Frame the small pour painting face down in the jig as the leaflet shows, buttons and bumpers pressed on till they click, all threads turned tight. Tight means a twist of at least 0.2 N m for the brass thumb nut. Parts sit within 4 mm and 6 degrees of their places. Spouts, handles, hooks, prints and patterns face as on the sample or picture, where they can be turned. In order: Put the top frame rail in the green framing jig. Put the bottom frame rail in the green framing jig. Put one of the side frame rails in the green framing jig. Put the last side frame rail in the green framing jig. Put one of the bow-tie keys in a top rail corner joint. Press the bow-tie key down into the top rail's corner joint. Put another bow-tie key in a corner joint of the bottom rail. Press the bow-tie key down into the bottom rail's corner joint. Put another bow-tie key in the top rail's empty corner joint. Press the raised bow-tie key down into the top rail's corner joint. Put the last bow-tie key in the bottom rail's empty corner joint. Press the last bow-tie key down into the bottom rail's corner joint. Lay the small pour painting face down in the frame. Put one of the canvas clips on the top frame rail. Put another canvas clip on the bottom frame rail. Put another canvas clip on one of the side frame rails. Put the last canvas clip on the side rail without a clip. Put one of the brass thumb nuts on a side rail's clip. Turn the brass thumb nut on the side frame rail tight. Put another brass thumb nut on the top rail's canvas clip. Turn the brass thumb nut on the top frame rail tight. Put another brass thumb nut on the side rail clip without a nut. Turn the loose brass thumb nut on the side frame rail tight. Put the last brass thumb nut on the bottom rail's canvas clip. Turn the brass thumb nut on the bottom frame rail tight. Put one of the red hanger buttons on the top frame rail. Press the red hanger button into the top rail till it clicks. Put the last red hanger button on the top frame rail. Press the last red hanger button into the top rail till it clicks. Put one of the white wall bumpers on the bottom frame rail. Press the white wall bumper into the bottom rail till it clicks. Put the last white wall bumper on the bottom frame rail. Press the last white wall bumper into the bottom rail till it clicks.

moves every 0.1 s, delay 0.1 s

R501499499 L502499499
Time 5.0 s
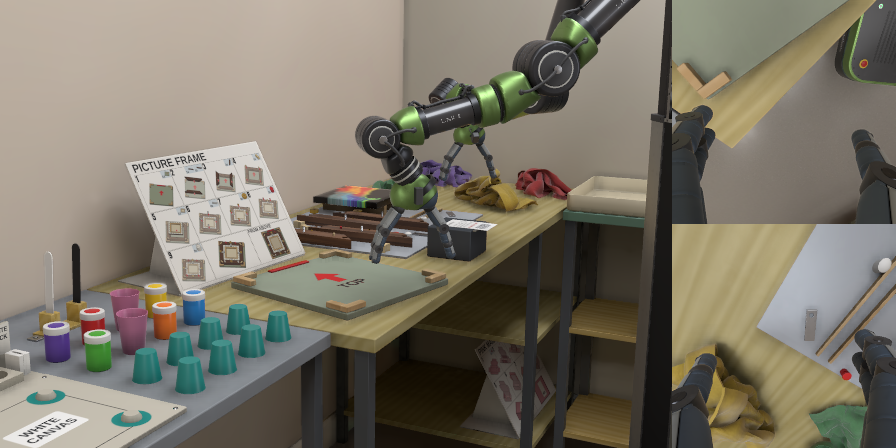C512 R595609915500600500402500482126t500425646i512574647m488574647e630546844 L538609690500600500598500518126t500575645i512426647m488426647e601522701

R501497499 L501497499
R501492499e499493500 L501492499e498491500
R501488499e499488500 L501488500e498486500
R501488499e499487500 L502488500e498485500
Le498489500
hold
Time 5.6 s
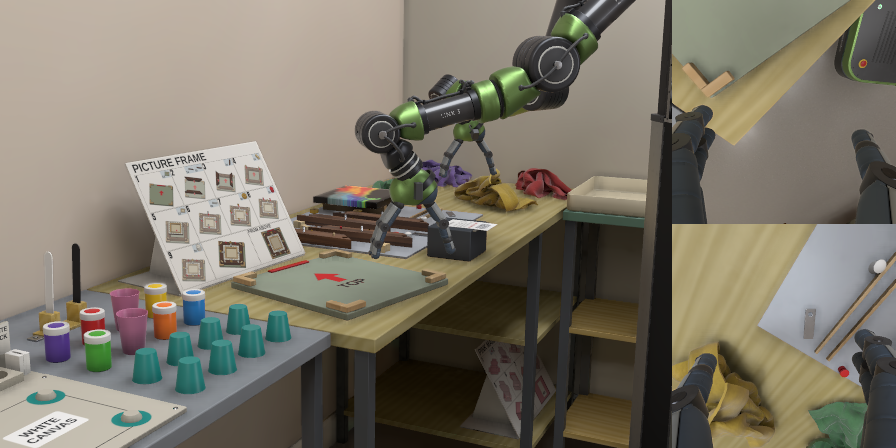C512 R595606915500600500402500482126t500425646i512574647m488574647e630542843 L538606690500600500598500518126t500575645i512426647m488426647e601519701

R501498500
hold
hold
hold
hold
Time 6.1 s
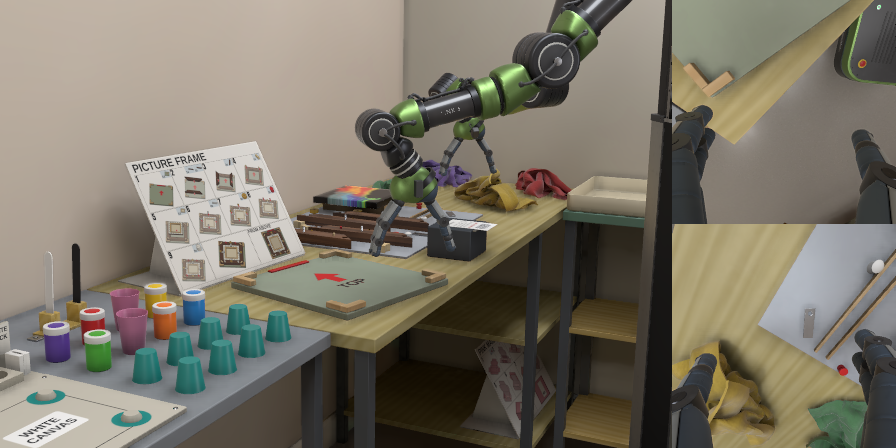C512 R595606915500600500402500482126t500425646i512574647m488574647e630542844 L538605690500600500598500518126t500575645i512426647m488426647e601519701

L499498503500500501500
L493495513501501503500
L483491530502502505500
L472486551503504508500
L462480574505505510500
L457474597507506513500
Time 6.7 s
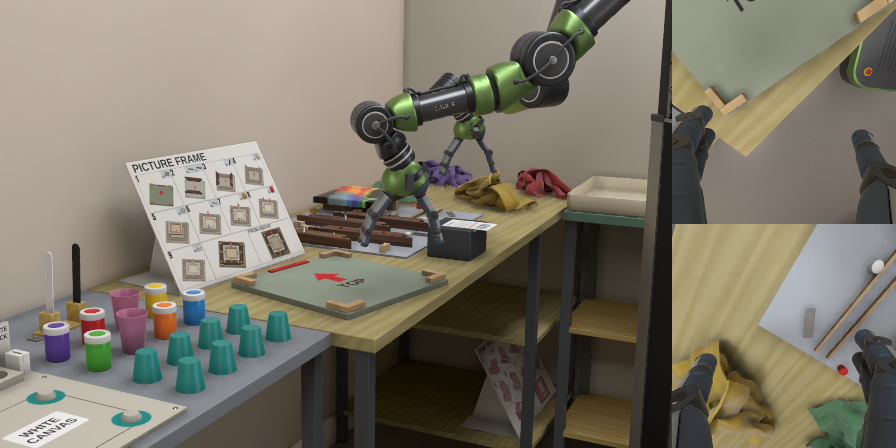C512 R595605915500600500402500482126t500425646i512574647m488574647e630542844 L530602703493600503599507515126t500575645i512426647m488426647e599517707

L457467620510506514500
L462460641513507515500
R502499499 L472453658516508515500
L486447670518508514500
L502442677520508511500
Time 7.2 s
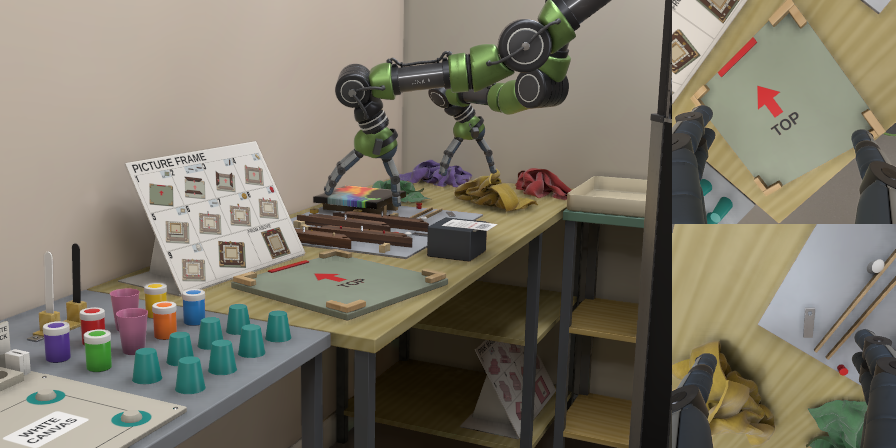C512 R595606915500600500402500482126t500425646i512574647m488574647e630542843 L514586759475595520597524508126t500575645i512426647m488426647e595511729

L520439676521508508500
L535438669521508506500
L547440656520508503500
L554444637519508501500
L555451615516507500500
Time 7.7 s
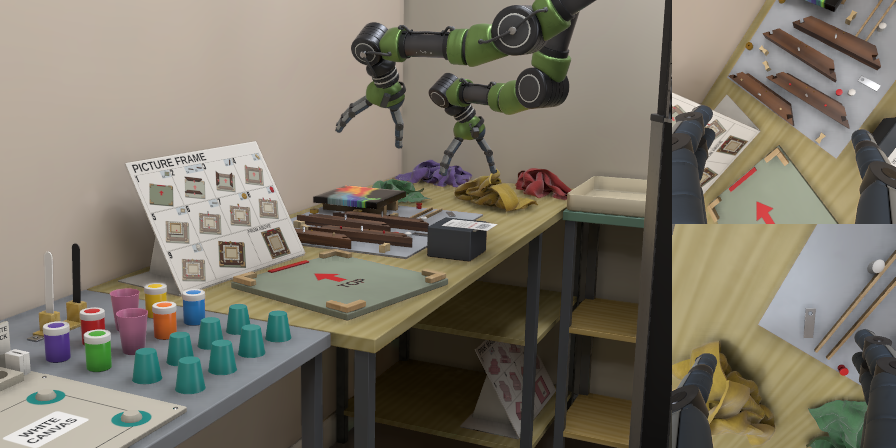C512 R595606915500600500402500482126t500425646i512574647m488574647e630542843 L523565820470585544595530506126t500575645i512426647m488426647e598506750

L550459590514506499500
L540469563510504498500
L526480538
L514490517504501499500
L506496505
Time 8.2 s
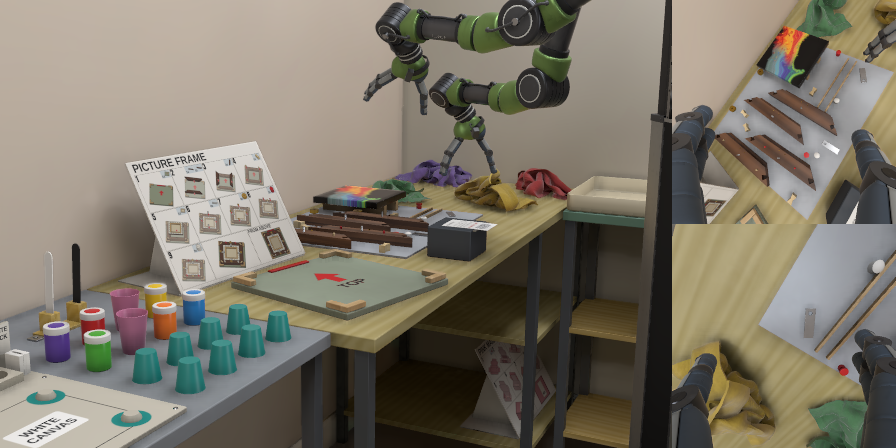C512 R595606915500600500402500482126t500425646i512574647m488574647e630542843 L540551852475578558596528504126t500575645i512426647m488426647e604501764

hold
hold
hold
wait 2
L503498498
L504498497
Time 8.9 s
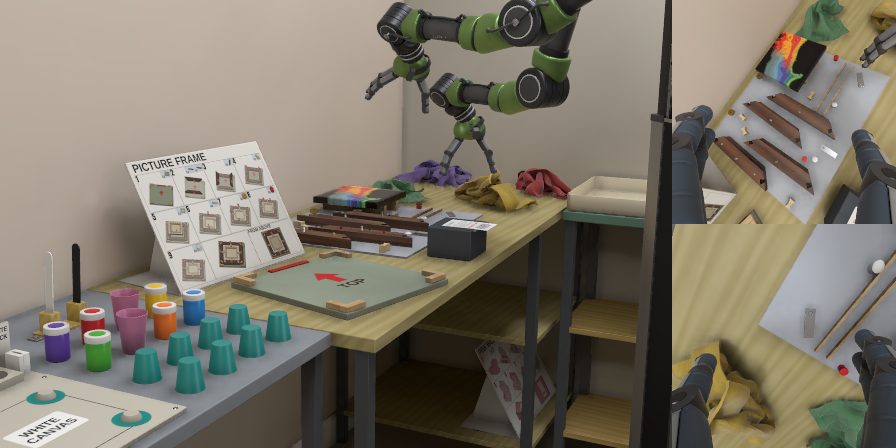C512 R595606915500600500402500482126t500425646i512574647m488574647e630542843 L540551853475577559596528504126t500575645i512426647m488426647e605502764

hold
hold
hold
hold
R498487502499494503500
R495473505497487505500
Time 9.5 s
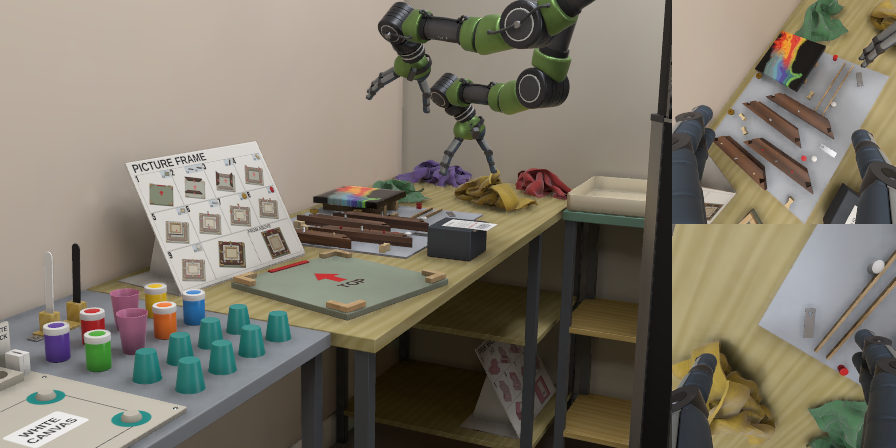C512 R595605915500600500402500481126t500425646i512574647m488574647e630542843 L541551852475577559596528504126t500575645i512426647m488426647e605503764

R492453509496478508500
R493438511496470510500
R498424511497463509500
R505417509499458507500
R513414507502456504500
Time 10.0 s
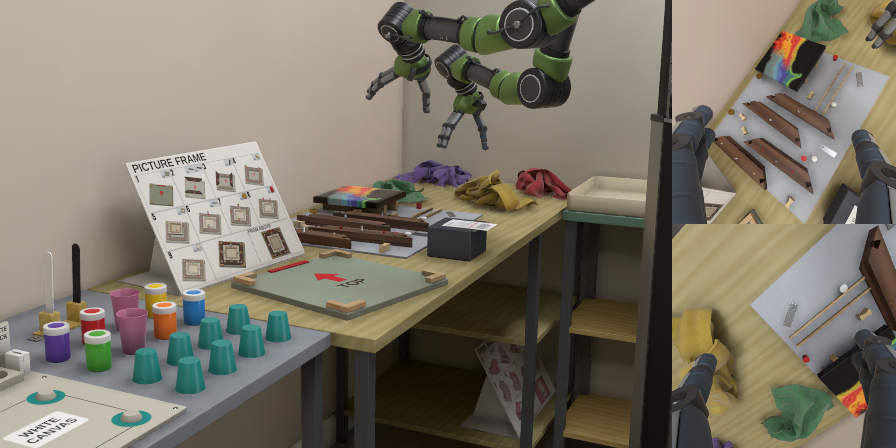C512 R592581919490599492418487444126t500425646i512574647m488574647e631542844 L541551852475577559596528504126t500575645i512426647m488426647e605503764

R520415505504456501500
R526419503507459497500
R529427501508462495500
R527441500508470494500
R522456499507478494500
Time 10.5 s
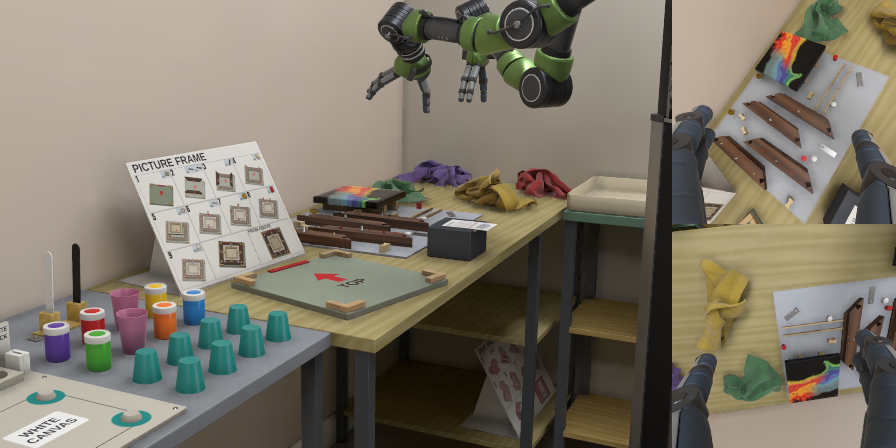C512 R600553921495600495456493410126t500425646i512574647m488574647e632542845 L541551852475577559596528504126t500575645i512426647m488426647e605503764

R515473499505487496500
hold
hold
hold
hold
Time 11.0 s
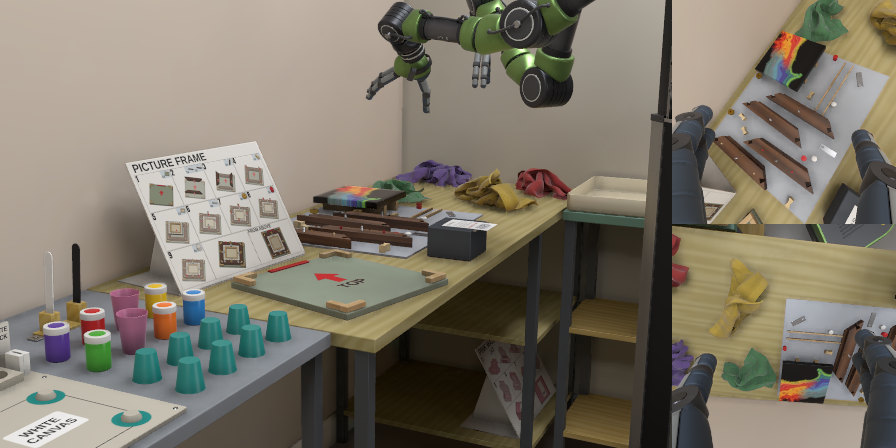C512 R604544921500600500471500404126t500425646i512574647m488574647e633542846 L541551852475577559596528504126t500575645i512426647m488426647e605503764

hold
hold
hold
R502498498
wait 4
B502498493
B506495482
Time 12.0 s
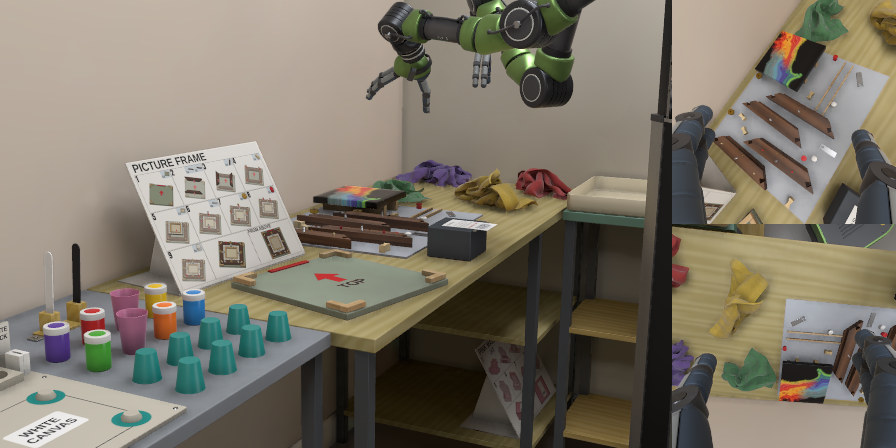C512 R604544921500600500471500404126t500425646i512574647m488574647e633542846 L541551852475577559596528504126t500575645i512426647m488426647e605503764

R501500500 L501499500 B510490468
B513486456
B516483445
B519481436
B521478429
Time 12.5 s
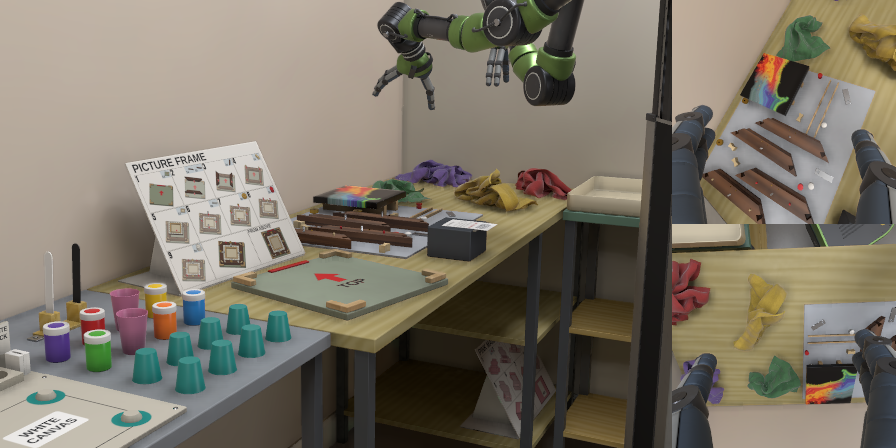C512 R623544938500600500454500411126t500425646i512574647m488574647e638542859 L548551881486577562595528487126t500575645i512426647m488426647e596502783

B522476424
B522476422
B522476422
B521477425
B520479430
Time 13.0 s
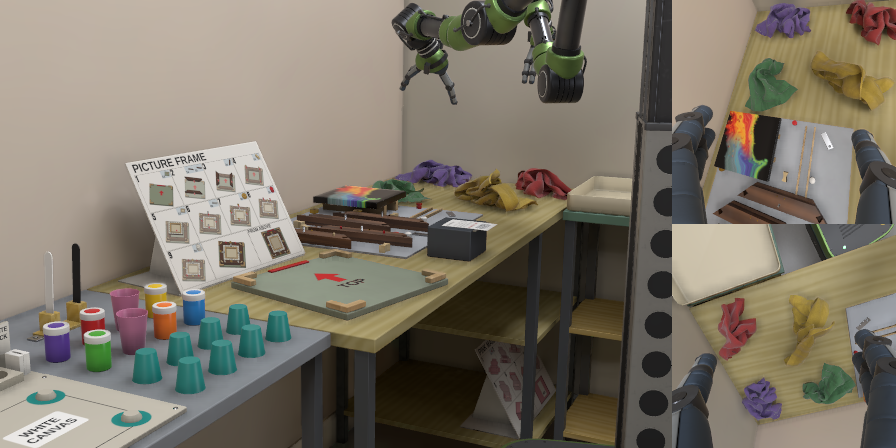C512 R658544957500600500431500427126t500425646i512574647m488574647e651542877 L571551924504577564588528461126t500575645i512426647m488426647e590503816

B518481438
B516484447
B513487458
B509492471
B504496484
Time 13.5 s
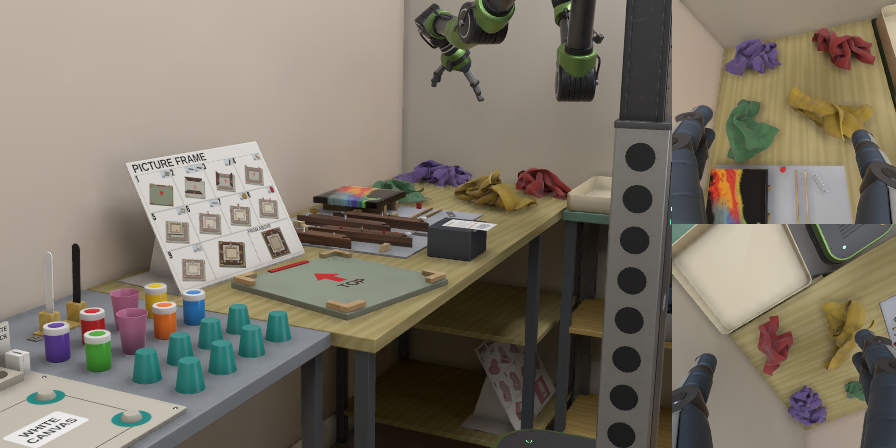C512 R683544964500600500419500441126t500425646i512574647m488574647e661542886 L591551947515577562580528446126t500575645i512426647m488426647e590503837

hold
hold
hold
hold
hold
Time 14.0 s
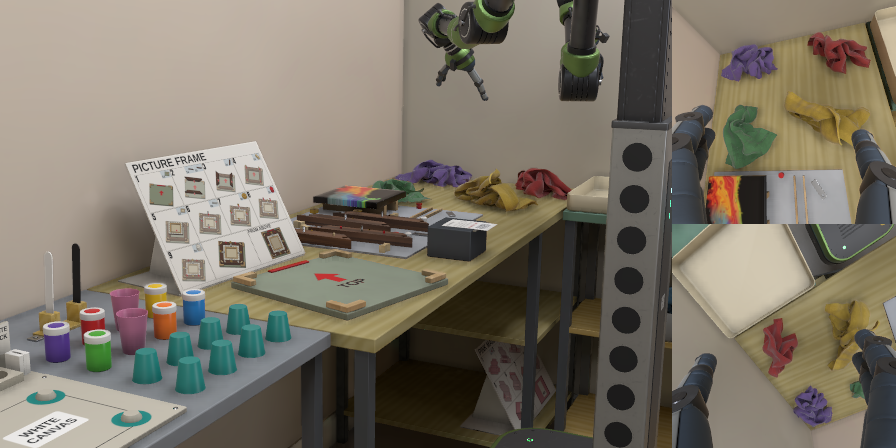C512 R685543963500600501419500441126t500425646i512574647m488574647e662542886 L593551947516577562579528446126t500575645i512426647m488426647e590503838

hold
hold
hold
hold
L494504487499502502500t500496500i500504500m500504500
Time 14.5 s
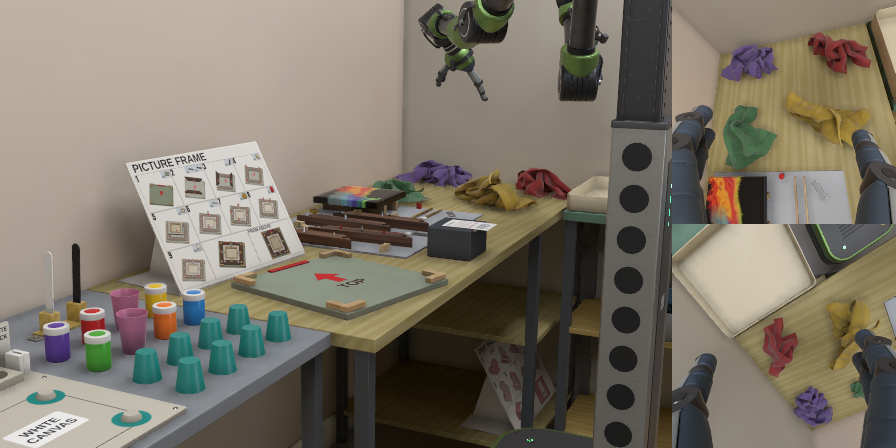C512 R685544964500600500419500441126t500425646i512574647m488574647e662542886 L593551947516577562579528446126t500575645i512426647m488426647e590503838

L486511477498504504500t500488500i500512500m500512500
L475520462497508507500t500488500i500512500m500512500
L466527450497511510500t500489500i500511500m500511500
L460532440499513513500t500489500i500511500m500511500
L457535434502515516500t500489500i500511500m500511500
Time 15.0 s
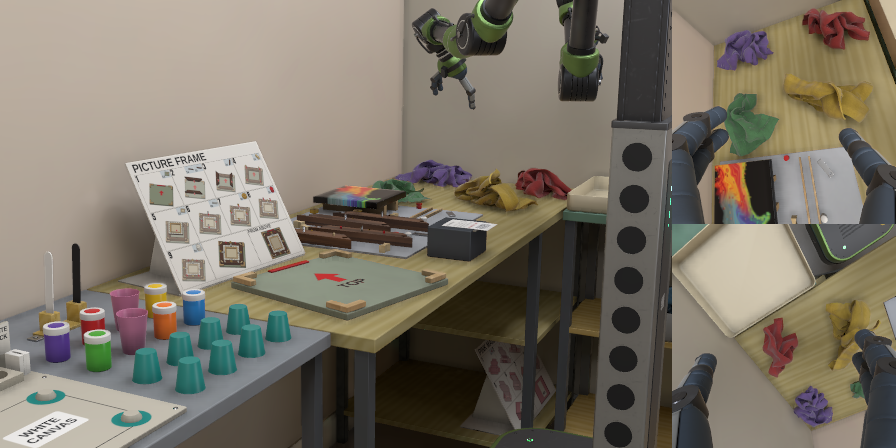C512 R685544964500600500419500441126t500425646i512574647m488574647e662542886 L585557936515580558572532438104t500561646i512440647m488440647e589510832

L456537431506516518500t500489500i500511500m500511500
L455537430508517520500t500489500i500511500m500511500
L456538430506518522500t500489500i500511500m500511500
L456537431503518524500t500489500i500511500m500511500
L456537432498518525500t500489500i500511500m500511500
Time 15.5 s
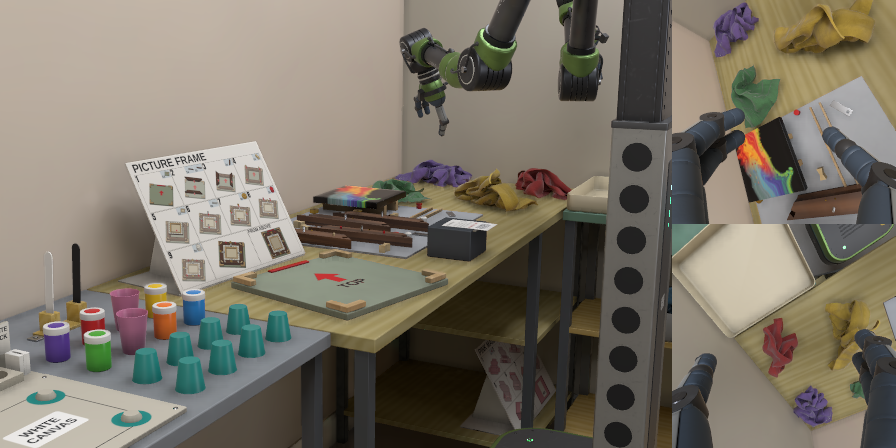C512 R685544963500600500419500441126t500425646i512574647m488574647e662542886 L565574906507578562541555427067t500543646i512458647m488458647e589532806

L455537432494518524500t500490498i500508499m500508499
L455537432489519522500t500498500i500502500m500502500
L455537433484519519500t500490498i500508499m500508499
L454537434479520516500t500500501i500501500m500501500
L454537434475521512500
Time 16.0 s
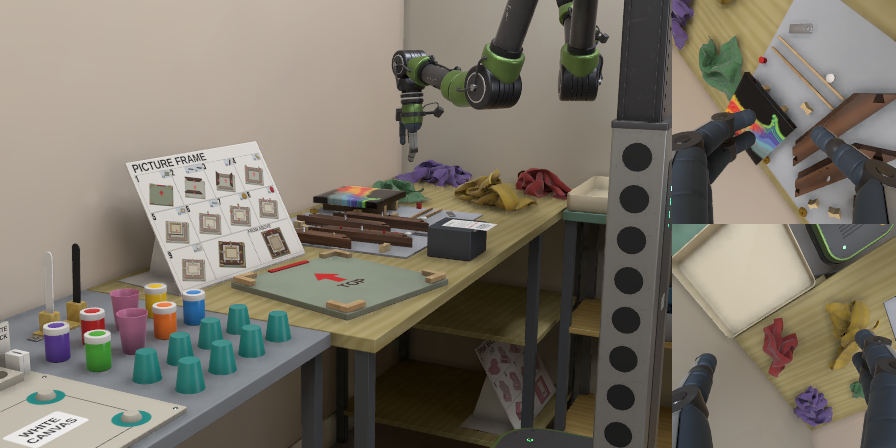C512 R685544963500600500419500441126t500425646i512574647m488574647e662542886 L548588882498585552507552415048t500532645i512467646m488467646e591538794

L454536435471521508500
L454536436469521504500t500502500
L454535436471521503500
L454537436475520502500
L457538439481519502500
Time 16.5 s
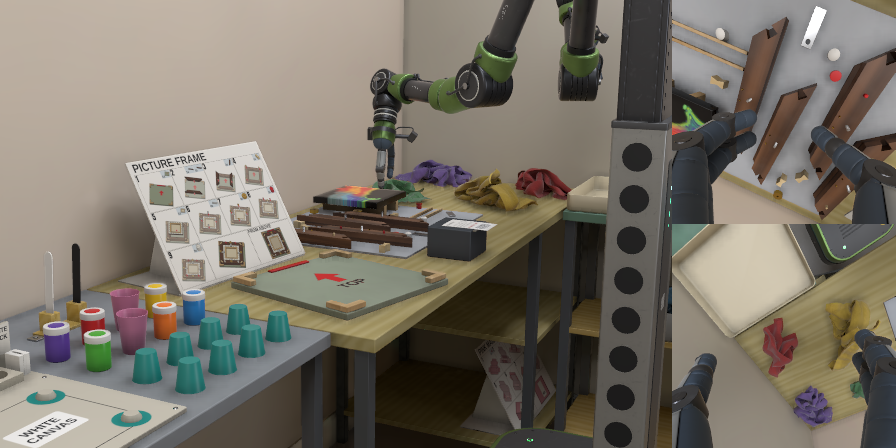C512 R685544964500600500419500441126t500425646i512574647m488574647e662542886 L528604853501599514474514404051t500535646i512466646m488466646e584537793

L463541445486517502500
L474540460491513502500
L485536476495509502500
L493524489
L497513496
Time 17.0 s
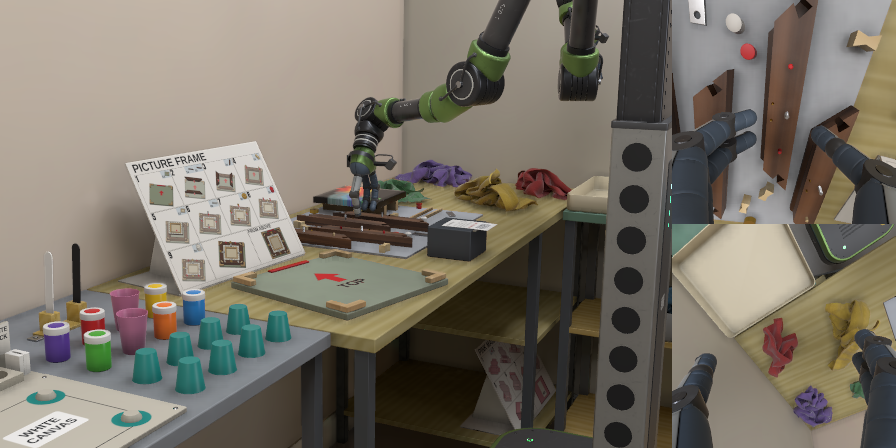C512 R685544963500600500419500441126t500425646i512574647m488574647e662542886 L518619837501600500458500409051t500535646i512466646m488466646e580536792

hold
hold
hold
hold
hold
hold
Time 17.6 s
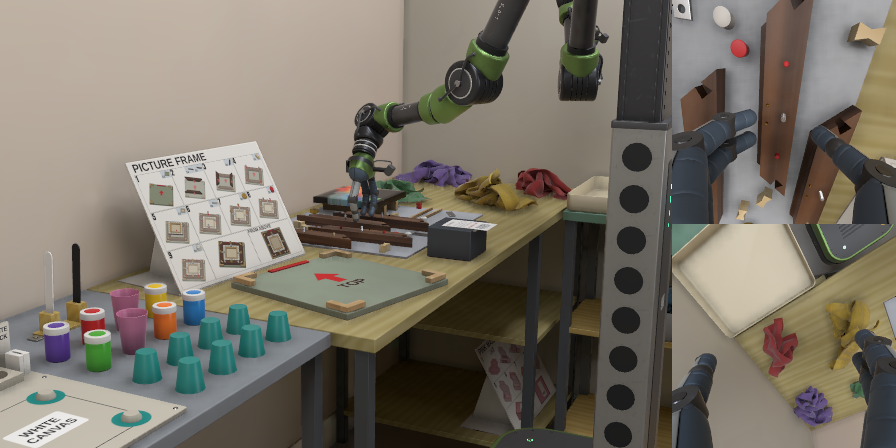C512 R685544963500600500419500441126t500425646i512574647m488574647e662542886 L517621837500600500457500410051t500535646i512466646m488466646e580536793

L500500500
hold
hold
hold
L502507501
L503516503500501500500
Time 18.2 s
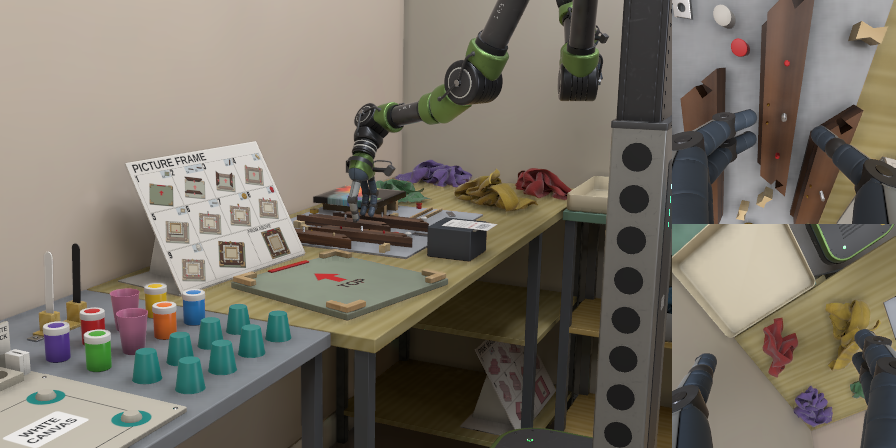C512 R685544964500600500419500441126t500425646i512574647m488574647e662542886 L517621838500600500457500410051t500535646i512466646m488466646e580535793

L503525503
L502528502
L501525500
L501519500
L501511499
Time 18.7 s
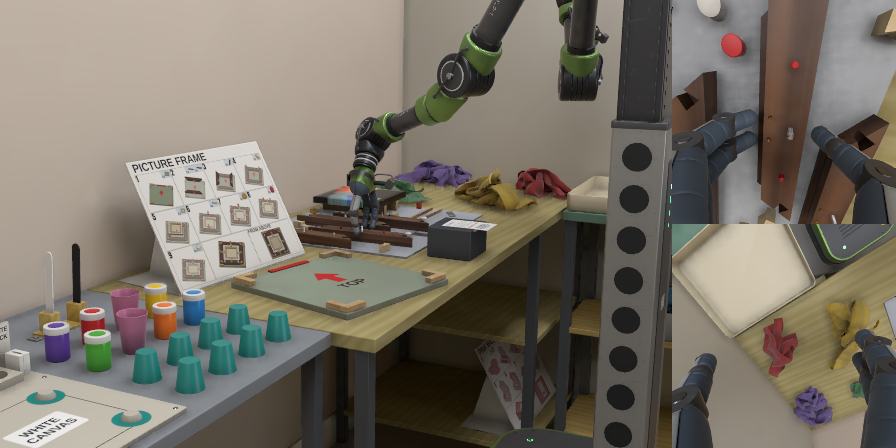C512 R685544964500600500419500441126t500425646i512574647m488574647e662542886 L518630839500600500456500410051t500535646i512466646m488466646e576532798

hold
L501501498
hold
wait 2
Lt500495500i500505500m500505500
hold
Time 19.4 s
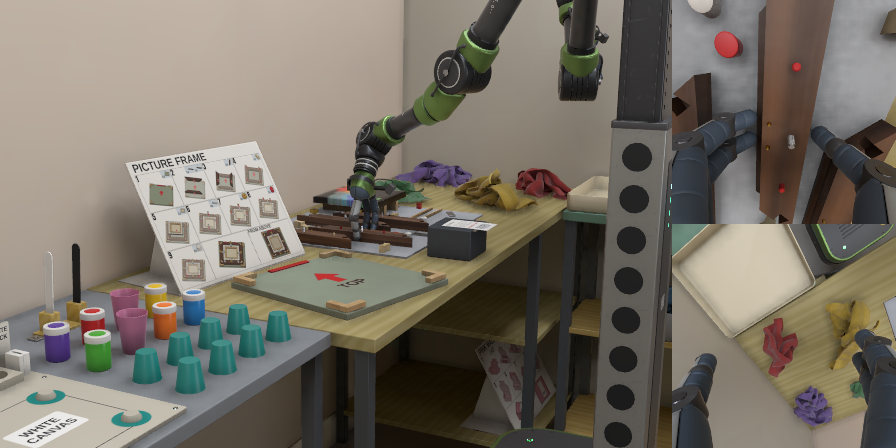C512 R685544964500600500419500441126t500425646i512574647m488574647e662542886 L518633839500600500457500410050t500534646i512467646m488467646e574530800

Lt500495500
Lt500495500i500505500m500505500
Lt500495500i500505500m500505500
Lt500500499
Lt500498499i500501500m500501500
Lt500494498i500503499m500503499
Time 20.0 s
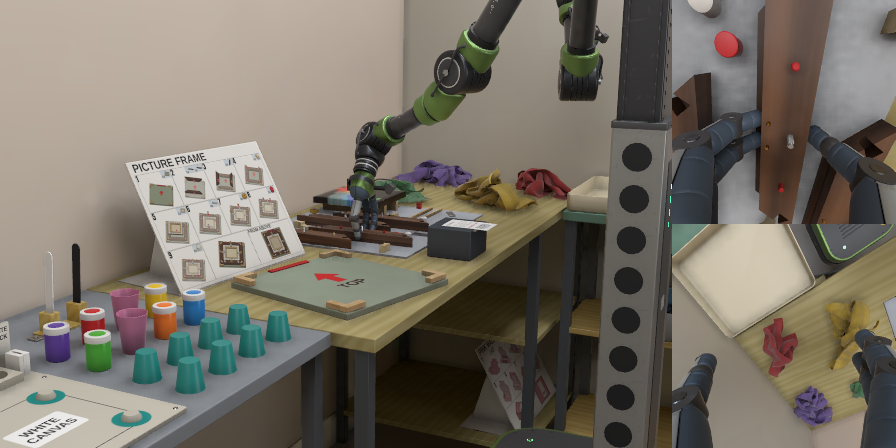C512 R685544964500600500419500441126t500425646i512574647m488574647e662542886 L518633839500600500457500410039t500529645i512473647m488473647e574530800

Lt500490498i500504499m500504499
Li500505499m500505499
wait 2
L500486499
L500471499
L500451498501498501500
L501439495502495501500
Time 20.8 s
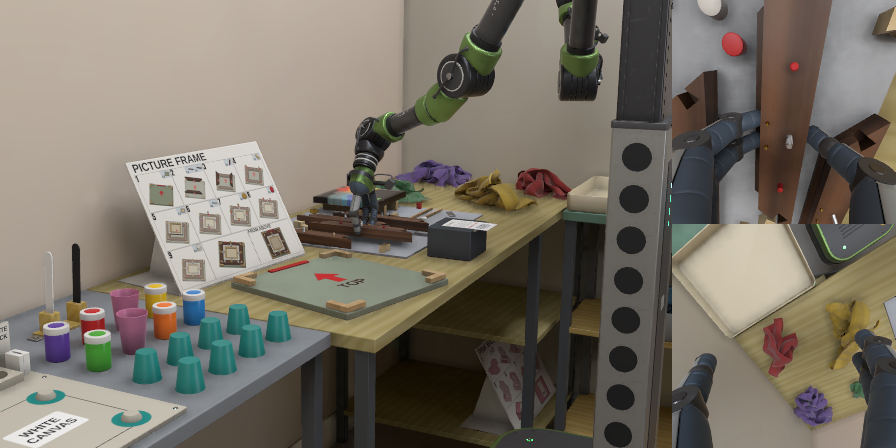C512 R684544964500600500419500441126t500425646i512574647m488574647e662542886 L518626839500600500457500410038t500528645i512473647m488473647e578534796

L502441487504483502500
L502451480507471503500
L501466472510462504500
L500477468514458506500
L499486465517458507500
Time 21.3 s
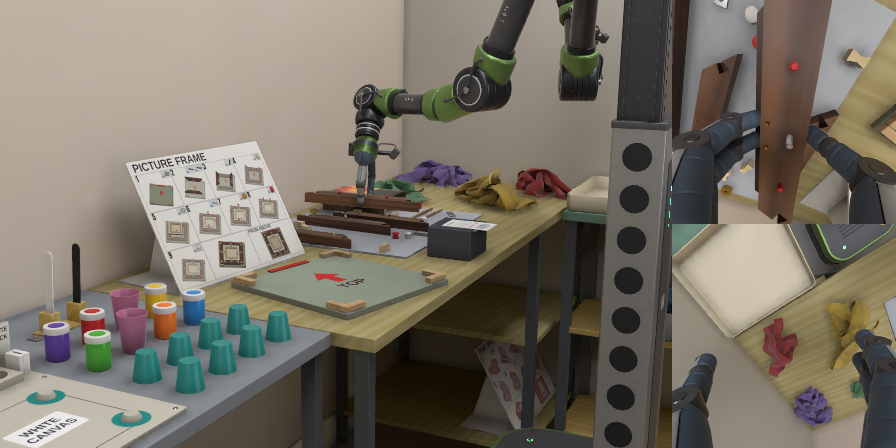C512 R685544964500600500419500441126t500425646i512574647m488574647e662542886 L518608832493599509492509401038t500528645i512473647m488473647e585540784

L499492464519458508500
L499495464518458507500
L498497465516457506500
L497498466515457504500
L496499467514456502500
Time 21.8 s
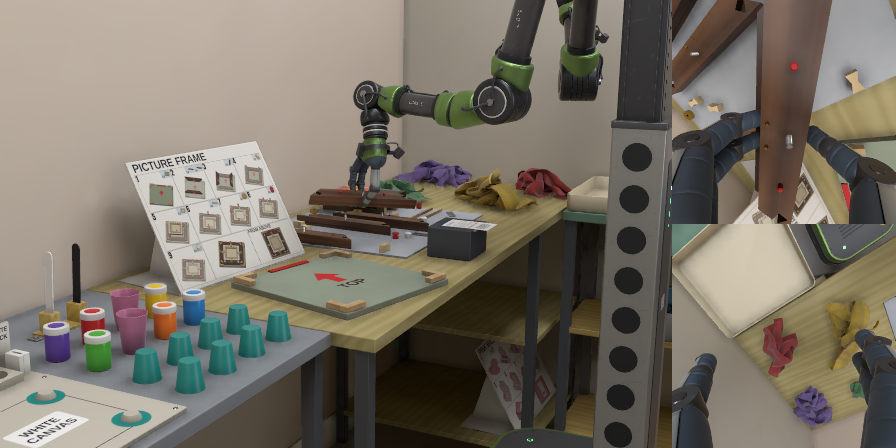C512 R685544963500600500419500441126t500425646i512574647m488574647e662542887 L517605820475594523541531414038t500528645i512473647m488473647e593544773

L495500468513456500500
L494500469512455499500
L493500470511455497500
L493499470510455496500
L492499471509455493500
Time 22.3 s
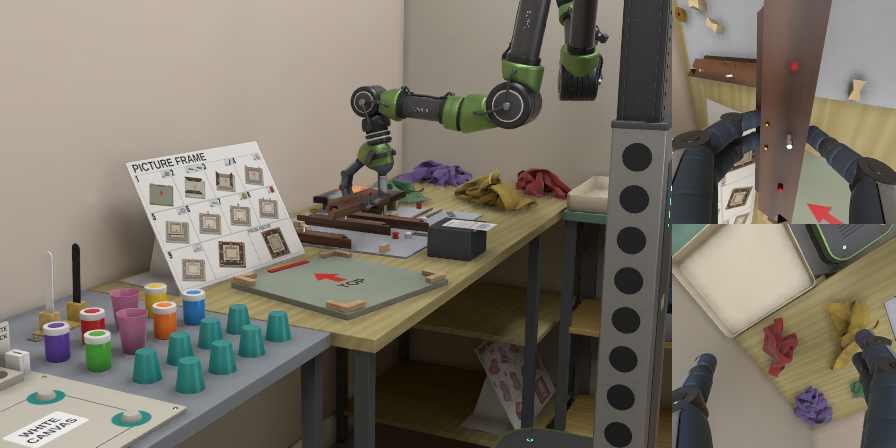C512 R685544964500600500419500441126t500425646i512574647m488574647e662542887 L514606808462591519581542460038t500528645i512473647m488473647e598545766

L491499471508455492500
L489499472508455489500
L489499473508456488500
L488499474507456486500t500494499i500507498m500507498
L488498474507457485500
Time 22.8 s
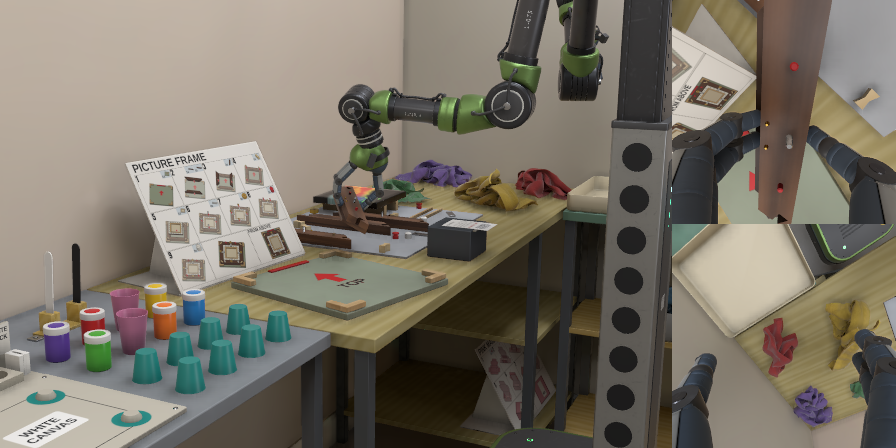C512 R685544963500600500419500441126t500425646i512574647m488574647e662542887 L510606796466594506593532521038t500528645i512473647m488473647e596545765

L487498474506457483500
L487498475505458482500
L486498475505457483500
L485499475504457485500
L485499474504456488500
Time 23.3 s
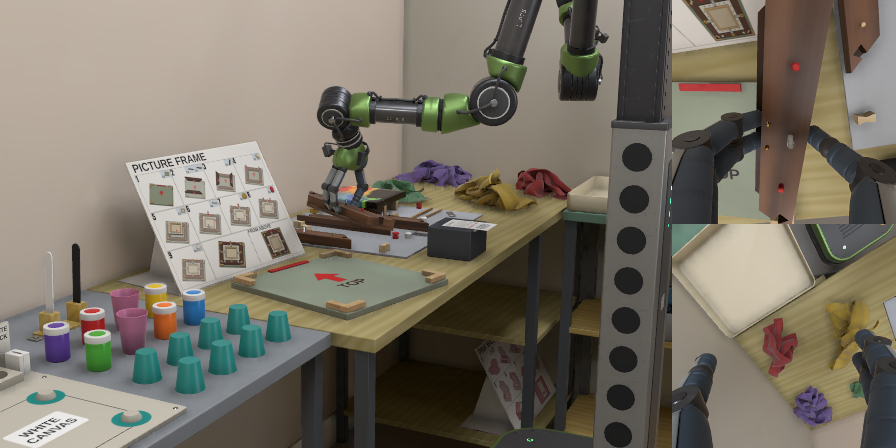C512 R684544963500600500419500441126t500425646i512574647m488574647e662542887 L504606785490599500564507576038t500528645i512473646m488473646e585543763

L484499474503455491500
L483499473502454494500
L482498473501454496500
L481499473501454498500
L480499473501453499500
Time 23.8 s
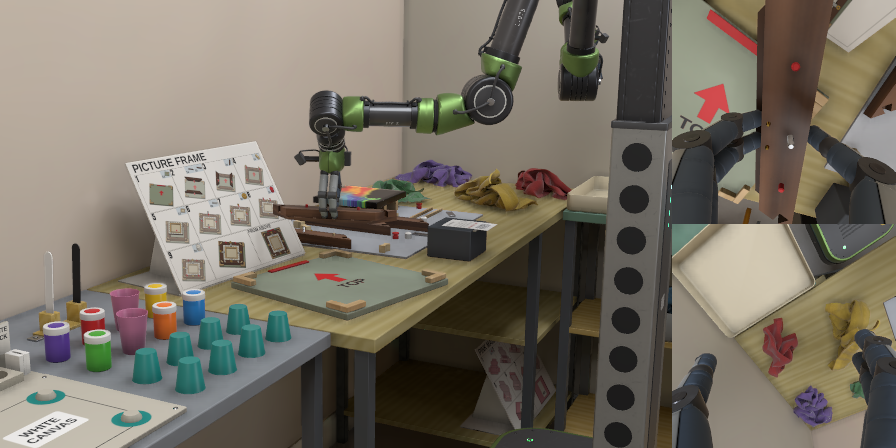C512 R685544963500600500419500441126t500425646i512574647m488574647e662542887 L498606775500600500507500600038t500528645i512473646m488473646e583542760

L478501473500453500500
L476503472500453500500
L475507472500454500500
L474513472500455501500
L477525475500462501500
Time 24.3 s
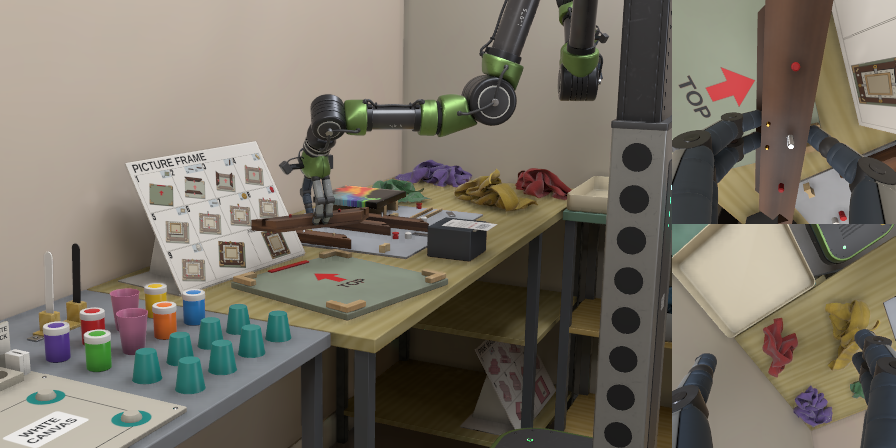C512 R685544963500600500419500441126t500425646i512574647m488574647e662542887 L488608764501600501445500584038t500528645i512473646m488473646e583542758

L480536479500472501500
L487541487500483501500
L493537492499492501500
L499525497
L501513499
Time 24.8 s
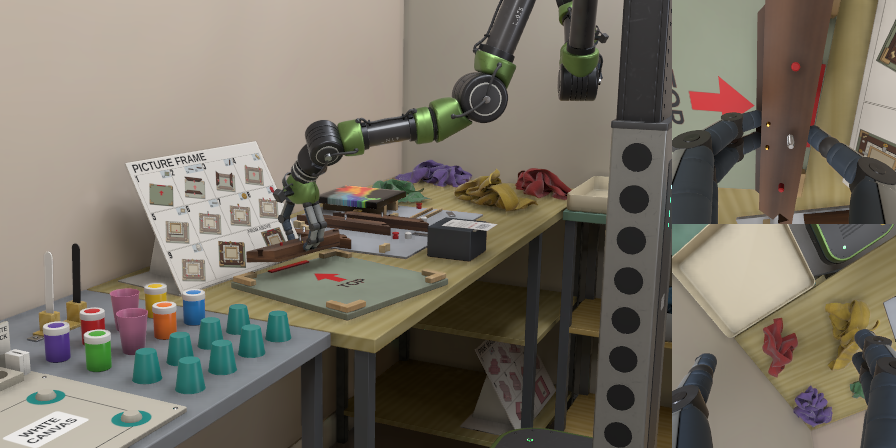C512 R684544963500600500419500441126t500425646i512574647m488574647e662542887 L482621759500600501425500567038t500528645i512473646m488473646e578541757

hold
hold
hold
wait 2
L498504500
L495509501501500499500
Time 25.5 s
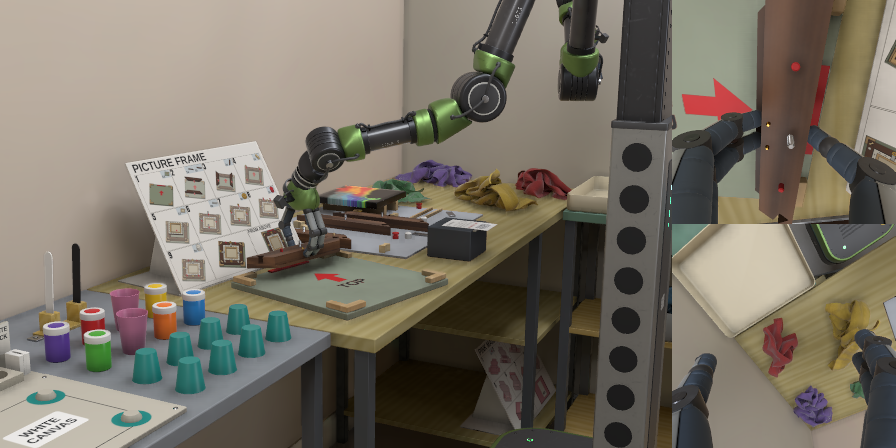C512 R684544963500600500419500441126t500425646i512574647m488574647e662542887 L482623759500600500425500567038t500528645i512473646m488473646e577541757

L495510502
L497509501
L499508500
L501508500
L501507499
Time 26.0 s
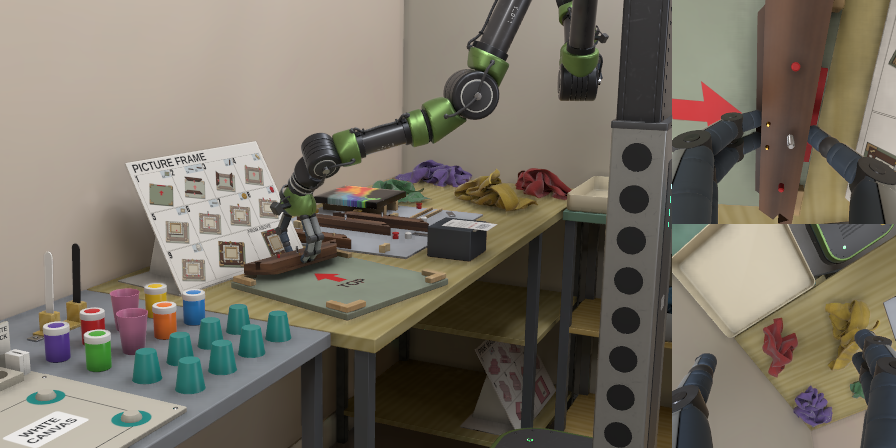C512 R684544963500600500419500441126t500425646i512574647m488574647e662542887 L481627759501600501425500567038t500528645i512473646m488473646e573539756

L501507500
L501506500
L500505500
L500503500
hold
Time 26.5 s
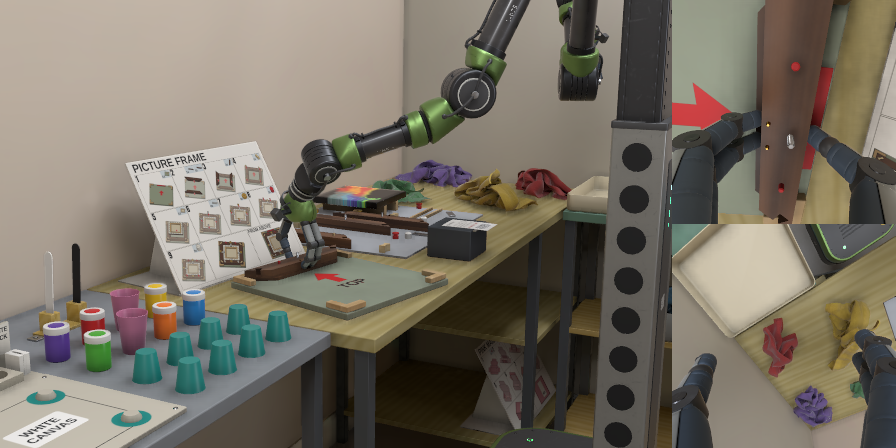C512 R684544963500600500419500441126t500425646i512574647m488574647e662542887 L481630760501600501425500567038t500528645i512473646m488473646e572538756

L501501500
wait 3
Lt500494499i500504499m500504499
Lt500498500i500501500m500501500
Lt500501500i500499500m500499500
Lt500502500i500498500m500498500
Lt500504500i500497500m500497500
Lt500504500i500496500m500496500
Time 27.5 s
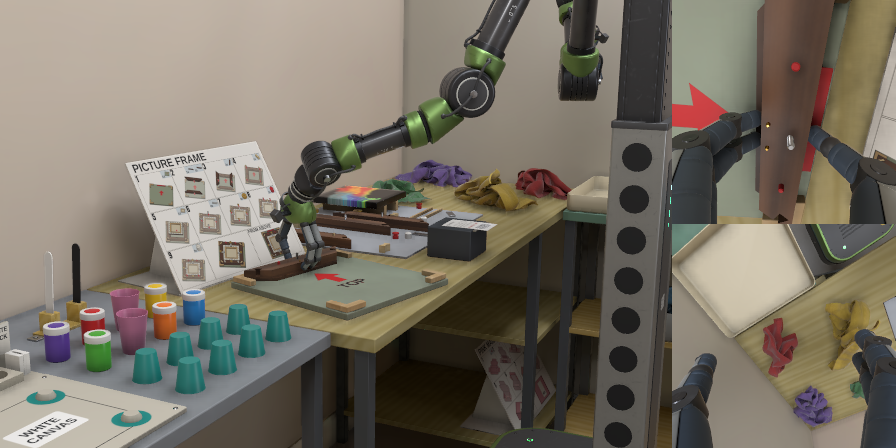C512 R685544963500600500419500441126t500425646i512574647m488574647e662542887 L481631760500600501425500567042t500531646i512472646m488471646e571538756

Lt500504500i500494500m500495500
Lt500503500i500494500
Li500497500
hold
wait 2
L501488499
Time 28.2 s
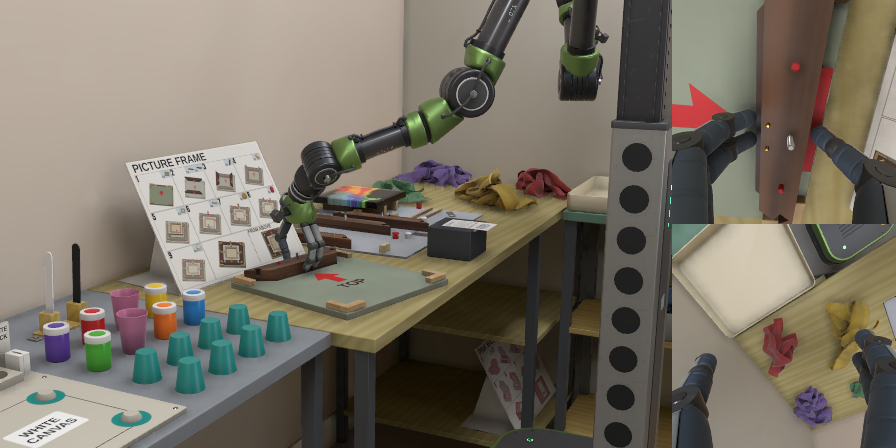C512 R685544963500600500419500441126t500425646i512574647m488574647e662542887 L481631760501600501425500567051t500535646i512466646m488467646e571538756

L501476500500501500500
L501460506500505500500
L502449516500510500500
L505448535500519500500
L507453552500526500500
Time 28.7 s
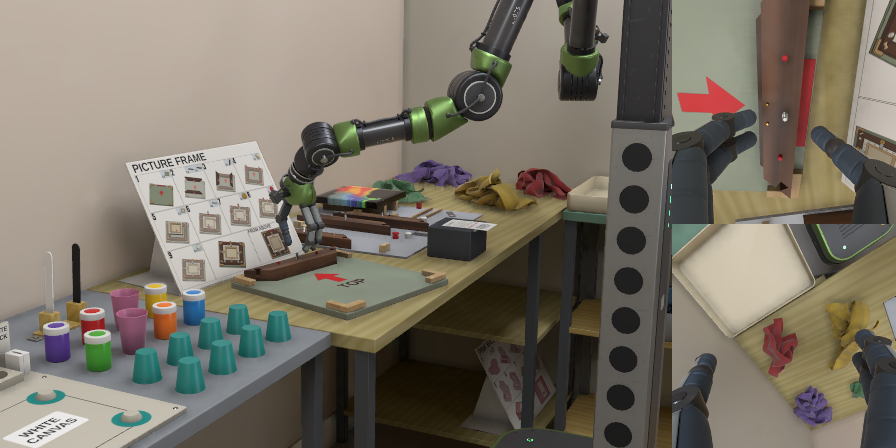C512 R685544963500600501419500441126t500425646i512574647m488574647e662542886 L481616764500600501432500573051t500535646i512466646m488467646e577540758

L509463565500532500500
L509470572500536500500
L509475576500539500500
L509477577501540500500
L509478577501541500500
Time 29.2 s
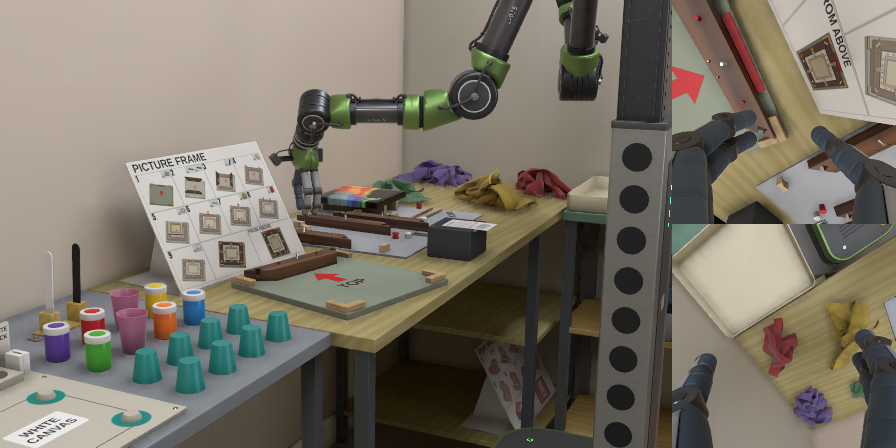C512 R684544963500600500419500441126t500425646i512574647m488574647e662542887 L484604792500600499475500597051t500535646i512466646m488467646e574539765

L509477577501540499500
L509477577501539499500
L510477576501538499500
L509479572501534500500
L509481565501529500500
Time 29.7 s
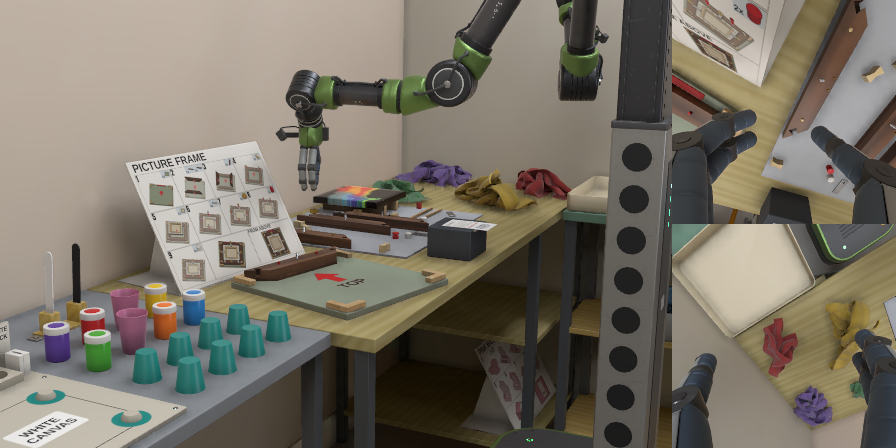C512 R684544963500600500419500441126t500425646i512574647m488574647e662542886 L487595823500600500528500596051t500535646i512466646m488467646e563533777

L507484552501521500500
L506488538501515500500
L503492522
hold
L501498502
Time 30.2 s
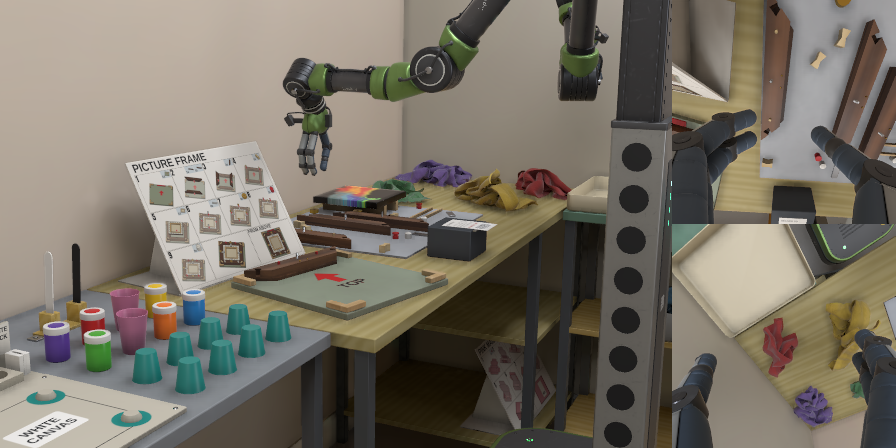C512 R685544964500600500419500441126t500425646i512574647m488574647e662542886 L489591839500600500547500588051t500535646i512466646m488467646e559528785

L501499500500501500500
hold
hold
hold
R501501499 L500501498
R501507499e500507501 L500507498e498506500
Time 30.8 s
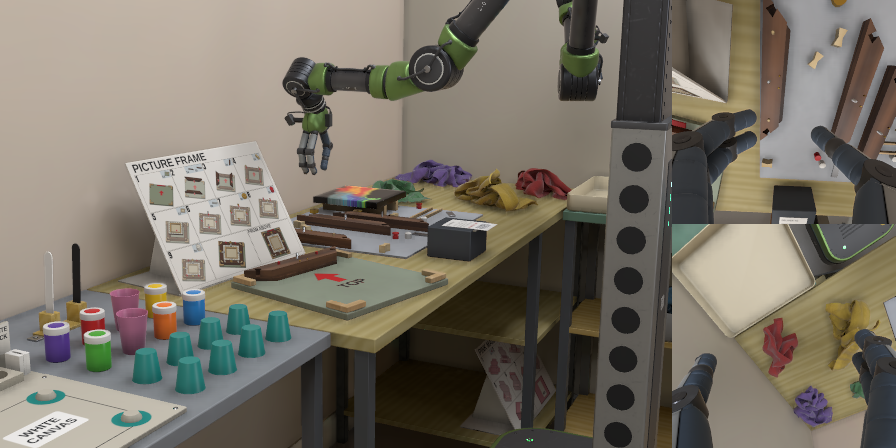C512 R685544964500600500419500441126t500425646i512574647m488574647e662542886 L489591839500600500548500588051t500535646i512466646m488467646e558527786

R500515498e500516501 L500515498e498515500
R500525498e499525499 L501525498e499523501
R500532498e499528497 L501532499e498526501
R500531499e499529498 L501532499e498526501
R501530499e499528499 L501530499e498526501
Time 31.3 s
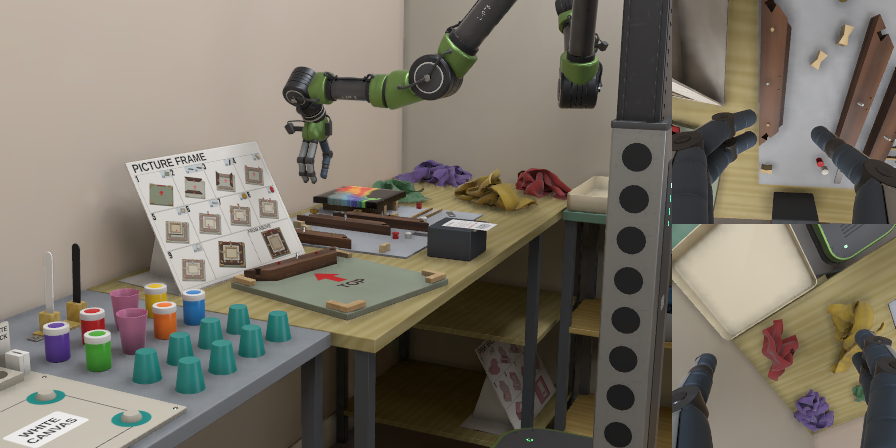C512 R685551963500600500419500441126t500425646i512574647m488574647e662548886 L489598839500600500548500588051t500535646i512466646m488467646e558533786

R501527499e500528500 L500527499e498526501
R501526498e500528501 L501526499e499527500
R501526498e500528501 L501526499e499527500
R501524498e500527502 L501524499e499527500
R501519499e500525505 L500519499e499526500
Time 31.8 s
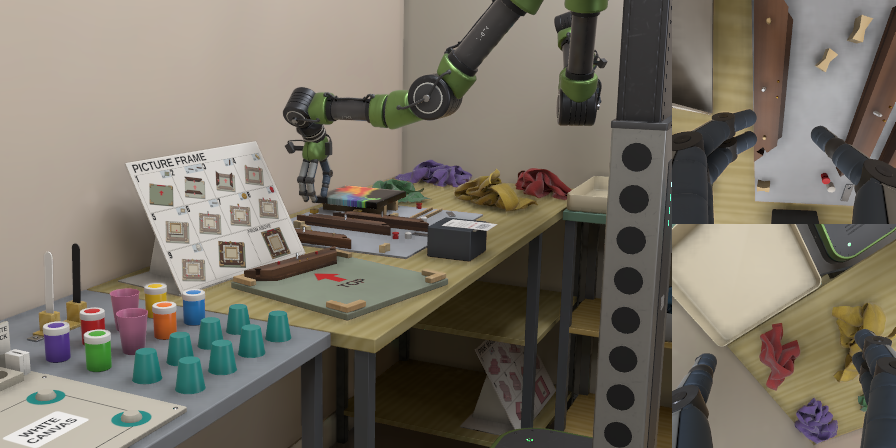C512 R685564963500600500419500441126t500425646i512574647m488574647e662562885 L489611839500600500548500588051t500535646i512466646m488467646e558546786

L500511498
hold
hold
hold
R500500498 L497504489
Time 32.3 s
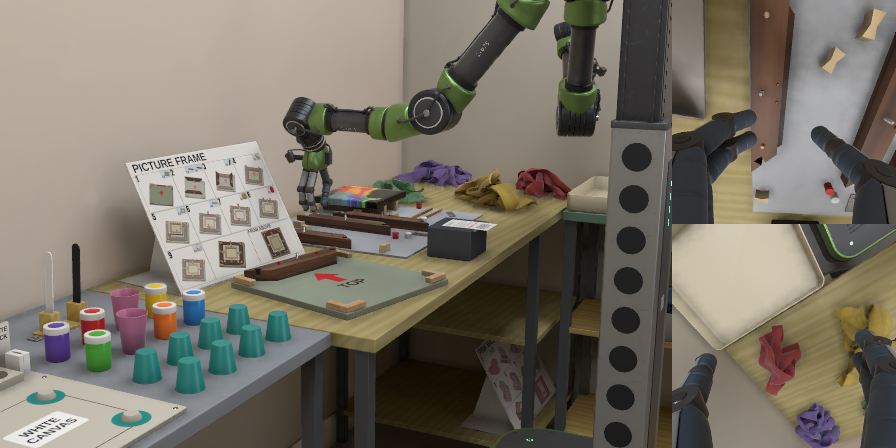C512 R685567964500600500419500441126t500425646i512574647m488574647e662566887 L489615839500600500548500588051t500535646i512466646m488467646e558551786

L493508481
L492515480
L494519485
L497516492
hold
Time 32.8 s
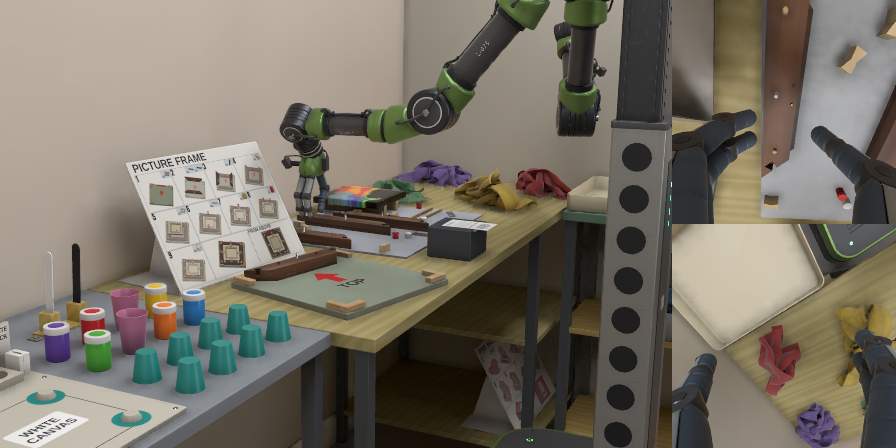C512 R684567963500600500419500441126t500425646i512574647m488574647e662566887 L487619834500600500548500588051t500535646i512466646m488467646e556550784

hold
hold
hold
L500508499
L499517499500499500500
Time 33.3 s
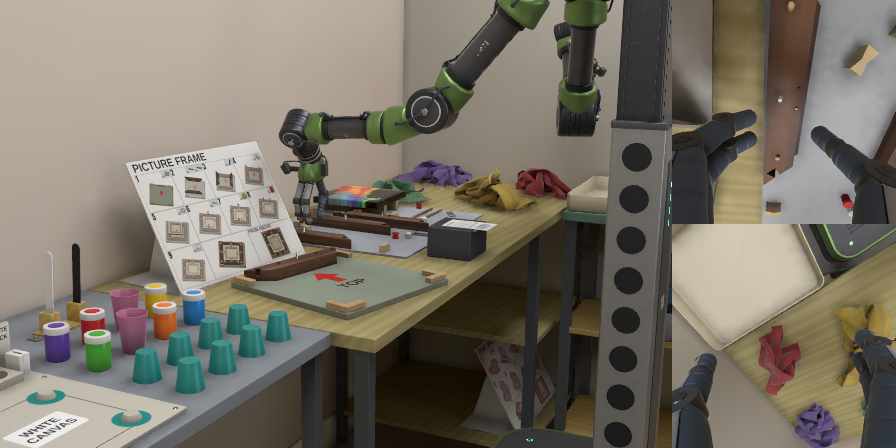C512 R685568964500600500419500441126t500425646i512574647m488574647e662566887 L486621833500600500548500588051t500535646i512466646m488467646e556550784

L499525499
L500528498
L500524498
L500519498
L501511499
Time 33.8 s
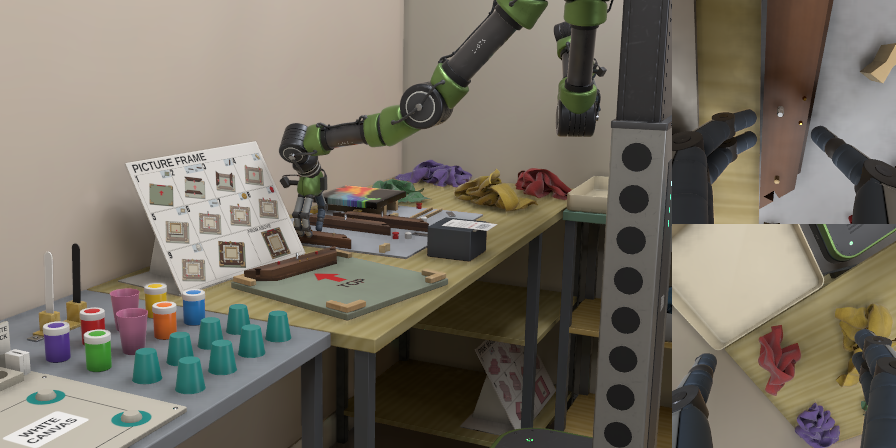C512 R684568964500600500419500441126t500425646i512574647m488574647e662566887 L486631833500600500547500588051t500535646i512466646m488467646e553547785

L501505499
hold
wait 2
Lt500495500i500504500m500505500
hold
Lt500495500i500504500
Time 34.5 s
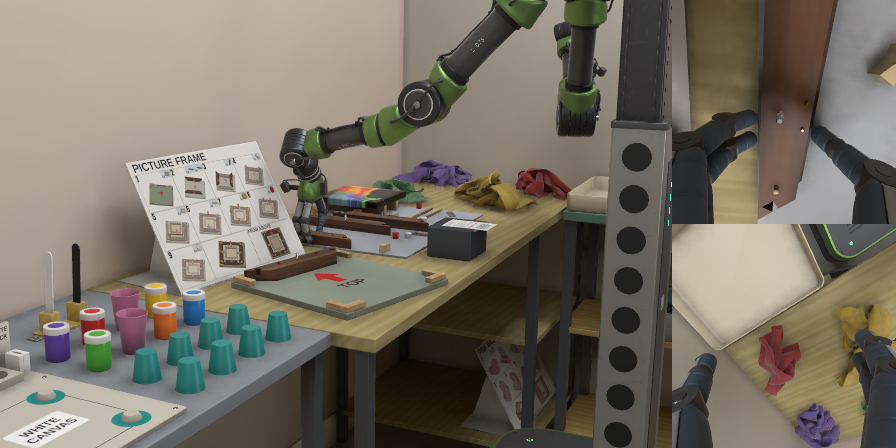C512 R685568964500600500419500441126t500425646i512574647m488574647e662566887 L486633833500600500547500588048t500533646i512468646m488469646e552546785

Lt500495500i500504500m500505500
Lt500495500i500504500m500504500
Lt500498500i500504500m500501500
Lt500501500i500504500m500499500
Lt500495499i500502500m500503500
Lt500490497i500505499m500507498
Lt500486496i500507498m500510498
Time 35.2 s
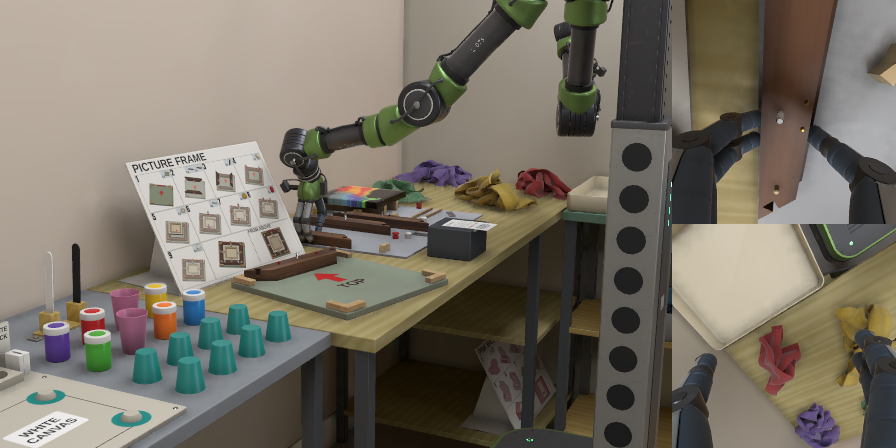C512 R685568964500600500419500441126t500425646i512574647m488574647e662566887 L486633833500600500547500588038t500528646i512472646m488472647e552546785

Li500508498
hold
Li500509498m500510498
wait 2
L500487499
L500473501
L500455507
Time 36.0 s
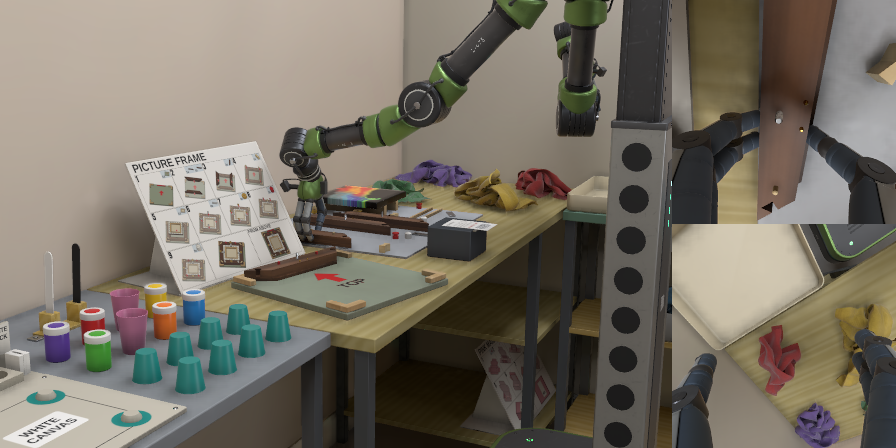C512 R684568964500600500419500441126t500425646i512574647m488574647e662566887 L486631833500600500547500588037t500527645i512472646m488473647e552547785

L504444511
L522451499
L542465481
L559483461500499500500
L565492450500497500500
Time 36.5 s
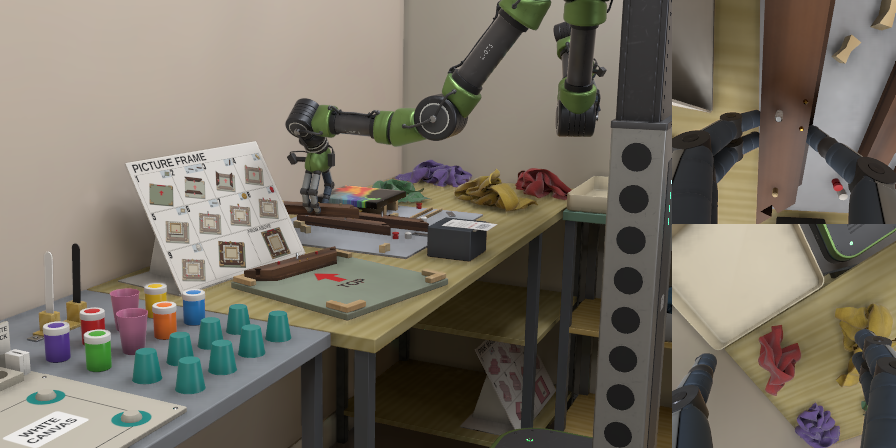C512 R684568964500600500419500441126t500425646i512574647m488574647e662566887 L493614833500600500547500588037t500527645i512472646m488473647e561554782

L565496443500495500500
L562498439500493500500
L558499435500489499500
L553500431500486499500
L547500428500481499500
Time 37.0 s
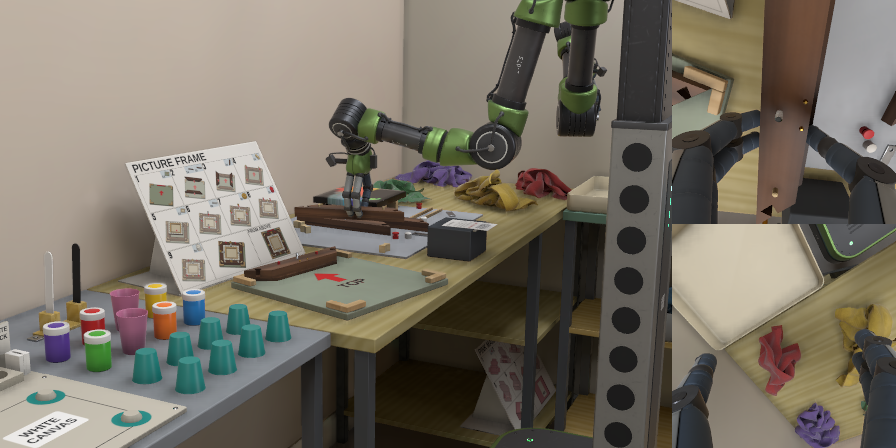C512 R685568963500600500419500441126t500425646i512574647m488574647e662566887 L518613810500600500539500592037t500527645i512472646m488473647e589568768

L541500424499477500500
L534500421499472500500
L528500418499468500500
L520500417500465500500
L513500415500462500500
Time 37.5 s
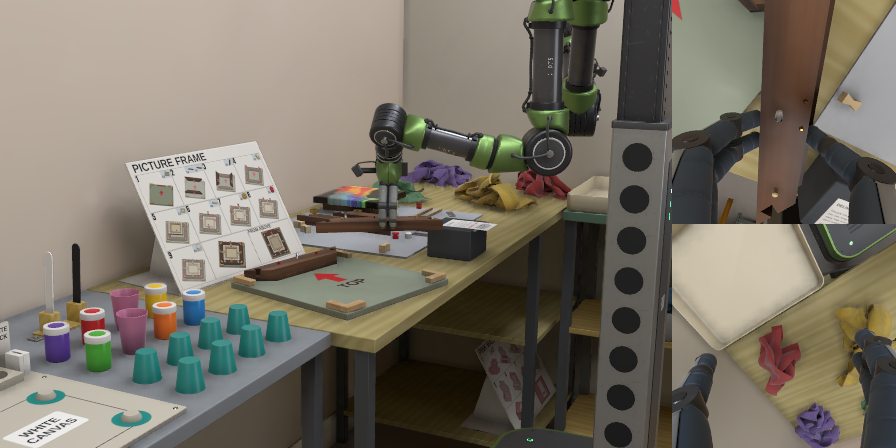C512 R685567963500600500419500441126t500425646i512574647m488574647e662566887 L533613776500600501500499600037t500527645i512472646m488473647e619570761

L506500414499460500500
L500501413499459499500
L494502413499460500500
L489504414499461500500
L486511420499464500500
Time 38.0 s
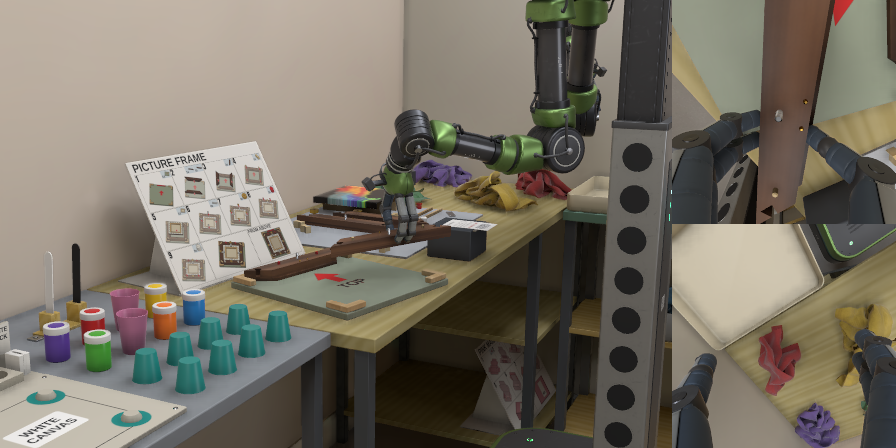C512 R685568964500600500419500441126t500425646i512574647m488574647e662566887 L534613746500600501453499588037t500527645i512472646m488473647e621569765

L485519430499468500500
L488526450499477500500
L493528470
L497521486
L499512494
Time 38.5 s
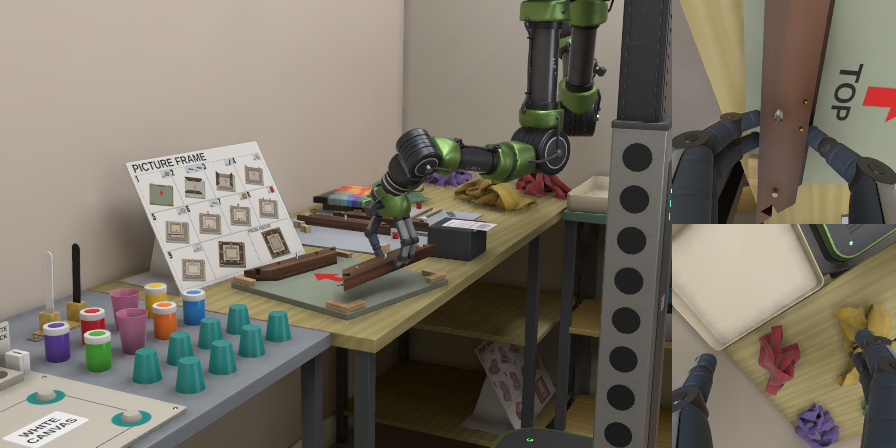C512 R684567963500600500419500441126t500425646i512574647m488574647e662566887 L529622724500600501425500567037t500527645i512472646m488473647e612570763

L499504498499499500500
L500501499
hold
hold
L503505497497500501500
L505510495495501502500
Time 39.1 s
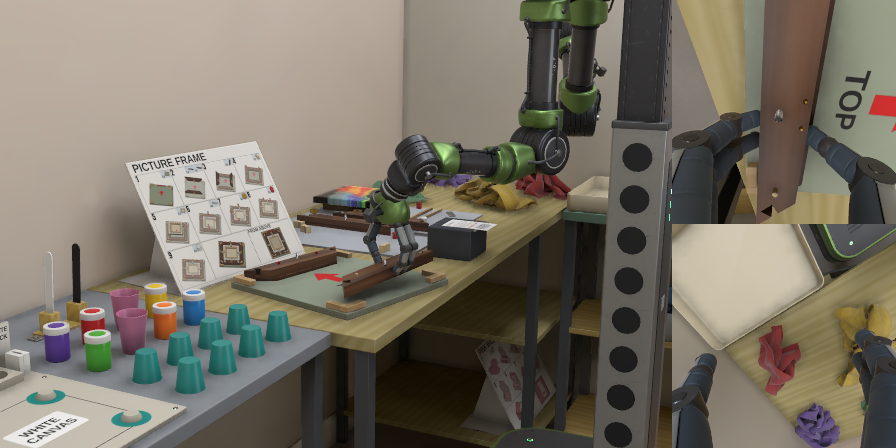C512 R684567963500600500419500441126t500425646i512574647m488574647e662566887 L529623724501600500425500566037t500527645i512472646m488473647e612570763

L505512495495501502500
L503510497
L502509498
L501508499
L501508499
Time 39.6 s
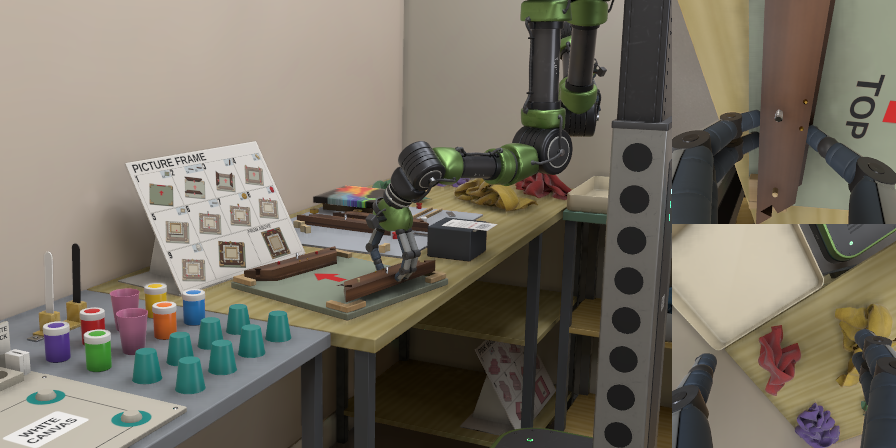C512 R685568963500600500419500441126t500425646i512574647m488574647e662566887 L530628723499600496425502567037t500527645i512472646m488473647e614570764

L500508499
L501507499
L501505499
L501503499t500489498
L501502499
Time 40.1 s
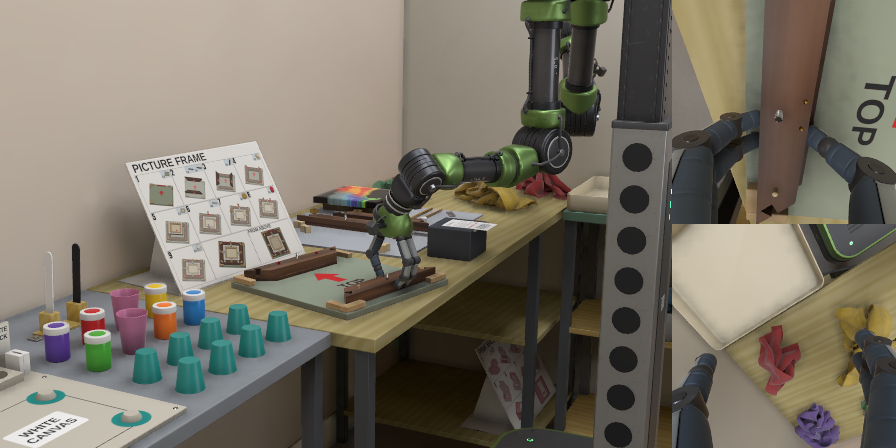C512 R684567963500600500419500441126t500425646i512574647m488574647e662566887 L530631723499600495425502567037t500527645i512472646m488473647e614570764

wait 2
Lt500492498i500507498m500508498
Lt500497499i500502499m500503499
L501501499t500501500i500499500m500499500
Lt500502500i500498500m500498500
Lt500503500i500497500m500497500
Lt500504500i500495500m500495500
Lt500507500
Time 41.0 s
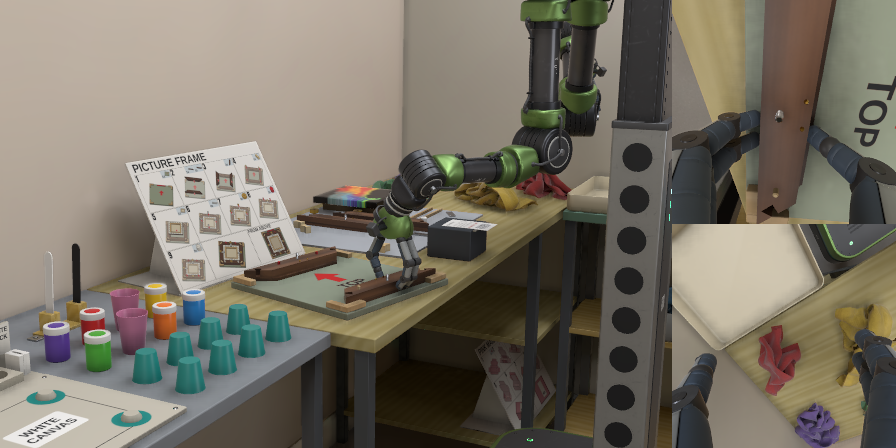C512 R684568963500600500419500441126t500425646i512574647m488574647e662566887 L530631723499600495425502567043t500530645i512470646m488470646e614570764

Lt500505500
hold
hold
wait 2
L500487500
L500473502
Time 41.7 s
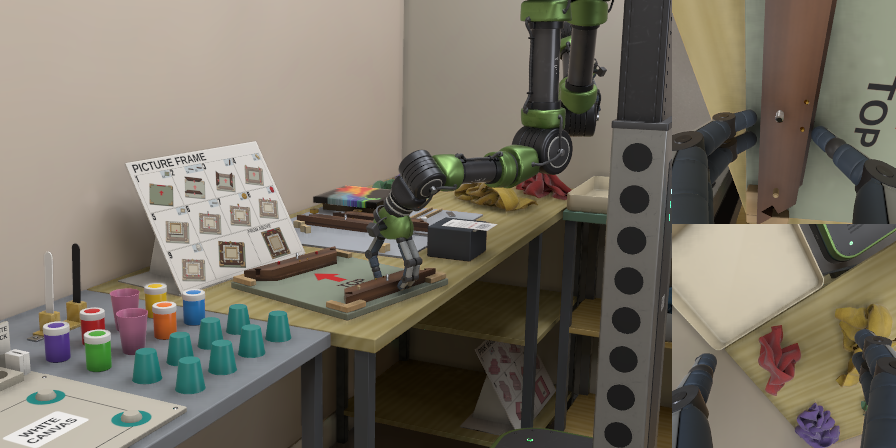C512 R684567963500600500419500441126t500425646i512574647m488574647e662566887 L530631723499600495425502567051t500535645i512467646m488467646e614570764

L501458512500503500500
L501451527500507500500
L502459548500512499500
L502472567501515499500
L503486579501517499500
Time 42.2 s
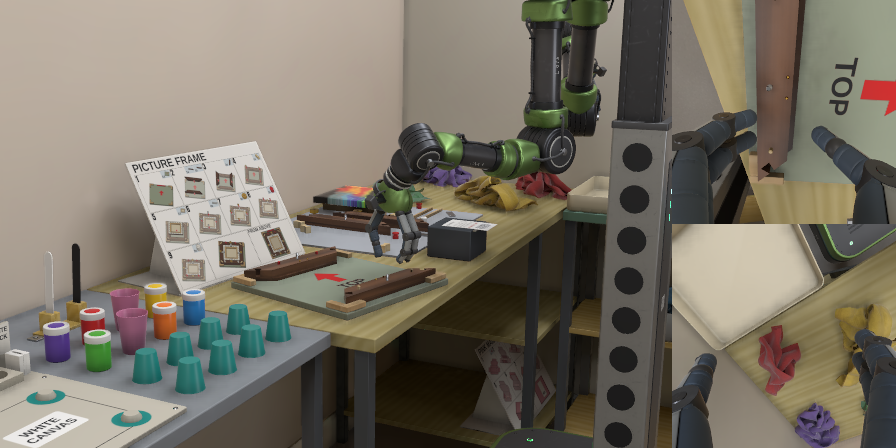C512 R684567963500600500419500441126t500425646i512574647m488574647e662566887 L530617730498600495430502571051t500535645i512467646m488467646e616570765

L502494584501519499500
L503498586501520499500
L503500586502521499500
L503501586502522499500
L502501587502523499500
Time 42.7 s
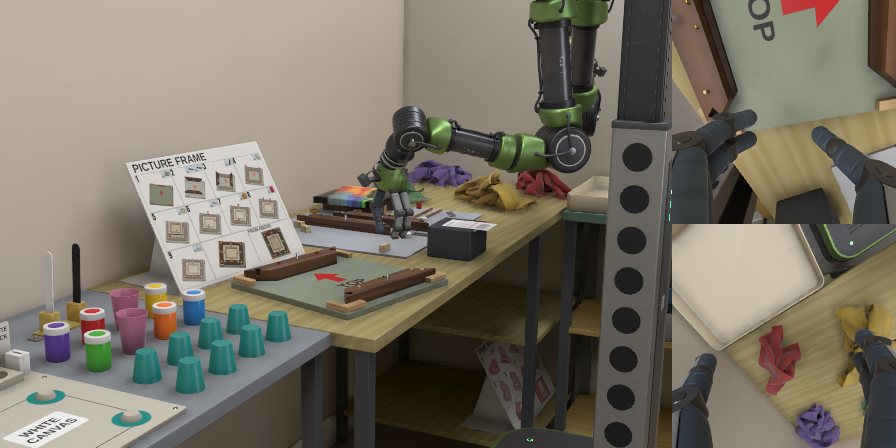C512 R685568964500600500419500441126t500425646i512574647m488574647e662566887 L531613766499600495453504588051t500535645i512467646m488467646e625569762

L502501587502523499500
L501501587502523499500
L502501587502523499500
L502500588502523499500
L502500588502523499500
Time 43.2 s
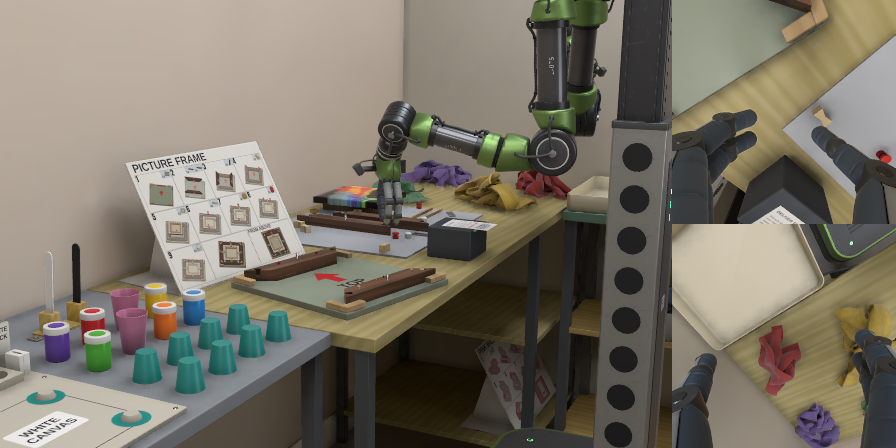C512 R685568963500600500419500441126t500425646i512574647m488574647e662566887 L531613797499600496479504598051t500535645i512467646m488467646e617570758

L502500588502523499500
L502500587502523499500
L502500587502523499500
L502500588502522500500
L502500588502521500500
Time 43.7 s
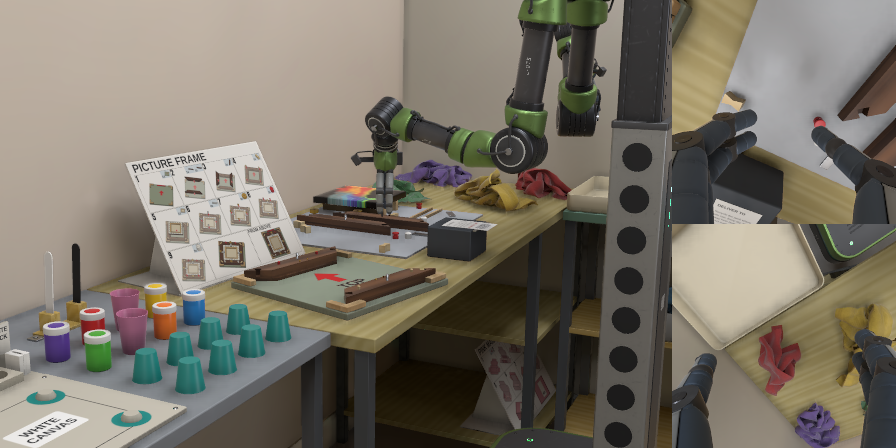C512 R684568964500600500419500441126t500425646i512574647m488574647e662566887 L532614836500600497514503599051t500535645i512467646m488467646e597569770

L502500588502520500500
L502500586502519499500
L502504582502518499500
L501509574502515499500
L501517554501511500500
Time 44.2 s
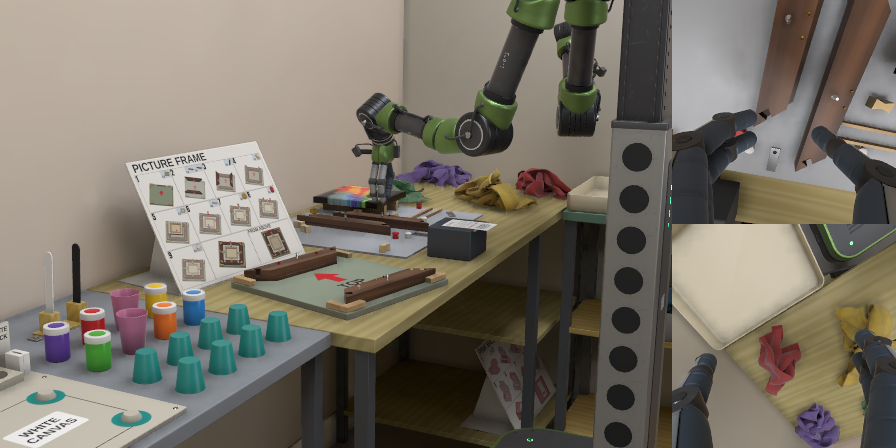C512 R685568964500600500419500441126t500425646i512574647m488574647e662566886 L532615870500600498540502592051t500535645i512467646m488467646e582560792

L501522533501507500500
L501519515
hold
hold
hold
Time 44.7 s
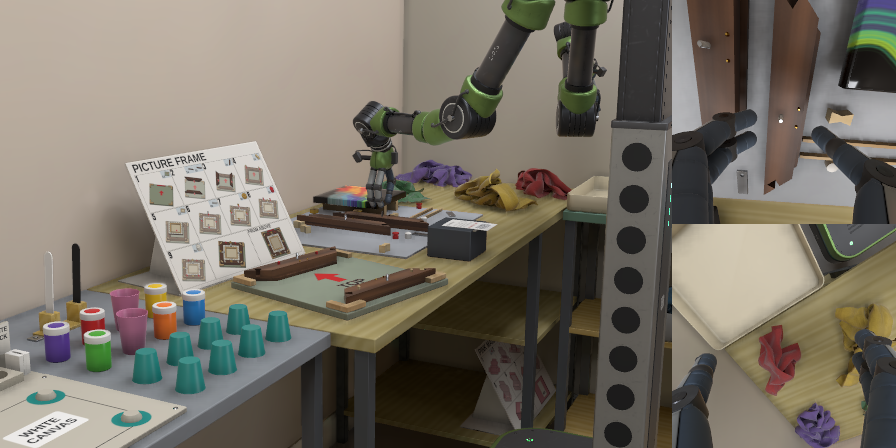C512 R685568964500600500419500441126t500425646i512574647m488574647e662566886 L532621882500600499547501588051t500535645i512467646m488467646e578556800

hold
L500507499501500501500
L500515499502501501500
L500523498
L500526498
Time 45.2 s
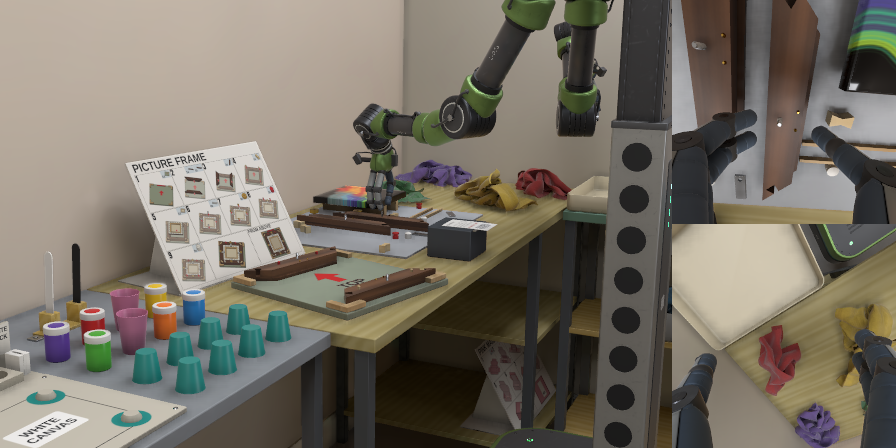C512 R685568964500600500419500441126t500425646i512574647m488574647e662566886 L532624882499600500547501588051t500535645i512467646m488467646e578556800

L500523499
L501518499
L501511499500500500500
hold
hold
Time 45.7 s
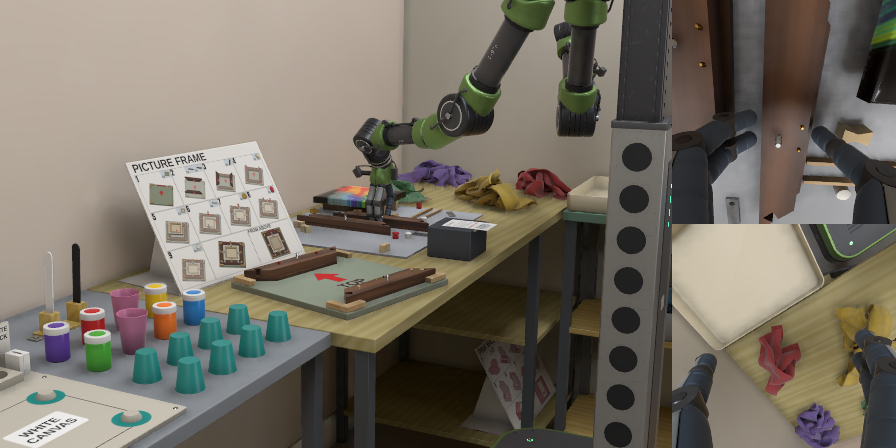C512 R684568964500600500419500441126t500425646i512574647m488574647e662566886 L532632882499600500548500588051t500535645i512467646m488467646e577555801

hold
hold
Lt500495500i500504500m500505500
hold
Lt500495500i500504500
Lt500495500i500504500m500505500
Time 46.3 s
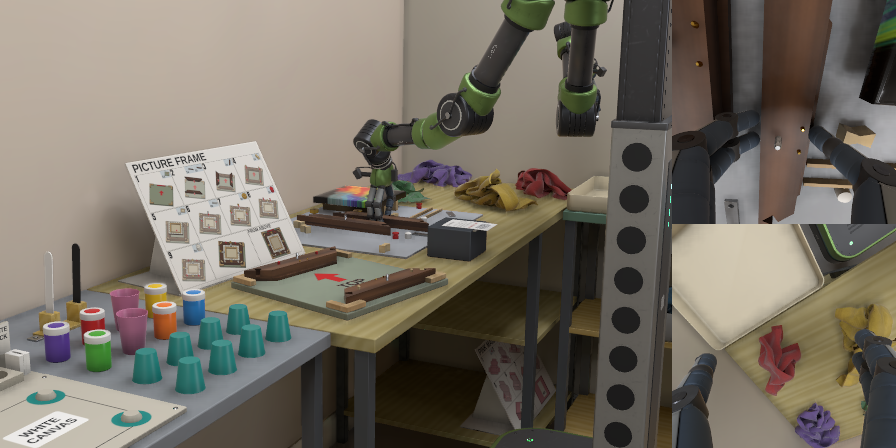C512 R685568964500600500419500441126t500425646i512574647m488574647e662566886 L532633882499600500548500588044t500531645i512469646m488470646e577554801

Lt500495500i500504500m500505500
Lt500495500i500504500m500505500
Lt500501500i500501500m500499500
Lt500496499i500502500m500503499
Lt500493498i500504499m500505499
Lt500491498i500505499m500507499
Li500506499
hold
Lm500507498
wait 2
L500486499
L500470498
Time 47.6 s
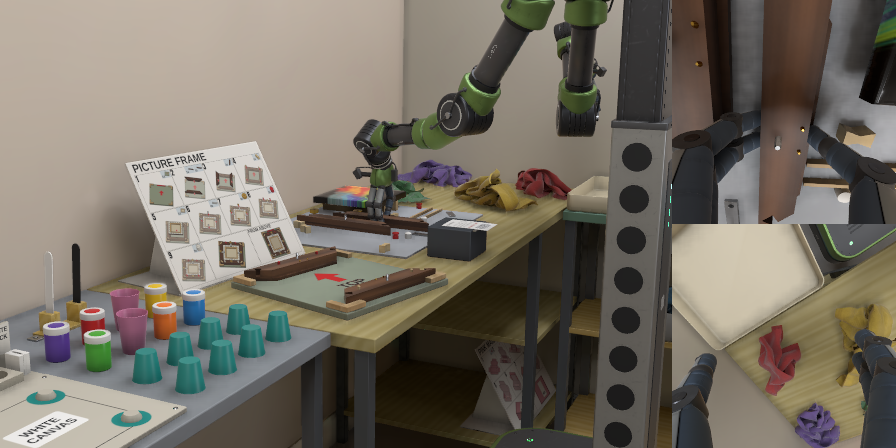C512 R685568964500600500419500441126t500425646i512574647m488574647e662566886 L532632882499600500548500588038t500528645i512473647m488473647e577555801

L500449497
L499435493500502500500
L493435478500514500500
L487445461500528501500
L482464447501538504500
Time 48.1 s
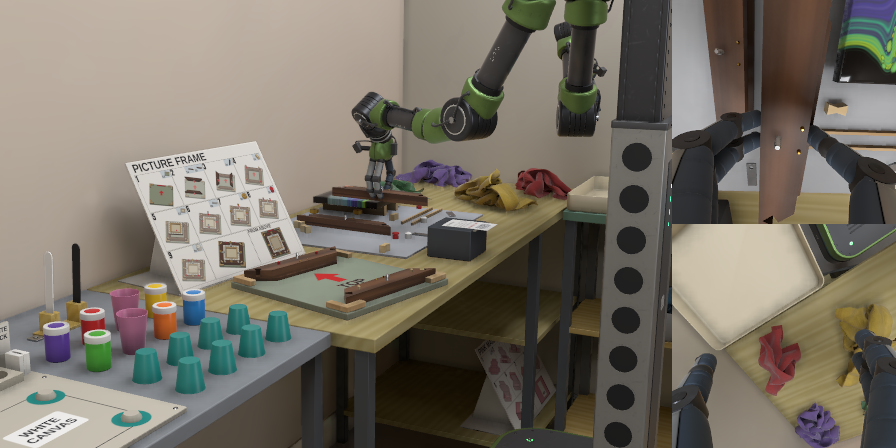C512 R685568964500600500419500441126t500425646i512574647m488574647e662566886 L531612879499600501554500584038t500528645i512473647m488473647e578557798

L481479442503543508500
L484491442506542514500
L488497446508541519500
L491499450509538525500
L493500453508535528500
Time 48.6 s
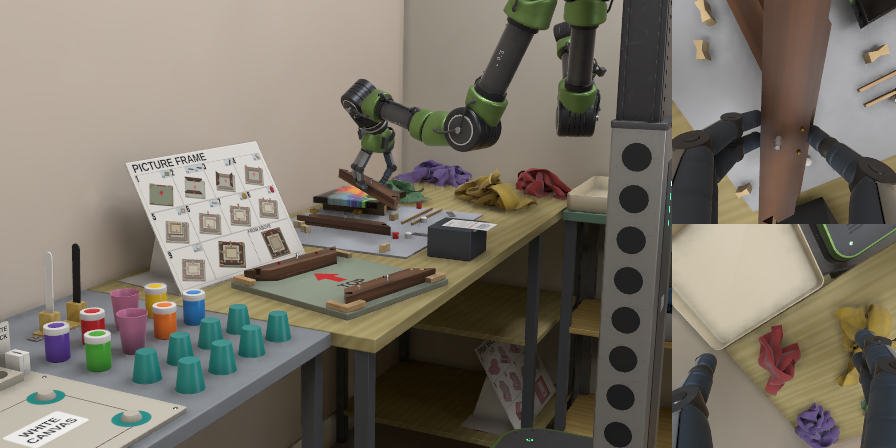C512 R684568963500600500419500441126t500425646i512574647m488574647e662566886 L524606856482597514591512539038t500528645i512473647m488473647e582563785

L494500455506534530500
L494501455502534531500
L494500453497535530500
L494500452493535528500
L495500451488536526500
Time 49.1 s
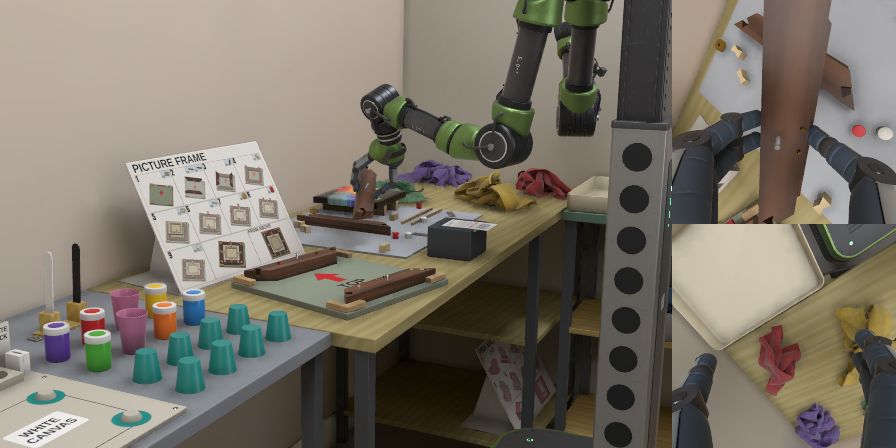C512 R685568964500600500419500441126t500425646i512574647m488574647e662566887 L521606840457585531589546500038t500528645i512473647m488473647e594568772

L495500450484536524500
L497500449480537521500
L497499448477537518500
L498499449475536514500
L498499449473536510500
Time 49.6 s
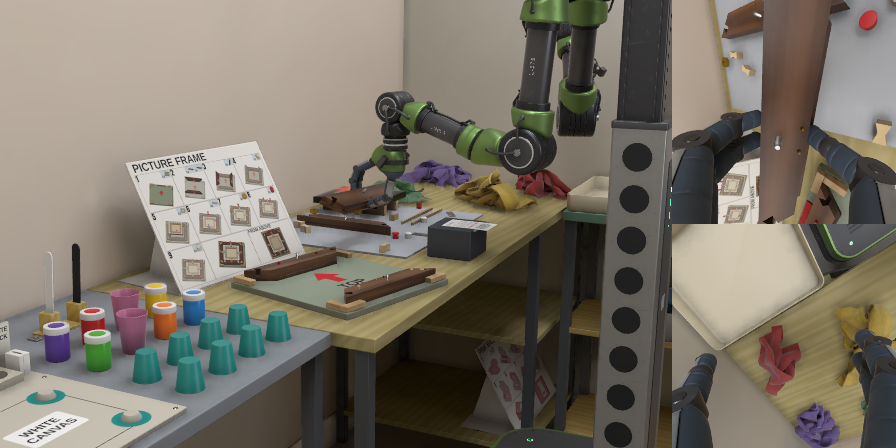C512 R685568964500600500419500441126t500425646i512574647m488574647e662566887 L519606820449578536558562448038t500528645i512473647m488473646e606570763

L499499451472536505500
L500499452471536501500
L500499453470535496500
L500499455471535493500
L501498456472534488500
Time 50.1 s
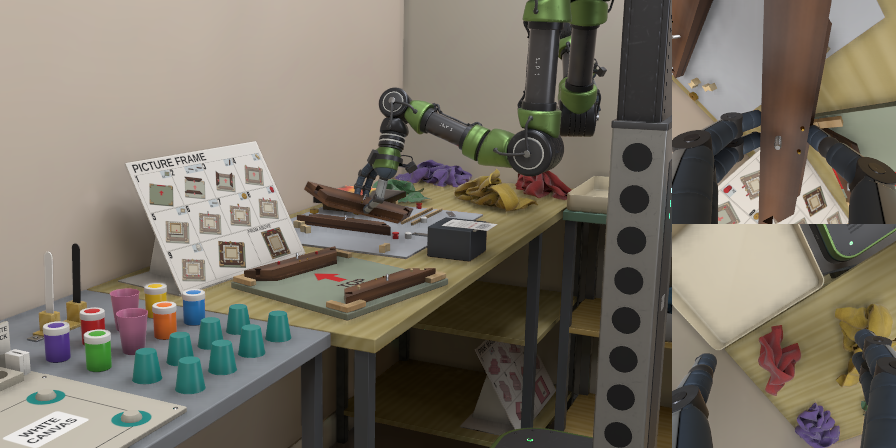C512 R685568964500600500419500441126t500425646i512574647m488574647e662566887 L519606799464590525514532406038t500528645i512473647m488473646e609570761

L502498456473535485500
L503498454476536483500
L504500451479538483500
L507502445484540485500
L510506440488541489500
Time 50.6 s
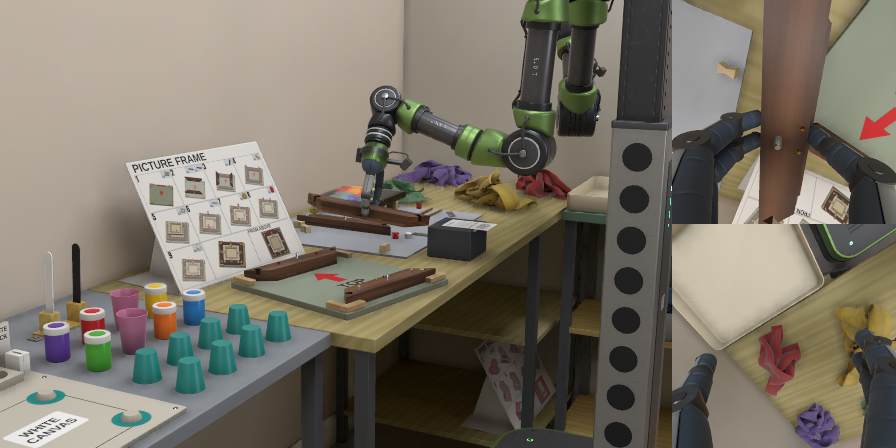C512 R684568964500600500419500441126t500425646i512574647m488574647e662566887 L520606783490599507473504404038t500528645i512473647m488473646e607570762

L512518441493538493500
L512530448496532497500
L509537464498521499500
L506537480
L502527492
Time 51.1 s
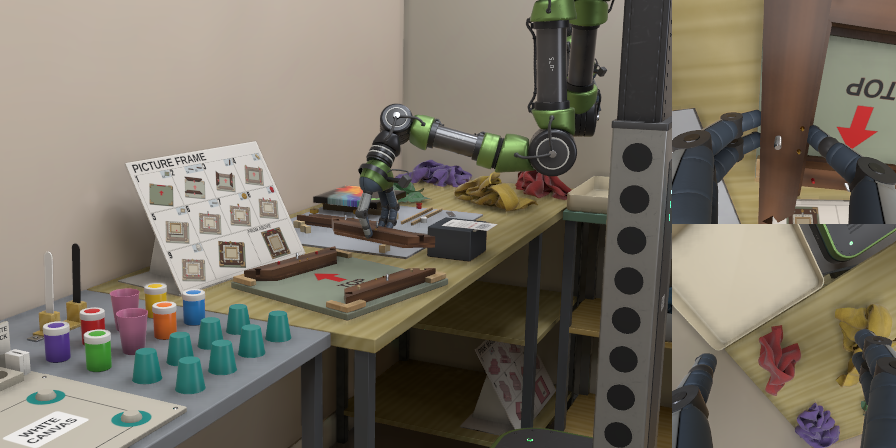C512 R685567963500600500419500441126t500425646i512574647m488574647e662566887 L524615763501600500435501424038t500528645i512473647m488473646e618570759

L501515498
hold
hold
hold
hold
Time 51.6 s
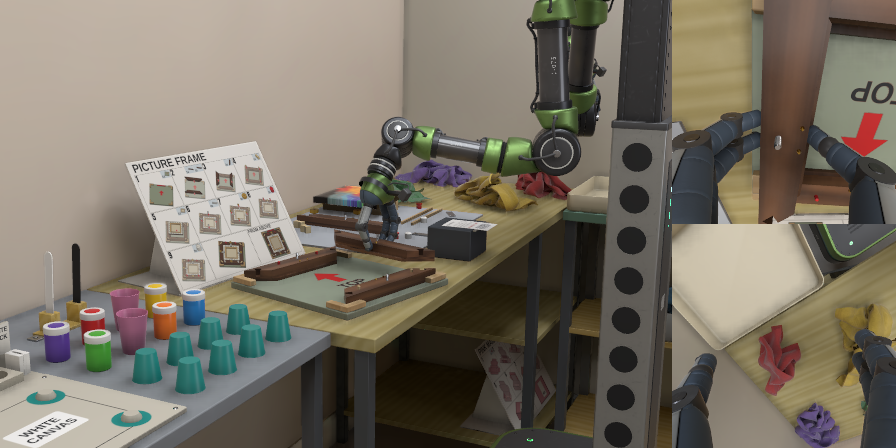C512 R684568964500600500419500441126t500425646i512574647m488574647e662566887 L524621762500600500433500426038t500528645i512473647m488473646e621569758

L503503500
L504507501
L504510501
L503510501
L501509500
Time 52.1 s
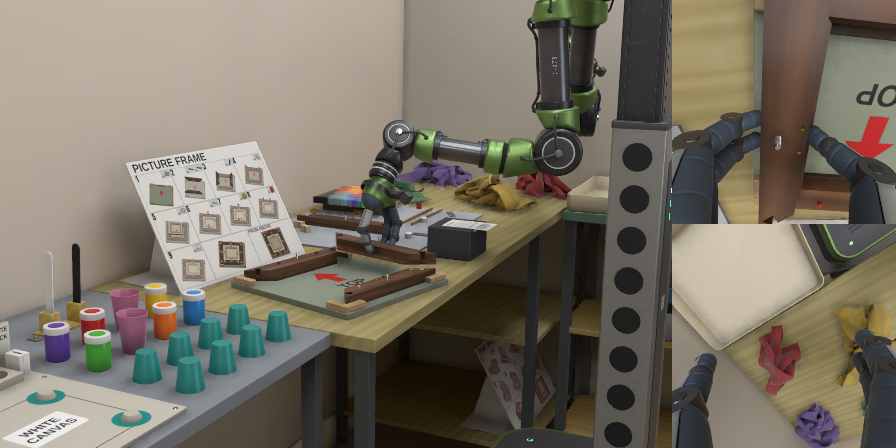C512 R684568963500600500419500441126t500425646i512574647m488574647e662566887 L525624762500600500433500426038t500528645i512473647m488473646e621569758

L501508499
L500507498
L500506498
L499504498
L499503498
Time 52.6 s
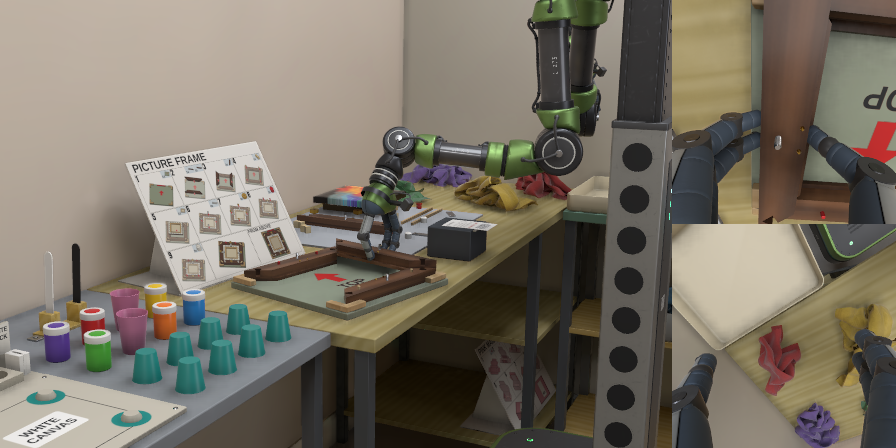C512 R684568963500600500419500441126t500425646i512574647m488574647e662566887 L525627762500600500433500426038t500528645i512473647m488473646e621569758

L499502498
L500503498
L500506499
L501508499
L501508499
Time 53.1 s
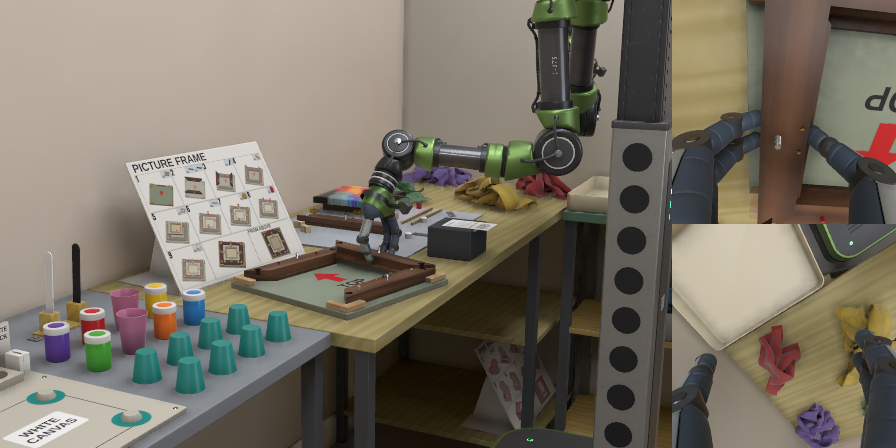C512 R685568963500600500419500441126t500425646i512574647m488574647e662566887 L525629762500600500433500426038t500528645i512473647m488473646e621569758

L501506499
L501504499
L501503499
hold
hold
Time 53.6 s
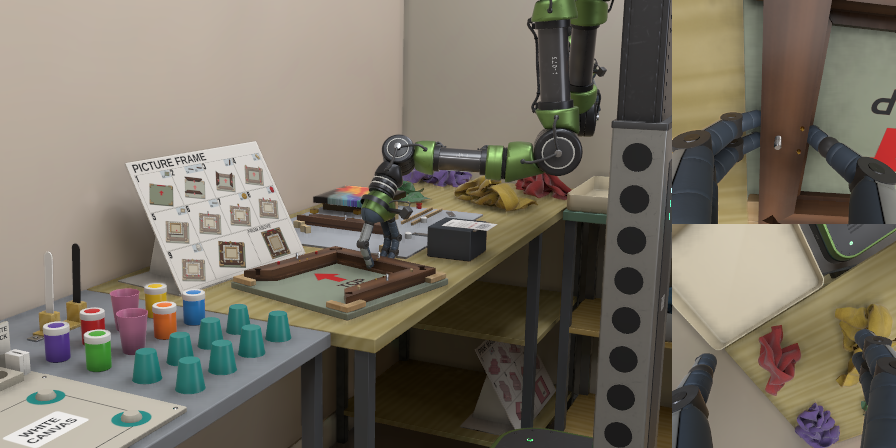C512 R685568963500600500419500441126t500425646i512574647m488574647e662566887 L525631762500600500433500426038t500528645i512473647m488473646e621569758

hold
L501500499500501499500t500496499i500503499m500503499
Lt500500501i500500501m500501500
Lt500502500i500498500m500498500
L500500499500500500500t500503500i500497500m500497500
Lt500504500i500496500m500496500
Lt500505500i500495500m500495500
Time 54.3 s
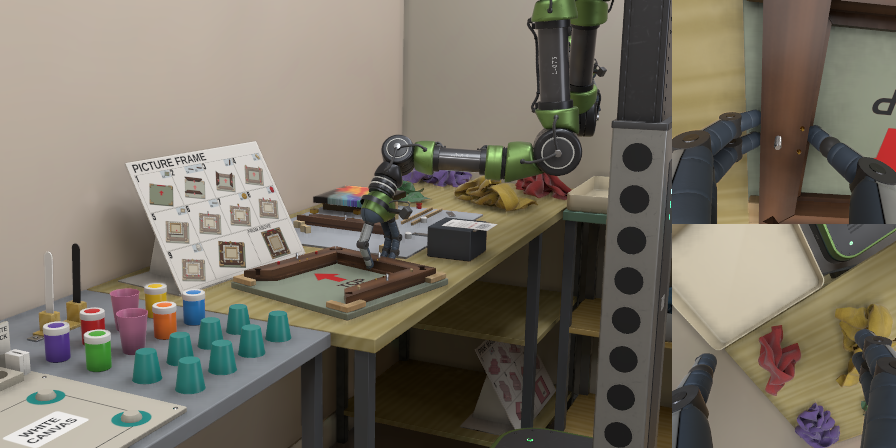C512 R685568964500600500419500441126t500425646i512574647m488574647e662566887 L525631762501600500433501426042t500530646i512471647m488471647e621569758

hold
hold
hold
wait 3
L501489499
L501476501
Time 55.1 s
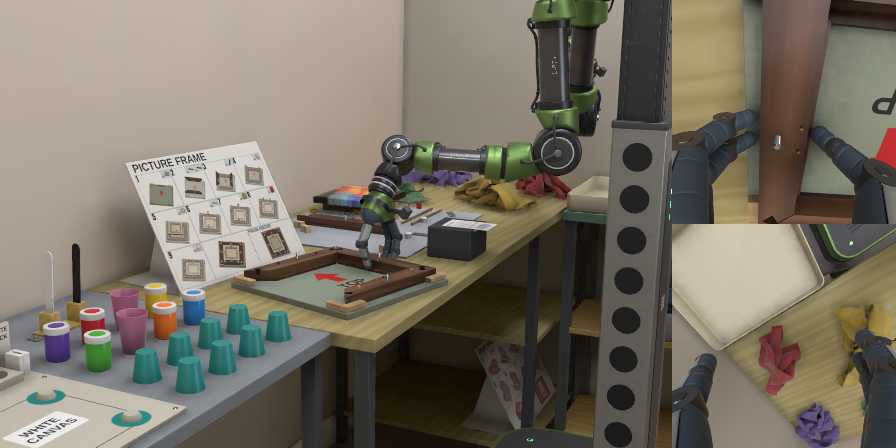C512 R684568963500600500419500441126t500425646i512574647m488574647e662566887 L525630762501600500433500426051t500535646i512466647m488467647e621569758

L501461509500499500500
L502452520501498500500
L503457540501497500500
L504469558501497500500
L505483572501496500500
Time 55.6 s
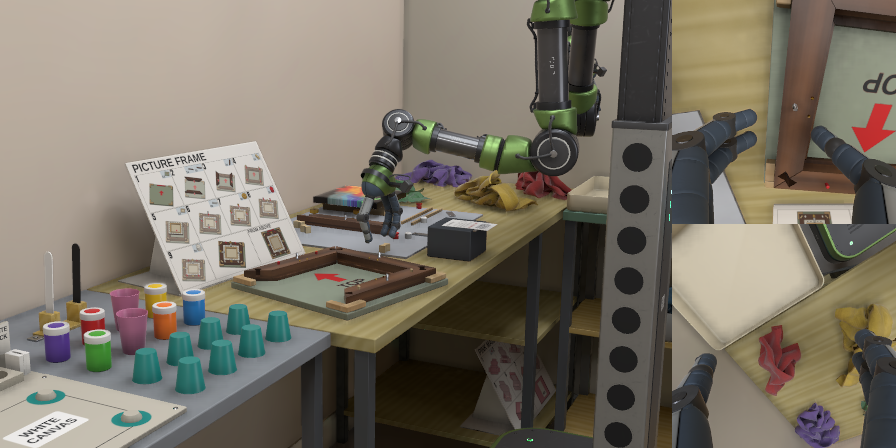C512 R685568963500600500419500441126t500425646i512574647m488574647e662566887 L526615772500600500435500424051t500535646i512466647m488467647e618570758

L505492578501495501500
L506497580501495500500
L506499581501495500500
L506499581502495500500
L506500581502495501500
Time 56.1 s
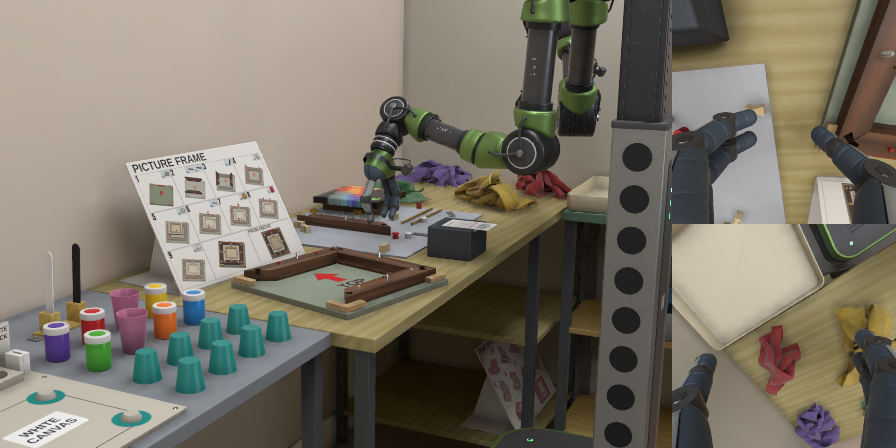C512 R684568964500600500419500441126t500425646i512574647m488574647e662566887 L527613804499600501440500420051t500535646i512466647m488467647e605570764

L506500581502494500500
L506499581502494500500
L506499581503495501500
L506499580504495502500
L505500575504496501500
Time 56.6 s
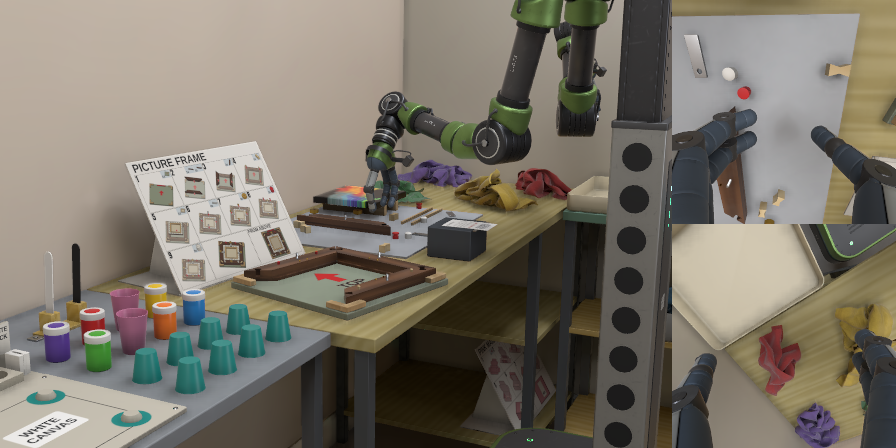C512 R684568964500600500419500441126t500425646i512574647m488574647e662566887 L529613837498600503446501416051t500535646i512466647m488467647e592566782

L505500567503496501500
L504503553501497499500
L503505538499498499500
L502505522
hold
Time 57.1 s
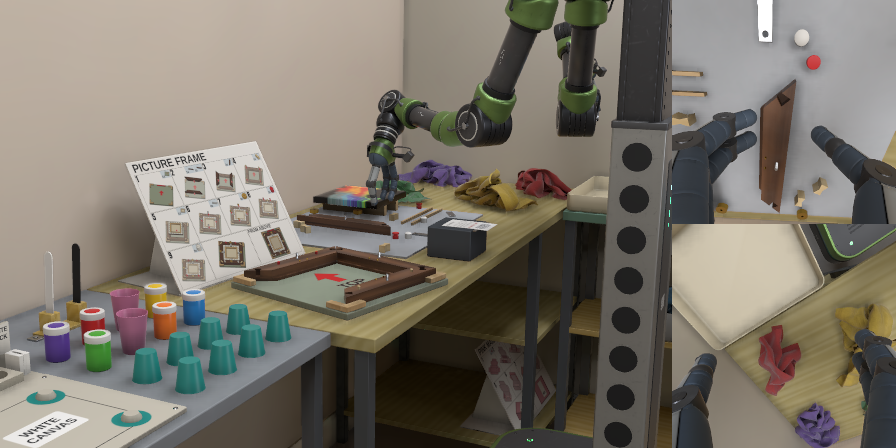C512 R685568964500600500419500441126t500425646i512574647m488574647e662566886 L530615859498600503449502414051t500535646i512466647m488467647e586559798

hold
hold
hold
hold
L500499499 B504500500
B514499500
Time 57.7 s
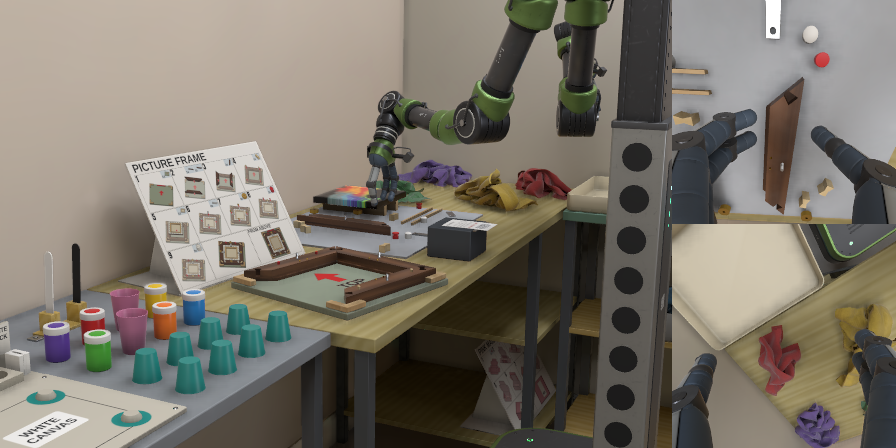C512 R685568964500600500419500441126t500425646i512574647m488574647e662566887 L530615859498600503449502414051t500535646i512466647m488467647e585559799

B527498500
B538498500
B545498501
B545497501
B538497500
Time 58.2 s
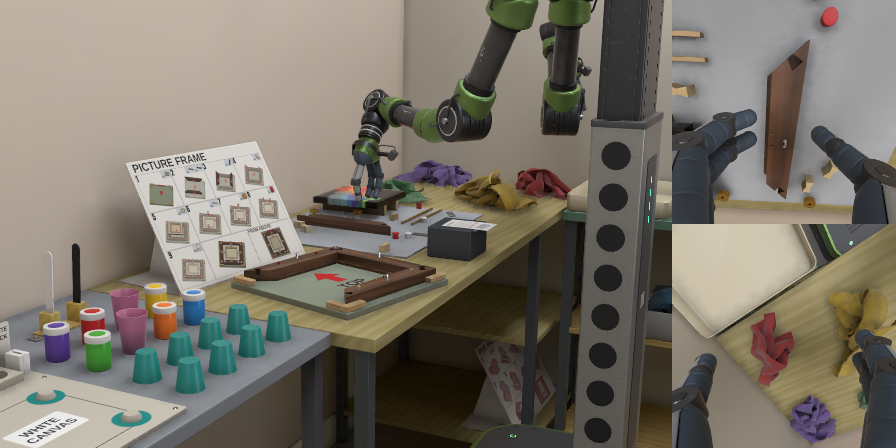C512 R669568972500600500419500441126t500425646i512574647m488574647e645566896 L515615868498600504450502414051t500535646i512466647m488467647e569559809

B525498500
B510500500
hold
hold
hold
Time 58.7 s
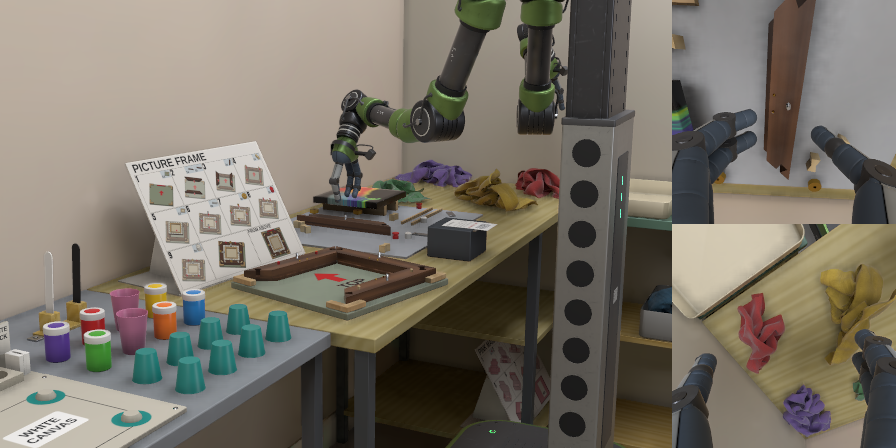C512 R662567976500600501419500441126t500425646i512574647m488574647e640566899 L508614872498600504450502414051t500535646i512466647m488467647e564559811

hold
hold
hold
hold
hold
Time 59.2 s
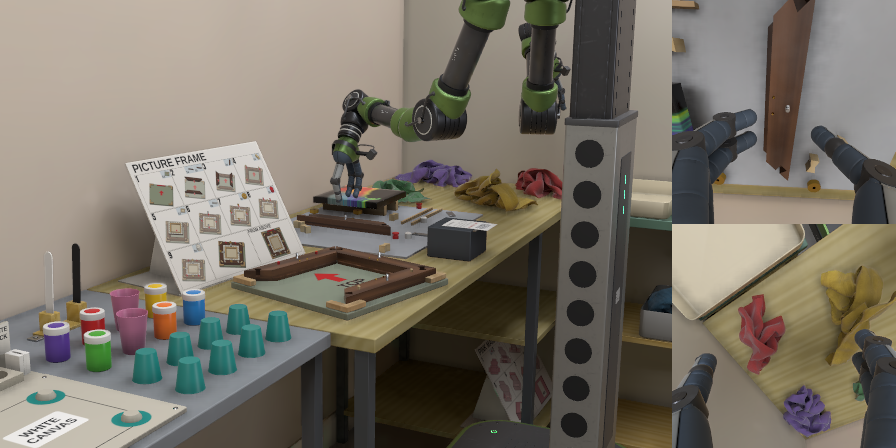C512 R661568977500600500419500441126t500425646i512574647m488574647e639566899 L507615873498600503450502414051t500535646i512466647m488467647e563559812

hold
hold
hold
hold
L500508500499500500500
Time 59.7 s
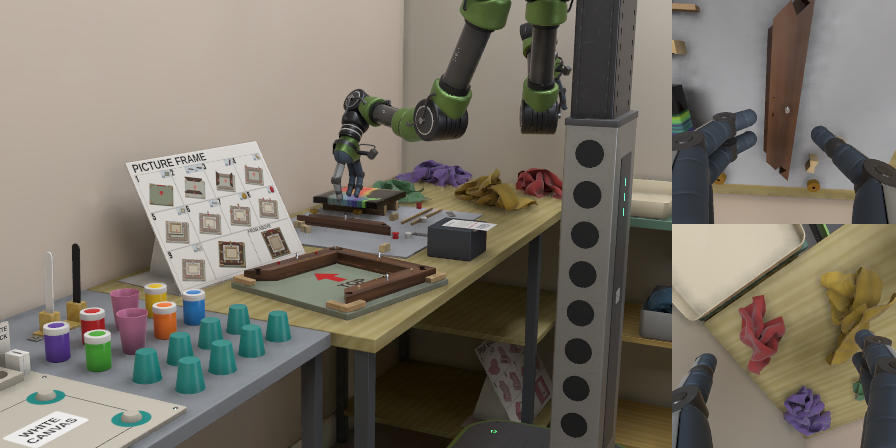C512 R662568976500600500419500441126t500425646i512574647m488574647e639566899 L508615872498600504450502414051t500535646i512466647m488467647e563559812

L501516500498500499500
L502527500
L501533500498500498500
L501535500498500499500
L500532500
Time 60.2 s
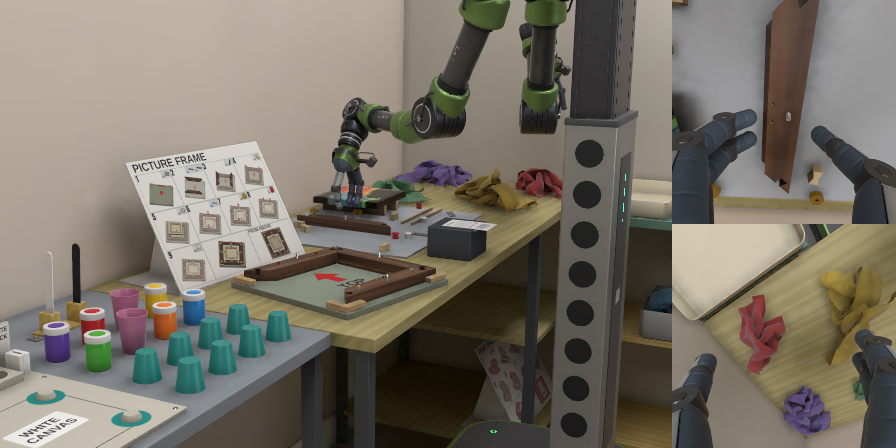C512 R662568976500600500419500441126t500425646i512574647m488574647e639566899 L508624873500600501450501414051t500535646i512466647m488467647e562557814

L501526499
L501520498
hold
L500505499
hold
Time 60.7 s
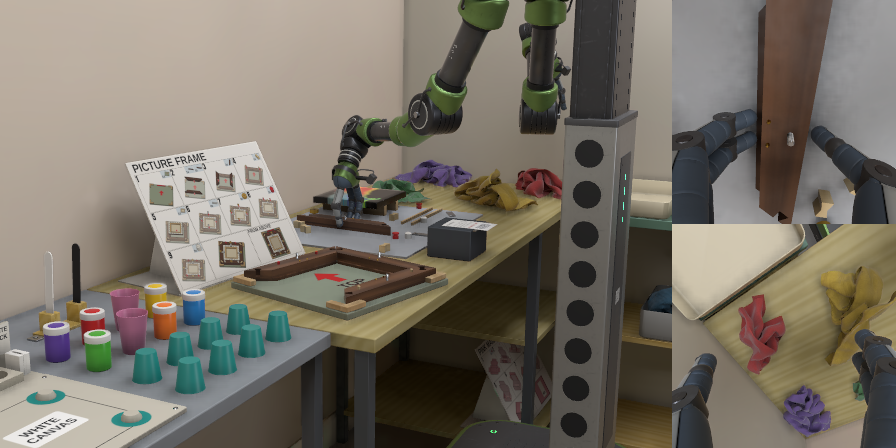C512 R662568977500600500419500441126t500425646i512574647m488574647e639566899 L508632873500600500450500414051t500535646i512466647m488467647e561556816

hold
hold
Lt500495500i500505500m500504500
Lm500505500
Lt500495500i500505500m500505500
Lt500494500i500506500m500505500
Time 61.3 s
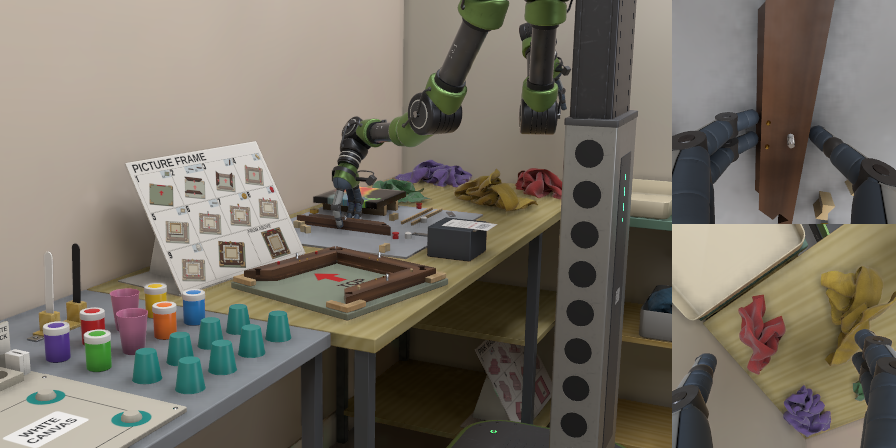C512 R662568976500600500419500441126t500425646i512574647m488574647e639566899 L508633873500600500450500414044t500531646i512470647m488470647e561556816

Lt500494500i500506500m500505500
Lt500499500i500501500m500501500
Lt500496499i500503499m500502500
Lt500492497i500506498m500505498
Lt500491497i500507498m500506498
Lt500491497i500508498m500507498
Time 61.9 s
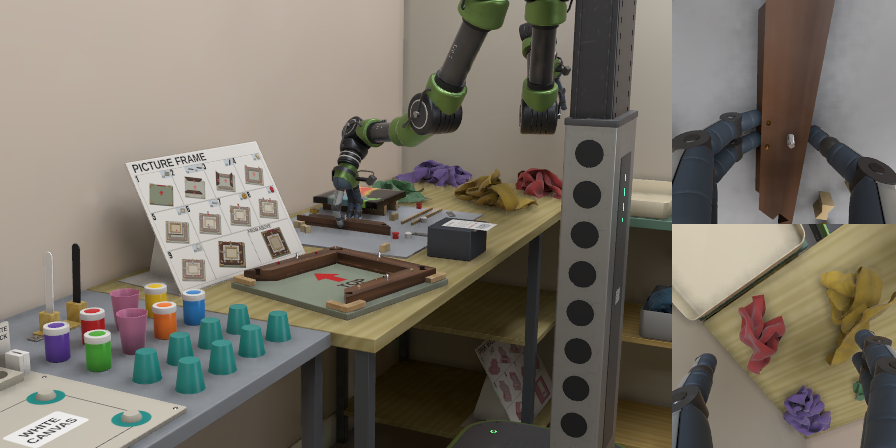C512 R662568976500600500419500441126t500425646i512574647m488574647e639566899 L508633873500600500450500414039t500528645i512471647m488473646e561556816

Lt500492498i500509498m500505499
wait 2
L501487499
L501473497501500500500
L504456490503501502500
L508447478506501503500
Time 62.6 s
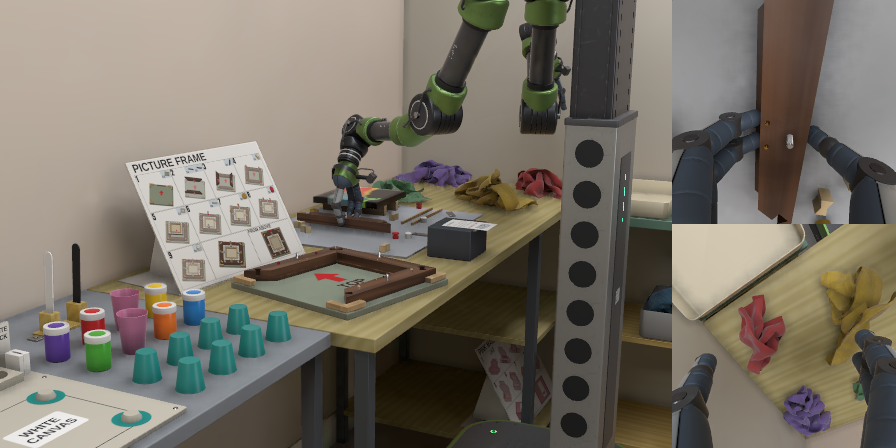C512 R662568977500600500419500441126t500425646i512574647m488574647e639566899 L508628873500600501449500414039t500528645i512471647m488473646e562557814

L514453457509501505500
L519465438510501505500
L522480424506502504500
L521489419501502501500
L518495418496503499500
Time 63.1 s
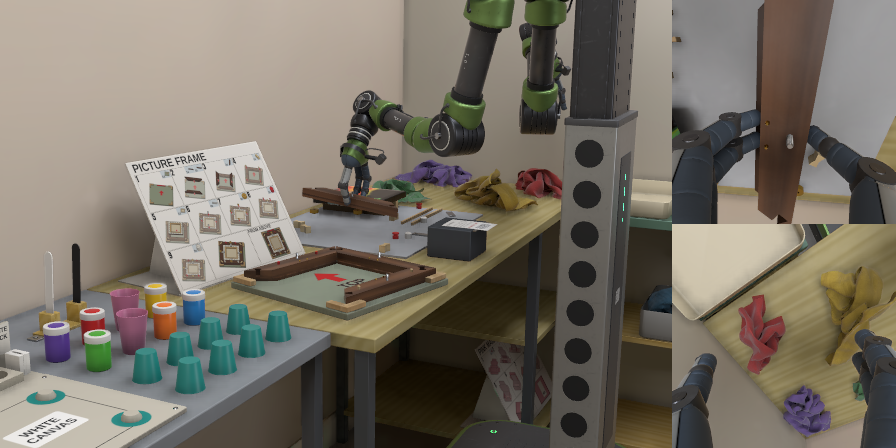C512 R662568976500600500419500441126t500425646i512574647m488574647e639566899 L513614857494599511448506415039t500528645i512471647m488473646e573567794

L514498417492503496500
L511499416491503496500
L508499416492503496500
L504499415494503497500
L500499414496503498500
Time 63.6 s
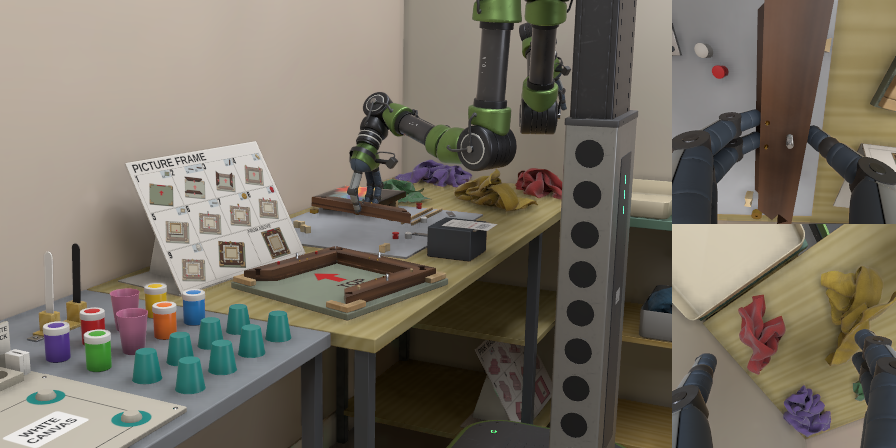C512 R662568977500600500419500441126t500425646i512574647m488574647e639566899 L519613824498600503444502417039t500528645i512471647m488473646e587570773

L496500414498503499500
L493500415499503500500
L488500416499503501500
L484499417499503501500
L480499417499503501500
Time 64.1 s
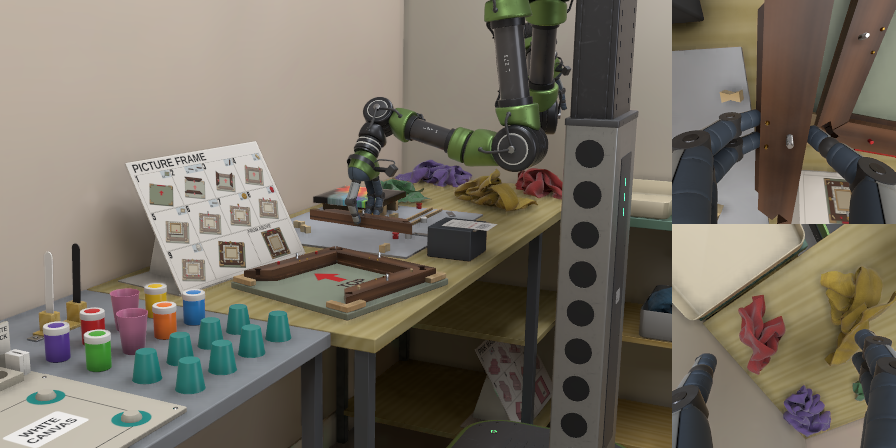C512 R662567976500600500419500441126t500425646i512574647m488574647e639566899 L517613790501600501441501419039t500528645i512471647m488473646e604568765

L476500418499503501500
L472500419499503501500
L468500420499503501500
L464500421500503501500
L460500422500503501500
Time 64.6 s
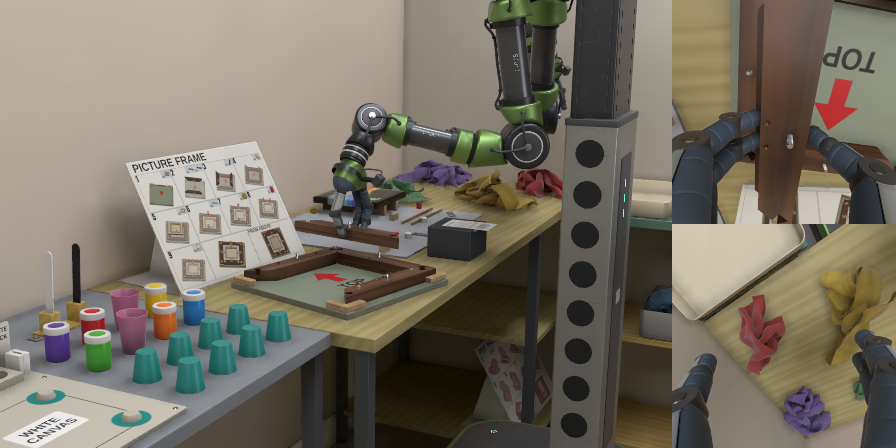C512 R662568976500600500419500441126t500425646i512574647m488574647e639566900 L507613755501600501437501422039t500528645i512471647m488473646e601569775

L457500423499503501500
L455500425499503501500
L455504431
L458509439
L467516455499501501500
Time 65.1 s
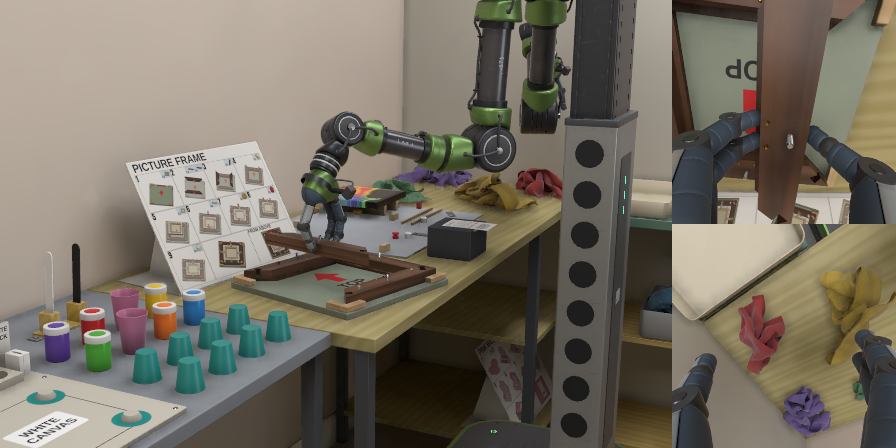C512 R662567976500600500419500441126t500425646i512574647m488574647e639566900 L490614726501600501434501425039t500528645i512471647m488473646e579570770

L478520471
L489516486
L495509494
hold
hold
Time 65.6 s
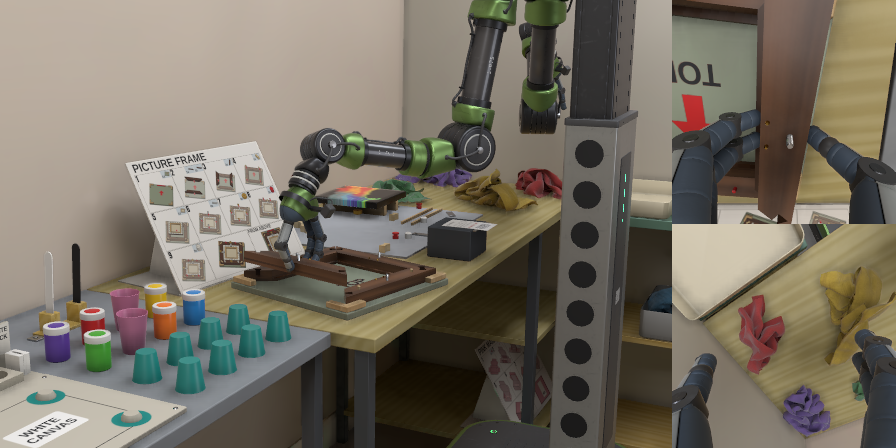C512 R662567976500600500419500441126t500425646i512574647m488574647e639566899 L483620716500600500434500425039t500528645i512471647m488473646e573569767

hold
hold
L500505499501500499500
L500510498502501499500
L500512498
L500511498
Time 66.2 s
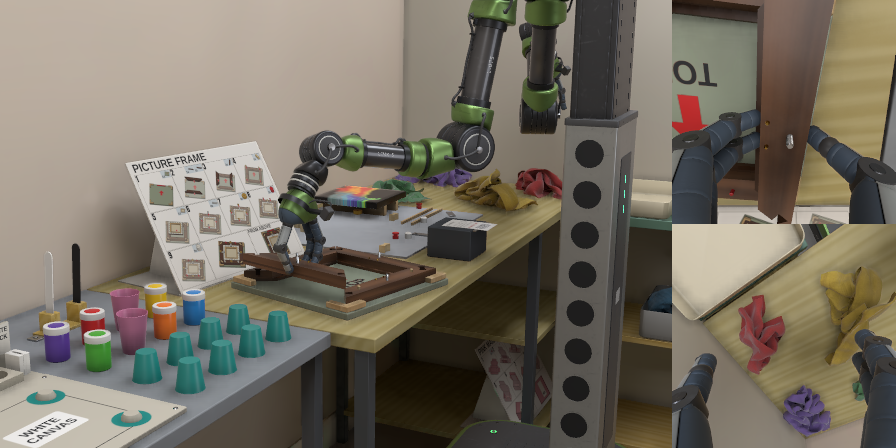C512 R662567976500600500419500441126t500425646i512574647m488574647e639566899 L483622716500600500434501425039t500528645i512471647m488473646e572569766

L500509499
L501508500t500493499i500510497
L501507500
L502506501
hold
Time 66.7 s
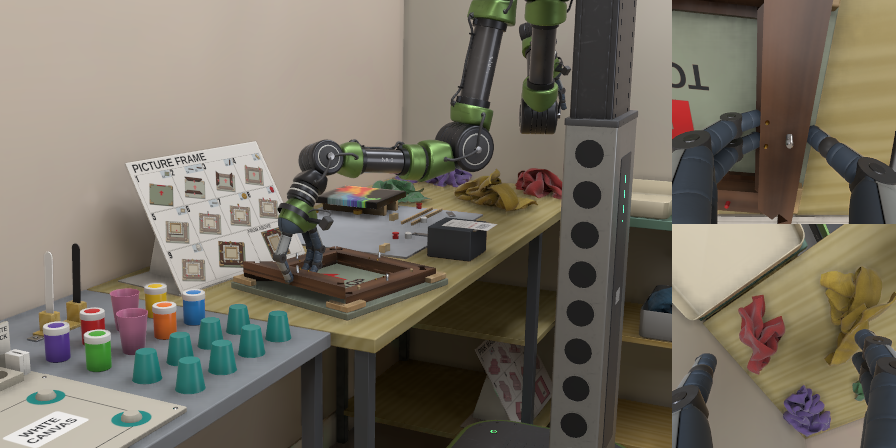C512 R662567976500600500419500441126t500425646i512574647m488574647e639566899 L483626716501600501433502426038t500528645i512473646m488473646e572569766

L502502501
L502502501i500507498
L502504501
L501506500
L501508500
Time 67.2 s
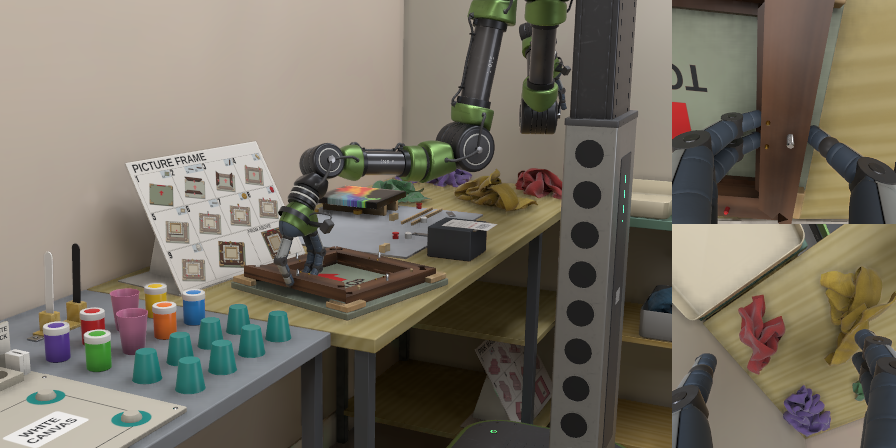C512 R662567976500600500419500441126t500425646i512574647m488574647e639566899 L483628716501600501433501426038t500528646i512473646m488473646e572569766

L501508500
L501506499
L501504499
L500502499
L500501499
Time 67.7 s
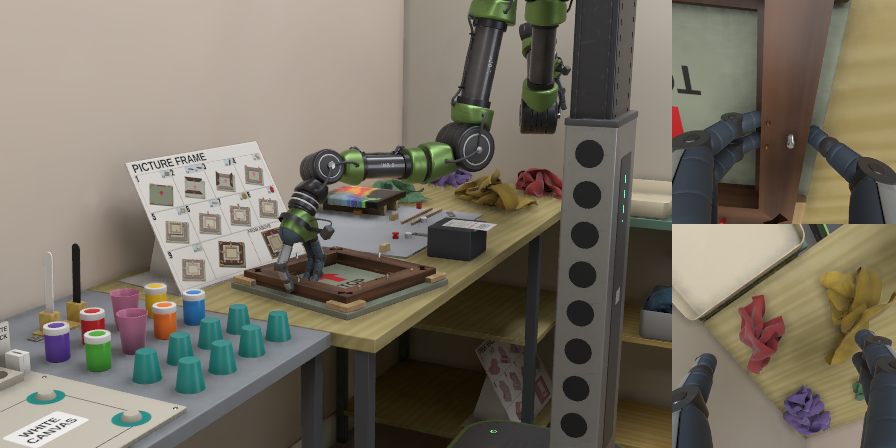C512 R662567976500600500419500441126t500425646i512574647m488574647e639566899 L483631716501600501433501426038t500528646i512473646m488473646e572569766

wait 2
L501501500t500494499i500505499m500504499
Lt500498500i500502500m500501500
Lt500501500i500499500m500499500
Lt500502500i500498500m500498500
Lt500503500i500496500m500496500
L501501499t500504500i500495500m500495500
Lt500505499i500493500m500493500
Lt500504500i500495501m500496501
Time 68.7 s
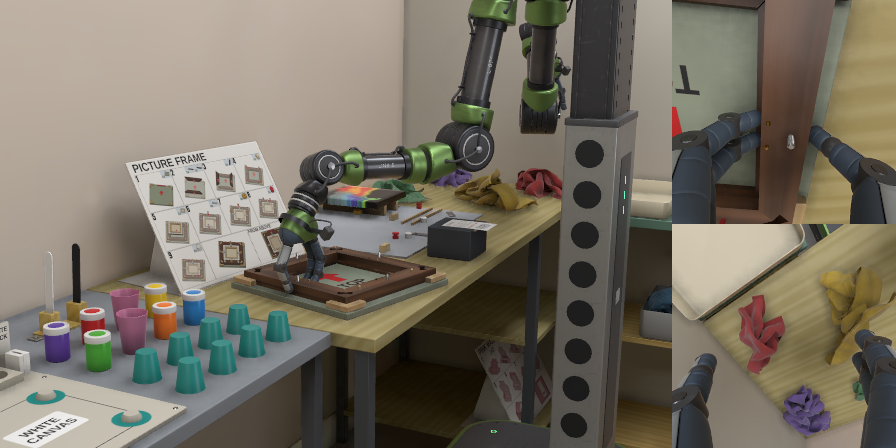C512 R662567976500600500419500441126t500425646i512574647m488574647e639566899 L483631716501600501433502426046t500532646i512469646m488469646e572569766

Lt500502500i500498501
hold
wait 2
L500487500t500496500i500505500m500505500
L501473502t500488500i500512500m500513500
L504457512t500491500i500508500m500508500
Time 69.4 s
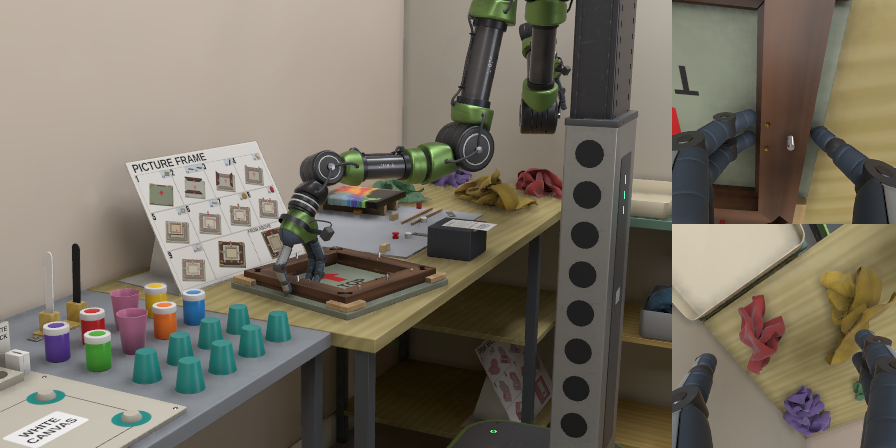C512 R662567976500600500419500441126t500425646i512574647m488574647e639566899 L483631716501600501433501426051t500535646i512467647m488467647e572569766

L508449526500501500500t500496499i500504499m500504499
L513457547500502500500t500497500i500504500m500504500
L516470565500503500500t500497499i500503499m500503499
L518485578500503500500t500494499i500505499m500505499
L517493583501504500500t500499500i500501500m500501500
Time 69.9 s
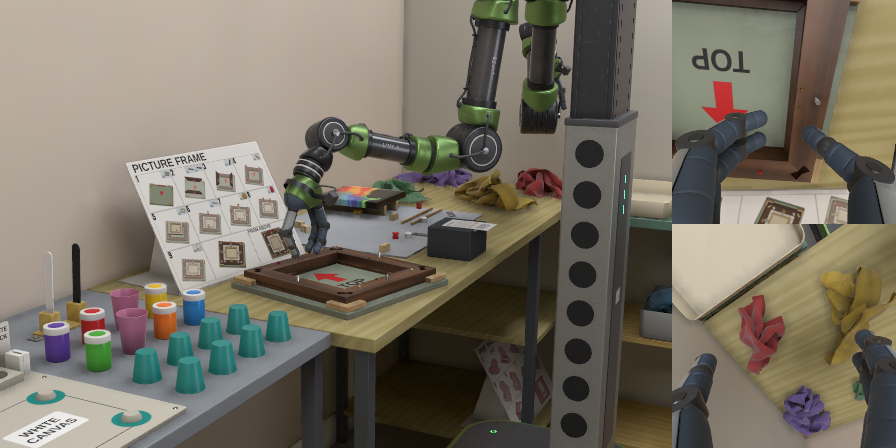C512 R662567976500600501419500441126t500425646i512574647m488574647e639566899 L487614732500600501432501427030t500524645i512477646m488477647e581570772

L515497585501504500500t500498500i500502500m500503500
L513499586501505500500t500502501i500499501m500499501
L511500586501505500500t500498500i500502500m500502500
L509500586501505500500t500500501i500500501m500499500
L506500587501505500500
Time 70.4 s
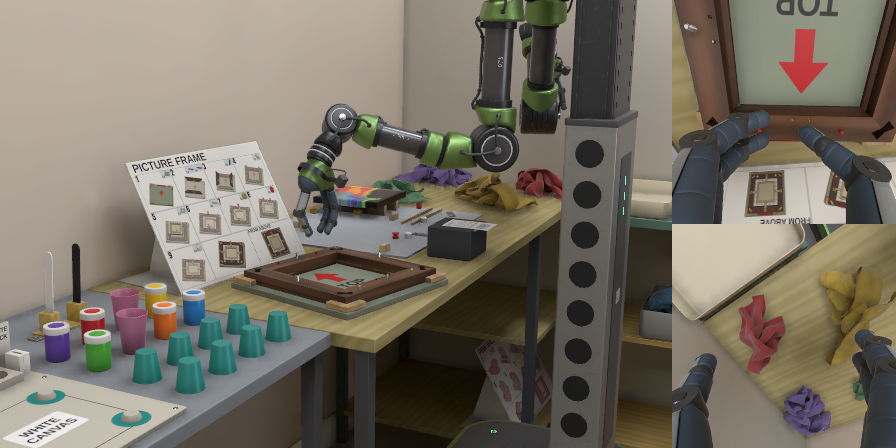C512 R662568976500600500419500441126t500425646i512574647m488574647e639566899 L491613763500600500428500431027t500523645i512478647m488479647e589570773

L503500587501505500500t500501500i500499500
L500500588501505500500
L498500588501505499500
L496500588500505499500
L494500587500505500500
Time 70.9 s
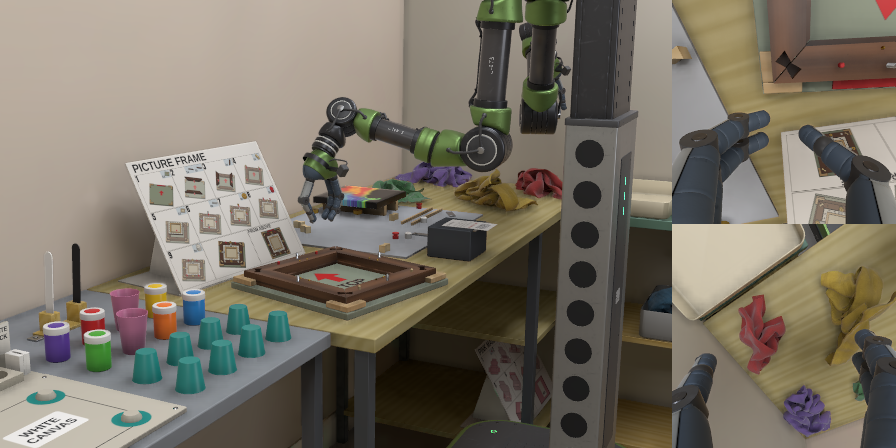C512 R662568976500600500419500441126t500425646i512574647m488574647e639566899 L492613798500600500423500436027t500523645i512478647m488478647e584570775

L491499587501504500500
L489499587501504500500
L487499586501504500500
L486500585501504500500
L484504580501504500500
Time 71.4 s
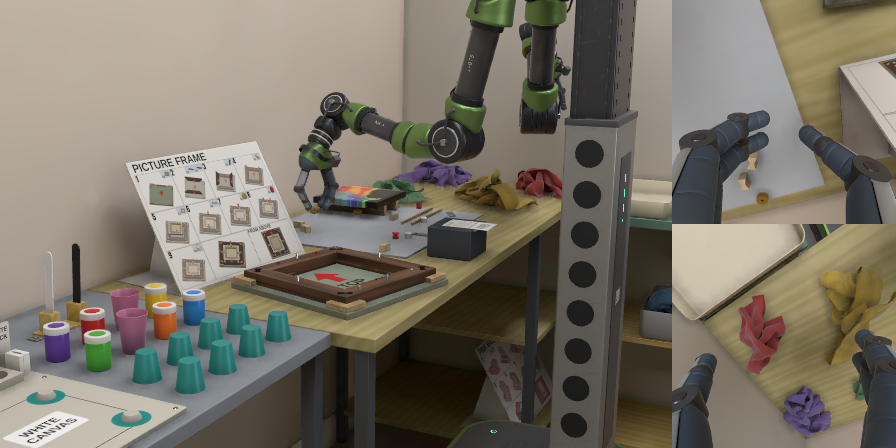C512 R662568976500600500419500441126t500425646i512574647m488574647e639566899 L488613833500600500419500441027t500523645i512478647m488478647e568567789

L484509572501503500500
R501499498 L488517552
L493522531501502500500
L498519513
hold
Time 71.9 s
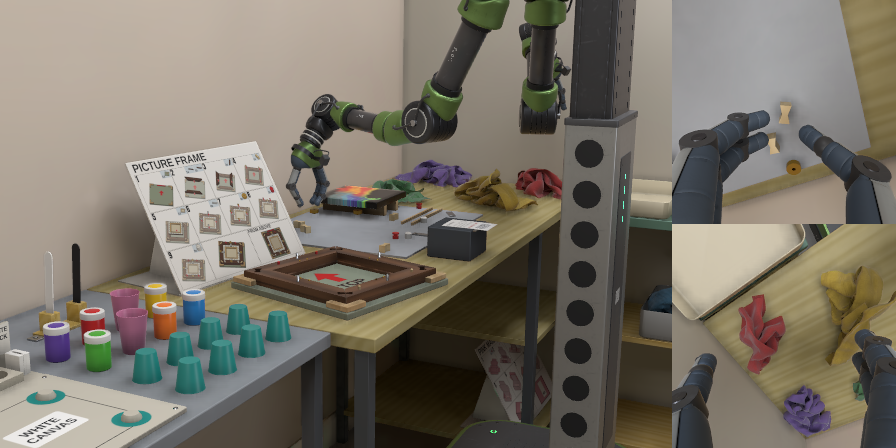C512 R662568977500600500419500441126t500425646i512574647m488574647e639566899 L482618859501600500417500444027t500523645i512478647m488478647e556559806

hold
hold
hold
hold
L499508498500499501500
L498517497499498501500
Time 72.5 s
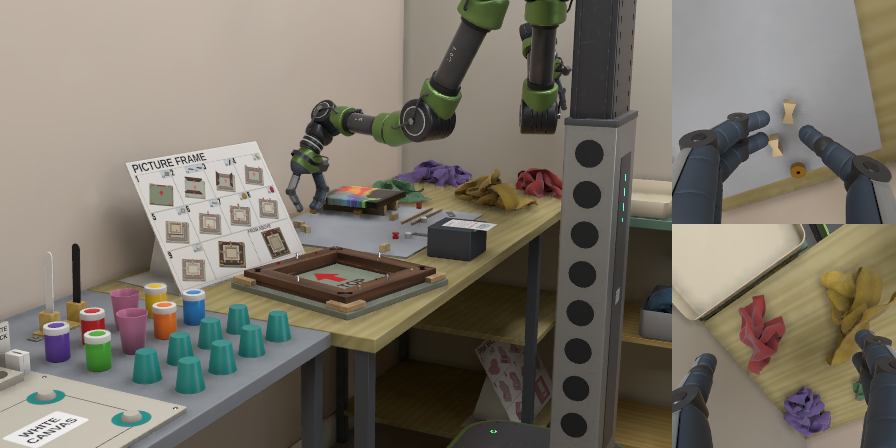C512 R662568976500600500419500441126t500425646i512574647m488574647e639566899 L482621861500600501417501445027t500523645i512478647m488478647e556558807

L498526497
L498530498
L499527498
L500521499
L500512499
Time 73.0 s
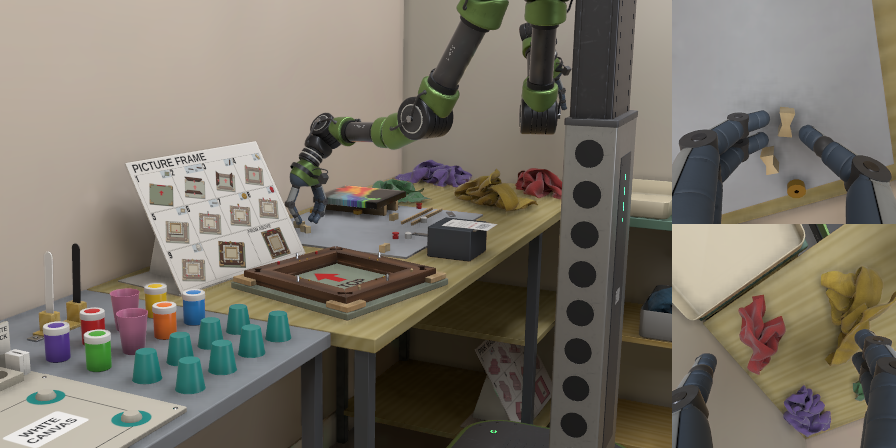C512 R662568976500600500419500441126t500425646i512574647m488574647e639566899 L481631860500600499418500443027t500523645i512478647m488478647e554557809

hold
hold
hold
hold
Lt500496500i500505500m500505500
hold
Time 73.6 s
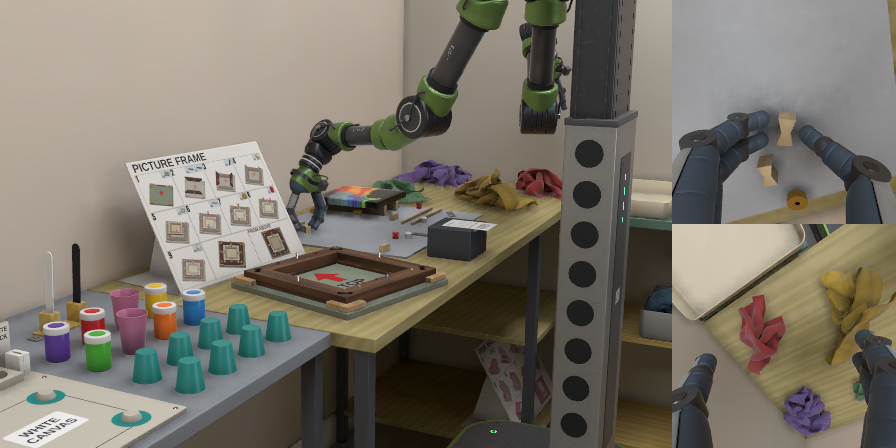C512 R662568976500600500419500441126t500425646i512574647m488574647e639566899 L481633860500600500418499443027t500523645i512478647m488478647e553556809

Lt500496500i500505500m500505500
Lt500496500i500505500m500505500
Lt500496500i500505500m500505500
Lt500496500i500505500m500505500
Lt500496500i500505500m500505500
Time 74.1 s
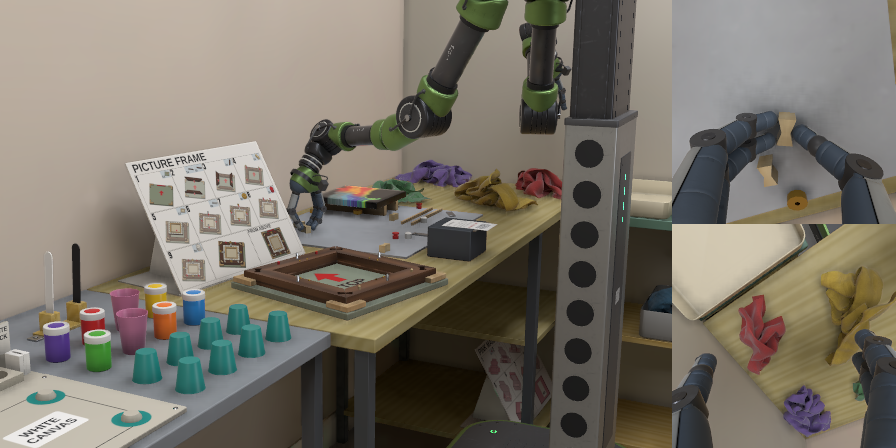C512 R662568976500600500419500441126t500425646i512574647m488574647e639566899 L481633860500600500418499443012t500516645i512487647m488487647e553556809

Lt500496500i500505500m500505500
Lt500499500i500501500m500501500
Lt500497498i500503498m500503498
Lt500493497i500506497m500506497
Lt500490496i500508497m500507497
Li500507497
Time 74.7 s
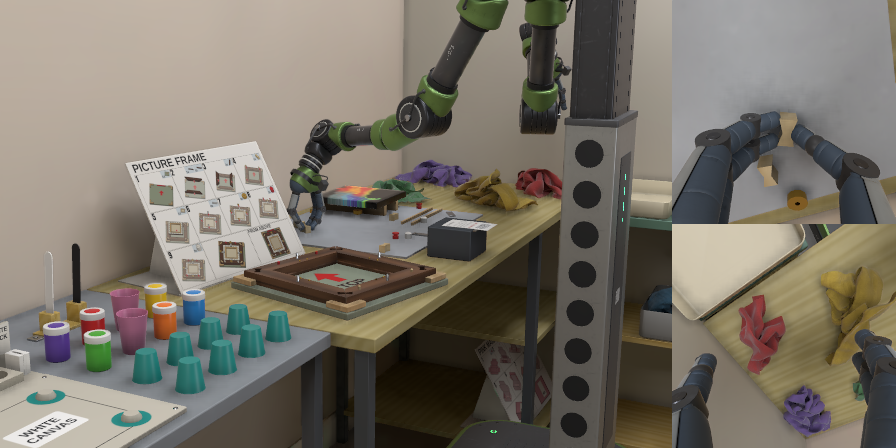C512 R662568976500600500419500441126t500425646i512574647m488574647e639566899 L481633860500600500418500443008t500514645i512489646m488489646e553556809

Lm500507497
hold
hold
L501488499
L501476498501499500500
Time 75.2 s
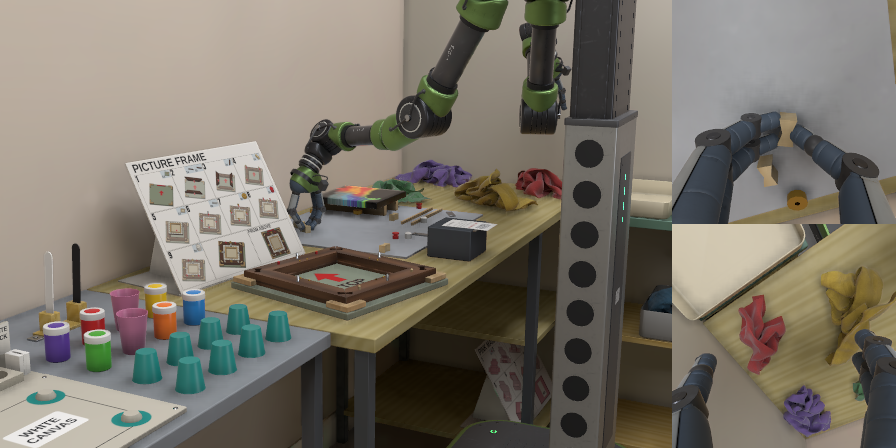C512 R662568976500600500419500441126t500425646i512574647m488574647e639566899 L481633860500600500418499443007t500513645i512489646m488489646e553556809

L502458493501497500500
L504448483501493500500
L509451464501486500500
L514463444501480500500
L518479429501475499500
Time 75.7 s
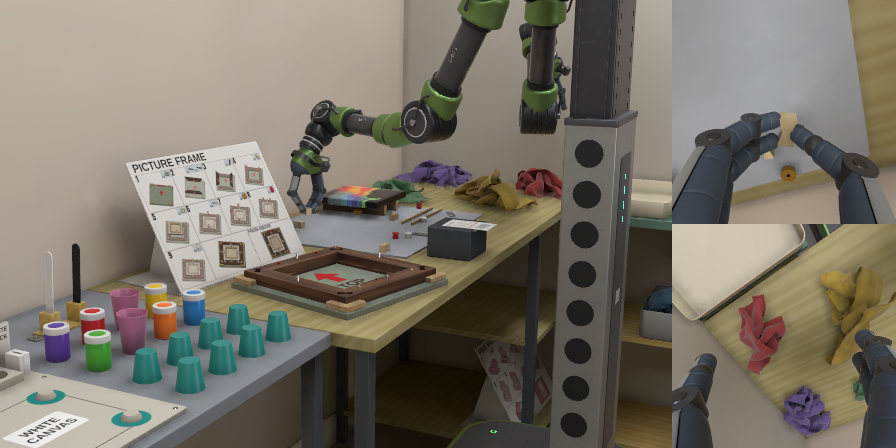C512 R662568977500600500419500441126t500425646i512574647m488574647e639566899 L483617854499600501423500436007t500513645i512489646m488489646e558561802

L519490421501471499500
L520496419501469499500
L520499418501467499500
L520500418501467499500
L520500418501467500500
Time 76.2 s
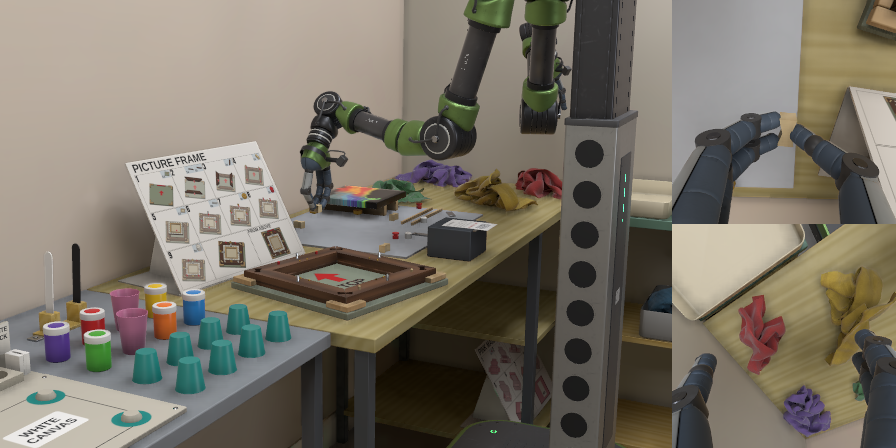C512 R662568976500600500419500441126t500425646i512574647m488574647e639566899 L489613827499600503450502413007t500513645i512489646m488489646e567567789

L521501418503468501500
L521503419503470502500
L519508425502473500500
L516514435500478498500
L511521454499485496500
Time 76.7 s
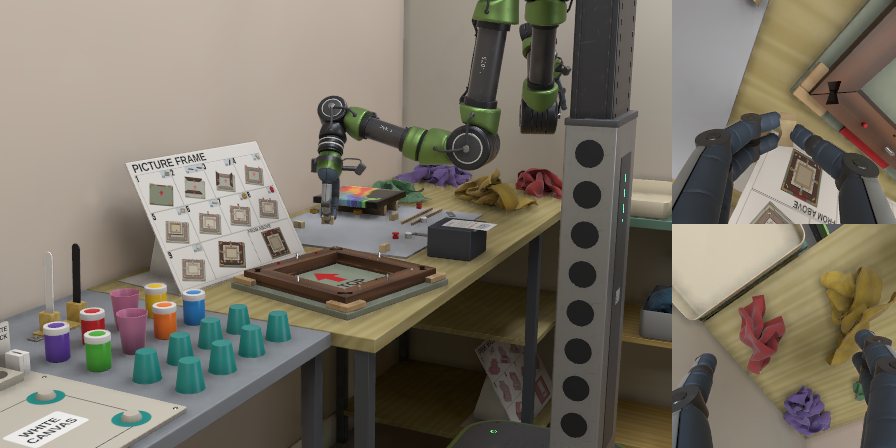C512 R662568976500600500419500441126t500425646i512574647m488574647e639566899 L498614793497600506494506400007t500513645i512489646m488489646e581570775

L507524473498491496500
L503518488
L501510495
hold
hold
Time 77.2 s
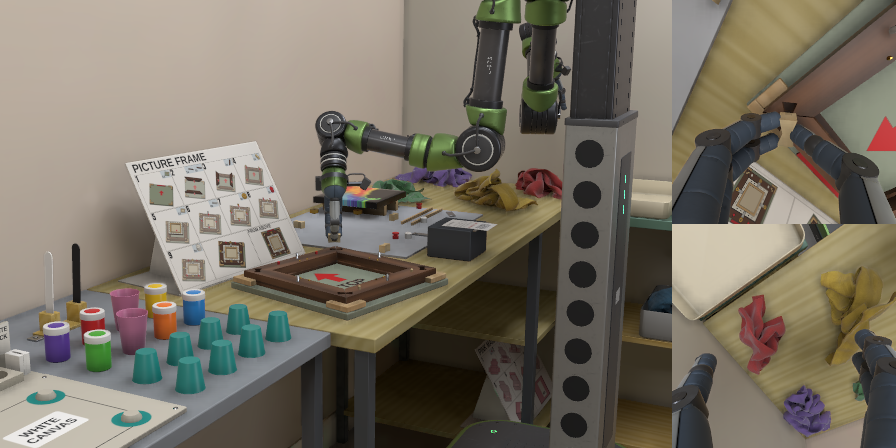C512 R662568976500600500419500441126t500425646i512574647m488574647e639566899 L500621783500600505505505400007t500513645i512489646m488489646e582570775

L501500499
hold
L502503500
L504507500
L505509500500501500500
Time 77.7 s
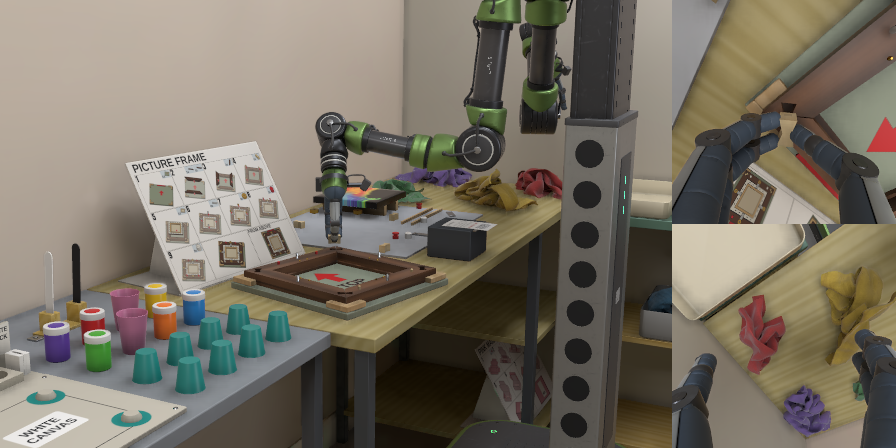C512 R662568976500600500419500441126t500425646i512574647m488574647e639566899 L500622784500600504505504400007t500513645i512489646m488489646e582570775

L504509499
L503507499
L501506499
L501506499
L500507499
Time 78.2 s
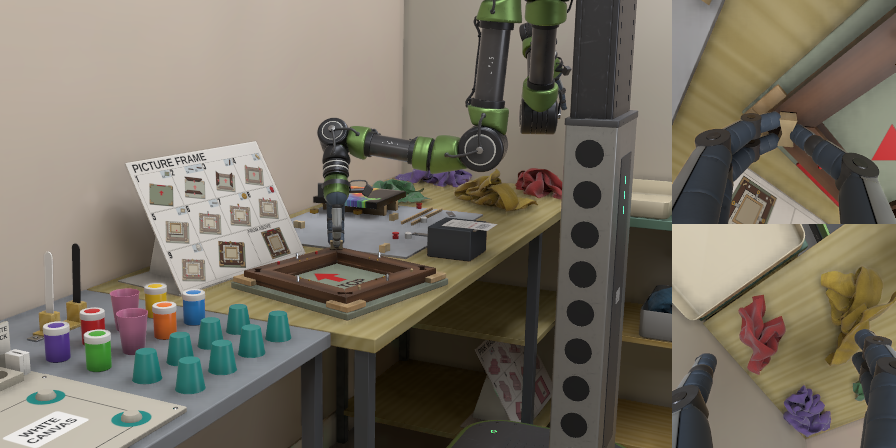C512 R662568976500600500419500441126t500425646i512574647m488574647e639566899 L501625784500600504504504400007t500513645i512489646m488489646e583570774

L500506499
hold
hold
hold
Lt500494498i500505498m500506498
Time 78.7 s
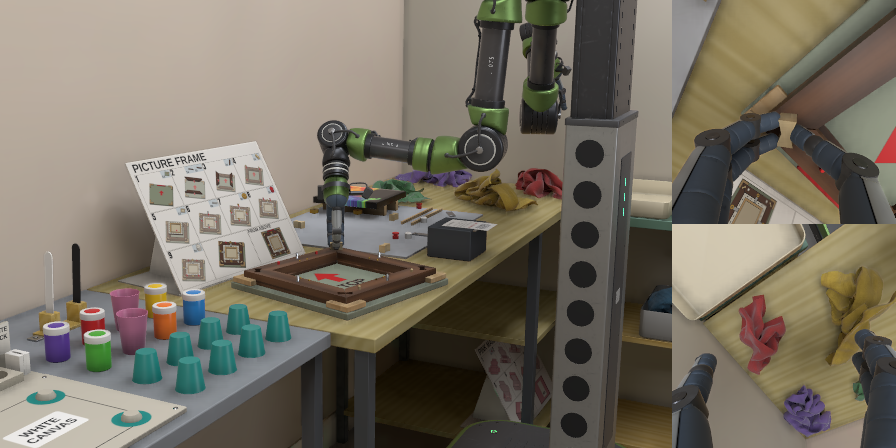C512 R662568976500600500419500441126t500425646i512574647m488574647e639566899 L501626784500600504504504400007t500513644i512489646m488488646e583570774

Lt500498499i500502499m500502499
L501502499t500501500i500499500m500499500
Lt500502500i500498500m500498500
Lt500503500i500497500m500497500
Lt500505500i500496500m500496500
Lt500510501i500492500m500493500
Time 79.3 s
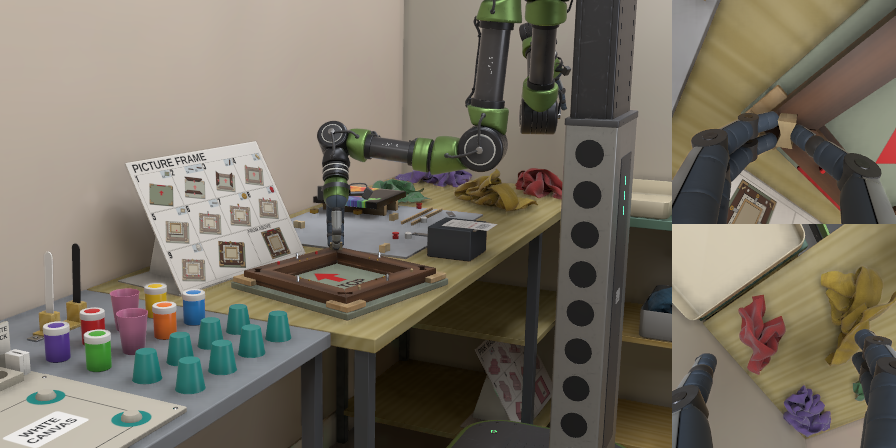C512 R662568976500600500419500441126t500425646i512574647m488574647e639566899 L501627784500600504504504400011t500514644i512487646m488486646e583570774

Lt500511501
Lt500511502m500495500
Lt500510502
L501501498500500500500t500508502
Lt500507502
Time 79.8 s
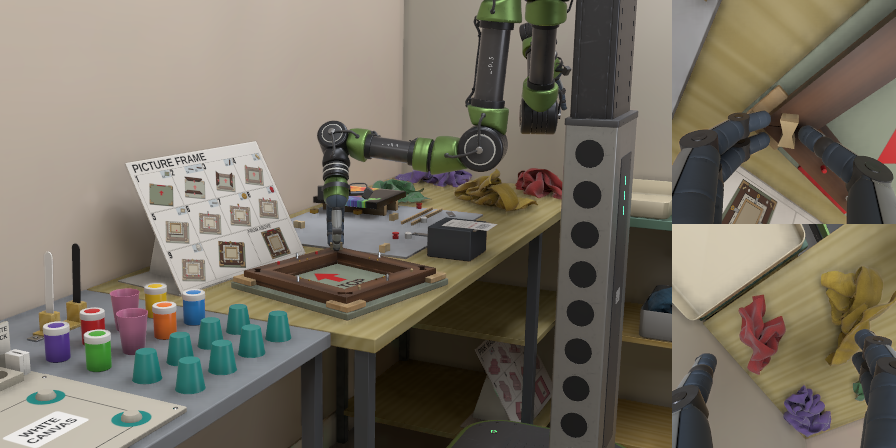C512 R662568977500600500419500441126t500425646i512574647m488574647e639566899 L501626784500600504504504400029t500525645i512479646m488479646e583570774

hold
Lt500505502
hold
Lt500504502
hold
L501498498t500503501
L502489498
L502483498500508500500t500502501
L503481498500522499500t500497499
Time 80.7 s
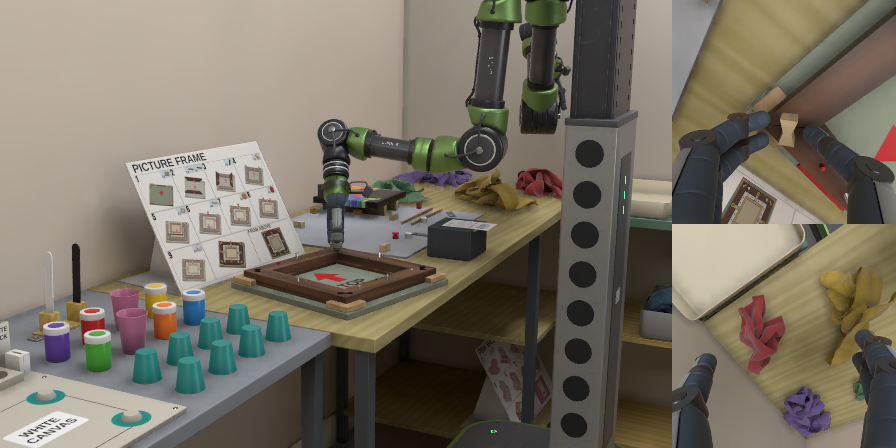C512 R662568976500600500419500441126t500425646i512574647m488574647e639566899 L502625784500600504504504400032t500528647i512479646m488479646e583570774

L504486499500536499500t500495499
L504490499500546498500
L505494499500551499500
L505495499501553499500
L505497498502553498500
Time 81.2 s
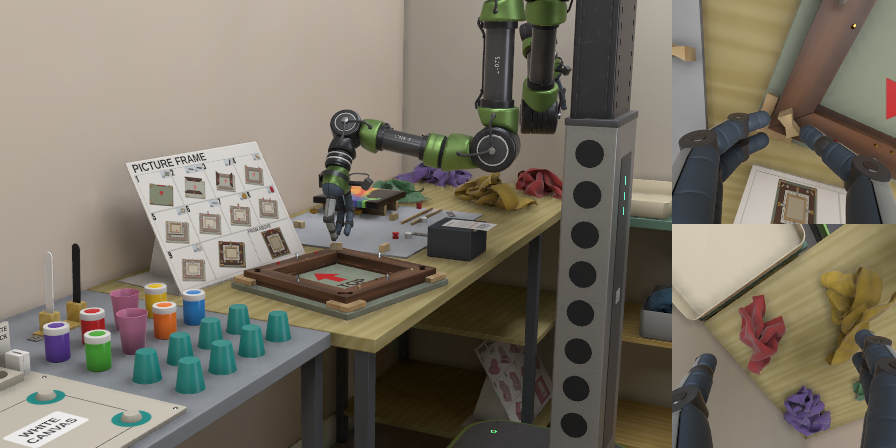C512 R662568976500600500419500441126t500425646i512574647m488574647e639566899 L503620784504600503447505415028t500523646i512479646m488479646e592570772

L506498498502553498500
L506500498502553498500
L506500498503553498500
L506502498503548499500
L506504498503538499500
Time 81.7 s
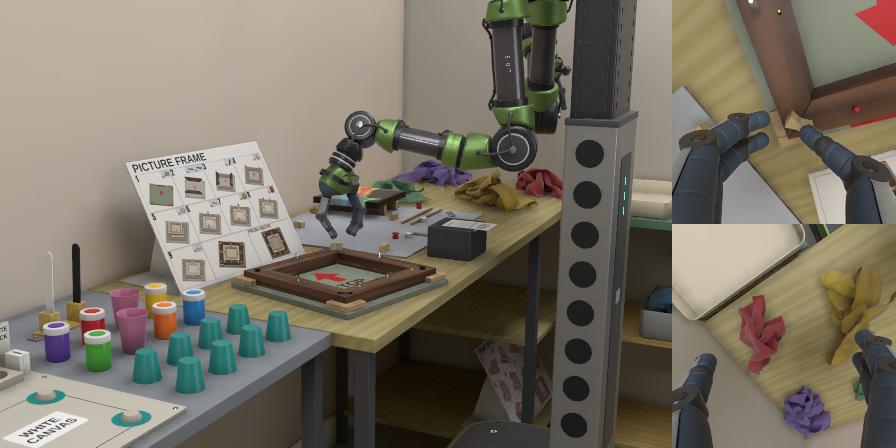C512 R662568976500600500419500441126t500425646i512574647m488574647e639566899 L506620784510600501404510472027t500523646i512479646m488479646e601569770

L505507498502525500500
L503507498
L502508499
L501507499
L501508499
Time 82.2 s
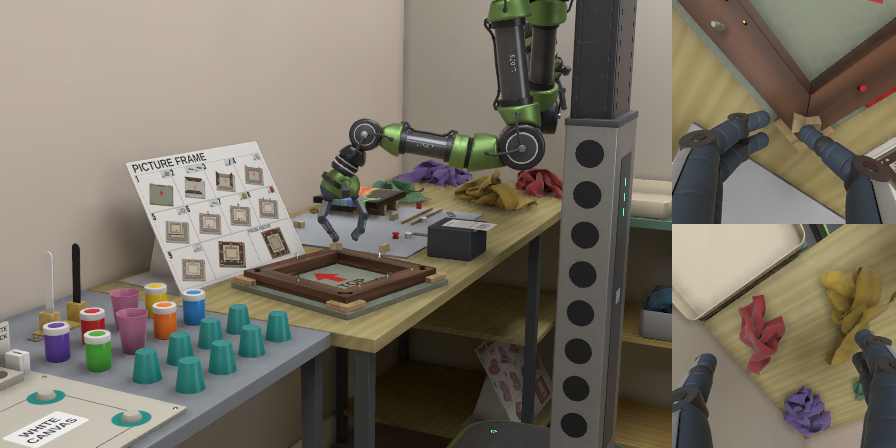C512 R662568976500600500419500441126t500425646i512574647m488574647e639566899 L507622783510600501401510494027t500523645i512479646m488479646e604568771

L501509499
L502511499
L502513498
L503514497500500498500
L503516497t500503502
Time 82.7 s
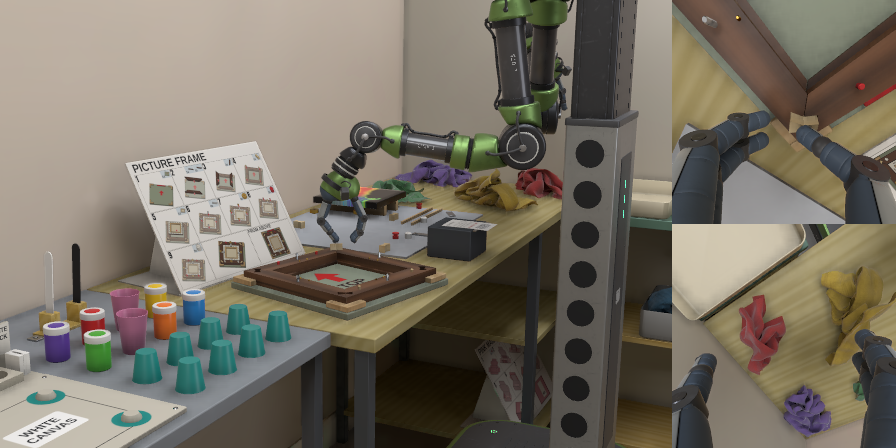C512 R662568977500600500419500441126t500425646i512574647m488574647e639566899 L506623784508600501400508494024t500520644i512479646m488479646e604568771

L504517498t500505502
L504518498t500506503
L504517499
L503515499t500507503
L504516499t500508504
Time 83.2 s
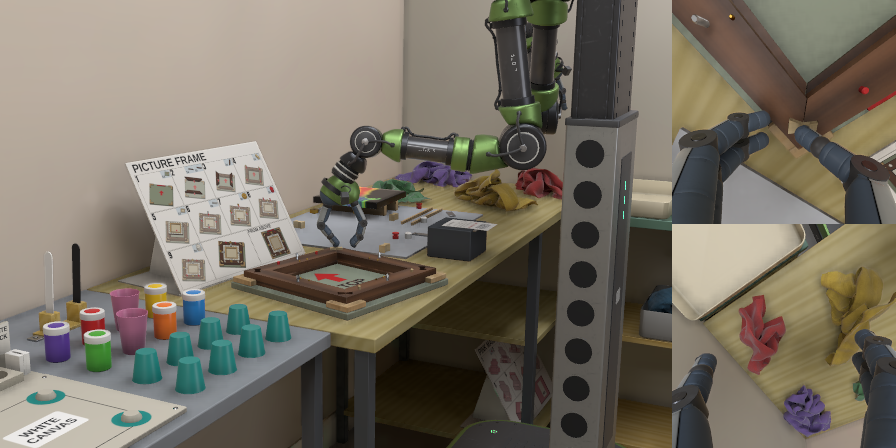C512 R662568976500600500419500441126t500425646i512574647m488574647e639566899 L506625783507600500400508494023t500519644i512479646m488479646e604568771

L504516499t500509504
Lt500511505
Lt500512505
Lt500513505
Lt500514505
L505514499t500515506
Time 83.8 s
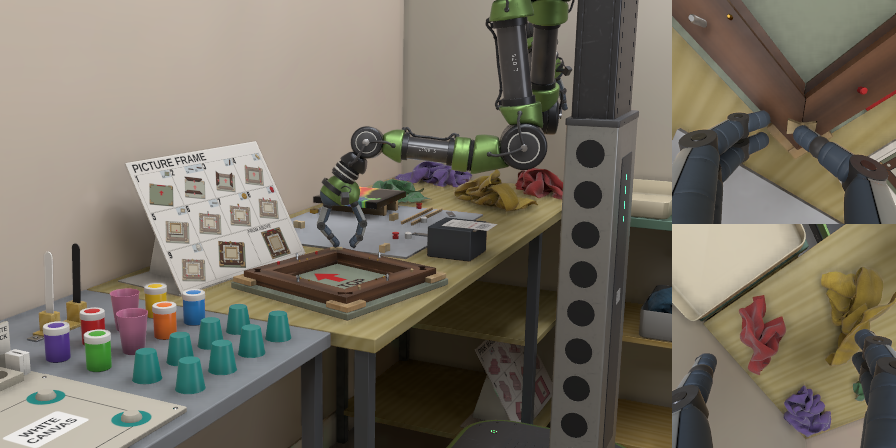C512 R662568976499600500419500441126t500425646i512574647m488574647e639566899 L506626783506600500400506494022t500518643i512479646m488479646e604568771

L504503499t500516506
L503489502500499496500t500517506
L498473514500495497500t500516505
L490458529500490499500t500513503
L483456549499485500500t500497498
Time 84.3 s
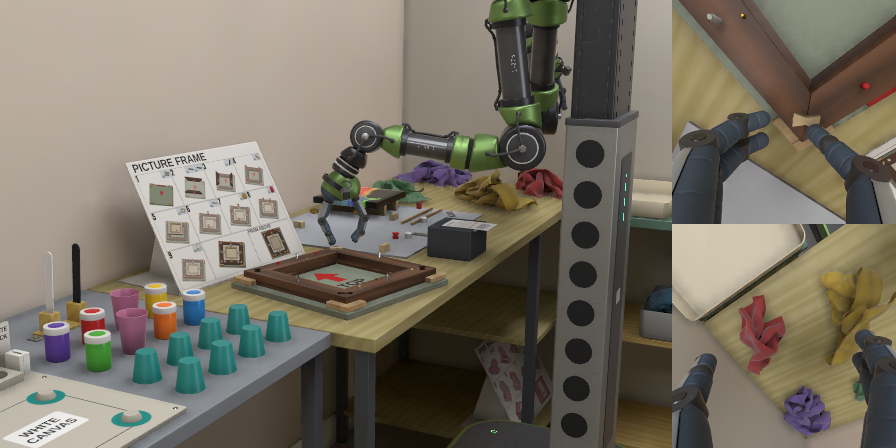C512 R662567976500600500419500441126t500425646i512574647m488574647e639566899 L506621785509600500401509492037t500533649i512479646m488479646e604569771

L480465565499482501500t500490496
L476476576498479502500t500489496
L474483582498477502500
L473485584499476503500
L473486584499476503500
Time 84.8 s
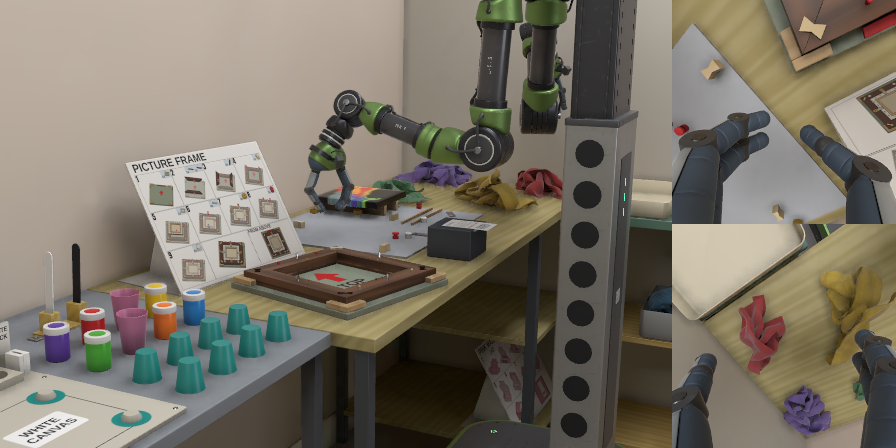C512 R662567976500600500419500441126t500425646i512574647m488574647e639566900 L496609816507600500407506463028t500523646i512479646m488479646e580570778

L474486583499476503500
L474487583499476503500
L474487583500476503500
L474487582500477503500
L475487578500479503500
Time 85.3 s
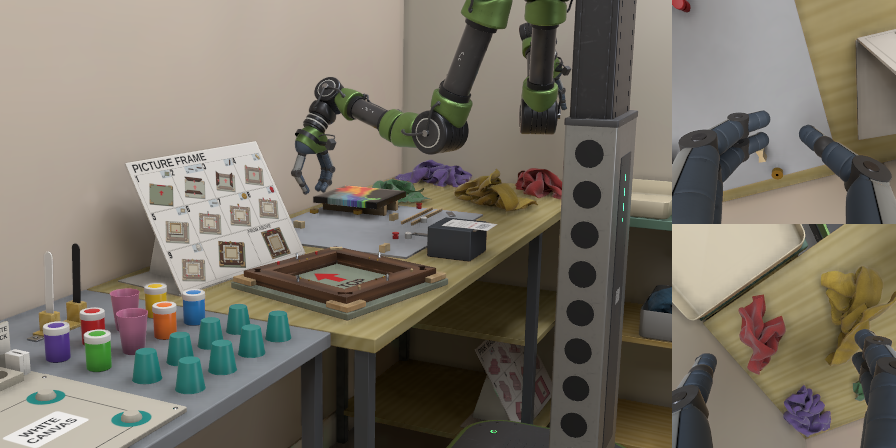C512 R662568976500600500419500441126t500425646i512574647m488574647e639566899 L485604850503600500424502435027t500523645i512479646m488479646e558561802

L477487572500482503500
L481489558500486502500
L487491543500490502500
L493495525
L497497511
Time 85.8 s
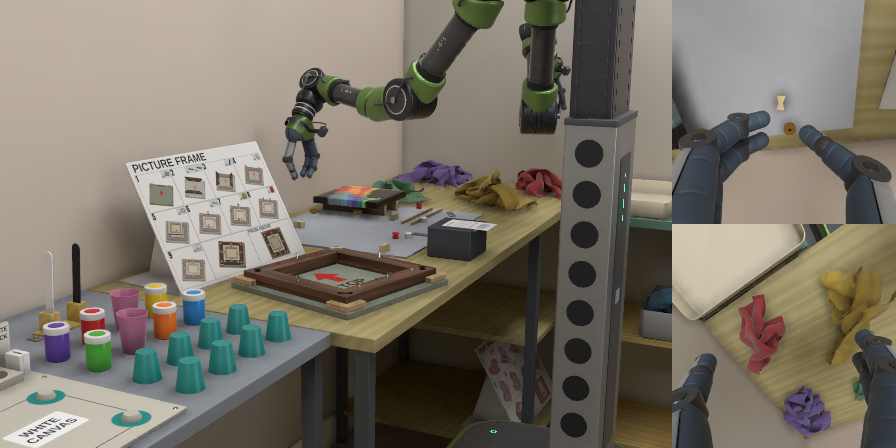C512 R662568977500600500419500441126t500425646i512574647m488574647e639566899 L477600872500600499438499422027t500523645i512479646m488479646e546547819

L499499502501499500500
hold
hold
hold
R500502499 L501502499
R500508499e500509501 L501508499e500508501
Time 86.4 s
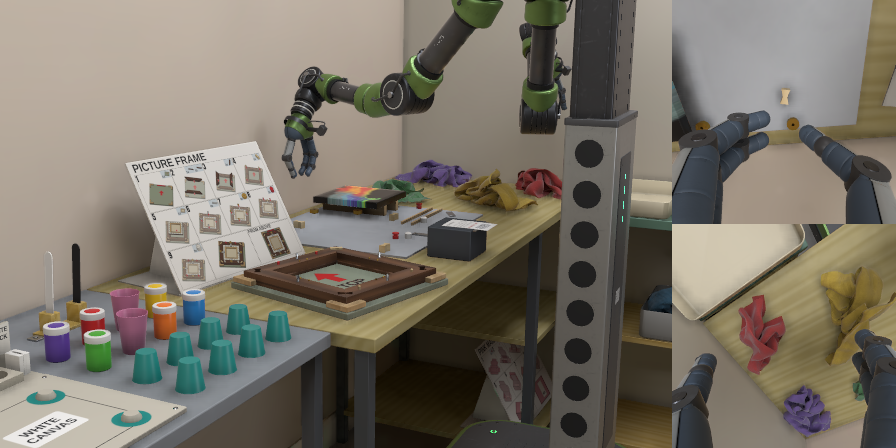C512 R662568976500600500419500441126t500425646i512574647m488574647e639566899 L477600874500600500439500421027t500523645i512479646m488479646e544544822

R501517498e500518500 L501517499e500517501
R501526498e500526500 L501527498e499525501
R501531498e499529498 L500531498e499527501
R500532499e499529498 L500532499e499527501
R500528499e500528500 L500528499e499527501
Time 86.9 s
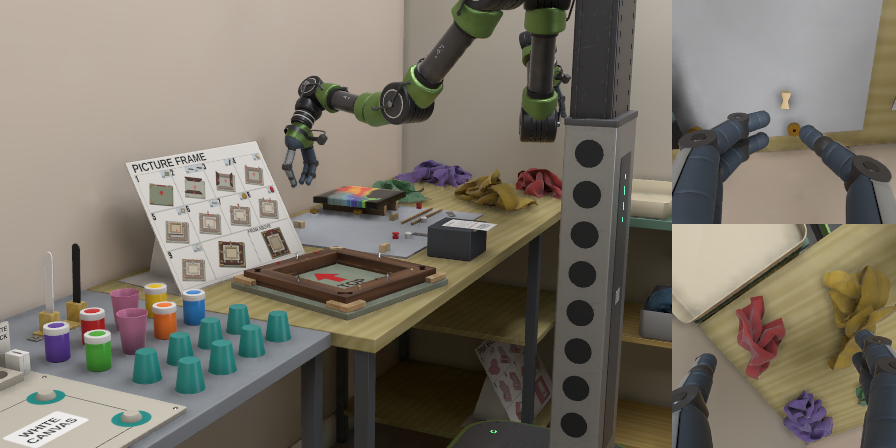C512 R662576976500600500419500441126t500425646i512574647m488574647e639575898 L477609874500600500439500421027t500523645i512479646m488479646e544553822

R500519499e500524504 L500519499e500524501
hold
hold
L501500498
hold
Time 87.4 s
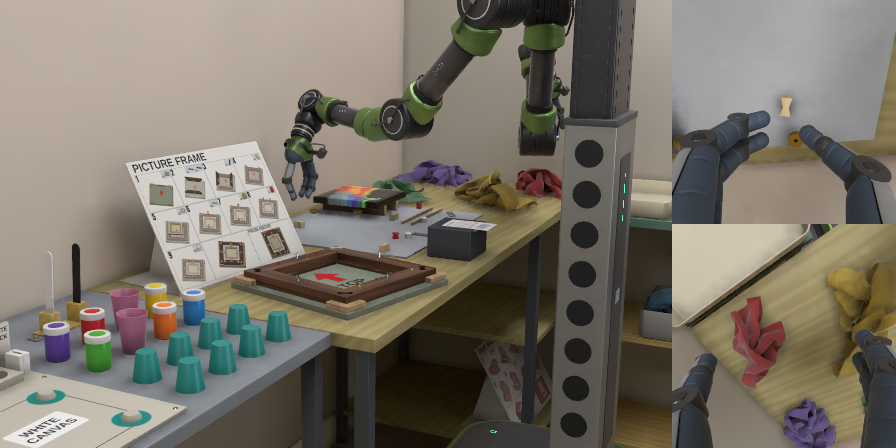C512 R662583977500600500419500441126t500425646i512574647m488574647e639581899 L476615874500600500439500421027t500523645i512479646m488479646e544559822

hold
hold
L500508499
L500517499
L501527499
L501533499
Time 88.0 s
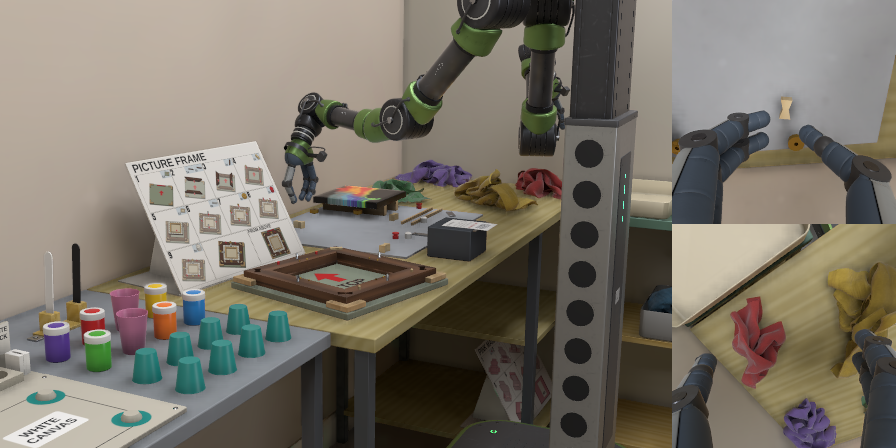C512 R662583976500600500419500441126t500425646i512574647m488574647e639581899 L476619874500600500439500421027t500523645i512479646m488479646e544559822

L501535499
L501533499
L501527498
L500519498
L500511498
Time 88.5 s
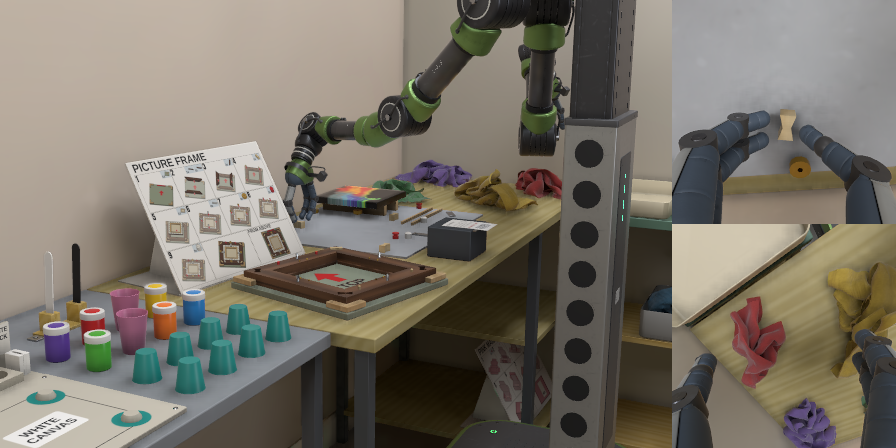C512 R662583976500600500419500441126t500425646i512574647m488574647e639581899 L477632874500600500439500421027t500523645i512479646m488479646e543558824

hold
hold
hold
L501499499500501500500
hold
hold
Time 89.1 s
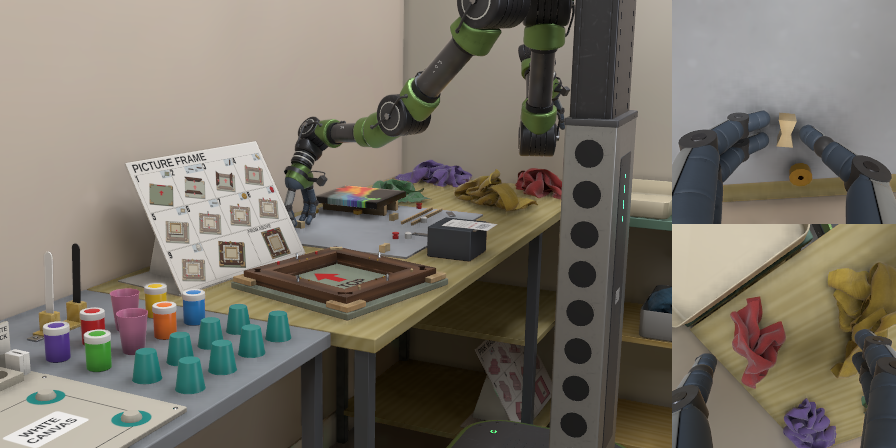C512 R662583976500600500419500441126t500425646i512574647m488574647e639581899 L477633874500600500439500421027t500523645i512479646m488479646e543557824

hold
Lt500495500i500504500m500505500
hold
Lt500495500i500504500
Lt500495500i500504500m500505500
Lt500495500i500504500m500505500
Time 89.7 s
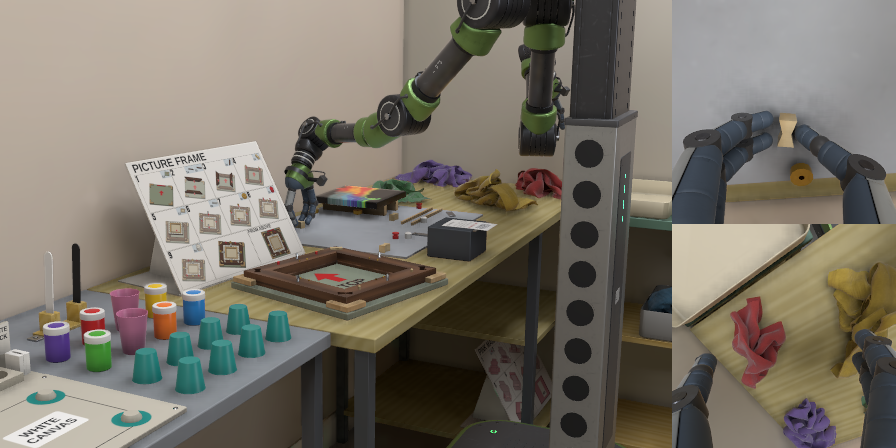C512 R662583976500600500419500441126t500425646i512574647m488574647e639581899 L477633874500600500438500421018t500518645i512482646m488483646e543557824

Lt500495500i500504500
Lt500495500i500504500m500505500
Lt500495500i500504500m500505500
Lt500499500i500501500m500501500
Lt500495498i500503499m500503499
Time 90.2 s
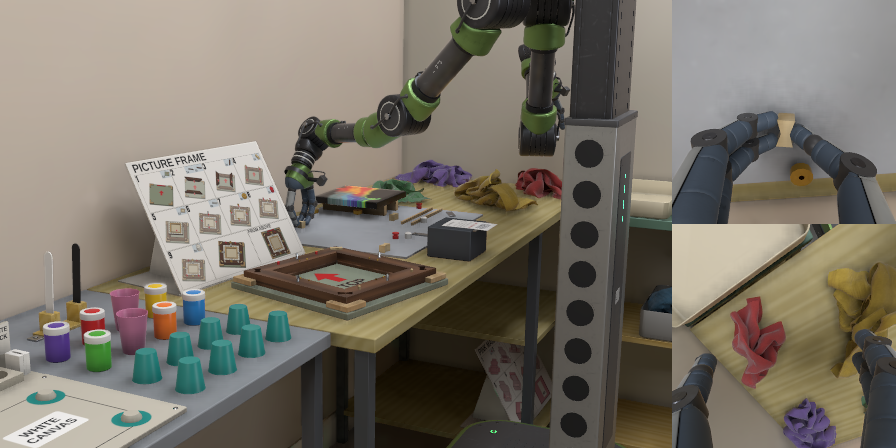C512 R662583976500600500419500441126t500425646i512574647m488574647e639581899 L477633874500600500438500421009t500513646i512486647m488488647e543557824

Lt500492496i500506498m500505497
Lt500490495i500507497m500507497
Lm500507497
Lt500491496i500508497m500509497
hold
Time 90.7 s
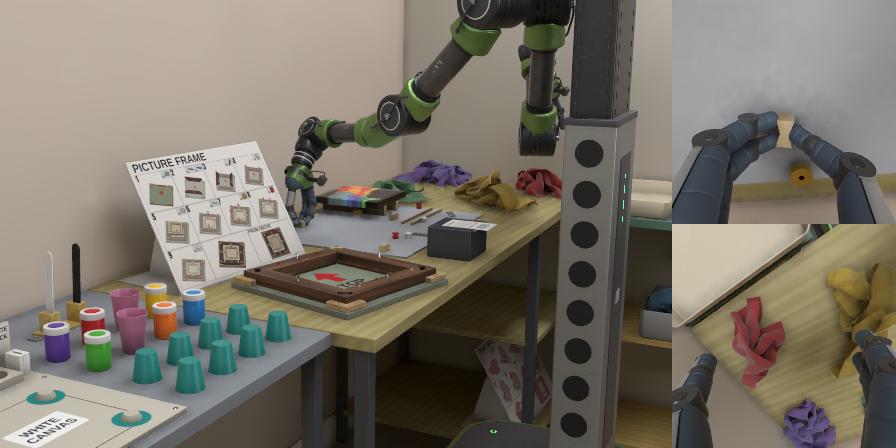C512 R662583976500600500419500441126t500425646i512574647m488574647e639581899 L477633874500600500438500421007t500512645i512487647m488488647e543557824

hold
L500492499
L500486499
L500482499
L501482498
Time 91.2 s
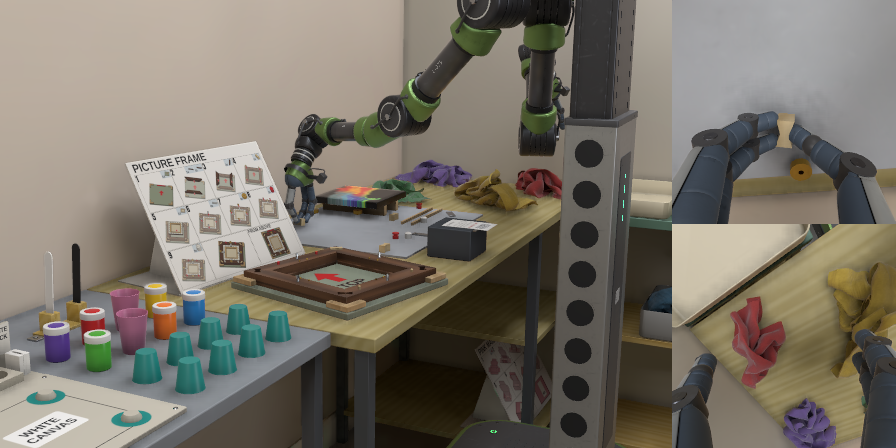C512 R662583976500600500419500441126t500425646i512574647m488574647e639581899 L476630874500600500438500421007t500512645i512487646m488488647e543558823

L501487498
hold
hold
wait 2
R501497498 L501498499
R501493498e500494500 L501493499e500493501
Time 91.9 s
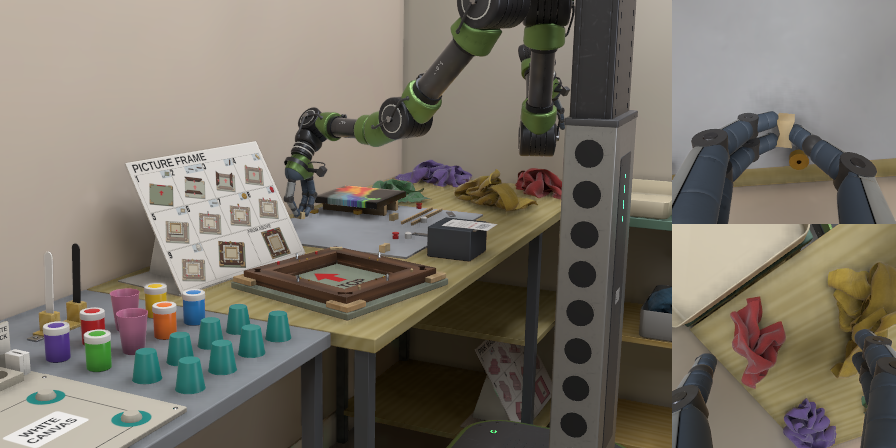C512 R662583976500600500419500441126t500425646i512574647m488574647e639581899 L477627874500600500438500421007t500512645i512487646m488488647e544559823

R501486498e500487500 L501486499e500486501
R501478499e500479501 L500478499e499478500
R501471499e500474503 L500471498e500475500
R501467499e500472504 L500467498e500473500
R500468498e500472503 L501468498e500472500
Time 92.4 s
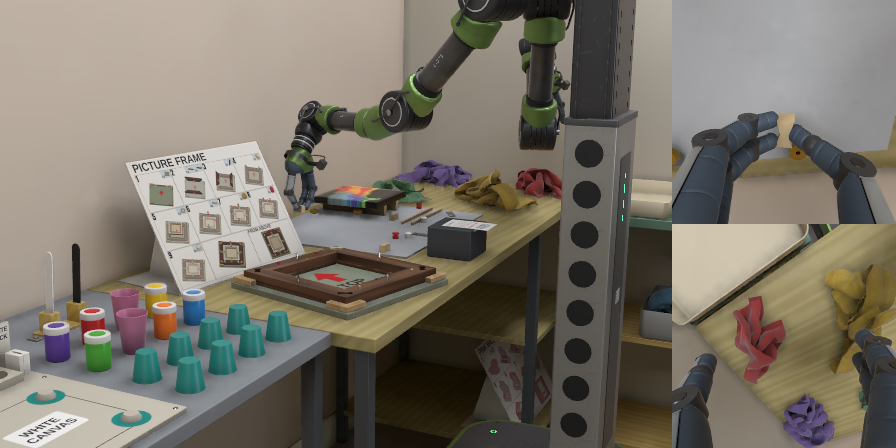C512 R662576976500600500419500441126t500425646i512574647m488574647e640574900 L477620874500600500438500421007t500512645i512487646m488488647e544552823

R500470498e500472501 L501470499e500472501
R500471499e500472501 L501472499e499472501
R500473499e500473500 L501473499e499471501
R501473499e500472500 L500473498e499471501
R501473498e500472500 L500473498e499471501
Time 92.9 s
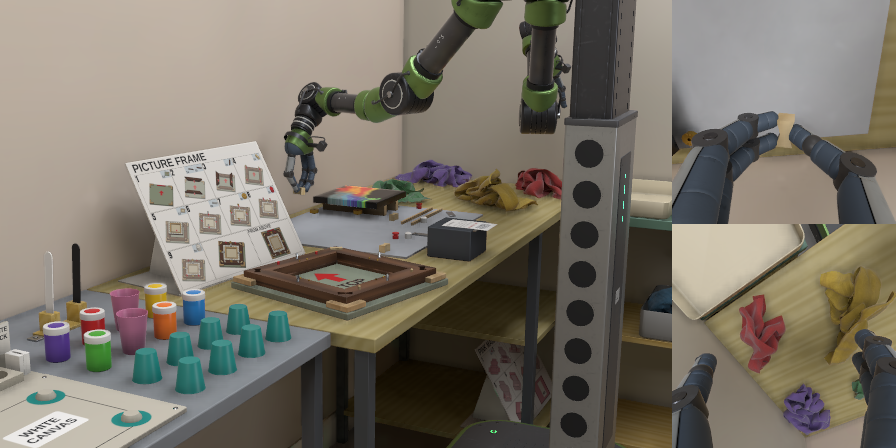C512 R662564976500600500419500441126t500425646i512574647m488574647e639563900 L477608874500600500438500421007t500512645i512487646m488488647e544541823

R501472498e500472500 L500472498e499471501
R501471498e500472501 L501471499e499471501
R500472499e500472500 L501472499e499471501
R500471499e500472501 L501472499e499471501
R500472499e500472501 L501472498e499471501
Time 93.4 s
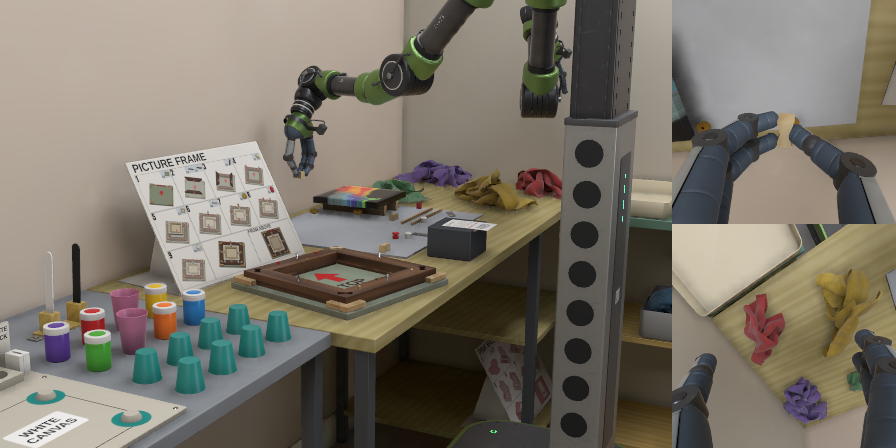C512 R662554976500600500419500441126t500425646i512574647m488574647e640554900 L477598874500600500438500421007t500512645i512487646m488488647e544532823

R501473498e500472499 L501473498e499471501
R501477498e499473496 L501477498t500492497i500509496m500509496e499470501
R501484498e499479496 L500484498e498476502
hold
L500496499
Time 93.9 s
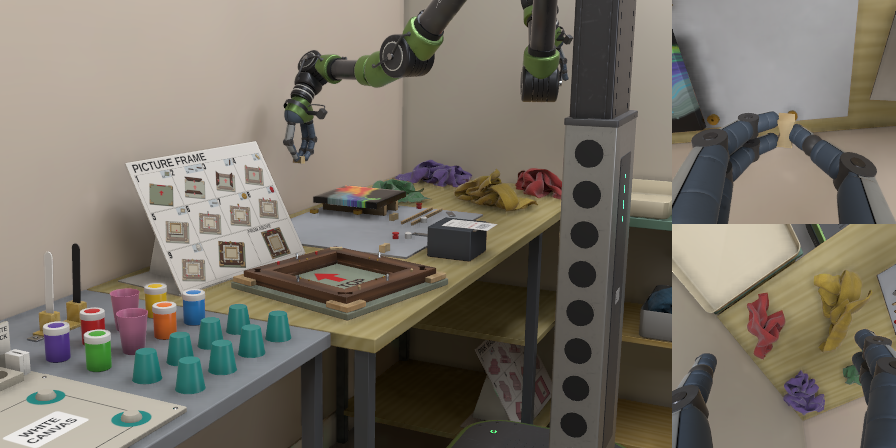C512 R662544976500600500419500441126t500425646i512574647m488574647e639542899 L477588874500600500438500421007t500512645i512487646m488489646e544520823

hold
hold
Li500507498m500508497
hold
L501499496501499500500
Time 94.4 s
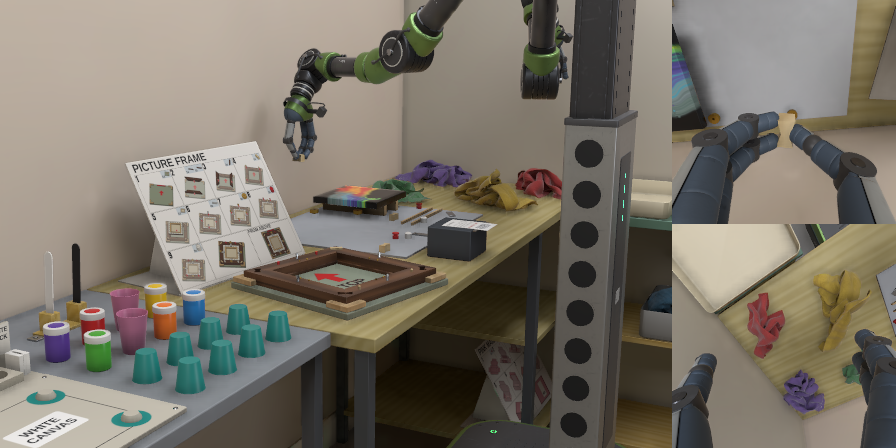C512 R662544977500600500419500441126t500425646i512574647m488574647e639542899 L476588874500600500438500421007t500512645i512487646m488489646e544520823

L503501486501494500500
L505503472500488500500
L509506452501478501500
L511508436503470503500
L514510425508464505500
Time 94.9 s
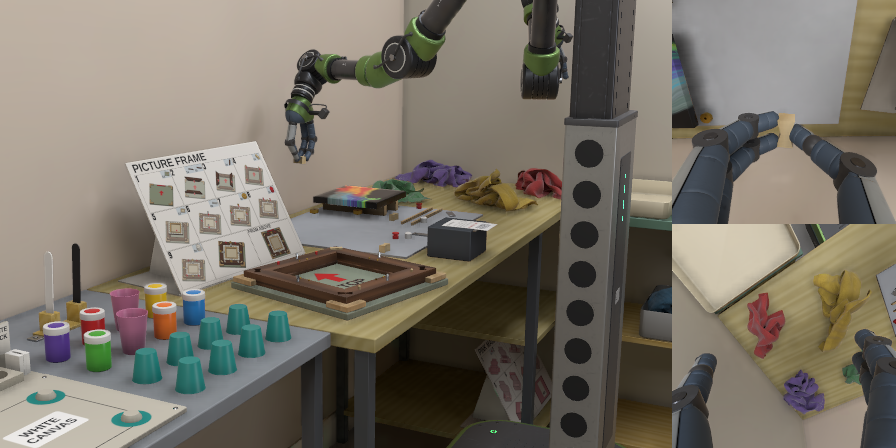C512 R662544977500600500419500441126t500425646i512574647m488574647e639542899 L478589867500600500447500415007t500512645i512487646m488489646e545524818

L514510422513461508500
L515510424517460510500
L515509427518459512500
L515509429518459511500
L514509430517458510500
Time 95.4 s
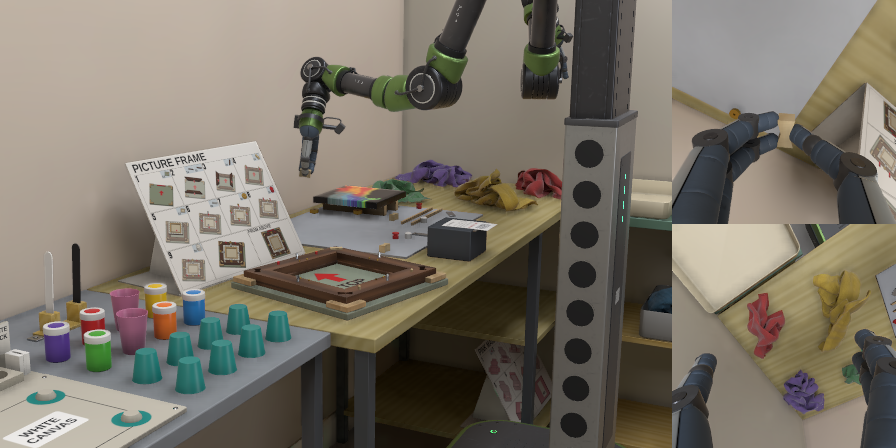C512 R662544976500600500419500441126t500425646i512574647m488574647e639542899 L483594836483597516502517401007t500512645i512487646m488489646e564542790

L514510430516457507500
L513510430515457506500
L513510431514456504500
L513510431512455502500
L513510432511455501500
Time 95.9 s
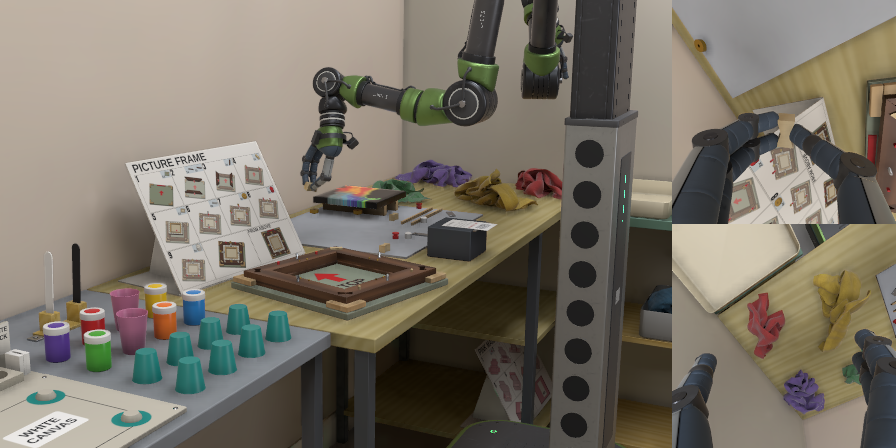C512 R662544976500600500419500441126t500425646i512574647m488574647e639542899 L488597811464591521548537421007t500512645i512487646m488489646e578546777

L513510432510454500500
L513510432509454499500
L513509432508454499500
L513509432507454498500i500508497
L513509432507454498500
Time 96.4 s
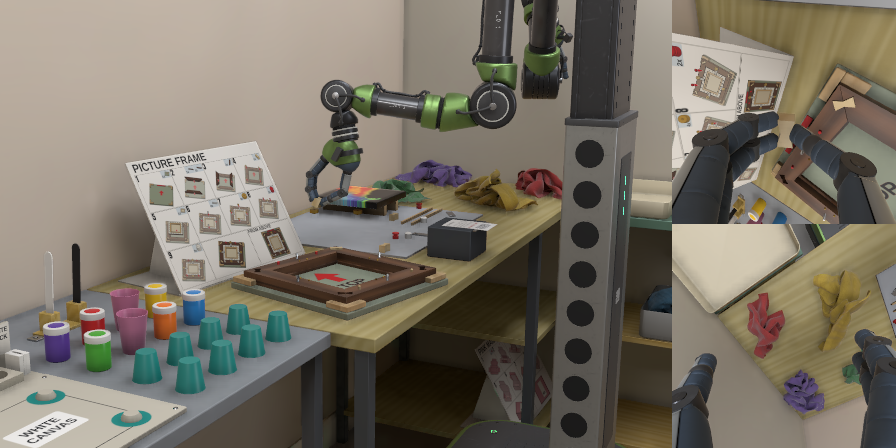C512 R662544976500600500419500441126t500425646i512574647m488574647e639542899 L492601784454589507584546470007t500512645i512487646m488489646e589546773

L512510432507454498500
L512510432507454499500
L512510431507454498500
L512510430507454497500
L512510428507454496500
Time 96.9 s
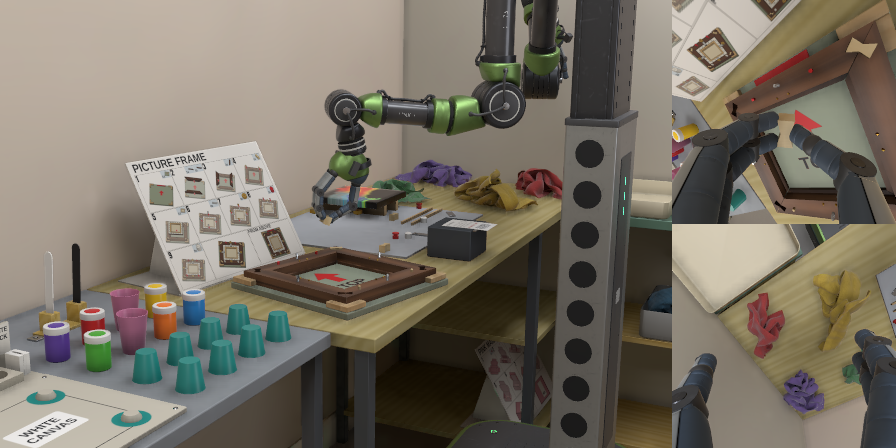C512 R662544976500600500419500441126t500425646i512574647m488574647e639542899 L497605756458590488585544531007t500512645i512487646m488489646e590546774

L512510427508455495500
L512510425509455495500
L512510423510455495500
L512510420511455494500
L513511419513457493500
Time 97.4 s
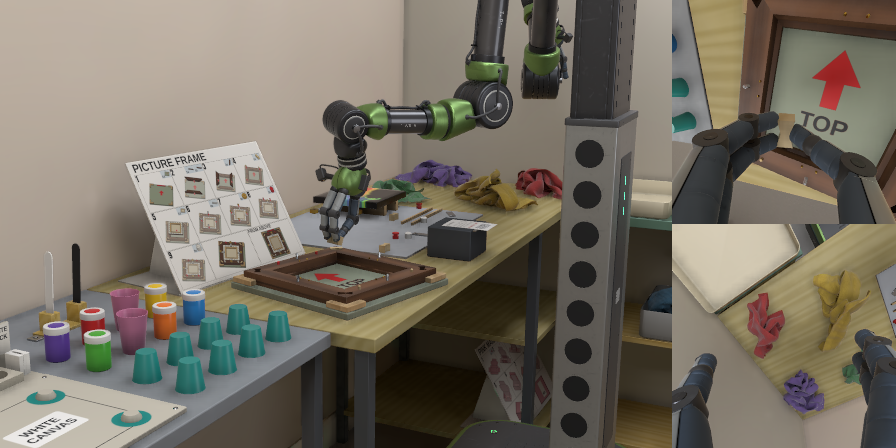C512 R662544976500600500419500441126t500425646i512574647m488574647e639542899 L503610724478595478546530584007t500512645i512487646m488489646e577545767

L512515424516461491500
L511519432517466490500
L508525451515474492500
L505528470510483494500
L503523487506491497500
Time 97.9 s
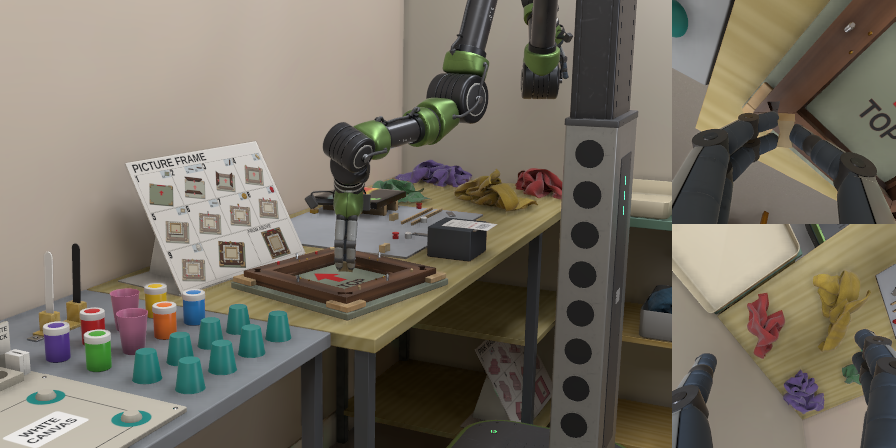C512 R662543976500600500419500441126t500425646i512574647m488574647e639542900 L507618697497600492502508600007t500512645i512487646m488489646e562538745

L502513495502496498500
hold
hold
hold
hold
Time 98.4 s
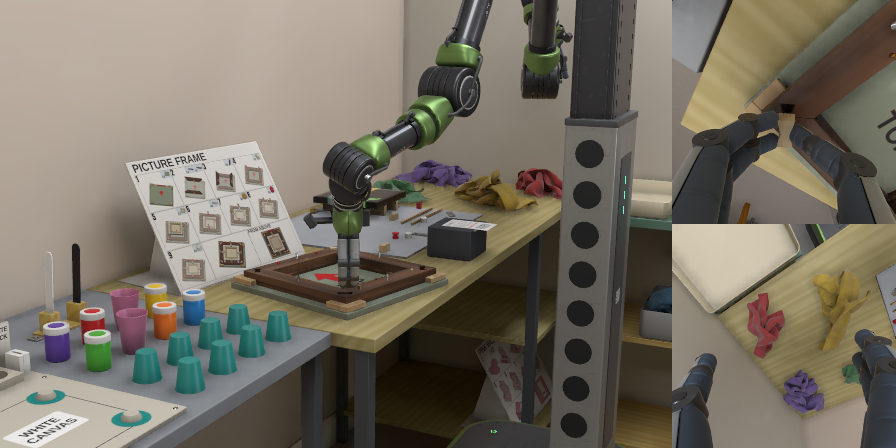C512 R662544976500600500419500441126t500425646i512574647m488574647e639542899 L508622695500600496497504600007t500512645i512487646m488489646e560537742

L498502500499501501500
L496504500499502502500
L496506501
L498506500
L500506500
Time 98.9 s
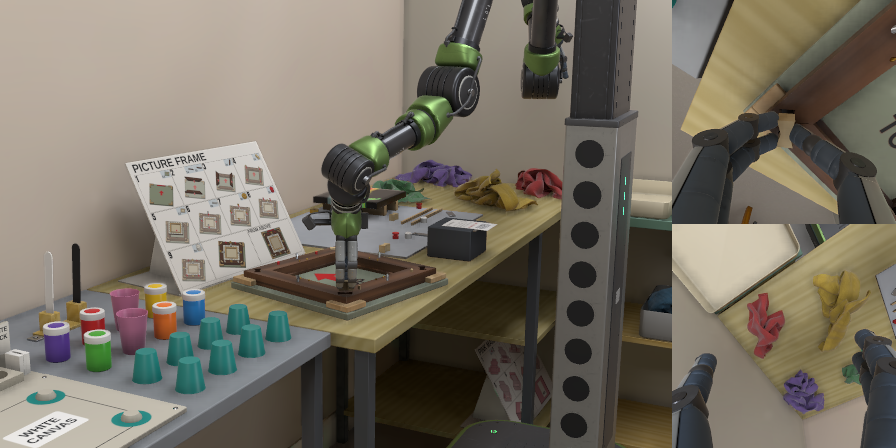C512 R662543976500600500419500441126t500425646i512574647m488574647e639542899 L506624695499600495498505600007t500512645i512487646m488489646e560536742

L500505500
L500506500
L501506500
hold
hold
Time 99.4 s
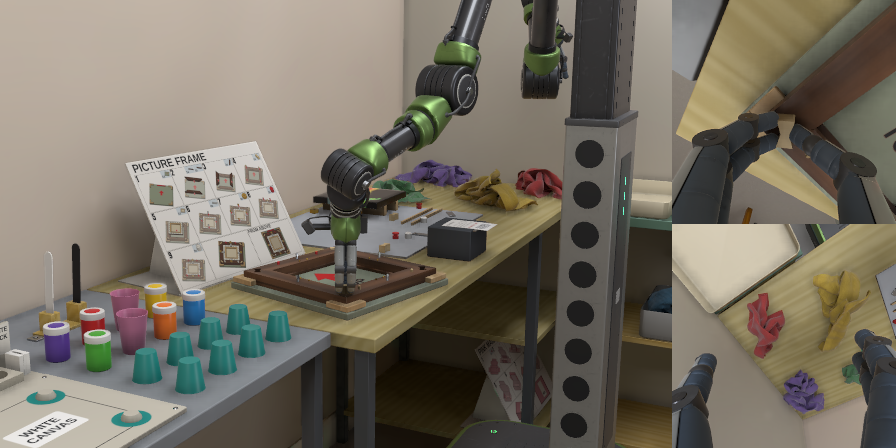C512 R662544976500600500419500441126t500425646i512574647m488574647e639542899 L506626695499600494498505600007t500512645i512487646m488489646e559536741

L501503500
hold
hold
Lt500494498i500507497m500506497
Lt500498499i500502499m500502499
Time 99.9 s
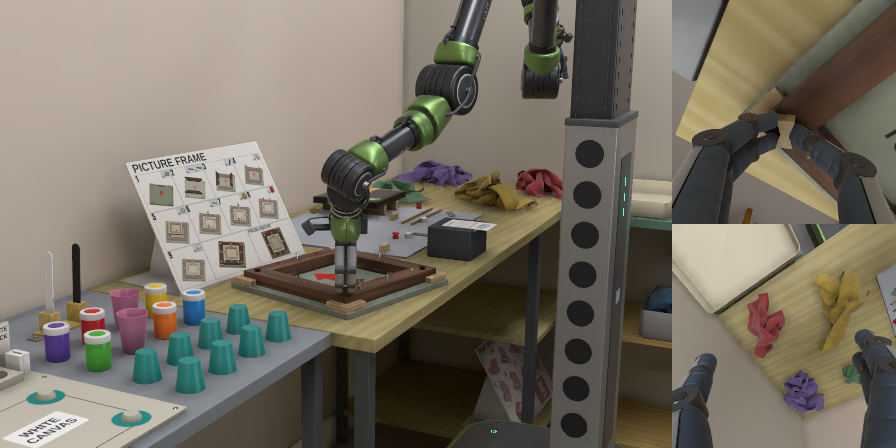C512 R662544976500600500419500441126t500425646i512574647m488574647e639542899 L506626695499600495498505600007t500512645i512487646m488489646e559536741

Lt500501500i500499500m500499500
Lt500502500i500498500m500498500
Lt500503500i500497500m500497500
Lt500505500i500496500m500496500
Lt500510501i500493500m500492500
Lt500512501i500495500
Lt500512501
Lt500510501
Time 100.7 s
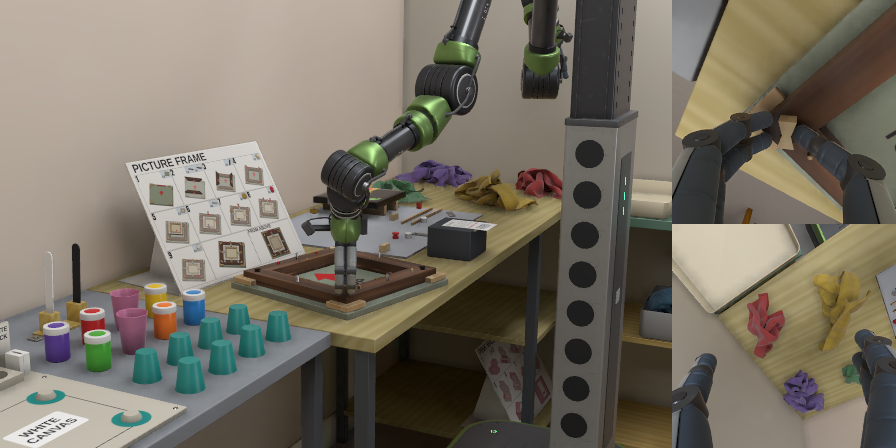C512 R662543976500600501419500441126t500425646i512574647m488574647e639542899 L506626695499600495498505600024t500520644i512479646m488480646e559536740

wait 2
Lt500504502
Lt500503502
Lt500502502
hold
Lt500501501
L501498501t500501501
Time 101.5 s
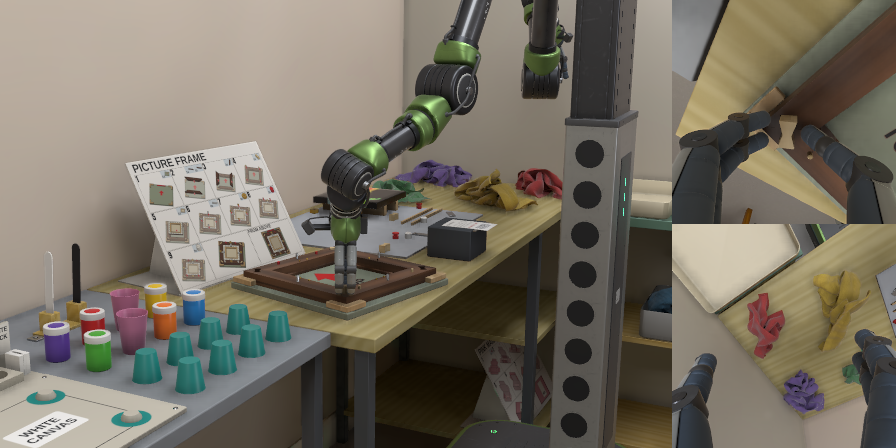C512 R662544976500600500419500441126t500425646i512574647m488574647e639542899 L506626695498600495498505600029t500525646i512479646m488478646e559535740

L501489501t500501501
L500483501499508500500t500500501
L499481500498522501500t500498499
L499485500495535502500t500497499
L499490501491544505500
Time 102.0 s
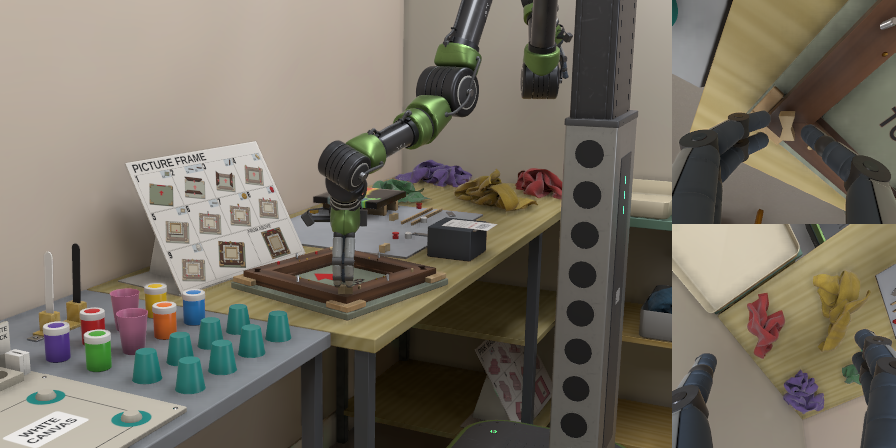C512 R662543976500600501419500441126t500425646i512574647m488574647e639542899 L506621695496600493516508598028t500524646i512479646m488478646e559537743

L499494501489548506500
L498496501489551505500
L497496500493552502500
L495498500498552497500
L495499499501552494500
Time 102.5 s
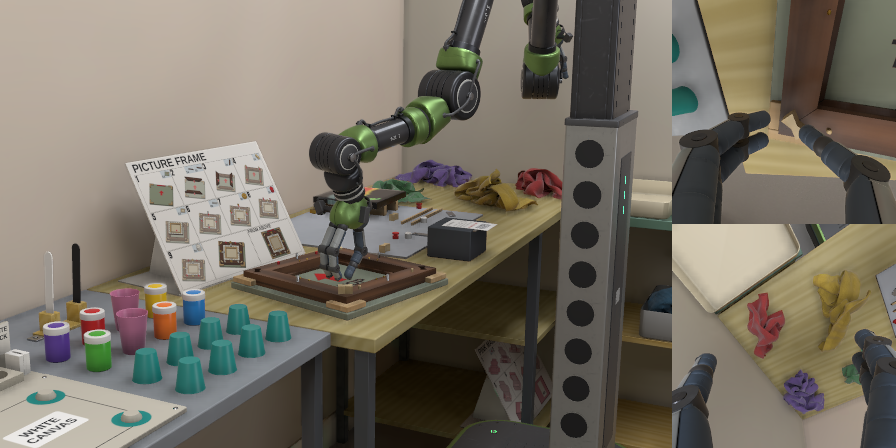C512 R662544976500600500419500441126t500425646i512574647m488574647e639542899 L504619695484598488574520564027t500523646i512479646m488478646e560539748

L493500499503552492500
L494502499502547492500
L494504500501538494500
L497506501500525497500
L498506501500514499500
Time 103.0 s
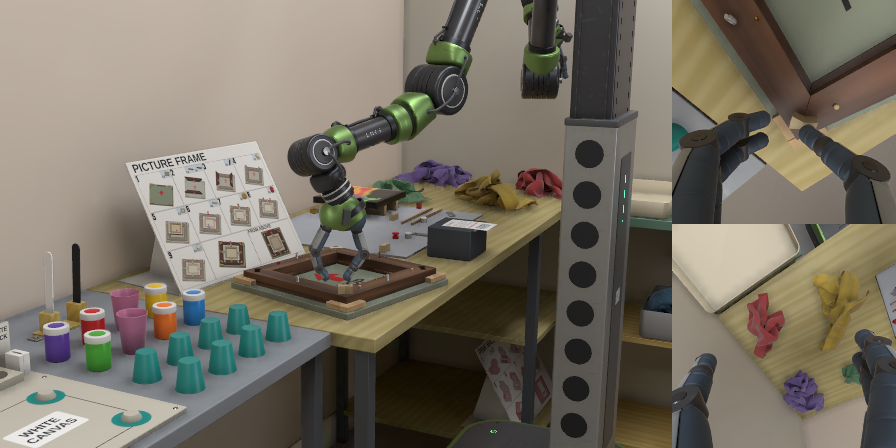C512 R662543976500600501419500441126t500425646i512574647m488574647e639542899 L501620695489599499599511511027t500523646i512479646m488478646e553536746

L500507500
L501507500
L501508500
L501508500
L500510500
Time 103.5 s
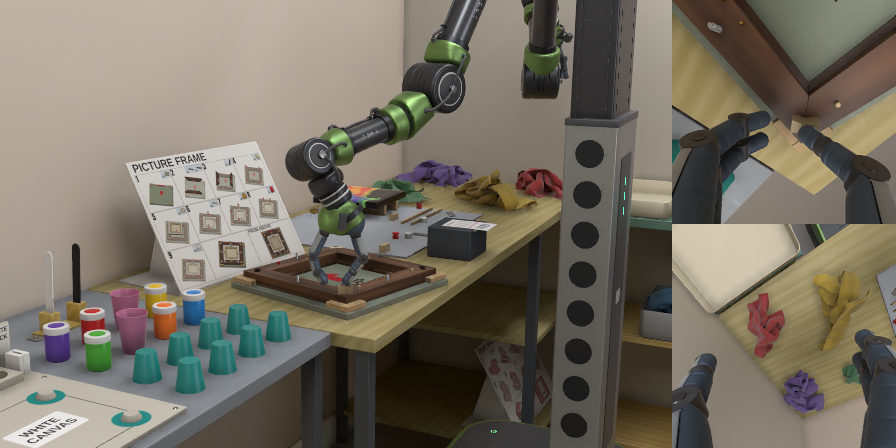C512 R662544976500600500419500441126t500425646i512574647m488574647e639542899 L502622695490599499599510505026t500522645i512479646m488478646e552535745

L500511500
L500512500
L500513500t500502501
L500513500
L500513500t500503501
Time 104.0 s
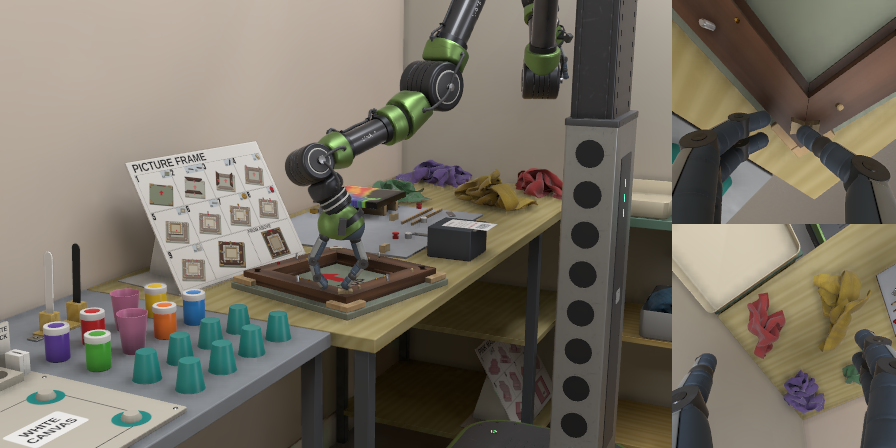C512 R662544977500600500419500441126t500425646i512574647m488574647e639542899 L501625695490600499599510505024t500520644i512479646m488478646e551534744

L500513500t500504502
L500515500t500505502
L500515500t500506503
Lt500507504
Lt500508504
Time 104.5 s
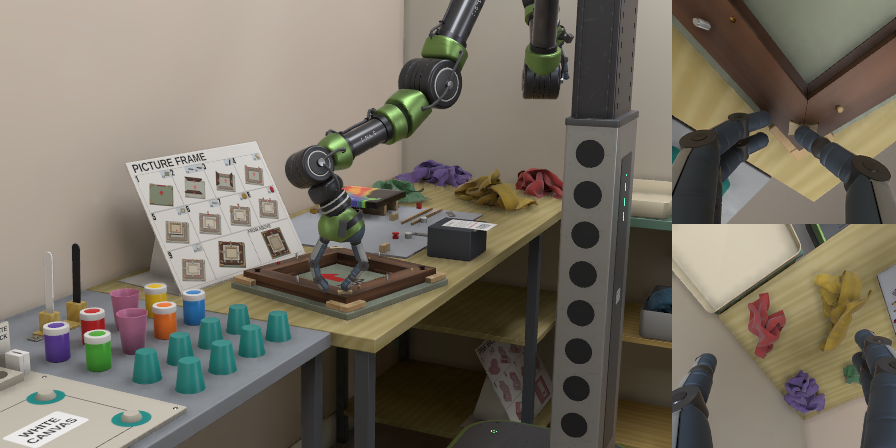C512 R663544977499600500419500441126t500425646i512574647m488574647e639542899 L502626695491600499599509505023t500519643i512479646m488478646e550533743

Lt500509505
Lt500510505
Lt500511505
L499513500t500517505i500495500m500495500
L500502500t500521504i500493500m500493500
L501489503500499504500t500523504
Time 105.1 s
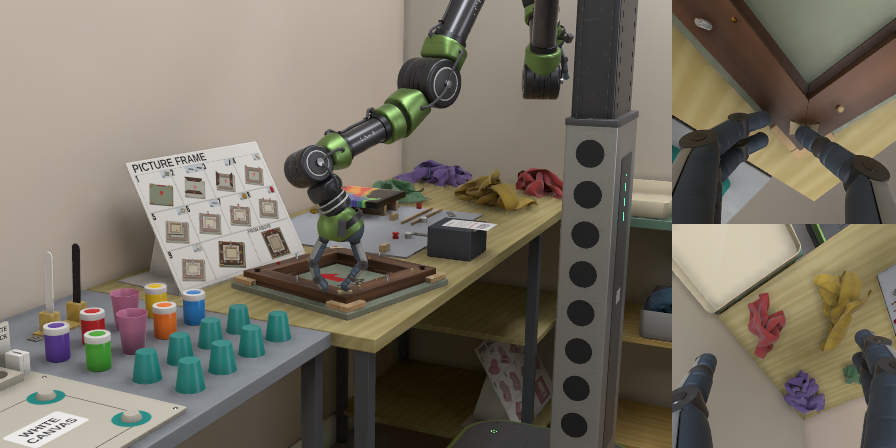C512 R663544977500600500419500441126t500425646i512574647m488574647e639542899 L501625695491600499599509505027t500521644i512477646m488476646e549533743

L506476515498497507500t500522503i500496500
L510464530497495511500t500517502
L514463550496493514500t500498499
L519472568496492515500t500489498
L521485581497490514500t500487498
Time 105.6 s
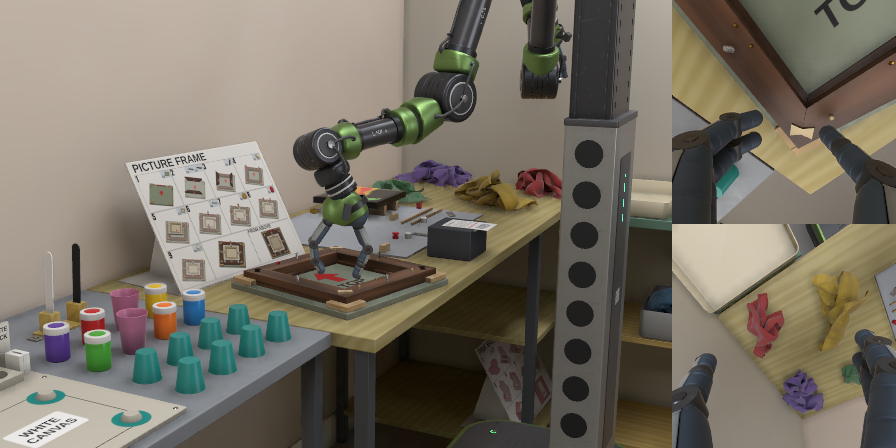C512 R661543976500600501419500441126t500425646i512574647m488574647e639542899 L502617702482598496598518509054t500543648i512472646m488471646e562541755

L520493587499490513500
L520498587501489510500t500496499
L520500586503489508500
L520500586505488505500
L520500586507488503500
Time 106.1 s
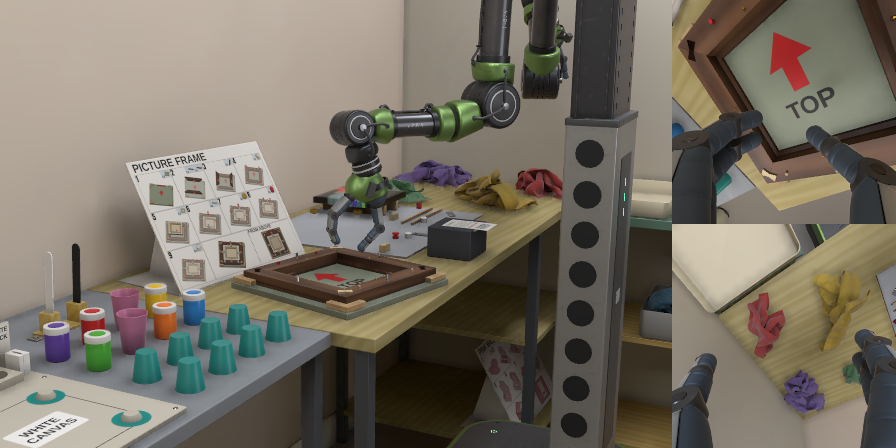C512 R662544977500600500419500441126t500425646i512574647m488574647e639542900 L509613736468594489592534521041t500530646i512472646m488471646e589546774

L519500587508488499500
L519500587509488496500
L518500587510487493500
L518500586510487490500
L518500586509487487500
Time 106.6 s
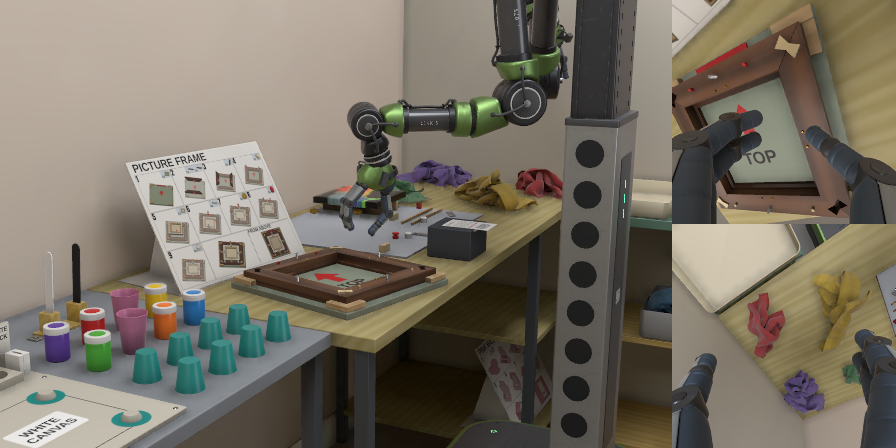C512 R662544976500600500419500441126t500425646i512574647m488574647e639542899 L517613774471595493586529541041t500529645i512472646m488471646e603545774

L518500586508487485500
L518500587507486485500
L518500587506486486500
L519500587505486488500
L519499587504486491500
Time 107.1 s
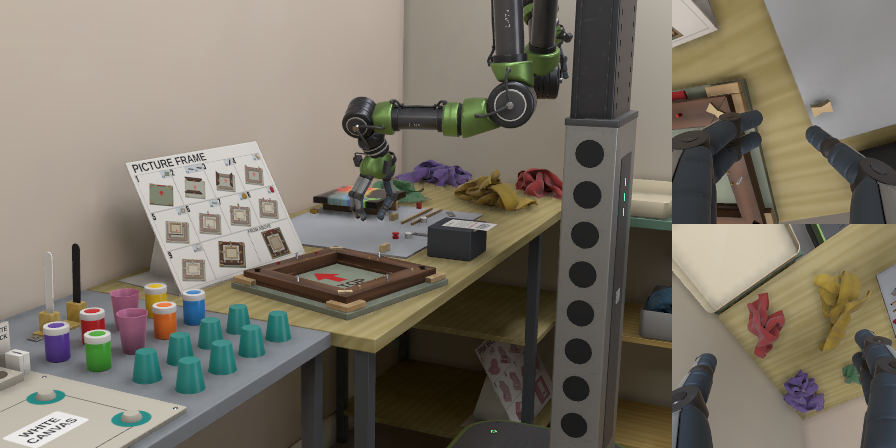C512 R662544976500600500419500441126t500425646i512574647m488574647e639542899 L523613805488599497581512557041t500529645i512472646m488471646e597546770

L520499587503486494500
L520499588503486496500
L520499588502487497500
L520499588502487498500
L520499588502487498500
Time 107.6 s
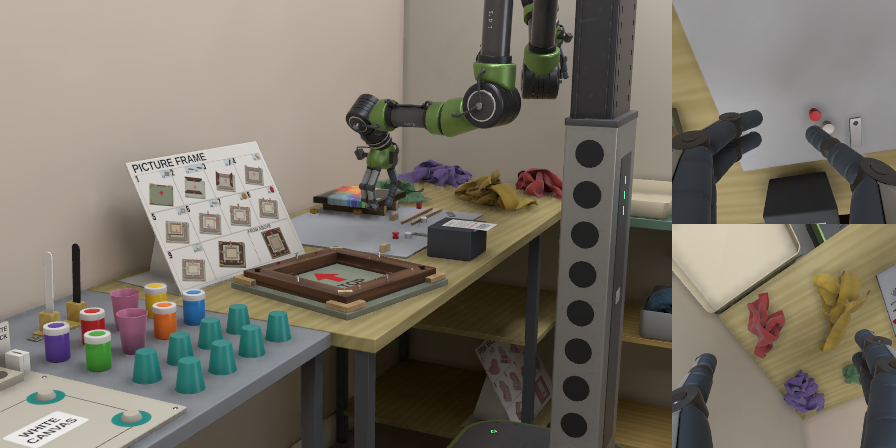C512 R662544976500600500419500441126t500425646i512574647m488574647e639542899 L530613840496600498570504572041t500529645i512472646m488471646e586546774

L520499587502487498500
L520499587502488499500
L520499587502489499500
L519502584502490499500
L517507579502490499500
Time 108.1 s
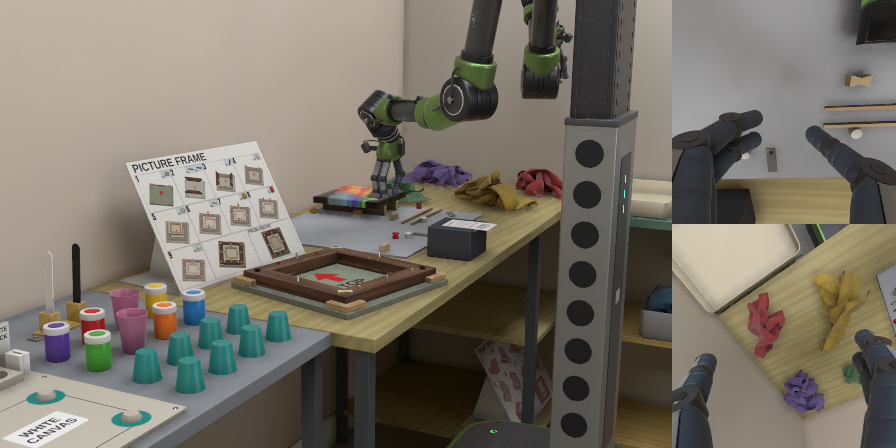C512 R662544976500600500419500441126t500425646i512574647m488574647e639542899 L538614878498600499556502583041t500529645i512472646m488471646e574543794

L514515562502492499500
L510522542
L506520522501497499500
L503513509
hold
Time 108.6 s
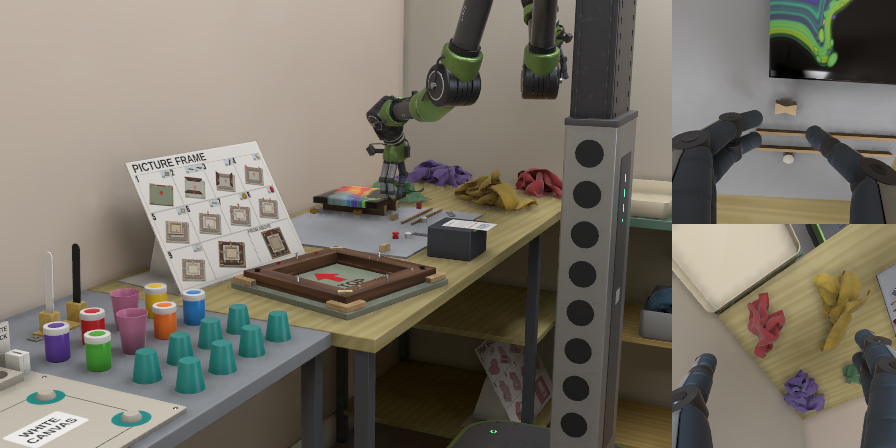C512 R662544977500600500419500441126t500425646i512574647m488574647e639542899 L542620898499600499549501587041t500529645i512472646m488471646e570538808

hold
hold
hold
L499508499
L498516499
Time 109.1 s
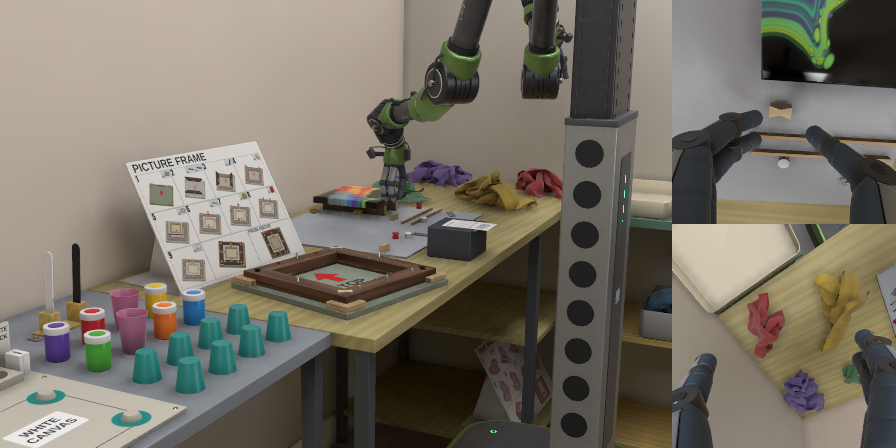C512 R662544976500600500419500441126t500425646i512574647m488574647e639542899 L542622899500600500548500587041t500529645i512472646m488471646e569537810

L498525498
L499528498
L500525499501500500500
L500519498
L500511499
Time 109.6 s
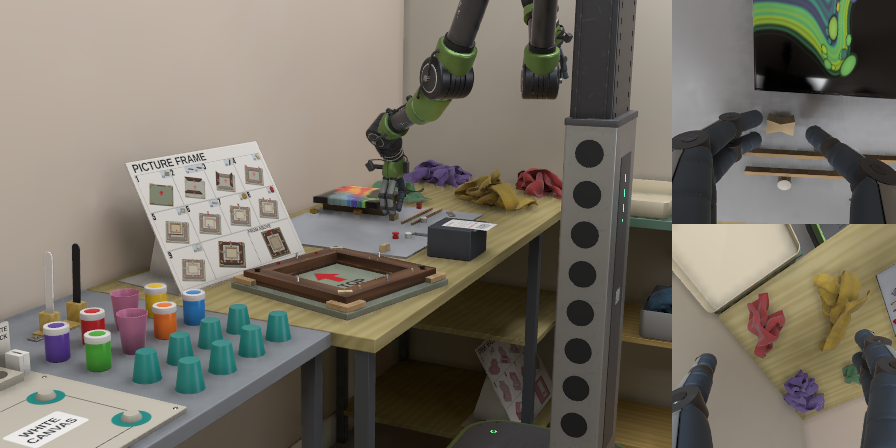C512 R662544976500600500419500441126t500425646i512574647m488574647e639542899 L541631899500600500548500587041t500529645i512472646m488471646e567534814

hold
hold
hold
L501499498
hold
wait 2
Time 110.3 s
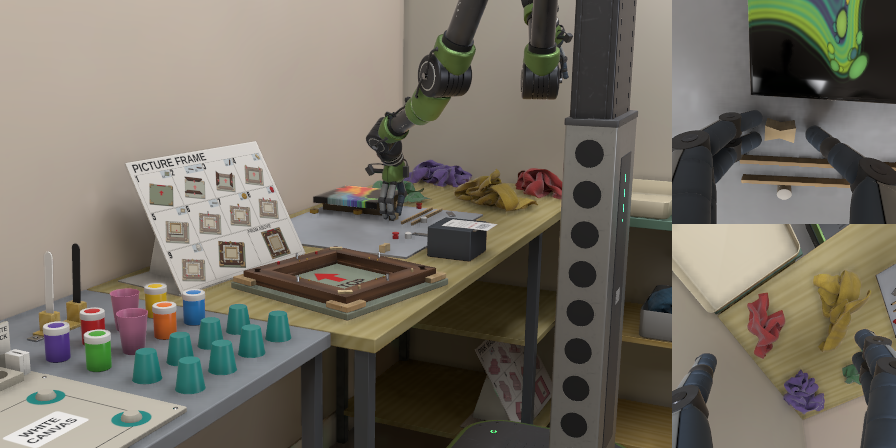C512 R662544976500600500419500441126t500425646i512574647m488574647e639542899 L541633899500600500548500587041t500529645i512472646m488471646e566533816

Lt500495500i500505500m500504500
hold
Lt500495500m500504500
Lt500495500i500505500m500504500
Lt500495500i500505500m500504500
Lt500495500m500504500
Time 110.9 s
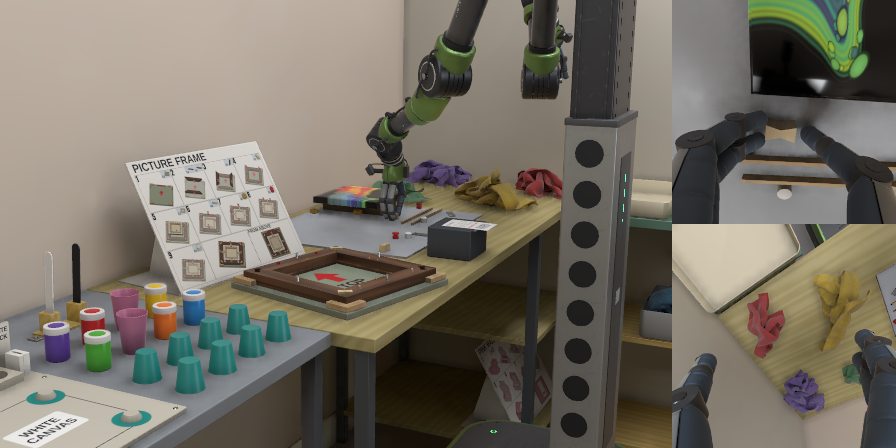C512 R662544976500600500419500441126t500425646i512574647m488574647e639542899 L541633899500600500548500587030t500524645i512477646m488476646e566533816

Lt500495500i500505500m500504500
Lt500501500i500500501m500501500
Lt500497498i500503499m500502499
Lt500493497i500505498m500505498
Lt500489496i500508497m500507498
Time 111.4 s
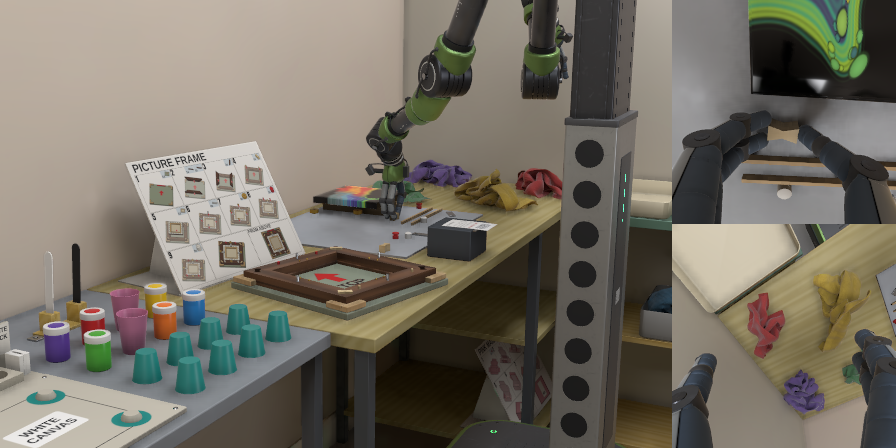C512 R662544976500600500419500441126t500425646i512574647m488574647e639542899 L541633899500600500548500587023t500520645i512481647m488479646e566533816

Lt500491497
Lt500493498m500508498
Lm500510498
Lm500510497
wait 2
L500489499
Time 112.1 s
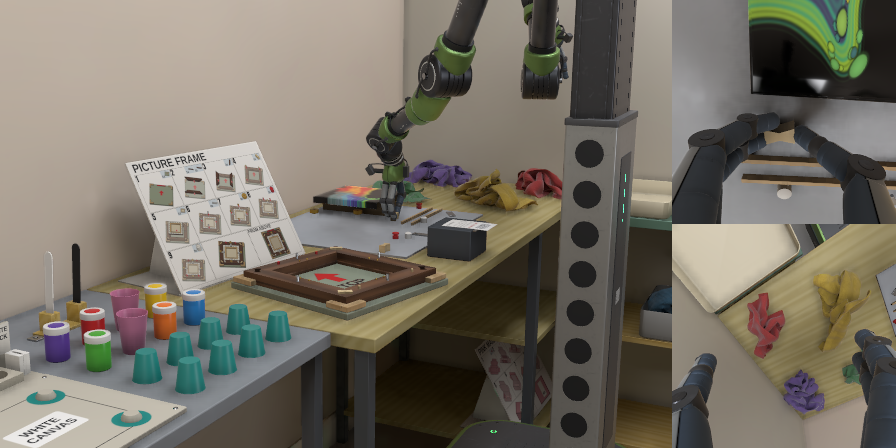C512 R662544976500600500419500441126t500425646i512574647m488574647e639542899 L541633899500600500548500587017t500517644i512487644m488478647e566533816

L500478499
L500463499
L501456498
L501457498
L501465498
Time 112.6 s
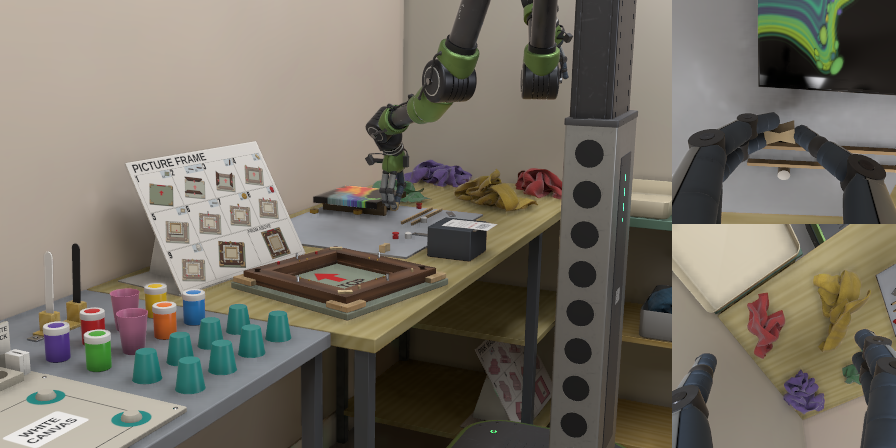C512 R662544976500600500419500441126t500425646i512574647m488574647e639542899 L541622899500600501548499587017t500517644i512487644m488478647e569537809

L501478498
L500489499
L500496499
hold
hold
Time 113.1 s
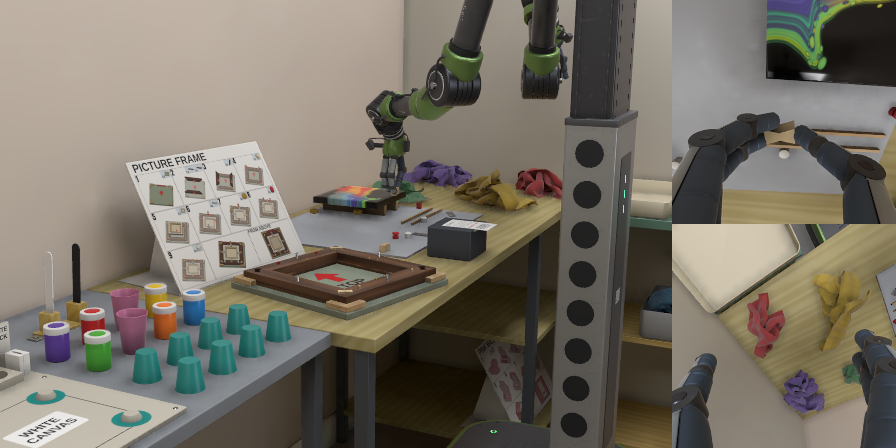C512 R662544977500600500419500441126t500425646i512574647m488574647e639542899 L541615899500600500548500587017t500517644i512487644m488478647e570538808

hold
B500503500
B500510500
B500521500
B500532500
Lt500495499m500511497 B500543500
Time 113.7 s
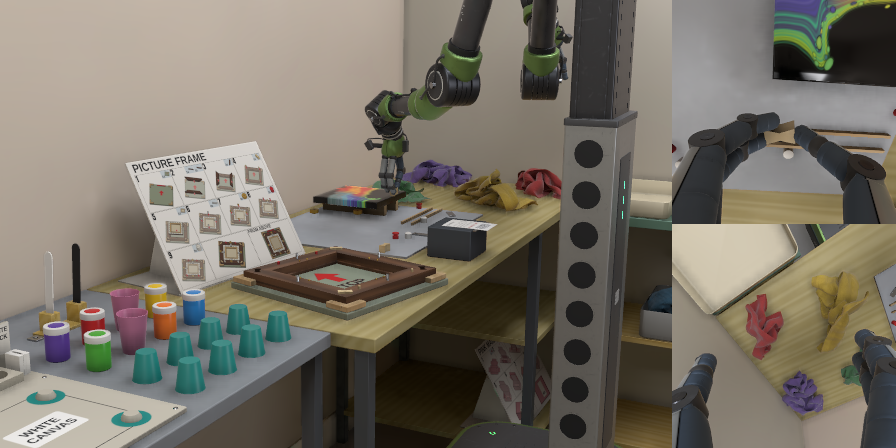C512 R660544973499600500419500441126t500425646i512574647m488574647e636542892 L539615895500600500548500587017t500517644i512487644m488478647e567538800

B500552500
B501559500
B501564500
B500568499
B500569499
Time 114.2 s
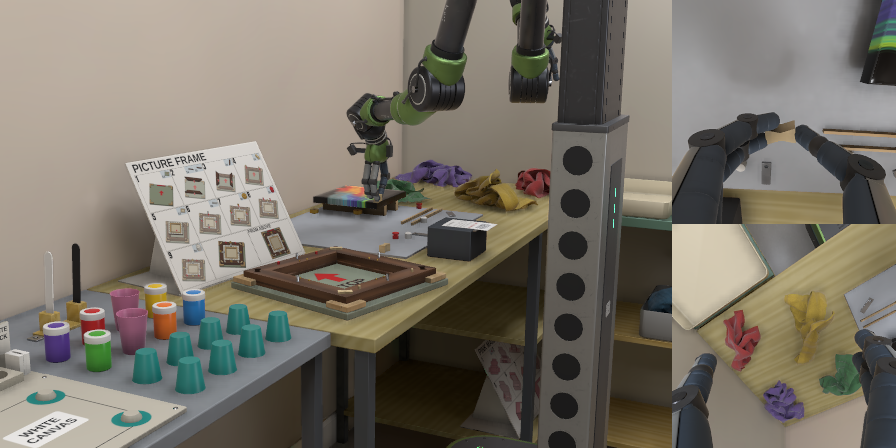C512 R646543944500600500419500441126t500425646i512574647m488574647e622542864 L525615867500600500548500587018t500518645i512487644m488479646e552538772

B500568500
B501565500
B500561500
B500555500
B500548500
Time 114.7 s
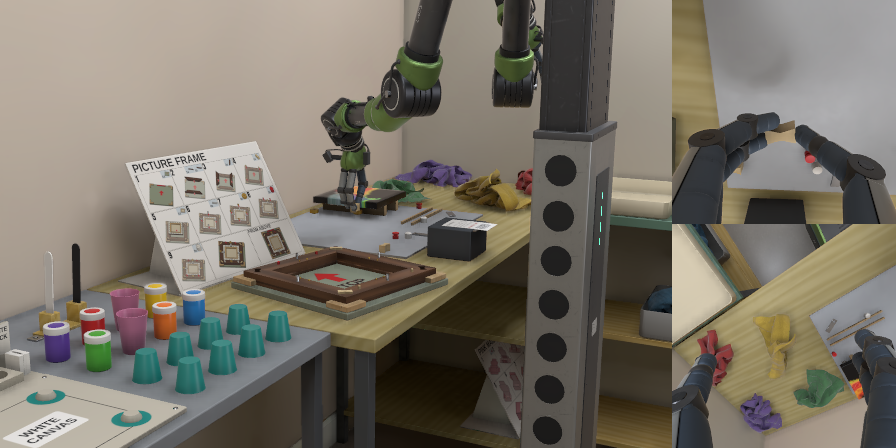C512 R632543916500600501419500442126t500425646i512574647m488574647e609542840 L511615839500600501549500587018t500518645i512487644m488479646e540538748

B501539500
B501528500
B500516500
hold
hold
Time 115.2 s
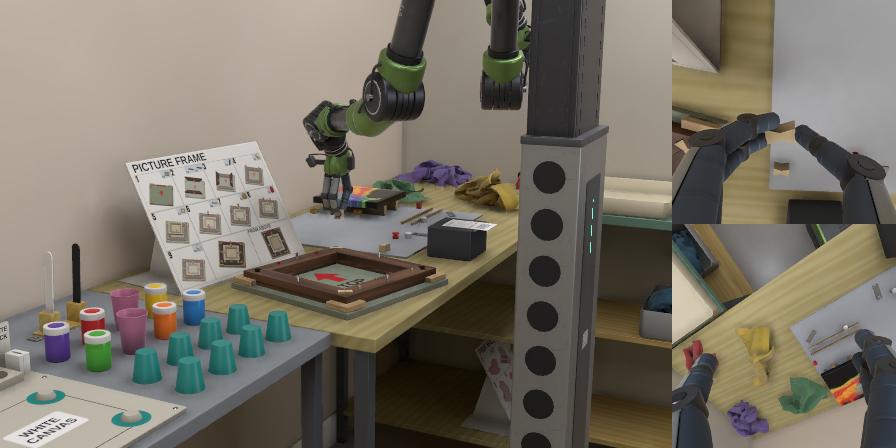C512 R623543899500600501419501441126t500425646i512574647m488574647e601542823 L502615822500600501549499587018t500518645i512487644m488479646e531538731

hold
hold
hold
hold
hold
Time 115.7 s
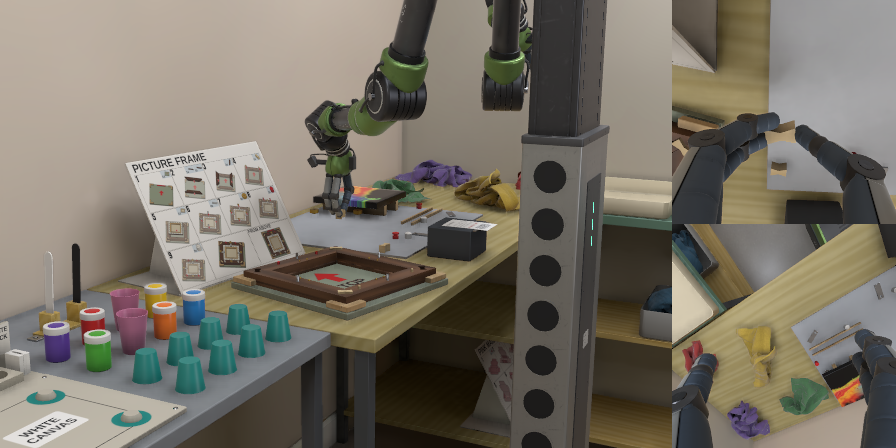C512 R624544901500600500419500442126t500425646i512574647m488574647e601542823 L503615823500600500549500587018t500518645i512487644m488479646e532538732

hold
hold
L496496491500499500500
L490493479500497500500
L481493460500495500500
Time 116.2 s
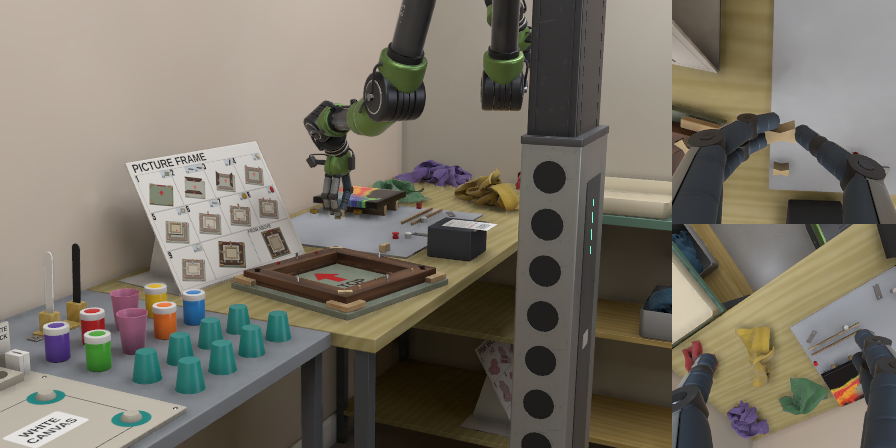C512 R624544900500600500419500441126t500425646i512574647m488574647e601542823 L503615822500600500548500588018t500518645i512487644m488479646e532539729

L473494446500493500500
L468497434500491500500
L464498429500490500500
L463499427500488500500
L462499426499488500500i500501500m500511496
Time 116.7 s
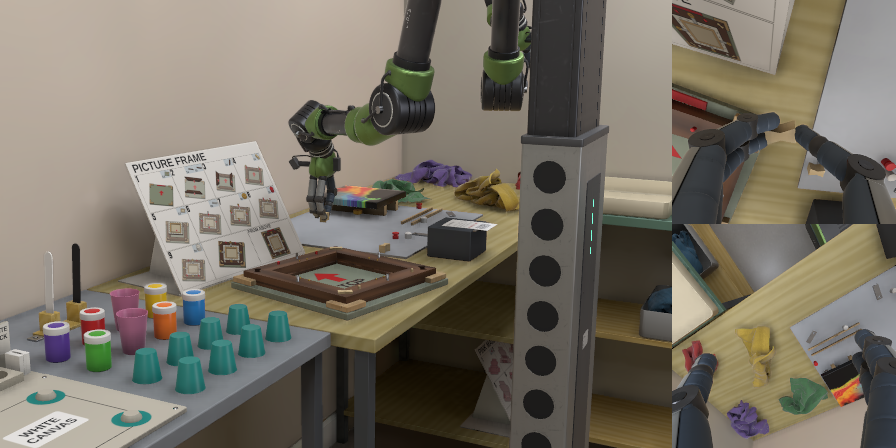C512 R624544900500600500419500441126t500425646i512574647m488574647e601542823 L491613799500600501538499592018t500518645i512487644m488479646e536544712

L462500425499487501500
L462499424499487501500
L462500424499487501500
L462499424499488500500
L462500424499488500500
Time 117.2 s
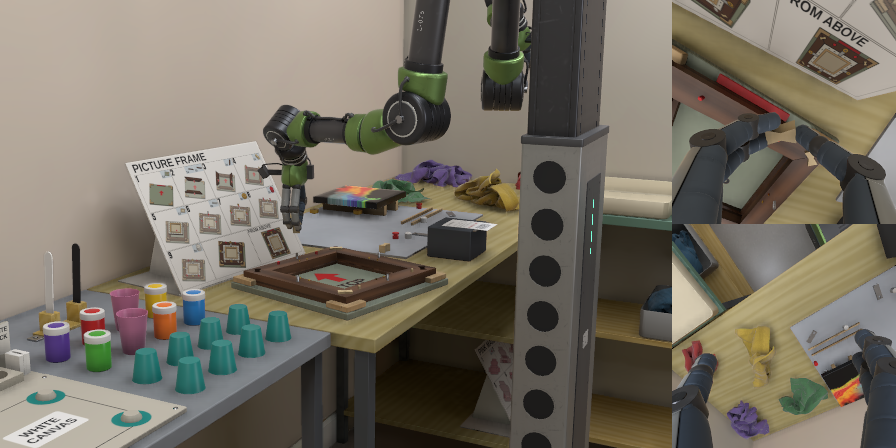C512 R624544900500600500419500442126t500425646i512574647m488574647e601542823 L476613769500600501521499598017t500518645i512488644m488479646e542546701

L463502425500489500500
L465508430499490501500
L469514439499492501500
L478520457499494501500
L487523474
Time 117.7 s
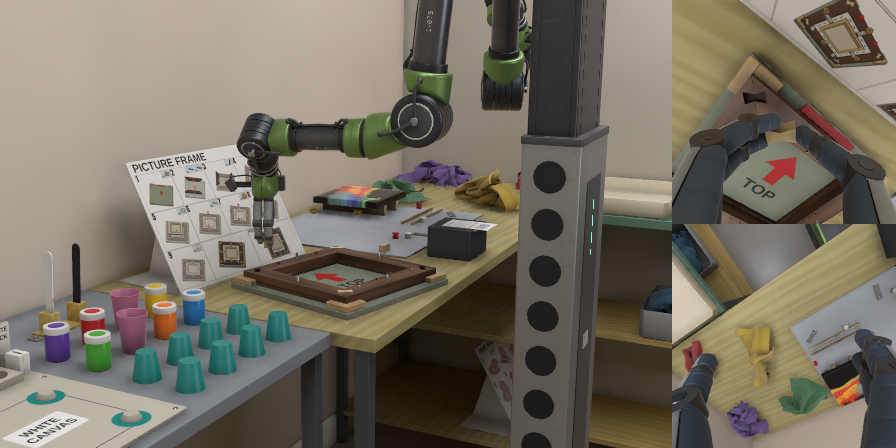C512 R624544900500600500419500441126t500425646i512574647m488574647e601542823 L462616742500600501507499600017t500518645i512488644m488479646e542546699

L495518488
L498511495
hold
L500501499
hold
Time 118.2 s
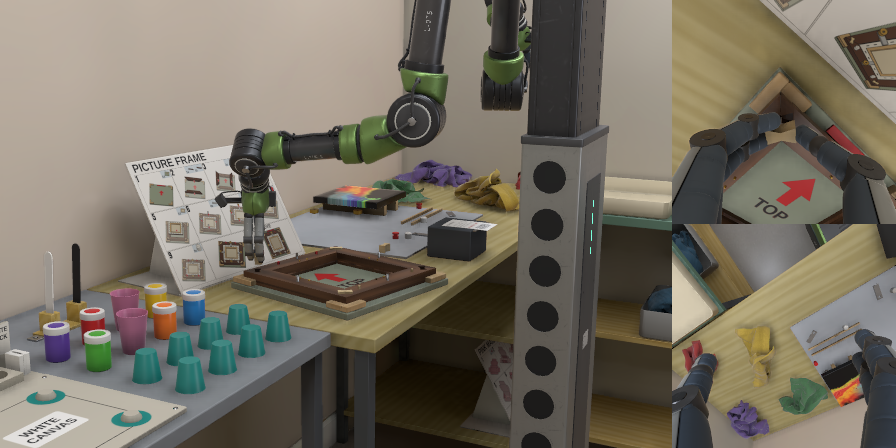C512 R624544900500600500419500441126t500425646i512574647m488574647e601542823 L460621738500600500505500600017t500518645i512488644m488479646e540546699

hold
L500502500498501499500
L499504500495503499500
L499506501493505499500
L499506501492505499500
L500506500494504499500
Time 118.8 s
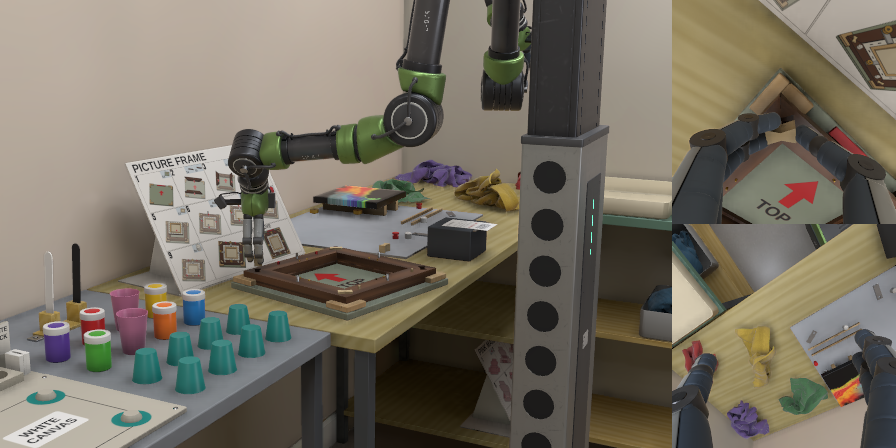C512 R624544900500600500419500441126t500425646i512574647m488574647e601542823 L459623738500600495509505599017t500518645i512488644m488479646e538546700

L500506499
L500505499
L501505499
L501504499499500500500
L500503500
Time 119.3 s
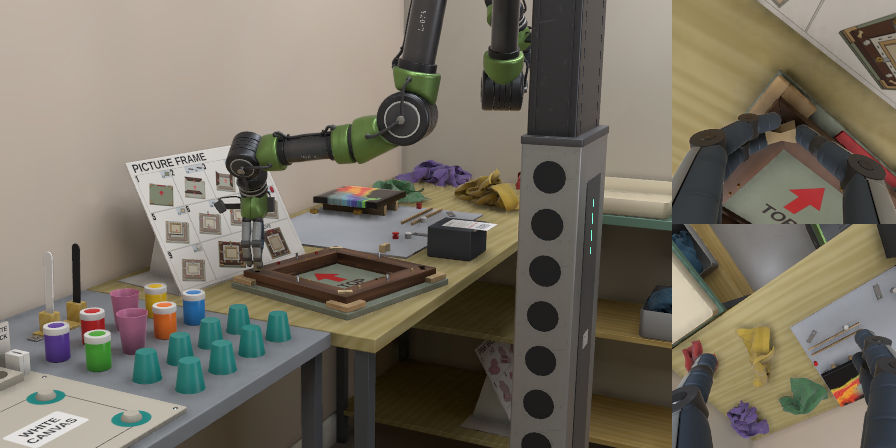C512 R624544900500600500419500441126t500425646i512574647m488574647e601542823 L459625738501600490511509599017t500518645i512488644m488479646e536545701

hold
L499501500
L499501499502500500500
L499500499504500500500
L499500498506500500500
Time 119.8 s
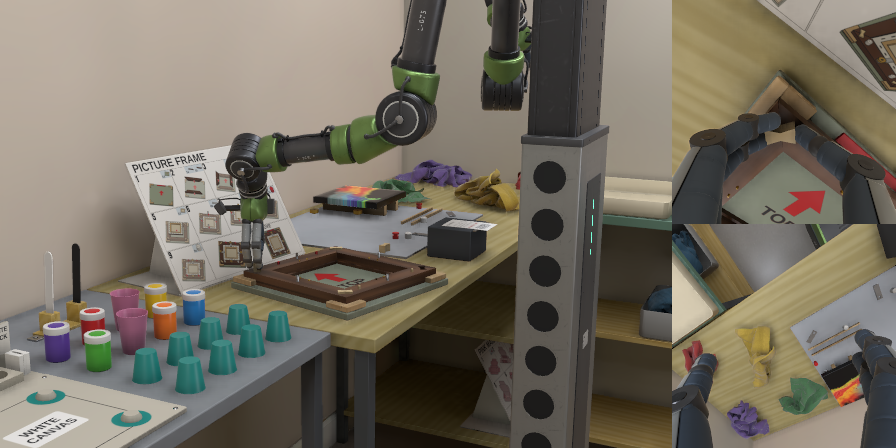C512 R624544900500600500419500441126t500425646i512574647m488574647e601542823 L459626738501600490511510599017t500518645i512488644m488478646e536545701

L499500498506500501500
L500501498506500501500
L500502497506500501500
L501502498
L501503498
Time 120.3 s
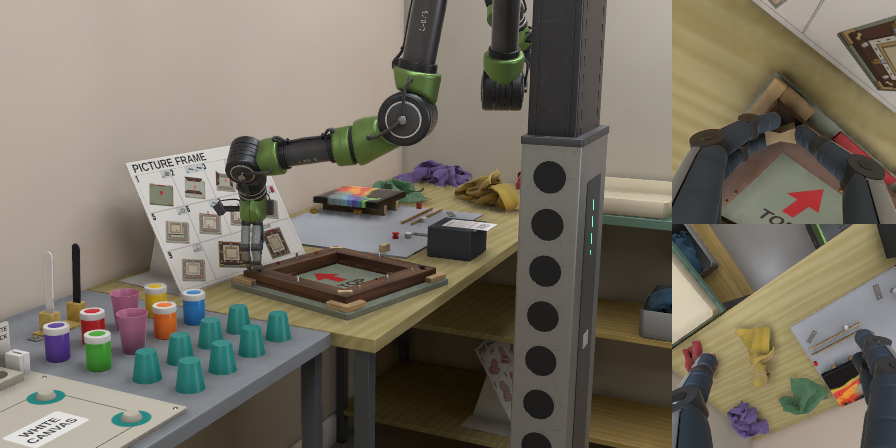C512 R624544900500600500419500441126t500425646i512574647m488574647e601542823 L459626738500600498512502599017t500518645i512488644m488479646e537545700

hold
hold
hold
Lt500495499m500509498
Lt500498500m500503500
Lt500501500i500499500m500499500
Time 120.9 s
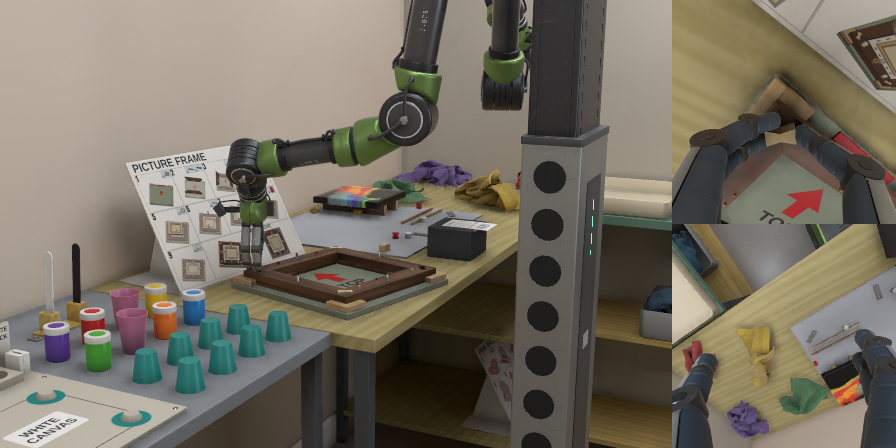C512 R624544900500600500419500441126t500425646i512574647m488574647e601542823 L459626738500600499512501599017t500518645i512488644m488479646e537545700

Lt500502500i500498500m500498500
Lt500504499i500496500m500497499
Lt500505500i500495500m500496500
Lt500511500i500488501m500492500
Lt500512501i500488502m500495501
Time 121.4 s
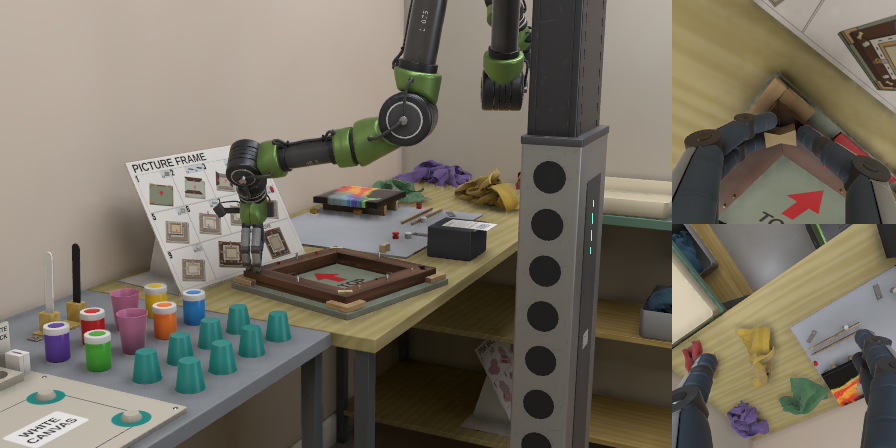C512 R624544900500600500419500441126t500425646i512574647m488574647e601542823 L459627738500600499511500599028t500523644i512482644m488473646e537545700

Lt500512501i500490502m500498501
Lt500508501i500494501
Lt500505501
Lt500500501
Lt500496500m500501500
hold
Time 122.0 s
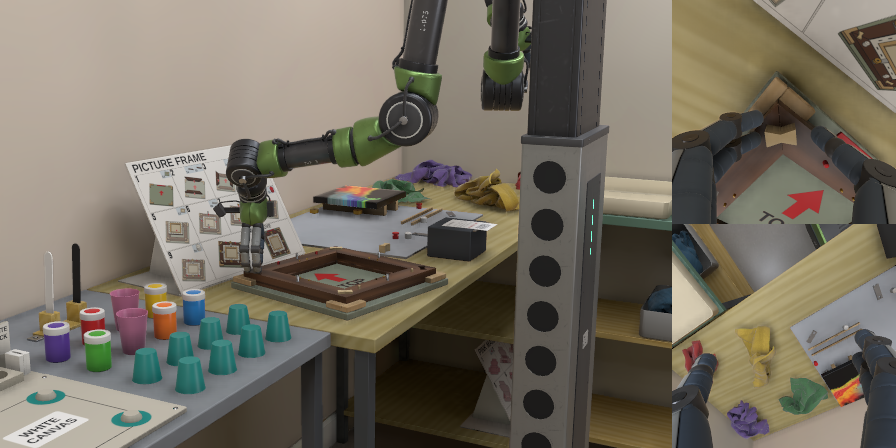C512 R624544900500600500419500441126t500425646i512574647m488574647e601542823 L459626738500600499511501599045t500534646i512472646m488471647e537545700

hold
Lt500498499
Lt500497499
L501495499
L501486498t500497500
L501479493498496500500
L502477485494489500500t500500501
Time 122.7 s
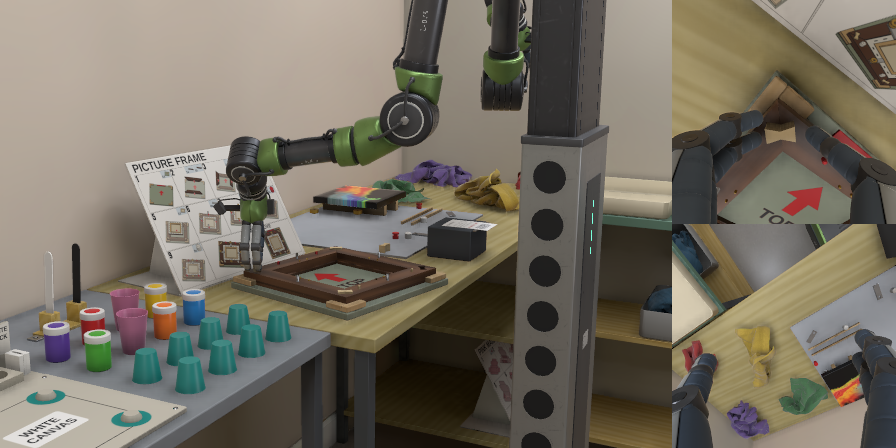C512 R624544900500600500419500441126t500425646i512574647m488574647e601542823 L459623737500600499511501599040t500529645i512472646m488472647e538546700

L503484480492486500500t500501500
L504495479492486500500t500501500
L503503483495490501500
L502507489
L501507494
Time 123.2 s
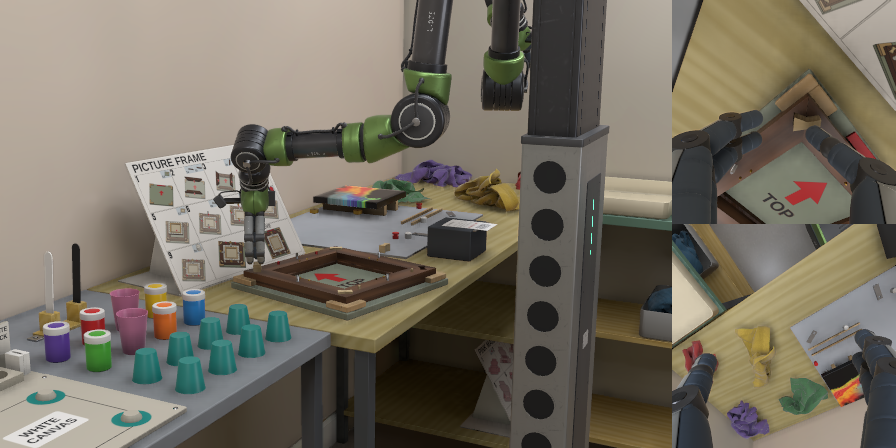C512 R624544900500600500419500442126t500425646i512574647m488574647e601542823 L460621730501600491495510599040t500529645i512472646m488472647e543546699

L500507498499499500500
L501507499
L501509499
L501511498
L501512498t500502501
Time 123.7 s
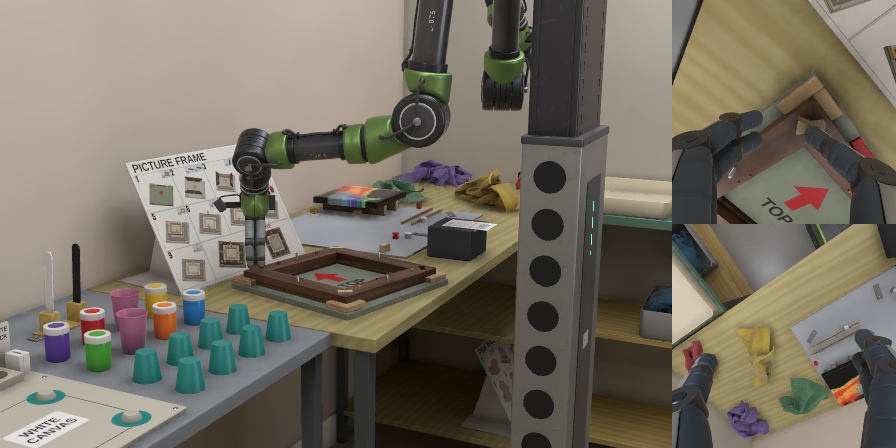C512 R624544900500600500419500442126t500425646i512574647m488574647e601542823 L460622730501600490494510599039t500528645i512472646m488472647e542546699

L501512498
L501513498t500503502
L501514497t500504502
L501514497
L502514497t500505502
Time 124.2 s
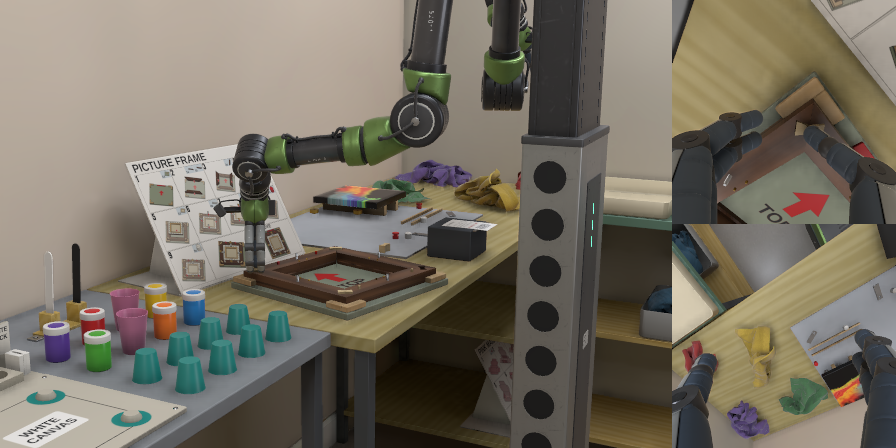C512 R624544900500600500419500441126t500425646i512574647m488574647e601542823 L460625731501600491494509599038t500527645i512472646m488472647e541546699

L501515497t500506502
L501516497
Lt500508503
Lt500509503
Lt500510504
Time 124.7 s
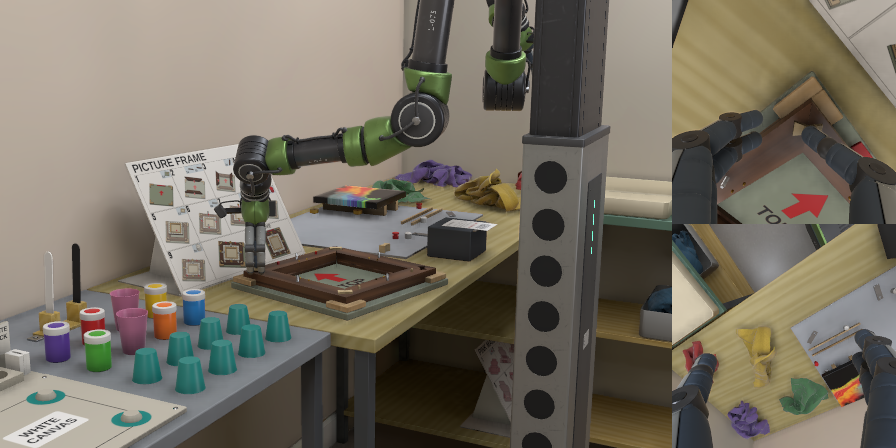C512 R625544900499600500419500442126t500425646i512574647m488574647e601542823 L460625731500600493494507600036t500525644i512472646m488472647e541546699

Lt500511504
Lt500512504
L501513496t500504503i500503500m500504500
L501503496t500499502i500504500m500505500
L503490499497501499500
L512474508497509499500t500497501i500504500m500504500
L522460522499519498500t500496499m500503499
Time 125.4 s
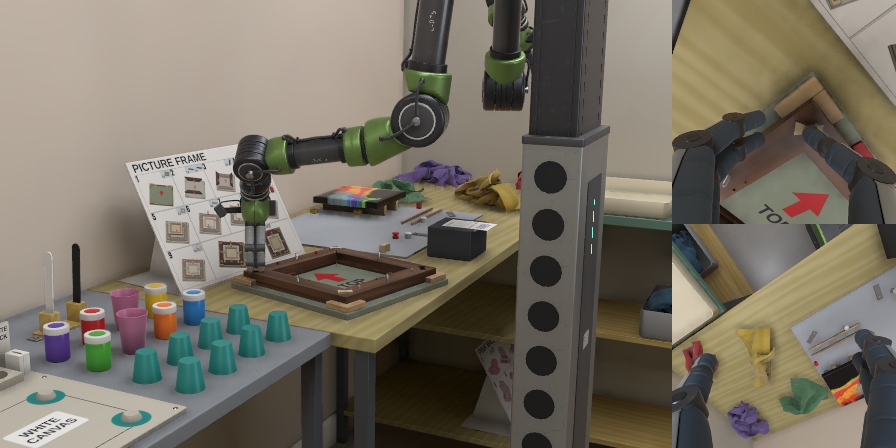C512 R624544900500600500419500441126t500425646i512574647m488574647e601542823 L460624731501600492495508600032t500526646i512475646m488476646e543546699

L537462538500530498500t500485495i500511497m500512497
L548474550501537497500t500499500i500502500m500501500
L554488555502542496500t500495498i500504499m500504499
L553495556503544496500t500506503i500496502m500495502
L550498555503545496500
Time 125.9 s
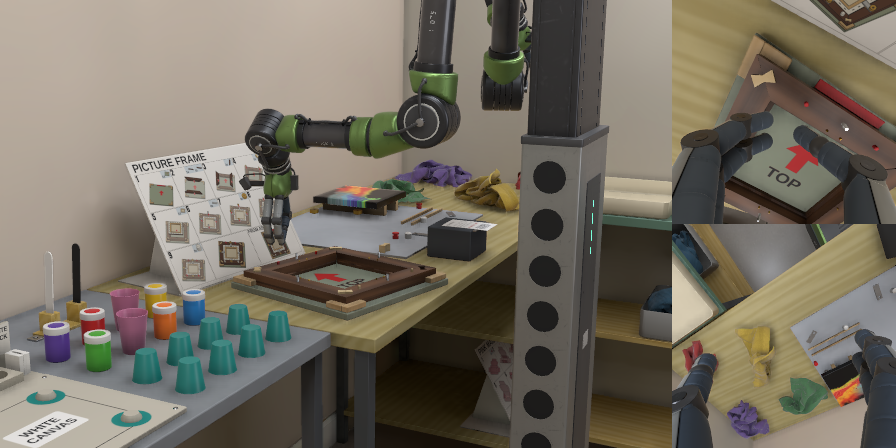C512 R624544900500600500419500442126t500425646i512574647m488574647e601542823 L476613747500600491538508592019t500518644i512481645m488482645e546546698

L549499554503545496500t500505502
L548500553503545496500
L549500552503545496500t500501500
L549499551503546497500
L549499552503546497500
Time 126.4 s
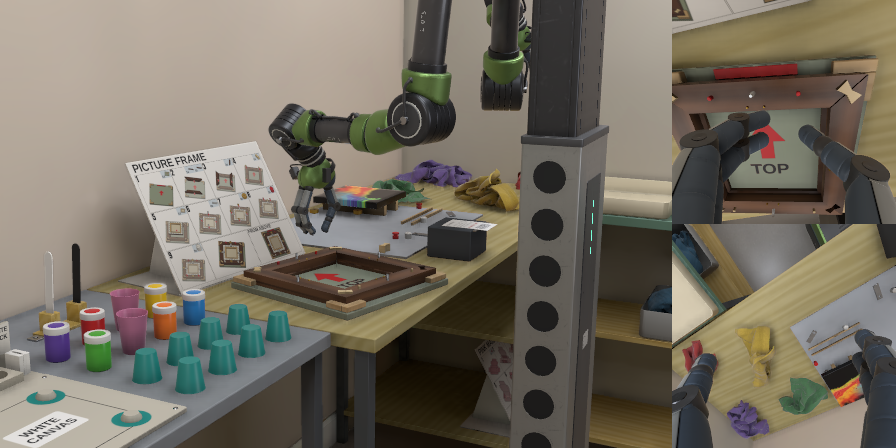C512 R624544900500600500419500441126t500425646i512574647m488574647e601542823 L495613769500600494585503553027t500523646i512479647m488479647e541546704

L549500553503546497500
L550500554503545497500
L552500556503545498500
R500499498 L553500557503544498500
L553505556503541498500
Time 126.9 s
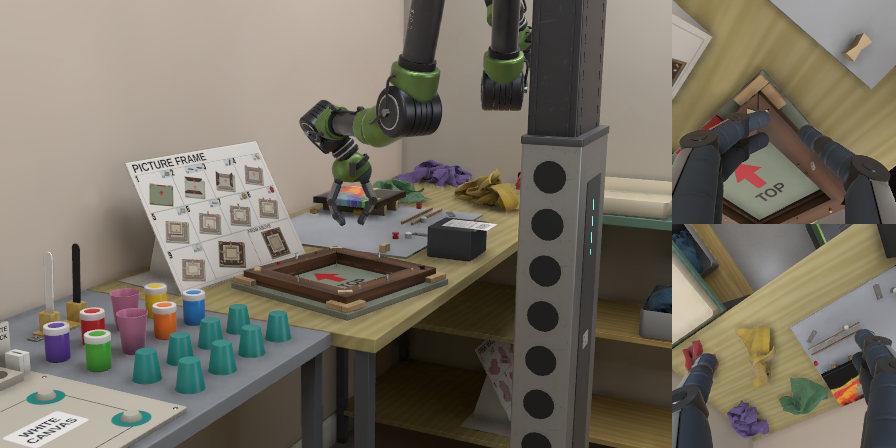C512 R624544900500600500419500441126t500425646i512574647m488574647e601542823 L514613791499600498600500493027t500523646i512479647m488479647e537542721

L549511550502537499500
L536518536502528499500
L522522521501518500500
L510518509501509499500
L504510502501504500500
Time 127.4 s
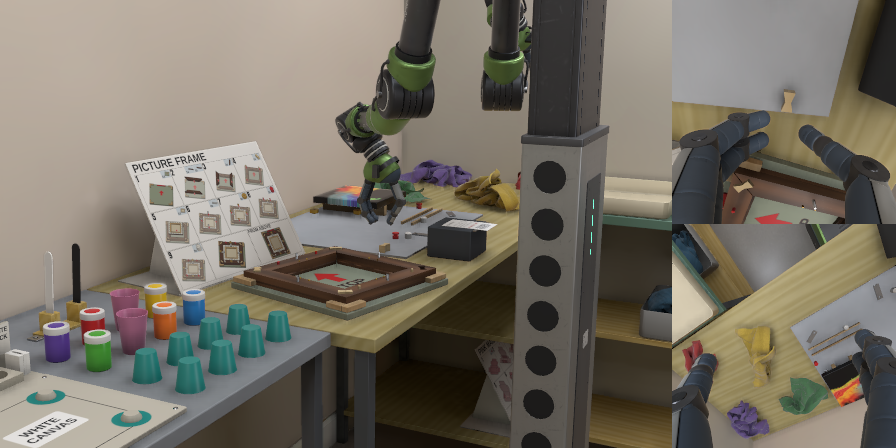C512 R624544900500600500419500442126t500425646i512574647m488574647e601542823 L530619808500600500588500452027t500523646i512479647m488479647e537536738

hold
hold
hold
hold
L501508501
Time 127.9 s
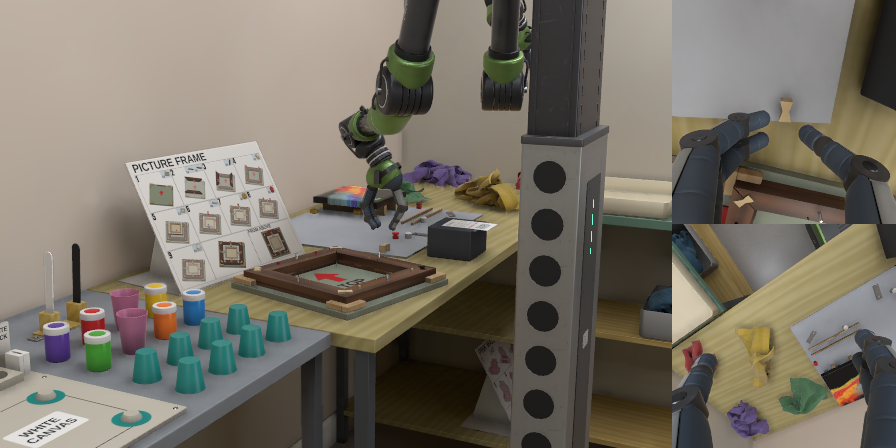C512 R624544900500600500419500441126t500425646i512574647m488574647e601542823 L530621809500600500587500450027t500523646i512479647m488479647e537536738

L501517501
L501526501500501499500
L501529500
L500526500
L500520499500500500500
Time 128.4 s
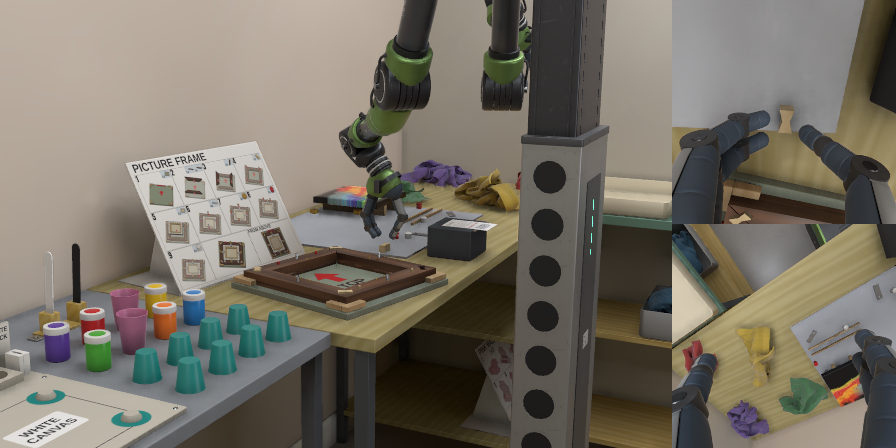C512 R624544900500600500419500442126t500425646i512574647m488574647e601542823 L530629809501600500586499450027t500523646i512479647m488479647e535532745

L500512499
hold
hold
hold
L501499498
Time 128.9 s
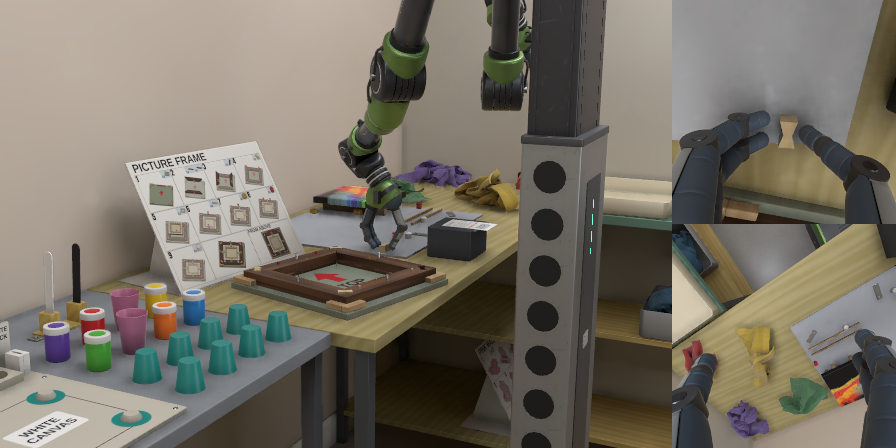C512 R624544900500600500419500441126t500425646i512574647m488574647e601542823 L530633810500600500586500450027t500523646i512479647m488479647e534529749

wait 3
Lt500494500i500505500m500506500
hold
Lt500494500i500505500
Lt500494500i500505500m500506500
Lt500494500i500505500m500506500
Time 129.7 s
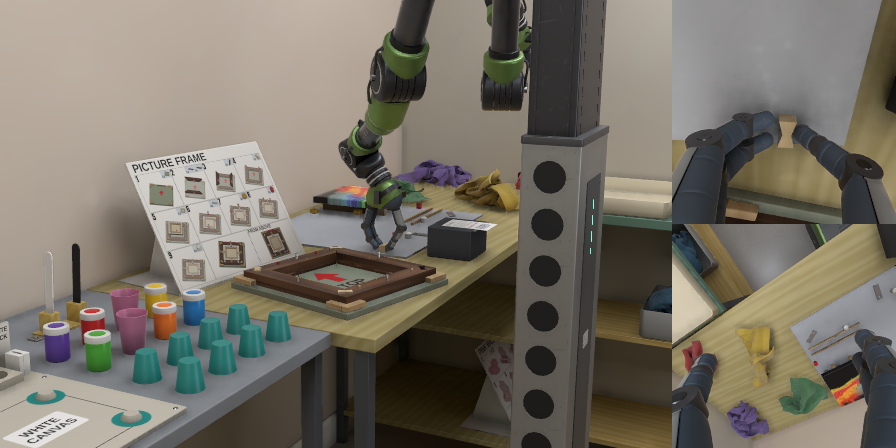C512 R624544900500600500419500441126t500425646i512574647m488574647e601542823 L530633809501600500586499450017t500517646i512483647m488484647e534530749

Lt500494500i500505500m500506500
Lt500499500i500506500m500506500
Lt500496498i500503499m500503499
Lt500492496i500505497m500505497
Lt500488494i500506496m500506496
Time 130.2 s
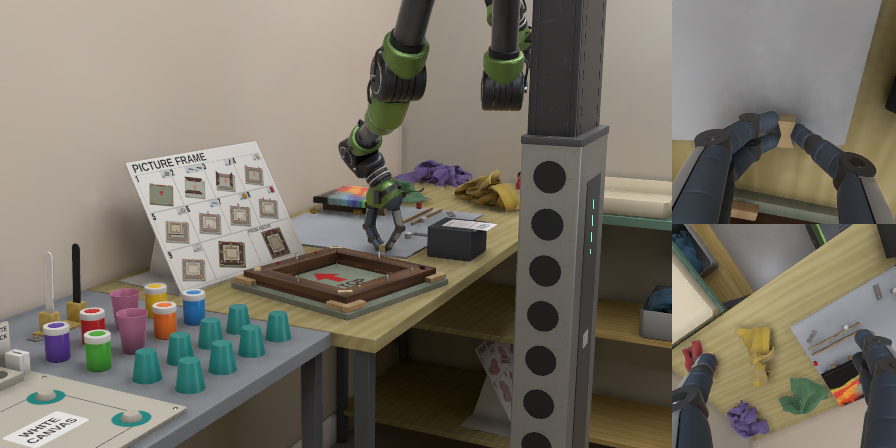C512 R624544900500600500419500441126t500425646i512574647m488574647e601542823 L530633809500600500586500450009t500514646i512487647m488489647e534530748

Lt500489495i500507497
Lt500490496i500508497m500507497
hold
Li500509497
hold
hold
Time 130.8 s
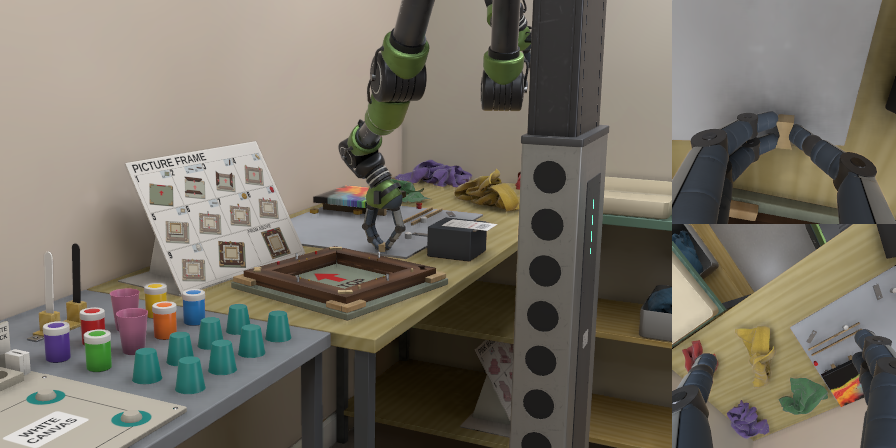C512 R624544900500600500419500441126t500425646i512574647m488574647e601542823 L530633809501600500586499450007t500512645i512486646m488488646e534530749

L500489499
L500477498
L498461495500498501500
L495451487501495501500
L486452471502490503500
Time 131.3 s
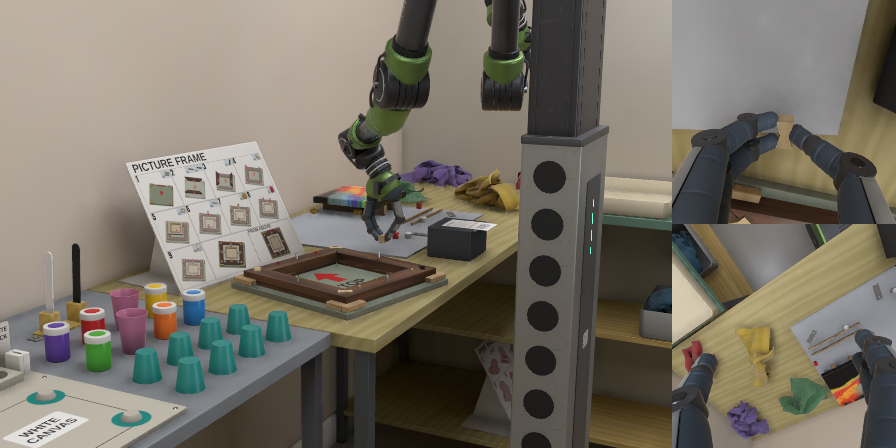C512 R624544900500600500419500441126t500425646i512574647m488574647e601542823 L530623809500600500587500451007t500512645i512486646m488488646e536535740

L477461453504484504500
L469475438504479504500
L465487431503476504500
L463494428501475503500
L463498429500476502500
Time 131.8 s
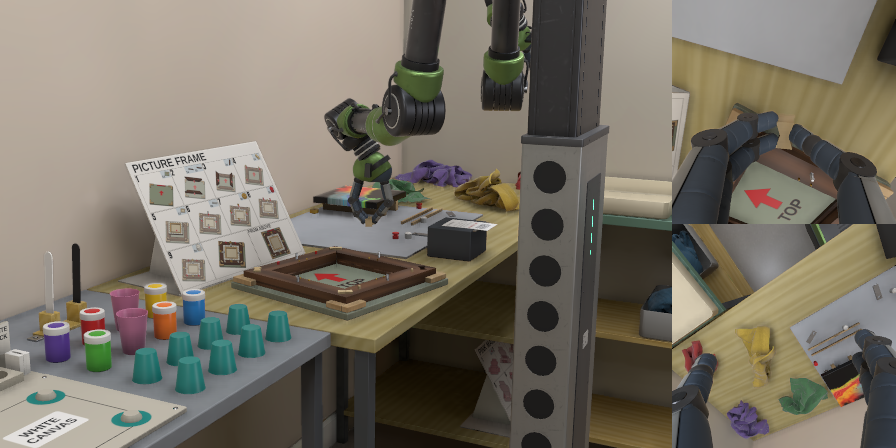C512 R624544900500600500419500441126t500425646i512574647m488574647e601542823 L520613790495600504596506473007t500512645i512486646m488488646e540544717

L466500435499478501500
L471502442499482501500
L478505455499486501500
L484507467499490500500
L491506480
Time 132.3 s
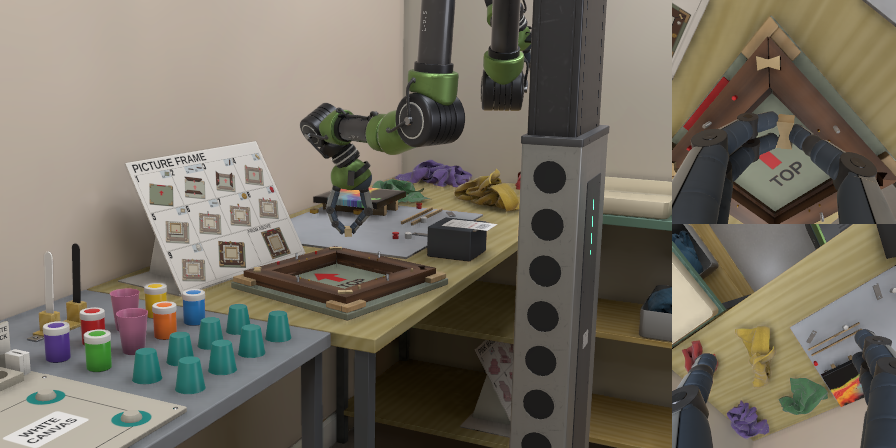C512 R624544900500600500419500442126t500425646i512574647m488574647e601542823 L507614766494600502600506500007t500512645i512486646m488488646e547546698

hold
hold
L500500498
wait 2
B497500500
B486500500
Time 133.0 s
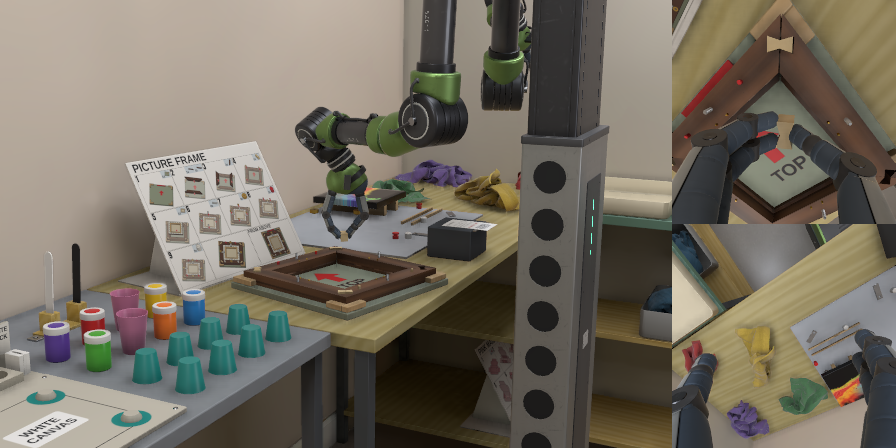C512 R624544900500600500419500441126t500425646i512574647m488574647e601542823 L506615763494600501600506503007t500512645i512486646m488488646e548546698

B471501500
B457501500
B447501500
B441501500
B439501501
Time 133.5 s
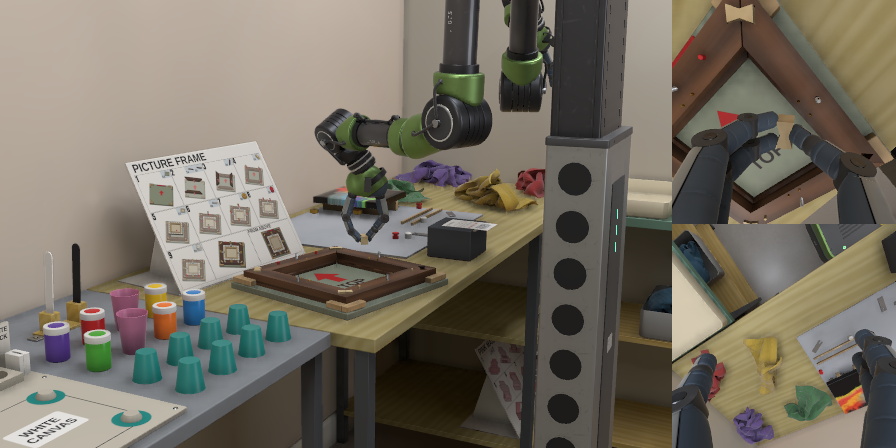C512 R641543891500600500419500442126t500425646i512574647m488574647e621542812 L523615754494600501600506503007t500512645i512486646m488488646e569546686

B442501501
B449500500
B460500500
B474500500
B488501500
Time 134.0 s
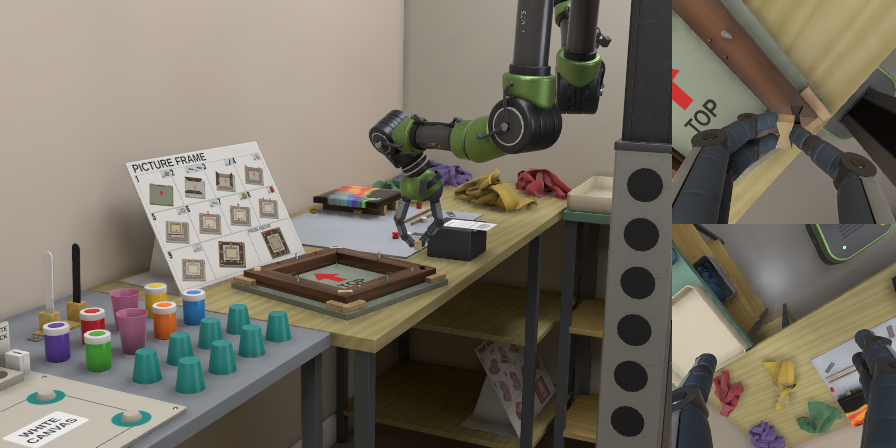C512 R664543879499600501419500441126t500425646i512574647m488574647e641542803 L546615742493600501600507503007t500512645i512486646m488488646e588546677

hold
Lt500492497
hold
hold
hold
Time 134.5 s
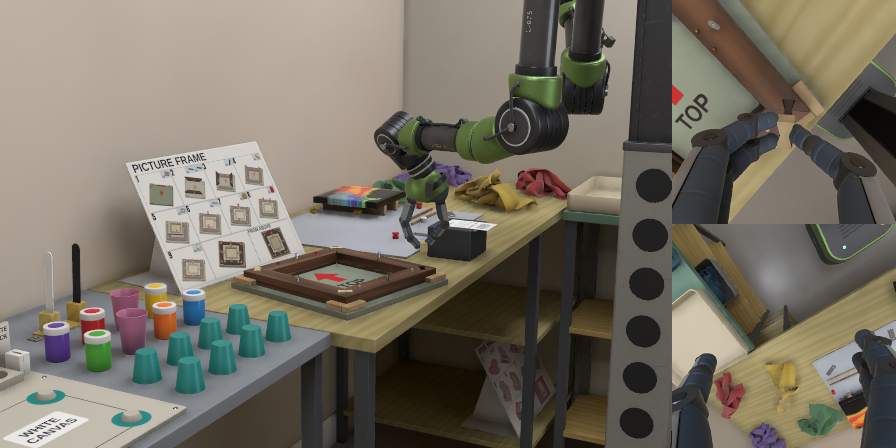C512 R665544878500600500419500441126t500425646i512574647m488574647e643542801 L547615742494600501600506503007t500512645i512487646m488489646e590546676

hold
hold
hold
hold
hold
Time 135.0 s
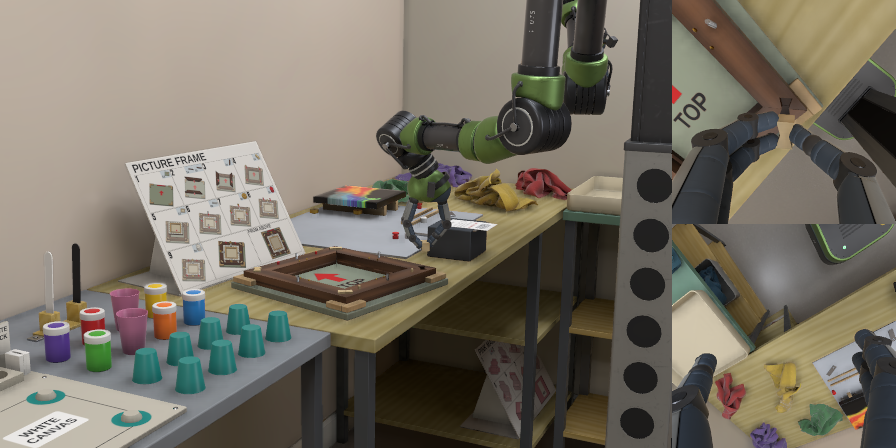C512 R666544878500600500419500441126t500425646i512574647m488574647e643542801 L548615741493600501600506503007t500512645i512487646m488489646e590546676

hold
hold
hold
L501506499
L500513499499500499500
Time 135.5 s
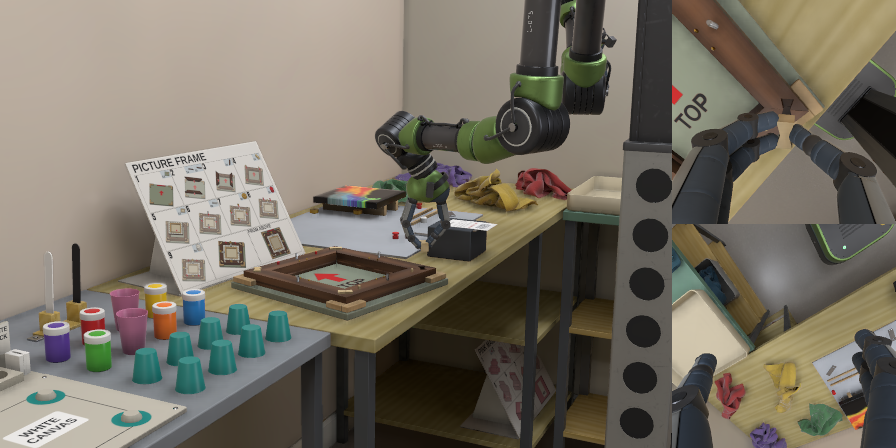C512 R666544878500600500419500441126t500425646i512574647m488574647e643542801 L548615741494600501600506503007t500512645i512487646m488489646e590546676

L500518499
L500517498
L500511498500500499500
hold
R501499498
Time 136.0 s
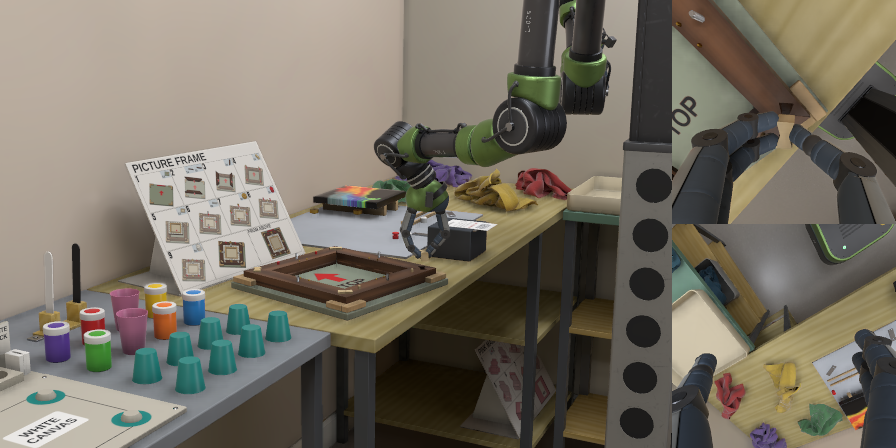C512 R666544878500600500419500441126t500425646i512574647m488574647e643542801 L548621741495600500600505503007t500512645i512487646m488489646e589546677

L501500499
hold
hold
L500505502500499500500
L499509504500497500500
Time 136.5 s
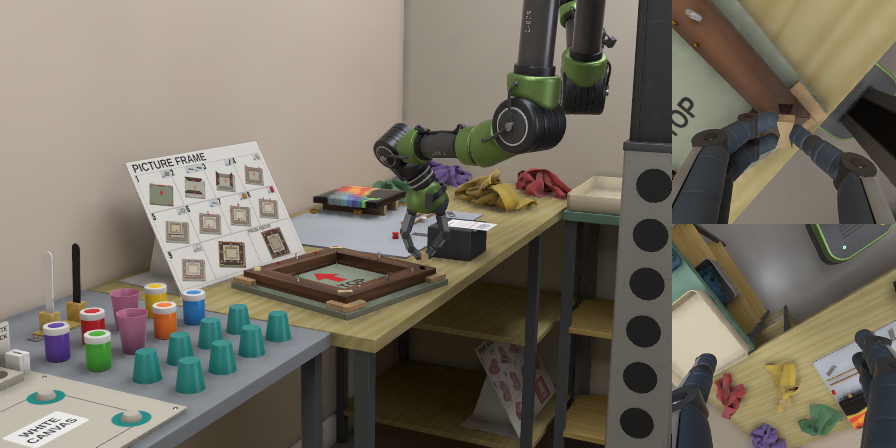C512 R666544878500600500419500441126t500425646i512574647m488574647e643542801 L548622741495600500600505503007t500512645i512487646m488489646e589546677

L499510504
L500508502
L501507499
L501506499
L500506498
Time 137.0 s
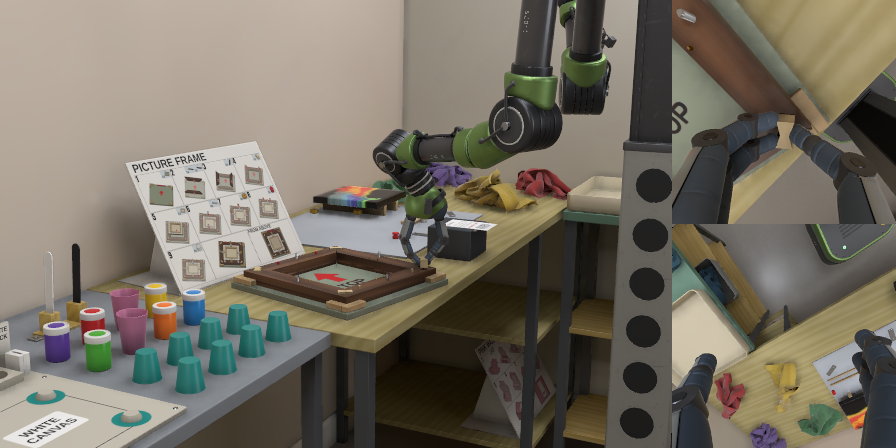C512 R666544878500600500419500441126t500425646i512574647m488574647e643542801 L548625743495600500600505505007t500512645i512487646m488489646e588546679

L500506499i500510496
L500505499
hold
hold
hold
Lt500494498i500507497m500505498
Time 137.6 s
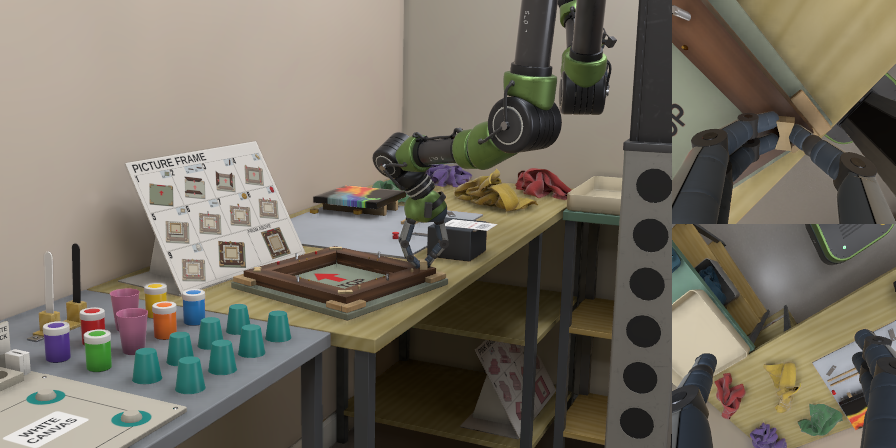C512 R666544878500600500419500441126t500425646i512574647m488574647e643542801 L548626743495600500600505505007t500512645i512487646m488489646e587546679

Lt500498499i500502499m500502499
Lt500501500i500499500m500499500
Lt500502500i500498500m500498500
Lt500504500i500497500m500497500
Lt500506501i500496500m500496500
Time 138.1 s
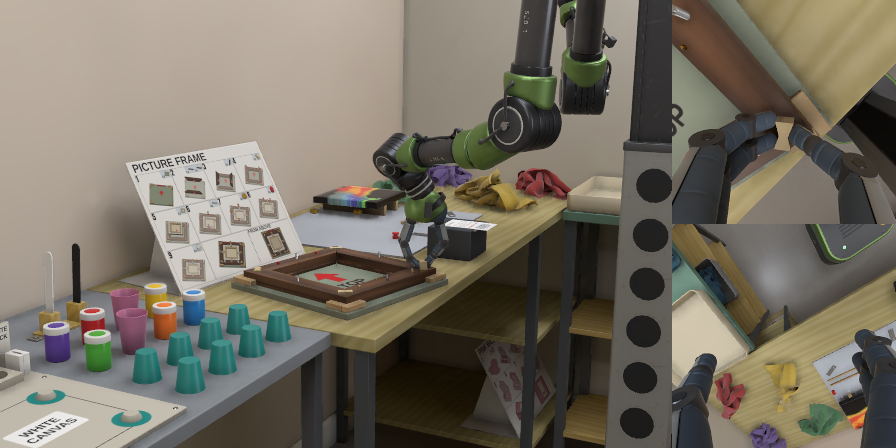C512 R666544878500600500419500441126t500425646i512574647m488574647e643542801 L548627743495600500600505505010t500512644i512484646m488486646e587546679

Lt500511501i500493500m500492500
Lt500513502i500495500m500492500
L501501498t500513502i500497500m500495500
Lt500512502
Lt500511502
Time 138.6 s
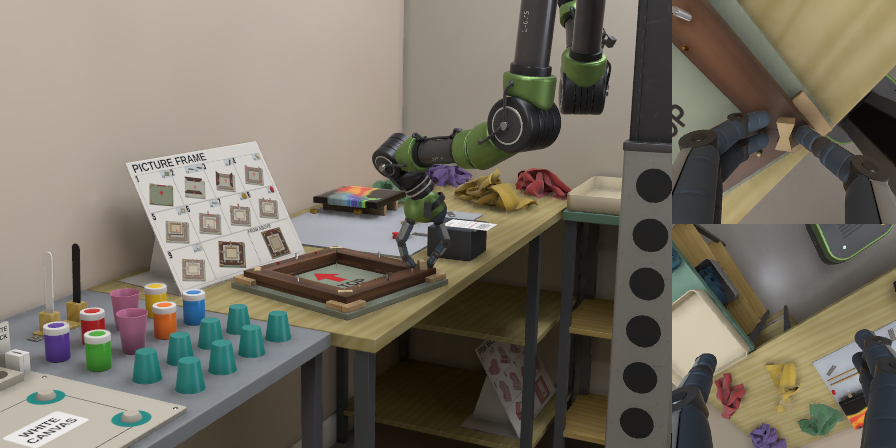C512 R666544878500600500419500441126t500425646i512574647m488574647e643542801 L547626743495600500600505505026t500521644i512478646m488478646e587546679

Lt500509502
hold
Lt500507502
Lt500506503
hold
L502502498500500500500
L502498498
L502489497t500506502
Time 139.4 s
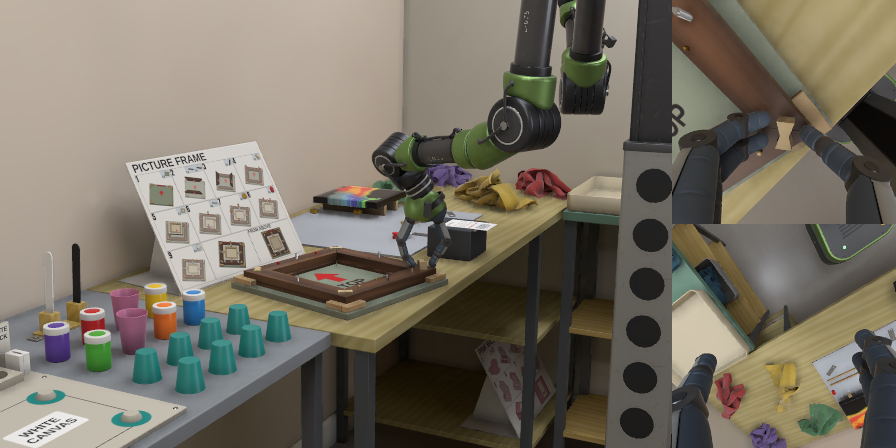C512 R666544878500600500419500441126t500425646i512574647m488574647e643542801 L548626743496600500600504505029t500524646i512478646m488478646e587546679

L501483497500492500500t500505502
L500481497499478500500t500498500
L500486495499463499500t500495498
L501490495499453499500t500494498
L501493495499449500500
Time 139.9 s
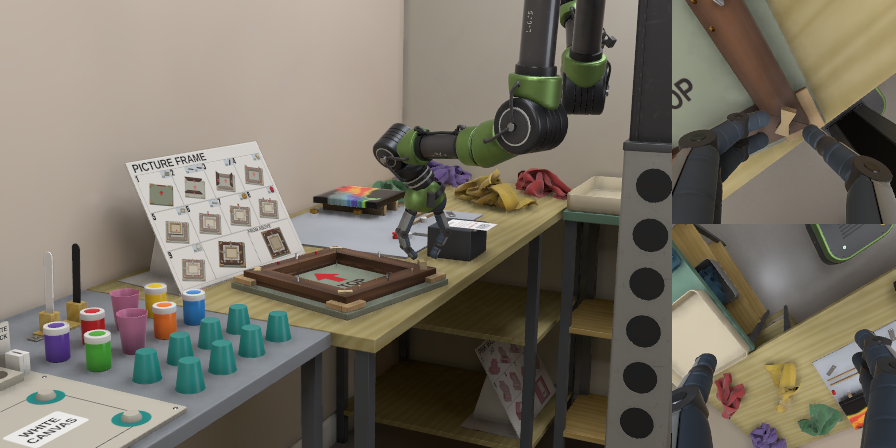C512 R666544878500600500419500441126t500425646i512574647m488574647e643542801 L548621742496600498595504530030t500526646i512478646m488478646e590546676

L501495494498447500500
L501497494498446501500
L501498494498446502500
L501499493497446502500
L501500493497446503500
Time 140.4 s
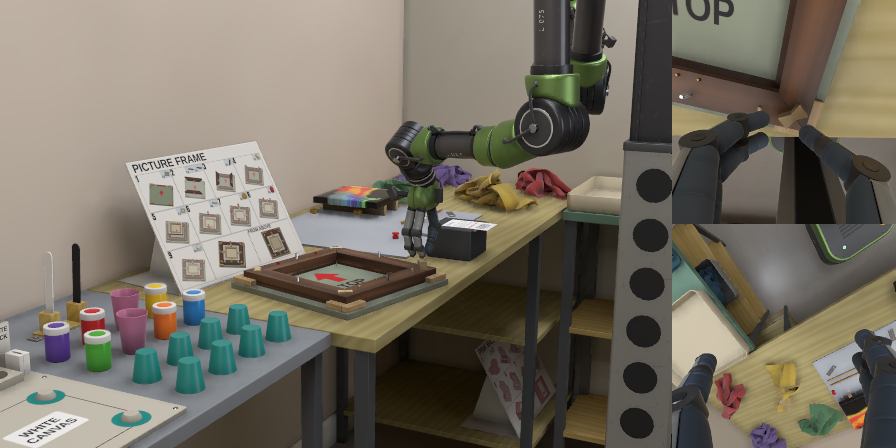C512 R666544878500600500419500441126t500425646i512574647m488574647e643542801 L548619740499600493551507586028t500523646i512478646m488478646e597546668

L501502492498452503500
L501505493499462503500
L501506495500475502500
L501508496500486501500
L501508498
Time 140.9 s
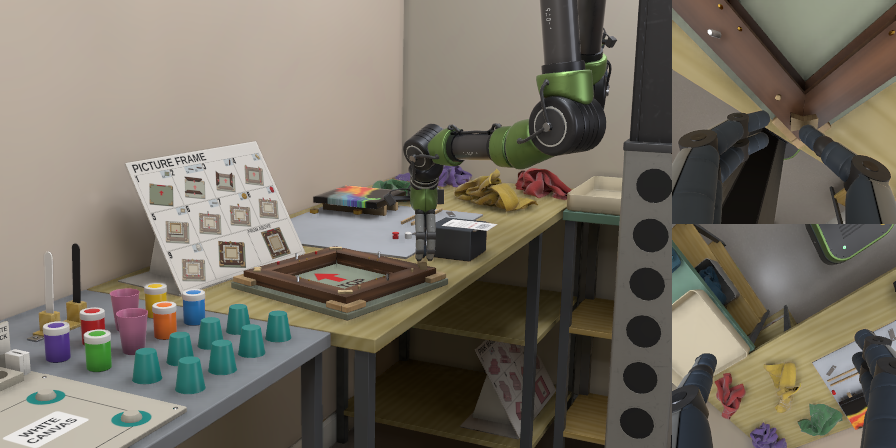C512 R666544878500600500419500441126t500425646i512574647m488574647e643542801 L548621737501599490496510599028t500523646i512478646m488478646e602544661

L500508498
L500507498
L500509498
L500510498
L500511498
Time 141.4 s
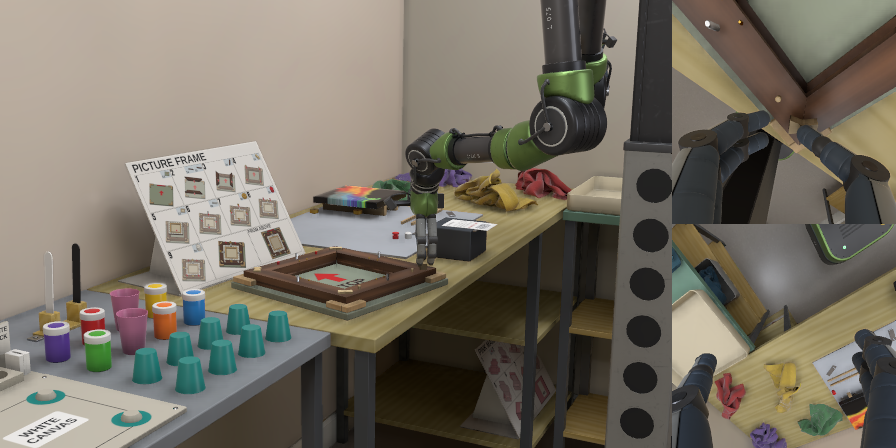C512 R666544878500600500419500441126t500425646i512574647m488574647e643542801 L548623738501600491493509599024t500520644i512478646m488478646e602544661

L500512497t500504501
L500513496t500505502
L501513496t500506503
L501514496t500507503
L501514497t500508503
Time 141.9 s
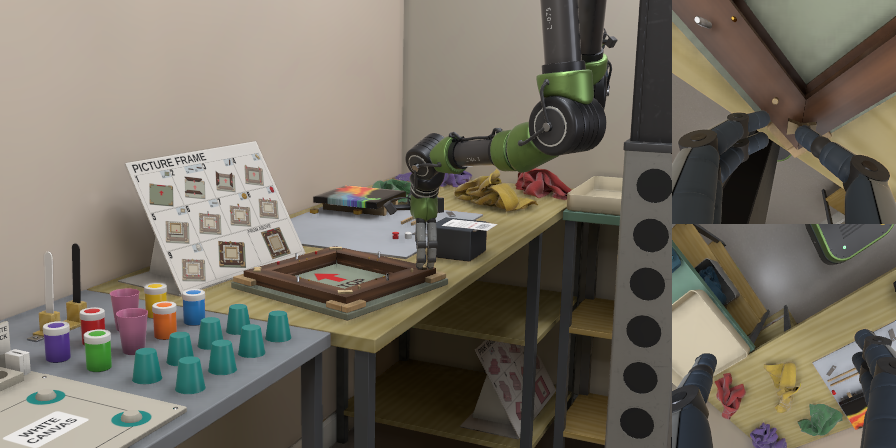C512 R666544878500600500419500441126t500425646i512574647m488574647e643542801 L548625738500600491493509599023t500519644i512478646m488478646e602544662

L501515496
L501516496t500510504
L501515495t500512505
Lt500514506
Lt500516506
Lt500518506
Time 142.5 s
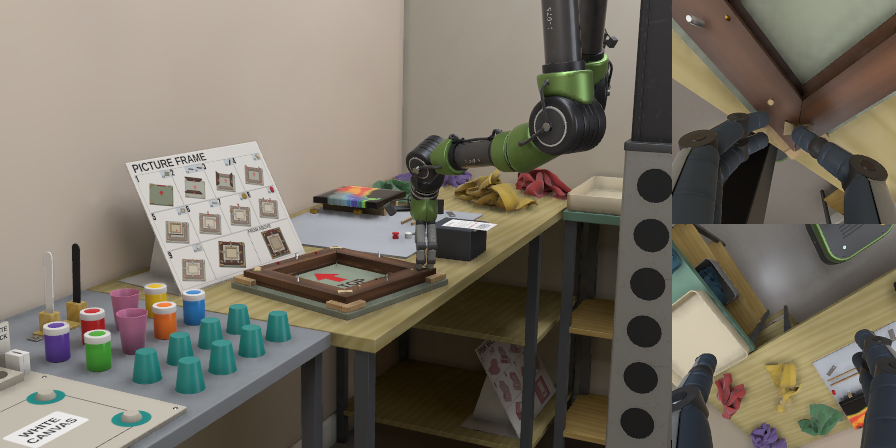C512 R667544878499600500419500441126t500425646i512574647m488574647e643542801 L548626739500600493493507600020t500516643i512478646m488478646e602544662

Lt500519507
L501513494t500525506i500496500m500496500
L501502494t500537504i500487500m500488500
L500490493496502499500t500550500i500480500m500480500
L497478492497512498500t500560495i500474500m500474500
L493469490498523497500t500549491i500472500m500472500
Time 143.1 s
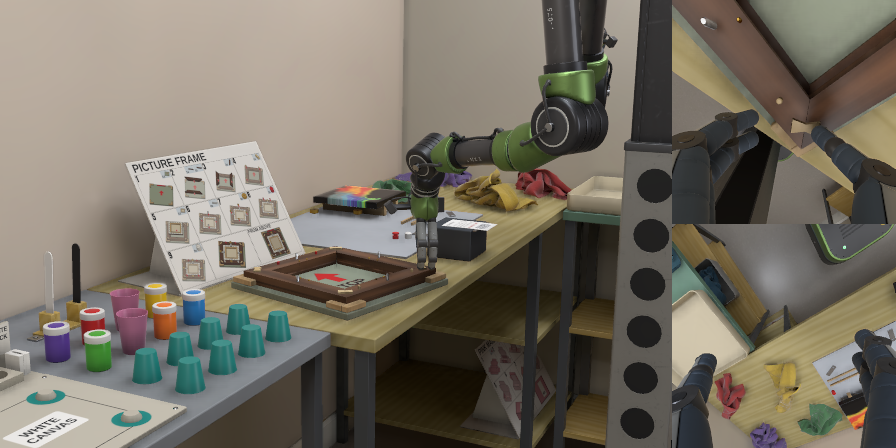C512 R666544878500600500419500441126t500425646i512574647m488574647e643542801 L548623736501600490496510599081t500559645i512460647m488461647e603545661

L489464485500534497500t500513498i500476500m500475500
L486468478501541496500t500493503
L484476474502544496500t500487505
L482482471502545496500t500491503
L482487471501546498500
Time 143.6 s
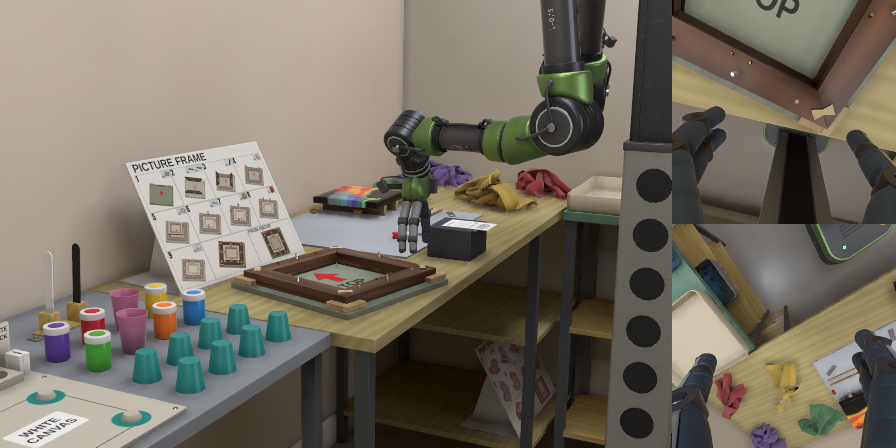C512 R666544878500600500419500441126t500425646i512574647m488574647e643542801 L542612729500600491548508588113t500567645i512437647m488436647e602545666

L481489471501546501500
L483491472501545506500
L484493473501544510500
L487494474500542515500
L488494474500541519500
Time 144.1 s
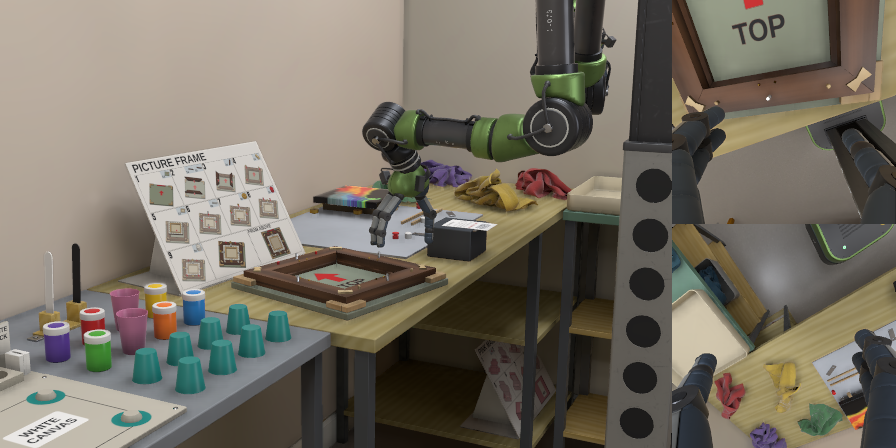C512 R666544878500600500419500441126t500425646i512574647m488574647e643542801 L535608718487599496589514544112t500565645i512437647m488436647e601545669

L487494475499541519500
L486494475498542518500
L485494475496542516500
L485494474494543515500
L485494474492543511500
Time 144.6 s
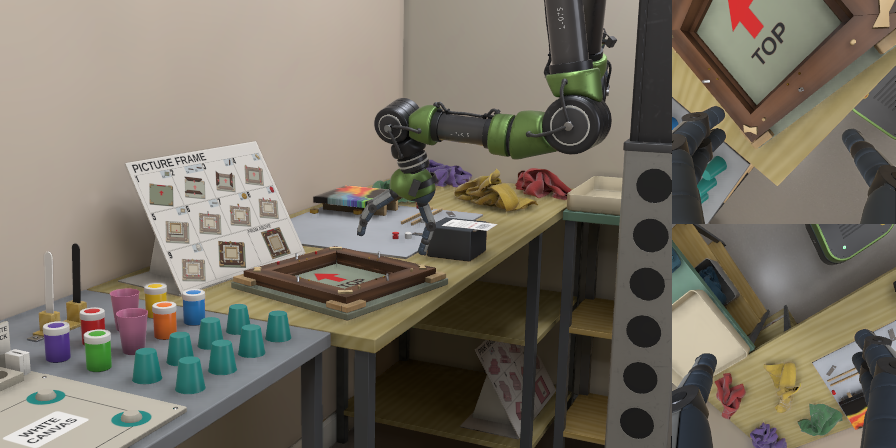C512 R666544878500600500419500441126t500425646i512574647m488574647e643542801 L529606708464593508592537489112t500565645i512437647m488436647e609544666

L484494474490544508500
L484493474489544505500
L483493474487544502500
L483493474485543498500
L483493475484542495500
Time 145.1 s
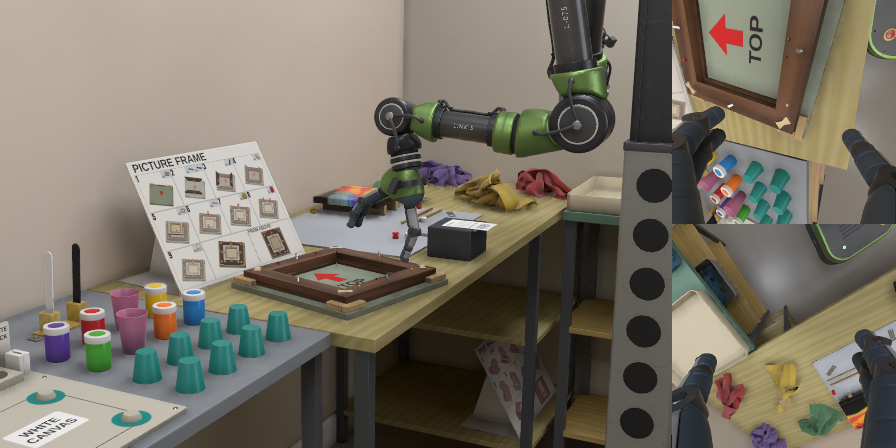C512 R666544878500600500419500441126t500425646i512574647m488574647e643542801 L522603698465592517565537434112t500565645i512437647m488436647e609544667

L483494476483541492500
L483494476482540489500
L483494476482540487500
L483493477482540486500
L482493476485541487500
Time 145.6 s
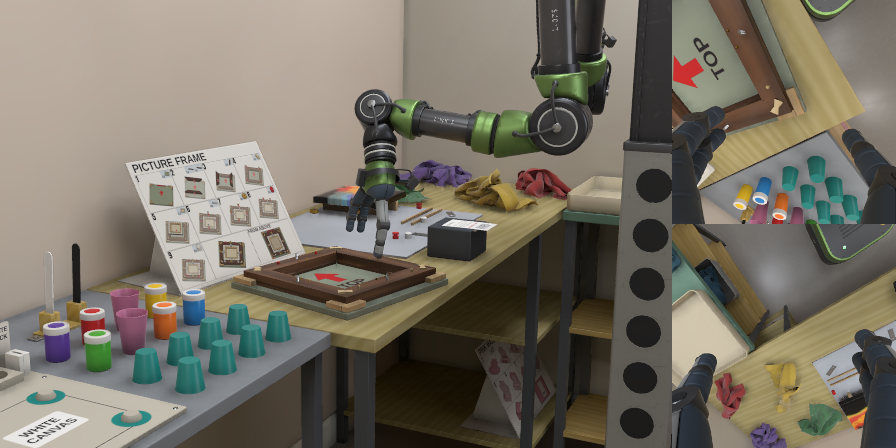C512 R666544878500600500419500441126t500425646i512574647m488574647e643542801 L516601690484598510526514404112t500565645i512437647m488436647e602545671

L482493474488542489500
L481492471492544492500
L481492469495544495500
L481491468497543497500
L481492469499540499500
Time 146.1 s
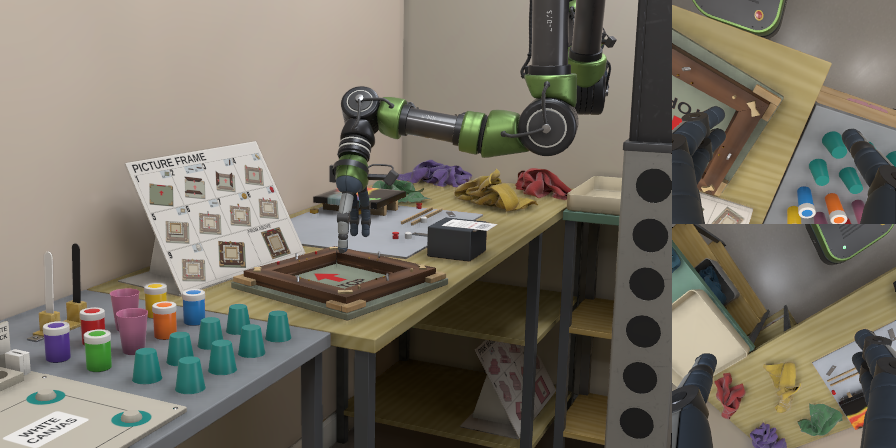C512 R666544878500600500419500441126t500425646i512574647m488574647e643542801 L508598678500600500463500407112t500565645i512437647m488436647e598546673

L483493473500534500500
L487494478500526501500
L492496485500516501500
hold
hold
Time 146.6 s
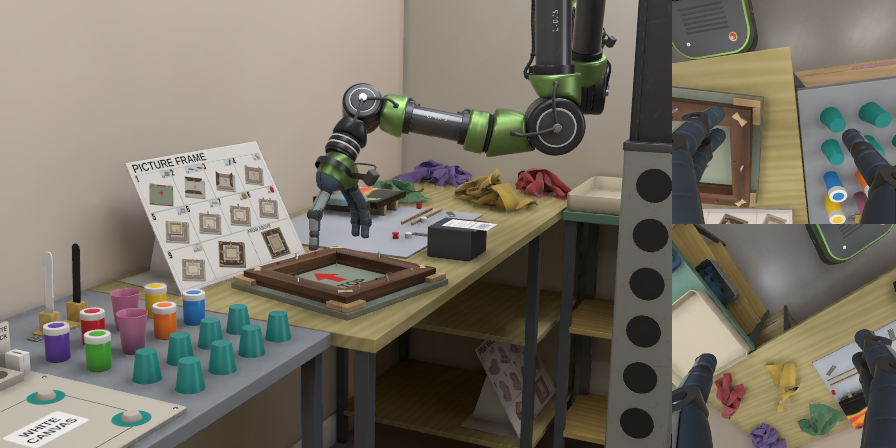C512 R666544878500600500419500441126t500425646i512574647m488574647e643542801 L503596670501600500434500425112t500565645i512437647m488436647e600546674

hold
hold
hold
B506494500
B516483500
B528472500
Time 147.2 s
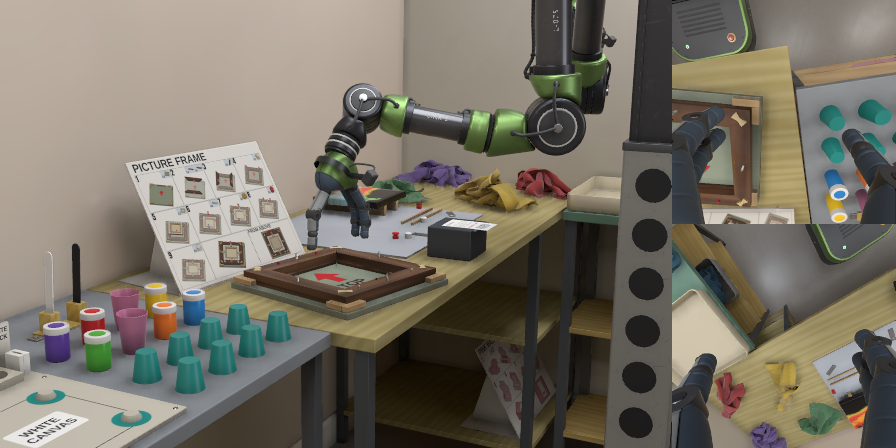C512 R666543879500600501419500441126t500425646i512574647m488574647e643542802 L502596671500600500434500425112t500565645i512437647m488436647e599546675

B535464499
B539460499
B538461499
B534467500
B524476500
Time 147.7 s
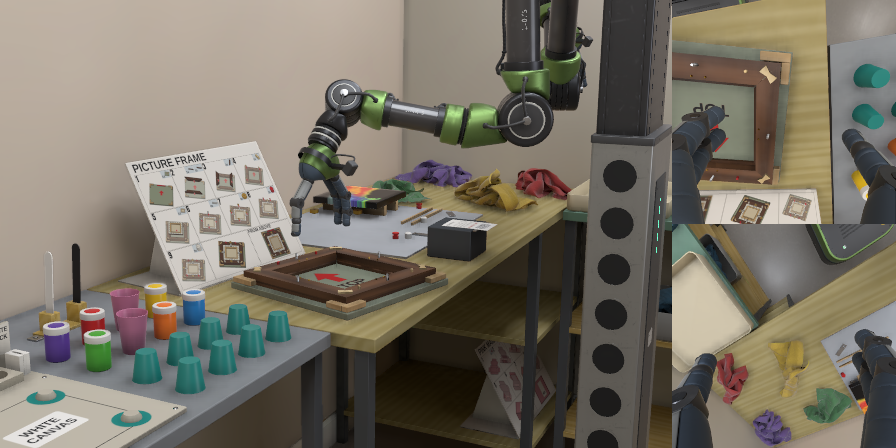C512 R656545910500600500419500442126t500425646i512574647m488574647e634542830 L492596702500600499433500425112t500565645i512437647m488436647e590546704

B513487500
hold
hold
hold
hold
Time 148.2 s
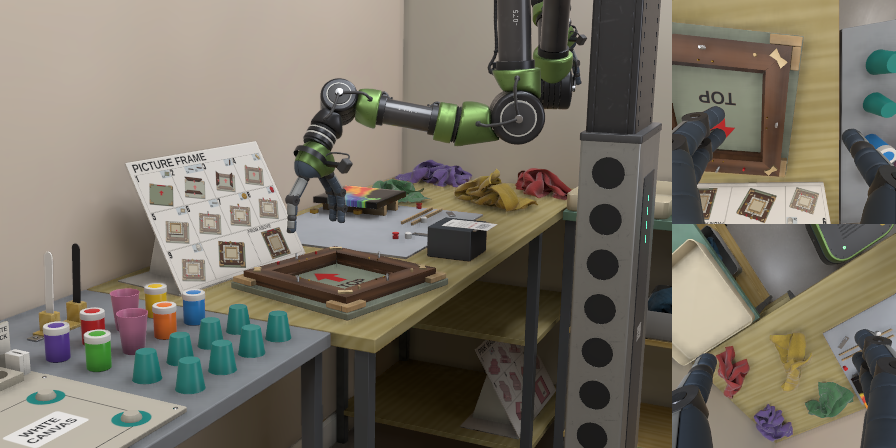C512 R656543910500600501419500442126t500425646i512574647m488574647e633542834 L492596703500600500434500425112t500565645i512437647m488436647e589546708

hold
hold
hold
hold
hold
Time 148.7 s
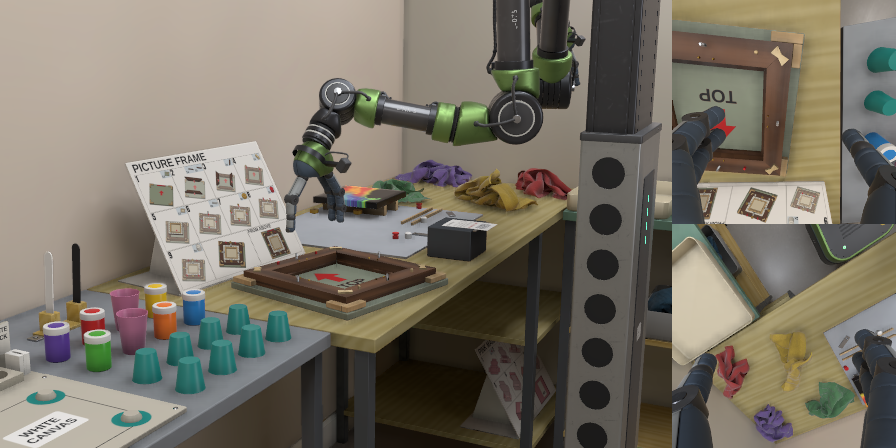C512 R655544912500600500419500442126t500425646i512574647m488574647e632542835 L491596705500600500433500425112t500565645i512437647m488436647e588546708

hold
hold
hold
hold
R491507501501501503500t500505500i500495500m500495500
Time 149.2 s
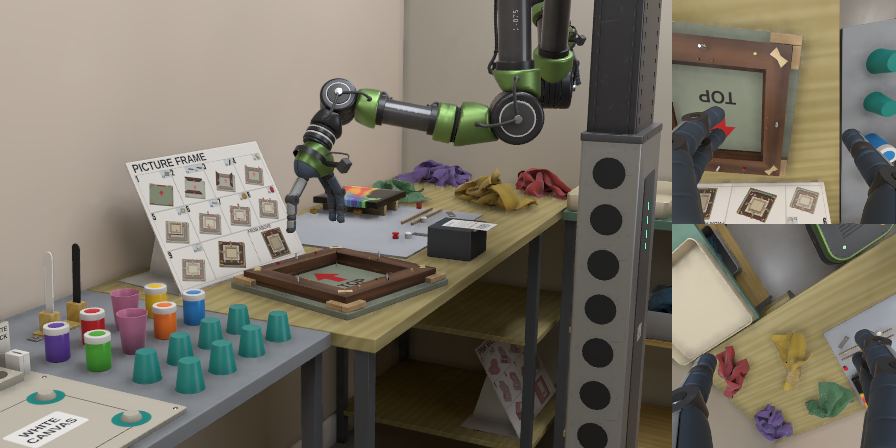C512 R655544912500600500419500442126t500425646i512574647m488574647e632542835 L491596704500600500433500425112t500565645i512437647m488436647e588546708

R480514503501501507500t500512500i500488500m500488500
R464526505502503511500
R452534507502504515500t500511499i500490499m500490499
R441541508503506518500t500511500i500489500m500489500
R435544509502507521500t500511500i500489500m500489500
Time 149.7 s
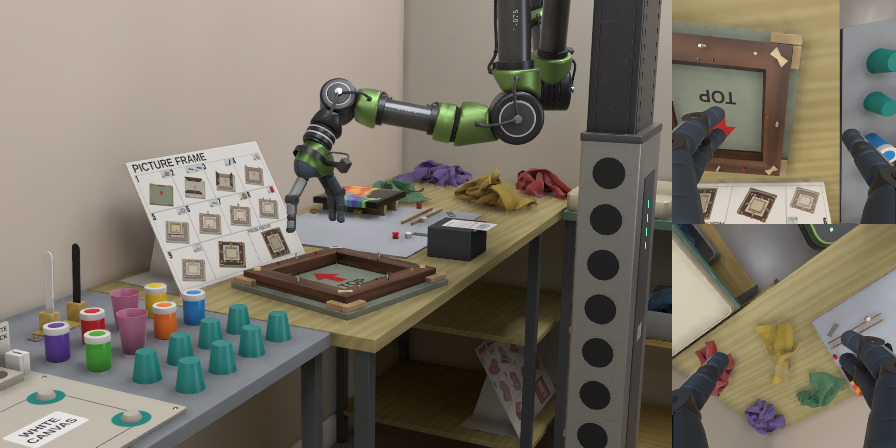C512 R641554914485599503417489445100t500441646i512558647m488558647e630543831 L491596704500600500433500425112t500565645i512437647m488436647e588546708

R432547508502509522500t500512500i500488500m500488500
R432547507501510522500t500511500i500489500m500489500
R431547506500512522500t500511500i500488500m500488500
R431547506499513523500t500512500i500488500m500488500
R430547505498514523500t500512500i500488500m500488500
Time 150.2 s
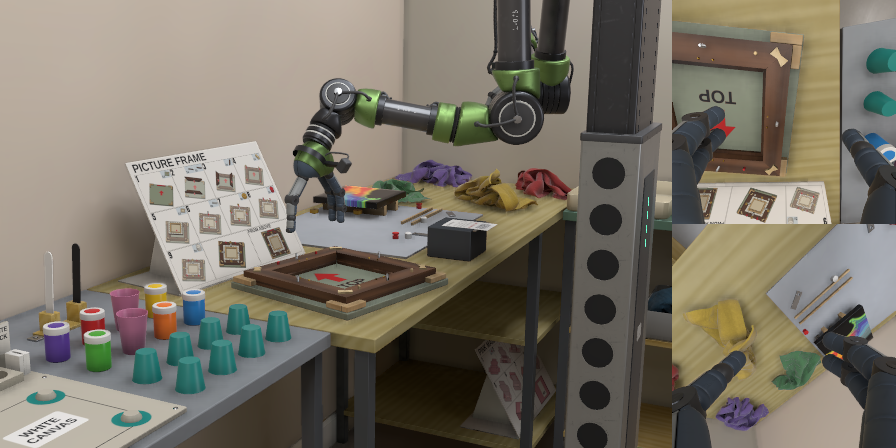C512 R612573918458590508417465457066t500458646i512541647m488541647e628545825 L491596704500600500433500425112t500565645i512437647m488436647e589546708

R430546505497515523500t500512500i500488500m500488500
R429546504496517522500i500493500m500493500
R429545504496519522500t500511497i500491498m500491498
R428545503494521522500t500503500i500497500m500497500
R428545502493522522500t500509498i500493499m500493499
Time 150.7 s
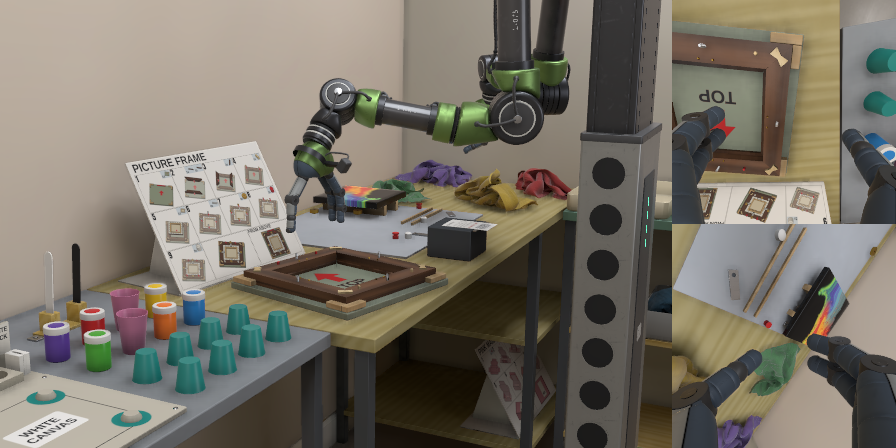C512 R586589920437576515423441475039t500472645i512528646m488528646e626545823 L491596704500600500433500425112t500565645i512437647m488436647e588546708

R428545502492524522500t500521493i500483496m500483496
R428544501491525521500t500504500i500497500m500497500
R431541500490525520500t500493502i500503501m500503501
R437537498489525518500
R448530498491521514500i500505501m500505501
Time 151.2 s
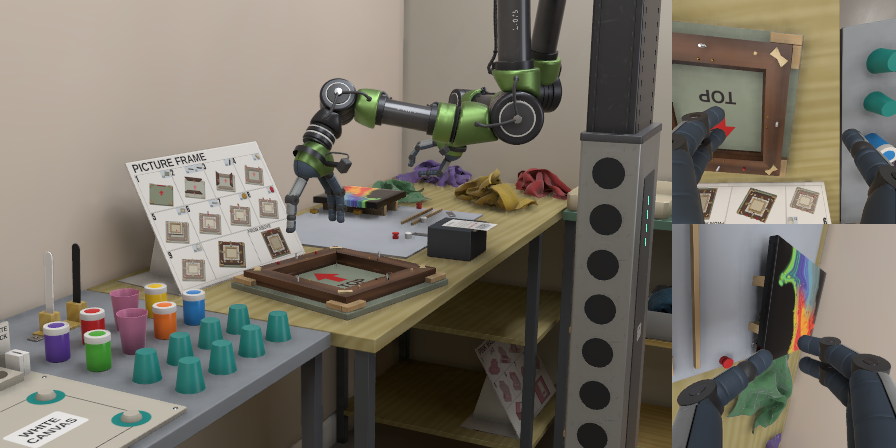C512 R557607921425559529440420507028t500478644i512523646m488523646e621544827 L491596704500600500433500425112t500565645i512437647m488436647e589546708

R461522497493517511500
R476512498496510507500
hold
R496501500499502501500
hold
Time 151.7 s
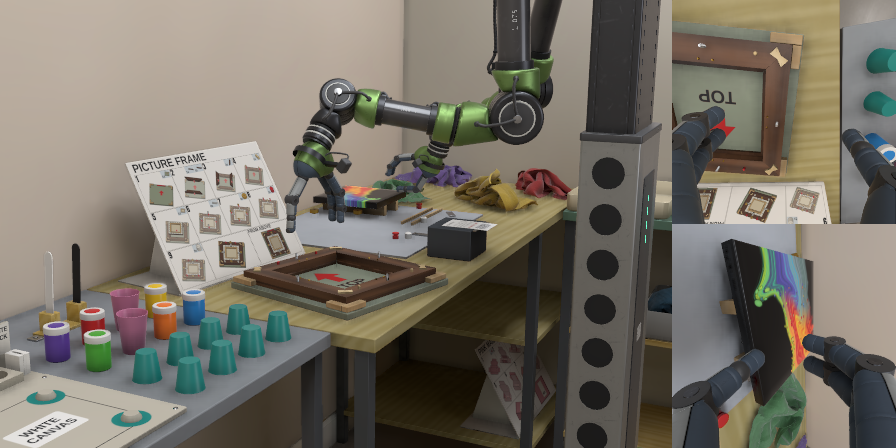C512 R544614920424553539453415524036t500473645i512526646m488526646e617543831 L491596704500600500433500425112t500565645i512437647m488436647e589546708

hold
hold
R502506497
R503513495
R504522495
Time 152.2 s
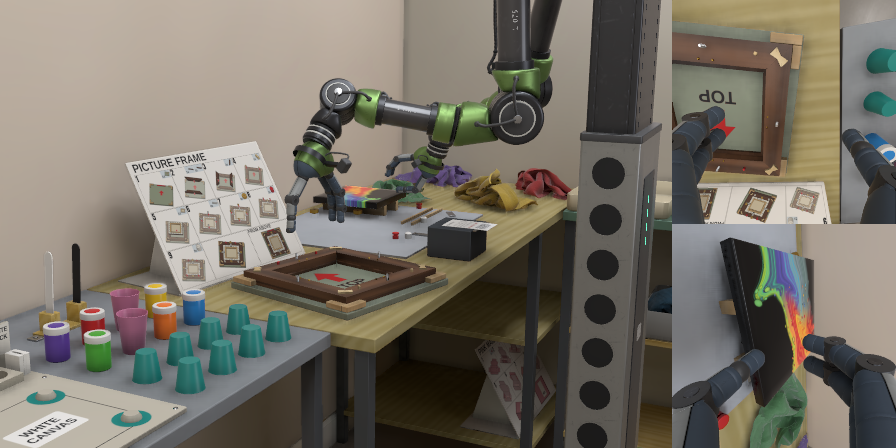C512 R544616920425553539453415524036t500473645i512526646m488526646e616542831 L491596704500600500433500425112t500565645i512437647m488436647e589546708

R502528496
R498530500500501500500
R493528503
R486519507
R482511509
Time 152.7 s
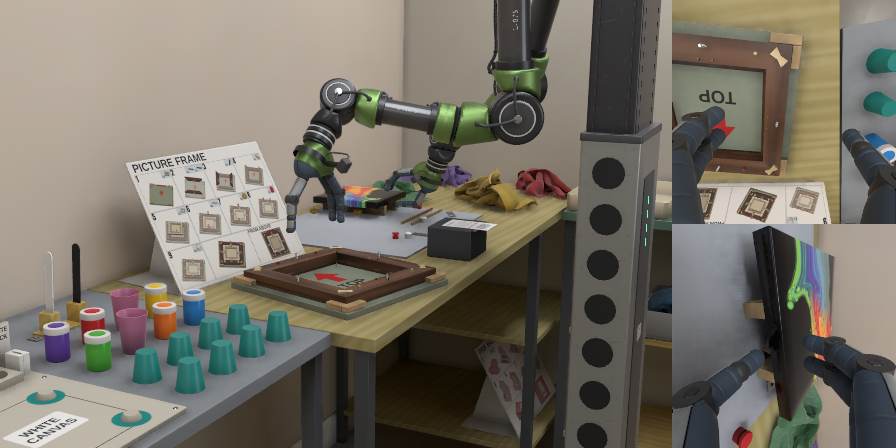C512 R543626920425553539453415524036t500473645i512526646m488526646e614541835 L491596704500600500433500425112t500565645i512437647m488436647e589546708

R481503509
R485500507
R491499504
hold
R499499500
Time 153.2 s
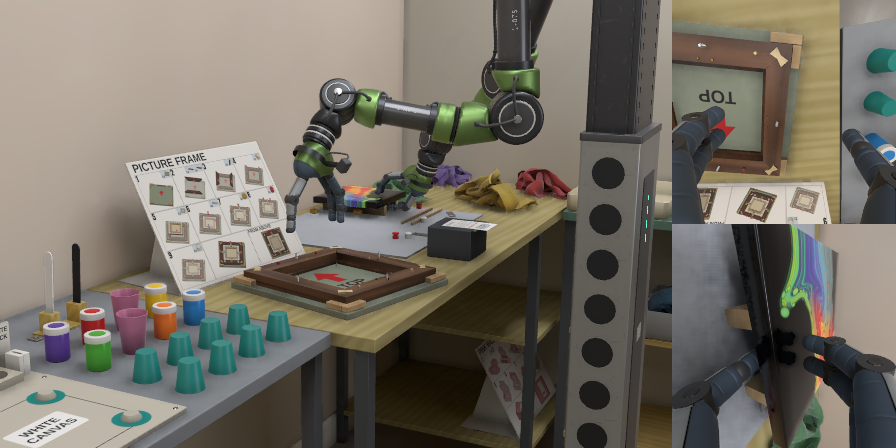C512 R537628923425553540453415525036t500473645i512526646m488526646e608537843 L491596704500600500433500425112t500565645i512437647m488436647e589546708

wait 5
R501499500
hold
hold
hold
Rt500503500i500496500m500496500
Rt500504500
Rt500504500i500496500m500496500
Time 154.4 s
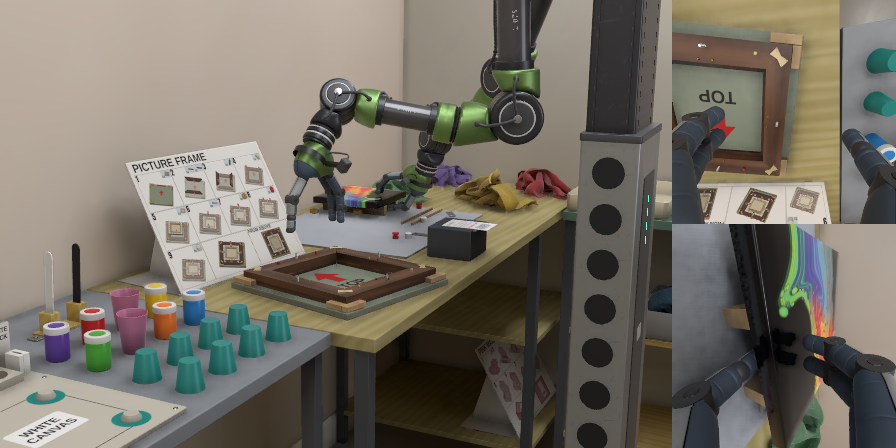C512 R537628924425553539453415525033t500474645i512524646m488524646e607536844 L491596704500600500433500425112t500565645i512437647m488436647e589546708

Rt500504500i500496500m500496500
Rt500504500i500496500m500496500
Rt500504500i500496500m500496500
Rt500504500i500496500m500496500
Rt500501500i500499500m500499500
Rt500506498i500495498m500496498
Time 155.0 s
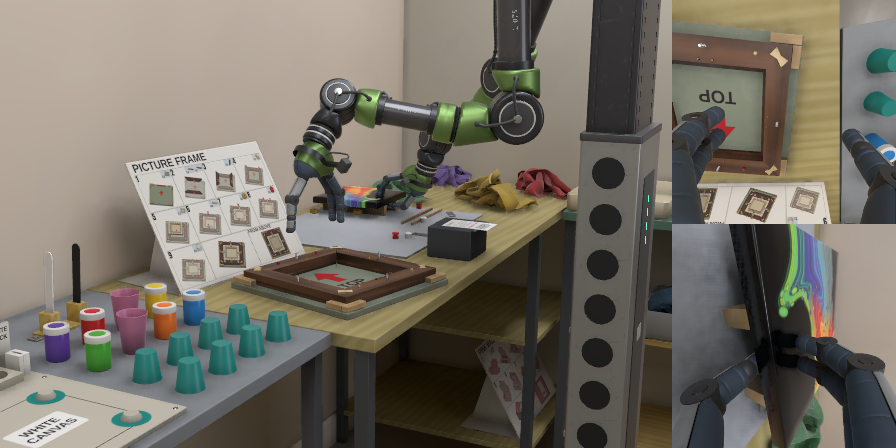C512 R537628924425553540453415525020t500481645i512518646m488518646e607536844 L491596704500600500433500425112t500565645i512437647m488436647e589546708

Rt500510496i500492497m500492497
Rt500512496i500491497m500491497
Rt500512496i500491497m500491497
Ri500491497m500491497
Ri500490497m500490497
Rt500509497
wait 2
R501495499502500504500t500514494i500487495m500487495 Lt500491501i500507500m500507500
R502491499504500508500t500515493i500486495m500486495 Lt500487501i500511500m500511500
R503485498507500514500t500516494i500486495m500486495 Lt500488500i500511500m500511500
R504479497509500519500i500486495m500486495 Lt500497500i500499500m500499500
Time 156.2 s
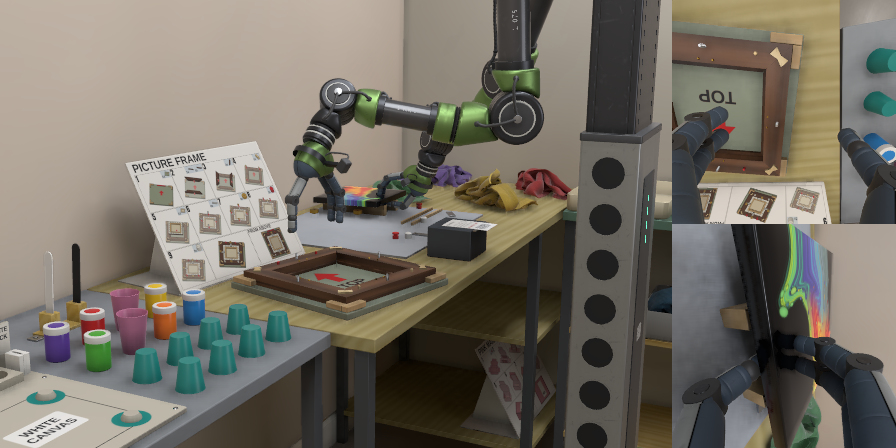C512 R537627924422548541458412522016t500484643i512517646m488517646e610538841 L491596704500600500433500425095t500556646i512444647m488444647e589546708

R505473497512500524500 Lt500495500i500504500m500504500
R504468495515500527500t500512495i500485494m500485494 Lt500498500i500503500m500503500
R502466491516500529500 Lt500497500i500504500m500504500
R497465485516500529500 Li500503500m500504500
R489467473510498521500t500508498i500484493m500484493 Lt500494500i500504500m500504500
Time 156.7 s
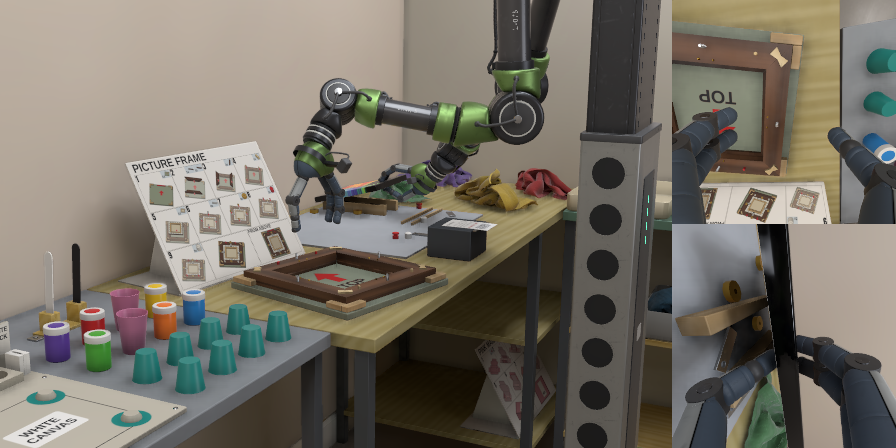C512 R537615922412512545489401506010t500489641i512516646m488516646e616542833 L491596704500600500433500425086t500551646i512449647m488448647e589546708

R479470460503495512500 Lt500499500i500501500m500501500
R470474448497493502500 Lt500495500i500504500m500503500
R465477441493494496500 Lt500502500i500500499m500501500
R463479438492496492500
R463480438491500489500 Li500499500
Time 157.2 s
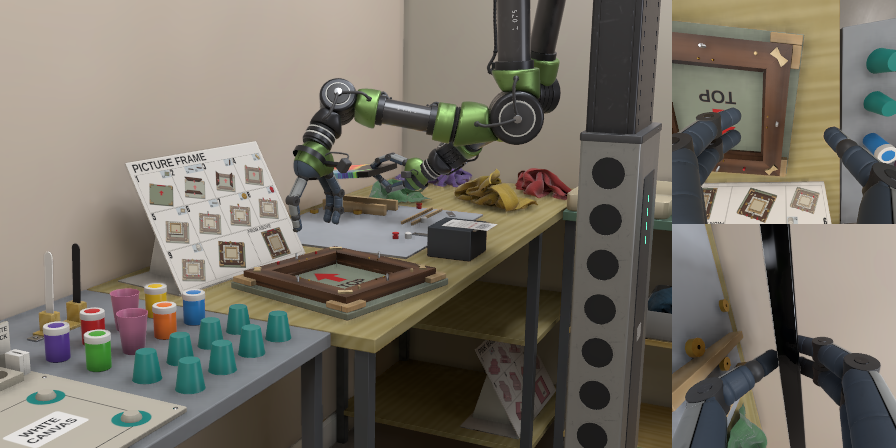C512 R527605904408503540499400506010t500488642i512515646m488516646e621545818 L491596704500600500433500425079t500548646i512452647m488451647e589546708

R463479439491504487500
R464477440490508484500
R467475441489513482500
R470474444488517480500
R474473450487521480500
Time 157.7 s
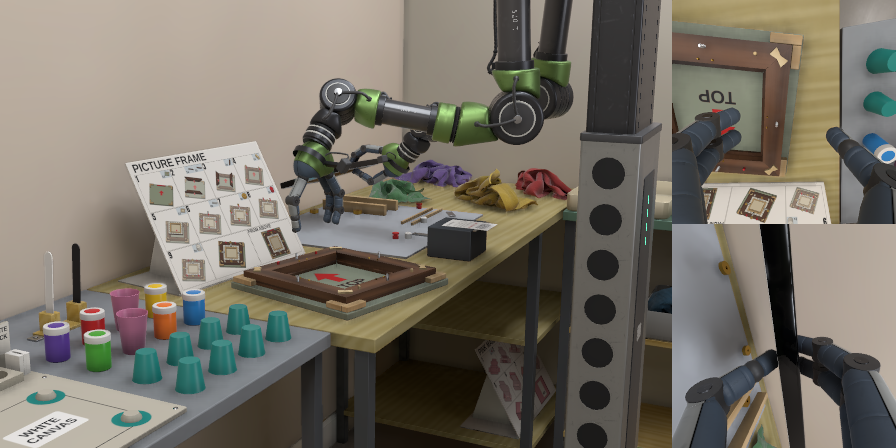C512 R512597880415529544479405521010t500488642i512515646m488516646e625546810 L491596704500600500433500425081t500550646i512451647m488451647e589546708

R478473456486524481500
R483475462485525482500
R486477466484526483500t500508498i500484493m500484493
R489478470483526484500
R491479473482526486500
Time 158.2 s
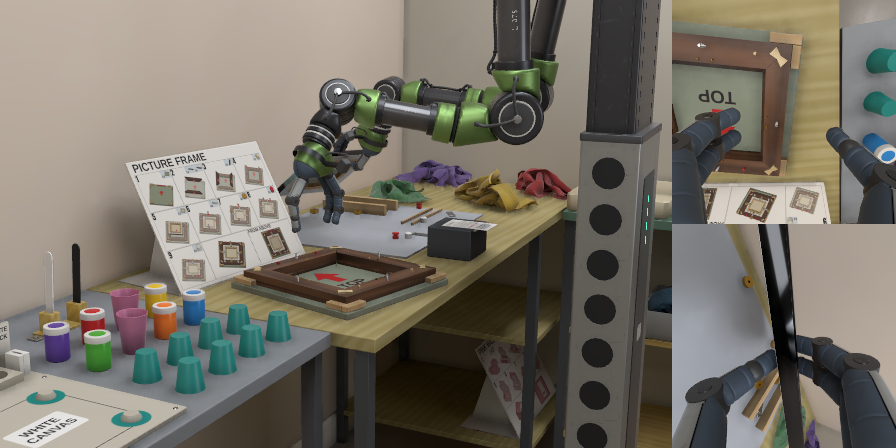C512 R505588863444558559467419548010t500487642i512515646m488515646e610544813 L491596704500600500433500425081t500550646i512451647m488451647e589546708

R494480476481526487500
R496482478480527488500
R498483480479527490500
R499484481479527491500
R501485483478526493500
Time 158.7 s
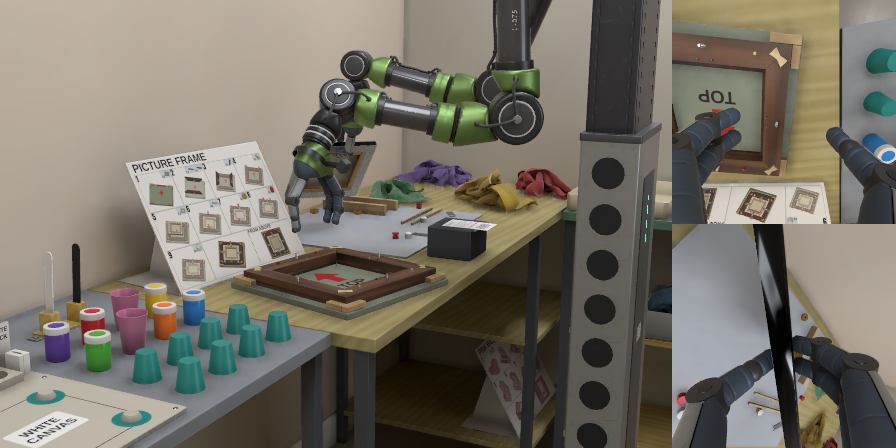C512 R503582855474579556476439575011t500486643i512514646m488514646e596540816 L491596704500600500433500425081t500550646i512451647m488451647e589546708

R502485483478526494500
R503486483477526496500
R504486483477527498500
R506488482477526500500
R507489481477526502500
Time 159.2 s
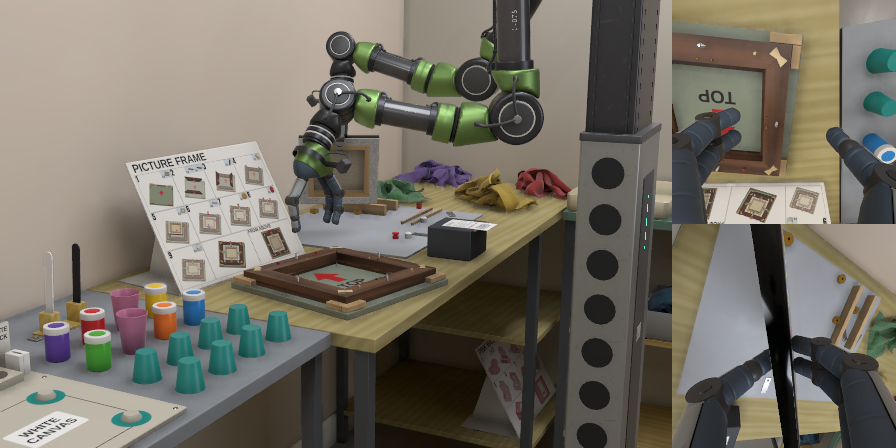C512 R504577846500595531507469595011t500486644i512514646m488514646e587535821 L491596704500600500433500425081t500550646i512451647m488451647e589546708

R508490480477526504500
R509491479476525505500
R510493477476525507500
R510494474476524509500
R511496470477523511500
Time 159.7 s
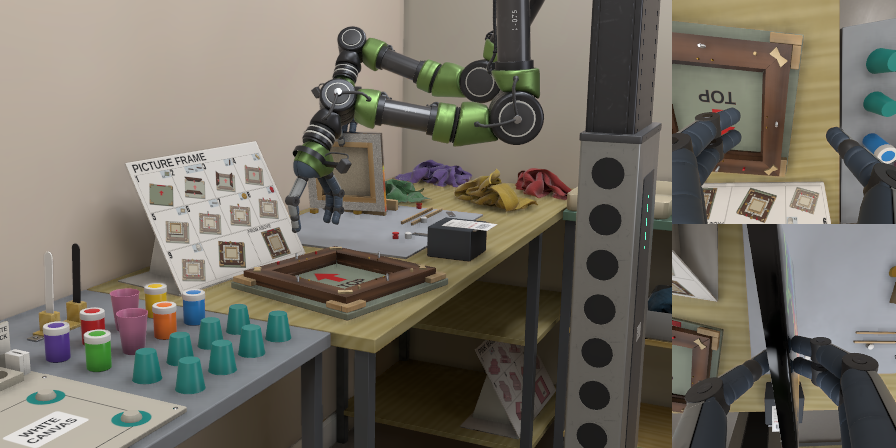C512 R507574837499600499541502591011t500485644i512514646m488514646e594538822 L491596704500600500433500425081t500550646i512451647m488451647e589546708

R511497467477523513500
R512499462477522516500
R512501457478521518500
R513504449478518520500 L498504500
R512507442479516521500 L495510500
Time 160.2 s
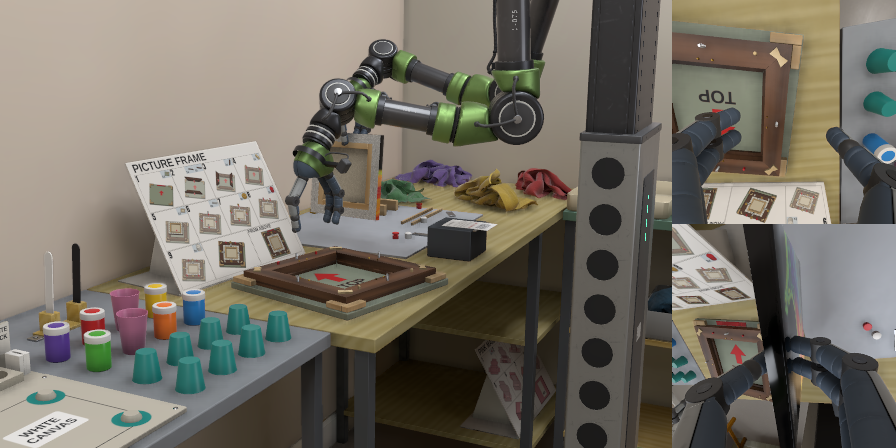C512 R510573824478594473561534571012t500485644i512513645m488513645e610544816 L491596704500600500433500425081t500550646i512451647m488451647e589546708

R511510437480513522500t500513495i500488494m500487494 L493513499500501500500
R509513433481511522500 L493513499
R507515432483507521500 L495509499
R506517431484504519500 L498505500
R504519432486500518500
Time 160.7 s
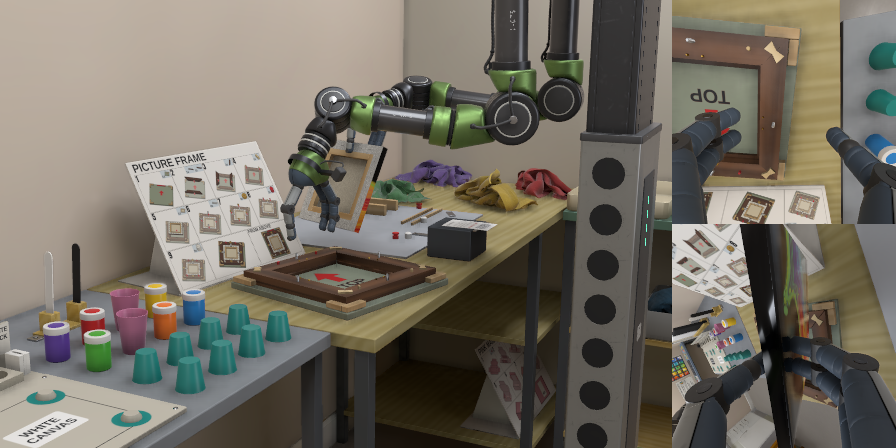C512 R513577795445571455555571545012t500484645i512513645m488513645e637546806 L489600704501600500433500426081t500550646i512451647m488451647e586546708

R503520432487497516500
R501521432488495515500
R500521432489493514500
R499519436490492512500
R498516441491491510500
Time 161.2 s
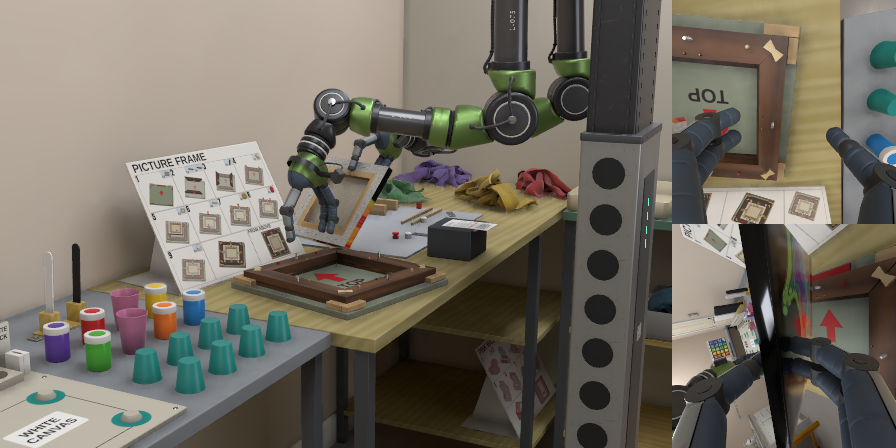C512 R513585768435550442537587533012t500484645i512513644m488513645e636546808 L488601704500600500433500426081t500550646i512451647m488451647e586546708

R498514450492492508500
R498511459494493506500
R499507473496495504500
Rt500515494i500489496m500489495
R501500494
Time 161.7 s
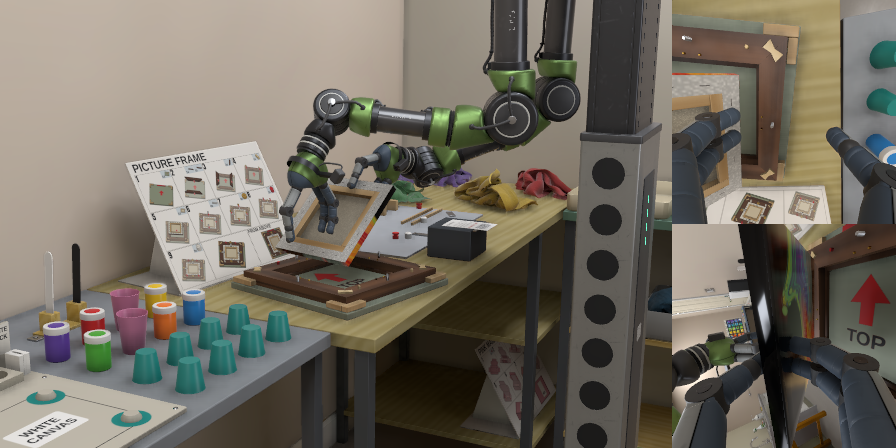C512 R512590751437539433527592528012t500484645i512513644m488513645e628546808 L488601704500600500433500426081t500550646i512451647m488451647e586546708

hold
hold
R501499500499500501500
hold
hold
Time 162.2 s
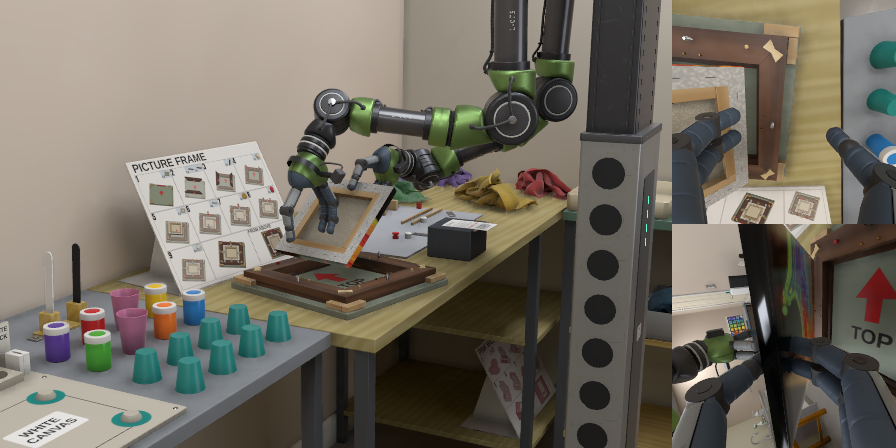C512 R512591749438538431525593528012t500484645i512513645m488513645e626546807 L488601704500600500433500426081t500550646i512451647m488451647e586546708

hold
hold
hold
R502499501 L502499501
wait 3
R503504500 L504509500
R503510500499500502500 L506518500500500501500
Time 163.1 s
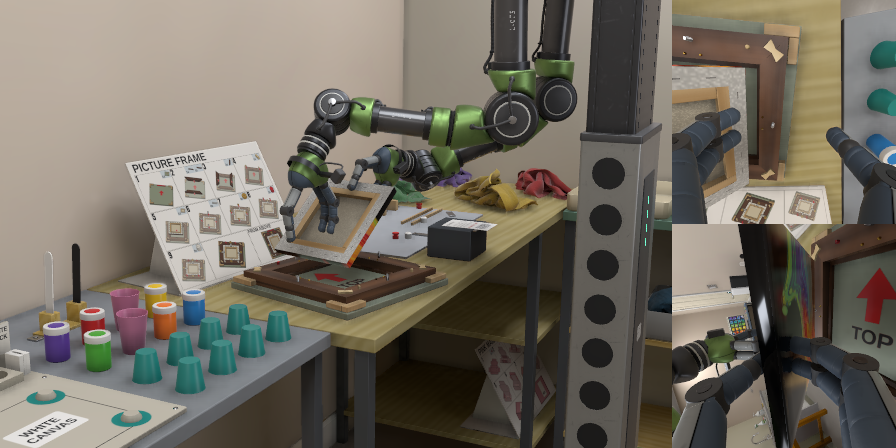C512 R512591750438537431525593527012t500484645i512513645m488513645e626546807 L489601704500600500433500426081t500550646i512451647m488451647e586546708

R504516500 L508525500500499501500
R504518500498501503500 L508525500
R505517500t500516493i500490496m500489496 L507518500
R504513500
R503508500499500502500
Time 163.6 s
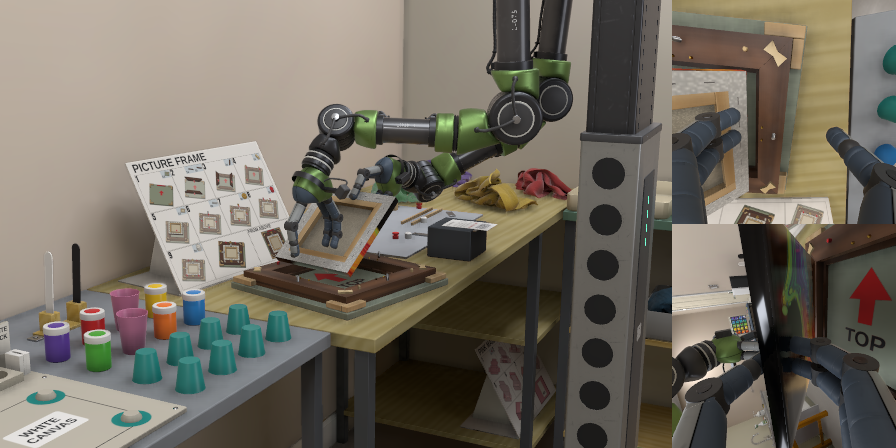C512 R513596750436535431523594526012t500484645i512513645m488513645e623546807 L491609704500600500433500425081t500550646i512451647m488451647e588546708

hold
hold
hold
R501499501500500500500
hold
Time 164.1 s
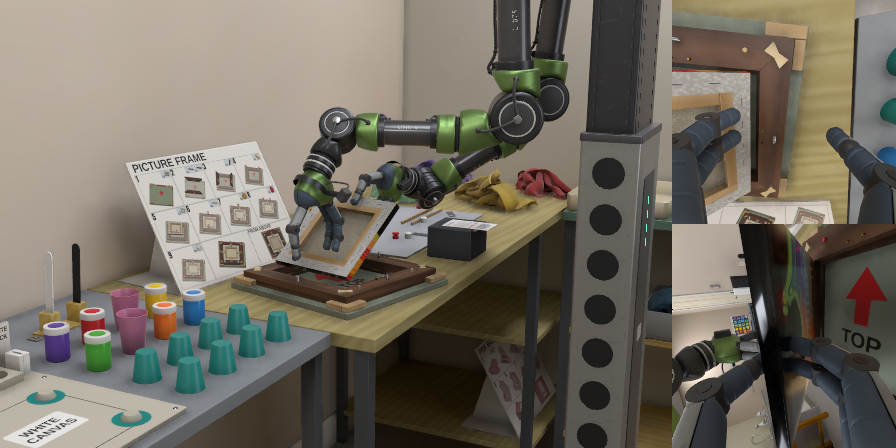C512 R513599750436533431522594525012t500484645i512513645m488513645e622546806 L491610704500600500433500425081t500550646i512451647m488451647e589546708

hold
R501499500
hold
R500499499500500500500
R500500498
R500502498
R500504499500500500500
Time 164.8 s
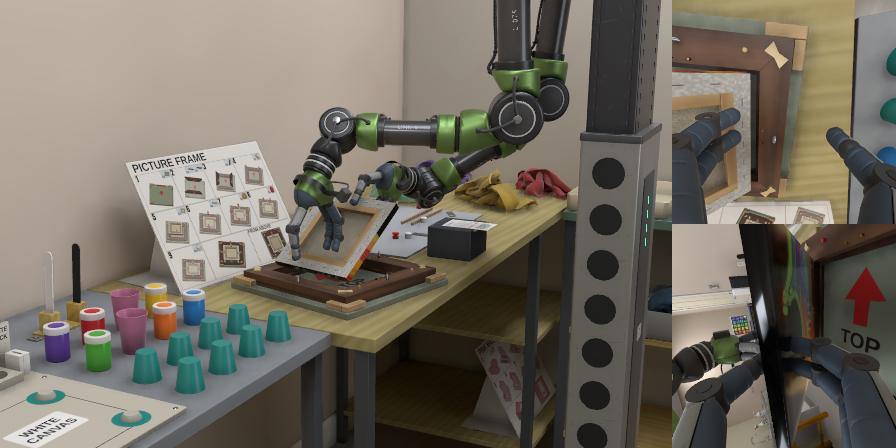C512 R513599749436534431523594526012t500484645i512513645m488513645e621546806 L491610704500600500433500425081t500550646i512451647m488451647e589546708

R500506499
R500507499
R501508499
R501509500
R502510500
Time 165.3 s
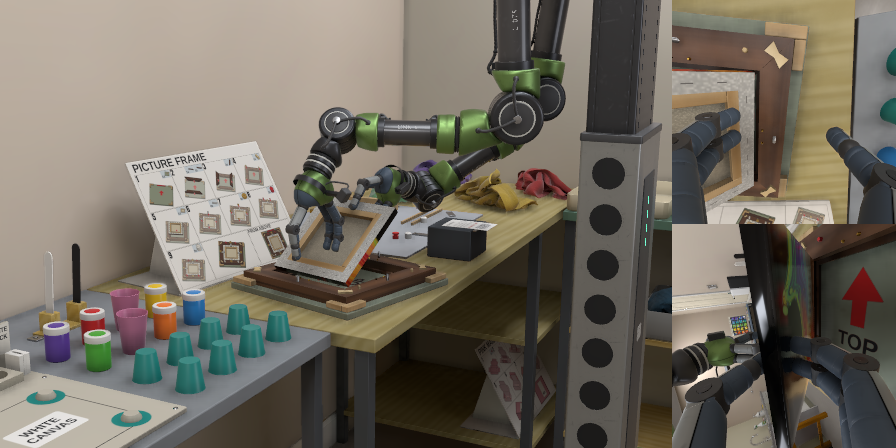C512 R513601749436535431523594526012t500484645i512513645m488513645e619546806 L491610704500600500433500425081t500550646i512451647m488451647e589546708

R502509501501500500500
R502508502502500499500
R504508503503500497500
R505509505504500496500
R506511505505500495500
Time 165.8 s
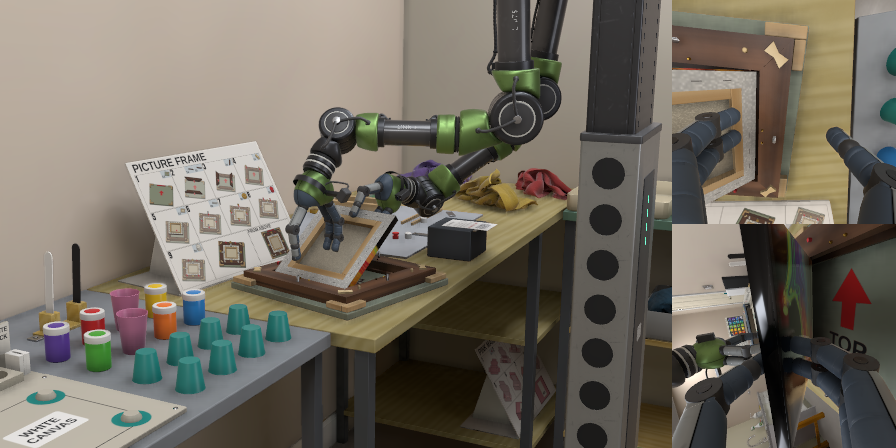C512 R513606749437538432525593528012t500484644i512513645m488513645e618545805 L491610704500600500433500425081t500550646i512451647m488451647e589546708

R506512506506500494500
R506514505507500494500
R506515505507500493500
R505515504507500493500
R505515504507500493500
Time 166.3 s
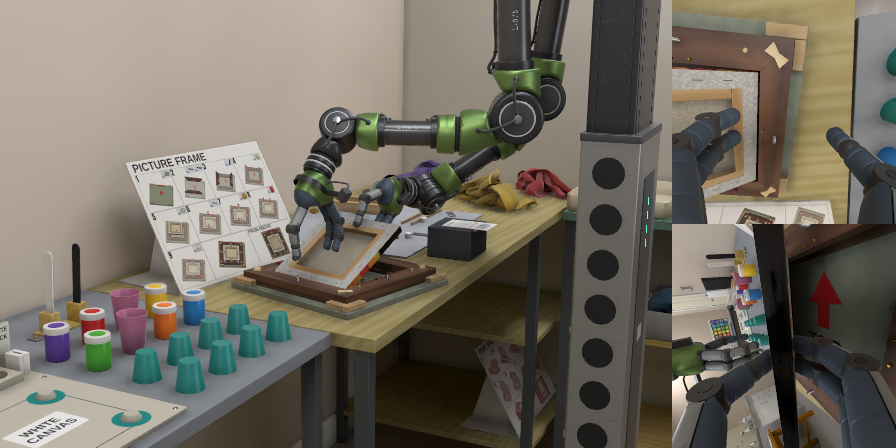C512 R515611751440547435531588535011t500487643i512515646m488515646e620546806 L491610704500600500433500425081t500550646i512451647m488451647e589546708

R504513504506500494500t500510496i500486495m500485494
R503511503505500495500
R502508502i500484493m500483492
R501504501503500498500
Rt500507498
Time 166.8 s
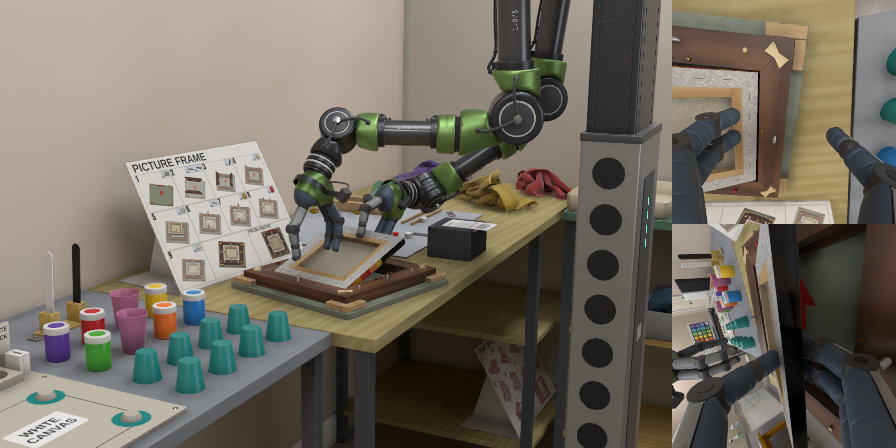C512 R516616753444556439538583541010t500489641i512516647m488516647e621546806 L491610704500600500433500425081t500550646i512451647m488451647e589546708

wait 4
R501500499
hold
Rt500506499i500483492
hold
hold
L503500509503500498500
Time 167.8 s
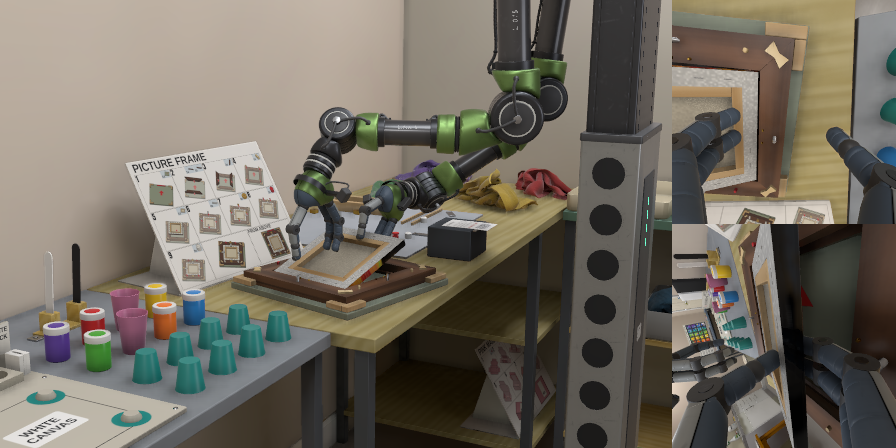C512 R516617753444557440538582543010t500489642i512516647m488516647e621546806 L491610704500600500433500425081t500550646i512451647m488451647e589546708

L506501519506500495500
L509502531510500491500
L512502540513500489500
Rt500505499m500482491 L515503547515500487500
L516503551516500486500
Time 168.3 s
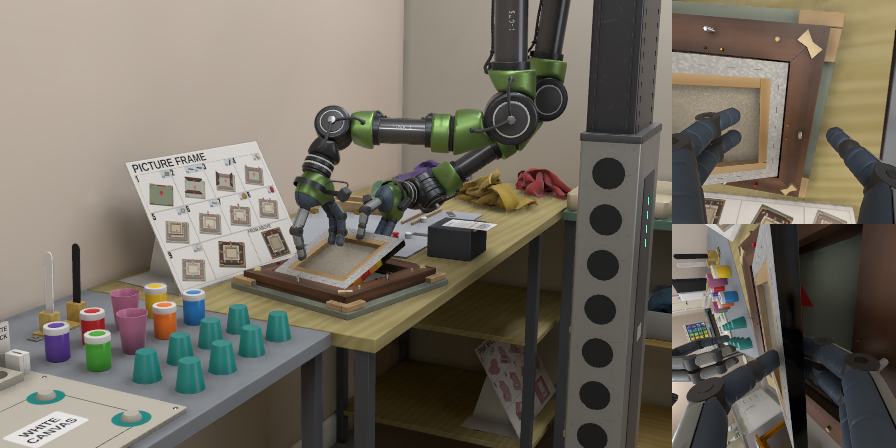C512 R516617753444557440538582543010t500489642i512516647m488516647e621546806 L494611716510599513434517426081t500550646i512451647m488451647e585546708

R501500500 L517505553514500488500
L517508551511500491500
L516517542
L514524530504500497500
L511526519
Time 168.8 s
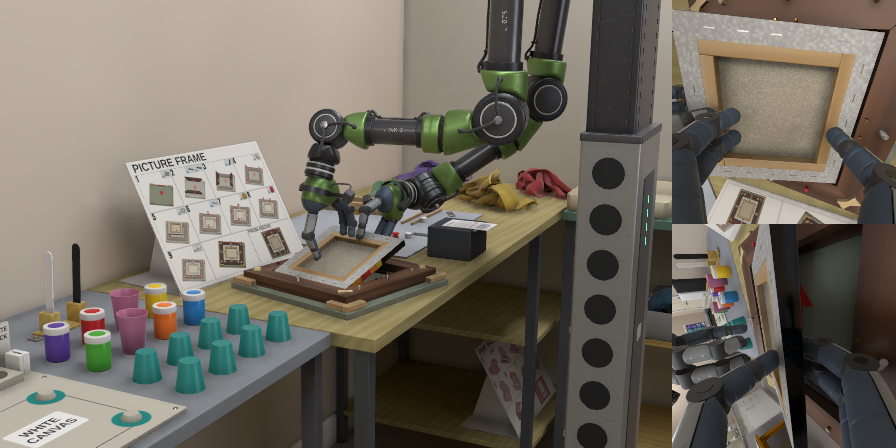C512 R516617753444557440538582543010t500489642i512516646m488515646e621546806 L501616735522594526437534430081t500550646i512451647m488451647e582546708

L508522511
L505515506
hold
hold
hold
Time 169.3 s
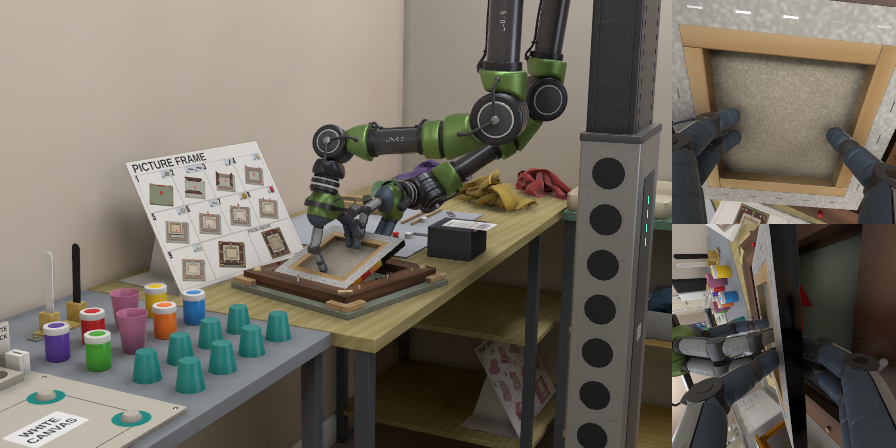C512 R516617753444557440538582543010t500489642i512516646m488515646e621546806 L502622738522594527438535430081t500550646i512451647m488451647e581546708

hold
Rt500505500i500482492m500482491 Lt500510500i500491500m500491500
Lt500517499i500487500m500487500
Lt500518499
Lt500514498
L501500499t500514497i500493499m500493499
Lt500515496i500491498m500491498
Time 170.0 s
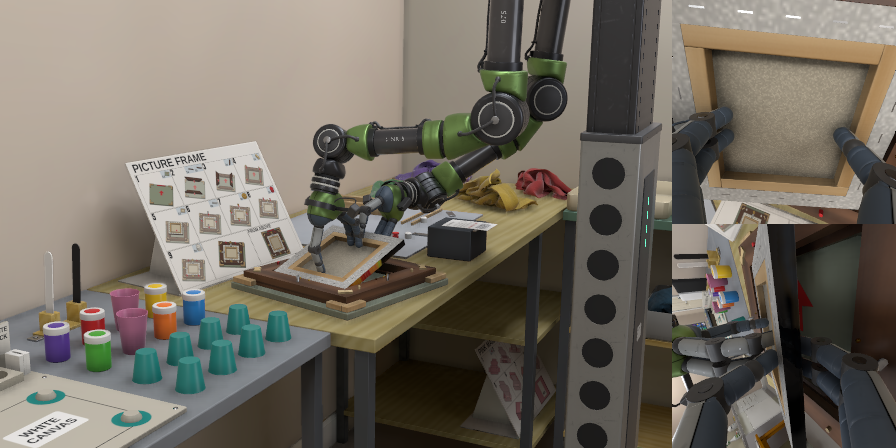C512 R516617753444557440538582542009t500488643i512514646m488514646e620546806 L503621738522594527438535430096t500558647i512444648m488444648e581546708

Lt500516496i500490498m500490498
Lt500517495i500489498m500489498
Lt500518494i500488497m500488497
Lt500519494i500487497m500486497
Lt500520494i500485497
Lt500522493i500485497m500485496
Rt500508497i500484491m500483491 Lt500523493i500484497m500484496
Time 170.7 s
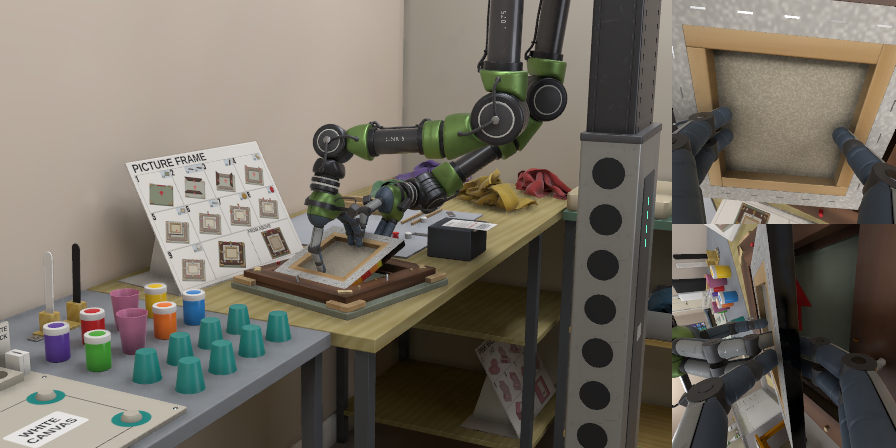C512 R516617753444557440538582543010t500487643i512514646m488514646e620546806 L503622738523593528438536430096t500556647i512443648m488443648e581546708

Lt500525492i500483496m500483495
Lt500526491i500482495m500482495
Lt500528491i500481495m500481495
R501498500500500500500t500506499i500487494m500487494 Lt500529490i500480494m500480494
Rt500502500i500495498m500495498 Lt500530489i500479494m500479494
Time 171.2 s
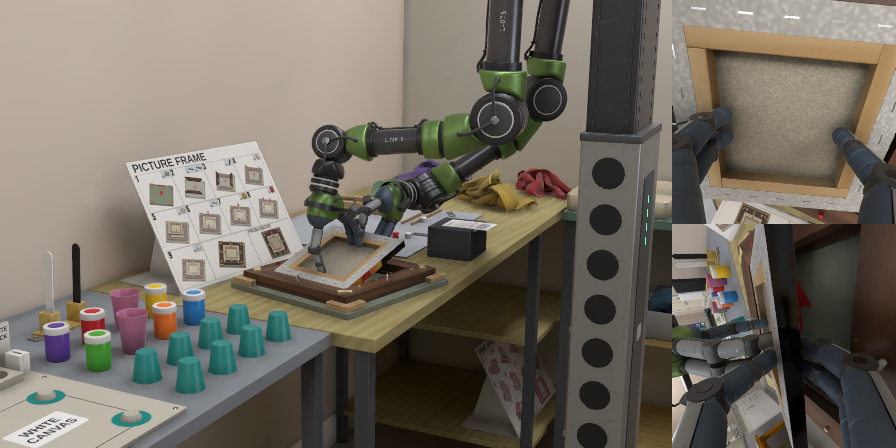C512 R516617753444557440538582543011t500487643i512515646m488515646e620546806 L502622738524593528438537431096t500556647i512443648m488443648e581546708

Rt500499500i500500499m500501500 Lt500531489i500478494m500478494
R501499500t500498500i500501500m500501500 Lt500532488i500477493m500477493
Rt500496500i500501499m500501499 Lt500533487i500476492m500476493
Rt500495500i500502499m500502499 Lt500534487i500475492m500475493
Rt500490502i500505499m500505499 Lt500535486i500474491m500474492
Rt500488503i500505500m500505500 Li500473491m500472491
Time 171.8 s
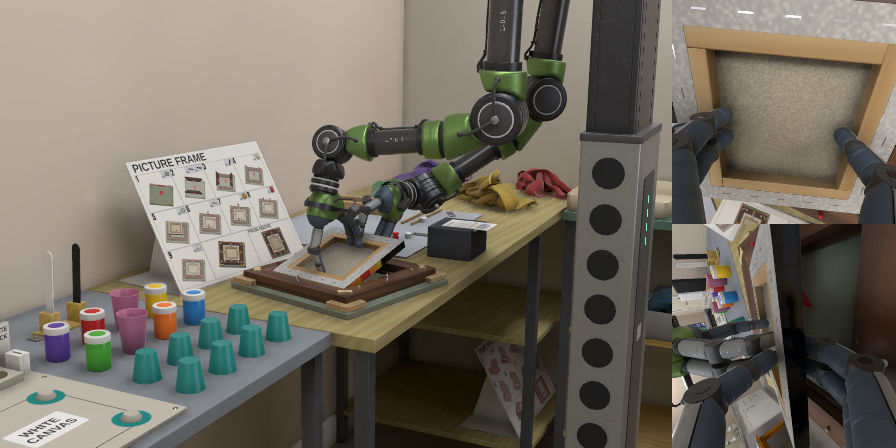C512 R516617753444557440538582543019t500484643i512520647m488520646e620546806 L503622738523593528438536431097t500558646i512444648m488444648e581546708

Rt500486503i500504500 Lt500535486i500471490m500471491
Rt500486503i500502500m500501500 Li500470490m500470490
Rt500485503 Lt500536486i500469490m500469490
Rt500485503 Li500468489m500468489
Rt500485503i500499500 Lt500537485i500467488m500467488
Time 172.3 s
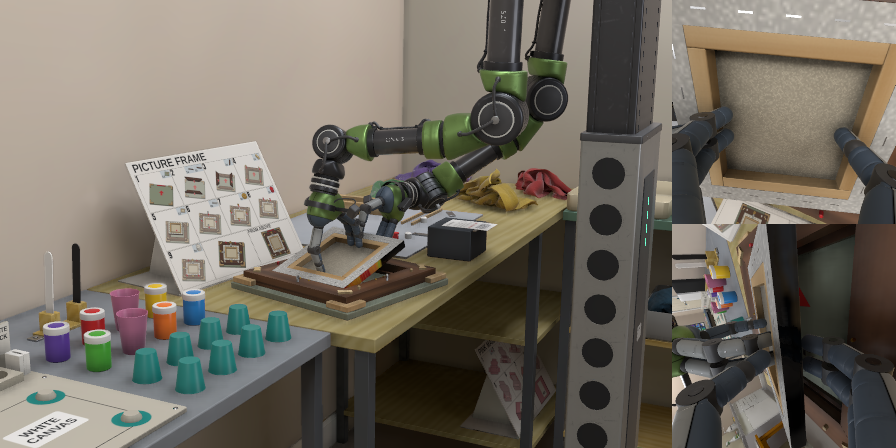C512 R517617754444558440539582543029t500478644i512525646m488524646e621546806 L502622738523593528437536431097t500558647i512444648m488444648e581546708

R501497499t500485503 Li500466487m500466488
R503495502t500485503 Li500465487m500465487
R507493506t500485503 Li500464486m500464487
R511492511t500486502 L501501501498500501500i500463486m500463486
R515490515 L501502501497500502500i500463485m500462485
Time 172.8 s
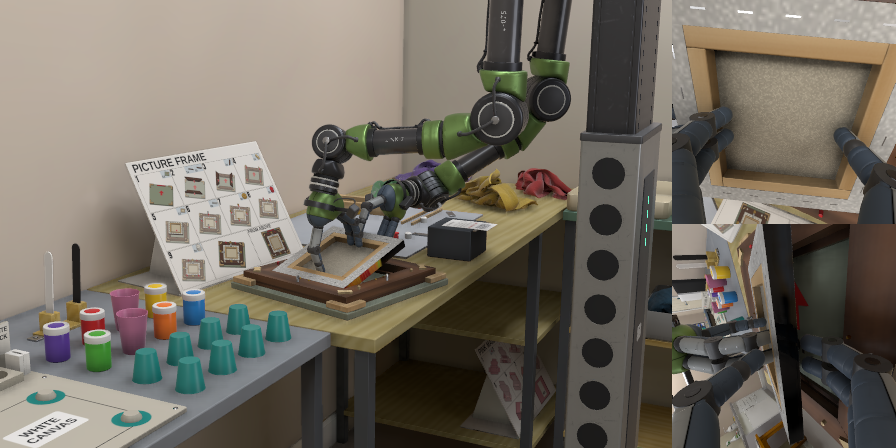C512 R518616755444557440539582543037t500470646i512524646m488524646e623546807 L502622738523593528438536431097t500558647i512443648m488444648e581546708

R519491519t500502500 L501502501496500503500t500537485i500462485m500461485
R520490520t500510499 L502503501494499504500i500461484m500461484
R519490520t500512498 L503505501493499506500i500461483m500460483
R517491518 L503506501491499507500i500461483m500460483
R515492515t500504499 L502508501490500508500i500460482m500460482
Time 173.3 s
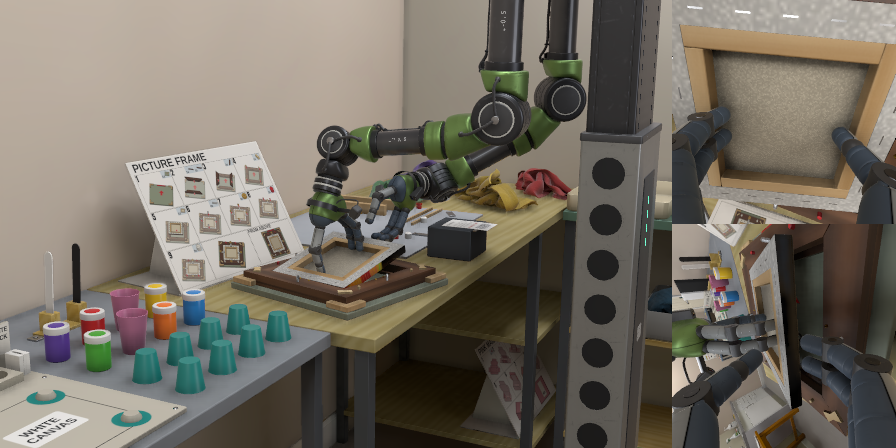C512 R525612762445557440539582543034t500472646i512524646m488524646e632546808 L503623738518596521436528428097t500556647i512441647m488442648e582546708

R510494509 L501509501490500509500m500460482
L501509501490500509500m500460481
L502509501491500508500i500460482m500460482
L502508501492500507500i500461482m500460482
R501500500 L503507502493500507500
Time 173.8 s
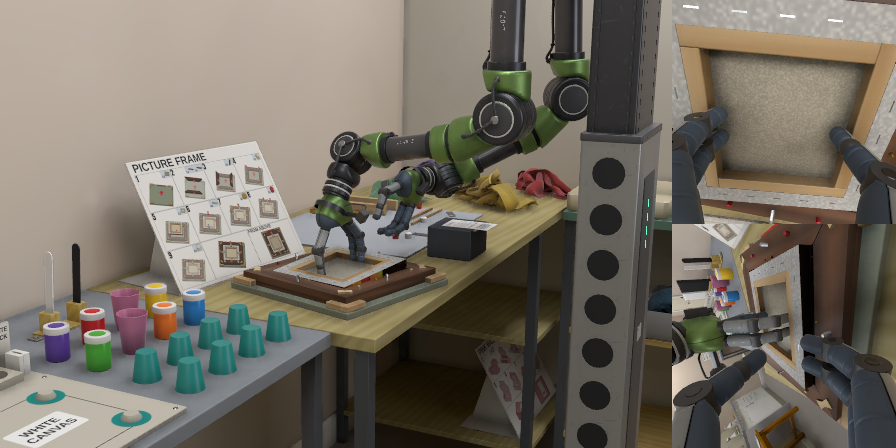C512 R527611765445557440538582543032t500475645i512524646m488524646e637546808 L503628738506600506434509425097t500553648i512439647m488439647e583546707

L503506502494500506500i500461481m500460481
L503505502496500504500
L503503501497500502500i500461481
L502502501i500461481
hold
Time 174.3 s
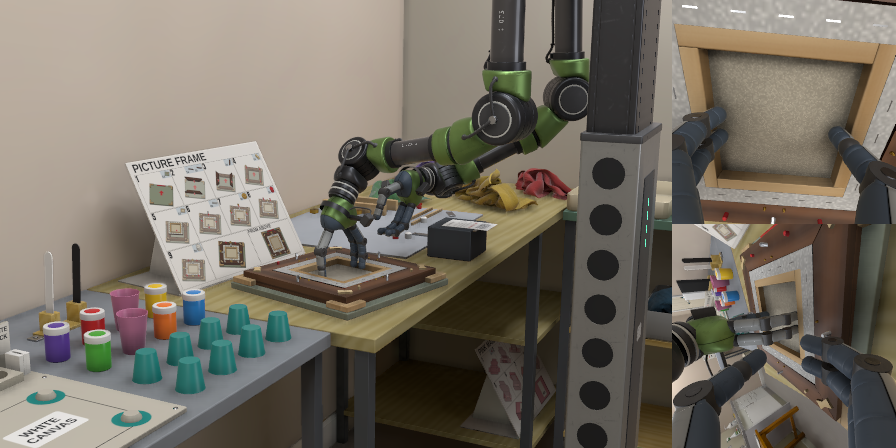C512 R528611765445557440538582543032t500475645i512524646m488524646e637546808 L503629739500600501434501425097t500553648i512438647m488439647e583546707

hold
hold
Li500461481
hold
R501499501
hold
hold
Li500460481
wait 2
R507496511499500500500 Lt500510496i500497498m500496498
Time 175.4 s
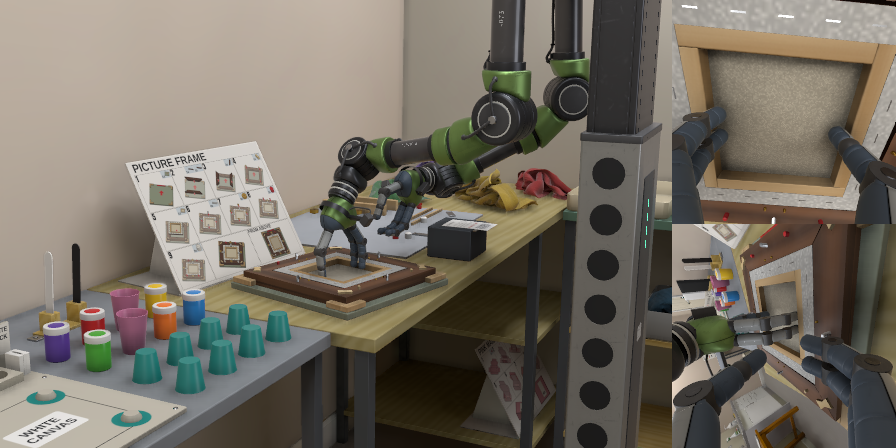C512 R528611766444557440538582543032t500475645i512524646m488524646e637546808 L503629739501600501433501425097t500552648i512438647m488438647e583546707

R515492524498499499500 Lt500500497i500509499m500508499
R526486540498499498500 Lt500498498i500511500m500511500
R535481552498498496500 L502500500t500498499i500512501m500512501
R543478560499499493500 L501492500t500496500i500507501m500507501
R547477564500500490500 L502483499t500498500i500502500m500502500
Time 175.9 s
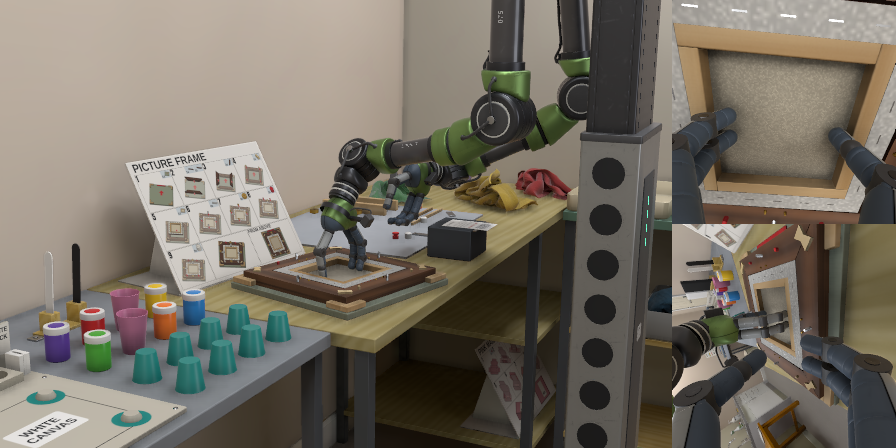C512 R535606778447557438540582541032t500475645i512524646m488524646e643545805 L503630739500600500434500425085t500551646i512449647m488449647e583546707

R549477567502502487500 L503472498t500493500i500505500m500504500
R549477568504504484500 L505463496t500489500i500508500m500508500
R548477570505507481500 L507458494t500498500i500502500m500502500
R548477570505510479500 L509458492t500504500i500498500m500499500
R548477570506513477500 L509464491
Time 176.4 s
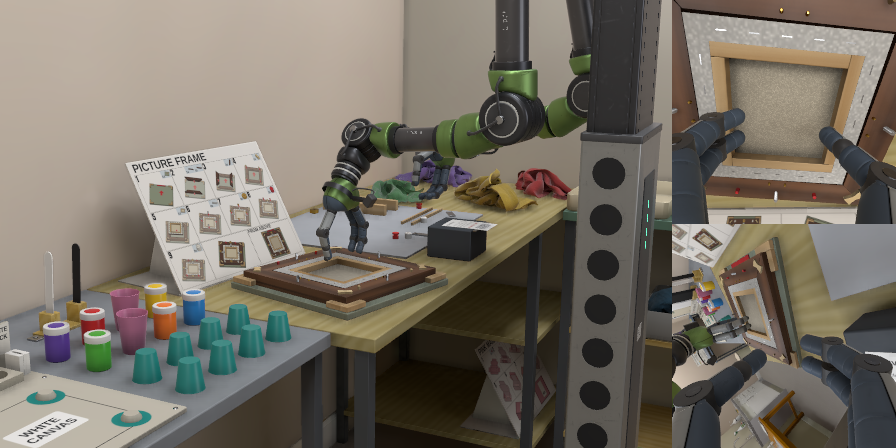C512 R556596809457570443559569541032t500475645i512524646m488524646e647542789 L505616738500600500434500425074t500545646i512454647m488454647e588546704

R548477570506515477500 L508472492
R549477569505518476500 L506483495i500499500
R550476568505520476500
R552474567504523476500
R554473565504525477500
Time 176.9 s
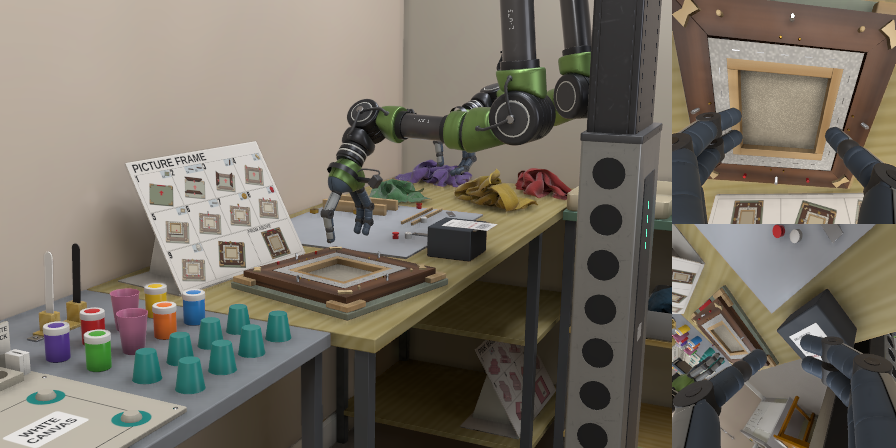C512 R575587836469585458586544527032t500475645i512524646m488524646e638543784 L507609736500600500434500425079t500549646i512452647m488452647e591545702

R556472563504527478500
R557471561504528479500
R558470559503529480500
R560469558503531481500
R561468556503532482500
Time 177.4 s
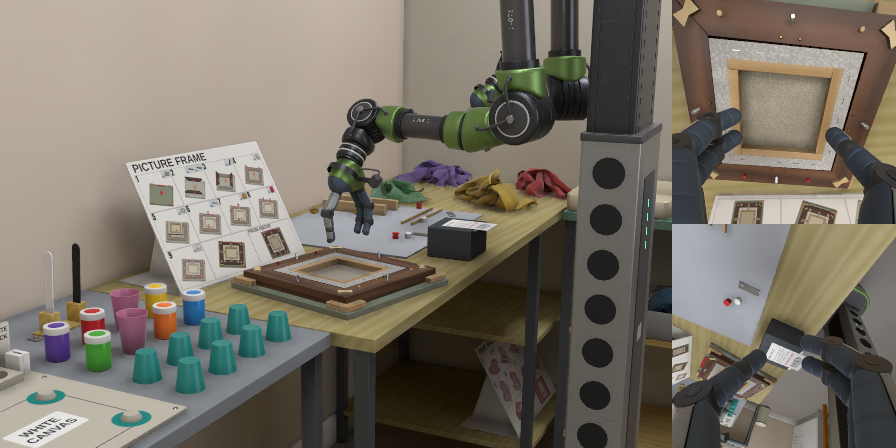C512 R595578859480593470598520496032t500475645i512524646m488524646e631544789 L507609736500600500434500425079t500549646i512452647m488452647e590545702

R562467555504533483500
R562466554505533485500
R563466553505534486500
R563465552506534488500
R563465552506533489500
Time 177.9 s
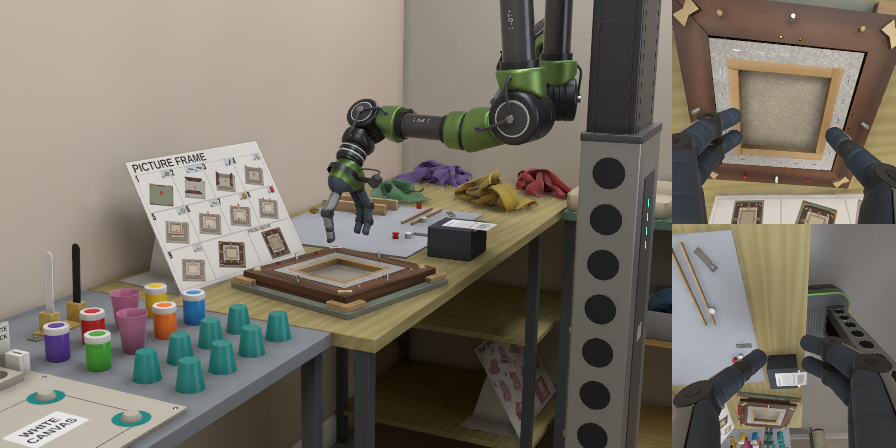C512 R620565881489598481588501452032t500475645i512524646m488524646e628546804 L507609736500600500434500425079t500549646i512452647m488452647e590545702

R563464552507532490500
R562464552507531490500
R560465550508529492500
R555467547508526493500
R546471539507521494500
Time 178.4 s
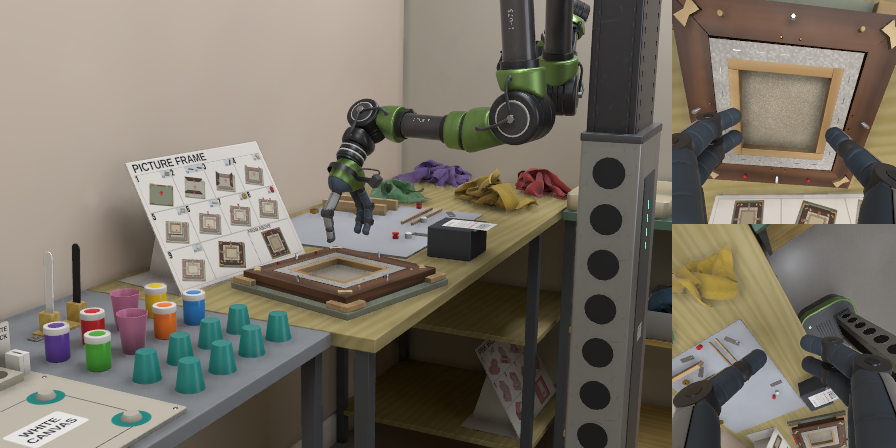C512 R646551903496600494556497418032t500475645i512524646m488524646e635544826 L507609736500600500434500425079t500549646i512452647m488452647e590545702

R536477531506516495500
R522485518504510497500
R511492509
R504496502
hold
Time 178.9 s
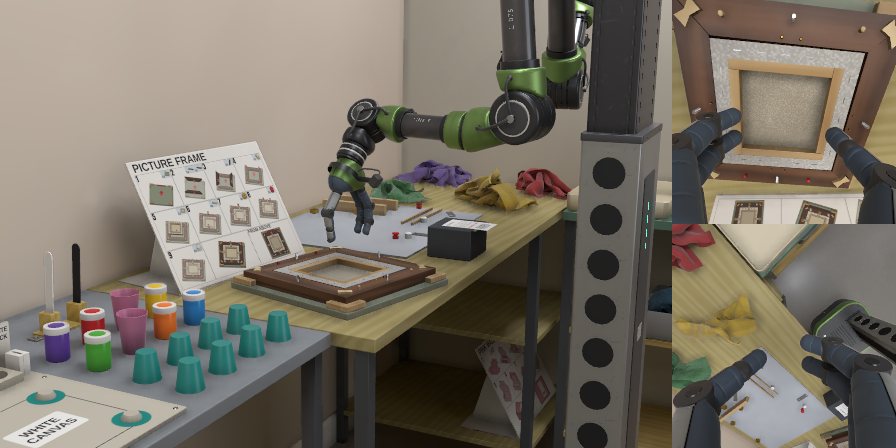C512 R656545912500600499544500410032t500475645i512524646m488524646e639542833 L507609736500600500434500425079t500549646i512452647m488452647e590545702

hold
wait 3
R499499497 L500500498
hold
hold
L500500498
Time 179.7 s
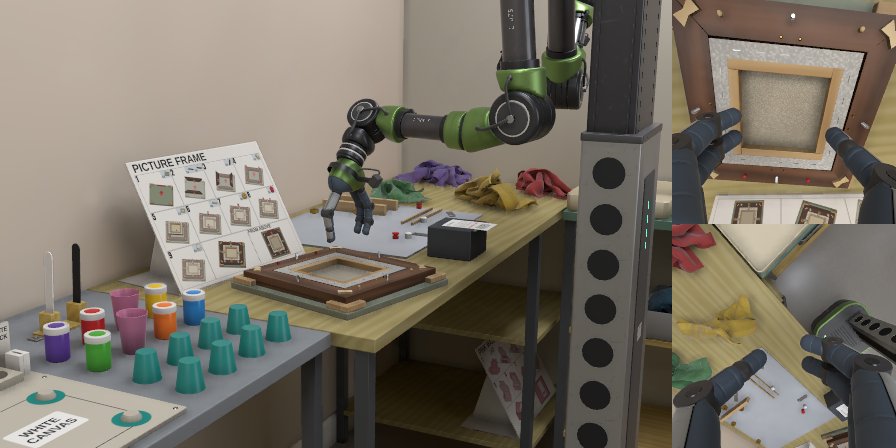C512 R656545912500600500544500410032t500475645i512524646m488524646e639542833 L507609736500600500434500425079t500549646i512452647m488452647e590545702

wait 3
Lt500502500i500499500m500498500
Lt500508501i500492501m500492501
Lt500516502i500485502m500485502
Lt500522500i500478500m500478500
Lt500515500i500485500m500485500
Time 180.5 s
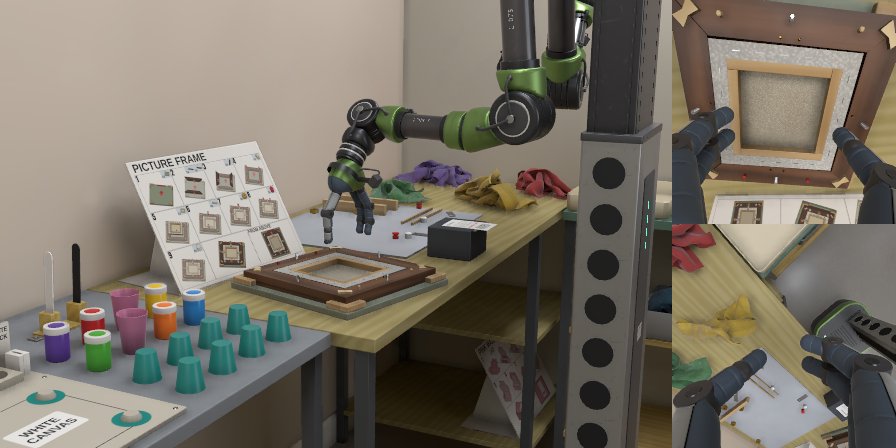C512 R656545911500600500544500410032t500475645i512524646m488524646e639542833 L507609736500600500434500425109t500564647i512437648m488437648e591545702

Lt500508499i500491499m500491499
Lt500505499i500494499m500495499
hold
Li500498499
L503500504t500492500i500509500m500508500
L507501513500499501500t500488500i500512500m500511500
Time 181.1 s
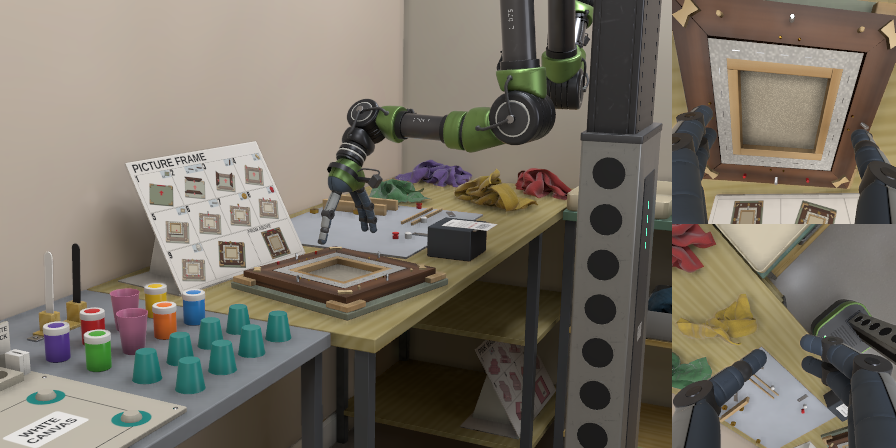C512 R656545911500600500544500410032t500475645i512524646m488524646e639542833 L507609736500600500434500425126t500575646i512426647m488427647e591545702

L513502526500497501500i500511499m500510499
L519503540500496500500t500490499i500510499m500509499
L524504553501495500500t500490499i500511499m500510499
L528505562501494500500t500489500i500512500m500511500
L531505567501493500500t500488500i500513500m500512500
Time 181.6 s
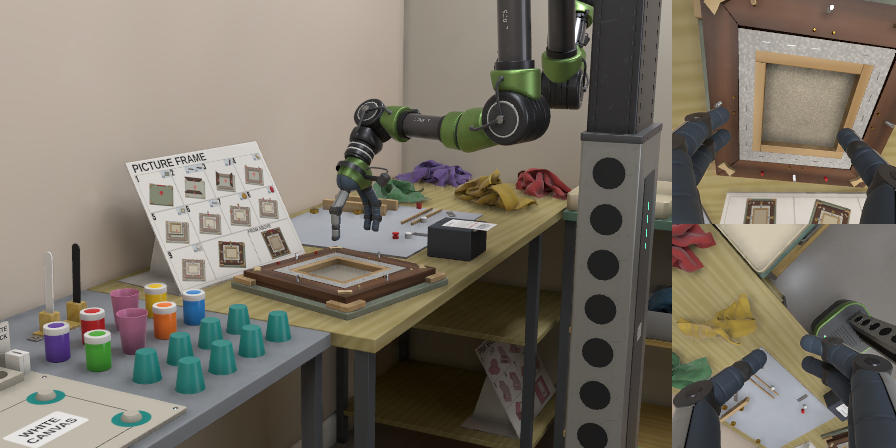C512 R656545911500600500544500410032t500475645i512524646m488524646e639542833 L513610750499600500437499422095t500557645i512445646m488444646e585546704

L533505569501492499500t500488497i500513495m500512497
L534504570501492499500t500488494i500513491m500512493
L534504570502492499500t500487487i500514485m500513487
L532504567502492499500t500488487i500511489m500512487
L529505562503493499500t500489490i500510493m500511491
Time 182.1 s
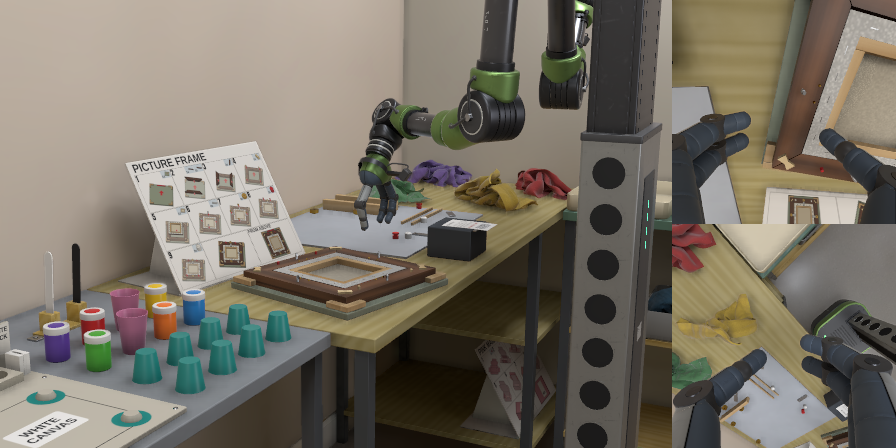C512 R655545912500600500544500410032t500475645i512524646m488524646e639542833 L525612775499600500445500417059t500540640i512465638m488462640e577546714

L524506551502495499500t500489495i500509498m500510496
L518508537501496500500t500491498i500506499m500509498
L512507523i500505499m500506499
Lt500498499i500502499m500502499
Lt500496498i500504499m500503499
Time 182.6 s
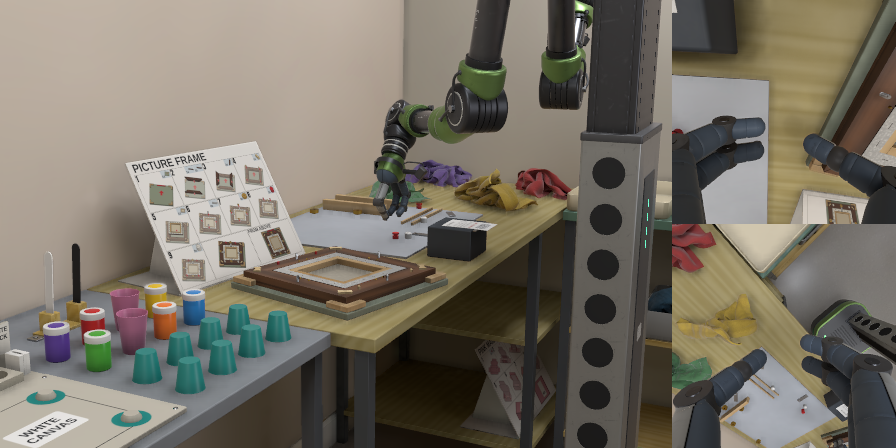C512 R656545912500600500544500410032t500475645i512524646m488524646e639542833 L534615796499600502451501413030t500524630i512477630m488477630e572543730

R501499498 L501500500500500499500t500499500i500501500m500501500
hold
L500500499
hold
hold
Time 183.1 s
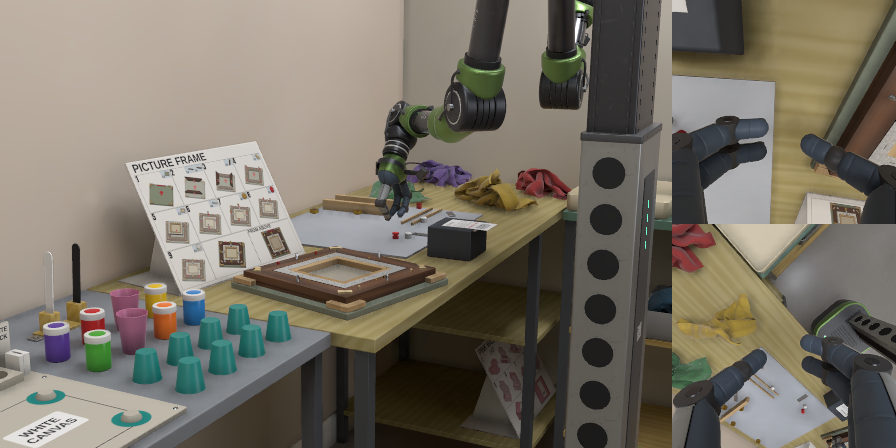C512 R656545911500600500544500410032t500475645i512524646m488524646e639542833 L534615796500600502451501413027t500523629i512479630m488478630e572543731

B500495500
B500485500
B501474500
B501464500
B502456500
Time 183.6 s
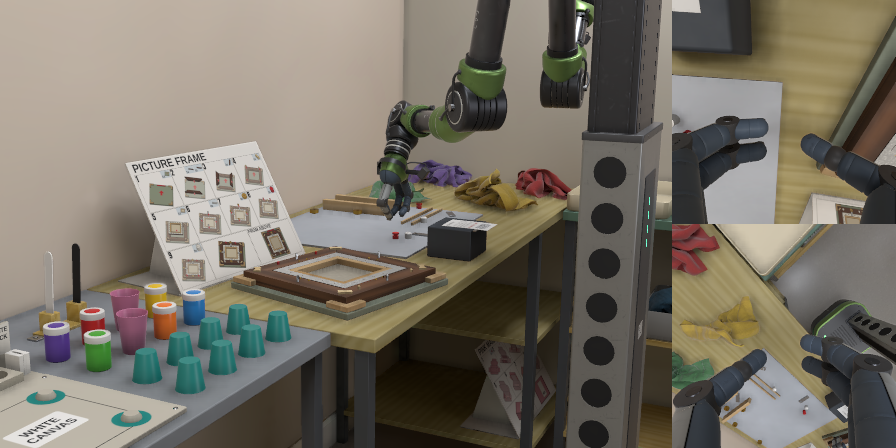C512 R657544915500600500544500410032t500475645i512524646m488524646e641542838 L536615800500600502451502413027t500523629i512479630m488478630e574543736

B502449500
B502445500
B502444500
B502444501
B502447501
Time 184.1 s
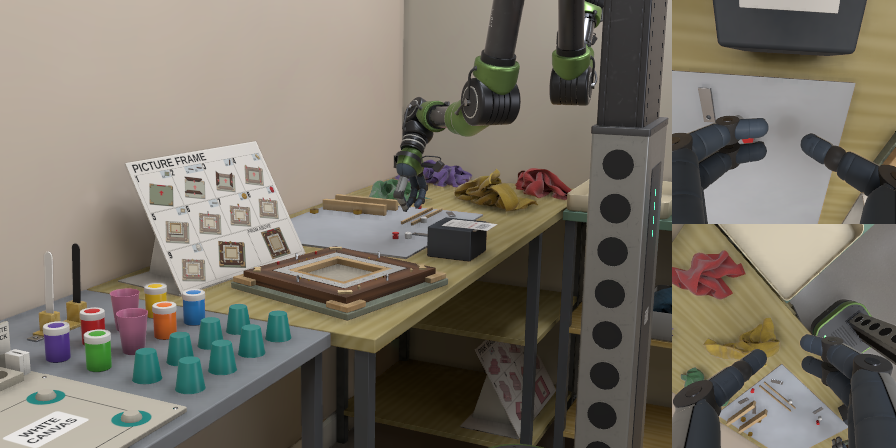C512 R670545944500600500544500410032t500475645i512524646m488524646e655542867 L549615828500600501451501413027t500523629i512479630m488478630e587543765

B501451500
B501458499
B501466500
B501476500
B500486500
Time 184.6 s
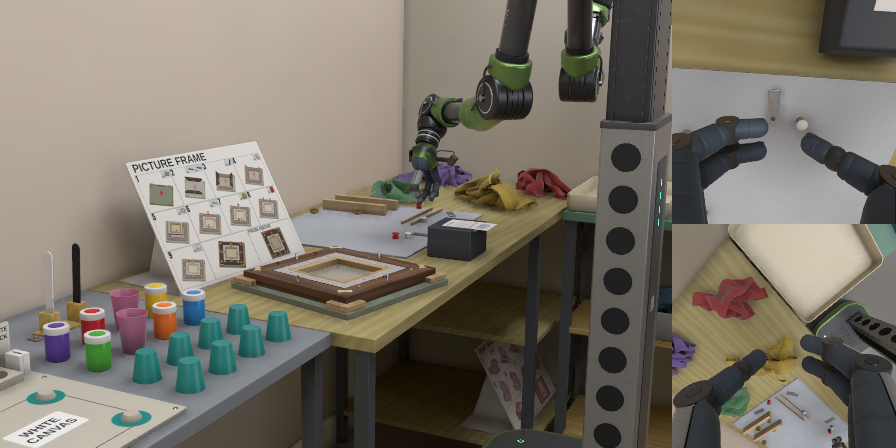C512 R680545965500600499544500410032t500475645i512524646m488524646e663542886 L559615849500600501451501413027t500523629i512479630m488478630e596543783

hold
hold
hold
hold
hold
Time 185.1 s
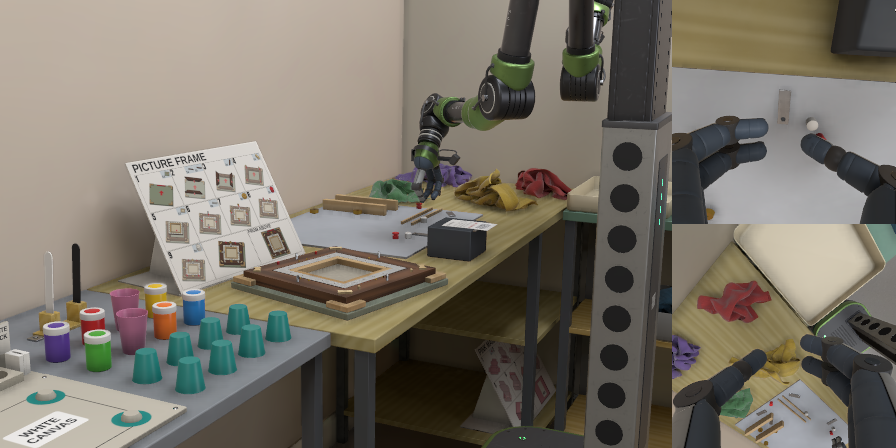C512 R680544965500600500544500410032t500475645i512524646m488524646e664542887 L559615849500600502451502413027t500523629i512479630m488478630e597543785

hold
hold
hold
hold
hold
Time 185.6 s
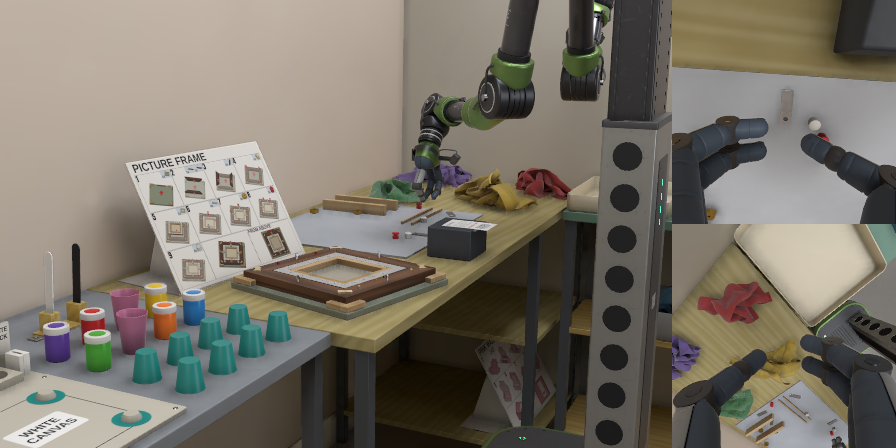C512 R681545966500600500544500410032t500475645i512524646m488524646e664542887 L559615851500600501451501413027t500523629i512479630m488478630e597543785

hold
hold
hold
L501510499
L501521499
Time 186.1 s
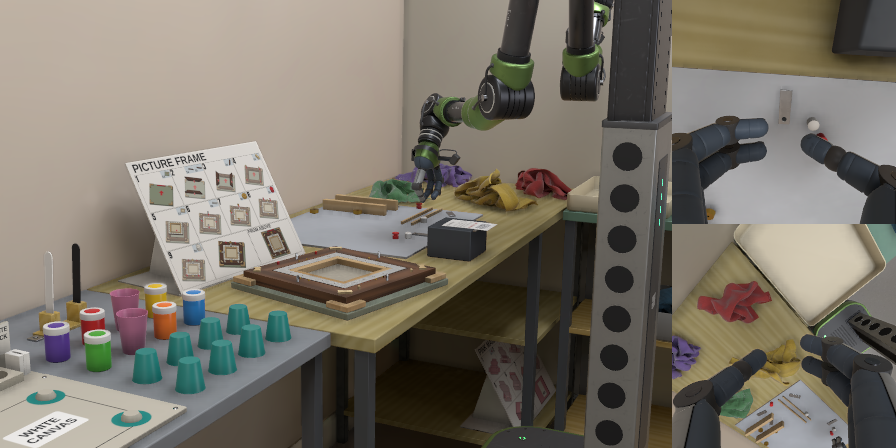C512 R681545966500600500544500410032t500475645i512524646m488524646e664542887 L559615850500600502451501413027t500523629i512479630m488478630e597543785

L501534498499499500500
L501541499
L502544499
L501542499
L501535499500500500500
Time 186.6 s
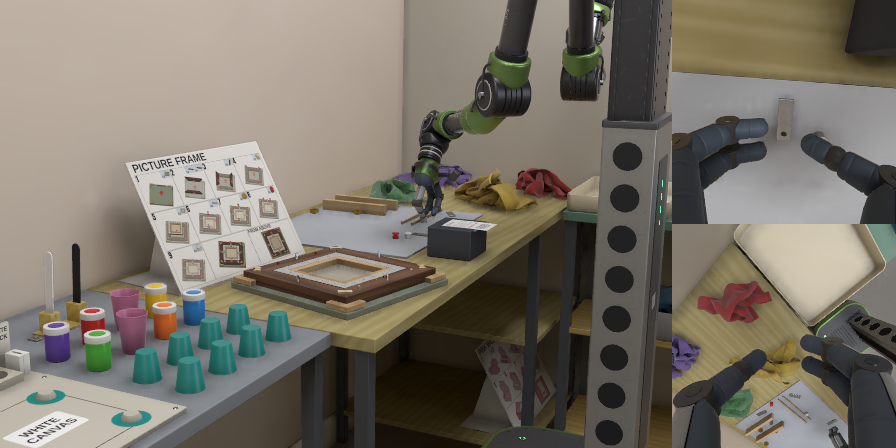C512 R681545966500600500544500410032t500475645i512524646m488524646e664542887 L560630851500600500452500412027t500523629i512479630m488478630e595541791

L501526499500500500500
L501515498
L501507498
hold
hold
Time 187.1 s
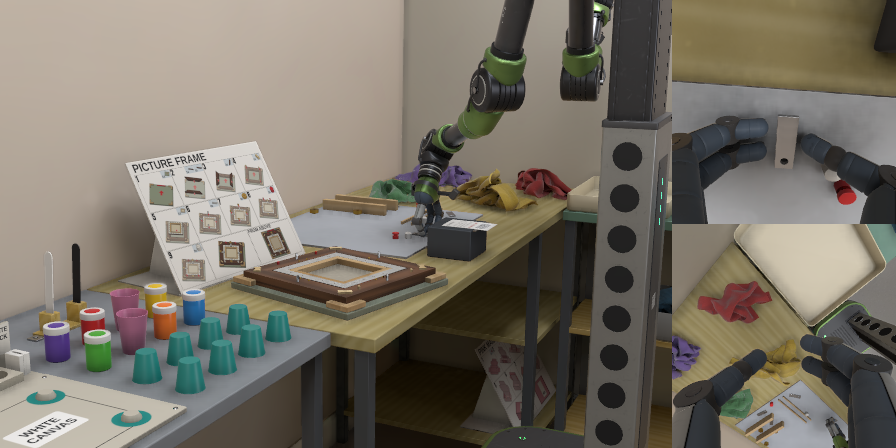C512 R681545966500600500544500410032t500475645i512524646m488524646e664542887 L560638850500600500452500412027t500523629i512479630m488478630e593540795

L500500499
hold
Lt500495500i500504500m500505500
hold
Li500505500
Lt500495500i500505500m500505500
Lt500495500i500505500m500505500
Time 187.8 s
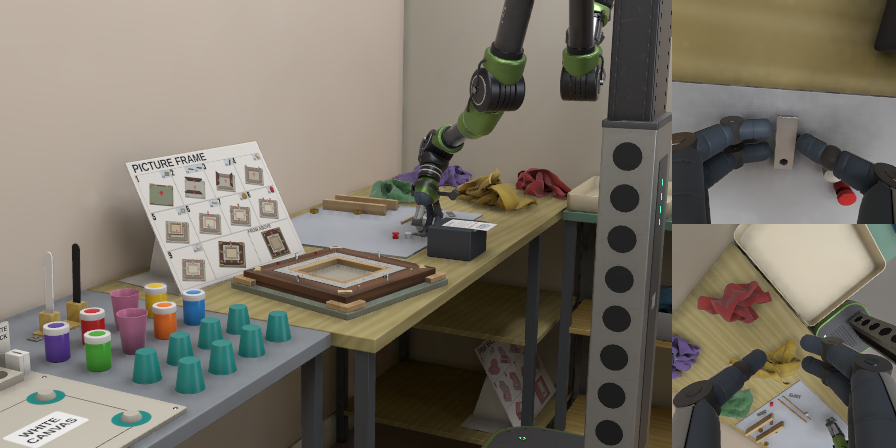C512 R681545966500600500544500410032t500475645i512524646m488524646e664542887 L560638850500600500452500412019t500519629i512482630m488483630e593540795

Li500505500
Lt500495500i500505500m500505500
Lt500501500i500499500m500505500
Lt500499500i500501500m500501500
Lt500498499i500502499m500501499
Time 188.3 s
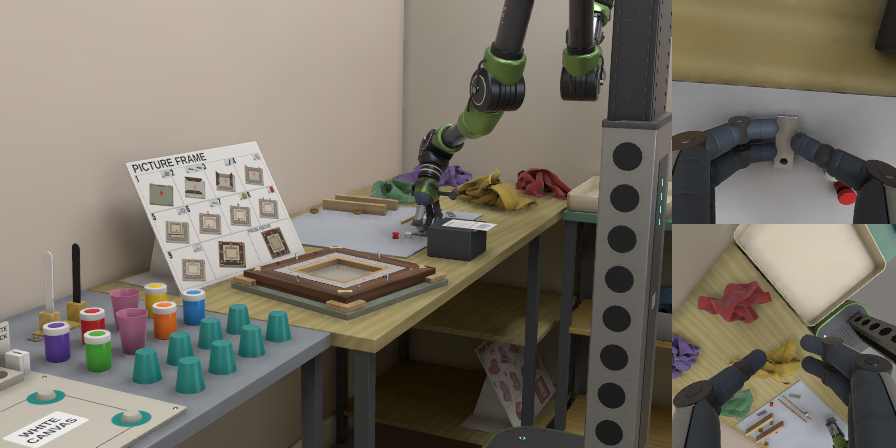C512 R681545966500600500544500410032t500475645i512524646m488524646e664542887 L560638851500600500452500412010t500514629i512487630m488488631e593540795

Lt500496498m500501498
Li500503499m500502498
Lm500502499
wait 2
L501488498
L500474498
L499453497
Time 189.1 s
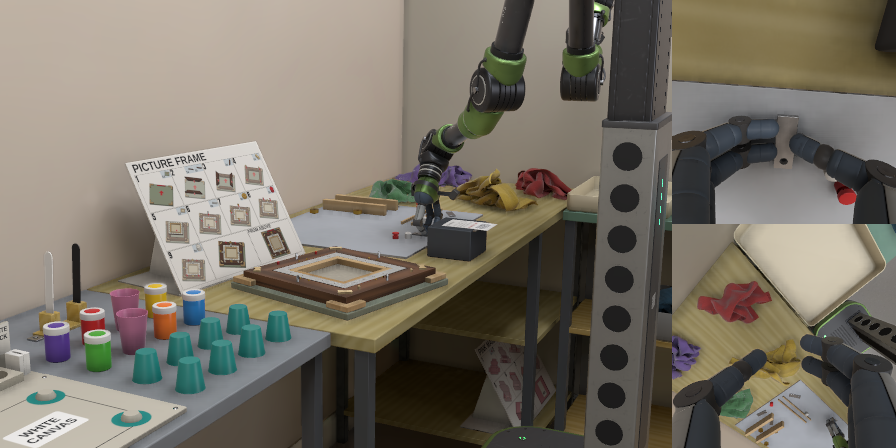C512 R681545966500600500544500410032t500475645i512524646m488524646e664542887 L560637851500600500452500412009t500513628i512488630m488488630e594541793

L497440493
L487440477500501500500
L475449460500503500500
L464466443500504500500
L457481433500504500500
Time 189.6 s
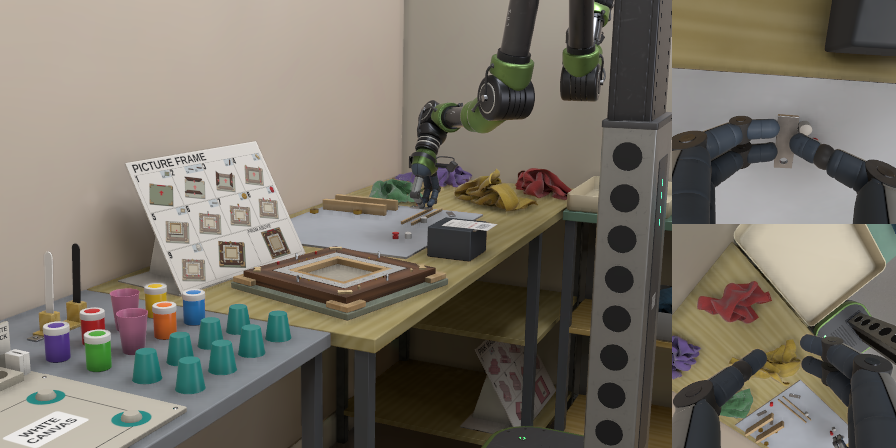C512 R681545966500600500544500410032t500475645i512524646m488524646e664542887 L555616843500600501451501413009t500513629i512488630m488488630e598545778

L454492428499504500500
L452497426499504501500
L452499426499505501500
L452500426499505501500
L453500426500505501500
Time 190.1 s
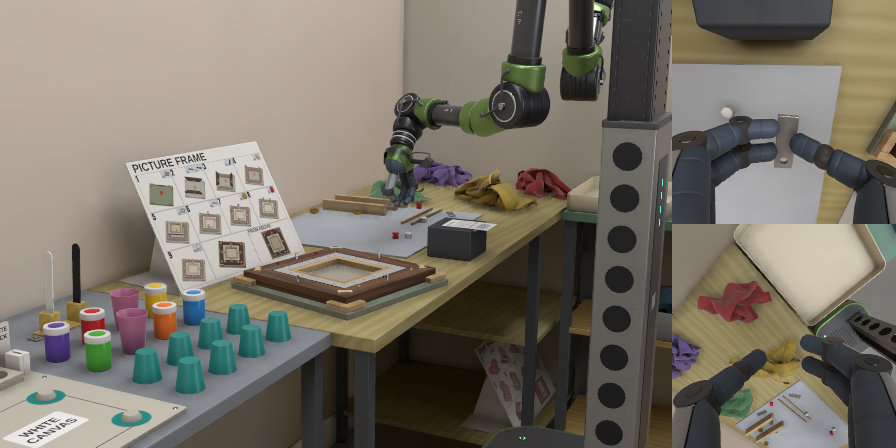C512 R681545966500600500544500410032t500475645i512524646m488524646e664542887 L536613816501600501446501416008t500513629i512488630m488488630e603546765

L453500426499505501500
L452500426500505501500
L452500426499506501500
L452500426499506501500
L452500426499505501500
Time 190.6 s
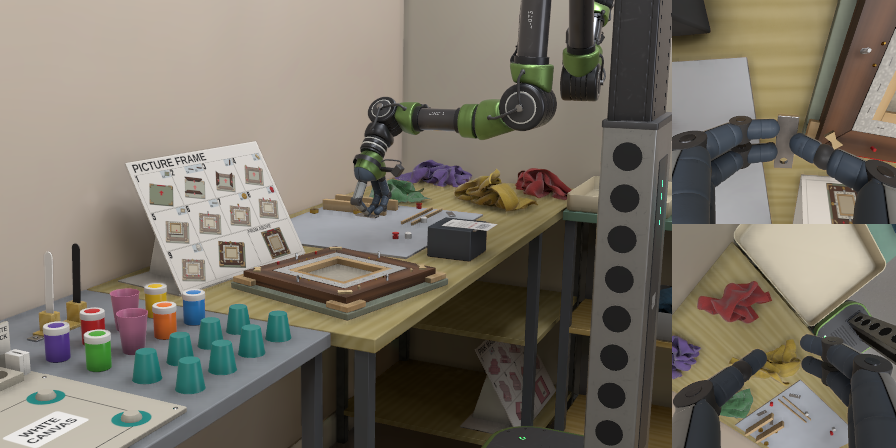C512 R681545966500600500544500410032t500475645i512524646m488524646e664542887 L518613787501600501440501420008t500513629i512488630m488488630e604546763

L452501425499505501500
L452502426499504501500
L455509431499504501500
L461517439500503501500
L473524456
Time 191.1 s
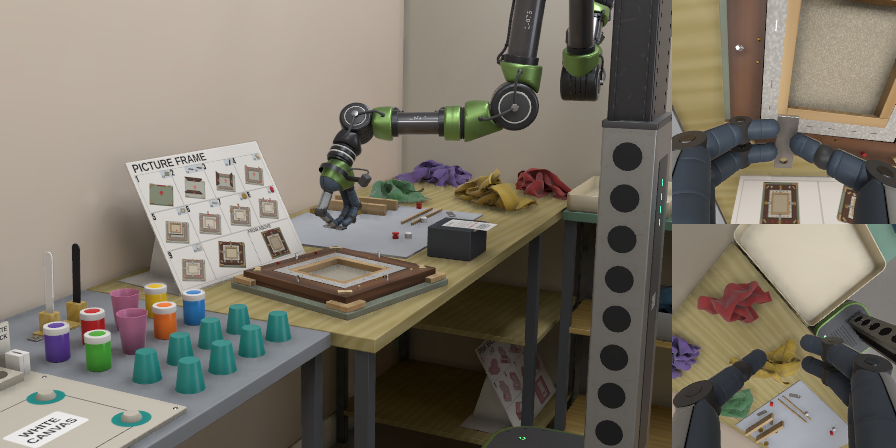C512 R681545966500600500544500410032t500475645i512524646m488524646e664542887 L499614759501600500435501424008t500513629i512488630m488488630e594545764

L484527474
L493521488499501501500
hold
hold
hold
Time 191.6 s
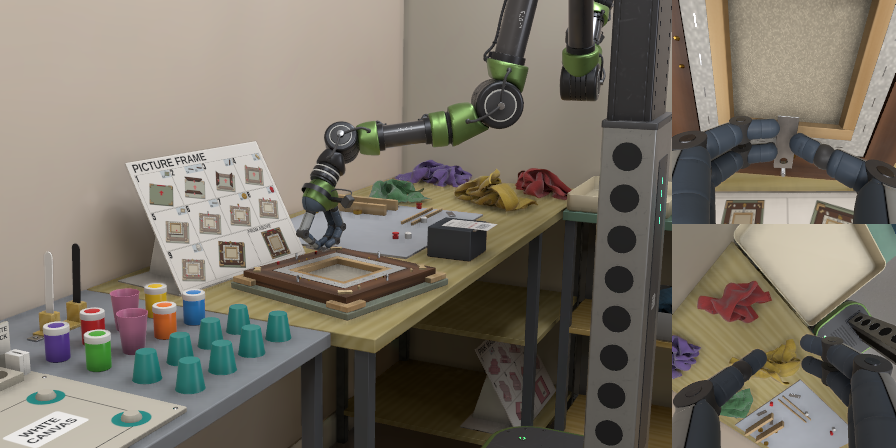C512 R680544966500600500544500410032t500475645i512524646m488524646e664542887 L493622750501600500434501425008t500513629i512488630m488488630e588545763

hold
hold
L495501504
L490502508
L487503510
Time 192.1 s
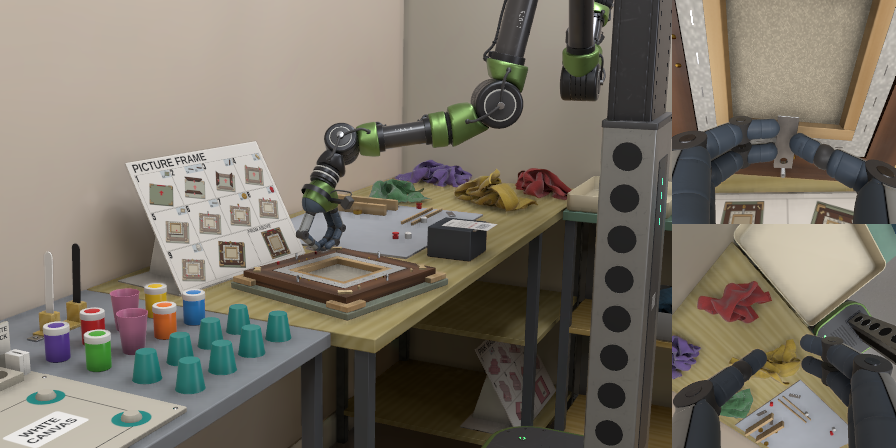C512 R681545966500600500544500410032t500475645i512524646m488524646e664542887 L492623751500600500434500425008t500513629i512488630m488488630e587544763

L486503510
L488504510
L488503509501500501500
L490503508
L490503507
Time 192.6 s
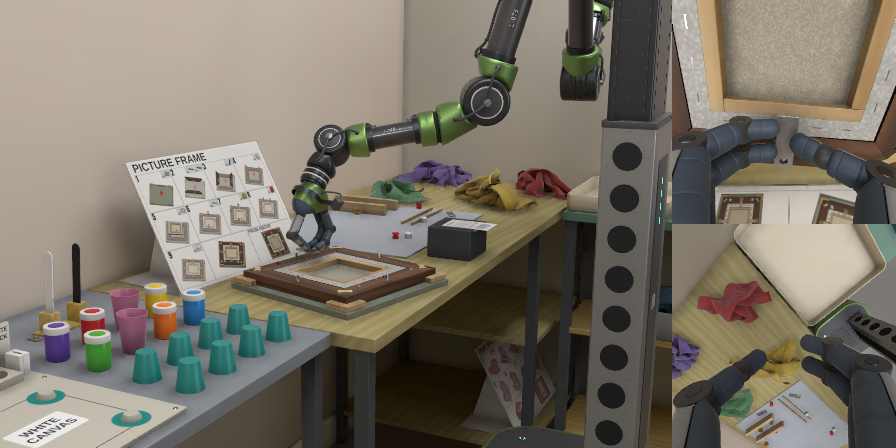C512 R680545966500600500544500410032t500475645i512524646m488524646e664542887 L487624755500600500434500425008t500513629i512488630m488488630e582543764

L493503505
L497505503
L499505501
L500506499
L500506499
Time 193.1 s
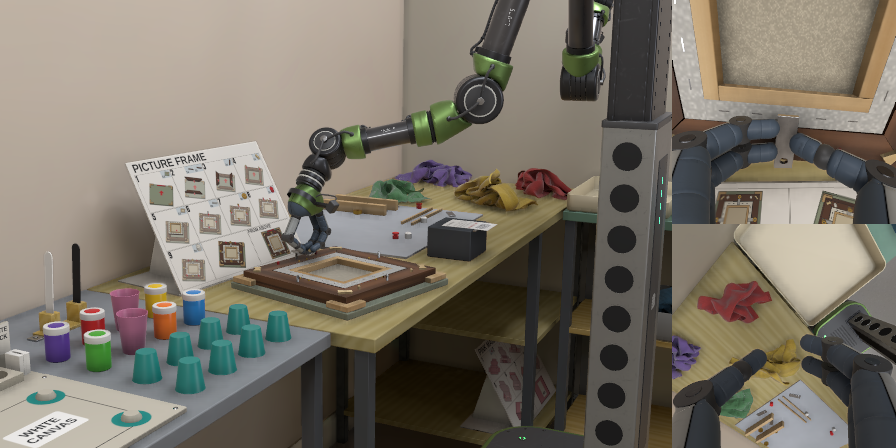C512 R680545966500600500544500410032t500475645i512524646m488524646e664542887 L485626757500600500434500425008t500513629i512488630m488488630e579542765

L500508499
L501509499
L501509499
L501506499
hold
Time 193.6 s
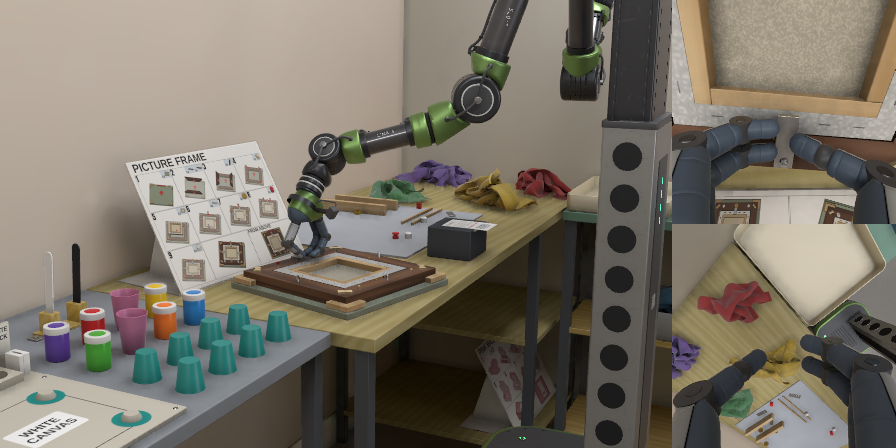C512 R681545966500600500544500410032t500475645i512524646m488524646e664542887 L485630757500600501434500425008t500513629i512488630m488488630e577542765

hold
hold
Lt500499500i500501500m500501500
Lt500499500i500500501m500500501
Lt500502500i500498500m500498500
Lt500503500i500497500m500497500
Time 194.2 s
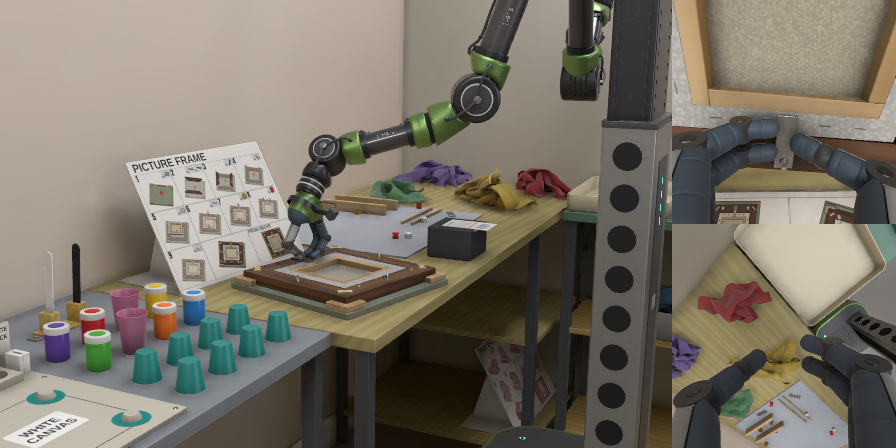C512 R681545966500600500544500410032t500475645i512524646m488524646e664542887 L485630757499600501434500425009t500513629i512487631m488488630e577542765

Lt500504500i500496500m500496500
Li500497500m500496500
Lt500503500
Lt500503500m500497500
Lm500499501
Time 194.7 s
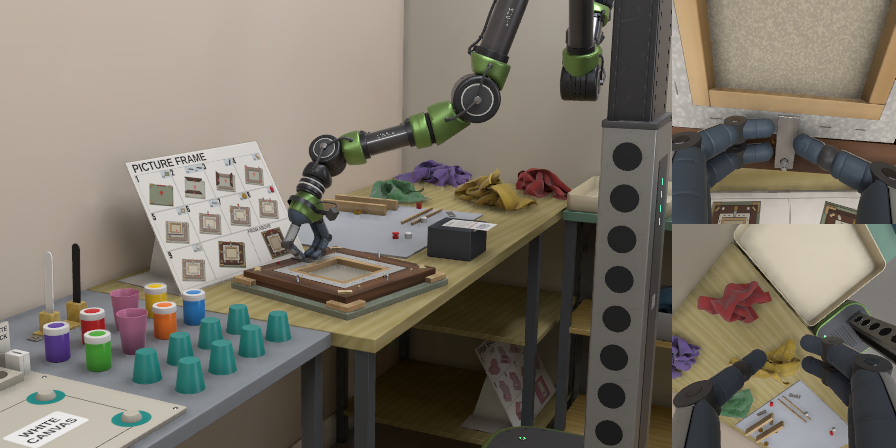C512 R681545966500600500544500410032t500475645i512524646m488524646e664542887 L485630757499600501434500425016t500517628i512484631m488483630e577542765

Lt500503501
Lt500501501i500499500
Lt500500501
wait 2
L501486499t500504501i500495500m500495500
L502472501
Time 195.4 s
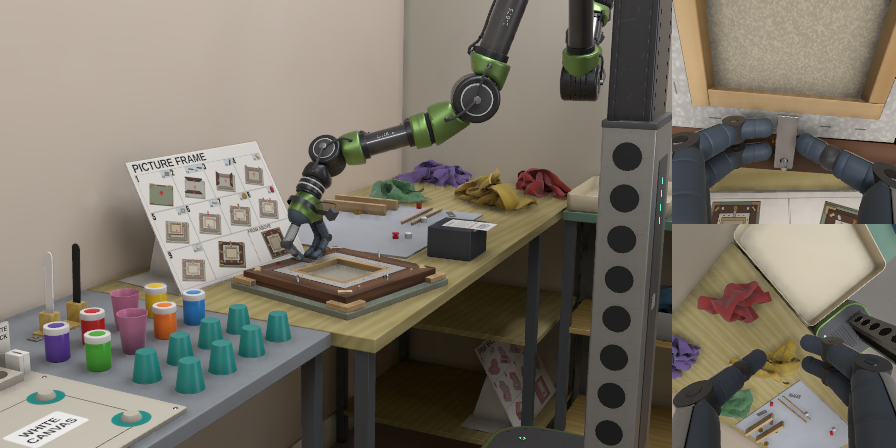C512 R681545966500600500544500410032t500475645i512524646m488524646e664542887 L485629757499600501434500425020t500519629i512482631m488482631e577542765

L508455511500501500500t500504500
L516447524500503500500
L527448541500505500500
L536456555500507500500
L542465565500508499500
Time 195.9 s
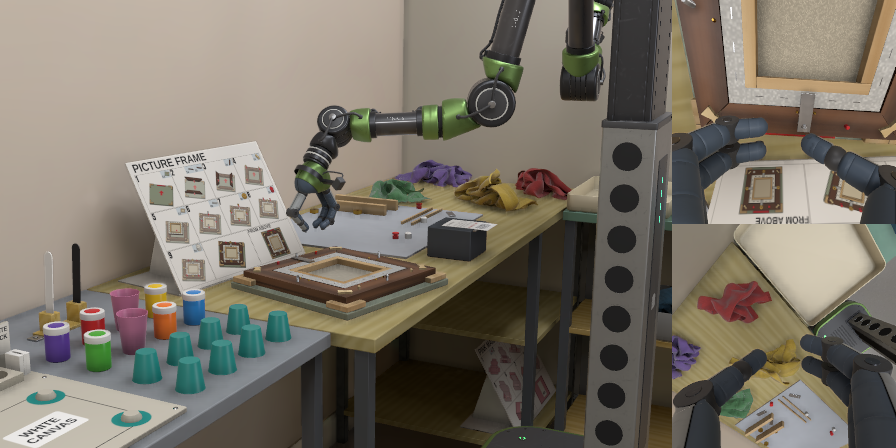C512 R681544966500600500544500410032t500475645i512524646m488524646e664542887 L491611767499600500430499428028t500523629i512478631m488478631e589545766

L545472570500508499500
L546475572500509499500
L546477572501509500500
L546477572501510500500
L546477572501510499500
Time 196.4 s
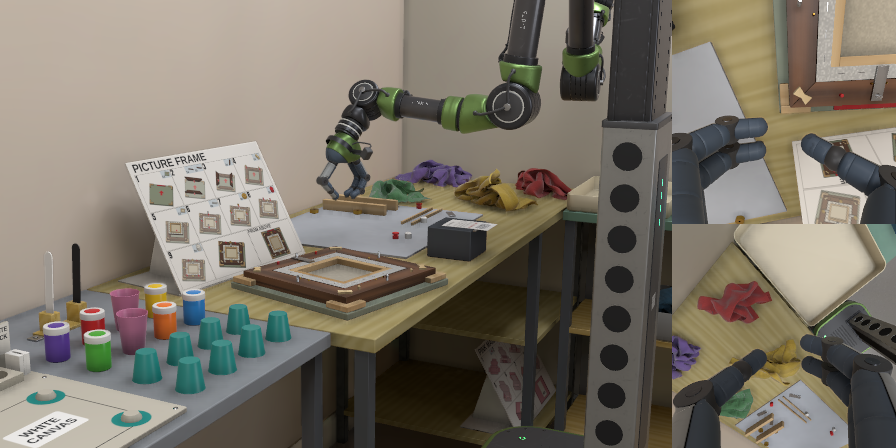C512 R681545966500600500544500410032t500475645i512524646m488524646e664542887 L509600796499600500422499437028t500523629i512478631m488478631e599546766

L547477572501510499500
L547476572501510499500
L546476572501510499500
L546476572500511499500
L546477573500511499500
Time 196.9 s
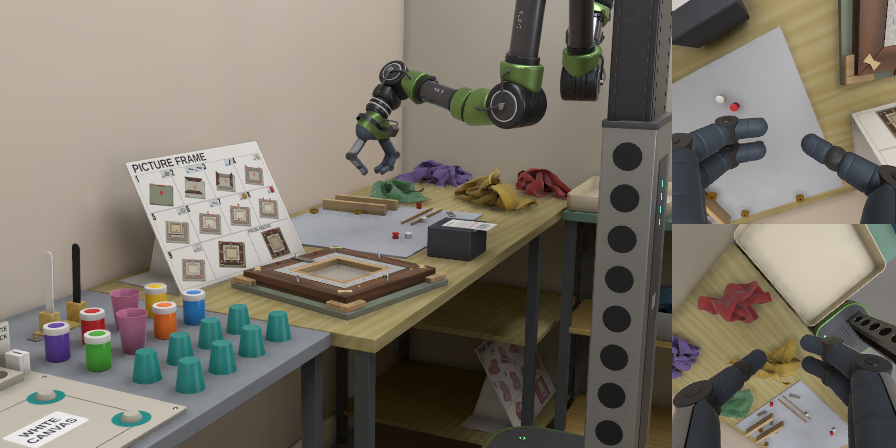C512 R681545966500600500544500410032t500475645i512524646m488524646e664542887 L527591825499600500414499449028t500523629i512478631m488478631e599546770

L547476573500511499500
L547476573501511499500
L547476573501511500500
L547476572501511500500
L547476572501511499500
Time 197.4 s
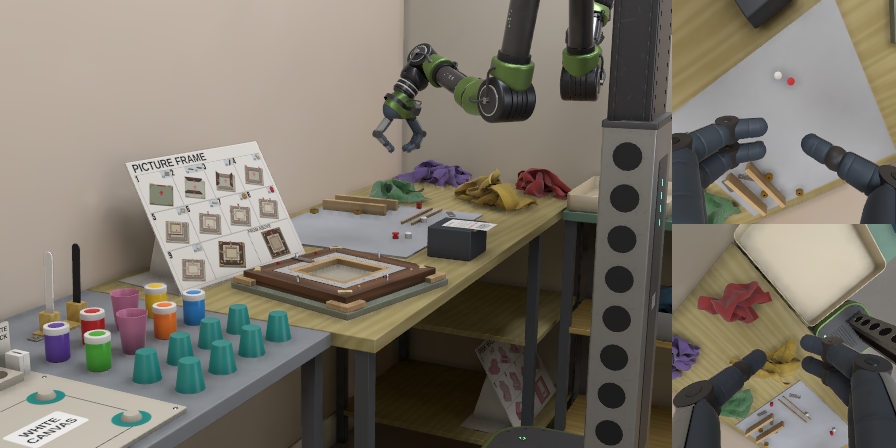C512 R681545966500600500544500410032t500475645i512524646m488524646e664542887 L545582854499600500407499462028t500523629i512478631m488478631e596544783

L546476572501510499500
L546476572500510499500
L546475571500510500500
L546475571500509500500
L546475571501509500500
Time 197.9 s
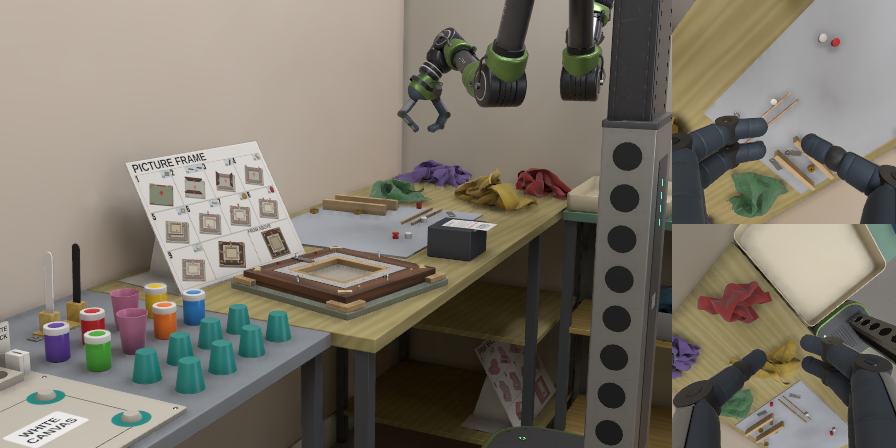C512 R681545966500600500544500410032t500475645i512524646m488524646e664542887 L561573881499600499403499474028t500523629i512478631m488478631e596538801

L546475570501509499500
L544476567501508499500
L541478562501507499500
L535481552501506500500
L527485540
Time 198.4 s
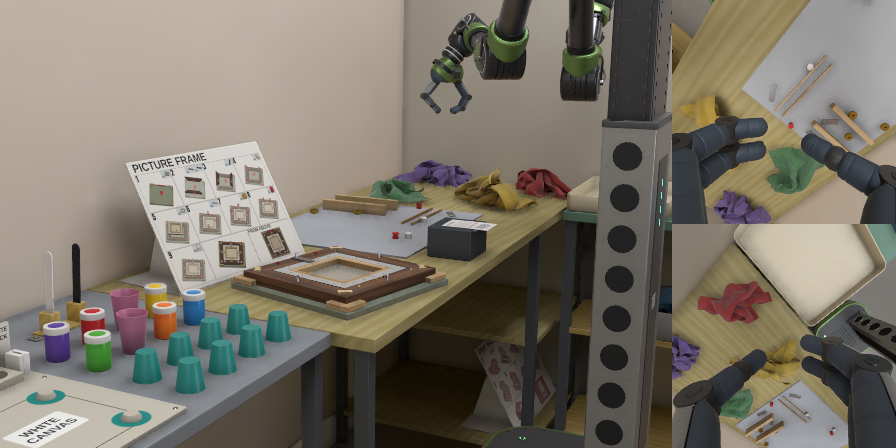C512 R681545966500600500544500410032t500475645i512524646m488524646e664542887 L579564911499600499401499486028t500523629i512478631m488478631e601521828

L517490524
hold
hold
hold
hold
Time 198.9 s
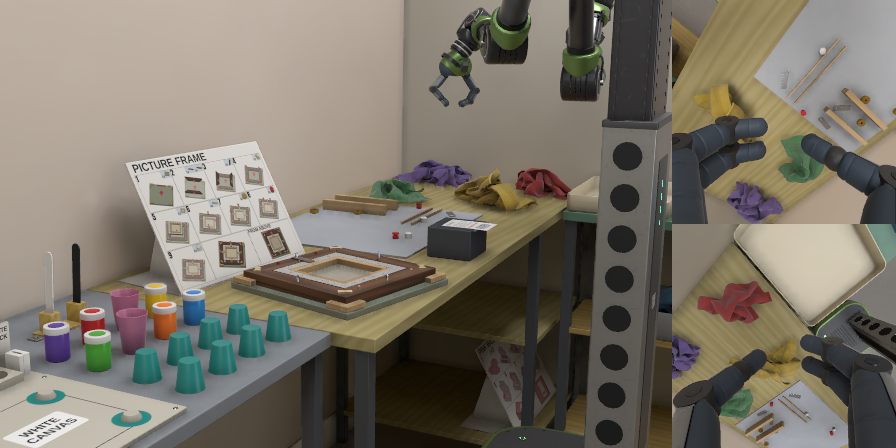C512 R681545966500600500544500410032t500475645i512524646m488524646e664542887 L584561917499600500401499488028t500523629i512478631m488478631e603515833

hold
R501501499 L501501498
R501504499e500505501 L501504498e500504501
R501510498e500510501 L501510498e500509501
R500516498e500518501 L500516498e500517501
R500522498e500523501 L500522498e500522501
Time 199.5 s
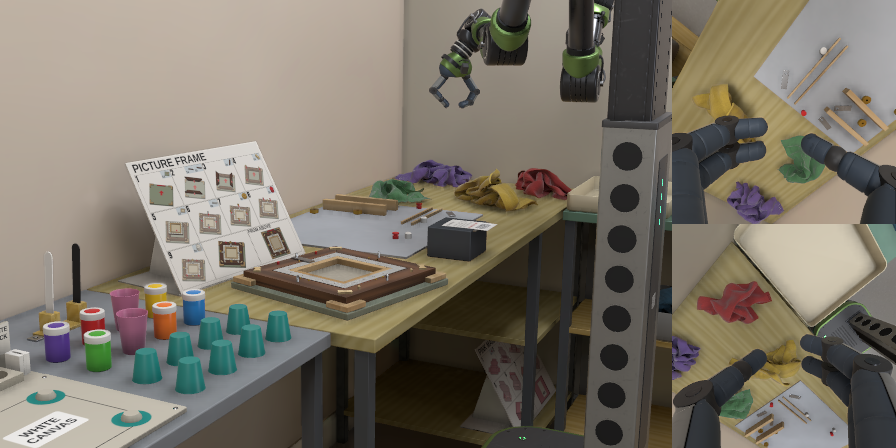C512 R681546966500600500544500410032t500475645i512524646m488524646e664543887 L584563917499600500401499488028t500523629i512478631m488478631e603516833

R500528498e500527499 L500529499e500525501
R500533498e499529498 L500533499e500527501
R501533498e499529498 L501533499e500528501
R501531499e500529499 L501530498e500528501
R501528499e500528501 L501528498e500527501
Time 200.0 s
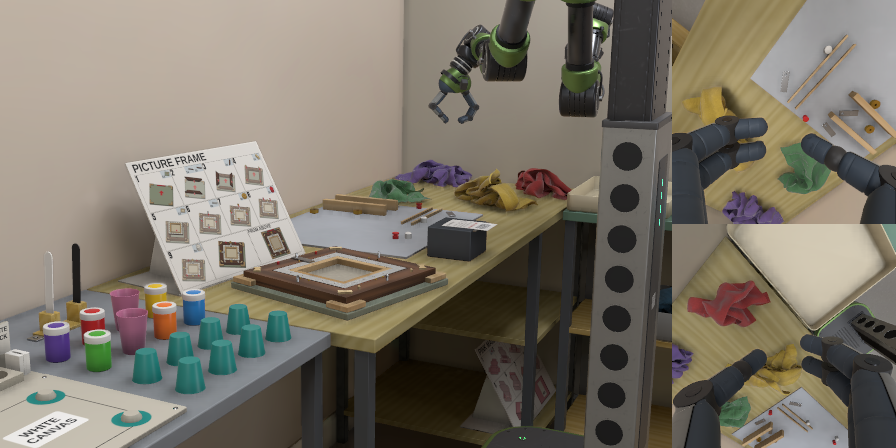C512 R681559966500600500544500410032t500475645i512524646m488524646e663556886 L584576917499600500401499487028t500523629i512478631m488478631e603529833

R500526499e501527502 L501526498e500527501
R500526498e500528501 L500527498e500527501
R500527498e500528501 L500527499e500527501
R501527498e501528501 L500527499e500527501
R501527499e501528501 L500527499e500527501
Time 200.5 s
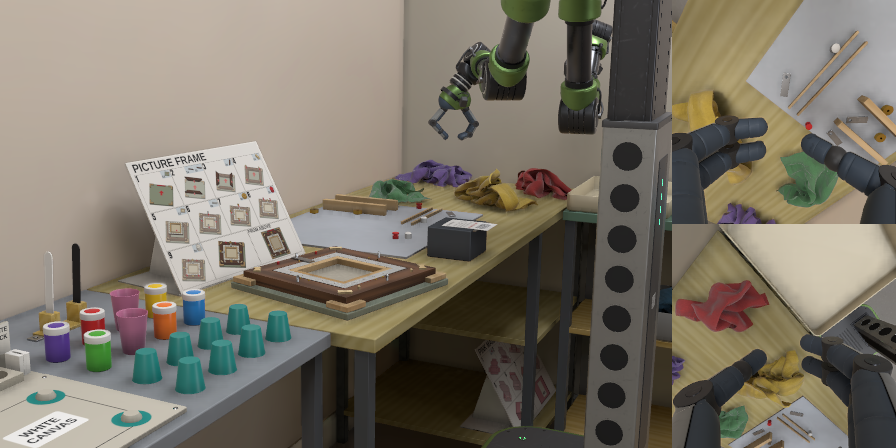C512 R681570966500600500544500410032t500475645i512524646m488524646e663568886 L584587917499600500401499488028t500523629i512478631m488478631e603540833

R501527499e500528501 L501527498e500527501
R500526499e501527502 L501526498e500527501
R500526498e500528501 L501526498e500527501
R500527498e500528501 L500527499e500527501
R500528498e500528500 L500529499e500527501
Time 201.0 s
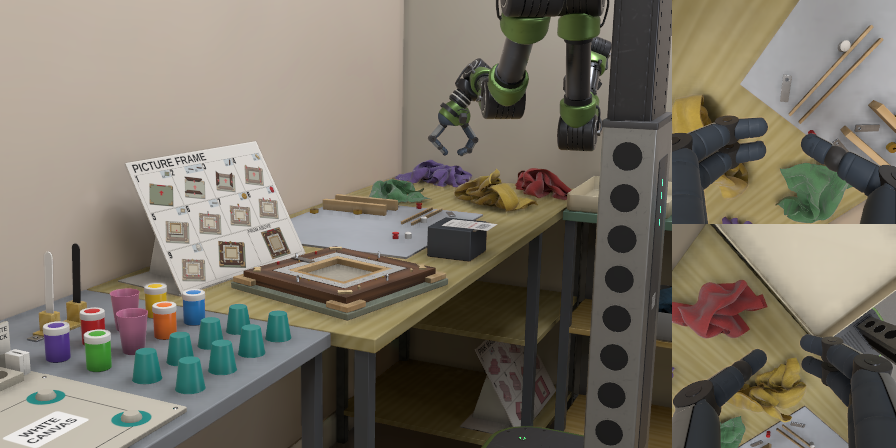C512 R681580966500600500544500410032t500475645i512524646m488524646e663576886 L584597917499600500401499488028t500523629i512478631m488478631e603549833

R501527499e500528501 L500527499e500527501
R501527499e501528502 L501527498e500527501
R501527499e501528501 L501527498e500527501
R500527499e500528501 L501527498e500527501
R500523498e501527503 L500523499e500526502
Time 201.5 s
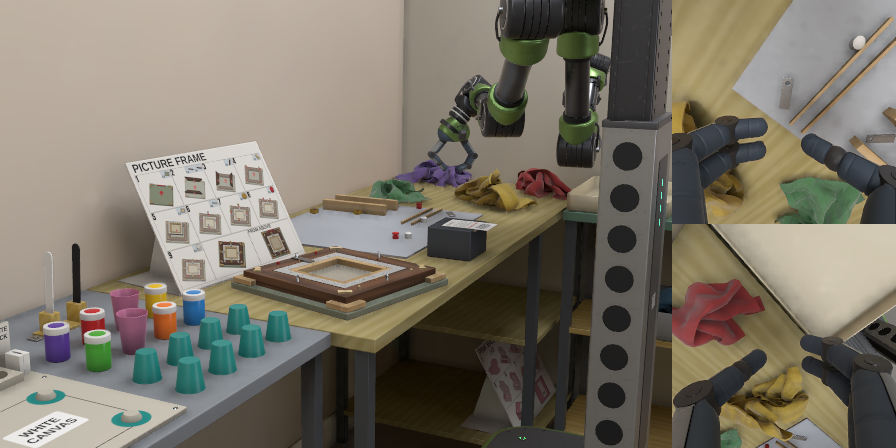C512 R681593966500600500544500410032t500475645i512524646m488524646e663590886 L584610917499600500401499488028t500523629i512478631m488478631e603563833

R500517498e502523505 L500517499e500523502
R501510499e502516504 L500510499e500515502
hold
hold
R500500498
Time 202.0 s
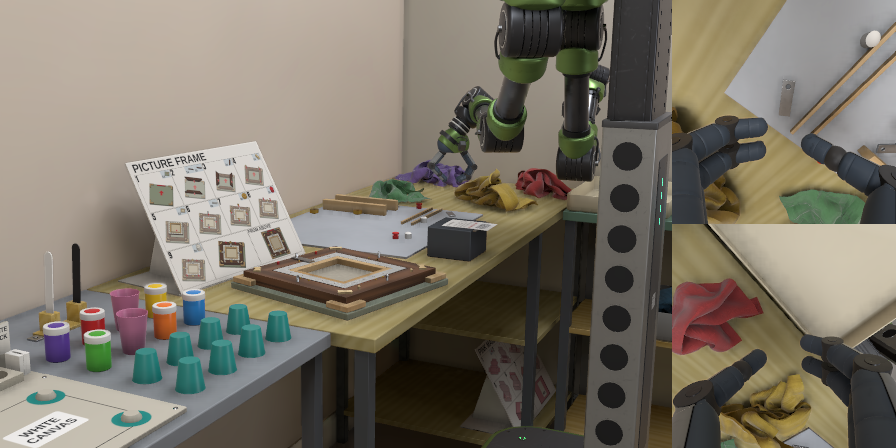C512 R681598966500600500544500410032t500475645i512524646m488524646e664596887 L584615917499600500401499488028t500523629i512478631m488478631e603569833

R500500498
hold
hold
L501510498500502500500
L501521498500504499500
L501534497500506499500
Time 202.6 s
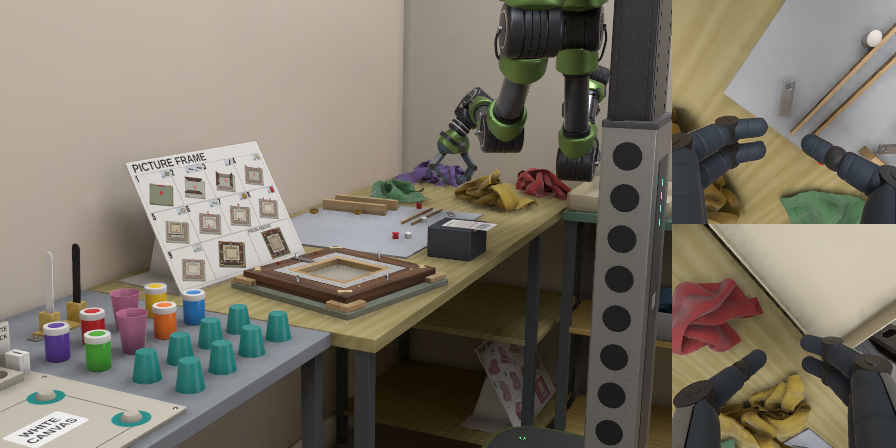C512 R681599966500600500544500410032t500475645i512524646m488524646e664596887 L584618917500600500401500489028t500523629i512478631m488478631e603570833

L500541497500506499500
L500545497500506500500
L500543497
L500535498
L501526498
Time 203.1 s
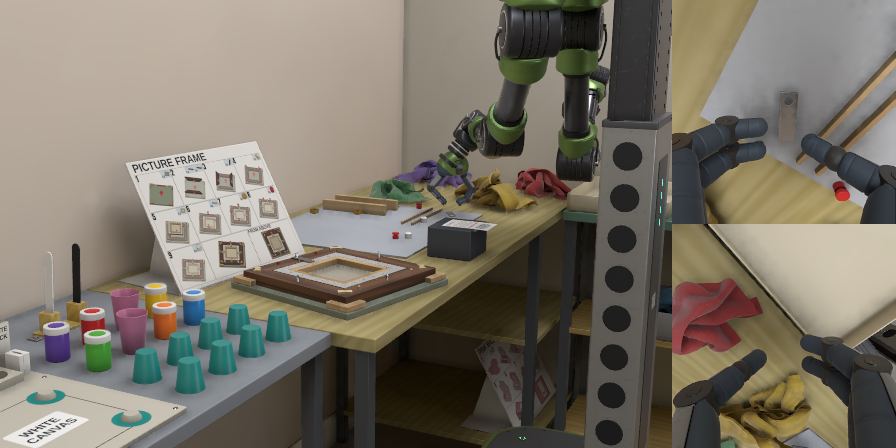C512 R681599966500600500544500410032t500475645i512524646m488524646e664596887 L584635917500600499400500496028t500523629i512478631m488478631e603571831

L501515498
hold
L500502499
hold
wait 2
Lt500496501i500505500m500506500
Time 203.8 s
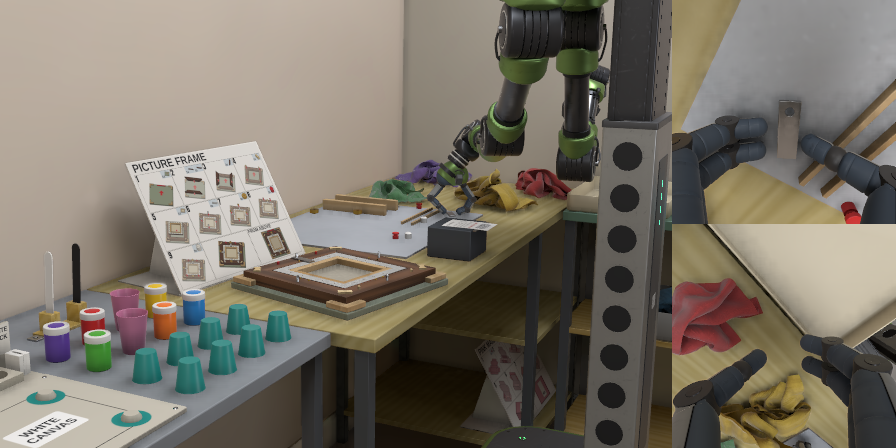C512 R681599966500600500544500410032t500475645i512524646m488524646e664596887 L584638917500600500400500496028t500523629i512478631m488478631e603571831

hold
Lt500496501i500505500
Lt500495500i500505500m500506500
Lt500495500i500505500m500506500
Lt500495500i500505500m500506500
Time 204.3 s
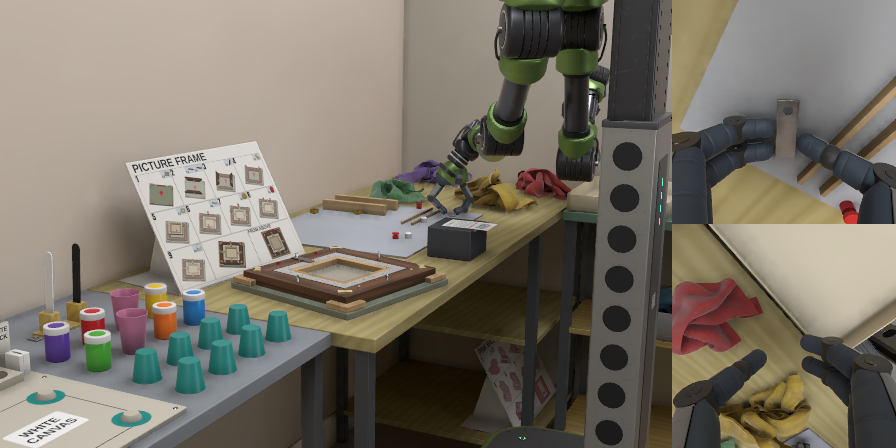C512 R681599966500600500544500410032t500475645i512524646m488524646e664596887 L583638917500600500400500496015t500518630i512485631m488486631e603571832

Lt500495500i500505500m500506500
Lt500495500i500505500m500503500
Lt500499499i500501499m500501499
Lt500497498i500502498m500503498
hold
Lt500497498i500503498m500503498
Lt500497499
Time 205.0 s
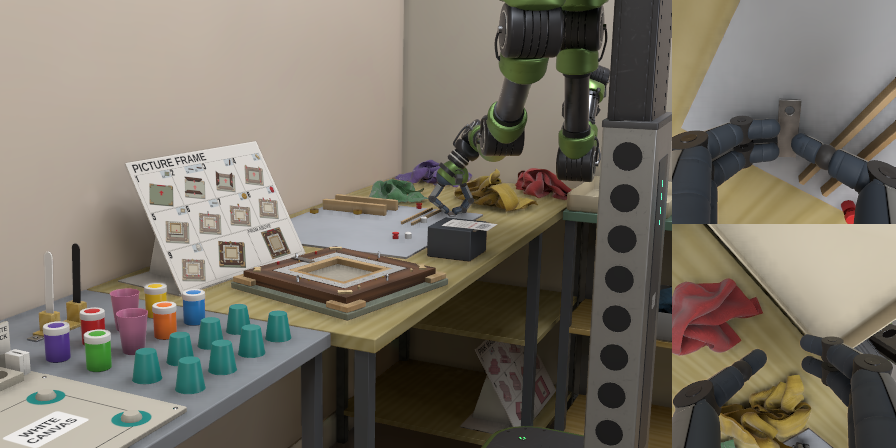C512 R681599966500600500544500410032t500475645i512524646m488524646e664596887 L584638917500600500400500496009t500515629i512488630m488489631e603571832

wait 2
L501487498
L500471498
L499449495
L497436488
L490439468500498500500
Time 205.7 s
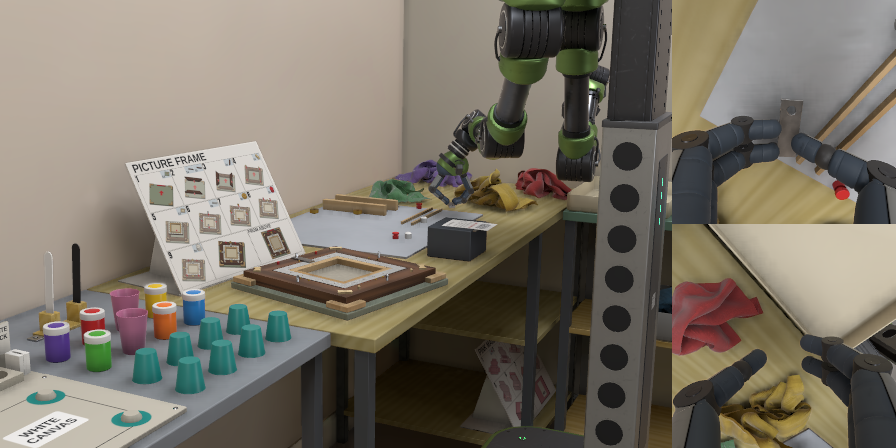C512 R681599966500600500544500410032t500475645i512524646m488524646e664596887 L583629916500600500400500496008t500515629i512489630m488489631e603572831

L483451447501495500500
L477470428502493501500
L474485417504492502500
L473494412506491503500
L472498411507491504500i500501500
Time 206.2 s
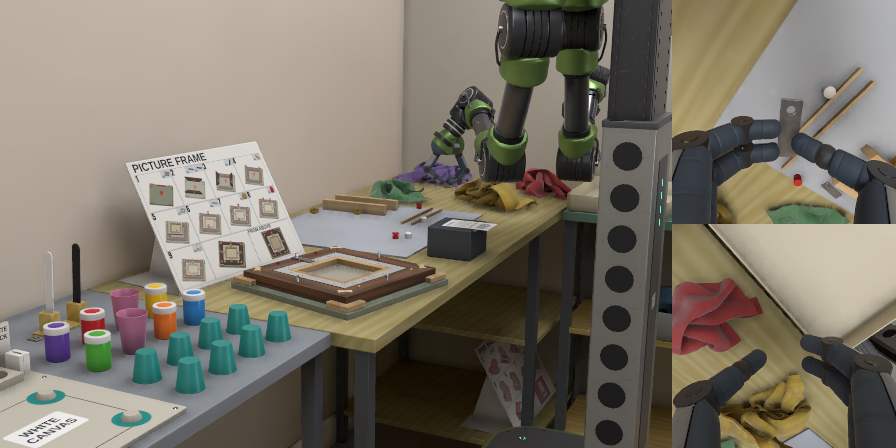C512 R681599966500600500544500410032t500475645i512524646m488524646e664596887 L576613894499600504401499489008t500515629i512489630m488489631e601585815

L472500411507490504500
L472500411506490504500
L472501411504490503500
L471500412502490502500
L471500412499489500500
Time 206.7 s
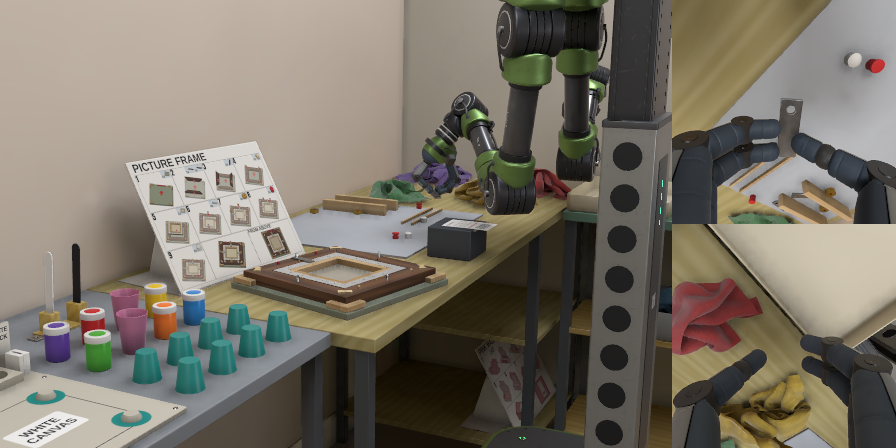C512 R681599966500600500544500410032t500475645i512524646m488524646e664596887 L564613856493599513403496475008t500515629i512489630m488489631e601599779

L471500413497489499500
L471500413495489497500
L471501413493489496500
L471501413493489495500
L471501413493489494500
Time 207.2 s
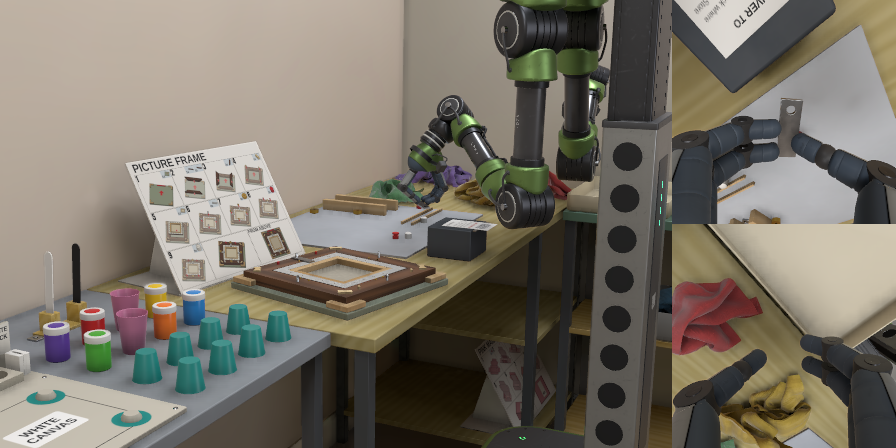C512 R681599966500600500544500410032t500475645i512524646m488524646e664596887 L553613825495600508407498462008t500515629i512489630m488489631e605600762

L471500413494489495500
L471500412495489497500
L472500412496489498500t500496498m500503499
L472501412498489499500
L472501412498489500500
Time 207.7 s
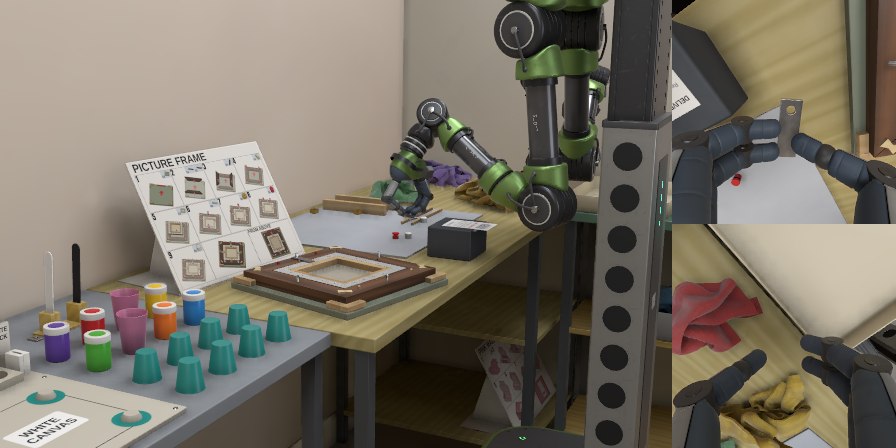C512 R681599966500600500544500410032t500475645i512524646m488524646e664596887 L542613791501600501414501449008t500515629i512489630m488489631e616599754

L472501412499489501500
L472501412499490501500
L471501412499490501500
L470501412499491501500
L471502412499491501500
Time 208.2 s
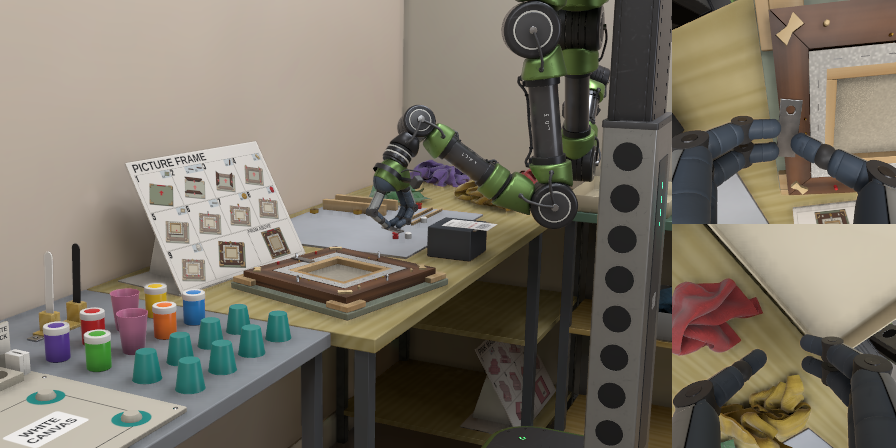C512 R681599966500600500544500410032t500475645i512524646m488524646e664596887 L531613757501600501422501437008t500514629i512489631m488489631e620599762

L472508416499492501500
L476516424499493500500
L482525443499495500500
L489529464
L495524482499498501500
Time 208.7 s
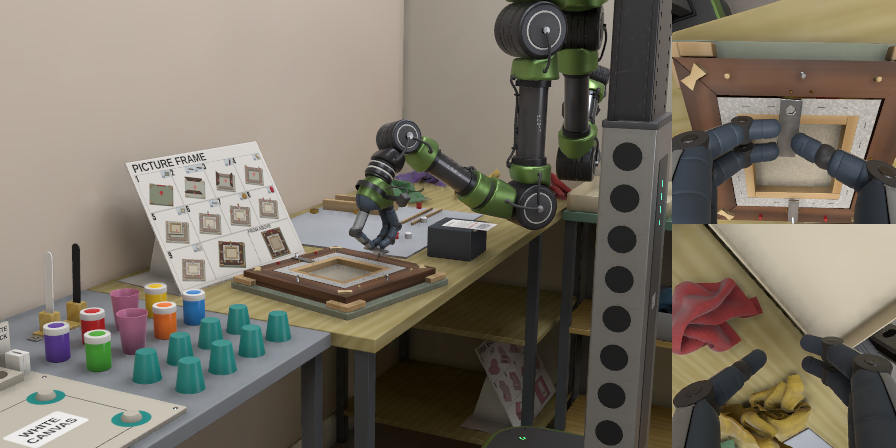C512 R680598966500600500544500410032t500475645i512524646m488524646e664596887 L521618728501600501428501430008t500514629i512489631m488489631e607600764

hold
hold
hold
hold
hold
L503502496500499500500
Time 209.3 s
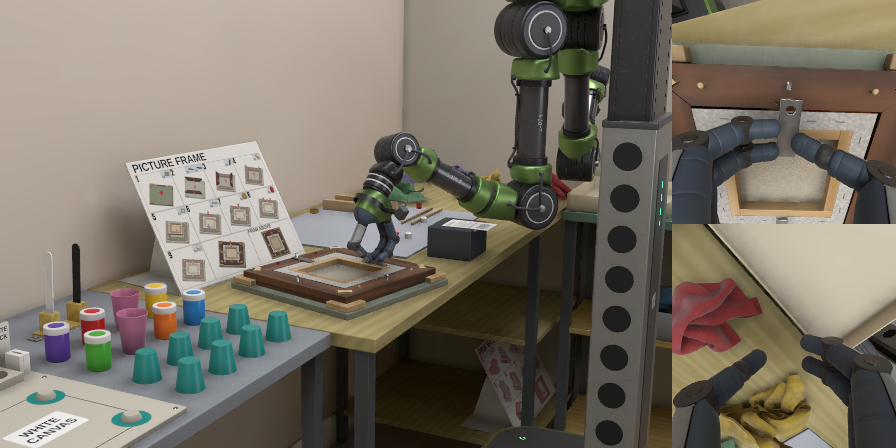C512 R681599966500600500544500410032t500475645i512524646m488524646e664596887 L521623725500600500429500429008t500514629i512489631m488489631e608600764

L506504494500497500500
L508506492499496500500
L508506493499496500500
L506506495
L503506496
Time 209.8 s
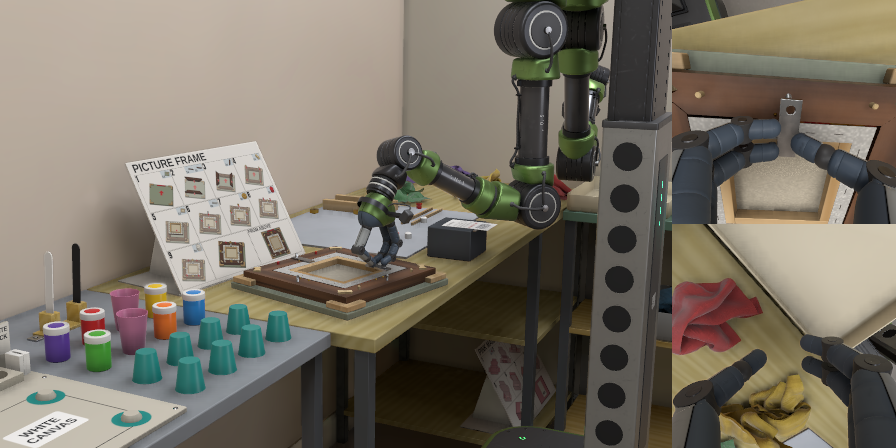C512 R681599966500600500544500410032t500475645i512524646m488524646e664596887 L523625723500600499432500427008t500514629i512489631m488489631e609600765

L502506498
L501506499
L501507499
L500508499
L500509499
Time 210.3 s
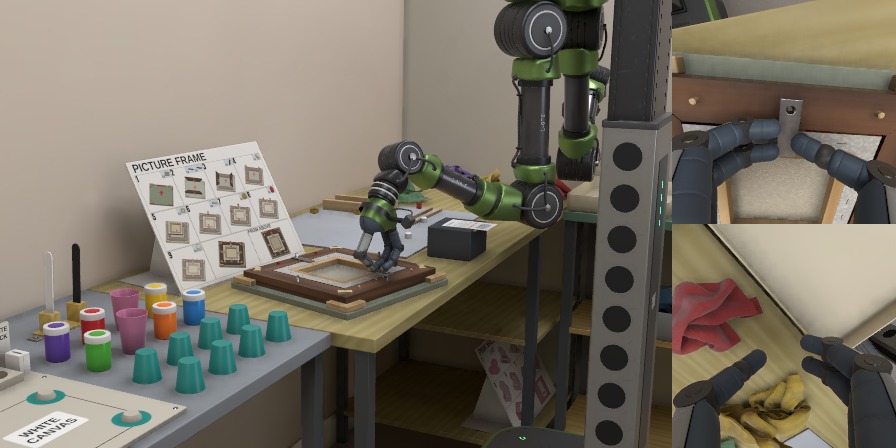C512 R681599966500600500544500410032t500475645i512524646m488524646e664596887 L523628722500600499433500426008t500514629i512489631m488489631e611600766

L500509499
L500507499
hold
hold
hold
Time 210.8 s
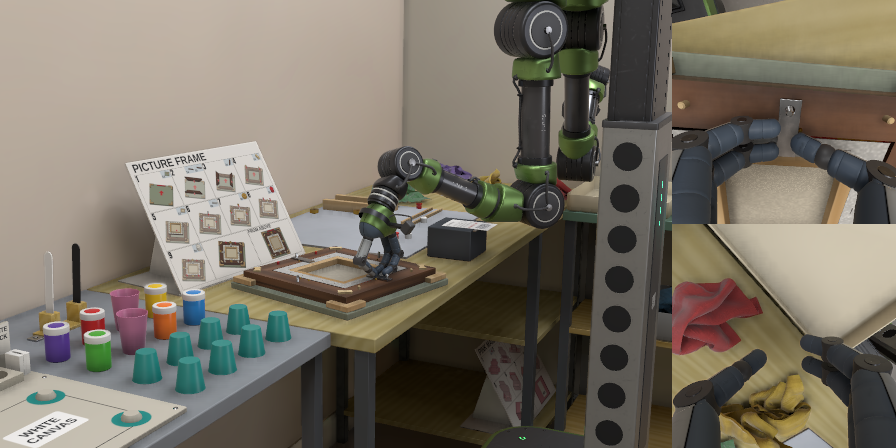C512 R681599966500600500544500410032t500475645i512524646m488524646e664596887 L523630722500600499433500426008t500514629i512489631m488489631e611600766

Lt500497498i500501500m500503499
Lt500499500m500501500
Lt500501500i500499500m500499500
Lt500503500i500498500m500498500
Lt500504500i500496500m500496500
Lt500505500i500495500m500495500
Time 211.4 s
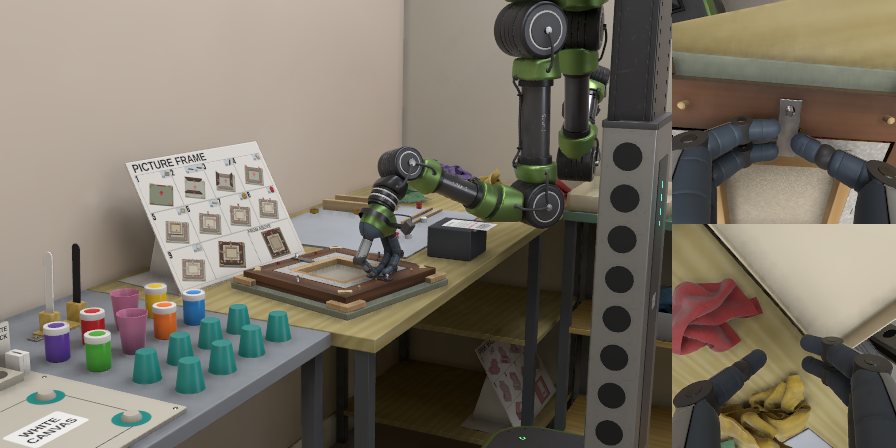C512 R681599966500600500544500410032t500475645i512524646m488524646e664596887 L523630722500600499433500426009t500515629i512488630m488488631e611600766

hold
Li500496501m500498500
Lt500499501i500497501
Lt500499500
hold
Lm500498500
Lm500498499
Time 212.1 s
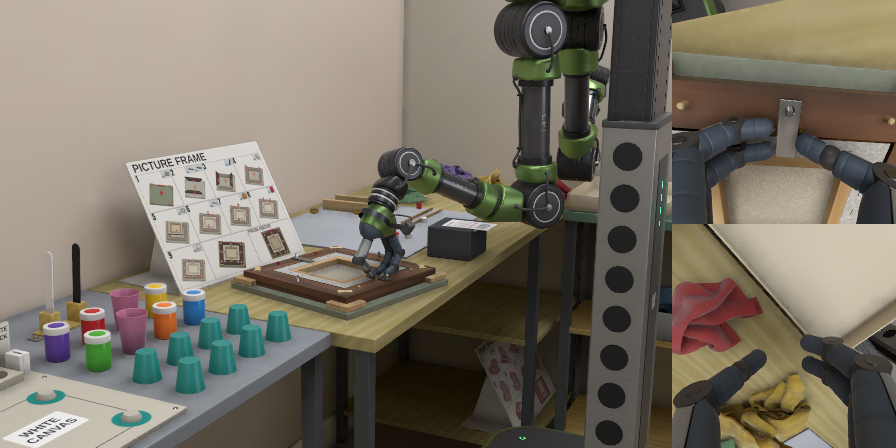C512 R681599966500600500544500410032t500475645i512524646m488524646e664596887 L523630722500600499433500426018t500518629i512482631m488483631e611600766

Lt500500501
hold
L501495499
L501487500
L501476499m500501500
L500466499
L500464499
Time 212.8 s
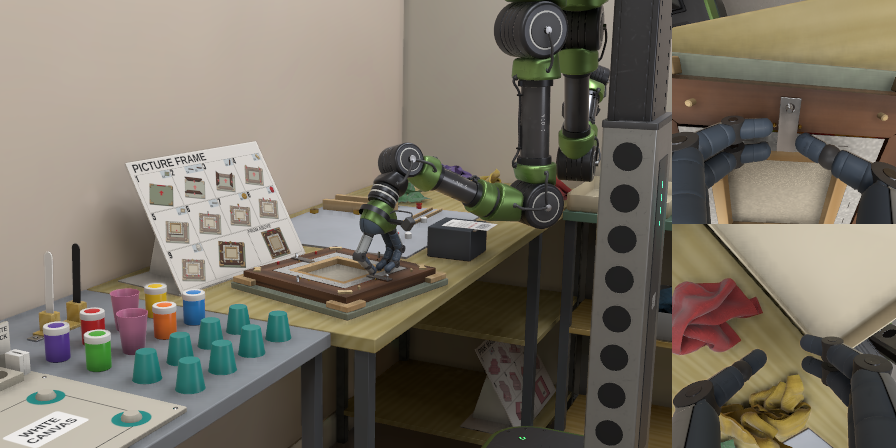C512 R681599966500600500544500410032t500475645i512524646m488524646e664596887 L523626722500600499433499426019t500518630i512482631m488482630e610600765

L500468499
L500477500501500500500
hold
hold
hold
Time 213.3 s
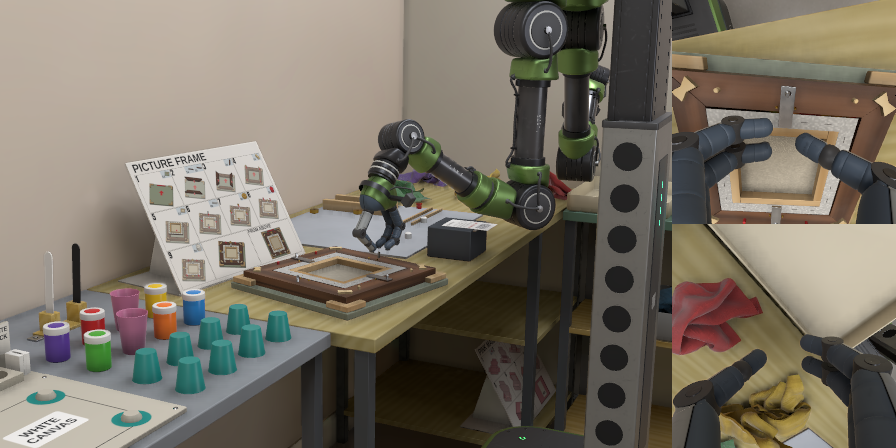C512 R681599966500600500544500410032t500475645i512524646m488524646e664596887 L523615723500600500433500426019t500518630i512482631m488483630e606600764

hold
L501500499t500501500m500499500
Lt500507506i500494506m500493506
Lt500525516i500477515m500476516
Lt500544517i500457516m500457517
Lt500545510i500452509m500452509
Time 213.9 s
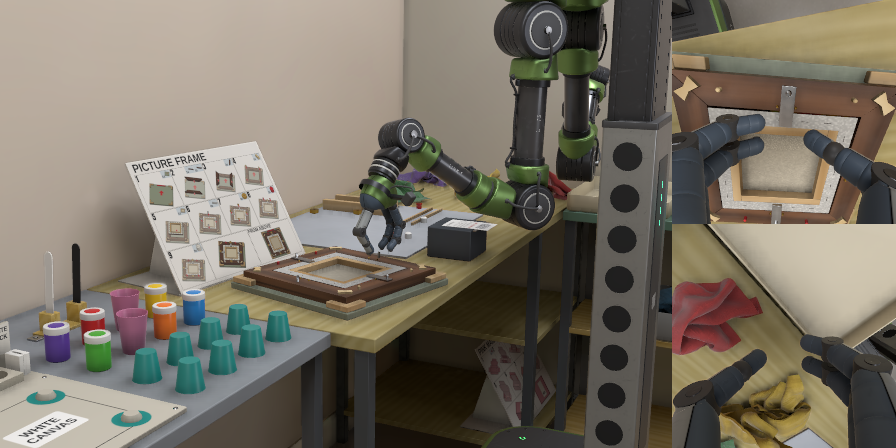C512 R681599966500600500544500410032t500475645i512524646m488524646e664596887 L523615723500600500433500426063t500541645i512461645m488461646e606600764

hold
Lt500517498i500482498m500482498
Lt500508498
hold
L500499501t500497499i500504500m500504500
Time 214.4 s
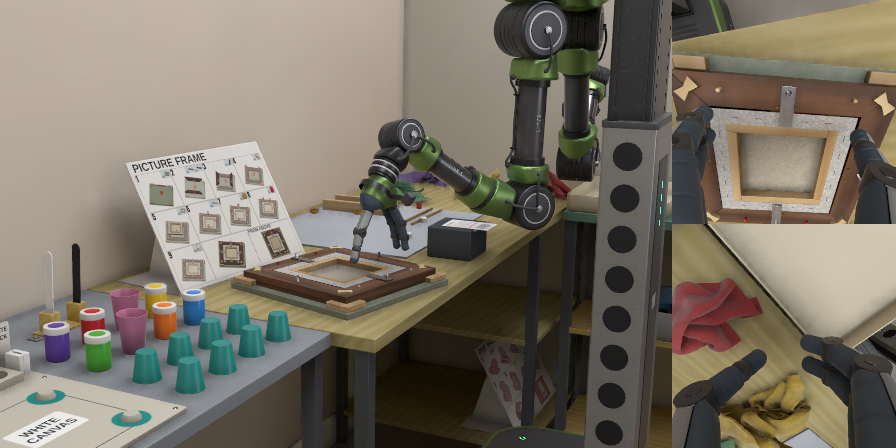C512 R681599966500600500544500410032t500475645i512524646m488524646e664596887 L523615723500600500433500426126t500575646i512426647m488426647e606600764

L501496511500502500500t500492500i500506500m500506500
L502493524499505500500t500496502i500503501m500503501
L503493543499509500500t500498500i500501500m500501500
L504495560499512499500t500497499i500504499m500504499
L505498573500515499500t500498498i500503499m500503499
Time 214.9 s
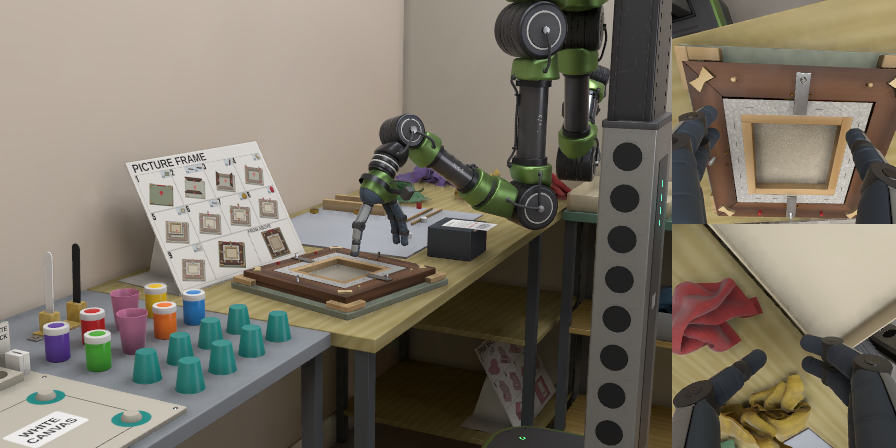C512 R681598966500600500544500410032t500475645i512524646m488524646e664596887 L524613734500600499427499432119t500568646i512432647m488432647e609600764

L506499580500517499500t500497499i500503499m500503499
L506500583500519499500t500498500i500501500m500501500
L506500584500520498500t500493502i500505501m500505501
L506500585500521498500t500499500i500501500m500502500
L506500585500522498500m500501500
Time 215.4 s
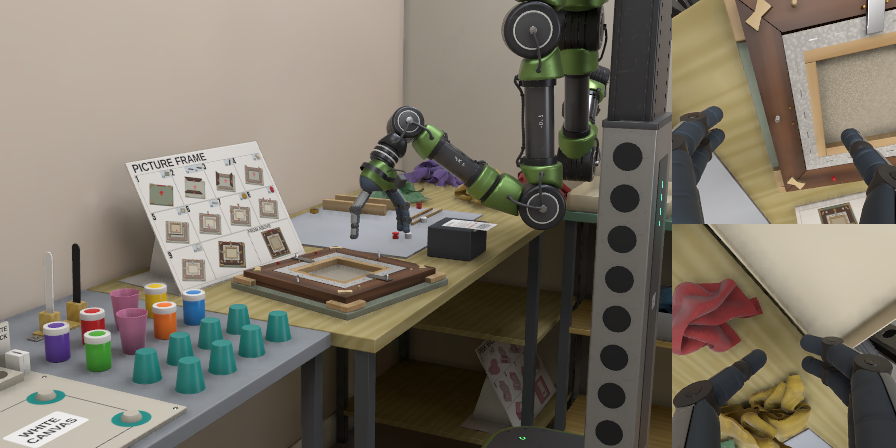C512 R681599966500600500544500410032t500475645i512524646m488524646e664596887 L526613767502600497412500452109t500563646i512437647m488437647e614600761

L506500585500523498500
L506500586501523498500
L505500586501523497500
L506500586501524497500
L505500586501524497500
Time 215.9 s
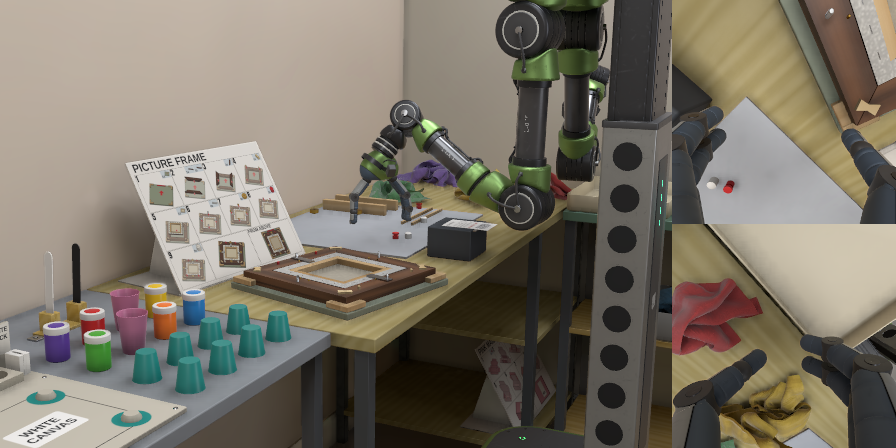C512 R681599966500600500544500410032t500475645i512524646m488524646e664596887 L527613801503600495402502482111t500565645i512436647m488437647e604600764

L506500586501524497500
L506499586501524497500
L506499586501524497500
L506499585501524497500
L505499585501524497500
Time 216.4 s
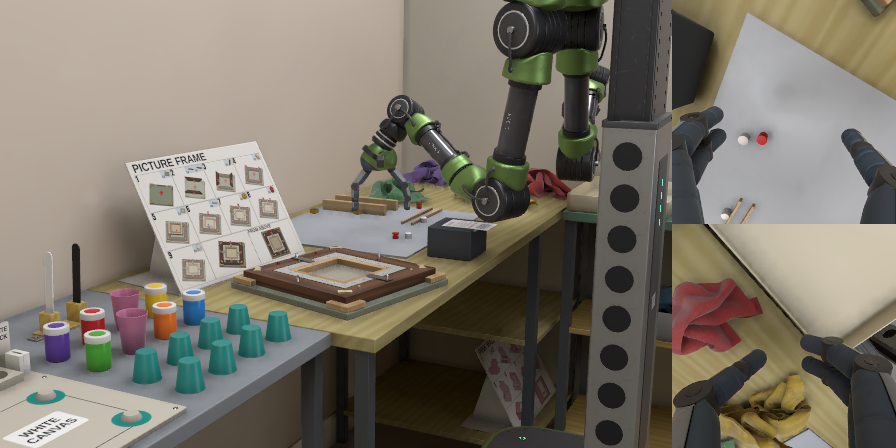C512 R681599966500600500544500410032t500475645i512524646m488524646e664596887 L530613835505600493401506515112t500565645i512436647m488437647e592598778

L505499585501524497500
L505499586501523497500
L505499586501523497500
L505499586501522497500
L505499586502522497500
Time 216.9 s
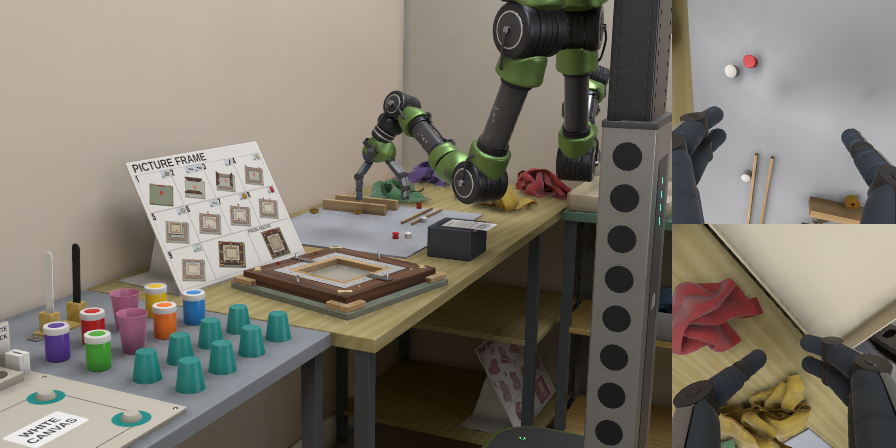C512 R681599966500600500544500410032t500475645i512524646m488524646e664596887 L531614866507599491410510542112t500565645i512436647m488437647e585593794

L505498585502521497500
L505498585502520497500
L504499584502519497500
L504504580502517497500
L504509572502515498500
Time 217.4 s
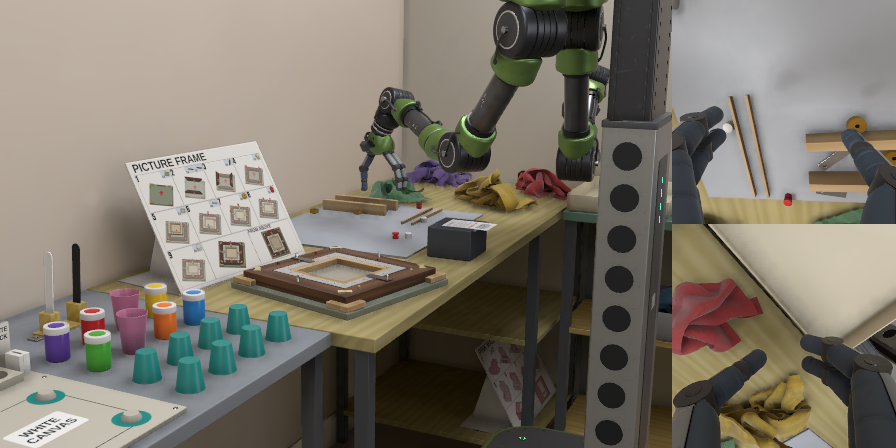C512 R681599966500600500544500410032t500475645i512524646m488524646e664596887 L533614901508599489426514566112t500565645i512436647m488437647e578579817

L503517552502511498500
L502521532
L500518515
L499510505
hold
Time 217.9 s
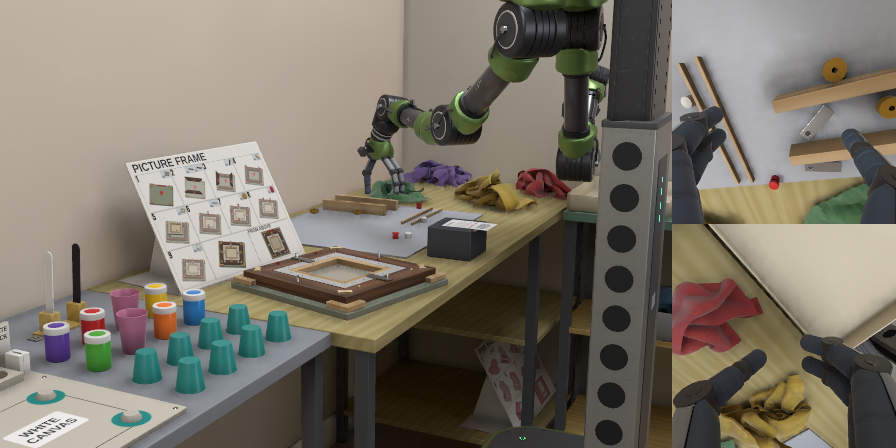C512 R681599966500600500544500410032t500475645i512524646m488524646e664596887 L534621918509599489435515574112t500565645i512436647m488437647e575564831

hold
hold
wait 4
L500498499
hold
hold
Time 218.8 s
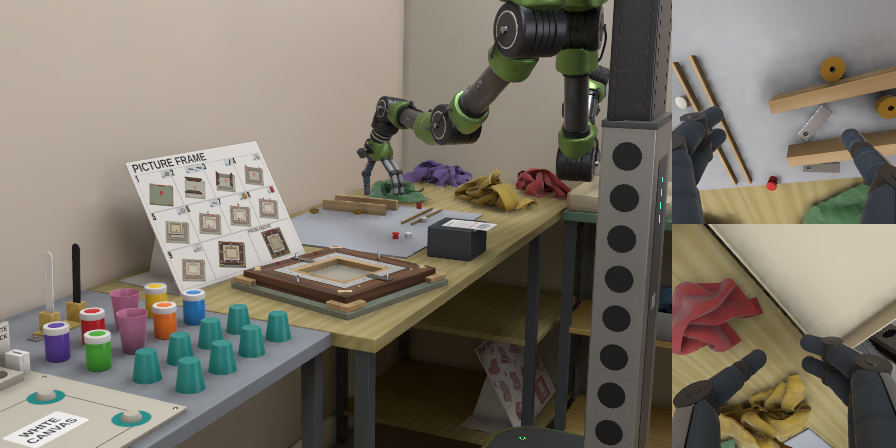C512 R681599966500600500544500410032t500475645i512524646m488524646e664596887 L534621918509599490434514574112t500565645i512436647m488437647e575564832

hold
L501507498500501500500
L501516497
L501524497
L501527498
L501523498
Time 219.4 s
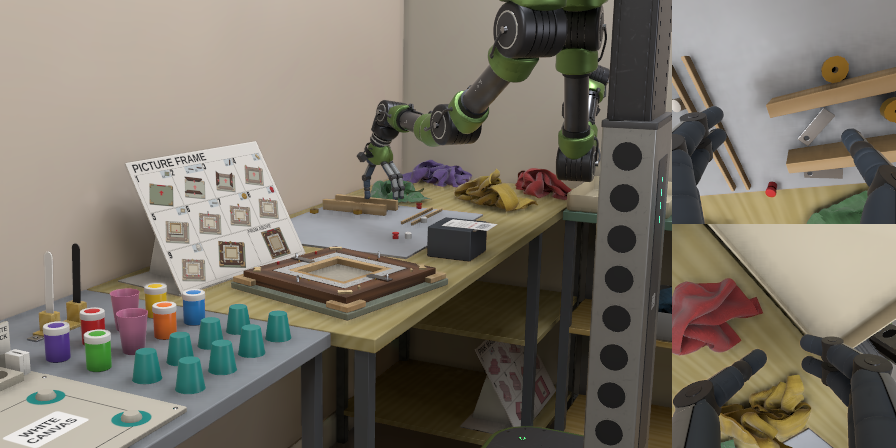C512 R681599966500600500544500410032t500475645i512524646m488524646e664596887 L534625918509599489435514575112t500565645i512436647m488437647e575564831

L501518498
L501511498
hold
hold
hold
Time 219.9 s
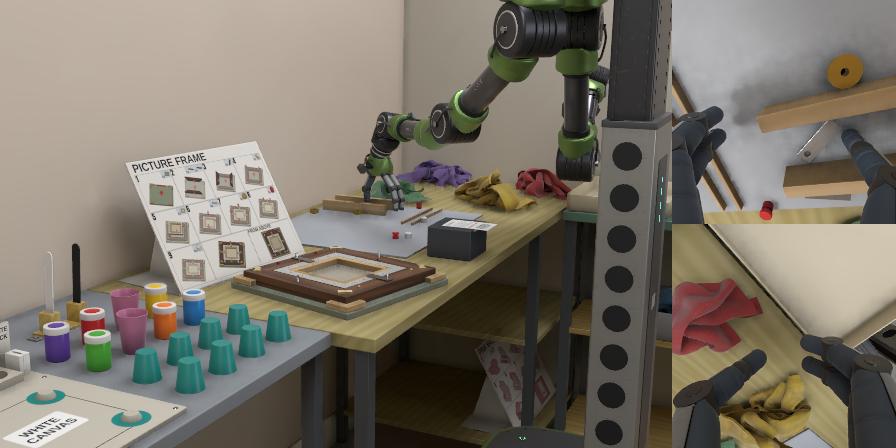C512 R681599966500600500544500410032t500475645i512524646m488524646e664596887 L534632918509599489435514575112t500565645i512436647m488437647e575563832

hold
L503499496
L507499493
L511499490
L514499487
L515499485
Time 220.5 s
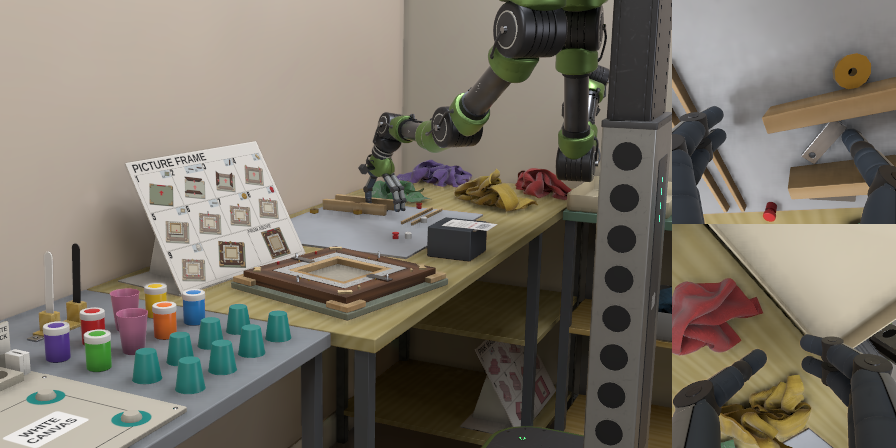C512 R681599966500600500544500410032t500475645i512524646m488524646e664596887 L536632917509599490435514575112t500565645i512436647m488437647e576566830

L516499485
L516499485
L516499486
L514499487
L512499489
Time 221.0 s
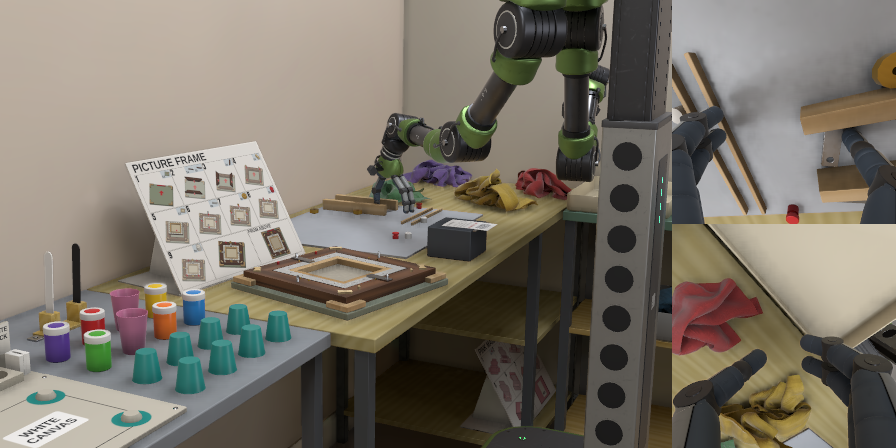C512 R681599966500600500544500410032t500475645i512524646m488524646e664596887 L542632912509599490435514575112t500565645i512436647m488437647e580574824

hold
L503499496
L500497499
L498493500
L498486500
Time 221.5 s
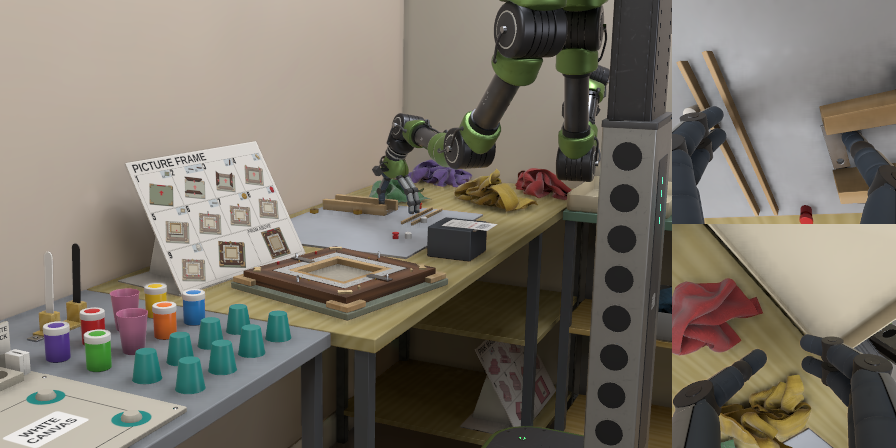C512 R681599966500600500544500410032t500475645i512524646m488524646e664596887 L544632909509599489435514575112t500565645i512436647m488437647e582577821

L499479500
L500472499
L500469499
L501476499
L500486499
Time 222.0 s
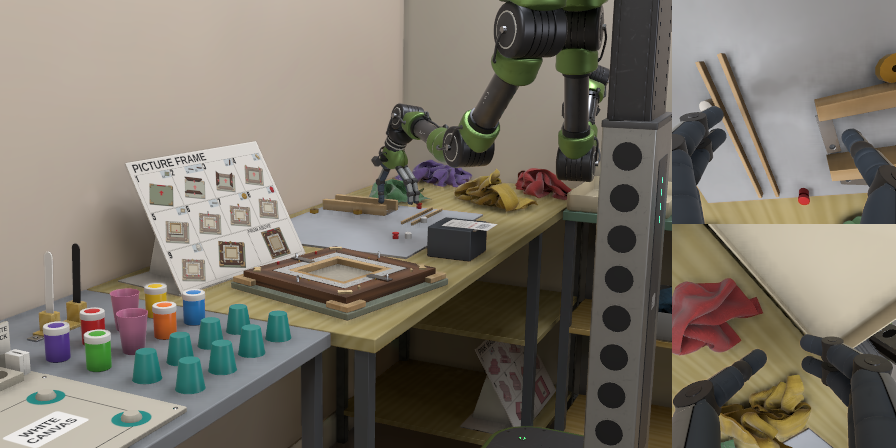C512 R681599966500600500544500410032t500475645i512524646m488524646e664596887 L544623910509599490435514575112t500565645i512436647m488437647e581576822

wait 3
L501499498
hold
hold
L501492499
L500486499
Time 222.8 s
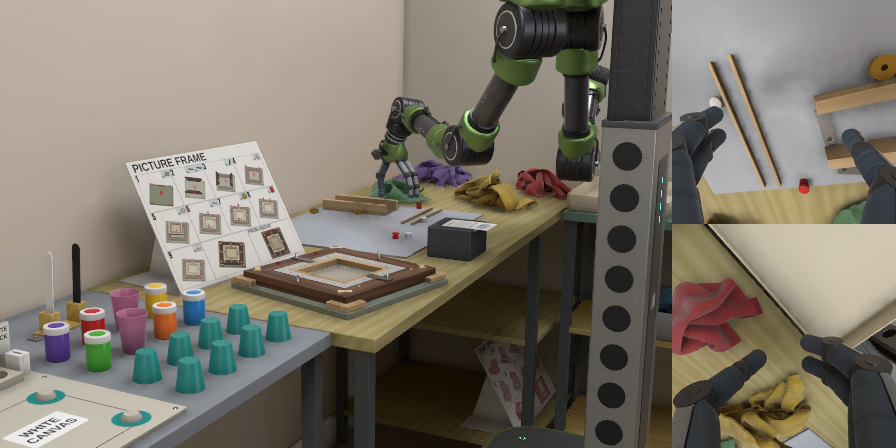C512 R681599966500600500544500410032t500475645i512524646m488524646e664596887 L544621910509599489435514575112t500565645i512436647m488437647e581576822

L500482499
L500483499
L501488499
hold
hold
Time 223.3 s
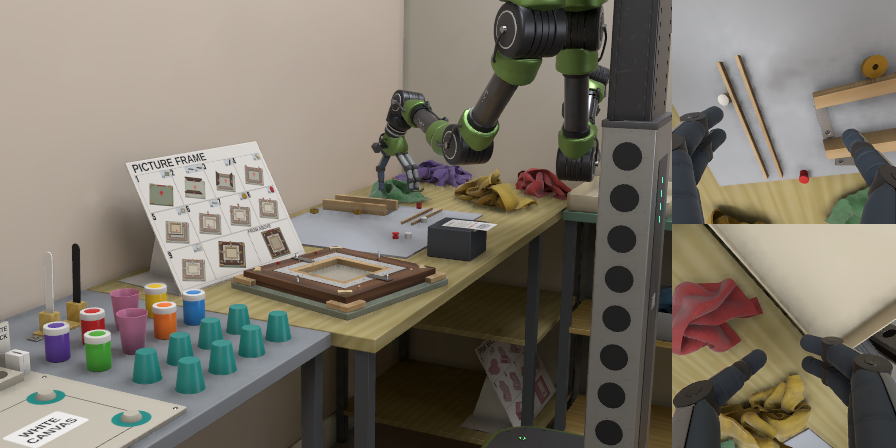C512 R681599966500600500544500410032t500475645i512524646m488524646e664596887 L544615910509599489435514575112t500565645i512436647m488437647e581575823

L500498498
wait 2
Lm500499500
Lt500503500i500497500m500496500
Lt500506501i500496501m500495501
Lt500508501i500493501m500492500
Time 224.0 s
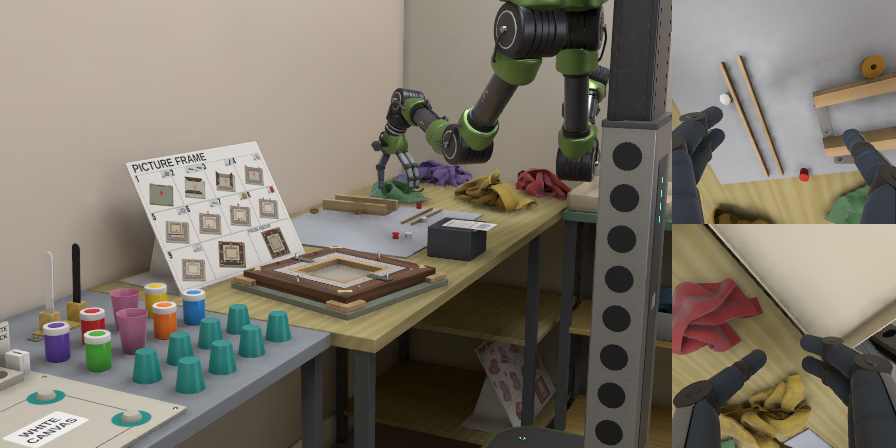C512 R681599966500600500544500410032t500475645i512524646m488524646e664596887 L544615909509599489435514575118t500568645i512433647m488433647e581575823

Lt500505501i500497501m500493500
Lt500504500i500495500
hold
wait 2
L498495504501495502500t500492500i500509500m500509500
L495492511502488504500t500488500i500512500m500512500
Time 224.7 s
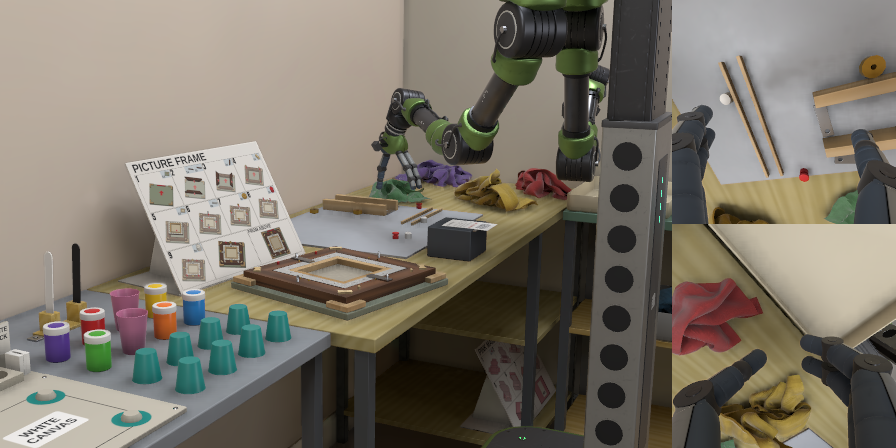C512 R681599966500600500544500410032t500475645i512524646m488524646e664596887 L544615909509599489435514575126t500575646i512426647m488426647e581575823

L491494520504479506500
L488500525505472508500t500490499i500509499m500510499
L488514524506470508500t500490499i500510499m500510499
L490526519506472508500t500489500i500510500m500511500
L494532511505481505500t500489500i500511500m500512500
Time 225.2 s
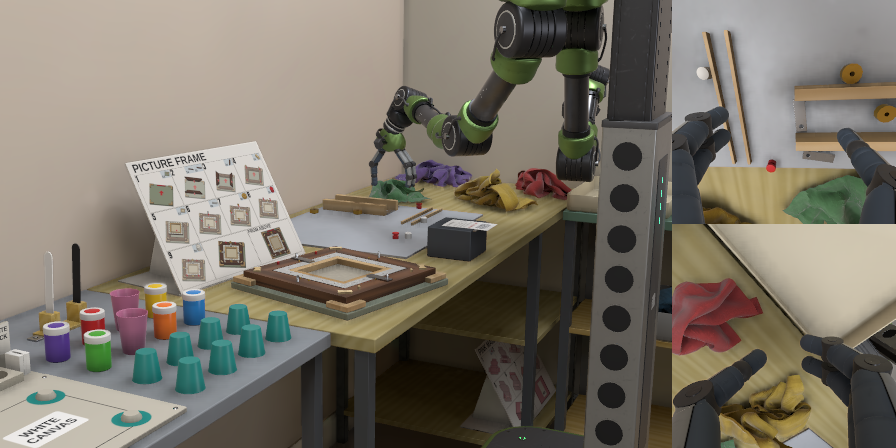C512 R681599966500600500544500410032t500475645i512524646m488524646e664596887 L540616918503600496414505551096t500557646i512444647m488444647e582568830

L497529505503489503500t500488498i500512498m500512497
L500520501t500489494i500511495m500512493
Lt500488489i500512489m500513487
Lt500487486i500513486m500512487
Lt500488489i500511489m500511491
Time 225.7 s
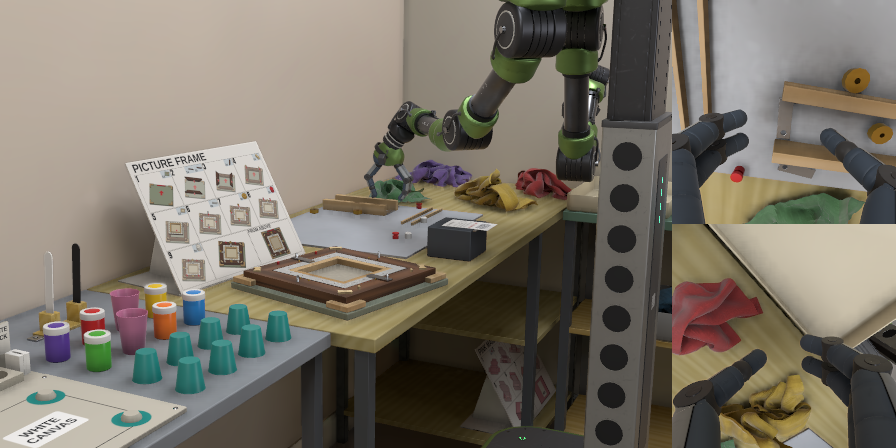C512 R681599966500600500544500410032t500475645i512524646m488524646e664596887 L538625920500600500408500539058t500539638i512462639m488464637e582567831

Lt500489494i500511494m500510496
L500499498t500491498i500509498m500509499
Lt500497499i500503499m500502499
L500502498t500499499i500501499m500502499
L500507498t500498499i500501499m500502499
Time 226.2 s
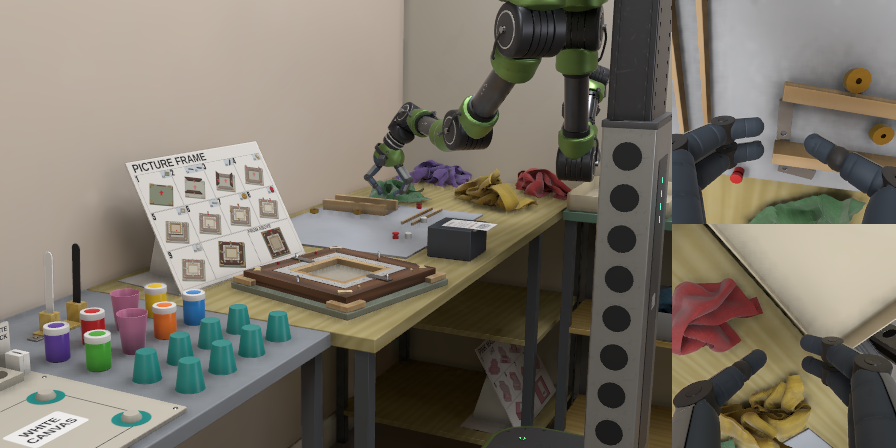C512 R681599966500600500544500410032t500475645i512524646m488524646e664596887 L538625920500600500408500539033t500526630i512475631m488476631e582567831

L500511498t500495498i500503499m500504499
L500513498i500504499
L501518498t500501501i500499501m500500501
L501525498t500501502i500501501m500499501
L501526499
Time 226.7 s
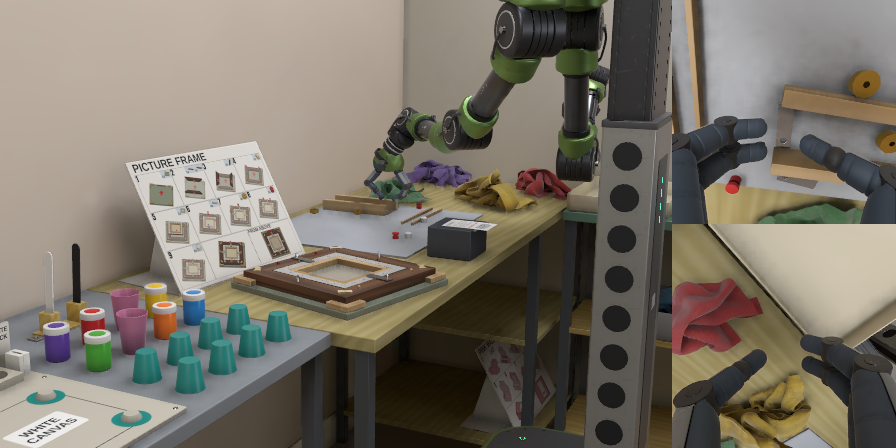C512 R681599966500600500544500410032t500475645i512524646m488524646e664596887 L538631920500600500408500539028t500523629i512477630m488479630e582567831

L501523499
L500515499
hold
hold
hold
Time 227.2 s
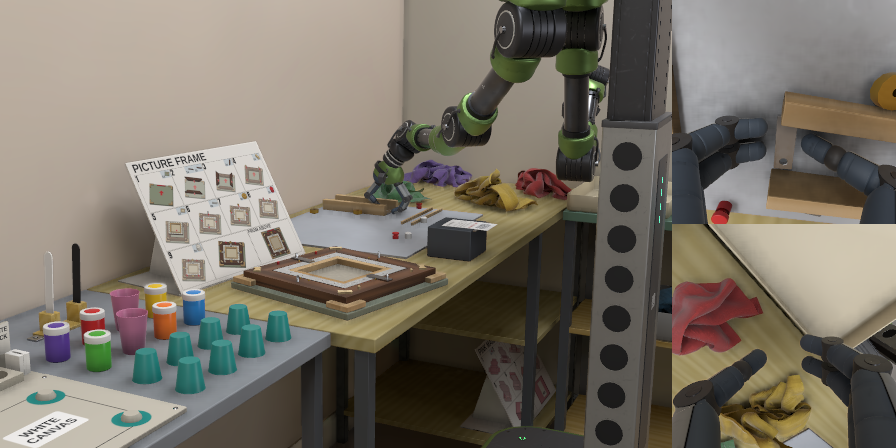C512 R681599966500600500544500410032t500475645i512524646m488524646e664596887 L538638920500600500408500539028t500523630i512478631m488478631e581565833

L501500498
hold
Lt500495500i500505500m500505500
hold
Lt500495500i500505500m500505500
Lt500495500i500505500m500505500
Lt500495500i500505500m500505500
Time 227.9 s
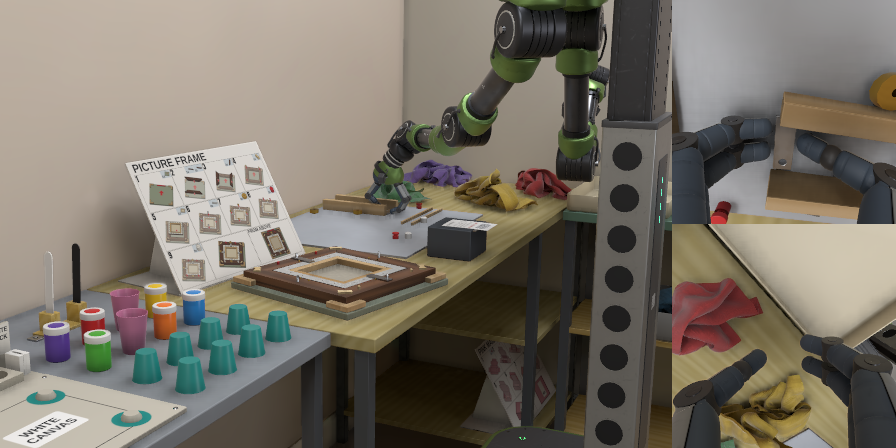C512 R681599966500600500544500410032t500475645i512524646m488524646e664596887 L538638920500600500408500539019t500519629i512483631m488483631e581565833

Lt500495500i500505500m500505500
Lt500495500i500505500m500505500
Lt500499500i500501500m500501500
Lt500498499i500502499m500502499
Lt500497498i500502498m500502498
hold
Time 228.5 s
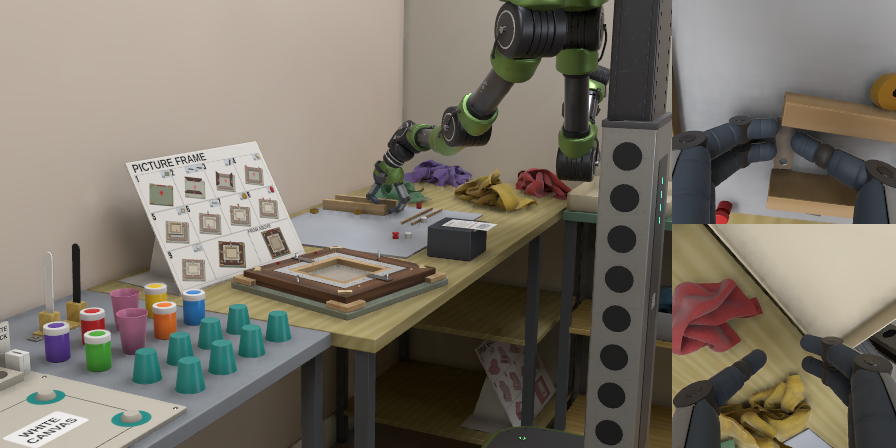C512 R681599966500600500544500410032t500475645i512524646m488524646e664596887 L538638920500600500408500539009t500513629i512487631m488487631e581565833

Li500503499m500503499
Lt500497499i500503499m500503499
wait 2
L500493499
L500487499
L500482499
L500481498
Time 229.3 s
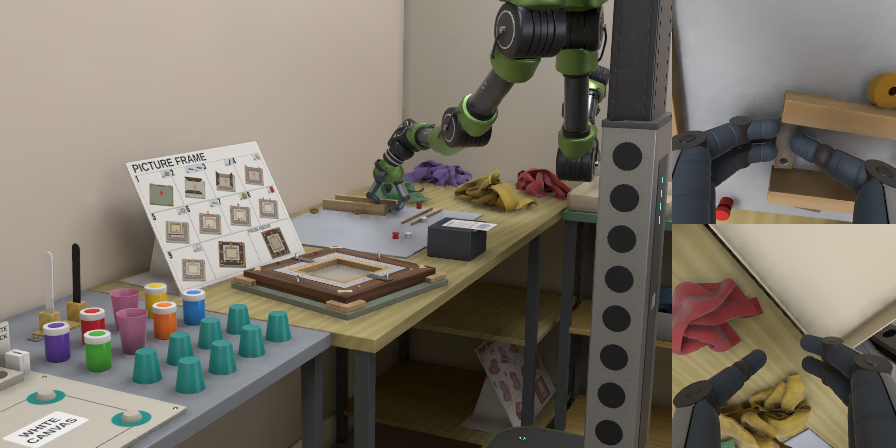C512 R681599966500600500544500410032t500475645i512524646m488524646e664596887 L538636920500600500408500539008t500513629i512488631m488488631e582566832

L501486498
hold
hold
hold
L500498499
hold
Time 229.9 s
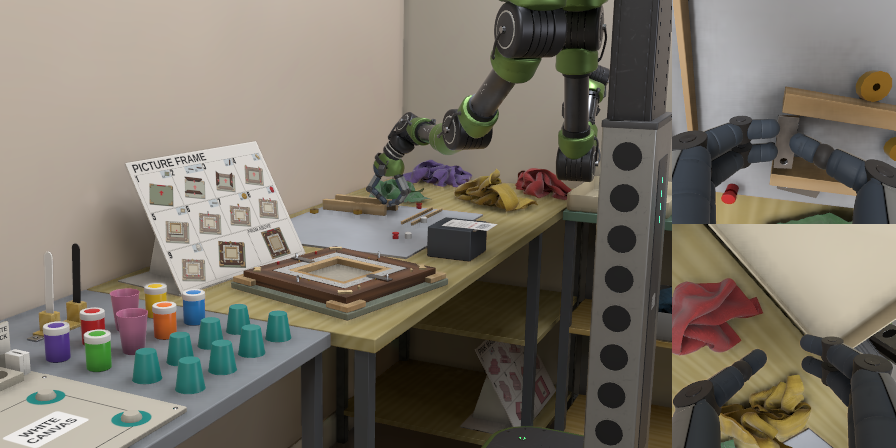C512 R681599966500600500544500410032t500475645i512524646m488524646e664596887 L538632920500600500408500539008t500513629i512488631m488488631e582567832

R501498498 L500497499
R501494498e500494500 L500493499e500494500
R500487499e500488500 L501487499e500488500
R500479499e500480501 L501480498e500480500
R500472499e500475502 L501473498e500476500
R501468498e501472504 L500468498e500474500
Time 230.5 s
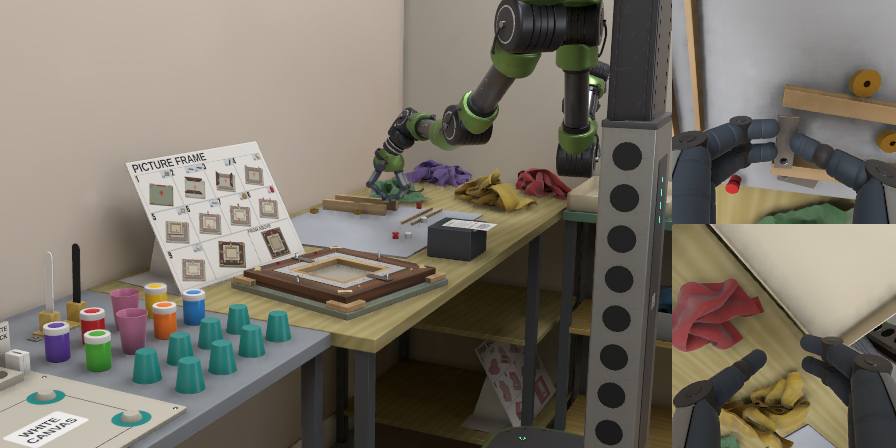C512 R681594966500600500544500410032t500475645i512524646m488524646e664593887 L538628920500600500408500539008t500513629i512488631m488488631e582564831

R501468498e501472503 L500468498e500473500
R501470499e501472502 L500470498e500472501
R500471499e500472501 L501471499e500472501
R500473499e500473500 L501473499e500472501
R500473499e500473501 L501472499e500472501
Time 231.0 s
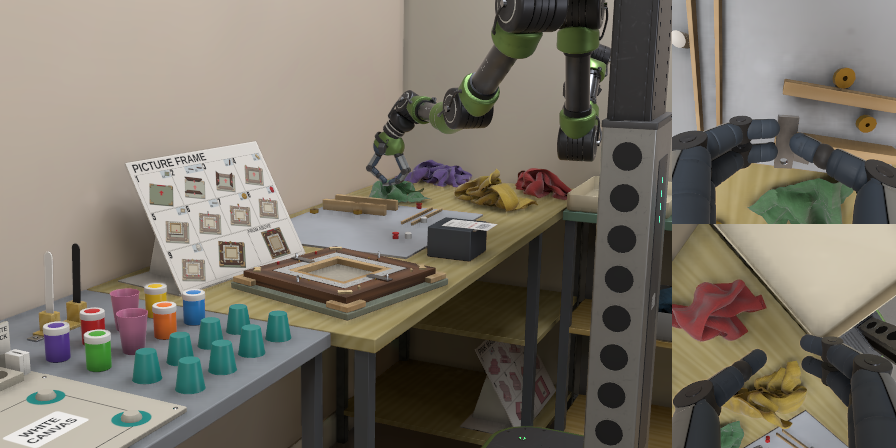C512 R681581966500600500544500410032t500475645i512524646m488524646e664581888 L538615920500600500408500539008t500513629i512488631m488488631e582552831

R501473499e500473500 L500473498e500472501
R501472498e500472501 L500472498e500472501
R501473498e500473500 L500473498e500472501
R500473498e500473500 L500472499e500472501
R500474499e500473500 L501474499e500472501
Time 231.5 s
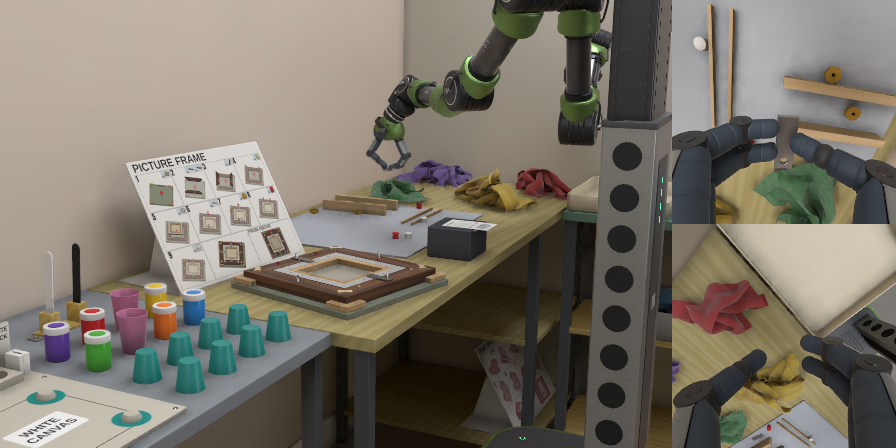C512 R681571966500600500544500410032t500475645i512524646m488524646e664570888 L538604920500600500408500539008t500513629i512488631m488488631e582541831

R500472499e500473501 L501472499e500472501
R501473499e500473500 L501473498e500472501
R501472498e500472501 L500472498e500472501
R501473498e500473500 L500473498e500472501
R500473498e500473500 L500473498e500472501
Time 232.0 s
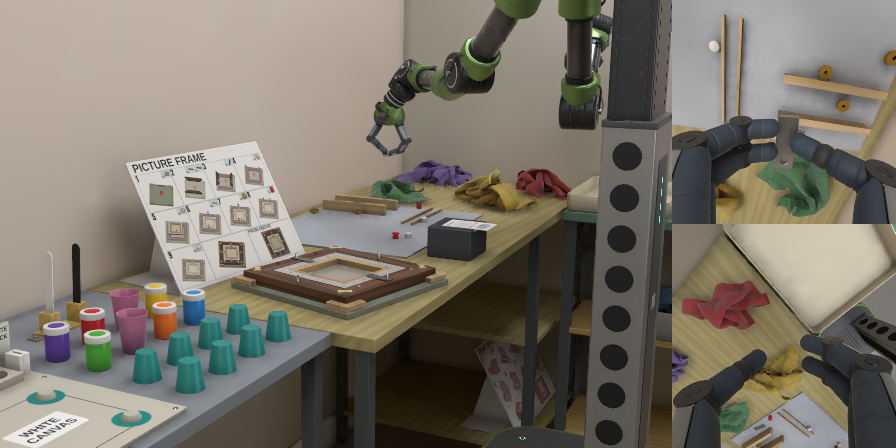C512 R681560966500600500544500410032t500475645i512524646m488524646e664559888 L538594920500600500408500539008t500513629i512488631m488488631e582531831

R500476498e499474498 L501476498e500472501
R500481499e498476496 L501481499e500473502
Re498484497 Le500481502
hold
R501498498
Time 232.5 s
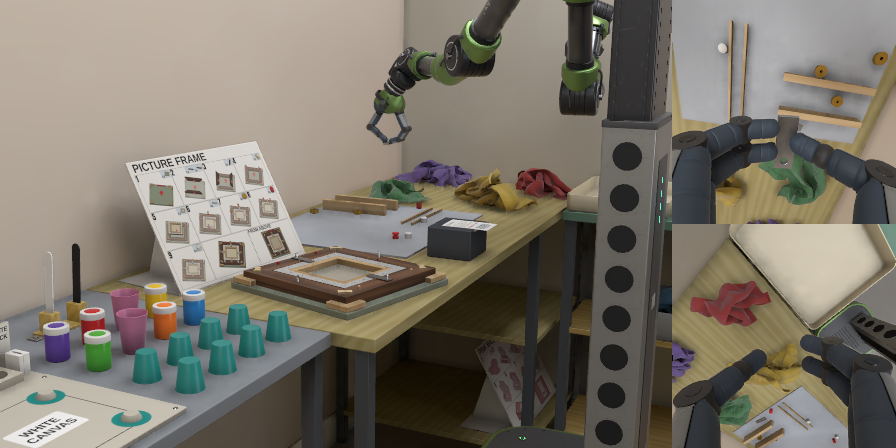C512 R681554966500600500544500410032t500475645i512524646m488524646e664551887 L539588920500600500408500539008t500513629i512488631m488488631e582522831

L500497499
hold
hold
L497500485501496500500
L494502471501492500500
L489506450500485500500
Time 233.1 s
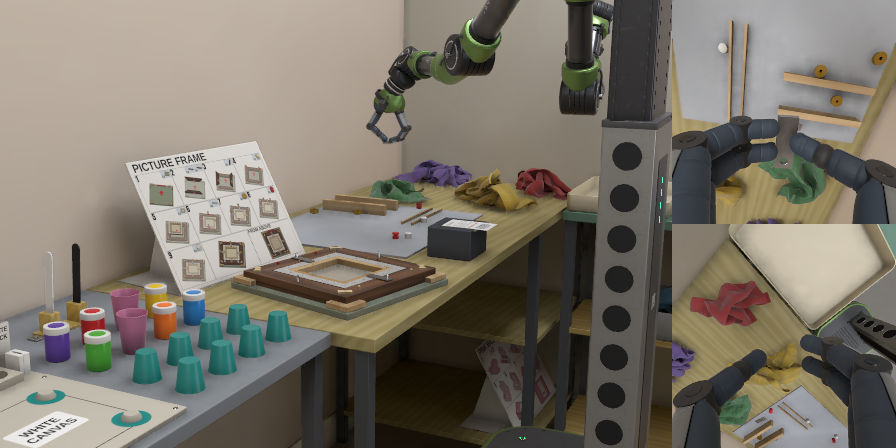C512 R681554966500600500544500410032t500475645i512524646m488524646e664551887 L538587919500600500407500538008t500513629i512488631m488488631e582525829

L486507436500480500500
L482509424500474500500
L481510418500471500500
L480511415500468500500
L480511414499467500500
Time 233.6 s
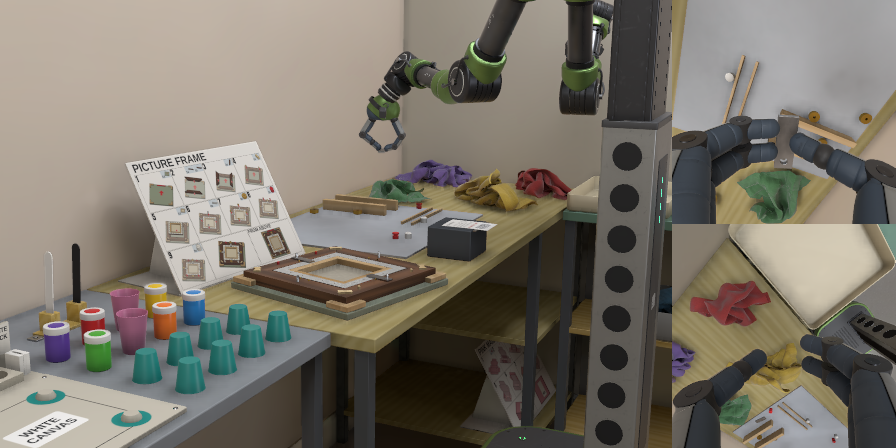C512 R681554966500600500544500410032t500475645i512524646m488524646e664551887 L532591892500600501400500508008t500513629i512488631m488488631e584541809

L480511414499465500500
L480511414499464500500
L480511414499462500500
L479511413499461500500
L479511414499461500500
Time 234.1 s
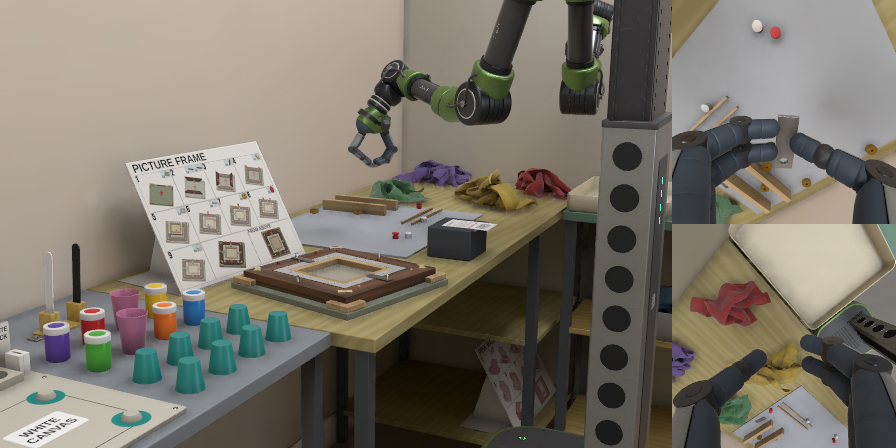C512 R681554966500600500544500410032t500475645i512524646m488524646e664551887 L524596859500600501408500460008t500513629i512488631m488488631e586549791

L479511414500460500500
L480511414500460500500t500496497i500502499m500502499
L480511414499460500500
L480511414499460500500
L480511414499460500500
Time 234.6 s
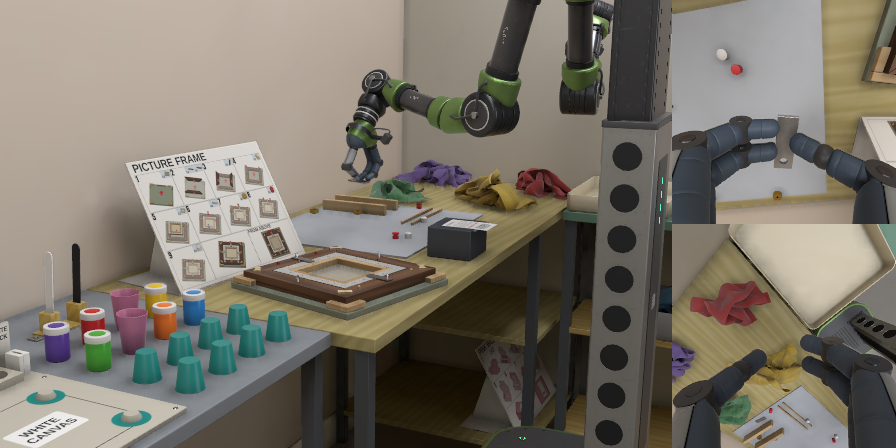C512 R681554966500600500544500410032t500475645i512524646m488524646e664551887 L516600828500600502439501421008t500513629i512488631m488488631e588552780

L479511414500460501500
L480512414501460502500
L480512414502460503500
L481512414502461504500
L480511414502462504500
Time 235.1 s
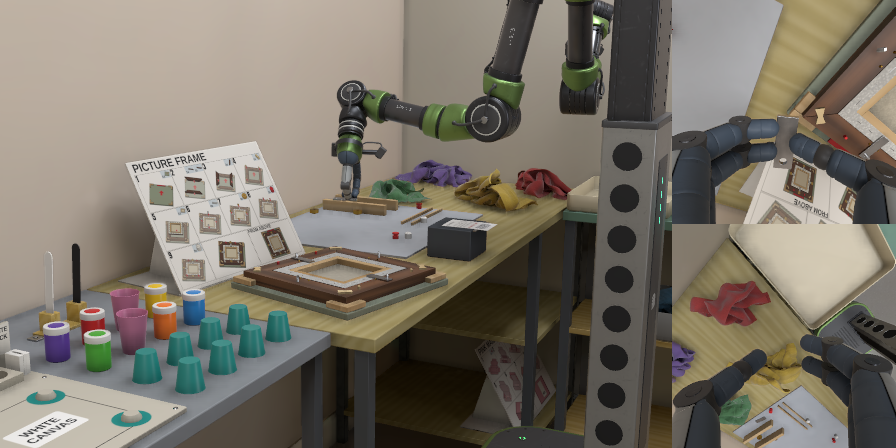C512 R681554966500600500544500410032t500475645i512524646m488524646e664551887 L507605791497600503495503400008t500513628i512487631m488487631e588554770

L480511414502463504500
L480511415502464503500
L480511414502465501500
L479511415501467499500
L479512415500469497500
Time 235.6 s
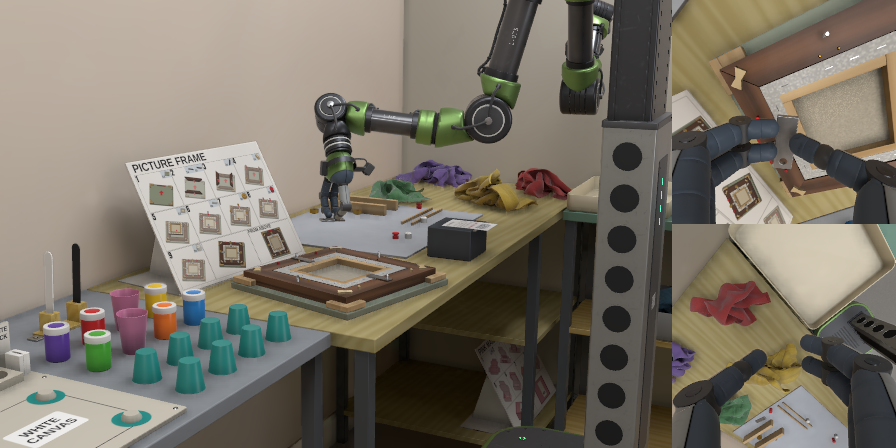C512 R681554966500600500544500410032t500475645i512524646m488524646e664551887 L499610757492600504544507410008t500513628i512487631m488487631e580552764

L480518421499472495500
L483524431499475493500
L489529451499482494500
L494530471499488496500
L499522488
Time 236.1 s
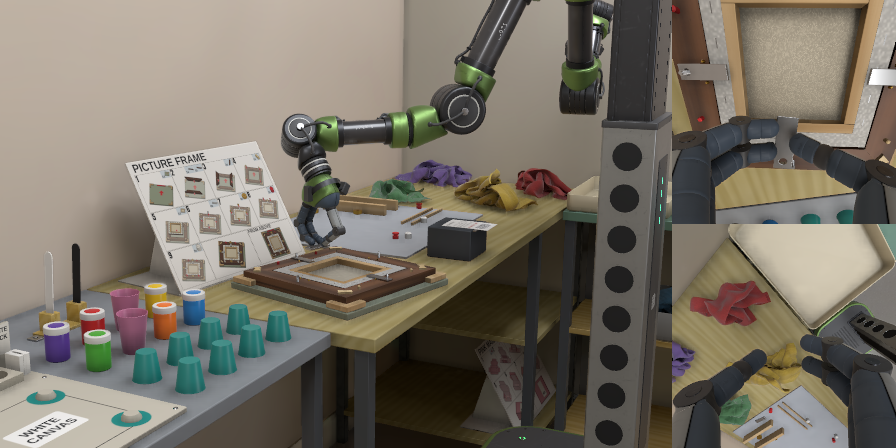C512 R680553966500600500544500410032t500475645i512524646m488524646e664551887 L492619729499600502573502431008t500513628i512487631m488487631e563545755

L500512496
hold
hold
hold
hold
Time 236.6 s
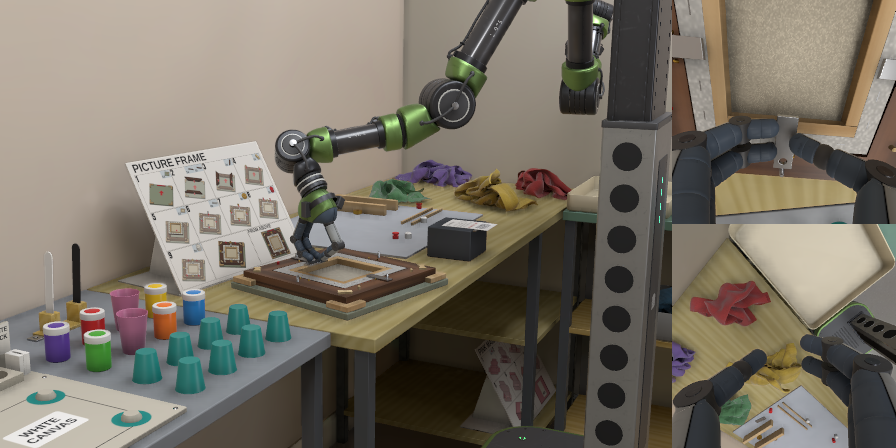C512 R681553966500600500544500410032t500475645i512524646m488524646e664551887 L492623728500600501575501434008t500513628i512487631m488487631e561544754

hold
hold
L501500500t500497499
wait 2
L496500494
L492501489499500500500
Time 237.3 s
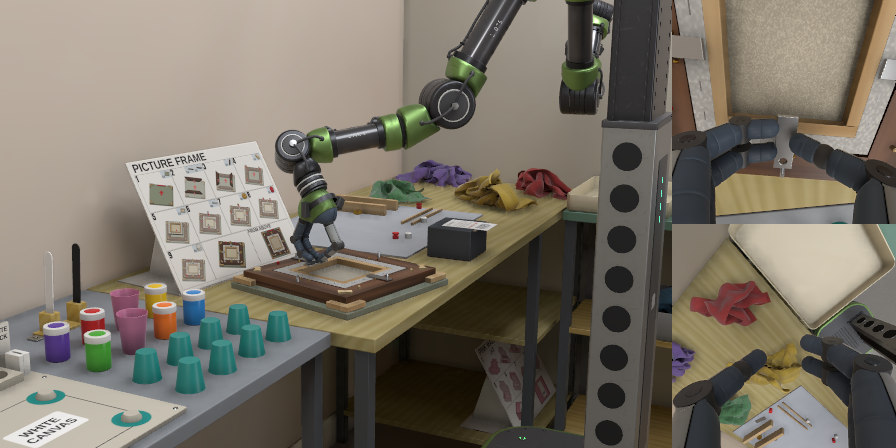C512 R681553966500600500544500410032t500475645i512524646m488524646e664551887 L492623728500600501575501434008t500513629i512487631m488487631e560544754

L489502485
L489503486
L489502487
L491502488
L494502491
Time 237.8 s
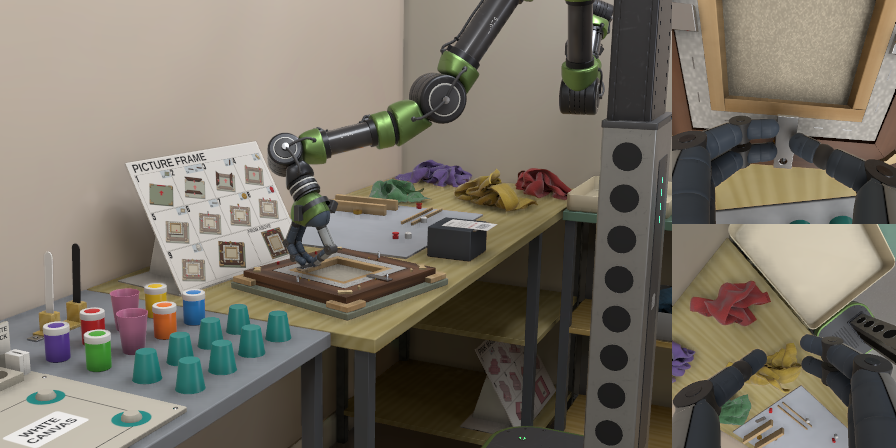C512 R680553966500600500544500410032t500475645i512524646m488524646e664551887 L488625723500600500575500434008t500513629i512487631m488487631e555540752

L497504495
L499505498
L501506499
L500506500
L501507500
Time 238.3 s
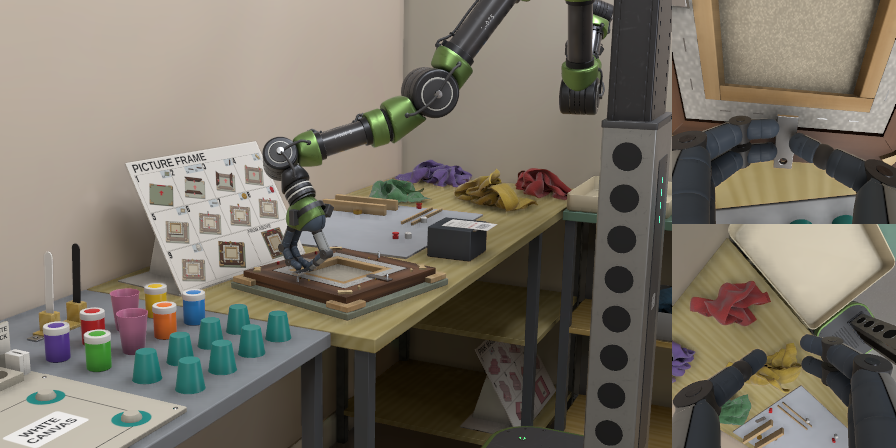C512 R681553966500600500544500410032t500475645i512524646m488524646e664551887 L486626721500600500575500434008t500513629i512487631m488487631e551538751

L501508500
L501509500m500503499
Li500502499
hold
hold
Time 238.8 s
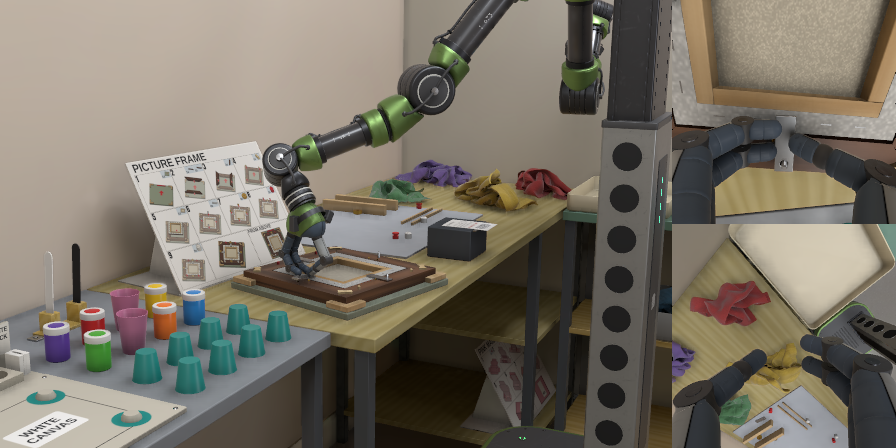C512 R681553966500600500544500410032t500475645i512524646m488524646e664551887 L487630721500600500575500434007t500513629i512490629m488487631e549536750

hold
Lt500498499m500503499
Lt500499500m500501500
Lt500501500i500499500m500499500
Lt500502500i500497500m500497500
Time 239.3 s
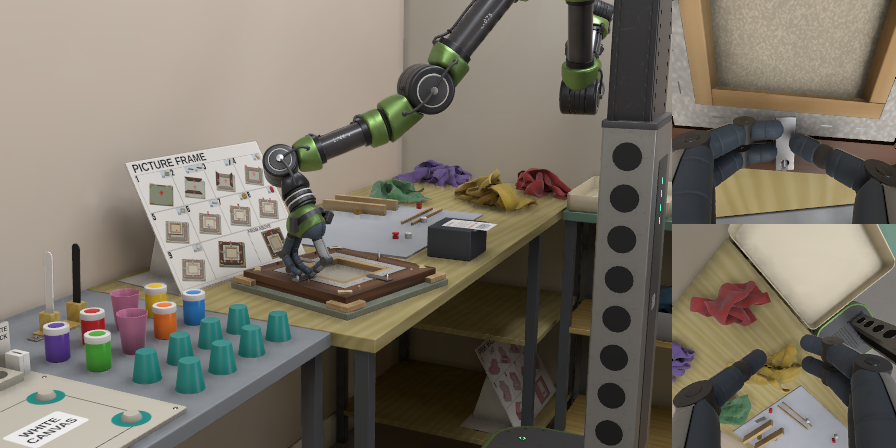C512 R681553966500600500544500410032t500475645i512524646m488524646e664551887 L486630721500600500575500434007t500513629i512491629m488488631e549536750

Lt500504500i500495501m500496500
Lt500504500i500494501m500495500
Lm500497500
Lt500502500i500496501
hold
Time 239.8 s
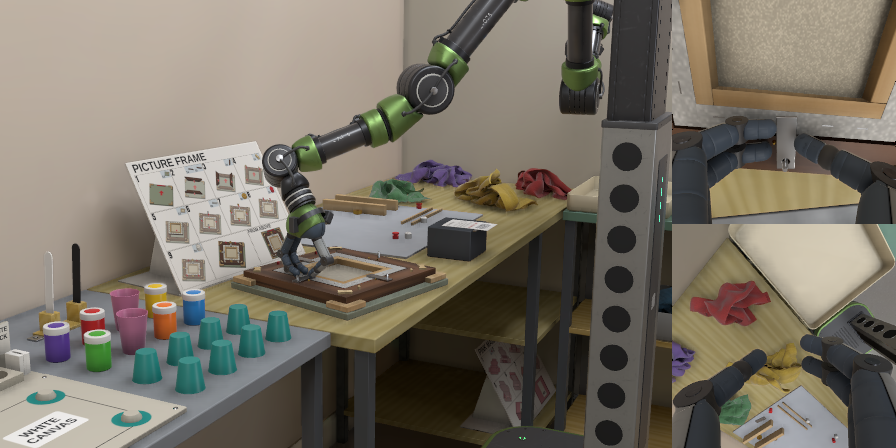C512 R681553966500600500544500410032t500475645i512524646m488524646e664551887 L486630721500600500575500434018t500518629i512484630m488483631e549536750

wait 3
L501491499
L501482499
L501470500
L502465500
L501466500
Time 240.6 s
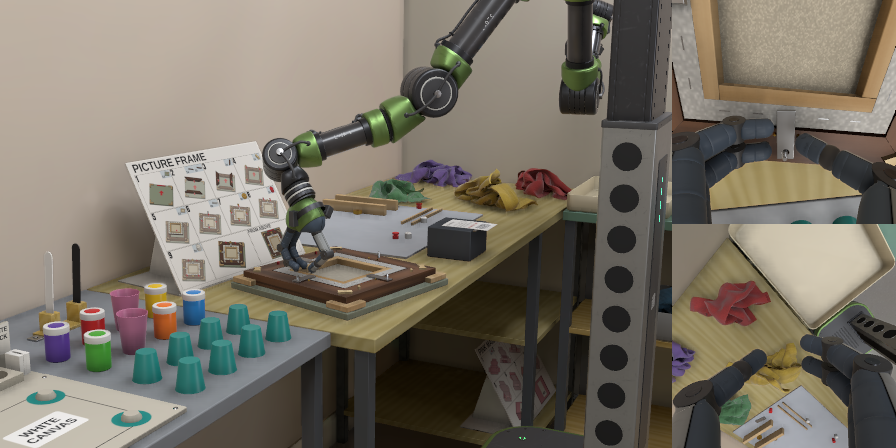C512 R680553966500600500544500410032t500475645i512524646m488524646e664551887 L486624721500600500575500434018t500518629i512483630m488483631e553539751

L501472500
L501482500
hold
hold
hold
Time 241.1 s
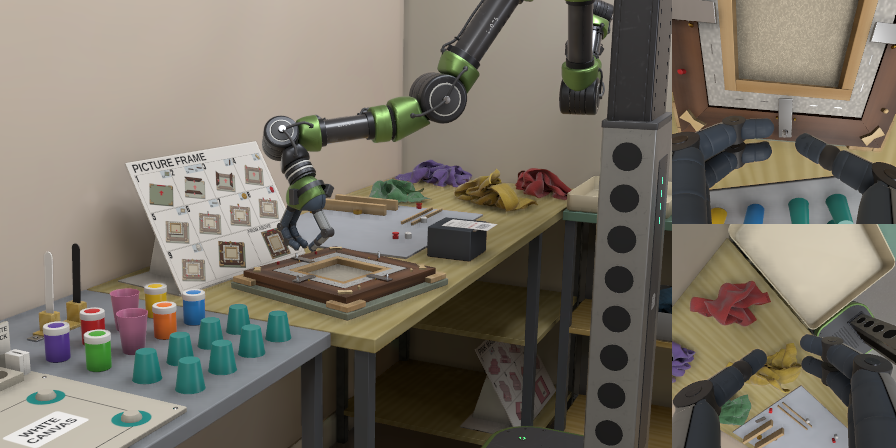C512 R681553966500600500544500410032t500475645i512524646m488524646e664551887 L486615721500600500575500434018t500518629i512483630m488483631e556541752

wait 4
L501499499
hold
hold
hold
Lt500503503i500497503m500498502
Lt500515512i500486511m500486511
Lt500535518i500465517m500466517
Lt500547514i500456514m500456514
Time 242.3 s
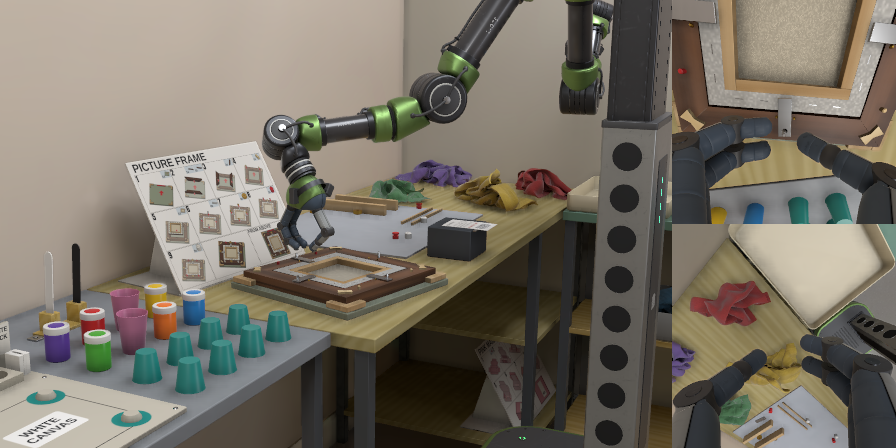C512 R681553966500600500544500410032t500475645i512524646m488524646e664551887 L487615721500600500575500434034t500527637i512475638m488475638e556541752

Lt500541505i500461506m500461506
hold
Lt500511498i500486498m500486498
Lt500504499
hold
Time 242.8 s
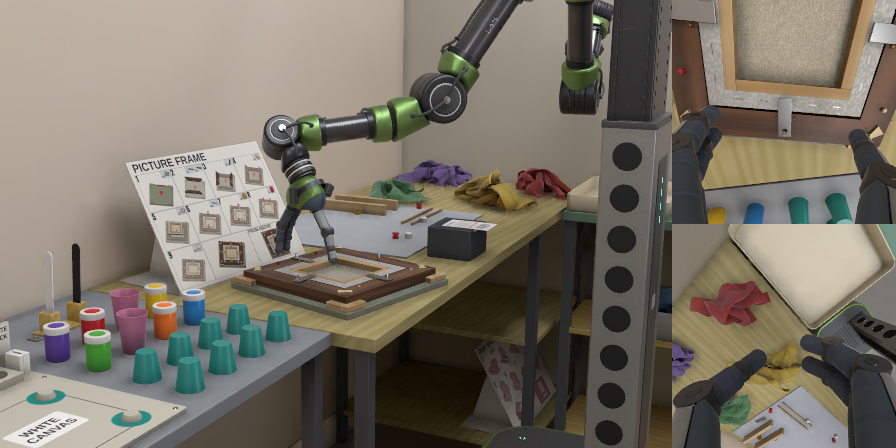C512 R681553966500600500544500410032t500475645i512524646m488524646e664551887 L487615721500600500575500434126t500574646i512428647m488429648e556541752

L504497506500502500500t500492500i500506500m500504500
L508492517500505500500t500494501i500502500m500501500
L514488535501511501500t500496501i500503501m500503501
L521487553502517503500t500497499i500503499m500503499
L527488567503522504500t500498499i500503499m500503499
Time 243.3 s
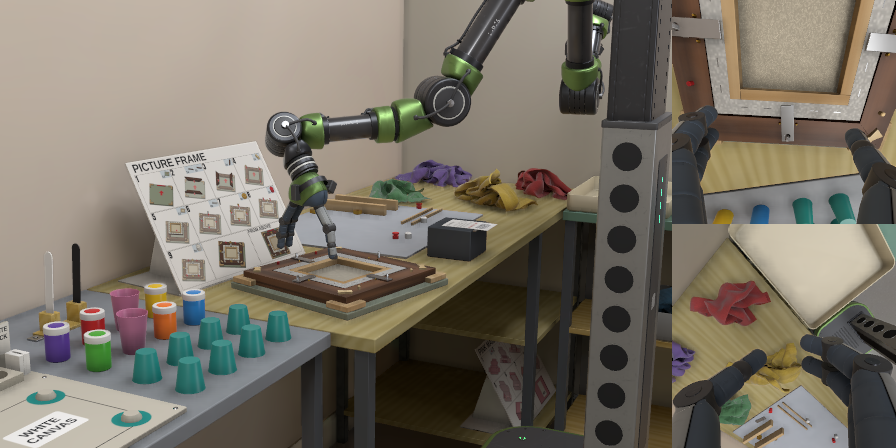C512 R680553965500600500544500410032t500475645i512524646m488524646e664551887 L488613725500600500572500430123t500569647i512429647m488429647e559543754

L532488576503525505500t500498499i500503499m500502499
L533488580504528505500t500498499i500503499m500504499
L533489582504530504500t500497501i500502501m500502501
L533489582504532502500t500499500i500502500m500503500
L532489582504533500500m500501500
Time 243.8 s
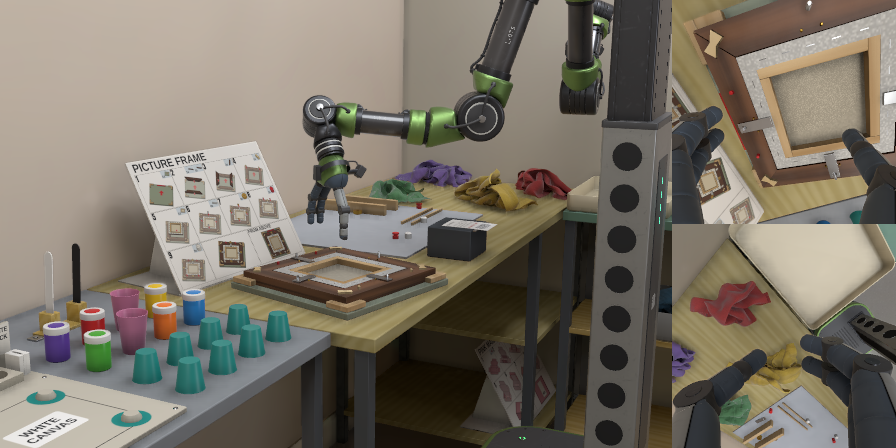C512 R681554966500600500544500410032t500475645i512524646m488524646e664551887 L499609755494600505544507410113t500565646i512435647m488435647e581552764

L532489582504534499500
L532490582504535497500
L532490582503536496500
L531489583503536495500
L531489583502537495500
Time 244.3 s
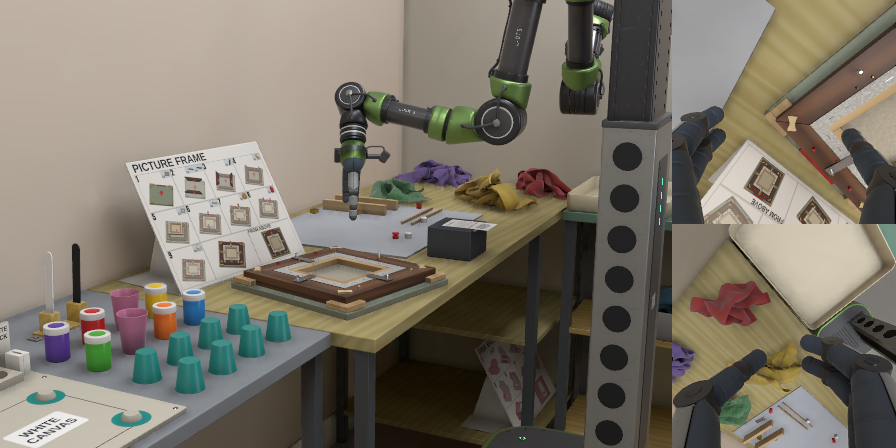C512 R681554966500600500544500410032t500475645i512524646m488524646e664551887 L512604788499599510498510401112t500565646i512436647m488436647e592554768

L531489584503537495500
L531489584504537495500
L531489584505537496500
L531489583506537498500
L531489583508537499500
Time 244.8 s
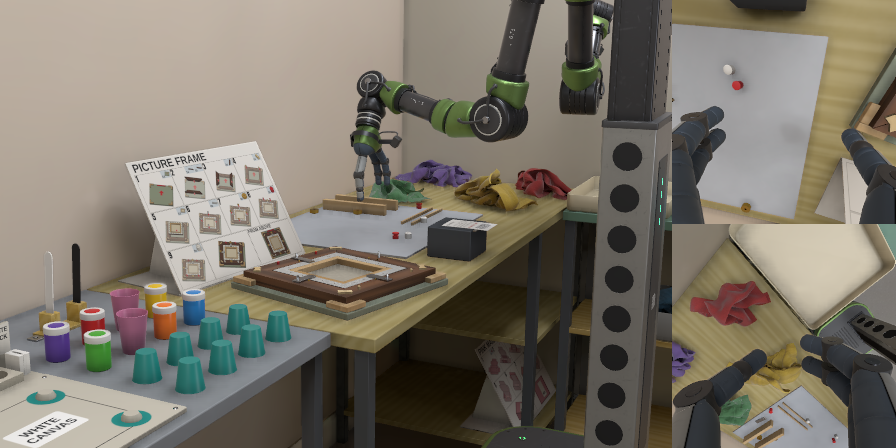C512 R681554966500600500544500410032t500475645i512524646m488524646e664551887 L525600826512599511446515417112t500565646i512436647m488436647e591553777

L531489583509537500500
L531488583510537501500
L531489584510536501500
L531489584510535502500
L531489584510534502500
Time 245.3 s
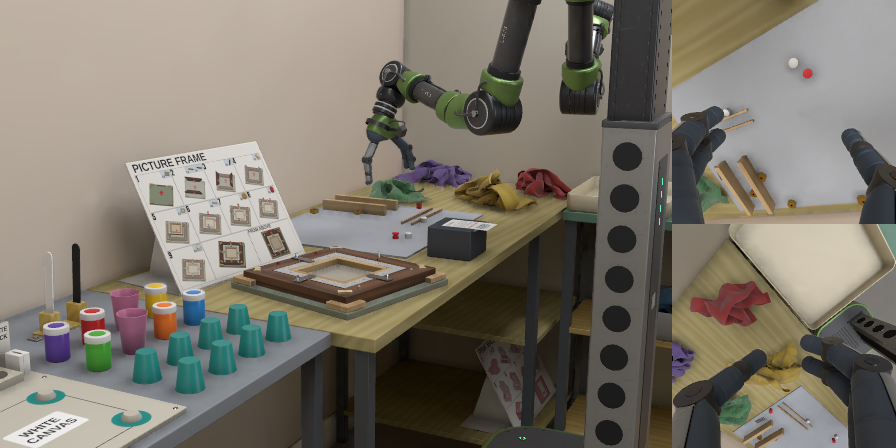C512 R681554966500600500544500410032t500475645i512524646m488524646e664551887 L538595859518597514413522456112t500565646i512436647m488436647e589551789

L531488584511534502500
L531488584511533502500
L531488584511532502500
L531488584511530503500
L531488584511529503500
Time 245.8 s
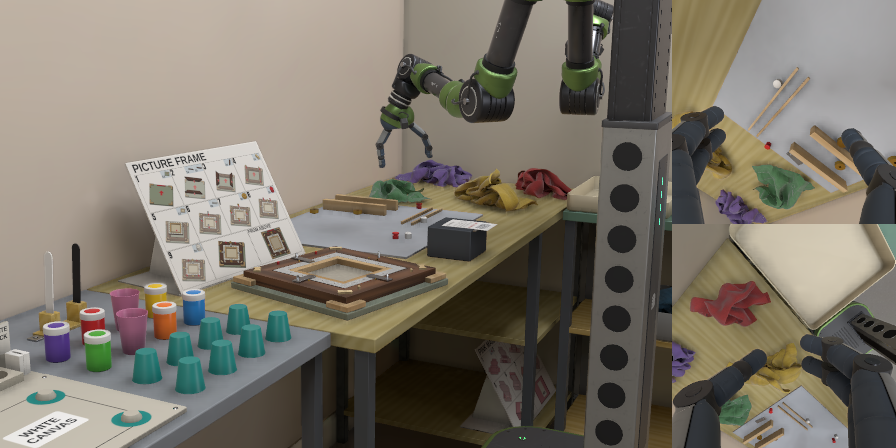C512 R681554966500600500544500410032t500475645i512524646m488524646e664551887 L550591893522596517402522502112t500565646i512436647m488436647e588544805

L531488582510527503500
L530488579509525503500
L526489569508521502500
L521490557507516502500
L514492539505511501500
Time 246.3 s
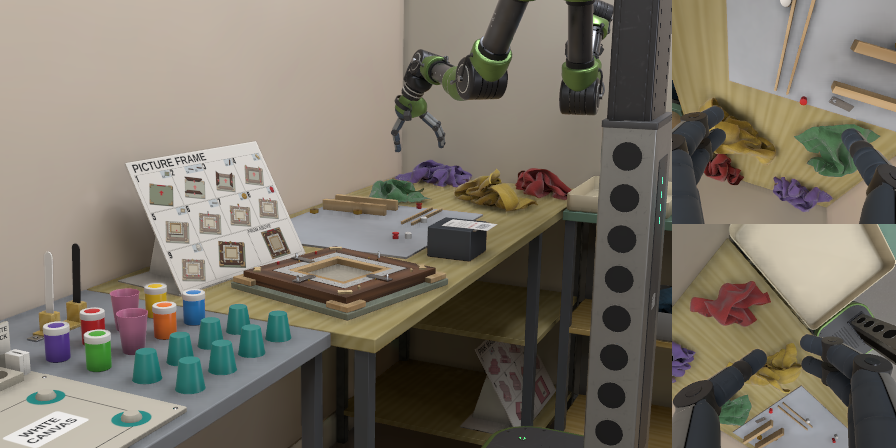C512 R681554966500600500544500410032t500475645i512524646m488524646e664551887 L562588924525595520409516538112t500565646i512436647m488436647e588531824

L507495522
L503497508
hold
L500498499501500500500
L500499499
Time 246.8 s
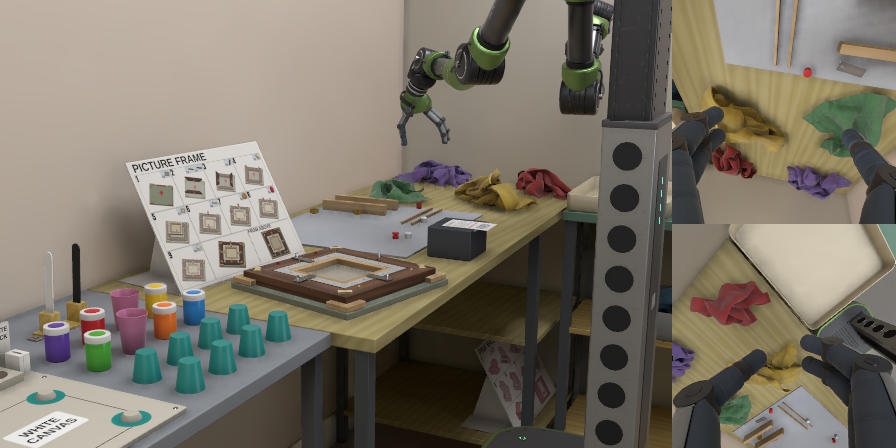C512 R681554966500600500544500410032t500475645i512524646m488524646e664551887 L565586932526594521412514545112t500565646i512436647m488436647e588527828

hold
B501500500
B508500500
B521500500
B534499500
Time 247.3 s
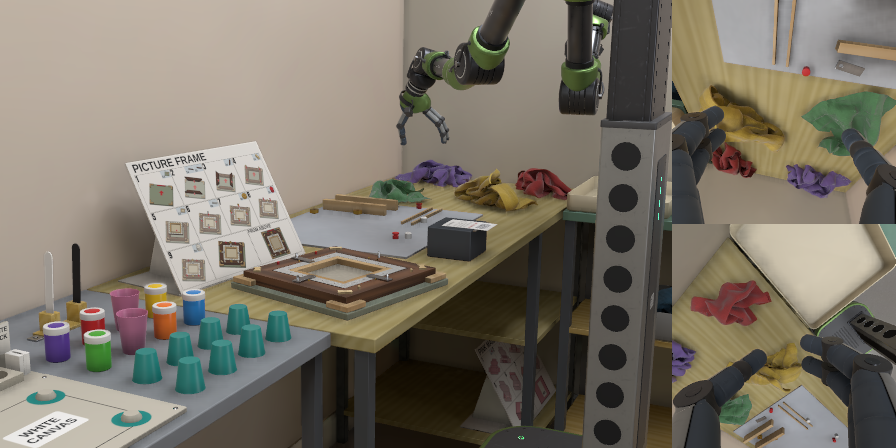C512 R679553967499600500544500410032t500475645i512524646m488524646e661551889 L563585933525594522412513545112t500565646i512436647m488436647e584527830

B541499500
B540499500
B531500500
B516500500
hold
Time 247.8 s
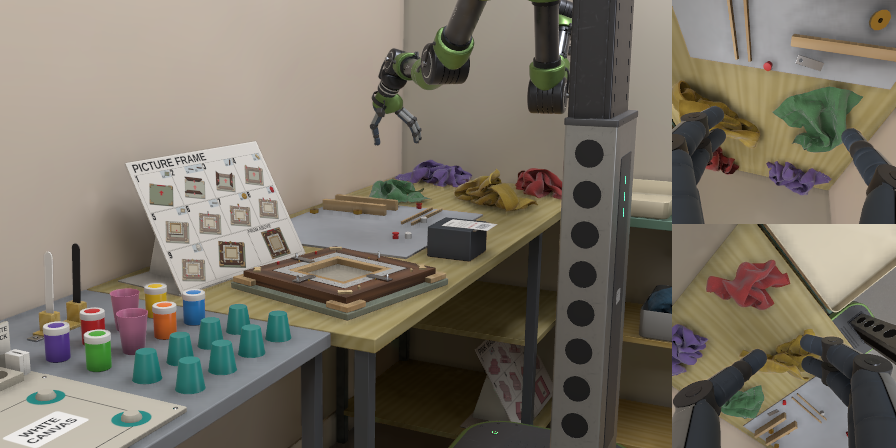C512 R660554977501600499544499410032t500475645i512524646m488524646e646551896 L544588943526594521412515545112t500565646i512436647m488436647e570527837

hold
hold
hold
hold
hold
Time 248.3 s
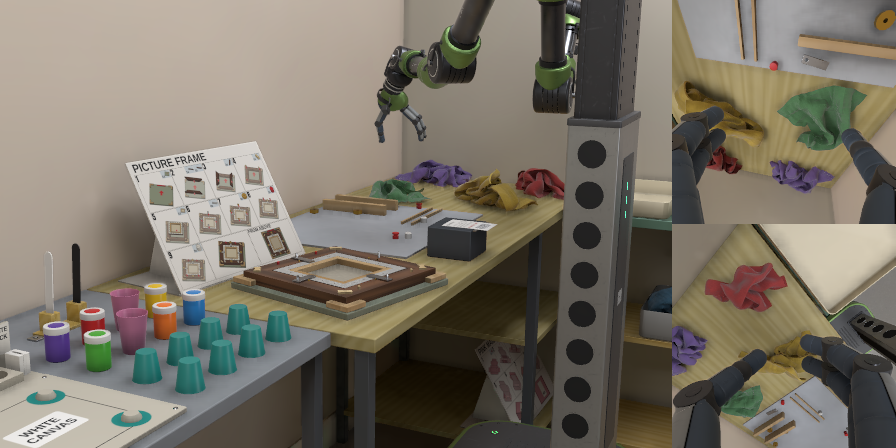C512 R664553975500600500544500410032t500475645i512524646m488524646e646551896 L547586941525594521412513545112t500565646i512436647m488436647e570527838

hold
hold
R504498496
hold
hold
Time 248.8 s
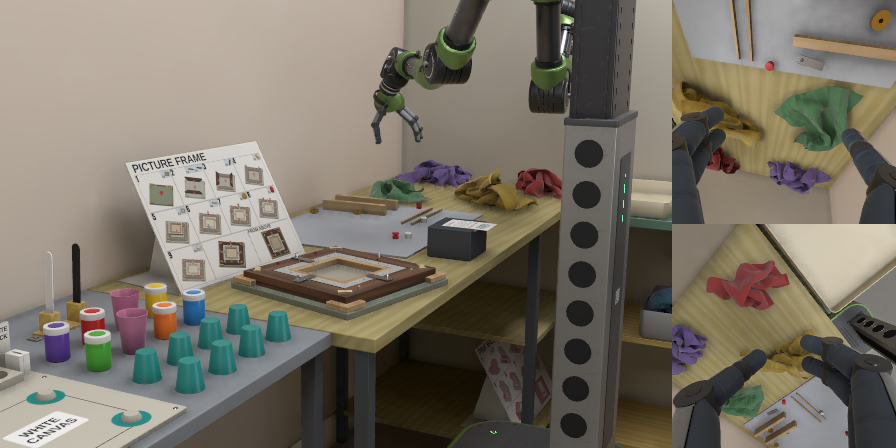C512 R663553975500600500544500410032t500475645i512524646m488524646e646551897 L546586941525594521412514545112t500565646i512436647m488436647e570527837

hold
hold
R500500499 L500500499
R501504498e500505501 L501504498e500504501
R502511497e500512501 L502511498e500511501
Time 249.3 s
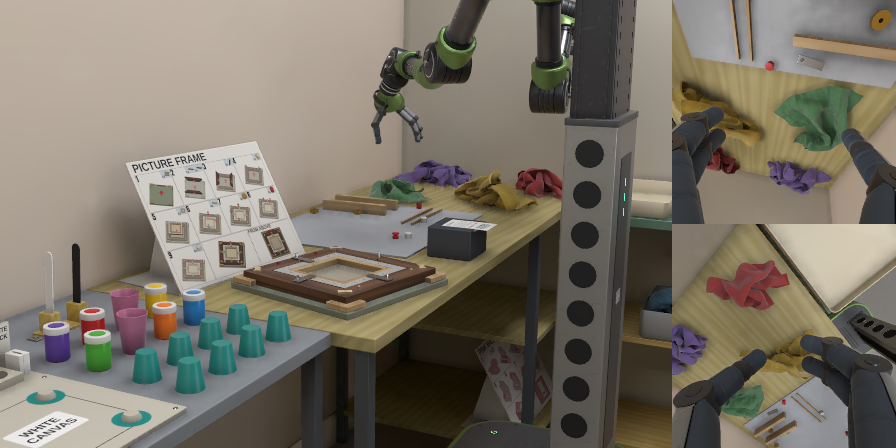C512 R662554975500600500544500410032t500475645i512524646m488524646e646552896 L546587942526594521412514545112t500565646i512436647m488436647e570527838

R501520498e500521501 L502520498e500519501
R501528498e499526499 L501528498e500524502
R500532499e499528498 L500532499e500526502
R500532499e499529498 L500532499e500526502
R500529499e500528500 L500529498e500527501
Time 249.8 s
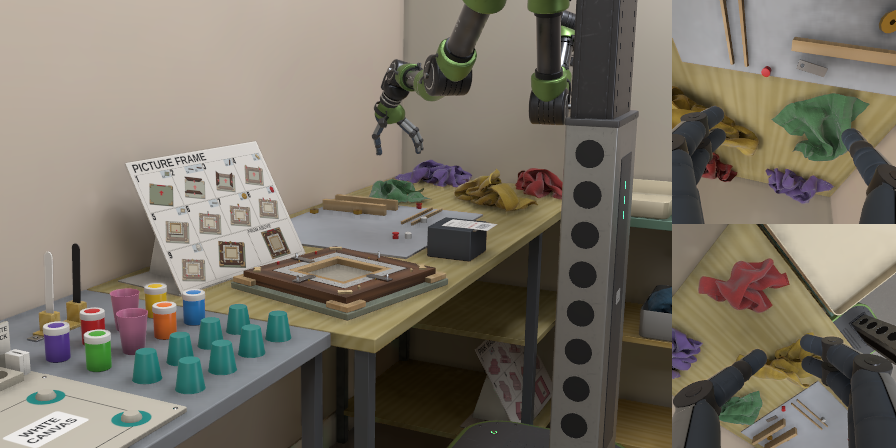C512 R663565975500600500544500410032t500475645i512524646m488524646e645561896 L547597942526594521412514545112t500565646i512436647m488436647e570537838

R501527498e500528501 L500527498e500527501
R501527498e500528501 L501527498e500527501
R501527498e500528501 L501527498e500527502
R500527499e500528501 L501527499e500527502
R500527499e500528501 L500527499e500527502
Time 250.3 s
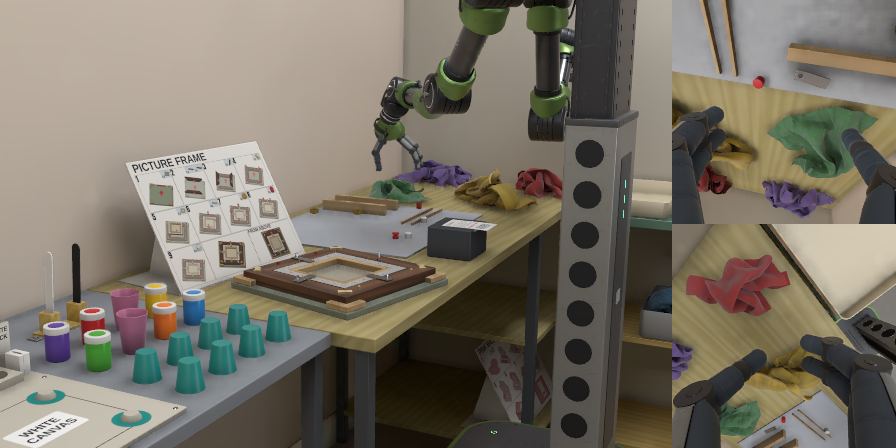C512 R663576975500600500544500410032t500475645i512524646m488524646e645573895 L547609941526594521412514545112t500565646i512436647m488436647e570548838

R500524499e501528503 L500524499e500527501
R501518499e502525505 L500518498e500526501
R501510499 L500510498
hold
hold
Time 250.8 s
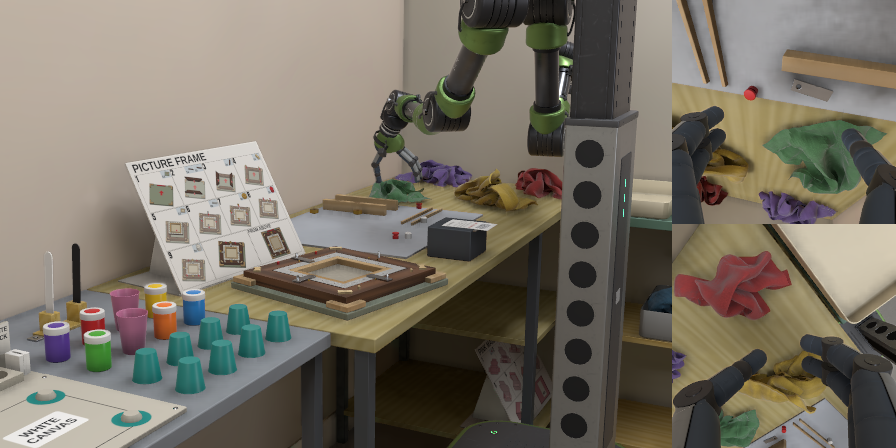C512 R663583975500600500544500410032t500475645i512524646m488524646e646581897 L546616941525594521412514545112t500565646i512436647m488436647e570557837

hold
R500500498 L501505499
L502511499
L503514499501500500500
L503514499
L502509499
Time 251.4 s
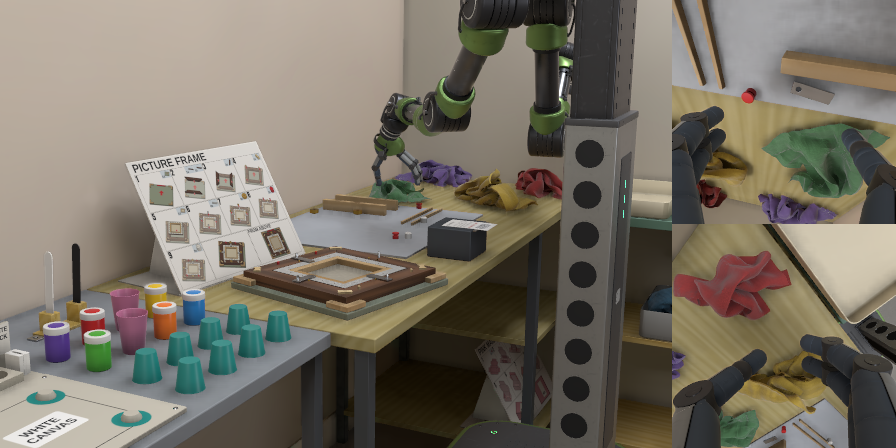C512 R663583975500600500544500410032t500475645i512524646m488524646e646581897 L547619942526594522412514545112t500565646i512436647m488436647e570557838

hold
hold
hold
L500508498500501500500
L500516498
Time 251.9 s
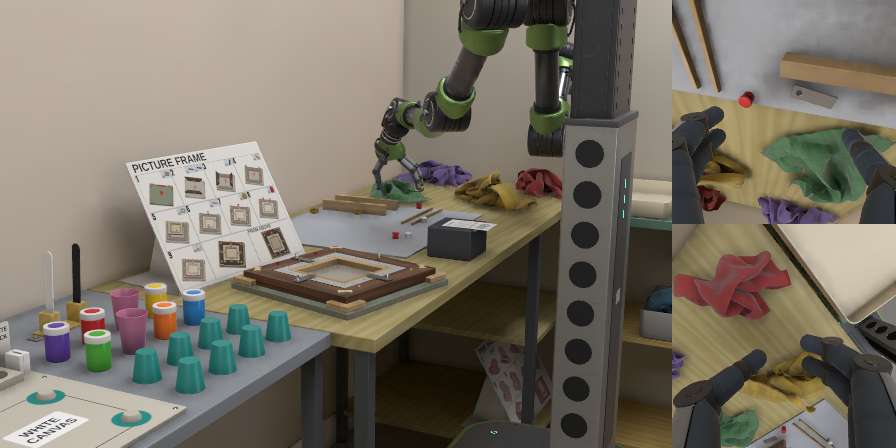C512 R663583975500600500544500410032t500475645i512524646m488524646e646581897 L547622942526594522412513545112t500565646i512436647m488436647e570557838

L500524498
L500526498
L500524499
L500518499
L500511498
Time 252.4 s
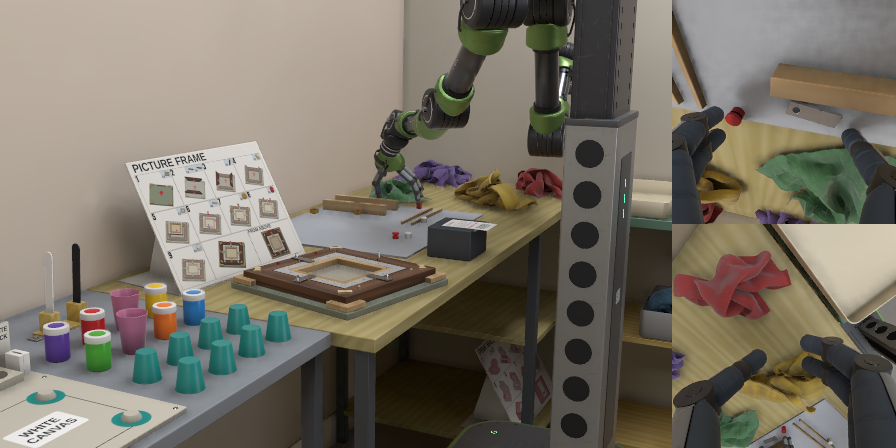C512 R663583975500600500544500410032t500475645i512524646m488524646e646581897 L547631942526594522412514546112t500565646i512436647m488436647e569554840

hold
hold
hold
hold
L504500498
L509499498
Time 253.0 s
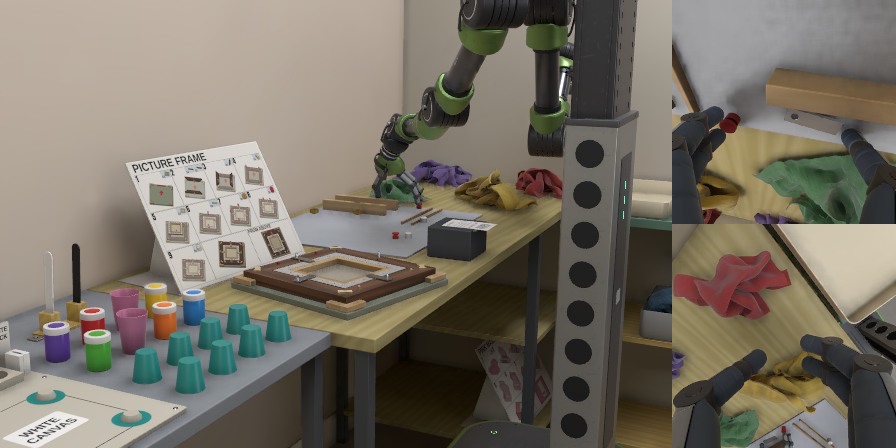C512 R663583975500600500544500410032t500475645i512524646m488524646e646581896 L547632942525594522412513546112t500565646i512436647m488436647e569554840

L514499498
L519499498500500500500t500499500
L521499498
L522499498
L521499499
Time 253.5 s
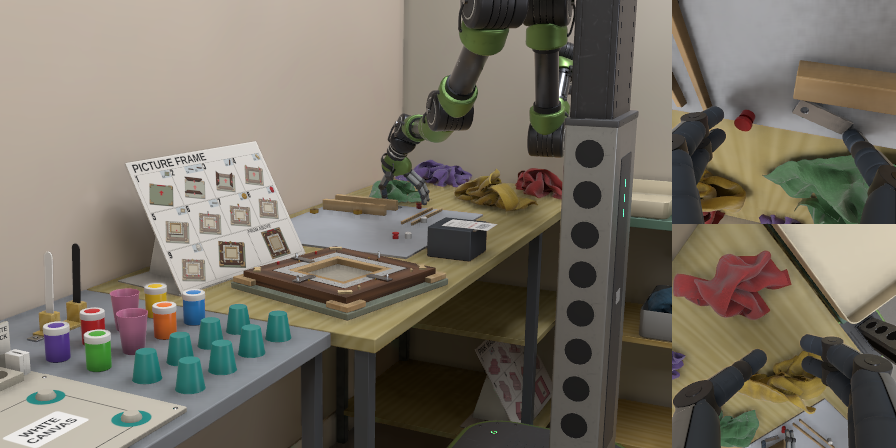C512 R663583975500600500544500410032t500475645i512524646m488524646e646581897 L554632941525594522412513546112t500566645i512436647m488436647e573557839

L521499499
L519499498
L515499498
hold
hold
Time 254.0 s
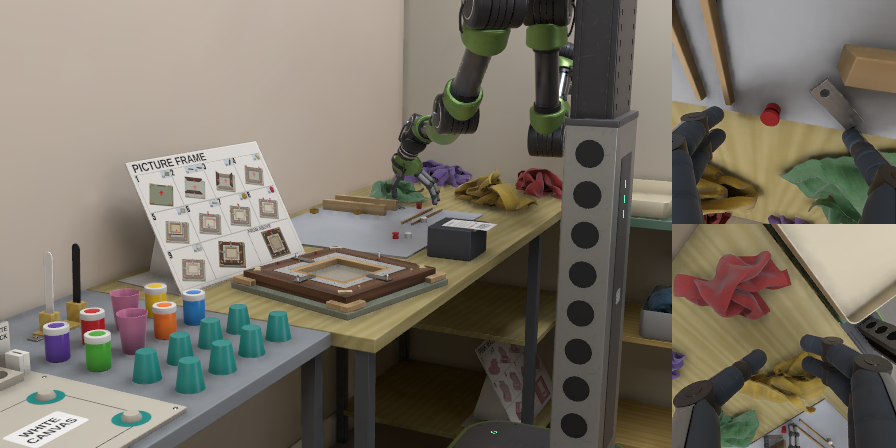C512 R663583975500600500544500410032t500475645i512524646m488524646e646581897 L560632941525594522412513546112t500566645i512436647m488436647e576558838

L500496499
L498493499
L498486498
L499480498
L500472498
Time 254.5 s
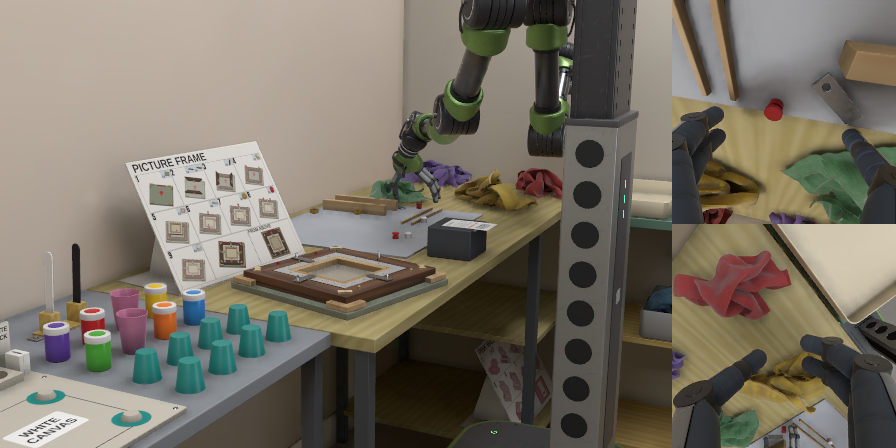C512 R663583975500600500544500410032t500475645i512524646m488524646e646581897 L560629941525594522412513546112t500565645i512436647m488436647e576559837

L500469498
L500475499
hold
hold
hold
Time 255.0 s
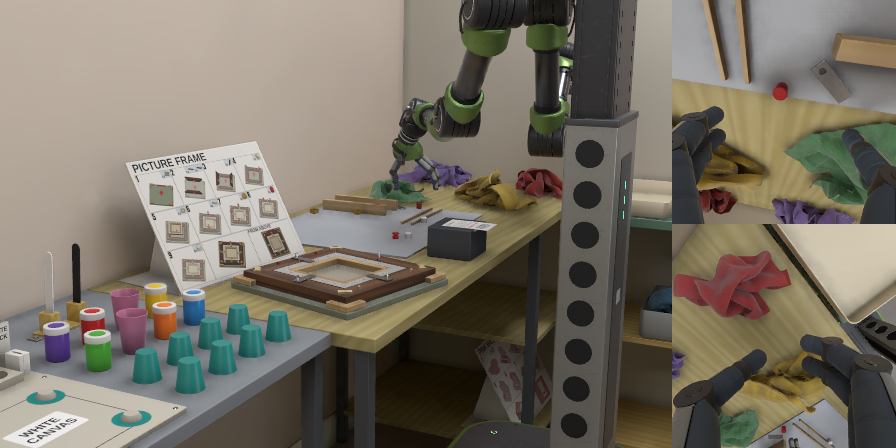C512 R663583975500600500544500410032t500475645i512524646m488524646e646581897 L560621941525594522412513546112t500565645i512436647m488436647e576560836

hold
L501492499499504502500
L500486498497509505500
L498479497494517508500
L494477495492523510500
L488482490490529512500
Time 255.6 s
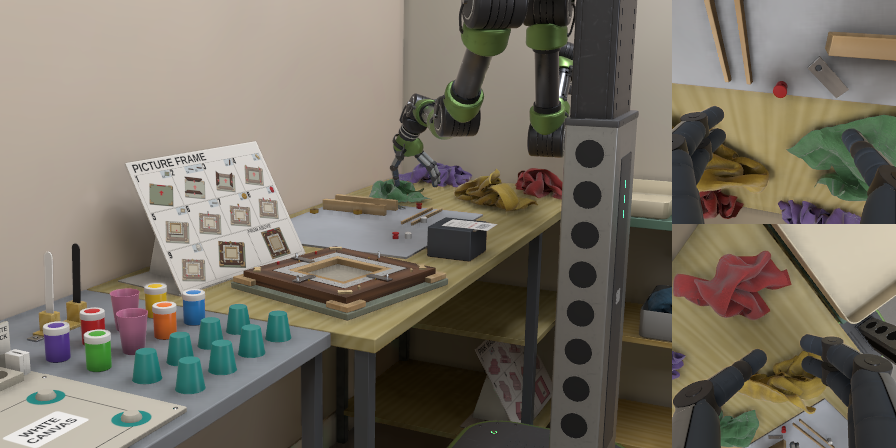C512 R663583975500600500544500410032t500475645i512524646m488524646e646581897 L560618941523596517416511553112t500565645i512436647m488436647e576559837

L483491486488532512500
L483503486487531510500
L487513489488528508500
L493518493491521505500
L497518496494514504500
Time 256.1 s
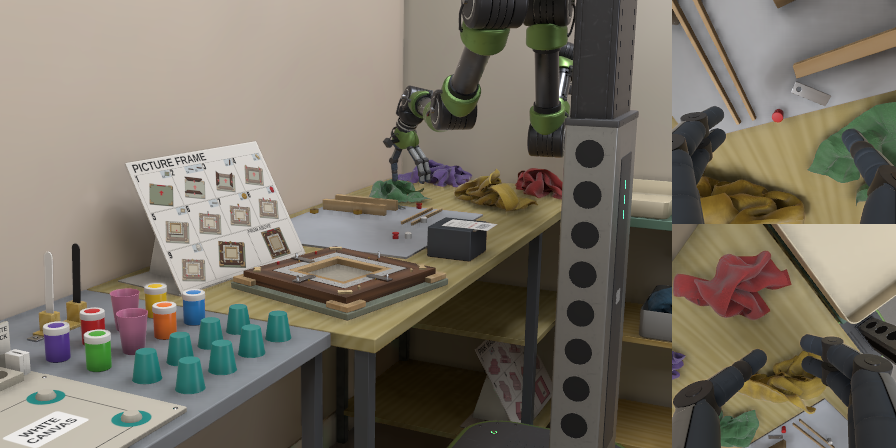C512 R663583975500600500544500410032t500475645i512524646m488524646e646581896 L554616937511599494442511580112t500565645i512436647m488436647e574555840

L499513497
L500506498499503501500
hold
hold
hold
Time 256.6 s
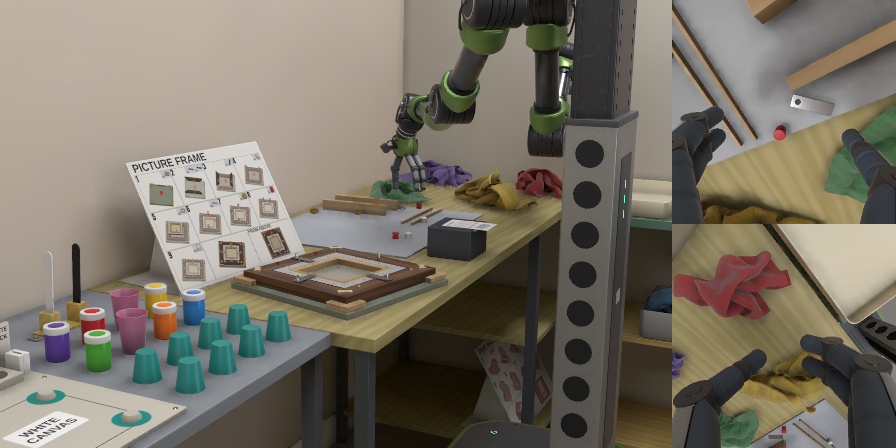C512 R663583975500600500544500410032t500475645i512524646m488524646e646581896 L553621936507599488452514586112t500565645i512436647m488436647e573553843

hold
L500507499
L500516499
L500524499
L500527499
L500524499
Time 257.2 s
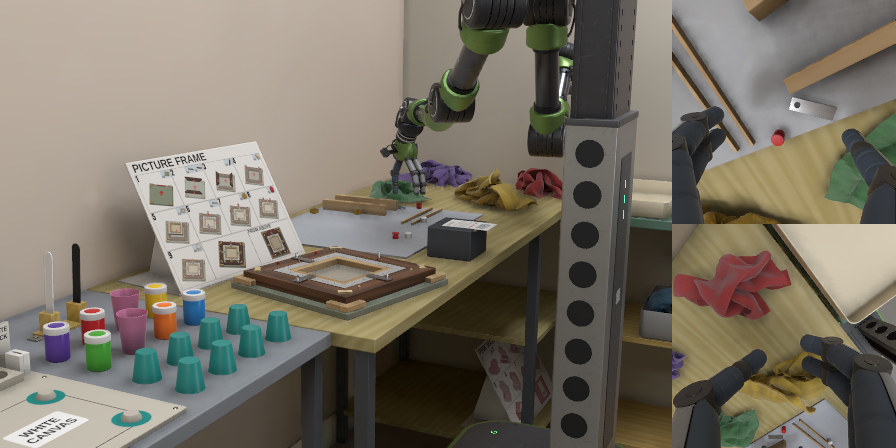C512 R663583975500600500544500410032t500475645i512524646m488524646e646581896 L553626936507599488452514586112t500565645i512436647m488436647e573551844

L501518498
L501511498
hold
hold
hold
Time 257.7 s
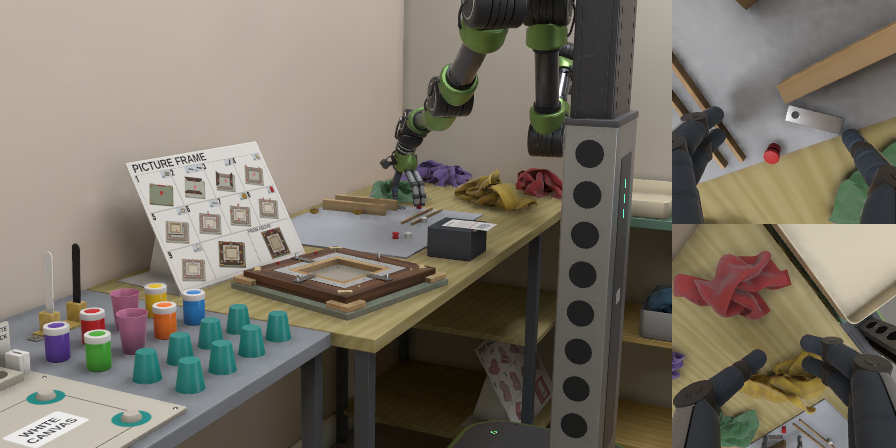C512 R663583975500600500544500410032t500475645i512524646m488524646e646581896 L553632936507599488452514586112t500565645i512436647m488436647e573548846

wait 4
L500499498
hold
hold
L503499495
L506499492
L510499488
L513498486
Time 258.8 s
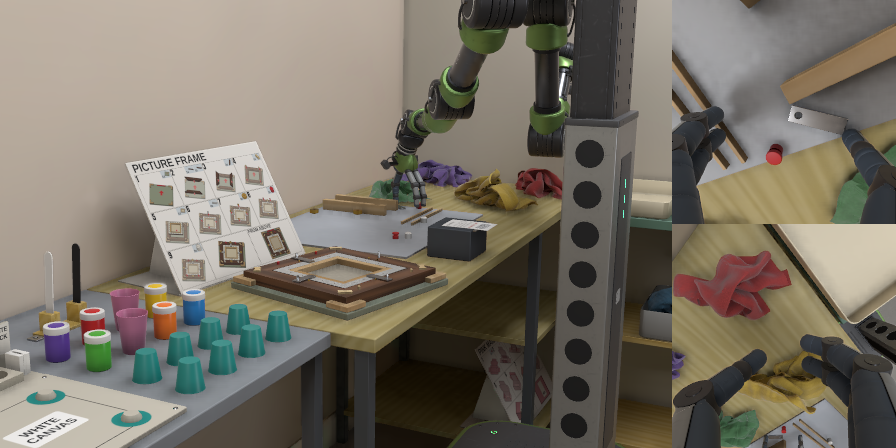C512 R663583975500600500544500410032t500475645i512524646m488524646e646581896 L554632935507599488452514586112t500565645i512436647m488436647e574552844

L515498484
L516499484
L516500484
L515500484
L513499486
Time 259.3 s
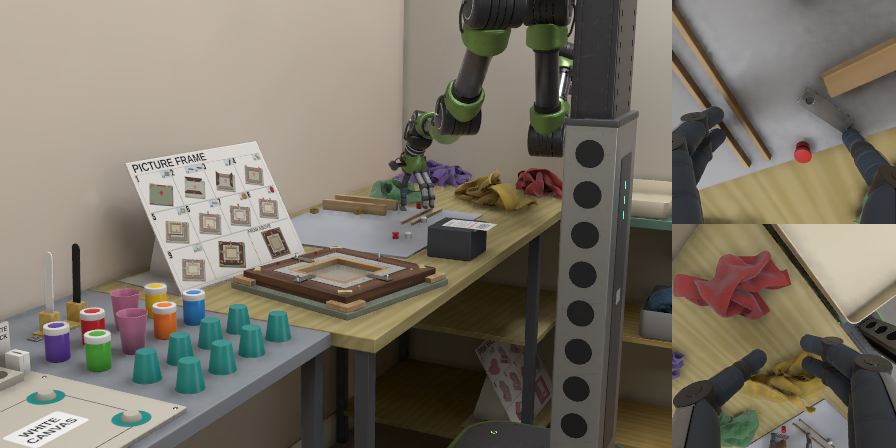C512 R663583975500600500544500410032t500475645i512524646m488524646e646581897 L560632929507599488452514586112t500565645i512436647m488436647e577560836

L511499488
hold
L503499496
L500496499
L498493500
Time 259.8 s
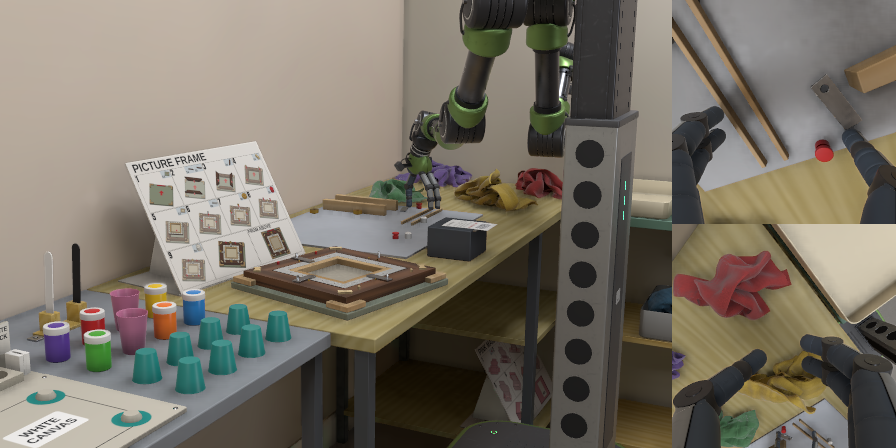C512 R663583975500600500544500410032t500475645i512524646m488524646e646581897 L563632926507599488452514586112t500565645i512436647m488436647e579563832

L498486500
L499480500
L500473499
L501469499
L501475499
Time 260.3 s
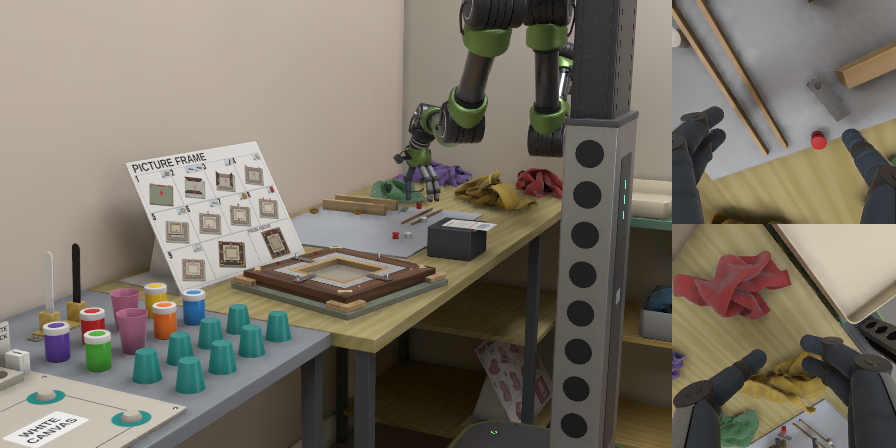C512 R663583975500600500544500410032t500475645i512524646m488524646e646581897 L562624927507599488452514586112t500565645i512436647m488436647e578563832

hold
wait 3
L500499498
hold
L500495498
L500489499
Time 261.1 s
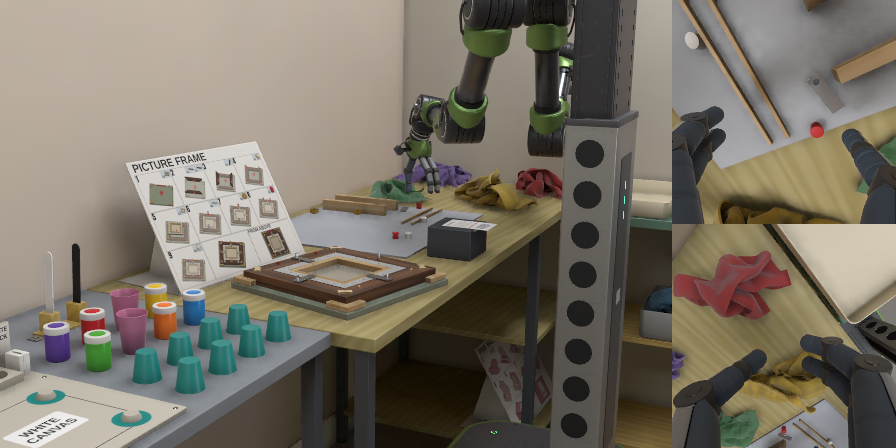C512 R663583975500600500544500410032t500475645i512524646m488524646e646581897 L562621927507599488452514586112t500565645i512436647m488436647e578563832

L500484499
L501482499
L501486499
L501491498
hold
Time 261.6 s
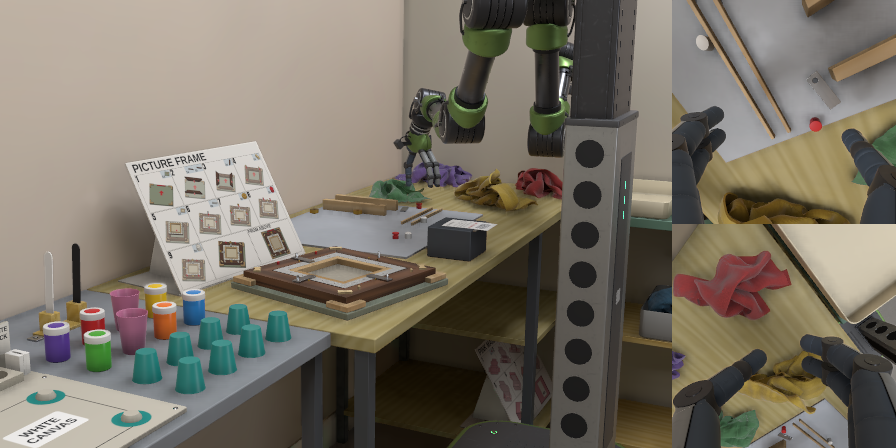C512 R663583975500600500544500410032t500475645i512524646m488524646e646581897 L562616927507599488452514586112t500565645i512436647m488436647e578563832

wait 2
L500499499
Lt500501500i500498500m500498500
Lt500503501i500495500m500495500
Lt500508500i500493500m500493500
Lt500505501i500492500m500497501
Lm500495500
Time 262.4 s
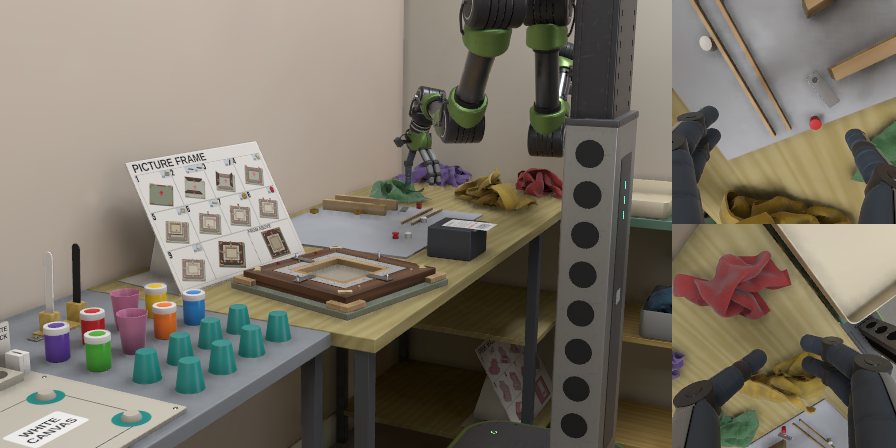C512 R663583975500600500544500410032t500475645i512524646m488524646e646581897 L562615927507599488452514586126t500572646i512427646m488430647e578563832

Lt500503500
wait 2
L498496501501495502500t500496500i500504500m500504500
L494493503502489503500t500488500i500512500m500512500
L488492507503481504500i500512500m500512500
L483495510504474505500t500490499i500511499m500511499
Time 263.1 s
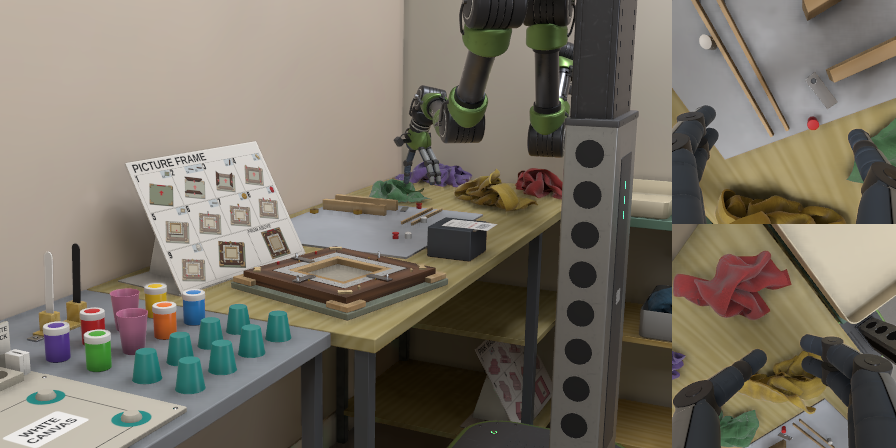C512 R663583975500600500544500410032t500475645i512524646m488524646e646581897 L561614927506599489448513584121t500570646i512431647m488431647e579563833

L479501512505468506500t500490500i500511500m500511500
L479508513506465507500t500489500i500512500m500511500
L483518510506467506500t500488500i500512500m500512500
L488526507506473505500t500489500i500512498m500512498
L494529503504483503500t500489495i500512493m500512493
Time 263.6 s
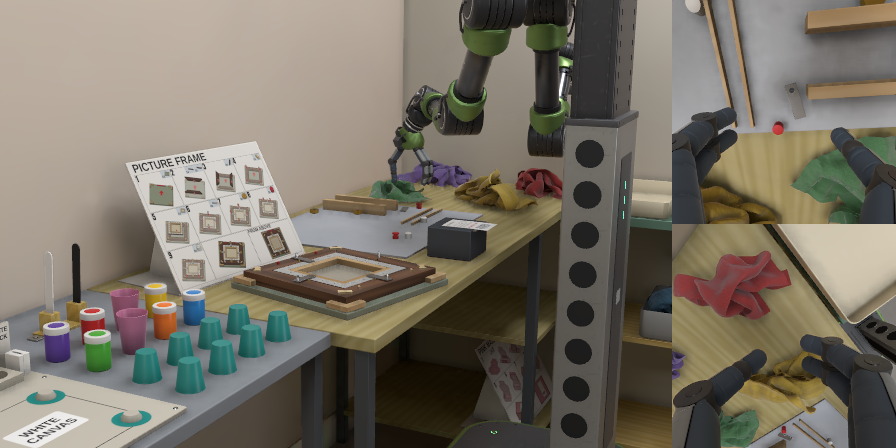C512 R663583975500600500544500410032t500475645i512524646m488524646e646581896 L553617933501600497415503553082t500551646i512451647m488451647e578557839

L497526501t500489490i500513487m500513487
L500517499t500487484i500512486m500512486
L500508499t500488488i500511490m500511490
Lt500489493i500510496m500510496
Lt500490498i500509499m500509499
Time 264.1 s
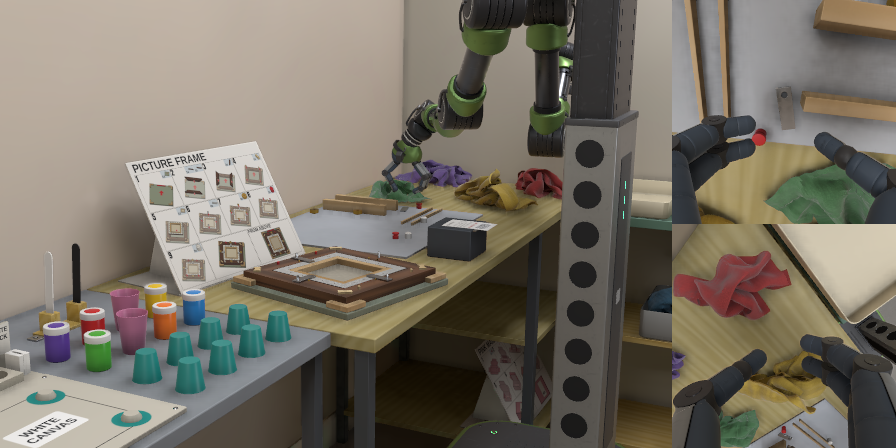C512 R663583975500600500544500410032t500475645i512524646m488524646e646581896 L552625933500600500410500544047t500533632i512469632m488469632e578556841

Lt500497498i500502499m500502499
Lt500497500i500503500m500503500
L501501498t500498499i500501499m500502499
L501509498t500495499i500504499m500504499
L501519498t500499500i500501500m500501500
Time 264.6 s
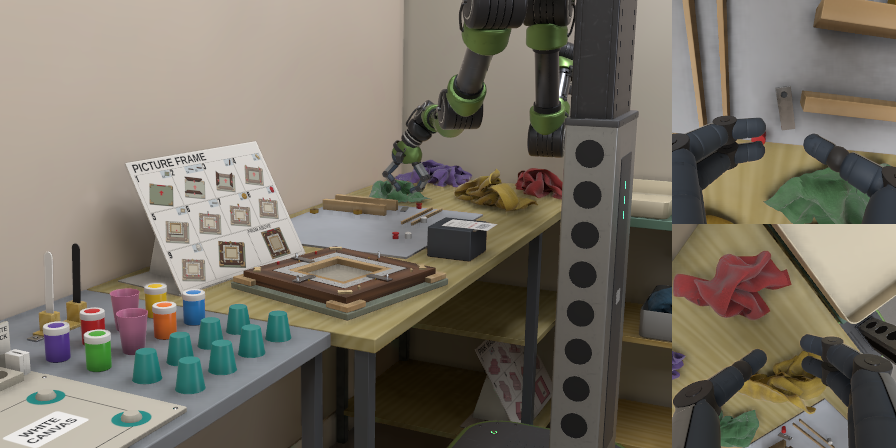C512 R663583975500600500544500410032t500475645i512524646m488524646e646581896 L552626933500600500410500544029t500524629i512477630m488478630e578555841

L501527498t500497499i500502500m500502500
L501531498t500500501i500500501m500499501
L501528498
L501520498
L501512498
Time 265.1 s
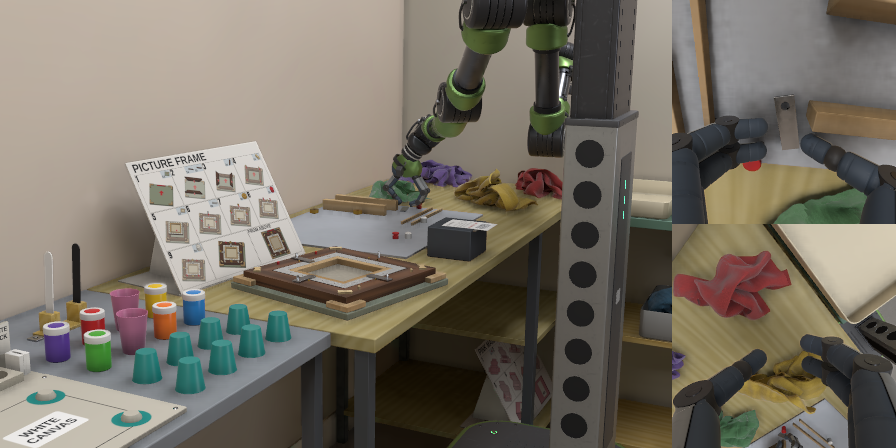C512 R663583975500600500544500410032t500475645i512524646m488524646e646581896 L552637933500600500410500544028t500523630i512478631m488478631e578550845

hold
hold
hold
hold
Lt500496501i500505500m500505500
hold
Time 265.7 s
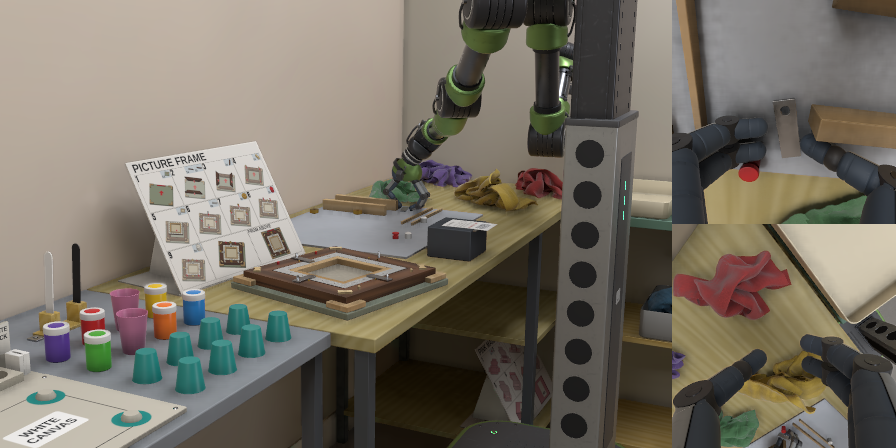C512 R663583975500600500544500410032t500475645i512524646m488524646e646581896 L552638934499600500410499544027t500522629i512478631m488478631e578549846

Lt500495500i500505500m500505500
Lt500495500i500505500m500505500
Lt500495500i500505500m500505500
Lt500495500i500505500m500505500
Lt500495500i500501500m500505500
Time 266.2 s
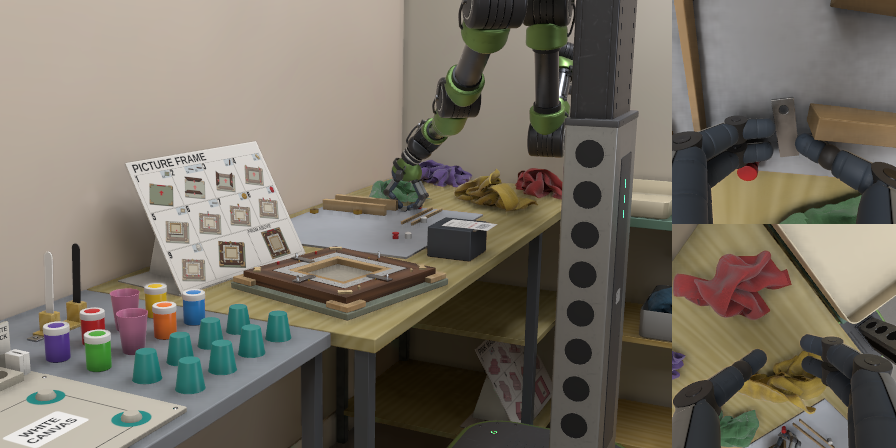C512 R663583975500600500544500410032t500475645i512524646m488524646e646581897 L552638934499600500410499544014t500517630i512485631m488486631e578549846

Lt500500499m500505500
Lt500501500m500505500
Lm500505500
Lt500497499i500502499m500501499
L500500497t500495498i500503498m500502498
hold
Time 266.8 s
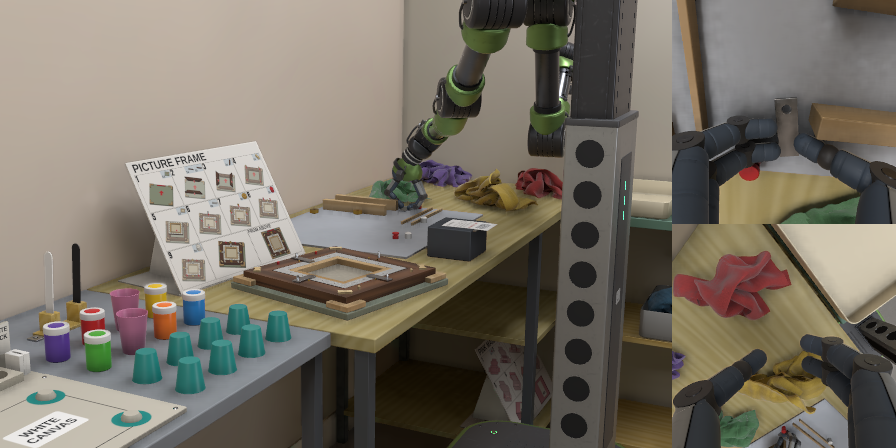C512 R663583975500600500544500410032t500475645i512524646m488524646e646581896 L552638934499600500410499544010t500515629i512486631m488490631e578549846

hold
hold
L501493497i500503499
L501486497
L501481498
L500481498
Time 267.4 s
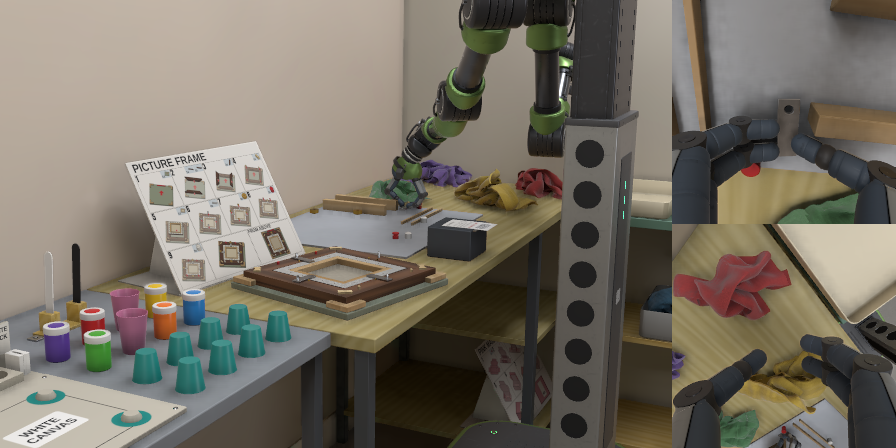C512 R663583975500600500544500410032t500475645i512524646m488524646e646581897 L552636934500600500410500544009t500515629i512488630m488489631e578551845

L500486498
hold
hold
hold
hold
hold
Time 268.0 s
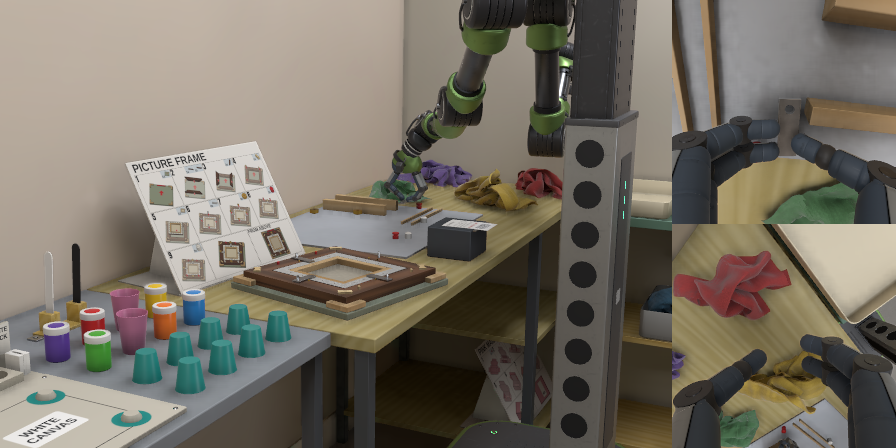C512 R663583975500600500544500410032t500475645i512524646m488524646e646581897 L552632933500600500410500544009t500515629i512488630m488489631e578554842

R501496498e500497501 L501495499e500494503
R501490498e500491501 L501489499e500488503
R501482498e500483501 L501482499e500480503
R500474499e500476502 L501474498e500475501
R500467498e501472503 L500467498e500472500
R500464498e501470504 L500464498e500472500
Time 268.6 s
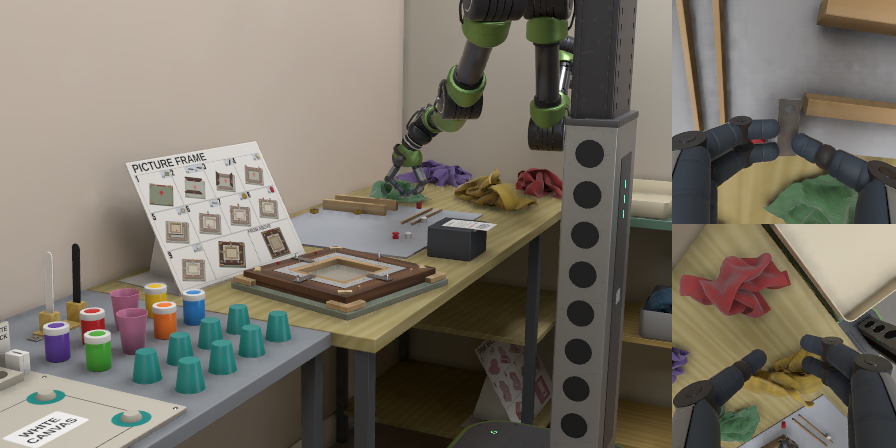C512 R663576975500600500544500410032t500475645i512524646m488524646e646575897 L552625933500600500410500544009t500515629i512488630m488489631e578548842

R501466498e501470503 L500466498m500504498e500471501
R501469499e501471502 L500469498e500470502
R501471499e500471501 L501471498e500469502
R500471499e500471501 L501471498e500469502
R500471499e500471500 L501471498e500469502
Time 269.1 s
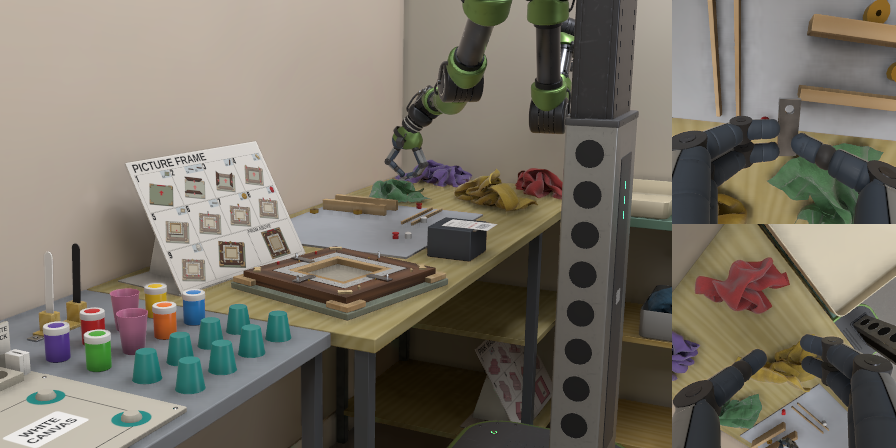C512 R663565975500600500544500410032t500475645i512524646m488524646e646565898 L552614933500600500410500544009t500515629i512488630m488489631e578539842

R500470499e500471501 L500470498e500469502
R501471498e500471500 L500471498e499469502
R501470498e500471501 L500470498e499469502
R501471498e500471501 L501470498e500469502
R500470498e500471501 L501470498e500469502
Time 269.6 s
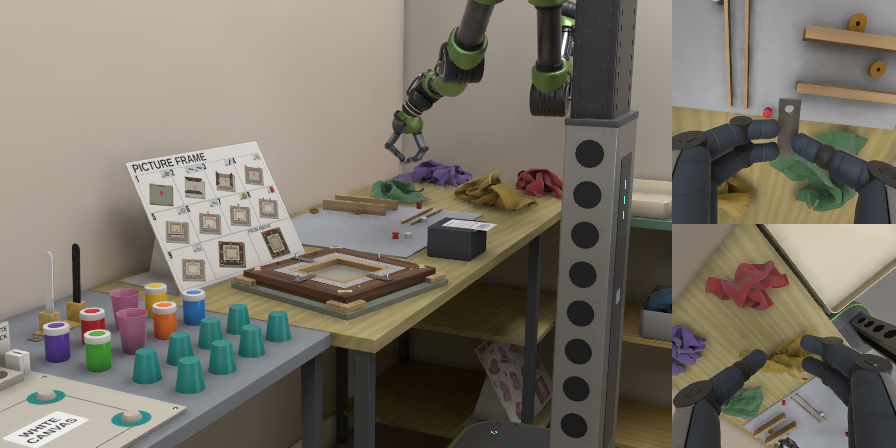C512 R663553975500600500544500410032t500475645i512524646m488524646e646554897 L552602933500600500410500544009t500515629i512488630m488489631e578527842

R500473499e499472499 L501473498i500500501e500468503
R500478499e499474497 L500478498e499467505
L500486498e499476505
R501493498 Li500502499
hold
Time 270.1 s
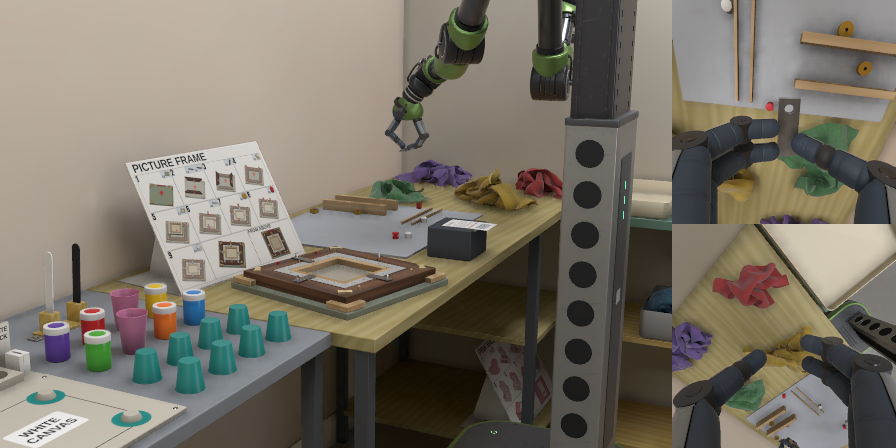C512 R663545975500600500544500410032t500475645i512524646m488524646e646542896 L552594933500600500410500544009t500515629i512488631m488489631e578515842

hold
hold
hold
B495500500
B483500500
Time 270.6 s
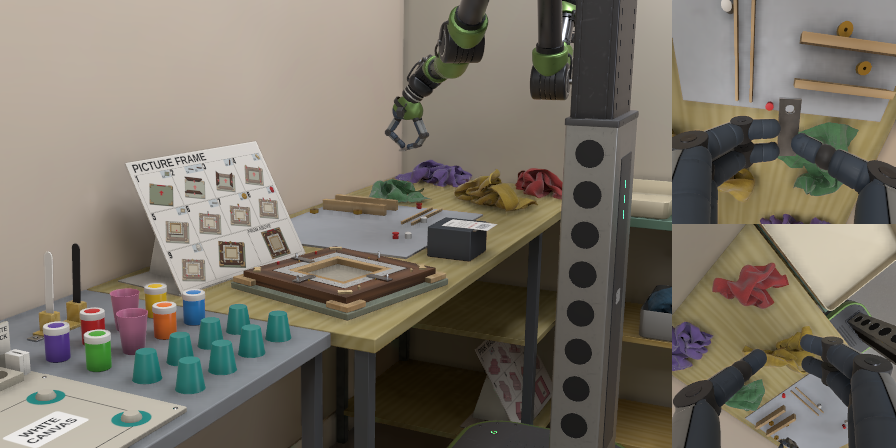C512 R663544975500600500544500410032t500475645i512524646m488524646e646542896 L552594933500600500410500544009t500515629i512488631m488489631e578515842

B468500500
B455500500
B445501499
B439501499
B439501500
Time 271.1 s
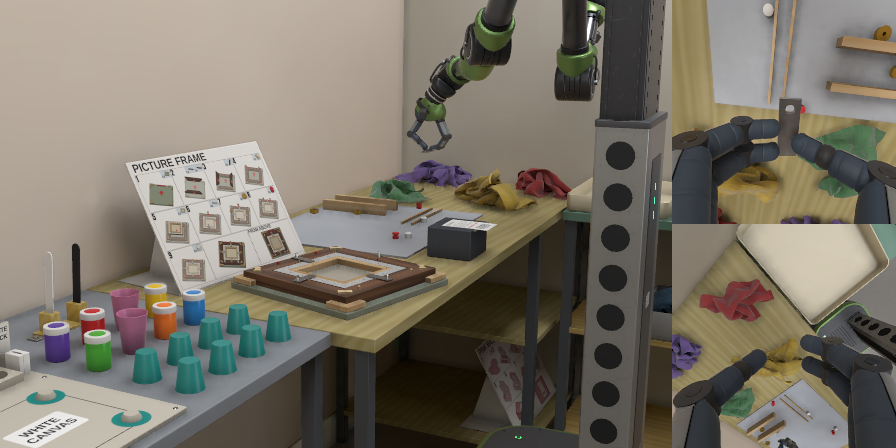C512 R682544965500600500544500410032t500475645i512524646m488524646e662542888 L571594924500600500410500544009t500515629i512489630m488489631e594516834

B444500500
L495500501500499499500 B452500500
B463500500
B478500500
L497501500
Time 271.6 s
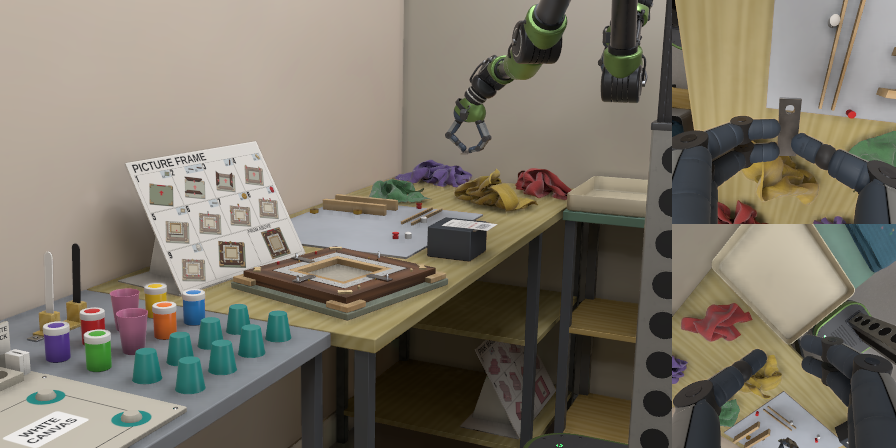C512 R706544953499600500544500410032t500475645i512524646m488524646e688542875 L596593912500600500410499543009t500515629i512489630m488489631e620514821

hold
hold
hold
hold
hold
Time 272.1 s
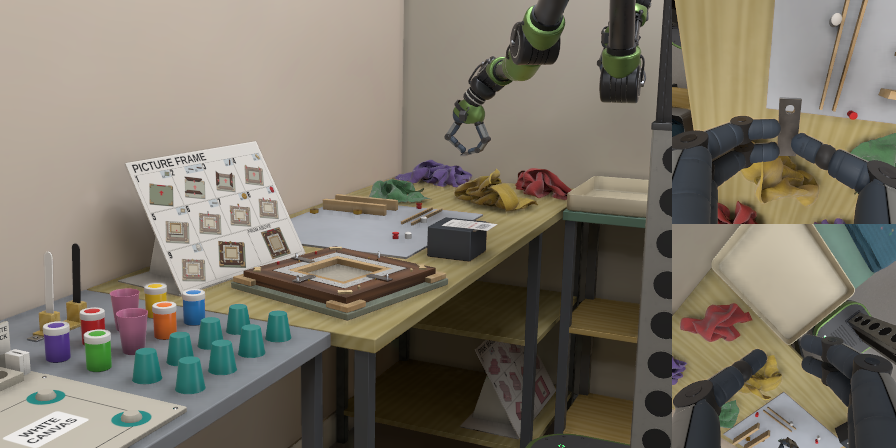C512 R704545954500600500544499410032t500475645i512524646m488524646e688542875 L593594913501600500410500543009t500515629i512489630m488489631e620515821

hold
hold
hold
hold
hold
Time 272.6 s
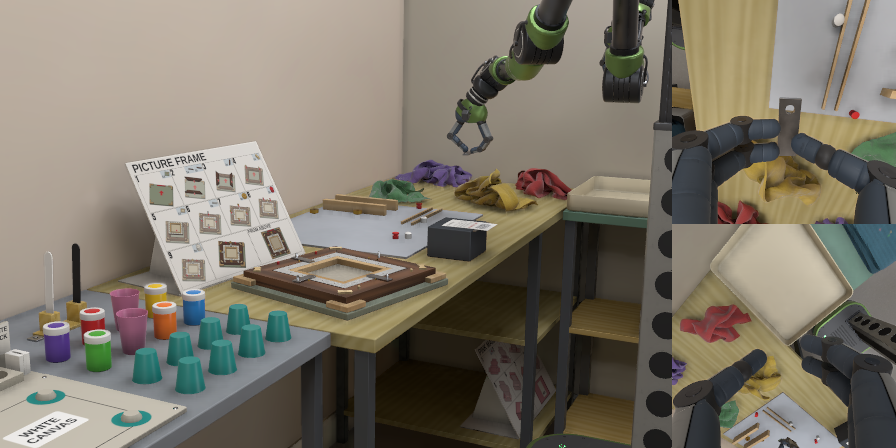C512 R705544954500600500544500410032t500475645i512524646m488524646e688542875 L595594912500600500410500543009t500515629i512489630m488489631e620515821

hold
hold
L495500486500496500500
L488502472500490500500
L478505454500483500500
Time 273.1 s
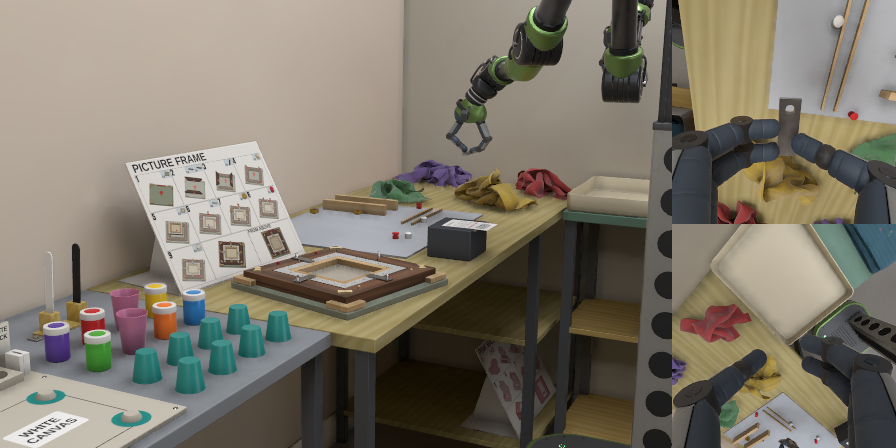C512 R705544954500600500544500410032t500475645i512524646m488524646e688542875 L593594909500600500408500540009t500515629i512489630m488489631e620518818

L471507439500476500500
L466508428500470500500
L463509422500466500500
L462509420500463500500
L462509419499461500500t500496498i500501500m500504497
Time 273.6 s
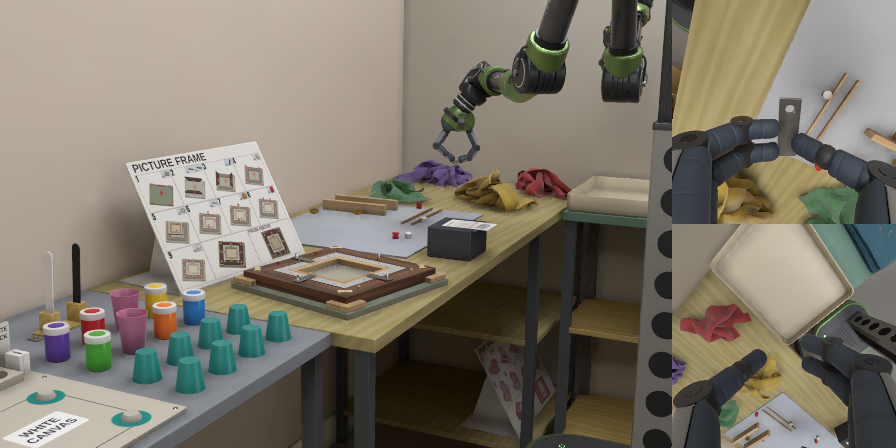C512 R705544954500600500544500410032t500475645i512524646m488524646e688542875 L582597886501600501400500506009t500515629i512489630m488489631e618531802

L462509419499459500500
L461509419499458500500
L461510419499456500500
L461510419499455500500
L461510419499455500500
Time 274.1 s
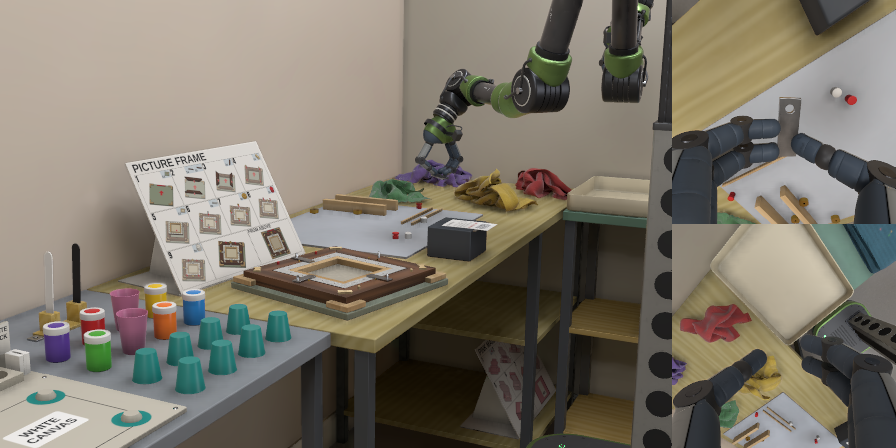C512 R705544954500600500544500410032t500475645i512524646m488524646e688542875 L565601851501600501416501446009t500515629i512488631m488489631e615540781

L461509419499455501500
L461509419499454501500
L462510419499454501500
L462510418501455501500
L462510419503455502500
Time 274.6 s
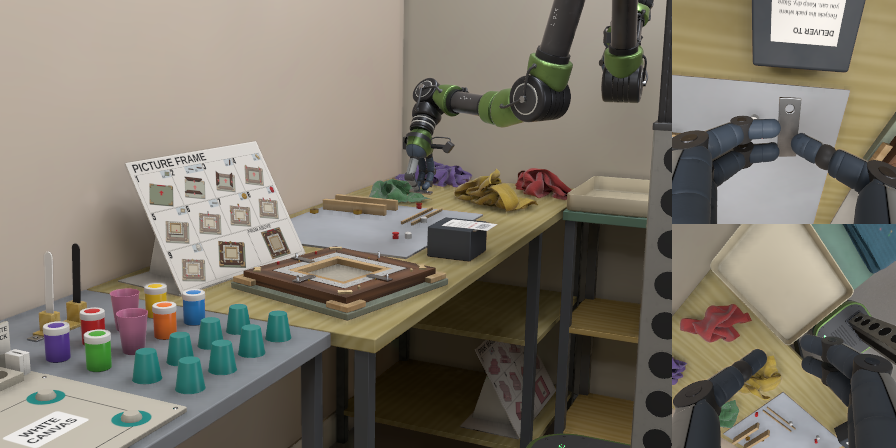C512 R705544954500600500544500410032t500475645i512524646m488524646e688542875 L549605819500600501464501407009t500515629i512488631m488489631e613543769

L462510418505456504500
L462510418506457505500
L463510418506459504500
L463509419505460503500
L462509420503462502500
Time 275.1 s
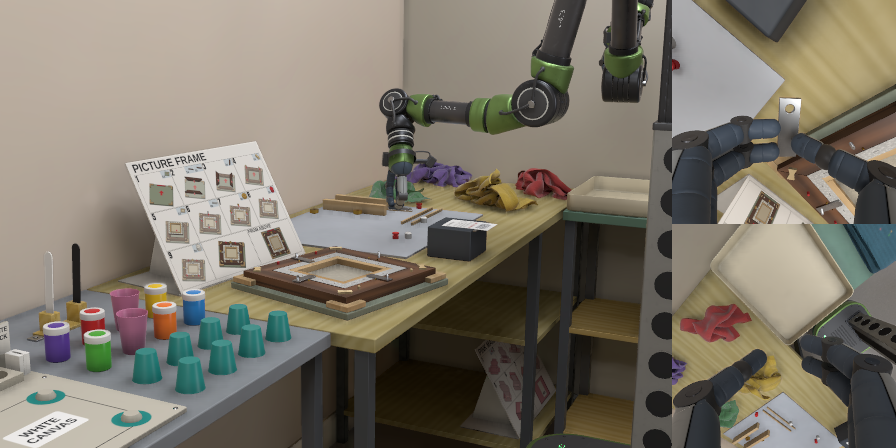C512 R705544954500600500544500410032t500475645i512524646m488524646e688542875 L534609786493599507522509403009t500515629i512488631m488489631e611544760

L462510421501464500500
L464516426497468495500
L468523435494473491500
L478529455494482491500
L487531474495490493500
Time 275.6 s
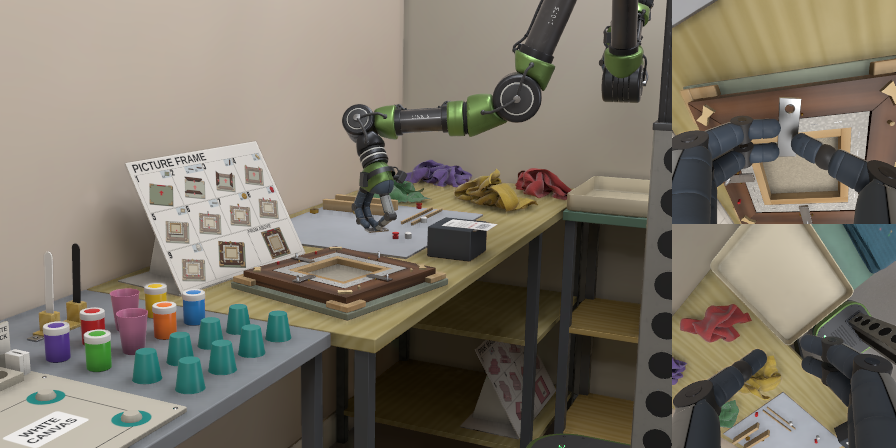C512 R705544954500600500544500410032t500475645i512524646m488524646e688542875 L521616760496600503559505420009t500515629i512488631m488489631e598541758

L495523489
hold
hold
hold
hold
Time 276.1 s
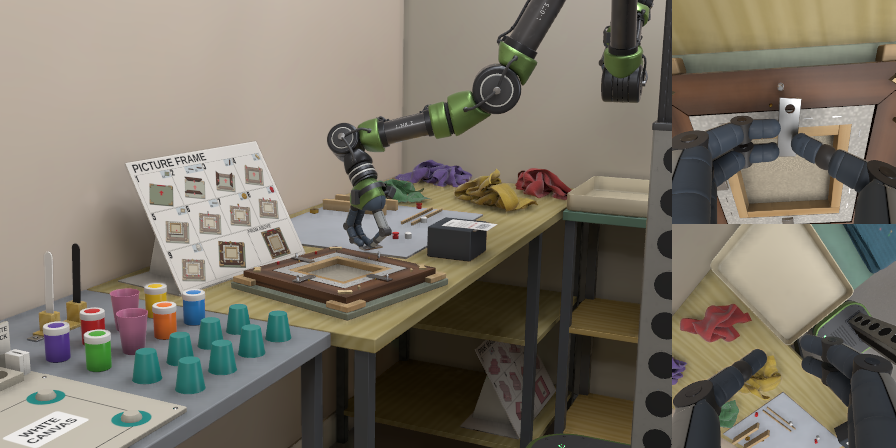C512 R705544954500600500544500410032t500475645i512524646m488524646e688542875 L519623756500600499564499423009t500515629i512488631m488489631e587536758

hold
hold
hold
L501500500
hold
L501500500
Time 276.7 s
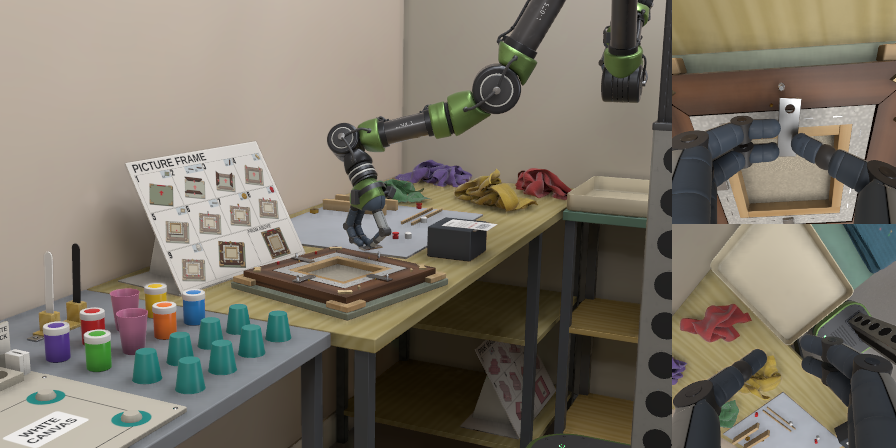C512 R705544954500600500544500410032t500475645i512524646m488524646e688542875 L519623756500600499564499423009t500515629i512488631m488489631e587536758

hold
hold
L502501502500498500500
L503503505500495500500
L504504507500493500500i500501499m500504499
L504505507501493500500
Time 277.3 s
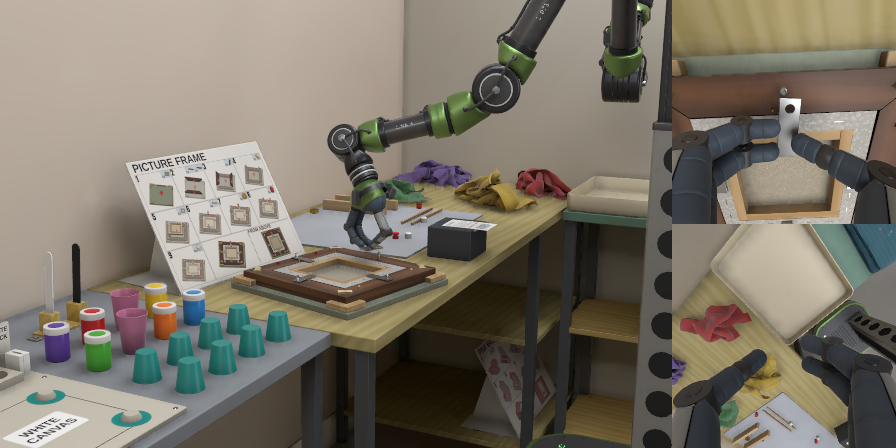C512 R705544954500600500544500410032t500475645i512524646m488524646e688542875 L519624757500600499566499425009t500515629i512488631m488489631e587536758

L504505505501495500500
L502505503
L501505500
L501506500
L501507499
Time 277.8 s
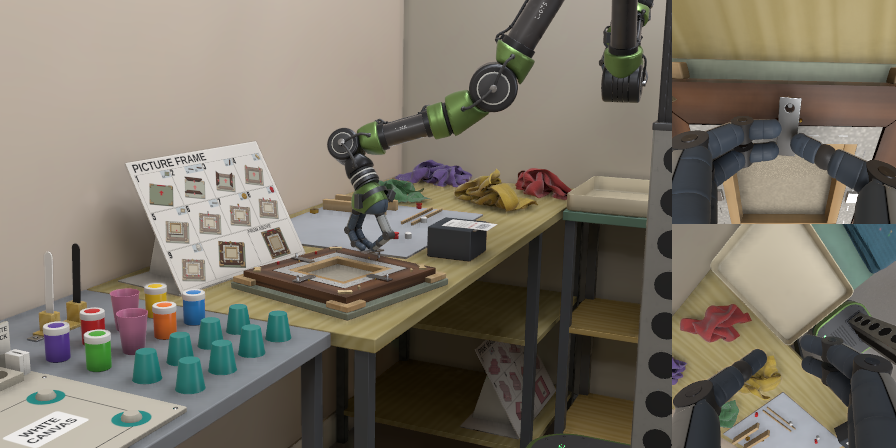C512 R705544954500600500544500410032t500475645i512524646m488524646e688542875 L520626759500600500570500429008t500514629i512489630m488489632e586535758

L501508499
L501508499
L500508499
L501506499
hold
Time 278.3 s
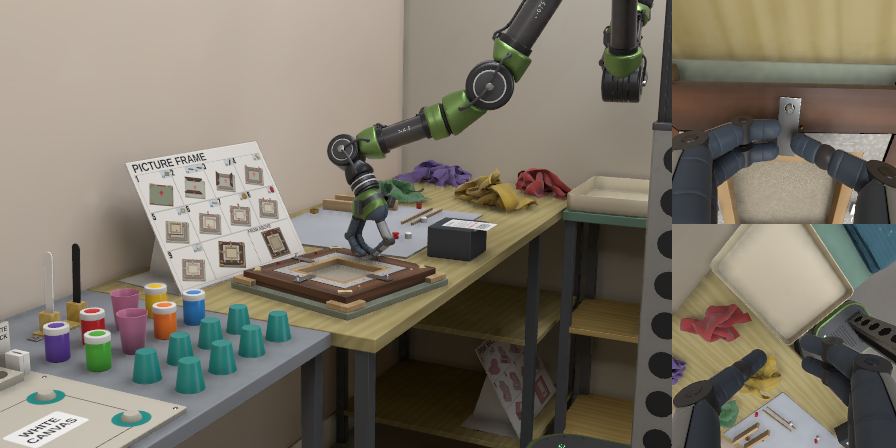C512 R705544954500600500544500410032t500475645i512524646m488524646e688542875 L520629759500600500570500429008t500514629i512489630m488489632e583534759

hold
hold
hold
Lt500498500m500502499
Lt500500501m500501500
Lt500502500i500498500m500498500
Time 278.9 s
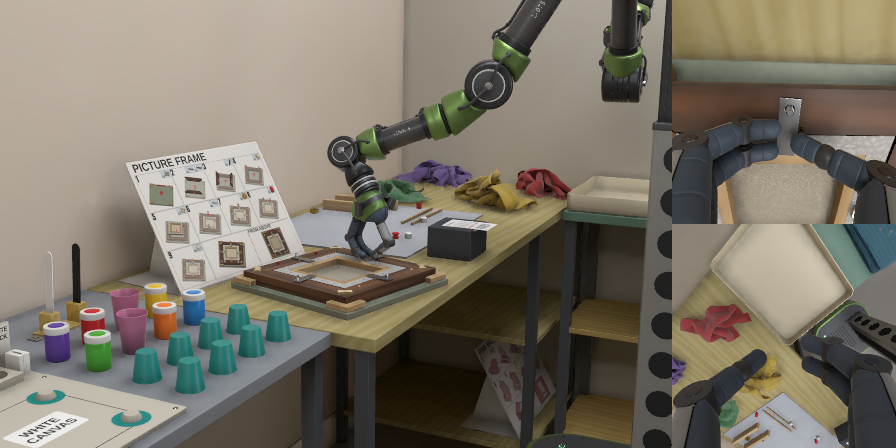C512 R705544954500600500544500410032t500475645i512524646m488524646e688542875 L520630759500600500570500429008t500514629i512489630m488489632e583534759

Lt500503499i500497500m500497500
Lt500505499i500494500m500493499
Lt500503500
hold
Lt500500501
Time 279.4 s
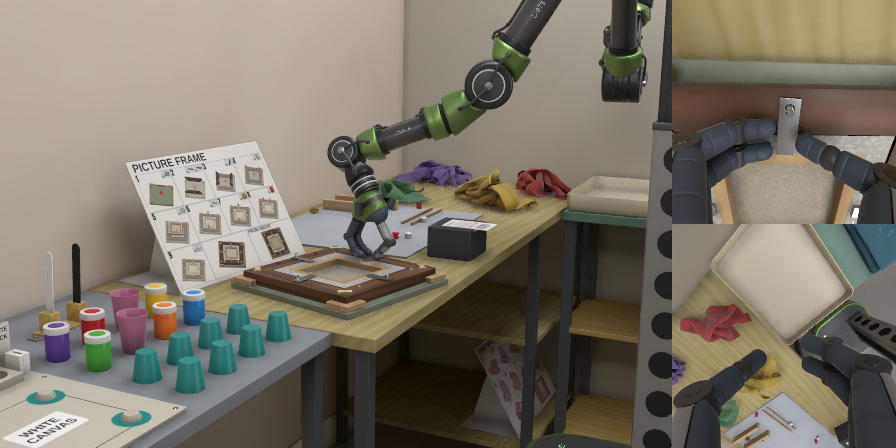C512 R705544954500600500544500410032t500475645i512524646m488524646e688542875 L520630759500600500570500429018t500518628i512484630m488483631e583534759

Lt500500501
Li500499501
Lm500501500
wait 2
L500491499501500503500
L500481499502500505500
L501470499504500508500
L503464498505500509500
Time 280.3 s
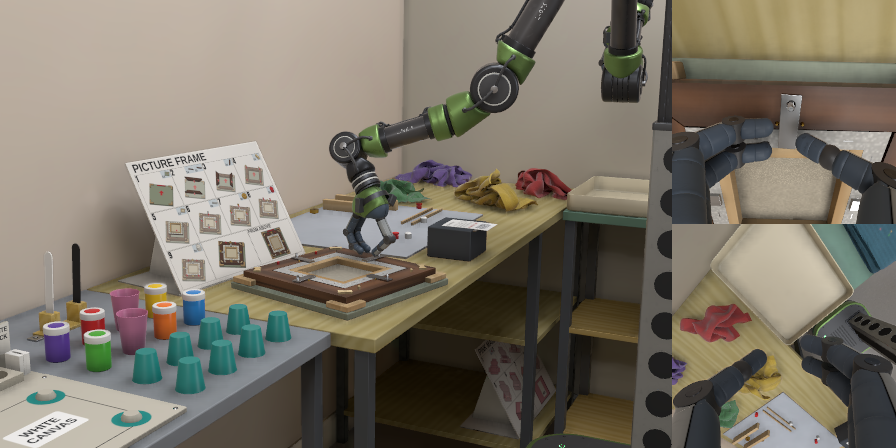C512 R705544954500600500544500410032t500475645i512524646m488524646e688542875 L520625759496600502570504429019t500518630i512483631m488483631e589537758

L503466498505500509500
L503472498504500507500
L501482499502500505500
hold
hold
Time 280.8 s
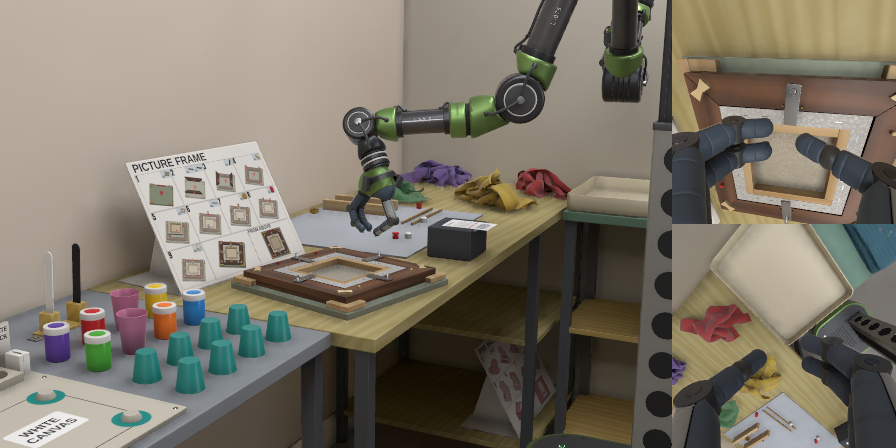C512 R705544953500600500544500410032t500475645i512524646m488524646e688542875 L520615759487599506569514429019t500518630i512483631m488483631e599541756

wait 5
L501500499
hold
hold
Lt500502502i500498502m500498502
Lt500515512i500486511m500486511
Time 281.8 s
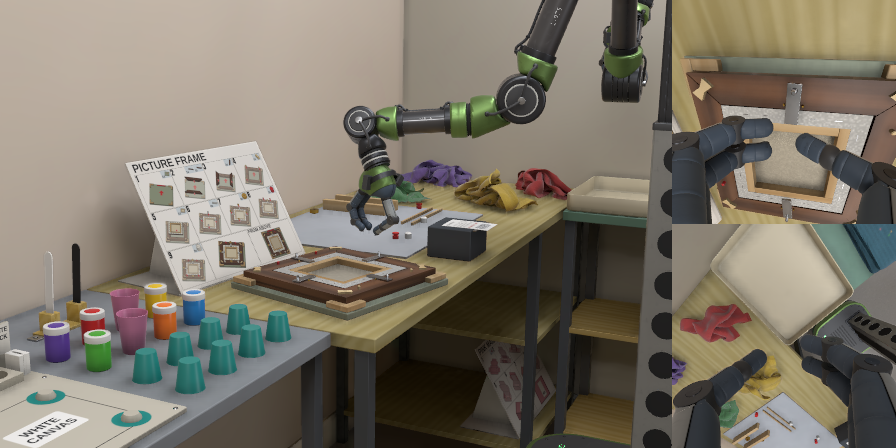C512 R705544954500600500544500410032t500475645i512524646m488524646e688542875 L520615759486599506569514429019t500519630i512482631m488483631e600541756

Lt500535518i500466517m500465517
Lt500548514i500456514m500456514
Lt500541505i500461506m500461506
hold
Lt500511498i500486498m500486498
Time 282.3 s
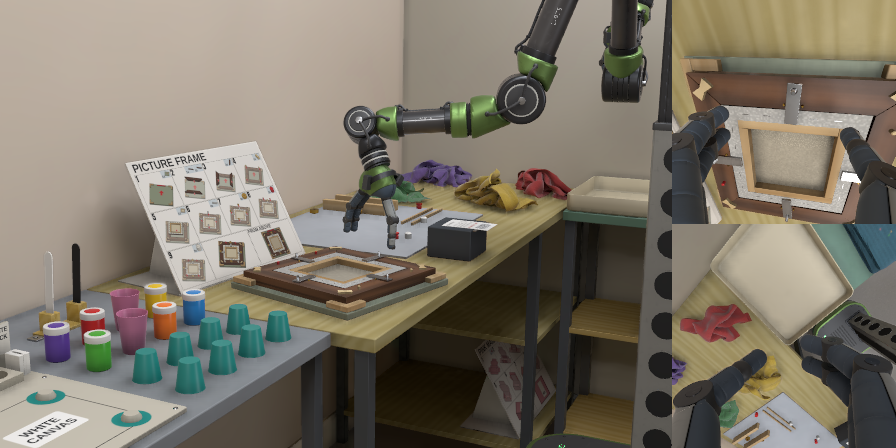C512 R705544954500600500544500410032t500475645i512524646m488524646e688542875 L520615759486599506569514429121t500571647i512433648m488433648e600541756

Lt500504499i500493498
hold
L502496504500502500500t500492499i500508499m500508499
L505491514499507501500t500488500i500511500m500511500
L510486529499515502500i500511499m500510499
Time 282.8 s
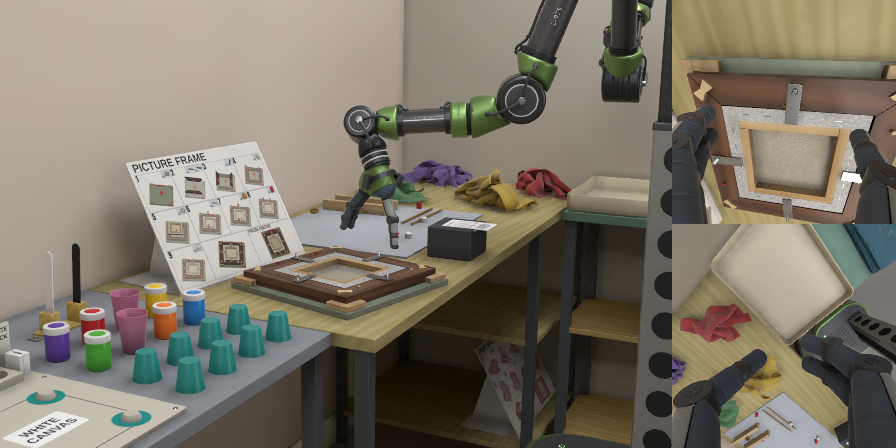C512 R705544954500600500544500410032t500475645i512524646m488524646e688542875 L521615760487599506568514428122t500571646i512432647m488432647e600541756

L515482546498523503500t500489499i500511499m500510499
L519481560497530503500t500489500i500511500m500510500
L522480570495536502500t500489500i500512500m500512500
L523480573494540500500t500488500i500513500m500512500
L523480574493542499500t500489500i500512500m500511500
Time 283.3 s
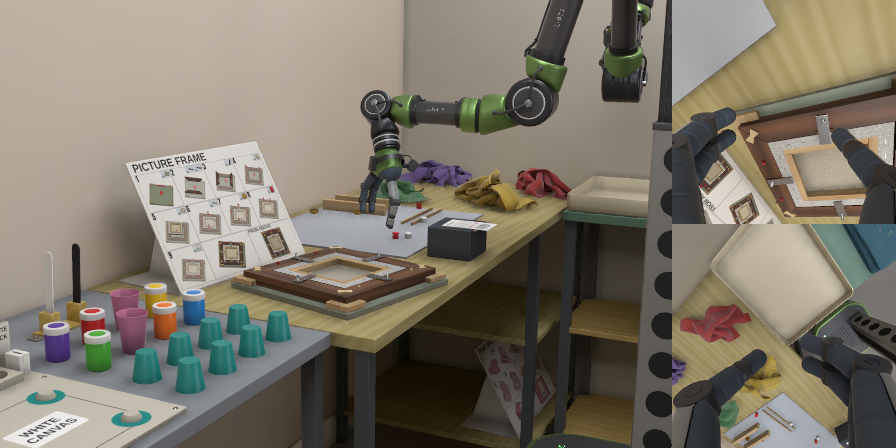C512 R705544954500600500544500410032t500475645i512524646m488524646e688542875 L527607784486599506533511406084t500552646i512451646m488450647e608543761

L521480572493543498500t500489500i500512500m500512500
L521481570494543498500t500489500i500512500m500512500
L520482567495543499500t500489500i500512500m500512500
L521482566496543499500t500488500i500512500m500512500
L520482565496543500500t500488500i500505500m500511500
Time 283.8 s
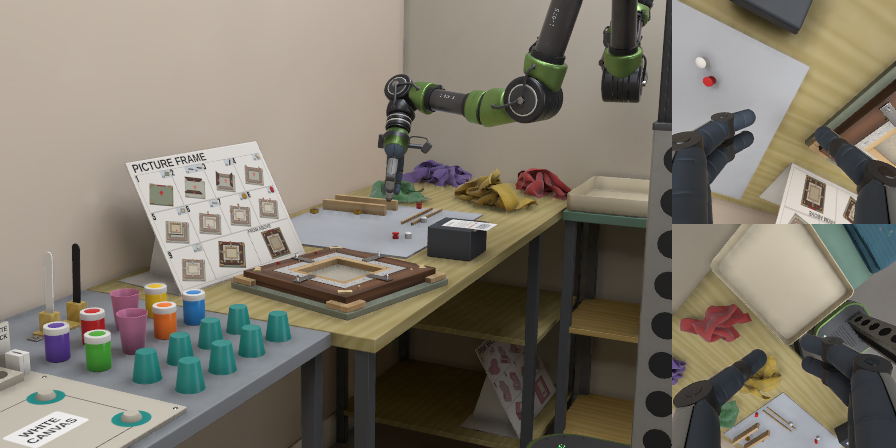C512 R705544954500600500544500410032t500475645i512524646m488524646e688542875 L536600812491600504474501403050t500535646i512468647m488467647e609542769

L520482565496544500500t500494500i500505500m500505500
L520483564496544500500t500499500i500501500m500501500
L520483564497544499500t500496498i500505499m500503499
L520482564497543499500t500498500i500503500m500502500
L520482564498543499500t500496499i500502499m500503499
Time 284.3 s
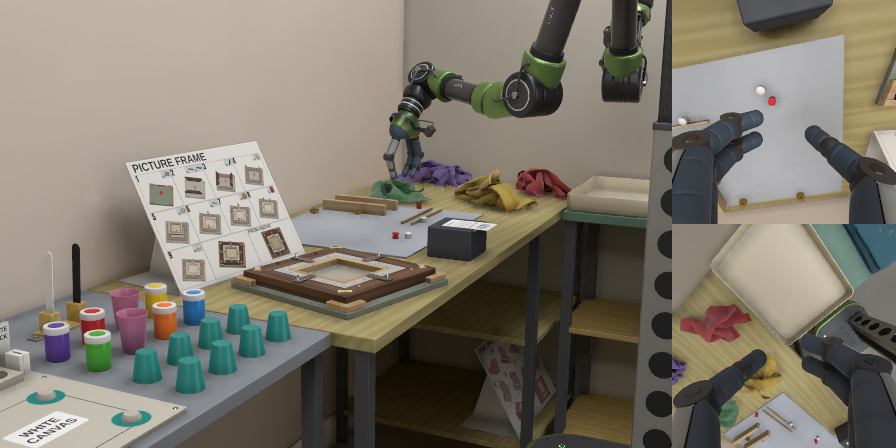C512 R705544954500600500544500410032t500475645i512524646m488524646e688542875 L543593839494600502423497436036t500527645i512474646m488474646e610540778

L520482565498544499500t500495499i500503499m500504499
L520482566498544499500t500500501i500500501m500501500
L521481567498544499500t500502501m500499501
L521480569499543499500i500499501
L522480572499543499500t500501500
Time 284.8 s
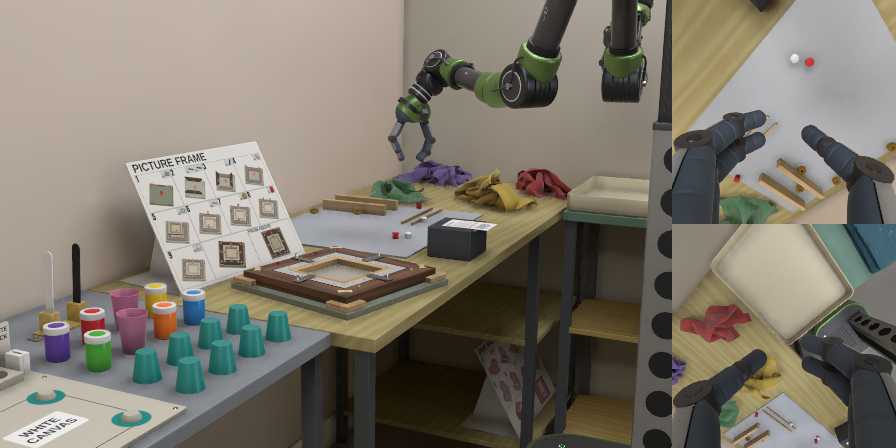C512 R705544954500600500544500410032t500475645i512524646m488524646e688542875 L550586863497600501401497485034t500526646i512475647m488475647e610537787

L522480574499543498500
L522480574499541498500
L521480570500537498500
L519482561500531499500
L516485548501524499500
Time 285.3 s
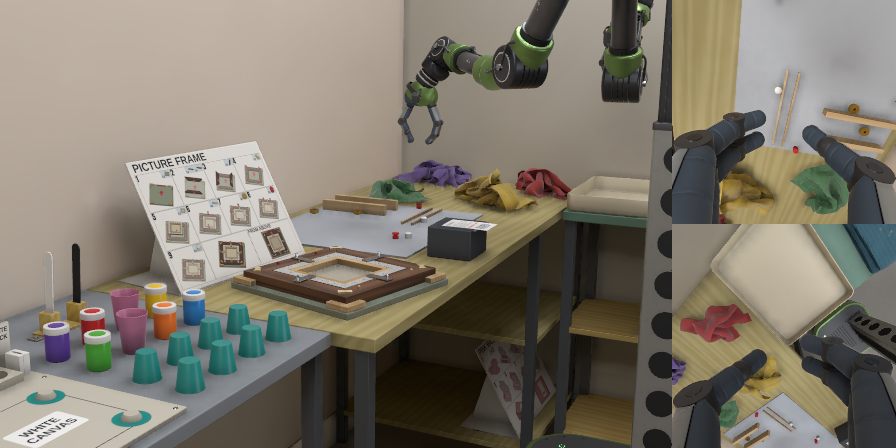C512 R705544954500600500544500410032t500475645i512524646m488524646e688542875 L559578895500600499410500544035t500526646i512475647m488474647e607525807

L511490532501516499500
L507494517
L503497506
hold
hold
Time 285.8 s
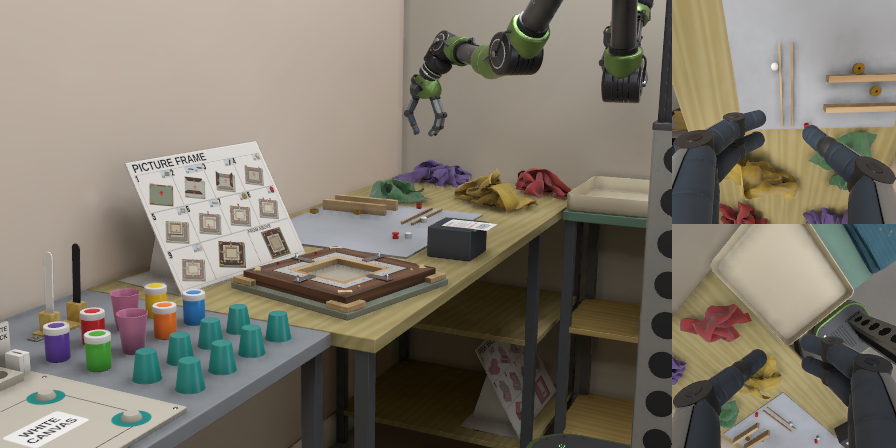C512 R705544954500600500544500410032t500475645i512524646m488524646e688542875 L562576904500600500418500557035t500526646i512475647m488474647e606520812

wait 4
L500499498
hold
hold
B503501500
B511502500
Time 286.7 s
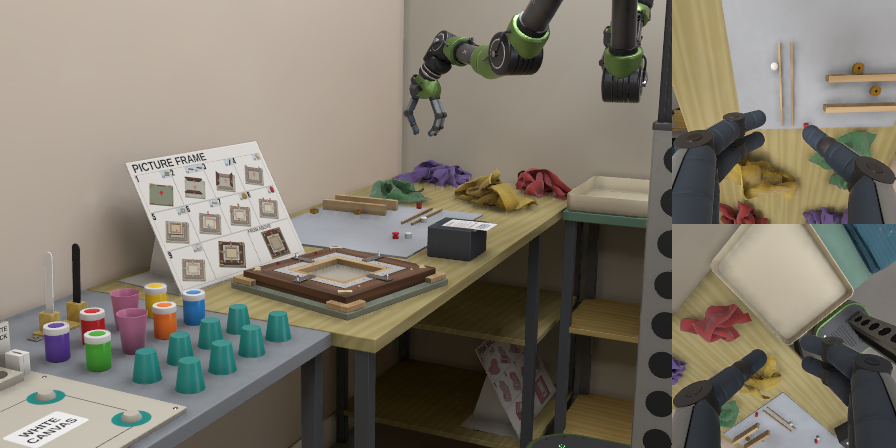C512 R705544954500600500544500410032t500475645i512524646m488524646e688542875 L562576904500600500417500556035t500526646i512475647m488474647e606520812

B522505500
L497500499 B533508500
B543510500
B550511499
B553512499
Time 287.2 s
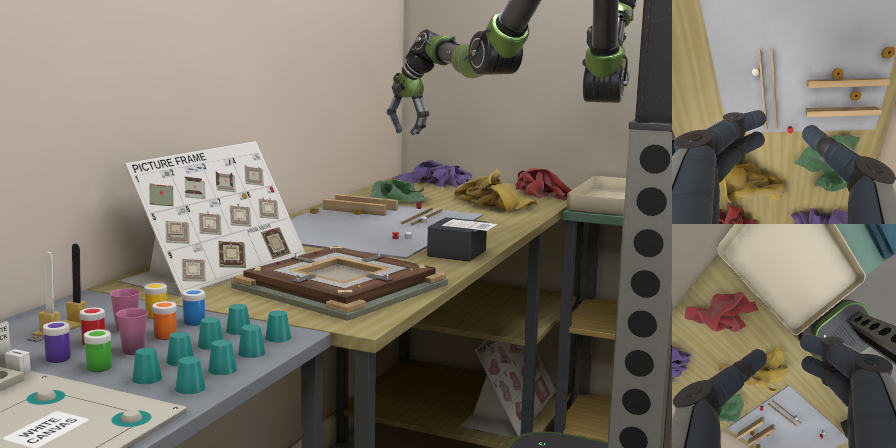C512 R690544957500600500544500410032t500475645i512524646m488524646e675542878 L547575907500600500417500556035t500526646i512475647m488474647e593520815

B552512500
B549511500
B543510499
B535508499
B524506500
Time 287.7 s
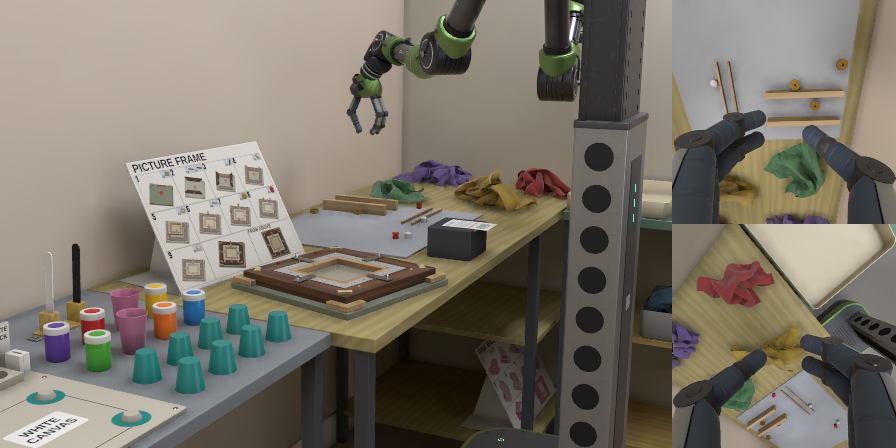C512 R664544964500600500543500410032t500475645i512524646m488524646e649542885 L521576914501600500418501557035t500526646i512475647m488474647e567521822

B512503501
hold
hold
hold
hold
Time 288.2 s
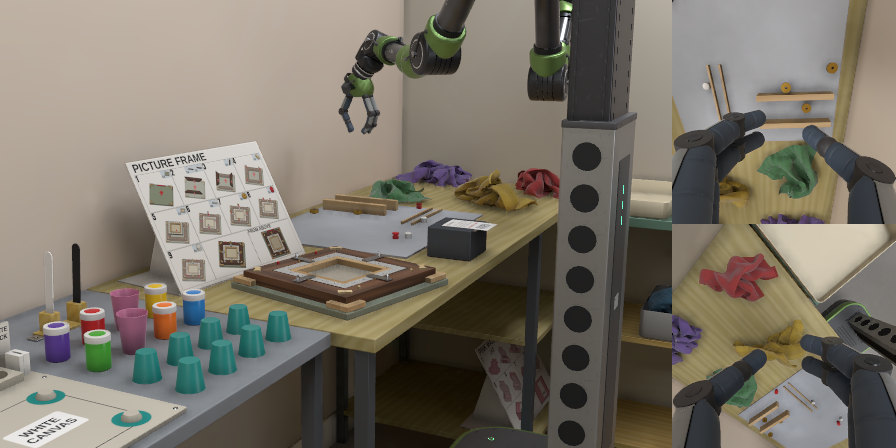C512 R661544964500600500543500410032t500475645i512524646m488524646e643542886 L518575915500600500418500557035t500526646i512475647m488474647e561521823

hold
hold
hold
R501499498
hold
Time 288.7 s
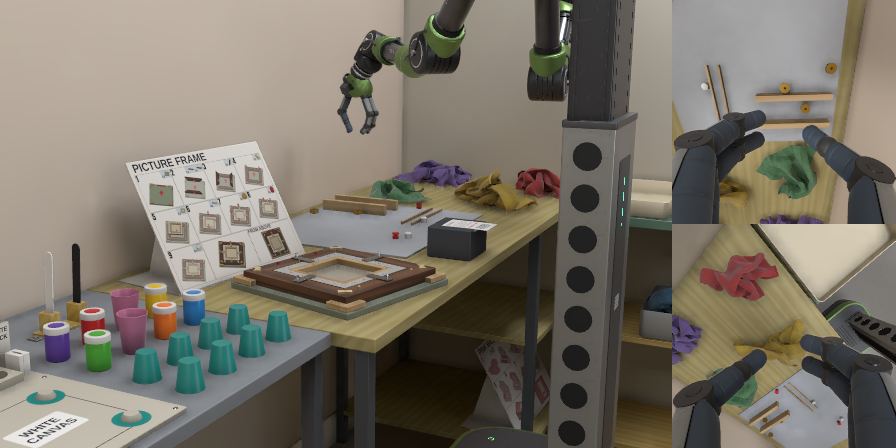C512 R659544965500600500543500410032t500475645i512524646m488524646e642542886 L516576915501600500418500557035t500526646i512475647m488474647e560520823

hold
hold
hold
hold
L500500498
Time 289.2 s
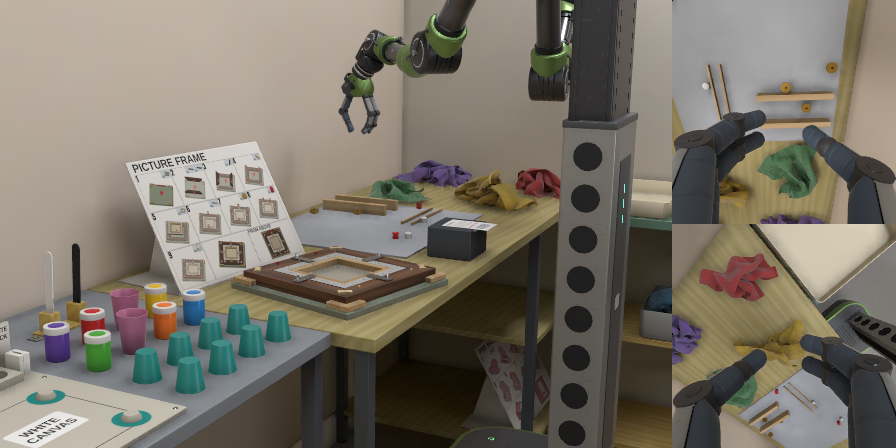C512 R660544965500600500543500410032t500475645i512524646m488524646e643542886 L516576915500600500418500557035t500526646i512475647m488474647e561520823

R501503498e500504501 L501503498e500503501
R501509498e500510501 L502509498e500509501
R501517498e500518501 L501516498e500517502
R501524498e500524500 L501524499e500522502
R500531499e499528498 L500531499e499525502
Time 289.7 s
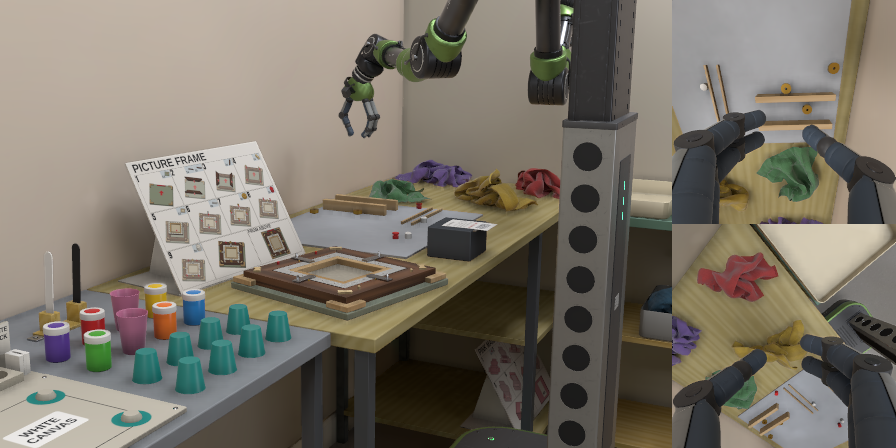C512 R660549965500600500543500410032t500475645i512524646m488524646e642547886 L517580915500600500418500557035t500526646i512475647m488474647e561525823

R500533499e499529498 L500533499e500526502
R500531499e499529499 L500531498e500527501
R501528498e500528500 L500528498e500527501
R501527498e500528501 L501527498e500527501
R501527498e500528501 L501527498e500527501
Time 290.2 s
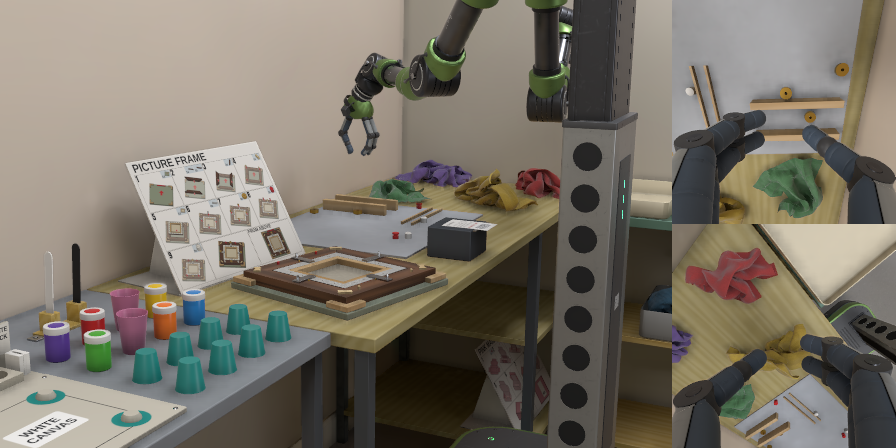C512 R660562965500600500543500410032t500475645i512524646m488524646e642558885 L516593915500600500418500557035t500526646i512475647m488474647e561536823

R501527499e500528501 L501527499e500527501
R500527499e500528501 L500527499e500527501
R500527499e500528501 L500527499e500527502
R500527498e500528501 L500527499e500527501
R501526498e500528501 L501526498e500527501
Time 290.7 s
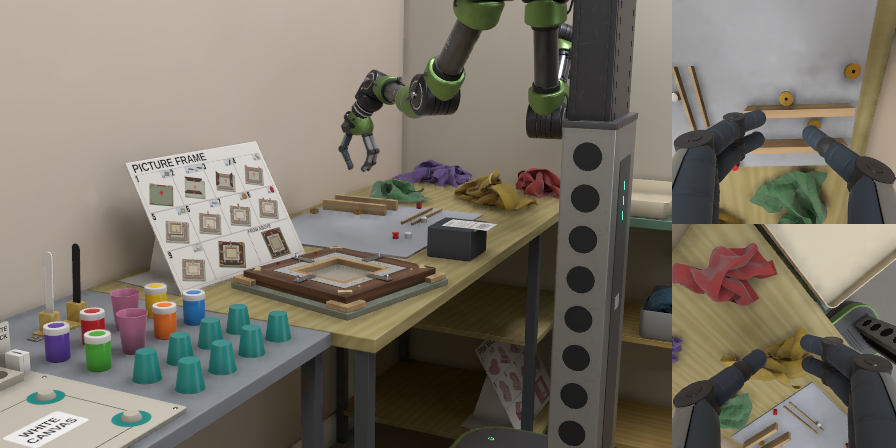C512 R660573965500600500543500410032t500475645i512524646m488524646e642569885 L516605915500600500418500557035t500526646i512475647m488474647e561547823

R501526498e500527501 L501526498e500527501
R501525499e501527502 L501525498e500526501
R500521499e501526504 L500521499e500526501
R500514499e502520505 L500514499e500520502
hold
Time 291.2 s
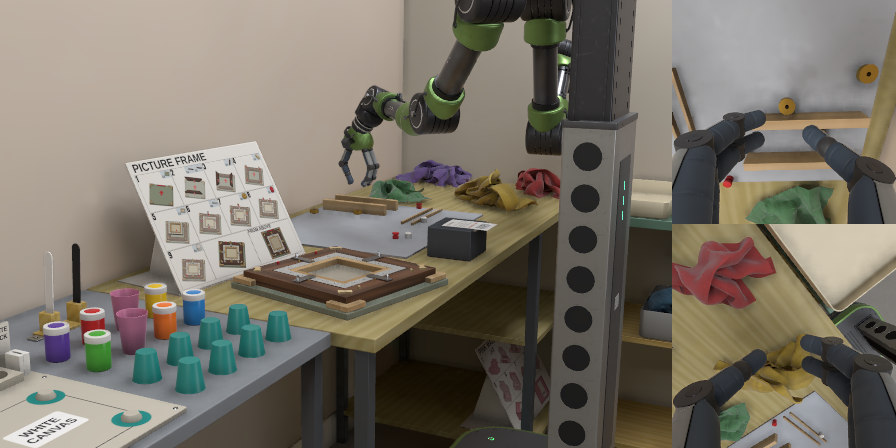C512 R660583965500600500543500410032t500475645i512524646m488524646e642580886 L517614915500600500418500557035t500526646i512475647m488474647e561558823

hold
hold
hold
L500509498
L498518499
L497529499
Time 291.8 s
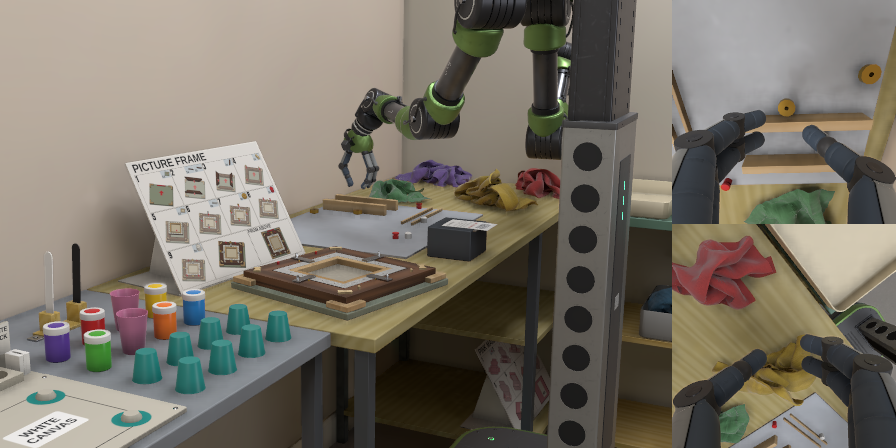C512 R660583965500600500543500410032t500475645i512524646m488524646e643581886 L517615915500600500418500557035t500526646i512475647m488474647e561559823

L497535500
L498538499
L499536499
L500528499
L501521498
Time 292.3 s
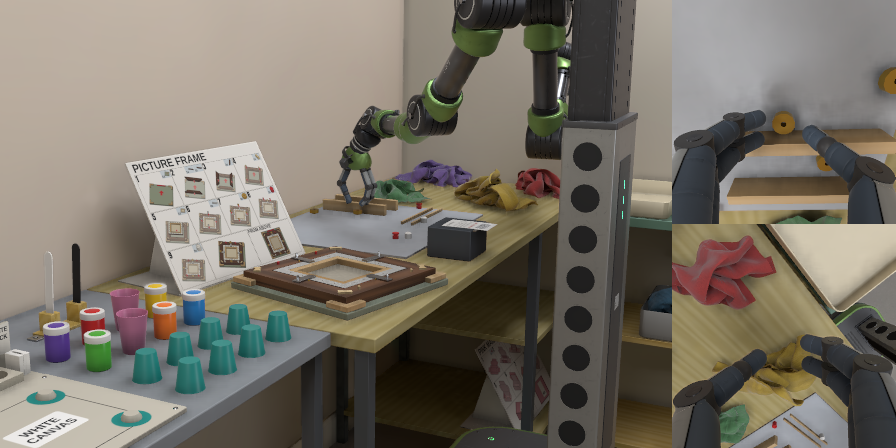C512 R660583965500600500543500410032t500475645i512524646m488524646e643581886 L515630915500600500418500557035t500526646i512475647m488474647e559557826

L501512498
hold
L500501499
hold
hold
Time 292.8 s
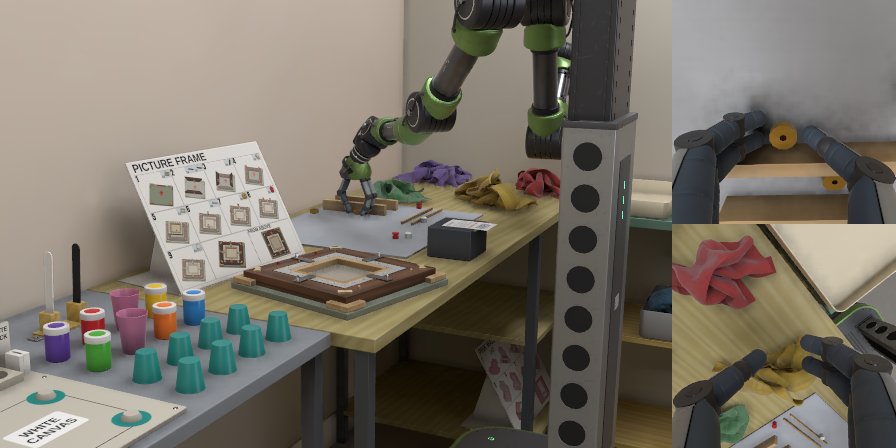C512 R660583965500600500543500410032t500475645i512524646m488524646e643581886 L515634915500600500418500557035t500526646i512475647m488474647e559556827

hold
Lt500495500i500505500m500506500
hold
Lt500495500i500505500
Lt500495500i500505500m500506500
Lt500495500i500505500m500506500
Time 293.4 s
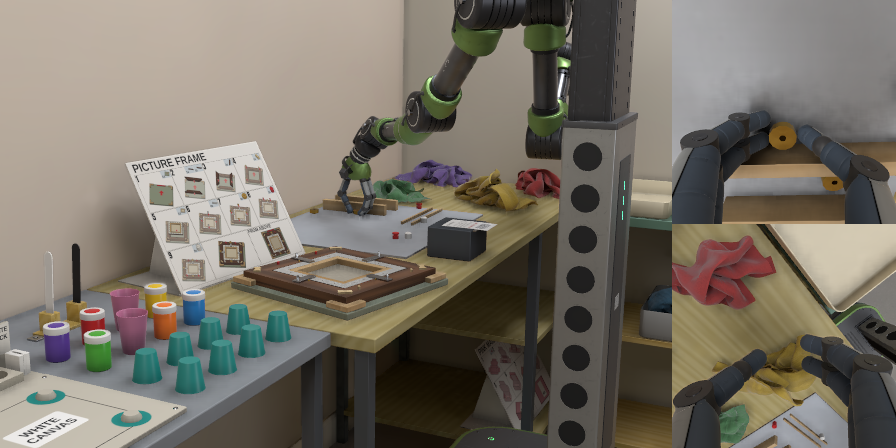C512 R660583965500600500543500410032t500475645i512524646m488524646e643581886 L515634915500600500418500557024t500521646i512480647m488480647e559556827

Lt500495500i500505500m500506500
Lt500500499i500505500m500502499
Li500505500m500501499
Li500505500
Li500506500
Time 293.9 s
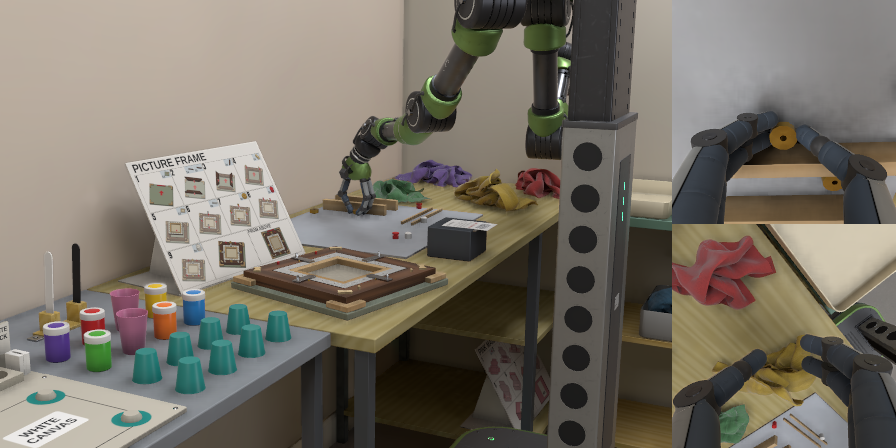C512 R660583965500600500543500410032t500475645i512524646m488524646e643581886 L515634915501600500418500557019t500520645i512487647m488481647e559556827

Lt500501501i500506500
Li500506500
Li500502499
Lt500496499i500503498m500503499
Lt500492497i500506497m500507498
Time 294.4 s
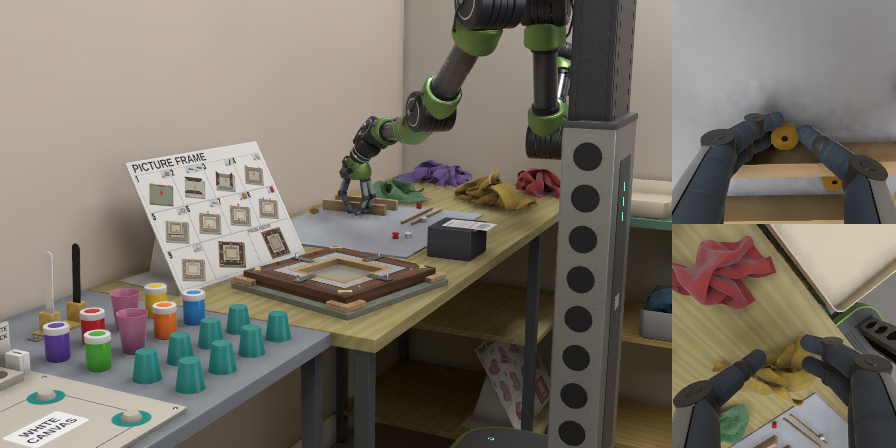C512 R660583965500600500543500410032t500475645i512524646m488524646e643581886 L515634915500600500418500557017t500521646i512492647m488482647e559556827

Lt500491497m500507498
Lm500507498
R501499498 Lm500508498
hold
Lm500509497
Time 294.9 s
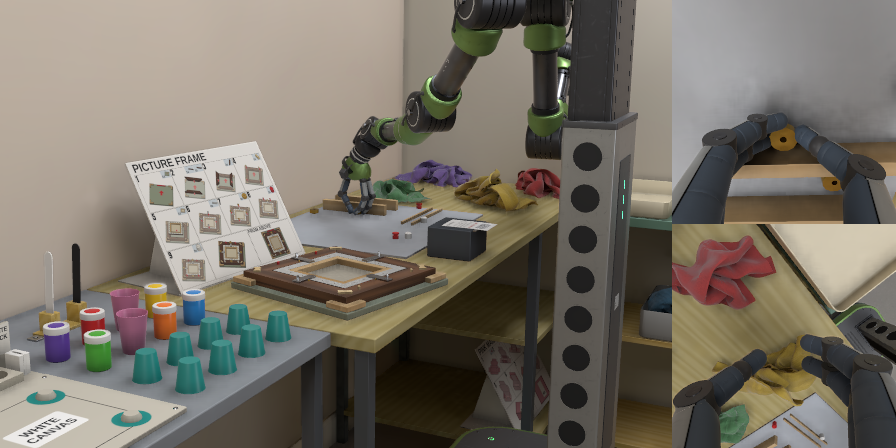C512 R660583965500600500543500410032t500475645i512524646m488524646e643581886 L515634915500600500418500557012t500518645i512495645m488482647e559556827

hold
hold
Lt500497499i500501500m500505499
Lt500499500i500499500m500500501
Lt500502500i500498500m500498500
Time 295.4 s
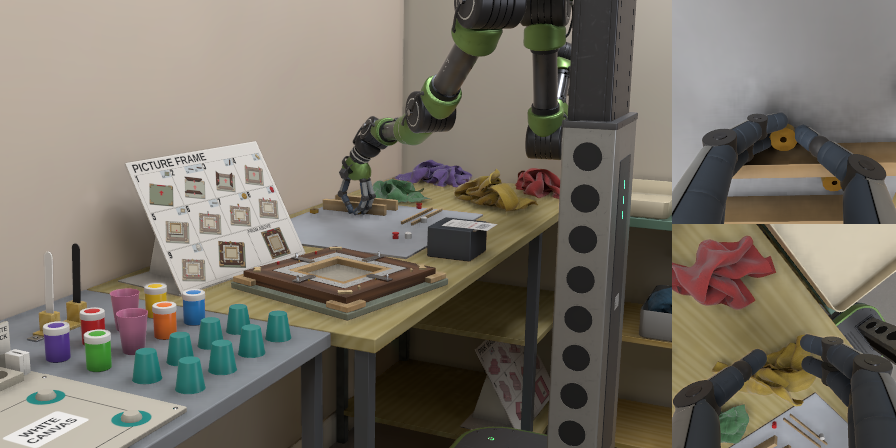C512 R660583965500600500543500410032t500475645i512524646m488524646e643581886 L515634915500600500418500557013t500519645i512495646m488482647e559556827

Lt500503500i500497500m500497500
Lt500504500i500496500m500496500
Lt500508500i500486500m500492499
Li500483501m500491500
Lt500503500
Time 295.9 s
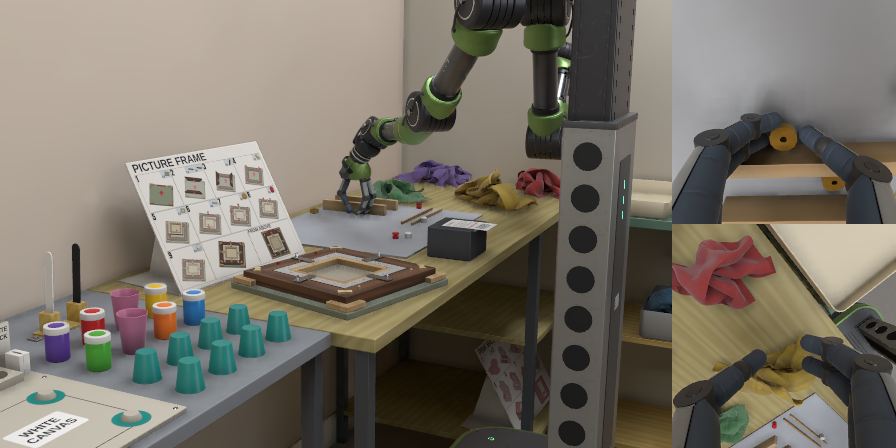C512 R660583965500600500543500410032t500475645i512524646m488524646e643581886 L515634915500600500418500557026t500525645i512486645m488477647e559556827

Lm500499500
hold
Li500498500m500502500
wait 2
L501492498
L500484498
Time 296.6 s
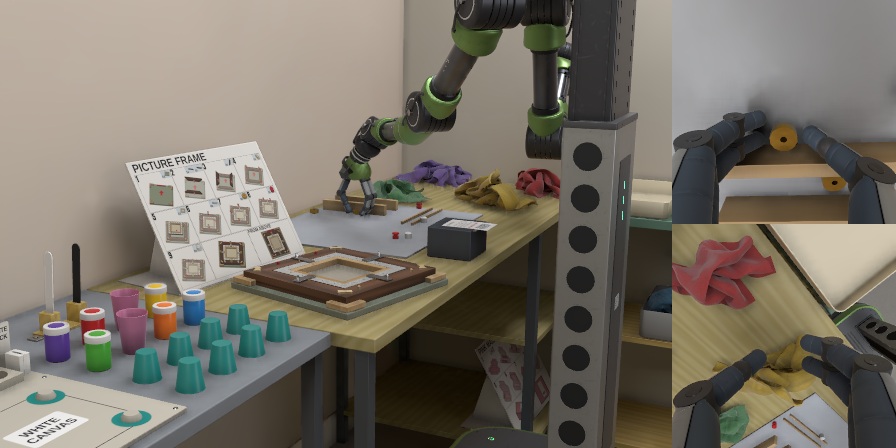C512 R660583965500600500543500410032t500475645i512524646m488524646e643581886 L515634915500600500418500557035t500526645i512475646m488474647e559556826

L501475498
L500470498
L501472498
L501476499
L500485499
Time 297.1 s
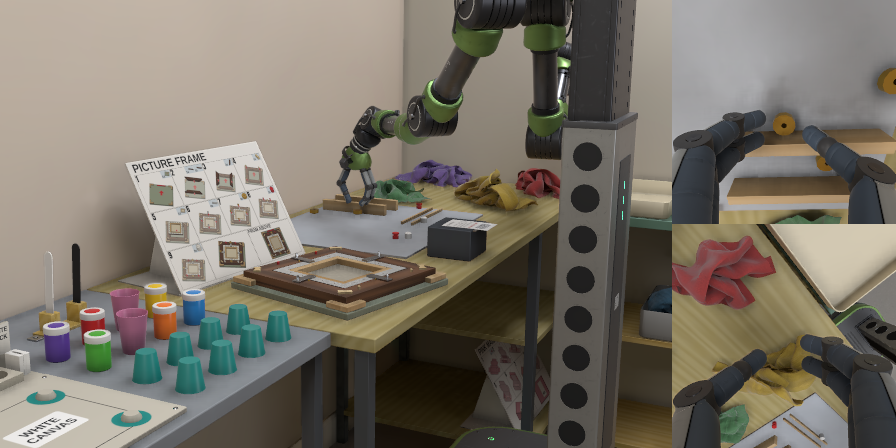C512 R660583965500600500543500410032t500475645i512524646m488524646e643581886 L515625915500600500418500557035t500526645i512475646m488474647e560558824

hold
hold
hold
hold
hold
L502488499
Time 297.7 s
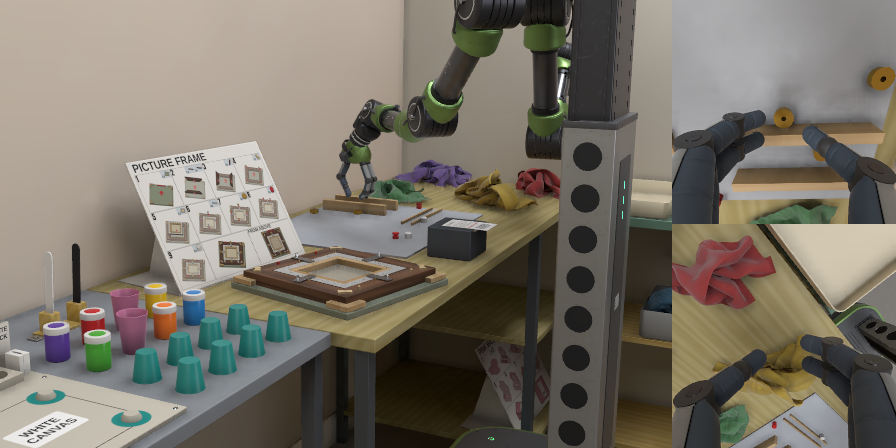C512 R660583965500600500543500410032t500475645i512524646m488524646e643581886 L515622915500600500418500557035t500526645i512475646m488474647e560558824

L505478499500499501500
L517472500
L529475500500498501500
L532486501
L527496501
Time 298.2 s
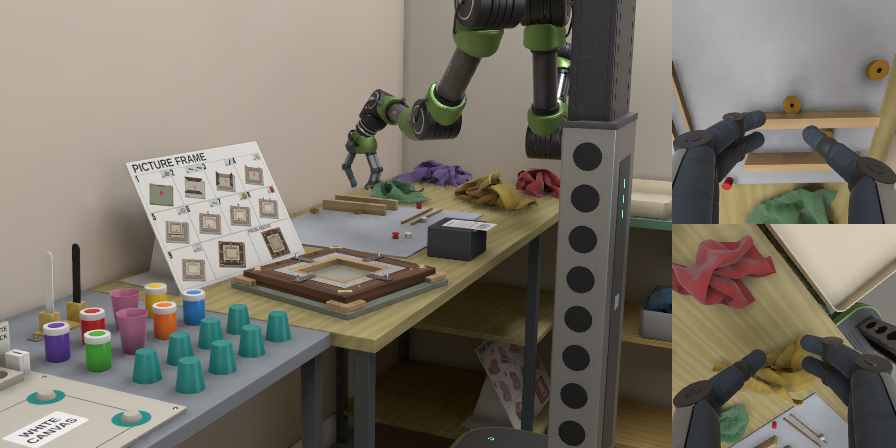C512 R660583965500600500543500410032t500475645i512524646m488524646e643581886 L521615916499600500417499555035t500526645i512475646m488474647e562560823

L517502500
hold
hold
hold
hold
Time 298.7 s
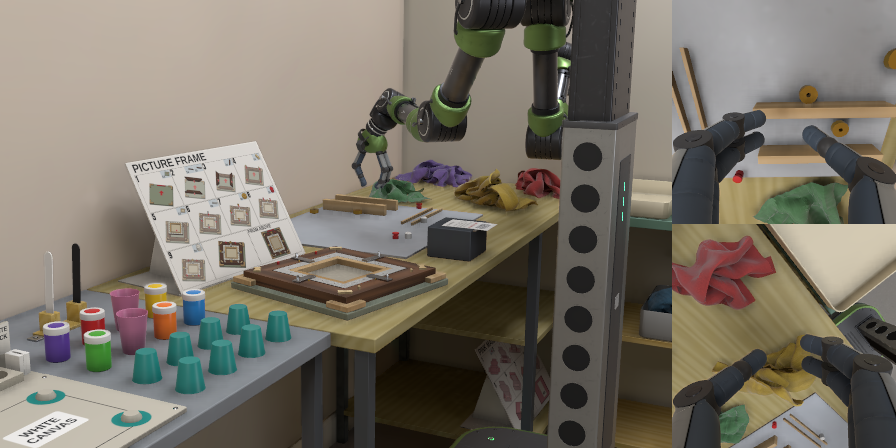C512 R660583965500600500543500410032t500475645i512524646m488524646e643581886 L526615916499600500417499555035t500526645i512475646m488474647e565561823

B501500500
B508496500
B522489500
B535483500
B543480500
B543480500
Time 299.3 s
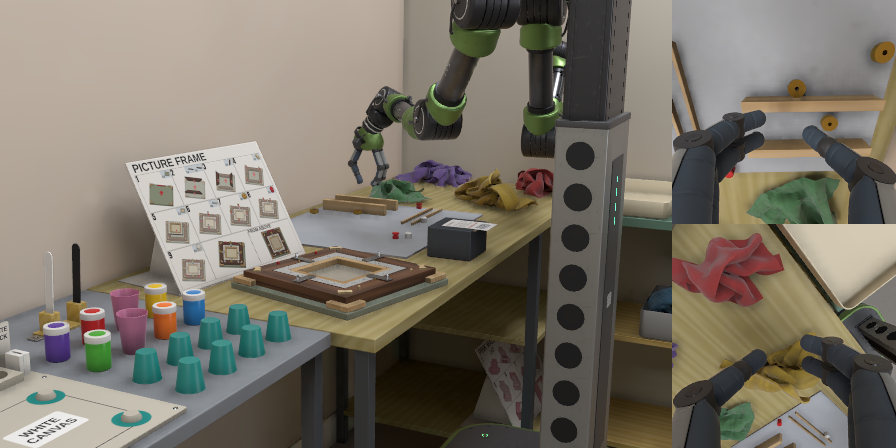C512 R656583970499600500543501410032t500475645i512524646m488524646e637581893 L522614922499600501417499555035t500526645i512475646m488474647e560561830

B536483500
B521489500
hold
hold
hold
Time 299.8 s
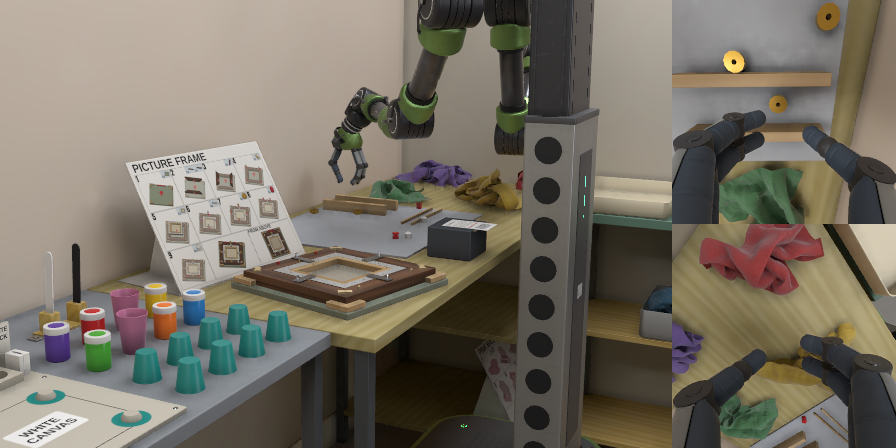C512 R644584985500600499544499410032t500475645i512524646m488524646e627581906 L510615937500600500416500555035t500526645i512475646m488474647e550562842

hold
hold
hold
hold
hold
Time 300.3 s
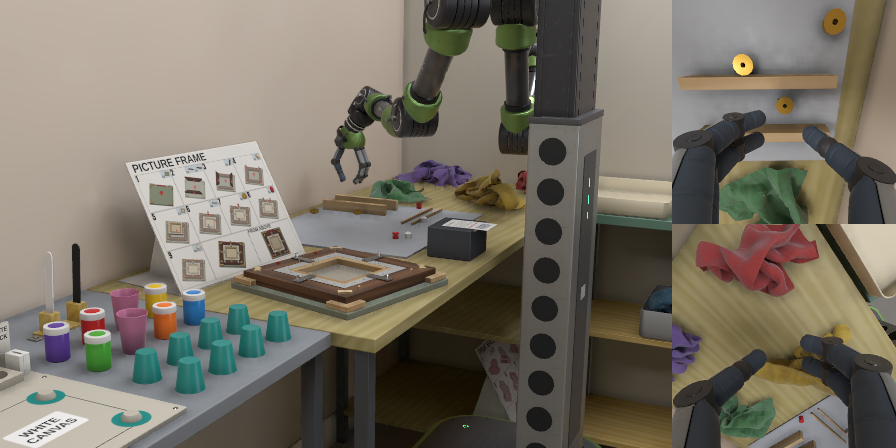C512 R644584985500600499543499410032t500475645i512524646m488524646e627581906 L511615936500600500417500555035t500526645i512475646m488474647e550561843

hold
hold
hold
hold
hold
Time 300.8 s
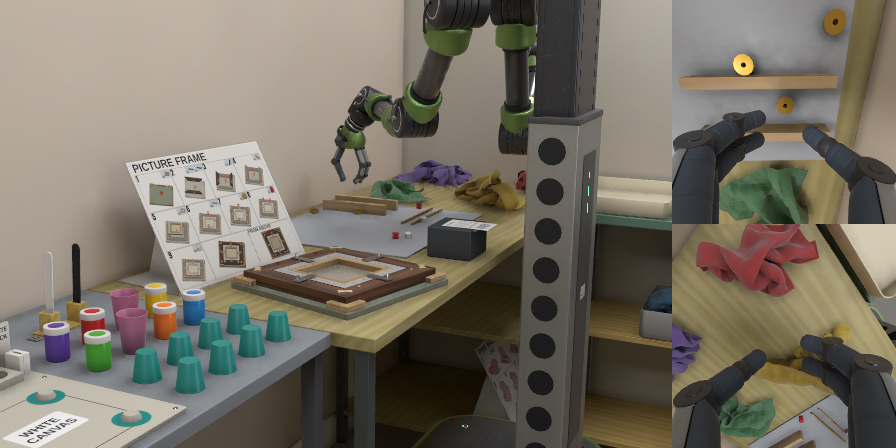C512 R645583984500600500543500410032t500475645i512524646m488524646e627581906 L511615936499600500417499555035t500526645i512475646m488474647e550561843

L500508499
L500517498
L499528498
L498535499500500499500
L498537499
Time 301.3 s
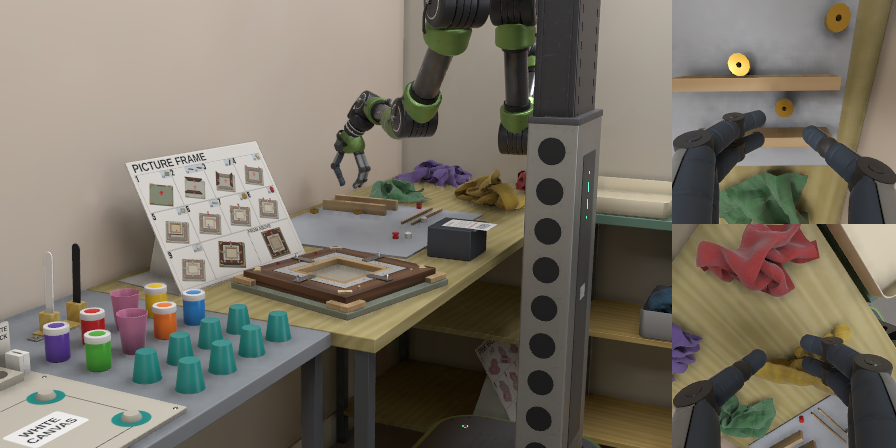C512 R645583984500600500543500410032t500475645i512524646m488524646e627581906 L511621936499600500417500555035t500526645i512475646m488474647e550561843

L499535499
L500528499
L501520499
L501511498
L501505498
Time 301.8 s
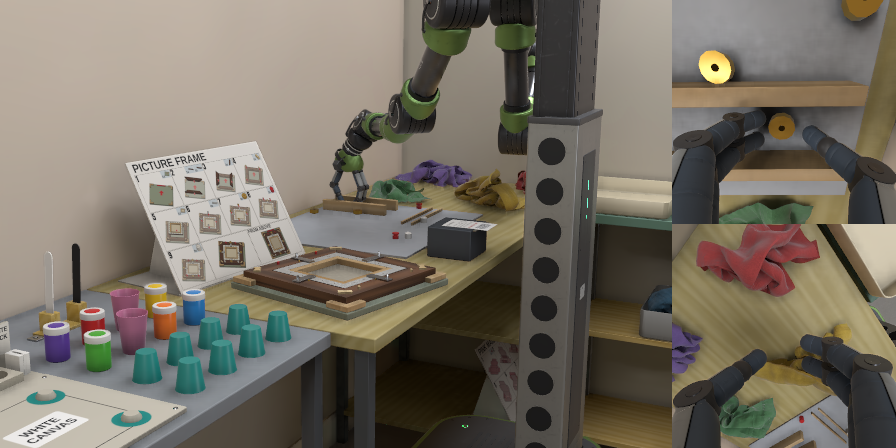C512 R645583985500600500543500410032t500475645i512524646m488524646e627581906 L510633936500600500416500555035t500526645i512475646m488474647e549558845

hold
hold
hold
Lt500497500i500504500m500504500
Lt500496500m500505500
Li500504500m500505500
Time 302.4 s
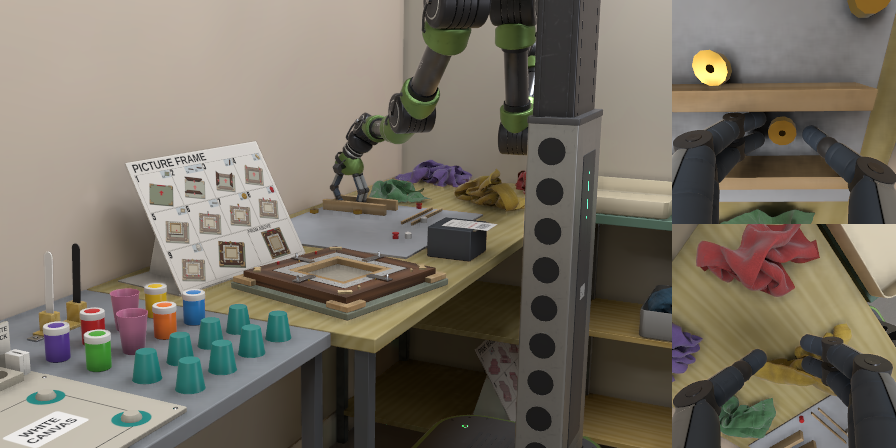C512 R645583985500600500543500410032t500475645i512524646m488524646e627581906 L510634936500600500417500555032t500525645i512476646m488476647e549558845

Lt500496500i500504500m500505500
Lt500496500i500504500m500505500
Lt500496500i500504500m500505500
Lt500496500i500504500m500505500
Lt500501500i500504500m500500499
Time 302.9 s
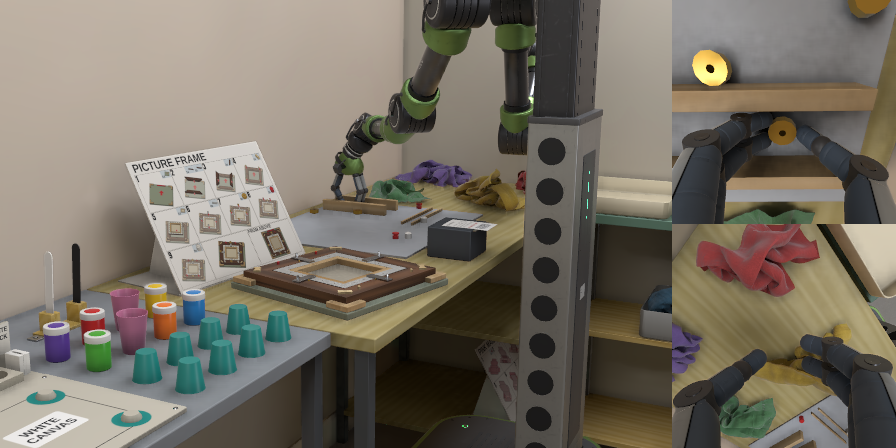C512 R645583985500600500543500410032t500475645i512524646m488524646e627581906 L510634936500600500417500555021t500520645i512482646m488482647e549558845

Li500505500m500500499
Lt500497499i500501500m500503499
Lt500493498i500502499m500506499
Li500500499m500505499
Li500502499m500506499
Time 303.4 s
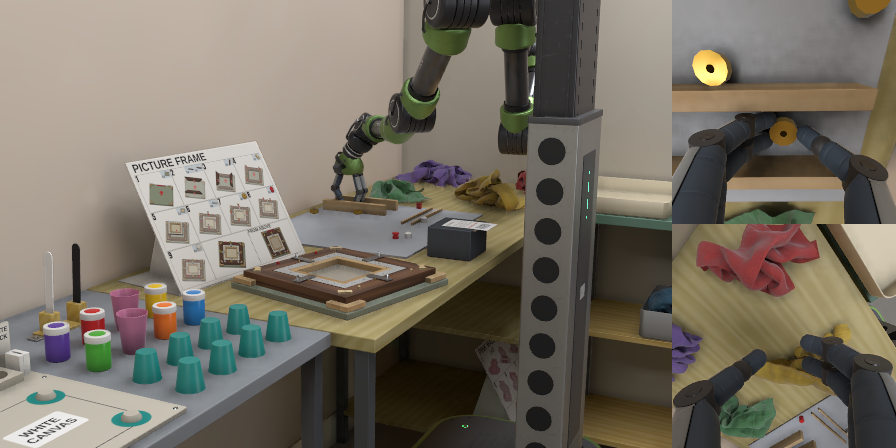C512 R645583985500600500543500410032t500475645i512524646m488524646e627581906 L510634936500600500417500555019t500519645i512484647m488483647e549558845

Lt500494498i500503499m500506498
hold
hold
L500492499
L500485499
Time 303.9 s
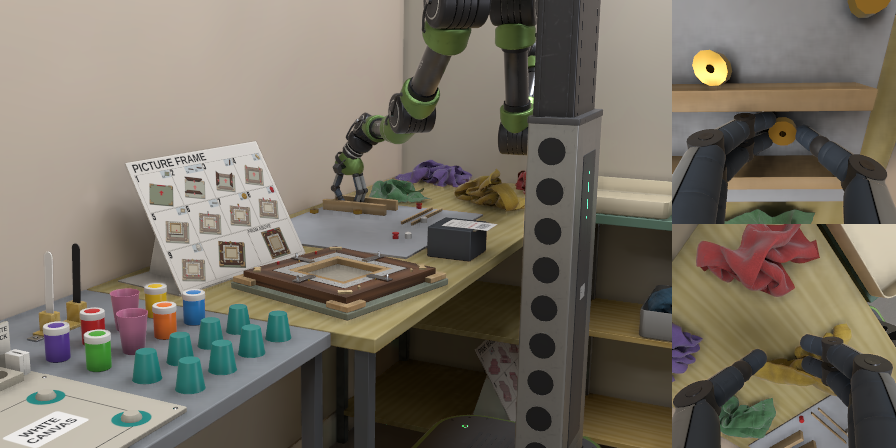C512 R645583985500600500543500410032t500475645i512524646m488524646e627581906 L510634936500600500417500555018t500519645i512484646m488483647e549558845

L500481499
L500482498
L501487498
hold
L501496499
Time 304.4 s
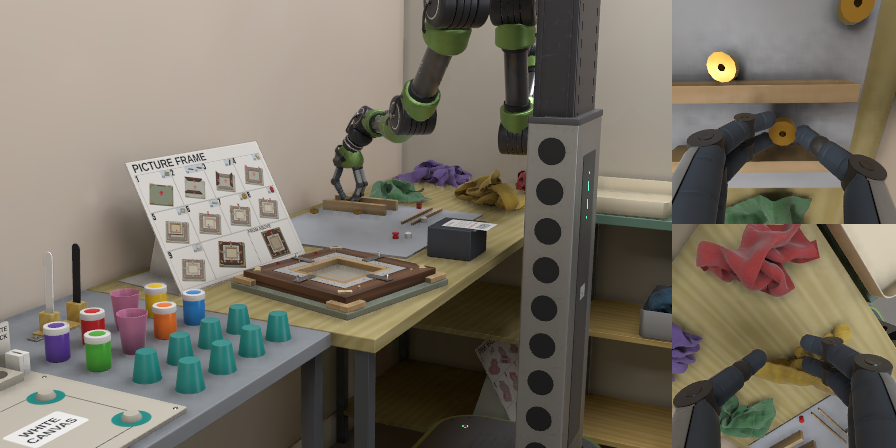C512 R645583985500600500543500410032t500475645i512524646m488524646e627581906 L510628936500600500417500555018t500519645i512484646m488483647e549560844

hold
hold
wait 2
R501496498e500496501 L500495499e500495501
R501490498e500491501 L500489499e500489501
R501482498e500483501 L500482499e500481501
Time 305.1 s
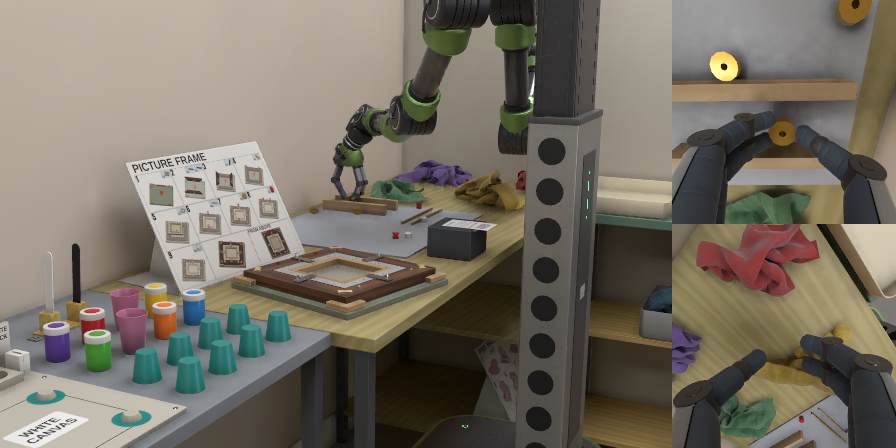C512 R645583985500600500543500410032t500475645i512524646m488524646e627580906 L510627936500600500417500555018t500519645i512484646m488483647e549559844

R500474499e500476502 L500474498e500476501
R500467499e501472504 L501467498e500473501
R500466499e501471504 L501466498t500495499m500507498e500472501
R501468498e501471503 L501468498e500471501
R501470498e500471501 L500470499e500470502
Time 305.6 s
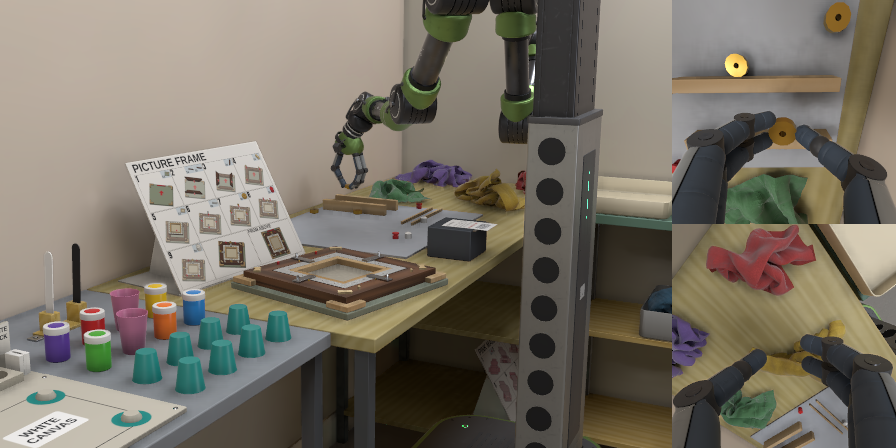C512 R645572985500600500543500410032t500475645i512524646m488524646e628570907 L510617936500600500417500555018t500519645i512484646m488483647e549549844

R501471499e500471501 L500471499e500470502
R500471499e500472501 L500471499e500470502
R500471499e500472501 L501471498e500471501
R500471498e500472501 L501471498e500471501
R501472498e500472500 L501472498e500471501
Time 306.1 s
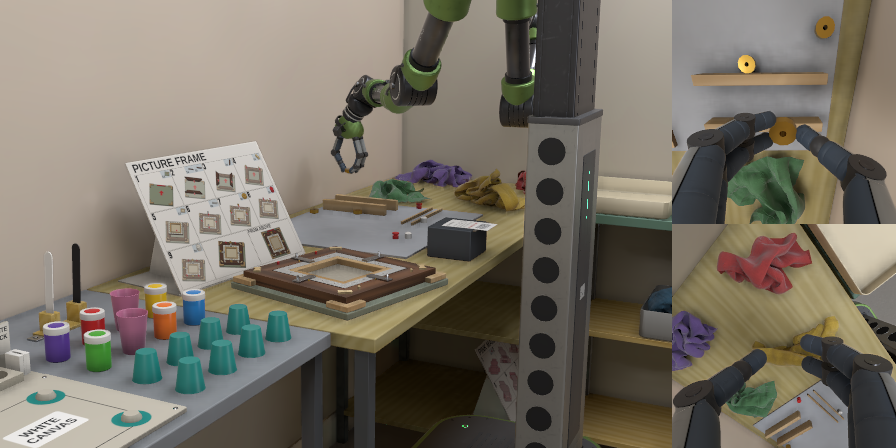C512 R645561985500600500543500410032t500475645i512524646m488524646e628559907 L510605936500600500417500555018t500519645i512484646m488483647e549538844

R501472498e500472500 L500471498e500470502
R501471498e500471501 L500471499e500470502
R500471499e500471501 L500470499e500470502
R500472499e500472500 L500472499e500470502
R500476499e499473498 L501476498e500470502
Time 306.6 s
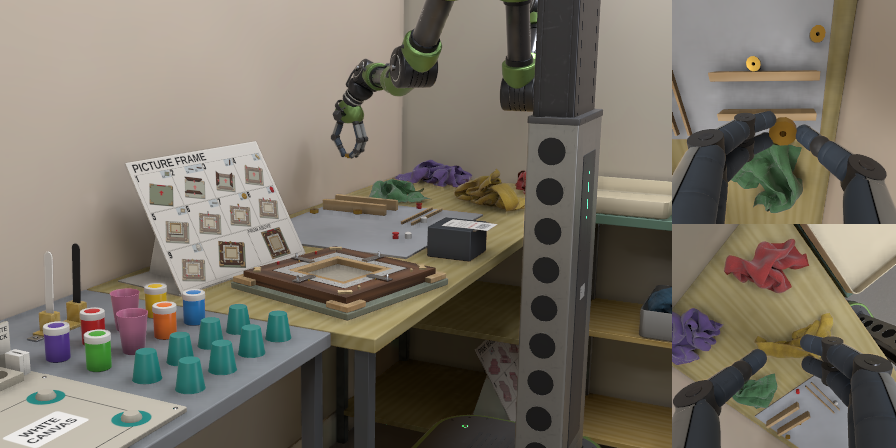C512 R645549985500600500543500410032t500475645i512524646m488524646e628548907 L510594936500600500417500555018t500519645i512484646m488483647e549527844

R501483498e498478497 L501483498e500475502
hold
hold
hold
hold
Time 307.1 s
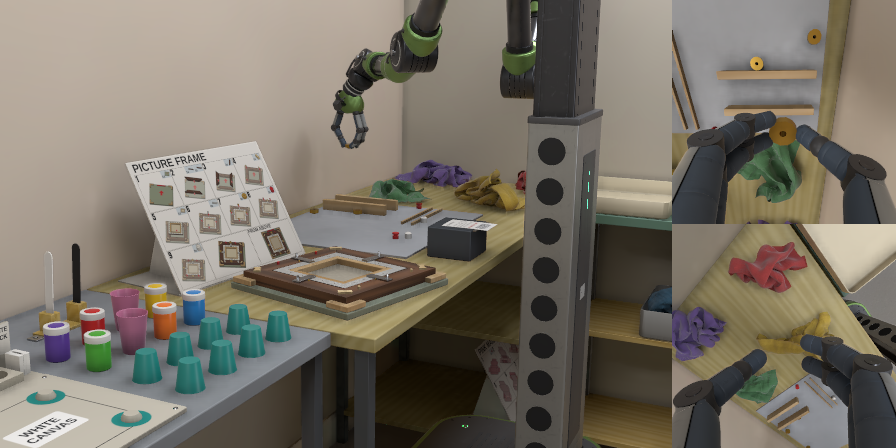C512 R645545985500600500543500410032t500475645i512524646m488524646e627542906 L510589936500600500417500555018t500519645i512484646m488483647e549521844

L499499486500493500500
L497501470500486500500
L494504450500475500500
L493506436500467501500
L492506428500461501500m500508497
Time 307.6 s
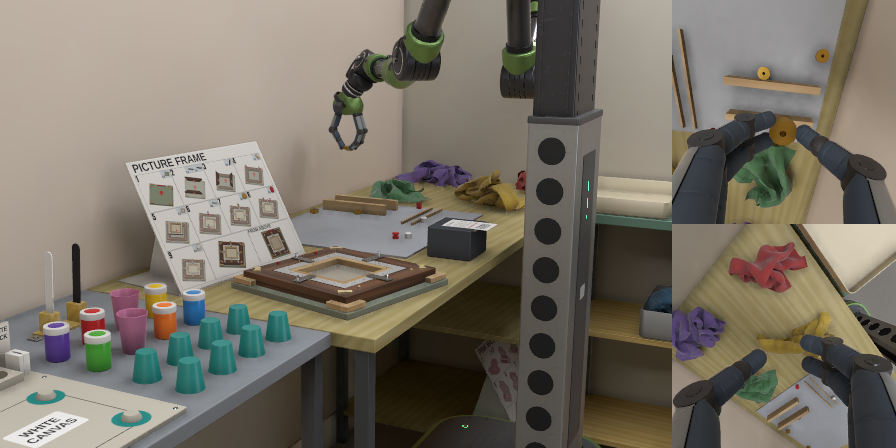C512 R645545985500600500543500410032t500475645i512524646m488524646e627542906 L509590927501600500408500540018t500519645i512484646m488483647e550526839

L492507425500457500500t500494498m500509497
L491507426500455500500t500493498i500504499
L492507427499455500500t500492498
L492506429499454500500
L492506431500454500500
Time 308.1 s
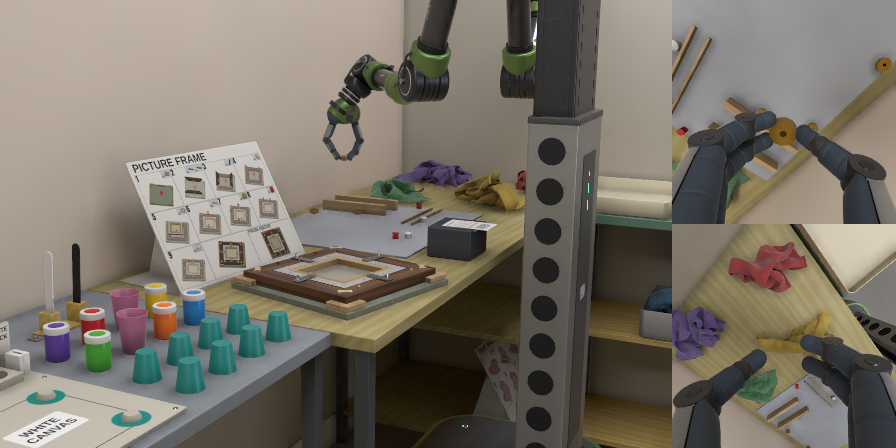C512 R645544985500600500543500410032t500475645i512524646m488524646e627542906 L506593895500600501403500476018t500519645i512484646m488483647e554538818

L493506433502454501500
L493506434503455501500
L493506435506455501500
L493506437509456501500
L494506439512457502500
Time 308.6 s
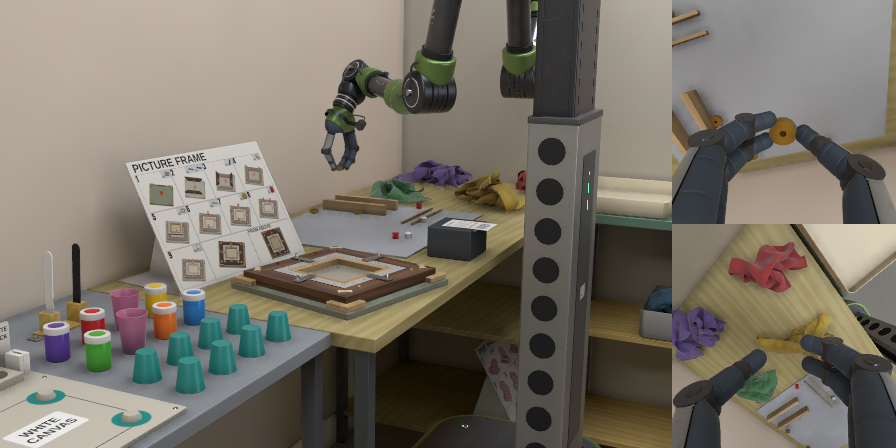C512 R645544984500600500543500410032t500475645i512524646m488524646e627542906 L503596872498600506431503428018t500519645i512484646m488483647e556542806

L495506441515458503500
L495506442516458503500
L495506442517458503500
L495505442516458501500
L495505442515458500500
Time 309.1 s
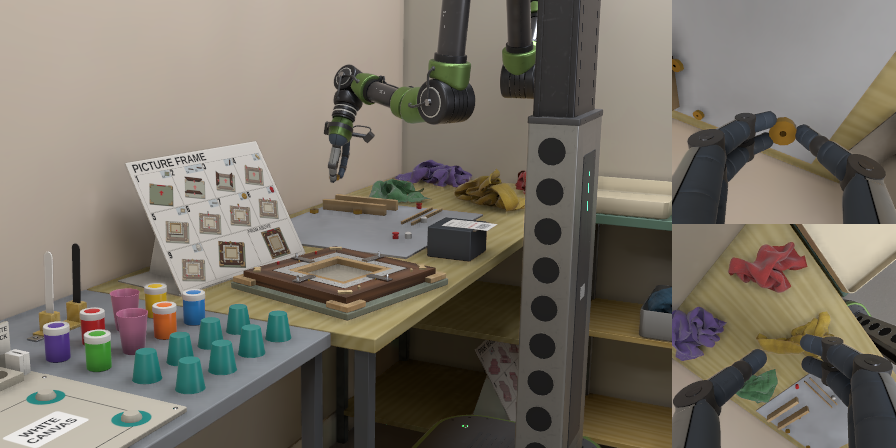C512 R645544984500600500543500410032t500475645i512524646m488524646e627542906 L500598847485596524487522403018t500519645i512484646m488483647e566546784

L495505442513457500500
L495506441512456499500
L495506441511456499500
L495506441510456499500
L495506442509456498500
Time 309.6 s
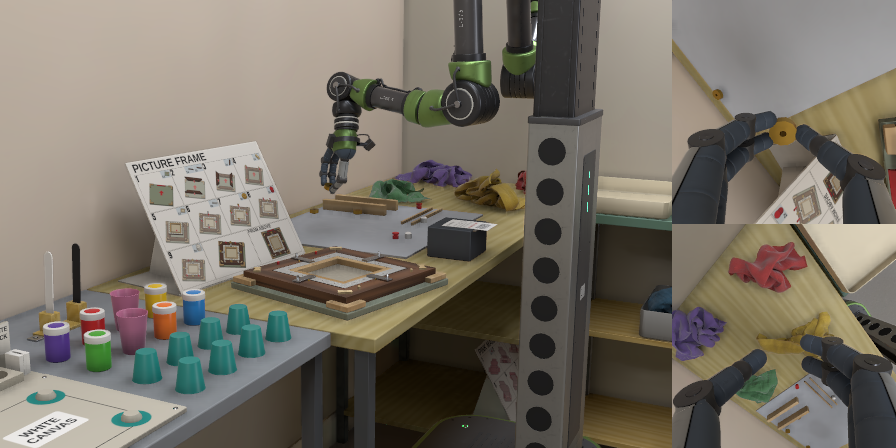C512 R645544985500600500543500410032t500475645i512524646m488524646e627542906 L498601824470591527543538418018t500519645i512484646m488483647e578545775

L495506442507456498500m500510496
L494506442507455498500
L494506441506455498500
L494506441506455498500
L494506441505455498500
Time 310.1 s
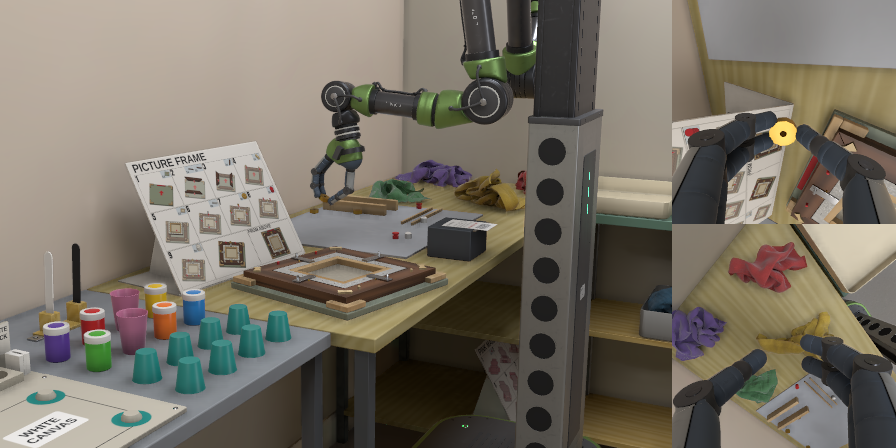C512 R645544984500600500543500410032t500475645i512524646m488524646e627542906 L495603801459590514583543463018t500519646i512485646m488484646e586544777

L494506441505455498500
L494506440505455497500
L493506439505455497500
L492506438505455497500
L492507437506455498500
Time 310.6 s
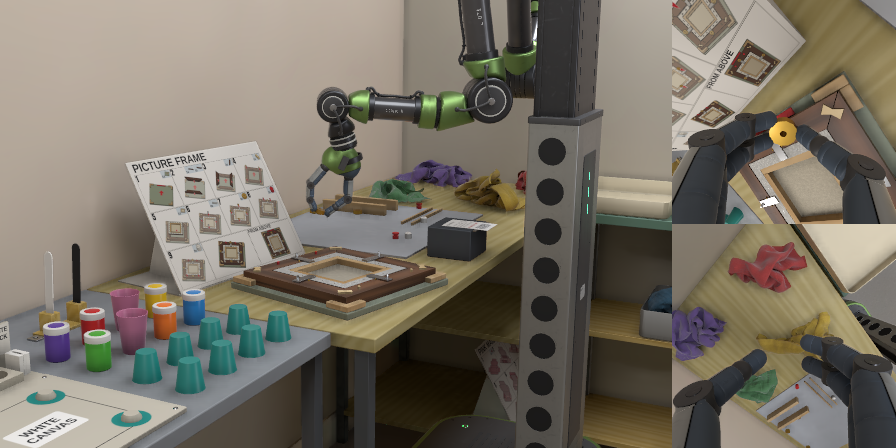C512 R645544984500600500543500410032t500475645i512524646m488524646e627542906 L492606776460592495589540522018t500519646i512485646m488484646e584545784

L492507436506455498500
L492507435507456497500
L492506434507456496500
L491506432508456496500
L491507430509456496500
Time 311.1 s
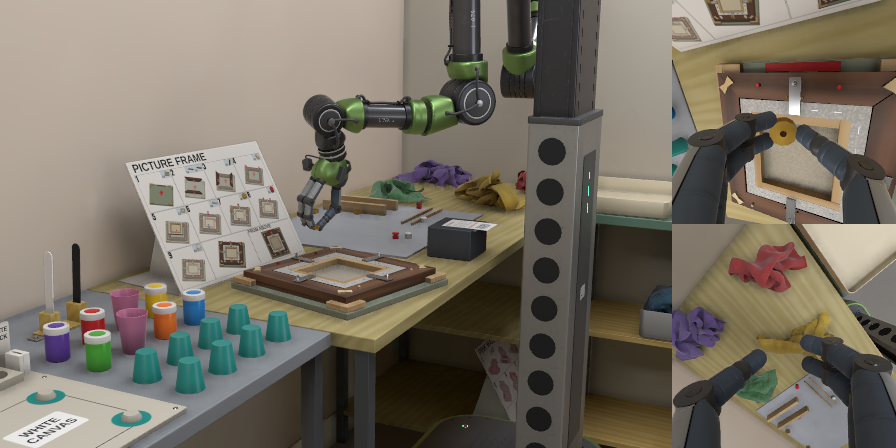C512 R645544984500600500543500410032t500475645i512524646m488524646e627542906 L489609750472594483560532573018t500519646i512485646m488484646e572546784

L491507428511457495500
L491507428513459492500
L491508433516463489500
L492511440517467487500
L494516454515473489500
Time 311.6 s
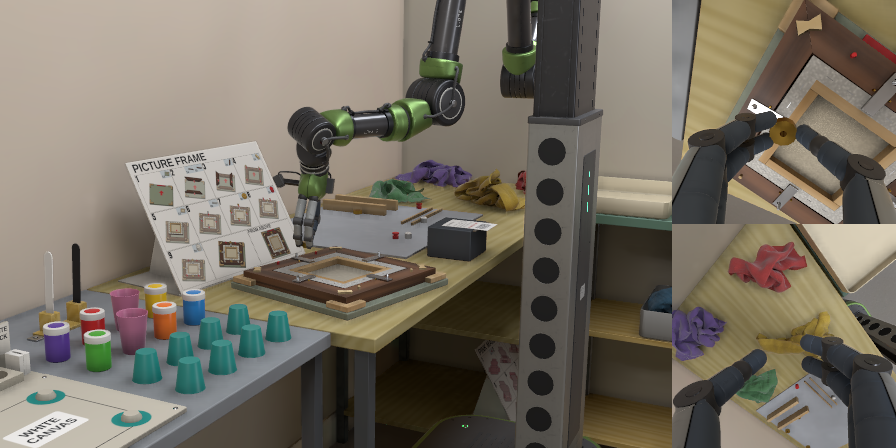C512 R645544984500600500543500410032t500475645i512524646m488524646e627542906 L486612726489599489518513598018t500519646i512485646m488484646e556545773

L496520469511478492500
L499516484506486496500
L501509493
hold
hold
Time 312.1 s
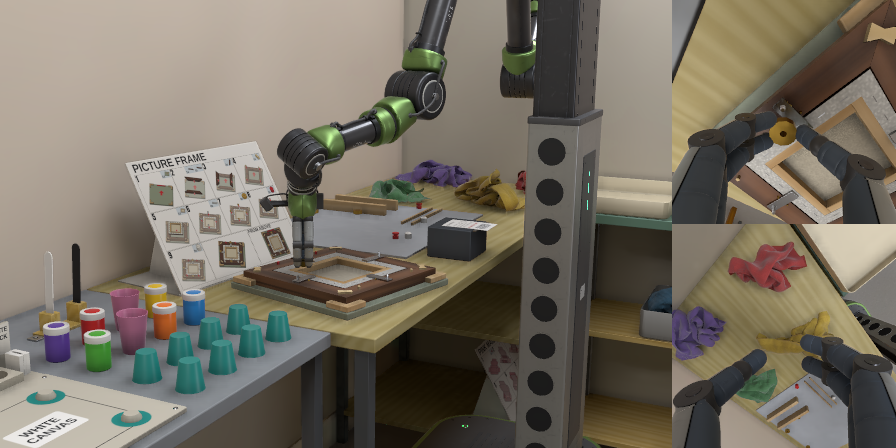C512 R644544984500600500543500410032t500475645i512524646m488524646e627542906 L485618716500600500494500600018t500519646i512485646m488484646e544540758

hold
hold
hold
hold
L500500501
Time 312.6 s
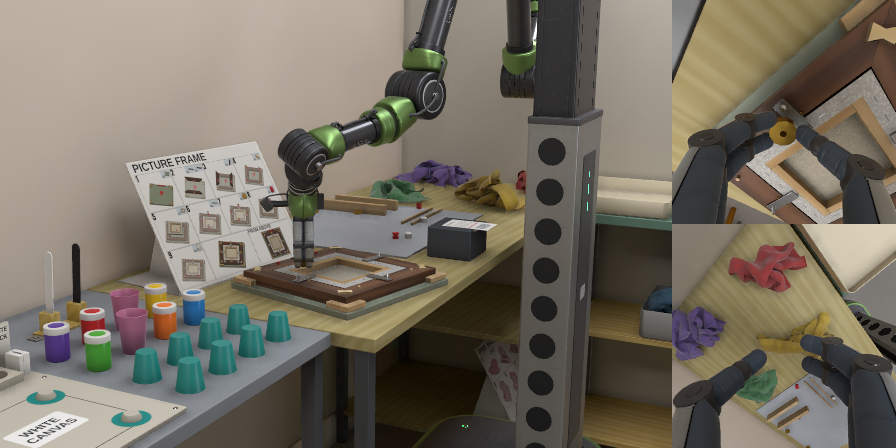C512 R644544984500600500543500410032t500475645i512524646m488524646e627542906 L485618716500600500494500600018t500519646i512485646m488484646e544540758

hold
hold
hold
hold
L497502499
L494505498
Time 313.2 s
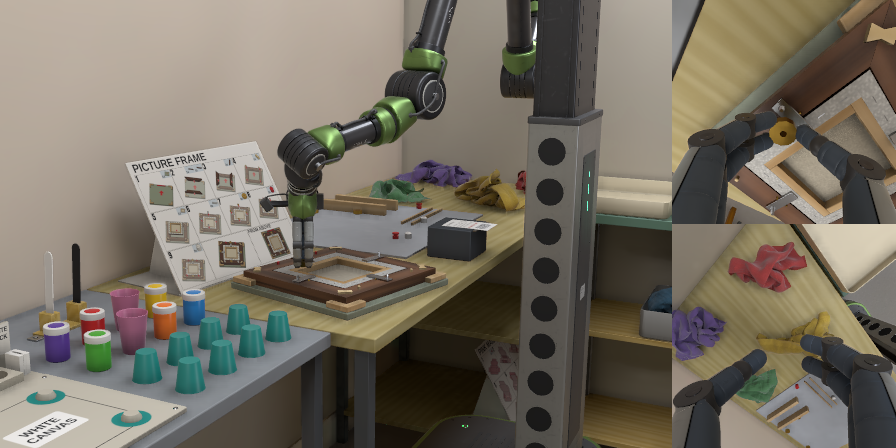C512 R645544984500600500543500410032t500475645i512524646m488524646e627542906 L485618716500600500494500600018t500519646i512485646m488484646e544540758

L492507497501499500500
L492508498
L495508498
L497506499500500500500
L500506500
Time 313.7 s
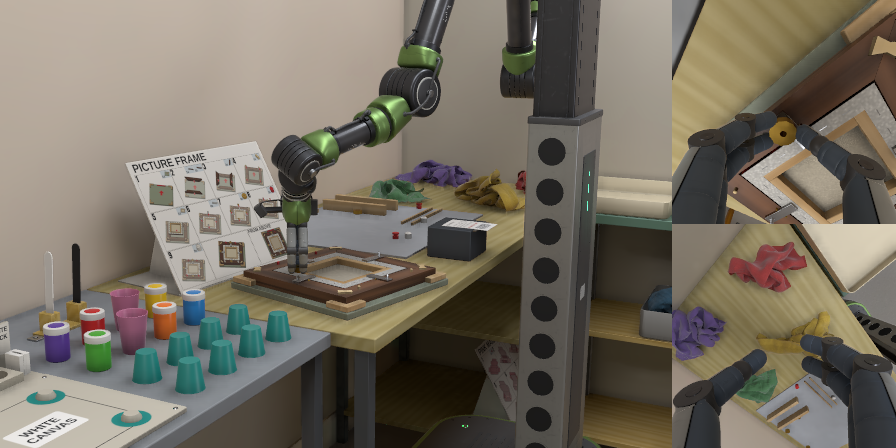C512 R644544984500600500543500410032t500475645i512524646m488524646e627542906 L482622715500600501493499600018t500519646i512485646m488484646e541538755

R501500500 L501506500
L501506500
L501506499
L501505500
hold
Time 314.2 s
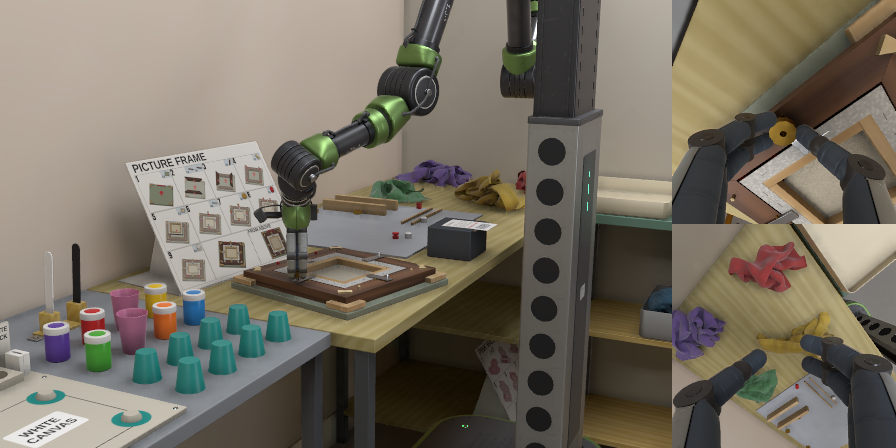C512 R644544984500600500543500410032t500475645i512524646m488524646e627542906 L482624715500600500494500600018t500519646i512485646m488484646e540537754

L500501500
hold
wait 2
L501500500500516500500t500489496i500505499m500512496
L501500500500534500500t500488495i500506498
L501500500500553500500t500487495m500513495
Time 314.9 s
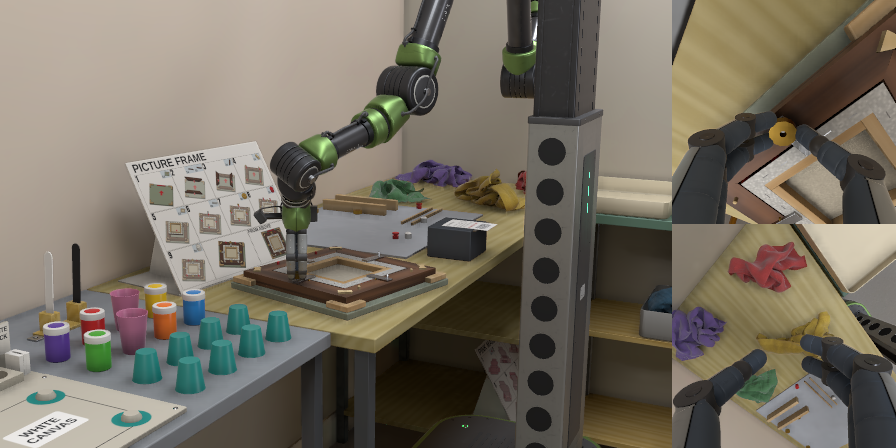C512 R645544984500600500543500410032t500475645i512524646m488524646e627542906 L482624715500600500507500600017t500519645i512485646m488484646e538536753

L501500500500565500500t500489496i500505498m500512496
L501500500500571500500
L502499500501574500500t500488495i500506498m500513495
L502499500501576499500
L502500499500576499500
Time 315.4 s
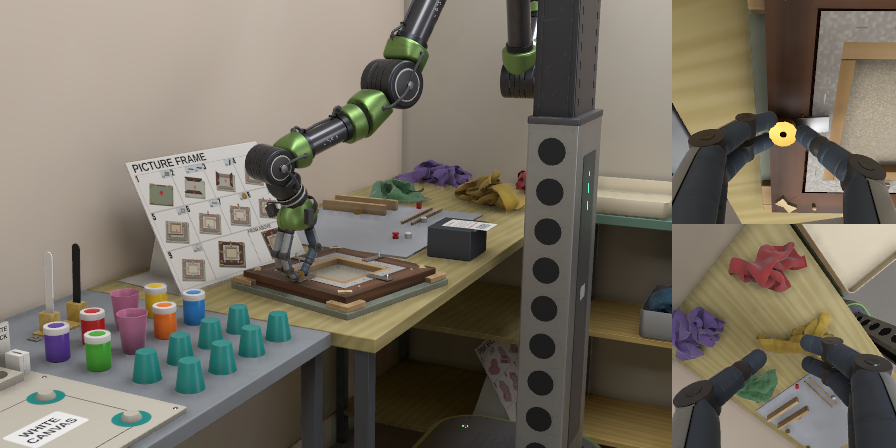C512 R644544984500600500543500410032t500475645i512524646m488524646e627542906 L482624715499600500585501553017t500519645i512485646m488484646e530534754

L502500499500576499500
L502499499500576500500
L501499499500576500500
L501499498499576500500
L501499498499576500500
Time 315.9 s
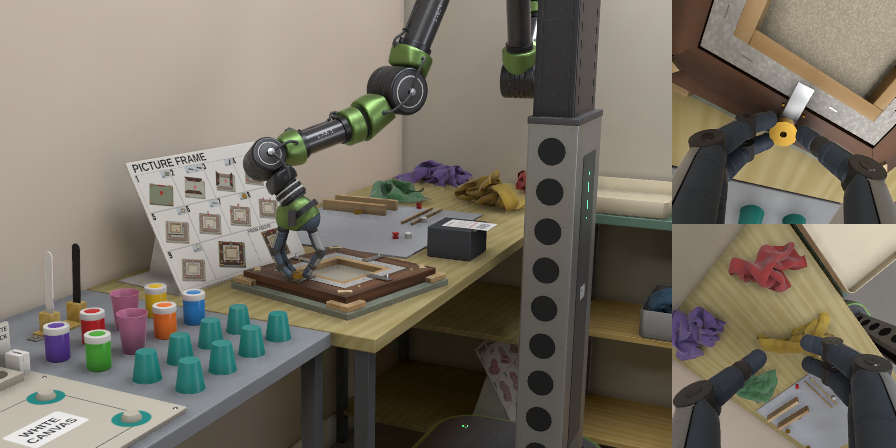C512 R644544984500600500543500410032t500475645i512524646m488524646e627542906 L482625715499600501592502462017t500519645i512485646m488484646e535538762

L501499498499576500500
L501499498499576500500
L501500498499576500500t500491498i500502500m500510497
L501500499499575501500
L500500499499573501500i500503499
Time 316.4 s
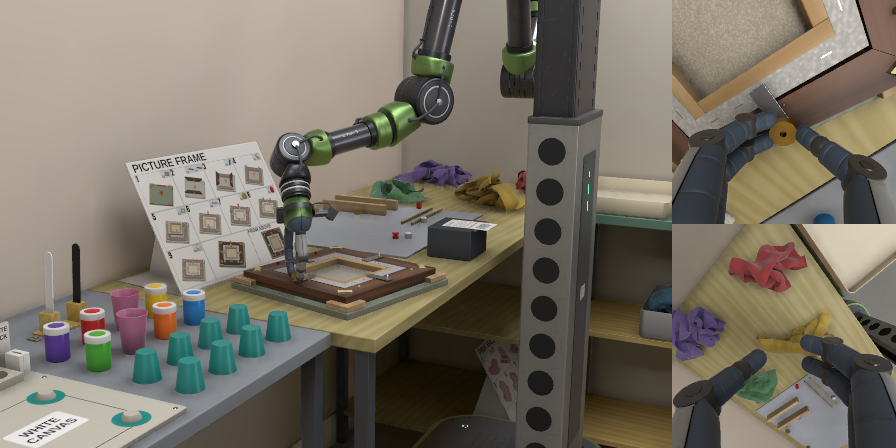C512 R644544984500600500543500410032t500475645i512524646m488524646e627542906 L482624715500600502513502401018t500519645i512485646m488484646e550544772

L500500499499567502500t500489496i500505498m500511496
L500500498498560502500t500488496m500512496
L500500498498542502500t500487495i500506498
Lt500487495m500513495
Lt500491497i500503499m500510496
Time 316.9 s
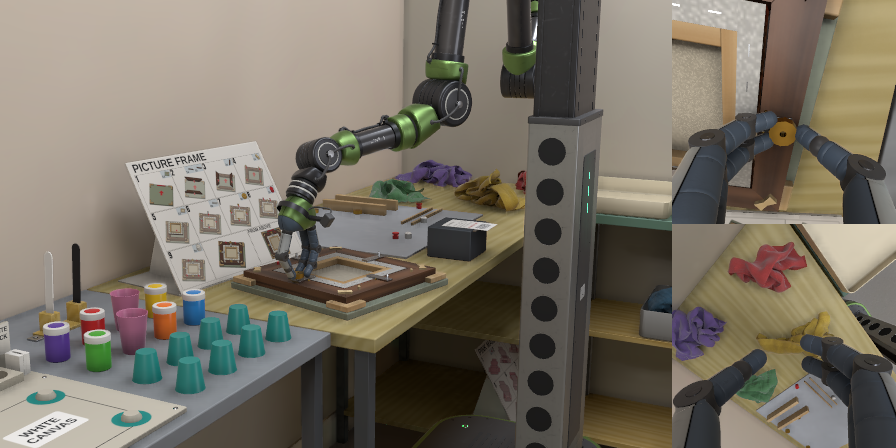C512 R645544984500600500543500410032t500475645i512524646m488524646e627542906 L482624715500600500435500424017t500518645i512485646m488484646e561546777

L500500499500503500500
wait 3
Lt500495498i500502499m500506498
Lt500499500i500501500m500501500
Lt500501500i500499500m500499500
Lt500503500i500497500m500498500
Lt500504500i500496500m500496500
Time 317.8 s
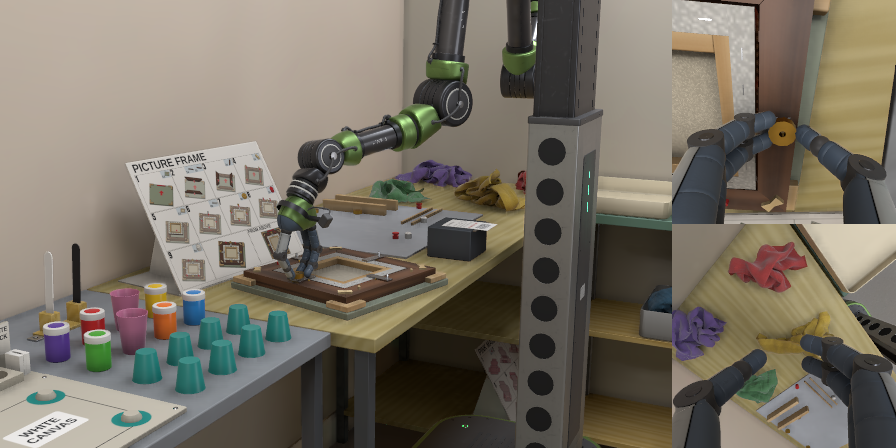C512 R645544984500600500543500410032t500475645i512524646m488524646e627542906 L482624714500600500433500426020t500520645i512483647m488482647e561546777

Lt500506500i500493500m500494500
Lt500504500
hold
hold
hold
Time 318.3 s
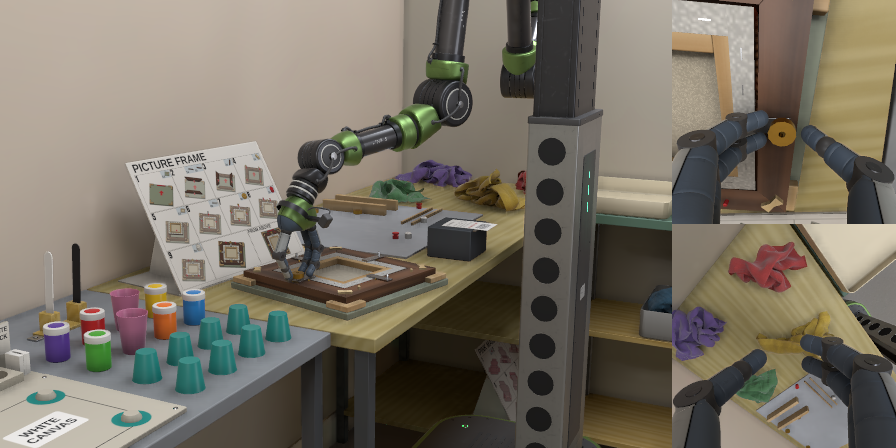C512 R644544984500600500543500410032t500475645i512524646m488524646e627542906 L482624714500600500433500426032t500525645i512476647m488476647e561546777

L501499500500495500500
L501497500500483500500
L501497500501467500500
L501497500500452500500
L500498499500440500500
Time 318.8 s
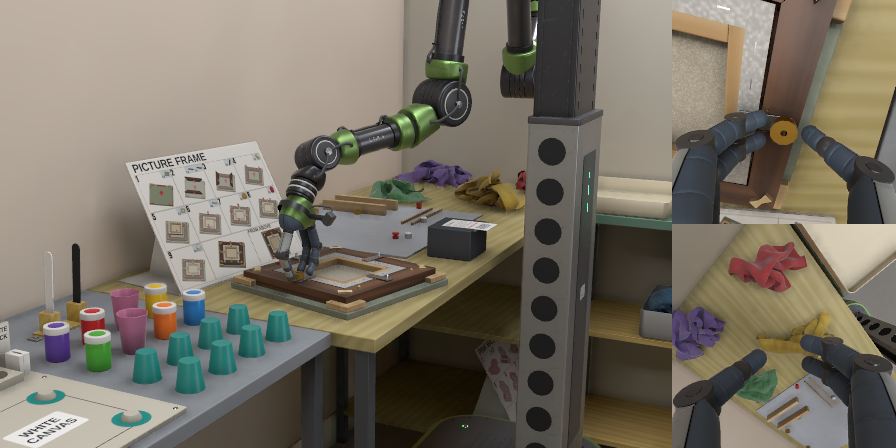C512 R645544984500600500543500410032t500475645i512524646m488524646e627542906 L483624715500600501450501414032t500525645i512476647m488475647e560546777

L500499499499432499500
L499498498499428500500
L500499498499426499500
L500499498499425499500
L500499499499425499500
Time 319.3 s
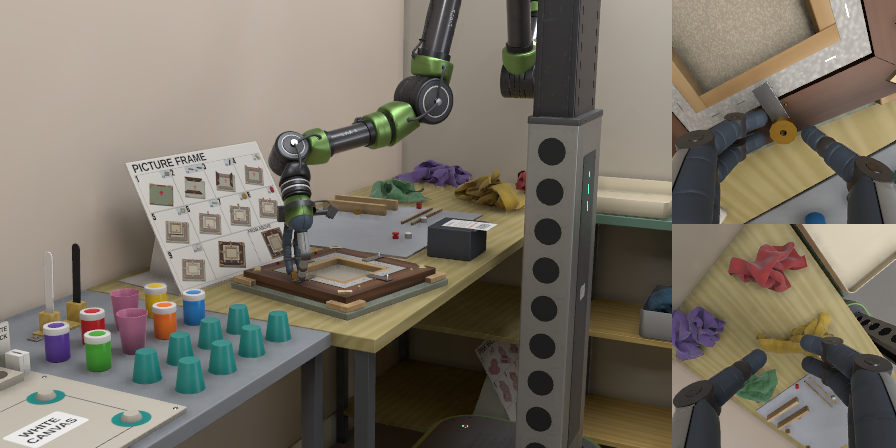C512 R644544984500600500543500410032t500475645i512524646m488524646e627542906 L483624715499600501540501408033t500525645i512476647m488475647e550544772

L501499499500425499500
L501499500500425499500
L502498500501425499500
L502498500501425499500
L502498500501425499500
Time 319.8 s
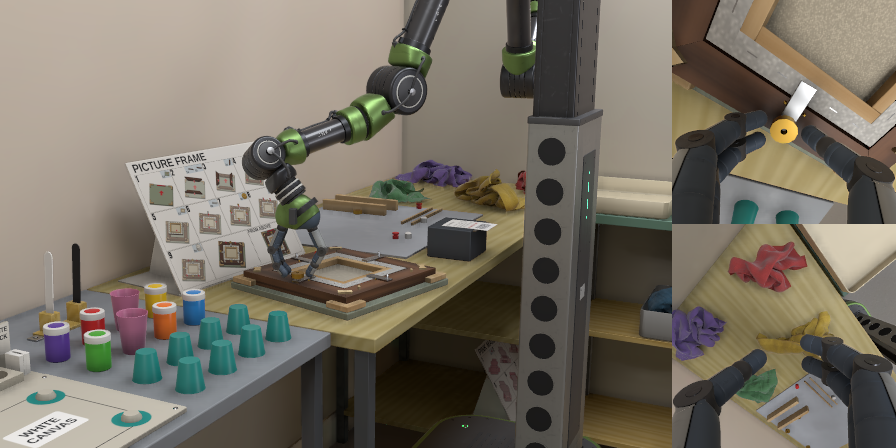C512 R644544984500600500543500410032t500475645i512524646m488524646e627542906 L482624715499600500600501498033t500525645i512476647m488475647e533536759

L501499500501426499500
L501499500501426499500
L501499500501426499500
L502499500501425499500
L501498500501425500500
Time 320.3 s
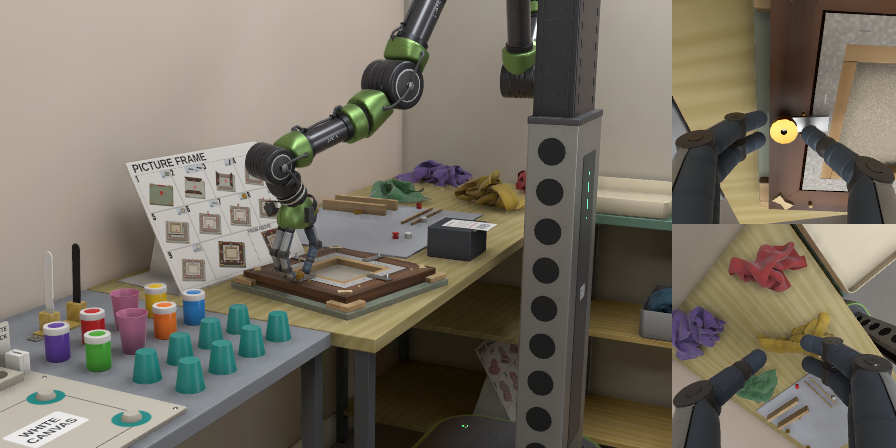C512 R644544984500600500543500410032t500475645i512524646m488524646e627542906 L482624715500600499553501585033t500525645i512476647m488475647e533534752

L501499500501425500500
L500498501501425500500
L501499501501425500500
L501499501501425500500
L501499501500425500500
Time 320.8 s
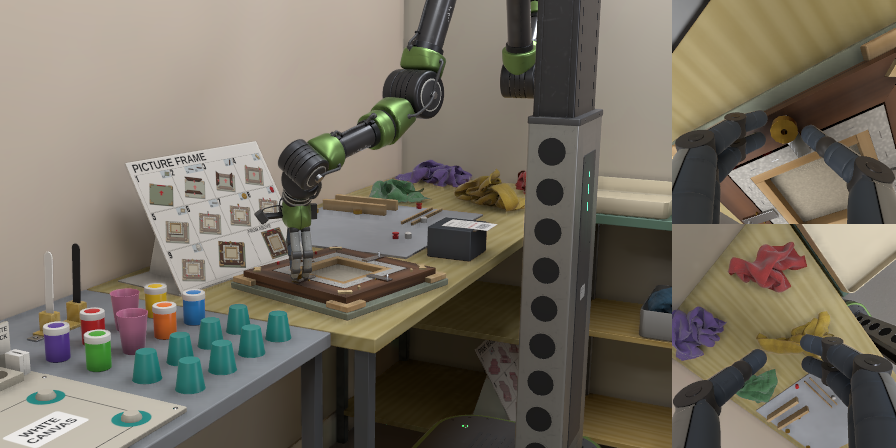C512 R644544984500600500543500410032t500475645i512524646m488524646e627542906 L482623715501600500464501593033t500525645i512476647m488475647e543539757

L501499500500425501500
L500499500500425501500
L500499500500425501500
L500500500499428501500
L500502499499433501500
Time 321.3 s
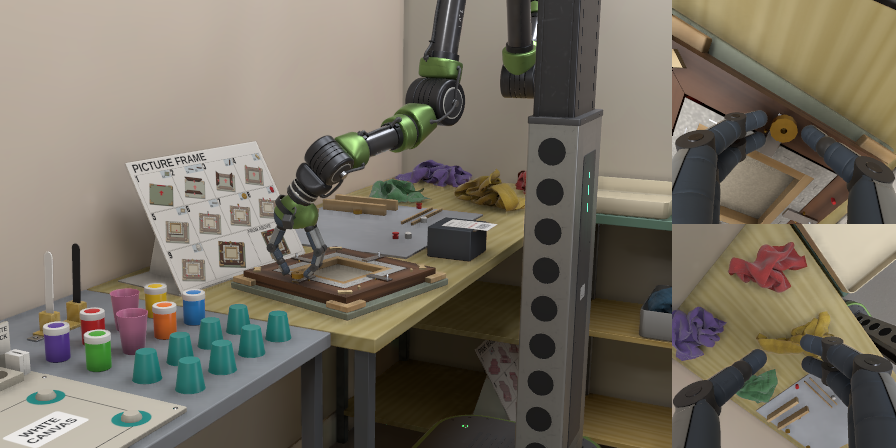C512 R645544984500600500543500410032t500475645i512524646m488524646e627542906 L482623715501600501401501516033t500525645i512476647m488475647e556544770

L499503499499445501500
L498502499499464502500
hold
hold
L501500500500498500500
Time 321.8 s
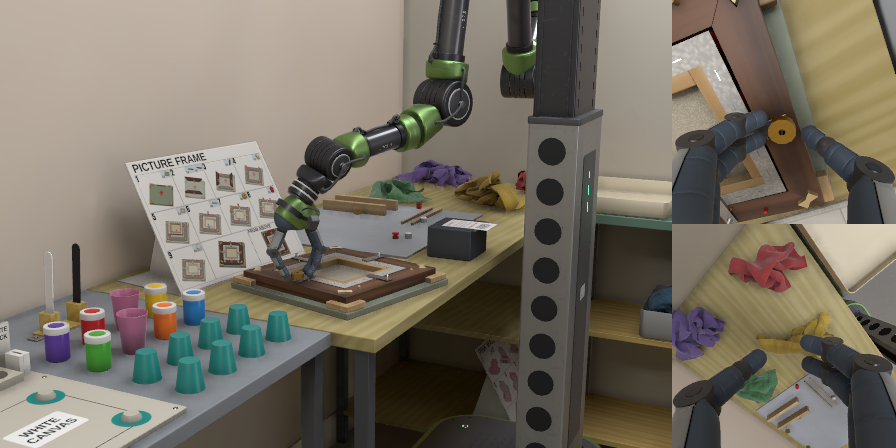C512 R644544984500600500543500410032t500475645i512524646m488524646e627542906 L482624715500600500409500458033t500525645i512476647m488475647e561546776

hold
hold
Lt500498500i500503500m500503500
L500500499t500490500i500505500m500505500
Li500505500m500505500
Lt500495500i500505500m500505500
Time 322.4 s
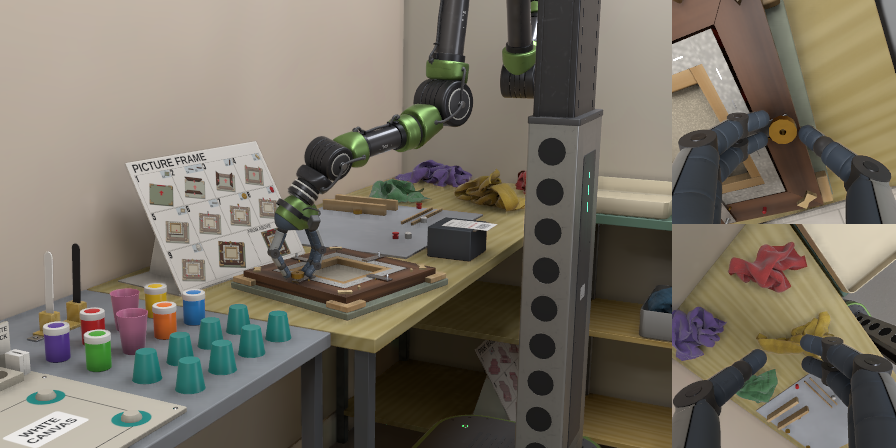C512 R645544984500600500543500410032t500475645i512524646m488524646e627542906 L482624715500600500410500457022t500519645i512480647m488479647e561546776

Lt500501500i500505500m500505500
Li500502500m500505500
Lt500494498i500503499m500502499
Lt500490497i500505498m500504498
Lt500489496i500506497m500505497
Lt500490497i500507498m500507498
L501499500500501500500i500507498m500507498
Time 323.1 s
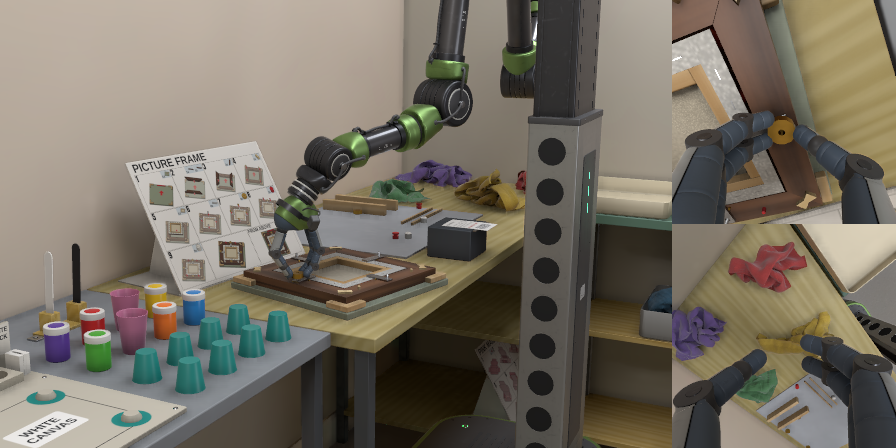C512 R644544984500600500543500410032t500475645i512524646m488524646e627542906 L482624715500600500410500457017t500517645i512482646m488483646e561546776

L502499500500511500500
L502499500500524500500
L502499500500541500500t500490496i500508497
L501500500500555500500t500488495i500508497m500508497
L501500500500566500500t500487495i500508497
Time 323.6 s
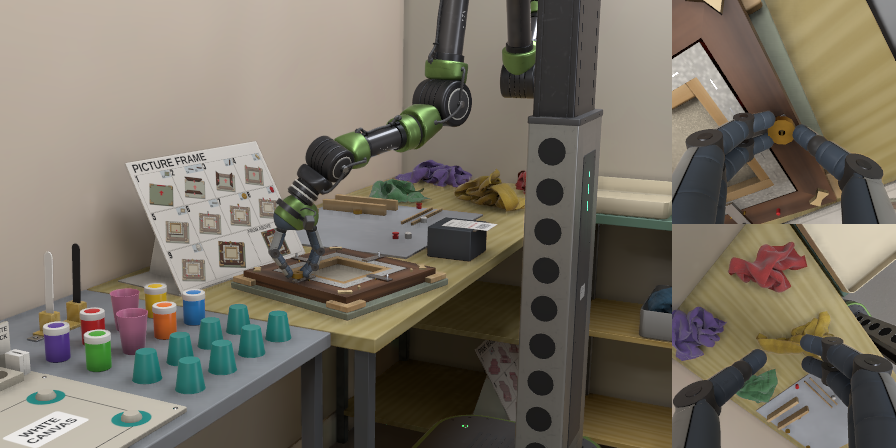C512 R644544984500600500543500410032t500475645i512524646m488524646e627542906 L482624715500600500403500476016t500517645i512483646m488483646e560545775

L500499500501572501500m500508497
L501499500501574501500
L501499500502575501500
L501499500502575501500
L501499500502576501500
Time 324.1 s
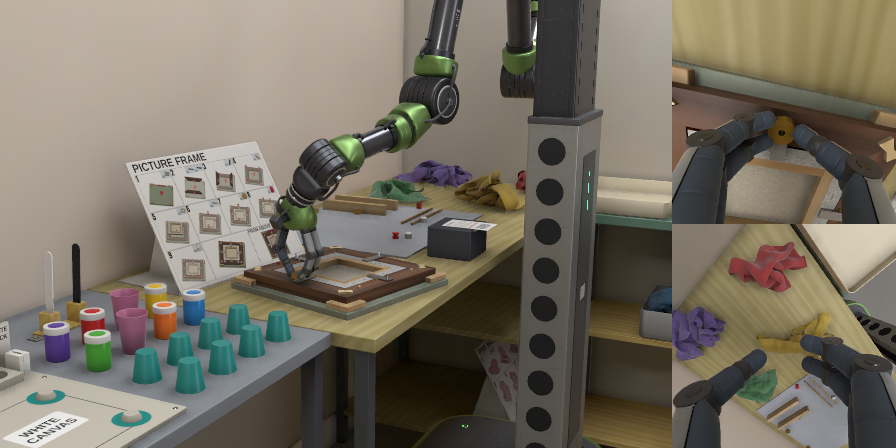C512 R645544984500600500543500410032t500475645i512524646m488524646e627542906 L482624715501600499431501572016t500517645i512484646m488484646e548542762

L501499499502576500500
L501499499501575500500
L501499499501575500500
L501499499501575499500
L501499499501576499500
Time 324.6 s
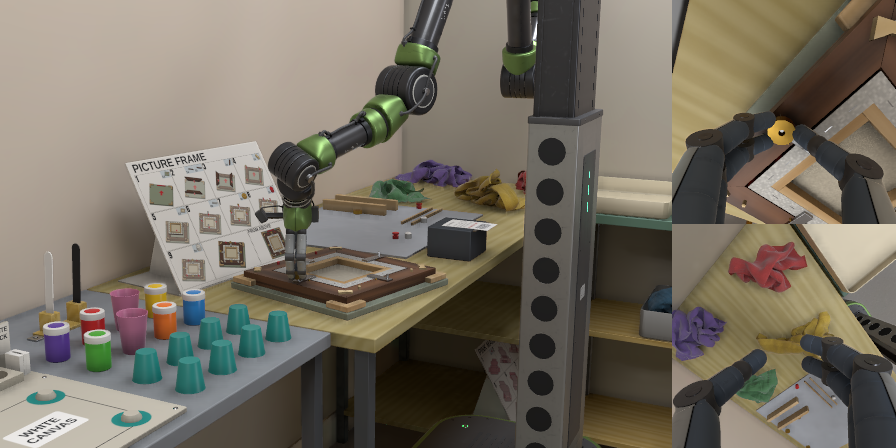C512 R644544984500600500543500410032t500475645i512524646m488524646e627542906 L483625715499600499527501596016t500517645i512484646m488484646e535535753

L501499499500576499500
L500499499500576499500
L500499499500575499500
L500499499500575499500
L500499499500575499500
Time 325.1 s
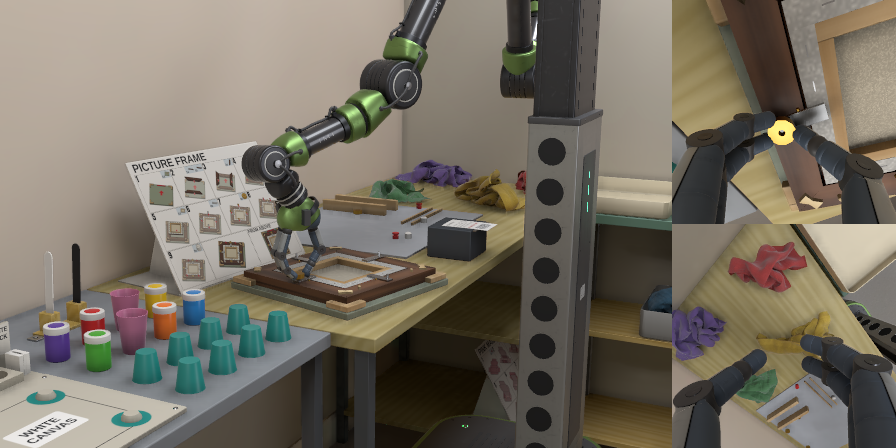C512 R644544984500600500543500410032t500475645i512524646m488524646e627542906 L483625715499600500596501527016t500517645i512484646m488484646e531535757

L499499499499576500500
L499499499499576500500
L499499499499576500500
L499499499499576500500
L500499499499576500500
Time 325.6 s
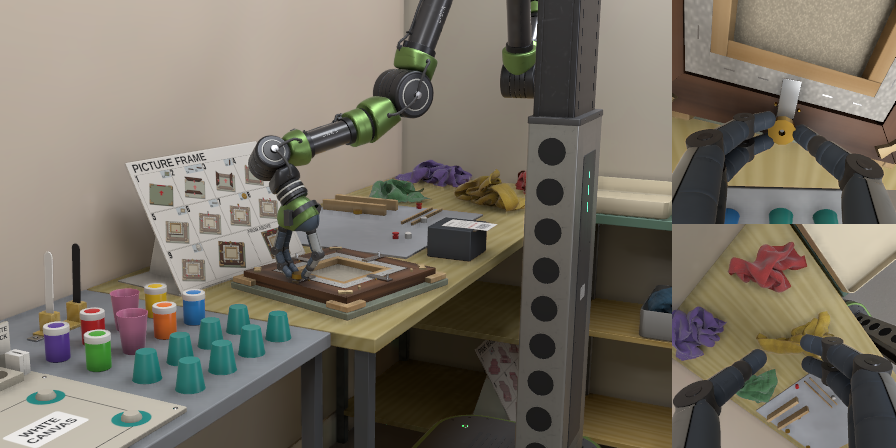C512 R644544984500600500543500410032t500475645i512524646m488524646e627542906 L483625715499600502579502439016t500517645i512484646m488484646e539540766

L500499500499576501500
L500499500499575501500
L500499500499574501500
L500499500498569502500
L500500500498563502500
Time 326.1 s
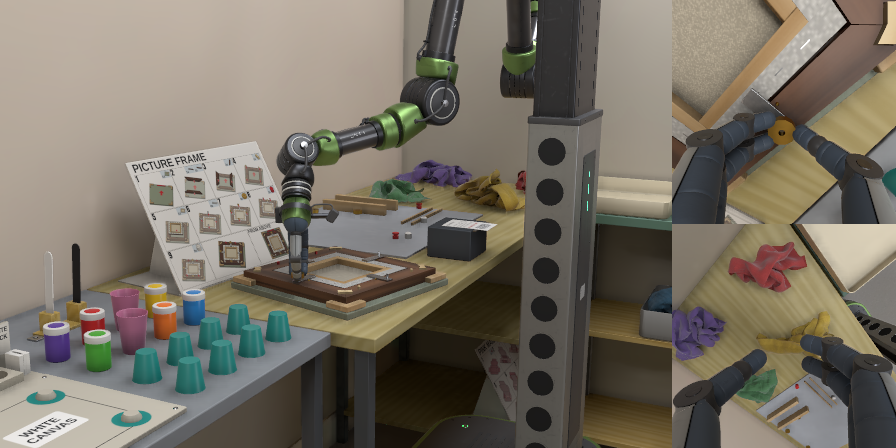C512 R644544984500600500543500410032t500475645i512524646m488524646e627542906 L482625715501600503488503401016t500517645i512484646m488484646e554545774

L500500500498548502500
L500500499498529502500
hold
hold
hold
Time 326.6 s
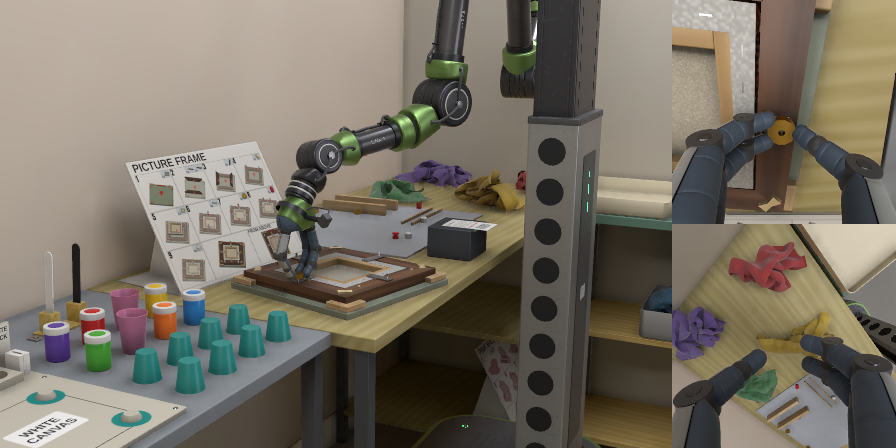C512 R645544984500600500543500410032t500475645i512524646m488524646e627542906 L482625715500600500433500426016t500516645i512483646m488484646e560546777

hold
Lt500491496i500506498m500506498
Lt500497499i500502499m500502499
Lt500501500i500499500m500499500
Lt500502500i500498500m500498500
Lt500503500i500497500m500497500
Lt500505500i500496500m500496500
Lt500507500i500494500m500494500
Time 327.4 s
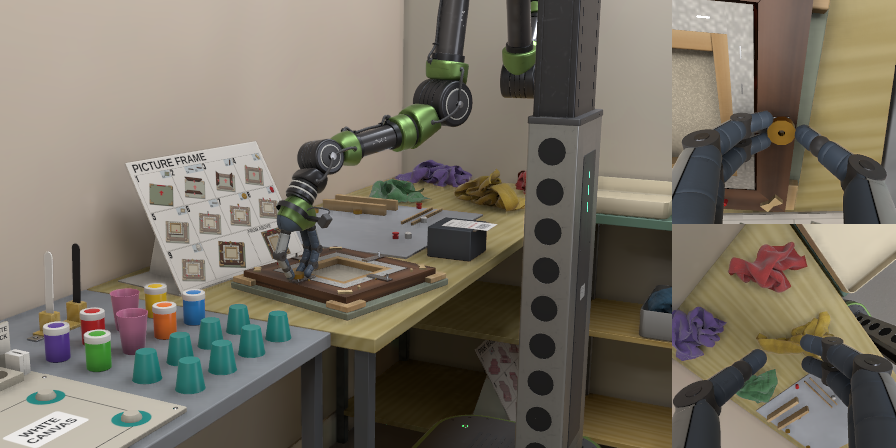C512 R645544984500600500543500410032t500475645i512524646m488524646e627542906 L482625715500600500433500426022t500519645i512481646m488480646e561546777

Li500496500
Lm500497500
hold
L501499500501497500500
L501497500501486500500
L501496500501473500500
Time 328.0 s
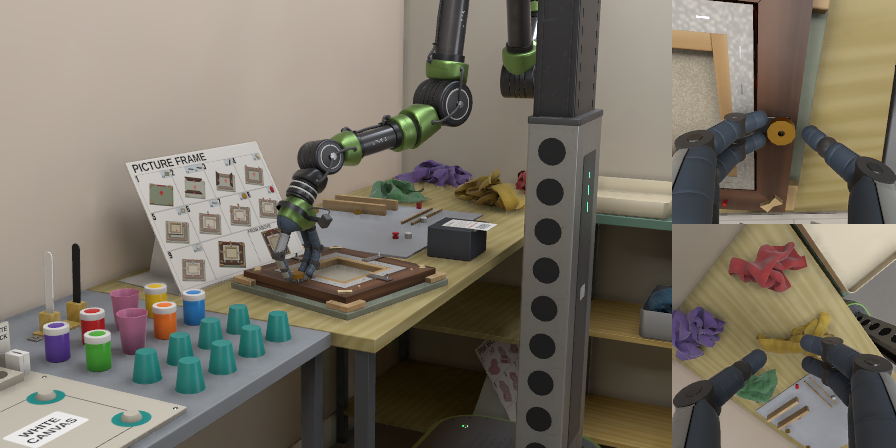C512 R644544984500600500543500410032t500475645i512524646m488524646e627542906 L482625715500600500434500425033t500526645i512476646m488475646e561546777

L501496499500456499500
L501498499500444499500
L501499498499434499500
L500499498499429500500
L500499498498426500500
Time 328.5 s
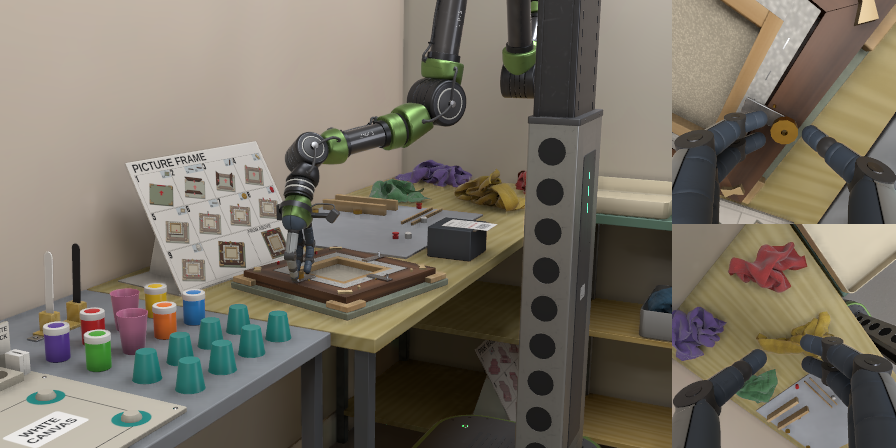C512 R645544984500600500543500410032t500475645i512524646m488524646e627542906 L483624715500600502494502400033t500526645i512476646m488475646e553545774

L500499498499425499500
L501499499499425499500
L501498499500425499500
L501498500500425499500
L501498500501425499500
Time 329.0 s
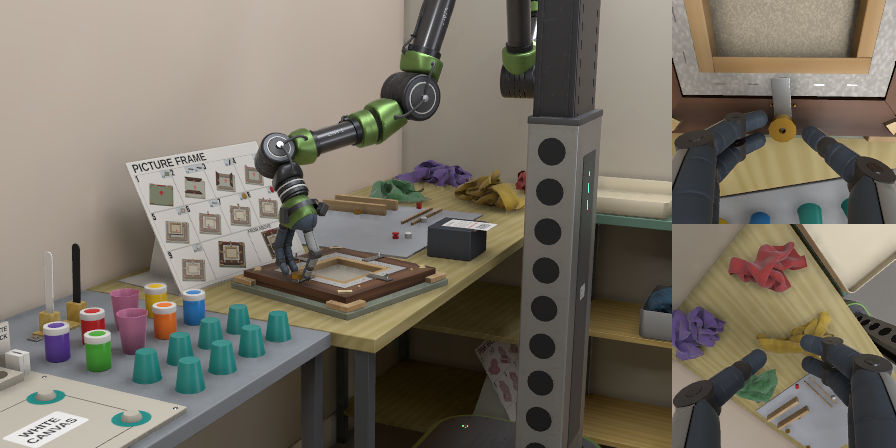C512 R644544984500600500543500410032t500475645i512524646m488524646e627542906 L482624715499600500583501444033t500526645i512476646m488475646e538539765

L502499500501425499500
L502499500501425499500
L502499500501425499500
L501498500501426499500
L501498500501426499500
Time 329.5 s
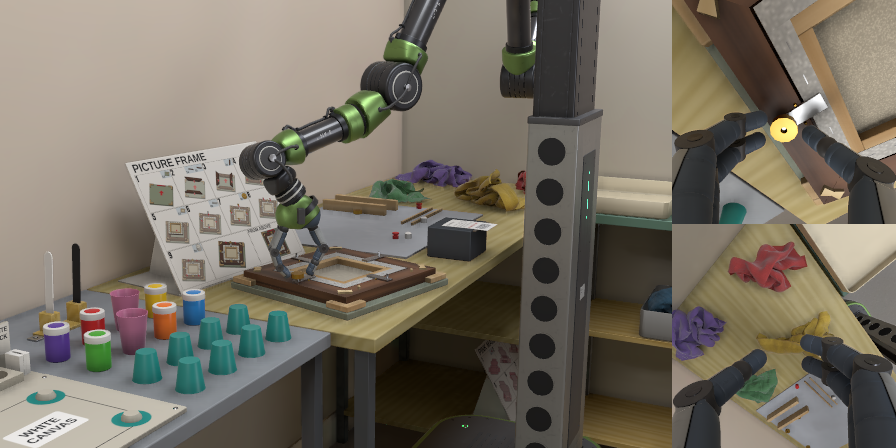C512 R644544984500600500543500410032t500475645i512524646m488524646e627542906 L482624715499600500594501533033t500526645i512476646m488475646e531534756

L501499500501426499500
L501499500501425499500
L501499501501425500500
L501499501501425500500
L501499501501425500500
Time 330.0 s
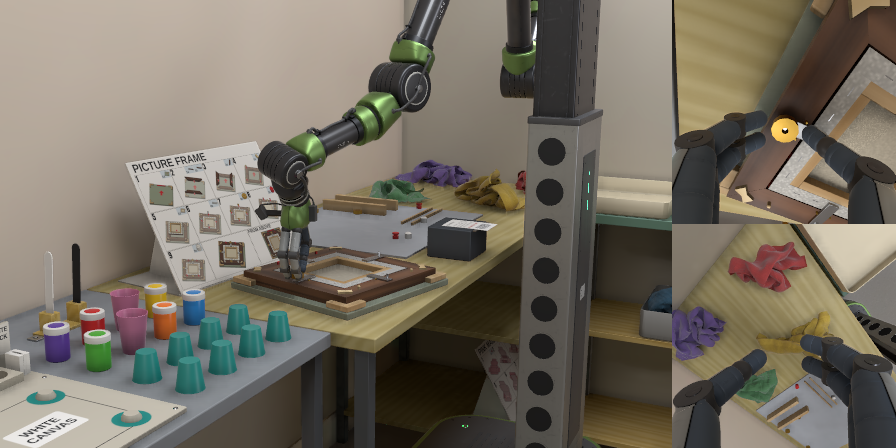C512 R644544984500600500543500410032t500475645i512524646m488524646e627542906 L482624715500600499521501598033t500526645i512476646m488475646e537536753

L501499501501425500500
L501499501500425501500
L501499500500425501500
L500499500500425501500
L500499500500426501500
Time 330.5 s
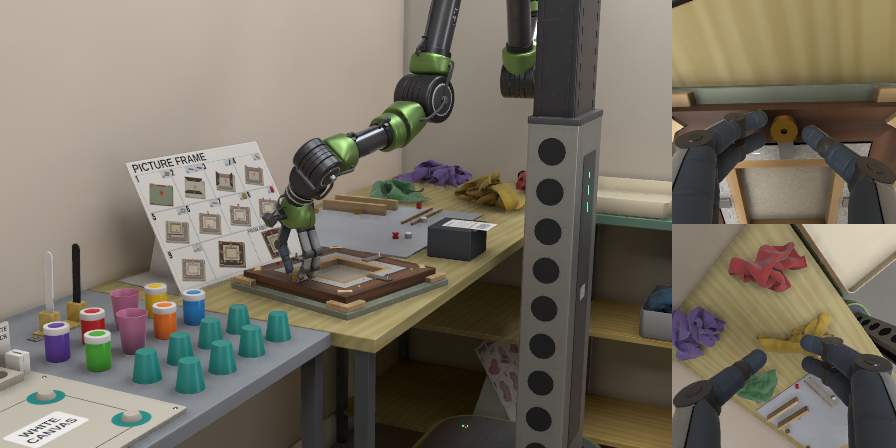C512 R644544984500600500543500410032t500475645i512524646m488524646e627542906 L482623715501600500420501560033t500526645i512476646m488475646e553544766

L500499500500427501500
L500501499499431501500
L499502499499439501500
L499502499499458501500
L498501499499477501500
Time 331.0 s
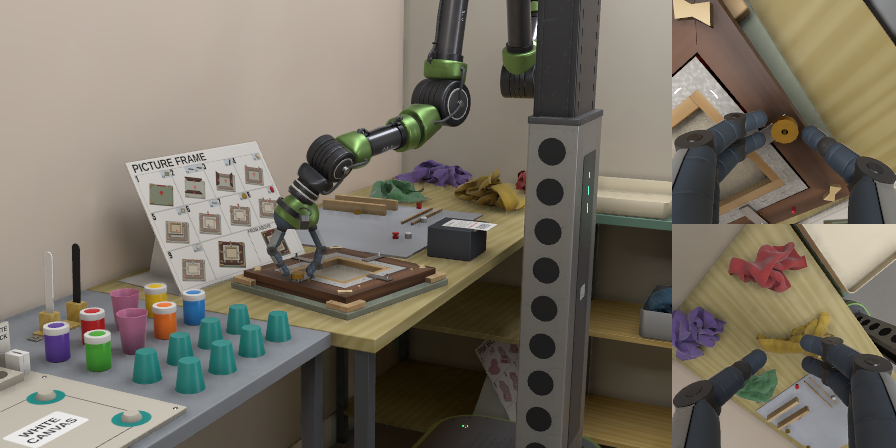C512 R645544984500600500543500410032t500475645i512524646m488524646e627542906 L482624715501600501405501469033t500526645i512476646m488475646e560546776

hold
hold
hold
hold
hold
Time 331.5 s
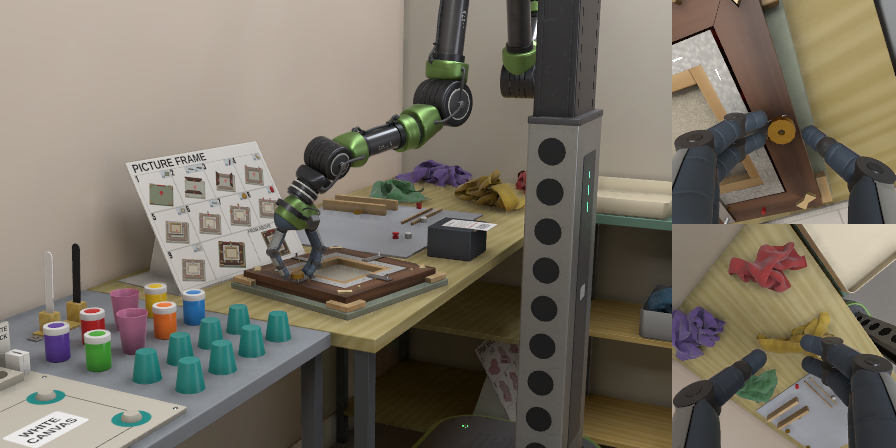C512 R645544984500600500543500410032t500475645i512524646m488524646e627542906 L482624715500600500410500457033t500526645i512476646m488475646e561546776

hold
L501500500
L502500500
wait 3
Lt500497500i500503500m500503500
Lt500490500i500510500m500510500
Lt500497500i500502500m500502500
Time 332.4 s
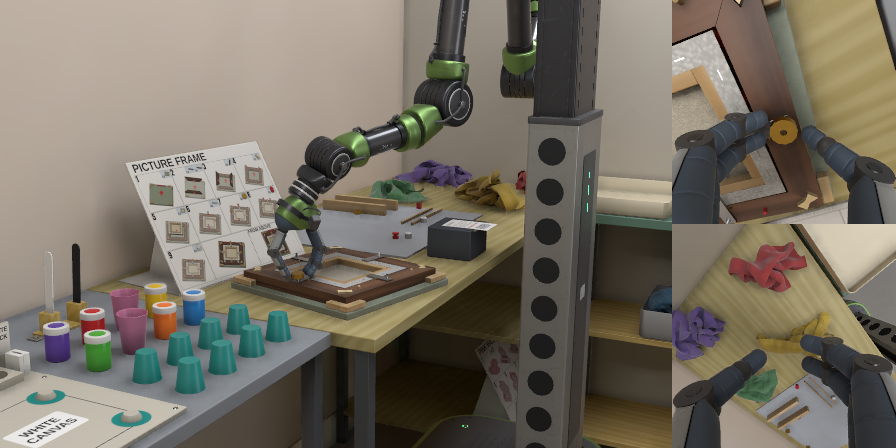C512 R645544984500600500543500410032t500475645i512524646m488524646e627542906 L482624715500600500410500457030t500525645i512477646m488477646e561546777

Lt500499500i500501500m500501500
Li500504500m500504500
Lt500495498i500504499m500504499
Lt500490497i500507498m500508498
Lt500486496i500508497m500508497
Lt500488496m500508497
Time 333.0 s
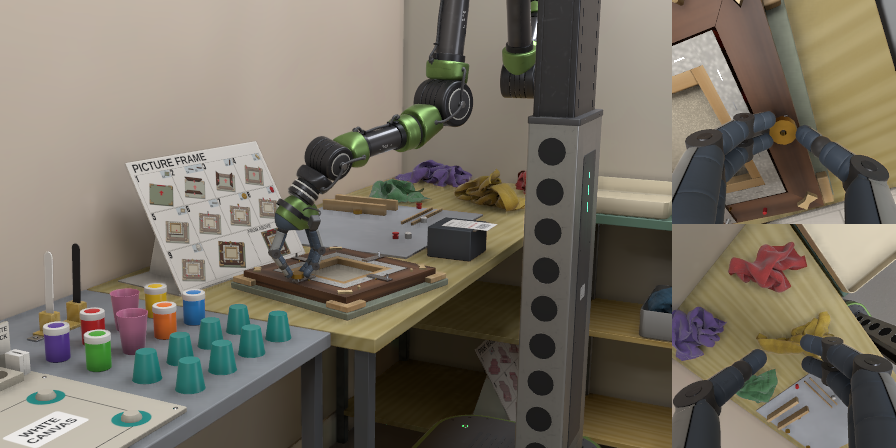C512 R644544984500600500543500410032t500475645i512524646m488524646e627542906 L482624715500600500410500457018t500518644i512484646m488483646e561546777

Li500508497
L501500500500502500500m500509497
L501499500500513500500
L501499500500527500500
L501499501500545500500
L501500501501558500500
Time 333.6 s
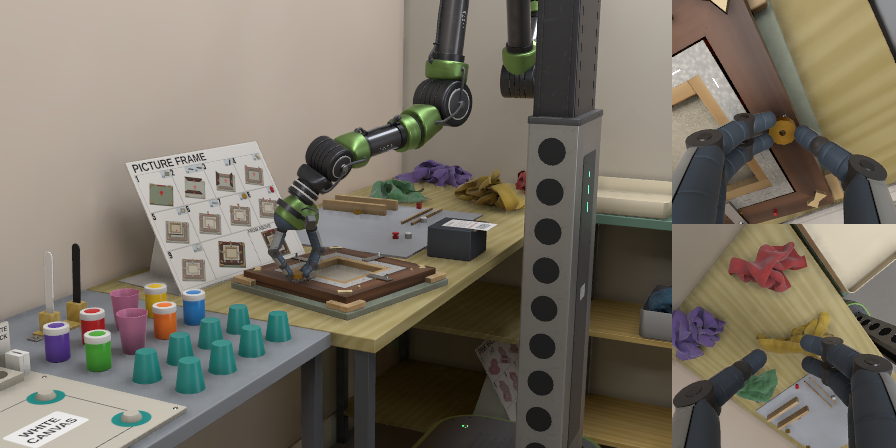C512 R644544984500600500543500410032t500475645i512524646m488524646e627542906 L482624715501600500404501473017t500518644i512484645m488483646e560546776

L501500501501567501500
L501500501501572501500
L501499501501574502500
L501499501501575501500
L502499501502576501500
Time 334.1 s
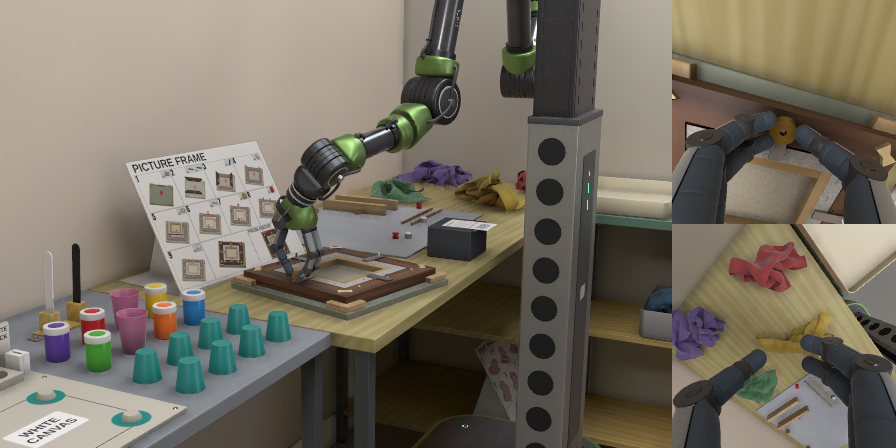C512 R644544984500600500543500410032t500475645i512524646m488524646e627542906 L482624715500600499427501568018t500519644i512485645m488484646e551543764

L502499500502576500500
L502499500502575499500
L502499500501575499500
L502499500501575499500
L503499500501575499500
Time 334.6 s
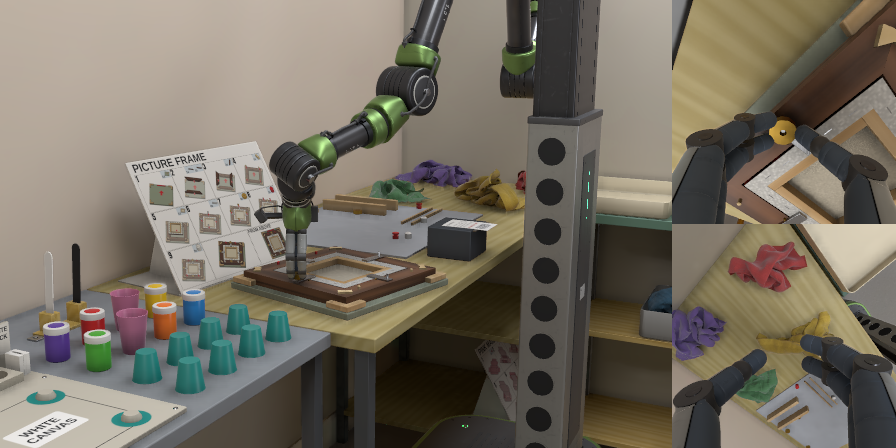C512 R644544984500600500543500410032t500475645i512524646m488524646e627542906 L482624715499600499522501598017t500519644i512485645m488484646e537536753

L503499499501574499500
L502499499500574500500
L502499499500574500500
L502499499500575500500
L502499499500575499500
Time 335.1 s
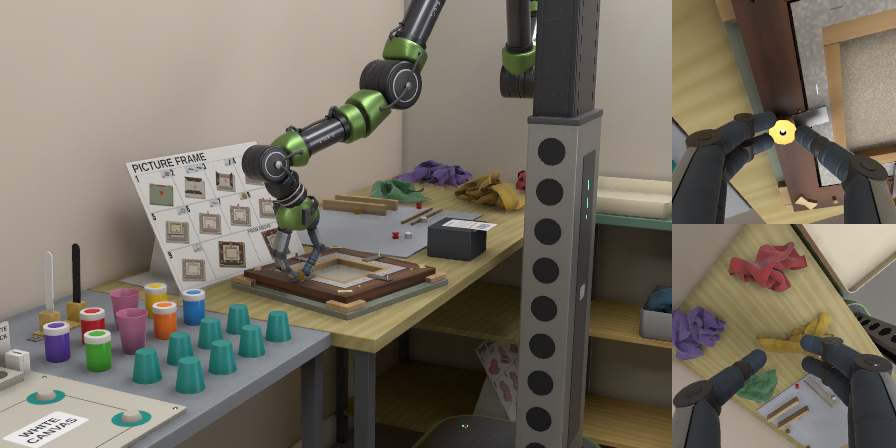C512 R644544984500600500543500410032t500475645i512524646m488524646e627542906 L483624715499600500595501532018t500519644i512484645m488484646e531534756

L501499499500575499500
L501500498499575499500
L501500498499575500500
L501499498499575500500
L501499499499575500500
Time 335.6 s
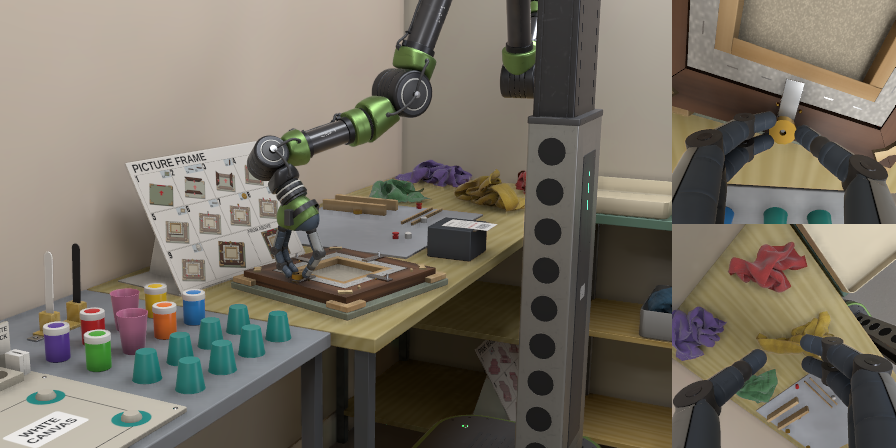C512 R644544984500600500543500410032t500475645i512524646m488524646e627542906 L483624715499600501576501435017t500519644i512484645m488484646e540541766

L501500499499575500500
L500500499500575500500
L500500499500574500500
L500500500500572501500
L500500500499566502500
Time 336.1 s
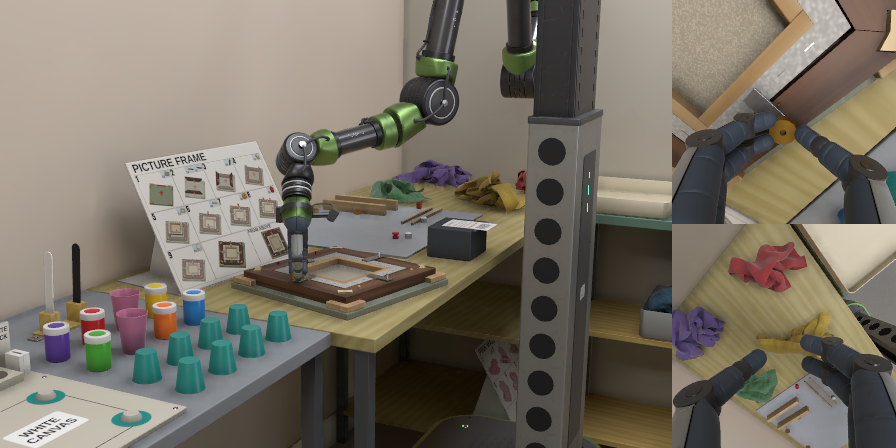C512 R644544984500600500543500410032t500475645i512524646m488524646e627542906 L482624715501600502483502401017t500519644i512484645m488484646e555545775

L500500500499560502500
L500500499499543502500
hold
L500500499500510501500
hold
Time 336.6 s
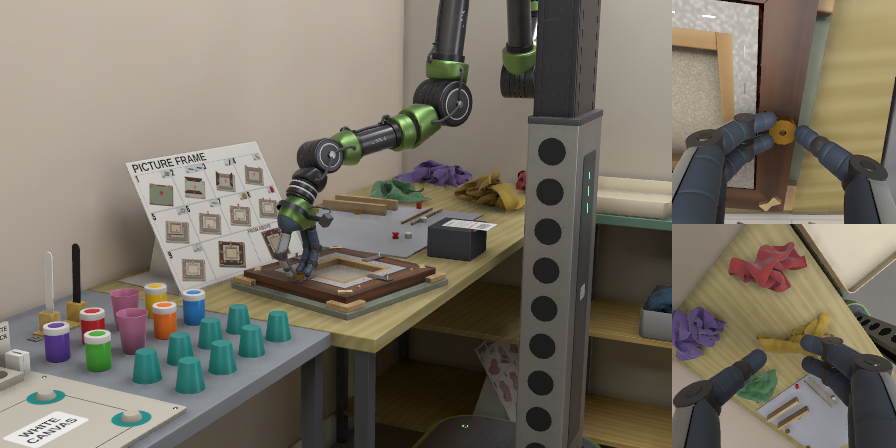C512 R645544984500600500543500410032t500475645i512524646m488524646e627542906 L482624715500600500433500425017t500518644i512484645m488484646e561546777

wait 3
Lt500493498i500504499m500505498
Lt500499500i500501500m500501500
Lt500501500i500499500m500499500
Lt500503500i500498500m500498500
Lt500504500i500497500m500497500
Li500497500m500497500
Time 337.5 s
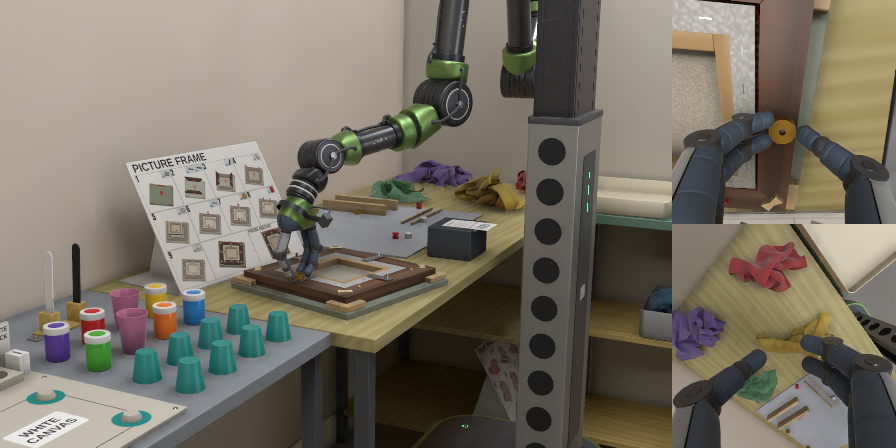C512 R645544984500600500543500410032t500475645i512524646m488524646e627542906 L482624715500600500433500426023t500521644i512482646m488481646e561546777

Lt500501500
L501500500t500502500i500496500m500497500
L501499500500496500500m500497500
L501498500500484500500t500502501i500497501
L501497500500469500500
L501497499500453500500t500501501
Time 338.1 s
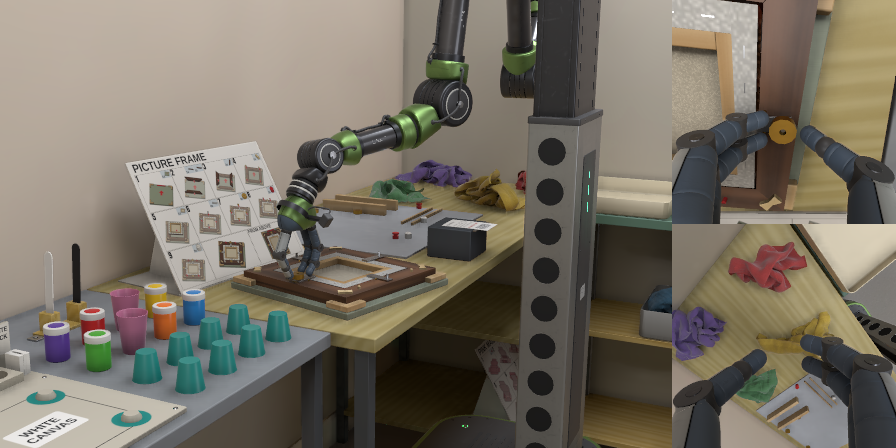C512 R645544984500600500543500410032t500475645i512524646m488524646e627542906 L482624715500600501440501420031t500525645i512477646m488477646e560546777

L501498499500441499500i500499500m500499500
L501499498499433499500
L500498498499428500500
L500499498498426500500
L500499498499425499500
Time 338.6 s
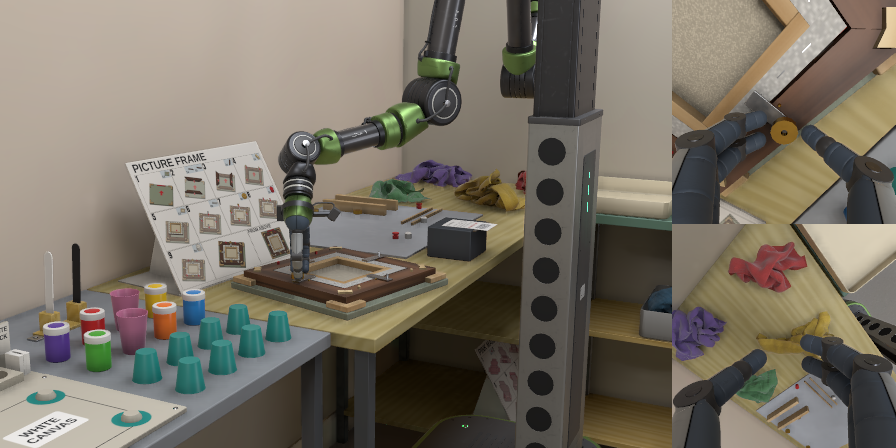C512 R644544984500600500543500410032t500475645i512524646m488524646e627542906 L483624715500600502518502402033t500525646i512476647m488476646e550544772

L501499499499425499500
L501498499500425499500
L502499500500425499500
L501498500501425499500
L502499500501425499500
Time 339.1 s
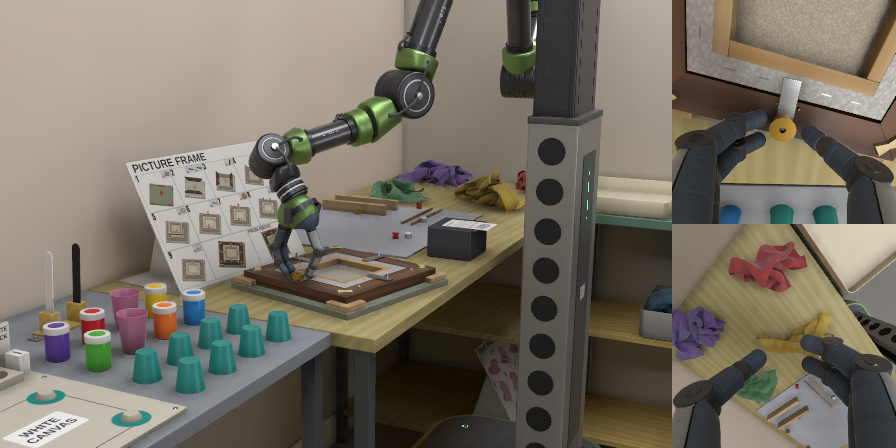C512 R644544984500600500543500410032t500475645i512524646m488524646e627542906 L483624715499600500590501456033t500525646i512476647m488476646e537539764

L501498500501426499500
L502499500501426499500
L501498500501426499500
L501499500501425499500
L502499500501425499500
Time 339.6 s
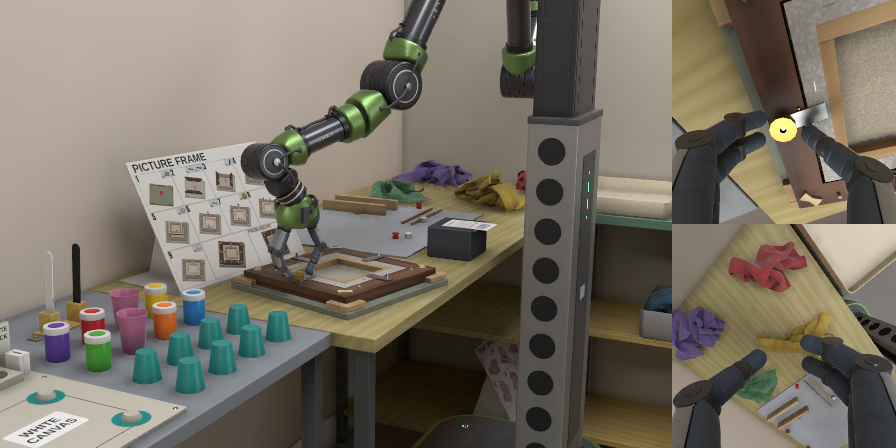C512 R644544984500600500543500410032t500475645i512524646m488524646e627542906 L482624715499600499584501555033t500525646i512475647m488476646e531534754

L502499501501425500500
L501499501501425500500
L500498501501425500500
L500499500501425500500
L501499500501425500500
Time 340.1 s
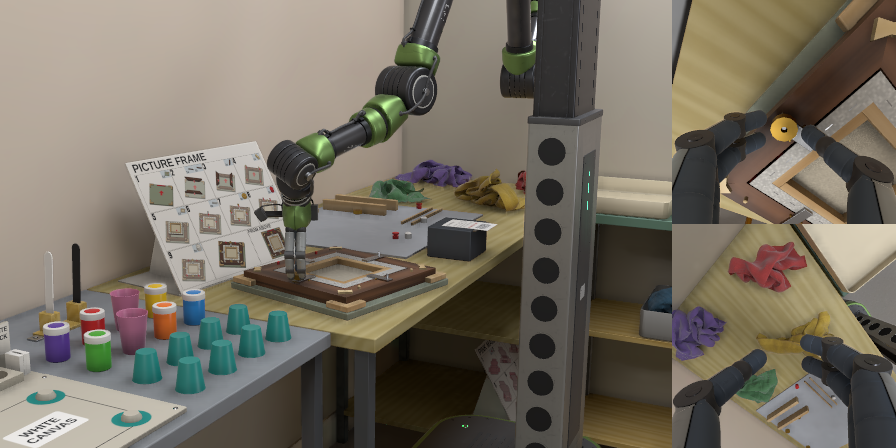C512 R644544984500600500543500410032t500475645i512524646m488524646e627542906 L482623715500600499485501599033t500525646i512475647m488476646e543539757

L501499501500426501500
L501499501500425501500
L500499500500425501500
L500499500500425501500
L500500500499427501500
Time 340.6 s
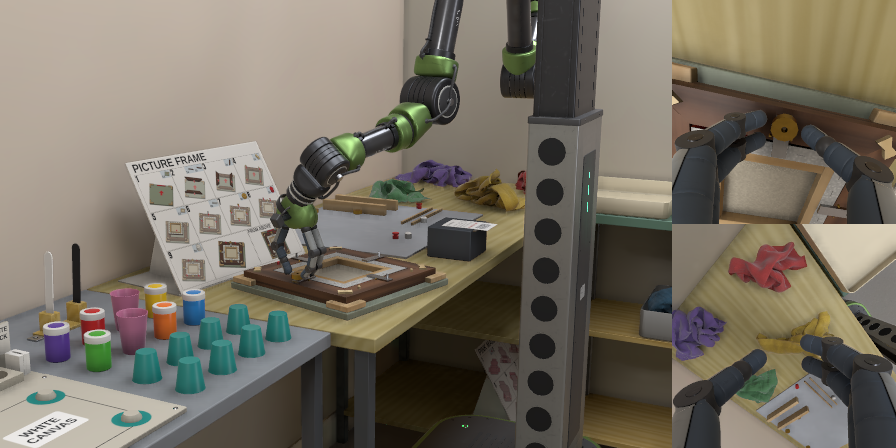C512 R645544984500600500543500410032t500475645i512524646m488524646e627542906 L482623715501600501407501538033t500525646i512475647m488476646e556544770

L500502499499432501500
L499503499499443501500
L498502499499462501500
hold
hold
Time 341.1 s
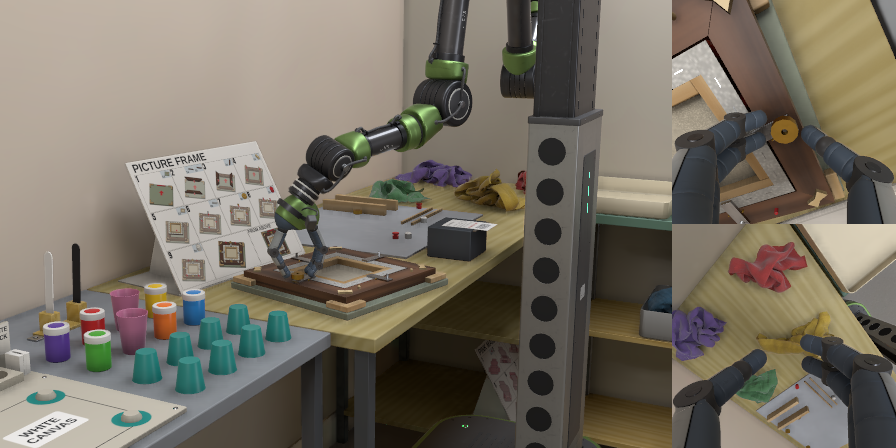C512 R645544984500600500543500410032t500475645i512524646m488524646e627542906 L482624715500600501407501463033t500525646i512475647m488476646e561546776

hold
hold
Lt500498500i500502500m500501500
Lt500494500i500505500m500509500
Lm500510500
Lt500494500i500505500m500504500
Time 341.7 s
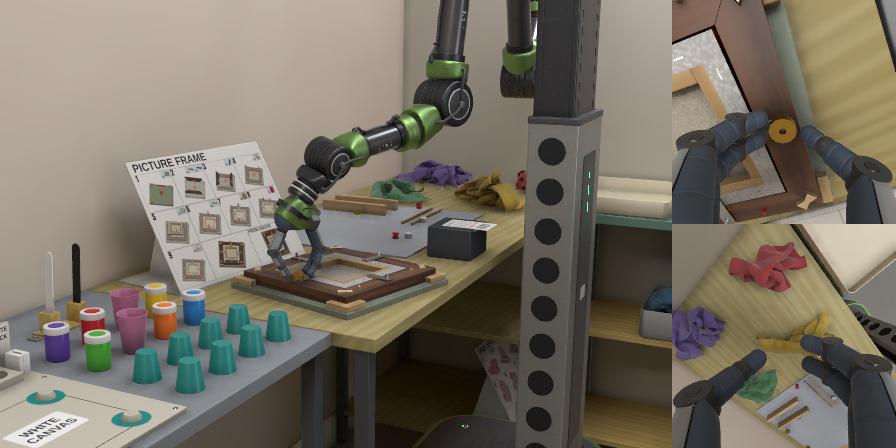C512 R645544984500600500543500410032t500475645i512524646m488524646e627542906 L482624715500600500410500457026t500522646i512478647m488479646e561546776

Lt500495500i500505500m500504500
Lt500498500i500505500m500499500
Lt500496498i500502499m500503499
Lt500492497i500504498m500506498
Lt500490496i500505497m500508497
Lt500491497i500505498m500507498
Lt500491497i500505499m500507498
L502499500500509500500
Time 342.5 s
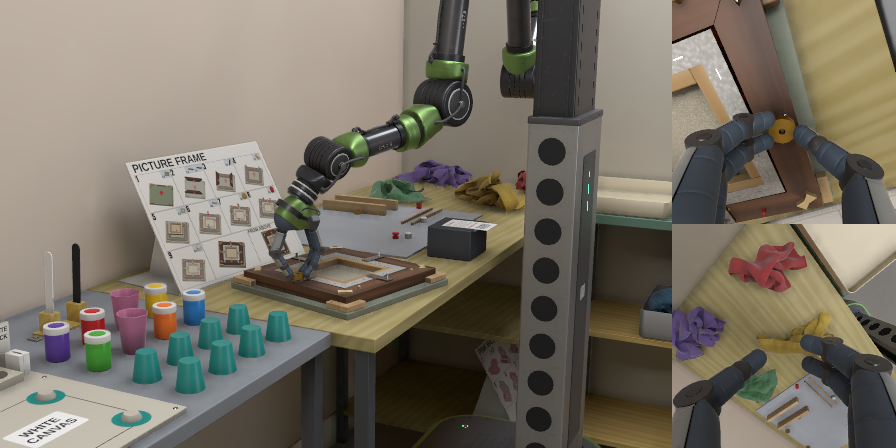C512 R644544984500600500543500410032t500475645i512524646m488524646e627542906 L482624715500600500410500457017t500517645i512483646m488484646e561546776

L502499500500523500500i500506499m500508498
L502499500500540500500t500490497i500506498
L501500500501554500500t500489496i500507498m500509497
L501500500501565501500t500487495i500507497
L501500500501571501500
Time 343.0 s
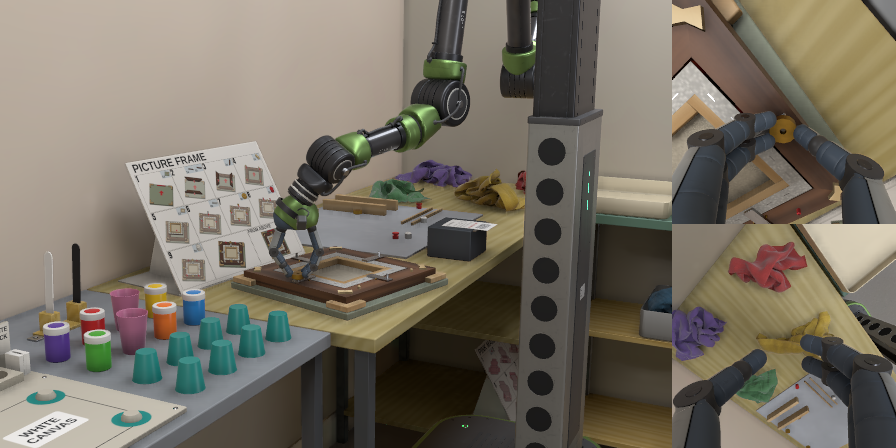C512 R644544984500600500543500410032t500475645i512524646m488524646e627542906 L482624715502600500400502508016t500518645i512484646m488485646e558545772

L501499500501574502500
L501499500501575501500i500506498
L501499500502576501500
L501499500502576500500
L502499500502576500500
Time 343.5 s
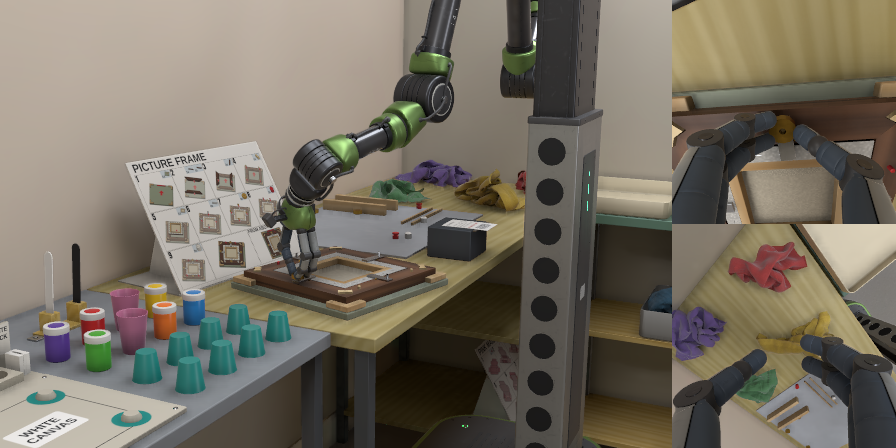C512 R645544984500600500543500410032t500475645i512524646m488524646e627542906 L482624715500600499455501589016t500517645i512484646m488485646e546541759

L502499500501575500500
L502499499501575500500
L502499499501575499500
L502499499501575499500
L501499499500575499500
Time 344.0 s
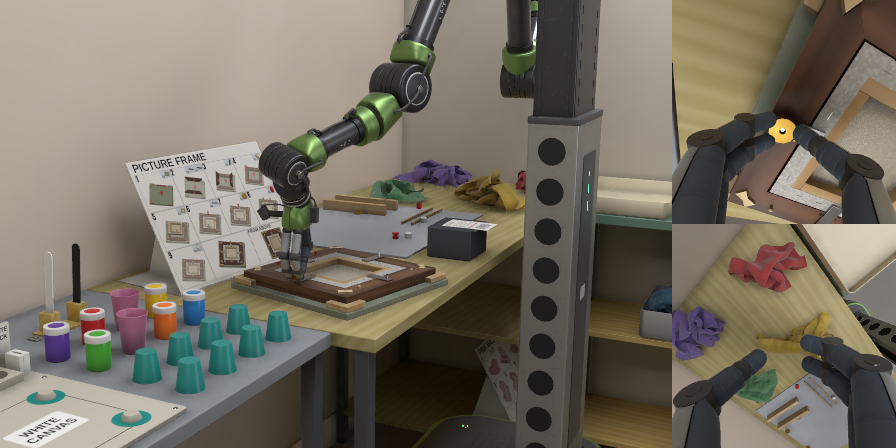C512 R644544984500600500543500410032t500475645i512524646m488524646e627542906 L483624715499600500553501585016t500517645i512484646m488485646e534534753

L501499499500576499500
L501499499500576499500
L501499499500576499500
L501500499499576499500
L501500499499576499500
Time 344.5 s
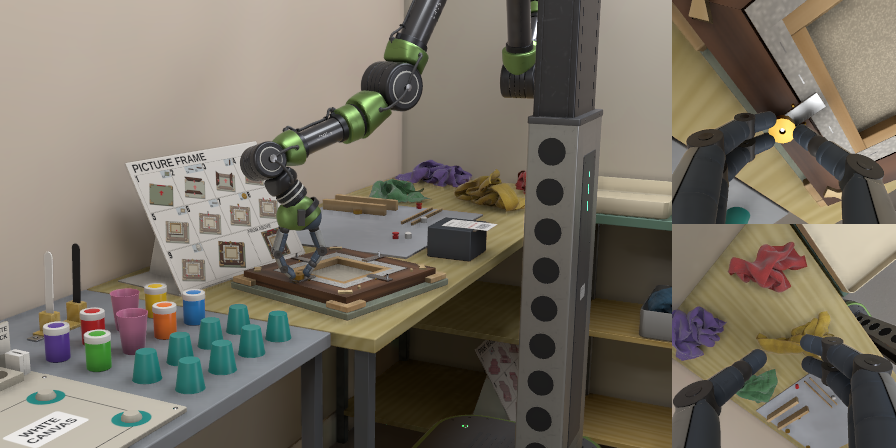C512 R644544984500600500543500410032t500475645i512524646m488524646e627542906 L483624715499600501600501498016t500517645i512484646m488484646e532536759

L501500499499576499500
L501499499499576500500
L501499499499576500500
L500500499499576500500
L500500499499576500500m500510496
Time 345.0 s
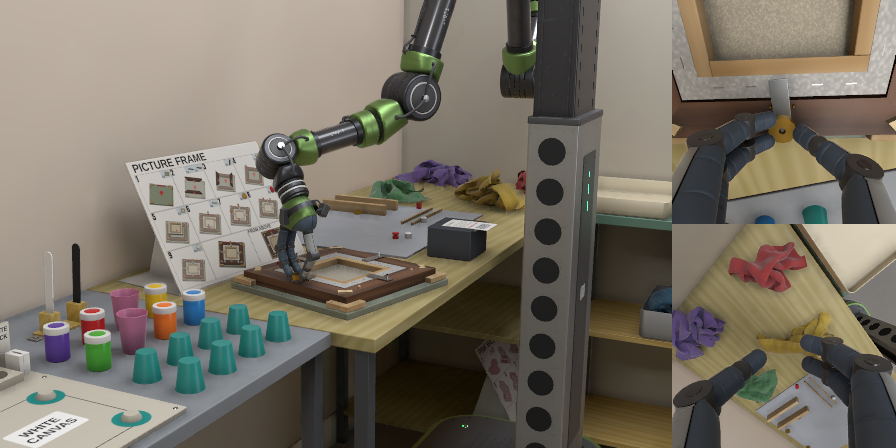C512 R644544984500600500543500410032t500475645i512524646m488524646e627542906 L483624715500600502549502413015t500517645i512484646m488484646e546543770

L500500500499575501500
L501500500499573501500
L501500500498569502500
L501500500498564502500
L501500499498550502500
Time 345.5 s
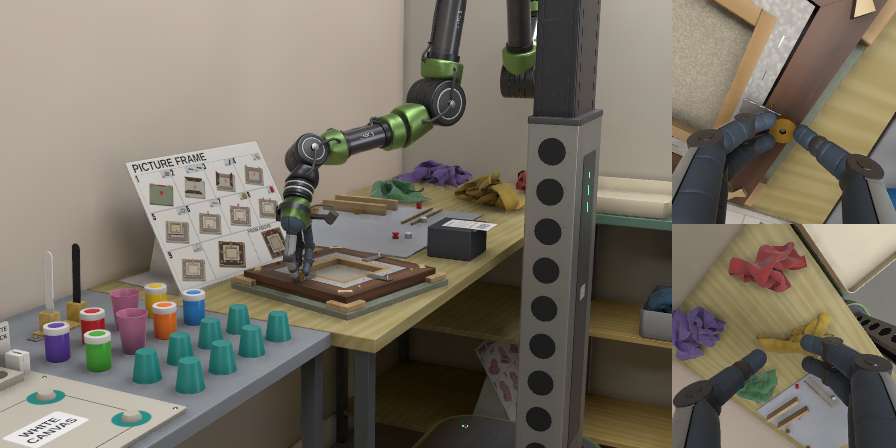C512 R644544984500600500543500410032t500475645i512524646m488524646e627542906 L482624715501600502455502411015t500517645i512484646m488485646e559545776

L501500499499531502500
hold
hold
hold
hold
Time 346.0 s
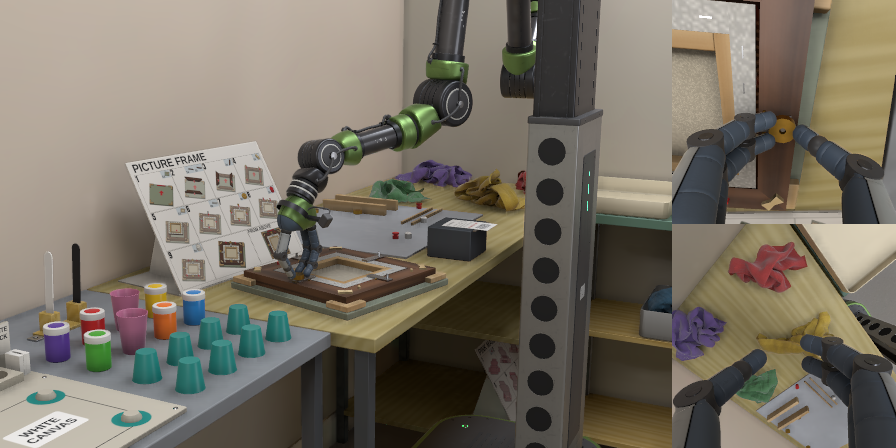C512 R644544984500600500543500410032t500475645i512524646m488524646e627542906 L482624715500600501433500426015t500517645i512484646m488485646e561546777

Lt500491497i500505499m500507498
Lt500497499i500502499m500502499
Lt500501500i500499500m500499500
Lt500502500i500498500m500498500
Lt500503500i500497500m500497500
Lt500504500i500496500m500496500
Lt500506500i500494500m500493500
hold
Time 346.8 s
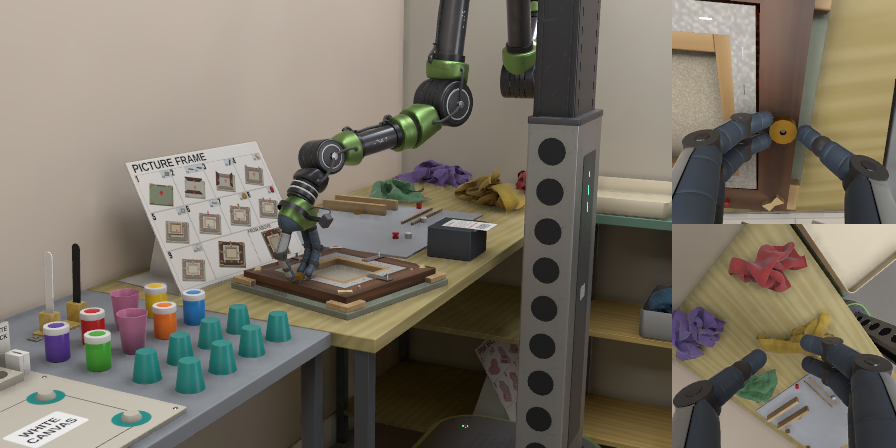C512 R644544984500600500543500410032t500475645i512524646m488524646e627542906 L482624715500600501433500426024t500522645i512480646m488480646e561546777

hold
Li500498500
L500499500500498500500
L500498500500488500500
L500496500500474499500
L501497499500457499500
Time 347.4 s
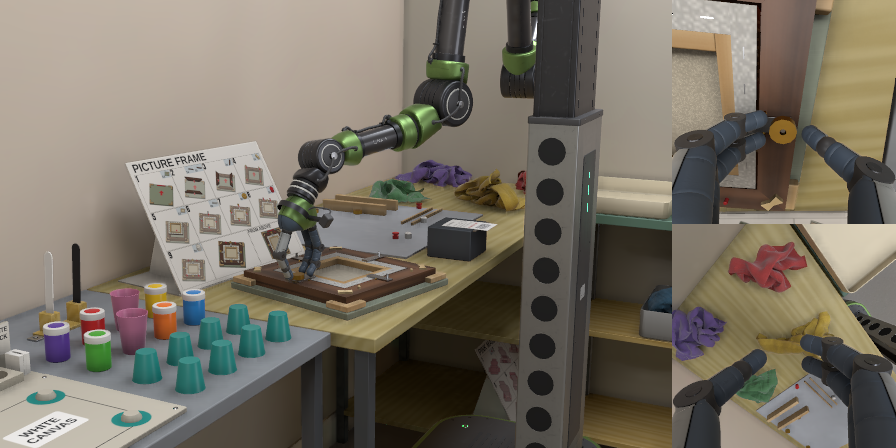C512 R645544984500600500543500410032t500475645i512524646m488524646e627542906 L482624715500600501437500422033t500526645i512476646m488475646e560546777

L501498499500444499500
L501499498499435500500
L500499498499429500500
L500499498498426500500
L500498498499425499500
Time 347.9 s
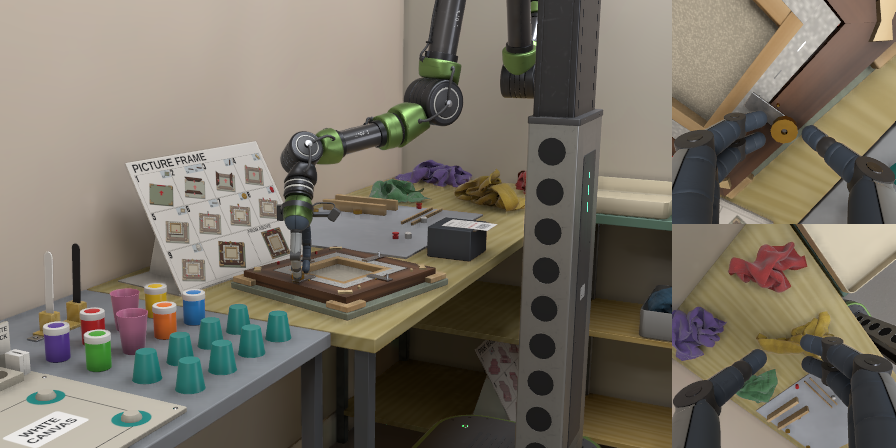C512 R645544984500600500543500410032t500475645i512524646m488524646e627542906 L483624715500600502512502401033t500526645i512476646m488475646e551544773

L501498499499425499500
L501498499500425499500
L501499500500425499500
L501499500501425499500
L502499500501426499500
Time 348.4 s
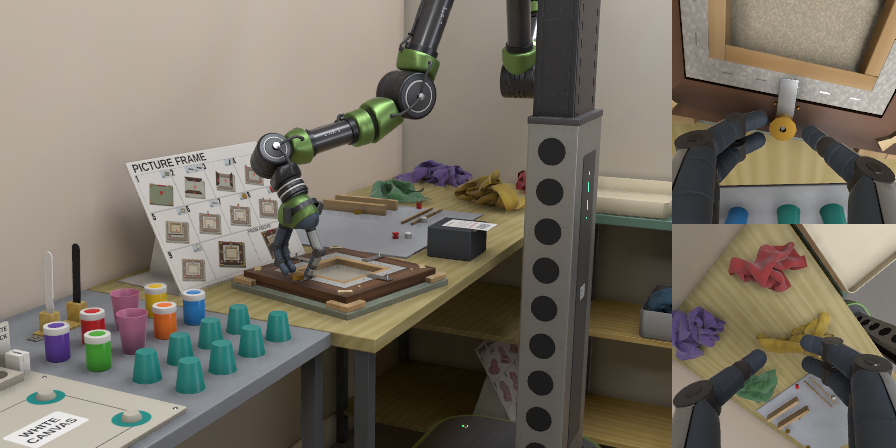C512 R644544984500600500543500410032t500475645i512524646m488524646e627542906 L483624715499600500587501451033t500526645i512476646m488475646e538540765

L502499500501426499500
L502499500501426499500
L501498500501425499500
L501498500501425499500
L501498500501425499500
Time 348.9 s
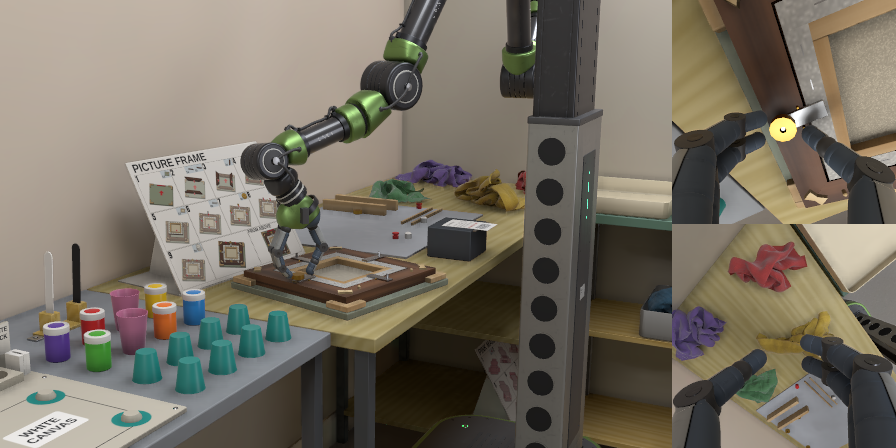C512 R644544984500600500543500410032t500475645i512524646m488524646e627542906 L482624715499600499581501558033t500526645i512476646m488475646e532534753

L502499501501425499500
L501499501501425500500
L501499500501425500500
L501499501501426500500
L501499501501426500500
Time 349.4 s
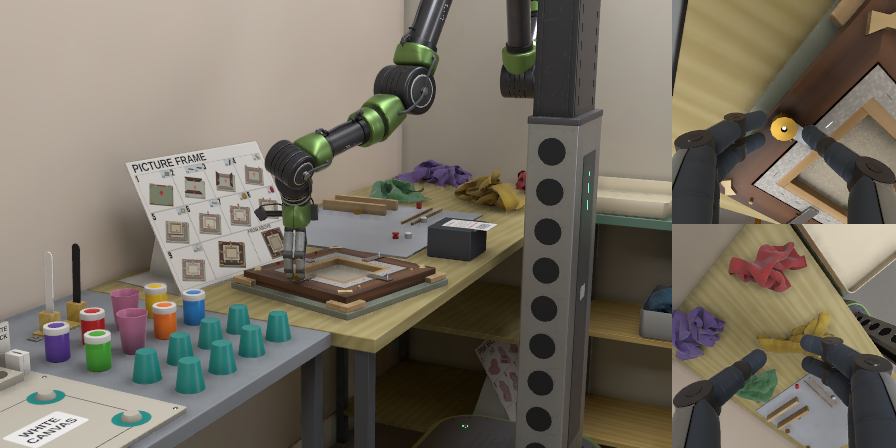C512 R644544984500600500543500410032t500475645i512524646m488524646e627542906 L482623715500600499502501600033t500526645i512476646m488475646e539537754

L500499501501425501500
L500499500500425501500
L500499500500425501500
L501499500500425501500
L501500500500426500500
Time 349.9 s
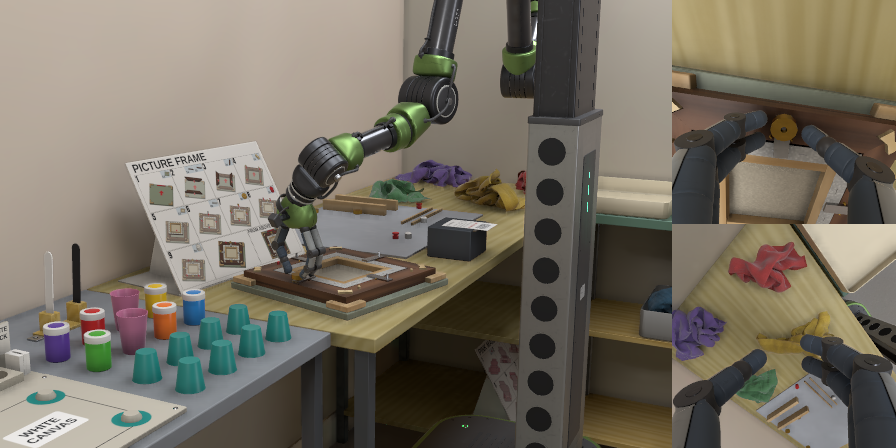C512 R645544984500600500543500410032t500475645i512524646m488524646e627542906 L482623715501600500410501544033t500526645i512476646m488475646e555544769

L500501499499430501500
L499503499499438501500
L498502499498456502500
hold
L499501500499490501500
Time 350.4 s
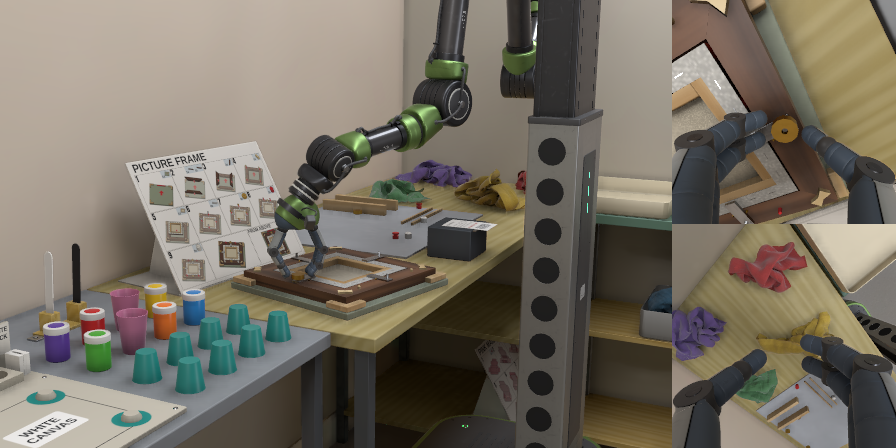C512 R645544984500600500543500410032t500475645i512524646m488524646e627542906 L482624715500600501408500462033t500526645i512476646m488475646e561546776

hold
L501500499
hold
Lt500493500i500507500m500507500
Lt500499500i500501500m500501500
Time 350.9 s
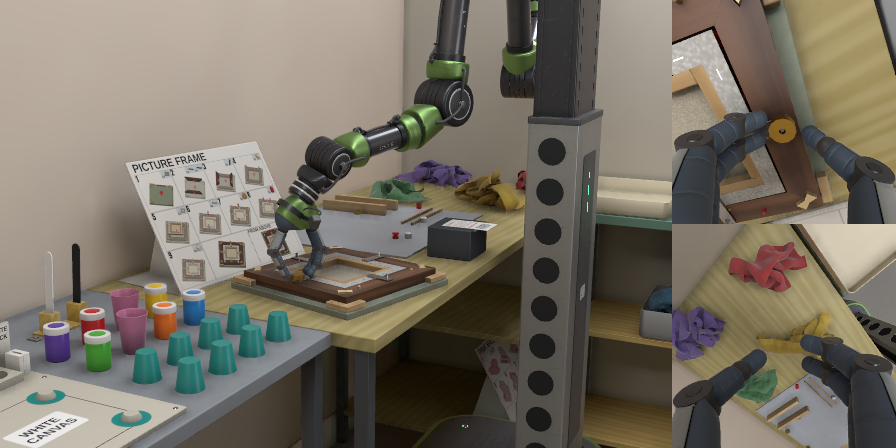C512 R645544984500600500543500410032t500475645i512524646m488524646e627542906 L482624715500600500410500457033t500526645i512476646m488475646e561546777

Lt500494498i500504499m500505499
Lt500495500i500504500m500505500
Lt500496500m500504500
Lt500498501i500503501m500504501
Lt500503500i500504500m500504500
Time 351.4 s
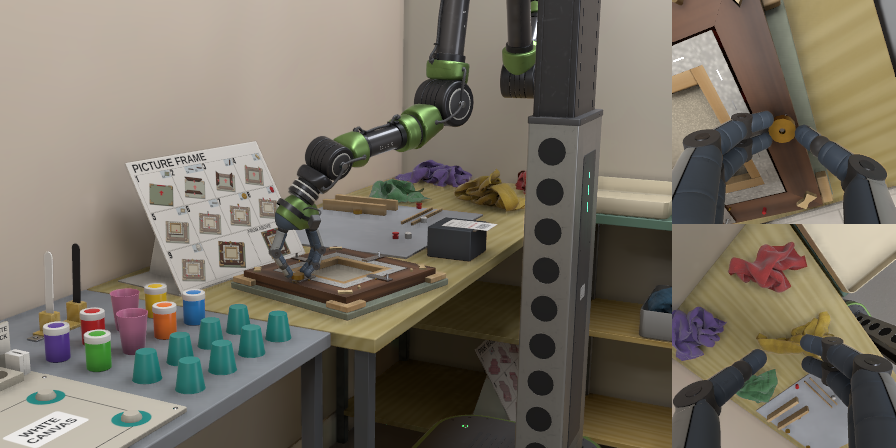C512 R645544984500600500543500410032t500475645i512524646m488524646e627542906 L482624715500600500410500457020t500520645i512483647m488483647e561546777

Lt500495499i500503499m500503499
Lt500489496i500507497m500507497
Lt500483494i500510496m500510496
Lt500487495i500508497m500509497
Lt500492498i500505499m500507498
L501502500501506500500t500499500i500502500m500504499
L501502501501519499500t500498500i500503500
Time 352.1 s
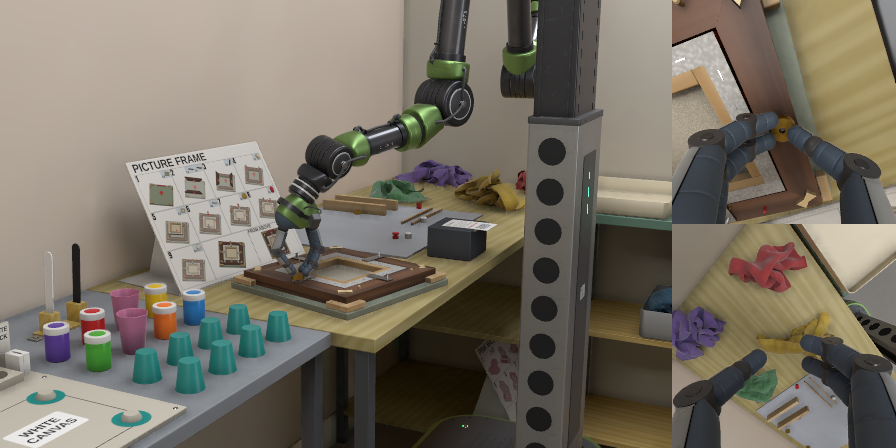C512 R645544984500600500543500410032t500475645i512524646m488524646e627542906 L482623715499600500410499457009t500512643i512486645m488486646e561546777

L501502501501535499500t500500501i500501500m500502500
L501503501500551499500
L501503501500563500500t500499500
L500503501501571501500t500498499i500501499m500502499
L501503502501575501500t500497499i500502499m500503499
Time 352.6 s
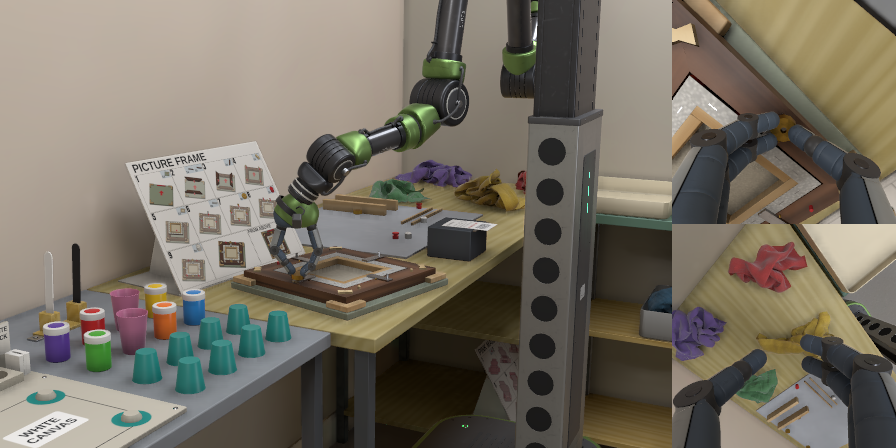C512 R645544984500600500543500410032t500475645i512524646m488524646e627542906 L482623715501600499403501522009t500513644i512487645m488487646e557545771

L501503502502577501500t500496499i500502499
L501503501502577500500t500495498i500503499m500504498
L502503501502578500500t500494498i500504499m500505498
L502503501501577500500
L502503501501577500500t500493497i500505498m500506498
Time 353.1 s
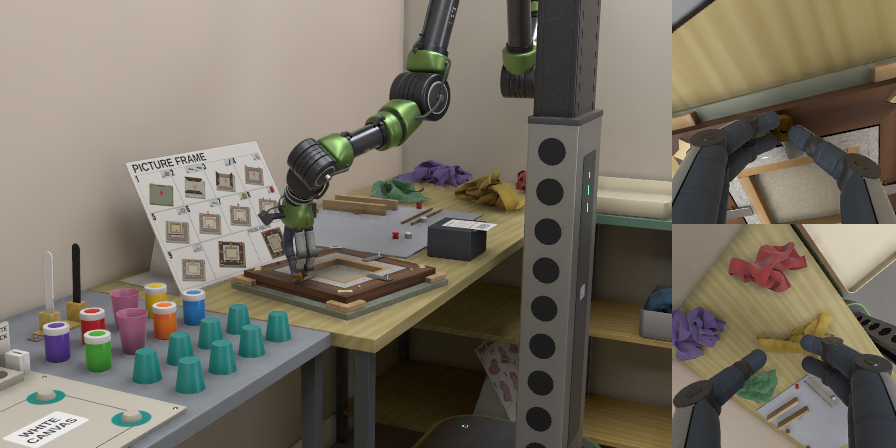C512 R645544984500600500543500410032t500475645i512524646m488524646e627542906 L482623715499600499471501596009t500513643i512487645m488487645e544539757

L503503501501577499500t500492497m500507498
L503503500501577499500t500491496i500506497m500507497
L503503500501577498500t500490496i500507497m500508497
L503503499501577498500m500509497
L503503499500577499500
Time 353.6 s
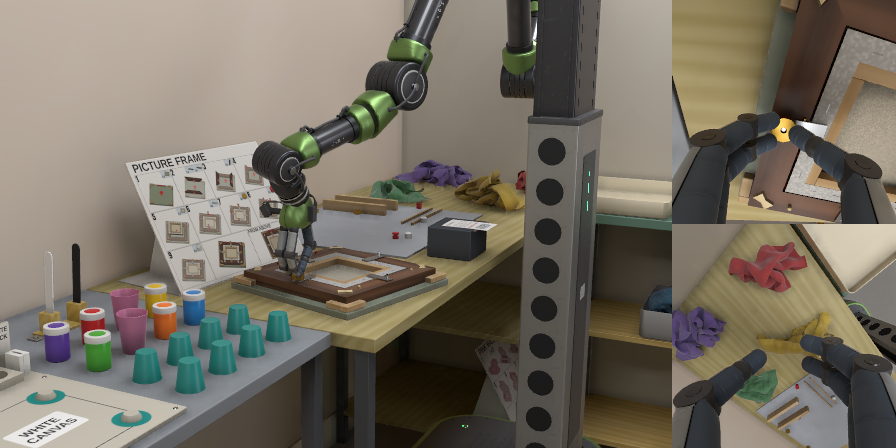C512 R645544985500600500543500410032t500475645i512524646m488524646e627542906 L482624715499600500569501573009t500513643i512488645m488487645e532534753

L503503499500577499500
L503503498500577499500
L502503498500577499500
L502503498500577499500
L502503498499577499500
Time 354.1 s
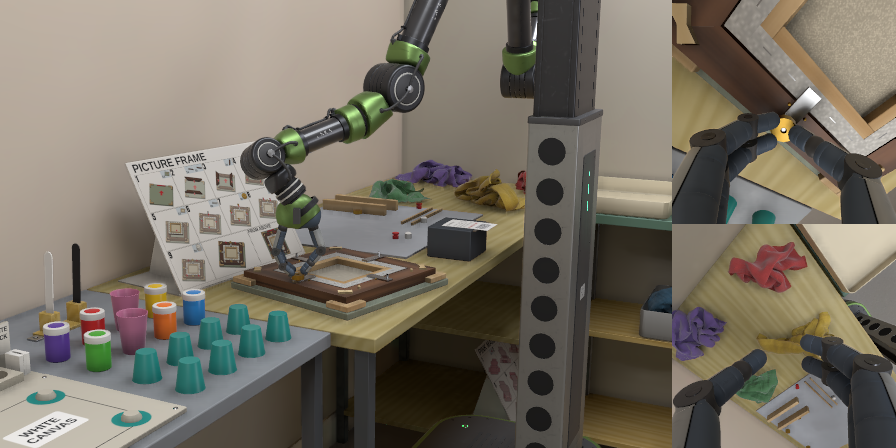C512 R645544985500600500543500410032t500475645i512524646m488524646e627542906 L482624715499600501599501487009t500513643i512487645m488487645e533536759

L501503498499578500500
L501503498499578500500
L501503498499577500500
L500503498499574500500
L500503498499564500500
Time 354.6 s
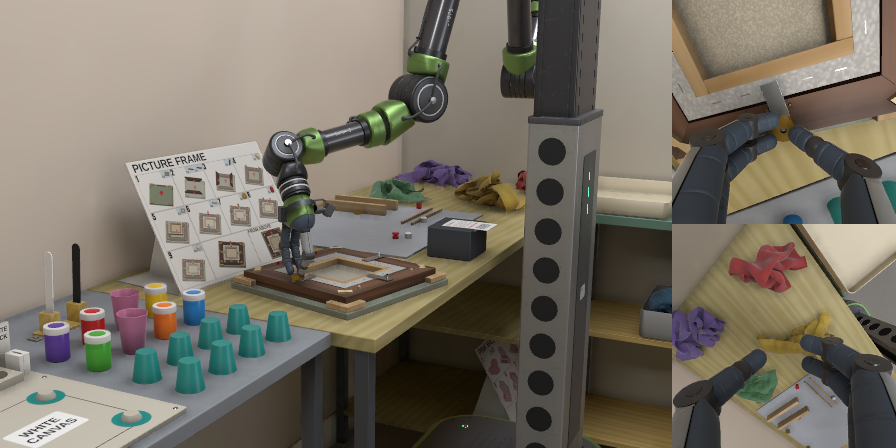C512 R645544985500600500543500410032t500475645i512524646m488524646e627542906 L482623715500600502529502404008t500512643i512486645m488487645e549544772

L501504499499544500500
hold
hold
hold
hold
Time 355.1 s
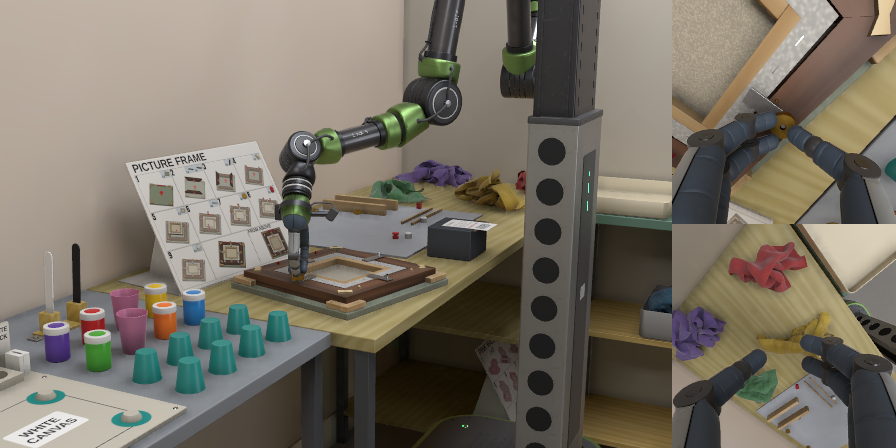C512 R645544985500600500543500410032t500475645i512524646m488524646e627542906 L482624715500600500492500400008t500512643i512485645m488489645e555545775

Lm500507497
Lt500495498i500507498m500503498
Lt500504501i500499500m500495500
Lt500512503i500492501m500488501
L503503499t500514503i500490501m500487502
Lt500517503i500490501
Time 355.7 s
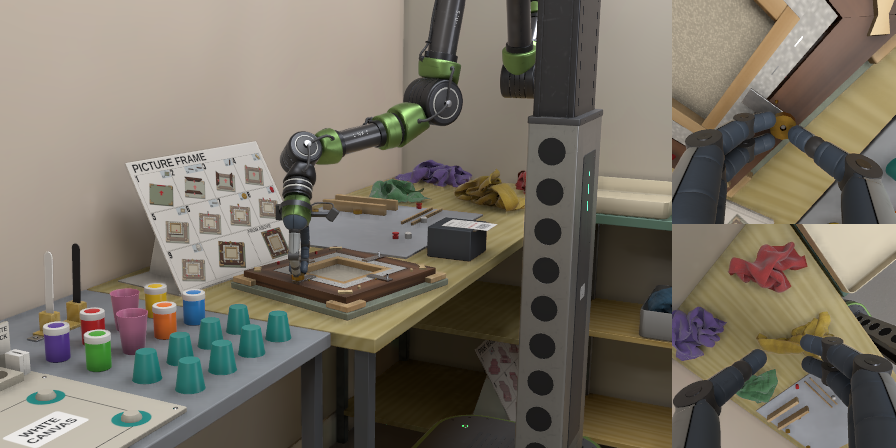C512 R645544985500600500543500410032t500475645i512524646m488524646e627542906 L482624715500600500491500400021t500518644i512480646m488480646e555545775

Lt500513502i500495500
Lt500503501m500499500
L500500500500499500500t500498500
L501499501500489500500
L502498501500475500500
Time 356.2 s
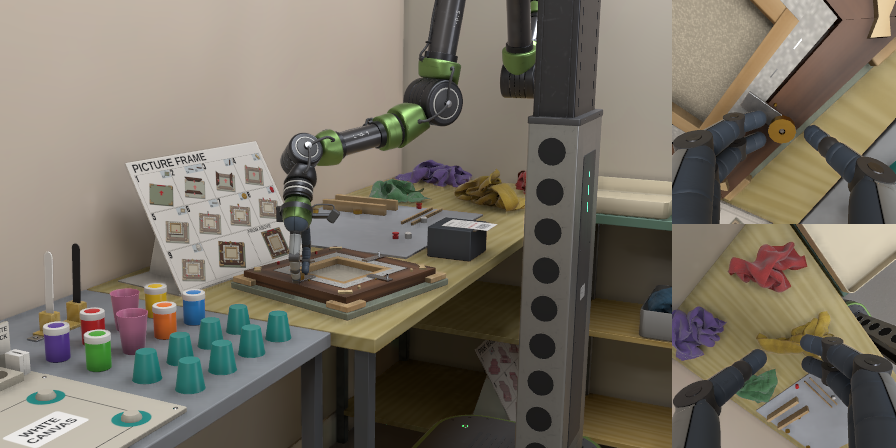C512 R644544984500600500543500410032t500475645i512524646m488524646e627542906 L482624715500600501493501400034t500527646i512475646m488476647e555545775

L502497501500459500500
L502498500500447500500
L501498499500440499500
L501499499500436499500
L501499500500435499500
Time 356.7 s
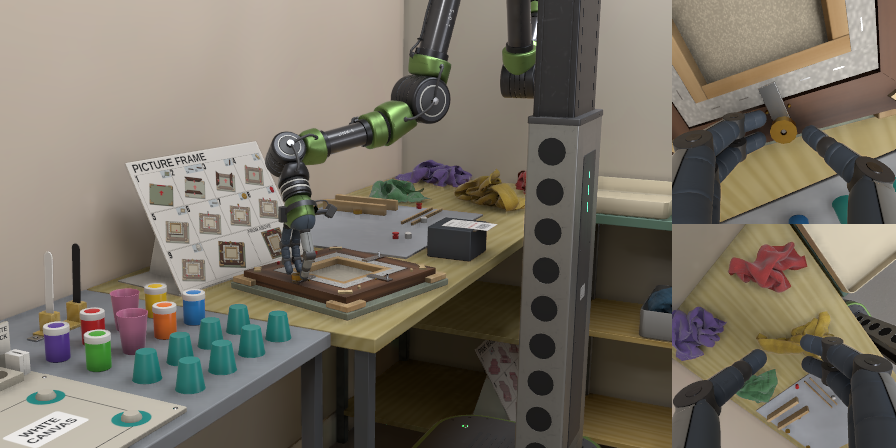C512 R644544984500600500543500410032t500475645i512524646m488524646e627542906 L483624715499600501558501419033t500526645i512475646m488476647e545542769

L501498500500435499500
L501499500500437499500
L502500499500440499500
L502503499500455498500
L501504499
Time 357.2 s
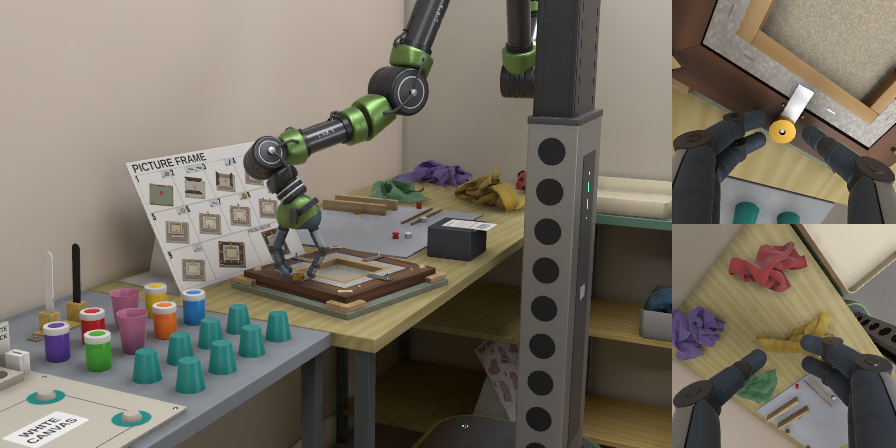C512 R644544984500600500543500410032t500475645i512524646m488524646e627542906 L483624715499600500599501489033t500526645i512475646m488476647e534537761

L500504500500489499500
hold
L501501500
hold
hold
Lt500493500i500506500m500507500
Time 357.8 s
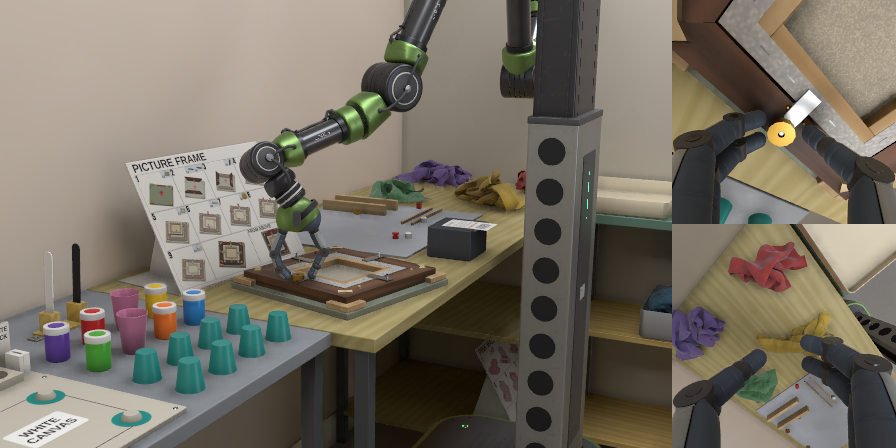C512 R644544984500600500543500410032t500475645i512524646m488524646e627542906 L483625715500600500600500499033t500526645i512475646m488476647e532536759

Lt500488500i500511500m500512500
Lt500489500i500511500
Lt500495500i500504500m500500499
Lt500500499i500501500
Lt500489495i500506497m500511496
Lt500479490i500515494m500521493
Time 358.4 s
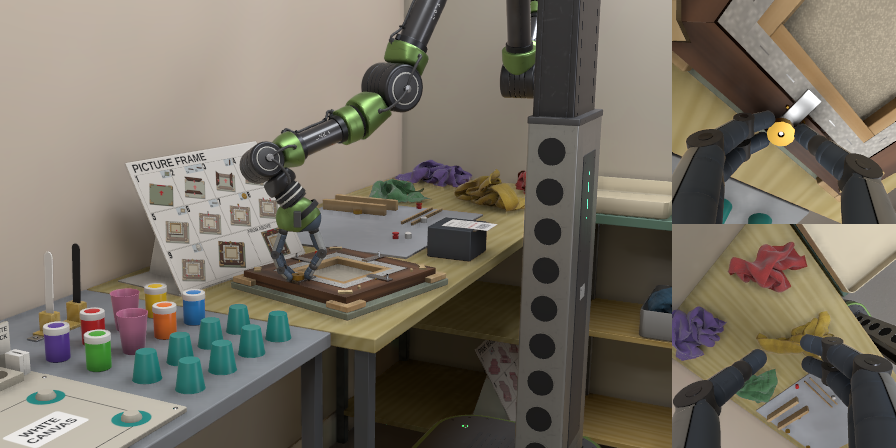C512 R644544984500600500543500410032t500475645i512524646m488524646e627542906 L483625715500600500600500499019t500518646i512483647m488479647e532536759

Lt500477489i500517493m500523492
Lt500479490
Lt500477489i500516493m500522492
Lt500475487i500518492m500524490
Lt500472485i500521491m500526489
L501499500501503500500t500471484i500522490m500527488
L501499500501510500500
L501499500500519500500
L501499500500528500500
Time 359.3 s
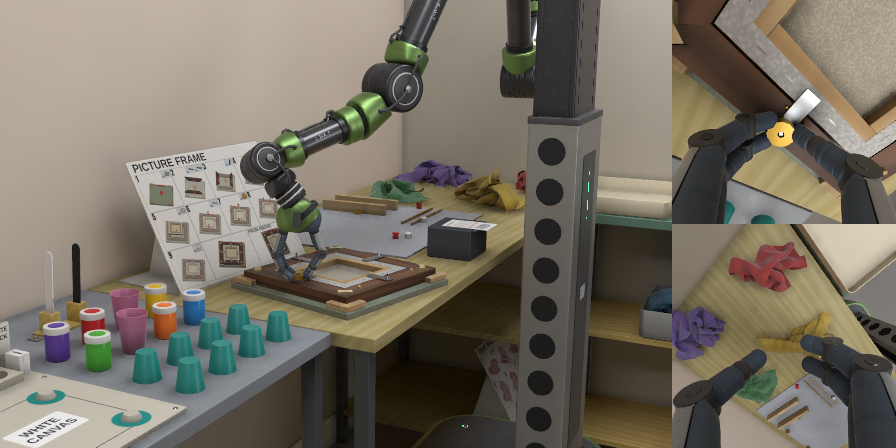C512 R644544984500600500543500410032t500475645i512524646m488524646e627542906 L483626715500600501600500494014t500515644i512485646m488482647e532536759

L501499500500533500500
L501499499500536500500
L500499499500537500500
L499498498500536501500i500513494m500529487
L499498498500531501500i500511495
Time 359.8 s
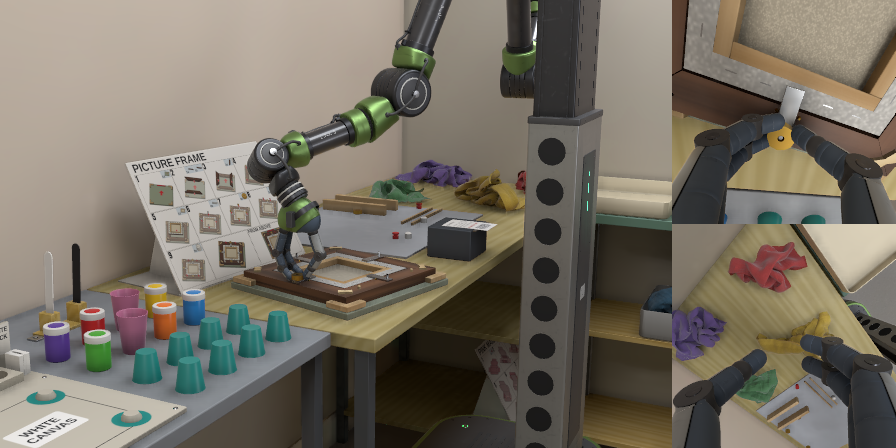C512 R645544984500600500543500410032t500475645i512524646m488524646e627542906 L483626716500600501587500451011t500515644i512492643m488481647e537539764

L499498498499521501500
hold
L498499498499505500500
hold
hold
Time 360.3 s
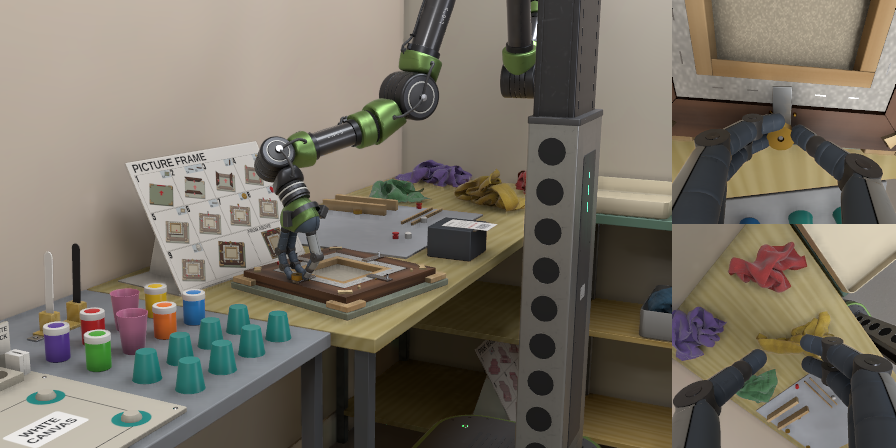C512 R645544984500600500543500410032t500475645i512524646m488524646e627542906 L484626716500600500574500433011t500515644i512492643m488481647e541541767

L500498499500495500500t500476488i500509497m500526489
L501498500500490500500t500489496i500504499m500512497
L501498500500490500500t500501500i500499500m500499500
Lt500502500i500498500m500498500
Lt500503500i500497500m500497500
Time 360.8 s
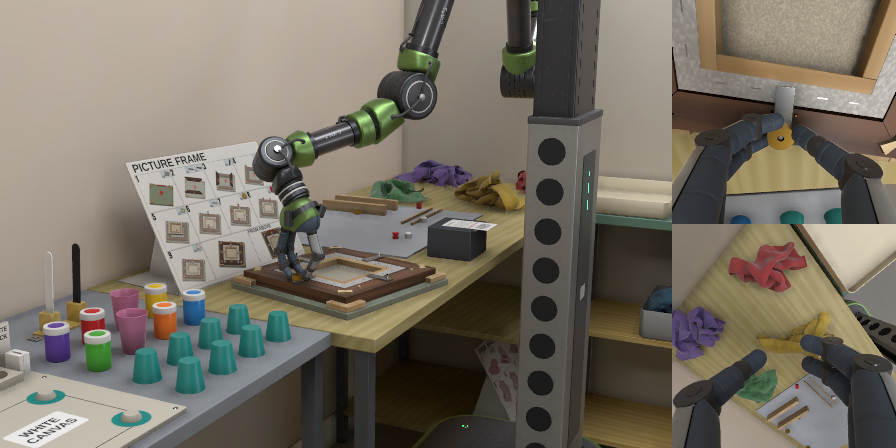C512 R644544984500600500543500410032t500475645i512524646m488524646e627542906 L484625716500600500580500440015t500517645i512491644m488479648e540541767

Lt500503500i500496500m500497500
Lt500509500i500487501m500494499
Li500484502m500496499
Lt500506501m500498499
Li500494501
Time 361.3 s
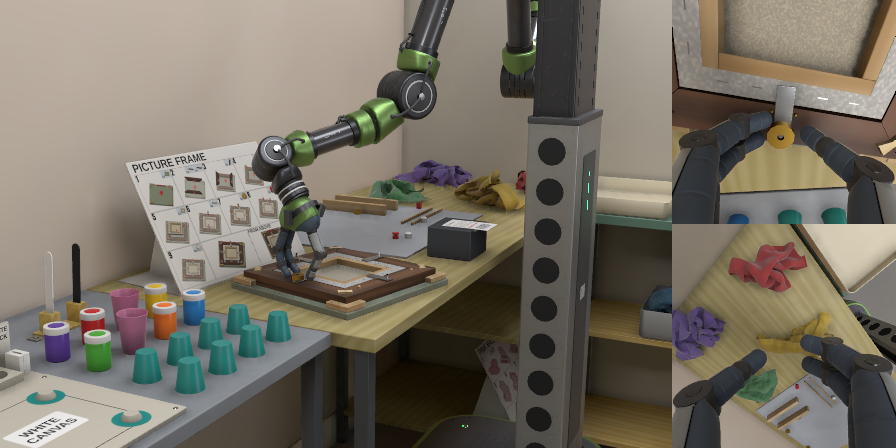C512 R644544984500600500543500410032t500475645i512524646m488524646e627542906 L484625716500600500580500440032t500525645i512478646m488474647e540540766

L501493501
L501480502500502500500
L502467512500505500500
L502458529500510500500
L502459550501514500500
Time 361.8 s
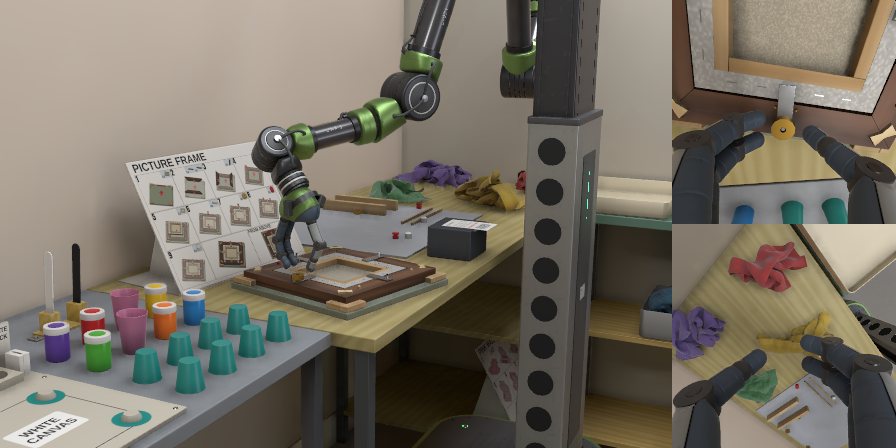C512 R644544984500600500543500410032t500475645i512524646m488524646e627542906 L484619717500600500578500438035t500527646i512474646m488474647e542541768

L502464567501518500500
L502470577501520501500
L503475582501521501500
L503477584501523502500
L503478584501524503500
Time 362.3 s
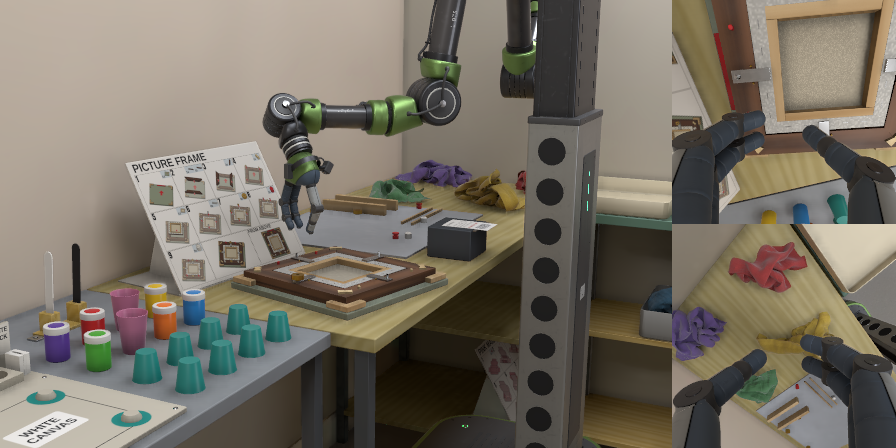C512 R644544985500600500543500410032t500475645i512524646m488524646e627542906 L484605748499600500558500418035t500526646i512474646m488474647e558546780

L503478584502525505500
L503478584503525506500
L503478584504526508500
L503478584504526509500
L504478584504527508500
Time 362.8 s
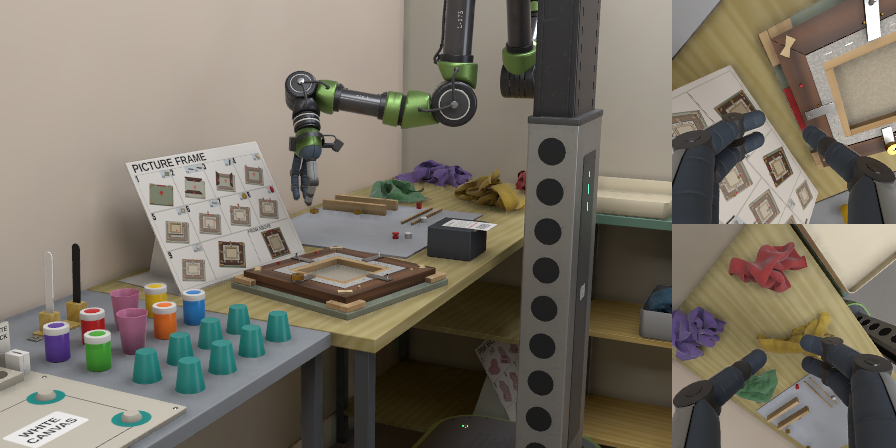C512 R645544984500600500543500410032t500475645i512524646m488524646e627542906 L484596782491600503526506404035t500526646i512474646m488474647e569546782

L503478584504527507500
L503479584503527506500
L502479584503527505500
L502479584502528505500
L502478585501528504500
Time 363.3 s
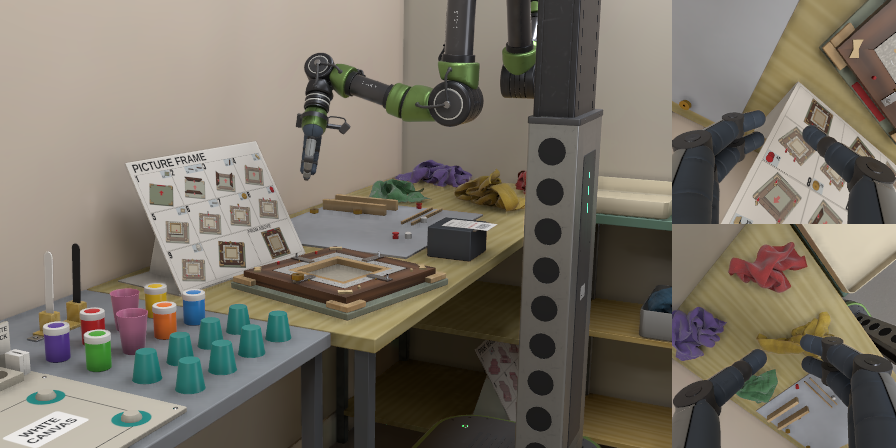C512 R645544984500600500543500410032t500475645i512524646m488524646e627542906 L484587815485598510489509401035t500526646i512474646m488474647e567546783

L502477585500528503500
L502477585499527502500
L501478585497527501500
L501478585496527500500
L501477584494526498500
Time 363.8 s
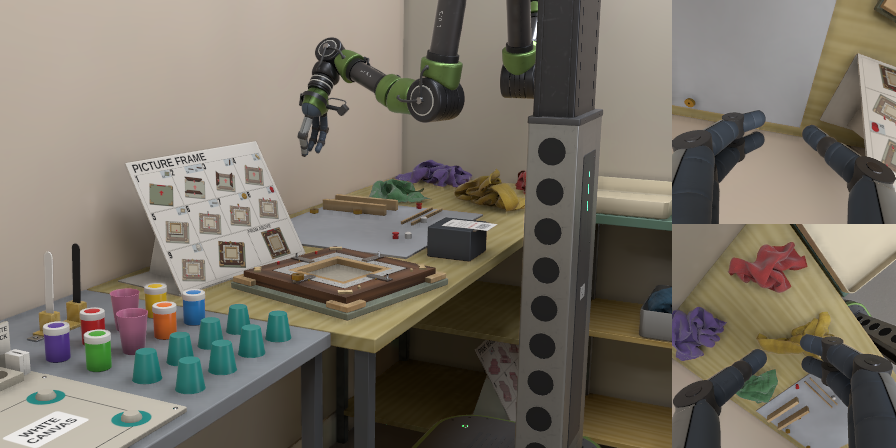C512 R645544985500600500543500410032t500475645i512524646m488524646e627542906 L485579846487598513457505410035t500526646i512474646m488474647e558545792

L502477584493525496500
L502476584492524495500
L501477584491524494500
L501476583492524494500
L501476583494523495500
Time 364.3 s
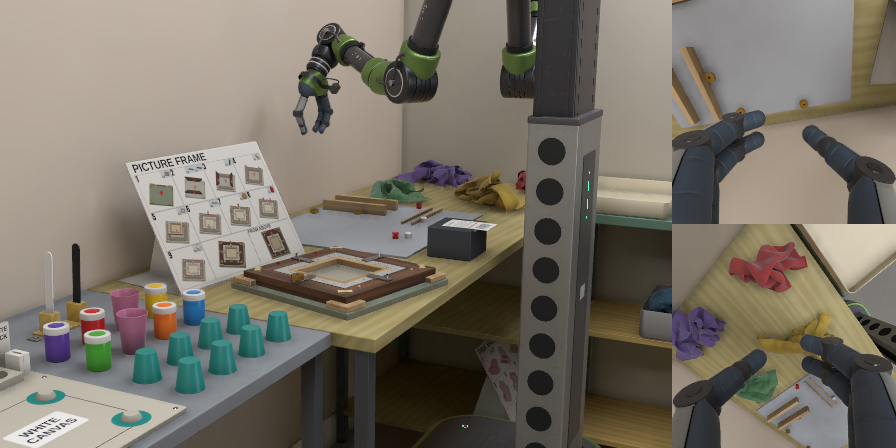C512 R645544985500600500543500410032t500475645i512524646m488524646e627542906 L485570884497600503426500432035t500526646i512474646m488474647e543534822

L502477580497521497500
L502478576499519498500
L502481566500516500500
L502484554501512500500
L502488537501508500500
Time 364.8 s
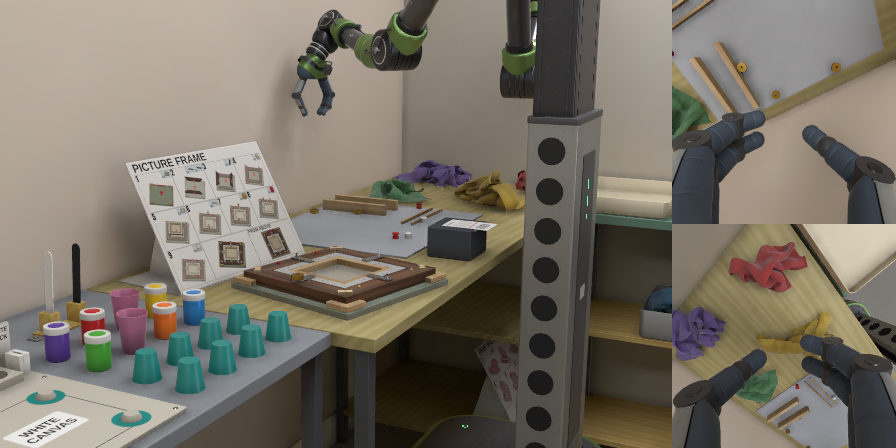C512 R645544985500600500543500410032t500475645i512524646m488524646e627542906 L485562914500600499412500453035t500526646i512474646m488474647e538516844

L501493520
hold
hold
hold
hold
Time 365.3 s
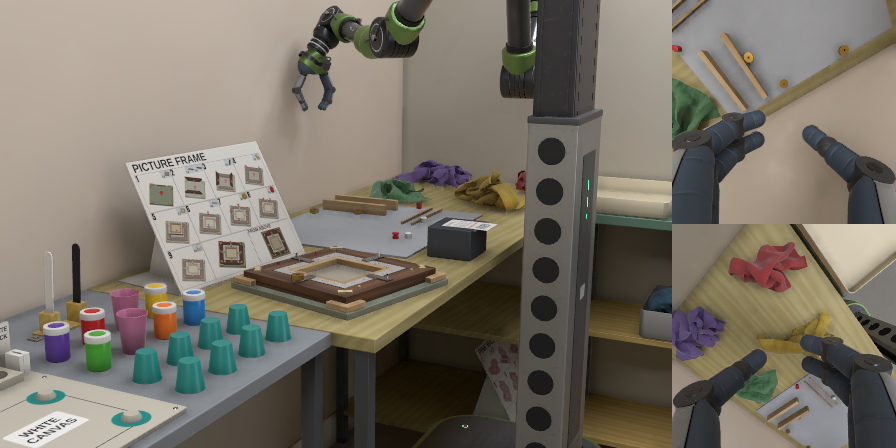C512 R645544984500600500543500410032t500475645i512524646m488524646e627542906 L485560919500600500410500456035t500526646i512474646m488474647e537512848

hold
L501499499
R501500499 L501500499
R501504498e500505501 L501503498e500504501
R500509498e500511501 L501509498e500510501
R500516498e500518501 L500516498e500518501
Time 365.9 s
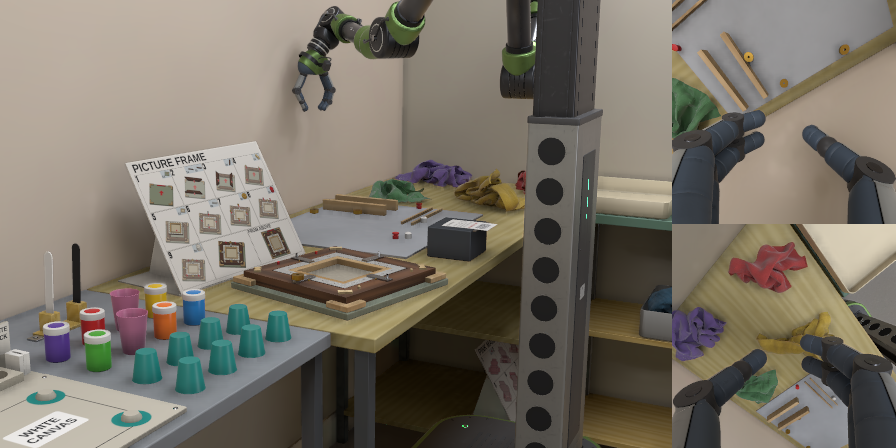C512 R645545985500600500543500410032t500475645i512524646m488524646e627542906 L485561919500600500410500456035t500526646i512474646m488474647e537512848

R500522498e500524501 L500523498e500523501
R501529499e500527500 L500529499e500526501
R501534499e498530497 L500534499e500528500
R501533499e499530498 L501533498e500528500
R500530498e499529499 L501530498e500528500
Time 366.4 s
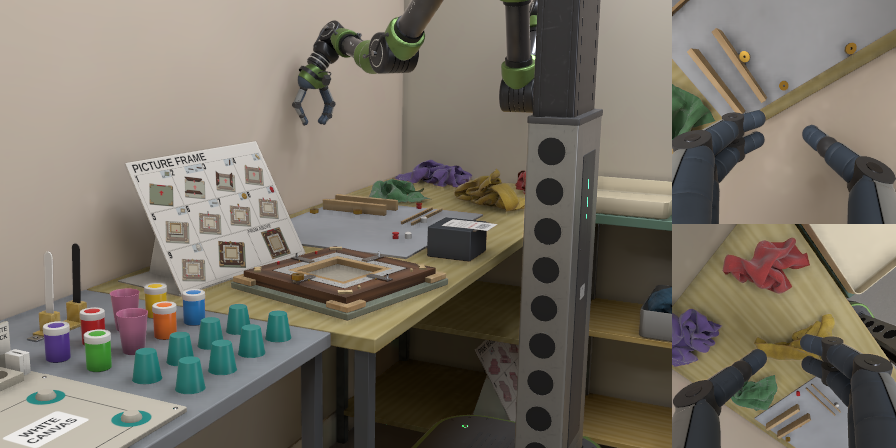C512 R645556985500600500543500410032t500475645i512524646m488524646e627552906 L485572919500600500410500456035t500526646i512474646m488474647e537521848

R500528498e500528500 L501528498e500528501
R500528498e500528500 L500527498e500527501
R501528498e500528500 L500528499e500527501
R501527499e500528501 L500527499e500527501
R501527499e500528501 L501527499e500527501
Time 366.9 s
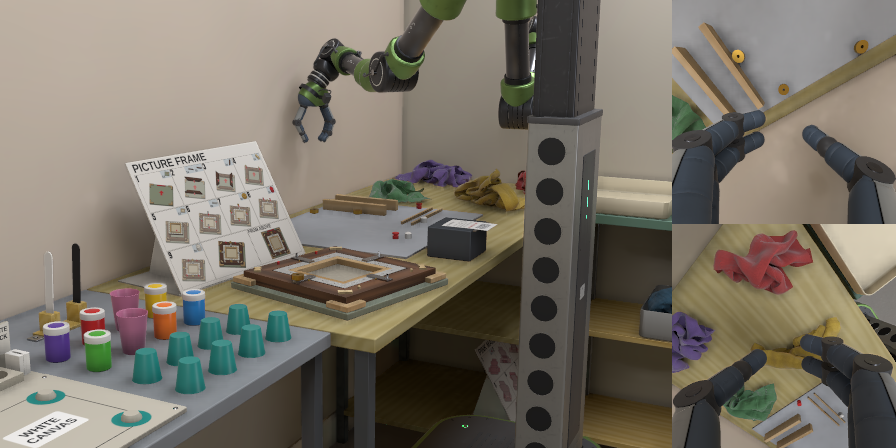C512 R645569984500600500543500410032t500475645i512524646m488524646e627565905 L485585919500600500410500456035t500526646i512474646m488474647e537535848

R500528499e500528501 L501528498e500527501
R500527498e500528501 L501527498e500527501
R500527498e500528501 L500527498e500527501
R501526498e500528501 L500526499e500527501
R501527499e500528501 L500527499e500527501
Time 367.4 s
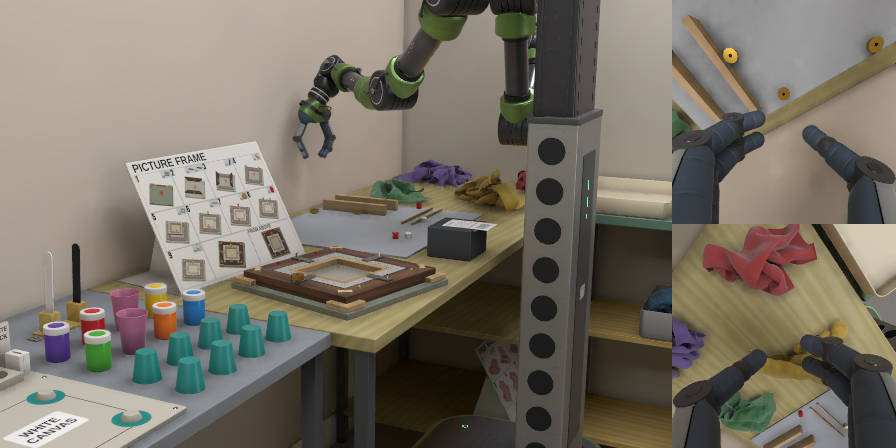C512 R645579984500600500543500410032t500475645i512524646m488524646e627575905 L485595919500600500410500456035t500526646i512474646m488474647e537544848

R501527499e500528501 L501527499e500527501
R500528499e500528501 L501528498e500528501
R500528499e500528501 L501528498e500528501
R500527498e500528501 L500527498e500528501
R500525498e501528502 L500525499e500527501
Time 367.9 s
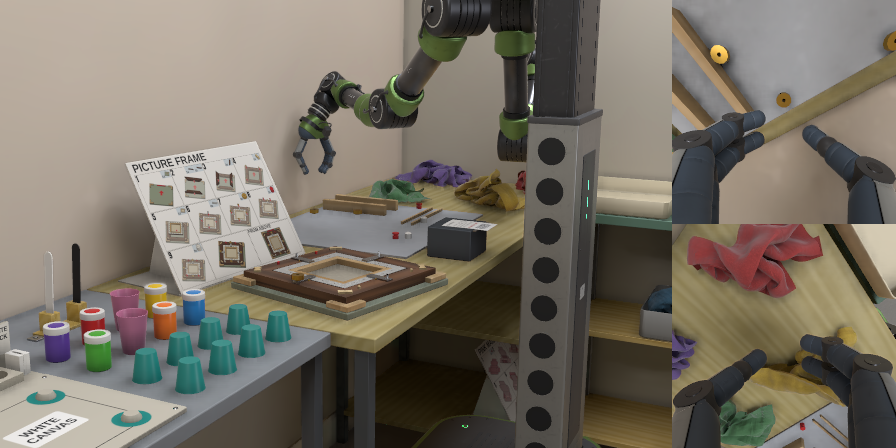C512 R645592985500600500543500410032t500475645i512524646m488524646e627588905 L485608919500600500410500456035t500526646i512474646m488474647e537558848

R501522498e501527504 L500522499e500527501
R501516499e502522504 L500516499e500522501
R501510499 L501510499
hold
L501501498
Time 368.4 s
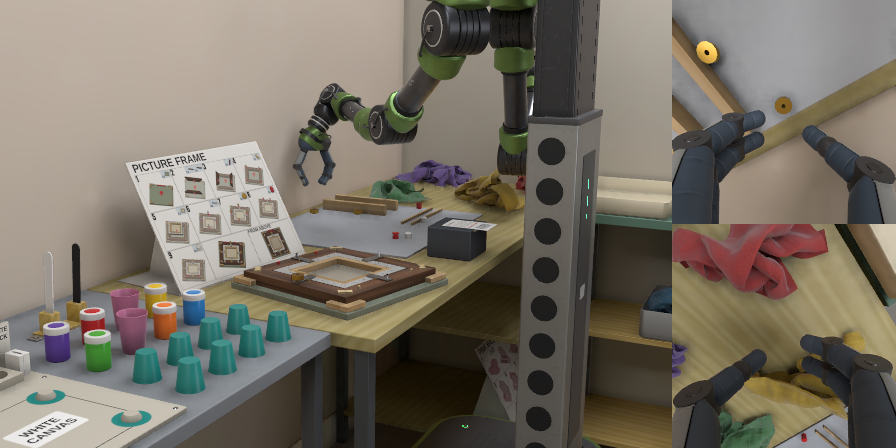C512 R645598985500600500543500410032t500475645i512524646m488524646e627596906 L485614919500600500410500456035t500526646i512474646m488474647e537566848

hold
hold
hold
L500508498500495500500
L501516498500490500500
L501527498500484500500
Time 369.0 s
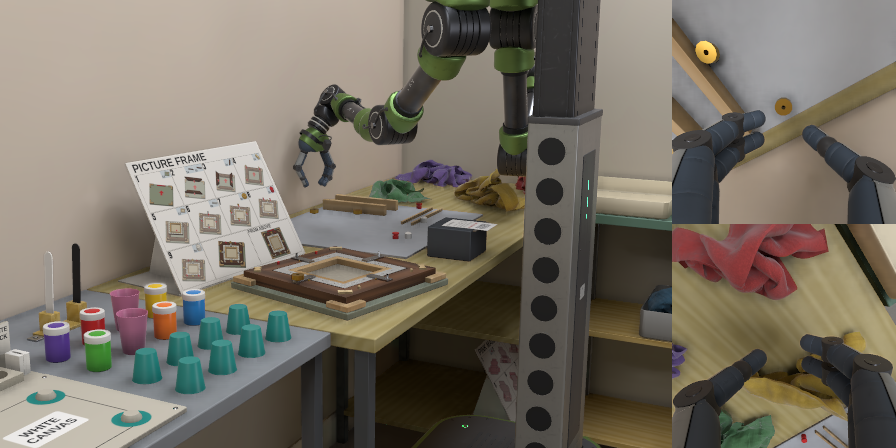C512 R645598985500600500543500410032t500475645i512524646m488524646e627596906 L485616919500600500412500453035t500526646i512474646m488474647e537565849

L501534498500481501500
L501538498500483501500
L500537499501487501500
L501532499
L501524498
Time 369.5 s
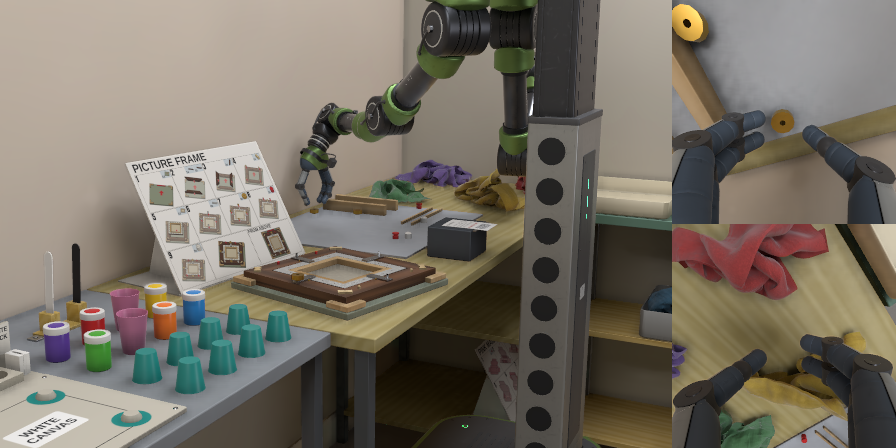C512 R645598985500600500543500410032t500475645i512524646m488524646e627596906 L485629919500600500423500436035t500526646i512474646m488474647e535561852

L501515498500499500500
hold
hold
hold
hold
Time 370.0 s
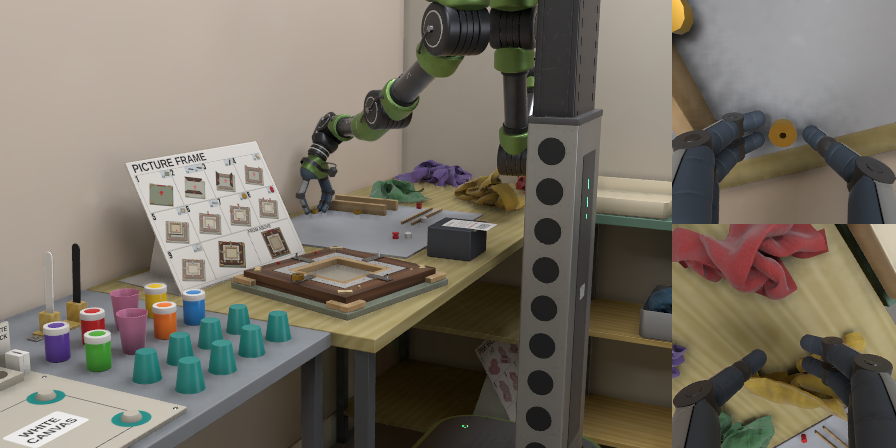C512 R645598984500600500543500410032t500475645i512524646m488524646e627596906 L485634919500600500424500435035t500527646i512474646m488474647e534557854

hold
Lt500495500i500504501m500505500
hold
Lt500494500i500504500
Lt500494500i500506500m500505500
Lt500495500m500505500
Lt500494500i500506500m500505500
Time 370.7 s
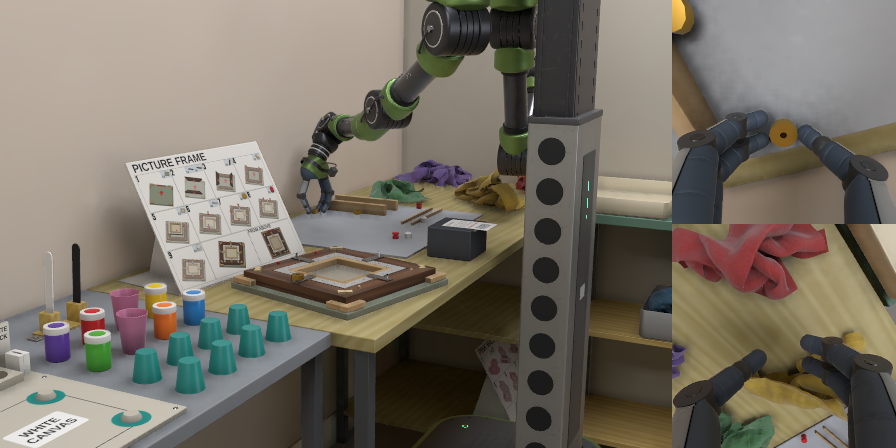C512 R645599985500600500543500410032t500475645i512524646m488524646e627596906 L485634919500600500424500435025t500521646i512477647m488479647e534557854

Lt500494500i500506500m500501500
Lt500499500i500506500
Li500506500
Lt500496498i500501499m500503499
Lt500492497i500502498m500505498
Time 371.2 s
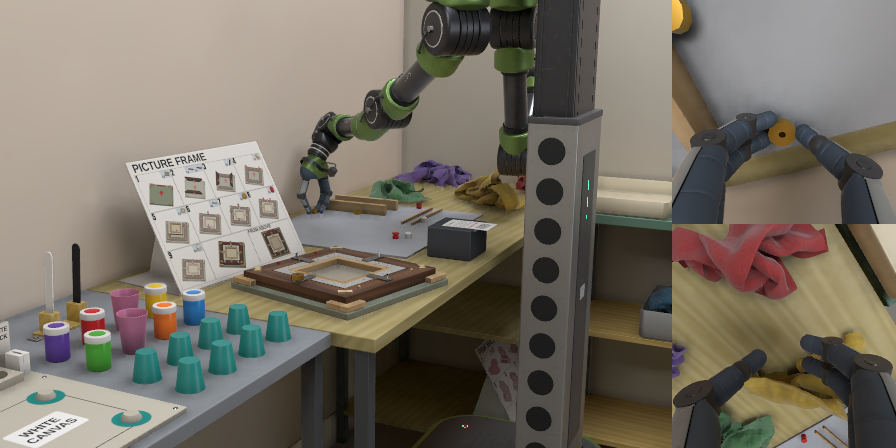C512 R645599985500600500543500410032t500475645i512524646m488524646e627596906 L485634919499600500424499435019t500519646i512486647m488480647e534557854

Lt500488496i500504498m500507498
Lt500488496i500506498m500508498
Li500507498
hold
hold
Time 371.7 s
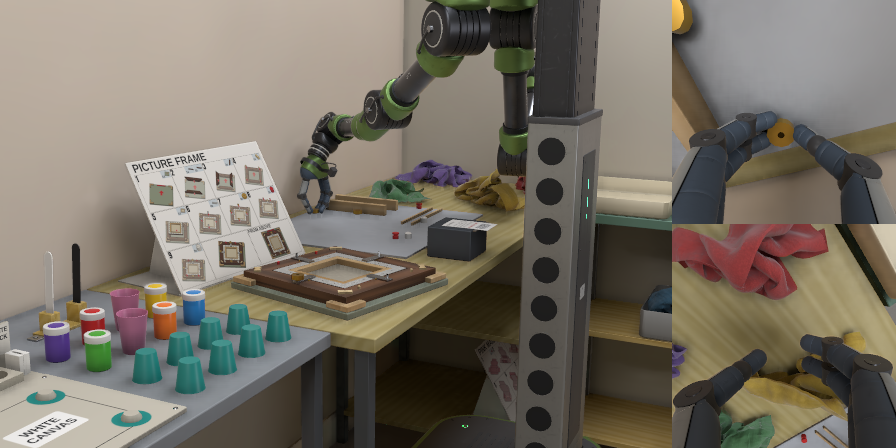C512 R645598985500600500543500410032t500475645i512524646m488524646e627596906 L485634919500600500424500435016t500517645i512485647m488481647e534557854

L501492498
L501486498
L500481498
L501481498
L501486498
hold
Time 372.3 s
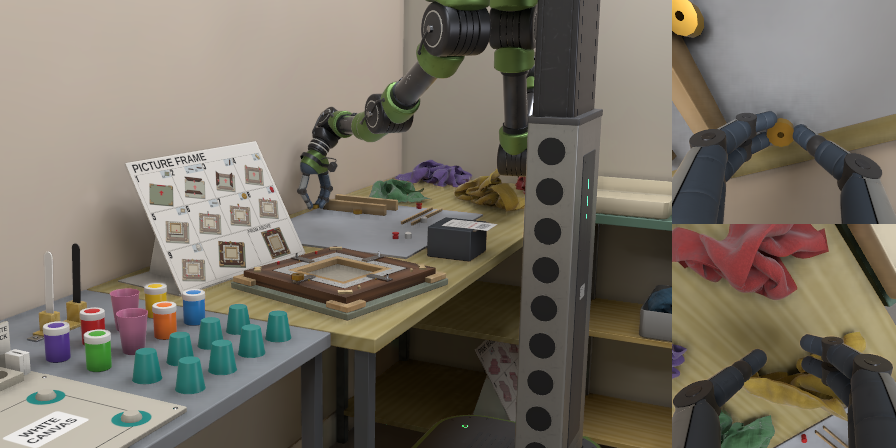C512 R645598985500600500543500410032t500475645i512524646m488524646e627596906 L485629919500600500424500435016t500516645i512485647m488481647e535560852

Lt500491497m500509497
hold
L500499498
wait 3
L500498498
hold
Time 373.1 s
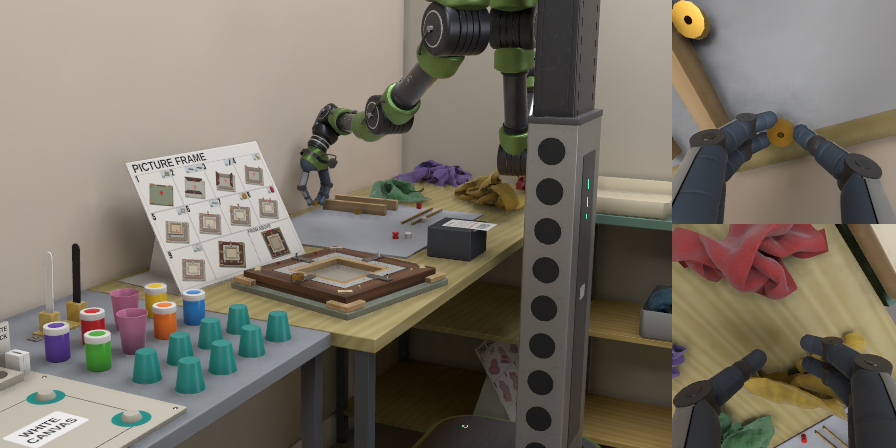C512 R645599985500600500543500410032t500475645i512524646m488524646e627596906 L485628919500600500424500435016t500516645i512485647m488481647e535560852

hold
L500499498
L500499498
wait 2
R500498498 L501497498
R500494498e500495501 L501494498e499494501
R500488499e500490501 L501488498e499488501
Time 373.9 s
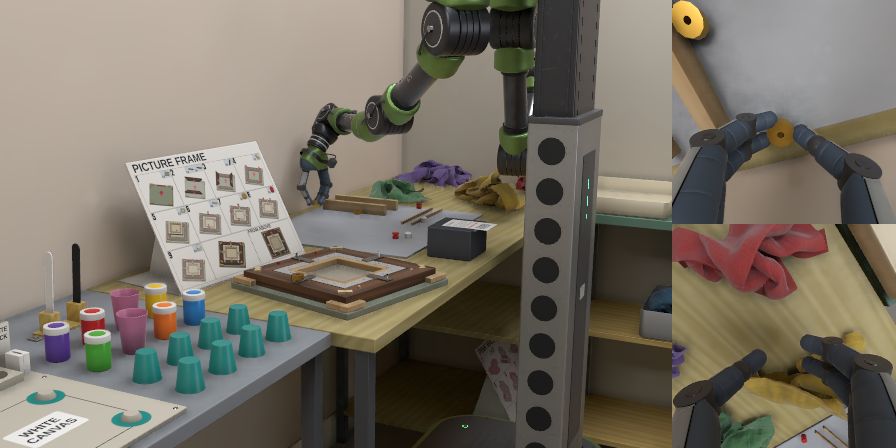C512 R645598984500600500543500410032t500475645i512524646m488524646e627596906 L485628918500600500424500435016t500516645i512485647m488481647e535560852

R501481499e500482501 L500482499e499480502
R501475499e500477501 L500475499e499475501
R501470498e501473503 L500469499e499472501
R500467498e501471503 L501466498t500492498i500508497m500510497e500472500
R500467499e501471503 L501467498e500471500
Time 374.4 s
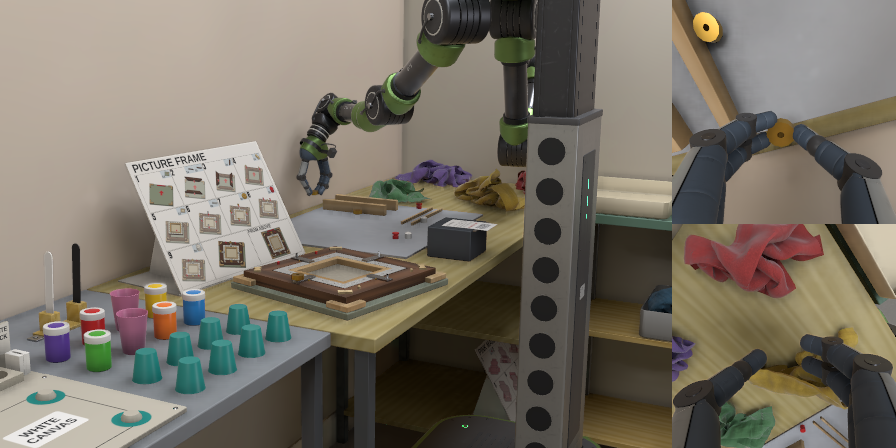C512 R645590984500600500543500410032t500475645i512524646m488524646e628590906 L485619919500600500424500435016t500516645i512485647m488481647e535554852

R500468499e501471502 L501469498e499470501
R501470499e500471502 L501470498e499470501
R501470499e500471501 L500470498e499469501
R501470499e500471501 L500470498e499469501
R501471498e500471500 L500471498e499469502
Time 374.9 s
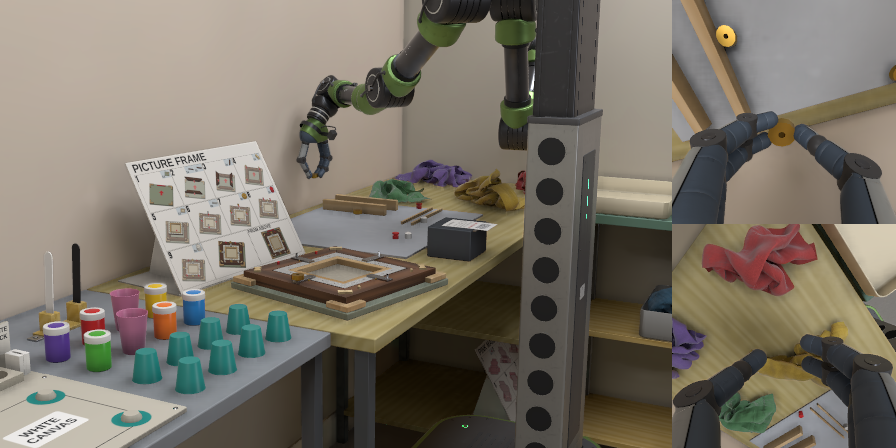C512 R645576985500600500543500410032t500475645i512524646m488524646e628576907 L485606919500600500424500435016t500517646i512486646m488482647e535541852

R500471498e500472500 L501471498e499469502
R500471498e500472500 L501470499e499469502
R500472499e500472500 L501471499e499470502
R501472499e500472501 L501471499e499470501
R501472499e500472501 L501471498e499470501
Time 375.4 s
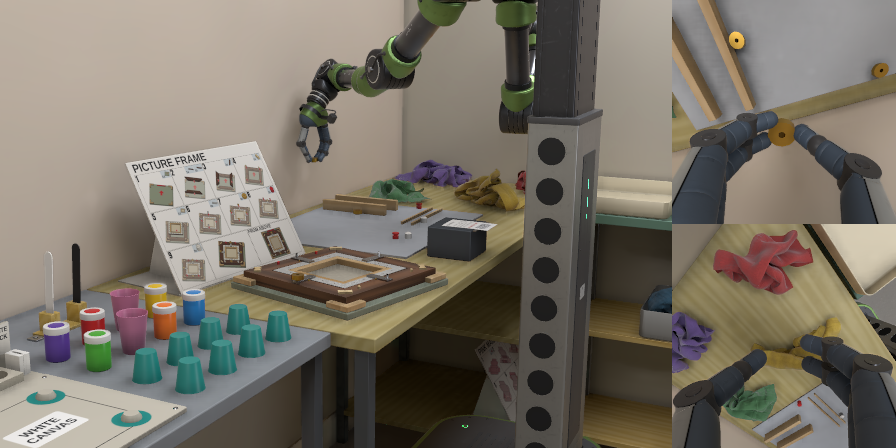C512 R644566985500600500543500410032t500475645i512524646m488524646e628567907 L485596919500600500424500435016t500517646i512486646m488482647e535532852

R501471498e500472500 L501471498e499470501
R500470498e500472501 L501471498e499470501
R500472498e500472500 L500472498e499470501
R500472498e500472501 L500472498e499470501
R501473499e500472500 L500472498e499470502
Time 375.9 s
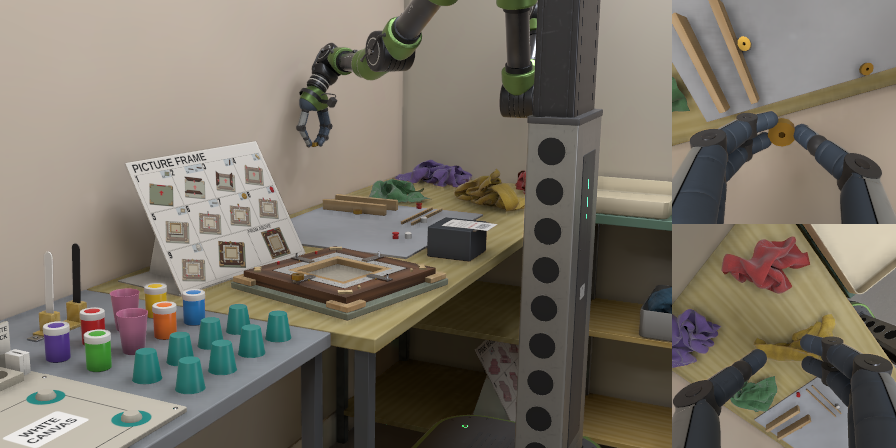C512 R645555985500600500543500410032t500475645i512524646m488524646e628556907 L485585919500600500424500435016t500517646i512486646m488482647e535521852

R501473499e500472500 L501472498e499470502
R501475498e499472499 L501475498e499469502
R501479498e498475497 L501479498e499470502
R500485498e499482497 L501486498e499477502
hold
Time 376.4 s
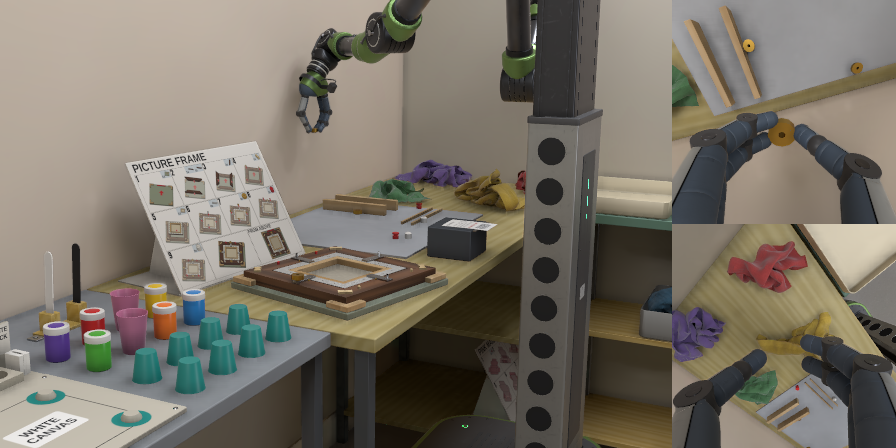C512 R645546985500600500543500410032t500475645i512524646m488524646e628545906 L485575919500600500424500435016t500517646i512486646m488482647e535509852

hold
hold
hold
L502501485501494500500
L503505471503487501500
L505510453508477502500
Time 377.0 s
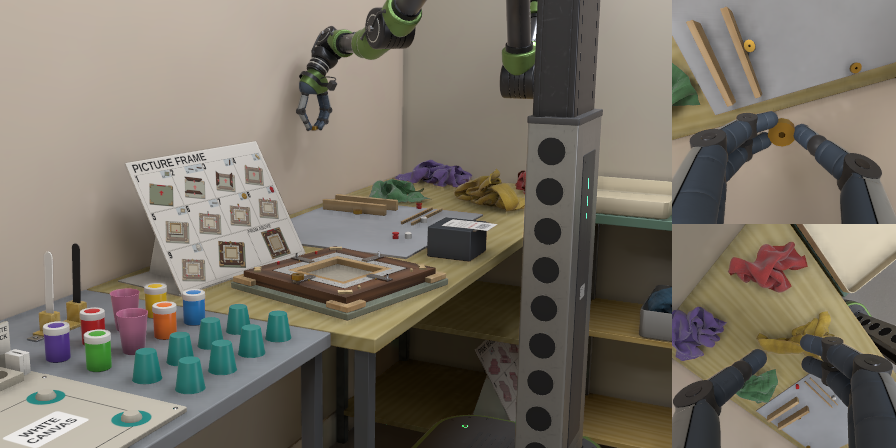C512 R644545985500600500543500410032t500475645i512524646m488524646e627542906 L485574918500600500425500434016t500517646i512486646m488482647e535507851

L505513442514471504500
L506514436521467505500
L506514436526466506500
L505513437528465506500
L504514437527464504500
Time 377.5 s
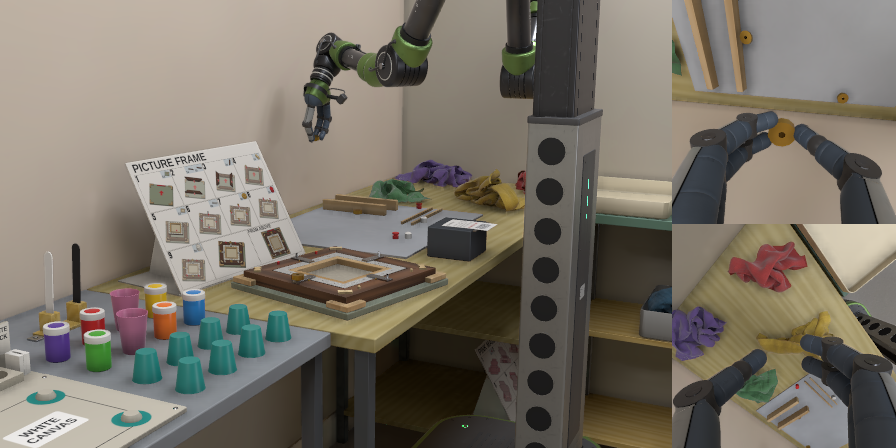C512 R644544984500600500543500410032t500475645i512524646m488524646e627542906 L487580895489597523458516411016t500517646i512486646m488482647e545535821

L503514436524462501500
L501515435521460498500
L500515435518458495500
L498516435517458493500
L497516435515457492500
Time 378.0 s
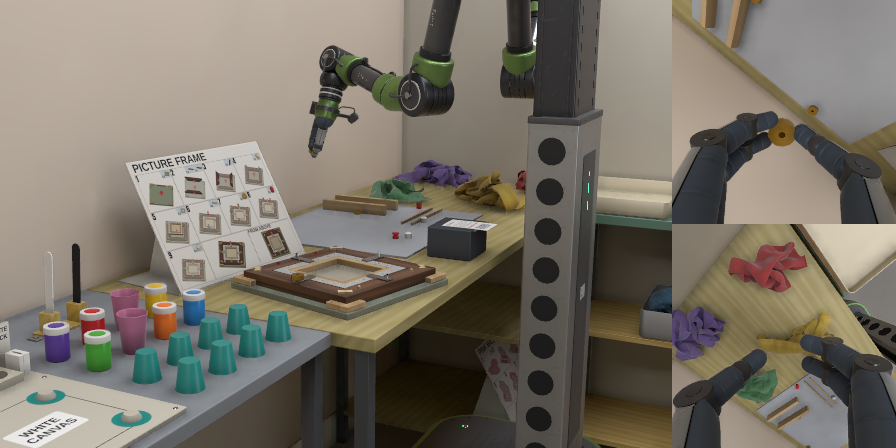C512 R644544985500600500543500410032t500475645i512524646m488524646e627542906 L487586871471587541508545411016t500517646i512486646m488482647e557545795

L497516436513457491500
L496516437511456491500
L495516438509456490500
L493516438508456490500t500490497i500506498m500508497
L491515439507456490500
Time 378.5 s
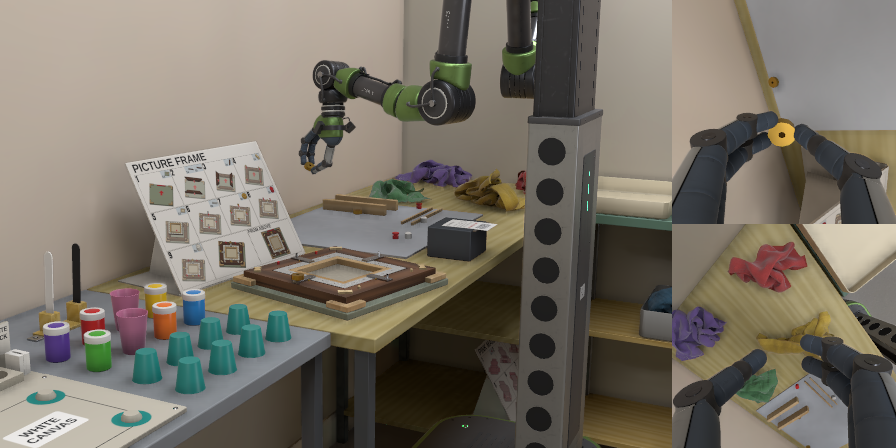C512 R644544984500600500543500410032t500475645i512524646m488524646e627542906 L485592848459584535556554437016t500517646i512486646m488482647e565546785

L490515439506455489500
R501499498 L490515440506455489500
L488515440505455489500
L487516440505456489500
L485516439505456489500
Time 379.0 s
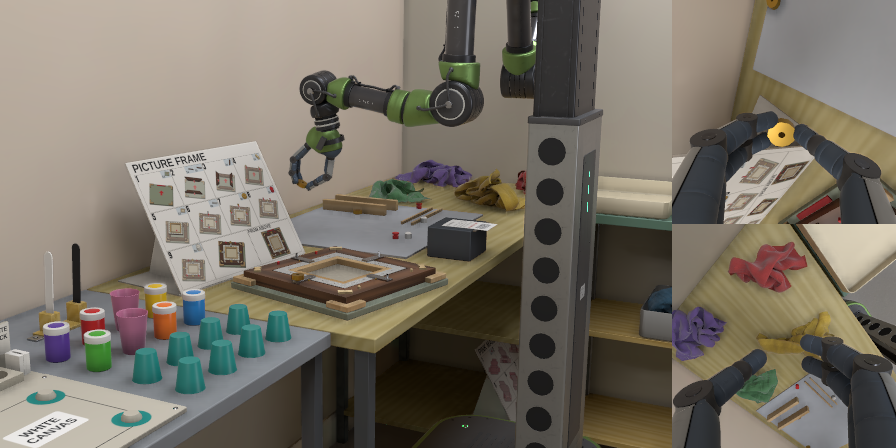C512 R645544985500600500543500410032t500475645i512524646m488524646e627542906 L481599821456589514589545494016t500517646i512486646m488481647e569546782

L484516438505456488500
L482515437505456488500
L480516436505456487500
L478517435505457485500
L476516435506458483500
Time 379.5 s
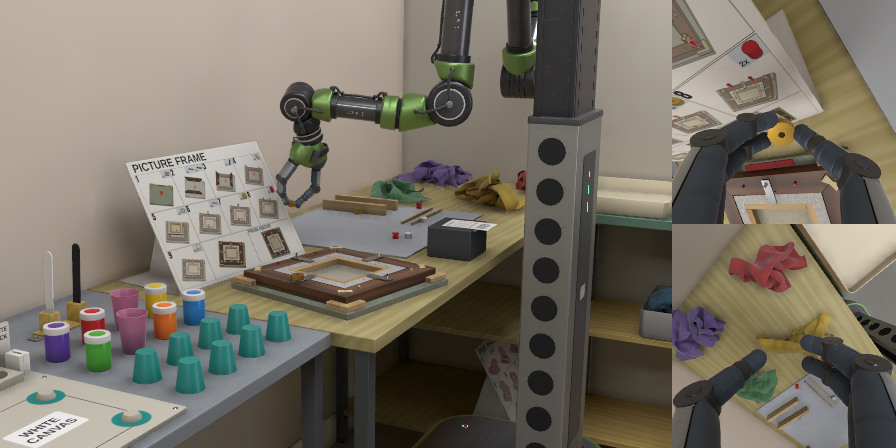C512 R645544984500600500543500410032t500475645i512524646m488524646e627542906 L475605799467594499584530545016t500517646i512486646m488481647e564546783

L476516438507462481500
L477515442508466480500
L482515453507473483500
L486514464505479487500
L492510478503487493500
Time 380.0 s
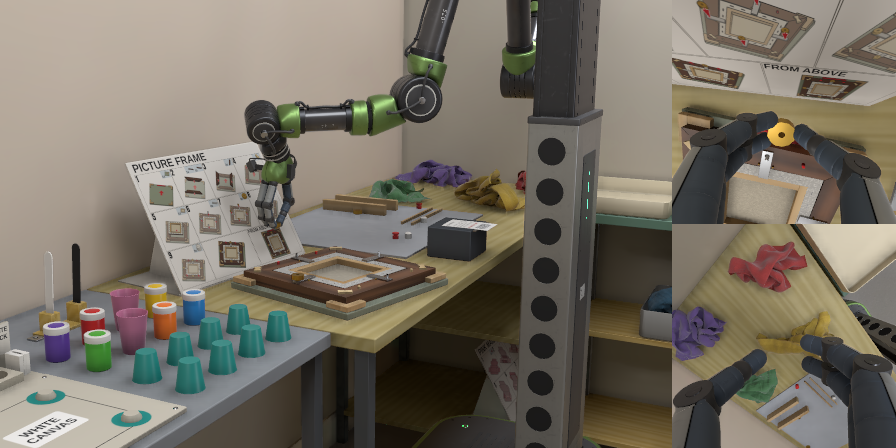C512 R644544984500600500543500410032t500475645i512524646m488524646e627542906 L466613774496600499552503585016t500517646i512486646m488481647e541542776

hold
L500501496
hold
hold
hold
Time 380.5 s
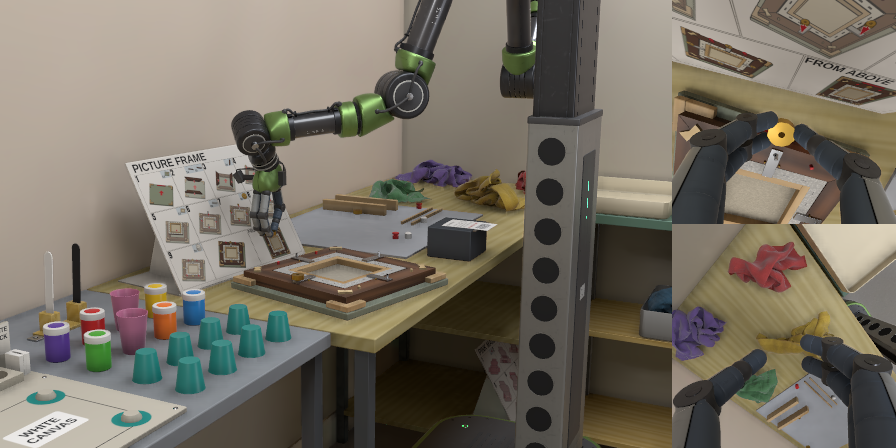C512 R645544984500600500543500410032t500475645i512524646m488524646e627542906 L464615770500600500544500590016t500517646i512486646m488481647e538541775

hold
hold
L500500500
hold
hold
L501500500
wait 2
B495500500
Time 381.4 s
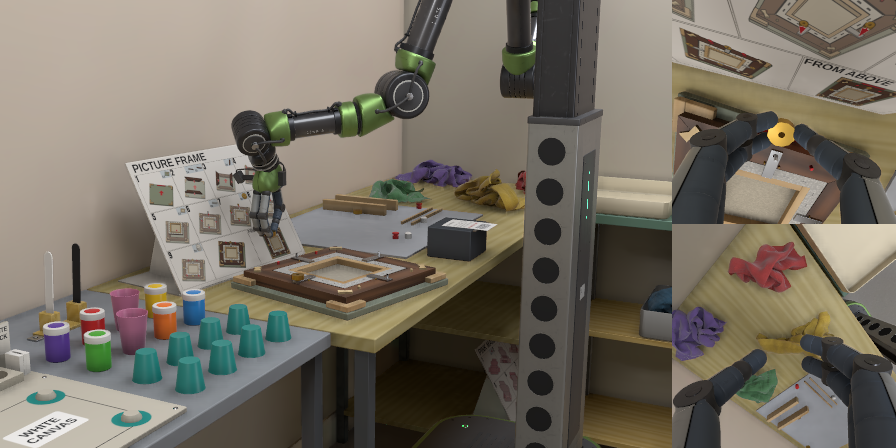C512 R644544984500600500543500410032t500475645i512524646m488524646e627542906 L464615770500600500545500589016t500517646i512486646m488481647e538541775

B483500500
B467499500
B456499500
B454499500
B461499500
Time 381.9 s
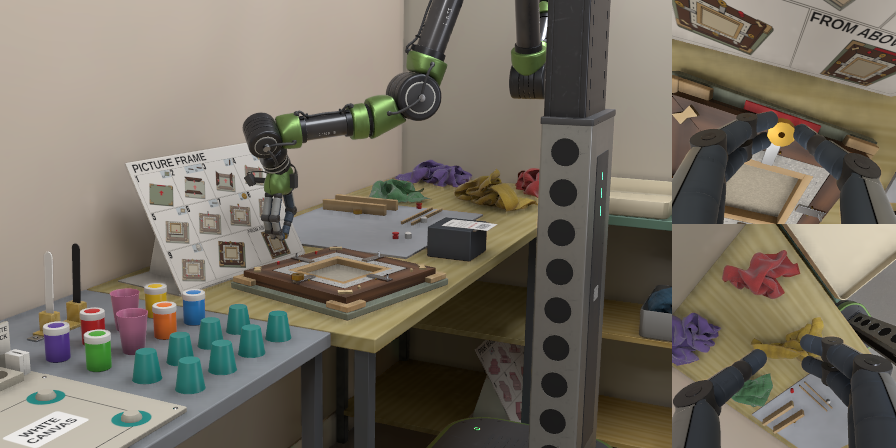C512 R654544980501600500544499410032t500475645i512524646m488524646e638542901 L474616765501600500545500589016t500517646i512486646m488481647e549541770

B476500500
hold
L490504504
hold
hold
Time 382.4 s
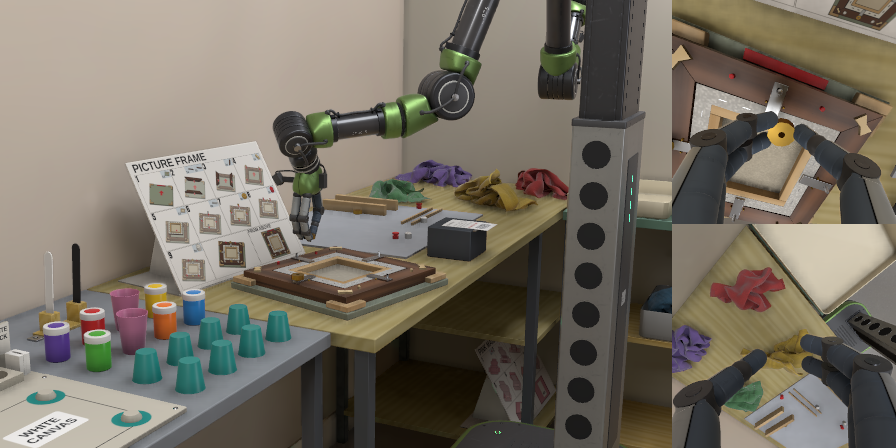C512 R664544975500600500543500410032t500475645i512524646m488524646e647542896 L484616760500600500545500589016t500517646i512486646m488481647e557541765

hold
hold
hold
hold
hold
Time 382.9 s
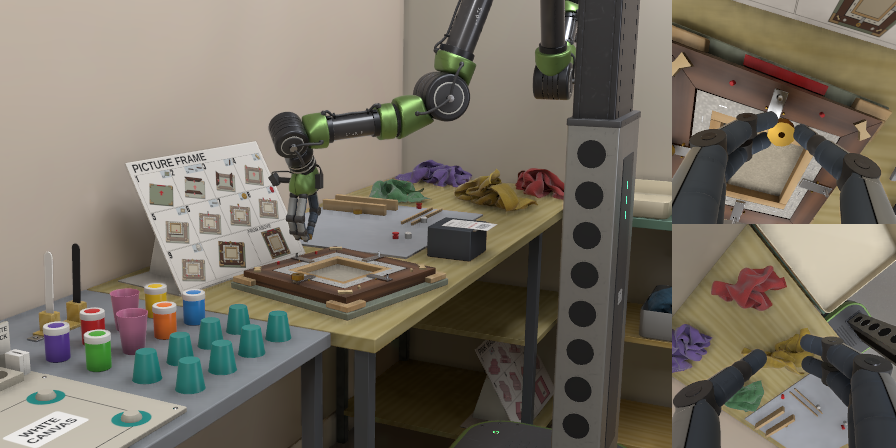C512 R666544974500600500543500410032t500475645i512524646m488524646e648542896 L485615760500600500545500590016t500517646i512486646m488481647e558541765

hold
hold
hold
hold
L501505498
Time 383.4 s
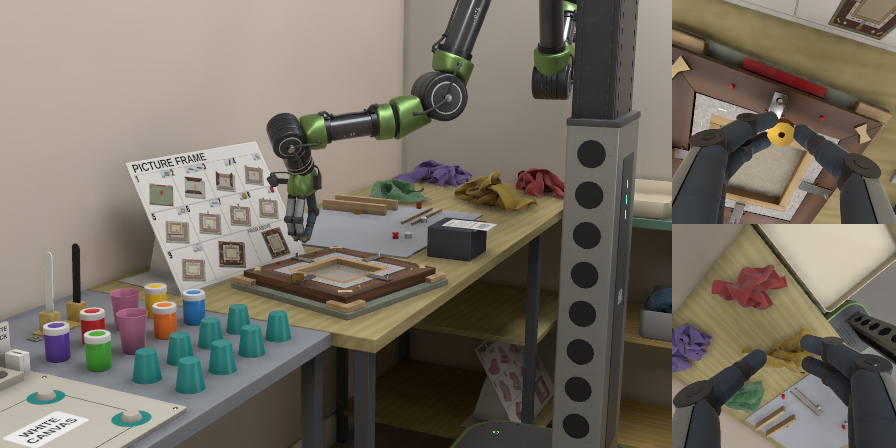C512 R664544975500600500543500410032t500475645i512524646m488524646e648542896 L484616760500600500545500589016t500517646i512486646m488481647e558541765

L499511497
L498512498
R499500500
hold
L501500499
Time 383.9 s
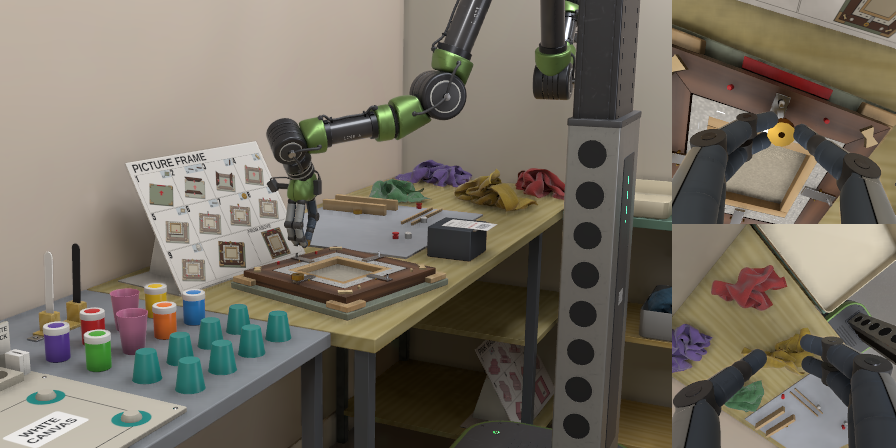C512 R665544975500600500543500410032t500475645i512524646m488524646e648542896 L484619760500600500545500590016t500517646i512486646m488481647e556540764

hold
hold
hold
L496502502
L491504504
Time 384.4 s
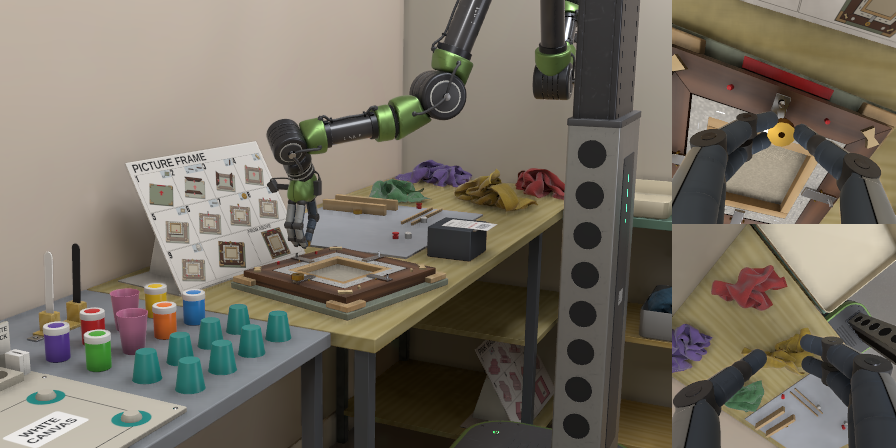C512 R665544975500600500543500410032t500475645i512524646m488524646e648542896 L484619760500600500545500590016t500517646i512486646m488481647e556540764

L488506505
L488507504
L492507503
L497506501
L499505500
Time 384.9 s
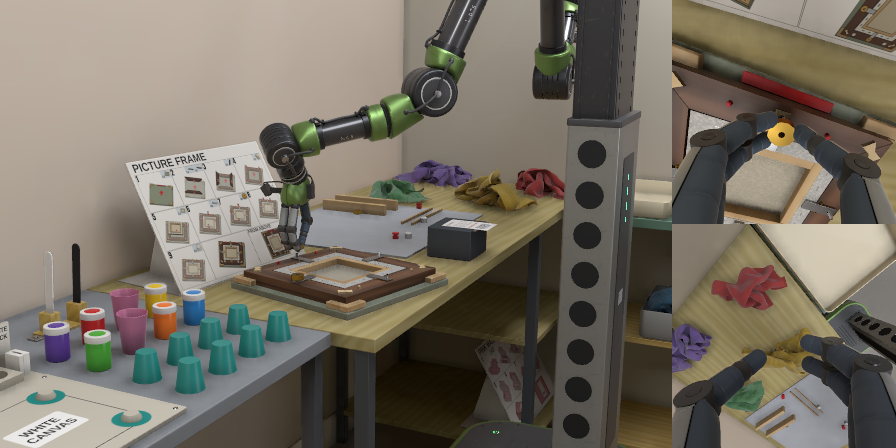C512 R664544975500600500543500410032t500475645i512524646m488524646e648542896 L480621761500600500545500590016t500517646i512486646m488481647e552538764

L500505499
L501506500
L501507500
hold
L501503499
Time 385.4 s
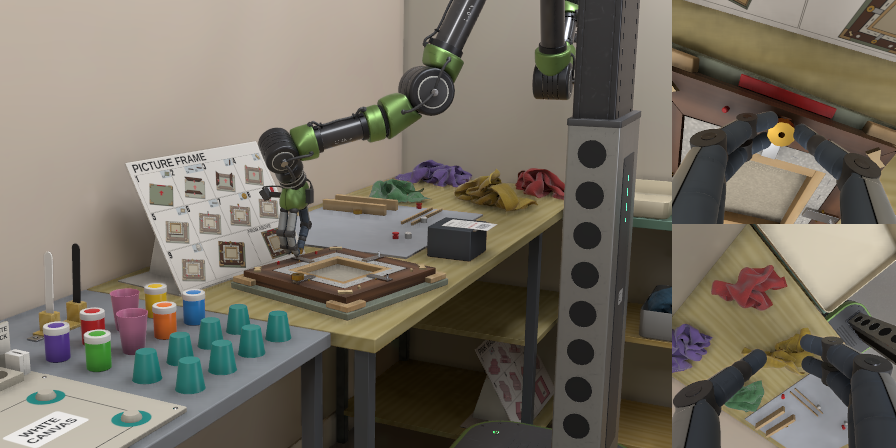C512 R665544975500600500543500410032t500475645i512524646m488524646e648542896 L479624761500600500545500589016t500517646i512486646m488481647e550538764

hold
hold
hold
L501500499500517500500
L501500499500534501500
L502500499500554501500i500505498
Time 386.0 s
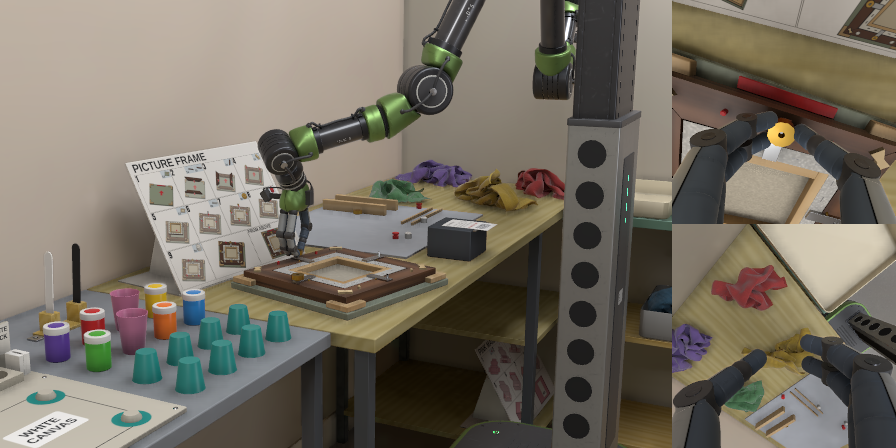C512 R665544975500600500543500410032t500475645i512524646m488524646e648542896 L479624761500600500557500582016t500517646i512486646m488481647e548537764

L502500499500565500500
L502500499500572500500t500491496
L501500498500575499500
L501500498499577499500
L501500497499577499500t500487495i500508497m500510496
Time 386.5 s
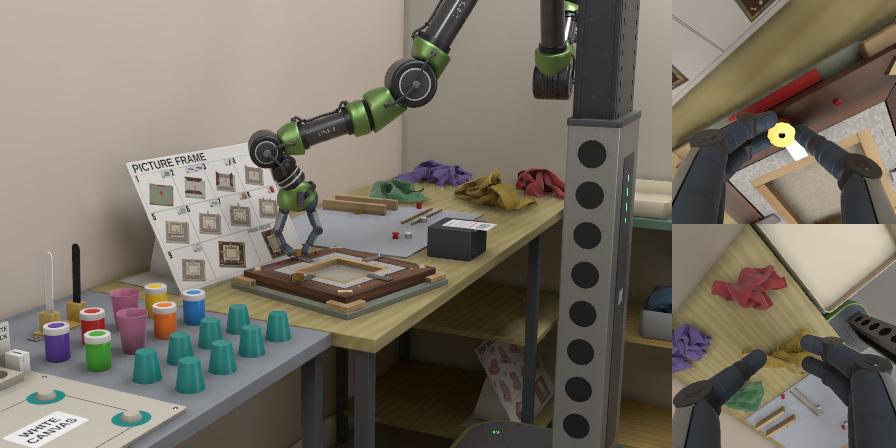C512 R665544975500600500543500410032t500475645i512524646m488524646e648542896 L480625761499600501600501502016t500517646i512486646m488482646e542534768

L501500497499577500500t500486495i500509497m500511496
L500499497499577500500
L500499497499577500500t500486495
L499499497499578500500
L499499497499577501500
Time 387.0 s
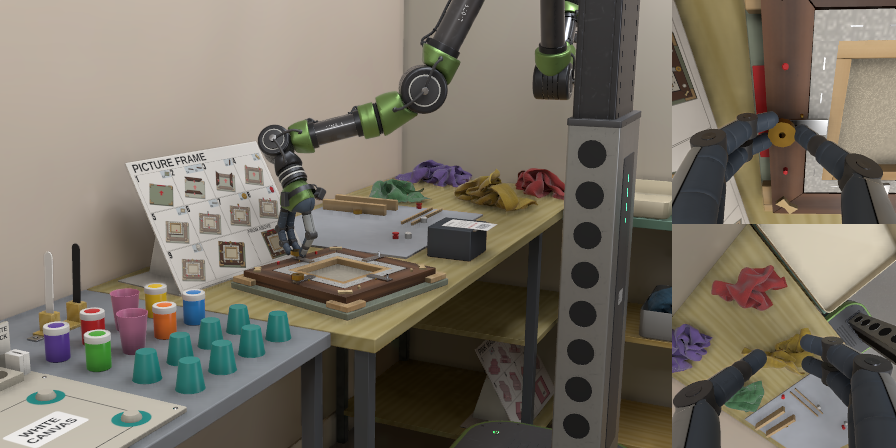C512 R665544975500600500543500410032t500475645i512524646m488524646e648542896 L480625761500600502560501420016t500517646i512486646m488482646e549538773

L498499498499577501500
L498500498499577501500
L498500499499577501500
L498499499499575502500
L498499500500573502500
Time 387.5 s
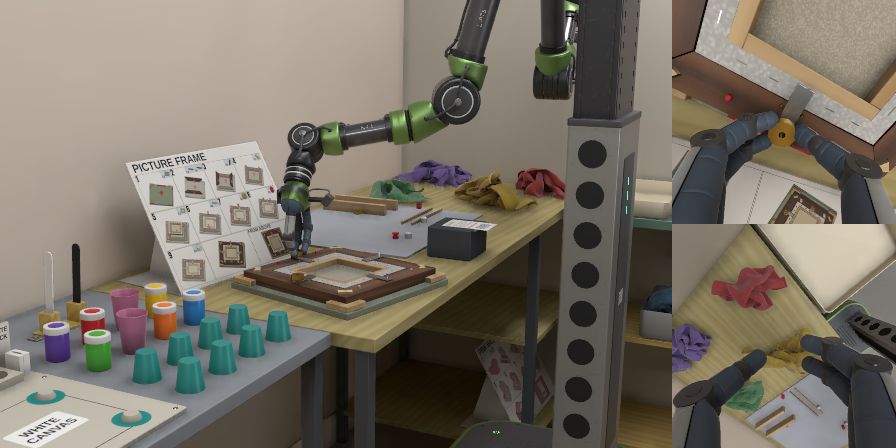C512 R665544975500600500543500410032t500475645i512524646m488524646e648542896 L480625760501600501459502409016t500517646i512486646m488482646e567544773

L498500500500568502500
L498500500500561502500
L498500500500543503500
hold
hold
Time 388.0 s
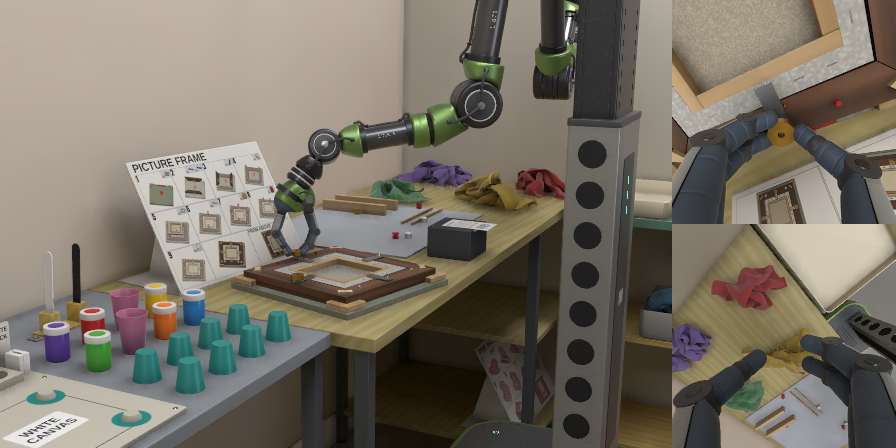C512 R665544974500600500543500410032t500475645i512524646m488524646e648542896 L479625760500600500405500469016t500516645i512485646m488482646e578546772

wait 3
L500500500t500493498i500506498m500507498
Lt500499500i500501500m500501500
Lt500501500i500499500m500499500
Lt500503500i500498500m500498500
Lt500504500i500497500m500497500
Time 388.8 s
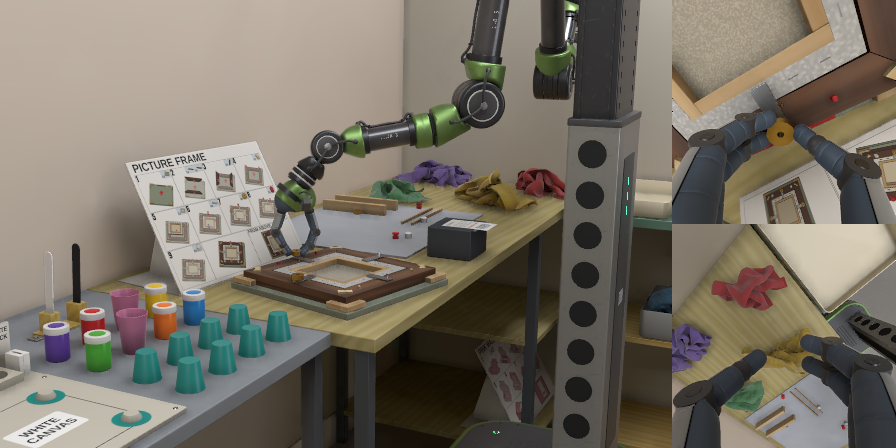C512 R665544975500600500543500410032t500475645i512524646m488524646e648542896 L479624760499600500404499474018t500517646i512484647m488480647e579546772

Lt500508500i500492500m500494500
Li500492500m500493500
Li500493500m500497500
Li500498500m500501500
hold
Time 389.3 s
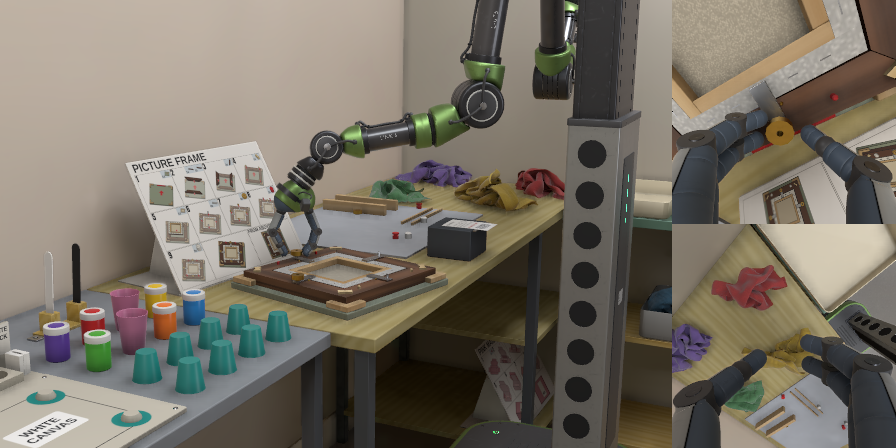C512 R665544975500600500543500410032t500475645i512524646m488524646e648542896 L479625760499600500404499473034t500525646i512475647m488473647e579546772

L501499499500494499500
L501497499500483499500
L502496499500468499500
L502497500500454500500
L502498499500442500500
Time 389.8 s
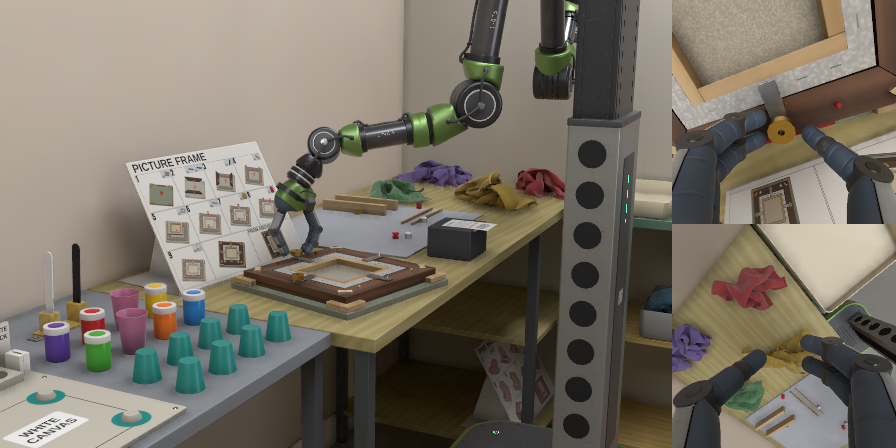C512 R665544975500600500543500410032t500475645i512524646m488524646e648542896 L479624760501600501415501448033t500526646i512475647m488475647e577546772

L501499499499434500500
L499498499499429501500
L499499499499426500500
L499498499499425500500
L500498499499425500500
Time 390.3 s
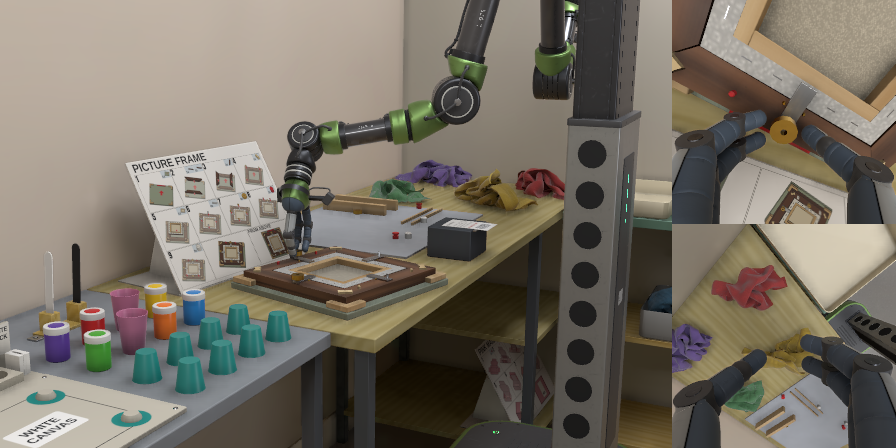C512 R665544975500600500543500410032t500475645i512524646m488524646e648542896 L479624760500600501493501400033t500526646i512475647m488475647e563543774

L501498499499426499500
L502499499500426499500
L502499499500425499500
L502499499501425499500
L501498499501425499500
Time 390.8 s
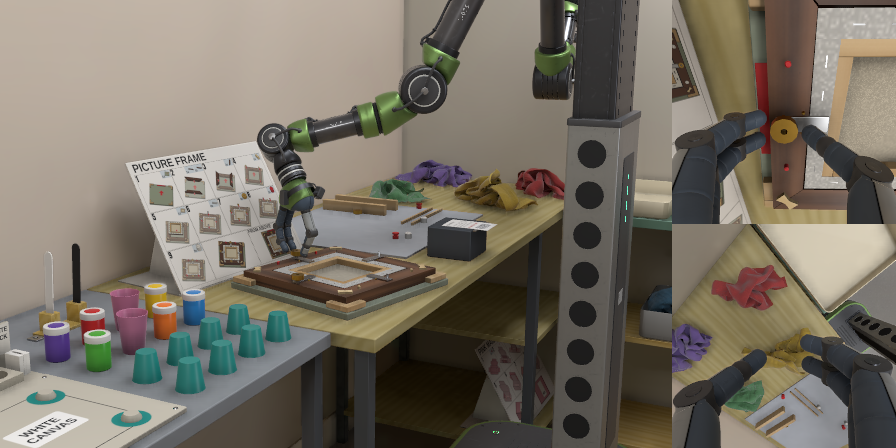C512 R665544975500600500543500410032t500475645i512524646m488524646e648542896 L480624761499600500576501435033t500526646i512475647m488475647e549538773

L501498499501426499500
L501498500500426499500
L501499500500426499500
L502499500501426499500
L502499500501425499500
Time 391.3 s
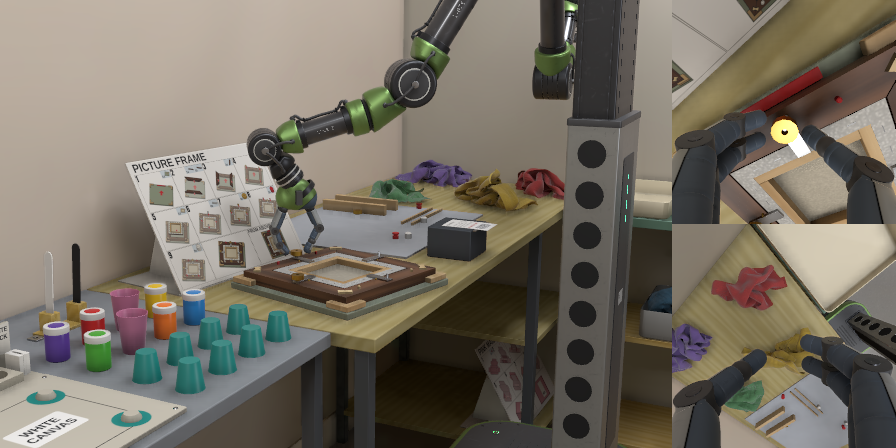C512 R665544975500600500543500410032t500475645i512524646m488524646e648542896 L479624761499600499591501541033t500526646i512475647m488475647e543534766

L501499500502425499500
L501499500501425500500
L501499500501425500500
L501499500501425500500
L501499500501426500500
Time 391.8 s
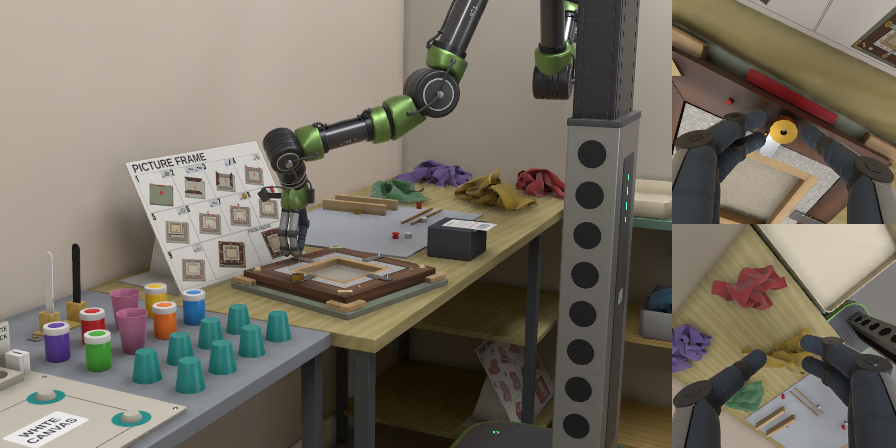C512 R665544974500600500543500410032t500475645i512524646m488524646e648542896 L479624761500600499522501598033t500526646i512475647m488475647e553539764

L501499500501426500500
L501499500501426501500
L500499500501425501500
L500500500500427501500
L500501500500432501500
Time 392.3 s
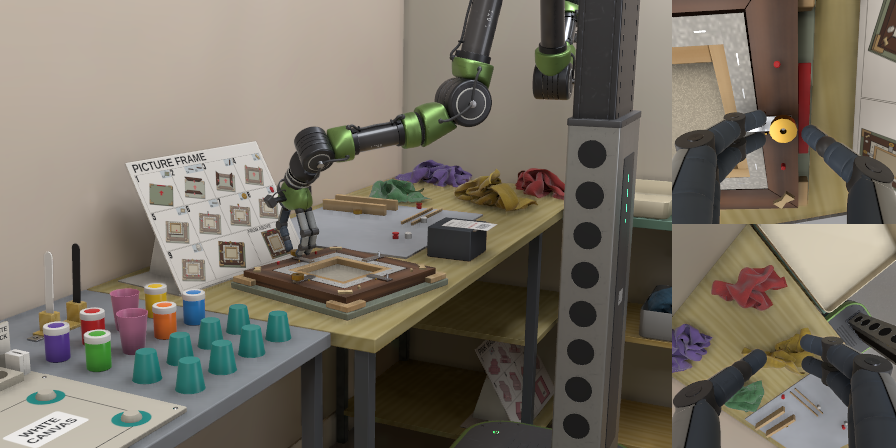C512 R665544975500600500543500410032t500475645i512524646m488524646e648542896 L479624761501600500421501561033t500526646i512475647m488475647e573545769

L500502500500442502500
L499502500500462503500
L498501500500480502500
hold
hold
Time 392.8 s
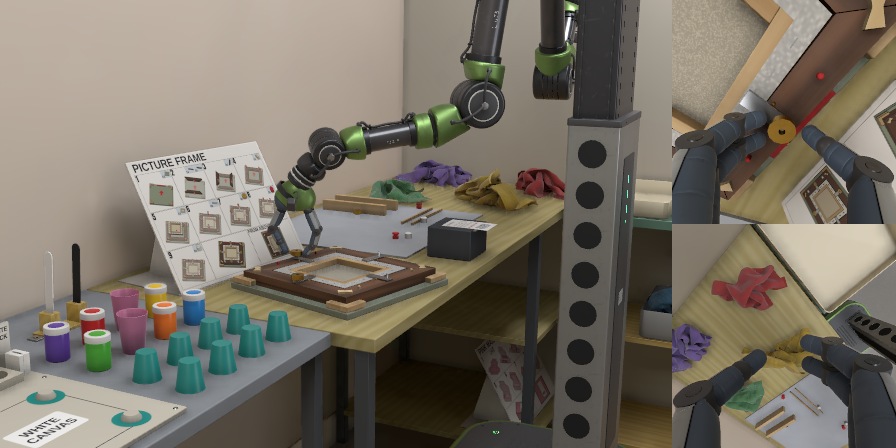C512 R665544975500600500543500410032t500475645i512524646m488524646e648542896 L479624761500600500401500513033t500526646i512475647m488475647e579546771

hold
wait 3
L502500499
hold
hold
L502499498
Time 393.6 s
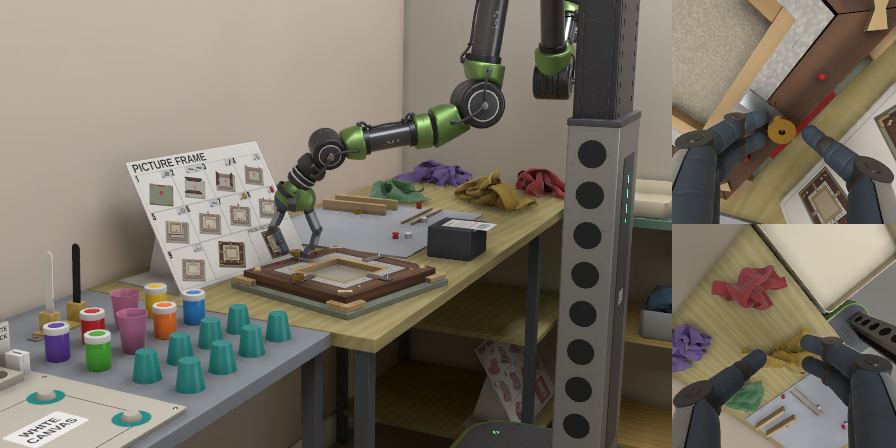C512 R665544975500600500543500410032t500475645i512524646m488524646e648542896 L479624761500600500401500513033t500526646i512475647m488475647e579546771

hold
L501499499
hold
Lt500497500i500502500m500502500
Lt500494500i500506500m500505500
Lm500505500
Lt500494500i500506500m500505500
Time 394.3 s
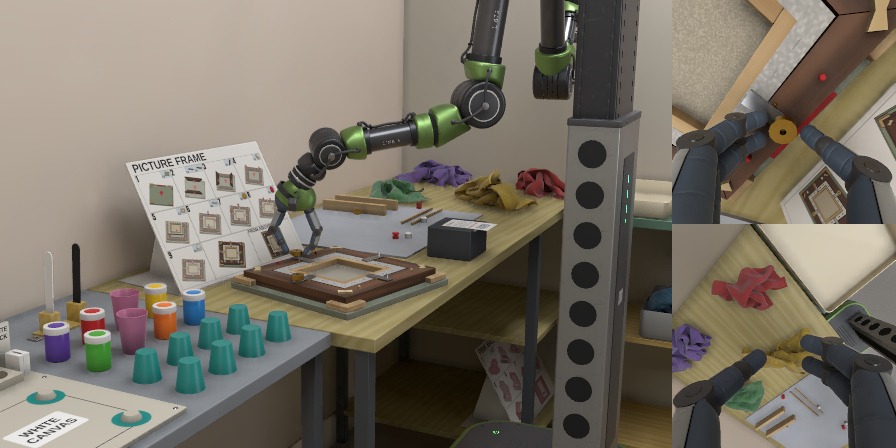C512 R665544975500600500543500410032t500475645i512524646m488524646e648542896 L479624761500600500401500513027t500522646i512478647m488478647e579546771

L501500499t500494500i500506500m500505500
Lt500499500m500505500
Lt500495498i500503499m500502499
Lt500490496i500506497m500505498
Lt500485494i500509496m500508497
hold
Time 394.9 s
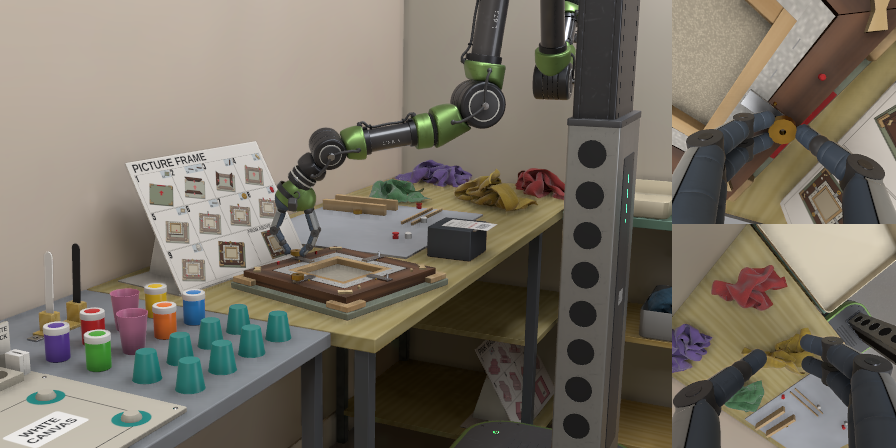C512 R664544975500600500543500410032t500475645i512524646m488524646e648542896 L479624761500600500401500513018t500518645i512483646m488483646e579546771

Li500510497m500508497
L501499499500509500500
L501499499500523500500
L501499499500541500500
L501499500500556500500
L501499500501567500500
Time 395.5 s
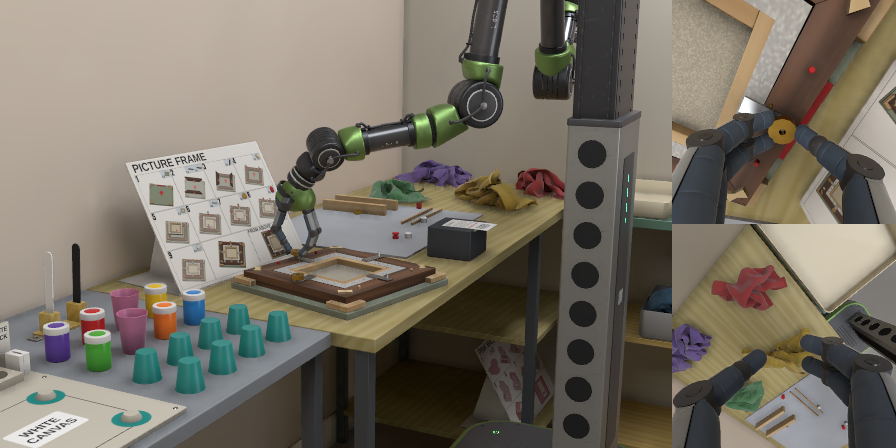C512 R665544975500600500543500410032t500475645i512524646m488524646e648542896 L479624761500600500408501539017t500518645i512483647m488484646e578546771

L501499500501573501500
L501499500502575501500
L501499499502575501500
L501499499501575500500
L501499499501575500500
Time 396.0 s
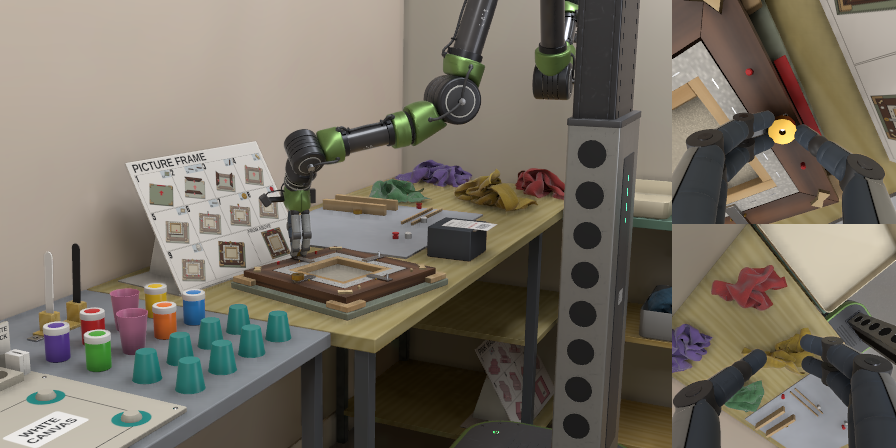C512 R665544975500600500543500410032t500475645i512524646m488524646e648542896 L480625761499600499491501600017t500518645i512483647m488484646e561542765

L501499499501576499500
L501498499501576499500
L501498499500576499500
L500498499500575499500
L500499499500575499500i500511496
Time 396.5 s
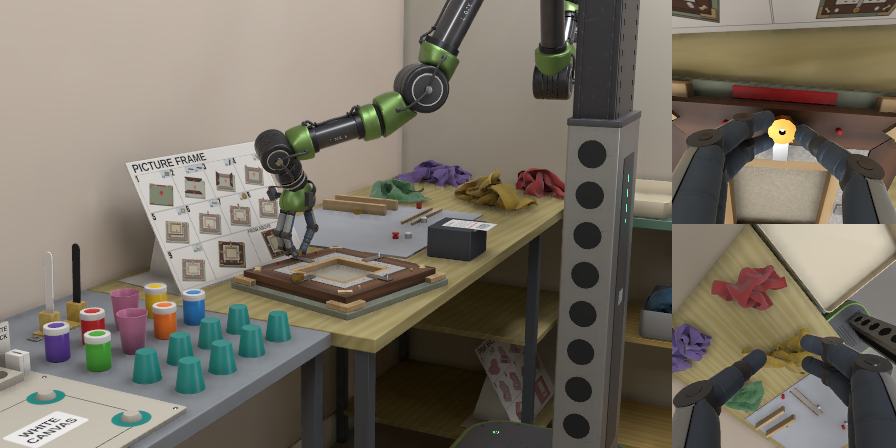C512 R665544975500600500543500410032t500475645i512524646m488524646e648542896 L480625761498600500581502558017t500518645i512483647m488484646e545536765

L500498499500575499500
L500498500499575499500
L500499500499575499500
L500499500499576499500
L501499500499576500500
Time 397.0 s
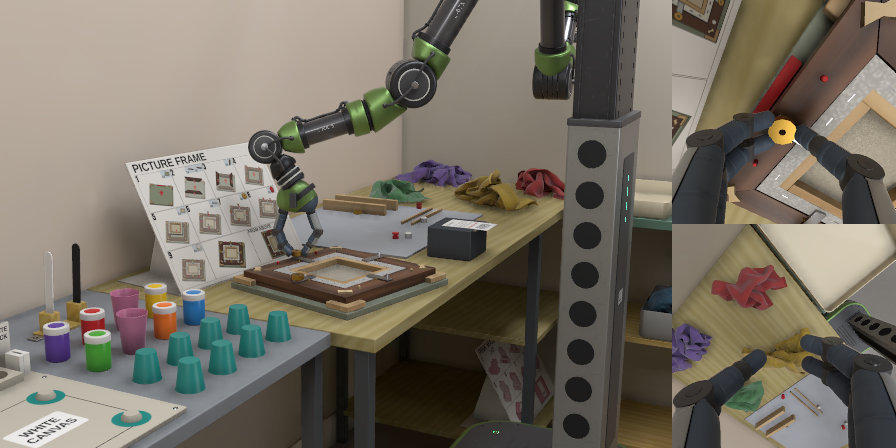C512 R664544974500600500543500410032t500475645i512524646m488524646e648542896 L480625760499600501592501461017t500518645i512483647m488484646e544535770

L501499500499576500500
L501499500498576500500
L501499500498576500500
L501499500499576501500
L501499500499576501500
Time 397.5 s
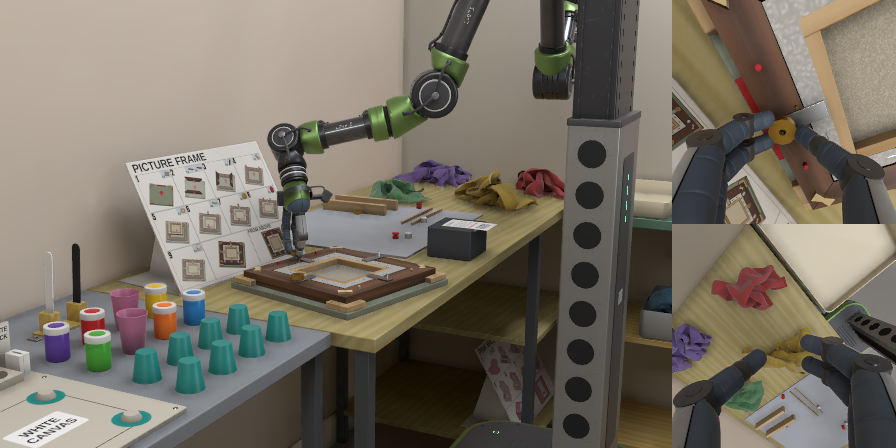C512 R664544974500600500543500410032t500475645i512524646m488524646e648542896 L479625760500600501524501403017t500518645i512483647m488484646e555540774

L501499500499576501500
L501499500499575501500
L501499500499573501500
L501499499499568502500
L501500499499563502500
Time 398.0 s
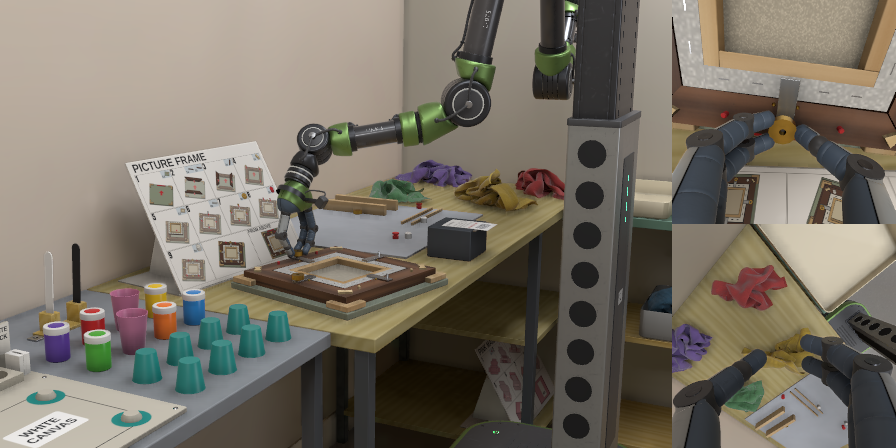C512 R665544975500600500543500410032t500475645i512524646m488524646e648542896 L479625761502600501423502436017t500518645i512483647m488484646e575545772

L500499499500548503500
L500499498500529503500
hold
hold
hold
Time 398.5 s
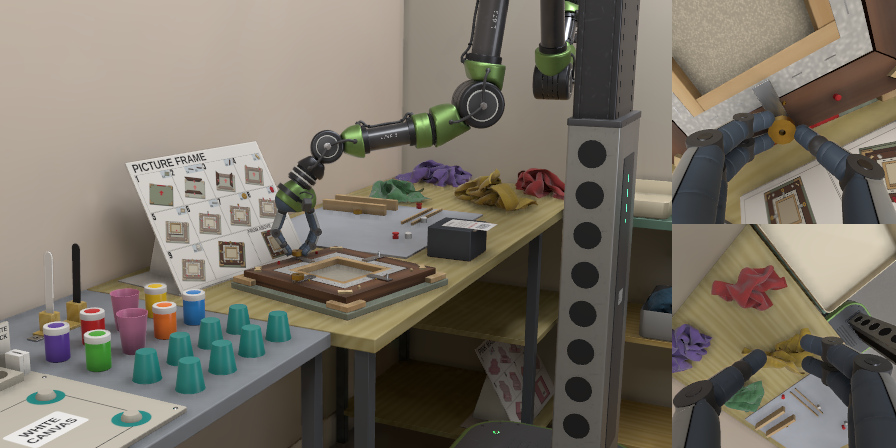C512 R665544975500600500543500410032t500475645i512524646m488524646e648542896 L479625761500600500404500473017t500518645i512483647m488484646e579546772

hold
Lt500491497i500508497m500505499
Lt500497499i500503499m500501499
Lt500501500i500499500m500499500
Lt500502500i500498500m500498500
Lt500503500i500497500m500497500
Lt500504500i500495500m500496500
Lt500505500i500495500m500494500
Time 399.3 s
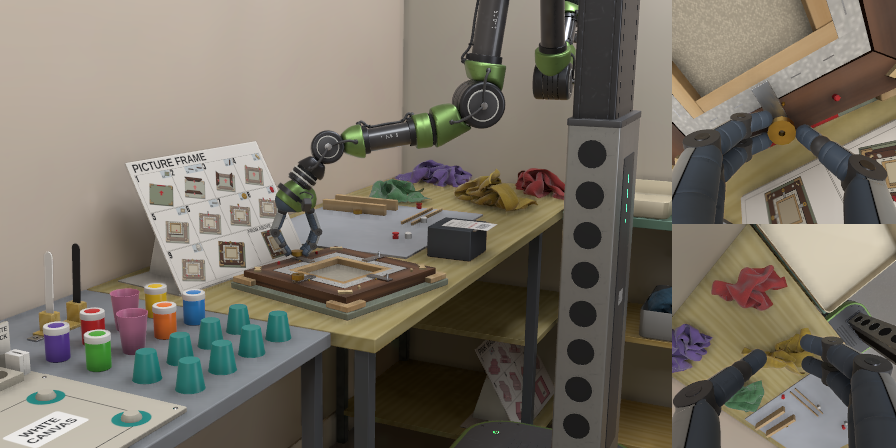C512 R665544975500600500543500410032t500475645i512524646m488524646e648542896 L479625760499600500404499473023t500521645i512480647m488481646e580546772

hold
hold
hold
L501499500500497500500
L501498499500487500500
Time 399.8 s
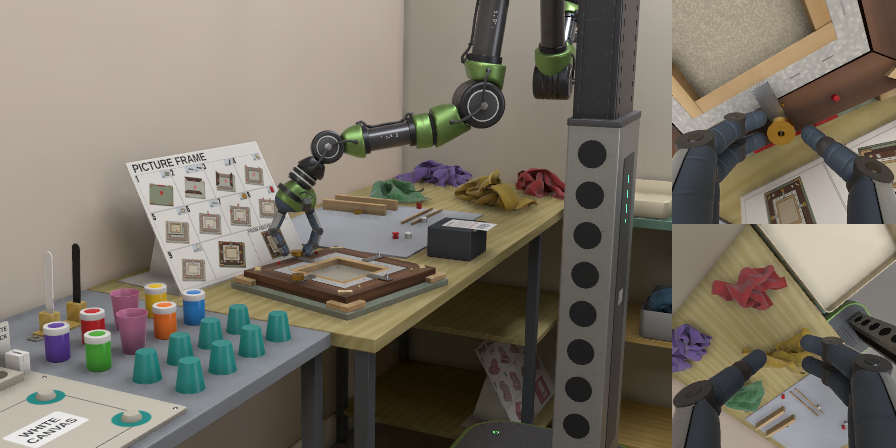C512 R665544975500600500543500410032t500475645i512524646m488524646e648542896 L479625760499600500404499473032t500525645i512475647m488476646e580546772

L501496499500473499500
L501496499500457499500
L500497499500445500500
L500499499500436500500
L500499498499430501500
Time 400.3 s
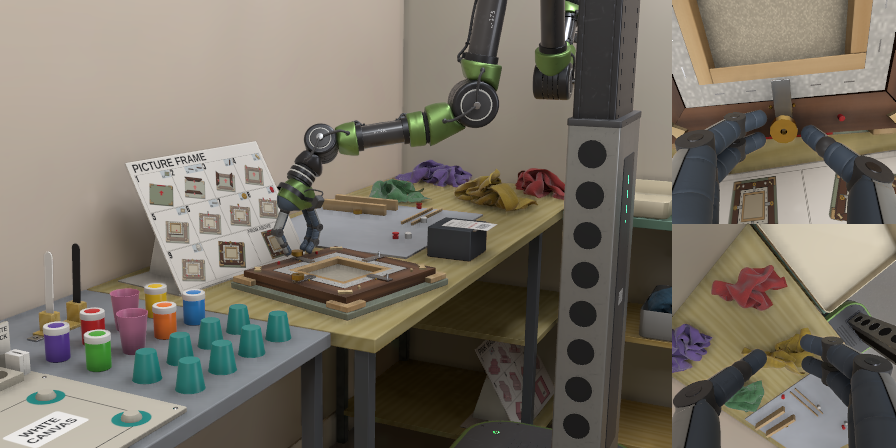C512 R665544975500600500543500410032t500475645i512524646m488524646e648542896 L480624761501600501433501426033t500525645i512475647m488475646e575545773

L500499498499427500500
L500499498499426500500
L500499498499425500500
L501499499499425499500
L501498499500425499500
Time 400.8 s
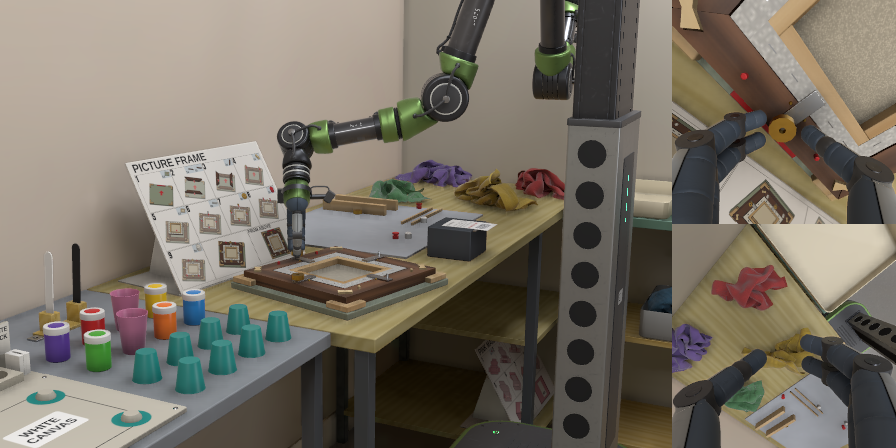C512 R665544975500600500543500410032t500475645i512524646m488524646e648542896 L480624760499600501528501404033t500525645i512475647m488475646e558541774

L501498499500426499500
L502498499501426499500
L502499500501426499500
L502499500501425499500
L501499499501425498500
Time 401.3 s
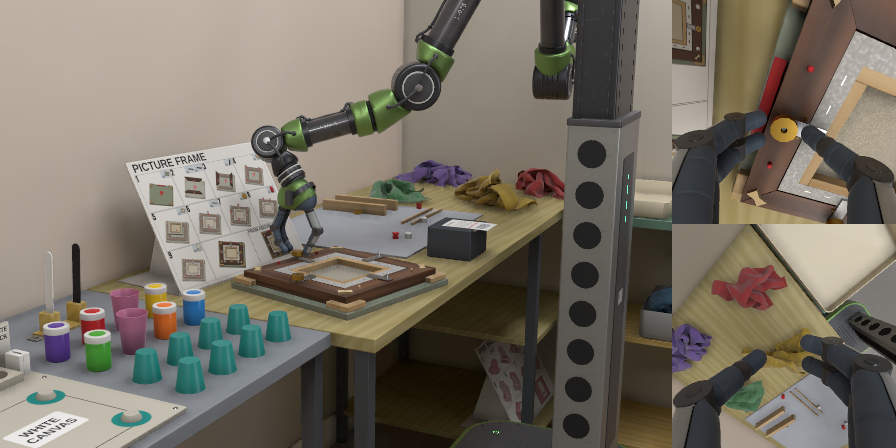C512 R665544975500600500543500410032t500475645i512524646m488524646e648542896 L480624761498600500597502474033t500525645i512475647m488475646e544535770

L501499499501425498500
L501498499501426499500
L502499500501426499500
L502499500501426499500
L501499500501425499500
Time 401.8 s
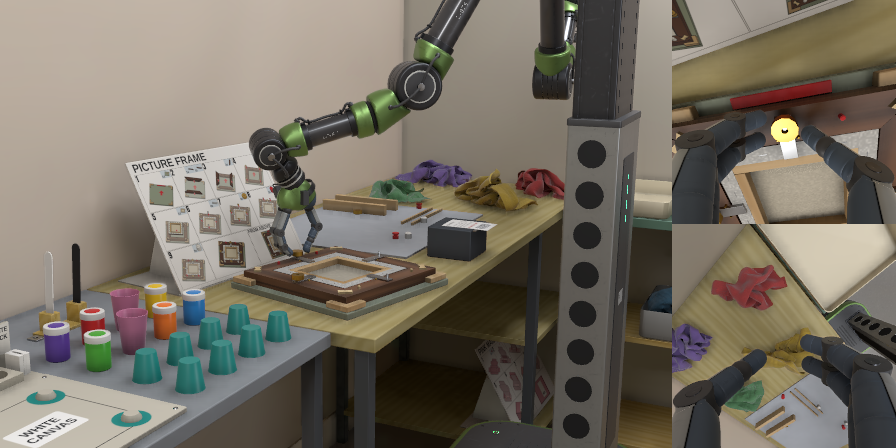C512 R665544974500600500543500410032t500475645i512524646m488524646e648542896 L480624761499600500572501569033t500525645i512475647m488475646e546536764

L501499500501425500500
L501499501501425500500
L501499501501425500500
L501499500501425500500
L501499500501426500500
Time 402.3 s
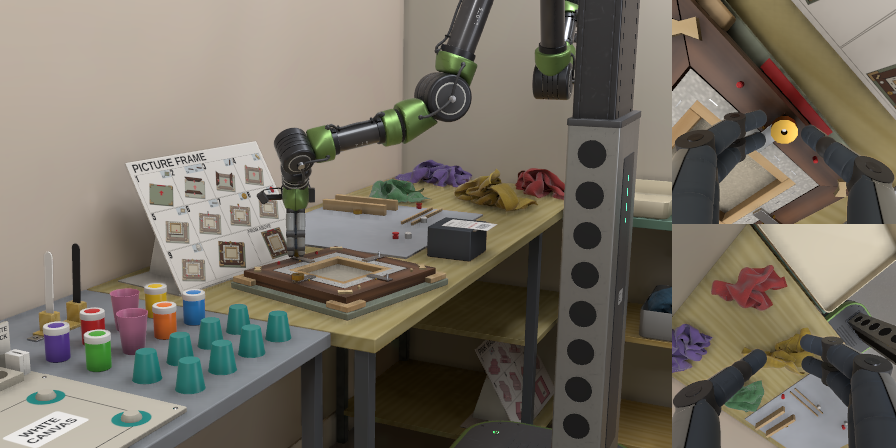C512 R665544975500600500543500410032t500475645i512524646m488524646e648542896 L479624761500600499477501597033t500525645i512475647m488475646e563543766

L501499500501426501500
L500499500500426501500
L500501500500430501500
L499502499500437502500
L499502500500456502500
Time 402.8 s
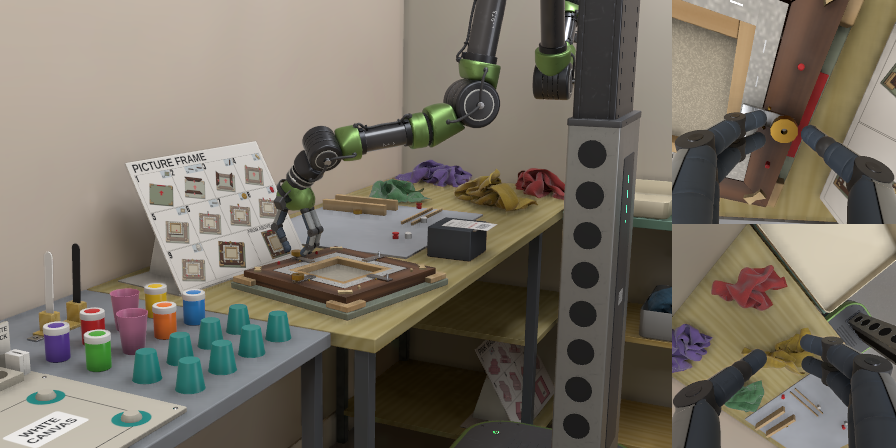C512 R665544975500600500543500410032t500475645i512524646m488524646e648542896 L480624761501600500406501534033t500525645i512475647m488475646e577545770

L498501500500475502500
hold
hold
hold
hold
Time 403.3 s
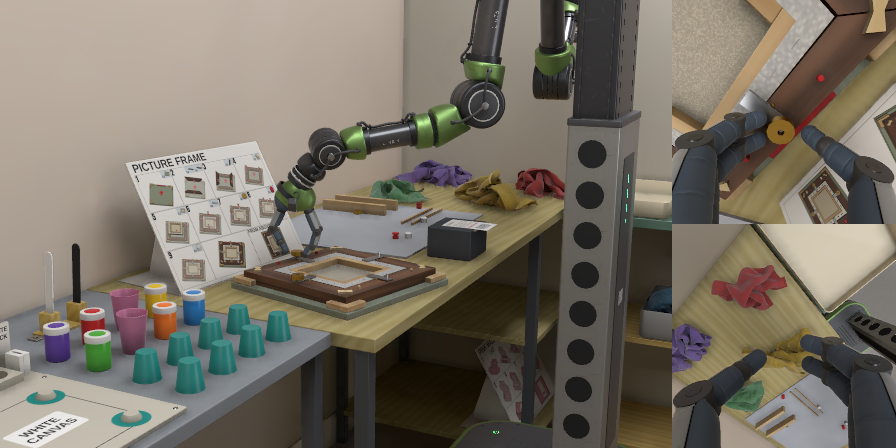C512 R665544975500600500543500410032t500475645i512524646m488524646e648542896 L479624761500600500401500513033t500525645i512475647m488475646e579546771

Lt500495500i500505500m500507500
Lm500510500
L501499499t500495500i500505500
Lt500495500i500505500m500499500
Lt500495500i500505500
Lt500499499i500501499m500502499
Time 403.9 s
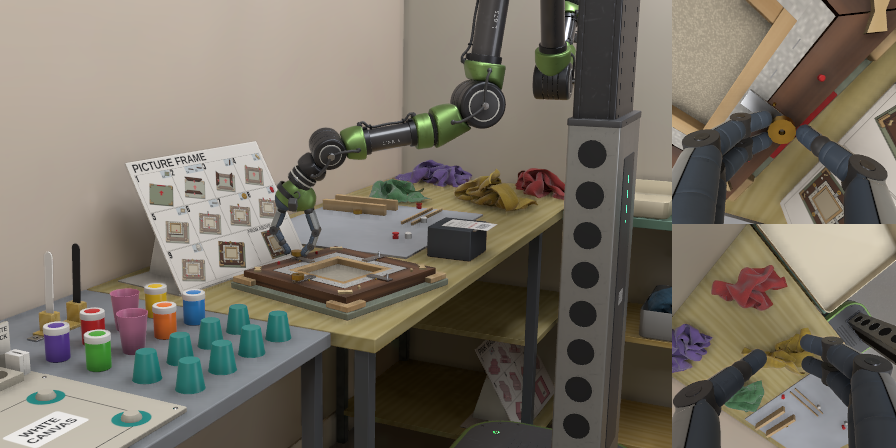C512 R665544975500600500543500410032t500475645i512524646m488524646e648542896 L479624761500600500401500513021t500519645i512481647m488481647e579546771

Lt500496498i500503498m500507498
Li500504498m500507499
Lt500495498i500505499m500507499
Lt500494498i500505499
L501499499500506500500t500493498m500507498
L501499499500519500500i500506499m500508498
L501499499500535500500i500506498
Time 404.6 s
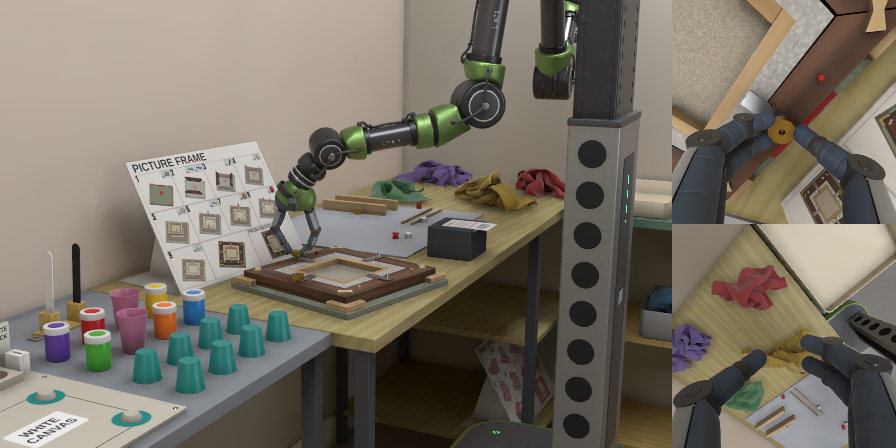C512 R665544975500600500543500410032t500475645i512524646m488524646e648542896 L479624761500600500402500519017t500518645i512483646m488482647e579546771

L501500500500552500500t500492497
L501500500500564500500t500491497
L501499500501571501500t500489496i500506498m500509497
L501499500502574501500t500488495i500507497
L501499499502575500500
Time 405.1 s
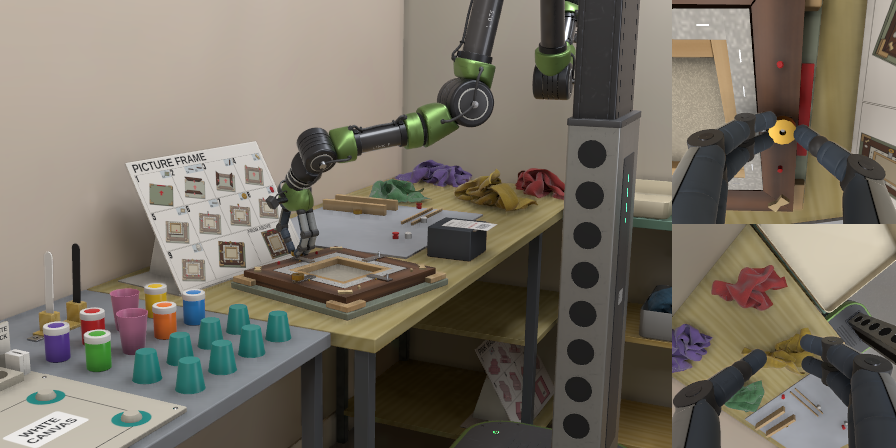C512 R665544975500600500543500410032t500475645i512524646m488524646e648542896 L480624761500600499447501585017t500518645i512485646m488483647e569544768

L501499499501575500500m500509497
L501499499501575500500i500507498m500510496
L501499499501575499500
L501499499501575499500
L501499499500575499500
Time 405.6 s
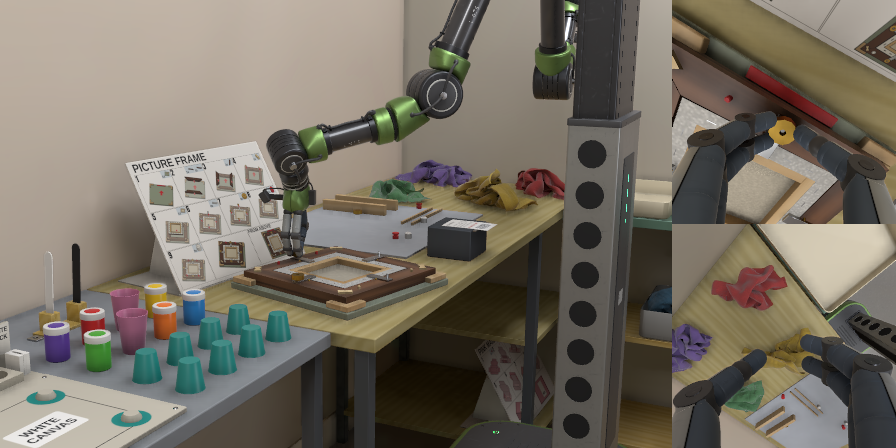C512 R665544975500600500543500410032t500475645i512524646m488524646e648542896 L480624761499600500546501589016t500518644i512485646m488484646e551538764

L501499499500575499500
L501499499499575499500
L501499498499575499500
L501499498499576499500
L501499498499576499500
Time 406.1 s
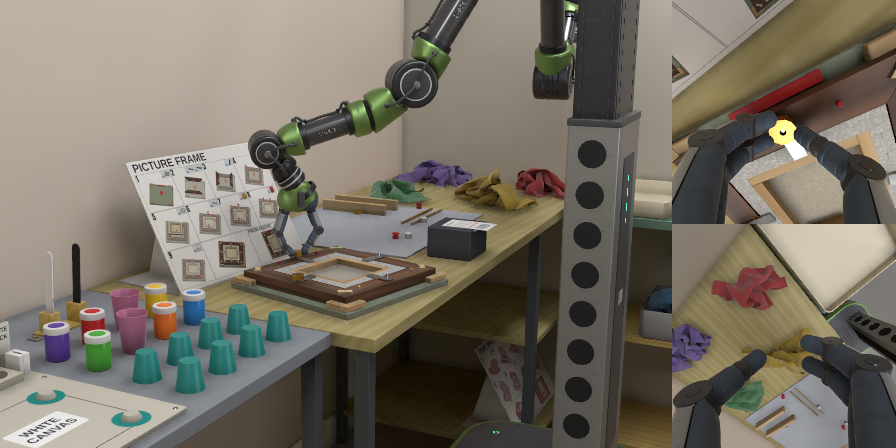C512 R665544975500600500543500410032t500475645i512524646m488524646e648542896 L480625761498600501598501517016t500518644i512485646m488484646e542534766

L500499498499575499500
L500499498498575500500
L500499498498575500500
L500499499498576501500
L500499499498576501500
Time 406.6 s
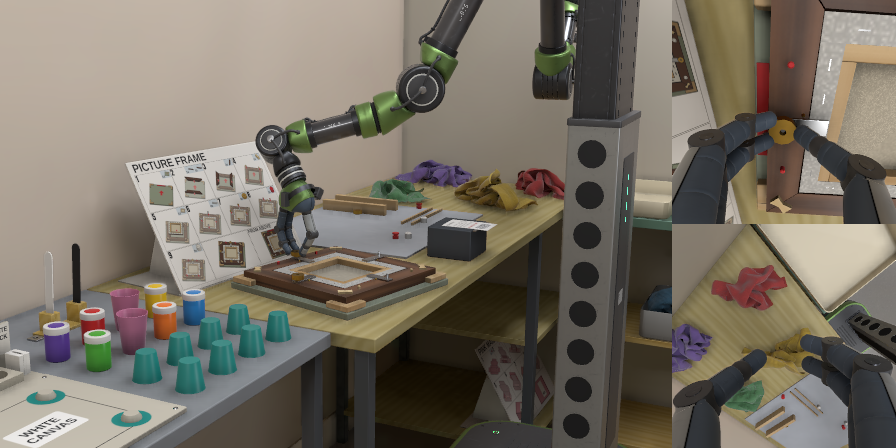C512 R665544975500600500543500410032t500475645i512524646m488524646e648542896 L480625760500600502565502424016t500518644i512485646m488484646e548537772

L500499499499576501500
L500499499499575501500
L500499499499575501500
L500500499499575501500
L500500500499574502500
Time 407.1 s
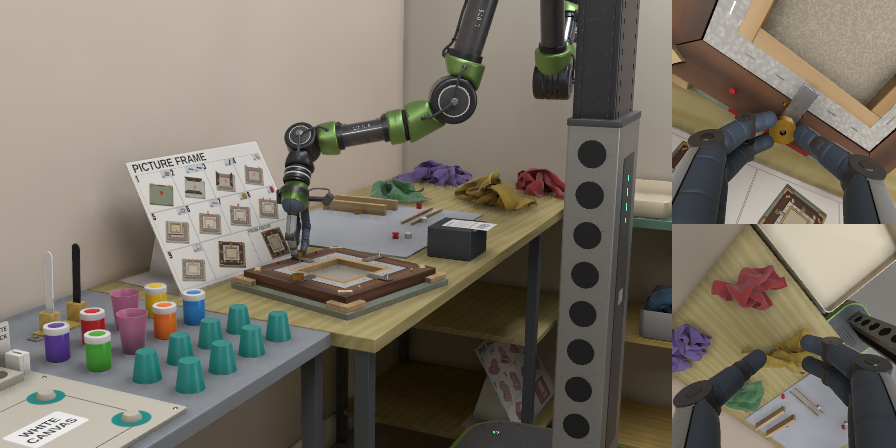C512 R665544975500600500543500410032t500475645i512524646m488524646e648542896 L480625760501600502468502405016t500518644i512485646m488484646e566543773

L500500500499570502500
L500500500500564503500t500489497i500506498
L500500499500553503500
L500499499500534503500
hold
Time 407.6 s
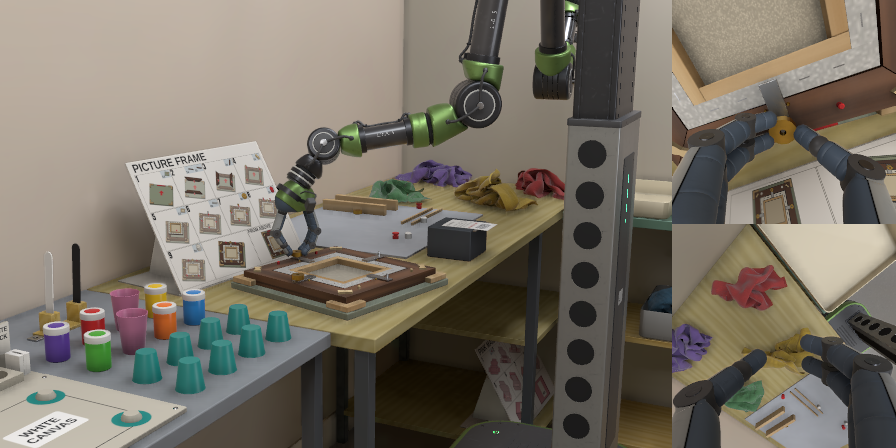C512 R665544975500600500543500410032t500475645i512524646m488524646e648542896 L479625761501600501406501465016t500518645i512485646m488484646e578546772

Lt500492498i500503499m500507498
L500500499
L500500499500501500500
hold
hold
Lt500494498m500507498
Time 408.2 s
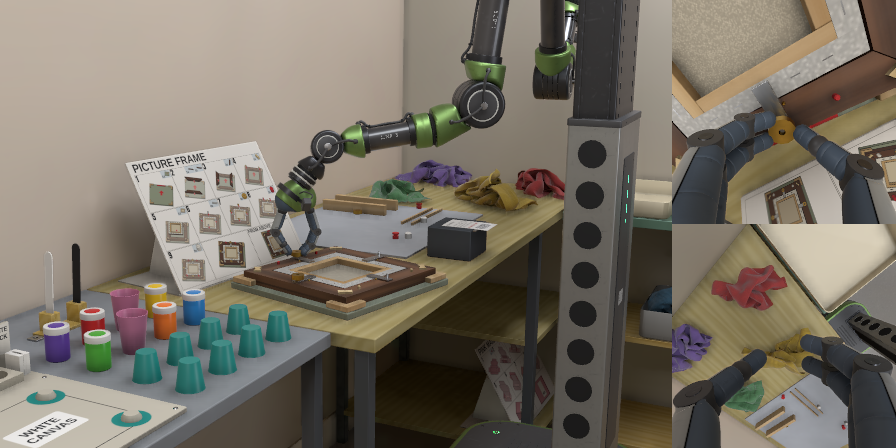C512 R665544975500600500543500410032t500475645i512524646m488524646e648542896 L479624761500600500404500474017t500518645i512484646m488483647e579546772

Lt500497499i500502499m500503499
Lt500501500i500499500m500499500
Lt500502500i500498500m500498500
Lt500503500i500497500m500497500
Lt500504500i500496500m500496500
Lt500506500i500494500m500494500
hold
Lt500503500m500497500
hold
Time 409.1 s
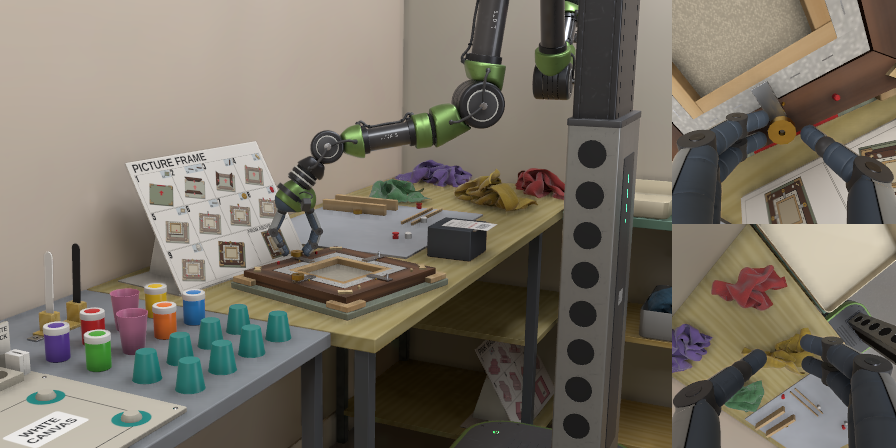C512 R665544975500600500543500410032t500475645i512524646m488524646e648542896 L479625761500600500403500474032t500525645i512476646m488475647e579546772

L501499499500499500500
L501498499500490500500
L501497499500477500500
L501496499500461500500
L501497499500448500500
L500498499500438500500
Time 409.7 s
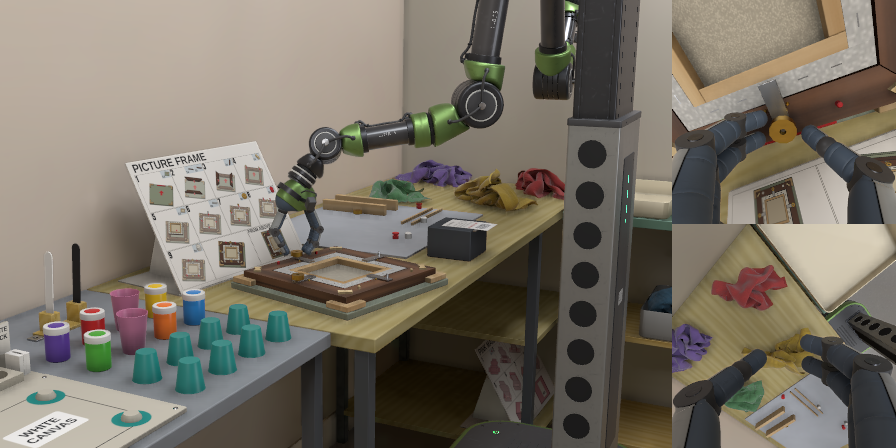C512 R665544975500600500543500410032t500475645i512524646m488524646e648542896 L480624761500600500414500449033t500526645i512476646m488475647e577546772

L500499498500432500500
L499499498499428501500
L500499498499426500500
L500499499499425500500
L501498499499425500500
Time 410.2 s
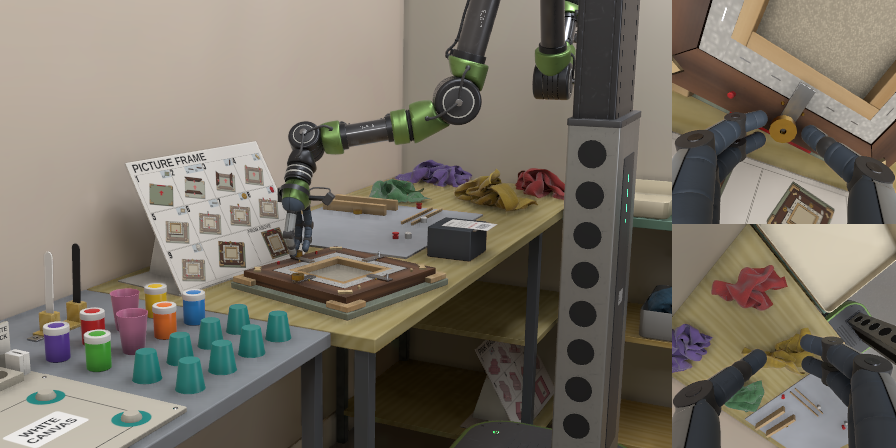C512 R665544975500600500543500410032t500475645i512524646m488524646e648542896 L480624760500600501481501402033t500526645i512476646m488475647e566544773

L501498499500425499500
L502498499500425499500
L501499499501425499500
L502499500501426499500
L501499499501426499500
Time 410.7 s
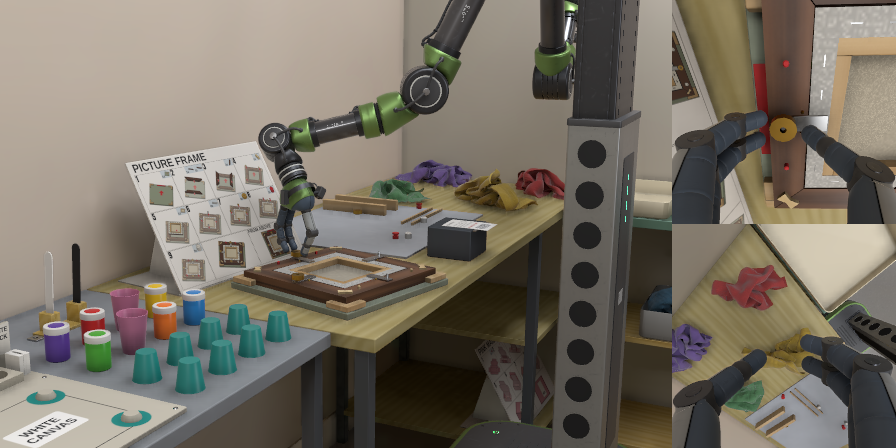C512 R665544975500600500543500410032t500475645i512524646m488524646e648542896 L480624761498600500581502441033t500526645i512476646m488475647e546536771

L502499499501426498500
L501498499501426498500
L501498500501425499500
L501499500501425499500
L502499500501425499500
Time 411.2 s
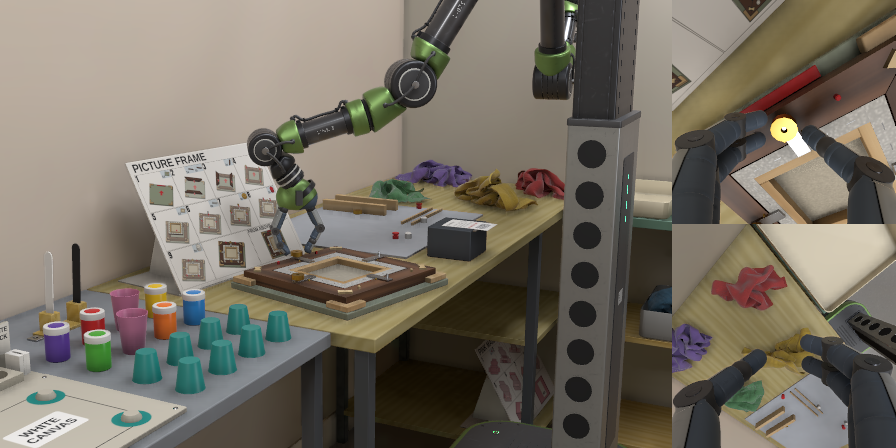C512 R665544975500600500543500410032t500475645i512524646m488524646e648542896 L480624761499600500592501539033t500526645i512476646m488475647e544535765

L501499500501426499500
L501499500501426499500
L501499500501425500500
L501499500501425500500
L501499500501425500500
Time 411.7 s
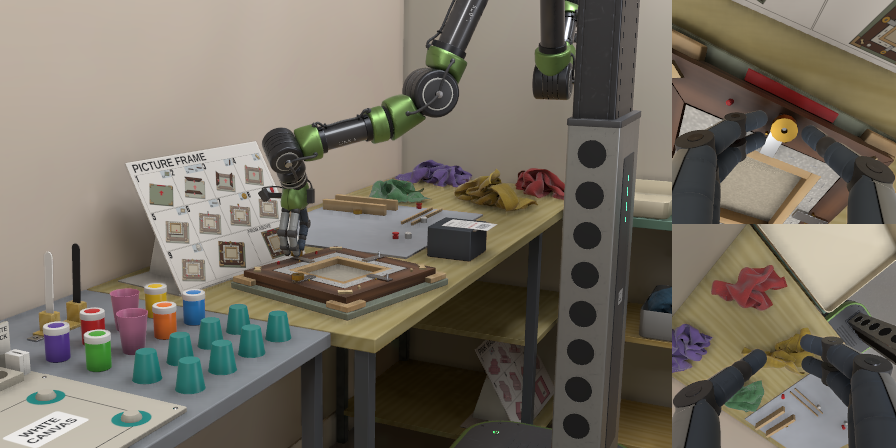C512 R665544974500600500543500410032t500475645i512524646m488524646e648542896 L479624761500600499514501599033t500526645i512476646m488475647e558541765

L501499500501426500500
L501499500500426501500
L501499500500425501500
L500500500500429501500
L500502500500434502500
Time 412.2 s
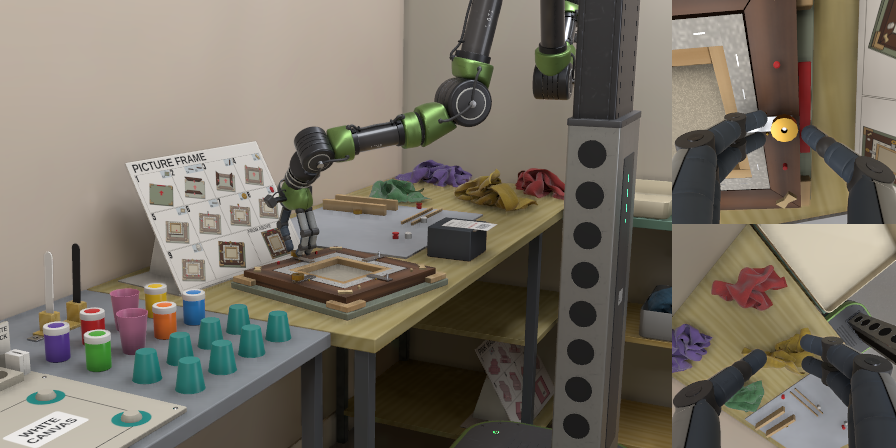C512 R665544975500600500543500410032t500475645i512524646m488524646e648542896 L480624761501600500422501563033t500526645i512476646m488475647e575545770

L499502500500450502500
L499502500500470502500
hold
L500500499500495501500
L500500499
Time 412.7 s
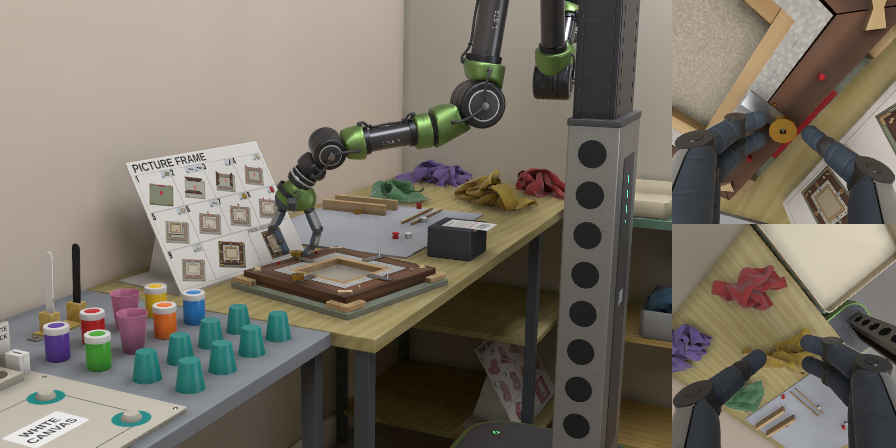C512 R665544975500600500543500410032t500475645i512524646m488524646e648542896 L479624761500600500401500514033t500526645i512476646m488475647e579546771

hold
hold
Lt500495500i500504500m500506500
Lt500490500i500510500
Lt500495500i500504500
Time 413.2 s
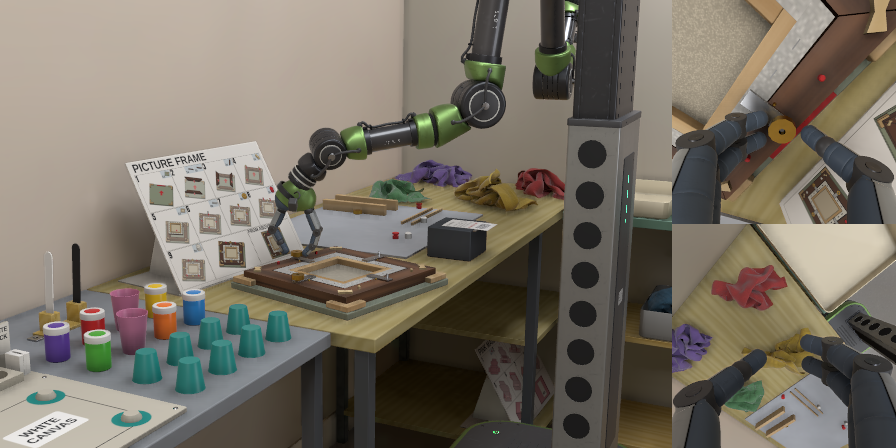C512 R665544975500600500543500410032t500475645i512524646m488524646e648542896 L479624761499600500401499513029t500523645i512478646m488478647e579546771

Lt500495500i500505500m500506500
Lt500498499i500502499m500502499
Lt500493497i500506498m500505498
Lt500488496i500509497m500508497
Lt500487495i500510497m500509497
hold
L501499499i500510497
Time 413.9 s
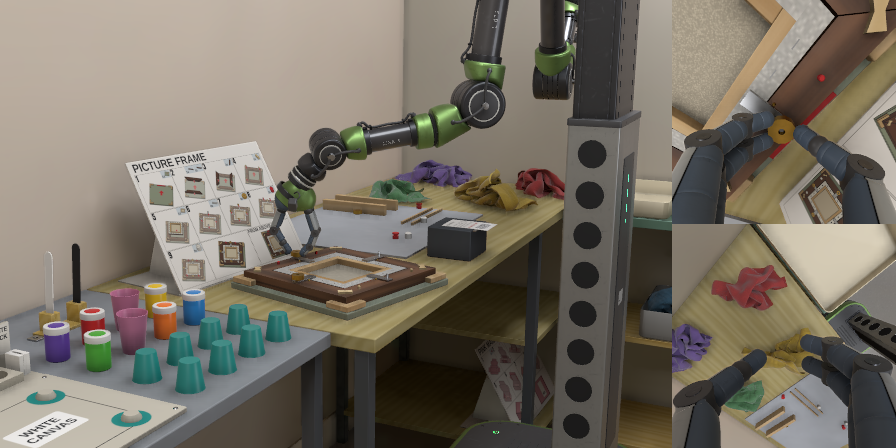C512 R665544975500600500543500410032t500475645i512524646m488524646e648542896 L479624761499600500401499513017t500517645i512482646m488483646e579546771

L501499499500503500500
L502499499500515500500
L502499499500530500500
L502499500500547500500
L501499500500561500500
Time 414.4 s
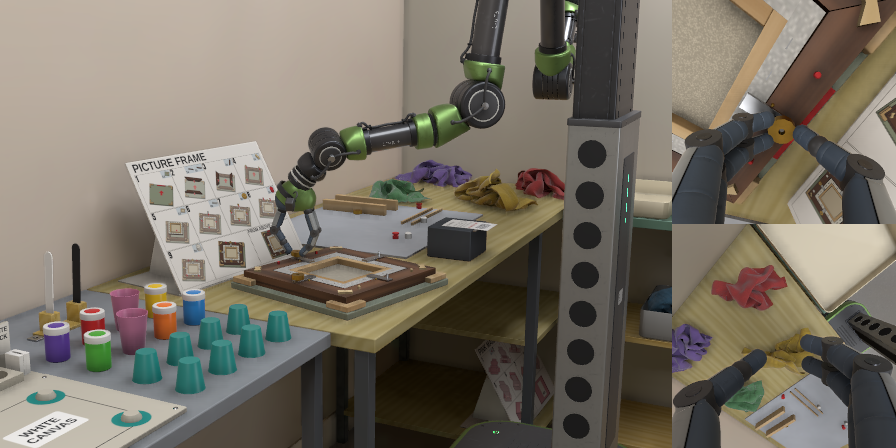C512 R665544975500600500543500410032t500475645i512524646m488524646e648542896 L479624761500600500405500531017t500517645i512483646m488484646e577546770

L501500500501570500500
L501499500501574500500
L501499500501575500500
L501499500501575500500
L501499499501575500500
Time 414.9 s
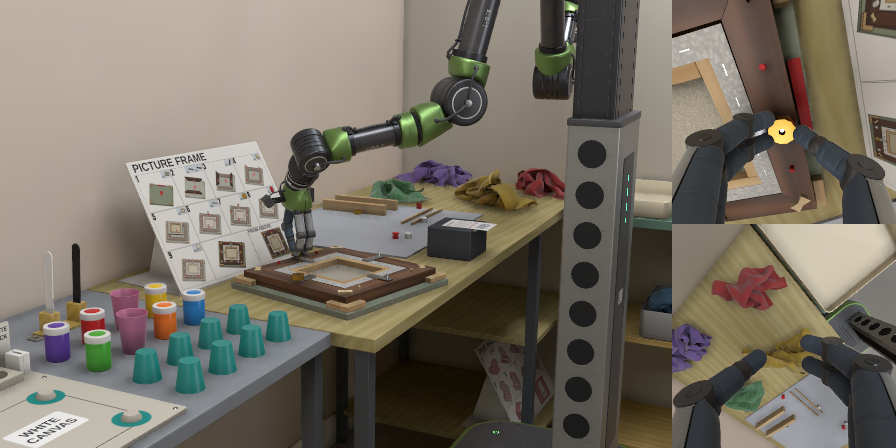C512 R665544975500600500543500410032t500475645i512524646m488524646e648542896 L480624761500600499470501595017t500517645i512483646m488484646e563543766

L501499499501575499500
L501499499501575499500
L501498499501575499500
L501498498500575499500
L501498498500575499500
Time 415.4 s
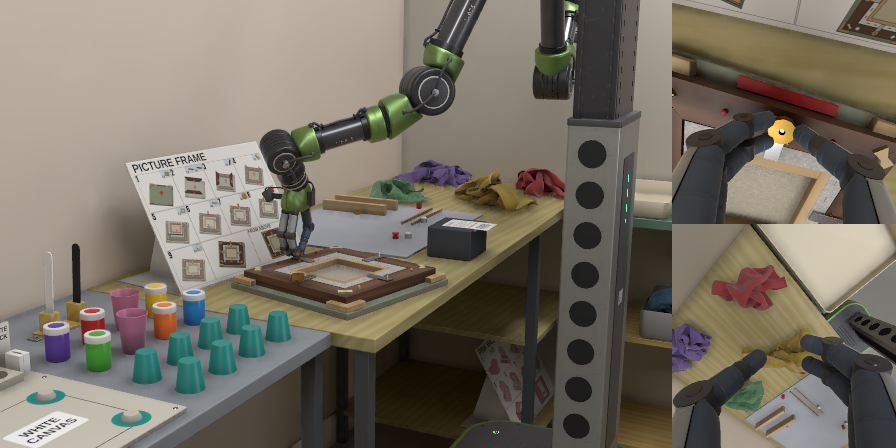C512 R665544975500600500543500410032t500475645i512524646m488524646e648542896 L480625761498600500558501582017t500517645i512483646m488484646e549537764

L501499498499575499500
L501499499499575499500
L501499499499575499500
L500499499499576499500
L500499499499576500500
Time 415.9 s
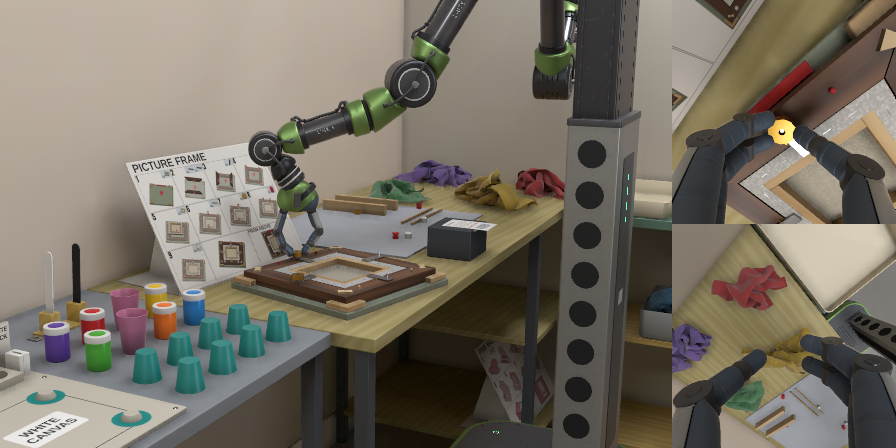C512 R665544975500600500543500410032t500475645i512524646m488524646e648542896 L480625761499600501598501483016t500517645i512483646m488484646e543535770

L500499499498576500500
L500499499498576501500
L500499499498576501500
L500499499499576501500
L500499500499576501500
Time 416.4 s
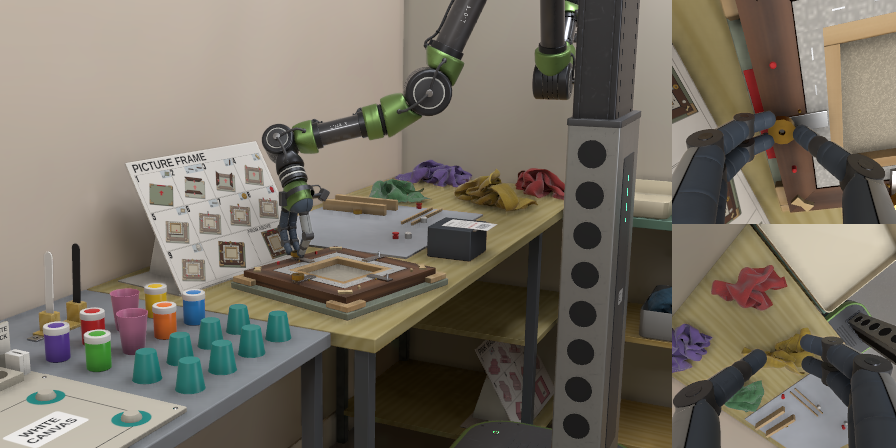C512 R665544975500600500543500410032t500475645i512524646m488524646e648542896 L480625760500600502535502406016t500517645i512484646m488484646e557541774

L500499500499575501500
L500499500498575501500
L500499500499574502500
L500499500499572502500
L501499500500566502500
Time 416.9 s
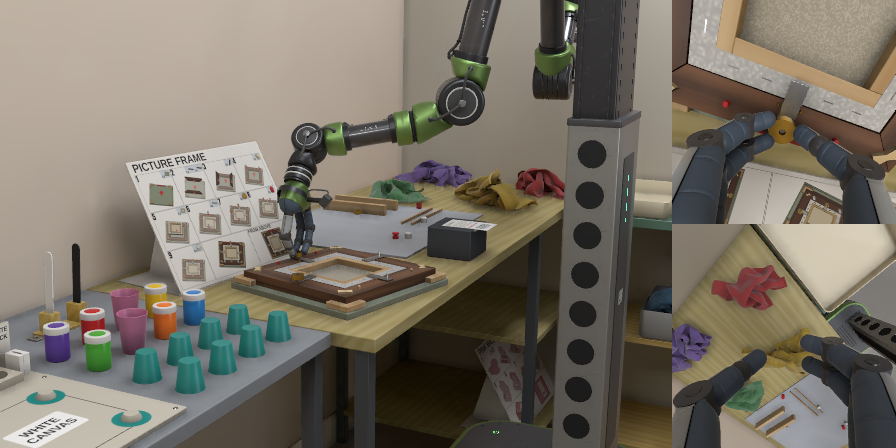C512 R665544974500600500543500410032t500475645i512524646m488524646e648542896 L479625760501600501438502421016t500517645i512484646m488484646e574545773

L500499500499558503500
L500500499499540503500
hold
L500499499500509501500
hold
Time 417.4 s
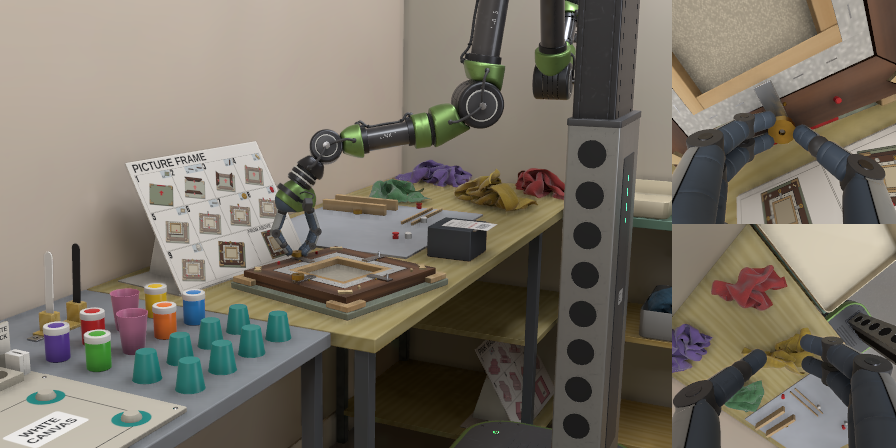C512 R665544975500600500543500410032t500475645i512524646m488524646e648542896 L479625761500600500404500472016t500517645i512484646m488484646e579546772

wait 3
Lt500489496i500510496
Lt500492497i500507497m500505498
Lt500497499i500503499m500502499
Lt500501500i500499500m500499500
Lt500502500i500498500m500498500
Lt500503500i500497500m500497500
Lt500504500i500496500m500496500
Lt500505500i500494500m500494500
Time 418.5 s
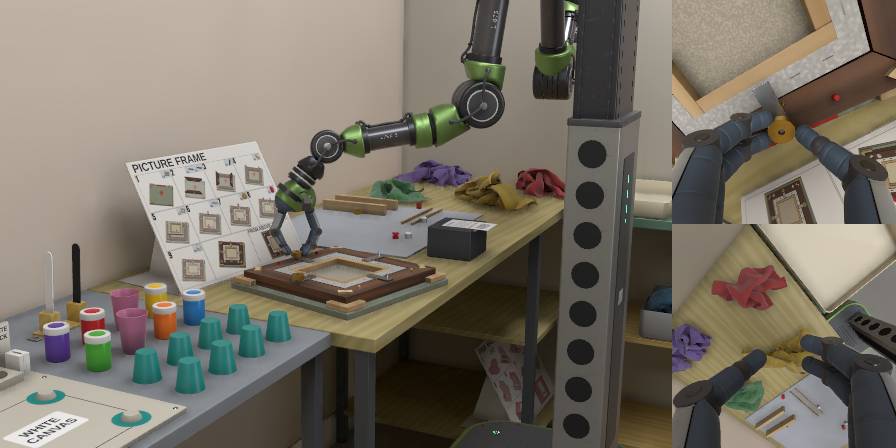C512 R665544975500600500543500410032t500475645i512524646m488524646e648542896 L479624761500600500404500473023t500521645i512480646m488480646e579546772

Li500496500
Lt500503501m500497500
hold
L501500499500498500500
L501498499500488500500
L501496499500474500500
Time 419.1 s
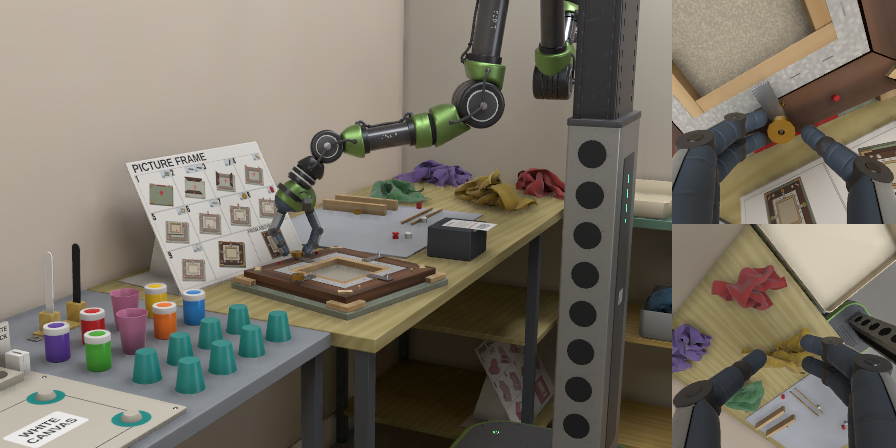C512 R665544975500600500543500410032t500475645i512524646m488524646e648542896 L479624760500600500404500470032t500525646i512476646m488476646e579546772

L501496499500458500500
L501497499500446500500
L501499499500437500500
L500499498500431501500
L499499498499427501500
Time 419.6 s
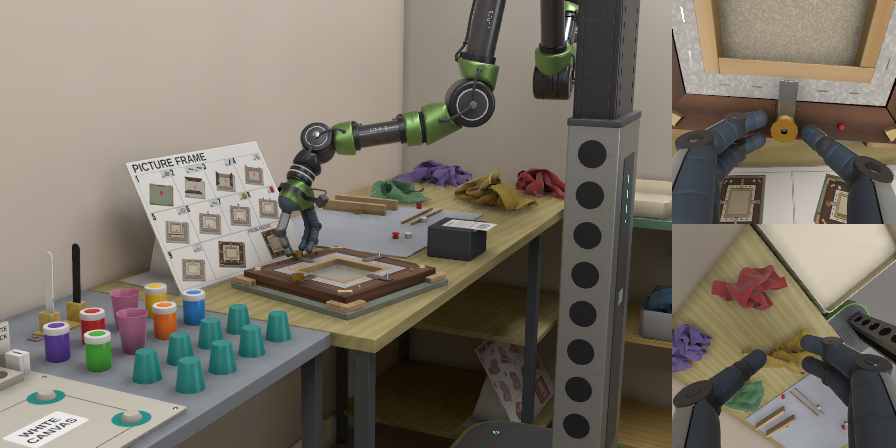C512 R665544975500600500543500410032t500475645i512524646m488524646e648542896 L480624761501600501447502415032t500525646i512476646m488476646e572545773

L499498498499426500500
L500498498499425500500
L501498499499425499500
L502499499500425499500
L501499499500426499500
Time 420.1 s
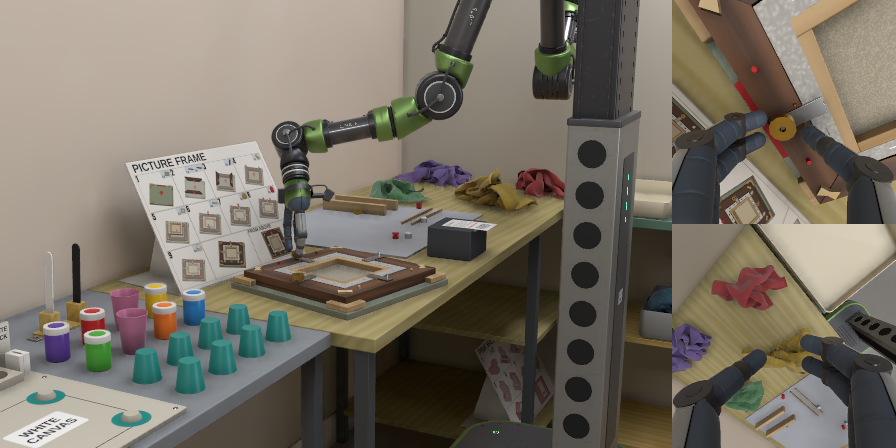C512 R665544975500600500543500410032t500475645i512524646m488524646e648542896 L480624761499600501545501411032t500525646i512476646m488476646e554540773

L502499499500426499500
L501499499501426499500
L502499499501425499500
L501498499501425499500
L502498500501425498500
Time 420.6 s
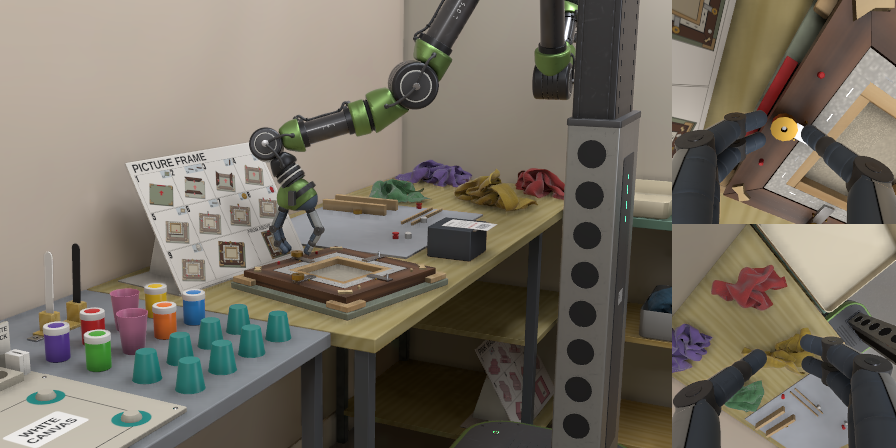C512 R665544975500600500543500410032t500475645i512524646m488524646e648542896 L480624761498600500598502483032t500525646i512476646m488476646e544535770

L501498500501426499500
L501499500501426499500
L501499500501426499500
L501499500501425499500
L501499500501425500500
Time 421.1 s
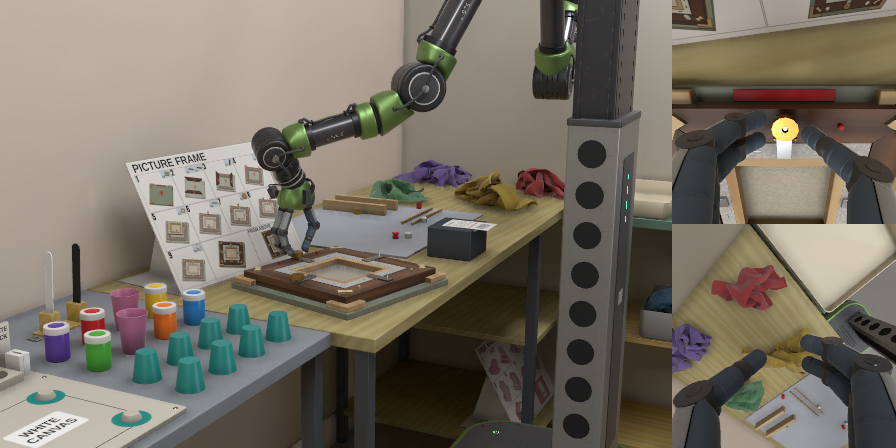C512 R665544975500600500543500410032t500475645i512524646m488524646e648542896 L480623761499600499558501582032t500525646i512476646m488476646e549537764

L501499500501425500500
L501499501501425500500
L501499500501425500500
L501499500501426501500
L501499500501426501500
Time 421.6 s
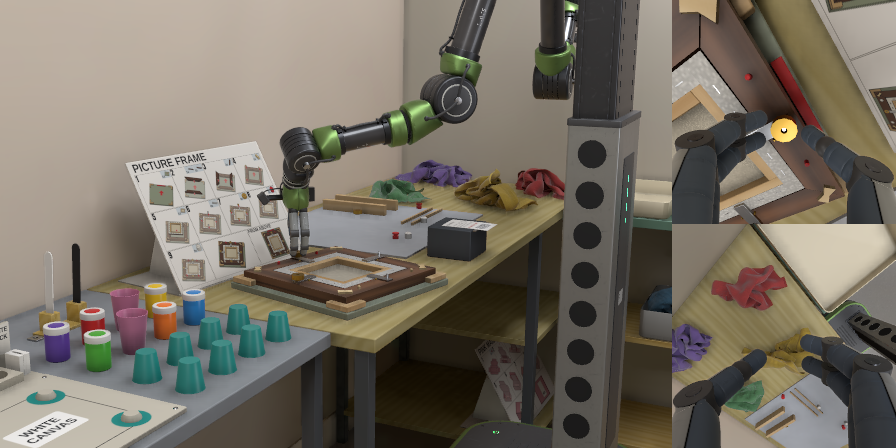C512 R665544975500600500543500410032t500475645i512524646m488524646e648542896 L479623761501600499469501595032t500525646i512476646m488476646e563542766

L501500500500426501500
L500501500500430501500
L500502499500436502500
L499502500500454502500
L499501500500473502500
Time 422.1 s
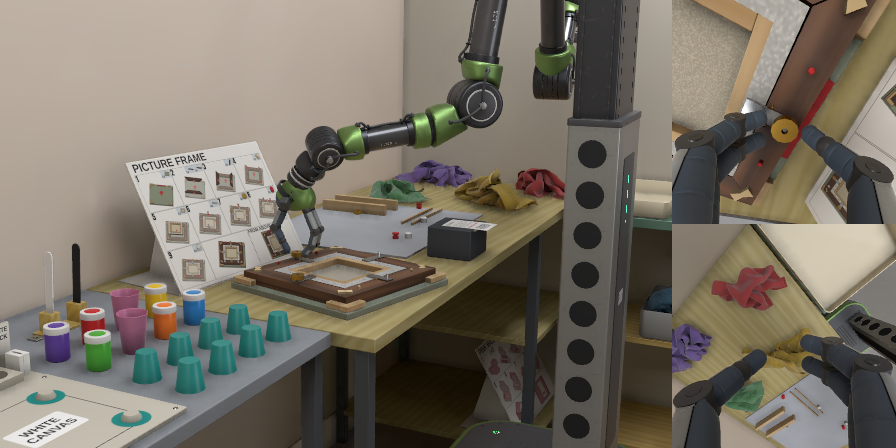C512 R665544975500600500543500410032t500475645i512524646m488524646e648542896 L480624760501600500404501528032t500525646i512476646m488476646e577545770

hold
hold
L500500499
hold
Lt500495500i500506500m500506500
Li500510500m500510500
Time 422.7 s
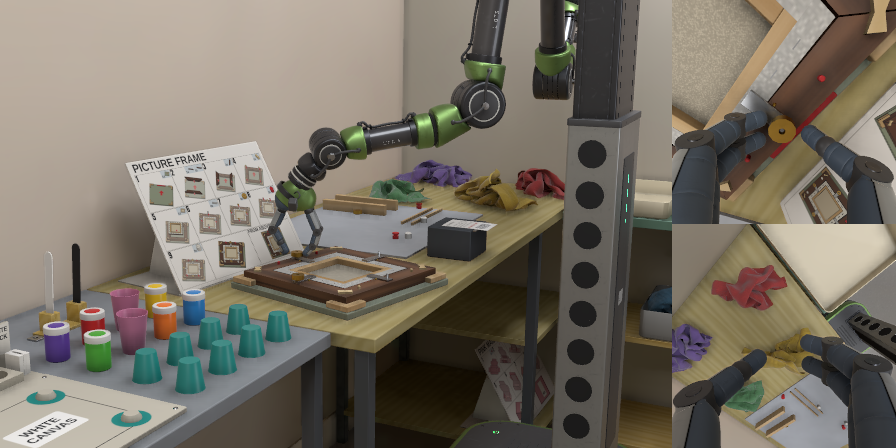C512 R665544975500600500543500410032t500475645i512524646m488524646e648542896 L479624761500600500401500513032t500525646i512476646m488476646e579546771

Lt500494500i500505500m500505500
Lt500494500i500505500m500505500
Lt500498500i500501500m500501500
Lt500495498i500505499m500505499
Lt500490496i500508497m500509497
Lt500487494i500511496m500512496
hold
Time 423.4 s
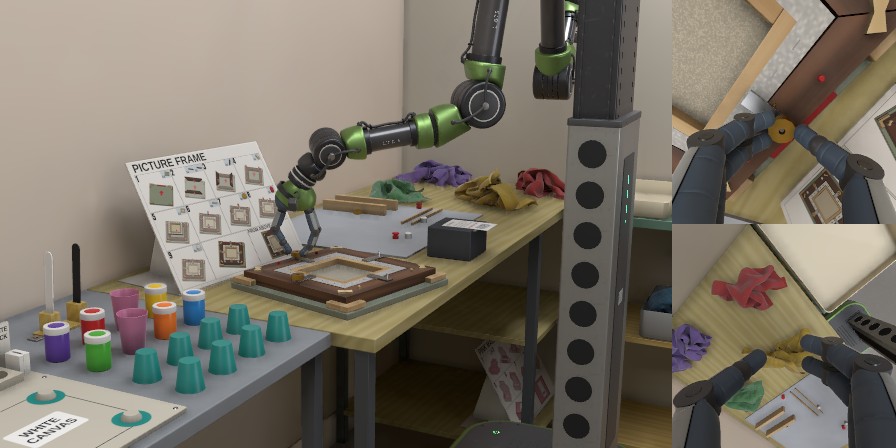C512 R665544975500600500543500410032t500475645i512524646m488524646e648542896 L479624761500600500401500513017t500517645i512484646m488482647e579546771

Lt500487495i500511496m500513495
L501499499500505500500
L501499500500518500500i500512496m500514495
L501500500500534500500
L501500500500550500500t500491497i500509497m500511496
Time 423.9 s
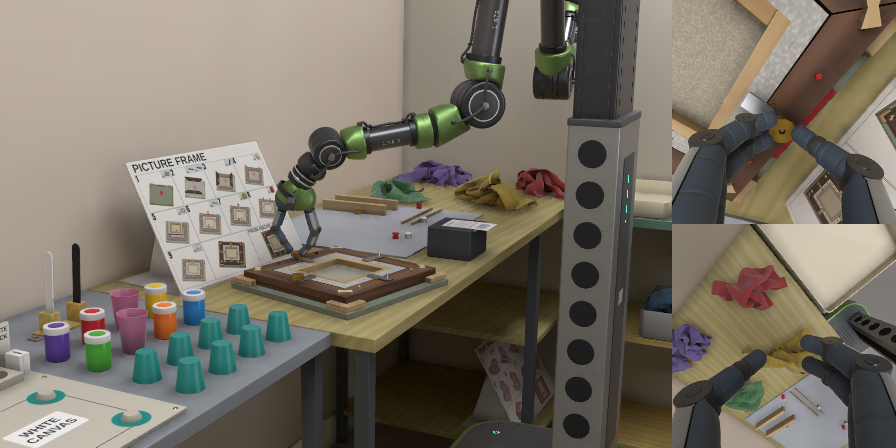C512 R665544975500600500543500410032t500475645i512524646m488524646e648542896 L479624761500600500404500527009t500512643i512487646m488485646e578546771

L501502500501562500500t500498500i500504499m500505499
L501503500501570500500t500496499i500504499m500505499
L501503500501575500500i500505498
L501503500501576500500t500494498m500506498
L501503500501577500500
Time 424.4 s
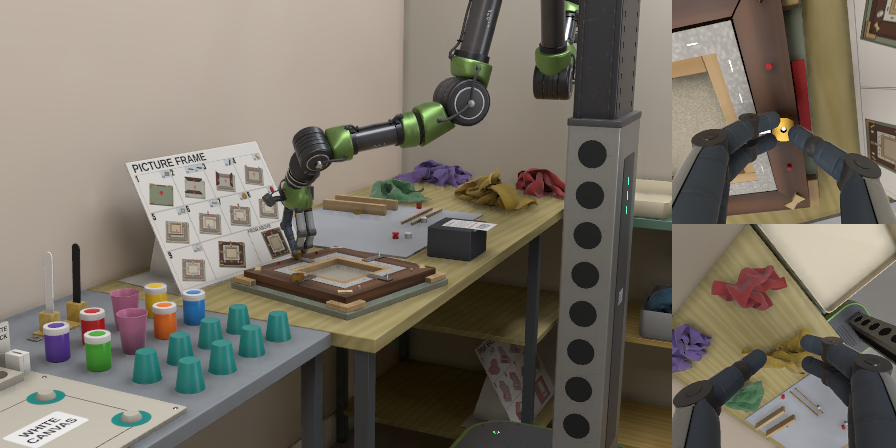C512 R665545975500600500543500410032t500475645i512524646m488524646e648542896 L480623761500600499464501593008t500513643i512488646m488487646e566543767

L501503500501577500500t500493497i500507497m500507497
L501503500501577499500
L501503499501577499500t500491496i500508497m500508497
L502503499500577499500
L502503499500577499500t500489496i500509497m500509497
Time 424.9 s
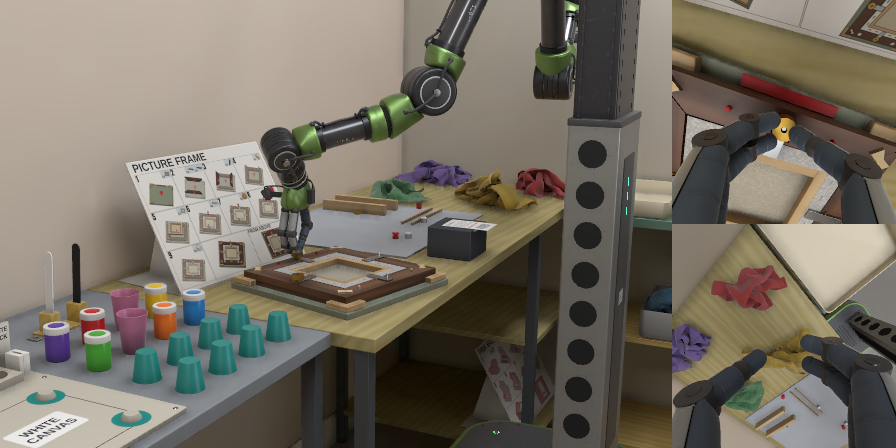C512 R665545975500600500543500410032t500475645i512524646m488524646e648542896 L480624761498600500563501578008t500513643i512488645m488487645e548537764

L502503499500576499500
L502503498499576499500
L502503498499576499500
L502503498499577499500
L501503498499577499500
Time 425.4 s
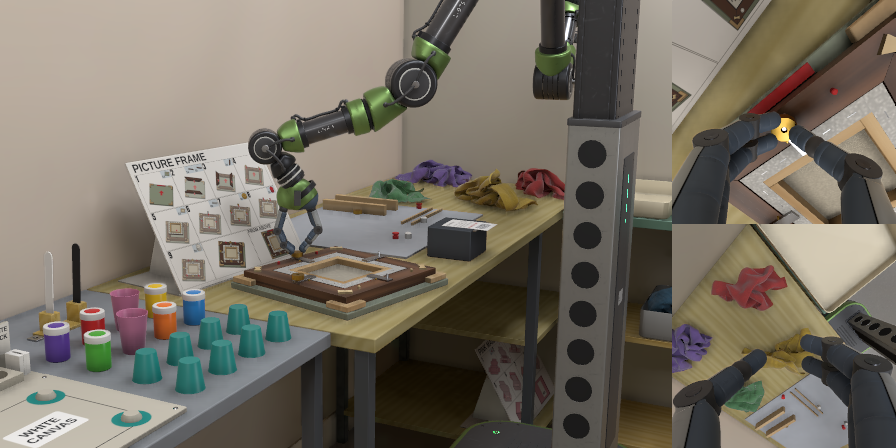C512 R665545975500600500543500410032t500475645i512524646m488524646e648542896 L480624761498600501600502495008t500513643i512488646m488487645e542534768

L501503497499577499500
L501503497499577500500
L501503497499577500500
L500503497498577501500
L500503498498577501500
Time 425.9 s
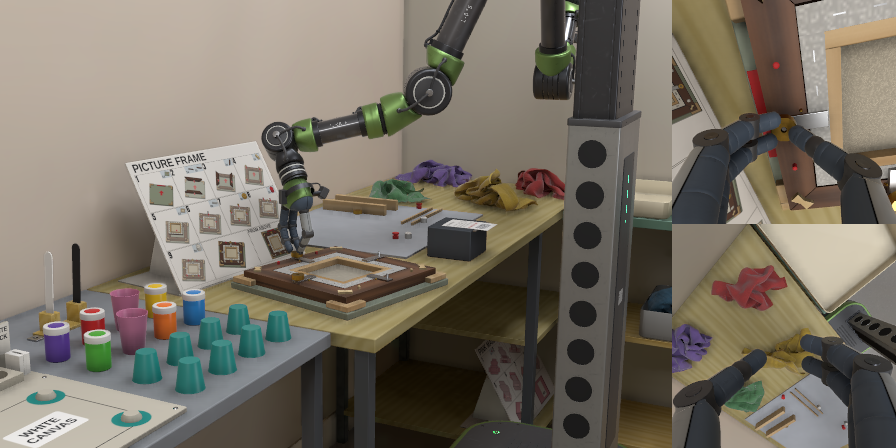C512 R665545975500600500543500410032t500475645i512524646m488524646e648542896 L480624761500600502546502411008t500513643i512488646m488487646e552539773

L500503498499577501500
L500504498499575501500
L499504498499566501500
L499504498499545501500
L500504498499525501500t500491496i500509496m500508497
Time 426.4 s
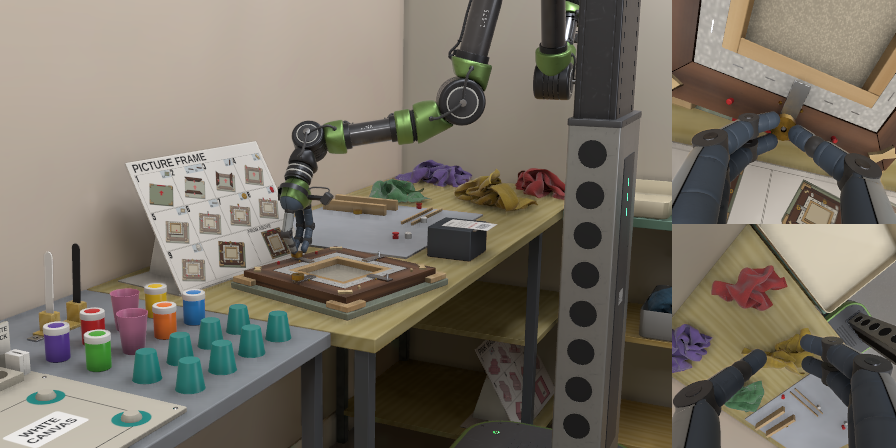C512 R665545975500600500543500410032t500475645i512524646m488524646e648542896 L480623761500600501446501416008t500513643i512487646m488488645e572545773

hold
Lt500492497i500509496
Lt500491496i500510496
L501504498t500490496m500508497
Lt500494498i500508497m500505498
Lt500503501i500499500m500497500
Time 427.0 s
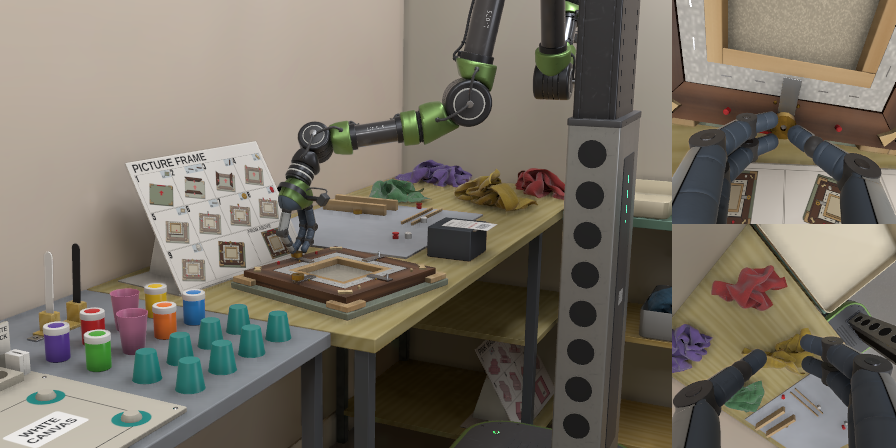C512 R665545975500600500543500410032t500475645i512524646m488524646e648542896 L479623761500600500439500421008t500512643i512486646m488488645e573545773

Lt500511502i500492500m500489501
Lt500514503i500490501m500487502
Lt500516503i500488501m500490501
Lt500511502i500494501
Lt500503500i500498500
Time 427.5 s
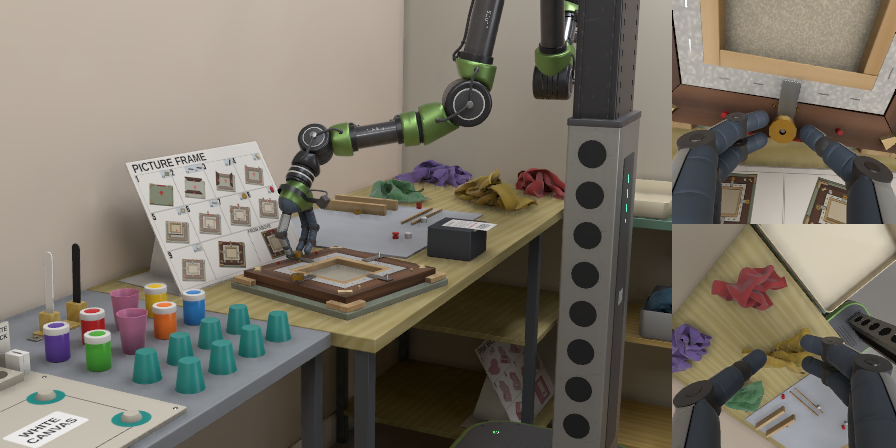C512 R664544975500600500543500410032t500475645i512524646m488524646e648542896 L479625760500600500439500421034t500527646i512475646m488476646e573545773

Lt500499500
L502498500500489500500
L502497500500473500500t500498500
L502498500500457500500
L502500499500446500500
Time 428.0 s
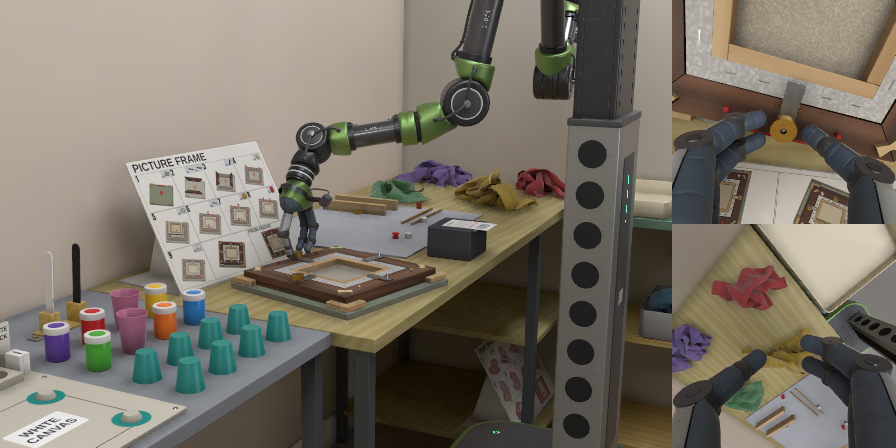C512 R665544975500600500543500410032t500475645i512524646m488524646e648542896 L480624761500600501452500412033t500526646i512475646m488476646e572545773

L501502499500453500500
L501504499499470500500
L501504499
hold
hold
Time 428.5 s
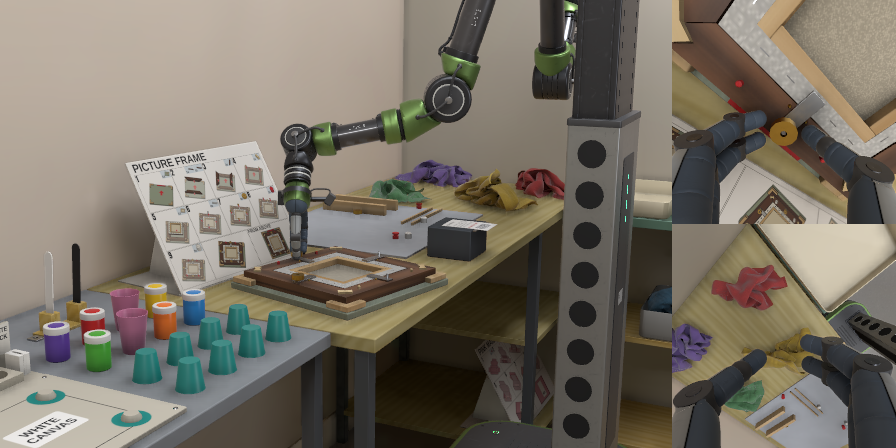C512 R664544975500600500543500410032t500475645i512524646m488524646e648542896 L480625761500600500498500400033t500526646i512475646m488476646e563543774

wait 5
L500500499
hold
hold
L500499500t500498500i500501500m500501500
Lt500490500i500509500m500510500
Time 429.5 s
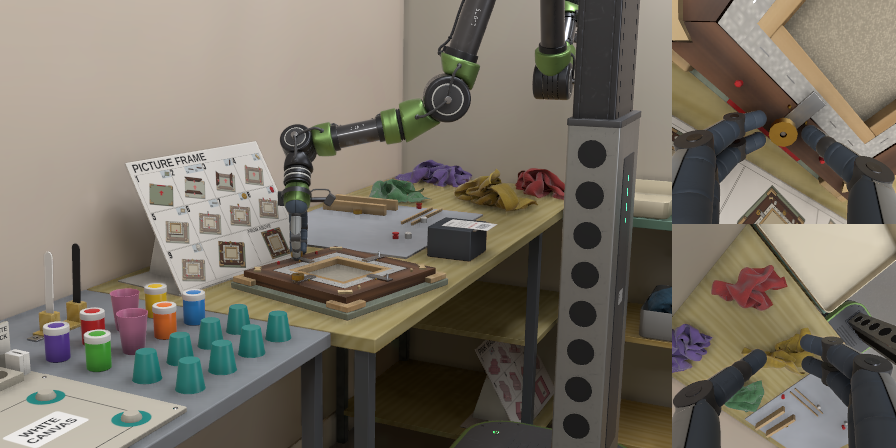C512 R665544975500600500543500410032t500475645i512524646m488524646e648542896 L480625761500600500498500400033t500526646i512475646m488476646e562543774

Lt500488500i500511500m500512500
Lt500495500i500505500m500505500
Lt500492496i500504498m500504498
Lt500481490i500511495m500512494
Lt500479489i500513494m500515493
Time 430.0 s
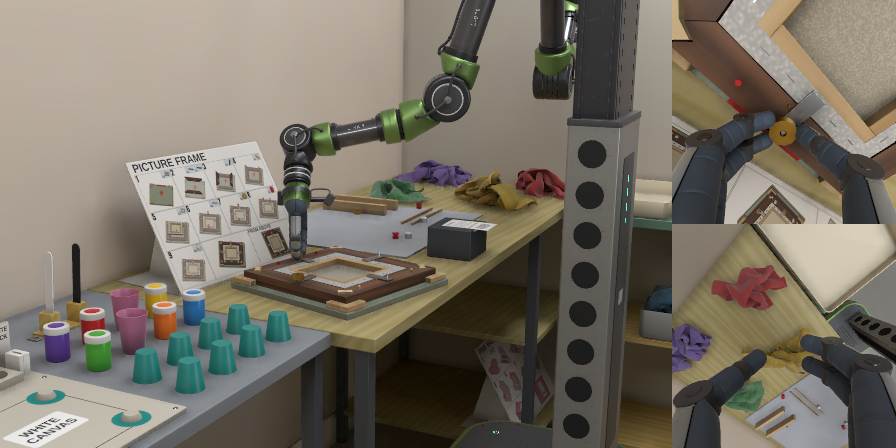C512 R665544975500600500543500410032t500475645i512524646m488524646e648542896 L480625761500600500498500400018t500518645i512484646m488483646e562543774

Lt500478489i500514494m500516493
Lt500476487i500516493m500518492
Lt500475486i500517492m500520491
hold
L500499500500506500500t500475487
L500498500500513500500i500517493
L500498500500523500500
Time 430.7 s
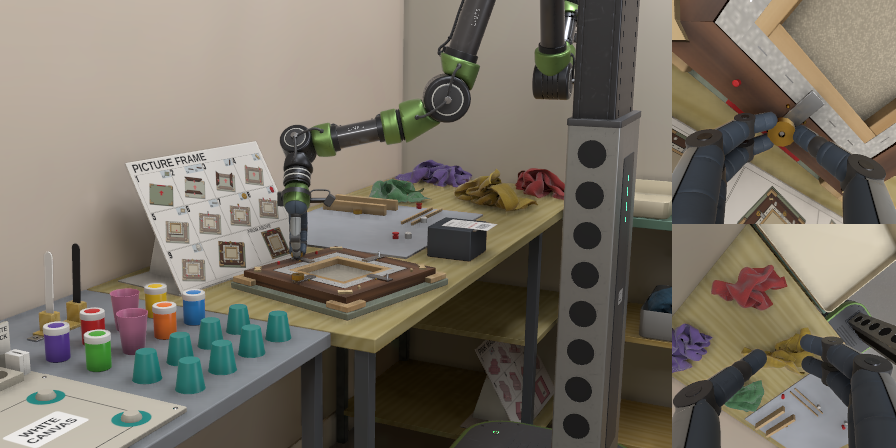C512 R664544974500600500543500410032t500475645i512524646m488524646e648542896 L480626760500600500493500400014t500516644i512485644m488484645e563543774

L500498501500530500500
L500498501500535501500
L500498501500537501500
L501499501500537501500
L501499501500536501500
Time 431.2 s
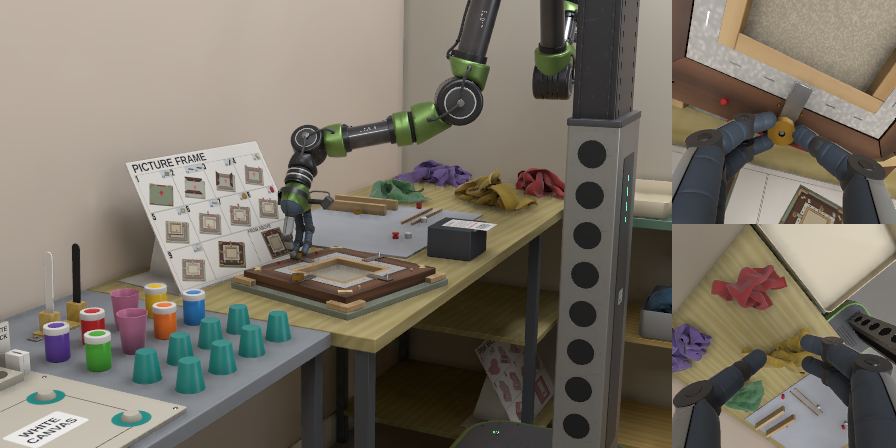C512 R664544974500600500543500410032t500475645i512524646m488524646e648542896 L480626760500600500456500410015t500516644i512484645m488484645e569544773

L501499500500528501500
Lt500475487i500519491
L502499500500509500500
hold
L502499500500503500500
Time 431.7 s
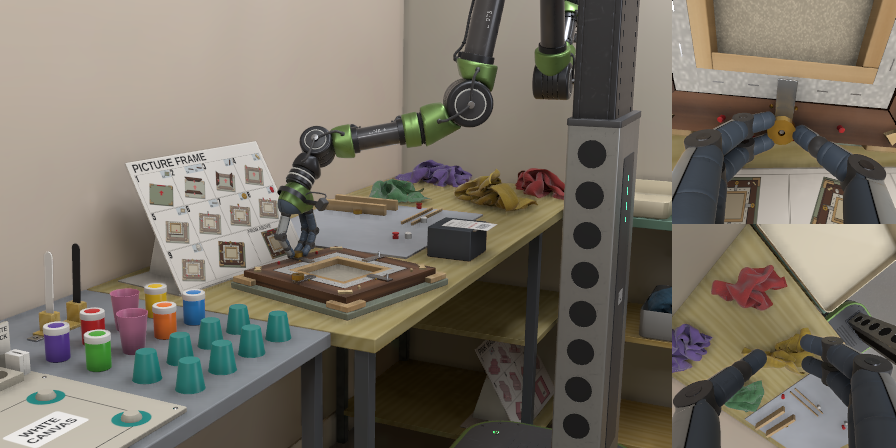C512 R664544975500600500543500410032t500475645i512524646m488524646e648542896 L479626761500600500433500426015t500517644i512484645m488485645e574545773

hold
L502499500500504500500
L502499500500509500500
L502499500500516500500i500521491m500518492
L503499500500521500500
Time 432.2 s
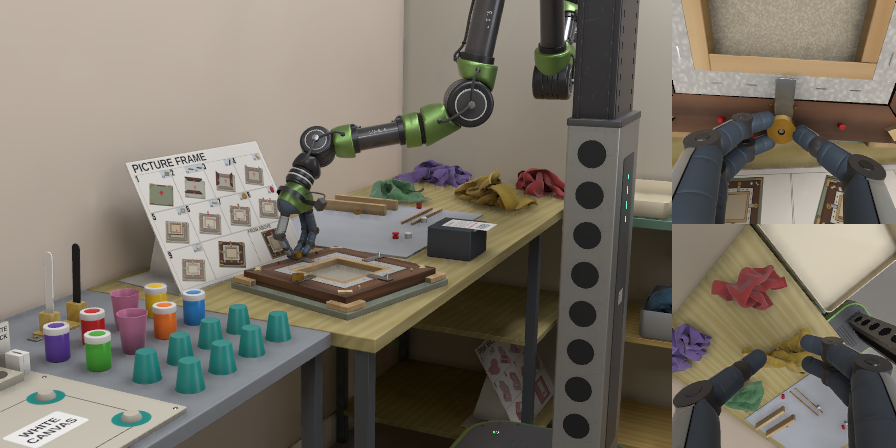C512 R664544975500600500543500410032t500475645i512524646m488524646e648542896 L479626761500600501428500431015t500516644i512483645m488486645e575545773

L503499499500523500500i500522490m500515493
hold
L503499498500510501500
Lt500476488i500524489m500511494
hold
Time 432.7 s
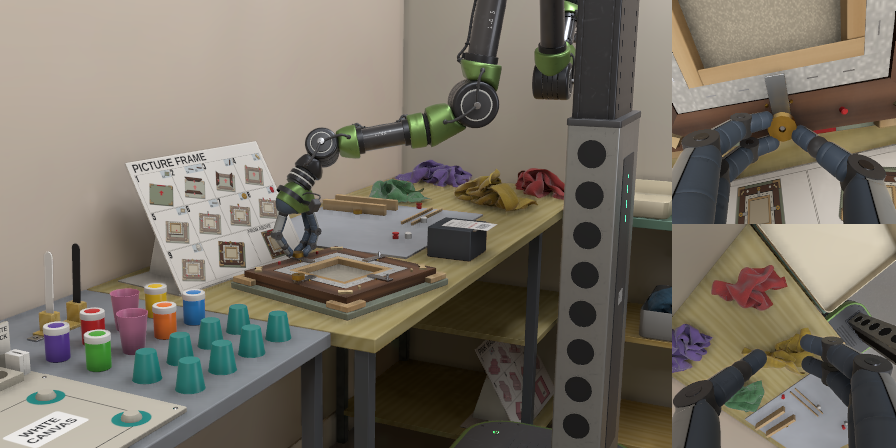C512 R665544975500600500543500410032t500475645i512524646m488524646e648542896 L479626761500600500416500446013t500516643i512482645m488489644e577545772

hold
L502498499500495500500t500479490i500522491m500510496
L501498499500490500500t500490496i500510496m500504498
L501498499500490500500t500501500i500500501m500499500
Lt500502500i500498500m500498500
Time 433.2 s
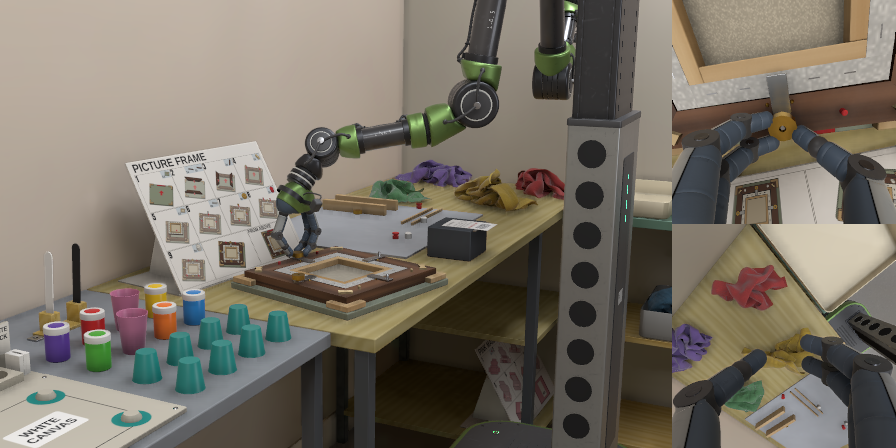C512 R664544975500600500543500410032t500475645i512524646m488524646e648542896 L479625761499600501420500440015t500517644i512481645m488488644e577545772

L501499499500497500500t500503500i500497500m500497500
L501499499t500503500i500496500m500497500
Lt500505501i500495500m500491501
Lt500506501m500488501
Li500498501m500490502
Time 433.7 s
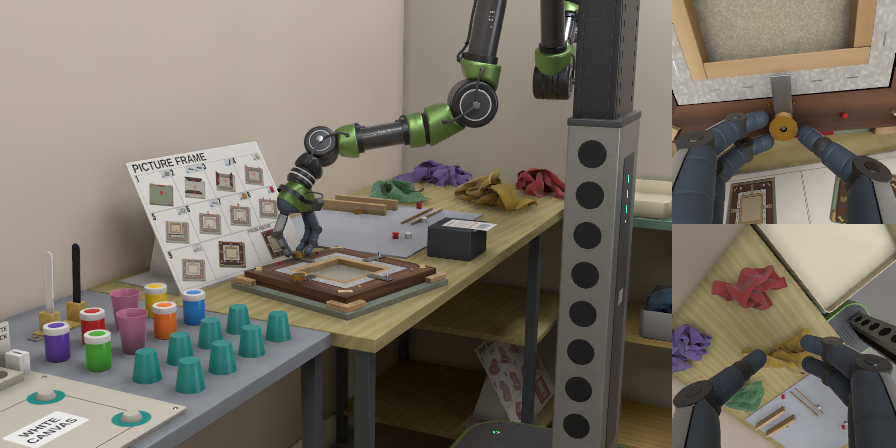C512 R665544975500600500543500410032t500475645i512524646m488524646e648542896 L479625761499600500421500438026t500522644i512476646m488482645e576545772

Lt500503501i500499501m500495501
Lt500501501i500500501m500500501
hold
L502499498500493500500m500501500
L504497497500480500500
L504496496500465500500
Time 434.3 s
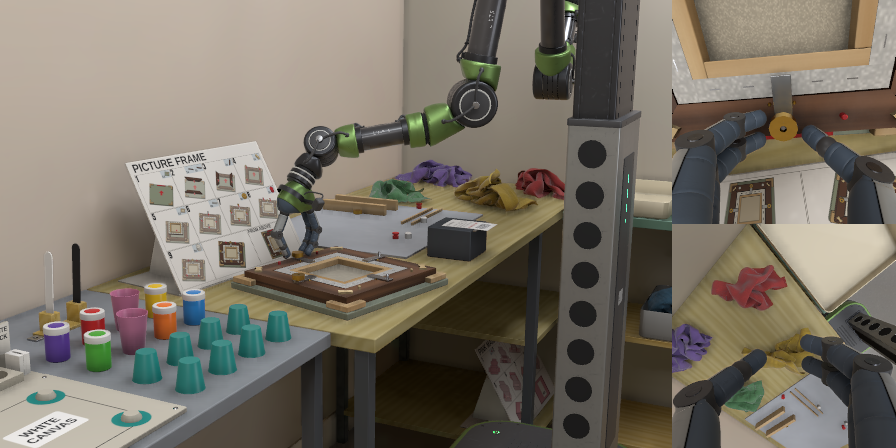C512 R665544975500600500543500410032t500475645i512524646m488524646e648542896 L480625761500600500426500433033t500526646i512475647m488476646e576545773

L503496496500452500500
L502497497500445500500
L501498498500443500500
L501500498499453499500
L500503499499470499500
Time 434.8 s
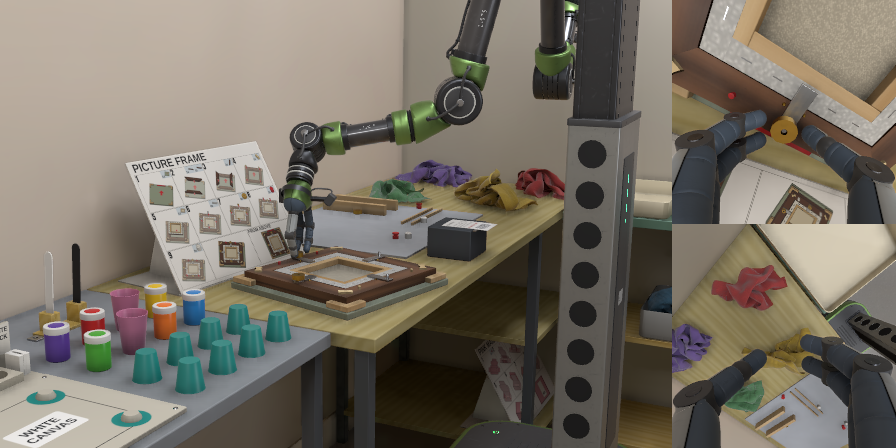C512 R665544975500600500543500410032t500475645i512524646m488524646e648542896 L480624760499600501485501401033t500526646i512475647m488476646e566544773

L500504499
L501503500500495500500
hold
hold
hold
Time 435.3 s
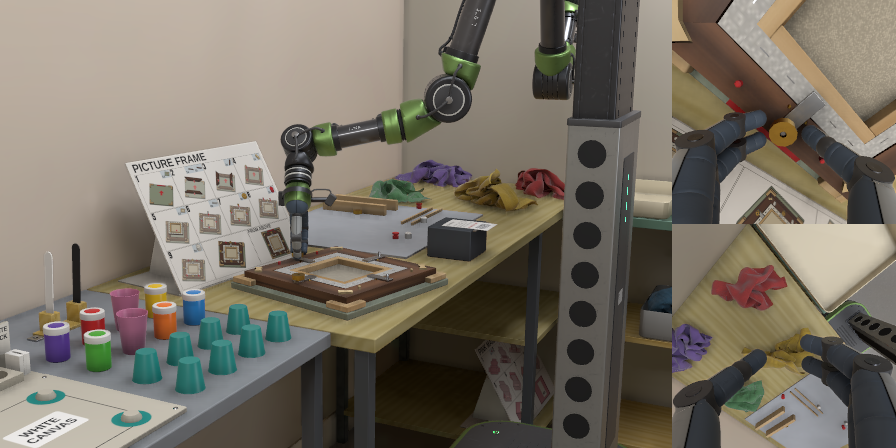C512 R665544975500600500543500410032t500475645i512524646m488524646e648542896 L481625760500600500498500400033t500526646i512475647m488476646e563543774

hold
Lt500496500i500505500m500503500
Lt500488500i500512500m500511500
Lt500491500i500509500m500508501
Lt500492498i500506498m500506499
Lt500495497m500502498
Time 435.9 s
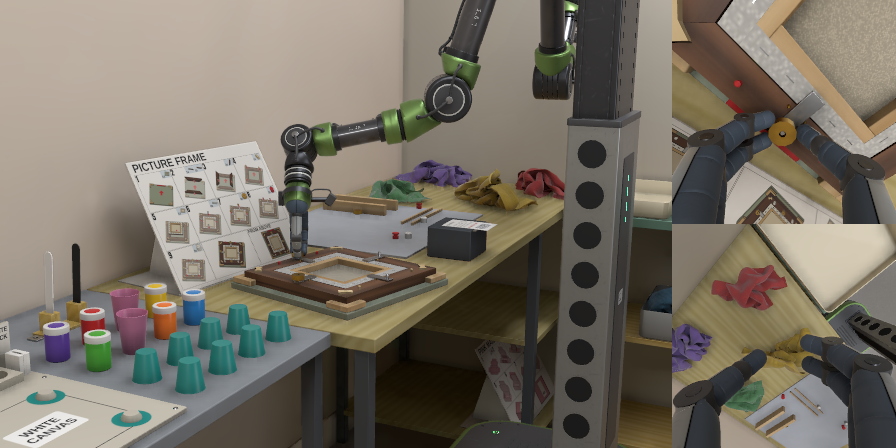C512 R665544975500600500543500410032t500475645i512524646m488524646e648542896 L480625760500600500498500400020t500520646i512483647m488482647e563543774

Lt500489496i500507497m500508497
Li500508498
Lt500489497i500508498m500509498
Lt500488496i500508498m500509497
Lt500487496i500508498m500510497
L500499499500501500500t500486495i500509497
L500499499500508500500m500511496
L500499499500516500500t500485494i500510496m500512496
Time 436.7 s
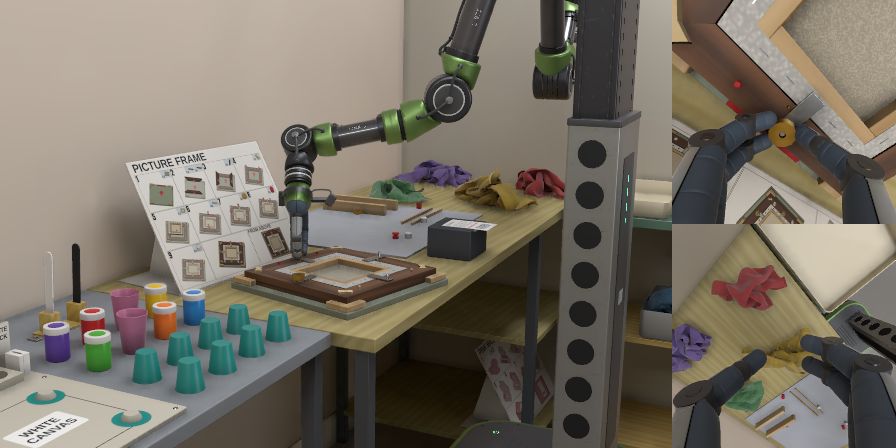C512 R665544975500600500543500410032t500475645i512524646m488524646e648542896 L481625760500600500498500400017t500518645i512485646m488483646e563543774

L500499499500525500500t500484494i500511496m500513496
L500499500500531500500i500512496
L500499500500535501500t500483493m500514495
L501500500500536501500t500482493i500513496
L502500499500536501500t500482492i500514495
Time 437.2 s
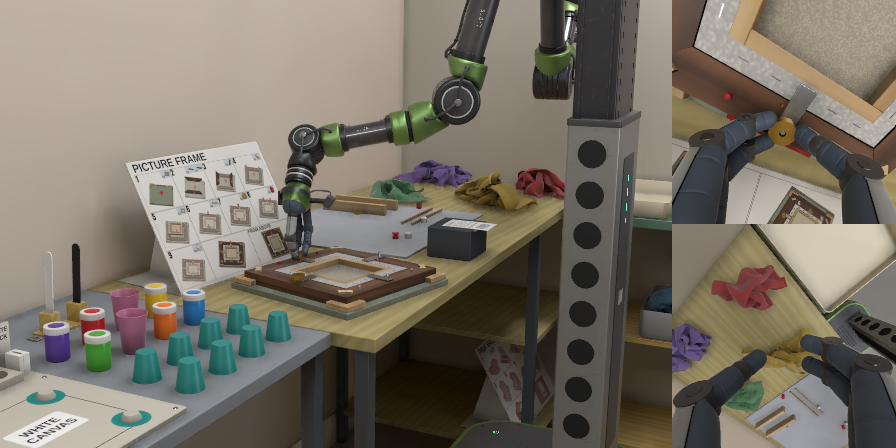C512 R665544975500600500543500410032t500475645i512524646m488524646e648542896 L480625760500600500467500406015t500518645i512485646m488485646e568544773

L502499499500533500500t500481492i500515494m500512495
L503499499500524500500t500480491i500517493
L503500499
Lt500479491i500519492m500512495
Lt500478490i500521491
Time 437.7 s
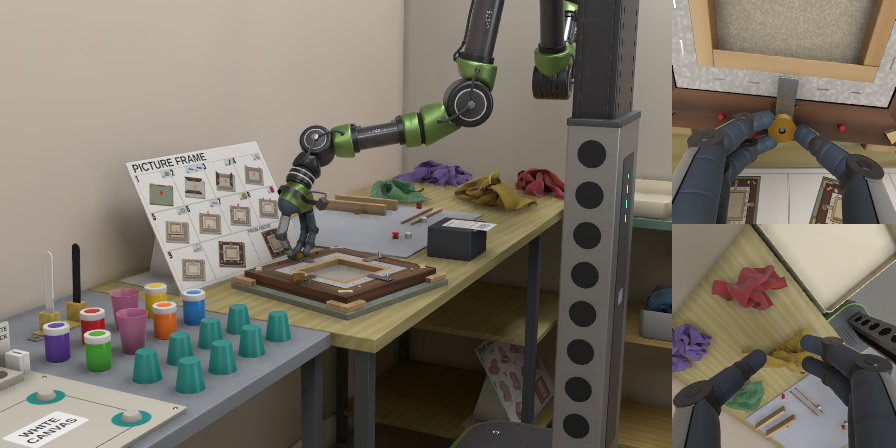C512 R664544975500600500543500410032t500475645i512524646m488524646e648542896 L479625761500600500433500425015t500517645i512483647m488487646e575545773

hold
Lt500477489i500522490m500512494
L504500498500504500500
L504500498500510500500t500475488i500523490m500513494
L504500498500517500500i500524489m500513494
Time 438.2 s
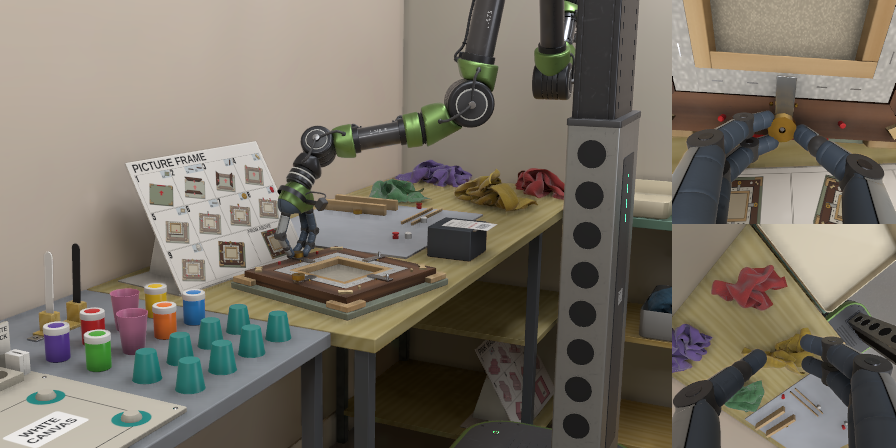C512 R664544975500600500543500410032t500475645i512524646m488524646e648542896 L479625761499600500431500428014t500517645i512483647m488488645e575545773

L504500498500522499500t500474488i500525489m500513494
L504499497500520499500t500474487i500526488
L504499497500514500500
Lt500473486i500528487
Li500530486m500511494
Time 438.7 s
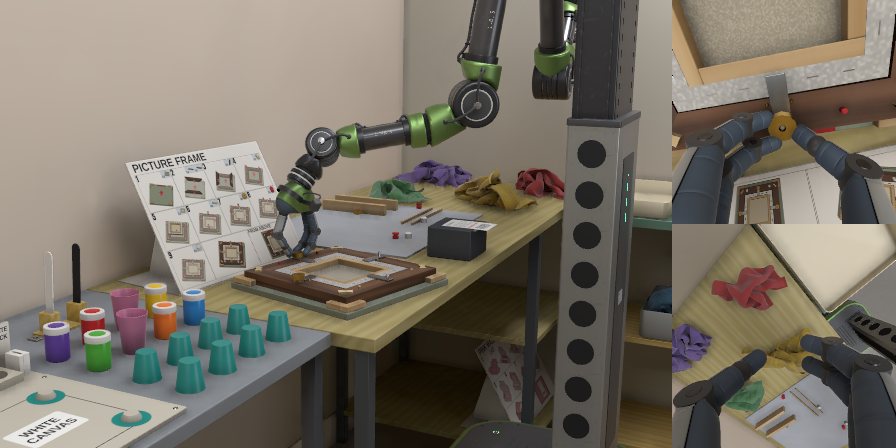C512 R664544975500600500543500410032t500475645i512524646m488524646e648542896 L479625761499600501416500446012t500516644i512482647m488492644e578546772

Lt500472485m500511494
L505500496
L504500496499499499500t500478490i500524490m500508496
L503499498499495499500t500492498i500509498m500503499
L502499499500490499500t500501500i500499500m500499500
L502499499500490500500t500502500i500498500m500498500
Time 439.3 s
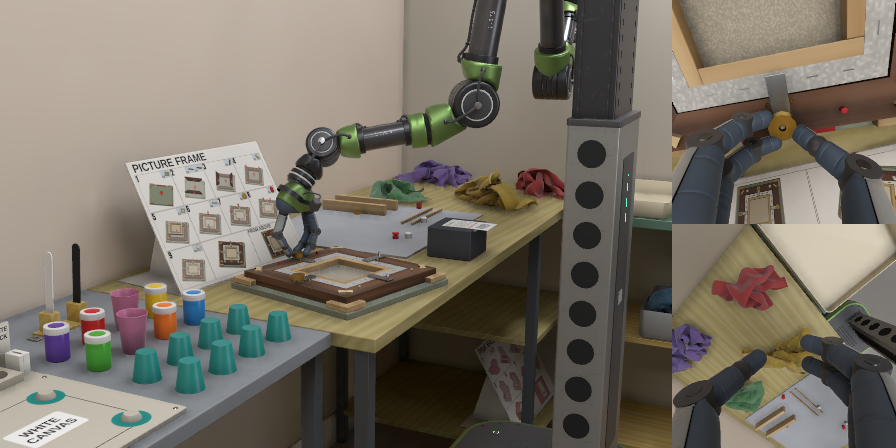C512 R665544975500600500543500410032t500475645i512524646m488524646e648542896 L479625761499600500417499445013t500517645i512481647m488491645e578546772

Lt500503499i500497499m500497499
Lt500503500i500496500m500496500
Lt500509500i500493500m500486501
Lt500507501i500496500m500483502
Lm500483501
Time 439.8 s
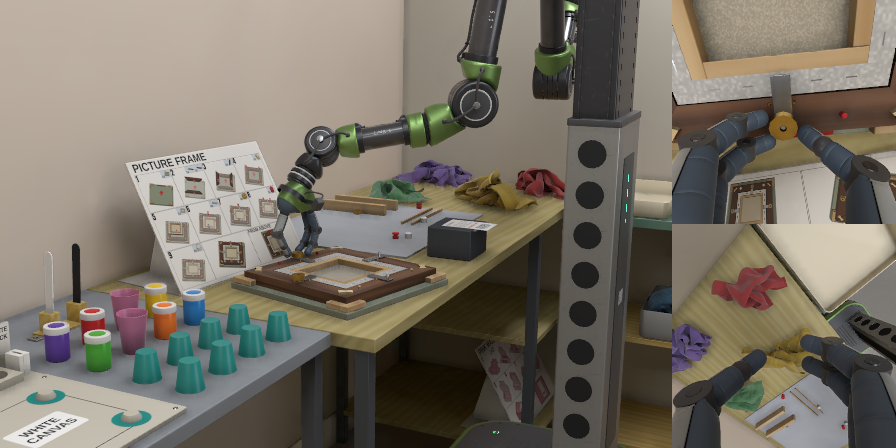C512 R665544975500600500543500410032t500475645i512524646m488524646e648542896 L479625761499600500421499438031t500525645i512475647m488479646e577545772

Lm500494500
Lm500500501
hold
L500498500
L501487500m500501500
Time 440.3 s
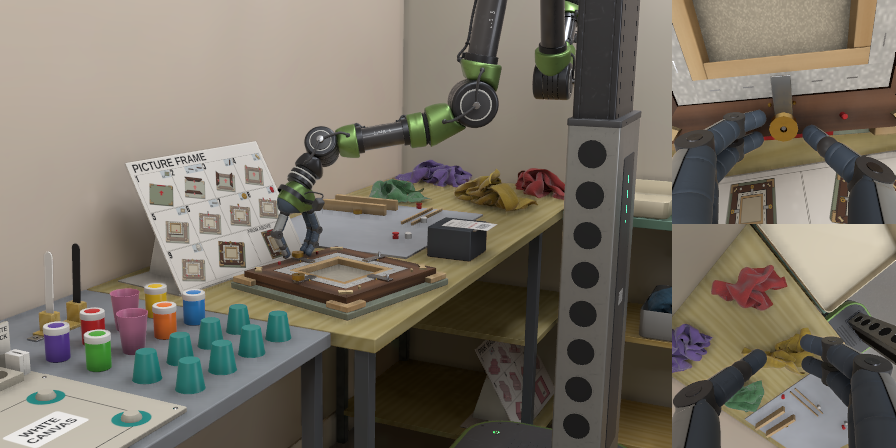C512 R665544975500600500543500410032t500475645i512524646m488524646e648542896 L479625761499600500421499438035t500527646i512475647m488474647e577545772

L502474504
L504462518501500500500
L507456537502500501500
L508458556
L508463570503499501500
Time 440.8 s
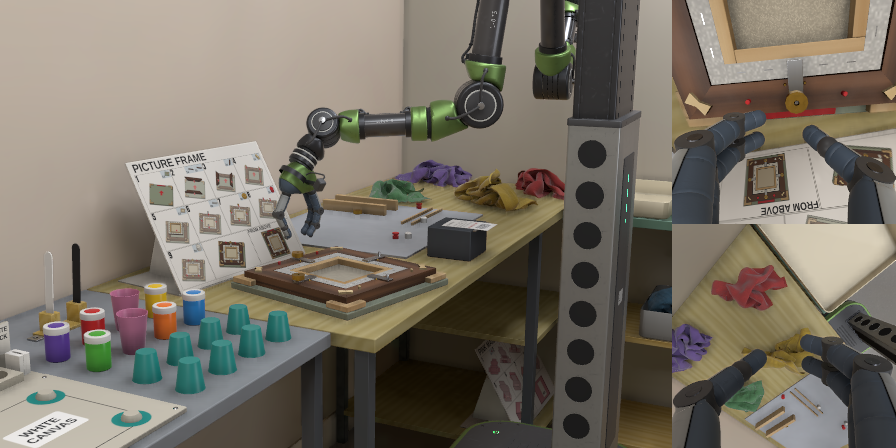C512 R665544975500600500543500410032t500475645i512524646m488524646e648542896 L481612771498600501421499438035t500527646i512475647m488474647e581546773

L507469577503499502500
L505472581503499502500
L502473582503499502500
L499473582504499502500
L495473582504499502500
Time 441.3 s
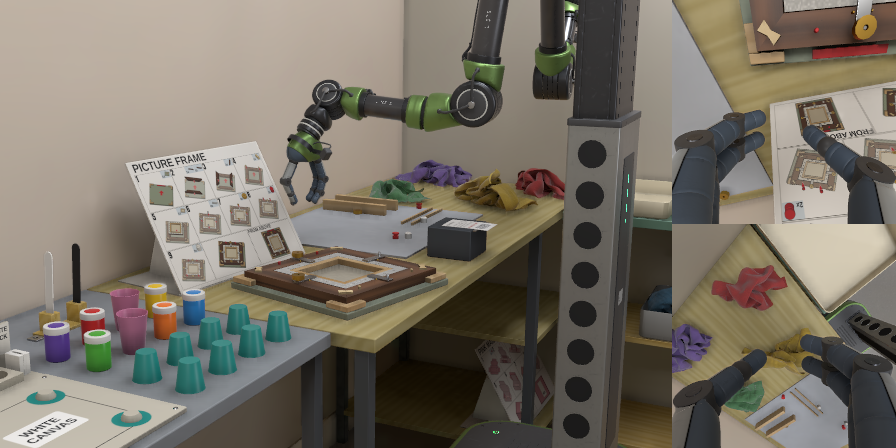C512 R665544975500600500543500410032t500475645i512524646m488524646e648542896 L482600803495600504422499437035t500527646i512475647m488474647e577545777

L493473581504499502500
L489473581504499502500
L486473581504499502500
L483473580504499502500
L480473579503499502500
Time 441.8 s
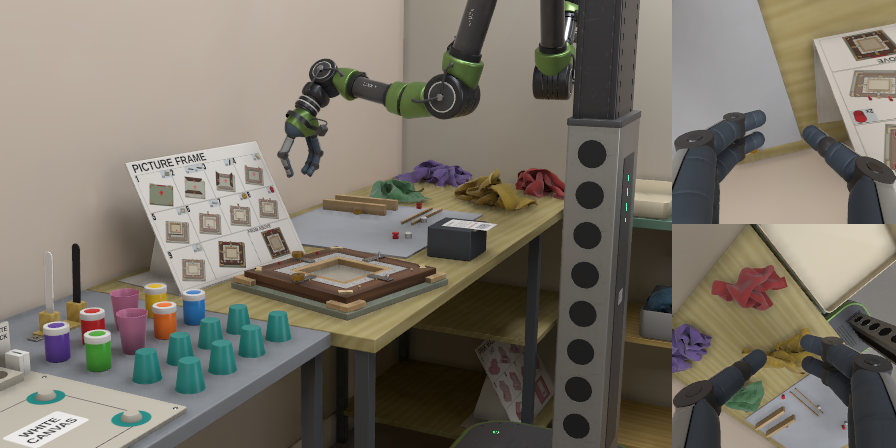C512 R665544975500600500543500410032t500475645i512524646m488524646e648542896 L477590836492599509423499436035t500527646i512475647m488474647e564541790

L477472578503499502500
L474473577503499502500
L473474573503500502500
L473476566503500502500
L477479553
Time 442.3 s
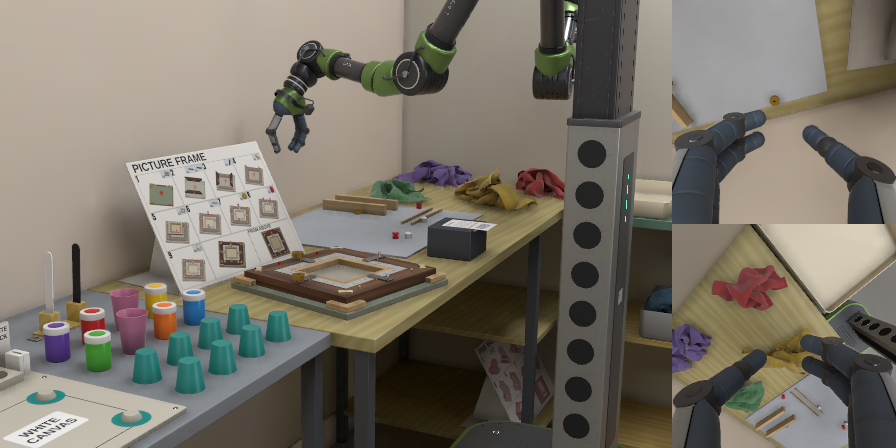C512 R665545975500600500543500410032t500475645i512524646m488524646e648542896 L466580867489599512424500435035t500527646i512475647m488474647e548528811

L482484539
L490490523
L495494510
hold
hold
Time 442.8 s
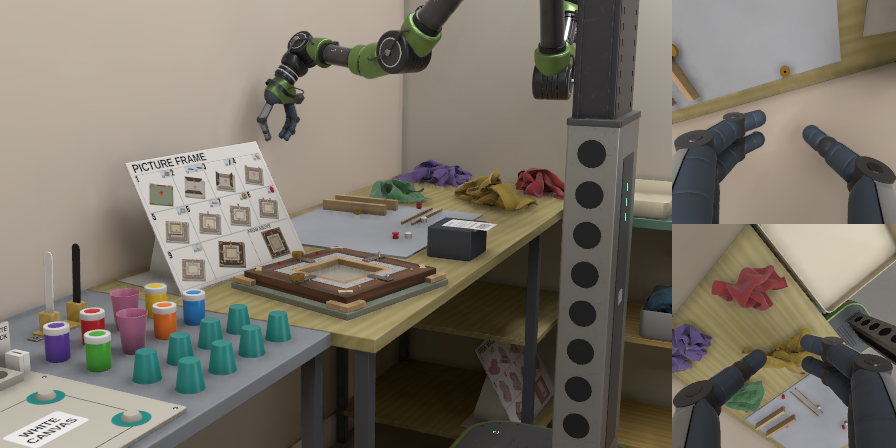C512 R665544975500600500543500410032t500475645i512524646m488524646e648542896 L461576877489599513424500435035t500527646i512475647m488474647e542519819

hold
hold
R500501499 L500501499
R500505499e500506501 L500505499e499505500
R500512498e500513501 L501512499e500513500
R501520498e500522501 L501520498e500522500
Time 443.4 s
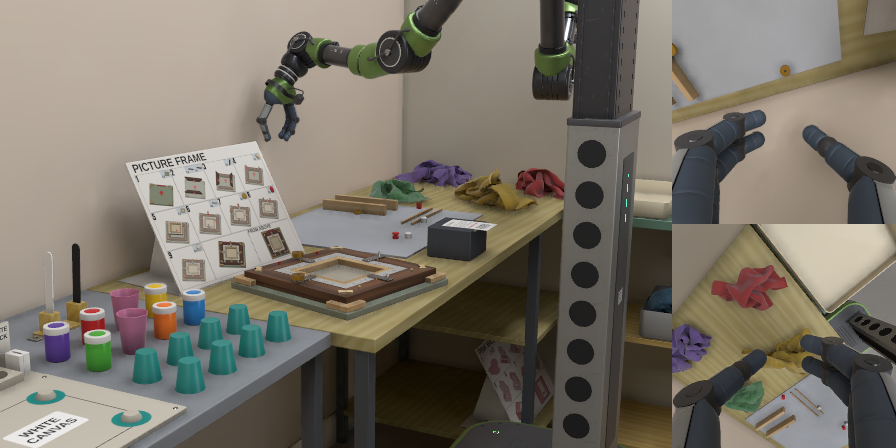C512 R665546975500600500543500410032t500475645i512524646m488524646e648544896 L461577877489598513424500435035t500527646i512475647m488474647e542521819

R501527498e499527500 L501528498e500526500
R501533498e498529497 L500534498e499528500
R500533498e499530498 L500533499e499528501
R500532498e499530498 L500532499e499529501
R500529499e500530500 L500529499e500529500
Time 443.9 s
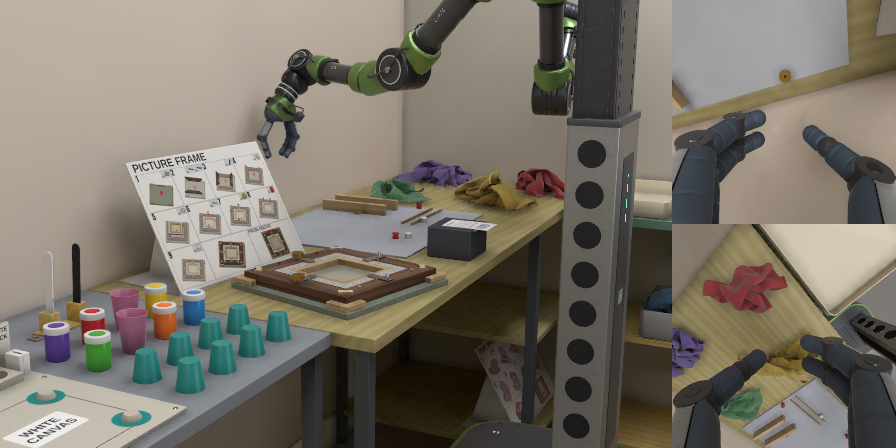C512 R665559975500600500543500410032t500475645i512524646m488524646e647555895 L461590877489599513424500435035t500527646i512475647m488474647e542532819

R501530499e500529500 L501530498e500529500
R501527499e500528501 L501527498e500528500
R501527499e500528501 L501527498e500528500
R501527498e500528501 L500527499e499528501
R500529498e500529500 L500529499e499528501
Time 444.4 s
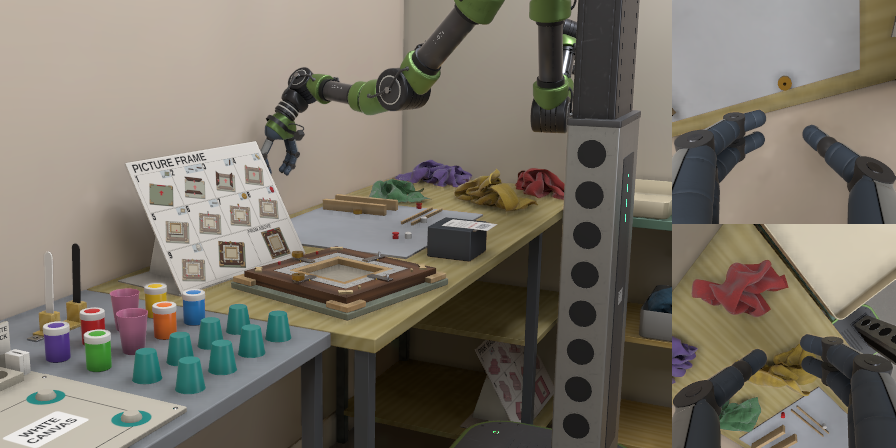C512 R665569975500600500543500410032t500475645i512524646m488524646e647564895 L461600877489598513424500435035t500527646i512475647m488474647e542541819

R500528498e500529501 L500528499e499528501
R500528499e500529501 L501528499e500529500
R501526499e500529502 L501526499e500529500
R501522499e501528504 L501522498e500529500
R501514498e501520504 L500515498e500521500
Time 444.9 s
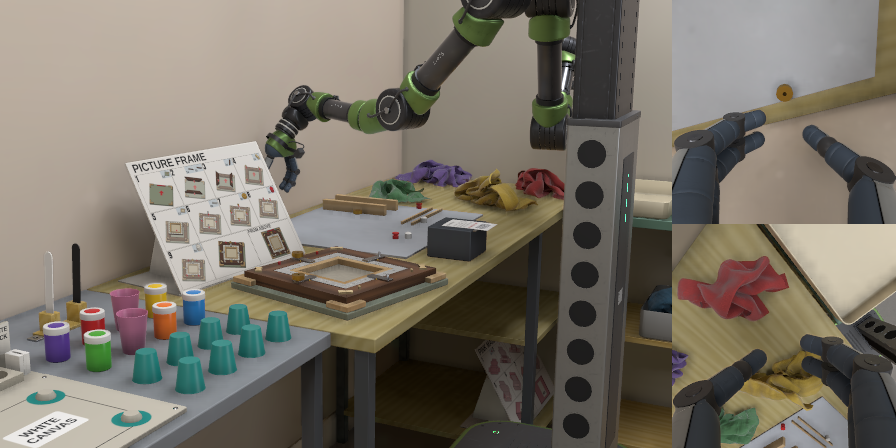C512 R665582975500600500543500410032t500475645i512524646m488524646e647578896 L461613877489599513424500435035t500527646i512475647m488474647e542556819

hold
L500502499501499500500
L501500499
hold
R500500499 L501500498500500500500
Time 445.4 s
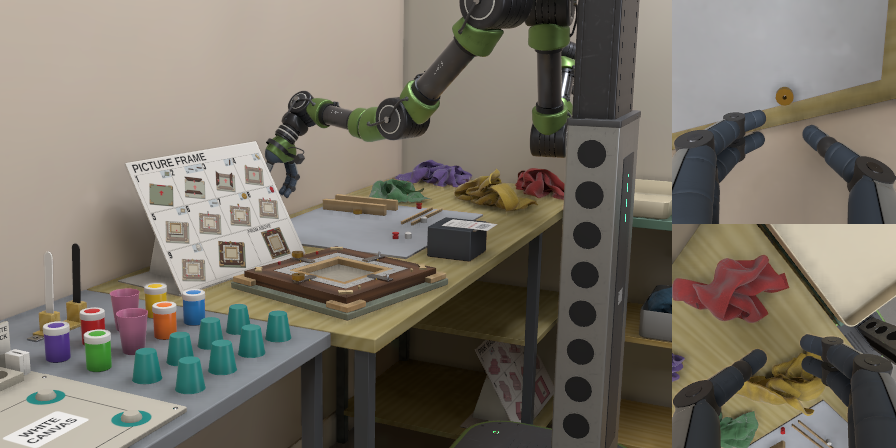C512 R665583975500600500543500410032t500475645i512524646m488524646e648581896 L461615877489598514424500435035t500527646i512475647m488474647e542559819

hold
R500500499 L500501499500501500500
L500507499500505500500
L500514499500510500500
L500524498500515500500
L499531499500519500500
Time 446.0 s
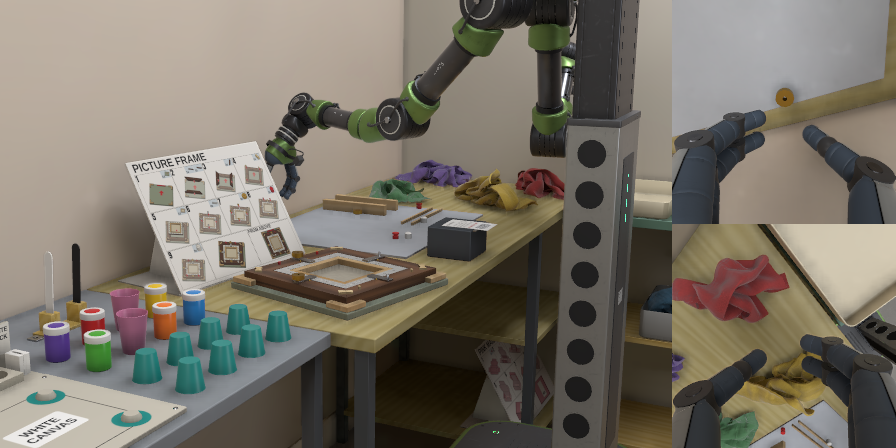C512 R665583975500600500543500410032t500475645i512524646m488524646e648581896 L461617877490598514420500440035t500527646i512475647m488474647e542560818

L499536499500518500500
L499537499500514500500
L500533499
L501525499
L501515499
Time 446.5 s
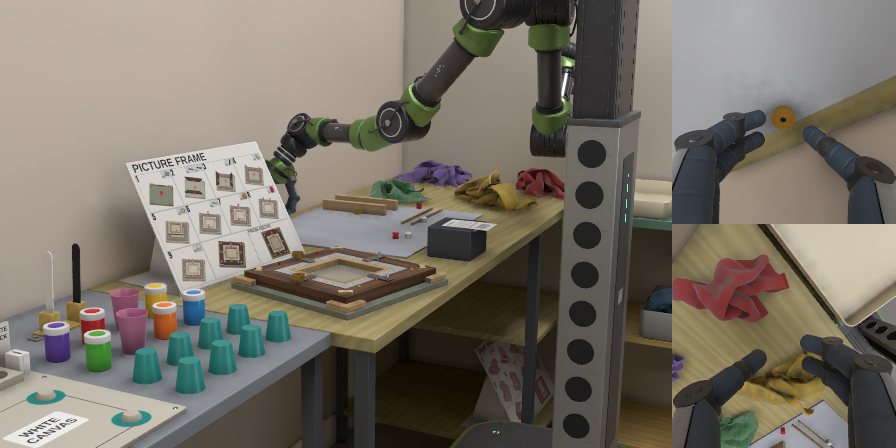C512 R665583975500600500543500410032t500475645i512524646m488524646e648581896 L461631877493599515410500456035t500527646i512475647m488474647e542560817

hold
hold
hold
hold
Lt500496500i500503500m500504500
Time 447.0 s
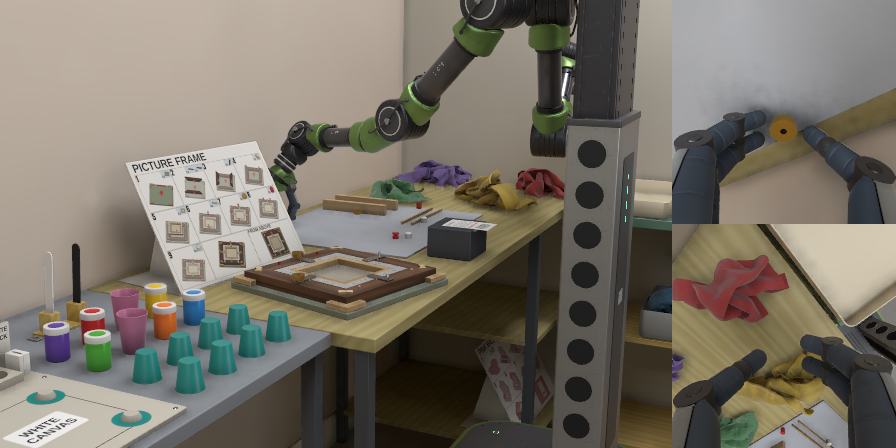C512 R665583975500600500543500410032t500475645i512524646m488524646e648581896 L461634878493599515410500457035t500527646i512475647m488474647e541559818

Lt500495500i500505500m500506500
Lt500495500
Lt500495500i500505500m500506500
Lt500495500i500506500m500506500
Lt500494500m500506500
Lt500494500i500506500m500506500
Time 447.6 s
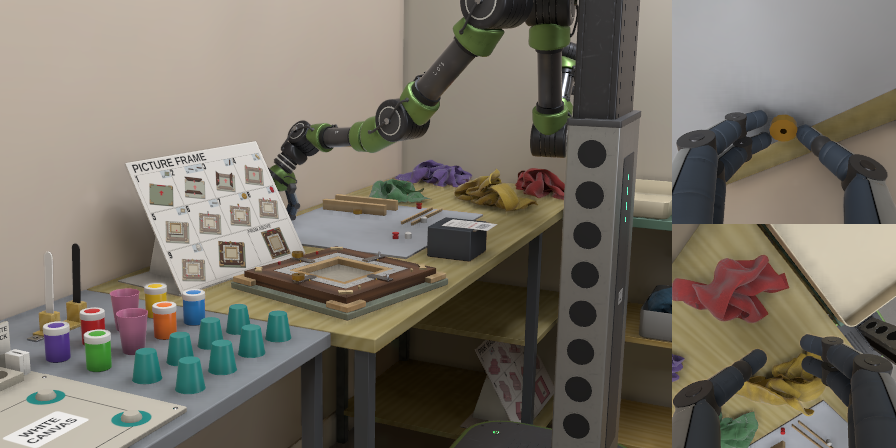C512 R665584975500600500543500410032t500475645i512524646m488524646e648581896 L461634878493599515410500457024t500520646i512476647m488482647e541559818

Lt500500499i500507499m500501499
Lt500501499i500507499
L500502498i500507499
hold
Li500507499
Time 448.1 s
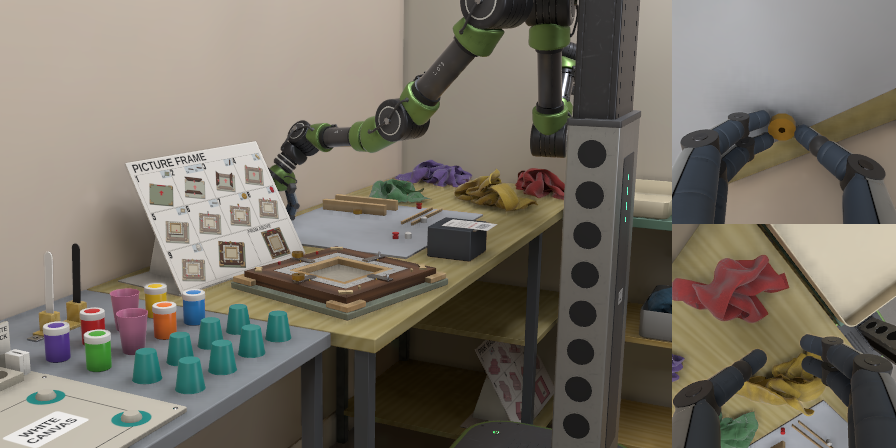C512 R665584975500600500543500410032t500475645i512524646m488524646e648581896 L461634878493599516410501457021t500519645i512479647m488483646e541559818

hold
Li500507499
hold
Lt500499500i500504499m500501500
Lt500495499i500506498m500503499
Lt500492497i500509497m500506498
Lt500492497m500506498
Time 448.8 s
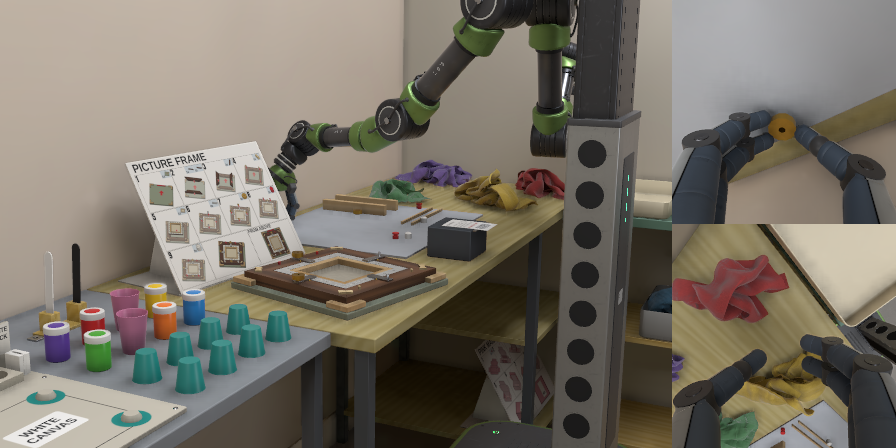C512 R665584975500600500543500410032t500475645i512524646m488524646e648581896 L461634878493599516410501457019t500518645i512479647m488484646e541559818

Lm500506498
Li500509498m500507498
hold
hold
L500494498m500506498
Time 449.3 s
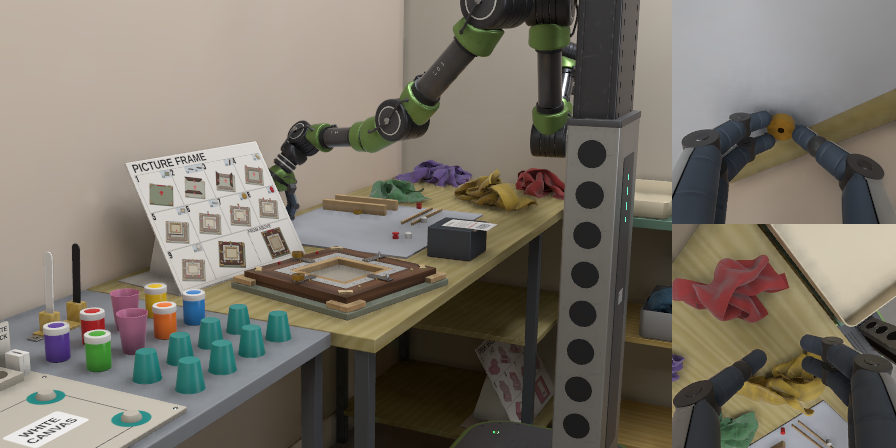C512 R665584975500600500543500410032t500475645i512524646m488524646e648581896 L461634878493599516410500457017t500516644i512480647m488485646e541559818

L500487498
L500482498t500496499i500507498m500505499
L500481499t500497499m500501500
L501486499
Lt500496499
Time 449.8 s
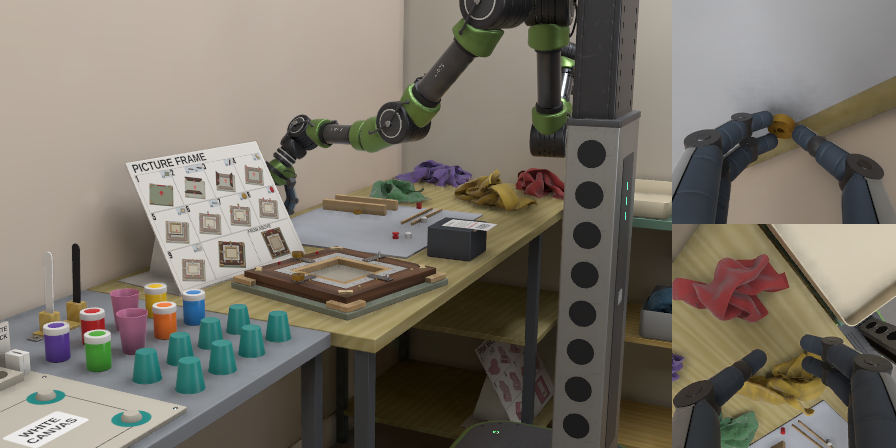C512 R665583975500600500543500410032t500475645i512524646m488524646e648581896 L461628877493599516410500457015t500516644i512481647m488488646e542561817

hold
hold
hold
R500497498 L500497498
R501492498e500493500 L500492498e500492501
R501484499e500485500 L501484499e500484501
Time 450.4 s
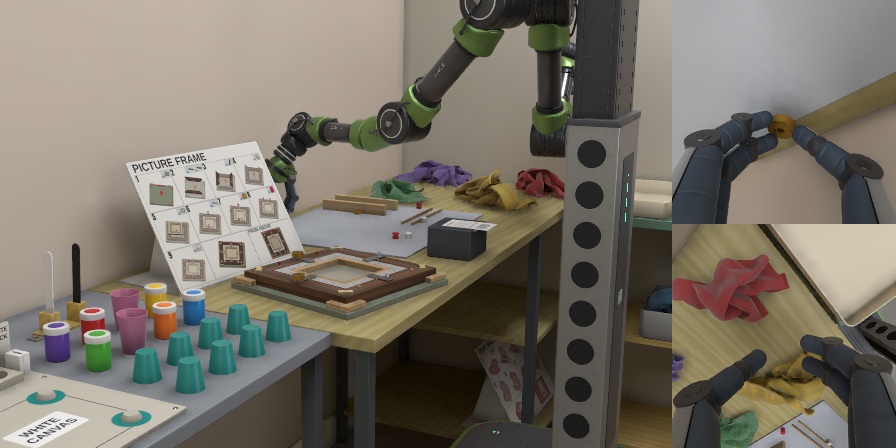C512 R665583975500600500543500410032t500475645i512524646m488524646e648581896 L461628877493599515410500457015t500516645i512481647m488487646e542561817

R501475499e500477501 L501475499e500476501
R501468499e501472503 L501468499e500473500
R501466498e501471503 L501466498e500472500
R500468498e500471502 L500468498e500471500
R500471499e500472501 L500471498e499471501
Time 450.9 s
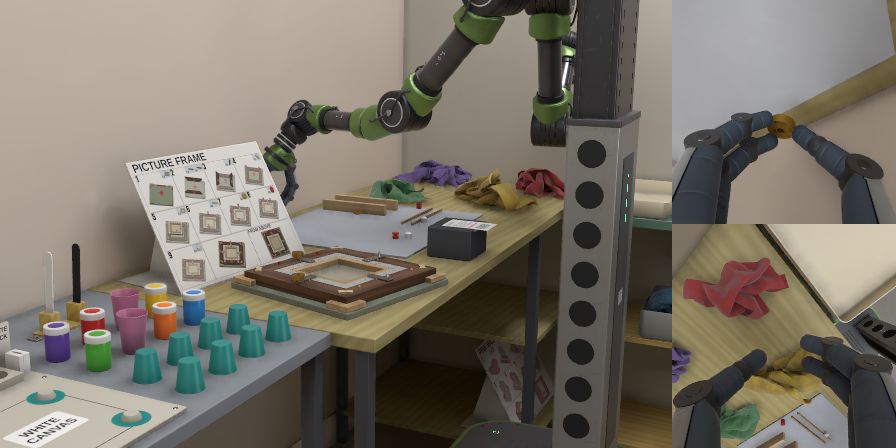C512 R665574975500600500543500410032t500475645i512524646m488524646e648573897 L461618878493599516410500457015t500516645i512481647m488487646e543553816

R500472499e500472500 L500473499e499471501
R501472499e500472501 L501472499e499471501
R501471499e500472500 L501471499e500471501
R501471498e500472500 L501471499e500471501
R501472498e499472500 L501472498e499471501
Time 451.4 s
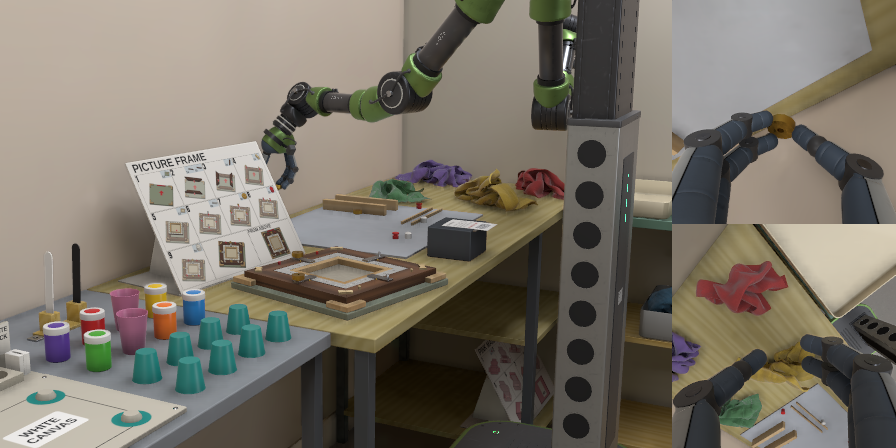C512 R665563975500600500543500410032t500475645i512524646m488524646e648562897 L461607878493599515410500457015t500516645i512481647m488487646e543542816

R500475498e499473498 L501475498e499471501
R500480498e498475496 L500480498e499472501
hold
L500494499
hold
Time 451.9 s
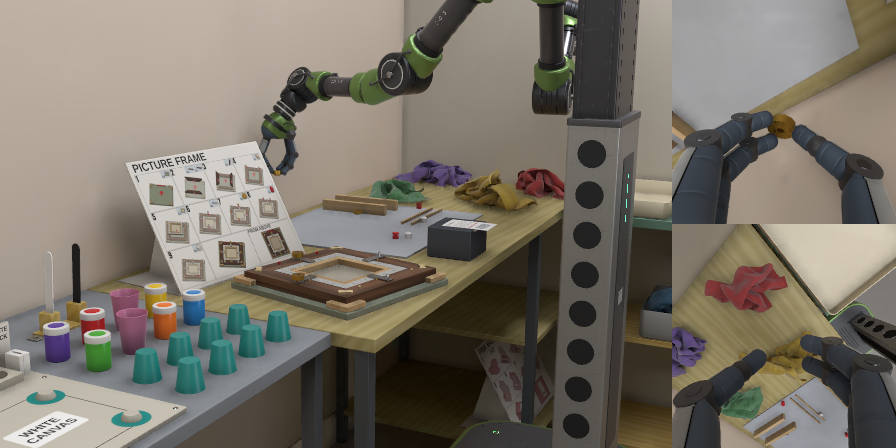C512 R665554975500600500543500410032t500475645i512524646m488524646e648551896 L461598877493599515410500457015t500516645i512481647m488487646e542531817

hold
hold
hold
B497501500
B488502500
B475504500
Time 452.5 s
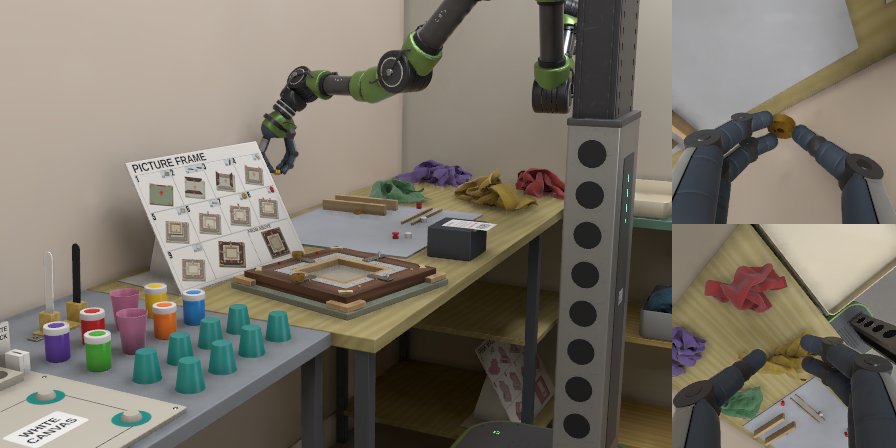C512 R665554974500600500543499410032t500475645i512524646m488524646e649551895 L462599877493599515410500457015t500516645i512481647m488487646e544531815

B463506500
B452508500
B444509499
B438510499
B435511499
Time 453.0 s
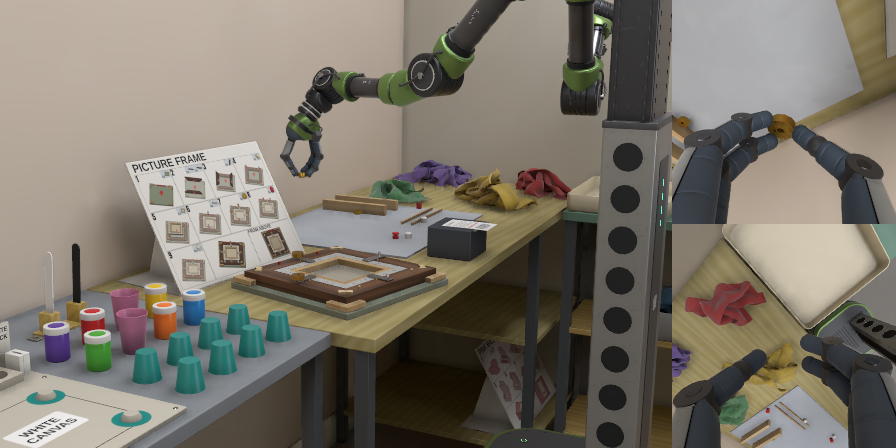C512 R685553960500600500543500410032t500475645i512524646m488524646e665551884 L481598863493599515410500457015t500516645i512481647m488487646e560532804

R498500501 B434511500
B437510500
B441510500
B448509499
B456507499
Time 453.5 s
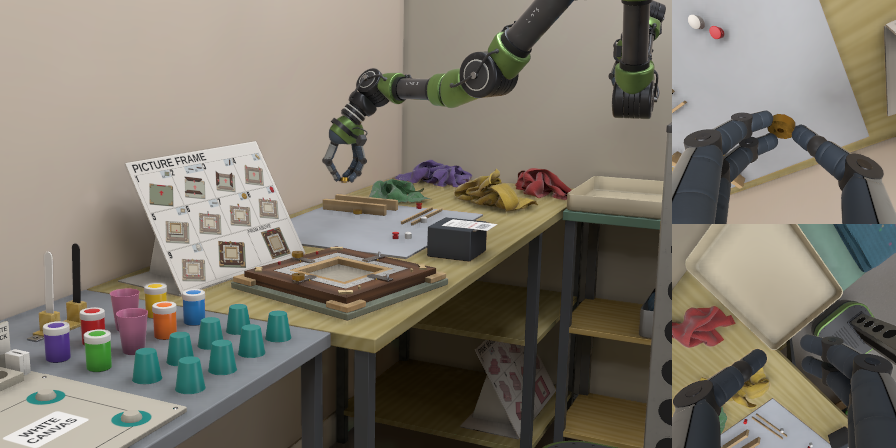C512 R714553939500600500543500410032t500475645i512524646m488524646e697551860 L510598842493599515410500457015t500516645i512481647m488487646e591531781

B467505500
B479504500
B491502500
hold
hold
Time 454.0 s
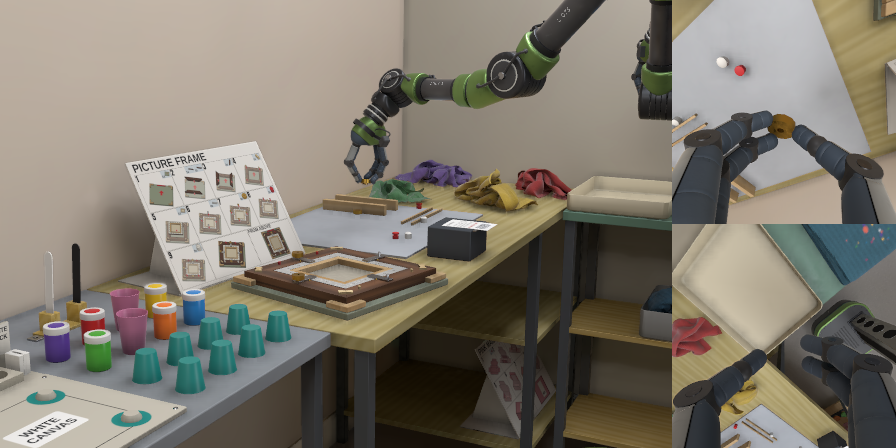C512 R723553933500600500543500410032t500475645i512524646m488524646e705551854 L518598836492598516410500457015t500516645i512481647m488487646e599530775

hold
hold
hold
hold
hold
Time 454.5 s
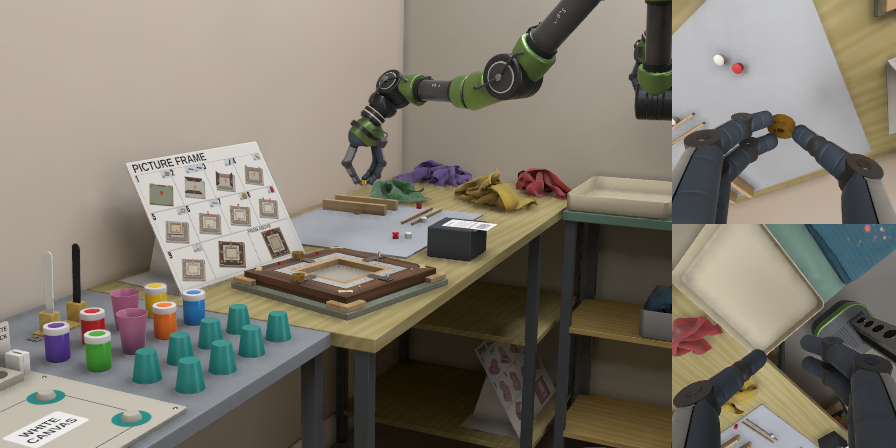C512 R722553933500600500543500410032t500475645i512524646m488524646e705551854 L518598836493599515410500457015t500516645i512481647m488487646e599531775

hold
hold
R500499499 L504500493500493499500
L510500485500486497500
L516501475500476495500
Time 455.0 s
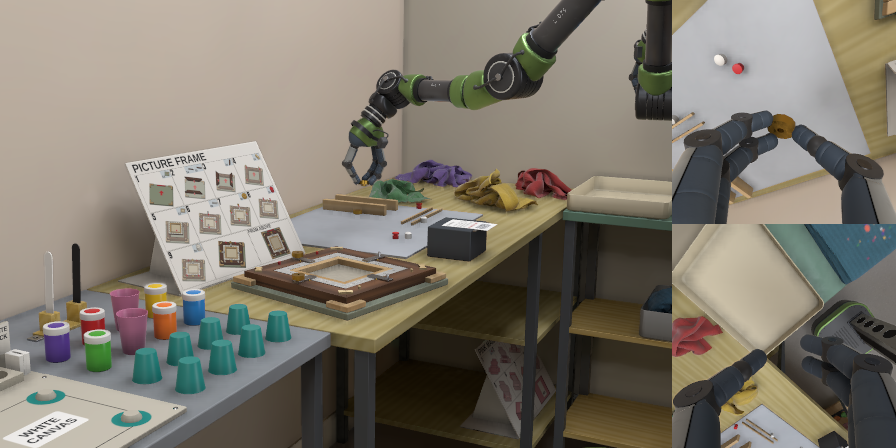C512 R722554933500600500543500410032t500475645i512524646m488524646e705551854 L518598836493599515411501454015t500516645i512481647m488487646e599531775

L519502469500468494500
L520502466499462493500
L519503465499458492500t500495499i500508498
L517503466499456492500t500494498i500508497m500502499
L515503466500455493500t500493498i500509497m500503499
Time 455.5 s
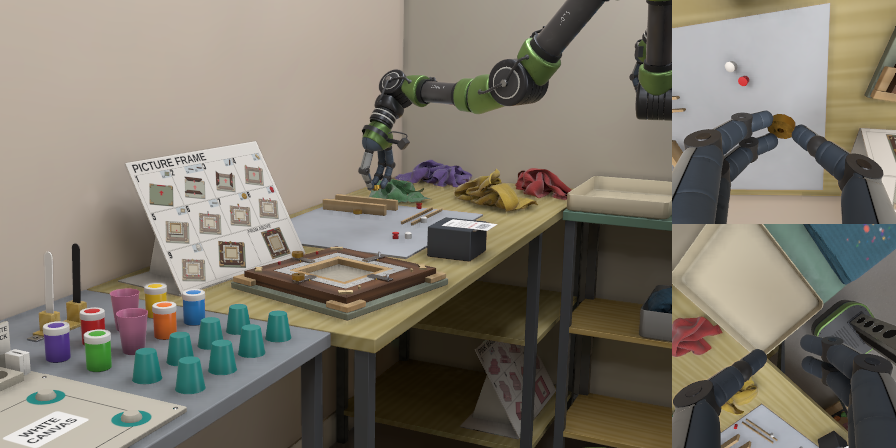C512 R722553933500600500543500410032t500475645i512524646m488524646e705551854 L526599824495599512442507419014t500516645i512481647m488487646e601534772

L514503466503455494500
L513502466507456496500
L512502467513458498500
L511502469518460501500t500495498m500502499
L510503470521461502500t500496499i500507498m500501500
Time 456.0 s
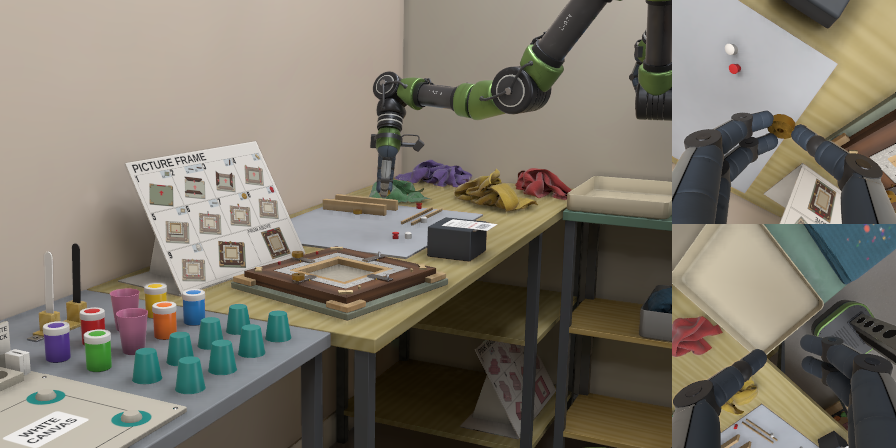C512 R722553933500600500543500410032t500475645i512524646m488524646e705551854 L531601810491597520504521402014t500516645i512482647m488487646e604540763

L509503470523462502500
L508503470522462501500
L507503469520461500500
L506503469517459500500
L505503469513457500500
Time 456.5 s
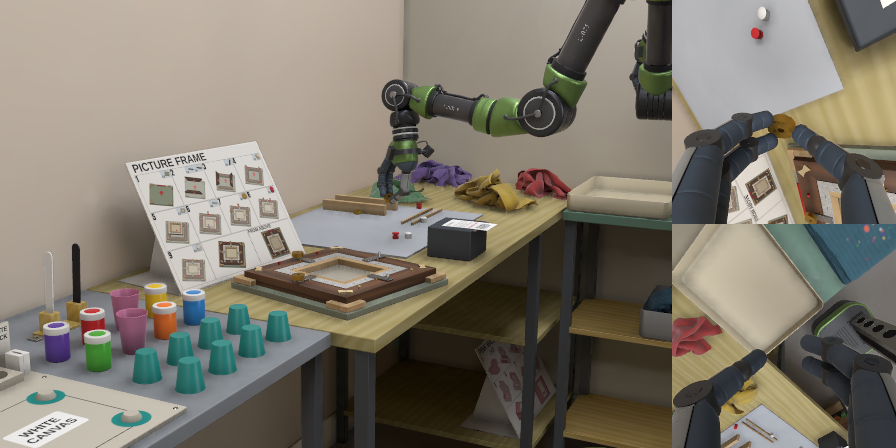C512 R722553933500600500543500410032t500475645i512524646m488524646e705551855 L534602800474589537547545424015t500516645i512481647m488488646e613548750

L504503470508456500500
L503502470503455500500
L502503470500455499500
L501503470499455498500
L500503470500455496500
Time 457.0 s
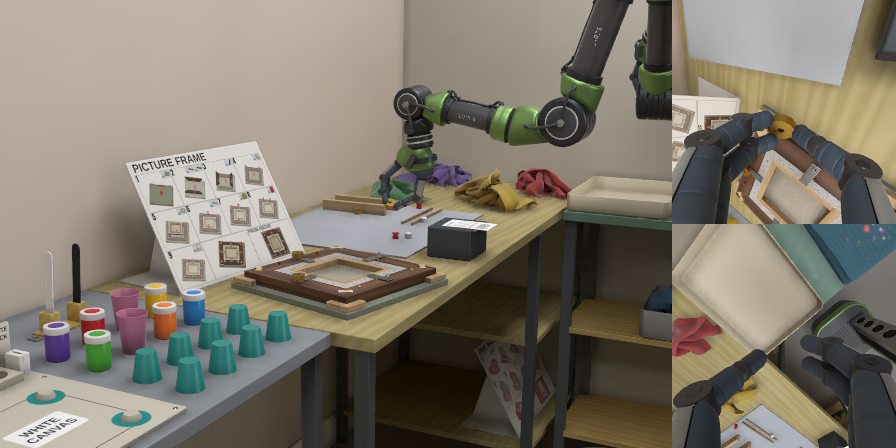C512 R722553933500600500543500410032t500475645i512524646m488524646e705551855 L534603787454587519582550474015t500516645i512481647m488488646e622552742

L498502469501455494500
L497502467503456491500
L495503466504456489500
L493504465504457487500
L491505465503457486500
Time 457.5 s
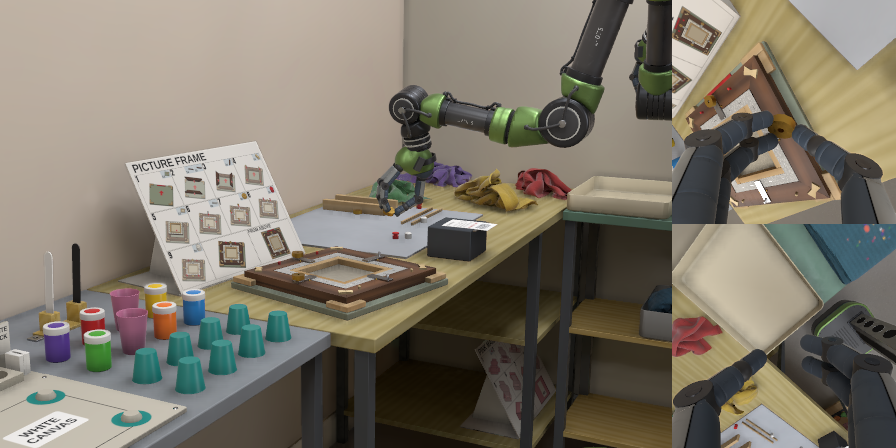C512 R722553933500600500543500410032t500475645i512524646m488524646e705551855 L533605774460592495587539529015t500516645i512481647m488488646e620551741

L489508466502459482500
L489513468502461479500
L490520474502468475500
L492525480502477473500
L494526487503486476500
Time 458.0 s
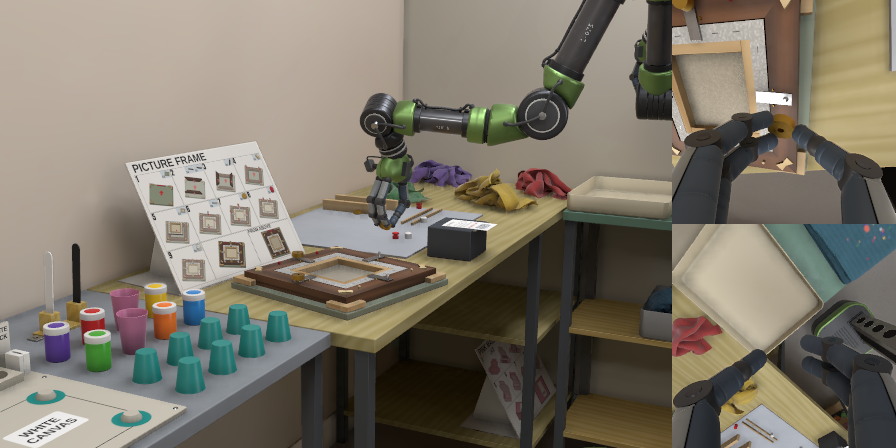C512 R722553933500600500543500410032t500475645i512524646m488524646e705551855 L530610763490598485571517568015t500516645i512481647m488488646e609548740

L497524493503493482500t500494498m500502499
L500517496502497489500t500493497i500508497m500503499
Li500509497
Lt500492497
Lt500496499i500507498m500502499
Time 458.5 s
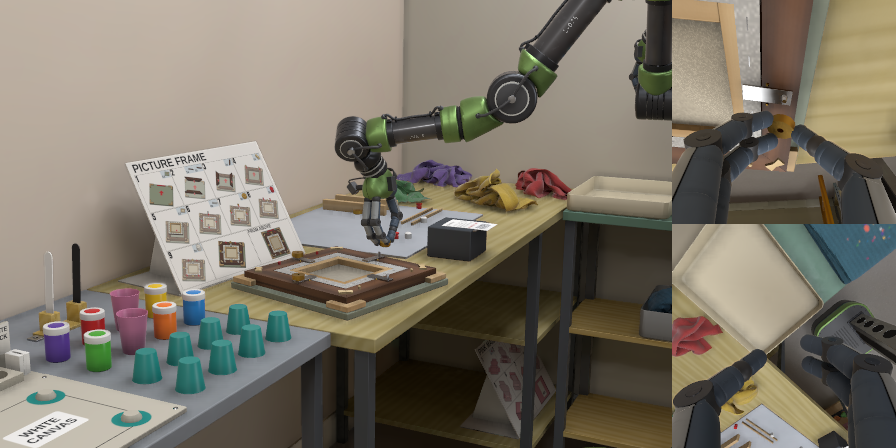C512 R722553933500600500543500410032t500475645i512524646m488524646e705551855 L529618761512598488567501574014t500515644i512481647m488487646e592539740

hold
hold
L501492507501499501500
L503486517501496502500
L507484536502492504500
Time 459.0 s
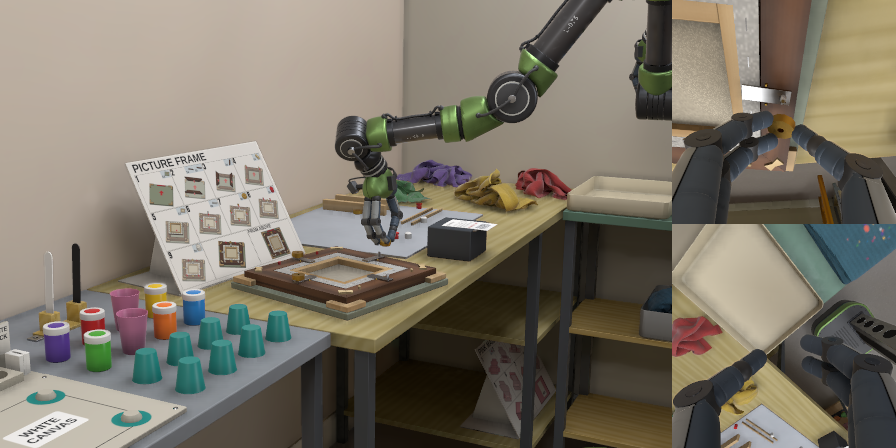C512 R722553933500600500543500410032t500475645i512524646m488524646e705551855 L529616763512599489566501575014t500516645i512481647m488488646e593540740

L511487554503488505500
L514492569504484506500
L515496579505482507500
L515500583505480507500t500494498i500508498
L515505582506481507500t500493497m500503499
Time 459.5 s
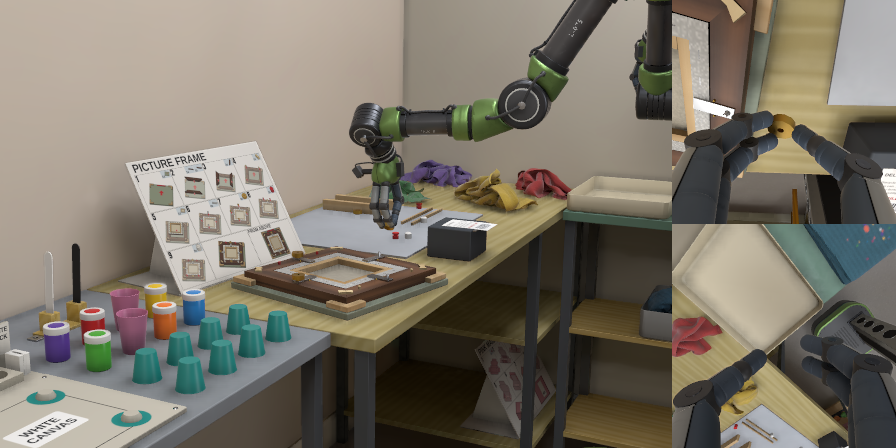C512 R722553933500600500543500410032t500475645i512524646m488524646e705551855 L533613786506600494551502586014t500516645i512481647m488488646e600543745

L514517572505483506500t500492497i500509497
L511528558505487504500
L507534536t500493498m500504499
L504532518
L502523505
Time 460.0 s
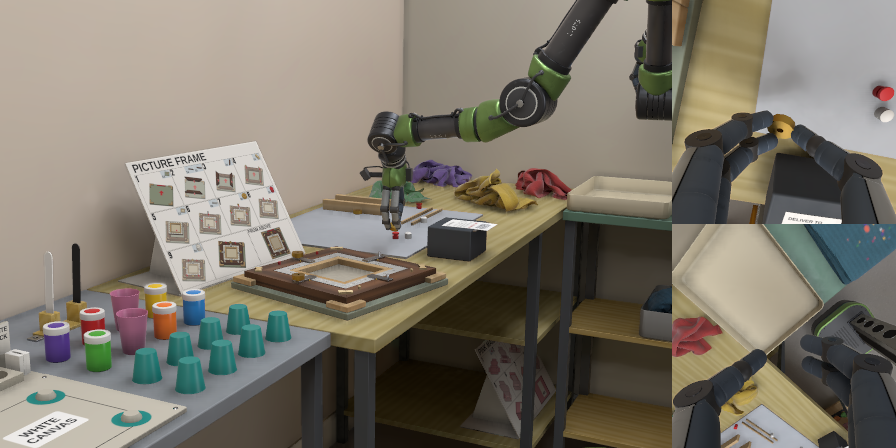C512 R722554933500600500543500410032t500475645i512524646m488524646e705551855 L537623812501600500534500594014t500515645i512481647m488487646e603542754

L500512500501499501500
Lt500494498m500503499
Lt500496499i500507498m500502499
hold
L501499499
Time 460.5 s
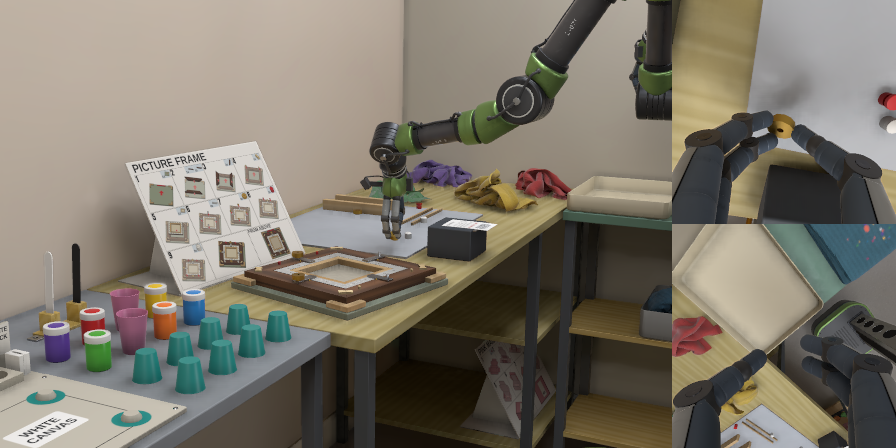C512 R722553933500600500543500410032t500475645i512524646m488524646e705551855 L537626812500600500533500594014t500516645i512481647m488488646e602542755

L501502499t500495498
L501507499
L500511499
L500514499
L500515498
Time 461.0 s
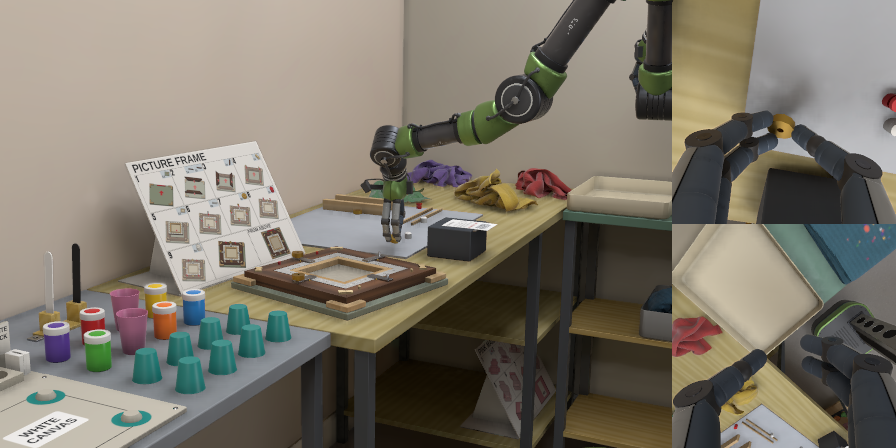C512 R722553933500600500543500410032t500475645i512524646m488524646e705551855 L537629812500600500533500594014t500516645i512481647m488488646e601541756

L500514498
L501511498
hold
hold
L501502499i500508497
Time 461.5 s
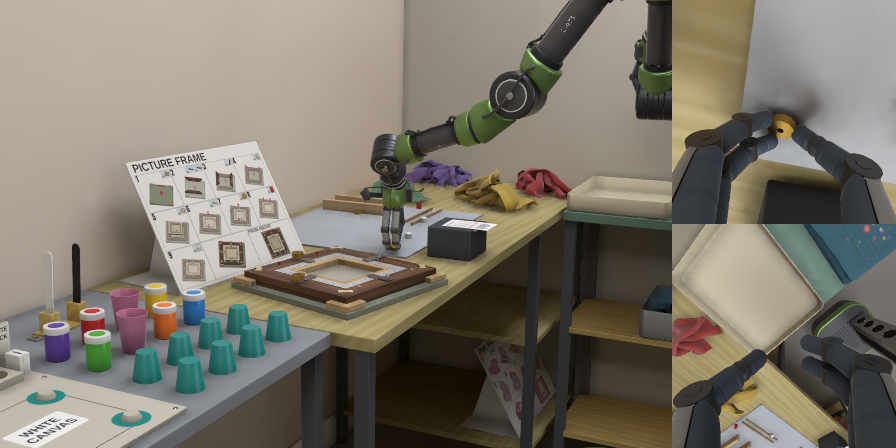C512 R722553933500600500543500410032t500475645i512524646m488524646e705551855 L537633812500600500533500594014t500516645i512481647m488488646e599539757

Lt500494498i500509497m500503499
Lt500493497
Lt500494498i500507498
Lt500498500i500502500m500501500
Lt500501500i500499500m500499500
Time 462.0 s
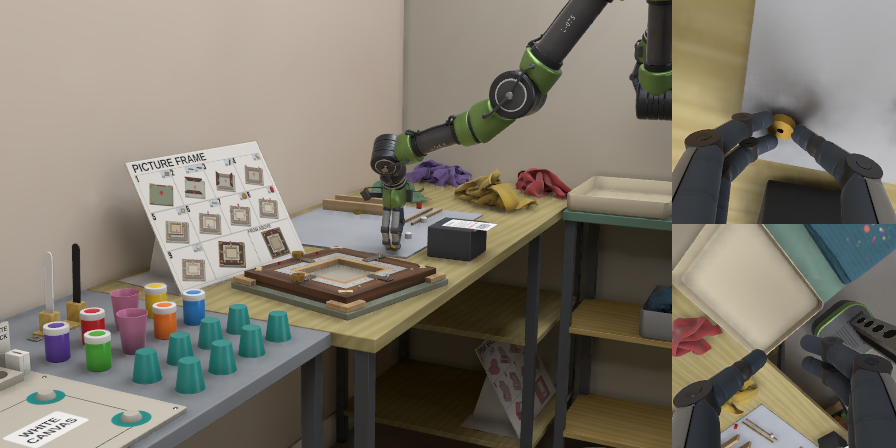C512 R722553933500600500543500410032t500475645i512524646m488524646e705551855 L537633812500600500533500594014t500515644i512481647m488487645e599539757

Lt500503500i500498500m500498500
Lt500504500i500497499m500496500
L501501499500500500500t500505500i500496499m500495500
Lt500507500i500493499m500488501
Lt500506501i500493500m500486502
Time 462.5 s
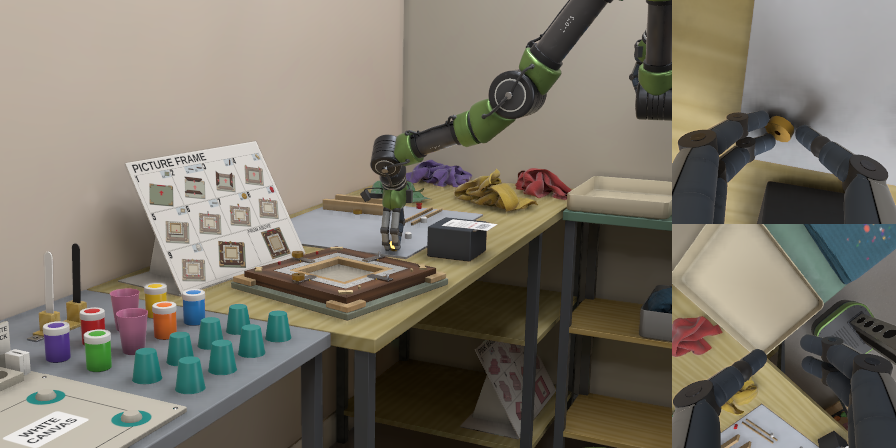C512 R722553933500600500543500410032t500475645i512524646m488524646e705551855 L537634812500600500533500594025t500522645i512476646m488482645e598539757

Li500497500
Lt500503500i500501500m500496500
Lt500502500m500501500
Lt500501500
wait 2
L500492498
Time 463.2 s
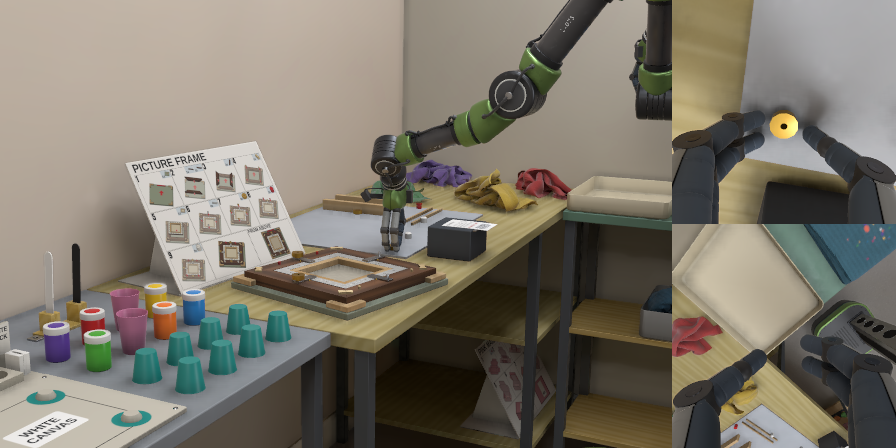C512 R722553933500600500543500410032t500475645i512524646m488524646e705551855 L537634812500600500533500594035t500527645i512474646m488474646e599539757

L500484499
L500474499
L501469498
L501471498
L501476498
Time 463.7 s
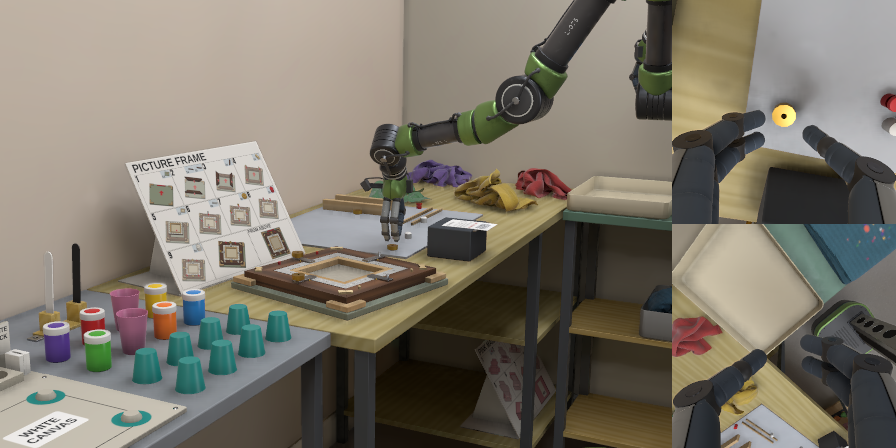C512 R722553933500600500543500410032t500475645i512524646m488524646e705551855 L537625812500600500533500594035t500527645i512474646m488475646e603542754

L501485499
L500492499
hold
hold
L501494499500494500500
L501489499500487500500
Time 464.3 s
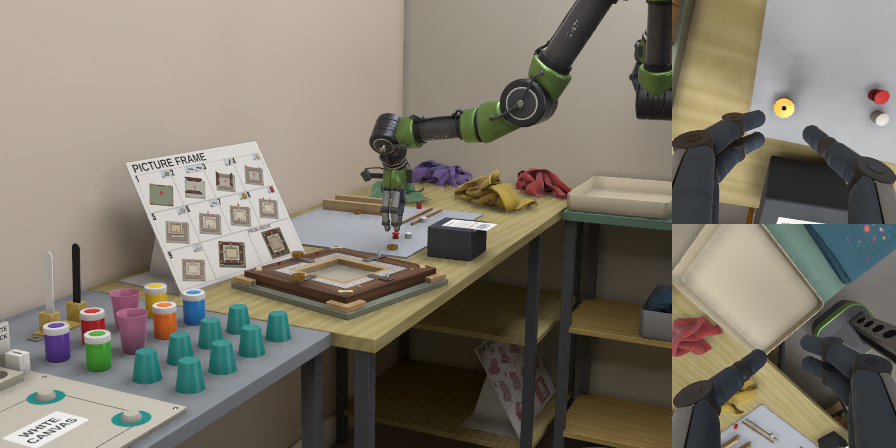C512 R722553933500600500543500410032t500475645i512524646m488524646e705551855 L537621812500600500533500594035t500527645i512474646m488475646e604543754

L501484499500477500500
L499481499500469500500
L497484500500463500500
L495491501500459500500
L496503501500460501500
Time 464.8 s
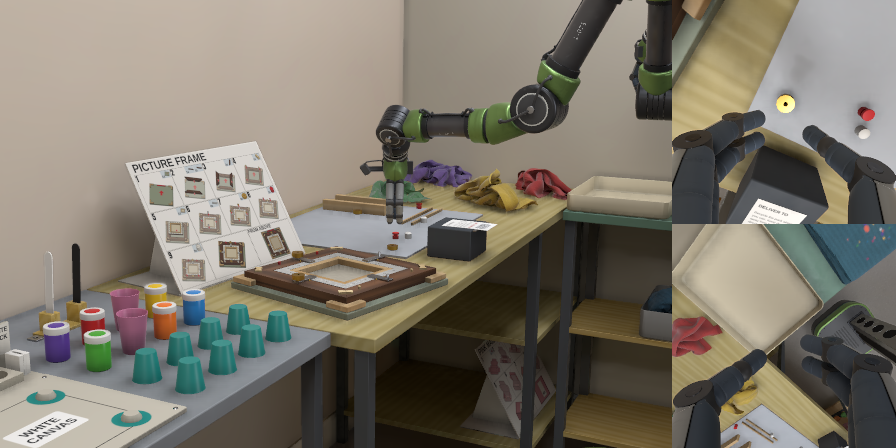C512 R722553933500600500543500410032t500475645i512524646m488524646e705551855 L537616812500600500503500600035t500527645i512474646m488475646e610546751

L497512501500463501500
L499519500500473501500
L500519500501483501500
L501514499
L501508498
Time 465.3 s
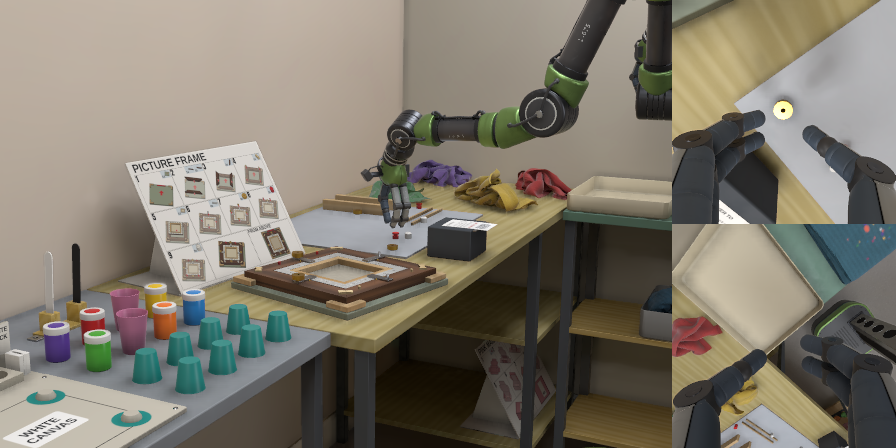C512 R722553933500600500543500410032t500475645i512524646m488524646e705551855 L535620813500600499458501591035t500527645i512474646m488475646e614548751

hold
hold
hold
hold
L500508499
L500517499500500499500
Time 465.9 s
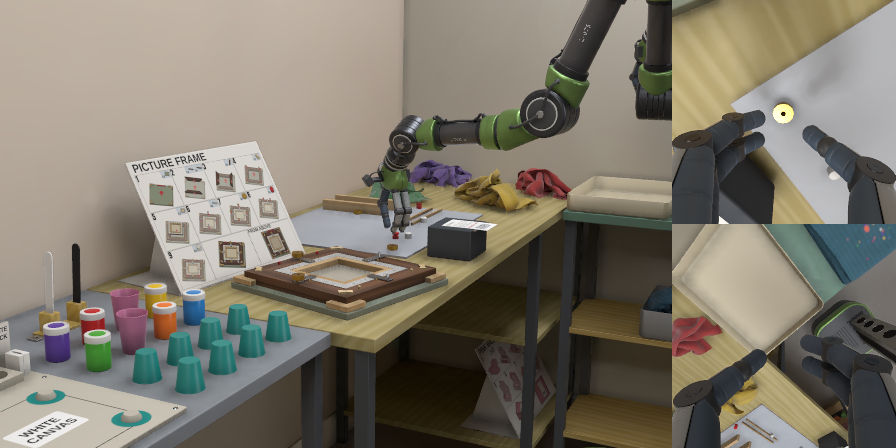C512 R722553933500600500543500410032t500475645i512524646m488524646e705551855 L536622813500600500456500590035t500527645i512474646m488475646e614548751

L500525499
L500528499
L500525499
L501520498
hold
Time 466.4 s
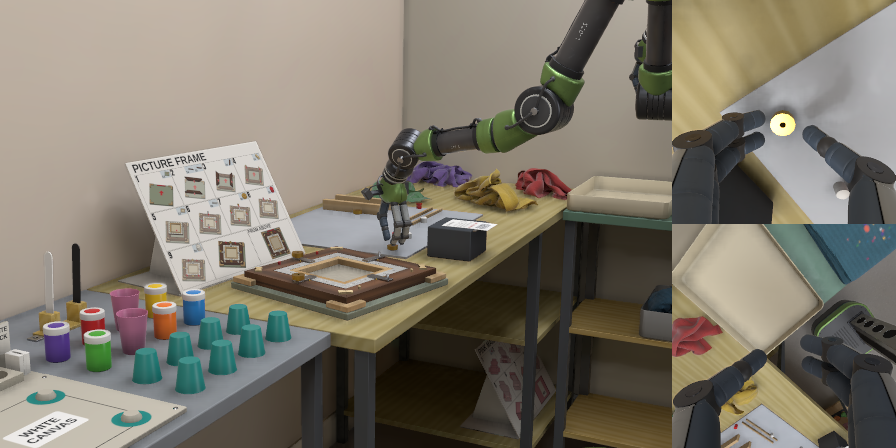C512 R722553933500600500543500410032t500475645i512524646m488524646e705551855 L535631813501600500456501590035t500527645i512474646m488475646e611547752

L501505498
hold
hold
hold
Lt500496500i500504500m500504500
Lt500495500m500505500
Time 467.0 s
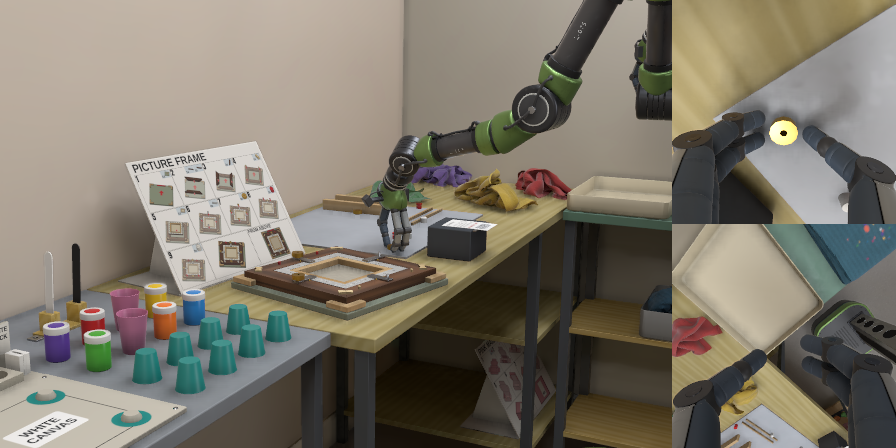C512 R722553933500600500543500410032t500475645i512524646m488524646e705551855 L536634812500600500456500590035t500526645i512474646m488475646e611546753

Lt500495500i500504500
Lt500495500i500504500m500505500
Lt500495500i500504500m500505500
Lt500495500i500504500m500505500
Lt500495500i500504500m500505500
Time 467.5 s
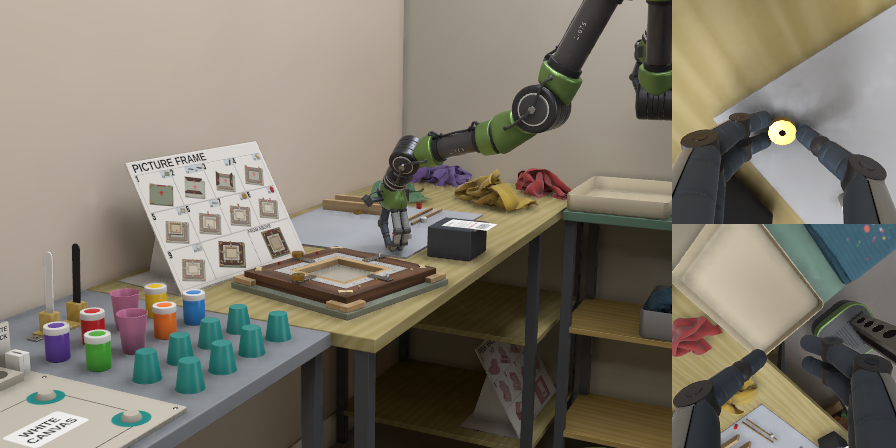C512 R722553933500600500543500410032t500475645i512524646m488524646e705551855 L536634812500600500456500590020t500519646i512481646m488482647e611546753

Lt500501500i500504500m500500499
Lt500499499i500500501m500501499
Lt500495498i500502499m500504499
Lt500491497i500503498m500506499
Li500504498
Lt500494498
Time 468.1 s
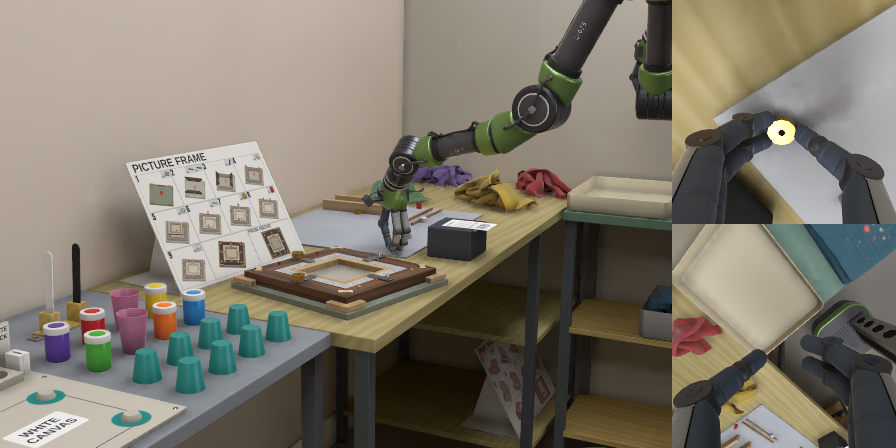C512 R722553933500600500543500410032t500475645i512524646m488524646e705551855 L536634812500600500456500590017t500517645i512482646m488482647e611546753

Lm500506498
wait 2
L500487499
L500472498
L498453491500496500500
L496443480500491500500
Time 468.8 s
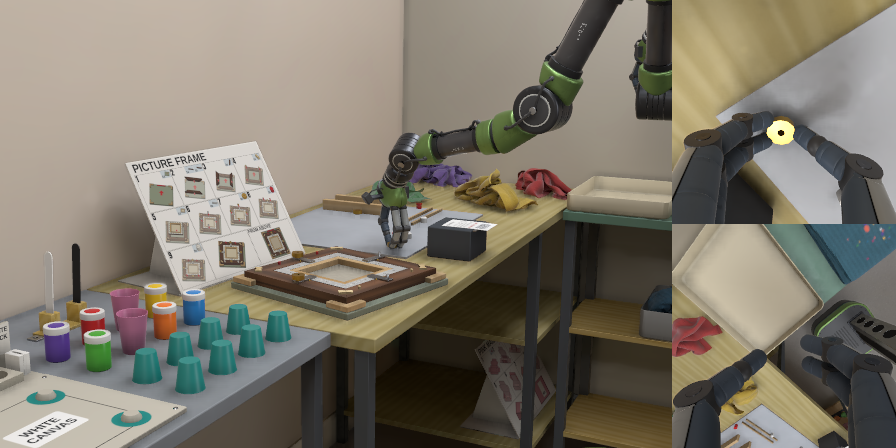C512 R722553933500600500543500410032t500475645i512524646m488524646e705551855 L535629812500600500456500590017t500517645i512482646m488482647e613547751

L492449458500482500500
L488463437500475500500t500493498i500506499m500507498
L485480421499469500500i500506498m500508497
L483491414499467500500t500492497
L484499416499468500500i500506498
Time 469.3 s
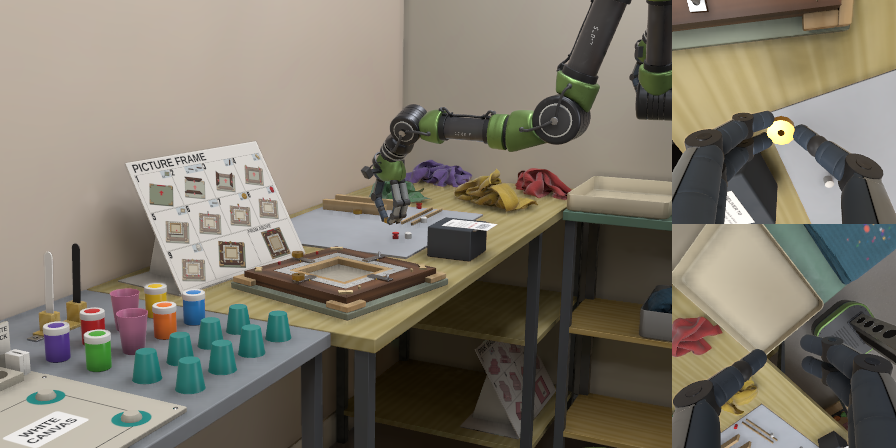C512 R722553933500600500543500410032t500475645i512524646m488524646e705551855 L531614792500600500432500574017t500517645i512483646m488483647e622552741

L485505423500471500500
L489513442500477500500
L493518462499484500500
L497516481499491500500
hold
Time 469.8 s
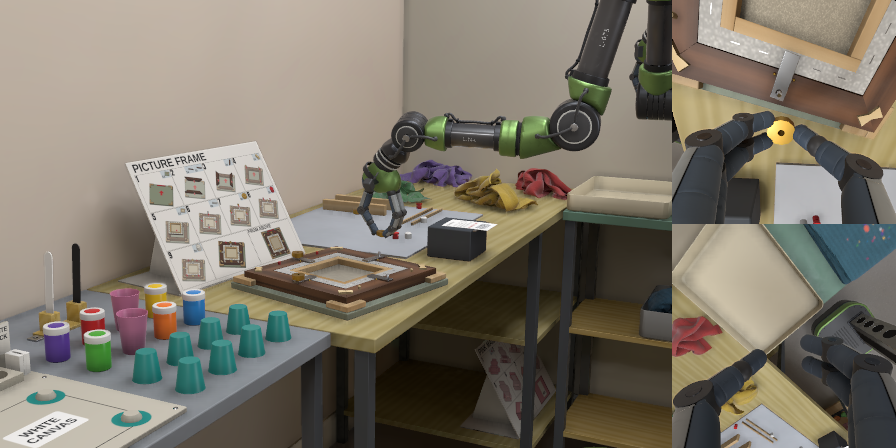C512 R722553933500600500543500410032t500475645i512524646m488524646e705551855 L526617768501600500412501547016t500516645i512483646m488483646e625553736

hold
hold
hold
L500502495
L498504492500500501500
L497506489
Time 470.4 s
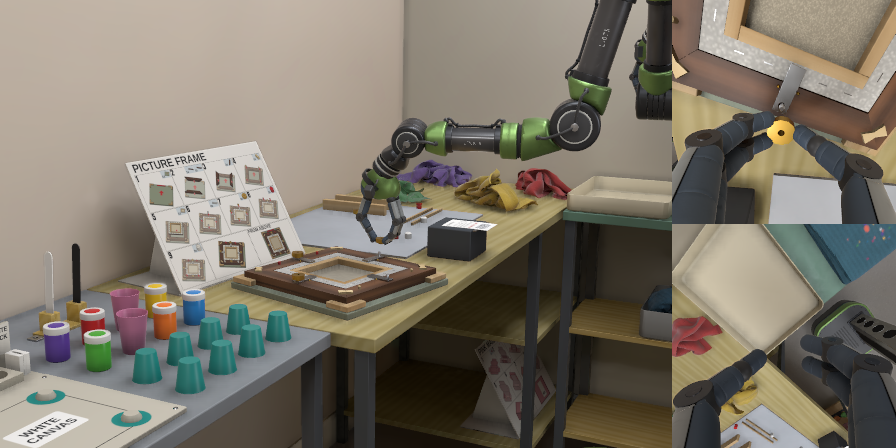C512 R722553933500600500543500410032t500475645i512524646m488524646e705551855 L526619766501600500411501545016t500516645i512483646m488483646e625553736

L497507490
L499507493
L500506496
L500505498
L500506499
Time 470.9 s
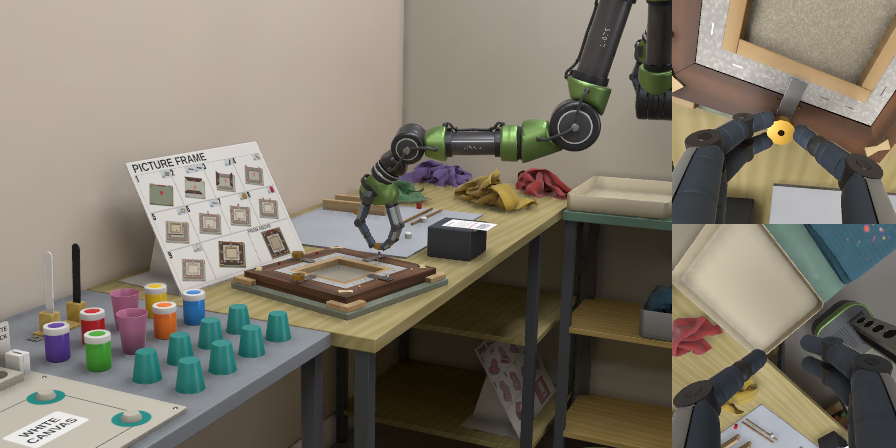C512 R722553933500600500543500410032t500475645i512524646m488524646e705551855 L525622763500600500411500545016t500516645i512483646m488483646e624553736

L500506499
L501507499
L501505499
hold
hold
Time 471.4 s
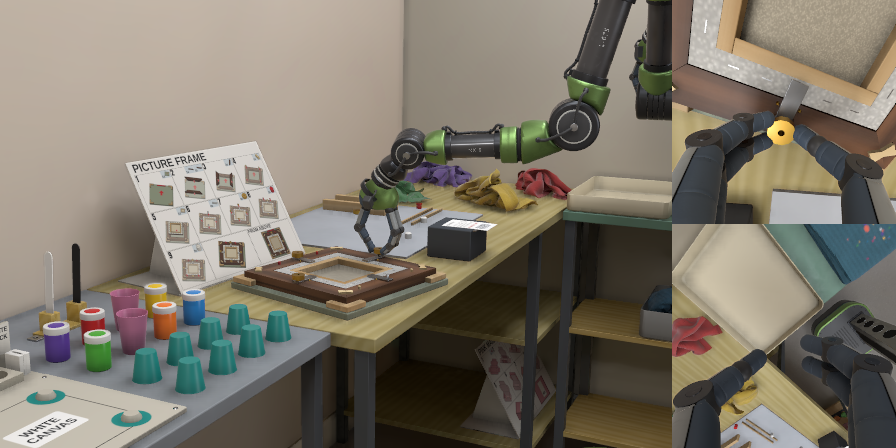C512 R722553933500600500543500410032t500475645i512524646m488524646e705551855 L525624764500600500411500545016t500517645i512483646m488483646e624553736

hold
L501500499500514500500t500489496i500508497m500509497
L501500499500529500500t500488496m500510497
L502500499500548500500
L502500499501561500500
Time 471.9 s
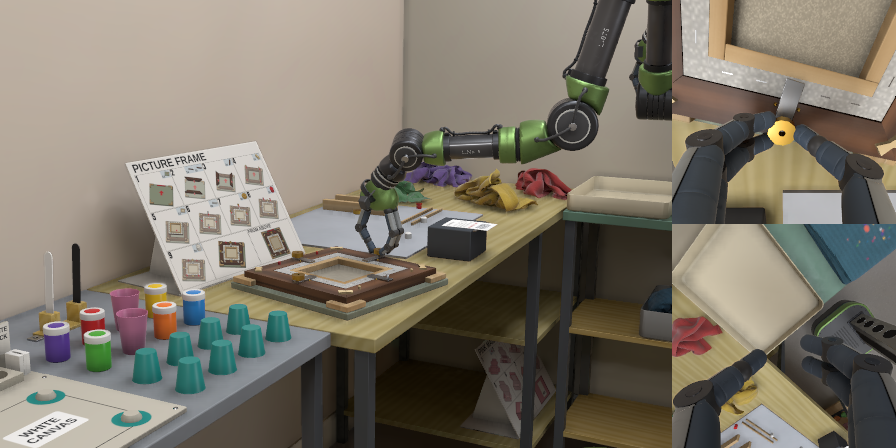C512 R722553933500600500543500410032t500475645i512524646m488524646e705551855 L525624764500600499420501559016t500517645i512484646m488484646e623553736

L502500500501570500500
L502500500501574500500
L502499500501575500500
L502499499501575499500
L502499499501575499500
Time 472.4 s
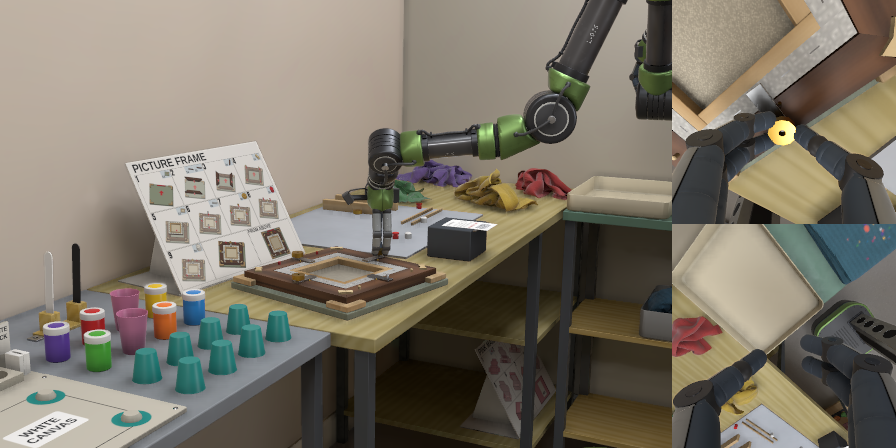C512 R722553933500600500543500410032t500475645i512524646m488524646e705551855 L526624764499600498512502599016t500517645i512484646m488484646e607547736

L502499499501575499500
L502499498501575499500
L502499498500574498500
L502499498500574498500
L502499498500574499500t500489496i500506498m500507498
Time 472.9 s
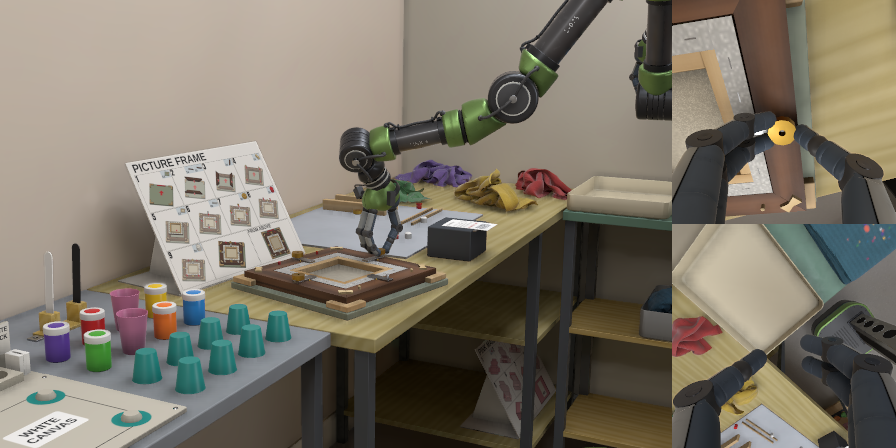C512 R722553933500600500543500410032t500475645i512524646m488524646e705551855 L526625763499600500587501550016t500517645i512484646m488484646e593539740

L502499498500575499500t500491497i500505499m500506498
L502499497499575499500t500490496i500506498
L501499497499575499500t500491497i500506498
L501499497499574499500i500506498
L501499497499574500500
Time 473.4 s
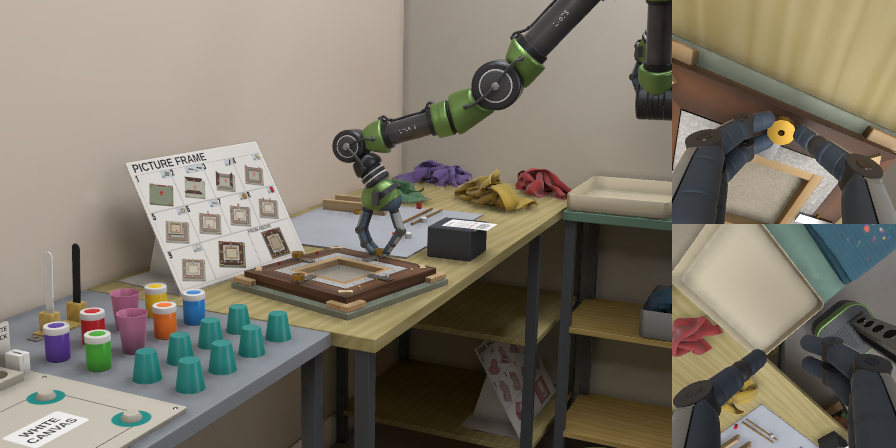C512 R722553933500600500543500410032t500475645i512524646m488524646e705551855 L526625763499600501582501443016t500517645i512483646m488483646e588534749

L500499498499574500500m500508498
L500499498499575500500m500507498
L500499498499575500500t500490497i500507498m500508497
L500499498499575500500t500489496i500508497m500509497
L500499498499575500500t500488495i500509497m500510496
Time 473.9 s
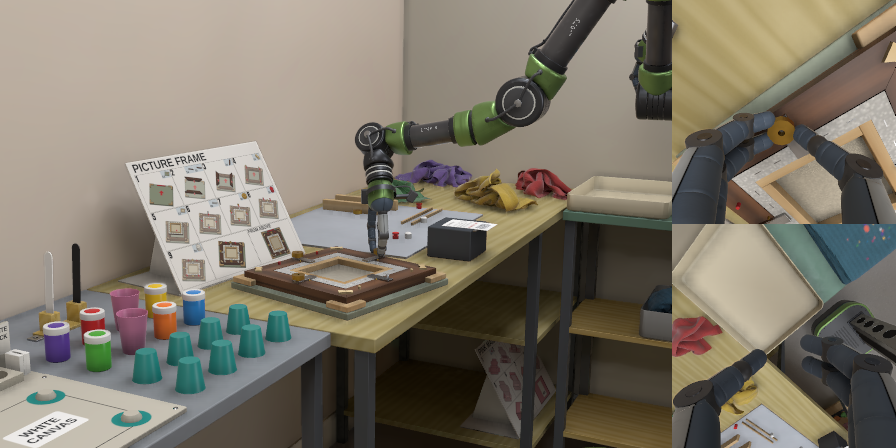C512 R722553933500600500543500410032t500475645i512524646m488524646e705551855 L526625763500600501504501400016t500517645i512483646m488483646e600542749

L500499499499575501500
L500499499499575501500
L500499499500574501500t500488496
L500499499500573501500
L500500500501569501500
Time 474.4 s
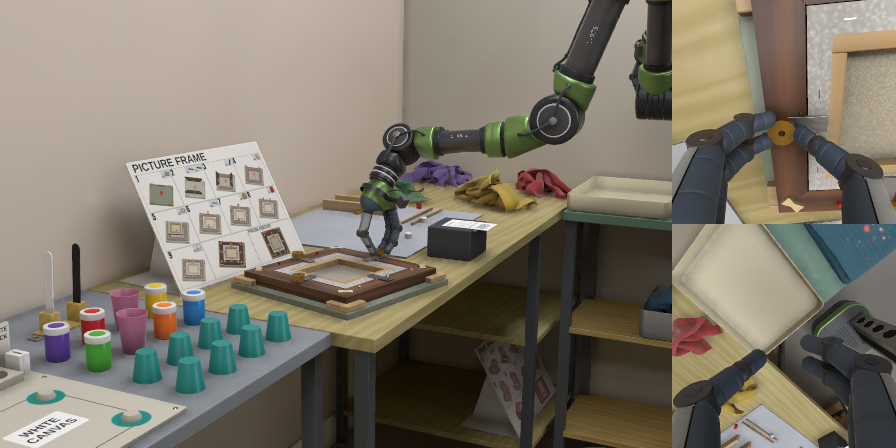C512 R722553933500600500543500410032t500475645i512524646m488524646e705551855 L525625763502600500411501454016t500517645i512484646m488484646e619551741

L500500500501562502500
L500499499501543502500
hold
hold
hold
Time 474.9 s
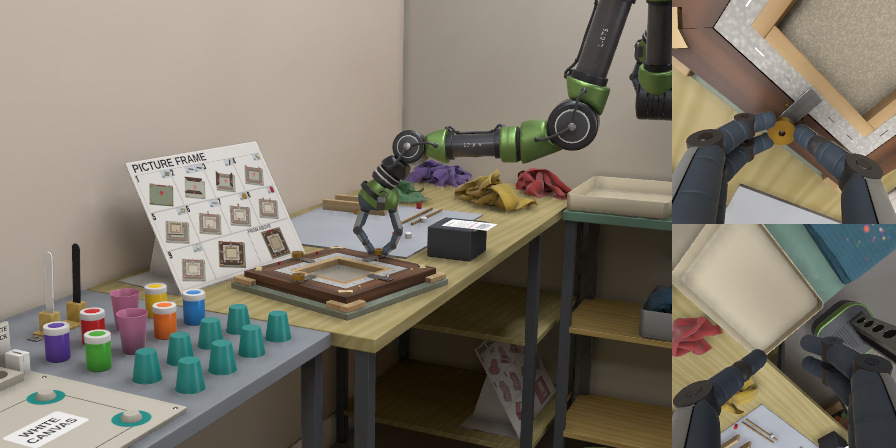C512 R722553933500600500543500410032t500475645i512524646m488524646e705551855 L525624763500600499400500509016t500517645i512484646m488484646e624553737

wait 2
Lt500494498i500504499m500505499
L500500499501500500500t500501500i500501500m500501500
Lt500502500i500499500m500499500
Lt500503500i500497500m500497500
Lt500503500i500496500m500496500
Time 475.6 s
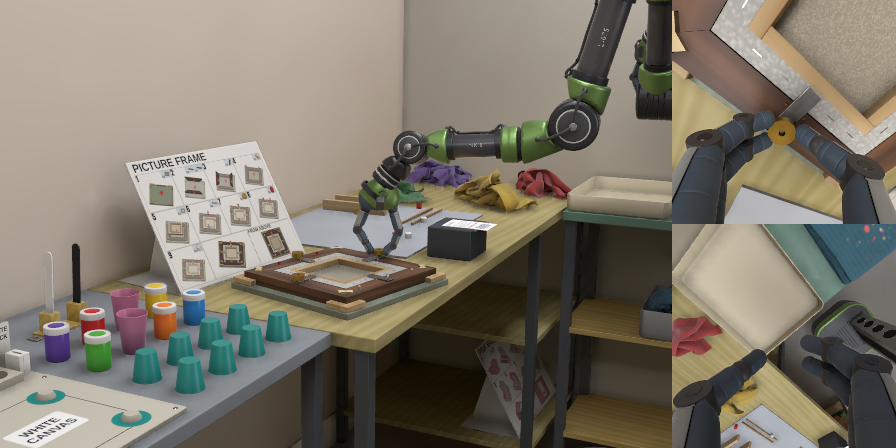C512 R722553933500600500543500410032t500475645i512524646m488524646e705551855 L525624763499600499401499510020t500519646i512482646m488482646e624553737

Lt500506500i500493500m500493500
Li500495500m500493500
Lm500496500
L501499499i500498500m500499500
hold
L501498499501492500500
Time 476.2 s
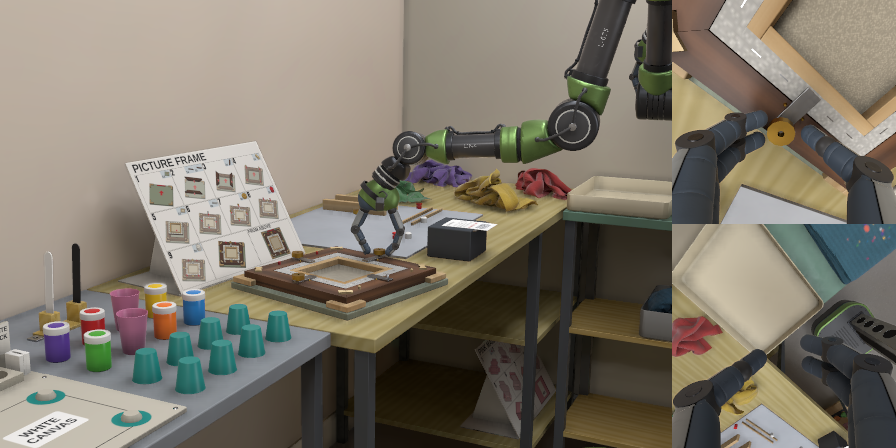C512 R722553933500600500543500410032t500475645i512524646m488524646e705551855 L525624763499600500401499510033t500525646i512476646m488475647e624553737

L501497498501479500500
L502496498500461500500
L502497498500445500500
L501498499500434500500
L499498499500427501500
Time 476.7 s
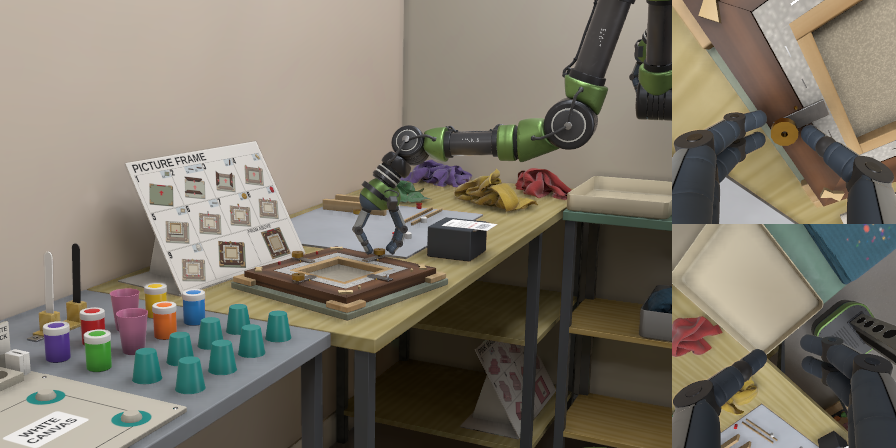C512 R722553933500600500543500410032t500475645i512524646m488524646e705551855 L526624763501600500409501459033t500525646i512475646m488475647e621552740

L499498499499423501500
L499498499499422501500
L500498499499421500500
L501498499499422500500
L501498499500422500500
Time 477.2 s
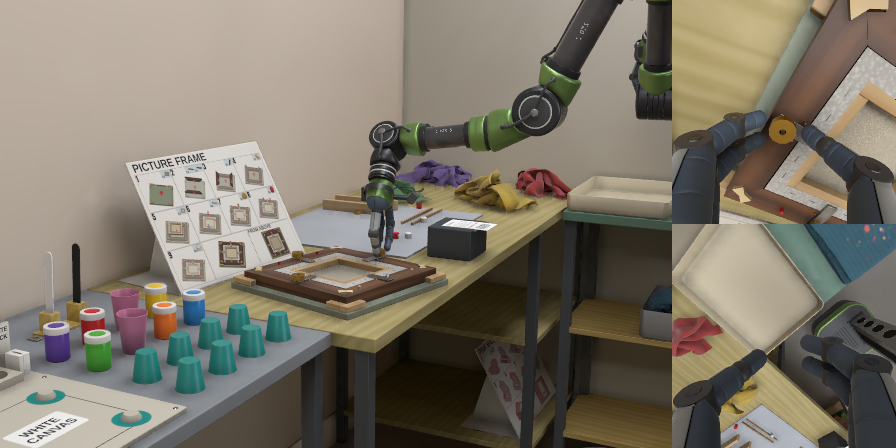C512 R722553933500600500543500410032t500475645i512524646m488524646e705551855 L526624763499600501481501402033t500525646i512475646m488475647e608547746

L502498498500422499500
L502498498500421499500
L502498498500421499500
L501498498500422499500
L501499499500422499500
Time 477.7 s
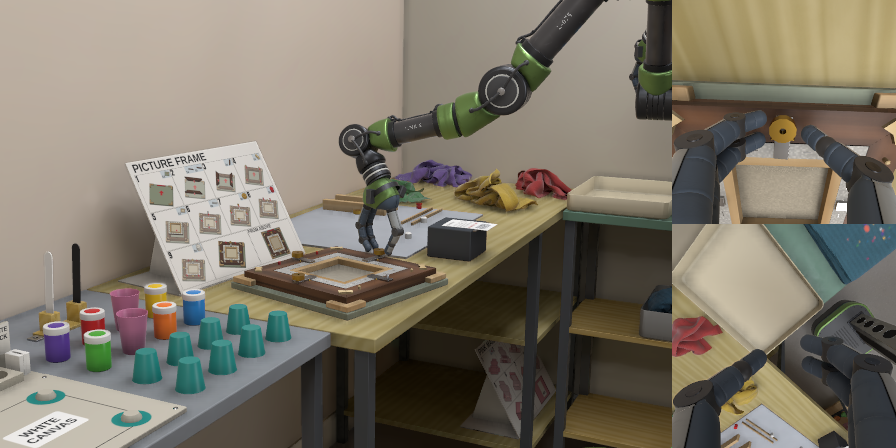C512 R722553933500600500543500410032t500475645i512524646m488524646e705551855 L526624763498600500578502437033t500525646i512475646m488475647e591536749

L501499499501422499500
L501499499501422499500
L502499499501422499500
L501498499501421499500
L502499500501421499500
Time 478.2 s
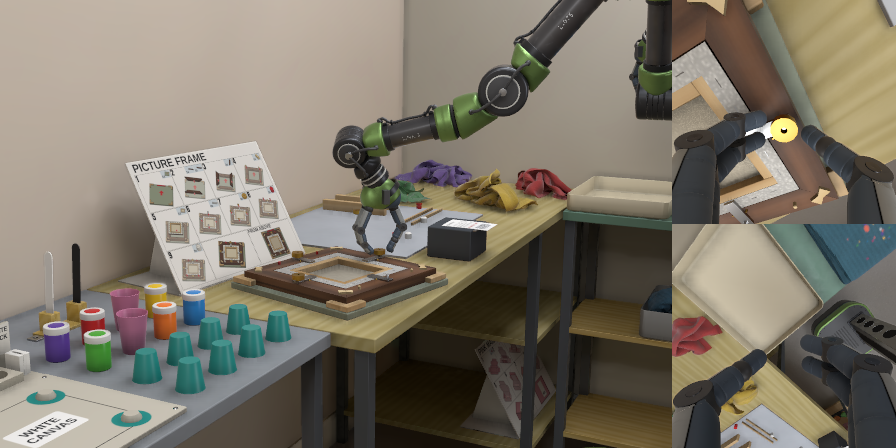C512 R722553933500600500543500410032t500475645i512524646m488524646e705551855 L526624763499600499592502539033t500525646i512475646m488475647e589536742

L501499500501421500500
L501499500501422500500
L501499500501422501500
L501499499502423501500
L501501499502425501500
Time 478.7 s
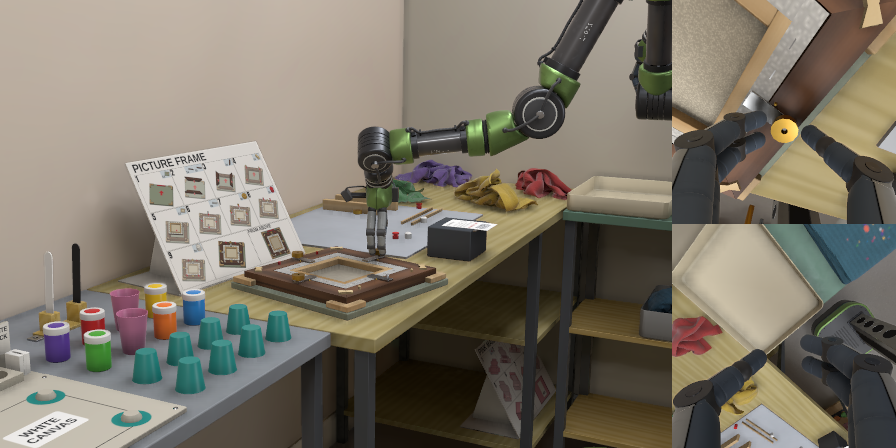C512 R722553933500600500543500410032t500475645i512524646m488524646e705551855 L526624763500600498498502600033t500525646i512475646m488475647e609548735

L501502500502437501500
L500502500501459501500
L500501500
L500500500500493501500
hold
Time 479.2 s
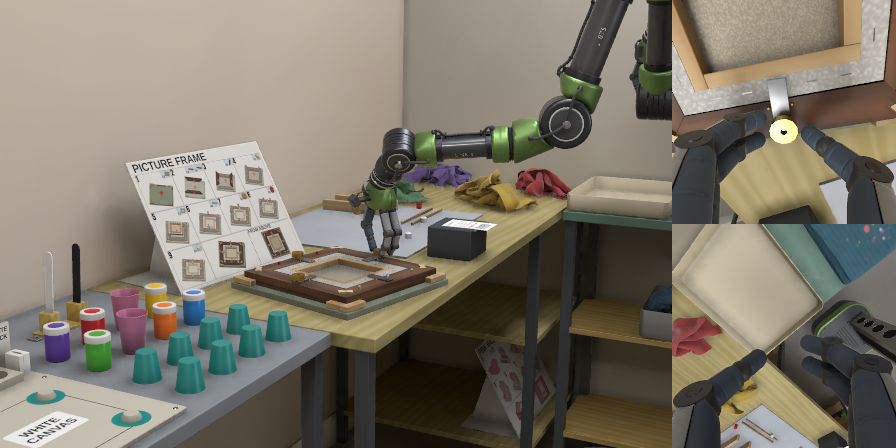C512 R722553933500600500543500410032t500475645i512524646m488524646e705551855 L526624763500600500445500584033t500525646i512475646m488475647e619551735

hold
hold
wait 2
Lt500495500i500507500m500507500
Li500510500m500510500
Lt500495500i500505500m500505500
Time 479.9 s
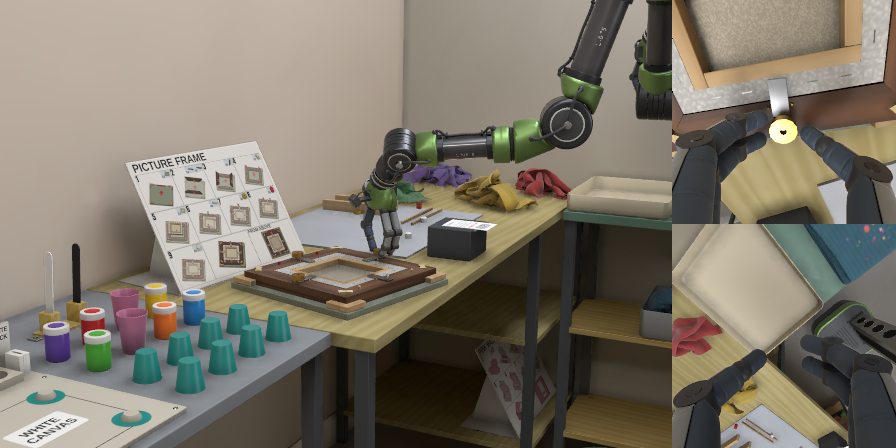C512 R722553933500600500543500410032t500475645i512524646m488524646e705551855 L526624763500600500445500583025t500522646i512480647m488480647e619552735

Lt500495500i500505500m500505500
Lt500498500i500501500m500501500
Lt500494498i500505499m500505499
Lt500490496i500508497m500508497
Lt500488494i500509496m500510496
Lt500487495i500510496m500510496
hold
L501499499500507500500i500509497
L501499499500523500500
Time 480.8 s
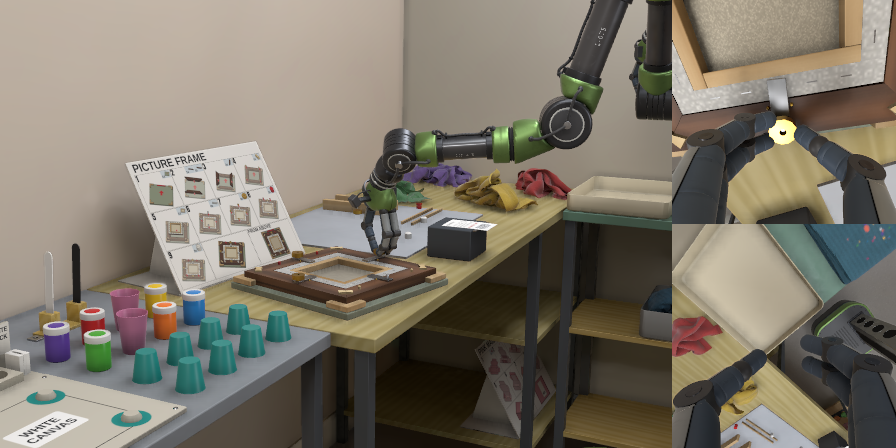C512 R722553933500600500543500410032t500475645i512524646m488524646e705551855 L525624764500600500445500583016t500518645i512485646m488485646e619552735

L501499498500542500500
L502499498500559500500
L502499499500570500500
L502499499501576499500
L501499499501578499500
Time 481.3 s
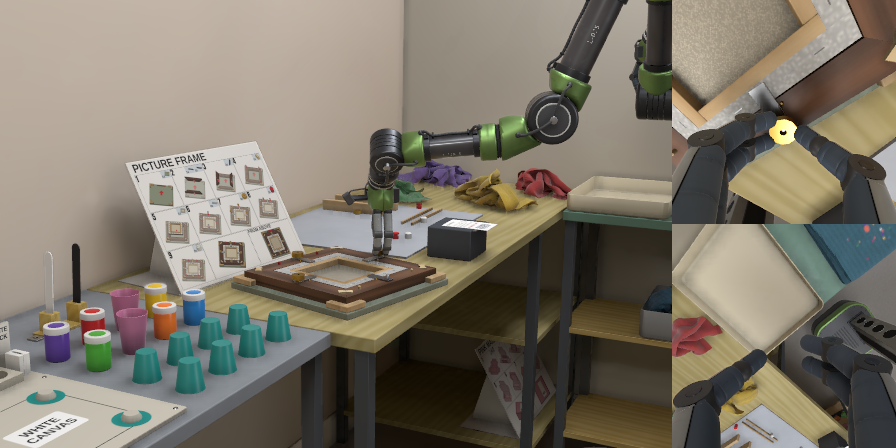C512 R722553933500600500543500410032t500475645i512524646m488524646e705551855 L526624763499600499507501600016t500518645i512485646m488485646e606547736

L501498498501579499500
L502498498500579499500
L502498498500579499500
L502499498499579498500
L502498498499579498500
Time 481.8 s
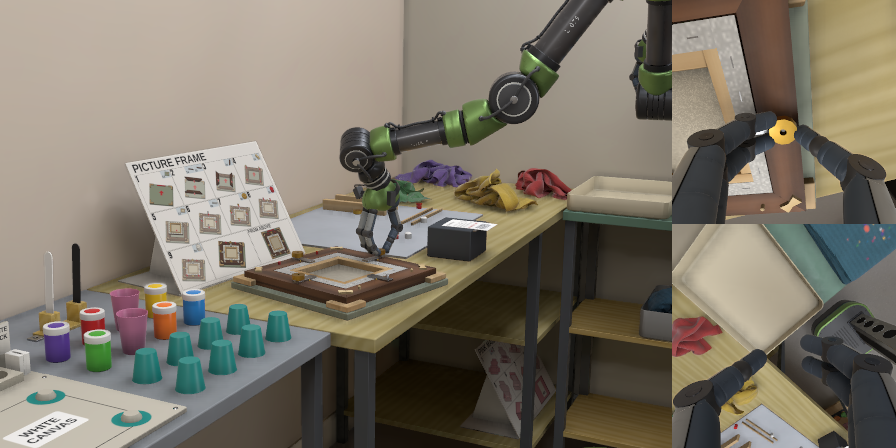C512 R722553933500600500543500410032t500475645i512524646m488524646e705551855 L526625763498600500587502550016t500518645i512485646m488485646e592538740

L502498498499578499500
L502499498499578499500
L501499498499578499500
L501499498499579499500
L501499498499579499500
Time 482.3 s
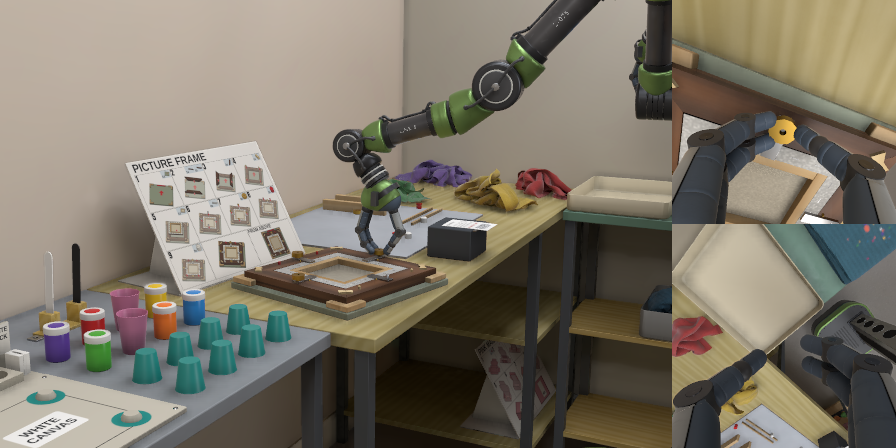C512 R722553933500600500543500410032t500475645i512524646m488524646e705551855 L526625763499600501579502438016t500518645i512484646m488485646e590535749

L501499498499579500500
L501499498498578500500
L501499498498578501500
L501499498499578501500
L501499498499579501500
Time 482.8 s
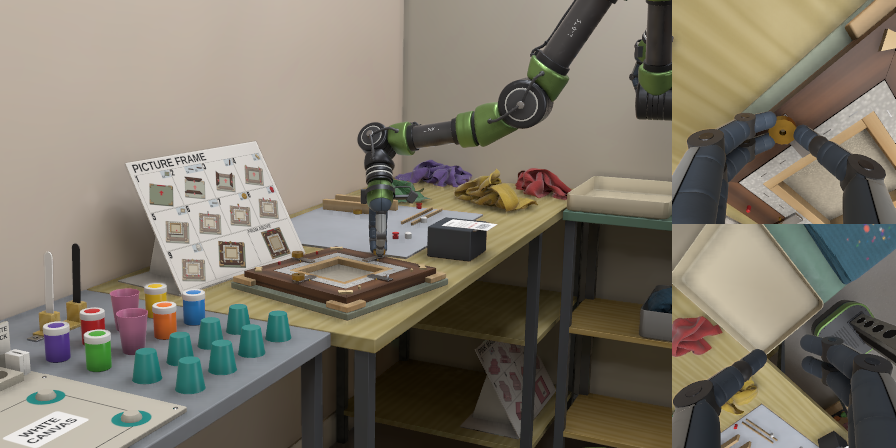C512 R722553933500600500543500410032t500475645i512524646m488524646e705551855 L525625763500600501483501402016t500518645i512484646m488485646e607546747

L501499499499578501500
L501499499500577501500
L501499499500574501500
L501500499500570501500
L501500499501559502500
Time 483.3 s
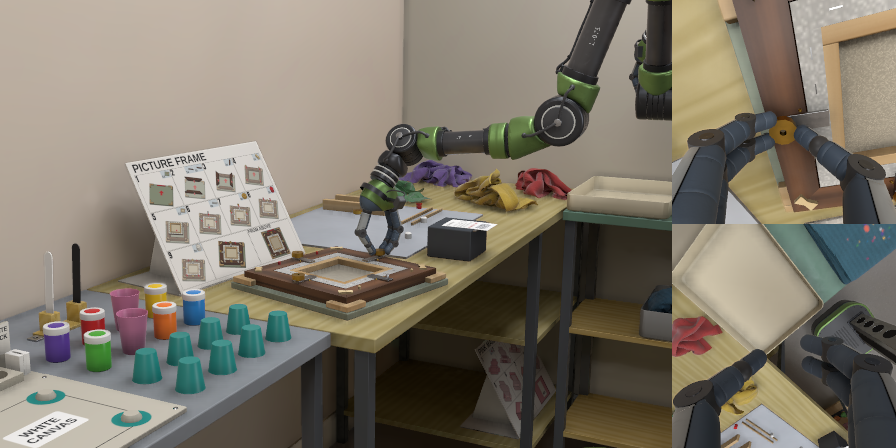C512 R722553933500600500543500410032t500475645i512524646m488524646e705551855 L525625763501600500409501458016t500518645i512485646m488485646e620551740

L501500498501539502500
hold
hold
hold
hold
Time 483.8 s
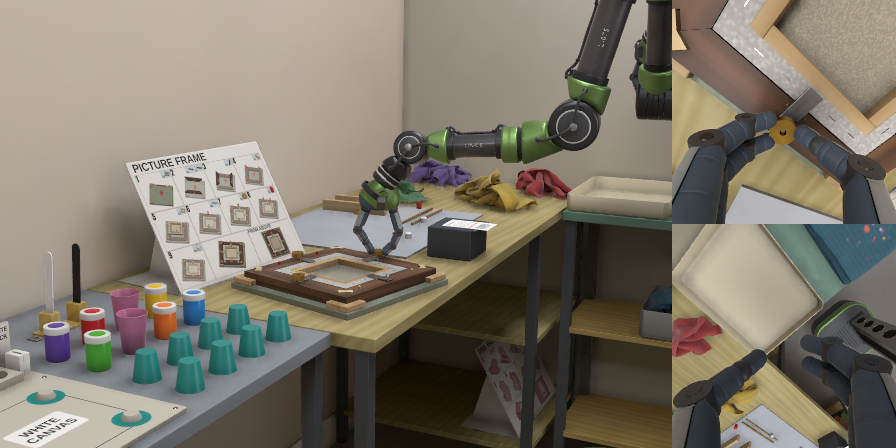C512 R722553933500600500543500410032t500475645i512524646m488524646e705551855 L525625763499600499401499510016t500518645i512485646m488485646e625553737

Lt500490497m500508498
Lt500496499i500503499m500503499
Lt500501500i500499500m500499500
Lt500502500i500498500m500498500
Lt500503500i500497500m500497500
Lt500503500i500496500m500496500
L501500499t500505500i500494500m500493500
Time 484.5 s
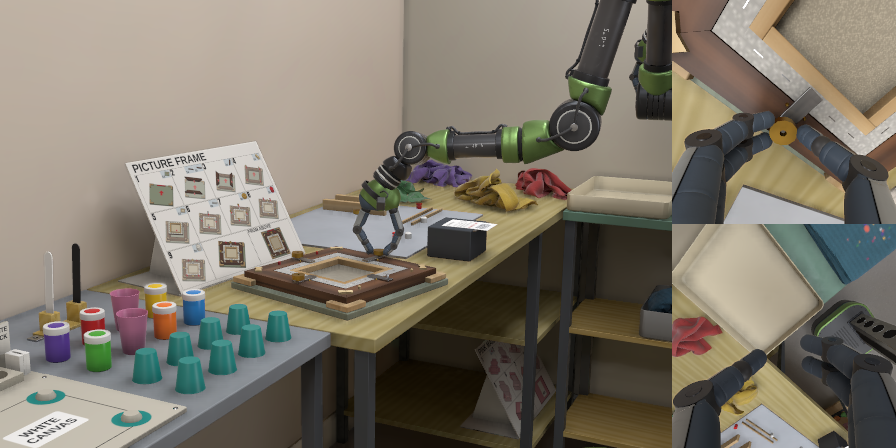C512 R722553933500600500543500410032t500475645i512524646m488524646e705551855 L525625763499600499401499510023t500522645i512482646m488481646e625553737

Li500494500
hold
hold
L500499499500499500500
L500498499500488500500
L500496499500474500500
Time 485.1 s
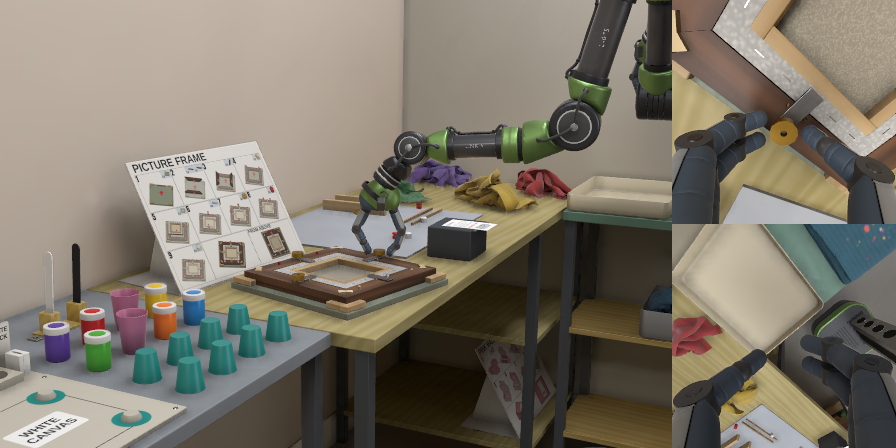C512 R722553933500600500543500410032t500475645i512524646m488524646e705551855 L525625763499600500400499510033t500526645i512476646m488475646e625553737

L501496499501456500500
L501497499500442500500
L500498498500431500500
L499498499500425501500
L499498499499422501500
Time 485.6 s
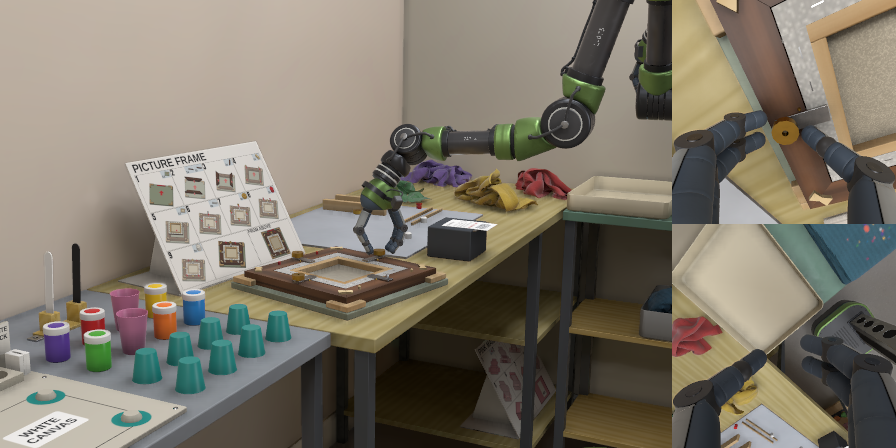C512 R722553933500600500543500410032t500475645i512524646m488524646e705551855 L526624763501600501416501445033t500526645i512476646m488475646e618551742

L499498499499422501500
L500498498499422500500
L501498498499422500500
L501498498499421500500
L501498498500421499500
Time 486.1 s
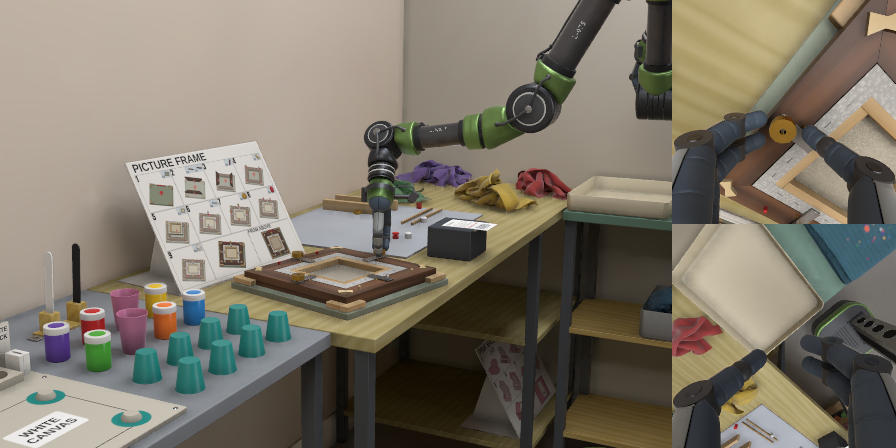C512 R722553933500600500543500410032t500475645i512524646m488524646e705551855 L526624763499600501509501400033t500526645i512476646m488475646e600542749

L501498498500422499500
L502498499500422499500
L502499499500422499500
L502499499501422499500
L502499499501422499500
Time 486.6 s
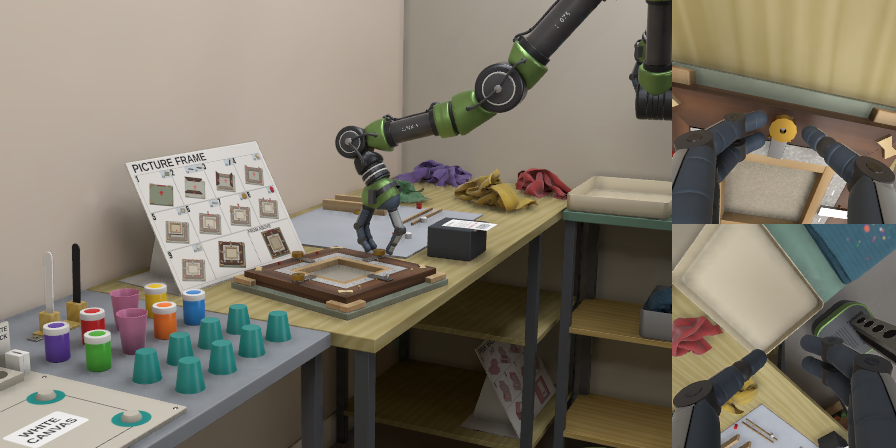C512 R722553933500600500543500410032t500475645i512524646m488524646e705551855 L526624763498600500592501461033t500526645i512476646m488475646e587534747

L501498499501421499500
L501498499501421499500
L501499499501421499500
L501499499501422500500
L501499500501422500500
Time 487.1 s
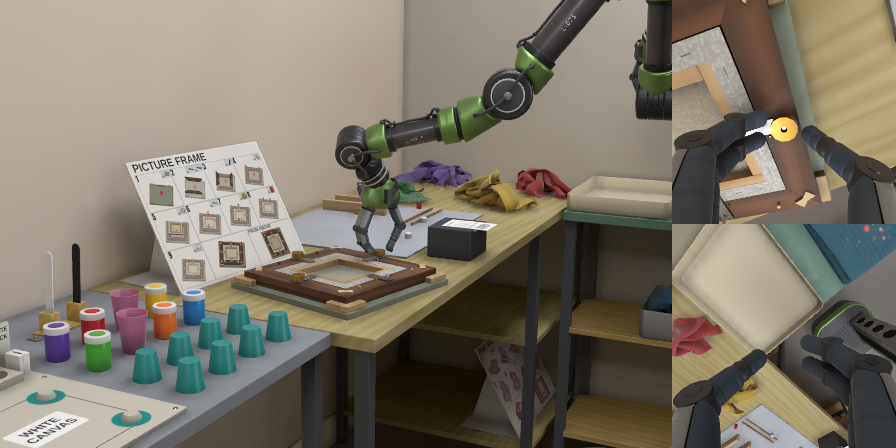C512 R722553933500600500543500410032t500475645i512524646m488524646e705551855 L526624763499600499584501554033t500526645i512476646m488475646e592539740

L502499500501422500500
L502499500502422500500
L501500500502423501500
L501502500501426501500
L500502500501443501500
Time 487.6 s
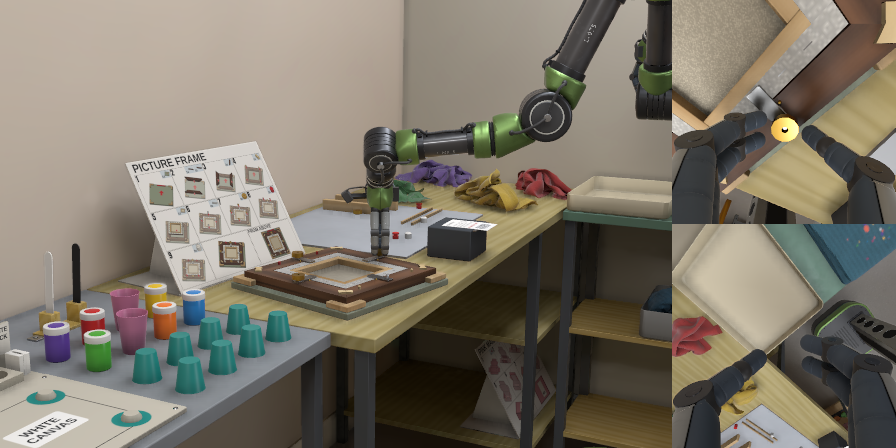C512 R722553933500600500543500410032t500475645i512524646m488524646e705551855 L526624763500600499481501598033t500526645i512476646m488475646e614550735

L500501500501466501500
hold
L500500499500495501500
L500500499
hold
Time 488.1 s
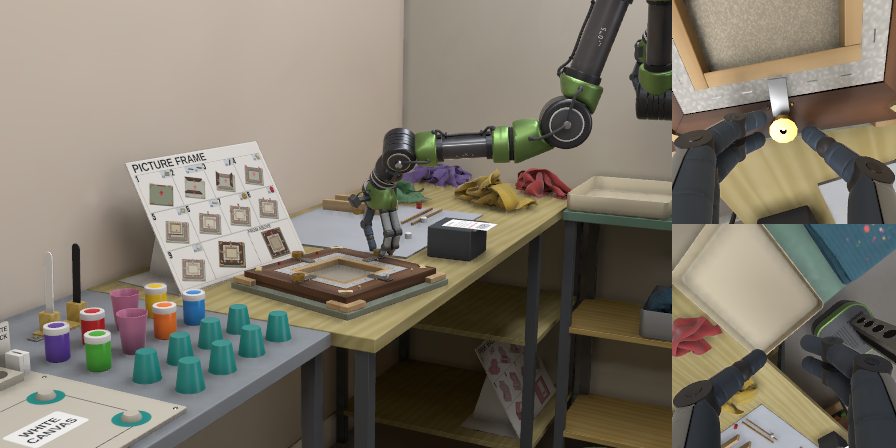C512 R722553933500600500543500410032t500475645i512524646m488524646e705551855 L526624763500600500445500583033t500526645i512476646m488475646e619552735

hold
Lt500495500i500505500m500505500
Lt500497500i500501500m500501500
Lt500496499i500503500m500503500
Lt500496500i500503500m500504500
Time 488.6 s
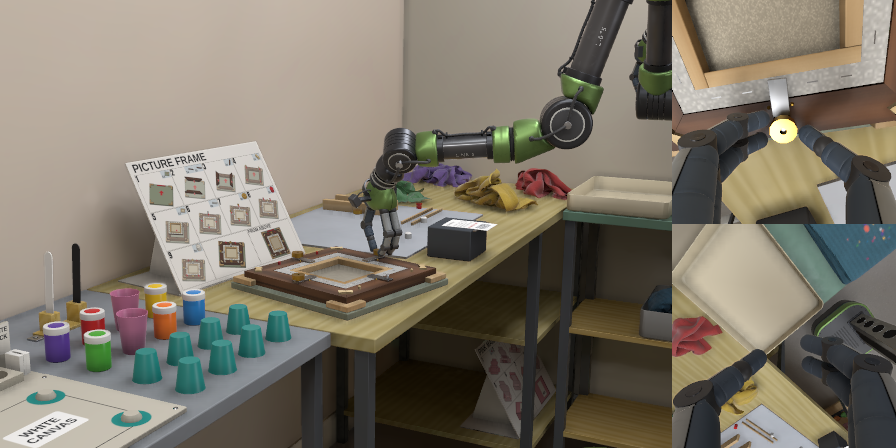C512 R722553933500600500543500410032t500475645i512524646m488524646e705551855 L526624763500600500444500583027t500522645i512478646m488477646e619552735

Lt500496500i500504500
Li500504500m500505500
Lt500501500i500504500m500505500
Lt500502500i500504500
Lt500496499i500501500m500502499
Lt500490497i500504498m500505498
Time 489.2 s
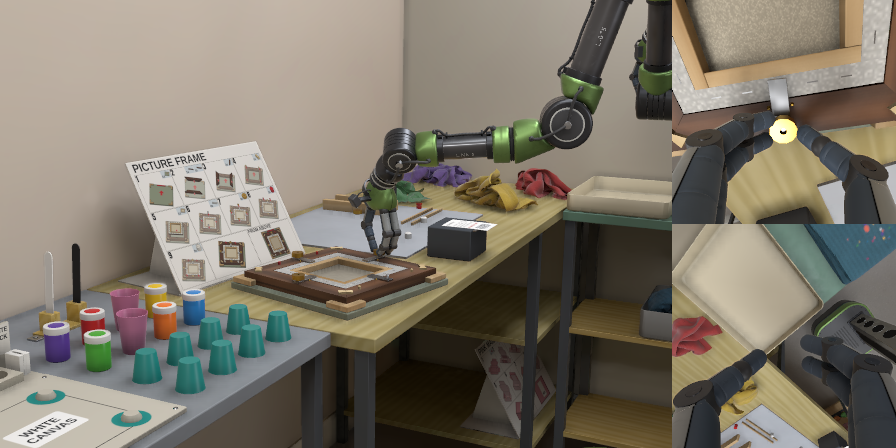C512 R722553933500600500543500410032t500475645i512524646m488524646e705551855 L526624763500600500444500583020t500520645i512483646m488483646e619552735

Li500504498m500505498
Lt500490497i500506498m500507498
L501500499500505500500
L502499498500520500500
L502499498500538500500
L502499498500557500500t500490497i500506498m500507497
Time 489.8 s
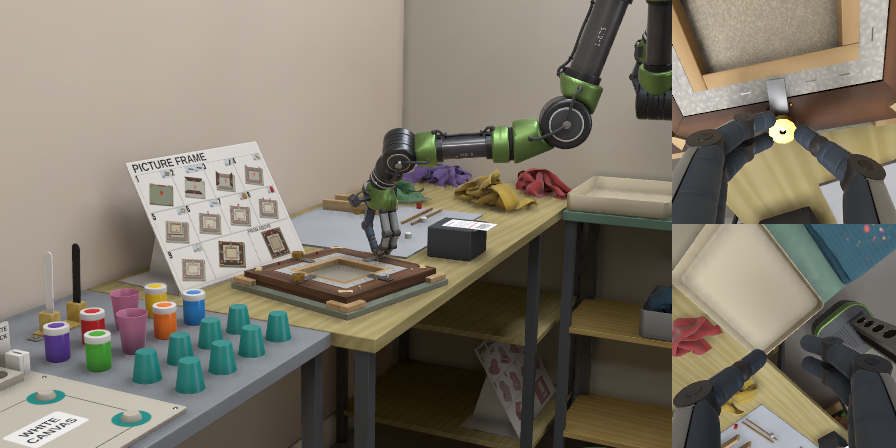C512 R722553933500600500543500410032t500475645i512524646m488524646e705551855 L526624764500600500449500586017t500518645i512484646m488484646e618551735

L501500499500569500500t500489496i500507498m500508497
L501500499501575499500t500488495i500508497m500508497
L502499499501578499500
L502499498501579499500
L502499498500579499500t500488496
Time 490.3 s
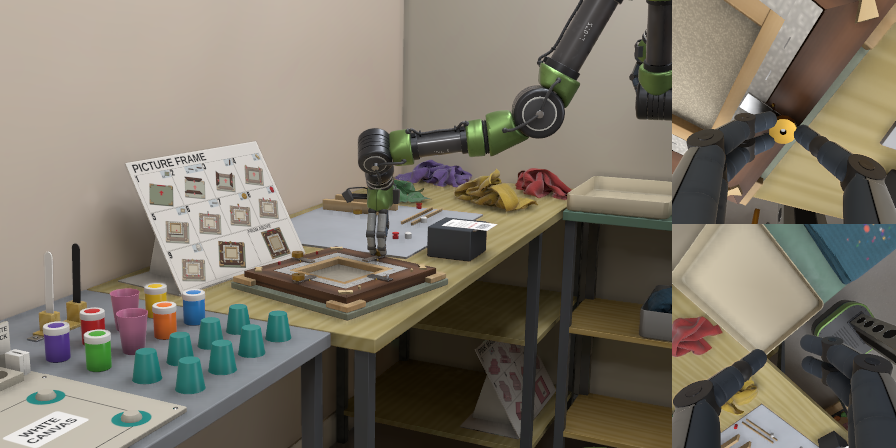C512 R722553933500600500543500410032t500475645i512524646m488524646e705551855 L526624763499600499534501594016t500518645i512485646m488485646e603545736

L501499498500579498500
L502499498499579498500
L502498498499579498500
L502499498499579499500
L501499498499579499500
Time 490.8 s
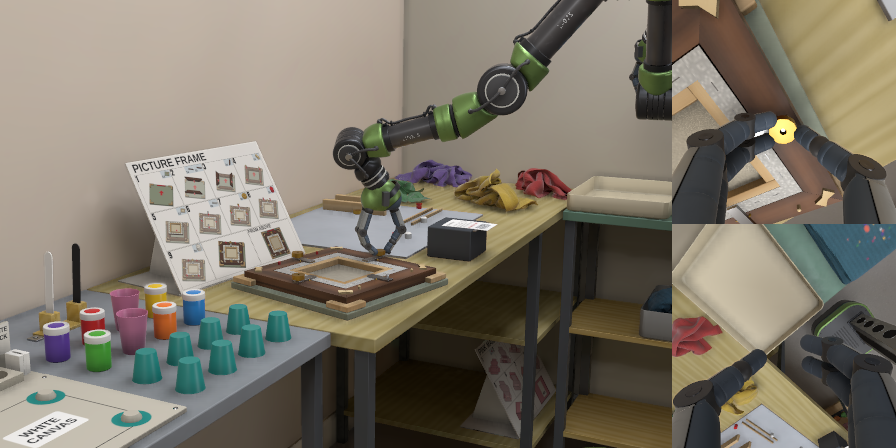C512 R722553933500600500543500410032t500475645i512524646m488524646e705551855 L526624763498600500600502503016t500518645i512484646m488485646e586534745

L501499498499578499500
L501499498499578499500
L501499498499578499500
L501499498499579500500
L501499498499579500500
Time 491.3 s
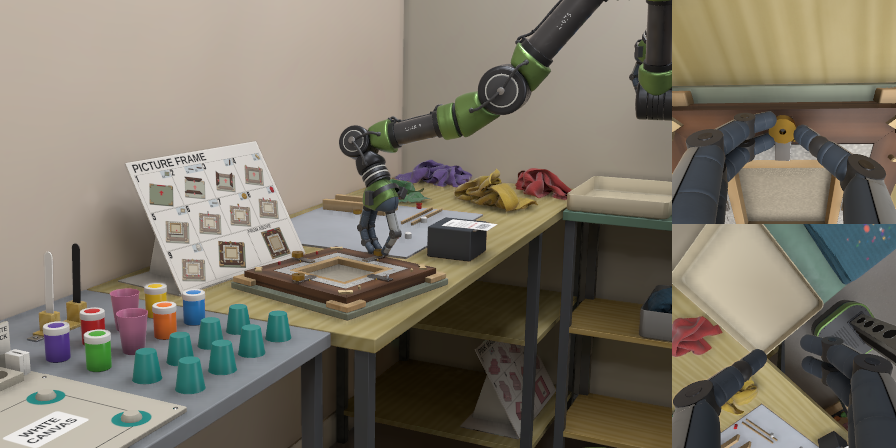C512 R722553933500600500543500410032t500475645i512524646m488524646e705551855 L526624763499600501559502419016t500518645i512484646m488484646e592537750

L501499498499579500500
L501499499498578500500
L501500499499578501500
L501500499499578501500
L502500499500577501500
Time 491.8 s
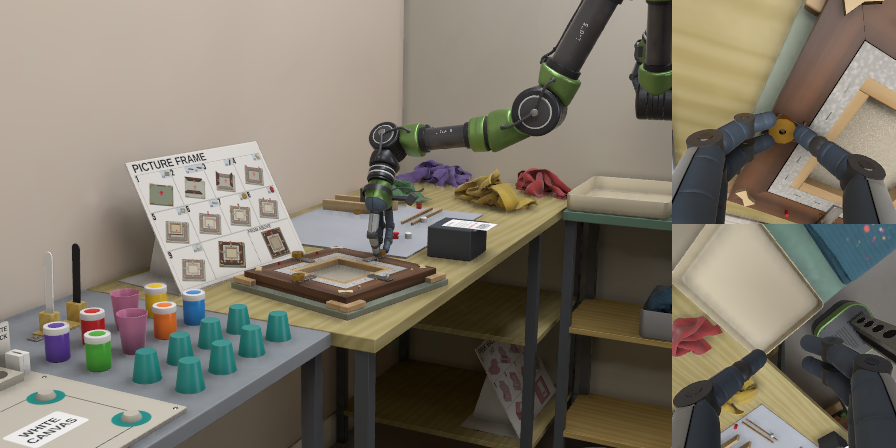C512 R722553933500600500543500410032t500475645i512524646m488524646e705551855 L525624763501600501446501416016t500518645i512484646m488484646e614549744

L502500499500575501500
L502500499501571501500
L501500499501562501500
L501500498501543502500
hold
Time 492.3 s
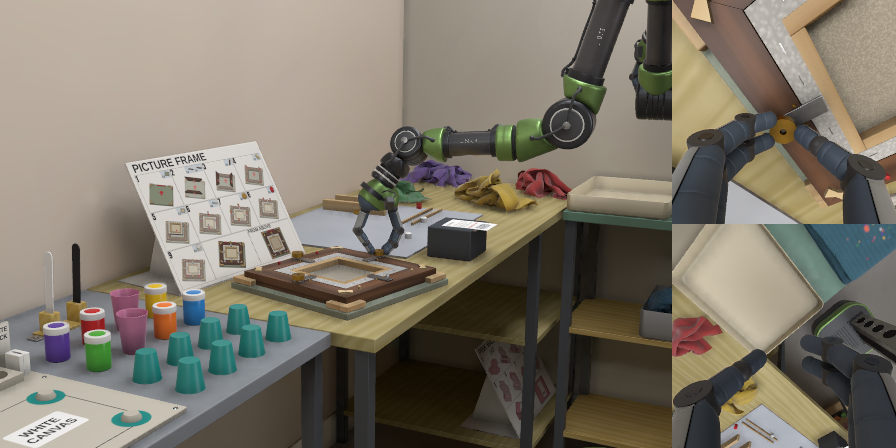C512 R722553933500600500543500410032t500475645i512524646m488524646e705551855 L525624763501600499401501490016t500518645i512485646m488484646e623552738

hold
hold
hold
Lt500489496i500507498
Lt500495498i500503499m500504499
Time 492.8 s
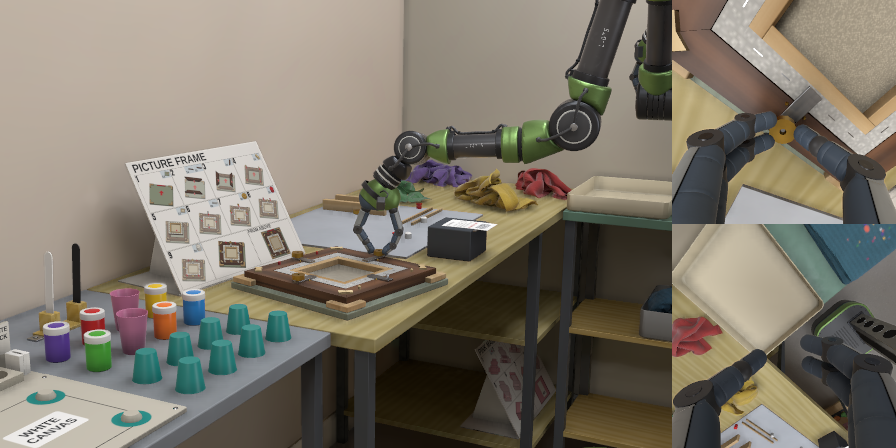C512 R722553933500600500543500410032t500475645i512524646m488524646e705551855 L525624763499600499401499510016t500518645i512485646m488484646e625553737

Lt500501500i500499500m500499500
Lt500502500i500498500m500498500
Lt500503500i500497500m500497500
Lt500503500i500496500m500497500
Lt500505500i500494500m500494500
hold
Li500496500
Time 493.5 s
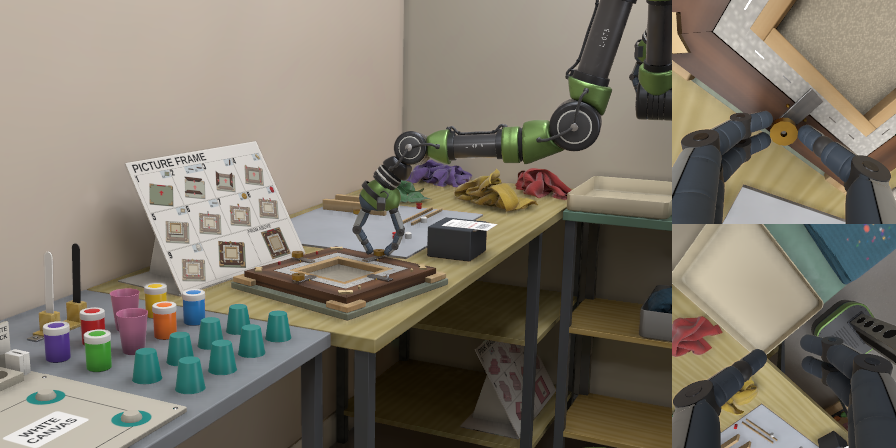C512 R722553933500600500543500410032t500475645i512524646m488524646e705551855 L525625763499600500401499510028t500524645i512479646m488478646e625553737

hold
hold
L500498499500491500500
L500497499500477500500
L501496499500459500500
L501497499500444500500i500499500
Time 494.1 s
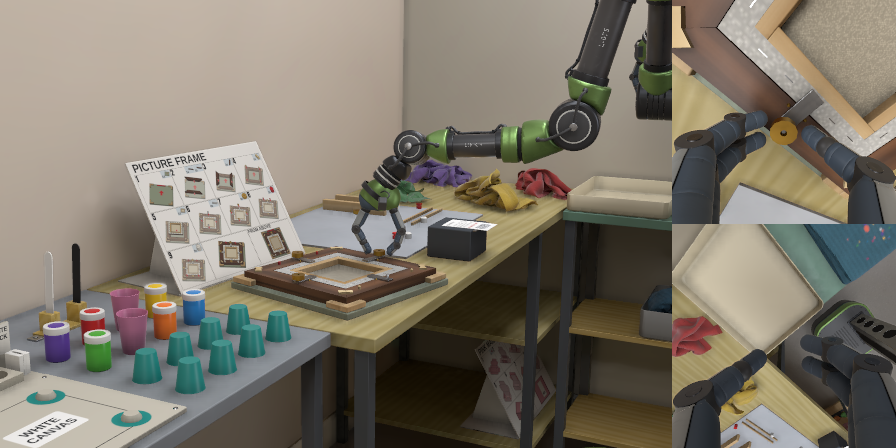C512 R722553933500600500543500410032t500475645i512524646m488524646e705551855 L526624763500600500400500497032t500525645i512476646m488476646e624553738

L500498499500433500500
L499498499500427501500
L499498498500423501500
L499498498499422501500
L500498498499421501500
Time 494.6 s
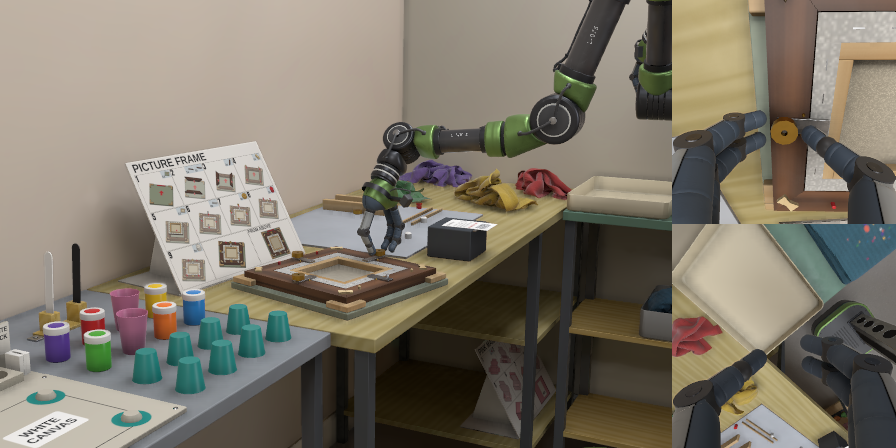C512 R722553933500600500543500410032t500475645i512524646m488524646e705551855 L526624763500600501443501418033t500526645i512475646m488476646e612548745

L501498499499422500500
L501498499499422500500
L501498499500422499500
L501498498500421499500
L502498498500421499500
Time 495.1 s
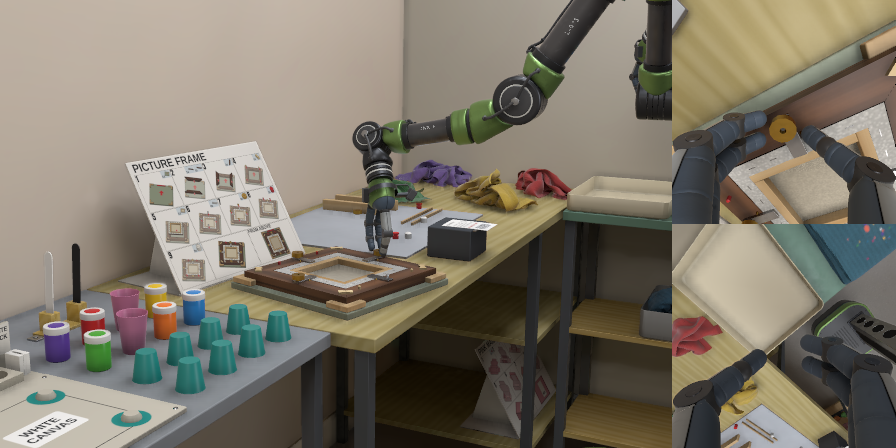C512 R722553933500600500543500410032t500475645i512524646m488524646e705551855 L526624763498600501546501411033t500526645i512475646m488476646e593538750

L502498498500422499500
L502499499501422499500
L502499499501422499500
L501498499501422499500
L501499499501422499500
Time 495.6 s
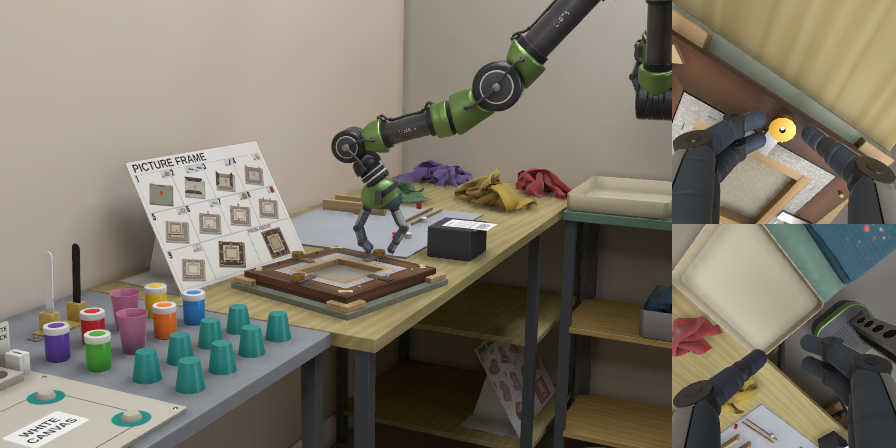C512 R722553933500600500543500410032t500475645i512524646m488524646e705551855 L526624763498600500599502488033t500526645i512475646m488476646e587534746

L501499499501421499500
L501499499501421500500
L501499500501421500500
L502499500502422500500
L502499500502422500500
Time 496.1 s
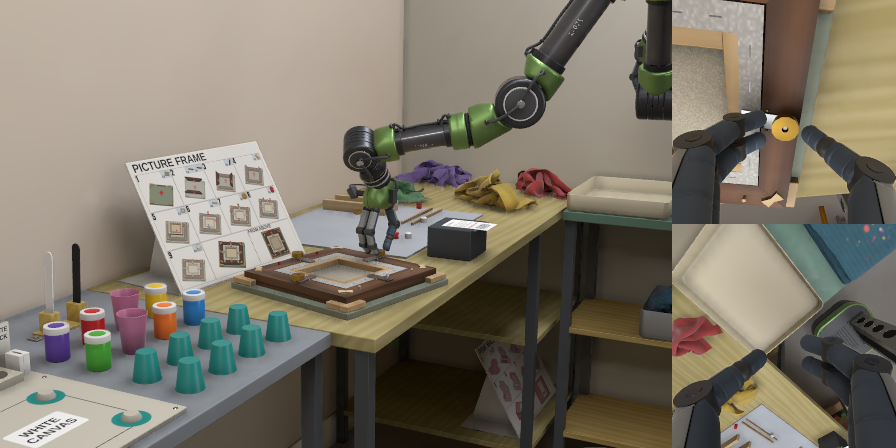C512 R722553933500600500543500410032t500475645i512524646m488524646e705551855 L526624763499600498548502588033t500526645i512475646m488476646e602545737

L501500500502423500500
L501501500501425501500
L500502500501439501500
L500502500501461502500
hold
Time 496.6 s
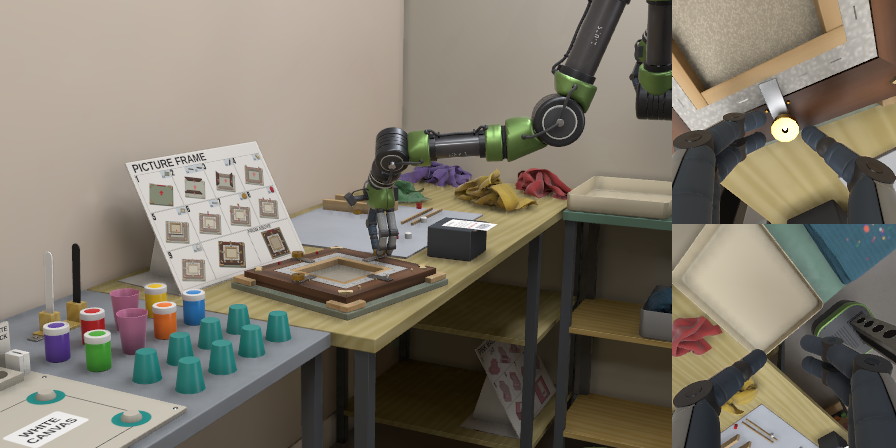C512 R722553933500600500543500410032t500475645i512524646m488524646e705551855 L526624763501600500453501588033t500526645i512475646m488476646e618551735

hold
hold
hold
Lt500497500i500503500m500504500
L501499499t500490500i500510500m500510500
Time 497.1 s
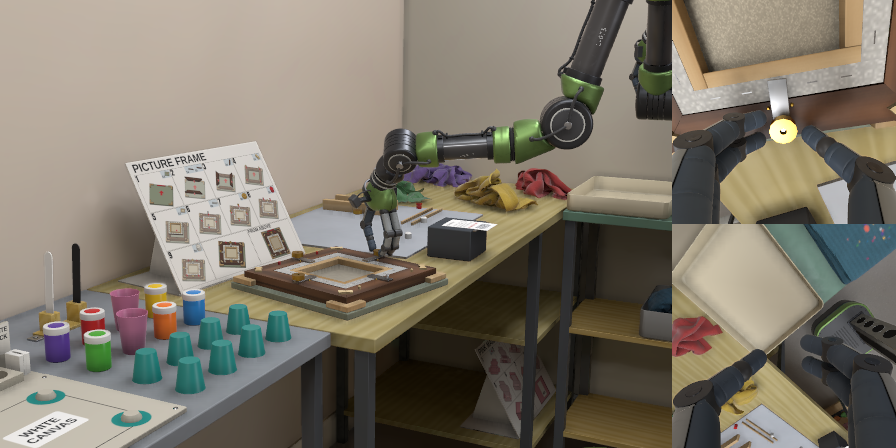C512 R722553933500600500543500410032t500475645i512524646m488524646e705551855 L526624763499600500444499583033t500525645i512475646m488476646e619552735

Lt500497500i500501500m500502500
Lt500499500i500501500m500502500
Li500504500m500504500
Li500504500
hold
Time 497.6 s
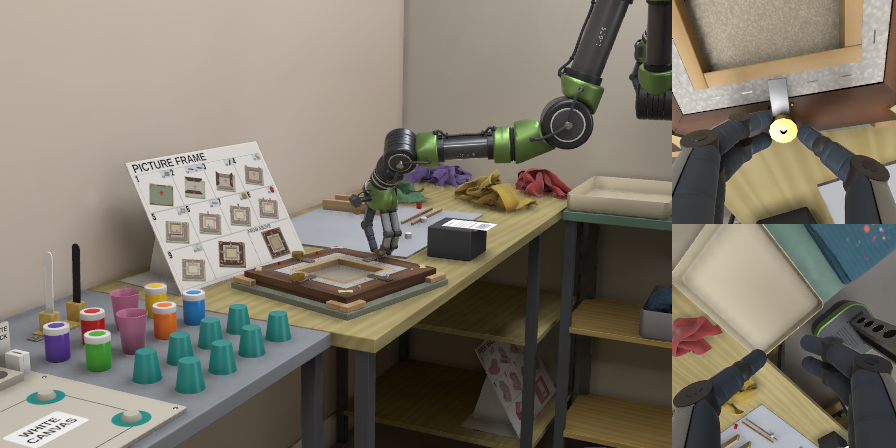C512 R722553933500600500543500410032t500475645i512524646m488524646e705551855 L526624763499600500444499583023t500521645i512481646m488482647e620552735

Li500499500m500501500
Lt500496499i500502500m500503499
Lt500494498i500503499m500504498
hold
Lt500494498i500503499m500506498
L500499499500503500500t500494498i500504499m500507498
L501499499500517499500t500493498i500505499m500508498
L501499499500534499500
L501499499500553500500t500492498
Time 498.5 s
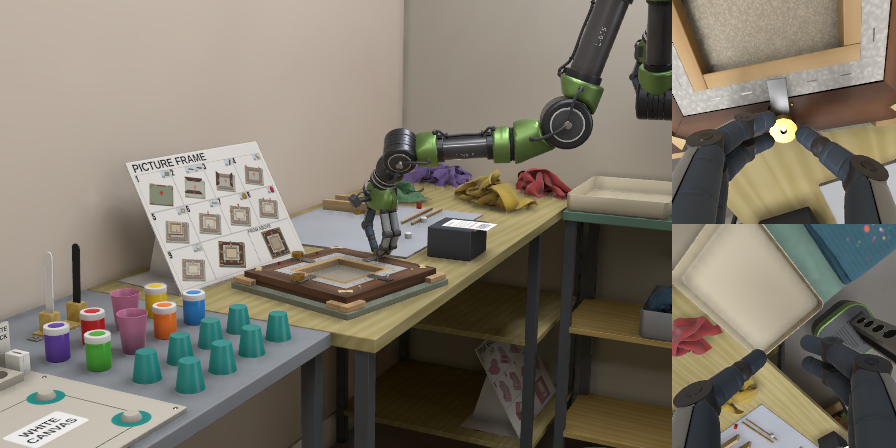C512 R722553933500600500543500410032t500475645i512524646m488524646e705551855 L526624763500600500452500588018t500520644i512484646m488485646e617551735

L501499499500566500500i500505498
L501499499500574500500
L501499499501577499500
L502499499501578499500t500491497i500505498m500508497
L502499499501578499500t500489497i500506498m500509497
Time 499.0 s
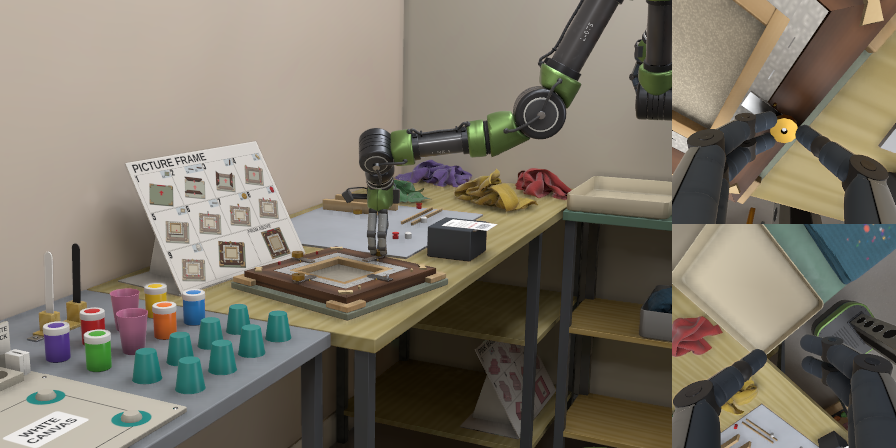C512 R722553933500600500543500410032t500475645i512524646m488524646e705551855 L526624763499600499541501591017t500520645i512485646m488485647e600544737

L502499499500578499500t500488496i500507497m500510496
L502499499500578499500t500490497i500506498m500508497
L502499499499578499500i500507498m500509497
L502499499499579499500t500493498i500505499m500506498
L502499498499579499500i500505498
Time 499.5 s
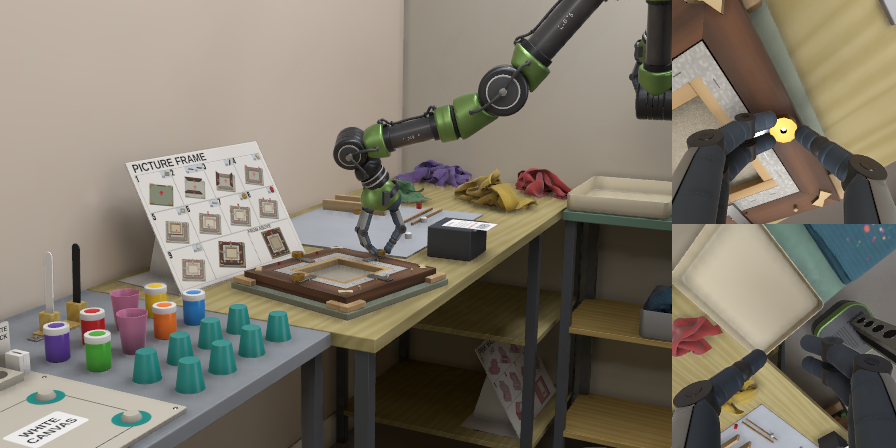C512 R722553933500600500543500410032t500475645i512524646m488524646e705551855 L526624763498600500598502518017t500519645i512484646m488485646e588535743

L502499498499579499500i500506498
L501499498499578499500t500492497i500507497m500508497
L501499498499578499500t500491497i500509497m500510497
L501500498499578500500t500490497m500510496
L501500498499579500500
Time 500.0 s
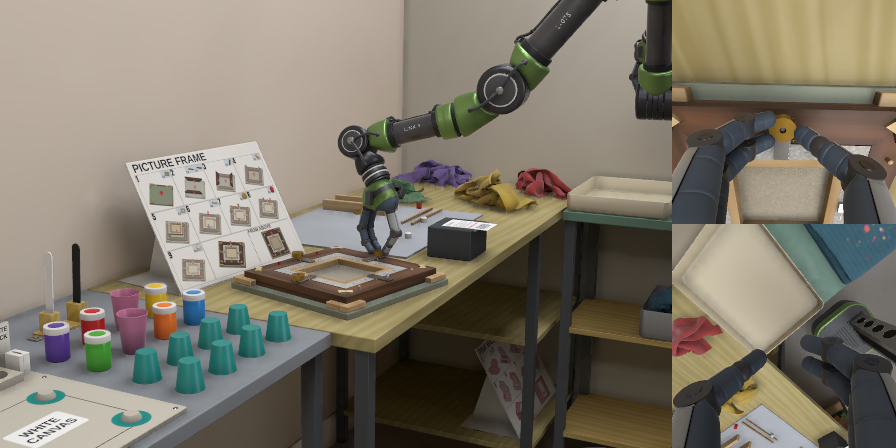C512 R722553933500600500543500410032t500475645i512524646m488524646e705551855 L526624763499600501562501421016t500518644i512484646m488485647e591536750

L501500498499579500500
L502500498499579501500
L502500498499579501500
L502500498500579501500
L502500498500578501500
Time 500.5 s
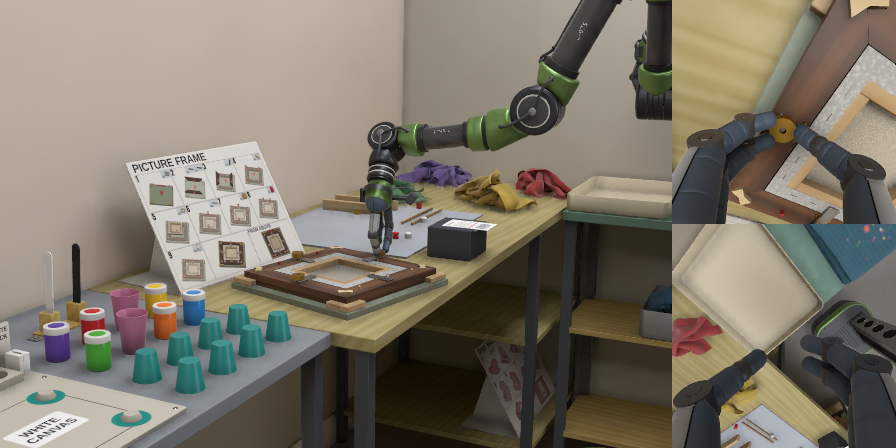C512 R722553933500600500543500410032t500475645i512524646m488524646e705551855 L525624763501600500450501413016t500518645i512485646m488485646e613549744

L502500498500576501500
L501500498501572502500
L501501498501565502500
L501500498501547502500
hold
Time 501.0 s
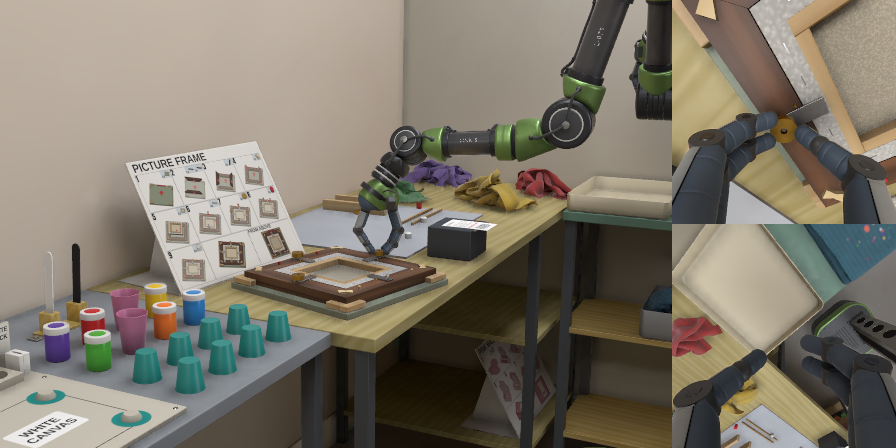C512 R722553933500600500543500410032t500475645i512524646m488524646e705551855 L526624763502600499401501487016t500519645i512486646m488486646e623552738

hold
hold
hold
hold
Lt500494498i500504499m500505499
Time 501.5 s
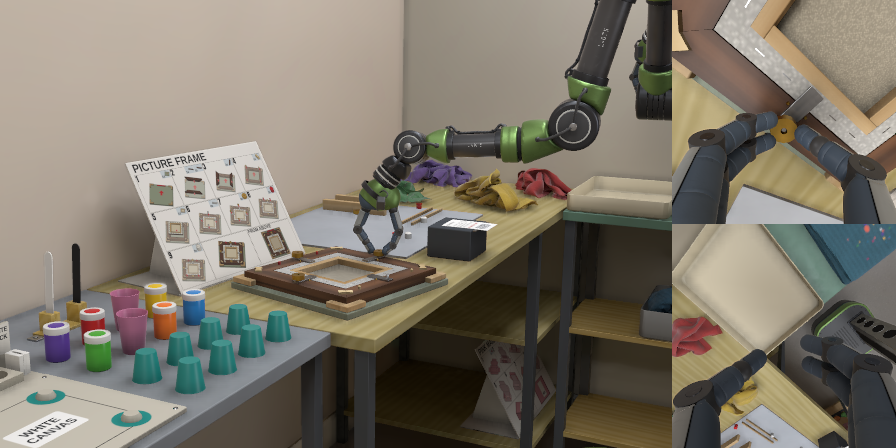C512 R722553933500600500543500410032t500475645i512524646m488524646e705551855 L526624763500600499401500510017t500519645i512485646m488485646e624553737

Lt500499500i500501500m500501500
Lt500501500i500499500m500499500
Lt500503500i500497500m500498500
L500501498t500503500i500496500m500496500
Lt500505500i500493500m500493500
Lt500505500i500493500m500492499
Lt500502500m500495500
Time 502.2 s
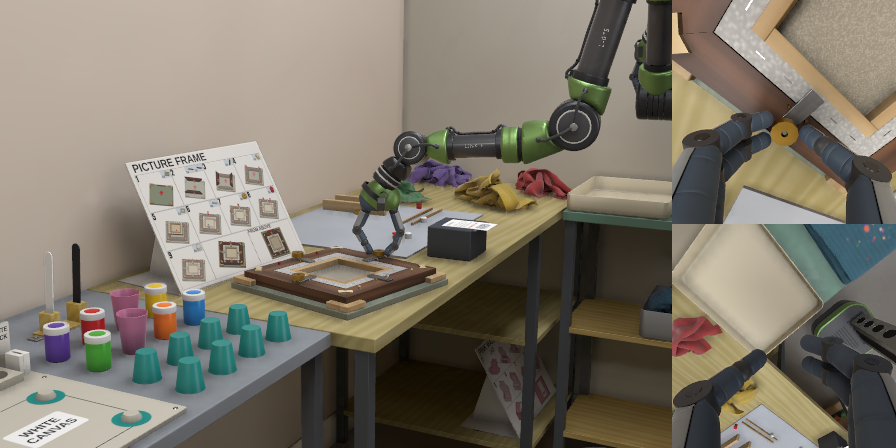C512 R722553933500600500543500410032t500475645i512524646m488524646e705551855 L526625763500600499400500510029t500525645i512479646m488478647e624553737

hold
hold
L501498499501494500500
L501496499501480500500
L501496499500463500500
L500496499500447500500
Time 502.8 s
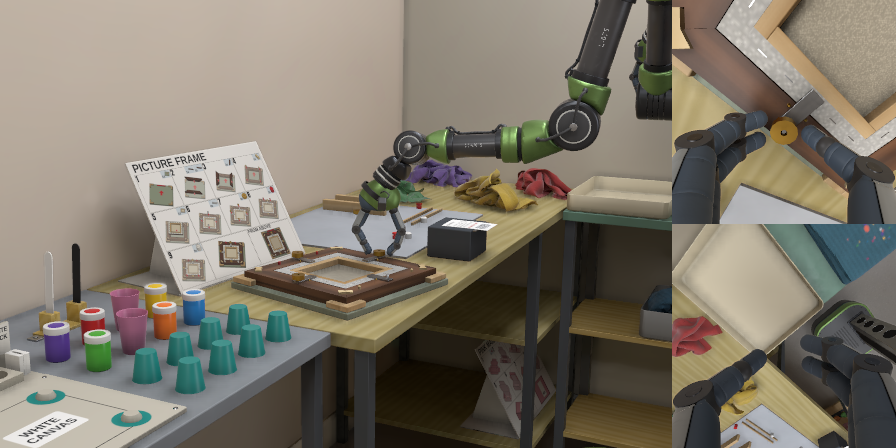C512 R722553933500600500543500410032t500475645i512524646m488524646e705551855 L526624763500600500400500499032t500525645i512476646m488476647e624553738

L500498499500435500500
L499498499500428501500i500499501
L499498498499424501500
L499498498499422501500
L500498498499421501500
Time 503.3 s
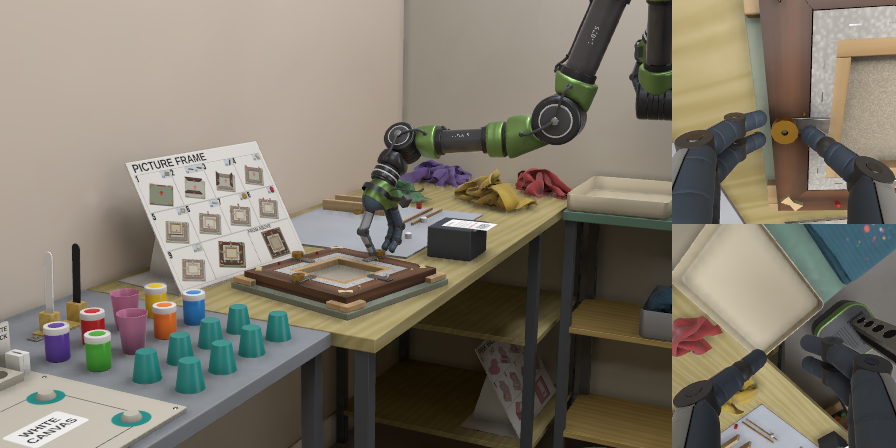C512 R722553933500600500543500410032t500475645i512524646m488524646e705551855 L526624763501600501439501420033t500525645i512475647m488476647e613549744

L500498499499421500500
L501498499499422500500
L501498499499422499500
L502499498500422499500
L501498498500422499500
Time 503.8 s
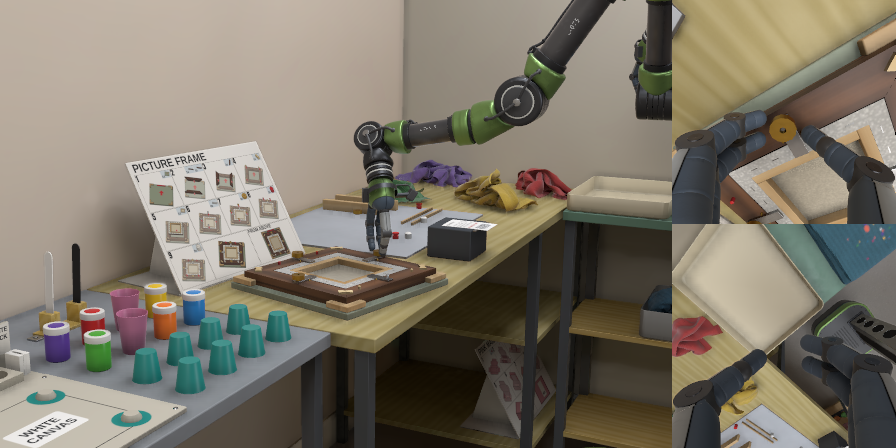C512 R722553933500600500543500410032t500475645i512524646m488524646e705551855 L526624763499600501532501405033t500525645i512475647m488476647e597541749

L502498498500421499500
L501498499500421499500
L502498499501421499500
L501498499501422499500
L502499499501422499500
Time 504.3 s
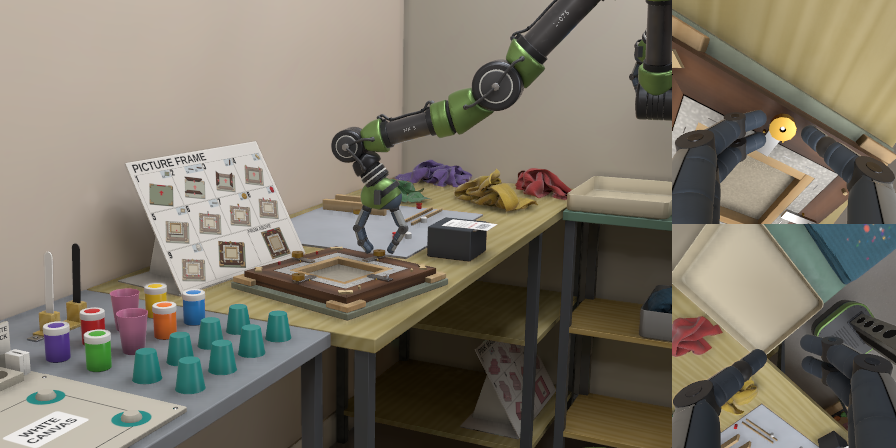C512 R722553933500600500543500410032t500475645i512524646m488524646e705551855 L526624763498600499600501495033t500525645i512475647m488476647e587535744

L501499499501422500500
L502499499501422500500
L501499500501422500500
L501499500502421500500
L501499500502421500500
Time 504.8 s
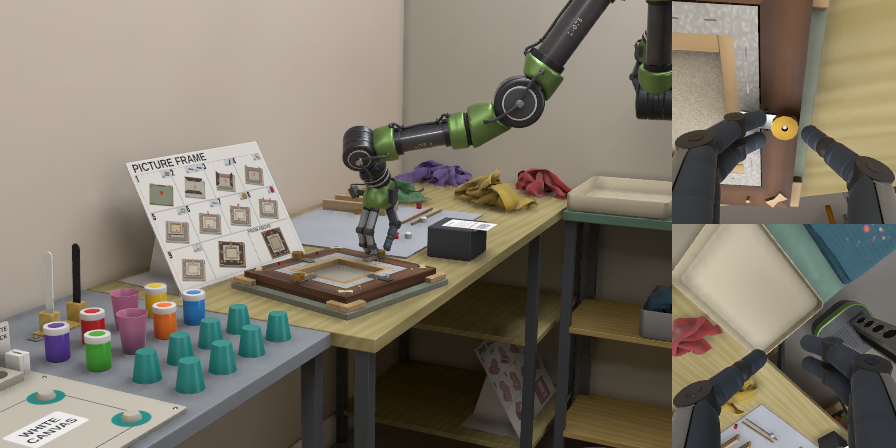C512 R722553933500600500543500410032t500475645i512524646m488524646e705551855 L526624763499600498552502585033t500525645i512475647m488476647e601544737

L501500500502422500500
L501501499501425501500
L501502500501435501500
L500502500501457502500
hold
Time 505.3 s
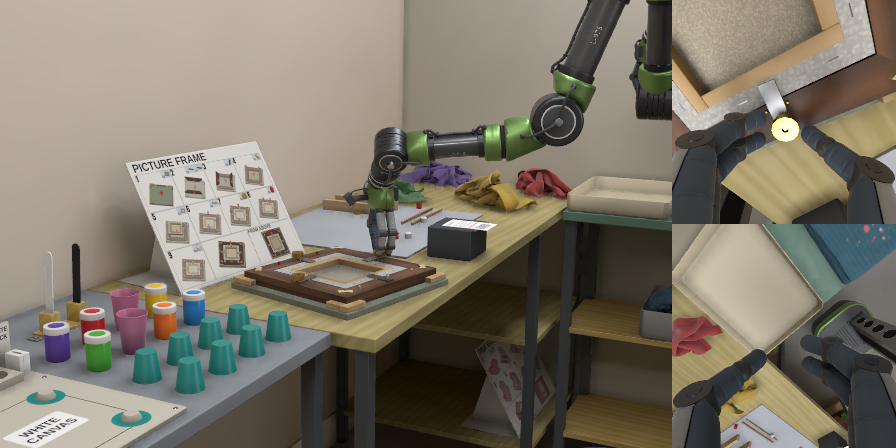C512 R722553933500600500543500410032t500475645i512524646m488524646e705551855 L526624763501600499462501592033t500525645i512475647m488476647e616551735

L500500500501492501500
hold
hold
hold
hold
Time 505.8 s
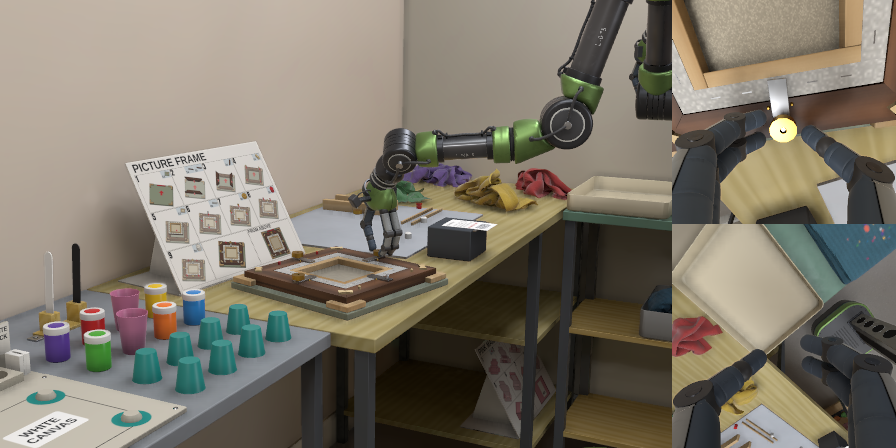C512 R722553933500600500543500410032t500475645i512524646m488524646e705551855 L526624763500600501444499583033t500525645i512475647m488476647e619552735

hold
Lt500494500i500506500m500505500
Lt500490500
Lt500496500i500506500m500505500
Lt500501500i500506500m500505500
Lt500502500i500505500m500505500
Lt500497499i500502499m500501499
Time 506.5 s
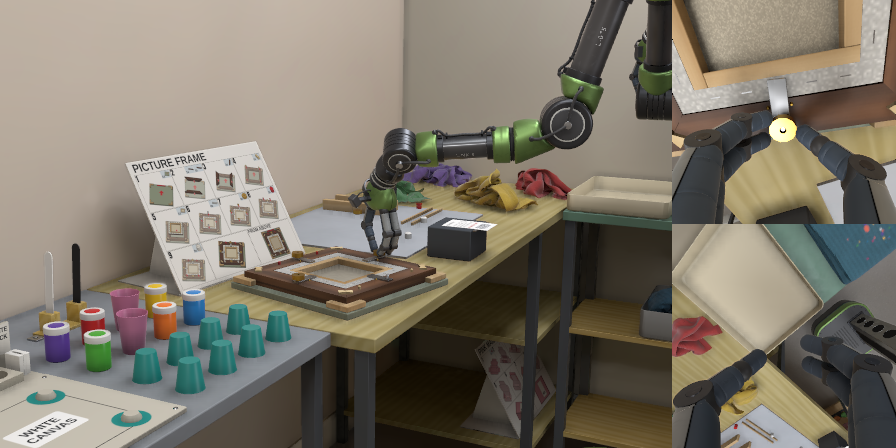C512 R722553933500600500543500410032t500475645i512524646m488524646e705551855 L526624763500600500444499583022t500521645i512482647m488482647e619552735

Lt500491497i500505497m500504498
Lt500485495i500509496m500508497
Lt500485495m500509497
Li500509497
L501500498500506500500t500490496i500508497m500508497
L502501498499521500500t500497500i500505499m500504499
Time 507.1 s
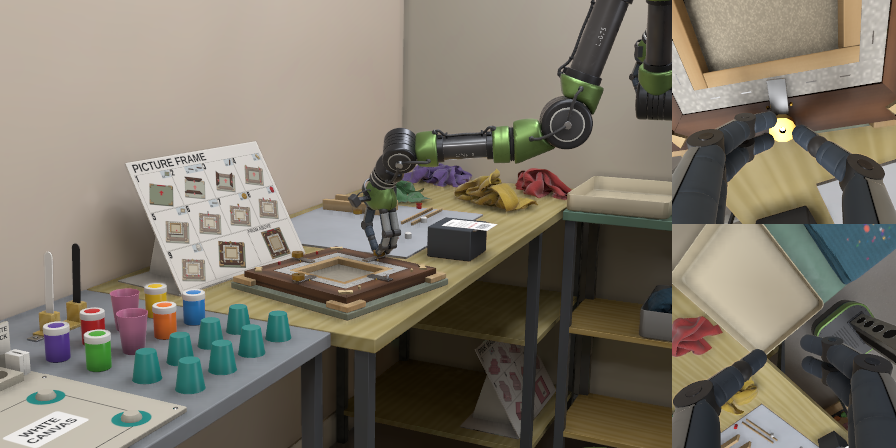C512 R722553933500600500543500410032t500475645i512524646m488524646e705551855 L525624764499600501444499583013t500515644i512485646m488484646e619552735

L502502498499538500500i500501500m500501500
L502502499499555499500t500498500i500502500m500501500
L502503499500566499500t500497499
L502503499500572499500t500496499i500503499m500502499
L502503498501574499500t500496499m500503499
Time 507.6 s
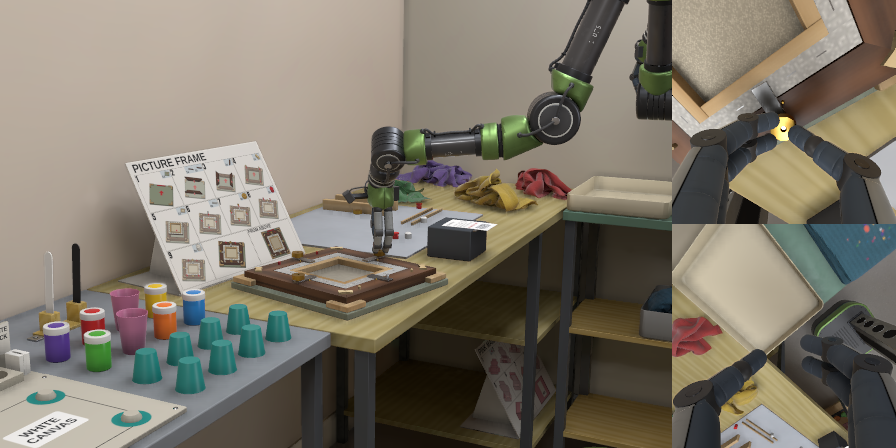C512 R722554933500600500543500410032t500475645i512524646m488524646e705551855 L526623763499600499502501600009t500513643i512487645m488486645e607547736

L502503498501575499500t500495499i500504499m500504499
L502503498500575499500t500494498i500505498
L502503498500575499500t500493498m500505499
L502503498500575499500t500492497i500506498m500506498
L502503498500575498500
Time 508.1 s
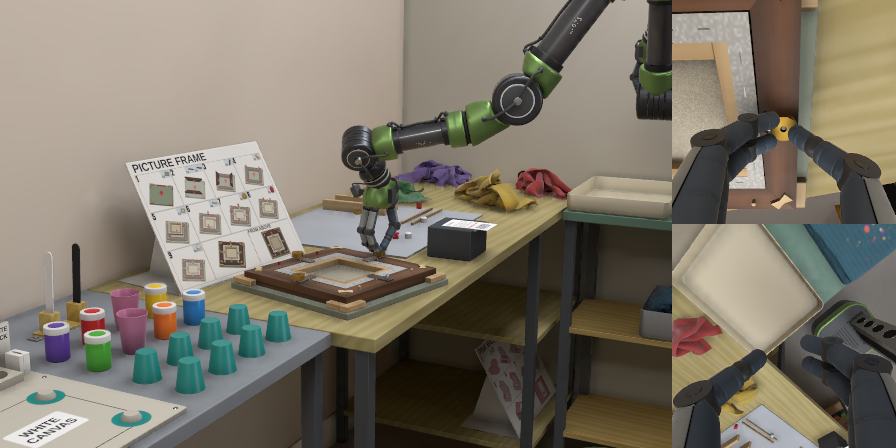C512 R722554933500600500543500410032t500475645i512524646m488524646e705551855 L526623763498600500581502559008t500513643i512487645m488486645e593539740

L502503497499575498500t500491496i500507497m500507497
L502503497499575499500
L502503497499575499500t500489496i500508497m500508497
L502503497499575499500
L502503497499575499500
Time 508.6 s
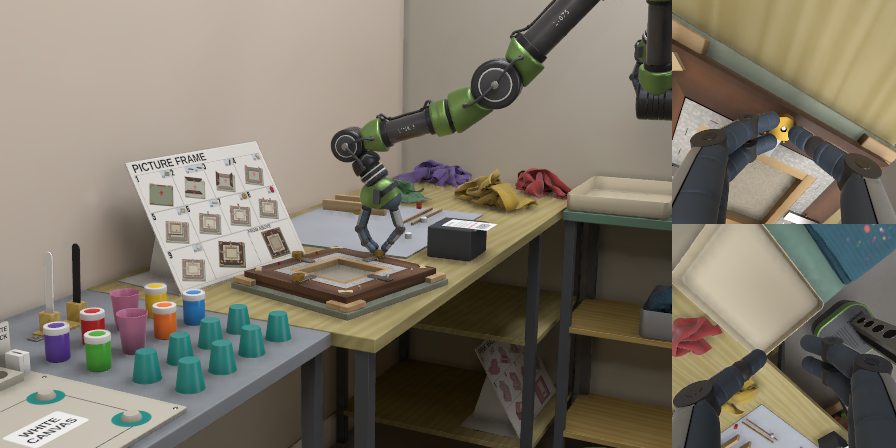C512 R722554933500600500543500410032t500475645i512524646m488524646e705551855 L526624763499600501588501453008t500513643i512487645m488487645e588534749

L502503497499575500500
L501503497499575500500
L501503497499575500500
L501503498498576500500
L501503498499576500500
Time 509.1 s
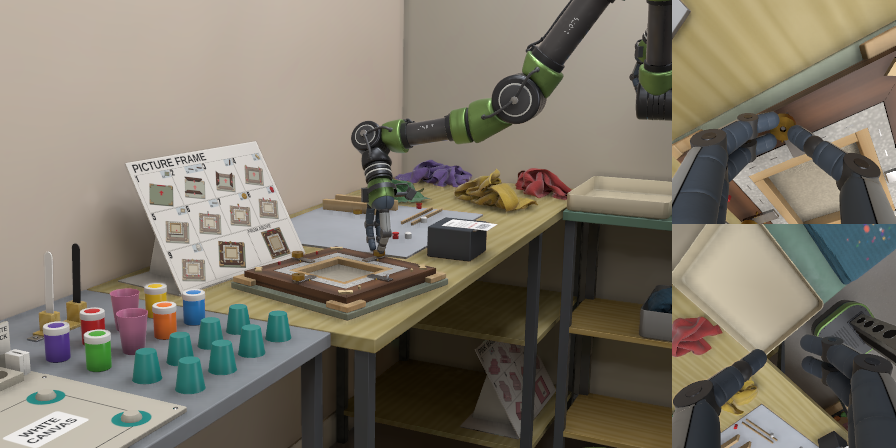C512 R722553933500600500543500410032t500475645i512524646m488524646e705551855 L526624763500600501516501401008t500512643i512487646m488486645e599542749

L501503498499575501500
L501504498499573501500
L500504498499563501500
L501504498499543501500
Lt500492496m500507497
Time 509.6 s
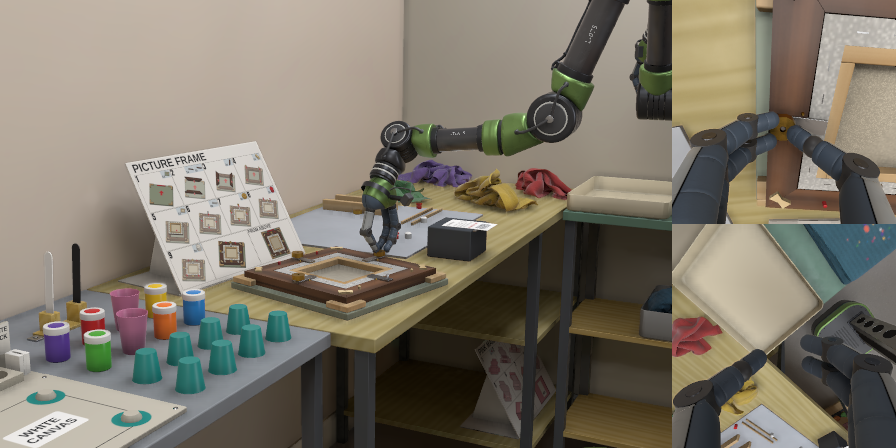C512 R722553933500600500543500410032t500475645i512524646m488524646e705551855 L525623763500600500422500438008t500511643i512487646m488486645e618551742

hold
L502504497
hold
Lt500491496m500507497
Lt500494498i500506497m500504498
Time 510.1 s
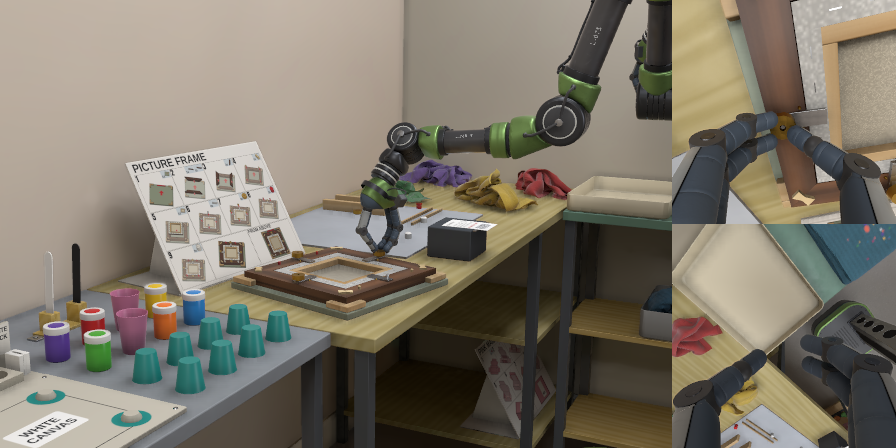C512 R722553933500600500543500410032t500475645i512524646m488524646e705551855 L525623763499600500415499447008t500512643i512486646m488487645e619551741

Lt500504501i500498500m500496501
Lt500512503i500491501m500490502
Lt500515503i500490501m500488502
Lt500517503i500490501
Lt500511501i500495500m500496500
Lt500503500i500499500
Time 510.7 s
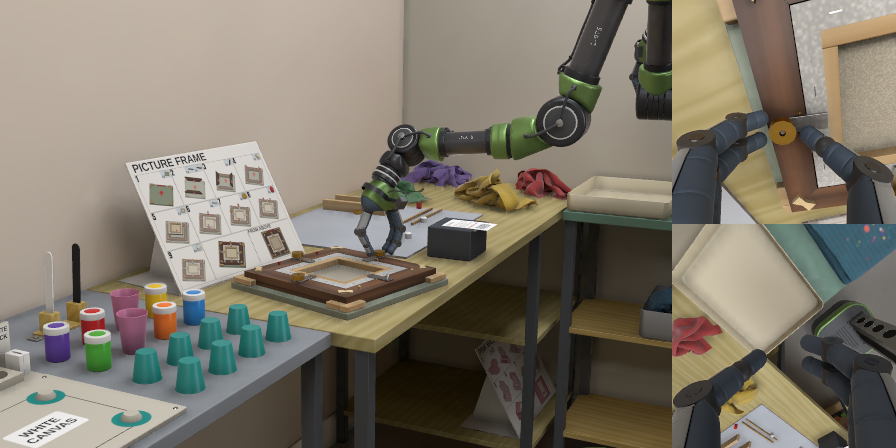C512 R722553933500600500543500410032t500475645i512524646m488524646e705551855 L526625763500600500415500448033t500526645i512476647m488476647e620551741

L501499499500499500500t500499500
L501498499500488500500t500497500
L501497499500474500500
L501497499501457500500
L501498499500445500500
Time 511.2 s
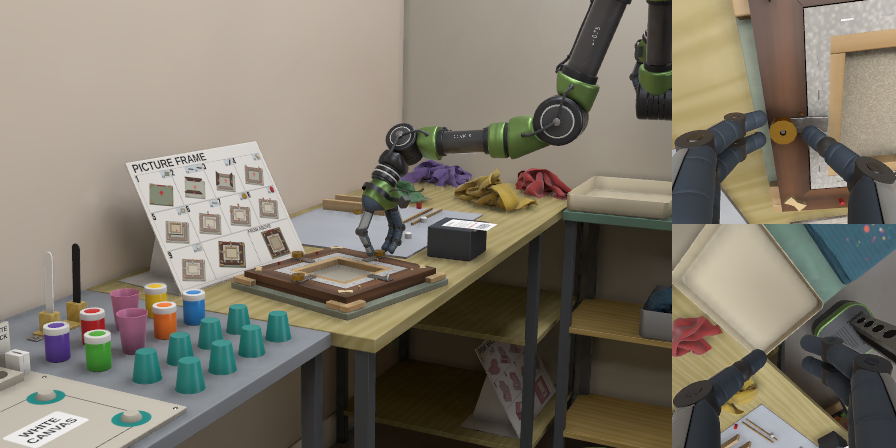C512 R722553933500600500543500410032t500475645i512524646m488524646e705551855 L526624763500600500428500430033t500526645i512476646m488476647e617550742

L500499499500437500500
L500498499499434500500
L501498498499433500500
L501498498499433500500
L501498498500433500500
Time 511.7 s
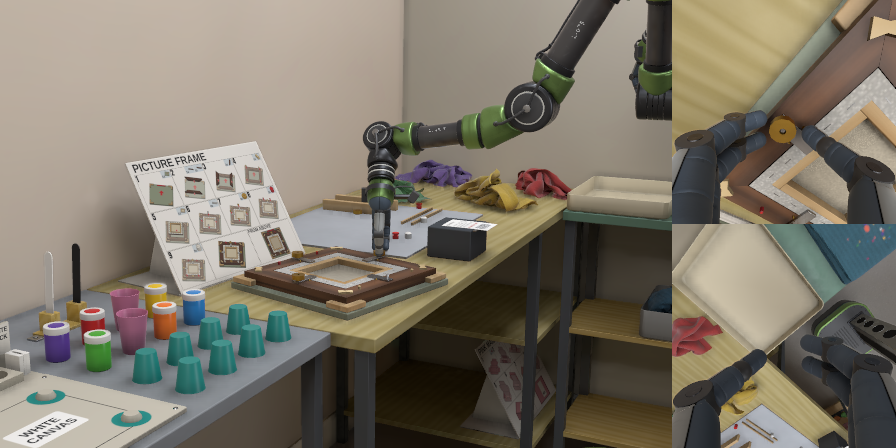C512 R722553933500600500543500410032t500475645i512524646m488524646e705551855 L526624763499600500509501400033t500526645i512476646m488476647e601543749

L501498498500433500500
L501499498500434499500
L501500498500438499500
L501502498500453499500
L501504499500472499500
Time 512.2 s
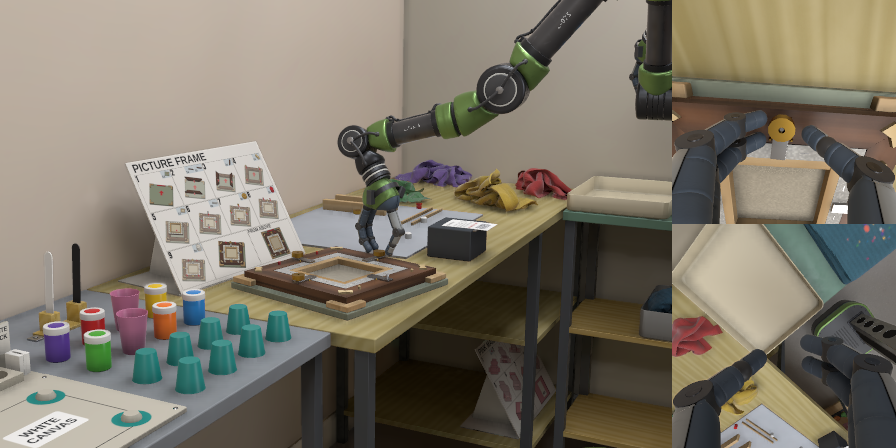C512 R722553933500600500543500410032t500475645i512524646m488524646e705551855 L526624763499600500578501438033t500526645i512476646m488476647e590535749

L501504499
hold
L501501499
hold
hold
Lt500494500i500506500m500507500
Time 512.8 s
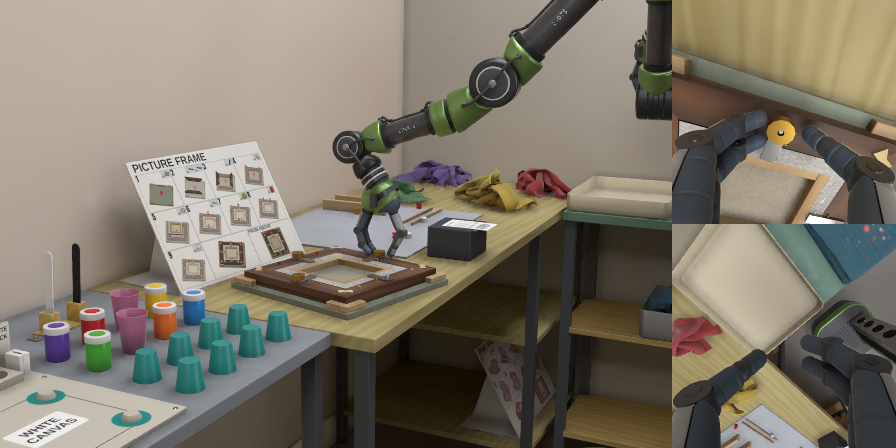C512 R722553933500600500543500410032t500475645i512524646m488524646e705551855 L526625763500600500588500452033t500526645i512476646m488476647e585532749

Lt500488500i500512500m500512500
Lt500498500i500501500m500501500
Lt500490496i500508497m500507497
Lt500481490i500515493m500515493
Lt500472485i500523490m500523490
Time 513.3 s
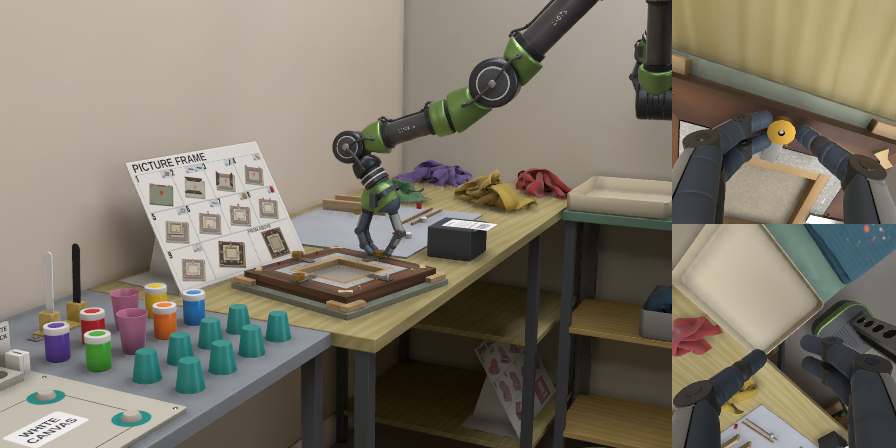C512 R722553933500600500543500410032t500475645i512524646m488524646e705551855 L526626763500600500588500452018t500517644i512482646m488482646e585532749

hold
Li500523491m500522491
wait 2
L501498499500503500500
L501498499500510500500
L501498499500519500500
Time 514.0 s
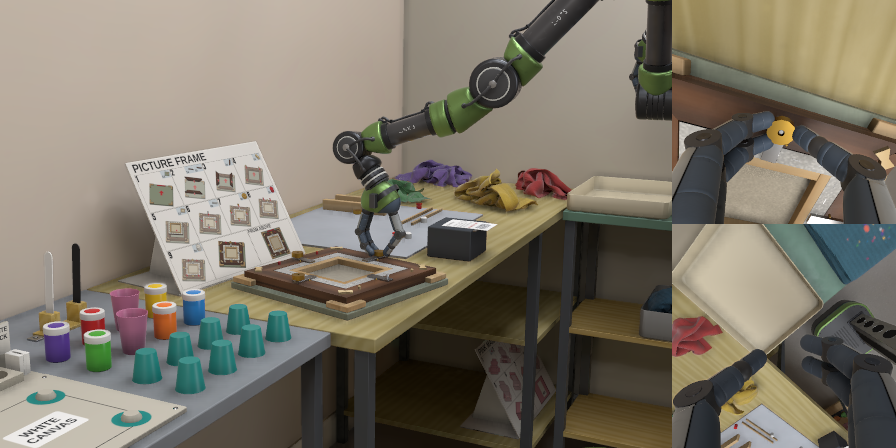C512 R722553933500600500543500410032t500475645i512524646m488524646e705551855 L526626763500600500586500449016t500516643i512483646m488484645e586533749

L501499499500527500500
L501499499500532500500t500479490i500520492m500517493
L501499499499535500500t500482492i500518493m500513495
L502499499499536500500t500480491i500520492m500515494
L502499500499536500500t500477489i500522490m500517493
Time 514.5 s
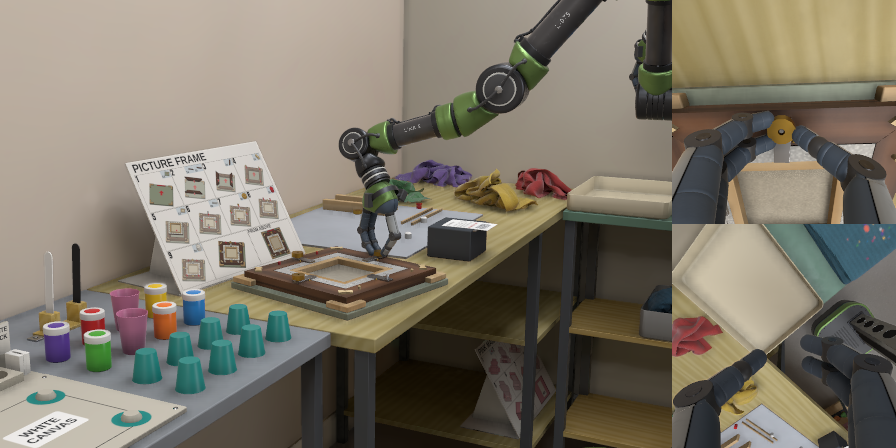C512 R722553933500600500543500410032t500475645i512524646m488524646e705551855 L526626762500600500558500418014t500516643i512482646m488486645e591536750

L502498500500531500500t500476488i500524489m500517492
L503498500500521500500
hold
hold
hold
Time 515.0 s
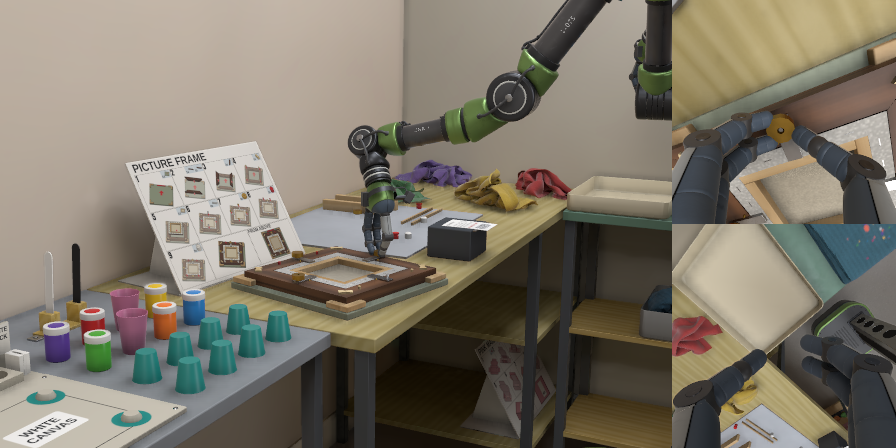C512 R722553933500600500543500410032t500475645i512524646m488524646e705551855 L525626762499600500534500406014t500516643i512482646m488488645e596539750

hold
L504499500500508500500
L503499500500514500500
L503499500500521499500i500526488m500515493
L504499500500523499500t500476488i500528487
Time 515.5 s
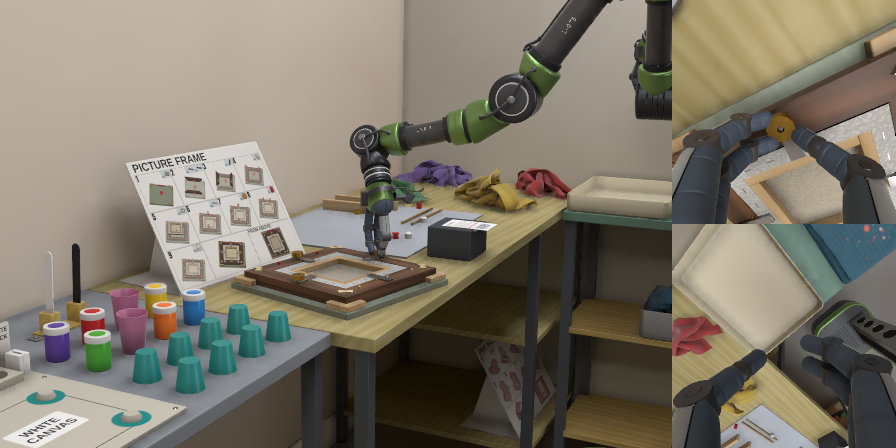C512 R722553933500600500543500410032t500475645i512524646m488524646e705551855 L525626762499600500523500403012t500514643i512481646m488490644e598541749

L505499500500518499500
Lm500511495
hold
hold
hold
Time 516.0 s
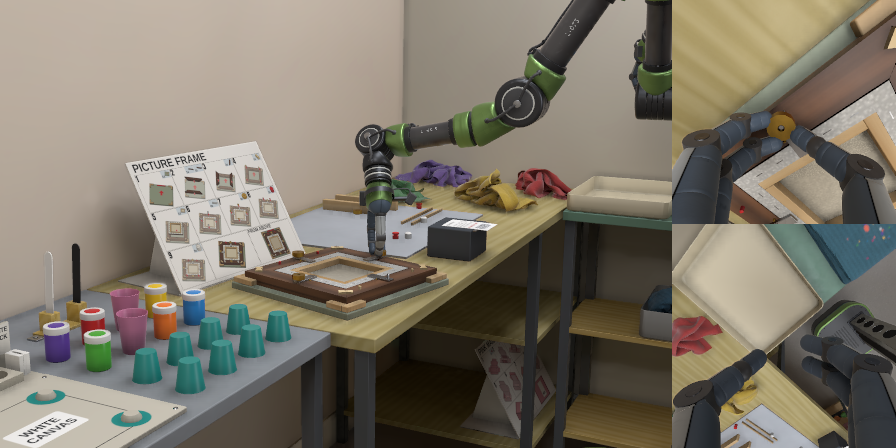C512 R722553933500600500543500410032t500475645i512524646m488524646e705551855 L525626762500600500508500400011t500514643i512481646m488492644e600542749

L504499499500495500500t500482492i500523491m500507497
L502498498500490500500t500494498i500508498m500502499
L502498498500490500500t500501500i500499500m500499500
Lt500502500i500498500m500498500
Lt500503500i500497500m500498500
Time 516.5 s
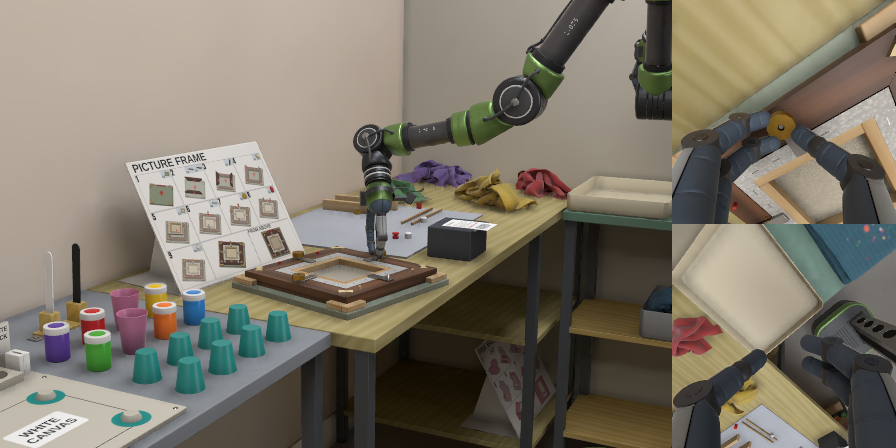C512 R722553933500600500543500410032t500475645i512524646m488524646e705551855 L525625762499600500516500401015t500516643i512479647m488490645e599541749

Lt500504500i500497500m500497500
Lt500508501i500495499m500487500
Lt500507502i500497500m500484501
Li500499500m500483501
Lt500503501m500492501
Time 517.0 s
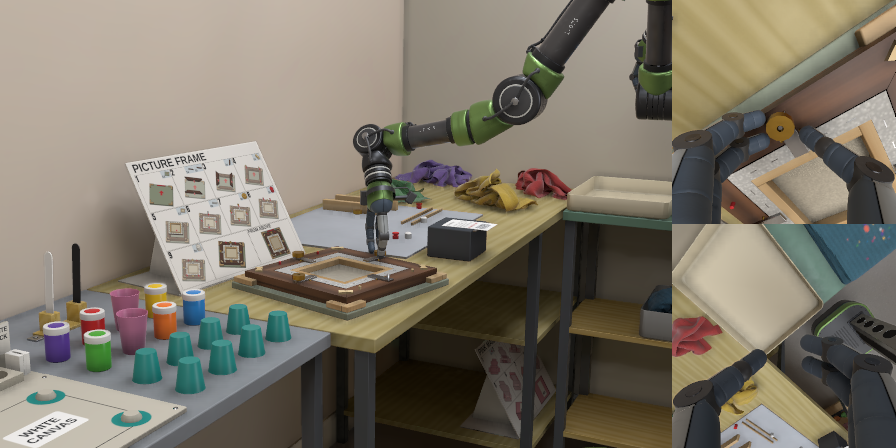C512 R722553933500600500543500410032t500475645i512524646m488524646e705551855 L525625762500600500517500401033t500524645i512474647m488475646e599541749

L501493500t500510501i500493500m500491501
L501482501500502500500t500518500i500484500m500486501
L508472509501508499500t500524500i500476500m500479500
L518466524501518498500t500527500i500473500m500475500
L530470540502528497500t500528500i500472500m500473500
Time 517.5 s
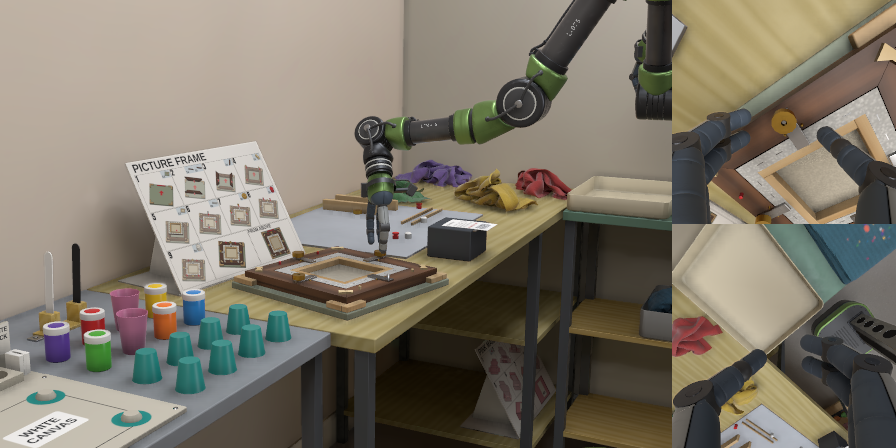C512 R722553933500600500543500410032t500475645i512524646m488524646e705551855 L527618765500600501510501400079t500549646i512453647m488452647e603544749

L539480554503536496500t500526500i500474500m500474500
L544490560504540495500i500482499
L544496561505543495500
L543498559506543496500
L542500557507543496500
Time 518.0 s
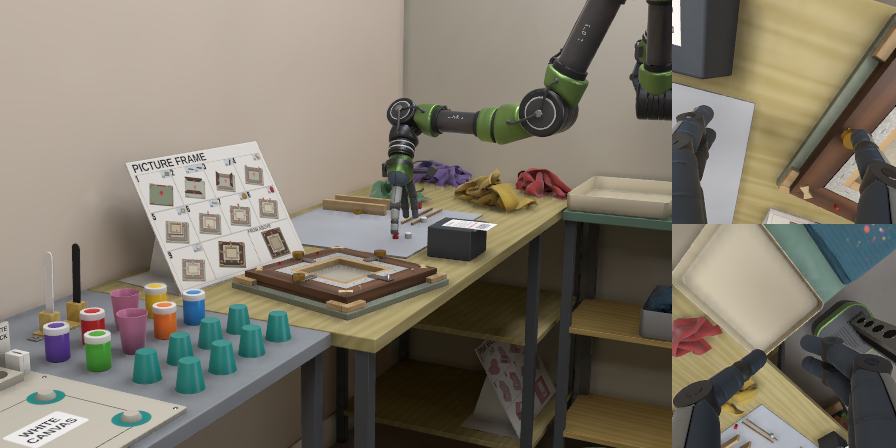C512 R722554933500600500543500410032t500475645i512524646m488524646e705551855 L543613788507600503457506410126t500575646i512426647m488426647e616548752

L541500555508543497500
L540500555509543497500
L539500554509543497500
L539499554510543498500
L539500554510543498500
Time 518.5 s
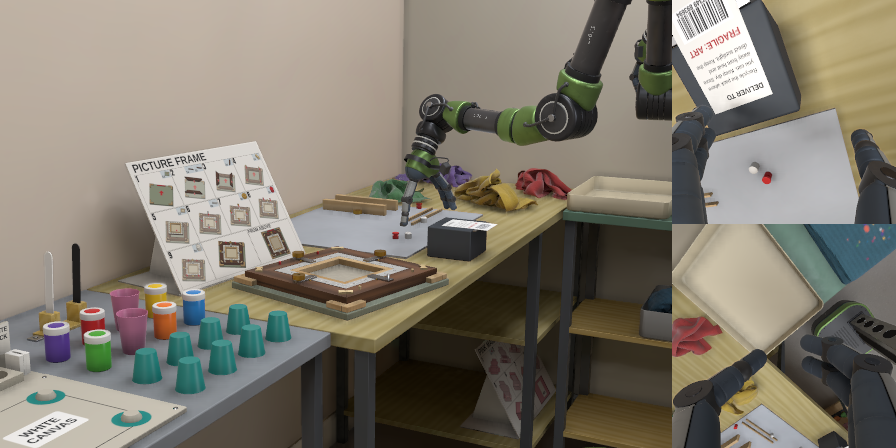C512 R722553933500600500543500410032t500475645i512524646m488524646e705551855 L559613811515599507415517451126t500575646i512426647m488426647e625551752

L539500554511543498500
L539499555512542499500
L540499556513542499500
L542499558514542500500
L543500561514542500500
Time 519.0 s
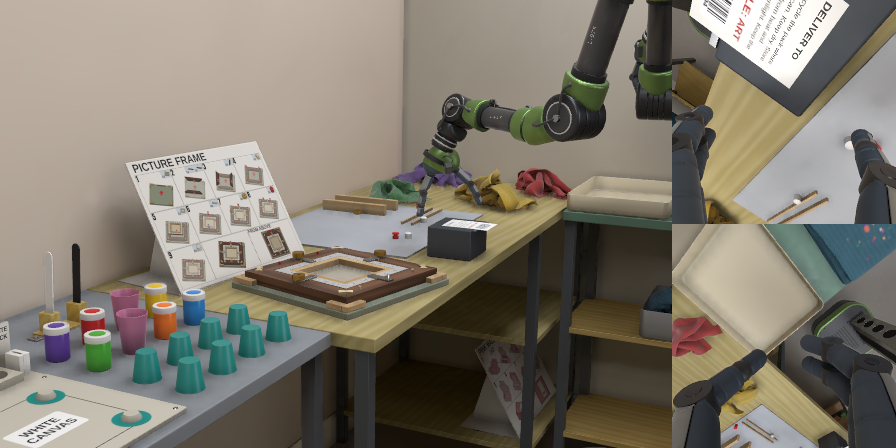C512 R722553933500600500543500410032t500475645i512524646m488524646e705551855 L575614834522597511403521510126t500575646i512426647m488426647e628551755

L543500561514540500500
L542500560513536500500
L537502552512530500500
L529505541510523500500
L520506526507515500500
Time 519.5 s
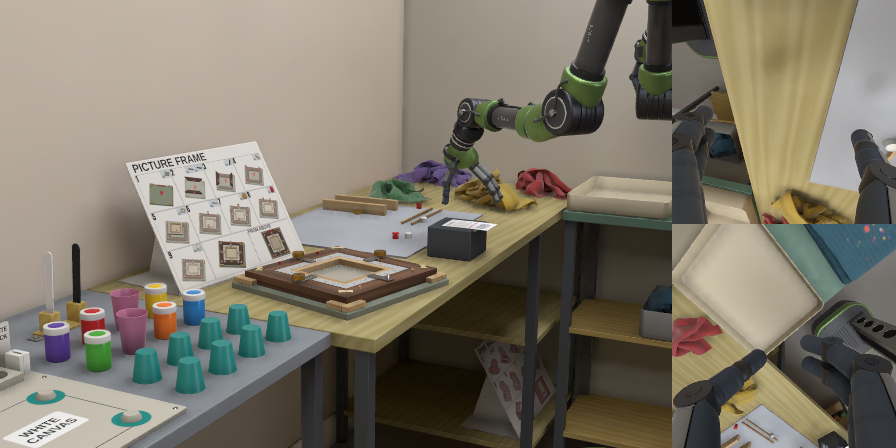C512 R722554933500600500543500410032t500475645i512524646m488524646e705551854 L591614857528595514419515557126t500575646i512426647m488426647e629549762

hold
hold
hold
hold
hold
hold
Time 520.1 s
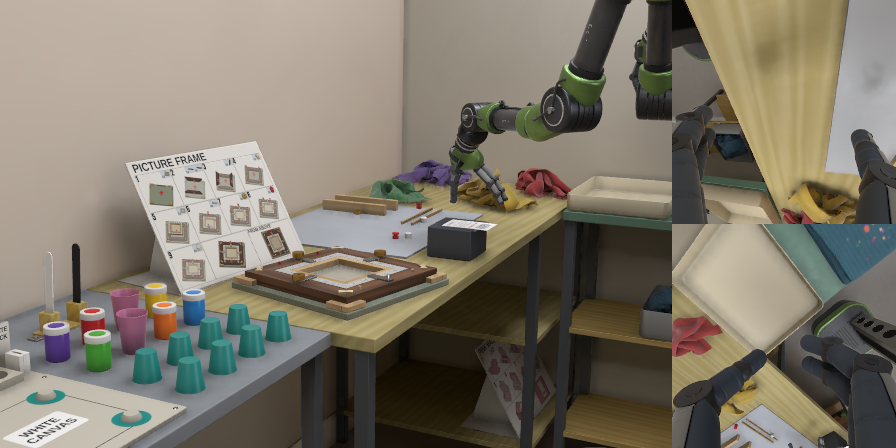C512 R722553933500600500543500410032t500475645i512524646m488524646e705551854 L593615861529594516423513563126t500575646i512426647m488426647e628548764

B505499500
B514498500
B524496500
B533495500
B542494501
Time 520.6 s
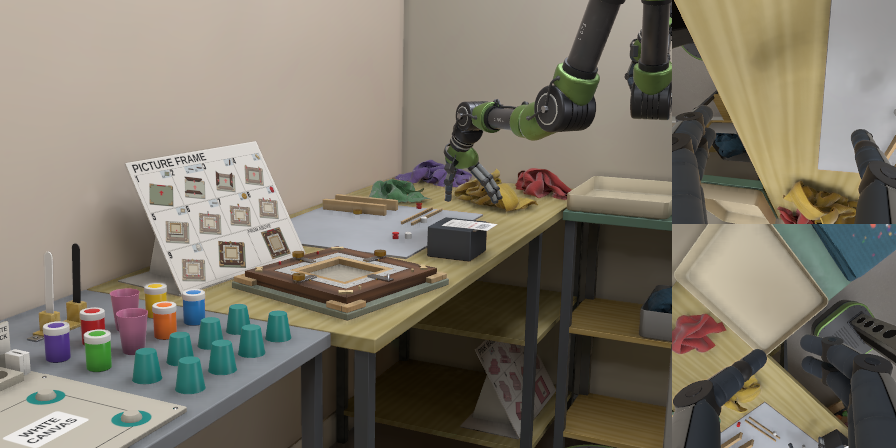C512 R716553937499600500543500410032t500475645i512524646m488524646e698551860 L587615865528594516423512563126t500575646i512426647m488426647e621548769

B549493501
B554492501
B557492500
B558492500
B558492500
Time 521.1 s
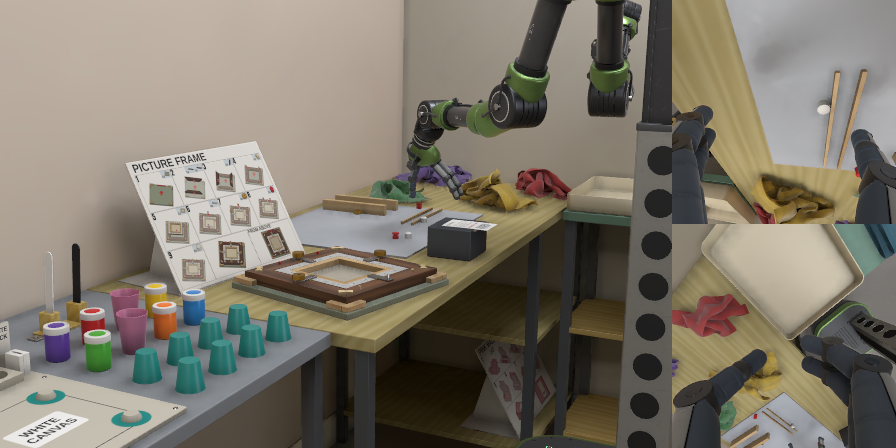C512 R691554955500600500543500410032t500475645i512524646m488524646e674551876 L562616882529594516423513563126t500575646i512426647m488426647e598548785

B556492501
L501499499 B553492501
B547493501
B540494500
B532495500
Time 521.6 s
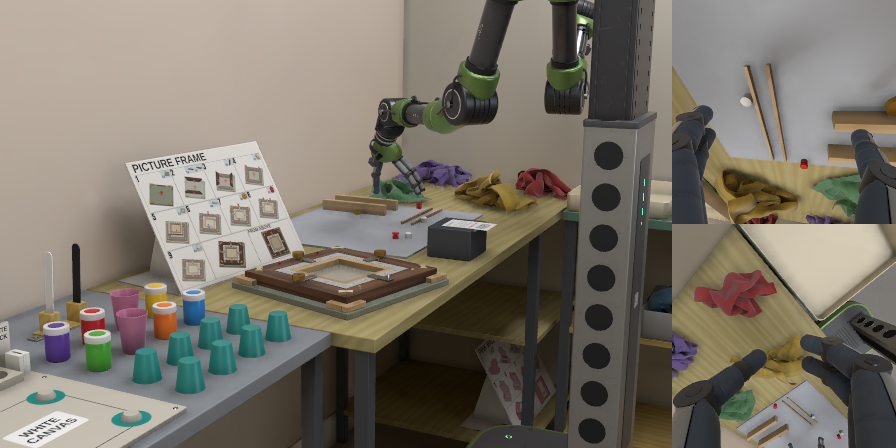C512 R668554971500600500544499410032t500475645i512524646m488524646e652551891 L540616898529594516423513563126t500575646i512426647m488426647e576548800

B523497500
B513498500
hold
hold
hold
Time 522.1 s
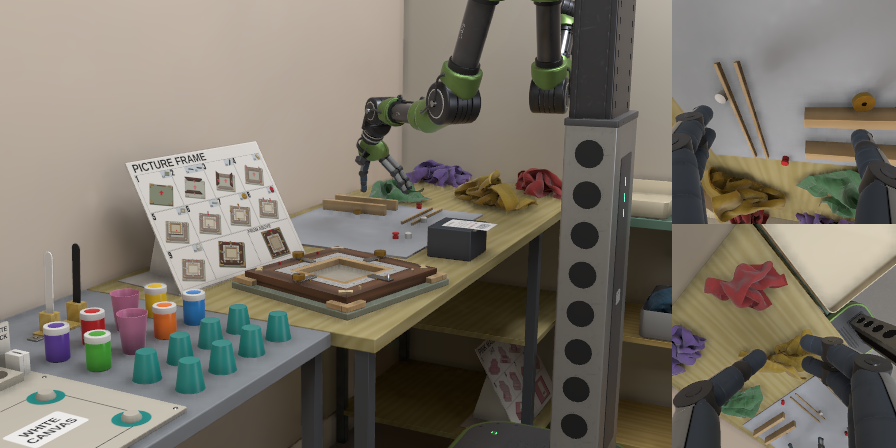C512 R664553974500600500544500410032t500475645i512524646m488524646e647551895 L535615901529594516423513563126t500575646i512426647m488426647e571548804

hold
hold
hold
hold
hold
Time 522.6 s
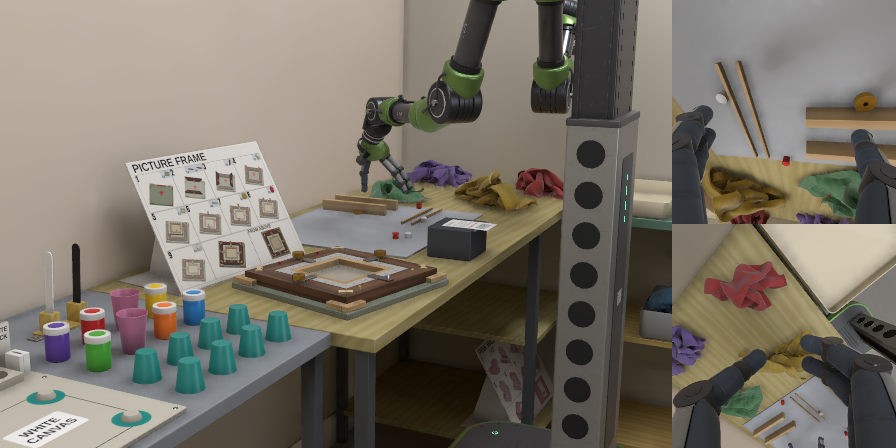C512 R663554974500600500543500410032t500475645i512524646m488524646e646551895 L535616901529594516423513563126t500575646i512426647m488426647e571548804

hold
L501505500
L500511502
L500514504500501499500
L500513504
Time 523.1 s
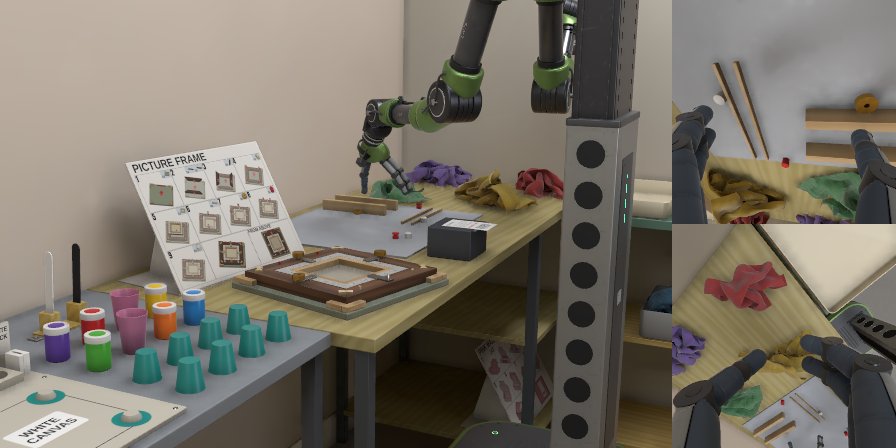C512 R664553974500600500543500410032t500475645i512524646m488524646e646551895 L535618902529594516423513563126t500575646i512426647m488426647e570548805

L500509502
L500505500501500500500
hold
hold
hold
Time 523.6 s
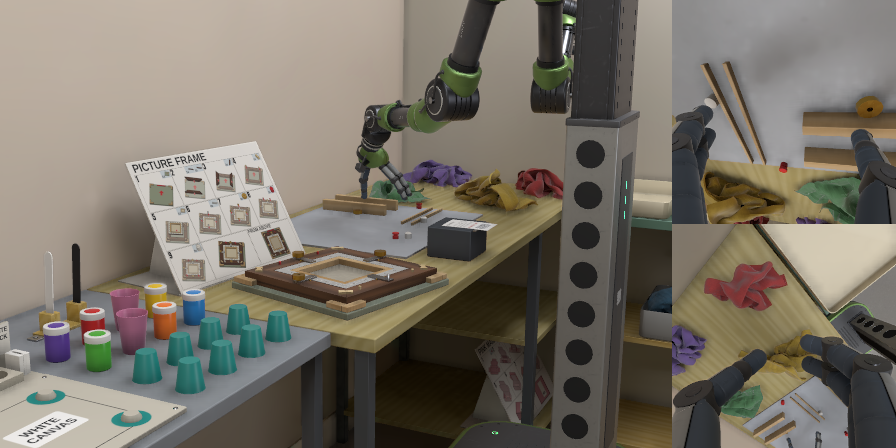C512 R664553974500600500544500410032t500475645i512524646m488524646e646551895 L535621903530594516424513563126t500575646i512426647m488426647e569547807

hold
L501501501t500492500i500505500m500508500
L501502503t500490500m500510500
L502503504500496500500t500496500i500505500m500504500
L502504504500492500500t500497499i500504499m500503499
L503508506500487500500i500504500
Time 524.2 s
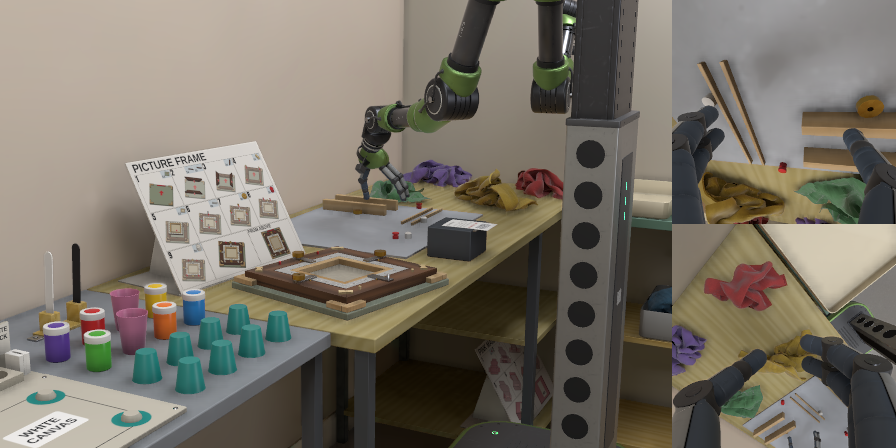C512 R664553974500600500543500410032t500475645i512524646m488524646e646551895 L535621904530594516423513563116t500567646i512431647m488435647e569546808

L503514508500484500500t500492501i500505501m500506501
L503520507500486501500t500499500i500502500m500501500
L502523504500490501500m500499500
L501522501
L501518500
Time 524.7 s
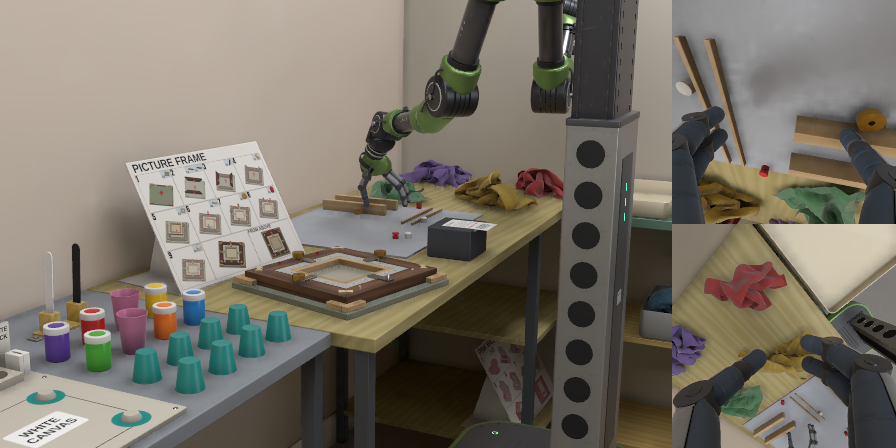C512 R664553974500600500543500410032t500475645i512524646m488524646e646551895 L536628907526594521413513547110t500564646i512437647m488437647e569544812

L500511499500499500500
hold
hold
hold
hold
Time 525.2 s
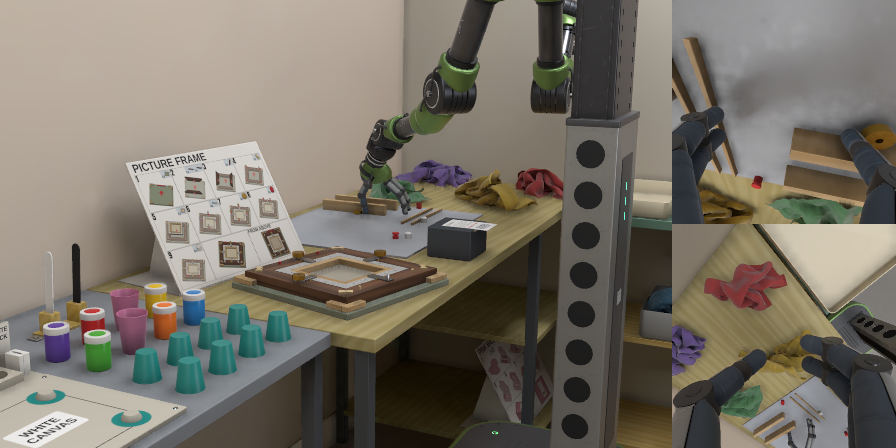C512 R664553974500600500543500410032t500475645i512524646m488524646e646551895 L536632907525594522412513546111t500565646i512436647m488436647e569543814

L497499500
L493499501
L488499503
L484499505
L482499506
L480499506
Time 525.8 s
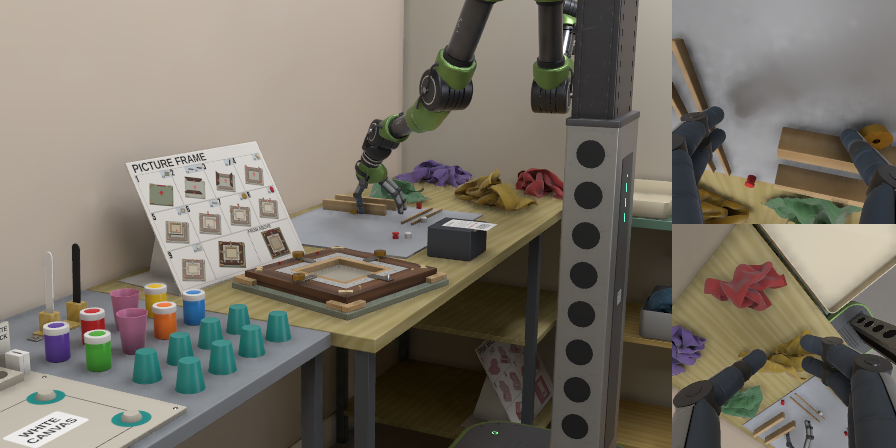C512 R664553974500600500543500410032t500475645i512524646m488524646e646551895 L531632909526594522412513546111t500564646i512436647m488436647e565540818

L480499505
L481499505
L484499505
L486499504t500502499
hold
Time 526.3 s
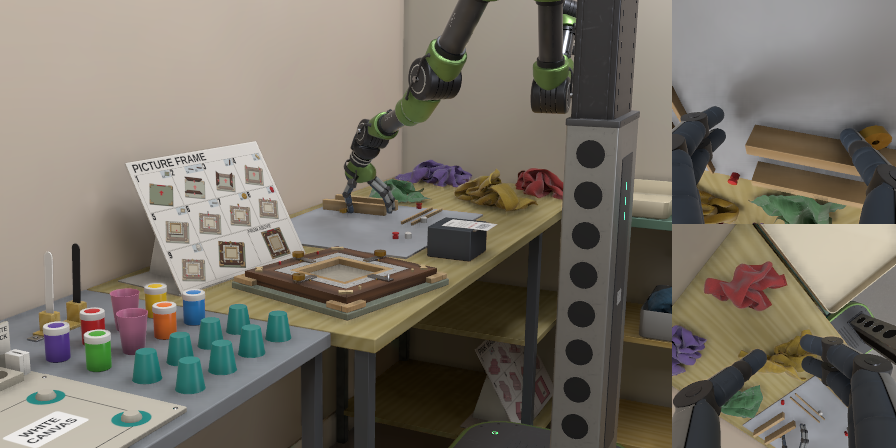C512 R664553974500600500543500410032t500475645i512524646m488524646e646551895 L524632911526594522412513546110t500564646i512436647m488436647e561536823

L497499500
L501496498
L503492498t500501500
L503486497
L503479498t500500501
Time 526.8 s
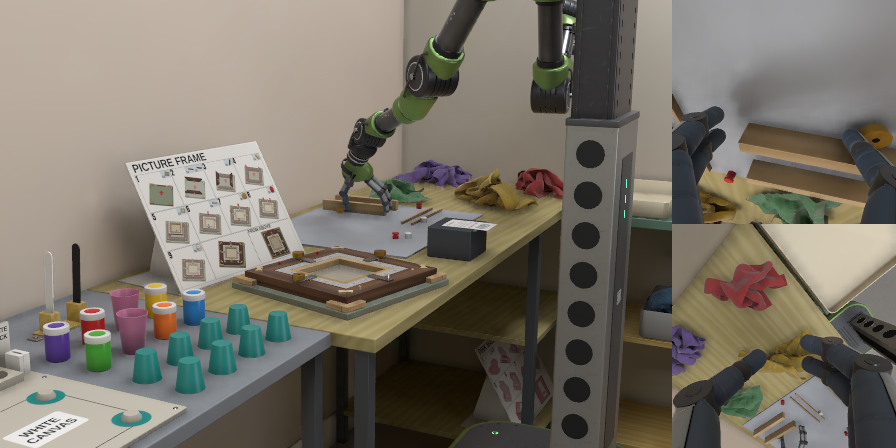C512 R664553974500600500543500410032t500475645i512524646m488524646e646551895 L523631912525594522412513546112t500566645i512436647m488436647e560535823

L502473498t500499500
L501469499t500499500
L501475498
hold
hold
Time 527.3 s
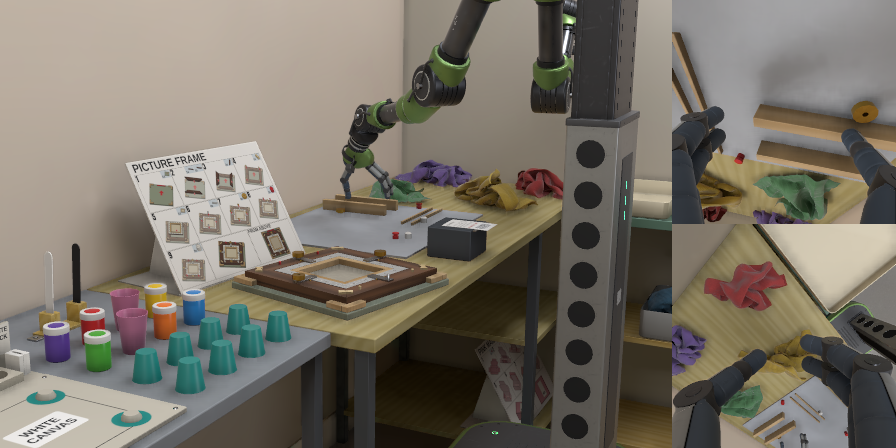C512 R664553974500600500543500410032t500475645i512524646m488524646e646551895 L523622911525594522412513546112t500565645i512436647m488436647e563539818

hold
L500499499
hold
L500493499500500501500t500491500i500508500m500508500
L499483499499501502500t500487500i500512500m500511500
L495469501498502504500t500488500i500512500m500511500
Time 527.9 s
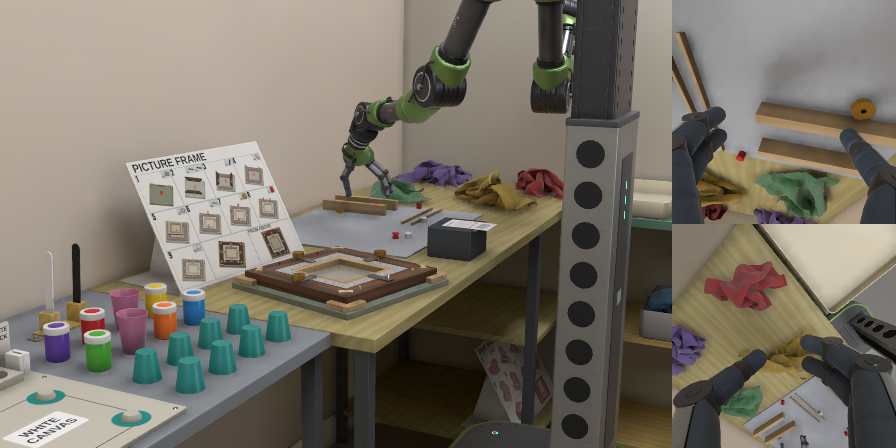C512 R664553974500600500543500410032t500475645i512524646m488524646e646551895 L523619911525595521412513546098t500558645i512443647m488442647e563540817

L489454505496503506500t500488500i500512500m500511500
L482442509494504508500t500488500i500512500m500511500
L476434512493505511500t500488500i500512500m500511500
L472430514492506512500t500488500i500512500m500512500
L470429515491506512500t500488500i500512500m500512500
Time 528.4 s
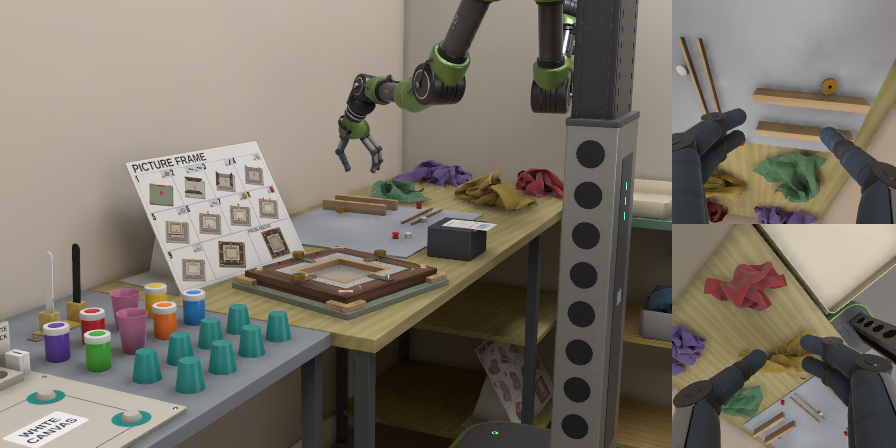C512 R664553974500600500543500410032t500475645i512524646m488524646e646551895 L517600914516598514414507550067t500542645i512458647m488456647e563538820

L470431515491506512500t500488500i500512500m500512500
L472436513492505510500t500490500i500511500m500512500
L476446511494504508500t500495500i500505500m500505500
L482458508495503506500t500497500i500504500m500506500
L488472505t500497499m500503499
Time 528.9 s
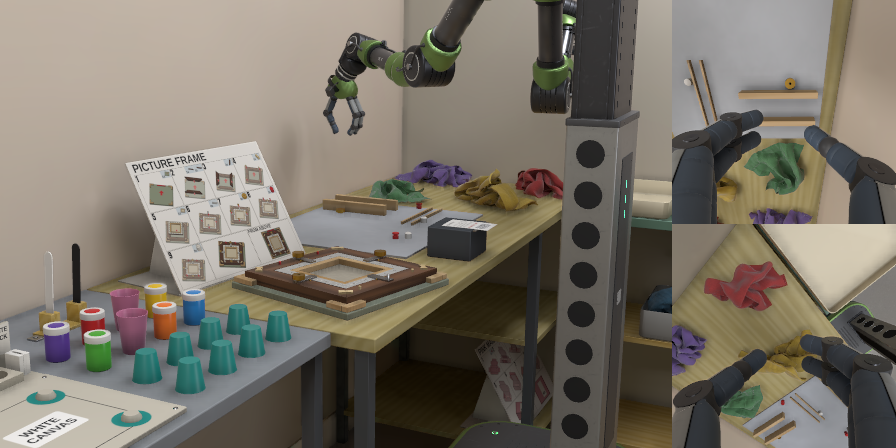C512 R664553974500600500543500410032t500475645i512524646m488524646e646551895 L505575920503600503417501555039t500528646i512472647m488471647e558529830

L494484502t500490497i500508498m500508498
Lt500497499i500503499m500503499
Lt500502501i500500501m500500501
Li500497501m500498501
L500499498
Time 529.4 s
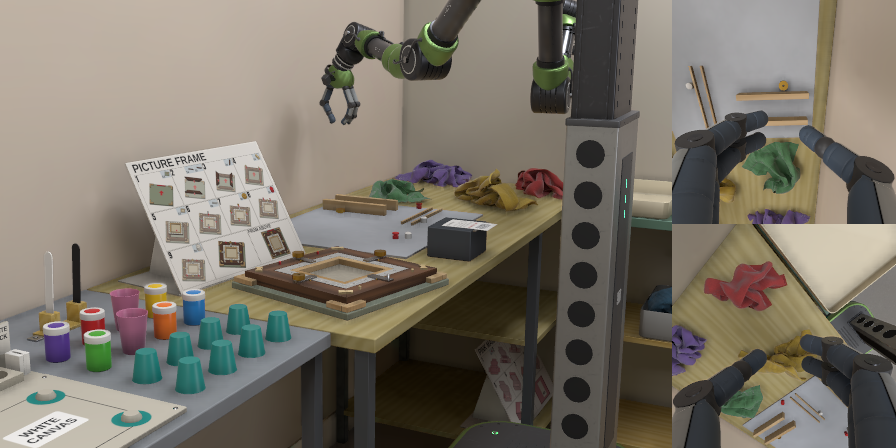C512 R664553974500600500543500410032t500475645i512524646m488524646e646551895 L503570921500600500417500556032t500524645i512476646m488475646e556525834

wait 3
L500499497
hold
hold
L501499498
hold
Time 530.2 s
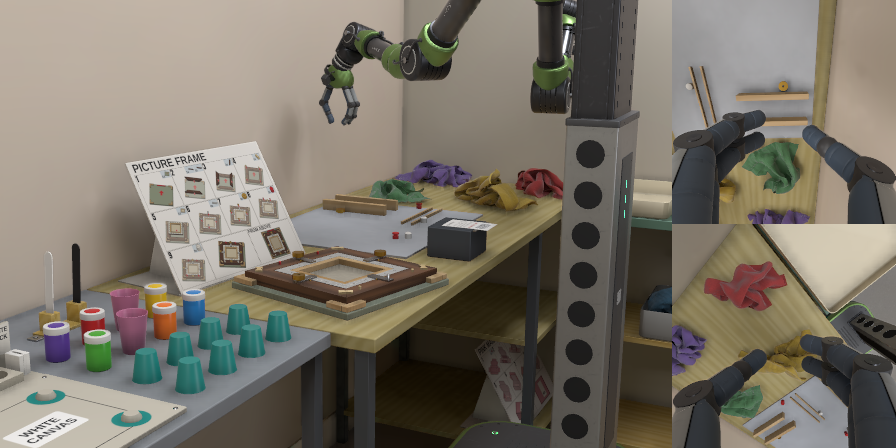C512 R664553974500600500543500410032t500475645i512524646m488524646e646551895 L503570921500600500417500556035t500526646i512474647m488475647e556525834

hold
R500501499 L501500499
R500505499e500505501 L501504499e500504501
R500511498e500512501 L500510498e500511501
R500518498e500520501 L500518498e500519501
R500525498e500525500 L500525498e500524501
R501531499e499528498 L500532499e500527501
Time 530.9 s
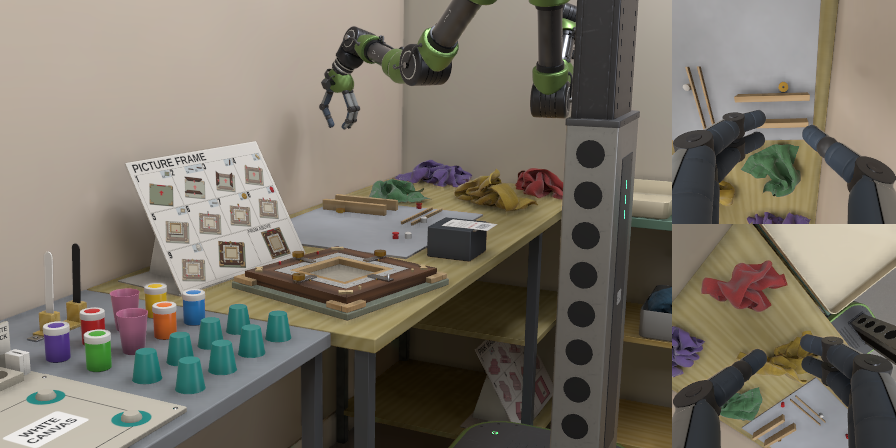C512 R663559974500600500543500410032t500475645i512524646m488524646e646556895 L503575921500600500417500556035t500526646i512474647m488475647e556530834

R501533499e499529498 L501533499e500528501
R501531499e499529499 L501531499e500528501
R501528498e500529500 L501528498e500528501
R501527498e500528501 L501527498e500528501
R500527498e500528501 L500527498e500527501
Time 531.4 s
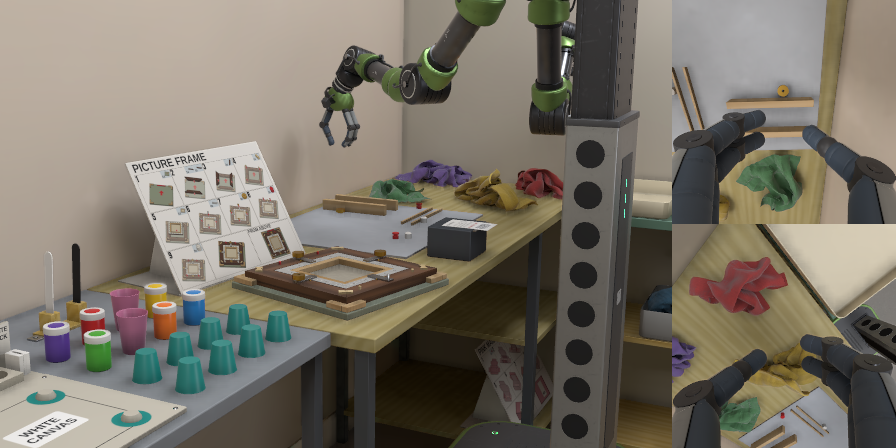C512 R664572974500600500544500410032t500475645i512524646m488524646e646568894 L503588921500600500417500556035t500526646i512474647m488475647e556542833

R500528499e500528500 L500528498e500527501
R500528499e500528500 L500528498e500527501
R500528499e500528500 L500528499e500527501
R501527498e500528501 L501527499e500527501
R501526498e500528501 L501526499e500527501
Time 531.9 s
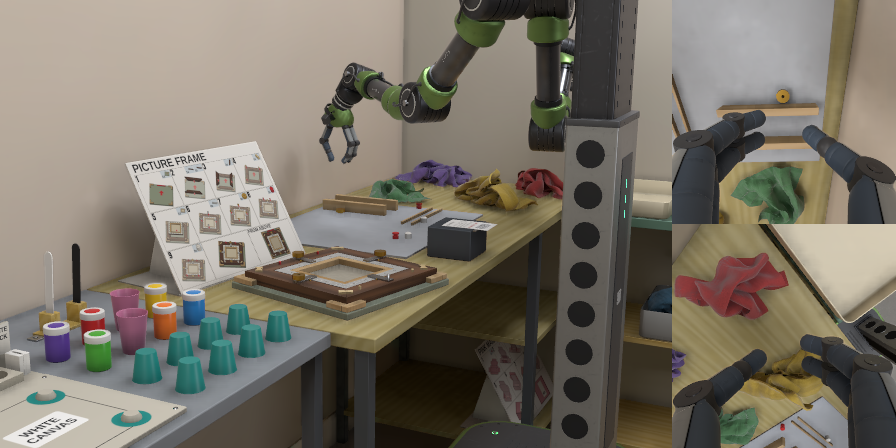C512 R663582974500600500543500410032t500475645i512524646m488524646e646577894 L503599921500600500417500556035t500526646i512474647m488475647e556551833

R501526498e500528501 L501526498e500527501
R500526499e500528501 L501527498e500527501
R500527499e500528501 L500527498e500527501
R500526499e500528502 L500526499e500527501
R501522499e501527504 L500522499e500527502
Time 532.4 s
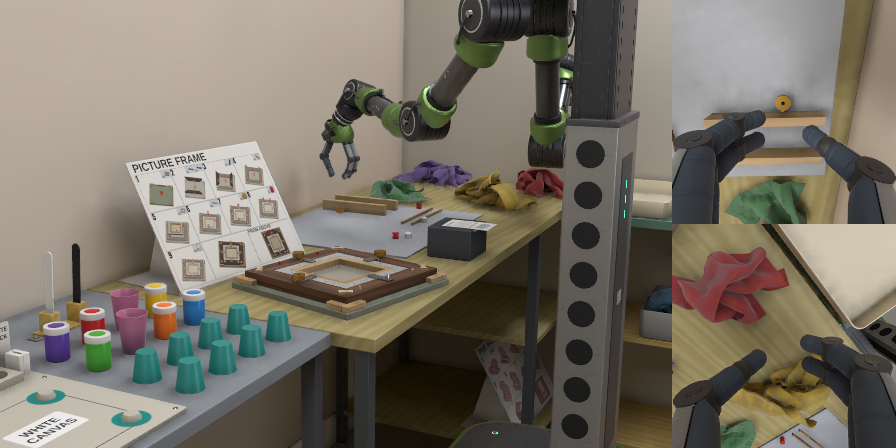C512 R663593974500600500543500410032t500475645i512524646m488524646e646588894 L503610921500600500417500556035t500526646i512474647m488475647e556562833

R501516499e502522505 L500516499e500522502
hold
hold
hold
R500500498 L501500498
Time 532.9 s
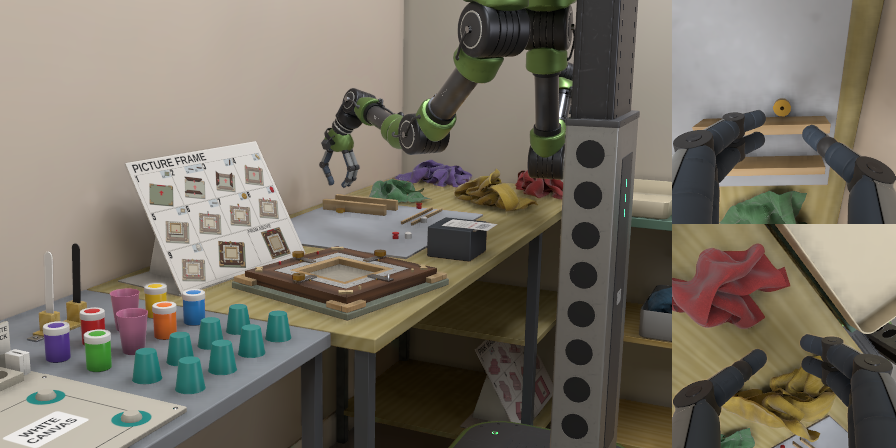C512 R664598974500600500543500410032t500475645i512524646m488524646e647596896 L503615921500600500417500556035t500526646i512474647m488475647e556570834

hold
hold
hold
L501508499
L501518499
L502529499
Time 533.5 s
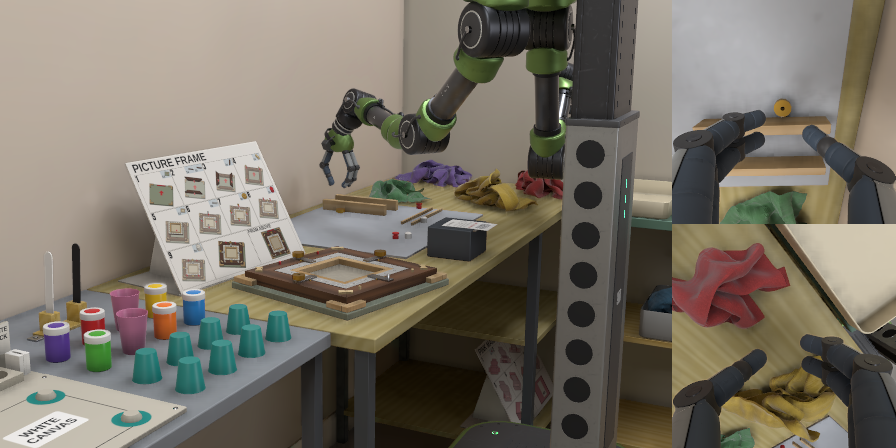C512 R663598974500600500543500410032t500475645i512524646m488524646e646596895 L503616921500600500417500556035t500526646i512474647m488475647e556570834

L502536499500500501500
L502538499
L501535499
L500528499500500500500
L500521499
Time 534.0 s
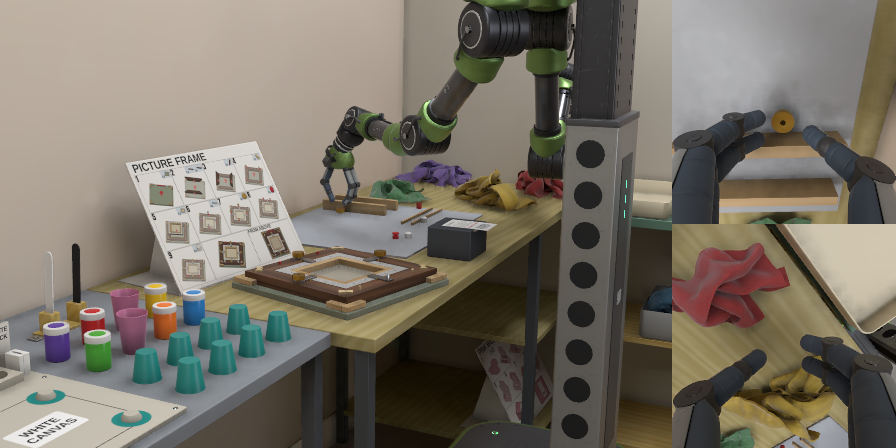C512 R663598974500600500543500410032t500475645i512524646m488524646e646596895 L503629921500600500417500556035t500526646i512474647m488475647e556571833

L500512499
hold
hold
hold
L501500498t500496500i500504500m500504500
Lt500495500i500505500m500505500
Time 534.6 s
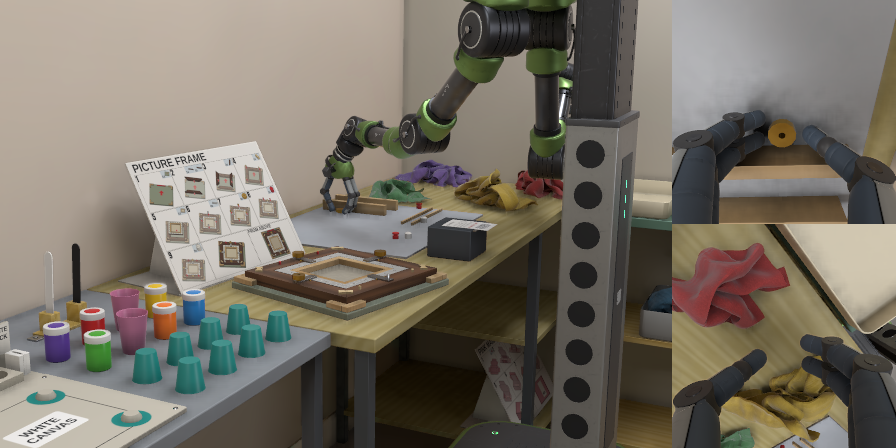C512 R663598974500600500543500410032t500475645i512524646m488524646e646596895 L503634921500600500417500556035t500526646i512474647m488475647e556570834

Lt500495500i500505500m500505500
Lt500495500i500505500m500505500
Lt500495500i500505500m500505500
Lt500494500i500505500m500505500
Lt500494500i500505500m500505500
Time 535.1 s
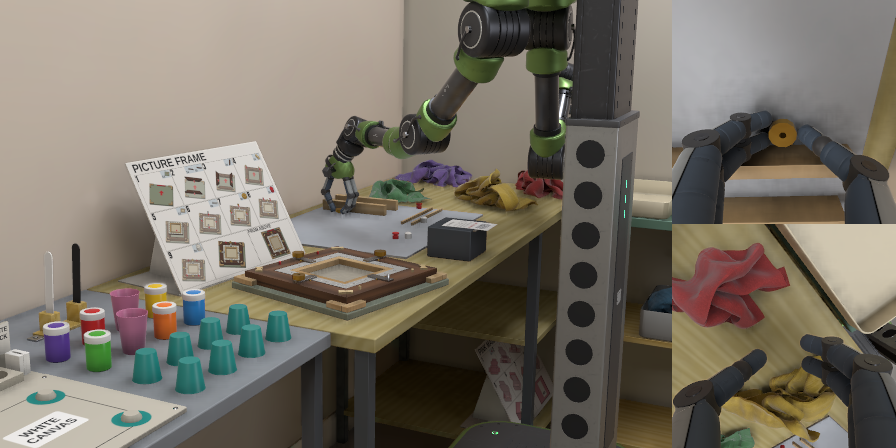C512 R663598974500600500543500410032t500475645i512524646m488524646e646596895 L503634921500600500417500556023t500522646i512481647m488481647e556570834

Lt500499500i500505500m500501500
Lt500499499i500505500m500500499
Li500505500
Lt500494498i500501499m500504499
Lt500490497i500503498m500507498
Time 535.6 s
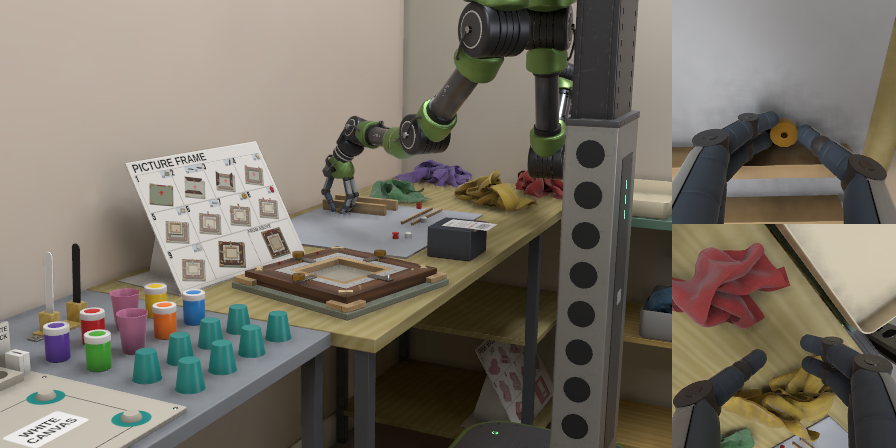C512 R663598974500600500543500410032t500475645i512524646m488524646e646596895 L503634921500600500417500556019t500521646i512487647m488482646e556570834

Lt500487496i500505497m500508498
Lt500489497m500508498
Li500506498
hold
hold
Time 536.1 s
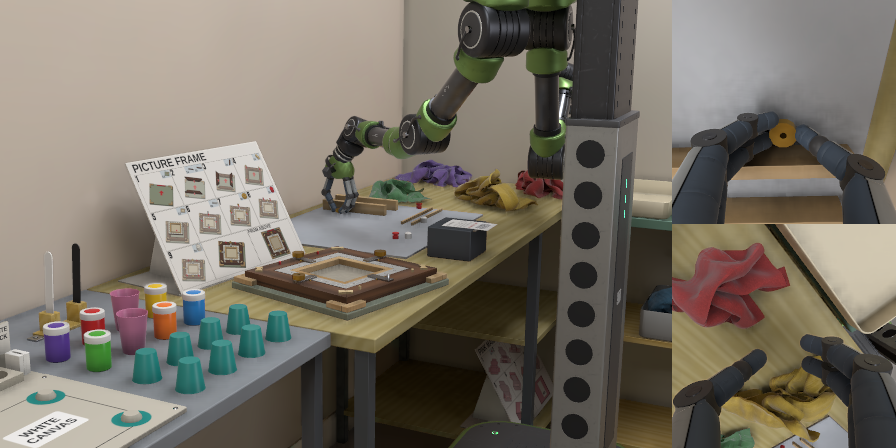C512 R663598974500600500543500410032t500475645i512524646m488524646e646596895 L503634921500600500417500556017t500519646i512487646m488483647e556570834

L501493499
L501486499
L500481499
L500481499t500491497m500510497
L500486498
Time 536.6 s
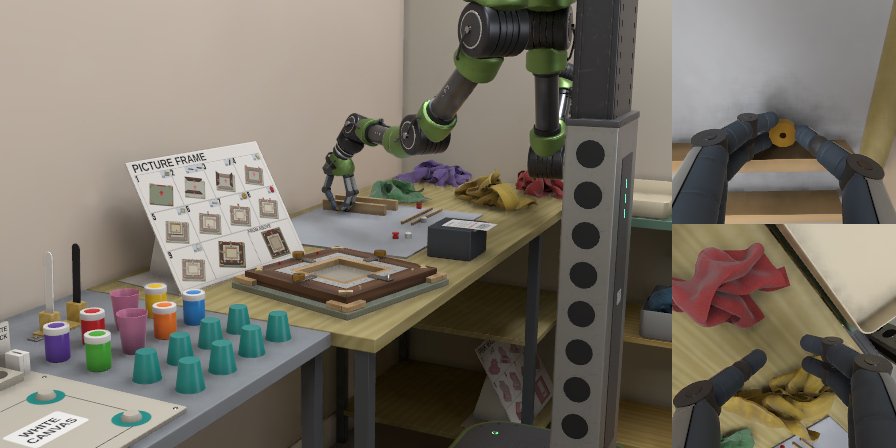C512 R663598974500600500543500410032t500475645i512524646m488524646e646596895 L503631921500600500417500556017t500518646i512486646m488482647e556570833

hold
hold
hold
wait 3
L501498500
hold
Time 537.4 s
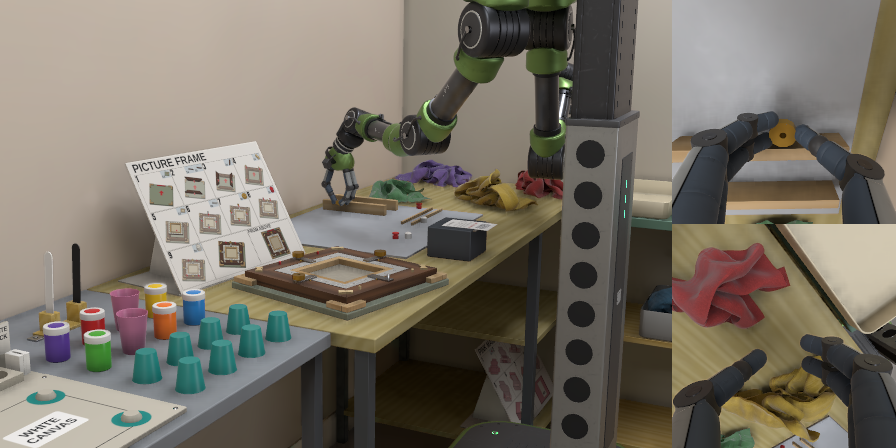C512 R663598974500600500543500410032t500475645i512524646m488524646e646596895 L503628921500600500417500556017t500518646i512486646m488483647e556570833

hold
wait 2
R501498498 L500498499
R501494498e500494500 L500494499e500493501
R501487499e500488500 L500487499e500487501
R500480499e500480500 L501479498e500479501
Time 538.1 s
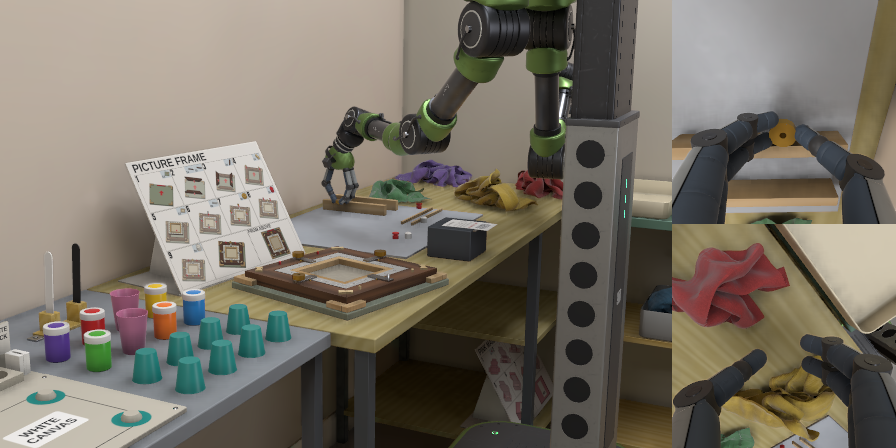C512 R664598974500600500544500410032t500475645i512524646m488524646e647596895 L503627921500600500417500556017t500518646i512486646m488483647e556570834

R500473499e500475501 L501472498e500474501
R500467498e501471504 L501467498t500492498m500511496e500471501
R501465498e501470504 L501466499e500470501
R501467499e501471503 L500467499e500470501
R501470499e500471502 L500469499e500471501
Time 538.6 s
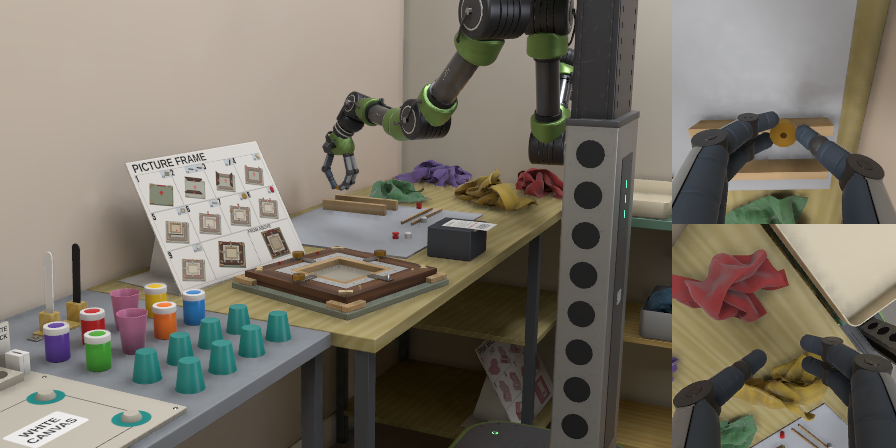C512 R664585974500600500544500410032t500475645i512524646m488524646e647584896 L503615921500600500417500556017t500519646i512487646m488483647e556558834

R500471499e500472501 L500470498e500471501
R500472498e500472500 L501472498e500471501
R500471498e500472500 L501472498e500471501
R501471498e500472501 L501472498e500471501
R501471499e500472501 L500471499e500471502
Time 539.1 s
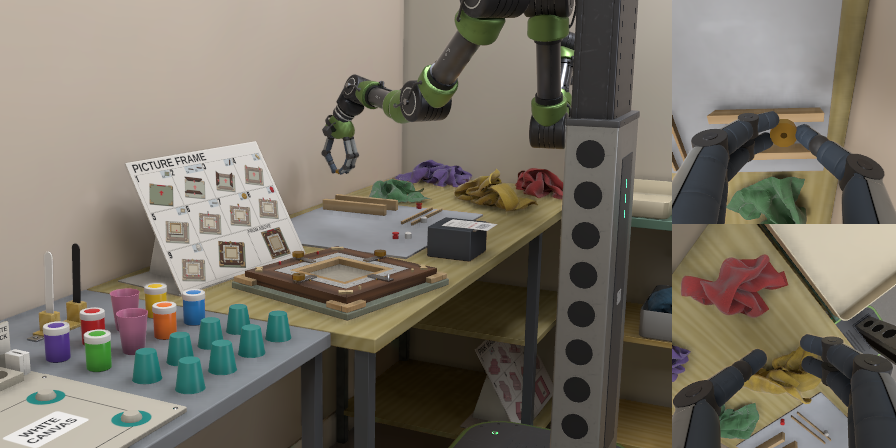C512 R663575974500600500544500410032t500475645i512524646m488524646e647575896 L503605921500600500417500556017t500519646i512487646m488483647e556550833

R501473499e500472500 L500472499e500471502
R500472499e500472501 L500471499e500471502
R500473498e500473500 L501472498e500471501
R500472498e500472500 L501472498e500471501
R501472498e500472500 L501472498e500471501
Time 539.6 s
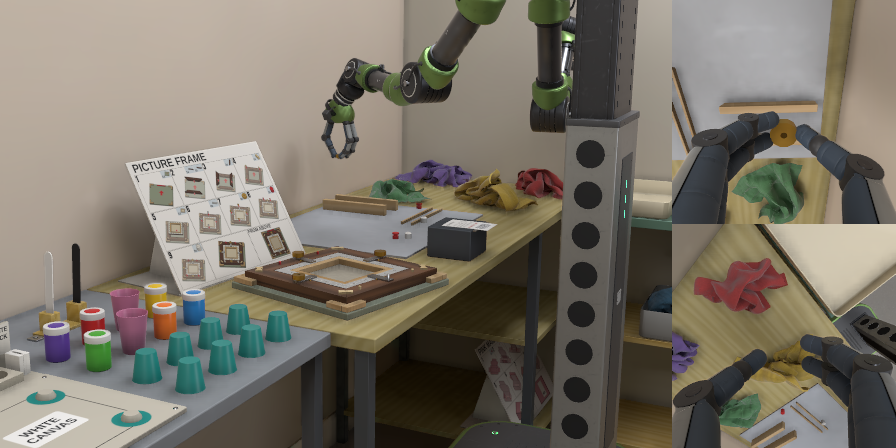C512 R663563974500600500543500410032t500475645i512524646m488524646e647562896 L503592921500600500417500556017t500519646i512487646m488483647e556536833

R501472499e500472500 L501472498e500470501
R501474499e499472499 L500475499e500470502
R501480499e498475497 L500480499e499472502
R500487498e498483497 L500487499e499481502
hold
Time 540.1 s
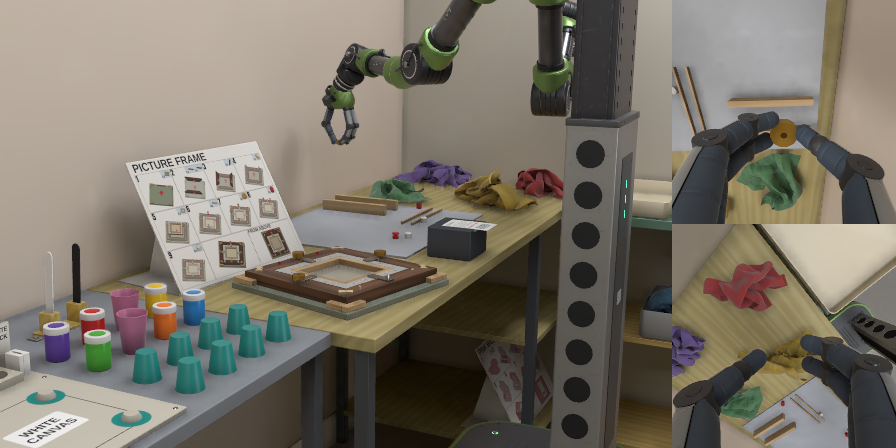C512 R664554974500600500543500410032t500475645i512524646m488524646e647553896 L503584921500600500417500556017t500519646i512487646m488483647e556527834

R500497498
hold
hold
B499500500
L501498498 B492500500
B480499500
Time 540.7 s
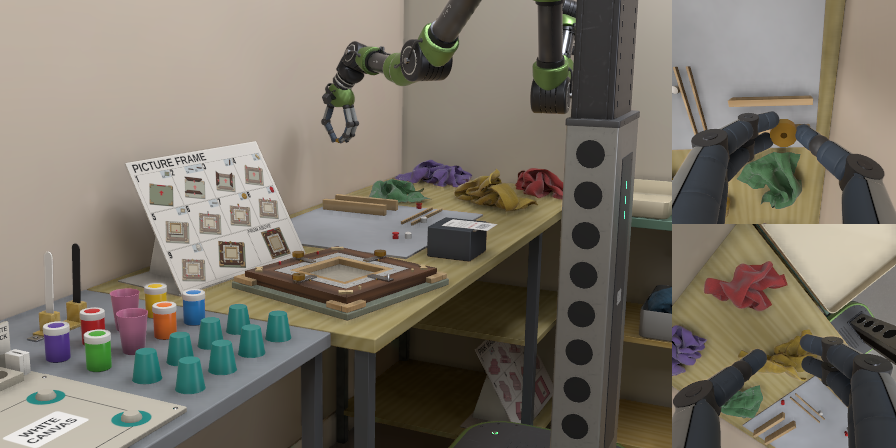C512 R664554974500600500543500410032t500475645i512524646m488524646e647551895 L503583921500600500417500556017t500519646i512487646m488483647e556525834

B467499499
B455499499
B446499499
B439499499
B435499499
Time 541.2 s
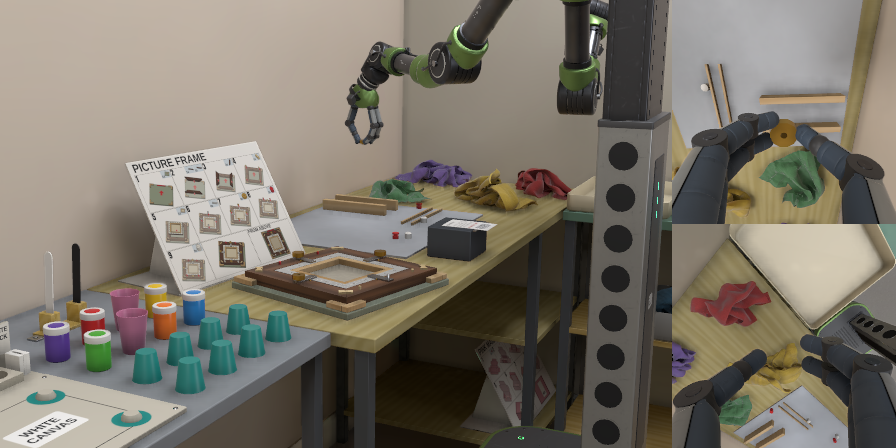C512 R687553963500600500543500410032t500475645i512524646m488524646e670551884 L527583911500600500418500557017t500519646i512487646m488483647e579526822

B434498499
Li500504499m500510496 B436498499
B440499499
B446499499
B454499499
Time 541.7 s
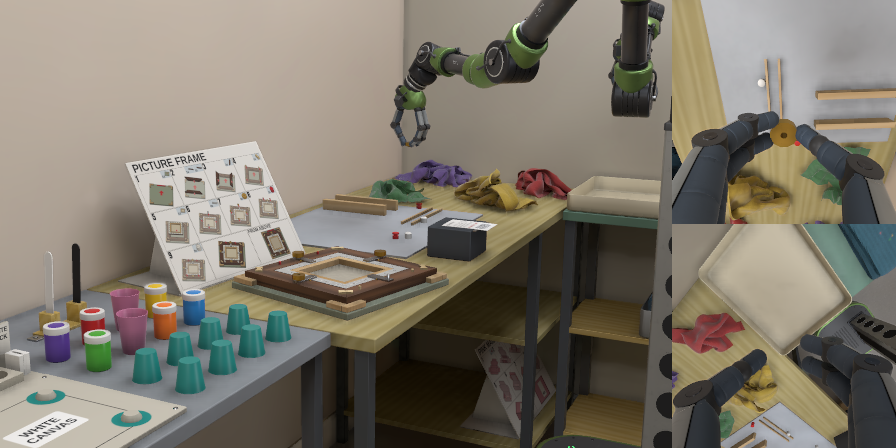C512 R717554949500600500543500410032t500475645i512524646m488524646e699551870 L557583897500600500418500557017t500519646i512487647m488484646e608525809

B465499499
B477499499
B490500500
hold
hold
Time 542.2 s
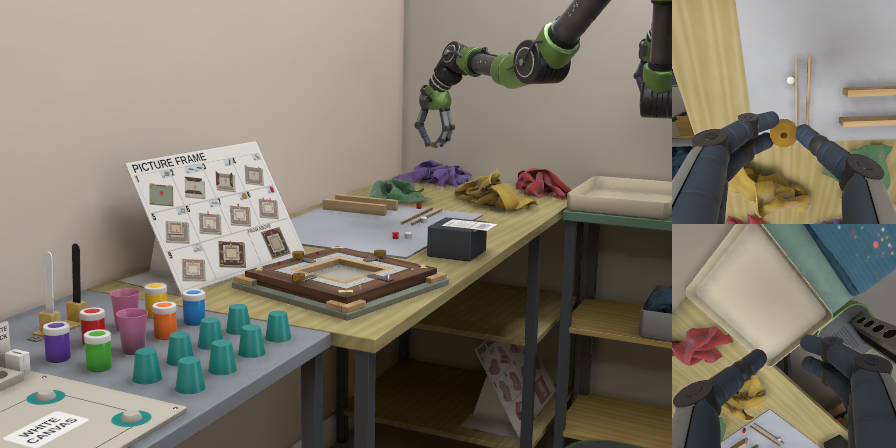C512 R728553944499600500543500410032t500475645i512524646m488524646e709551866 L567582892500600500418500557017t500519646i512487647m488484646e618525805

hold
hold
hold
hold
hold
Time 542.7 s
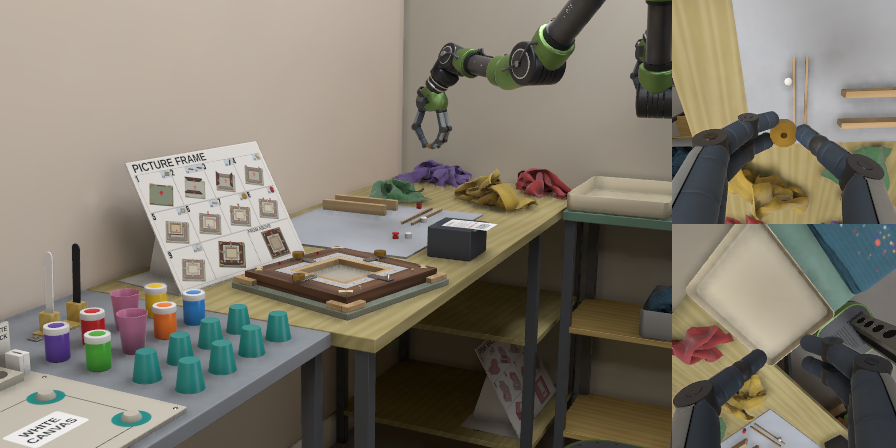C512 R726553944500600500543500410032t500475645i512524646m488524646e709551866 L566583893500600500418500557017t500519646i512487647m488484646e618525804

hold
hold
hold
hold
hold
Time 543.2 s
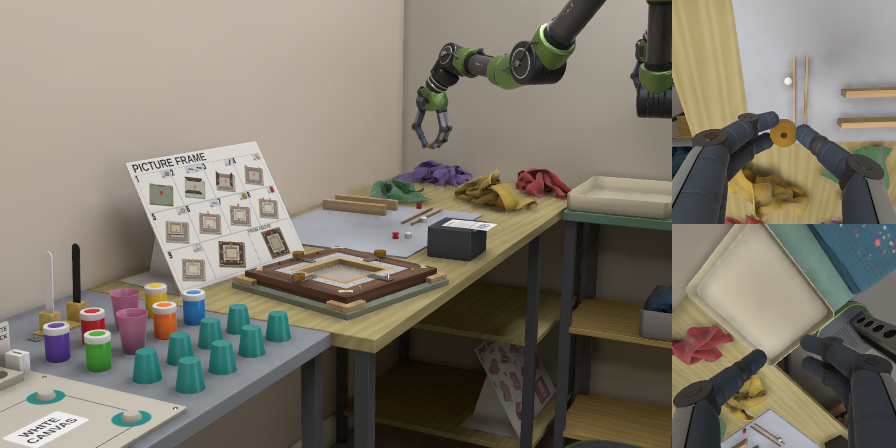C512 R726553944500600500543500410032t500475645i512524646m488524646e709551866 L566583893500600500418500557017t500519646i512487647m488484646e618525804

hold
L498500487500493500500
L495503474500485500500
L491506458500475500500
L489508446500467500500
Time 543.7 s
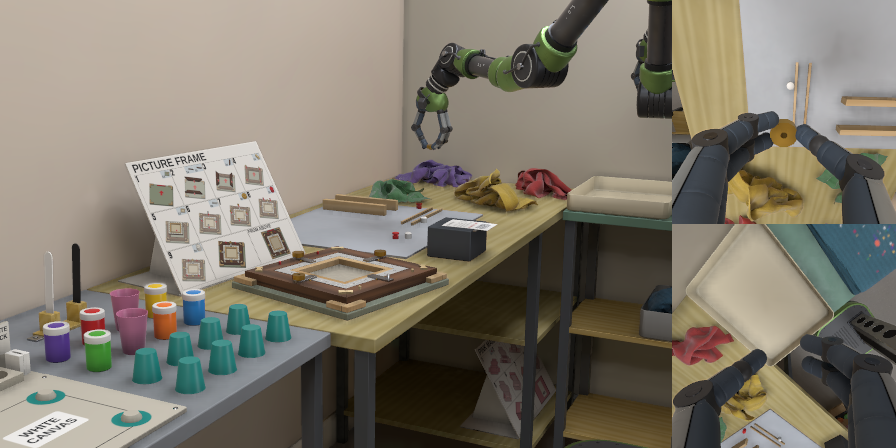C512 R727554944500600500543500410032t500475645i512524646m488524646e709551866 L565584887500600500411500546017t500519646i512487647m488484646e619529801

L488509439500460500500
L488510436500456500500
L488510437500455501500
L488509439499454501500
L488509441499454500500
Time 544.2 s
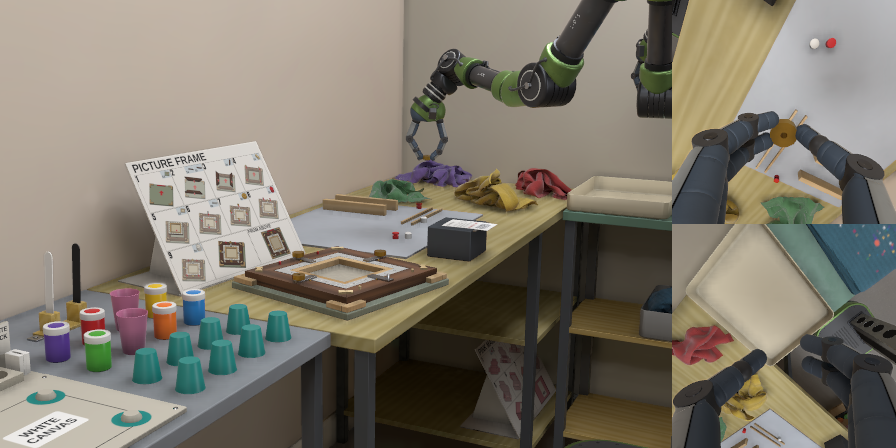C512 R727553944500600500543500410032t500475645i512524646m488524646e709551866 L560588863500600501401500490017t500519646i512487647m488484646e621538789

L488508442499454500500
L489509443500454500500
L489508445501454501500
L490509446504455502500
L491507447506455503500
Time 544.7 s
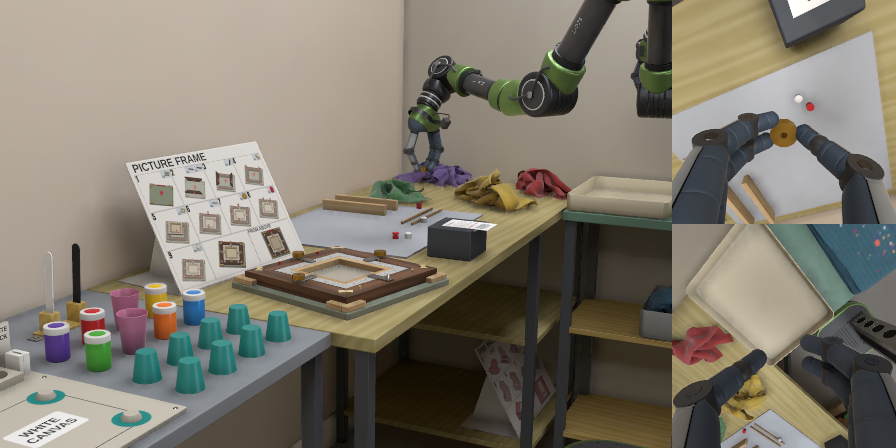C512 R726553944500600500543500410032t500475645i512524646m488524646e709551866 L555592841499600503426501433017t500519646i512487647m488484646e620542781

L492508448509456505500
L492507450513457506500
L492508452517459508500
L493507453519460509500
L493507453520461508500
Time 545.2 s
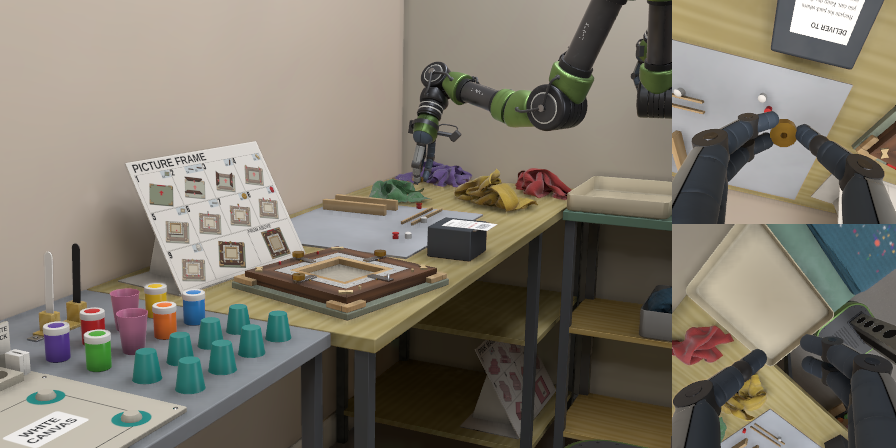C512 R726553944500600500543500410032t500475645i512524646m488524646e709551866 L552595822485597517476513404017t500519646i512487647m488484646e624549767

L493507453521460507500
L493508453520460504500
L492508452519459503500
L492508451517458501500
L491508450517457500500
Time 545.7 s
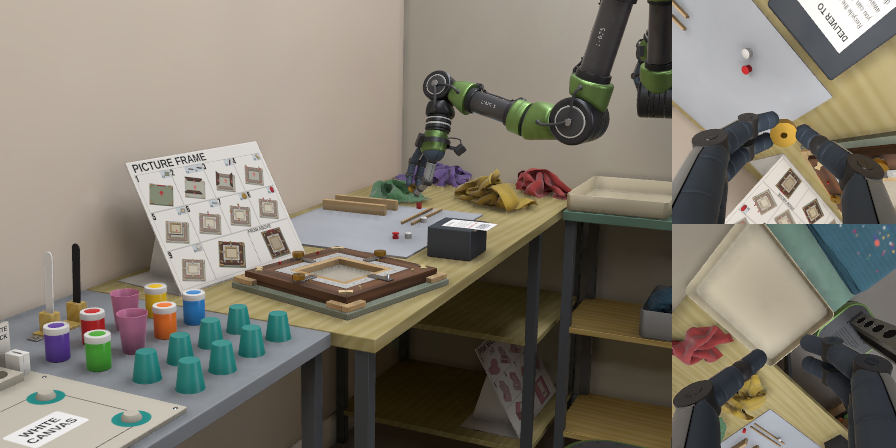C512 R727553944500600500543500410032t500475645i512524646m488524646e709551866 L548598805467590528522537410017t500519646i512487647m488484646e631553755

L491508450516457499500
L491508449515457498500
L492508449514457497500
L491508449513457496500
L491509449512456495500
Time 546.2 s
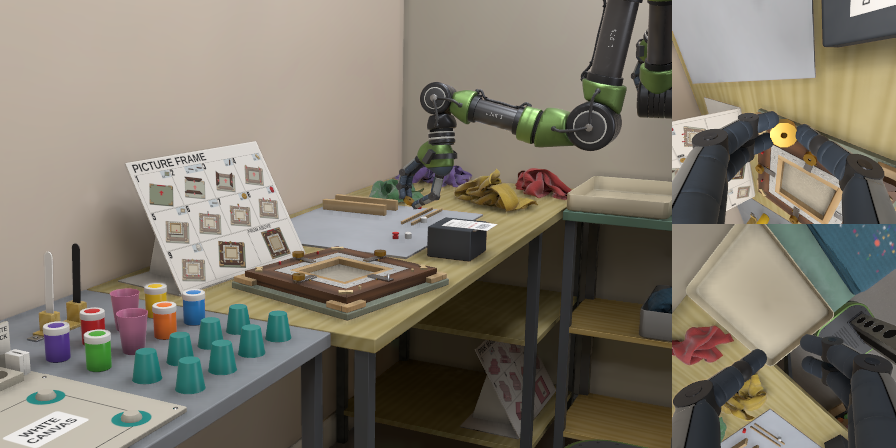C512 R727553944500600500543500410032t500475645i512524646m488524646e709551866 L544602783452585522571552452017t500519646i512487647m488484646e638555747

L490508448512456494500
L490509448511456493500
L489508447510456493500
L489508447510456492500
L489508446510456491500
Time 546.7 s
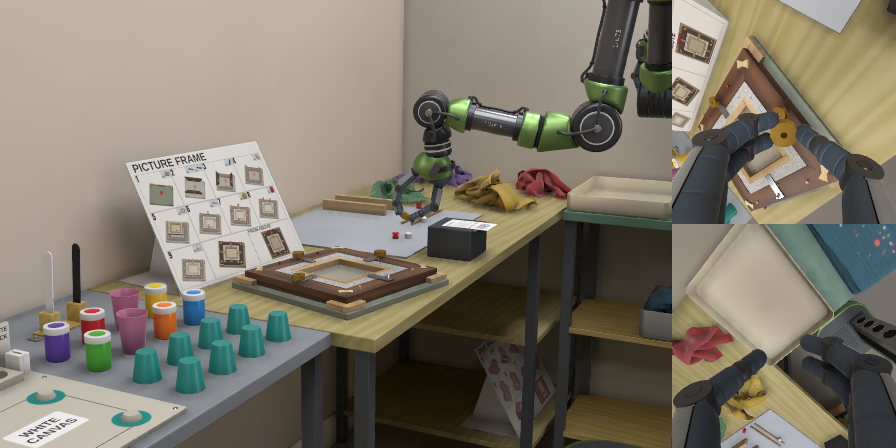C512 R726553944500600500543500410032t500475645i512524646m488524646e709551866 L540605765451587507587549504017t500519646i512487647m488484646e637555745

L489508445510457490500
L489509445510457489500
L488508444510458488500
L487509444510458486500
L487508443510459484500
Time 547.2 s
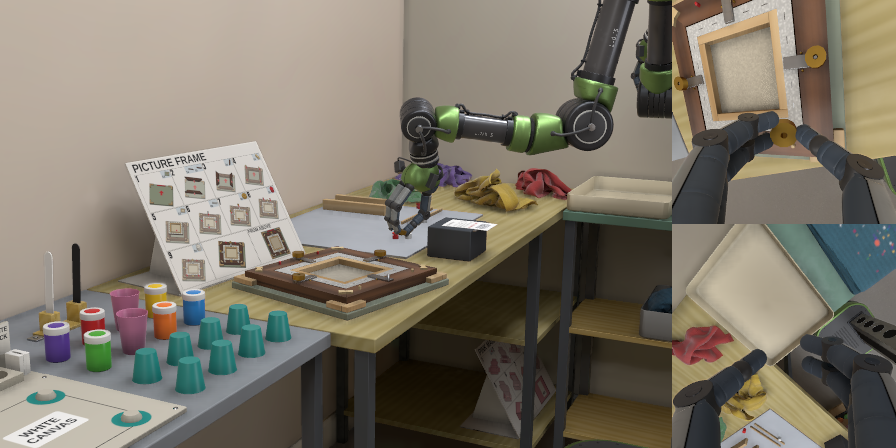C512 R726553944500600500543500410032t500475645i512524646m488524646e709551866 L535609740467594493570529565017t500519646i512487647m488484646e627553740

L487509443511460482500
L488511446511463481500
L489514451511467481500
L492518462508472485500
L495520475506477489500
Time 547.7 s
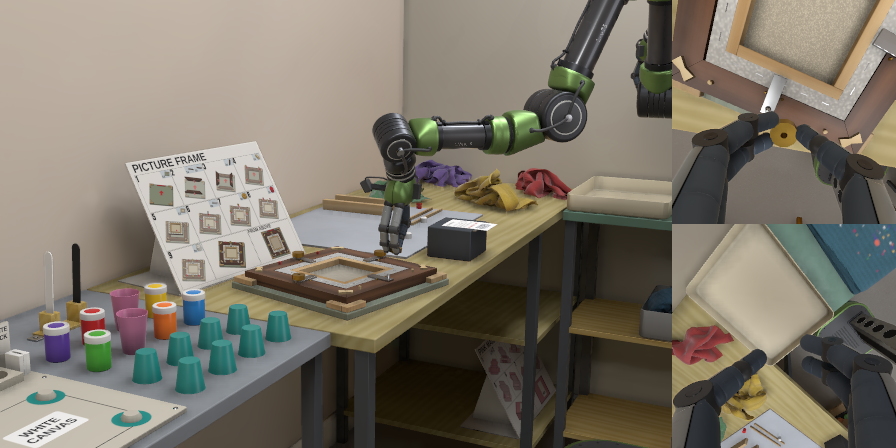C512 R726553944500600500543500410032t500475645i512524646m488524646e709551866 L531615720495600498534504594017t500519646i512487647m488484646e610546730

L498516487503485494500
hold
L501503498
hold
hold
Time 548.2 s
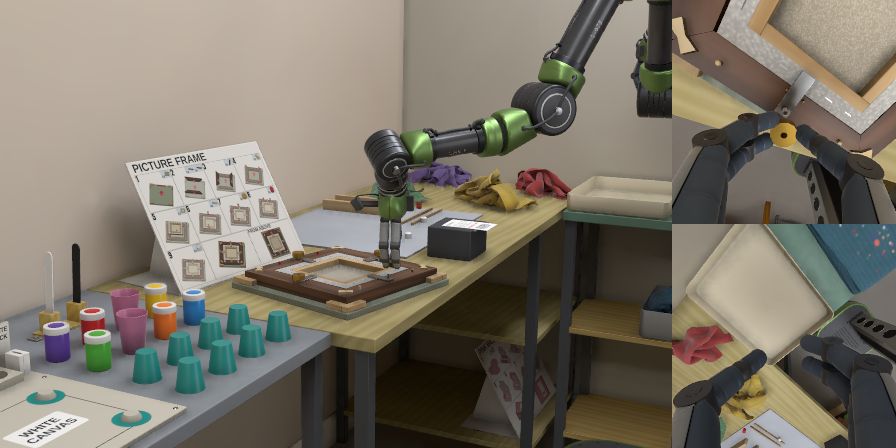C512 R726553944500600500543500410032t500475645i512524646m488524646e709551866 L531619717500600500521500598017t500519646i512487647m488484646e606544727

hold
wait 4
L497502501
L494504502
L492506502
L492506502
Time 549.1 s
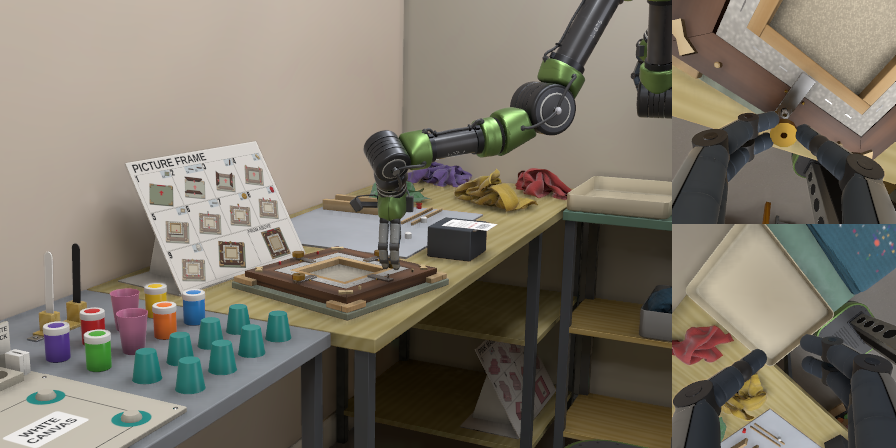C512 R726553944500600500543500410032t500475645i512524646m488524646e709551866 L529620717500600500521500598017t500519646i512487647m488484646e604543727

L495506501
L497505501500500501500
L500505500
L501505500
L501506500
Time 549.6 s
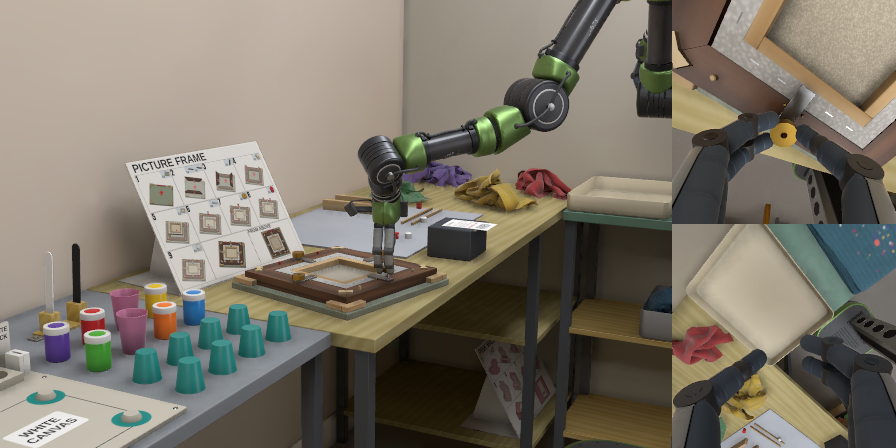C512 R726553944500600500543500410032t500475645i512524646m488524646e709551866 L527622718500600500521500598017t500519646i512487647m488484646e602542727

L501506500
L501506500
hold
hold
hold
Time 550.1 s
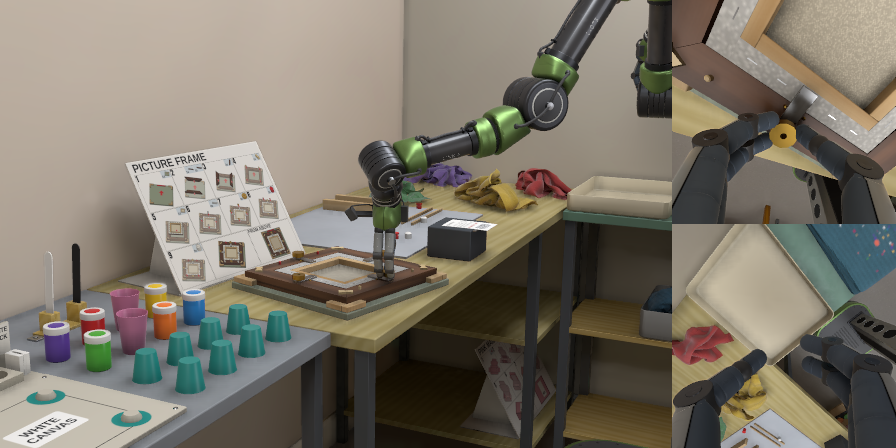C512 R726553944500600500543500410032t500475645i512524646m488524646e709551866 L527624718500600500521500598016t500519646i512487647m488483646e601541727

L501500500500517500500t500490497i500506498m500512496
L501500500500535500500t500488496i500507497m500513495
L501500500500555500500i500508497
L501500501500568500500i500507497
L501499501500575500500
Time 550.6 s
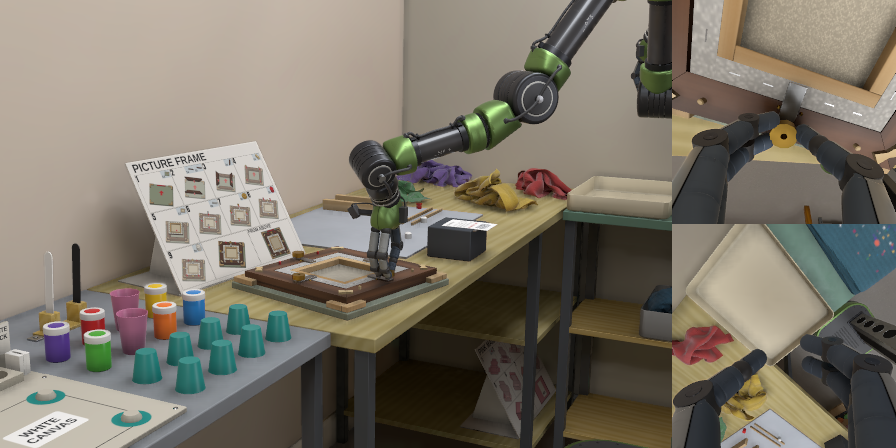C512 R726553944500600500543500410032t500475645i512524646m488524646e709551866 L528625718499600500564501577016t500519646i512488646m488484646e594536727

L502499501500578499500t500487495
L502499500499579499500
L502499500499580499500
L502499499499580499500
L502499499499580499500
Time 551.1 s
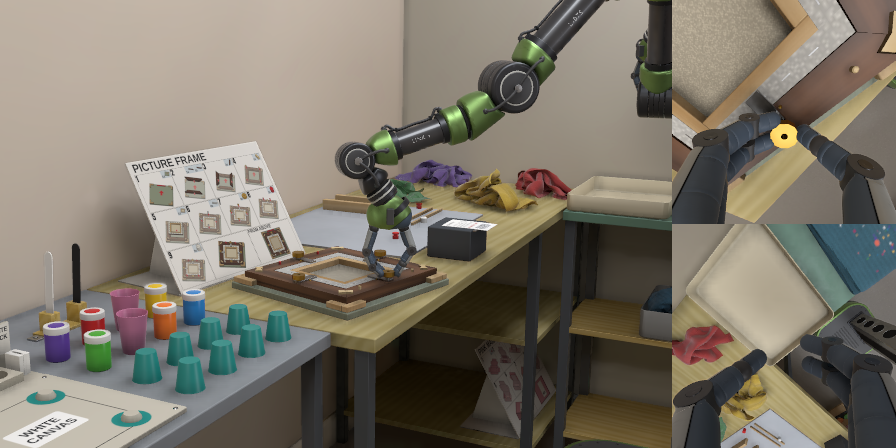C512 R726553944500600500543500410032t500475645i512524646m488524646e709551866 L528625718499600501598501480016t500519646i512488646m488484646e590535733

L501499499499580500500
L501499498499580500500
L501499498499580500500
L501499498499580500500
L500499498499580501500
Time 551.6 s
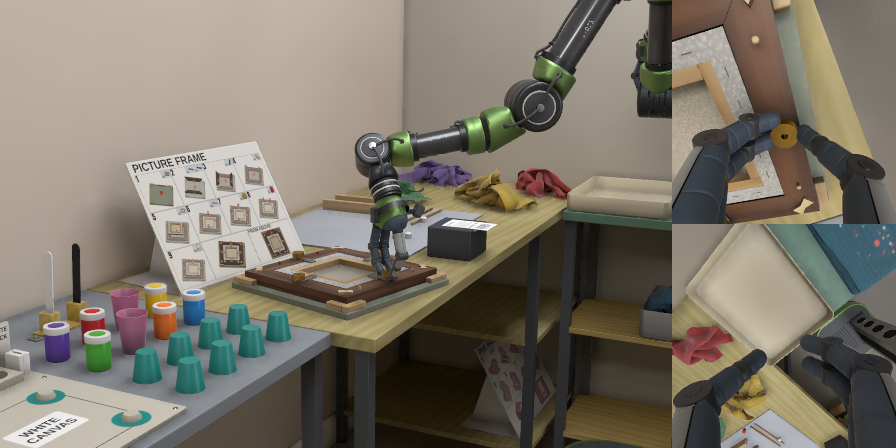C512 R727553944500600500543500410032t500475645i512524646m488524646e709551866 L529625718500600502538501407016t500519646i512488646m488484646e603543739

L500499498499580501500
L499499498499579502500
L499499498499577502500
L499499499499572502500
L499500499500565502500
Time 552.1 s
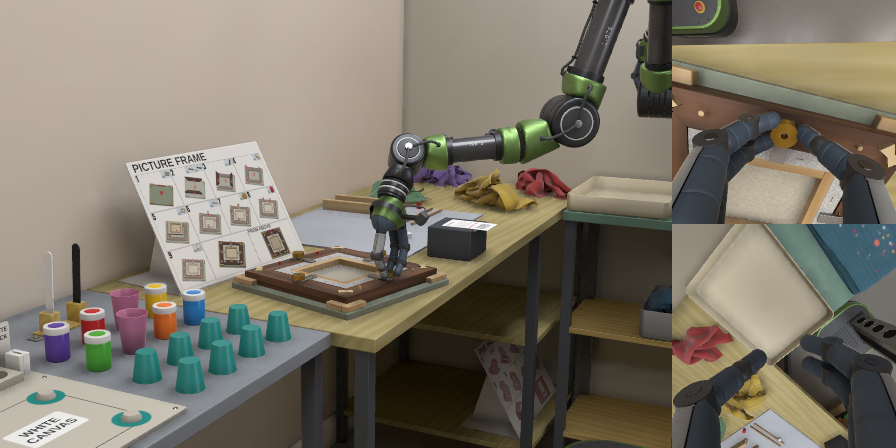C512 R726553944500600500543500410032t500475645i512524646m488524646e709551866 L529625717502600501436502423016t500519646i512488646m488484646e622551740

L499500499500547503500
L499500500500528503500
L499499500500512502500
hold
hold
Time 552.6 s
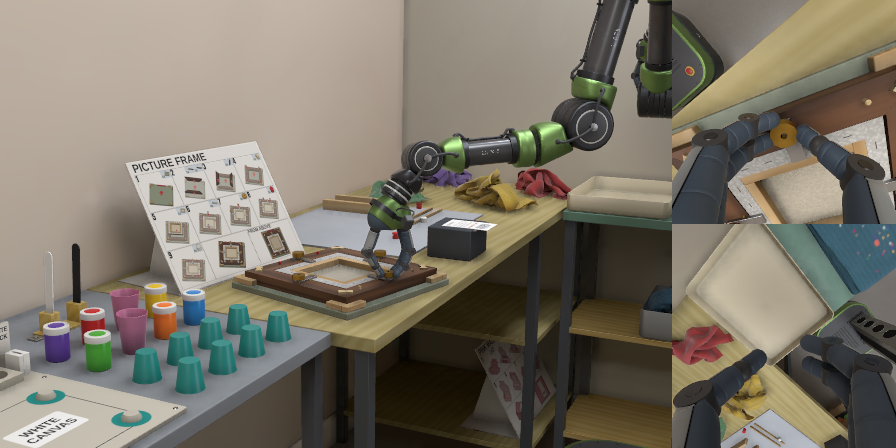C512 R727553944500600500543500410032t500475645i512524646m488524646e709551866 L529625717500600500407500464016t500519646i512488646m488484646e628553739

hold
Lt500492498i500504499m500508498
Lt500499500i500501500m500502500
Lt500501500i500499500m500499500
L500500500t500503500i500498500m500498500
Lt500504500i500497500m500497500
L500500500t500506500i500491500m500494500
Lt500504500i500489500m500494500
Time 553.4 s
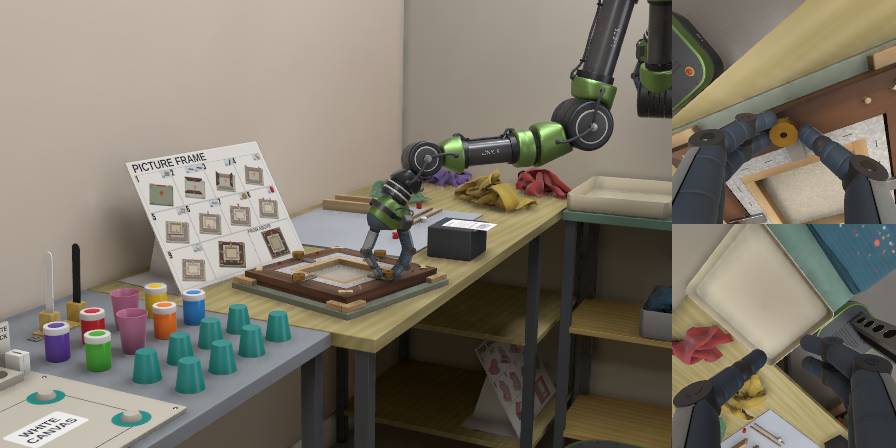C512 R726553944500600500543500410032t500475645i512524646m488524646e709551866 L528625717500600500406500465025t500524646i512483646m488480647e628553739

Li500492500m500496500
hold
hold
L501499499500495500500
L501497500500482500500
L501496500500466500500
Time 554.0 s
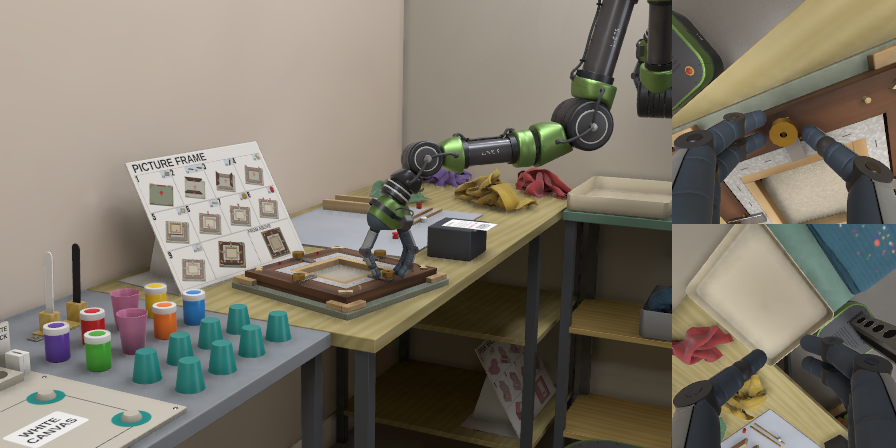C512 R726553944500600500543500410032t500475645i512524646m488524646e709551866 L528625717500600500407500462033t500526646i512475647m488476647e628553739

L500496500500449500500
L500498500500438500500
L499498499499429500500
L498498499499425501500
L498498499499422501500
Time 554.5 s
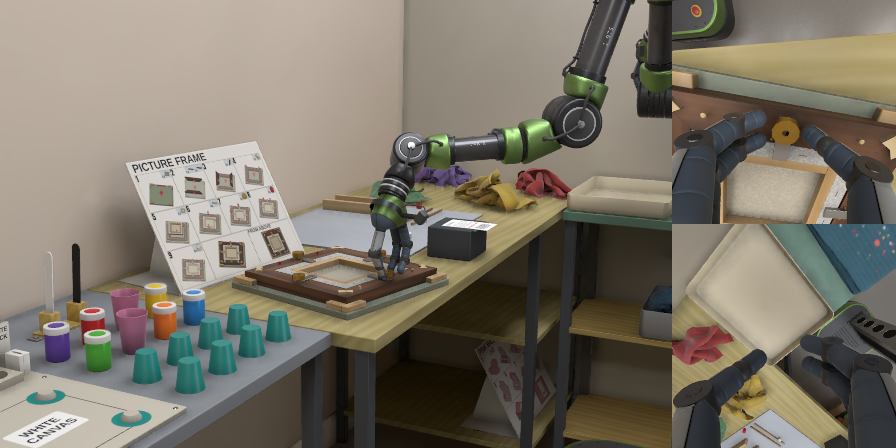C512 R726553944500600500543500410032t500475645i512524646m488524646e709551866 L529624718501600501448501414033t500526646i512475647m488476647e622551740

L499498498499421500500
L500498499499421500500
L501498499499421499500
L502499499500421499500
L502498499500421499500
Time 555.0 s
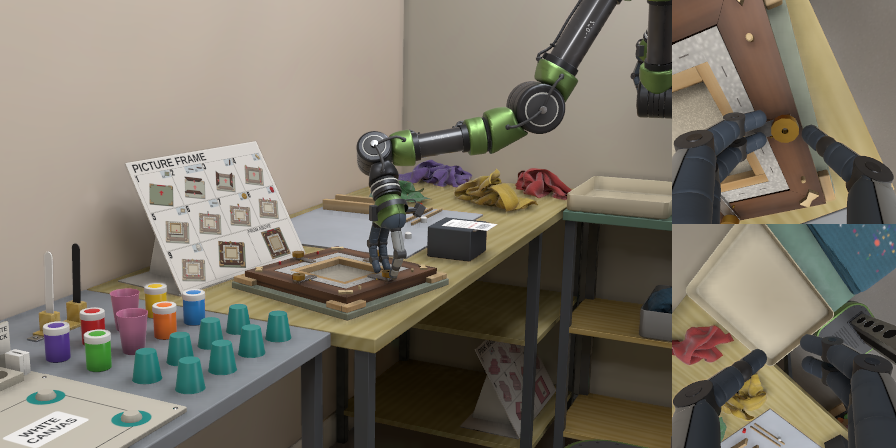C512 R726553944500600500543500410032t500475645i512524646m488524646e709551866 L528624718498600500560501420033t500526646i512475647m488476647e599541738

L502498499501421499500
L502498499501421499500
L502498499501421499500
L502499499501421499500
L502499500501421499500
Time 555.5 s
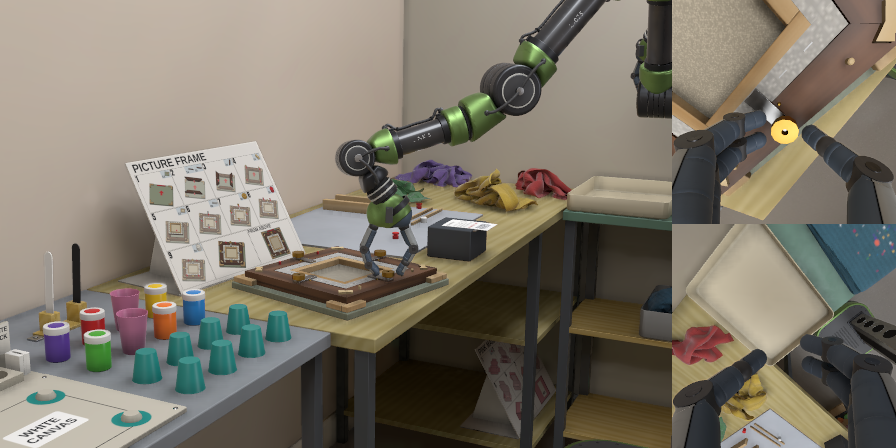C512 R726553944500600500543500410032t500475645i512524646m488524646e709551866 L528624718498600500600502506033t500526646i512475647m488476647e590534731

L501499500501421499500
L501499500501421500500
L501499501501421500500
L501499501501421500500
L501498501501421500500
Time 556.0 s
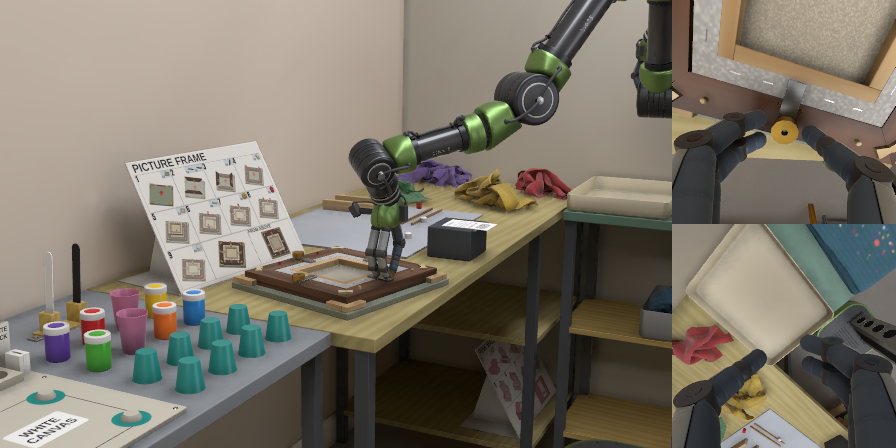C512 R726553944500600500543500410032t500475645i512524646m488524646e709551866 L528624718500600498531502595033t500526646i512475647m488476647e603542727

L501498501501421501500
L501499500501421501500
L501499500501421501500
L501499500500422502500
L501501500500426502500
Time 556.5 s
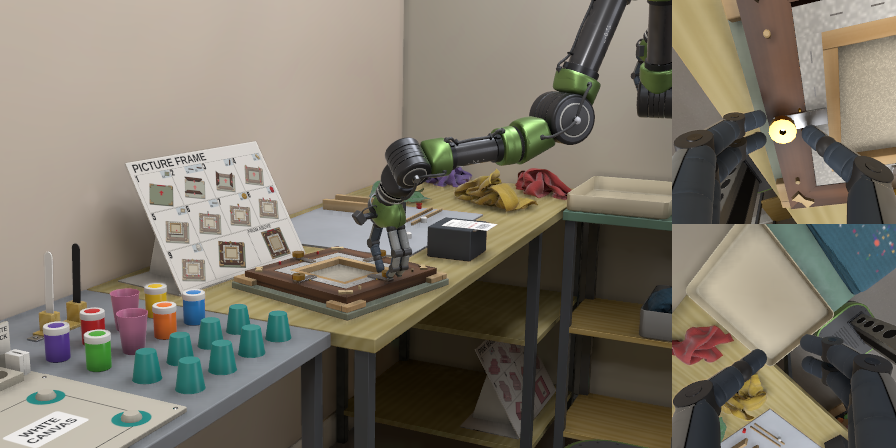C512 R726553944500600500543500410032t500475645i512524646m488524646e709551866 L528624718501600499438501578033t500526646i512475647m488476647e618550732

L500502500500434502500
L499502500500455502500
L499501500500475502500
hold
hold
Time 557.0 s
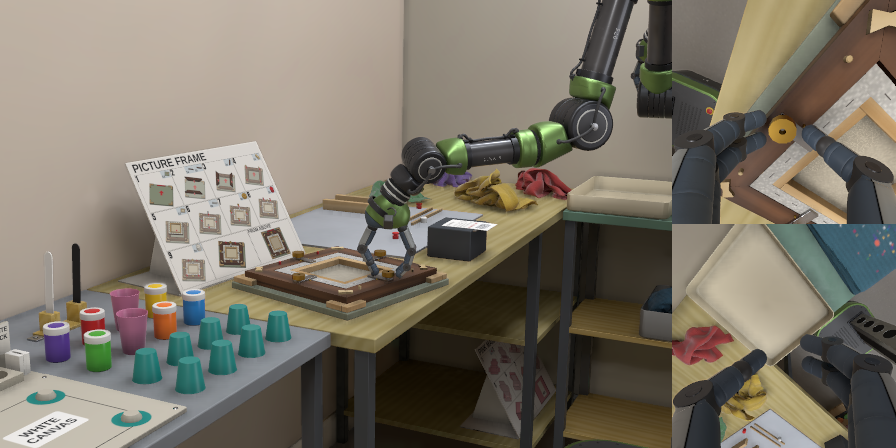C512 R726553944500600500543500410032t500475645i512524646m488524646e709551866 L528624718500600500401500510033t500526646i512475647m488476647e627553737

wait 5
L501500499
hold
hold
Lt500494499i500505500m500505500
Li500511500
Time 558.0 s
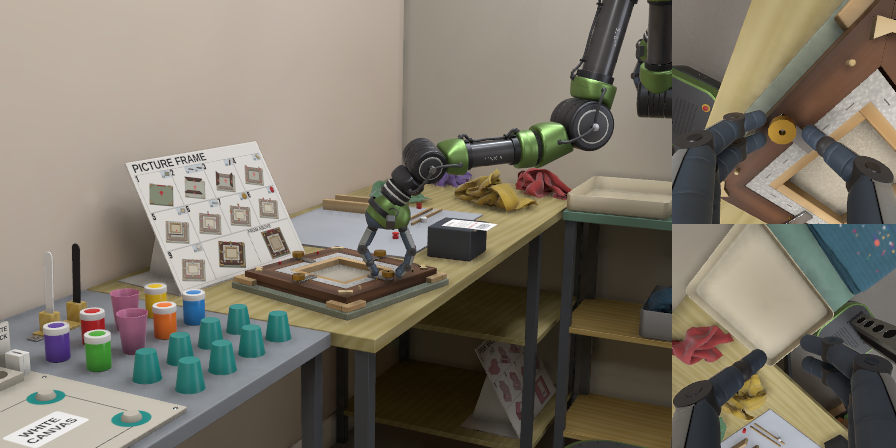C512 R726553944500600500543500410032t500475645i512524646m488524646e709551866 L528624718500600500400500507032t500525646i512476647m488477647e628553737

Lt500494500i500510500m500505500
Lt500495500i500505500m500505500
Lt500495500i500500499m500505500
Lt500498499i500504499m500502500
Lt500495498i500507498m500503499
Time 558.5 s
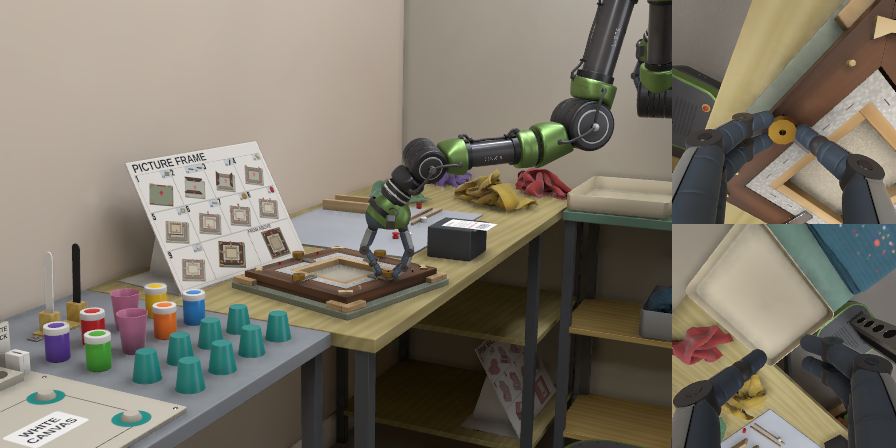C512 R726553944500600500543500410032t500475645i512524646m488524646e709551866 L528624718500600500400500507019t500519646i512482647m488483647e628553737

Lt500493497i500509498m500505498
Li500509497
Lt500492497i500510497m500506498
L501499500500504500500
L501499500500517500500
L501499500500534500500
L502499500500553500500
L501499500500566500500
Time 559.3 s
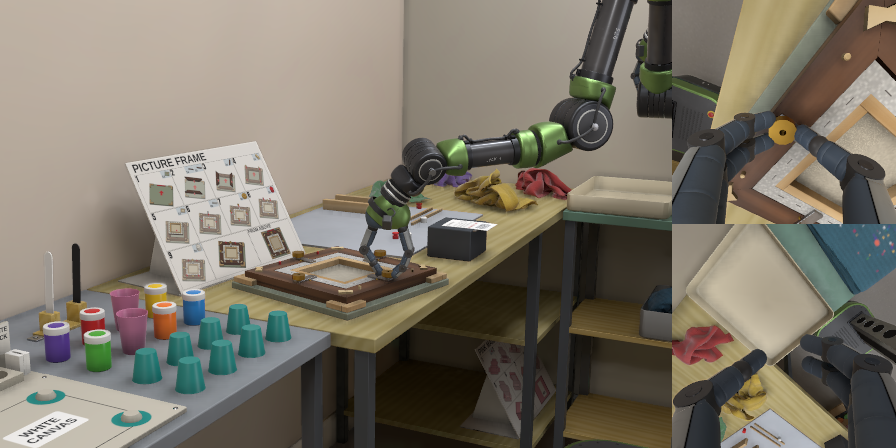C512 R726553944500600500543500410032t500475645i512524646m488524646e709551866 L528625718500600500404501528017t500518645i512484647m488485646e626552736

L501499500501574500500
L501499500501578500500t500489496
L501499500502579501500t500491497i500508498m500503499
L501499500502579500500
L501498500501579500500t500491497i500508497m500504498
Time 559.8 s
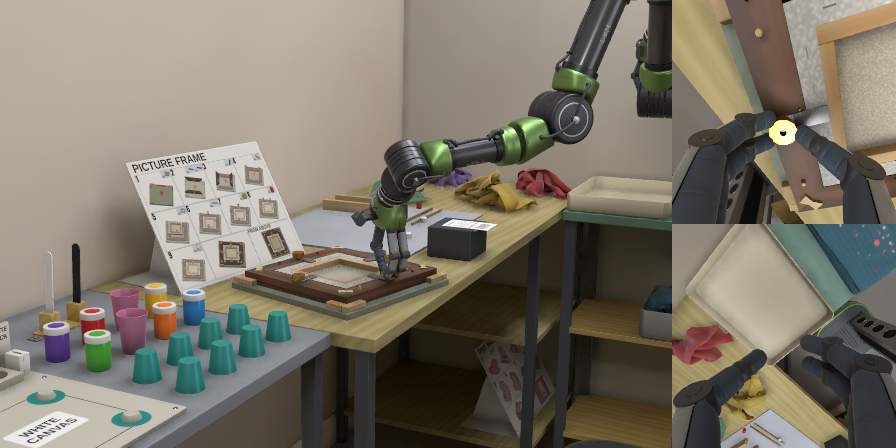C512 R726553944500600500543500410032t500475645i512524646m488524646e709551866 L528625718500600498463502593016t500518645i512484647m488485646e614548730

L501498500501579499500t500489497i500509497m500506498
L501499500501579499500t500488496i500510496m500507497
L501498500501579499500i500511496
L501498499500579499500
L501498499500579499500
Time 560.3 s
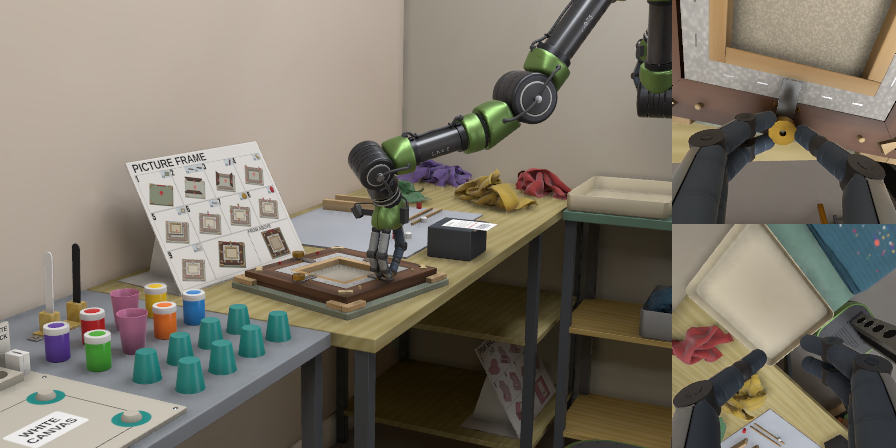C512 R726553944500600500543500410032t500475645i512524646m488524646e709551866 L528625718499600500573501568016t500518645i512484647m488485646e592535727

L501498499499579499500
L501499499499579499500
L501499499499579500500
L501499499499580500500
L501499499499580500500
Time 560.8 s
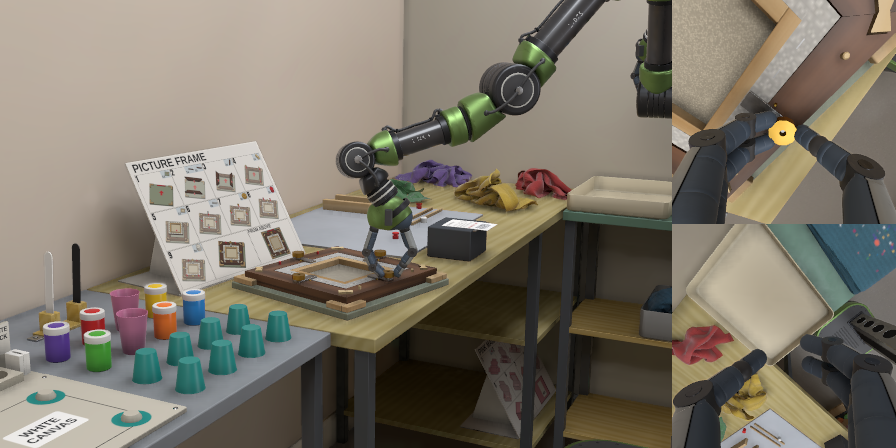C512 R726553944500600500543500410032t500475645i512524646m488524646e709551866 L528625717499600501594501467016t500518645i512484647m488485646e593537735

L500499499499580500500
L500499500498580500500
L500499500498580501500
L500499500499580501500
L501499500499580502500
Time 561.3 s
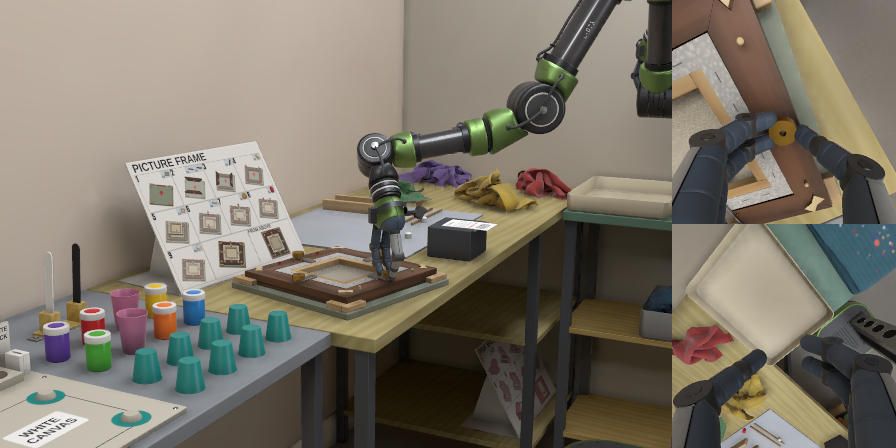C512 R726553944500600500543500410032t500475645i512524646m488524646e709551866 L528625717501600501515501401016t500518645i512485647m488485646e611547740

L501499500499579502500
L501499500499576502500
L500499500499571502500
L500499500500564502500
L500499500500546503500
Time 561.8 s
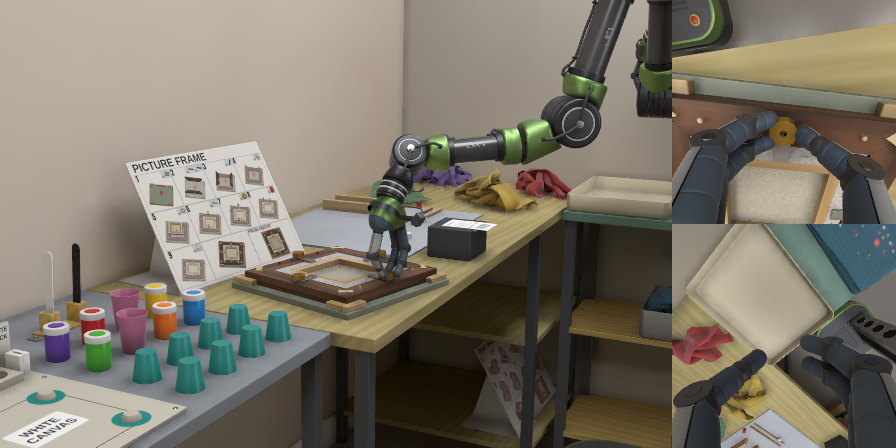C512 R726553944500600500543500410032t500475645i512524646m488524646e709551866 L528625718502600500422502438016t500518645i512485646m488485645e626552739

hold
hold
Lt500489496i500508497m500504499
Lt500491497i500507498m500503500
hold
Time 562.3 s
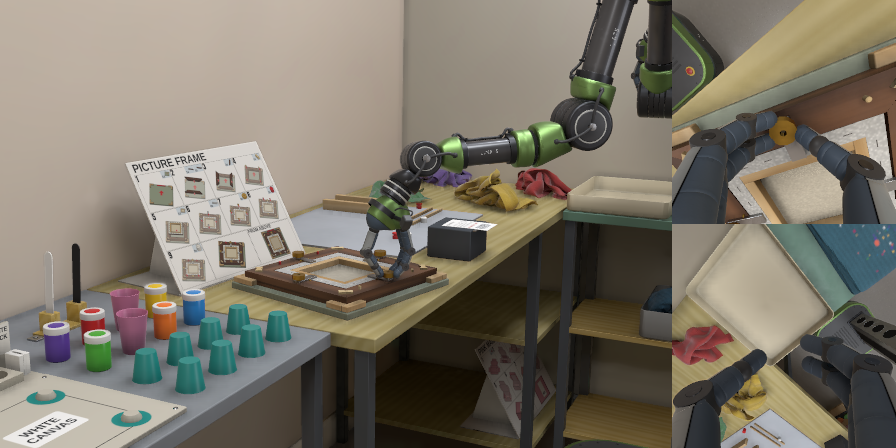C512 R726553944500600500543500410032t500475645i512524646m488524646e709551866 L528625718500600500407500464016t500518645i512485647m488485646e628553739

Lt500495498i500504498m500502499
Lt500499500i500501500m500501500
Lt500501500i500499500m500499499
Lt500503500i500498500m500498500
Lt500504500i500497500m500496500
Lt500506500i500492500m500493500
Lt500504500i500491499
Li500494499
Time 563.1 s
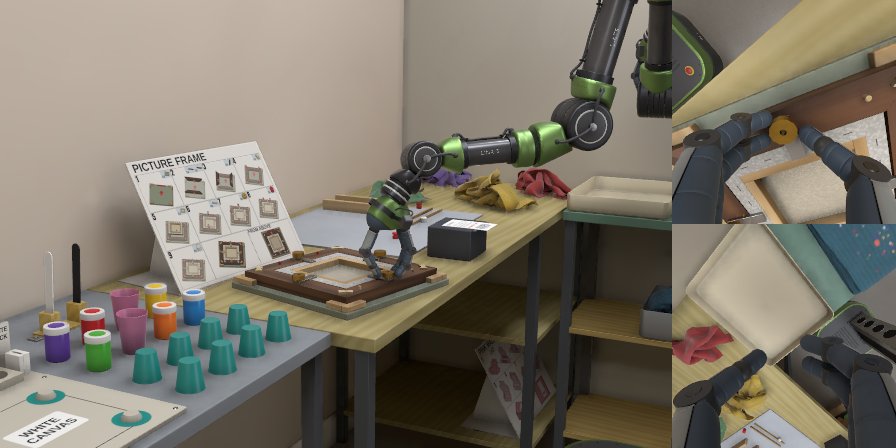C512 R726553944500600500543500410032t500475645i512524646m488524646e709551866 L528625718500600500407500465030t500525645i512477647m488478646e628553739

Li500498500
hold
L501499499500494500500m500499500
L501497499500480500500m500499501
L501496499500464500500
L501497499500448500500
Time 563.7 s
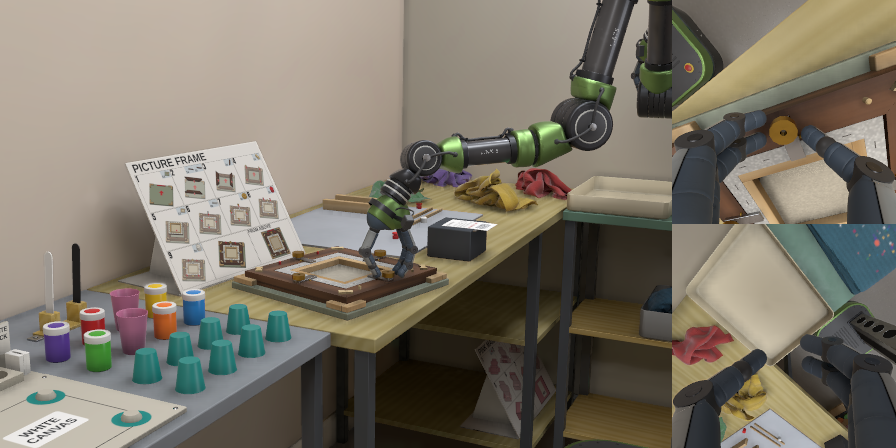C512 R726553944500600500543500410032t500475645i512524646m488524646e709551866 L528624718500600500411500454033t500525645i512475647m488476646e627553739

L501498499500437500500
L500498498500429501500
L499498498499424501500
L499498498499422500500
L500498498499421500500
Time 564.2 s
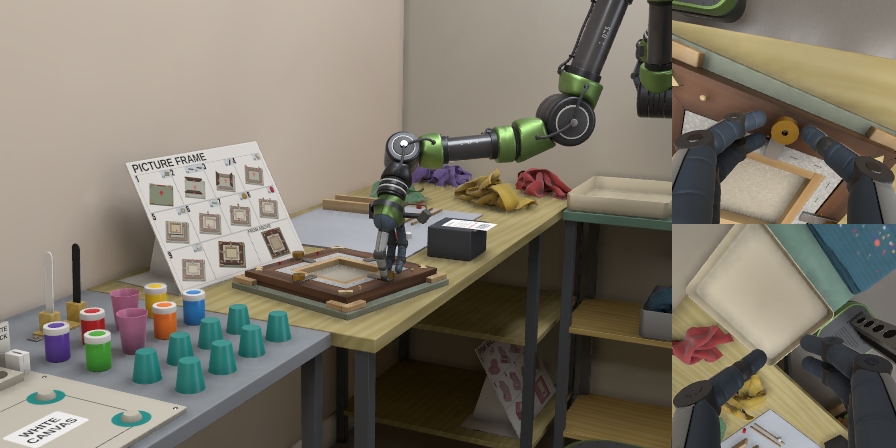C512 R726553944500600500543500410032t500475645i512524646m488524646e709551866 L528624718500600501480501402033t500525645i512475647m488475647e614549740

L501498499499421499500
L501498500499421499500
L502498500500421499500
L502498499500421499500
L502498499501421499500
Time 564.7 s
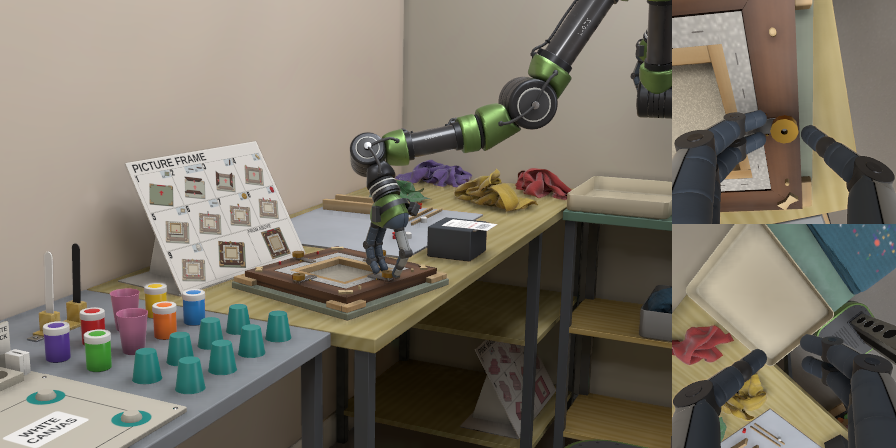C512 R726553944500600500543500410032t500475645i512524646m488524646e709551866 L528624718499600500578501437033t500525645i512475647m488475647e595539736

L502498499501421499500
L502498500501421499500
L502499500501421499500
L502499500501421499500
L501499500501421500500
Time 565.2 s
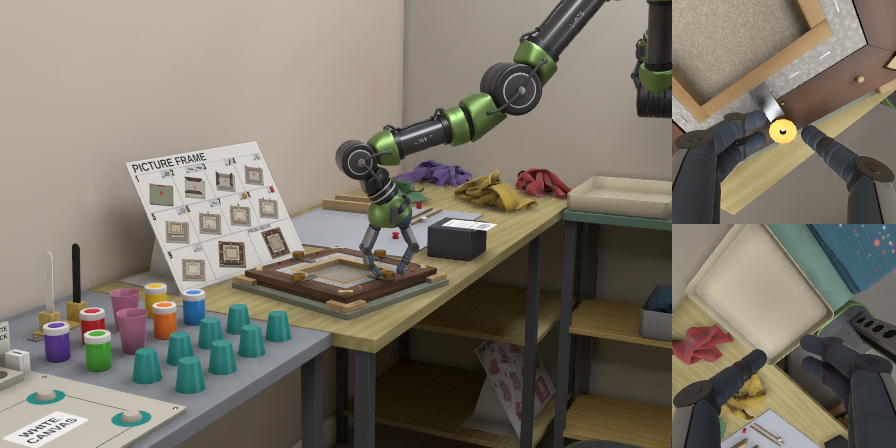C512 R726553944500600500543500410032t500475645i512524646m488524646e709551866 L528624718499600499592501540033t500525645i512475647m488475647e591535728

L501499500501421500500
L501499500501421500500
L501499500501421500500
L501499500501421500500
L501499501501421501500
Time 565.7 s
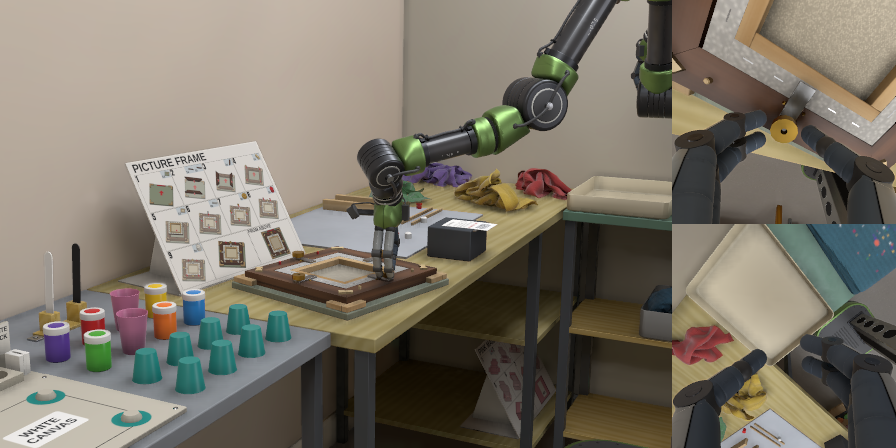C512 R726553944500600500543500410032t500475645i512524646m488524646e709551866 L528624718500600499507501600033t500525645i512475647m488475647e607545728

L501498501501421501500
L501499500501421501500
L501499500500422501500
L500501500500426502500
L499502500500436502500
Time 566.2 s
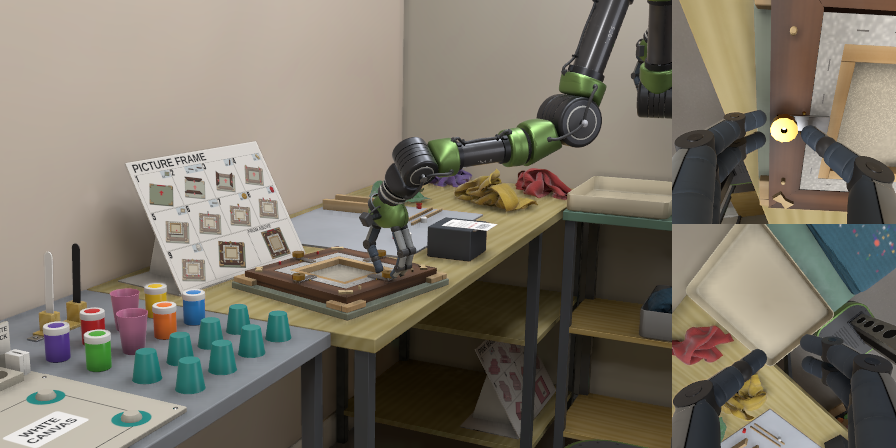C512 R726553944500600500543500410032t500475645i512524646m488524646e709551866 L529624718502600500415502553033t500525645i512475647m488475647e624552735

L499502500500457503500
L499501500
hold
hold
hold
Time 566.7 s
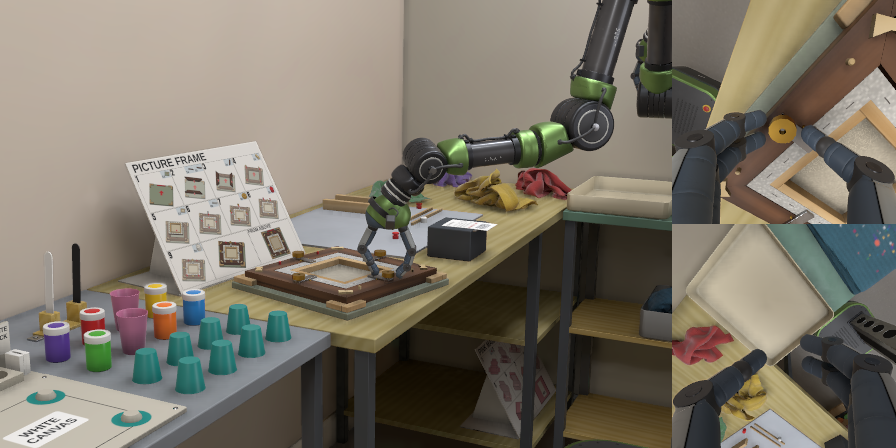C512 R726553944500600500543500410032t500475645i512524646m488524646e709551866 L528624718499600500400499508033t500525645i512475647m488475647e628553737

Lt500499500i500502500m500502500
Lt500490500i500510500m500506500
Li500505500
Lt500495500i500506500m500506500
Lt500501500i500505500m500506500
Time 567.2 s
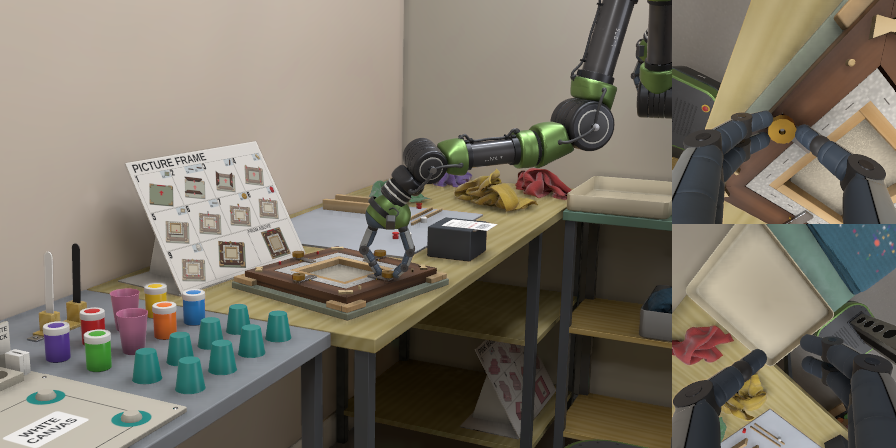C512 R726553944500600500543500410032t500475645i512524646m488524646e709551866 L528624718499600500400499508021t500519646i512481647m488481647e628553737

Lt500496499i500504499m500503499
Lt500490496i500507497m500505497
Lt500485494i500509496m500508496
Lm500507497
Li500509497m500507498
Li500510497
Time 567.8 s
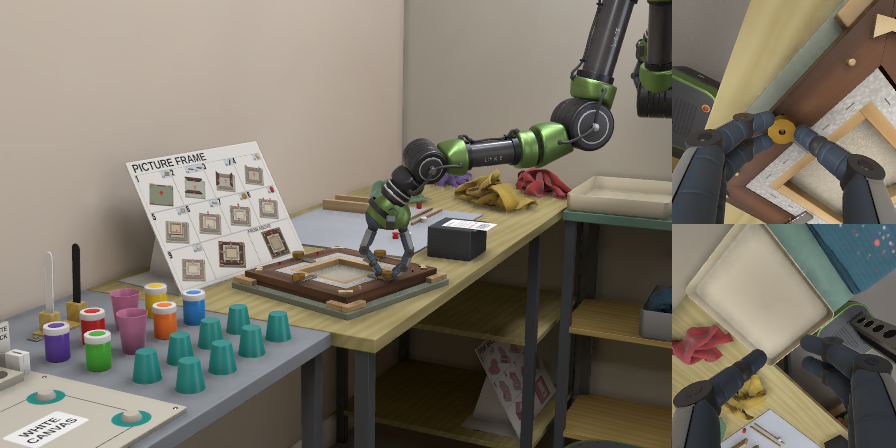C512 R726553944500600500543500410032t500475645i512524646m488524646e709551866 L528625718499600500400499508018t500518645i512483646m488483646e628553737

L502499499500511500500
L502499499500526500500
L502499499500546499500
L502499500500562500500
L501499500500572500500
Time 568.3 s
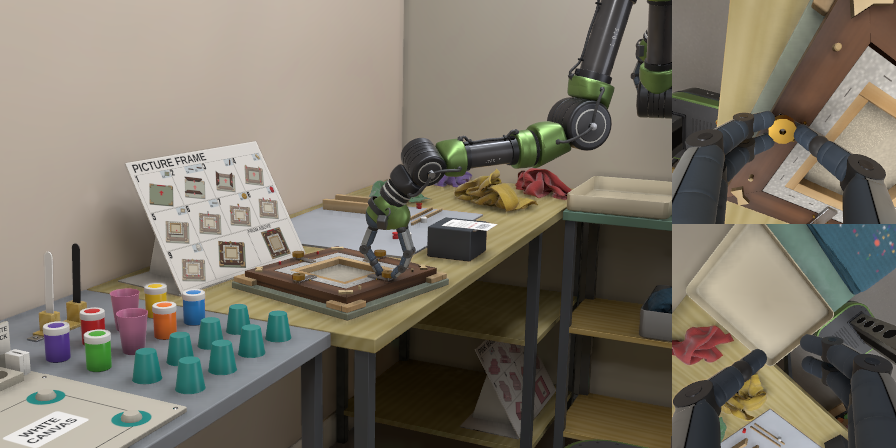C512 R726553944500600500543500410032t500475645i512524646m488524646e709551866 L528625718501600499411501545017t500518645i512483646m488484646e624552735

L501499500501577501500
L501498499501579501500
L501498499502580500500
L501498499502580500500
L500498499501580499500
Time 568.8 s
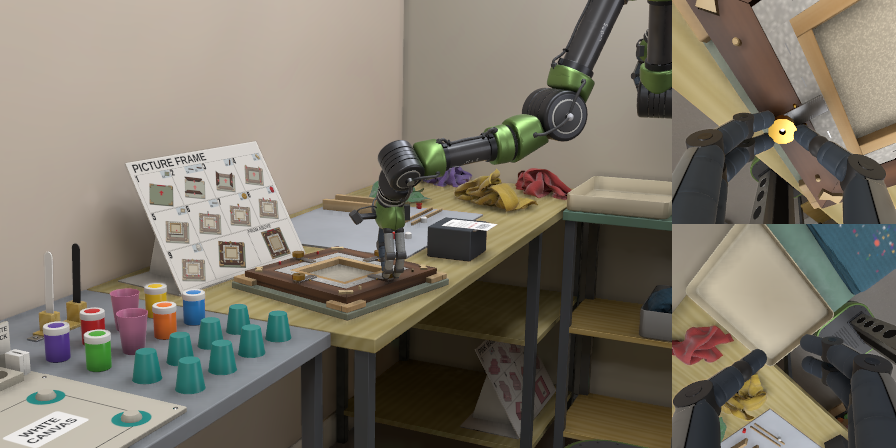C512 R727553944500600500543500410032t500475645i512524646m488524646e709551866 L529625718500600498486502599017t500518645i512483647m488484646e612547730

L500498499501580499500
L500498499501580499500
L500498499501580499500
L500498499501580498500
L500498500500580498500
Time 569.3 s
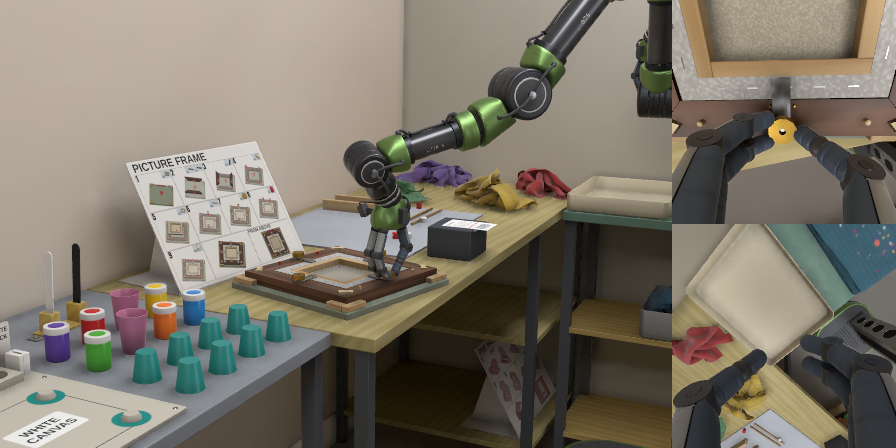C512 R726553944500600500543500410032t500475645i512524646m488524646e709551866 L529625718498600499581502558017t500518645i512483647m488484646e594536727

L500498500500580499500
L500498500499579499500
L501499500499579499500
L501499500499580499500
L501499500499580499500
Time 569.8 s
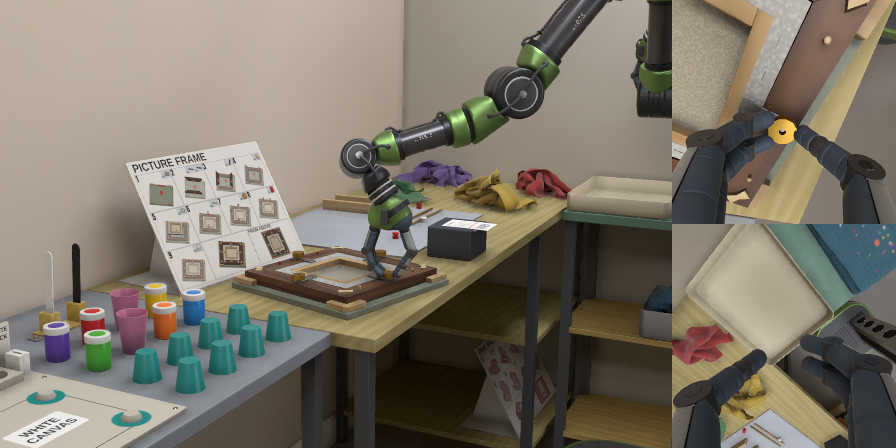C512 R726553944500600500543500410032t500475645i512524646m488524646e709551866 L528625717499600501590501456017t500518645i512483647m488484646e592536734

L501499500499580500500
L501499500499580500500
L501499500499580500500
L501499501498580500500
L501499501498580501500
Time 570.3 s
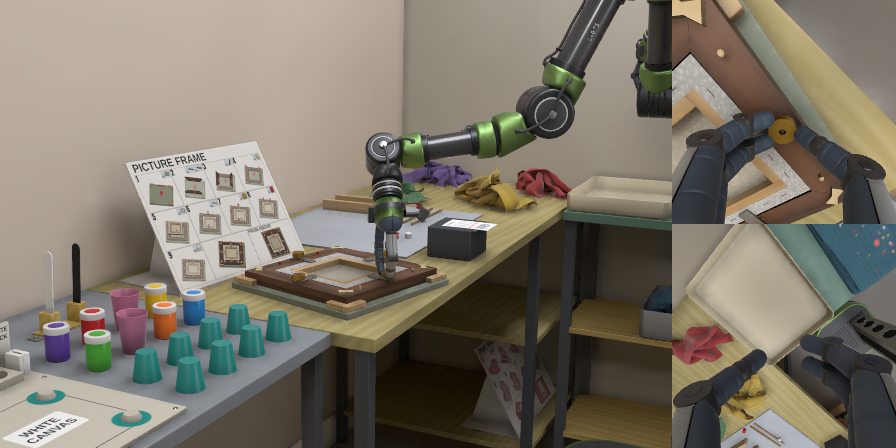C512 R726553944500600500543500410032t500475645i512524646m488524646e709551866 L528625717500600502491502400017t500518645i512483647m488484646e613548740

L501499501499578501500
L502499500499574502500
L502499500499568502500
L501499500499554502500
L501499499499534502500
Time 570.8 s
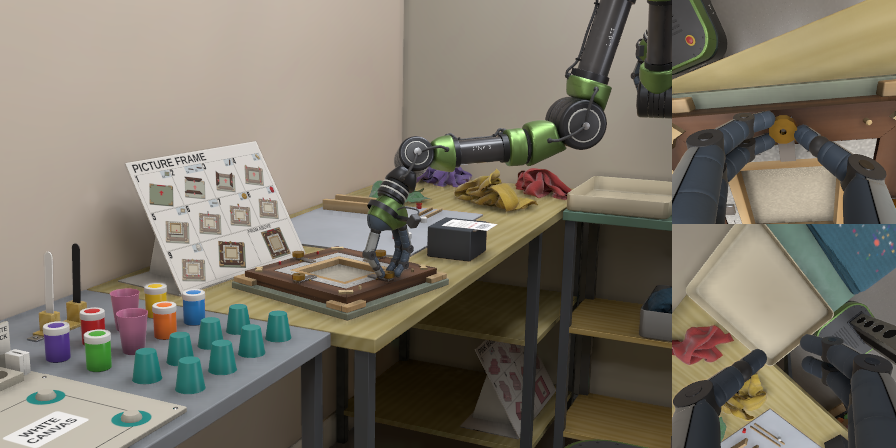C512 R726553944500600500543500410032t500475645i512524646m488524646e709551866 L528625718501600500412501452017t500518645i512483647m488485646e627553739

hold
Lt500487496i500511496m500505499
hold
hold
Lt500490497i500508497m500504499
Lt500497499i500503499m500502499
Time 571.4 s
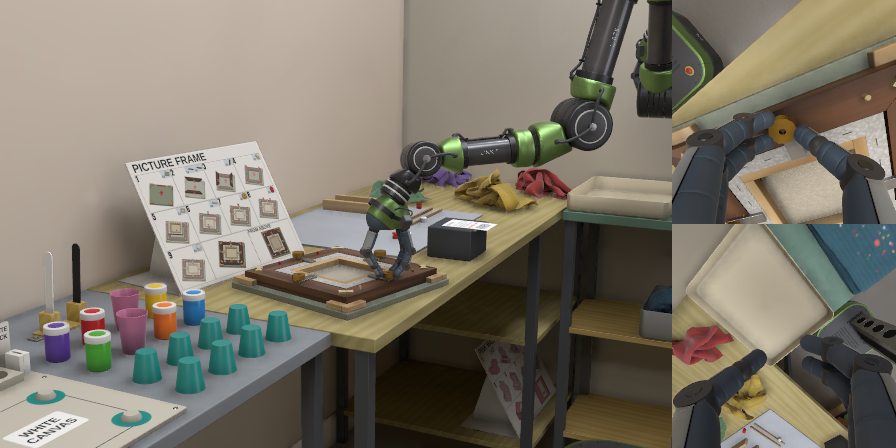C512 R726553944500600500543500410032t500475645i512524646m488524646e709551866 L528625718500600500406500465018t500518645i512482647m488484646e628553739

Lt500501500i500499500m500499500
Lt500502500i500498500m500498500
L501500499t500503500i500497500m500496500
Lt500504500i500496500m500496500
Lt500506500i500495500m500494500
Lt500504500
Lt500502500
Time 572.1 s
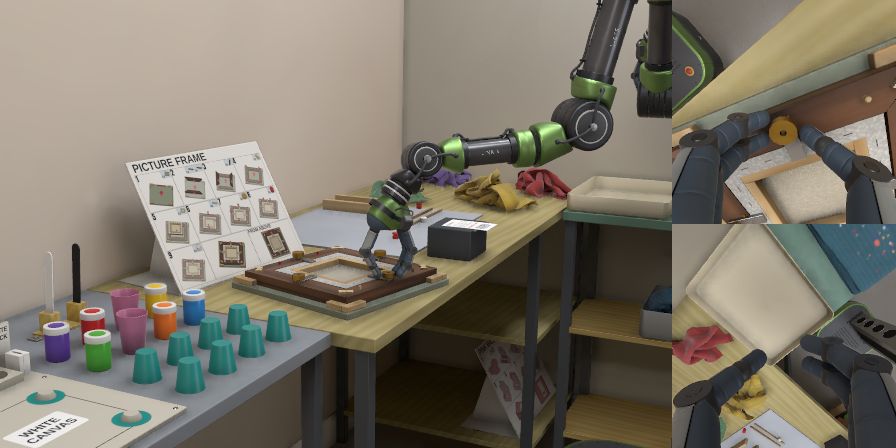C512 R726553944500600500543500410032t500475645i512524646m488524646e709551866 L528625718500600500406500465031t500526646i512477647m488477647e628553739

Lm500498500
L501499499500498500500
L501497499500486500500
L501496499500471500500
L501496500500453500500
L500497499500441500500
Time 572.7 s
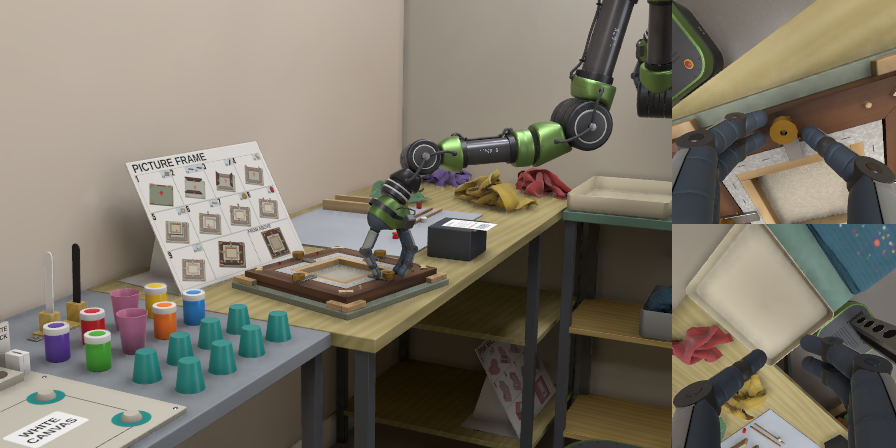C512 R726553944500600500543500410032t500475645i512524646m488524646e709551866 L528624717500600500411500454033t500526646i512476647m488476647e628553739

L500498499500431500500
L499498498499426501500
L500499498499422501500
L500499498499421500500
L500498499499421500500
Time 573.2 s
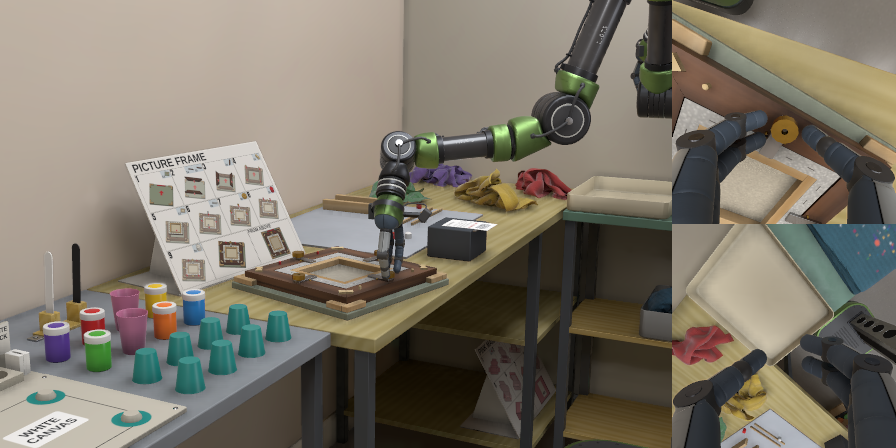C512 R726553944500600500543500410032t500475645i512524646m488524646e709551866 L529624718500600501482501402033t500526646i512476647m488476647e616550740

L501498499499421499500
L502498499499421499500
L502498499500421499500
L502498499500421499500
L502498500501421499500
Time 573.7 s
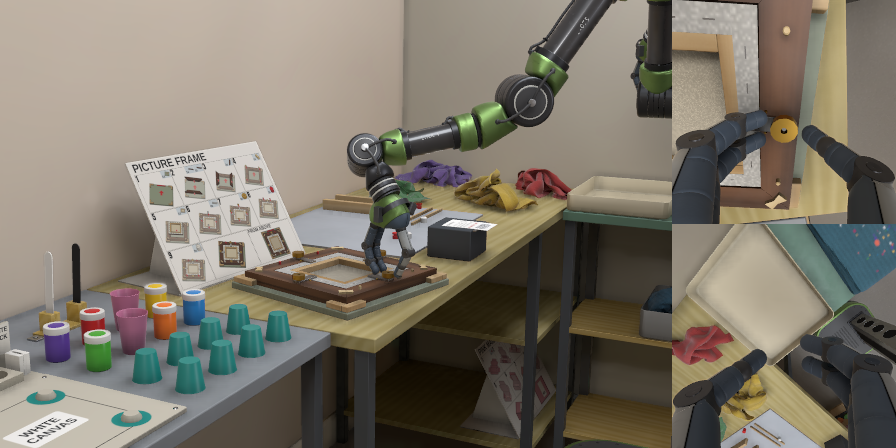C512 R726553944500600500543500410032t500475645i512524646m488524646e709551866 L528624718498600500585501448033t500526646i512476647m488476647e594538735

L502498499501421499500
L502498500501421499500
L502499500501422499500
L501499500501422500500
L501499500501421500500
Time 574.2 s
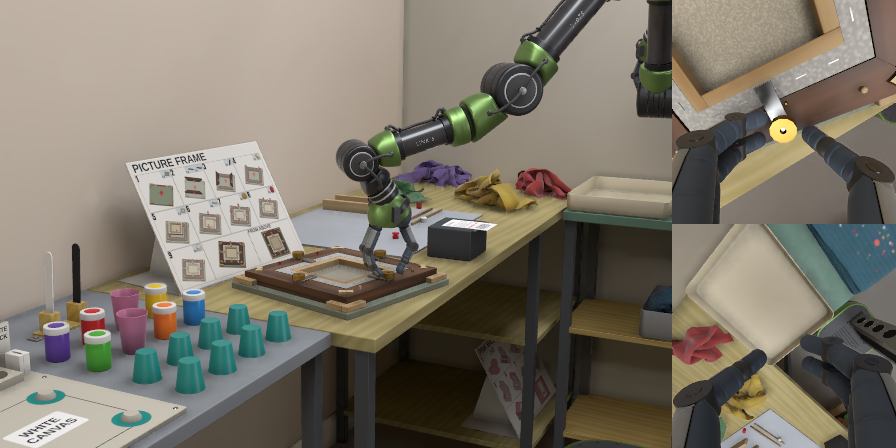C512 R726553944500600500543500410032t500475645i512524646m488524646e709551866 L528624718499600499586501551033t500526646i512476647m488476647e592535728

L501499500501421500500
L501499500501421500500
L501499501501421500500
L501499501501421501500
L501499501501421501500
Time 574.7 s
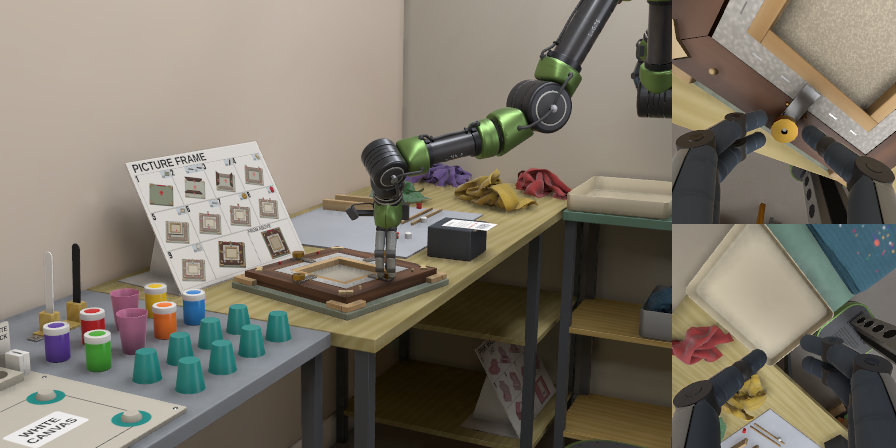C512 R726553944500600500543500410032t500475645i512524646m488524646e709551866 L528624718500600498506502600033t500526646i512476647m488476647e605544728

L501499500501421501500
L501499500501421501500
L501500500500424502500
L500502500500429502500
L499502500500448503500
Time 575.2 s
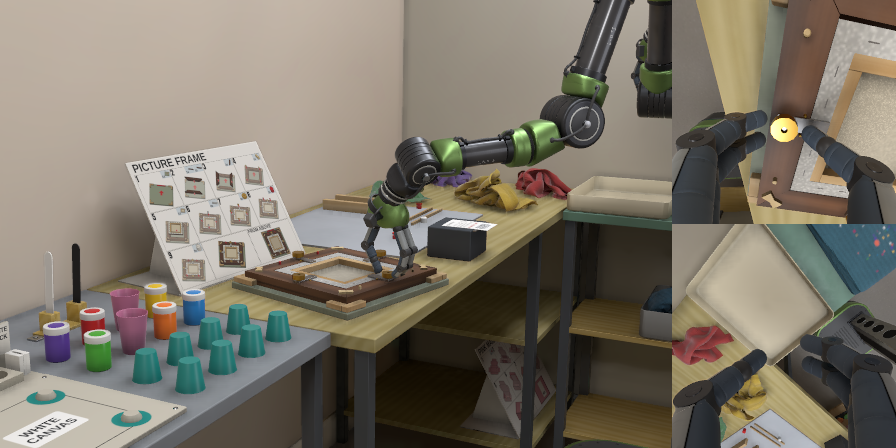C512 R726553944500600500543500410032t500475645i512524646m488524646e709551866 L529624718502600500409502542033t500526646i512476647m488476647e626552736

L499501500500470502500
hold
hold
hold
hold
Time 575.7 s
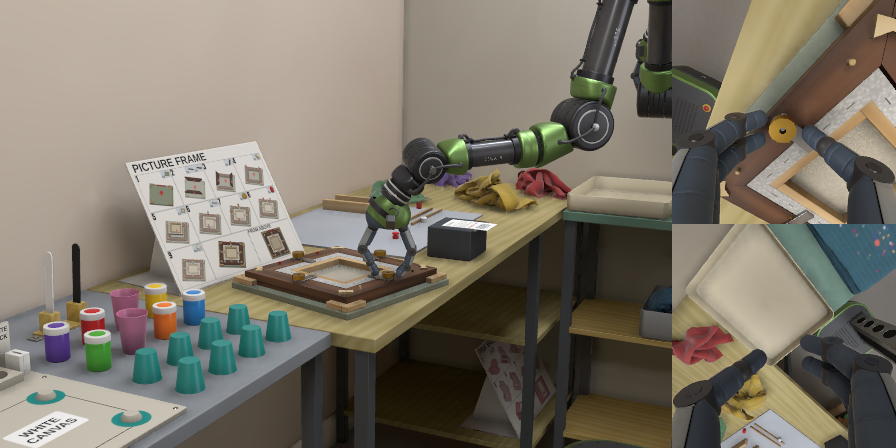C512 R726553944500600500543500410032t500475645i512524646m488524646e709551866 L528624718500600500400500508033t500526646i512476647m488476647e628553737

Lt500493500i500505500m500507500
Lt500490500m500510500
Lt500495500i500505500m500505500
Lt500495500i500506500m500505500
Lt500498500i500501500m500501500
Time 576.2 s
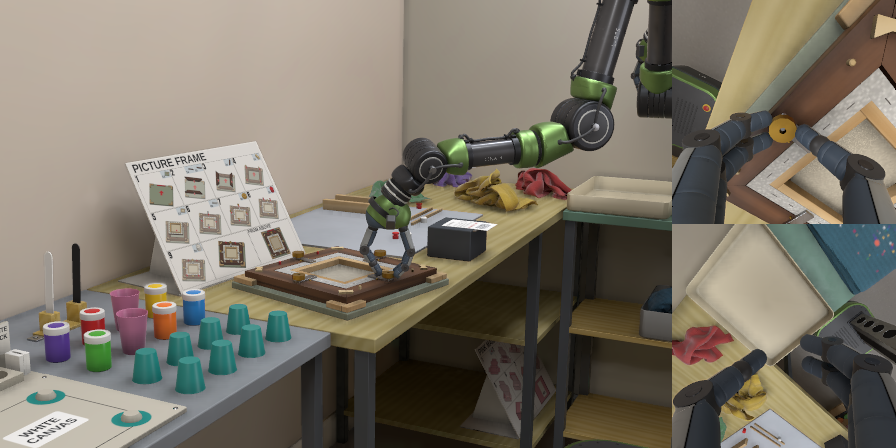C512 R726553944500600500543500410032t500475645i512524646m488524646e709551866 L528624718500600500400500508021t500520646i512481647m488482647e628553737

Lt500493497i500504498m500505498
Lt500489495i500507497m500508497
Lt500486494i500509496m500510496
Li500508497
L501499499
L501499499500506500500
L501499499500520500500
L502499499500538500500
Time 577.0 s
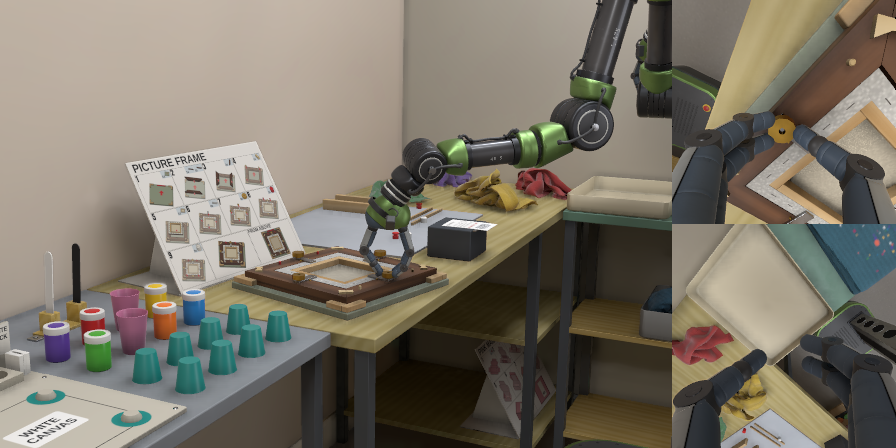C512 R726553944500600500543500410032t500475645i512524646m488524646e709551866 L528625718500600500401500511016t500517645i512483646m488484646e627553737

L502499500500556500500
L502499500500568500500
L501499500500576501500
L501498499501579501500
L501498499502580500500
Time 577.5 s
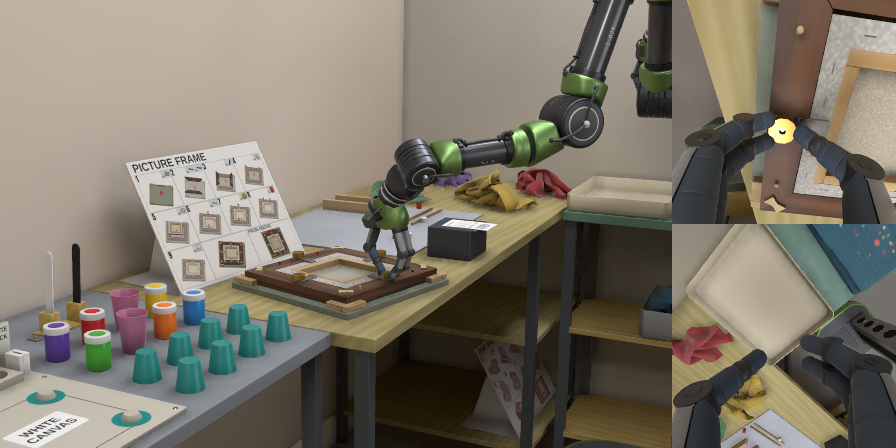C512 R726553944500600500543500410032t500475645i512524646m488524646e709551866 L528625718501600499430502572016t500517645i512483646m488485646e620551733

L501498499502580500500
L501498499501579499500
L501498499501579499500
L501498499501579499500
L500498499501580499500
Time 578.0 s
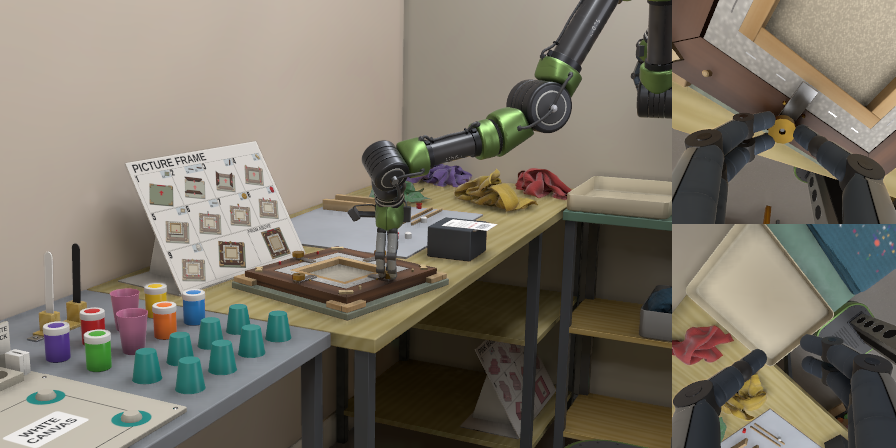C512 R726553944500600500543500410032t500475645i512524646m488524646e709551866 L529625718499600499541502591016t500517645i512483646m488485646e598539727

L500498499501580499500
L500498499500580499500
L500498499500580499500
L500498499499580499500
L500498500499580499500
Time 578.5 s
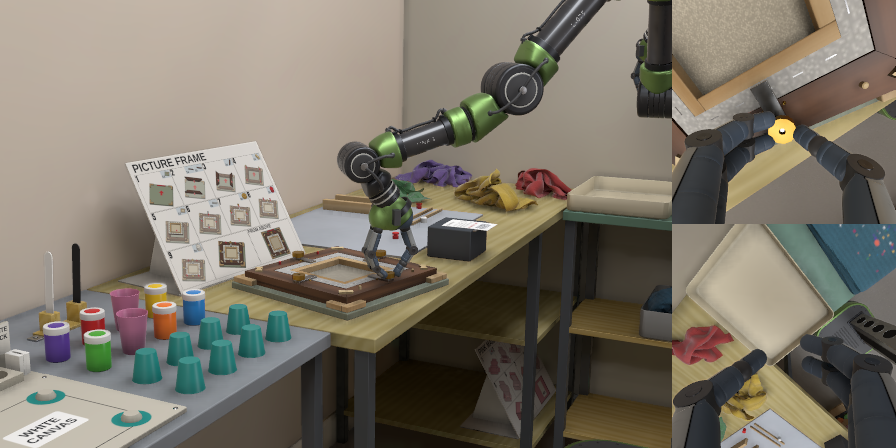C512 R726553944500600500543500410032t500475645i512524646m488524646e709551866 L529625717498600500599502516016t500517645i512483646m488485646e590534730

L500498500498580499500
L500499500498580499500
L500499500498580499500
L501499500499580500500
L501499500499580500500
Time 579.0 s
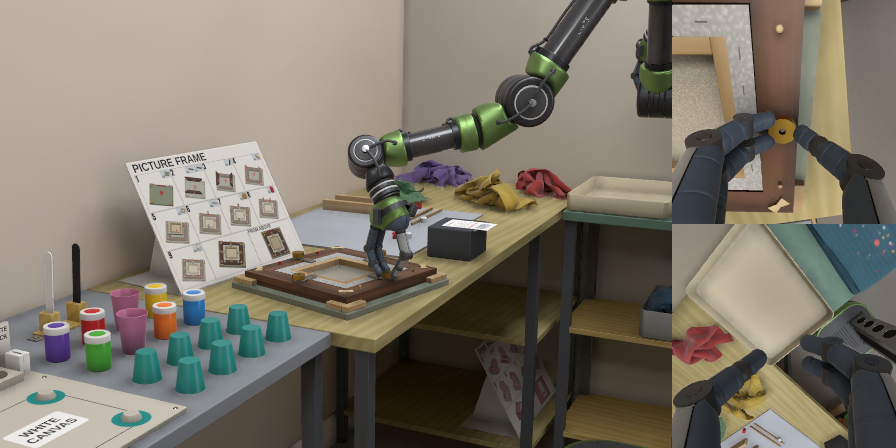C512 R726553944500600500543500410032t500475645i512524646m488524646e709551866 L528625717500600501551501414016t500517645i512484646m488485646e604544739

L501499500499580500500
L501499500499579501500
L501499501499578501500
L501499501499576502500
L501499500499570502500
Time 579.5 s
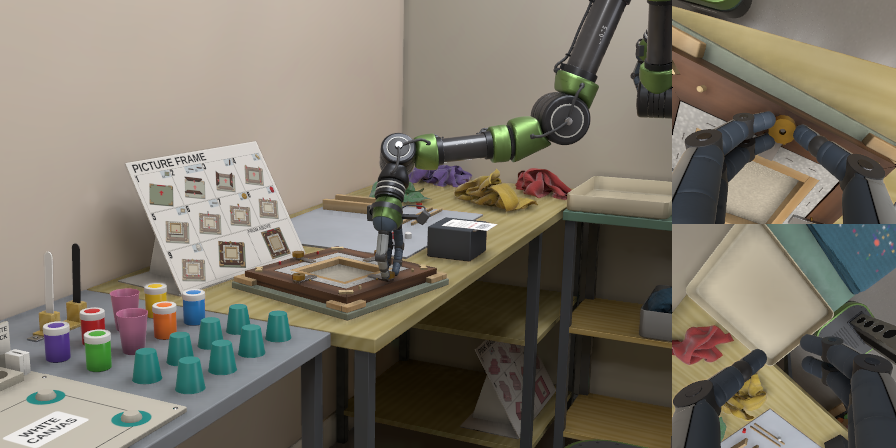C512 R726553944500600500543500410032t500475645i512524646m488524646e709551866 L528625717501600502458502409016t500518645i512484646m488485646e619551740

L501499500499561502500
L501499500499542502500
hold
hold
hold
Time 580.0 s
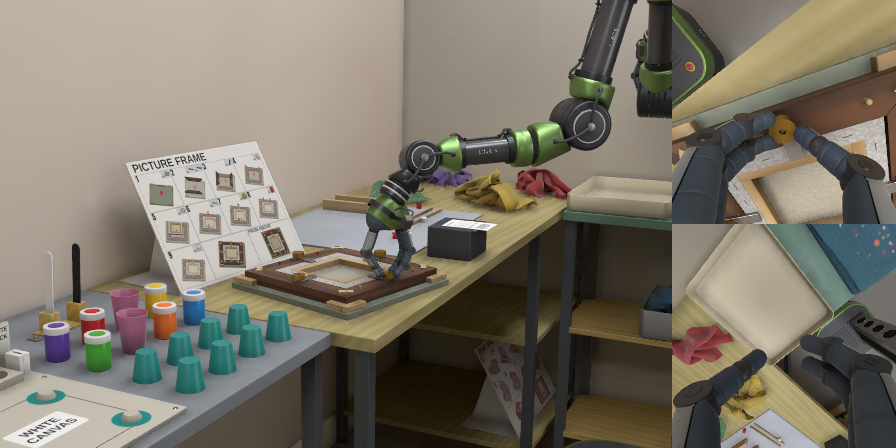C512 R726553944500600500543500410032t500475645i512524646m488524646e709551866 L528625718500600500407500464016t500518645i512484646m488485646e628553739

hold
Lt500488496i500506499
Lt500494498i500503499m500504499
Lt500501500i500500499m500499500
Lt500502500i500499500m500498500
Lt500503500i500497500m500497500
Lt500503500i500496500m500496500
Lt500505500i500494500m500493500
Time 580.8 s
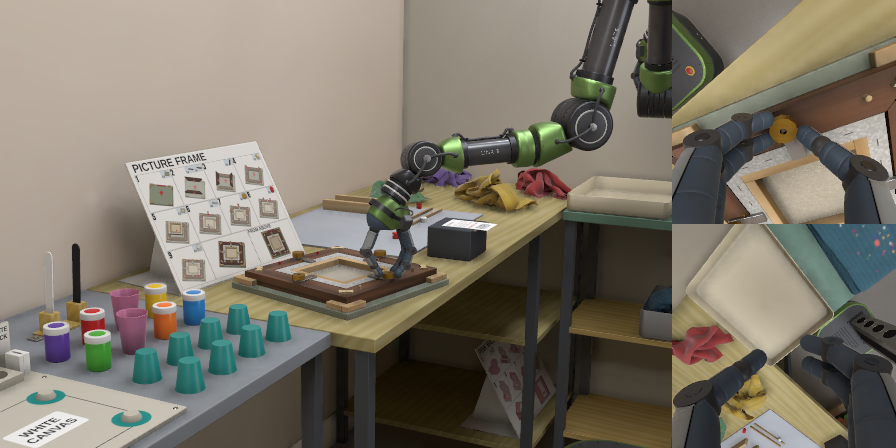C512 R726553944500600500543500410032t500475645i512524646m488524646e709551866 L528625718500600500406500465022t500521645i512482646m488482646e628553739

hold
hold
Li500498501
Lm500499501
L501498499500491500500
L501496498500477500500
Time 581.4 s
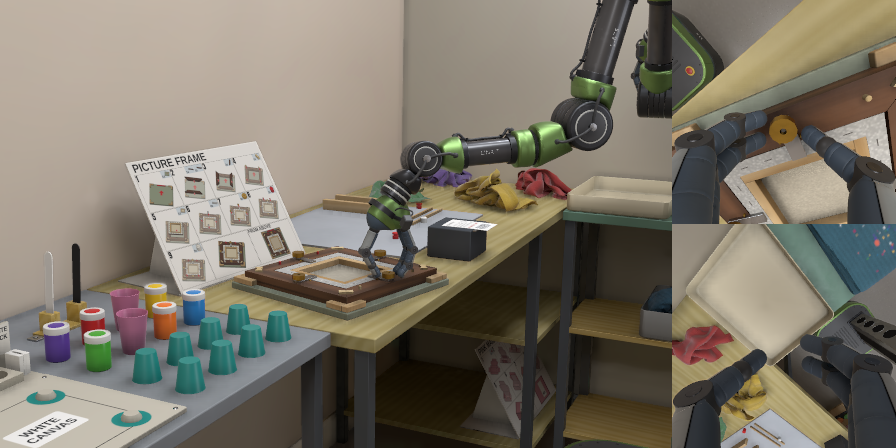C512 R726553944500600500543500410032t500475645i512524646m488524646e709551866 L528625718500600500407500464033t500525645i512476647m488476646e628553739

L501496499500460500500
L501497499500445500500
L500498499500435500500
L500498498499428501500
L500498498499424501500
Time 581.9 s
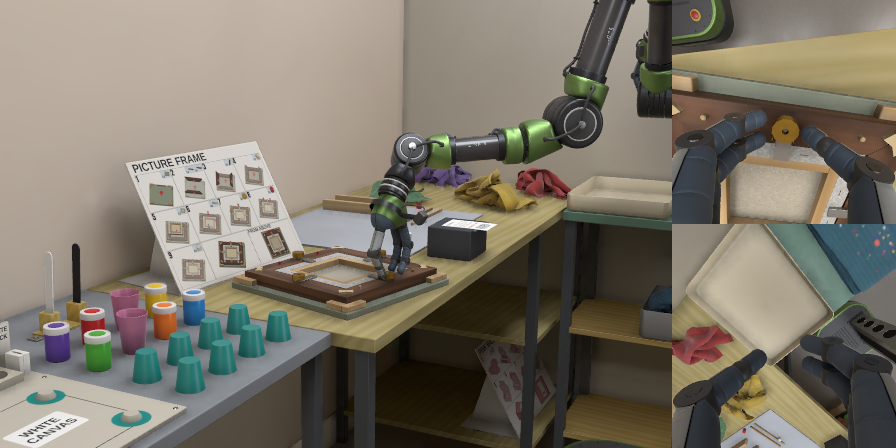C512 R726553944500600500543500410032t500475645i512524646m488524646e709551866 L529624718501600501445502416033t500525645i512475647m488476647e624552740

L500499498498422501500
L500499498499421500500
L500499499499421499500
L501498499500421499500
L502498500500421499500
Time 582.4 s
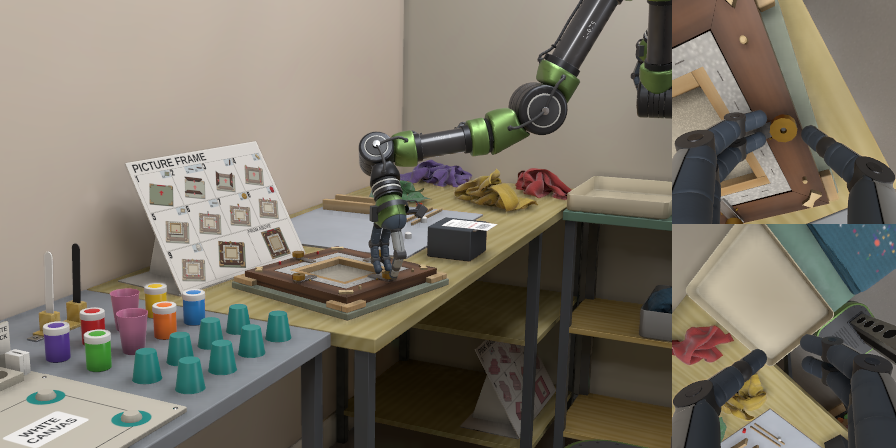C512 R726553944500600500543500410032t500475645i512524646m488524646e709551866 L528624718499600500557501418033t500525645i512475647m488476647e601543739

L502498499500421499500
L502498500500421499500
L502498499501421499500
L502498500501421499500
L502498499501421499500
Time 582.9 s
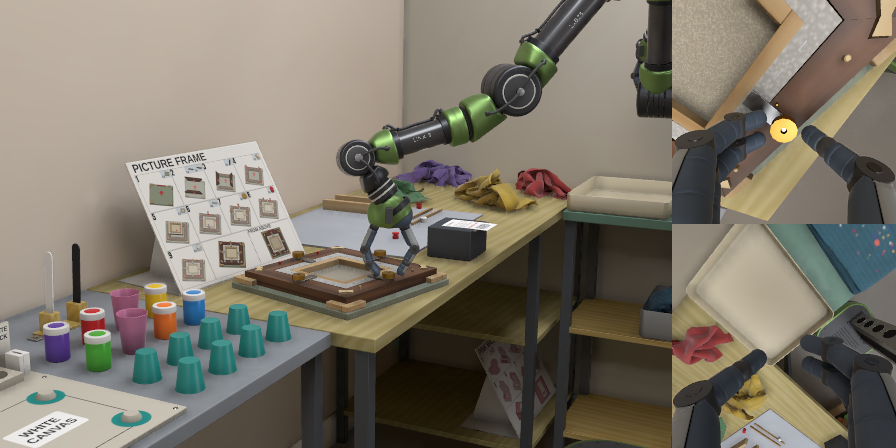C512 R726553944500600500543500410032t500475645i512524646m488524646e709551866 L528624718499600499600501501033t500525645i512475647m488476647e590535733

L501498500501421499500
L501499500501421500500
L501499500501421500500
L501499500501421500500
L501499501501421500500
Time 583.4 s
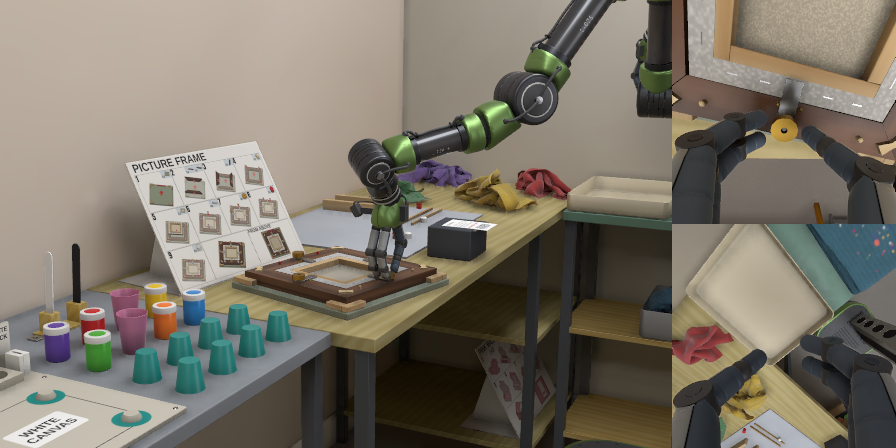C512 R726553944500600500543500410032t500475645i512524646m488524646e709551866 L528624718500600499545501589033t500525645i512475647m488476647e597538727

L501499501501421501500
L501499501501421501500
L501499500501421501500
L501499500501421501500
L501500500500423501500
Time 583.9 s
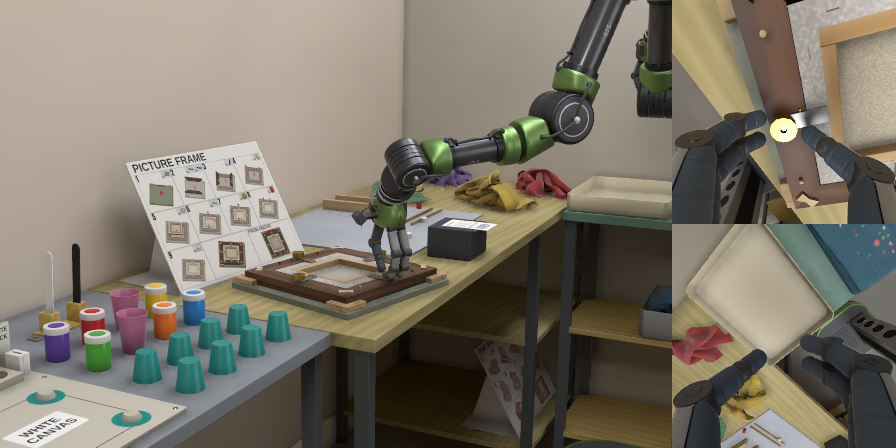C512 R726553944500600500543500410032t500475645i512524646m488524646e709551866 L528624718501600499442501581033t500525645i512475647m488476647e616549731

L501501500500427502500
L499502500499440502500
L498501500499461503500
hold
L500500499500493501500
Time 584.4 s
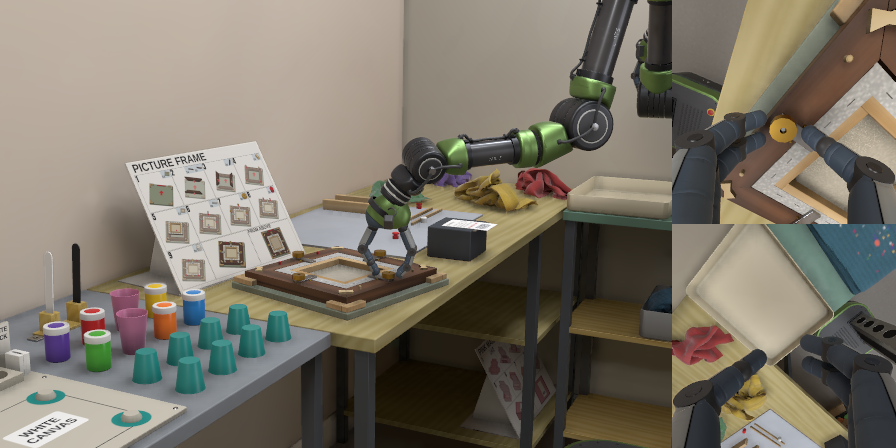C512 R726553944500600500543500410032t500475645i512524646m488524646e709551866 L528624718500600500400500509033t500525645i512475647m488476647e628553737

hold
hold
Lt500497501i500504500m500504500
Lt500490501i500505500m500506500
Lt500493500i500505500
Lt500494500i500505500m500506500
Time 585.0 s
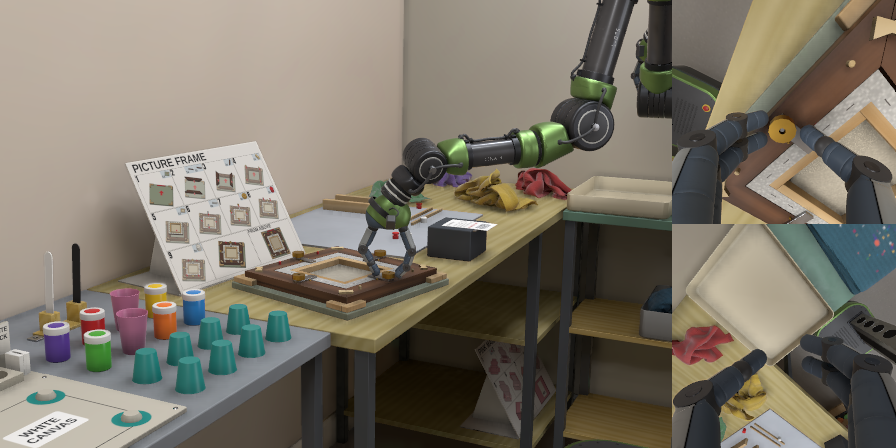C512 R726553944500600500543500410032t500475645i512524646m488524646e709551866 L528624718500600500400500507027t500522646i512478647m488478647e628553737

Lt500499500i500505500m500505500
Lt500497499i500502499m500502499
Lt500490496i500505498m500505498
Lt500484493i500509496m500509496
Lt500482493i500511496m500511496
Li500512496m500511496
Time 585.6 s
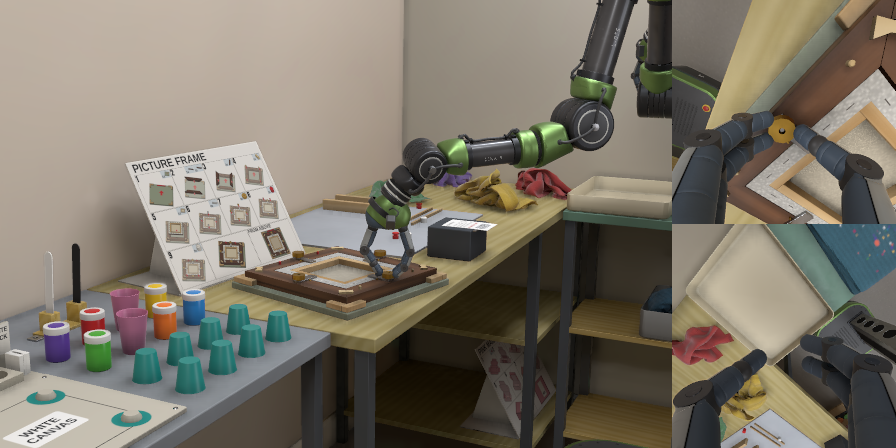C512 R726553944500600500543500410032t500475645i512524646m488524646e709551866 L528624718500600500400500508017t500517645i512482646m488483646e628553737

L502499500500501500500t500485494
L502499500500513500500m500512496
L502499500500528500500
L502499500500547500500
L502500500500561500500
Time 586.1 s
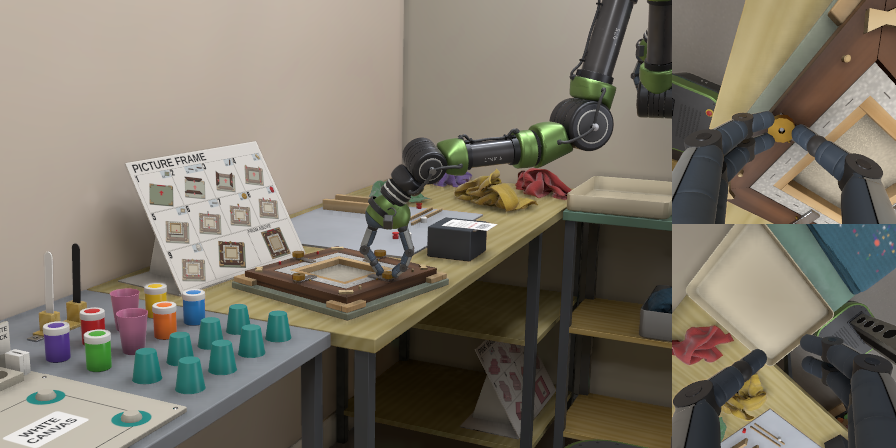C512 R726553944500600500543500410032t500475645i512524646m488524646e709551866 L528624718500600500403500524015t500516645i512483646m488485646e626552736

L502500500500570500500
L502501500501575500500t500489496i500506498m500506498
L501502499501576500500t500496499i500503499m500503499
L501502499502576499500
L501502499501576499500t500495498i500504498m500504498
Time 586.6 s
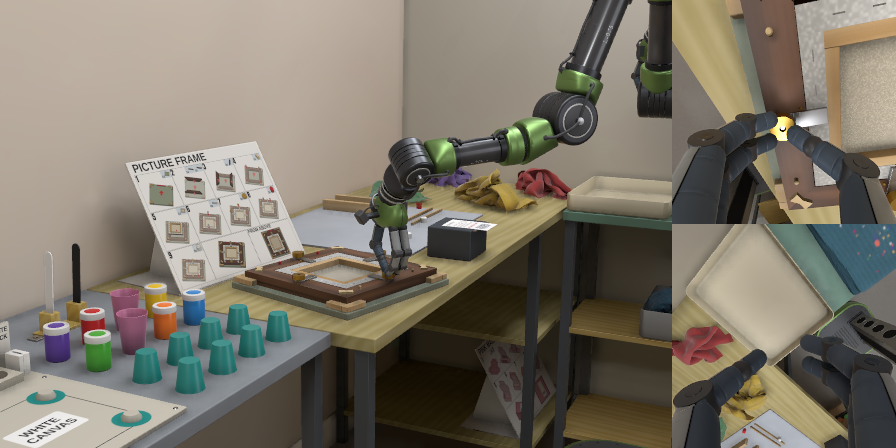C512 R727553944500600500543500410032t500475645i512524646m488524646e709551866 L528624718500600498454501589008t500511643i512485645m488487646e616549731

L501502499501576499500
L501502499501576499500t500493498i500505498m500505498
L501502499501576499500
L501502499501576499500t500492497i500507498m500507497
L501502499500576499500
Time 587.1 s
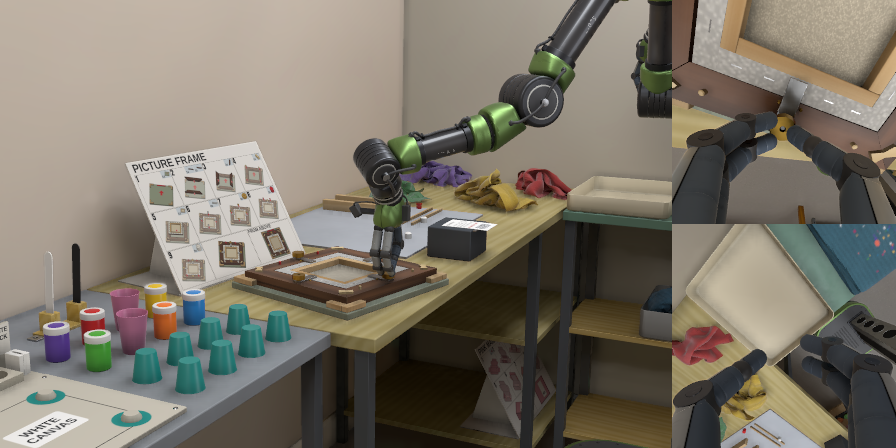C512 R727553944500600500543500410032t500475645i512524646m488524646e709551866 L529624718499600499562501579008t500511643i512485645m488487645e594537727

L501502499500576499500t500490496i500508497m500508497
L501502499500576499500
L501502499500576499500
L501502499499576499500
L501502500499576499500
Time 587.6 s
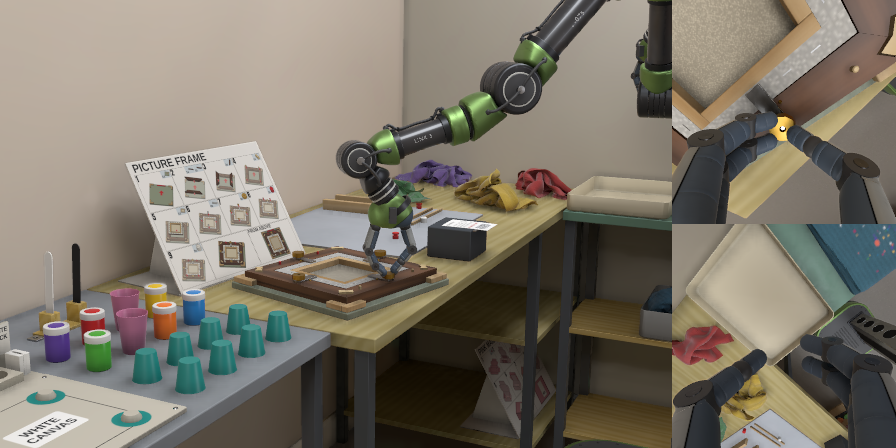C512 R726553944500600500543500410032t500475645i512524646m488524646e709551866 L529624717499600500599501487008t500511643i512486645m488487645e591535733

L501503500499576499500
L501503500499576499500
L501503500499576500500
L501503500499577500500
L501503500499576500500
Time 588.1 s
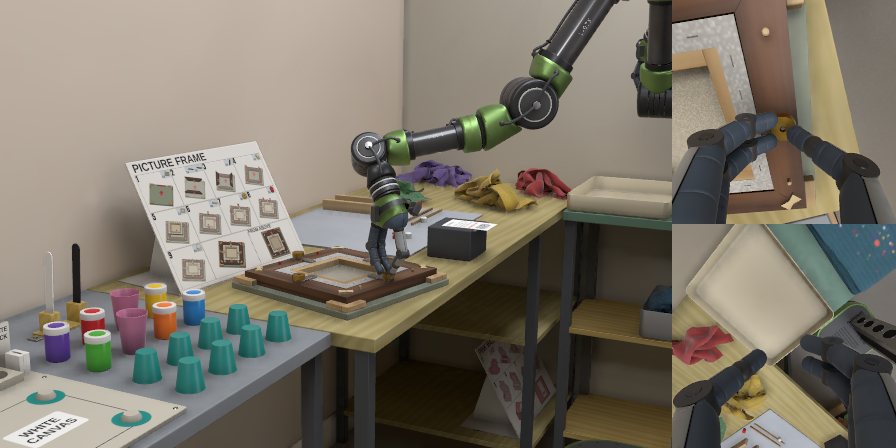C512 R727553944500600500543500410032t500475645i512524646m488524646e709551866 L528624717499600501549501413008t500511643i512486645m488487645e602543739

L501503500499575500500
L501503500499570500500
L501503499499552500500
hold
hold
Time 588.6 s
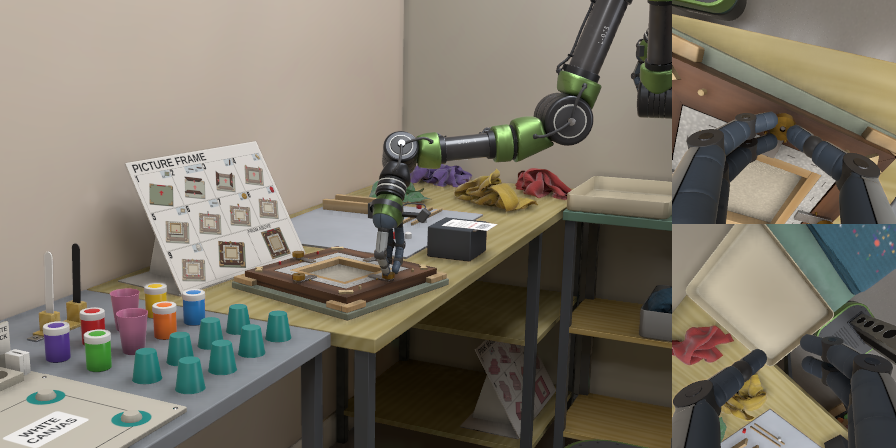C512 R727553944500600500543500410032t500475645i512524646m488524646e709551866 L528624718500600500457500410008t500511643i512486645m488487645e620551740

hold
hold
hold
Lt500492497i500508497m500507497
Lt500500499i500502499m500500499
Lt500510502i500494501m500492501
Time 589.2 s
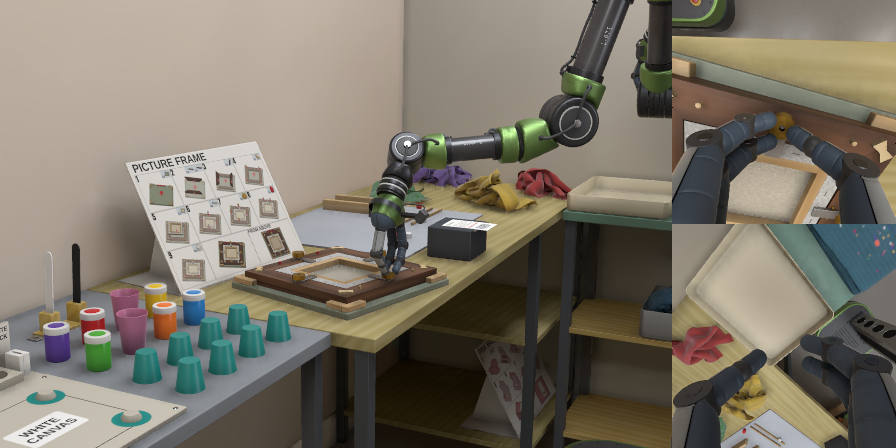C512 R727553944500600500543500410032t500475645i512524646m488524646e709551866 L528624718499600499448499415008t500511643i512485645m488487645e622551740

Lt500515503i500491501m500489501
Lt500516504i500490502m500488502
Lt500517504i500494501m500493501
Lm500497500
Lt500501500
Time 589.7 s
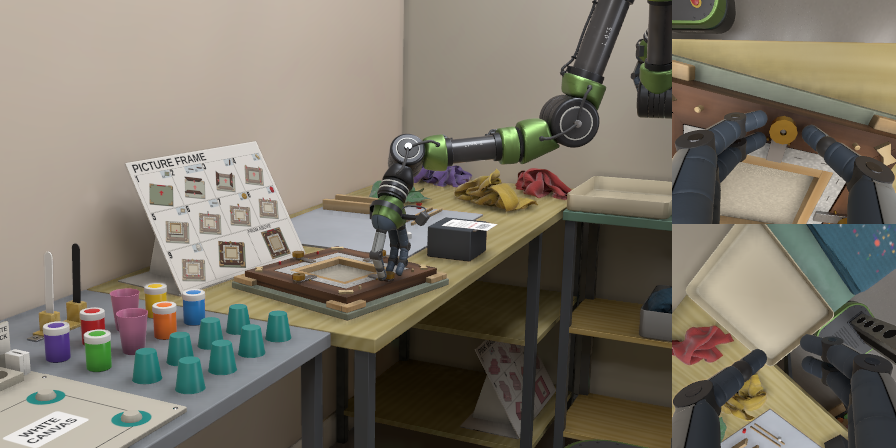C512 R726553944500600500543500410032t500475645i512524646m488524646e709551866 L528625717500600499447500415035t500528646i512476647m488475647e622552740

L501499499501493500500t500497500
L502498500501477500500
L502497500500459500500
L502498500500442500500
L501498499500431500500
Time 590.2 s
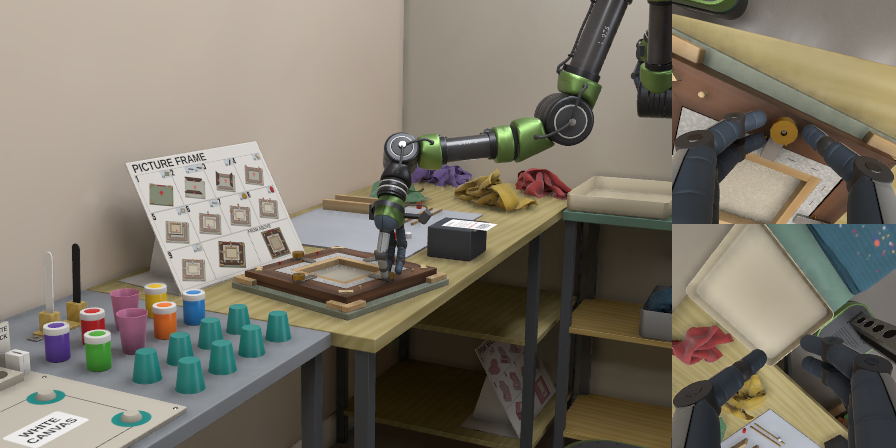C512 R727553944500600500543500410032t500475645i512524646m488524646e709551866 L529624718500600501480501402033t500526646i512475647m488475646e616550740

L501498499499425500500
L502498499499423500500
L502498499499423499500
L502498499500423499500
L502498499500423499500
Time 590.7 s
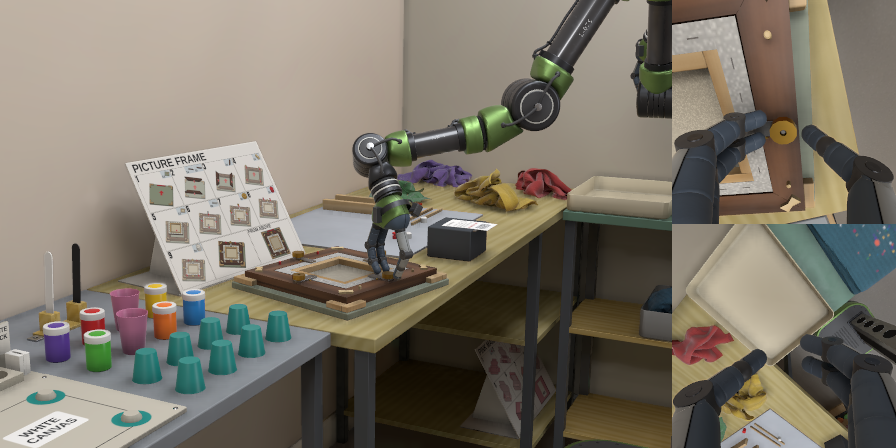C512 R726553944500600500543500410032t500475645i512524646m488524646e709551866 L529624718499600500575501434033t500526646i512475647m488475646e598541737

L502498499500423499500
L502498499500423499500
L501498499501422499500
L501498500501422499500
L502498500501422499500
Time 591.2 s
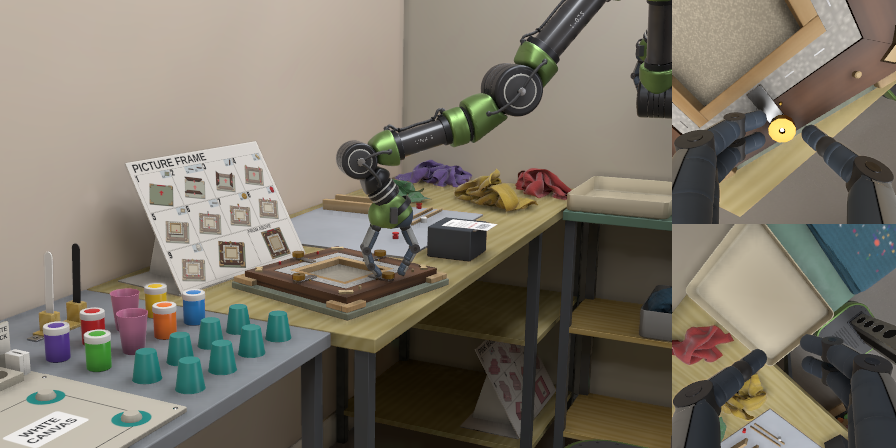C512 R726553944500600500543500410032t500475645i512524646m488524646e709551866 L529624718499600499594501534033t500526646i512475647m488475646e591535730

L502499500501423500500
L502500500501424500500
L501500501501426500500
L501502501502437500500
L501504501502459500500
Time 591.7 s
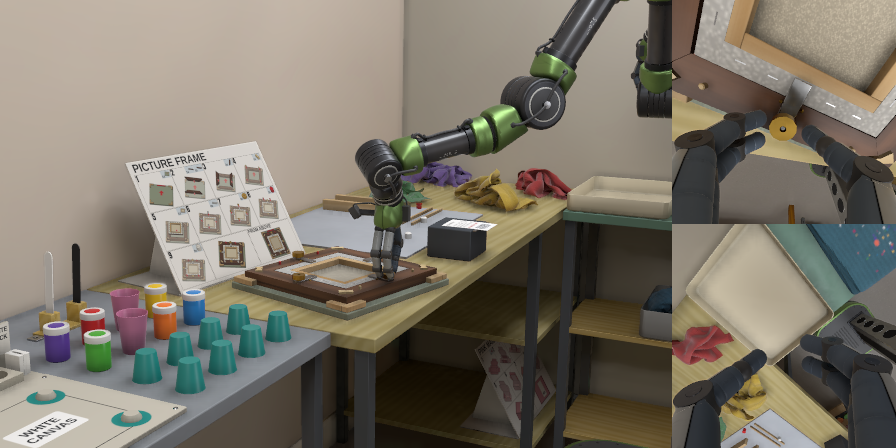C512 R726553944500600500543500410032t500475645i512524646m488524646e709551866 L529624718500600499520501598033t500526646i512475647m488475646e603543727

L501505500
hold
hold
hold
hold
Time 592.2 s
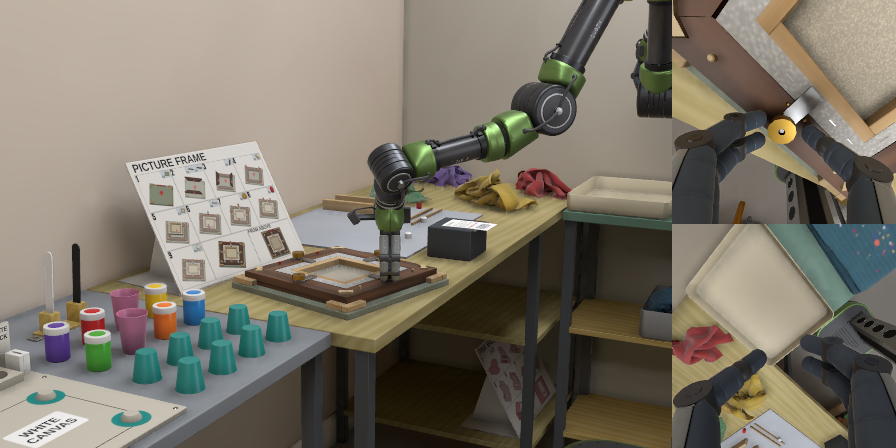C512 R726553944500600500543500410032t500475645i512524646m488524646e709551866 L529626718500600500502500600033t500526646i512475647m488475646e606544727

hold
Lt500491499i500508500m500507500
Lt500488499i500512500m500511500
Lt500494500m500511501
Lt500499500i500502500m500505500
Lt500495498i500505498m500502499
L501500500t500482492i500514494m500511495
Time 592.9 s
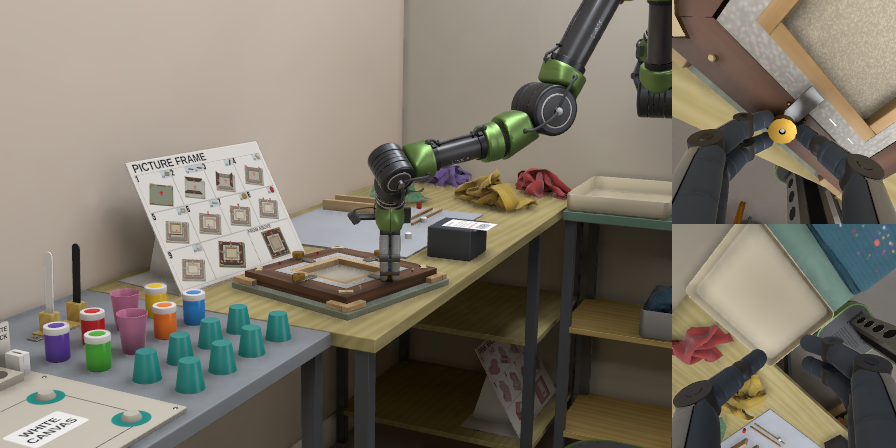C512 R726553944500600500543500410032t500475645i512524646m488524646e709551866 L529625718500600500503500600020t500520646i512482648m488484647e606544727

Lt500475489i500519492m500516493
Lt500477489
Lt500477489i500521491m500516493
Lt500479490i500520492m500514494
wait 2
L501499499500503500500
L501499499500510500500
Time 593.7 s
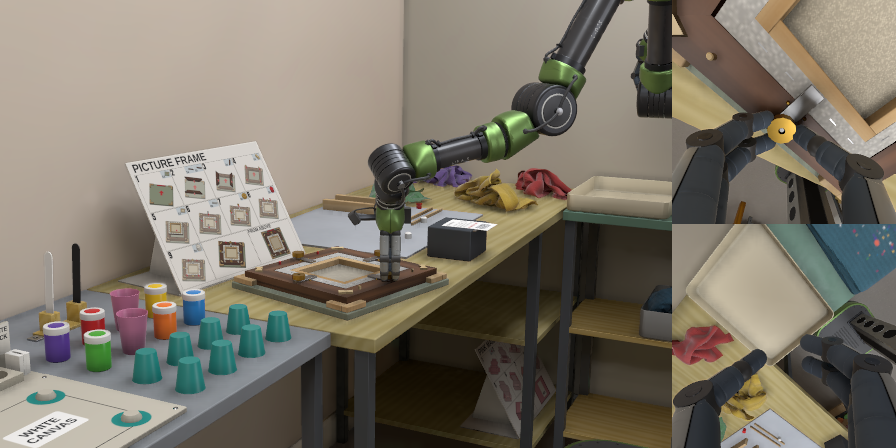C512 R726553944500600500543500410032t500475645i512524646m488524646e709551866 L529626718500600500503500600015t500516645i512482647m488486646e606544728

L501499499500519500500
L500499500500528500500
L500499500500533500500t500478489i500522491m500514494
L500498500500536500500t500476488i500524490m500515494
L500499500500537500500t500473486i500528488m500516493
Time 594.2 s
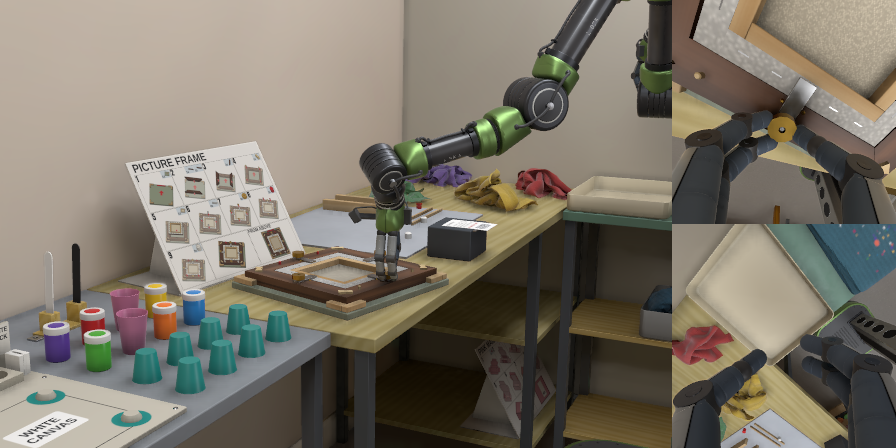C512 R726553944500600500543500410032t500475645i512524646m488524646e709551866 L529626718500600499537501593014t500516644i512481647m488488645e600540727

L500498501501536500500t500472485i500530486m500516492
L500498501501531500500m500516493
hold
L500498501500511500500i500531486m500512495
hold
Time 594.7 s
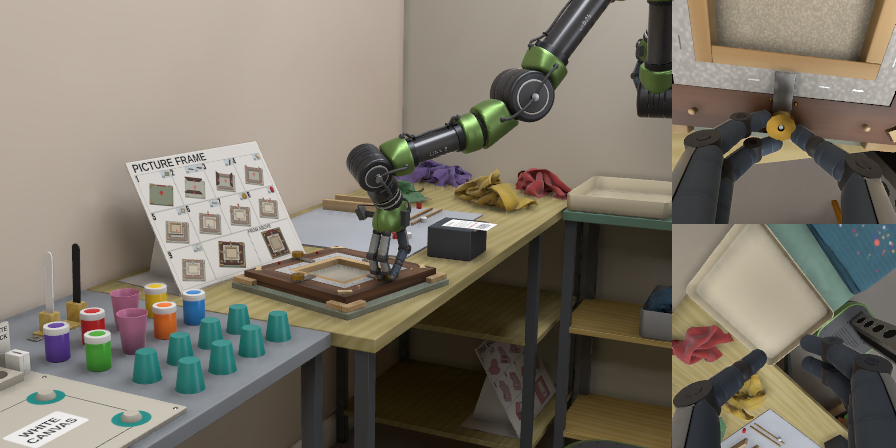C512 R726553944500600500543500410032t500475645i512524646m488524646e709551866 L529626717500600500567500574010t500514644i512480647m488492644e594537727

Lt500474486i500532485m500510495
hold
Lt500479490i500527489m500508496
L500498501501495500500t500492497i500511497m500503499
L502498500501490500500t500501500i500499500m500499500
L502498500500489500500t500502500i500498500m500498500
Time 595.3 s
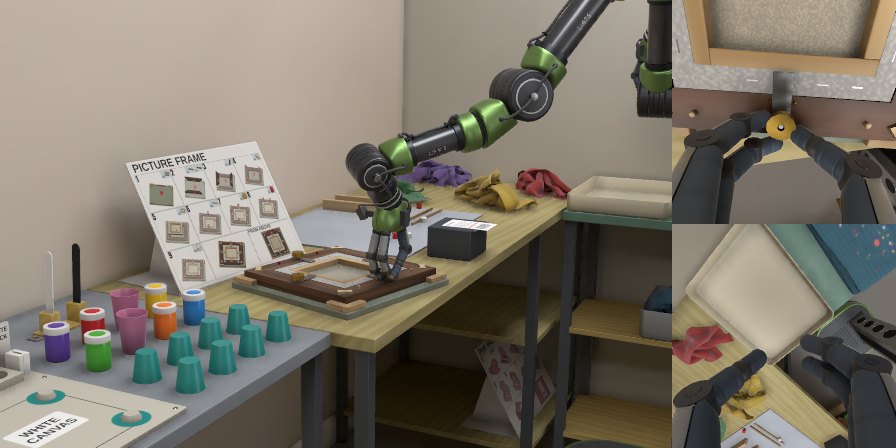C512 R726553944500600500543500410032t500475645i512524646m488524646e709551866 L529626717500600500567500574012t500515644i512479648m488492645e595537727

Lt500503500i500497500m500497500
Lt500503500i500497500m500497500
Lt500509501i500494499m500487501
Li500496499m500484501
Li500499499
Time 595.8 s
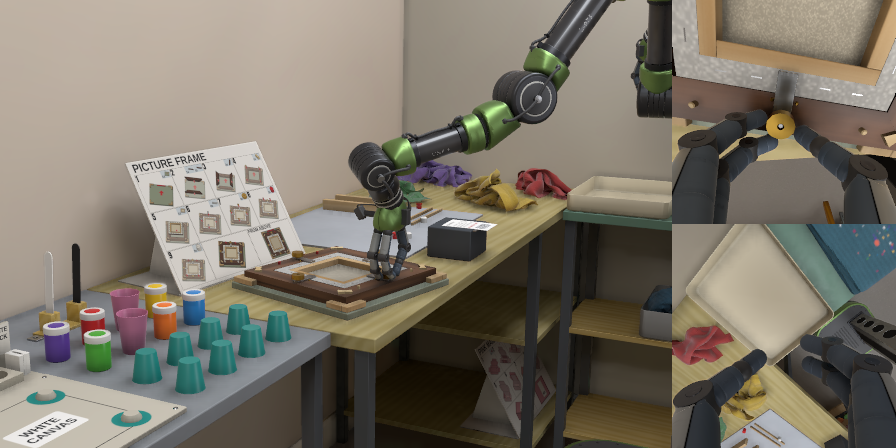C512 R726553944500600500543500410032t500475645i512524646m488524646e709551866 L530625718500600500561501580022t500520644i512475648m488486645e596538727

Lm500494501
Li500502500
Lt500499500
Lt500494499i500505499m500505499
L500498500500493500500t500499500i500502500m500502500
L497496502500479500500t500502501i500501500
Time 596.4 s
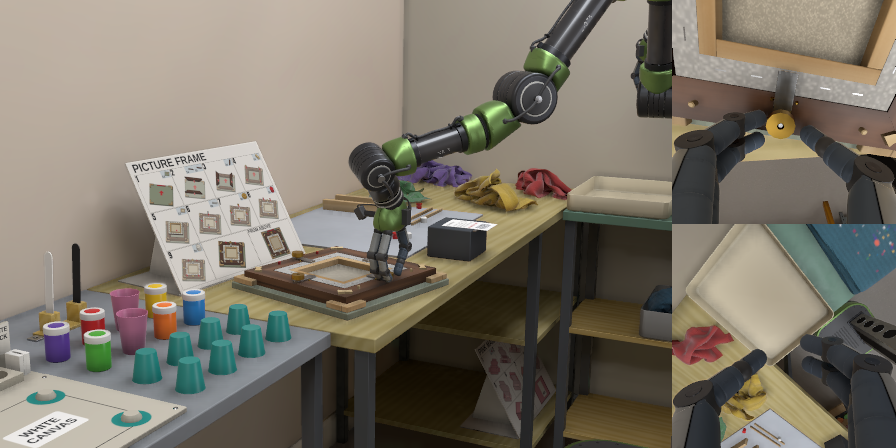C512 R726553944500600500543500410032t500475645i512524646m488524646e709551866 L530625718500600500560501580029t500522645i512476646m488476646e596538727

L495495502500463500500
L497497502500449500500
L498499501501450500500
L501502500501465501500
L501503500501482501500
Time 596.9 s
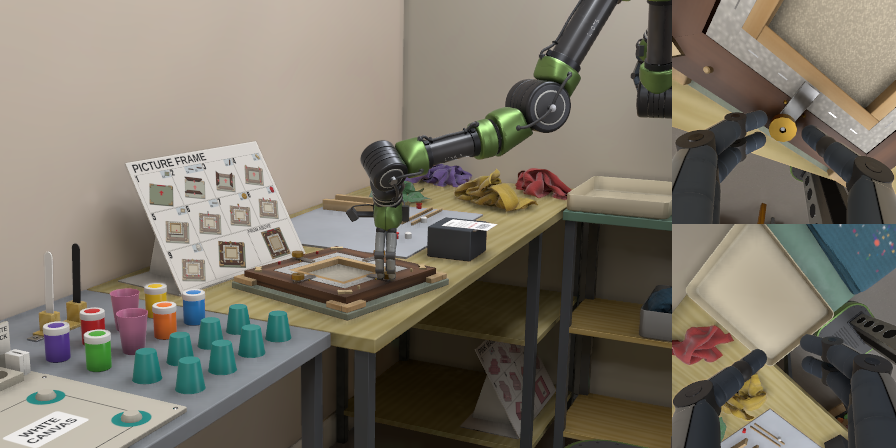C512 R726553944500600500543500410032t500475645i512524646m488524646e709551866 L528625718500600500508500600033t500526646i512476647m488476647e605543727

L501503499
hold
hold
hold
hold
Lt500496500i500504500m500503500
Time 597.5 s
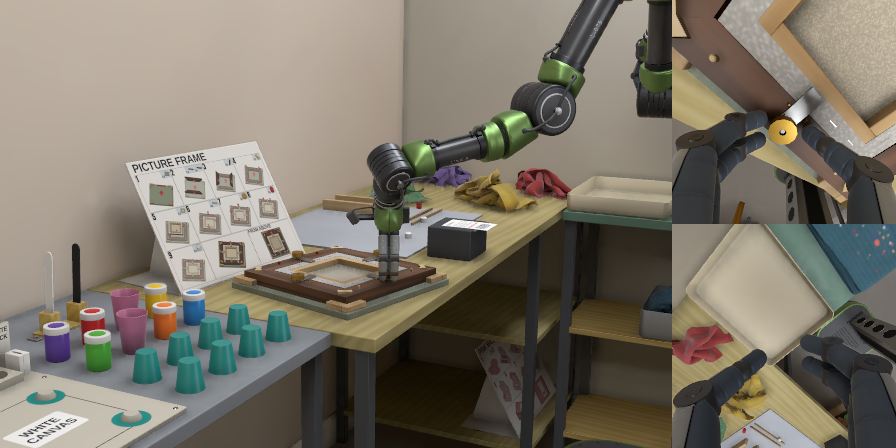C512 R726553944500600500543500410032t500475645i512524646m488524646e709551866 L528626718500600500502500600033t500526646i512476647m488476647e606544728

Lt500488500i500512500m500512500
Lt500492498i500505499m500505499
Lt500497500i500502500m500502500
Lt500497499i500502499m500503500
Lt500485495i500512496m500511497
Lt500474488i500521492m500520492
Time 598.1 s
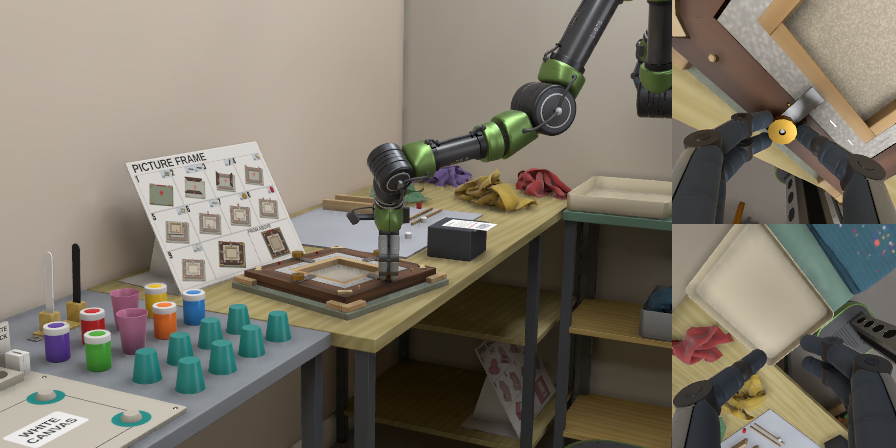C512 R726553944500600500543500410032t500475645i512524646m488524646e709551866 L528626718500600500502500600020t500519646i512482647m488483647e606544728

Lt500469483i500526489m500524489
Lm500522490
hold
Li500526489
Li500526488m500519491
L499499499500501500500
L499499499500509500500
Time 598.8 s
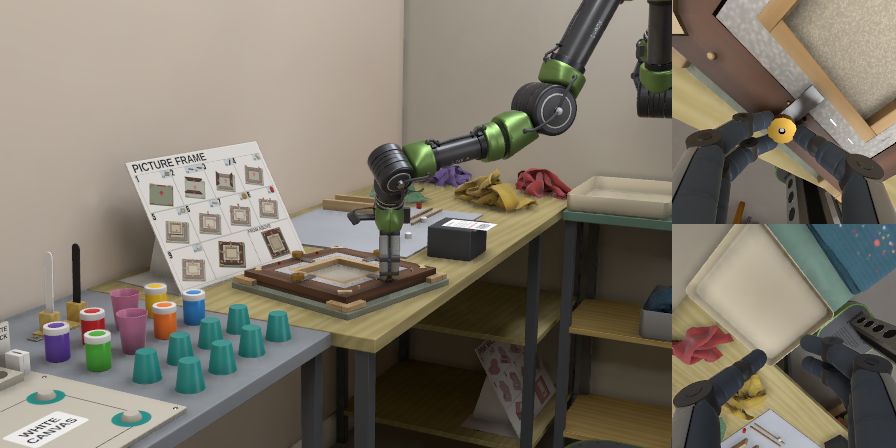C512 R726553944500600500543500410032t500475645i512524646m488524646e709551866 L529626718500600500502500600014t500516644i512483646m488488645e606544728

L499498499500519500500
L499498499500530500500
L499498499501536500500
L498498500501529500500i500528488m500515493
L498498500501518500500
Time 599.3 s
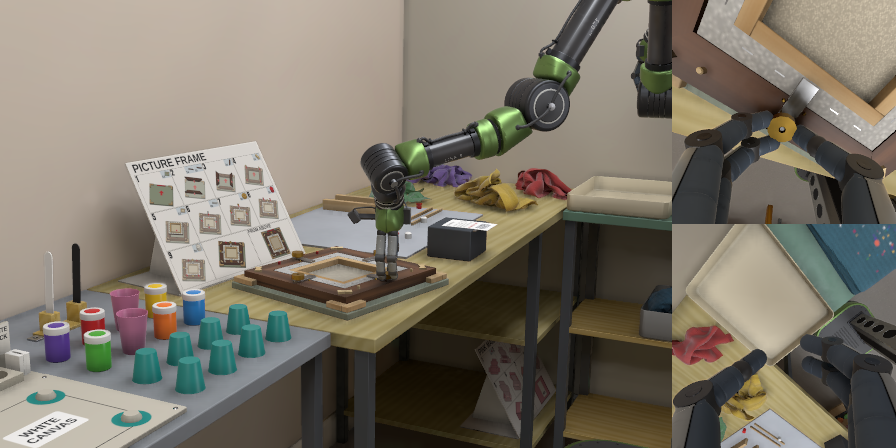C512 R727553944500600500543500410032t500475645i512524646m488524646e709551866 L529626718500600499527501596012t500516644i512482646m488490644e601541727

Lt500473486i500529487m500512494
hold
hold
hold
L499498501500496501500t500484493i500518494m500507497
L501498500500491501500t500499500i500502500m500501500
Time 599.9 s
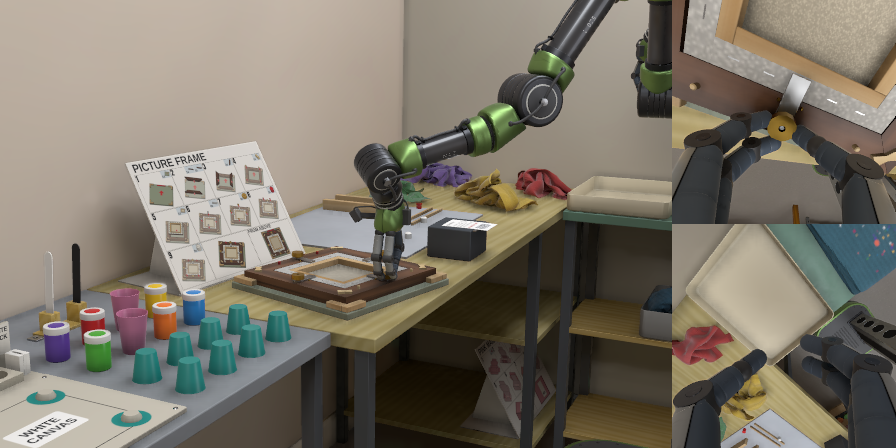C512 R726553944500600500543500410032t500475645i512524646m488524646e709551866 L529626718500600500541500591013t500516644i512481647m488491644e599540726

L502498500500491500500t500501500i500499500m500499500
Lt500502500i500498500m500498500
L501498500501498500500t500503499i500496499m500497499
Lt500507500i500494500m500490500
L501499500t500508501i500494500m500487501
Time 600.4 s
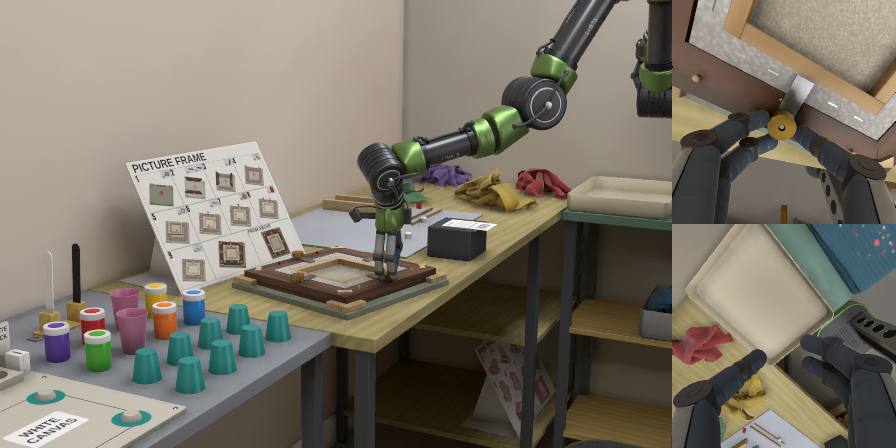C512 R726553944500600500543500410032t500475645i512524646m488524646e709551866 L529625718500600500533500594020t500519644i512477647m488486645e601541727

Lt500506501i500498500m500487501
Lm500494501
hold
L501492500t500496501i500505500m500504501
L502480502
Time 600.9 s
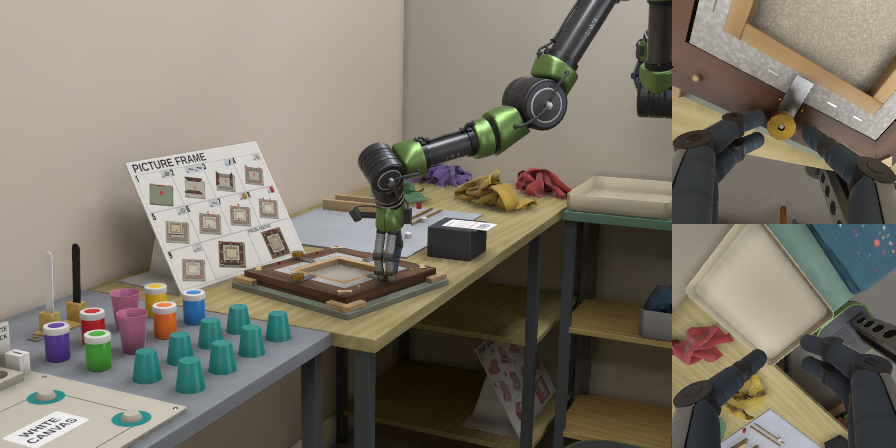C512 R726553944500600500543500410032t500475645i512524646m488524646e709551866 L529625718500600500533500594034t500526645i512474647m488474646e601541727

L507468512499500501500t500498500i500503500m500502500
L516462530499500502500t500488496i500510497m500510497
L526464549t500499500i500501500m500502500
L534471564
L538479572t500505502m500497501
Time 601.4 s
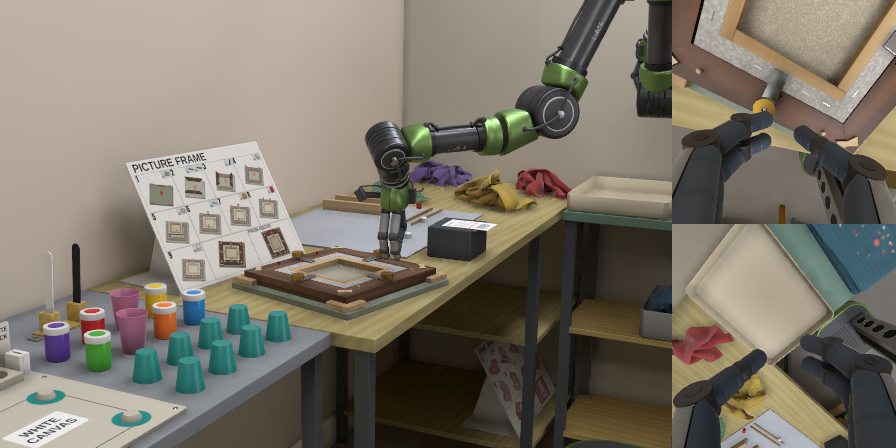C512 R726553944500600500543500410032t500475645i512524646m488524646e709551866 L534613728498600499533502594019t500518644i512482646m488481646e614549734

L540485576501500499500
L540487577501500498500
L540488577
L540488577
L540489577501500499500
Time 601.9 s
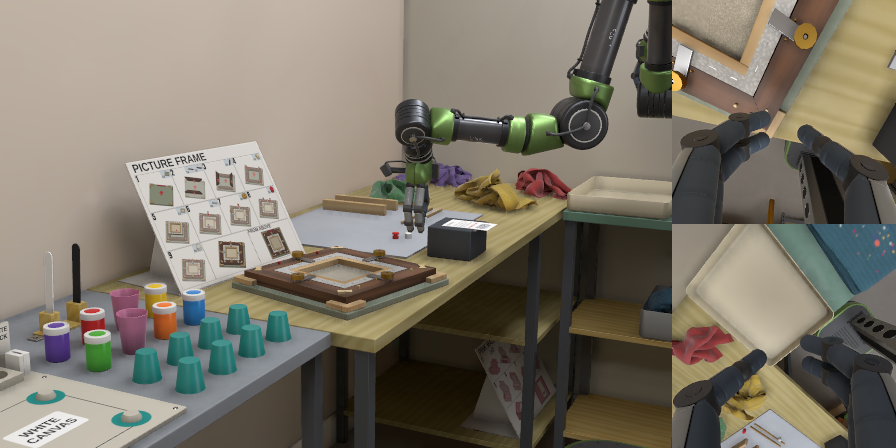C512 R726553944500600500543500410032t500475645i512524646m488524646e709551866 L549607759499600499533501594025t500522646i512479647m488479647e631554743

L540489577
L540489578
L540488578
L540488578
L540488577
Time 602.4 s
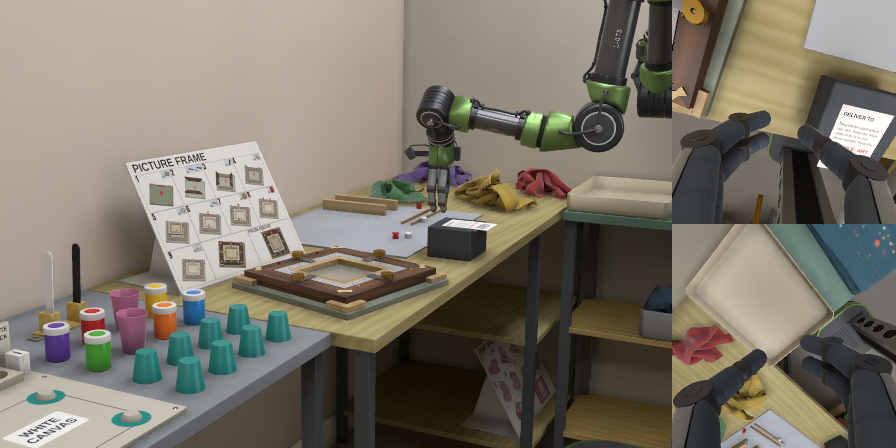C512 R727553944500600500543500410032t500475645i512524646m488524646e709551866 L563603787500600499533501594025t500522646i512479647m488479647e639555745

L540489577
L540488577
L539488577
L539488578
L539489578
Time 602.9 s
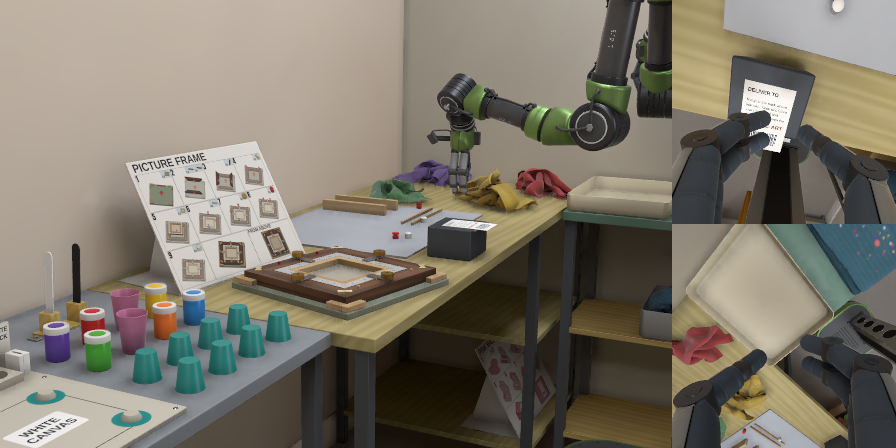C512 R726553944500600500543500410032t500475645i512524646m488524646e709551866 L579599818500600499533501594025t500522646i512479647m488479647e640555749

L539488578
L539488578
L539488578
L540488578
L540488578
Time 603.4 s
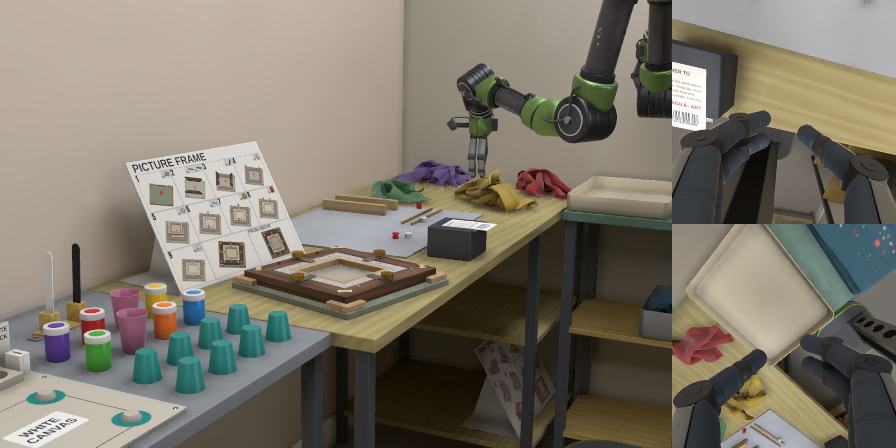C512 R726553944500600500543500410032t500475645i512524646m488524646e709551866 L595594853500600499533501594025t500522646i512479647m488479647e634551766

L540487577
L540487577
L540487577
L539488575
L537488571
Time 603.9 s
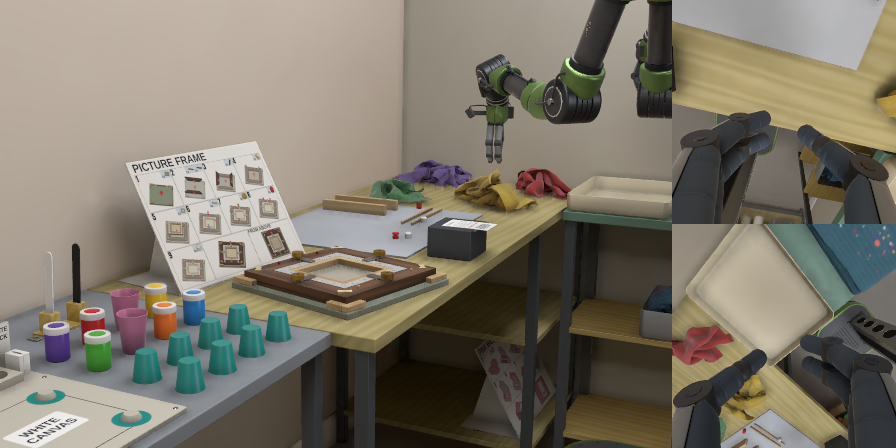C512 R726553944500600500543500410032t500475645i512524646m488524646e709551866 L609590881500600499533501594025t500522646i512479647m488479647e633544784

L532489562
L526490550
L518493534
L510495518
hold
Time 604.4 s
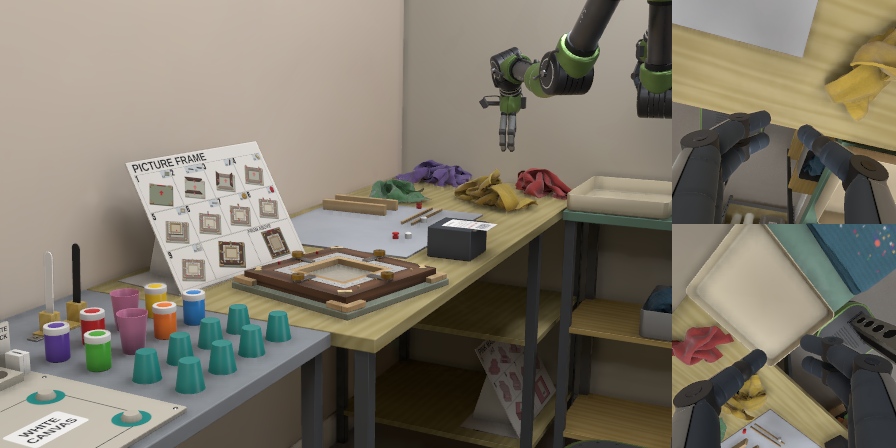C512 R727554944500600500543500410032t500475645i512524646m488524646e709551866 L622586907500600499533501594025t500522646i512479647m488479647e635529806

hold
hold
hold
hold
L501500499
B502500500
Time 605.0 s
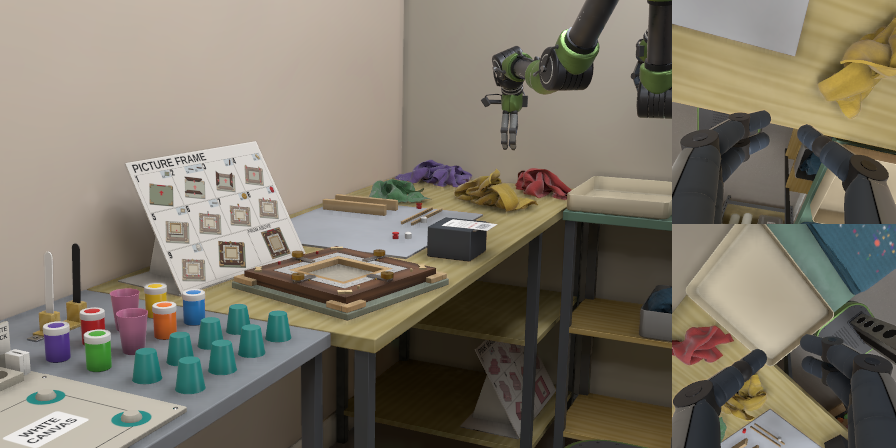C512 R727553944500600500543500410032t500475645i512524646m488524646e709551866 L622586908500600500533500594025t500522646i512479647m488479647e635529807

B509500500
B519500500
B529501500
B538501499
B546501499
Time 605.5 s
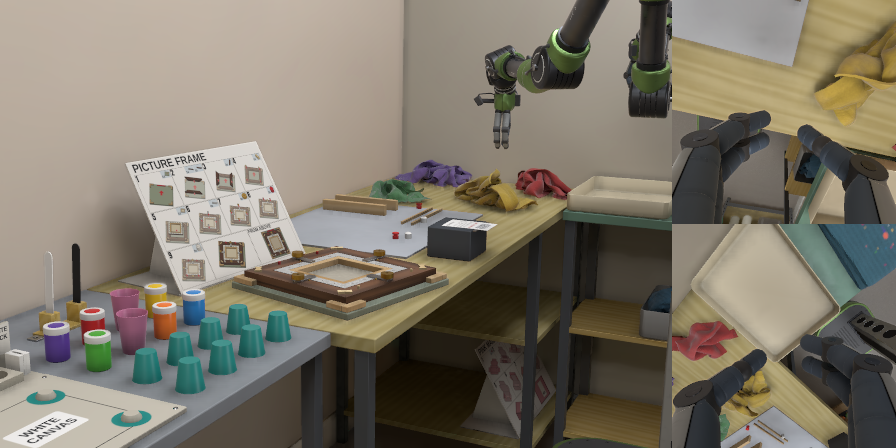C512 R720553947499600500543500410032t500475645i512524646m488524646e703551869 L616585912499600500533500594025t500522646i512479647m488479647e628529810

B552501499
B556501500
B557501500
B558501499
B556501499
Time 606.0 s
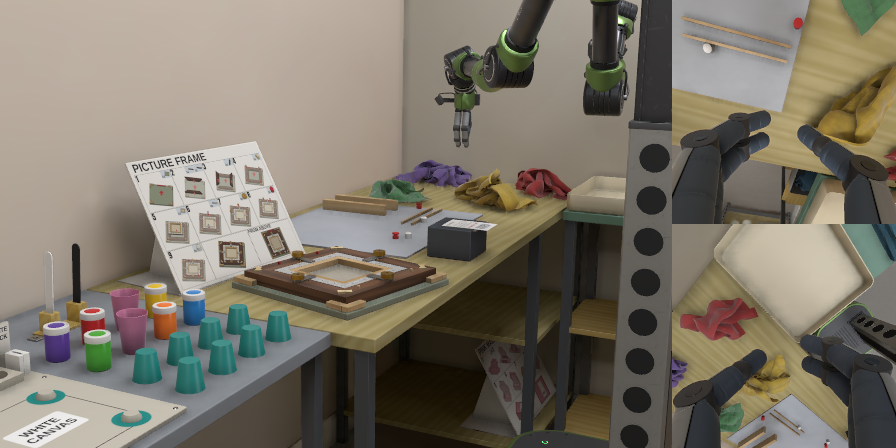C512 R691554962500600500542500409032t500475645i512524646m488524646e673551883 L587586926500600500533500594025t500522646i512479647m488479647e598529825

B553501499
B548501500
B541501500
B533501500
B524501500
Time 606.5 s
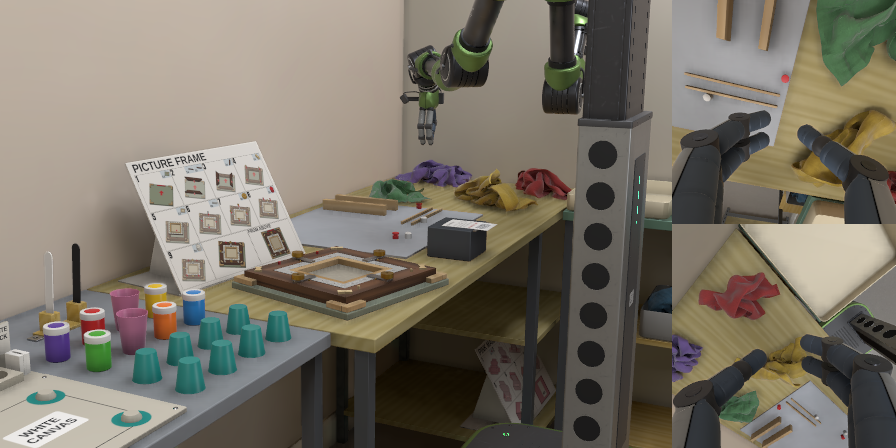C512 R669554973500600500542500409032t500475645i512524646m488524646e652551894 L565586937500600500533500594025t500522646i512479647m488479647e577529835

B514501500
hold
hold
hold
hold
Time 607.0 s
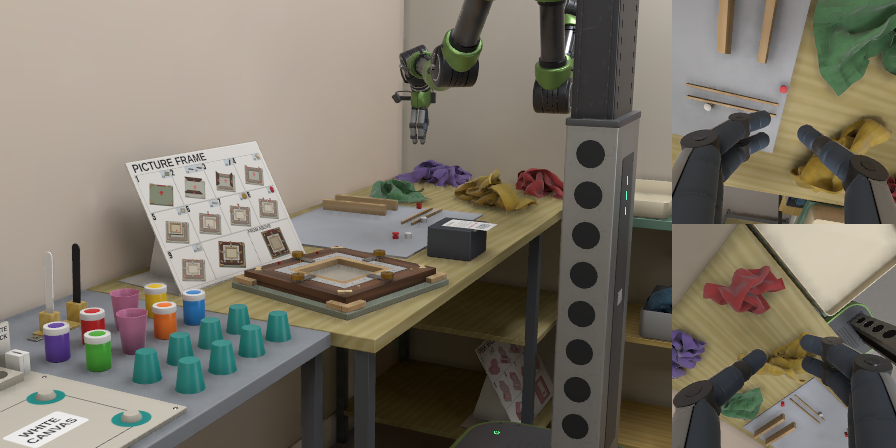C512 R667553973500600500542500409032t500475645i512524646m488524646e649551895 L563586938500600500533500594025t500522646i512479647m488479647e574529836

hold
hold
hold
hold
hold
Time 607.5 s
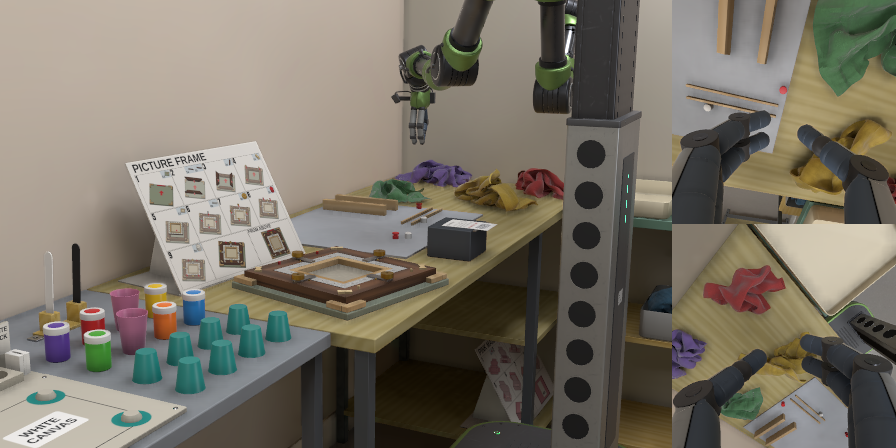C512 R666553974500600500542500409032t500475645i512524646m488524646e648551895 L562586938500600500533500594025t500522646i512479647m488479647e574529837

hold
R501502498 L500502498
R500508499e500509501 L500508499e499507502
R499517499e500518501 L499517499e500516502
R499526499e500526501 L500525499e500524502
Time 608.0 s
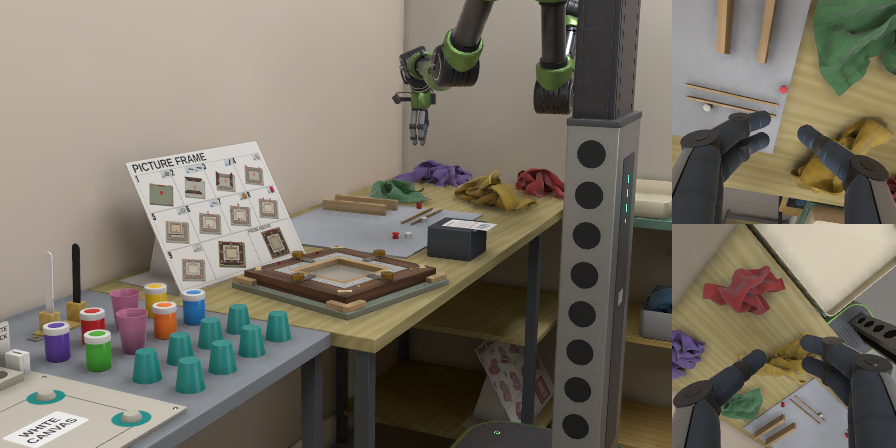C512 R667555974500600500542500409032t500475645i512524646m488524646e648552895 L562588938500600500533500594025t500522646i512479647m488479647e574529837

R500532499e499529498 L500532499e500527501
R501533498e499529498 L501533499e500527501
R501531498e499529499 L501531498e500527501
R501528498e500528501 L501527498e500527501
R500527499e500528501 L500527498e500527501
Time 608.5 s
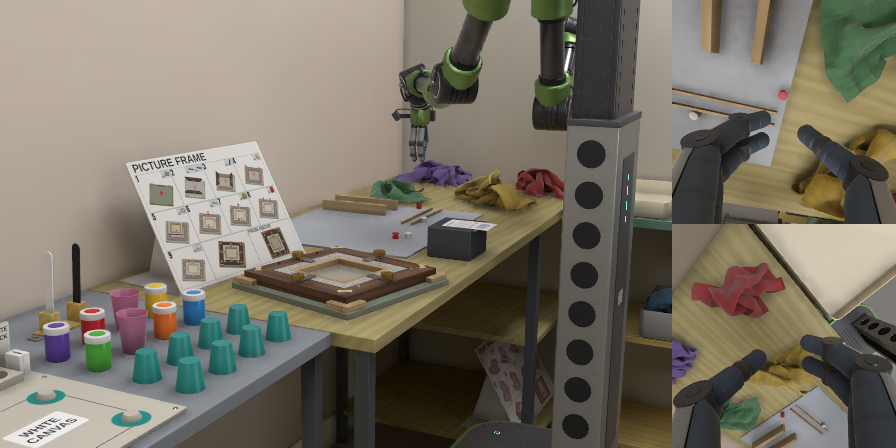C512 R666569974500600500542500409032t500475645i512524646m488524646e648565894 L562601938500600500533500594025t500522646i512479647m488479647e574542837

R500526499e501528502 L500526498e500527501
R500527499e500528501 L500527499e500527502
R501527499e500528501 L500527499e500527502
R501526498e501528502 L501526499e500527502
R501521498e502527505 L501521498e500528501
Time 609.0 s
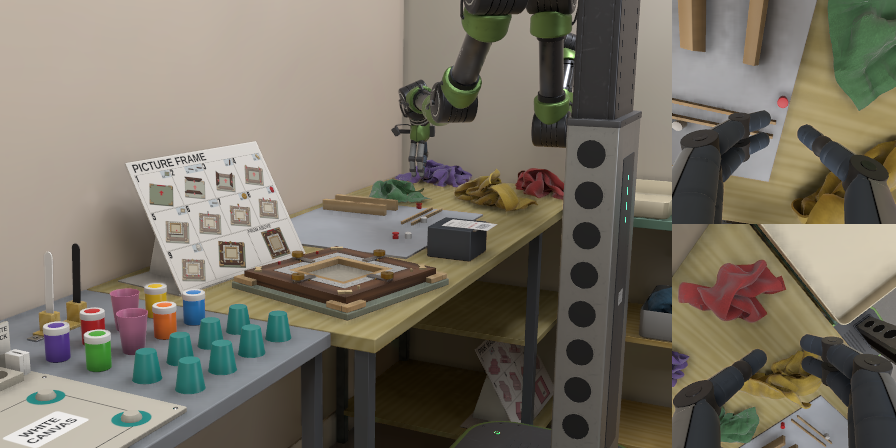C512 R666579974500600500542500409032t500475645i512524646m488524646e648574894 L562611938500600500533500594025t500522646i512479647m488479647e574551837

R500513498e502520505 L501513498e500520501
hold
L500501499
hold
hold
L500508498
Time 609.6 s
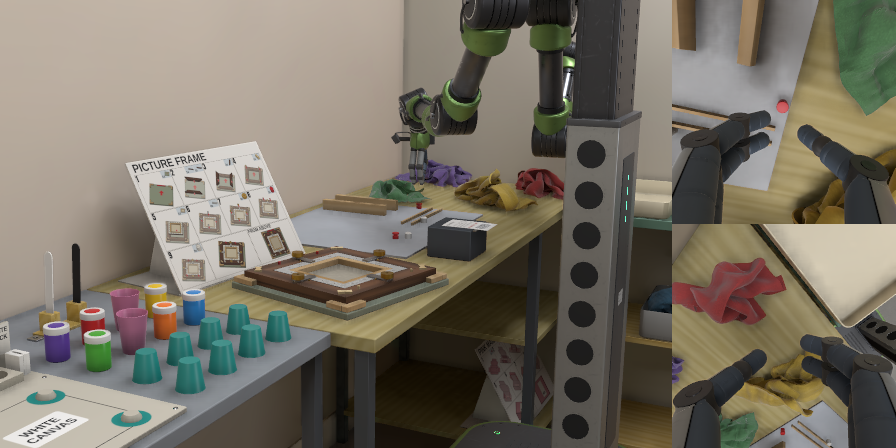C512 R666583974500600500542500409032t500475645i512524646m488524646e648581895 L562616938500600500533500594025t500522646i512479647m488479647e574559837

L500517498
L500528498
L500534498
L500536498
L500533499
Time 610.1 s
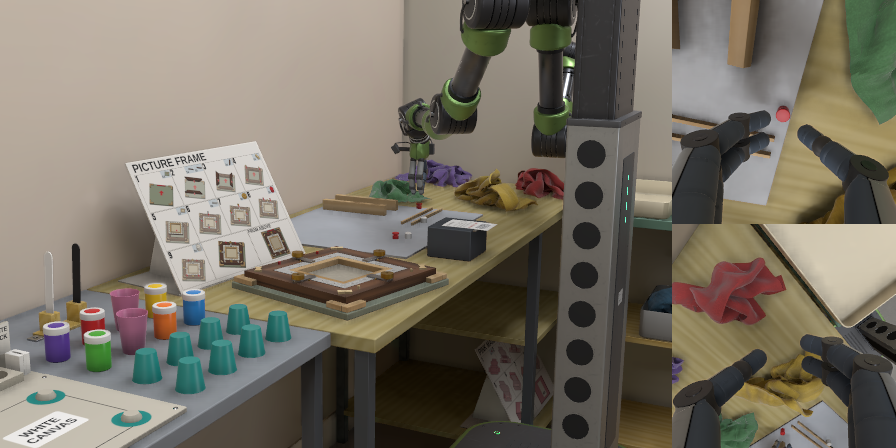C512 R666583974500600500542500409032t500475645i512524646m488524646e648581895 L562626938500600499533501594025t500522646i512479647m488479647e574558838

L500527499501500500500
L500520498
hold
L501505498
hold
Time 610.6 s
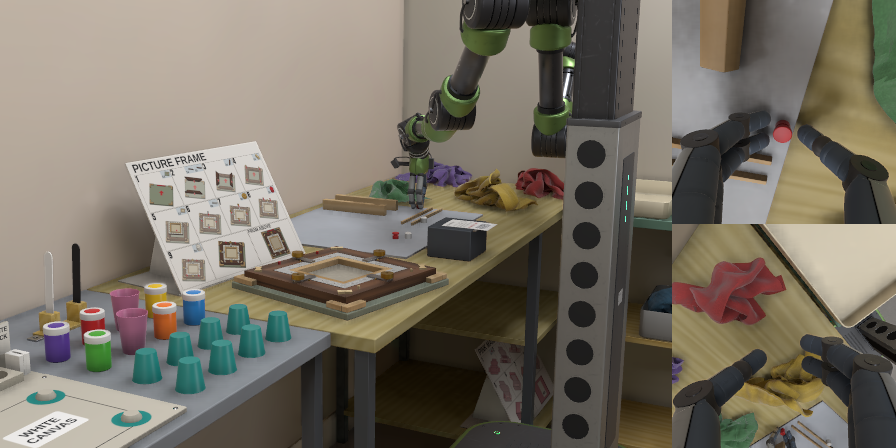C512 R666583974500600500542500409032t500475645i512524646m488524646e648581895 L562634938500600500533500594025t500522646i512479647m488479647e573556839

hold
R501499499
hold
Lt500494500i500505500m500505500
hold
Lt500494500m500505500
Lt500494500i500506500m500505500
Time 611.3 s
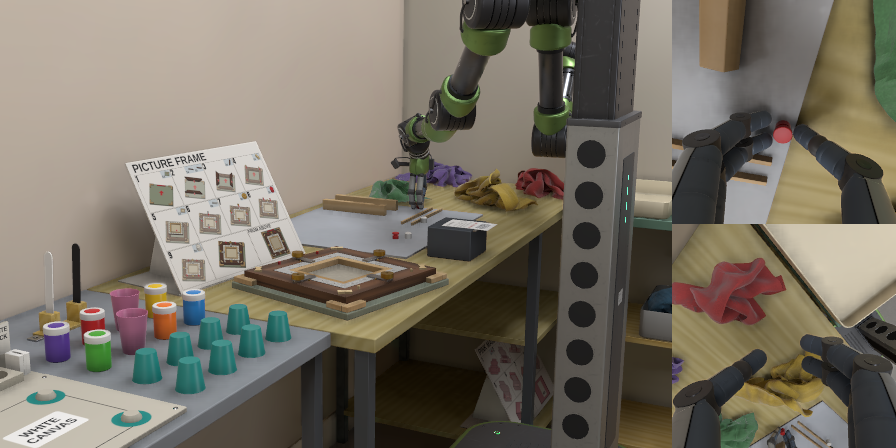C512 R666583974500600500542500409032t500475645i512524646m488524646e648581895 L562634938500600500533500594018t500517646i512480647m488483647e573556839

Lt500494500i500506500m500505500
Lt500494499i500507499m500505500
Lt500499500i500508499m500501500
Li500507499
Lt500501500i500507499m500499500
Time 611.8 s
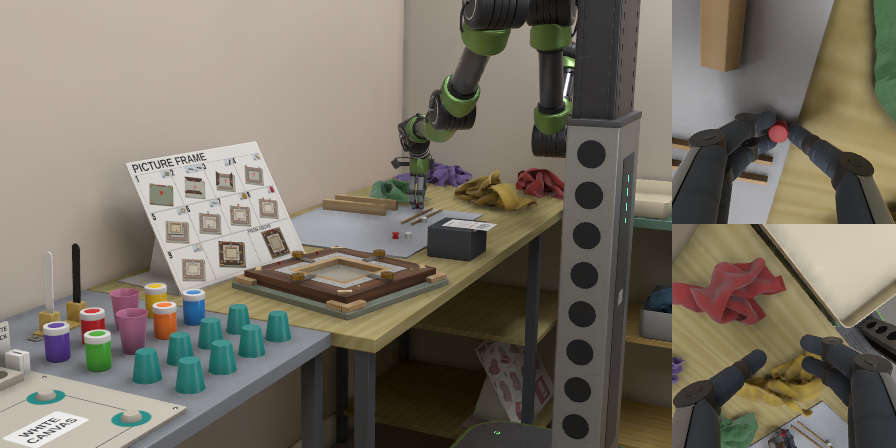C512 R666583974500600500542500409032t500475645i512524646m488524646e648581895 L562634938500600500533500594009t500512646i512485647m488487647e573556839

L500500499t500498499i500502499m500502499
Lt500494497i500504498m500504498
Lt500491496i500506497m500507497
Lt500491496i500508497m500507498
hold
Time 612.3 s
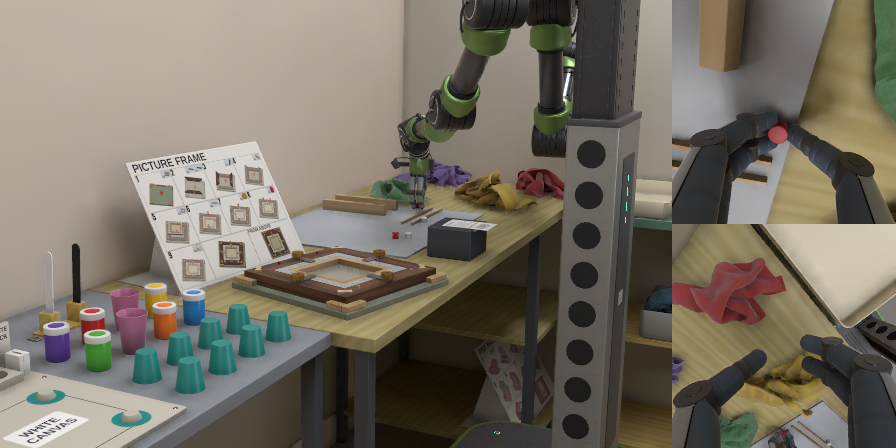C512 R666583974500600500542500409032t500475645i512524646m488524646e648581895 L562634938500600500533500594005t500509644i512486646m488488646e573556839

Lt500493498
hold
hold
hold
hold
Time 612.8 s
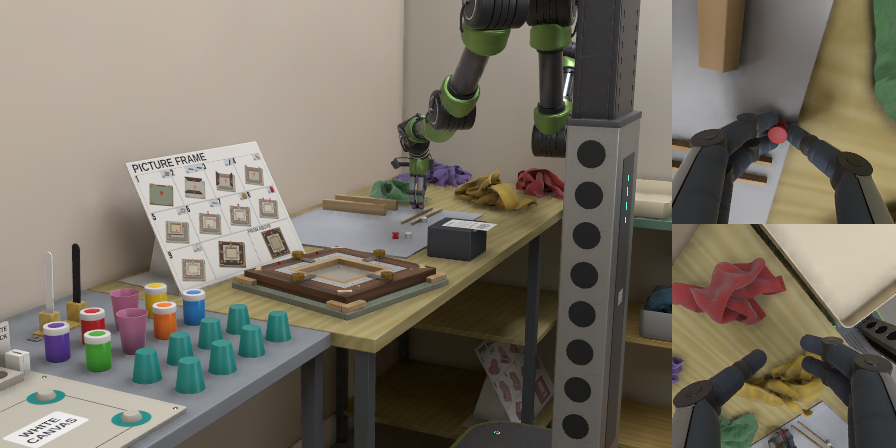C512 R666583974500600500542500409032t500475645i512524646m488524646e648581895 L562634938500600500533500594005t500509645i512486646m488489646e573556839

hold
hold
L500498499
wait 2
L500488498
L500476498
L500462498
L501454498
L500455498
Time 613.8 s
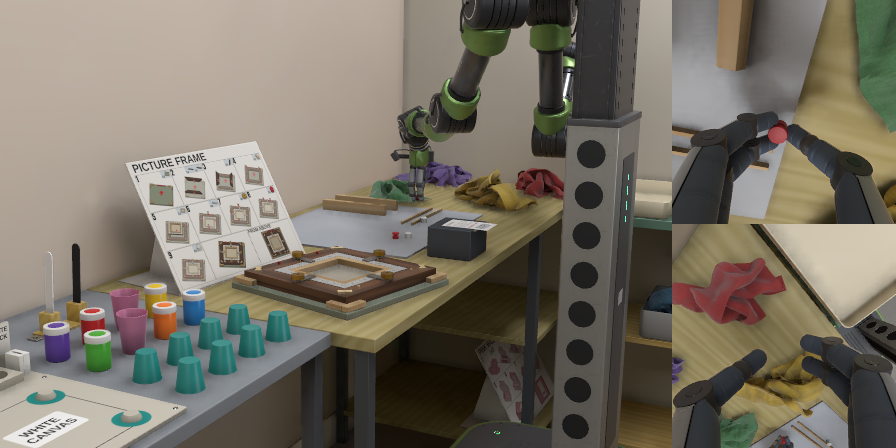C512 R666583974500600500542500409032t500475645i512524646m488524646e648581895 L562625938500600500533500594005t500509645i512486646m488489646e574558837

L501463498
L500477498
hold
hold
Lm500507497
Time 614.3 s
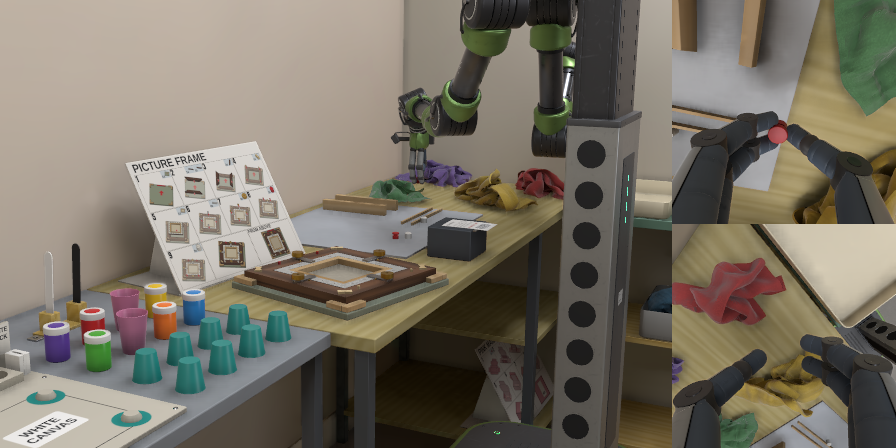C512 R666583974500600500542500409032t500475645i512524646m488524646e648581895 L562615938500600500533500594005t500509645i512486646m488489646e574559836

hold
hold
L501499499 B497500500
B486500500
B471500500
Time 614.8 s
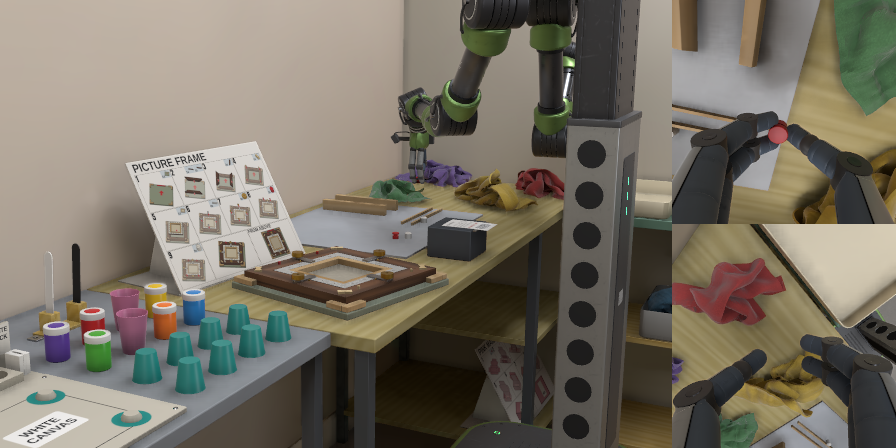C512 R667584973500600500542499409032t500475645i512524646m488524646e650581894 L563616937500600500533500594005t500509645i512486646m488489646e575559835

B457500500
B447501499
B440501499
B439501499
B443500500
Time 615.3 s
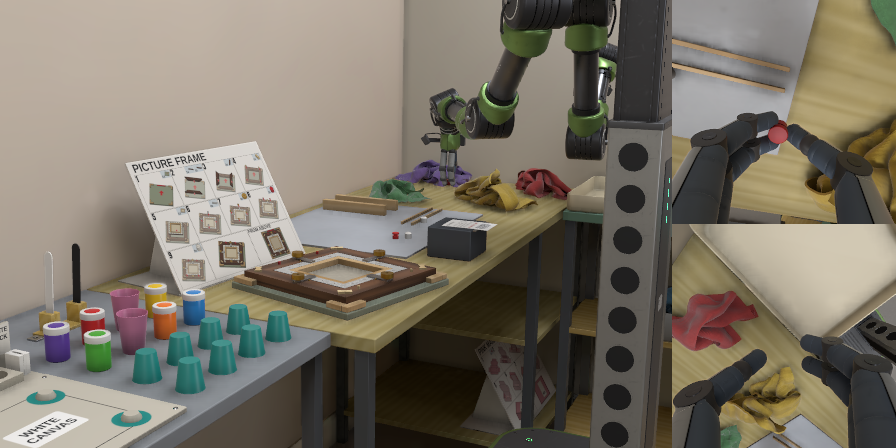C512 R691583961500600500542500409032t500475645i512524646m488524646e669581884 L586615925500600500533500594005t500509645i512486646m488489646e594559825

B452500500
B463500500
B478501500
hold
hold
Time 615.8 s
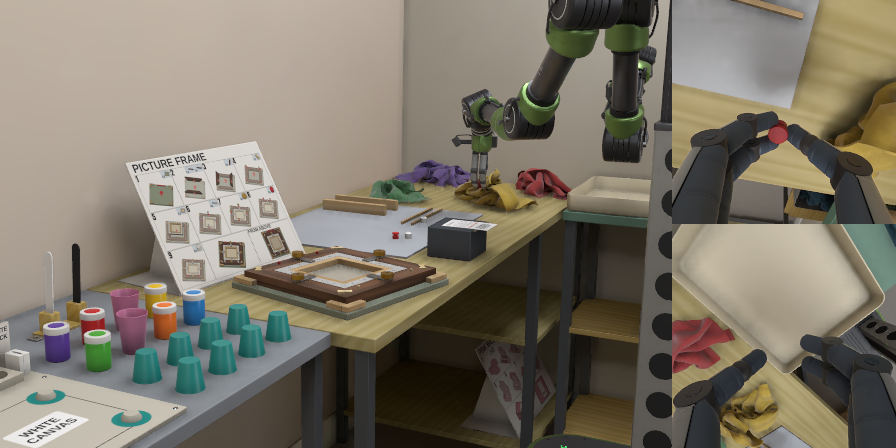C512 R709583951499600500542500409032t500475645i512524646m488524646e689581873 L604615916499600500533500594005t500509645i512486646m488489646e615559815

hold
hold
hold
hold
hold
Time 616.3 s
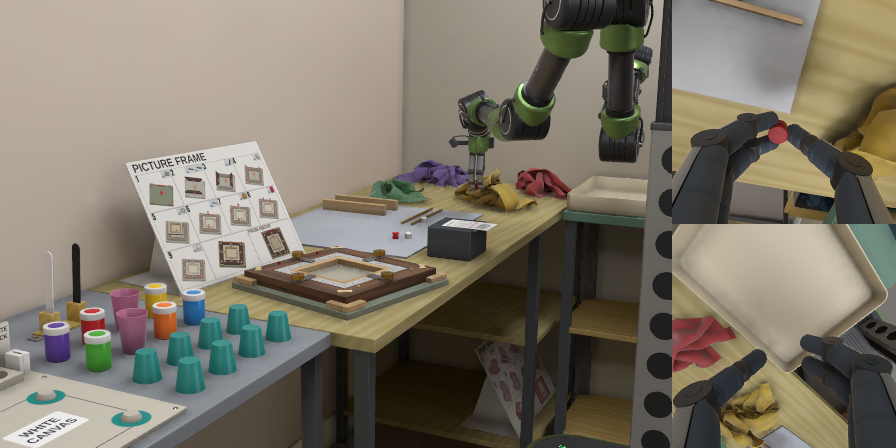C512 R707583952500600500542500409032t500475645i512524646m488524646e689581874 L602615917500600500533500594005t500509645i512486646m488489646e614559815

hold
hold
hold
hold
hold
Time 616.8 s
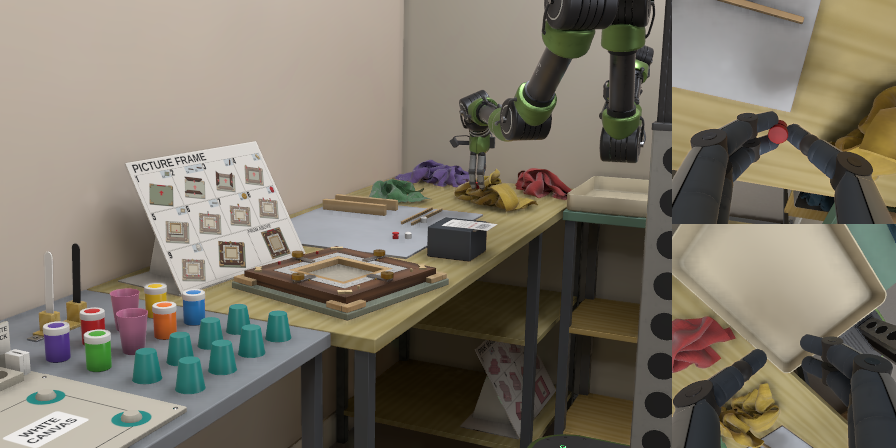C512 R707583952500600500542500409032t500475645i512524646m488524646e689581874 L602615916500600500533500594005t500509645i512486646m488489646e614559815

L494495489500498500500
L485492479500496500500
L472492464500493500500
L463494453500491500500
L456496442500489500500i500506498
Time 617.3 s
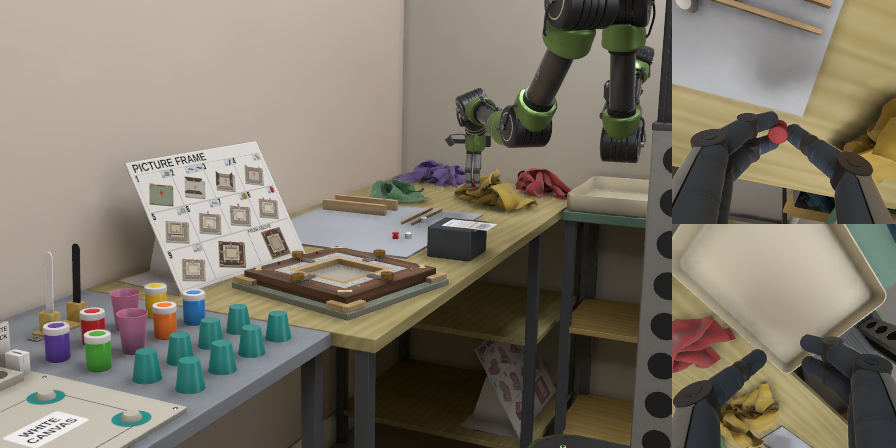C512 R707583952500600500542500409032t500475645i512524646m488524646e689581874 L597614910500600500529500596005t500509645i512486646m488489646e613563810

L452498436500487500500
L450499433500486500500
L448499433500485500500
L448499433499484500500
L448499433499483500500
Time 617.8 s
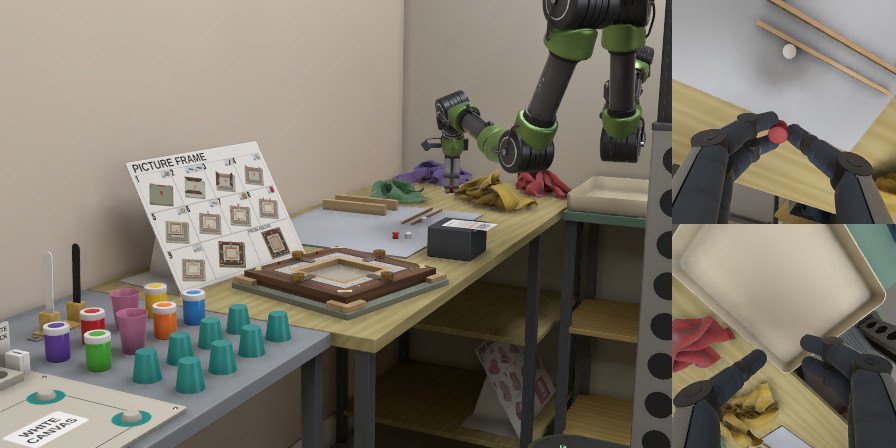C512 R707583952500600500542500409032t500475645i512524646m488524646e689581874 L575613882500600501509499600005t500509645i512486646m488489646e610576788

L449500432499483500500
L449500432499483500500
L448499432499483501500
L448499432499482501500
L448499432500482501500
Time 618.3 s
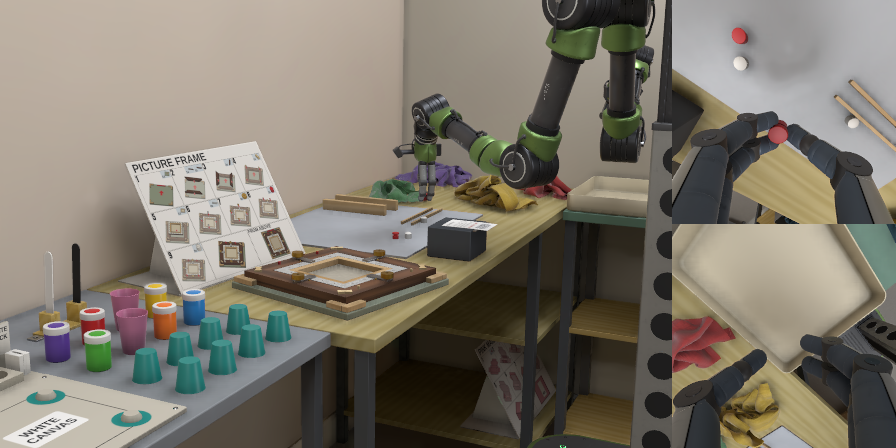C512 R707583952500600500542500409032t500475645i512524646m488524646e689581874 L555613855500600500485500599005t500509645i512486646m488489646e610581773

L448500433500482500500
L448500433500482500500
L448499433499482500500
L449499432499482501500
L449499432499483501500
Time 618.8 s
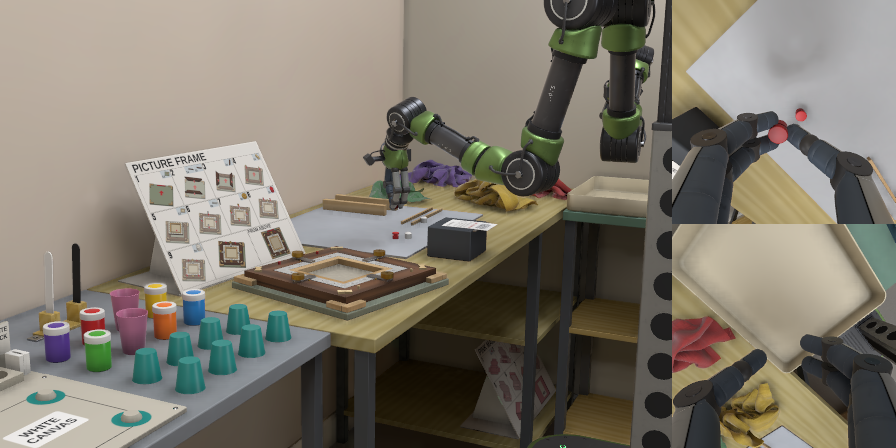C512 R707583952500600500542500409032t500475645i512524646m488524646e689581874 L534613829501600501461500592005t500509645i512486646m488489646e608582764

L449500432499483501500
L448500432499484500500
L448500432499484500500
L448499432500484500500
L448499433500485501500
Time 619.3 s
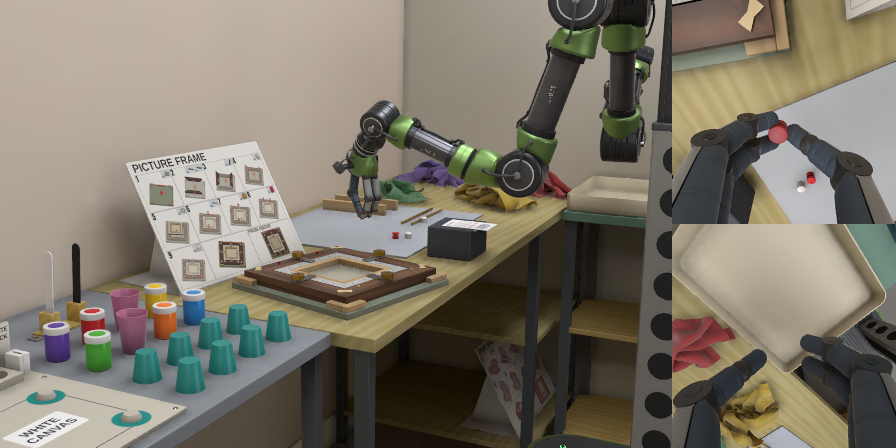C512 R707583952500600500542500409032t500475645i512524646m488524646e689581874 L515613804501600500443500582005t500509645i512486646m488489646e603582761

L449501433500486501500
L451505437499487501500
L457510443499489501500
L469517458499492500500
L481521473500495500500
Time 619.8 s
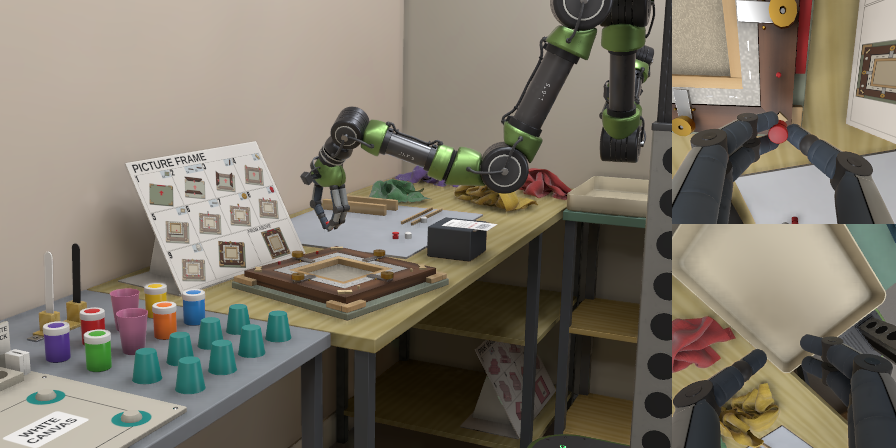C512 R707583952500600500542500409032t500475645i512524646m488524646e689581874 L494616778500600500428500569005t500509645i512486646m488489646e591578755

L491518487
hold
hold
hold
hold
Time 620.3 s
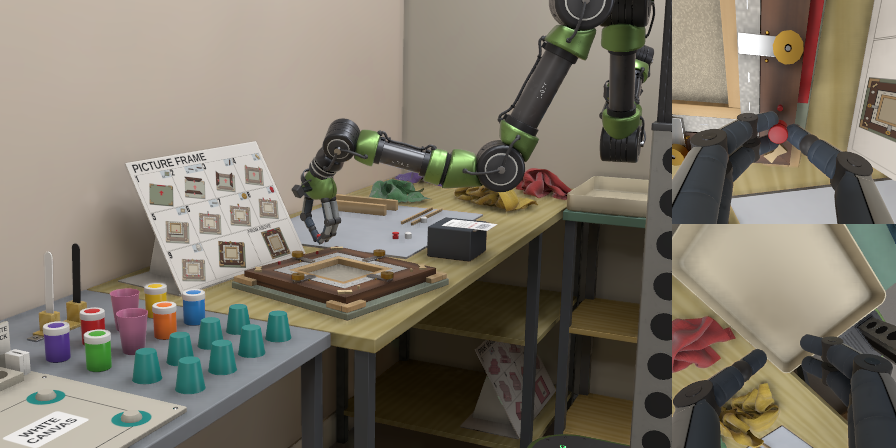C512 R707583952500600500542500409032t500475645i512524646m488524646e689581874 L492620775500600500426500568005t500509645i512486646m488489646e590577754

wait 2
L498502497
L496505494500499501500t500493497i500505499m500507497
L494508492
L494509492
L496508494
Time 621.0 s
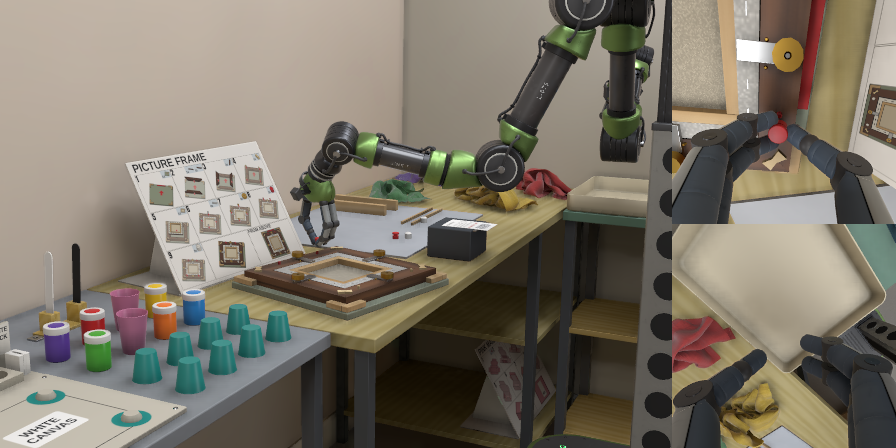C512 R707583952500600500542500409032t500475645i512524646m488524646e689581874 L491622773500600500426500567005t500509645i512486647m488489646e589577754

L498506497
L500506498
L500505499
L501506499
L501506499
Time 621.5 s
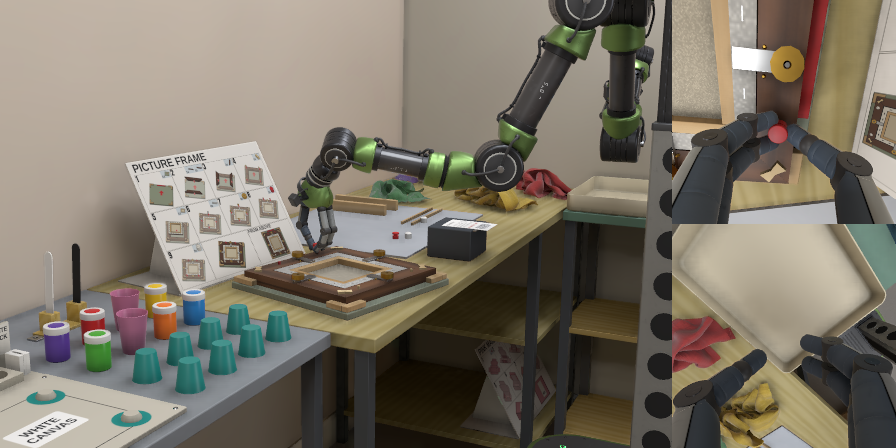C512 R707583952500600500542500409032t500475645i512524646m488524646e689581874 L490625772500600500426500567005t500509645i512486647m488489646e589577754

L501505499
hold
hold
hold
L501495500
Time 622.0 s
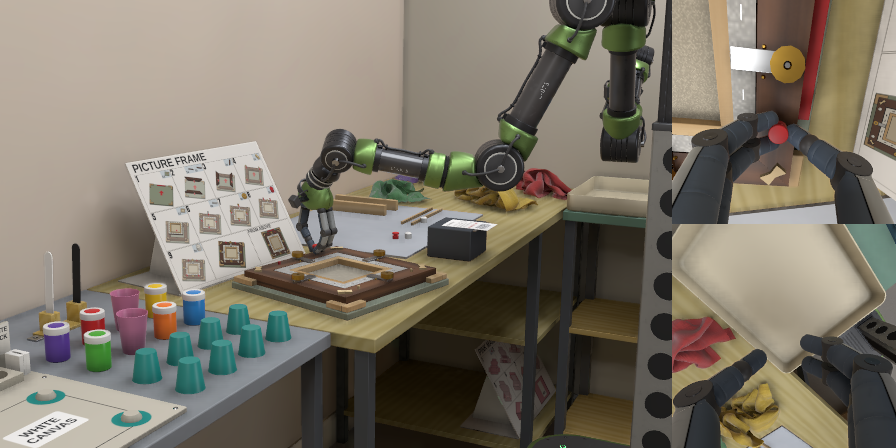C512 R707583952500600500542500409032t500475645i512524646m488524646e689581874 L490626772499600500426499567004t500509645i512486647m488490645e589577754

L502487500
L505484504
L508484507t500495498m500506498
L508490507
hold
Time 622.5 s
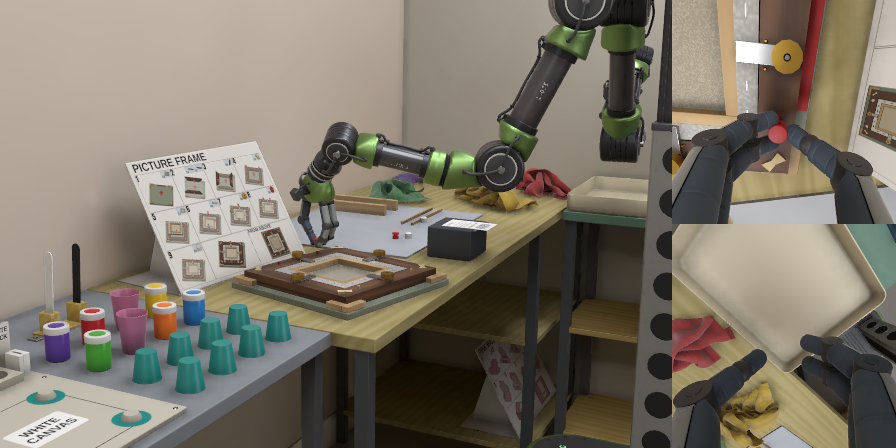C512 R707583952500600500542500409032t500475645i512524646m488524646e689581874 L491621774499600500426499567005t500509645i512486647m488489646e590577754

hold
hold
hold
L498502497
L496504494500501500500t500494497i500506498
L495506493
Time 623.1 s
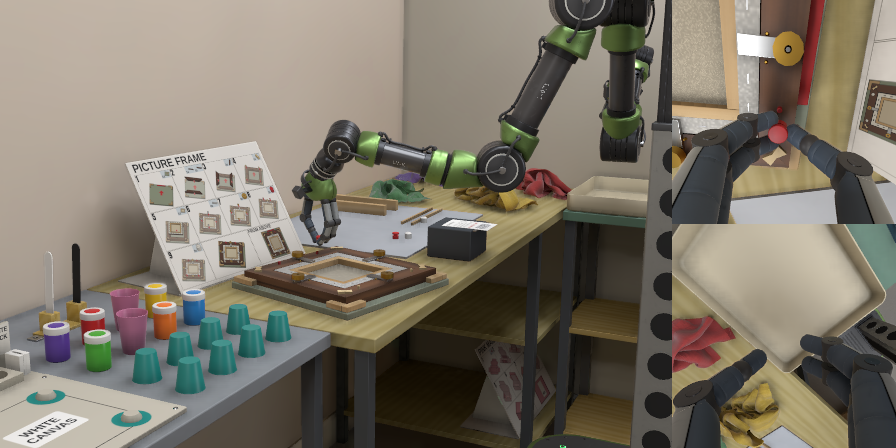C512 R707583952500600500542500409032t500475645i512524646m488524646e689581874 L491621774500600500426500567005t500509645i512486647m488489646e590577754

L495507493t500493497
L497507495
L498506496
L500506498
L500506499
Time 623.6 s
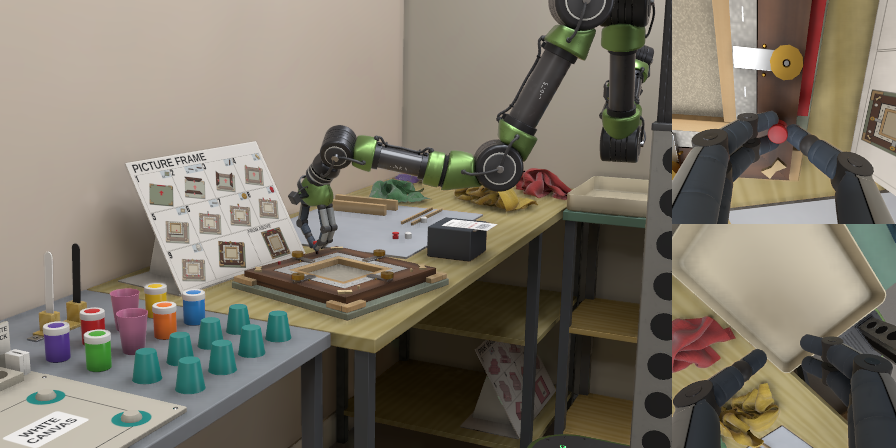C512 R707583952500600500542500409032t500475645i512524646m488524646e689581874 L490624772500600500426500568004t500509645i512486647m488489646e589577754

L501506499
L501507499
hold
hold
hold
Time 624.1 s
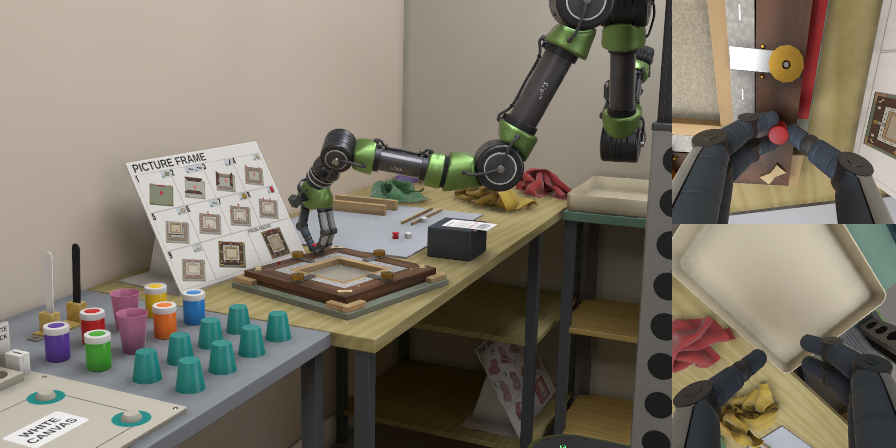C512 R707583952500600500542500409032t500475645i512524646m488524646e689581874 L490626773499600500426499568004t500509645i512487647m488490645e589577754

L501495499
L502487500
L505484504
L508485507
L508490506
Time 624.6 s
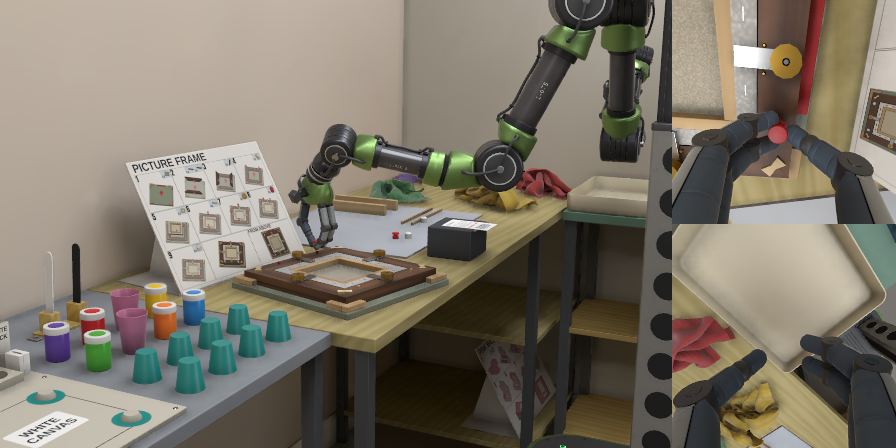C512 R707583952500600500542500409032t500475645i512524646m488524646e689581874 L490622773500600500426500568004t500509645i512486647m488489646e589577754

hold
hold
L501499500
hold
hold
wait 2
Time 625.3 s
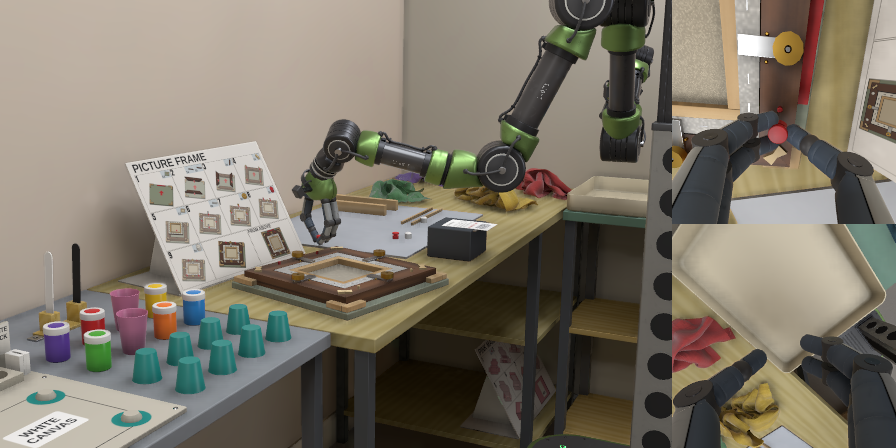C512 R707583952500600500542500409032t500475645i512524646m488524646e689581874 L492621775500600500426500568004t500509645i512486647m488489646e590577754

L501500500
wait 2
L499502497
L497505494
L495507492
L495508492
L497507494499500499500
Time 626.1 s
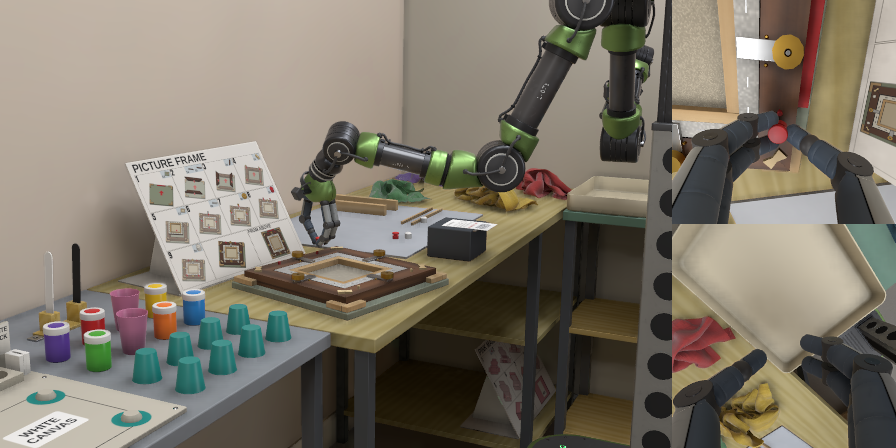C512 R707583952500600500542500409032t500475645i512524646m488524646e689581874 L491622773500600500426500568004t500509645i512486647m488489646e589577754

L499506497t500494498i500507497m500507497
L500506498
L501506499
L501506499
L501506499
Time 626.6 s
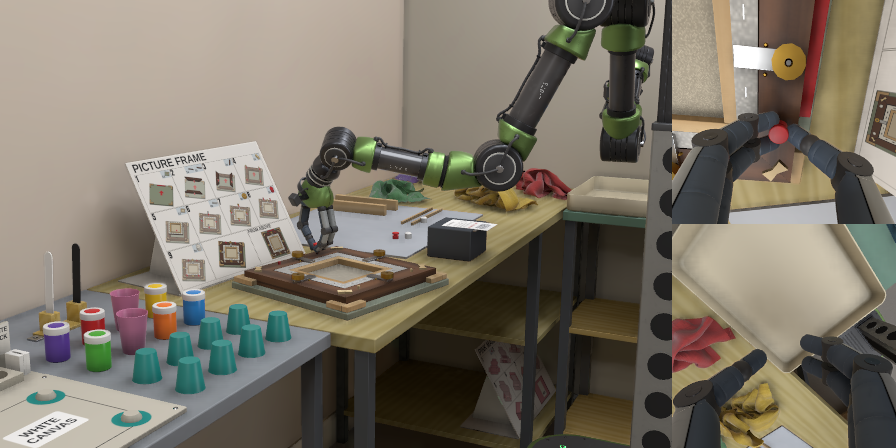C512 R707583952500600500542500409032t500475645i512524646m488524646e689581874 L490625772501600499426501568004t500510645i512487646m488490645e589577754

hold
L500503499
hold
hold
L501501499
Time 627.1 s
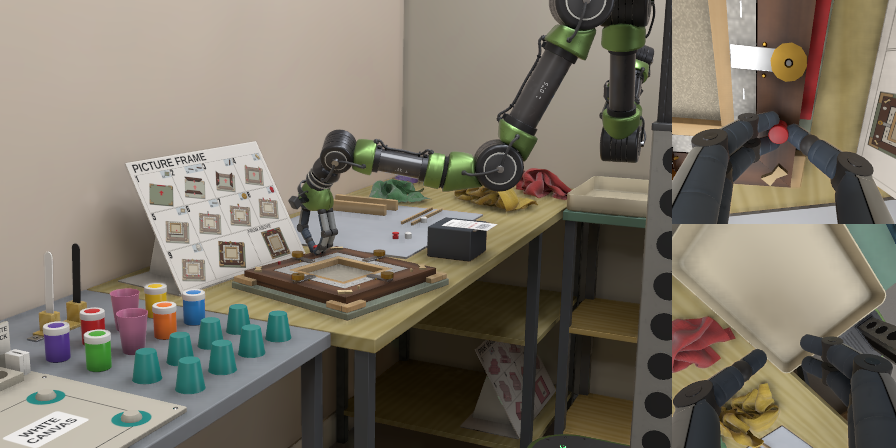C512 R707583952500600500542500409032t500475645i512524646m488524646e689581874 L490626772500600499426501568004t500509645i512487646m488490645e589577754

hold
Lt500497499i500503499m500503499
Lt500499500i500501500m500501500
Lt500502500i500498500m500499500
Lt500503500i500497500m500498500
Lt500504500i500496500m500496500
Lt500511500i500491500m500491500
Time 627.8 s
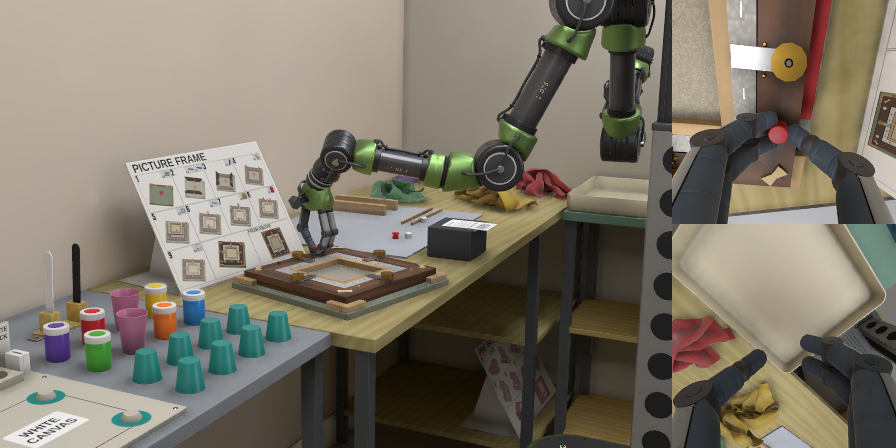C512 R707583952500600500542500409032t500475645i512524646m488524646e689581874 L490626772500600499426501568007t500511645i512485646m488488646e589577754

Lt500513501i500490500m500489500
Lt500513501i500490500m500494500
Lt500505501i500492501m500497501
Lt500500501
Lt500498500m500498501
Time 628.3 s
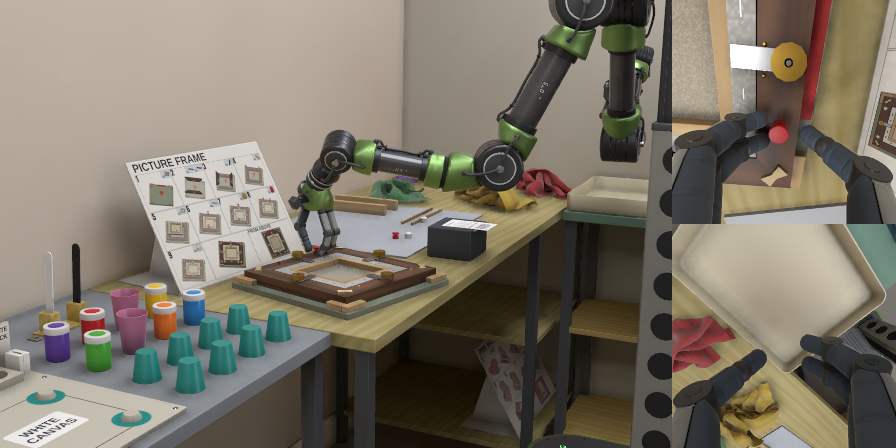C512 R707583952500600500542500409032t500475645i512524646m488524646e689581874 L490627772501600499426501568030t500524645i512476646m488479646e589577754

Lm500498501
Li500498501
Li500499501
L501501499m500498501
Li500500501
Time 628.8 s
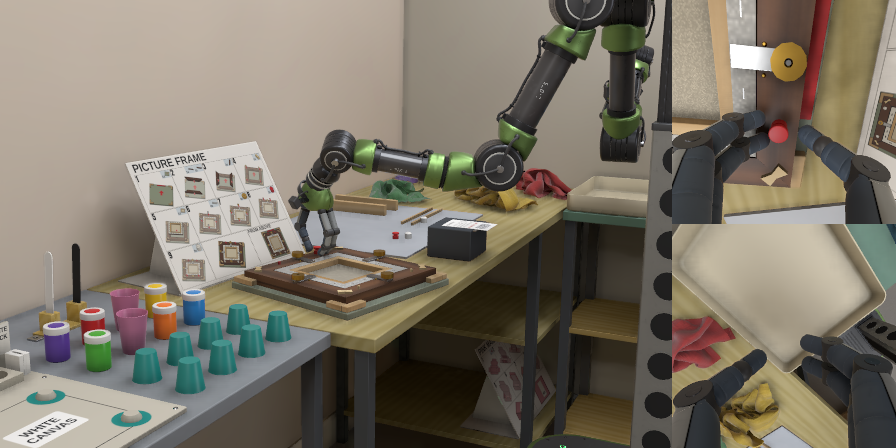C512 R707583952500600500542500409032t500475645i512524646m488524646e689581874 L490626773501600499426501568028t500522645i512474646m488479646e589577754

Lm500498501
Li500501501
Lm500498501
Li500501501
L501500499i500502500
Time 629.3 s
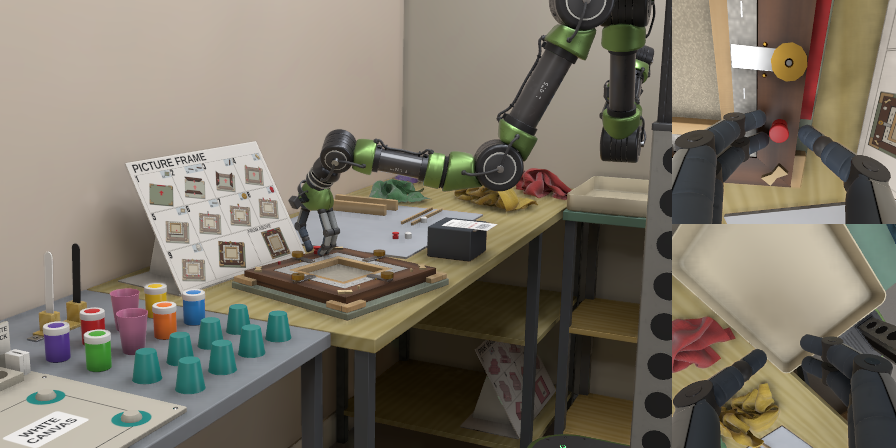C512 R707583952500600500542500409032t500475645i512524646m488524646e689581874 L490626772501600499426501568028t500522645i512475647m488479647e589577754

L501493499
L501484498
L504477495496500496500i500502500m500501500
L508476491492500491500i500503499m500501499
L511485489490500489500
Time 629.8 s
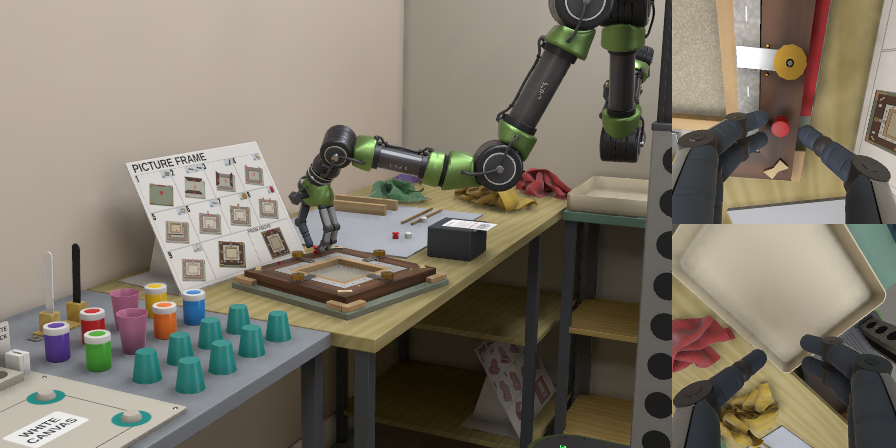C512 R707583952500600500542500409032t500475645i512524646m488524646e689581874 L491622772503600497426504568028t500522645i512477647m488478647e587576754

L511496489491499490500
L508504492
L504507495
L502508497
L501509498
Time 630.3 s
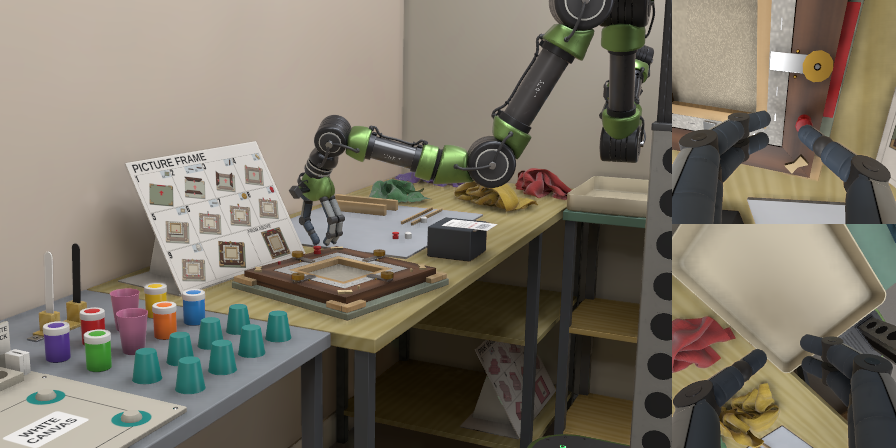C512 R707583952500600500542500409032t500475645i512524646m488524646e689581874 L494621768513598488427517566026t500522645i512479646m488479646e585575755

L502511499
L502513498
L502516498
L503518497t500503502
hold
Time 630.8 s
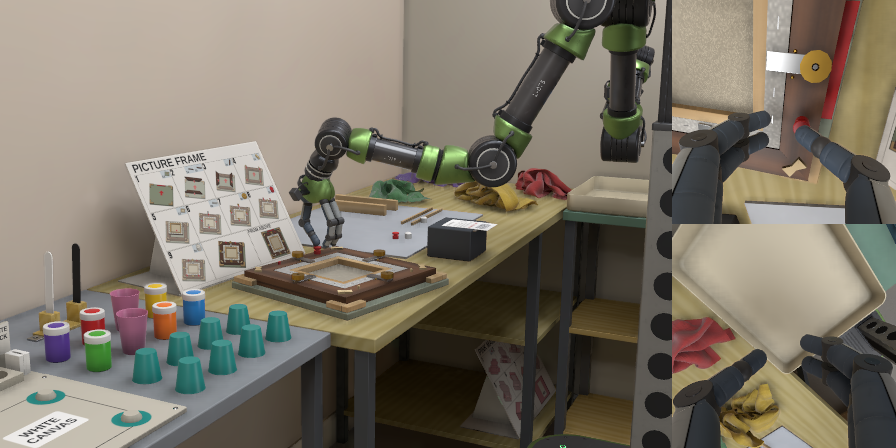C512 R708583952500600500542500409032t500475645i512524646m488524646e689581874 L494622769511599489427516566023t500519643i512479646m488479646e585575755

L504517496t500507504
hold
Lt500509505
Lt500510505
Lt500512505
L505510496t500513505
L506499496498501497500t500514506
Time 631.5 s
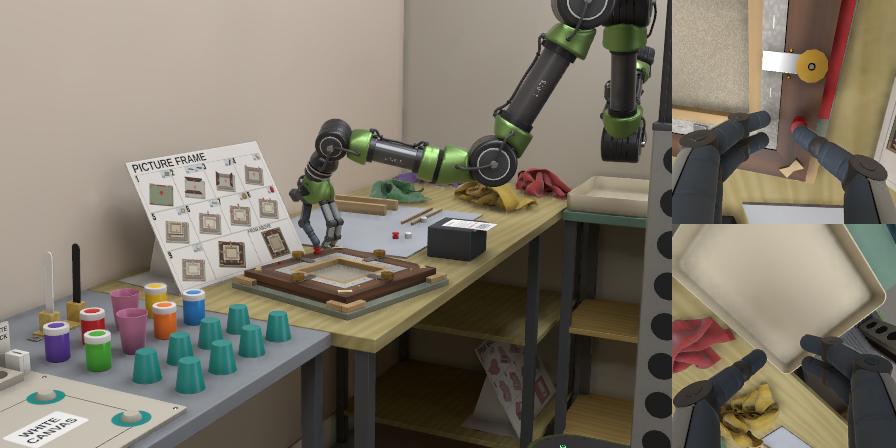C512 R708584952500600500542500409032t500475645i512524646m488524646e689581874 L493622769510599489427515566021t500517643i512479646m488479646e585575755

L510487505499503497500
L517476521500506498500t500513504
L526472541502510499500t500509502
L536476555503513501500t500497498
L543486564505516501500t500492497
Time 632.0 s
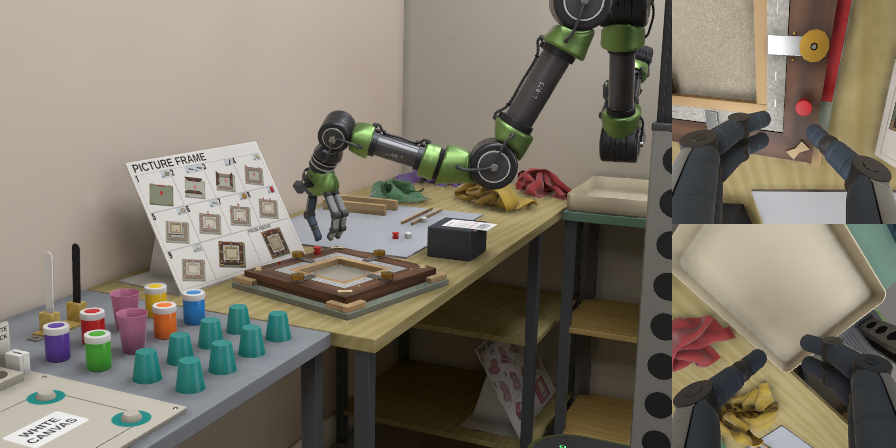C512 R707583952500600500542500409032t500475645i512524646m488524646e689581874 L499616776511599489432516571036t500532649i512479646m488479646e589577757

L545494568505517502500t500491497
L545498569505518502500
L545500570505518502500
L545500570505519502500
L546500570505519502500
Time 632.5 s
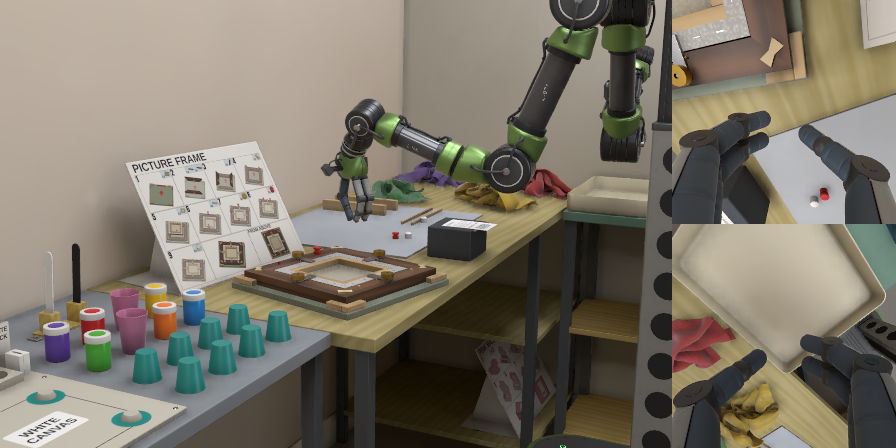C512 R707583952500600500542500409032t500475645i512524646m488524646e689581874 L514613801507599492448510585026t500523646i512479646m488479646e598580762

L546500570505518502500
L546501570505518502500
L543505566505516502500
L539512560504514502500
L531519546503511501500
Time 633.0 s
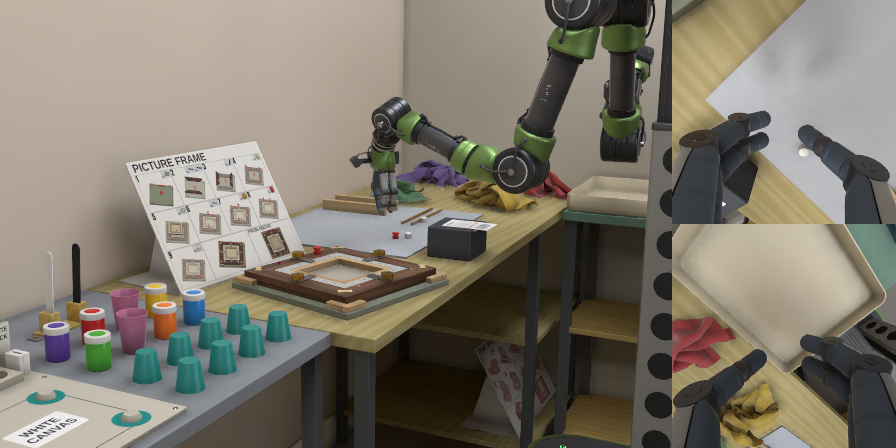C512 R707583952500600500542500409032t500475645i512524646m488524646e689581874 L533614833502600497473503596026t500522646i512479646m488479646e605581768

L520525529502507501500
L510523514
hold
hold
hold
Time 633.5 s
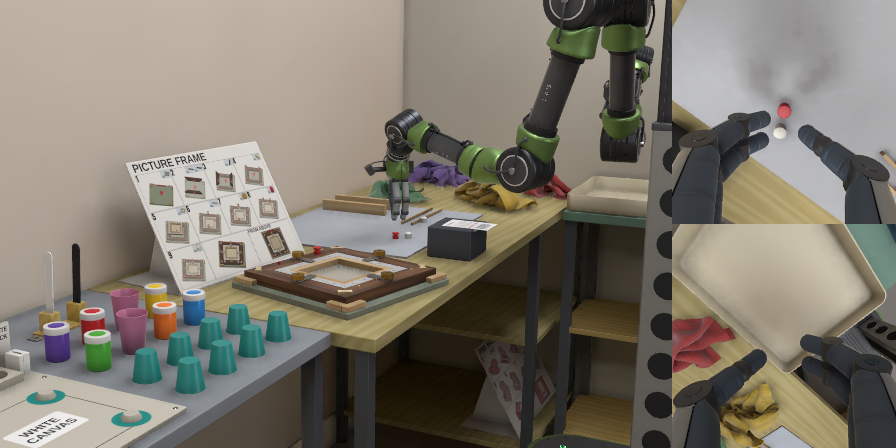C512 R707583952500600500542500409032t500475645i512524646m488524646e689581874 L540622843500600499481501598026t500522646i512479646m488479646e607581769

hold
hold
L499508499501500500500
L498517499501501500500
L498525498
L499528498
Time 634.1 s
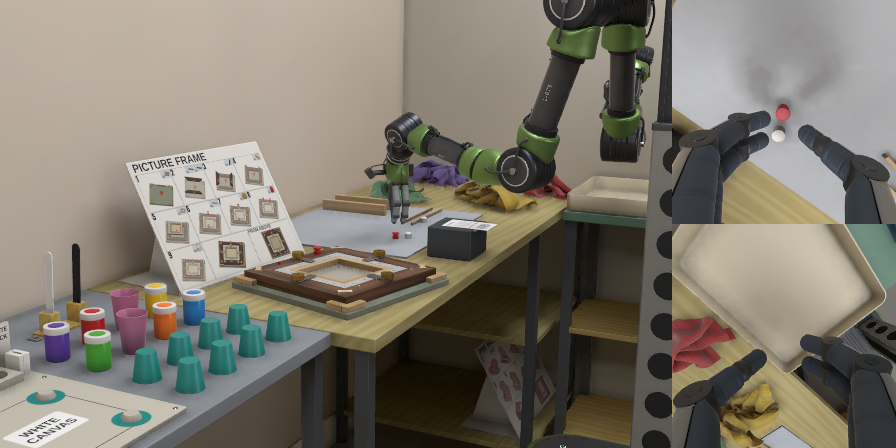C512 R707583952500600500542500409032t500475645i512524646m488524646e689581874 L539625843500600500481500598026t500522646i512479646m488479646e607581769

L499525498
L500520499
L500512499
hold
hold
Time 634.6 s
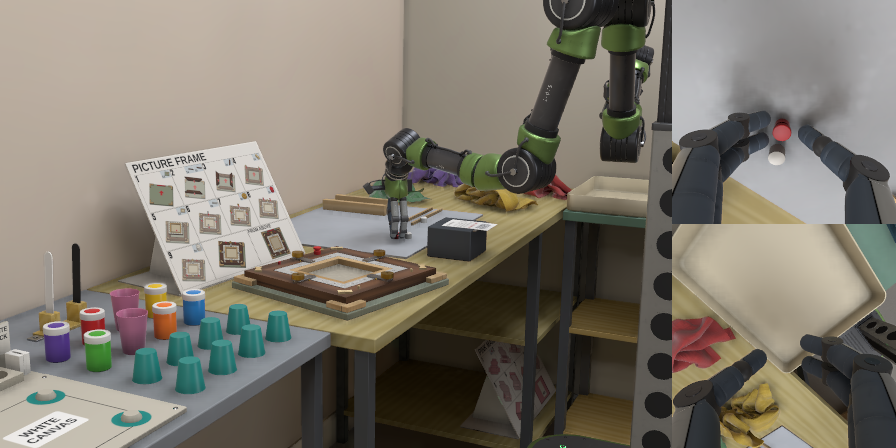C512 R707583952500600500542500409032t500475645i512524646m488524646e689581874 L539634843500600500482500598026t500522646i512479646m488479646e607581769

hold
hold
Lt500494500i500504500m500505500
hold
Li500504500
Lt500494500i500504500m500505500
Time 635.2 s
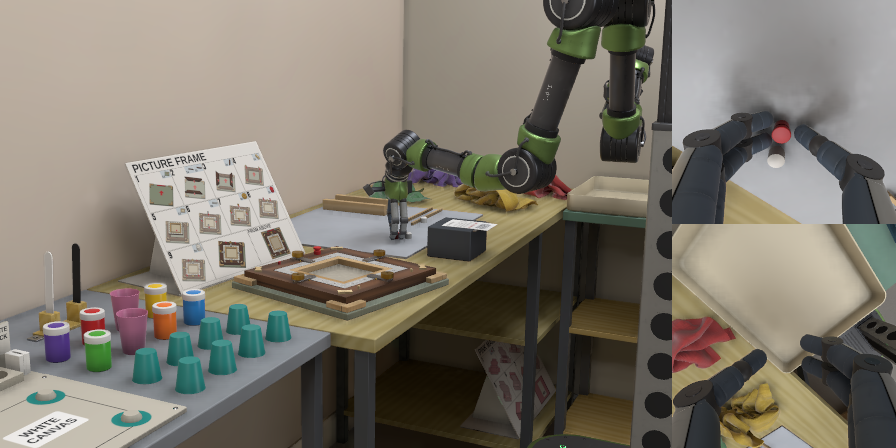C512 R707583952500600500542500409032t500475645i512524646m488524646e689581874 L539634843500600500482500598018t500518646i512482646m488482646e607581769

Lt500494500i500504500m500505500
Li500504500m500505500
Lt500494499i500504500m500505500
Lt500499499i500504500m500500499
Lt500496498i500501499m500502499
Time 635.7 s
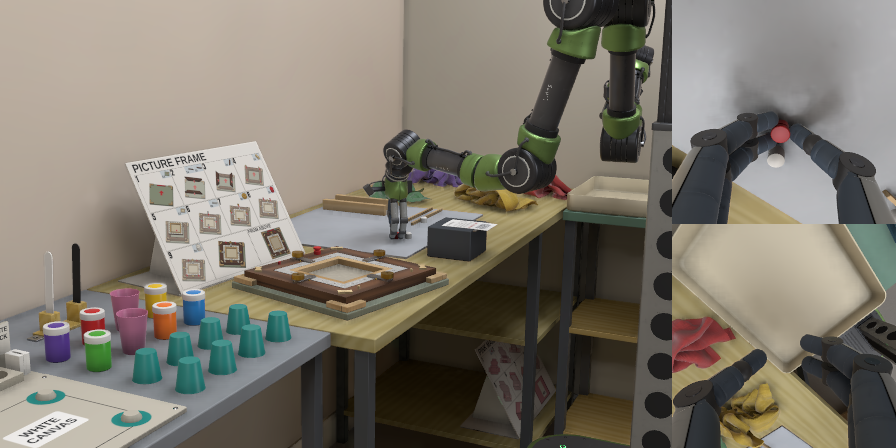C512 R707583952500600500542500409032t500475645i512524646m488524646e689581874 L539634843500600500482500598009t500513646i512486647m488487647e607581769

Lt500494497i500503498m500505498
Lt500490497i500505498m500507498
Lt500491497i500506498m500508498
hold
Li500507497
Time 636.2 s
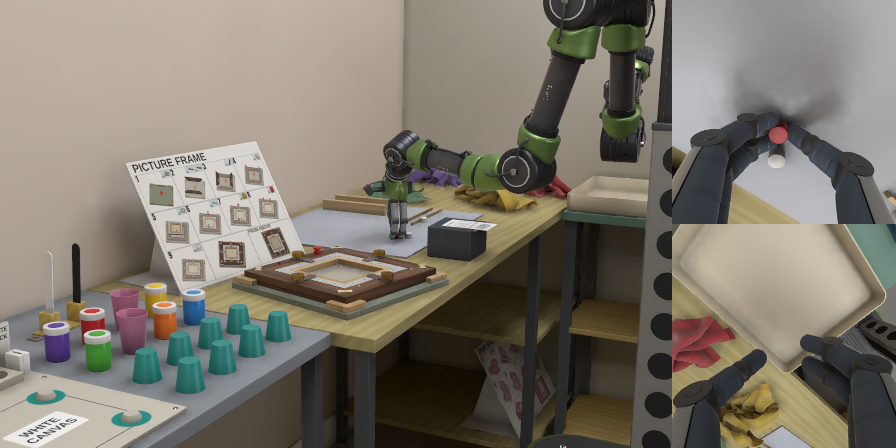C512 R707583952500600500542500409032t500475645i512524646m488524646e689581874 L539634843500600500482500598006t500510645i512486646m488488647e607581768

hold
hold
L501487499
L500473498
L496455493501499500500
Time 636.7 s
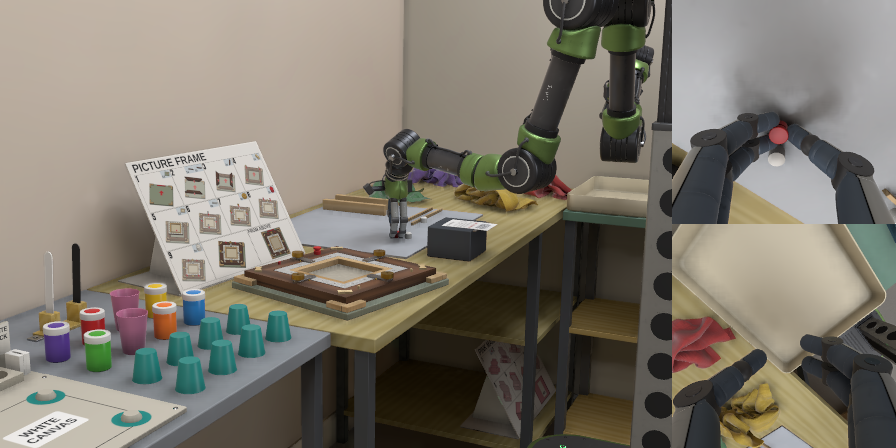C512 R707583952500600500542500409032t500475645i512524646m488524646e689581874 L539633843500600500482500598006t500510645i512487646m488488647e607581769

L490445485500497500500t500495498i500505499m500506498
L477450468500494500500t500496498i500504499m500505498
L464462451500491500500t500495498i500505499
L455479438500488500500t500494497i500506498m500506497
L450489432500487500500t500493497
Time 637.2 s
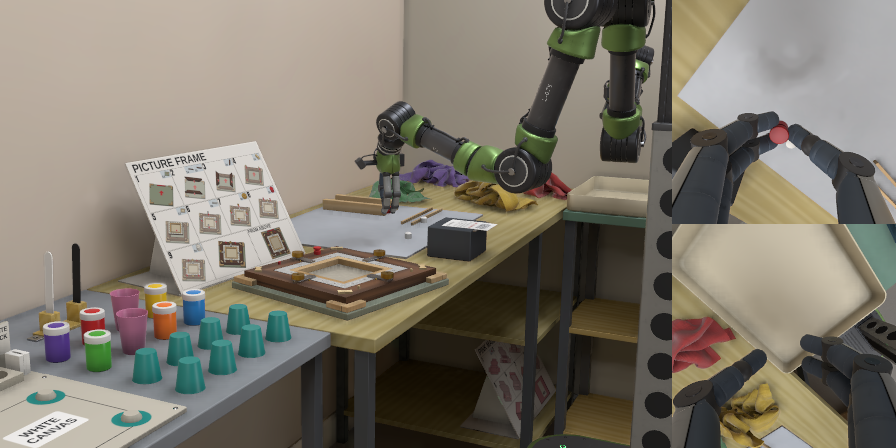C512 R707583952500600500542500409032t500475645i512524646m488524646e689581874 L531615833500600501475500597006t500511645i512487646m488488647e605581767

L449496430500486500500
L448499430499485500500
L449500430499485500500
L449500430499485500500
L448499430500485501500
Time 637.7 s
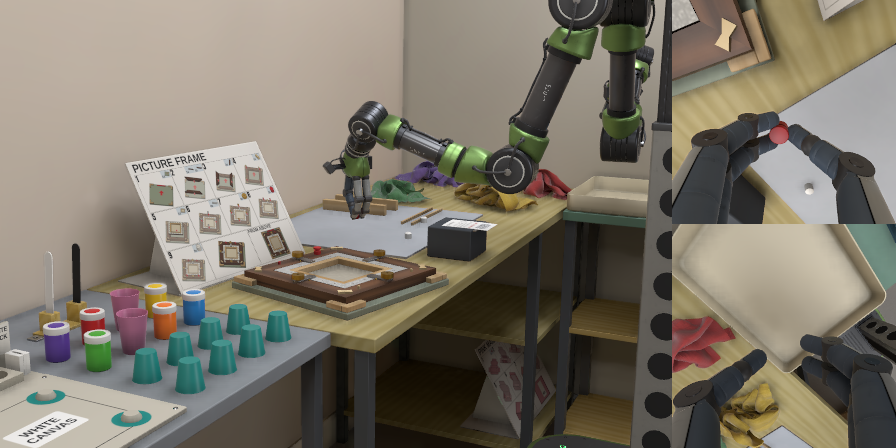C512 R707583952500600500542500409032t500475645i512524646m488524646e689581874 L509614802501600501455500589006t500511645i512487646m488488646e596579761

L448500429500484501500
L448500429500484501500
L449500429499485500500
L449500430499485500500
L449500431499486500500
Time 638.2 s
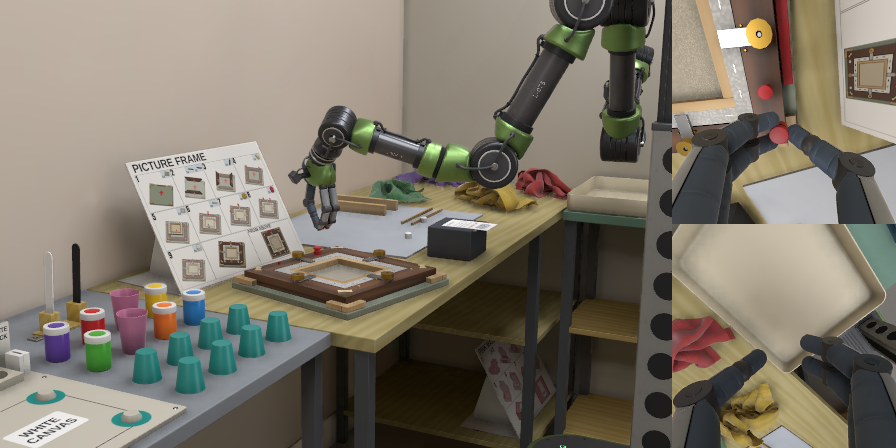C512 R707583952500600500542500409032t500475645i512524646m488524646e689581874 L488614774501600501437500577006t500511645i512487646m488488646e583574754

L452504434500488501500
L458510441500490501500
L470517457500492501500
L482521473
L492517487499497501500
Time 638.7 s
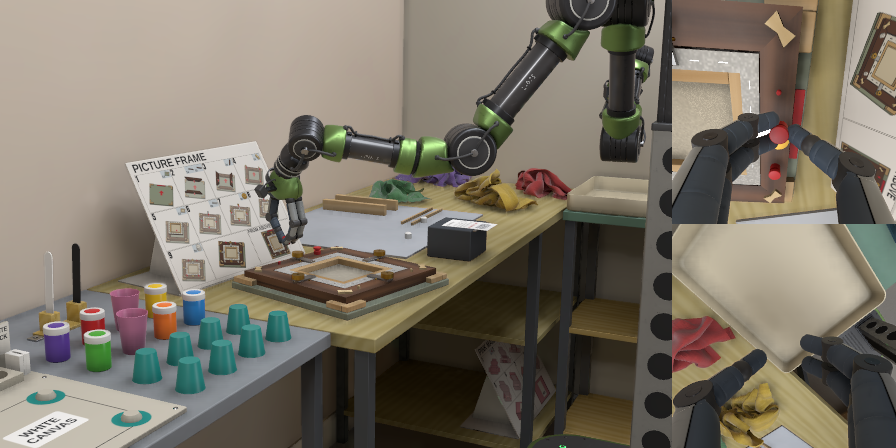C512 R707583952500600500542500409032t500475645i512524646m488524646e689581874 L472618753501600501427500568006t500511645i512487646m488488646e571566747

hold
Lt500494498i500507497
hold
hold
L498502497
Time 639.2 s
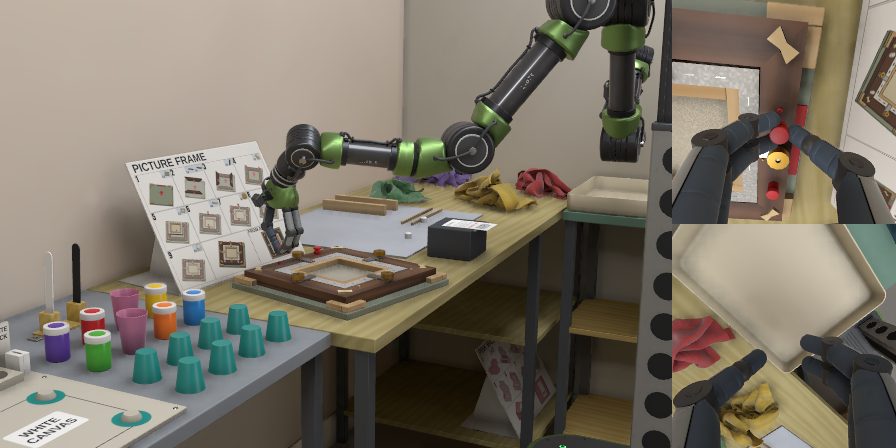C512 R707583952500600500542500409032t500475645i512524646m488524646e689581874 L472621752500600500426500567006t500511645i512488646m488488646e571566746

L497505494
L496506492t500494498i500505498m500505498
L496507492t500496499i500504499m500504499
L497506495
L499506497
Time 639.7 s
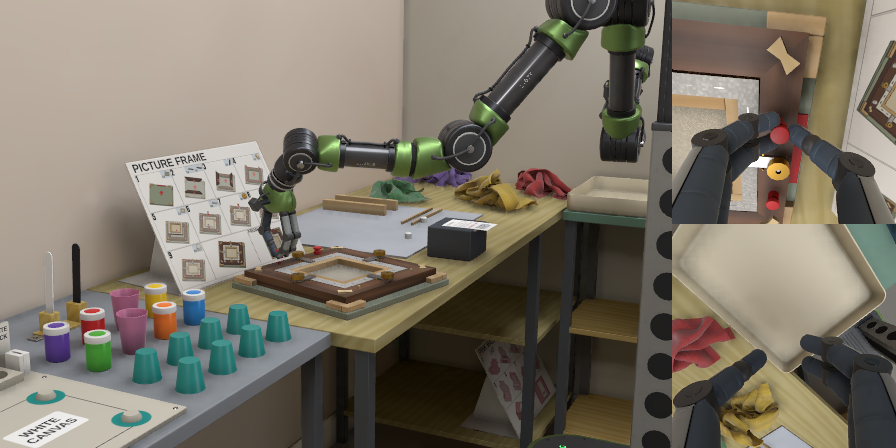C512 R707583952500600500542500409032t500475645i512524646m488524646e689581874 L470624750500600500426500567007t500512646i512487646m488488646e569565745

L500505499t500495498
L501505500
L501506500
L501506500
L501505500
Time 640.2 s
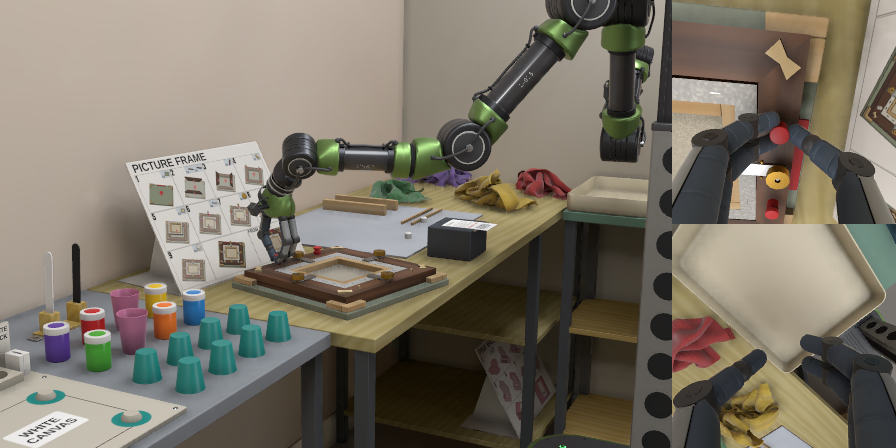C512 R707583952500600500542500409032t500475645i512524646m488524646e689581874 L470626750500600500426500567006t500511645i512488646m488488646e569564745

Lt500495498i500505498m500505498
hold
Lt500494498i500506498m500506498
hold
hold
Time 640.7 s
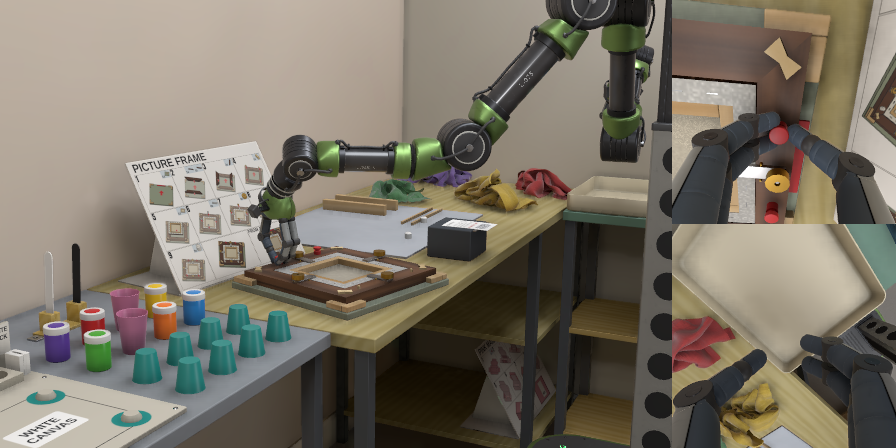C512 R707583952500600500542500409032t500475645i512524646m488524646e689581874 L470626750500600500426500567006t500511645i512488646m488488646e569564745

Lt500497499i500503499m500503499
Lt500501500i500501500m500501500
Lt500502500i500498500m500498500
Lt500503500i500497500m500497500
Lt500504500i500496500m500496500
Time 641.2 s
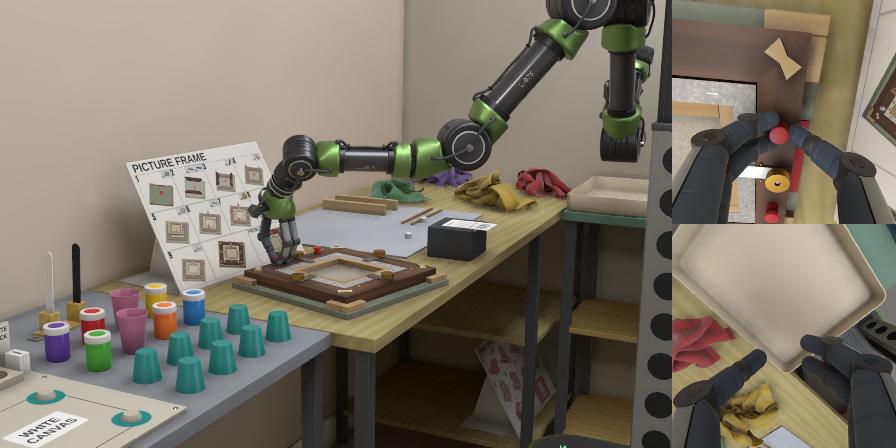C512 R707583952500600500542500409032t500475645i512524646m488524646e689581874 L470626750500600500426500567009t500512645i512486646m488487646e569564745

Lt500510500i500492500m500492500
Lt500511500i500491500m500491500
Lt500507501i500492501m500490501
Li500493501m500492501
Lm500494501
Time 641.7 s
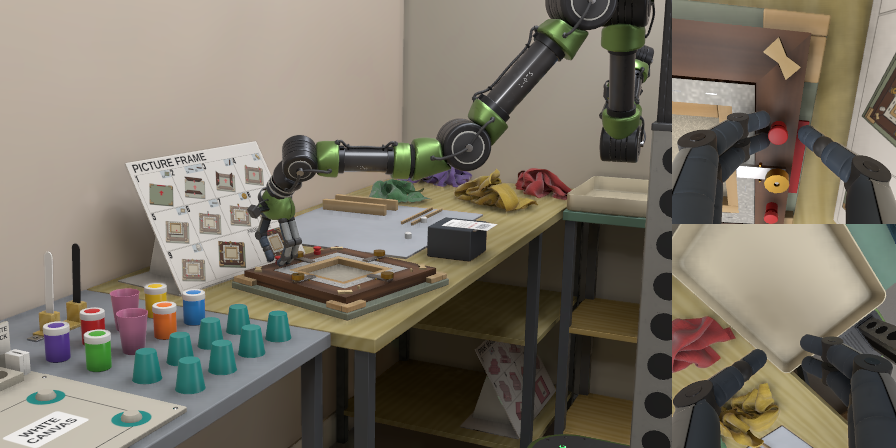C512 R707583952500600500542500409032t500475645i512524646m488524646e689581874 L470626750500600500426500567028t500523645i512478646m488478646e569564745

Li500495501
Lm500497501
Li500497501m500498501
Li500498501m500499501
hold
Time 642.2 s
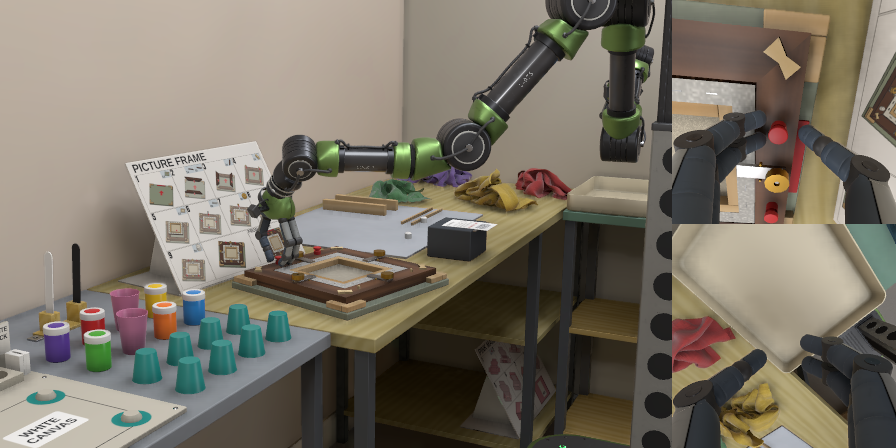C512 R707583952500600500542500409032t500475645i512524646m488524646e689581874 L470626750500600500426500567030t500523646i512475646m488476646e569564745

Li500499501m500500501
L501501499m500500501
L501498499i500500501m500501501
L501491499
L502482498499500498500
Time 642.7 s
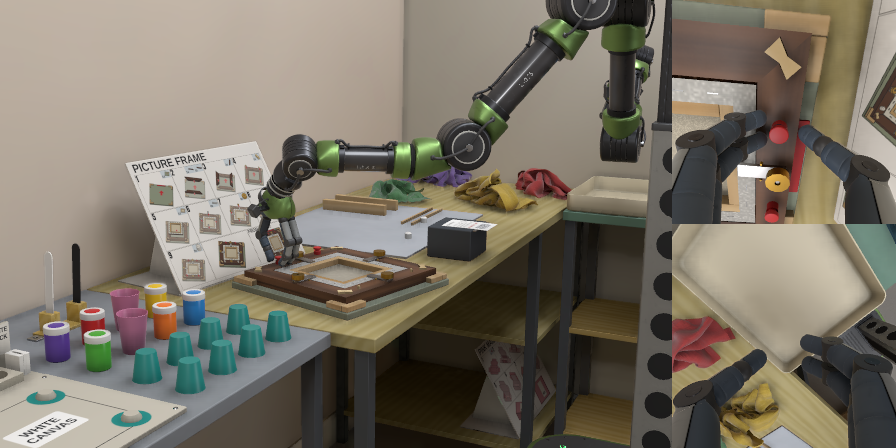C512 R707583952500600500542500409032t500475645i512524646m488524646e689581874 L470626750500600500426500567030t500523646i512475647m488477647e569564745

L506477494495500494500i500503500m500502500
L510478491491500490500i500504499m500502499
L512488489490500489500
L511498490492500491500
L508505493
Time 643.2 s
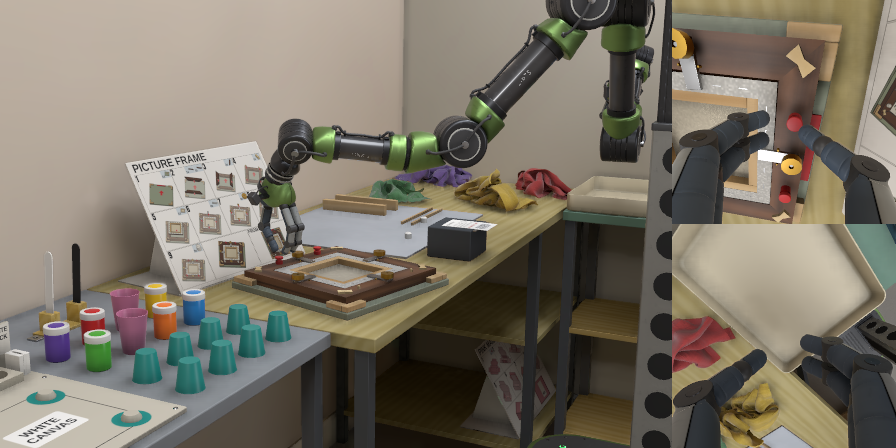C512 R707583952500600500542500409032t500475645i512524646m488524646e689581874 L473620747511599491427514566027t500523646i512478647m488479647e566562746

L504507496
L502507498
L501509499499500500500
L502512499
L502515499
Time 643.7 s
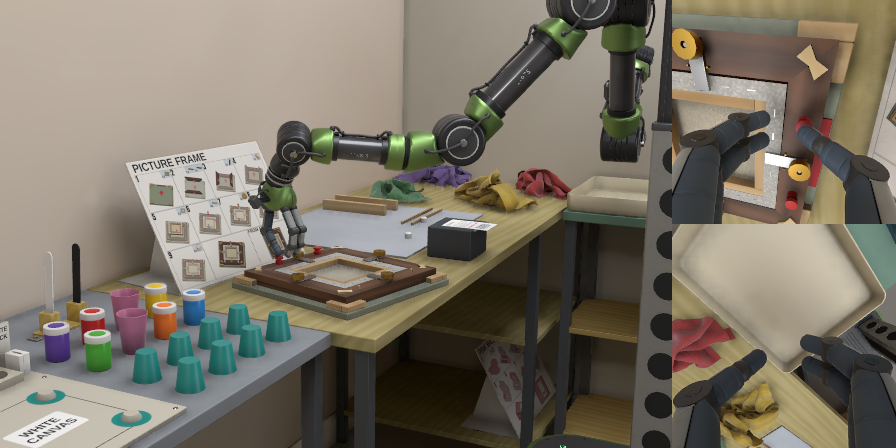C512 R708583952500600500542500409032t500475645i512524646m488524646e689581874 L474621746512599489427516566024t500520645i512479647m488479647e566562746

L502517498
L503518498
Lt500505502
Lt500507503
L505516496t500509504
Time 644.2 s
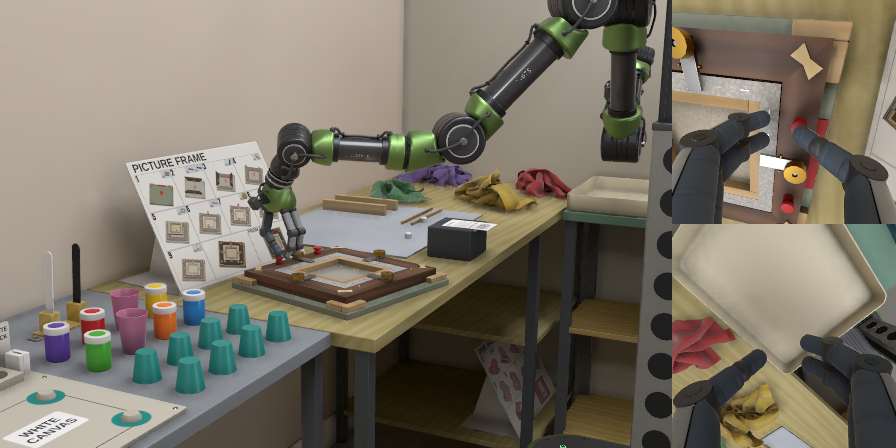C512 R708584952500600500542500409032t500475645i512524646m488524646e689581874 L473622747510599489427515566021t500517643i512479647m488479647e565562746

Lt500510505
Lt500511505
Lt500512505
L505507496t500513505
L506494498499500497500t500514506
L514482511500503497500t500514505
L523473531501507498500t500512504
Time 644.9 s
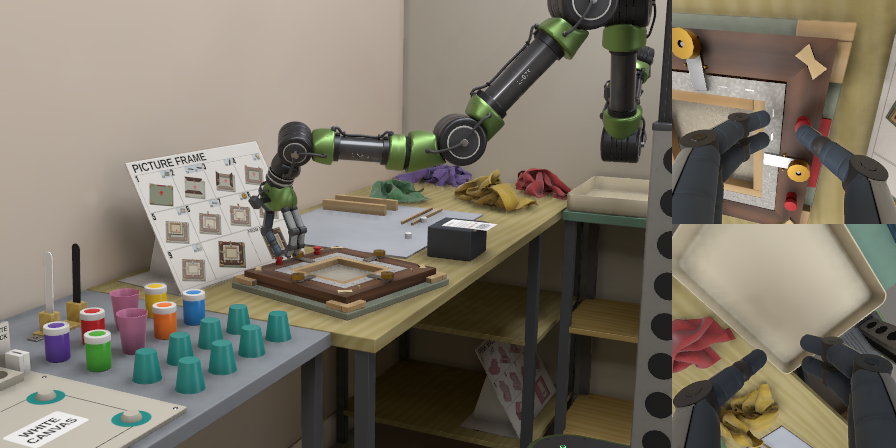C512 R707583952500600500542500409032t500475645i512524646m488524646e689581874 L475621746512599489427516567030t500526648i512479647m488479647e567563746

L533472552501511499500t500505501
L543479565502513500500t500495498
L548489572503515500500t500491497
L549496574504516500500
L548499575504517500500
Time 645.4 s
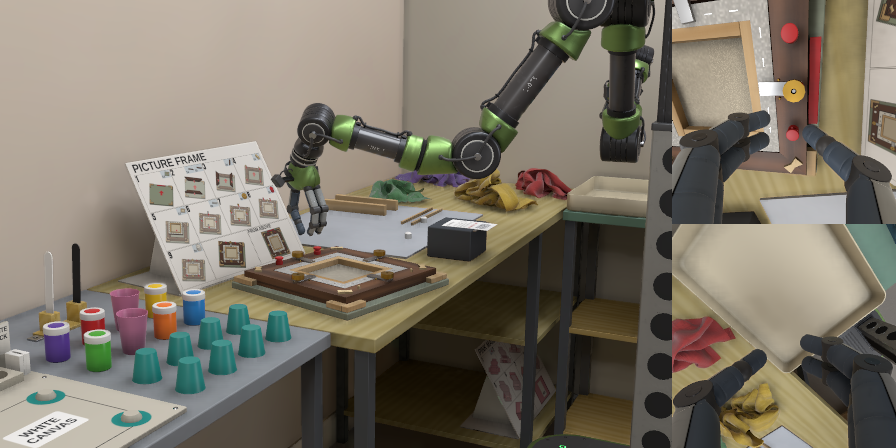C512 R707583952500600500542500409032t500475645i512524646m488524646e689581874 L488613768510599490438515577029t500525647i512479647m488479647e576570753

L548500575504518499500t500498499
L548500575504518500500
L549499575504519500500
L550500575504519500500
L549500575504519500500
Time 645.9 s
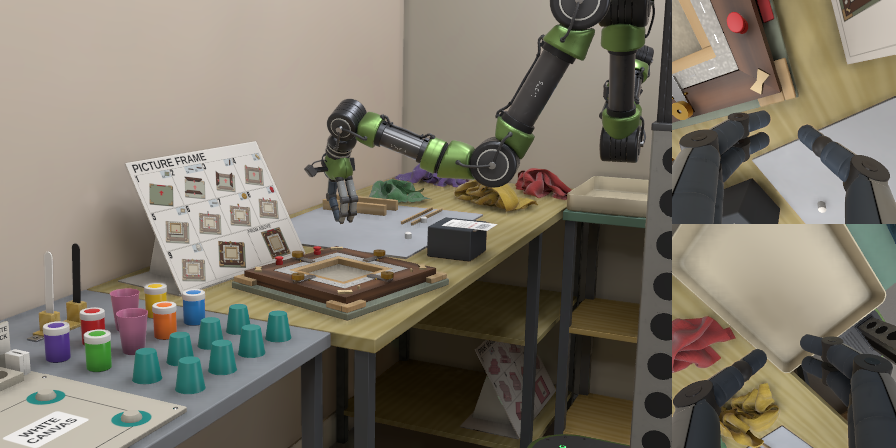C512 R707583952500600500542500409032t500475645i512524646m488524646e689581874 L509613802507599492462510592026t500522645i512479647m488479647e591577763

L548500575504520500500
L548500574504520500500
L549500574504520501500
L549499574504520501500
L549499575504519501500
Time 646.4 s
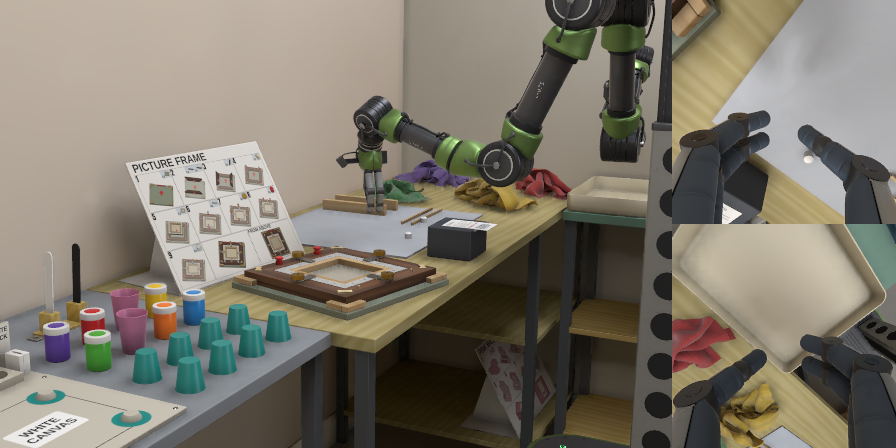C512 R707583952500600500542500409032t500475645i512524646m488524646e689581874 L528613833504600495489506599026t500522645i512479647m488479647e597578771

L548499575504519501500
L548499575503518501500
L548500574503518501500
L548499575503517501500
L549500574503517501500
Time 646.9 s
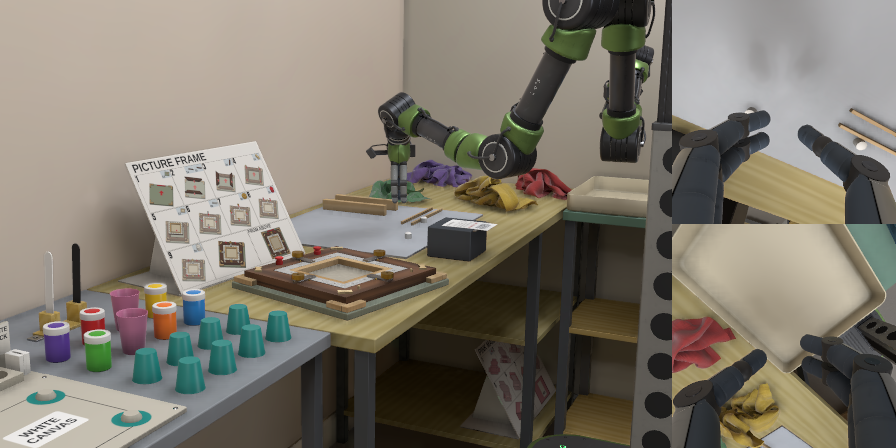C512 R707583952500600500542500409032t500475645i512524646m488524646e689581874 L544613860502600497512503599026t500522645i512479647m488479647e598575781

L547503572503515501500
L544509567502514501500
L534517552502511501500
L522524533
L511522515
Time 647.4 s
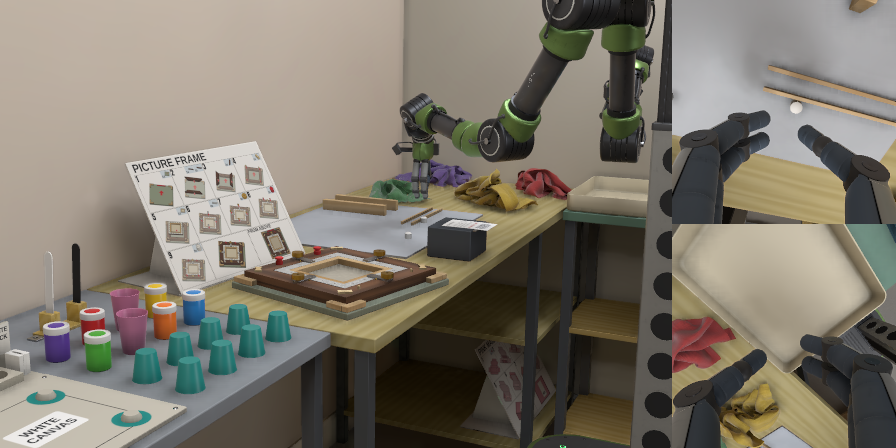C512 R707583952500600500542500409032t500475645i512524646m488524646e689581874 L561617888500600499531501595026t500522645i512479647m488479647e600569796

L505514504501502500500
L502506500501501500500
hold
L500500499
hold
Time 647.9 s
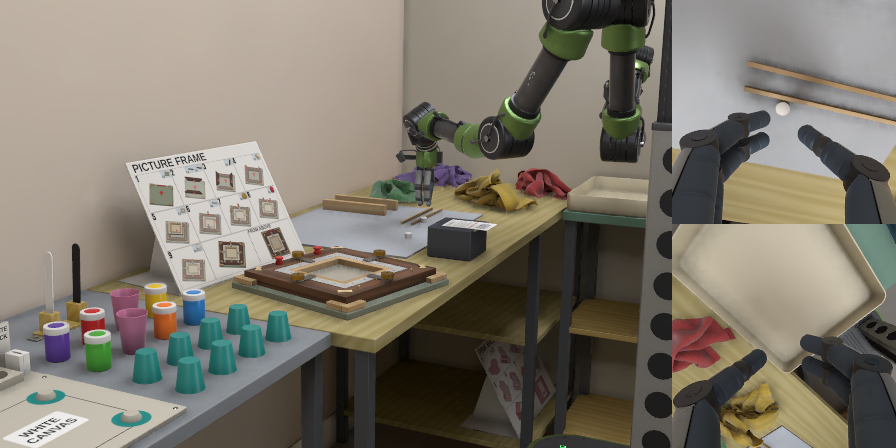C512 R707583952500600500542500409032t500475645i512524646m488524646e689581874 L563622890500600500533500594026t500522645i512479647m488479647e600567798

L500501499
L500509499
L499518498
L499525498
L499527498
L500524499
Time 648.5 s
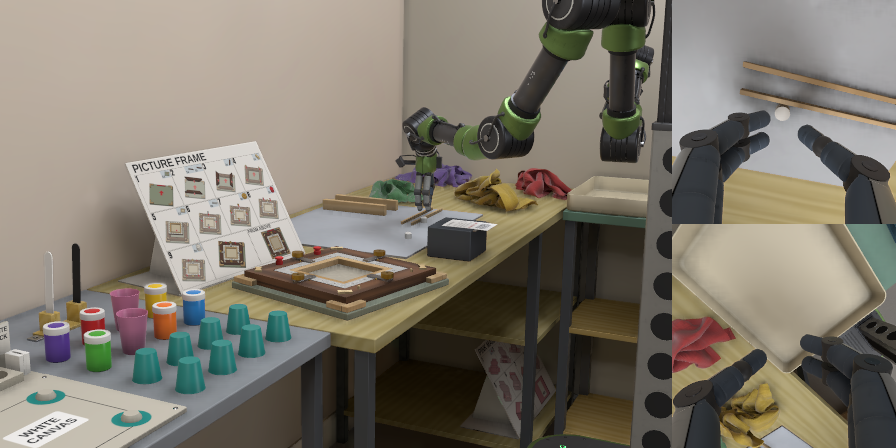C512 R707583952500600500542500409032t500475645i512524646m488524646e689581874 L563628890500600500533500594026t500522645i512479647m488479647e600567799

L501518499
L501510499
hold
hold
hold
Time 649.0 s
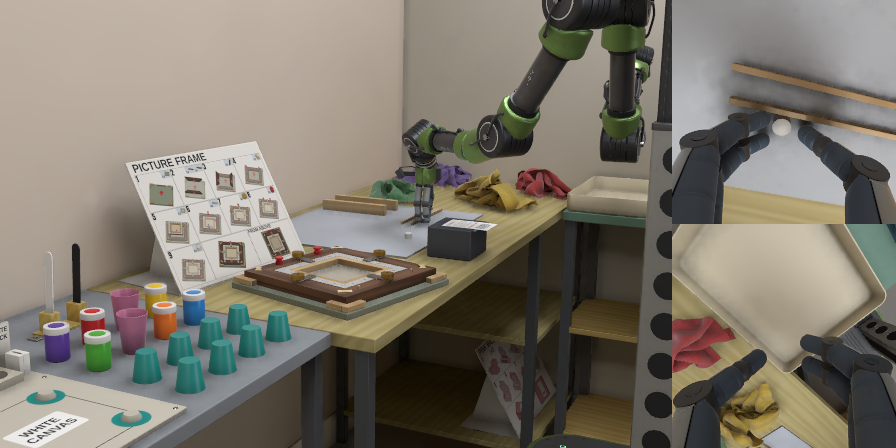C512 R707583952500600500542500409032t500475645i512524646m488524646e689581874 L563633890500600500533500594026t500522645i512479646m488479647e600567799

hold
hold
hold
Lt500495500i500505500m500505500
hold
Lt500495500m500505500
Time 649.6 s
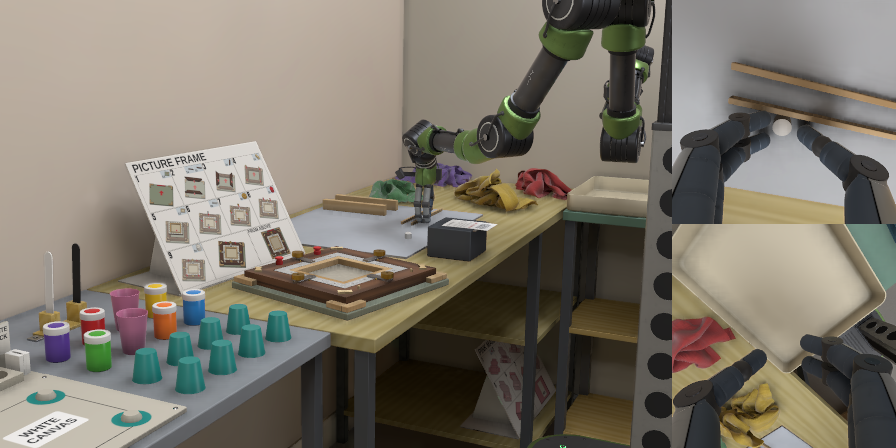C512 R707583952500600500542500409032t500475645i512524646m488524646e689581874 L563634890500600500533500594020t500519645i512481647m488482647e600567799

Lt500495500i500505500m500505500
Lt500495500i500505500m500505500
Lt500495500i500506500m500505500
Lt500495500i500506499m500505500
Lt500501500i500502499m500505500
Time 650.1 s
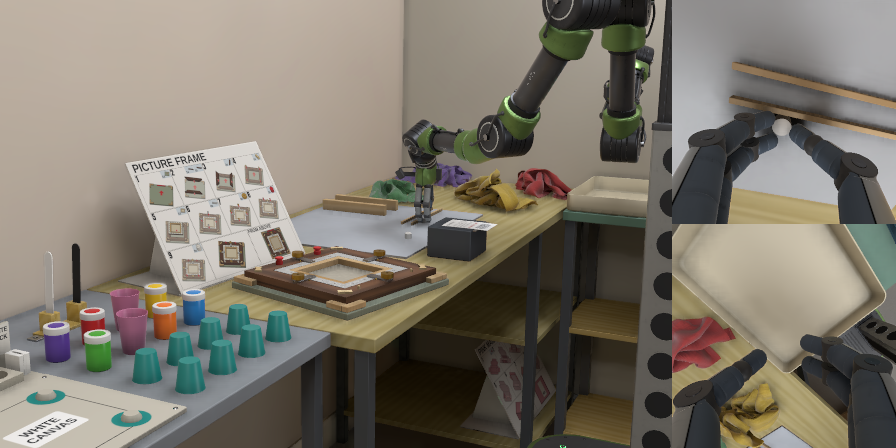C512 R707583952500600500542500409032t500475645i512524646m488524646e689581874 L563633890500600500533500594010t500513646i512483648m488489647e600567799

Lm500505500
Lm500505500
Lt500496499i500504499m500501499
Lt500492497i500507498m500502498
Lt500489496i500509497m500504497
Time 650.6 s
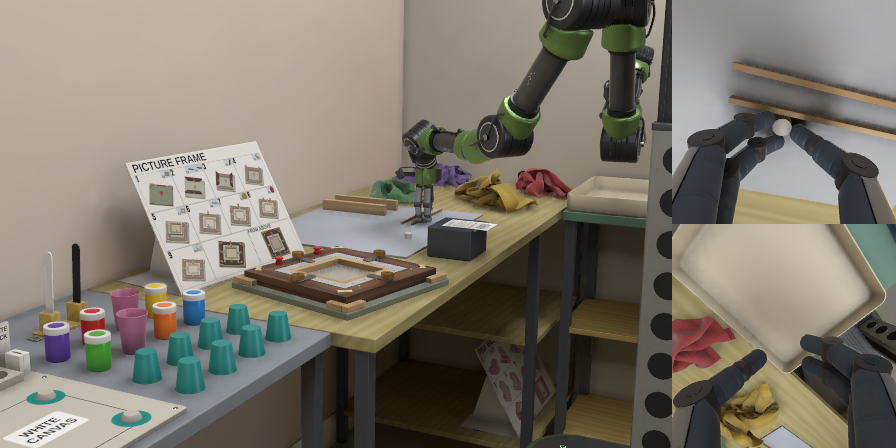C512 R707583952500600500542500409032t500475645i512524646m488524646e689581874 L563634890500600500533500594008t500513645i512483647m488494646e600567799

Lt500491497i500510497
Lt500493498
Lt500494498i500510497
hold
hold
L500486499
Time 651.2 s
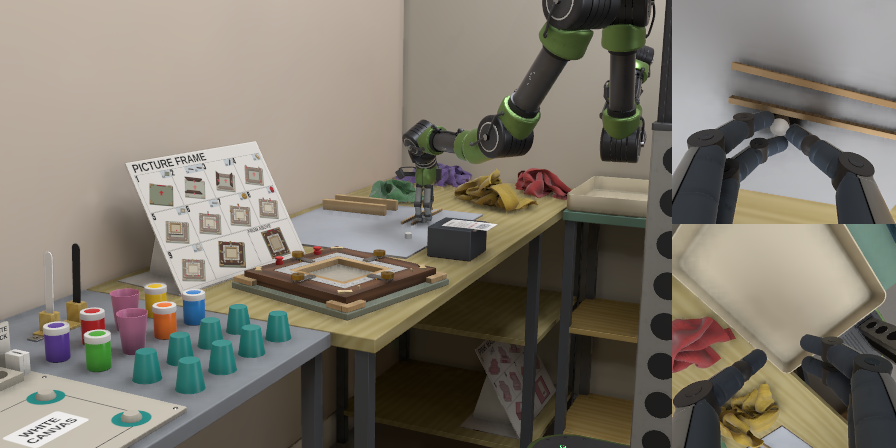C512 R707583952500600500542500409032t500475645i512524646m488524646e689581874 L563634890500600500533500594003t500510645i512482647m488497644e600567799

L500472497
L498454490501498500500t500495498i500512496
L495445477500495500500t500497499i500510497m500498501
L489450456500491500500t500498499i500509497
L484465436500488500500t500497499i500510497
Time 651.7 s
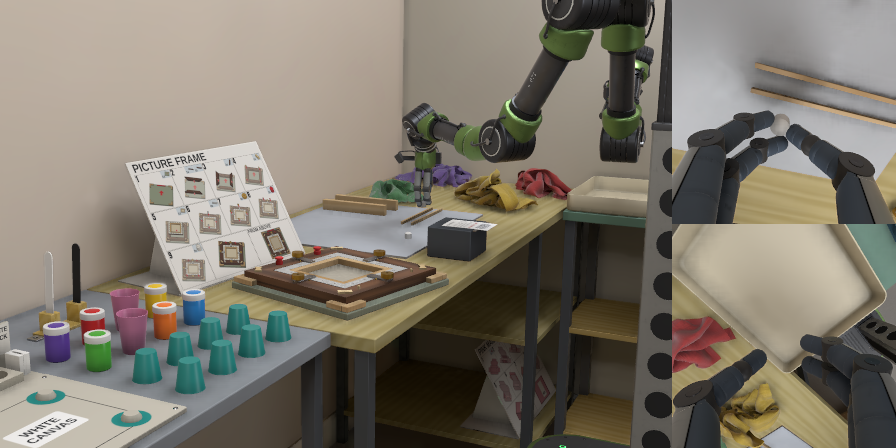C512 R707583952500600500542500409032t500475645i512524646m488524646e689581874 L562620887500600501530500595004t500511645i512483647m488497644e601569796

L480481422500485500500t500495498m500499500
L478492415499484500500t500494498m500501500
L478497413499482500500t500493497i500510496
L478500412499481500500
L478500412499480500500i500511496m500501499
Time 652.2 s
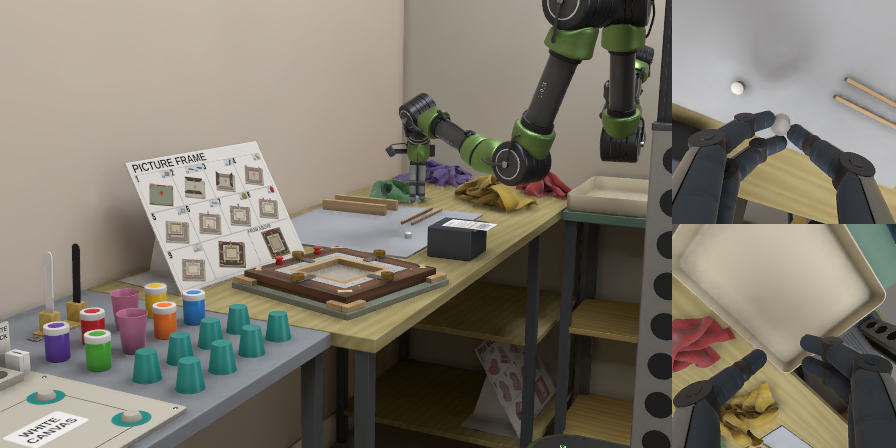C512 R707583952500600500542500409032t500475645i512524646m488524646e689581874 L553613853500600501507499600004t500511645i512483647m488497645e607580773

L478500412499480500500
L478500413499480500500
L478501413499479500500
L477501413500479500500
L477501412500478500500
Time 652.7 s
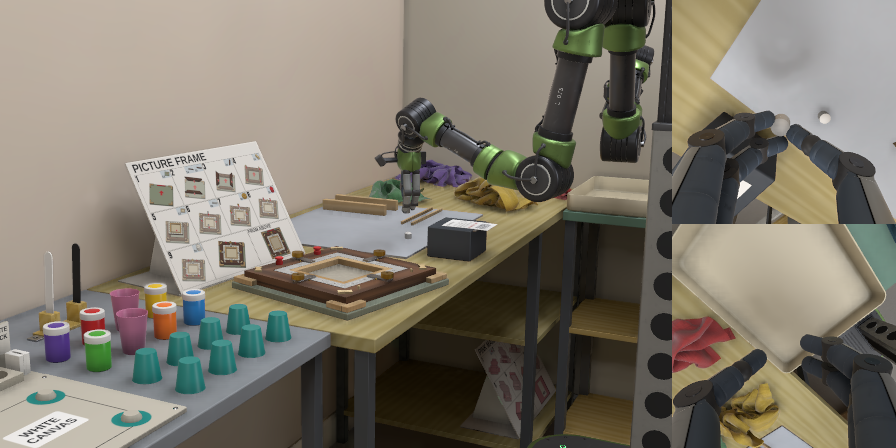C512 R707583952500600500542500409032t500475645i512524646m488524646e689581874 L545613822500600501482499598003t500511645i512483647m488497644e615584760

L477501412499478500500
L477501412499478500500
L477501413499478500500
L478501413499478500500
L477500413499478500500
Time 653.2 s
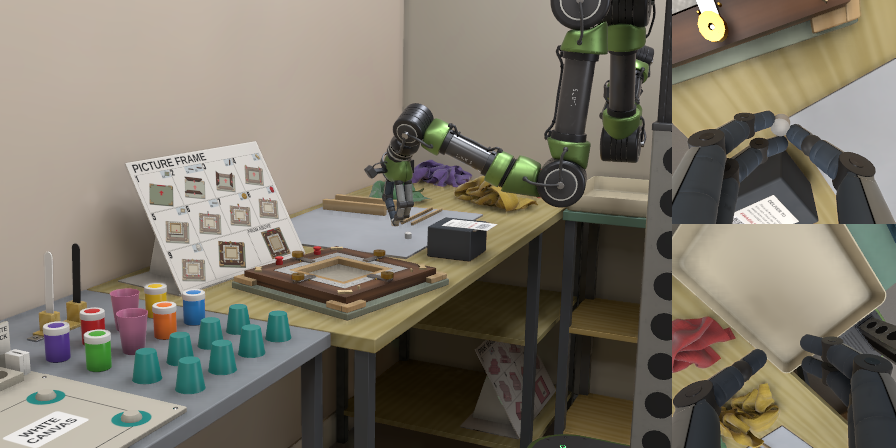C512 R707583952500600500542500409032t500475645i512524646m488524646e689581874 L536613788500600501454499589003t500511645i512483647m488497644e623585752

L477501412499478500500
L477501412499479500500
L477501412499479500500
L477500412499480500500
L477501412499481500500
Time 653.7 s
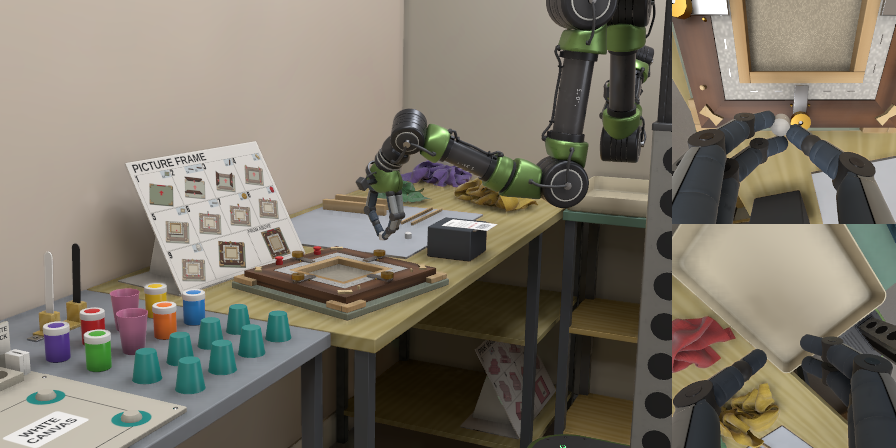C512 R707583952500600500542500409032t500475645i512524646m488524646e689581874 L527613754500600501430499571003t500511645i512483647m488497644e621585750

L477501412499482500500
L477502412499482500500
L478504416499483500500
L480508423499486500500
L485515440499490500500
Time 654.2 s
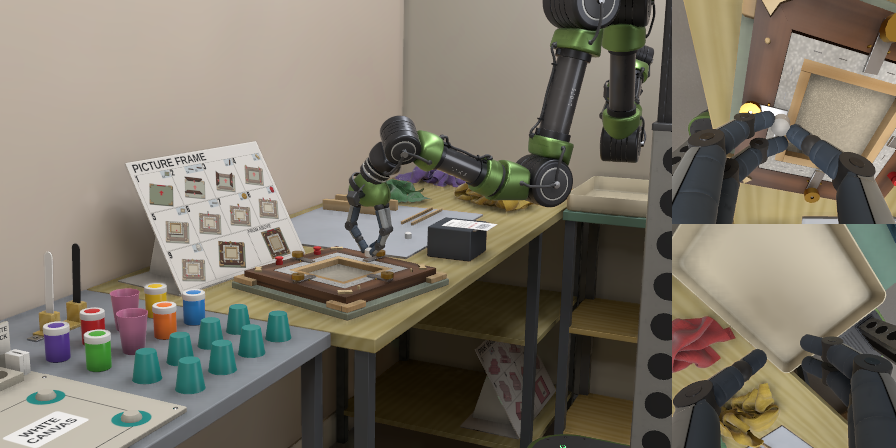C512 R707583952500600500542500409032t500475645i512524646m488524646e689581874 L517614717500600501414500550003t500511645i512483647m488497644e608583742

L491520460500493500500
L496517478
hold
L500503496499500501500t500497499i500510496m500498501
L500500499t500499500i500508497m500497502
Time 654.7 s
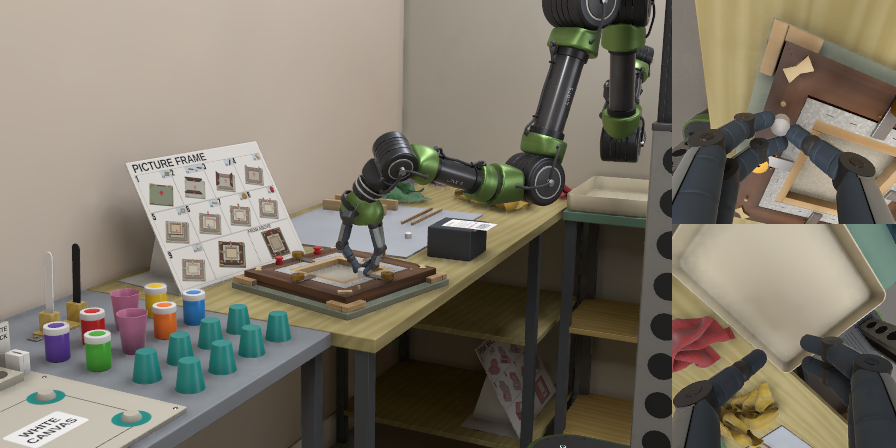C512 R707583952500600500542500409032t500475645i512524646m488524646e689581874 L514620706500600501411500545004t500511645i512483647m488497644e604581738

hold
Li500507498
Lt500497499
L501500499
L500502497
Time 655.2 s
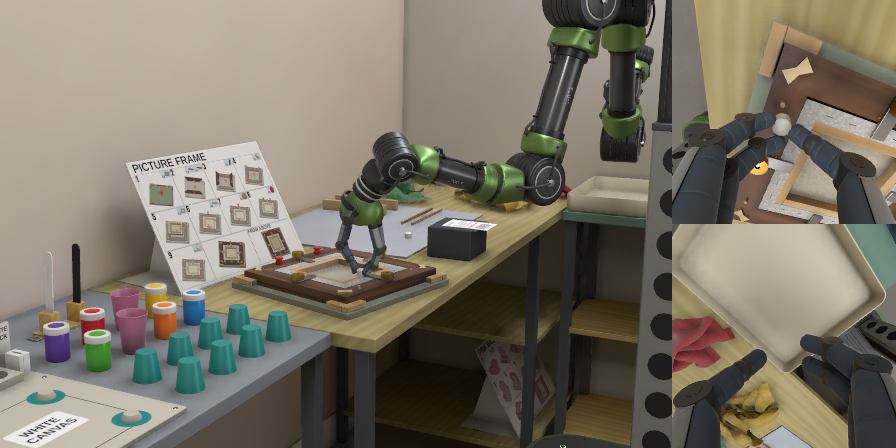C512 R707583952500600500542500409032t500475645i512524646m488524646e689581874 L514620706500600500411500545006t500513646i512484647m488495645e605582738

L498504494
L497506492
L497506492
L498506495
L499505497
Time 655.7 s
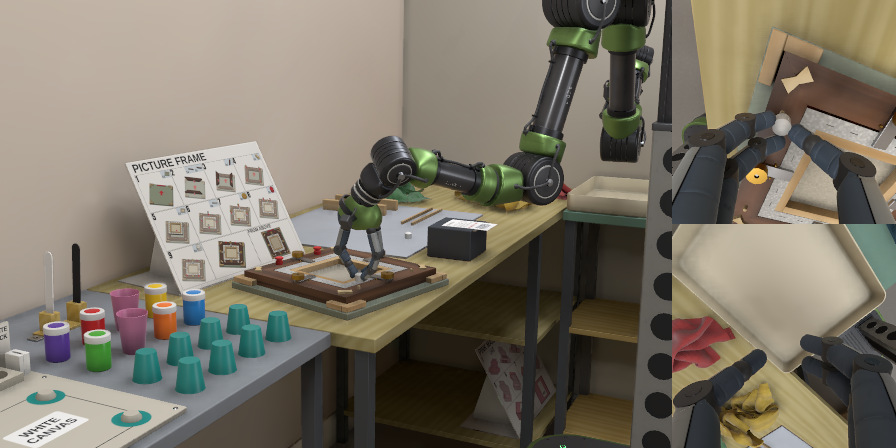C512 R707583952500600500542500409032t500475645i512524646m488524646e689581874 L513622704500600500411500545006t500513646i512484647m488495645e603581737

L500506499
L501506499
L501506499
L501506499
L501505500
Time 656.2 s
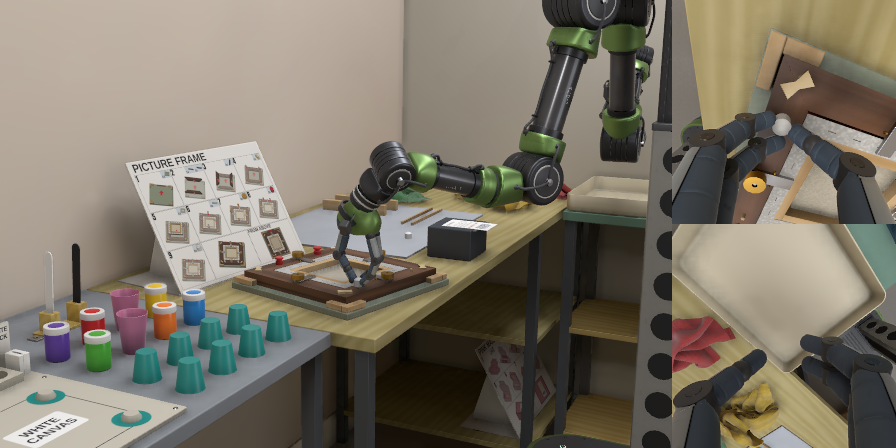C512 R707583952500600500542500409032t500475645i512524646m488524646e689581874 L513625704500600500411500546006t500513646i512484647m488495645e603581737

L501503500
hold
hold
Li500505499
Lt500499500i500502500
Lt500501500i500499500m500499500
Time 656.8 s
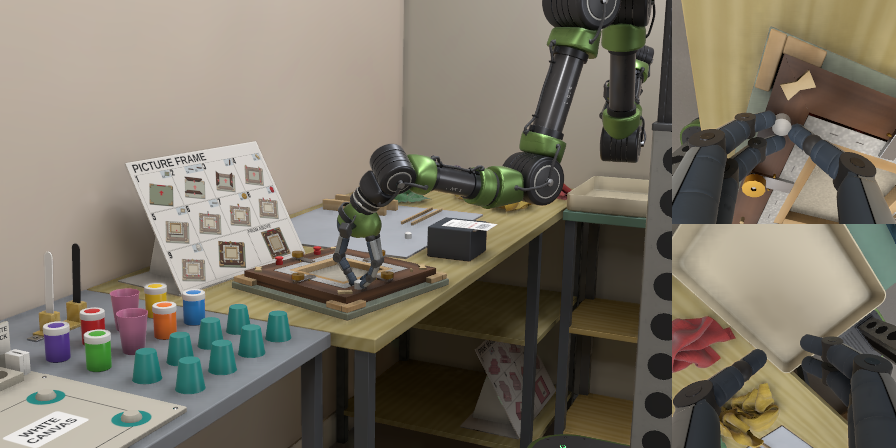C512 R707583952500600500542500409032t500475645i512524646m488524646e689581874 L513625704500600500411500545006t500513646i512484647m488495645e604581737

Lt500502500i500498500m500498500
Lt500504500i500497500m500496500
Lt500505500i500496500m500495500
Lt500508500i500493500m500487501
Lt500506500i500497499m500488501
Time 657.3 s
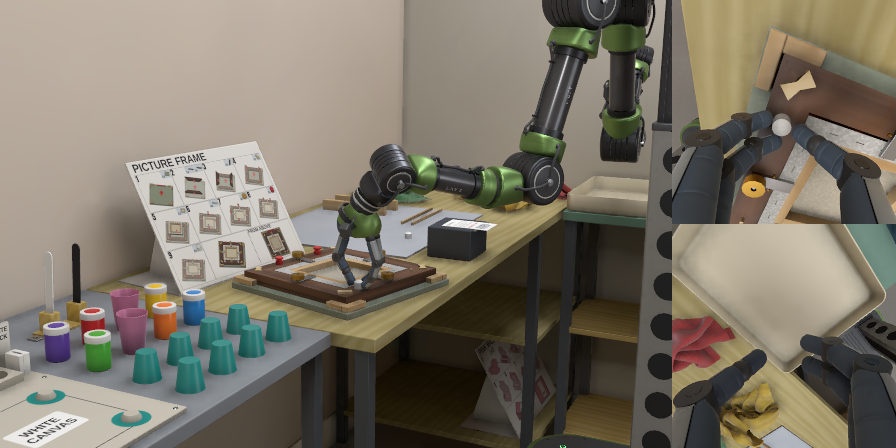C512 R707583952500600500542500409032t500475645i512524646m488524646e689581874 L513625704500600500411500545015t500517646i512480647m488491645e604581737

Li500500499
hold
Lm500498500
hold
Lm500499500
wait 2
L501491499
L502483498499500499500
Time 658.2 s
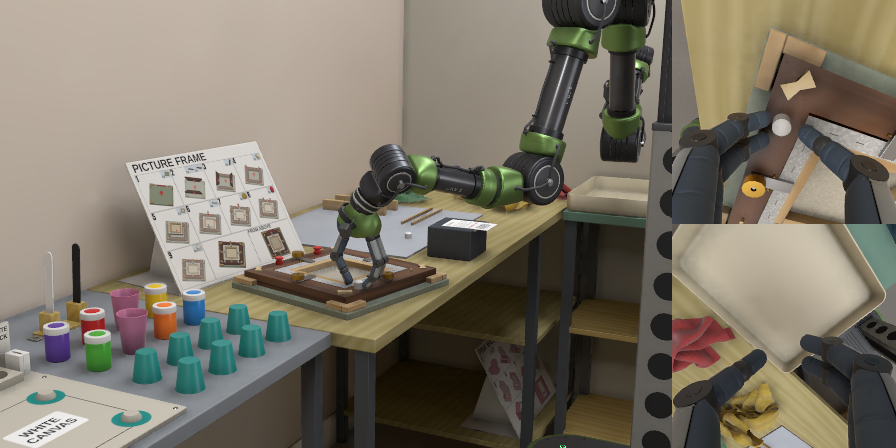C512 R707583952500600500542500409032t500475645i512524646m488524646e689581874 L513625704500600500411500545026t500522646i512479646m488479646e604581737

L506479495497500493500
L510481492494500488500
L511490490493500486500
L511499491494500489500
L508505493
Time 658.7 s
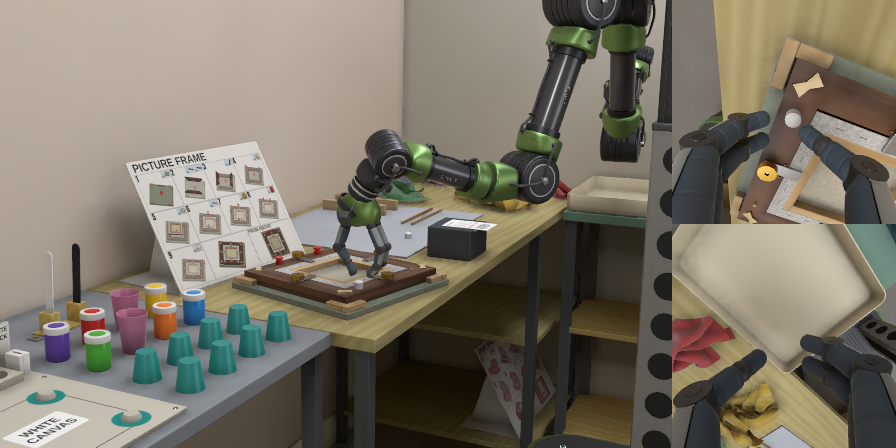C512 R707583952500600500542500409032t500475645i512524646m488524646e689581874 L516619702511599494412513545026t500522646i512479646m488479646e600580736

L505507496
L502507498
L501508499
L501510499500500499500
L502513499t500501500
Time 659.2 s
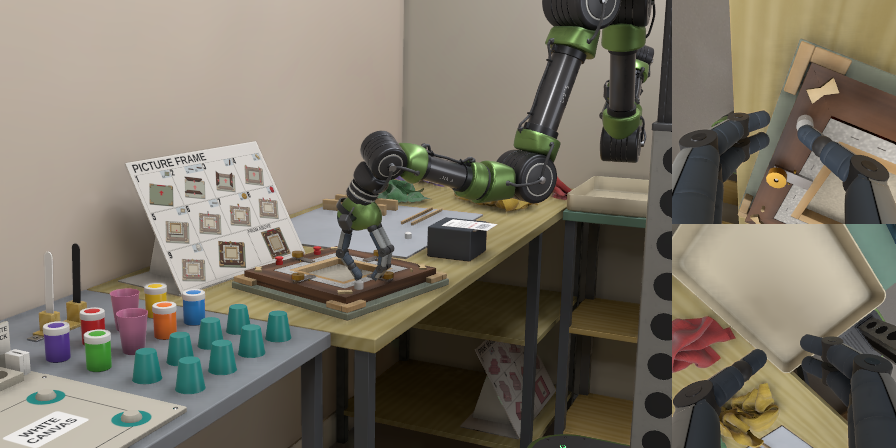C512 R707583952500600500542500409032t500475645i512524646m488524646e689581874 L517621700514599492412516545025t500521645i512479646m488479646e599580736

L502516499
L503517499t500503501
L503517498
L504516498t500506503
Lt500508504
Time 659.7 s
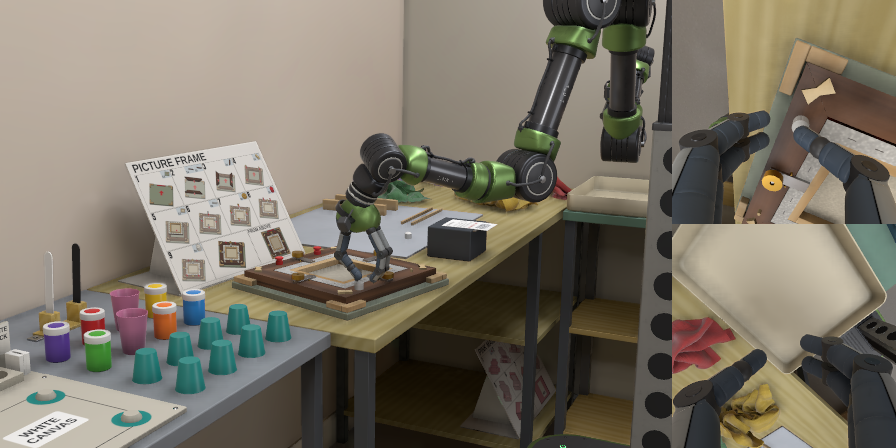C512 R708584952500600500542500409032t500475645i512524646m488524646e689581874 L516622701513599492412515545021t500517642i512479646m488479646e599580736

Lt500509505
Lt500510505
Lt500511506
L505509498t500512506
L505497499t500513506
L507486510500502497500t500514505
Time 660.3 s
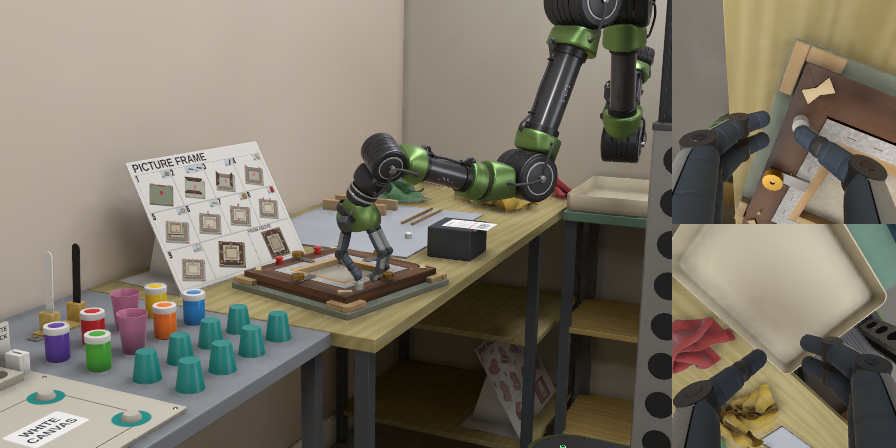C512 R708584952500600500542500409032t500475645i512524646m488524646e689581874 L517622701513599493412515545024t500520645i512479646m488479646e599580736

L509475528501506498500
L512472550502511500500
L516476567503514501500t500496498
L519487578503517501500t500492497
L520494582504518500500t500492497
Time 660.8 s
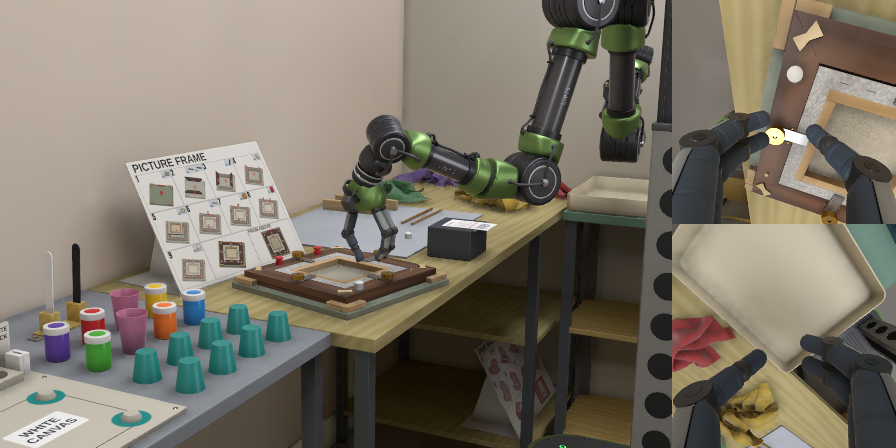C512 R707583952500600500542500409032t500475645i512524646m488524646e689581874 L521613719513599493419515557031t500527647i512479646m488479646e605582742

L520498583504519500500
L519500583504520501500
L519500583505520501500
L519500583505521502500
L520500583505521502500
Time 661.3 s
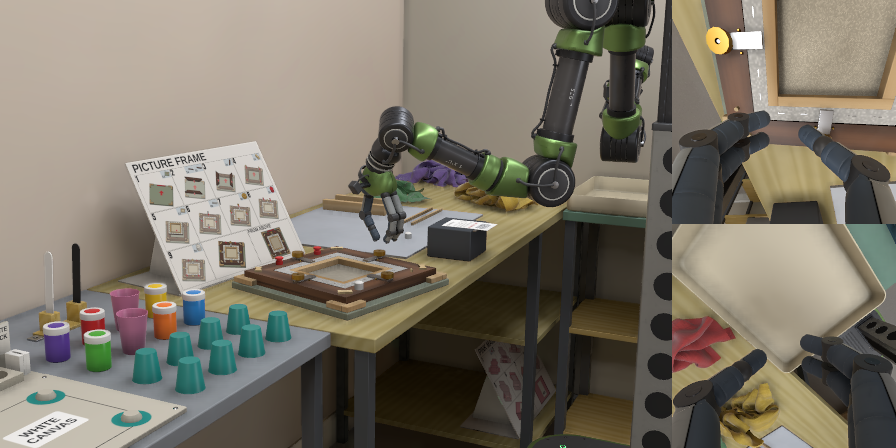C512 R707583952500600500542500409032t500475645i512524646m488524646e689581874 L528613753510599494438511577027t500523646i512479646m488479646e615584750

L520500583504522502500
L519500584504522502500
L519500584504522502500
L519500583504521502500
L519500583504521502500
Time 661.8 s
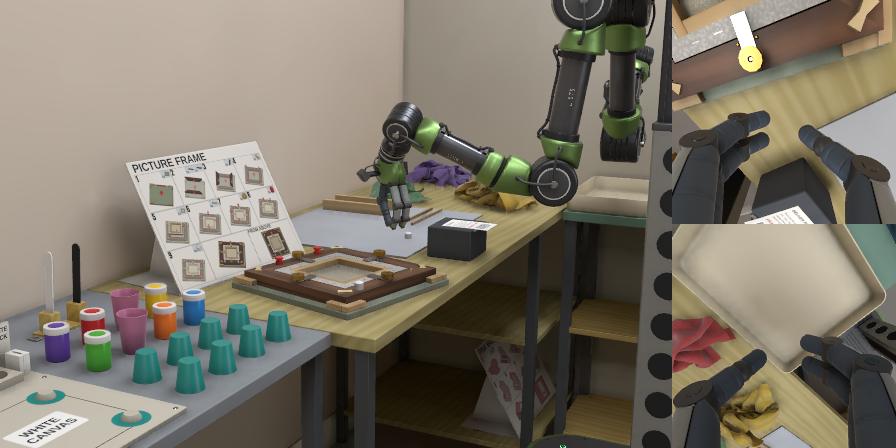C512 R707583952500600500542500409032t500475645i512524646m488524646e689581874 L535613787506600496463506593027t500523646i512479646m488479646e618585753

L519500583504521502500
L519500584504521502500
L518499584503520502500
L519500584503519502500
L518503581503517502500
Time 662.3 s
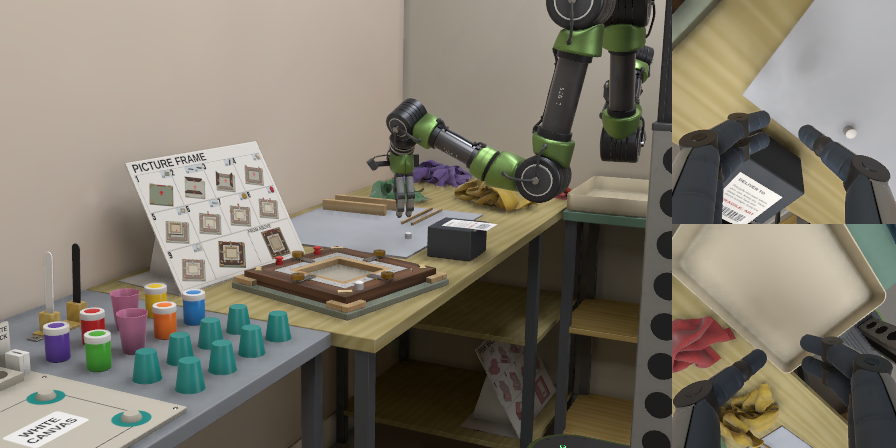C512 R707583952500600500542500409032t500475645i512524646m488524646e689581874 L542613817502600498488503599027t500523646i512479646m488479646e614584758

L517509576503515502500
L513516561502512501500
L509523540502508501500
L504523520
L502516507501502500500
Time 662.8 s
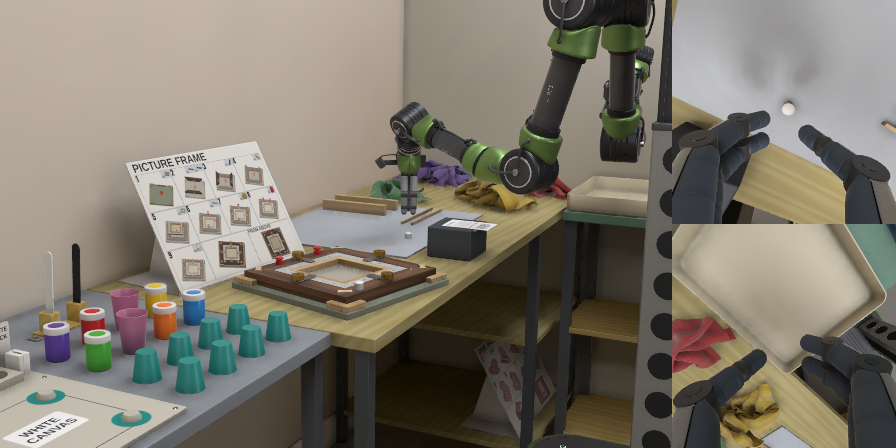C512 R707583952500600500542500409032t500475645i512524646m488524646e689581874 L548620843500600499506501600027t500523646i512479646m488479646e608582768

L500508501501501500500
L500502500
hold
hold
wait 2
L500499498
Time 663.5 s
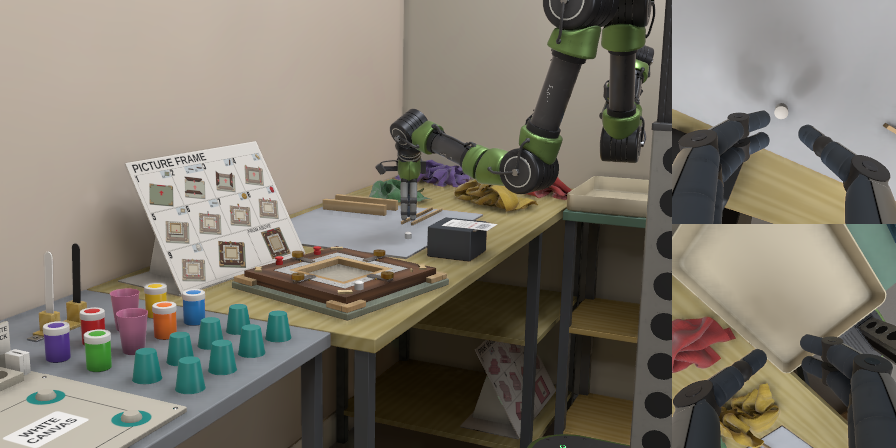C512 R707583952500600500542500409032t500475645i512524646m488524646e689581874 L547622844500600500507500600027t500523646i512479646m488479646e608582768

hold
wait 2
L500508498
L499517498
L499526498
L500529498
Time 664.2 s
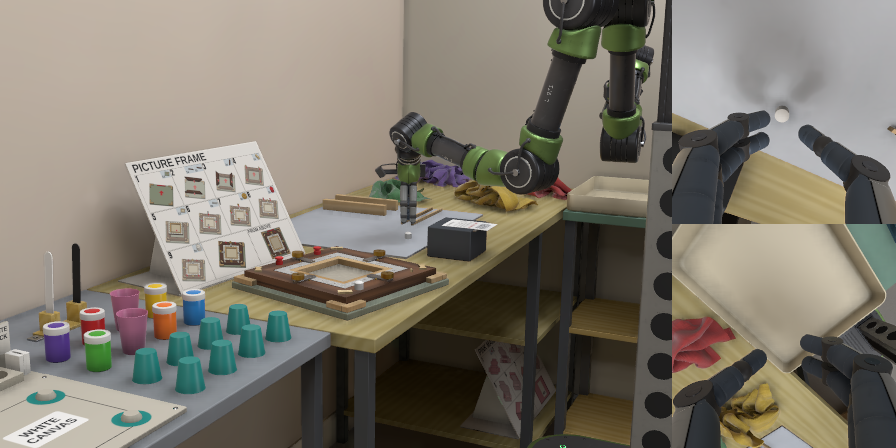C512 R707583952500600500542500409032t500475645i512524646m488524646e689581874 L547626844500600500507500600027t500523646i512479646m488479646e609582768

L500526498
L501520498
L500512499
hold
hold
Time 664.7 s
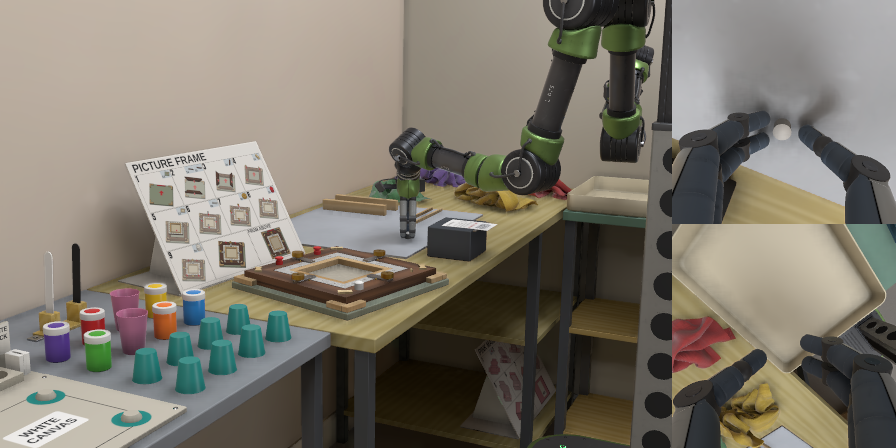C512 R707583952500600500542500409032t500475645i512524646m488524646e689581874 L547634844500600500507500600027t500523646i512479646m488479646e609582768

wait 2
Lt500495500i500504500m500504500
Lm500505500
Lt500495500i500505500
Lt500495500i500505500m500505500
Lt500495500i500505500m500505500
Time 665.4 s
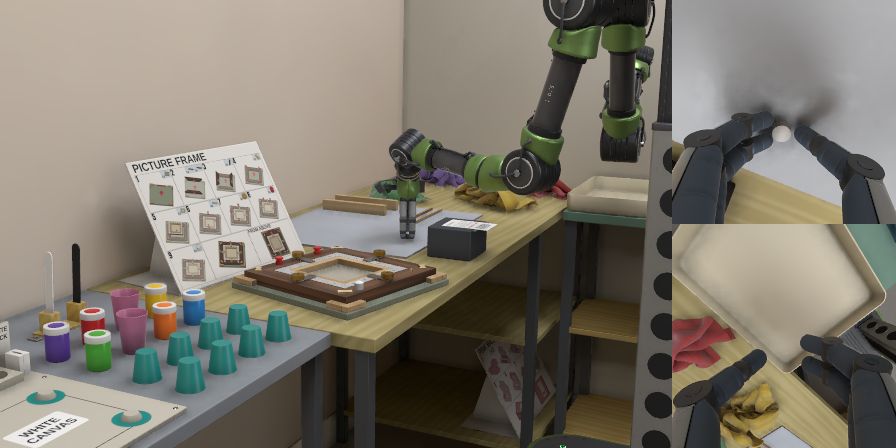C512 R707583952500600500542500409032t500475645i512524646m488524646e689581874 L547634844500600500507500600017t500518646i512483646m488483646e609582768

Lt500495500i500505500m500505500
Lt500499500i500505500m500501500
Li500505500
Li500505500m500500499
Lt500497499i500501500m500502499
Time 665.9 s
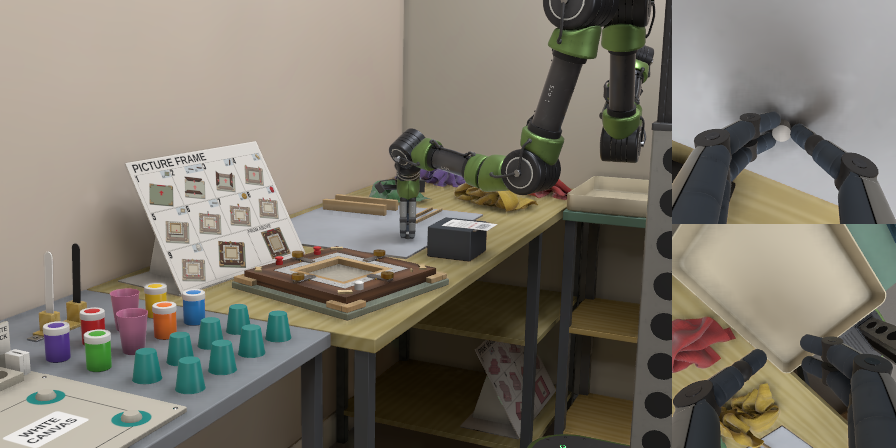C512 R707583952500600500542500409032t500475645i512524646m488524646e689581874 L547634844500600500507500600011t500515646i512489647m488485647e609582768

Lt500494498i500502499m500505499
Lt500492497i500503498m500506498
hold
Li500504498m500506498
hold
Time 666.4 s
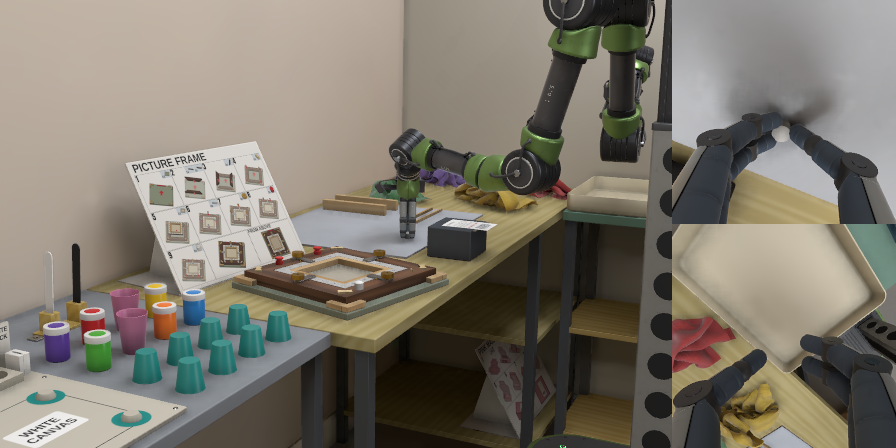C512 R707583952500600500542500409032t500475645i512524646m488524646e689581874 L547634844500600500507500600008t500513645i512490646m488486647e609582768

hold
L501488498
L501475498
L500457493500498501500
L499447484500495501500t500493498m500507498
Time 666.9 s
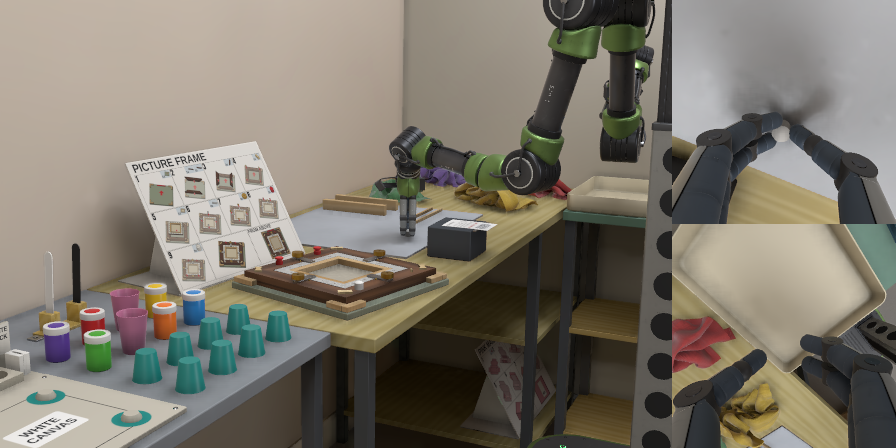C512 R707583952500600500542500409032t500475645i512524646m488524646e689581874 L547629844500600500507500600008t500513645i512490646m488486647e609582767

L498450464500490500500
L498462444500484500500t500492497i500505498
L497478428500479499500i500506498m500508497
L497489420500476500500
L497496418500475500500t500492497
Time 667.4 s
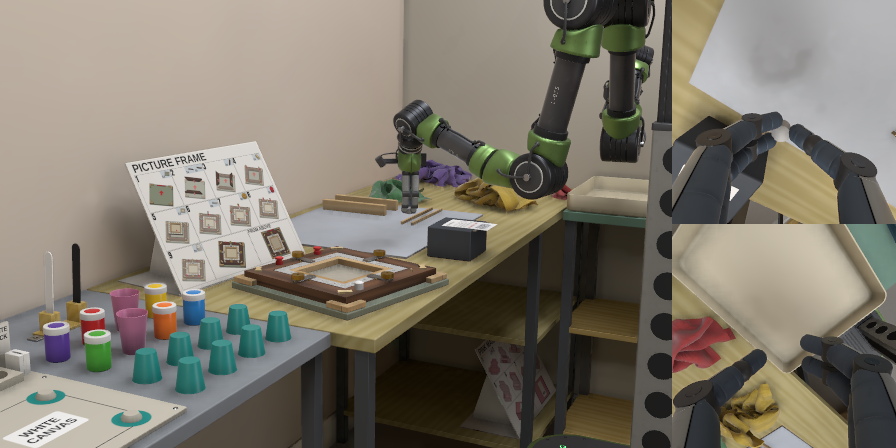C512 R707583952500600500542500409032t500475645i512524646m488524646e689581874 L546614826500600501489499599007t500513645i512490646m488486647e616584758

L496499417499474500500
L496500417499472500500
L496500416499471500500
L496500416499471500500
L496500416499471500500
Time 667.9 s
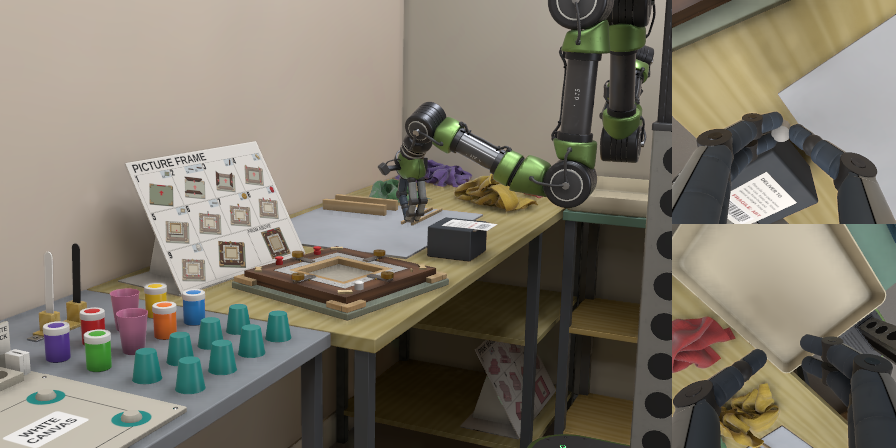C512 R707583952500600500542500409032t500475645i512524646m488524646e689581874 L545613793500600501453499588007t500513645i512490646m488486647e631585750

L496500416499472500500
L496501416499472500500
L496501416499474500500
L496502417499475500500
L496505421499478500500
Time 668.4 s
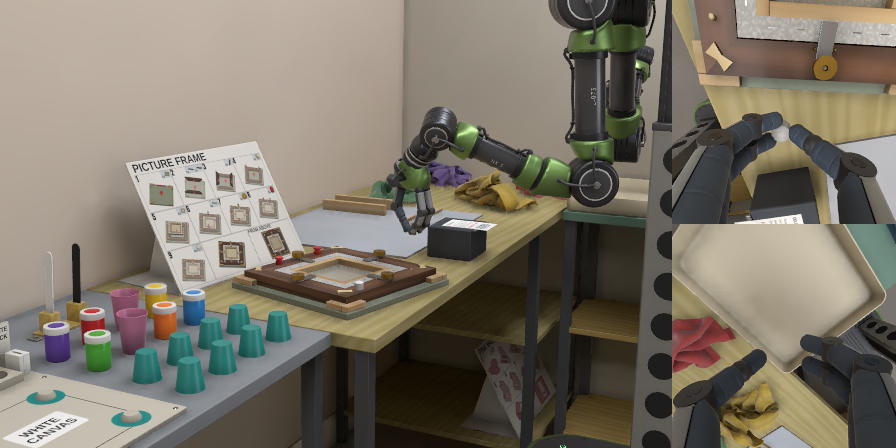C512 R707583952500600500542500409032t500475645i512524646m488524646e689581874 L543613763500600501426499567007t500513645i512490646m488486647e638585751

L496510430499481500500
L497517448499486500500
L498521467499491500500
L499517483499495500500
hold
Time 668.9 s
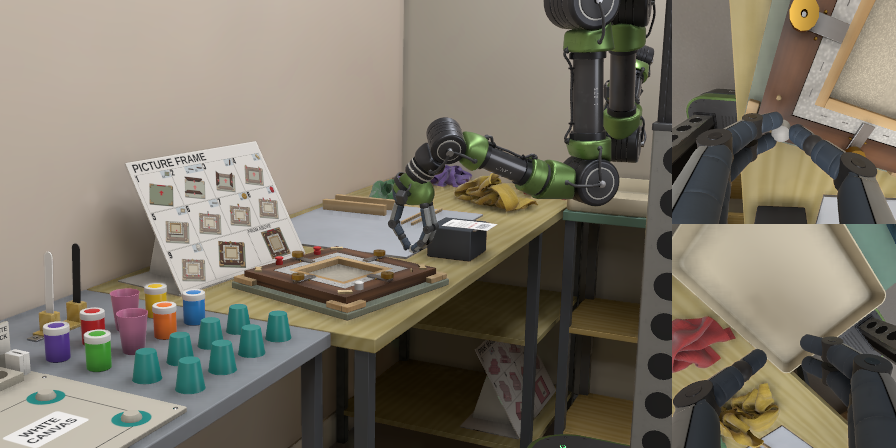C512 R707583952500600500542500409032t500475645i512524646m488524646e689581874 L542618738500600501411500546007t500513645i512490646m488486647e637585754

L500504497
hold
hold
hold
hold
hold
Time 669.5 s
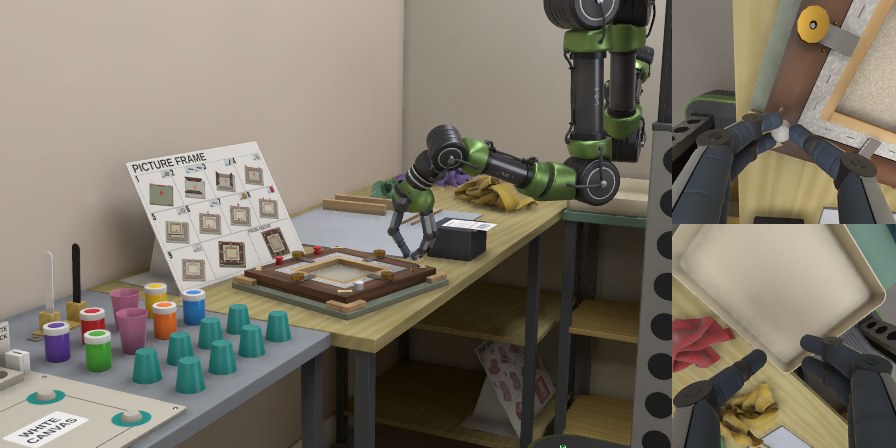C512 R707583952500600500542500409032t500475645i512524646m488524646e689581874 L542620737500600500411500545007t500513645i512490646m488486647e637585754

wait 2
L499503497
L498505494
L497507492
L497507492
L498507494
L499506496
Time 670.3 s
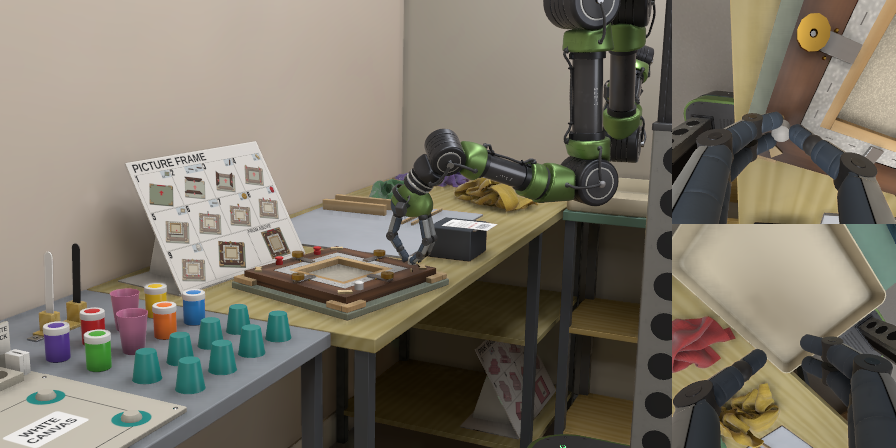C512 R707583952500600500542500409032t500475645i512524646m488524646e689581874 L541622735500600500411500545007t500513645i512490646m488486647e637585754

L500506498
L500506499
L500507499
L500507499
hold
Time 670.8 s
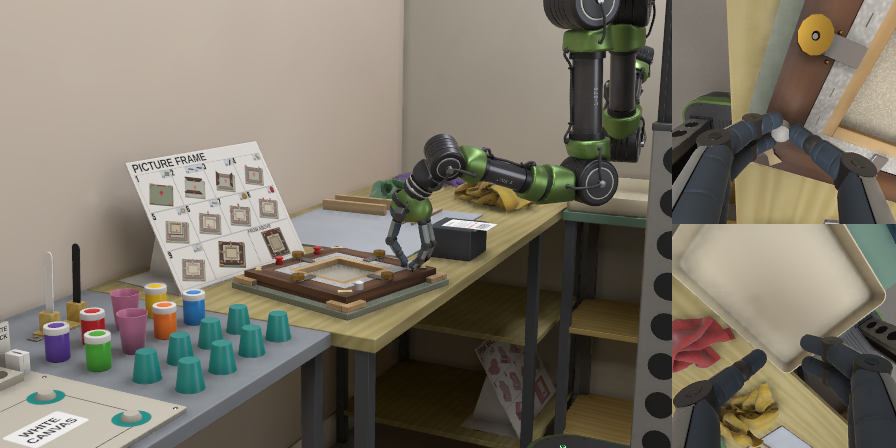C512 R707583952500600500542500409032t500475645i512524646m488524646e689581874 L541624734500600500411500545007t500513645i512490646m488486647e636585754

L501504499
hold
hold
Lt500494498i500504498m500507498
Lt500498499i500501499m500502499
Lt500501500i500499500m500499500
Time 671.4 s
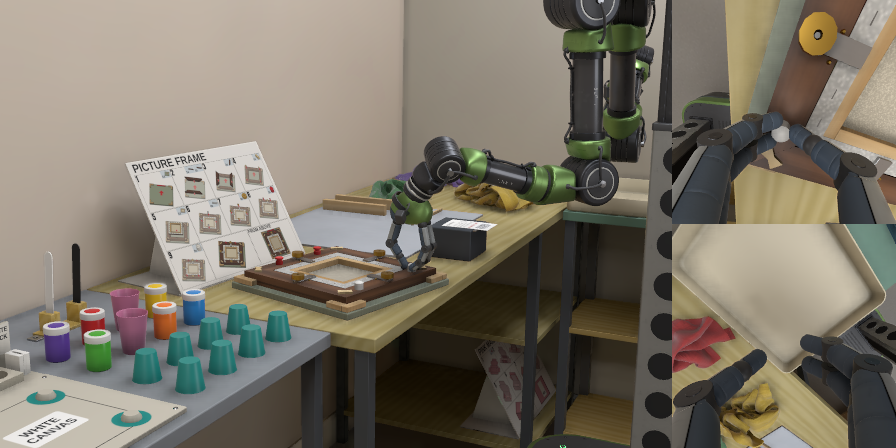C512 R707583952500600500542500409032t500475645i512524646m488524646e689581874 L541626734500600500411500545007t500513645i512490646m488486647e637585754

Lt500502500i500498500m500498500
Lt500503500i500497500m500497500
Lt500504500i500495500m500496500
Lt500507500i500489500m500493500
Lm500496500
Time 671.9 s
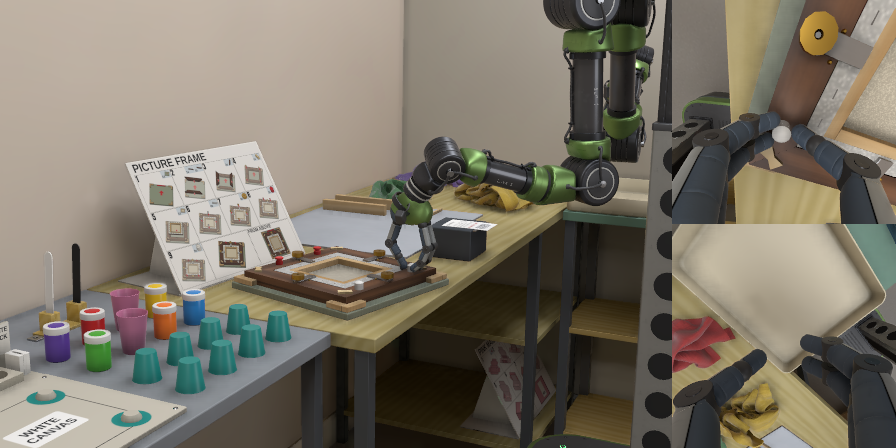C512 R707583952500600500542500409032t500475645i512524646m488524646e689581874 L541626734500600500411500545016t500517646i512486646m488482647e637585754

Li500494501
hold
hold
hold
L500491499
L501484499500500499500
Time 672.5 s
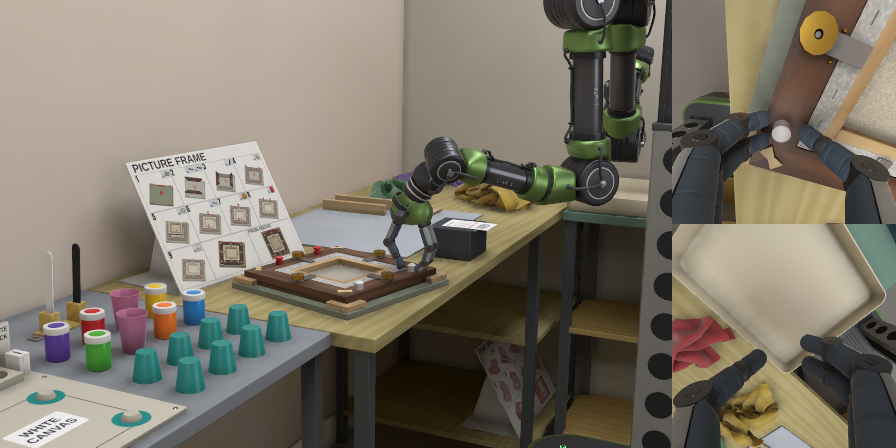C512 R707583952500600500542500409032t500475645i512524646m488524646e689581874 L541626734500600500411500545026t500522646i512478647m488479647e637585754

L506479497497500494500
L511481495494500488500
L513489494493500486500
L512499494494500488500
L508505496
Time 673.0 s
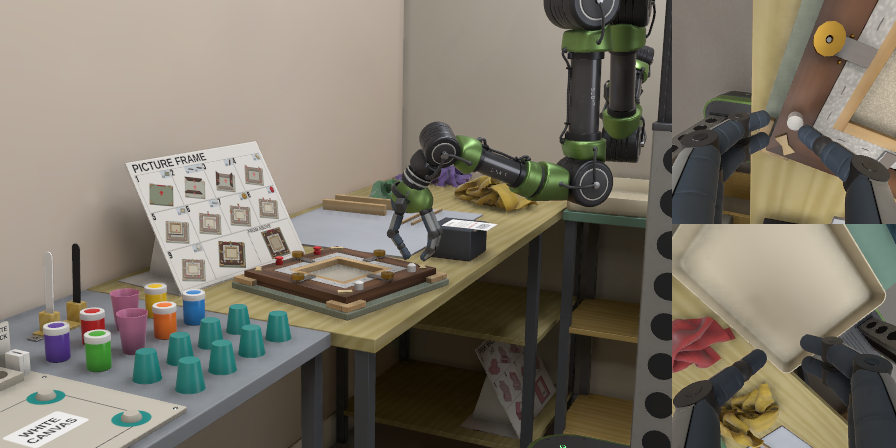C512 R707583952500600500542500409032t500475645i512524646m488524646e689581874 L544619733512599493412514545026t500522646i512478647m488479647e633585752

L505507498
L502508499
L501509499
L501511499
L501514499
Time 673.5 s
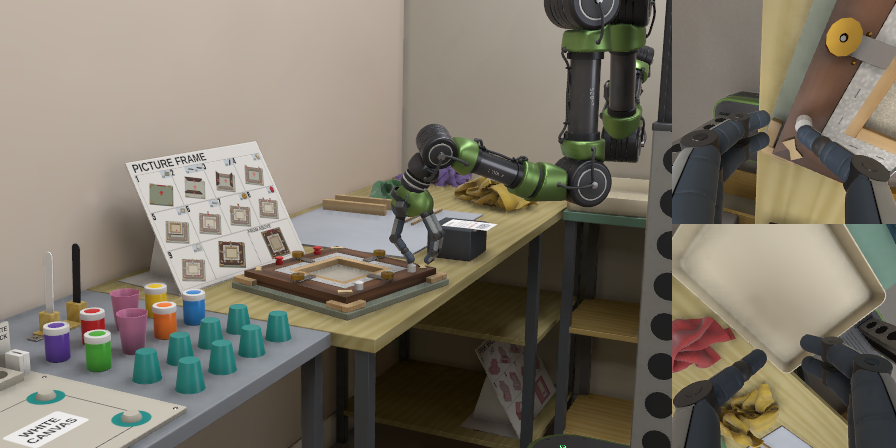C512 R707583952500600500542500409032t500475645i512524646m488524646e689581874 L545621732515599492412517545025t500521645i512478647m488479647e632585752

L502516499
L503518498t500504502
Lt500506503
Lt500508504
Lt500509505
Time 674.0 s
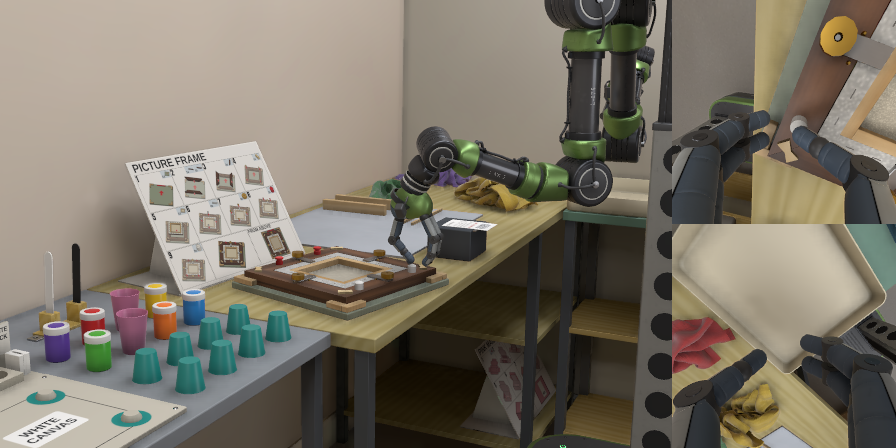C512 R708584952500600500542500409032t500475645i512524646m488524646e689581874 L544623733512599493412514545020t500517642i512478647m488479647e633585752

Lt500511506
Lt500512506
Lt500513506
L505511497t500524505i500492500m500491500
L504501497t500536503i500484500m500483500
L504486498500499497500t500549500i500476500m500476500
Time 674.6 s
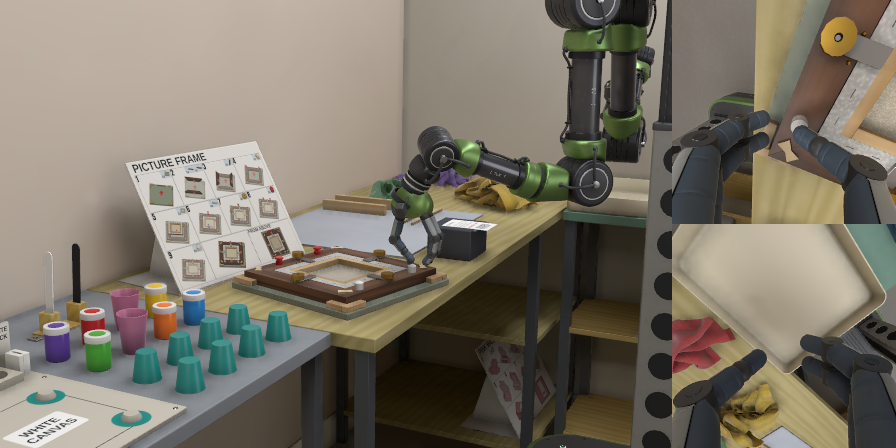C512 R708584952500600500542500409032t500475645i512524646m488524646e689581874 L545622733512599493412514545023t500518644i512477647m488478647e633585752

L501467499501499499500t500560494i500473499m500473499
L498447499501500502500t500532495i500477499m500477499
L497432499502500505500t500502499
L488432497503500507500t500488504
L470441495504500507500t500488503m500497500
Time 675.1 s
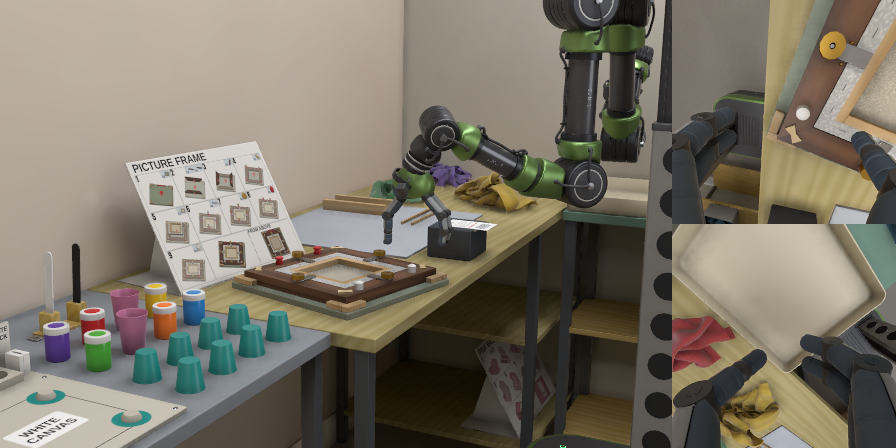C512 R707583952500600500542500409032t500475645i512524646m488524646e689581874 L545609732512599494411513544109t500571642i512445647m488445646e630585751

L454458492504500507500
L445476491504500506500
L449489492503500505500
L459496494502500504500
L473498496502500503500
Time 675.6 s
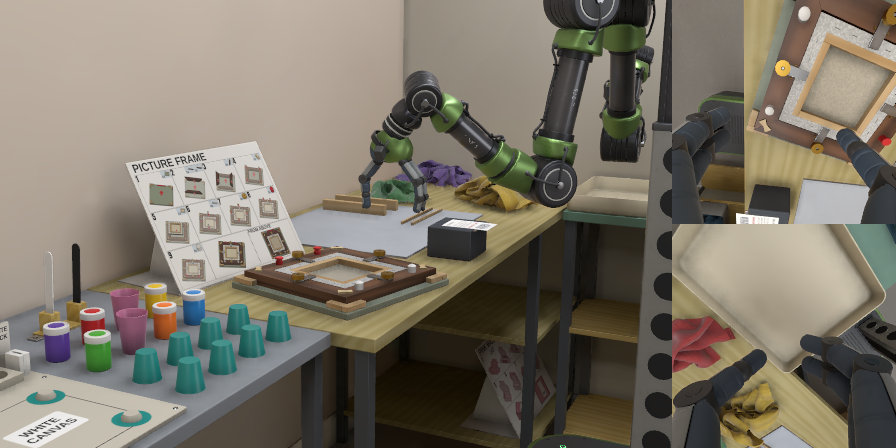C512 R707583952500600500542500409032t500475645i512524646m488524646e689581874 L529592730503600499411503545100t500560645i512443646m488442646e611584745

hold
L495499498
L499500499500500501500
L500500499
hold
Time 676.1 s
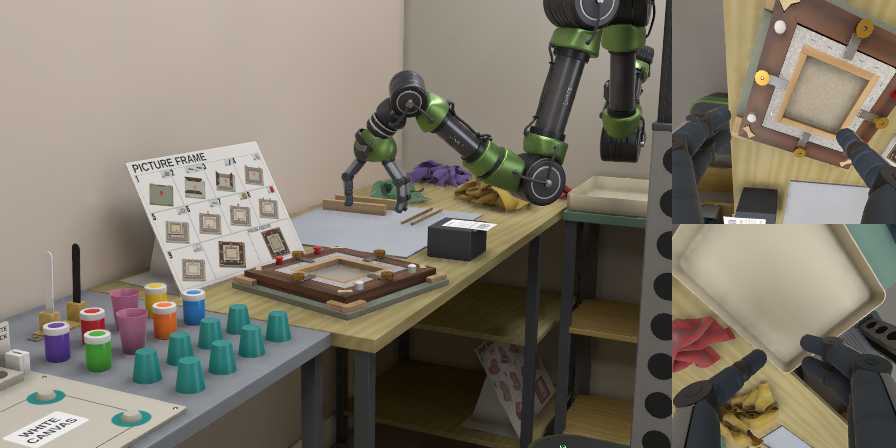C512 R707583952500600500542500409032t500475645i512524646m488524646e689581874 L522592729500600500411500545100t500560645i512443646m488442646e606583744

hold
hold
hold
hold
hold
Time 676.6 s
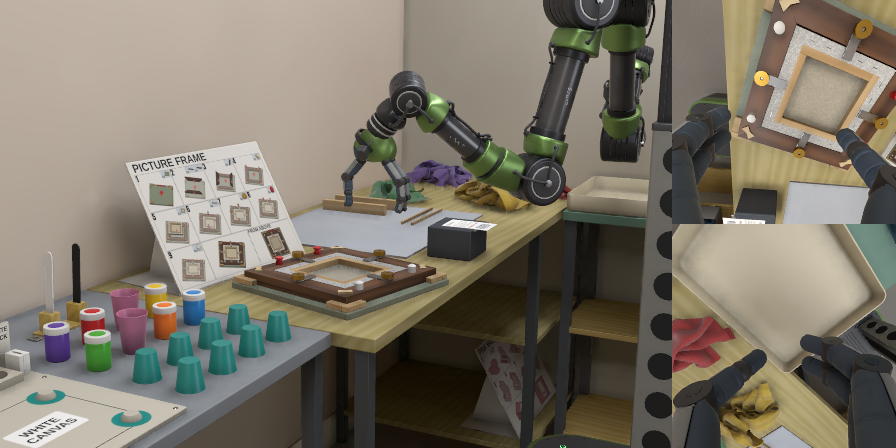C512 R707583952500600500542500409032t500475645i512524646m488524646e689581874 L522592729500600500411500545100t500560645i512443646m488442646e606583744

hold
hold
hold
hold
hold
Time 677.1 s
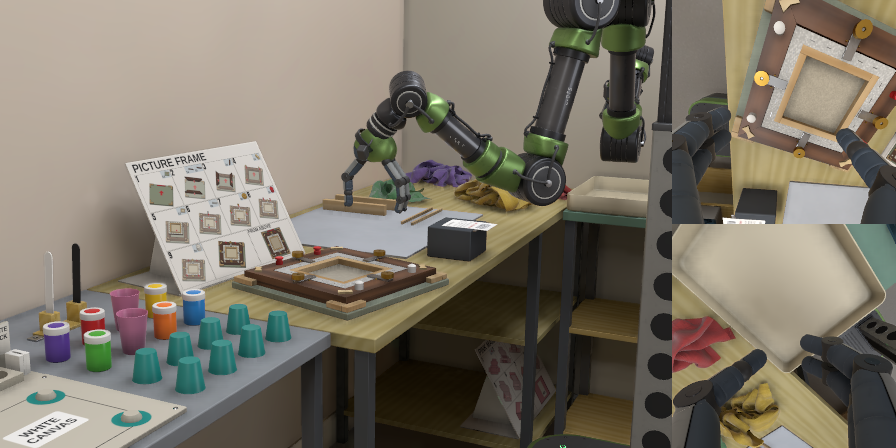C512 R707583952500600500542500409032t500475645i512524646m488524646e689581874 L522592729500600500411500545100t500560645i512443646m488442646e606583744

done
